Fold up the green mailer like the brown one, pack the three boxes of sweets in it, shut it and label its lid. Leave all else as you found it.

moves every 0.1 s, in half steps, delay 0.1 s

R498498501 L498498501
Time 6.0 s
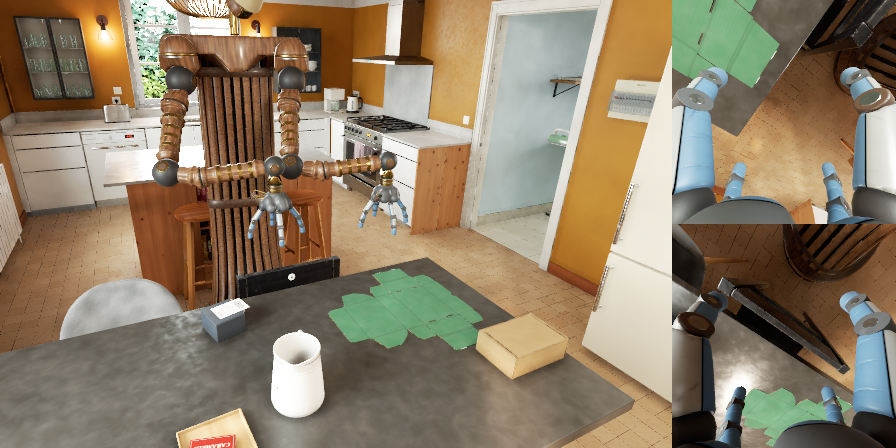C522 R446677652500600500595500530196t500390679i609500679m500609679r391500679e342612646 L562679690500600500405500470195t500610679i610500679m500390679r390500679e459614684

Li503500499r497500499
Li513500495r487500495
Li523500489r477500489
Li529500483r471500483
Li523500484r477500484
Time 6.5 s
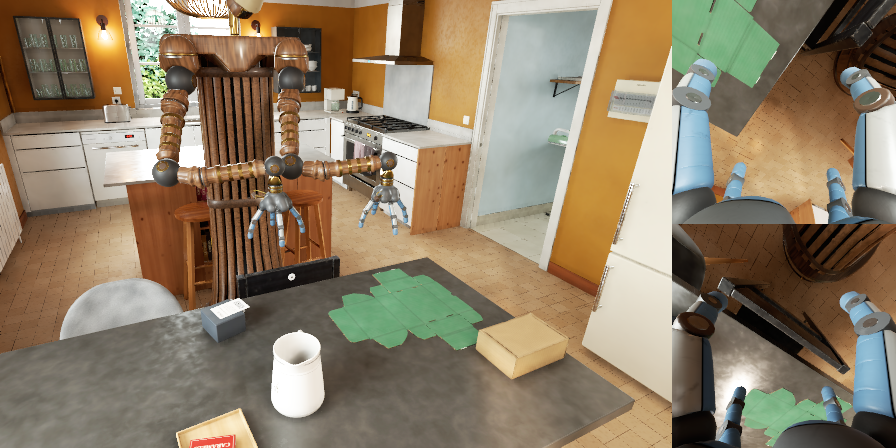C522 R446677652500600500595500530196t500390679i609500679m500609679r391500679e342612646 L562679690500600500405500470195t500610679i627500672m500390679r373500672e459614684

Li513500490r487500490
Li507500494r494500495
Li503500497r495500496
Lr497500497
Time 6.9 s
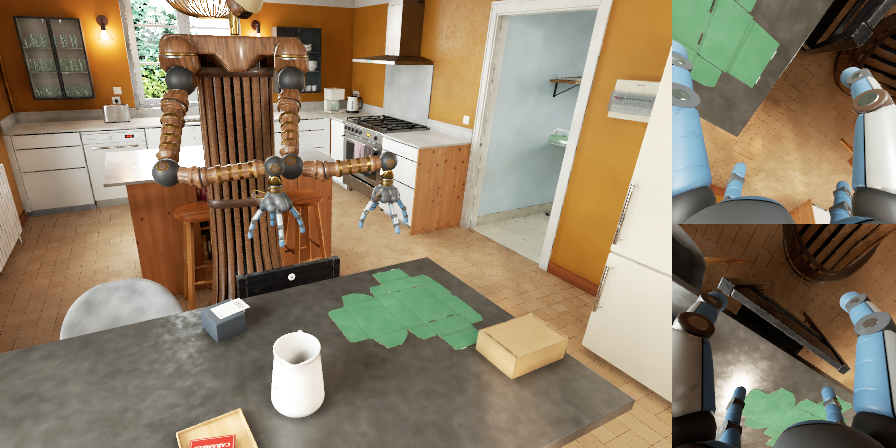C522 R446677652500600500595500530196t500390679i609500679m500609679r391500679e342612646 L562679690500600500405500470195t500610679i646500658m500390679r356500659e459614684

Ri503500499r497500499 Lr499500499
Ri513500494r487500494
Ri523500489r477500489 Lr497500497
Ri526500486r474500486
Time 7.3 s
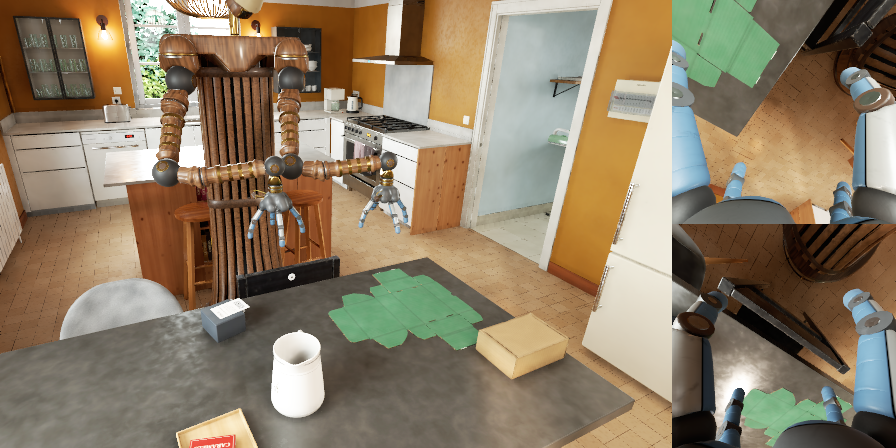C522 R446677652500600500595500530196t500390679i617500676m500609679r383500676e342612646 L562679690500600500405500470195t500610679i646500657m500390679r356500659e459614684

Ri522500486r478500486
Ri515500489r485500489
hold
Ri504500496r496500496
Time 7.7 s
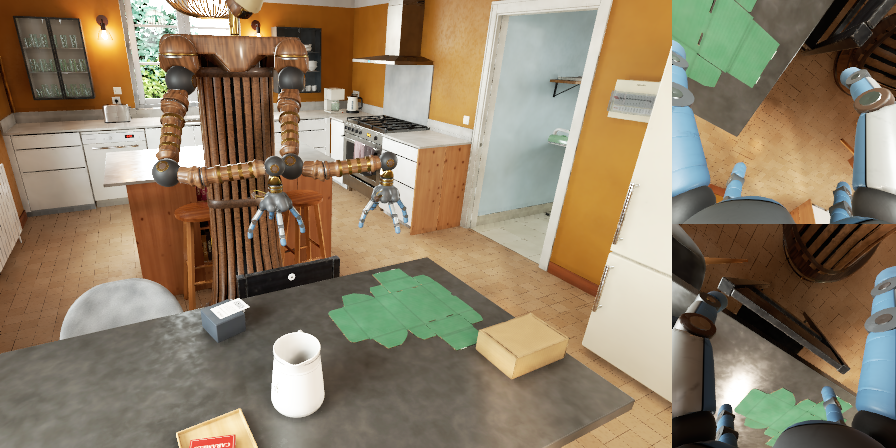C522 R446677652500600500595500530196t500390679i644500660m500609679r356500660e342612646 L562679690500600500405500470195t500610679i646500657m500390679r356500659e459614684

Rt500501500 Lt500499500m500501500r498500498
R497496502t500506500m500494500 L497494502t500494500m500506500
R497490502t500511500m500489500 L497488502t500488500m500512500
R497488502t500511500m500489500 L497488502t500489500m500512500
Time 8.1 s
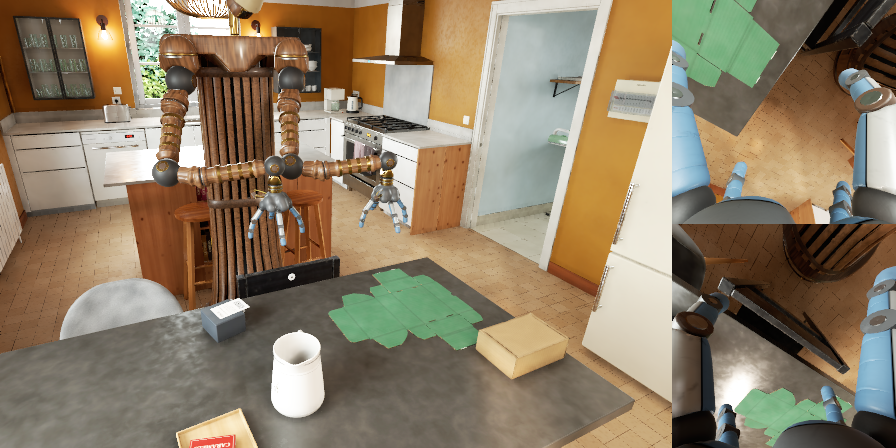C522 R446676652500600500595500530192t500394679i641500662m500606679r359500662e342612646 L562678690500600500405500470192t500606679i646500657m500394679r357500660e459614684

Rt500509500m500489500 Lt500491500m500511500
Rt500506500m500489500 Lt500494500m500511500
Rt500505500m500489500 L498498501t500495500m500511500
Rt500505500m500489500 Lt500495500m500511500
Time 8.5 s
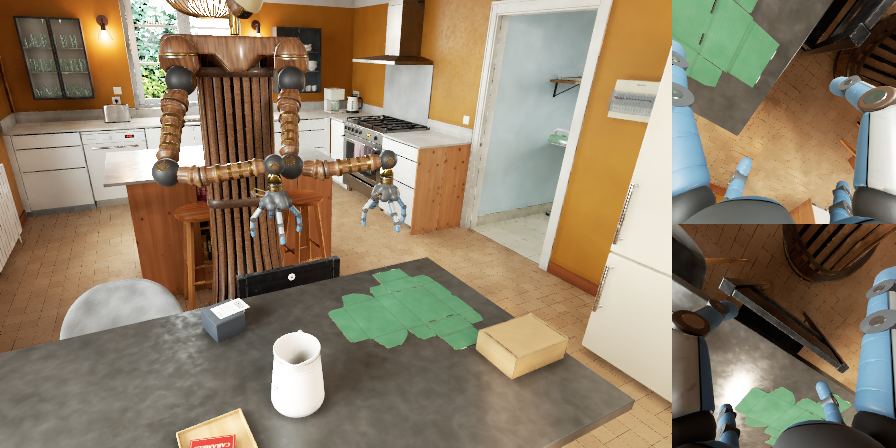C522 R446675652500600500595500530165t500406679i641500662m500591679r359500662e342612645 L562678690500600500405500470164t500593679i646500657m500410679r357500660e459614683

Rt500507500m500489500 Lt500493500m500511500
Rt500508500m500489500 L497496502t500492500m500511500
R497498502t500508500m500489500 L495496503t500492500m500511500
Rt500508500m500489500 Lt500492500m500512500
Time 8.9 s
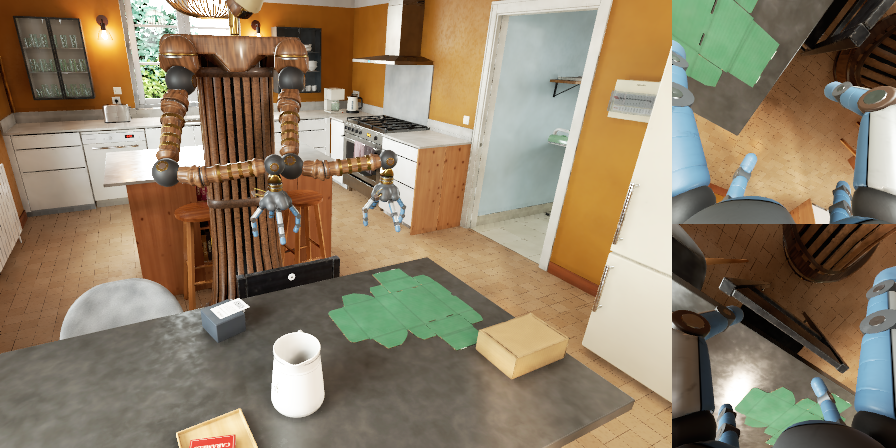C522 R446675652500600500595500530143t500415679i641500662m500578679r359500662e342612645 L562677690500600500405500470142t500585679i646500657m500423679r357500660e459614683

R497498502t500508500m500489500 L497496502t500492500m500512500
Rt500508500m500488500 Lt500492500m500512500
Rt500508500m500488500 Lt500492500m500512500
Rt500508500m500488500 Lt500492500m500512500
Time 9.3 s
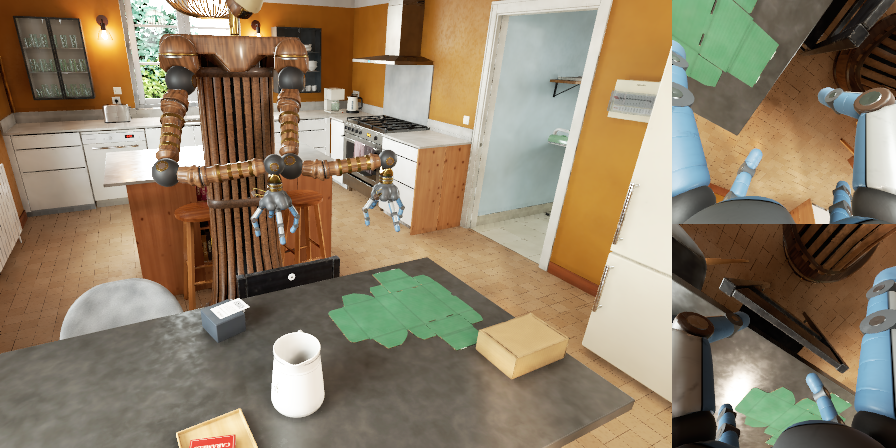C522 R446675652500600500595500530120t500425679i641500662m500564679r359500662e342612645 L562677690500600500405500470118t500575679i646500657m500437679r357500660e458614683

Rt500510500m500487500 Lt500489500m500512500 B500502499
Rt500512500m500487500 Lt500488500m500513499 B499505498
Rt500512500m500487495 Lt500488500m500513494 B498508496
Rt500513499m500487489 Lt500487500m500512490 B498511494
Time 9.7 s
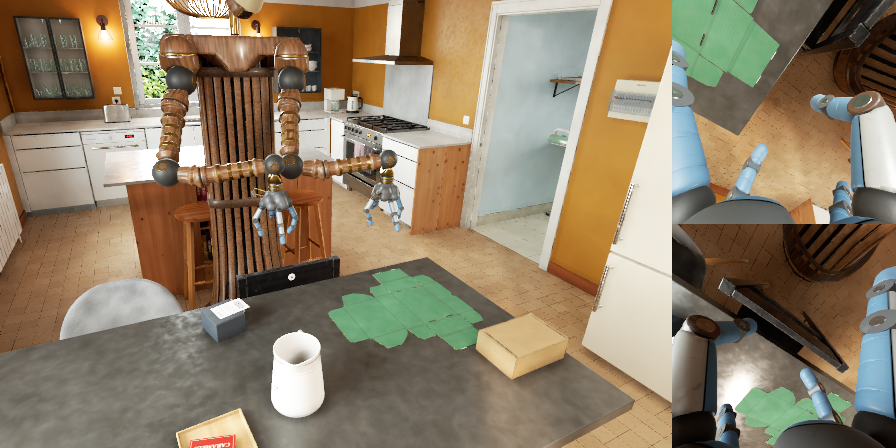C522 R446675652500600500596500530092t500438679i641500662m500549679r359500662e343612646 L563677690500600500405500470090t500561679i646500657m500452679r357500660e459614684

Rt500513500m500489488 Lt500487499m500511487 B498514493
Rt500513497m500488489 Lt500487495m500512489 B497518492
Rt500512492m500489493 Lt500487490m500511493 B496521490
Rt500511488m500489496 Lt500490489m500511497 B496523488
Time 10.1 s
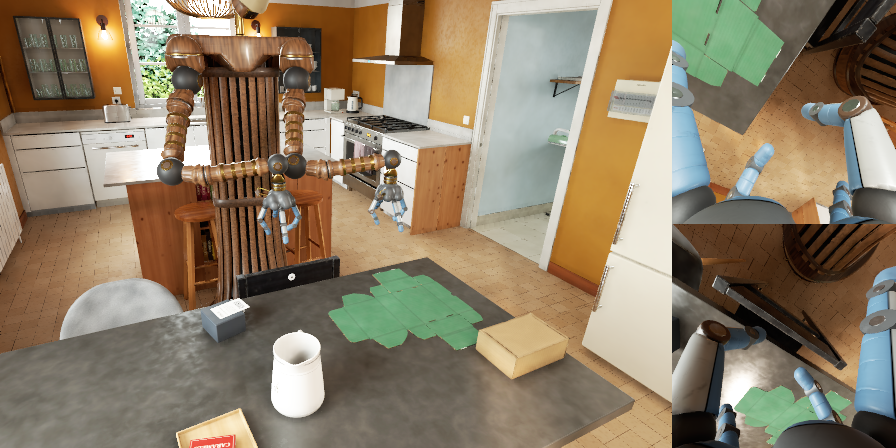C522 R450675654500600500596500527060t500454677i641500662m500533665r359500662e346612650 L567677689500600500404500472058t500545676i646500657m500467664r357500660e463614685

Rt500512487m500491498 Lt500488489m500511500 B496526487
Rt500512492m500489500 Lt500489493m500510500 B496529486
Rt500509496m500495500 Lt500491496m500505500 B495532484
Rt500506499m500495500 Lt500495499m500504500 B494535483
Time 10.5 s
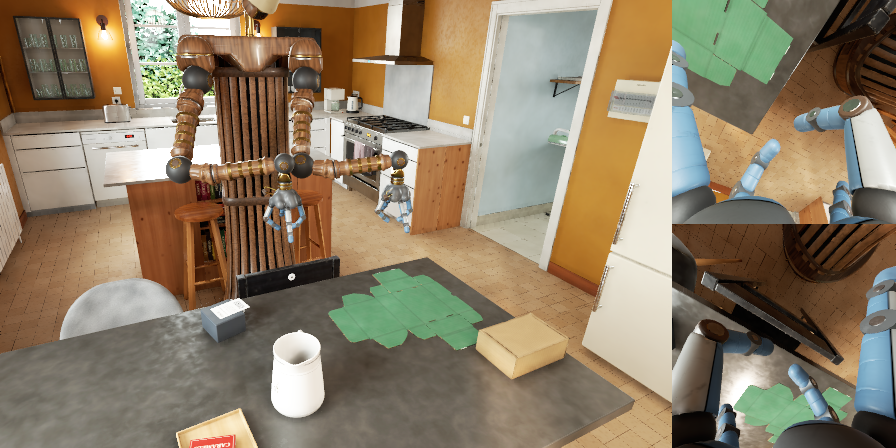C522 R456675657500600500597500523032t500470664i641500662m500521663r359500662e352612657 L575677687500600500403500477031t500530664i646500657m500480663r357500660e470614687

Rt500504500 Lt500496500m500502500 B494538482
Rt500504500 Lt500496500 B494540480
Rt500505500 Lt500495500 B493543479
Rt500506500 Lt500494500 B493545478
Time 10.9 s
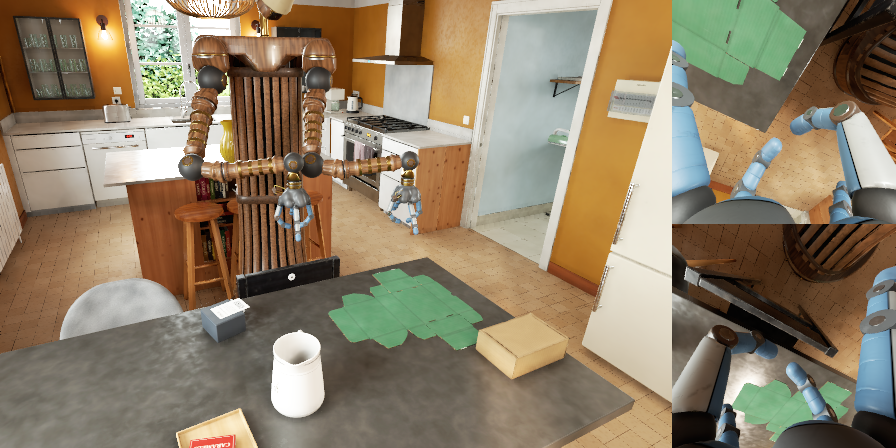C522 R466675661500600500598500518023t500476663i641500662m500518663r359500662e361612666 L586677684500600500402500482023t500524663i646500657m500482663r357500660e481614690

Rt500505500 Lt500495500 B493547477
Rt500501498m500497498 Lt500499499i499500501m500503498 B493550475
Rt500503497i502500499m500493496r498500499 Lt500498500i501500500m500500499r496500496 B492552474
Rt500501500i503500497m500500501r497500497 B492554474
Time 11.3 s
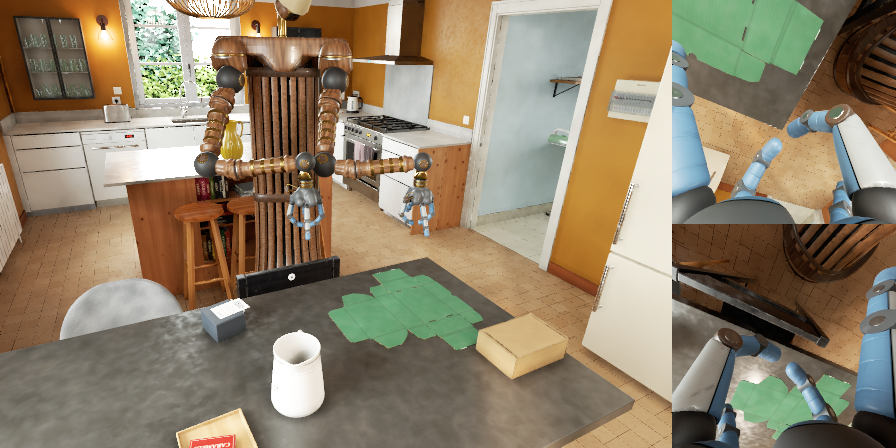C522 R477675665500600500599500510017t500481662i641500662m500517662r359500662e373612678 L599677679500600500401500490017t500520663i646500658m500483662r357500660e494614693

Ri505500496m500502501r495500496 Lm500499501 B491555473
Li499500501 B491557472
Rm500502501 Li501500499r497500497 B491559471
Li501500499 B491561470
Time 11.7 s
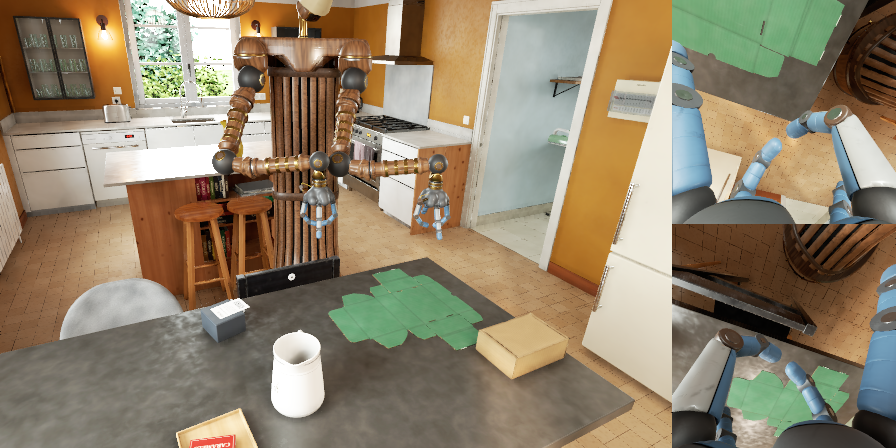C522 R492675669500600500600500502016t500482663i646500658m500517662r354500658e388612690 L614677673500600500400500498016t500518663i645500658m500482663r357500660e510614695

B491562469
B491563469
Lr497500497 B491564469
B490565468
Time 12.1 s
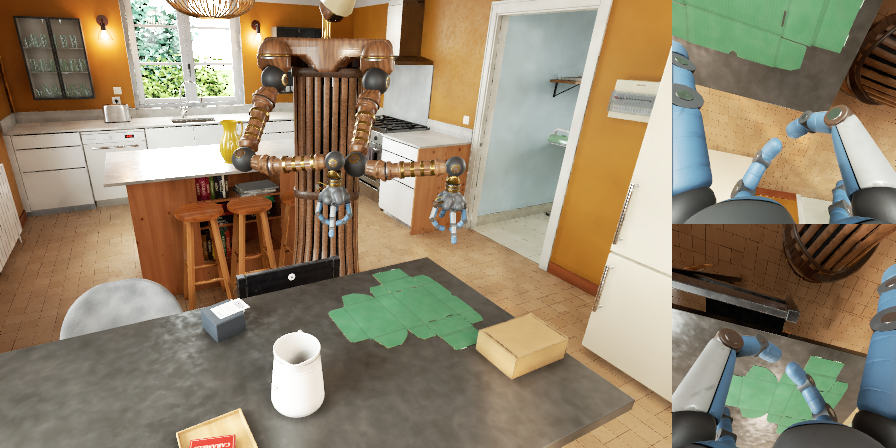C522 R508675671500600500600500492017t500482663i646500658m500518663r354500658e407612702 L630677664500600500400500508016t500518663i645500659m500482663r358500661e529614696

B490566468
Lr497500497 B490567468
B490567467
Lr497500497 B490567467
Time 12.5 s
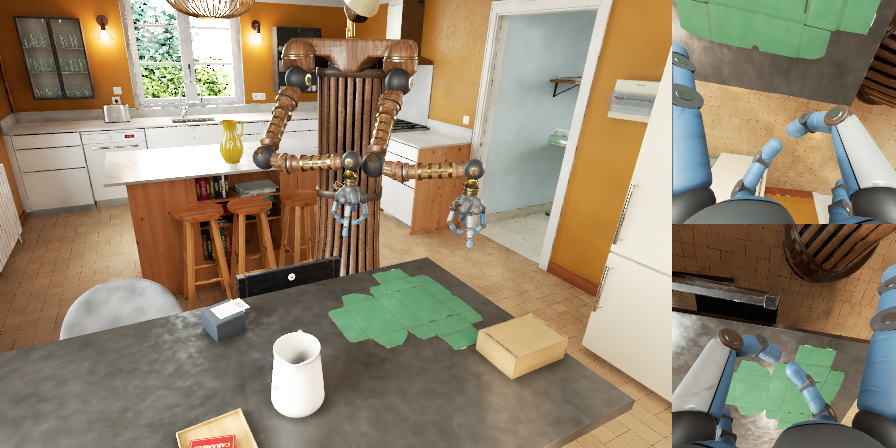C522 R525675672500600500598500483017t500482663i646500658m500518663r354500658e427612713 L646677653500600500402500517016t500518663i645500659m500482663r359500662e548614694

Lr497500497 B491567467
Lr497500497 B491568467
Lr497500497 B490568466
Lr497500497 B490567467
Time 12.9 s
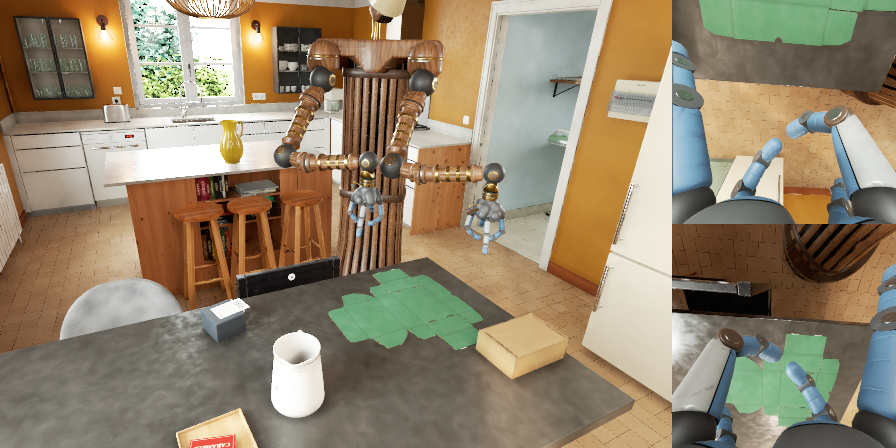C522 R542675671500600500596500473017t500482663i646500658m500518663r354500658e449612722 L660677639500600500404500527016t500518663i645500659m500482663r362500664e568614691

B490566467
Lr495500496 B490566468
Lr494500495 B491566468
B491565468
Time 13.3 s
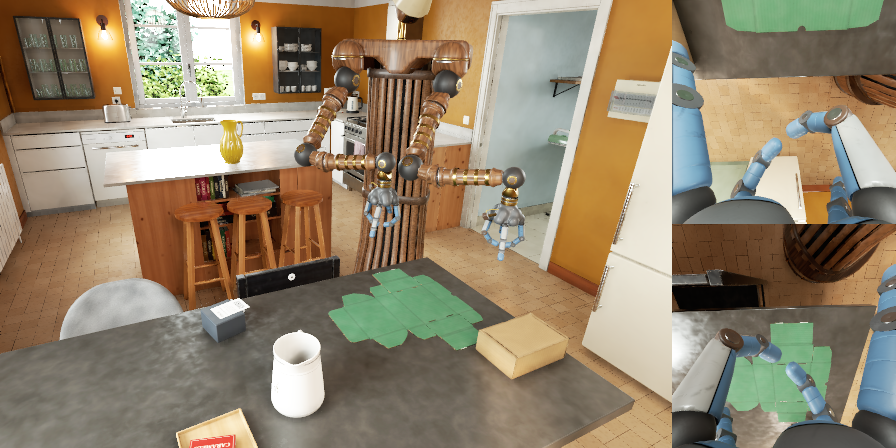C522 R560675669500600500593500463017t500482663i646500658m500518663r354500658e472612729 L674677625500600500407500537016t500518663i645500659m500482663r362500665e587614686

Lr495500496 B491564468
Lr495500496 B491562469
B491561470
Lr496500496 B491560471
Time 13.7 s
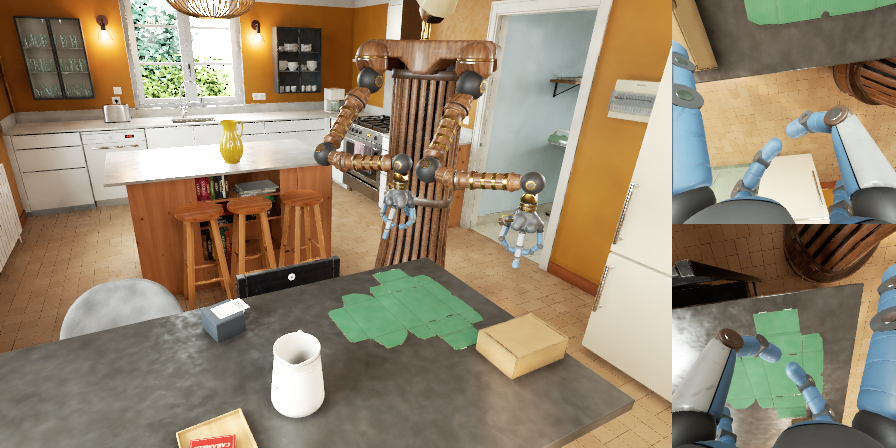C522 R575675665500600500589500454017t500482663i646500658m500518663r354500658e494612733 L685677610500600500411500546016t500518663i645500659m500482663r357500661e604614679

B491558472
B491556472
B491555473
B492553474
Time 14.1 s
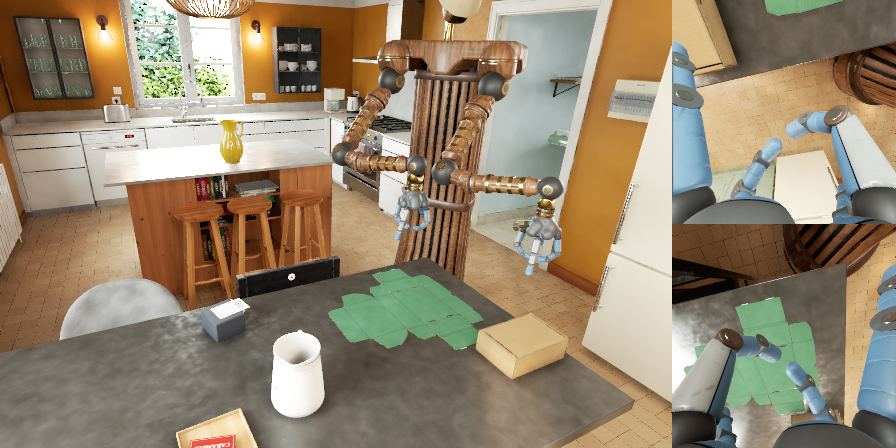C522 R590675660500600500584500447017t500482663i646500658m500518663r354500658e515612735 L694677596500600500415500553016t500518663i645500659m500482663r355500658e620614672

B493551475
B493549476
B493547477
B493544478
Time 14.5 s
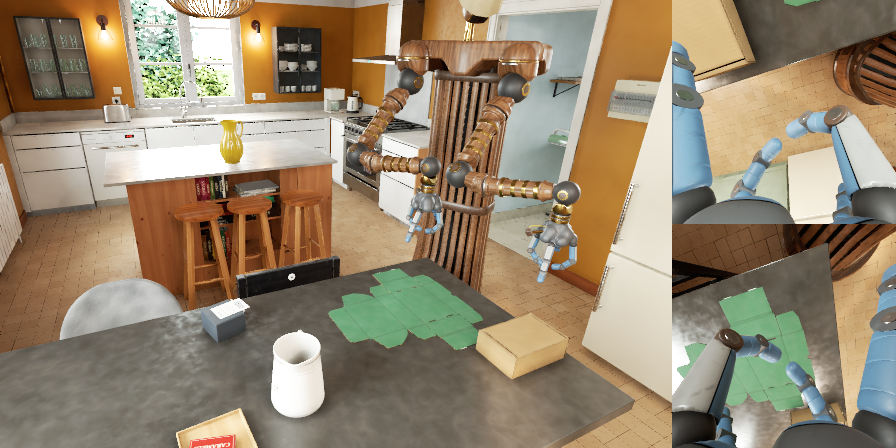C522 R601675654500600500580500440017t500482663i646500658m500518663r354500658e533612735 L701677583500600500420500560016t500518663i645500659m500482663r354500658e633614664

B493541480
B493539481
B494536482
B495534483
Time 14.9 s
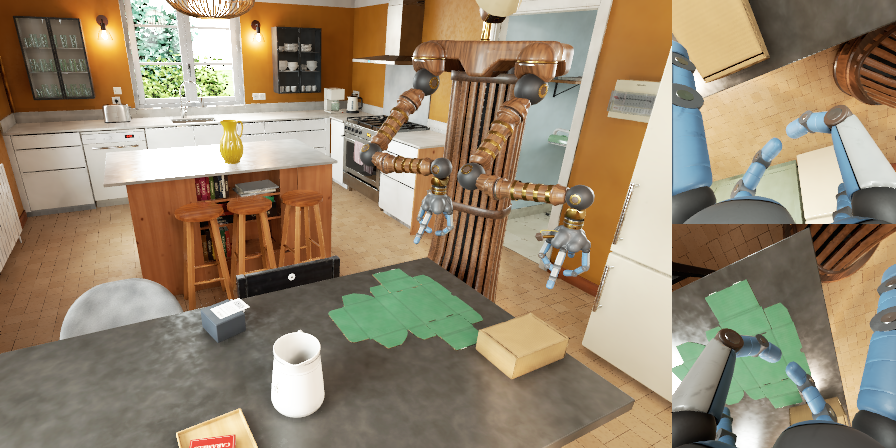C522 R611675650500600500576500435017t500482663i646500658m500518663r354500658e548612734 L706677572500600500424500565016t500518663i645500659m500482663r354500658e643614657

B495531485
B495528486
B496525488
B497522489
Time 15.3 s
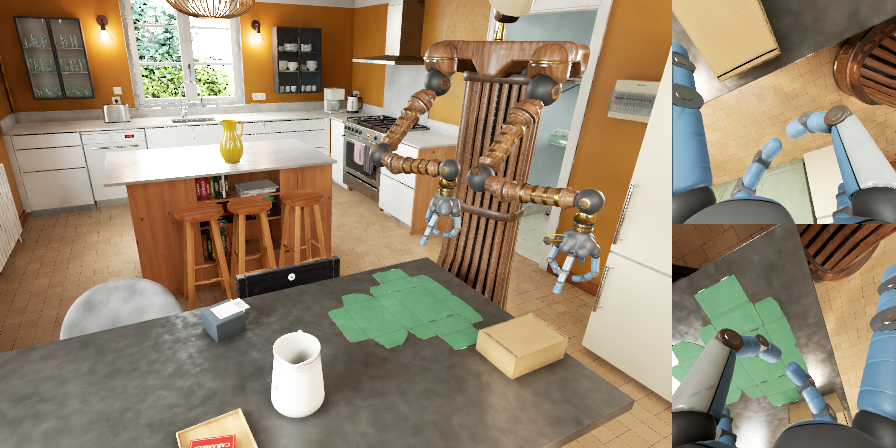C522 R618675646500600500573500432017t500482663i646500658m500518663r354500658e559612733 L709677564500600500427500568016t500518663i645500659m500482663r354500658e650614651

B497519491
B497516492
B498513494
B498510495
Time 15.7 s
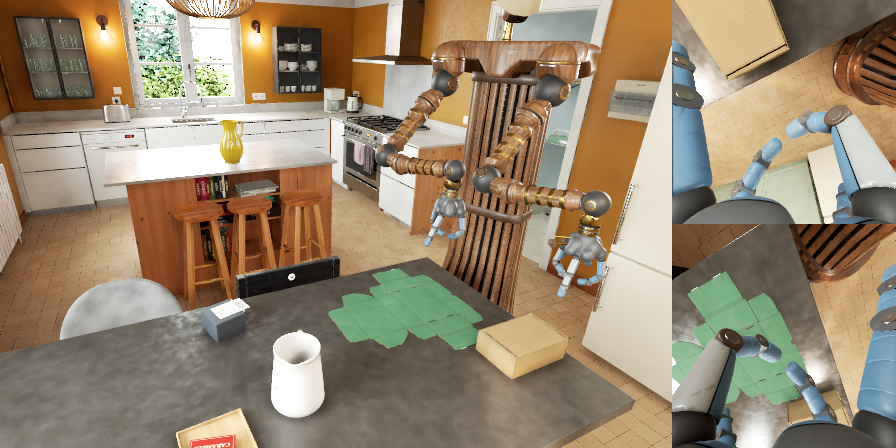C522 R621675643500600500571500430017t500482663i646500658m500518663r354500658e566612732 L710677559500600500429500570016t500518663i645500659m500482663r354500658e655614647

B499506497
B499503498
B500503498
B502508496
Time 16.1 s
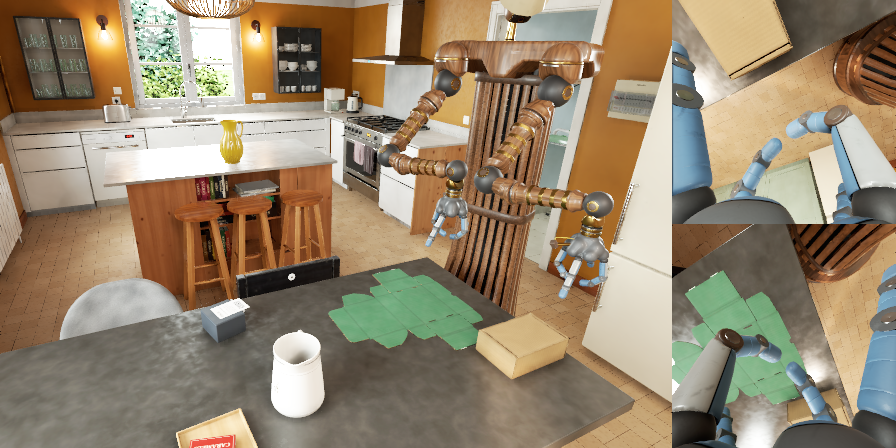C522 R623675642500600500571500429017t500482663i646500658m500518663r354500658e569612731 L711677557500600500429500571016t500518663i645500659m500482663r354500658e656614646

B505516492
B507524487
L504504495 B509532483
B511540480
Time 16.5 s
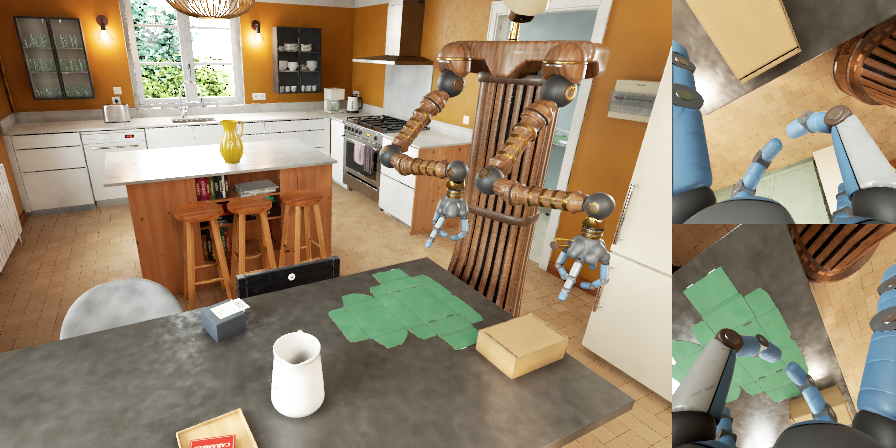C522 R623675638500600500569500427017t500482663i646500658m500518663r354500658e572612728 L708677550500600500431500573016t500518663i645500659m500482663r354500658e657614641

B513546477
B515550474
B516554472
B517557470
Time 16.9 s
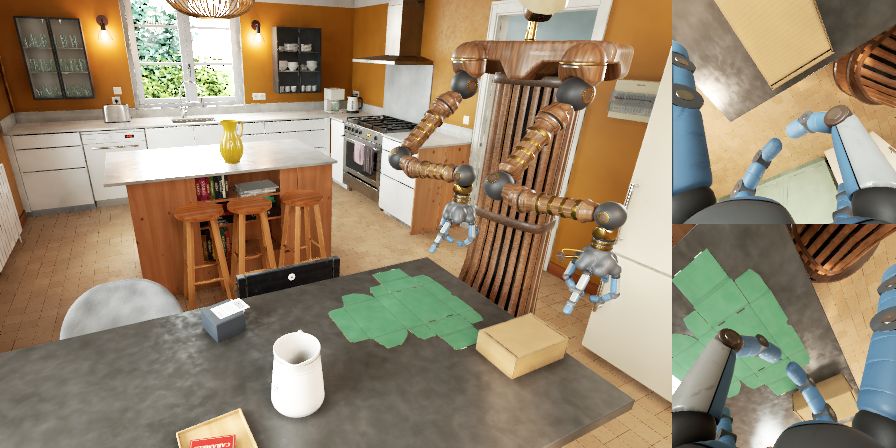C522 R626675624500600500563500422017t500482663i646500658m500518663r354500658e581612719 L705677530500600500437500578016t500518663i645500659m500482663r354500658e660614626

B518559469
B518560469
B518560469
B517558469
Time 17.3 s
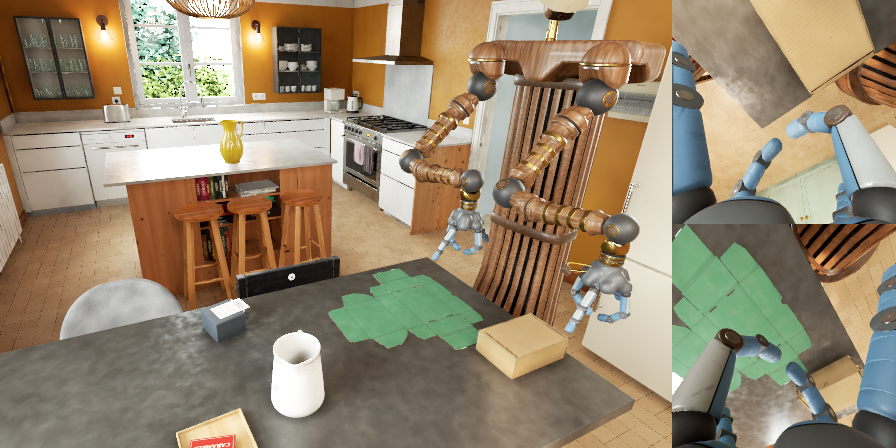C522 R628675606500600500555500417017t500482663i646500658m500518663r354500658e591612706 L697677506500600500445500583016t500518663i645500659m500482663r354500658e661614606

B516555471
B515550474
B514545476
B512540479
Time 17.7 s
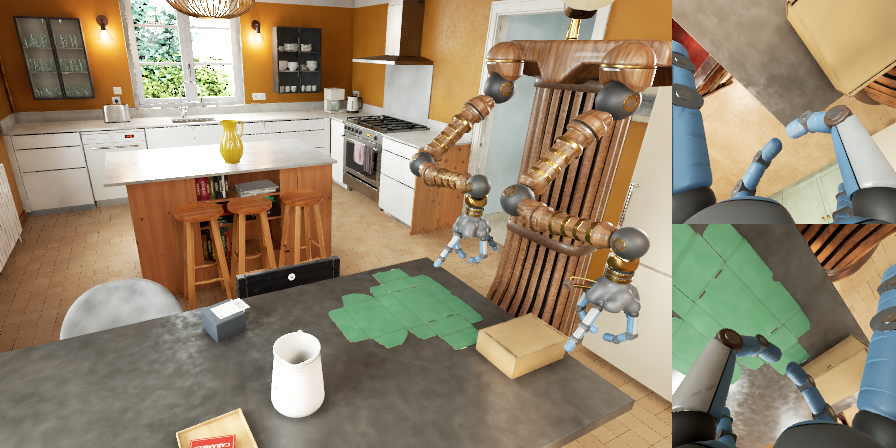C522 R628675591500600500548500412017t500482663i646500658m500518663r354500658e600612693 L688677484500600500452500588016t500518663i645500659m500482663r354500658e661614587

B509533483
B507525487
B505517491
B503510495
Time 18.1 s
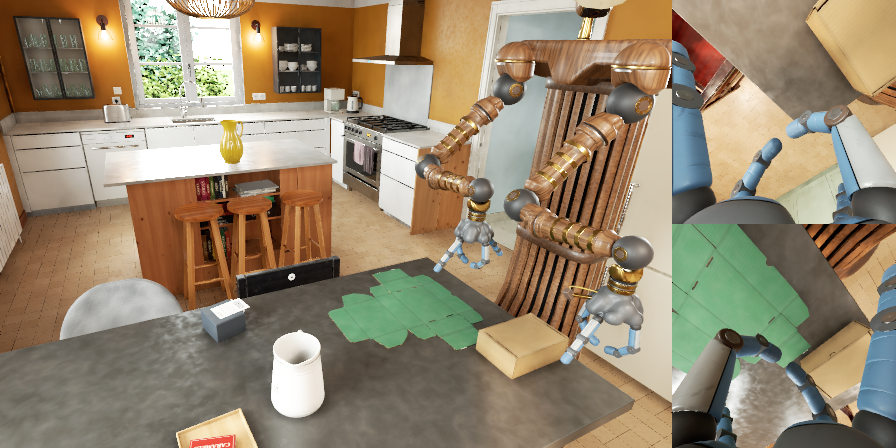C522 R627675582500600500544500410017t500482663i646500658m500518663r354500658e605612685 L682677473500600501456500590016t500518663i645500659m500482663r354500658e660614575

hold
hold
hold
hold
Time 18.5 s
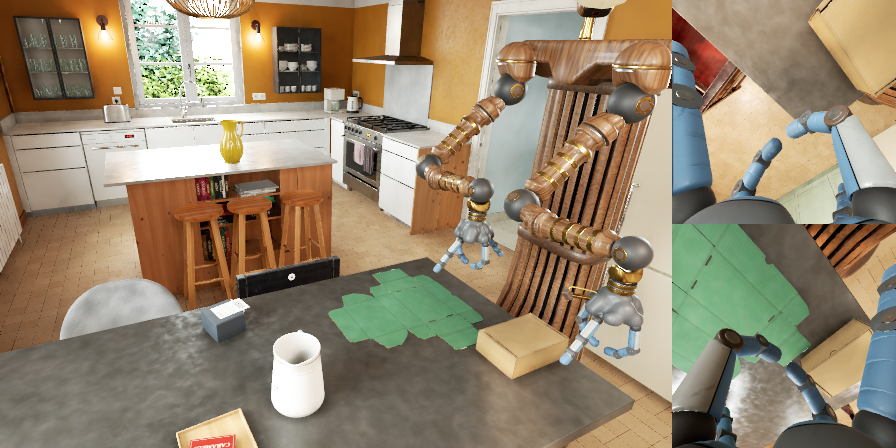C522 R627675581500600500543500410017t500482663i646500658m500518663r354500658e606612683 L681677472500600500457500590016t500518663i645500659m500482663r354500658e660614574

hold
hold
hold
L497494502
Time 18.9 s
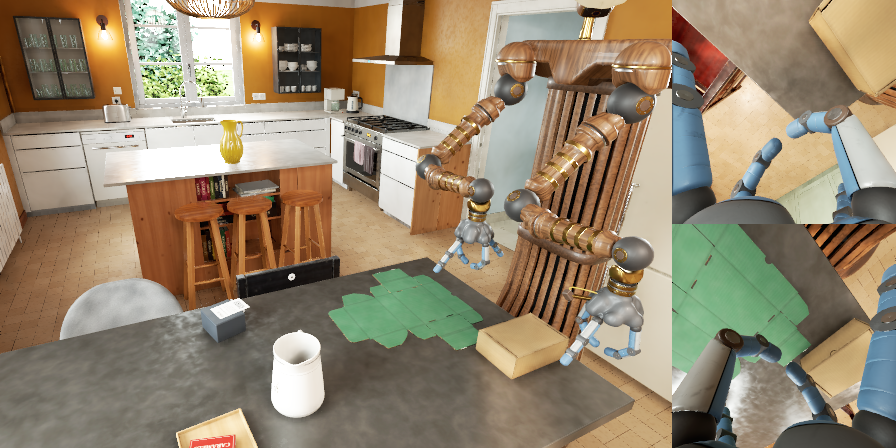C522 R627675581500600500543500410017t500482663i646500658m500518663r354500658e606612683 L681677471500600500457500590016t500518663i645500659m500482663r354500658e660614573

L490490499497502502500
L485488494495504503500e503502498
L483486491496504505500e507506496
L480484488496504505500e506504494
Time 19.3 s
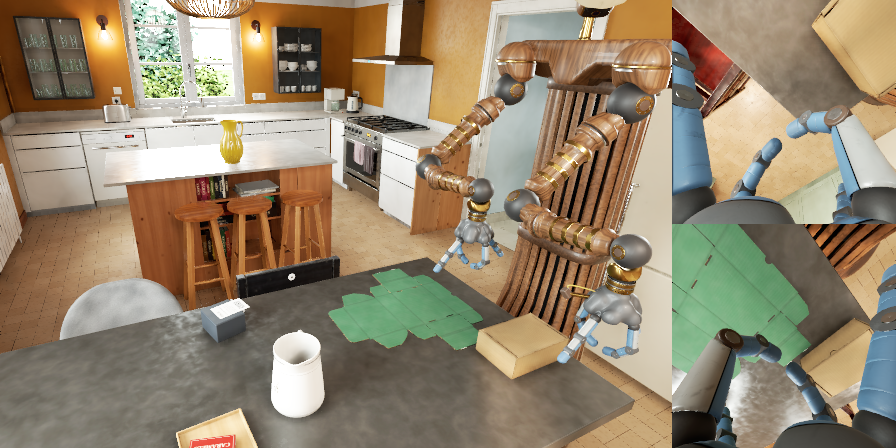C522 R627675581500600500543500410017t500482663i646500658m500518663r354500658e606612683 L679676470499600498458501591016t500518663i645500659m500482663r354500658e660614573

L474480487494506506500e505504497
L467478486492506507500e505504497
L462474485492508507500e505506497
L455470486491510509500e507506496
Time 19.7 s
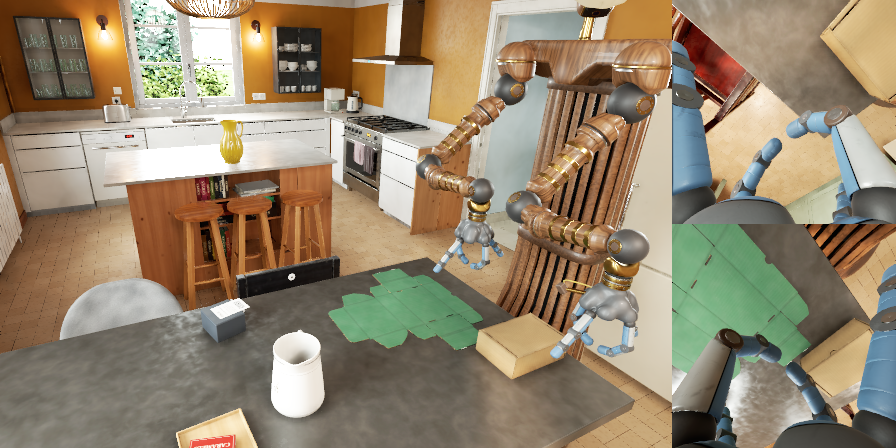C522 R627675581500600500543500410017t500482663i646500658m500518663r354500658e606612683 L672671466494600494462503593016t500518663i645500659m500482663r354500658e661615573

L449468487492510511500e508506498
L446464489491512509500e508506498
L442462491490514510500e511508499
L435462495491514512500e511510499
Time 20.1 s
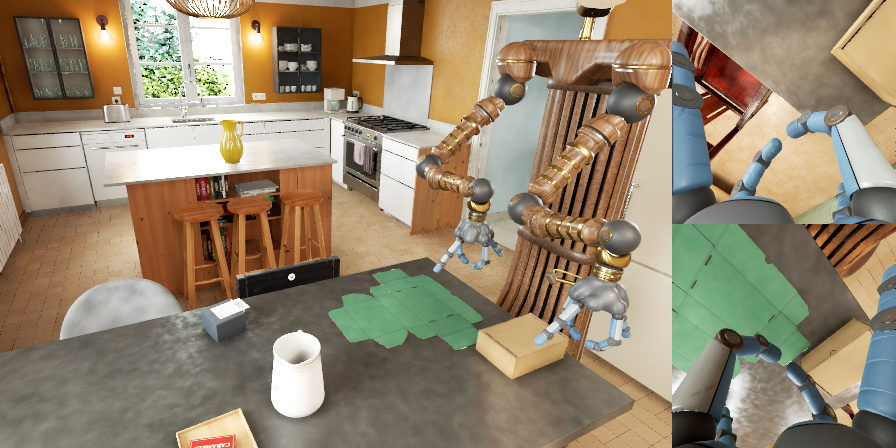C522 R627675581500600500543500410017t500482663i646500658m500518663r354500658e606612683 L660664463487599489470507595016t500518663i645500659m500482663r354500658e663617572

L428460499492516514500e511510499
L425458505492518514500e512510498
L422456512492520514500e512510498
L417458519492524514500e512510498
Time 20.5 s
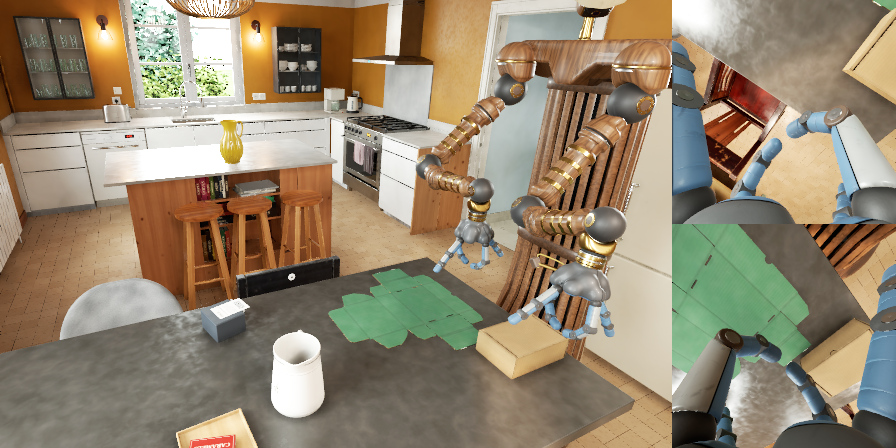C522 R627675581500600500543500410017t500482663i646500658m500518663r354500658e606612683 L643656462477596485482511598016t500518663i645500659m500482663r354500658e666619572

L412460527493524513500e512510498
L408460533494524515500e511508496
L408462540496526514500e511506496
L409468546497528511500e510506494
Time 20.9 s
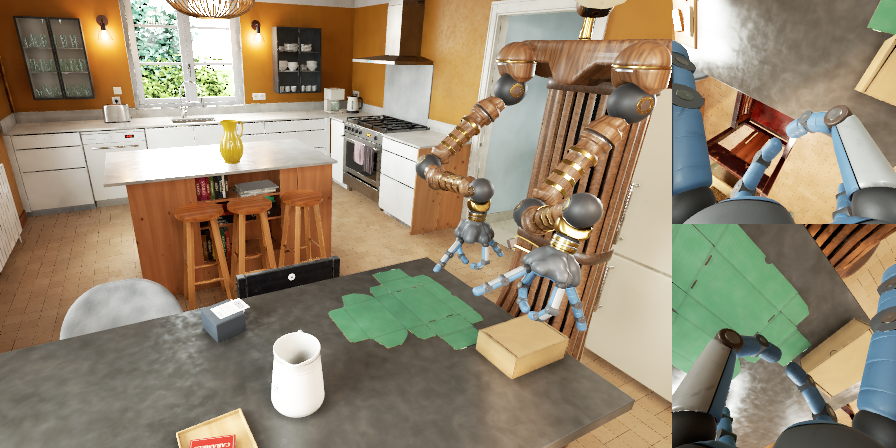C522 R627675581500600500543500410017t500482663i646500658m500518663r354500658e606612683 L623647468465593486499515599016t500518663i645500659m500482663r354500658e669621572

L408472552497530511500e508506493
L409476555499530510500e507504492
L412480561498528508500e506502490
L414486567498528505500e506502490
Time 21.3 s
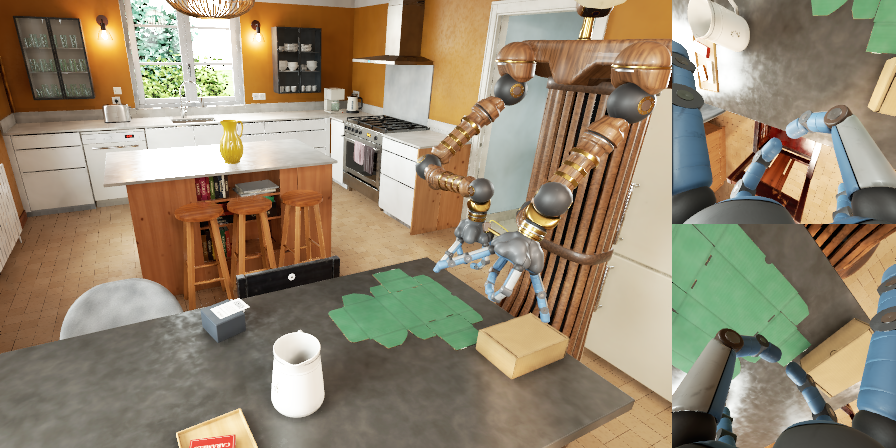C522 R627675581500600500543500410017t500482663i646500658m500518663r354500658e606612683 L602642480458590493519517597016t500518663i645500659m500482663r354500658e671623571

L418492571500530504500e504500486
L421498576502530503500e504500486
L426502581502530503500e505500488
L434508587504530503500e505500488
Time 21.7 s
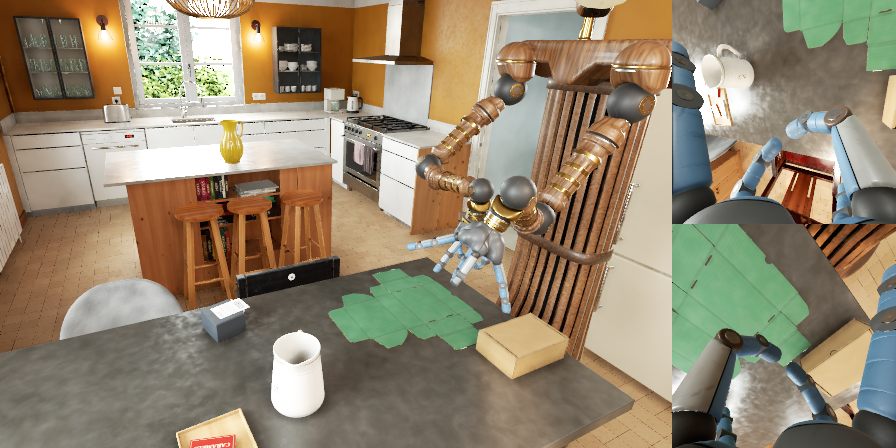C522 R627675581500600500543500410017t500482663i646500658m500518663r354500658e606612683 L584641496456590502540518590016t500518663i645500659m500482663r354500658e672623569

L442514592503530501500e505500488
L446518597503530498500e503500489
L451518596503530498500e499498487
L453516595502532499500e499496487
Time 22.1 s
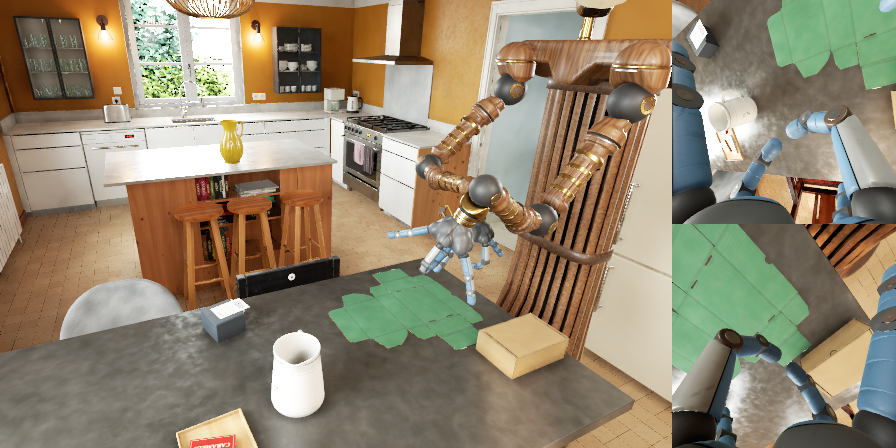C522 R627675581500600500543500410017t500482663i646500658m500518663r354500658e606612683 L570644517459590514559515579016t500518663i645500659m500482663r354500658e674624567

L455510592499534503500e496492484
L454500585497536506500e490488483
L450488578493538508500e485484481
L449478572488540511500e480480477
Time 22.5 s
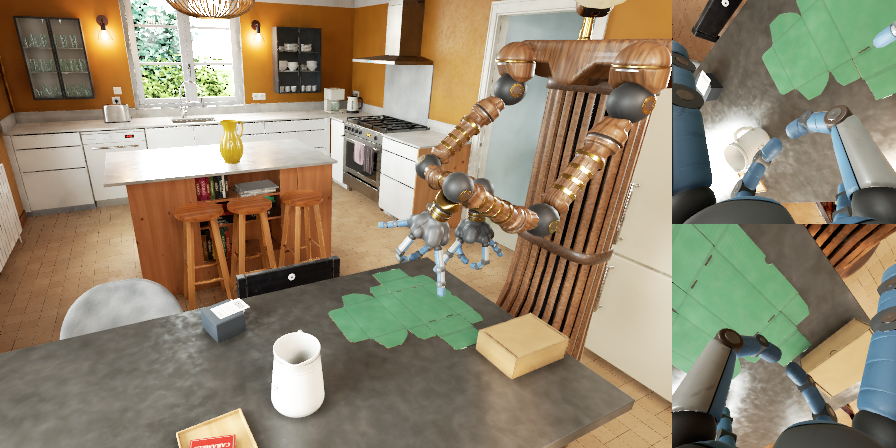C522 R627675581500600500543500410017t500482663i646500658m500518663r354500658e606612683 L560646536462590522578518560016t500518663i645500659m500482663r354500658e674623565

L446470567485540515500e479476475
L447468562484542516500e475474473
L450466558482542517500e474470471
L455470555481542515500e477470472
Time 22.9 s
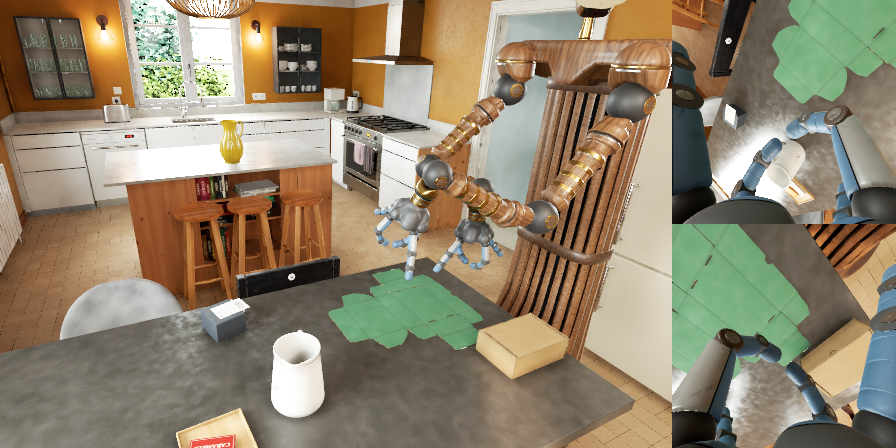C522 R627675581500600500543500410017t500482663i646500658m500518663r354500658e606612683 L548641551461589523590531531016t500518663i645500659m500482663r354500658e670619560

L462476551481540515500e479470471
L467482548483540514500e481472470
L474490544482540512500e483472470
L480496541481538511500e483470470
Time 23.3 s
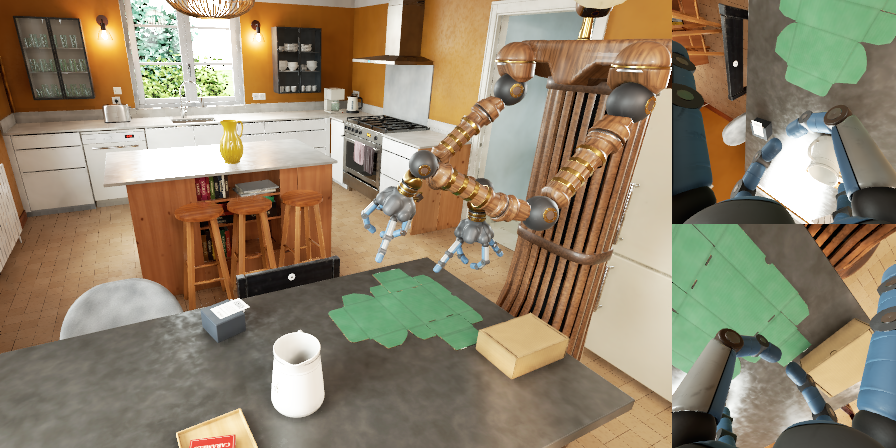C522 R627675581500600500543500410017t500482663i646500658m500518663r354500658e606612683 L539637562460589523591542497016t500518663i645500659m500482663r354500658e666613554

L485502538482536508500e485470469
L490510531483534507500e486472471
L494516526484534504500e489474472
L499522523484534504500e489474472
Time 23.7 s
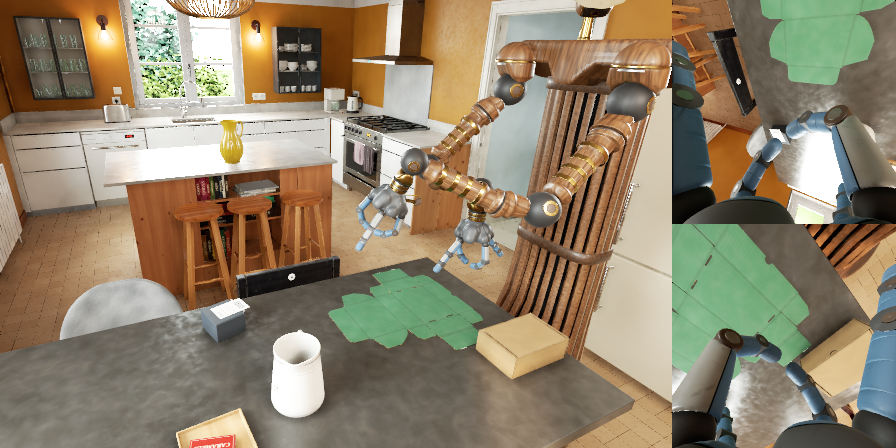C522 R627675581500600500543500410017t500482663i646500658m500518663r354500658e606612683 L536639570461590521583544466016t500518663i645500659m500482663r354500658e663608548

L503526517484532504500e493474472
L506528510485530502500e493474474
L510534506486528499500e493474474
L512536500486526499500e494476473
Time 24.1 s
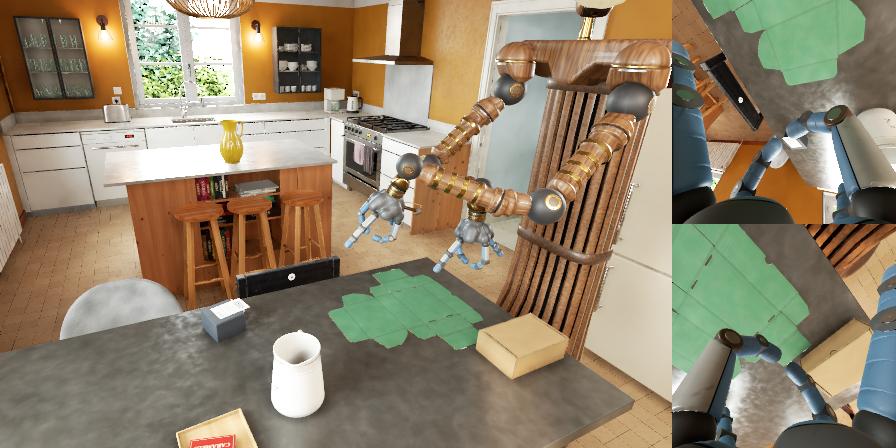C522 R627675581500600500543500410017t500482663i646500658m500518663r354500658e606612683 L536645573464592518571539442016t500518663i645500659m500482663r354500658e662603541

L515534494487524498500e497476474
L518534488489524497500e497474474
L522534483489522497500e499474473
L525532475490520494500e499474473
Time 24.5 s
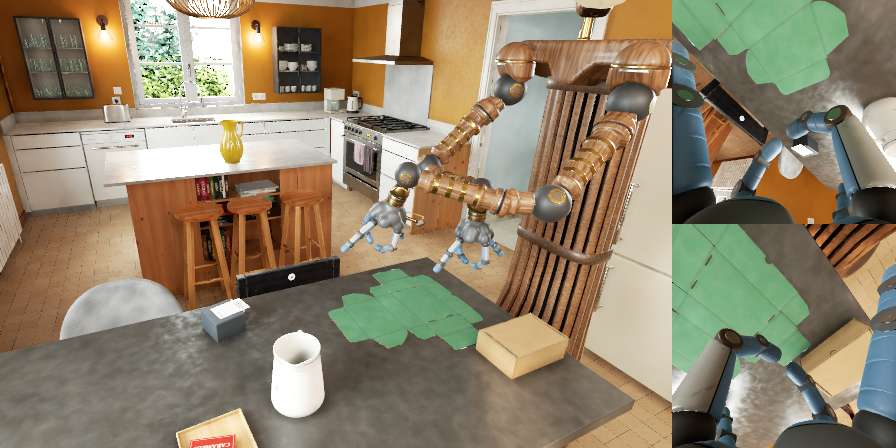C522 R627675581500600500543500410017t500482663i646500658m500518663r354500658e606612683 L540654571469594515559532426016t500518663i645500659m500482663r354500658e662598535

L527530471493518492500e498472471
L529526466495516491500e500472470
L531522462495514491500e500472472
L532520459497512490500e501470474
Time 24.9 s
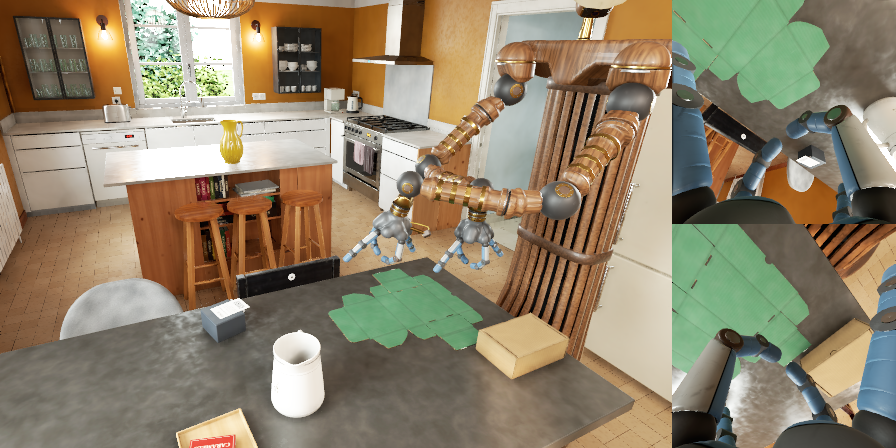C522 R627675581500600500543500410017t500482663i646500658m500518663r354500658e606612683 L546661564476596514550524417016t500518663i645500659m500482663r354500658e664593528

L534516458497510490500e501470474
L534514458499508489500e502474476
L533510456500506491500e501474477
L532510459500506491500e500474479
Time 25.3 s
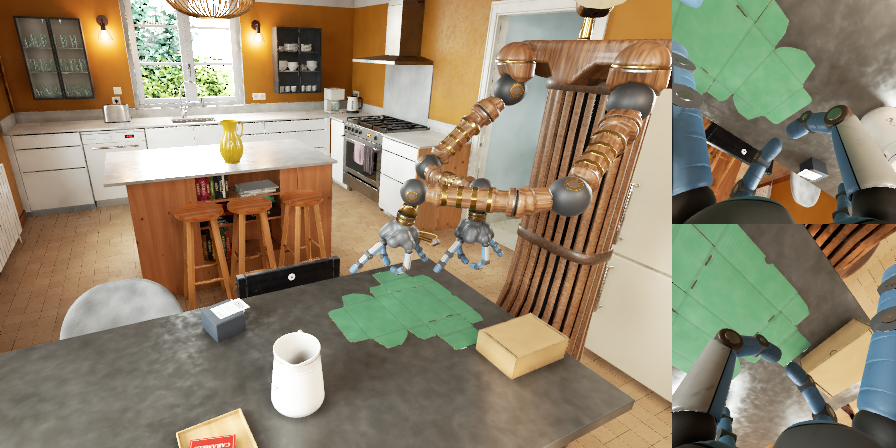C522 R627675581500600500543500410017t500482663i646500658m500518663r354500658e606612683 L553665554483598513546520413016t500518663i645500659m500482663r354500658e666588521

L529506461500506491500e500476484
L528506468501504493500e499482487
L525504470501502493500e500482488
L523504476499502494500e498486492
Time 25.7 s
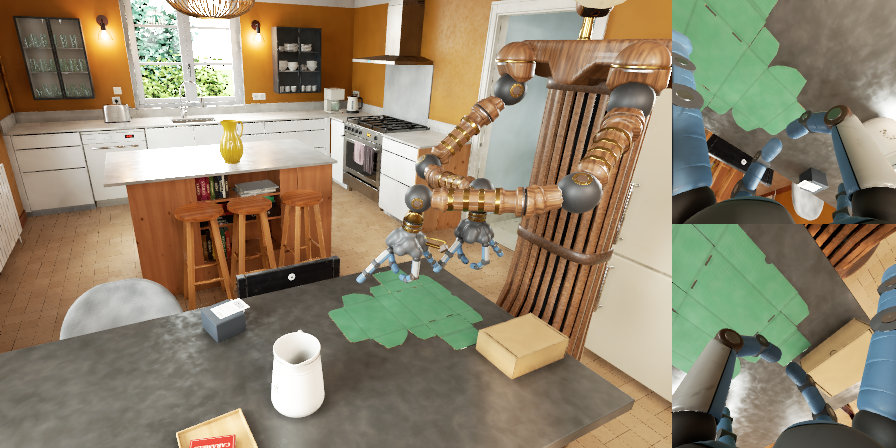C522 R627675581500600500543500410017t500482663i646500658m500518663r354500658e606612683 L559667546489598514543517412016t500518663i645500659m500482663r354500658e668583515

L519502480500502496500e497488495
L515500485501502497500e496492497
L510498490501502497500e494492501
L507500496
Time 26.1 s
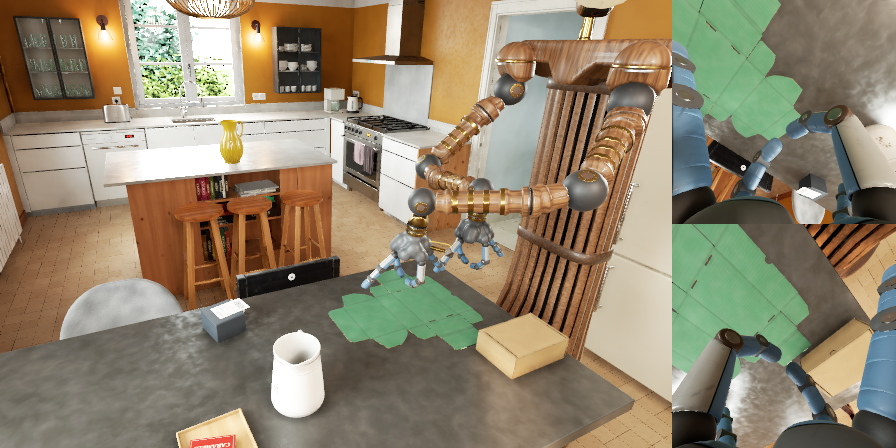C522 R627675581500600500543500410017t500482663i646500658m500518663r354500658e606612683 L563668541492599514542516411016t500518663i645500659m500482663r354500658e670581512

L504498500
hold
hold
R476498511 L501500502
R447498520497500499500 L501502502
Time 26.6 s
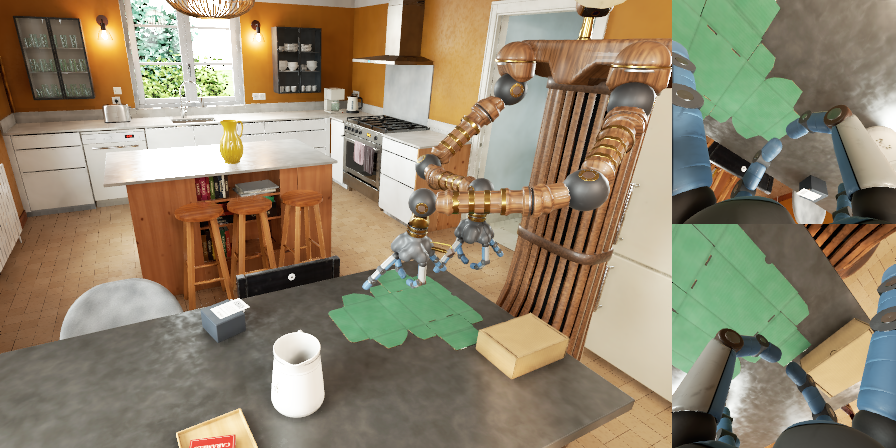C522 R627675581500600500543500410017t500482663i646500658m500518663r354500658e606612683 L563668541493599515542516411016t500518663i645500659m500482663r354500658e670580512

R422498528496500497500 L500502504
R407498531496500497500 L500502504
R402496534496500497500 L502504503
R402498534496500500500 L504504503
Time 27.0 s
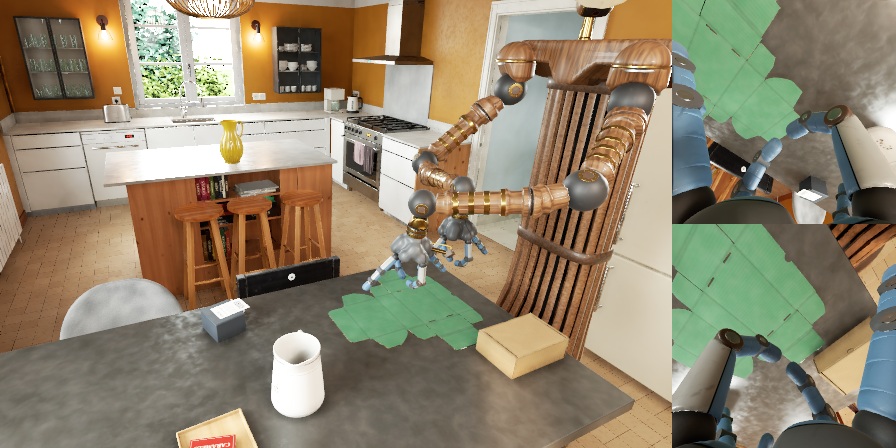C522 R611675586501600498543498410017t500482663i646500658m500518663r354500658e602609691 L563669541493599515542516411016t500518663i645500659m500482663r354500658e670580512

R402498534496500500500e478478538 L503504501
R403498531497500499500e478476531 L501502502
R403496531496502497500e481476524 L502502503
R401496532495502498500 L501504502
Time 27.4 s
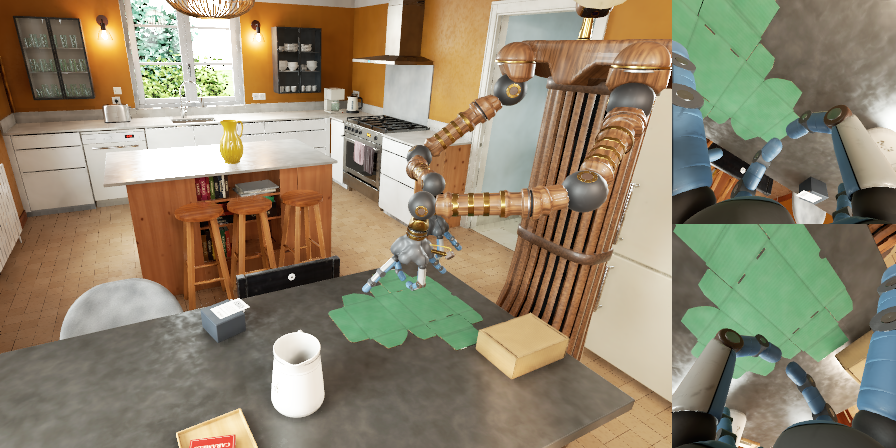C522 R589675593503600496544495410017t500482663i646500658m500518663r354500658e598605700 L563670541493599514542516411016t500518663i645500659m500482663r354500658e670581512

R402496534496500500500 L503504501
R404498533496500500500 L504502503
R403498531 L503502501
R403496531497500499500 L503504501
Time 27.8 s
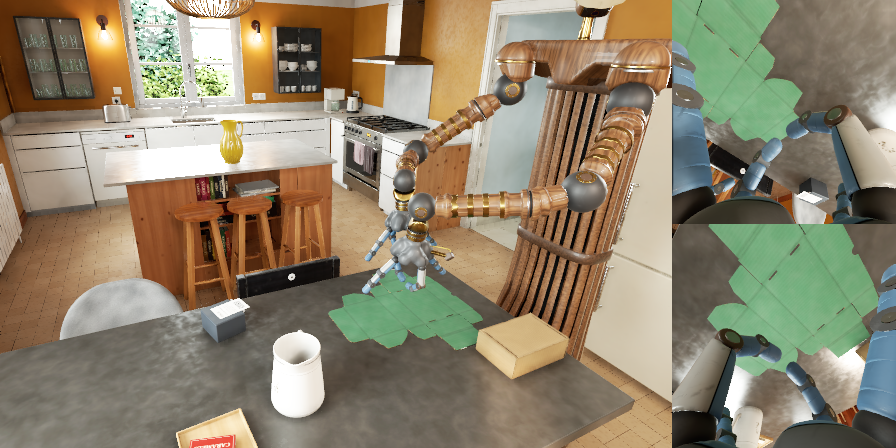C522 R567675600504600492543491410017t500482663i646500658m500518663r354500658e595601705 L563671541493599514542516411016t500518663i645500659m500482663r354500658e670582513

R403496531496500500500e477470497 L503504501497498499500
R404498533496500500500 L503504501
R402496534496502500500 L501502502500500500500
R406496532496502500500 L503502501
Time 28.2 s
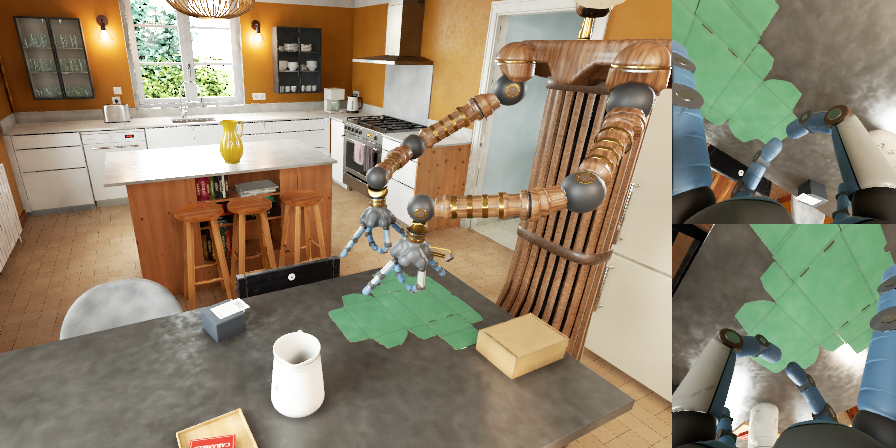C522 R545674607506599490543488411017t500482663i646500658m500518663r354500658e591595706 L563673541493599513543515411016t500518663i645500659m500482663r354500658e669582513

R411496529496500500500 L503504501
R422496525
R438498521498500501500 L503502501
R455496514
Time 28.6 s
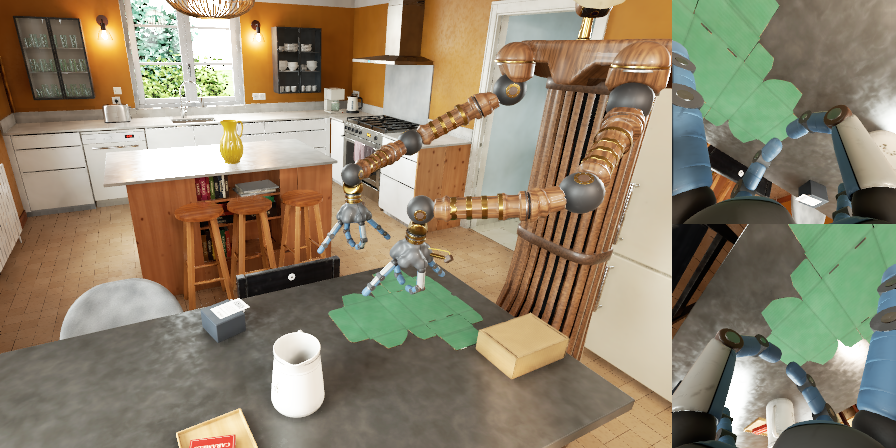C522 R524674613507599487543485411017t500482663i646500658m500518663r354500658e587590702 L563674541493599514543515411016t500518663i645500659m500482663r354500658e669583514

R477498508 L504500500
hold
hold
hold
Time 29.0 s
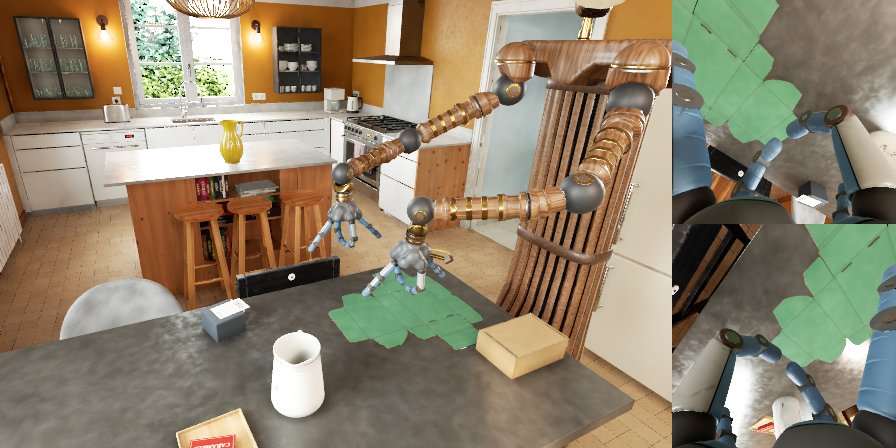C522 R518674615507599486543484411017t500482663i646500658m500518663r354500658e586587699 L563674541493599514543515411016t500518663i645500659m500482663r354500658e669583514

hold
hold
hold
R504498500
L504498500
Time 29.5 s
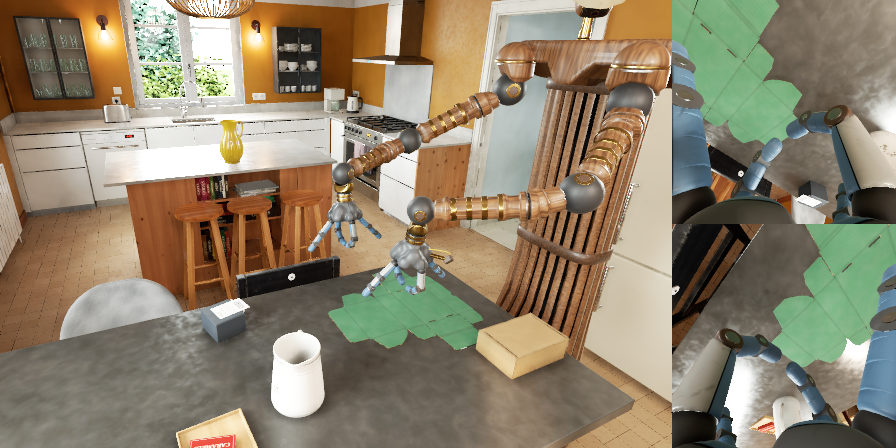C522 R518674615507599486543485411017t500482663i646500658m500518663r354500658e586587699 L563674541493599514543515411016t500518663i645500659m500482663r354500658e669583514

hold
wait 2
R503500501 L502500499
R503508501e496502489 L502510499e489506509
R504520500e496516489 L503522501e490520506
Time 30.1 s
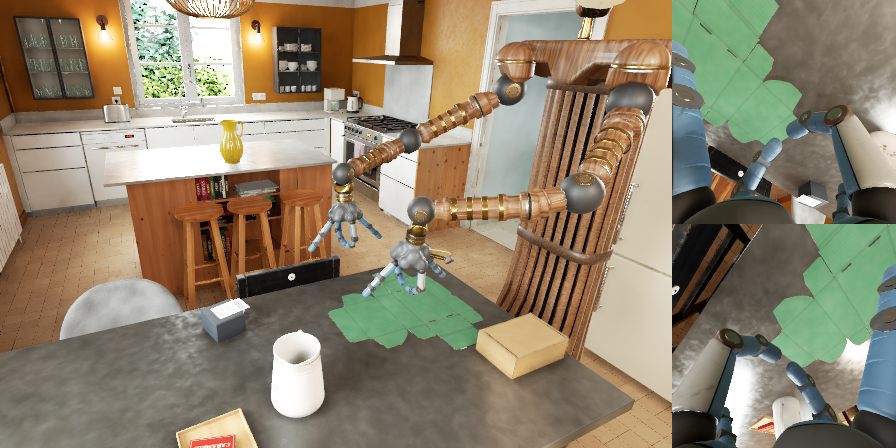C522 R518674615507599486543485411017t500482663i646500658m500518663r354500658e586588699 L563674541493599514543515411016t500518663i645500659m500482663r354500658e669583514

R503532501e498532488 L504532503e491534508
R502540499e498538485 L503540501e491542509
R502550499e500542484 L503550501e491548512
R503548501e500544484 L503550501e491548512
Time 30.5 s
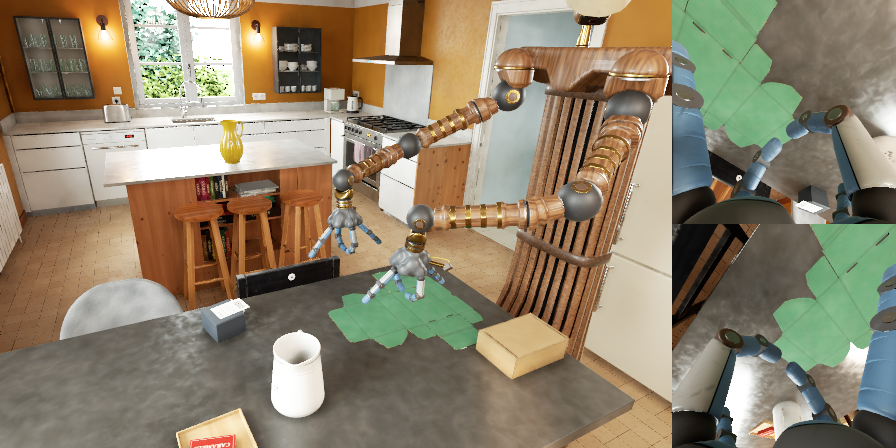C522 R518682615507599486543485411017t500482663i646500658m500518663r354500658e586594699 L563682541494599514543515411016t500518663i645500659m500482663r354500658e669590514

R504544503e501542486 L503544501e491544509
R503536501e498538488 L503536501e491540508
R503540501e499540487 L503540501e491542508
R503540501e499542487 L503540501e491544509
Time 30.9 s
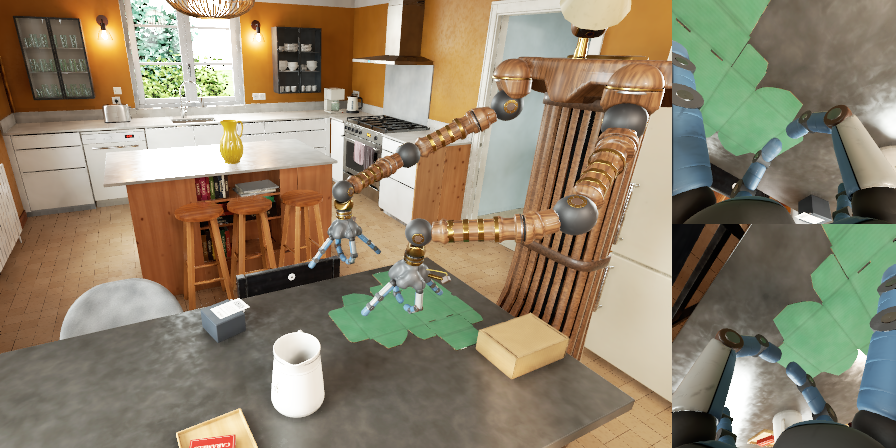C522 R518692615507599486543485411017t500482663i646500658m500518663r354500658e586604699 L563692541494599514543515411016t500518663i645500659m500482663r354500658e669600514

R503540501e499540487 L503540501e491542509
R503538501e498538488 L503538501e491540508
R503540501e498540488 L503540501e491542508
R503540501e498542488 L503540501e491544509
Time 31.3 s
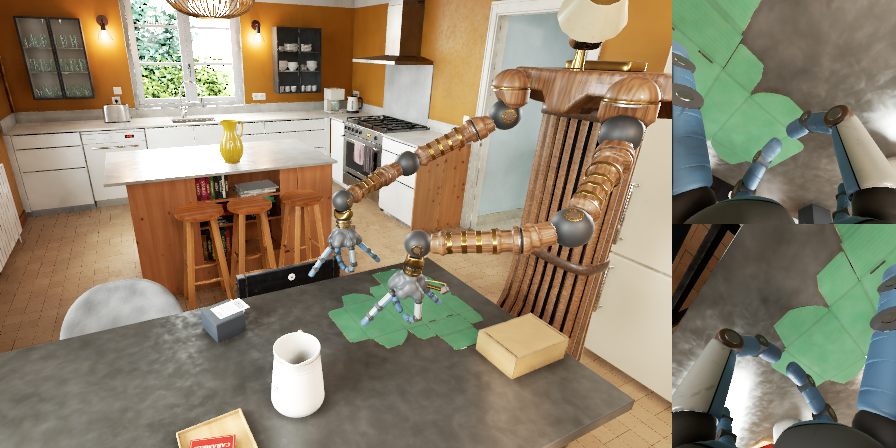C522 R518702615507599486543485411017t500482663i646500658m500518663r354500658e586613698 L563702541494599514543515411016t500518663i645500659m500482663r354500658e669609514

R503540501e499540487 L503542501e491544509
R503538501e499538487 L503540501e491542509
R503536501e498538488 L503536501e492540507
R503532501e497538490 L503532501e491538505
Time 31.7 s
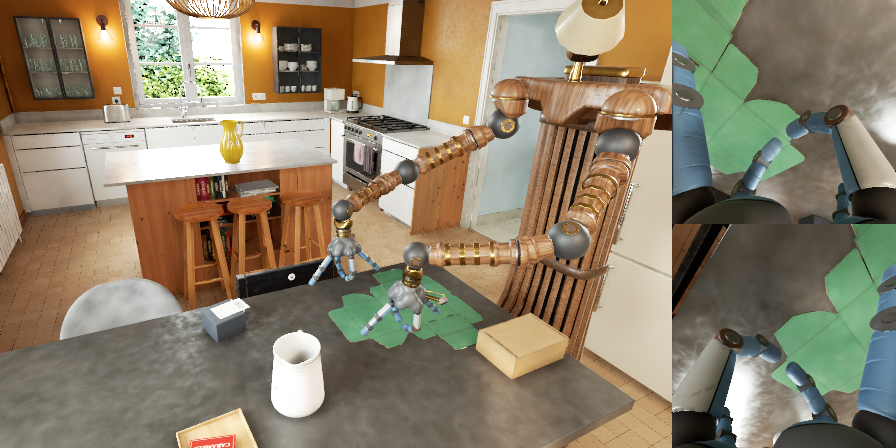C522 R518711615507599486543485411017t500482663i646500658m500518663r354500658e586623698 L563711541494599514543515411016t500518663i645500659m500482663r354500658e669619514

R503524501e498532492 L503524501e493532504
R503512501e497516490 L502512499e492518507
hold
L503498501
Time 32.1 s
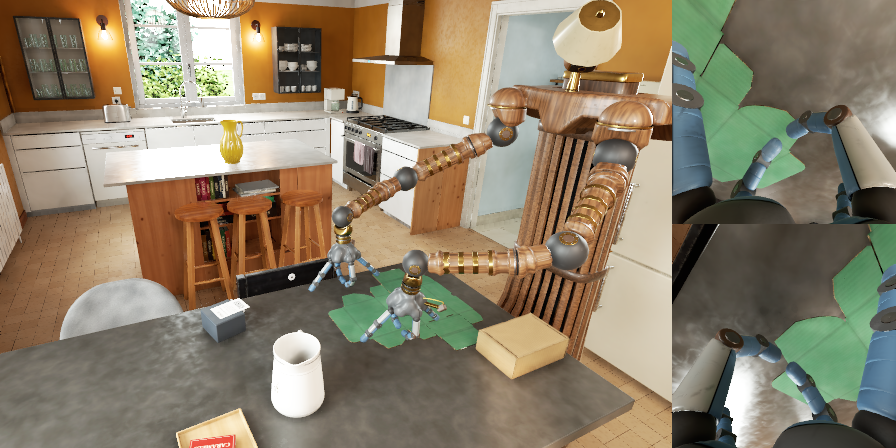C522 R518717615507599486543485411017t500482663i646500658m500518663r354500658e586630699 L563717541493599514543515411016t500518663i645500659m500482663r354500658e669625514

R503498501
hold
hold
Re496492489
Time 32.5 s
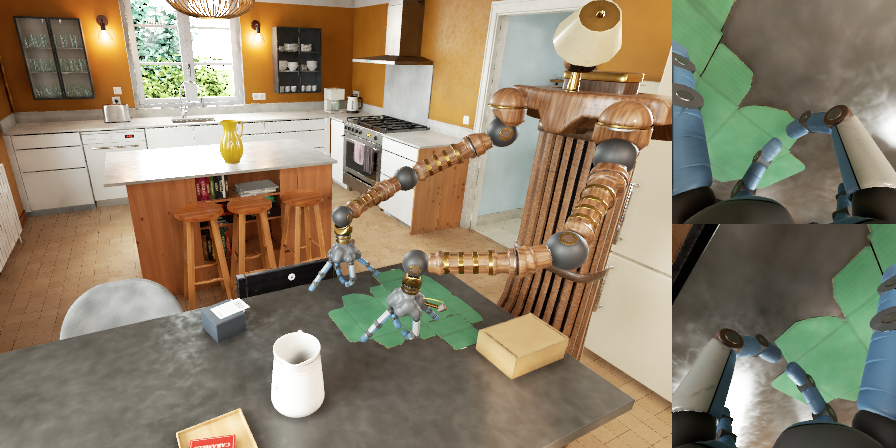C522 R518717615507599486543485411017t500482663i646500658m500518663r354500658e586629699 L563717541493599514543515411016t500518663i645500659m500482663r354500658e669625514

Re489478492
R503498501e485468494
Re484464493
Re483464491
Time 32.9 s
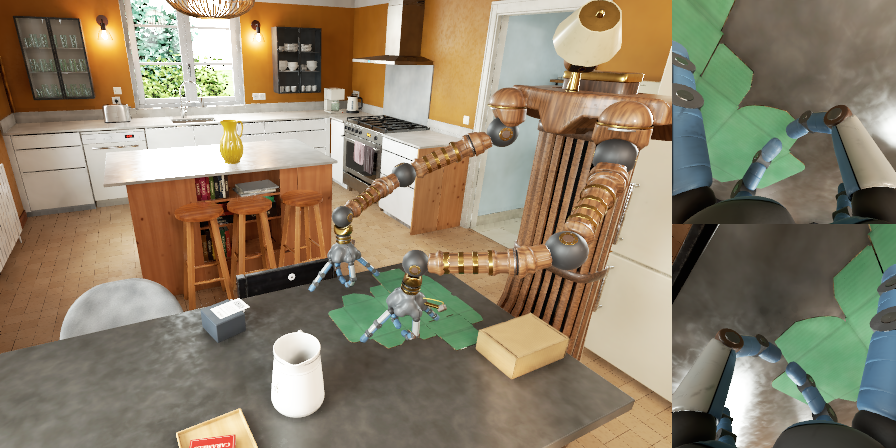C522 R518717615506599486543485411017t500482663i646500658m500518663r354500658e584625700 L563717541493599514543515411016t500518663i645500659m500482663r354500658e669625514

Re484464488
Re488468486
hold
hold
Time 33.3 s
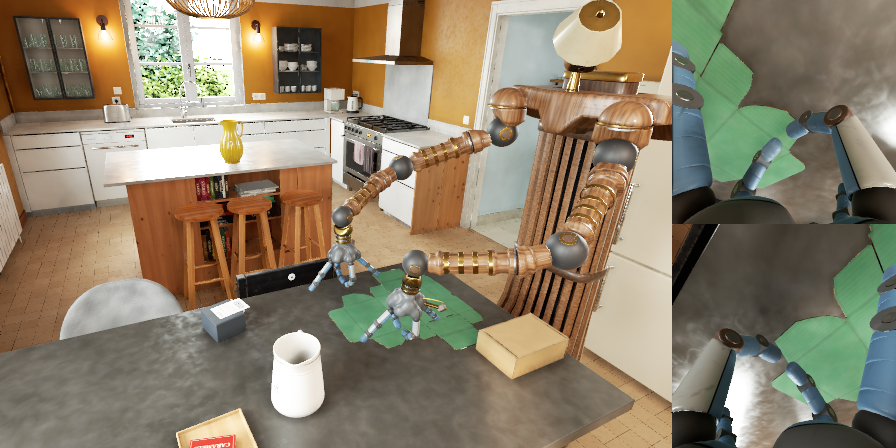C522 R518717615506599486543485411017t500482663i646500658m500518663r354500658e580617700 L563717541493599514543515411016t500518663i645500659m500482663r354500658e669625514

hold
R503510501 L503510501
R504524503 L504524500
R505536504 L505536502
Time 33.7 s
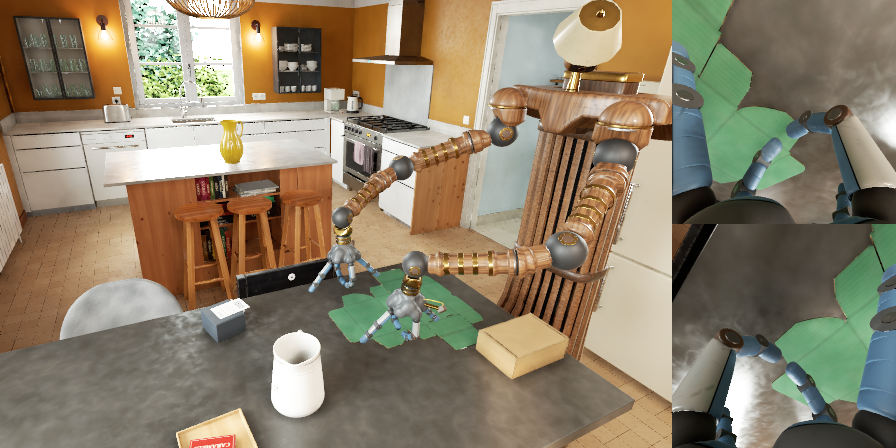C522 R518719615507599486543485411017t500482663i646500658m500518663r354500658e580618700 L563719541494599514543515411016t500518663i645500659m500482663r354500658e669625514

R505540504498500501500 L505540502
R504538503e506518474 L505540502
R504532503e505514472 L503534501
R503524501500500500500e507514471 L503524501
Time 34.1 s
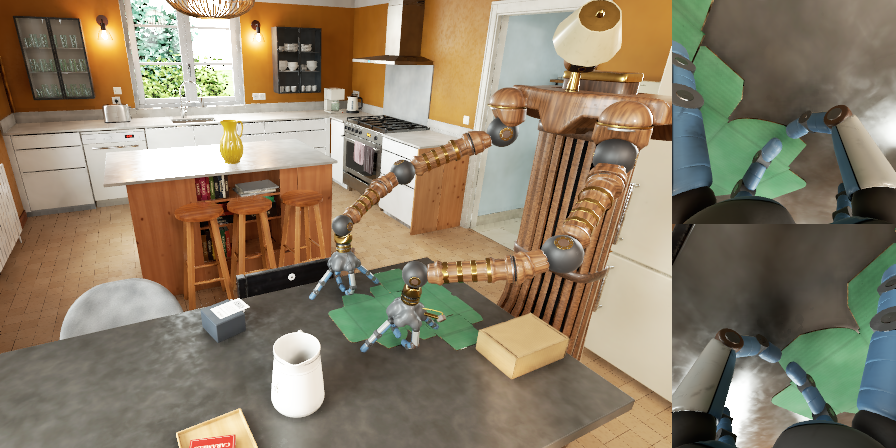C522 R518727615507599486543484411017t500482663i646500658m500518663r354500658e582622698 L564727541494599514543515411016t500518663i645500659m500482663r354500658e669629517

R503516501e507510475 L503516501
R503504501
R503500501t500500501
R503500501
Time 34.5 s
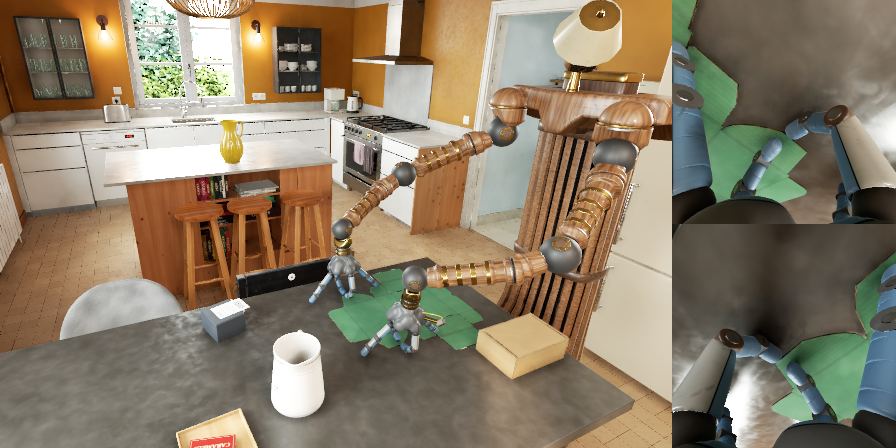C522 R519730615507599486543484411016t500482662i646500658m500518663r354500658e583623696 L564730541493599514543515411015t500517662i645500659m500482663r354500658e668631519

hold
L502500503
R506500494 L499500507t500502501
R509498488t500499502 L496500514
R511498482 L495500519
R511500482t500498502 L495500519t500501502
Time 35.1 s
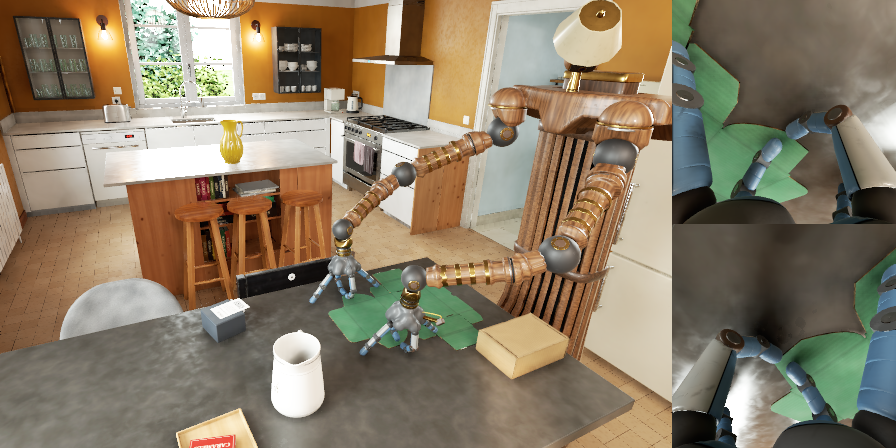C522 R519730614507599486543484411015t500483662i646500658m500518663r354500658e583623695 L563730542494599513543515411016t500518662i645500659m500482663r354500658e668631519

L498500513t500501502
R507500492 L499500510t500499501
R508494493496500497500t500502500 L500496509505502502500t500498500
R507484492494500497500 L499486510509500504500t500497500
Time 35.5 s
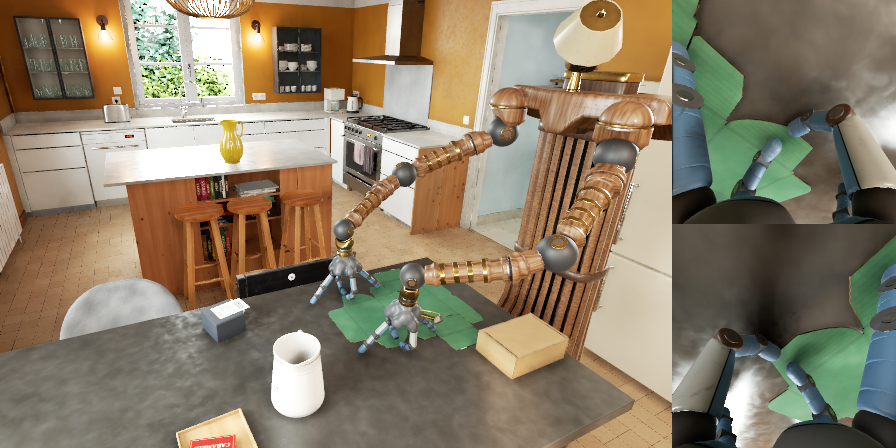C522 R520730613507599486543485411018t500480664i646500658m500518663r354500658e583623694 L562730543494599513543514411019t500521664i645500659m500482663r354500658e667631520

R509468488487500493500t500504498 L497468515513500507500t500496499
R513450481482500492500t500506496 L494450522518500511500t500494497e514496483
R519446473476500490500t500509494 L490444531522500511500t500491494
R524452461475500489500t500512492e500502504 L484450541525502511500t500487492
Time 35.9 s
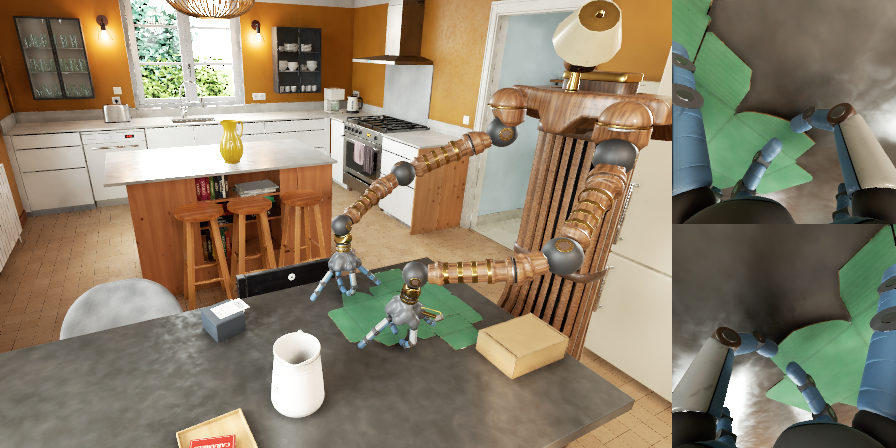C522 R520724611510597479542476412024t500474668i646500658m500518663r354500658e582623699 L562724545490597521543523413024t500526669i645500659m500482663r354500658e671631516

R531466448477498488500t500514491 L479464553525502511500t500485491
R534482442480498488500t500511495 L475482562521502509500t500487493
R530496447486500492500t500503500 L476498559515500506500
R528502448t500498504 L477504557t500501503
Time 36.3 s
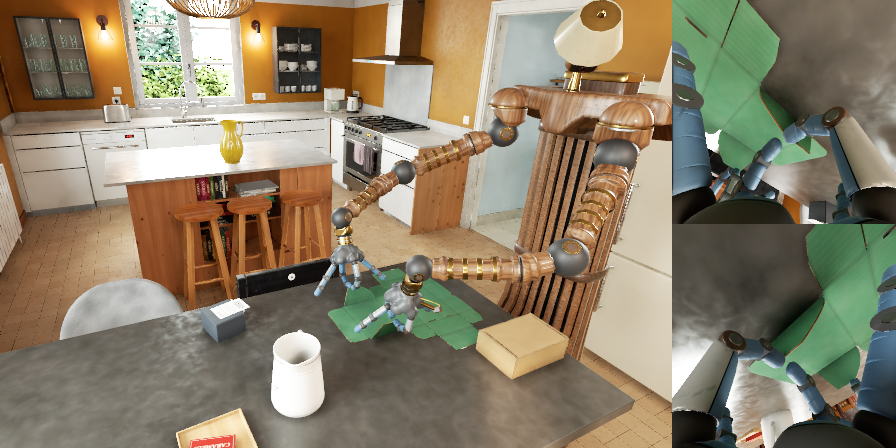C522 R525715602517592464540460417009t500489656i646500658m500518663r354500658e583624701 L557715554483592535540539417009t500510657i645500659m500482663r354500658e672632516

R529512449500500500500t500495506 L479512553500500500500t500505505e464498534
R526524453507500505500t500493507 L481524547492500498500t500507507e455490539
R520538466518500508500t500492507 L486536533482500492500t500507506
R513544481526500513500t500494504 L493542520473500488500t500506505
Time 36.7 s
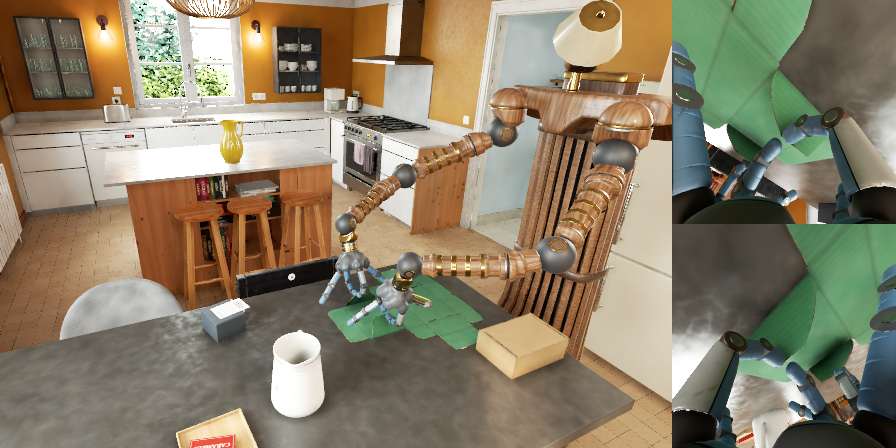C522 R530718592517592464540460417011t500487660i646500658m500518663r354500658e584625694 L552718565483592535540539417010t500512660i645500659m500482663r354500658e666632522

R508538493527500515500t500495503e500484434 L499540510473500488500t500505504
R503530501526500513500t500496503 L502532503474500490500t500505503
R500522504520500512500m500497498 L505522497479500491500t500505503m500503498
R500516504514500508500t500498501 L506514494487500493500m500506496
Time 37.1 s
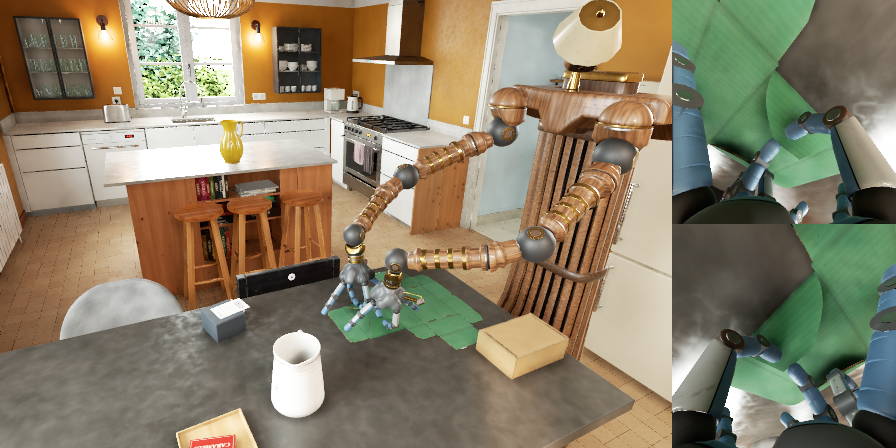C522 R531726589509598482543480412021t500482664i646500658m500522665r354500658e583622682 L551727567492598517542519411019t500516663i645500659m500477666r354500658e655629532

Rm500493496 L503506494494500497500t500502501m500508495
R499498507m500491495 Lt500505501m501506494
R498478513t500498501m500490494 L506492490t500511501m501501494
R495454519m500489493 L508482489t500511501m501501494
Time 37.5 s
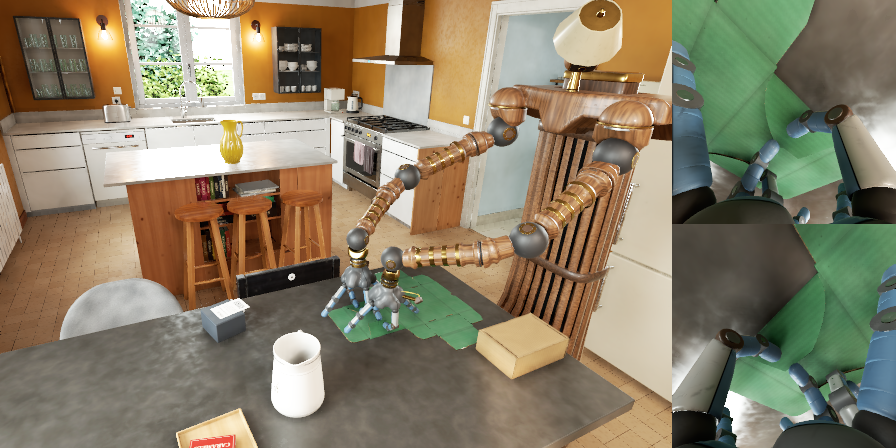C522 R531728589505599488543487411023t500481664i646500658m500524666r354500658e584622678 L551728567495599511543512410023t500519663i645500659m500476666r354500658e652628536

R492430527500502500500t500501499m500488493 L508468486t500508500m500502494
R496416534t500502499m500488493e477462540 L508460486t500499499
R517422543502508499500t500502499m500493496e481464561 L508458486
R540436551502514499500m500502501e488476578 L510458490t500496499m500500501
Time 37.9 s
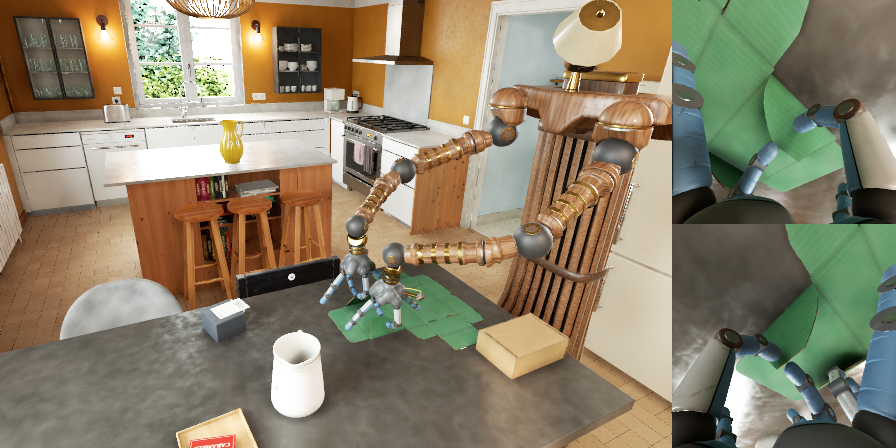C522 R530715594505599488542487410013t500481664i646500658m500513660r354500658e580615688 L552723565495599511543512410034t500530664i645500659m500476659r354500658e654626531

R560458558499518498500m500505503e496490587 L509458488m500498503
R571476561499520498500m500506504e505500587 L508458489500500500500m500498503
R575486561501522497500e512508583 L510460485497500499500
R576486558501522497500e515510576 L511464482495500498500m500499501
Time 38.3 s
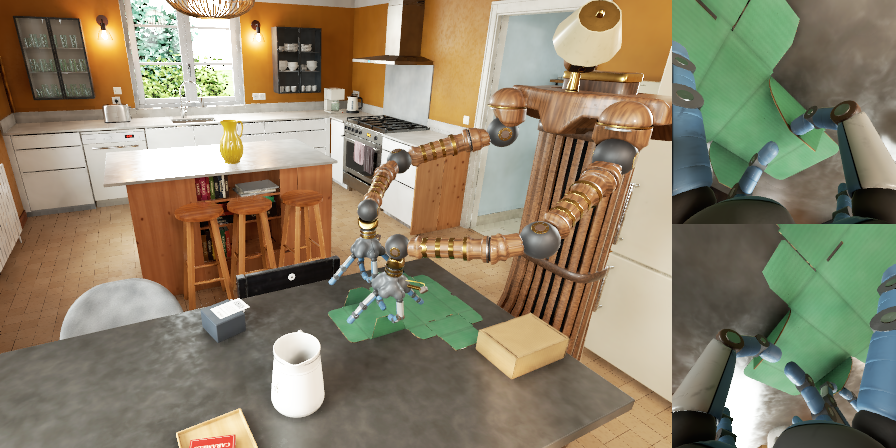C522 R541705606503599488530488405015t500482663i646500658m500516661r354500658e579612709 L554714562495599511543512410032t500526663i645500659m500475661r354500658e656623526

R572488556501520497500e518510568 L514476481491500496500
R565488551501518497500e517508559 L517486477489500492500
R552492540501516497500e514504545 L516496480489500492500
R539494529499512498500 L512500484491500496500
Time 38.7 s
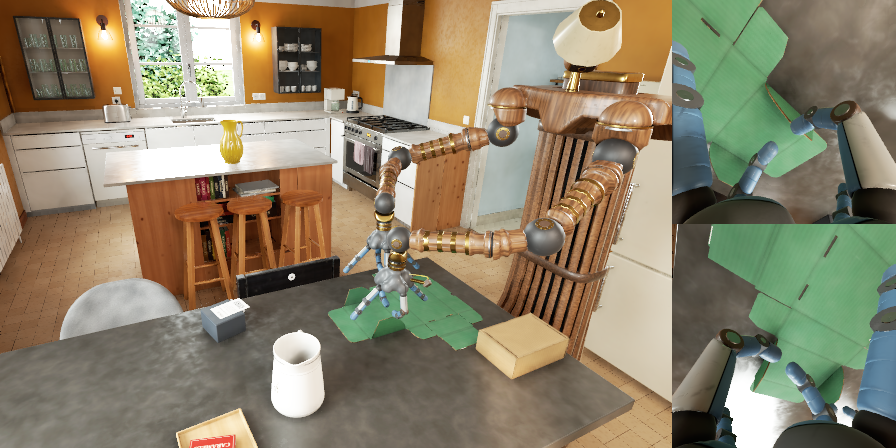C522 R556703618501599488515488402016t500482663i646500658m500517663r354500658e582613726 L556709558498600504543505410032t500526663i645500659m500474662r354500658e656619523

R522496515
L504500495497500499500
hold
hold
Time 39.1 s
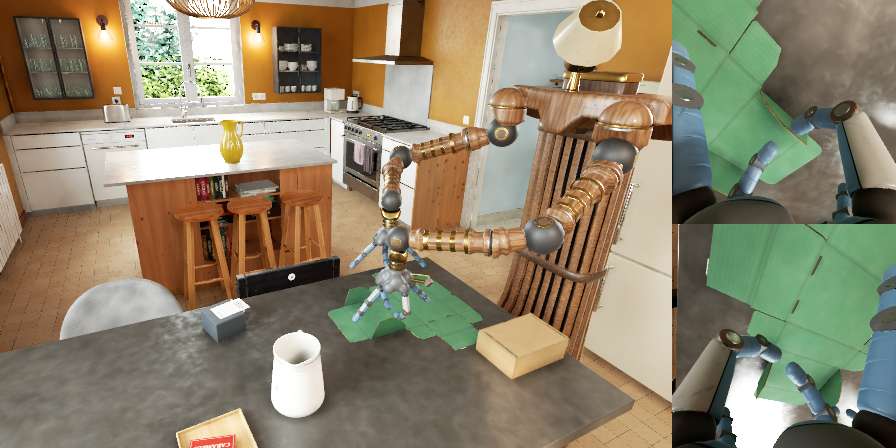C522 R561702622501599487510487401016t500482663i646500658m500517663r354500658e584614732 L558709556500600500543500410032t500526663i645500659m500474662r354500658e656618523

hold
R503496501 L503498501
hold
hold
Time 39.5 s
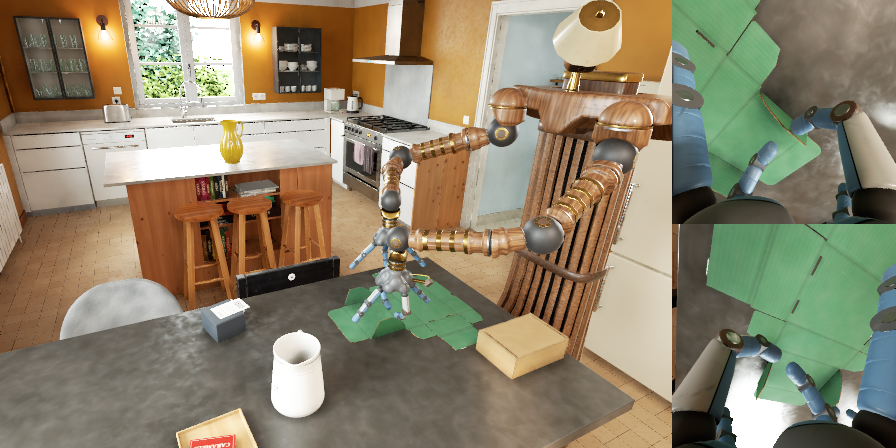C522 R561702622501599487510487401016t500482663i646500658m500517663r354500658e584614731 L558709555500600500543500410032t500526663i645500659m500474662r354500658e656618523

hold
Rt500503501i495500504m500501502r505500504
Rt500515503i475501518m500502511r525501518
Rt500532502i429503533m500513522r571502533
Rt500540496i404505528m499513522r596503528
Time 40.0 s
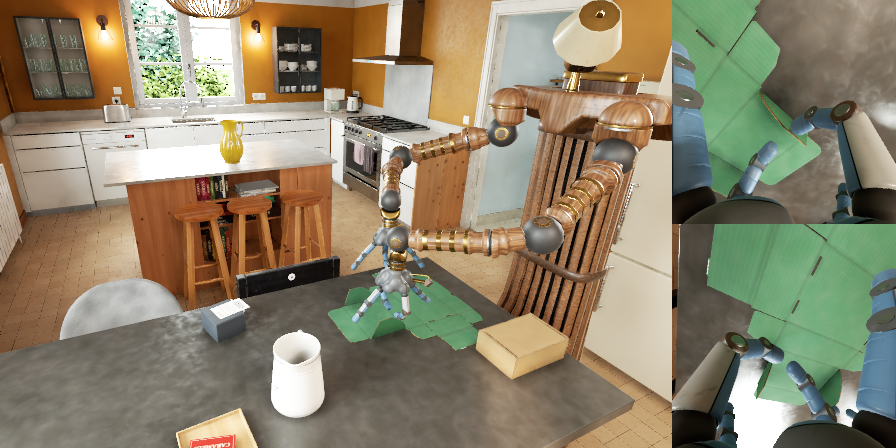C522 R561702622501599487510487401010t500491666i632500668m500520670r368500668e584613731 L558709555500600500543500410032t500526663i645500659m500474662r354500658e656618523

Rt500532492i412504514m499510514r588503514
hold
Rt500506496m500494500
Rt500500499i491500498m500492497r509500498
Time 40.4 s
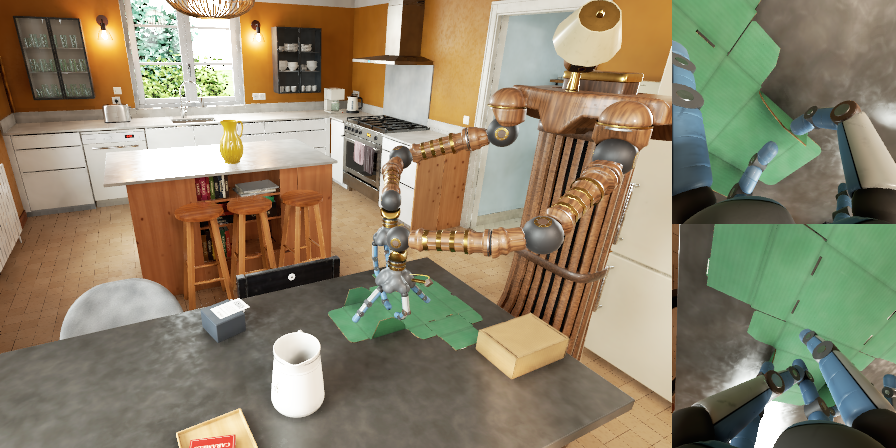C522 R561702622501599487510487401000t500527662i538505691m499534689r462504691e584613731 L558709555500600500543500410032t500526663i645500659m500474662r354500658e656618523

Rt500491507i488499490m501488489r511499490
Rt500489508i493497470m501493471r507497470
Rt500484511i498496452m501501452r502497451
Rt500478514i511496454m501506451r490498454
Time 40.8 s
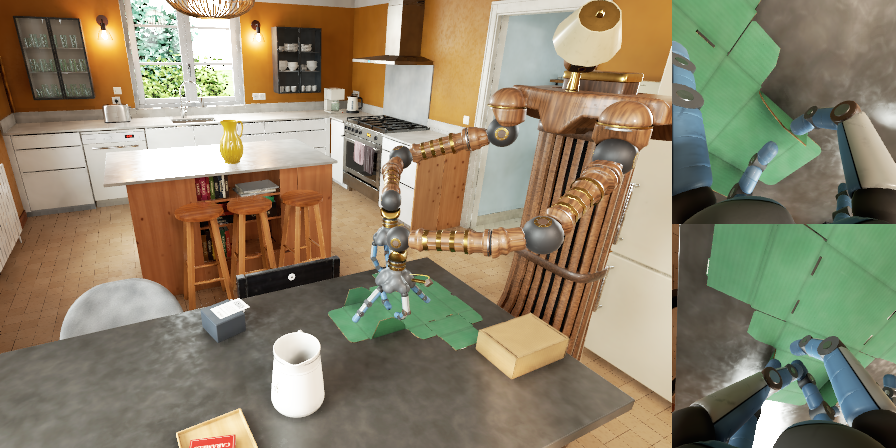C522 R561702622501599487510487401000t500524663i520503670m499532676r479502670e584613731 L558709555500600500543500410032t500526663i645500659m500474662r354500658e656618523

Rt500476515i513498473m501499463r487499473
Rt500486508m500503488
Rt500494503i505500497m500502496r495499497
Rt500498502
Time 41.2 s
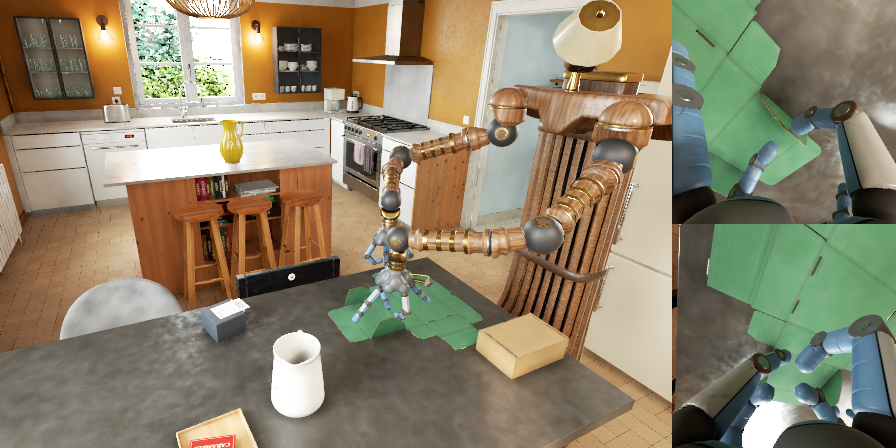C522 R561702622501599487510487401014t500501678i533500634m500534635r467500633e584613732 L558709555500600500543500410032t500526663i645500659m500474662r354500658e656618523

R511502496500508500500r499500499 L503502501
R526508490497520499500 L503506501
R542514485493532499500 L503512501
R554520481491544500500 L502516499e489500513
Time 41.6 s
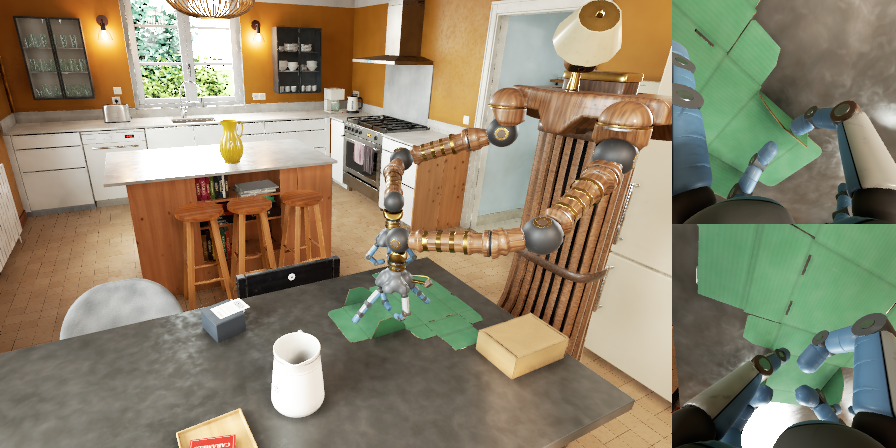C522 R564704621500599486499486401015t500500679i534500632m500534632r466500632e585616732 L557710556500600500543500410032t500526663i645500659m500474662r354500658e656618524

R562524476490550499500 L503520501
R564524475487552498500 L502520499
R562526476486552496500 L503522501
R562532479488550495500e544570501 L501520502
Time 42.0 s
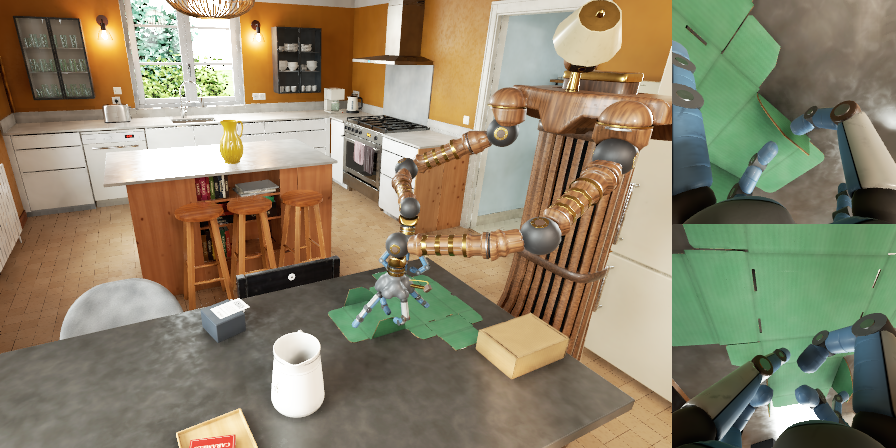C522 R577709616494597478462478410015t500500679i534500632m500534632r466500632e592629734 L557715556500600500543500410032t500526663i645500659m500474662r354500658e655619525

R550542483491540496500e541562495 L503520501500498500500
R532552487493522499500e534550495 L503518501
R515554494497510499500e524534494 L502514499
R506544499e515520494 L500510500
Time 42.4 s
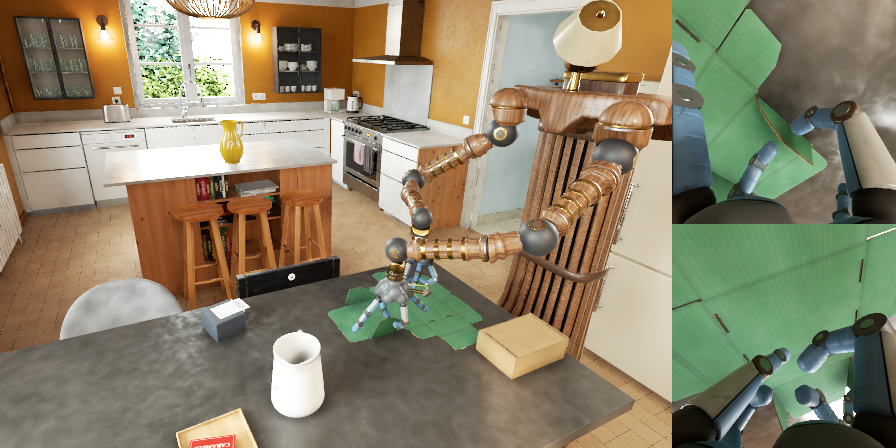C522 R586719612491596474441474424015t500500679i534500632m500534632r466500632e602642734 L557719556500600500544500410032t500526663i645500659m500474662r354500658e654622527

R503530501e509512495 L501506502t500495500m500504501
R503520501e504508495 L503504501
R502514499e502504495 Lt500495500m500505500
R502510499e500502496 Lt500495500m500506500
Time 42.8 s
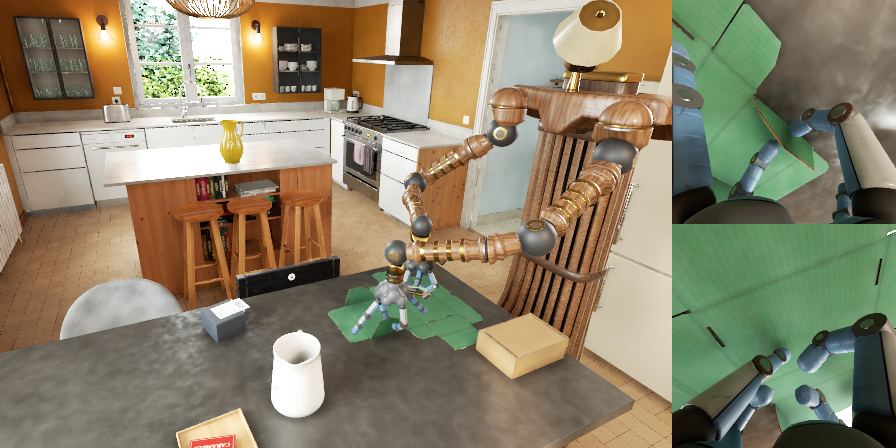C522 R586726612491596474440474424014t500501678i534500632m500534632r466500632e604646734 L557721556500600500544500410025t500521663i645500659m500477663r354500658e654622528

R502512499 L503500501t500495500m500506500
R500512500 Lt500495500m500505500
R499512498t500494503 L502500499t500495500m500506500
R499514498500500500500 Lt500495500m500506500
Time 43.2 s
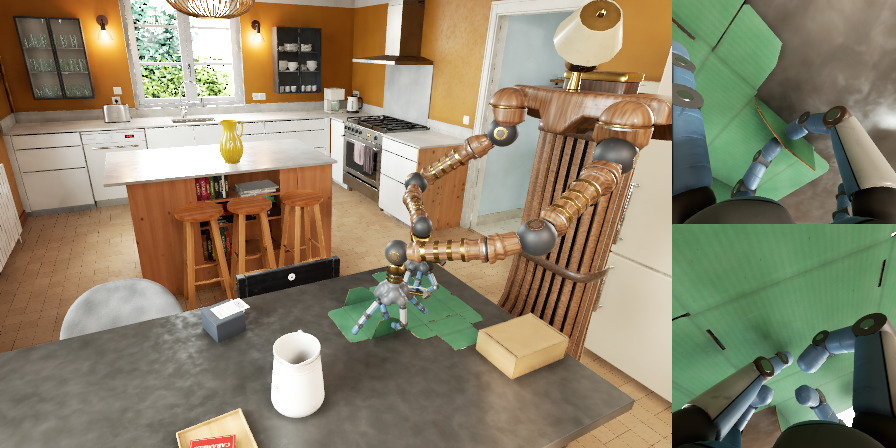C522 R586727613491596474440474424010t500505676i534500632m500534632r466500632e605646734 L557721556500600500544500410013t500516663i645500659m500483663r354500658e654623529

Rt500491505 L502500499t500495500m500506500
Rt500489506 L502500499t500495500m500506499
Rt500488507 L502500499t500495500m500506499
Rt500487507 L502500499t500498498i501500499m500505496r501500501
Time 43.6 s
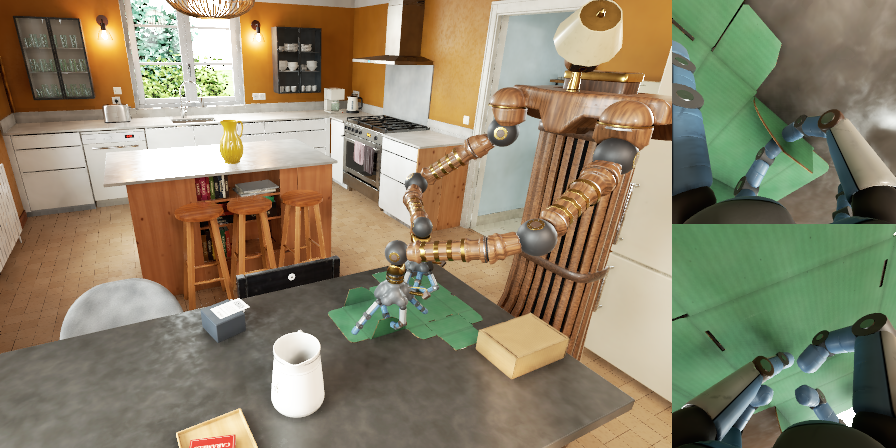C522 R586727613491596474440473424008t500507674i534500632m500534632r466500632e605646734 L557722556500600500544500410000t500510663i645500659m500490664r354500658e654623529

Rt500486508 Lt500492492i498500502m500514487r506500505
Rt500485508 Lt500486486i494500505m500523478r508500506
Rt500484508 Lt500485486i491500507m500523478r508500506
Rt500483509 Lt500485487i491500507m500523479r508500506
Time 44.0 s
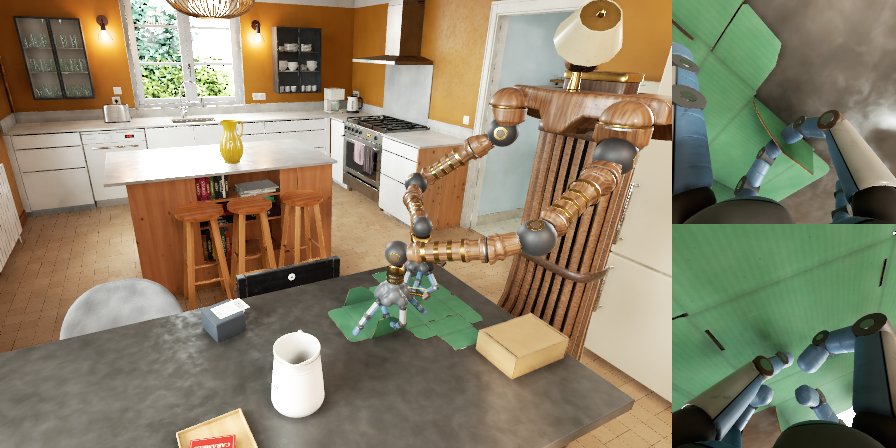C522 R586727613490596473440473424009t500506675i534500632m500534632r466500632e605646734 L557722556500600500544500410000t500508661i640500663m500492661r360500662e654623529

L502498499i494500505r508500505
Rt500483509 L504494500499500503500i497500502r508500505
Rt500481510 L514476504493500513500r508500505
Rt500479510 L524458510489500522500i498500501r507500504
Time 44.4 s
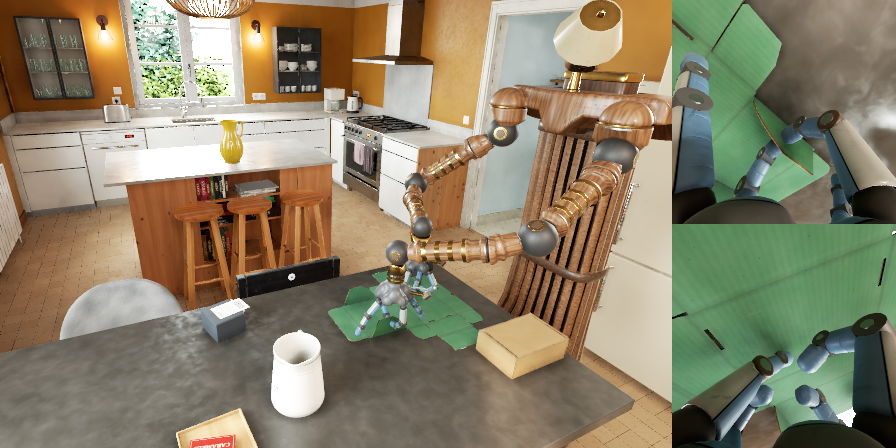C522 R586727612490596473440473424010t500505675i534500632m500534632r466500632e605646734 L557721556498600499544500410000t500508661i630500670m500492662r370500669e655623528

Rt500478511 L533448514486500528500i497500502r507500504
L539446517485500531500i497500502r507500504
Rt500477511 L546446520484500532500i496500502r506500503e550492447
L555446524483500535500i499500501r505500503
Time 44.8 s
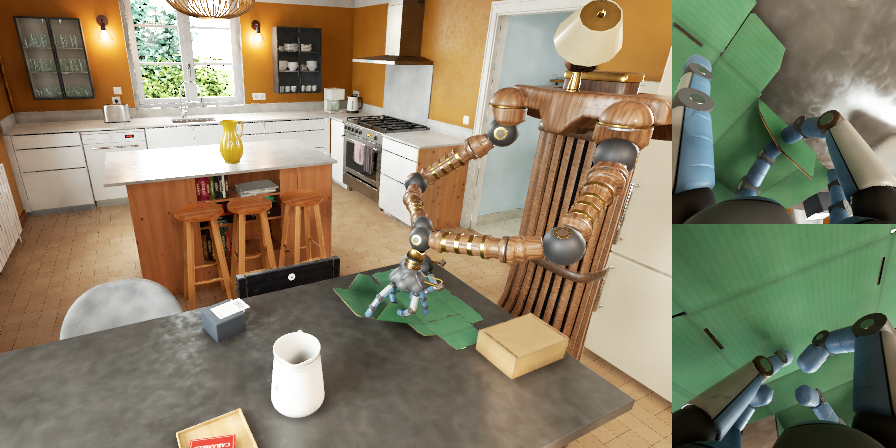C522 R586727612490596473440473424011t500504676i534500632m500534632r466500632e605646734 L564710559475596488544500410000t500508661i627500672m500492662r378500673e666622514

Rt500476511 L565448530480500539500i499500500r505500503
Rt500475511 L576454538480500539500i499500501r505500503
L581464542480500539500i502500499
Rt500475510 L576480542482500533500
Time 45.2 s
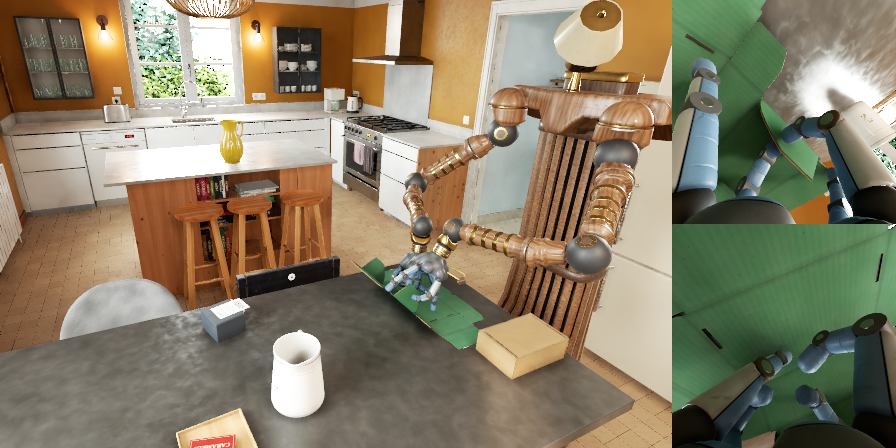C522 R586726612490596473441473424012t500503677i534500632m500534632r466500632e605646734 L577698565447581474544500410000t500508662i623500675m499492662r379501674e679624505

Rt500474510 L566492536485500527500e522526502
Rt500474511 L550502527491502517500
Rt500478510 L528506517496502505500
Rt500475511 L498510501502500487500
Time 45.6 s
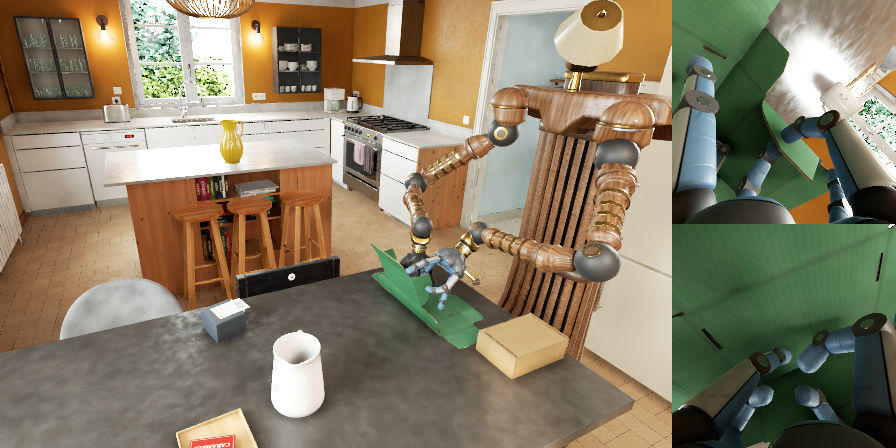C522 R586726612490596473441473424013t500501677i534500632m500534632r466500632e605646734 L588694570430564467544501410000t500508662i627500672m498492662r377500673e686630504

Rt500475511 L469512485510500474500
Rt500477511 L448518476516500463500
L438522471518500458500m503523478
Rt500475511 L436528472520502459500
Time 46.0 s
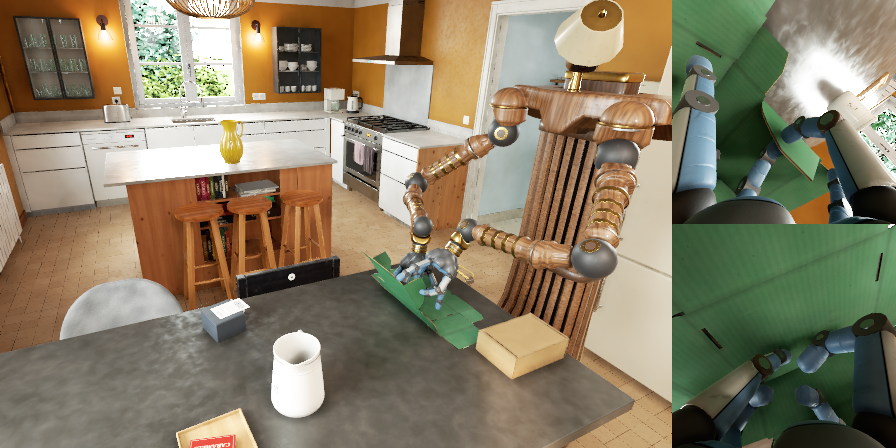C522 R586726612490596473441473424013t500502677i534500632m500534632r466500632e605646734 L580696566443577471544500410000t500508662i627500672m498492662r377501674e683627504

L440530474520502461500e451468516
Rt500474511 L449528478516502468500
R501510502 L459524484513502474500
R501486502 L475514491507502484500
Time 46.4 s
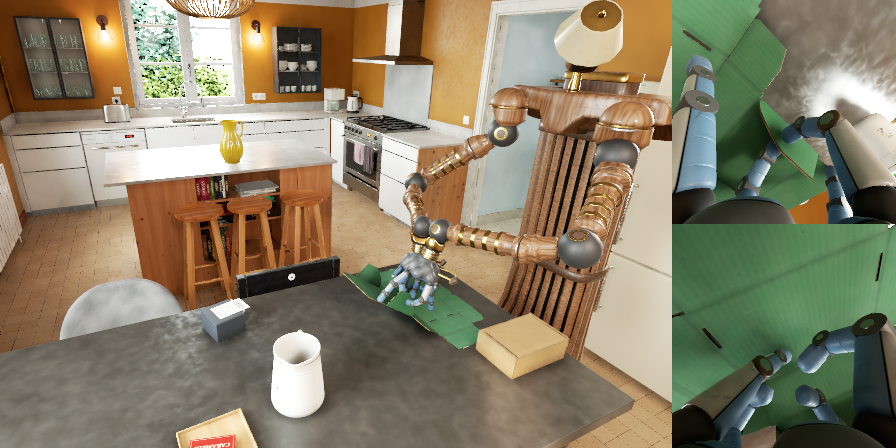C522 R586726612490596473441473424013t500502678i534500632m500534632r466500632e605646734 L569704561465592482544500410000t500508662i627500672m499492662r383500677e674621508

R509460509t500475510 L485506494503500494500
R530438520504500500500t500480507e485476511 L493504495503500496500
R548430533509500500500t500504498e485472515 L494508494503500494500
R567444545513500499500t500516494e493478516 L493510495503500494500
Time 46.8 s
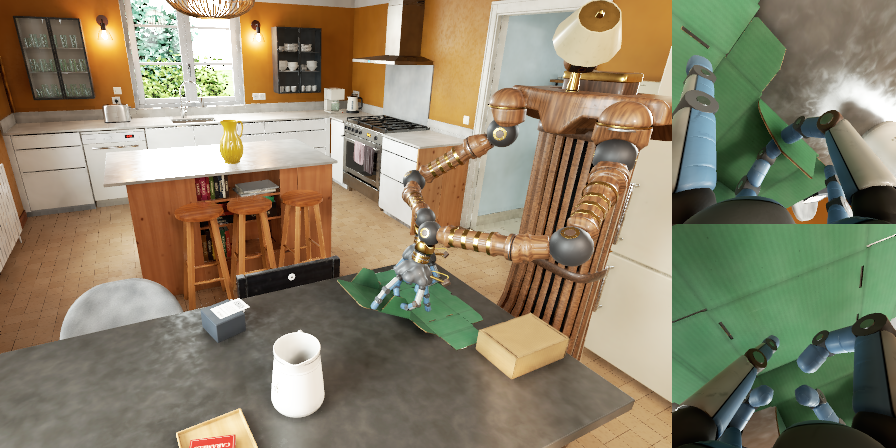C522 R589716615490596475440475424039t500476688i534500632m500534632r466500632e603643736 L565706560471595486544500410000t500508662i627500672m500492662r384500677e670620510

R580462554515500498500t500522491e500488516 L493512495503500494500
R585470558515500498500t500513495e501492513 L493514495503500494500
R583472559516502500500t500508496e500492512 L493514495503500494500
R585472558516502500500e498494505 L493514495503500494500
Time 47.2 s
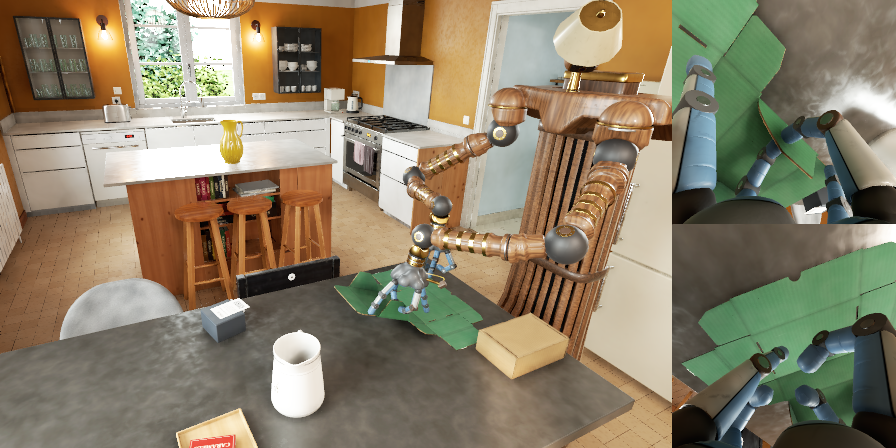C522 R606708627490598485440482422018t500497680i534500632m500534632r466500632e603640741 L563709559477597489544500410000t500508661i627500672m500492662r384500677e667620513

R583484554515500498500 L493514495503500494500
R571522545512500498500 L493514495503500494500
R556558535509500500500 L493512495503500494500
R537578521 L493512495503500494500
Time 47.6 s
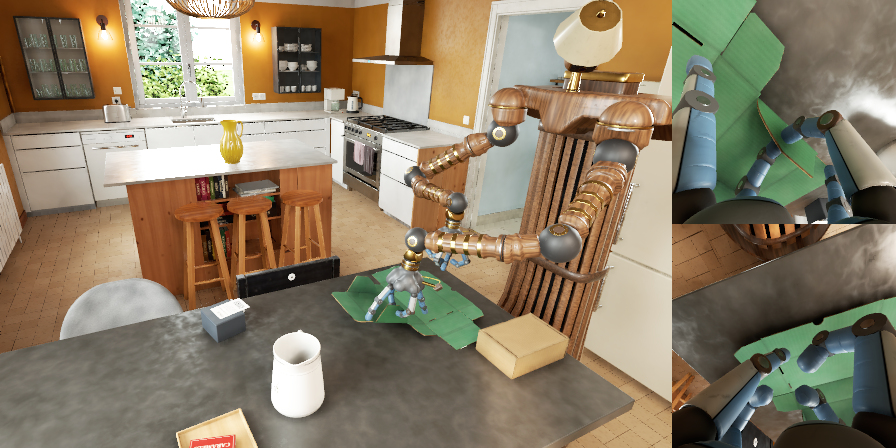C522 R622709638490599494439489421015t500500679i534500632m500534632r466500632e605641743 L561712558483598492544500410000t500508661i627500672m500492662r384500677e664621516

R519578510 L495510496502500495500
R509564504 L496508497503500496500
R499544498 L499506498
R480522488499500503500 L501502497500500500500
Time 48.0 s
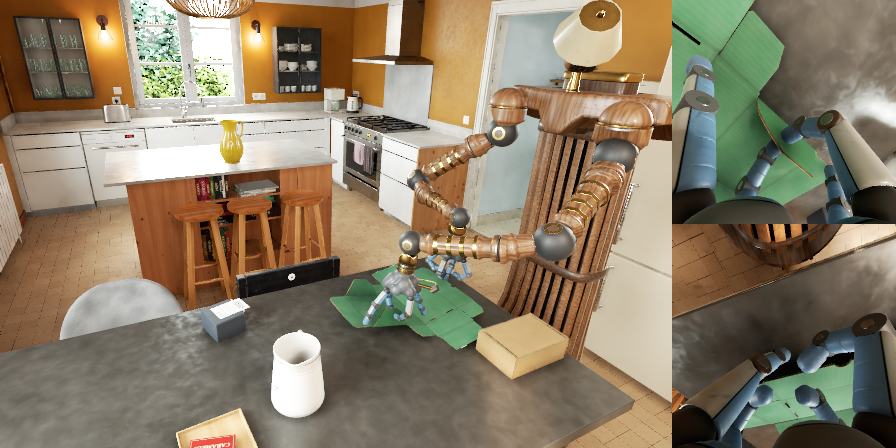C522 R626725640490599495439490421015t500500679i534500632m500534632r466500632e609645744 L560715557487599494544500410000t500508661i627500672m500492662r384500677e662621518

R467504482497500504500 L502500499
R471498484497500504500
R481498490
hold
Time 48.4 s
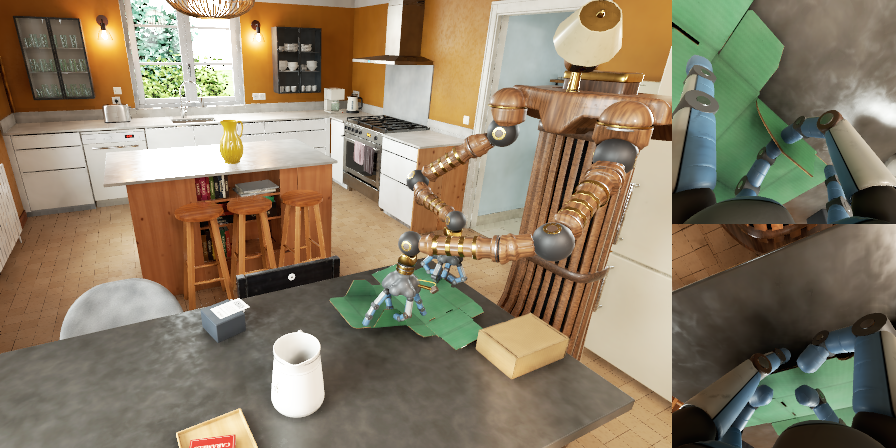C522 R619726637488599494440488421015t500500678i534500632m500534632r466500632e608645743 L560715557487599494544500410000t500508661i627500672m500492662r384500677e661621519

R499498498
hold
hold
L502498499500500500500t500490492i501500499m502516487
Lt500498498i501500500m501504497
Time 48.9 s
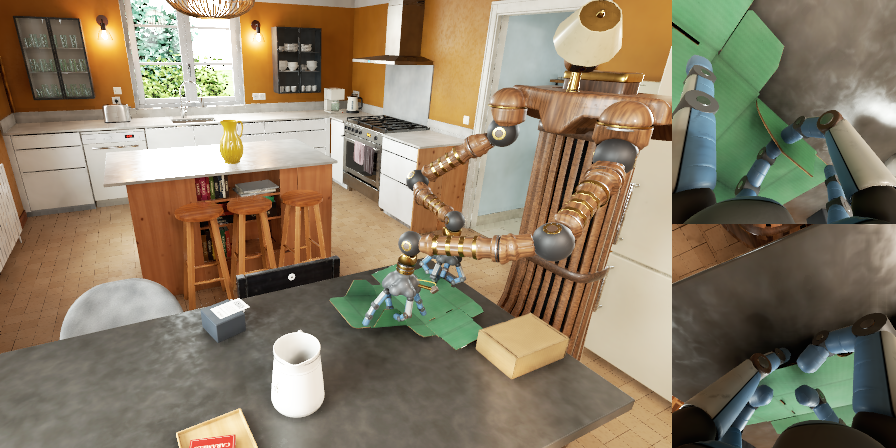C522 R618726637488599494440488421015t500500679i534500632m500534632r466500632e608645743 L560715557487599494544500410000t500508661i627500672m500492662r384500677e661621519

L503494501t500501500m500499500
L505488502t500502500i501500499m500499500
L505468502t500502499m500498499
L509446504500498500500t500502499i499500501m500498499e498474488
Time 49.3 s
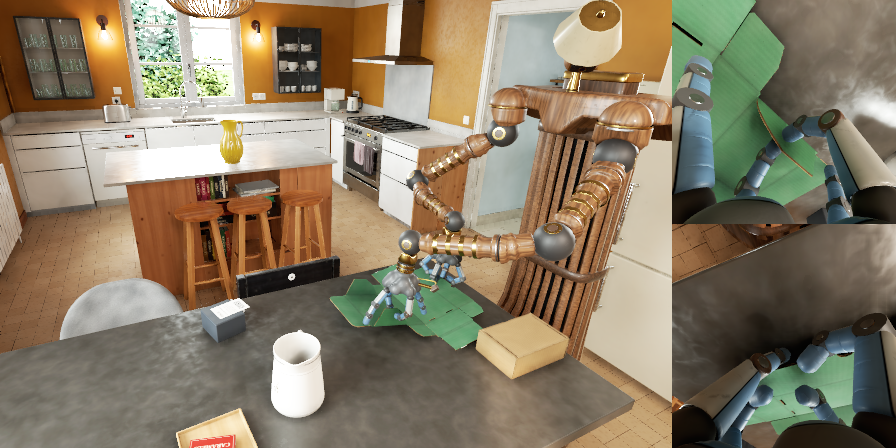C522 R618726637488599494440488421015t500500679i534500632m500534632r466500632e608645743 L560713557488599494544500410001t500510662i627500672m500490663r384500677e661621518

L518426508502492499500t500507500i505500497m500493500r491500496e500464479
L528420514503484498500t500512501i512500492m500488501r483500491
L535440517505476497500t500513501i513500490m500487501r480500488
L539466520507468496500t500508501i508500494r481500487
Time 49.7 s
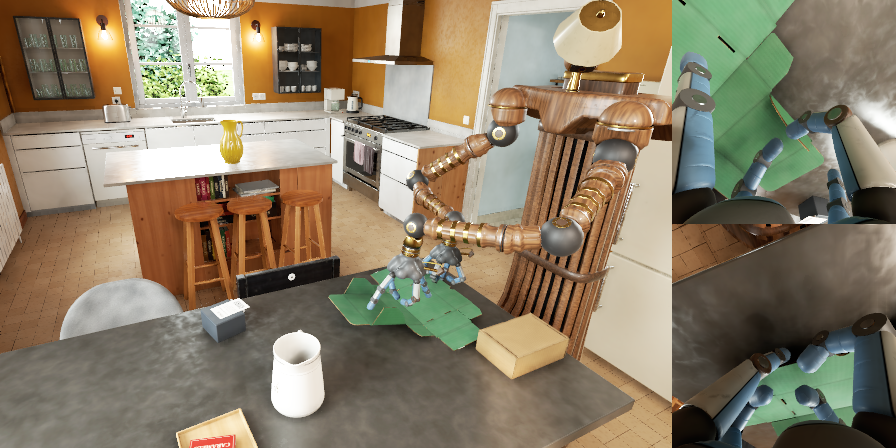C522 R619726637488599494440488421015t500500679i534500632m500534632r466500632e608645743 L564698560488599494551501414019t500520662i633500668m500481662r372500671e663615513

L540482521506466494500i505500496r487500490
L540484521506466494500i505500496r491500493
L540484521506464494500i505500496e506508499
L540484521506464494500i505500496r495500496
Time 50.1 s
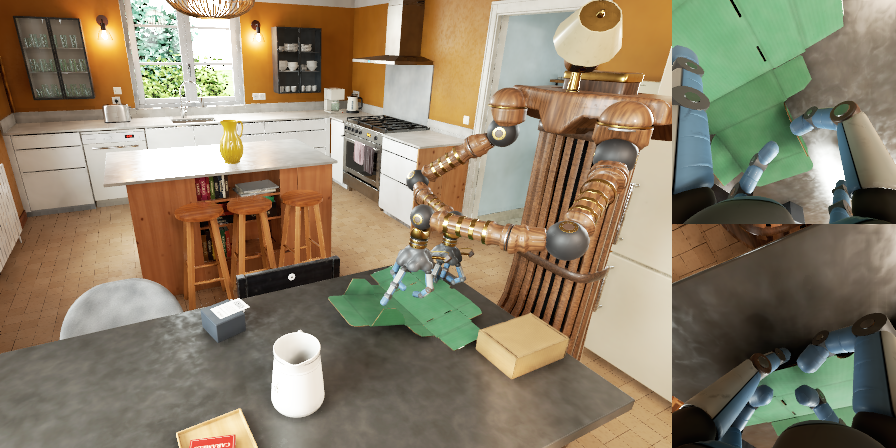C522 R618726637488599494440488421015t500500679i534500632m500534632r466500632e608645743 L573693564493600496572503431031t500525663i639500664m500475663r358500661e666617511

L539484520504466495500i505500495
L539486520503466494500i504500496r498500498
L536486519503468494500i504500496
L533488518503472494500i503500497
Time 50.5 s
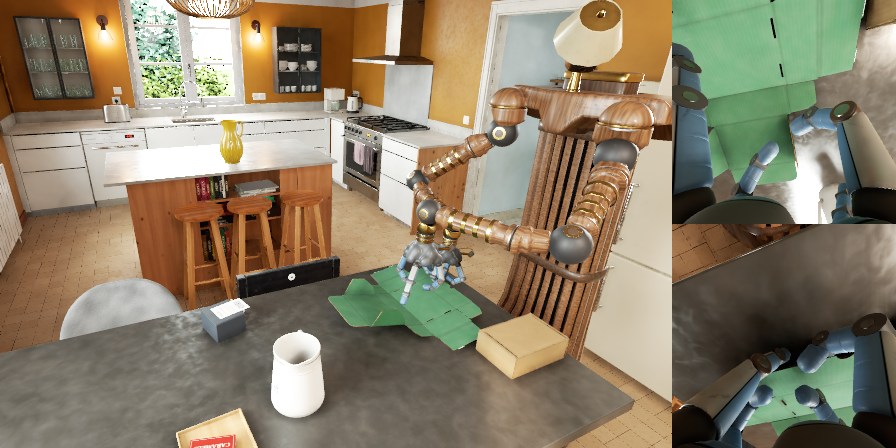C522 R619726637488599494440488421015t500500679i534500632m500534632r466500632e608645742 L581690569497600498588502453031t500525663i641500662m499475663r354500658e669619511

L527490515504478495500
L519492510503484496500
L512494505501492497500i503500497
L505498502i506500495
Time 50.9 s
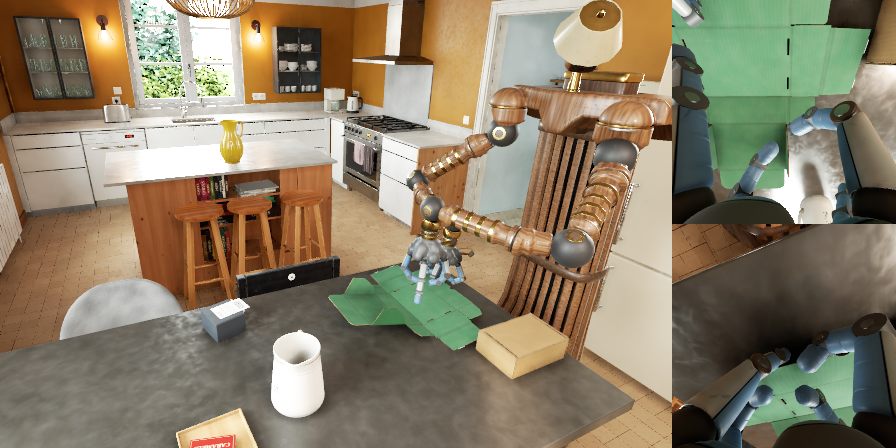C522 R619726637488599494440488421015t500500679i534500632m500534632r466500632e608645742 L586688572500600500594500467031t500525663i640500663m500475663r354500658e670622511

L503500501500500500500
Li505500496
L502498499i502500498r501500501
Lt500491503i487499510m500502503r515499512
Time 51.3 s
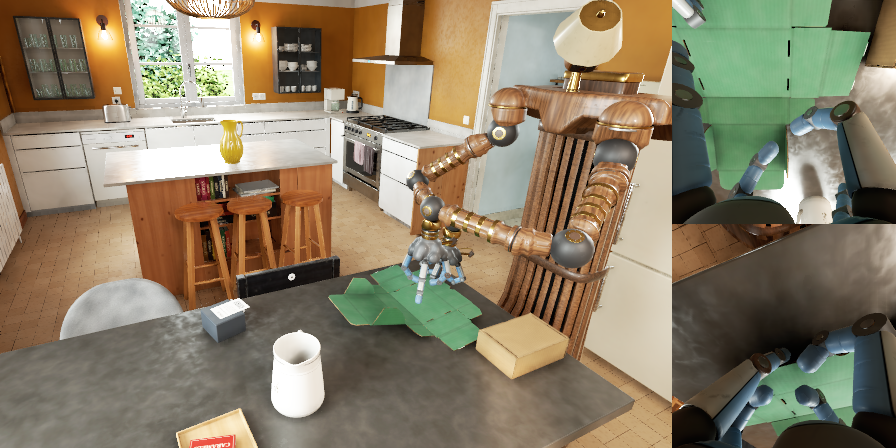C522 R618726637488599494440488421015t500500679i534500632m500534632r466500632e608645742 L586688572500600500594500467031t500525663i645500659m500475663r354500658e670622511

Lt500475506i451498528m500493518r550498529
Lt500457501i416496531m500494524r584497532
Lt500457494i407496520m500493520r593497520
Lt500471490i436497507m500500509r565498507
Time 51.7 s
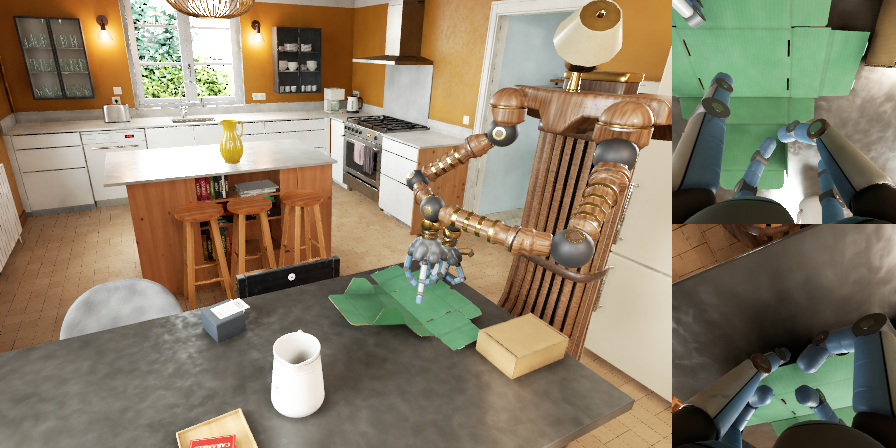C522 R619726637488599494440488421015t500500679i534500632m500534632r466500632e608645742 L586688572500600500594500467007t500493669i586497689m499466685r413498689e670622511

Lt500486491i468498499m500503502
Lt500494495
Li489500498m500502500r510500498
L504502503t500495496e497496499
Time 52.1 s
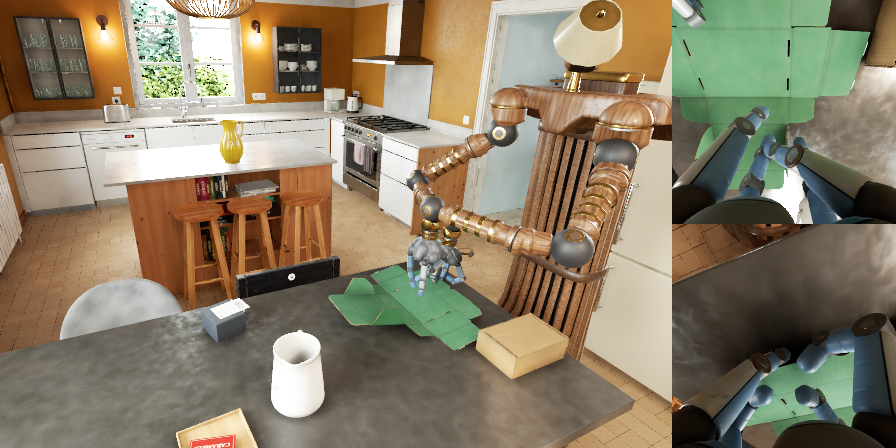C522 R618726637488599494440488421015t500500679i534500632m500534632r466500632e608645742 L586688572500600500594500467000t500473661i539495691m499466690r461496691e670622511

L511516512t500497498i494500499e499504503
L519532521t500497497
L528548533r501500500
L534560540
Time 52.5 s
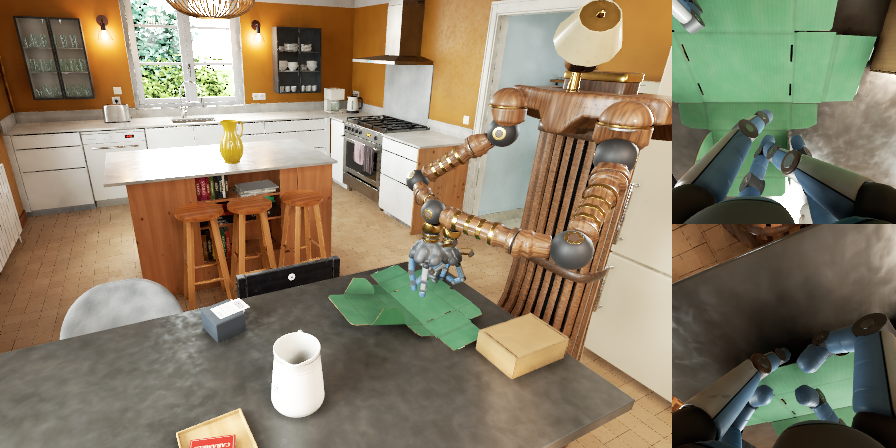C522 R618726637488599494440488421015t500500679i534500632m500534632r466500632e608645742 L589693575500600500594500467000t500472661i532495689m499464690r467497690e671624511

L535564542
L533568539t500498498e510536517
L523572528e508532518
L513576515e509532520
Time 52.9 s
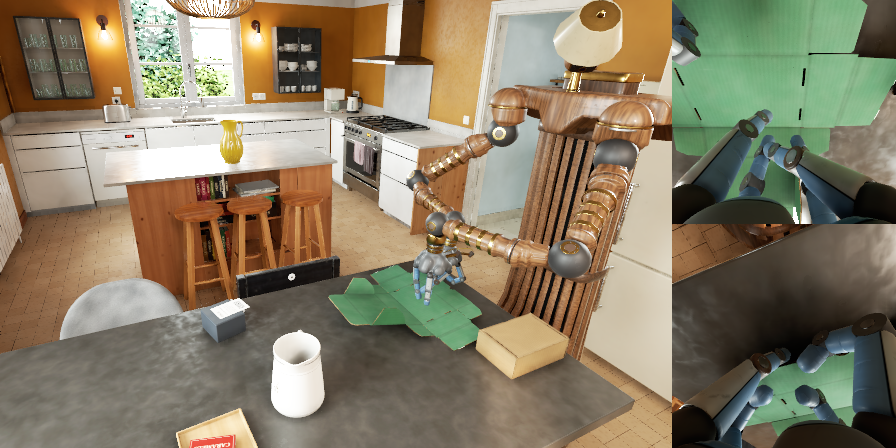C522 R619726637488599494440488421015t500500679i534500632m500534632r466500632e608645742 L595709584500600500594500467000t500473661i532495689m499464690r468497690e673633515

L508572507t500498499e510530517
L505562502e508526514
L502542499t500497497e504518511
Rt500501500 L502526499t500499499e502510508
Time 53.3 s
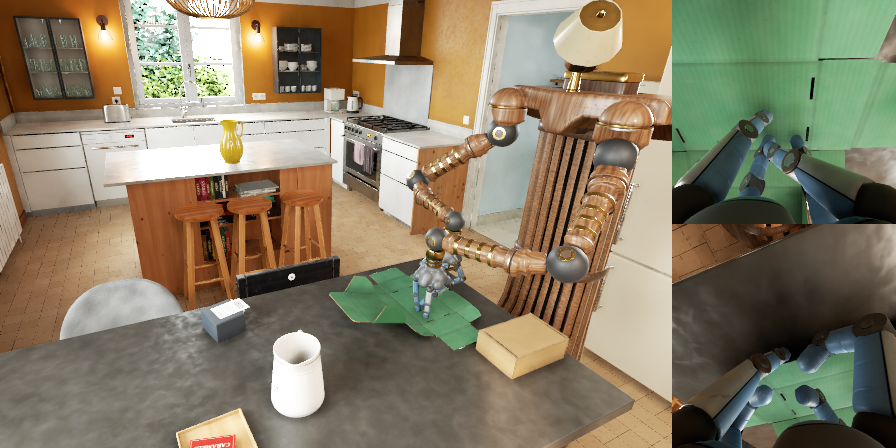C522 R619726637488599494440488421016t500499679i534500632m500534632r466500632e608645742 L596723586500600500594500467000t500473661i532494689m499465690r468497690e675639519

L503522498t500497497
Lt500498497
Rt500502499 Lm499503499
Lt500500499r500499500
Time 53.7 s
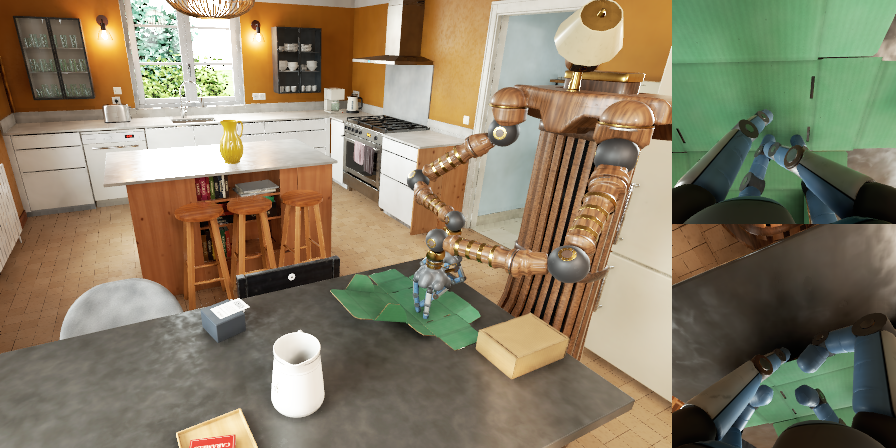C522 R619726637488599494440487421016t500499679i534500632m500534632r466500632e608645742 L596723586499600500594501467000t500474661i532495689m500466690r468497690e676639519

Lt500499499m499503499
Lt500498498m499504499
Rt500502499 Lt500498498m499504499
Lm499505499r499498500
hold
Rt500503498 Lm499506499
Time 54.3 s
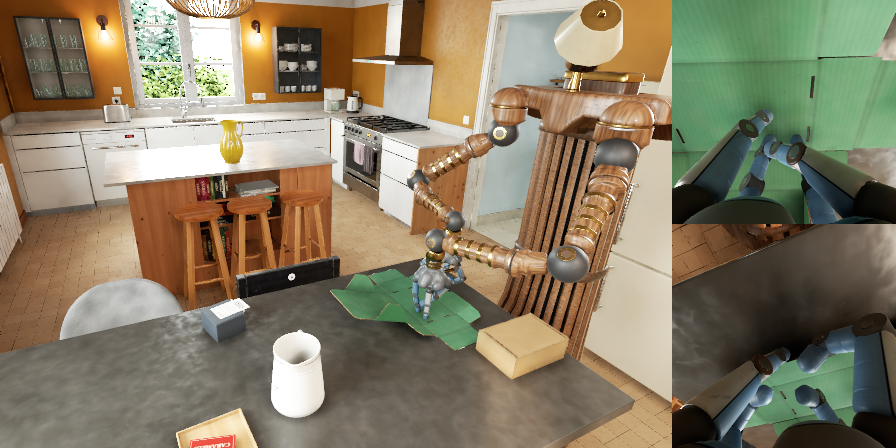C522 R619726637488599494440488421016t500499679i534500632m500534632r466500632e608645742 L596723585500600500594500467000t500474661i532495689m499467689r468497689e676639519

hold
R499500498499500503500 Lm499505499
R494496497498498508500 Lr499497500
R486490496495498512500 Lt500498498
R477476492494498510500t500505498
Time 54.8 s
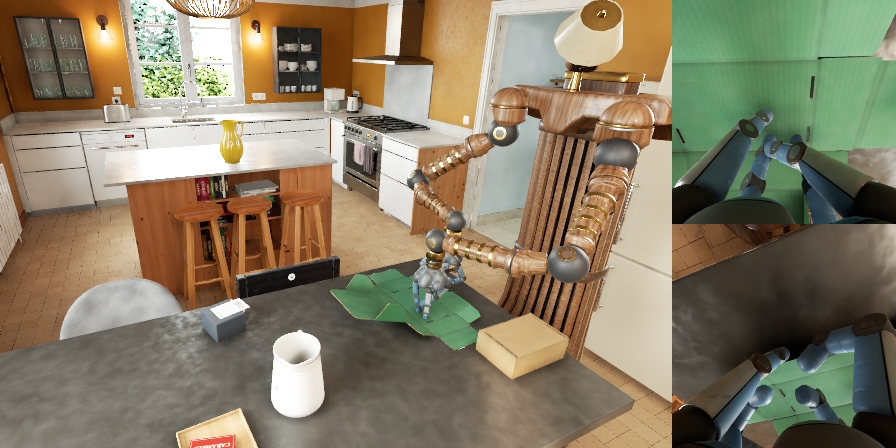C522 R618726636484598492441484421018t500497680i534500632m500534632r466500632e608645743 L596723585499600500594501467000t500475662i532495689m499467690r468497689e676640519

R471462489495498507500t500507497 Lr500497500
R466456485t500509495
R461458480502500499500t500510494
R457464476t500509495e472482479
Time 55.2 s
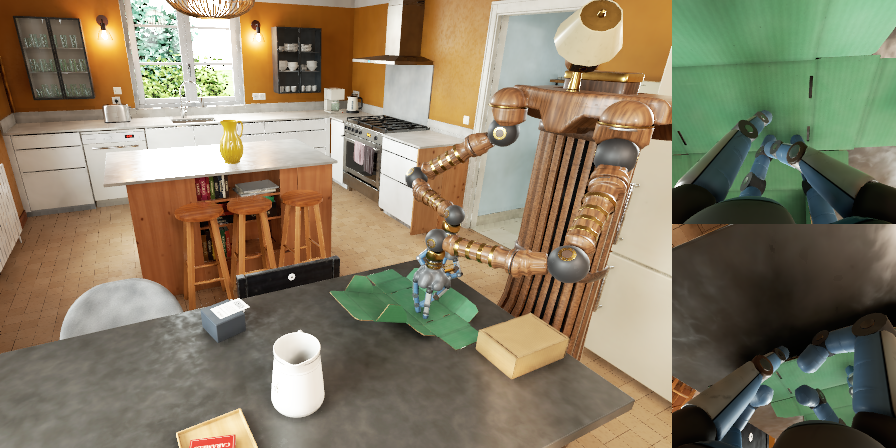C522 R612718634481598490442480421017t500498680i534500632m500534632r466500632e606642743 L596723585499600500595501468000t500475662i532493689m498467690r468497689e676640519

R454472475t500507496e474482478 Lt500499498m501506498
R451482475499500503500 Li499502500r500496501
R451492475497500504500 Li499503500
R455500477497500506500 Lm500501499
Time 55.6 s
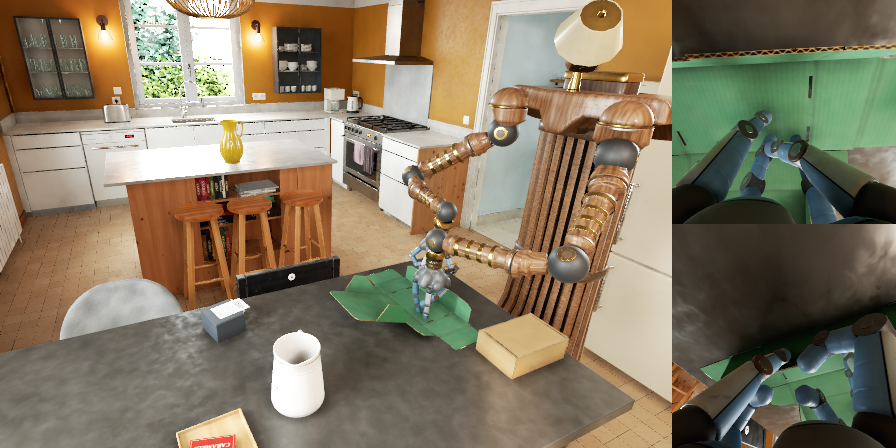C522 R602714629481598490442481421014t500501678i534500632m500534632r466500632e601639739 L596723585499600500595501468000t500475661i532493689m499469689r469497690e676640519

R461506480497500506500 Lt500498498m500497500r497497501
R471506484497500506500 Lt500498499i500504501m500496500r495497501
R481504490 Lt500498498i500505501m500495501r497497501
R490504494t500504498 Lt500498499m500494501
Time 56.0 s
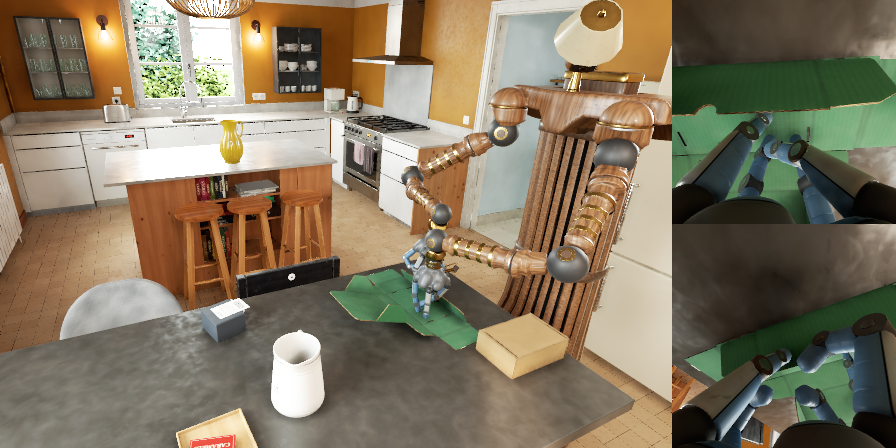C522 R595715626478597488443477421013t500502678i534500632m500534632r466500632e600639737 L596723586500600500595500468000t500474661i531493690m499466689r469497690e676640519

R497500499t500503498 Lt500497498i497506499m500501500
R508484507503500496500 Li501506500m500497501
R516466516504500491500t500501499 Lt500498498i502505500
R505452529507500487500 Lt500498498i499499499m499499501r495496501
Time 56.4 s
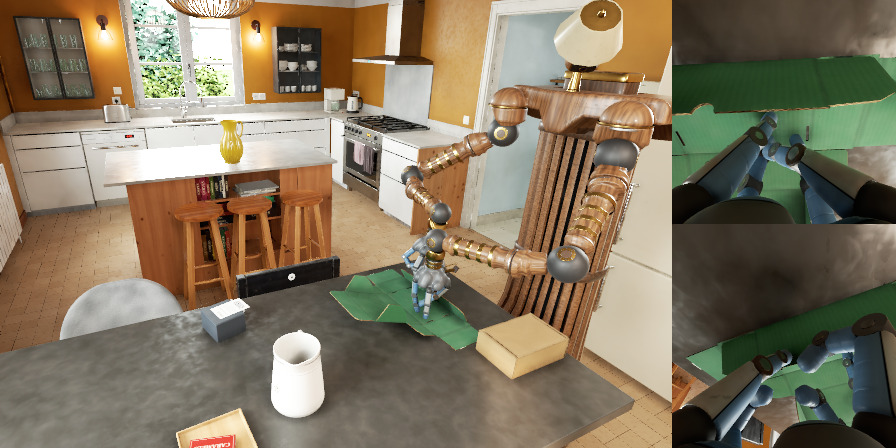C522 R596713626480597489443479421012t500503677i534500632m500534632r466500632e600638737 L596723585499600499595501467000t500472659i525498689m500464689r470497689e676639519

R488446541508496486500 L505518502501504497500t500497498i507497501m499500501
R466456542512470489500t500499500e468432525 L499504503502520495500t500498499i508497501m499501501
R450472537514438492500t500498501e455408518 L492492507502538495500t500497497i511498502m500502500r494496501
R442480532513424495500t500497502 L491488512500554496500t500500499m501506499r494498501
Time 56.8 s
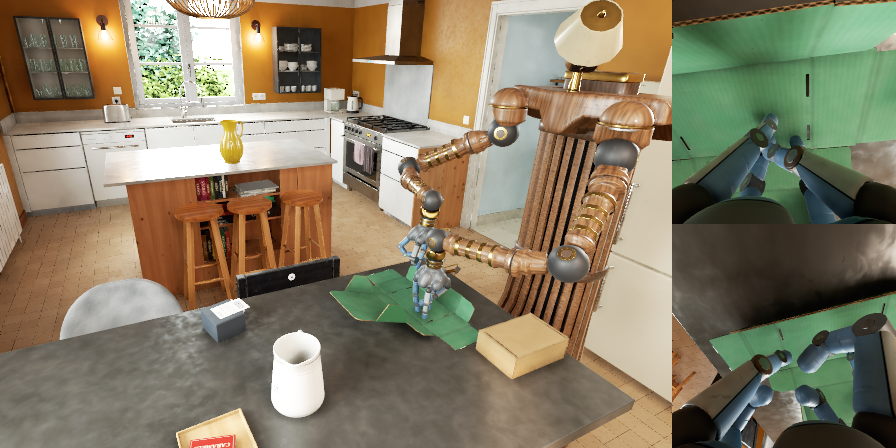C522 R591703635489599494455490411012t500503677i534500632m500534632r466500632e596629742 L596723585499600500591501458000t500471659i523496688m498463690r467494690e675639519

R442480532510424494500 L498488517499562498500r501502499
R447480532509424492500 L505490518500564500500t500498498m500504499r503503499e474466499
R447482528508424493500 L509494520502566499500t500499499r504503499e475468500
R443486513504424495500 L505494518500566500500e474472503
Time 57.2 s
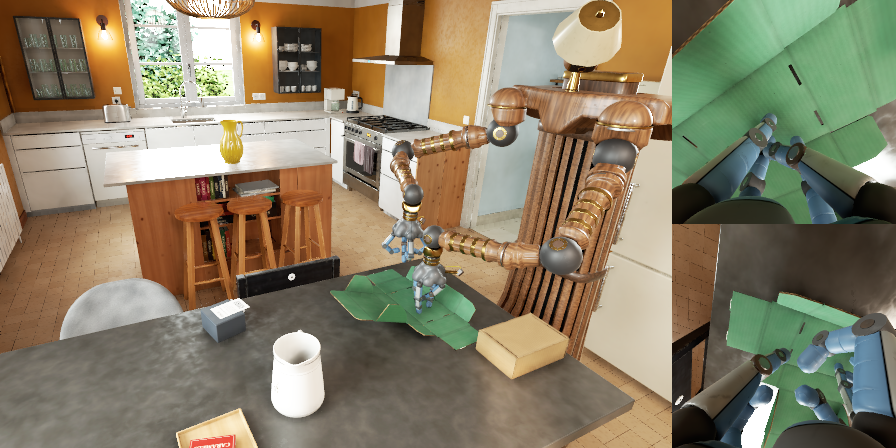C522 R579700642496600498512498401015t500500679i534500632m500534632r466500632e589610745 L595721589500600500562500421000t500472659i524495688m499464690r467495690e669632518

R440490499502424495500 L504498516500564500500m500502499e475474505
R440496479500424496500 L503498517502564499500e476474506
R439502461496424497500 L504498516500564500500m500501499e476474506
R441506448493422499500 L505498518500564500500e477476508
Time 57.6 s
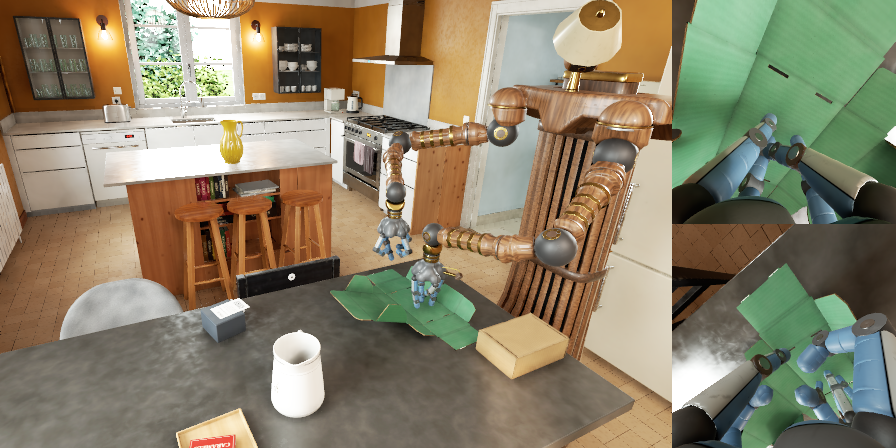C522 R565698640502600498565497424015t500500679i534500632m500534632r466500632e584599741 L595721593500600500517500401000t500472659i524495688m499465690r468496690e664626519

R441506439491424500500 L506498519500564500500m500506499e477476508
R441506439490426503500 L505498518500564500500
R442508441490426503500 L505498518500562500500
R446506445491430505500 L505498518502558499500m500501500
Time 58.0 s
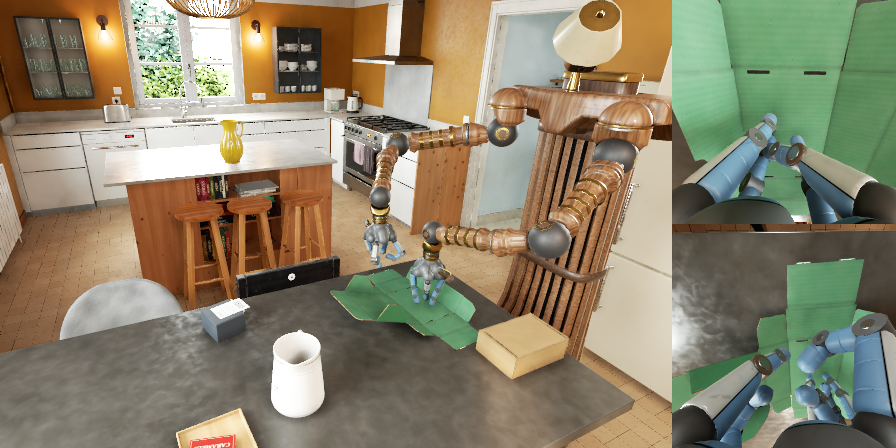C522 R551700627505600493596493472015t500500679i534500632m500534632r466500632e579598728 L596721597500600499468499405000t500472659i524495688m499466690r468496690e659620520

R450506448490436506500e489510440 L504498516503554501500
R460506458491448505500 L504498511501544502500
R472502470493462504500 L505500509500532500500m500501500
R486500483496480505500 L505508504500518500500
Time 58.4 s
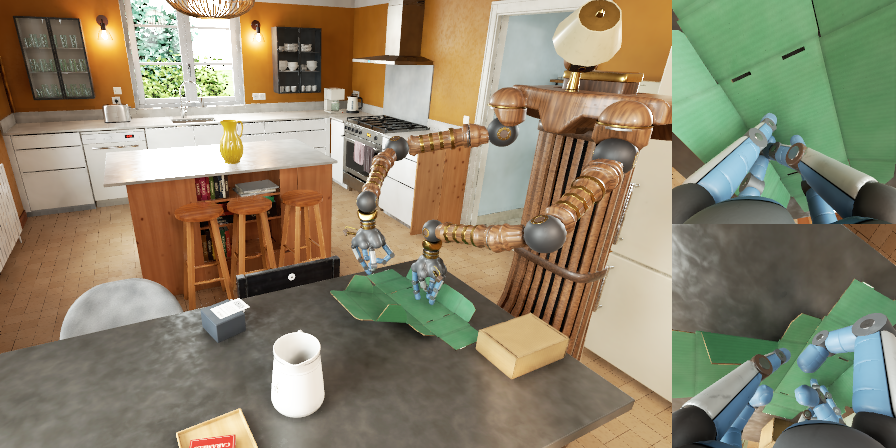C522 R541702616507599490598495517015t500500679i534500632m500534632r466500632e576600716 L596721601500600500435500424000t500472659i524495688m499465690r468496690e656616522

R497500495499494503500 L503514501
L503518501m500501499e496508509
L502518499m500502499
L503520496
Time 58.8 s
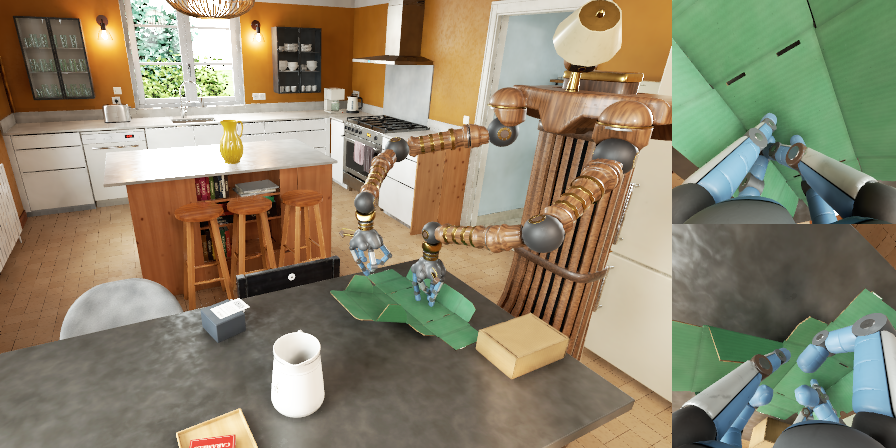C522 R539702615507599489597496523015t500500679i534500632m500534632r466500632e576601714 L596723602500600500431500427000t500472659i524495688m500464690r468496689e655617523

L503524496m499498501
L503524496m499499501
Lt500499500m498500501
Lm498502500
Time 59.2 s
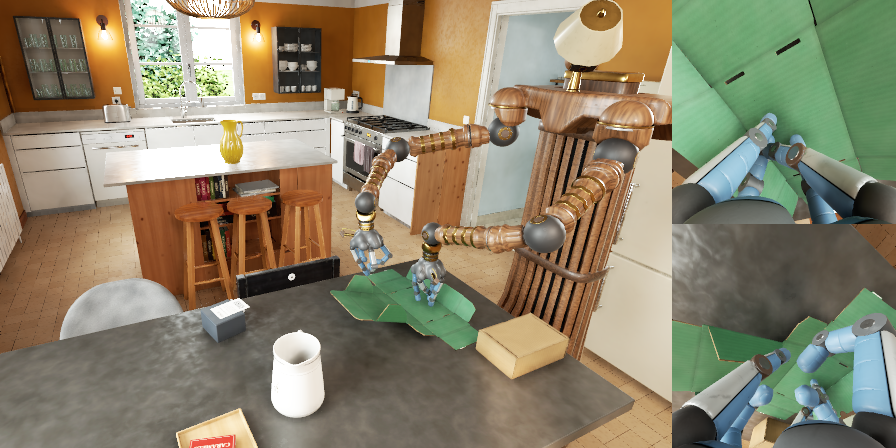C522 R540702615506599489597496522015t500500679i534500632m500534632r466500632e576601713 L596723602501600502431502427000t500472659i524495688m501465690r469497689e656617523

Lm497504499r498500501
Lt500500499m497506499
Lr497500501
Lm496506499
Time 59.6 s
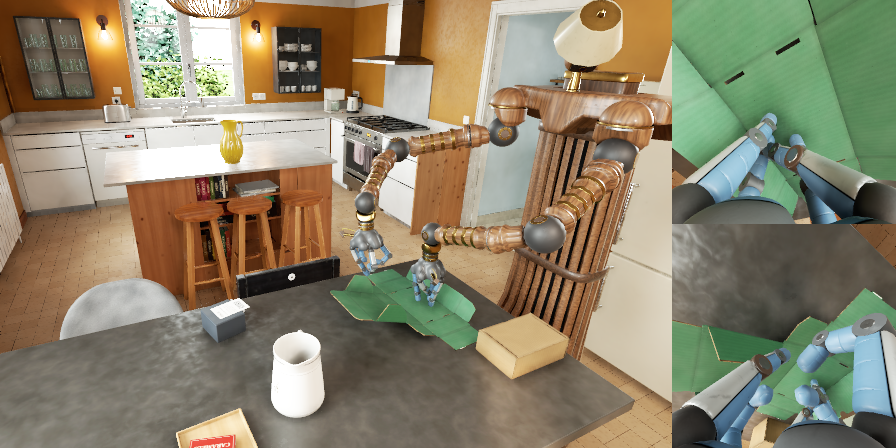C522 R540702615506599489597496522015t500500679i534500632m500534632r466500632e576601713 L596723602501600503431502427000t500473660i524495688m501465690r470497690e656617523

R499498498 Lt500496496m496506498r498499500
Lt500498498
Lm495507498r495499501
L504524495m495507498
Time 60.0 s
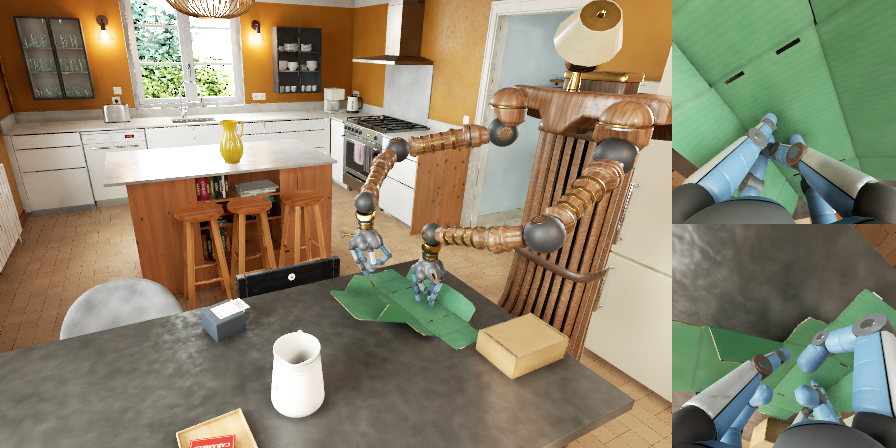C522 R539702615506599489597496522015t500500679i534500632m500534632r466500632e576601713 L596723602501600503431502427000t500472660i524495688m501465690r470497689e656617523

Lm494507498
hold
Lm494508498r495498501
Lm494506499
Lr494498501
Lm494509498
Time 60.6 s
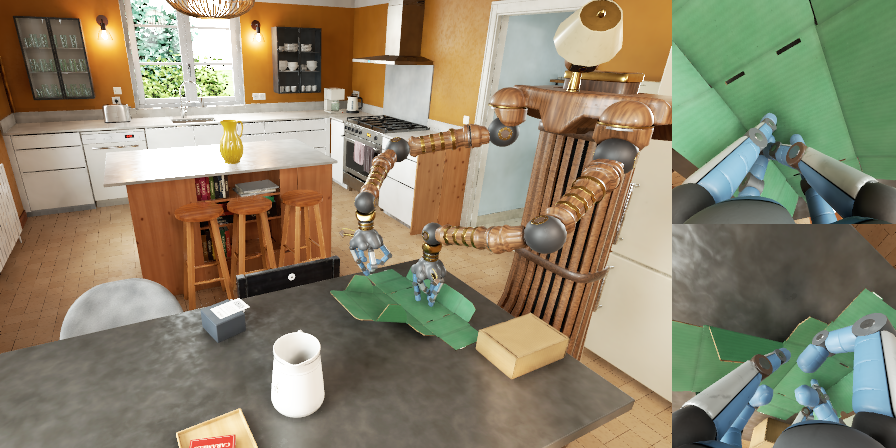C522 R539702615506599489597496522015t500500679i534500632m500534632r466500632e576601713 L596723602500600503431502427000t500473660i524495688m500465690r469497690e656617522

Lm494509497
Lt500499499m493510497
R501504497500496500500 Lr494498501
R501516490500492500500
R503530485500486500500 Lm493511497r494497501
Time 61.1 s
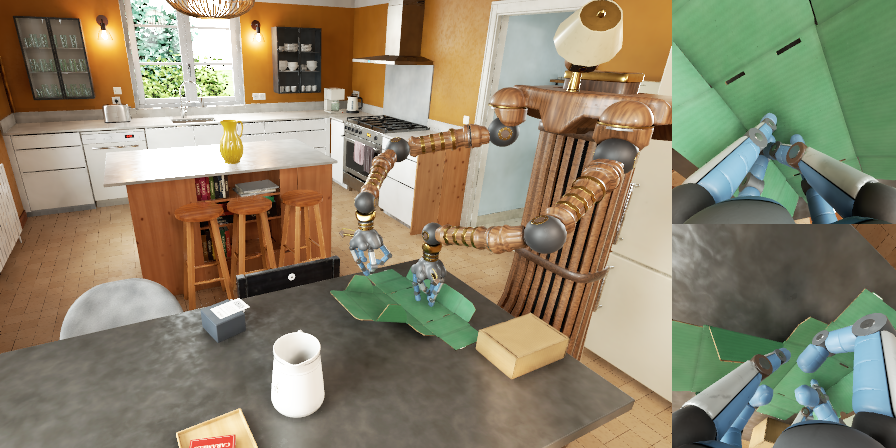C522 R539702615507599489597496524015t500500679i534500632m500534632r466500632e576601713 L597723602500600503431502427000t500473660i524495688m500466690r469497689e656617522

R503542480500480500500e502522462
R502550478500482500500e504524461
R502552483498486501500 Lm492512497
R502552492498492501500 Lm492512496r494496501
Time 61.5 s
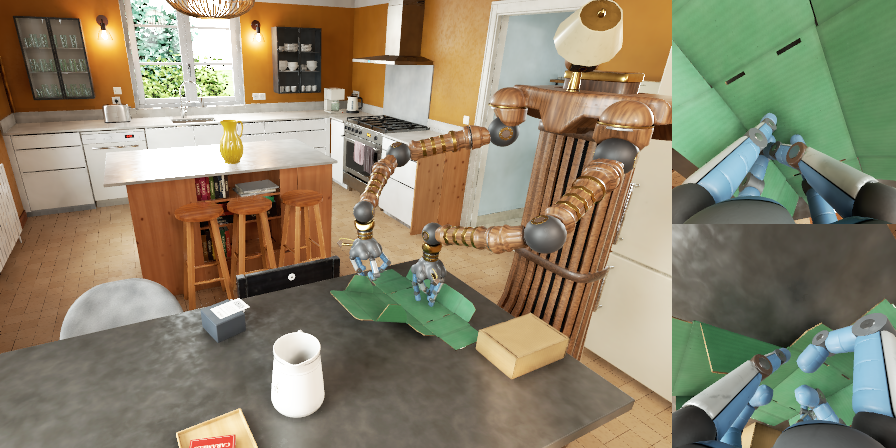C522 R539711611508599490593496535015t500500679i534500632m500534632r466500632e577606706 L597723602500600503431502427000t500473660i524495688m500466690r468497689e656617522

R501550497
R505542502501500502500 Lt500500499m492513496
R513532507 Lm494513496r495497501
R520520512e503508505
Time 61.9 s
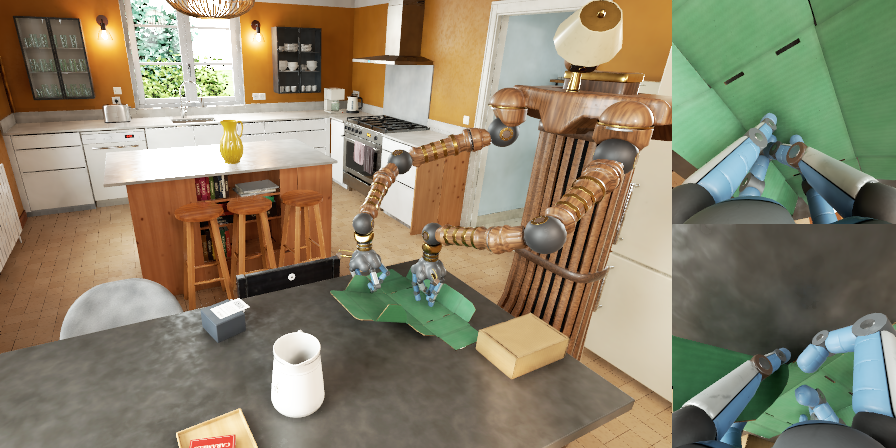C522 R540722610509599490592496539015t500500679i534500632m500534632r466500632e578613703 L596723602500600503431502427000t500473660i524495688m498468689r469496689e656618522

R528510514500500500500e502502515
R532492516501498497500e500496521 Lr496497501
R533470518503498494500e497486520 Lt500500499m495514495
R533456518502500492500e495480519 Lt500499499
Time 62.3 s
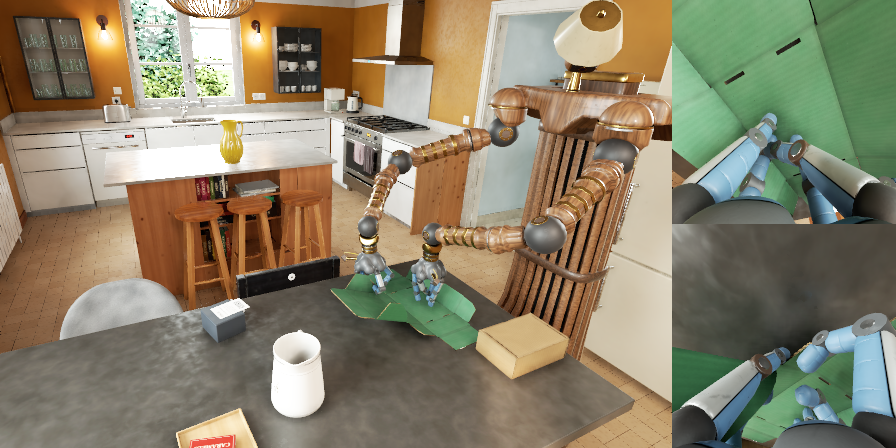C522 R545724613509599491592495539016t500499679i534500632m500534632r466500632e579613707 L596723602500600503431502427000t500474660i524495688m498469689r469497689e656618522

R538456518502500492500 Lt500500499m496515495
R542462522t500505498 Lt500499499i509501501m499505498
R548470524503500496500t500508496 Lt500500499i510501501m501498499
R551478526t500510495 Lt500499499i510502501m502498499r494500502
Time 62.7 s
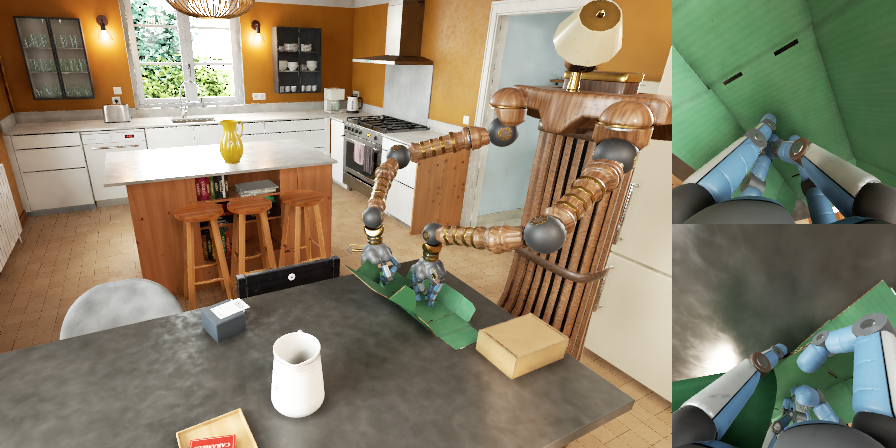C522 R553716617513599492592491539024t500491683i534500632m500534632r466500632e578608714 L596723602499600502431500427000t500475660i525494688m497472688r470494689e656617522

R550488524t500516492e502492524 Lt500501500i511502501m502495500
R544496517t500517492e502494515 Lt500499500i512503501m501495501r492503502
R535502513502498495500t500519491 Lm500499501r491504502
R517502502t500520490 Lt500498500i511504501m500499501r490505502
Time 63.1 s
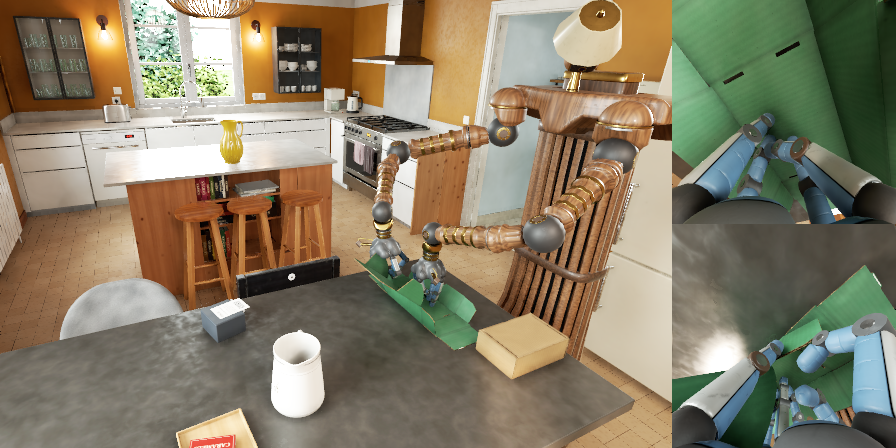C522 R561713623512599492592492539029t500486685i534500632m500534632r466500632e579606722 L596723602500600501431500427000t500475659i527493688m499467687r471492689e656617523

R489500488t500522488 Li507504501m500501500r489506503
R465502474t500522488 Lt500498499i508504501m500500501r488507503
R447508463502500499500t500521487 Lt500499499i509504502m500501501r487508503
R437508462501500502500t500518489e491508434 Li507504502r488508503
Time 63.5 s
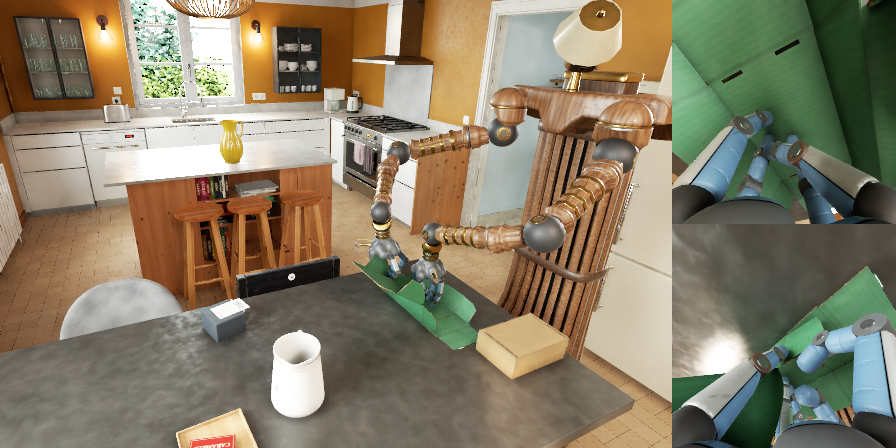C522 R559713621514599492591490539017t500497680i534500632m500534632r466500632e579607720 L596723602499600502431501427000t500473660i531494687m499467688r472492689e656617523

R432500465499500503500t500512492e492500440 Lm500502500r487509503
R435482482498500505500t500508494e493492463 Lt500499499i506502502r486509503
R449456508t500499500e493478495 Li505501503r485510503
R464446522t500489508e494472515 L502504492496498500500r484510503
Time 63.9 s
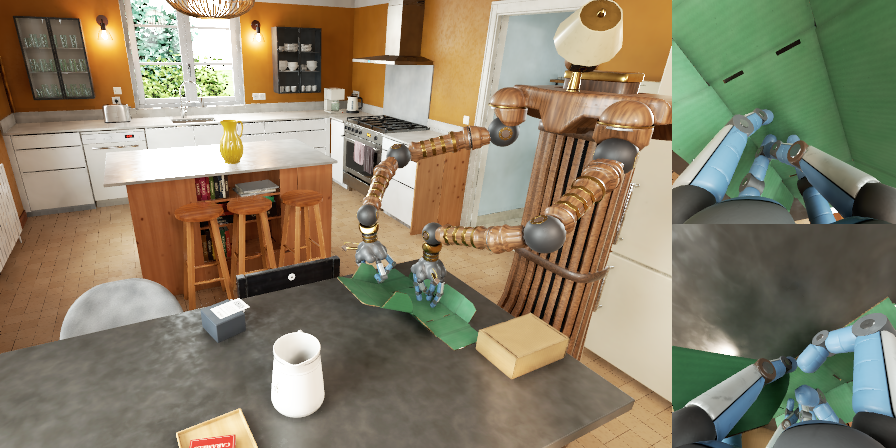C522 R545713615512599492591492540000t500514669i534500632m500534632r466500632e577607709 L596723602500600502431501427000t500474660i532496687m498468689r472493689e656617523

R480456522t500487509e495480512 L500464491496494500500t500499499r484511502
R493470516t500490507e497488506 L501424486497492499500i504500501m500501500r493507501
R496470514t500495503e497486506 L511402475i498498500r505497499
R499470514 L520412470498488501500i496498500m500501499r507493498
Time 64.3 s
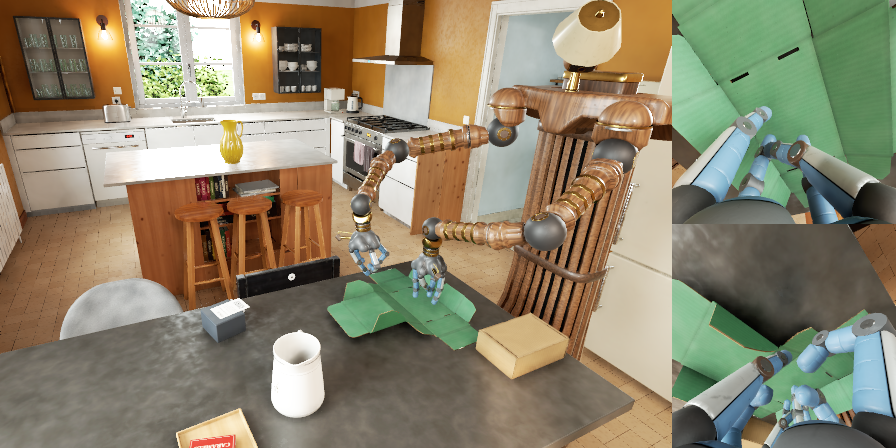C522 R539704619511599492592493540013t500502678i534500632m500534632r466500632e576601714 L596715600500600500434500425000t500474660i537497690m499467689r460504691e656613520

R502472515499502498500 L518434471500466500500m500501499
R507478517499506498500 L514460476499448498500r502496499e518492479
R514486517498512497500 L509480479499440498500i498500499m500501500r502499499e515504487
R524494514496514497500 L506492483500438500500t500498499m500501500r494499501e517516490
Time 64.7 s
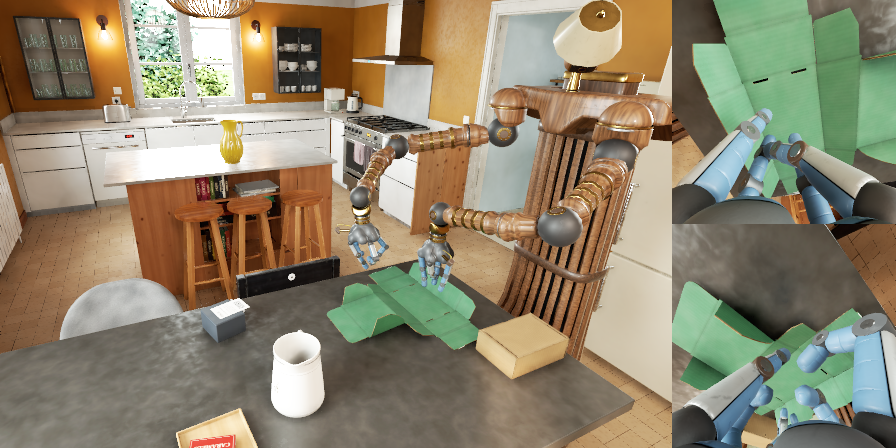C522 R539698623512599491592493537015t500500679i534500632m500534632r466500632e576598719 L599701594500600500452500412000t500473660i533495690m499467688r474497689e660607512

R527500512496516497500 L507496484500438500500e517522493
R533504509495516496500 L507496484500438500500m500502500e516524496
R533504509497514495500 L506498485500436500500m500503500r491500502e516524496
R533504509497514495500 L506500485500436500500e515524498
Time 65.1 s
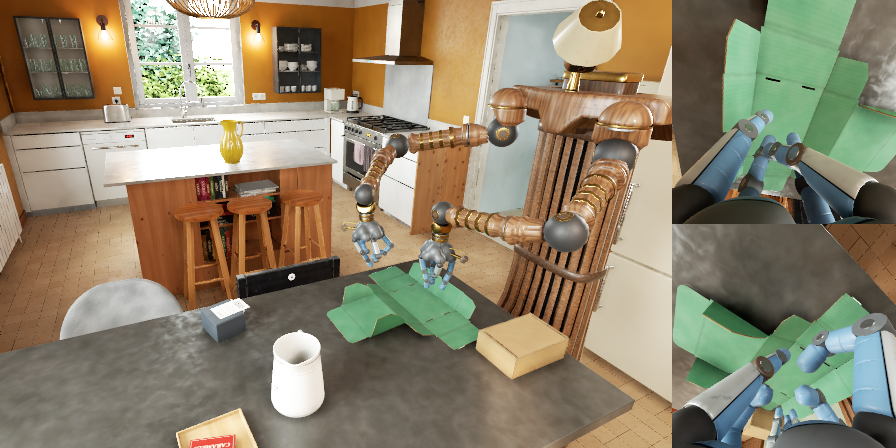C522 R544697625513598486596491526015t500500679i534500632m500534632r466500632e578599726 L600699590500600500498500400000t500472660i532495689m499466689r476496688e664611510

R531506510497516495500 L506500485500438500500t500499500m500505499e515526498
R531506510495516496500 L506500485500438500500t500499499m500502500e517526497
R531504510495514496500 L506500485500438500500t500499500e516526500
R531502510497514495500 L507498487500436500500m500501500e516526500
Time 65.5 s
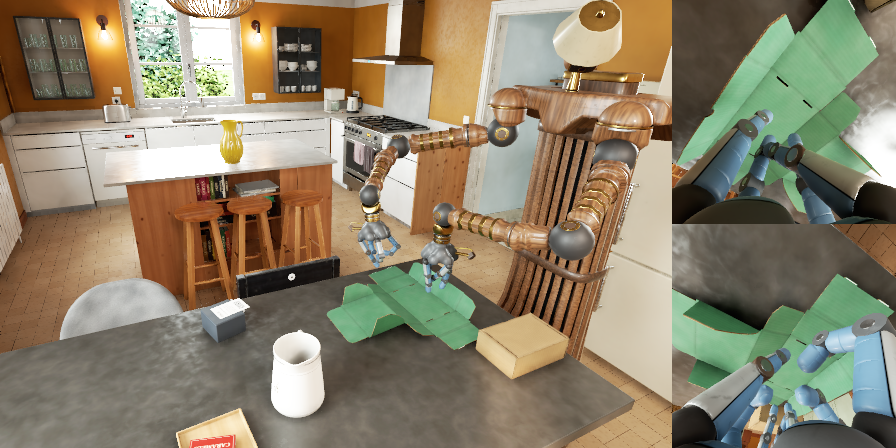C522 R551699627514597482598489515015t500500679i534500632m500534632r466500632e581601733 L601699587500600500545500411000t500472660i532495689m499466690r474496689e669616509

R531504510497516495500 L507500484500436500500m500501500r502500499
R532504507497516495500 L506500485500438500500t500498498
R530504508497514495500 L506498485500438500500t500500499r493500501
R531504510497514495500 L506500485500438500500t500499499e515524503
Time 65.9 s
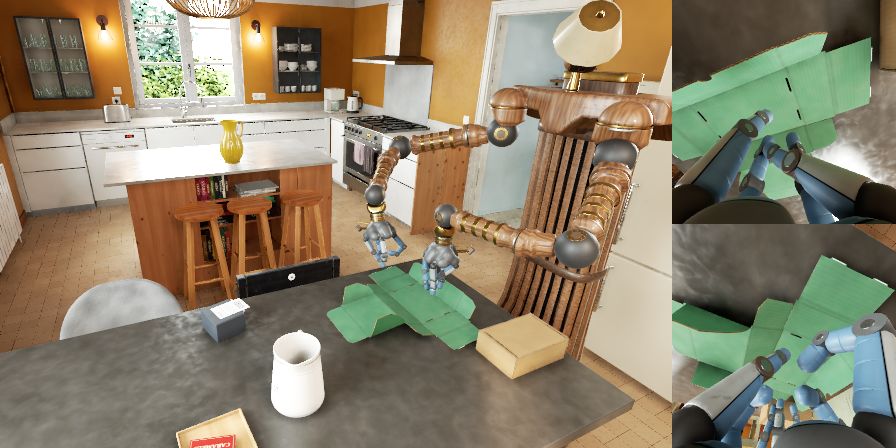C522 R557700629515596478599485504015t500500679i534500632m500534632r466500632e584604739 L602699584500600500582500443000t500472660i532495689m499463690r480496687e673622508

R531504510497514495500 L506500485500438500500t500499499
R531504510497514495500e512512518 L507498487500436500500t500500499
R531504510496514493500e513512520 L507500487500436500500t500499498m500503499
R531504510496514493500e514512522 L506500485498438501500t500500499
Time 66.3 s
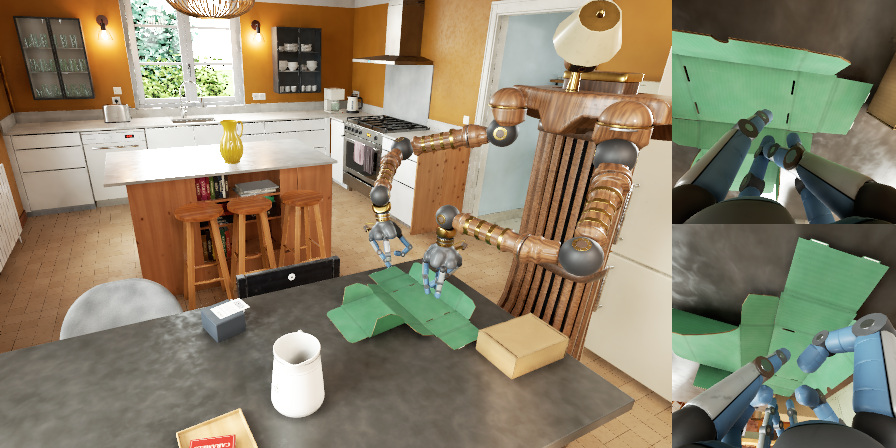C522 R564701632516595474598481493015t500500679i534500632m500534632r466500632e587606745 L603699581500600500599500488000t500472660i532495689m499463690r476496688e678628509

R531504510497514495500 L506500485498438501500t500497498
R532504507497514495500 L507498487500440500500
R529504507497514495500 L507498487500444500500e514524508
R525502507499512494500 L505500488500452500500t500499499e511518508
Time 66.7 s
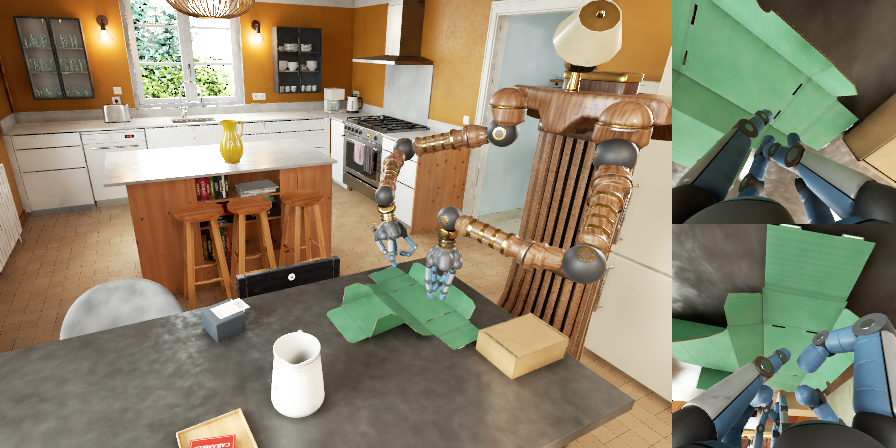C522 R570702634517594470596477483015t500500679i534500632m500534632r466500632e591609750 L603699578500600500594500535000t500472660i532495689m499464690r476496688e682635510

R517502506500508496500 L502500492500462500500t500499499m500502500
R514502504498504497500 L503500494500474500500
Lt500499499m500502500
hold
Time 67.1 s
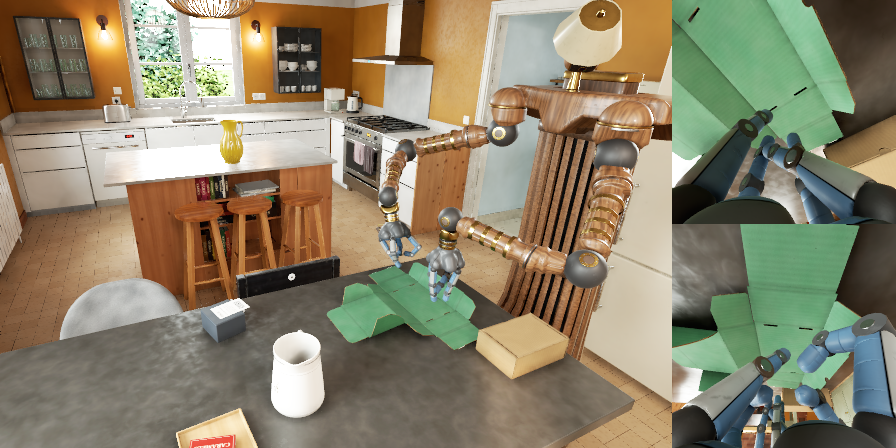C522 R574703635518593467594473477015t500500679i534500632m500534632r466500632e594611754 L604699576500600500579500561000t500472660i532495689m499463690r476496688e685639512

Lm500504499
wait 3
R504498500 Lt500499499m500502500
hold
hold
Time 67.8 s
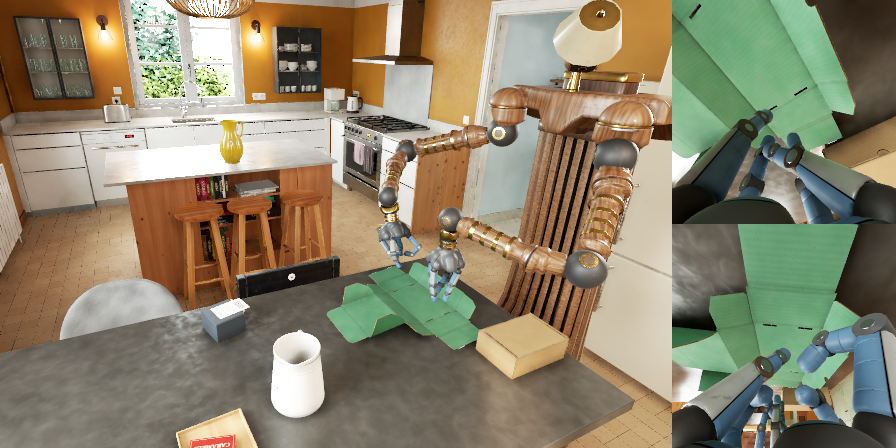C522 R574703635519592467593473477015t500500679i534500632m500534632r466500632e594611754 L604699576500600500579500561000t500472660i532495689m499464690r476496688e685639512

Lt500499499m500504499
hold
Lt500500499r491500501
Lt500518513i514500502m500489501r477501503
Lt500557529i550502500m501453499r442502501
Lt500595527i576504489m501426489r417503490
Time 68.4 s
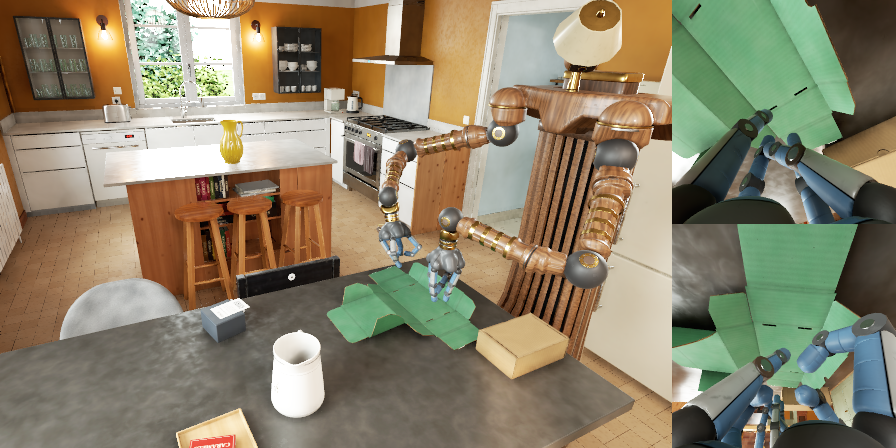C522 R574703635519593467593473477015t500500679i534500632m500534632r466500632e594611754 L604699576500600500579500561000t500476663i535495690m499463690r473496689e685639512

Lt500616502i588504472m501413472r404503471
Lt500607474i560503475m500441475r435502473
Lt500569470i536502479m500464479r461501477
Lt500533479
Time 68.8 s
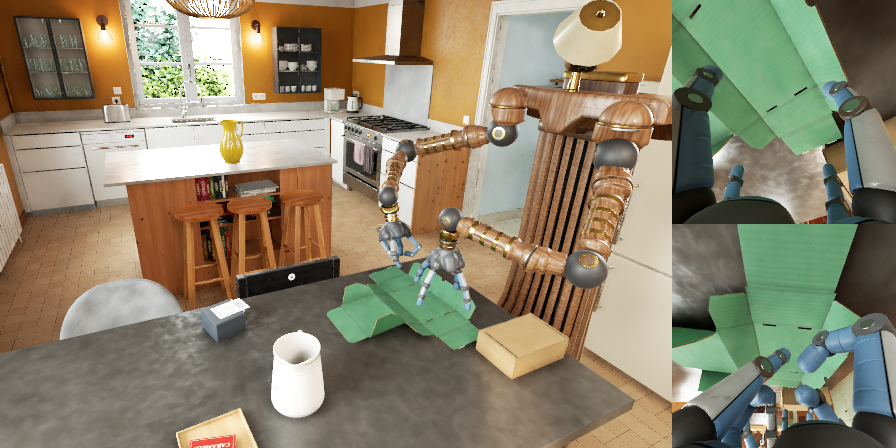C522 R574703635519593467593473477015t500500679i534500632m500534632r466500632e594611754 L604699576500600500579500561195t500603680i624499672m500376672r377500673e685639512

Lt500511491
Lt500503497r497500498
R503500498 Lm500499499
R509512492500502500500 L495506498504500495500
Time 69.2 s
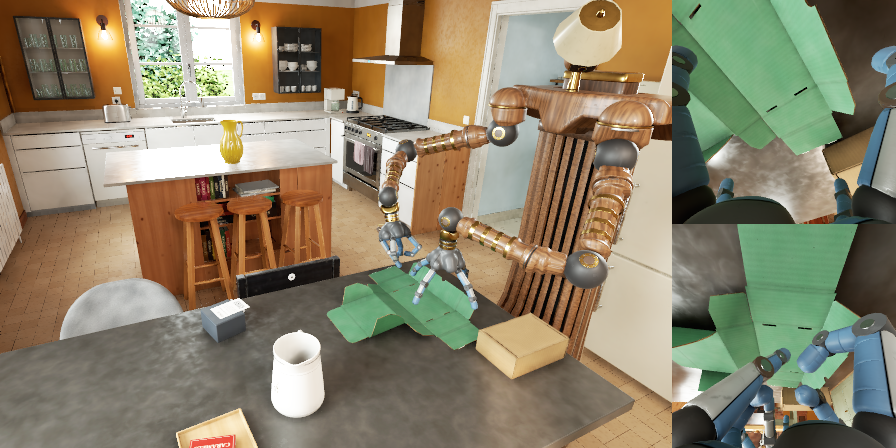C522 R574703635519592467593473477015t500500679i534500632m500534632r466500632e594611754 L604699576500600500579500561195t500637659i637500662m500362662r363500662e685639512

R516526484 L486516499509502488500
R523540476501504502500 L478528498513504481500
R527548471501504502500 L474534499515504478500
R528554468500504500500 L472540500518502479500
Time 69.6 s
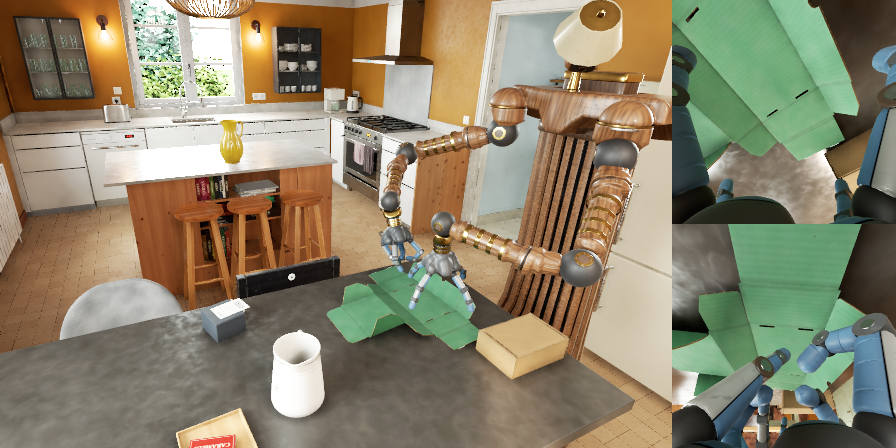C522 R577708632518593467593473475015t500500679i534500632m500534632r466500632e594615751 L601703576509599506580489559195t500637659i638500662m500362662r362500662e681639514

R526554472500504500500e499534469 L477544499515502482500
R521554477e500532470 L486548499509502488500e474502524
R516552480e502532471 L496548497e488506516
R508544486 L502542499
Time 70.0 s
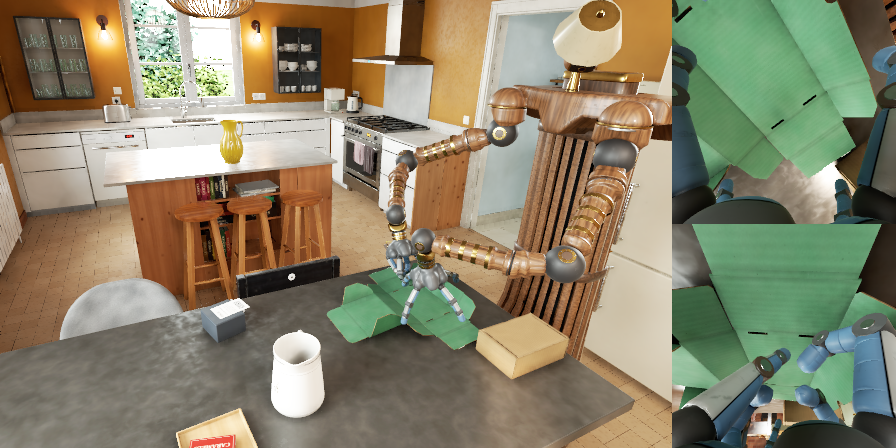C522 R582721626518593467592473473015t500500679i534500632m500534632r466500632e594623745 L596713577524596516578471556195t500637659i638500662m500362662r362500662e674640521

R505532493 L504534500
R505520497t500498501 L504518500
Rt500497501 L502506499
R509512500t500491505
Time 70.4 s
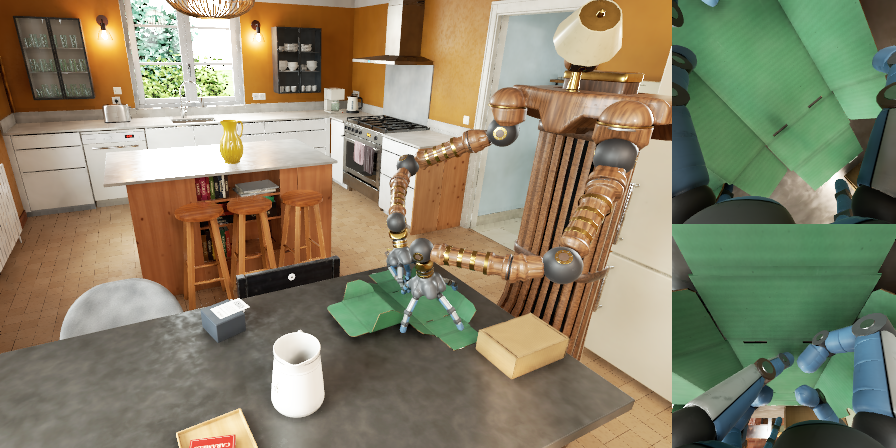C522 R582727624517593466592473473007t500508675i534500632m500534632r466500632e595626743 L596720577524596516578471556195t500637659i638500662m500362662r362500662e674642523

Rt500489506
Rt500489506
Rt500488507
Rt500486508
Rt500484509 L501496497
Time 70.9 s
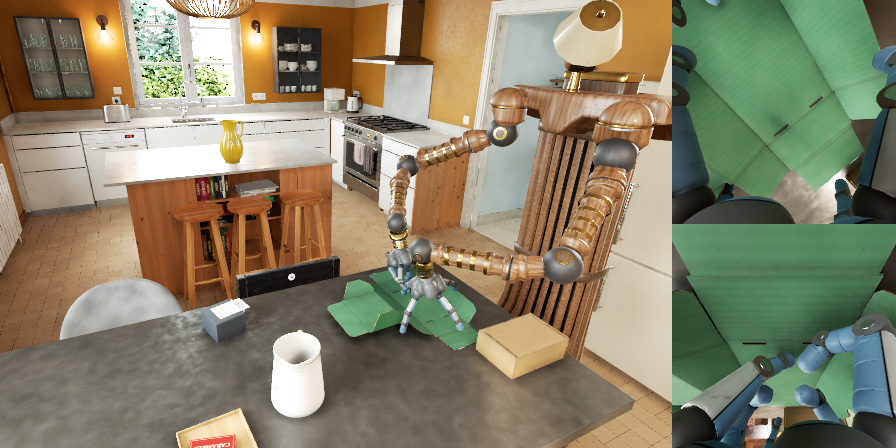C522 R582728624517592466592473473007t500508673i534500632m500534632r466500632e595627743 L596721577523596516578472556195t500637659i638500662m500362662r362500662e674642523

Rt500482510
Rt500481510 L502498499
R504510500t500480511
Rt500480511
Rt500479511
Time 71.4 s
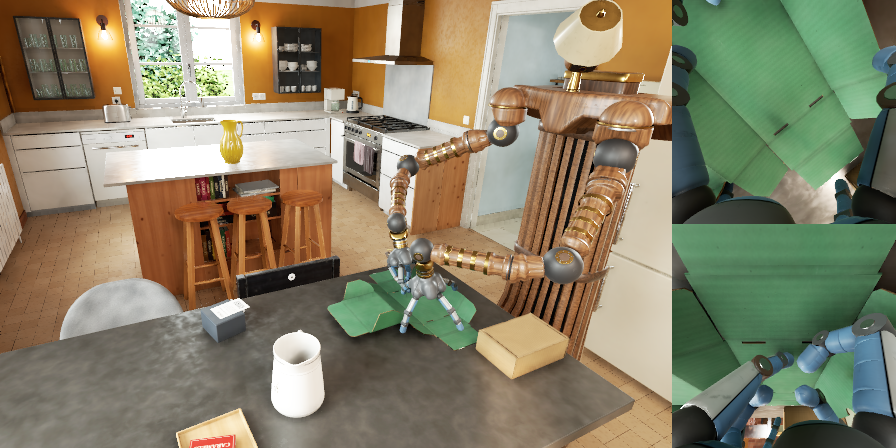C522 R583727624518592466592472473008t500507674i534500632m500534632r466500632e595627743 L596720576523596516578472556195t500637659i638500662m500362662r362500662e674642523

Rt500478511
hold
Rt500475512
Rt500474512
Rt500473512
Rt500472513
Rt500473513
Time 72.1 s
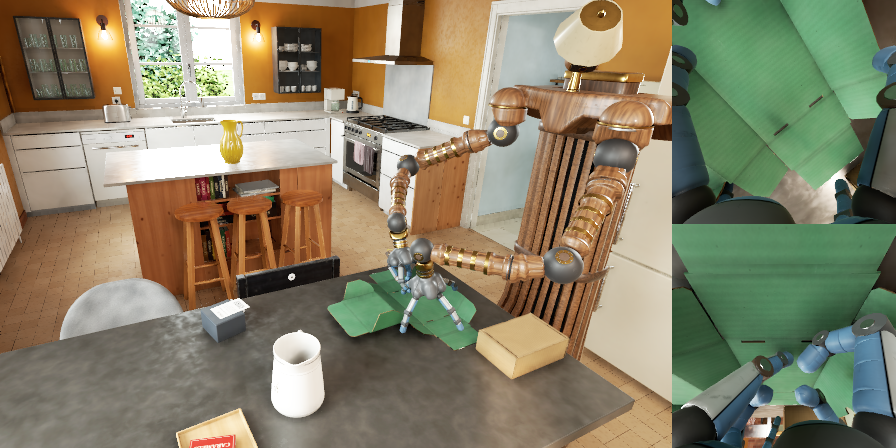C522 R583727624518592466592472473009t500506675i534500632m500534632r466500632e595627743 L596720576523596516578472556195t500637659i638500662m500362662r362500662e674642523

Rt500472513
Rt500470513 L500500500
Rt500469513
hold
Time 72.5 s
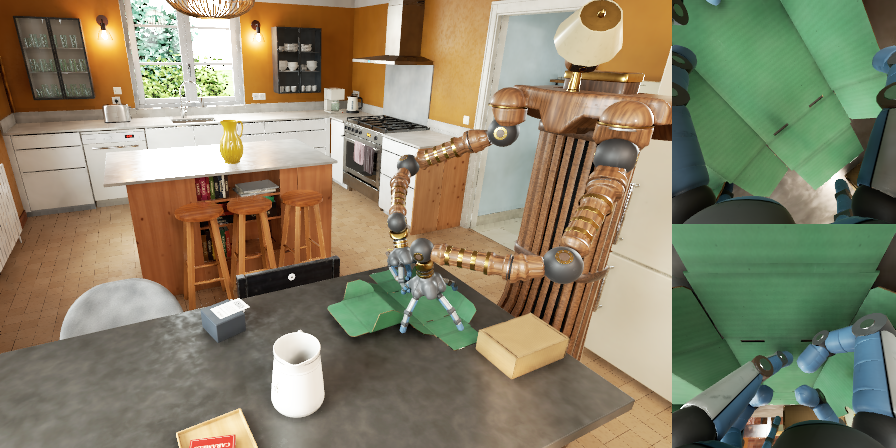C522 R583727624518592466592472473010t500505675i534500632m500534632r466500632e595627743 L596720576523596516578472556195t500637659i638500662m500362662r362500662e674642523

L502500499
Rt500469514
L503500501
L509500504
Rt500467514 L518500508
L526498510
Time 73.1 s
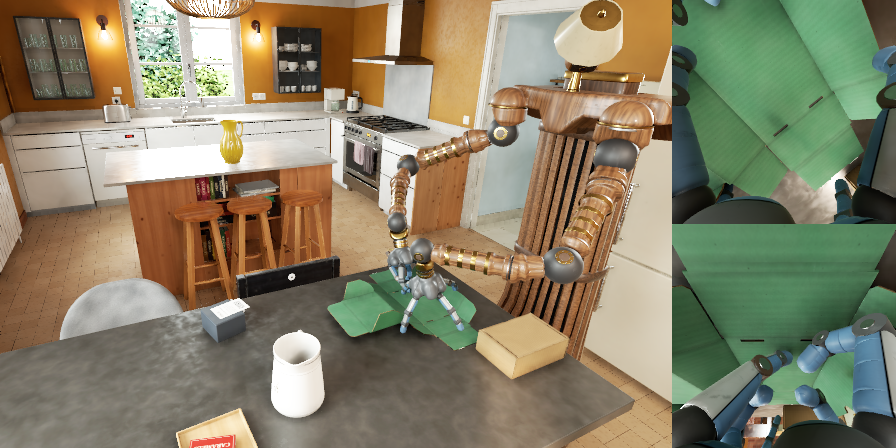C522 R583727624518592466592472473011t500504676i534500632m500534632r466500632e595627743 L596721577523596516578472556195t500637659i638500662m500362662r362500662e675643523

Rt500466514 L527498512
R498516501t500465514 L519496510501500502500
L514494508498500501500
Rt500464514 L516492507498500501500m500504503e503496494
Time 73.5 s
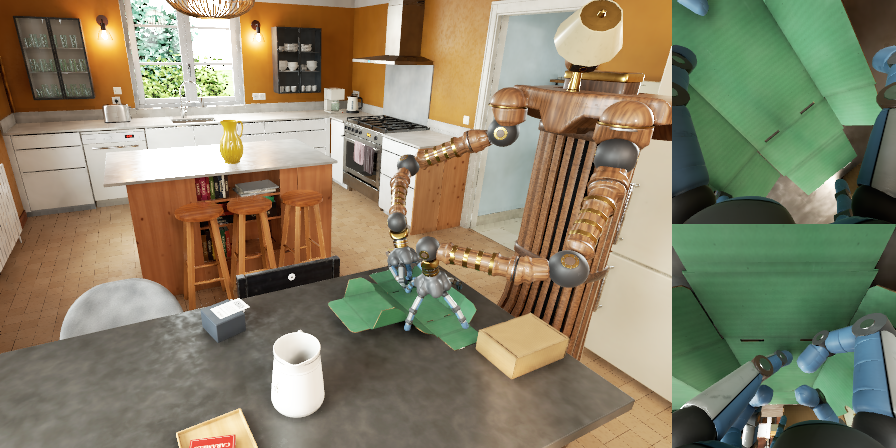C522 R583727624518592466592472473011t500504676i534500632m500534632r466500632e595627743 L601720579522596516578473556195t500637659i638500662m500359660r362500662e679645522

L517490509499500503500
L519490510497500504500m500505503
Rt500466514 L522492511496500505500m500506504
L523494512496500505500
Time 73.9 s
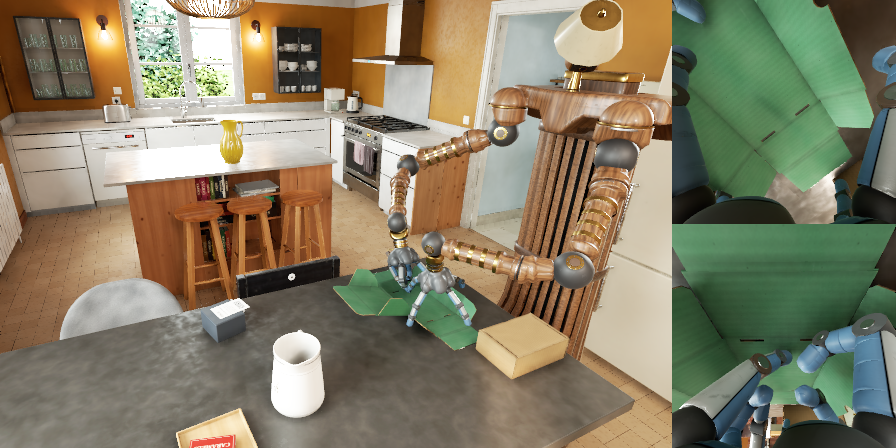C522 R583727624518592466592472473012t500503676i534500632m500534632r466500632e595627743 L603717580518597513579478557195t500637659i638500662m500359660r362500662e681645519

Rt500467514 L524500514496500505500m499505503
L515516510492500511500
Rt500468513 L504532507488500516500m499506503
Rt500467513 L501536506488500516500
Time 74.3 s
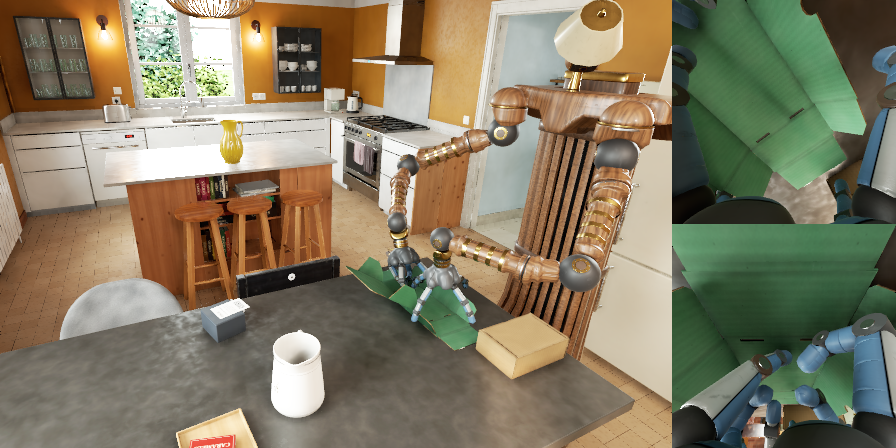C522 R583727624518592466592472473012t500503676i534500632m500534632r466500632e595626743 L607717582510599507581488558195t500637659i638500662m500361661r362500662e685646518

Rt500468513 L501530506491500512500
Rt500469514 L504520507m501503502e501504502
Rt500470514 L506512506501502497500
Rt500471513
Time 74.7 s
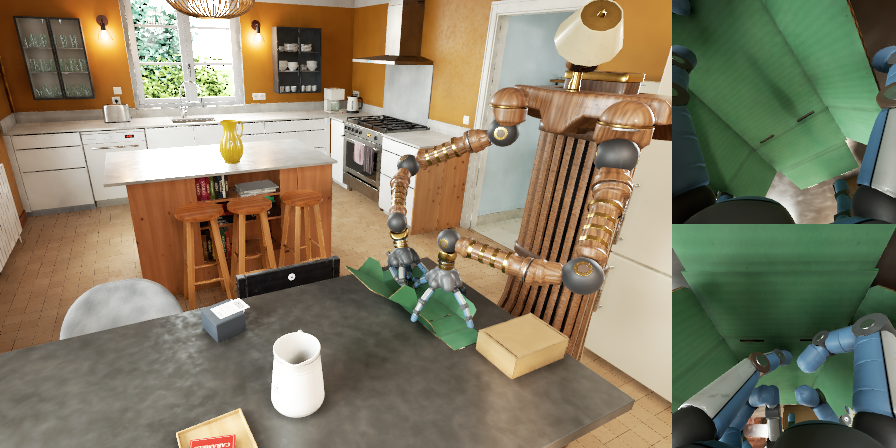C522 R583727624518592466592472473012t500503675i534500632m500534632r466500632e595627742 L605722582498600499581502559195t500637659i638500662m499363662r362500662e688648518

L506508506504502495500m502503502
Rt500470513
Rt500471513
Rt500472513 Lm502503502
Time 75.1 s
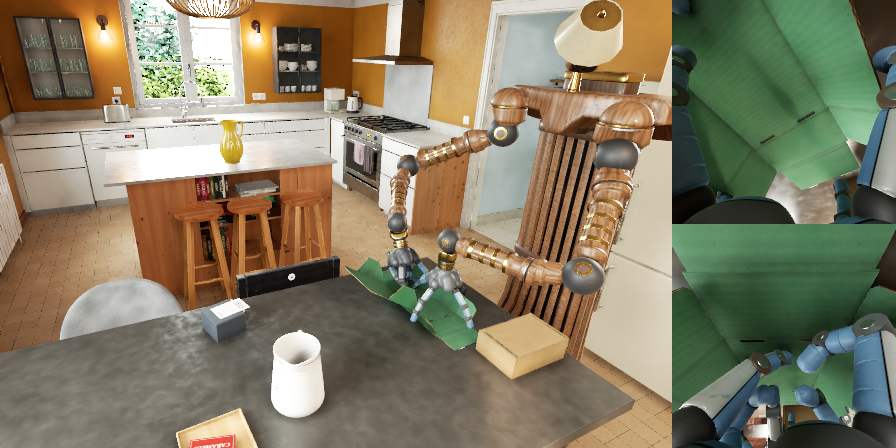C522 R583727624518592466592472473011t500504675i534500632m500534632r466500632e595627743 L605722582498600499581503559195t500637659i638500662m499362661r362500662e688648518

Rt500473513 Lm503504502
Rt500474513
hold
Rt500471512
Rt500471513 L506508506t500498502i498500501m501502501r503500501
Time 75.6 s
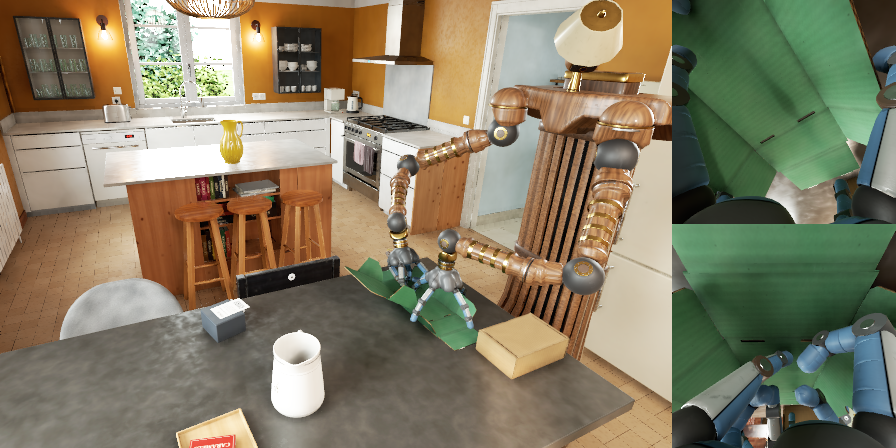C522 R583727624518592466592472473010t500505675i534500632m500534632r466500632e595627743 L605722582498600499581503559195t500637659i638500662m500362662r362500662e688648518

Rt500472513 L506516506t500492507i491500504m500501500r509500504
Rt500474513 L506526503t500488510i487500507r513500507
Rt500472513 Lt500493506i488500508m500501501r513500508
Rt500471512 L506516503t500501498i489500508r511500508
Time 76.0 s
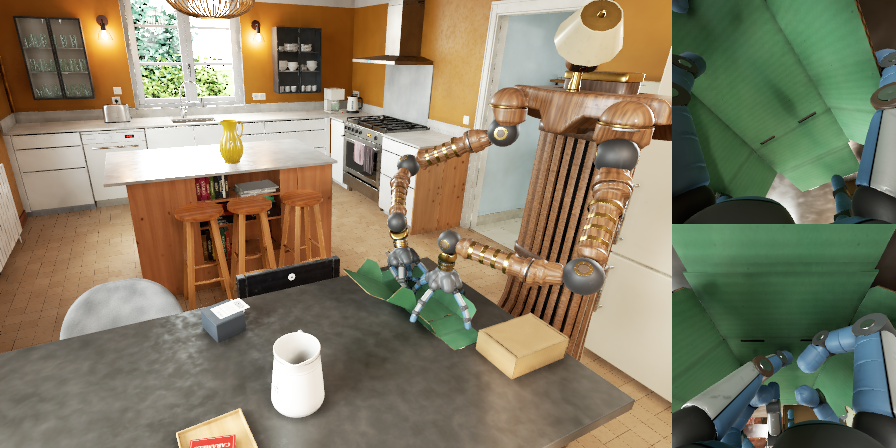C522 R583727624518592466592472473010t500504676i534500632m500534632r466500632e595627743 L605723582497600499581503559195t500633663i628500667m499360660r372500667e688649518

Rt500470513 L505516502i487500508r512500508
L505512502i486500508r512500507
L506506503i487500506m501504503r513500506
Rt500469513 L507504505i489500504r511500504
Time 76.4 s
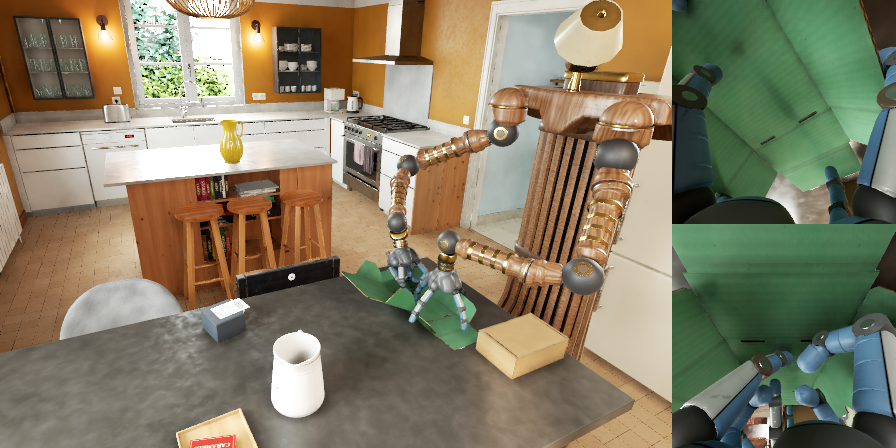C522 R583727624518592466592472473010t500505675i534500632m500534632r466500632e595627743 L605724581498600498581503559195t500635660i613500677m499358659r386500676e688649518

L506502503i490500501r509500502
Rt500470513 L506500503i488500500r510500501
Rt500474513 L505498502i489500500r512500500
L504498503i488500500r512500500
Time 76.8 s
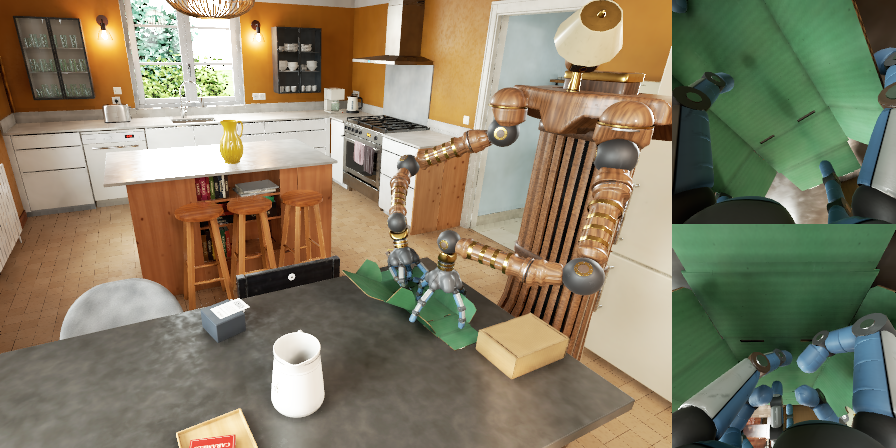C522 R583727624518592466592472473012t500503675i534500632m500534632r466500632e595627743 L605723581498600499581502559195t500634661i598500679m500358659r399500679e688649518

Rt500475512 L503498501i489500500r511500500
Rt500471513 L503496501t500495504i495500501m500509506r504500501
Rt500470513 L503496501t500494504i497500501m500510506r504500501
Rt500470513 L503496501t500492506i496500501m500513507r504500501
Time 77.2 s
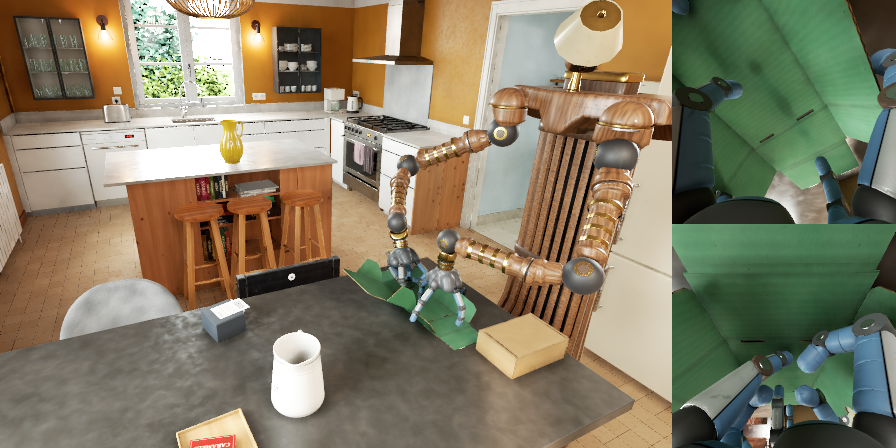C522 R583727624518592466592472473010t500505675i534500632m500534632r466500632e595627743 L605722581500600500581501558195t500632663i588500679m500361661r410500679e688648518

Rt500470513 L503496501m500511506r505500500
L502496499m500509505r503500500
Rt500472513 L502496499t500498501
Rt500473512 L502496499t500492506i492500500m500513507r507500500
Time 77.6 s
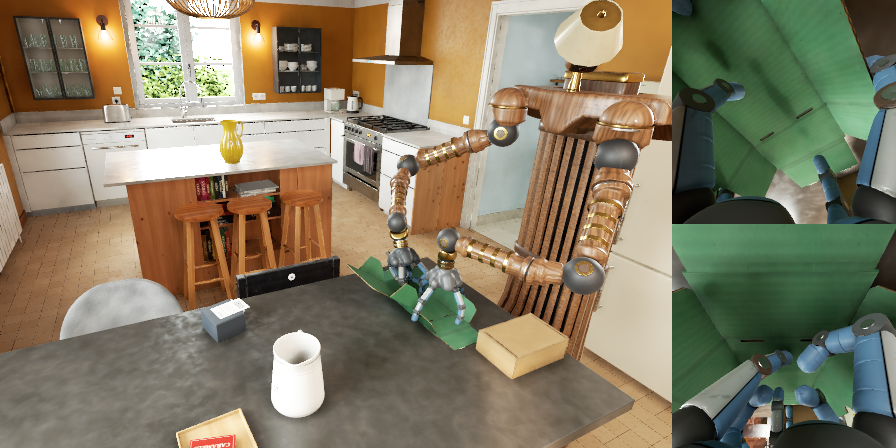C522 R583727624518592466592472473011t500504676i534500632m500534632r466500632e595627743 L605721581500600500581500558195t500626667i584500680m500368665r414500680e688648517

Rt500472512 L500496500t500490507i490500499m500514508r509500500
Rt500471513 L500496500t500484510i484500498m500520511r516500499
Rt500475512 L502498499t500486508m500517510r513500499
Rt500476512 L502498499t500489505i491500499m500517509r510500499
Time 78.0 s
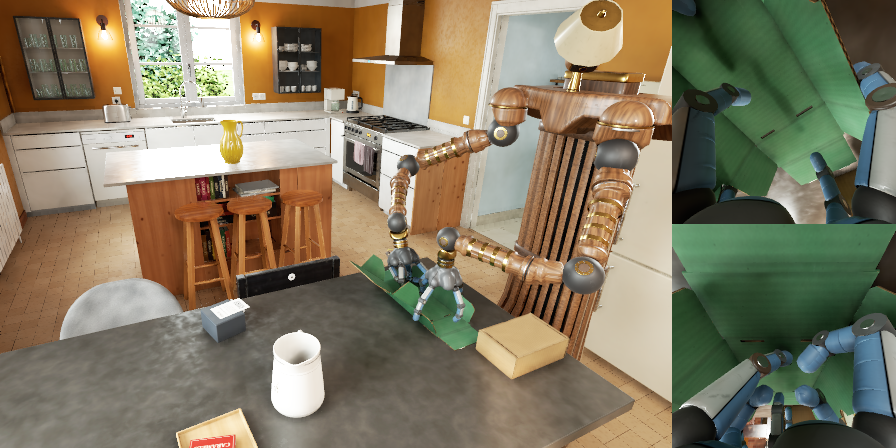C522 R583727624518592466592472473011t500504675i534500632m500534632r466500632e595627743 L605719581500600500581500558195t500615675i571500679m500377670r427500679e688647517

Rt500474512 L503500501m500516508
Rt500474512 L503502501t500497501
L503508501504500500500m501513506e503498496
Rt500475512 L501518502508500502500
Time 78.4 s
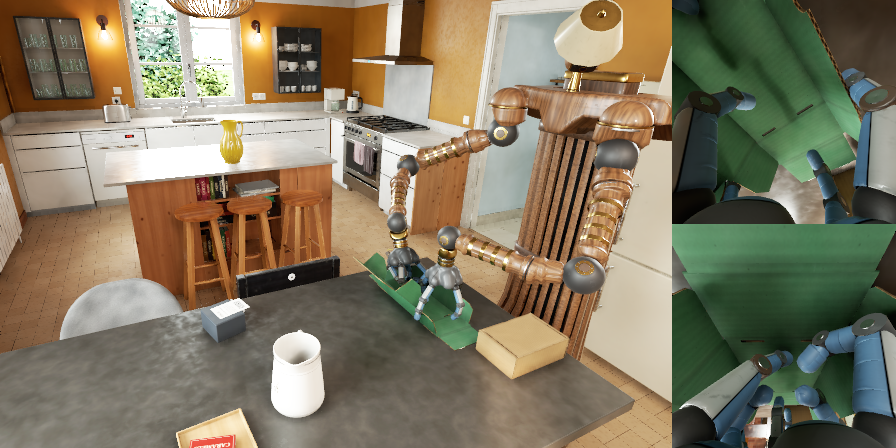C522 R583727624518592466592472473010t500505675i534500632m500534632r466500632e595627743 L605718580499600500581501559195t500608678i566500678m499383674r433500679e688647517

Rt500473513 L502528503512502505500
Rt500474512 L503536505515502506500t500498501i498500500m500512505r501500500
Rt500475512 L500534504511500503500t500497501i497500500m500512505r503500500
Rt500473512 L500530504507500501500t500485503i484500498m500523507r516500498
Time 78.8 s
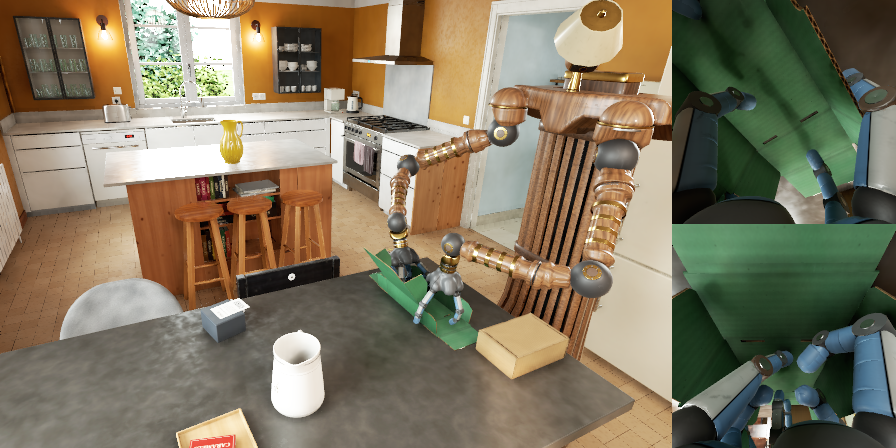C522 R583727624518592466592472473010t500505675i534500632m500534632r466500632e595627743 L604724581494600507581501558195t500608678i565500678m500388677r433500679e693650516

Rt500475512 L501524502505500502500t500482502i482500498m500522505r518500498
R498512501t500476512 L502526503t500481502i483500498m499524504r520499498
R494498510 L501524506t500485500i486500497m499522501r519499498
R489478522t500474511 Lt500487500i488500498m499520501r516499499
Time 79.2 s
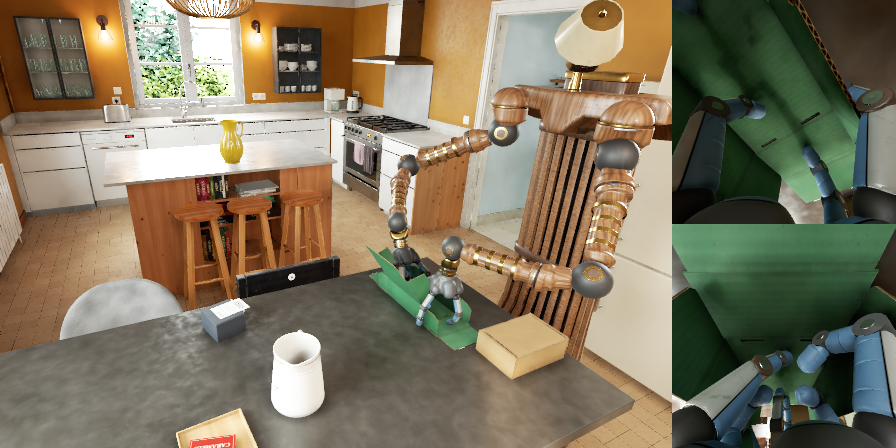C522 R583726624518592466592472473011t500504677i534500632m500534632r466500632e595627743 L604725581494600507581501558162t500590681i547500676m501408681r448501675e694651517

R489454538497500499500t500477509 Lt500493499i497500500m500510500r506500501
R496436550492500498500t500485506 Lt500497500i504500502m500503501r497500503
R509428557487500493500t500510497e531468576 Lt500499500i508500502m500499500r492500503
R520432560483500491500t500519493e542472579 Lt500500501i508500502m500498500r490500504
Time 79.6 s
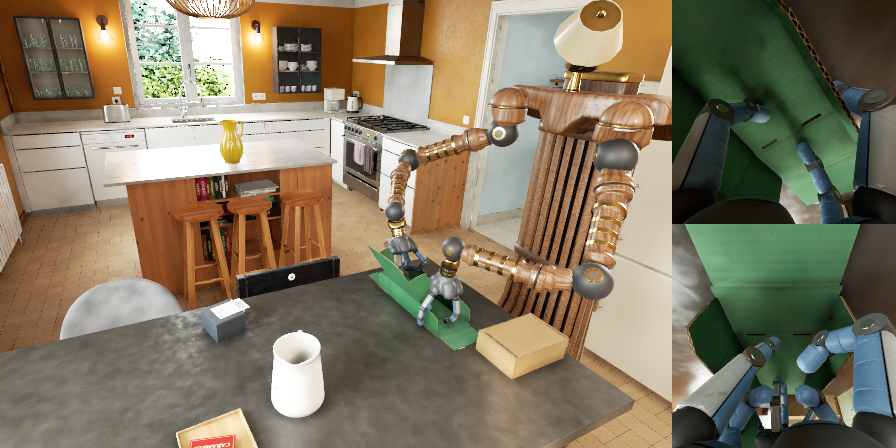C522 R582716632519591462592470474036t500479687i534500632m500534632r466500632e598622752 L604726581493599508581501558156t500588679i542500676m500413680r459500674e695652517

R522440556483498491500t500518492e551486575 Lt500501500i507500502m500497500r489500504
R520444548483498491500t500509496e552494565 Li505500501m501498500
R517456539486500492500t500504498e543496549 Li504500501m501498500r488500505
R514468529490500494500 Lt500501500
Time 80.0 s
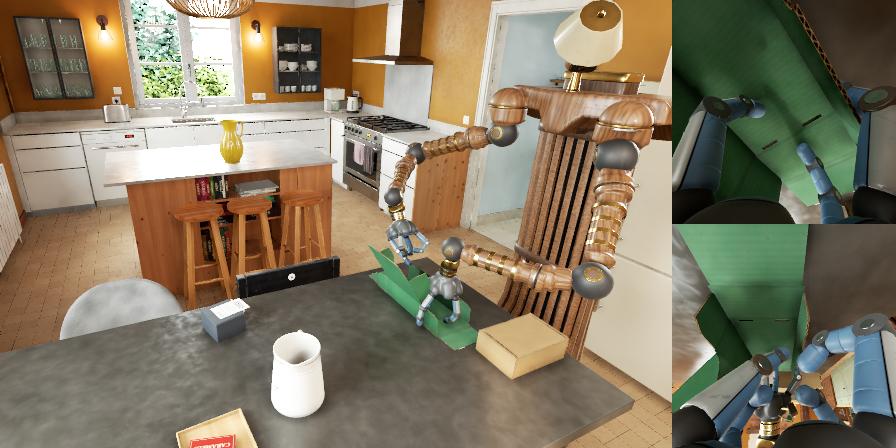C522 R586702644524584451590462479017t500498680i534500632m500534632r466500632e608618769 L604726581493599508581501558164t500591679i550500678m499407679r457500674e695652517

R509482516 Li502500500m501500500
R505492504498498497500 Lr488500505
Li502500500
Lm501501501
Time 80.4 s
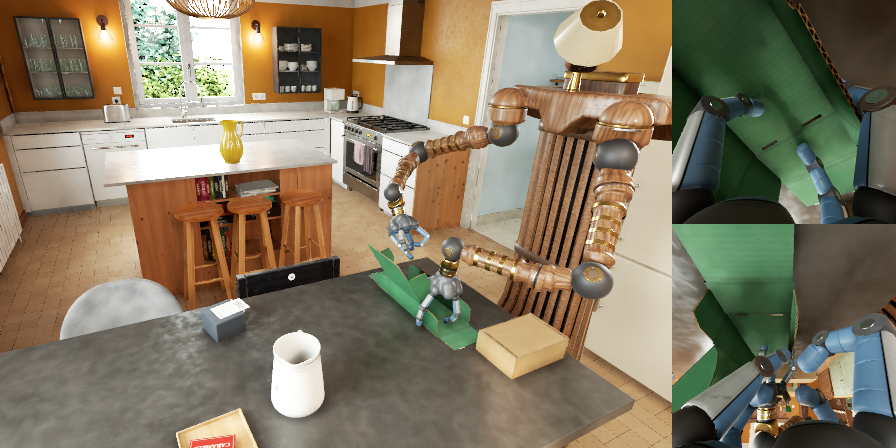C522 R588699647526582449589459480015t500500679i534500632m500534632r466500632e613617774 L604726581493599509581500558168t500592679i552500678m499405678r457500674e695652517

Lr487500505
hold
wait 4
R519504505
R537510513
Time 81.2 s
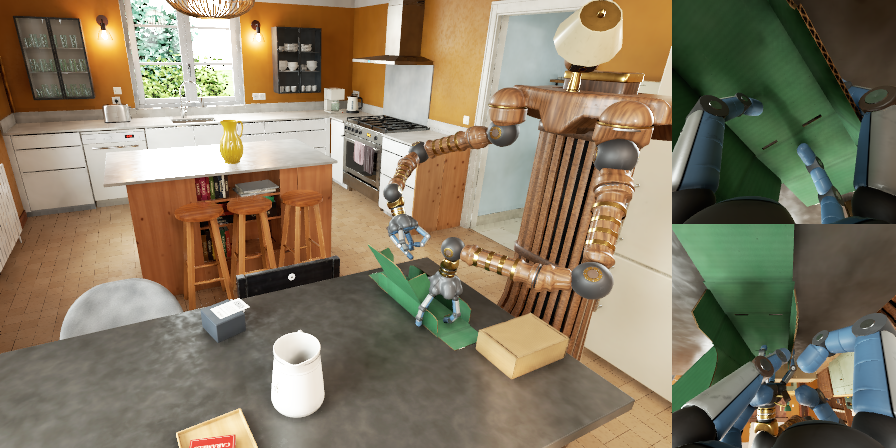C522 R588699647526582449589459481015t500500679i534500632m500534632r466500632e613617774 L604726581493599509581500559169t500592679i553500678m499403678r457500674e695652517

R552516519
R558526522
R544540517e526514513
R525550509
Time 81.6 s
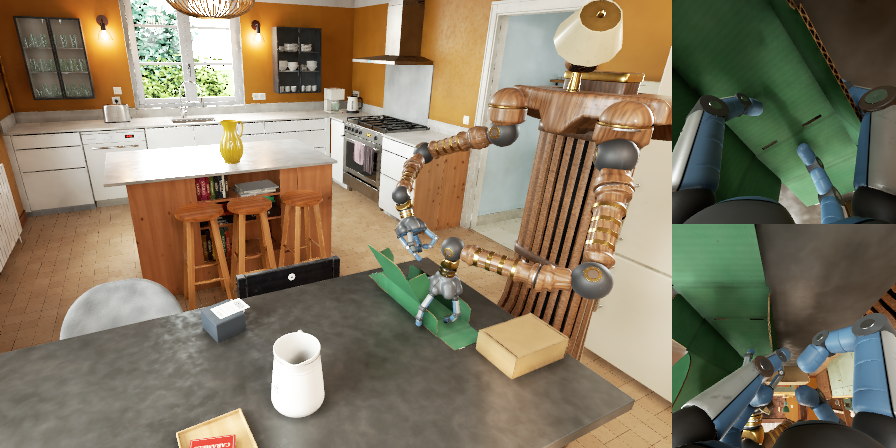C522 R599704651526582448589459480015t500500679i534500632m500534632r466500632e620619779 L604726581493599509581500559169t500592679i553500678m499403678r457500674e695652517

R511548503
R502538499
R486520496
R473504492
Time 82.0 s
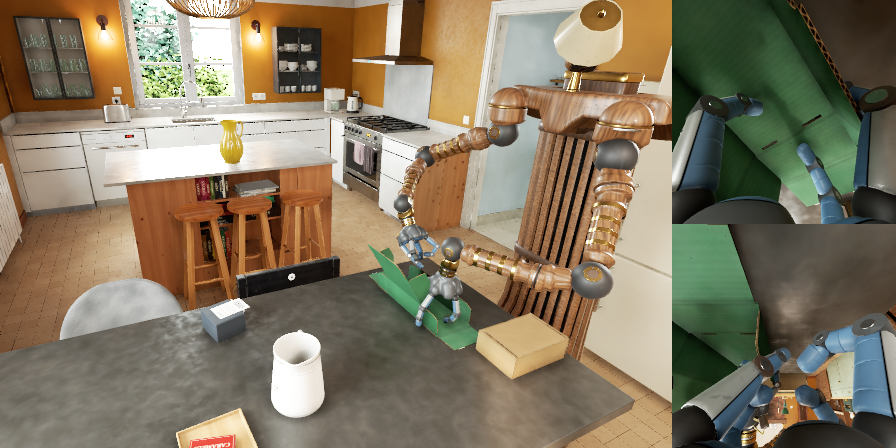C522 R600714652527581448589459481015t500500679i534500632m500534632r466500632e623624778 L604726581493599509581500559169t500592679i553500678m499403678r457500674e695652517

R461496488503500501500
R453496481505500504500
R455494468513500507500
R465494458520502512500t500499500e422470443
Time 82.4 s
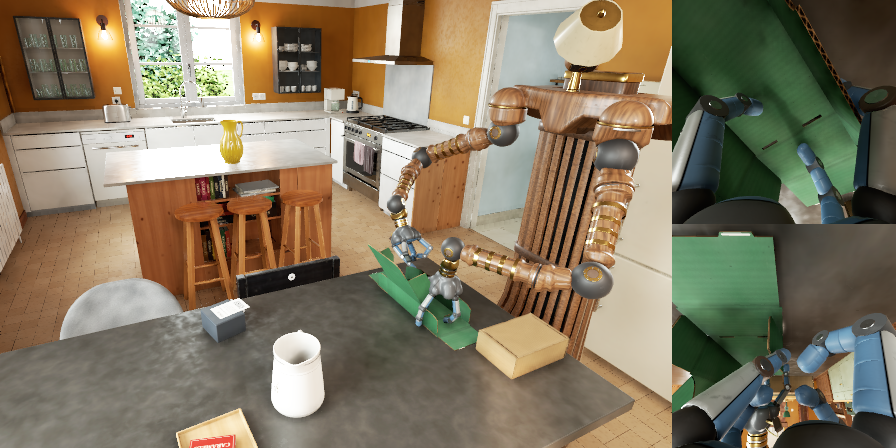C522 R591714649526583451590460480014t500501679i534500632m500534632r466500632e618624774 L604726581493599509581500559169t500592679i553500678m499403678r457500674e695652517

R477494446524502514500e416464432
R492494440527500515500e421474420
R505494440524500514500t500498501e432482419 Lt500489500i527500501m501520500r456500505
R517496445520500512500e446492425 Lt500494500i533500501m501517500r443500503
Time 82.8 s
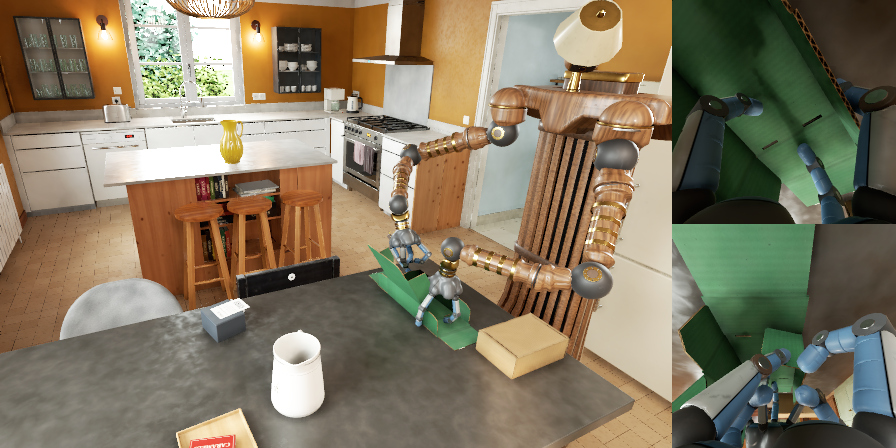C522 R586713638517593467593473473015t500500678i534500632m500534632r466500632e601618760 L604726581494599509581500559168t500591679i554500678m499404679r457500674e695652517

R515498466e471500452 Lm501515500r435500500
Lt500497500m502509500r431500497
R500498504 L502500499500500500500m503510500r430500493
Lt500496500r434500492
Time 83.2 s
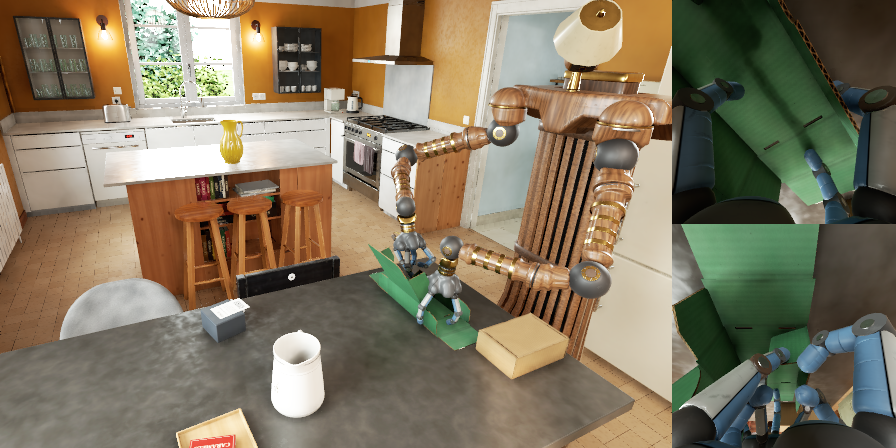C522 R588713633514595474593479471016t500499679i534500632m500534632r466500632e594616750 L603725582495600508581500559156t500588679i585500679m498413678r433500676e694651517

R502498499t500501500 Lt500495500m503510501r455500488
Lt500493500r515500504
Lr534500510
R507500496 L504502500502500503500t500492501m499508502r534500510
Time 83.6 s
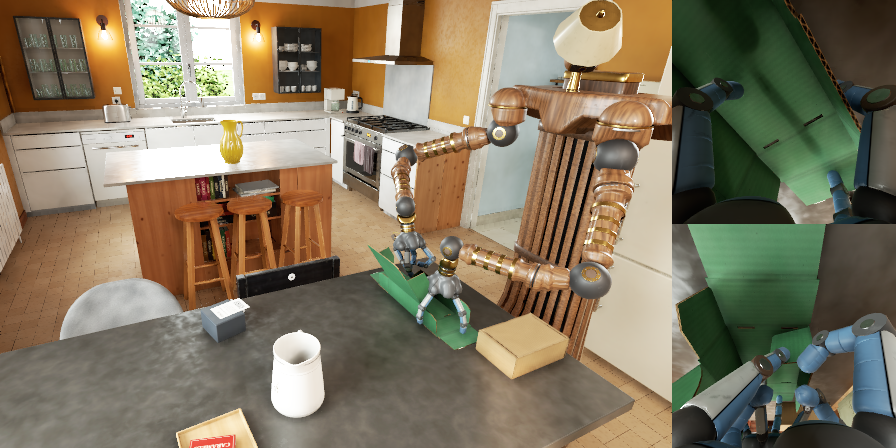C522 R588713632514595474593479472016t500499680i534500632m500534632r466500632e594616750 L604725581494600508581500559155t500589678i586500679m502415678r383500671e694651517

R521502481503500501500 L505512502505500504500r533500508
R537502468504500503500 L507520505508500507500t500491500m497508501r534500506
R544502468504500503500 L506522503t500491500m496509501r537501506
R543502478 Lt500491500r539502506
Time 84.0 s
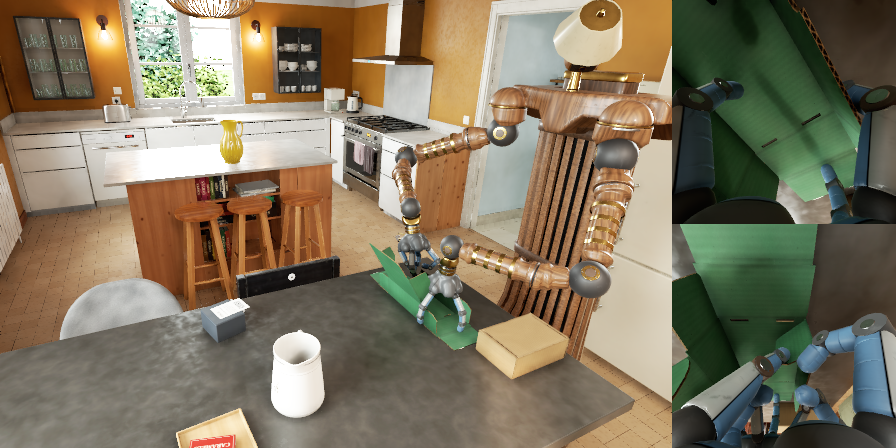C522 R593713628513596475594480471016t500499679i534500632m500534632r466500632e593618747 L604725581495600506581501558155t500588678i586500679m503413679r395498674e694651517

R531502490t500500499 L503520505t500491501m495510502r540502506
R519500496 Lt500490501m494510502r541503505
R498496501t500501499 L503520505515500510500m493510501r541503504
R479490507t500502499 L501520506r543503504
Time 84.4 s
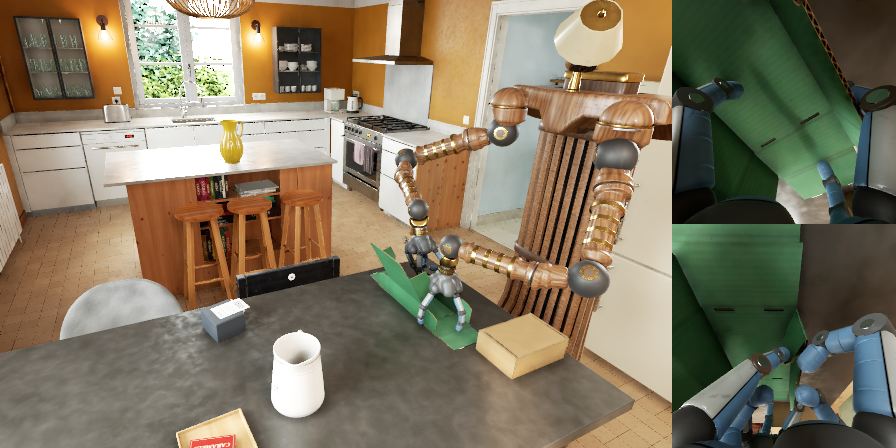C522 R599713626513596476594480471017t500498679i534500632m500534632r466500632e592620744 L605725581496600504581501558155t500588679i586500679m503413679r402499676e692651518

R461476517497500499500 Lt500490501m492511501r544503503
R455462525t500502499 Lm492511500r546503502
R459450530496500497500 Lt500489500m492511500r548503501
R469444527495506496500 Lm492511500r550503501
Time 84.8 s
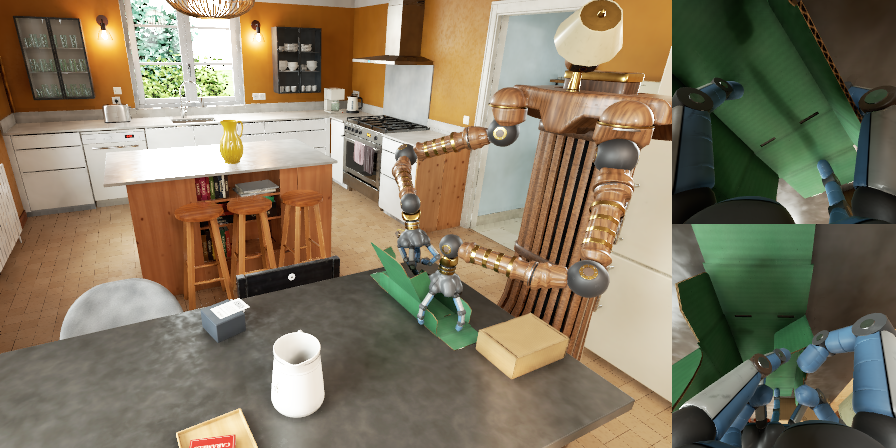C522 R590707631513596474594480471015t500500678i534500632m500534632r466500632e593615748 L605725581496600503582501557155t500587679i586500679m502413679r403499677e692650518

R473444506499526494500t500499501 Lm492512500r552503500
R474444482502546492500e494488497 Lr553504499
R473446472501554490500e491494489
R473446472500556488500e492496491 Lm494513500
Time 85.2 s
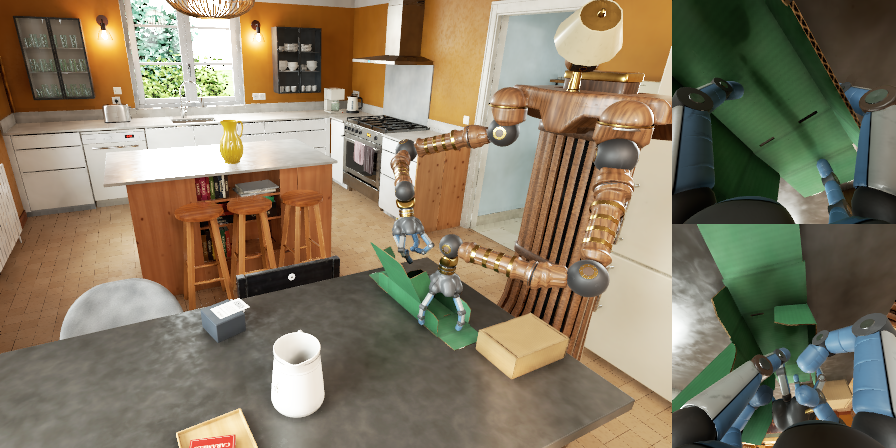C522 R584695630511595470583475450015t500500679i534500632m500534632r466500632e593611753 L605725581496600503582502558154t500586678i586500679m499412679r405500677e692650518

R475446473500556488500 Lr552503498
R475444473500554488500 Lt500490501m495514501r553503498
R475446473498554488500
R473446472495556487500
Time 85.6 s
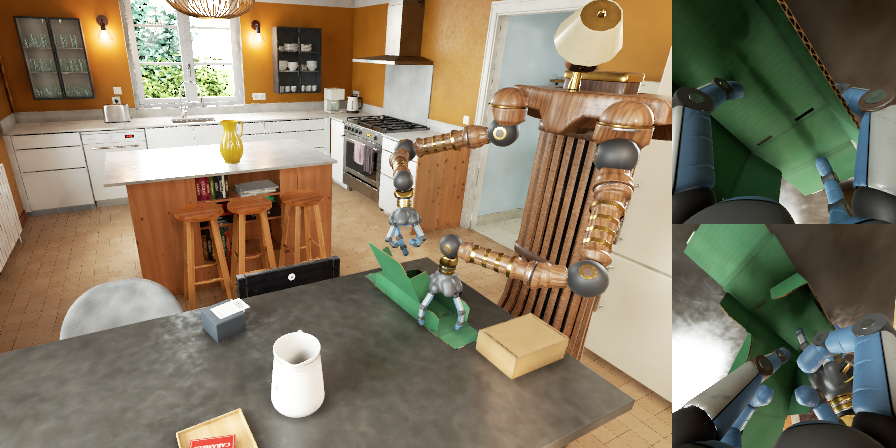C522 R577683624506594467552468421015t500500679i534500632m500534632r466500632e592610750 L605725580496600502582502558153t500584679i586500679m499412678r410501678e692650518

R467444470495554487500e488494484 Lt500493500m496516500r548501497
R459444463492550491500
R444452453489536501500
R431464447485520511500 Lm496516500
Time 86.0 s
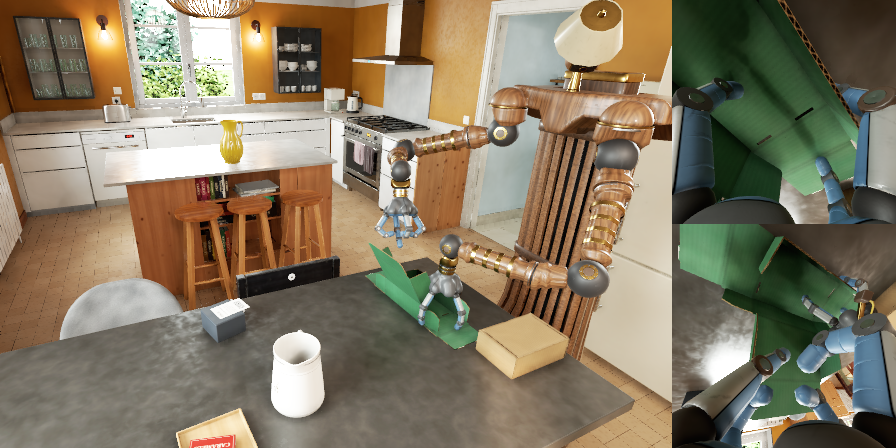C522 R569671617500592461515461409015t500500679i534500632m500534632r466500632e589609747 L605725580496600503581502558152t500584679i586500679m499412678r411501678e692650517

R422478443484508516500e488508466 Lt500494500m496517500r547500497
R417496446485502518500e488508466
R419522449491500512500 Lm497517501
R420544455 Lm497517501
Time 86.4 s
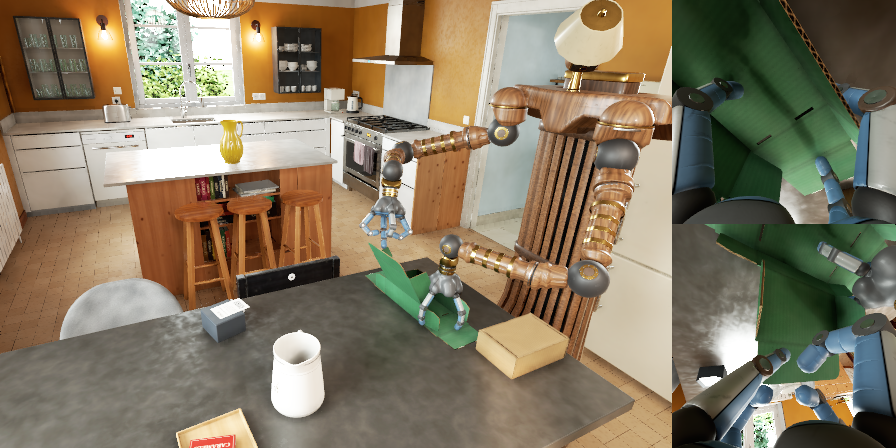C522 R551667604488587452514454412015t500500679i534500632m500534632r466500632e586610740 L605725580496600503581502558152t500584679i586500679m499413678r412501678e692650518

R426560461501500497500 Lt500495501m497517501r545499498
R431572467504500491500 Lt500496500r535499498
R439580470508500486500e483514416 Lt500499500m501505500r517499501
R449588474511500482500e484512406 Lt500501500m502500501r502499504
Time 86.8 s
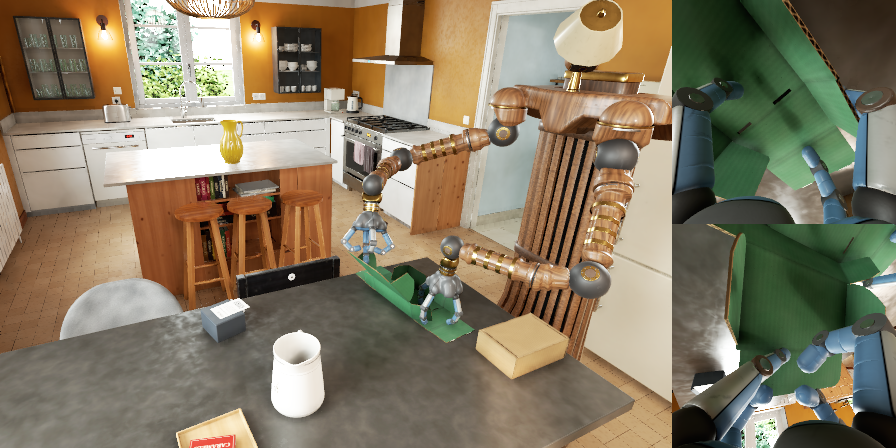C522 R535681596493588454511455412015t500500679i534500632m500534632r466500632e583615726 L605726581494600505581502558133t500580679i586500679m496427679r447501675e693651517

R458594478511500482500e492520404 Lt500502500m502496500r495499505
R466598485509500483500e497524405 Lt500503500m502494500r488499506
R479594491509500483500 Lt500503500m502493500r481499506
R488584495508500486500 Lt500503500m502493500r475499506
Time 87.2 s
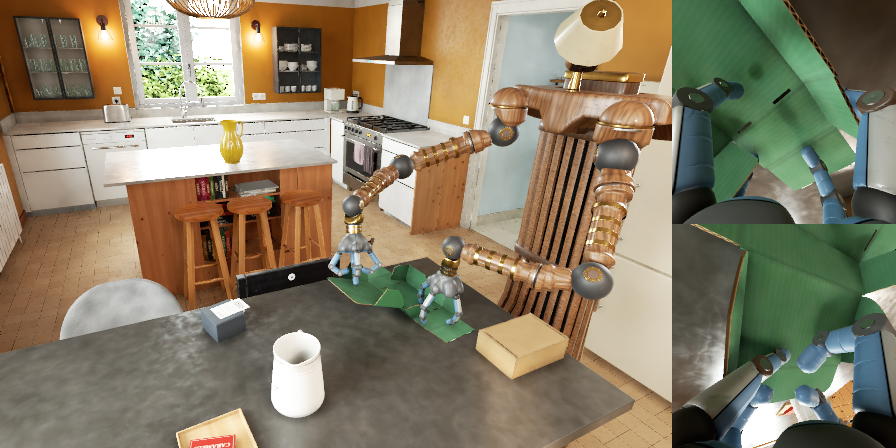C522 R526702592507592461505460408015t500500679i534500632m500534632r466500632e581618706 L605725581493600507581501558141t500583679i586500679m498423679r446500676e695651517

R494566497507500492500 Lm502493500r469500505
R499546498506500494500 Lt500502500m502494500r464500504
R500520500 Lm502495500r459500503
Lr455501501
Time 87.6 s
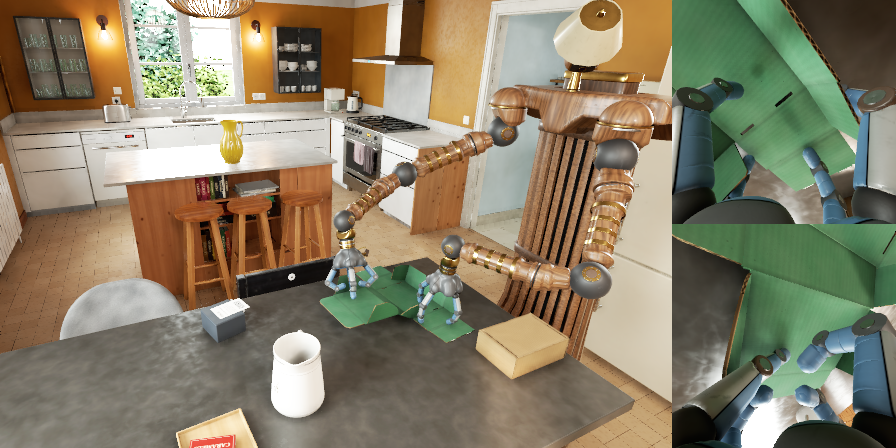C522 R525714591514593465502464407015t500500679i534500632m500534632r466500632e583623692 L604725582493600507581502558152t500586679i586500679m500414679r441499678e694651517

Lm501498499r450501498
R502500499500500500500 Lm500500499r447502496
Lr445502494
Lr443502493
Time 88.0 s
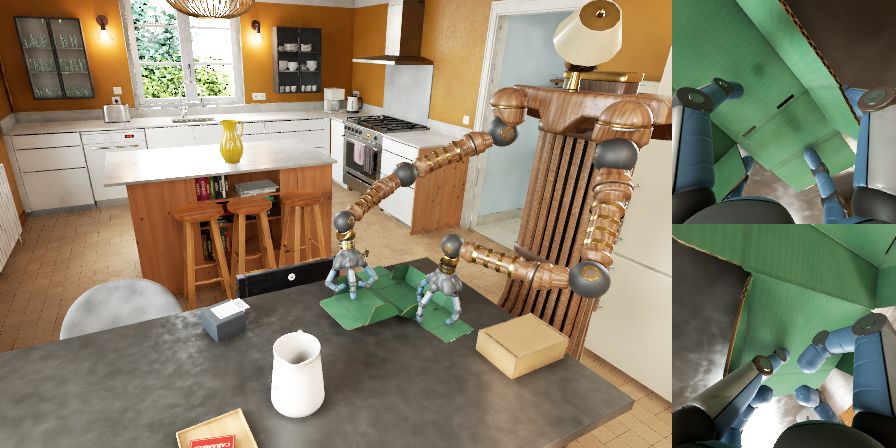C522 R525715592514593465502464407015t500500679i534500632m500534632r466500632e583623692 L604724583493600507582502558154t500586679i586500679m500413679r437499679e694651518

Lr441502491
Lt500500499r438503489
R503498496 Lm500501500r442503488
R502498495 Lr446504487
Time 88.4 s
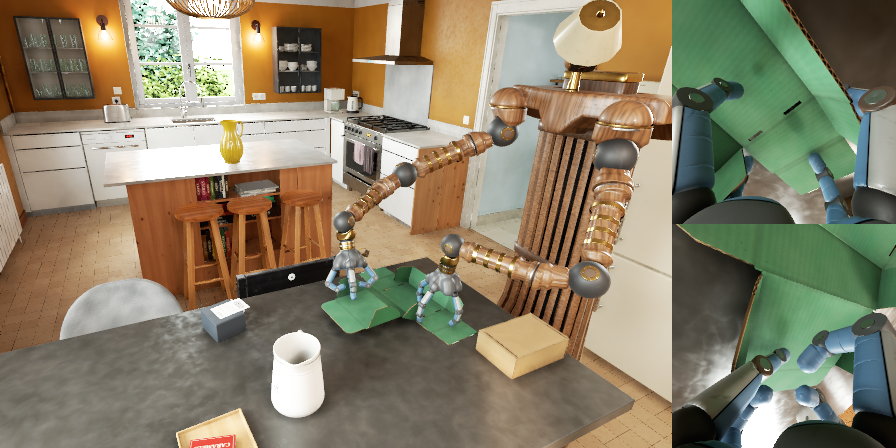C522 R525715591514593465503464407015t500500679i534500632m500534632r466500632e583623691 L604724583493600506582502558154t500586679i586500679m500413678r422498677e694651518

hold
Lr460504490
Lm505500501r469505493
Lm506499501r473505495
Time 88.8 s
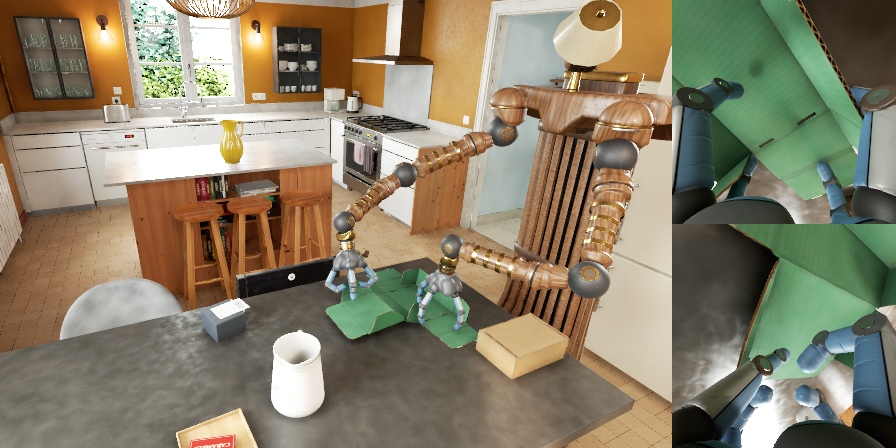C522 R525715591514593465503464407015t500500679i534500632m500534632r466500632e583623691 L604725582493600505581502558152t500587678i586500679m495415678r403498674e693651518

R500486504497500499500 Lt500499501r476506496
R496466514494500497500 Lm508498500r478506497
R491448528489500492500e494488535 Lt500498501r480507497
R488436541483500491500e492488548 Lm509497500r482507498
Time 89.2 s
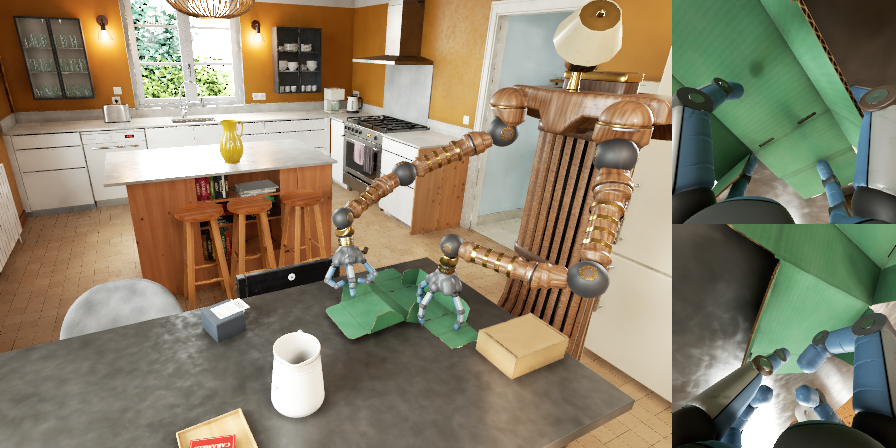C522 R524710593516591462502461408015t500500679i534500632m500534632r466500632e582623694 L604725582494600504581503558152t500587679i586500679m496416679r404498676e693651518

R486440556482498489500 Lm510497500r483507498
R486454570481498486500 Lr485508498
R491466578478498485500 Lm510496499r486508498
R495470581479494487500 Lt500498500m510496499r487509499
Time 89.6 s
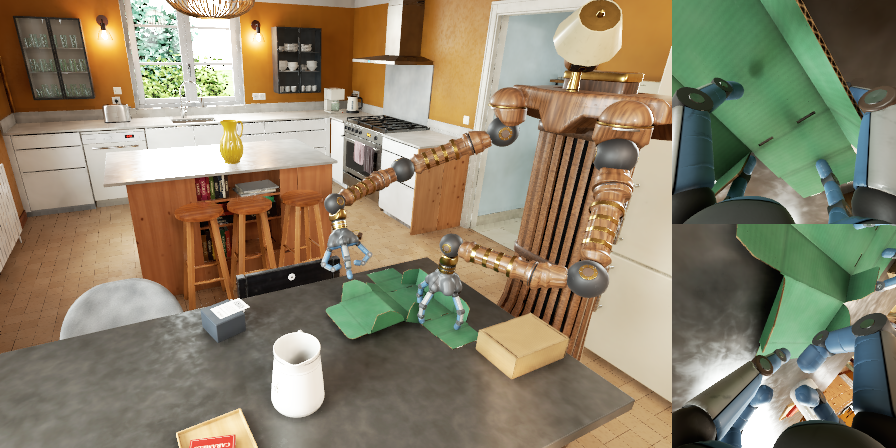C522 R521698606523583450499448414015t500500679i534500632m500534632r466500632e583622707 L604725582494600504581503558151t500587679i586500679m498416679r406498677e692651518

R515478567481482499500e515514551 Lr489509500
R541488544482466517500e521518557 Lm511495499r490510500
R557498528483458530500e528526558 Lr491510501
R560500521484456532500 Lr492510501
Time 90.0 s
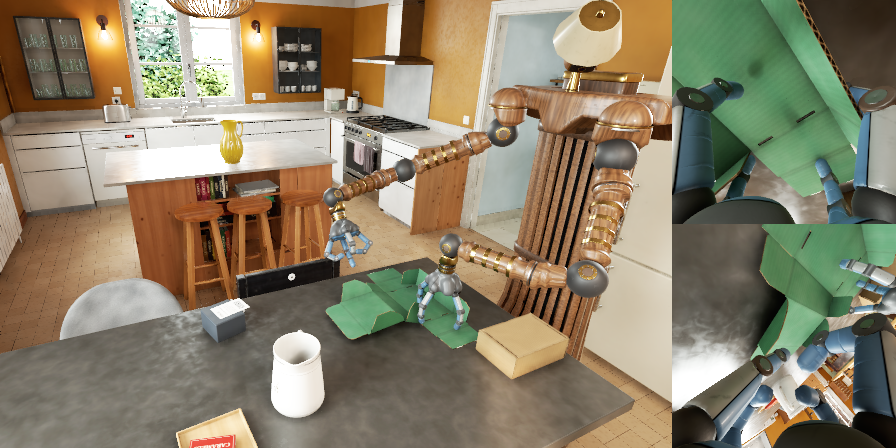C522 R526694619529577443517437424015t500500679i534500632m500534632r466500632e587626721 L604725582495600503581502558151t500586679i586500679m499416679r407498678e692651518

R561500523484454532500 Lm510494499r493510501
R561502523484454532500 Lr494511500
R566498511487464526500e530524541 Lm509494499r495511500
R577498494491476517500e528520534 Lr496511500
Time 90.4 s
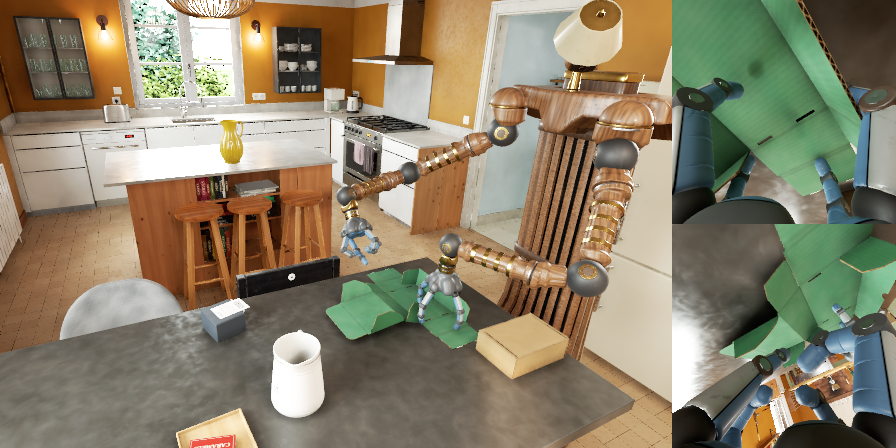C522 R539694624528577442555438444015t500500679i534500632m500534632r466500632e595633734 L604725582495600503581503558151t500586679i586500679m500415679r408499679e692651518

R579494474495488507500 Lt500497501m509493499r497511500
R571488455 Lr499512500
R539496476502498499500 Lr500512500
R497512520 Lt500497500r501512501
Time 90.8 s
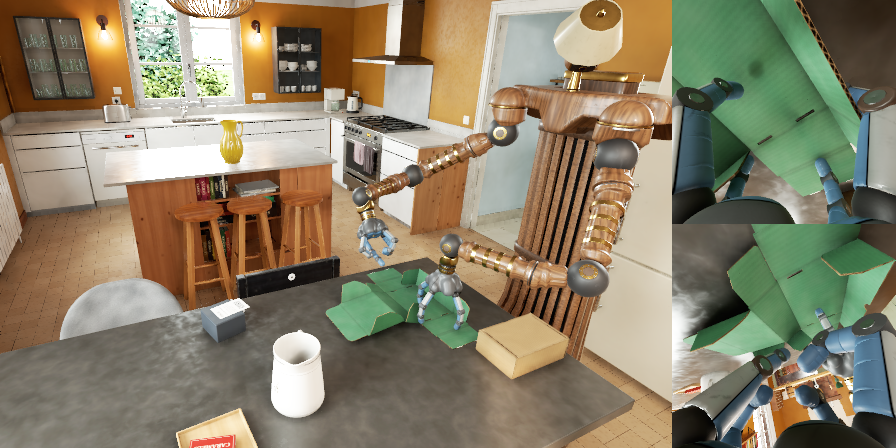C522 R555692618528577442563440451015t500500679i534500632m500534632r466500632e601638740 L604725581495600503581503558152t500586679i586500679m501414679r409499678e692651518

R479514537
R489506522 Lm507495499r502512502
Lm506495499
R503498496500500500500 Lr504512503
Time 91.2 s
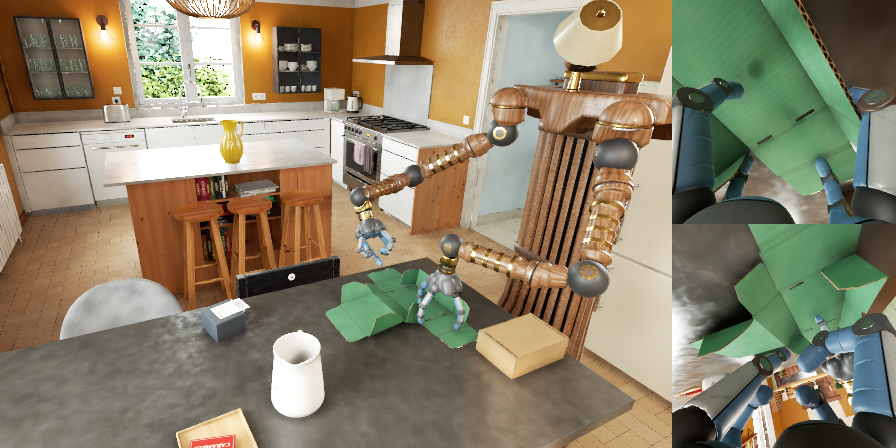C522 R552695624529577443563440451015t500500679i534500632m500534632r466500632e602638741 L604725581495600503581503558153t500586679i586500679m502413679r409500677e692651518

Lr505512503
Lr506512503
R502500499 Lm505496499r507512503
hold
Lm504497499r508512503
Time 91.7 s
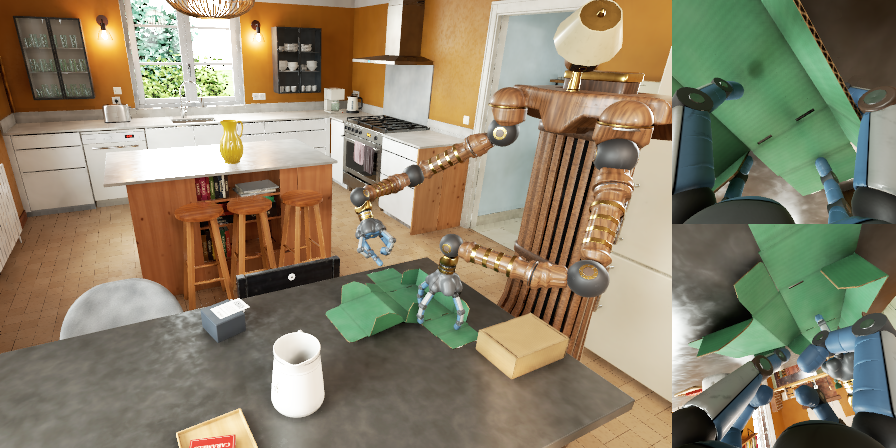C522 R553695623529577443563440451015t500500679i534500632m500534632r466500632e602639741 L604725581495600503581503558154t500586679i586500679m502412679r409500678e692650518

Lt500497499r509512502
Lm504498499r510512502
Lr511512503
Lm503499500r512512503
Lr513512502
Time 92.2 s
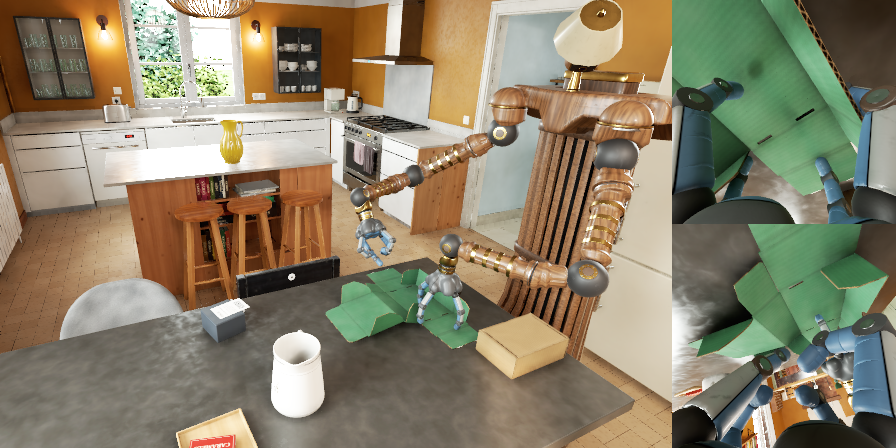C522 R553695623529577443563440451015t500500679i534500632m500534632r466500632e602639741 L604725581495600502582503558154t500586678i586500679m502412678r410500678e692650518

R501500502 Lt500497501
Lm502499500r514511502
Lm502500500r515511502
Lr516511503
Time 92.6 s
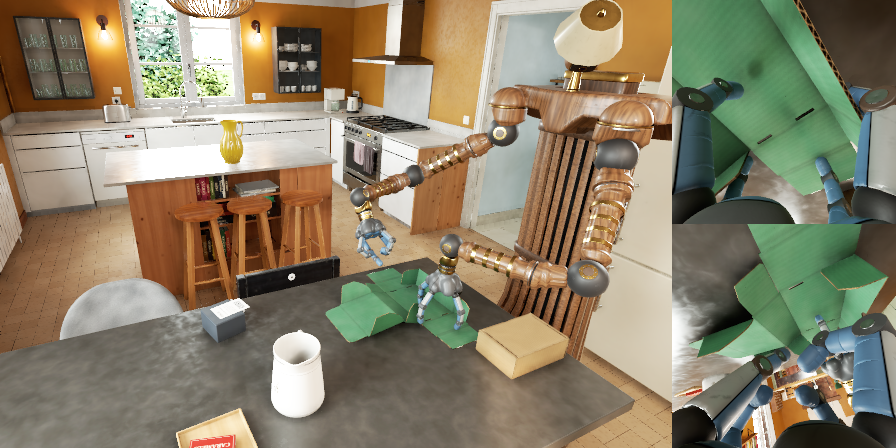C522 R553695624529577443563440451015t500500679i534500632m500534632r466500632e602639741 L604725581495600503582503558154t500586679i586500679m501413678r410501678e692650518

Lm502500501
Lr517511503
R495502503 Lm501501501
R473516513497494499500e485490485 Lr518510503
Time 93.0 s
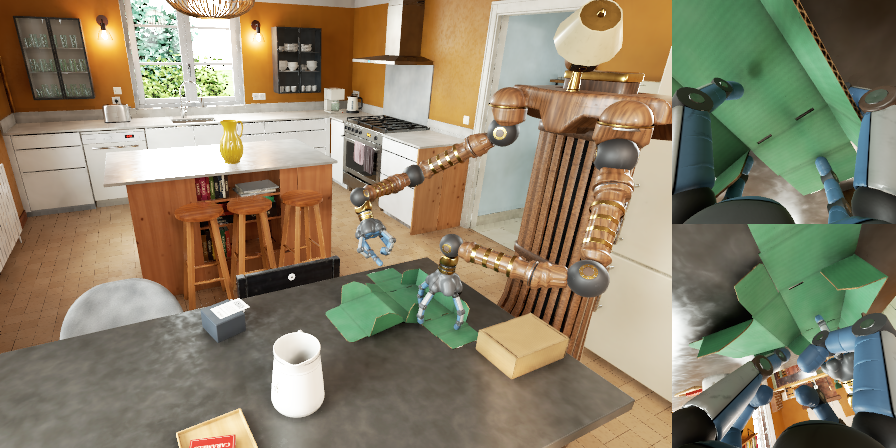C522 R552695624529577443563440451015t500500679i534500632m500534632r466500632e602639741 L604725581495600503582503558154t500586679i586500679m501413679r410501678e692650518

R452530525496490497500 Lr519510503
R443538530496488497500
R451544523497490499500 Lm502502500r520510503
R473552506500494500500
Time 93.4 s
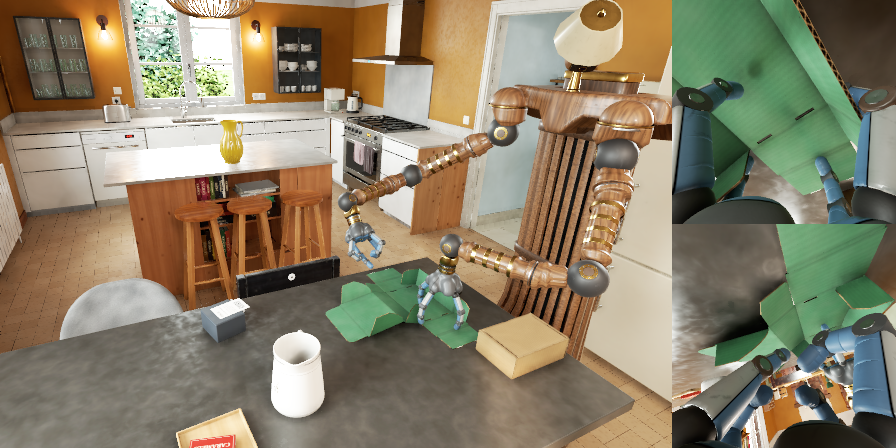C522 R542702629535574443565437458015t500500679i534500632m500534632r466500632e599637736 L604725581495600502582503558154t500586679i586500679m500413679r411501678e692650517

R494556490501496502500 Lt500496501r521509503
R506548483e498512471 Lr522509503
R511534487e502510487 Lr522509502
R516516505501502506500e513512515 Lr523508502
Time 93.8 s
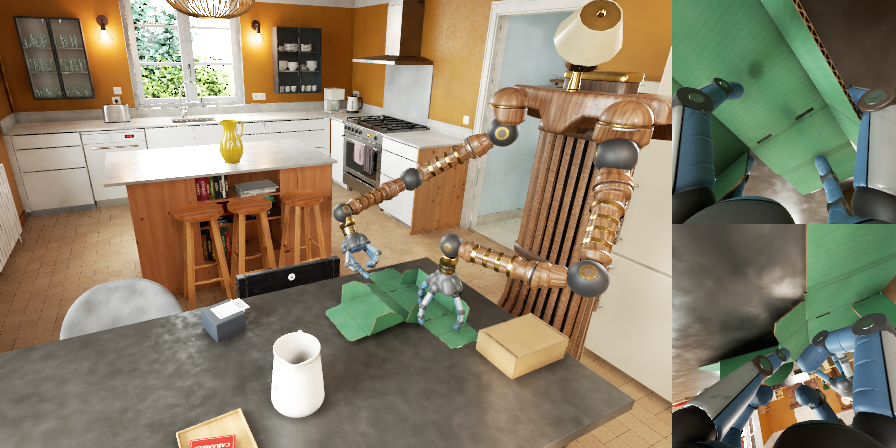C522 R541713627537574444566437460015t500500679i534500632m500534632r466500632e597639728 L604725581495600502582503558153t500586679i586500679m500413679r411501679e692650517

R527502519502506508500e529516543 Lm501502499
R541494528503514505500e544520562 Lt500496500r523508502
R552494524504524500500e555526565 Lr524508502
R551494513508534493500e552524556
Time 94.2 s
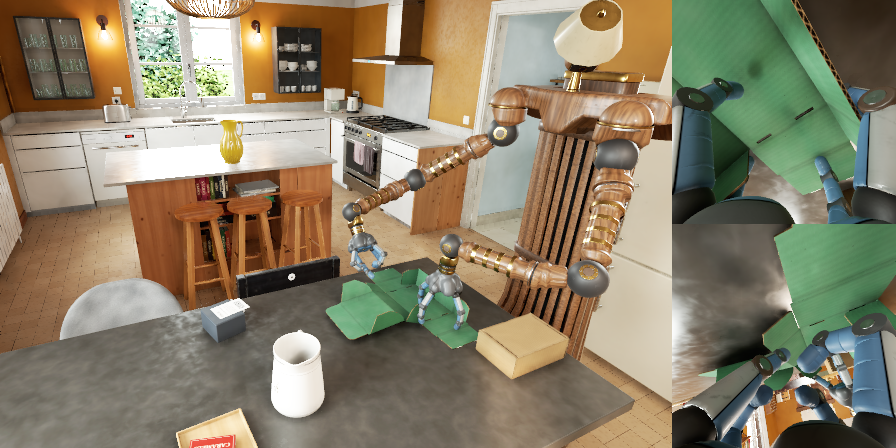C522 R547714632529577442565440454015t500500679i534500632m500534632r466500632e603643737 L604725581495600502582503558152t500586679i586500679m500414678r411501679e692650517

R547494501514540488500 Lr525508502
R542496493515542485500
R534496488515544485500 Lt500497500m502501501
R529498486512546489500 Lr526508502
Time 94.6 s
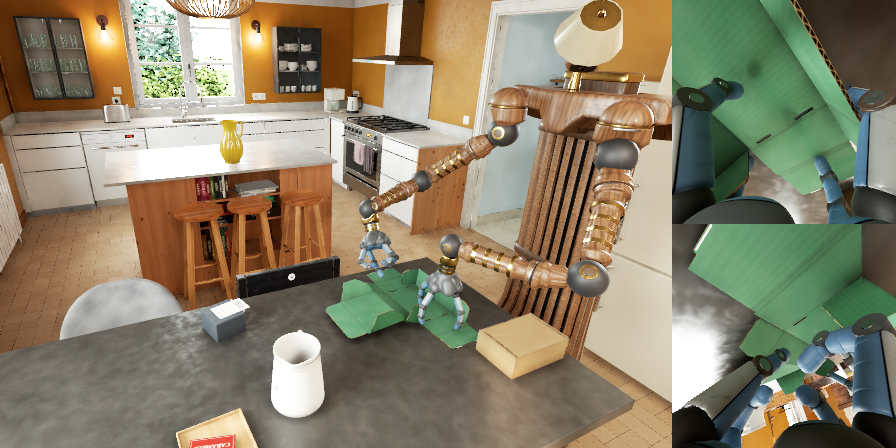C522 R556713632517580443542441431015t500500679i534500632m500534632r466500632e614647748 L605725581495600502582503558152t500586679i586500679m500414678r412501679e692650517

R525498484509546491500 Lr526508501
R522498483506546490500e529520507 Lr527507501
R521500481504546491500
R521500477503546494500 Lr527507501
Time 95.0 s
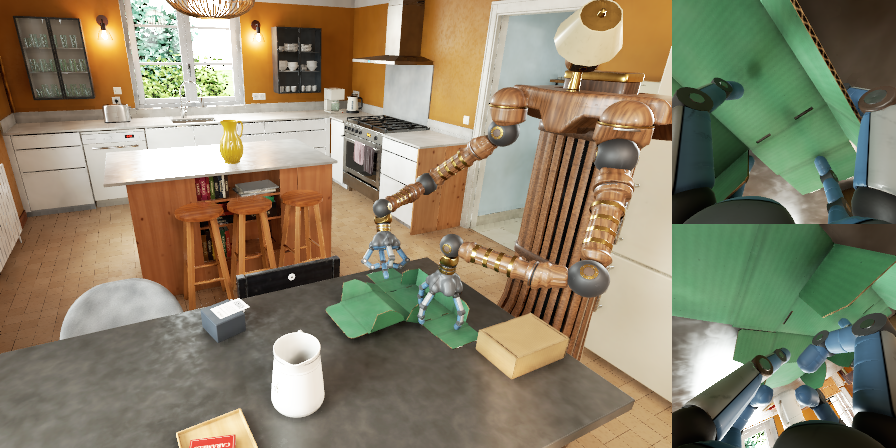C522 R561713628503583444510444418015t500500679i534500632m500534632r466500632e621652751 L605725580495600502582503558152t500586679i586500679m500414679r412501678e692650517

R519500473504546495500 Lt500497500
R515498473503546496500
R512500473498548497500 Lr528507502
R508500470495548496500
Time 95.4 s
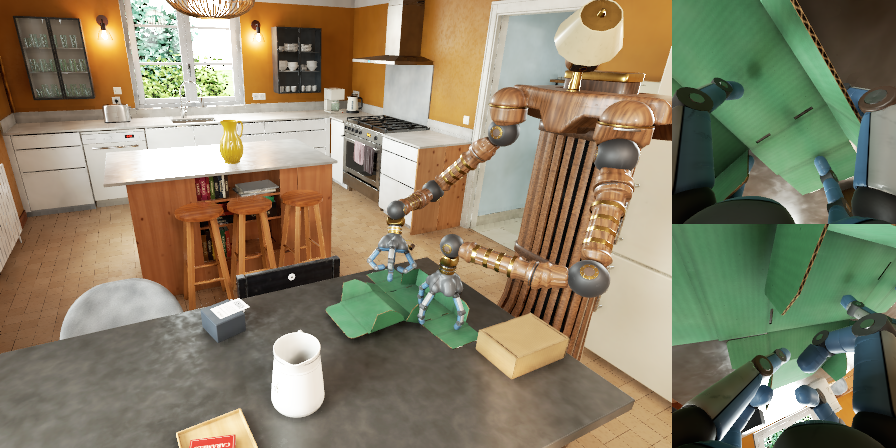C522 R564713623487584447479446419015t500500679i534500632m500534632r466500632e629660747 L605725580495600503582503558152t500586679i586500679m501414679r413501678e692650517

R503500469495546496500 Lt500498500
R499502469492540498500 Lm500501501
R496504468489532501500 Lm500501500r529507501
R494504473490522503500
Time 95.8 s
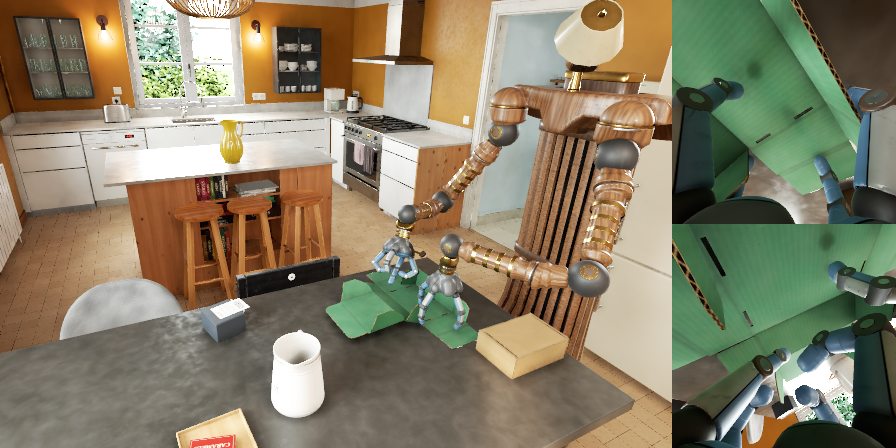C522 R564713616473581449453442433015t500500679i534500632m500534632r466500632e640671738 L605725580495600502582503558152t500586679i586500679m500414679r413501678e692650517

R497502483492514502500 Lt500499500i498500500m500503500r514503502
R509496500 Lt500500501i496500500m500504500r505500501
R519486514 Lm500505500r502500501
R530466533 Li496500500r503500501
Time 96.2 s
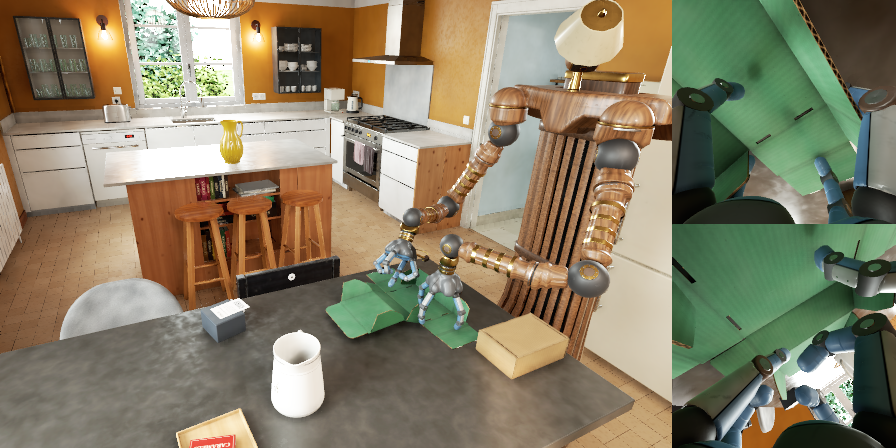C522 R564712614467579448448439441015t500500679i534500632m500534632r466500632e646675734 L605725581495600503582502558151t500587679i584500679m499416679r411500677e692650518

R534450552503496501500 Lt500498500i499500500m501502500r507501502
R521450562513480502500 Lt500486500i482500500m502519500r525501503
R504460564523464503500 Lt500473498i465500496m502536496r543501499
R493474557527454503500 Lt500468497i457500493m502545493r553502496
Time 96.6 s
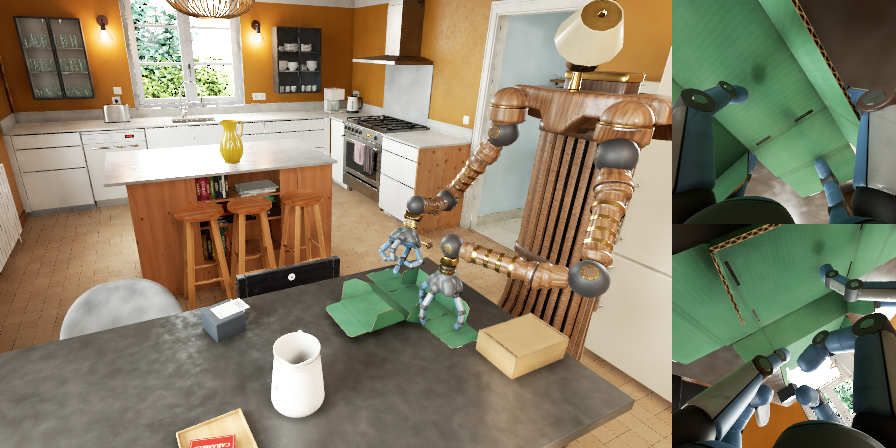C522 R569703626470581450455442433015t500500679i534500632m500534632r466500632e647671744 L605725581495600504581502558138t500582679i573500679m498425679r410497676e693651518

R486486549529450502500 Lt500476497i475500495m502527495r547503497
R482490546526446501500 Lt500497500i501500501m501500501r519503501
R485488547523446501500 Lt500511502i520500505m500480505r492503505
R488488548521446500500 Lt500515502i525500505m500475505r481502506
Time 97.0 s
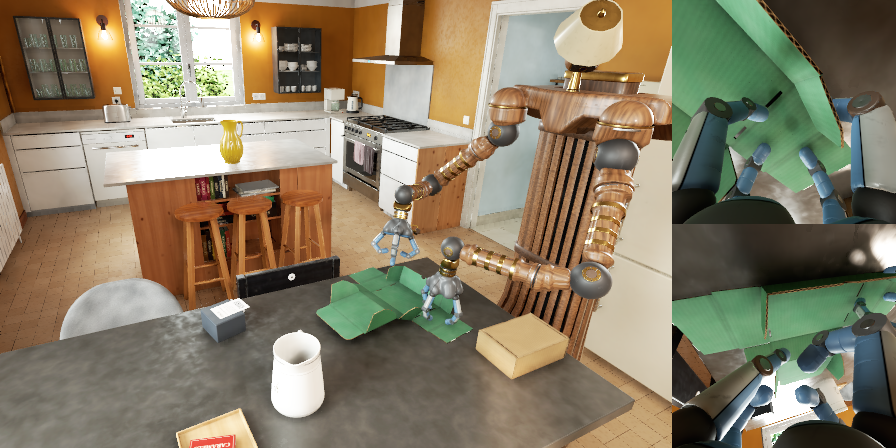C522 R567700637485590459487457411015t500500679i534500632m500534632r466500632e629654755 L604726581494600507581501558088t500561678i546500676m500454676r449498673e694652517

R485490547520444498500 Lt500514501i522500503m500478503r478502506
R485492547516444496500 Lt500510500i516500500m500483501r476503505
R485492547513446495500 Lt500508500i511500500m500487500r475503505
R482498554512446493500 Lt500506500i508500500m500490500r475503505
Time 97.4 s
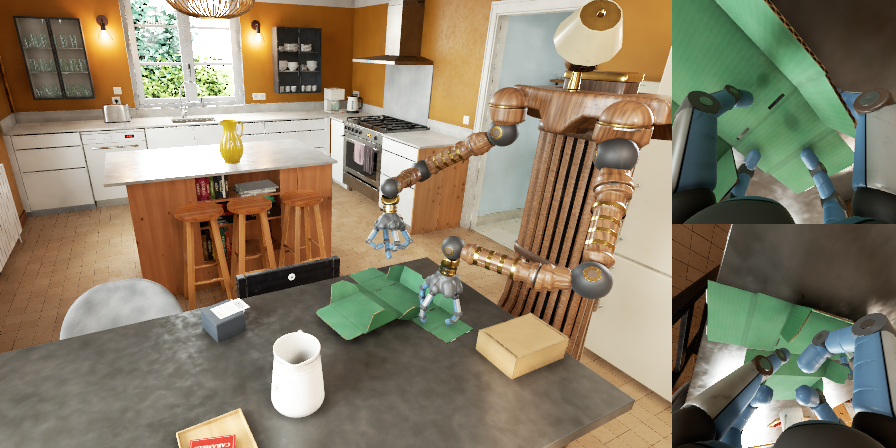C522 R564699648502595468525469408015t500500679i534500632m500534632r466500632e615638761 L604726582493599508581501558130t500578680i572500680m500429680r445497675e695652517

R479506560510450494500 Li507500500m500493500r474503505
R476522568504466495500 Lt500503500m500495500
R477538570503484496500 Li504500499r473503504
R478544567 Lt500502499m500497499
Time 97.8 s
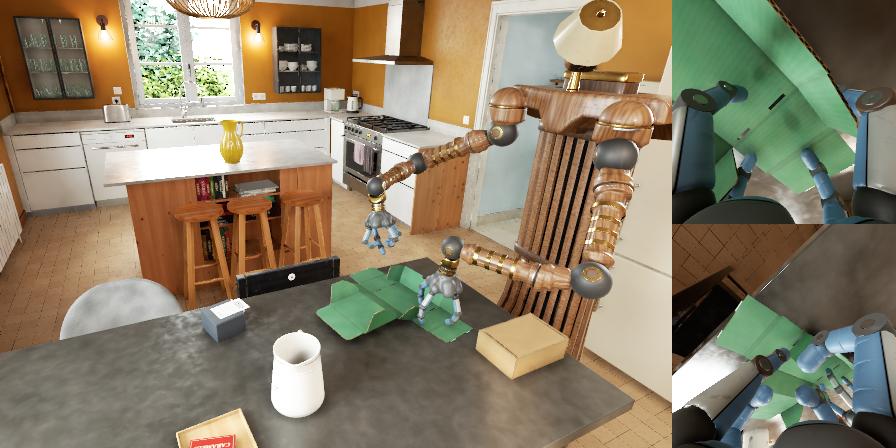C522 R559702663515596476551472419015t500500679i534500632m500534632r466500632e610629763 L604725582493599508581501558144t500584680i580500680m500420679r444497675e695652517

R479540560e517502518 Li502500499r472503504
R482530546
R488520532 Li502500500
R496510514501500502500 Lm500499500
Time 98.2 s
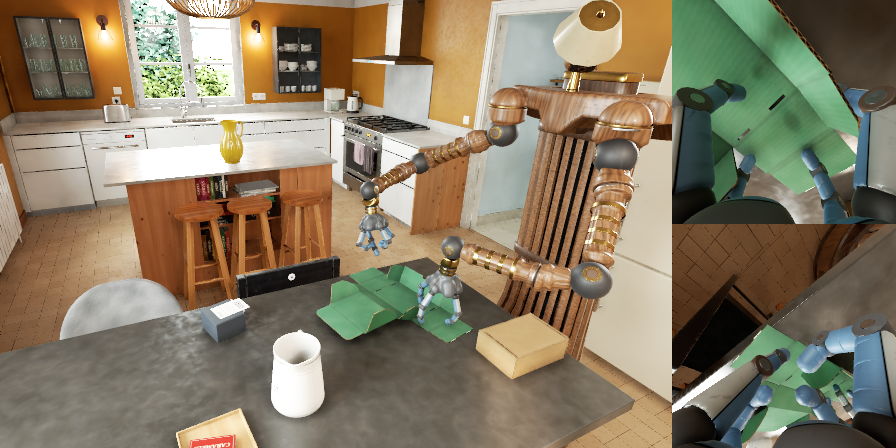C522 R555710675516596476551472419015t500500679i534500632m500534632r466500632e614629767 L604725582493599508581501558147t500585679i582500679m500418679r443497675e695652517

hold
R502498499 Lt500501500
hold
hold
Lm500499500
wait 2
R502482499 L510512497
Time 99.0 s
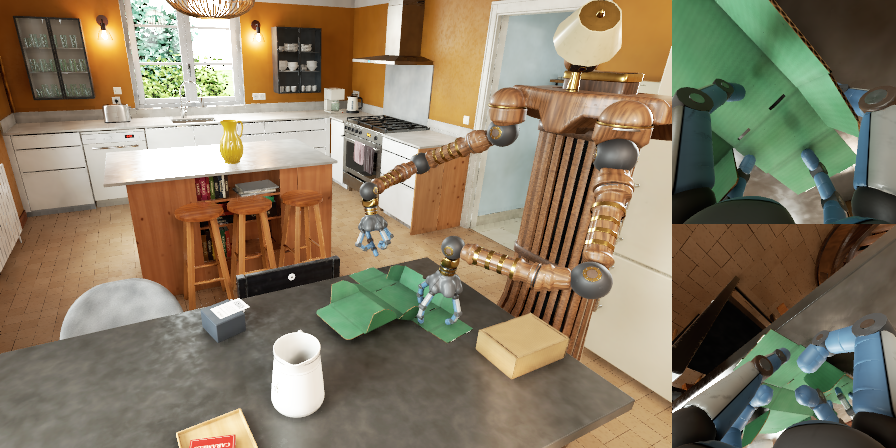C522 R554711676515596477552472419015t500500679i534500632m500534632r466500632e615630767 L604725582493599508581501558149t500586679i583500679m500417679r444497675e695652517

R503462496500502500500 L511504499
R505444493503514498500 L516488500
R510436485509530495500 L519474501e515496489
R512452477512544493500 L517464502e509492488
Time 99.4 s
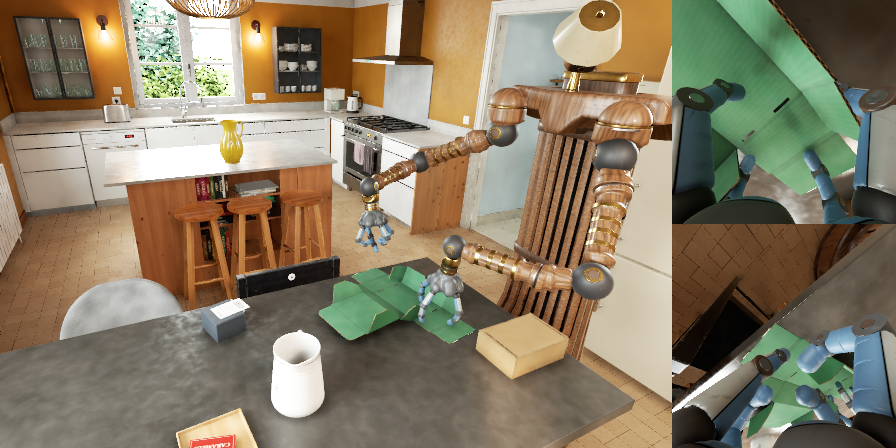C522 R554704675514596477548473416015t500500679i534500632m500534632r466500632e614627769 L605724583493599509582501558150t500586679i583500679m500417679r431497678e696652517

R514476472515554494500 L514458501t500492500i491500500m500509500r504501500e503490489
R515492469515558494500 L514458504t500487500i484500500m500515500r514500500
R516498471515560494500e484510475 L511458503t500482500i477500499m500523499r523500499
R512500477511548496500e486508478 L505466502t500485500i481500499m500519499r520500499
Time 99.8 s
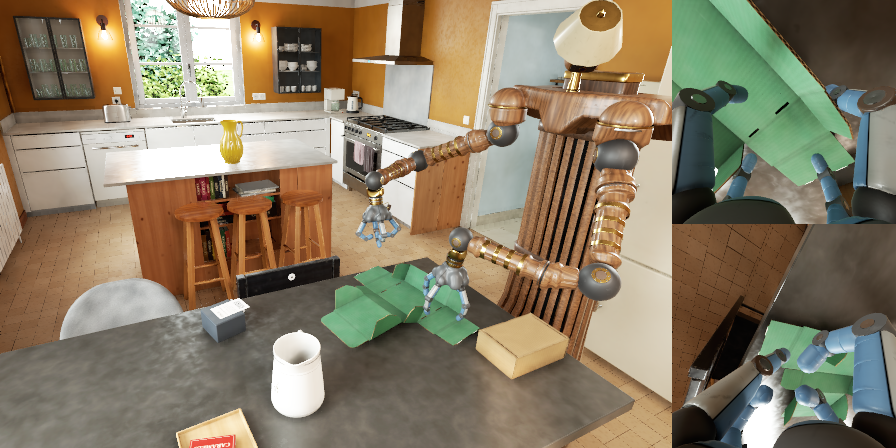C522 R557697670511598482511481402015t500500679i534500632m500534632r466500632e612627766 L608716583491599511581501558135t500579679i576500679m500424679r423500679e698650514

R508500489505524497500 Lt500506500i511500500m500490500r490500500
L502496499
hold
R503498498500504500500 L502496499
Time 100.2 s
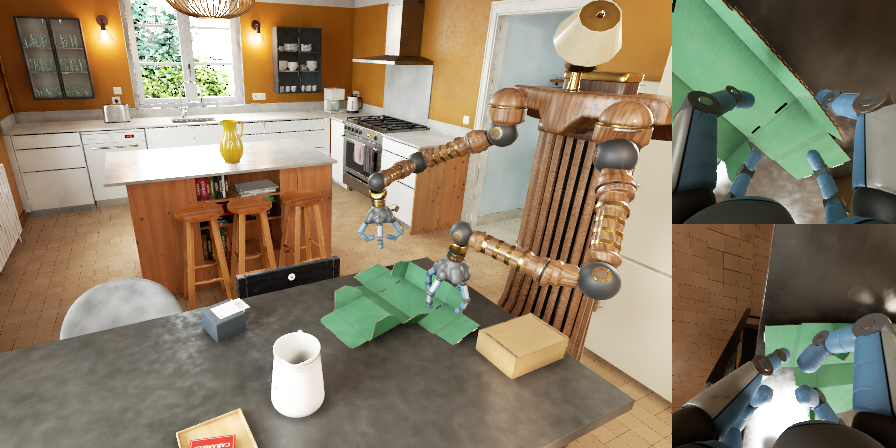C522 R558698667510598485488486402015t500500679i534500632m500534632r466500632e610628764 L609711584491599511581501558129t500576679i573500679m500427679r427500679e698649513

R508498489504520500500 L502484499499500498500
R512498480509536500500 L501472502
R514498472511550499500 L496464505500502500500
R516500471512558498500 L491462508501506502500
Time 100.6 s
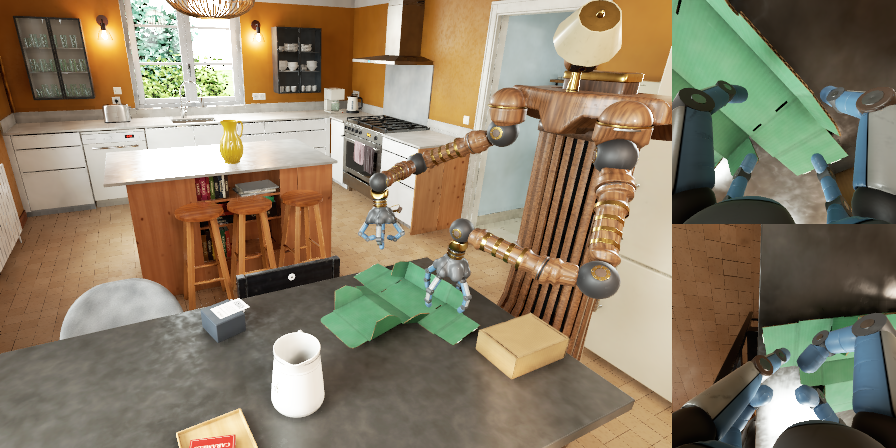C522 R559697665508599487474489404015t500500679i534500632m500534632r466500632e610630762 L609708584492599510581500558138t500579679i579500679m500421679r421500679e696648513

R516500471511560499500e488520466 L488464511502510503500
R514498472512560500500 L483466514505514504500
R516498471512560500500 L482466517506518506500
R516500471510560501500 L480470518505518509500e481482495
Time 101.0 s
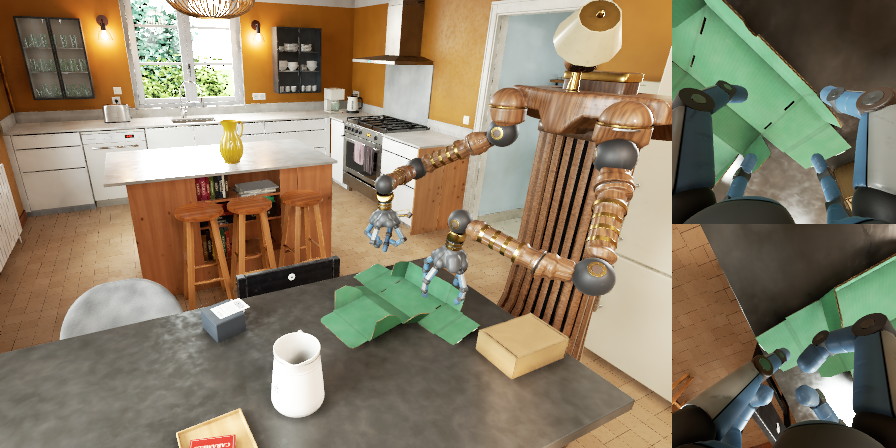C522 R561697659505600493434498425015t500500679i534500632m500534632r466500632e608634756 L605700586491599513585501552138t500579679i579500679m500421679r421500679e692645512

R514500472508556502500 L482472517505518509500
R513498474506550503500 L483476514505518509500
R512498480506538503500e493512474 L488480511506514506500
R508500486504528503500e485492485 L493486508505508504500
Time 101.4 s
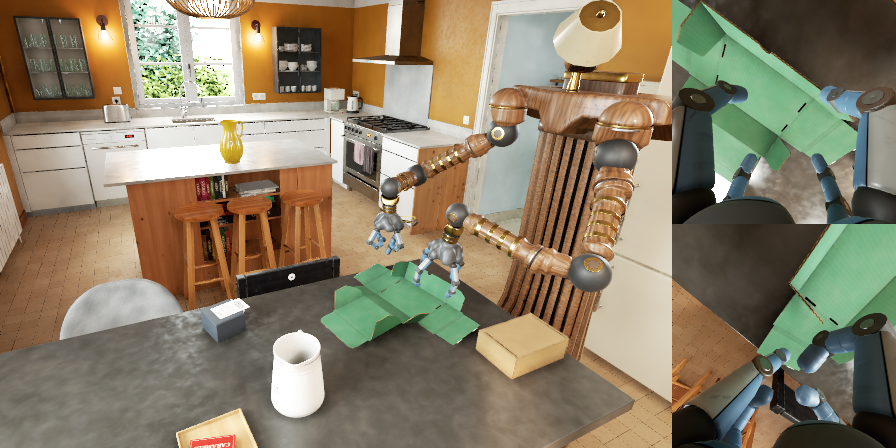C522 R564698653502600498409501459015t500500679i534500632m500534632r466500632e608641748 L601694590487598517592505540138t500579679i579500679m500421679r421500679e688642511

R505500493501514502500e487488493 L497492504502504503500
R502498499501504502500
R503498501
hold
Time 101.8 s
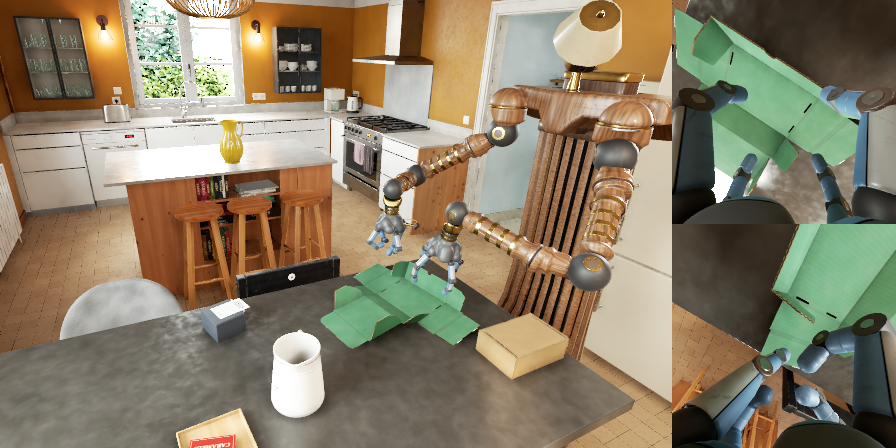C522 R565698652500600500404500472015t500500679i534500632m500534632r466500632e606640747 L599692591486597520593506536138t500579679i579500679m500421679r421500679e688641511

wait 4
Lt500499501i500499500m500500501
Lt500477504i495499504m500505504r505499504
Lt500452507i478497509m500522509r522498509
Lt500428498i461496511m500538510r539497510
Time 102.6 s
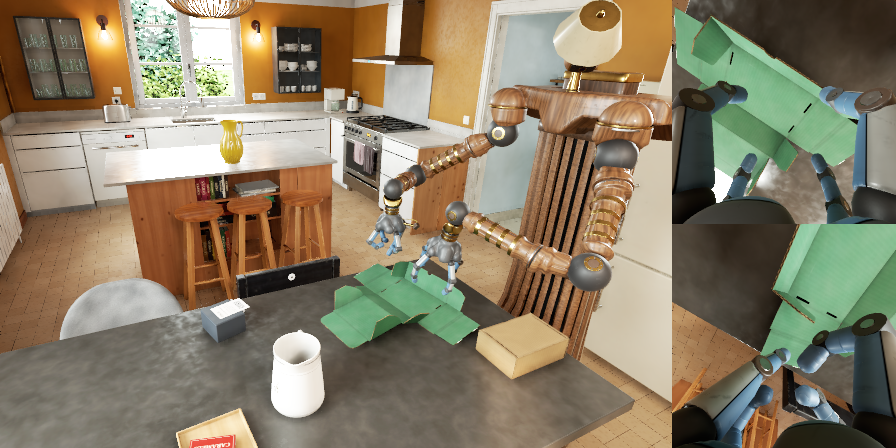C522 R565698652500600500404500471015t500500679i534500632m500534632r466500632e606640747 L599692591486597520593506536133t500574680i579500680m500421680r421500680e688641511

Lt500418479i460496507m499540507r540497507
Lt500438474i470497502m499530502r530498502
L503498498t500468482i483499499m500516499
Lt500492494i492499499m500508499r508500499
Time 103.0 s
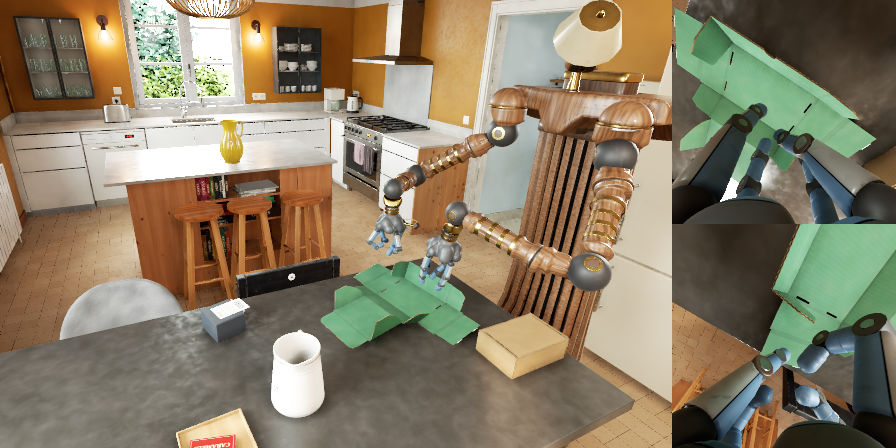C522 R565698652500600500404500471015t500500679i534500632m500534632r466500632e606640747 L599692591486597520593506536004t500483669i540495691m499460691r460496691e688641511

Lt500495496i496500499m500503500
Rt500498500i500500501m500500501r499500501 Lr502500500
Rt500475509i509500517m500509517r491500517 Lm500503499
Rt500434512i541500538m500541538r458500538 Lt500497498m500503499
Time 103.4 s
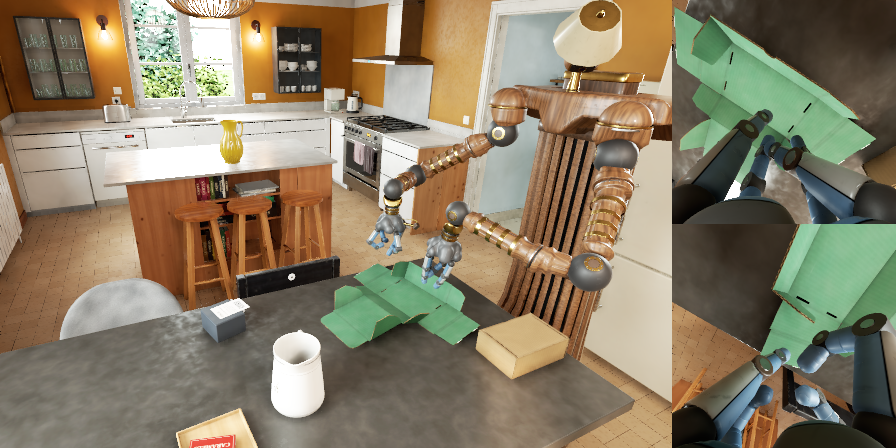C522 R565698652500600500404500471016t500499679i534500632m500534632r466500632e606640747 L599692591486597520593506536000t500474662i532495689m499464691r467496690e688641511

Rt500399498i582500534m500582534r418500534 Lm500503499
Rt500396474i592500510m500592510r408500510 Lt500496497m500503499
Rt500429469i565500492m500565492
Ri530500489m500530489r470500489 Lt500498499m500503500
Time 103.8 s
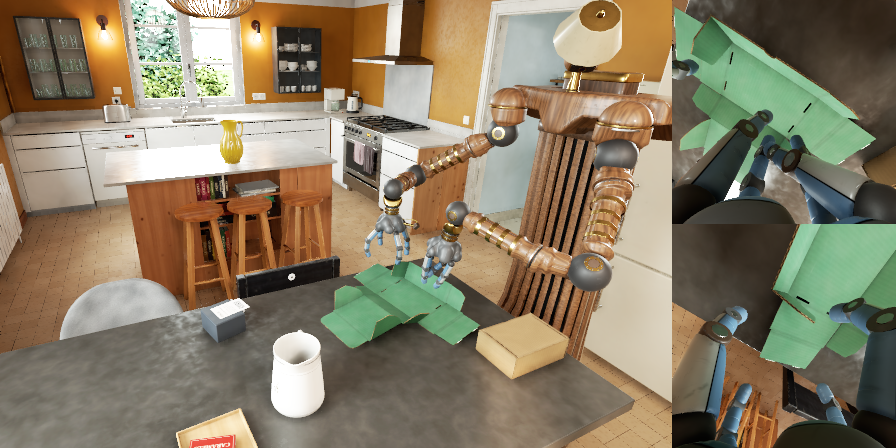C522 R565698652500600500404500471189t500399682i608500673m500608673r392500673e606640747 L599692591486597520593506536000t500473661i532495689m499465690r468496690e688641511

Rt500488490i509500495 Lt500498498m500502500
Lt500499500m500503500
Rm500501499 L503504501m500505499
Rt500499500 L504522503t500499499
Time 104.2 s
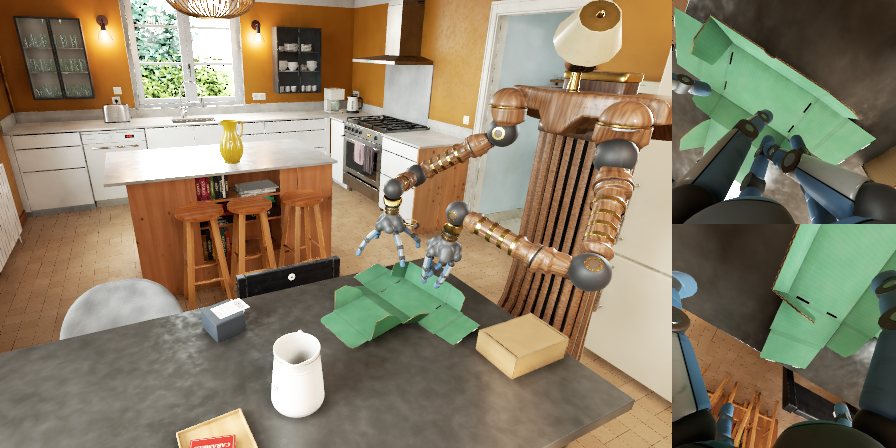C522 R565698652500600500404500471196t500364659i637500662m500638662r362500662e606640747 L599692591486597520593506536000t500473662i532495689m499463691r468496690e688641511

L505542504m500503499
L506560506500502500500t500496496m500503499
L507572505m500503499e514524513
L506578503t500497497e516524512
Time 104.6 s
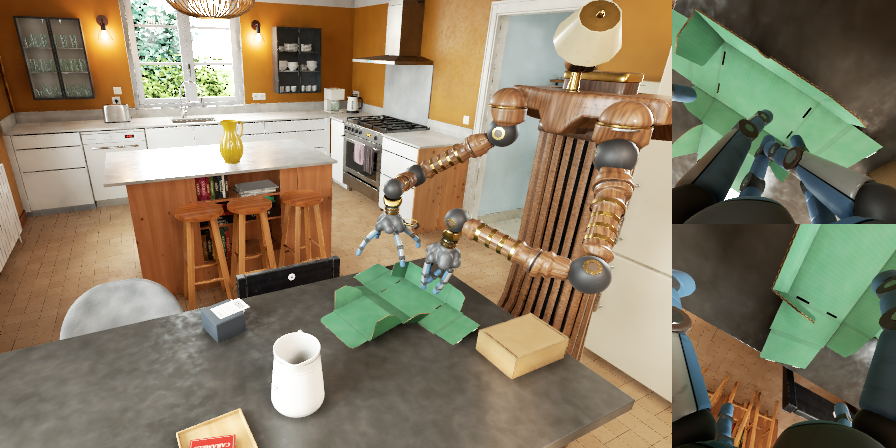C522 R565698652500600500404500471196t500363659i638500662m500637662r362500662e606640747 L600701592487597520593506535000t500473662i532495689m499464690r468496690e690645513

L504576503t500499499e515524515
L504566503m500502500e513522515
L503554501t500499499e510518513
L503538498t500499499
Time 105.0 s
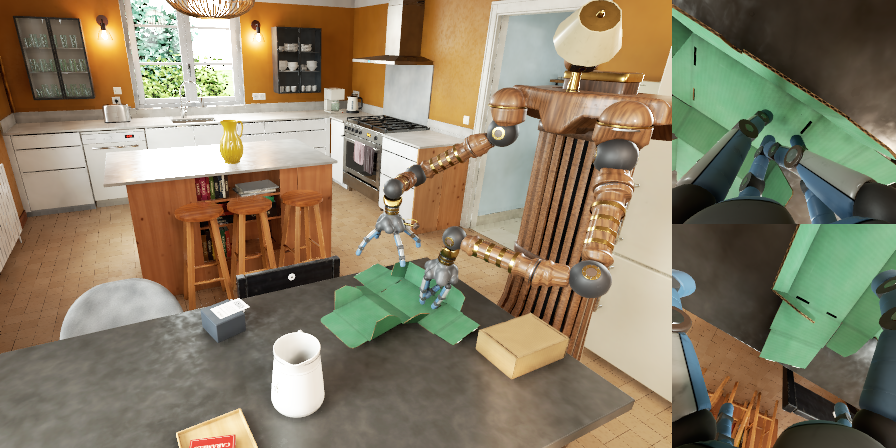C522 R565698652500600500404500471196t500363659i638500662m500637662r362500662e606640747 L600718593487597520593506535000t500473661i532495689m499465690r468496690e693650516

L502522499t500499499m500504499
L500514509501502502500t500499499
L497514520503506501500t500496496m500503499
L494514533503510501500r495499501
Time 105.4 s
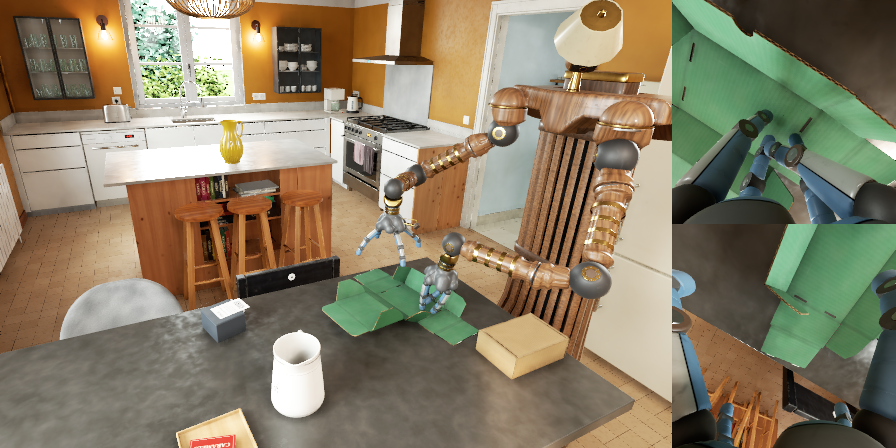C522 R565698652500600500404500471196t500363659i638500662m500637662r362500662e606640747 L600722593486597519594506535000t500474662i532495689m499465690r472497689e694651517

L489516545503512501500r496499501
L488516548505512502500t500496496
L489516550507512501500t500498498m500502500r497499500
L490518547508512502500r500499499e479504519
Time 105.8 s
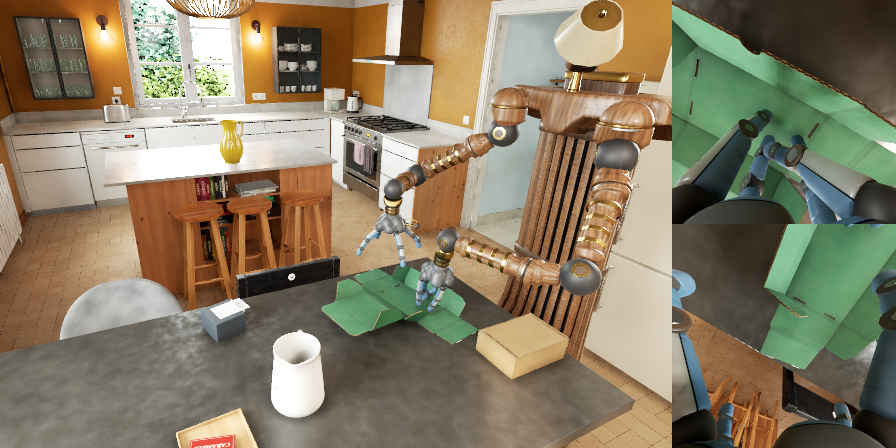C522 R565698651500600500404500471196t500363659i638500662m500637662r362500662e606640746 L598721599488598518596506528000t500473661i532495689m499465690r466497690e687650521

L491520542508510502500
L494520535510508501500m500504499r504498499
L498520529511508503500r507497499
L500524521r508497498
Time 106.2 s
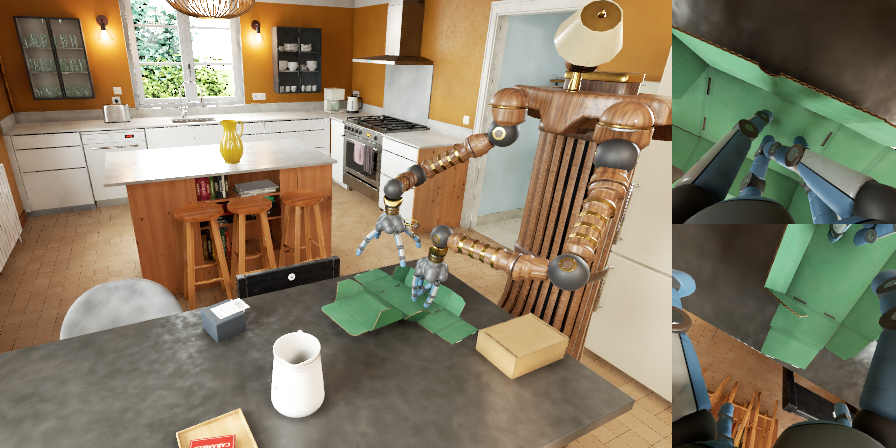C522 R565698652500600500404500471196t500363659i638500662m500637662r362500662e606640746 L596721605490598517598506521000t500473661i532495689m499464690r462498690e680648524

L502528512r504497499
L504526511m500502499r503497499
Lr503499499
Lr499500501
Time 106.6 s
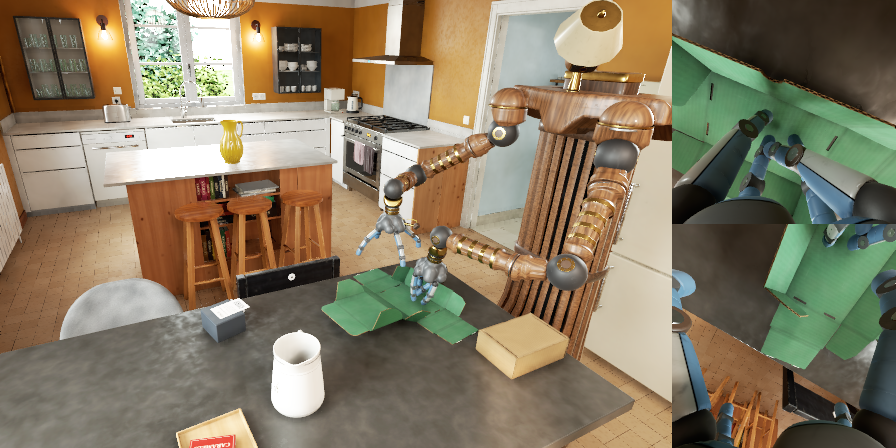C522 R565698652500600500404500471196t500363659i638500662m500637662r362500662e606640747 L595722607490598518598507519000t500473661i532495689m499465690r474495687e680649525

Lr495501502
Lr491502504
L505512504r489503504
Lr487503505
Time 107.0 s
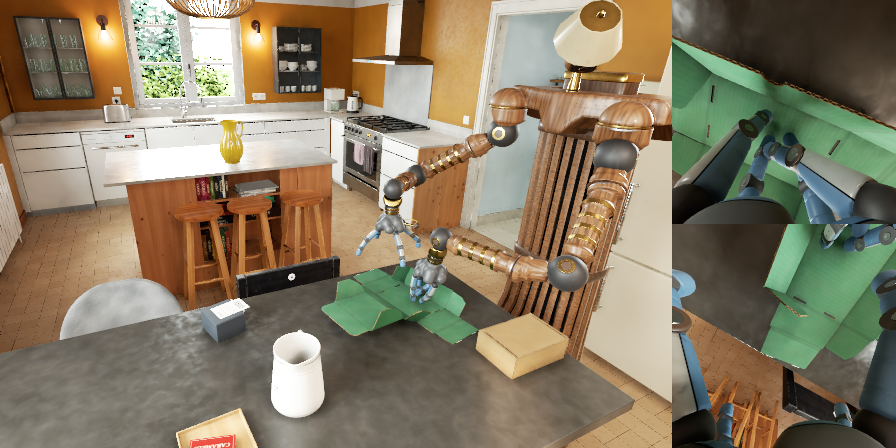C522 R565698652500600500404500471196t500363659i638500662m500637662r362500662e606640747 L595723608489597520598507519000t500473661i532495689m499465690r483494684e681650525

Lt500497498m500502500r481504506
Lr479504506
Lt500499499r475505507
Lt500498498m500502500r474506507
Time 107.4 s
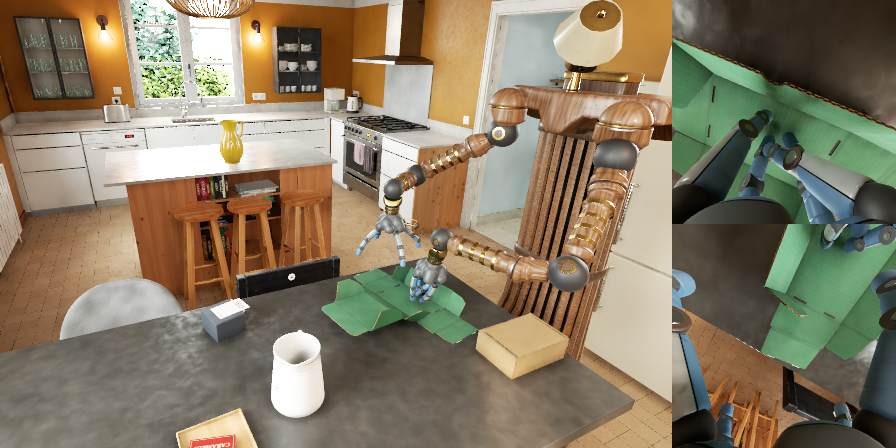C522 R565698652500600500404500471196t500363659i638500662m500637662r362500662e606640747 L595723608489597521598507519000t500472661i532495689m499464690r484494685e682650525

R500498496502500499500 L504510503r472506507
R489494481503496494500 L504502500m500503500r470507507
R478490464506492490500e455474452 L507494496501498497500m500504499r468507507
R469486449506490485500e431444438 L510492481501494497500m500505499
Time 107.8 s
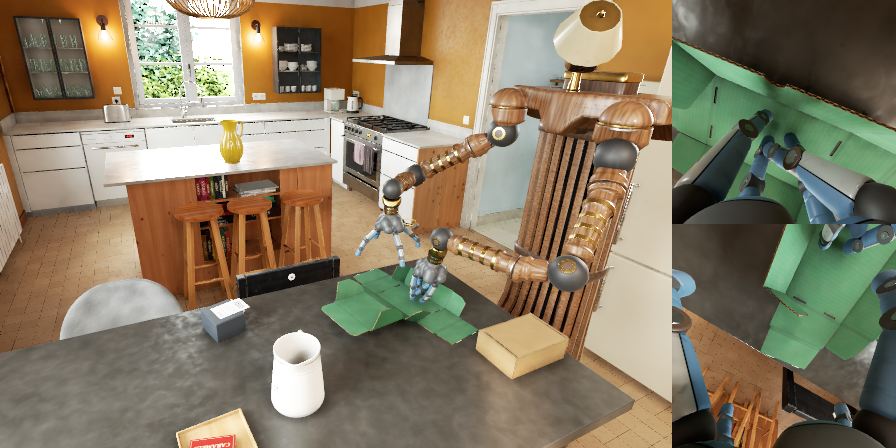C522 R564697650502600501404502470196t500363659i638500662m500637662r362500662e604639744 L595723609489597521598507519000t500472661i532495689m499463691r479494686e681650525

R463482438506490483500e424434421 L514492467502490499500r472505505
R460480433508488482500e434448406 L515496462502488499500t500498498r474503504
R461480435506488483500e448462399 L517500461500486500500
R461484435506488483500e457464395 L517504461500486500500m500503499r481500502
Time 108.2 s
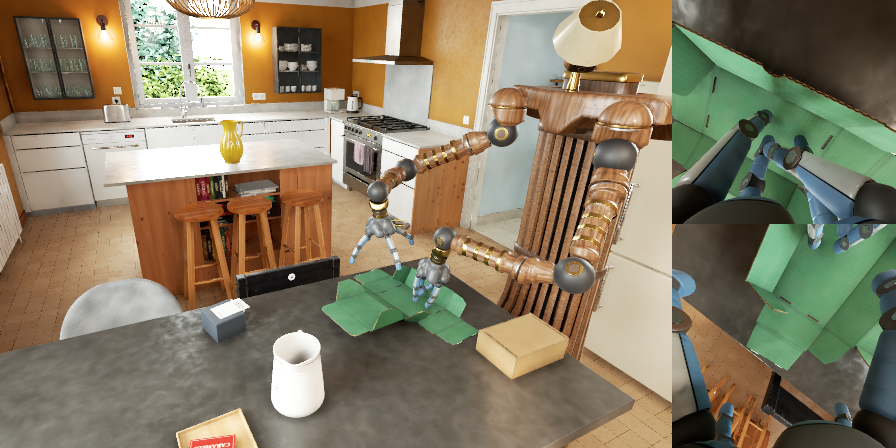C522 R556694638515599508409517463196t500363659i638500662m500637662r362500662e589627727 L597720603488597521597506525000t500472661i532495689m499464690r462500691e686650522

R465492442505490484500 L516508463500488500500t500499498r481500501
R480518456503494489500 L514516467500490500500t500499499r483499501
R497544474 L511522475502492499500t500500499m500502500r484499502
R505548488 L508526486t500501500m500501500r483498503
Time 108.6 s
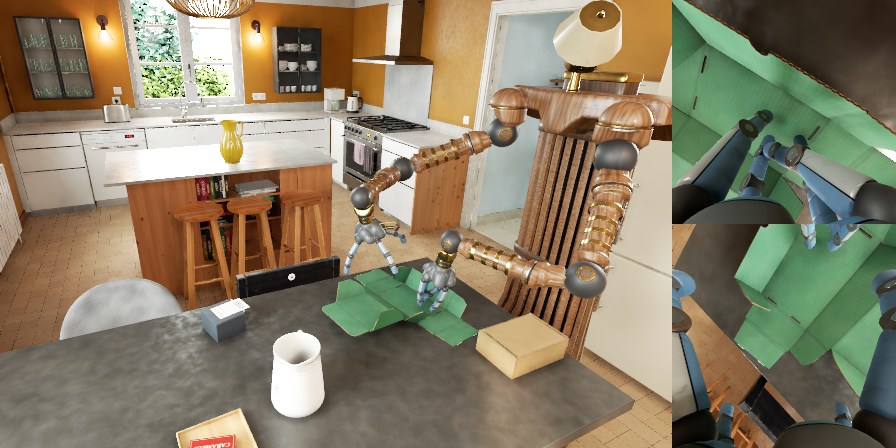C522 R549694626527595513415530458196t500363659i638500662m500637662r362500662e582622707 L599721596486597520594507534000t500473661i532495689m499465690r466499690e692652519

R507538492 L504530495500498500500t500501501
R514516483 L503528501t500498499m500503499r477498504
R521498472e498498480 Lm500503499r474498504
R527490462 L501526502t500499499r473498505
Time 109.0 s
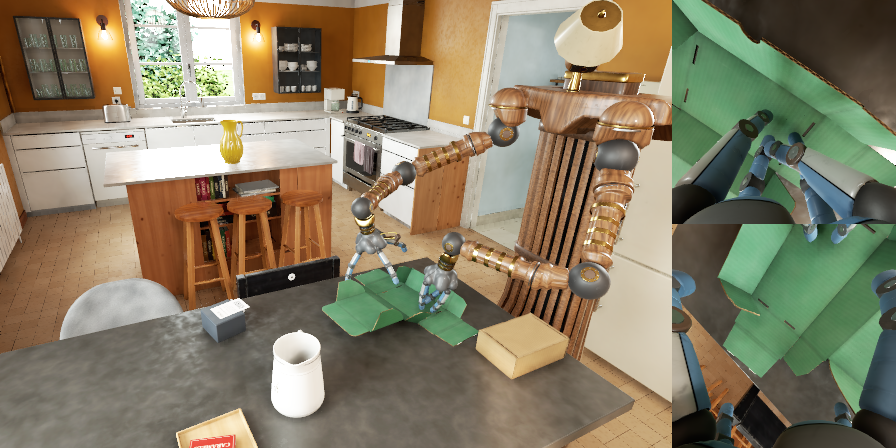C522 R551701622527596513414530458196t500363659i638500662m500637662r362500662e584625703 L600722593486597518593507536000t500474662i532495689m499465690r476498688e694653518

R530490460 Lt500499499m500502500r468497505
R524494468 Lr467496505
R512498484 Lt500495496r465496505
R493502508m500501499 Lm500504499r463496505
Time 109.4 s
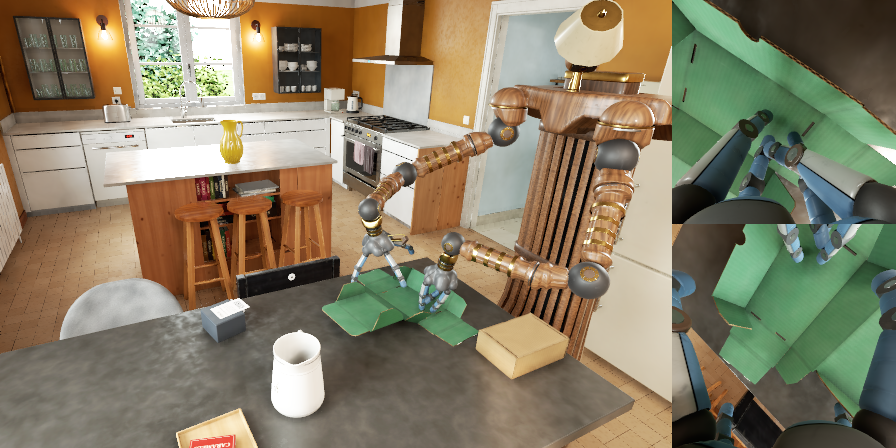C522 R556700615526596513414529458196t500363659i638500662m500637662r362500662e584625699 L600722593486597518593507536000t500473661i532495689m499464690r477499688e693652519

R483510530 Lt500498499r462495505
R486524540 Lt500498498
R500536537498498501500e507514528 Lt500500499m500503499r462495504
R513544532499498503500m500501499e512520530 Lt500499498r464494504
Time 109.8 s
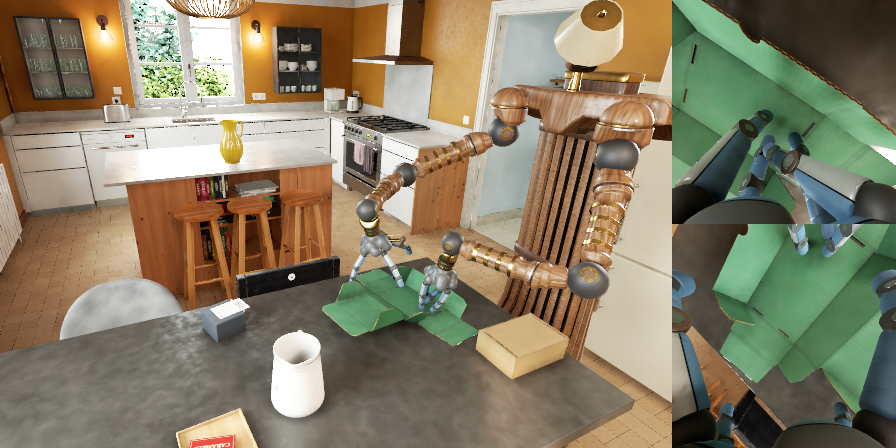C522 R554703619526596513414529458196t500363659i638500662m500637662r362500662e584627702 L600722593486597518593506536000t500472661i532495689m499464690r475498688e693652519

R523548524499500503500e517526527 Lm500502500r463494505
R526548513499500503500 Lt500498498r461494505
R524544505499500503500 Lr461494505
R519536496 Lm500504499r460493504
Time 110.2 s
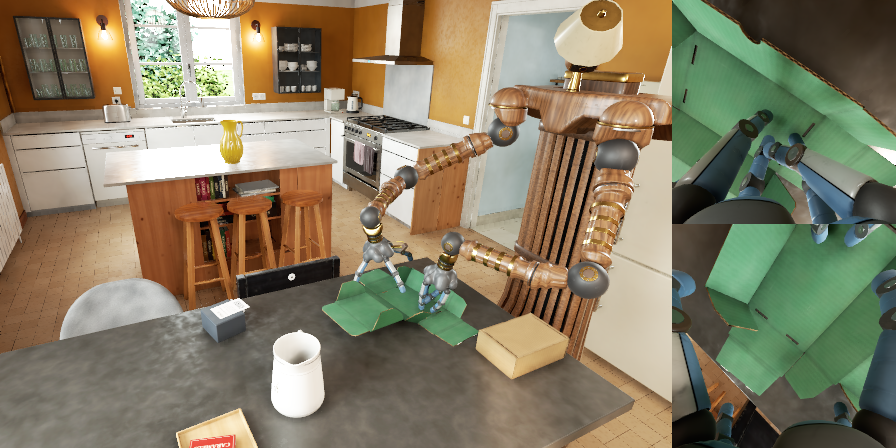C522 R558713625524596512414527457196t500363659i638500662m500636662r362500662e588632708 L600722594486597518593506536000t500473660i532495689m499464690r474498688e693652519

R515526494 Lr461494504
R507512496 Lr460493503
R503502498 Lr459493503
Lr457493504
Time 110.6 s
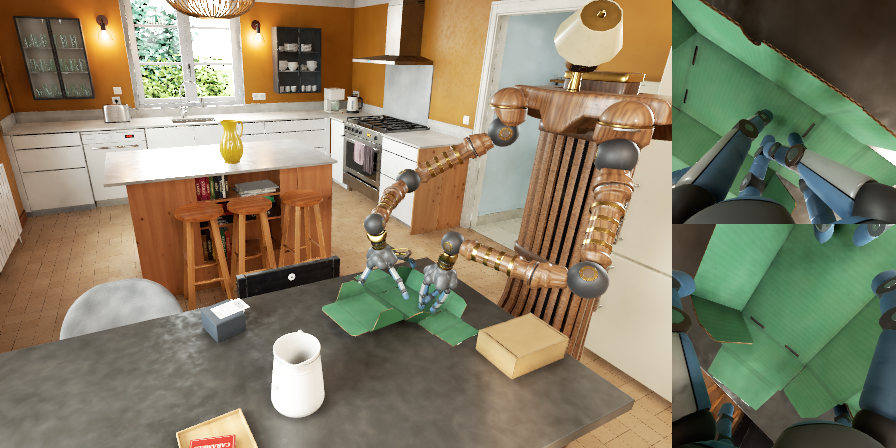C522 R561719624524596512414526457196t500363659i638500662m500636662r362500662e590635708 L600722594487597518593506536000t500473660i532495689m499465690r474498688e693652519

Lm500502499r460493505
R500500500 Lr460493505
Lm500501500r459493504
Lm500501500r456492504
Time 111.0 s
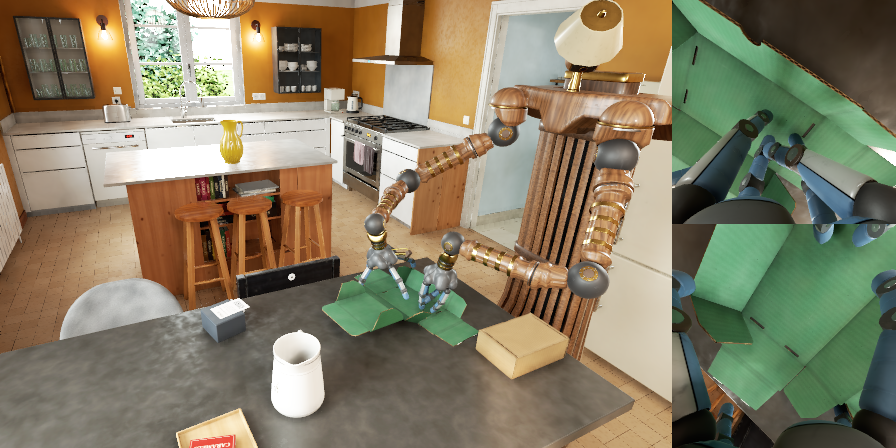C522 R561719624524596512414526457196t500363659i638500662m500636662r362500662e590635708 L600722594486597518593506536000t500472660i532495689m499465690r473497688e693652519

Lr454492503
Lm500501500r451492503
Lm500502500r450492502
Lr452492503
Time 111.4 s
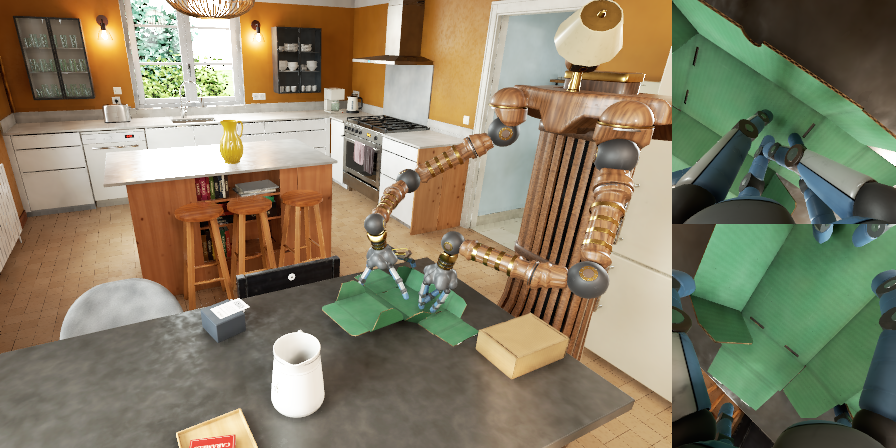C522 R561719624524596512414526457196t500363659i638500662m500636662r362500662e590635708 L600722594486597518593506536000t500472660i532495689m499464690r473497689e693652519

R504498500 Lr455492504
R513498499500502500500 L501526497t500497498m500505499r454492504
R524498502500504500500
R528498509 Lt500499499r453492503
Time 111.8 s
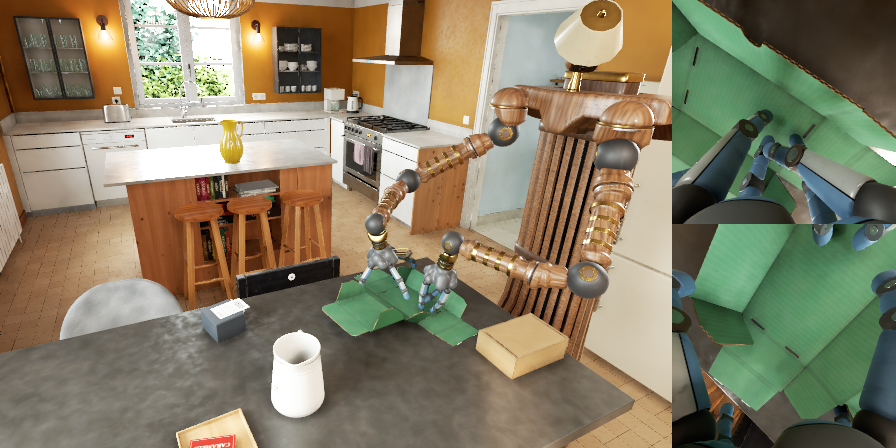C522 R562719624524596512414526457196t500363659i638500662m500636662r362500662e590636709 L600722594486597518593506536000t500472660i532495689m499463691r472497688e693652519

R526498513 Lt500499498m500504499
R519498510501500502500e503502517 Lr452492503
R516500507501500502500e501498513 Lt500500499
R514498508500500500500
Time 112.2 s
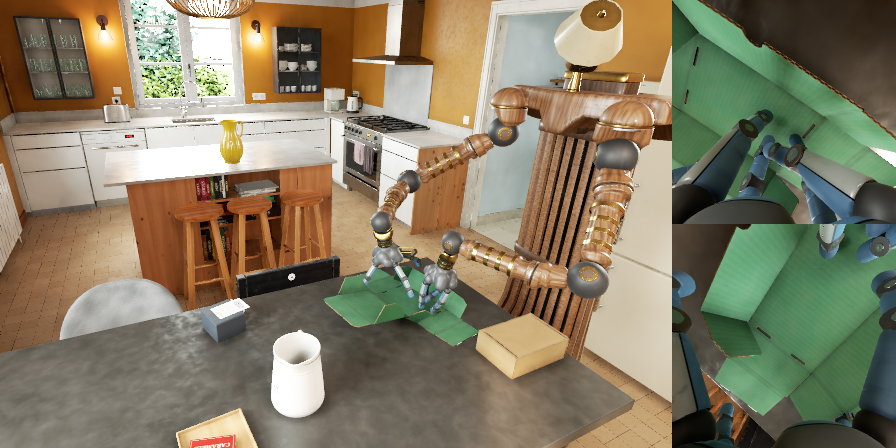C522 R566718626521597510412524458196t500363659i638500662m500639661r362500662e592637714 L600722594486597518593506536000t500472660i532495689m499464690r472497688e693652519

R515498510500500500500m500499501 Lt500499499m500502499
R517498509498500501500 Lr453492503
R517498509498500501500m500498501
R517498509499500503500
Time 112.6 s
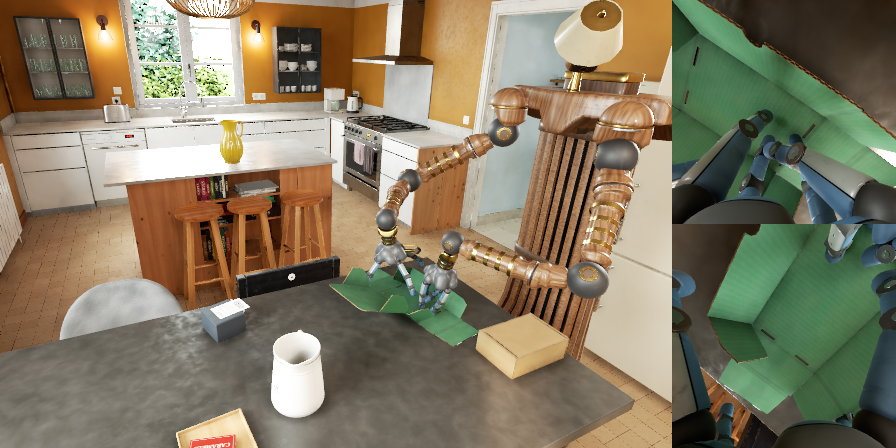C522 R569717627518598508412520458196t500363659i638500662m500641660r362500662e593638718 L600722594486597518593506536000t500473660i532495689m499465690r472497688e693652519

R517502509498500505500m500496503 Lm500505499r454492503
R511520503495500512500 Lm500506499
R505534497491500517500m499497502 Lt500498499
R504534495491500517500m499496503 Lt500499499m500502500r455492503
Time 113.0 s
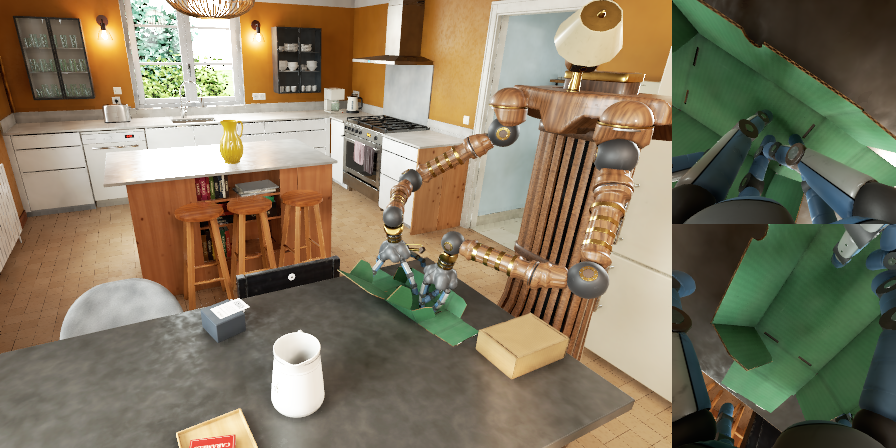C522 R571717629510599505410511457196t500363659i638500662m500640660r362500662e596640724 L600722594486597518593506536000t500473660i532495689m499466689r472497688e693652519

R504526495495500512500m500495503 Lt500499499r456492503
R505518497498498505500 Lm500501500r457492504
Rm501494504 Lr456492504
Lr455492504
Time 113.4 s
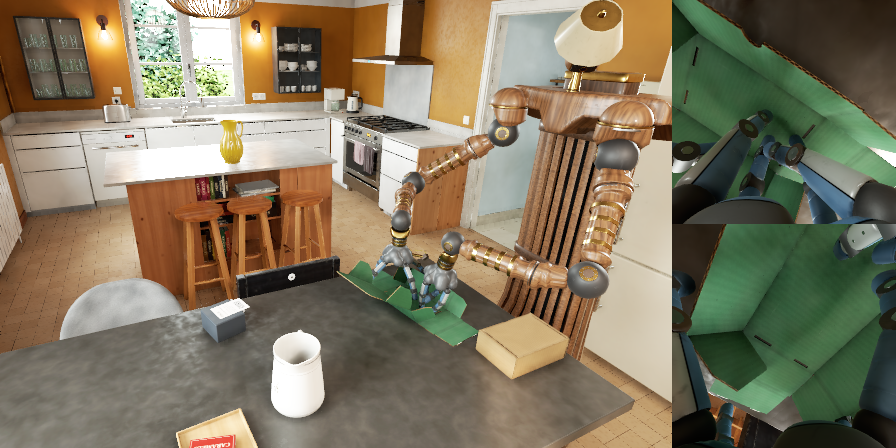C522 R570722628499600499410498457196t500363659i638500662m499640661r362500662e600644728 L600722594486597518593506536000t500473660i532495689m499465690r471497687e693652519

Rm502494503 Lr458492504
Lr459492504
hold
Lr460492505
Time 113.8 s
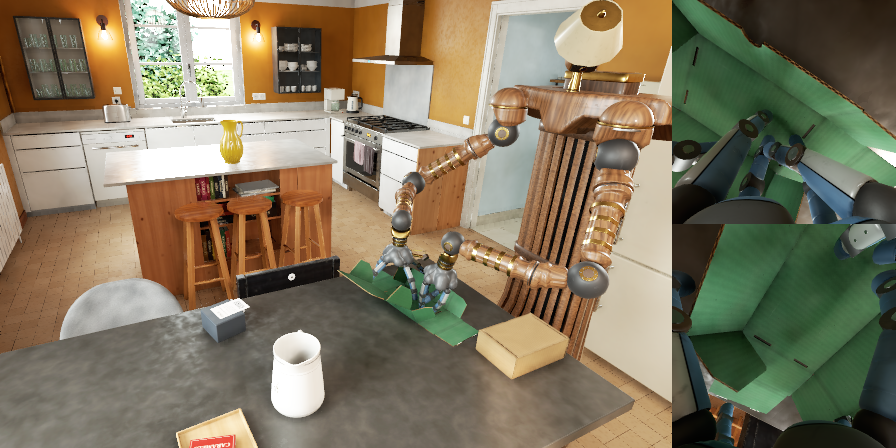C522 R570722628498600499410498457196t500363659i638500662m499637662r362500662e600644728 L600722594487597518593506536000t500473660i532495689m499464690r472497687e693652519

Rm503497502 Lr461492505
Lr462492505
Lr463492504
Rm503497502
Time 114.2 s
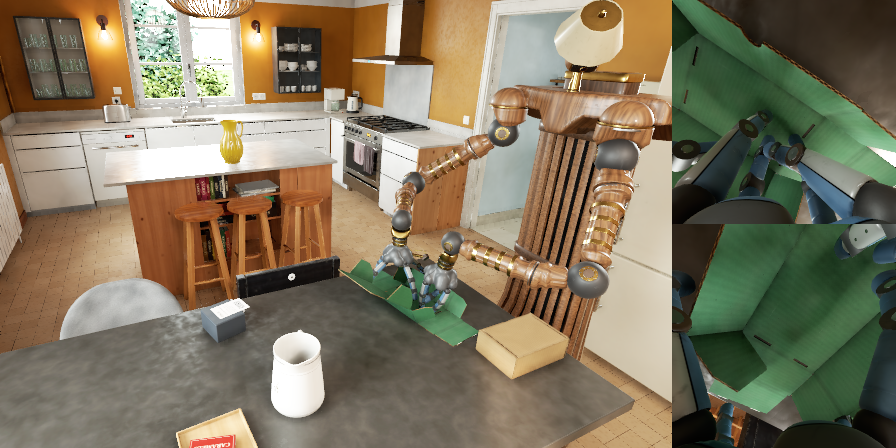C522 R570722628498600499410498457196t500363659i638500662m499637662r362500662e600644728 L600722594487597518593506536000t500473660i532495689m499464690r473497688e693652519

R506510499t500504503i496500502m501498501r504500502 Lr459492503
R506518499t500509508i490500505m500499500r510500505 Lr455492503
R506526499t500512510i487500508m500499501r513500507 Lr452492502
R507520501503500494500t500510508i488500508m501499501r512500507 Lr452492502
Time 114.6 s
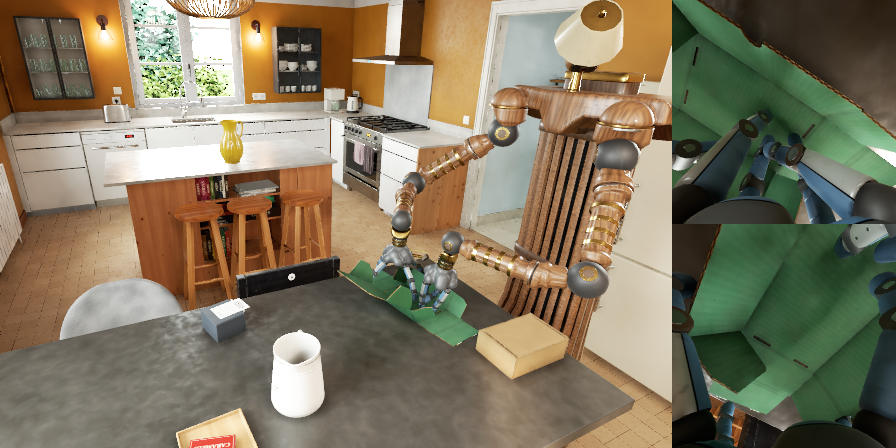C522 R570723628498600498410497457196t500367662i634500664m500639661r366500664e601644728 L600722594487597518593506536000t500473660i532495689m499464690r474496689e693652519

R505514502t500498498i489500508r510500507e491496489 Lr454492503
R503512501i487500508r512500508e491494489 Lr452493502
R503510501t500496496i487500508r512500508 Lr453493502
R504506500i487500505r513500506 Lr455493503
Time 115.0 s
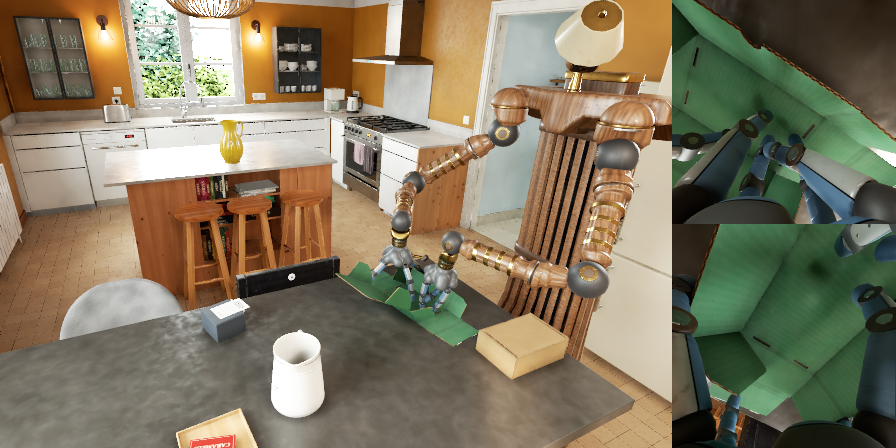C522 R570723628498600499409498458196t500367663i619500674m500642659r380500673e600644728 L600722594486597518593506536000t500473660i532495689m499464690r472496688e693652519

R505502502i488500503r513500504 Lr458492504
R505500502i489500501r512500502 Lr457492504
R504500503i488500500r511500500 Lt500498499m500503500
R503498501i489500500m500497502r512500500
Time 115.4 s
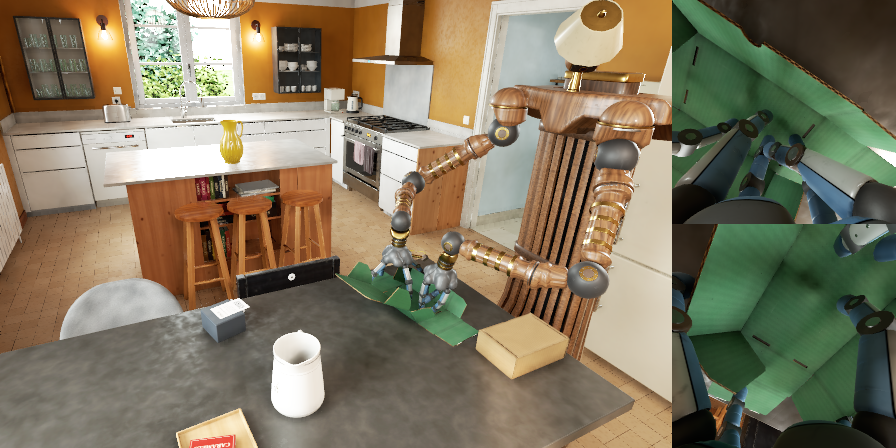C522 R570723628498600499409498458196t500365661i603500679m500641660r396500679e600643728 L600722594487597518593506536000t500473660i532495689m499464690r472497688e693652519

R503498501i489500500r511500500 Lt500499499m500504499r458492504
R503498501t500504503i496500500r506500500 Lt500498498m500503499r459492504
R500496500t500508505i494500501m500491506r505500501 Lr460492504
R500496500t500510507i494500501m500488507r506500501 Lt500500499m500503499r461492504
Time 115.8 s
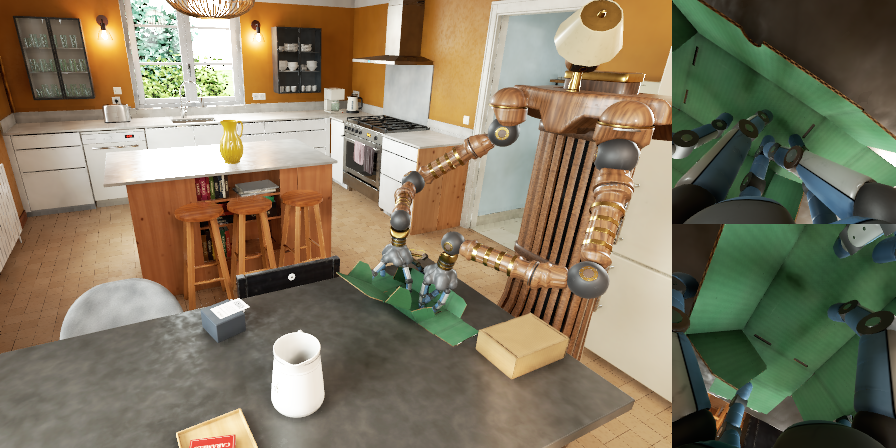C522 R570722628500600499410499457196t500366662i590500679m500640660r409500679e600643728 L600722594487597518593506536000t500473661i532495689m499464690r472497687e693652519

R500496500t500509506i493500501m500486507r507500501 Lt500500499
R500496500t500506504i494500500m500488506 Lm500503499
R500496500t500504503 Lt500499499r461492505
R500496500m500495503
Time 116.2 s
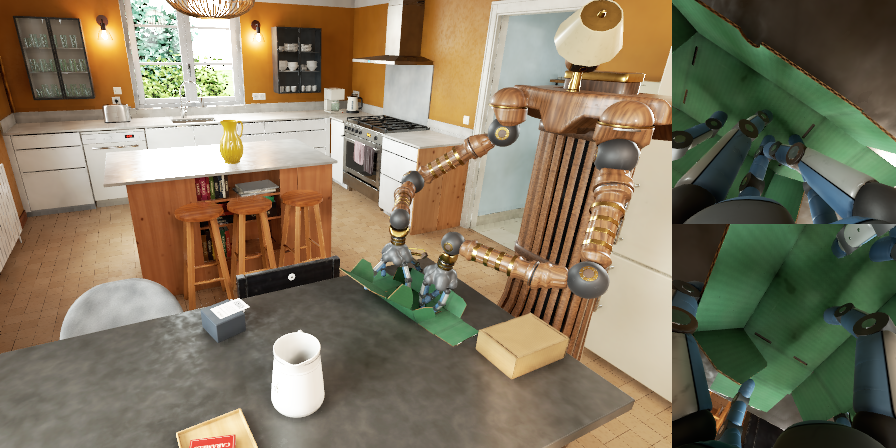C522 R570721628500600500410500457196t500377669i584500680m500631665r415500680e599642728 L600722594487597518593506536000t500473660i532495689m499465690r472497687e693652519

R500496500t500509506i492500499m500488507r509500499 Lt500498499r462492505
R498496501t500515509i485500499m500481511r516500499 Lm500502500r465492505
R498496501t500516509i484500499m500480512r517500499 Lr467492505
R500498500t500515507i485500499m500477512r515500499 Lr468492505
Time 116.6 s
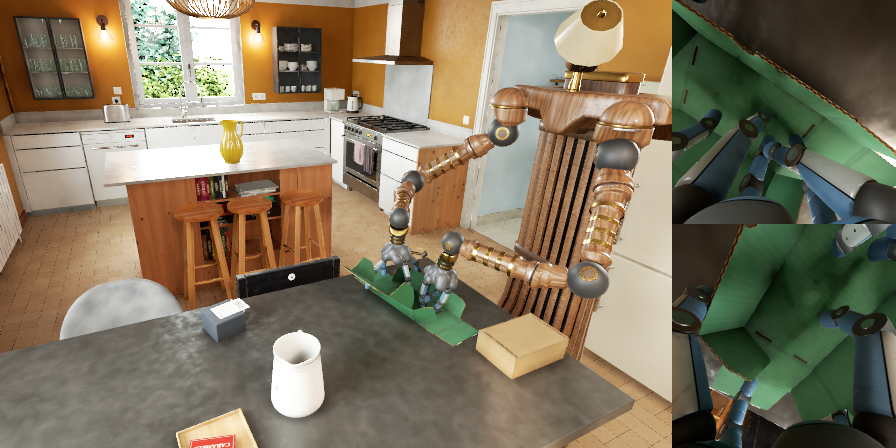C522 R569719628500600500409500458196t500384674i575500679m501625669r424500679e599642727 L600722594486597518593506536000t500472660i532495689m499465690r473497687e693652519

R502500499t500511504i489500499m499478510r511500499 Lr465492504
R501500502m500479508 Lr462492504
hold
R503512501497498495500m501485506 Lr461491504
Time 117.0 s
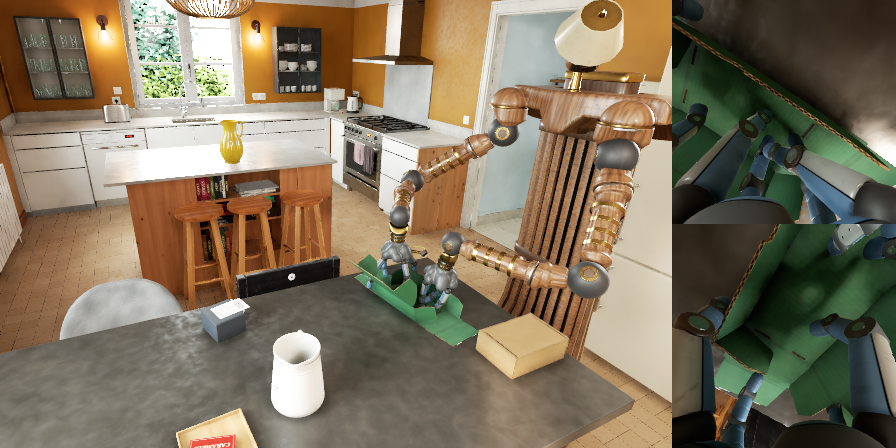C522 R569718628499600499409499458195t500399681i560500678m500613676r439500678e599642728 L600722594487597518593506536000t500472660i532495689m499464690r474497687e693652519

R505520497491498491500t500502501i499500500m500486505
R506528494487500489500t500508501i485500497m501473505r515500497
R504532495487500489500t500518499i483500497m501475504r516500497 Lt500499499
R503530496489500492500t500519498i484500497m501478502r516500497
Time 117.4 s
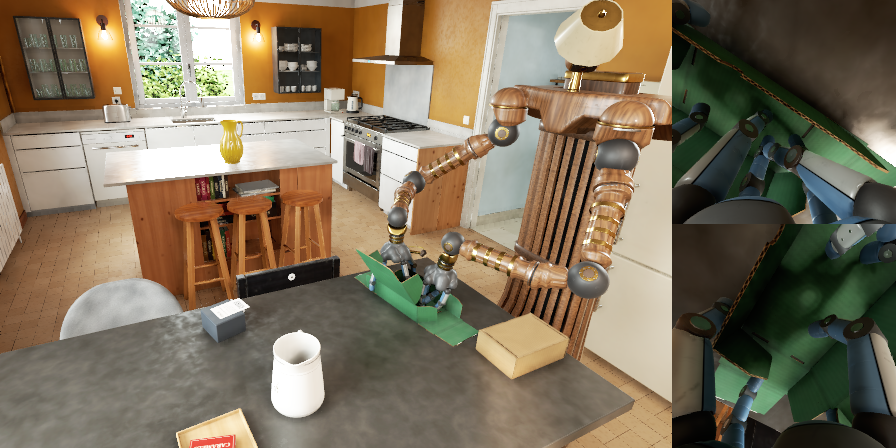C522 R569721627503600492410499457180t500401682i556500677m500601680r443500678e602644730 L600722594487597518593506536000t500472660i532495689m499464690r473497687e693652519

R503526496493500495500t500519497i487500497m500482500r513500497
R503520498496500497500t500518498i486500497m499480498r514500497 Lr464491505
R503514498t500518499i488500498r512500498e500502500
R501512497t500512500i498500501m499487499r499499502 Lr466492505
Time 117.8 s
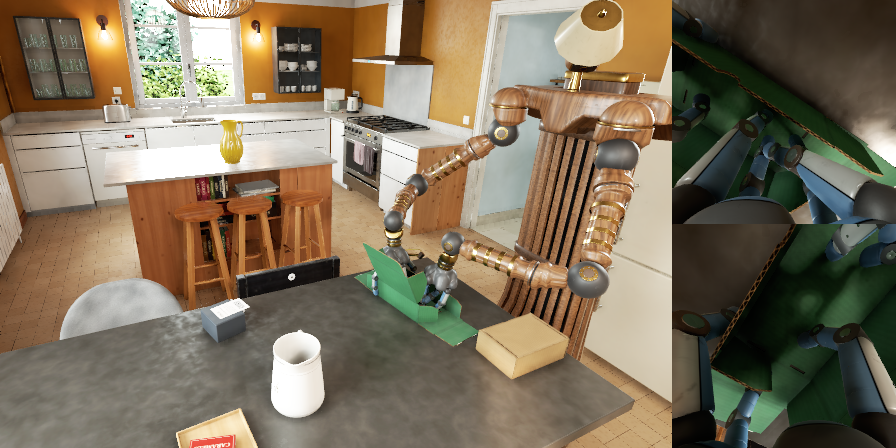C522 R570725627507599486410500457153t500416679i537500674m501588680r462500674e605647732 L600722594486597518593506536000t500472660i532495689m499464690r472496687e693652519

Rt500508500i506500503m500489500r491499504 Lr468492505
Rt500506501i509500504m500492501r488499505 Lr469492505
Rt500505501i509500503m499495501r491500503 Lr470492505
Rt500504501i507500502m499496501r490500503 Lr470492505
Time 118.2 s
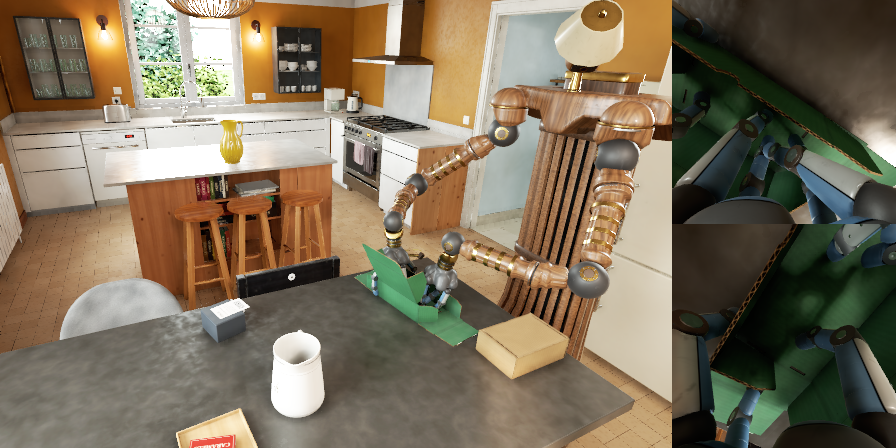C522 R570725626507599487410501457154t500416678i537500676m501589678r463499675e604647732 L601722594487597518593506536000t500472660i532495689m499464690r474496687e693652519

Ri506500502m500497501
Rt500504501r489501504 Lt500500499
Rt500504500i503500501m500498501
Rt500503500 Lt500498498
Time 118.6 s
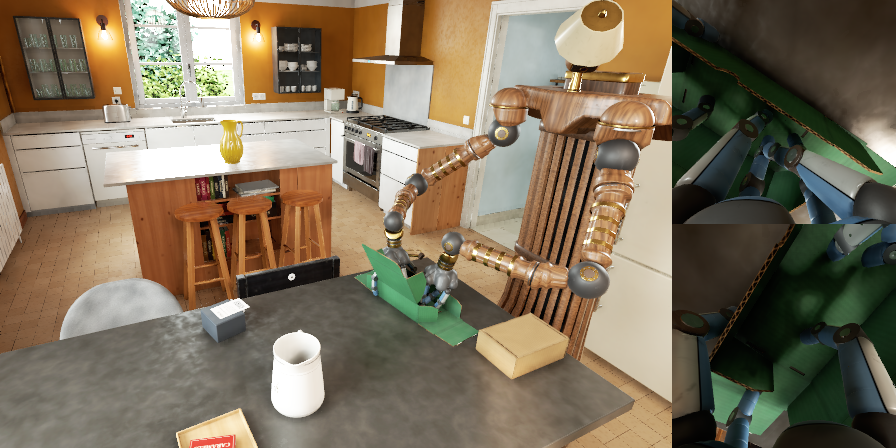C522 R570726626507599487410500457156t500414679i544500678m500590678r463499675e604647731 L601722594487597518593506536000t500473660i532495689m499464690r475496688e693652519

Ri502500500r489501504 Lt500497498
Lr467493504
hold
Rt500507501i496500499m500494501r491501504 L498522501t500500499r463493504
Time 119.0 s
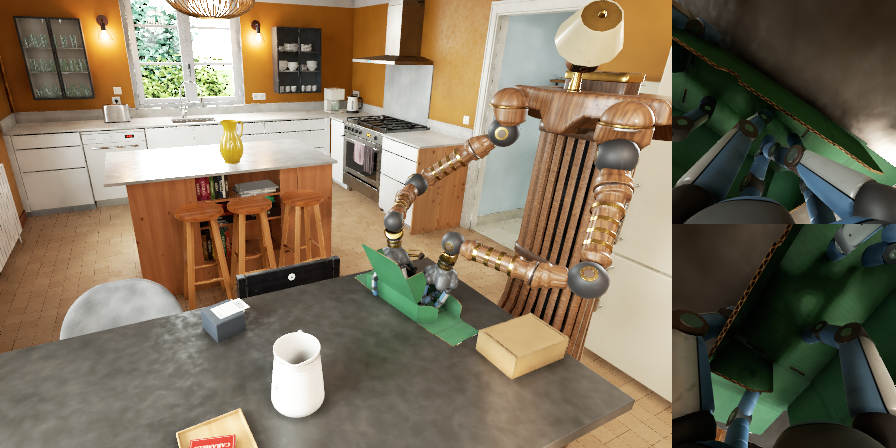C522 R570726626507599487410500457157t500414678i547500678m500590678r463499675e604647731 L601722594487597518593506536000t500472660i532495689m499464690r475496688e693652519

Rt500517500i483500495m501481501r502500501 L497508499t500500499r462493504e507500496
Rt500529499i470500488m501465499r515500495 L501486497r461493504e506492490
Rt500535496i467500483m500456496r523500491 L508450486e509484479
Rt500535496i478500488m499456496r519500492 L520418482504502503500e513476470
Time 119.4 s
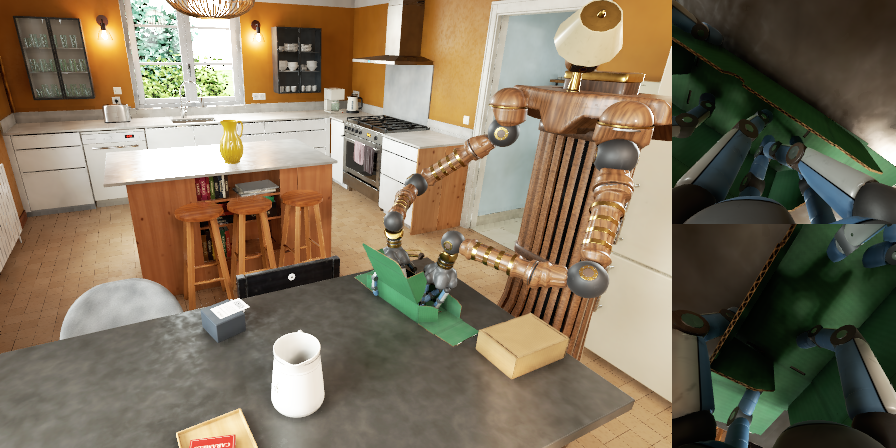C522 R570726626507599487410500457152t500416678i532500674m501588678r466499674e604647732 L600720594486597518593506536000t500473660i532495689m499464690r458492691e692651518

Rt500540494i487500494m499452493r512499496 L529408474502508503500r510504500e519470460
Rt500537495i497500501m500452493r499499503 L536422471501520506500r522506499e526466456
Rt500535496i502500504m500454494r492499506 L532448475501536511500r523506498
Rt500531497i506500505m501459496r490499506 L525470484499550514500t500498499r518503498
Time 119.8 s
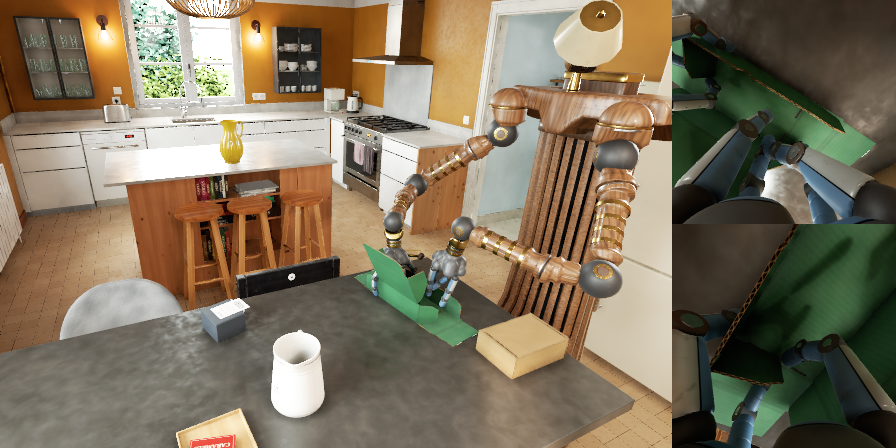C522 R570726626507599486410500457150t500418678i509500663m501588678r481499670e605647732 L605703589484597520595509529000t500473660i532495689m499464690r448493692e697645509

Rt500528498i508500505m499462498r506501495 L521484488498554517500r511501498
Rt500525499i508500505m499466499r507501495 L517488490499554519500
Rt500523499i508500504m498468499r504501496 L517492490497554520500t500500499e524468468
Rm499471499r490500505 L516492491497554520500t500500499
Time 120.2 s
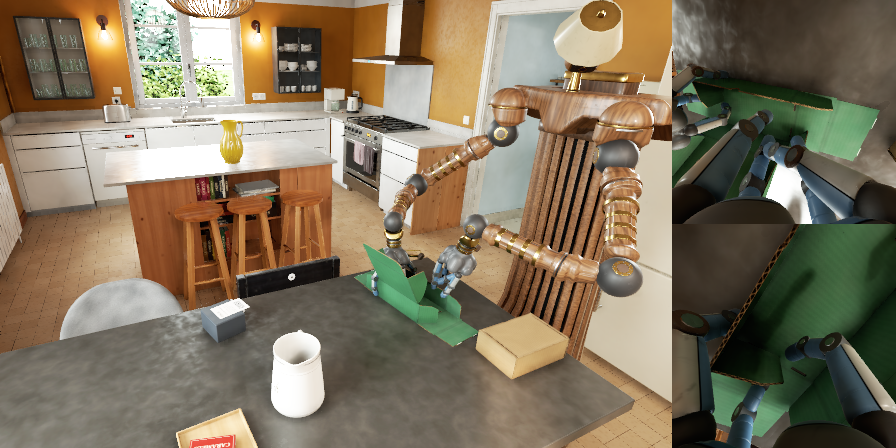C522 R570726626507599486410500457151t500418678i517500669m501588678r480499670e605647732 L610698586481595526597522491000t500473661i532495689m499464690r467496690e704639502

Rt500522499r489500505 L515494494498554522500t500496496
Rt500524499i500500499m499468499r501500499 L515496494497554523500t500497498
Rt500525499i497500498m499466499r508501495 L515496494495552524500
Rt500526499i496500498m499465499r510501495 L514496492496552525500
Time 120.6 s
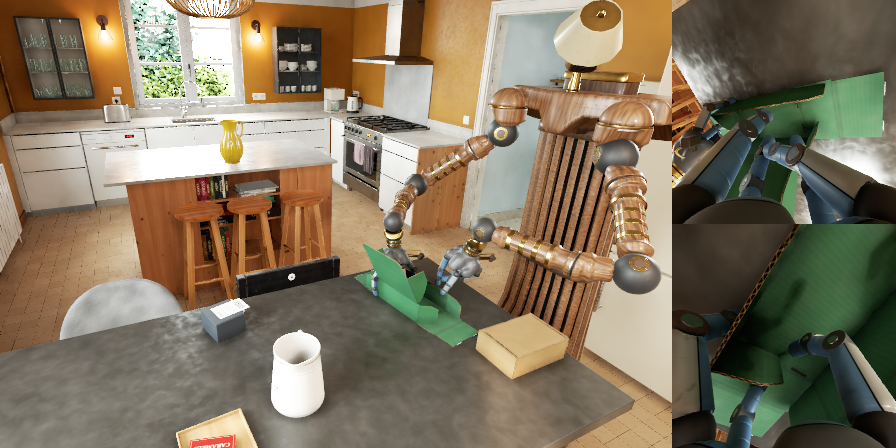C522 R570726626507599486410500457151t500418678i521500671m501589678r472499674e605647732 L613697585478592532580536452000t500472660i532495689m499464690r468496689e709633496

Rt500527498m499463498 L513498495494552526500t500500499e520470478
Rr502500499 L513498495494550526500
Rt500526499m499466499r493499505 L513496495494550526500
Ri501500500r492499505 L515496494492550527500
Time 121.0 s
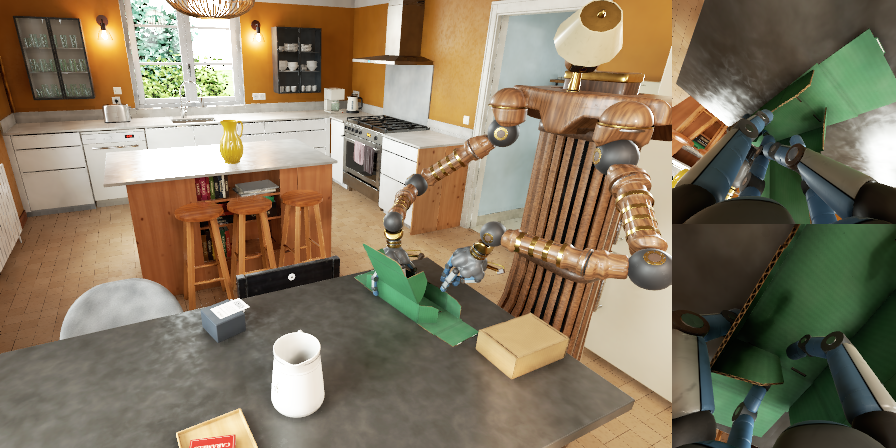C522 R570726626507599486410501457151t500418678i518500669m501588678r480500669e605647732 L615696584473589538547546425000t500473660i532495689m499464690r468496689e714627491

Rt500525499i502500501m498466499r501500499 L513498495492550530500
L513498495492548530500
Rt500524499i502500501m498467499 L513498495492544527500t500498499
R500506500r501500499 L511498496493540525500
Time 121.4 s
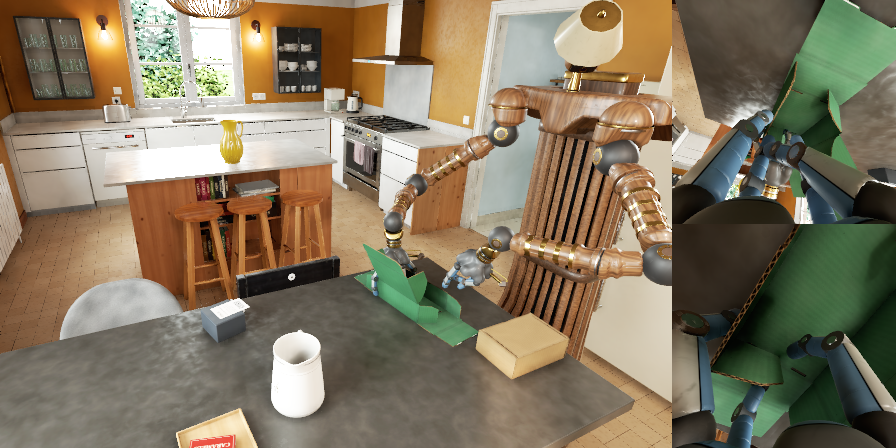C522 R570726626507599486410500457151t500418678i519500669m501589678r478500671e605647732 L618696582470585543505547412000t500473660i532495689m499464690r468496689e720621487

L510498497493532520500
Rt500525499i499500500m499467499r493500504 L506498499494522515500t500499499
Rm499465499r501500500 L503498501498512508500
hold
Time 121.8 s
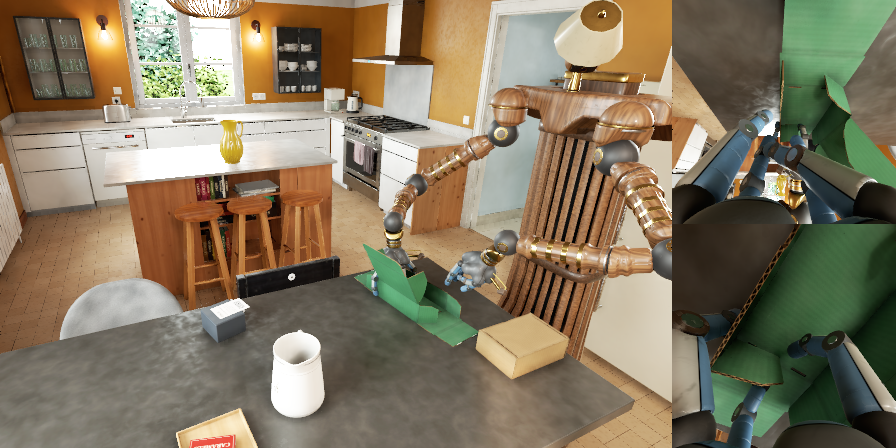C522 R570726626507599486410500457151t500418678i520500670m500589678r478500671e605647732 L620695582468582547476541412000t500473660i532495689m499464690r468496689e722617485

Rt500526499i499500499r505500497 Lt500500499
hold
Rt500525499m499467499r494500503 Lt500499499
Ri501500501m499468499r493500505
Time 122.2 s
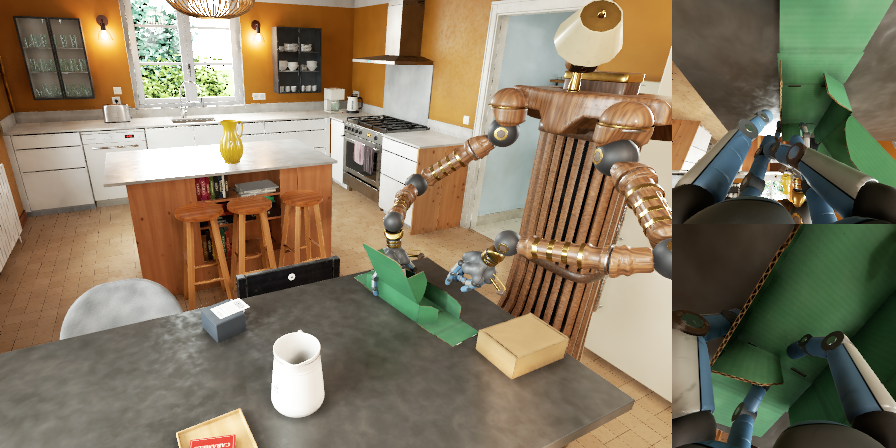C522 R570726626507599486410500457151t500418678i519500669m500589678r480500670e605647732 L620695582468582547474540412000t500473660i532495689m499464690r468496689e722616485

Rm498467499r501500500 L502500503
hold
hold
hold
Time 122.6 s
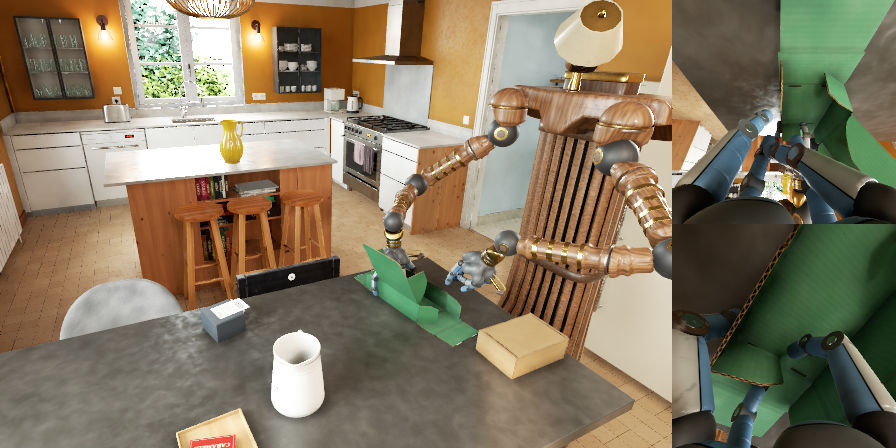C522 R570726626507599486410500457151t500418678i519500670m500589678r478500671e605647732 L620695582468582547474540412000t500473660i532495689m499464690r468496689e722616485

Li499500499m500500499r501501499
Lt500505504i495502490m500511489r505502490
Lt500514510i496504470m501508468r509503469
Lt500520514i504504451m501504450r498503451
Lt500517512i510503458m501495453r489502458
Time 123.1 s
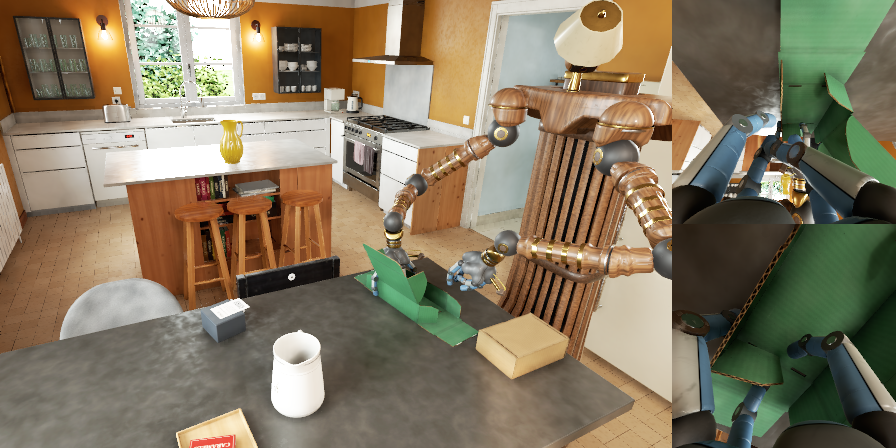C522 R570726626507599486410500457151t500418678i519500670m500589678r479500671e605647732 L620695582468582547474540412000t500475662i523497678m499471681r478498677e722616485

Lt500513509i511502474m501500468r487501477
Lt500512507i505501490m500495487
Li503500496m500497496r495500496
Lt500507505i502500498m500498497r497500496
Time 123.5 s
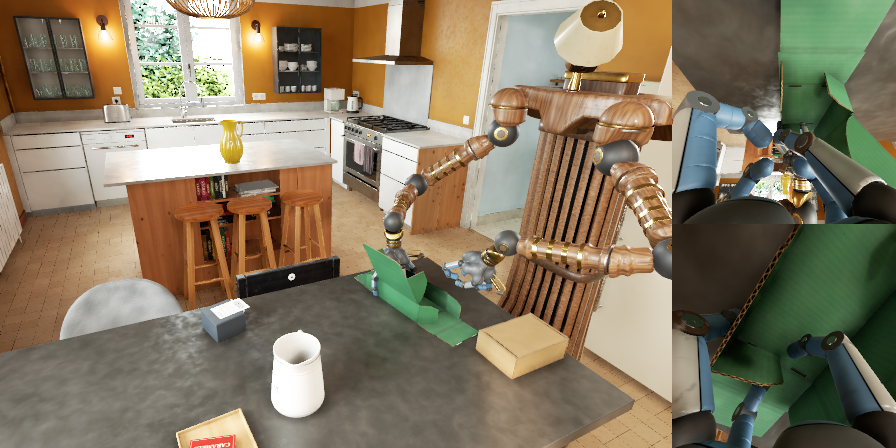C522 R570726626507599486410500457151t500418678i519500670m500589678r479500671e605647732 L620695582468582547474540412007t500493674i532500634m500467635r468500636e722616485

R499504503t500524499i501500500m498468499r500500499 L500500504m500499499
R500502509500504500500 L501500511500502500500
R502500520500506500500t500523499i502500500m498469499r499500500 L504504519500504500500
R501500531498506501500 L505506529500506500500
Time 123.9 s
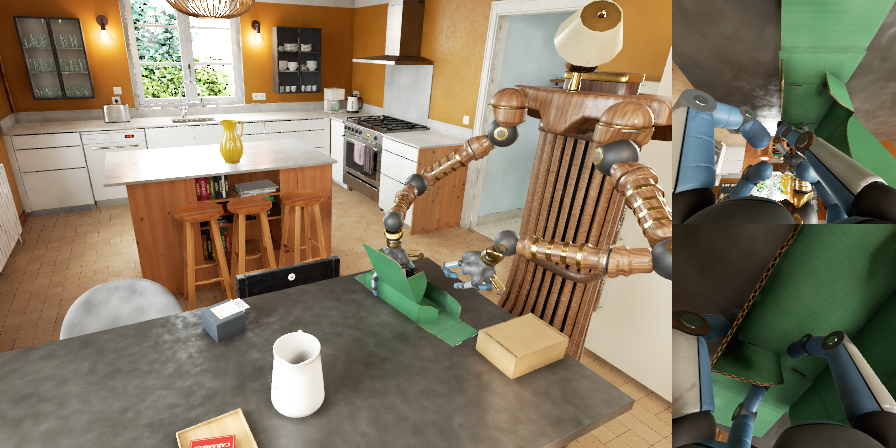C522 R570726627507599486410501457151t500419678i520500670m501589677r479500670e605647732 L620695583468582547474540412015t500500679i534500632m500465632r466500632e722617485

R501500538498508501500t500524499i499500500m498467499r501500500 L507506533500506500500
R502500540501508502500m499466499 L508506535500506500500
R503500537501508502500t500525499i497500499m500465499r502500499 L506508536500508500500e472504507
R503500535500508500500m501465499r496500503 L505508534500508500500
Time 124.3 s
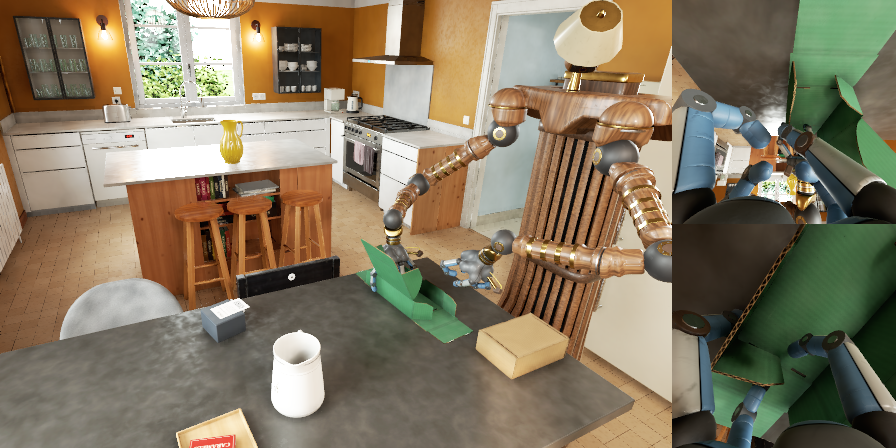C522 R570726634506599485407500462151t500419678i520500670m499590677r479500670e609649739 L621697589470582549470541414015t500500679i534500632m500465632r465500632e718619487

R503500535500508500500t500524499i500500499m501466499r495500504 L506508531500508500500
R504500537501506502500i501500500m500466499r501500499e514496524 L507506533500508500500
R503500535501506502500e511494524 L506506531500506500500
R501502531501506502500t500522499i502500501m499467499r503500497 L506506527500506500500
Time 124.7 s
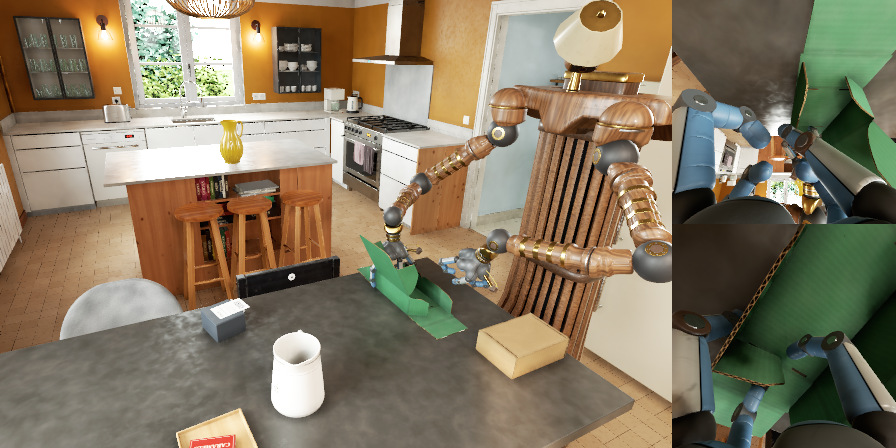C522 R571726641506599485405500468151t500420678i519500669m500590677r476500673e613649745 L622699596474582551465541416015t500500679i534500632m500465632r465500632e713620488

R502504524500504500500 L505506520
R503506517500502500500 L504504516500504500500
R501506511501502502500t500523499i499500500m499465499r501500500 L504502511
hold
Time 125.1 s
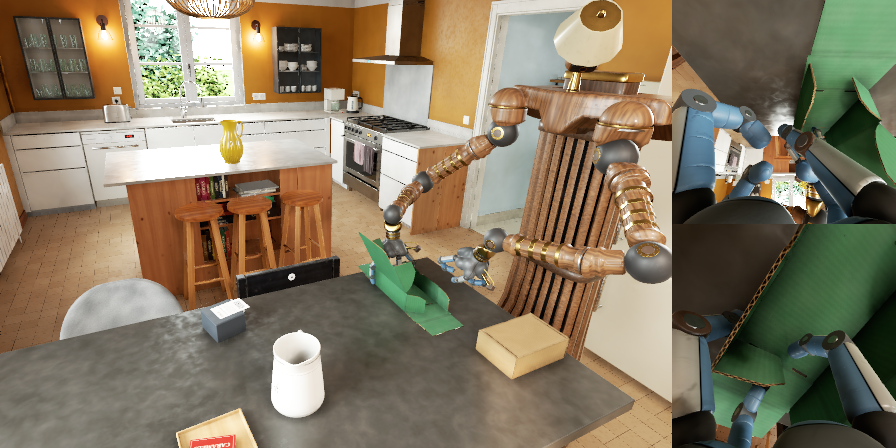C522 R571726646505599484404501472151t500420678i520500670m501590677r479500670e616649749 L623700601475582552462541417015t500500679i534500632m500465632r465500632e709622490

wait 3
Rt500522499i501500501m498467500r499500500
hold
hold
L500514500
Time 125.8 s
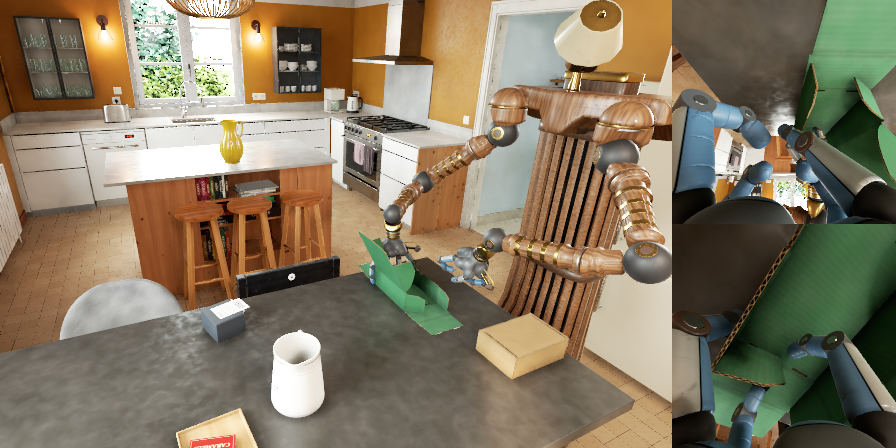C522 R571726647505599485404501472151t500420678i520500670m501590677r479500670e616649749 L623700602476582552462541417015t500500679i534500632m500465632r465500632e709622490

L499530498
L498544497
L497552495
L498546497
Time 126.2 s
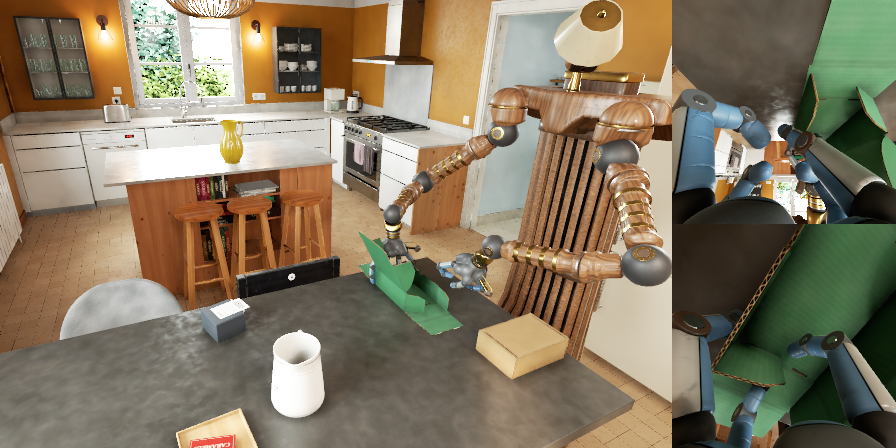C522 R571726647505599485404501472151t500420678i520500670m501590677r478500670e616649749 L622708601476582552461541417015t500500679i534500632m500465632r465500632e709624491

L498530497
L490514490
L479502482498502501500
L465498474
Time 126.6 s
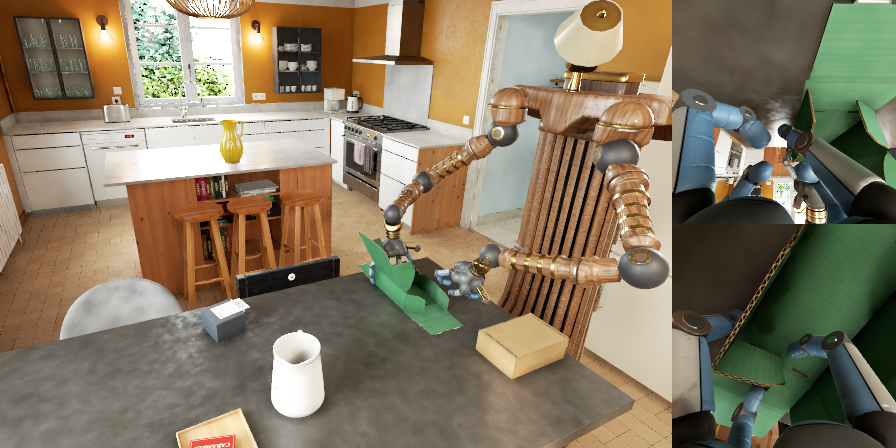C522 R571726647505599485404501472151t500420678i520500670m501590677r478500670e616649749 L620714599476582552461541417015t500500679i534500632m500465632r465500632e709627493

L458496473496500497500
L450494484487498493500
L446494498479500491500
L444494515474500490500
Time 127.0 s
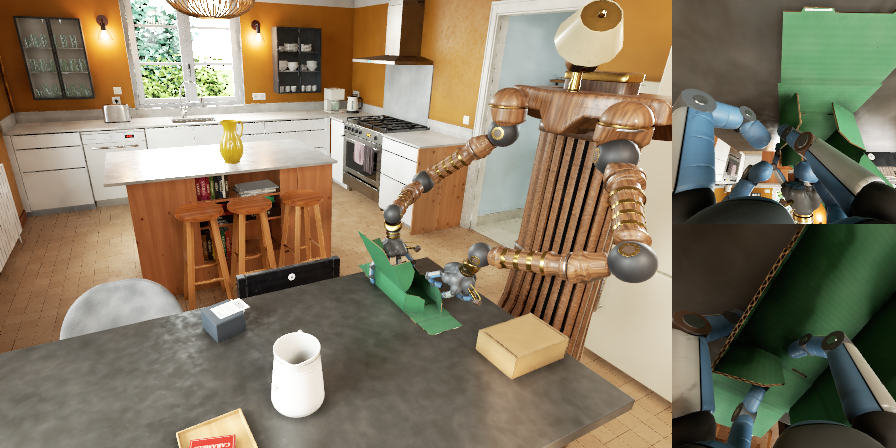C522 R571726647505599485404501472151t500420678i520500670m500591677r478500670e616649749 L610713594479586547462537415015t500500679i534500632m500465632r465500632e701623493

L448494529473500488500t500501500
L456496541474500490500
L467496548479500491500e402478557
L480498555486498496500e426492553
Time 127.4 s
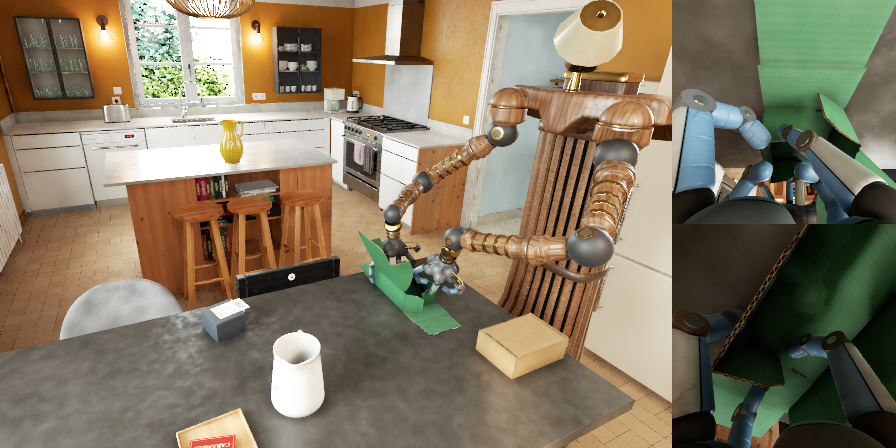C522 R570726647505599485404500473151t500420678i520500670m499591677r478500670e616649749 L600713600487595529464523409015t500500679i534500632m500465632r465500632e677617503

L493500557493500499500e449502544
L506500552e469508531
L513500543e482510521
L515500531t500498499
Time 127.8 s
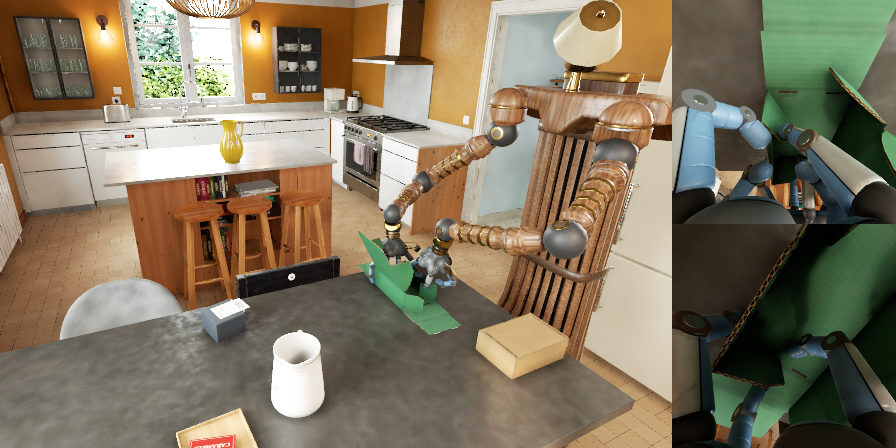C522 R570726647505599485404500473151t500420678i520500670m499591677r478500670e616649749 L599713612489596525465519408017t500501679i534500632m500465632r465500632e665616512

L512498516
L504496500
L497492483t500498499
L490484466t500498499
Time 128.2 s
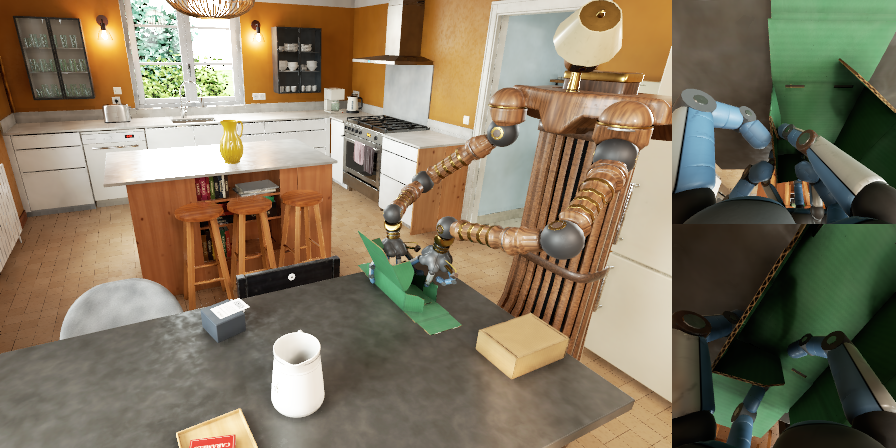C522 R571726647505599485404501472151t500420678i520500670m500590677r478500670e616649750 L600713614488596525465519408016t500501679i534500632m500465632r465500632e664617513

L490476453
L497466454503500501500
L505460463505500502500
L507462471
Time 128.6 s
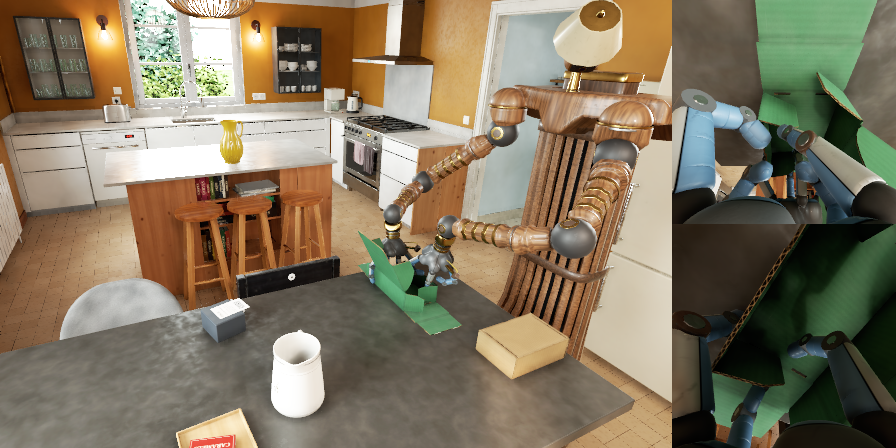C522 R571726647505599485404501472151t500420678i520500670m500590677r478500670e616649750 L598707605488596526465520409014t500499678i534500632m500465632r465500632e668614508

L506468478503500501500t500501501e514480481
Rm501467500 L504482486e508486489
hold
hold
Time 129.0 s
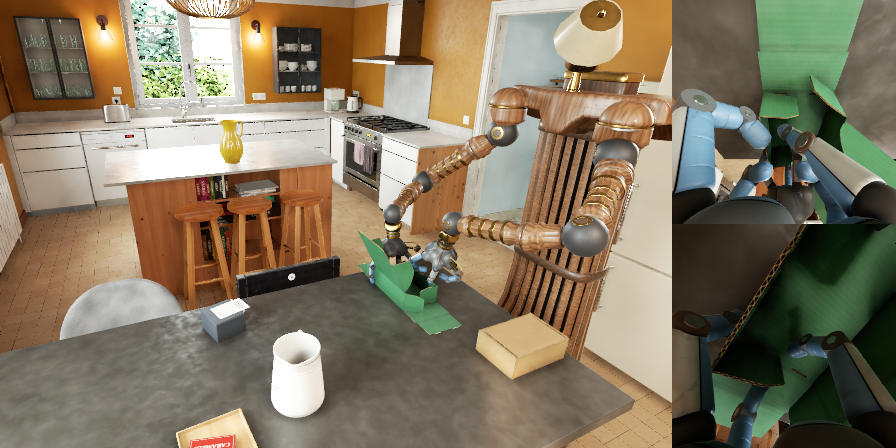C522 R571726647505599485404501472151t500420678i520500670m500590677r478500670e616649750 L599702601487595528465522409015t500500679i534500632m500465632r465500632e672610503

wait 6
L502498499
hold
hold
hold
Rt500531497i491500494m501455496r510500494 L487476498503474496500
Rt500534496i487500492m501450495r514500492 L473452497506450494500
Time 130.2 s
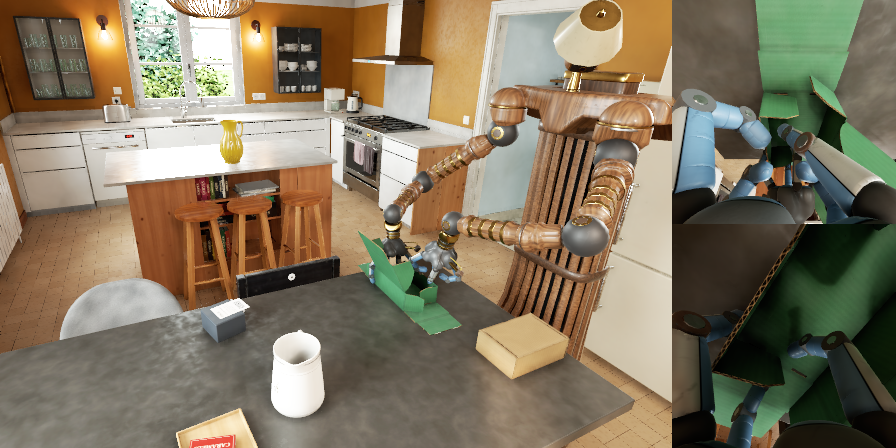C522 R571726647505599485404501472151t500420678i520500670m500590677r478500670e616649749 L599701601487595528467522408015t500500679i534500632m500465632r465500632e672610503

Rt500535496r510500495 L469442499508444493500
Ri495500498m501449494r501500501 L469444499509444492500e494492501
Rt500533496i502500502m502452495r493500506 L469444497509444492500e492492502
Rt500532496i504500503m502454496r491500506 L467444498509444492500e491502508
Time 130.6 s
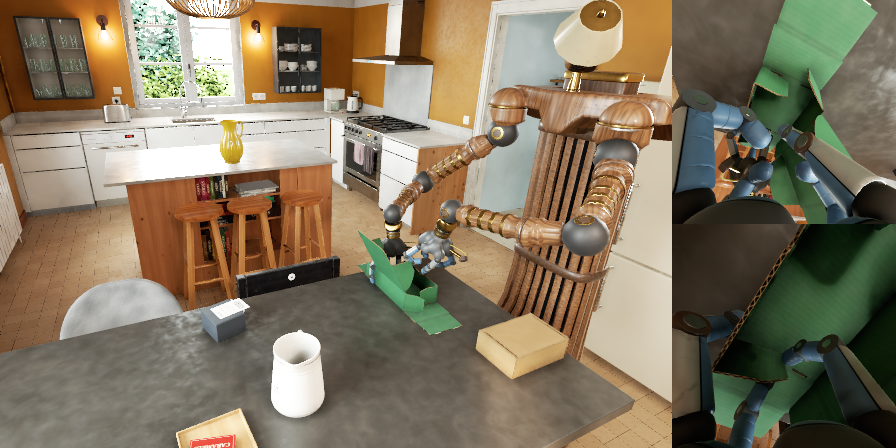C522 R571726647505599485404501472150t500421679i509500664m500590677r487500666e616649750 L591689600480594527510529405015t500500679i534500632m500465632r465500632e672609503

Rt500531497i507500505m501456496r502500498 L467446498512444493500e492502507
Rt500529497i503500501m500457497 L466444496513444495500
Rr505500496 L458440494512444498500
Ri499500498m500458497r500500499 L447442491510448501500
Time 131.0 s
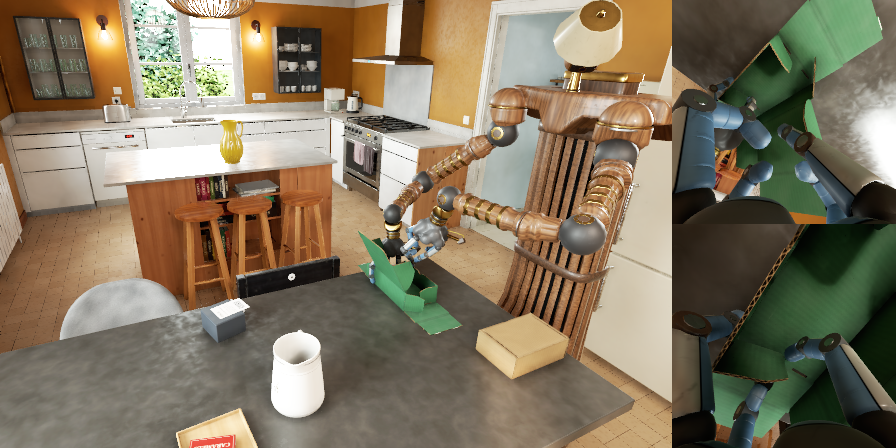C522 R571726647505599485404501473150t500421679i514500668m501590677r486500667e616649750 L583676600474593525550536421015t500500679i534500632m500465632r465500632e671609504

L429448485506466510500
Rt500530497i499500499m500456496r500500501 L415458479500484521500e483488510
Rt500531497i498500499m500455496r501500500 L408474471498494524500e483488510
Rt500532497m500454496r502500499 L405492466496500521500e483498514
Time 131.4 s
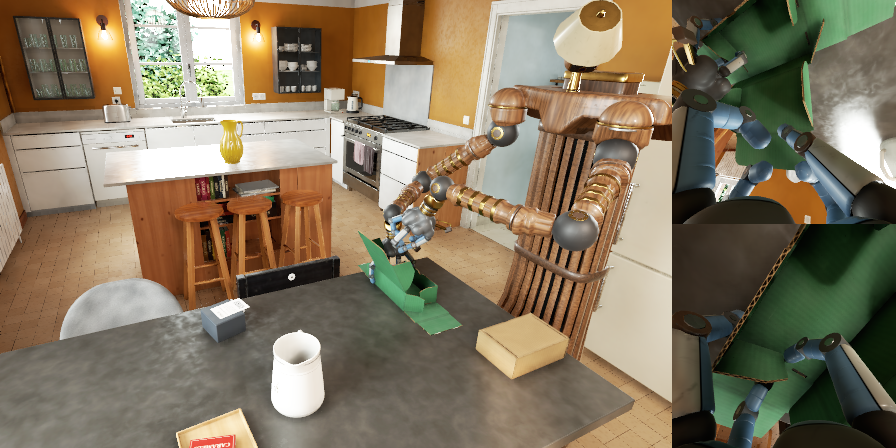C522 R571726647505599485404501472150t500421679i513500666m500590677r486500667e616649750 L565666596460589521562543435015t500500679i534500632m500465632r465500632e667607506

L411520463496500514500e479510523
L415544463498500505500e475516530
Rt500531497i501500501m500456496 L422562463503502496500t500501500e469520538
Rt500530497r500500501 L428572462506500490500e463524548
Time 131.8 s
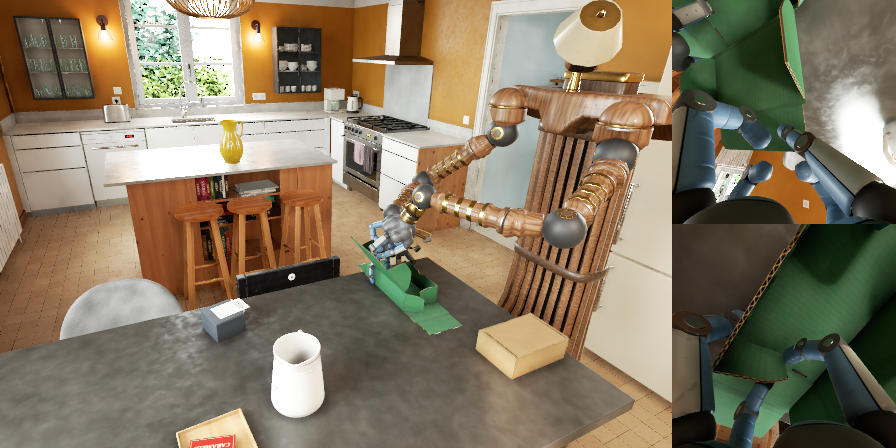C522 R571726647505599485404501472150t500421679i512500665m500590677r487500666e616649749 L545672588455587520560546435015t500500679i534500632m500465632r465500632e662608511

L436580467507500487500t500500499e459524557
L445584471507500484500e455526567
Rt500530497m500457497r499500500 L457588476507500484500e455526571
Rt500529497i502500501m500458497 L467588482507500484500t500499500
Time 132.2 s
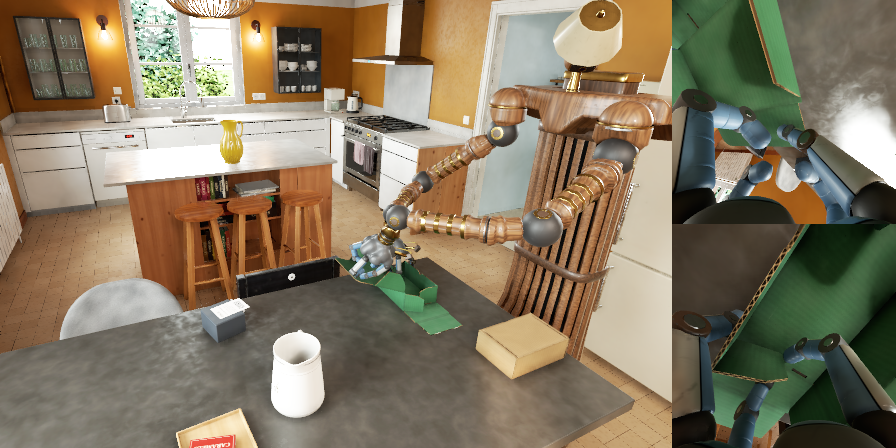C522 R570726647505599485404501472151t500421679i513500666m500591677r486500667e616649749 L532690582467591526565542437014t500499678i534500632m500465632r465500632e653612523

L477584488507500484500t500501501
L486580492506500485500t500499500
L493568495505498488500t500502501
Ri499500499m500457497 L498552497504498491500
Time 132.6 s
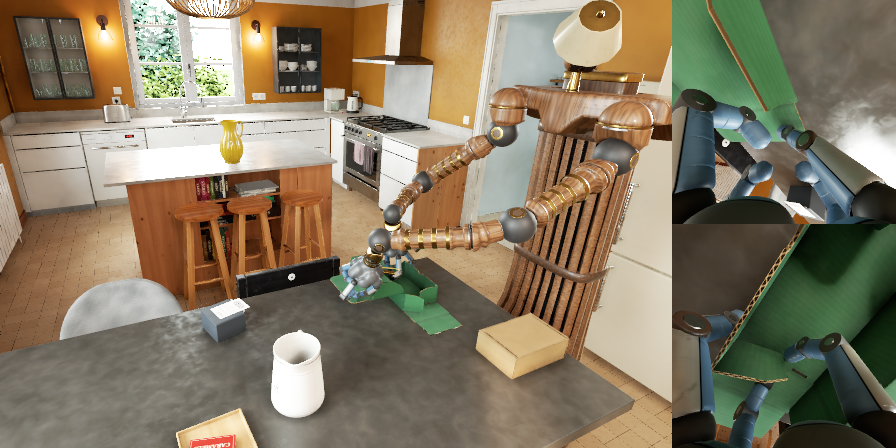C522 R571726647505599485404501472151t500421678i514500667m500591677r486500667e616649749 L527708579478592532570537439013t500498678i534500632m500465632r465500632e644618541

L505524493504500495500t500503502
L512484484505500502500
L518450471510500506500
Rt500530497m500456497r501500499 L527434462516500507500e540498420
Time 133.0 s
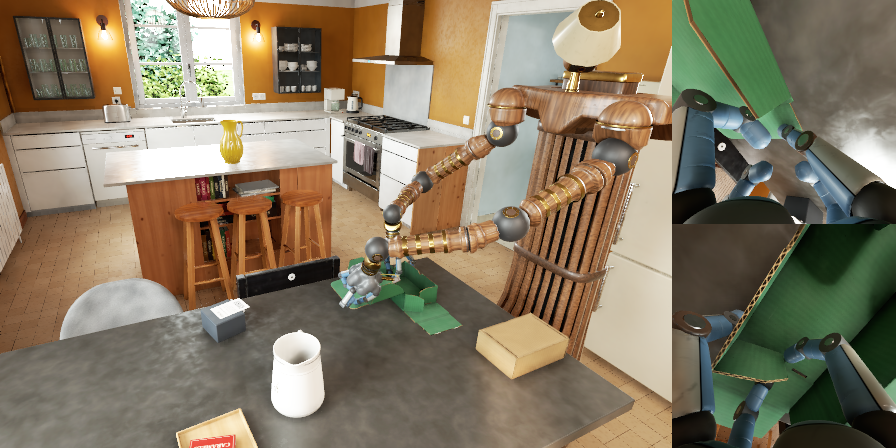C522 R571726647505599485404501472151t500421678i513500666m500591677r486500667e616649749 L528710577480591536571539441015t500500679i534500632m500465632r465500632e642620547

L538438453521500509500e551504414
L548450443523500508500
L558462440525502507500
L562466442525506509500t500499500
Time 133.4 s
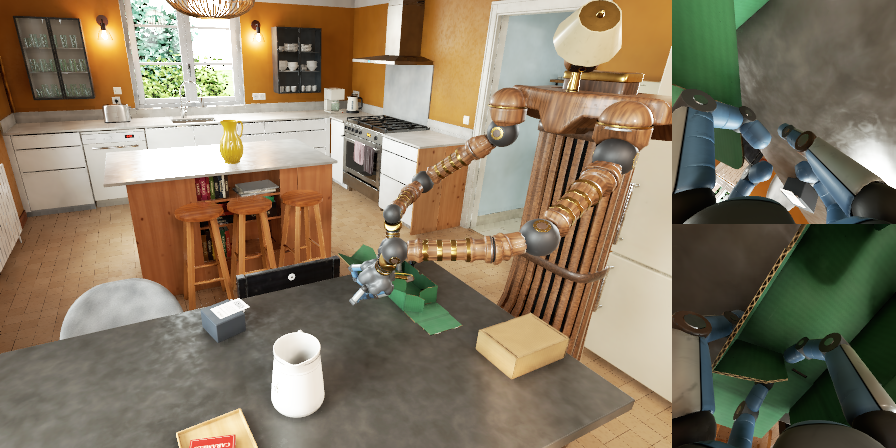C522 R571726647505599485404501472150t500421679i513500666m500591677r486500666e616649749 L536698567475584548569551448016t500501679i534500632m500465632r465500632e655622527

L567474465517516514500t500499499
L576486501499532523500t500499499e571534458
L580496528490542531500e567532465
L579498538486546533500e562530472
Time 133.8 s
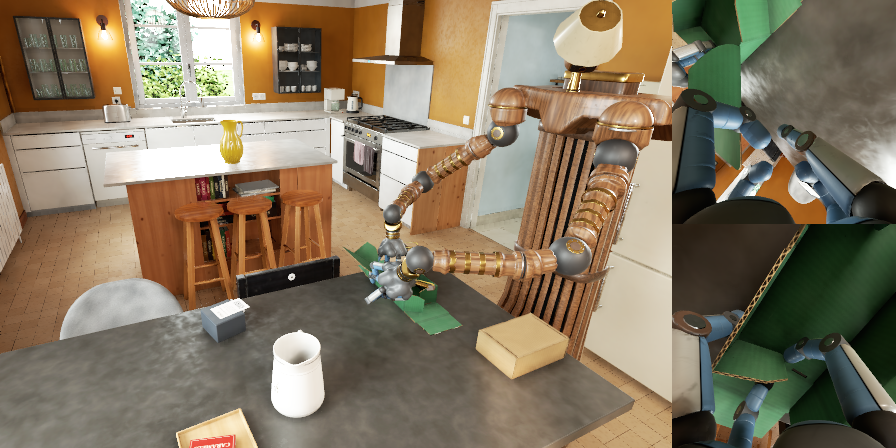C522 R571726647505599485404501472150t500421679i513500666m500591677r486500666e616649750 L551694563473577558551562441015t500500679i534500632m500465632r465500632e672630514

L576498538486544533500e557530479
L572498535487542530500e550524483
L562500529489538525500
L549500525490530519500
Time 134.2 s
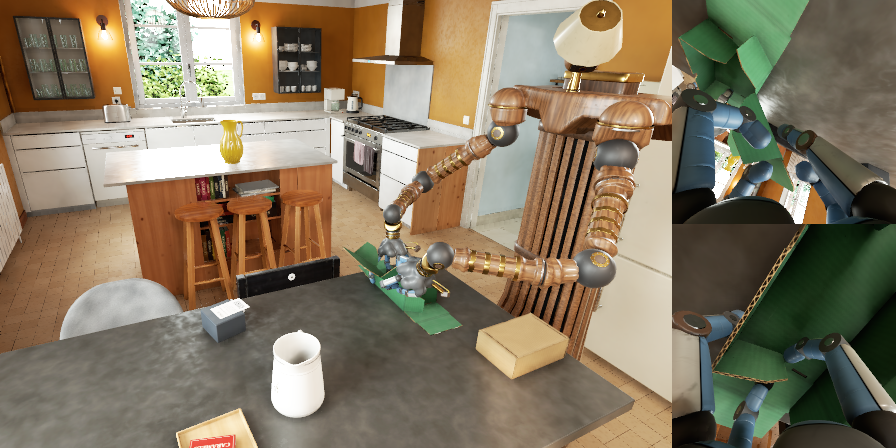C522 R571726647505599485404501472150t500421679i513500666m500591677r486500666e616649749 L567693571472576558513563424015t500500679i534500632m500465632r465500632e687636508

L532500516493520513500
L516500507
hold
hold
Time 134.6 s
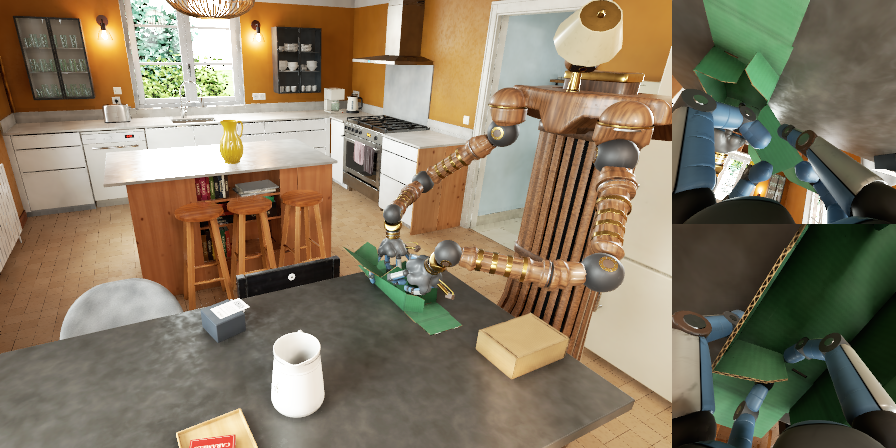C522 R571726647505599485404501472150t500421679i513500666m500591677r486500666e616649749 L572693573473577558499560420015t500500679i534500632m500465632r465500632e693639507

Rt500531497i499500500m500455497
hold
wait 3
R503498501500500500500
hold
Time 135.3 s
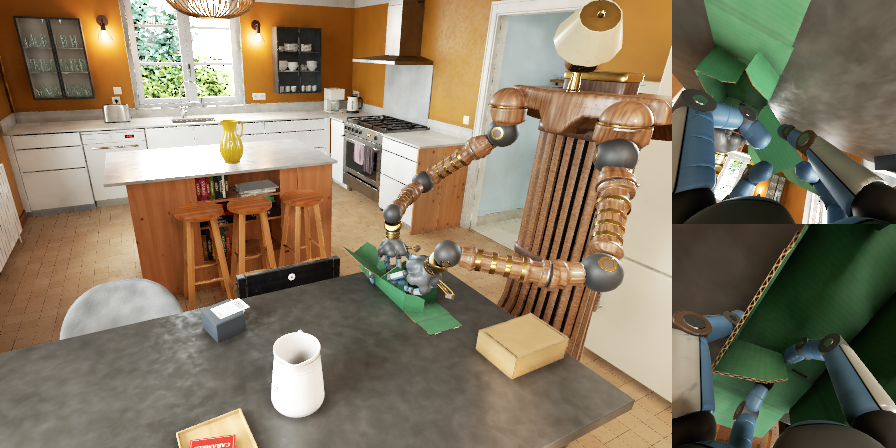C522 R571726647505599485404501472150t500421679i512500666m500591677r486500666e616649749 L572693573473577558499560420015t500500679i534500632m500465632r465500632e692639507

R502500499
hold
R503498501
hold
hold
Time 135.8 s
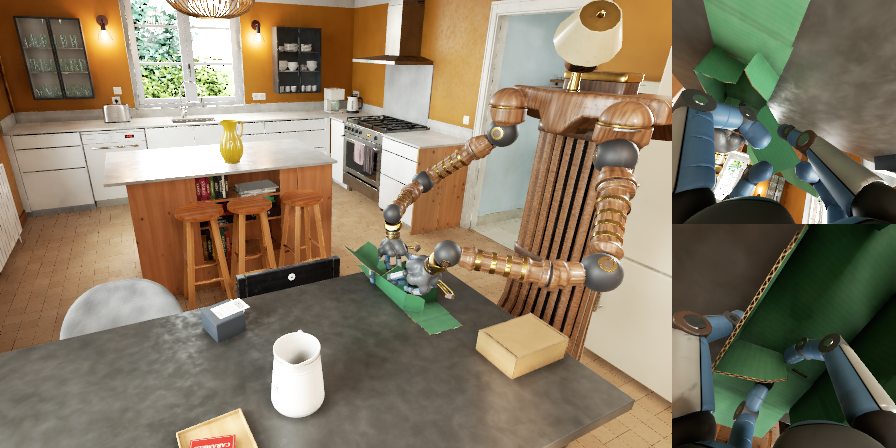C522 R571726647505599485404501472150t500421679i512500666m500591677r486500666e617649750 L572693573473577558499560420015t500500679i534500632m500465632r465500632e692639507

hold
Rt500521499m500468500 L519510505500494500500
Rt500506500m500491501 L538526511500488500500
Rt500501500m500499500 L557540516500484500500
Rt500501500m500499500 L562546520500480500500
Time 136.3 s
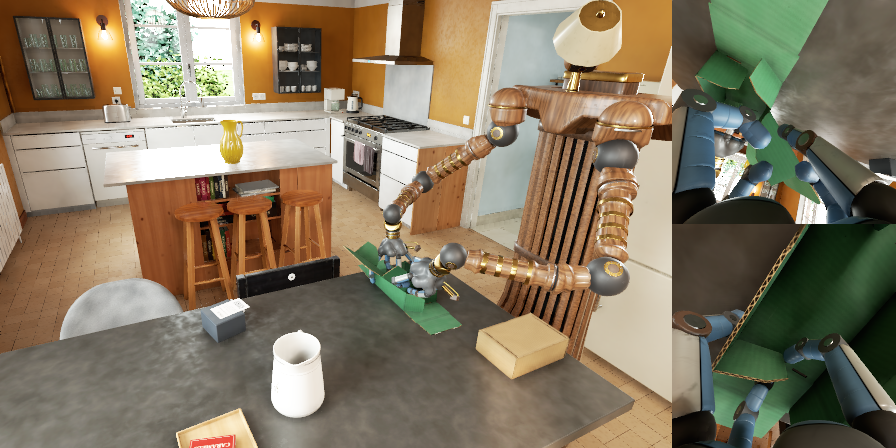C522 R571726647505599485404501472152t500420679i512500666m500592677r486500666e617649750 L577697575470577556504560420015t500500679i534500632m500465632r465500632e697642507

L547552526501484502500e553542516
L524554530501490502500
L506550527
Rt500504500m500496501 L498540524499496498500
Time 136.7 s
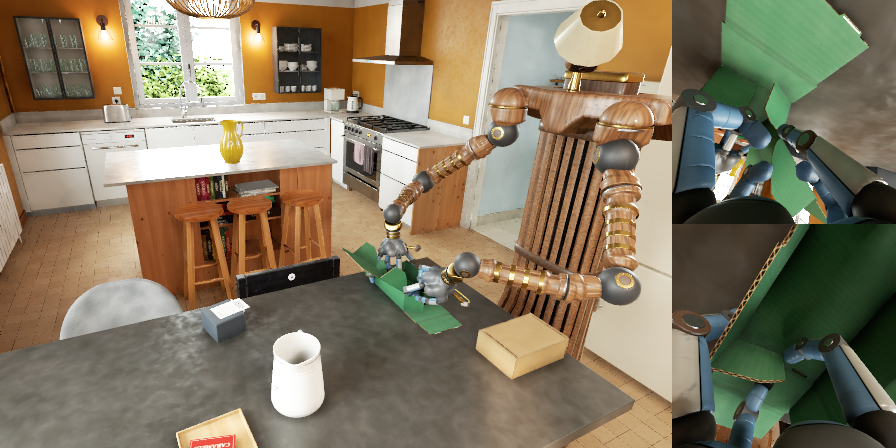C522 R571726647505599485404501472156t500418679i512500666m500593676r486500666e616649750 L585709581463576553512561422015t500500679i534500632m500465632r465500632e710651510

L500520521501488493500
Rt500505500m500495501 L508502523501478486500
Rm500494501 L510494526500466484500
Rt500506500 L509496532501458481500
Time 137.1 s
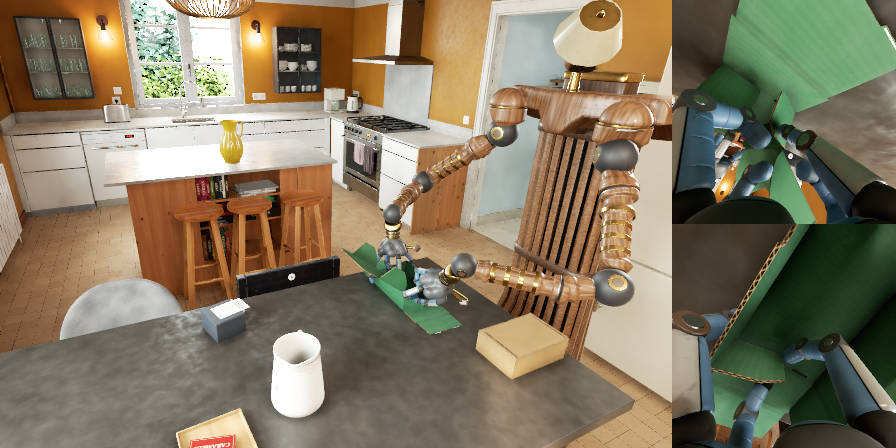C522 R571726647505599485404501472155t500419678i512500666m500593676r486500666e616649750 L585713585463579549526560424015t500500679i534500632m500465632r465500632e709655514

Rm500493501 L506498531502456483500
Rt500507500 L502496529502454487500
Rm500492501 L500498528504452491500
Rt500507500 L498498529505452493500
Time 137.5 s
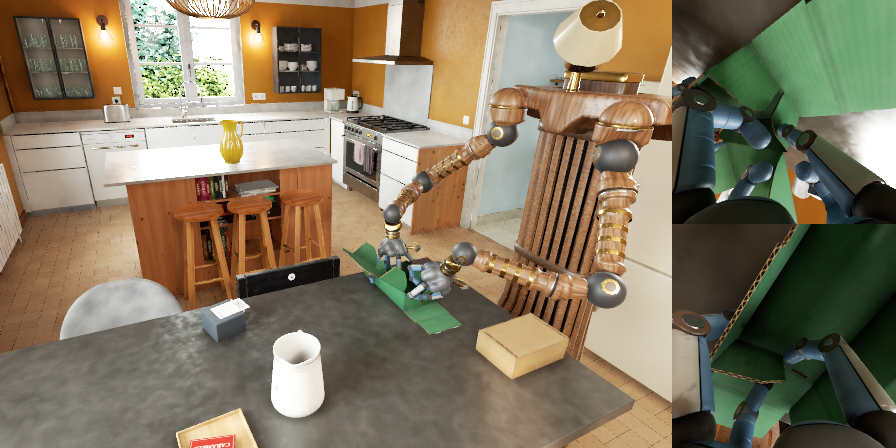C522 R571726647505599485404501472155t500419678i512500666m500593676r486500666e616649750 L585713591457583537557556440016t500501679i534500632m500465632r465500632e710662521

Rt500508500m500491501 L496498530503454494500e497538557
Rm500491502 L492500530502454495500e492536559
Rm500490502 L488500527501452497500e492536567
Rt500509501 L485500527502452499500t500499500e491534569
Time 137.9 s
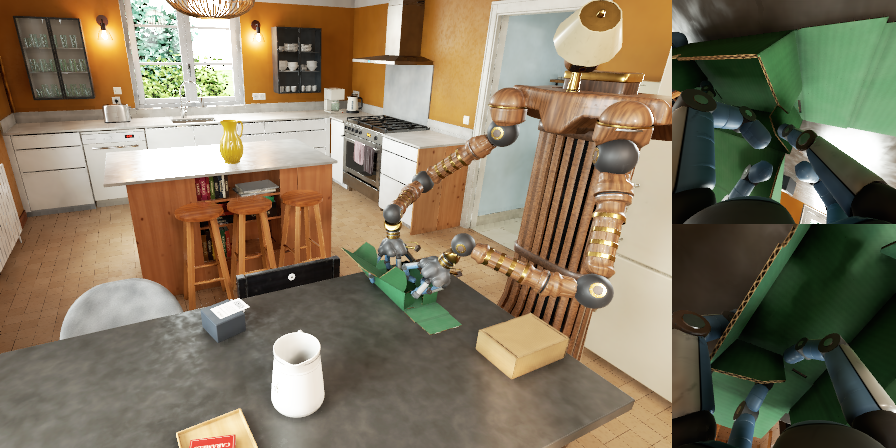C522 R571726647505599485404501472154t500419678i512500666m500593676r486500666e617649750 L583713597451584523577554466016t500501679i534500632m500465632r465500632e710670533

Rm500489502 L481500524505454502500e489532570
L479500521506454503500e490528568
Rt500509500 L475502516507458508500e489520559
Rt500507500i520500513m500487503r480500513 L471502514504466511500t500501500
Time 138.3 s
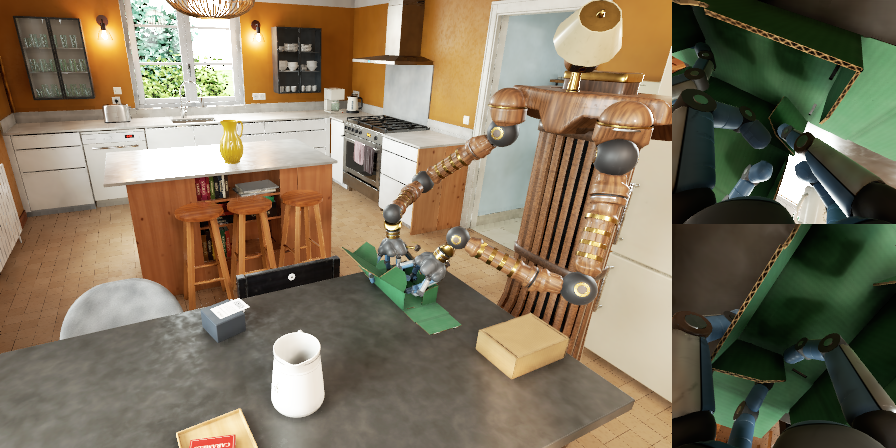C522 R571726648505599485404501472154t500420679i512500666m500593677r486500666e616649750 L578713601445583508583556497016t500500679i534500632m500465632r465500632e709677548

Ri516500511m500486503r483500511 L477502508503476510500
Rt500510500i509500507m500482503r491500507 L485500506503486510500t500500499
Rt500509500i499500500m500484502r501500500 L501496506t500499499
Rm500486502 L523488508t500498499
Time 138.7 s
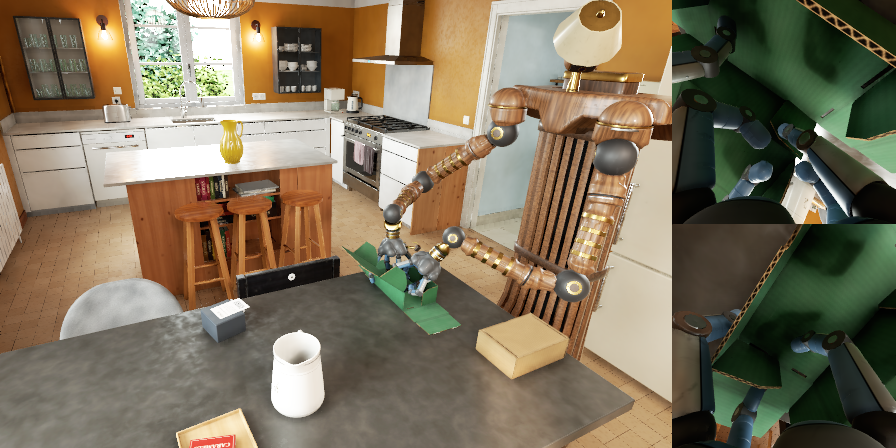C522 R571726647505599485404501473153t500420679i527500676m500592678r473500675e617649750 L574713603439579501579561512016t500501679i534500632m500465632r465500632e708680556

Rt500508500i499500500r500499500 L544466505t500498499
Ri501500500m500488502r499500501 L560448496497502499500e534510504
Rt500507500i502500501m500489502r498500501 L563448481491518491500t500499500
Rt500506500i503500501r497500501 L557458466484534484500t500500501
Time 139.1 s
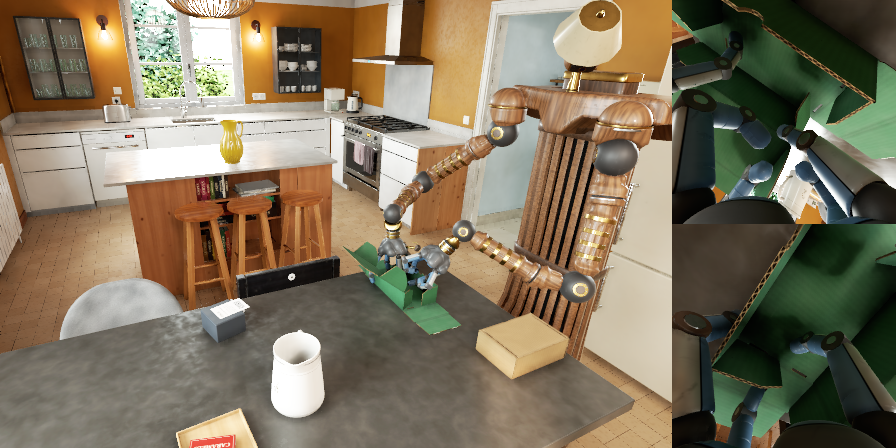C522 R571726647505599485404501473153t500420679i525500676m500592678r474500676e617649750 L583705603439579501579561509014t500499678i534500632m500465632r465500632e715682559

L546474460481544479500t500501501
Rm501489501 L539486460483550478500
Rt500508500i499500499m501489501r499500500 L535490460485552477500
Rt500509500i498500499m501487501r501500500 L534490458486554478500
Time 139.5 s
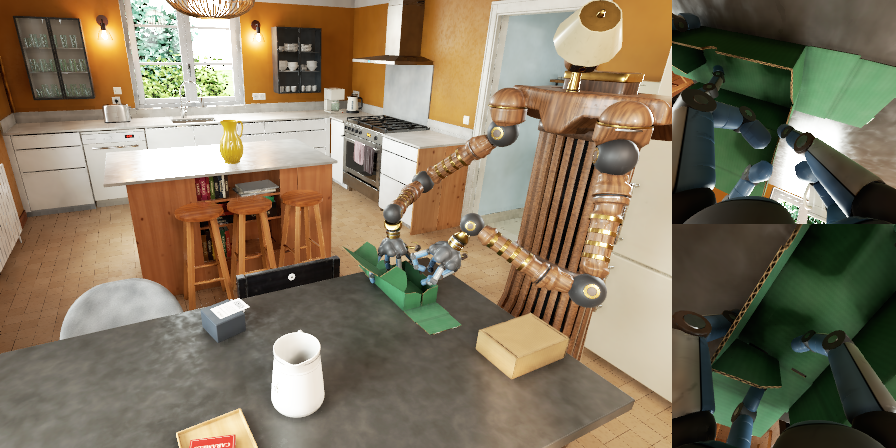C522 R571726647505599485404501473153t500419679i528500677m500592678r473500675e617649750 L593700595452587508584548474015t500500679i534500632m500465632r465500632e712676543

L533490461489556481500
Ri498500499 L534490458492556482500e477440421
L534490458493556483500
Ri500499500m500488501r499500500 L534490458496556484500
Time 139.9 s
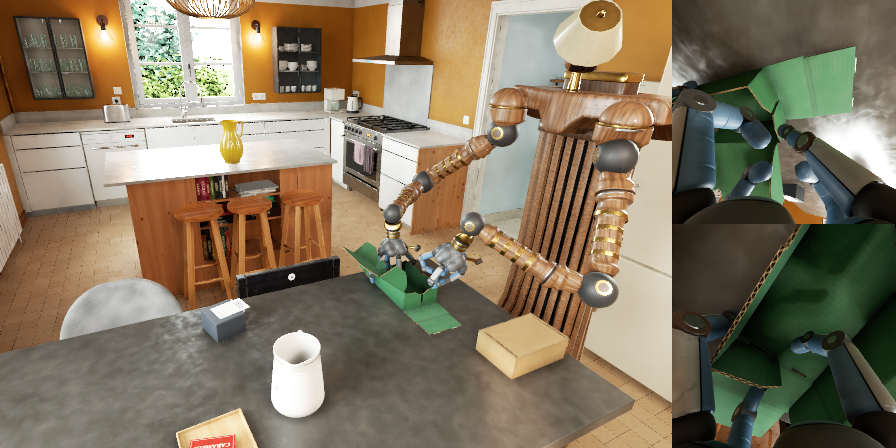C522 R571726647505599485404501473153t500419679i526500676m500591678r474500675e617649750 L601699587469594516571534438015t500500679i534500632m500465632r465500632e708665526

Rt500508500i501500500m500489501 L538496453498556485500
Rt500510500i499500500m500486502r501500500 L541504447502554487500
Rt500516500i492500497m500478502r507500497 L546520440502538492500
Rt500521499i486500493m500471501r513500493 L549536436502518495500
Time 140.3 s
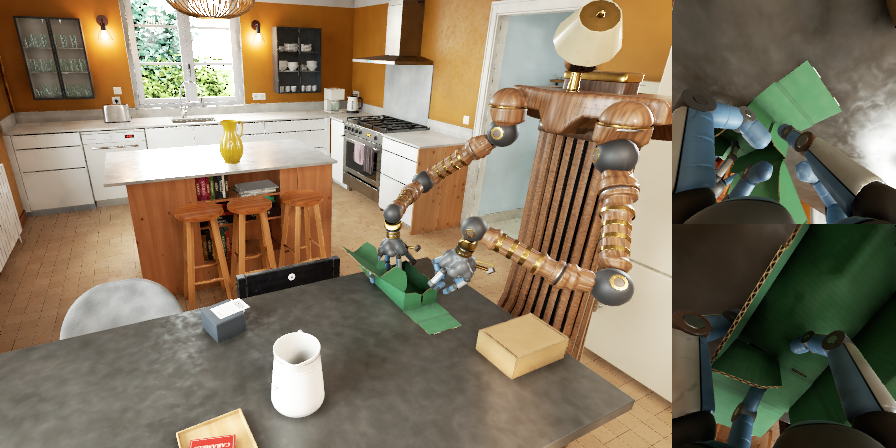C522 R571726647505599485404501473153t500419679i525500675m500592678r474500675e617649750 L609699577486596524544528415015t500500679i534500632m500465632r465500632e709655514

Rr511500494 L546542440501506497500
Rt500518499i495500497m500473501r504500498 L541540447
Rt500516499i502500501m500475501r498500501 L533532456
Rt500514499i505500503m500478501r496500503 L524522468
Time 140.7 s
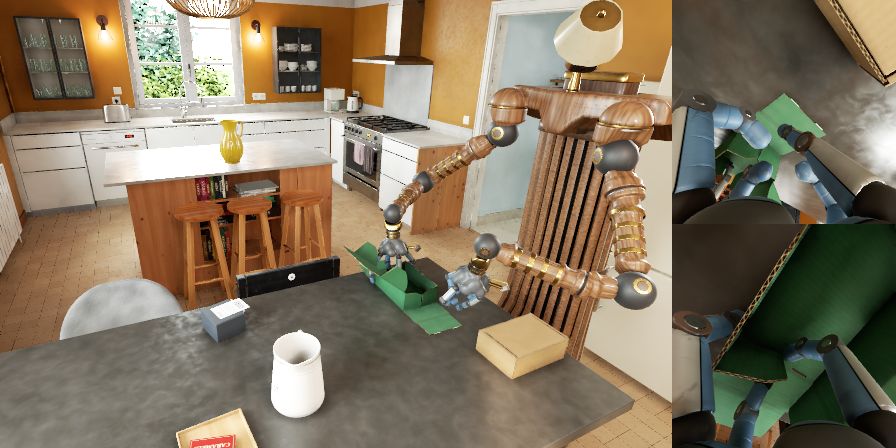C522 R571726647505599485404501472151t500420679i513500669m500591678r484500670e617649750 L619709565488596525540528413015t500500679i534500632m500465632r465500632e722655510

Rt500513500i506500504m500480502r495500503 L514512483
Rt500512500i505500503m500481502r496500503
Ri504500502m500482502r496500502
Rt500511500
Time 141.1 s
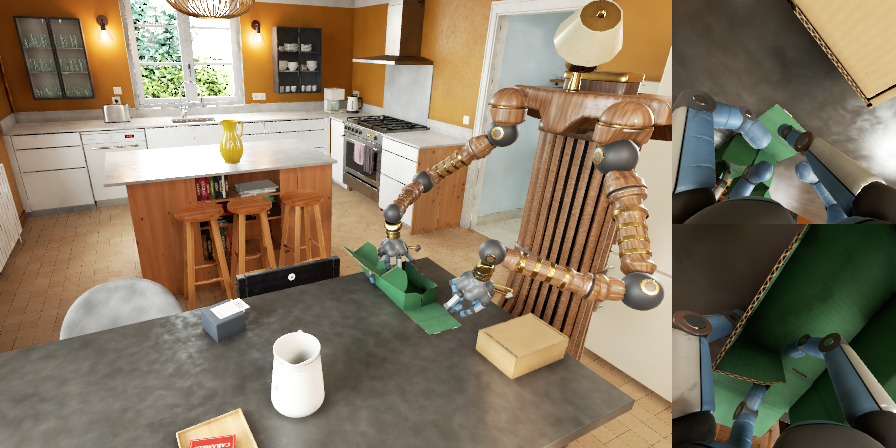C522 R571726647505599485404501472152t500420679i519500673m500591678r479500674e617649750 L621711561489596525540528413015t500500679i534500632m500465632r465500632e727655510

Rm500483502
Rt500512500m500482502
Ri499500499m500481501r501500499
Rt500513500m500480501
Rr502500499
Ri499500499
Rt500514499i498500499m500479501r502500499
R502498499 L503500501
R499492498503500494500i499500500 L503514501
R496484497507498487500 L502532499
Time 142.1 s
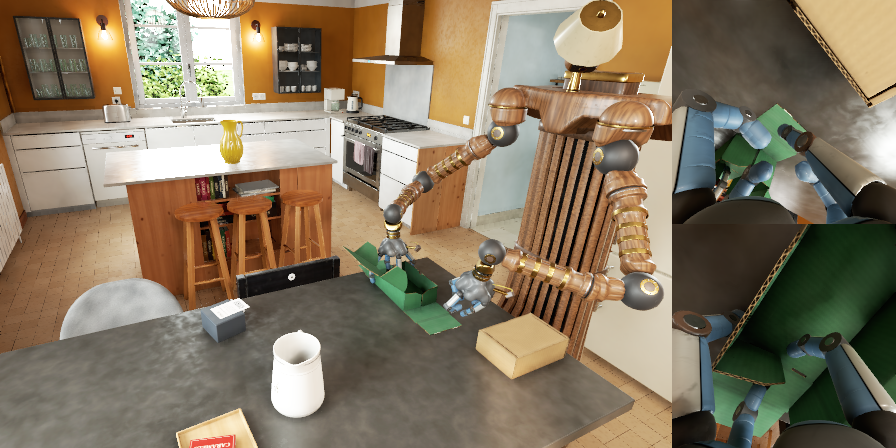C522 R571726647505599485404501472152t500420679i519500672m500591678r479500673e617649750 L621711561489596525540528413015t500500679i534500632m500465632r465500632e727655510

R494478497511498478500t500513500i501500501m500481501r499500500 L502548499e502508508
R493476495513500474500 L501556502
R493478495512500477500t500512500i502500501m500482501r498500501 L501550502
R496484497508500482500i502500501m500483501 L503536501
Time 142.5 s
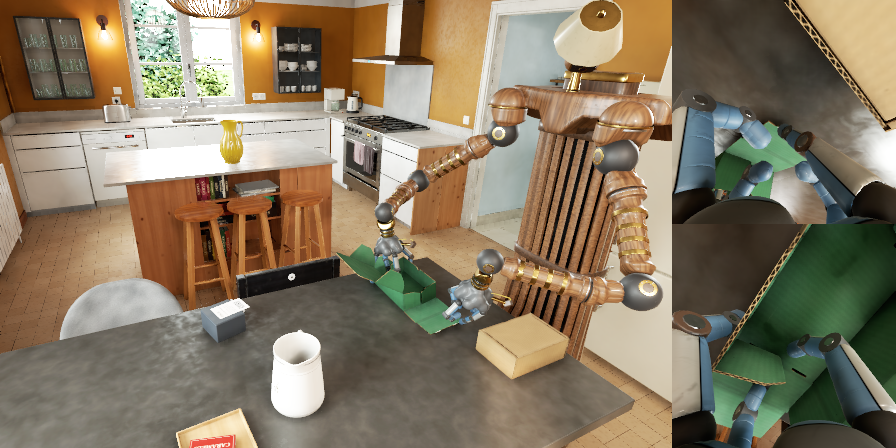C522 R570722647520598492405517473152t500420679i519500673m500591678r479500673e608645743 L621721561489596525540528413015t500500679i534500632m500465632r465500632e728657512

R499490498504500491500 L500518509
L495504516
L490498526
R501498502 L486498533
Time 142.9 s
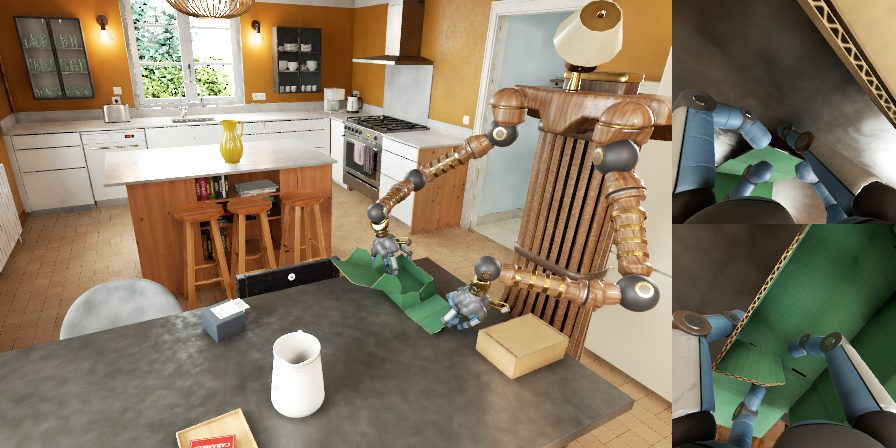C522 R569720646528596496407526473152t500420679i521500674m500591678r478500674e604643738 L620726563489596525540528413015t500500679i534500632m500465632r465500632e728659514

L489498529
L493498520
R504504500495500507500 L496492514
R508510502493500516500 L499484507t500499499
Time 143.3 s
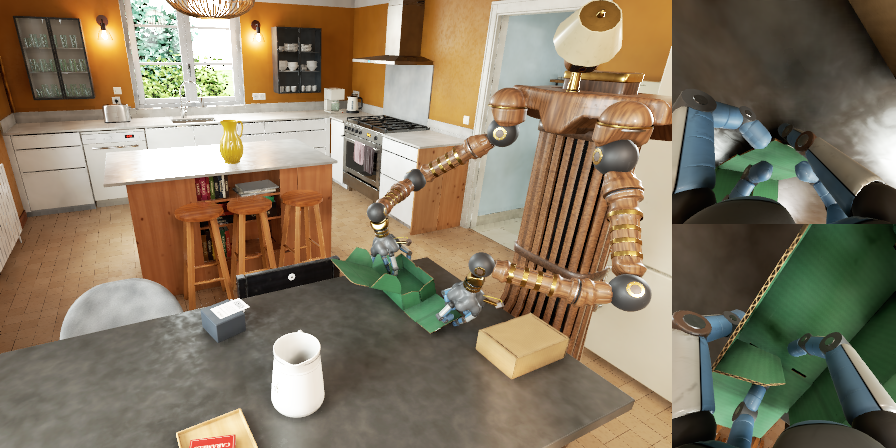C522 R569720647528596496407526473152t500420679i521500674m499592678r477500674e604643738 L618726569489596525540527413016t500501680i534500632m500465632r465500632e724660516

R512516505490500524500 L500474504
R512522505489500529500e545520544 L500470504t500498499
R512522505489500525500e541518537 L500474504
R508520502491500517500 L501482502500502500500
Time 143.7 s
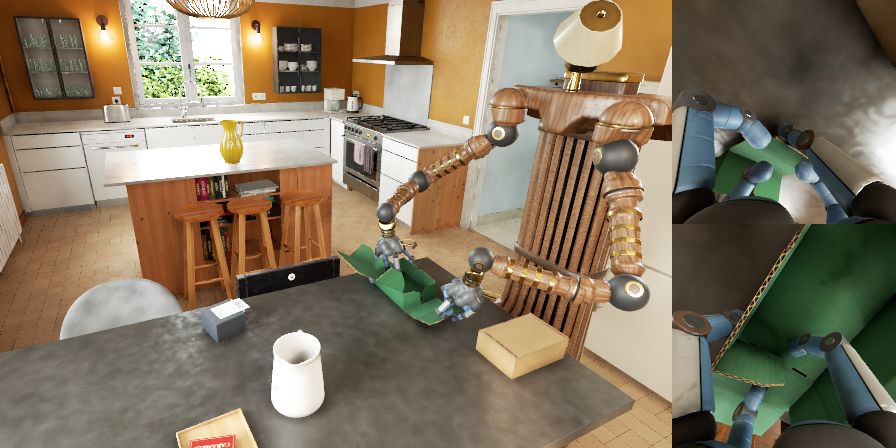C522 R570724647512599489404509472152t500420679i521500674m500592678r477500674e612647746 L617721570489596525540528413016t500501679i534500632m500465632r465500632e722660515

R504514500496500509500 Lt500499499
hold
hold
hold
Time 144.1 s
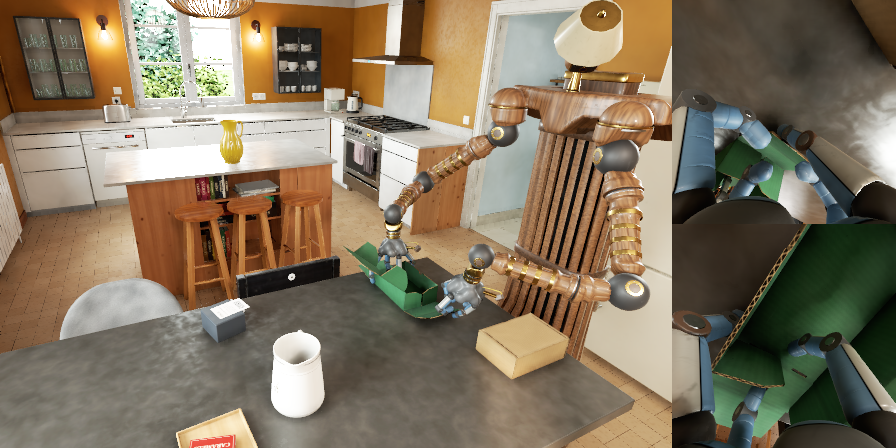C522 R571726647504599485404500472152t500420679i521500674m500592678r477500674e617649750 L617719570489596525539527412015t500500678i534500632m500465632r465500632e722659514

hold
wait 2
Rt500517500i495500498m500476502r505500498 L498484505506488499500
Rt500521499i490500495m500469501r510500495 L497470511512474498500
Ri490500495r510500495 L494460515518464495500t500499500
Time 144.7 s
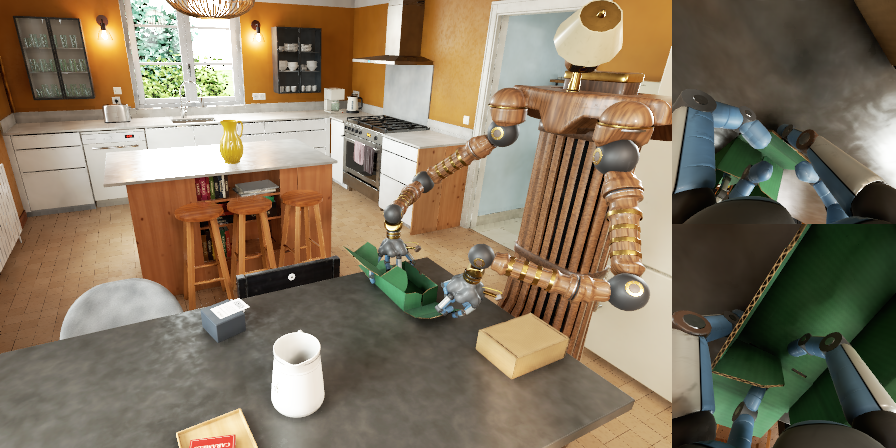C522 R571726647504599485404500472152t500420679i520500674m500591678r478500674e617649750 L617718571488596527543529414015t500500678i534500632m500465632r465500632e722660515

Ri495500497m500470501r506500497 L493458520521456493500
Rt500519500i500500499m500472501r501500500 L491464517521450488500
Rt500518499i503500501m500474501r497500501 L492472514522450486500
Rt500517500i504500502m500475501r496500502 L491476512523450485500
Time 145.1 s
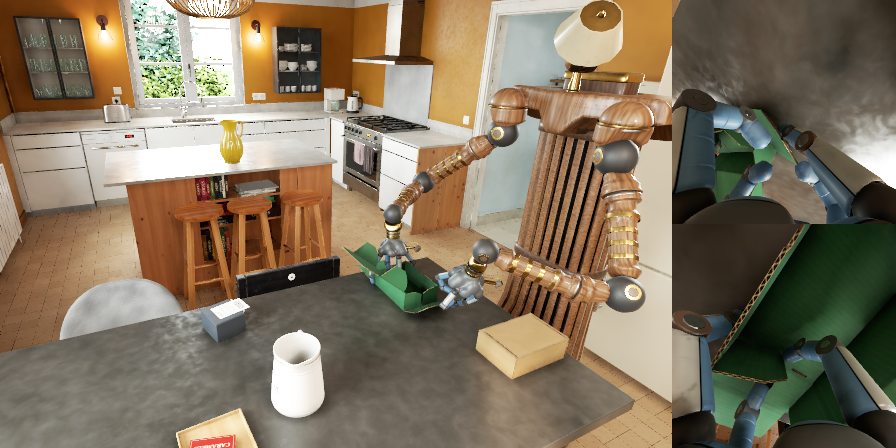C522 R571726647505599485404500472152t500420679i512500669m500591678r486500670e617649750 L615710575484592536569536438016t500501679i534500632m500465632r465500632e725666522

Ri504500502m500476501 L491478512523450485500e502524536
Ri502500501 L491482512522452483500t500497498
Rt500518500m500474501r501500500 L491484512521452481500
Ri499500499 L489484513523454480500
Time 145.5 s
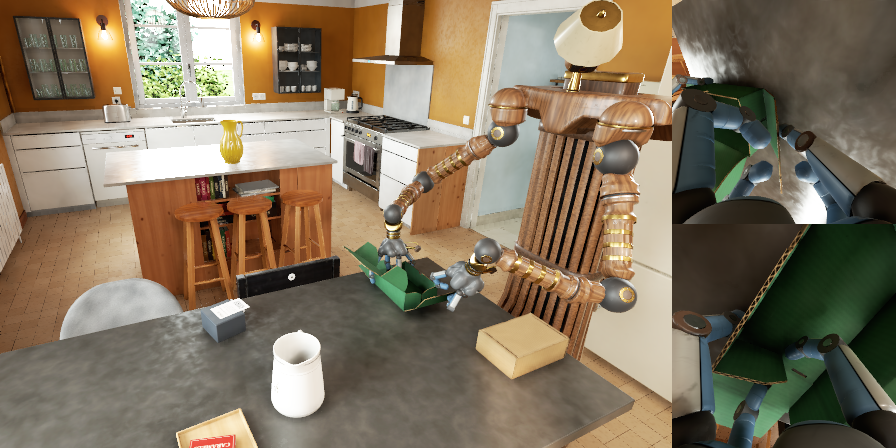C522 R571726647505599485404500472151t500420679i516500671m500591678r483500671e617649750 L612705577480587544591534475015t500500679i534500632m500465632r465500632e726672530

L489484513525454479500
L488486511525454479500
L488486511527456478500
L489488513526456476500t500499500
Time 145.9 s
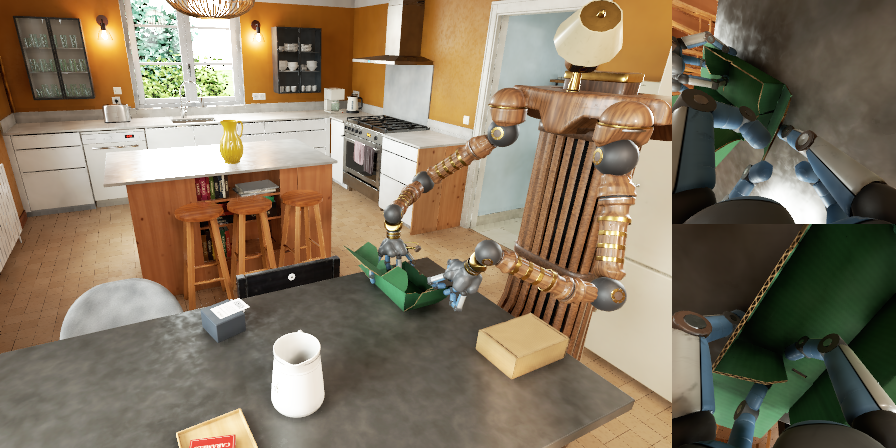C522 R571726647504599485404500472151t500421679i515500670m500591678r483500671e617649749 L609702580476582552597519515014t500499678i534500632m500465632r465500632e725677540

L487488514525456475500t500500501e494510526
L487488514527458474500e492508523
L485490515527460474500t500501500e490508524
L486492517528460473500t500495497e491508525
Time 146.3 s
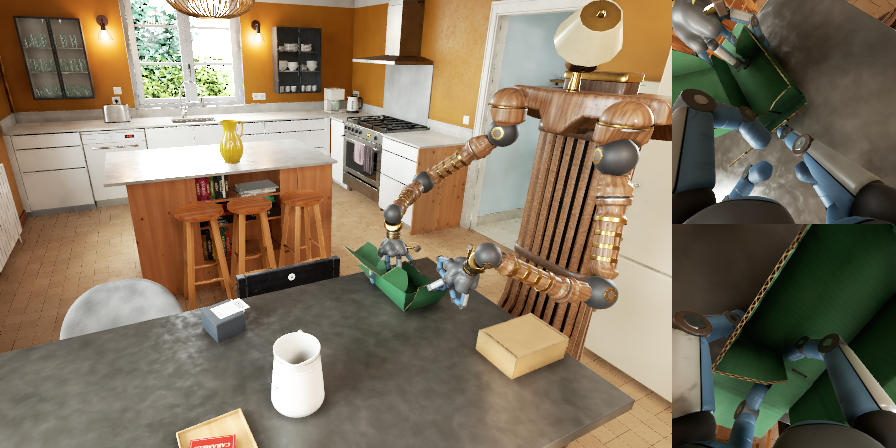C522 R571726647505599485404500472151t500421679i515500670m500591678r483500671e617649749 L606699583473576560588494548015t500499679i534500632m500465632r465500632e724679547

L486490517527460471500t500497498e492508523
L488490516525464475500t500502500e492506518
L488492516523468476500t500503501
L486494524520474478500t500505502
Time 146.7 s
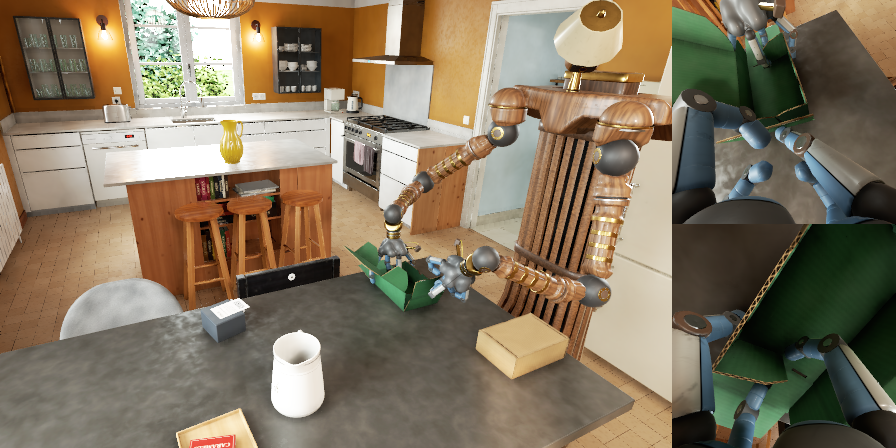C522 R571726647505599485404500472151t500421679i515500670m500591678r484500671e617649749 L603697587470569566566465567011t500496677i534500632m500465632r465500632e722681552

L484494537517478481500
L482496545511484487500
L482500545508490493500t500501501
L482506542505494497500
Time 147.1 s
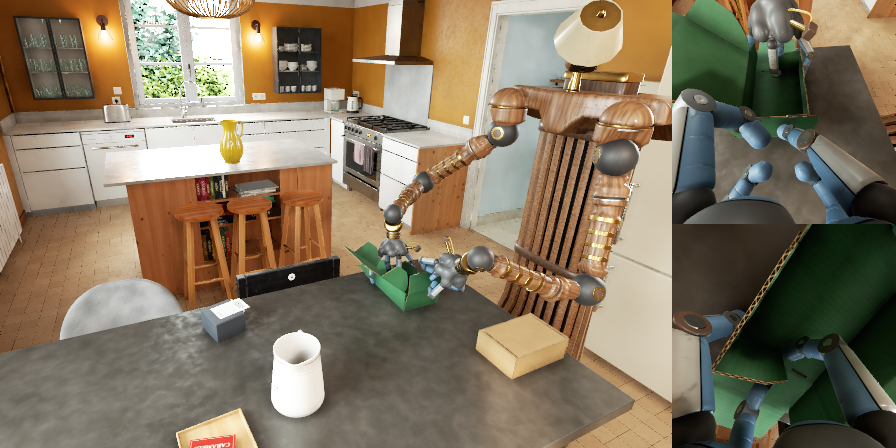C522 R571726647505599485404500472151t500421679i515500670m500591678r484500671e617649749 L599695595469565569547448571015t500500678i534500632m500465632r465500632e720682555

L484510541
L485518538501500502500t500502501
Rt500514500m500480501 L486526536505500504500
Rt500505500m500493501 L489532529511500508500t500504502e506508519
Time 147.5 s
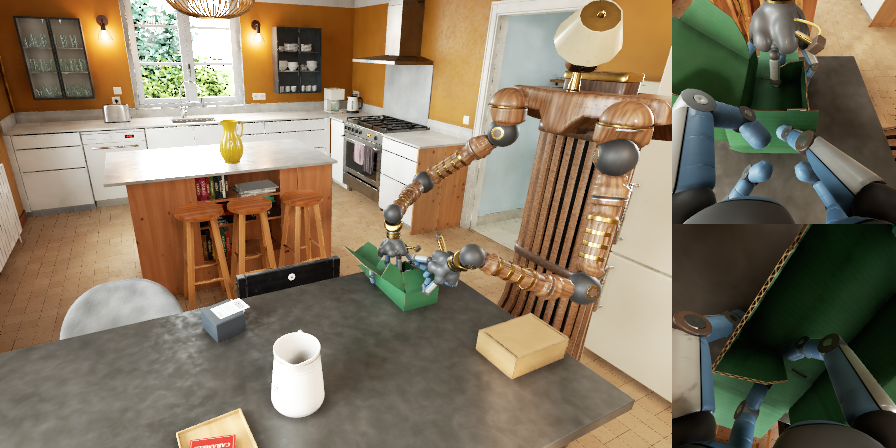C522 R571726647505599485404500472151t500421679i515500670m500591678r484500671e617649749 L595698603468564570545445571013t500498678i534500632m500465632r465500632e717682557

Rt500499500i501500500m500501500r499500500 L494538522517500509500
Rt500499500i502500500m500501500r498500500 L499536507519500510500
Rt500498500i503500500m500501500r497500500 L503528498519500510500t500503502
Rt500499500i503500500m500502500r497500500 L504516495513498507500
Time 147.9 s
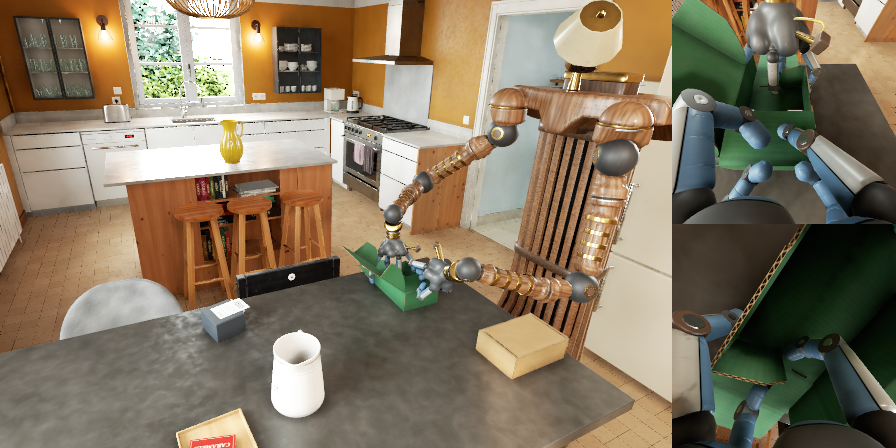C522 R571726647504599485404500472156t500418679i516500670m500594677r483500671e617649749 L593705608465554577548440564016t500501679i534500632m500465632r465500632e720684563

Rt500496500i510500503m500504501r491500502
Rt500494500i523500506m499505501r479500505 L502500499500500500500t500499500
Ri530500507m499503502r472500506
Ri531500506r468500506 Lt500498499
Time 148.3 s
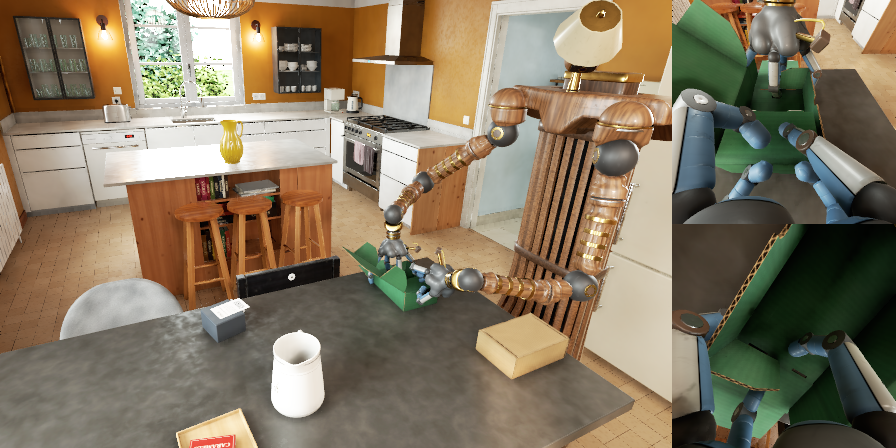C522 R570727647504599485404499472167t500413679i526500673m501600677r474500673e617649750 L593707608463548579550438561018t500503680i534500632m500465632r465500632e722685566

Rt500502500i527500503m500497502r459500505 Lt500501500
Rt500504500i523500501m500496502r450500504
Rt500505500i519500500m501495502r444500502 Lt500498499
Rt500508500m501498501r455500503 Lt500497498
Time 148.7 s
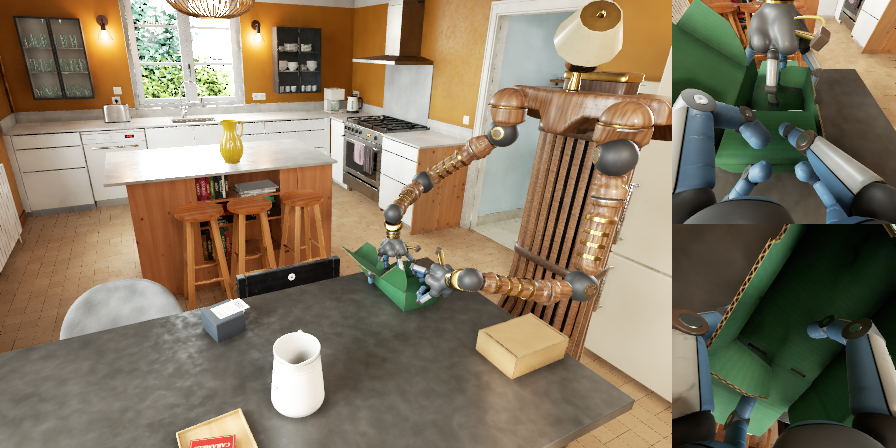C522 R571725647504599485404500472168t500413679i561500678m499600679r454500673e616649749 L593707607463548579550438561018t500503680i534500632m500465632r465500632e721685566

Rt500511500i488500499m502491502r500500504 Lt500496498
Rt500511501i482500499m502490502r510500504 L502500499t500496498
Rt500510501i483500499m501489502r513500503 Lt500496498
Rt500511500i490500499m499491501r512500501 Lt500496498
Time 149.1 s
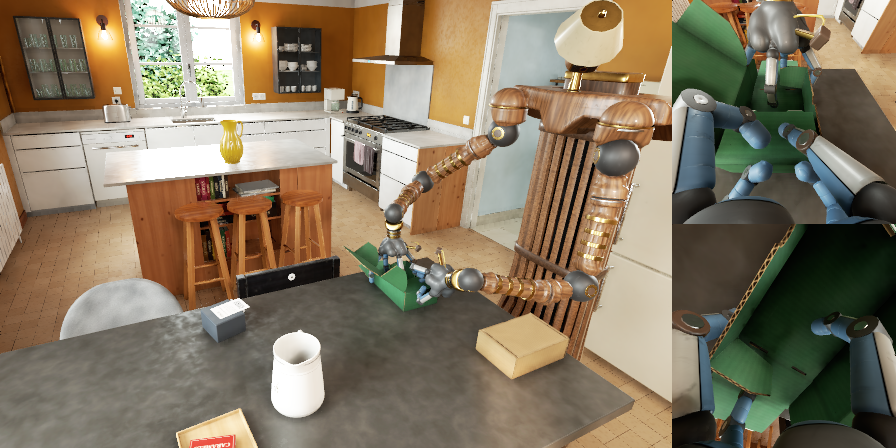C522 R570725647503599487404500473157t500418679i560500678m501594680r444500675e616648749 L593707608463548579550438561017t500502680i534500632m500465632r465500632e721685566

Rt500512500i492500499m499490501r512500500
Rt500513500i493500499m499488501r509500500 Lt500496498
Rt500513500i494500499m500487502r507500500
Rt500514500i495500499m500486502 Lr501501500
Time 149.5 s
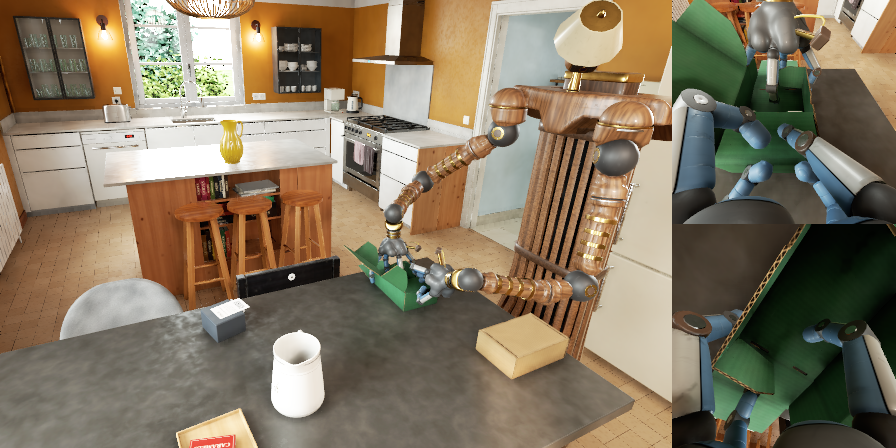C522 R571725648504599486404500472153t500420679i548500677m500592680r457500675e616649749 L593707608463548579550438561015t500500679i534500632m500465632r465500632e721685566

Rt500513500i498500499m501487502r499500501 Lt500497498
Rt500508500i505500501m501494501r492500503 L502504499
Rt500506500i509500502m502497501r489500503 L503514498499500498500
Rt500505500i510500502m502499500r488500503 L504522500491500496500
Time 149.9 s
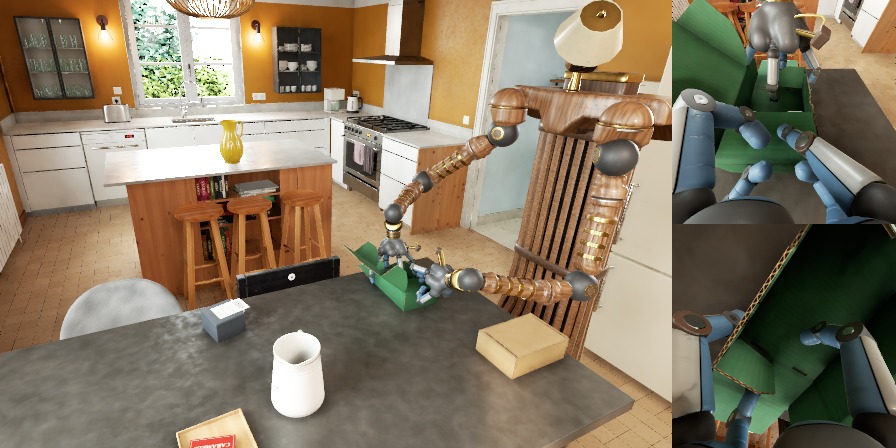C522 R571725648504599485404500472153t500420679i545500676m500592680r460500675e616649750 L593707608463548579550438561015t500499678i534500632m500465632r466500632e721685566

Rt500504500i508500501m502500500r487500504 L503526501476500490500t500498499
Rt500503500m501501500r487500504 L503522501469500485500
Ri504500500 L501520502469500485500t500499499r499499500
Rm500501500 L501522502473500488500
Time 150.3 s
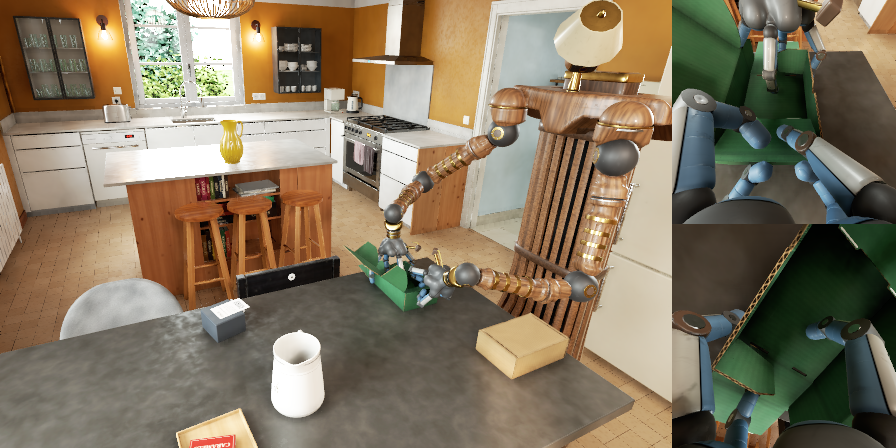C522 R571725647504599485404500472155t500420679i556500678m501594679r459500674e616649749 L593712607467562571546444569014t500499678i534500632m500465632r467501632e719684563

Rt500503500m500501500r487500504 L502526499476500490500e480488472
Ri502500501 L503526498478500489500t500499500r499500501e477486472
Ri501500501 L503524498473500488500e469484469
Ri499500501m501498501 L503516498469500485500t500499500r500500501
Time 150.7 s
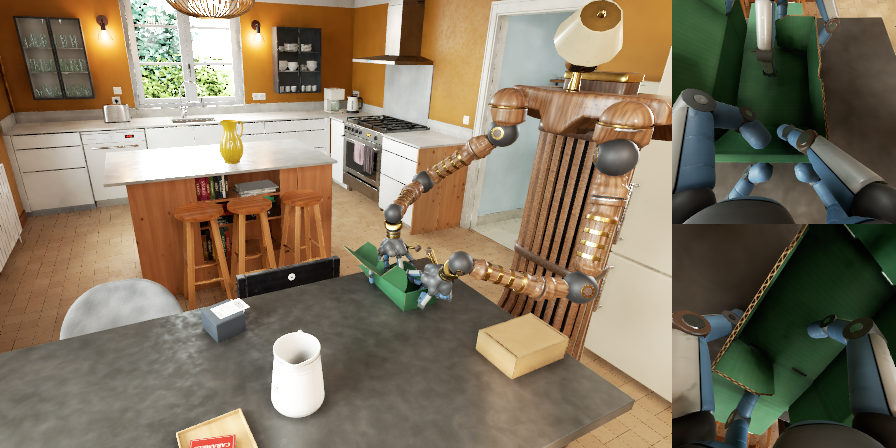C522 R571726647504599485404500472158t500419678i558500678m500597679r459500674e616649749 L594718607473577559541454579015t500500678i534500632m500465632r466500631e715682557

Rt500505500m501496501 L503510498469500485500
Ri498500499r488501504 L503506496469500485500
Rm501497501r488501505 L504502495467500486500
Rt500504501i501500500m501499501 L504502495467500486500t500497498m500501500r501501500
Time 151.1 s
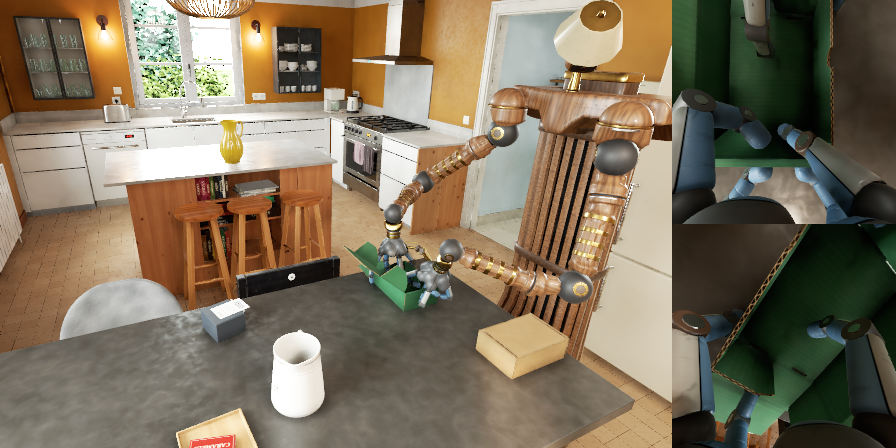C522 R571726647504599485404500472157t500419678i557500679m500596679r459500674e616649749 L594721605482590539537470588017t500501680i534500632m500465632r465499632e705677551

Rt500503501r487500505 L505504497468500484500m501501500
Rm500499501 L507504496468500484500t500493496m502502499e432464485
Rt500506500i499500500m500494501r488501505 L509506495469502485500t500490495r504503498
Rt500510500i494500499m500487502r491501504 L508508493472502486500t500489494m504503498r505503497
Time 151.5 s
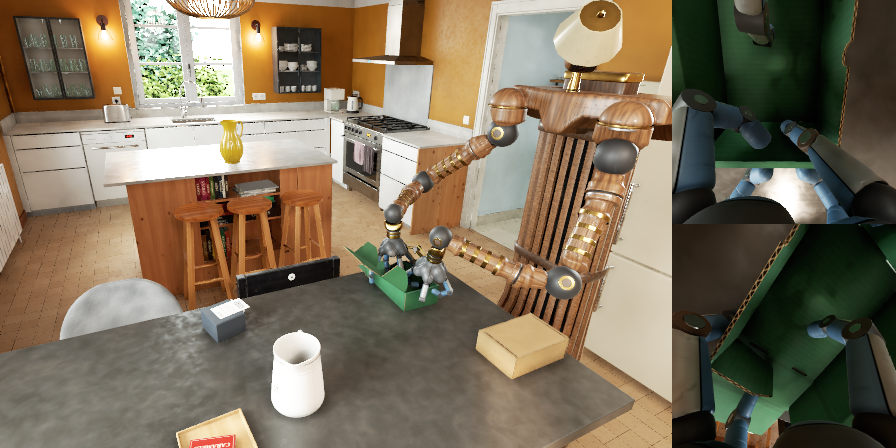C522 R571726647504599485404500472160t500418679i558500679m501597679r459500674e616649749 L594721604491598517535487593024t500507682i534500632m497463634r462498635e693671548

Rt500511500i492500498m501486502r492502504 L509512495476500486500m504504497r505504496
Rt500509500i495500499m501493502 L507514496482500489500t500487493m505505496r506504495
Rt500507500i501500500m501497501r489501504 L507516496m505505496r506504495
Rt500506500i504500501m500499501r487501505 L507518496t500487493m505506496r507505494
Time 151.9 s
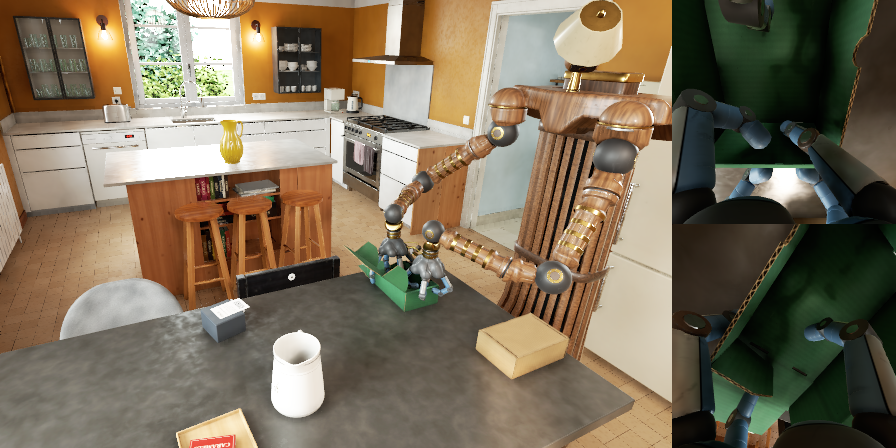C522 R571726647504599486404500472154t500419679i552500677m502593680r459500674e616649749 L595721603498600503534498594023t500506681i534500632m498463634r462498635e684667548

Rt500505500i505500501m500500501 L505522497t500487492m505506496r507505494
Rt500504500i504500501m500501500r487500505 L503520501t500487492
Ri503500500m499500500 L502520503t500487492
L502522503t500487493
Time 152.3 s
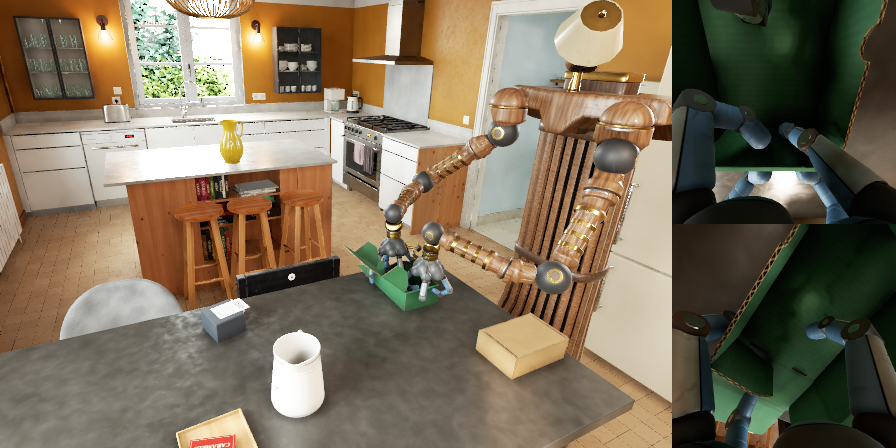C522 R571726647504599486404500472157t500419679i556500678m501596679r459500674e616649749 L595723602499600502534498594018t500503680i534500632m500465629r465500629e685667548

Rt500505500i500500499m500497501 L501524502r505503499
Ri499500500m501497501 L501526502t500486492m503504503
Rt500506500i498500500m502496501
Lm503504505
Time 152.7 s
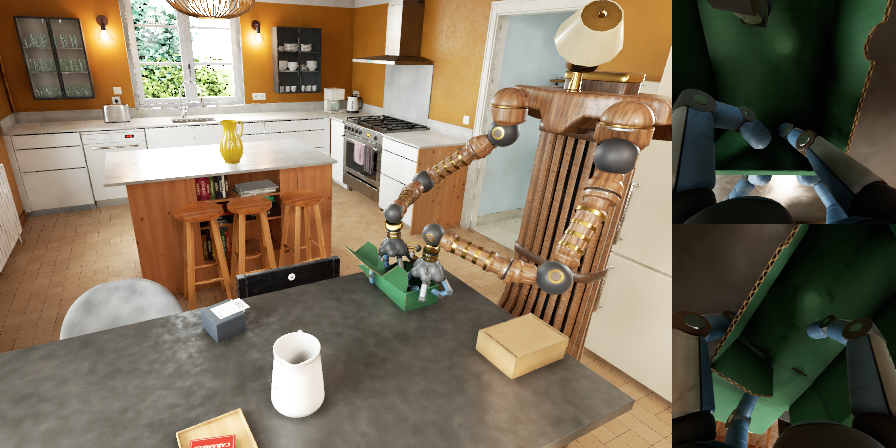C522 R571726647504599486404500472158t500419679i557500678m501596679r459501674e616649749 L595724602498600503534498594017t500502680i534500632m500466628r466500627e686668548

Rt500505500 Lt500485491
Ri501500500m500498500 Lm503503503r504503502
Rt500504500i502500500m499499500 L502518503m504503504r504503503
Rm499500500 Lr504503504
Rt500503500i502500500m499501500 Lt500484490r504503505
Lm504502504r504503505
Lr503504506
Rt500505500i499500500m501496501 Lr503504507
Ri498500500m502494501 Lt500484490r503505507
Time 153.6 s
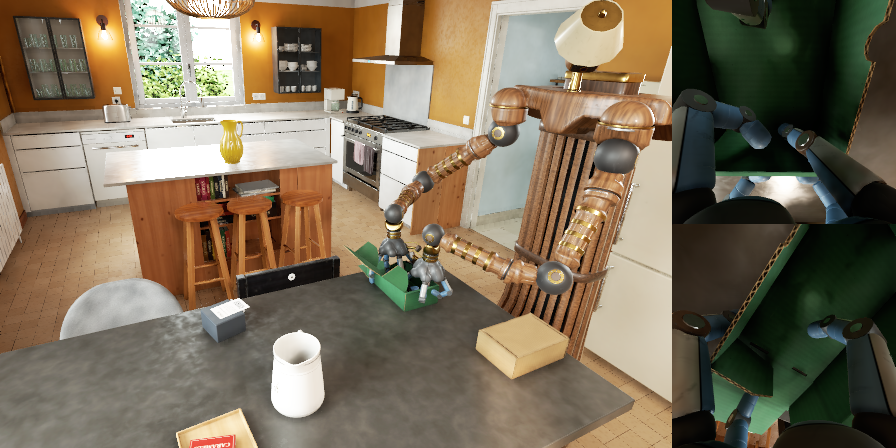C522 R571726647504599486404499472158t500419679i558500678m500596679r459500674e616649749 L595724602498600503534498594016t500501679i534500632m500466632r466499629e686668548

Rt500503500i499500500m501497501r494500502 Lt500484489r503505506
Rt500499500i501500500m499502500r500500501 Lr503505504
Ri502500500m499503500r499500500 Lt500483489r502505503
Rt500498500i503500500m499503500r498500501 Lr503505501
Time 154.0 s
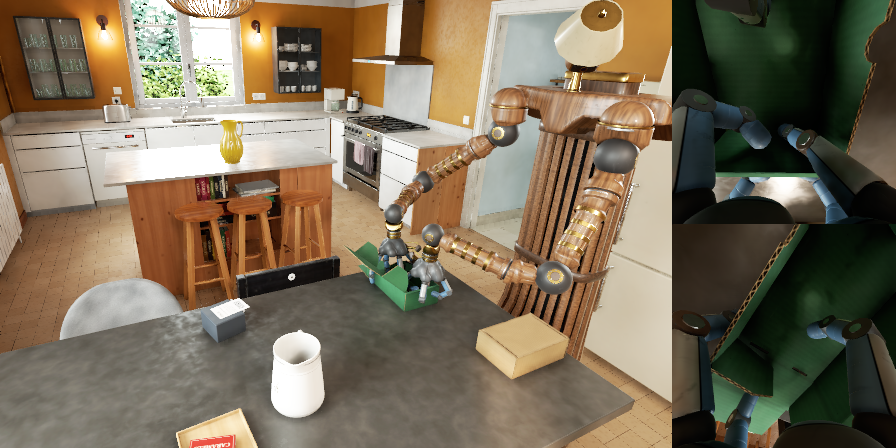C522 R571726647504599486404499472158t500418678i557500678m501595679r460500674e616649749 L595725603498600503534498594016t500501679i534500632m499465633r465499636e685668549

Rt500498500i504500500m499503500r496500501 Lm505502502r503505500
Rt500497500i504500500m499503500r495501502
Rt500493500i514500500m499508500r479501504 Lm505503501r503506499
Rt500489500i524500501m499510500r464501504 Lm505503501
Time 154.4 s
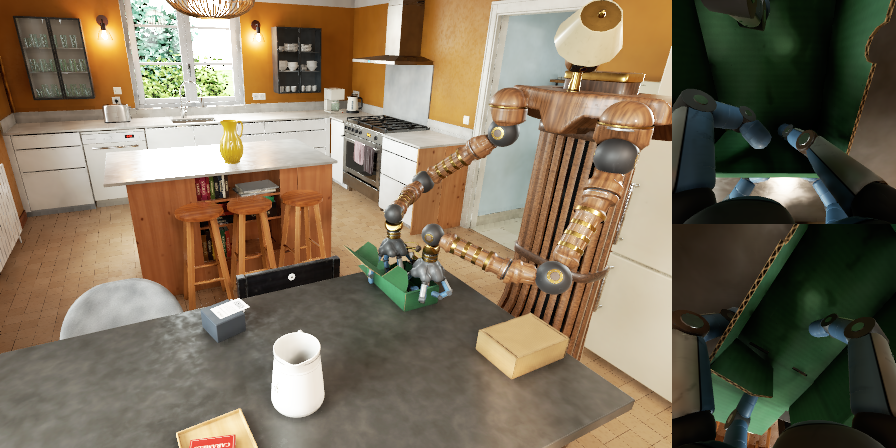C522 R571726647503599486404499472165t500416678i561500678m500600679r460500673e616649749 L595725603499600502534498594016t500501679i534500632m499465633r465499636e685668549

Rt500486501i528500501m500519495r451500506 Lr503506498
R500504504503500498500t500487501i527500500m501523489r431500501 Lt500483489r502506500
R497500515510500501500t500486500i520500500m501524485r423500496 L503514501r502506499
R496486525516500505500t500485497i517500500m501523484r418500486 L503512501496500497500m506503501
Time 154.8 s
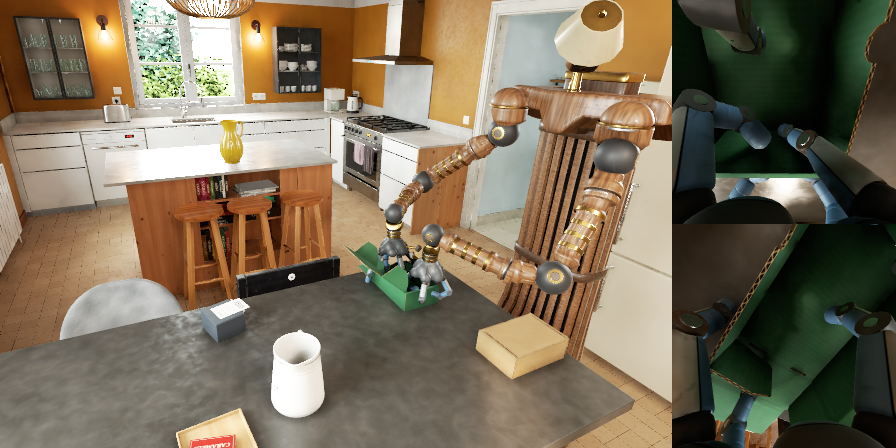C522 R571724647504599487404500472196t500400679i590500679m499620674r442500676e615648749 L595725603498600503534498594016t500501679i534500632m499465633r465499635e685668549

R498462533518502504500t500483493i520500496m500517487r429500474 L501510502499500498500
R502426533513502502500t500482489i521500491m500506496r482500489 L502510503500500500500r503507498
R505410538507500501500t500482486i521500488m500499500r501500498e484458529 L502508503500502500500t500483489m506503500
R503416546t500484486i521500487m500498501r506500502e495458540 L503510505500502500500m505503500r503507497
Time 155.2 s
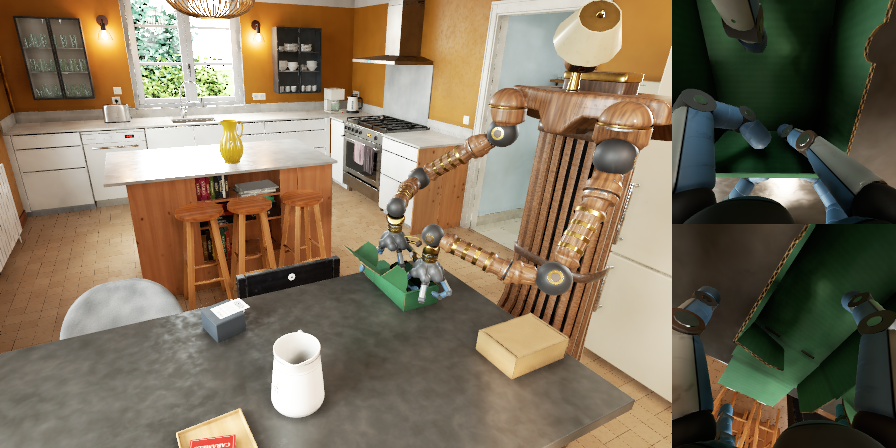C522 R570716654500600499404500473196t500380673i614500676m500640660r358500660e611643750 L595725603498600504534497594016t500500679i534500632m500465633r465499635e686668549

R496438562i518500490r498500499e509466548 L503514505500500500500
R490460568e517474548 L503518505t500484490r503506496
R488474557i505500497r497500499e516480537 L503520505499500498500r503506496
R492484539e509484525 L503520505r503506496
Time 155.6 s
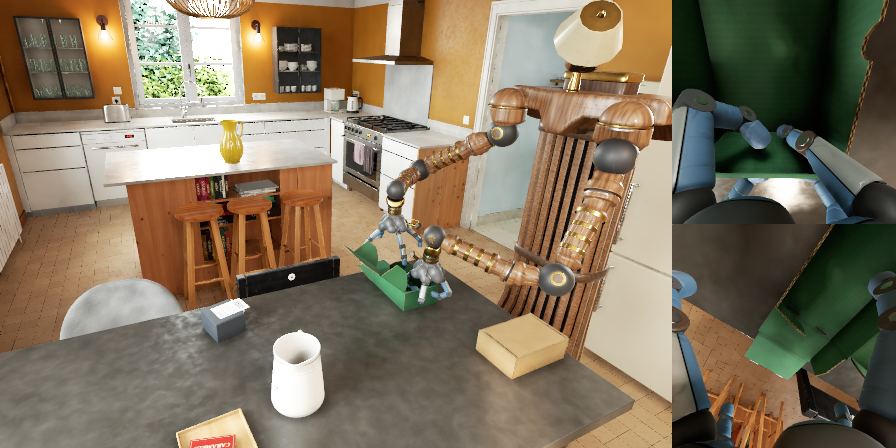C522 R569702666500600500404500473196t500364659i637500663m500638662r362500662e613636761 L595725603496600507534495594014t500499678i534500632m501465631r465500633e688669549

R498494517
R500498504 Lt500486491m504504503
L505516504t500487491
Lt500487492m504504504
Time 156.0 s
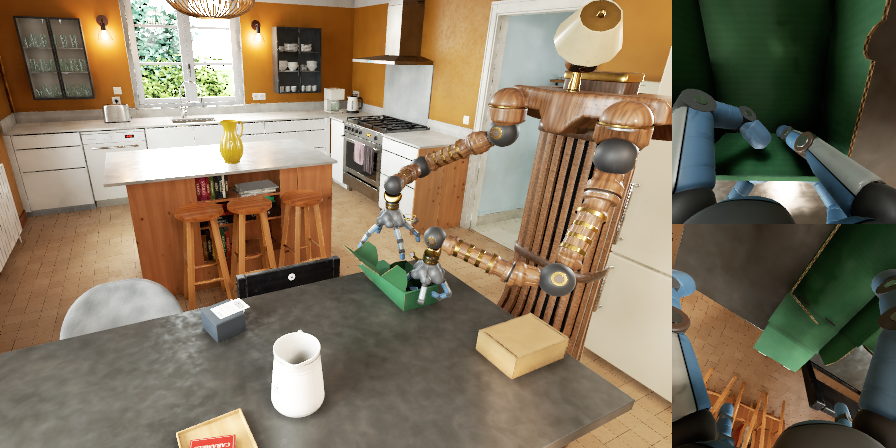C522 R568700671500600500404500473196t500363659i638500662m500638662r361500662e615634764 L595726603495600508534494594013t500498678i534500632m501465630r465500631e689670549

Rt500504504i498500502m500498502r503500502 Lm503503504r504505499
Rt500532522i482501513m500485511r519501513 Lt500488492m503503505
Rt500571531i441503528m499441528r559502528 Lt500488492
Rt500605521i410505526m499408526r591503526
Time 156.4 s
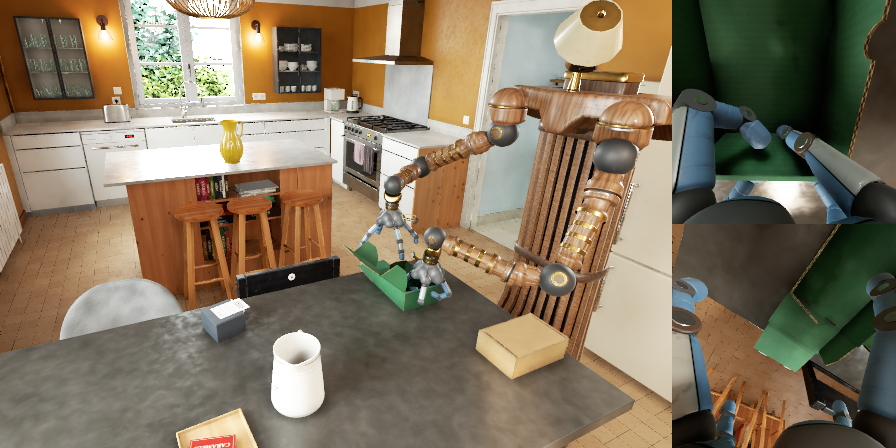C522 R568700672500600500404500473196t500382673i629500669m500630668r371500669e615634764 L594726603495600508534494594013t500498678i534500632m500465632r465500631e689670549

Rt500619490i415504515m499413516r585503515 Lt500489493
Rt500597469i448503503m500448503r552502503
Rt500557471i478501499 Lr504505500
Rt500522485i493500499m500493499r507500499 Lt500490493m503503502
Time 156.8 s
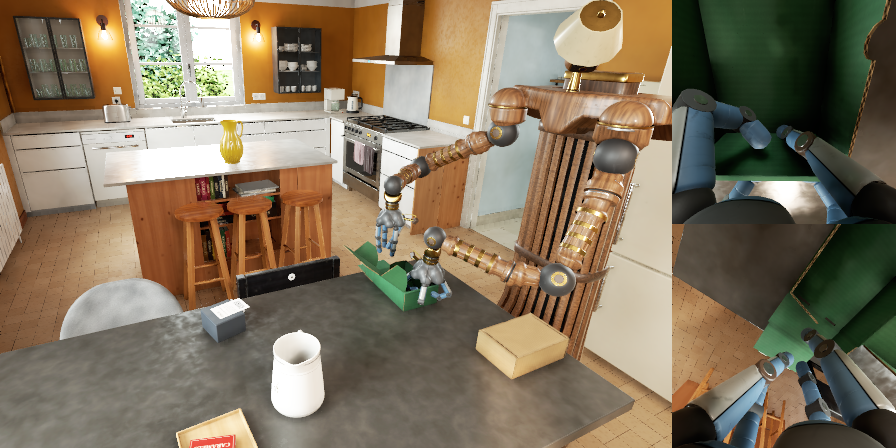C522 R568700671500600500404501473004t500517669i541505691m499540691r459504691e615634764 L594726603495600508534494594013t500498678i534500632m500465633r465500631e689670549

Rt500499500i492498493m500490493r508499493 Lr505505500
Rt500490508i490496475m500490475r510498475 Lt500490494
Rt500479515i494496454m501494454r504497454 Lt500490494m503503501r505504500
Rt500472518i505497452m501504450r494497452 Lt500491494
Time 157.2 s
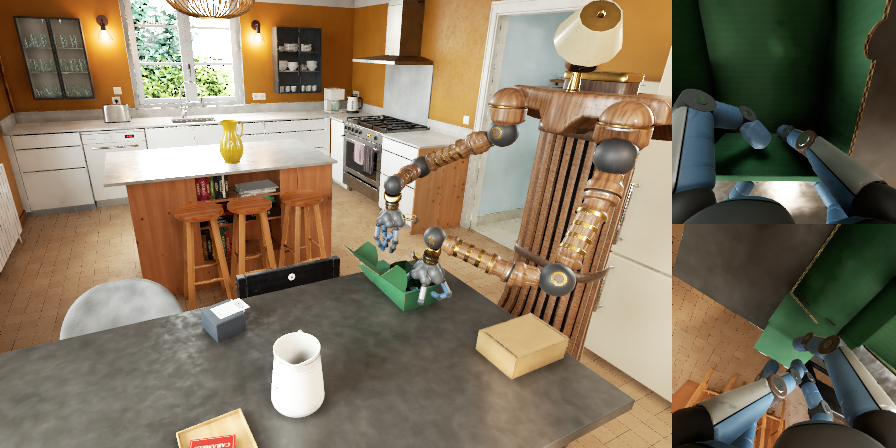C522 R568700671500600500404501473000t500525663i525502675m499531678r475502675e615634764 L594726603496600508535494594014t500498678i534500632m500465634r465501631e689669549

Rt500475516i509498471m501497463r491498471 Lm503503500
Rt500484509i508499489m500498477r493499486 Lt500491495r505504501
Rt500497501i505500496m500503493r496500494
Rt500498501i503500496 Lt500491495m503503499
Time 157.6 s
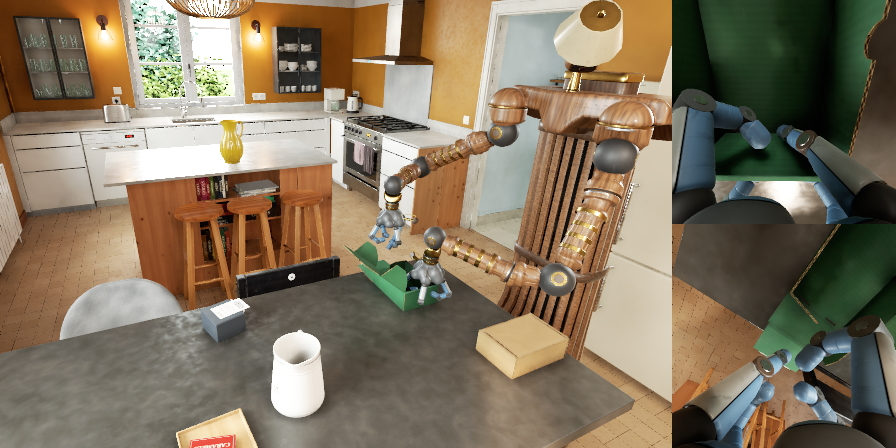C522 R568700671500600500404500473011t500502678i532500636m500532635r467500635e615634764 L594726603496600508535494594014t500498678i534500632m500465634r465501631e689669549

R496498497497492499500 Lt500492495
R483500491489468497500 Lm502503498
R474502487484450495500i500500499 Lt500493495
R473502488480444497500 Lt500493496
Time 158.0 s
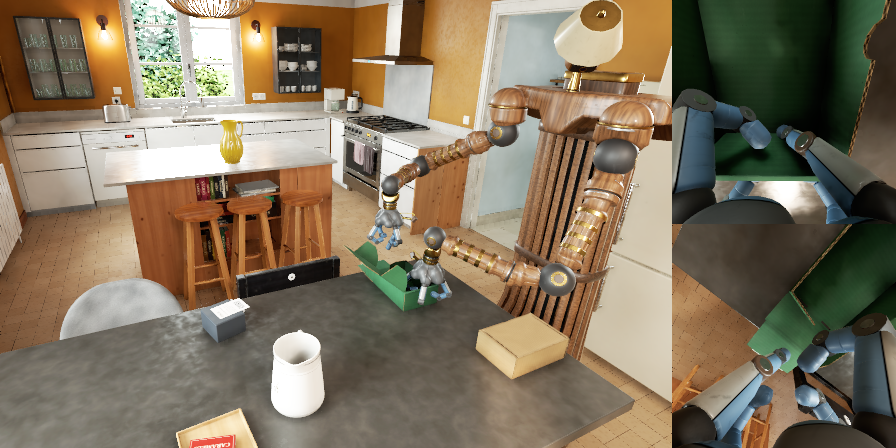C522 R565700670503600495409500458015t500500679i534500633m500534632r466500632e614633764 L595726603496600508535494594014t500498678i534500632m500465634r465500631e689669549

R473500488478444498500 Lm502503498r505504502
R470500487477446499500 Lt500494496r505503502
R470500487478446501500e490490499 Lm502503497
R473502488477446504500e491492496 Lt500495497
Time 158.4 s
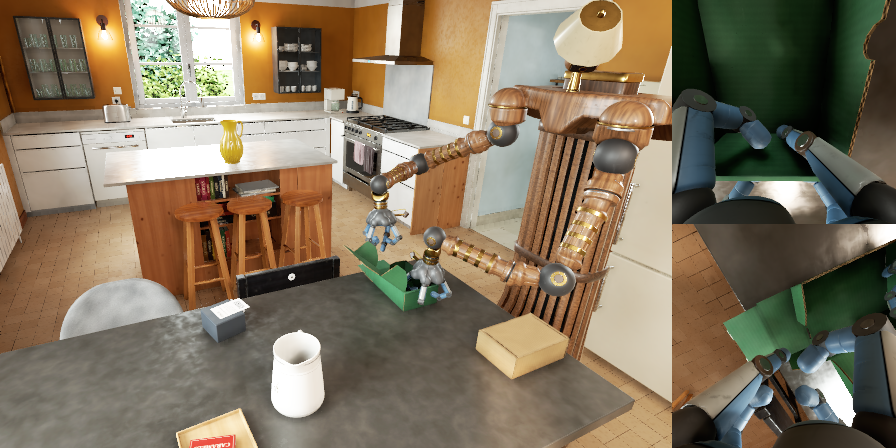C522 R559701667509598481435492425015t500500679i534500632m500534632r466500632e613630765 L595726603496600508535494594014t500498678i534500632m500465633r465500632e689669549

R472502486474446507500e494498494 Lm502504497
R472502486473446508500
R472502486474446510500
R472502486475448512500 Lt500496498m502504496
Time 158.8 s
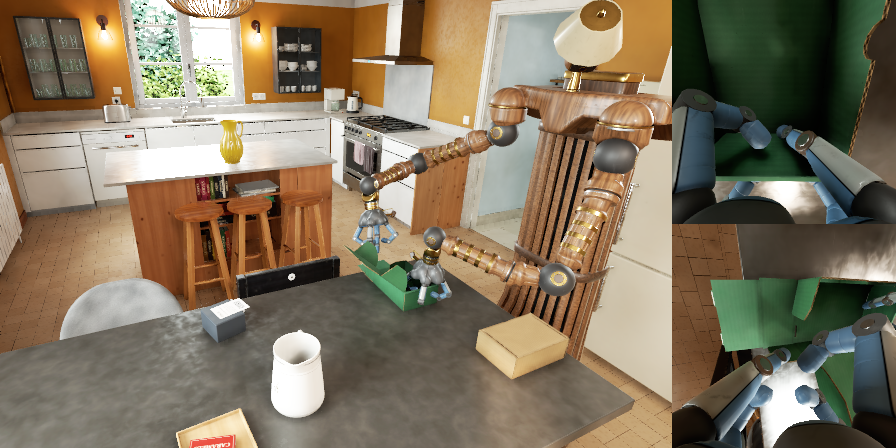C522 R552701664515593468471473408015t500500679i534500632m500534632r466500632e611629764 L595726603496600508535494594014t500498678i534500632m500465633r465500632e689669549

R473502488473450513500
R473502488469450515500
R473502485470450517500 Lt500497498
R472502486470452519500e488512475 Lm502504495
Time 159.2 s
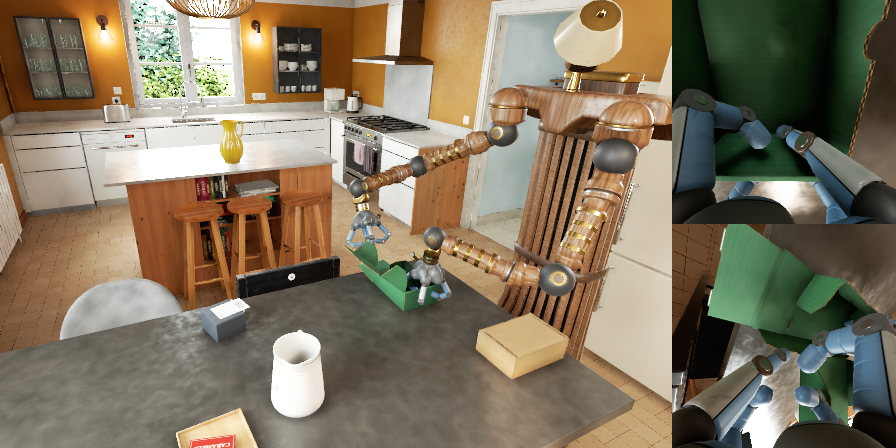C522 R546702660522587455511452413015t500500679i534500632m500534632r466500632e610632760 L595726603496600508535494594014t500498678i534500632m500465633r465500632e688669549

R472504486469454522500e488512475
R473508485469454522500 Lt500498499
R478516480471458521500
R485532477474466519500 Lm502504496
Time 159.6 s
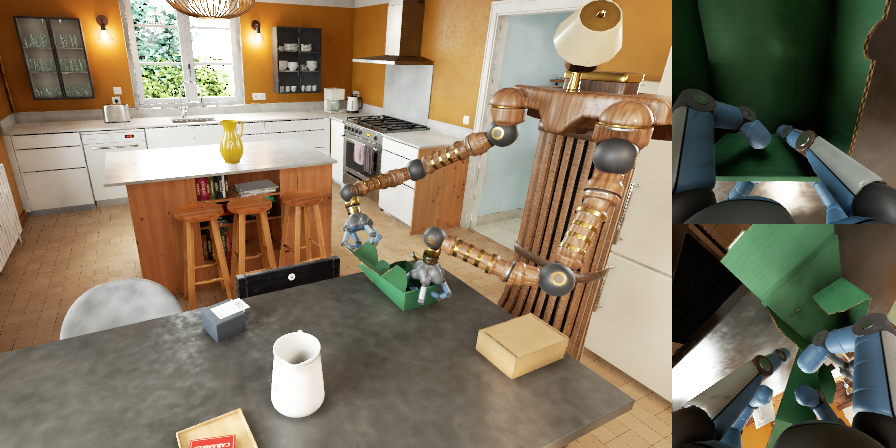C522 R540703657527579445547439436015t500500679i534500632m500534632r466500632e608635754 L595726603496600508535494594014t500499678i534500632m500465632r465500633e688669549

R494544473481476515500
R503546477491490509500 Lt500499500
R513536486e509516491 Lr505504500
R521516504501502506500e520512516
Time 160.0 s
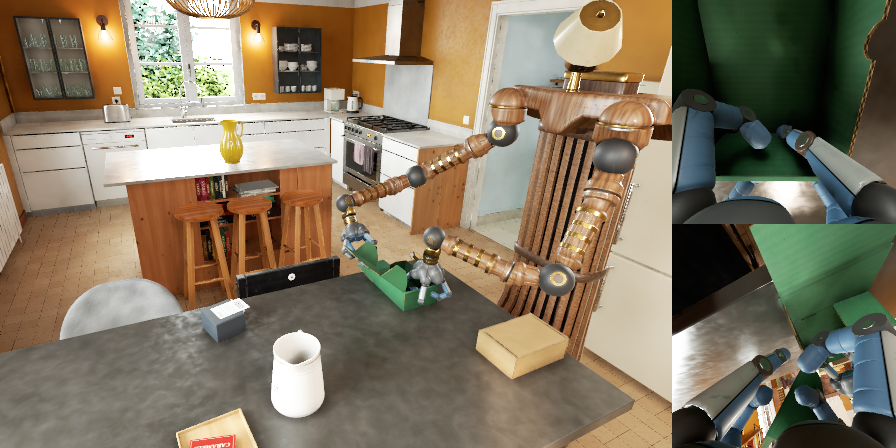C522 R539712651529574440561437452015t500500679i534500632m500534632r466500632e607641746 L594726603496600508535494594014t500498678i534500632m500465632r465500633e688669549

R532502516502506508500e538514539
R546496520503514505500e556520551 Lt500501500
R552494519504524500500e564522549 Lm502505496
R551494508509534491500e559520540 L505516504496500497500
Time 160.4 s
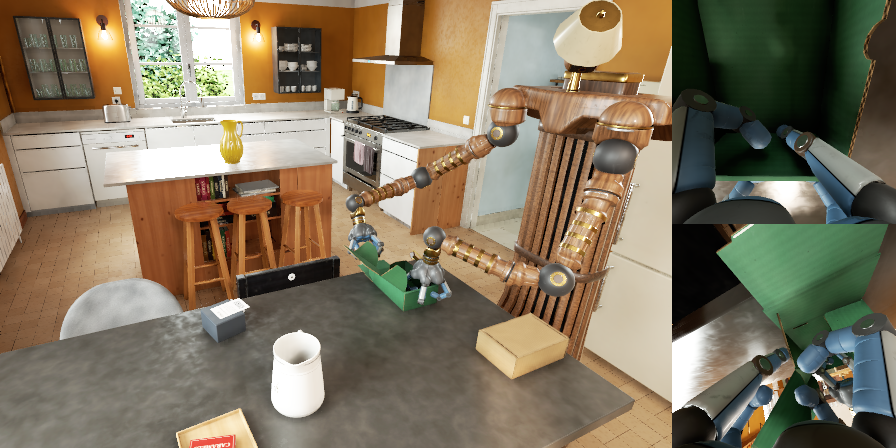C522 R546713655521576439559440446015t500499679i534500632m500534632r466500632e615645754 L594726603496600508535494594014t500499678i534500632m500465632r465500633e688670549

R547496494513540486500t500501499e545516527 Lr505503499
R539496487514542483500e534512520 Lm502504496
R532496484512542484500t500502499e527512512 Lt500501501
R527498483509544488500t500502499e529516507
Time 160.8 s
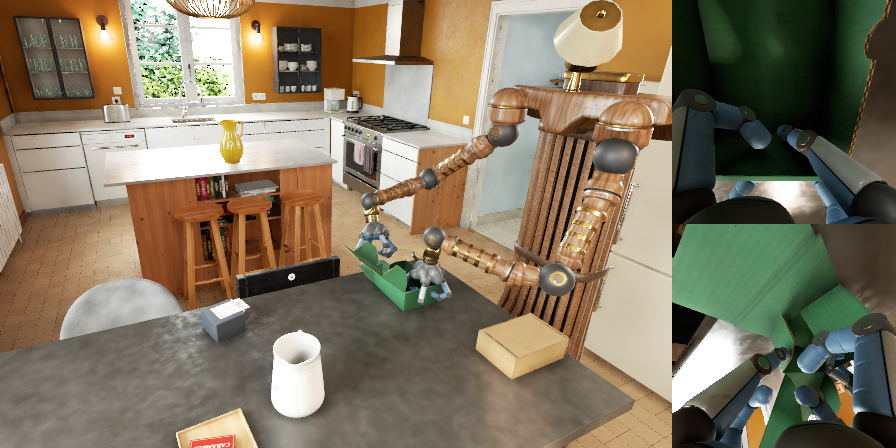C522 R555713654510580441533442426016t500499679i534500632m500534632r466500632e627648761 L594726603496600508535494594014t500499678i534500632m500466632r465500633e688669549

R524498482508544489500
R522498483503544489500t500502499
R521498481502546492500t500502499 L506516506499500498500t500502501r505503498
R520500475503546494500 L506516506503500501500
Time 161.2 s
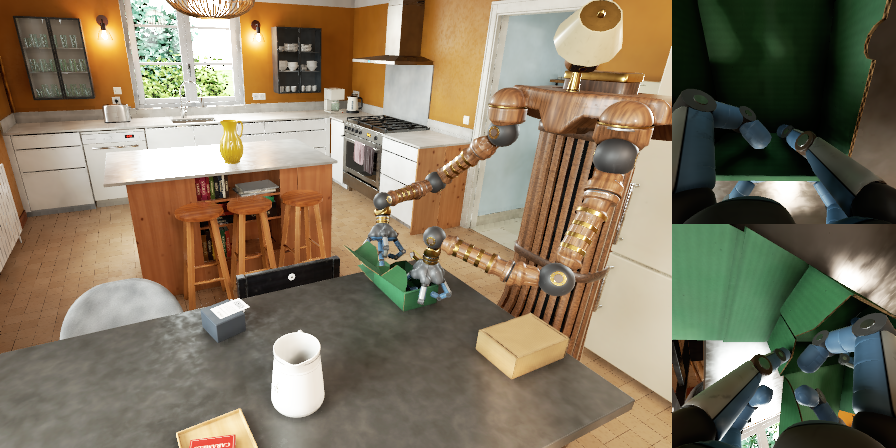C522 R559713651497583444501444417015t500500679i534500632m500534632r466500632e635653763 L594726603496600508535494594014t500499678i534500632m500466632r465500633e688669549

R516500468503548494500t500502499 L506516506506500503500m502504497e512506500
R513500465502548495500 L506516506508498502500t500503502
R509500467500548496500 L506516506508498502500r504502499
R506500469498550497500 L504516507509498504500t500505503m501502499
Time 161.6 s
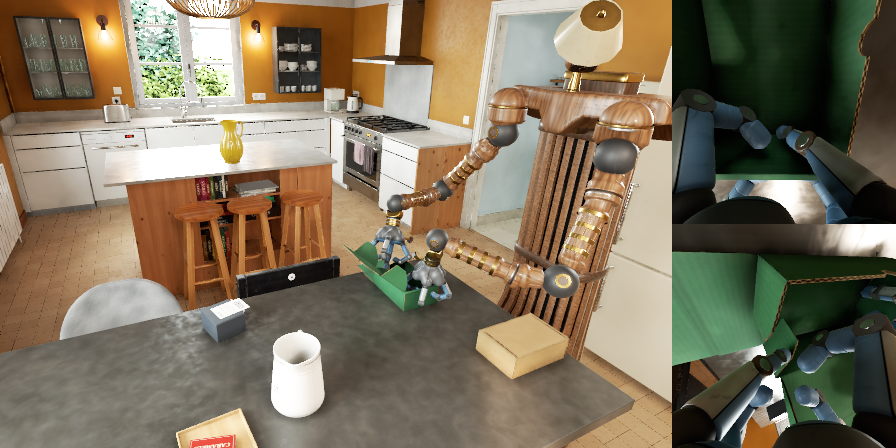C522 R561713644481584449469445422014t500501678i534500632m500534632r466500632e644662758 L595726604493599514534489593011t500497677i534500632m501467630r467501632e692671548

R500500468494548497500 L505516509509500504500
R495502466490540499500t500500499 L504516507509500504500t500507504m500501500r502502500
R490502466490532503500 L504516507506498503500t500508504m500500501
R491502475491522505500 L504516507505498502500m499500502r500501501
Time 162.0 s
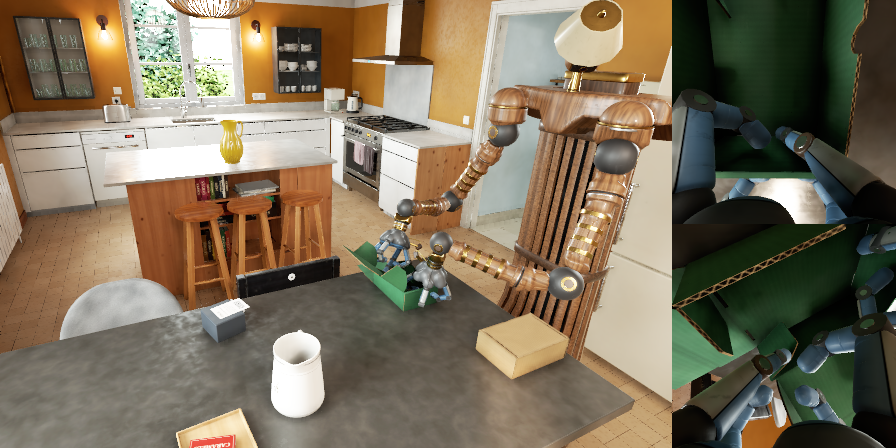C522 R560713638466581453444442440014t500501678i534500632m500534632r466500632e654672747 L595726604489597521535483592008t500496677i534500632m502468629r468501631e696673549

R498500485493512504500t500501500 Lm499499502
R512494500t500502499e499492519 Lt500511506m499498502
R526482518t500502499e489474550 L505514504500500500500t500512506r499500502
R536458539t500500501e499468560 Lt500513507r498500502
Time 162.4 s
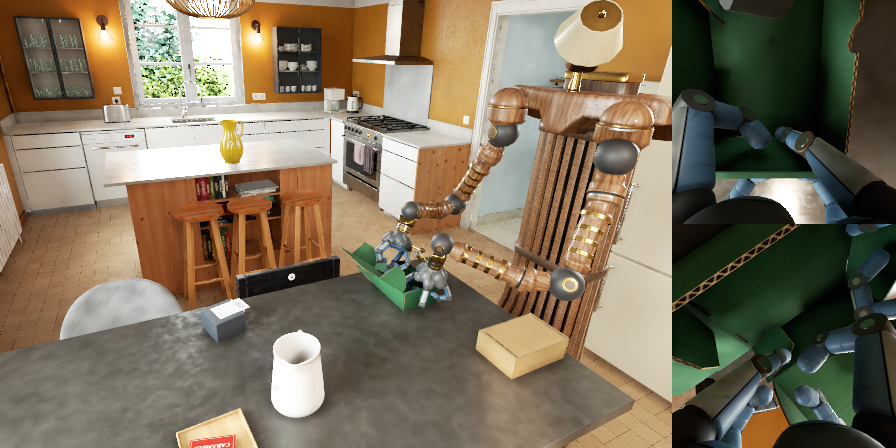C522 R561712636461579453441439447013t500502677i534500632m500534632r466500632e658675744 L595726604489597523534482592009t500496676i534500632m500467632r468501631e698674549

R535442558506494494500t500500501e496464562 Lt500513507
R519448579517482486500t500498501 Lt500514507r498500501
R500464590525468479500 Lt500515507
R485476596530460472500 Lr499499500
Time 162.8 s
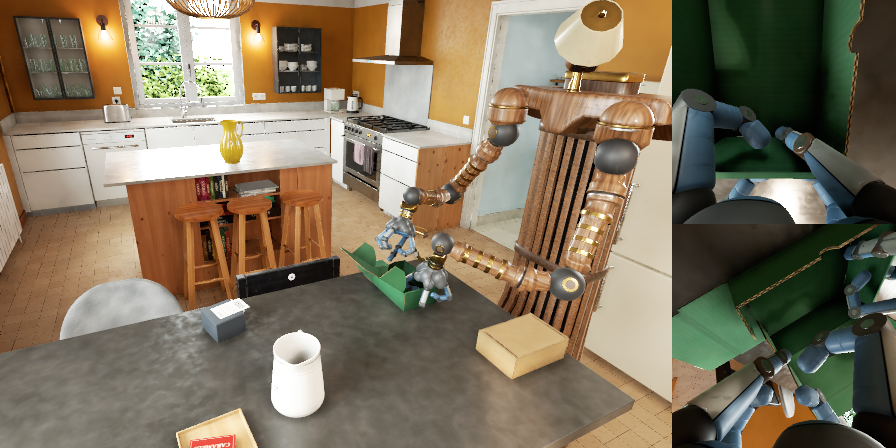C522 R567701650469585456442447438014t500501678i534500632m500534632r466500632e655666758 L595726604488597522534483592010t500496676i534500632m500466632r466501632e698674549

R480480599531456469500 Lt500516508
R480482599527454466500 Lt500515508
R479492594523458471500
R476512589520472482500 Lt500516508
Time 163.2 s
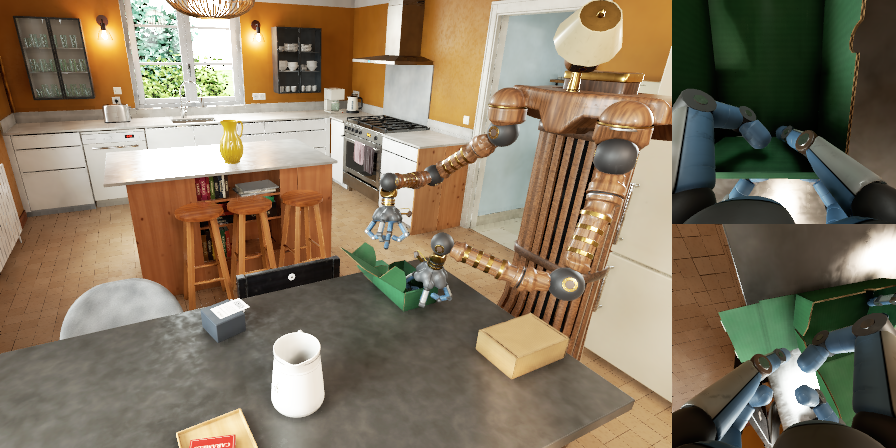C522 R563699672501596471458474413015t500500679i534500632m500534632r466500632e633646769 L595726604489597522534483592011t500497677i534500632m500466632r466500632e698674549

R476532584518486492500 Lt500517509
R479542576516496500500 Lt500518509
R481542564515500506500 Lt500519509
R485534547510500506500
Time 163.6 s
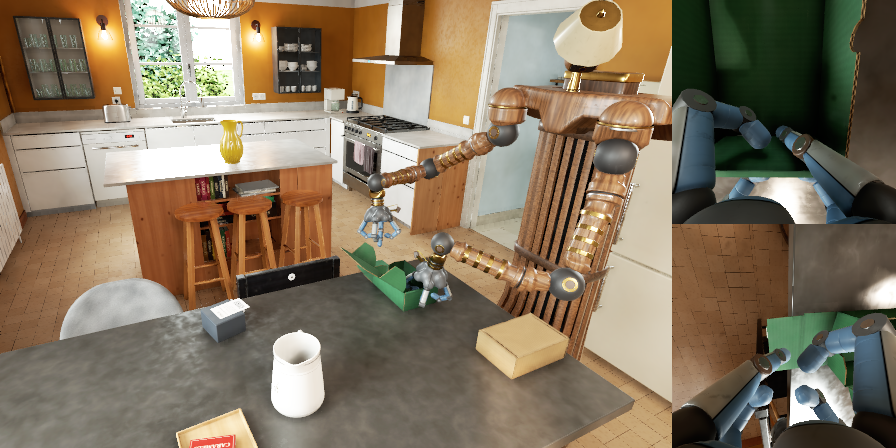C522 R558706690508598483466487407015t500500679i534500632m500534632r466500632e629638773 L594726604489597522534483592011t500497678i534500632m500466632r466500632e698674549

R491522533506500503500e502492508 Lt500520509
R497510515 Lt500516507
R501500502503500501500 Lt500517507
Lt500517508
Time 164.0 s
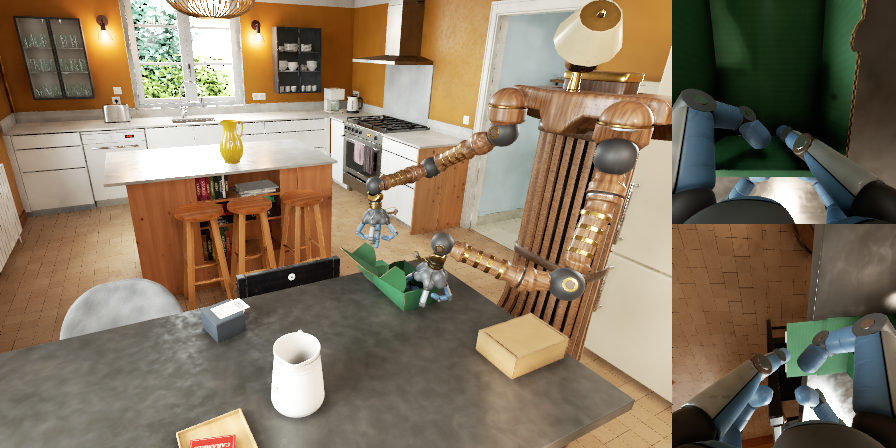C522 R556711696507599487466490406015t500500679i534500632m500534632r466500632e630637775 L594726604489597522534483592012t500498678i534500632m500466632r466500632e698674549

R502498499 Lt500520509
hold
Lt500520509
Lt500520509
Lt500520509
hold
Lt500521509
hold
R502506499498500501500 L505516509504502500500
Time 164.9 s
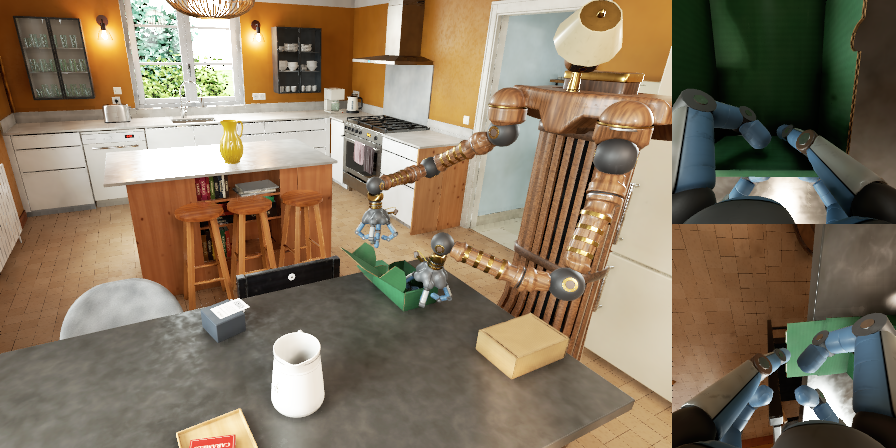C522 R556711696506599488466490406015t500500679i534500632m500534632r466500632e630637774 L594726604489597522534483592013t500499678i534500632m500466632r466500632e698674549

R499522498495500498500 L504516507507500501500t500519509
R496540500490500494500 L503516505509500504500t500521510
R494554501484500493500 L503518505512500505500t500519509
R492562502485500494500 L501518506515500506500
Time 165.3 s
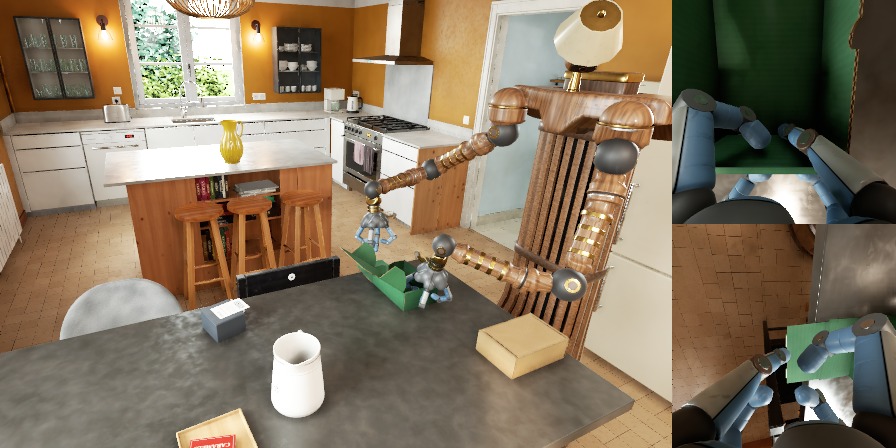C522 R556717696509598482466486407015t500500679i534500632m500534632r466500632e631639773 L594726604487596526535480592016t500502679i534500632m500466632r466500632e700675549

R496562500489500497500 L499520507515500506500
R499554498495500498500 L498520505512500505500e516508505
R501544497 L500520504509500504500t500515506
R503530494 L498520505506500503500t500513505
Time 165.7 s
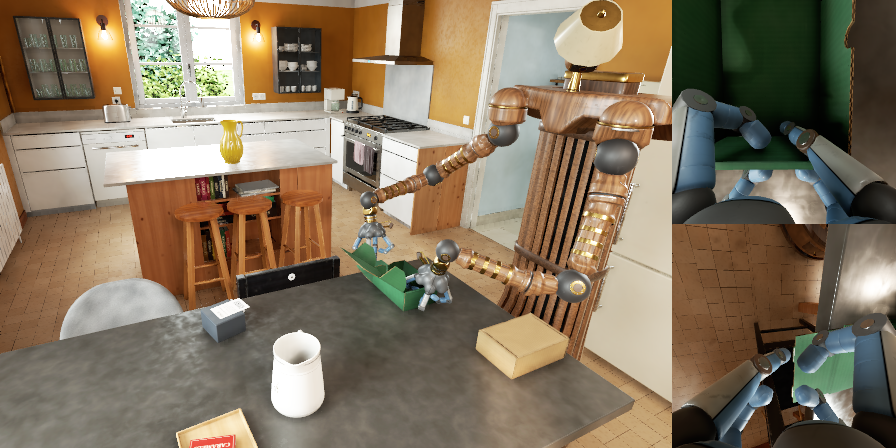C522 R555730696512596475465480408015t500500679i534500632m500534632r466500632e633646769 L594726604483592535535473589020t500505681i534500632m500466632r466500632e704676550

R509514483 Lt500511504
R514498476e496500497 Lt500510504
R517484470 Lt500505503
R515472469 Lt500504502
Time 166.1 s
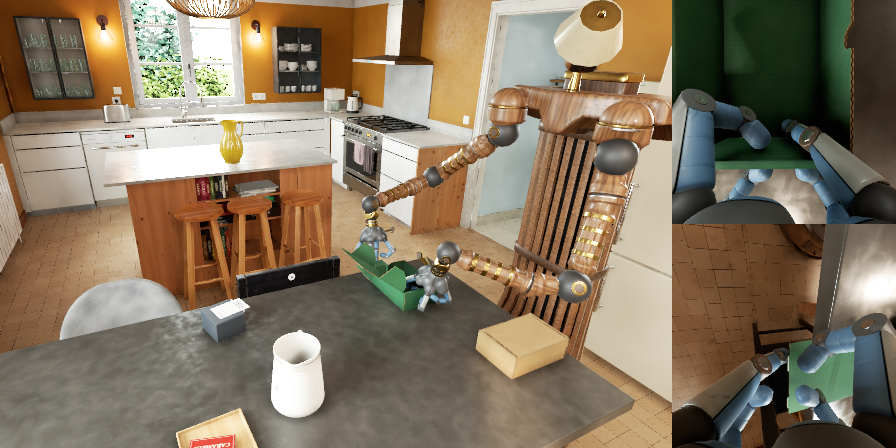C522 R557733692512596475465481408015t500500679i534500632m500534632r466500632e633647767 L593726604483591537536471589023t500508682i534500632m500466632r466500632e705677550

R513462474 Lt500505502
R508456482 Lt500504502
R506456490 Lt500503501
R504462491 Lt500502501
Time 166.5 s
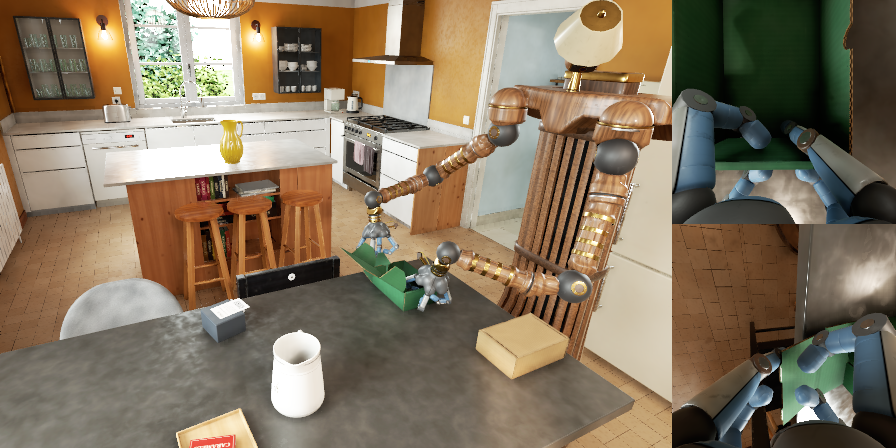C522 R559724688512596475465481408016t500499679i534500632m500534632r466500632e633646768 L593726604483591537536471589021t500507682i534500632m500466632r466500632e705677550

R503470494t500502499 Lt500501501
R503480496 Lt500500501
hold
Rt500501500 L501518502t500501500
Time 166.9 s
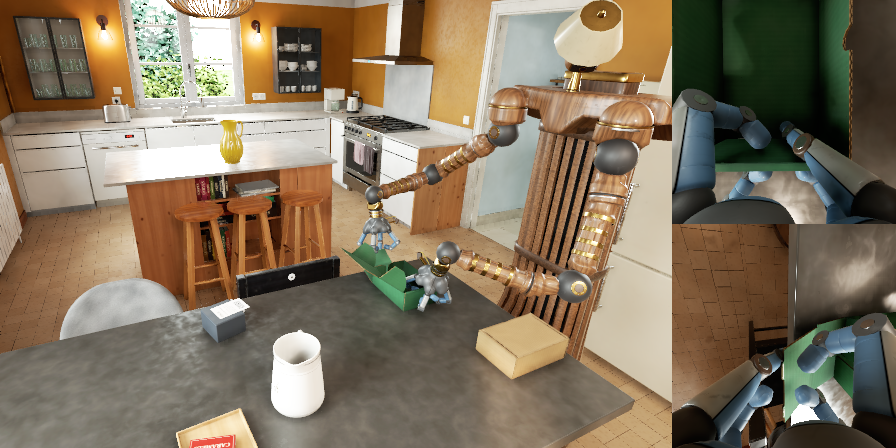C522 R559719687512596475465481408015t500500678i534500632m500534632r466500632e632645769 L594726604483591537536471589018t500504681i534500632m500466632r466500632e705677550

Lt500501500
Lt500501500
Lt500497499
R502498499t500501500 Lt500496498
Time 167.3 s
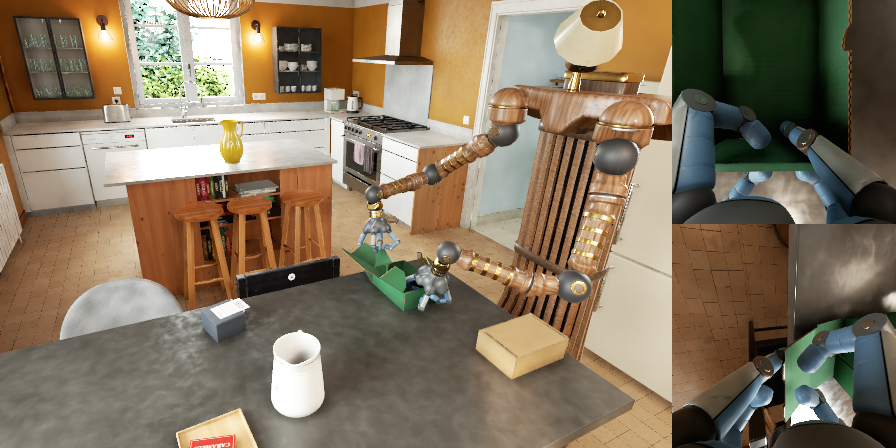C522 R559719687512596475465481408015t500500679i534500632m500534632r466500632e632645769 L594726604483591537536471589019t500505681i534500632m500466632r466500632e705677550

Rt500500499 Lt500496498
Rt500502499 Lt500496498
Rt500502498 L500518500498500501500
Rt500500499 Lt500496498
Lt500497498
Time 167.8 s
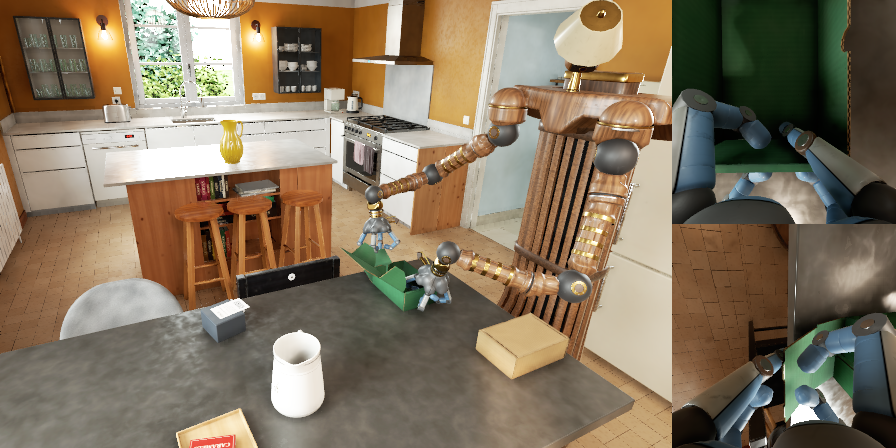C522 R559719687512596475465480408014t500501679i534500632m500534632r466500632e632645769 L594726605483591537536470589018t500504681i534500632m500466632r466500632e705677551

Rt500499501
Rt500502500 Lt500495497
Rt500501500 Lt500493496
R504488495497500499500t500501500
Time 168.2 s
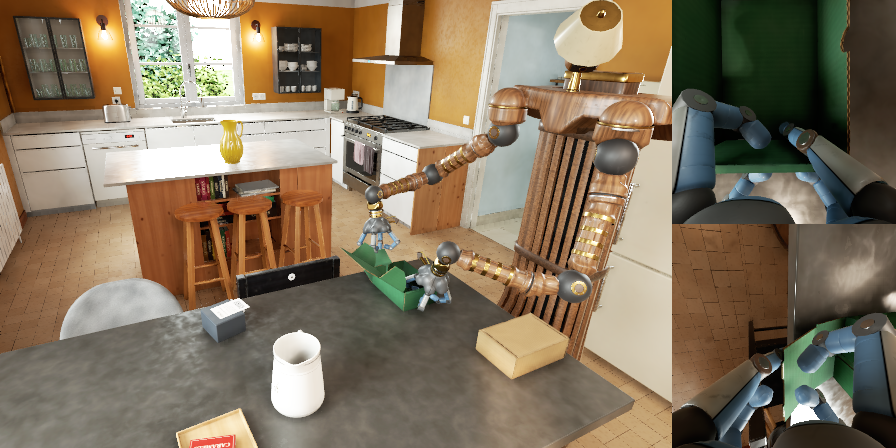C522 R559719687512596475465481408015t500500679i534500632m500534632r466500632e632645769 L594726605483591538536470588018t500504681i534500632m500466632r466500632e705677551

R509474492494500497500 Lt500492496
R512460489487502493500 Lt500492496
R515454485484506488500t500499500e506498506
R512452477483518482500t500500499e502504499 Lt500492495
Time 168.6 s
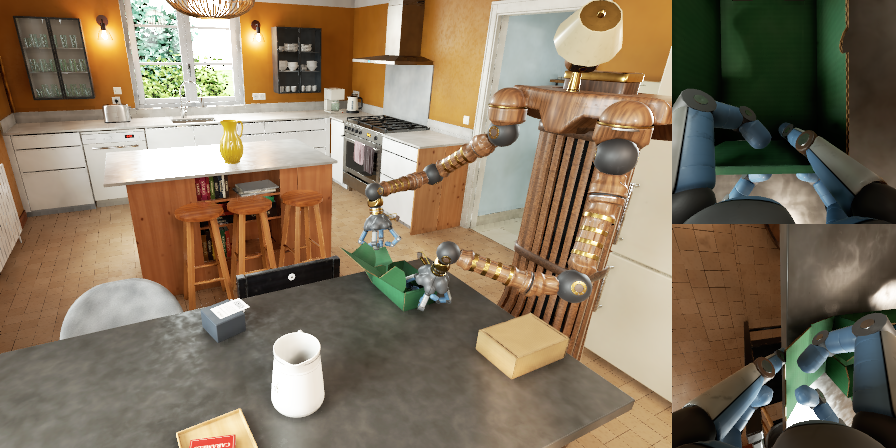C522 R561714685514594470464476410015t500500679i534500632m500534632r466500632e633645770 L594726605483591538536470588016t500502680i534500632m500466632r466500632e705677551

R509456472484532475500t500499500e503512489
R506464469486540471500t500502499e503518485 Lt500492495
R503472473491542468500 Lt500491495
R502480476495544466500t500503498
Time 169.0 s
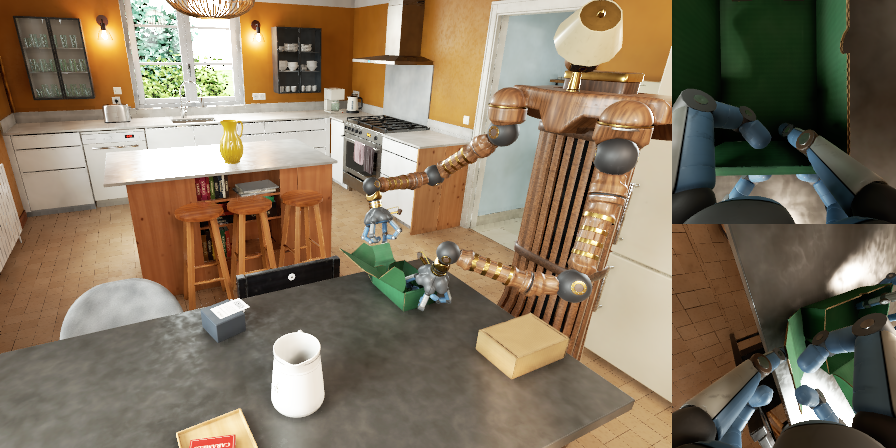C522 R563704679521587455442475423017t500498680i534500632m500534632r466500632e634647769 L594726605483591538536470588016t500502680i534500632m500466632r466500632e705677551

R502482476497544465500
R504484475498542464500t500502499 Lt500491494
R502486476500542463500 Lt500490494
R502488476501542465500e498510488
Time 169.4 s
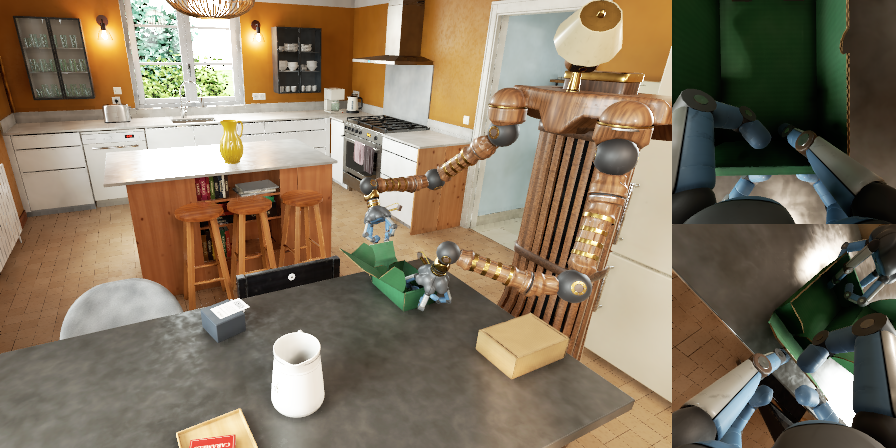C522 R563700674527579445415493448015t500500678i534500632m500534632r466500632e634650765 L594726605483591538536470588016t500501680i534500632m500466632r466500632e705677551

R503490477503540464500e497506490 Lt500490494
R503490477504540461500
R504490475504538461500 Lt500490494
R505492476505536463500t500499500
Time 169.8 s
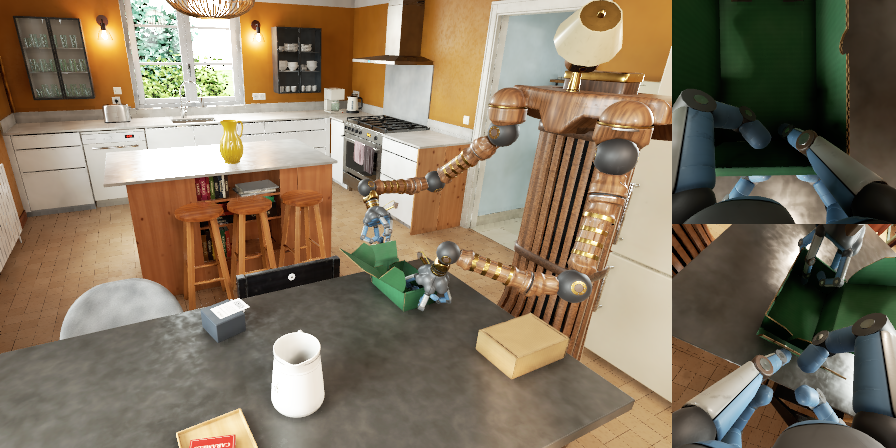C522 R564697669530572438405520477013t500501678i534500632m500534632r466500632e634653762 L594726606483591538536470588015t500501679i534500632m500466632r466500632e705677551

R504494479504532466500 Lt500489494
R509492475505526472500
R515492466505520476500 Lt500489493
R519496460504516482500e501508490
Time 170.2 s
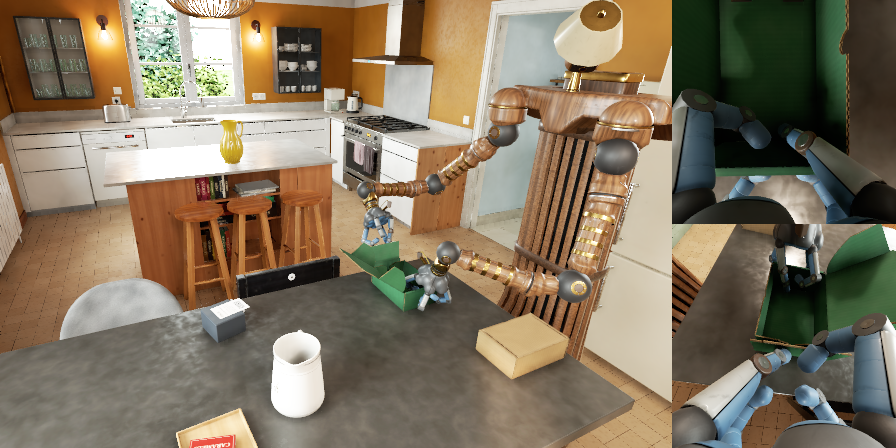C522 R565696664532567433410545501014t500501678i534500632m500534632r466500632e634655759 L594726606483591538536470588015t500501679i534500632m500466632r466500632e705677551

R520500459501512486500e503510489
R521502460501508493500t500499501e504512486
R521506460501502497500e504514486
R520512461499500498500e503514485
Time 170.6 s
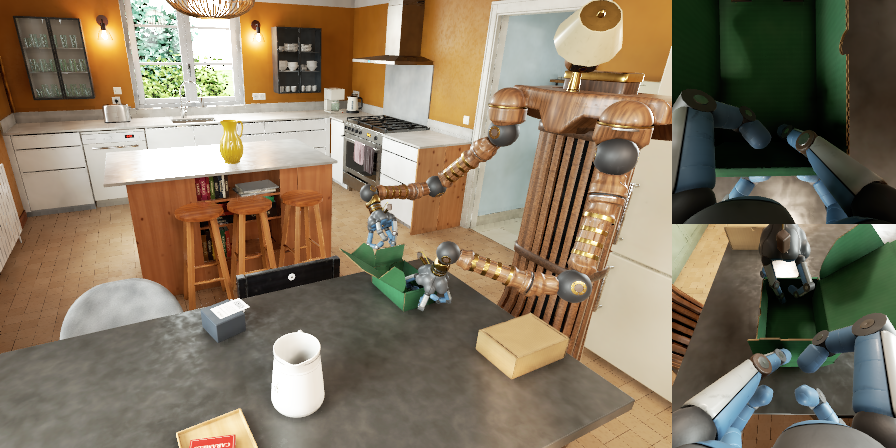C522 R569695655533564431417554510014t500501678i534500632m500534632r466500632e635657757 L594726606483591538536470588014t500500678i534500632m500466632r466500632e705677551

R518518462497500499500t500498502
R515524466495500498500t500497502
R516530471491500496500
R510536481483500494500t500500499
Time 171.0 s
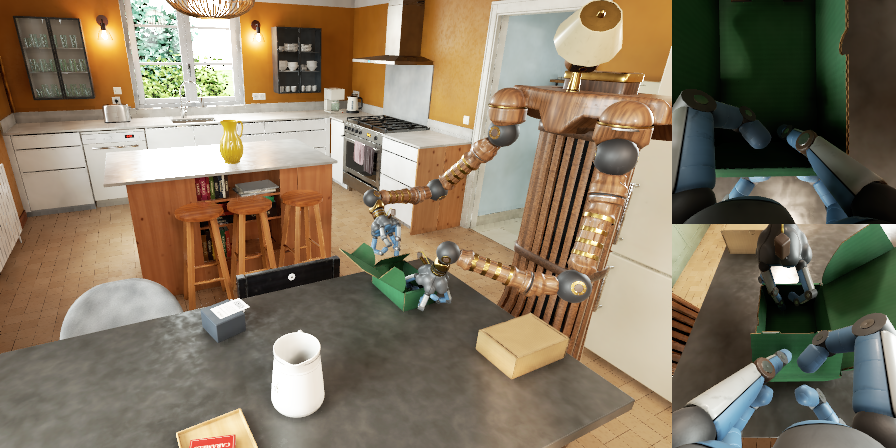C522 R573699648534563430417555509013t500502678i534500632m500534632r466500632e636661753 L594726606483591538536470588014t500500678i534500632m500466632r466500632e705677551

R503538494478500489500t500496502
R499536503481500490500
R498530505487500493500 Lt500491495
R500518504t500499500
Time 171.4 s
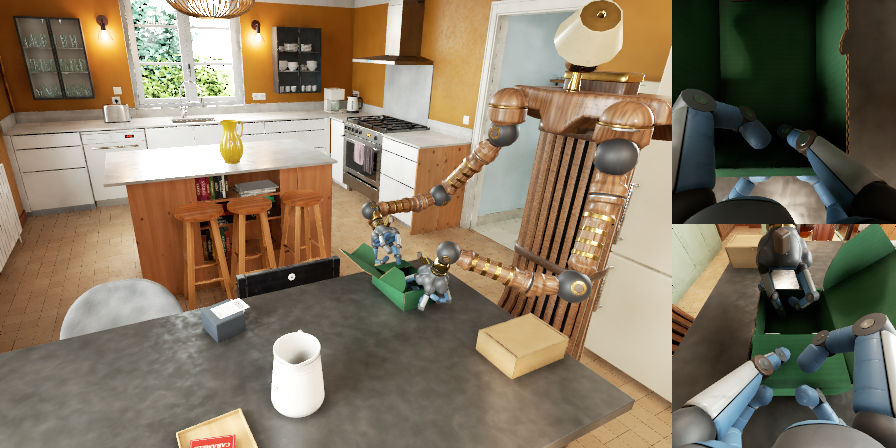C522 R574706646538550422421562501017t500498680i534500632m500534632r466500632e640666748 L594726606483591538536470588014t500500678i534500632m500466632r466500632e705677551

R501506502498500501500t500499500
Rt500500499
Rt500502499
hold
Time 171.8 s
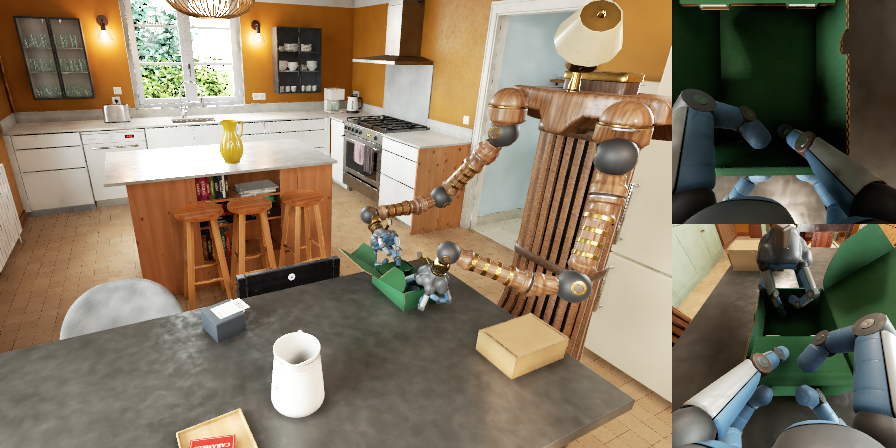C522 R573709646538546420422562499018t500497680i534500632m500534632r466500632e640667746 L594726605483591538536470588014t500500679i534500632m500466632r466500632e705677551

R502500499t500501500
Rt500503499
Rt500503498
Rt500503498 Lt500492494
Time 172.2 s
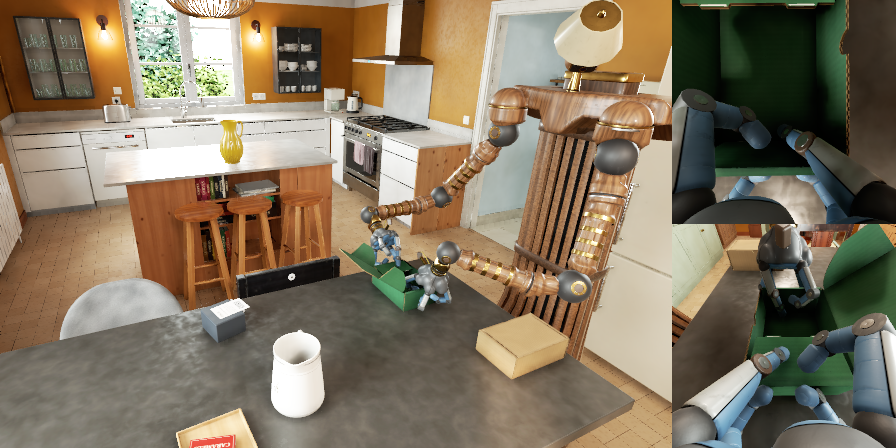C522 R573709646538547420422562499017t500498680i534500632m500534632r466500632e640667746 L594726605483591538536470588014t500500679i534500632m500466632r466500632e705677551

Rt500503498
hold
Lt500490494
R501506497508500502500 Lt500490493
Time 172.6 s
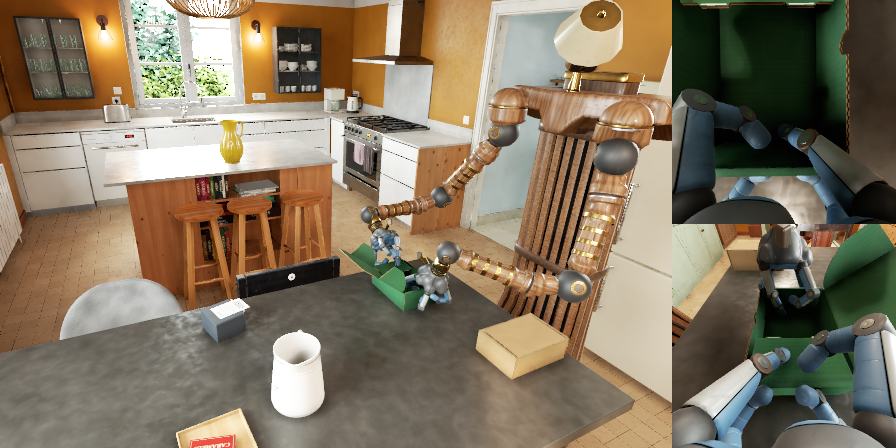C522 R573709646538547420422562499016t500499679i534500632m500534632r466500632e640667747 L594726606483591538536470588015t500500678i534500632m500466632r466500632e705677551

R501512497516500507500t500503499e491488512 Lt500489494
R501516497522500511500e491486517
R501516497526500513500e489486518 Lt500492496
R503516496526500513500t500504498e487486514
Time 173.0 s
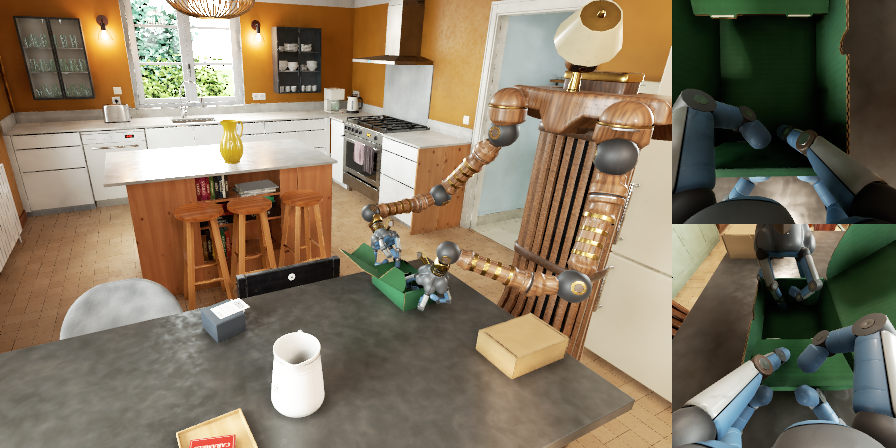C522 R573711646536556425419559505016t500499680i534500632m500534632r466500632e639665749 L594726606483591538536470588013t500498678i534500632m500466632r466500632e705677551

R503514496525502511500t500503498
R501520497522500511500 Lt500493496
R500524500519500510500
R501526502525500511500 Lt500493496
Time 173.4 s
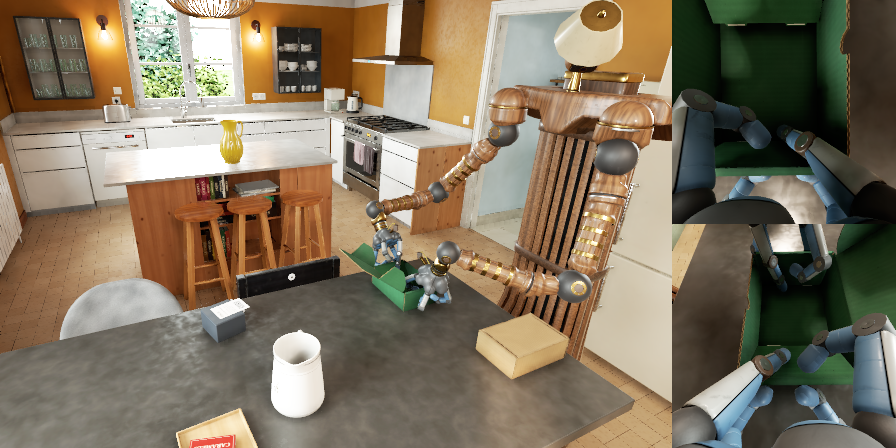C522 R573715646530571437414550515015t500500679i534500632m500534632r466500632e636662751 L594726605483591537536470589013t500499678i534500632m500466632r466500632e705677551

R499522503528500514500 Lt500494496
R499514503531500515500
R499508503532500516500
R499504503532500516500e463472503 Lt500494496
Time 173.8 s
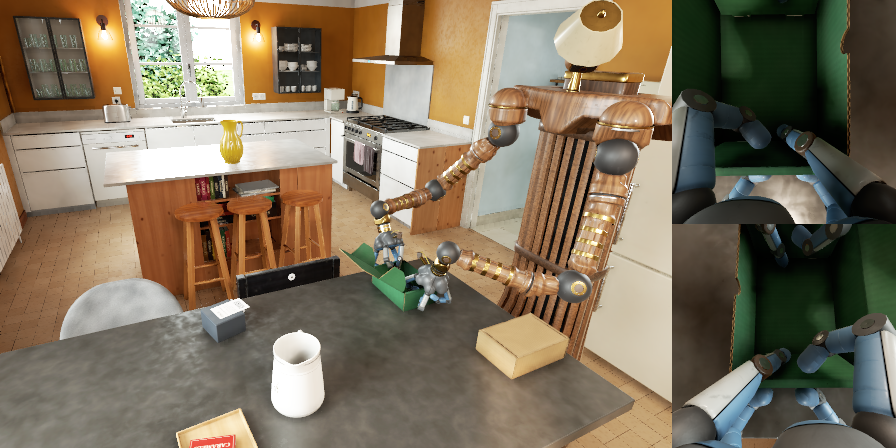C522 R573720648523585453410538524014t500500678i534500632m500534632r466500632e632659752 L594726605483591537536470589013t500499678i534500632m500466632r466500632e705677551

R500504504532500516500 Lt500494496
R498504505534500515500 Lt500494496
R499506507533500514500t500506497
R500508509533500514500t500508496r503498499
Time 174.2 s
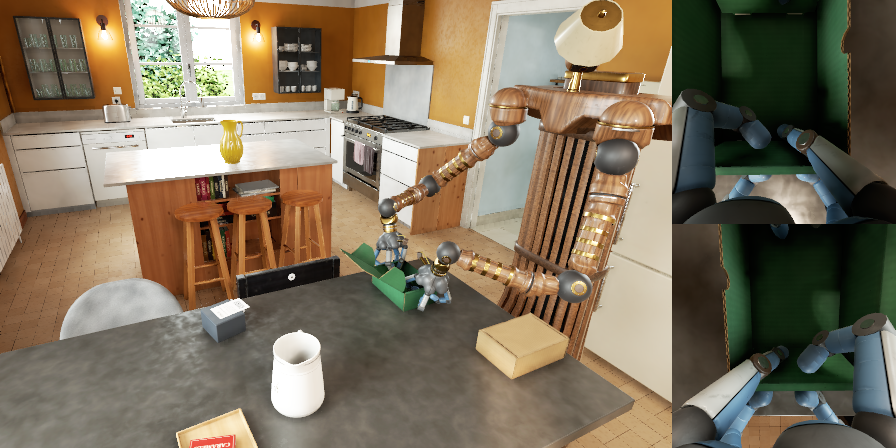C522 R572720648512596474407520530021t500495681i534500632m498536633r463501633e624654751 L594726605482591537536470589014t500500678i534500632m500466632r466500632e705677551

R500510509533500514500t500510494m503498499
R501512511530500513500t500512493m504497498 Lt500493496
R501514513526498510500t500514492m504496497r505496496e466484480
R501518513519498505500t500512494m505495497r506496496e475488484 Lt500492496
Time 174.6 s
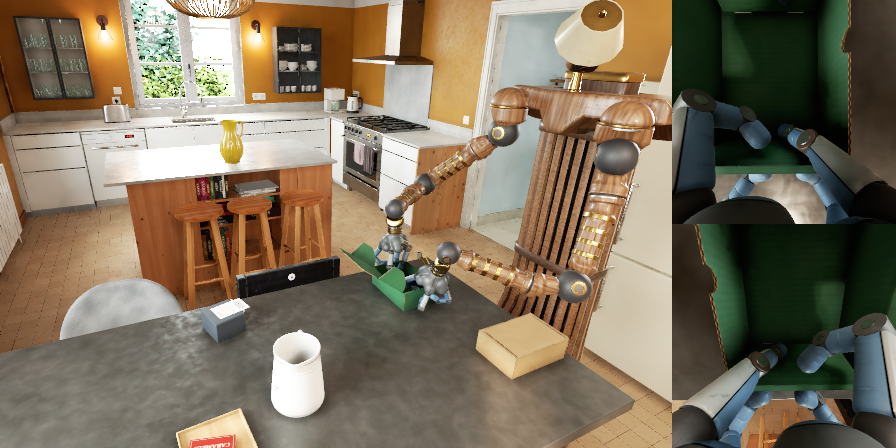C522 R571720649503600492406505533025t500493682i534500632m497538634r461503636e617651747 L594726605482591538536470588015t500501679i534500632m500466632r466500632e705677551

R501522511t500511494m505495496r506495495e487496489 Lt500493496
R501526506t500511494m504495497r506496495
R501524502t500512493m503496498
R501526502
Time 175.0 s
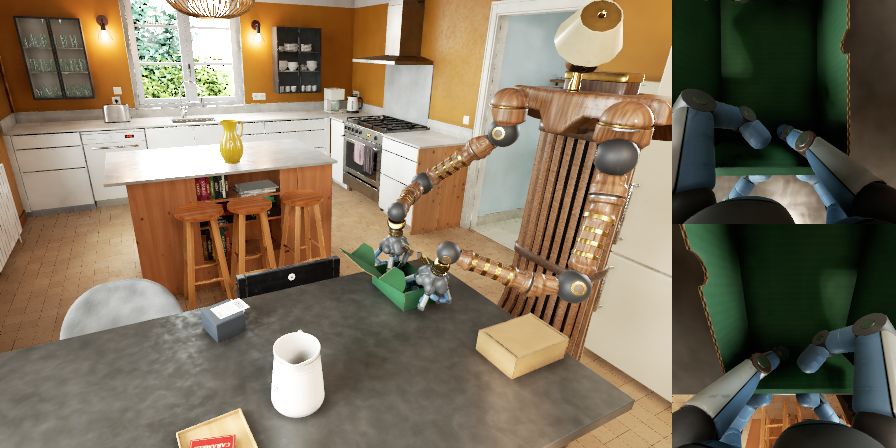C522 R571723651501600498406502533018t500497680i534500632m500535630r465500631e615650746 L594726605482591537536471589013t500499678i534500632m500466632r466500632e705677551

R501528502505500502500t500513493m503496500 Lt500495497
Rr504497500
R503518501t500514492m502497501
Rt500515491m502497502 Lt500496497
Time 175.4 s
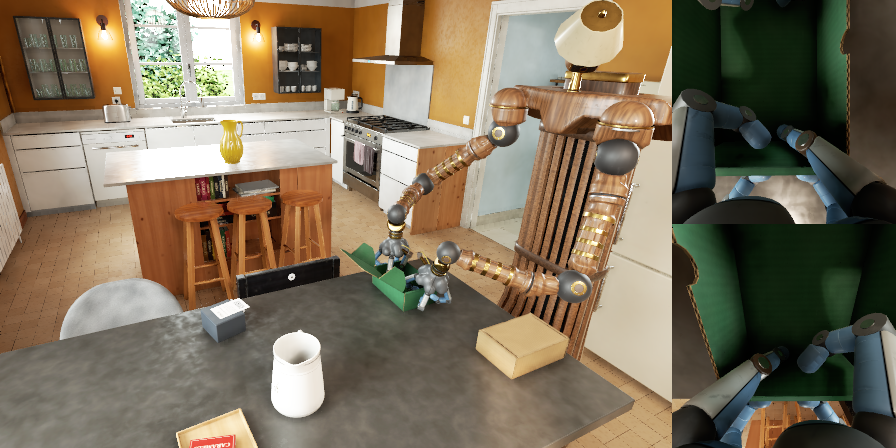C522 R571725651501600498406502533018t500497680i534500632m500534629r466500629e615651746 L594726605482591537536471589013t500499678i534500632m500466632r466500632e705677551

Rr503497501
Rt500515491m502497503 Lt500496498
Rt500515491m503498503r503497502 Lt500494497
Rt500516490
Rm503498503r503496503 Lt500495497
hold
Rt500516490r503496504
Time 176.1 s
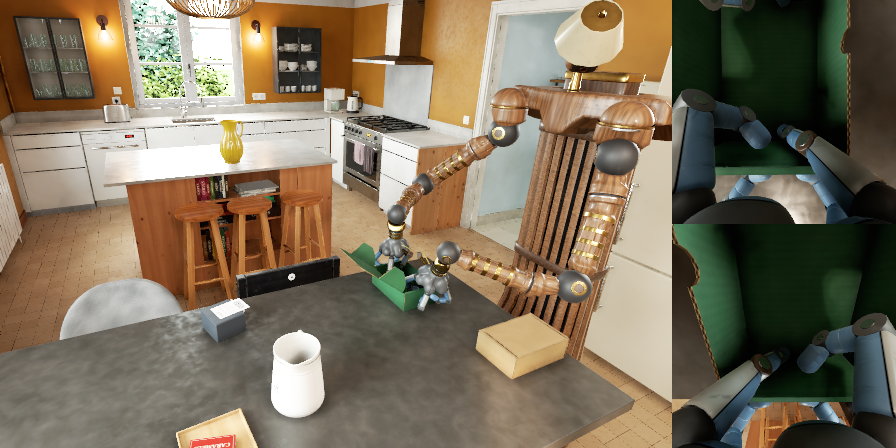C522 R571725650501600498406502533017t500498680i534500632m500535633r465501630e615651746 L594726605482591537536471589014t500500678i534500632m500466632r466500632e705677551

R501514502t500516490
Rt500517489r503496504 Lt500496498
R502510499503500501500m503497500 L502512495497500499500
R501506497497500499500m503497499 L501506493495500498500
R498504488497500499500t500517489r503495502 L497502486495500498500
R492502477500500500500r502496501 L492498477495500498500
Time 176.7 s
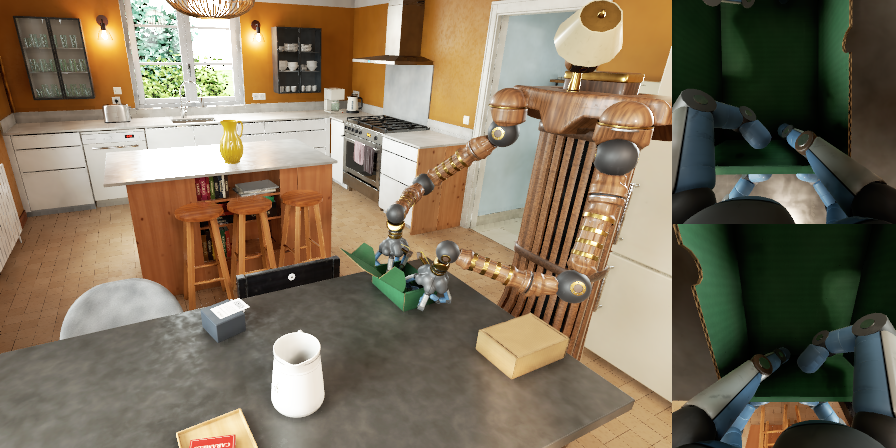C522 R571725650502600495406504533016t500499679i534500632m500535633r466500634e616651746 L593726605483592536536472589014t500500679i534500632m500466632r466500632e704677550

R490502469m502498499 L491496471
R492502470t500517489m501498498r502495500 L491496471t500501500
R496502477r503495499 L492496477t500503502
R497502483 L494498485t500503502
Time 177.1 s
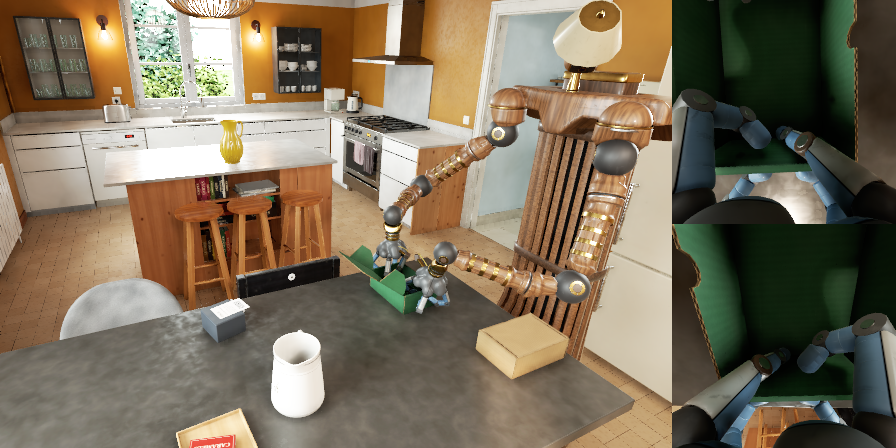C522 R568725644504600494406505532015t500500679i534500632m501534633r465500634e613651742 L591725598484593534535473590011t500497677i534500632m500466632r466500632e702675548

Rm501498498
Rr503495498 L501500497t500501500
R503502496m500498498
Rr503495497
Rm500498498
Rm500498498r503494497
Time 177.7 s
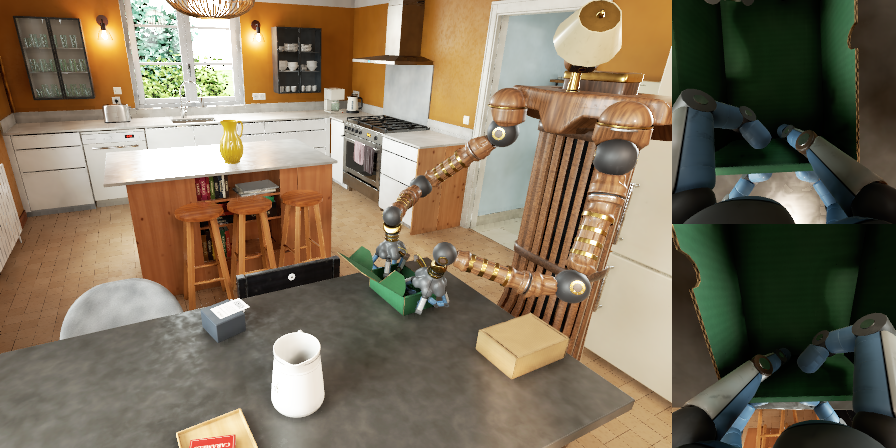C522 R568725643504600494405505532015t500500679i534500632m501534632r465501634e612651740 L590725597484593534536474590014t500500679i534500632m500466632r466500632e701674547

Rm500498498r503494496 L504500500
Rr504494496
L503500498
Rr504494496
hold
Rr504494495
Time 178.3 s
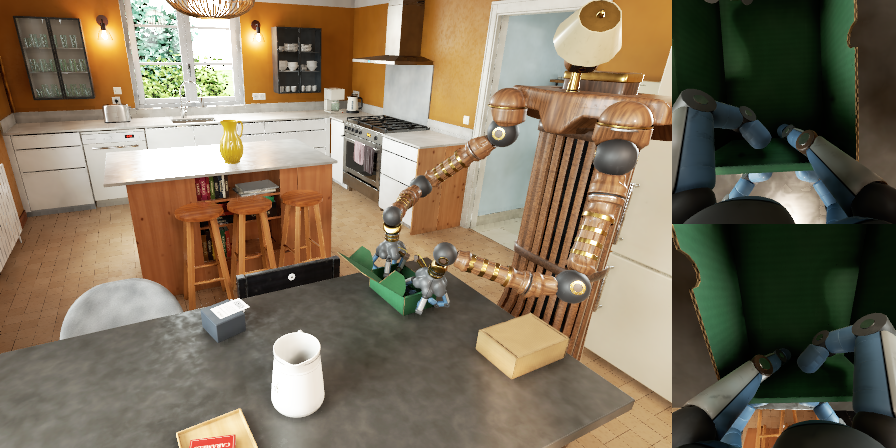C522 R568725643504600494405505532014t500501678i534500632m500534631r465501633e612651740 L590725597484593534536474590014t500500679i534500632m500466632r466500632e702675547

Rt500515490
hold
Rr505493495
Rm500499499
hold
Rm500499500r505493495
hold
Rt500514491
Rr505493494
B499498501
Rm500499501 B499497503
R503500501 B499497504
Rt500513491m501500501r506493494 B498496503
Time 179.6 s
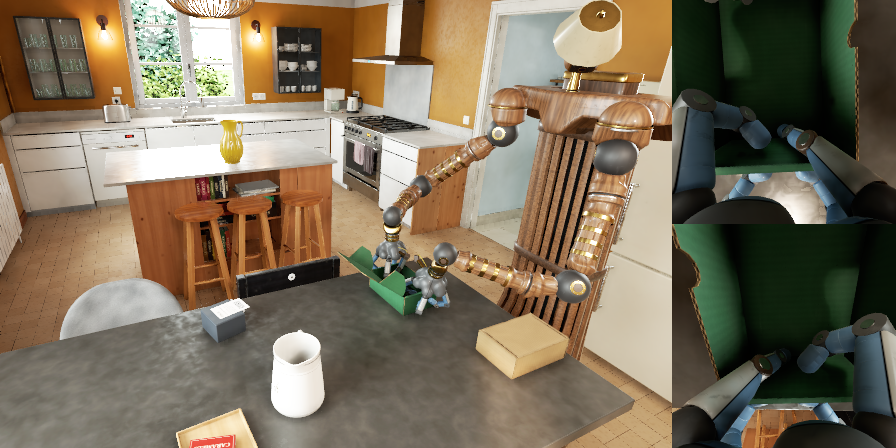C522 R568725643503600494405505532014t500501678i534500632m500534631r465500632e612651740 L590725597484593534535474590014t500500679i534500632m500466632r466500632e702675547

L502500499 B498495504
Rr506494495 B498494505
B497493506
B497493506
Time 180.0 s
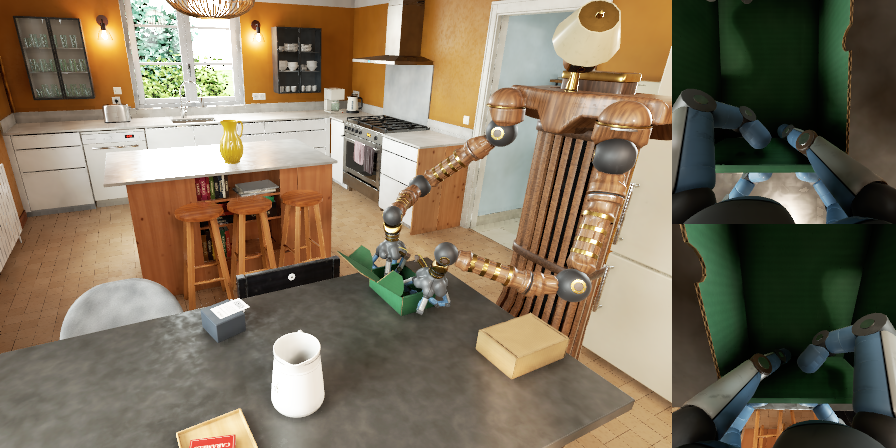C522 R568725643503600494405505530014t500501678i534500632m500534632r465499631e611651741 L591725597483593534534474590014t500500679i534500632m500466632r466500632e703675549

B497493507
Rr506495496 B497492507
B496491507
B496491508
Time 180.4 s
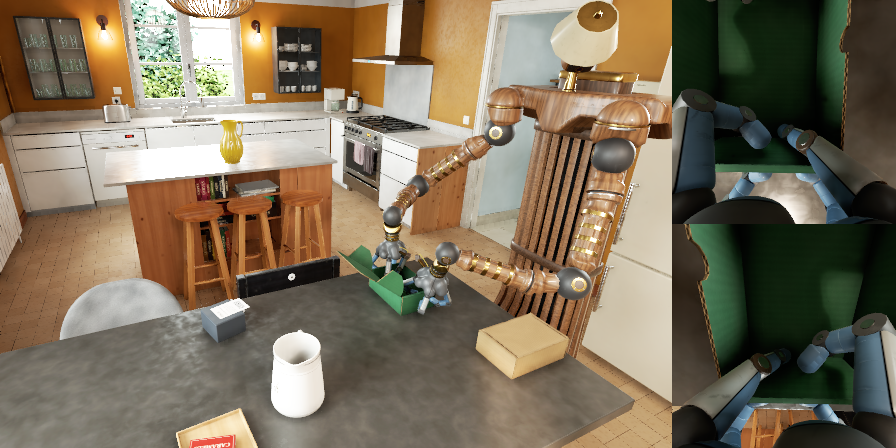C522 R568725643503600494404505529015t500501678i534500632m499535632r465499631e609652742 L592726598482593533532474591014t500500679i534500632m500466632r466500632e705675552

Rt500514492m502499501r505496496 B496491508
B496490508
Rt500513492m503499501 B496490508
Rr505497496 B497490509
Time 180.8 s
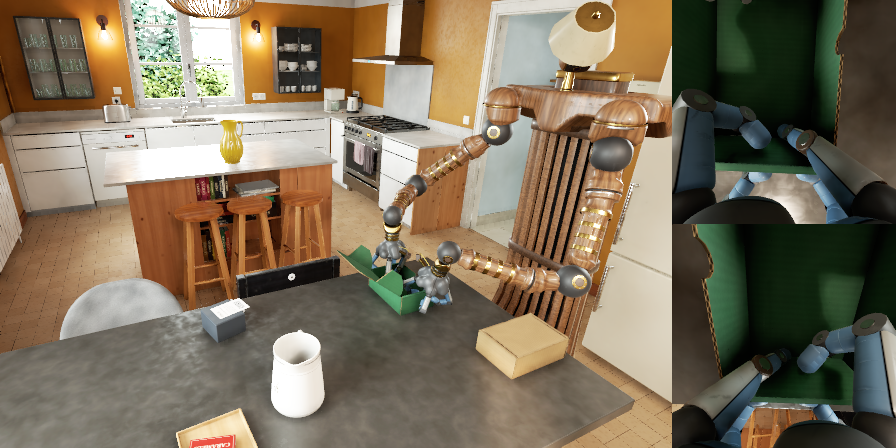C522 R568725644503600494404505527015t500501679i534500632m499535632r466498632e607652744 L593726599482593533530474592014t500500679i534500632m500466632r466500632e707675556

B497490509
B496490509
Rt500512492m504498500r504498497 B496491508
B496491508
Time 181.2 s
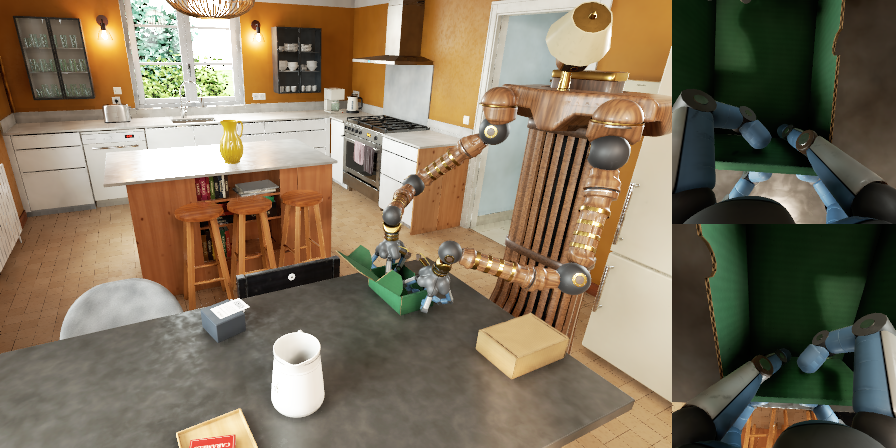C522 R567725644503600493403505524015t500501678i534500632m499535632r466498632e604652745 L594726600481593532527473592014t500500679i534500632m500466632r466500632e709675561

B496491508
Rm505497500r504499497 B496491508
Rt500511493 B497492507
B497493507
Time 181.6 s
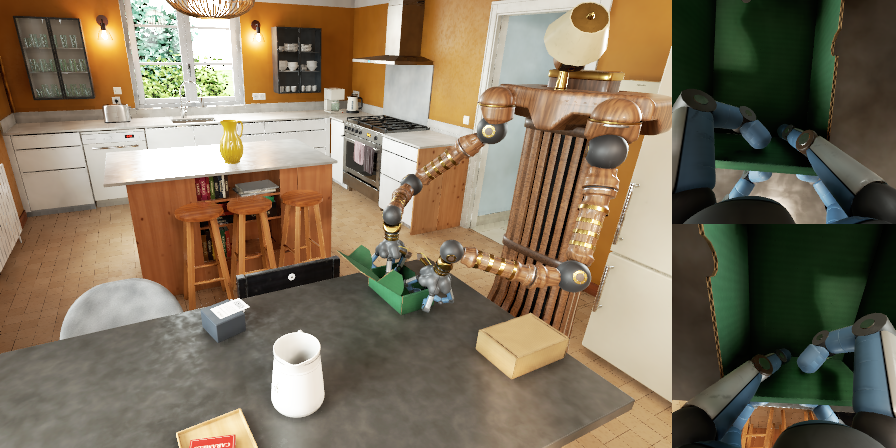C522 R567725644503600494403504522015t500501678i534500632m499536632r466499632e602652747 L595726601480593532525473593014t500500678i534500632m500466632r466500632e711674564

Rr503499497 B497493506
B498493505
Rm506496500r503500497 B498494505
Rt500510494r503500498 B498496504
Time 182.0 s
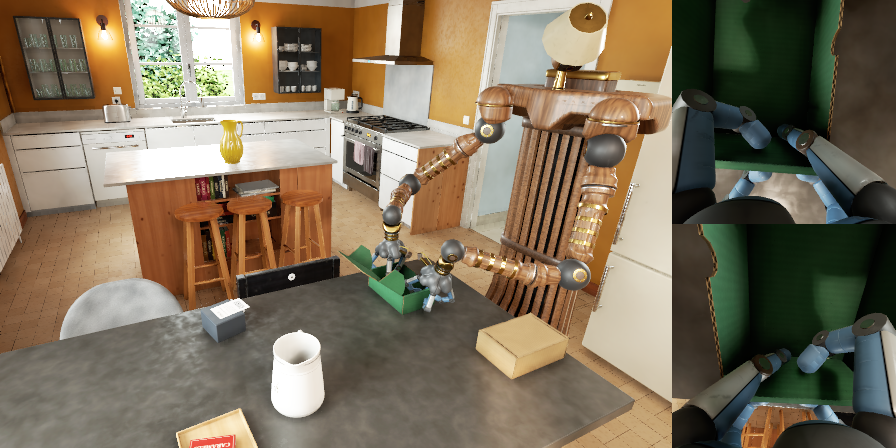C522 R567725645503600494402504521015t500501678i534500632m499536632r466499631e600652748 L596726602480593531523473594014t500500678i534500632m500466632r466500632e713675567

Rm506496499 B498496503
Rr502500498 Lt500500501 B499497503
Rm506495499r502500499 B499498503
Rm507495499
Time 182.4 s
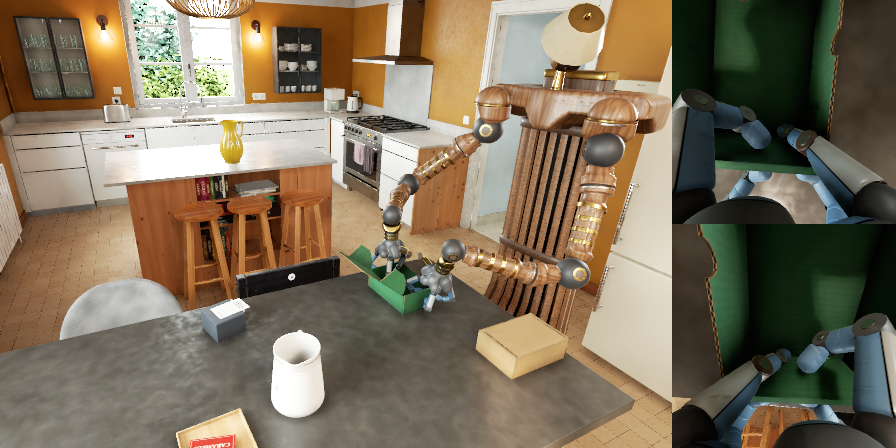C522 R567725645503600494402504520016t500501678i534500632m499536632r467499631e599652748 L596726603479593531522473594014t500500679i534500632m500466632r466500632e714675569

Rr501500499 Lt500501500
Rt500510494 B500499500
Rt500509494m507495498r501500500 Lt500500499 B499498502
Rr500499500 B499497503
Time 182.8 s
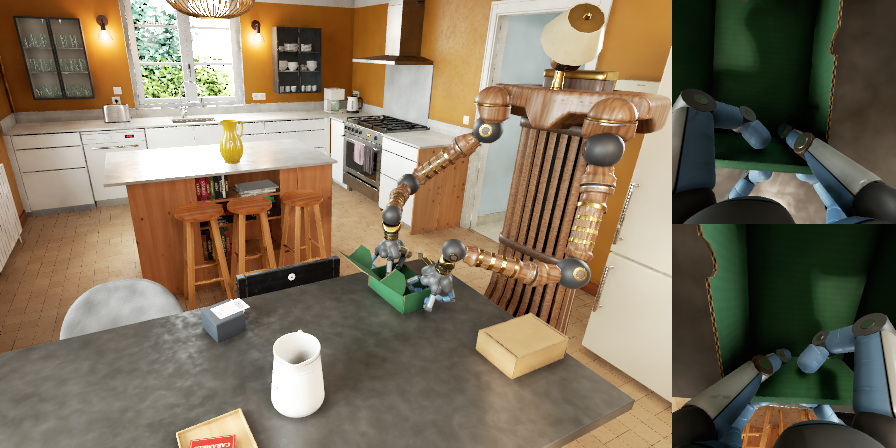C522 R567725645503600494402504520016t500501678i534500632m499536633r467500631e598652748 L596726603479593531522473594015t500501679i534500632m500466632r466500632e714675570

Rm508494498 B498496504
Rr500500501 B498494504
B497493505
Rr499500501 B497493506
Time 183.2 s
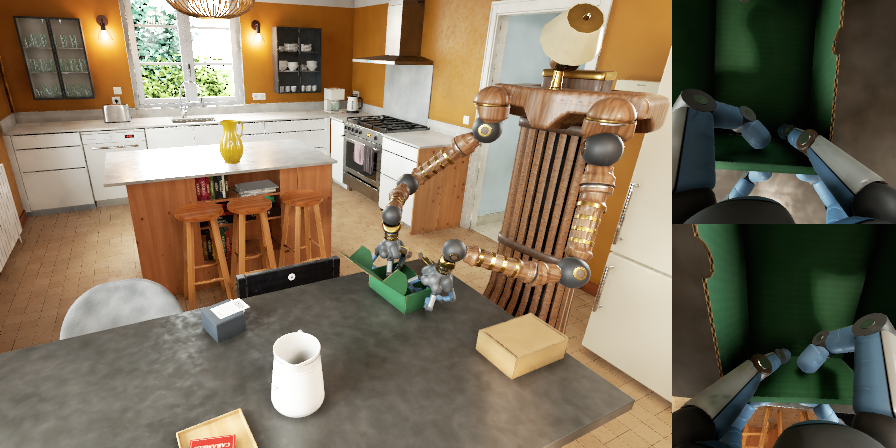C522 R567725645503600494402504519015t500500678i534500632m500535633r467500631e597652749 L597726603479593531521473594014t500500678i534500632m500466632r466500632e715675571

Rm507495497 B497492507
Rr499499501 B497491508
Rt500510495 B496491508
B496491508
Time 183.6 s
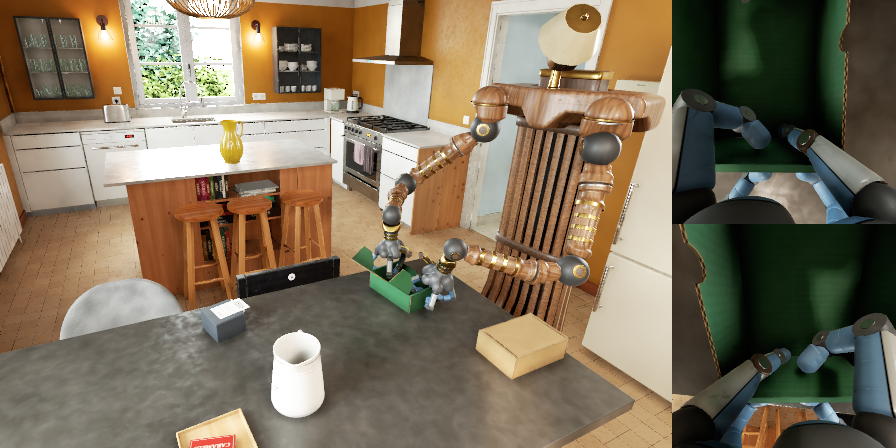C522 R567725645503600494401504517015t500500678i534500632m500535633r466500631e595652750 L597726604478593530519474595014t500500678i534500632m500466632r466500632e716675575

B496491508
Rt500508495m506496496 B496490509
B496490508
B497491508
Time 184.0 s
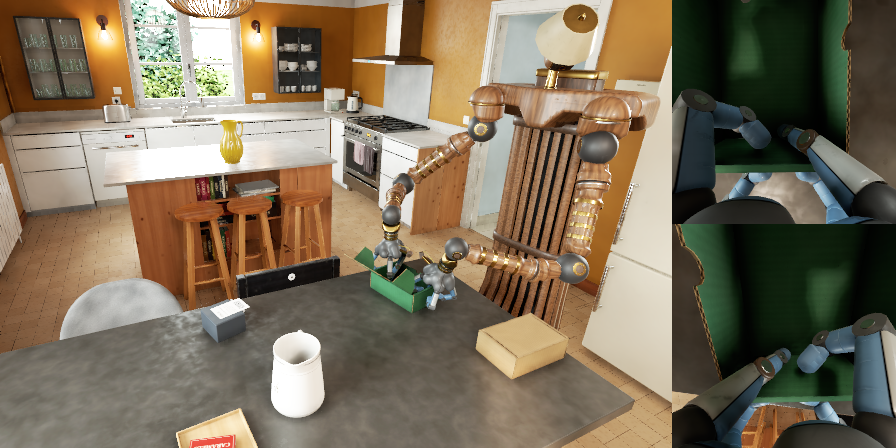C522 R567725646504600494401505514015t500500679i534500632m501535633r465500632e592652750 L598726605477593530517474595014t500500678i534500632m500466632r466500632e718675579

Rt500509494m505496496 B497492508
B497492507
Rt500508495m505496496 B497492506
Rm505496496r501499501 B497493506
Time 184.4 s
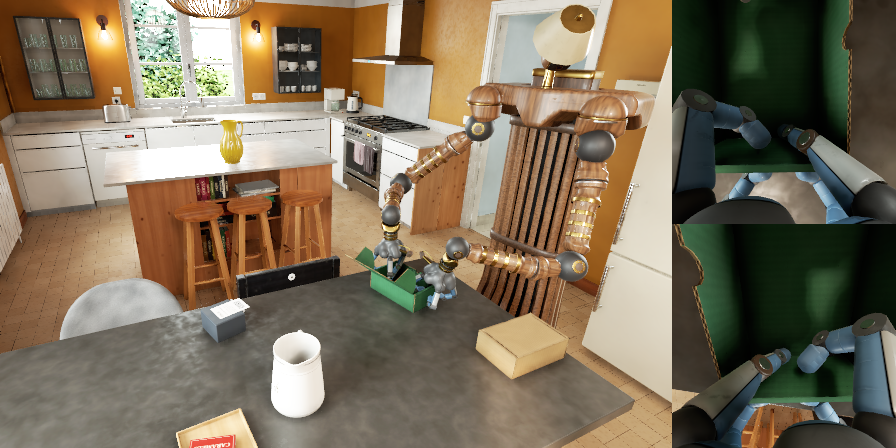C522 R567725646504600494401505512015t500500678i534500632m501535633r465500632e589652751 L599726606476593529514474595014t500500678i534500632m500466632r466500632e719675583

B498495505
B498496504
Rm504496496 B499497503
B499498502
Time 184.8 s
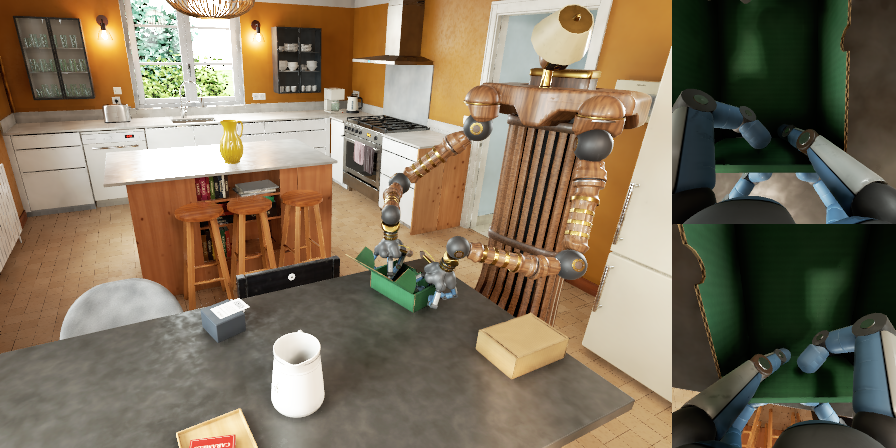C522 R567725646504600494401505510015t500500678i534500632m501535632r465500632e588652752 L600726607476593529513474596014t500500678i534500632m500466632r466500632e720675585

hold
Rr501499500 B500499500
B500498501
B499498502
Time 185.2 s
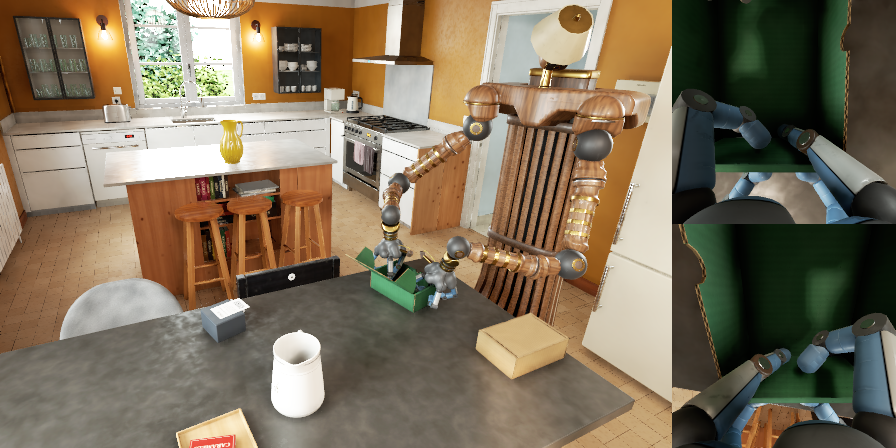C522 R567725646504600495401505510015t500500678i534500632m500535632r465500632e587652752 L600726607476593529513474596014t500500678i534500632m500466632r466500632e720675586

B498497503
B498496504
Rt500507496 B498494505
Rr502499499 B498494505
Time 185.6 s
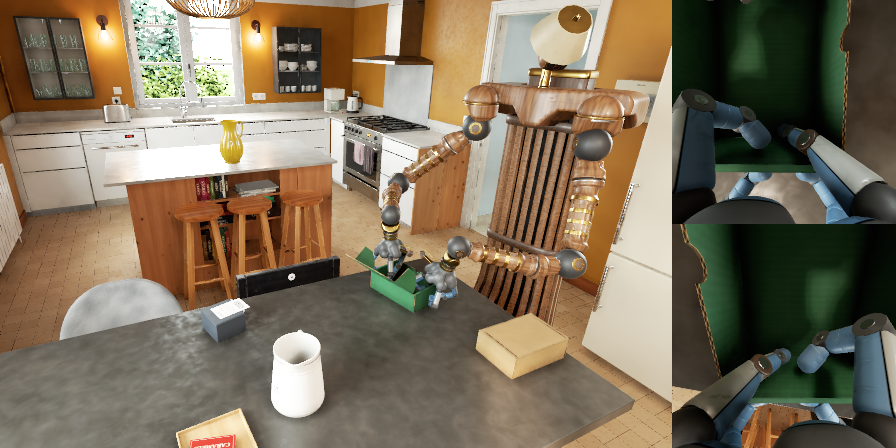C522 R567725646504600495400505509015t500500678i534500632m500535632r465500632e586652752 L600726608476593529512474596014t500500678i534500632m500466632r466500632e721675587

B497493506
Rm505495496 B497493506
B497492507
Rr501500499 B497491508
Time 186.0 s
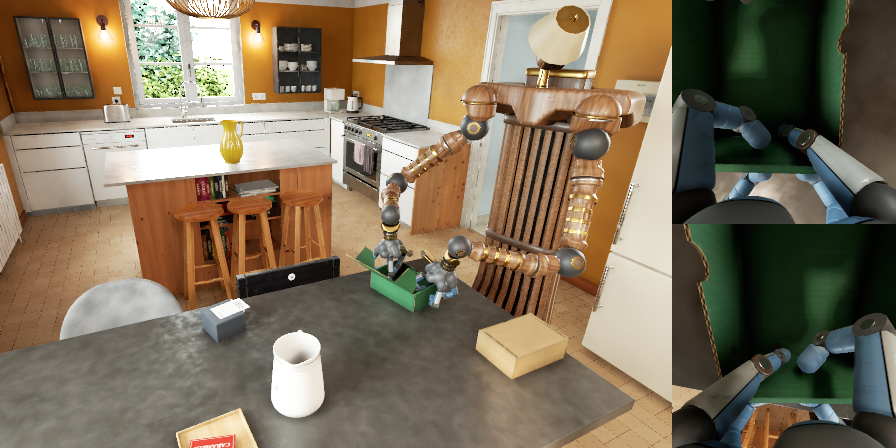C522 R567725647505600495400505507015t500500679i534500632m500535632r466499632e584652753 L601726609475593528510474596014t500500678i534500632m500466632r466500632e722675591

B496491508
Rm505495495 B496491508
B496490508
B496490509
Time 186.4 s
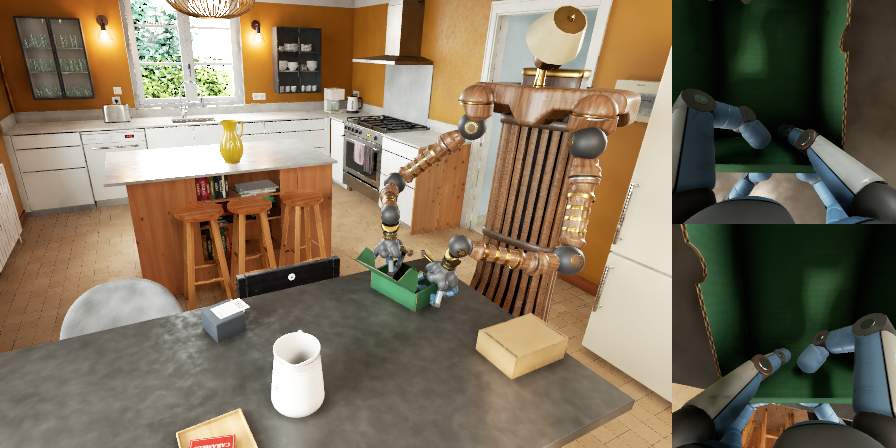C522 R567725647505600495400505505015t500500679i534500632m500535632r466500632e582652754 L601726610475593528508474596014t500500678i534500632m500466632r466500632e723675595

B496490509
B496490508
B496491508
B496491508
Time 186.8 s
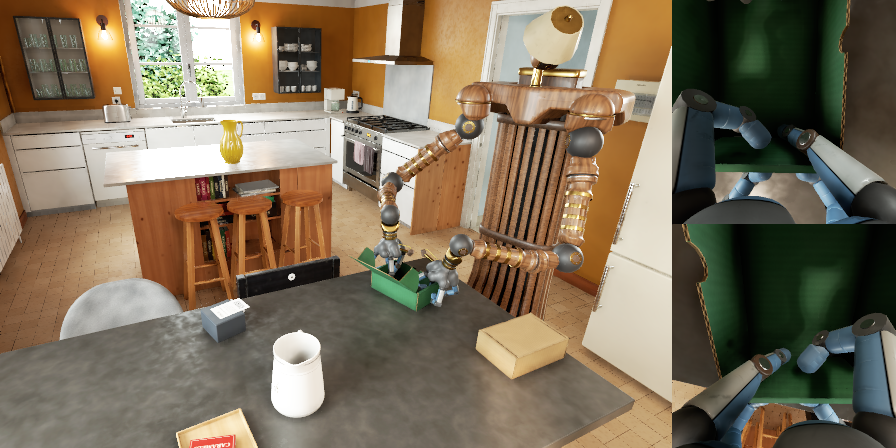C522 R566725648505600495400505502015t500500678i534500632m500535632r466500632e579652754 L602726611474593527505474596014t500500678i534500632m500466632r466500632e724675599

Rt500506496 B497491508
B497492507
B497493506
Rt500506497r501500500 B497493506
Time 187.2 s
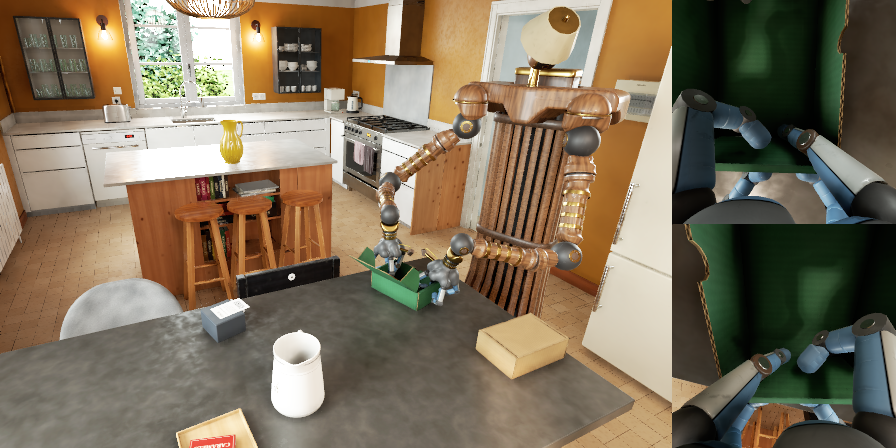C522 R566725648505600495400505500015t500500678i534500632m500535632r466500632e576652755 L603726612473593526503474596014t500500678i534500632m500466632r466500632e725675603

Rt500507497 B498494506
Rt500506497m505495496 B498495505
B498496504
B498496503
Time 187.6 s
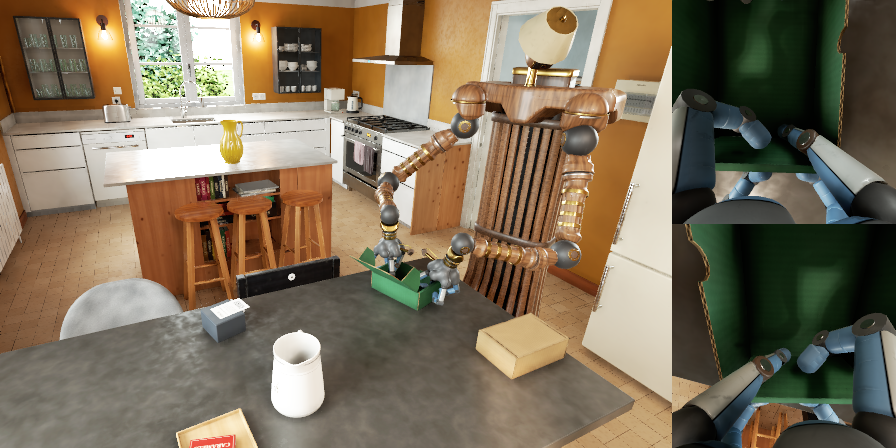C522 R566725648505600495400505498015t500500679i534500632m500535632r466500632e574652755 L603726613473593526501474596014t500500678i534500632m500466632r466500632e726675606

hold
hold
B500499501
hold
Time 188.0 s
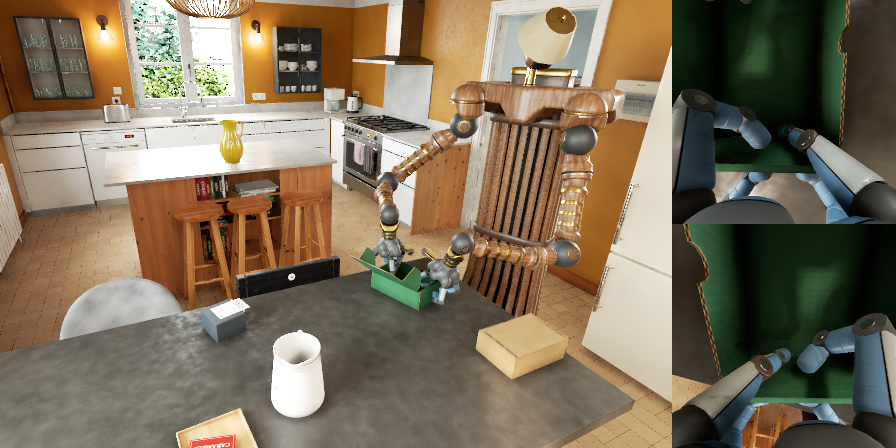C522 R566725648505600495400505497015t500500679i534500632m500535632r466500632e573652755 L604726614473593526501474596014t500500678i534500632m500466632r466500632e726675607

B499498502
Rt500505497 B498497503
Rr500500499 B498495504
B498494505
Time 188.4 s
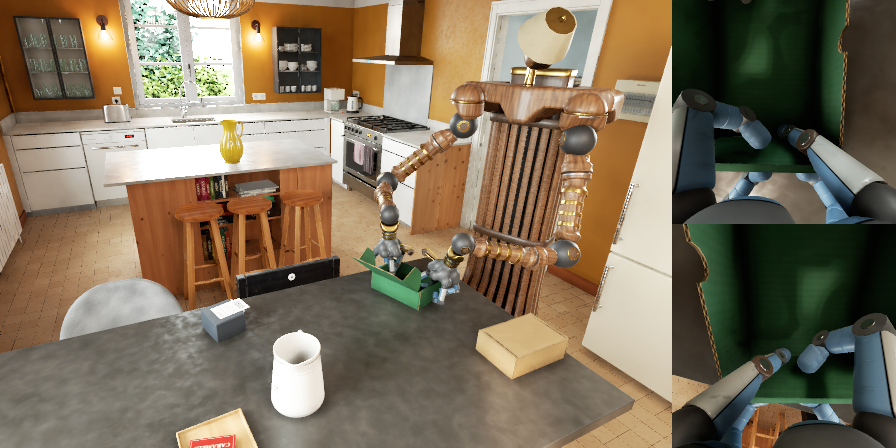C522 R566725648505600495400505497015t500500679i534500632m500535632r466500632e573652755 L604726614472593526500473596014t500500678i534500632m500466632r466500632e726675608

B497493506
Rm505495495 B497492507
B497491508
B496491508
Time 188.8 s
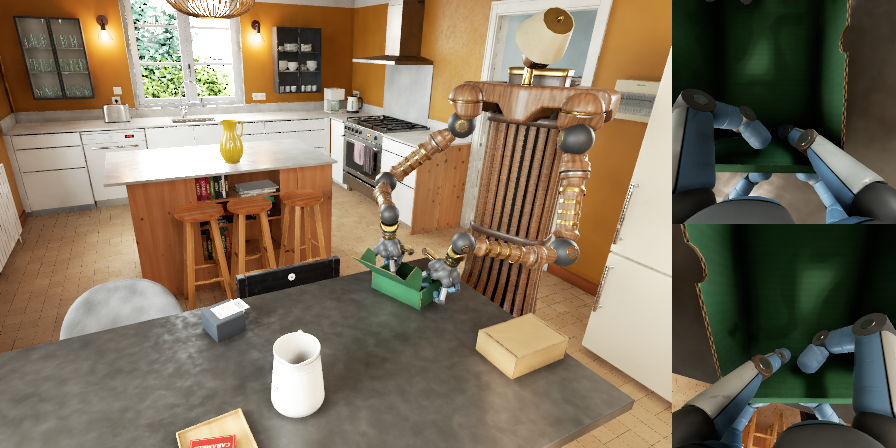C522 R566725648505600495400505495015t500500679i534500632m500535632r466500631e571652756 L604726615472593525498474596014t500500678i534500632m500466632r466500632e727675611

Rr500500501 B496491508
B496491508
B496490508
Rr500499500 B496490508
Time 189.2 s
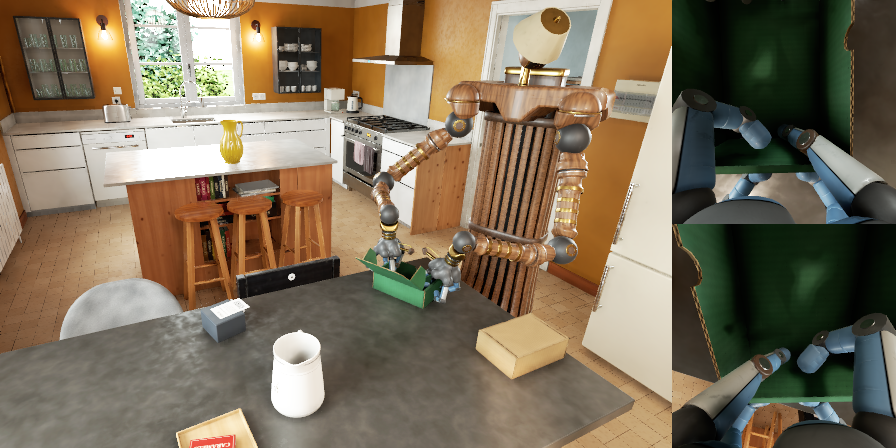C522 R566725649505600496400505492015t500500679i534500632m501534631r466501632e568652756 L605726616471593524496474596014t500500678i534500632m500466632r466500632e727675616

Rm504496496 B497491508
B497492507
B497493507
B497493506
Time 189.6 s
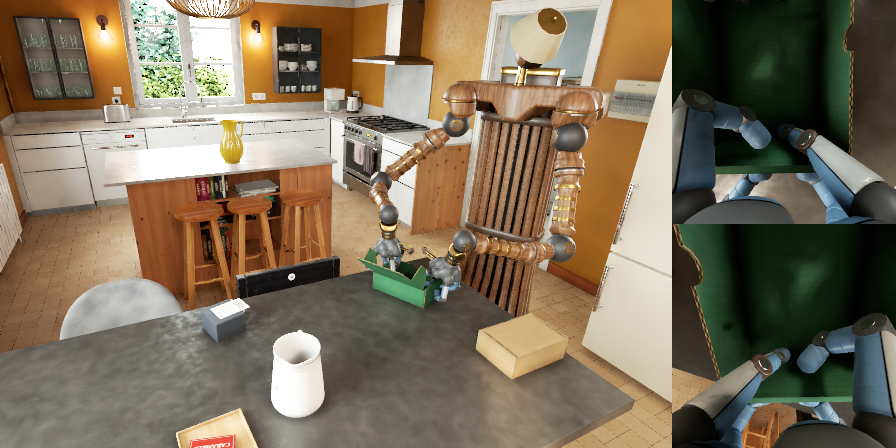C522 R566725649505600496401505490015t500499679i534500632m501534631r465500632e565652756 L605726617471593524494474596014t500500678i534500632m500466632r466500632e728675620

Rm504496497 B498494505
B498496504
B499497503
Rr501499500
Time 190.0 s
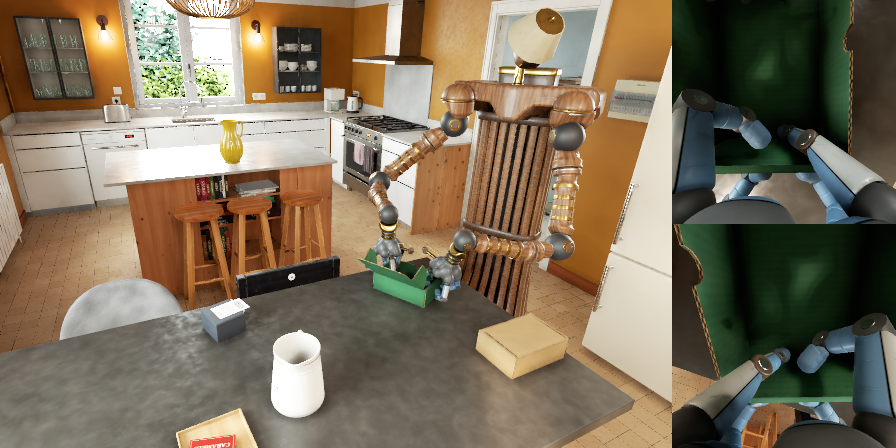C522 R566725649505600496401505488015t500500679i534500632m501534631r465500632e563652757 L606726618470593523492474596014t500500678i534500632m500466632r466500632e728675623

hold
Rm503497497 B500499501
Rt500506496
Rm503497498 B499498502
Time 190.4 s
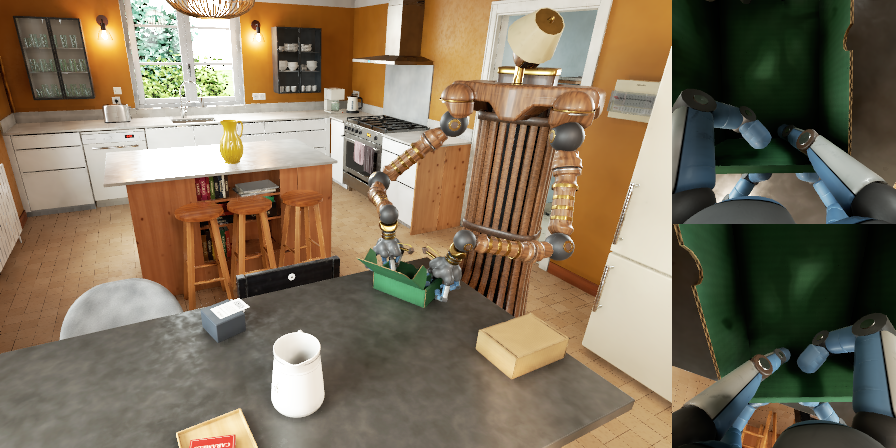C522 R565725649505600496401505488015t500499679i534500632m501534631r465500632e563652757 L606726618470593523492473596014t500500678i534500632m500466632r466500632e728675623

B499498502
B499497503
Rt500507496 B499497503
B498496504
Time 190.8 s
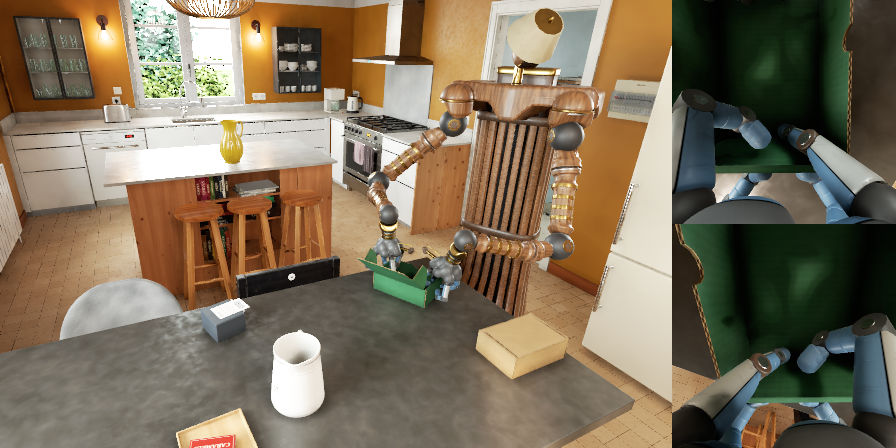C522 R565725649505600496401505487016t500499679i534500632m500534631r465500632e562652756 L606725618470593523491474596014t500500678i534500632m500466632r466500632e728675624

B498495505
Rm503497499 B498494505
B498494505
B498494506
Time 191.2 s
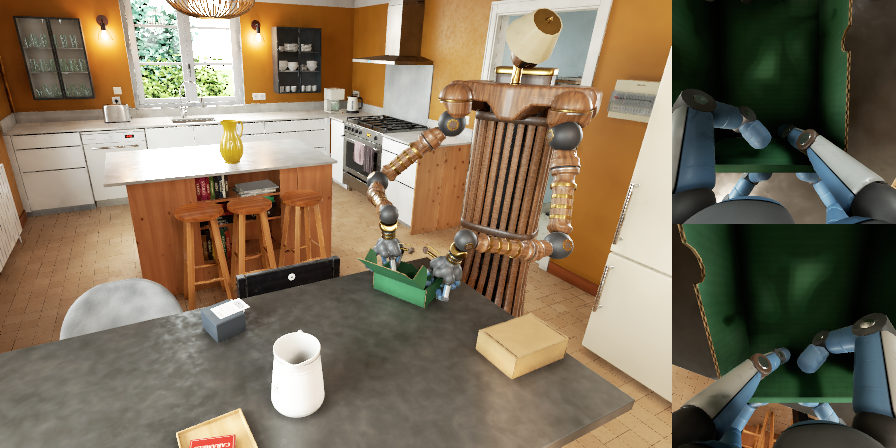C522 R565725649505600496401505486016t500499679i534500632m500534631r466500632e560652756 L607726619470593522490474596014t500500678i534500632m500466632r466500632e729675626

Rt500508496 B498493507
B498492507
B498492508
B498492508
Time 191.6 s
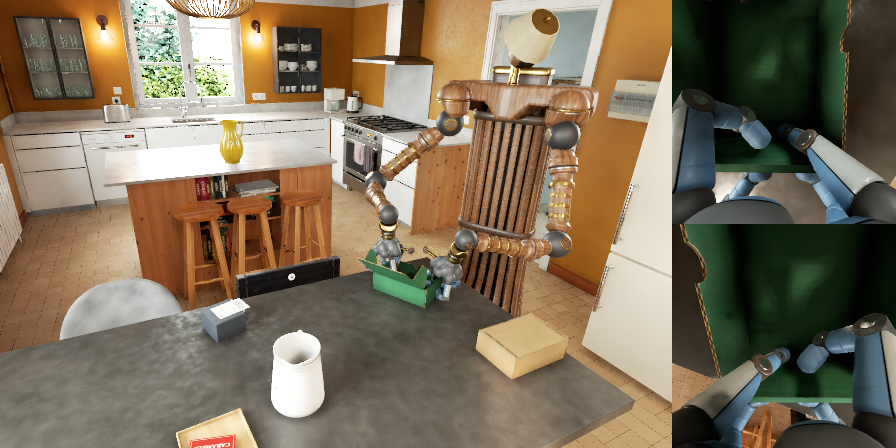C522 R565725649505600496401505484016t500499679i534500632m500534632r466500633e558652756 L607726619469593522488474596014t500500678i534500632m500466632r466500632e729675629

Rm504497499r501500499 B497492508
B497491508
B497491509
Rt500508495m504497499 B497490510
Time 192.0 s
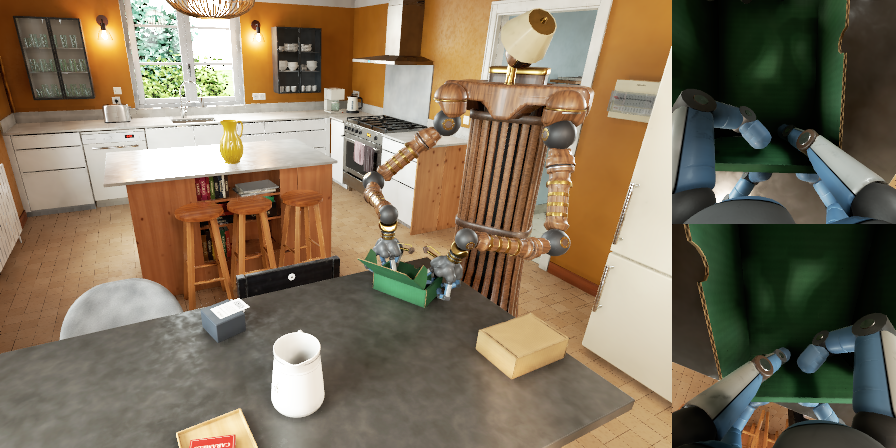C522 R565725649505600496402505482016t500500679i534500632m500535632r466500632e555652756 L607726620469593521486474595014t500500678i534500632m500466632r466500632e729675633

B497490510
B497490509
B497490509
B497490510
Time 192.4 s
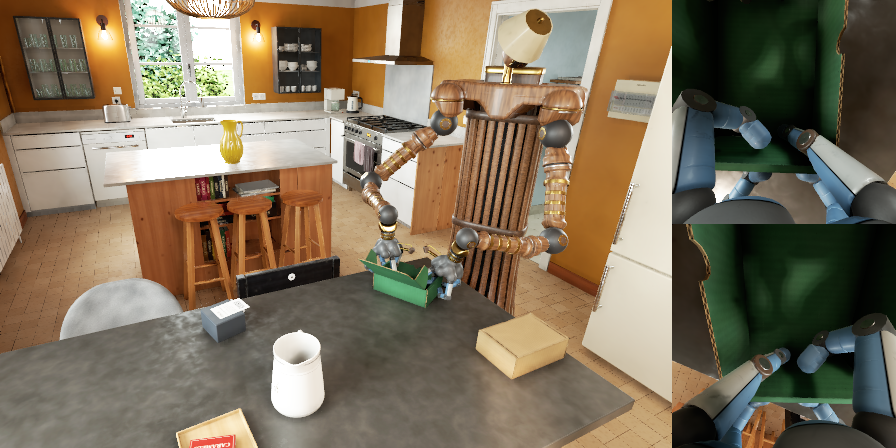C522 R565725648506600496402505479016t500500679i534500632m499535632r466500632e552652755 L608726621468593520483474595014t500500678i534500632m500466632r466500632e729675638

B497490510
Rm505497500 B497490510
Rr499500500 B497489510
B497489510
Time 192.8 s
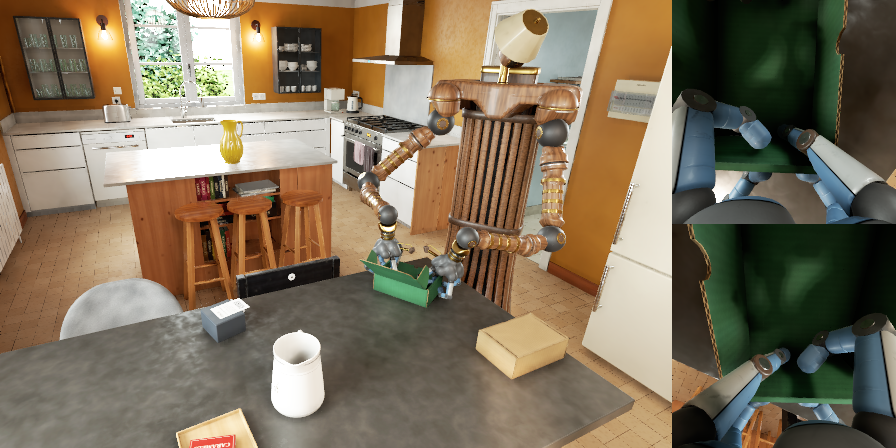C522 R565725648506600496403505476016t500500679i534500632m499535632r466500632e548652754 L609726622468593519480474594014t500500678i534500632m500466632r466500632e729675642

B497490510
B497490510
B497490509
B497490509
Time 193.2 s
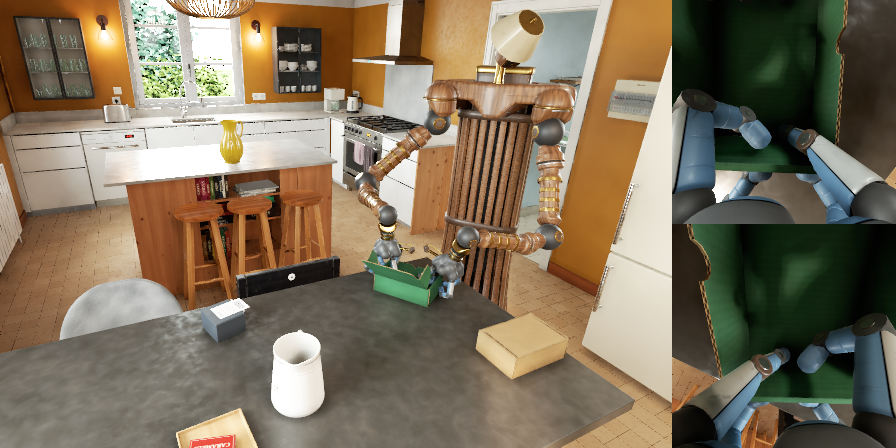C522 R564725647506600496404505473016t500500679i534500632m500535632r465500632e545652753 L609726623467593518477474594014t500500678i534500632m500466632r466500632e729675647

Rm504497500r501499500 B497491509
B497491509
Rm503498500 B497491509
Rr502498500 B497492508
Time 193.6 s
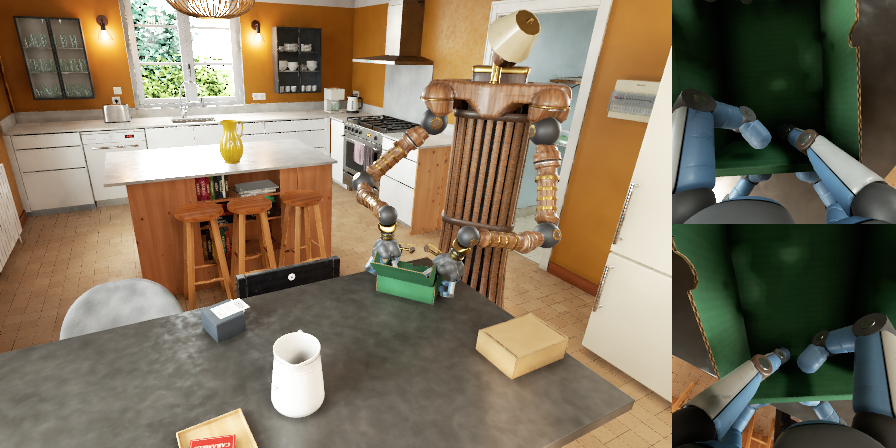C522 R564725647506600497405505470015t500500679i534500632m501534632r465501632e542652752 L610726624467593517474474593014t500500678i534500632m500466632r466500632e729675651

B497492508
Rm503498500 B498492507
Rm502498500r502498500 B498493507
Rt500509495 B498494506
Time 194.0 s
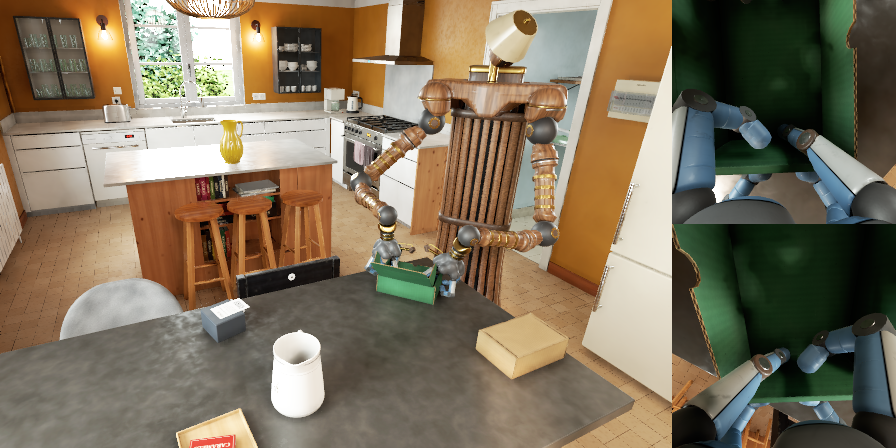C522 R564725647506600497406505467015t500499679i534500632m501534632r465501632e539652751 L610726625466593516472474592014t500500678i534500632m500466632r466500632e729675655

B498494506
B498494506
Rr502498500 B499495505
B499495504
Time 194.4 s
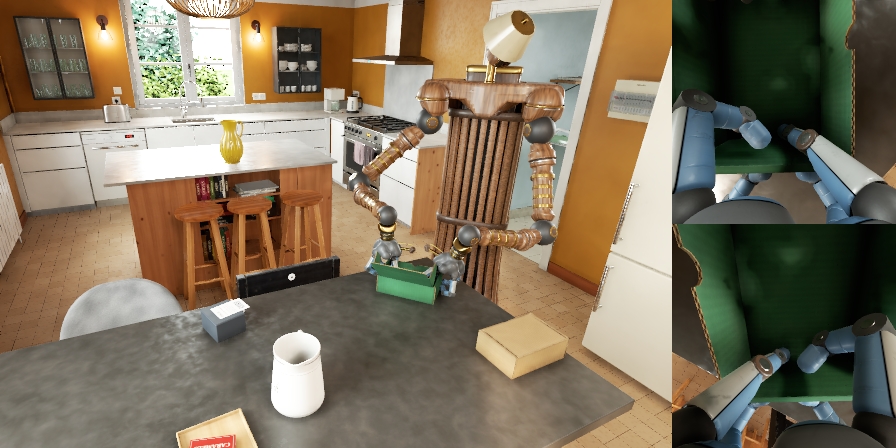C522 R564725647506600497406505466015t500499679i534500632m500534632r465500632e537652750 L610726625466593516470474592014t500500678i534500632m500466632r466500632e728675658

Rm502499500 B499496504
B499497503
B499498502
B499498502
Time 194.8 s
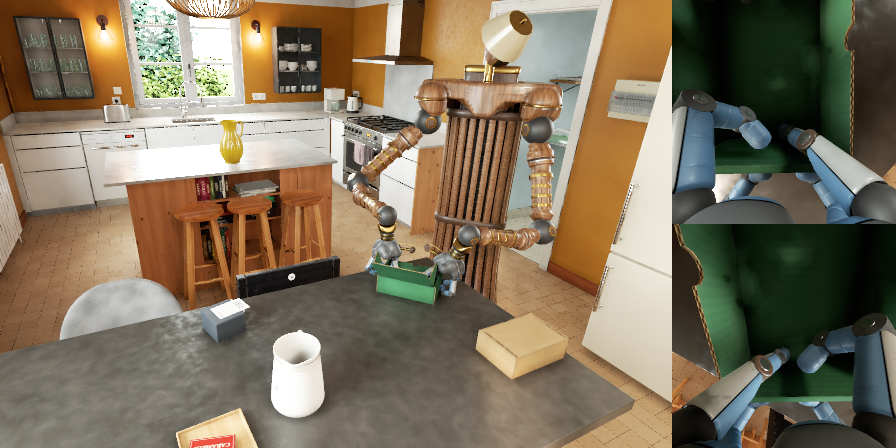C522 R564725646506600497407505464015t500499679i534500632m500534632r465500632e536652750 L610726626466593515469474591014t500500678i534500632m500466632r466500632e728675659

Rr503498500
hold
B500499501
hold
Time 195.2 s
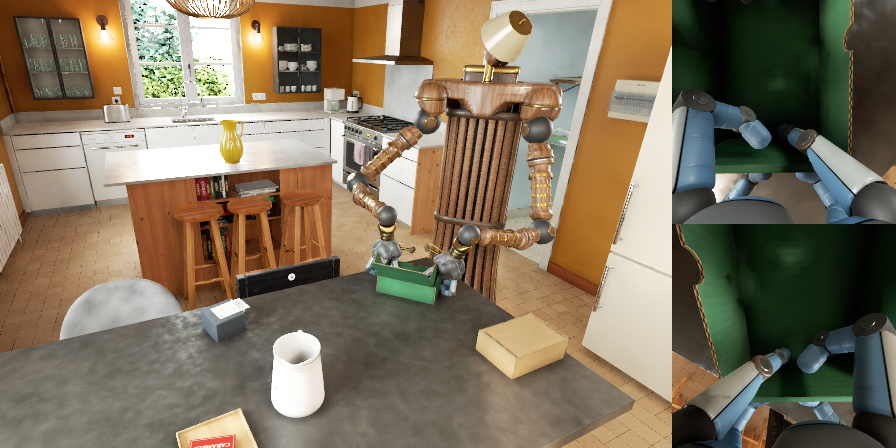C522 R564725646506600497407505464016t500499679i534500632m500534632r465500632e535652750 L611726626466593515469474591014t500500678i534500632m500466632r466500632e728675660

Rm502499500 B499499501
Rr503498499 B499498502
B499497503
B499496503
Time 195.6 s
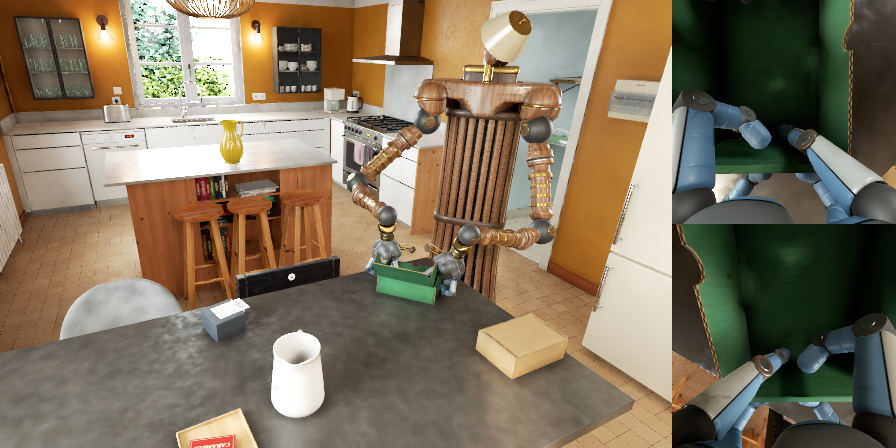C522 R564725646506600497407505463016t500499679i534500632m500534632r465500632e535652749 L611726626466593515469474591014t500500678i534500632m500466632r466500632e728675661

B499496504
B499495505
Rr503499499 B498495505
B498494505
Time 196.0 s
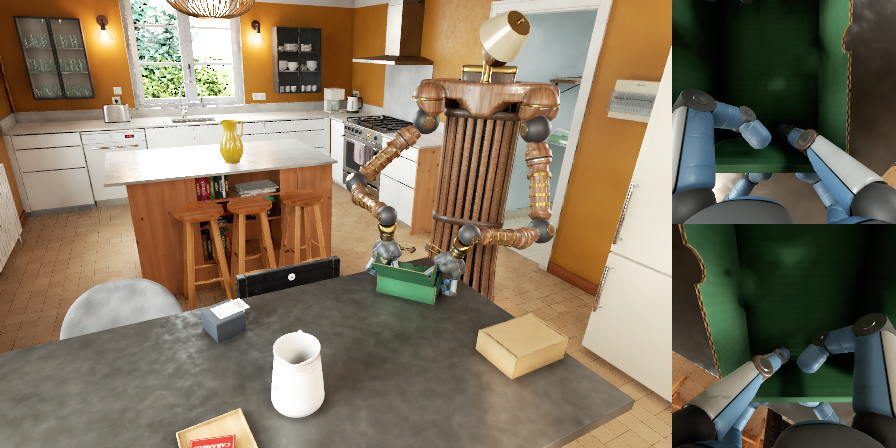C522 R564725646506600497407505462016t500500679i534500632m500535632r465500632e534652749 L611726626465593515468474591014t500500678i534500632m500466632r466500632e728675662

B498493506
Rt500508494 B498493507
B498493507
Rm502498500 B498492508
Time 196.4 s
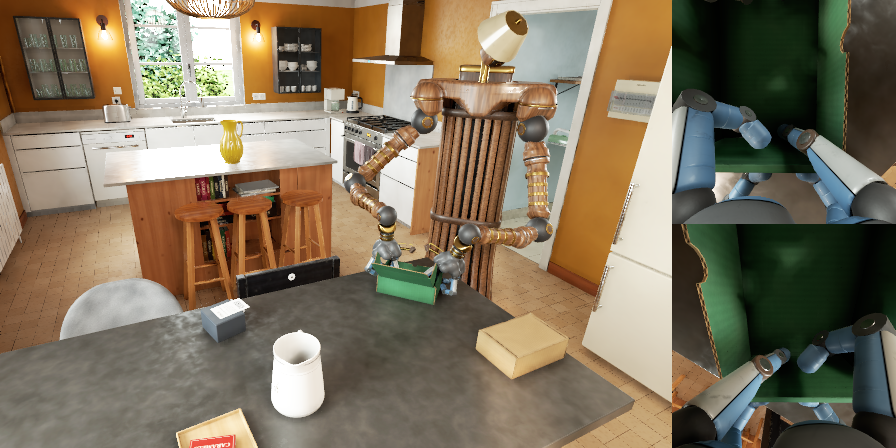C522 R564725646506600497408505461016t500500679i534500632m500535632r466500632e532652748 L611726627465593514466474590014t500500678i534500632m500466632r466500632e727675665

Rt500509494r502499499 B497491508
Rt500510494 B497491509
Rt500508496 B497491509
B497491509
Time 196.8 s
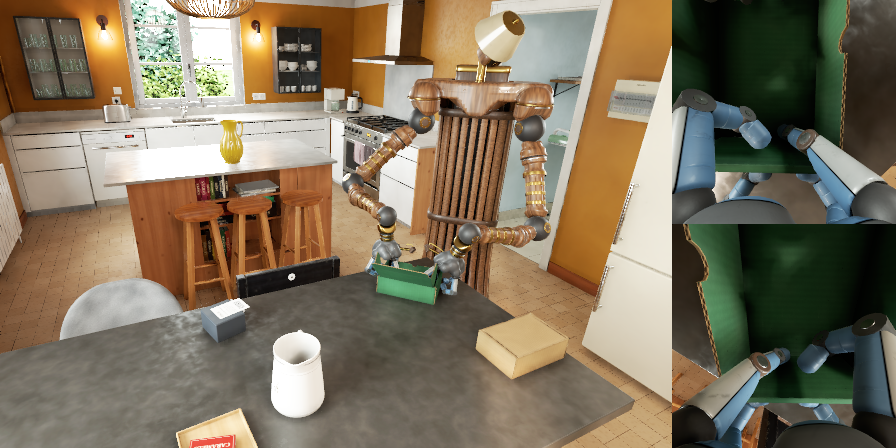C522 R564725645506600498409504459016t500499678i534500632m500535631r466500632e529652747 L611726628465593513464474589014t500500678i534500632m500466632r466500632e727675669

Rt500510494 B497490509
Rt500509495m503498501 B497490510
B497490510
B497490510
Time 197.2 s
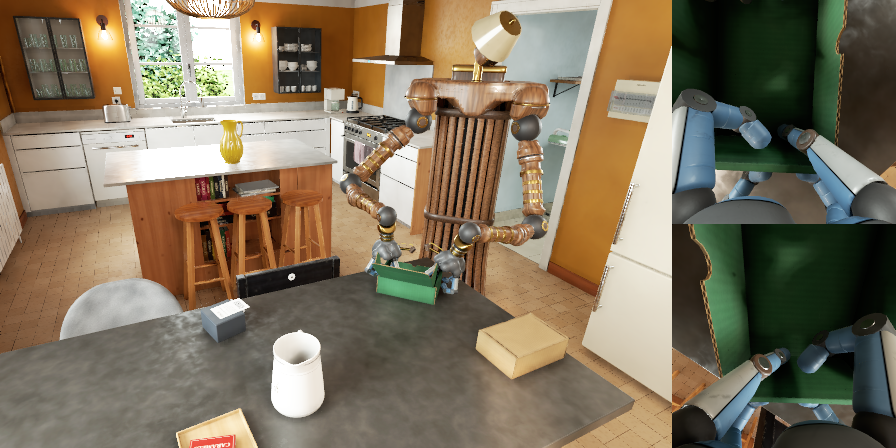C522 R563725645506600498410504456016t500500679i534500632m499535632r466500632e526652746 L612726629464593512461474588014t500500678i534500632m500466632r466500632e726675673

Rr501500499 B497490510
Rm504497501 B497490510
B497490509
Rt500509494 B497489510
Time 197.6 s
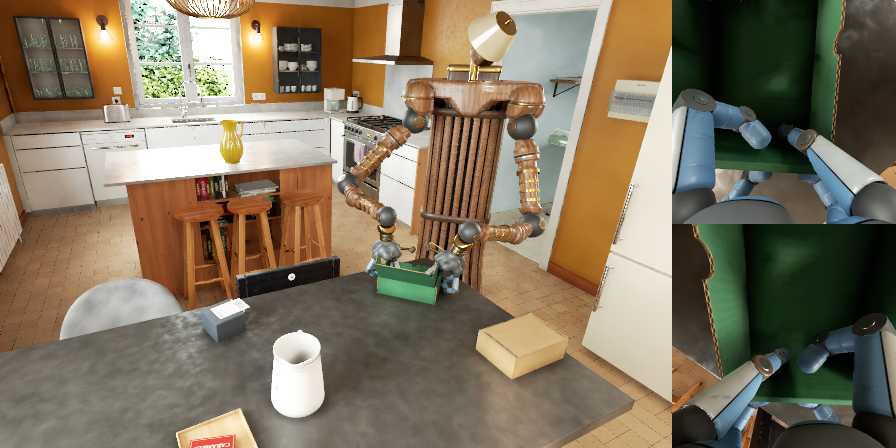C522 R563725645506600498412504454016t500500679i534500632m499535632r466500632e523652744 L612726630464593511458474587014t500500678i534500632m500466632r466500632e725675678

Rm505497501 B497490510
B497490510
Rr500499500 B497490509
B497490509
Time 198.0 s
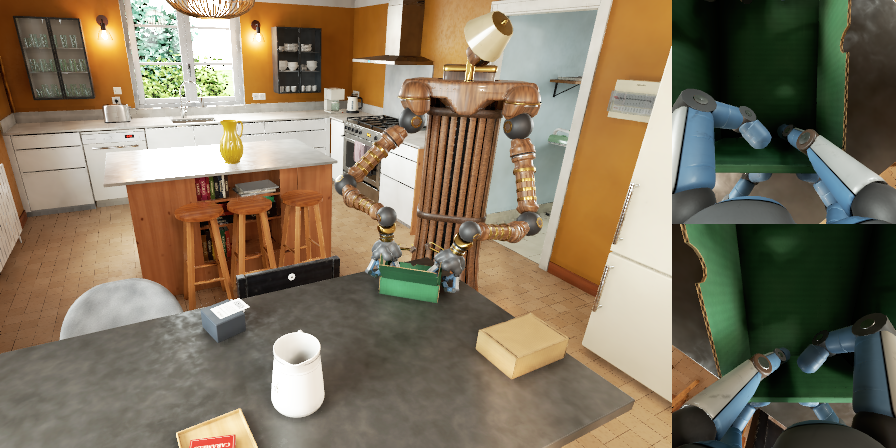C522 R563725644506600498413505451016t500499679i534500632m500535632r466500631e520652742 L612726631464593510456474586014t500500678i534500632m500466632r466500632e724675682

Rt500510494 B497491508
B497492508
Rr500500501 B497492508
B497492508
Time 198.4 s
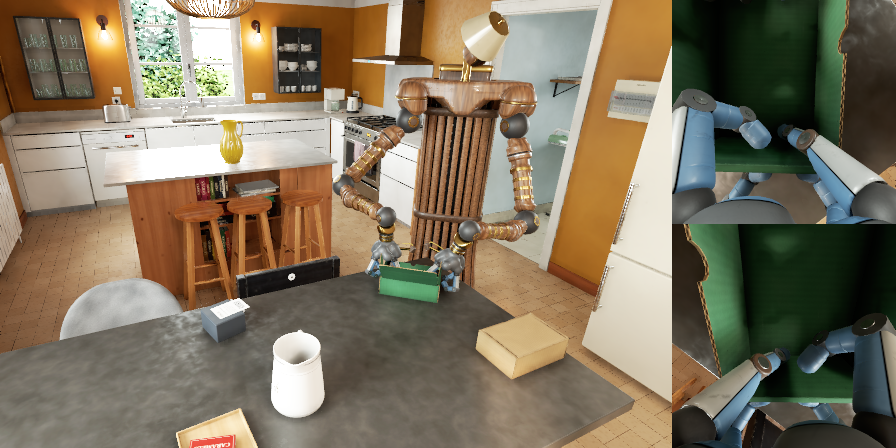C522 R563725644506600498414505449016t500499679i534500632m500535632r466500631e517652741 L613726632464593509454474585014t500500678i534500632m500466632r466500632e722675686

B498492507
B498493507
Rm505497501 B498494506
Rr500499500 B498495505
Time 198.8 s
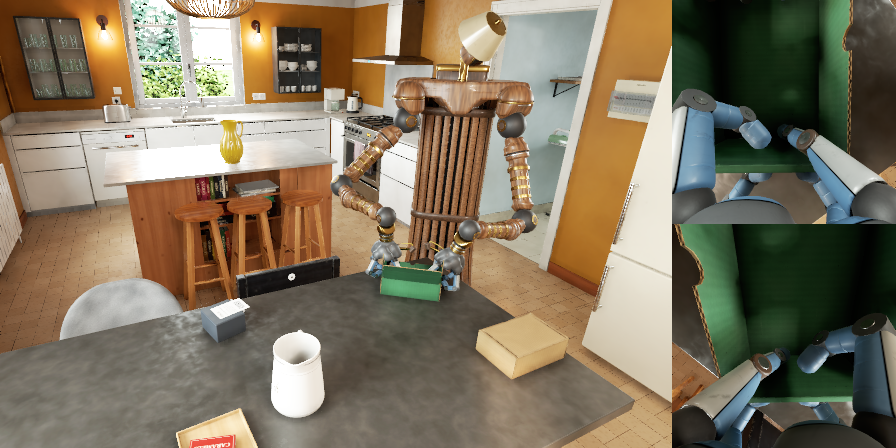C522 R563725644506600498415505447016t500500679i534500632m500534632r466501632e515652739 L613726633463593508452474583014t500500678i534500632m500466632r466500632e721675689

Rt500511494 B499495505
Rm504498501 B499495505
B499496504
B499497503
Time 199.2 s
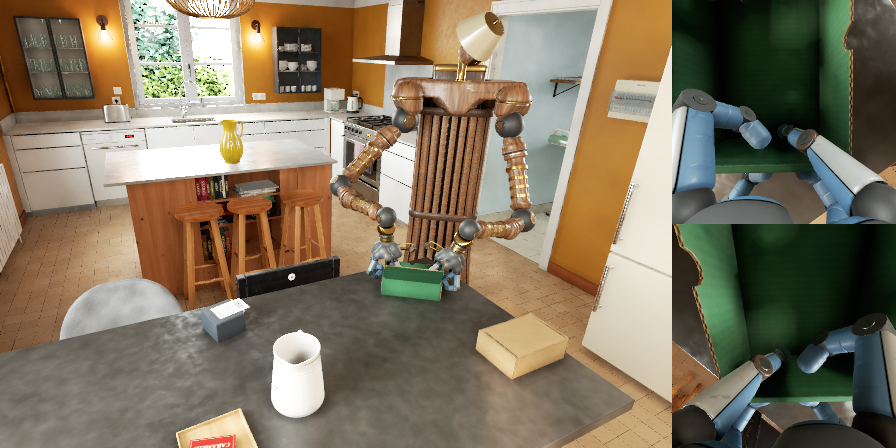C522 R563725643506600499416505445015t500500679i534500632m500534632r465501632e513652738 L613726633463593508450474583014t500500678i534500632m500466632r466500632e721675692

Rm503498501 B499498502
Rr501498500 B499498502
hold
Rt500510494
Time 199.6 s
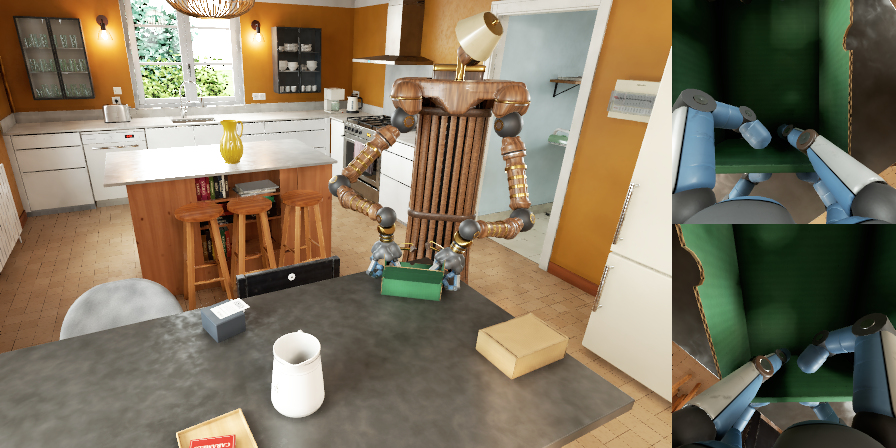C522 R563725643506600499417505445015t500500679i534500632m500535632r465501632e512652738 L613726633463593507450474582014t500500678i534500632m500466632r466500632e720675693

Rr501498499
hold
hold
R491498496500498500500 L492498502500498500500
R477498492500494500500 L479498503500494500500
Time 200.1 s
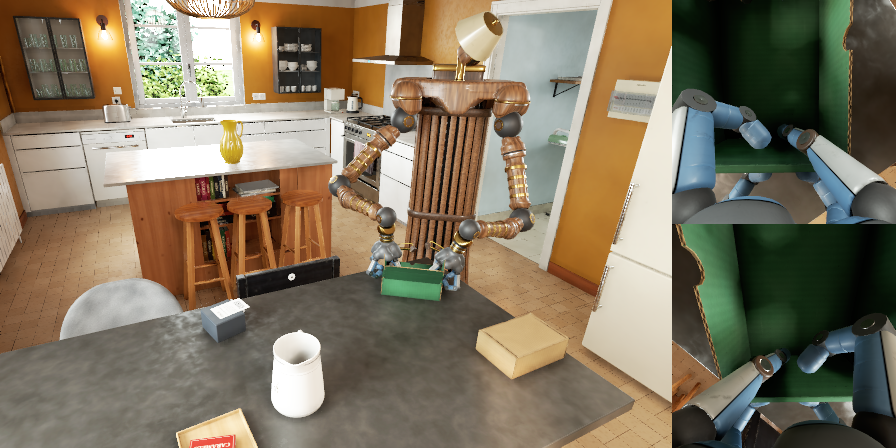C522 R563725643506600499417505445015t500500679i534500632m500535632r465500632e512652738 L613726633463593507450474582014t500500678i534500632m500466632r466500632e720675693

R460498486501488502500t500509494 L465498503500490500500
R450498480500486504500m502498500 L455498505500486500500
R440498474500484504500 L442498507498484501500
R432500472499482503500e481466474 L436498504498482501500e463490479
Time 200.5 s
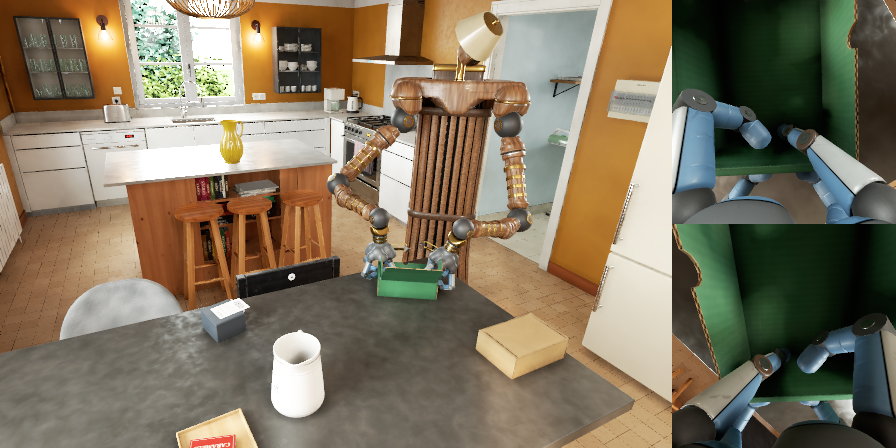C522 R555725640508600499421505439015t500500679i534500632m501534632r465500632e510649737 L606726634463593505444473578014t500500678i534500632m500466632r466500632e716674691

R429498471499482503500m501499501r502498499 L432498506498480501500e461488476
R429498471499482503500 L431498504498480501500e458488478
R431498470500480504500m500500501 L432498506499480503500e453488481
R432498469500480504500t500510494 L431498504499480503500e451484482
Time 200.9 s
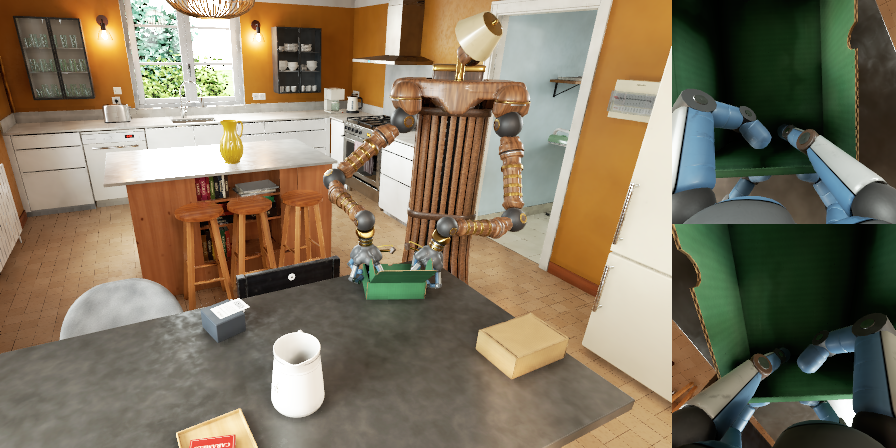C522 R540725633508600500431506428015t500499679i534500632m501534632r465500632e506642733 L590726634463593500433474569014t500500678i534500632m500466632r466500632e707672686

R434498468499480503500 L430498505498480501500e448482481
R432498469499480503500r502498500 L429498508498480501500e444482481
R434498468497480504500m501500500 L428498506498480501500e442480482
R434496468497480504500r502498500 L428498506498478501500e438478484
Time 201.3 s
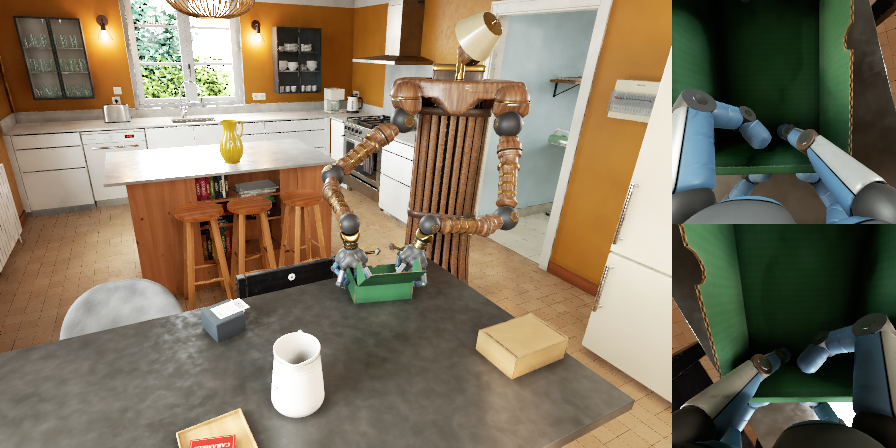C522 R524725626508600502443506418015t500500678i534500632m500534633r465500632e504635727 L574726635464593494423474558014t500500678i534500632m500466632r466500632e695668682

R436498467497480504500m501499500 L427498504498478501500e435476486
R438498468498480505500 L427498504499480503500e432474490
R446496473498482505500t500509495m501499500 L435496502499482503500e436474492
R455498477497486504500 L446496503498484501500e444476495
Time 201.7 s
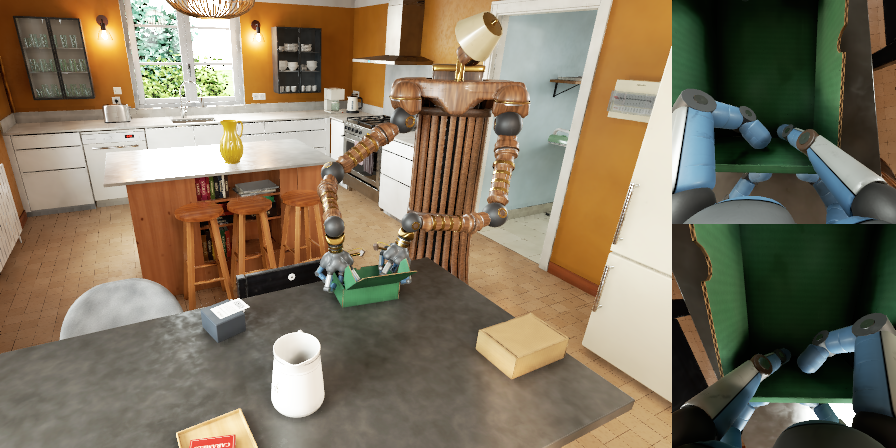C522 R510725619508600503457506410015t500500678i534500632m500535632r466499632e505630719 L558726636465593488415474545014t500500678i534500632m500466632r466500632e681663679

R468498484497490504500 L461498504497488502500e459480496
R481496490497492504500m502498499 L474498503497492502500e471486498
R494498497t500508495r501499500
R500498500 L499496503
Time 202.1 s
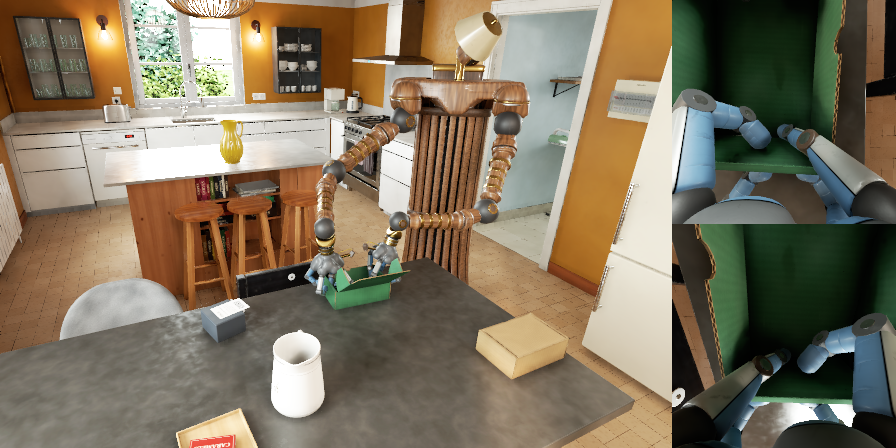C522 R502725614508600503465505407015t500501679i534500632m499535633r466499632e506627713 L548726636466593484411474537014t500500678i534500632m500466632r466500632e672659678

hold
Rm502497499
hold
Rt500507495m503497498
Rr501500500
Rt500507496
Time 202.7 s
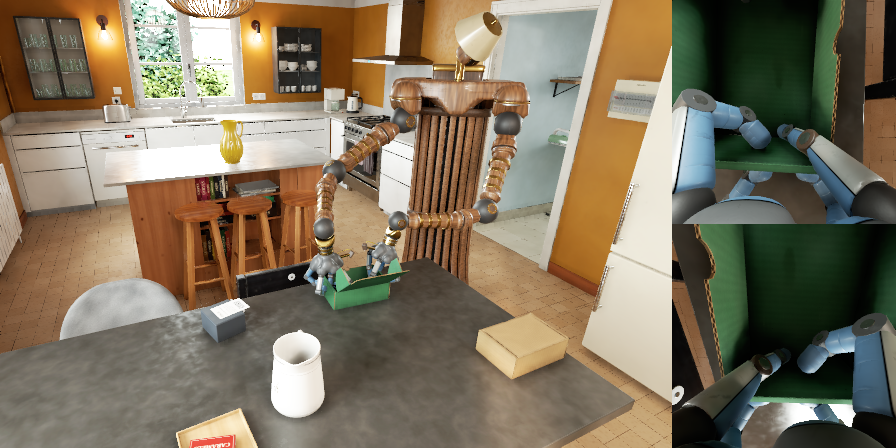C522 R501725614507600503465505406016t500500678i534500632m499535632r466499632e506627713 L548725636466593484411474537014t500500678i534500632m500466632r466500632e672659678

Rt500508496r500500501
Rm503496499
Rt500507496
hold
Rm503496498
hold
Rm504496498r499500500 L503498501
Rm504496497
Rt500506496
Rm504495497
hold
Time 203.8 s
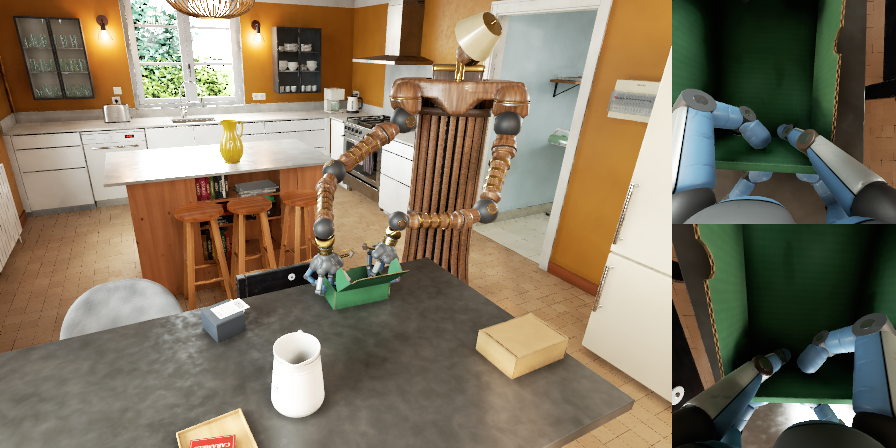C522 R501725614507600503465505407016t500500678i534500632m500535632r465500633e506627713 L548726636466593484411474537014t500500678i534500632m500466632r466500632e672659678

hold
R500504500503504496500 L506502490500506500500
R500506500506508490500 L509506479500512500500
R500500500508506482500 L508508482
R500492500510502476500 L505510493t500499500
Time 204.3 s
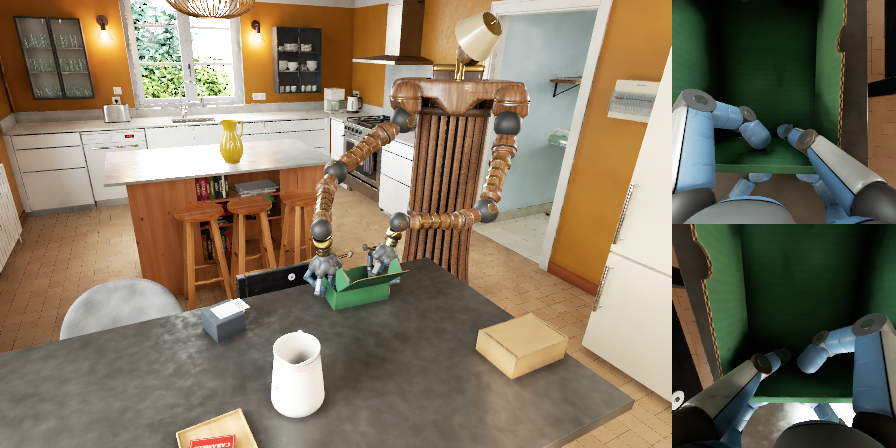C522 R501725614512599505462509408014t500501678i534500632m501534631r465500633e508627710 L548726634465593485413474541014t500500678i534500632m500466632r466500632e672658677

R500480500510500476500m501498499 L503510498502500499500
R503466501507500480500t500504498 L505510497
R503452501505500488500m498502501 Lt500501501
R502442503t500501500m497503502
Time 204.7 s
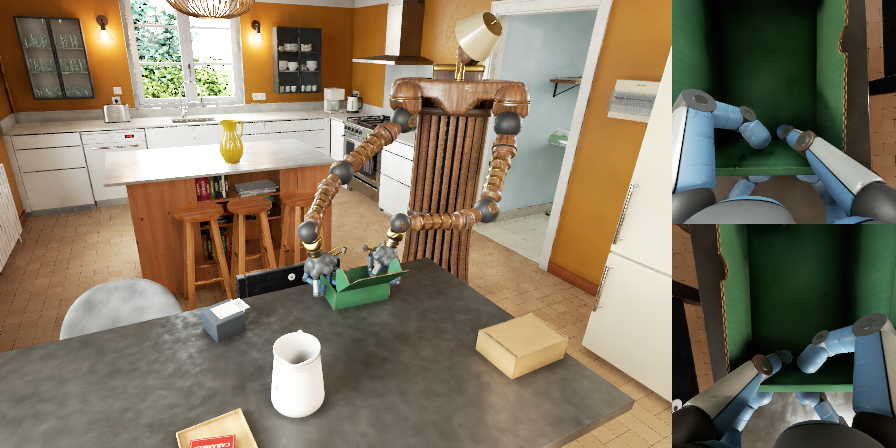C522 R502722614530595512464523410008t500504676i534500632m503531630r465500633e514624701 L548726633465593487413473542013t500499678i534500632m500466632r466500632e672658677

R504432503t500500501
R505430504t500499501e474474515 Lt500502501
R504440503t500497501
R501456502t500496501
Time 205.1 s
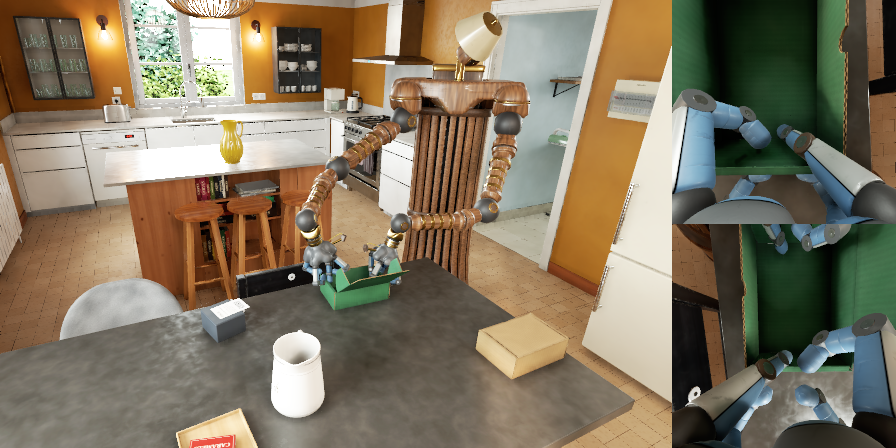C522 R503708615531594512464524410010t500504677i534500632m500534632r465500633e509620704 L548726633465593487413473542013t500499679i534500632m500466632r466500632e672658677

R492472498
R483484494t500498501
R484500493
R489512497
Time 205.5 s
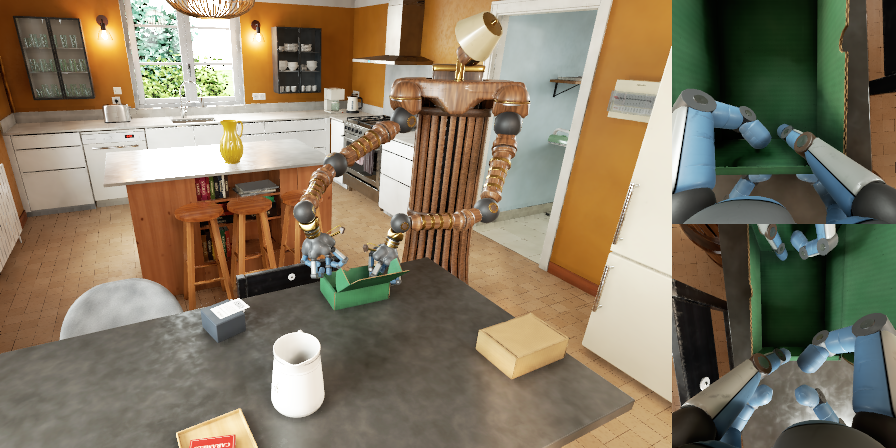C522 R500702614532594512464524410014t500500678i534500632m500534632r465500633e507616704 L548726633465593487413473542014t500500679i534500632m500466632r466500632e672658677

R496520500 Lt500502501
R498522501
R505522502 L503502498
R506518503 L505494497t500502500
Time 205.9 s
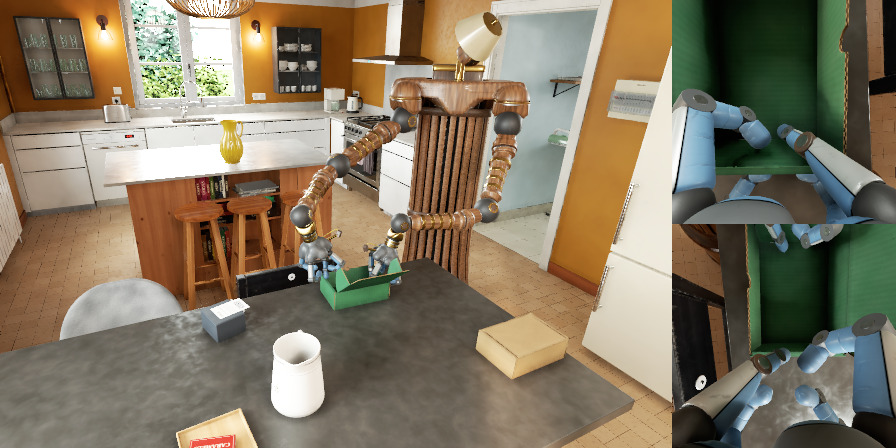C522 R498706613532594513464525410015t500500679i534500632m500534632r465500633e511617700 L548726633465593487413473542014t500500679i534500632m500466632r466500632e672658677

R506520503 L502482499500500496500t500502500
R506524503 L500470500502500495500t500500499
L500454500502500495500t500499500
Rt500499501 L500440500e494478481
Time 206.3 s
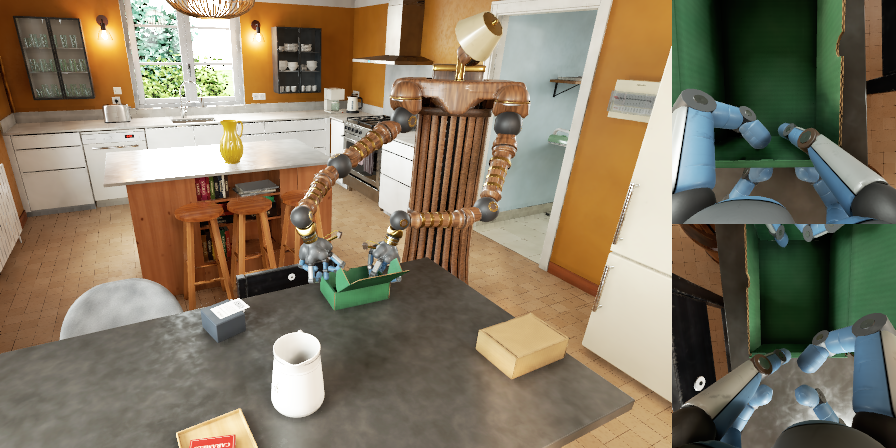C522 R499706613532594513464525410014t500501678i534500632m500534632r465500633e511617700 L549722633467594487413475542016t500502679i534500632m500466632r466500632e671656676

L497430499e496476477
Rt500498501 L497430499e494478481
Rt500498501 L499442498e494482485
L502456499e496486489
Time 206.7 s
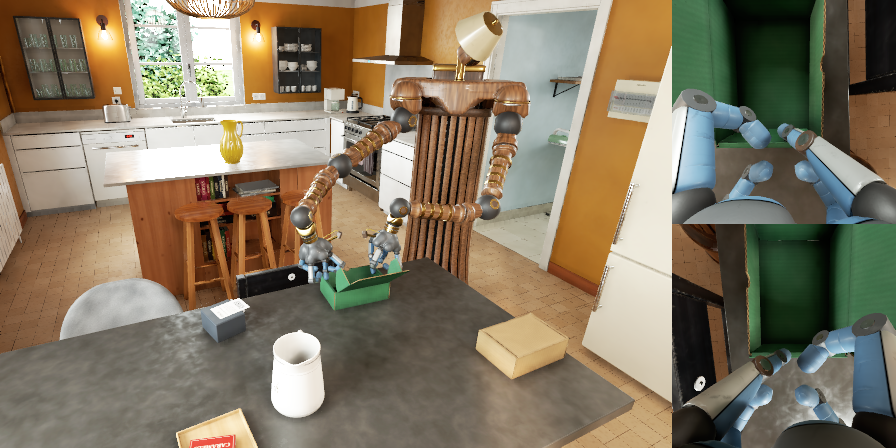C522 R498706613532594513464525410014t500501678i534500632m500534632r465500633e512617699 L548708633468594487412476542015t500500679i534500632m500466632r466500632e670652672

Rt500498501 L512474505e506498494
L520486507e516506500
L520502507
Rt500498501 L516514507
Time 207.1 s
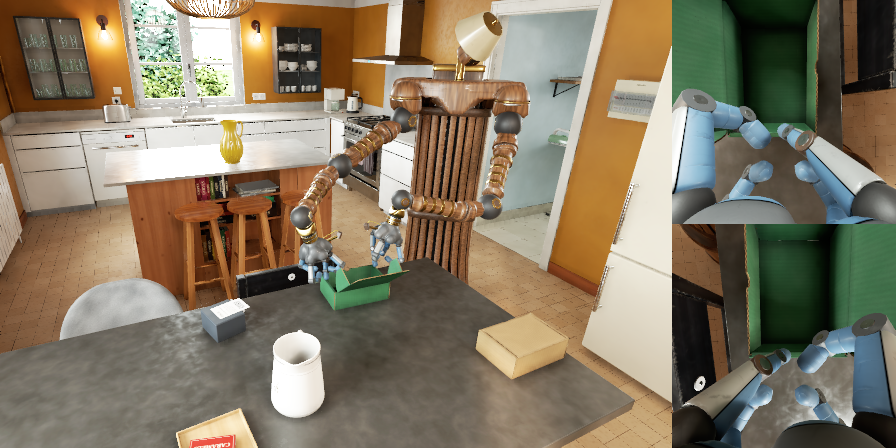C522 R498706613532594513464525410014t500501678i534500632m500534632r465500633e512617699 L550701633468594487412476542015t500500679i534500632m500466632r466500632e672652671

L509522504
Rt500497502 L503524501
L499522498
L499518498
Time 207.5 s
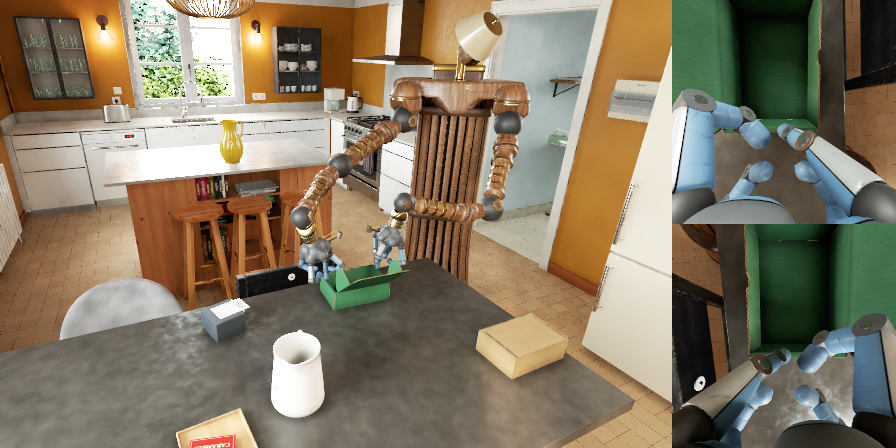C522 R498706613532594513464525410014t500501678i534500632m500534632r465500633e512617699 L553706634468594487412476542015t500500679i534500632m500466632r466500632e674654672

L501520497
L501522497
Rt500496502 L501522497
Rt500495502
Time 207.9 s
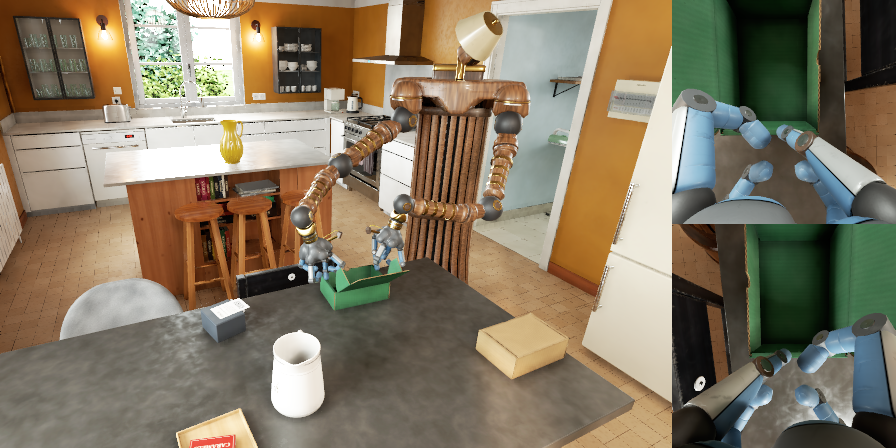C522 R499706613532594513464524410013t500502678i534500632m500534632r465500633e512617699 L552706634467594487413475542013t500498678i534500632m500466632r466500632e673654673

Lt500503502
Lt500504502
R505520502t500495503 L505518497
R503504501 L508502498t500505502
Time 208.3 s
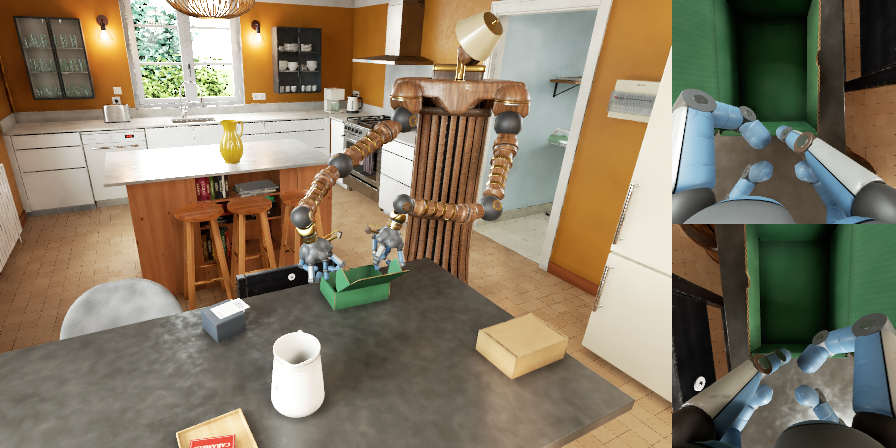C522 R499706613532594513464524410014t500501678i534500632m500534632r465500633e512617699 L551706634467594488413475542012t500498678i534500632m500466632r466500632e673654673

R497486499498500501500 L512482500t500505502
R497464502497500504500 L517456506502500495500t500503502e502484483
R495444507495500507500t500500499 L528432514503500489500t500499500e497472474
R487436514494500510500t500503498e465474531 L549430523504502486500t500497499e506478478
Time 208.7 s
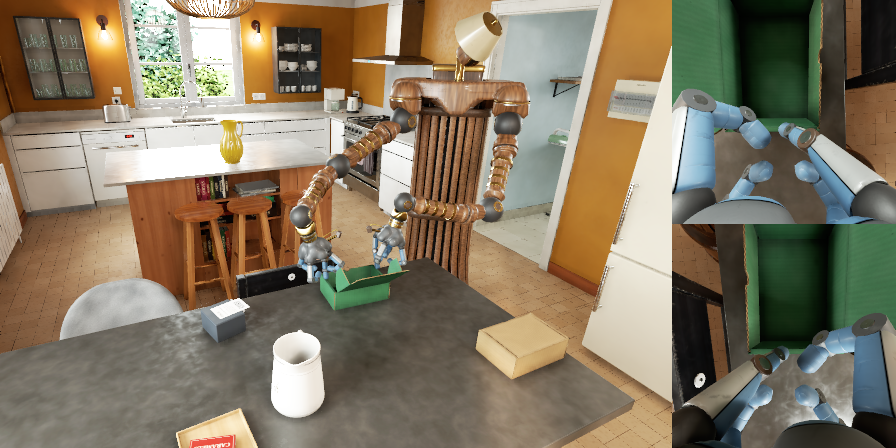C522 R497704612531594513464524410018t500496681i534500632m500534632r465500633e509616701 L554703634470595488412477541017t500503680i534500632m500466632r466500632e674654671

R481438520494500515500 L566438527502508487500e521490484
R478440522493500516500t500502499 L579452527500516491500e541504491
R480444525493500516500 L585464526499522494500e555514496
R490446535494500517500 L587468525497524495500e559518499
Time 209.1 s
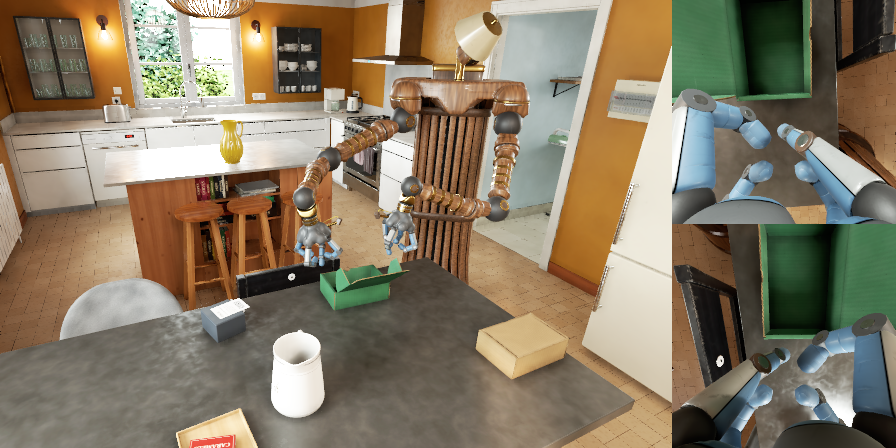C522 R493691615520598508462515409015t500499679i534500632m500534632r465500633e499611713 L567690639476597490413483547014t500500679i534500632m500466632r466500632e681653669

R504452544494500517500 L588468526495524496500e558516502
R512458546494500517500 L583470525495524496500e554514502
R515462542494500515500 L574474522497522495500e548508500
R512472534497500511500 L559480520498516497500e544494489
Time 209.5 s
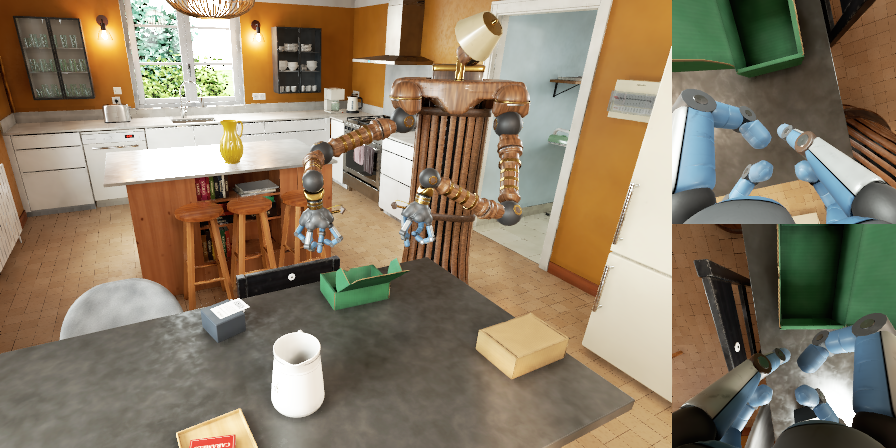C522 R492680624506600502460504408015t500500679i534500632m500534632r465500633e490608727 L585683644476597490423487562014t500500679i534500632m500466632r466500632e695658670

R509480525498500508500 L544484512498512497500e540482478
R508490514 L526492506e521484479
Le504490491
hold
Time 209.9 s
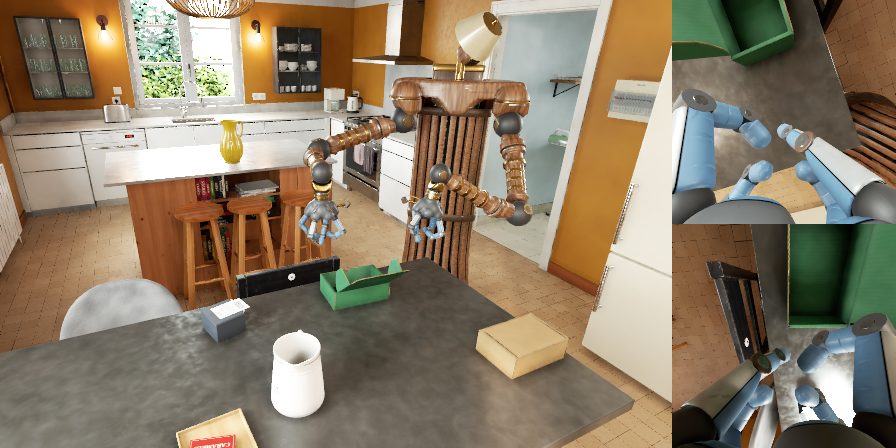C522 R493676629500600499460499408015t500500679i534500632m500534632r465500633e487607734 L594679647477597490428490569014t500500679i534500632m500466632r466500632e703657668

hold
hold
hold
R504496503
R504496503
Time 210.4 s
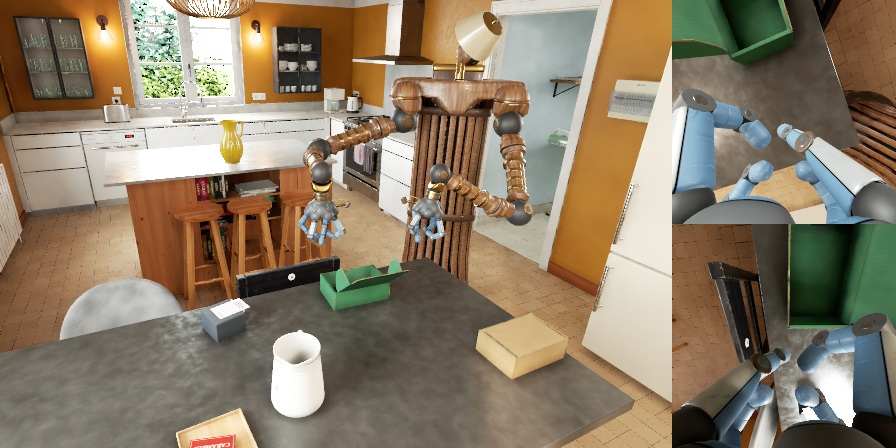C522 R493676629500600500460500408015t500500679i534500632m500534632r465500633e487607734 L594679647478597491428490569014t500500679i534500632m500466632r466500632e703656667

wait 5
Rt500495503i501500505m500501505r499500504
Rt500468510i511500525m500512525r489500524
Rt500429511i540500544m500540544r461500544
Rt500414502i559500540m500560540r441500540
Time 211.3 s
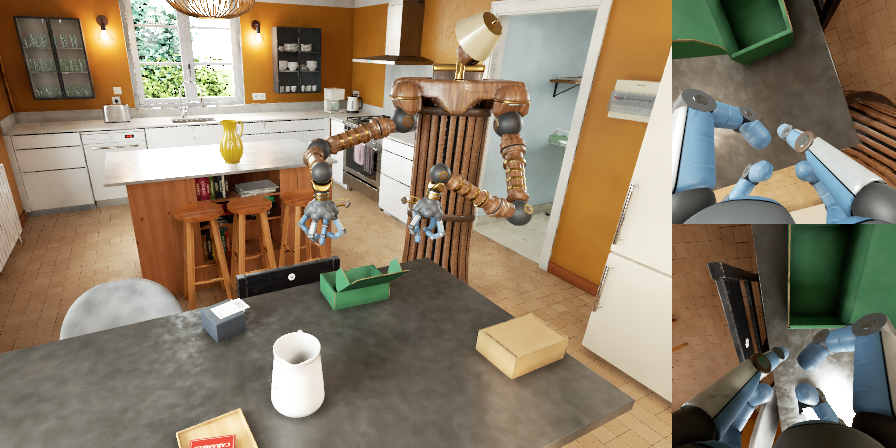C522 R493676629500600500460500408026t500490683i536500641m500536640r463500640e487607734 L594680647478597491428490569014t500500679i534500632m500466632r466500632e703656667

Rt500424489i557500521m500557521r443501521
Rt500457488
hold
Rt500493498i510500499m500510499r490500499
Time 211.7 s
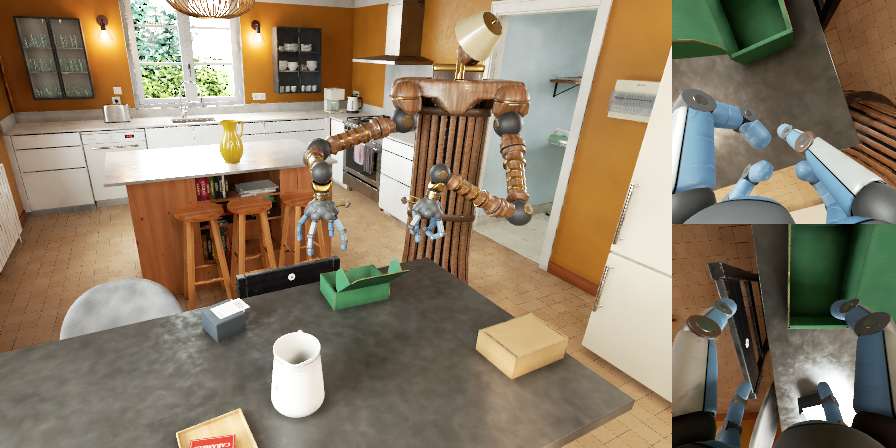C522 R493676629500600500460500408185t500396681i600500680m500600680r400500680e487607734 L594680647478597491428490569014t500500679i534500632m500466632r466500632e703656667

Rt500498499
R503498505t500512500i496500499m500496499r505500499 L512500500500504500500e511494491
R505496513t500517500i489500500m500489500r512500500 L536502498497508499500e543480478
R507494521500498500500t500514500i489500500m500489500r511500500 L562504493495514498500e576466469
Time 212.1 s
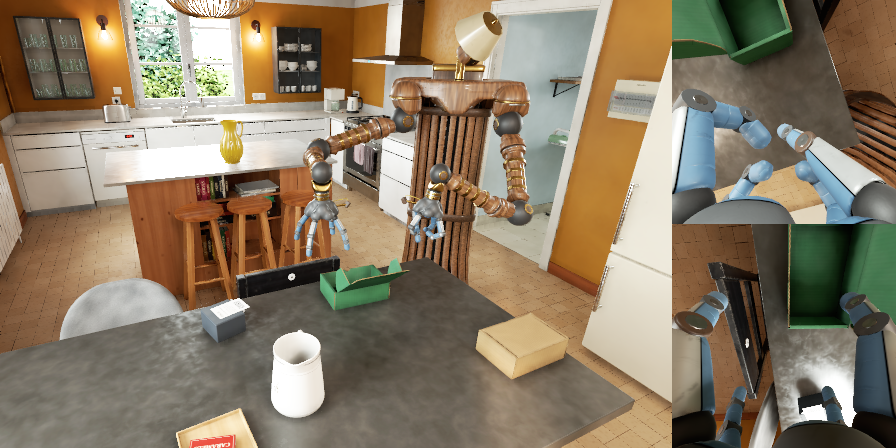C522 R493676629500600500460500408195t500393679i607500679m500607679r393500679e487607734 L595680647478597491429490570014t500500679i534500632m500466632r466500632e704656667

R507492528t500507500i490500500m500489500r510500500 L586510491495520498500e596474483
R507492533500498500500t500503500i490500500m500489500r511500500 L600514490495522498500e598494507
R508492535500496500500t500503500i490500500m500489500r511500500 L603512491494522497500e595502522
R508494535t500504500i490500500m500489500r511500500 L603512491494524497500e593500526
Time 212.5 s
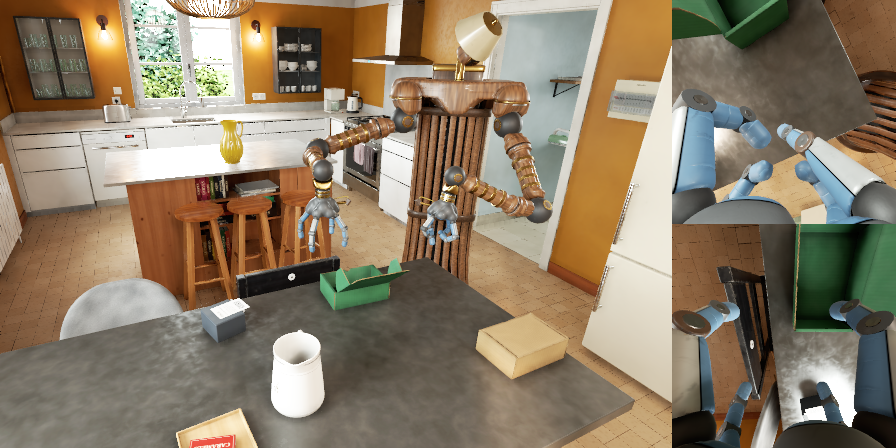C522 R495675635500600500462500408164t500408679i592500679m500592679r408500679e486608739 L612682645477597489439494579014t500500679i534500632m500466632r466500632e724652665

R508494535500498500500t500507500i490500500m500489500r511500500 L602514489493524495500e593496531
R507494533500498500500t500508500i490500500m500489500r511500500 L602514489493524495500e591492532
R507494533500496500500t500508500i489500500m500489500r511500500 L602512489493524495500e590486534
R506494536t500508500i489500500m500489500r512500500 L602512489494522494500e589484537
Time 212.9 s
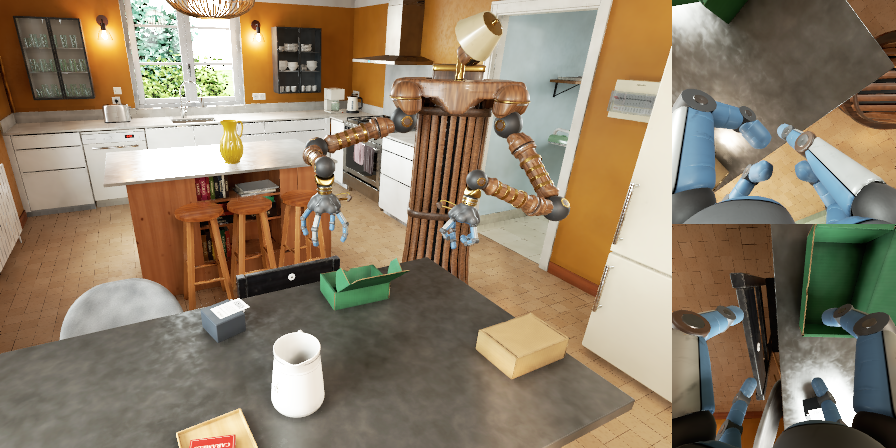C522 R496674642500600499464499407144t500415679i580500679m500578679r422500679e484608747 L634685642477596487455501589014t500500679i534500632m500466632r466500632e746652672

R508492535502498499500t500508500i489500500m500489500r512500500 L602512489494522494500e589476540
R508494535502498499500t500509500i489500500m500488500r512500500 L602514489494522497500e589472544
R507494533t500509500i488500500m500488500r512500500 L602514489494522497500e586470548
R507494533500498500500t500510500i488500500m500488500r512500500 L602512489493524495500e581468551
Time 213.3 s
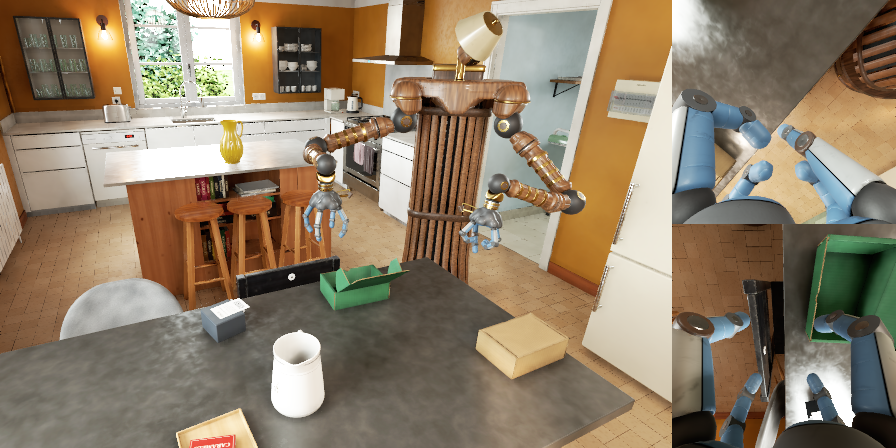C522 R497673649500600499466500406120t500425679i567500679m500565679r436500679e483609753 L656688640477596485471508595014t500500679i534500632m500466632r466500632e767647683

R507492533500496500500t500511500i487500500m500488500r511500500 L602512489493524495500e577462551
R507494533t500512500i494500500m500494500r506500500 L600512490494522494500e572462551
R506494531502498499500t500513500i494500500m500495500r504500500 L593512489494520494500e562464550
R506494527502498499500t500502499i496500499m500496499r503500499 L580510492495518496500e551466542
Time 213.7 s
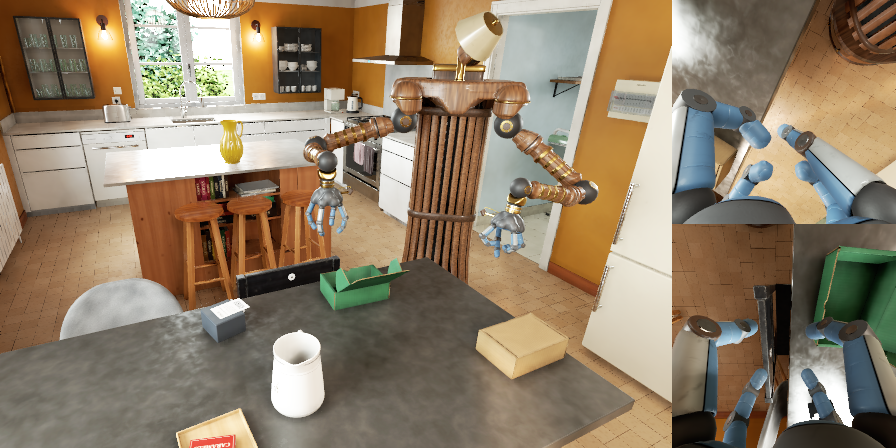C522 R498672656500600499467499405094t500439679i554500679m500552679r448500679e483609760 L678691637478596484489514598014t500500679i534500632m500466632r466500632e785640695

R506496522500498500500t500509497i482500495m500484495r516500495 L562508493496514497500e537474534
R504498516t500505500i498500500m500499500r501500500 L542504497496508497500e523482521
R502498508t500508499i493500498m500493498r507500498 L521500500
Rt500501501i507500502m500508502r492500502
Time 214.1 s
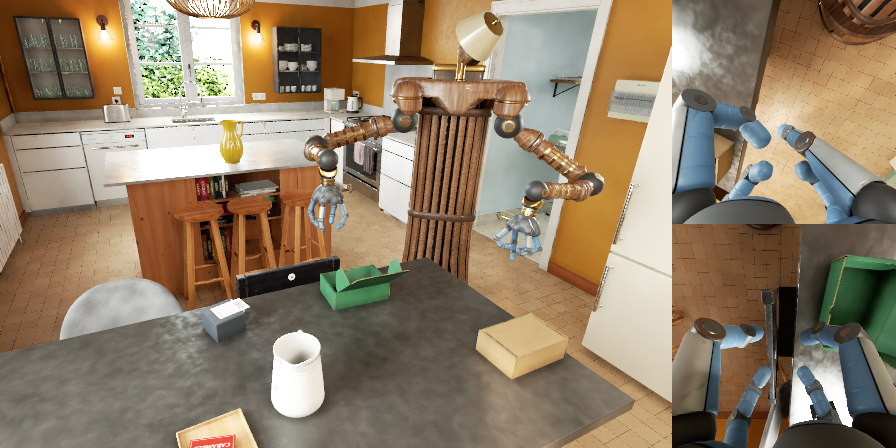C522 R499671661500600499468499405074t500449678i543500677m500542677r458500677e482610764 L692693635478596483500518598014t500500679i534500632m500466632r466500632e794634704

L500500500
Rr494500502
hold
hold
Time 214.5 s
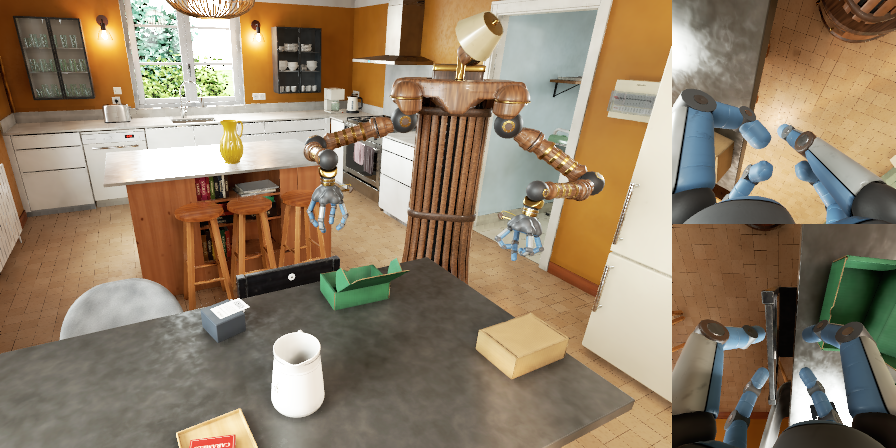C522 R499671661500600500468500405080t500450679i549500679m500549679r451500679e482610764 L692693635479596483500518598014t500500679i534500632m500466632r466500632e795634704

hold
R499498503 L499500503
hold
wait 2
B499498501
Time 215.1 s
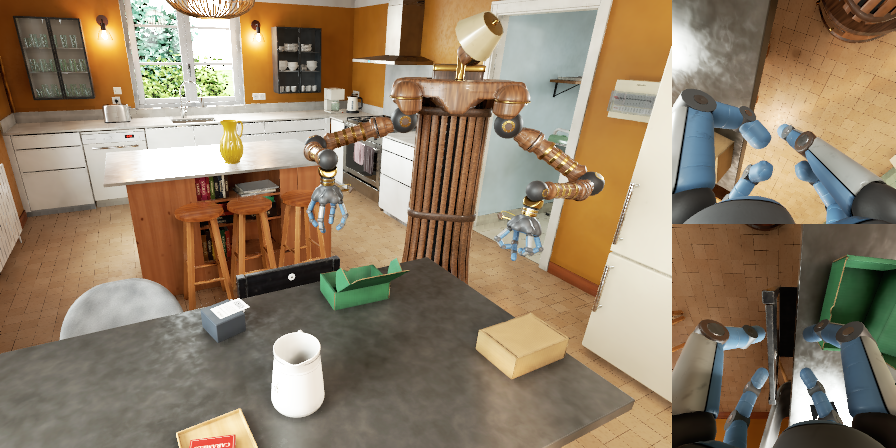C522 R499671661500600500468500405080t500450679i549500679m500550679r450500679e482610764 L692693635479596483500518598014t500500679i534500632m500466632r466500632e795634704

B498492505
B495481511
B492470518
B489460523
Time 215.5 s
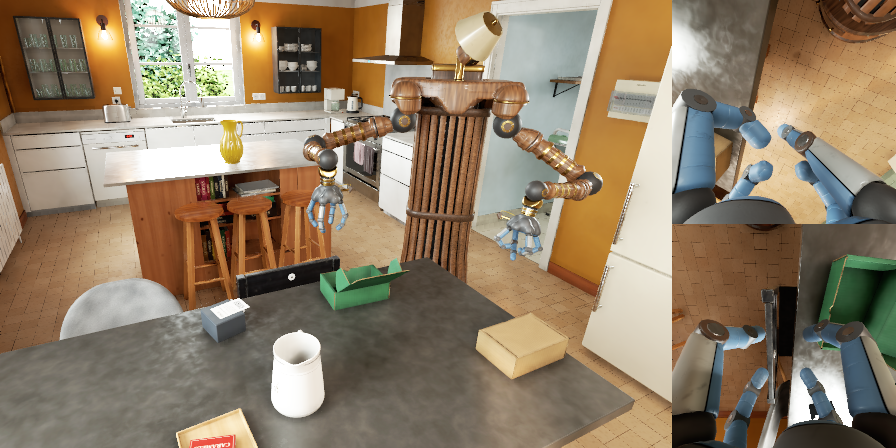C522 R498671660500600500470500405080t500450679i549500679m500550679r450500679e479610763 L692693637479596482498518598014t500500679i534500632m500466632r466500632e792634708

R494502506500500500500 B487452528
B485445532
B484441535
B484440536
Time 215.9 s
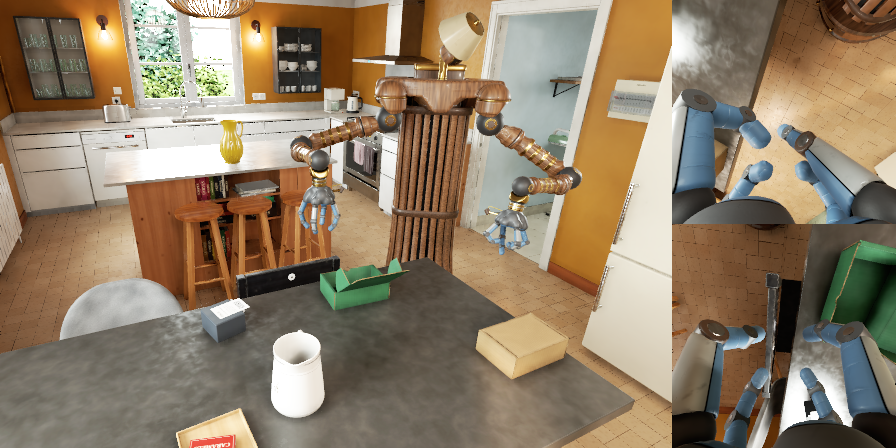C522 R489671657500600500478500402080t500450679i549500679m500550679r450500679e462609758 L683693651480596481490518598014t500500679i534500632m500466632r466500632e778634729

B484440536
B485441535
B486445533
B487451529
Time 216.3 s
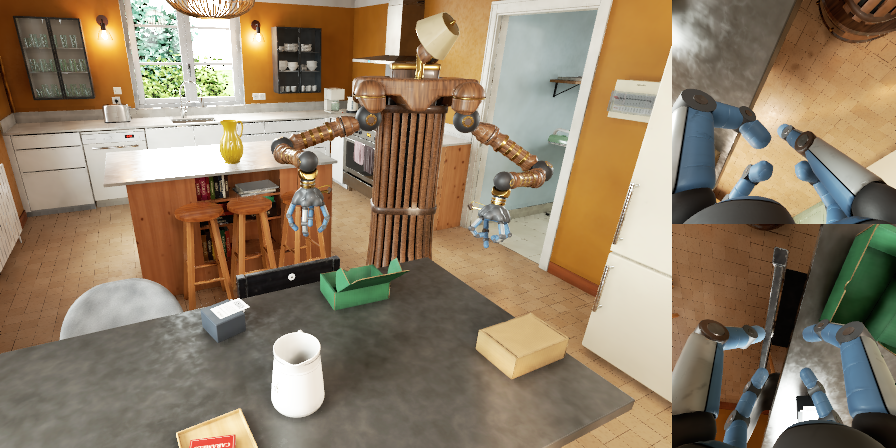C522 R477671651500600500489500401080t500450679i549500679m500550679r450500679e440609748 L672693666483596478479518596014t500500679i534500632m500466632r466500632e758634755

B488458524
B491467519
B494478514
B497490507
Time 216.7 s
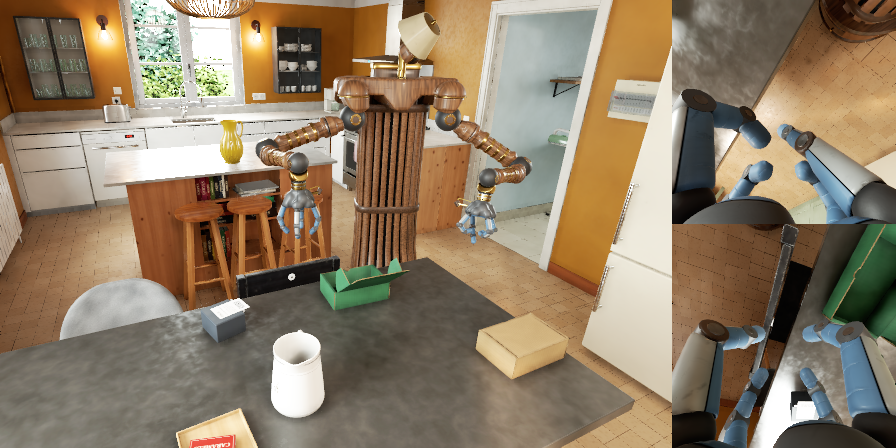C522 R470671647500600500497500400080t500450679i549500679m500550679r450500679e425609740 L662693677485596477472518594014t500500679i534500632m500466632r466500632e742634772

B499496503
B499493505
B498484511
L493496504500502500500 B497476516
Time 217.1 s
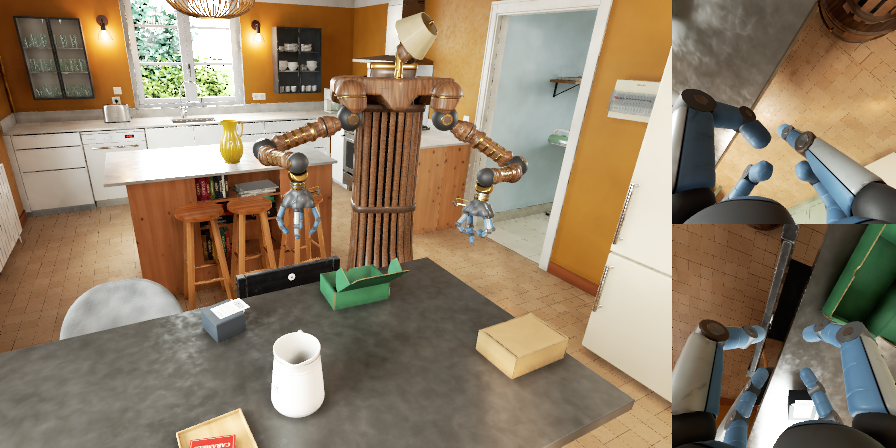C522 R470671645500600500499500400080t500450679i549500679m500550679r450500679e422609738 L662694678485596477470518594014t500500679i534500632m500466632r466500632e738634775

B497468521
B496461526
B496455530
B496450534
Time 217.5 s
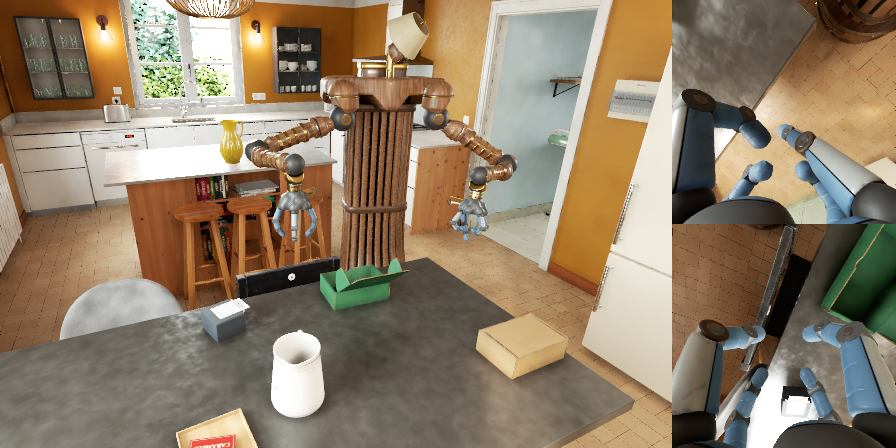C522 R466671638500600500505500400080t500450679i549500679m500550679r450500679e413609728 L656693684486596476465518592014t500500679i534500632m500466632r466500632e726634785

B496446538
B496442540
B496439542
B495436544
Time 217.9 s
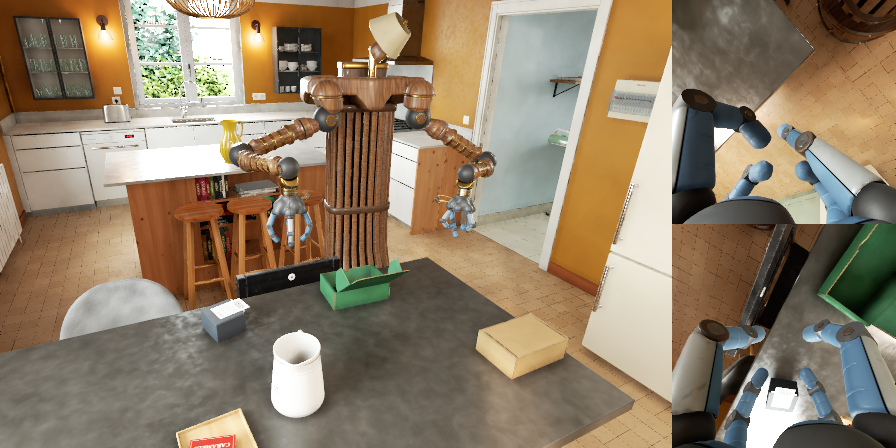C522 R462671625500600500516500401080t500450679i549500679m500550679r450500679e399609708 L645693692489596475455518587014t500500679i534500632m500466632r466500632e704634800

B495435545
B495435544
B495436544
B495438543
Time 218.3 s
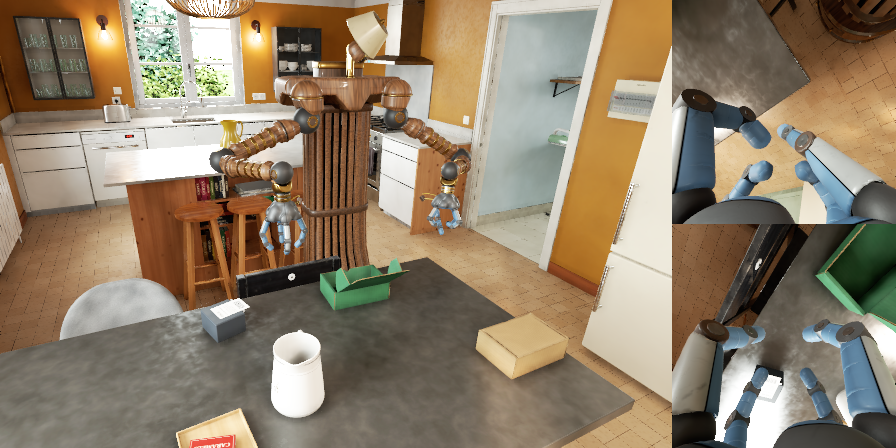C522 R458671608500600500529500404080t500450679i549500679m500550679r450500679e385609683 L631693700492596474443518581014t500500679i534500632m500466632r466500632e674634815

B496440542
B496443539
B496448536
B496454532
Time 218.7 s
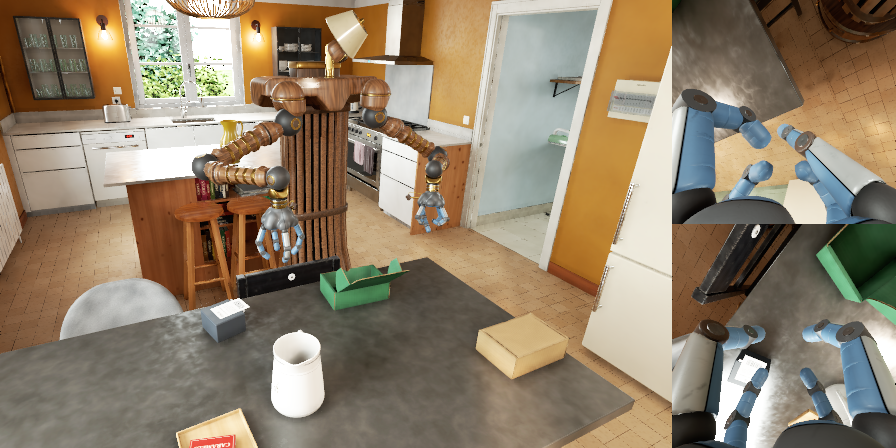C522 R457671593500600500542500409080t500450679i549500679m500550679r450500679e375609657 L617693705496596473433518573014t500500679i534500632m500466632r466500632e645634825

B497460528
B497466523
B497473518
B498480514
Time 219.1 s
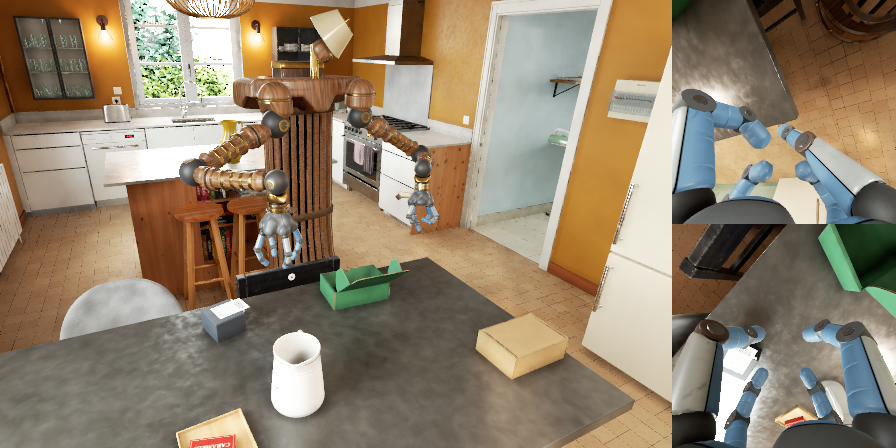C522 R458671582500600500549500413080t500450679i549500679m500550679r450500679e371609639 L607693708498596473427518566014t500500679i534500632m500466632r466500632e624634830

B499488509
B499495504
B497495504
B494487510
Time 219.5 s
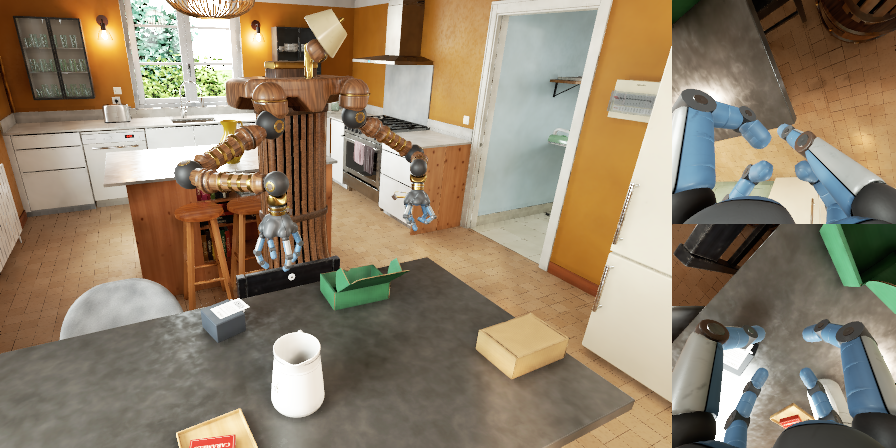C522 R458671578500600500552500414080t500450679i549500679m500550679r450500679e369609632 L603693709499596473425518564014t500500679i534500632m500466632r466500632e617634832

B490477519
B486468526
B482460531
B479454536
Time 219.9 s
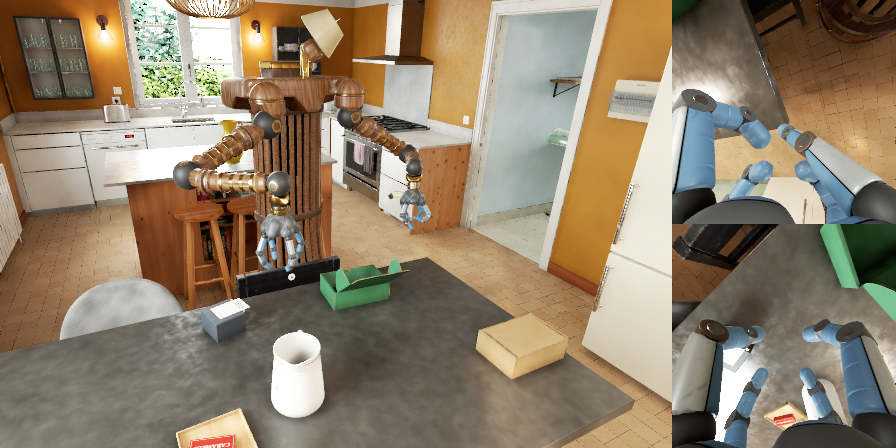C522 R460671576500600500556500417080t500450679i549500679m500550679r450500679e367609625 L598693714500596472422517560014t500500679i534500632m500466632r466500632e605634837

B478448542
B476444546
B475441549
B474439550
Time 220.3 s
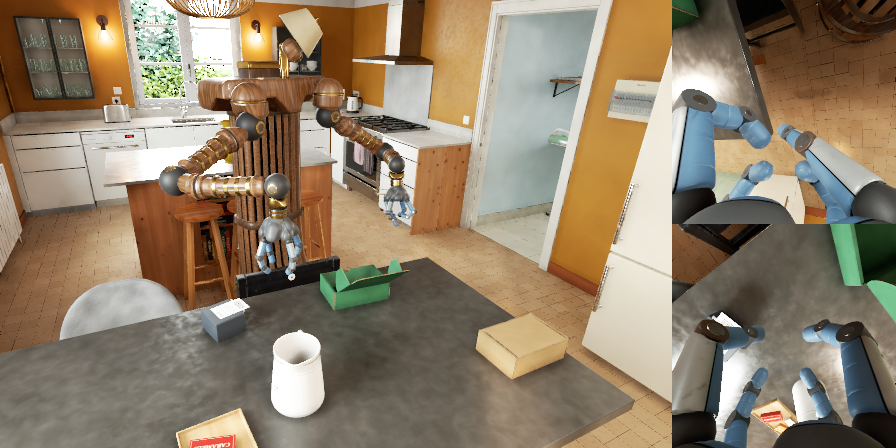C522 R460671569500600500566500425080t500450679i549500679m500550679r450500679e363609607 L580693723504596473415517550014t500500679i534500632m500466632r466500632e572634846

B474438550
B474438549
B475440548
B477444546
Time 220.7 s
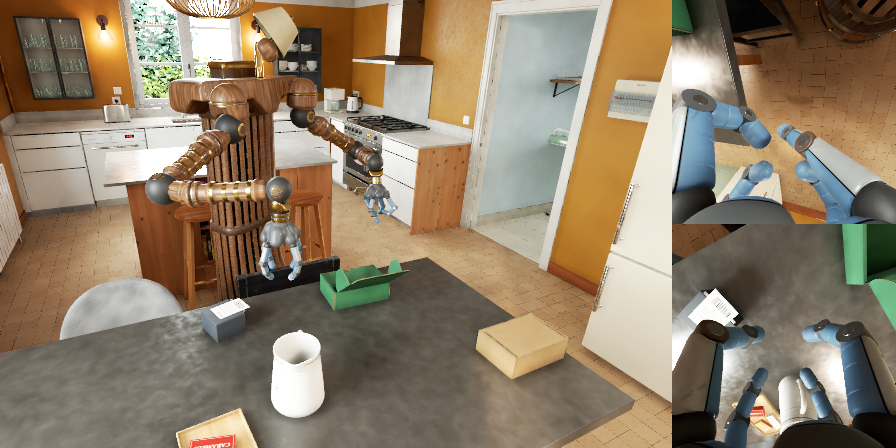C522 R462671561500600500577500436080t500450679i549500679m500550679r450500679e361609583 L557693732508596474409518537014t500500679i534500632m500466632r466500632e531634852

B479450542
L502500503 B481456536
B483462530
B486470525
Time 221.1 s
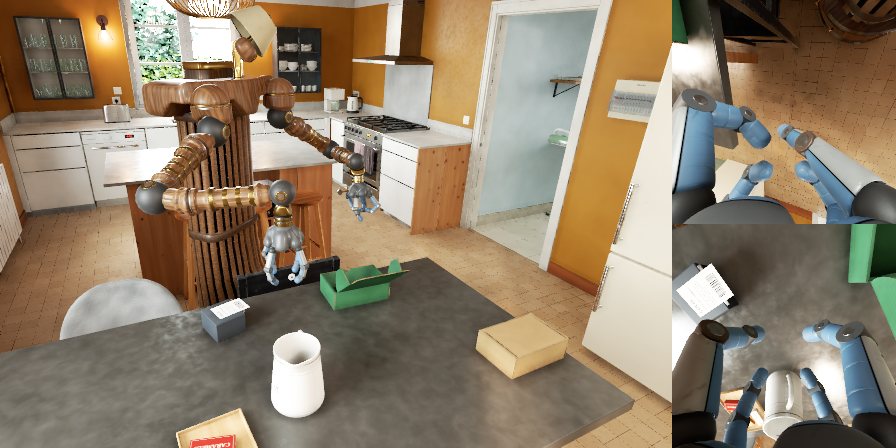C522 R466672555500600500584500446080t500450679i549500679m500550679r450500679e363609564 L538693736511596475405518525014t500500679i534500632m500466632r466500632e496634852

B490479518
B494488510
B497494505
B494492508
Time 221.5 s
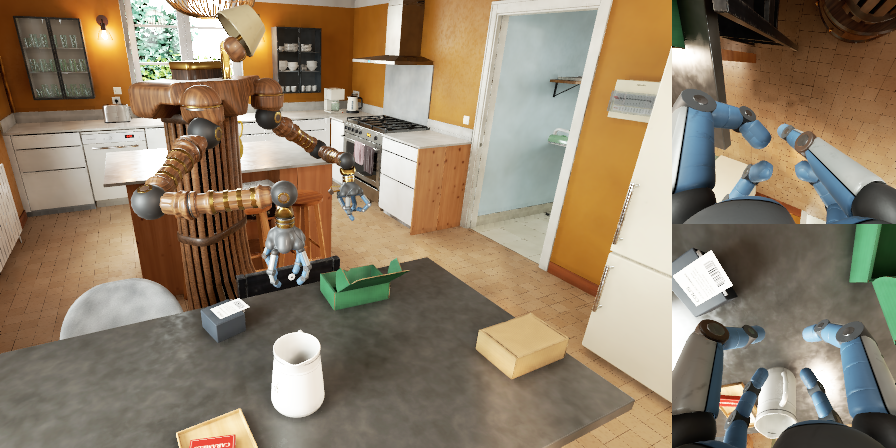C522 R467671552500600500587500451080t500450679i549500679m500550679r450500679e364609555 L529693737513596476403518519014t500500679i534500632m500466632r466500632e481634851

B487481517
B479469528
B472459536
B468453540
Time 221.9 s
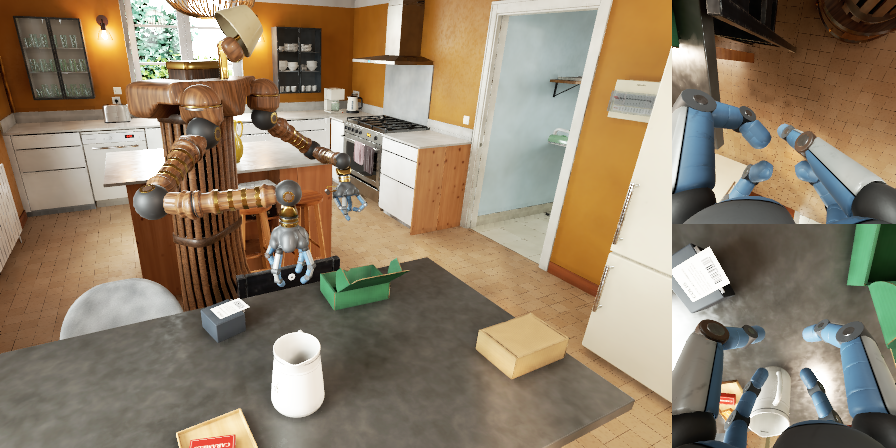C522 R470671553500600499590500456080t500450679i549500679m500550679r450500679e364609550 L522694741513596476402517514014t500500679i534500632m500466632r466500632e467633851

B467451542
B469453542
B473459538
B479468530
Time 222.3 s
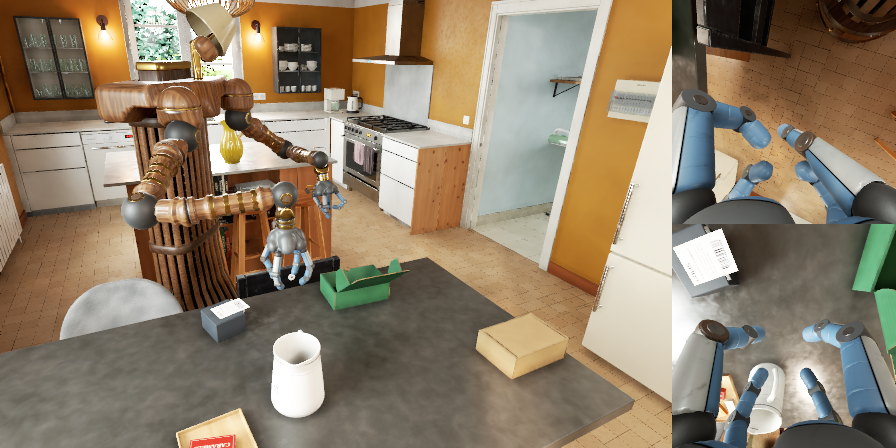C522 R469671549500600500595500468080t500450679i549500679m500550679r450500679e366609534 L497693742517596478402518502014t500500679i534500632m500466632r466500632e429634846

B486479520
B493490509
hold
hold
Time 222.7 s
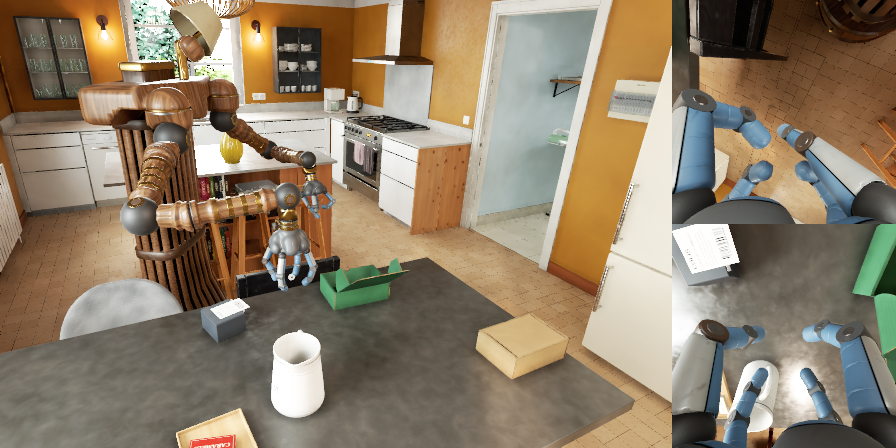C522 R470671548500600500597500474080t500450679i549500679m500550679r450500679e369609526 L485693742518596480402518495014t500500679i534500632m500466632r466500632e411634841

hold
hold
hold
hold
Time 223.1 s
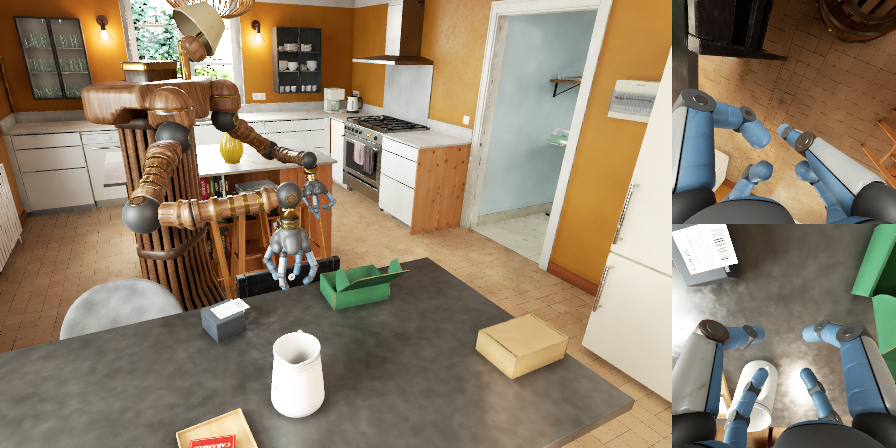C522 R471671549500600500597500474080t500450679i549500679m500550679r450500679e369609527 L486693743518596479402517495014t500500679i534500632m500466632r466500632e412634842

hold
hold
hold
R483502473
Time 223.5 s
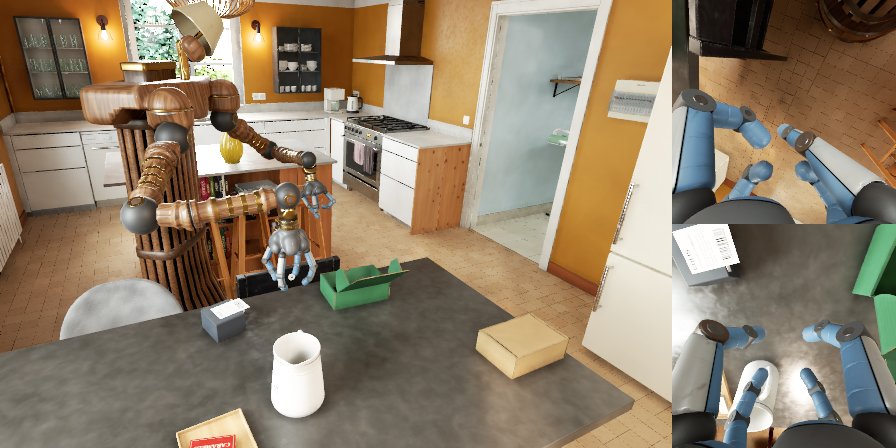C522 R470671548500600500596500474080t500450679i549500679m500550679r450500679e368609526 L486693743518596479402518495014t500500679i534500632m500466632r466500632e412634842

R463504443
R448506415e442494496
R439508399e438490496
R436506389e439490498
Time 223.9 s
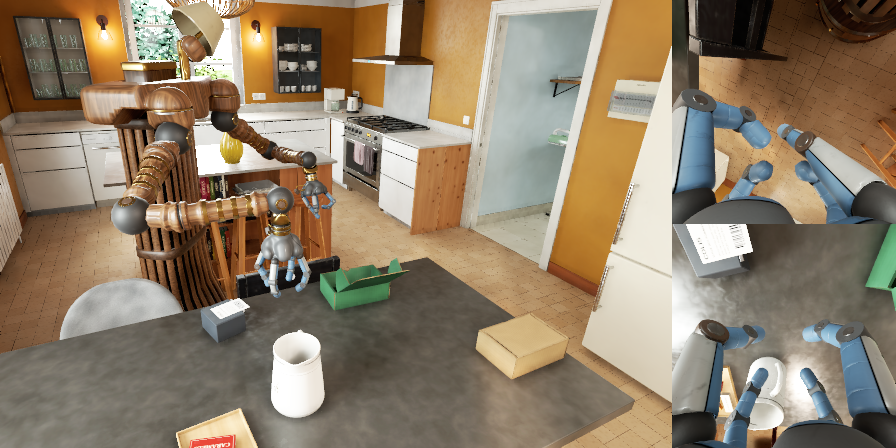C522 R464673537500600500597500474080t500450679i549500679m500550679r450500679e360609526 L486693743518596479402518495014t500500679i534500632m500466632r466500632e411633842

R437504391e444490499
R438500393e450488501
R436500394e459486500
R435500392e463486500
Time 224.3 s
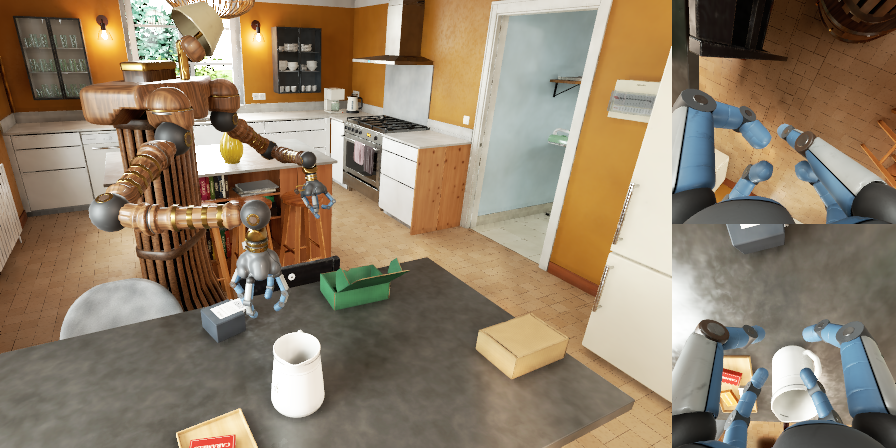C522 R450674513500600501597500474080t500450679i549500679m500550679r450500679e346607526 L486693743518596479402518495014t500500679i534500632m500466632r466500632e412634842

R435504392e470488500
R439514395e480494502
R441528398e488500502
R443550406e499514503
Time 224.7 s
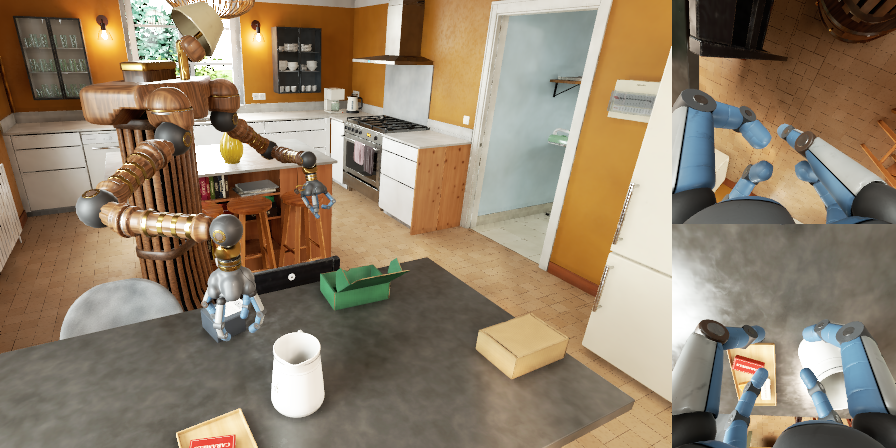C522 R436676488500600501597500474080t500450679i549500679m500550679r450500679e339605526 L486693743518596479402518495014t500500679i534500632m500466632r466500632e412633842

R447564413e506520503
R455570424e514522504
R462568436e520524503
R471558452e520522503
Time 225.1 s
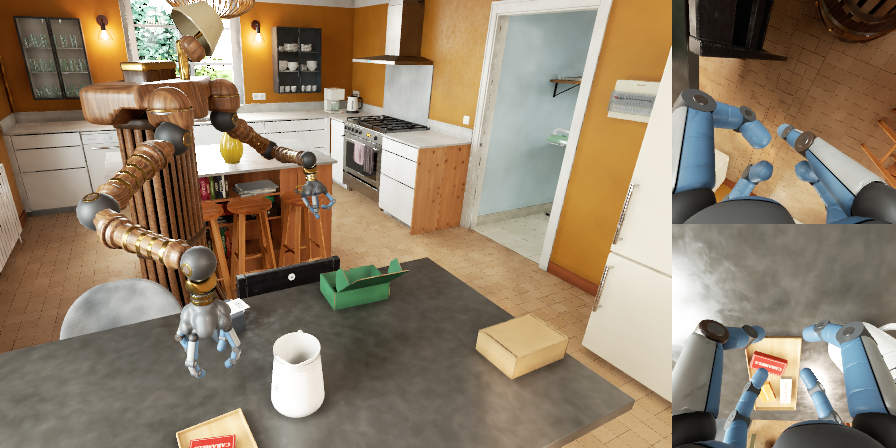C522 R425689468500600501597500474080t500450679i549500679m500550679r450500679e339608527 L486693743518596479402518495014t500500679i534500632m500466632r466500632e412633842

R479542466
R488522484
hold
R500496504498500501500
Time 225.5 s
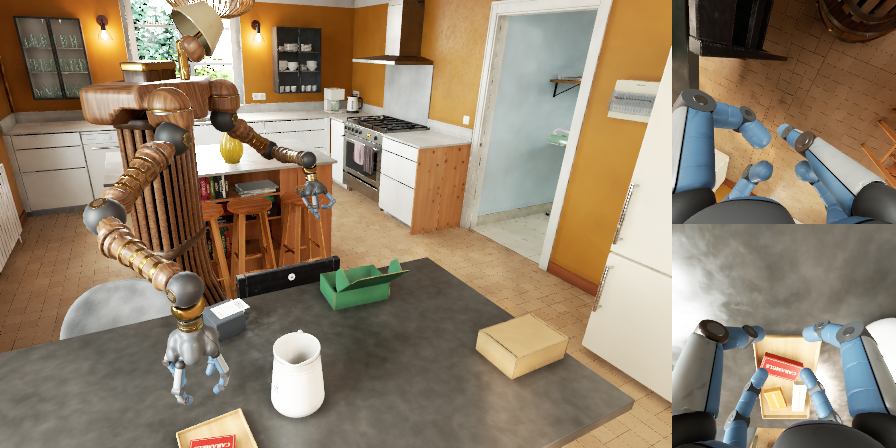C522 R420699460500600501596500474080t500450679i549500679m500550679r450500679e342612528 L486693743518596479402518495014t500500679i534500632m500466632r466500632e412634842

R500496504
hold
hold
hold
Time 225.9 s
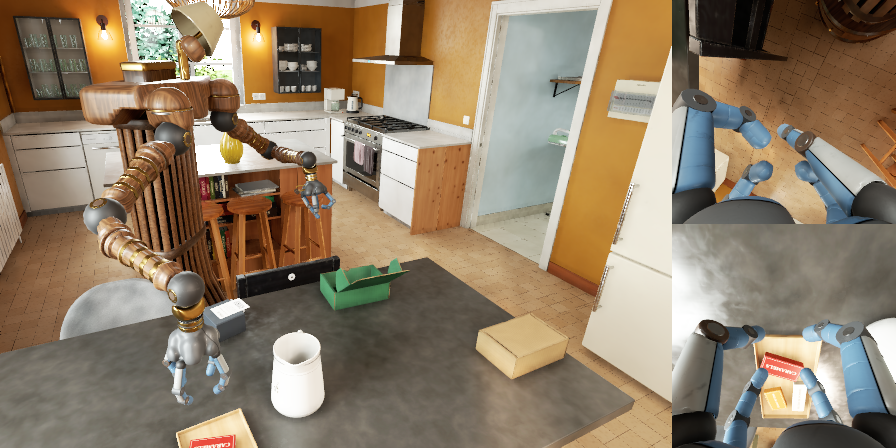C522 R420699460500600500597500474080t500450679i549500679m500550679r450500679e342612528 L486693743518596479402518495014t500500679i534500632m500466632r466500632e412634842

hold
R501514502
R504532503
R507548501500502500500
R506556499
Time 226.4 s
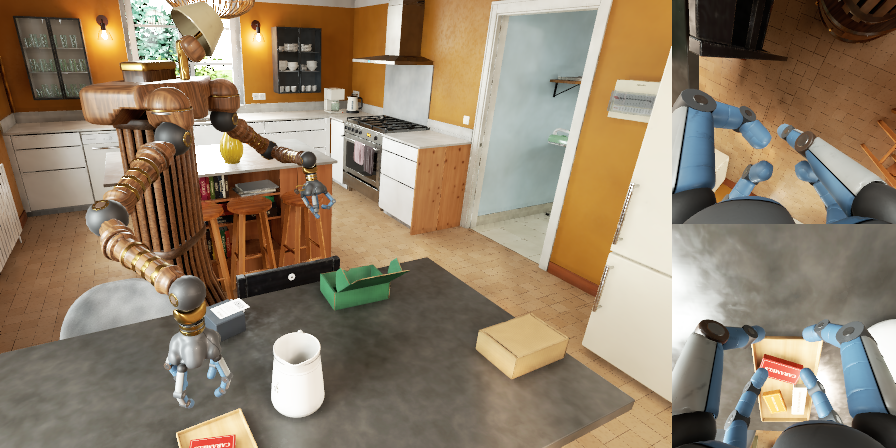C522 R421703460500600500597500474080t500450679i549500679m500550679r450500679e344614528 L486693743518596479402518495014t500500679i534500632m500466632r466500632e412634842

R506562503e529526507
R504560503e527522508
R501554502e525524509
R499546503e520522507
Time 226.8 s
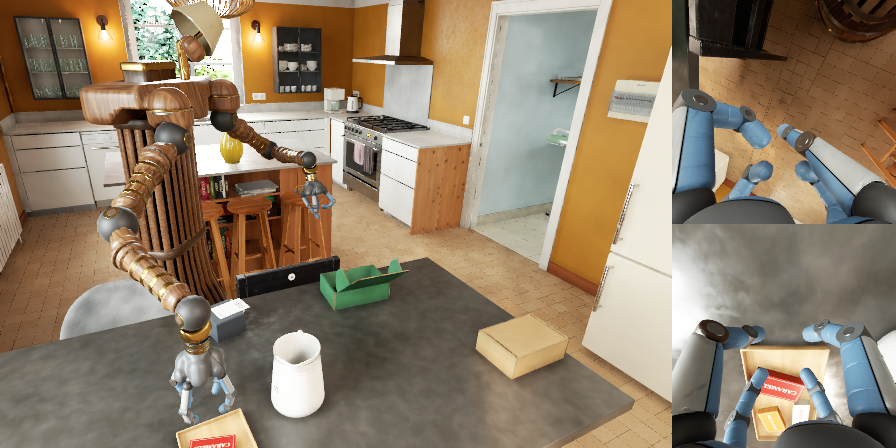C522 R422717460500600501596501473080t500450679i549500679m500550679r450500679e350619530 L486693743518596479402518495014t500500679i534500632m500466632r466500632e412633842

R497530502
R498516501
R499506503
hold
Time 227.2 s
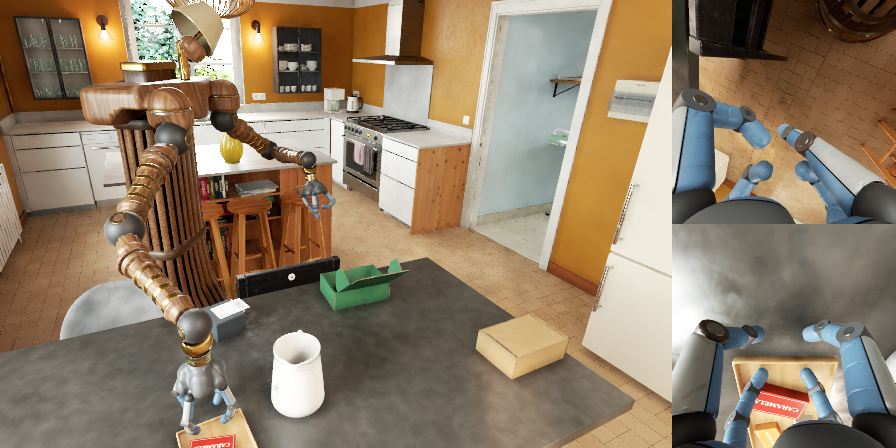C522 R422724460500600500596500473080t500450679i549500679m500550679r450500679e353623531 L486693743518596479402518495014t500500679i534500632m500466632r466500632e412634842

hold
R498496501
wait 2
R497496506
R494496510
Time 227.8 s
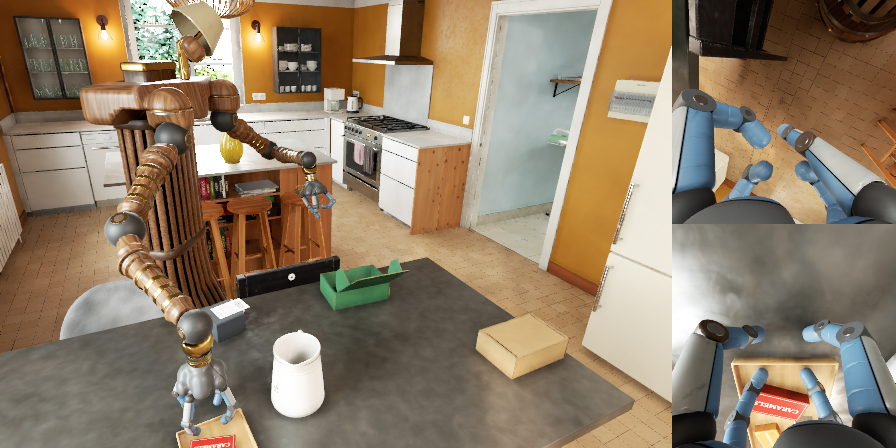C522 R422725460500600500596500473080t500450679i549500679m500550679r450500679e353623531 L486693743518596479402518495014t500500679i534500632m500466632r466500632e412634842

R490498515
R488498520
R483496528
R479498537m500499500
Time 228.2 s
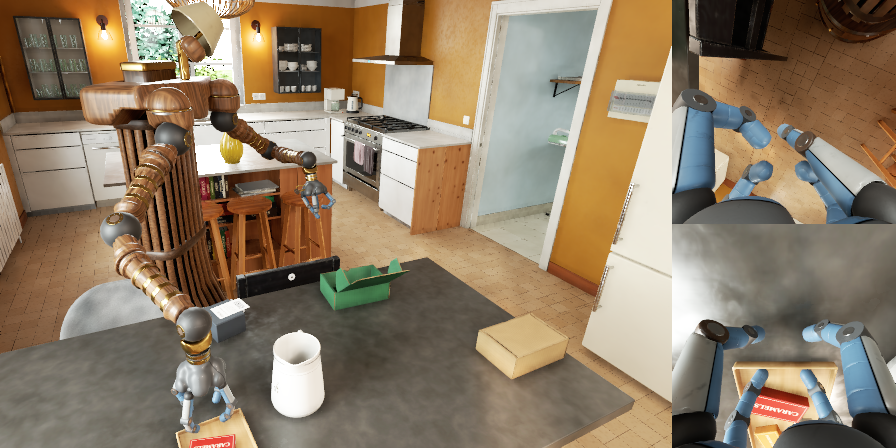C522 R421725462500600500596500473081t500450679i549500679m500551679r450501679e349624532 L486693743518596479402518495014t500500679i534500632m500466632r466500632e412634842

R474498547m501498500r501499499
R470498556r501498499
R466498558e443506516
R467498555m501498500
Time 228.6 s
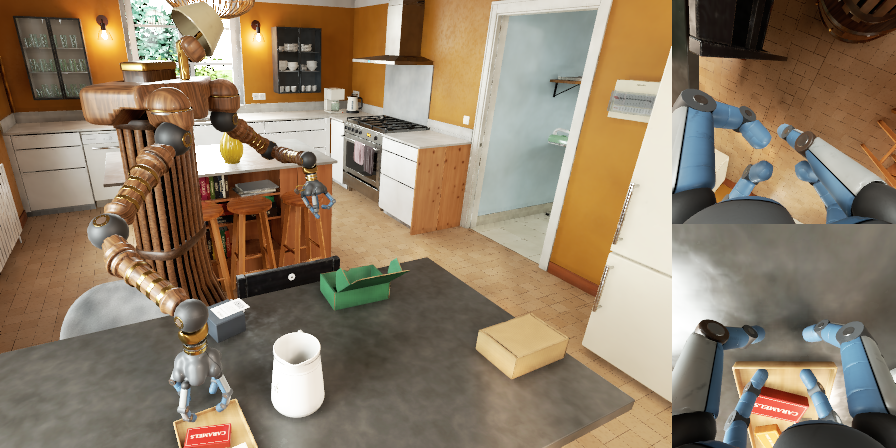C522 R416725472500600499596500473081t500450679i549500679m499551679r450501679e337626535 L486693743518596479402518495014t500500679i534500632m500466632r466500632e412634842

R472498548
R478498542r502499500e466498510
R480498539e471450484
R476498543e475404464
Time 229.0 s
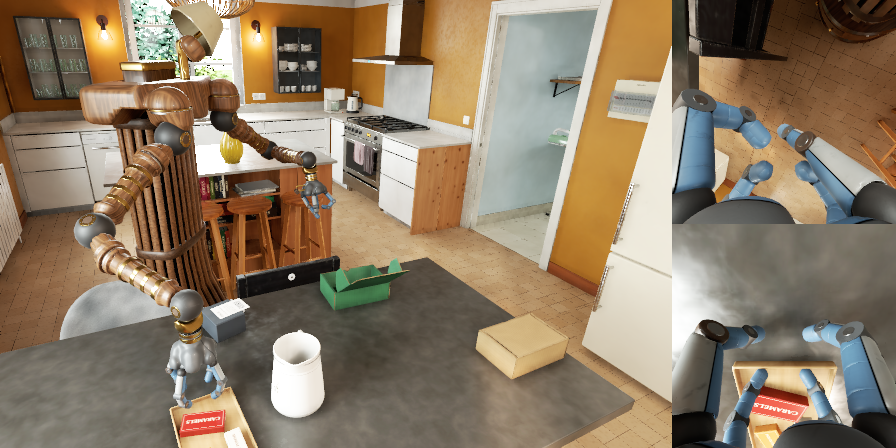C522 R410725482500600499596500473080t500450679i549500679m500550679r450500679e326627538 L486693743518596479402518495014t500500679i534500632m500466632r466500632e412633841

R470498549e479392463
R467498555e484400472
R468496557m502498499e491416480
R468496557e492426486
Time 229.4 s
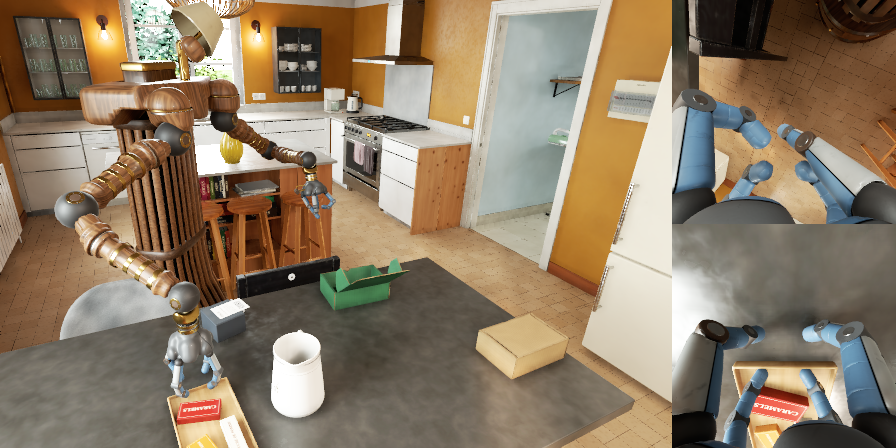C522 R404725492500600499596500473080t500450679i549500679m500550679r450500679e320606531 L486693743518596479402518495014t500500679i534500632m500466632r466500632e412634842

R467498555e494436490
R469498552e498450492
R473496545e497458495
R482496533e496470497
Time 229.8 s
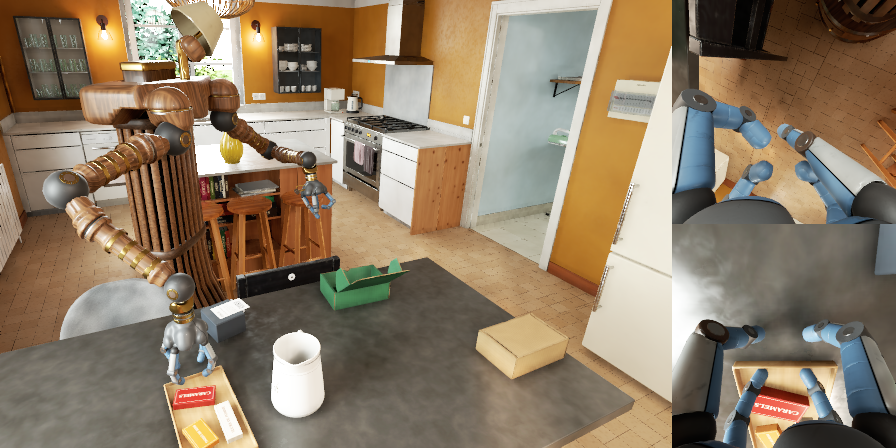C522 R397725504500600499596500473079t500450679i549500679m501549678r450500679e318591529 L486693743518596479402518495014t500500679i534500632m500466632r466500632e412634841

R488498520r501499500e499482498
R494494510m500500501
R501488502
R503474496
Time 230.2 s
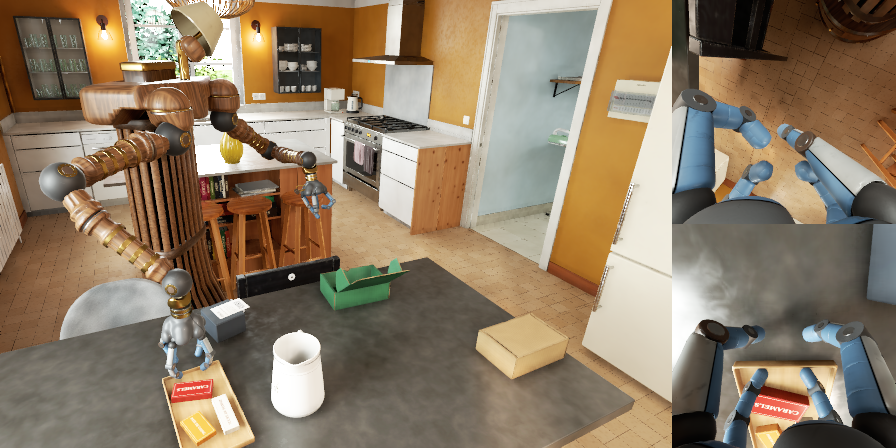C522 R395724509500600500596500473079t500450679i549500679m501549679r450500679e318586529 L486693743518596479402518495014t500500679i534500632m500466632r466500632e412634841

R503460494m499500500e501468497
R503452494r499501500e501460497
R502454495500498500500t500498500i502500500m499502499r498501500e505464497
R505460484500480500500t500493500i508500500m500508499r492501500e510468494
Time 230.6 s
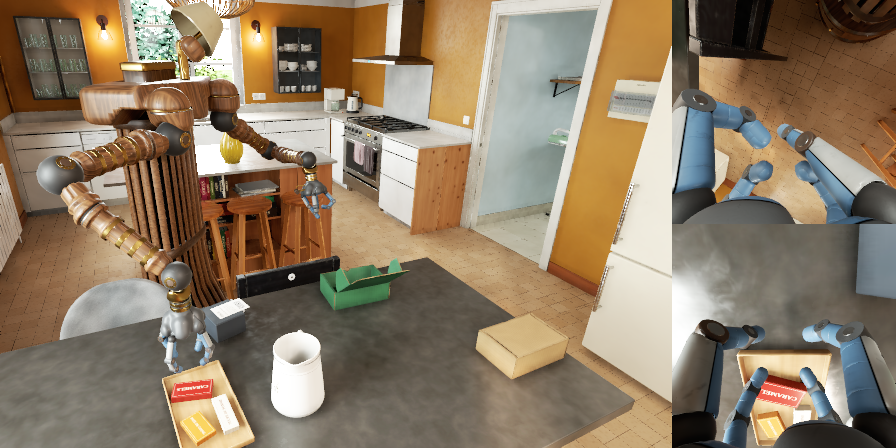C522 R396717507500600500596500473079t500450679i549500679m500549679r451499679e317581528 L486693743518596479402518495014t500500679i534500632m500466632r466500632e412634841

R513468470500454500500t500488500i513500500m500513500r487500500e518478492
R517472461500440500500t500489500i512500500m500512500r488500500e521484493
R518472458500438500500e521488493
R517474461500440500500e519492494
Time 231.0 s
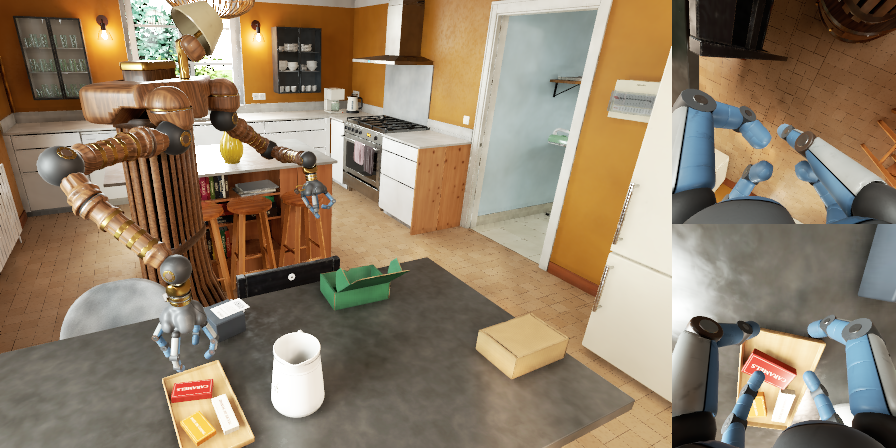C522 R398710501500600500600500502101t500439679i560500679m500560679r440500679e320575527 L486693743518596479402518495014t500500679i534500632m500466632r466500632e412633841

R516470459500440500500e518490495
R516470459500438500500e518494495
R514472460500438500500e518498495
R515474462499442498500e518498495
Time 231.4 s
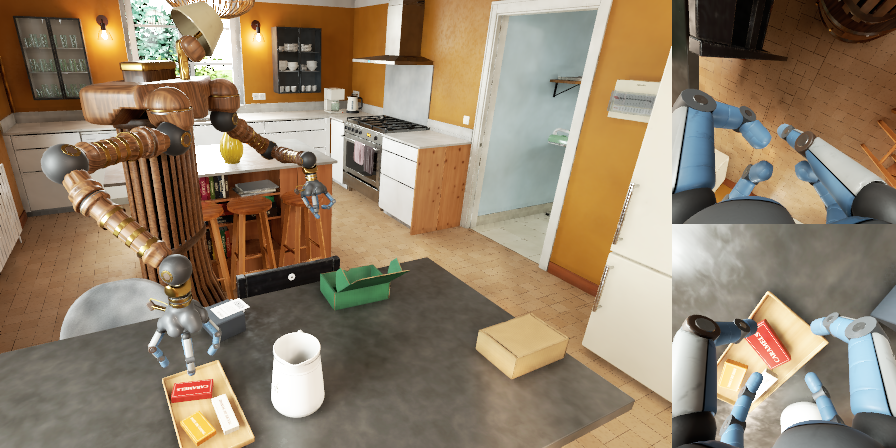C522 R402704492500600501588500547107t500437679i563500679m500563679r437500679e324573526 L486693743518596479402518495014t500500679i534500632m500466632r466500632e412633841

R514478467497448499500e518500495
R510480474498458501500e516500496
R507484480500468500500e514500497
R503488489499482498500e506500499 Le502500499
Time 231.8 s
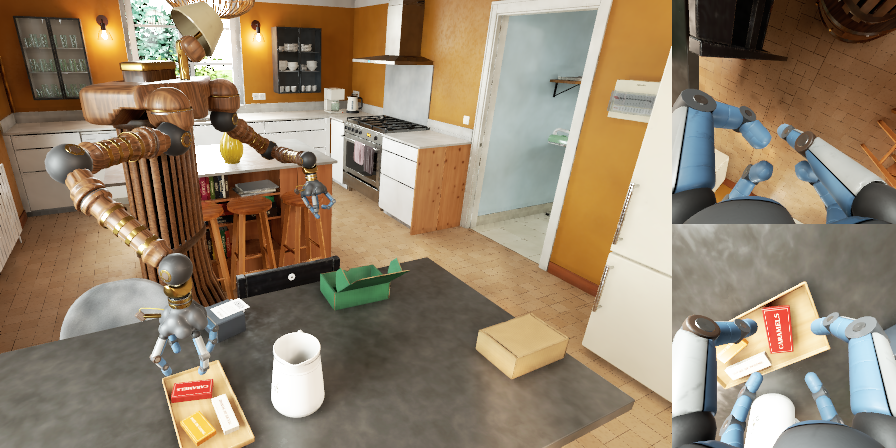C522 R405700484500600500563500578107t500437679i563500679m500563679r437500679e327573525 L486693743518596479402518495014t500500679i534500632m500466632r466500632e412634842

hold
hold
R497502504500500500500
hold
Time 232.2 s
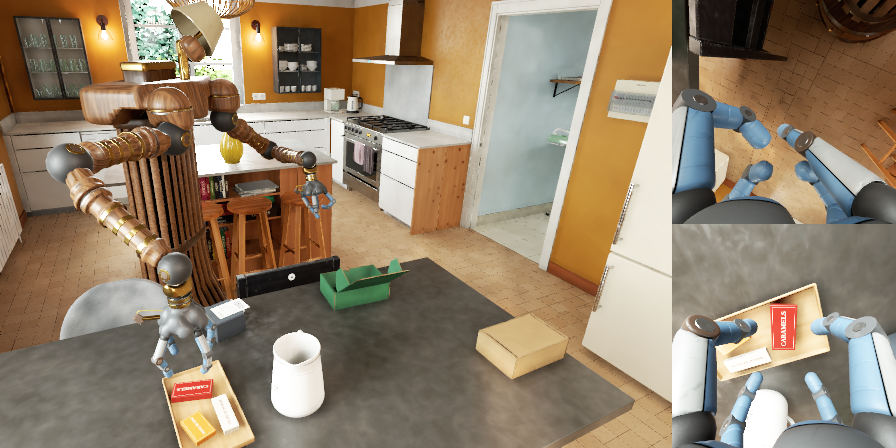C522 R406698483500600500557500582107t500437679i563500679m500563679r437500679e328573525 L486693743518596479402518495014t500500679i534500632m500466632r466500632e412634842

hold
hold
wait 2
R498514501t500501500i499500500m500499500r501500500
R498532501t500505499i493500499m500493499r507500499
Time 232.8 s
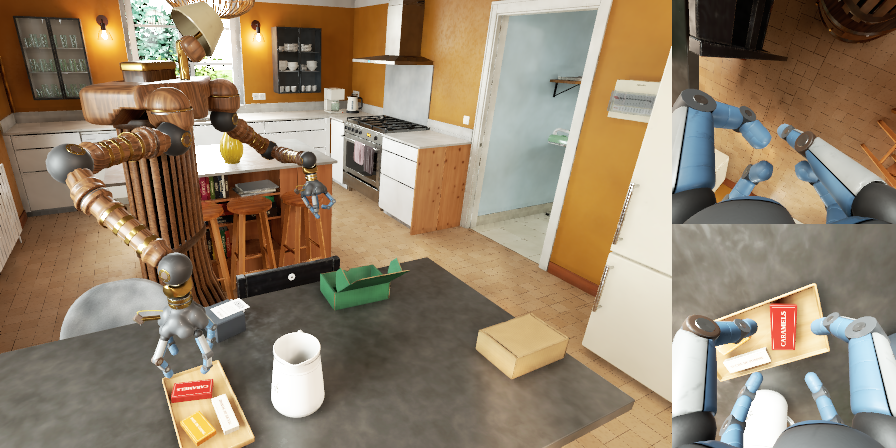C522 R406698483500600500556500583107t500437679i563500679m500563679r437500679e328573525 L486693743518596479402518495014t500500679i534500632m500466632r466500632e412634842

R499548503t500502500i498500500m500498500r502500500
R499558503t500504499i493500499m500493499r507500499e519536496
R499562503t500499501i502500501m500502501r498500501e519540496 Le502500499
R499560503498502501500e520544498
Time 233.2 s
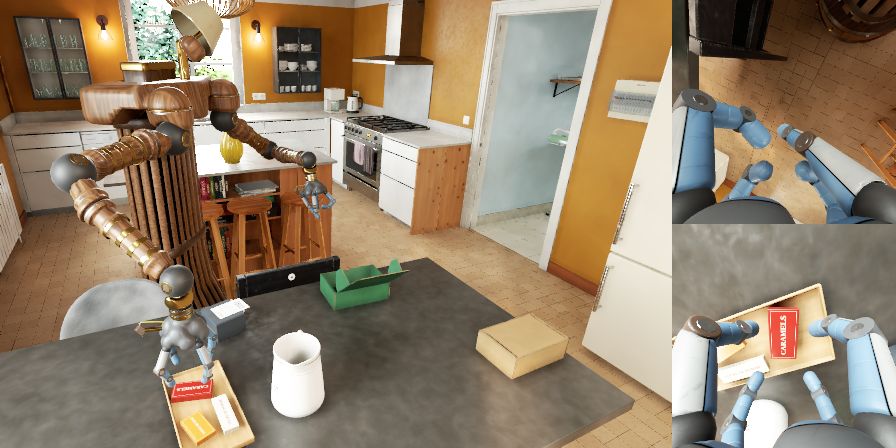C522 R406709483500600501556499583100t500440678i559500678m500559678r441500678e330580524 L486693743518596479402518495014t500500679i534500632m500466632r466500632e412633841

R497554504t500498501e512544500
R498540501r498500500e512530500
R497532504e512524500
R498516501e507512501
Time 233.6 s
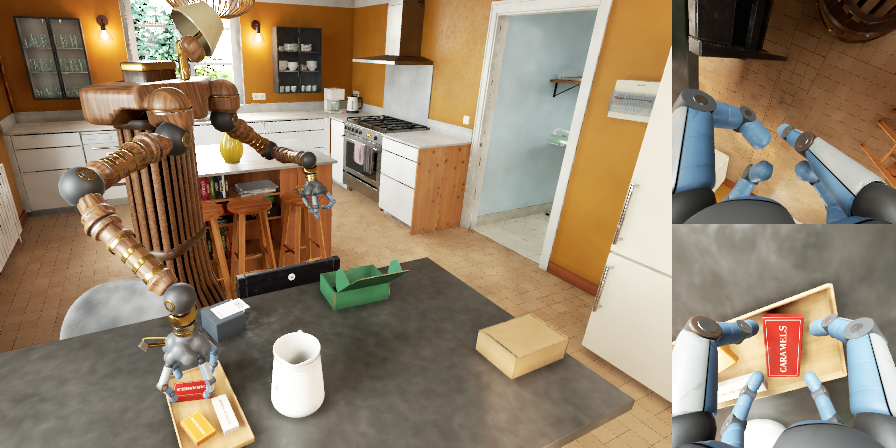C522 R406721483500600501557500582102t500439679i561500679m500561679r439500679e333589524 L486693743518596479402517495014t500500679i534500632m500466632r466500632e412634842

Re504508500
hold
R500496500
Rt500503500i497500500m500497500r503500500
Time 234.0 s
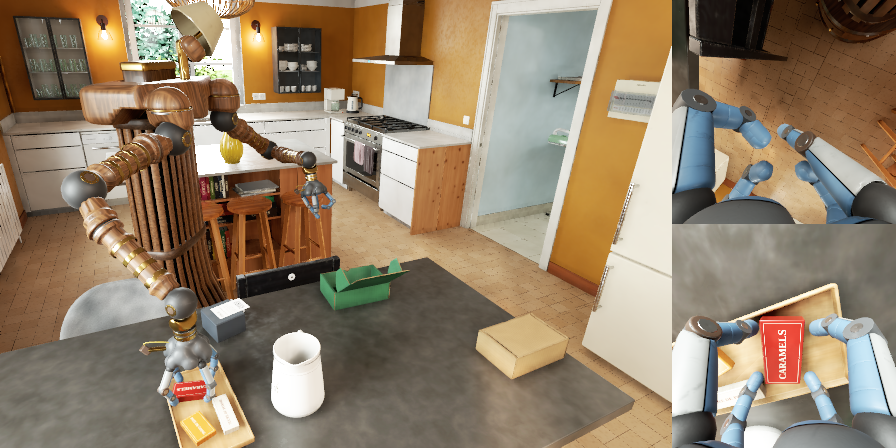C522 R406724483500600500557500582102t500439679i561500679m500561679r439500679e334590524 L486693743518596479402518495014t500500679i534500632m500466632r466500632e412633841

Rt500505500i494500500m500495500r505500500
Rt500505500m500495500r505500500
Rt500505500i494500500m500494500r505500500
Rt500505500i494500500m500494500r506500500
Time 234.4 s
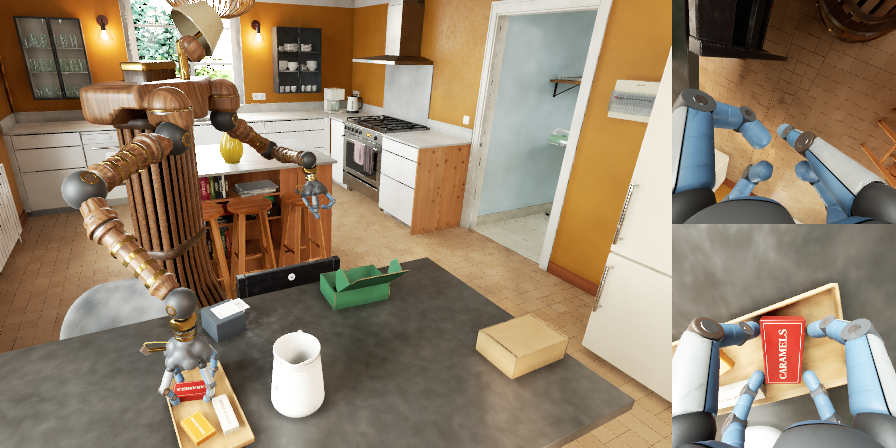C522 R406724483500600500557500582094t500443679i557500679m500557679r442500679e334591524 L486693743518596479402518495014t500500679i534500632m500466632r466500632e412633841

Rt500505500i494500500m500494500r505500500
Rt500502500i498500500m500494500r506500500
Rt500504499i494499498m500494498r506500498
Rt500511497i484499495m500485496r515501496
Rt500518494i475499491m499477492r524501492
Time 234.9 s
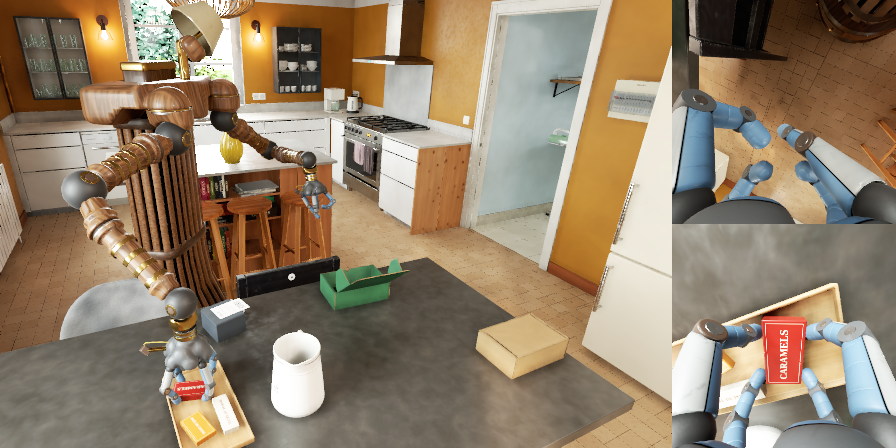C522 R406724483500600500557500582085t500447679i552501679m501551679r447499679e334591524 L486693743518596479402518495014t500500679i534500632m500466632r466500632e412633841

Rt500518494i474498491m498476492r524502492
Ri475495491m496478492r522504492
Ri477492492m494479493r520507493
Ri477491492
Ri477490492r520508493
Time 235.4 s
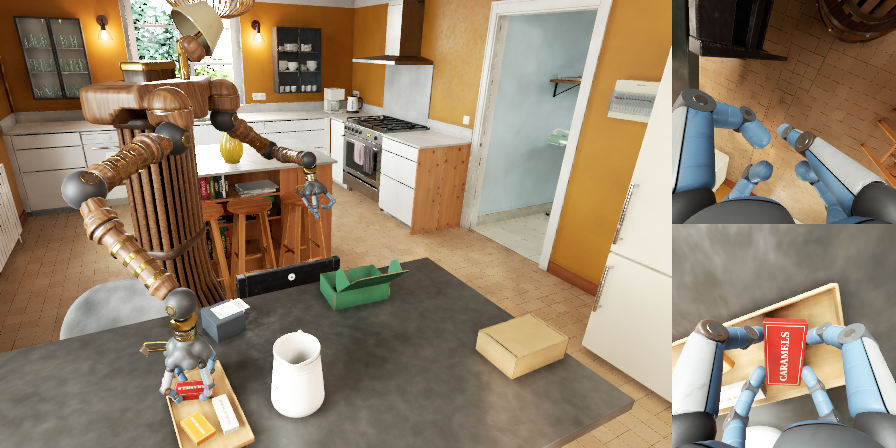C522 R406724483500600500557500582076t500451678i548504678m503547678r452496678e334591524 L486693743518596479402518495014t500500679i534500632m500466632r466500632e412633841

hold
Ri477489492m493480493r520510493
hold
Ri477488492m492480493r520511493
R498494501
R498484501i477486492m491480493r520511493
R497472504
R497450504i477485492r520512493
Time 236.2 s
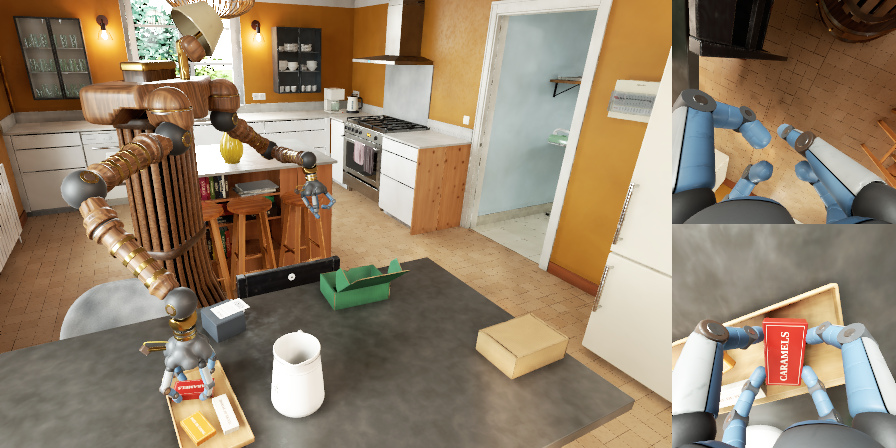C522 R406723482500600500557500582076t500451678i548504678m503547678r452496678e334590524 L486693743518596479402518495014t500500679i534500632m500466632r466500632e412633841

R499432510e484454500
R506436547500498500500i477484491m489480492r520513493e484446500
R514454591e487448501 Le503500498
R516460615502496499500i477483491m488480492r520514493e490452503 Le503494496
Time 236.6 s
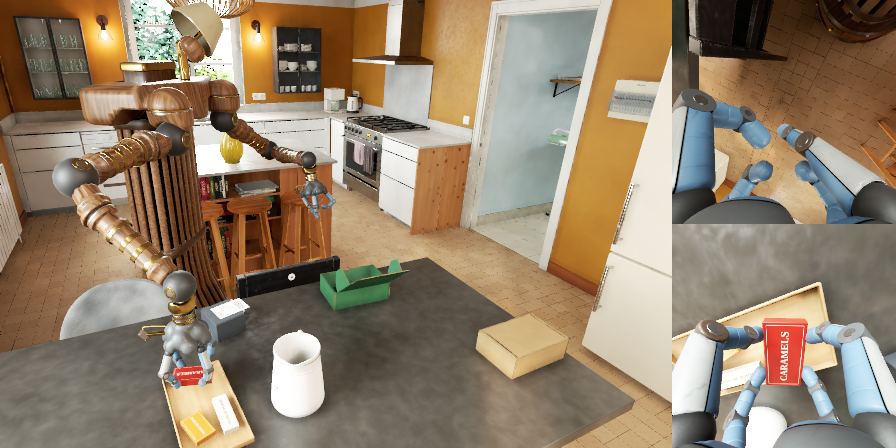C522 R406711487500600500557501582076t500451678i548503678m504547678r452497678e330580524 L486693743518596479402518495014t500500679i534500632m500466632r466500632e412634842

R519458620e497452502
R518462625502496499500
R519460624i477484491m487480493r520515493
R526464621501496502500e520474495
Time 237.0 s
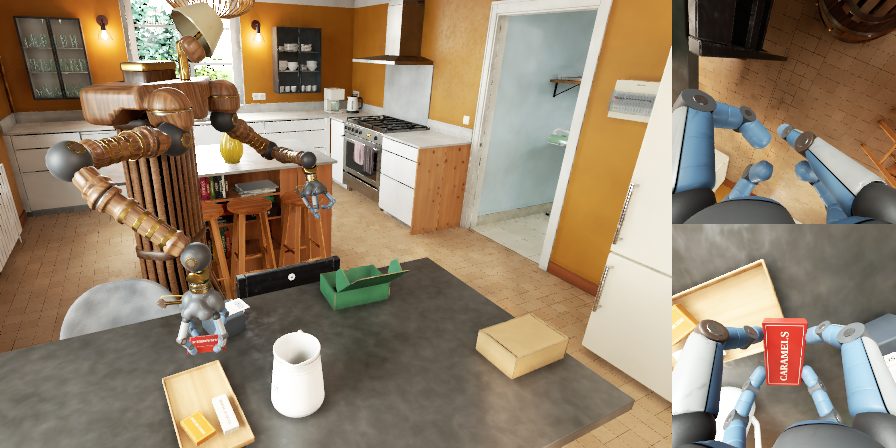C522 R411703512501600499555500584076t500451678i548503678m504547678r452497678e328570525 L486693743518596479402517495014t500500679i534500632m500466632r466500632e412634842

R537468619m486480492r520516492e541486491
R551474616503496501500e555498488
R561484613e567510485
R571490607502496499500e588518485
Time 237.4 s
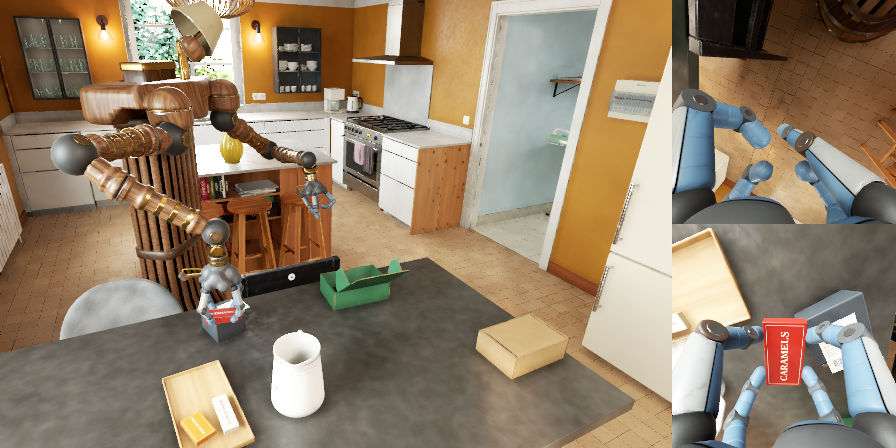C522 R419696538500600499553501585076t500451678i548503678m503547678r452497678e335566524 L486693743518596479402517495014t500500679i534500632m500466632r466500632e412634841

R579494600502494499500t501515495m485480492
R583496598
R584498597502496499500
R584498597502496499500t501515495m484480492
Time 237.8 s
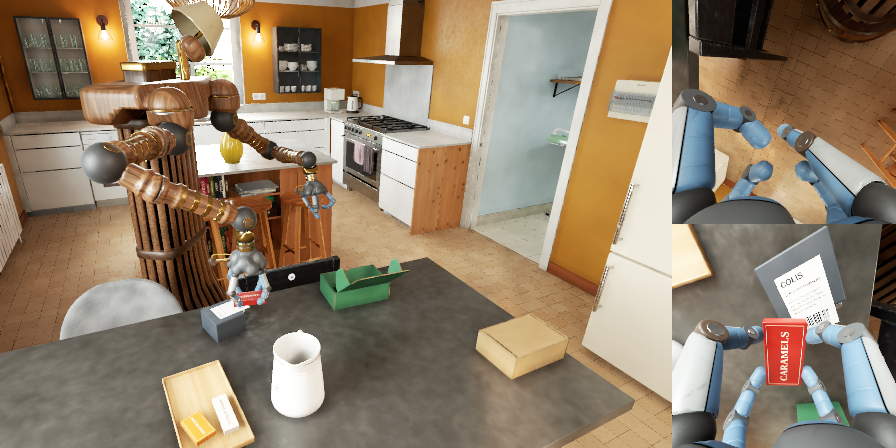C522 R436695561500600500550500587076t500451678i548503678m503547678r452497678e355572521 L486693743518596479402518495014t500500679i534500632m500466632r466500632e412634841

R584496597500496500500e624530513
R583498598500496500500e626526521
R584498597502494499500e625526531
R587498594
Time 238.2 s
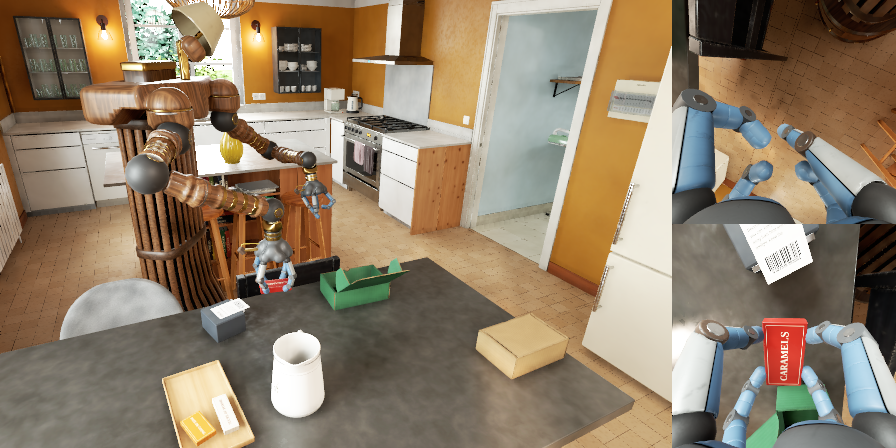C522 R455695582500600500547500588076t500451678i548503678m503547678r452497678e382579524 L486693743518596479402518495014t500500679i534500632m500466632r466500632e412634842

R592496586499496498500
R597500579499496498500
R604500568501496497500e608522558
R611500555501496497500e601520562
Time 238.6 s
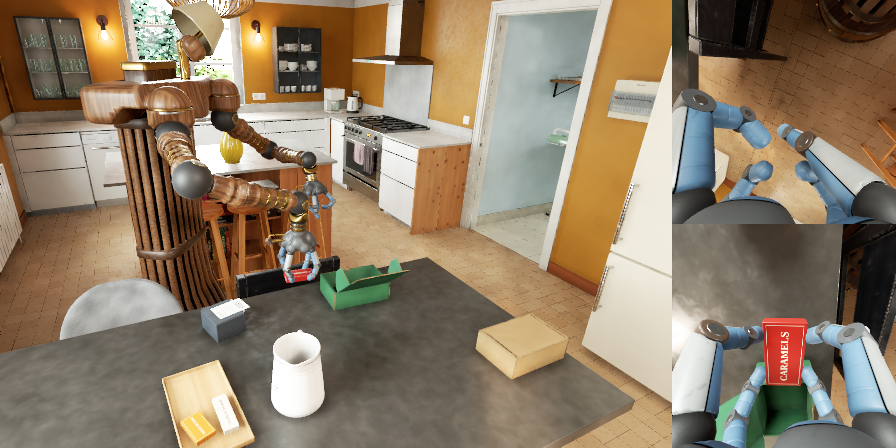C522 R476695601499600500545501589076t500451678i548503678m503547678r452497678e408585533 L486693743518596479402518495014t500500679i534500632m500466632r466500632e411633842

R618500544501496497500e593518565
R620502538501496497500e590520571
R619502532e581520571
R612500529501498497500e576520574
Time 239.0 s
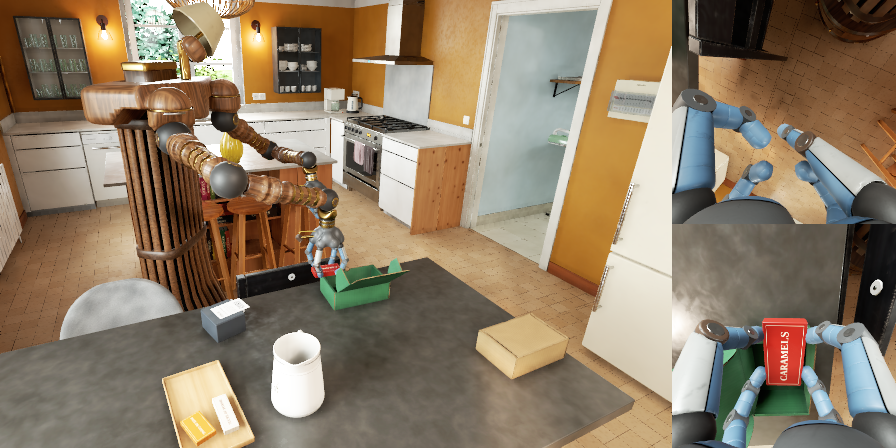C522 R502696612499600500542500591076t500451678i548503678m503547678r452497678e429589547 L486693743518596479402518495014t500500679i534500632m500466632r466500632e412633842

R601500524501496497500e564520570
R580500520e552514560
R557500512e537510546
R530498504e523508528
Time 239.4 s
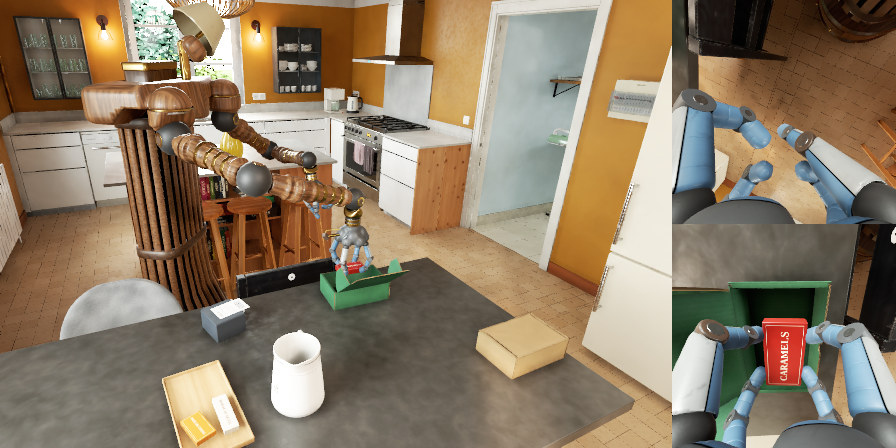C522 R524697618499600501540500592076t500451678i548503678m503547678r452497678e443592562 L486693743518596479402517495014t500500679i534500632m500466632r466500632e411634842

R508496498e509506511
hold
R495498496
R496498497499500498500t501515495
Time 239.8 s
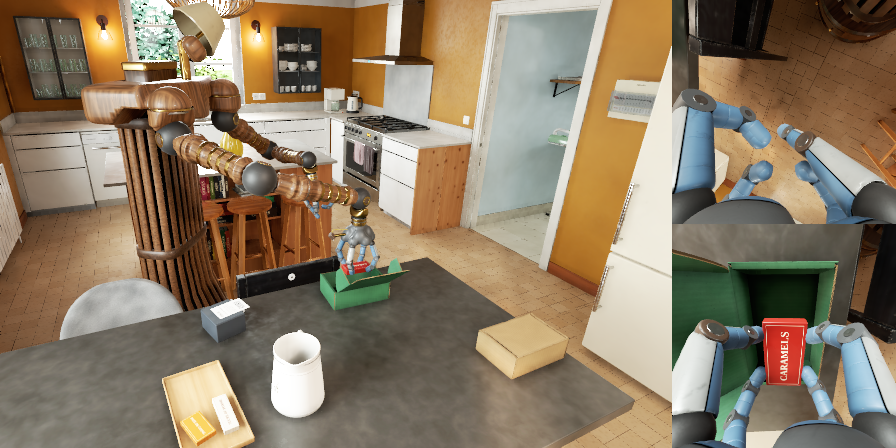C522 R529697619500600500540500592076t500451678i548503678m503547678r452497678e445593565 L486693743518596479402518495014t500500679i534500632m500466632r466500632e411633842

Rt501515495
Rt501515495
Rt501515495
Rt501515495
Rt501515495
Rt501515495
Rt501515495
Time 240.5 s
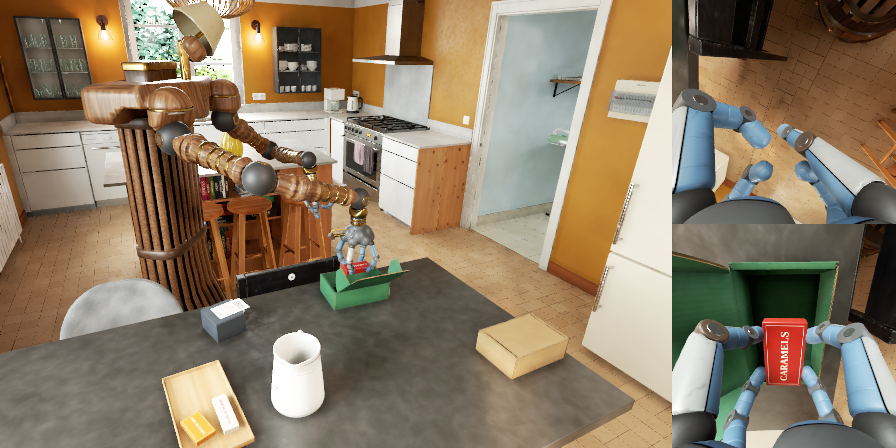C522 R529697619500600500540500592076t500451678i548503678m503547678r452497678e445592565 L486693743518596479402518495014t500500679i534500632m500466632r466500632e411633842

Rt501515495
R498498497t501515495
Rt501515495
Rt501515494
R497498499t501515495
Rt501515495
Rt501515495
R497510499t501515495
R497530499t501515495
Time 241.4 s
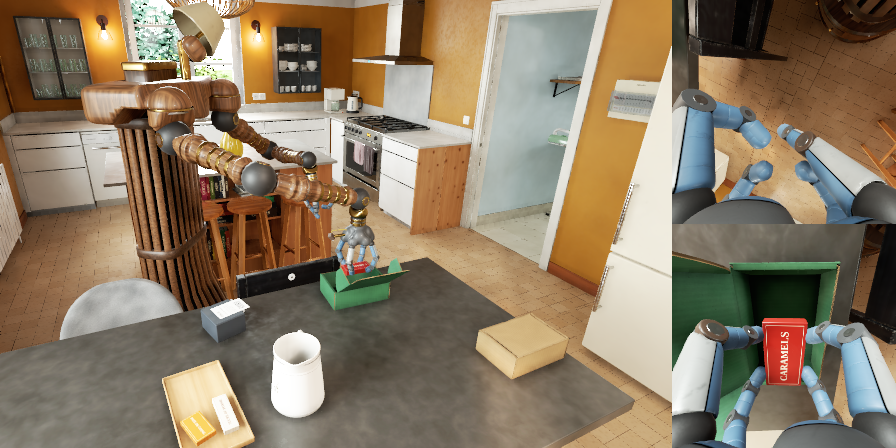C522 R529697618500600500540500592076t500451678i548503678m503547678r452497678e445592565 L486693743518596479402518495014t500500679i534500632m500466632r466500632e411633842

R497552499t501515495
R497570499t501515495e508544523
R497576499500500500500t501515495e507542526
R497570499t501515495
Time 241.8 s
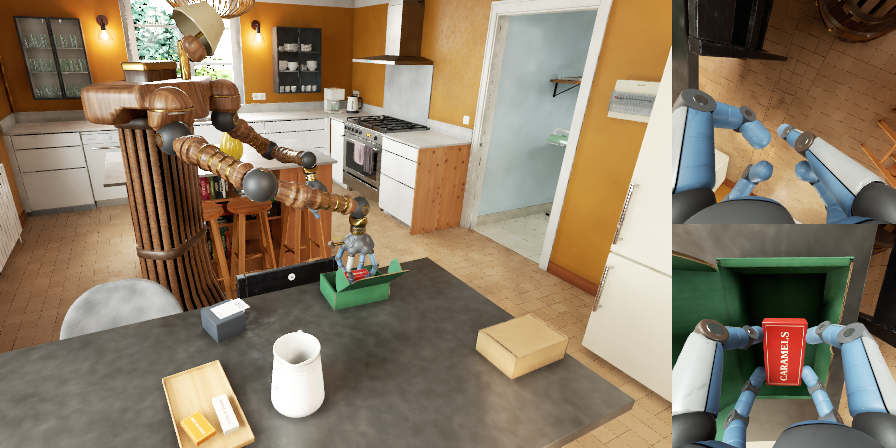C522 R529708618500600500540500592076t500451678i548503678m503547678r452497678e445599567 L486693743518596479402518495014t500500679i534500632m500466632r466500632e411634842

R497556499t501515495
R496542500t501515495
R497526499t501515495
R497514499t501515495
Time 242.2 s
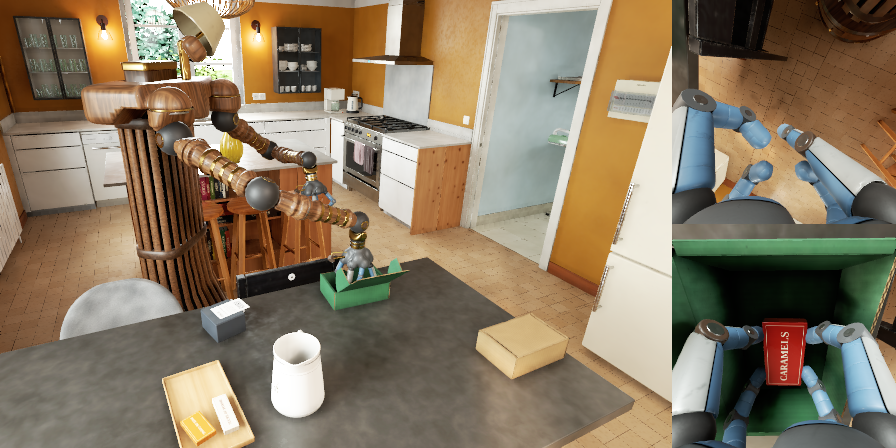C522 R529722618500600500540500592076t500451678i548503678m503547678r452497678e446607571 L486693743518596479402518495014t500500679i534500632m500466632r466500632e411633842

R497506499t501515495
R499504498t501515495
R499502498t501508498i488495497m495489497r510504497
Rt500501500i499500500m500499500r501500500
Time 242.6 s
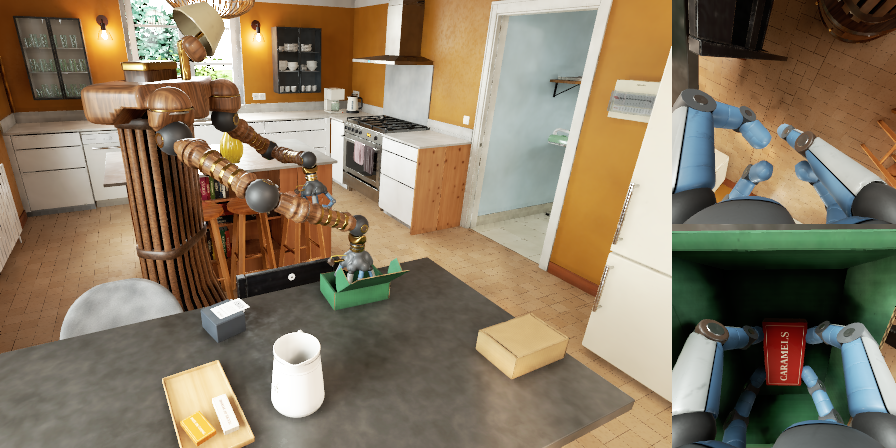C522 R529724618500600500540500592076t500451678i548503678m503547678r452497678e446609572 L486693743518596479402518495014t500500679i534500632m500466632r466500632e411634842

Rt500499500i501500500m500501500r499500500
Rt500498500i502499500m500502500r498501500
Rt500498500i502498500m499502500r498502500
Rt500498500i502498500m499503500r497502500
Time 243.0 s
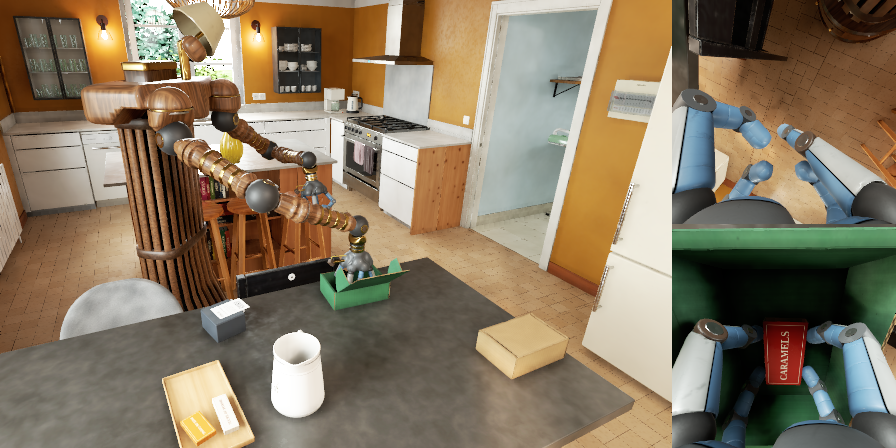C522 R529725618500600500540500592081t500449678i551505678m504549678r450496678e446609572 L486693743518596479402518495014t500500679i534500632m500466632r466500632e411634842

Rt500491500i509497500m497511500r490503500
Rt500490500i510496500m496511500r489503500
Rt500494500i507497500m497508500r493502500
Rt500499500
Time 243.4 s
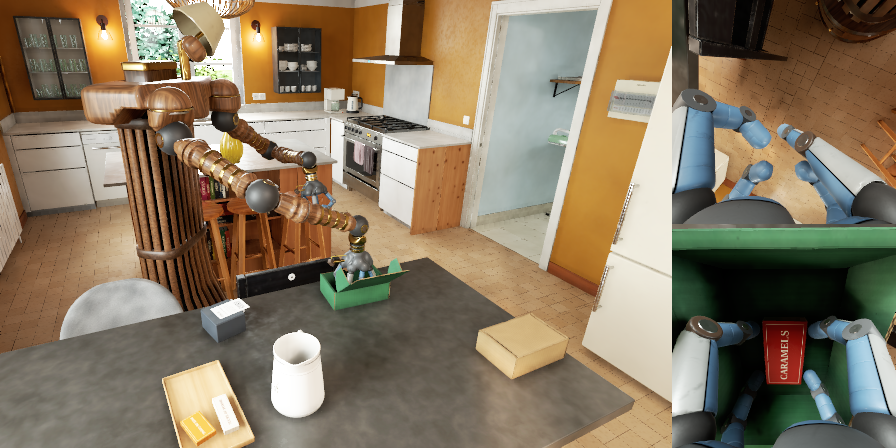C522 R529724618500600500540500592100t500440678i559501679m501559678r441499678e446609572 L486693743518596479402518495014t500500679i534500632m500466632r466500632e411634842

Rr500501500
Rr500501500
Rr500500501
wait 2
R497488499
R497474499
R499450498e505470493
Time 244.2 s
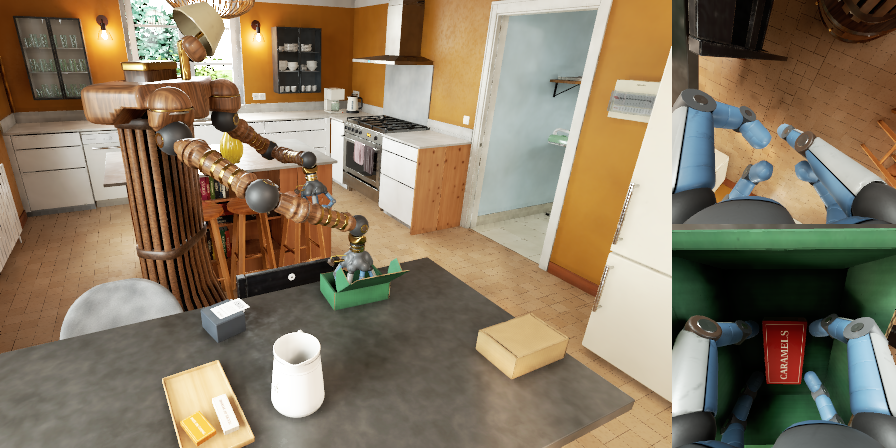C522 R528724619500600500540500592101t500440678i560500679m500560678r440500679e446609572 L486693743518596479402517495014t500500679i534500632m500466632r466500632e411634842

R497430499e504458486
R497420499e503456485
R493420499t500502501i498500501m500498501r503500500e500458484
R470410492t500508501i492500501m500492501r505500500e485448465
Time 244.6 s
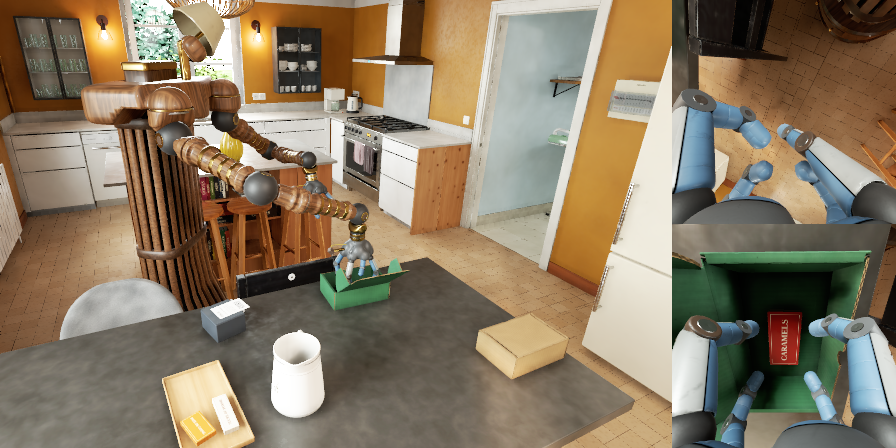C522 R529710619501600500540500592101t500440678i560500679m500560678r440500679e445600568 L486693743518596479402517495014t500500679i534500632m500466632r466500632e411634842

R444396486t500505500i495500500m500496500r505500500e467438445
R428392478501498502500t500506500i494500500m500495500r505500500e457436439
R424398471t500504500i495500500m500495500r505500500e451436441
R423412453501498502500t500504499i495500499m500495499r504500499
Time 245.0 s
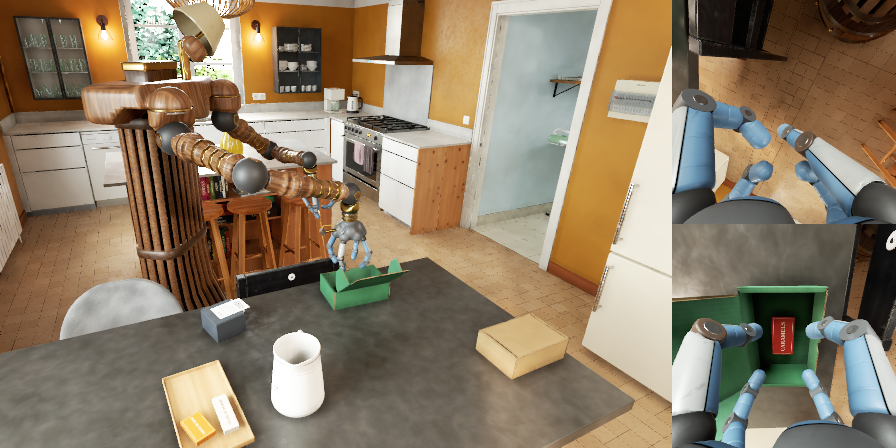C522 R518689616501600499540500592089t500446679i555500679m500555679r445500679e438586556 L486693743518596479402517495014t500500679i534500632m500466632r466500632e411633842

R422430434t500509498i487500497m500487497r512500497
R423454415501498502500t500500499i499500500m500499500r502500500e419466438
R425476400501496502500t500498501e411474440
R427492390e407486444
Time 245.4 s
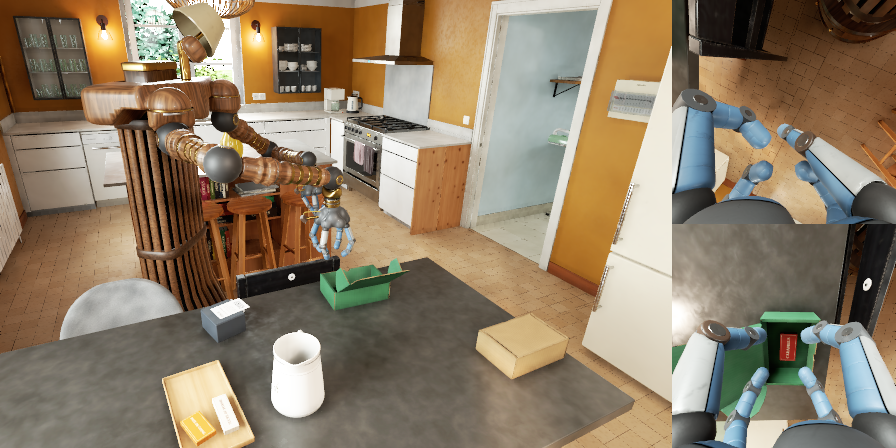C522 R502673602501600499538500592073t500454678i545500678m500546677r454500677e421575541 L486693743518596479402517495014t500500679i534500632m500466632r466500632e411634842

R428498389501498502500e403494449
R432498391499498503500e410494459
R432498391499498503500i501500500e409492464
R432500391501498502500e410492470
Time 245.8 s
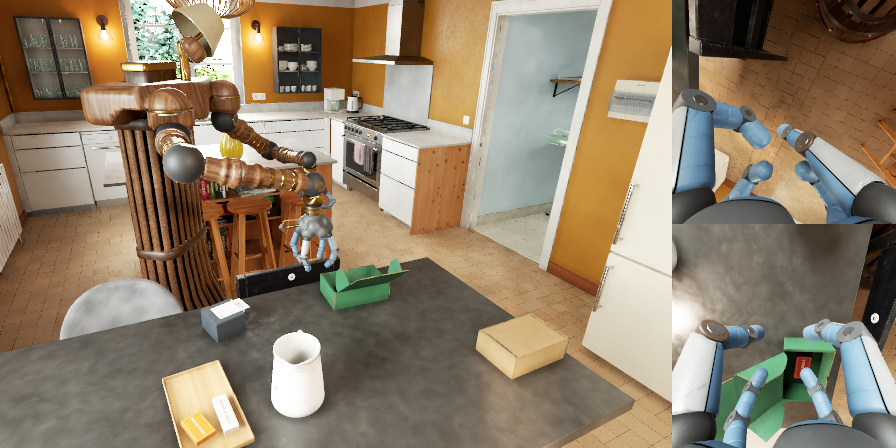C522 R487672578501600500536500593082t500449679i550500679m500550679r450500679e399572529 L486693743518596479402518495014t500500679i534500632m500466632r466500632e411634842

R432500391500498500500e411494476
R432498391498496501500e411490481
R430498392e419494486
R432498391e421496489
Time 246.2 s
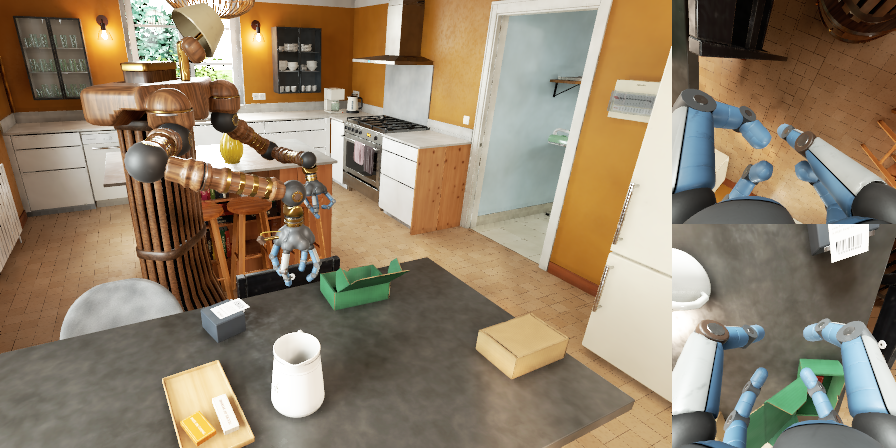C522 R472672554500600500534500594082t500449679i551500679m500550679r450500679e377570523 L486693743518596479402518495014t500500679i534500632m500466632r466500632e412634842

R432500391500498500500e425498494
R433500393e427496497
R433496393498498501500
R433496393498498501500
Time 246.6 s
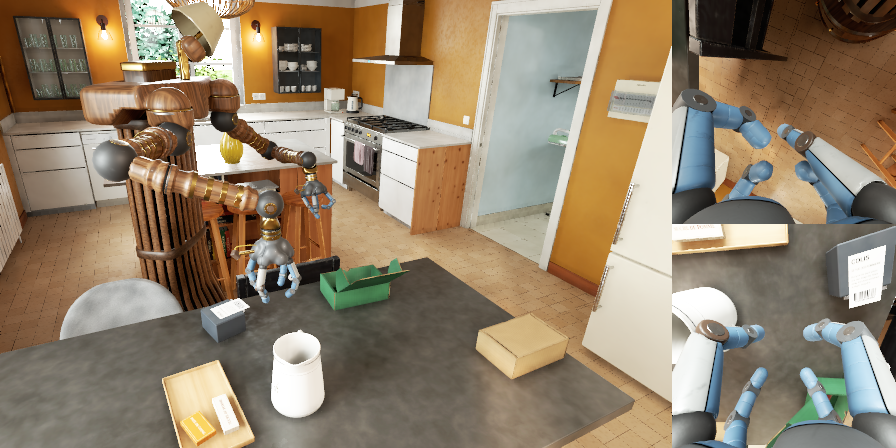C522 R457672530500600501532499595082t500449679i551500679m500550679r450500679e358569521 L486693743518596479402518495014t500500679i534500632m500466632r466500632e412634842

R433498393498498501500e446502503
R432500391497498499500e452500504
R435502392497498499500e461508504
R441514391498498501500e476522502
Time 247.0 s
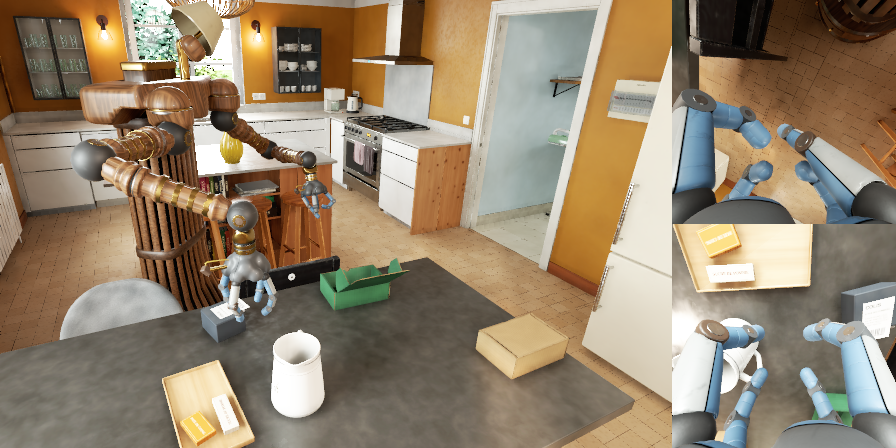C522 R443672505500600500531500595082t500449679i551500679m500550679r450500679e345569522 L486693743518596479402518495014t500500679i534500632m500466632r466500632e412633842

R453528391498498501500e497530499
R469552396498498501500e518542495
R487568404497498499500e537556496
R500576415497498499500e549562498
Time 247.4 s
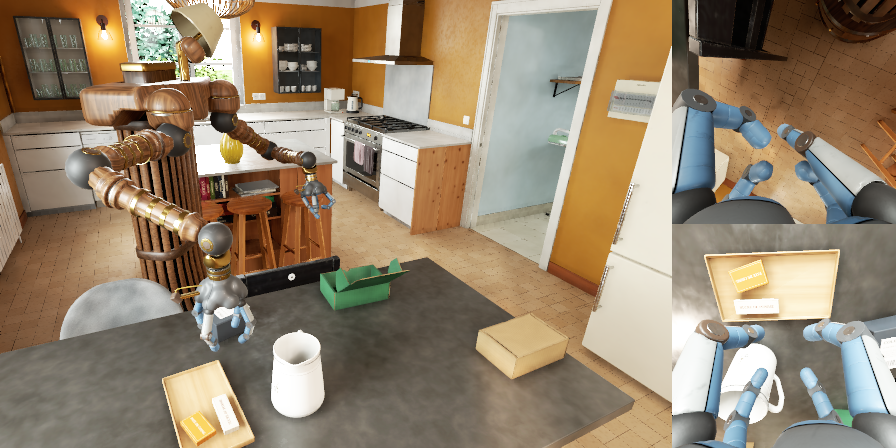C522 R432679481500600501529499596082t500449679i551500679m500550679r450500679e342576522 L486693743518596479402518495014t500500679i534500632m500466632r466500632e412634842

R507576430e559562499
R509560447e554550502
R507542464e540536503
R504522482
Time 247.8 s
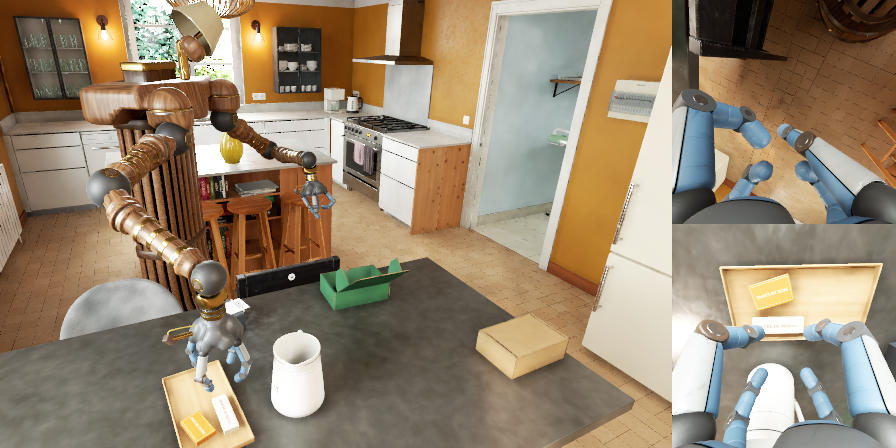C522 R433695464500600502528498596082t500449679i551500679m500550679r450500679e353589522 L486693743518596479402518495014t500500679i534500632m500466632r466500632e412633842

hold
hold
hold
hold
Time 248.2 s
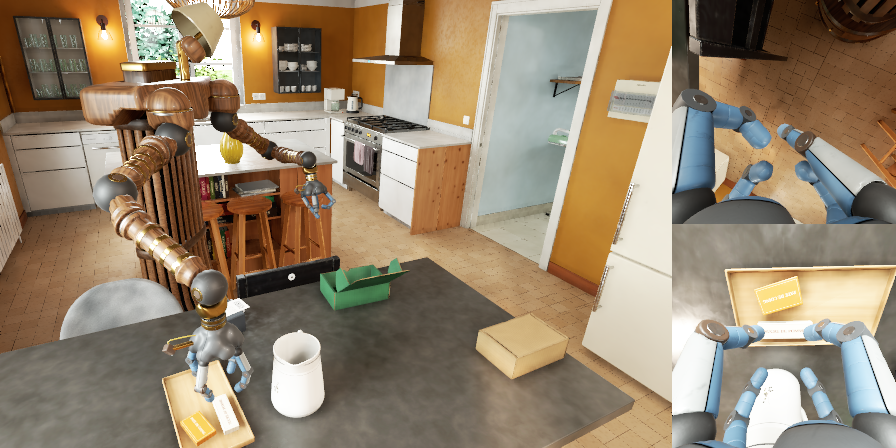C522 R433698462500600500528500596082t500449679i551500679m500550679r450500679e356592522 L486693743518596479402518495014t500500679i534500632m500466632r466500632e412634842

hold
R502498503
hold
R500496504
hold
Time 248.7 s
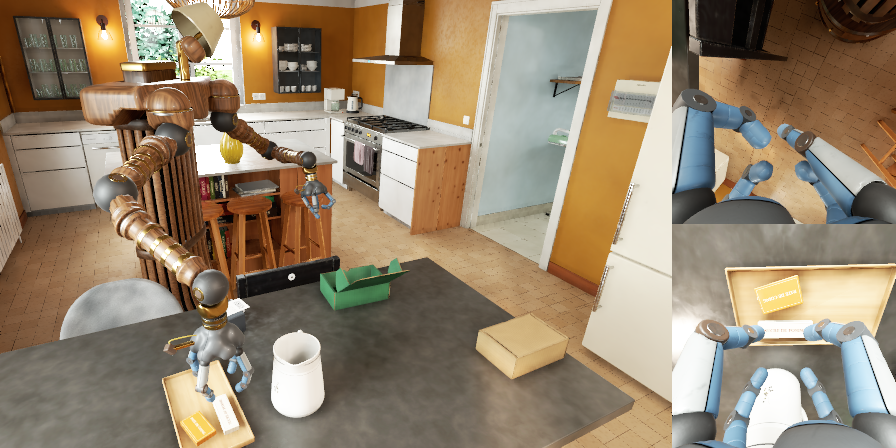C522 R434699462500600500528500596082t500449679i551500679m500550679r450500679e356592522 L486693743518596479402518495014t500500679i534500632m500466632r466500632e412634842

hold
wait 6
R497496502
hold
hold
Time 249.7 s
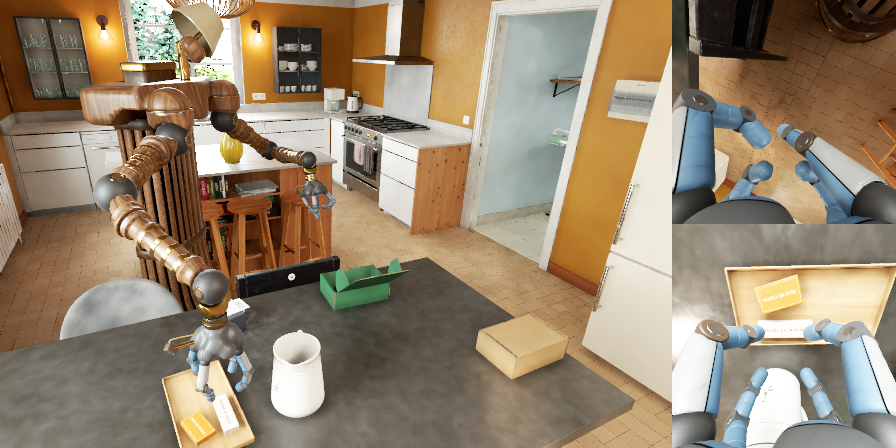C522 R434698462500600500528500596082t500449679i551500679m500550679r450500679e356591522 L486693743518596479402518495014t500500679i534500632m500466632r466500632e412634842

hold
R495514507503500494500t500501500i499500500m500499500r501500500
R490532510507500487500t500506498i492500498m500493498r507500498
R483548514509500483500t500503500i497500500m500498500r502500500
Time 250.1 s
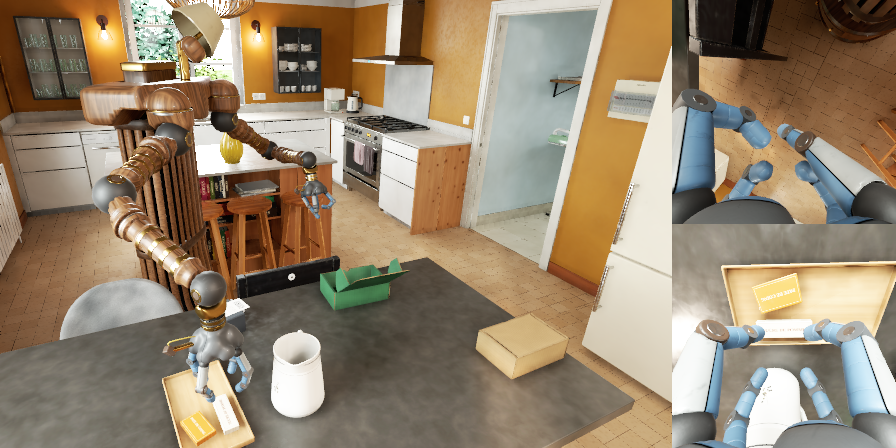C522 R433701463503600502528497596081t500450679i550500679m500550679r451500679e355593522 L486693743518596479402517495014t500500679i534500632m500466632r466500632e412634842

R484558516510500481500t500504499i495500499m500495499r505500499e471554514
R485564515508500482500t500509497i487500496m500487496r513500496e480552513
R491562512507500487500t500501500i498500500m500498500r502500500
R495556507503500494500t500498502i503500502m500503502r496500502
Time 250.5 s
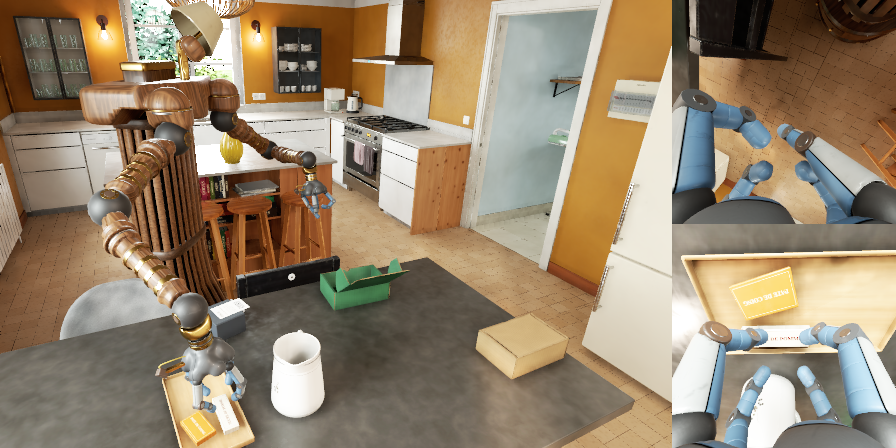C522 R431714466516598509527487595062t500458677i540500676m500540676r460500676e349604525 L486693743518596479402518495014t500500679i534500632m500466632r466500632e412634842

R498546505501500497500t500495502
R499530503i504500501
R498516501i502500500
R493506499497500502500
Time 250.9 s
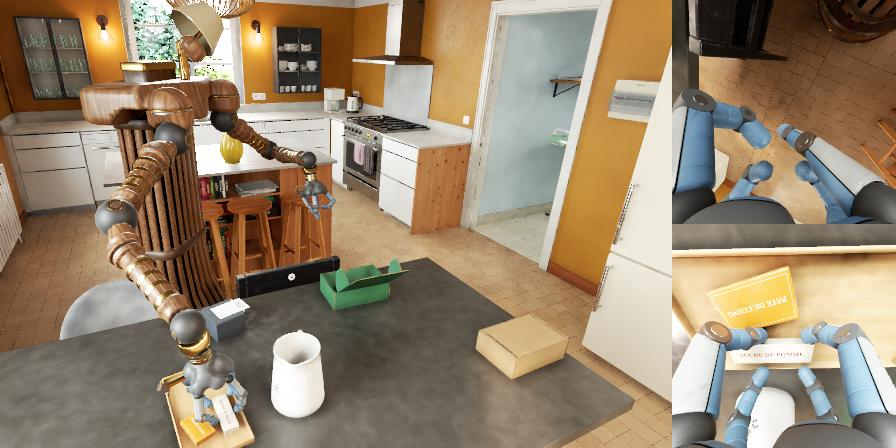C522 R431723466518598510526485595072t500455678i545500679m500546679r454500679e351612527 L486693743518596479402518495014t500500679i534500632m500466632r466500632e412634842

R489504497495500507500t500498501
R488504495493500513500
R492504498492500514500t500497501
R497500504492500514500i503498501
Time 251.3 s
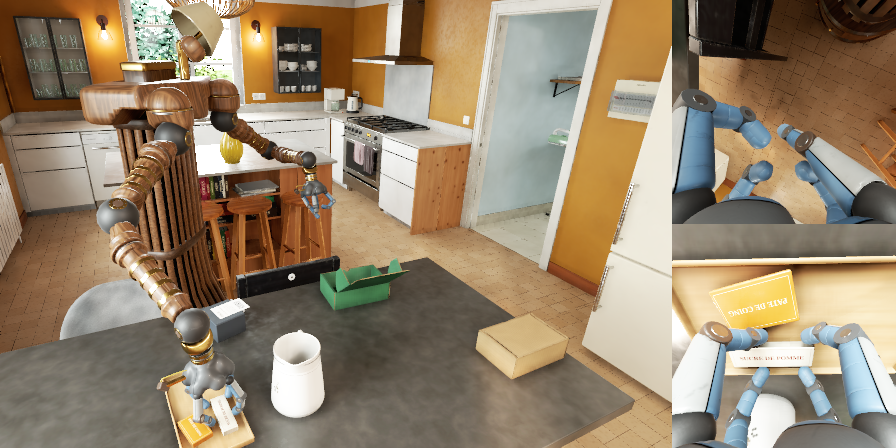C522 R429724465511599506527491596071t500455678i545501678m500546679r453500679e352611526 L486693743518596479402518495014t500500679i534500632m500466632r466500632e412634842

R501496506492500514500t500496501e527478492
R506494506493500513500
R506492506494500510500t500500501i501500500
Rt500501500i500501500
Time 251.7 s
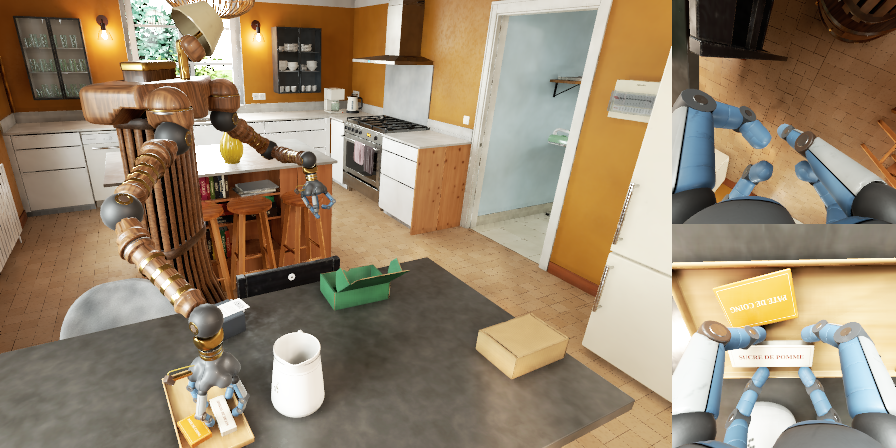C522 R430724466502600501528499596075t500452679i547499679m500546679r453500679e356607525 L486693743518596479402518495014t500500679i534500632m500466632r466500632e412633841

Ri499501500
hold
hold
Rt500504500i497500500m500497500r503500500
Rt500506500i494500500m500494500r505500500
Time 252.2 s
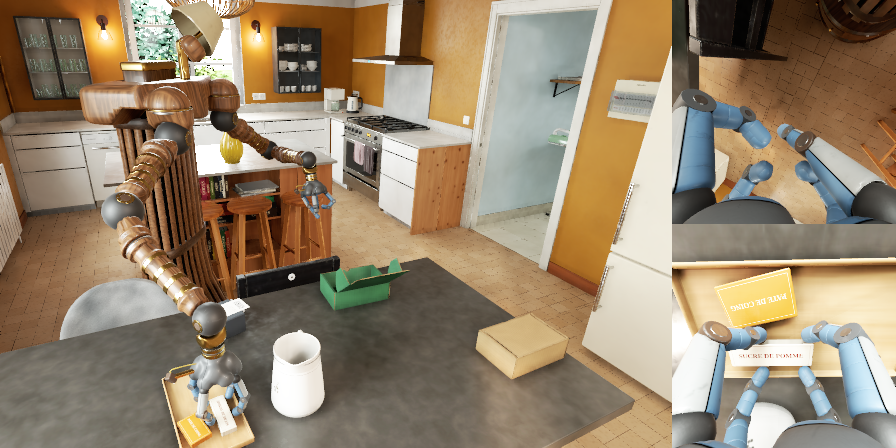C522 R430724466500600500528500596073t500453679i547500679m500546679r453500679e357606525 L486693743518596479402518495014t500500679i534500632m500466632r466500632e412633842

Rr506500500
Rt500506500i494500500m500494500r506500500
Rt500506500i494500500m500494500r506500500
Rt500501499i498500499m500498499r502500499
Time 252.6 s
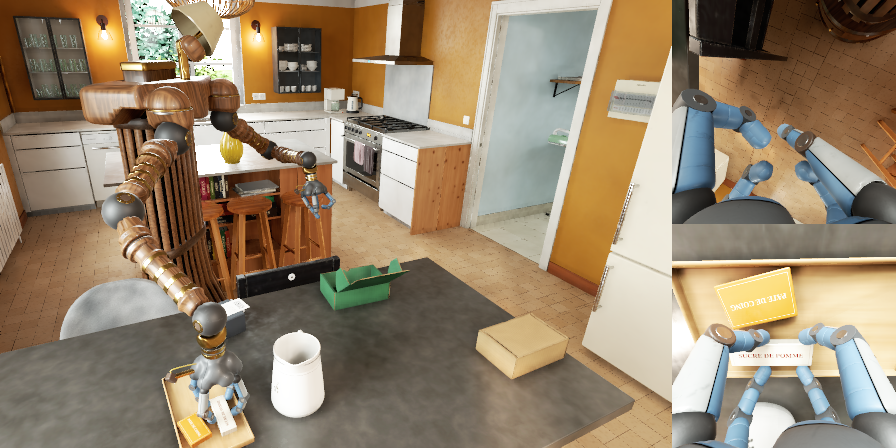C522 R430724466500600500527500596062t500459679i541500679m500541679r459500679e357606525 L486693743518596479402518495014t500500679i534500632m500466632r466500632e411633842

Rt500504498i494501497m500493497r507500497
Rt500507496i489501495m500489495r511499495
Rt500509497i486501495m501486495r514499495
Rt500509497r512498496
Ri489502496m503489496r511497496
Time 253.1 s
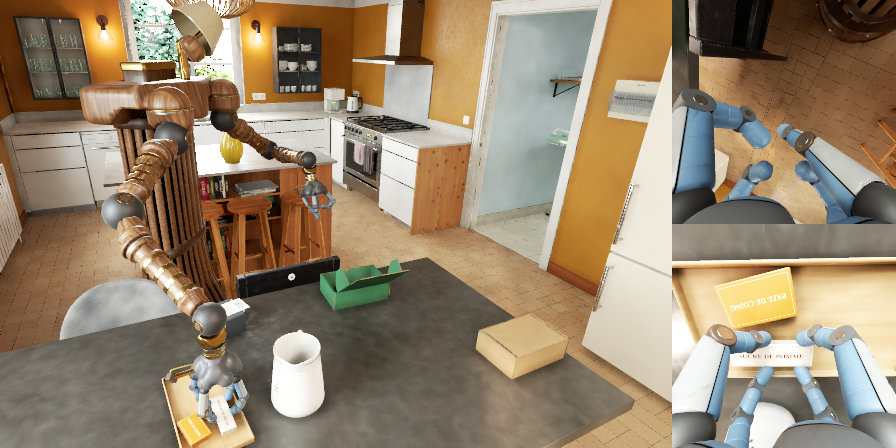C522 R430724466500600500527500596056t500462678i538499678m498537678r462501678e357606525 L486693743518596479402518495014t500500679i534500632m500466632r466500632e412633842

Ri490504496
Rm504490496r510496496
Rr510495496
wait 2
R499486503
R499470503i490505496m505490496r510494496
R498448501
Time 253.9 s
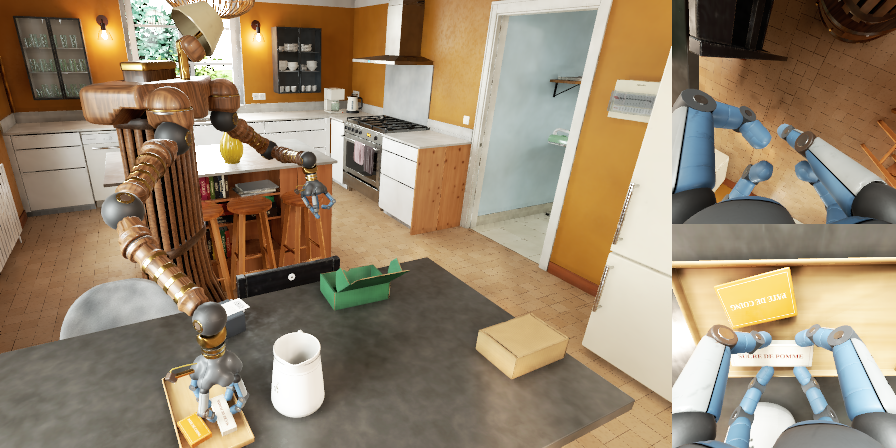C522 R430723466500600500527500596055t500462678i537498678m498536678r463502678e357605525 L486693743518596479402518495014t500500679i534500632m500466632r466500632e411633842

R498432508500502500500
R498428542500510500500i490506497m506490496r510493496e466446489
R500434582500518500500e456442490
R500436603500522500500e451444495
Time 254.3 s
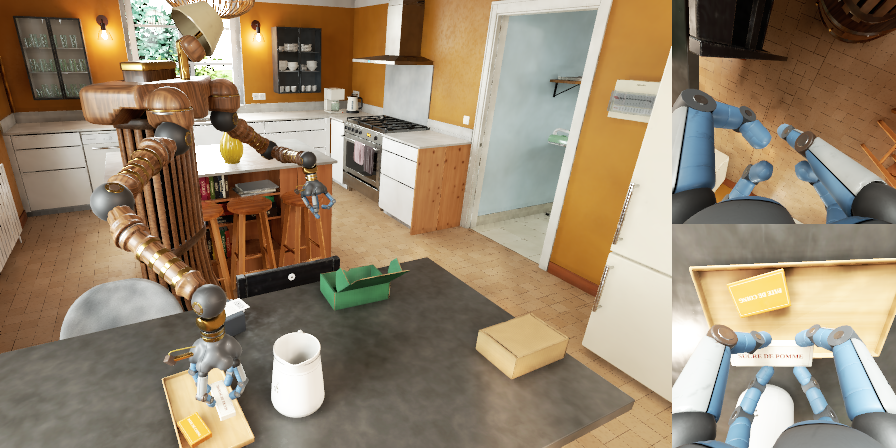C522 R430711470500600499531501595055t500462678i537498678m498536678r463501678e350596523 L486693743518596479402518495014t500500679i534500632m500466632r466500632e411633842

R499436608503522501500e458448498
R498434611503524501500e462450501
R501434612503524501500i490507496m507490496r510492496e467452502
R504436613504524500500e479456503 Le503500498
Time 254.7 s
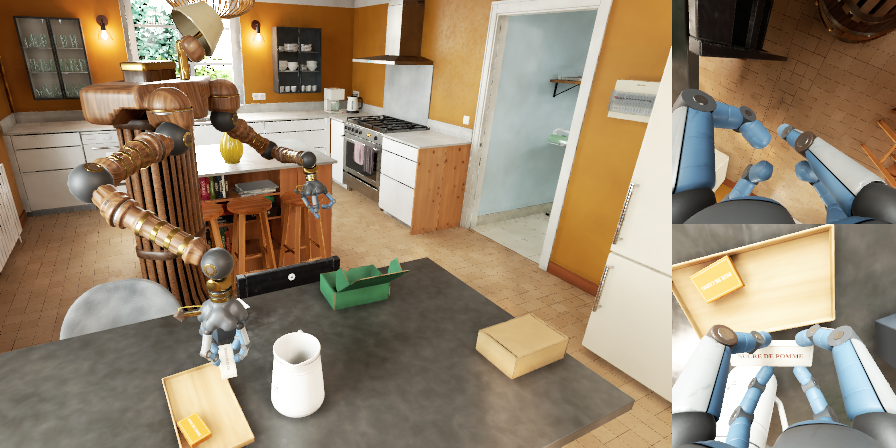C522 R430697492500600498547501588055t500462678i537498678m498536678r463501678e339583523 L486693743518596479402517495014t500500679i534500632m500466632r466500632e412634842

R508440612504526500500e487462501
R519448616502528499500e504470500 Le503498501
R531460616502530499500e523478496
R544472615503530501500e546494492
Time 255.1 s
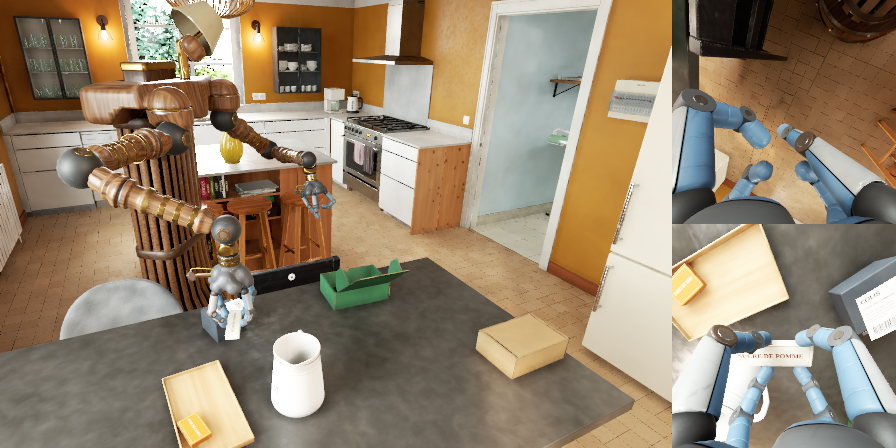C522 R432684517500600499563501577055t500462678i537499678m498536678r463501678e335574523 L486693743518596479402518495014t500500679i534500632m500466632r466500632e412633842

R556482613503532501500e563506490
R564492611503532501500i490508496m508490496e579514490
R568496609503532501500e592520492
R568498609502532499500e597522496
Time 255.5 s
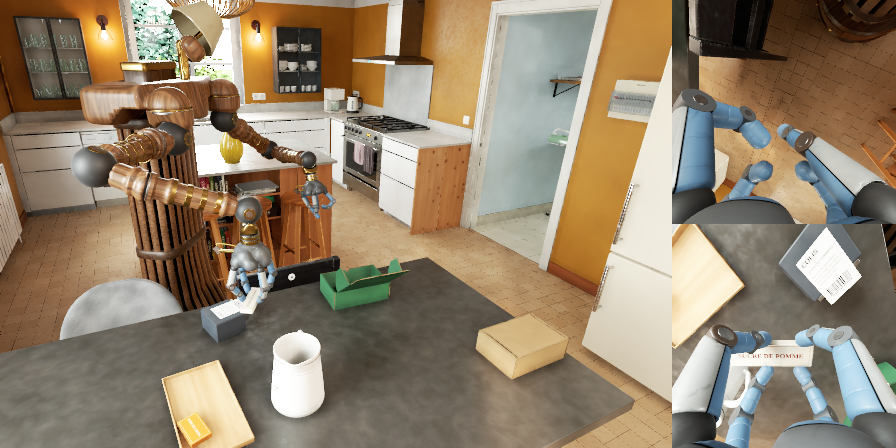C522 R444680541500600499580501560055t500462678i537499678m499536678r463501678e348574521 L486693743518596479402518495014t500500679i534500632m500466632r466500632e412633842

R569498606500534500500e598520500
R567498607502534499500e603528509
R569496606502532499500e606528514 Le501498497
R568498604500532500500e612524520
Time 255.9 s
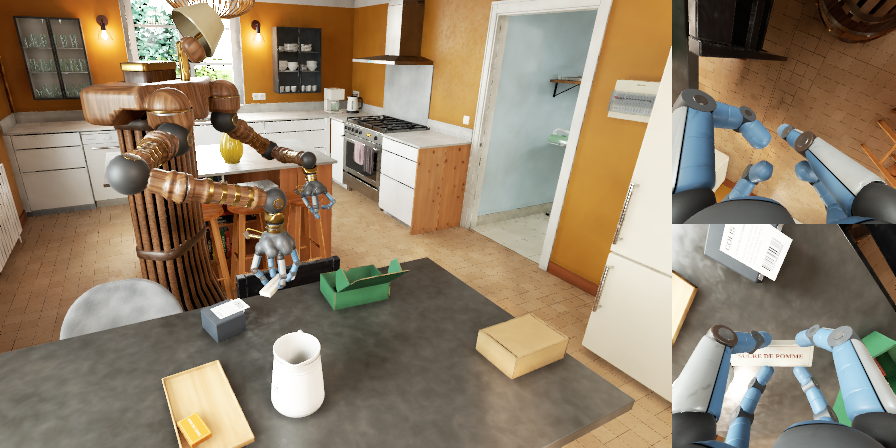C522 R459680565500600500593501537055t500462678i537499678m499536678r463501678e370579522 L486693743518596479402517495014t500500679i534500632m500466632r466500632e412633842

R569502606500532500500e614532528
R575500600501532497500e611526534
R578508594501532497500
R586514585502532499500
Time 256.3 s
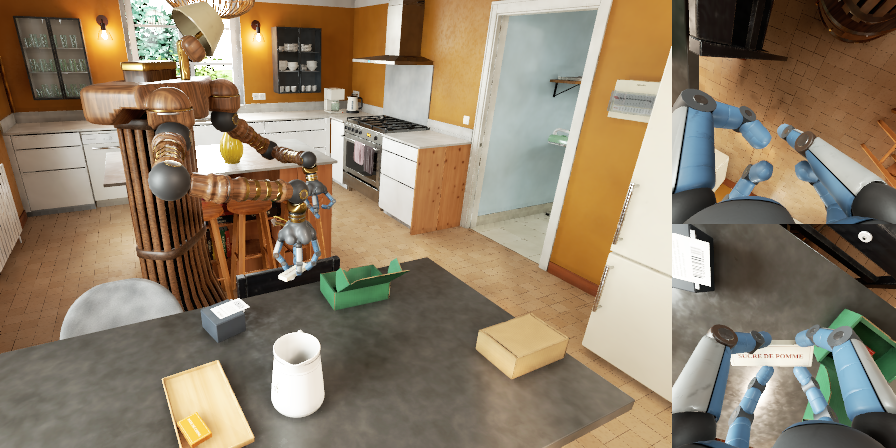C522 R475680587499600500599501513055t500462678i537499678m499536678r463501678e394584527 L486693743518596479402518495014t500500679i534500632m500466632r466500632e412633842

R595518575502530499500
R600526563499528498500e606534567
R605532556499528498500e599528571
R606534551501528497500e592528574
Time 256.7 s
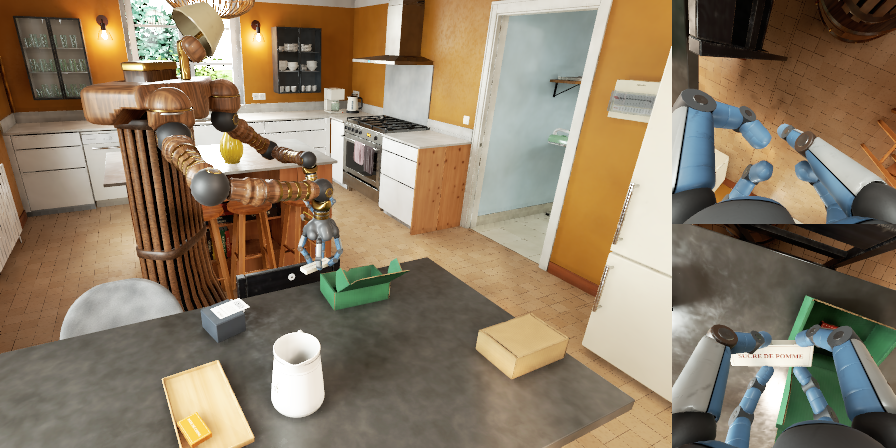C522 R496685604499600500599501490055t500462678i537499678m499536678r463501678e418592540 L486693743518596479402518495014t500500679i534500632m500466632r466500632e412633842

R606534546500526496500
R599530541498524497500
R588528538499522498500
R571522529500516496500e553518566
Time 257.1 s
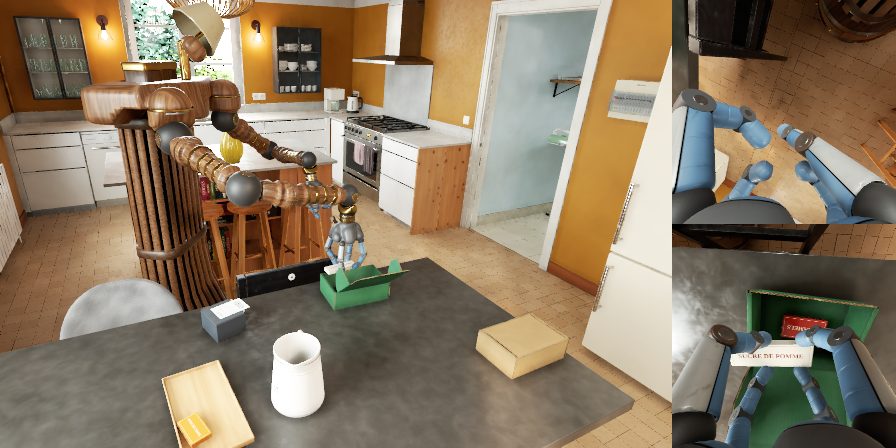C522 R520693615498600500595502470055t500462678i537499678m499536678r463501678e437599557 L486693743518596479402518495014t500500679i534500632m500466632r466500632e412633842

R552516519500512496500e537510550
R526506506
R506500499
hold
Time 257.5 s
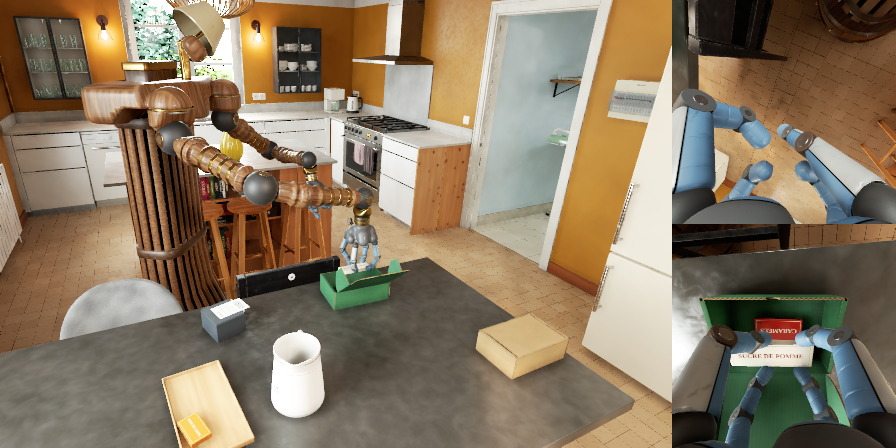C522 R532697621499600500592501460055t500462678i537499678m499536678r463501678e445601568 L486693743518596479402517495014t500500679i534500632m500466632r466500632e411633842

Rt499509496i490508496m509490496
hold
hold
R498498497
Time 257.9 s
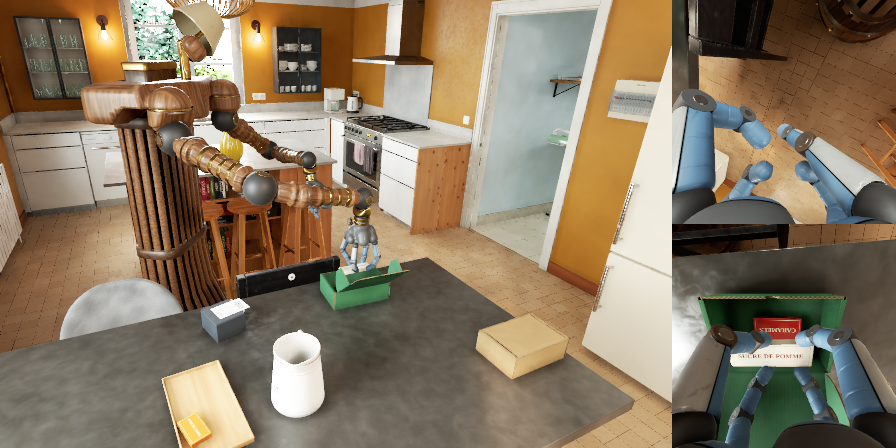C522 R532697620500600500592500461055t500462678i537499678m499537678r463501678e445601567 L486693743518596479402518495014t500500679i534500632m500466632r466500632e411633842

R499498494
hold
hold
hold
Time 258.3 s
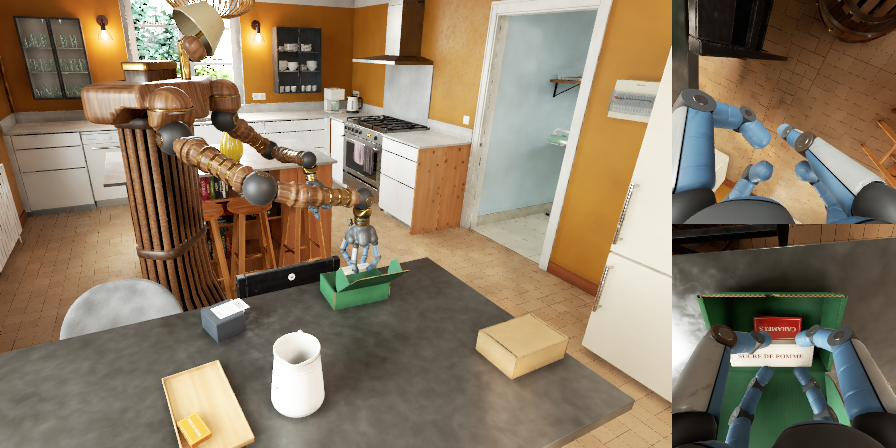C522 R532697620500600500592500461055t500462678i537499678m499537678r463501678e445601567 L486693743518596479402518495014t500500679i534500632m500466632r466500632e411633842

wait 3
R497516499500502500500
R497536499
R497552499
R497558499e505530520
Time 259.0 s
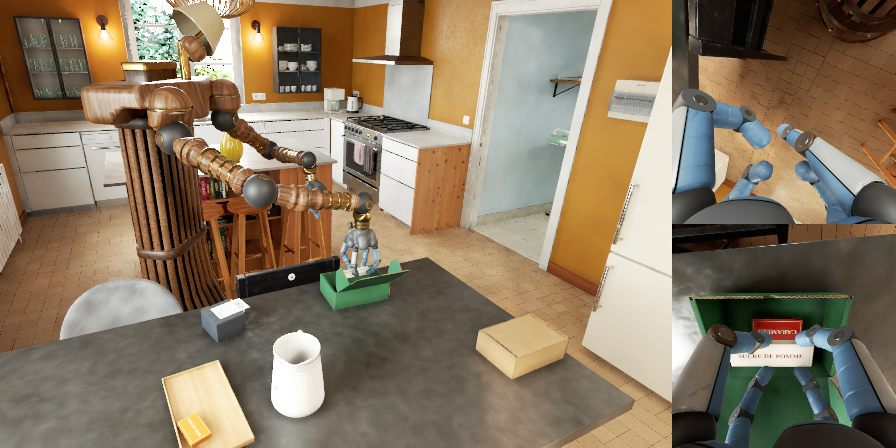C522 R532702620500600500592500460055t500462678i537499678m499537678r463501678e445604568 L486693743518596479402518495014t500500679i534500632m500466632r466500632e411633842

R497558499e505528520
R497552499e505528520
R497540499
R497528499
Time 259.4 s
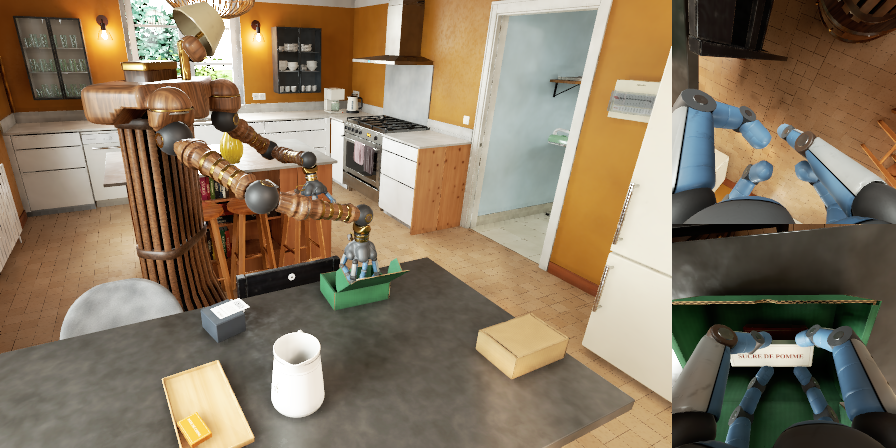C522 R532715620500600500592500460055t500462678i537499678m499537678r463501678e445610572 L486693743518596479402518495014t500500679i534500632m500466632r466500632e411633842

R499516498
R497510499
R497506499
Rt499506497i492504497m504492497r508496497
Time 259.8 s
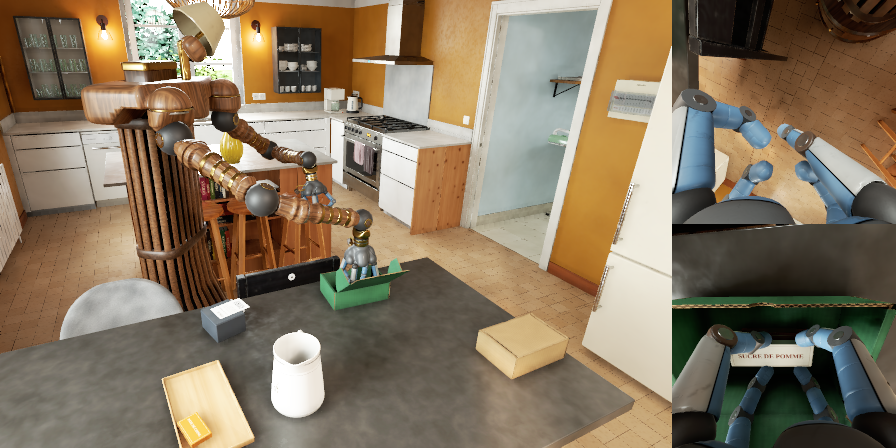C522 R532719620500600500592500460055t500462678i537499678m499537678r463501678e445613573 L486693743518596479402518495014t500500679i534500632m500466632r466500632e411633842

R497500499t500502499i497502499m502497499r503498499
Rt500499500i501500500m500501500r499500500
Rt500499500m500501500
Rt500498500i502501500m501502500r498499500
Rt500498500i503501500m501502500r498499500
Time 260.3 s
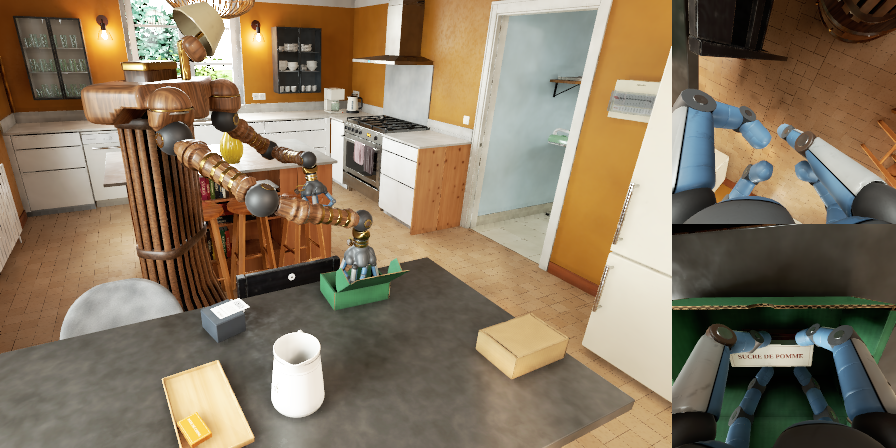C522 R532720620500600500592500460058t500461678i538498678m498538678r461502678e445613573 L486693743518596479402518495014t500500679i534500632m500466632r466500632e411633842

Rt500494500i507501500m501507500r494498500
Rt500492500i509502500m502509500r492498500
Rt500495500i506501500m501507500
Rm501503500r497500500
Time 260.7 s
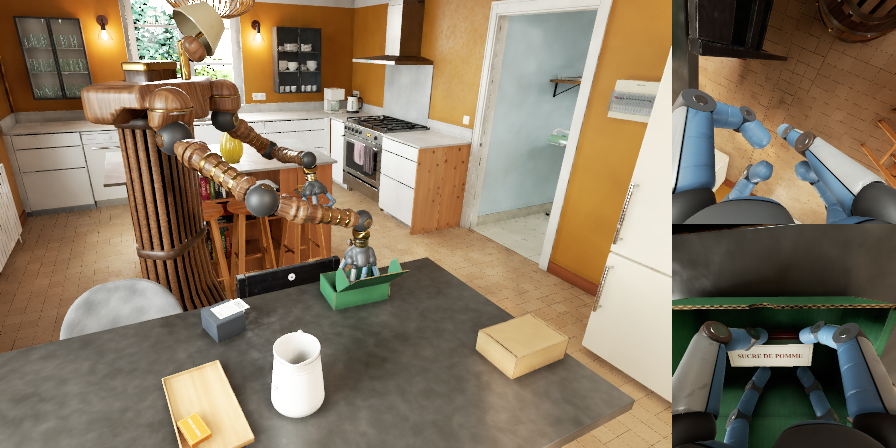C522 R532720620500600500592500460073t500453678i546499679m499545678r455500678e445613573 L486693743518596479402518495014t500500679i534500632m500466632r466500632e411633842

hold
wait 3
R497490499
R497480499
R499462498
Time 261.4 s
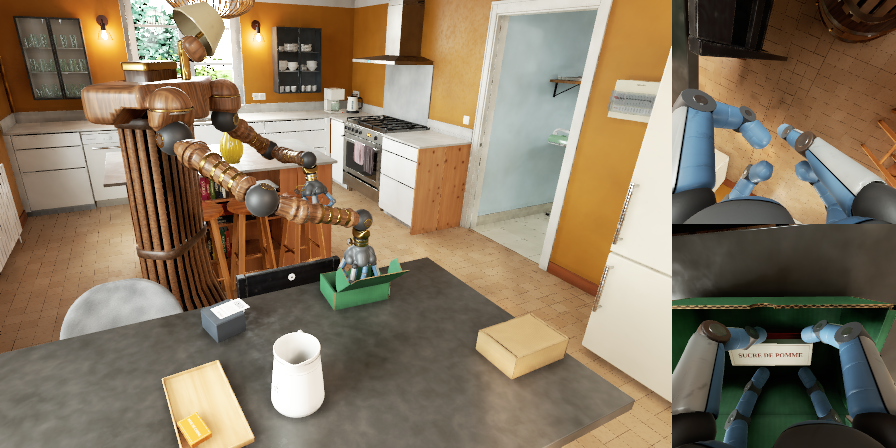C522 R532718620500600500592500460075t500453678i547500679m500547678r453500678e445613573 L486693743518596479402517495014t500500679i534500632m500466632r466500632e411633842

R499448498e505472493
R499440498e506466490
R488440500t500496500i504500500m500504500r496500500e501470486
R451442502500498500500t500491500i510500500m500510500r490500500e480472461
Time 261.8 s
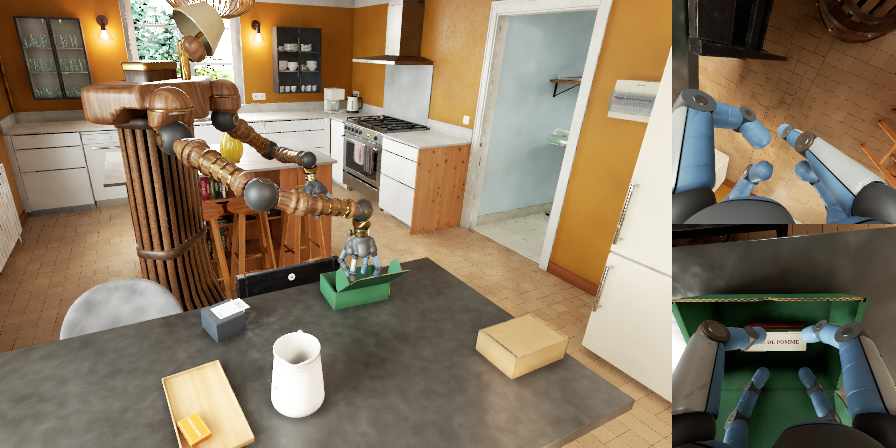C522 R532707620500600500592500460075t500453678i547500679m500547678r453500678e445607570 L486693743518596479402517495014t500500679i534500632m500466632r466500632e411633842

R410442507t500487500i513500500m500514500r486500500e459472438
R388442505501496502500e448474433
R384446498e445474435
R385454479501496502500e439476436
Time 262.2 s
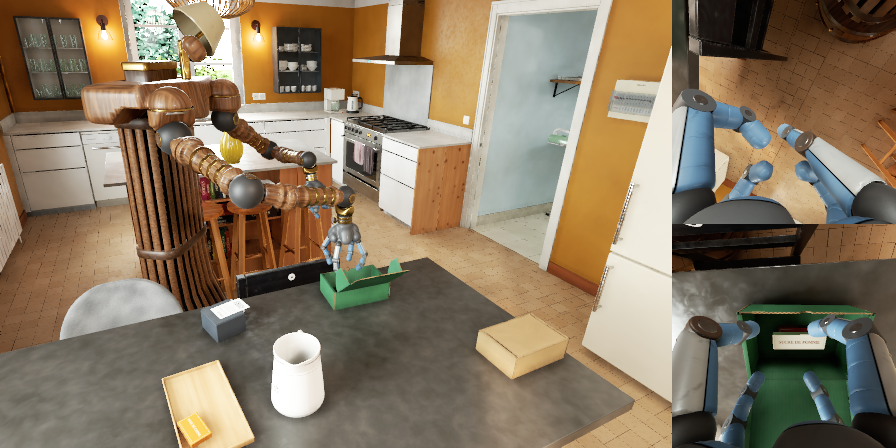C522 R513694621501600500592499462101t500440678i560500679m500560679r440500678e436600557 L486693743518596479402518495014t500500679i534500632m500466632r466500632e411633842

R390462459501494502500e425478432
R401474434502494503500e416478432
R411486415500494504500
R419494401499492503500
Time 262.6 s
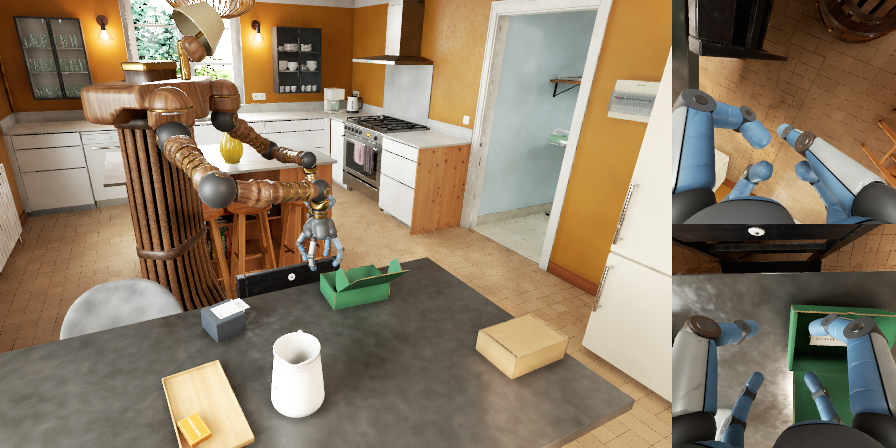C522 R490687610501600500594499466103t500439678i561500679m500561679r439500678e419594541 L486693743518596479402517495014t500500679i534500632m500466632r466500632e411634842

R425498395501492502500e400486448
R428500396501494502500e398480454
R428500396499494503500e401482462
R428500396499492503500e399480467
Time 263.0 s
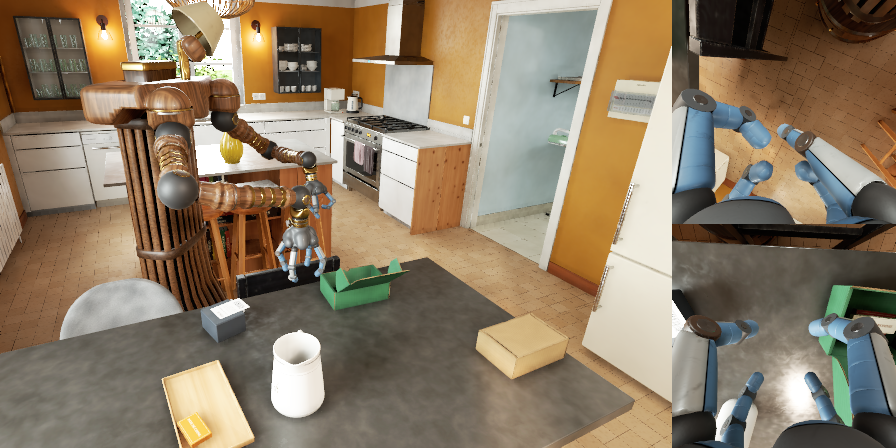C522 R474687588501600500596499471103t500439678i561500679m500561679r439500678e395591528 L486693743518596479402518495014t500500679i534500632m500466632r466500632e411633842

R429500398501492502500e401480475
R431498397498494501500e401476480
R429498398498494501500e403478486
R430498399500494500500e404480492
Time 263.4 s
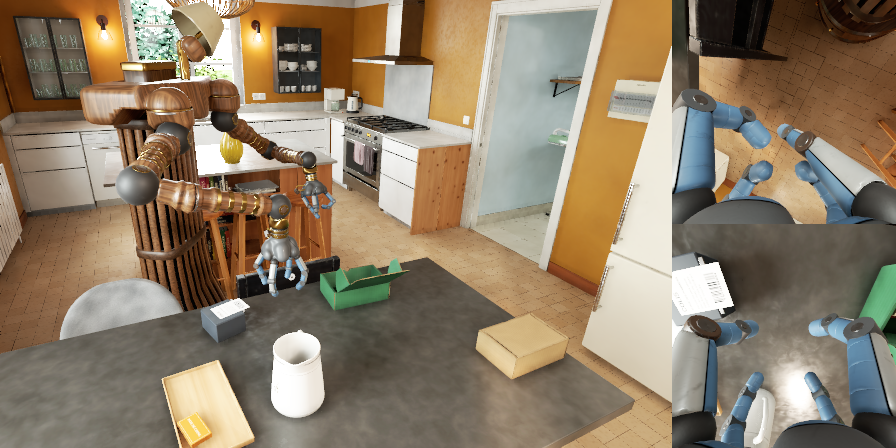C522 R459687564500600500597500477103t500439678i561500679m500561679r438500678e371586522 L486693743518596479402518495014t500500679i534500632m500466632r466500632e412634842

R430498399500494500500e411478497
R429500398498494501500e416482501
R429498398498494501500e418482505
R430496399498492501500e429480508
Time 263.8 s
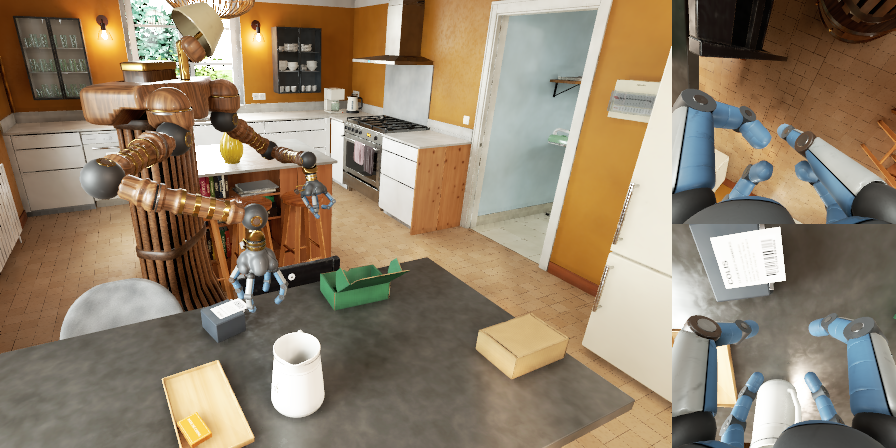C522 R443687542500600500598500482103t500439678i561500679m500561679r438500678e349581521 L486693743518596479402518495014t500500679i534500632m500466632r466500632e412634842

R430498399498492501500e434484509
R428498400500494500500e438486512
R428500400500494500500
R429496398498494501500
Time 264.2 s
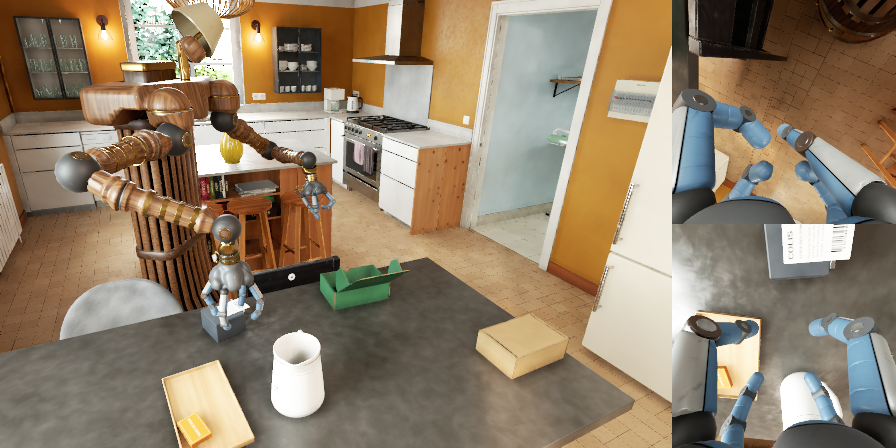C522 R428687519500600501599500487103t500439678i561500679m500561679r438500678e333578524 L486693743518596479402518495014t500500679i534500632m500466632r466500632e412634842

R430500399498494501500e458500512
R433498397498492501500e465494511
R439502395498492501500e479500507
R455508390498494501500e498516501
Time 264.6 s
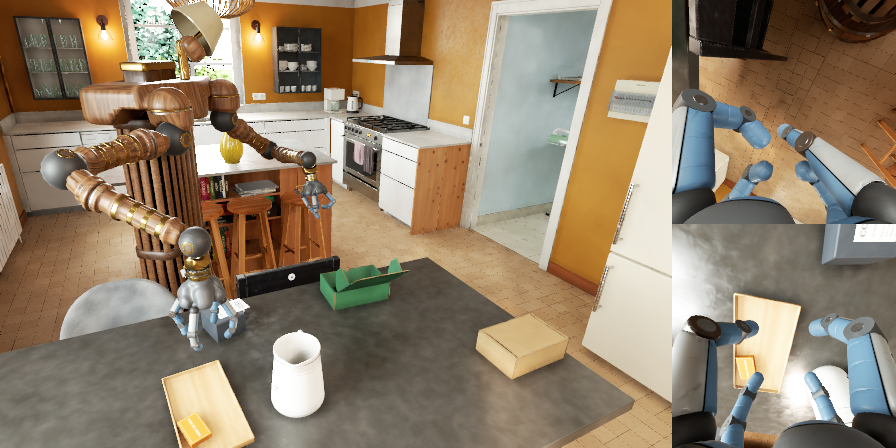C522 R413687496500600501600500493103t500439678i561500679m500561679r438500678e322577526 L486693743518596479402518495014t500500679i534500632m500466632r466500632e412634842

R475514386497494499500e527524492
R499522384e553534484
R519528386498496501500e579542481
R533532399498496501500e591550483
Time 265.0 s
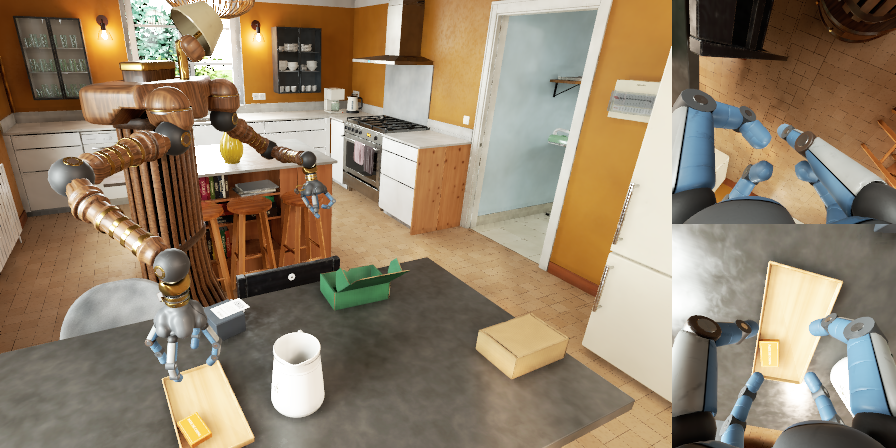C522 R409692470500600501600500497103t500439678i561500679m500561679r438500678e327582525 L486693743518596479402518495014t500500679i534500632m500466632r466500632e412633841

R538524408496496500500e598540486
R530522431e586532491
R523514451
R513506474
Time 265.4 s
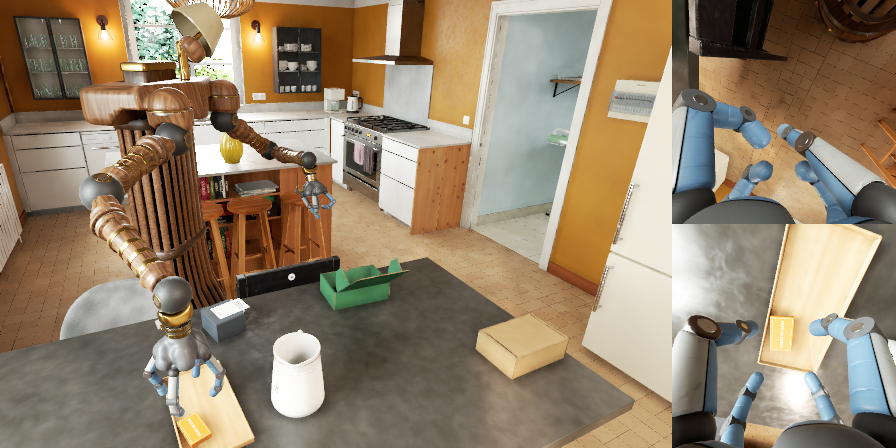C522 R416698451500600502600500500103t500439678i561500679m500562679r438500678e346592522 L486693743518596479402518495014t500500679i534500632m500466632r466500632e412634842

hold
hold
hold
hold
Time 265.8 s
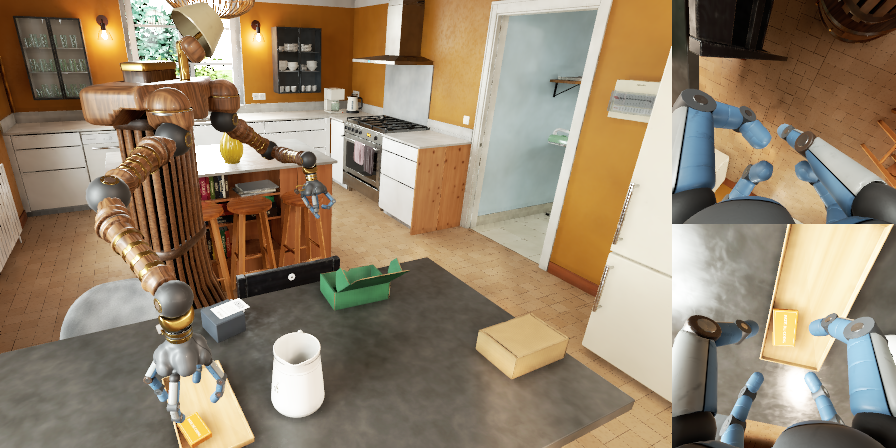C522 R417699449500600500600500500103t500439678i561500679m500562679r438500678e351593522 L486693743518596479402518495014t500500679i534500632m500466632r466500632e412634842

hold
R500496504
R501496506
hold
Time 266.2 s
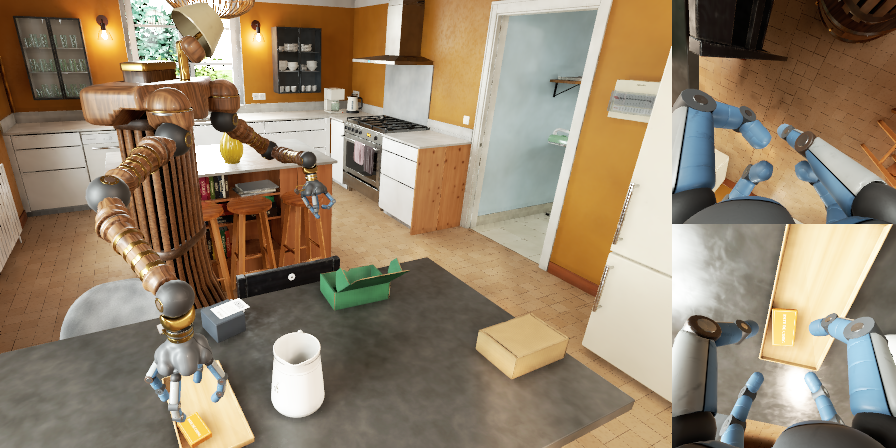C522 R417699450500600500600500500103t500439678i561500679m500562679r438500678e350593522 L486693743518596479402518495014t500500679i534500632m500466632r466500632e412634842

hold
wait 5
R497496502
hold
R497496502
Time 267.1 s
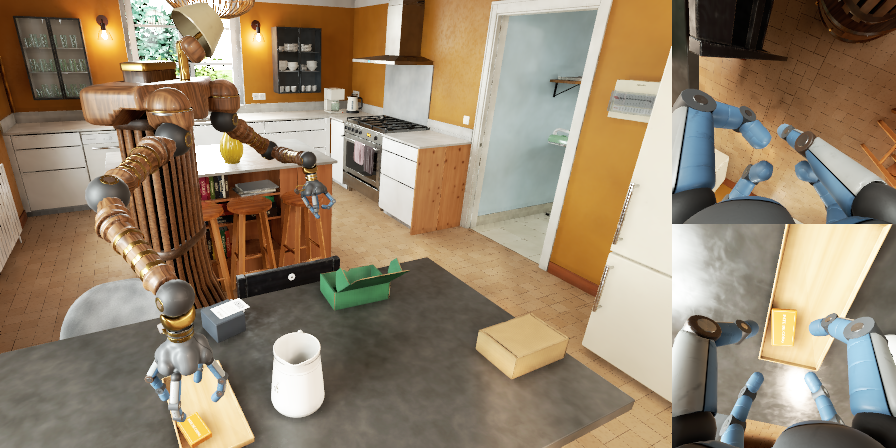C522 R417698450500600500600500500103t500439678i561500679m500561679r438500678e350593522 L486693743518596479402518495014t500500679i534500632m500466632r466500632e412634842

hold
hold
R499514503497502504500
R500532504493504508500
R501550506490506510500
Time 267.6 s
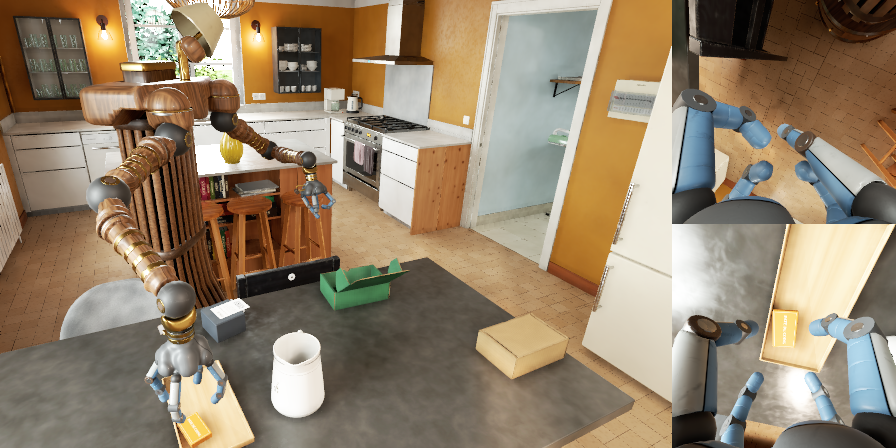C522 R417701450498600499600502499103t500439678i561500679m500562679r438500678e351594522 L486693743518596479402518495014t500500679i534500632m500466632r466500632e412634842

R500560504486506512500e534522504
R499564503488506511500e538526506
R500560504491504508500e535534506
R498556505e527538508
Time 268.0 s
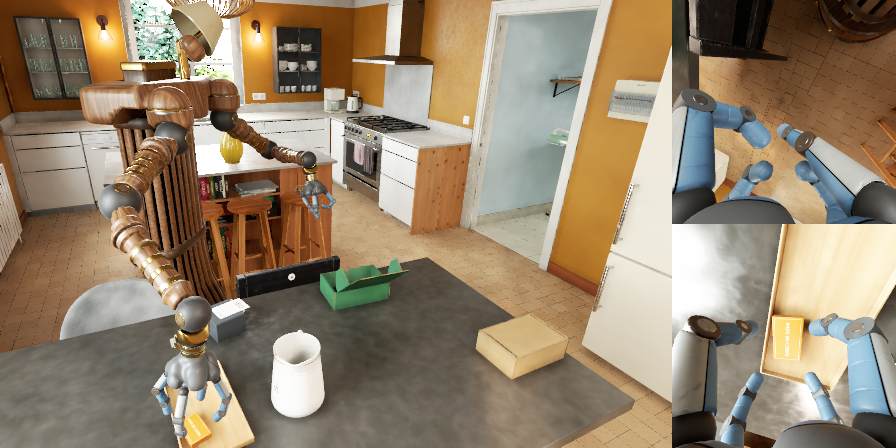C522 R417715450489599491599510494103t500439678i561500679m500562679r438500678e357599523 L486693743518596479402518495014t500500679i534500632m500466632r466500632e412633842

R498542501e525532507
R497530502500502500500
R499514503
R504504507
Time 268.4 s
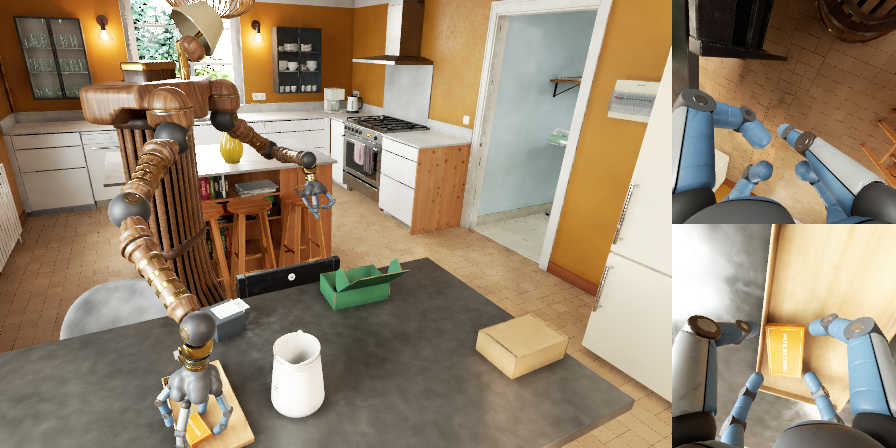C522 R417723450488599490599511492103t500439678i561499679m500561678r438500678e362606525 L486693743518596479402518495014t500500679i534500632m500466632r466500632e412633842

R506502510r500500501
R512500514i501501501m501501501
R517502518i502502501
R515504519504498495500i503502501m502502501
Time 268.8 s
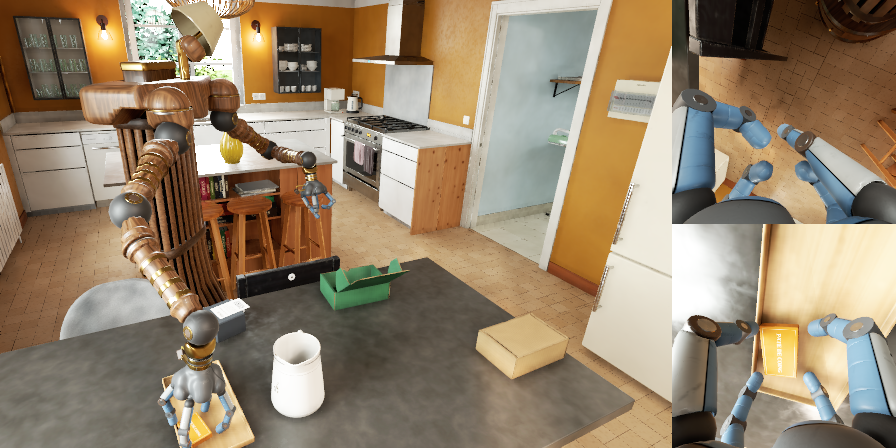C522 R419724451489599490599511492101t500439678i559499678m499560678r438500679e362606525 L486693743518596479402518495014t500500679i534500632m500466632r466500632e412633842

R513506515510500490500
R511506515509500491500i504502501m502503501
R511506515t500500501i501500500m500501500r502501500
R506506510505500493500i498499500m499498500
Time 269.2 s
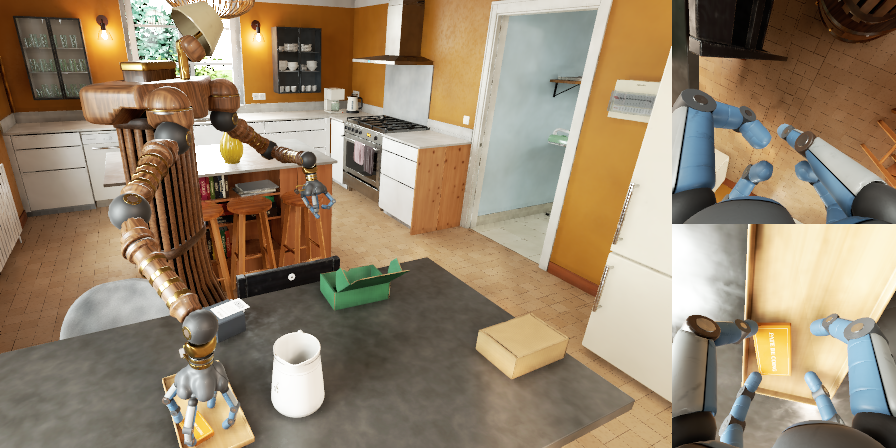C522 R421724454493600494600507493104t500438678i562501679m501562679r436498679e361607525 L486693743518596479402518495014t500500679i534500632m500466632r466500632e412633841

R500504504510500490500t500504500i493499499m499493499r507502499
R497502502510500490500t500508499i488499498m500488498r511502498
R497504502508500489500t500508499r512502498
R497504504t500506499i496500499m500497499r509501499
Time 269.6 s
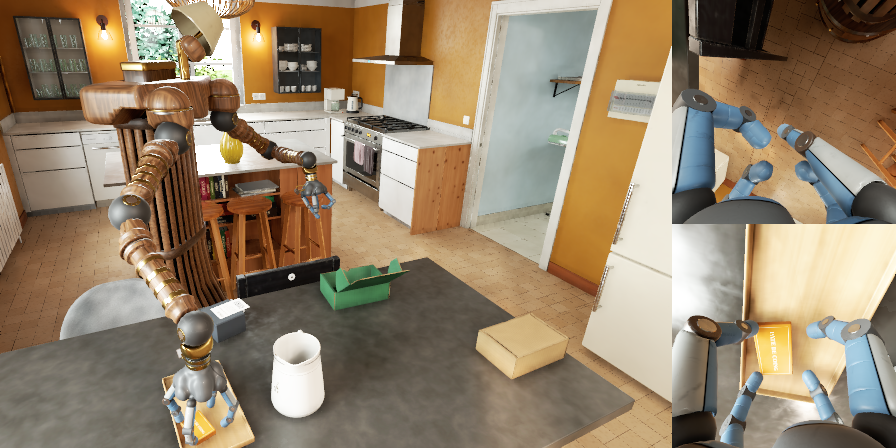C522 R421723454497600498600503493094t500441678i554500678m500554678r441499678e361608525 L486693743518596479402518495014t500500679i534500632m500466632r466500632e412633841

Rm499500500r505500500
Rt500501501i502500501m500502501r501500501
Rt500500501i503500501m500503501r499500501
R502506503t500499501i504500501m500503501r498500501
Rm500503500
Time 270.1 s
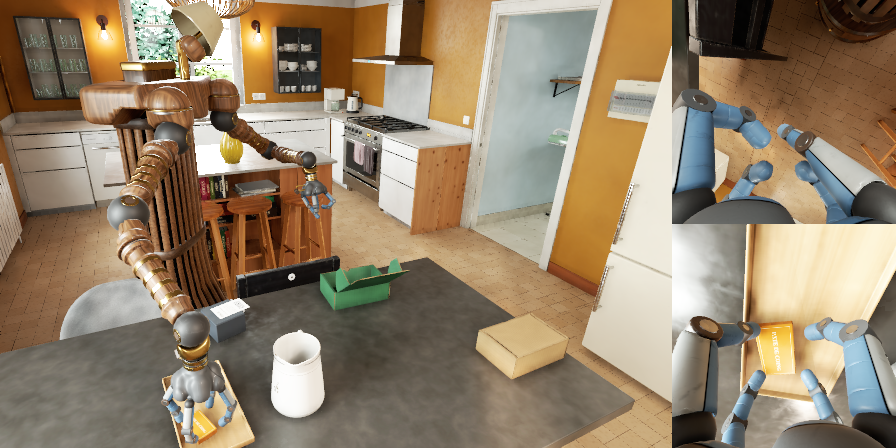C522 R421723454498600499600502493091t500442678i553500678m500553678r444500678e360608526 L486693743518596479402518495014t500500679i534500632m500466632r466500632e412633841

Rr498501500
Ri502500500m500502500r498501500
hold
Rr498500500
Rt500499500
R500504504m500501500
R500494504t500497500i503500500m500504500r497500500
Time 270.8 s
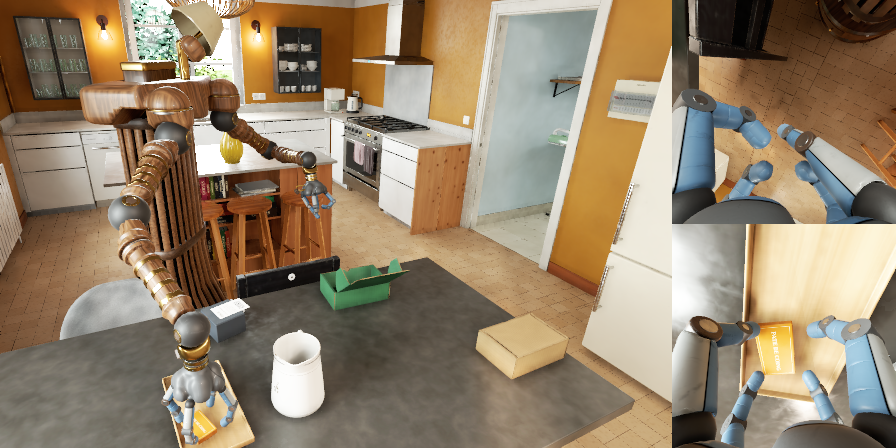C522 R421723454498600500600502493095t500442678i557500679m500556678r441500678e361609526 L486693743518596479402518495014t500500679i534500632m500466632r466500632e412633842

R498480505t500494501i507500500m500508500r494501500
R489474513501508497500t500492501i510500501m500510501r492501501e471478493
R479472521501516497500i508500500
R474480528499522498500i505500500m500505500
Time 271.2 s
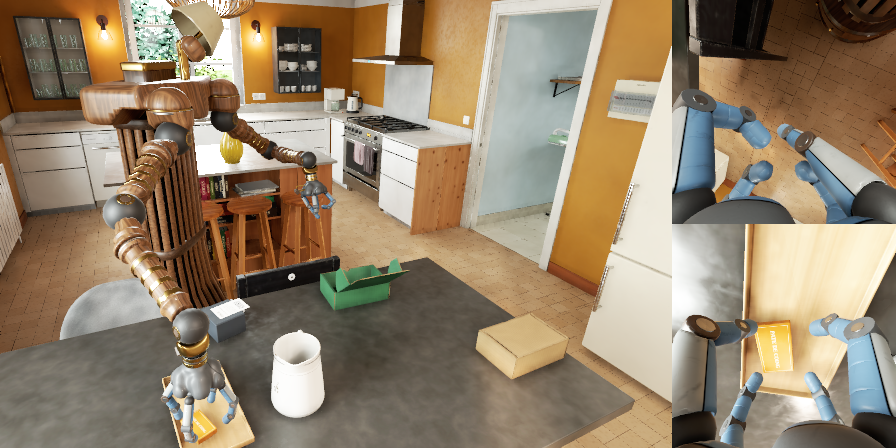C522 R421720455499600500600501491108t500436679i563500679m500563679r436500679e357606525 L486693743518596479402517495014t500500679i534500632m500466632r466500632e412634842

R474492531500524500500
R479506523502518499500t500499500
R487514514502510499500
R495518507
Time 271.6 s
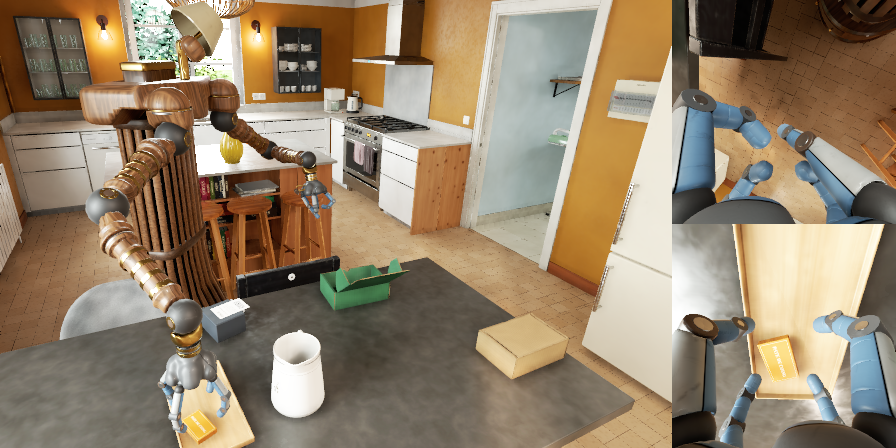C522 R416719460500600499597500475115t500433679i567500679m500568679r433500679e347603525 L486693743518596479402518495014t500500679i534500632m500466632r466500632e412634842

R497514504
R499512503500500500500
R498512501
R498510501
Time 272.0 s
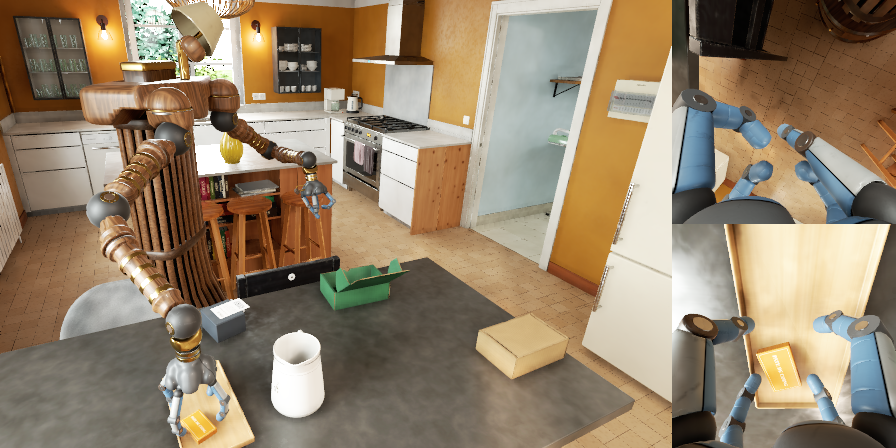C522 R415723461500600500596500474116t500432679i567500679m500568679r433500679e347606525 L486693743518596479402518495014t500500679i534500632m500466632r466500632e412634842

R499506503
R501504506r499499500
R506500510e508496498
R514498517
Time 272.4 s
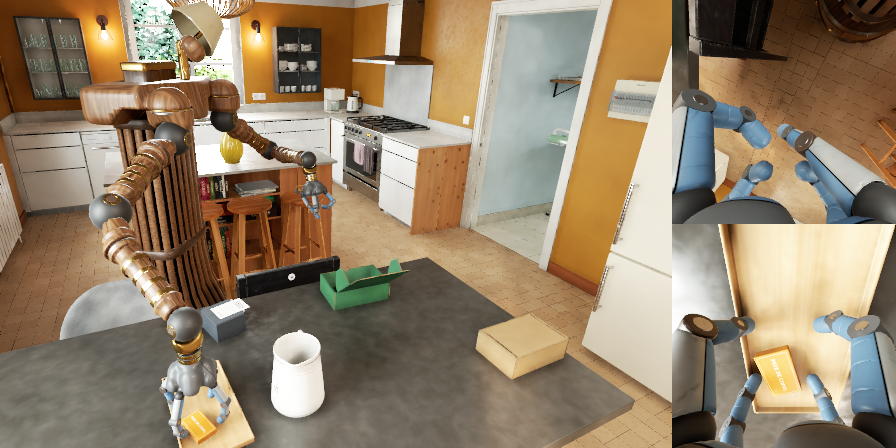C522 R416725461500600500596500474116t500433679i567500679m500568679r433501679e348607526 L486693743518596479402518495014t500500679i534500632m500466632r466500632e412634842

R516496521
R513496520
R510496513
hold
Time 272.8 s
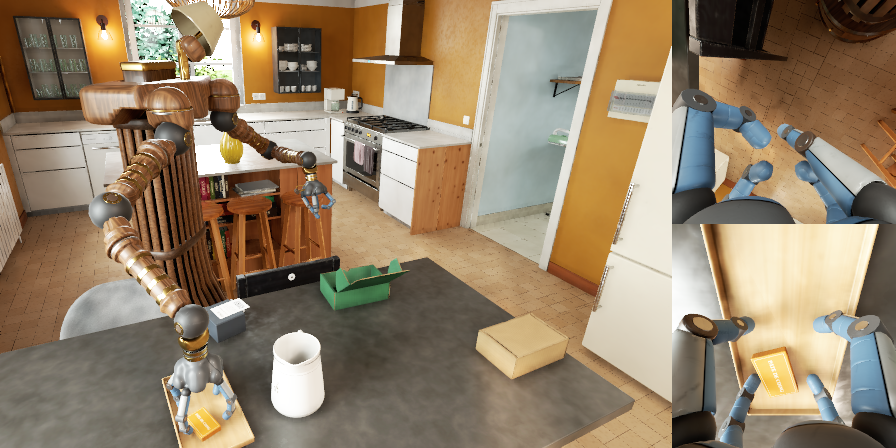C522 R419725465500600500596500474116t500432679i567500679m500568679r432500679e348606525 L486693743518596479402518495014t500500679i534500632m500466632r466500632e412633842

hold
hold
hold
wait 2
R501496493500494500500t500505500i495500500m500495500r505500500
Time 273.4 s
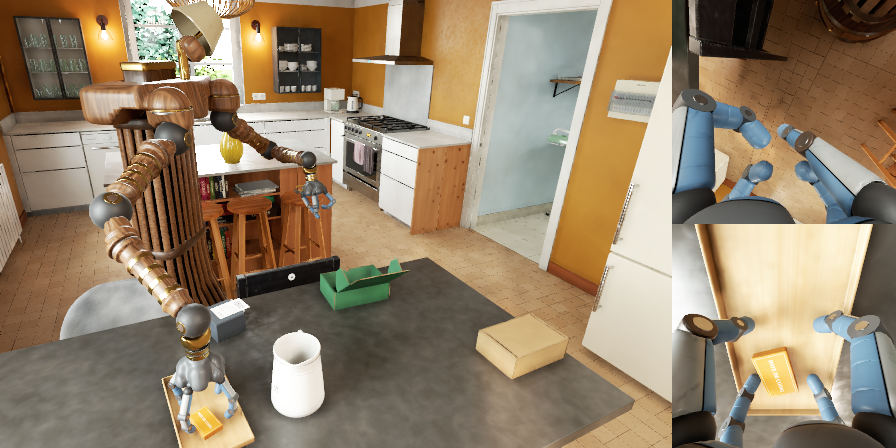C522 R420725465500600500596500474116t500432679i567500679m500568679r432500679e349606525 L486693743518596479402518495014t500500679i534500632m500466632r466500632e412633842

R503496485500488500500
R506496474500482500500t500505500i495500500m500495500r505500500
R507496468500478500500t500502500
R508496470499478498500t500505499i493500499m500493499r508500499
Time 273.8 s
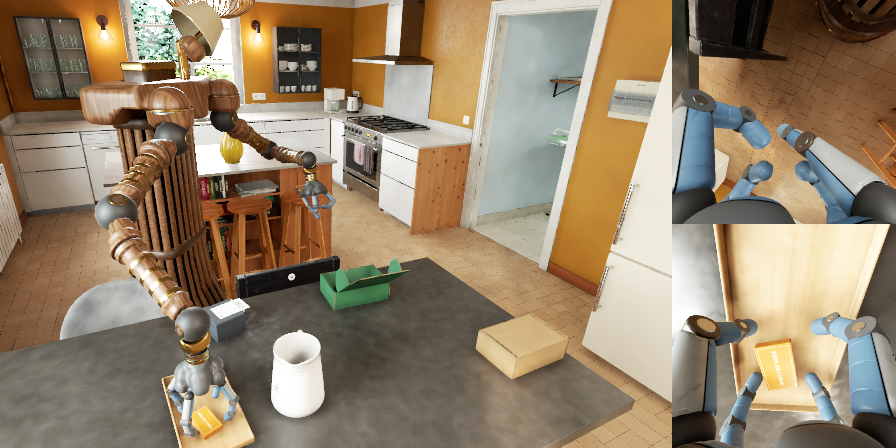C522 R421724461500600501599500484106t500437679i563500679m500563679r437500679e352607525 L486693743518596479402518495014t500500679i534500632m500466632r466500632e412633842

R504498475497482499500t500502500i498500500m500498500r503500500
R504496482498486501500t500501500r500501500
R502494487498492501500t500498500i502500500r498500500
R502496495500496500500t500499500r498500500
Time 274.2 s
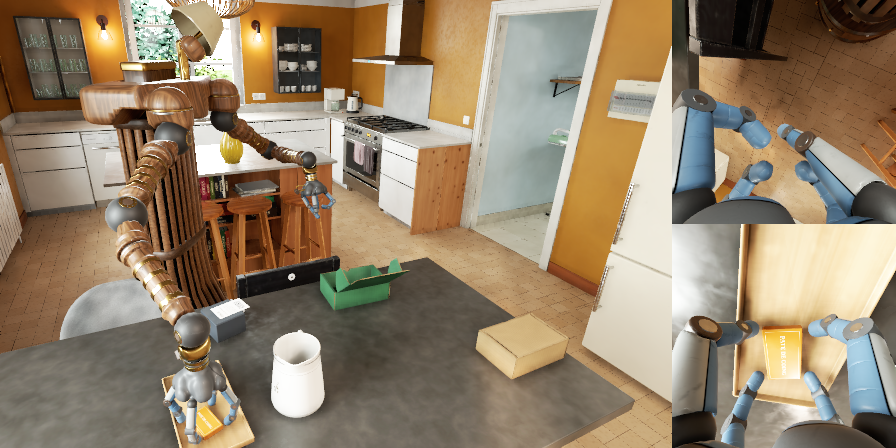C522 R422724455500600500600500497101t500440679i560500679m500560679r440500679e359609526 L486693743518596479402518495014t500500679i534500632m500466632r466500632e412633842

Ri501500500
hold
R497496502497500499500t500502500i498500500m500497500r503500500
Rt500505500i495500500m500495500r505500500
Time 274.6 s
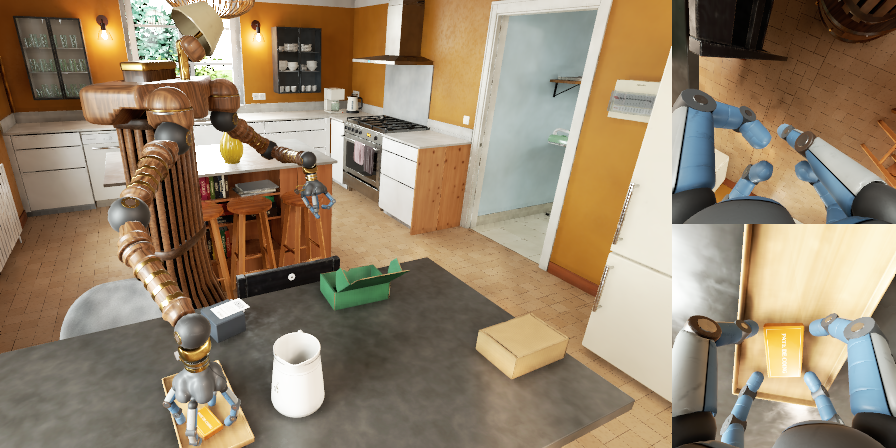C522 R422724455500600501600500498102t500439679i561500679m500560679r439500679e360610526 L486693743518596479402518495014t500500679i534500632m500466632r466500632e412633842

Rr505500500
Rt500505500i495500500m500495500r505500500
Rt500505500i495500500m500495500r505500500
Rt500505500i495500500m500495500r505500500
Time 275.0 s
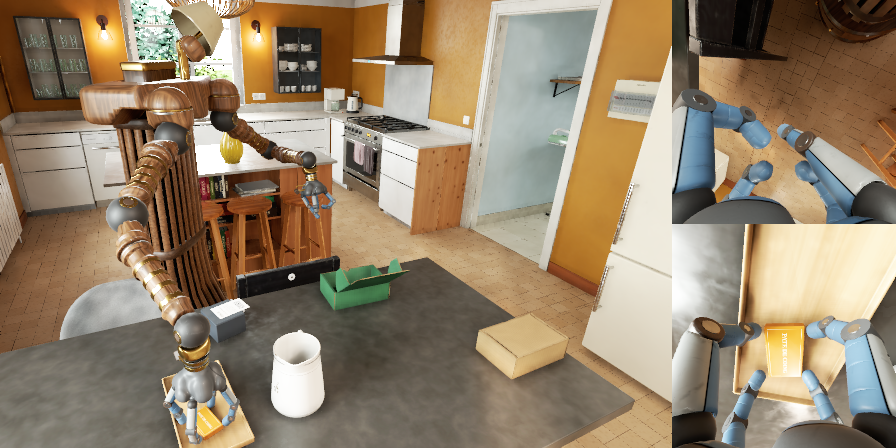C522 R422724455500600500600500498091t500445679i556500679m500555679r445500679e359609526 L486693743518596479402518495014t500500679i534500632m500466632r466500632e412633842

Rt500505500i495500500m500495500r505500500
Rt500505500i495500500m500495500r505500500
Rt500501500i499500500m500500501r501500500
Rt500502499i495500499m500495499r505500499
Rt500506498i490499497m500490497r510500497
Rt500509497i486499496m500486495r514501495
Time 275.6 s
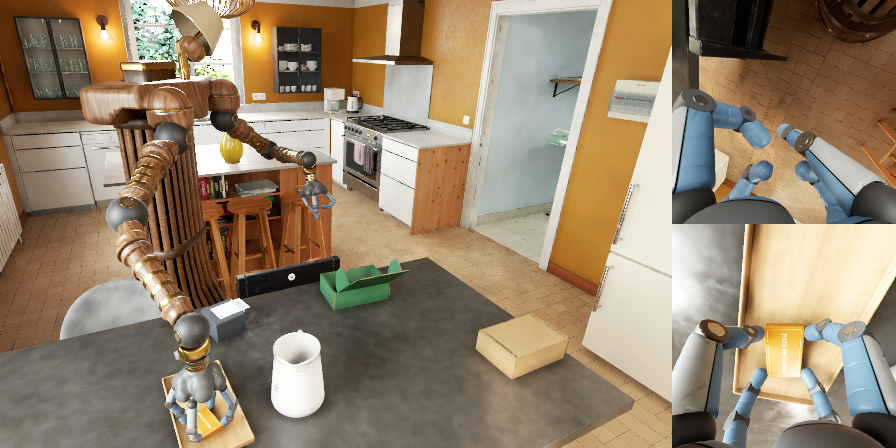C522 R422724455500600500600500498082t500450679i551500679m500551679r449500679e359609526 L486693743518596479402518495014t500500679i534500632m500466632r466500632e412633842

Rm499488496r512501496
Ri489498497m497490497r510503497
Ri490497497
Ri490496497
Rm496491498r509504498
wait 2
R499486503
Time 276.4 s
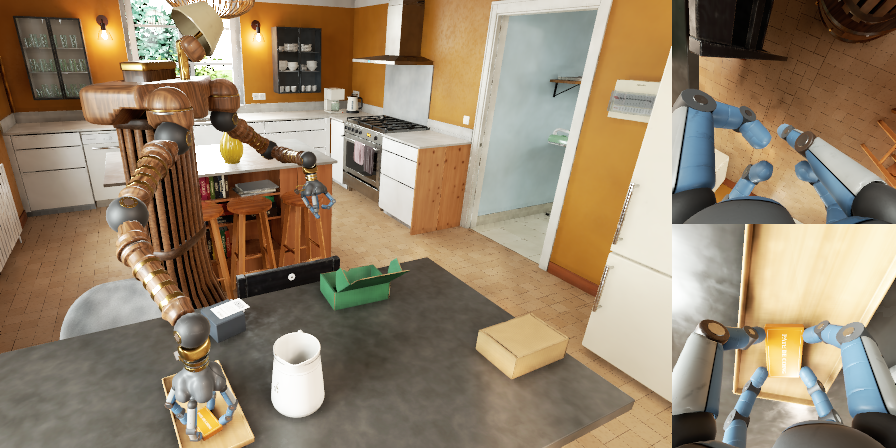C522 R422724455500600500600500498075t500452678i548501678m502547678r453498678e359609526 L486693743518596479402518495014t500500679i534500632m500466632r466500632e412633842

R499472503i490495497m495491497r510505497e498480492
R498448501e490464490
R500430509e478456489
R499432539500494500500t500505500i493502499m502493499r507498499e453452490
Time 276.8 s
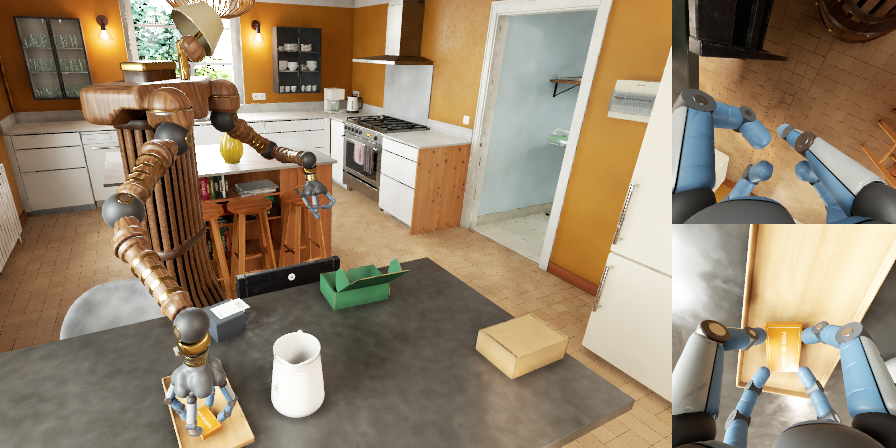C522 R422719455500600499600500498066t500456676i542498676m498541676r459502676e357605524 L486693743518596479402518495014t500500679i534500632m500466632r466500632e412633842

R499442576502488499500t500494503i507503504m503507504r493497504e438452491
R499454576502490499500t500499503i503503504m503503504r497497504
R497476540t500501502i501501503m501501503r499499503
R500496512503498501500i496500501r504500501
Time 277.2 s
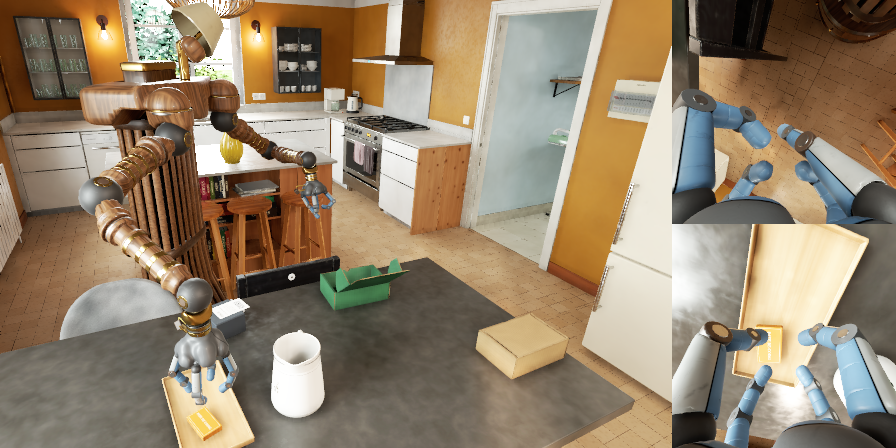C522 R422706467500600499600500504067t500455678i542500678m500542678r459500678e344594523 L486693743518596479402518495014t500500679i534500632m500466632r466500632e412634842

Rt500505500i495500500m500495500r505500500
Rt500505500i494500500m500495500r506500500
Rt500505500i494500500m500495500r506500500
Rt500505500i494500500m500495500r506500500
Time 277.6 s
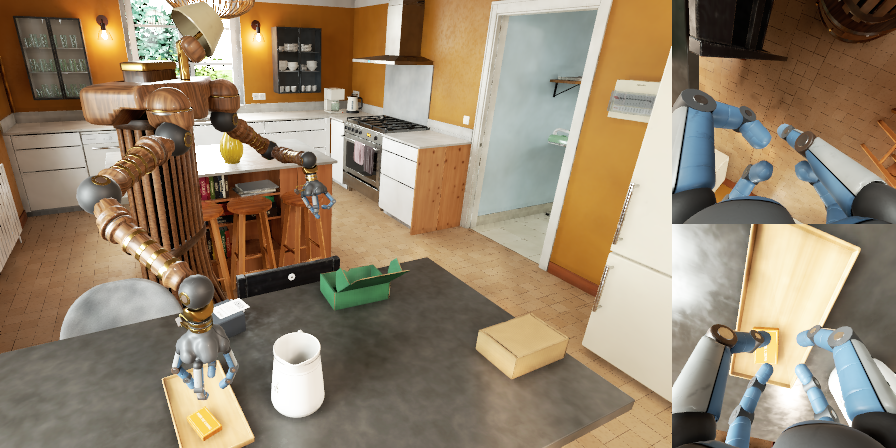C522 R423706468500600500600500505056t500462679i537500679m500537679r464500679e344594523 L486693743518596479402517495014t500500679i534500632m500466632r466500632e412634842

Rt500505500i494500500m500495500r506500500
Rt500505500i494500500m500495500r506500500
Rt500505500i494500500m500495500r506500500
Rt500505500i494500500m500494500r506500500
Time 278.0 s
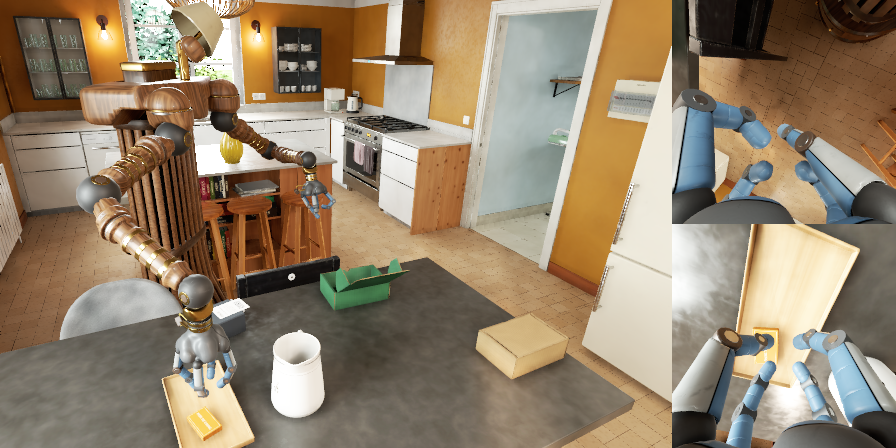C522 R422705468500600500600500505044t500468679i530500679m500531679r470500679e344594523 L486693743518596479402518495014t500500679i534500632m500466632r466500632e412634842

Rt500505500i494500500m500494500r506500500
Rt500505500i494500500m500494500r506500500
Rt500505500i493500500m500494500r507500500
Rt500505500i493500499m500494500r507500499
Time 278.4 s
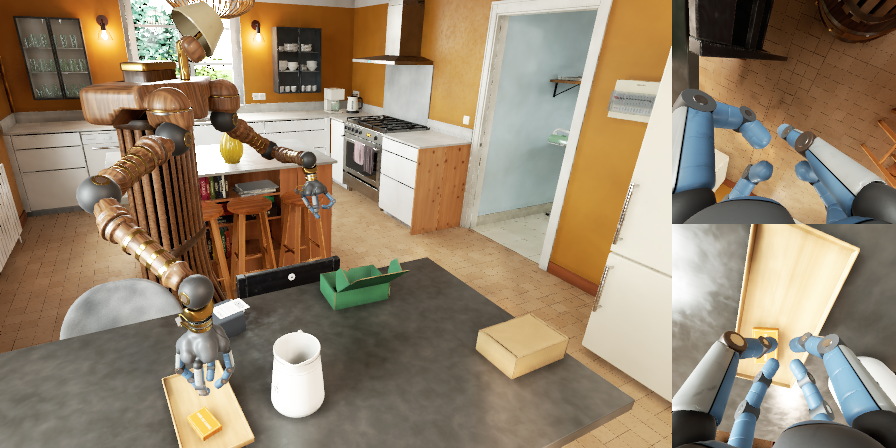C522 R422706468500600500600500505031t500474679i523500680m500525679r477500680e344594523 L486693743518596479402518495014t500500679i534500632m500466632r466500632e412634842

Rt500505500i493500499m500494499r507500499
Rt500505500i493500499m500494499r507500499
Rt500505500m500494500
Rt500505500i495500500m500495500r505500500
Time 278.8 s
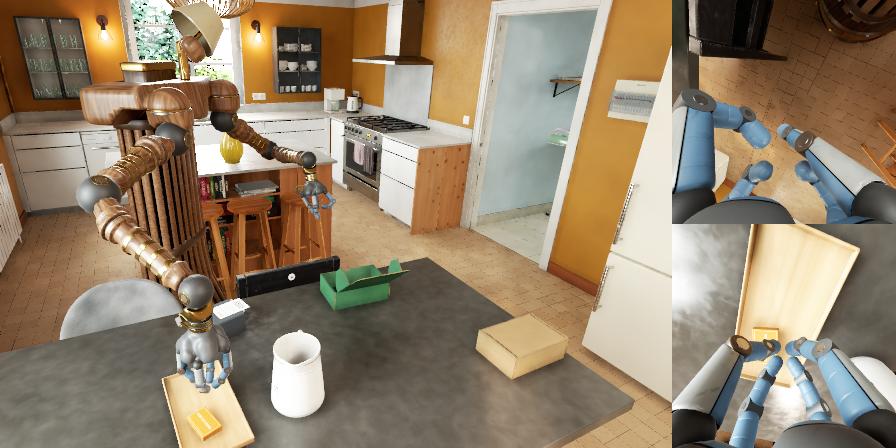C522 R422706468500600500600500505018t500481679i515500679m500518679r485500679e344594523 L486693743518596479402518495014t500500679i534500632m500466632r466500632e412634842

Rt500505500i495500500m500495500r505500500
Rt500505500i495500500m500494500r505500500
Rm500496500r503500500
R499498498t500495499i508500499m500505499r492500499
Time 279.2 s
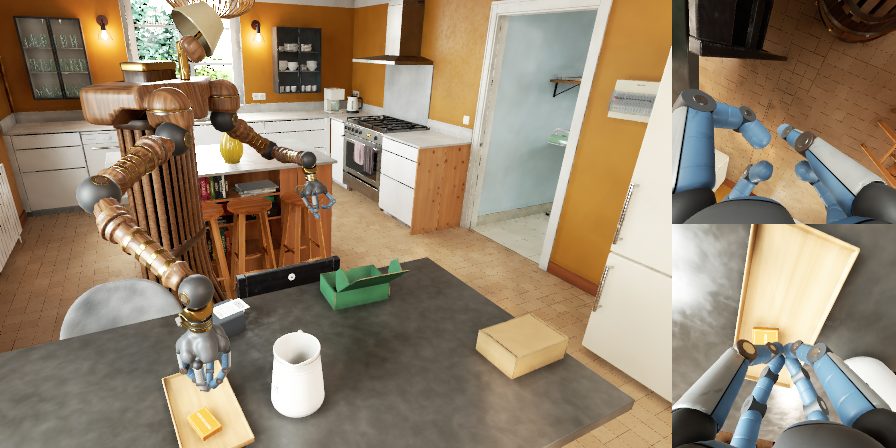C522 R422706468500600500600500505009t500486680i511500680m500514680r489500680e344594523 L486693743518596479402518495014t500500679i534500632m500466632r466500632e412634842

R498500492500502500500t500489498i515500499m500511498r486500498
R497500486t500482501i519500499m500517499r481500499
R496502481500502500500t500483500i520500500m500519500r479500500
R497502479500504500500t500483500i519500500m500519500r480500501
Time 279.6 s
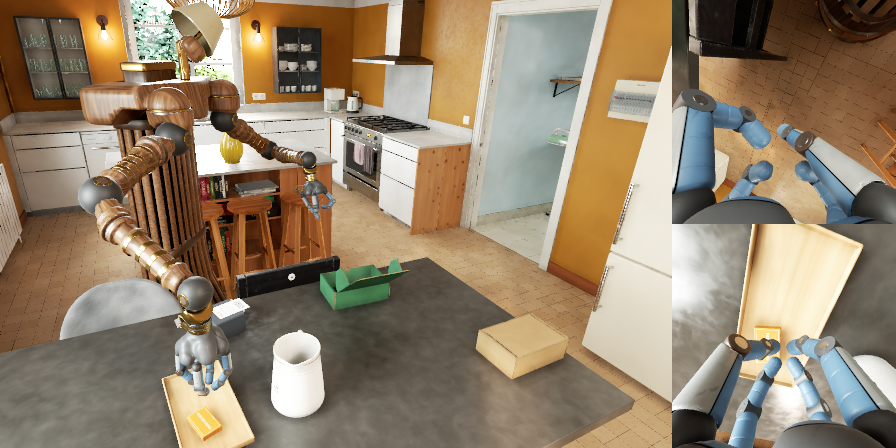C522 R422706466500600500600500504027t500476679i522500679m500522678r479500678e345594523 L486693743518596479402518495014t500500679i534500632m500466632r466500632e412634842

R497502479t500484499i519500500m500519500r481500500
R497502479499504498500t500483499i519500500m500519500r481500500
R497502479t500482500i519500500m500519500r481500500
R497500479498504501500t500485500i516500500m500517500r483500500
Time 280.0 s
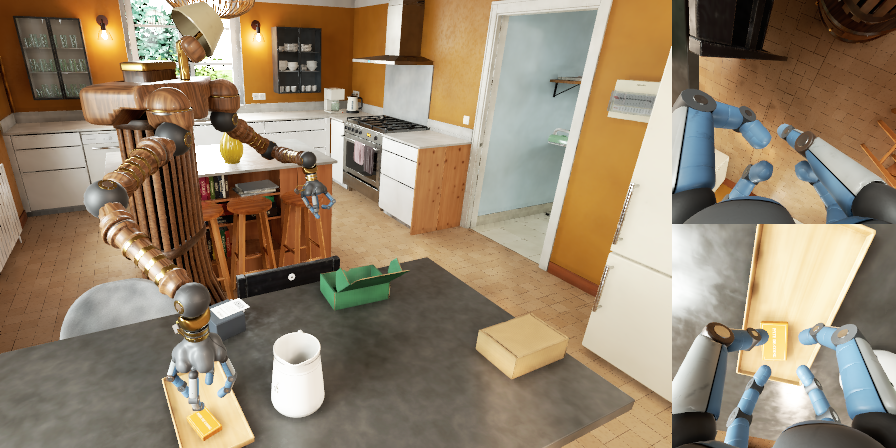C522 R422707461500600501600500501071t500454679i545500678m500545679r455500678e348597523 L486693743518596479402518495014t500500679i534500632m500466632r466500632e412634842

R498500480498504501500m500511500
R498502485
R497502490500502500500r498500500
R497498495
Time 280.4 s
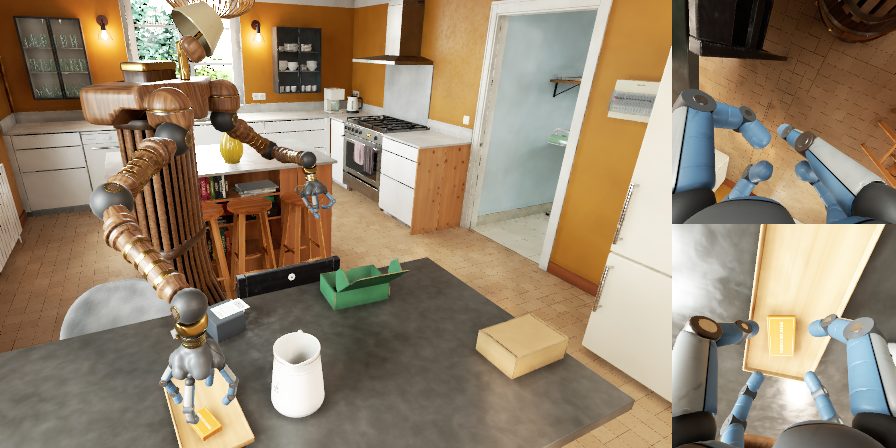C522 R422708456500600500600500499102t500439679i560500679m500560679r439500679e352599523 L486693743518596479402518495014t500500679i534500632m500466632r466500632e412634842

hold
R498496501
hold
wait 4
R498512501e511504503
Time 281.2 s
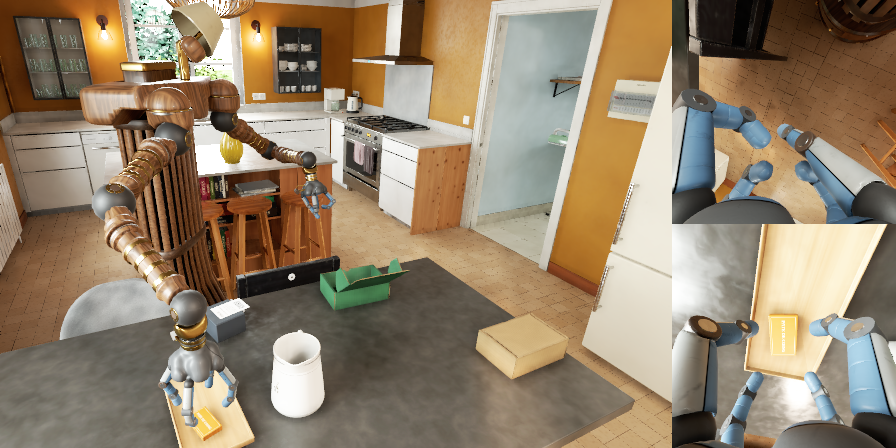C522 R422708455500600500600500498102t500439679i561500679m500561679r439500679e353599523 L486693743518596479402518495014t500500679i534500632m500466632r466500632e412634842

R498528501e516516505
R498542501e520528507
R499550503499498498500e520534507
R498548501
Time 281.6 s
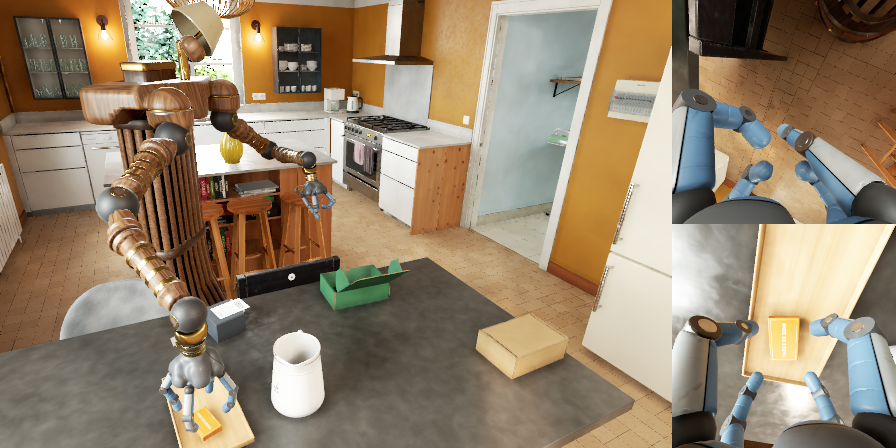C522 R422714455500600501600500498102t500439679i561500679m500561679r439500679e355602524 L486693743518596479402518495014t500500679i534500632m500466632r466500632e412634842

R497540502
R497526504
R499514503498500501500
hold
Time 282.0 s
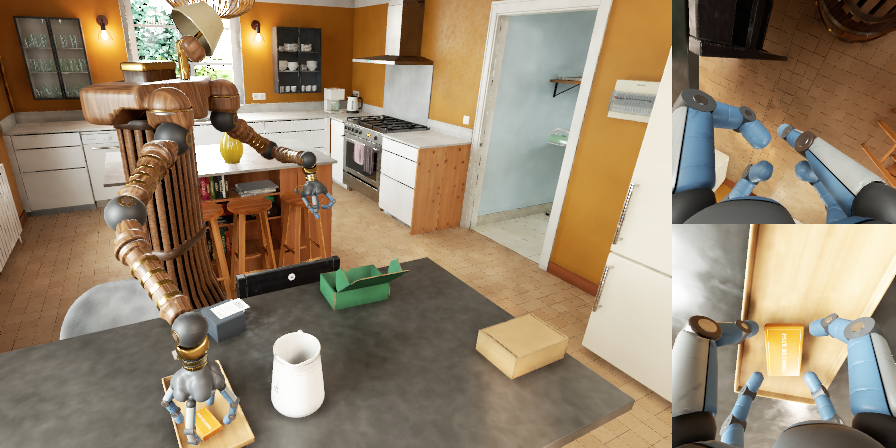C522 R422724455501600500600499499102t500439679i561500679m500561679r439500679e358609525 L486693743518596479402518495014t500500679i534500632m500466632r466500632e412634842

hold
hold
Rt500503500i498500500m500498500r502500500
Rt500505500i496500500m500495500r505500500
Ri496500500
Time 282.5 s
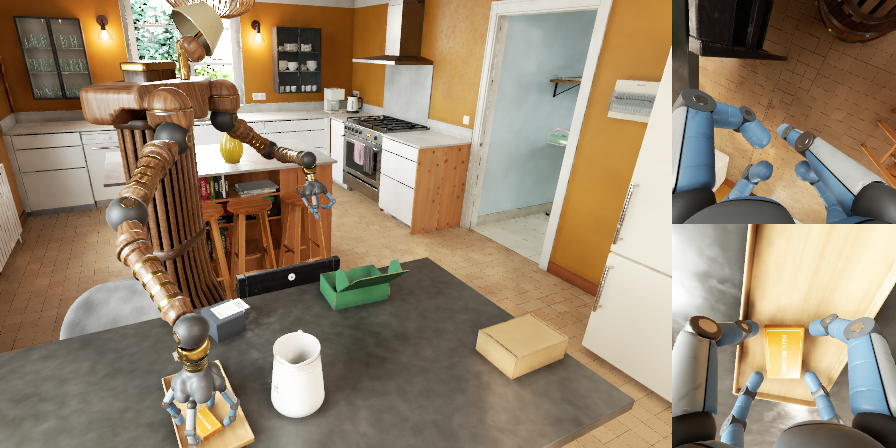C522 R422724455500600500600500499100t500441679i560500679m500560679r440500679e359609526 L486693743518596479402518495014t500500679i534500632m500466632r466500632e412634842

Rt500505500i495500500m500495500r505500500
Rt500505500i496500500m500495500r505500500
Rt500505500i496500500m500495500r505500500
Rt500505500i496500500m500495500r505500500
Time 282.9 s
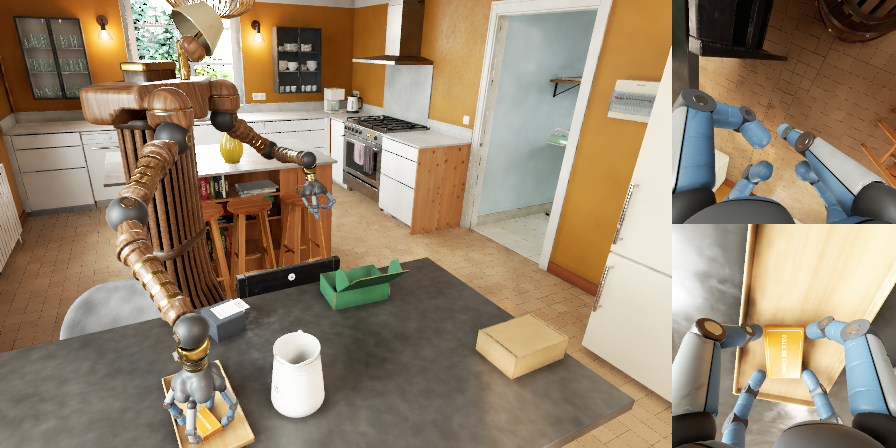C522 R422724455500600500600500499088t500447679i555500679m500554679r446500679e359609526 L486693743518596479402518495014t500500679i534500632m500466632r466500632e412634842

Rt500505500i496500500m500495500r504500500
Rt500505500i496500500m500495500r504500500
Rt500501500i499500500m500499500r501500500
Rt500504498i494499498m499494498r506500498
Rt500507498i489499497m499489497r511501497
Rt500509497i486499496m499487496r513501496
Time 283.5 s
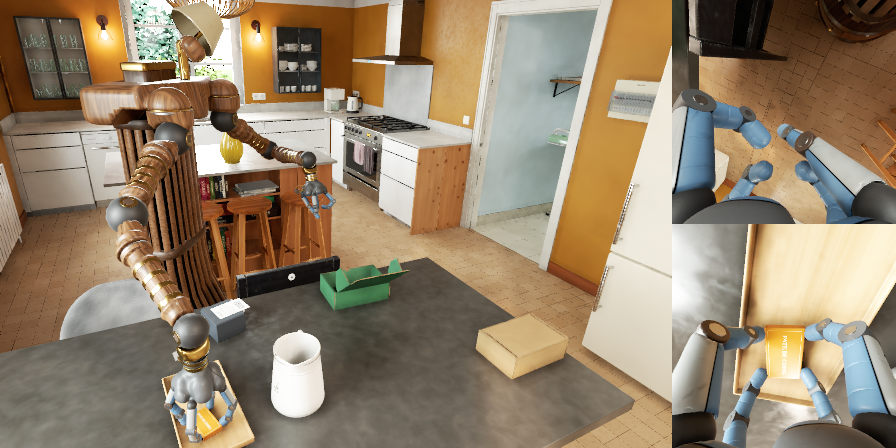C522 R422724455500600500600500499079t500452679i551501678m501550679r450499678e359609526 L486693743518596479402518495014t500500679i534500632m500466632r466500632e412634842

hold
Ri489497497r510502497
hold
Rm497490497r509503497
hold
Ri490495498r509504498
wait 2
R499486503
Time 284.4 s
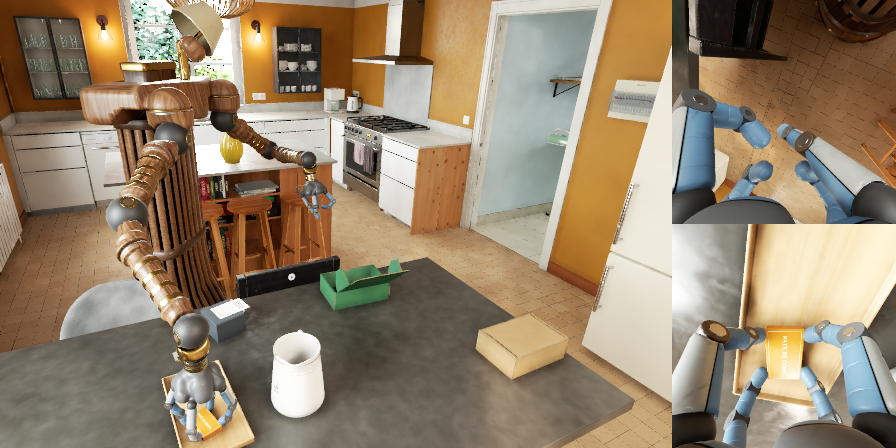C522 R422724455500600500600500499075t500453678i549501678m502547678r453499678e359609526 L486693743518596479402518495014t500500679i534500632m500466632r466500632e412634842

R499472503
R497448502i490494497m496490497r509504497
R498430508e475456489
R499428535500494500500e456446488
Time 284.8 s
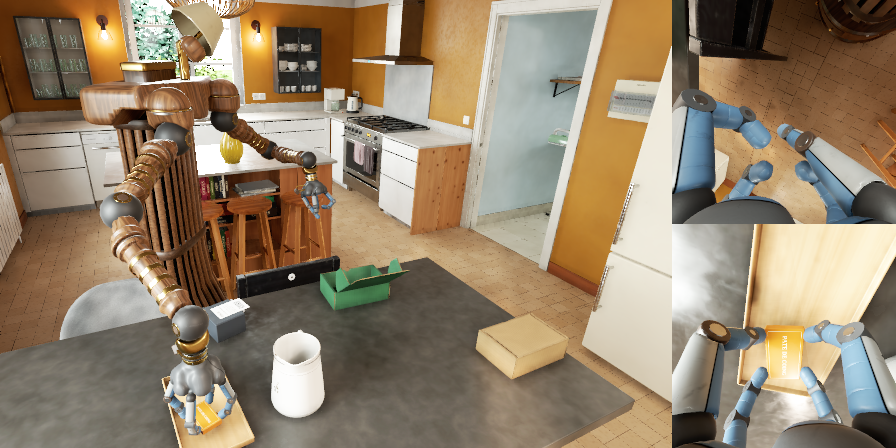C522 R422717455500600500600500499075t500453678i549501678m502547678r453499678e356606525 L486693743518596479402518495014t500500679i534500632m500466632r466500632e412634842

R501436568502490499500e445446492
R500434590502488499500e438444496
R500426598502486499500e440440499
R500424606503484501500i490493497m495490497r509505498e442442503
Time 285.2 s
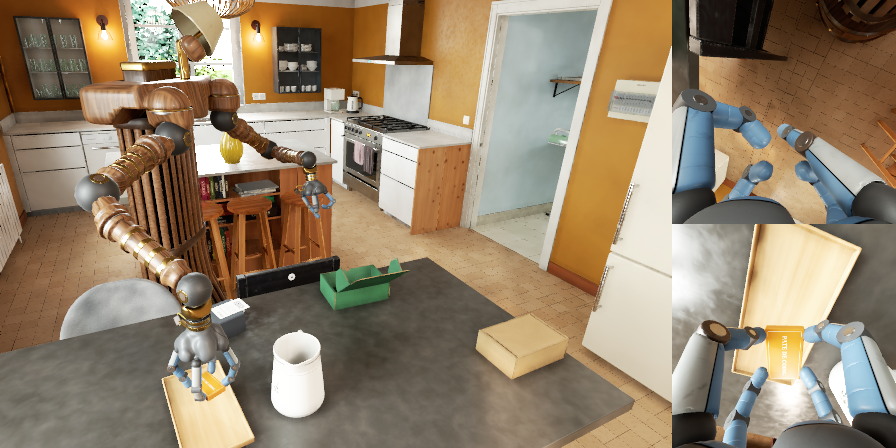C522 R422702470500600499600500507075t500453678i549501678m502547678r453499678e343592523 L486693743518596479402518495014t500500679i534500632m500466632r466500632e411633842

R501422605503484501500e450442505
R501424605503484501500e462442505
R501422605503484501500e469444506 Le503496498
R509430610503484501500e476454506
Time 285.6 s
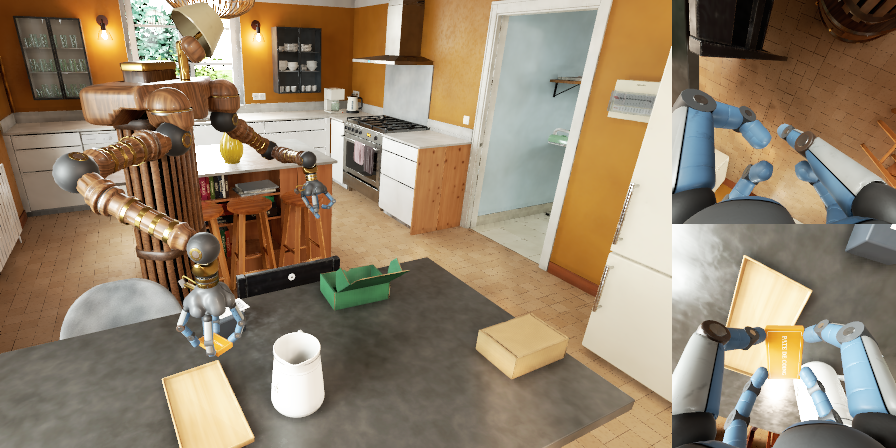C522 R422686492500600499598500519075t500453678i549501678m502547678r453499678e331578524 L486693743518596479402517495014t500500679i534500632m500466632r466500632e412634842

R519438611503482498500e495460503
R530452614504480500500e515464498
R543462613503480501500i490492496m494490497r509506497
R557478615503480501500
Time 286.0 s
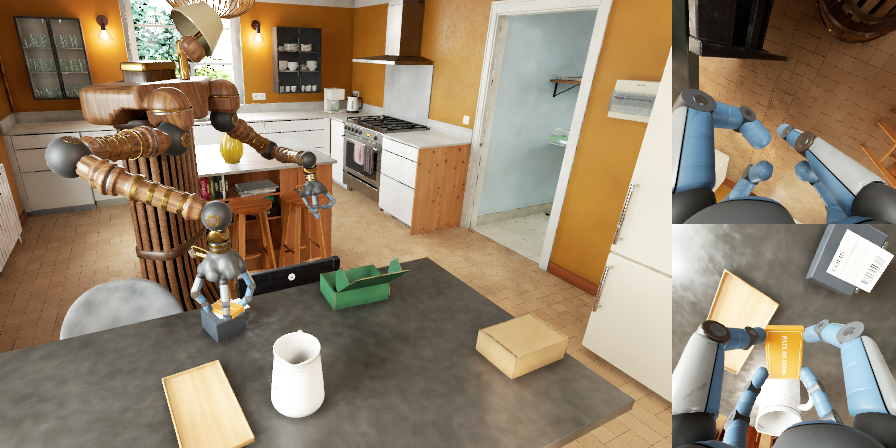C522 R427674517500600499595500532075t500453678i549501678m502547678r453499678e328568525 L486693743518596479402518495014t500500679i534500632m500466632r466500632e412634842

R565488612503478501500e572500485
R566496610502476499500e582502486
R567496607502478499500e590506489
R568498609502478499500e594512491
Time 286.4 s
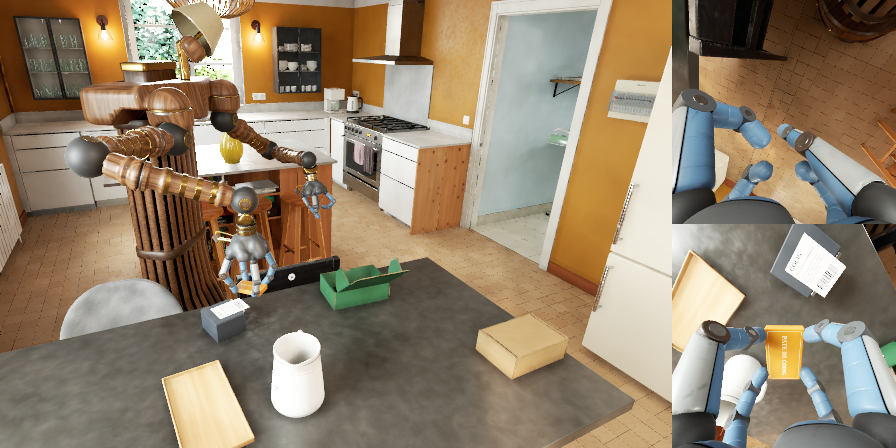C522 R441672541500600499588500547075t500453678i549500678m501547678r453499678e342567522 L486693743518596479402517495014t500500679i534500632m500466632r466500632e412634842

R568498609502478499500i490492497m493491497e604512497
R566498610500478500500
R567496607500478500500
R569498606502478499500e613516513
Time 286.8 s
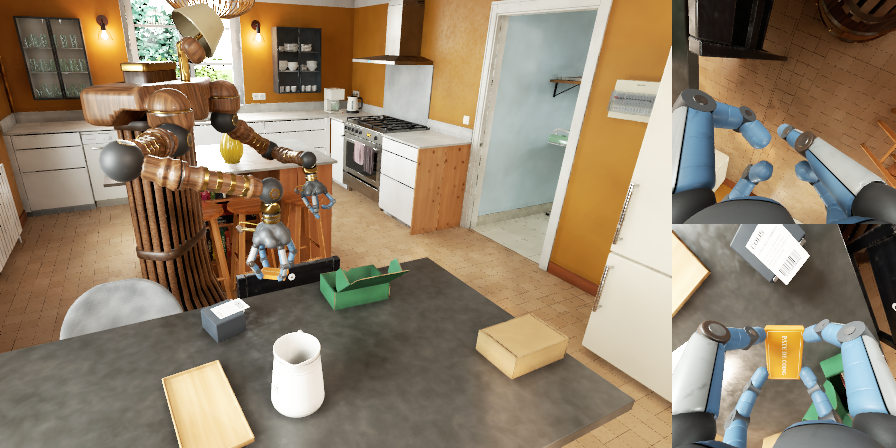C522 R457672564500600499579501561075t500453678i549500678m501547678r453499678e364569521 L486693743518596479402518495014t500500679i534500632m500466632r466500632e412634842

R569500606502478499500e620514522
R573504601502478499500e622516530
R579512596502480499500
R587522586501480497500m492491497
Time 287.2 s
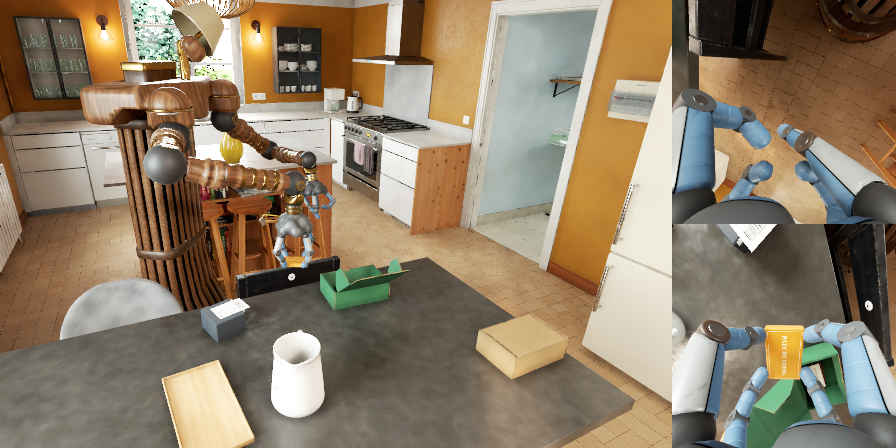C522 R473673587499600500568500574075t500453678i549500678m501547678r453499678e390572526 L486693743518596479402518495014t500500679i534500632m500466632r466500632e412633842

R593532576501480497500
R597538563501482497500e608534558
R599544554499482498500
R602546551501482497500
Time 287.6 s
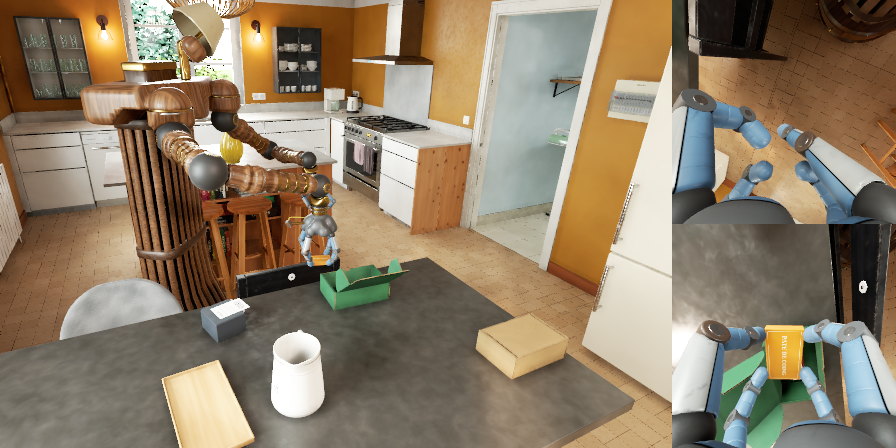C522 R495681603499600500556500583075t500453678i549500678m501547678r453499678e415580537 L486693743518596479402517495014t500500679i534500632m500466632r466500632e412634842

R603548548501484497500e589544574
R596546545501484497500e581540576
R590542541500486496500e572536575
R573534532500488496500
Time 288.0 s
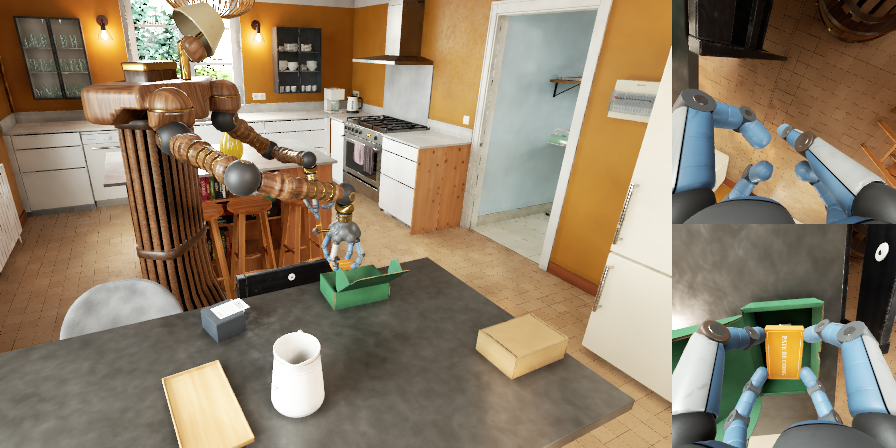C522 R517692614499600501545500589075t500453678i549500678m501547678r453499678e435589553 L486693743518596479402518495014t500500679i534500632m500466632r466500632e412633842

R555524524498490497500
R532512512
hold
R499498494501500497500
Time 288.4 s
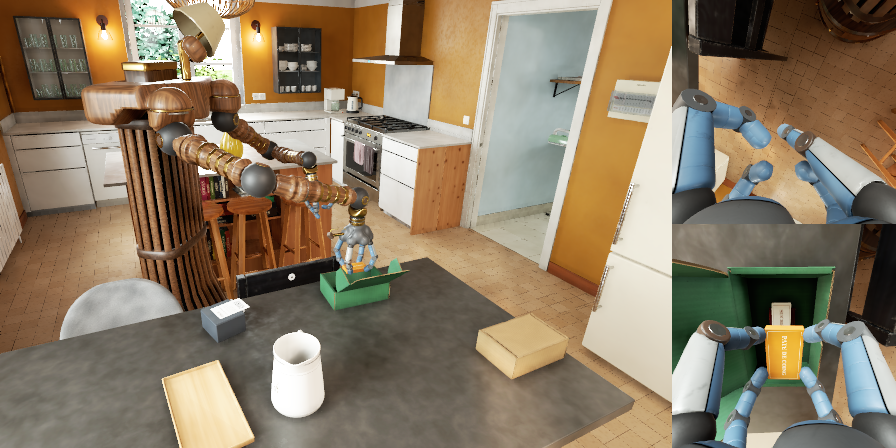C522 R527697619499600500540501592075t500453678i549500678m501547678r453499678e444594564 L486693743518596479402517495014t500500679i534500632m500466632r466500632e411634842

hold
hold
Rm492491497r510507497
hold
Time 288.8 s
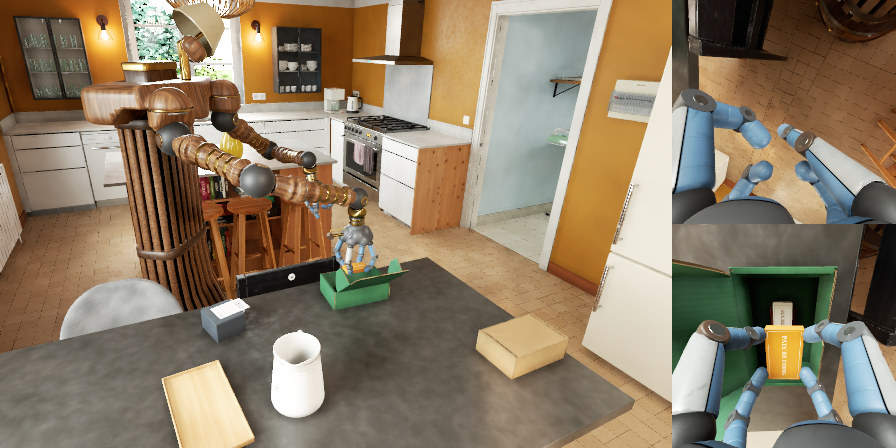C522 R527697619500600500540500592075t500453678i549500678m501547678r453499678e444594564 L486693743518596479402518495014t500500679i534500632m500466632r466500632e411634842

hold
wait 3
R498498497
hold
hold
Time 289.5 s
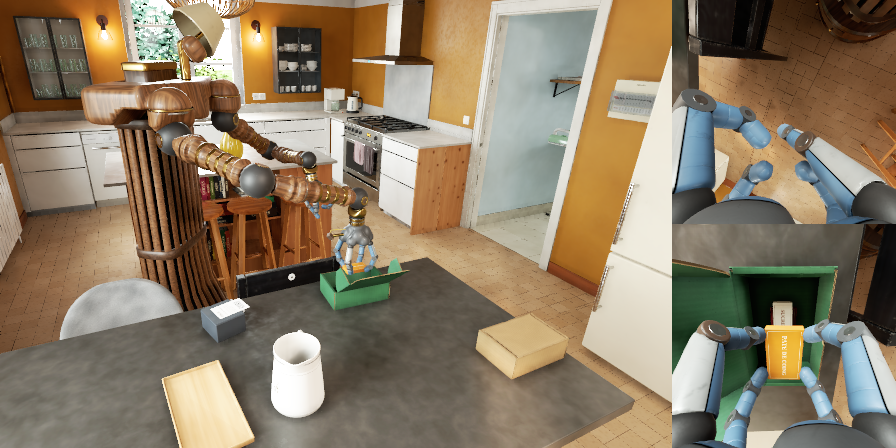C522 R527697618500600500540500592075t500453678i549500678m501547678r453499678e444594564 L486693743518596479402518495014t500500679i534500632m500466632r466500632e411634842

hold
R496520497
R496542497
R496560497e505536518
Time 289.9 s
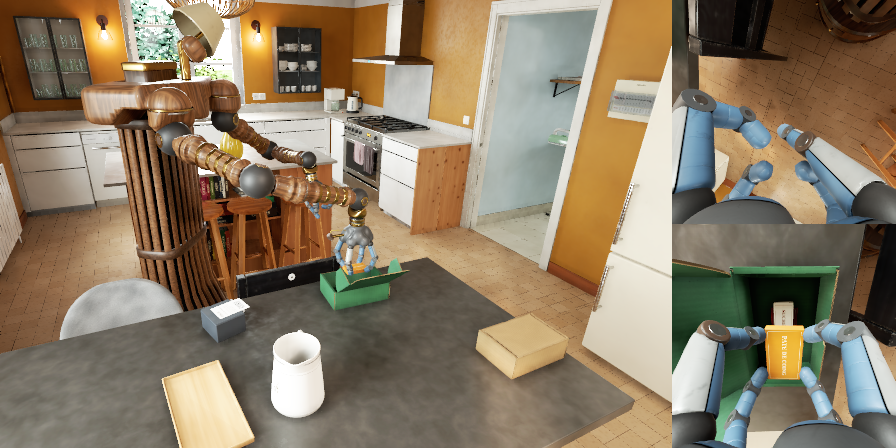C522 R527698618500600500540500592075t500453678i549500678m501547678r453499678e444595564 L486693743518596479402518495014t500500679i534500632m500466632r466500632e411634842

R498566497e507536521
R497556499e506534519
R497536499e503526514
R498518501e504516511
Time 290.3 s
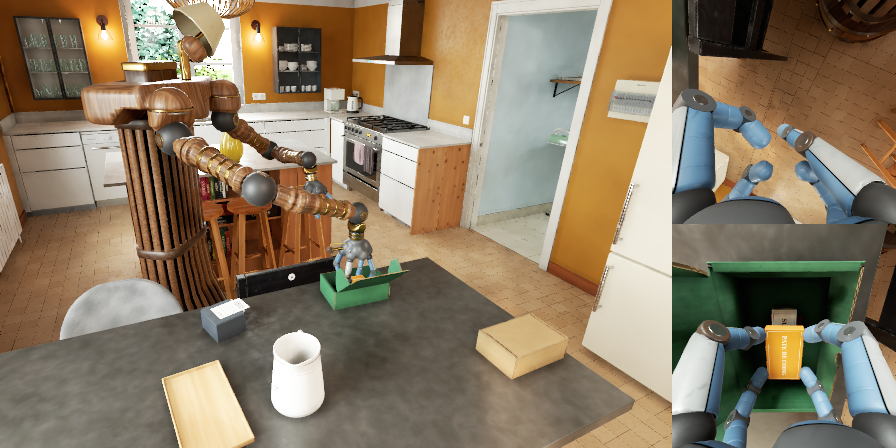C522 R527712618500600500540500592075t500453678i549500678m501547678r453499678e444602567 L486693743518596479402517495014t500500679i534500632m500466632r466500632e411634842

R499510498
R497506499
R497504499t500506498i493496498m496493498r507504498
Rt500502499i498498499m498498499r502502499
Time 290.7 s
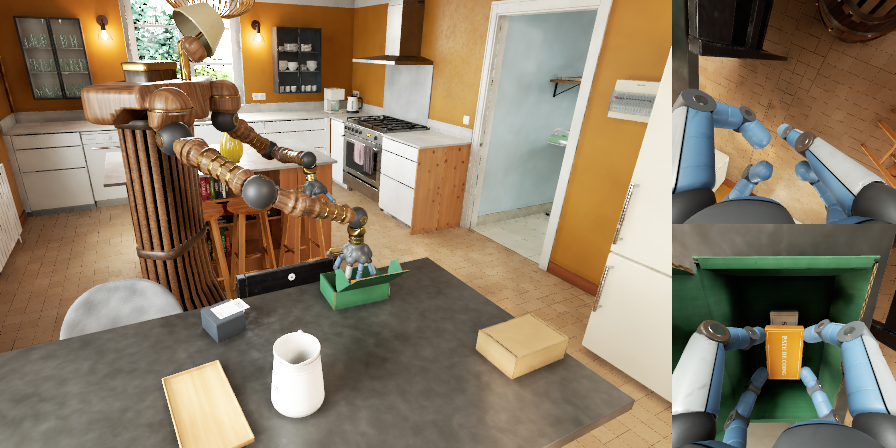C522 R527716618500600500540500592075t500453678i549500678m501547678r453499678e444604568 L486693743518596479402518495014t500500679i534500632m500466632r466500632e411634842

Rt500499500i501500500m500501500r499500500
Rt500499500i501499500r499500500
Rt500498500i502499500m499502500r498501500
Rt500498500i502499500m499502500r497501500
Rt500493500i506498500m499506500r494502500
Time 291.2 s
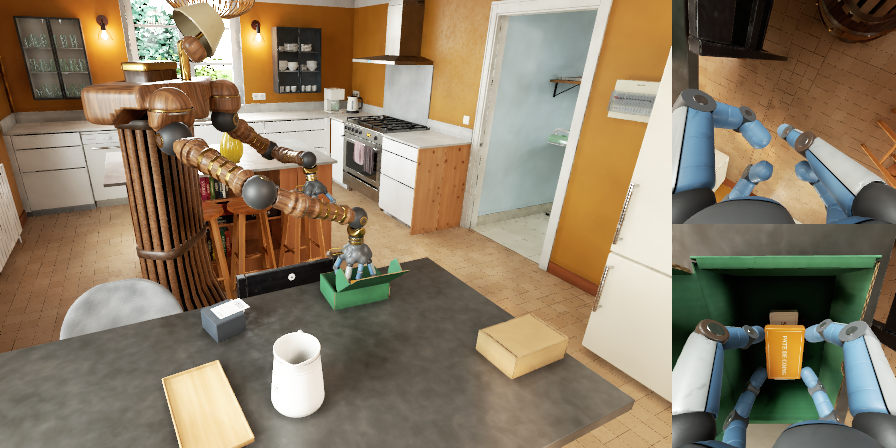C522 R527716618500600500540500592080t500450678i551502678m502549678r451498678e444605568 L486693743518596479402518495014t500500679i534500632m500466632r466500632e411634842

Rt500491500i509498500m498509500r491502500
Ri507499501m499507501r494501501
Rt500498501i502500501
hold
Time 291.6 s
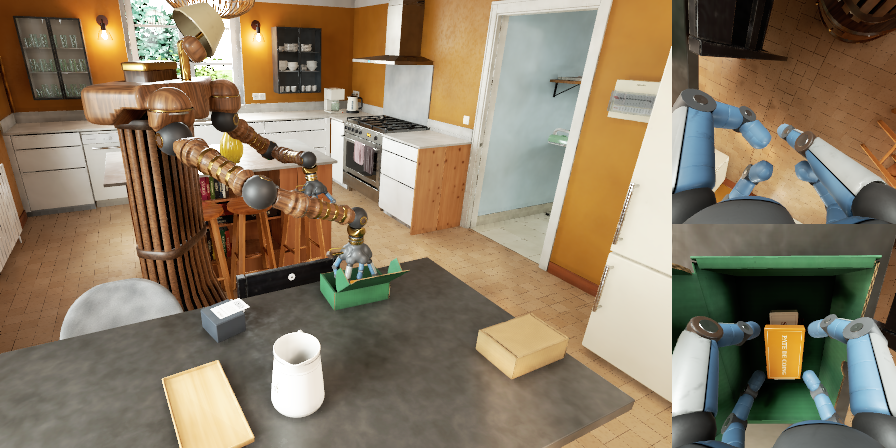C522 R527716618500600500540500592096t500442679i559500679m500558679r442500679e444605568 L486693743518596479402518495014t500500679i534500632m500466632r466500632e411634842

Rt500501500
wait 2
R497488499
R497472499
R499446498
R493422499t500502500i497500500m500497500r503500500e501458486
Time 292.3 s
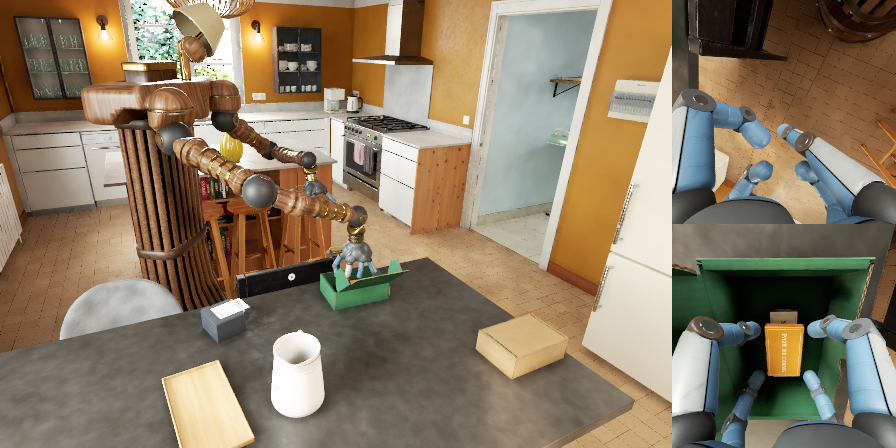C522 R527713618500600500540500592096t500443679i558500679m500558679r442500679e444603567 L486693743518596479402517495014t500500679i534500632m500466632r466500632e411634842

R457412506500506500500t500504500i495500500m500495500r505500500e485446465
R417416512501514502500t500504500m500495500r505500500e465446446
R395428501501520502500t500504500i495500500m500495500r505500500e451454438
R389440482501522502500t500501500i499500500m500499500r501500500e441462435
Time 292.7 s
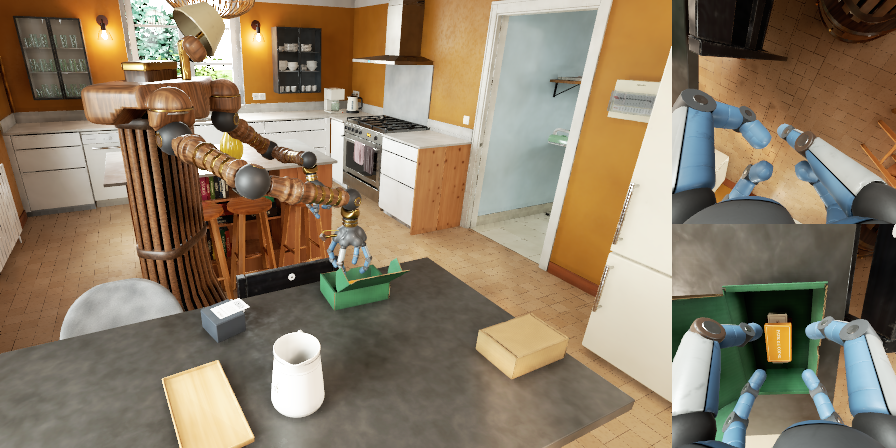C522 R519696619501600500544500590089t500446679i554500679m500554679r446500679e439592558 L486693743518596479402517495014t500500679i534500632m500466632r466500632e411634842

R388460460501526502500t500503499i495500499m500495499r505500499e427472431
R389478441502530503500t500502500i498500500m500498500r502500500e415482431
R391490428502532503500i497500500m500497500r503500500e405490432
R392498423501532502500t500505499i493500498m500492498r507500498e399494438
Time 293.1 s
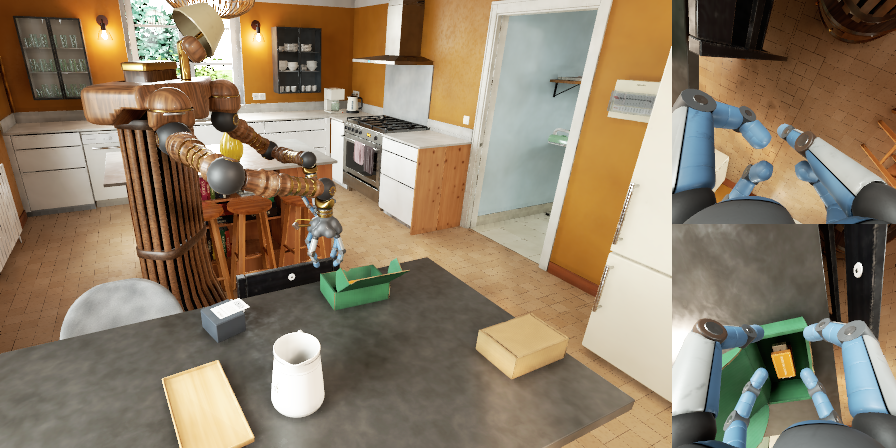C522 R495686612501600500561500579082t500449678i550500678m500550678r450500678e422584542 L486693743518596479402517495014t500500679i534500632m500466632r466500632e411634842

R392502421501530502500t500500501i499500500m500499500r501500500e393496443
R394500422501530502500t500500501i501500501m500502501r498500501e386490447
R394500422501532502500e384490457
R395498423499532503500i502500501
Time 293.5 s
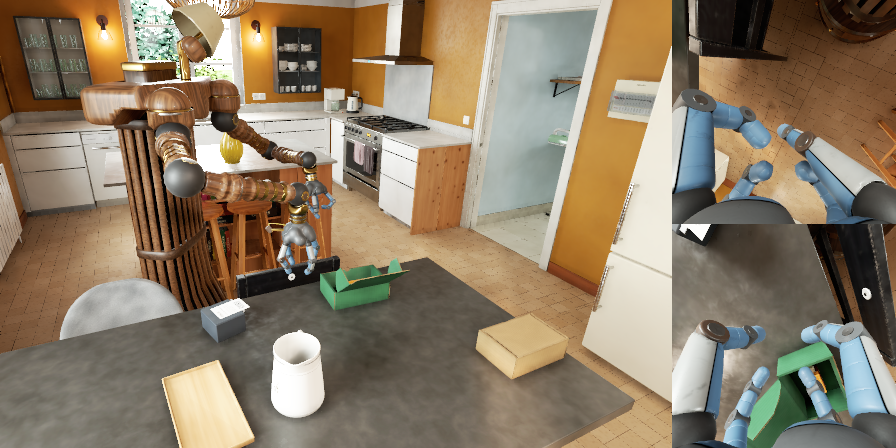C522 R471686595501600500578499563078t500450679i548500678m500548678r453500678e397582528 L486693743518596479402518495014t500500679i534500632m500466632r466500632e412634842

R395500423499530503500i501500500r499500500
R395500423501530502500
R395500423501530502500e372482489
R395500423499530503500e374476497
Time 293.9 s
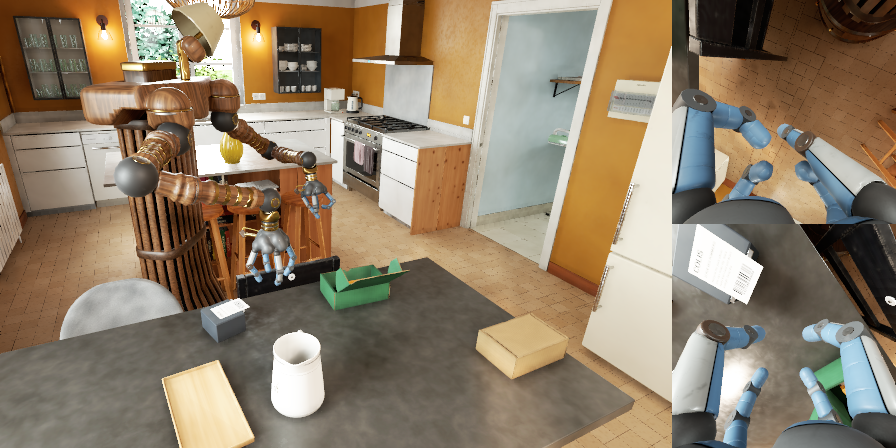C522 R449686577501600500591499542080t500450679i549500679m500550679r450500679e367580521 L486693743518596479402518495014t500500679i534500632m500466632r466500632e412634842

R396498425498530501500e373476507
R396498425500532500500e372478517
R396498425501532502500
R399498426499530503500
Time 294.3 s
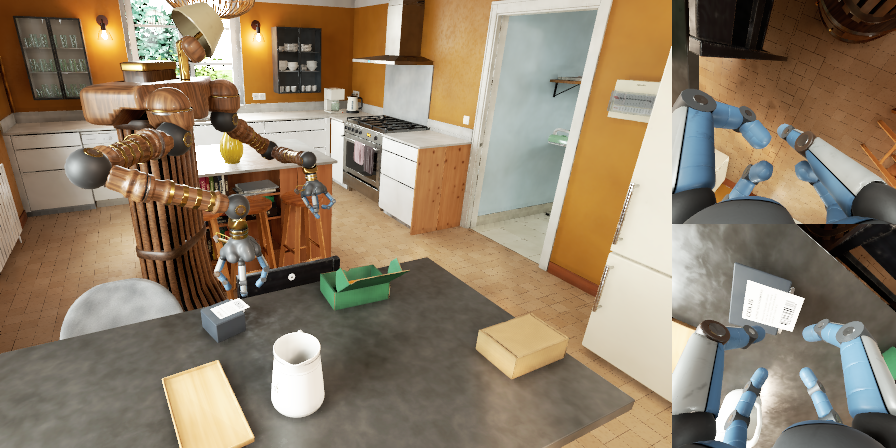C522 R426686560501600500598499520080t500450679i550500679m500550679r450500679e337574523 L486693743518596479402518495014t500500679i534500632m500466632r466500632e412634842

R413502434498526501500e417456528
R429504443498522501500e467410519
R437504446500520500500e500392516
R436514430500522500500e509406516 L501500502
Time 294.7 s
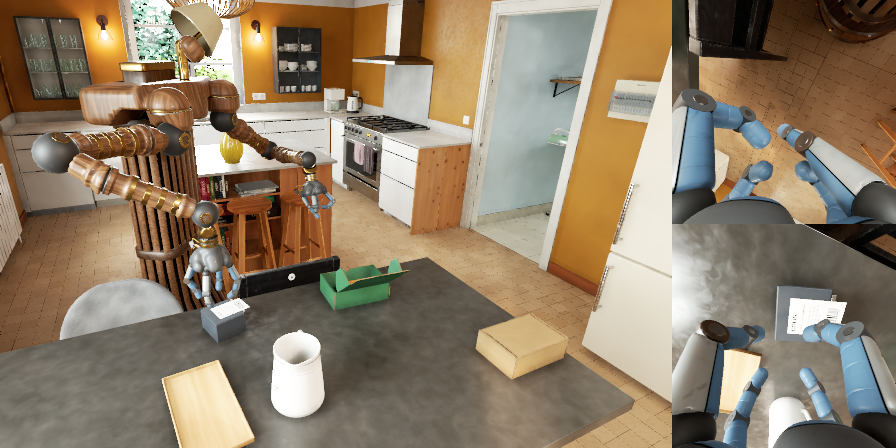C522 R406687545501600500600499499080t500450679i550500679m500550679r450500679e318563529 L485693743518596479402518495014t500500679i534500632m500466632r466500632e412634842

R434528411500524500500e505438513
R447540406500522500500e502486503
R465548412498520501500e499526494
R479544429498514501500e501538490
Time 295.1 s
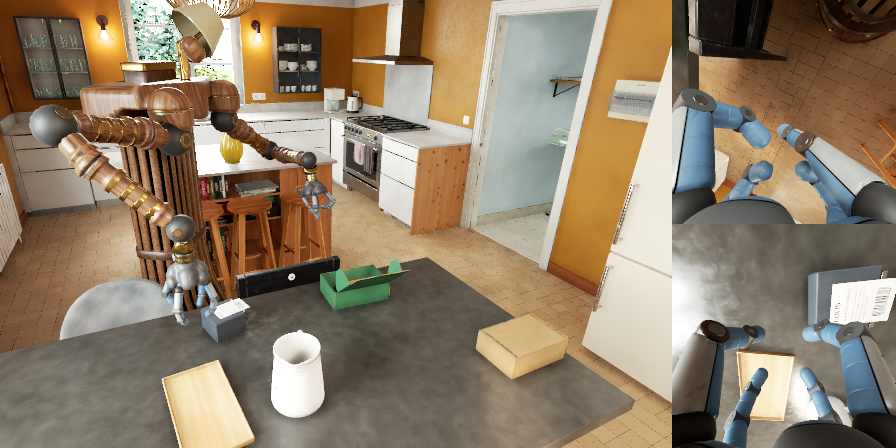C522 R394693527501600500598499482080t500450679i550500679m500550679r450500679e318550531 L486693743518596479402518495014t500500679i534500632m500466632r466500632e412634842

R487534448500510500500
R494516473
R496504493
hold
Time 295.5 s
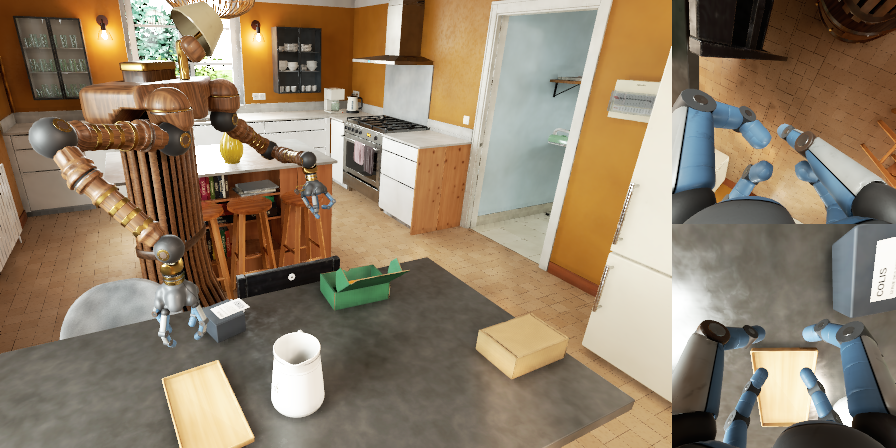C522 R390701515500600501597500474080t500450679i550500679m500550679r450500679e318557530 L486693743518596479402518495014t500500679i534500632m500466632r466500632e412634841

R499496503498500501500
hold
hold
hold
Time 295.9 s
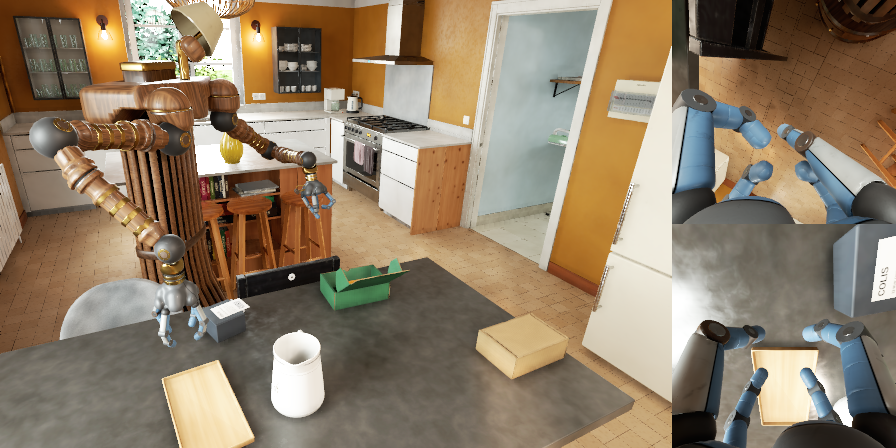C522 R390701515500600500597500474080t500450679i550500679m500550679r450500679e318557530 L486693743518596479402518495014t500500679i534500632m500466632r466500632e412634841

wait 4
R500498504
hold
R498498505
R497498504
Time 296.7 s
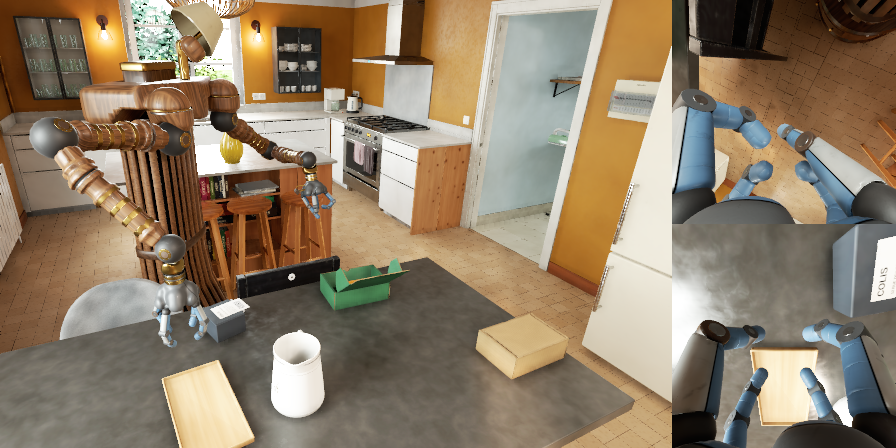C522 R391701515500600500597500474080t500450679i550500679m500550679r450500679e318557530 L486693743518596479402518495014t500500679i534500632m500466632r466500632e412634841

hold
R498500501
R499514503
R499530503
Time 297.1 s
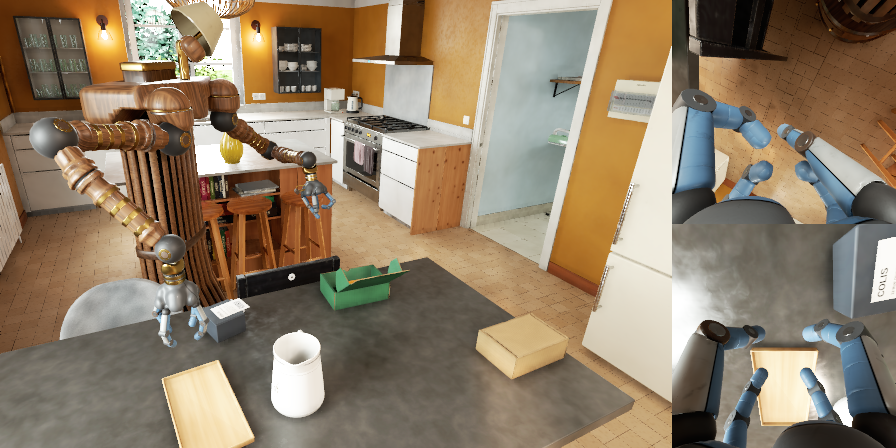C522 R390701515500600500597500474080t500450679i550500679m500550679r450500679e318557530 L486693743518596479402518495014t500500679i534500632m500466632r466500632e412634841

R499548503
R499560503e512548489
R497564504e515550489
R497564502498502501500e511550491
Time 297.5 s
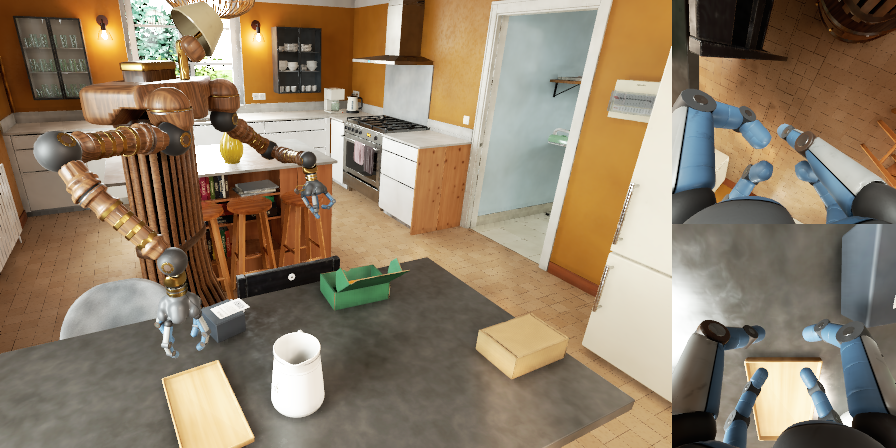C522 R391713516500600500597500474080t500450679i550500679m500550679r450500679e320565528 L486693743518596479402518495014t500500679i534500632m500466632r466500632e412634841

R500556500e512550493
R502544499e515540494
R503526496499500498500e507524496
R504506491e508508498
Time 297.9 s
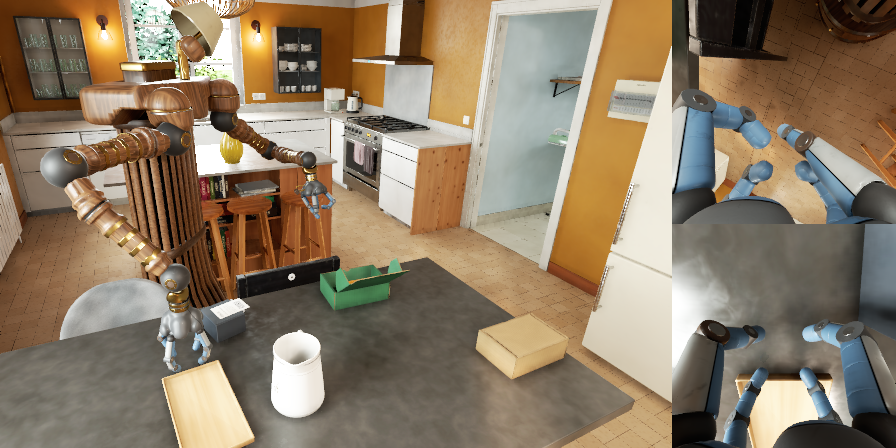C522 R391725515500600500596500473080t500450679i550500679m500550679r450500679e323576526 L486693743518596479402518495014t500500679i534500632m500466632r466500632e412634841

R507498484
R514498476
R521498460m499500500
R529498449
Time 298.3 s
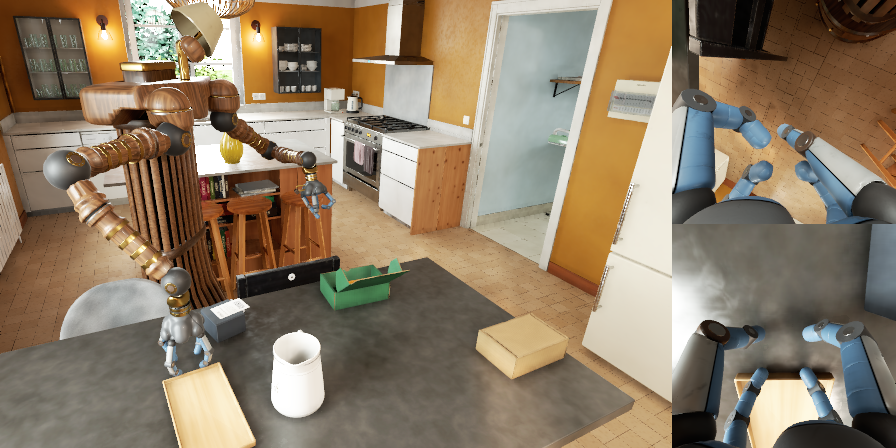C522 R393725511500600500596500473080t500450679i550500679m501549679r451500679e324577526 L486693743518596479402518495014t500500679i534500632m500466632r466500632e412634841

R532498443
R532498443
R530498444m499501500e535518492
R530498447e539514492
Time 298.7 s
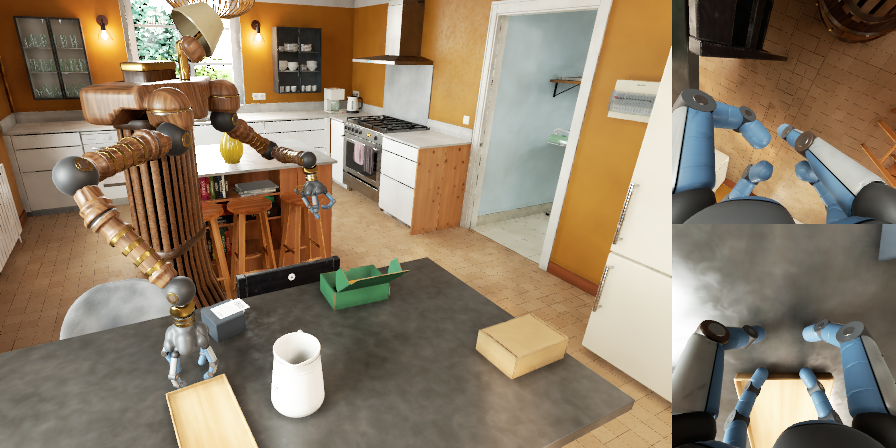C522 R401725498500600500596500473079t500450679i550500679m500549679r451499679e330581524 L486693743518596479402518495014t500500679i534500632m500466632r466500632e412634841

R533498445r499501500
R532498443m499501500
R530498444
R530498444
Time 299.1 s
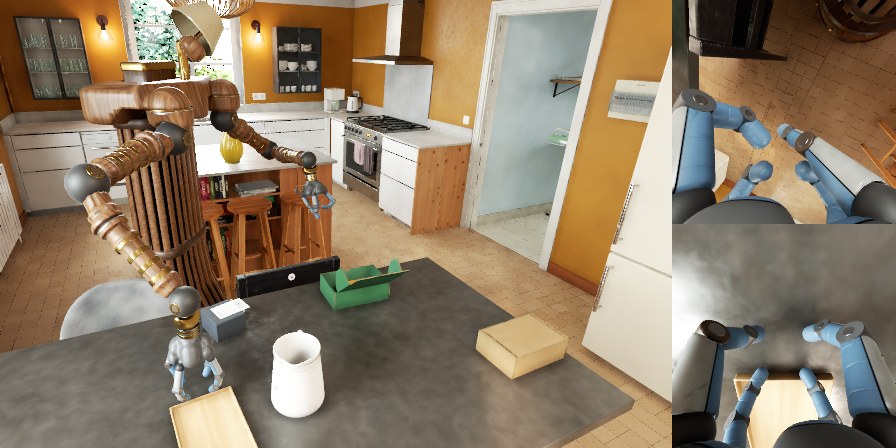C522 R408725485500600501596500473080t500450679i550500679m500549679r451500679e338585523 L486693743518596479402518495014t500500679i534500632m500466632r466500632e412633841

R531498446
R531498446e545526498
R527498450m499502500e546524497
R522498458e541520500
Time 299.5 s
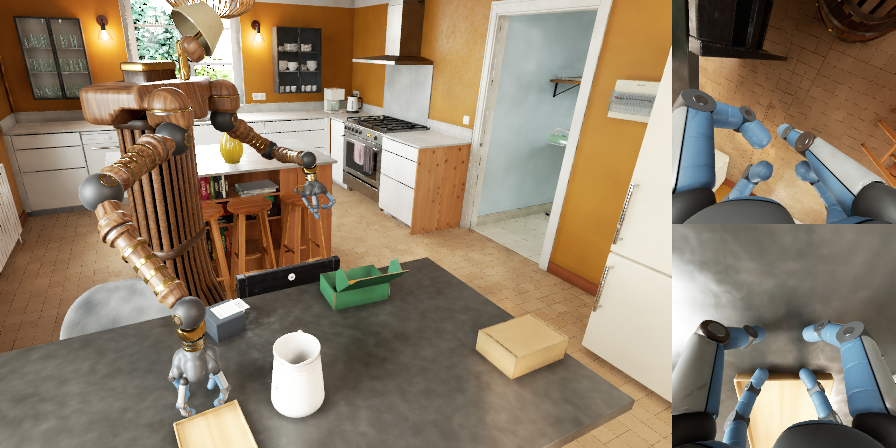C522 R415725473500600501596500473080t500450679i550500679m500549679r451500679e346592522 L486693743518596479402518495014t500500679i534500632m500466632r466500632e412634842

R516498471
R509498483
R502498492
hold
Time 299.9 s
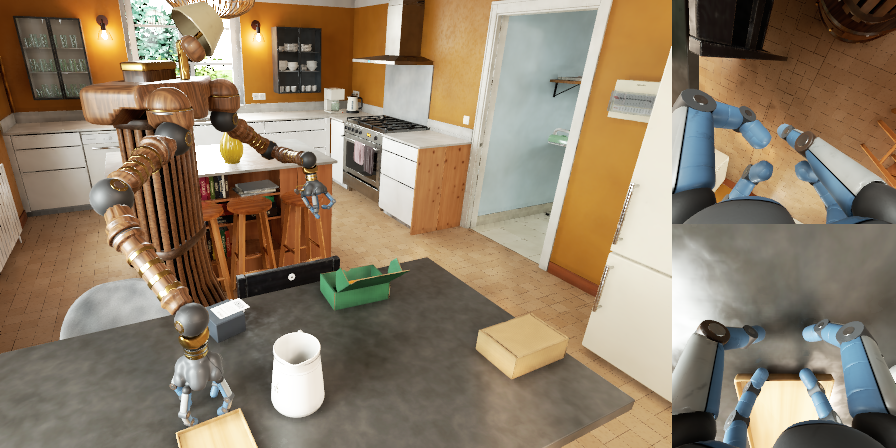C522 R418725467500600500596500473081t500450679i550500679m499550679r450500679e352595523 L486693743518596479402518495014t500500679i534500632m500466632r466500632e412634842

hold
Rm500501500
Rm501500500
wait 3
R496484509 L505494504502510499500
R492468518 L513490507503518498500
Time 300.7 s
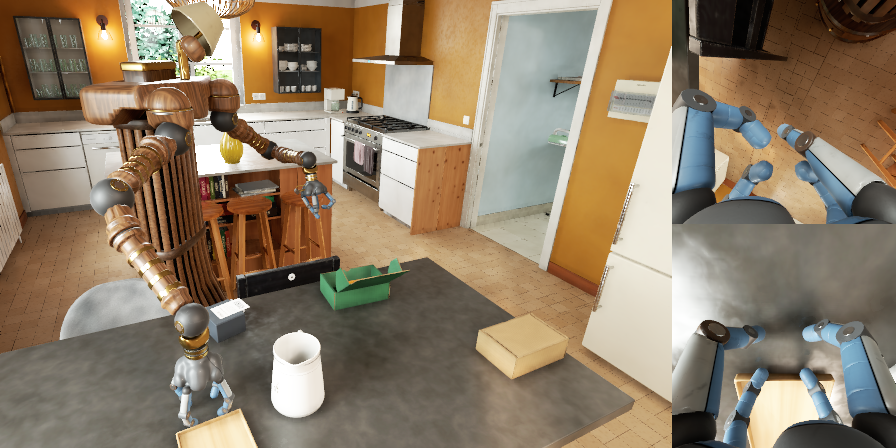C522 R418725467500600500596500473080t500450679i550500679m500550679r450500679e353595523 L486693743518596479402518495014t500500679i534500632m500466632r466500632e412634842

R487442526 L518486508505524497500
R484424532e468430495 L521484509505528497500
R483412530 L521482509505532497500
R488416536 L524482510507534496500
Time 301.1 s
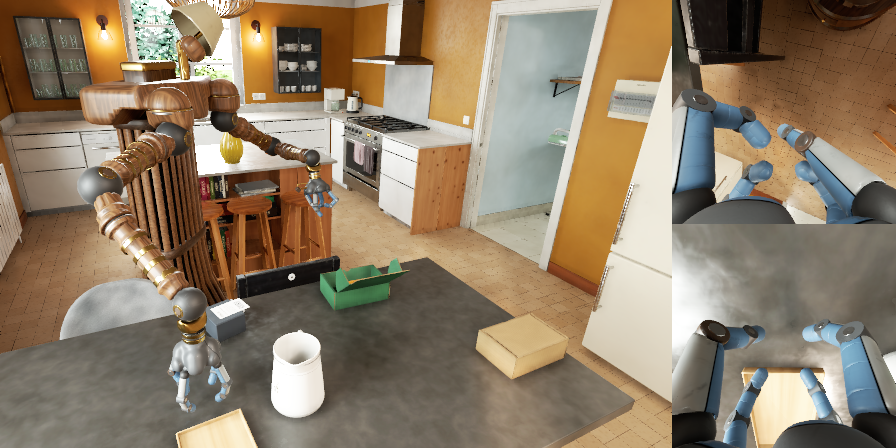C522 R416714471500600499596500473080t500450679i550500679m500550679r450500679e346584522 L490690744516597480403519513014t500500679i534500632m500466632r466500632e417627843

R516440565503490501500e488444502 L525482509508536498500
R546466598503478501500e512456500 L525480509506536499500
R559480614501472502500e529470498 L526482510505536497500
R560480615500472500500e531470499 L526480510505536497500
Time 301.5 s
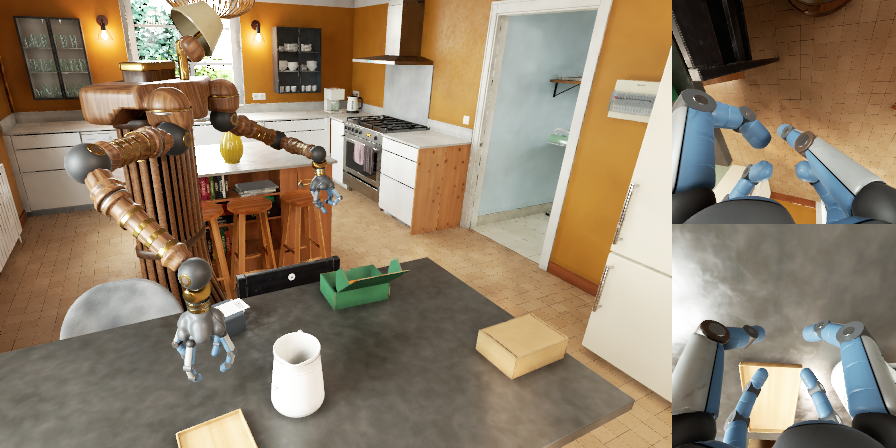C522 R420701485500600500598500481080t500450679i550500679m500550679r450500679e342571522 L495686746513597481410519540014t500500679i534500632m500466632r466500632e425619843

R560478615502472499500e540474498 L524480510505534497500
R557478615503472501500e547476499 L524480510505534497500
R559480614503472501500e552484498 L524480510503536498500
R559480614502472499500e557486500 L524482510503536498500
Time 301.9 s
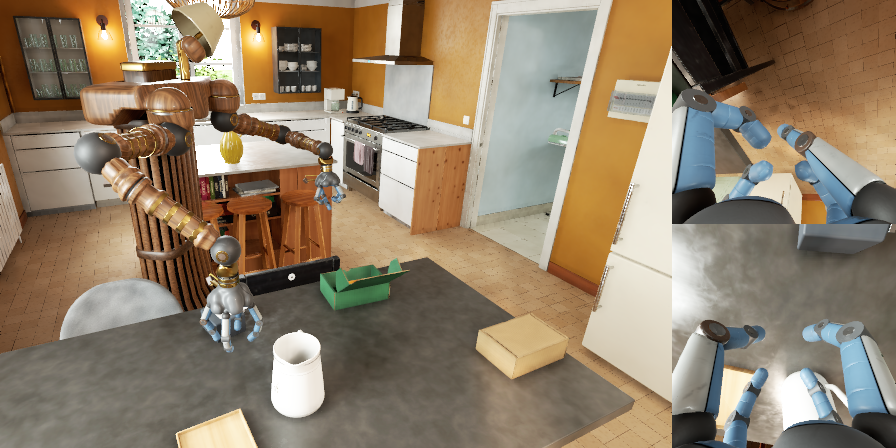C522 R433697510500600499600500502080t500450679i550500679m500550679r450500679e350564522 L501682747510598482425519564014t500500679i534500632m500466632r466500632e431611843

R559480614502472499500e563488502 L525482509503536498500
R557478615502472499500e571492504 L526482510503536498500
R559478614500472500500e574496505 L525480511503534498500
R558478612500474500500e581496510 L524480510503534496500
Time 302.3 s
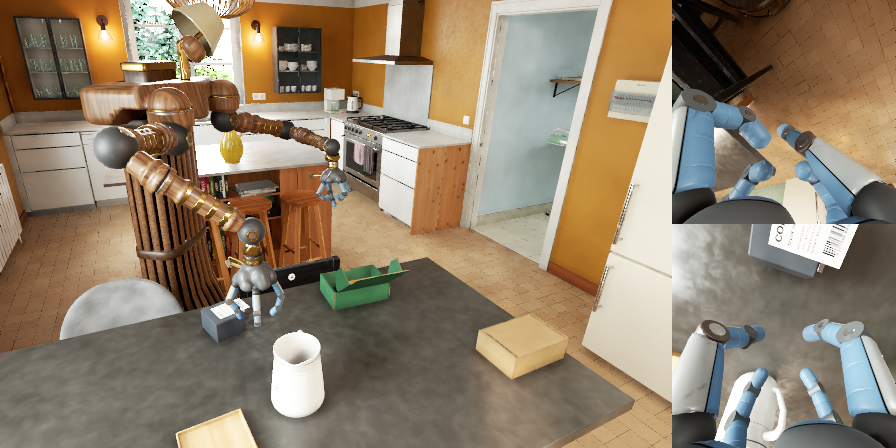C522 R446693535500600500597500524080t500450679i550500679m500550679r450500679e363560522 L507679749506598483446517583014t500500679i534500632m500466632r466500632e437604842

R556480613502474499500e586496514 L524482510503536496500
R557480615502472499500 L524482510503536498500
R559480614502472499500 L525480509503536498500
R558482612501472502500e593508523 L525480507502536499500
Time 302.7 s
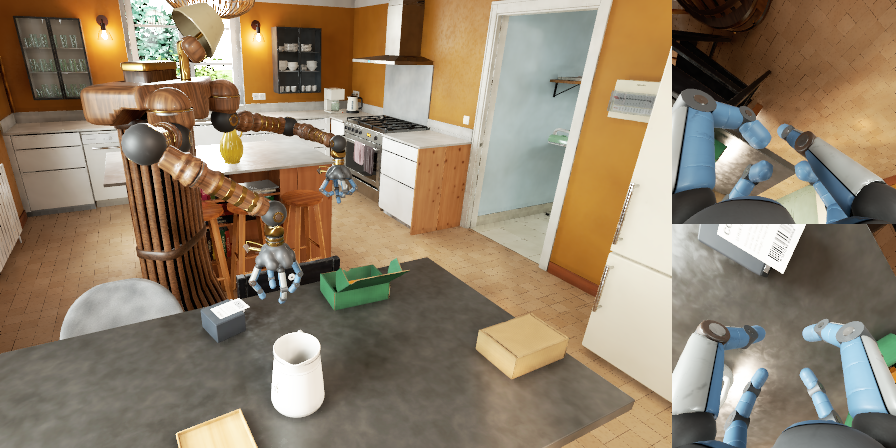C522 R460689560500600499590500544080t500450679i550500679m500550679r450500679e381559525 L513675751503599484471516594014t500500679i534500632m500466632r466500632e441599840

R558480612500472500500e601502533 L523480508502532499500
R558478612500474500500e598502537 L521484509502530499500
R552480606502476499500e590508539 L517486506501528497500
R547482593502476499500e583508541 L516486505501524497500
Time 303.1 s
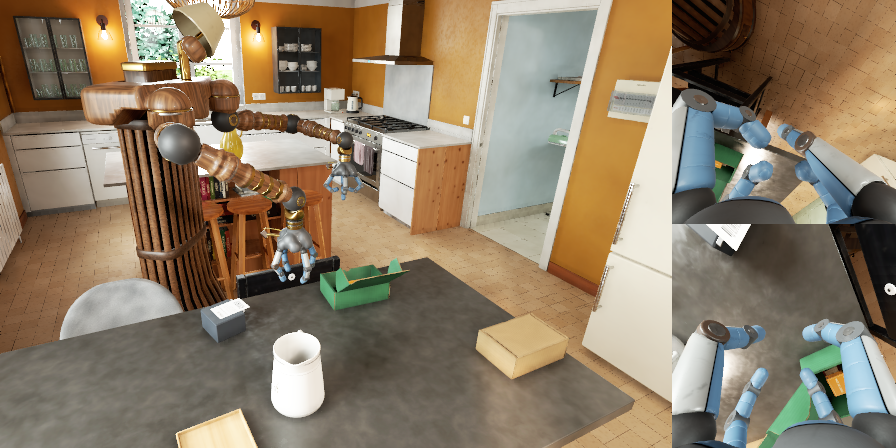C522 R473685585500600499579501561080t500450679i550500679m500550679r450500679e402559532 L518671753499599485496515599014t500500679i534500632m500466632r466500632e445595838

R537488573502480499500 L512488505502520499500
R528490553502486499500 L509488504502516499500
R513494527 L504492503500510500500
R500496509 L500496500
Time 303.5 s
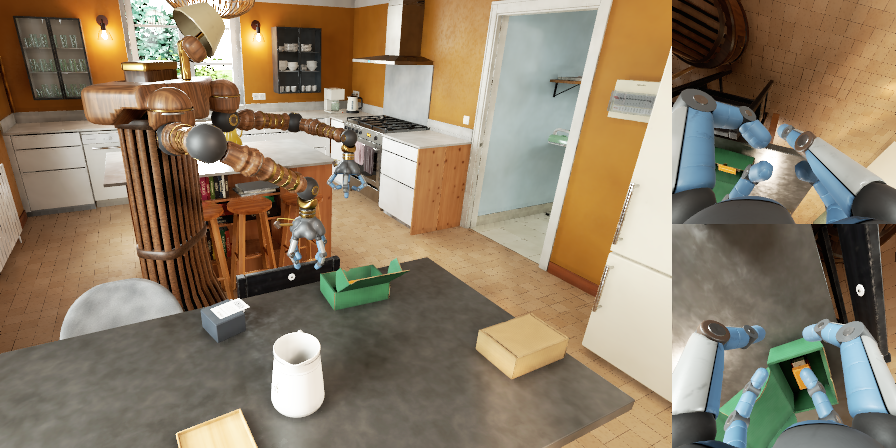C522 R482682602500600500569500573080t500450679i550500679m500550679r450500679e416560539 L522669754498599486513514598014t500500679i534500632m500466632r466500632e448593836

hold
hold
R499500498
hold
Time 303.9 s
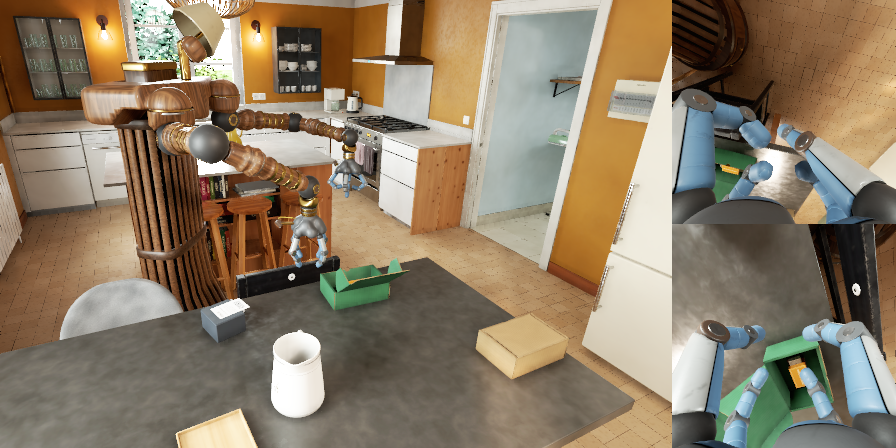C522 R482682603500600500569500573080t500450679i550500679m500550679r450500679e416561539 L522668754497599486514514598014t500500679i534500632m500466632r466500632e448593836

hold
L499500498
hold
L497498499
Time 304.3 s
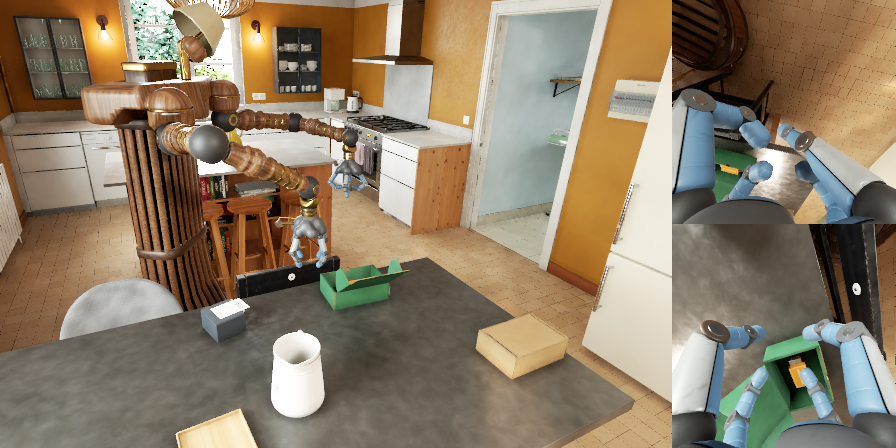C522 R483682603500600500569500573080t500450679i550500679m500550679r450500679e416561539 L522669754497599486514514598014t500500679i534500632m500466632r466500632e448593836

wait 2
B502503496
B506511483
B513522466
B519532451
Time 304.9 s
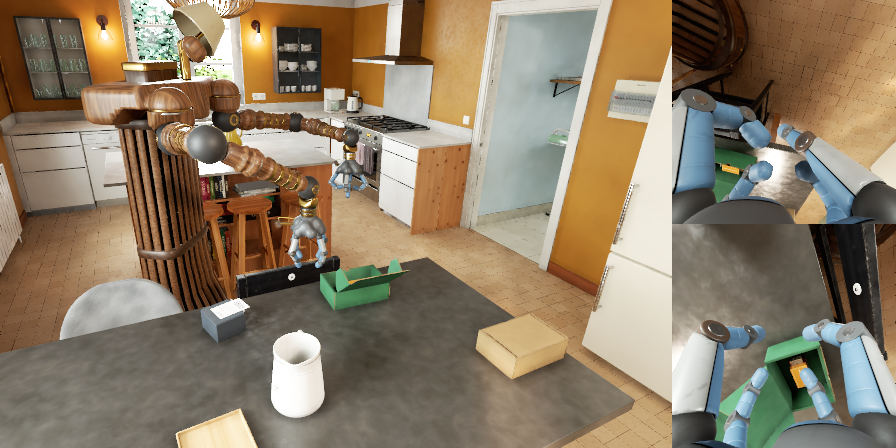C522 R482682601500600500570500571080t500450679i550500679m500550679r450500679e415561539 L524668751497599486516514598014t500500679i534500632m500466632r466500632e452593835

L503504505500500500500 B523539441
B525542436
B525541437
B522536444
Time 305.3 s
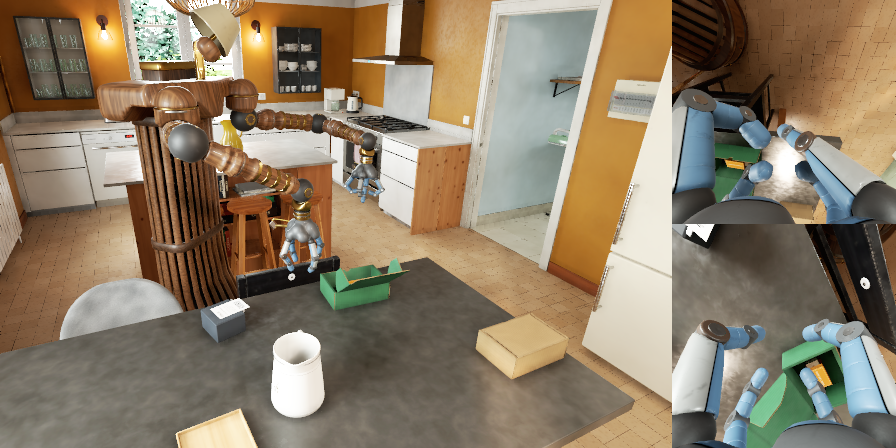C522 R476682594500600500581500558080t500450679i550500679m500550679r450500679e399561544 L544669734495599487533514593014t500500679i534500632m500466632r466500632e487593829

B517527456
B511517472
B504507488
B503506490
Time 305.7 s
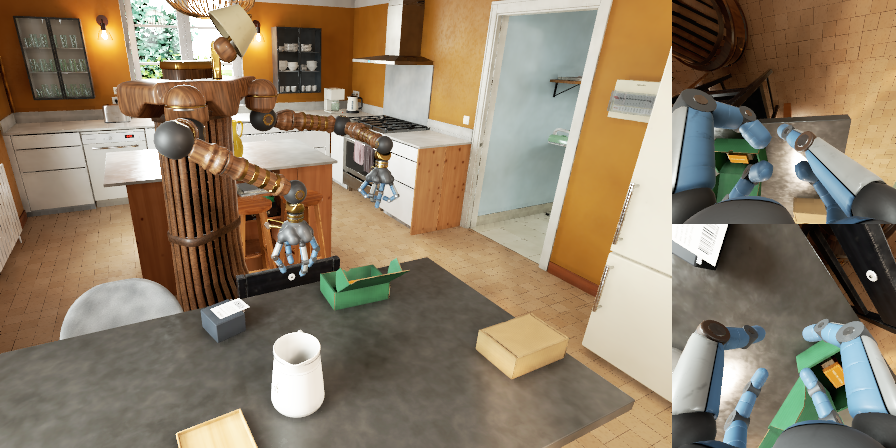C522 R471682589500600500588500547080t500450679i550500679m500550679r450500679e387561549 L557669719493599488545514588014t500500679i534500632m500466632r466500632e513593820

B507514480
B514527465
B520537453
B525544444
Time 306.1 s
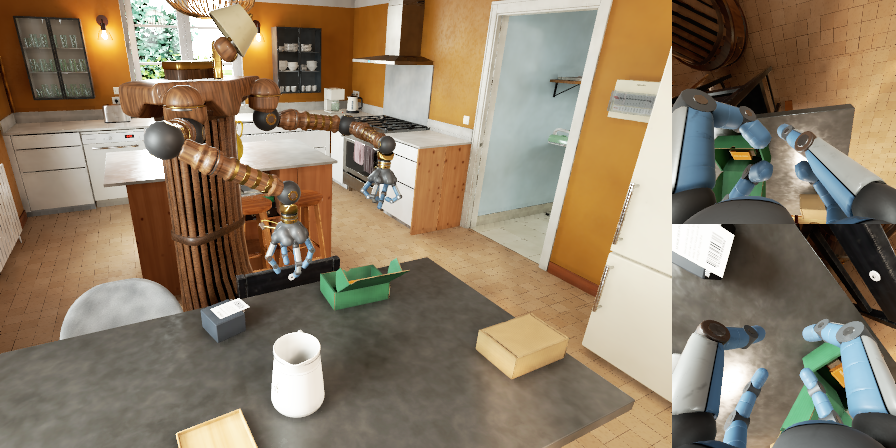C522 R467682586501600500591499541080t500450679i550500679m500550679r450500679e382561553 L561667710493599488551514585014t500500679i534500632m500466632r466500632e525593815

B528550436
B530553430
B531554427
B531553427
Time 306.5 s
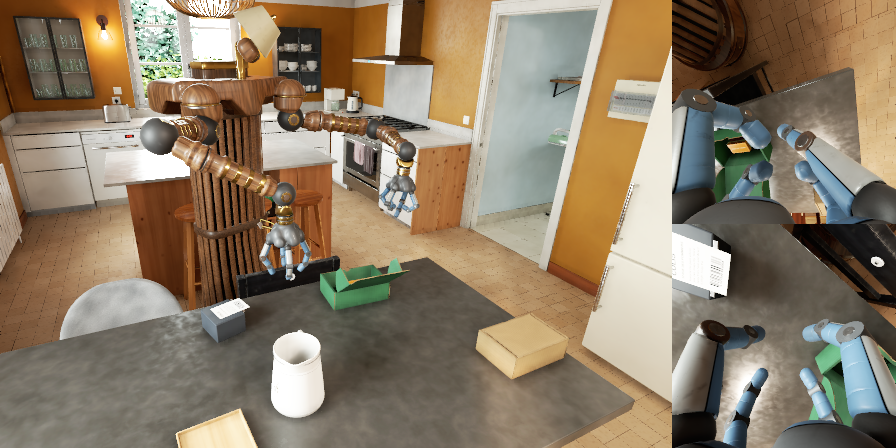C522 R462682583500600500597500523080t500450679i550500679m500550679r450500679e371561566 L578669687490599490566514574014t500500679i534500632m500466632r466500632e561593796

B530551430
B527546437
B523540445
B519533455
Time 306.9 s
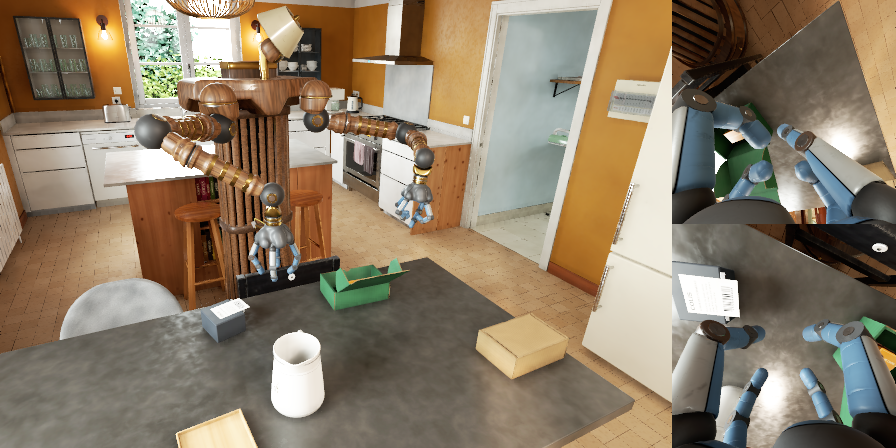C522 R453682580500600500600500502080t500450679i550500679m500550679r450500679e361561583 L589669657488599492580514558014t500500679i534500632m500466632r466500632e595593767

B513524468
B507514482
hold
hold
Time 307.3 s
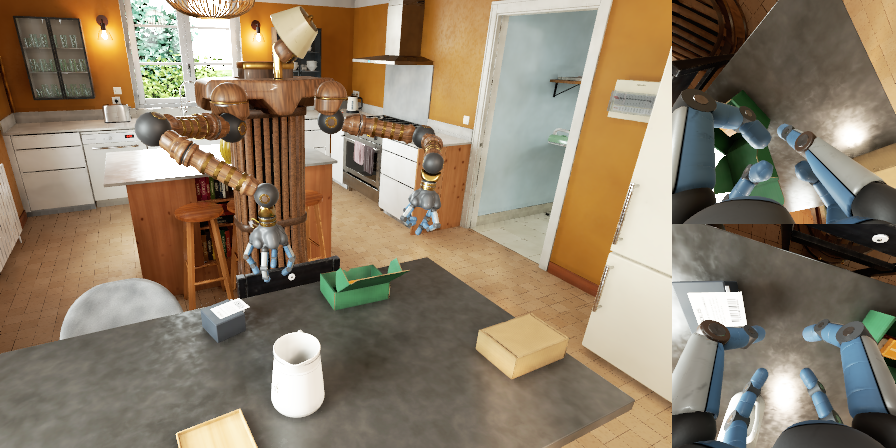C522 R449682579500600500600500491080t500450679i550500679m500550679r450500679e357561592 L592669642487599494586514550014t500500679i534500632m500466632r466500632e610592751

hold
hold
hold
hold
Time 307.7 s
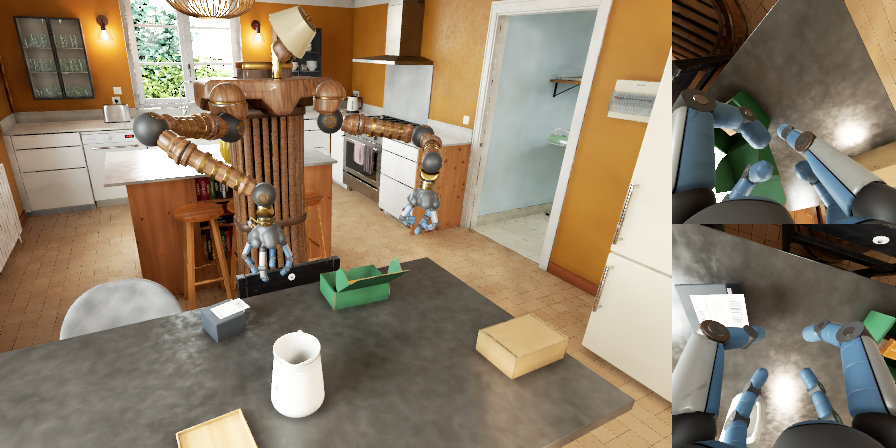C522 R448682579501600500600500491080t500450679i550500679m500550679r450500679e357561592 L591668642488599493586514550014t500500679i534500632m500466632r466500632e610593751

hold
hold
hold
hold
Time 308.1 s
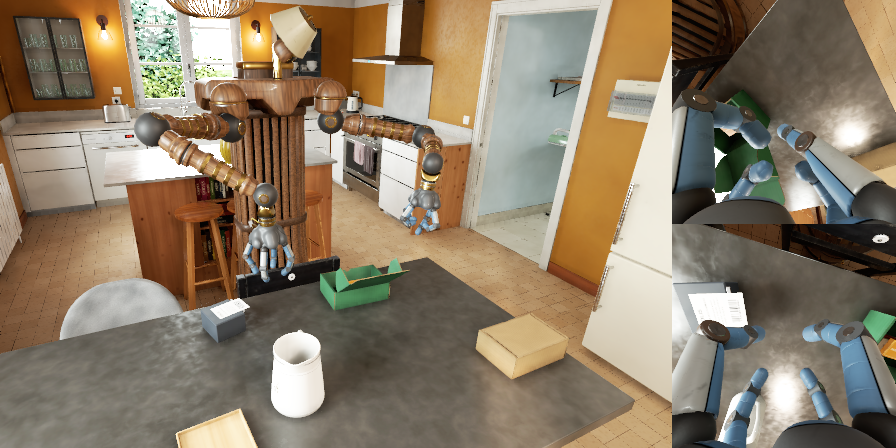C522 R449682579500600500600500491080t500450679i550500679m500550679r450500679e357561592 L591669642487599493586514550014t500500679i534500632m500466632r466500632e610593751

Rt500502500i500500501m500499501r501500501
Rt500515502i494501502m500497504r503500504
Rt500541499i491503507m499490508r510502508
Rt500562488i486504509m499485509r515503509
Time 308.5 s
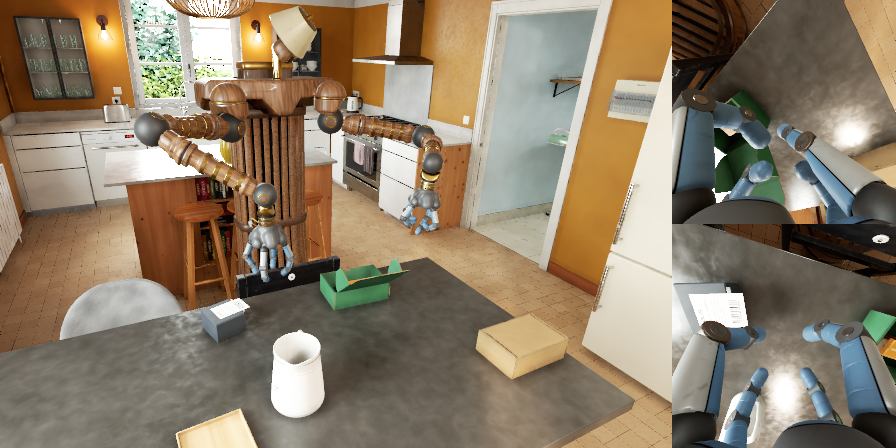C522 R449682579500600500600500491076t500454680i549500680m500550680r450500680e357561592 L591669642488599493586514550014t500500679i534500632m500466632r466500632e610593751

Rt500562478i488504507
Rt500539481i490503503m500490502
Rm500494500r506501500
Rt500506495i494500500m500494500r506500500
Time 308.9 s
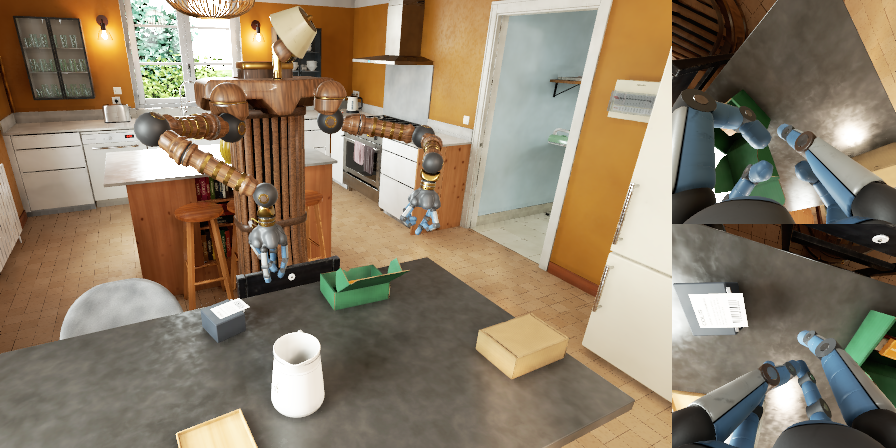C522 R449682579500600500600500491000t500524664i537505689m499537689r463503689e357561592 L591669642488599493586514550014t500500679i534500632m500466632r466500632e610593751

Ri497500500m500497500r504500500
R504500507501498497500m500497500r502500500 L498496492
R520502523503492489500m500498500 L498492467500502500500
R537504537505484481500 L497488437500506500500
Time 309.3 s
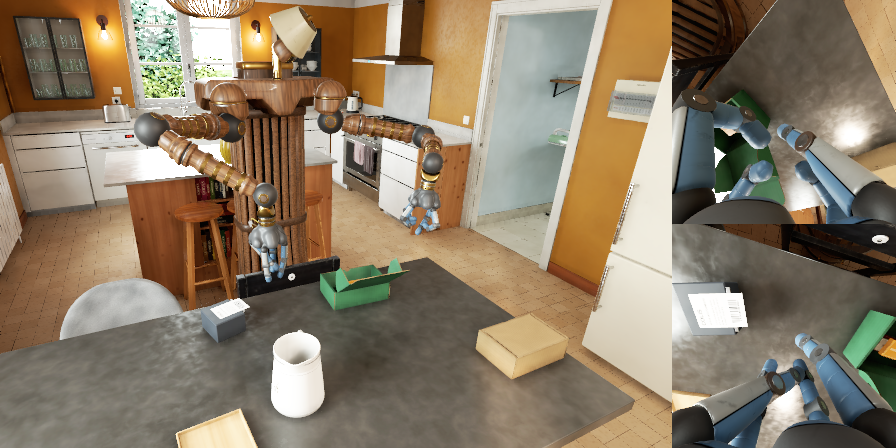C522 R449682580501600500600499492000t500528661i532505690m499535690r468503690e357561592 L591668641488599493586514550014t500500679i534500632m500466632r466500632e610593750

R549504546507480475500e485538502 L497488412500508500500e487492404
R555506554508478470500m500495499e483546503 L496488399499508498500e482490393
R559504561507476468500e480556505 L499490395499506498500e474492388
R561504564506474467500e481564506 L497492396499506498500e467494388
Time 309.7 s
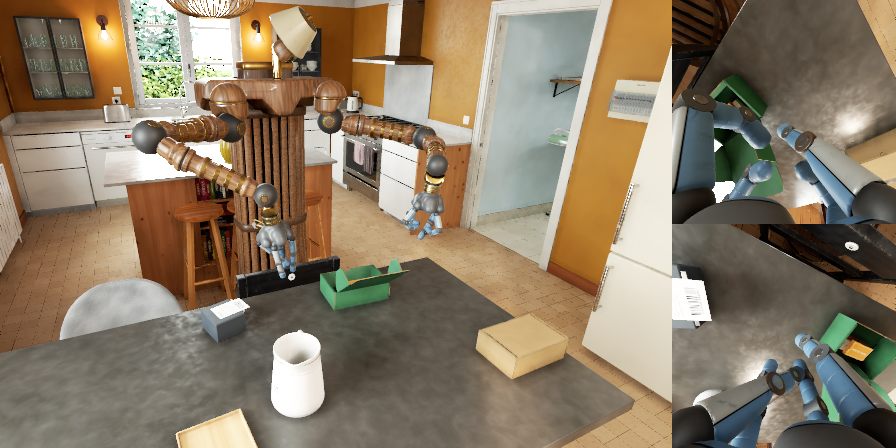C522 R460683590518598507598482505000t500528661i532505690m499536691r468503690e353569592 L591666623487599494588514545014t500500679i534500632m500466632r466500632e607591732

R560504563504476466500e483566507 L497494396499508498500e459498386
R557506557504478466500e486568508 L496494399497508499500e454498388
R553508553503480469500m500497499e491566508 L497494405496506497500e451494401
R546510545500484472500e495560507 L500492418498506497500
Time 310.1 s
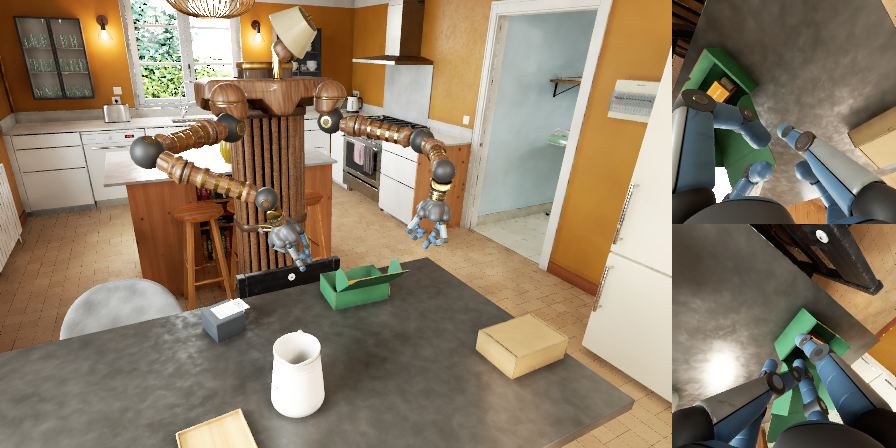C522 R474684603539591516588459522000t500527661i532505690m499536690r468503690e350582594 L591665600486599496590515540014t500500679i534500632m500466632r466500632e599590708

R538510539499488478500t500502498 L500492438
R525506527500492484500m500498500 L498494460496502497500
R512502516 L500496484
Rm500498500
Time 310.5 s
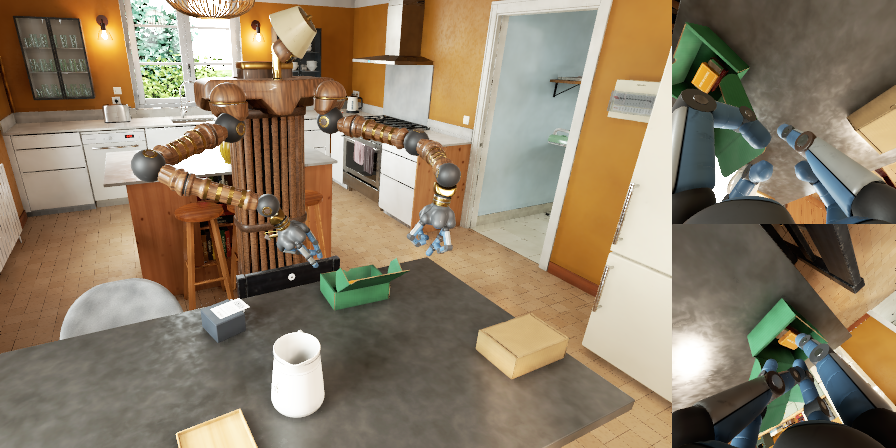C522 R483686611551583520578445530000t500528661i532505690m499536690r468503690e349592595 L591664585487599496592514537014t500500679i534500632m500466632r466500632e591588693

Rm500496499
hold
hold
hold
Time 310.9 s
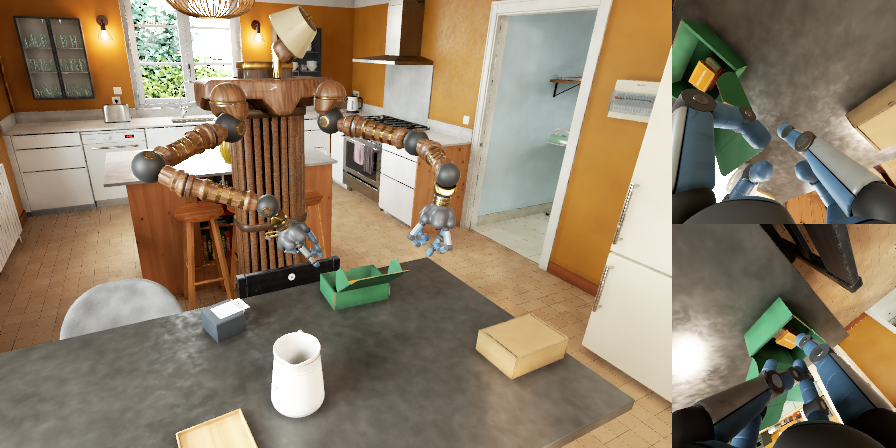C522 R484686612552583521577444530000t500527661i532505690m499536690r468503690e348593596 L591664585487599495592514537014t500500679i534500632m500466632r466500632e590588693

R498500501m500498499
L499498503
Rm500499500
Rm500499500
hold
Rm500499500
Rm500499500
hold
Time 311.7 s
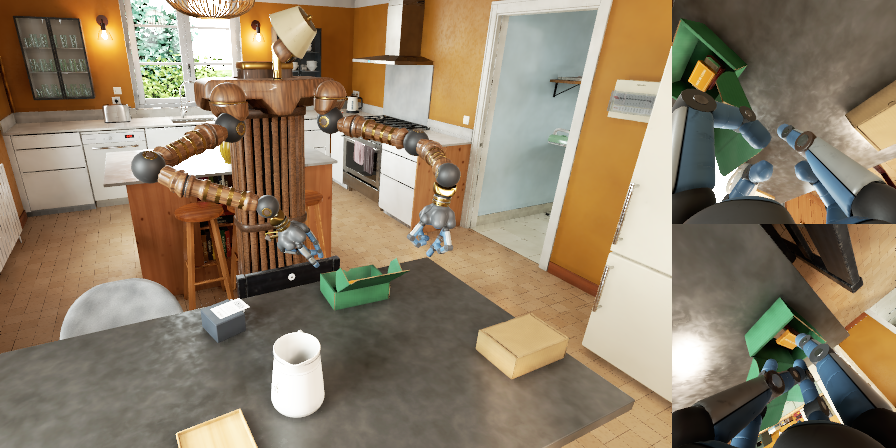C522 R483686611552583521577444530000t500528660i532505690m499537691r468503690e348593596 L591664585487599495592514537014t500500679i534500632m500466632r466500632e590588693

Rm500497499
Rt500502498
Rm500497500
Rm500498500
hold
Rt500501499m500495499
hold
L500498504
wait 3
R508506507t500501499 L473498492
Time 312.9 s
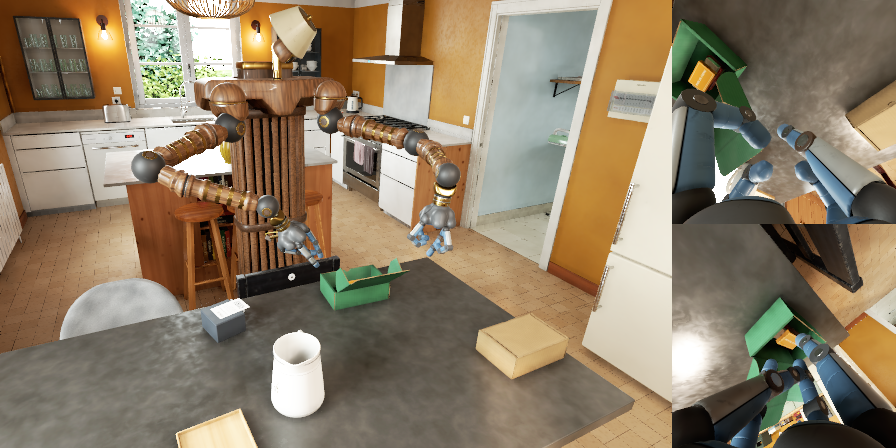C522 R483686611552583521577444530000t500527661i532505690m499536690r468503690e348593596 L591664585487599495592514537014t500500679i534500632m500466632r466500632e591588694

R520516512 L443498479
R528524514500498500500m500497499 L415500467e467502454
R531528515t500501499 L405500457e458498446
R528534517 L405500441e440502430
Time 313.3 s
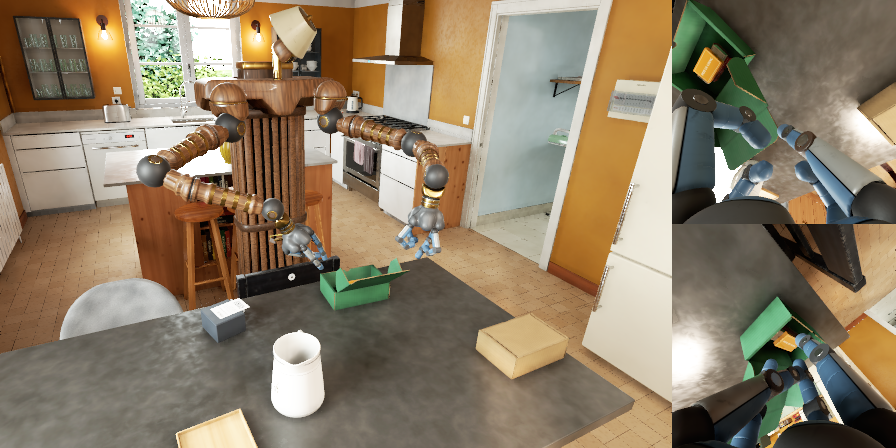C522 R488691613552583521577444531000t500527661i532505690m499535690r468503690e353596594 L577664579487599495592514537014t500500679i534500632m500466632r466500632e587588689

R523538512m500498500 L414502429e422502413
R514544508 L419504421e407504412
R505546504 L425508423e398506413
R500544504m500496499 L443532443e409518432
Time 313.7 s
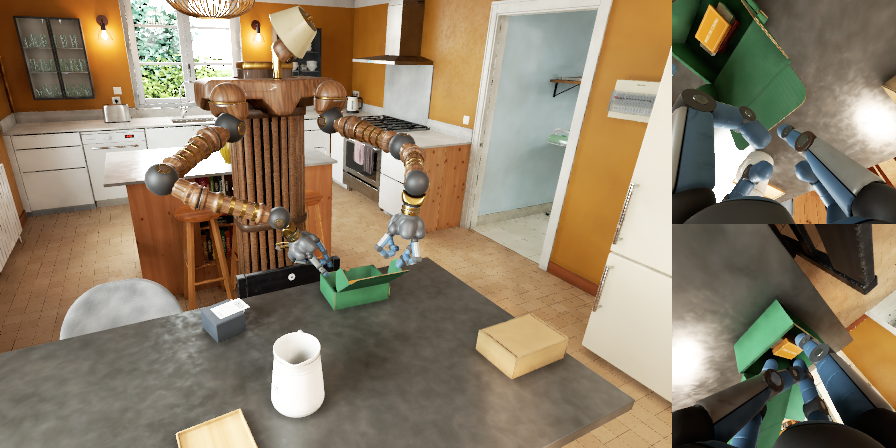C522 R493700615552583522577444530000t500527661i532505690m499536691r468503690e359603593 L559665563487599495592514537014t500500679i534500632m500466632r466500632e573588673

R500538504t500500499 L464556465e427526452
R500530504 L486560487e452532472
R500522504t500504496 L497544504
R503520505t500504497r499495501 L495512528
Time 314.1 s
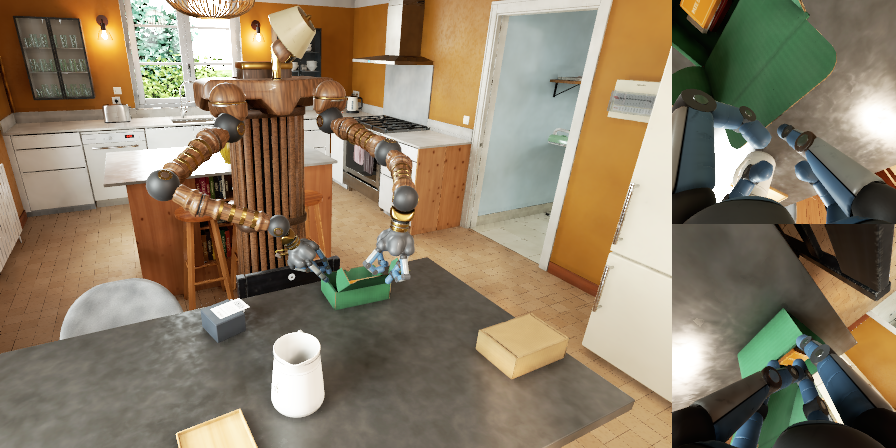C522 R492706615553582521576443531000t500526661i532509689m499535690r469508689e359608595 L551676555487599495592514537014t500500679i534500632m500466632r466500632e558592663

Ri500495500 L485484552
Rt500502498m500498499r498493501 L481460564
Rt500500499i500493501r497492501 L478448567501500502500e561480548
R506516506499500503500i500492501m500499500r496491501 L473450575e557478548
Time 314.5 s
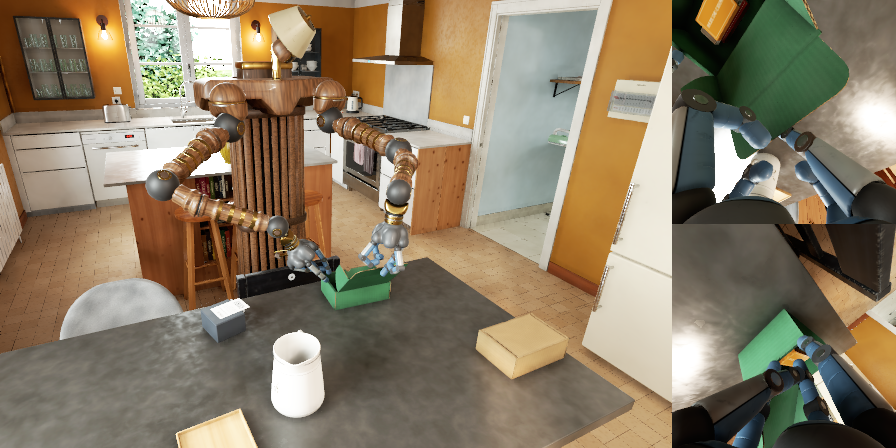C522 R492706615553582521576443530000t500528660i532510689m499535690r470510689e359608595 L548671565488599494592513537013t500499678i534500632m500466632r466500632e570593672

Rt500504496i500491501m500501500r496490501 L471454578t500502501e551484547
Rt500504497i502491501r497490501 L470462581e547488547
Rt500504496i500490500m500498500r496489501 L471468583e543490549
Rt500501500i498490499m500496500r496488501 L470476586t500501500e540490546
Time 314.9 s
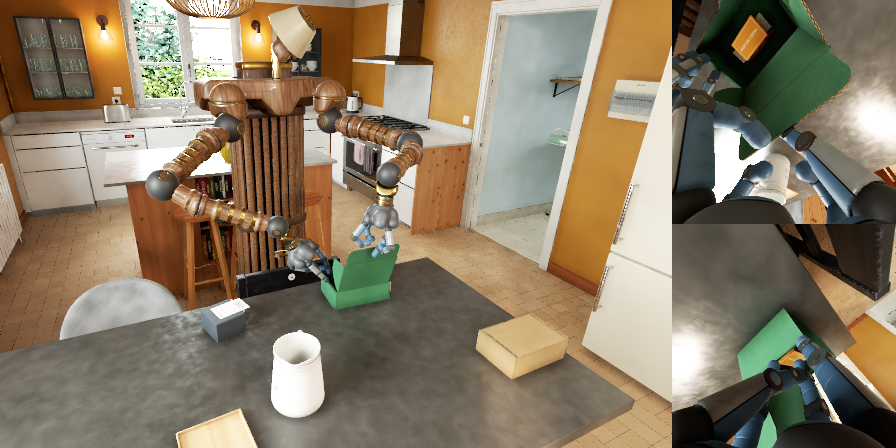C522 R492706615554582521576442530000t500529659i531508690m499537690r469508689e358608595 L541662582488599494592513537014t500500679i534500632m500466632r466500632e583588683

Rt500501500i498490499m500493499r496487501 L470484586
Ri502491500m500496499r496488501 L472494580
Ri504494501m500496499r495488501 L474500572
Rt500499500 L480504559e517502527
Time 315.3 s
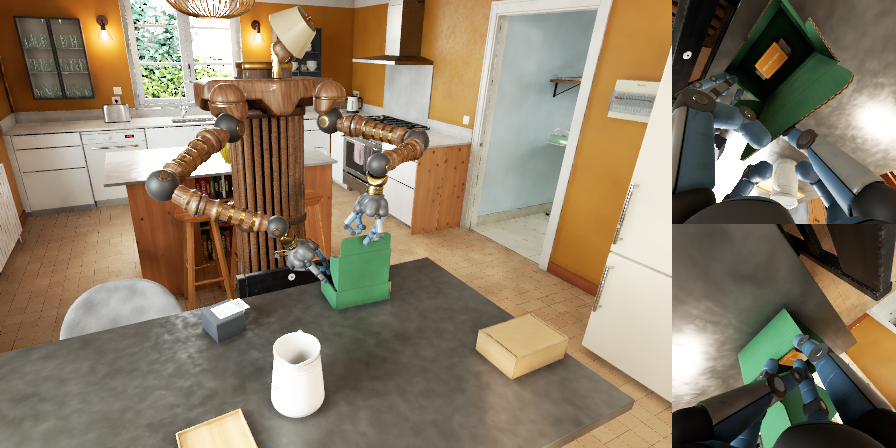C522 R492706615554582521576442530000t500529660i530503689m499537690r469503689e358609595 L534660599488599494592514537015t500501679i534500632m500466632r466500632e591587694

Ri503495501m500497499 L488504539e509502516
Rt500500499i505495501r496496501 L503498498e496500493
Rt500500499i507495502m500498499r501507500 L520492459t500499500e481498470
Rr503509499 L527476437e474486457
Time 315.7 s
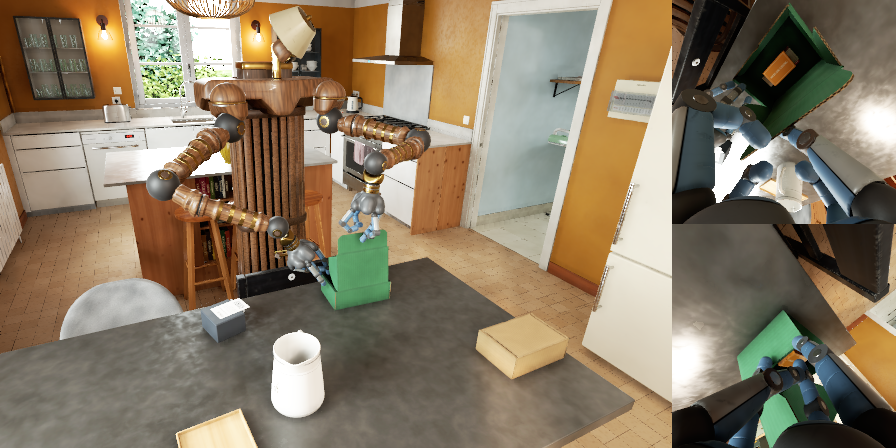C522 R492707616553582522576443530000t500528660i526505688m499536690r465495690e359608595 L533660603487599494592514537015t500501679i534500632m500466632r466500632e594588698

Rt500501499m500501500r503507499 L527460437500498500500
Ri509495502m500502501 L518450462503486498500
Rt500502499i501503500 L505442493510472497500
Ri498505499r500503500 L493456513513460495500
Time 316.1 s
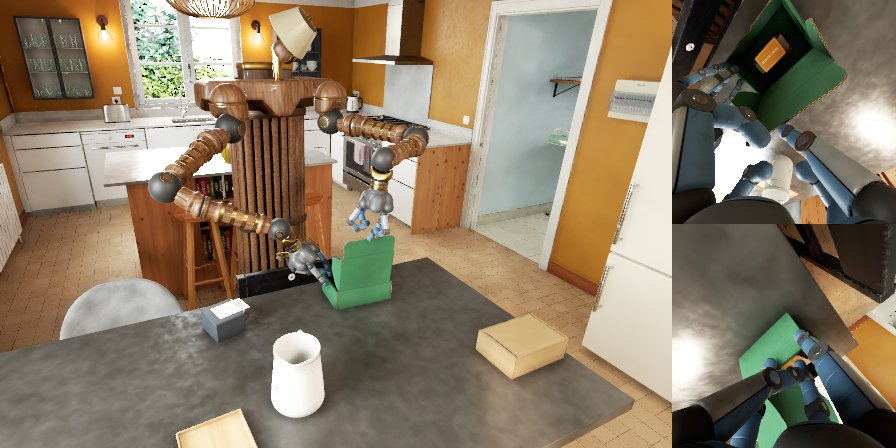C522 R493709615552583522577444530000t500528659i535500690m499538690r469501689e360610595 L538651592488599497589512544014t500500679i534500632m500466632r466500632e589583691

Rt500503498i497505499m500497500 L492476518515452494500e487474480
Rt500501499r500504500 L491490517515450494500e486478478
Rt500501499i498502500m500495499 L494494517517450493500
Rm500494499 L494496517515454494500
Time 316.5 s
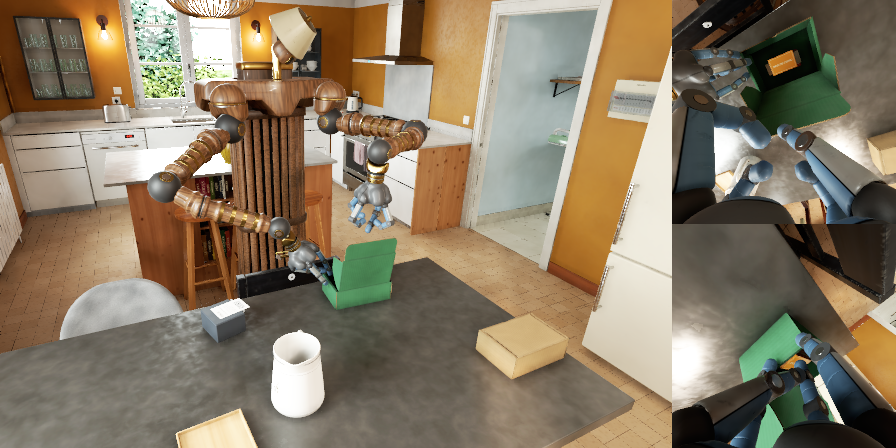C522 R492708616552583521577444531000t500529659i533505690m499539691r468503689e360610595 L536646595492600505568502574014t500500679i534500632m500466632r466500632e587577687

Rt500501499m500494499 L494498517514458492500
Rm500494499 L496496514510466494500
Rm500495499 L497498511509476495500e489492488
Rt500501499r499502501 L498498508505486497500
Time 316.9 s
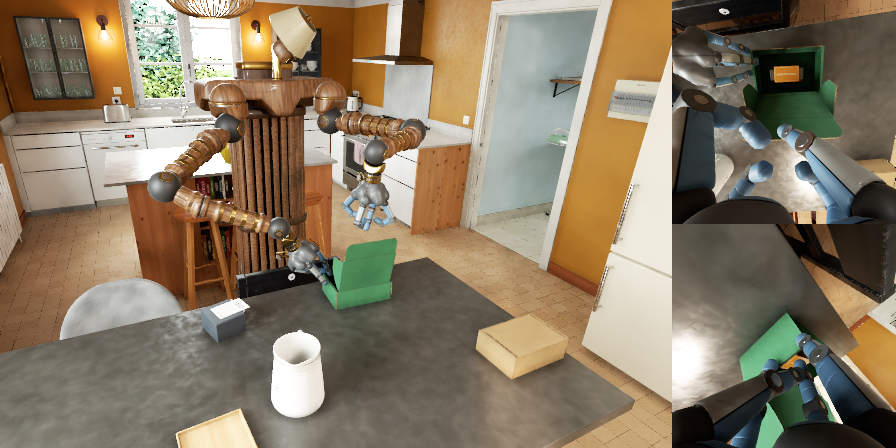C522 R492709615552583521577444531000t500528660i533506690m499538691r468504689e360609595 L535646598494599512543492590014t500500679i534500632m500466632r466500632e584575684

Ri498500499m500496499
hold
Rt500500499m500496499r499502500
L502500503
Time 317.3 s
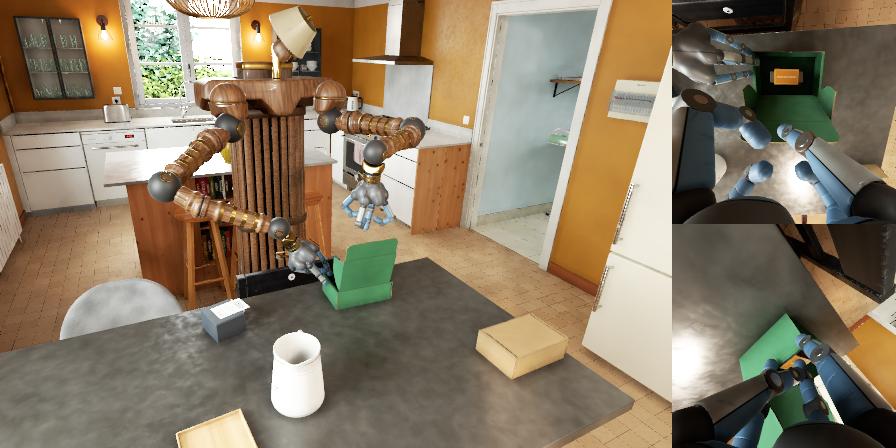C522 R492709616552583521577444531000t500528660i532506689m499537691r468504690e360609595 L534646598495599513539490591014t500500679i534500632m500466632r466500632e583574683

Rt500498502r498502500
R502498503t500497503i499499500r499501500
Rt500502498r496501500 L502500503
hold
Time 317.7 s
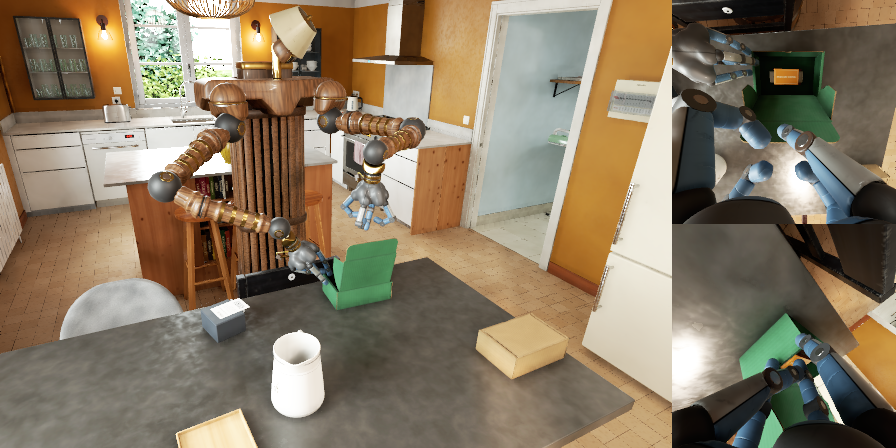C522 R493709616552583521577444531000t500526661i532505689m499536690r471504689e360609595 L535646598495599513539490591014t500500679i534500632m500466632r466500632e584574684

Ri499500500
hold
Rt500502498r493501500
Rr492501500
Rr491500500
Rr492501500
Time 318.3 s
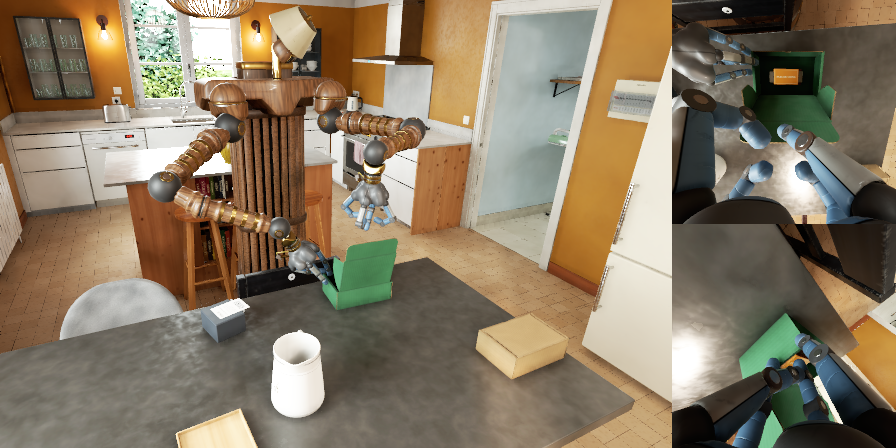C522 R493708616552583521577444531000t500527660i532505690m499536690r471504689e360609595 L535646598495599513540490591014t500500679i534500632m500466632r466500632e584574684

Rr493501499
Rr495501499
Rr497501499
Ri500501500
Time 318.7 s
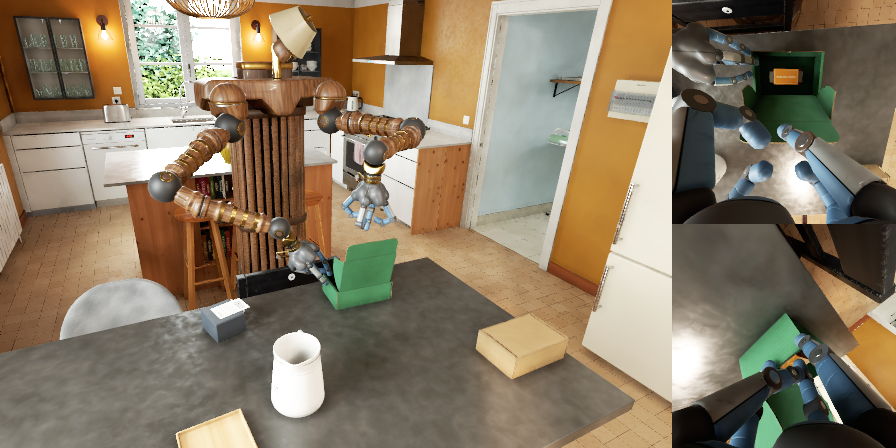C522 R493709616552583521577444531000t500527660i532505690m499536690r465503688e360609595 L535646598495599513540490591014t500500679i534500632m500466632r466500632e584574684

Rr499501501
Rr500501501
L499498503
Rr501501501
Rr501501501
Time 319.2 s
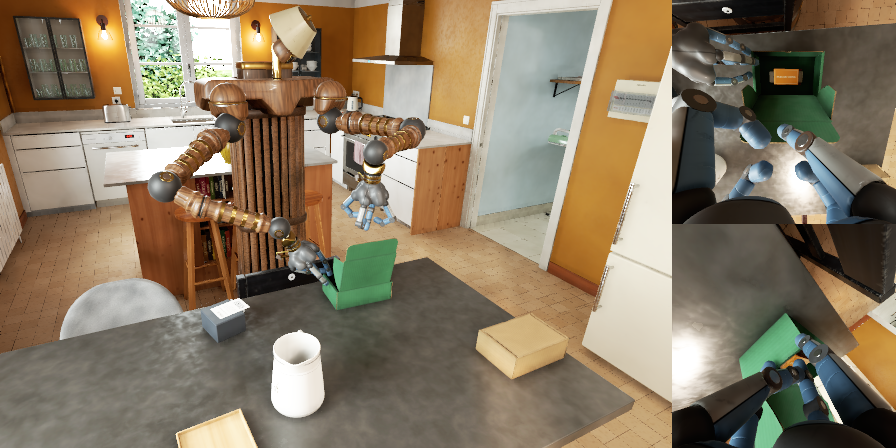C522 R493708616552583521577444531000t500527660i532505690m499536690r464503688e360609595 L535646598495599513540490591014t500500679i534500632m500466632r466500632e584574684

Rr502501501
hold
R502498503r502501500
R502490503r502501500
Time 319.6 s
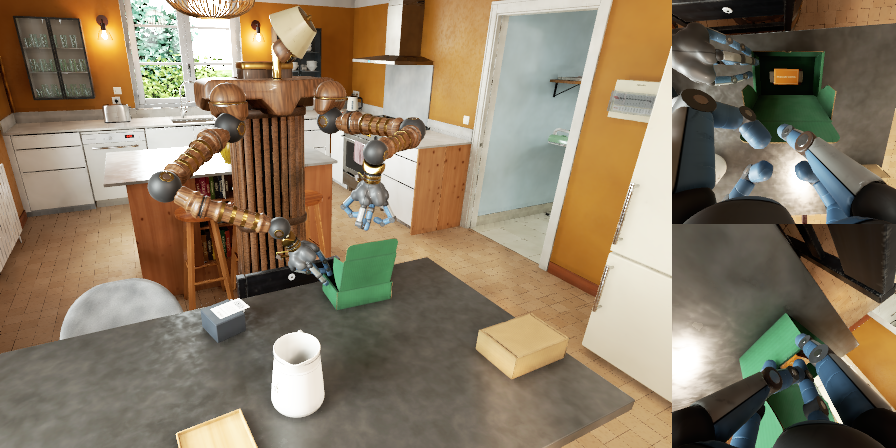C522 R493708616552583521577444531000t500527660i532505690m499536690r465503690e360609595 L535646598495599513540490591014t500500679i534500632m500466632r466500632e584574684

R499482503m500498499r503501500
R499472503r503502500
R504466503500498500500r503502500
R514476504500494500500m500499500r501500500
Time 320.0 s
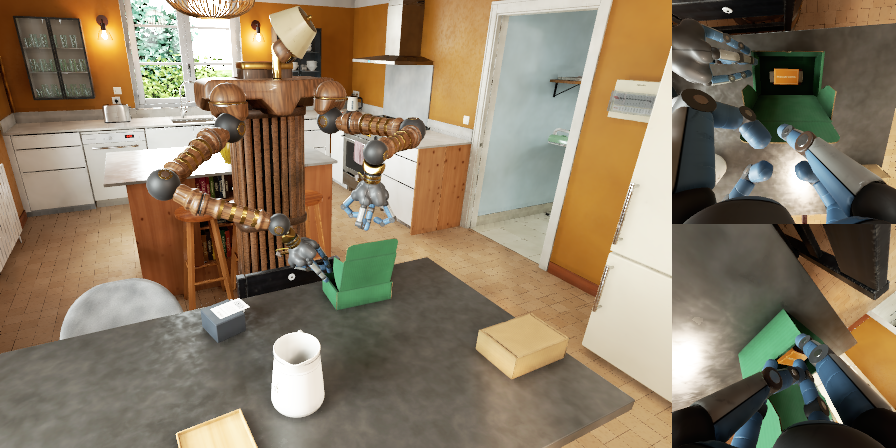C522 R493704616552583521577444531000t500528660i532506690m499535690r468504690e359608595 L535646598495599513539490591014t500500679i534500632m500466632r466500632e584574684

R522494506500492500500e533488486
R518508504500494500500r498499500e529500491
R506514503m500499500r499499500
R499514503
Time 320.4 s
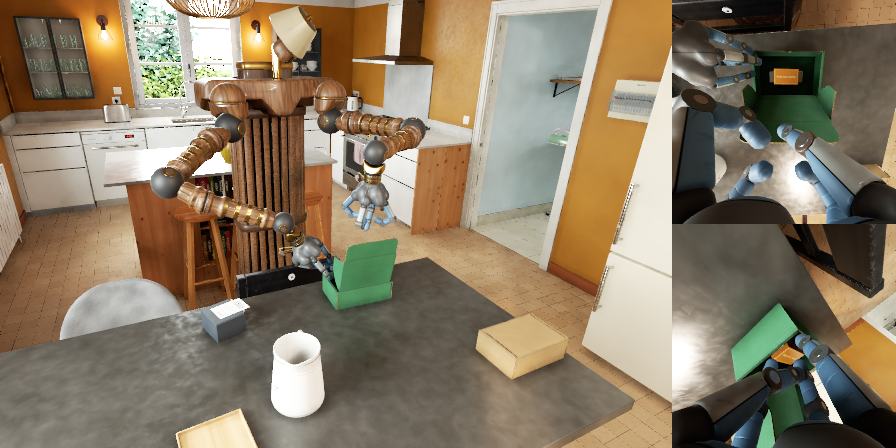C522 R496704616551583524575444534000t500528660i532506690m499536690r468504690e364605592 L535646598495599513540490591014t500500679i534500632m500466632r466500632e584574684

R499512503 L497496504
R499512503
R500514504t500502499
R501516506t500503498m500497500r499496500
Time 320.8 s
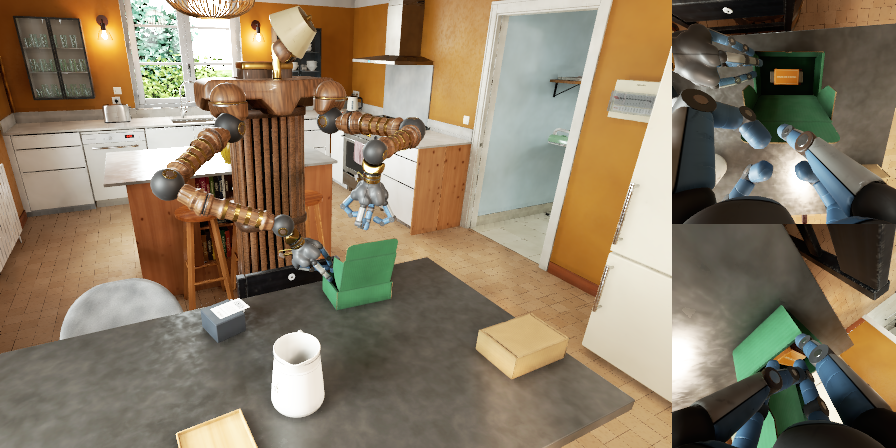C522 R496705616552582523575443534000t500528660i532506690m499537690r469508689e363607593 L534646599495599513540490591014t500500679i534500632m500466632r466500632e584574683

R500514504i500499500r499494500
Rt500501499i502496500m500496499
Rm500495499r499492500
Ri502495501
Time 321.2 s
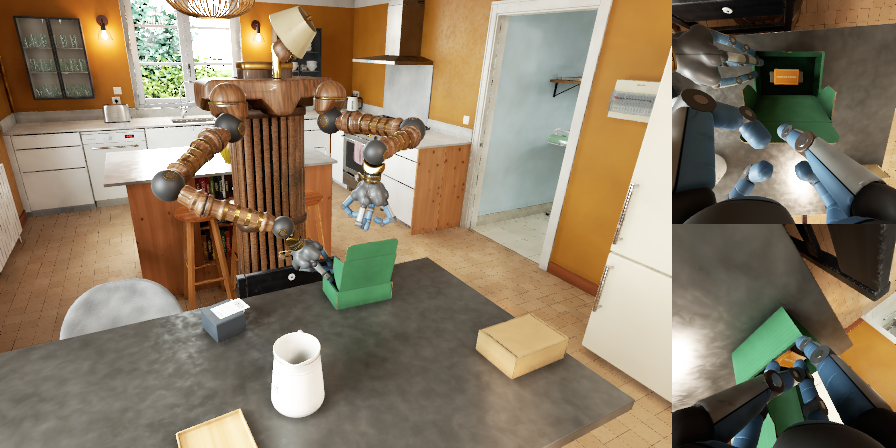C522 R496707616552582524575443534000t500528660i531509689m499537691r468509689e363608593 L535646599495599513540490591014t500500679i534500632m500466632r466500632e584574683

Rt500501499i501494501m500496499r500491500
Rt500500499i501493501r502490500 L503498501
Ri503493501r502489500 L509504492505500502500
Rt500504497i503492501r503488500 L517512481512500505500
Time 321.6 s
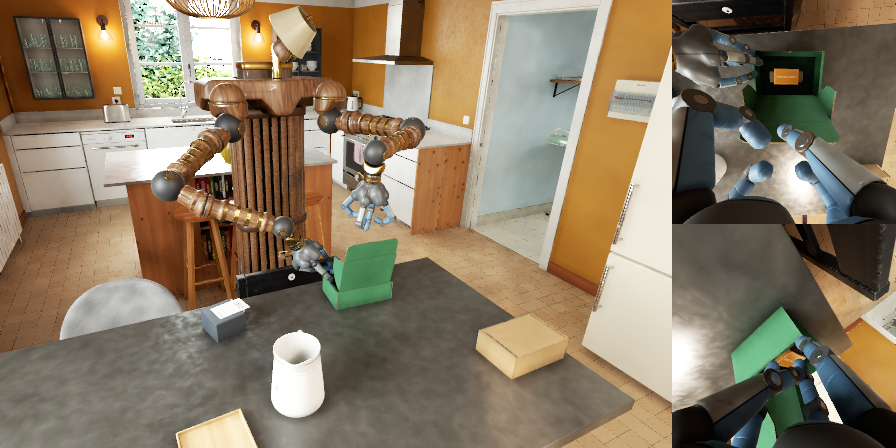C522 R496706616552582524575443534000t500528660i530508689m499536690r468508689e364608593 L535646598495599514540489591014t500500679i534500632m500466632r466500632e584574683

Rt500503497i504492501r502487500 L520526475516500507500
Rt500503497m500498499r502487500 L520538475517500506500
Rt500500499i504492501m500498499r501486500 L515548485514502504500
Rt500502498m500499500 L507552492505502502500e474530478
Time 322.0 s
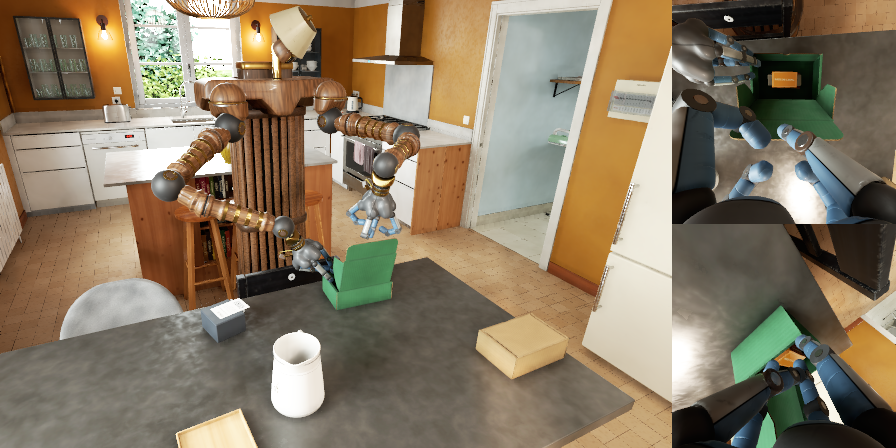C522 R496706616552582524574443534000t500529659i531507689m499536690r469507689e364608593 L539653593489596526540480589014t500500679i534500632m500466632r466500632e577579676

Ri504492501m500495499r500485500 L503552496500500500500e485526490
Rt500501499i504492501 L503546498496500497500e491518491
Rt500502498i504492501m500499500r500485500 L500540504496500497500e498520501
R497512502m500499500 L498532508494500497500
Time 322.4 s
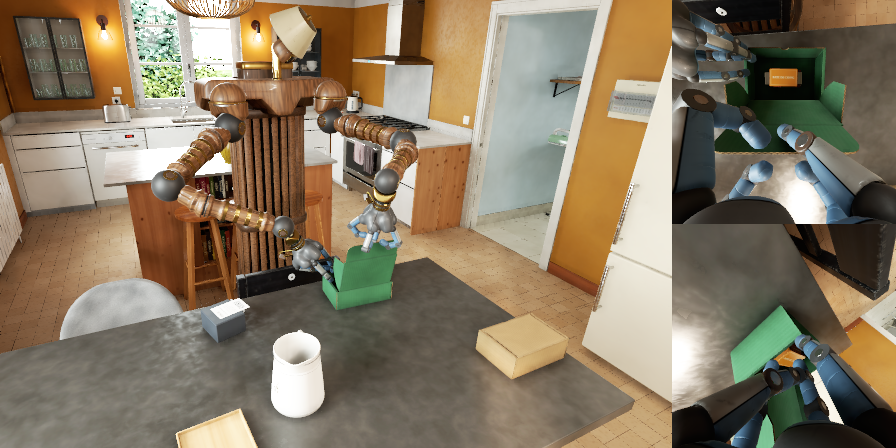C522 R496706616553582524574442534000t500528659i531506689m499535690r469506689e363608593 L540664592490596527541480589014t500500679i534500632m500466632r466500632e574584674

Rt500502498i504492501r500484500 L498520508485500494500
Ri504492501m500499500r499484500 L499508507477500492500
L499502507468500488500
Ri505492502r499483500 L500504504462500485500
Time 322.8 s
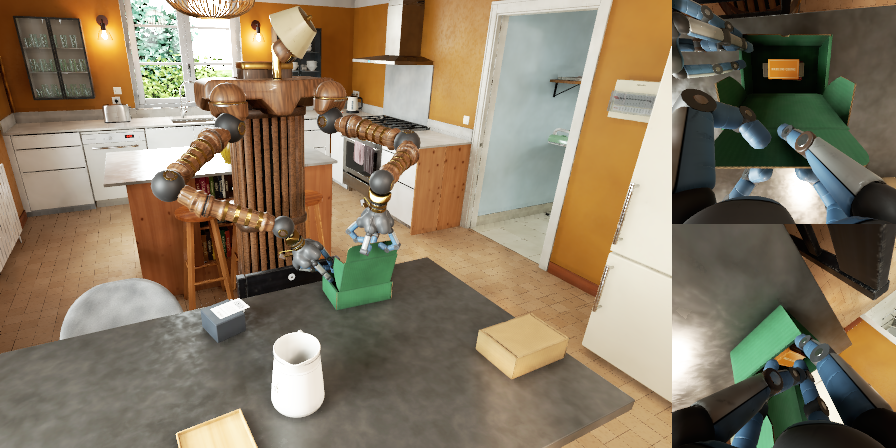C522 R497706616553582524574442534000t500529659i531506689m499538691r469505690e363608593 L539668593495599514540489591015t500500679i534500632m500466632r466500632e578586679

Rm500497499r499483500 L503508501457500485500e544490551
L504512495456500483500t500499499e538498547
Ri503492501r497483500 L505516493456500483500r501501499e530510541
Ri507492501r499483499 L506520490456500483500t500498499e526516538
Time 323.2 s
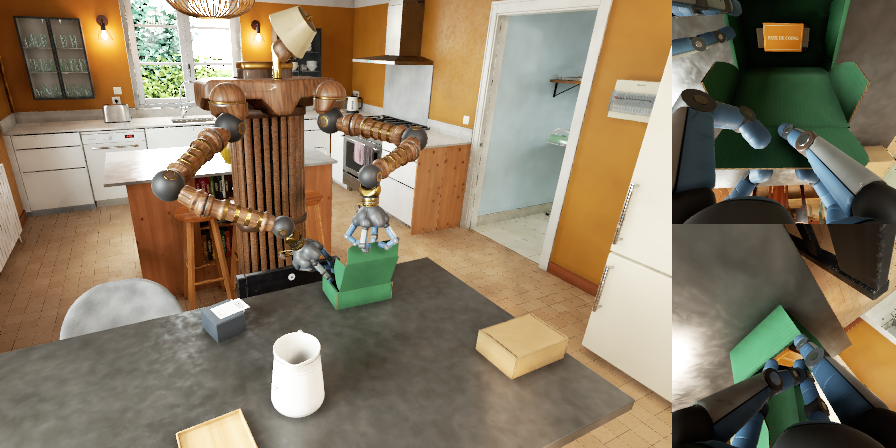C522 R497706616553582524574442534000t500529659i530505690m499537690r469505690e364608593 L540670591507598483540512591017t500502680i534500632m499465632r465499633e588584689

Rm500494499r496483500 L508522489456500483500t500497498m502501499e522524536
Rt500502499i508492501m500495500r498483500 L508526489456500483500e520534535
L508528489455500482500r502502498
Rt500503497m500497499r498482500 L508530489454500482500t500497499
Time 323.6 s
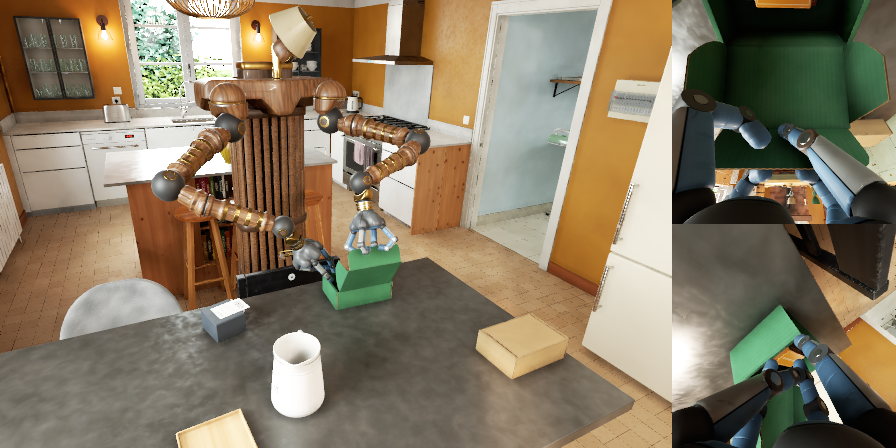C522 R497706616553582524574442534000t500529660i531505689m499537691r468504690e364608593 L542674587519587454543535583017t500501679i534500632m499465632r465499632e593588697

Rt500501499i508493502m500497499 L507532487454500482500t500496498
L508532486455500482500m502501500e498580529
L508534486455498482500t500497498e490586526
Rt500500499 L508536486455498482500e483596528
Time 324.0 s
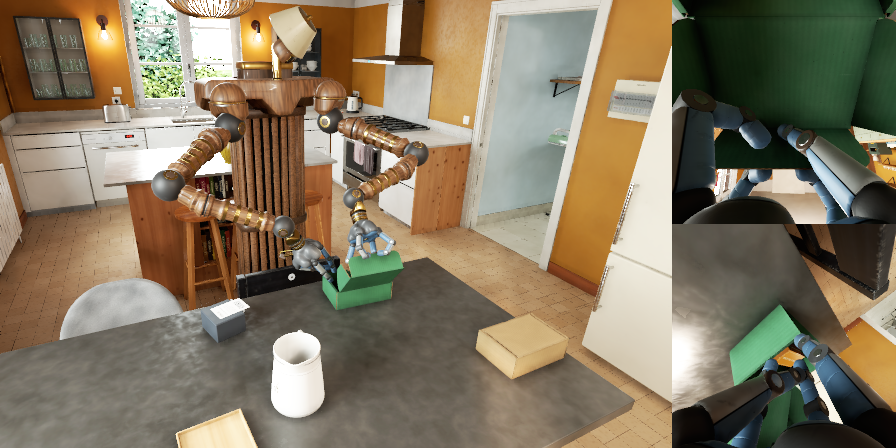C522 R497706616553582524574442534000t500529660i531505689m499537690r469504690e364608593 L543680583528565429549554568016t500500679i534500632m500465632r466500632e594603703

Ri509493502 L508534489458500482500e478592526
Ri509494502 L506530490462500485500m501501500r501502500e476580523
Rt500502498r497482499 L505524493471500489500t500497499
Rt500501500 L506516494482498492500
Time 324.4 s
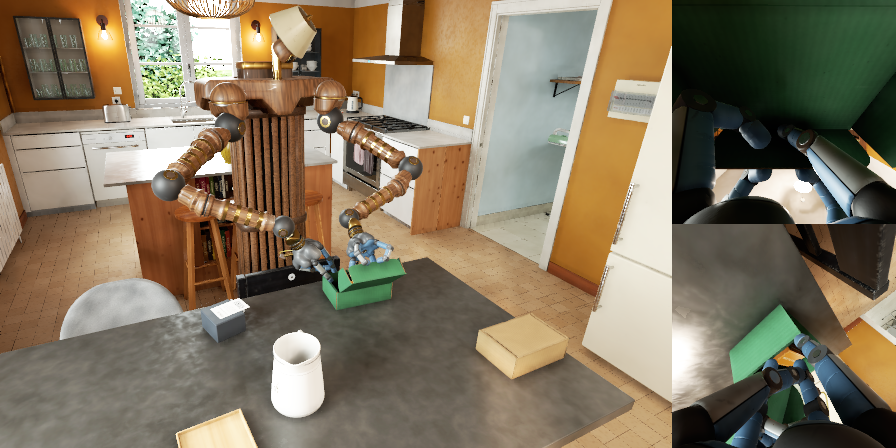C522 R497706616553582524574442534000t500528659i531505690m499537690r469504690e364608593 L544686580534539414555565552015t500500679i534500632m501466632r466500631e590620709

L505504497502498499500m500501500
Rt500502498i510494502r499482499 L505494497520500507500
Rt500500499 L505484497536500514500e512466489
Rt500500499r500482499 L505480497545498518500r501501500e506484494
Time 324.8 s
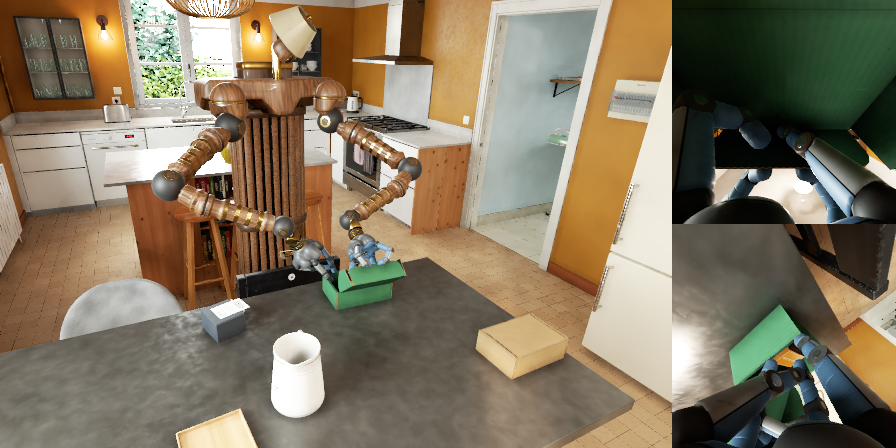C522 R497706616553582524574442535000t500529659i531505690m499537690r468504689e364608593 L545686580533545417554563556014t500499679i534500632m501466632r466501632e590621709

L503476496547500519500e498484485
Ri511495501r499482500 L503478496547500519500e498458464
Rt500502499m500497500 L504478495549500518500t500499499m499500500r501500500
L504478495550500520500
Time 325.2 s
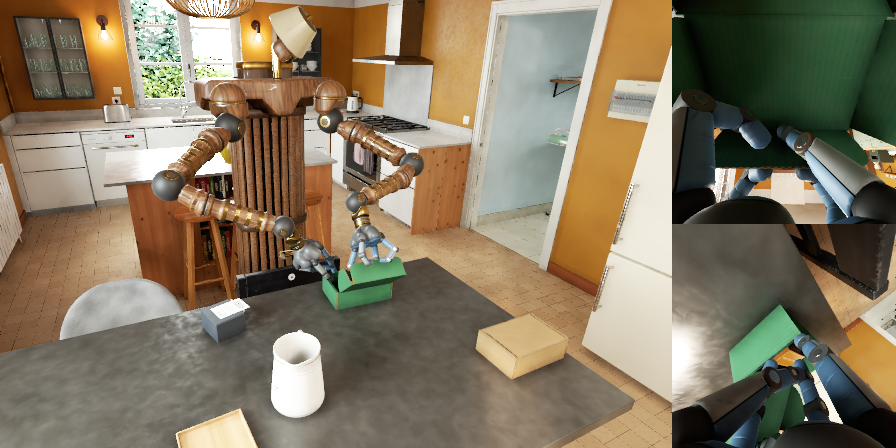C522 R497706616553582524574442535000t500528659i531505689m499537690r468504689e364608593 L545683580525575439546546576013t500499678i534500632m501466632r466501632e591615705

Ri511495502m500495499r500482500 L503474496550500520500
Rt500501499i513495503m500496499r499482500 L503470496551500522500m500499500
Ri513495503r498482500 L501462497553500521500r499500500
Rm500496499r496482500 L499448498553500521500t500499500
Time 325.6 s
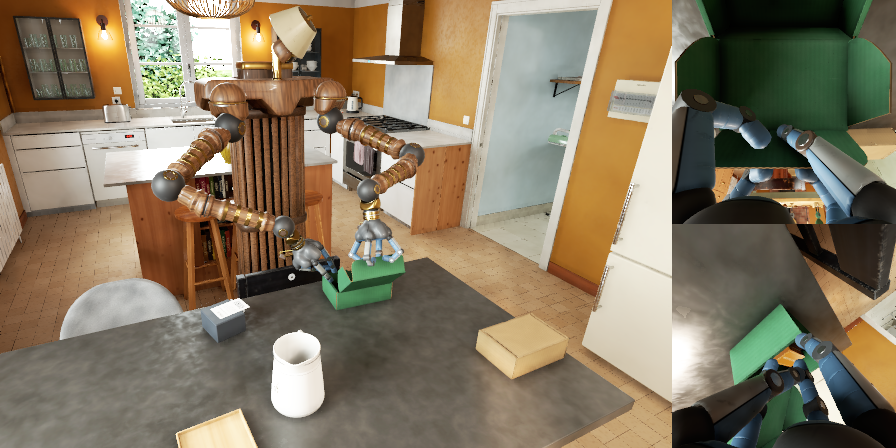C522 R497706616553582524574442535000t500528660i533505689m499537691r470504689e364608593 L545678580512595471541522589014t500500678i534500632m500466632r467500632e587602693

Rt500499501i511496503 L497434502546498520500t500499500
Rr495482501 L496426505536500514500e459452443
Rt500502499i507495502r494482501 L496430505524500510500e469458460
Rt500503497r493482501 L496440505515500506500t500501500e478466473
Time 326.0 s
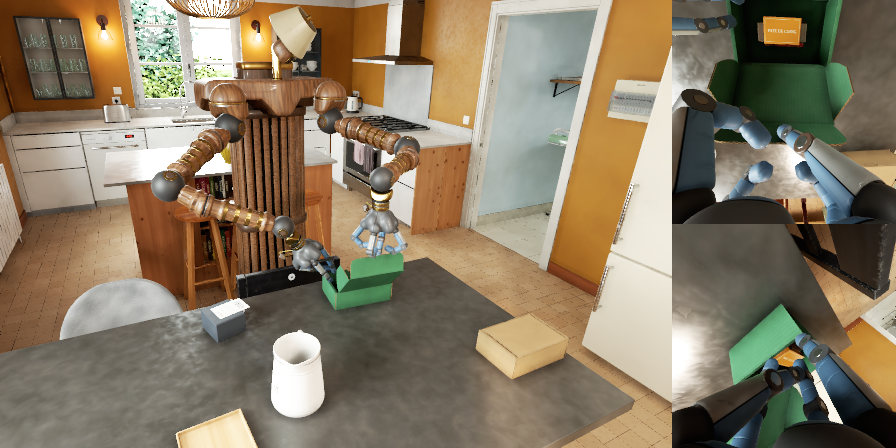C522 R497706616553582524574442534000t500527661i533505690m499536690r470503689e363608593 L544665581500600501540499592014t500499679i534500632m500466632r466500632e579593680

Rt500501499i509495502 L497460506508500502500t500500499
Rt500500499m500497499 L497482504t500501500
Ri511495502r492483501
Ri507495501m500498499
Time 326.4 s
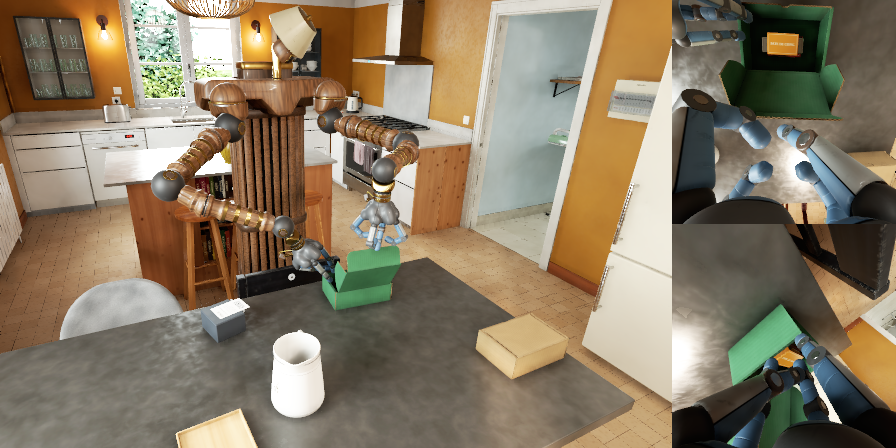C522 R497706616553582524574442534000t500528660i532505690m499536690r470503690e363608593 L544658582498600506540495592015t500500678i534500632m500466632r466500632e577587677

Rt500497502i509495501r491484501
Rt500497503
Rt500496504i511495501m500494499r491484501
Rt500499502i511495501r488484501
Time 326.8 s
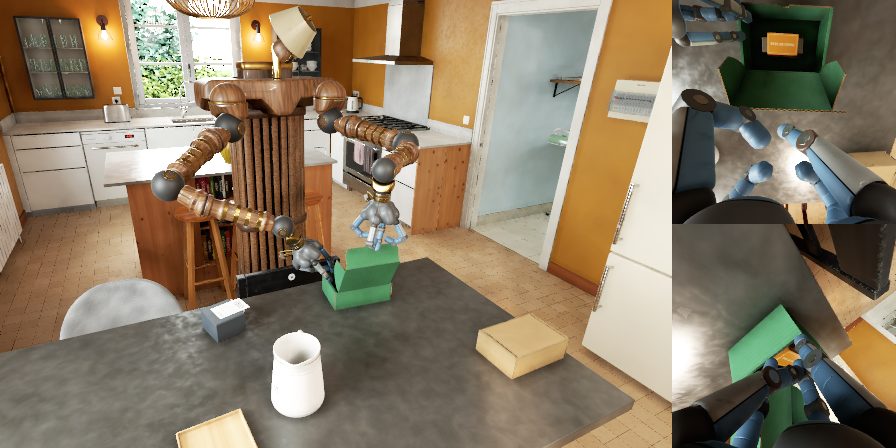C522 R496706616553582523574442534000t500525662i531505690m499535689r469503690e363608593 L544658582498600506540495592015t500500679i534500632m500466632r466500632e577587677

Rt500505496i512495501m500498500
Ri512495501r489484500
Ri512495500m500498500r489485500
Ri513495500m500498500
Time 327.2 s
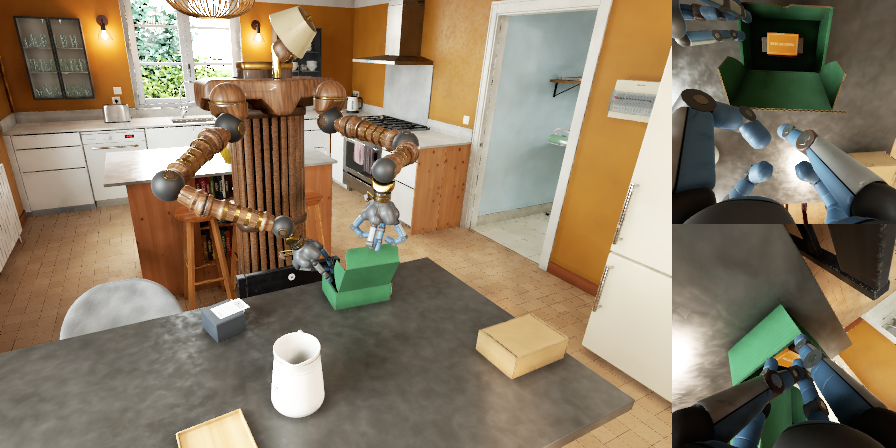C522 R497706616553582523574442534000t500527662i531505690m499534690r470503690e363608593 L544658582498600506540495592015t500500679i534500632m500466632r466500632e577587677

L496504505497502499500
Rt500502498i513495501r489485500 L486514512489504497500
Ri509495502m500497499r487485501 L479518528488504495500
Rt500502498r485485502 L476514548
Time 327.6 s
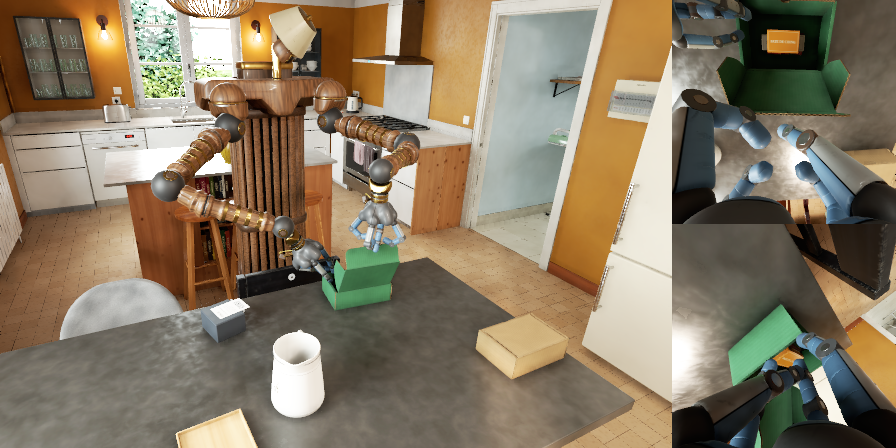C522 R497706616553582523574442534000t500526662i534505688m499535690r468503688e363608593 L542660583499600502541499591015t500500679i534500632m500465632r466500632e579588679

Rt500501499r490486502 L480510555
Ri517495503r483486503 L483506551e521506525
R496502500500502504500i508495503r492486502 L486504540
R494482501500506504500t500504496r484486503 L489504529
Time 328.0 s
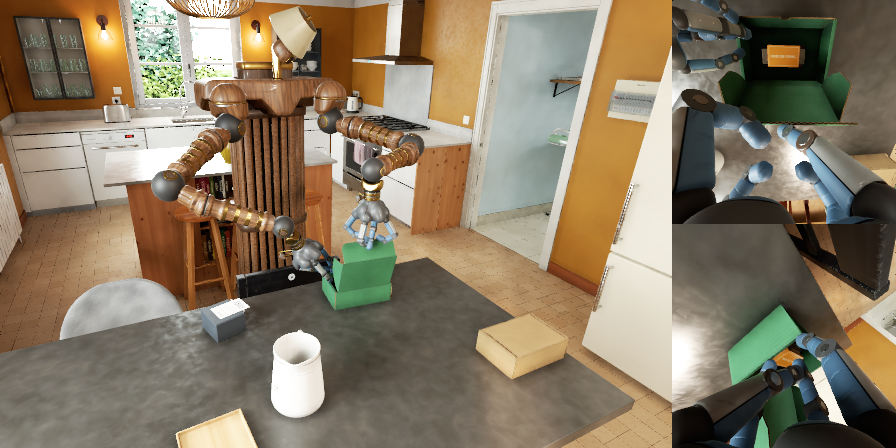C522 R497706616552582523574443534000t500526662i534505688m499534690r466503688e363608593 L538662594501600500542500591015t500500679i534500632m500466632r466500632e585591686

R479468496m500498500r495487501 L488506527
R458464487499504503500t500505496i500501501r499491500e465466503 L488506532
R434472480t500505496i494504500r503502500e442462512 L488506536
R414486473t500502499i492504499r506510500e429468521 L487506537
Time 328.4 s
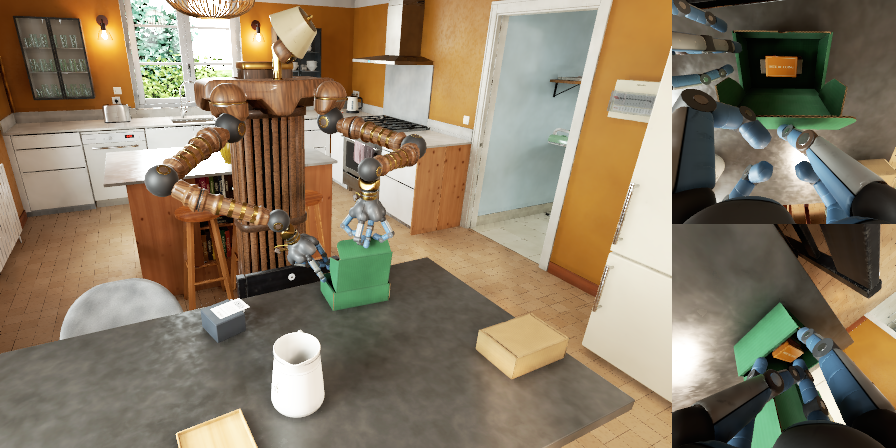C522 R490700614552583521576444532000t500527661i540501691m499536690r459489690e358604594 L535664600500600500542500591015t500500678i534500632m500465632r466500632e587592690

R427496468507510508500t500501498i493503499r508512500e453474515 L487508535500500500500
R471500464519526521500t500502497r508509499e509476491 L491510528
R506500462528538533500t500501499m500496499e555478471 L493512525
R518500462528544537500t500500499e573476466 L495514524t500501501
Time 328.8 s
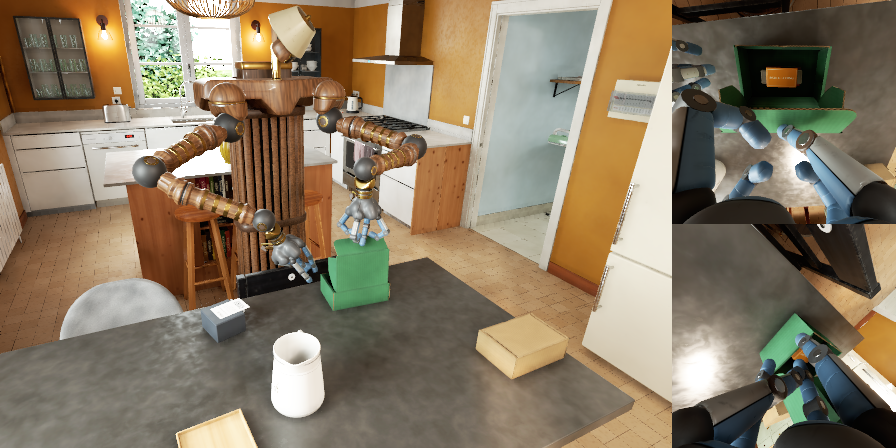C522 R478699606546586523585450516000t500527661i533505690m499536691r466502690e349597596 L532666607501600500542500591014t500500678i534500632m500466632r466500632e590594693

R516498463526544538500t500501498m500497499e576476469 L496512525
R511498466523544537500t500501499e574474472 L492510527
R510496465519546538500t500501499 L490510526
R512498464517546539500 L490512526t500502501
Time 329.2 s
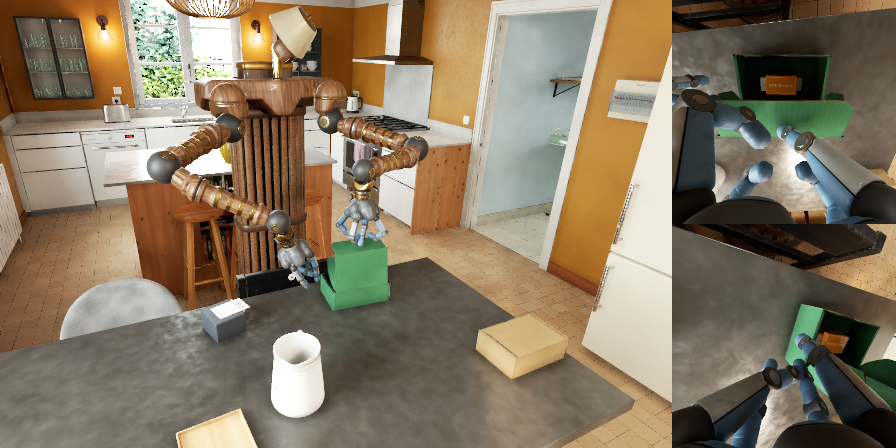C522 R480699598529592527594477477000t500526661i532505690m499535690r468503689e364591590 L531668611500600500542500591014t500499679i534500632m500465632r466500632e591595696

R512498464514546538500t500500499 L491514525
R512500464513548539500t500501499 L493514525
R512500464511548540500t500502498e587484488 L492514523
R512498464508546539500t500503498m500498500e591482490 L492514523t500502501
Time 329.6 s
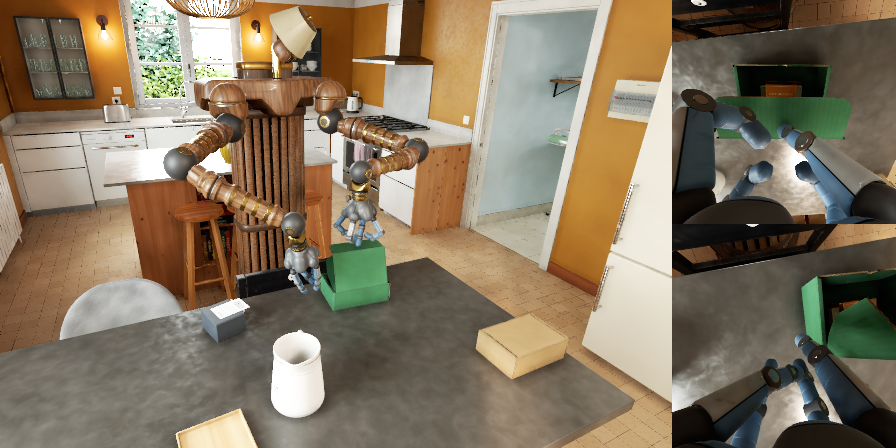C522 R482699589512594531582508443000t500526661i532505690m499535690r468503689e379587586 L529671617500600500542500591015t500500679i534500632m500465632r466500632e592598699

R513498463506546540500t500503498e589486496 L492514523
R515500462505548541500 L493516525
R529502458500542537500t500501500m500496499 L492516523
R550508454498534533500t500501499 L493516520
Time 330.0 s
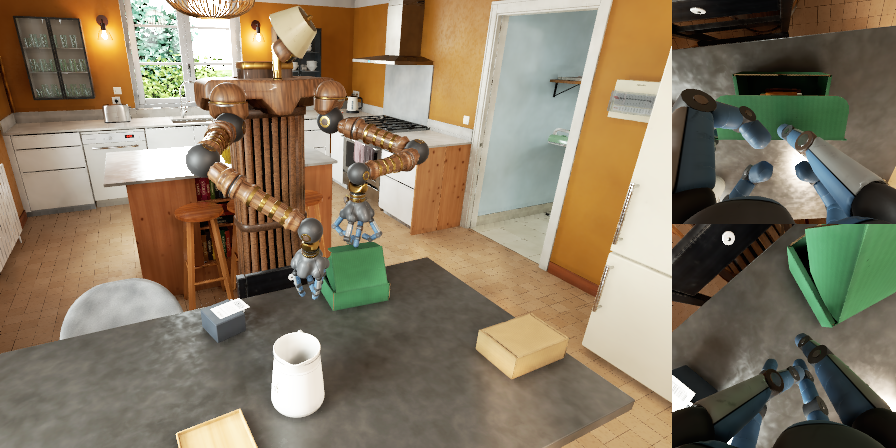C522 R485699580495594534550532420000t500527661i532505690m499536690r468503689e398583585 L527674621500600500542500591015t500500679i534500632m500466632r466500632e593600701

R571514455498526524500t500502498e635538523 L493516520
R593520469498514513500t500504497e637546536 L493516520
R606524489t500501499m500498499e634552547 L494518522
R608526522t500502498e621552552 L494518522
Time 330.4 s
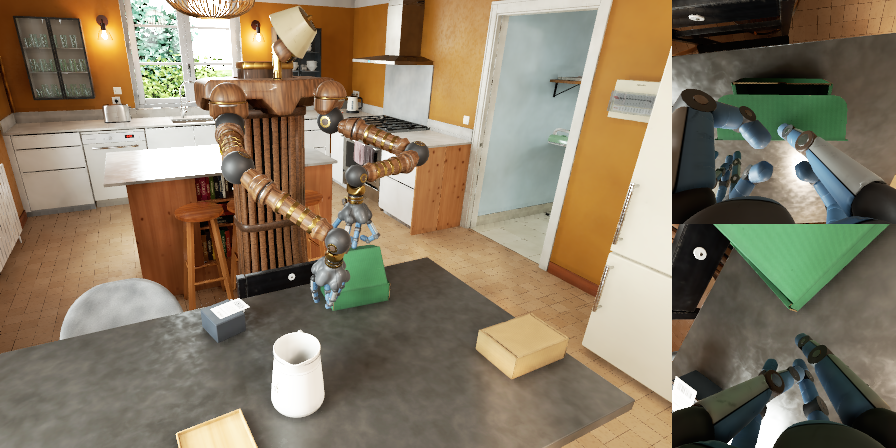C522 R502703572487592536531539413000t500527661i532505690m499535690r468503689e424590589 L526678625500600500542500591016t500501679i534500632m500465632r466500632e594602703

R604524547t500502498m500498500e606546555 L493518520
R599524562t500501499m500501500e599540557 L492518518
R586526571m500498500e581534555 L492520518t500501500
R565524576e557526541 L493518516t500500499
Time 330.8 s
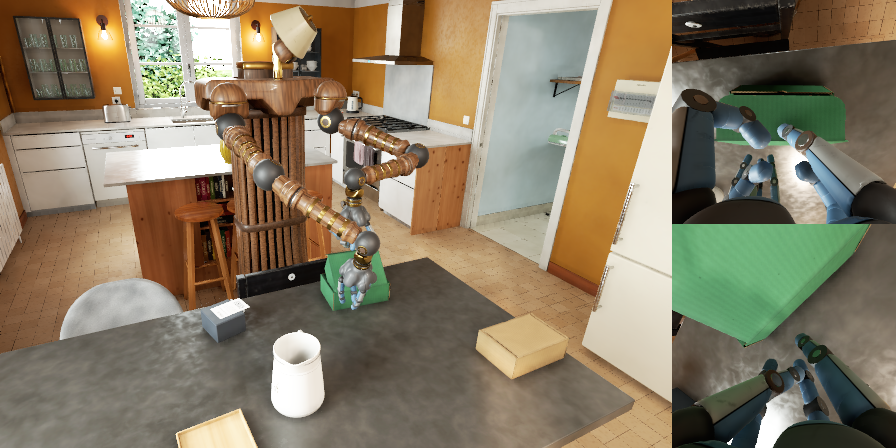C522 R525708582486592536531538413000t500527661i532505690m499536690r468503689e448599600 L524682629500600500542500591016t500501679i534500632m500465632r466500632e594605705

R541518569m500498500e533514525 L493514513
R516510553m500497500 L493510508
R499502535m500496499 L494506506t500501501
R494498515501500497500
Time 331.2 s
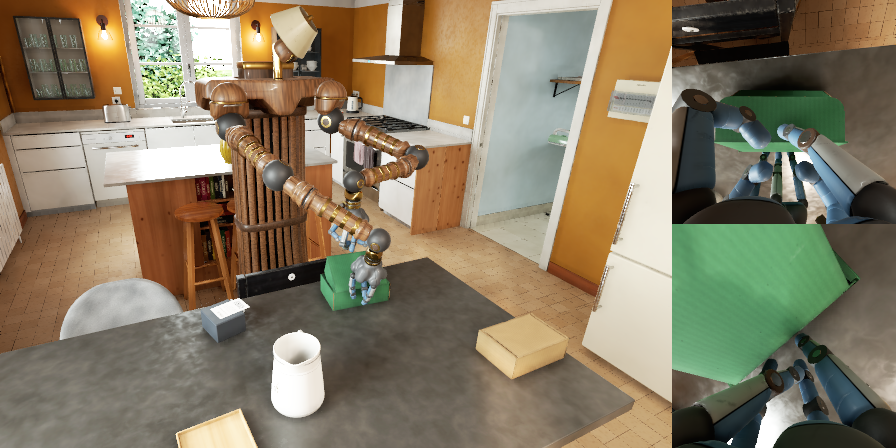C522 R533712595486593535532537413000t500527661i532505690m499537691r468503689e455601605 L524685632500600500542500591015t500500678i534500632m500465632r466500632e595607707

Ri501500500 Lt500501501
Ri502499500 Lt500499500
hold
Ri500499500r500498500
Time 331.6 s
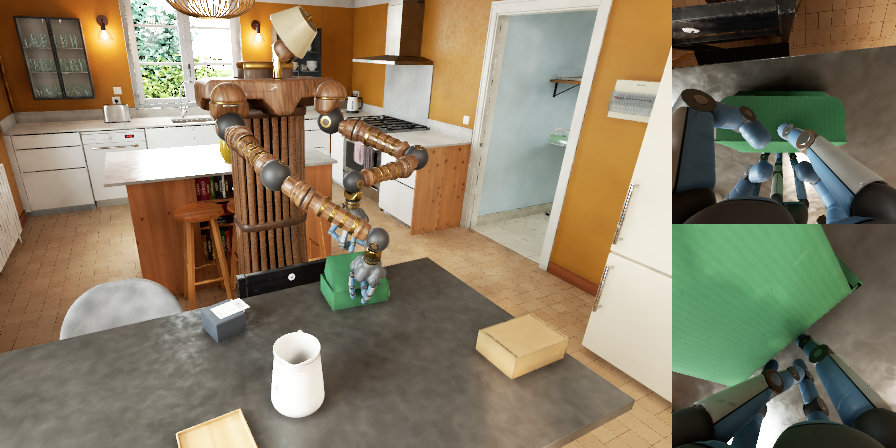C522 R533712596487593535532537413000t500527661i532506690m499535690r468505689e453600604 L524685632500600500542500591016t500501679i534500632m500465632r466500632e595607707

hold
Rr500497500
Rt500501499m500498500
hold
Rr500496500
Rr501496500
Rt500501499i500498500m500496499 L497502499
L494508497500502500500
Rr501495500 L492518493t500499500
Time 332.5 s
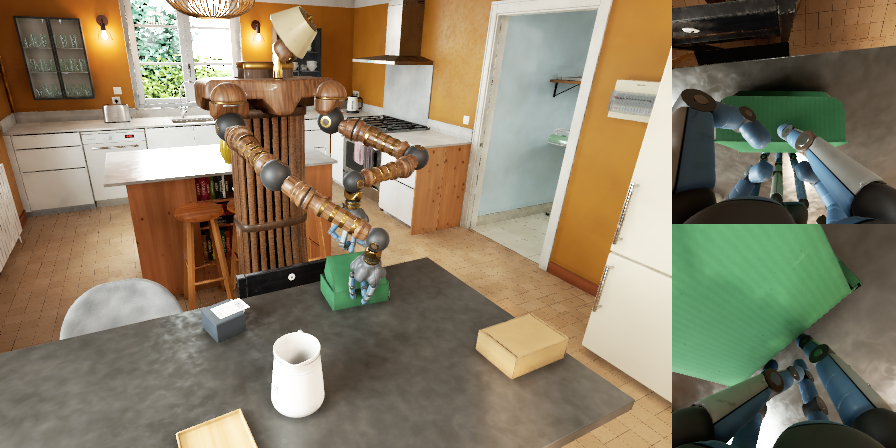C522 R533712596487593535532537413000t500527661i532506690m499536691r468505690e453600604 L524685632500600500542500591015t500500679i534500632m500465632r466500632e595607707

Rt500501499 L492526491498502501500t500498499
L494532490e491512491
Rt500500499m500498499 L496534493
Ri499498500r501494500 L496536497t500493496
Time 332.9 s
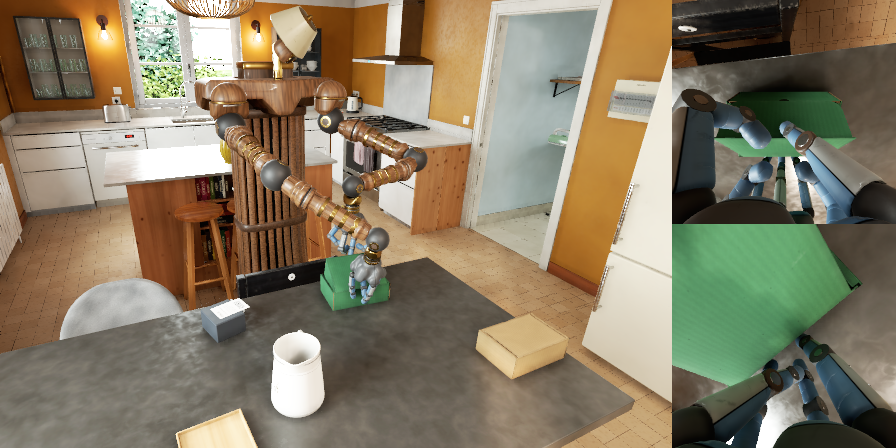C522 R533712596487593535532537413000t500526661i532506690m499535690r468505690e453600604 L523690631500600501543500590020t500505682i534500632m500465632r466500632e593609706

R497500506 L495536503
Rt500502499i499496500r501491500 L496536505t500490495
Rt500503498i499495500m500498500 L495538507t500491495
Ri499494500r501490500 L495540507t500491495
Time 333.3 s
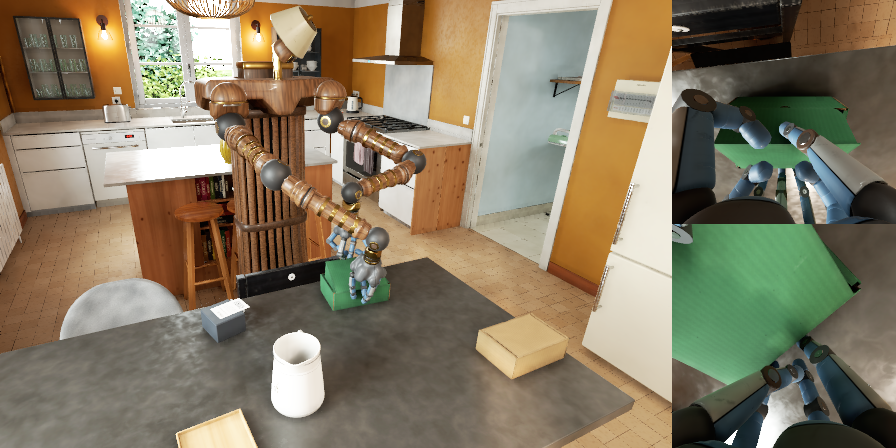C522 R533712595487593534532537413000t500526661i532508690m499534689r468507690e453600604 L522696632500600501543500590018t500503680i534500632m500466632r466500632e592613707

Rt500500501r501489500 L495538507
Ri499494500m500498500r501489500 L495534512
Rt500501499m500497500 L490524519
Rt500504497 L489520525
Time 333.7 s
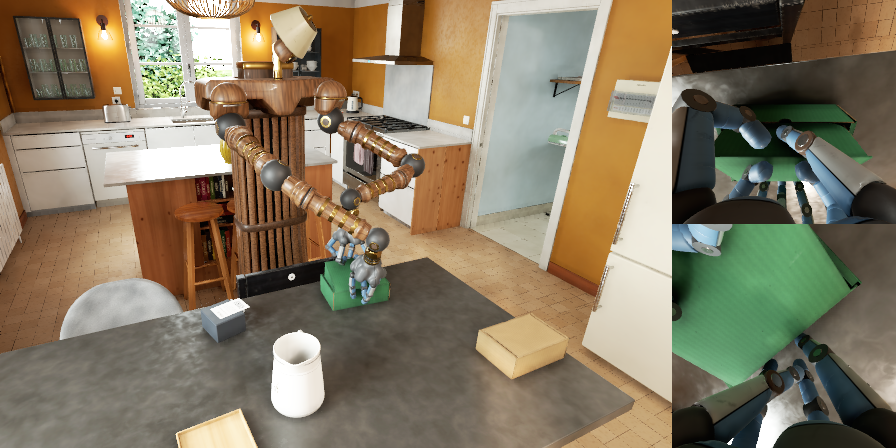C522 R533712595487593534532537413000t500526662i532504690m499535690r468503690e453600604 L521704635500600500543500590013t500498677i534500632m500465632r466500632e592617709

Rm500496499r500493500 L489522522t500498499e497508504
Rt500503498i500502500r500495500 L493524516t500499499
Ri500503500r500497500 L494528510
Rt500500499i501503500r499498500 L496530505t500501501
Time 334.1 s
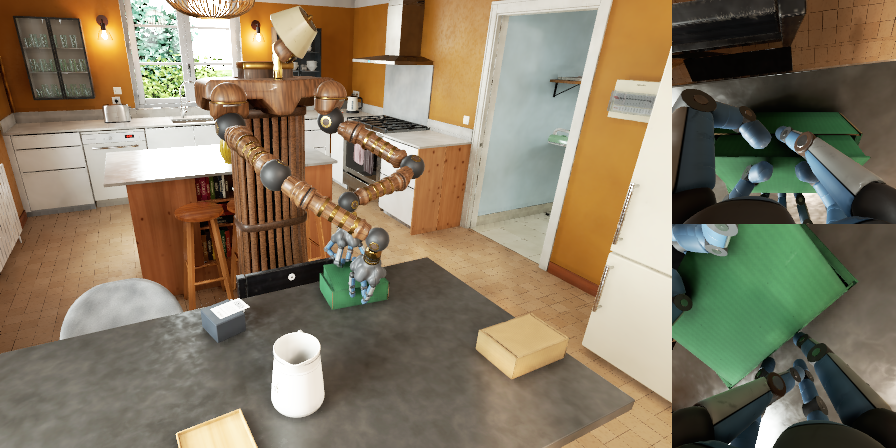C522 R533712596487593535532537413000t500527661i531502690m499536691r467498690e453600604 L519709639500600500543500590011t500496677i534500632m500465632r465500632e592619711

Rt500499500r499499500 L497528504t500501501r501500500
Rt500502498i500501500m500497499r499500500 L498524501t500502501
Rt500501499r501501499 L499518498
Rt500499500r501502499 L499510498t500501501
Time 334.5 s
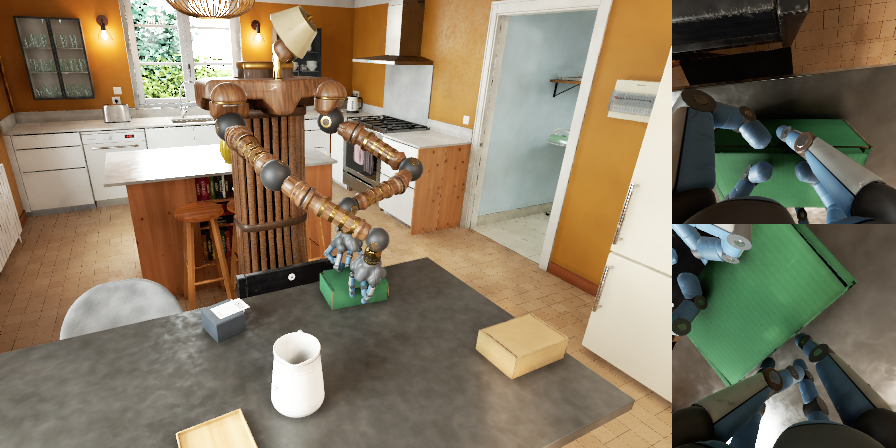C522 R533712596487593535532537413000t500526661i532505690m499535690r467498690e453600604 L519715639500600500543500590013t500498678i534500632m500465632r466500632e591622712

Rt500500499m500499500r501503499 Lt500501501m500501500
Rt500505495m500498500r500504500 Lr500500501
Rt500504497
Rt500504497
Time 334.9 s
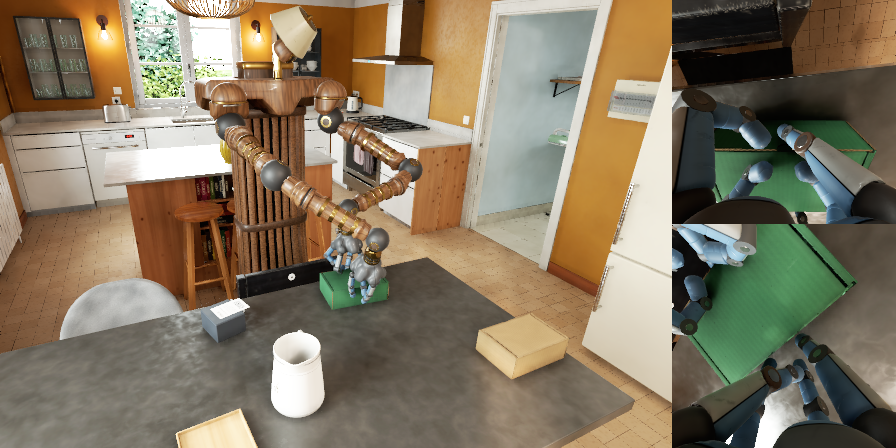C522 R533712596487593535532537413000t500527660i532505690m499536690r468502689e453601604 L519716639500600500543501590015t500500679i534500632m500466632r466500632e590623712

Rt500503498m500496499
Rt500502498
Rt500501499
Rm500497499
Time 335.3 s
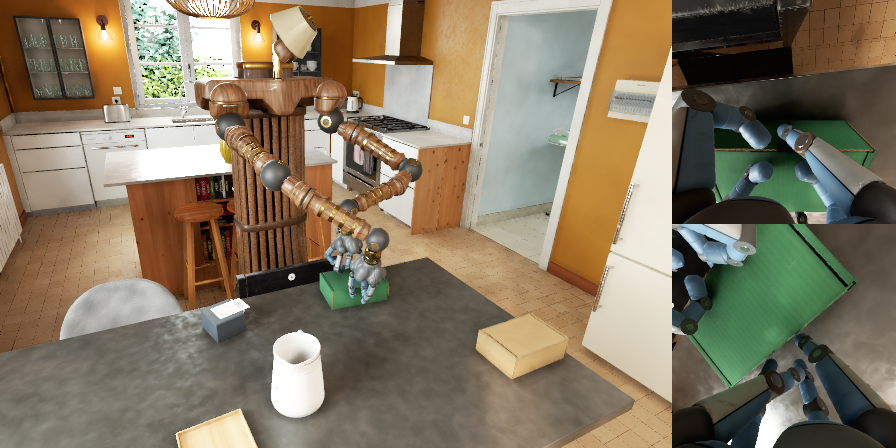C522 R533712596487593535532537413000t500528660i532505690m499536690r468503689e453601604 L519716639500600500543501590014t500500679i534500632m500466632r466500632e590623712

Rt500500499
Rm500498500 Lt500500499m500499500
Rt500503497m500499500
R494490494t500505496 L497492502r499499501
R488472479500502500500t500504496m500497499 L494470510502502499500
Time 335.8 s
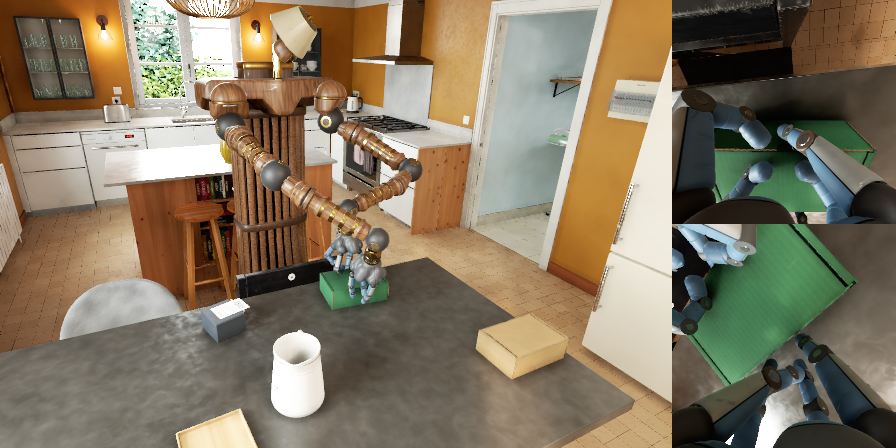C522 R533712596487593535532537413000t500527660i532505690m499536690r468503689e453600604 L519716639500600500543500590015t500500678i534500632m500466632r466500632e590623712

R478450469500504500500t500500499m500497499 L495446516
R459426472t500500499m500498500e458452466 L500424521t500500501r500500499e524462510
R448416481t500501499m500499500e445438460 L508416523e526456513
R447416484e446442466 L518420520500500500500e526456518
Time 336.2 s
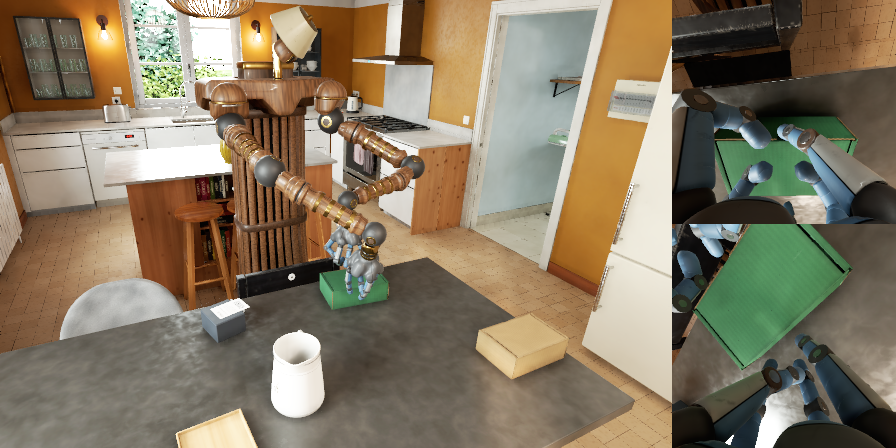C522 R529702590488593535530537412000t500527660i532505690m499536690r468503689e447593599 L519705642500600500544500590015t500500678i534500632m500465632r465499633e593618713

R452428488t500502499m500497499e454458475 L521432518
R463444491t500501499e466470485 L519446513
R475462493t500502499m500497500e483478494 L514464508
R487482498t500501499e496492500 L505482504
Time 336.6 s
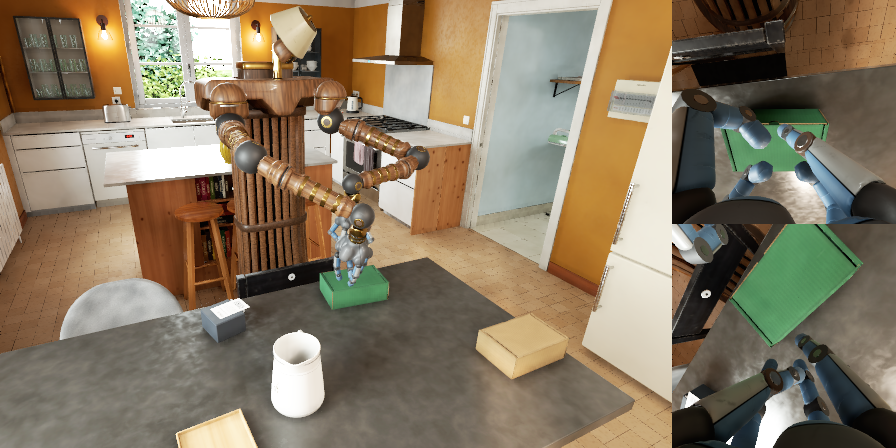C522 R519687587488593535531537412000t500528660i532505690m499536690r468503689e434581592 L524690646500600499544501590015t500500679i534500632m500465632r466500632e599610718

Re506508503 L499496503
Rt500501499m500495499
Rt500501500m500497499
hold
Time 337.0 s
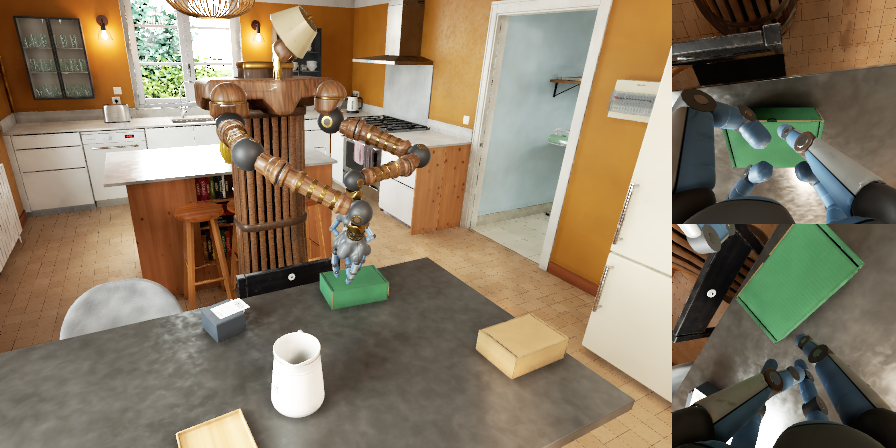C522 R517684587488593535530537412000t500527660i532505690m499537691r468503689e433579591 L524688646500600500544500590015t500500679i534500632m500465632r466500632e599608718

Rt500501499m500496499
R496498500 L496498500
Rt500501498m500497499
R496498500m500497499
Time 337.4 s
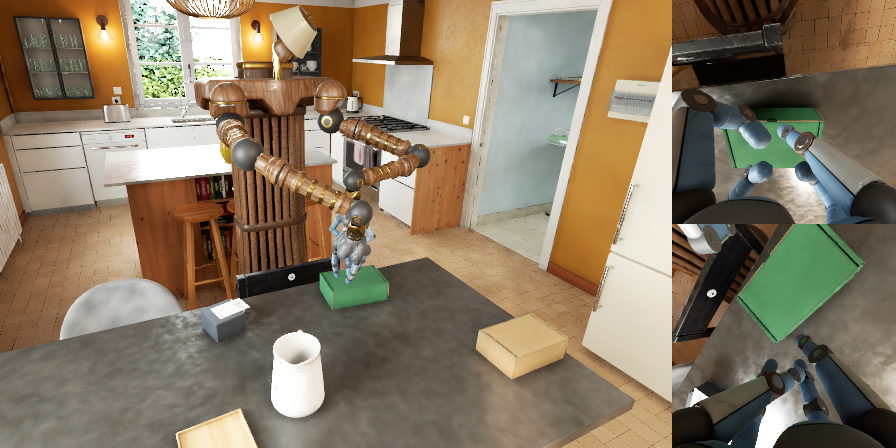C522 R517684587487593535530538412000t500528660i532505690m499537690r468503689e433579591 L524688646500600500544500590015t500500679i534500632m500465632r466500632e599608718

Rt500500499
Rt500498502m500499500
Rt500497503m500499500
Rt500497503m500498500
Rt500501499
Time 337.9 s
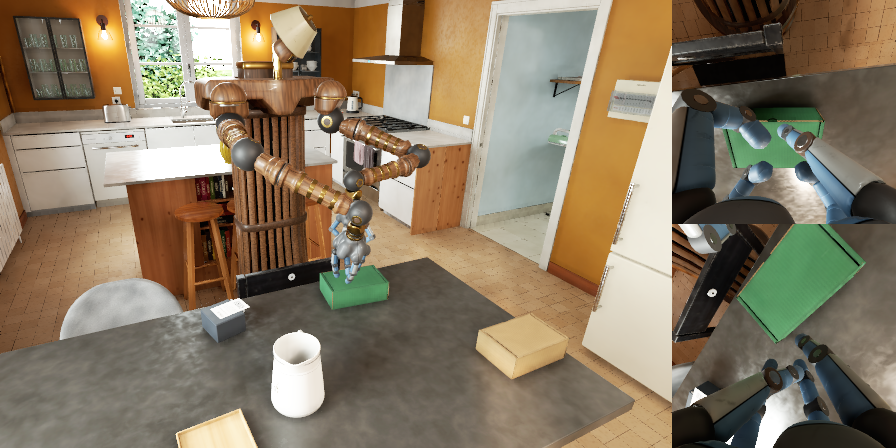C522 R517684587487593535530538412000t500525662i532505690m499536690r468503689e433579591 L524688646500600500544500590015t500500679i534500632m500465632r466500632e599608718

Rt500501499m500497500
Rm500497499
Rt500501499
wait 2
Rt500502499m500498500 Lt500511504i505500511m500498509r495500512
Lt500544512i532500537m500482533r468500537
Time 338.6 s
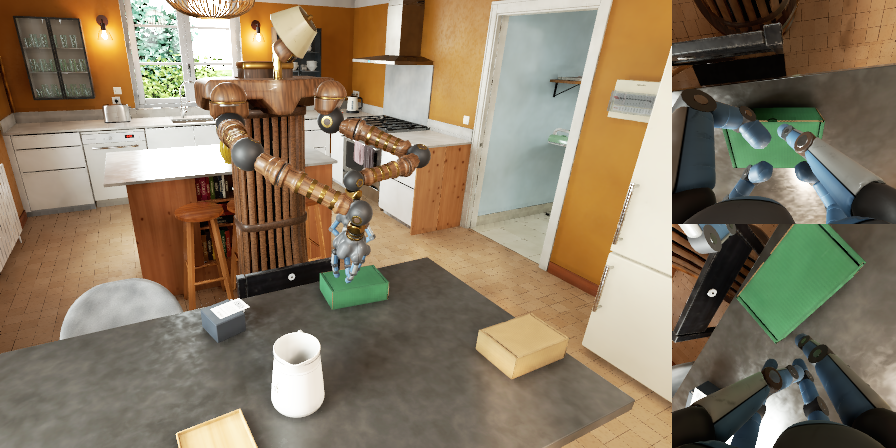C522 R517684587487593535530538412000t500526662i532505690m499534690r468503689e433579591 L524688646500600500544500590016t500500679i534500632m500465632r466500632e599608718

Rt500501499 Lt500581508i577500540m500451546r427501542
Rt500503497 Lt500591496i595500518m500438536r401501514
Lt500562490i577500492m500445514r427500495
Rt500504496 Lt500532490i542500481r461500485
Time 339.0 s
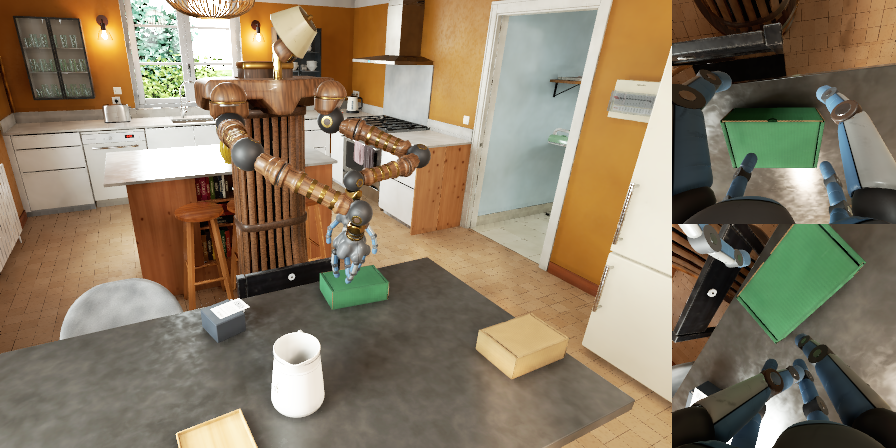C522 R517684587487593535530538412000t500527661i532505690m499535690r468503689e433579591 L524688646500600500544500590158t500590686i619500674m500412681r381500673e599608718

Lt500512495m500486498r488500492
Rt500501499 Lr491500493
hold
R492498502499498498500 Lt500494500i501500499m500503500
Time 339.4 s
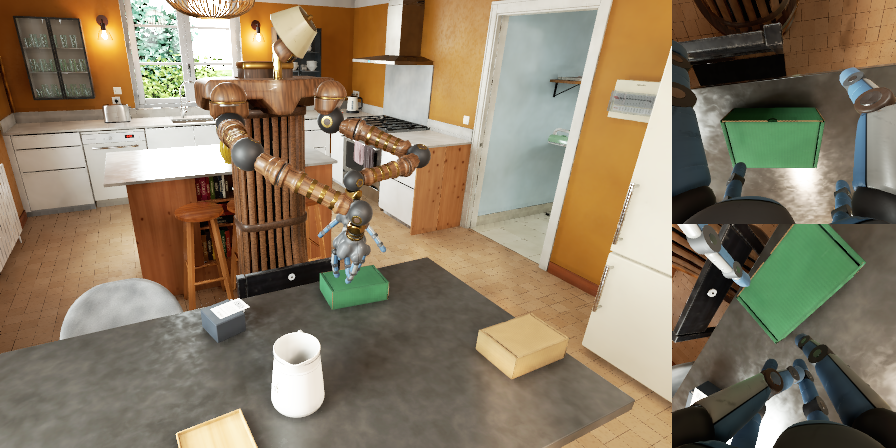C522 R517684587487593535530538412000t500527661i532505690m499535690r468503689e433579591 L524688646500600500544500590195t500609679i645500658m500390679r356500659e599608718

R467494498499490494500 Lt500486500m500509500
R435492491499480489500 Lm500511500
R403490483498470488500e411478476 L496498500t500491499m500511499e499504498
R383488483497462486500e396472478 Lt500495500m500511500
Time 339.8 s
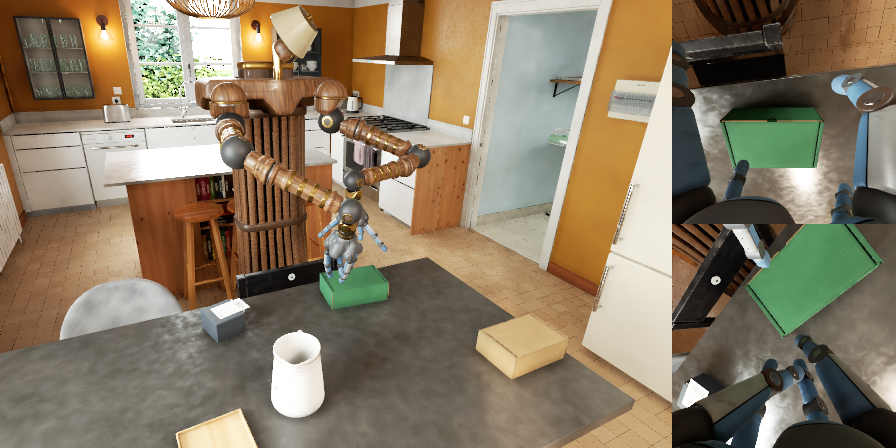C522 R508684585489594533542534416000t500526661i532505690m499535690r468503689e425577588 L524688646500600500544500590176t500596679i646500658m500400679r354500657e599608718

R376486483497458483500t500501499e383472483 Lt500496500m500511500
R376488483497458483500m500497499e382476490 L495498498t500495500m500512500
R377488482497458486500e386484497 L475496484497502504500t500494500m500511500
R377488482496458489500e390486504 L451494466493506508500t500493500m500511500
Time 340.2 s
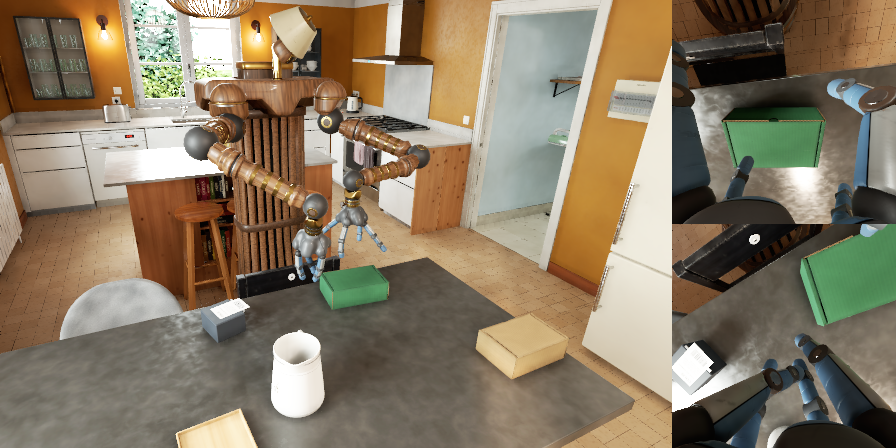C522 R481681581492596526570525433000t500526661i532505690m499535690r468503689e398569585 L523688645500600500544501590156t500590679i646500658m500415679r354500657e599609717

R377490482496458489500e388482512 L428492449488510511500t500492500m500512500
R377490482496458489500e389484519 L413492439486512512500t500492500m500512500
R377488482496456489500e395482525 L407492435485512513500t500492500m500512500
R378488483494456490500t500502499e394482532 L407492435483510514500t500492500m500512500
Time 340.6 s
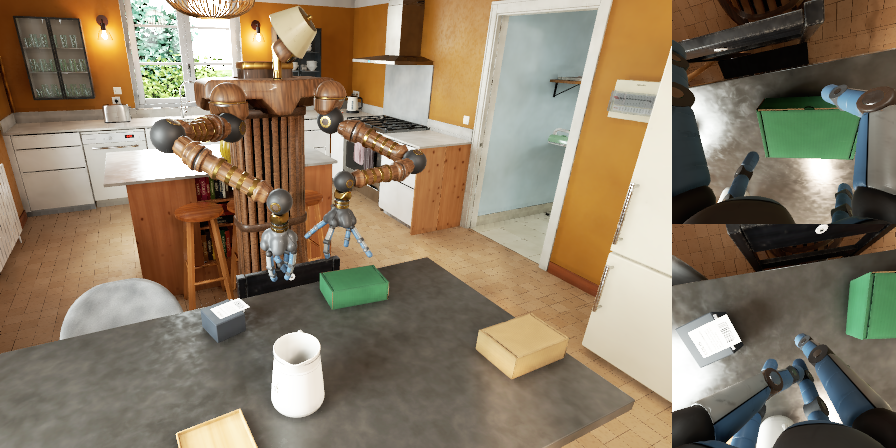C522 R454679576494598520590514459000t500526661i532505690m499535690r468503689e371565587 L506687633491599492550512586132t500580679i646500658m500428679r354500657e593612708

R379488485495458491500e397488537 L407494435483510514500t500492500m500512500
R381488484495458491500e404484542 L407496435483512514500t500492500m500512500
R380488482493456492500t500502498e407484547 L407500437481512515500t500490500m500512500
R381488484493456492500t500501499e410486553 L409498436481510515500t500488500m500512500
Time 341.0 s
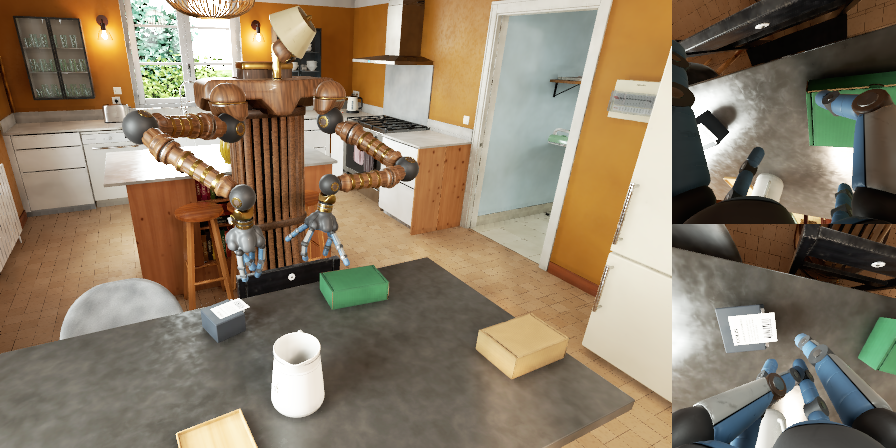C522 R427677572496599514599505490000t500527661i532505690m499535690r468503689e347560596 L485686618480596482555526579108t500570679i646500658m500442679r354500657e583618695

R381488484492456493500t500502498m500498500e415486557 L409498436481510515500t500488500m500512500
R381488484493456495500e417492560 L408500434480510513500t500488500m500512500
R381488484493456495500m500498500e420492566 L408500434480510513500t500488500m500513500
R381488484493456495500t500502498m500496499e429496565 L408500434480510513500t500487500m500513500
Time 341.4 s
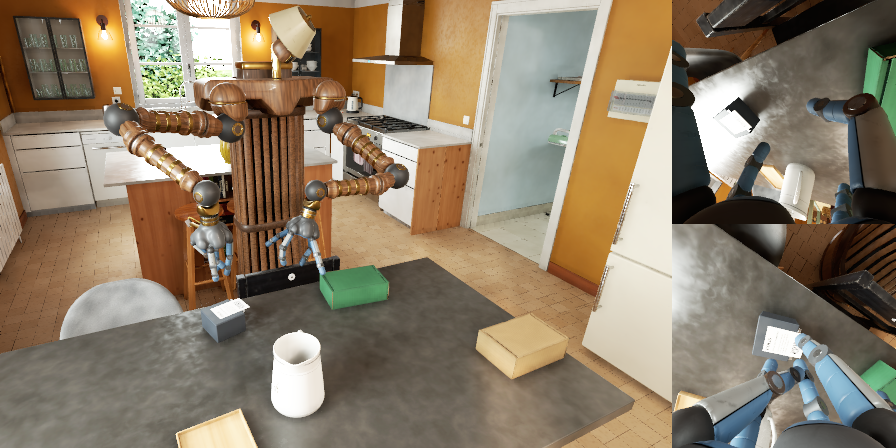C522 R400675567498600507597500524000t500527661i532505690m499537691r468503689e326556610 L464686603468591472558542570079t500555679i646500658m500457679r354500657e572623685

R388488485494458497500e437496563 L408498434480510513500t500487500m500513500
R401488487492464498500e449498556 L409500436479510512500t500487500m500512500
R422492491493472499500m500497499e463500544 L417500441479508512500t500487500m500506500
R443492493495478498500t500501498m500498499e477502529 L425498448481506511500t500487499m500504499
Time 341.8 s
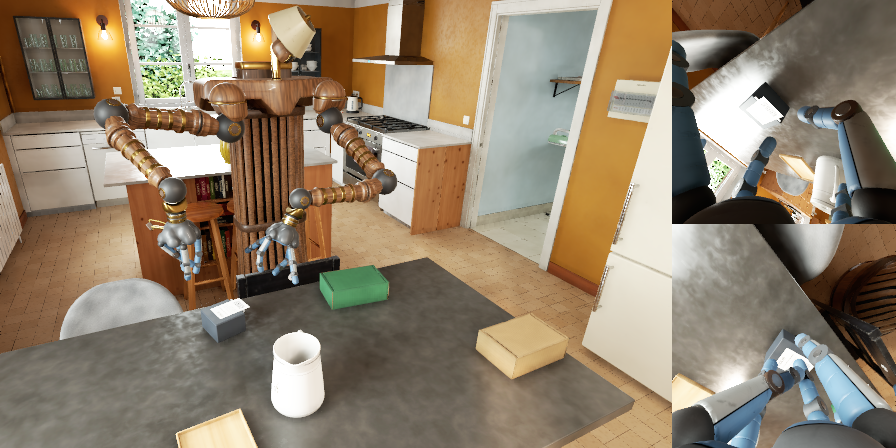C522 R377673564500600502586499551000t500527661i532505690m499535690r468503689e311555625 L443686587458583464559555559047t500538679i646500658m500471680r354500657e558627676

R470494496497488499500 L442500457484506509500t500497499m500506498
Rt500500499 L457500469488504507500t500491495i495500504m500518492r503500503
Rt500503498m500502501 L480498484t500496500i501500500m500501500r501500500
L495498498497500502500t500494498i498500502m500506497r501500501
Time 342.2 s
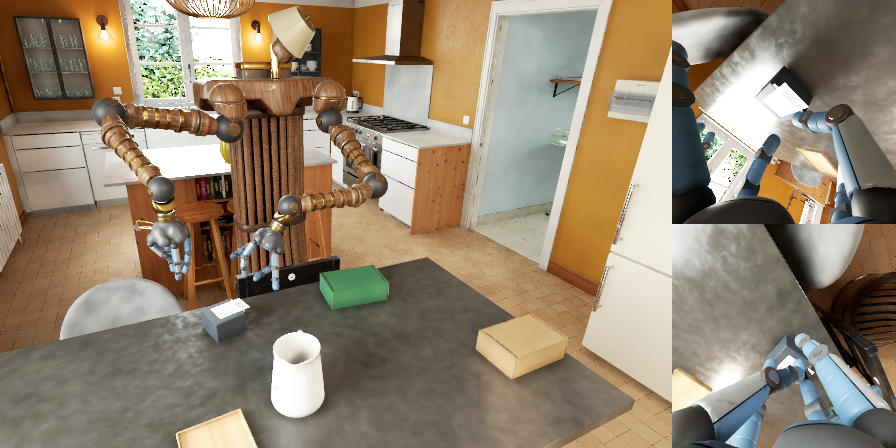C522 R371672562501600500582499558000t500527660i532505690m499535689r468503689e307554630 L431686578453577458558563551025t500527676i644500659m500482675r355500659e548630671

Rm500500501 Lt500504503i503500498m500491504r498500498
Rt500501499m500497500 L502498503t500502501i501500499m500495502
Rt500502499m500494499 Lt500496499i498500502m500505498r502500502
Rm500495499 Lt500499501i500500499m500497501r499500499
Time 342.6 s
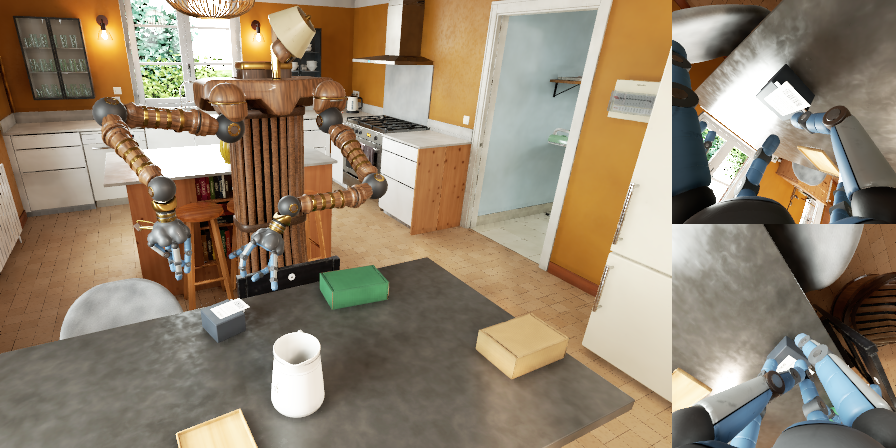C522 R371672563500600500582500557000t500528660i532505690m499539691r468503689e307554630 L431686578452577458558564551031t500528678i645500658m500477678r356500660e548630671

Lt500498500i499500500m500502499
R504498503m500496499 L504498503t500502501i502500498m500494502r497500497
Rt500501499m500495499 Lt500500501r497500497
hold
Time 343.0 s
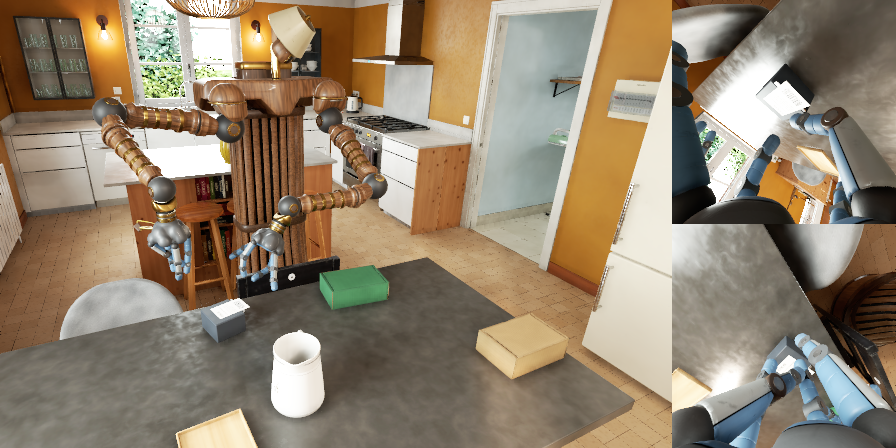C522 R371673562500600500582499557000t500528660i532505690m499537691r468503689e307554630 L431686578452577458558564551029t500526678i645500658m500477678r357500660e548630671

Lm500498501r496500496
Rt500501498
hold
hold
Rt500504496
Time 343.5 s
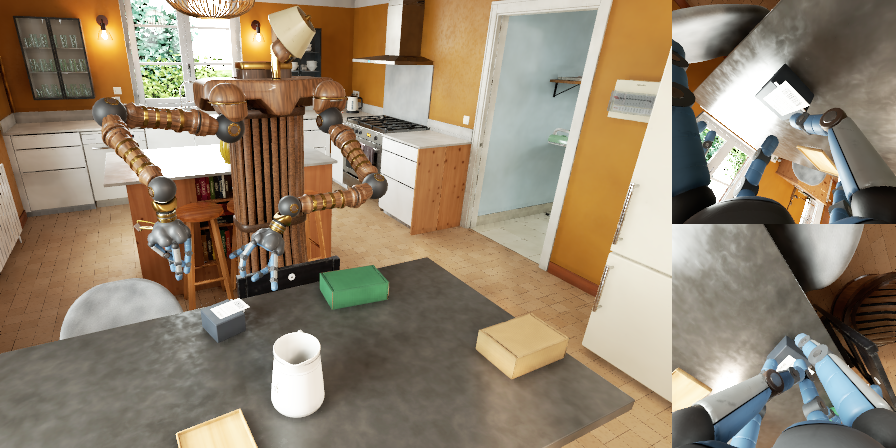C522 R371673562500600500582500557000t500527660i532505690m499537691r468503689e307554630 L431686578452577458558564551031t500525679i646500657m500474679r357500660e548630672

Rt500505495m500497499
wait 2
Rm500498499 L507514508493500508500
Rt500503497m500499499 L512534514485500515500e521548546
L517550518482500521500
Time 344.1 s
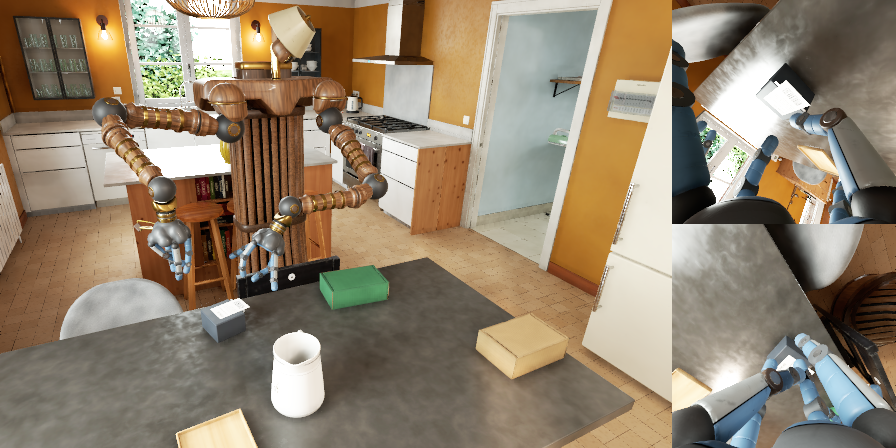C522 R371673562500600500582499557000t500529659i532505690m499536690r468503689e307554630 L431687578451575456556566550031t500525679i646500657m500474679r357500660e549632674

Rm500502500 L518558520478500526500
Rt500500499 L515566519474500528500
Rm499500500 L506566515476500527500
Rt500501499m500498500 L489560497480500522500
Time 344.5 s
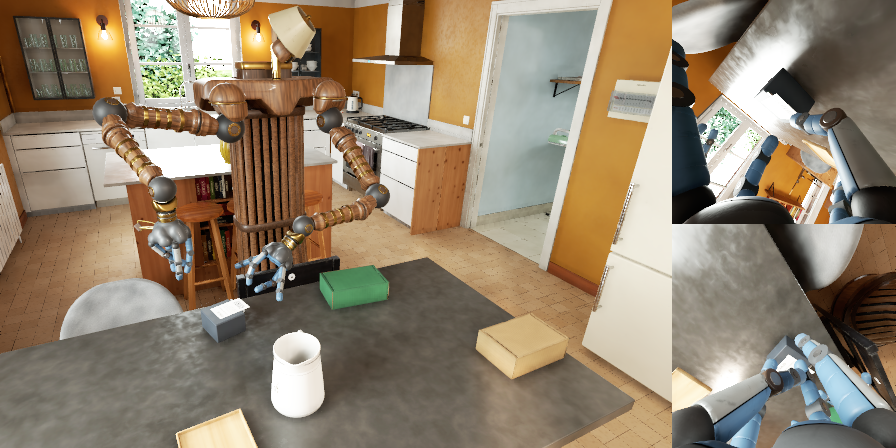C522 R372672562500600500582500557000t500530658i532505690m499538690r468503689e307554630 L435699581439557446543582538031t500525679i646500657m500474679r357500660e553649691

Rt500502499m500494500 L475550480484500516500
Rt500499502m500497500 L465532469491500509500
Rt500501500m500498500 L463516470
Rt500501500m500497499 L471504477
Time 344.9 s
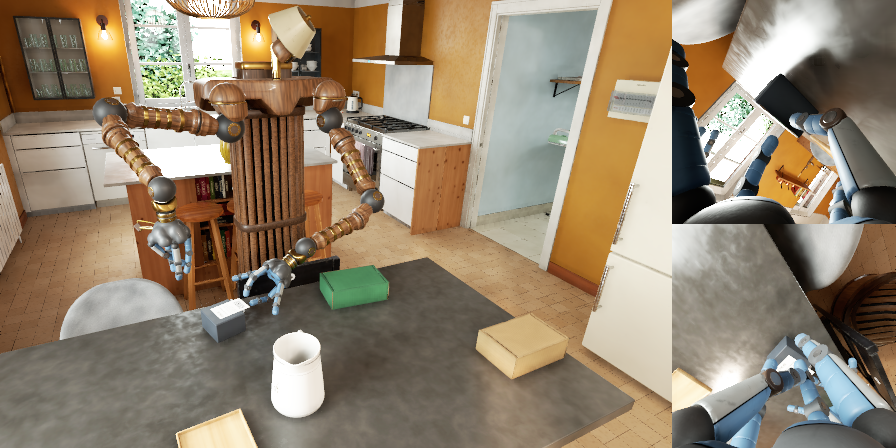C522 R371673562500600500582500557000t500529658i532505690m499538691r468503689e307554630 L429710577432542440532591528031t500525679i646500657m500474679r357500660e547655693

Rt500501500 L484500488
Rm500498500 L494498497
Rt500499500m500494499 L498496501
Rm500494499
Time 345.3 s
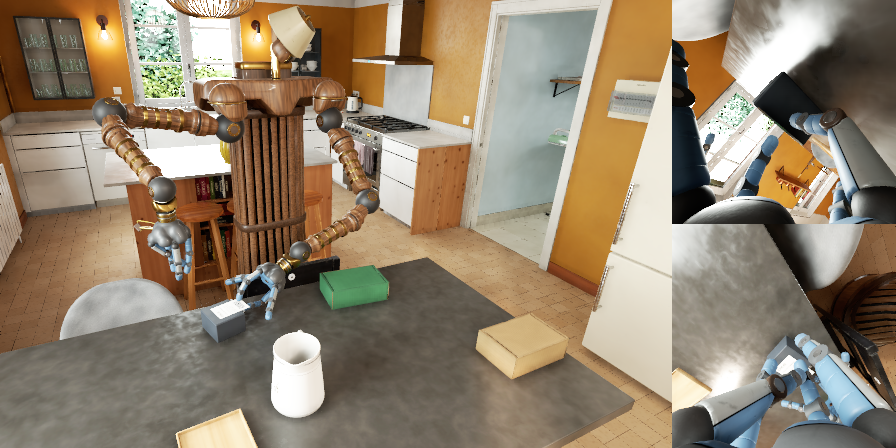C522 R372672562500600500582500557000t500530659i532505690m499538690r468503689e307554630 L425711573432542440532591528031t500525679i646500657m500474679r357500660e543654689

Rm500496499 Lt500496500m500503500r497500497
Lt500494500m500505500
Lt500494500m500505500
Rt500497502m500499500 Lt500494500m500505500
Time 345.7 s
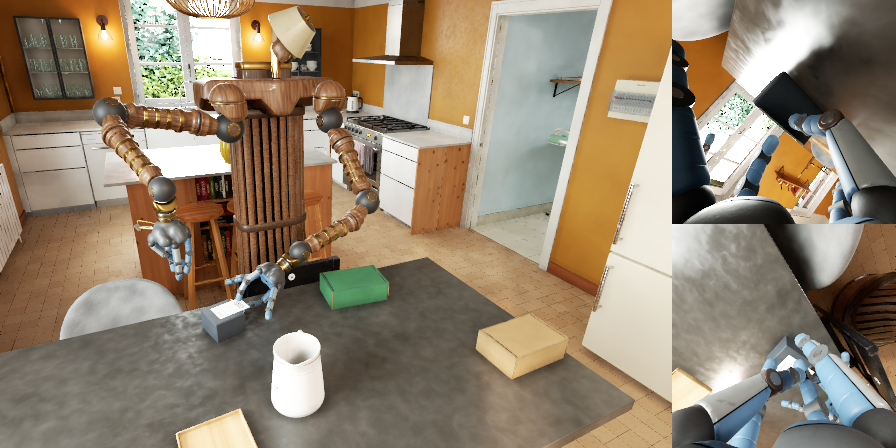C522 R371673562500600500582500557000t500529659i532505690m499537690r468503689e307554630 L425711573432542440532591528026t500522679i646500657m500476679r357500661e543654689

Lt500494500m500505500
Rt500497503 Lt500494500m500505500
Rt500503498m500497499 Lt500494500m500506500
Rt500505497m500496499 Lt500494500m500506500
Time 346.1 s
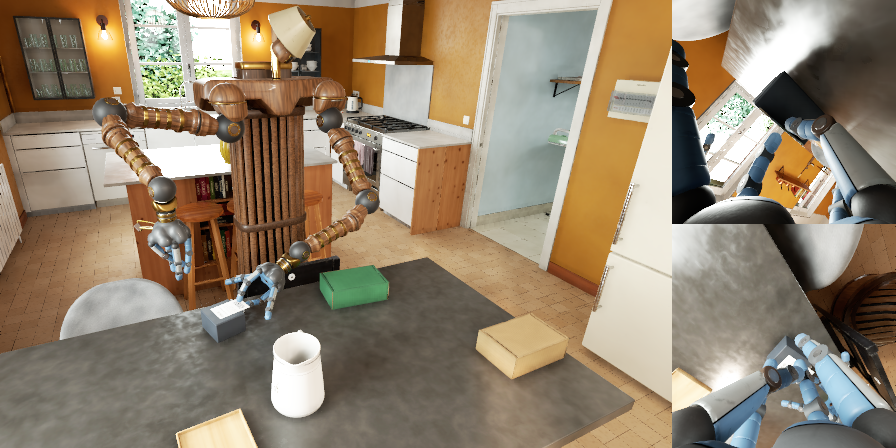C522 R371672562500600500582500557000t500526661i532505690m499537690r468503689e307554630 L425711573432542440532591528013t500515679i646500657m500482679r358500661e543654689

Rt500504497 Lt500494499m500506499
Rt500501499m500498500 Lt500495499m500506499
Rt500501499 Lm500506500
Lt500499499m500502499
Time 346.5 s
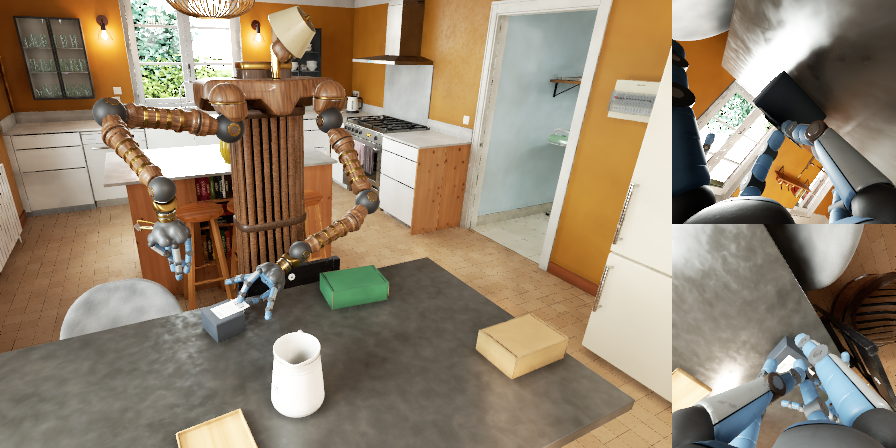C522 R371673562500600500582500557000t500529660i532505690m499537690r468503689e307554630 L425711573432542440532591528000t500508679i646500657m500488679r358500661e543654689

Rt500502498m500496499 Lt500495497i497500503m500507495r498500498
Rm500495499 Lt500490494i493500506m500511492r502500501
Lt500489494i493500506m500514491r506500505
Rm500497499 Li492500506r507500505
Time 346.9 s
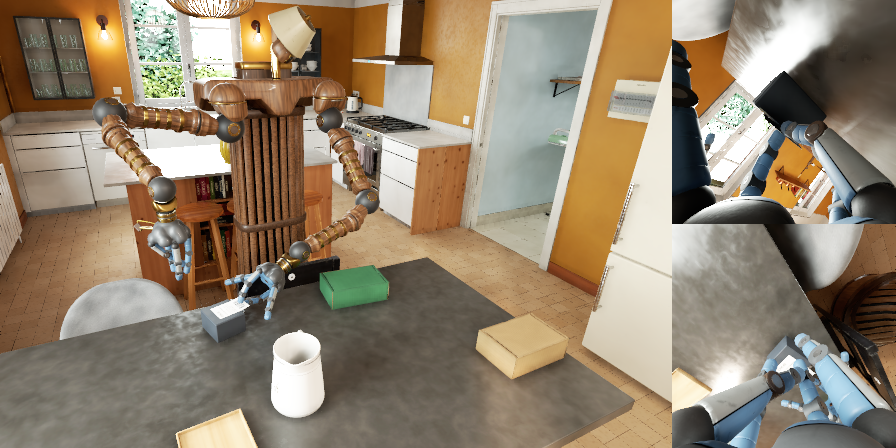C522 R371673562500600500582500557000t500528660i532505690m499536690r468503689e307554630 L425711573432542440532591528000t500507679i644500659m500489679r360500663e543654689

Rt500501499 Li492500506m500515491r506500504
Li492500506r504500503
Rm500498500 Li492500505r501500500
Lt500492495i492500505r498500499
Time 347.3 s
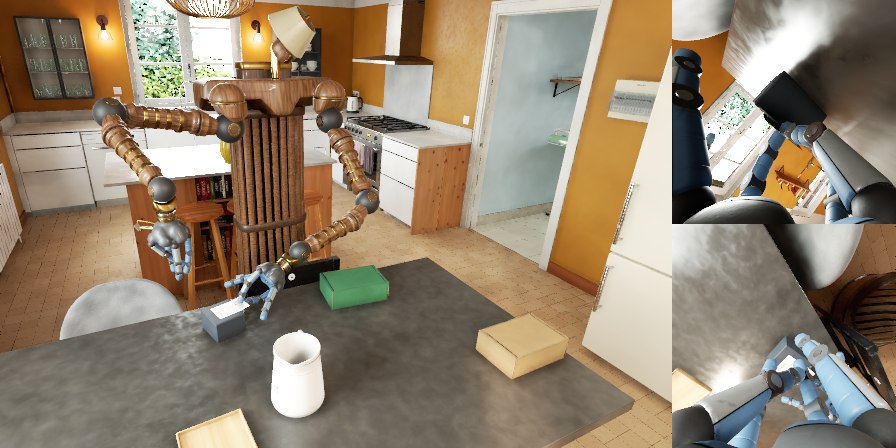C522 R371673562500600500582500557000t500528660i532505690m499536690r468503689e307554630 L425711573432542440532591528000t500506678i634500667m500490679r372500672e543654689

Rm500498500 Li492500505
Rt500501499 Li492500505r504500502
Rm500496499 Li492500505r502500501
Li494500503r502500501
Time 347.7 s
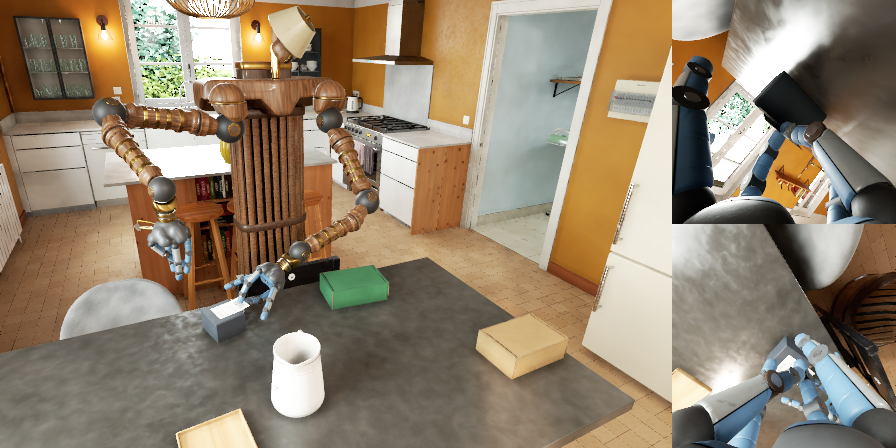C522 R371673562500600500582500557000t500528660i532505690m499537691r468503689e307554630 L425711573432542440532591528000t500506678i625500673m500490678r371500671e543654689

Rt500501499 Lr504500502
hold
Rm500498500 Li498500500
Li498500501r504500502
Rt500500499m500497499 L502490503
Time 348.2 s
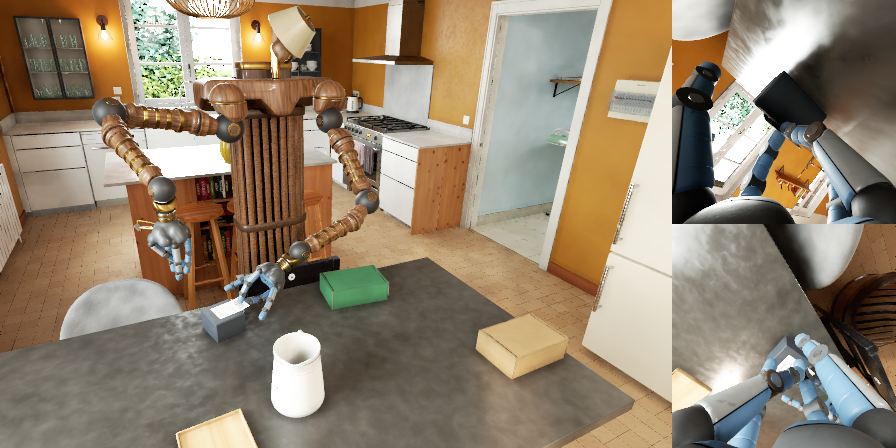C522 R371673562500600500582500557000t500528660i532505690m499537691r468503689e307554630 L425711573432542440532591528000t500506678i617500676m500490678r377500674e543654689

Rm500496499 L502478503
L502456503i498500500r503500501
Rt500501500m500498500 L502436503
Rt500501499 L503428505e514488497
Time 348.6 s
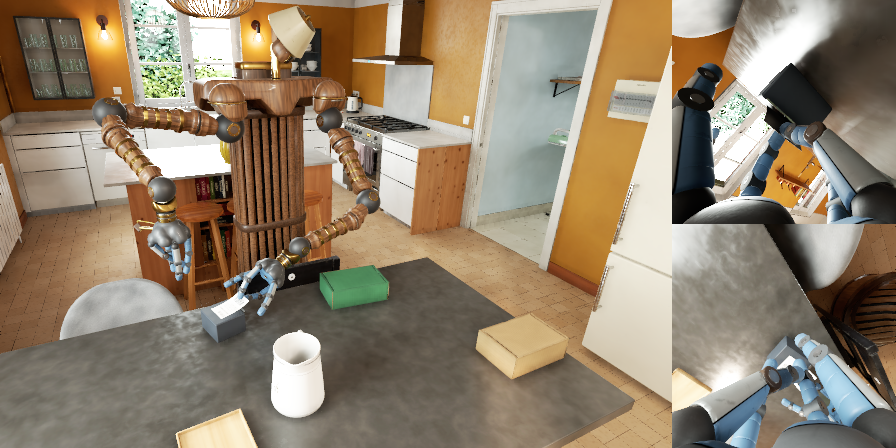C522 R371673562500600500582499557000t500527660i532505690m499535690r468503689e307554630 L425705573432542440532591528000t500505678i615500677m500490678r381500676e544654689

Rm500497499 L503428505r503500501e515486494
Rt500500499 L504432507e515486494
Rt500502499 L507436508e515484494
Rm500498500 L505446509e512484493
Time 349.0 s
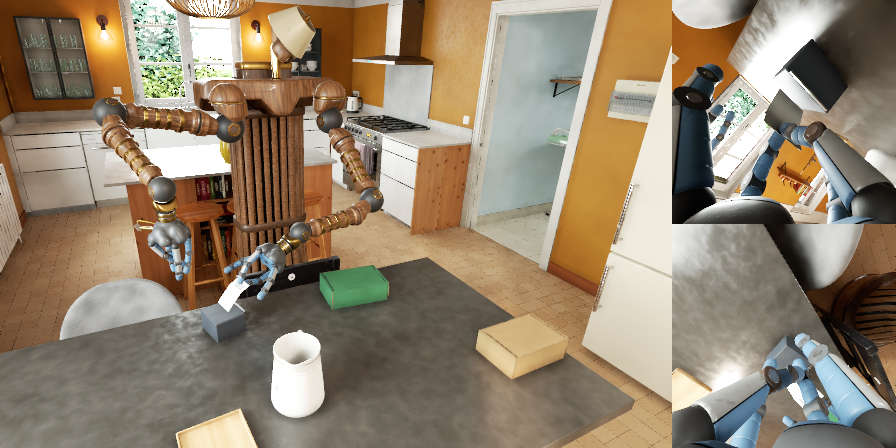C522 R371673562500600500582499557000t500526661i532505690m499535690r468503689e307554630 L426690574432543440532590528000t500505678i615500677m500490678r384500677e547653690

Rm500498500 L504456507e509486492
Rt500501499m500498500 L502474503e505490493
Rt500502498m500496499 Le501494493
hold
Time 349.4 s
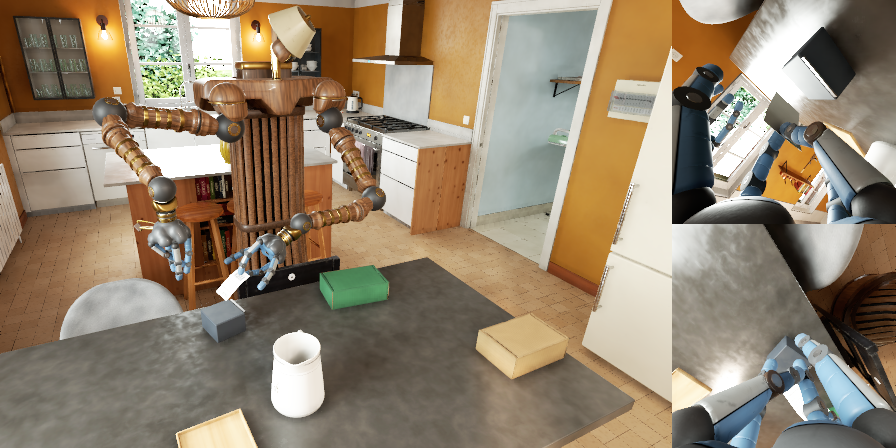C522 R372672562500600500582500557000t500527661i532505690m499536690r468503689e307554630 L427682575432543440532590528000t500505678i615500677m500490678r384500677e550651690

Rt500501499
Rm500497499
Rm500498499
Rt500500499
hold
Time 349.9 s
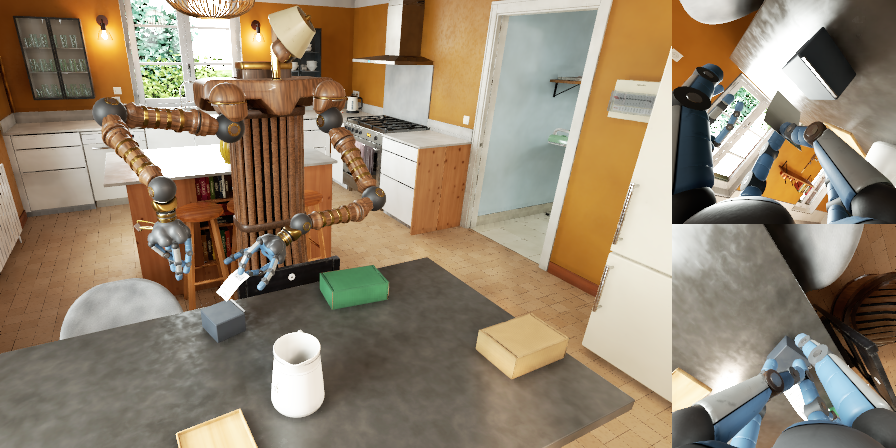C522 R371672562500600500582500557000t500528660i532505690m499535690r468503689e307554630 L426682575432542440532591528000t500505678i615500677m500490678r384500677e550651690

Rm500498500
Rt500502499m500498500
Rm500497500
R505496502500498500500m500498500 L503496505
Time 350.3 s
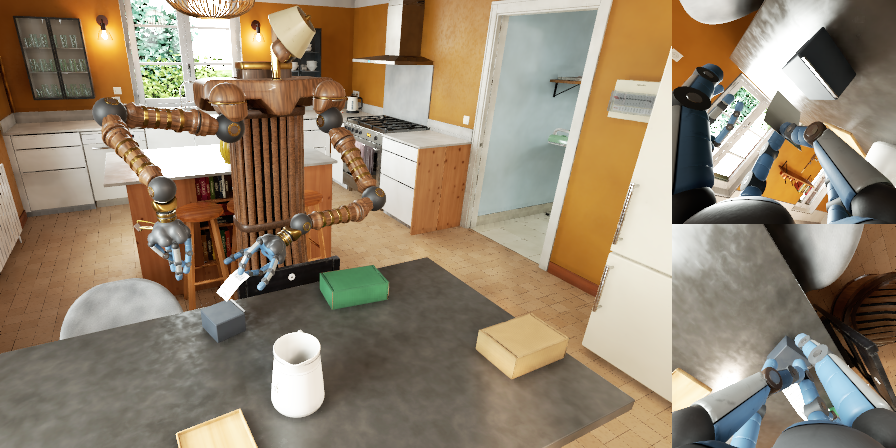C522 R371673562500600500582500557000t500527660i532505690m499535690r468503689e307554630 L426682575432542440532591528000t500505678i615500677m500490678r384500677e550651690

R525488488500492500500t500501499 L518488511
R551476472499484498500t500502499m500496499 L534478515499502498500
R578466454501478497500e548504443 L548476521501506497500e555458499
R592462444501472497500t500501499e562504431 L559480527502508499500e565446502
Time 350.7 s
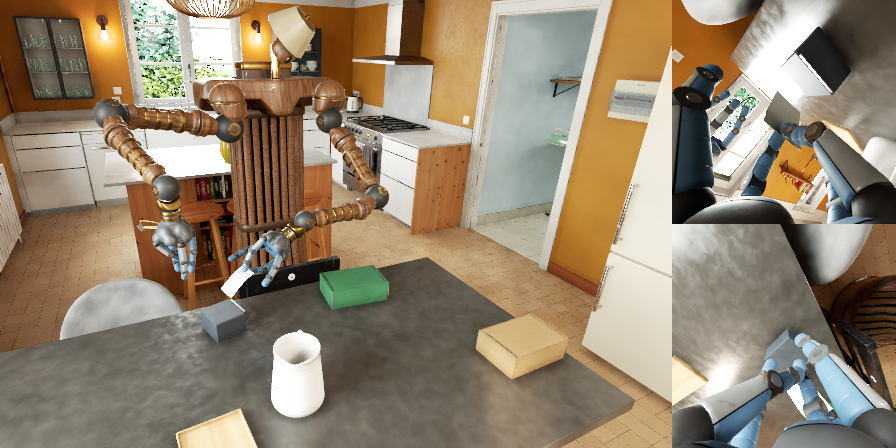C522 R379669558501600500577499564000t500528661i532505690m499536690r468503689e310555626 L431679577432543441533590528000t500505678i615500677m500490678r384500677e553650691

R597460441501470497500t500502498m500498499e568508430 L567486529502508499500e569442509
R598458443499470498500e570510433 L570490532502508499500e572434510
R598458445498470497500e573512438 L571492533502508499500e574426509
R601460450500468496500m500497500e573512443 L574494534501508497500
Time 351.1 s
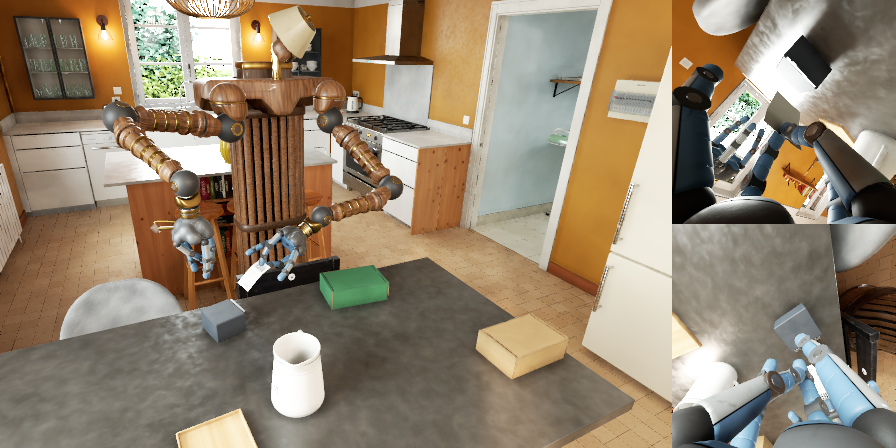C522 R401661544503600502560497580000t500528660i532505690m499536690r468503689e324555612 L446677583429544445535590527000t500505678i615500677m500490678r385500677e568639695

R607466461499462494500t500501499e575514446 L572496535501510497500
R614470475497458495500e576514451 L574498534502510499500
R615478497497454495500m500498499e575520453 L574498534502508499500
R619484516496452493500m500497499e568518462 L574496534501508497500
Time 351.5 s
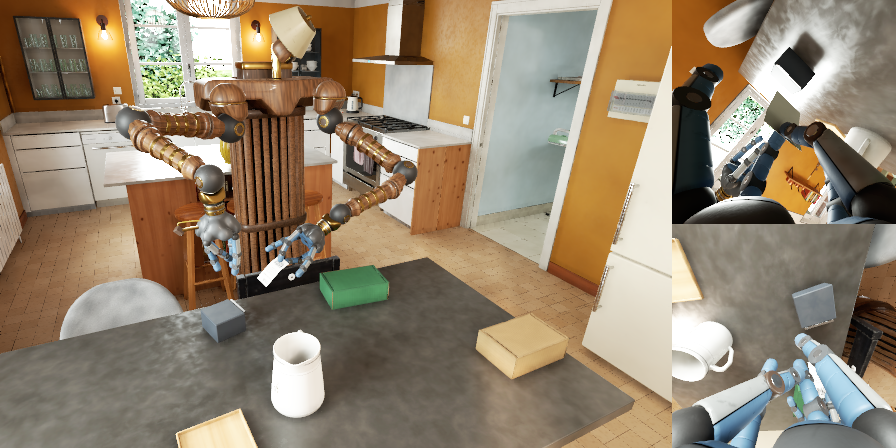C522 R425654536506600503534495594000t500528660i532505690m499537690r468503689e340557600 L462677590427545449537589525000t500505678i615500677m500490678r385500677e583623699

R616492531496450493500e564522467 L572498535501510497500
R615496541496450493500m500499500e563522469 L571496533502510499500
R614498544495450491500e562522472 L571496533500510500500
R614498544495448491500e568522474 L573498532500508500500
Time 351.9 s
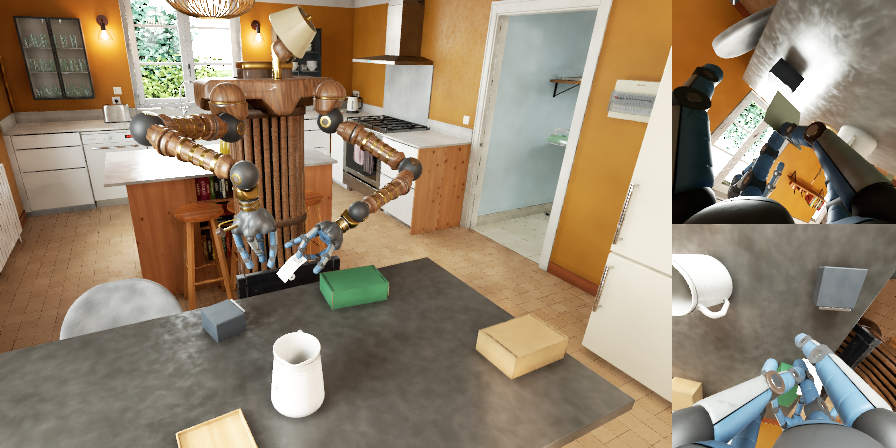C522 R451653543510599504495497600000t500528660i532505690m499537690r468503689e354560593 L478677597424547454540588523000t500505678i615500677m500490678r385500677e591622711

R613500547495448491500e573520475 L573500532502508499500
R611502550495450491500e574524477 L573498532502508499500
R603508561495452491500e567526481 L573498532500510500500
R592518574495454491500e554528486 L573500532500510500500
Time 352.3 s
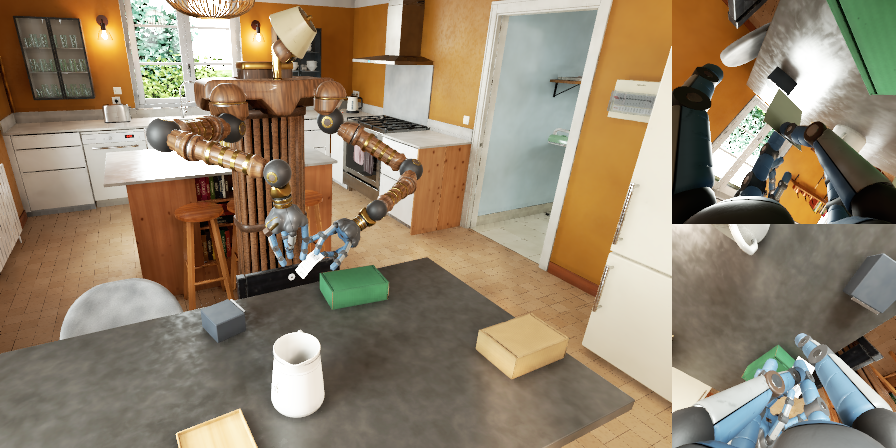C522 R475654553514599505457501590000t500528660i532505690m499537690r468503689e368564588 L494677604422547459542588521000t500505678i615500677m500490678r385500677e594627725

R574528587495458491500e544530489 L573500532500508500500
R558536596495462491500e535528492 L573502532500508500500
R546542603496468493500 L570504532500508500500
R536546606494472494500 L569510530502508499500e502504524
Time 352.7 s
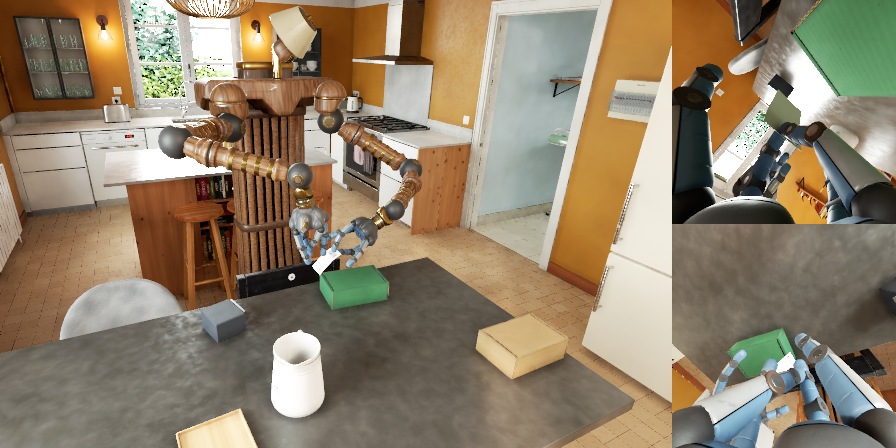C522 R492661572517598506431507572000t500528660i532505690m499537690r468503689e378569586 L510677611419547464543588518000t500505678i615500677m500491678r385500677e596630736

R535546607494472494500 L566516527502508499500e502504515
R534546605497472495500 L560522526500508500500e498508513
R531544600497474495500 L549526523501506502500e495510507
R528538590497476495500 L542526518502504499500
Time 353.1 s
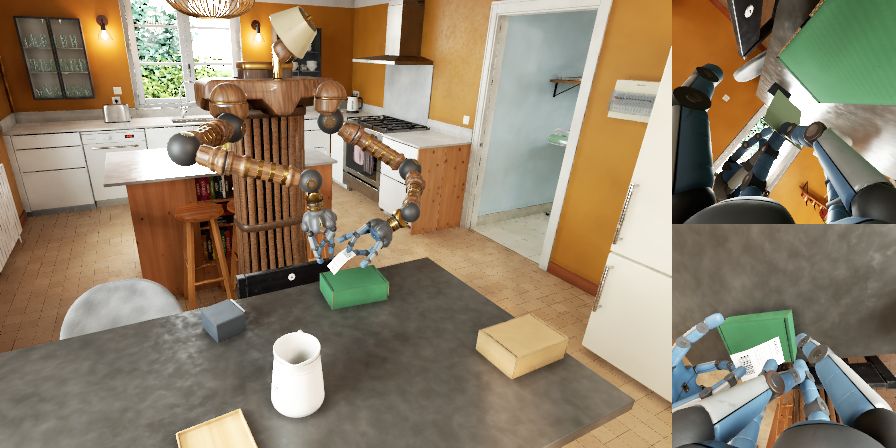C522 R500671595519598507418512556000t500528660i532505690m499537690r468503689e384575585 L525681617417547468544588516000t500505678i615500677m500491678r385500677e596631742

R520532573498480497500 L533526514502504499500
R513522552498486497500 L523522512500504500500
R504510528 L511512508
R499502510502498499500
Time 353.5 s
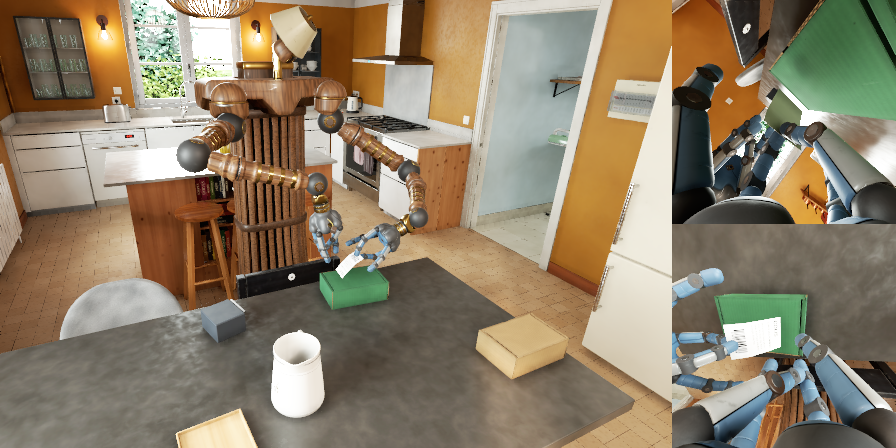C522 R504678609521598507412516544000t500528660i532505690m499537690r468503689e391580584 L532687620416546471544589515000t500505678i615500677m500491678r385500677e595633744

hold
hold
hold
hold
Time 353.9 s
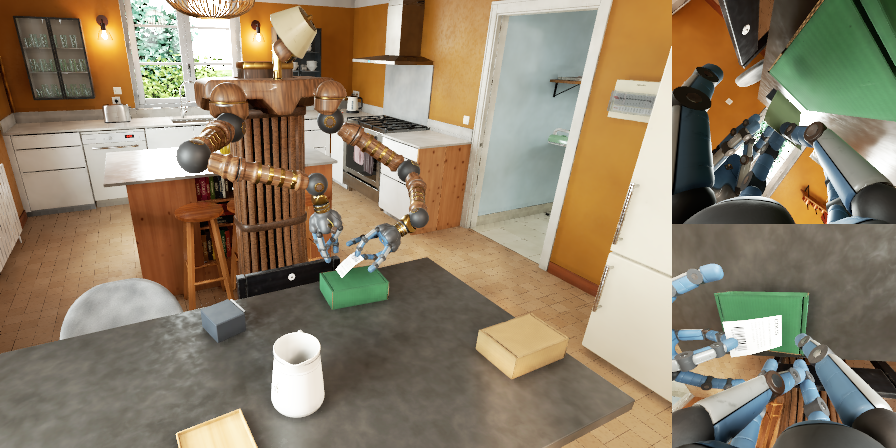C522 R504678610521597508412515544000t500528660i532505690m499537690r468503689e391580584 L532687620416547471544588515000t500505678i615500677m500491678r385500677e595633744

L497498502
R496498500 L496498500
hold
hold
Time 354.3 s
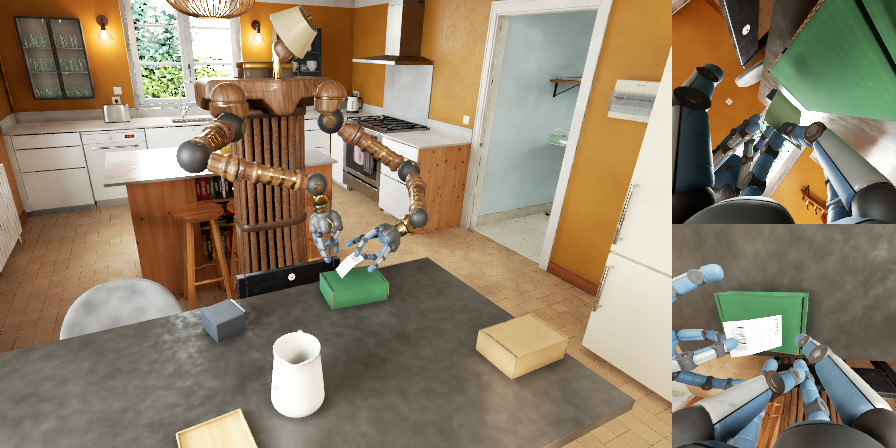C522 R504678610521597508412515544000t500528660i532505690m499537690r468503689e391580584 L531687620416547471544588515000t500505678i615500677m500491678r385500677e595633744

hold
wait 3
R505508504 L499510503
R511516508 L502522503
R518522508e530512500 L505534504e491514489
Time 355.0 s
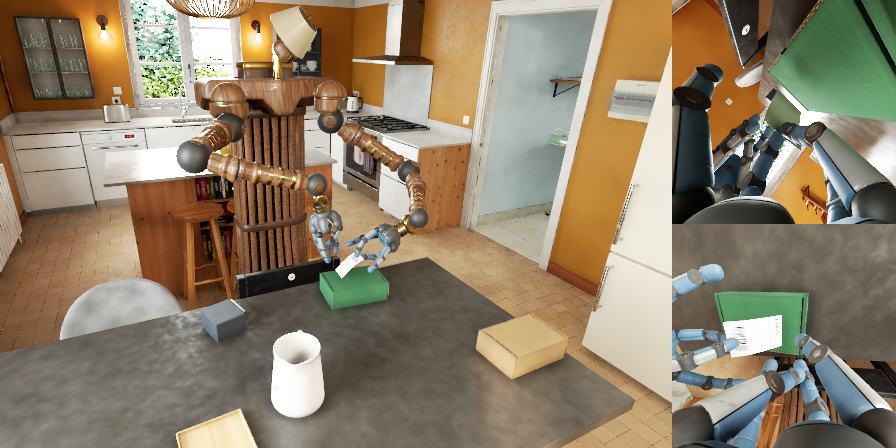C522 R504678610521597508412515544000t500528660i532505690m499537690r468503689e391581584 L531687620417547471544588515000t500505678i615500677m500491678r385500677e594634743

R524526510 L505540504e493510488
R524526510 L506540503502500492500e498500488
R519524510 L509534504506500485500
R514520508 L510524506505500484500
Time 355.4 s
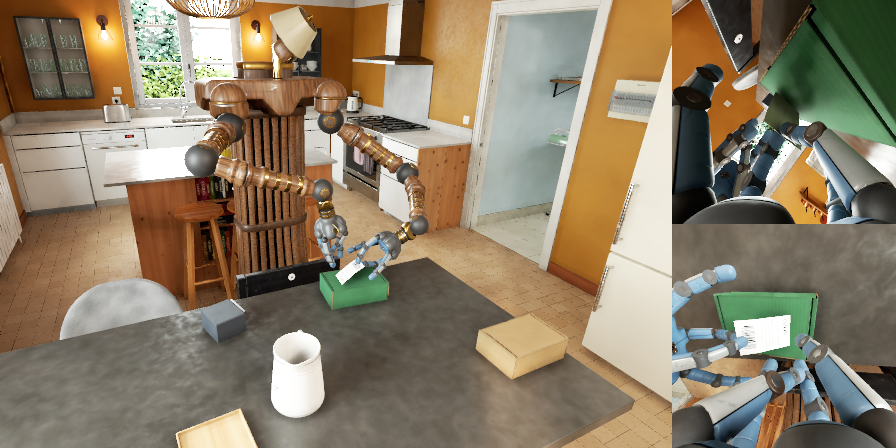C522 R510684612521597508412515544000t500528660i532505690m499537690r468503689e397584585 L533696621417548471546587516000t500505678i615500677m500491678r385500677e593636743

R510514506 L508516507504500486500
R505506504 L505508504504500491500
hold
hold
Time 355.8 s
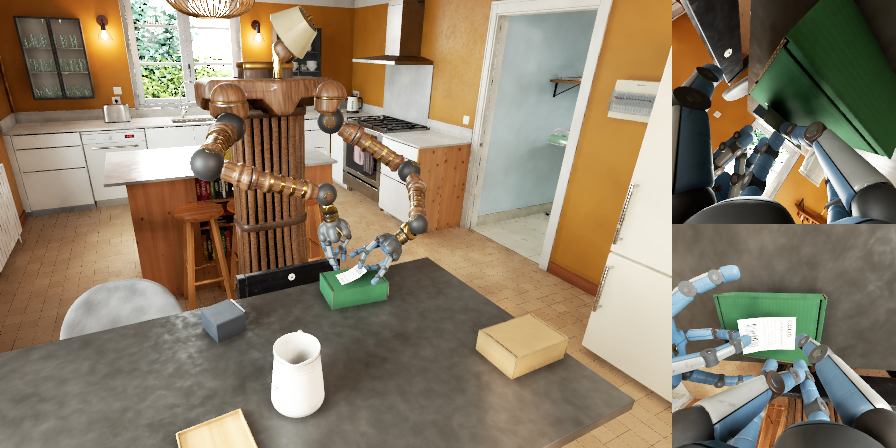C522 R512688613521597508412515544000t500528660i532505690m499537690r468503689e401587585 L536701622422557473554582519000t500505678i615500677m500491678r385500677e595633742

Lt500492495m500513492
hold
hold
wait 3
R507510505
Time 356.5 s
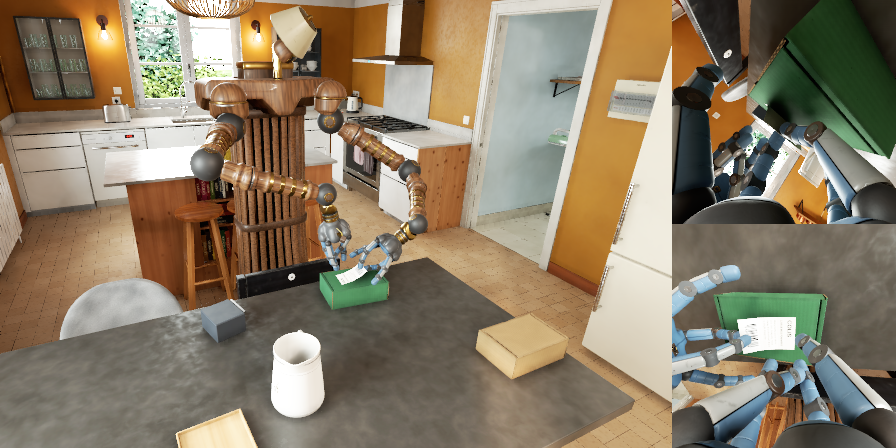C522 R512688613521597508412515544000t500528660i532505690m499537690r468503689e401587585 L536701622422557474554582519000t500505678i615500677m500491678r385500677e595632741

R517522509
R525532511500502500500
R527536512
R524540510
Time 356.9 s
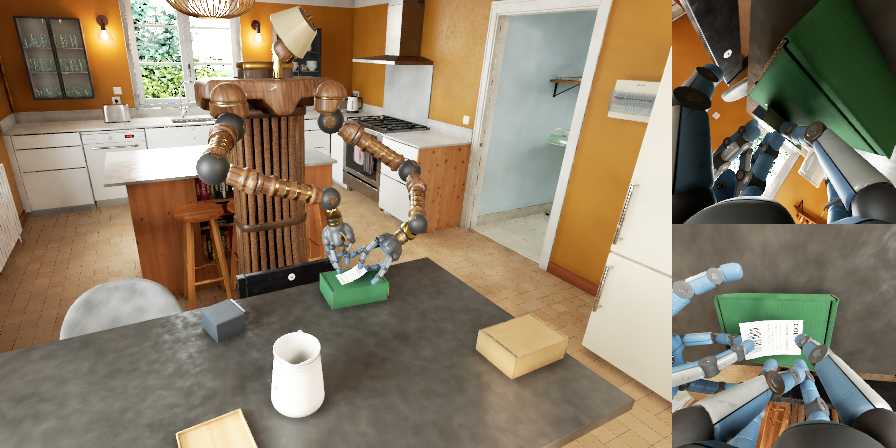C522 R517693614521597508412515545000t500528660i532505690m499537690r468503689e405590586 L535701622422557474554582519000t500505678i615500677m500491678r385500677e595632741

R517538509
R507530505e519516505
R502522503e514510504
R500512500e506512503
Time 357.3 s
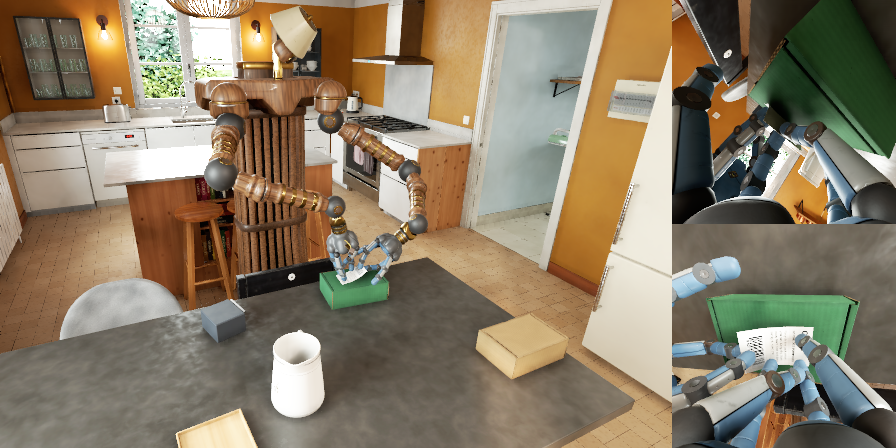C522 R520701616521598508412515545000t500528660i532505690m499537690r468503689e410595587 L536701622422557474554582519000t500505678i615500677m500491678r385500677e595632741

R496510500t500502498m500497500r501500500e504512503
R496510500i501500500
R498508501
R498510501t500501499m501494499r500501500
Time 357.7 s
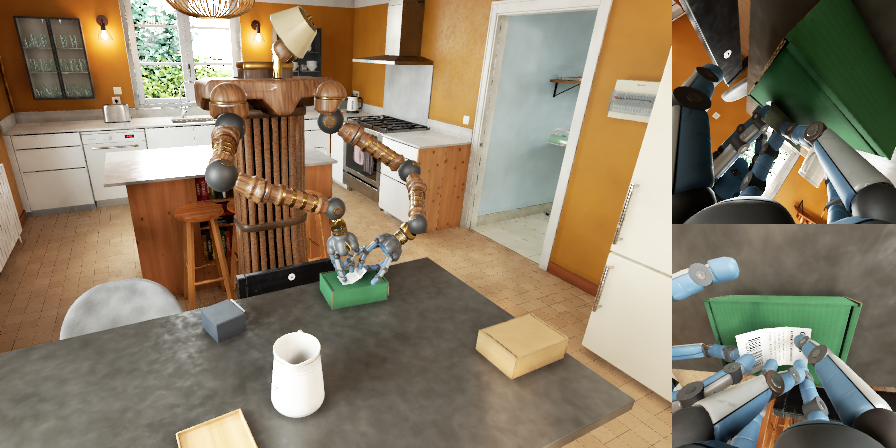C522 R521702616521597508412515545000t500528660i530505689m499537691r468503689e411596587 L535701622422557474554582519000t500506678i615500677m500490678r385500677e595632741

Ri503501500m501493499
hold
R497512502t500501499i503501501m501492498
Rt500500499i501501500m501492497r499500501
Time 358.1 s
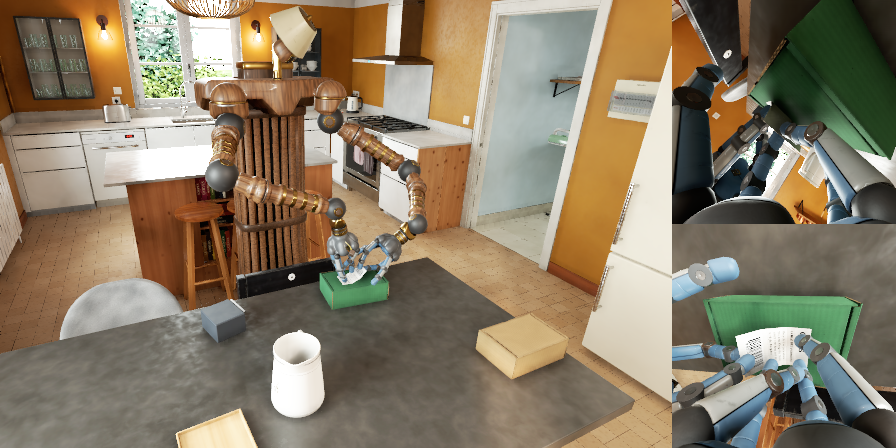C522 R521703616520598508412515545000t500527661i531505689m499536691r469504689e411597587 L535701622422557474554582519000t500506678i615500677m500490678r385500677e595632741

Rt500500499
R497512502499500498500t500503497i504502501
R497510504t500506494i505502502m500498499r503500499
Rt500502498i506502502m500499499r505500498
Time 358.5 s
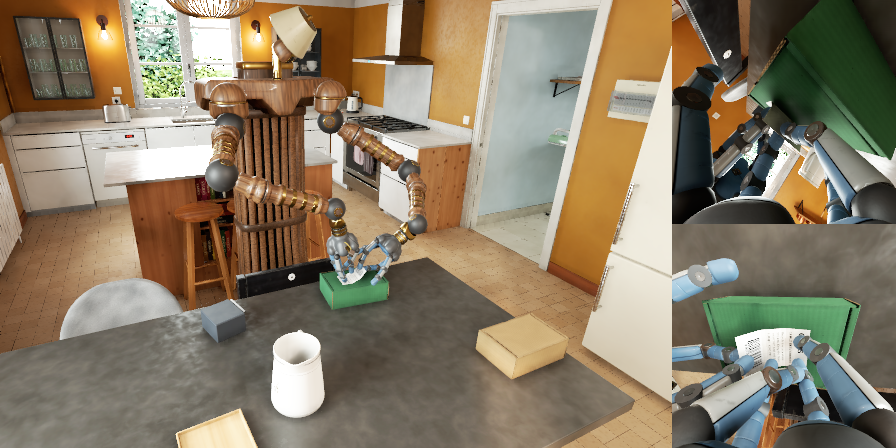C522 R520703615521598507412516545000t500527660i528505688m499533689r468504690e411596587 L535701622423557474554582519000t500506678i615500677m500490678r385500677e595632741

Rm500500499
Rt500495504i507502502m500497499r496499501 Lt500493496m500509495
Rt500495504i508502502m500499500r493499502 Lt500498499m500503499
Rt500502498r492499502 Lt500501500m500499500
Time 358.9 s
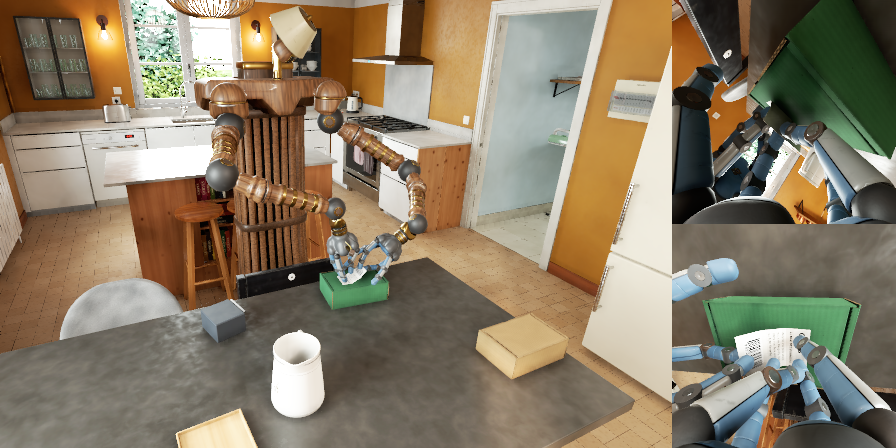C522 R521703615521598506412516545000t500526661i528505689m499533688r472504689e411596587 L535701622422557474554582519000t500506678i615500677m500490678r385500677e595632741

Rt500502498i508502502m500497500 Lt500501500m500499500
Ri509502502m500498500r494499501 L500496500t500502499m500498499
Rt500501499i510502502m500497499 L501494502t500502499m500497499
Rt500502499i511502502m500499500 Lt500507499i509500496m500494500r491500496
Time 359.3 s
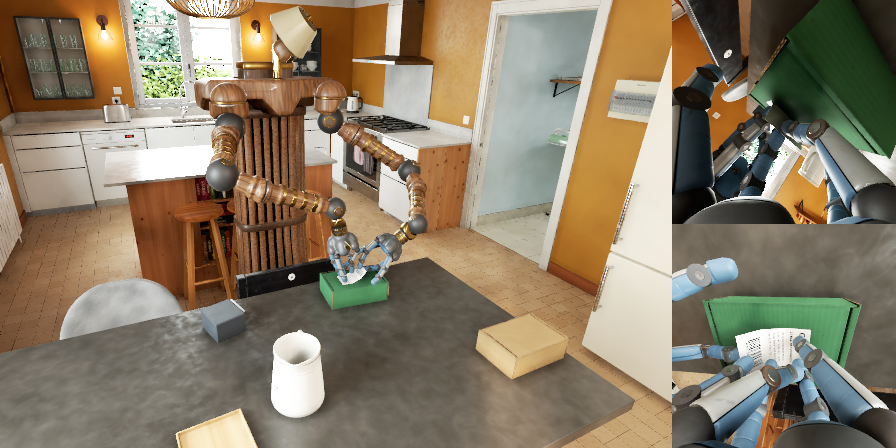C522 R521703615521598506412516545000t500526661i527505689m499533689r467504690e412596587 L535700622422557474554582519002t500510679i615500677m500489678r385500677e595632741

Ri512502502m500499500 L501494502t500510499i520500490m500491501r483500491
Rr498500500 L501494502t500509498i518500490m500494501r483500490
Rt500501499i513502502 L502494503t500505498i516500489m500496501r484500489
Ri514502502r499500500 L505492504i513500490r485500489
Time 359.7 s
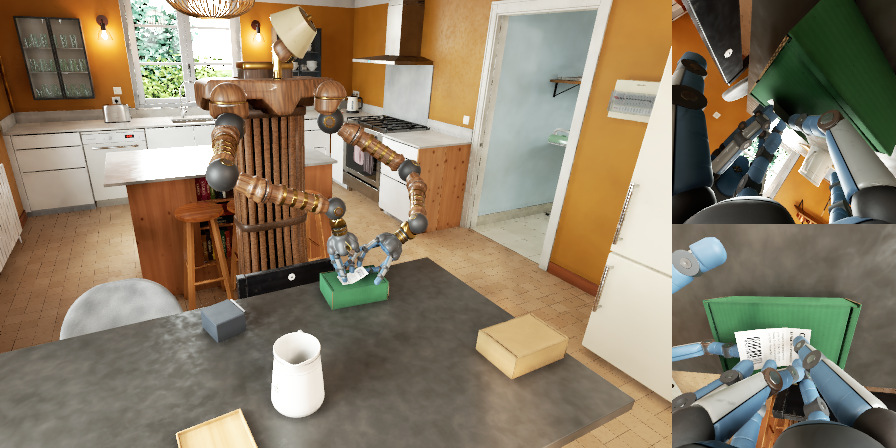C522 R521703615521598506412516545000t500526661i527505689m499533689r466503690e412596587 L535700622422557474554582519023t500524679i633500668m500481678r369500669e595632741

Ri515502502 L509492504t500498498i511500492
Ri516502502m500498500r501500500 L515492506t500495498i507500495r493500494
Ri517502501 L518492508499500498500t500493498r497500497
Ri518504501m501498500 L517494506t500493498i501500499r498500498e506490499
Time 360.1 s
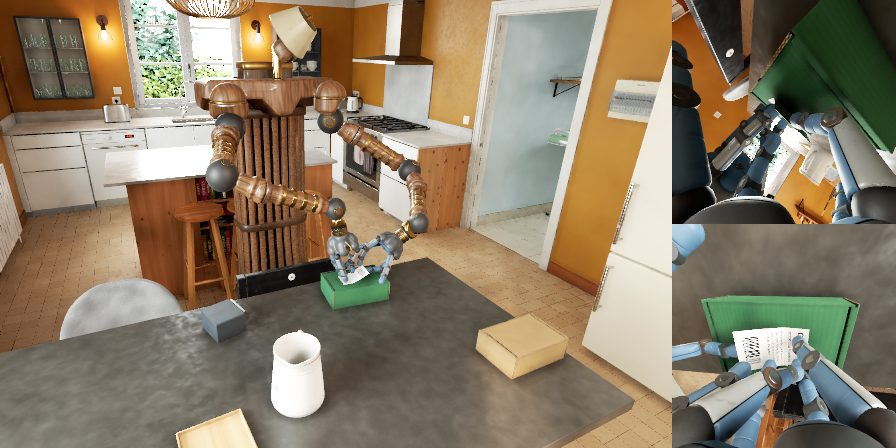C522 R521703616521598507412516545000t500526662i526503689m498532689r465503690e412597587 L537699622422557474554582519026t500526679i646500658m500481679r356500659e595632742

Rr502500500 L512494505t500492497
Rt500501499i519505501m502499500 Lt500493497
Ri522504502 Lt500494497i502500498
Ri513503502m502500500r502500499 L504498503t500496498
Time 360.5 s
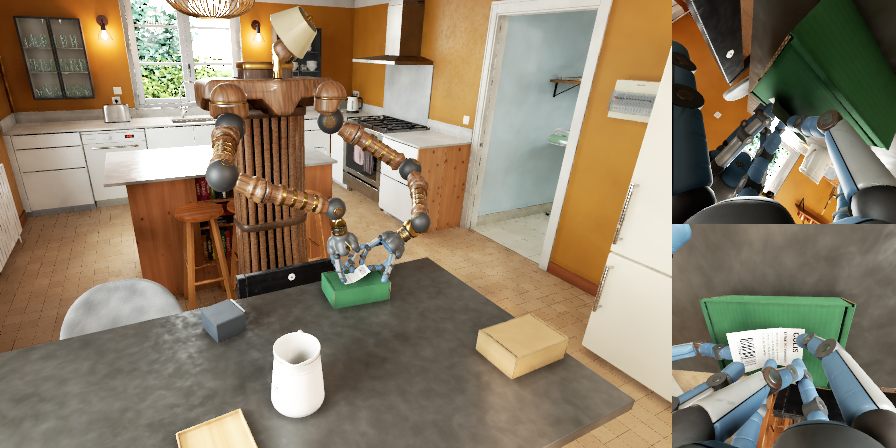C522 R521703616521598507412515545000t500525662i535506687m499532689r467503690e411597587 L538698623422557473554582518019t500519678i644500659m500481679r354500658e596631743

Rt500501499i510503503 Lt500497500
Ri509502503 Lt500499501i503500497
Ri509502503r499500500 Lt500500501
Rt500501499i509501503m501498500 Lt500501501
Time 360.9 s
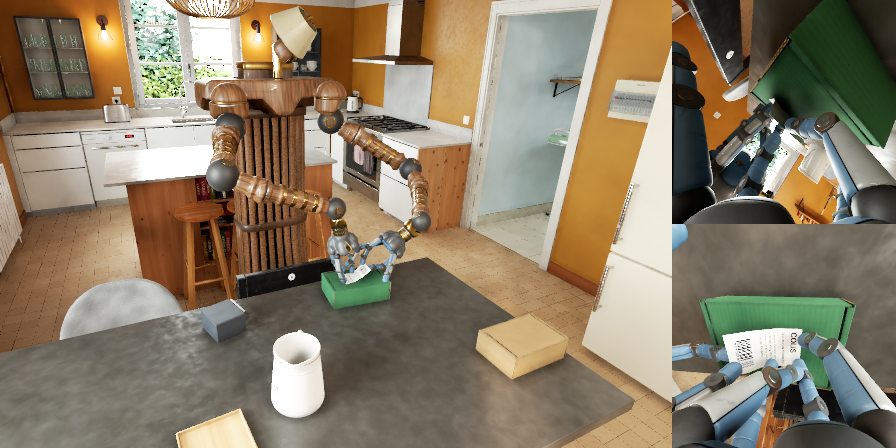C522 R521703616520598506412516545000t500525662i535507688m499534690r469503689e412596587 L539698623422557473554582518016t500516677i644500660m500481679r354500657e596631743

Ri509501503m501497500 Lt500502501
Ri509501503 Lt500502501
Ri509500503 Lt500502501
Ri509500503m501497499 Lt500502500
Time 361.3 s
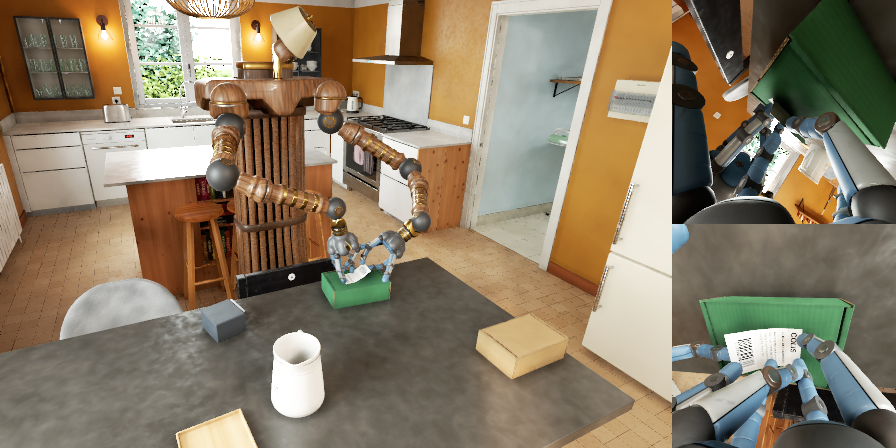C522 R521703615520598506412516545000t500525662i534507689m499534690r468503689e412596587 L539698623422557473554582518018t500518678i644500660m500481679r354500657e596631743

Ri513500503m501498499 Lt500502500
Ri511500503m500499499
Ri508500502
Ri509500502
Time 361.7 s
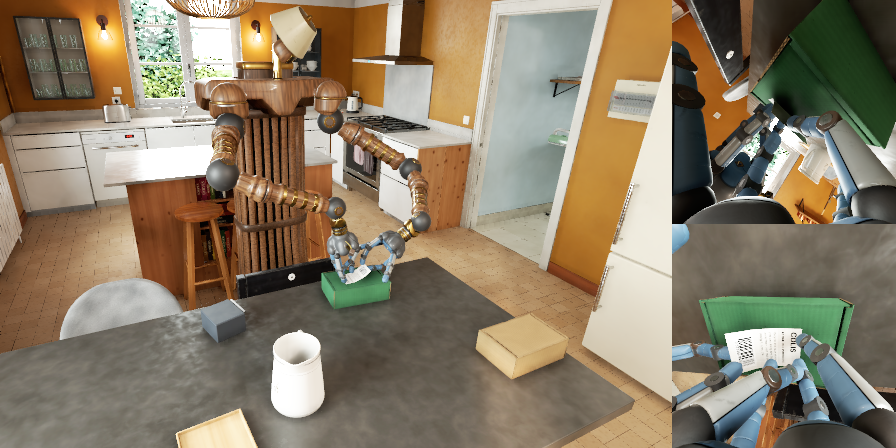C522 R521702615520598506412516545000t500525662i532506690m499534690r468503689e412596587 L539698623422557473554582518020t500520679i644500660m500481679r354500657e596631743

hold
R497512504t500501499i510499502
R500512504
R503512505t500502499i511499502 Lt500500501
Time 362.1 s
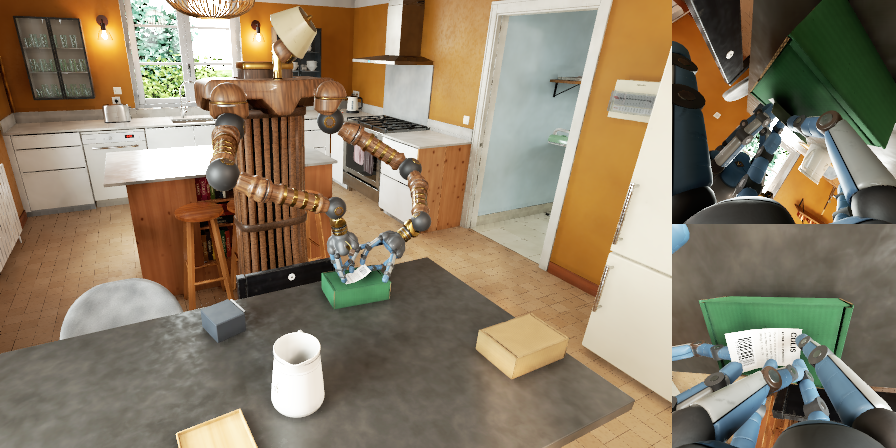C522 R521703615520598506412515545000t500526662i532506690m499534690r468503689e412596587 L539698623422557473554582518020t500520679i644500660m500481679r354500657e596631743

R507514505i512498502
R508514507i512497502m500498500
R508516507i512495502
R507520505t500502499i510493502m500498500
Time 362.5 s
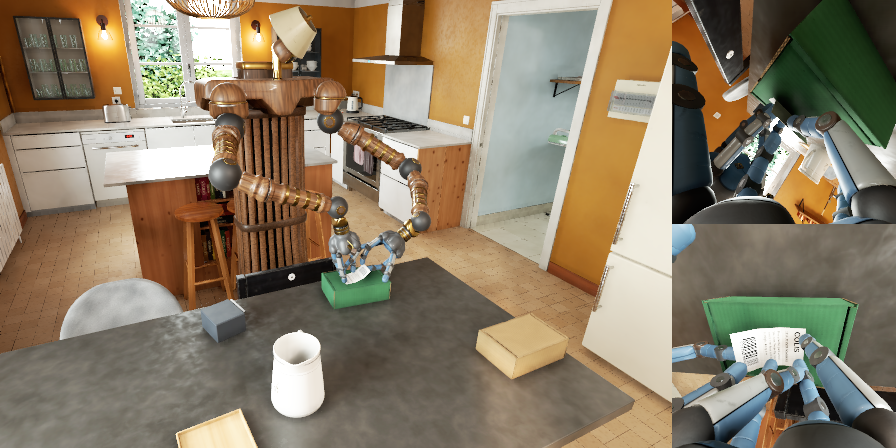C522 R522702616520598505412515545000t500527662i536510691m499535690r468503689e414596588 L539698623423557473554582518020t500520680i644500660m500481679r354500657e596631743

Rm500497500 Lt500499499
R502522503t500504497
Rt500501499i506491501m500496499 L499500498503500494500
Ri504490501m500497499 L497498499506500485500
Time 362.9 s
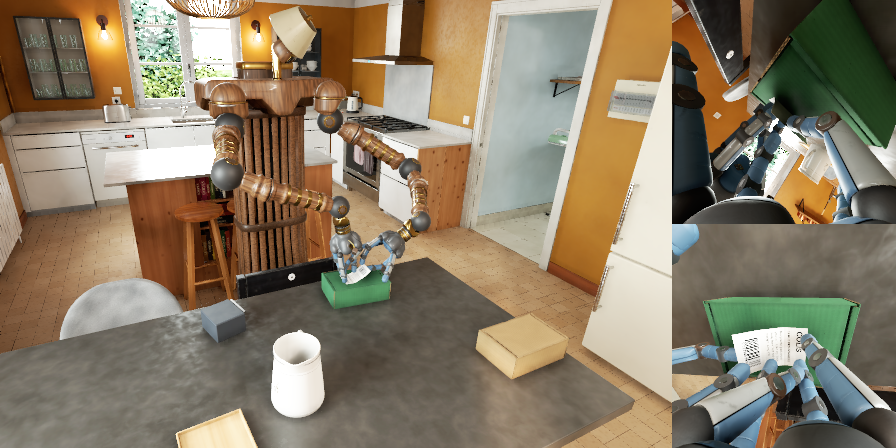C522 R523702616519598505412515545000t500527661i537512691m499537691r468503689e416596588 L539698623423558473555582519019t500520679i644500660m500481679r354500657e596631743

Ri503489500m500498499 L497496499507500480500
Rt500503497i503488500m500497499 L496498500507500475500
Ri505487500m500496499r502500500 L497498499508500473500e521438468
Ri503487500m501497499r500500501 L497498499509500475500
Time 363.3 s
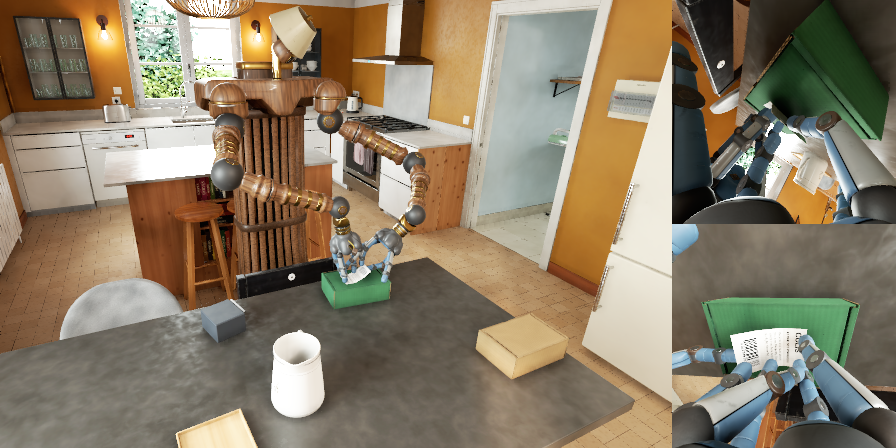C522 R523703616519598505412514545000t500527661i533508690m499535690r468503689e416596588 L538699623433571477567571523019t500520679i644500660m500481679r354500657e600622739

Rt500502498i508491500m500497499r501500500 L500498500508500477500
Rm500497499r499500500 L504498503507500480500
Rt500501499m500496499r498500500 L505498504506500485500
Rt500501499i512501500m501497499r498500500 L505498504504500491500e503472477
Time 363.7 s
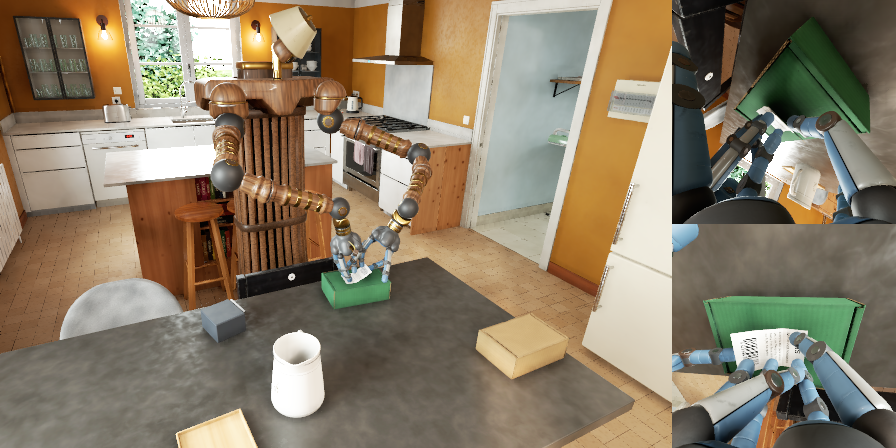C522 R524703617520598507412515545000t500527661i529496688m498532689r469503689e415597588 L539699623446582481577558526020t500520679i644500660m500481679r354500657e603611733

Rt500500499i514503501 L506498503503500494500
Rt500500499i516500502m502498500 L506496503
Rt500503497i518501504m503500501
Rt500506494i509503503
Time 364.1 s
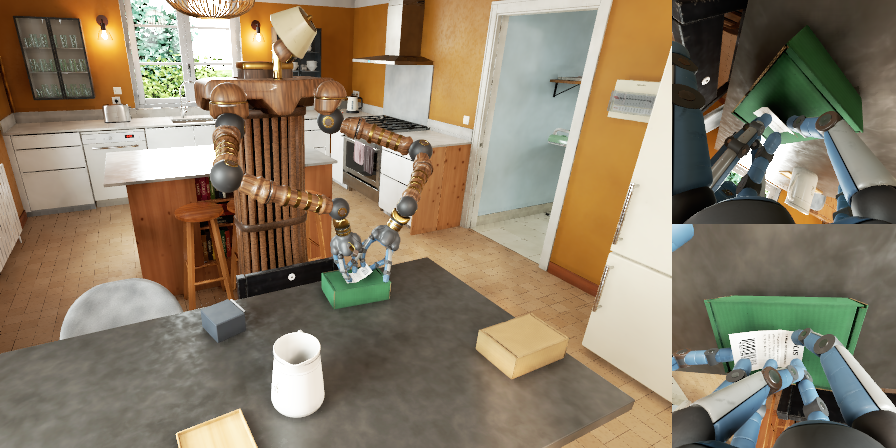C522 R524703617520598507412515545000t500526661i533496686m498530688r468503689e415597588 L541699624449584482579554528019t500520679i644500660m500481679r354500657e604606731

Rt500503497i508504504m503499500
Rt500502497i507506503m503499500r501500500
Ri507507503m503500500 L497500499
Ri508508503
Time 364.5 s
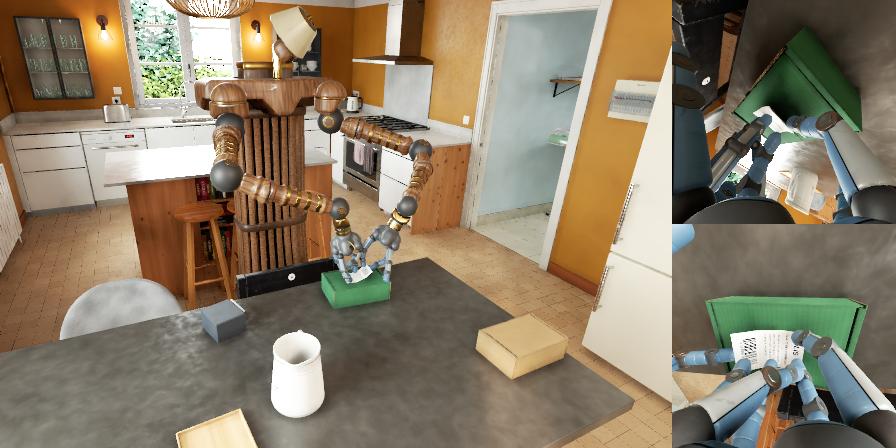C522 R524703616521598506412516545000t500526661i532497688m497531689r468503689e415597588 L541699624449584482579554527019t500519679i644500660m500481679r354500657e604606731

Ri508512503m504499499 L497500499
Rt500501499i512510503m505499499
Rt500502498i510511503 L497500499
Rt500501499i511512503m503501500
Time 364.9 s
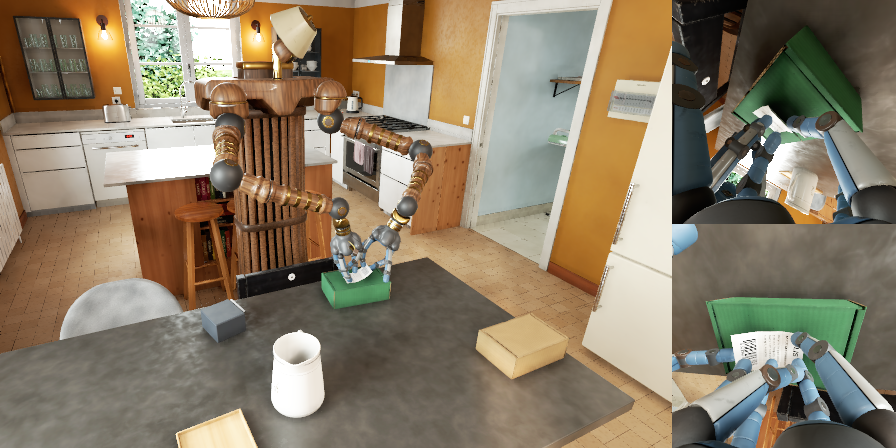C522 R524703616521598506412516544000t500526661i530498688m500532688r468503689e415597588 L541699624448584482579554527019t500519679i644500660m500481679r354500657e604606731

Rt500502498i511513502m502499500
Rt500501499i512514502m500500501
R494516506t500502498i512514502m499499500 L503496501
R500514512t500501499i513515502m499498500 L512490505
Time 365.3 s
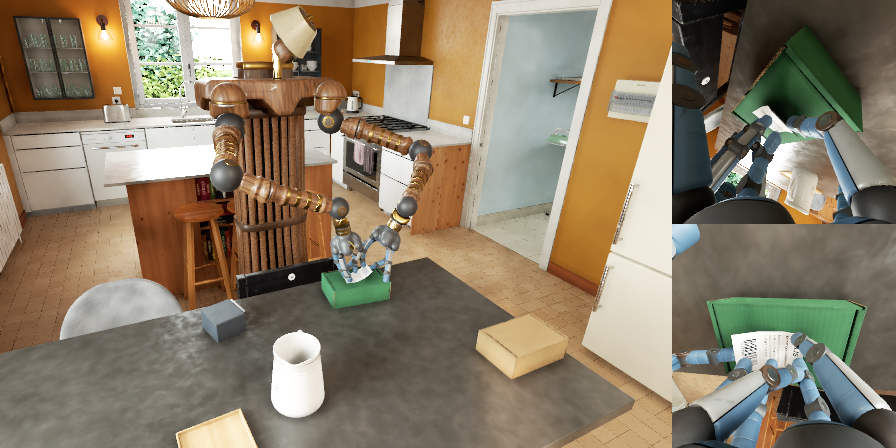C522 R524703616521598506412516544000t500526660i529499689m501532689r468503689e415597588 L541699624448584482579554527019t500519679i644500660m500481679r354500657e604606731

R509512516t500502498i513516501m499499500 L523484508498500501500
R518512520t500501499i513514501m499500500 L533478514
R526512522t500502498i502510499m499500499 L542476518499502503500
R530512525t500501499i508507500m499500499 L546476516e506494522
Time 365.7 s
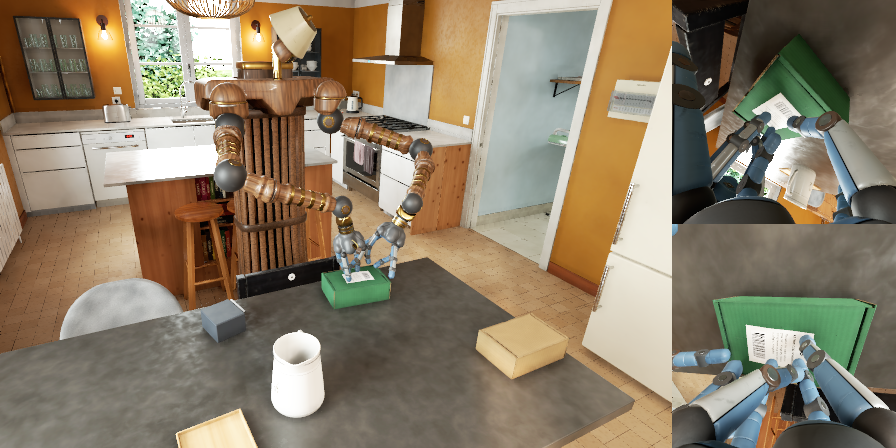C522 R527702618520598505412516544000t500526660i538513690m499534689r468503689e418597589 L547695626448583482579555527019t500519679i644500660m500481679r354500657e605605735

R531514522t500502498i500506499m500501499 L546480518499500503500e506494522
R531510519t500501499i506503500m500499500 L546480516499500503500e505494520
R534510520t500502498i501492500m500501500 L546482518e504498519
R533510518t500498503i500488501m500497500 L548484517499500503500e503498517
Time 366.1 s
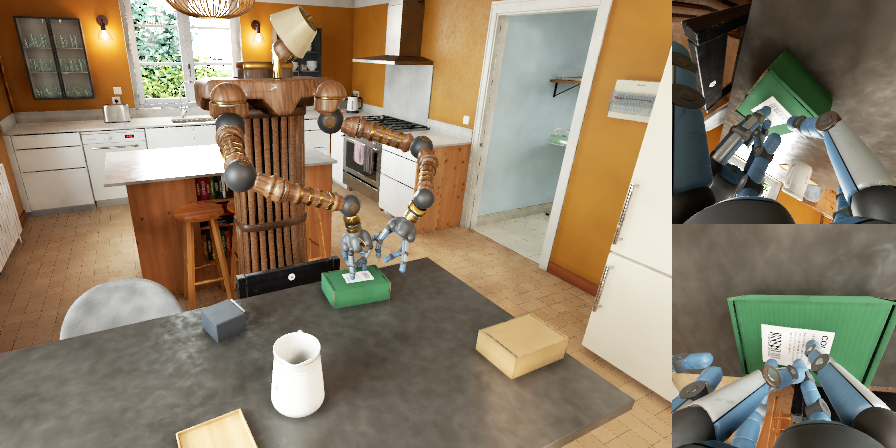C522 R534702621519598505412515545000t500527659i537524689m499534688r468503689e425598591 L558691629446582482578557526019t500519679i644500660m500481679r354500657e607604741

R532510516t500501500i506485501 L546486518
R534510515t500502499i508485501 L543486515
R530510513t500502498i504485500m500496499 L537486513501500502500
R524510510i507488500m500495499e517512509 L534488511
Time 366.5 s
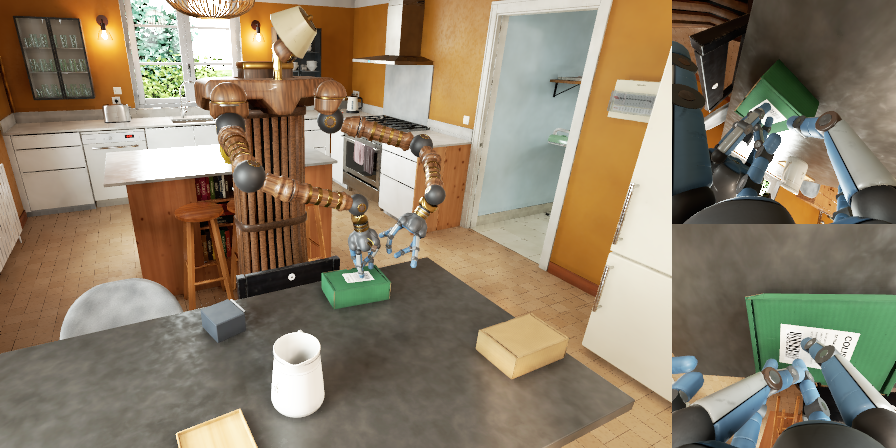C522 R542703624519598506412515545000t500527660i535514688m499533689r468503689e432599593 L568688633445581481577558526019t500519679i644500660m500481679r354500657e607603747

R516500507 L523492508
R508482507t500502499i505487502 L509496504
R501474502t500501499i503491502m500499500 L499498503500500500500
R496480500i495499501
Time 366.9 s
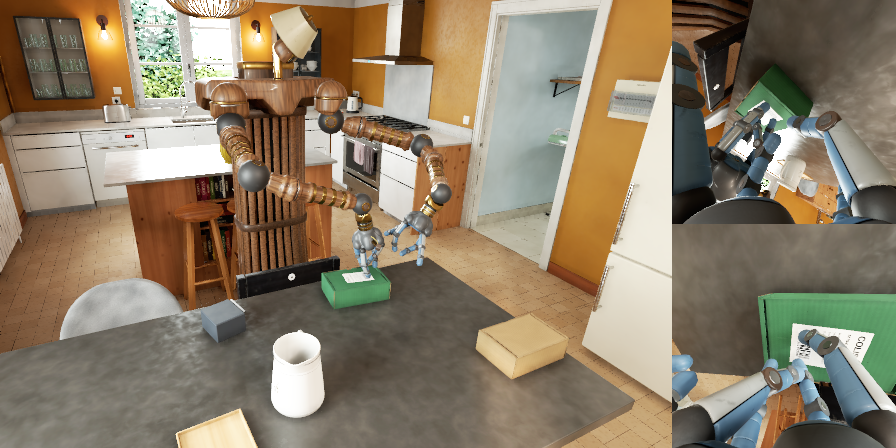C522 R545701626520598507412515545000t500527661i540502689m499533689r468503689e435599594 L573687634444581481577559526019t500519679i644500660m500481679r354500657e608603749

Rt500501498i492504500m500499499
Rt500502498i492505500m500499499
hold
Rt500502498m500499500
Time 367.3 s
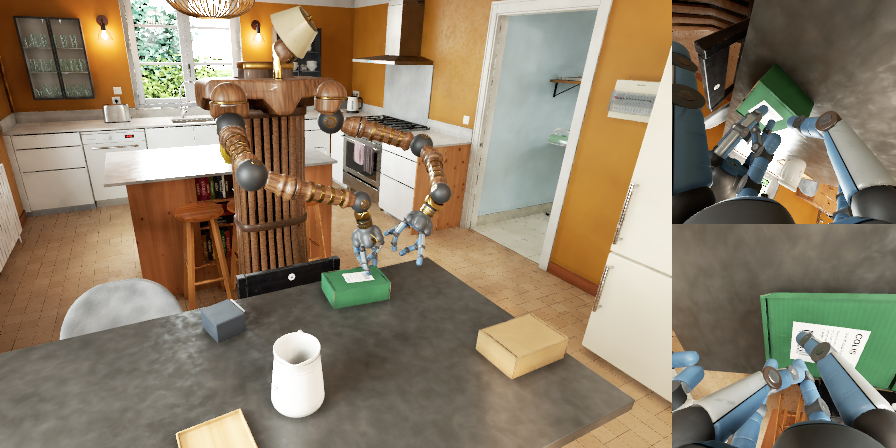C522 R545699626521598507412516545000t500527660i534505690m499533688r468503689e434598594 L573687634444581481577559526019t500519679i644500660m500481679r354500657e608603749

hold
Rt500502499
Rt500502499m500497500
hold
Rt500499501m500495499
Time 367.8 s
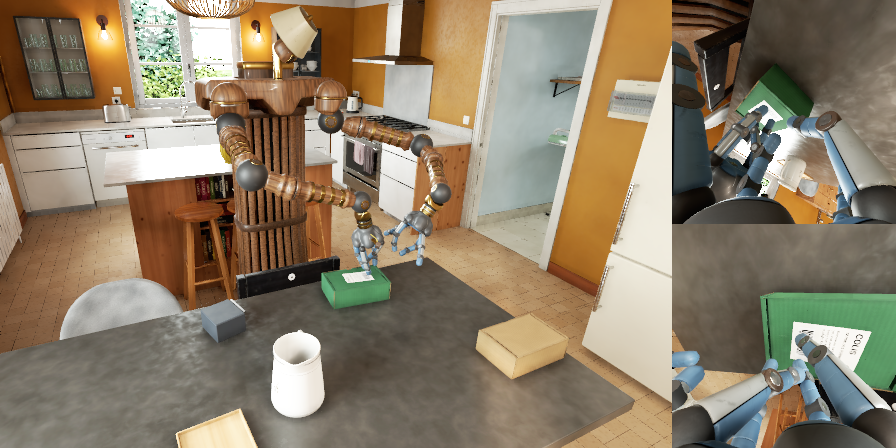C522 R545699626521597507412516545000t500528660i532505690m499534689r468503689e434598594 L573687634444581481577559526019t500519679i644500660m500481679r354500657e608603749

Rt500501500
R494490501m500499500 L498496501t500505500m500495500
R487470498t500501499m500499500 L501492502501500497500t500511500m500489500
R475450493t500501498e481470487 L504488503502500495500t500516500m500484500
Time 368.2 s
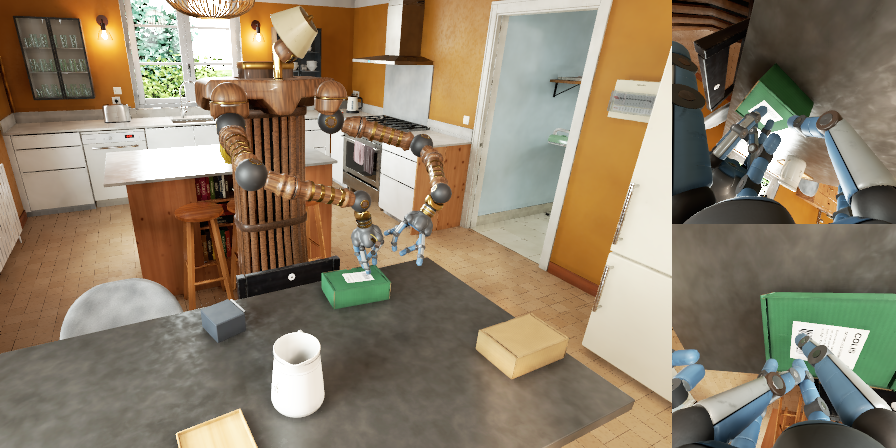C522 R544698625521597507412516545000t500528660i532505690m499535689r468503689e434597593 L573686634444581481577559526024t500522679i644500660m500479679r354500657e608603749

R462438489m500499500e467462482 L505484504502500492500t500517500m500482500e505474488
R451434486t500500499e454460480 L506482506503500489500t500517500m500481500
R446436485t500503497 L507482505503500489500t500514500m500484500
R445440483t500503498 L506484503502500492500t500509500
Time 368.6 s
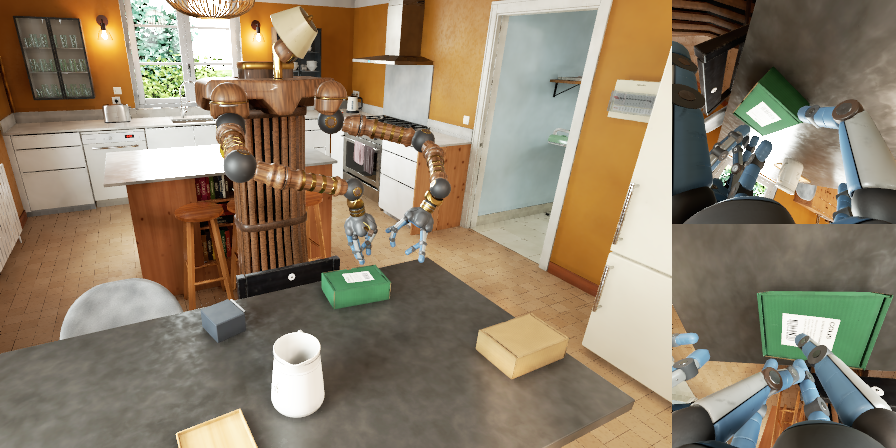C522 R536684623522597507412516545000t500527660i532505690m499536690r468503689e426589589 L575684635450585483580553527066t500543679i644500660m500458678r354500657e609597749

R447446484t500502498 L505484504502500492500
R454456487t500504497 L505486504502500492500
R464464488t500501500e469478494 L504490503
R475476493t500499501e482482496 L501492502501500497500
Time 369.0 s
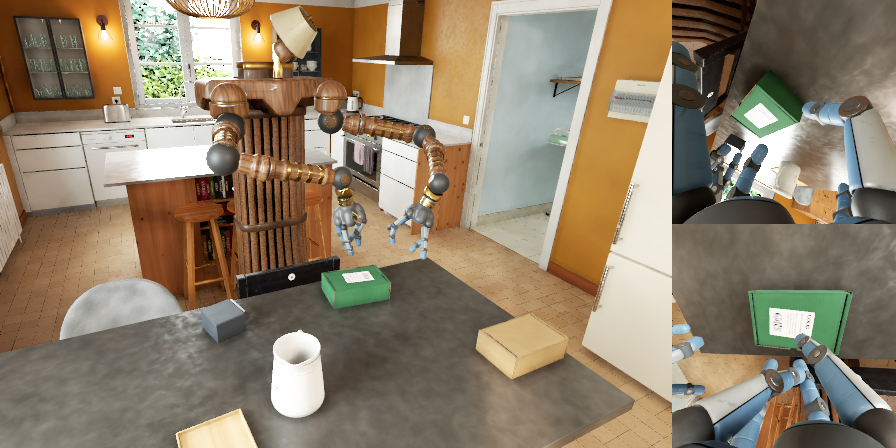C522 R526673619522597507412516545000t500529659i532505690m499536690r468503689e414582586 L577681636455588484583548528079t500549679i644500660m500450678r354500657e610592748

R487490498t500501499
Rt500500499
Rt500502498
hold
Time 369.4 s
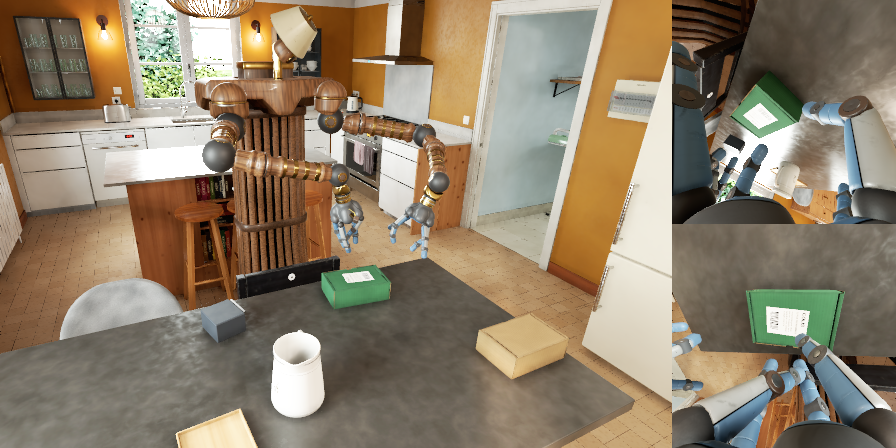C522 R524671618521597507412516545000t500528660i532505690m499536690r468503689e411579585 L577680636455588485584547528080t500550679i644500660m500450678r354500657e610591748

Rt500501499
Rt500501499 L497498502
hold
L497498502
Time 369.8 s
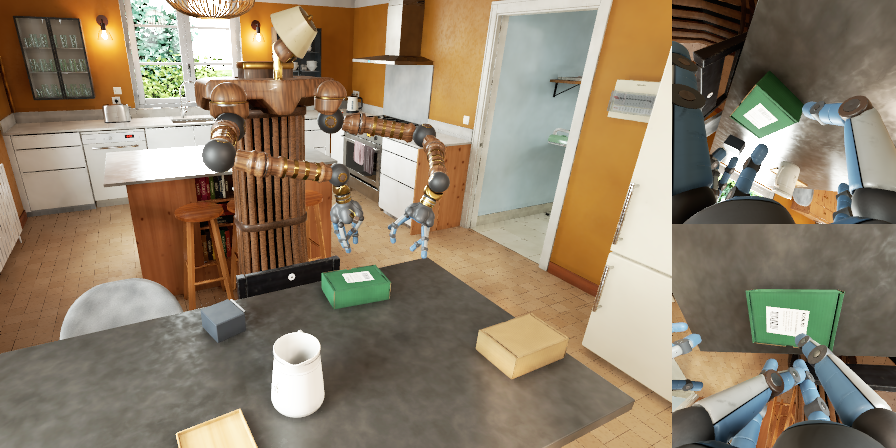C522 R524671619521597507412516545000t500528660i532505690m499536690r468503689e411579585 L577680636455588485584547528080t500550679i644500660m500450678r354500657e610591748

hold
hold
hold
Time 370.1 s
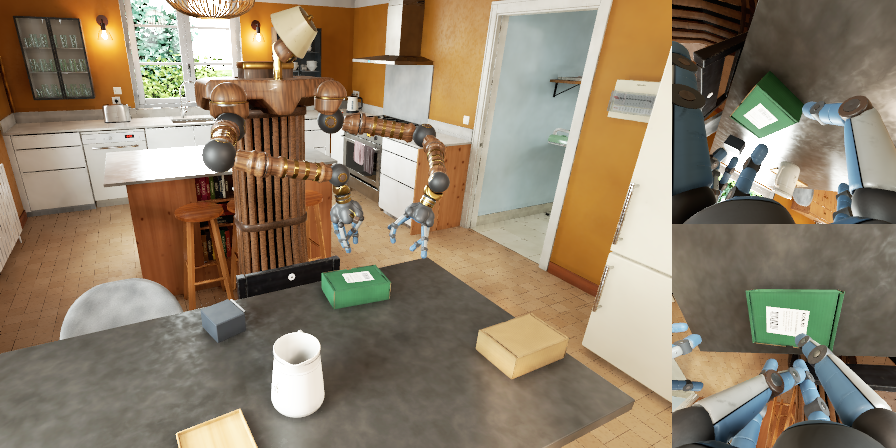C522 R524672619521597507412516545000t500528660i532505690m499536690r468503689e411579585 L577680636455588485584547528080t500550679i644500660m500450678r354500657e610591748

hold
hold
hold
hold
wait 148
done
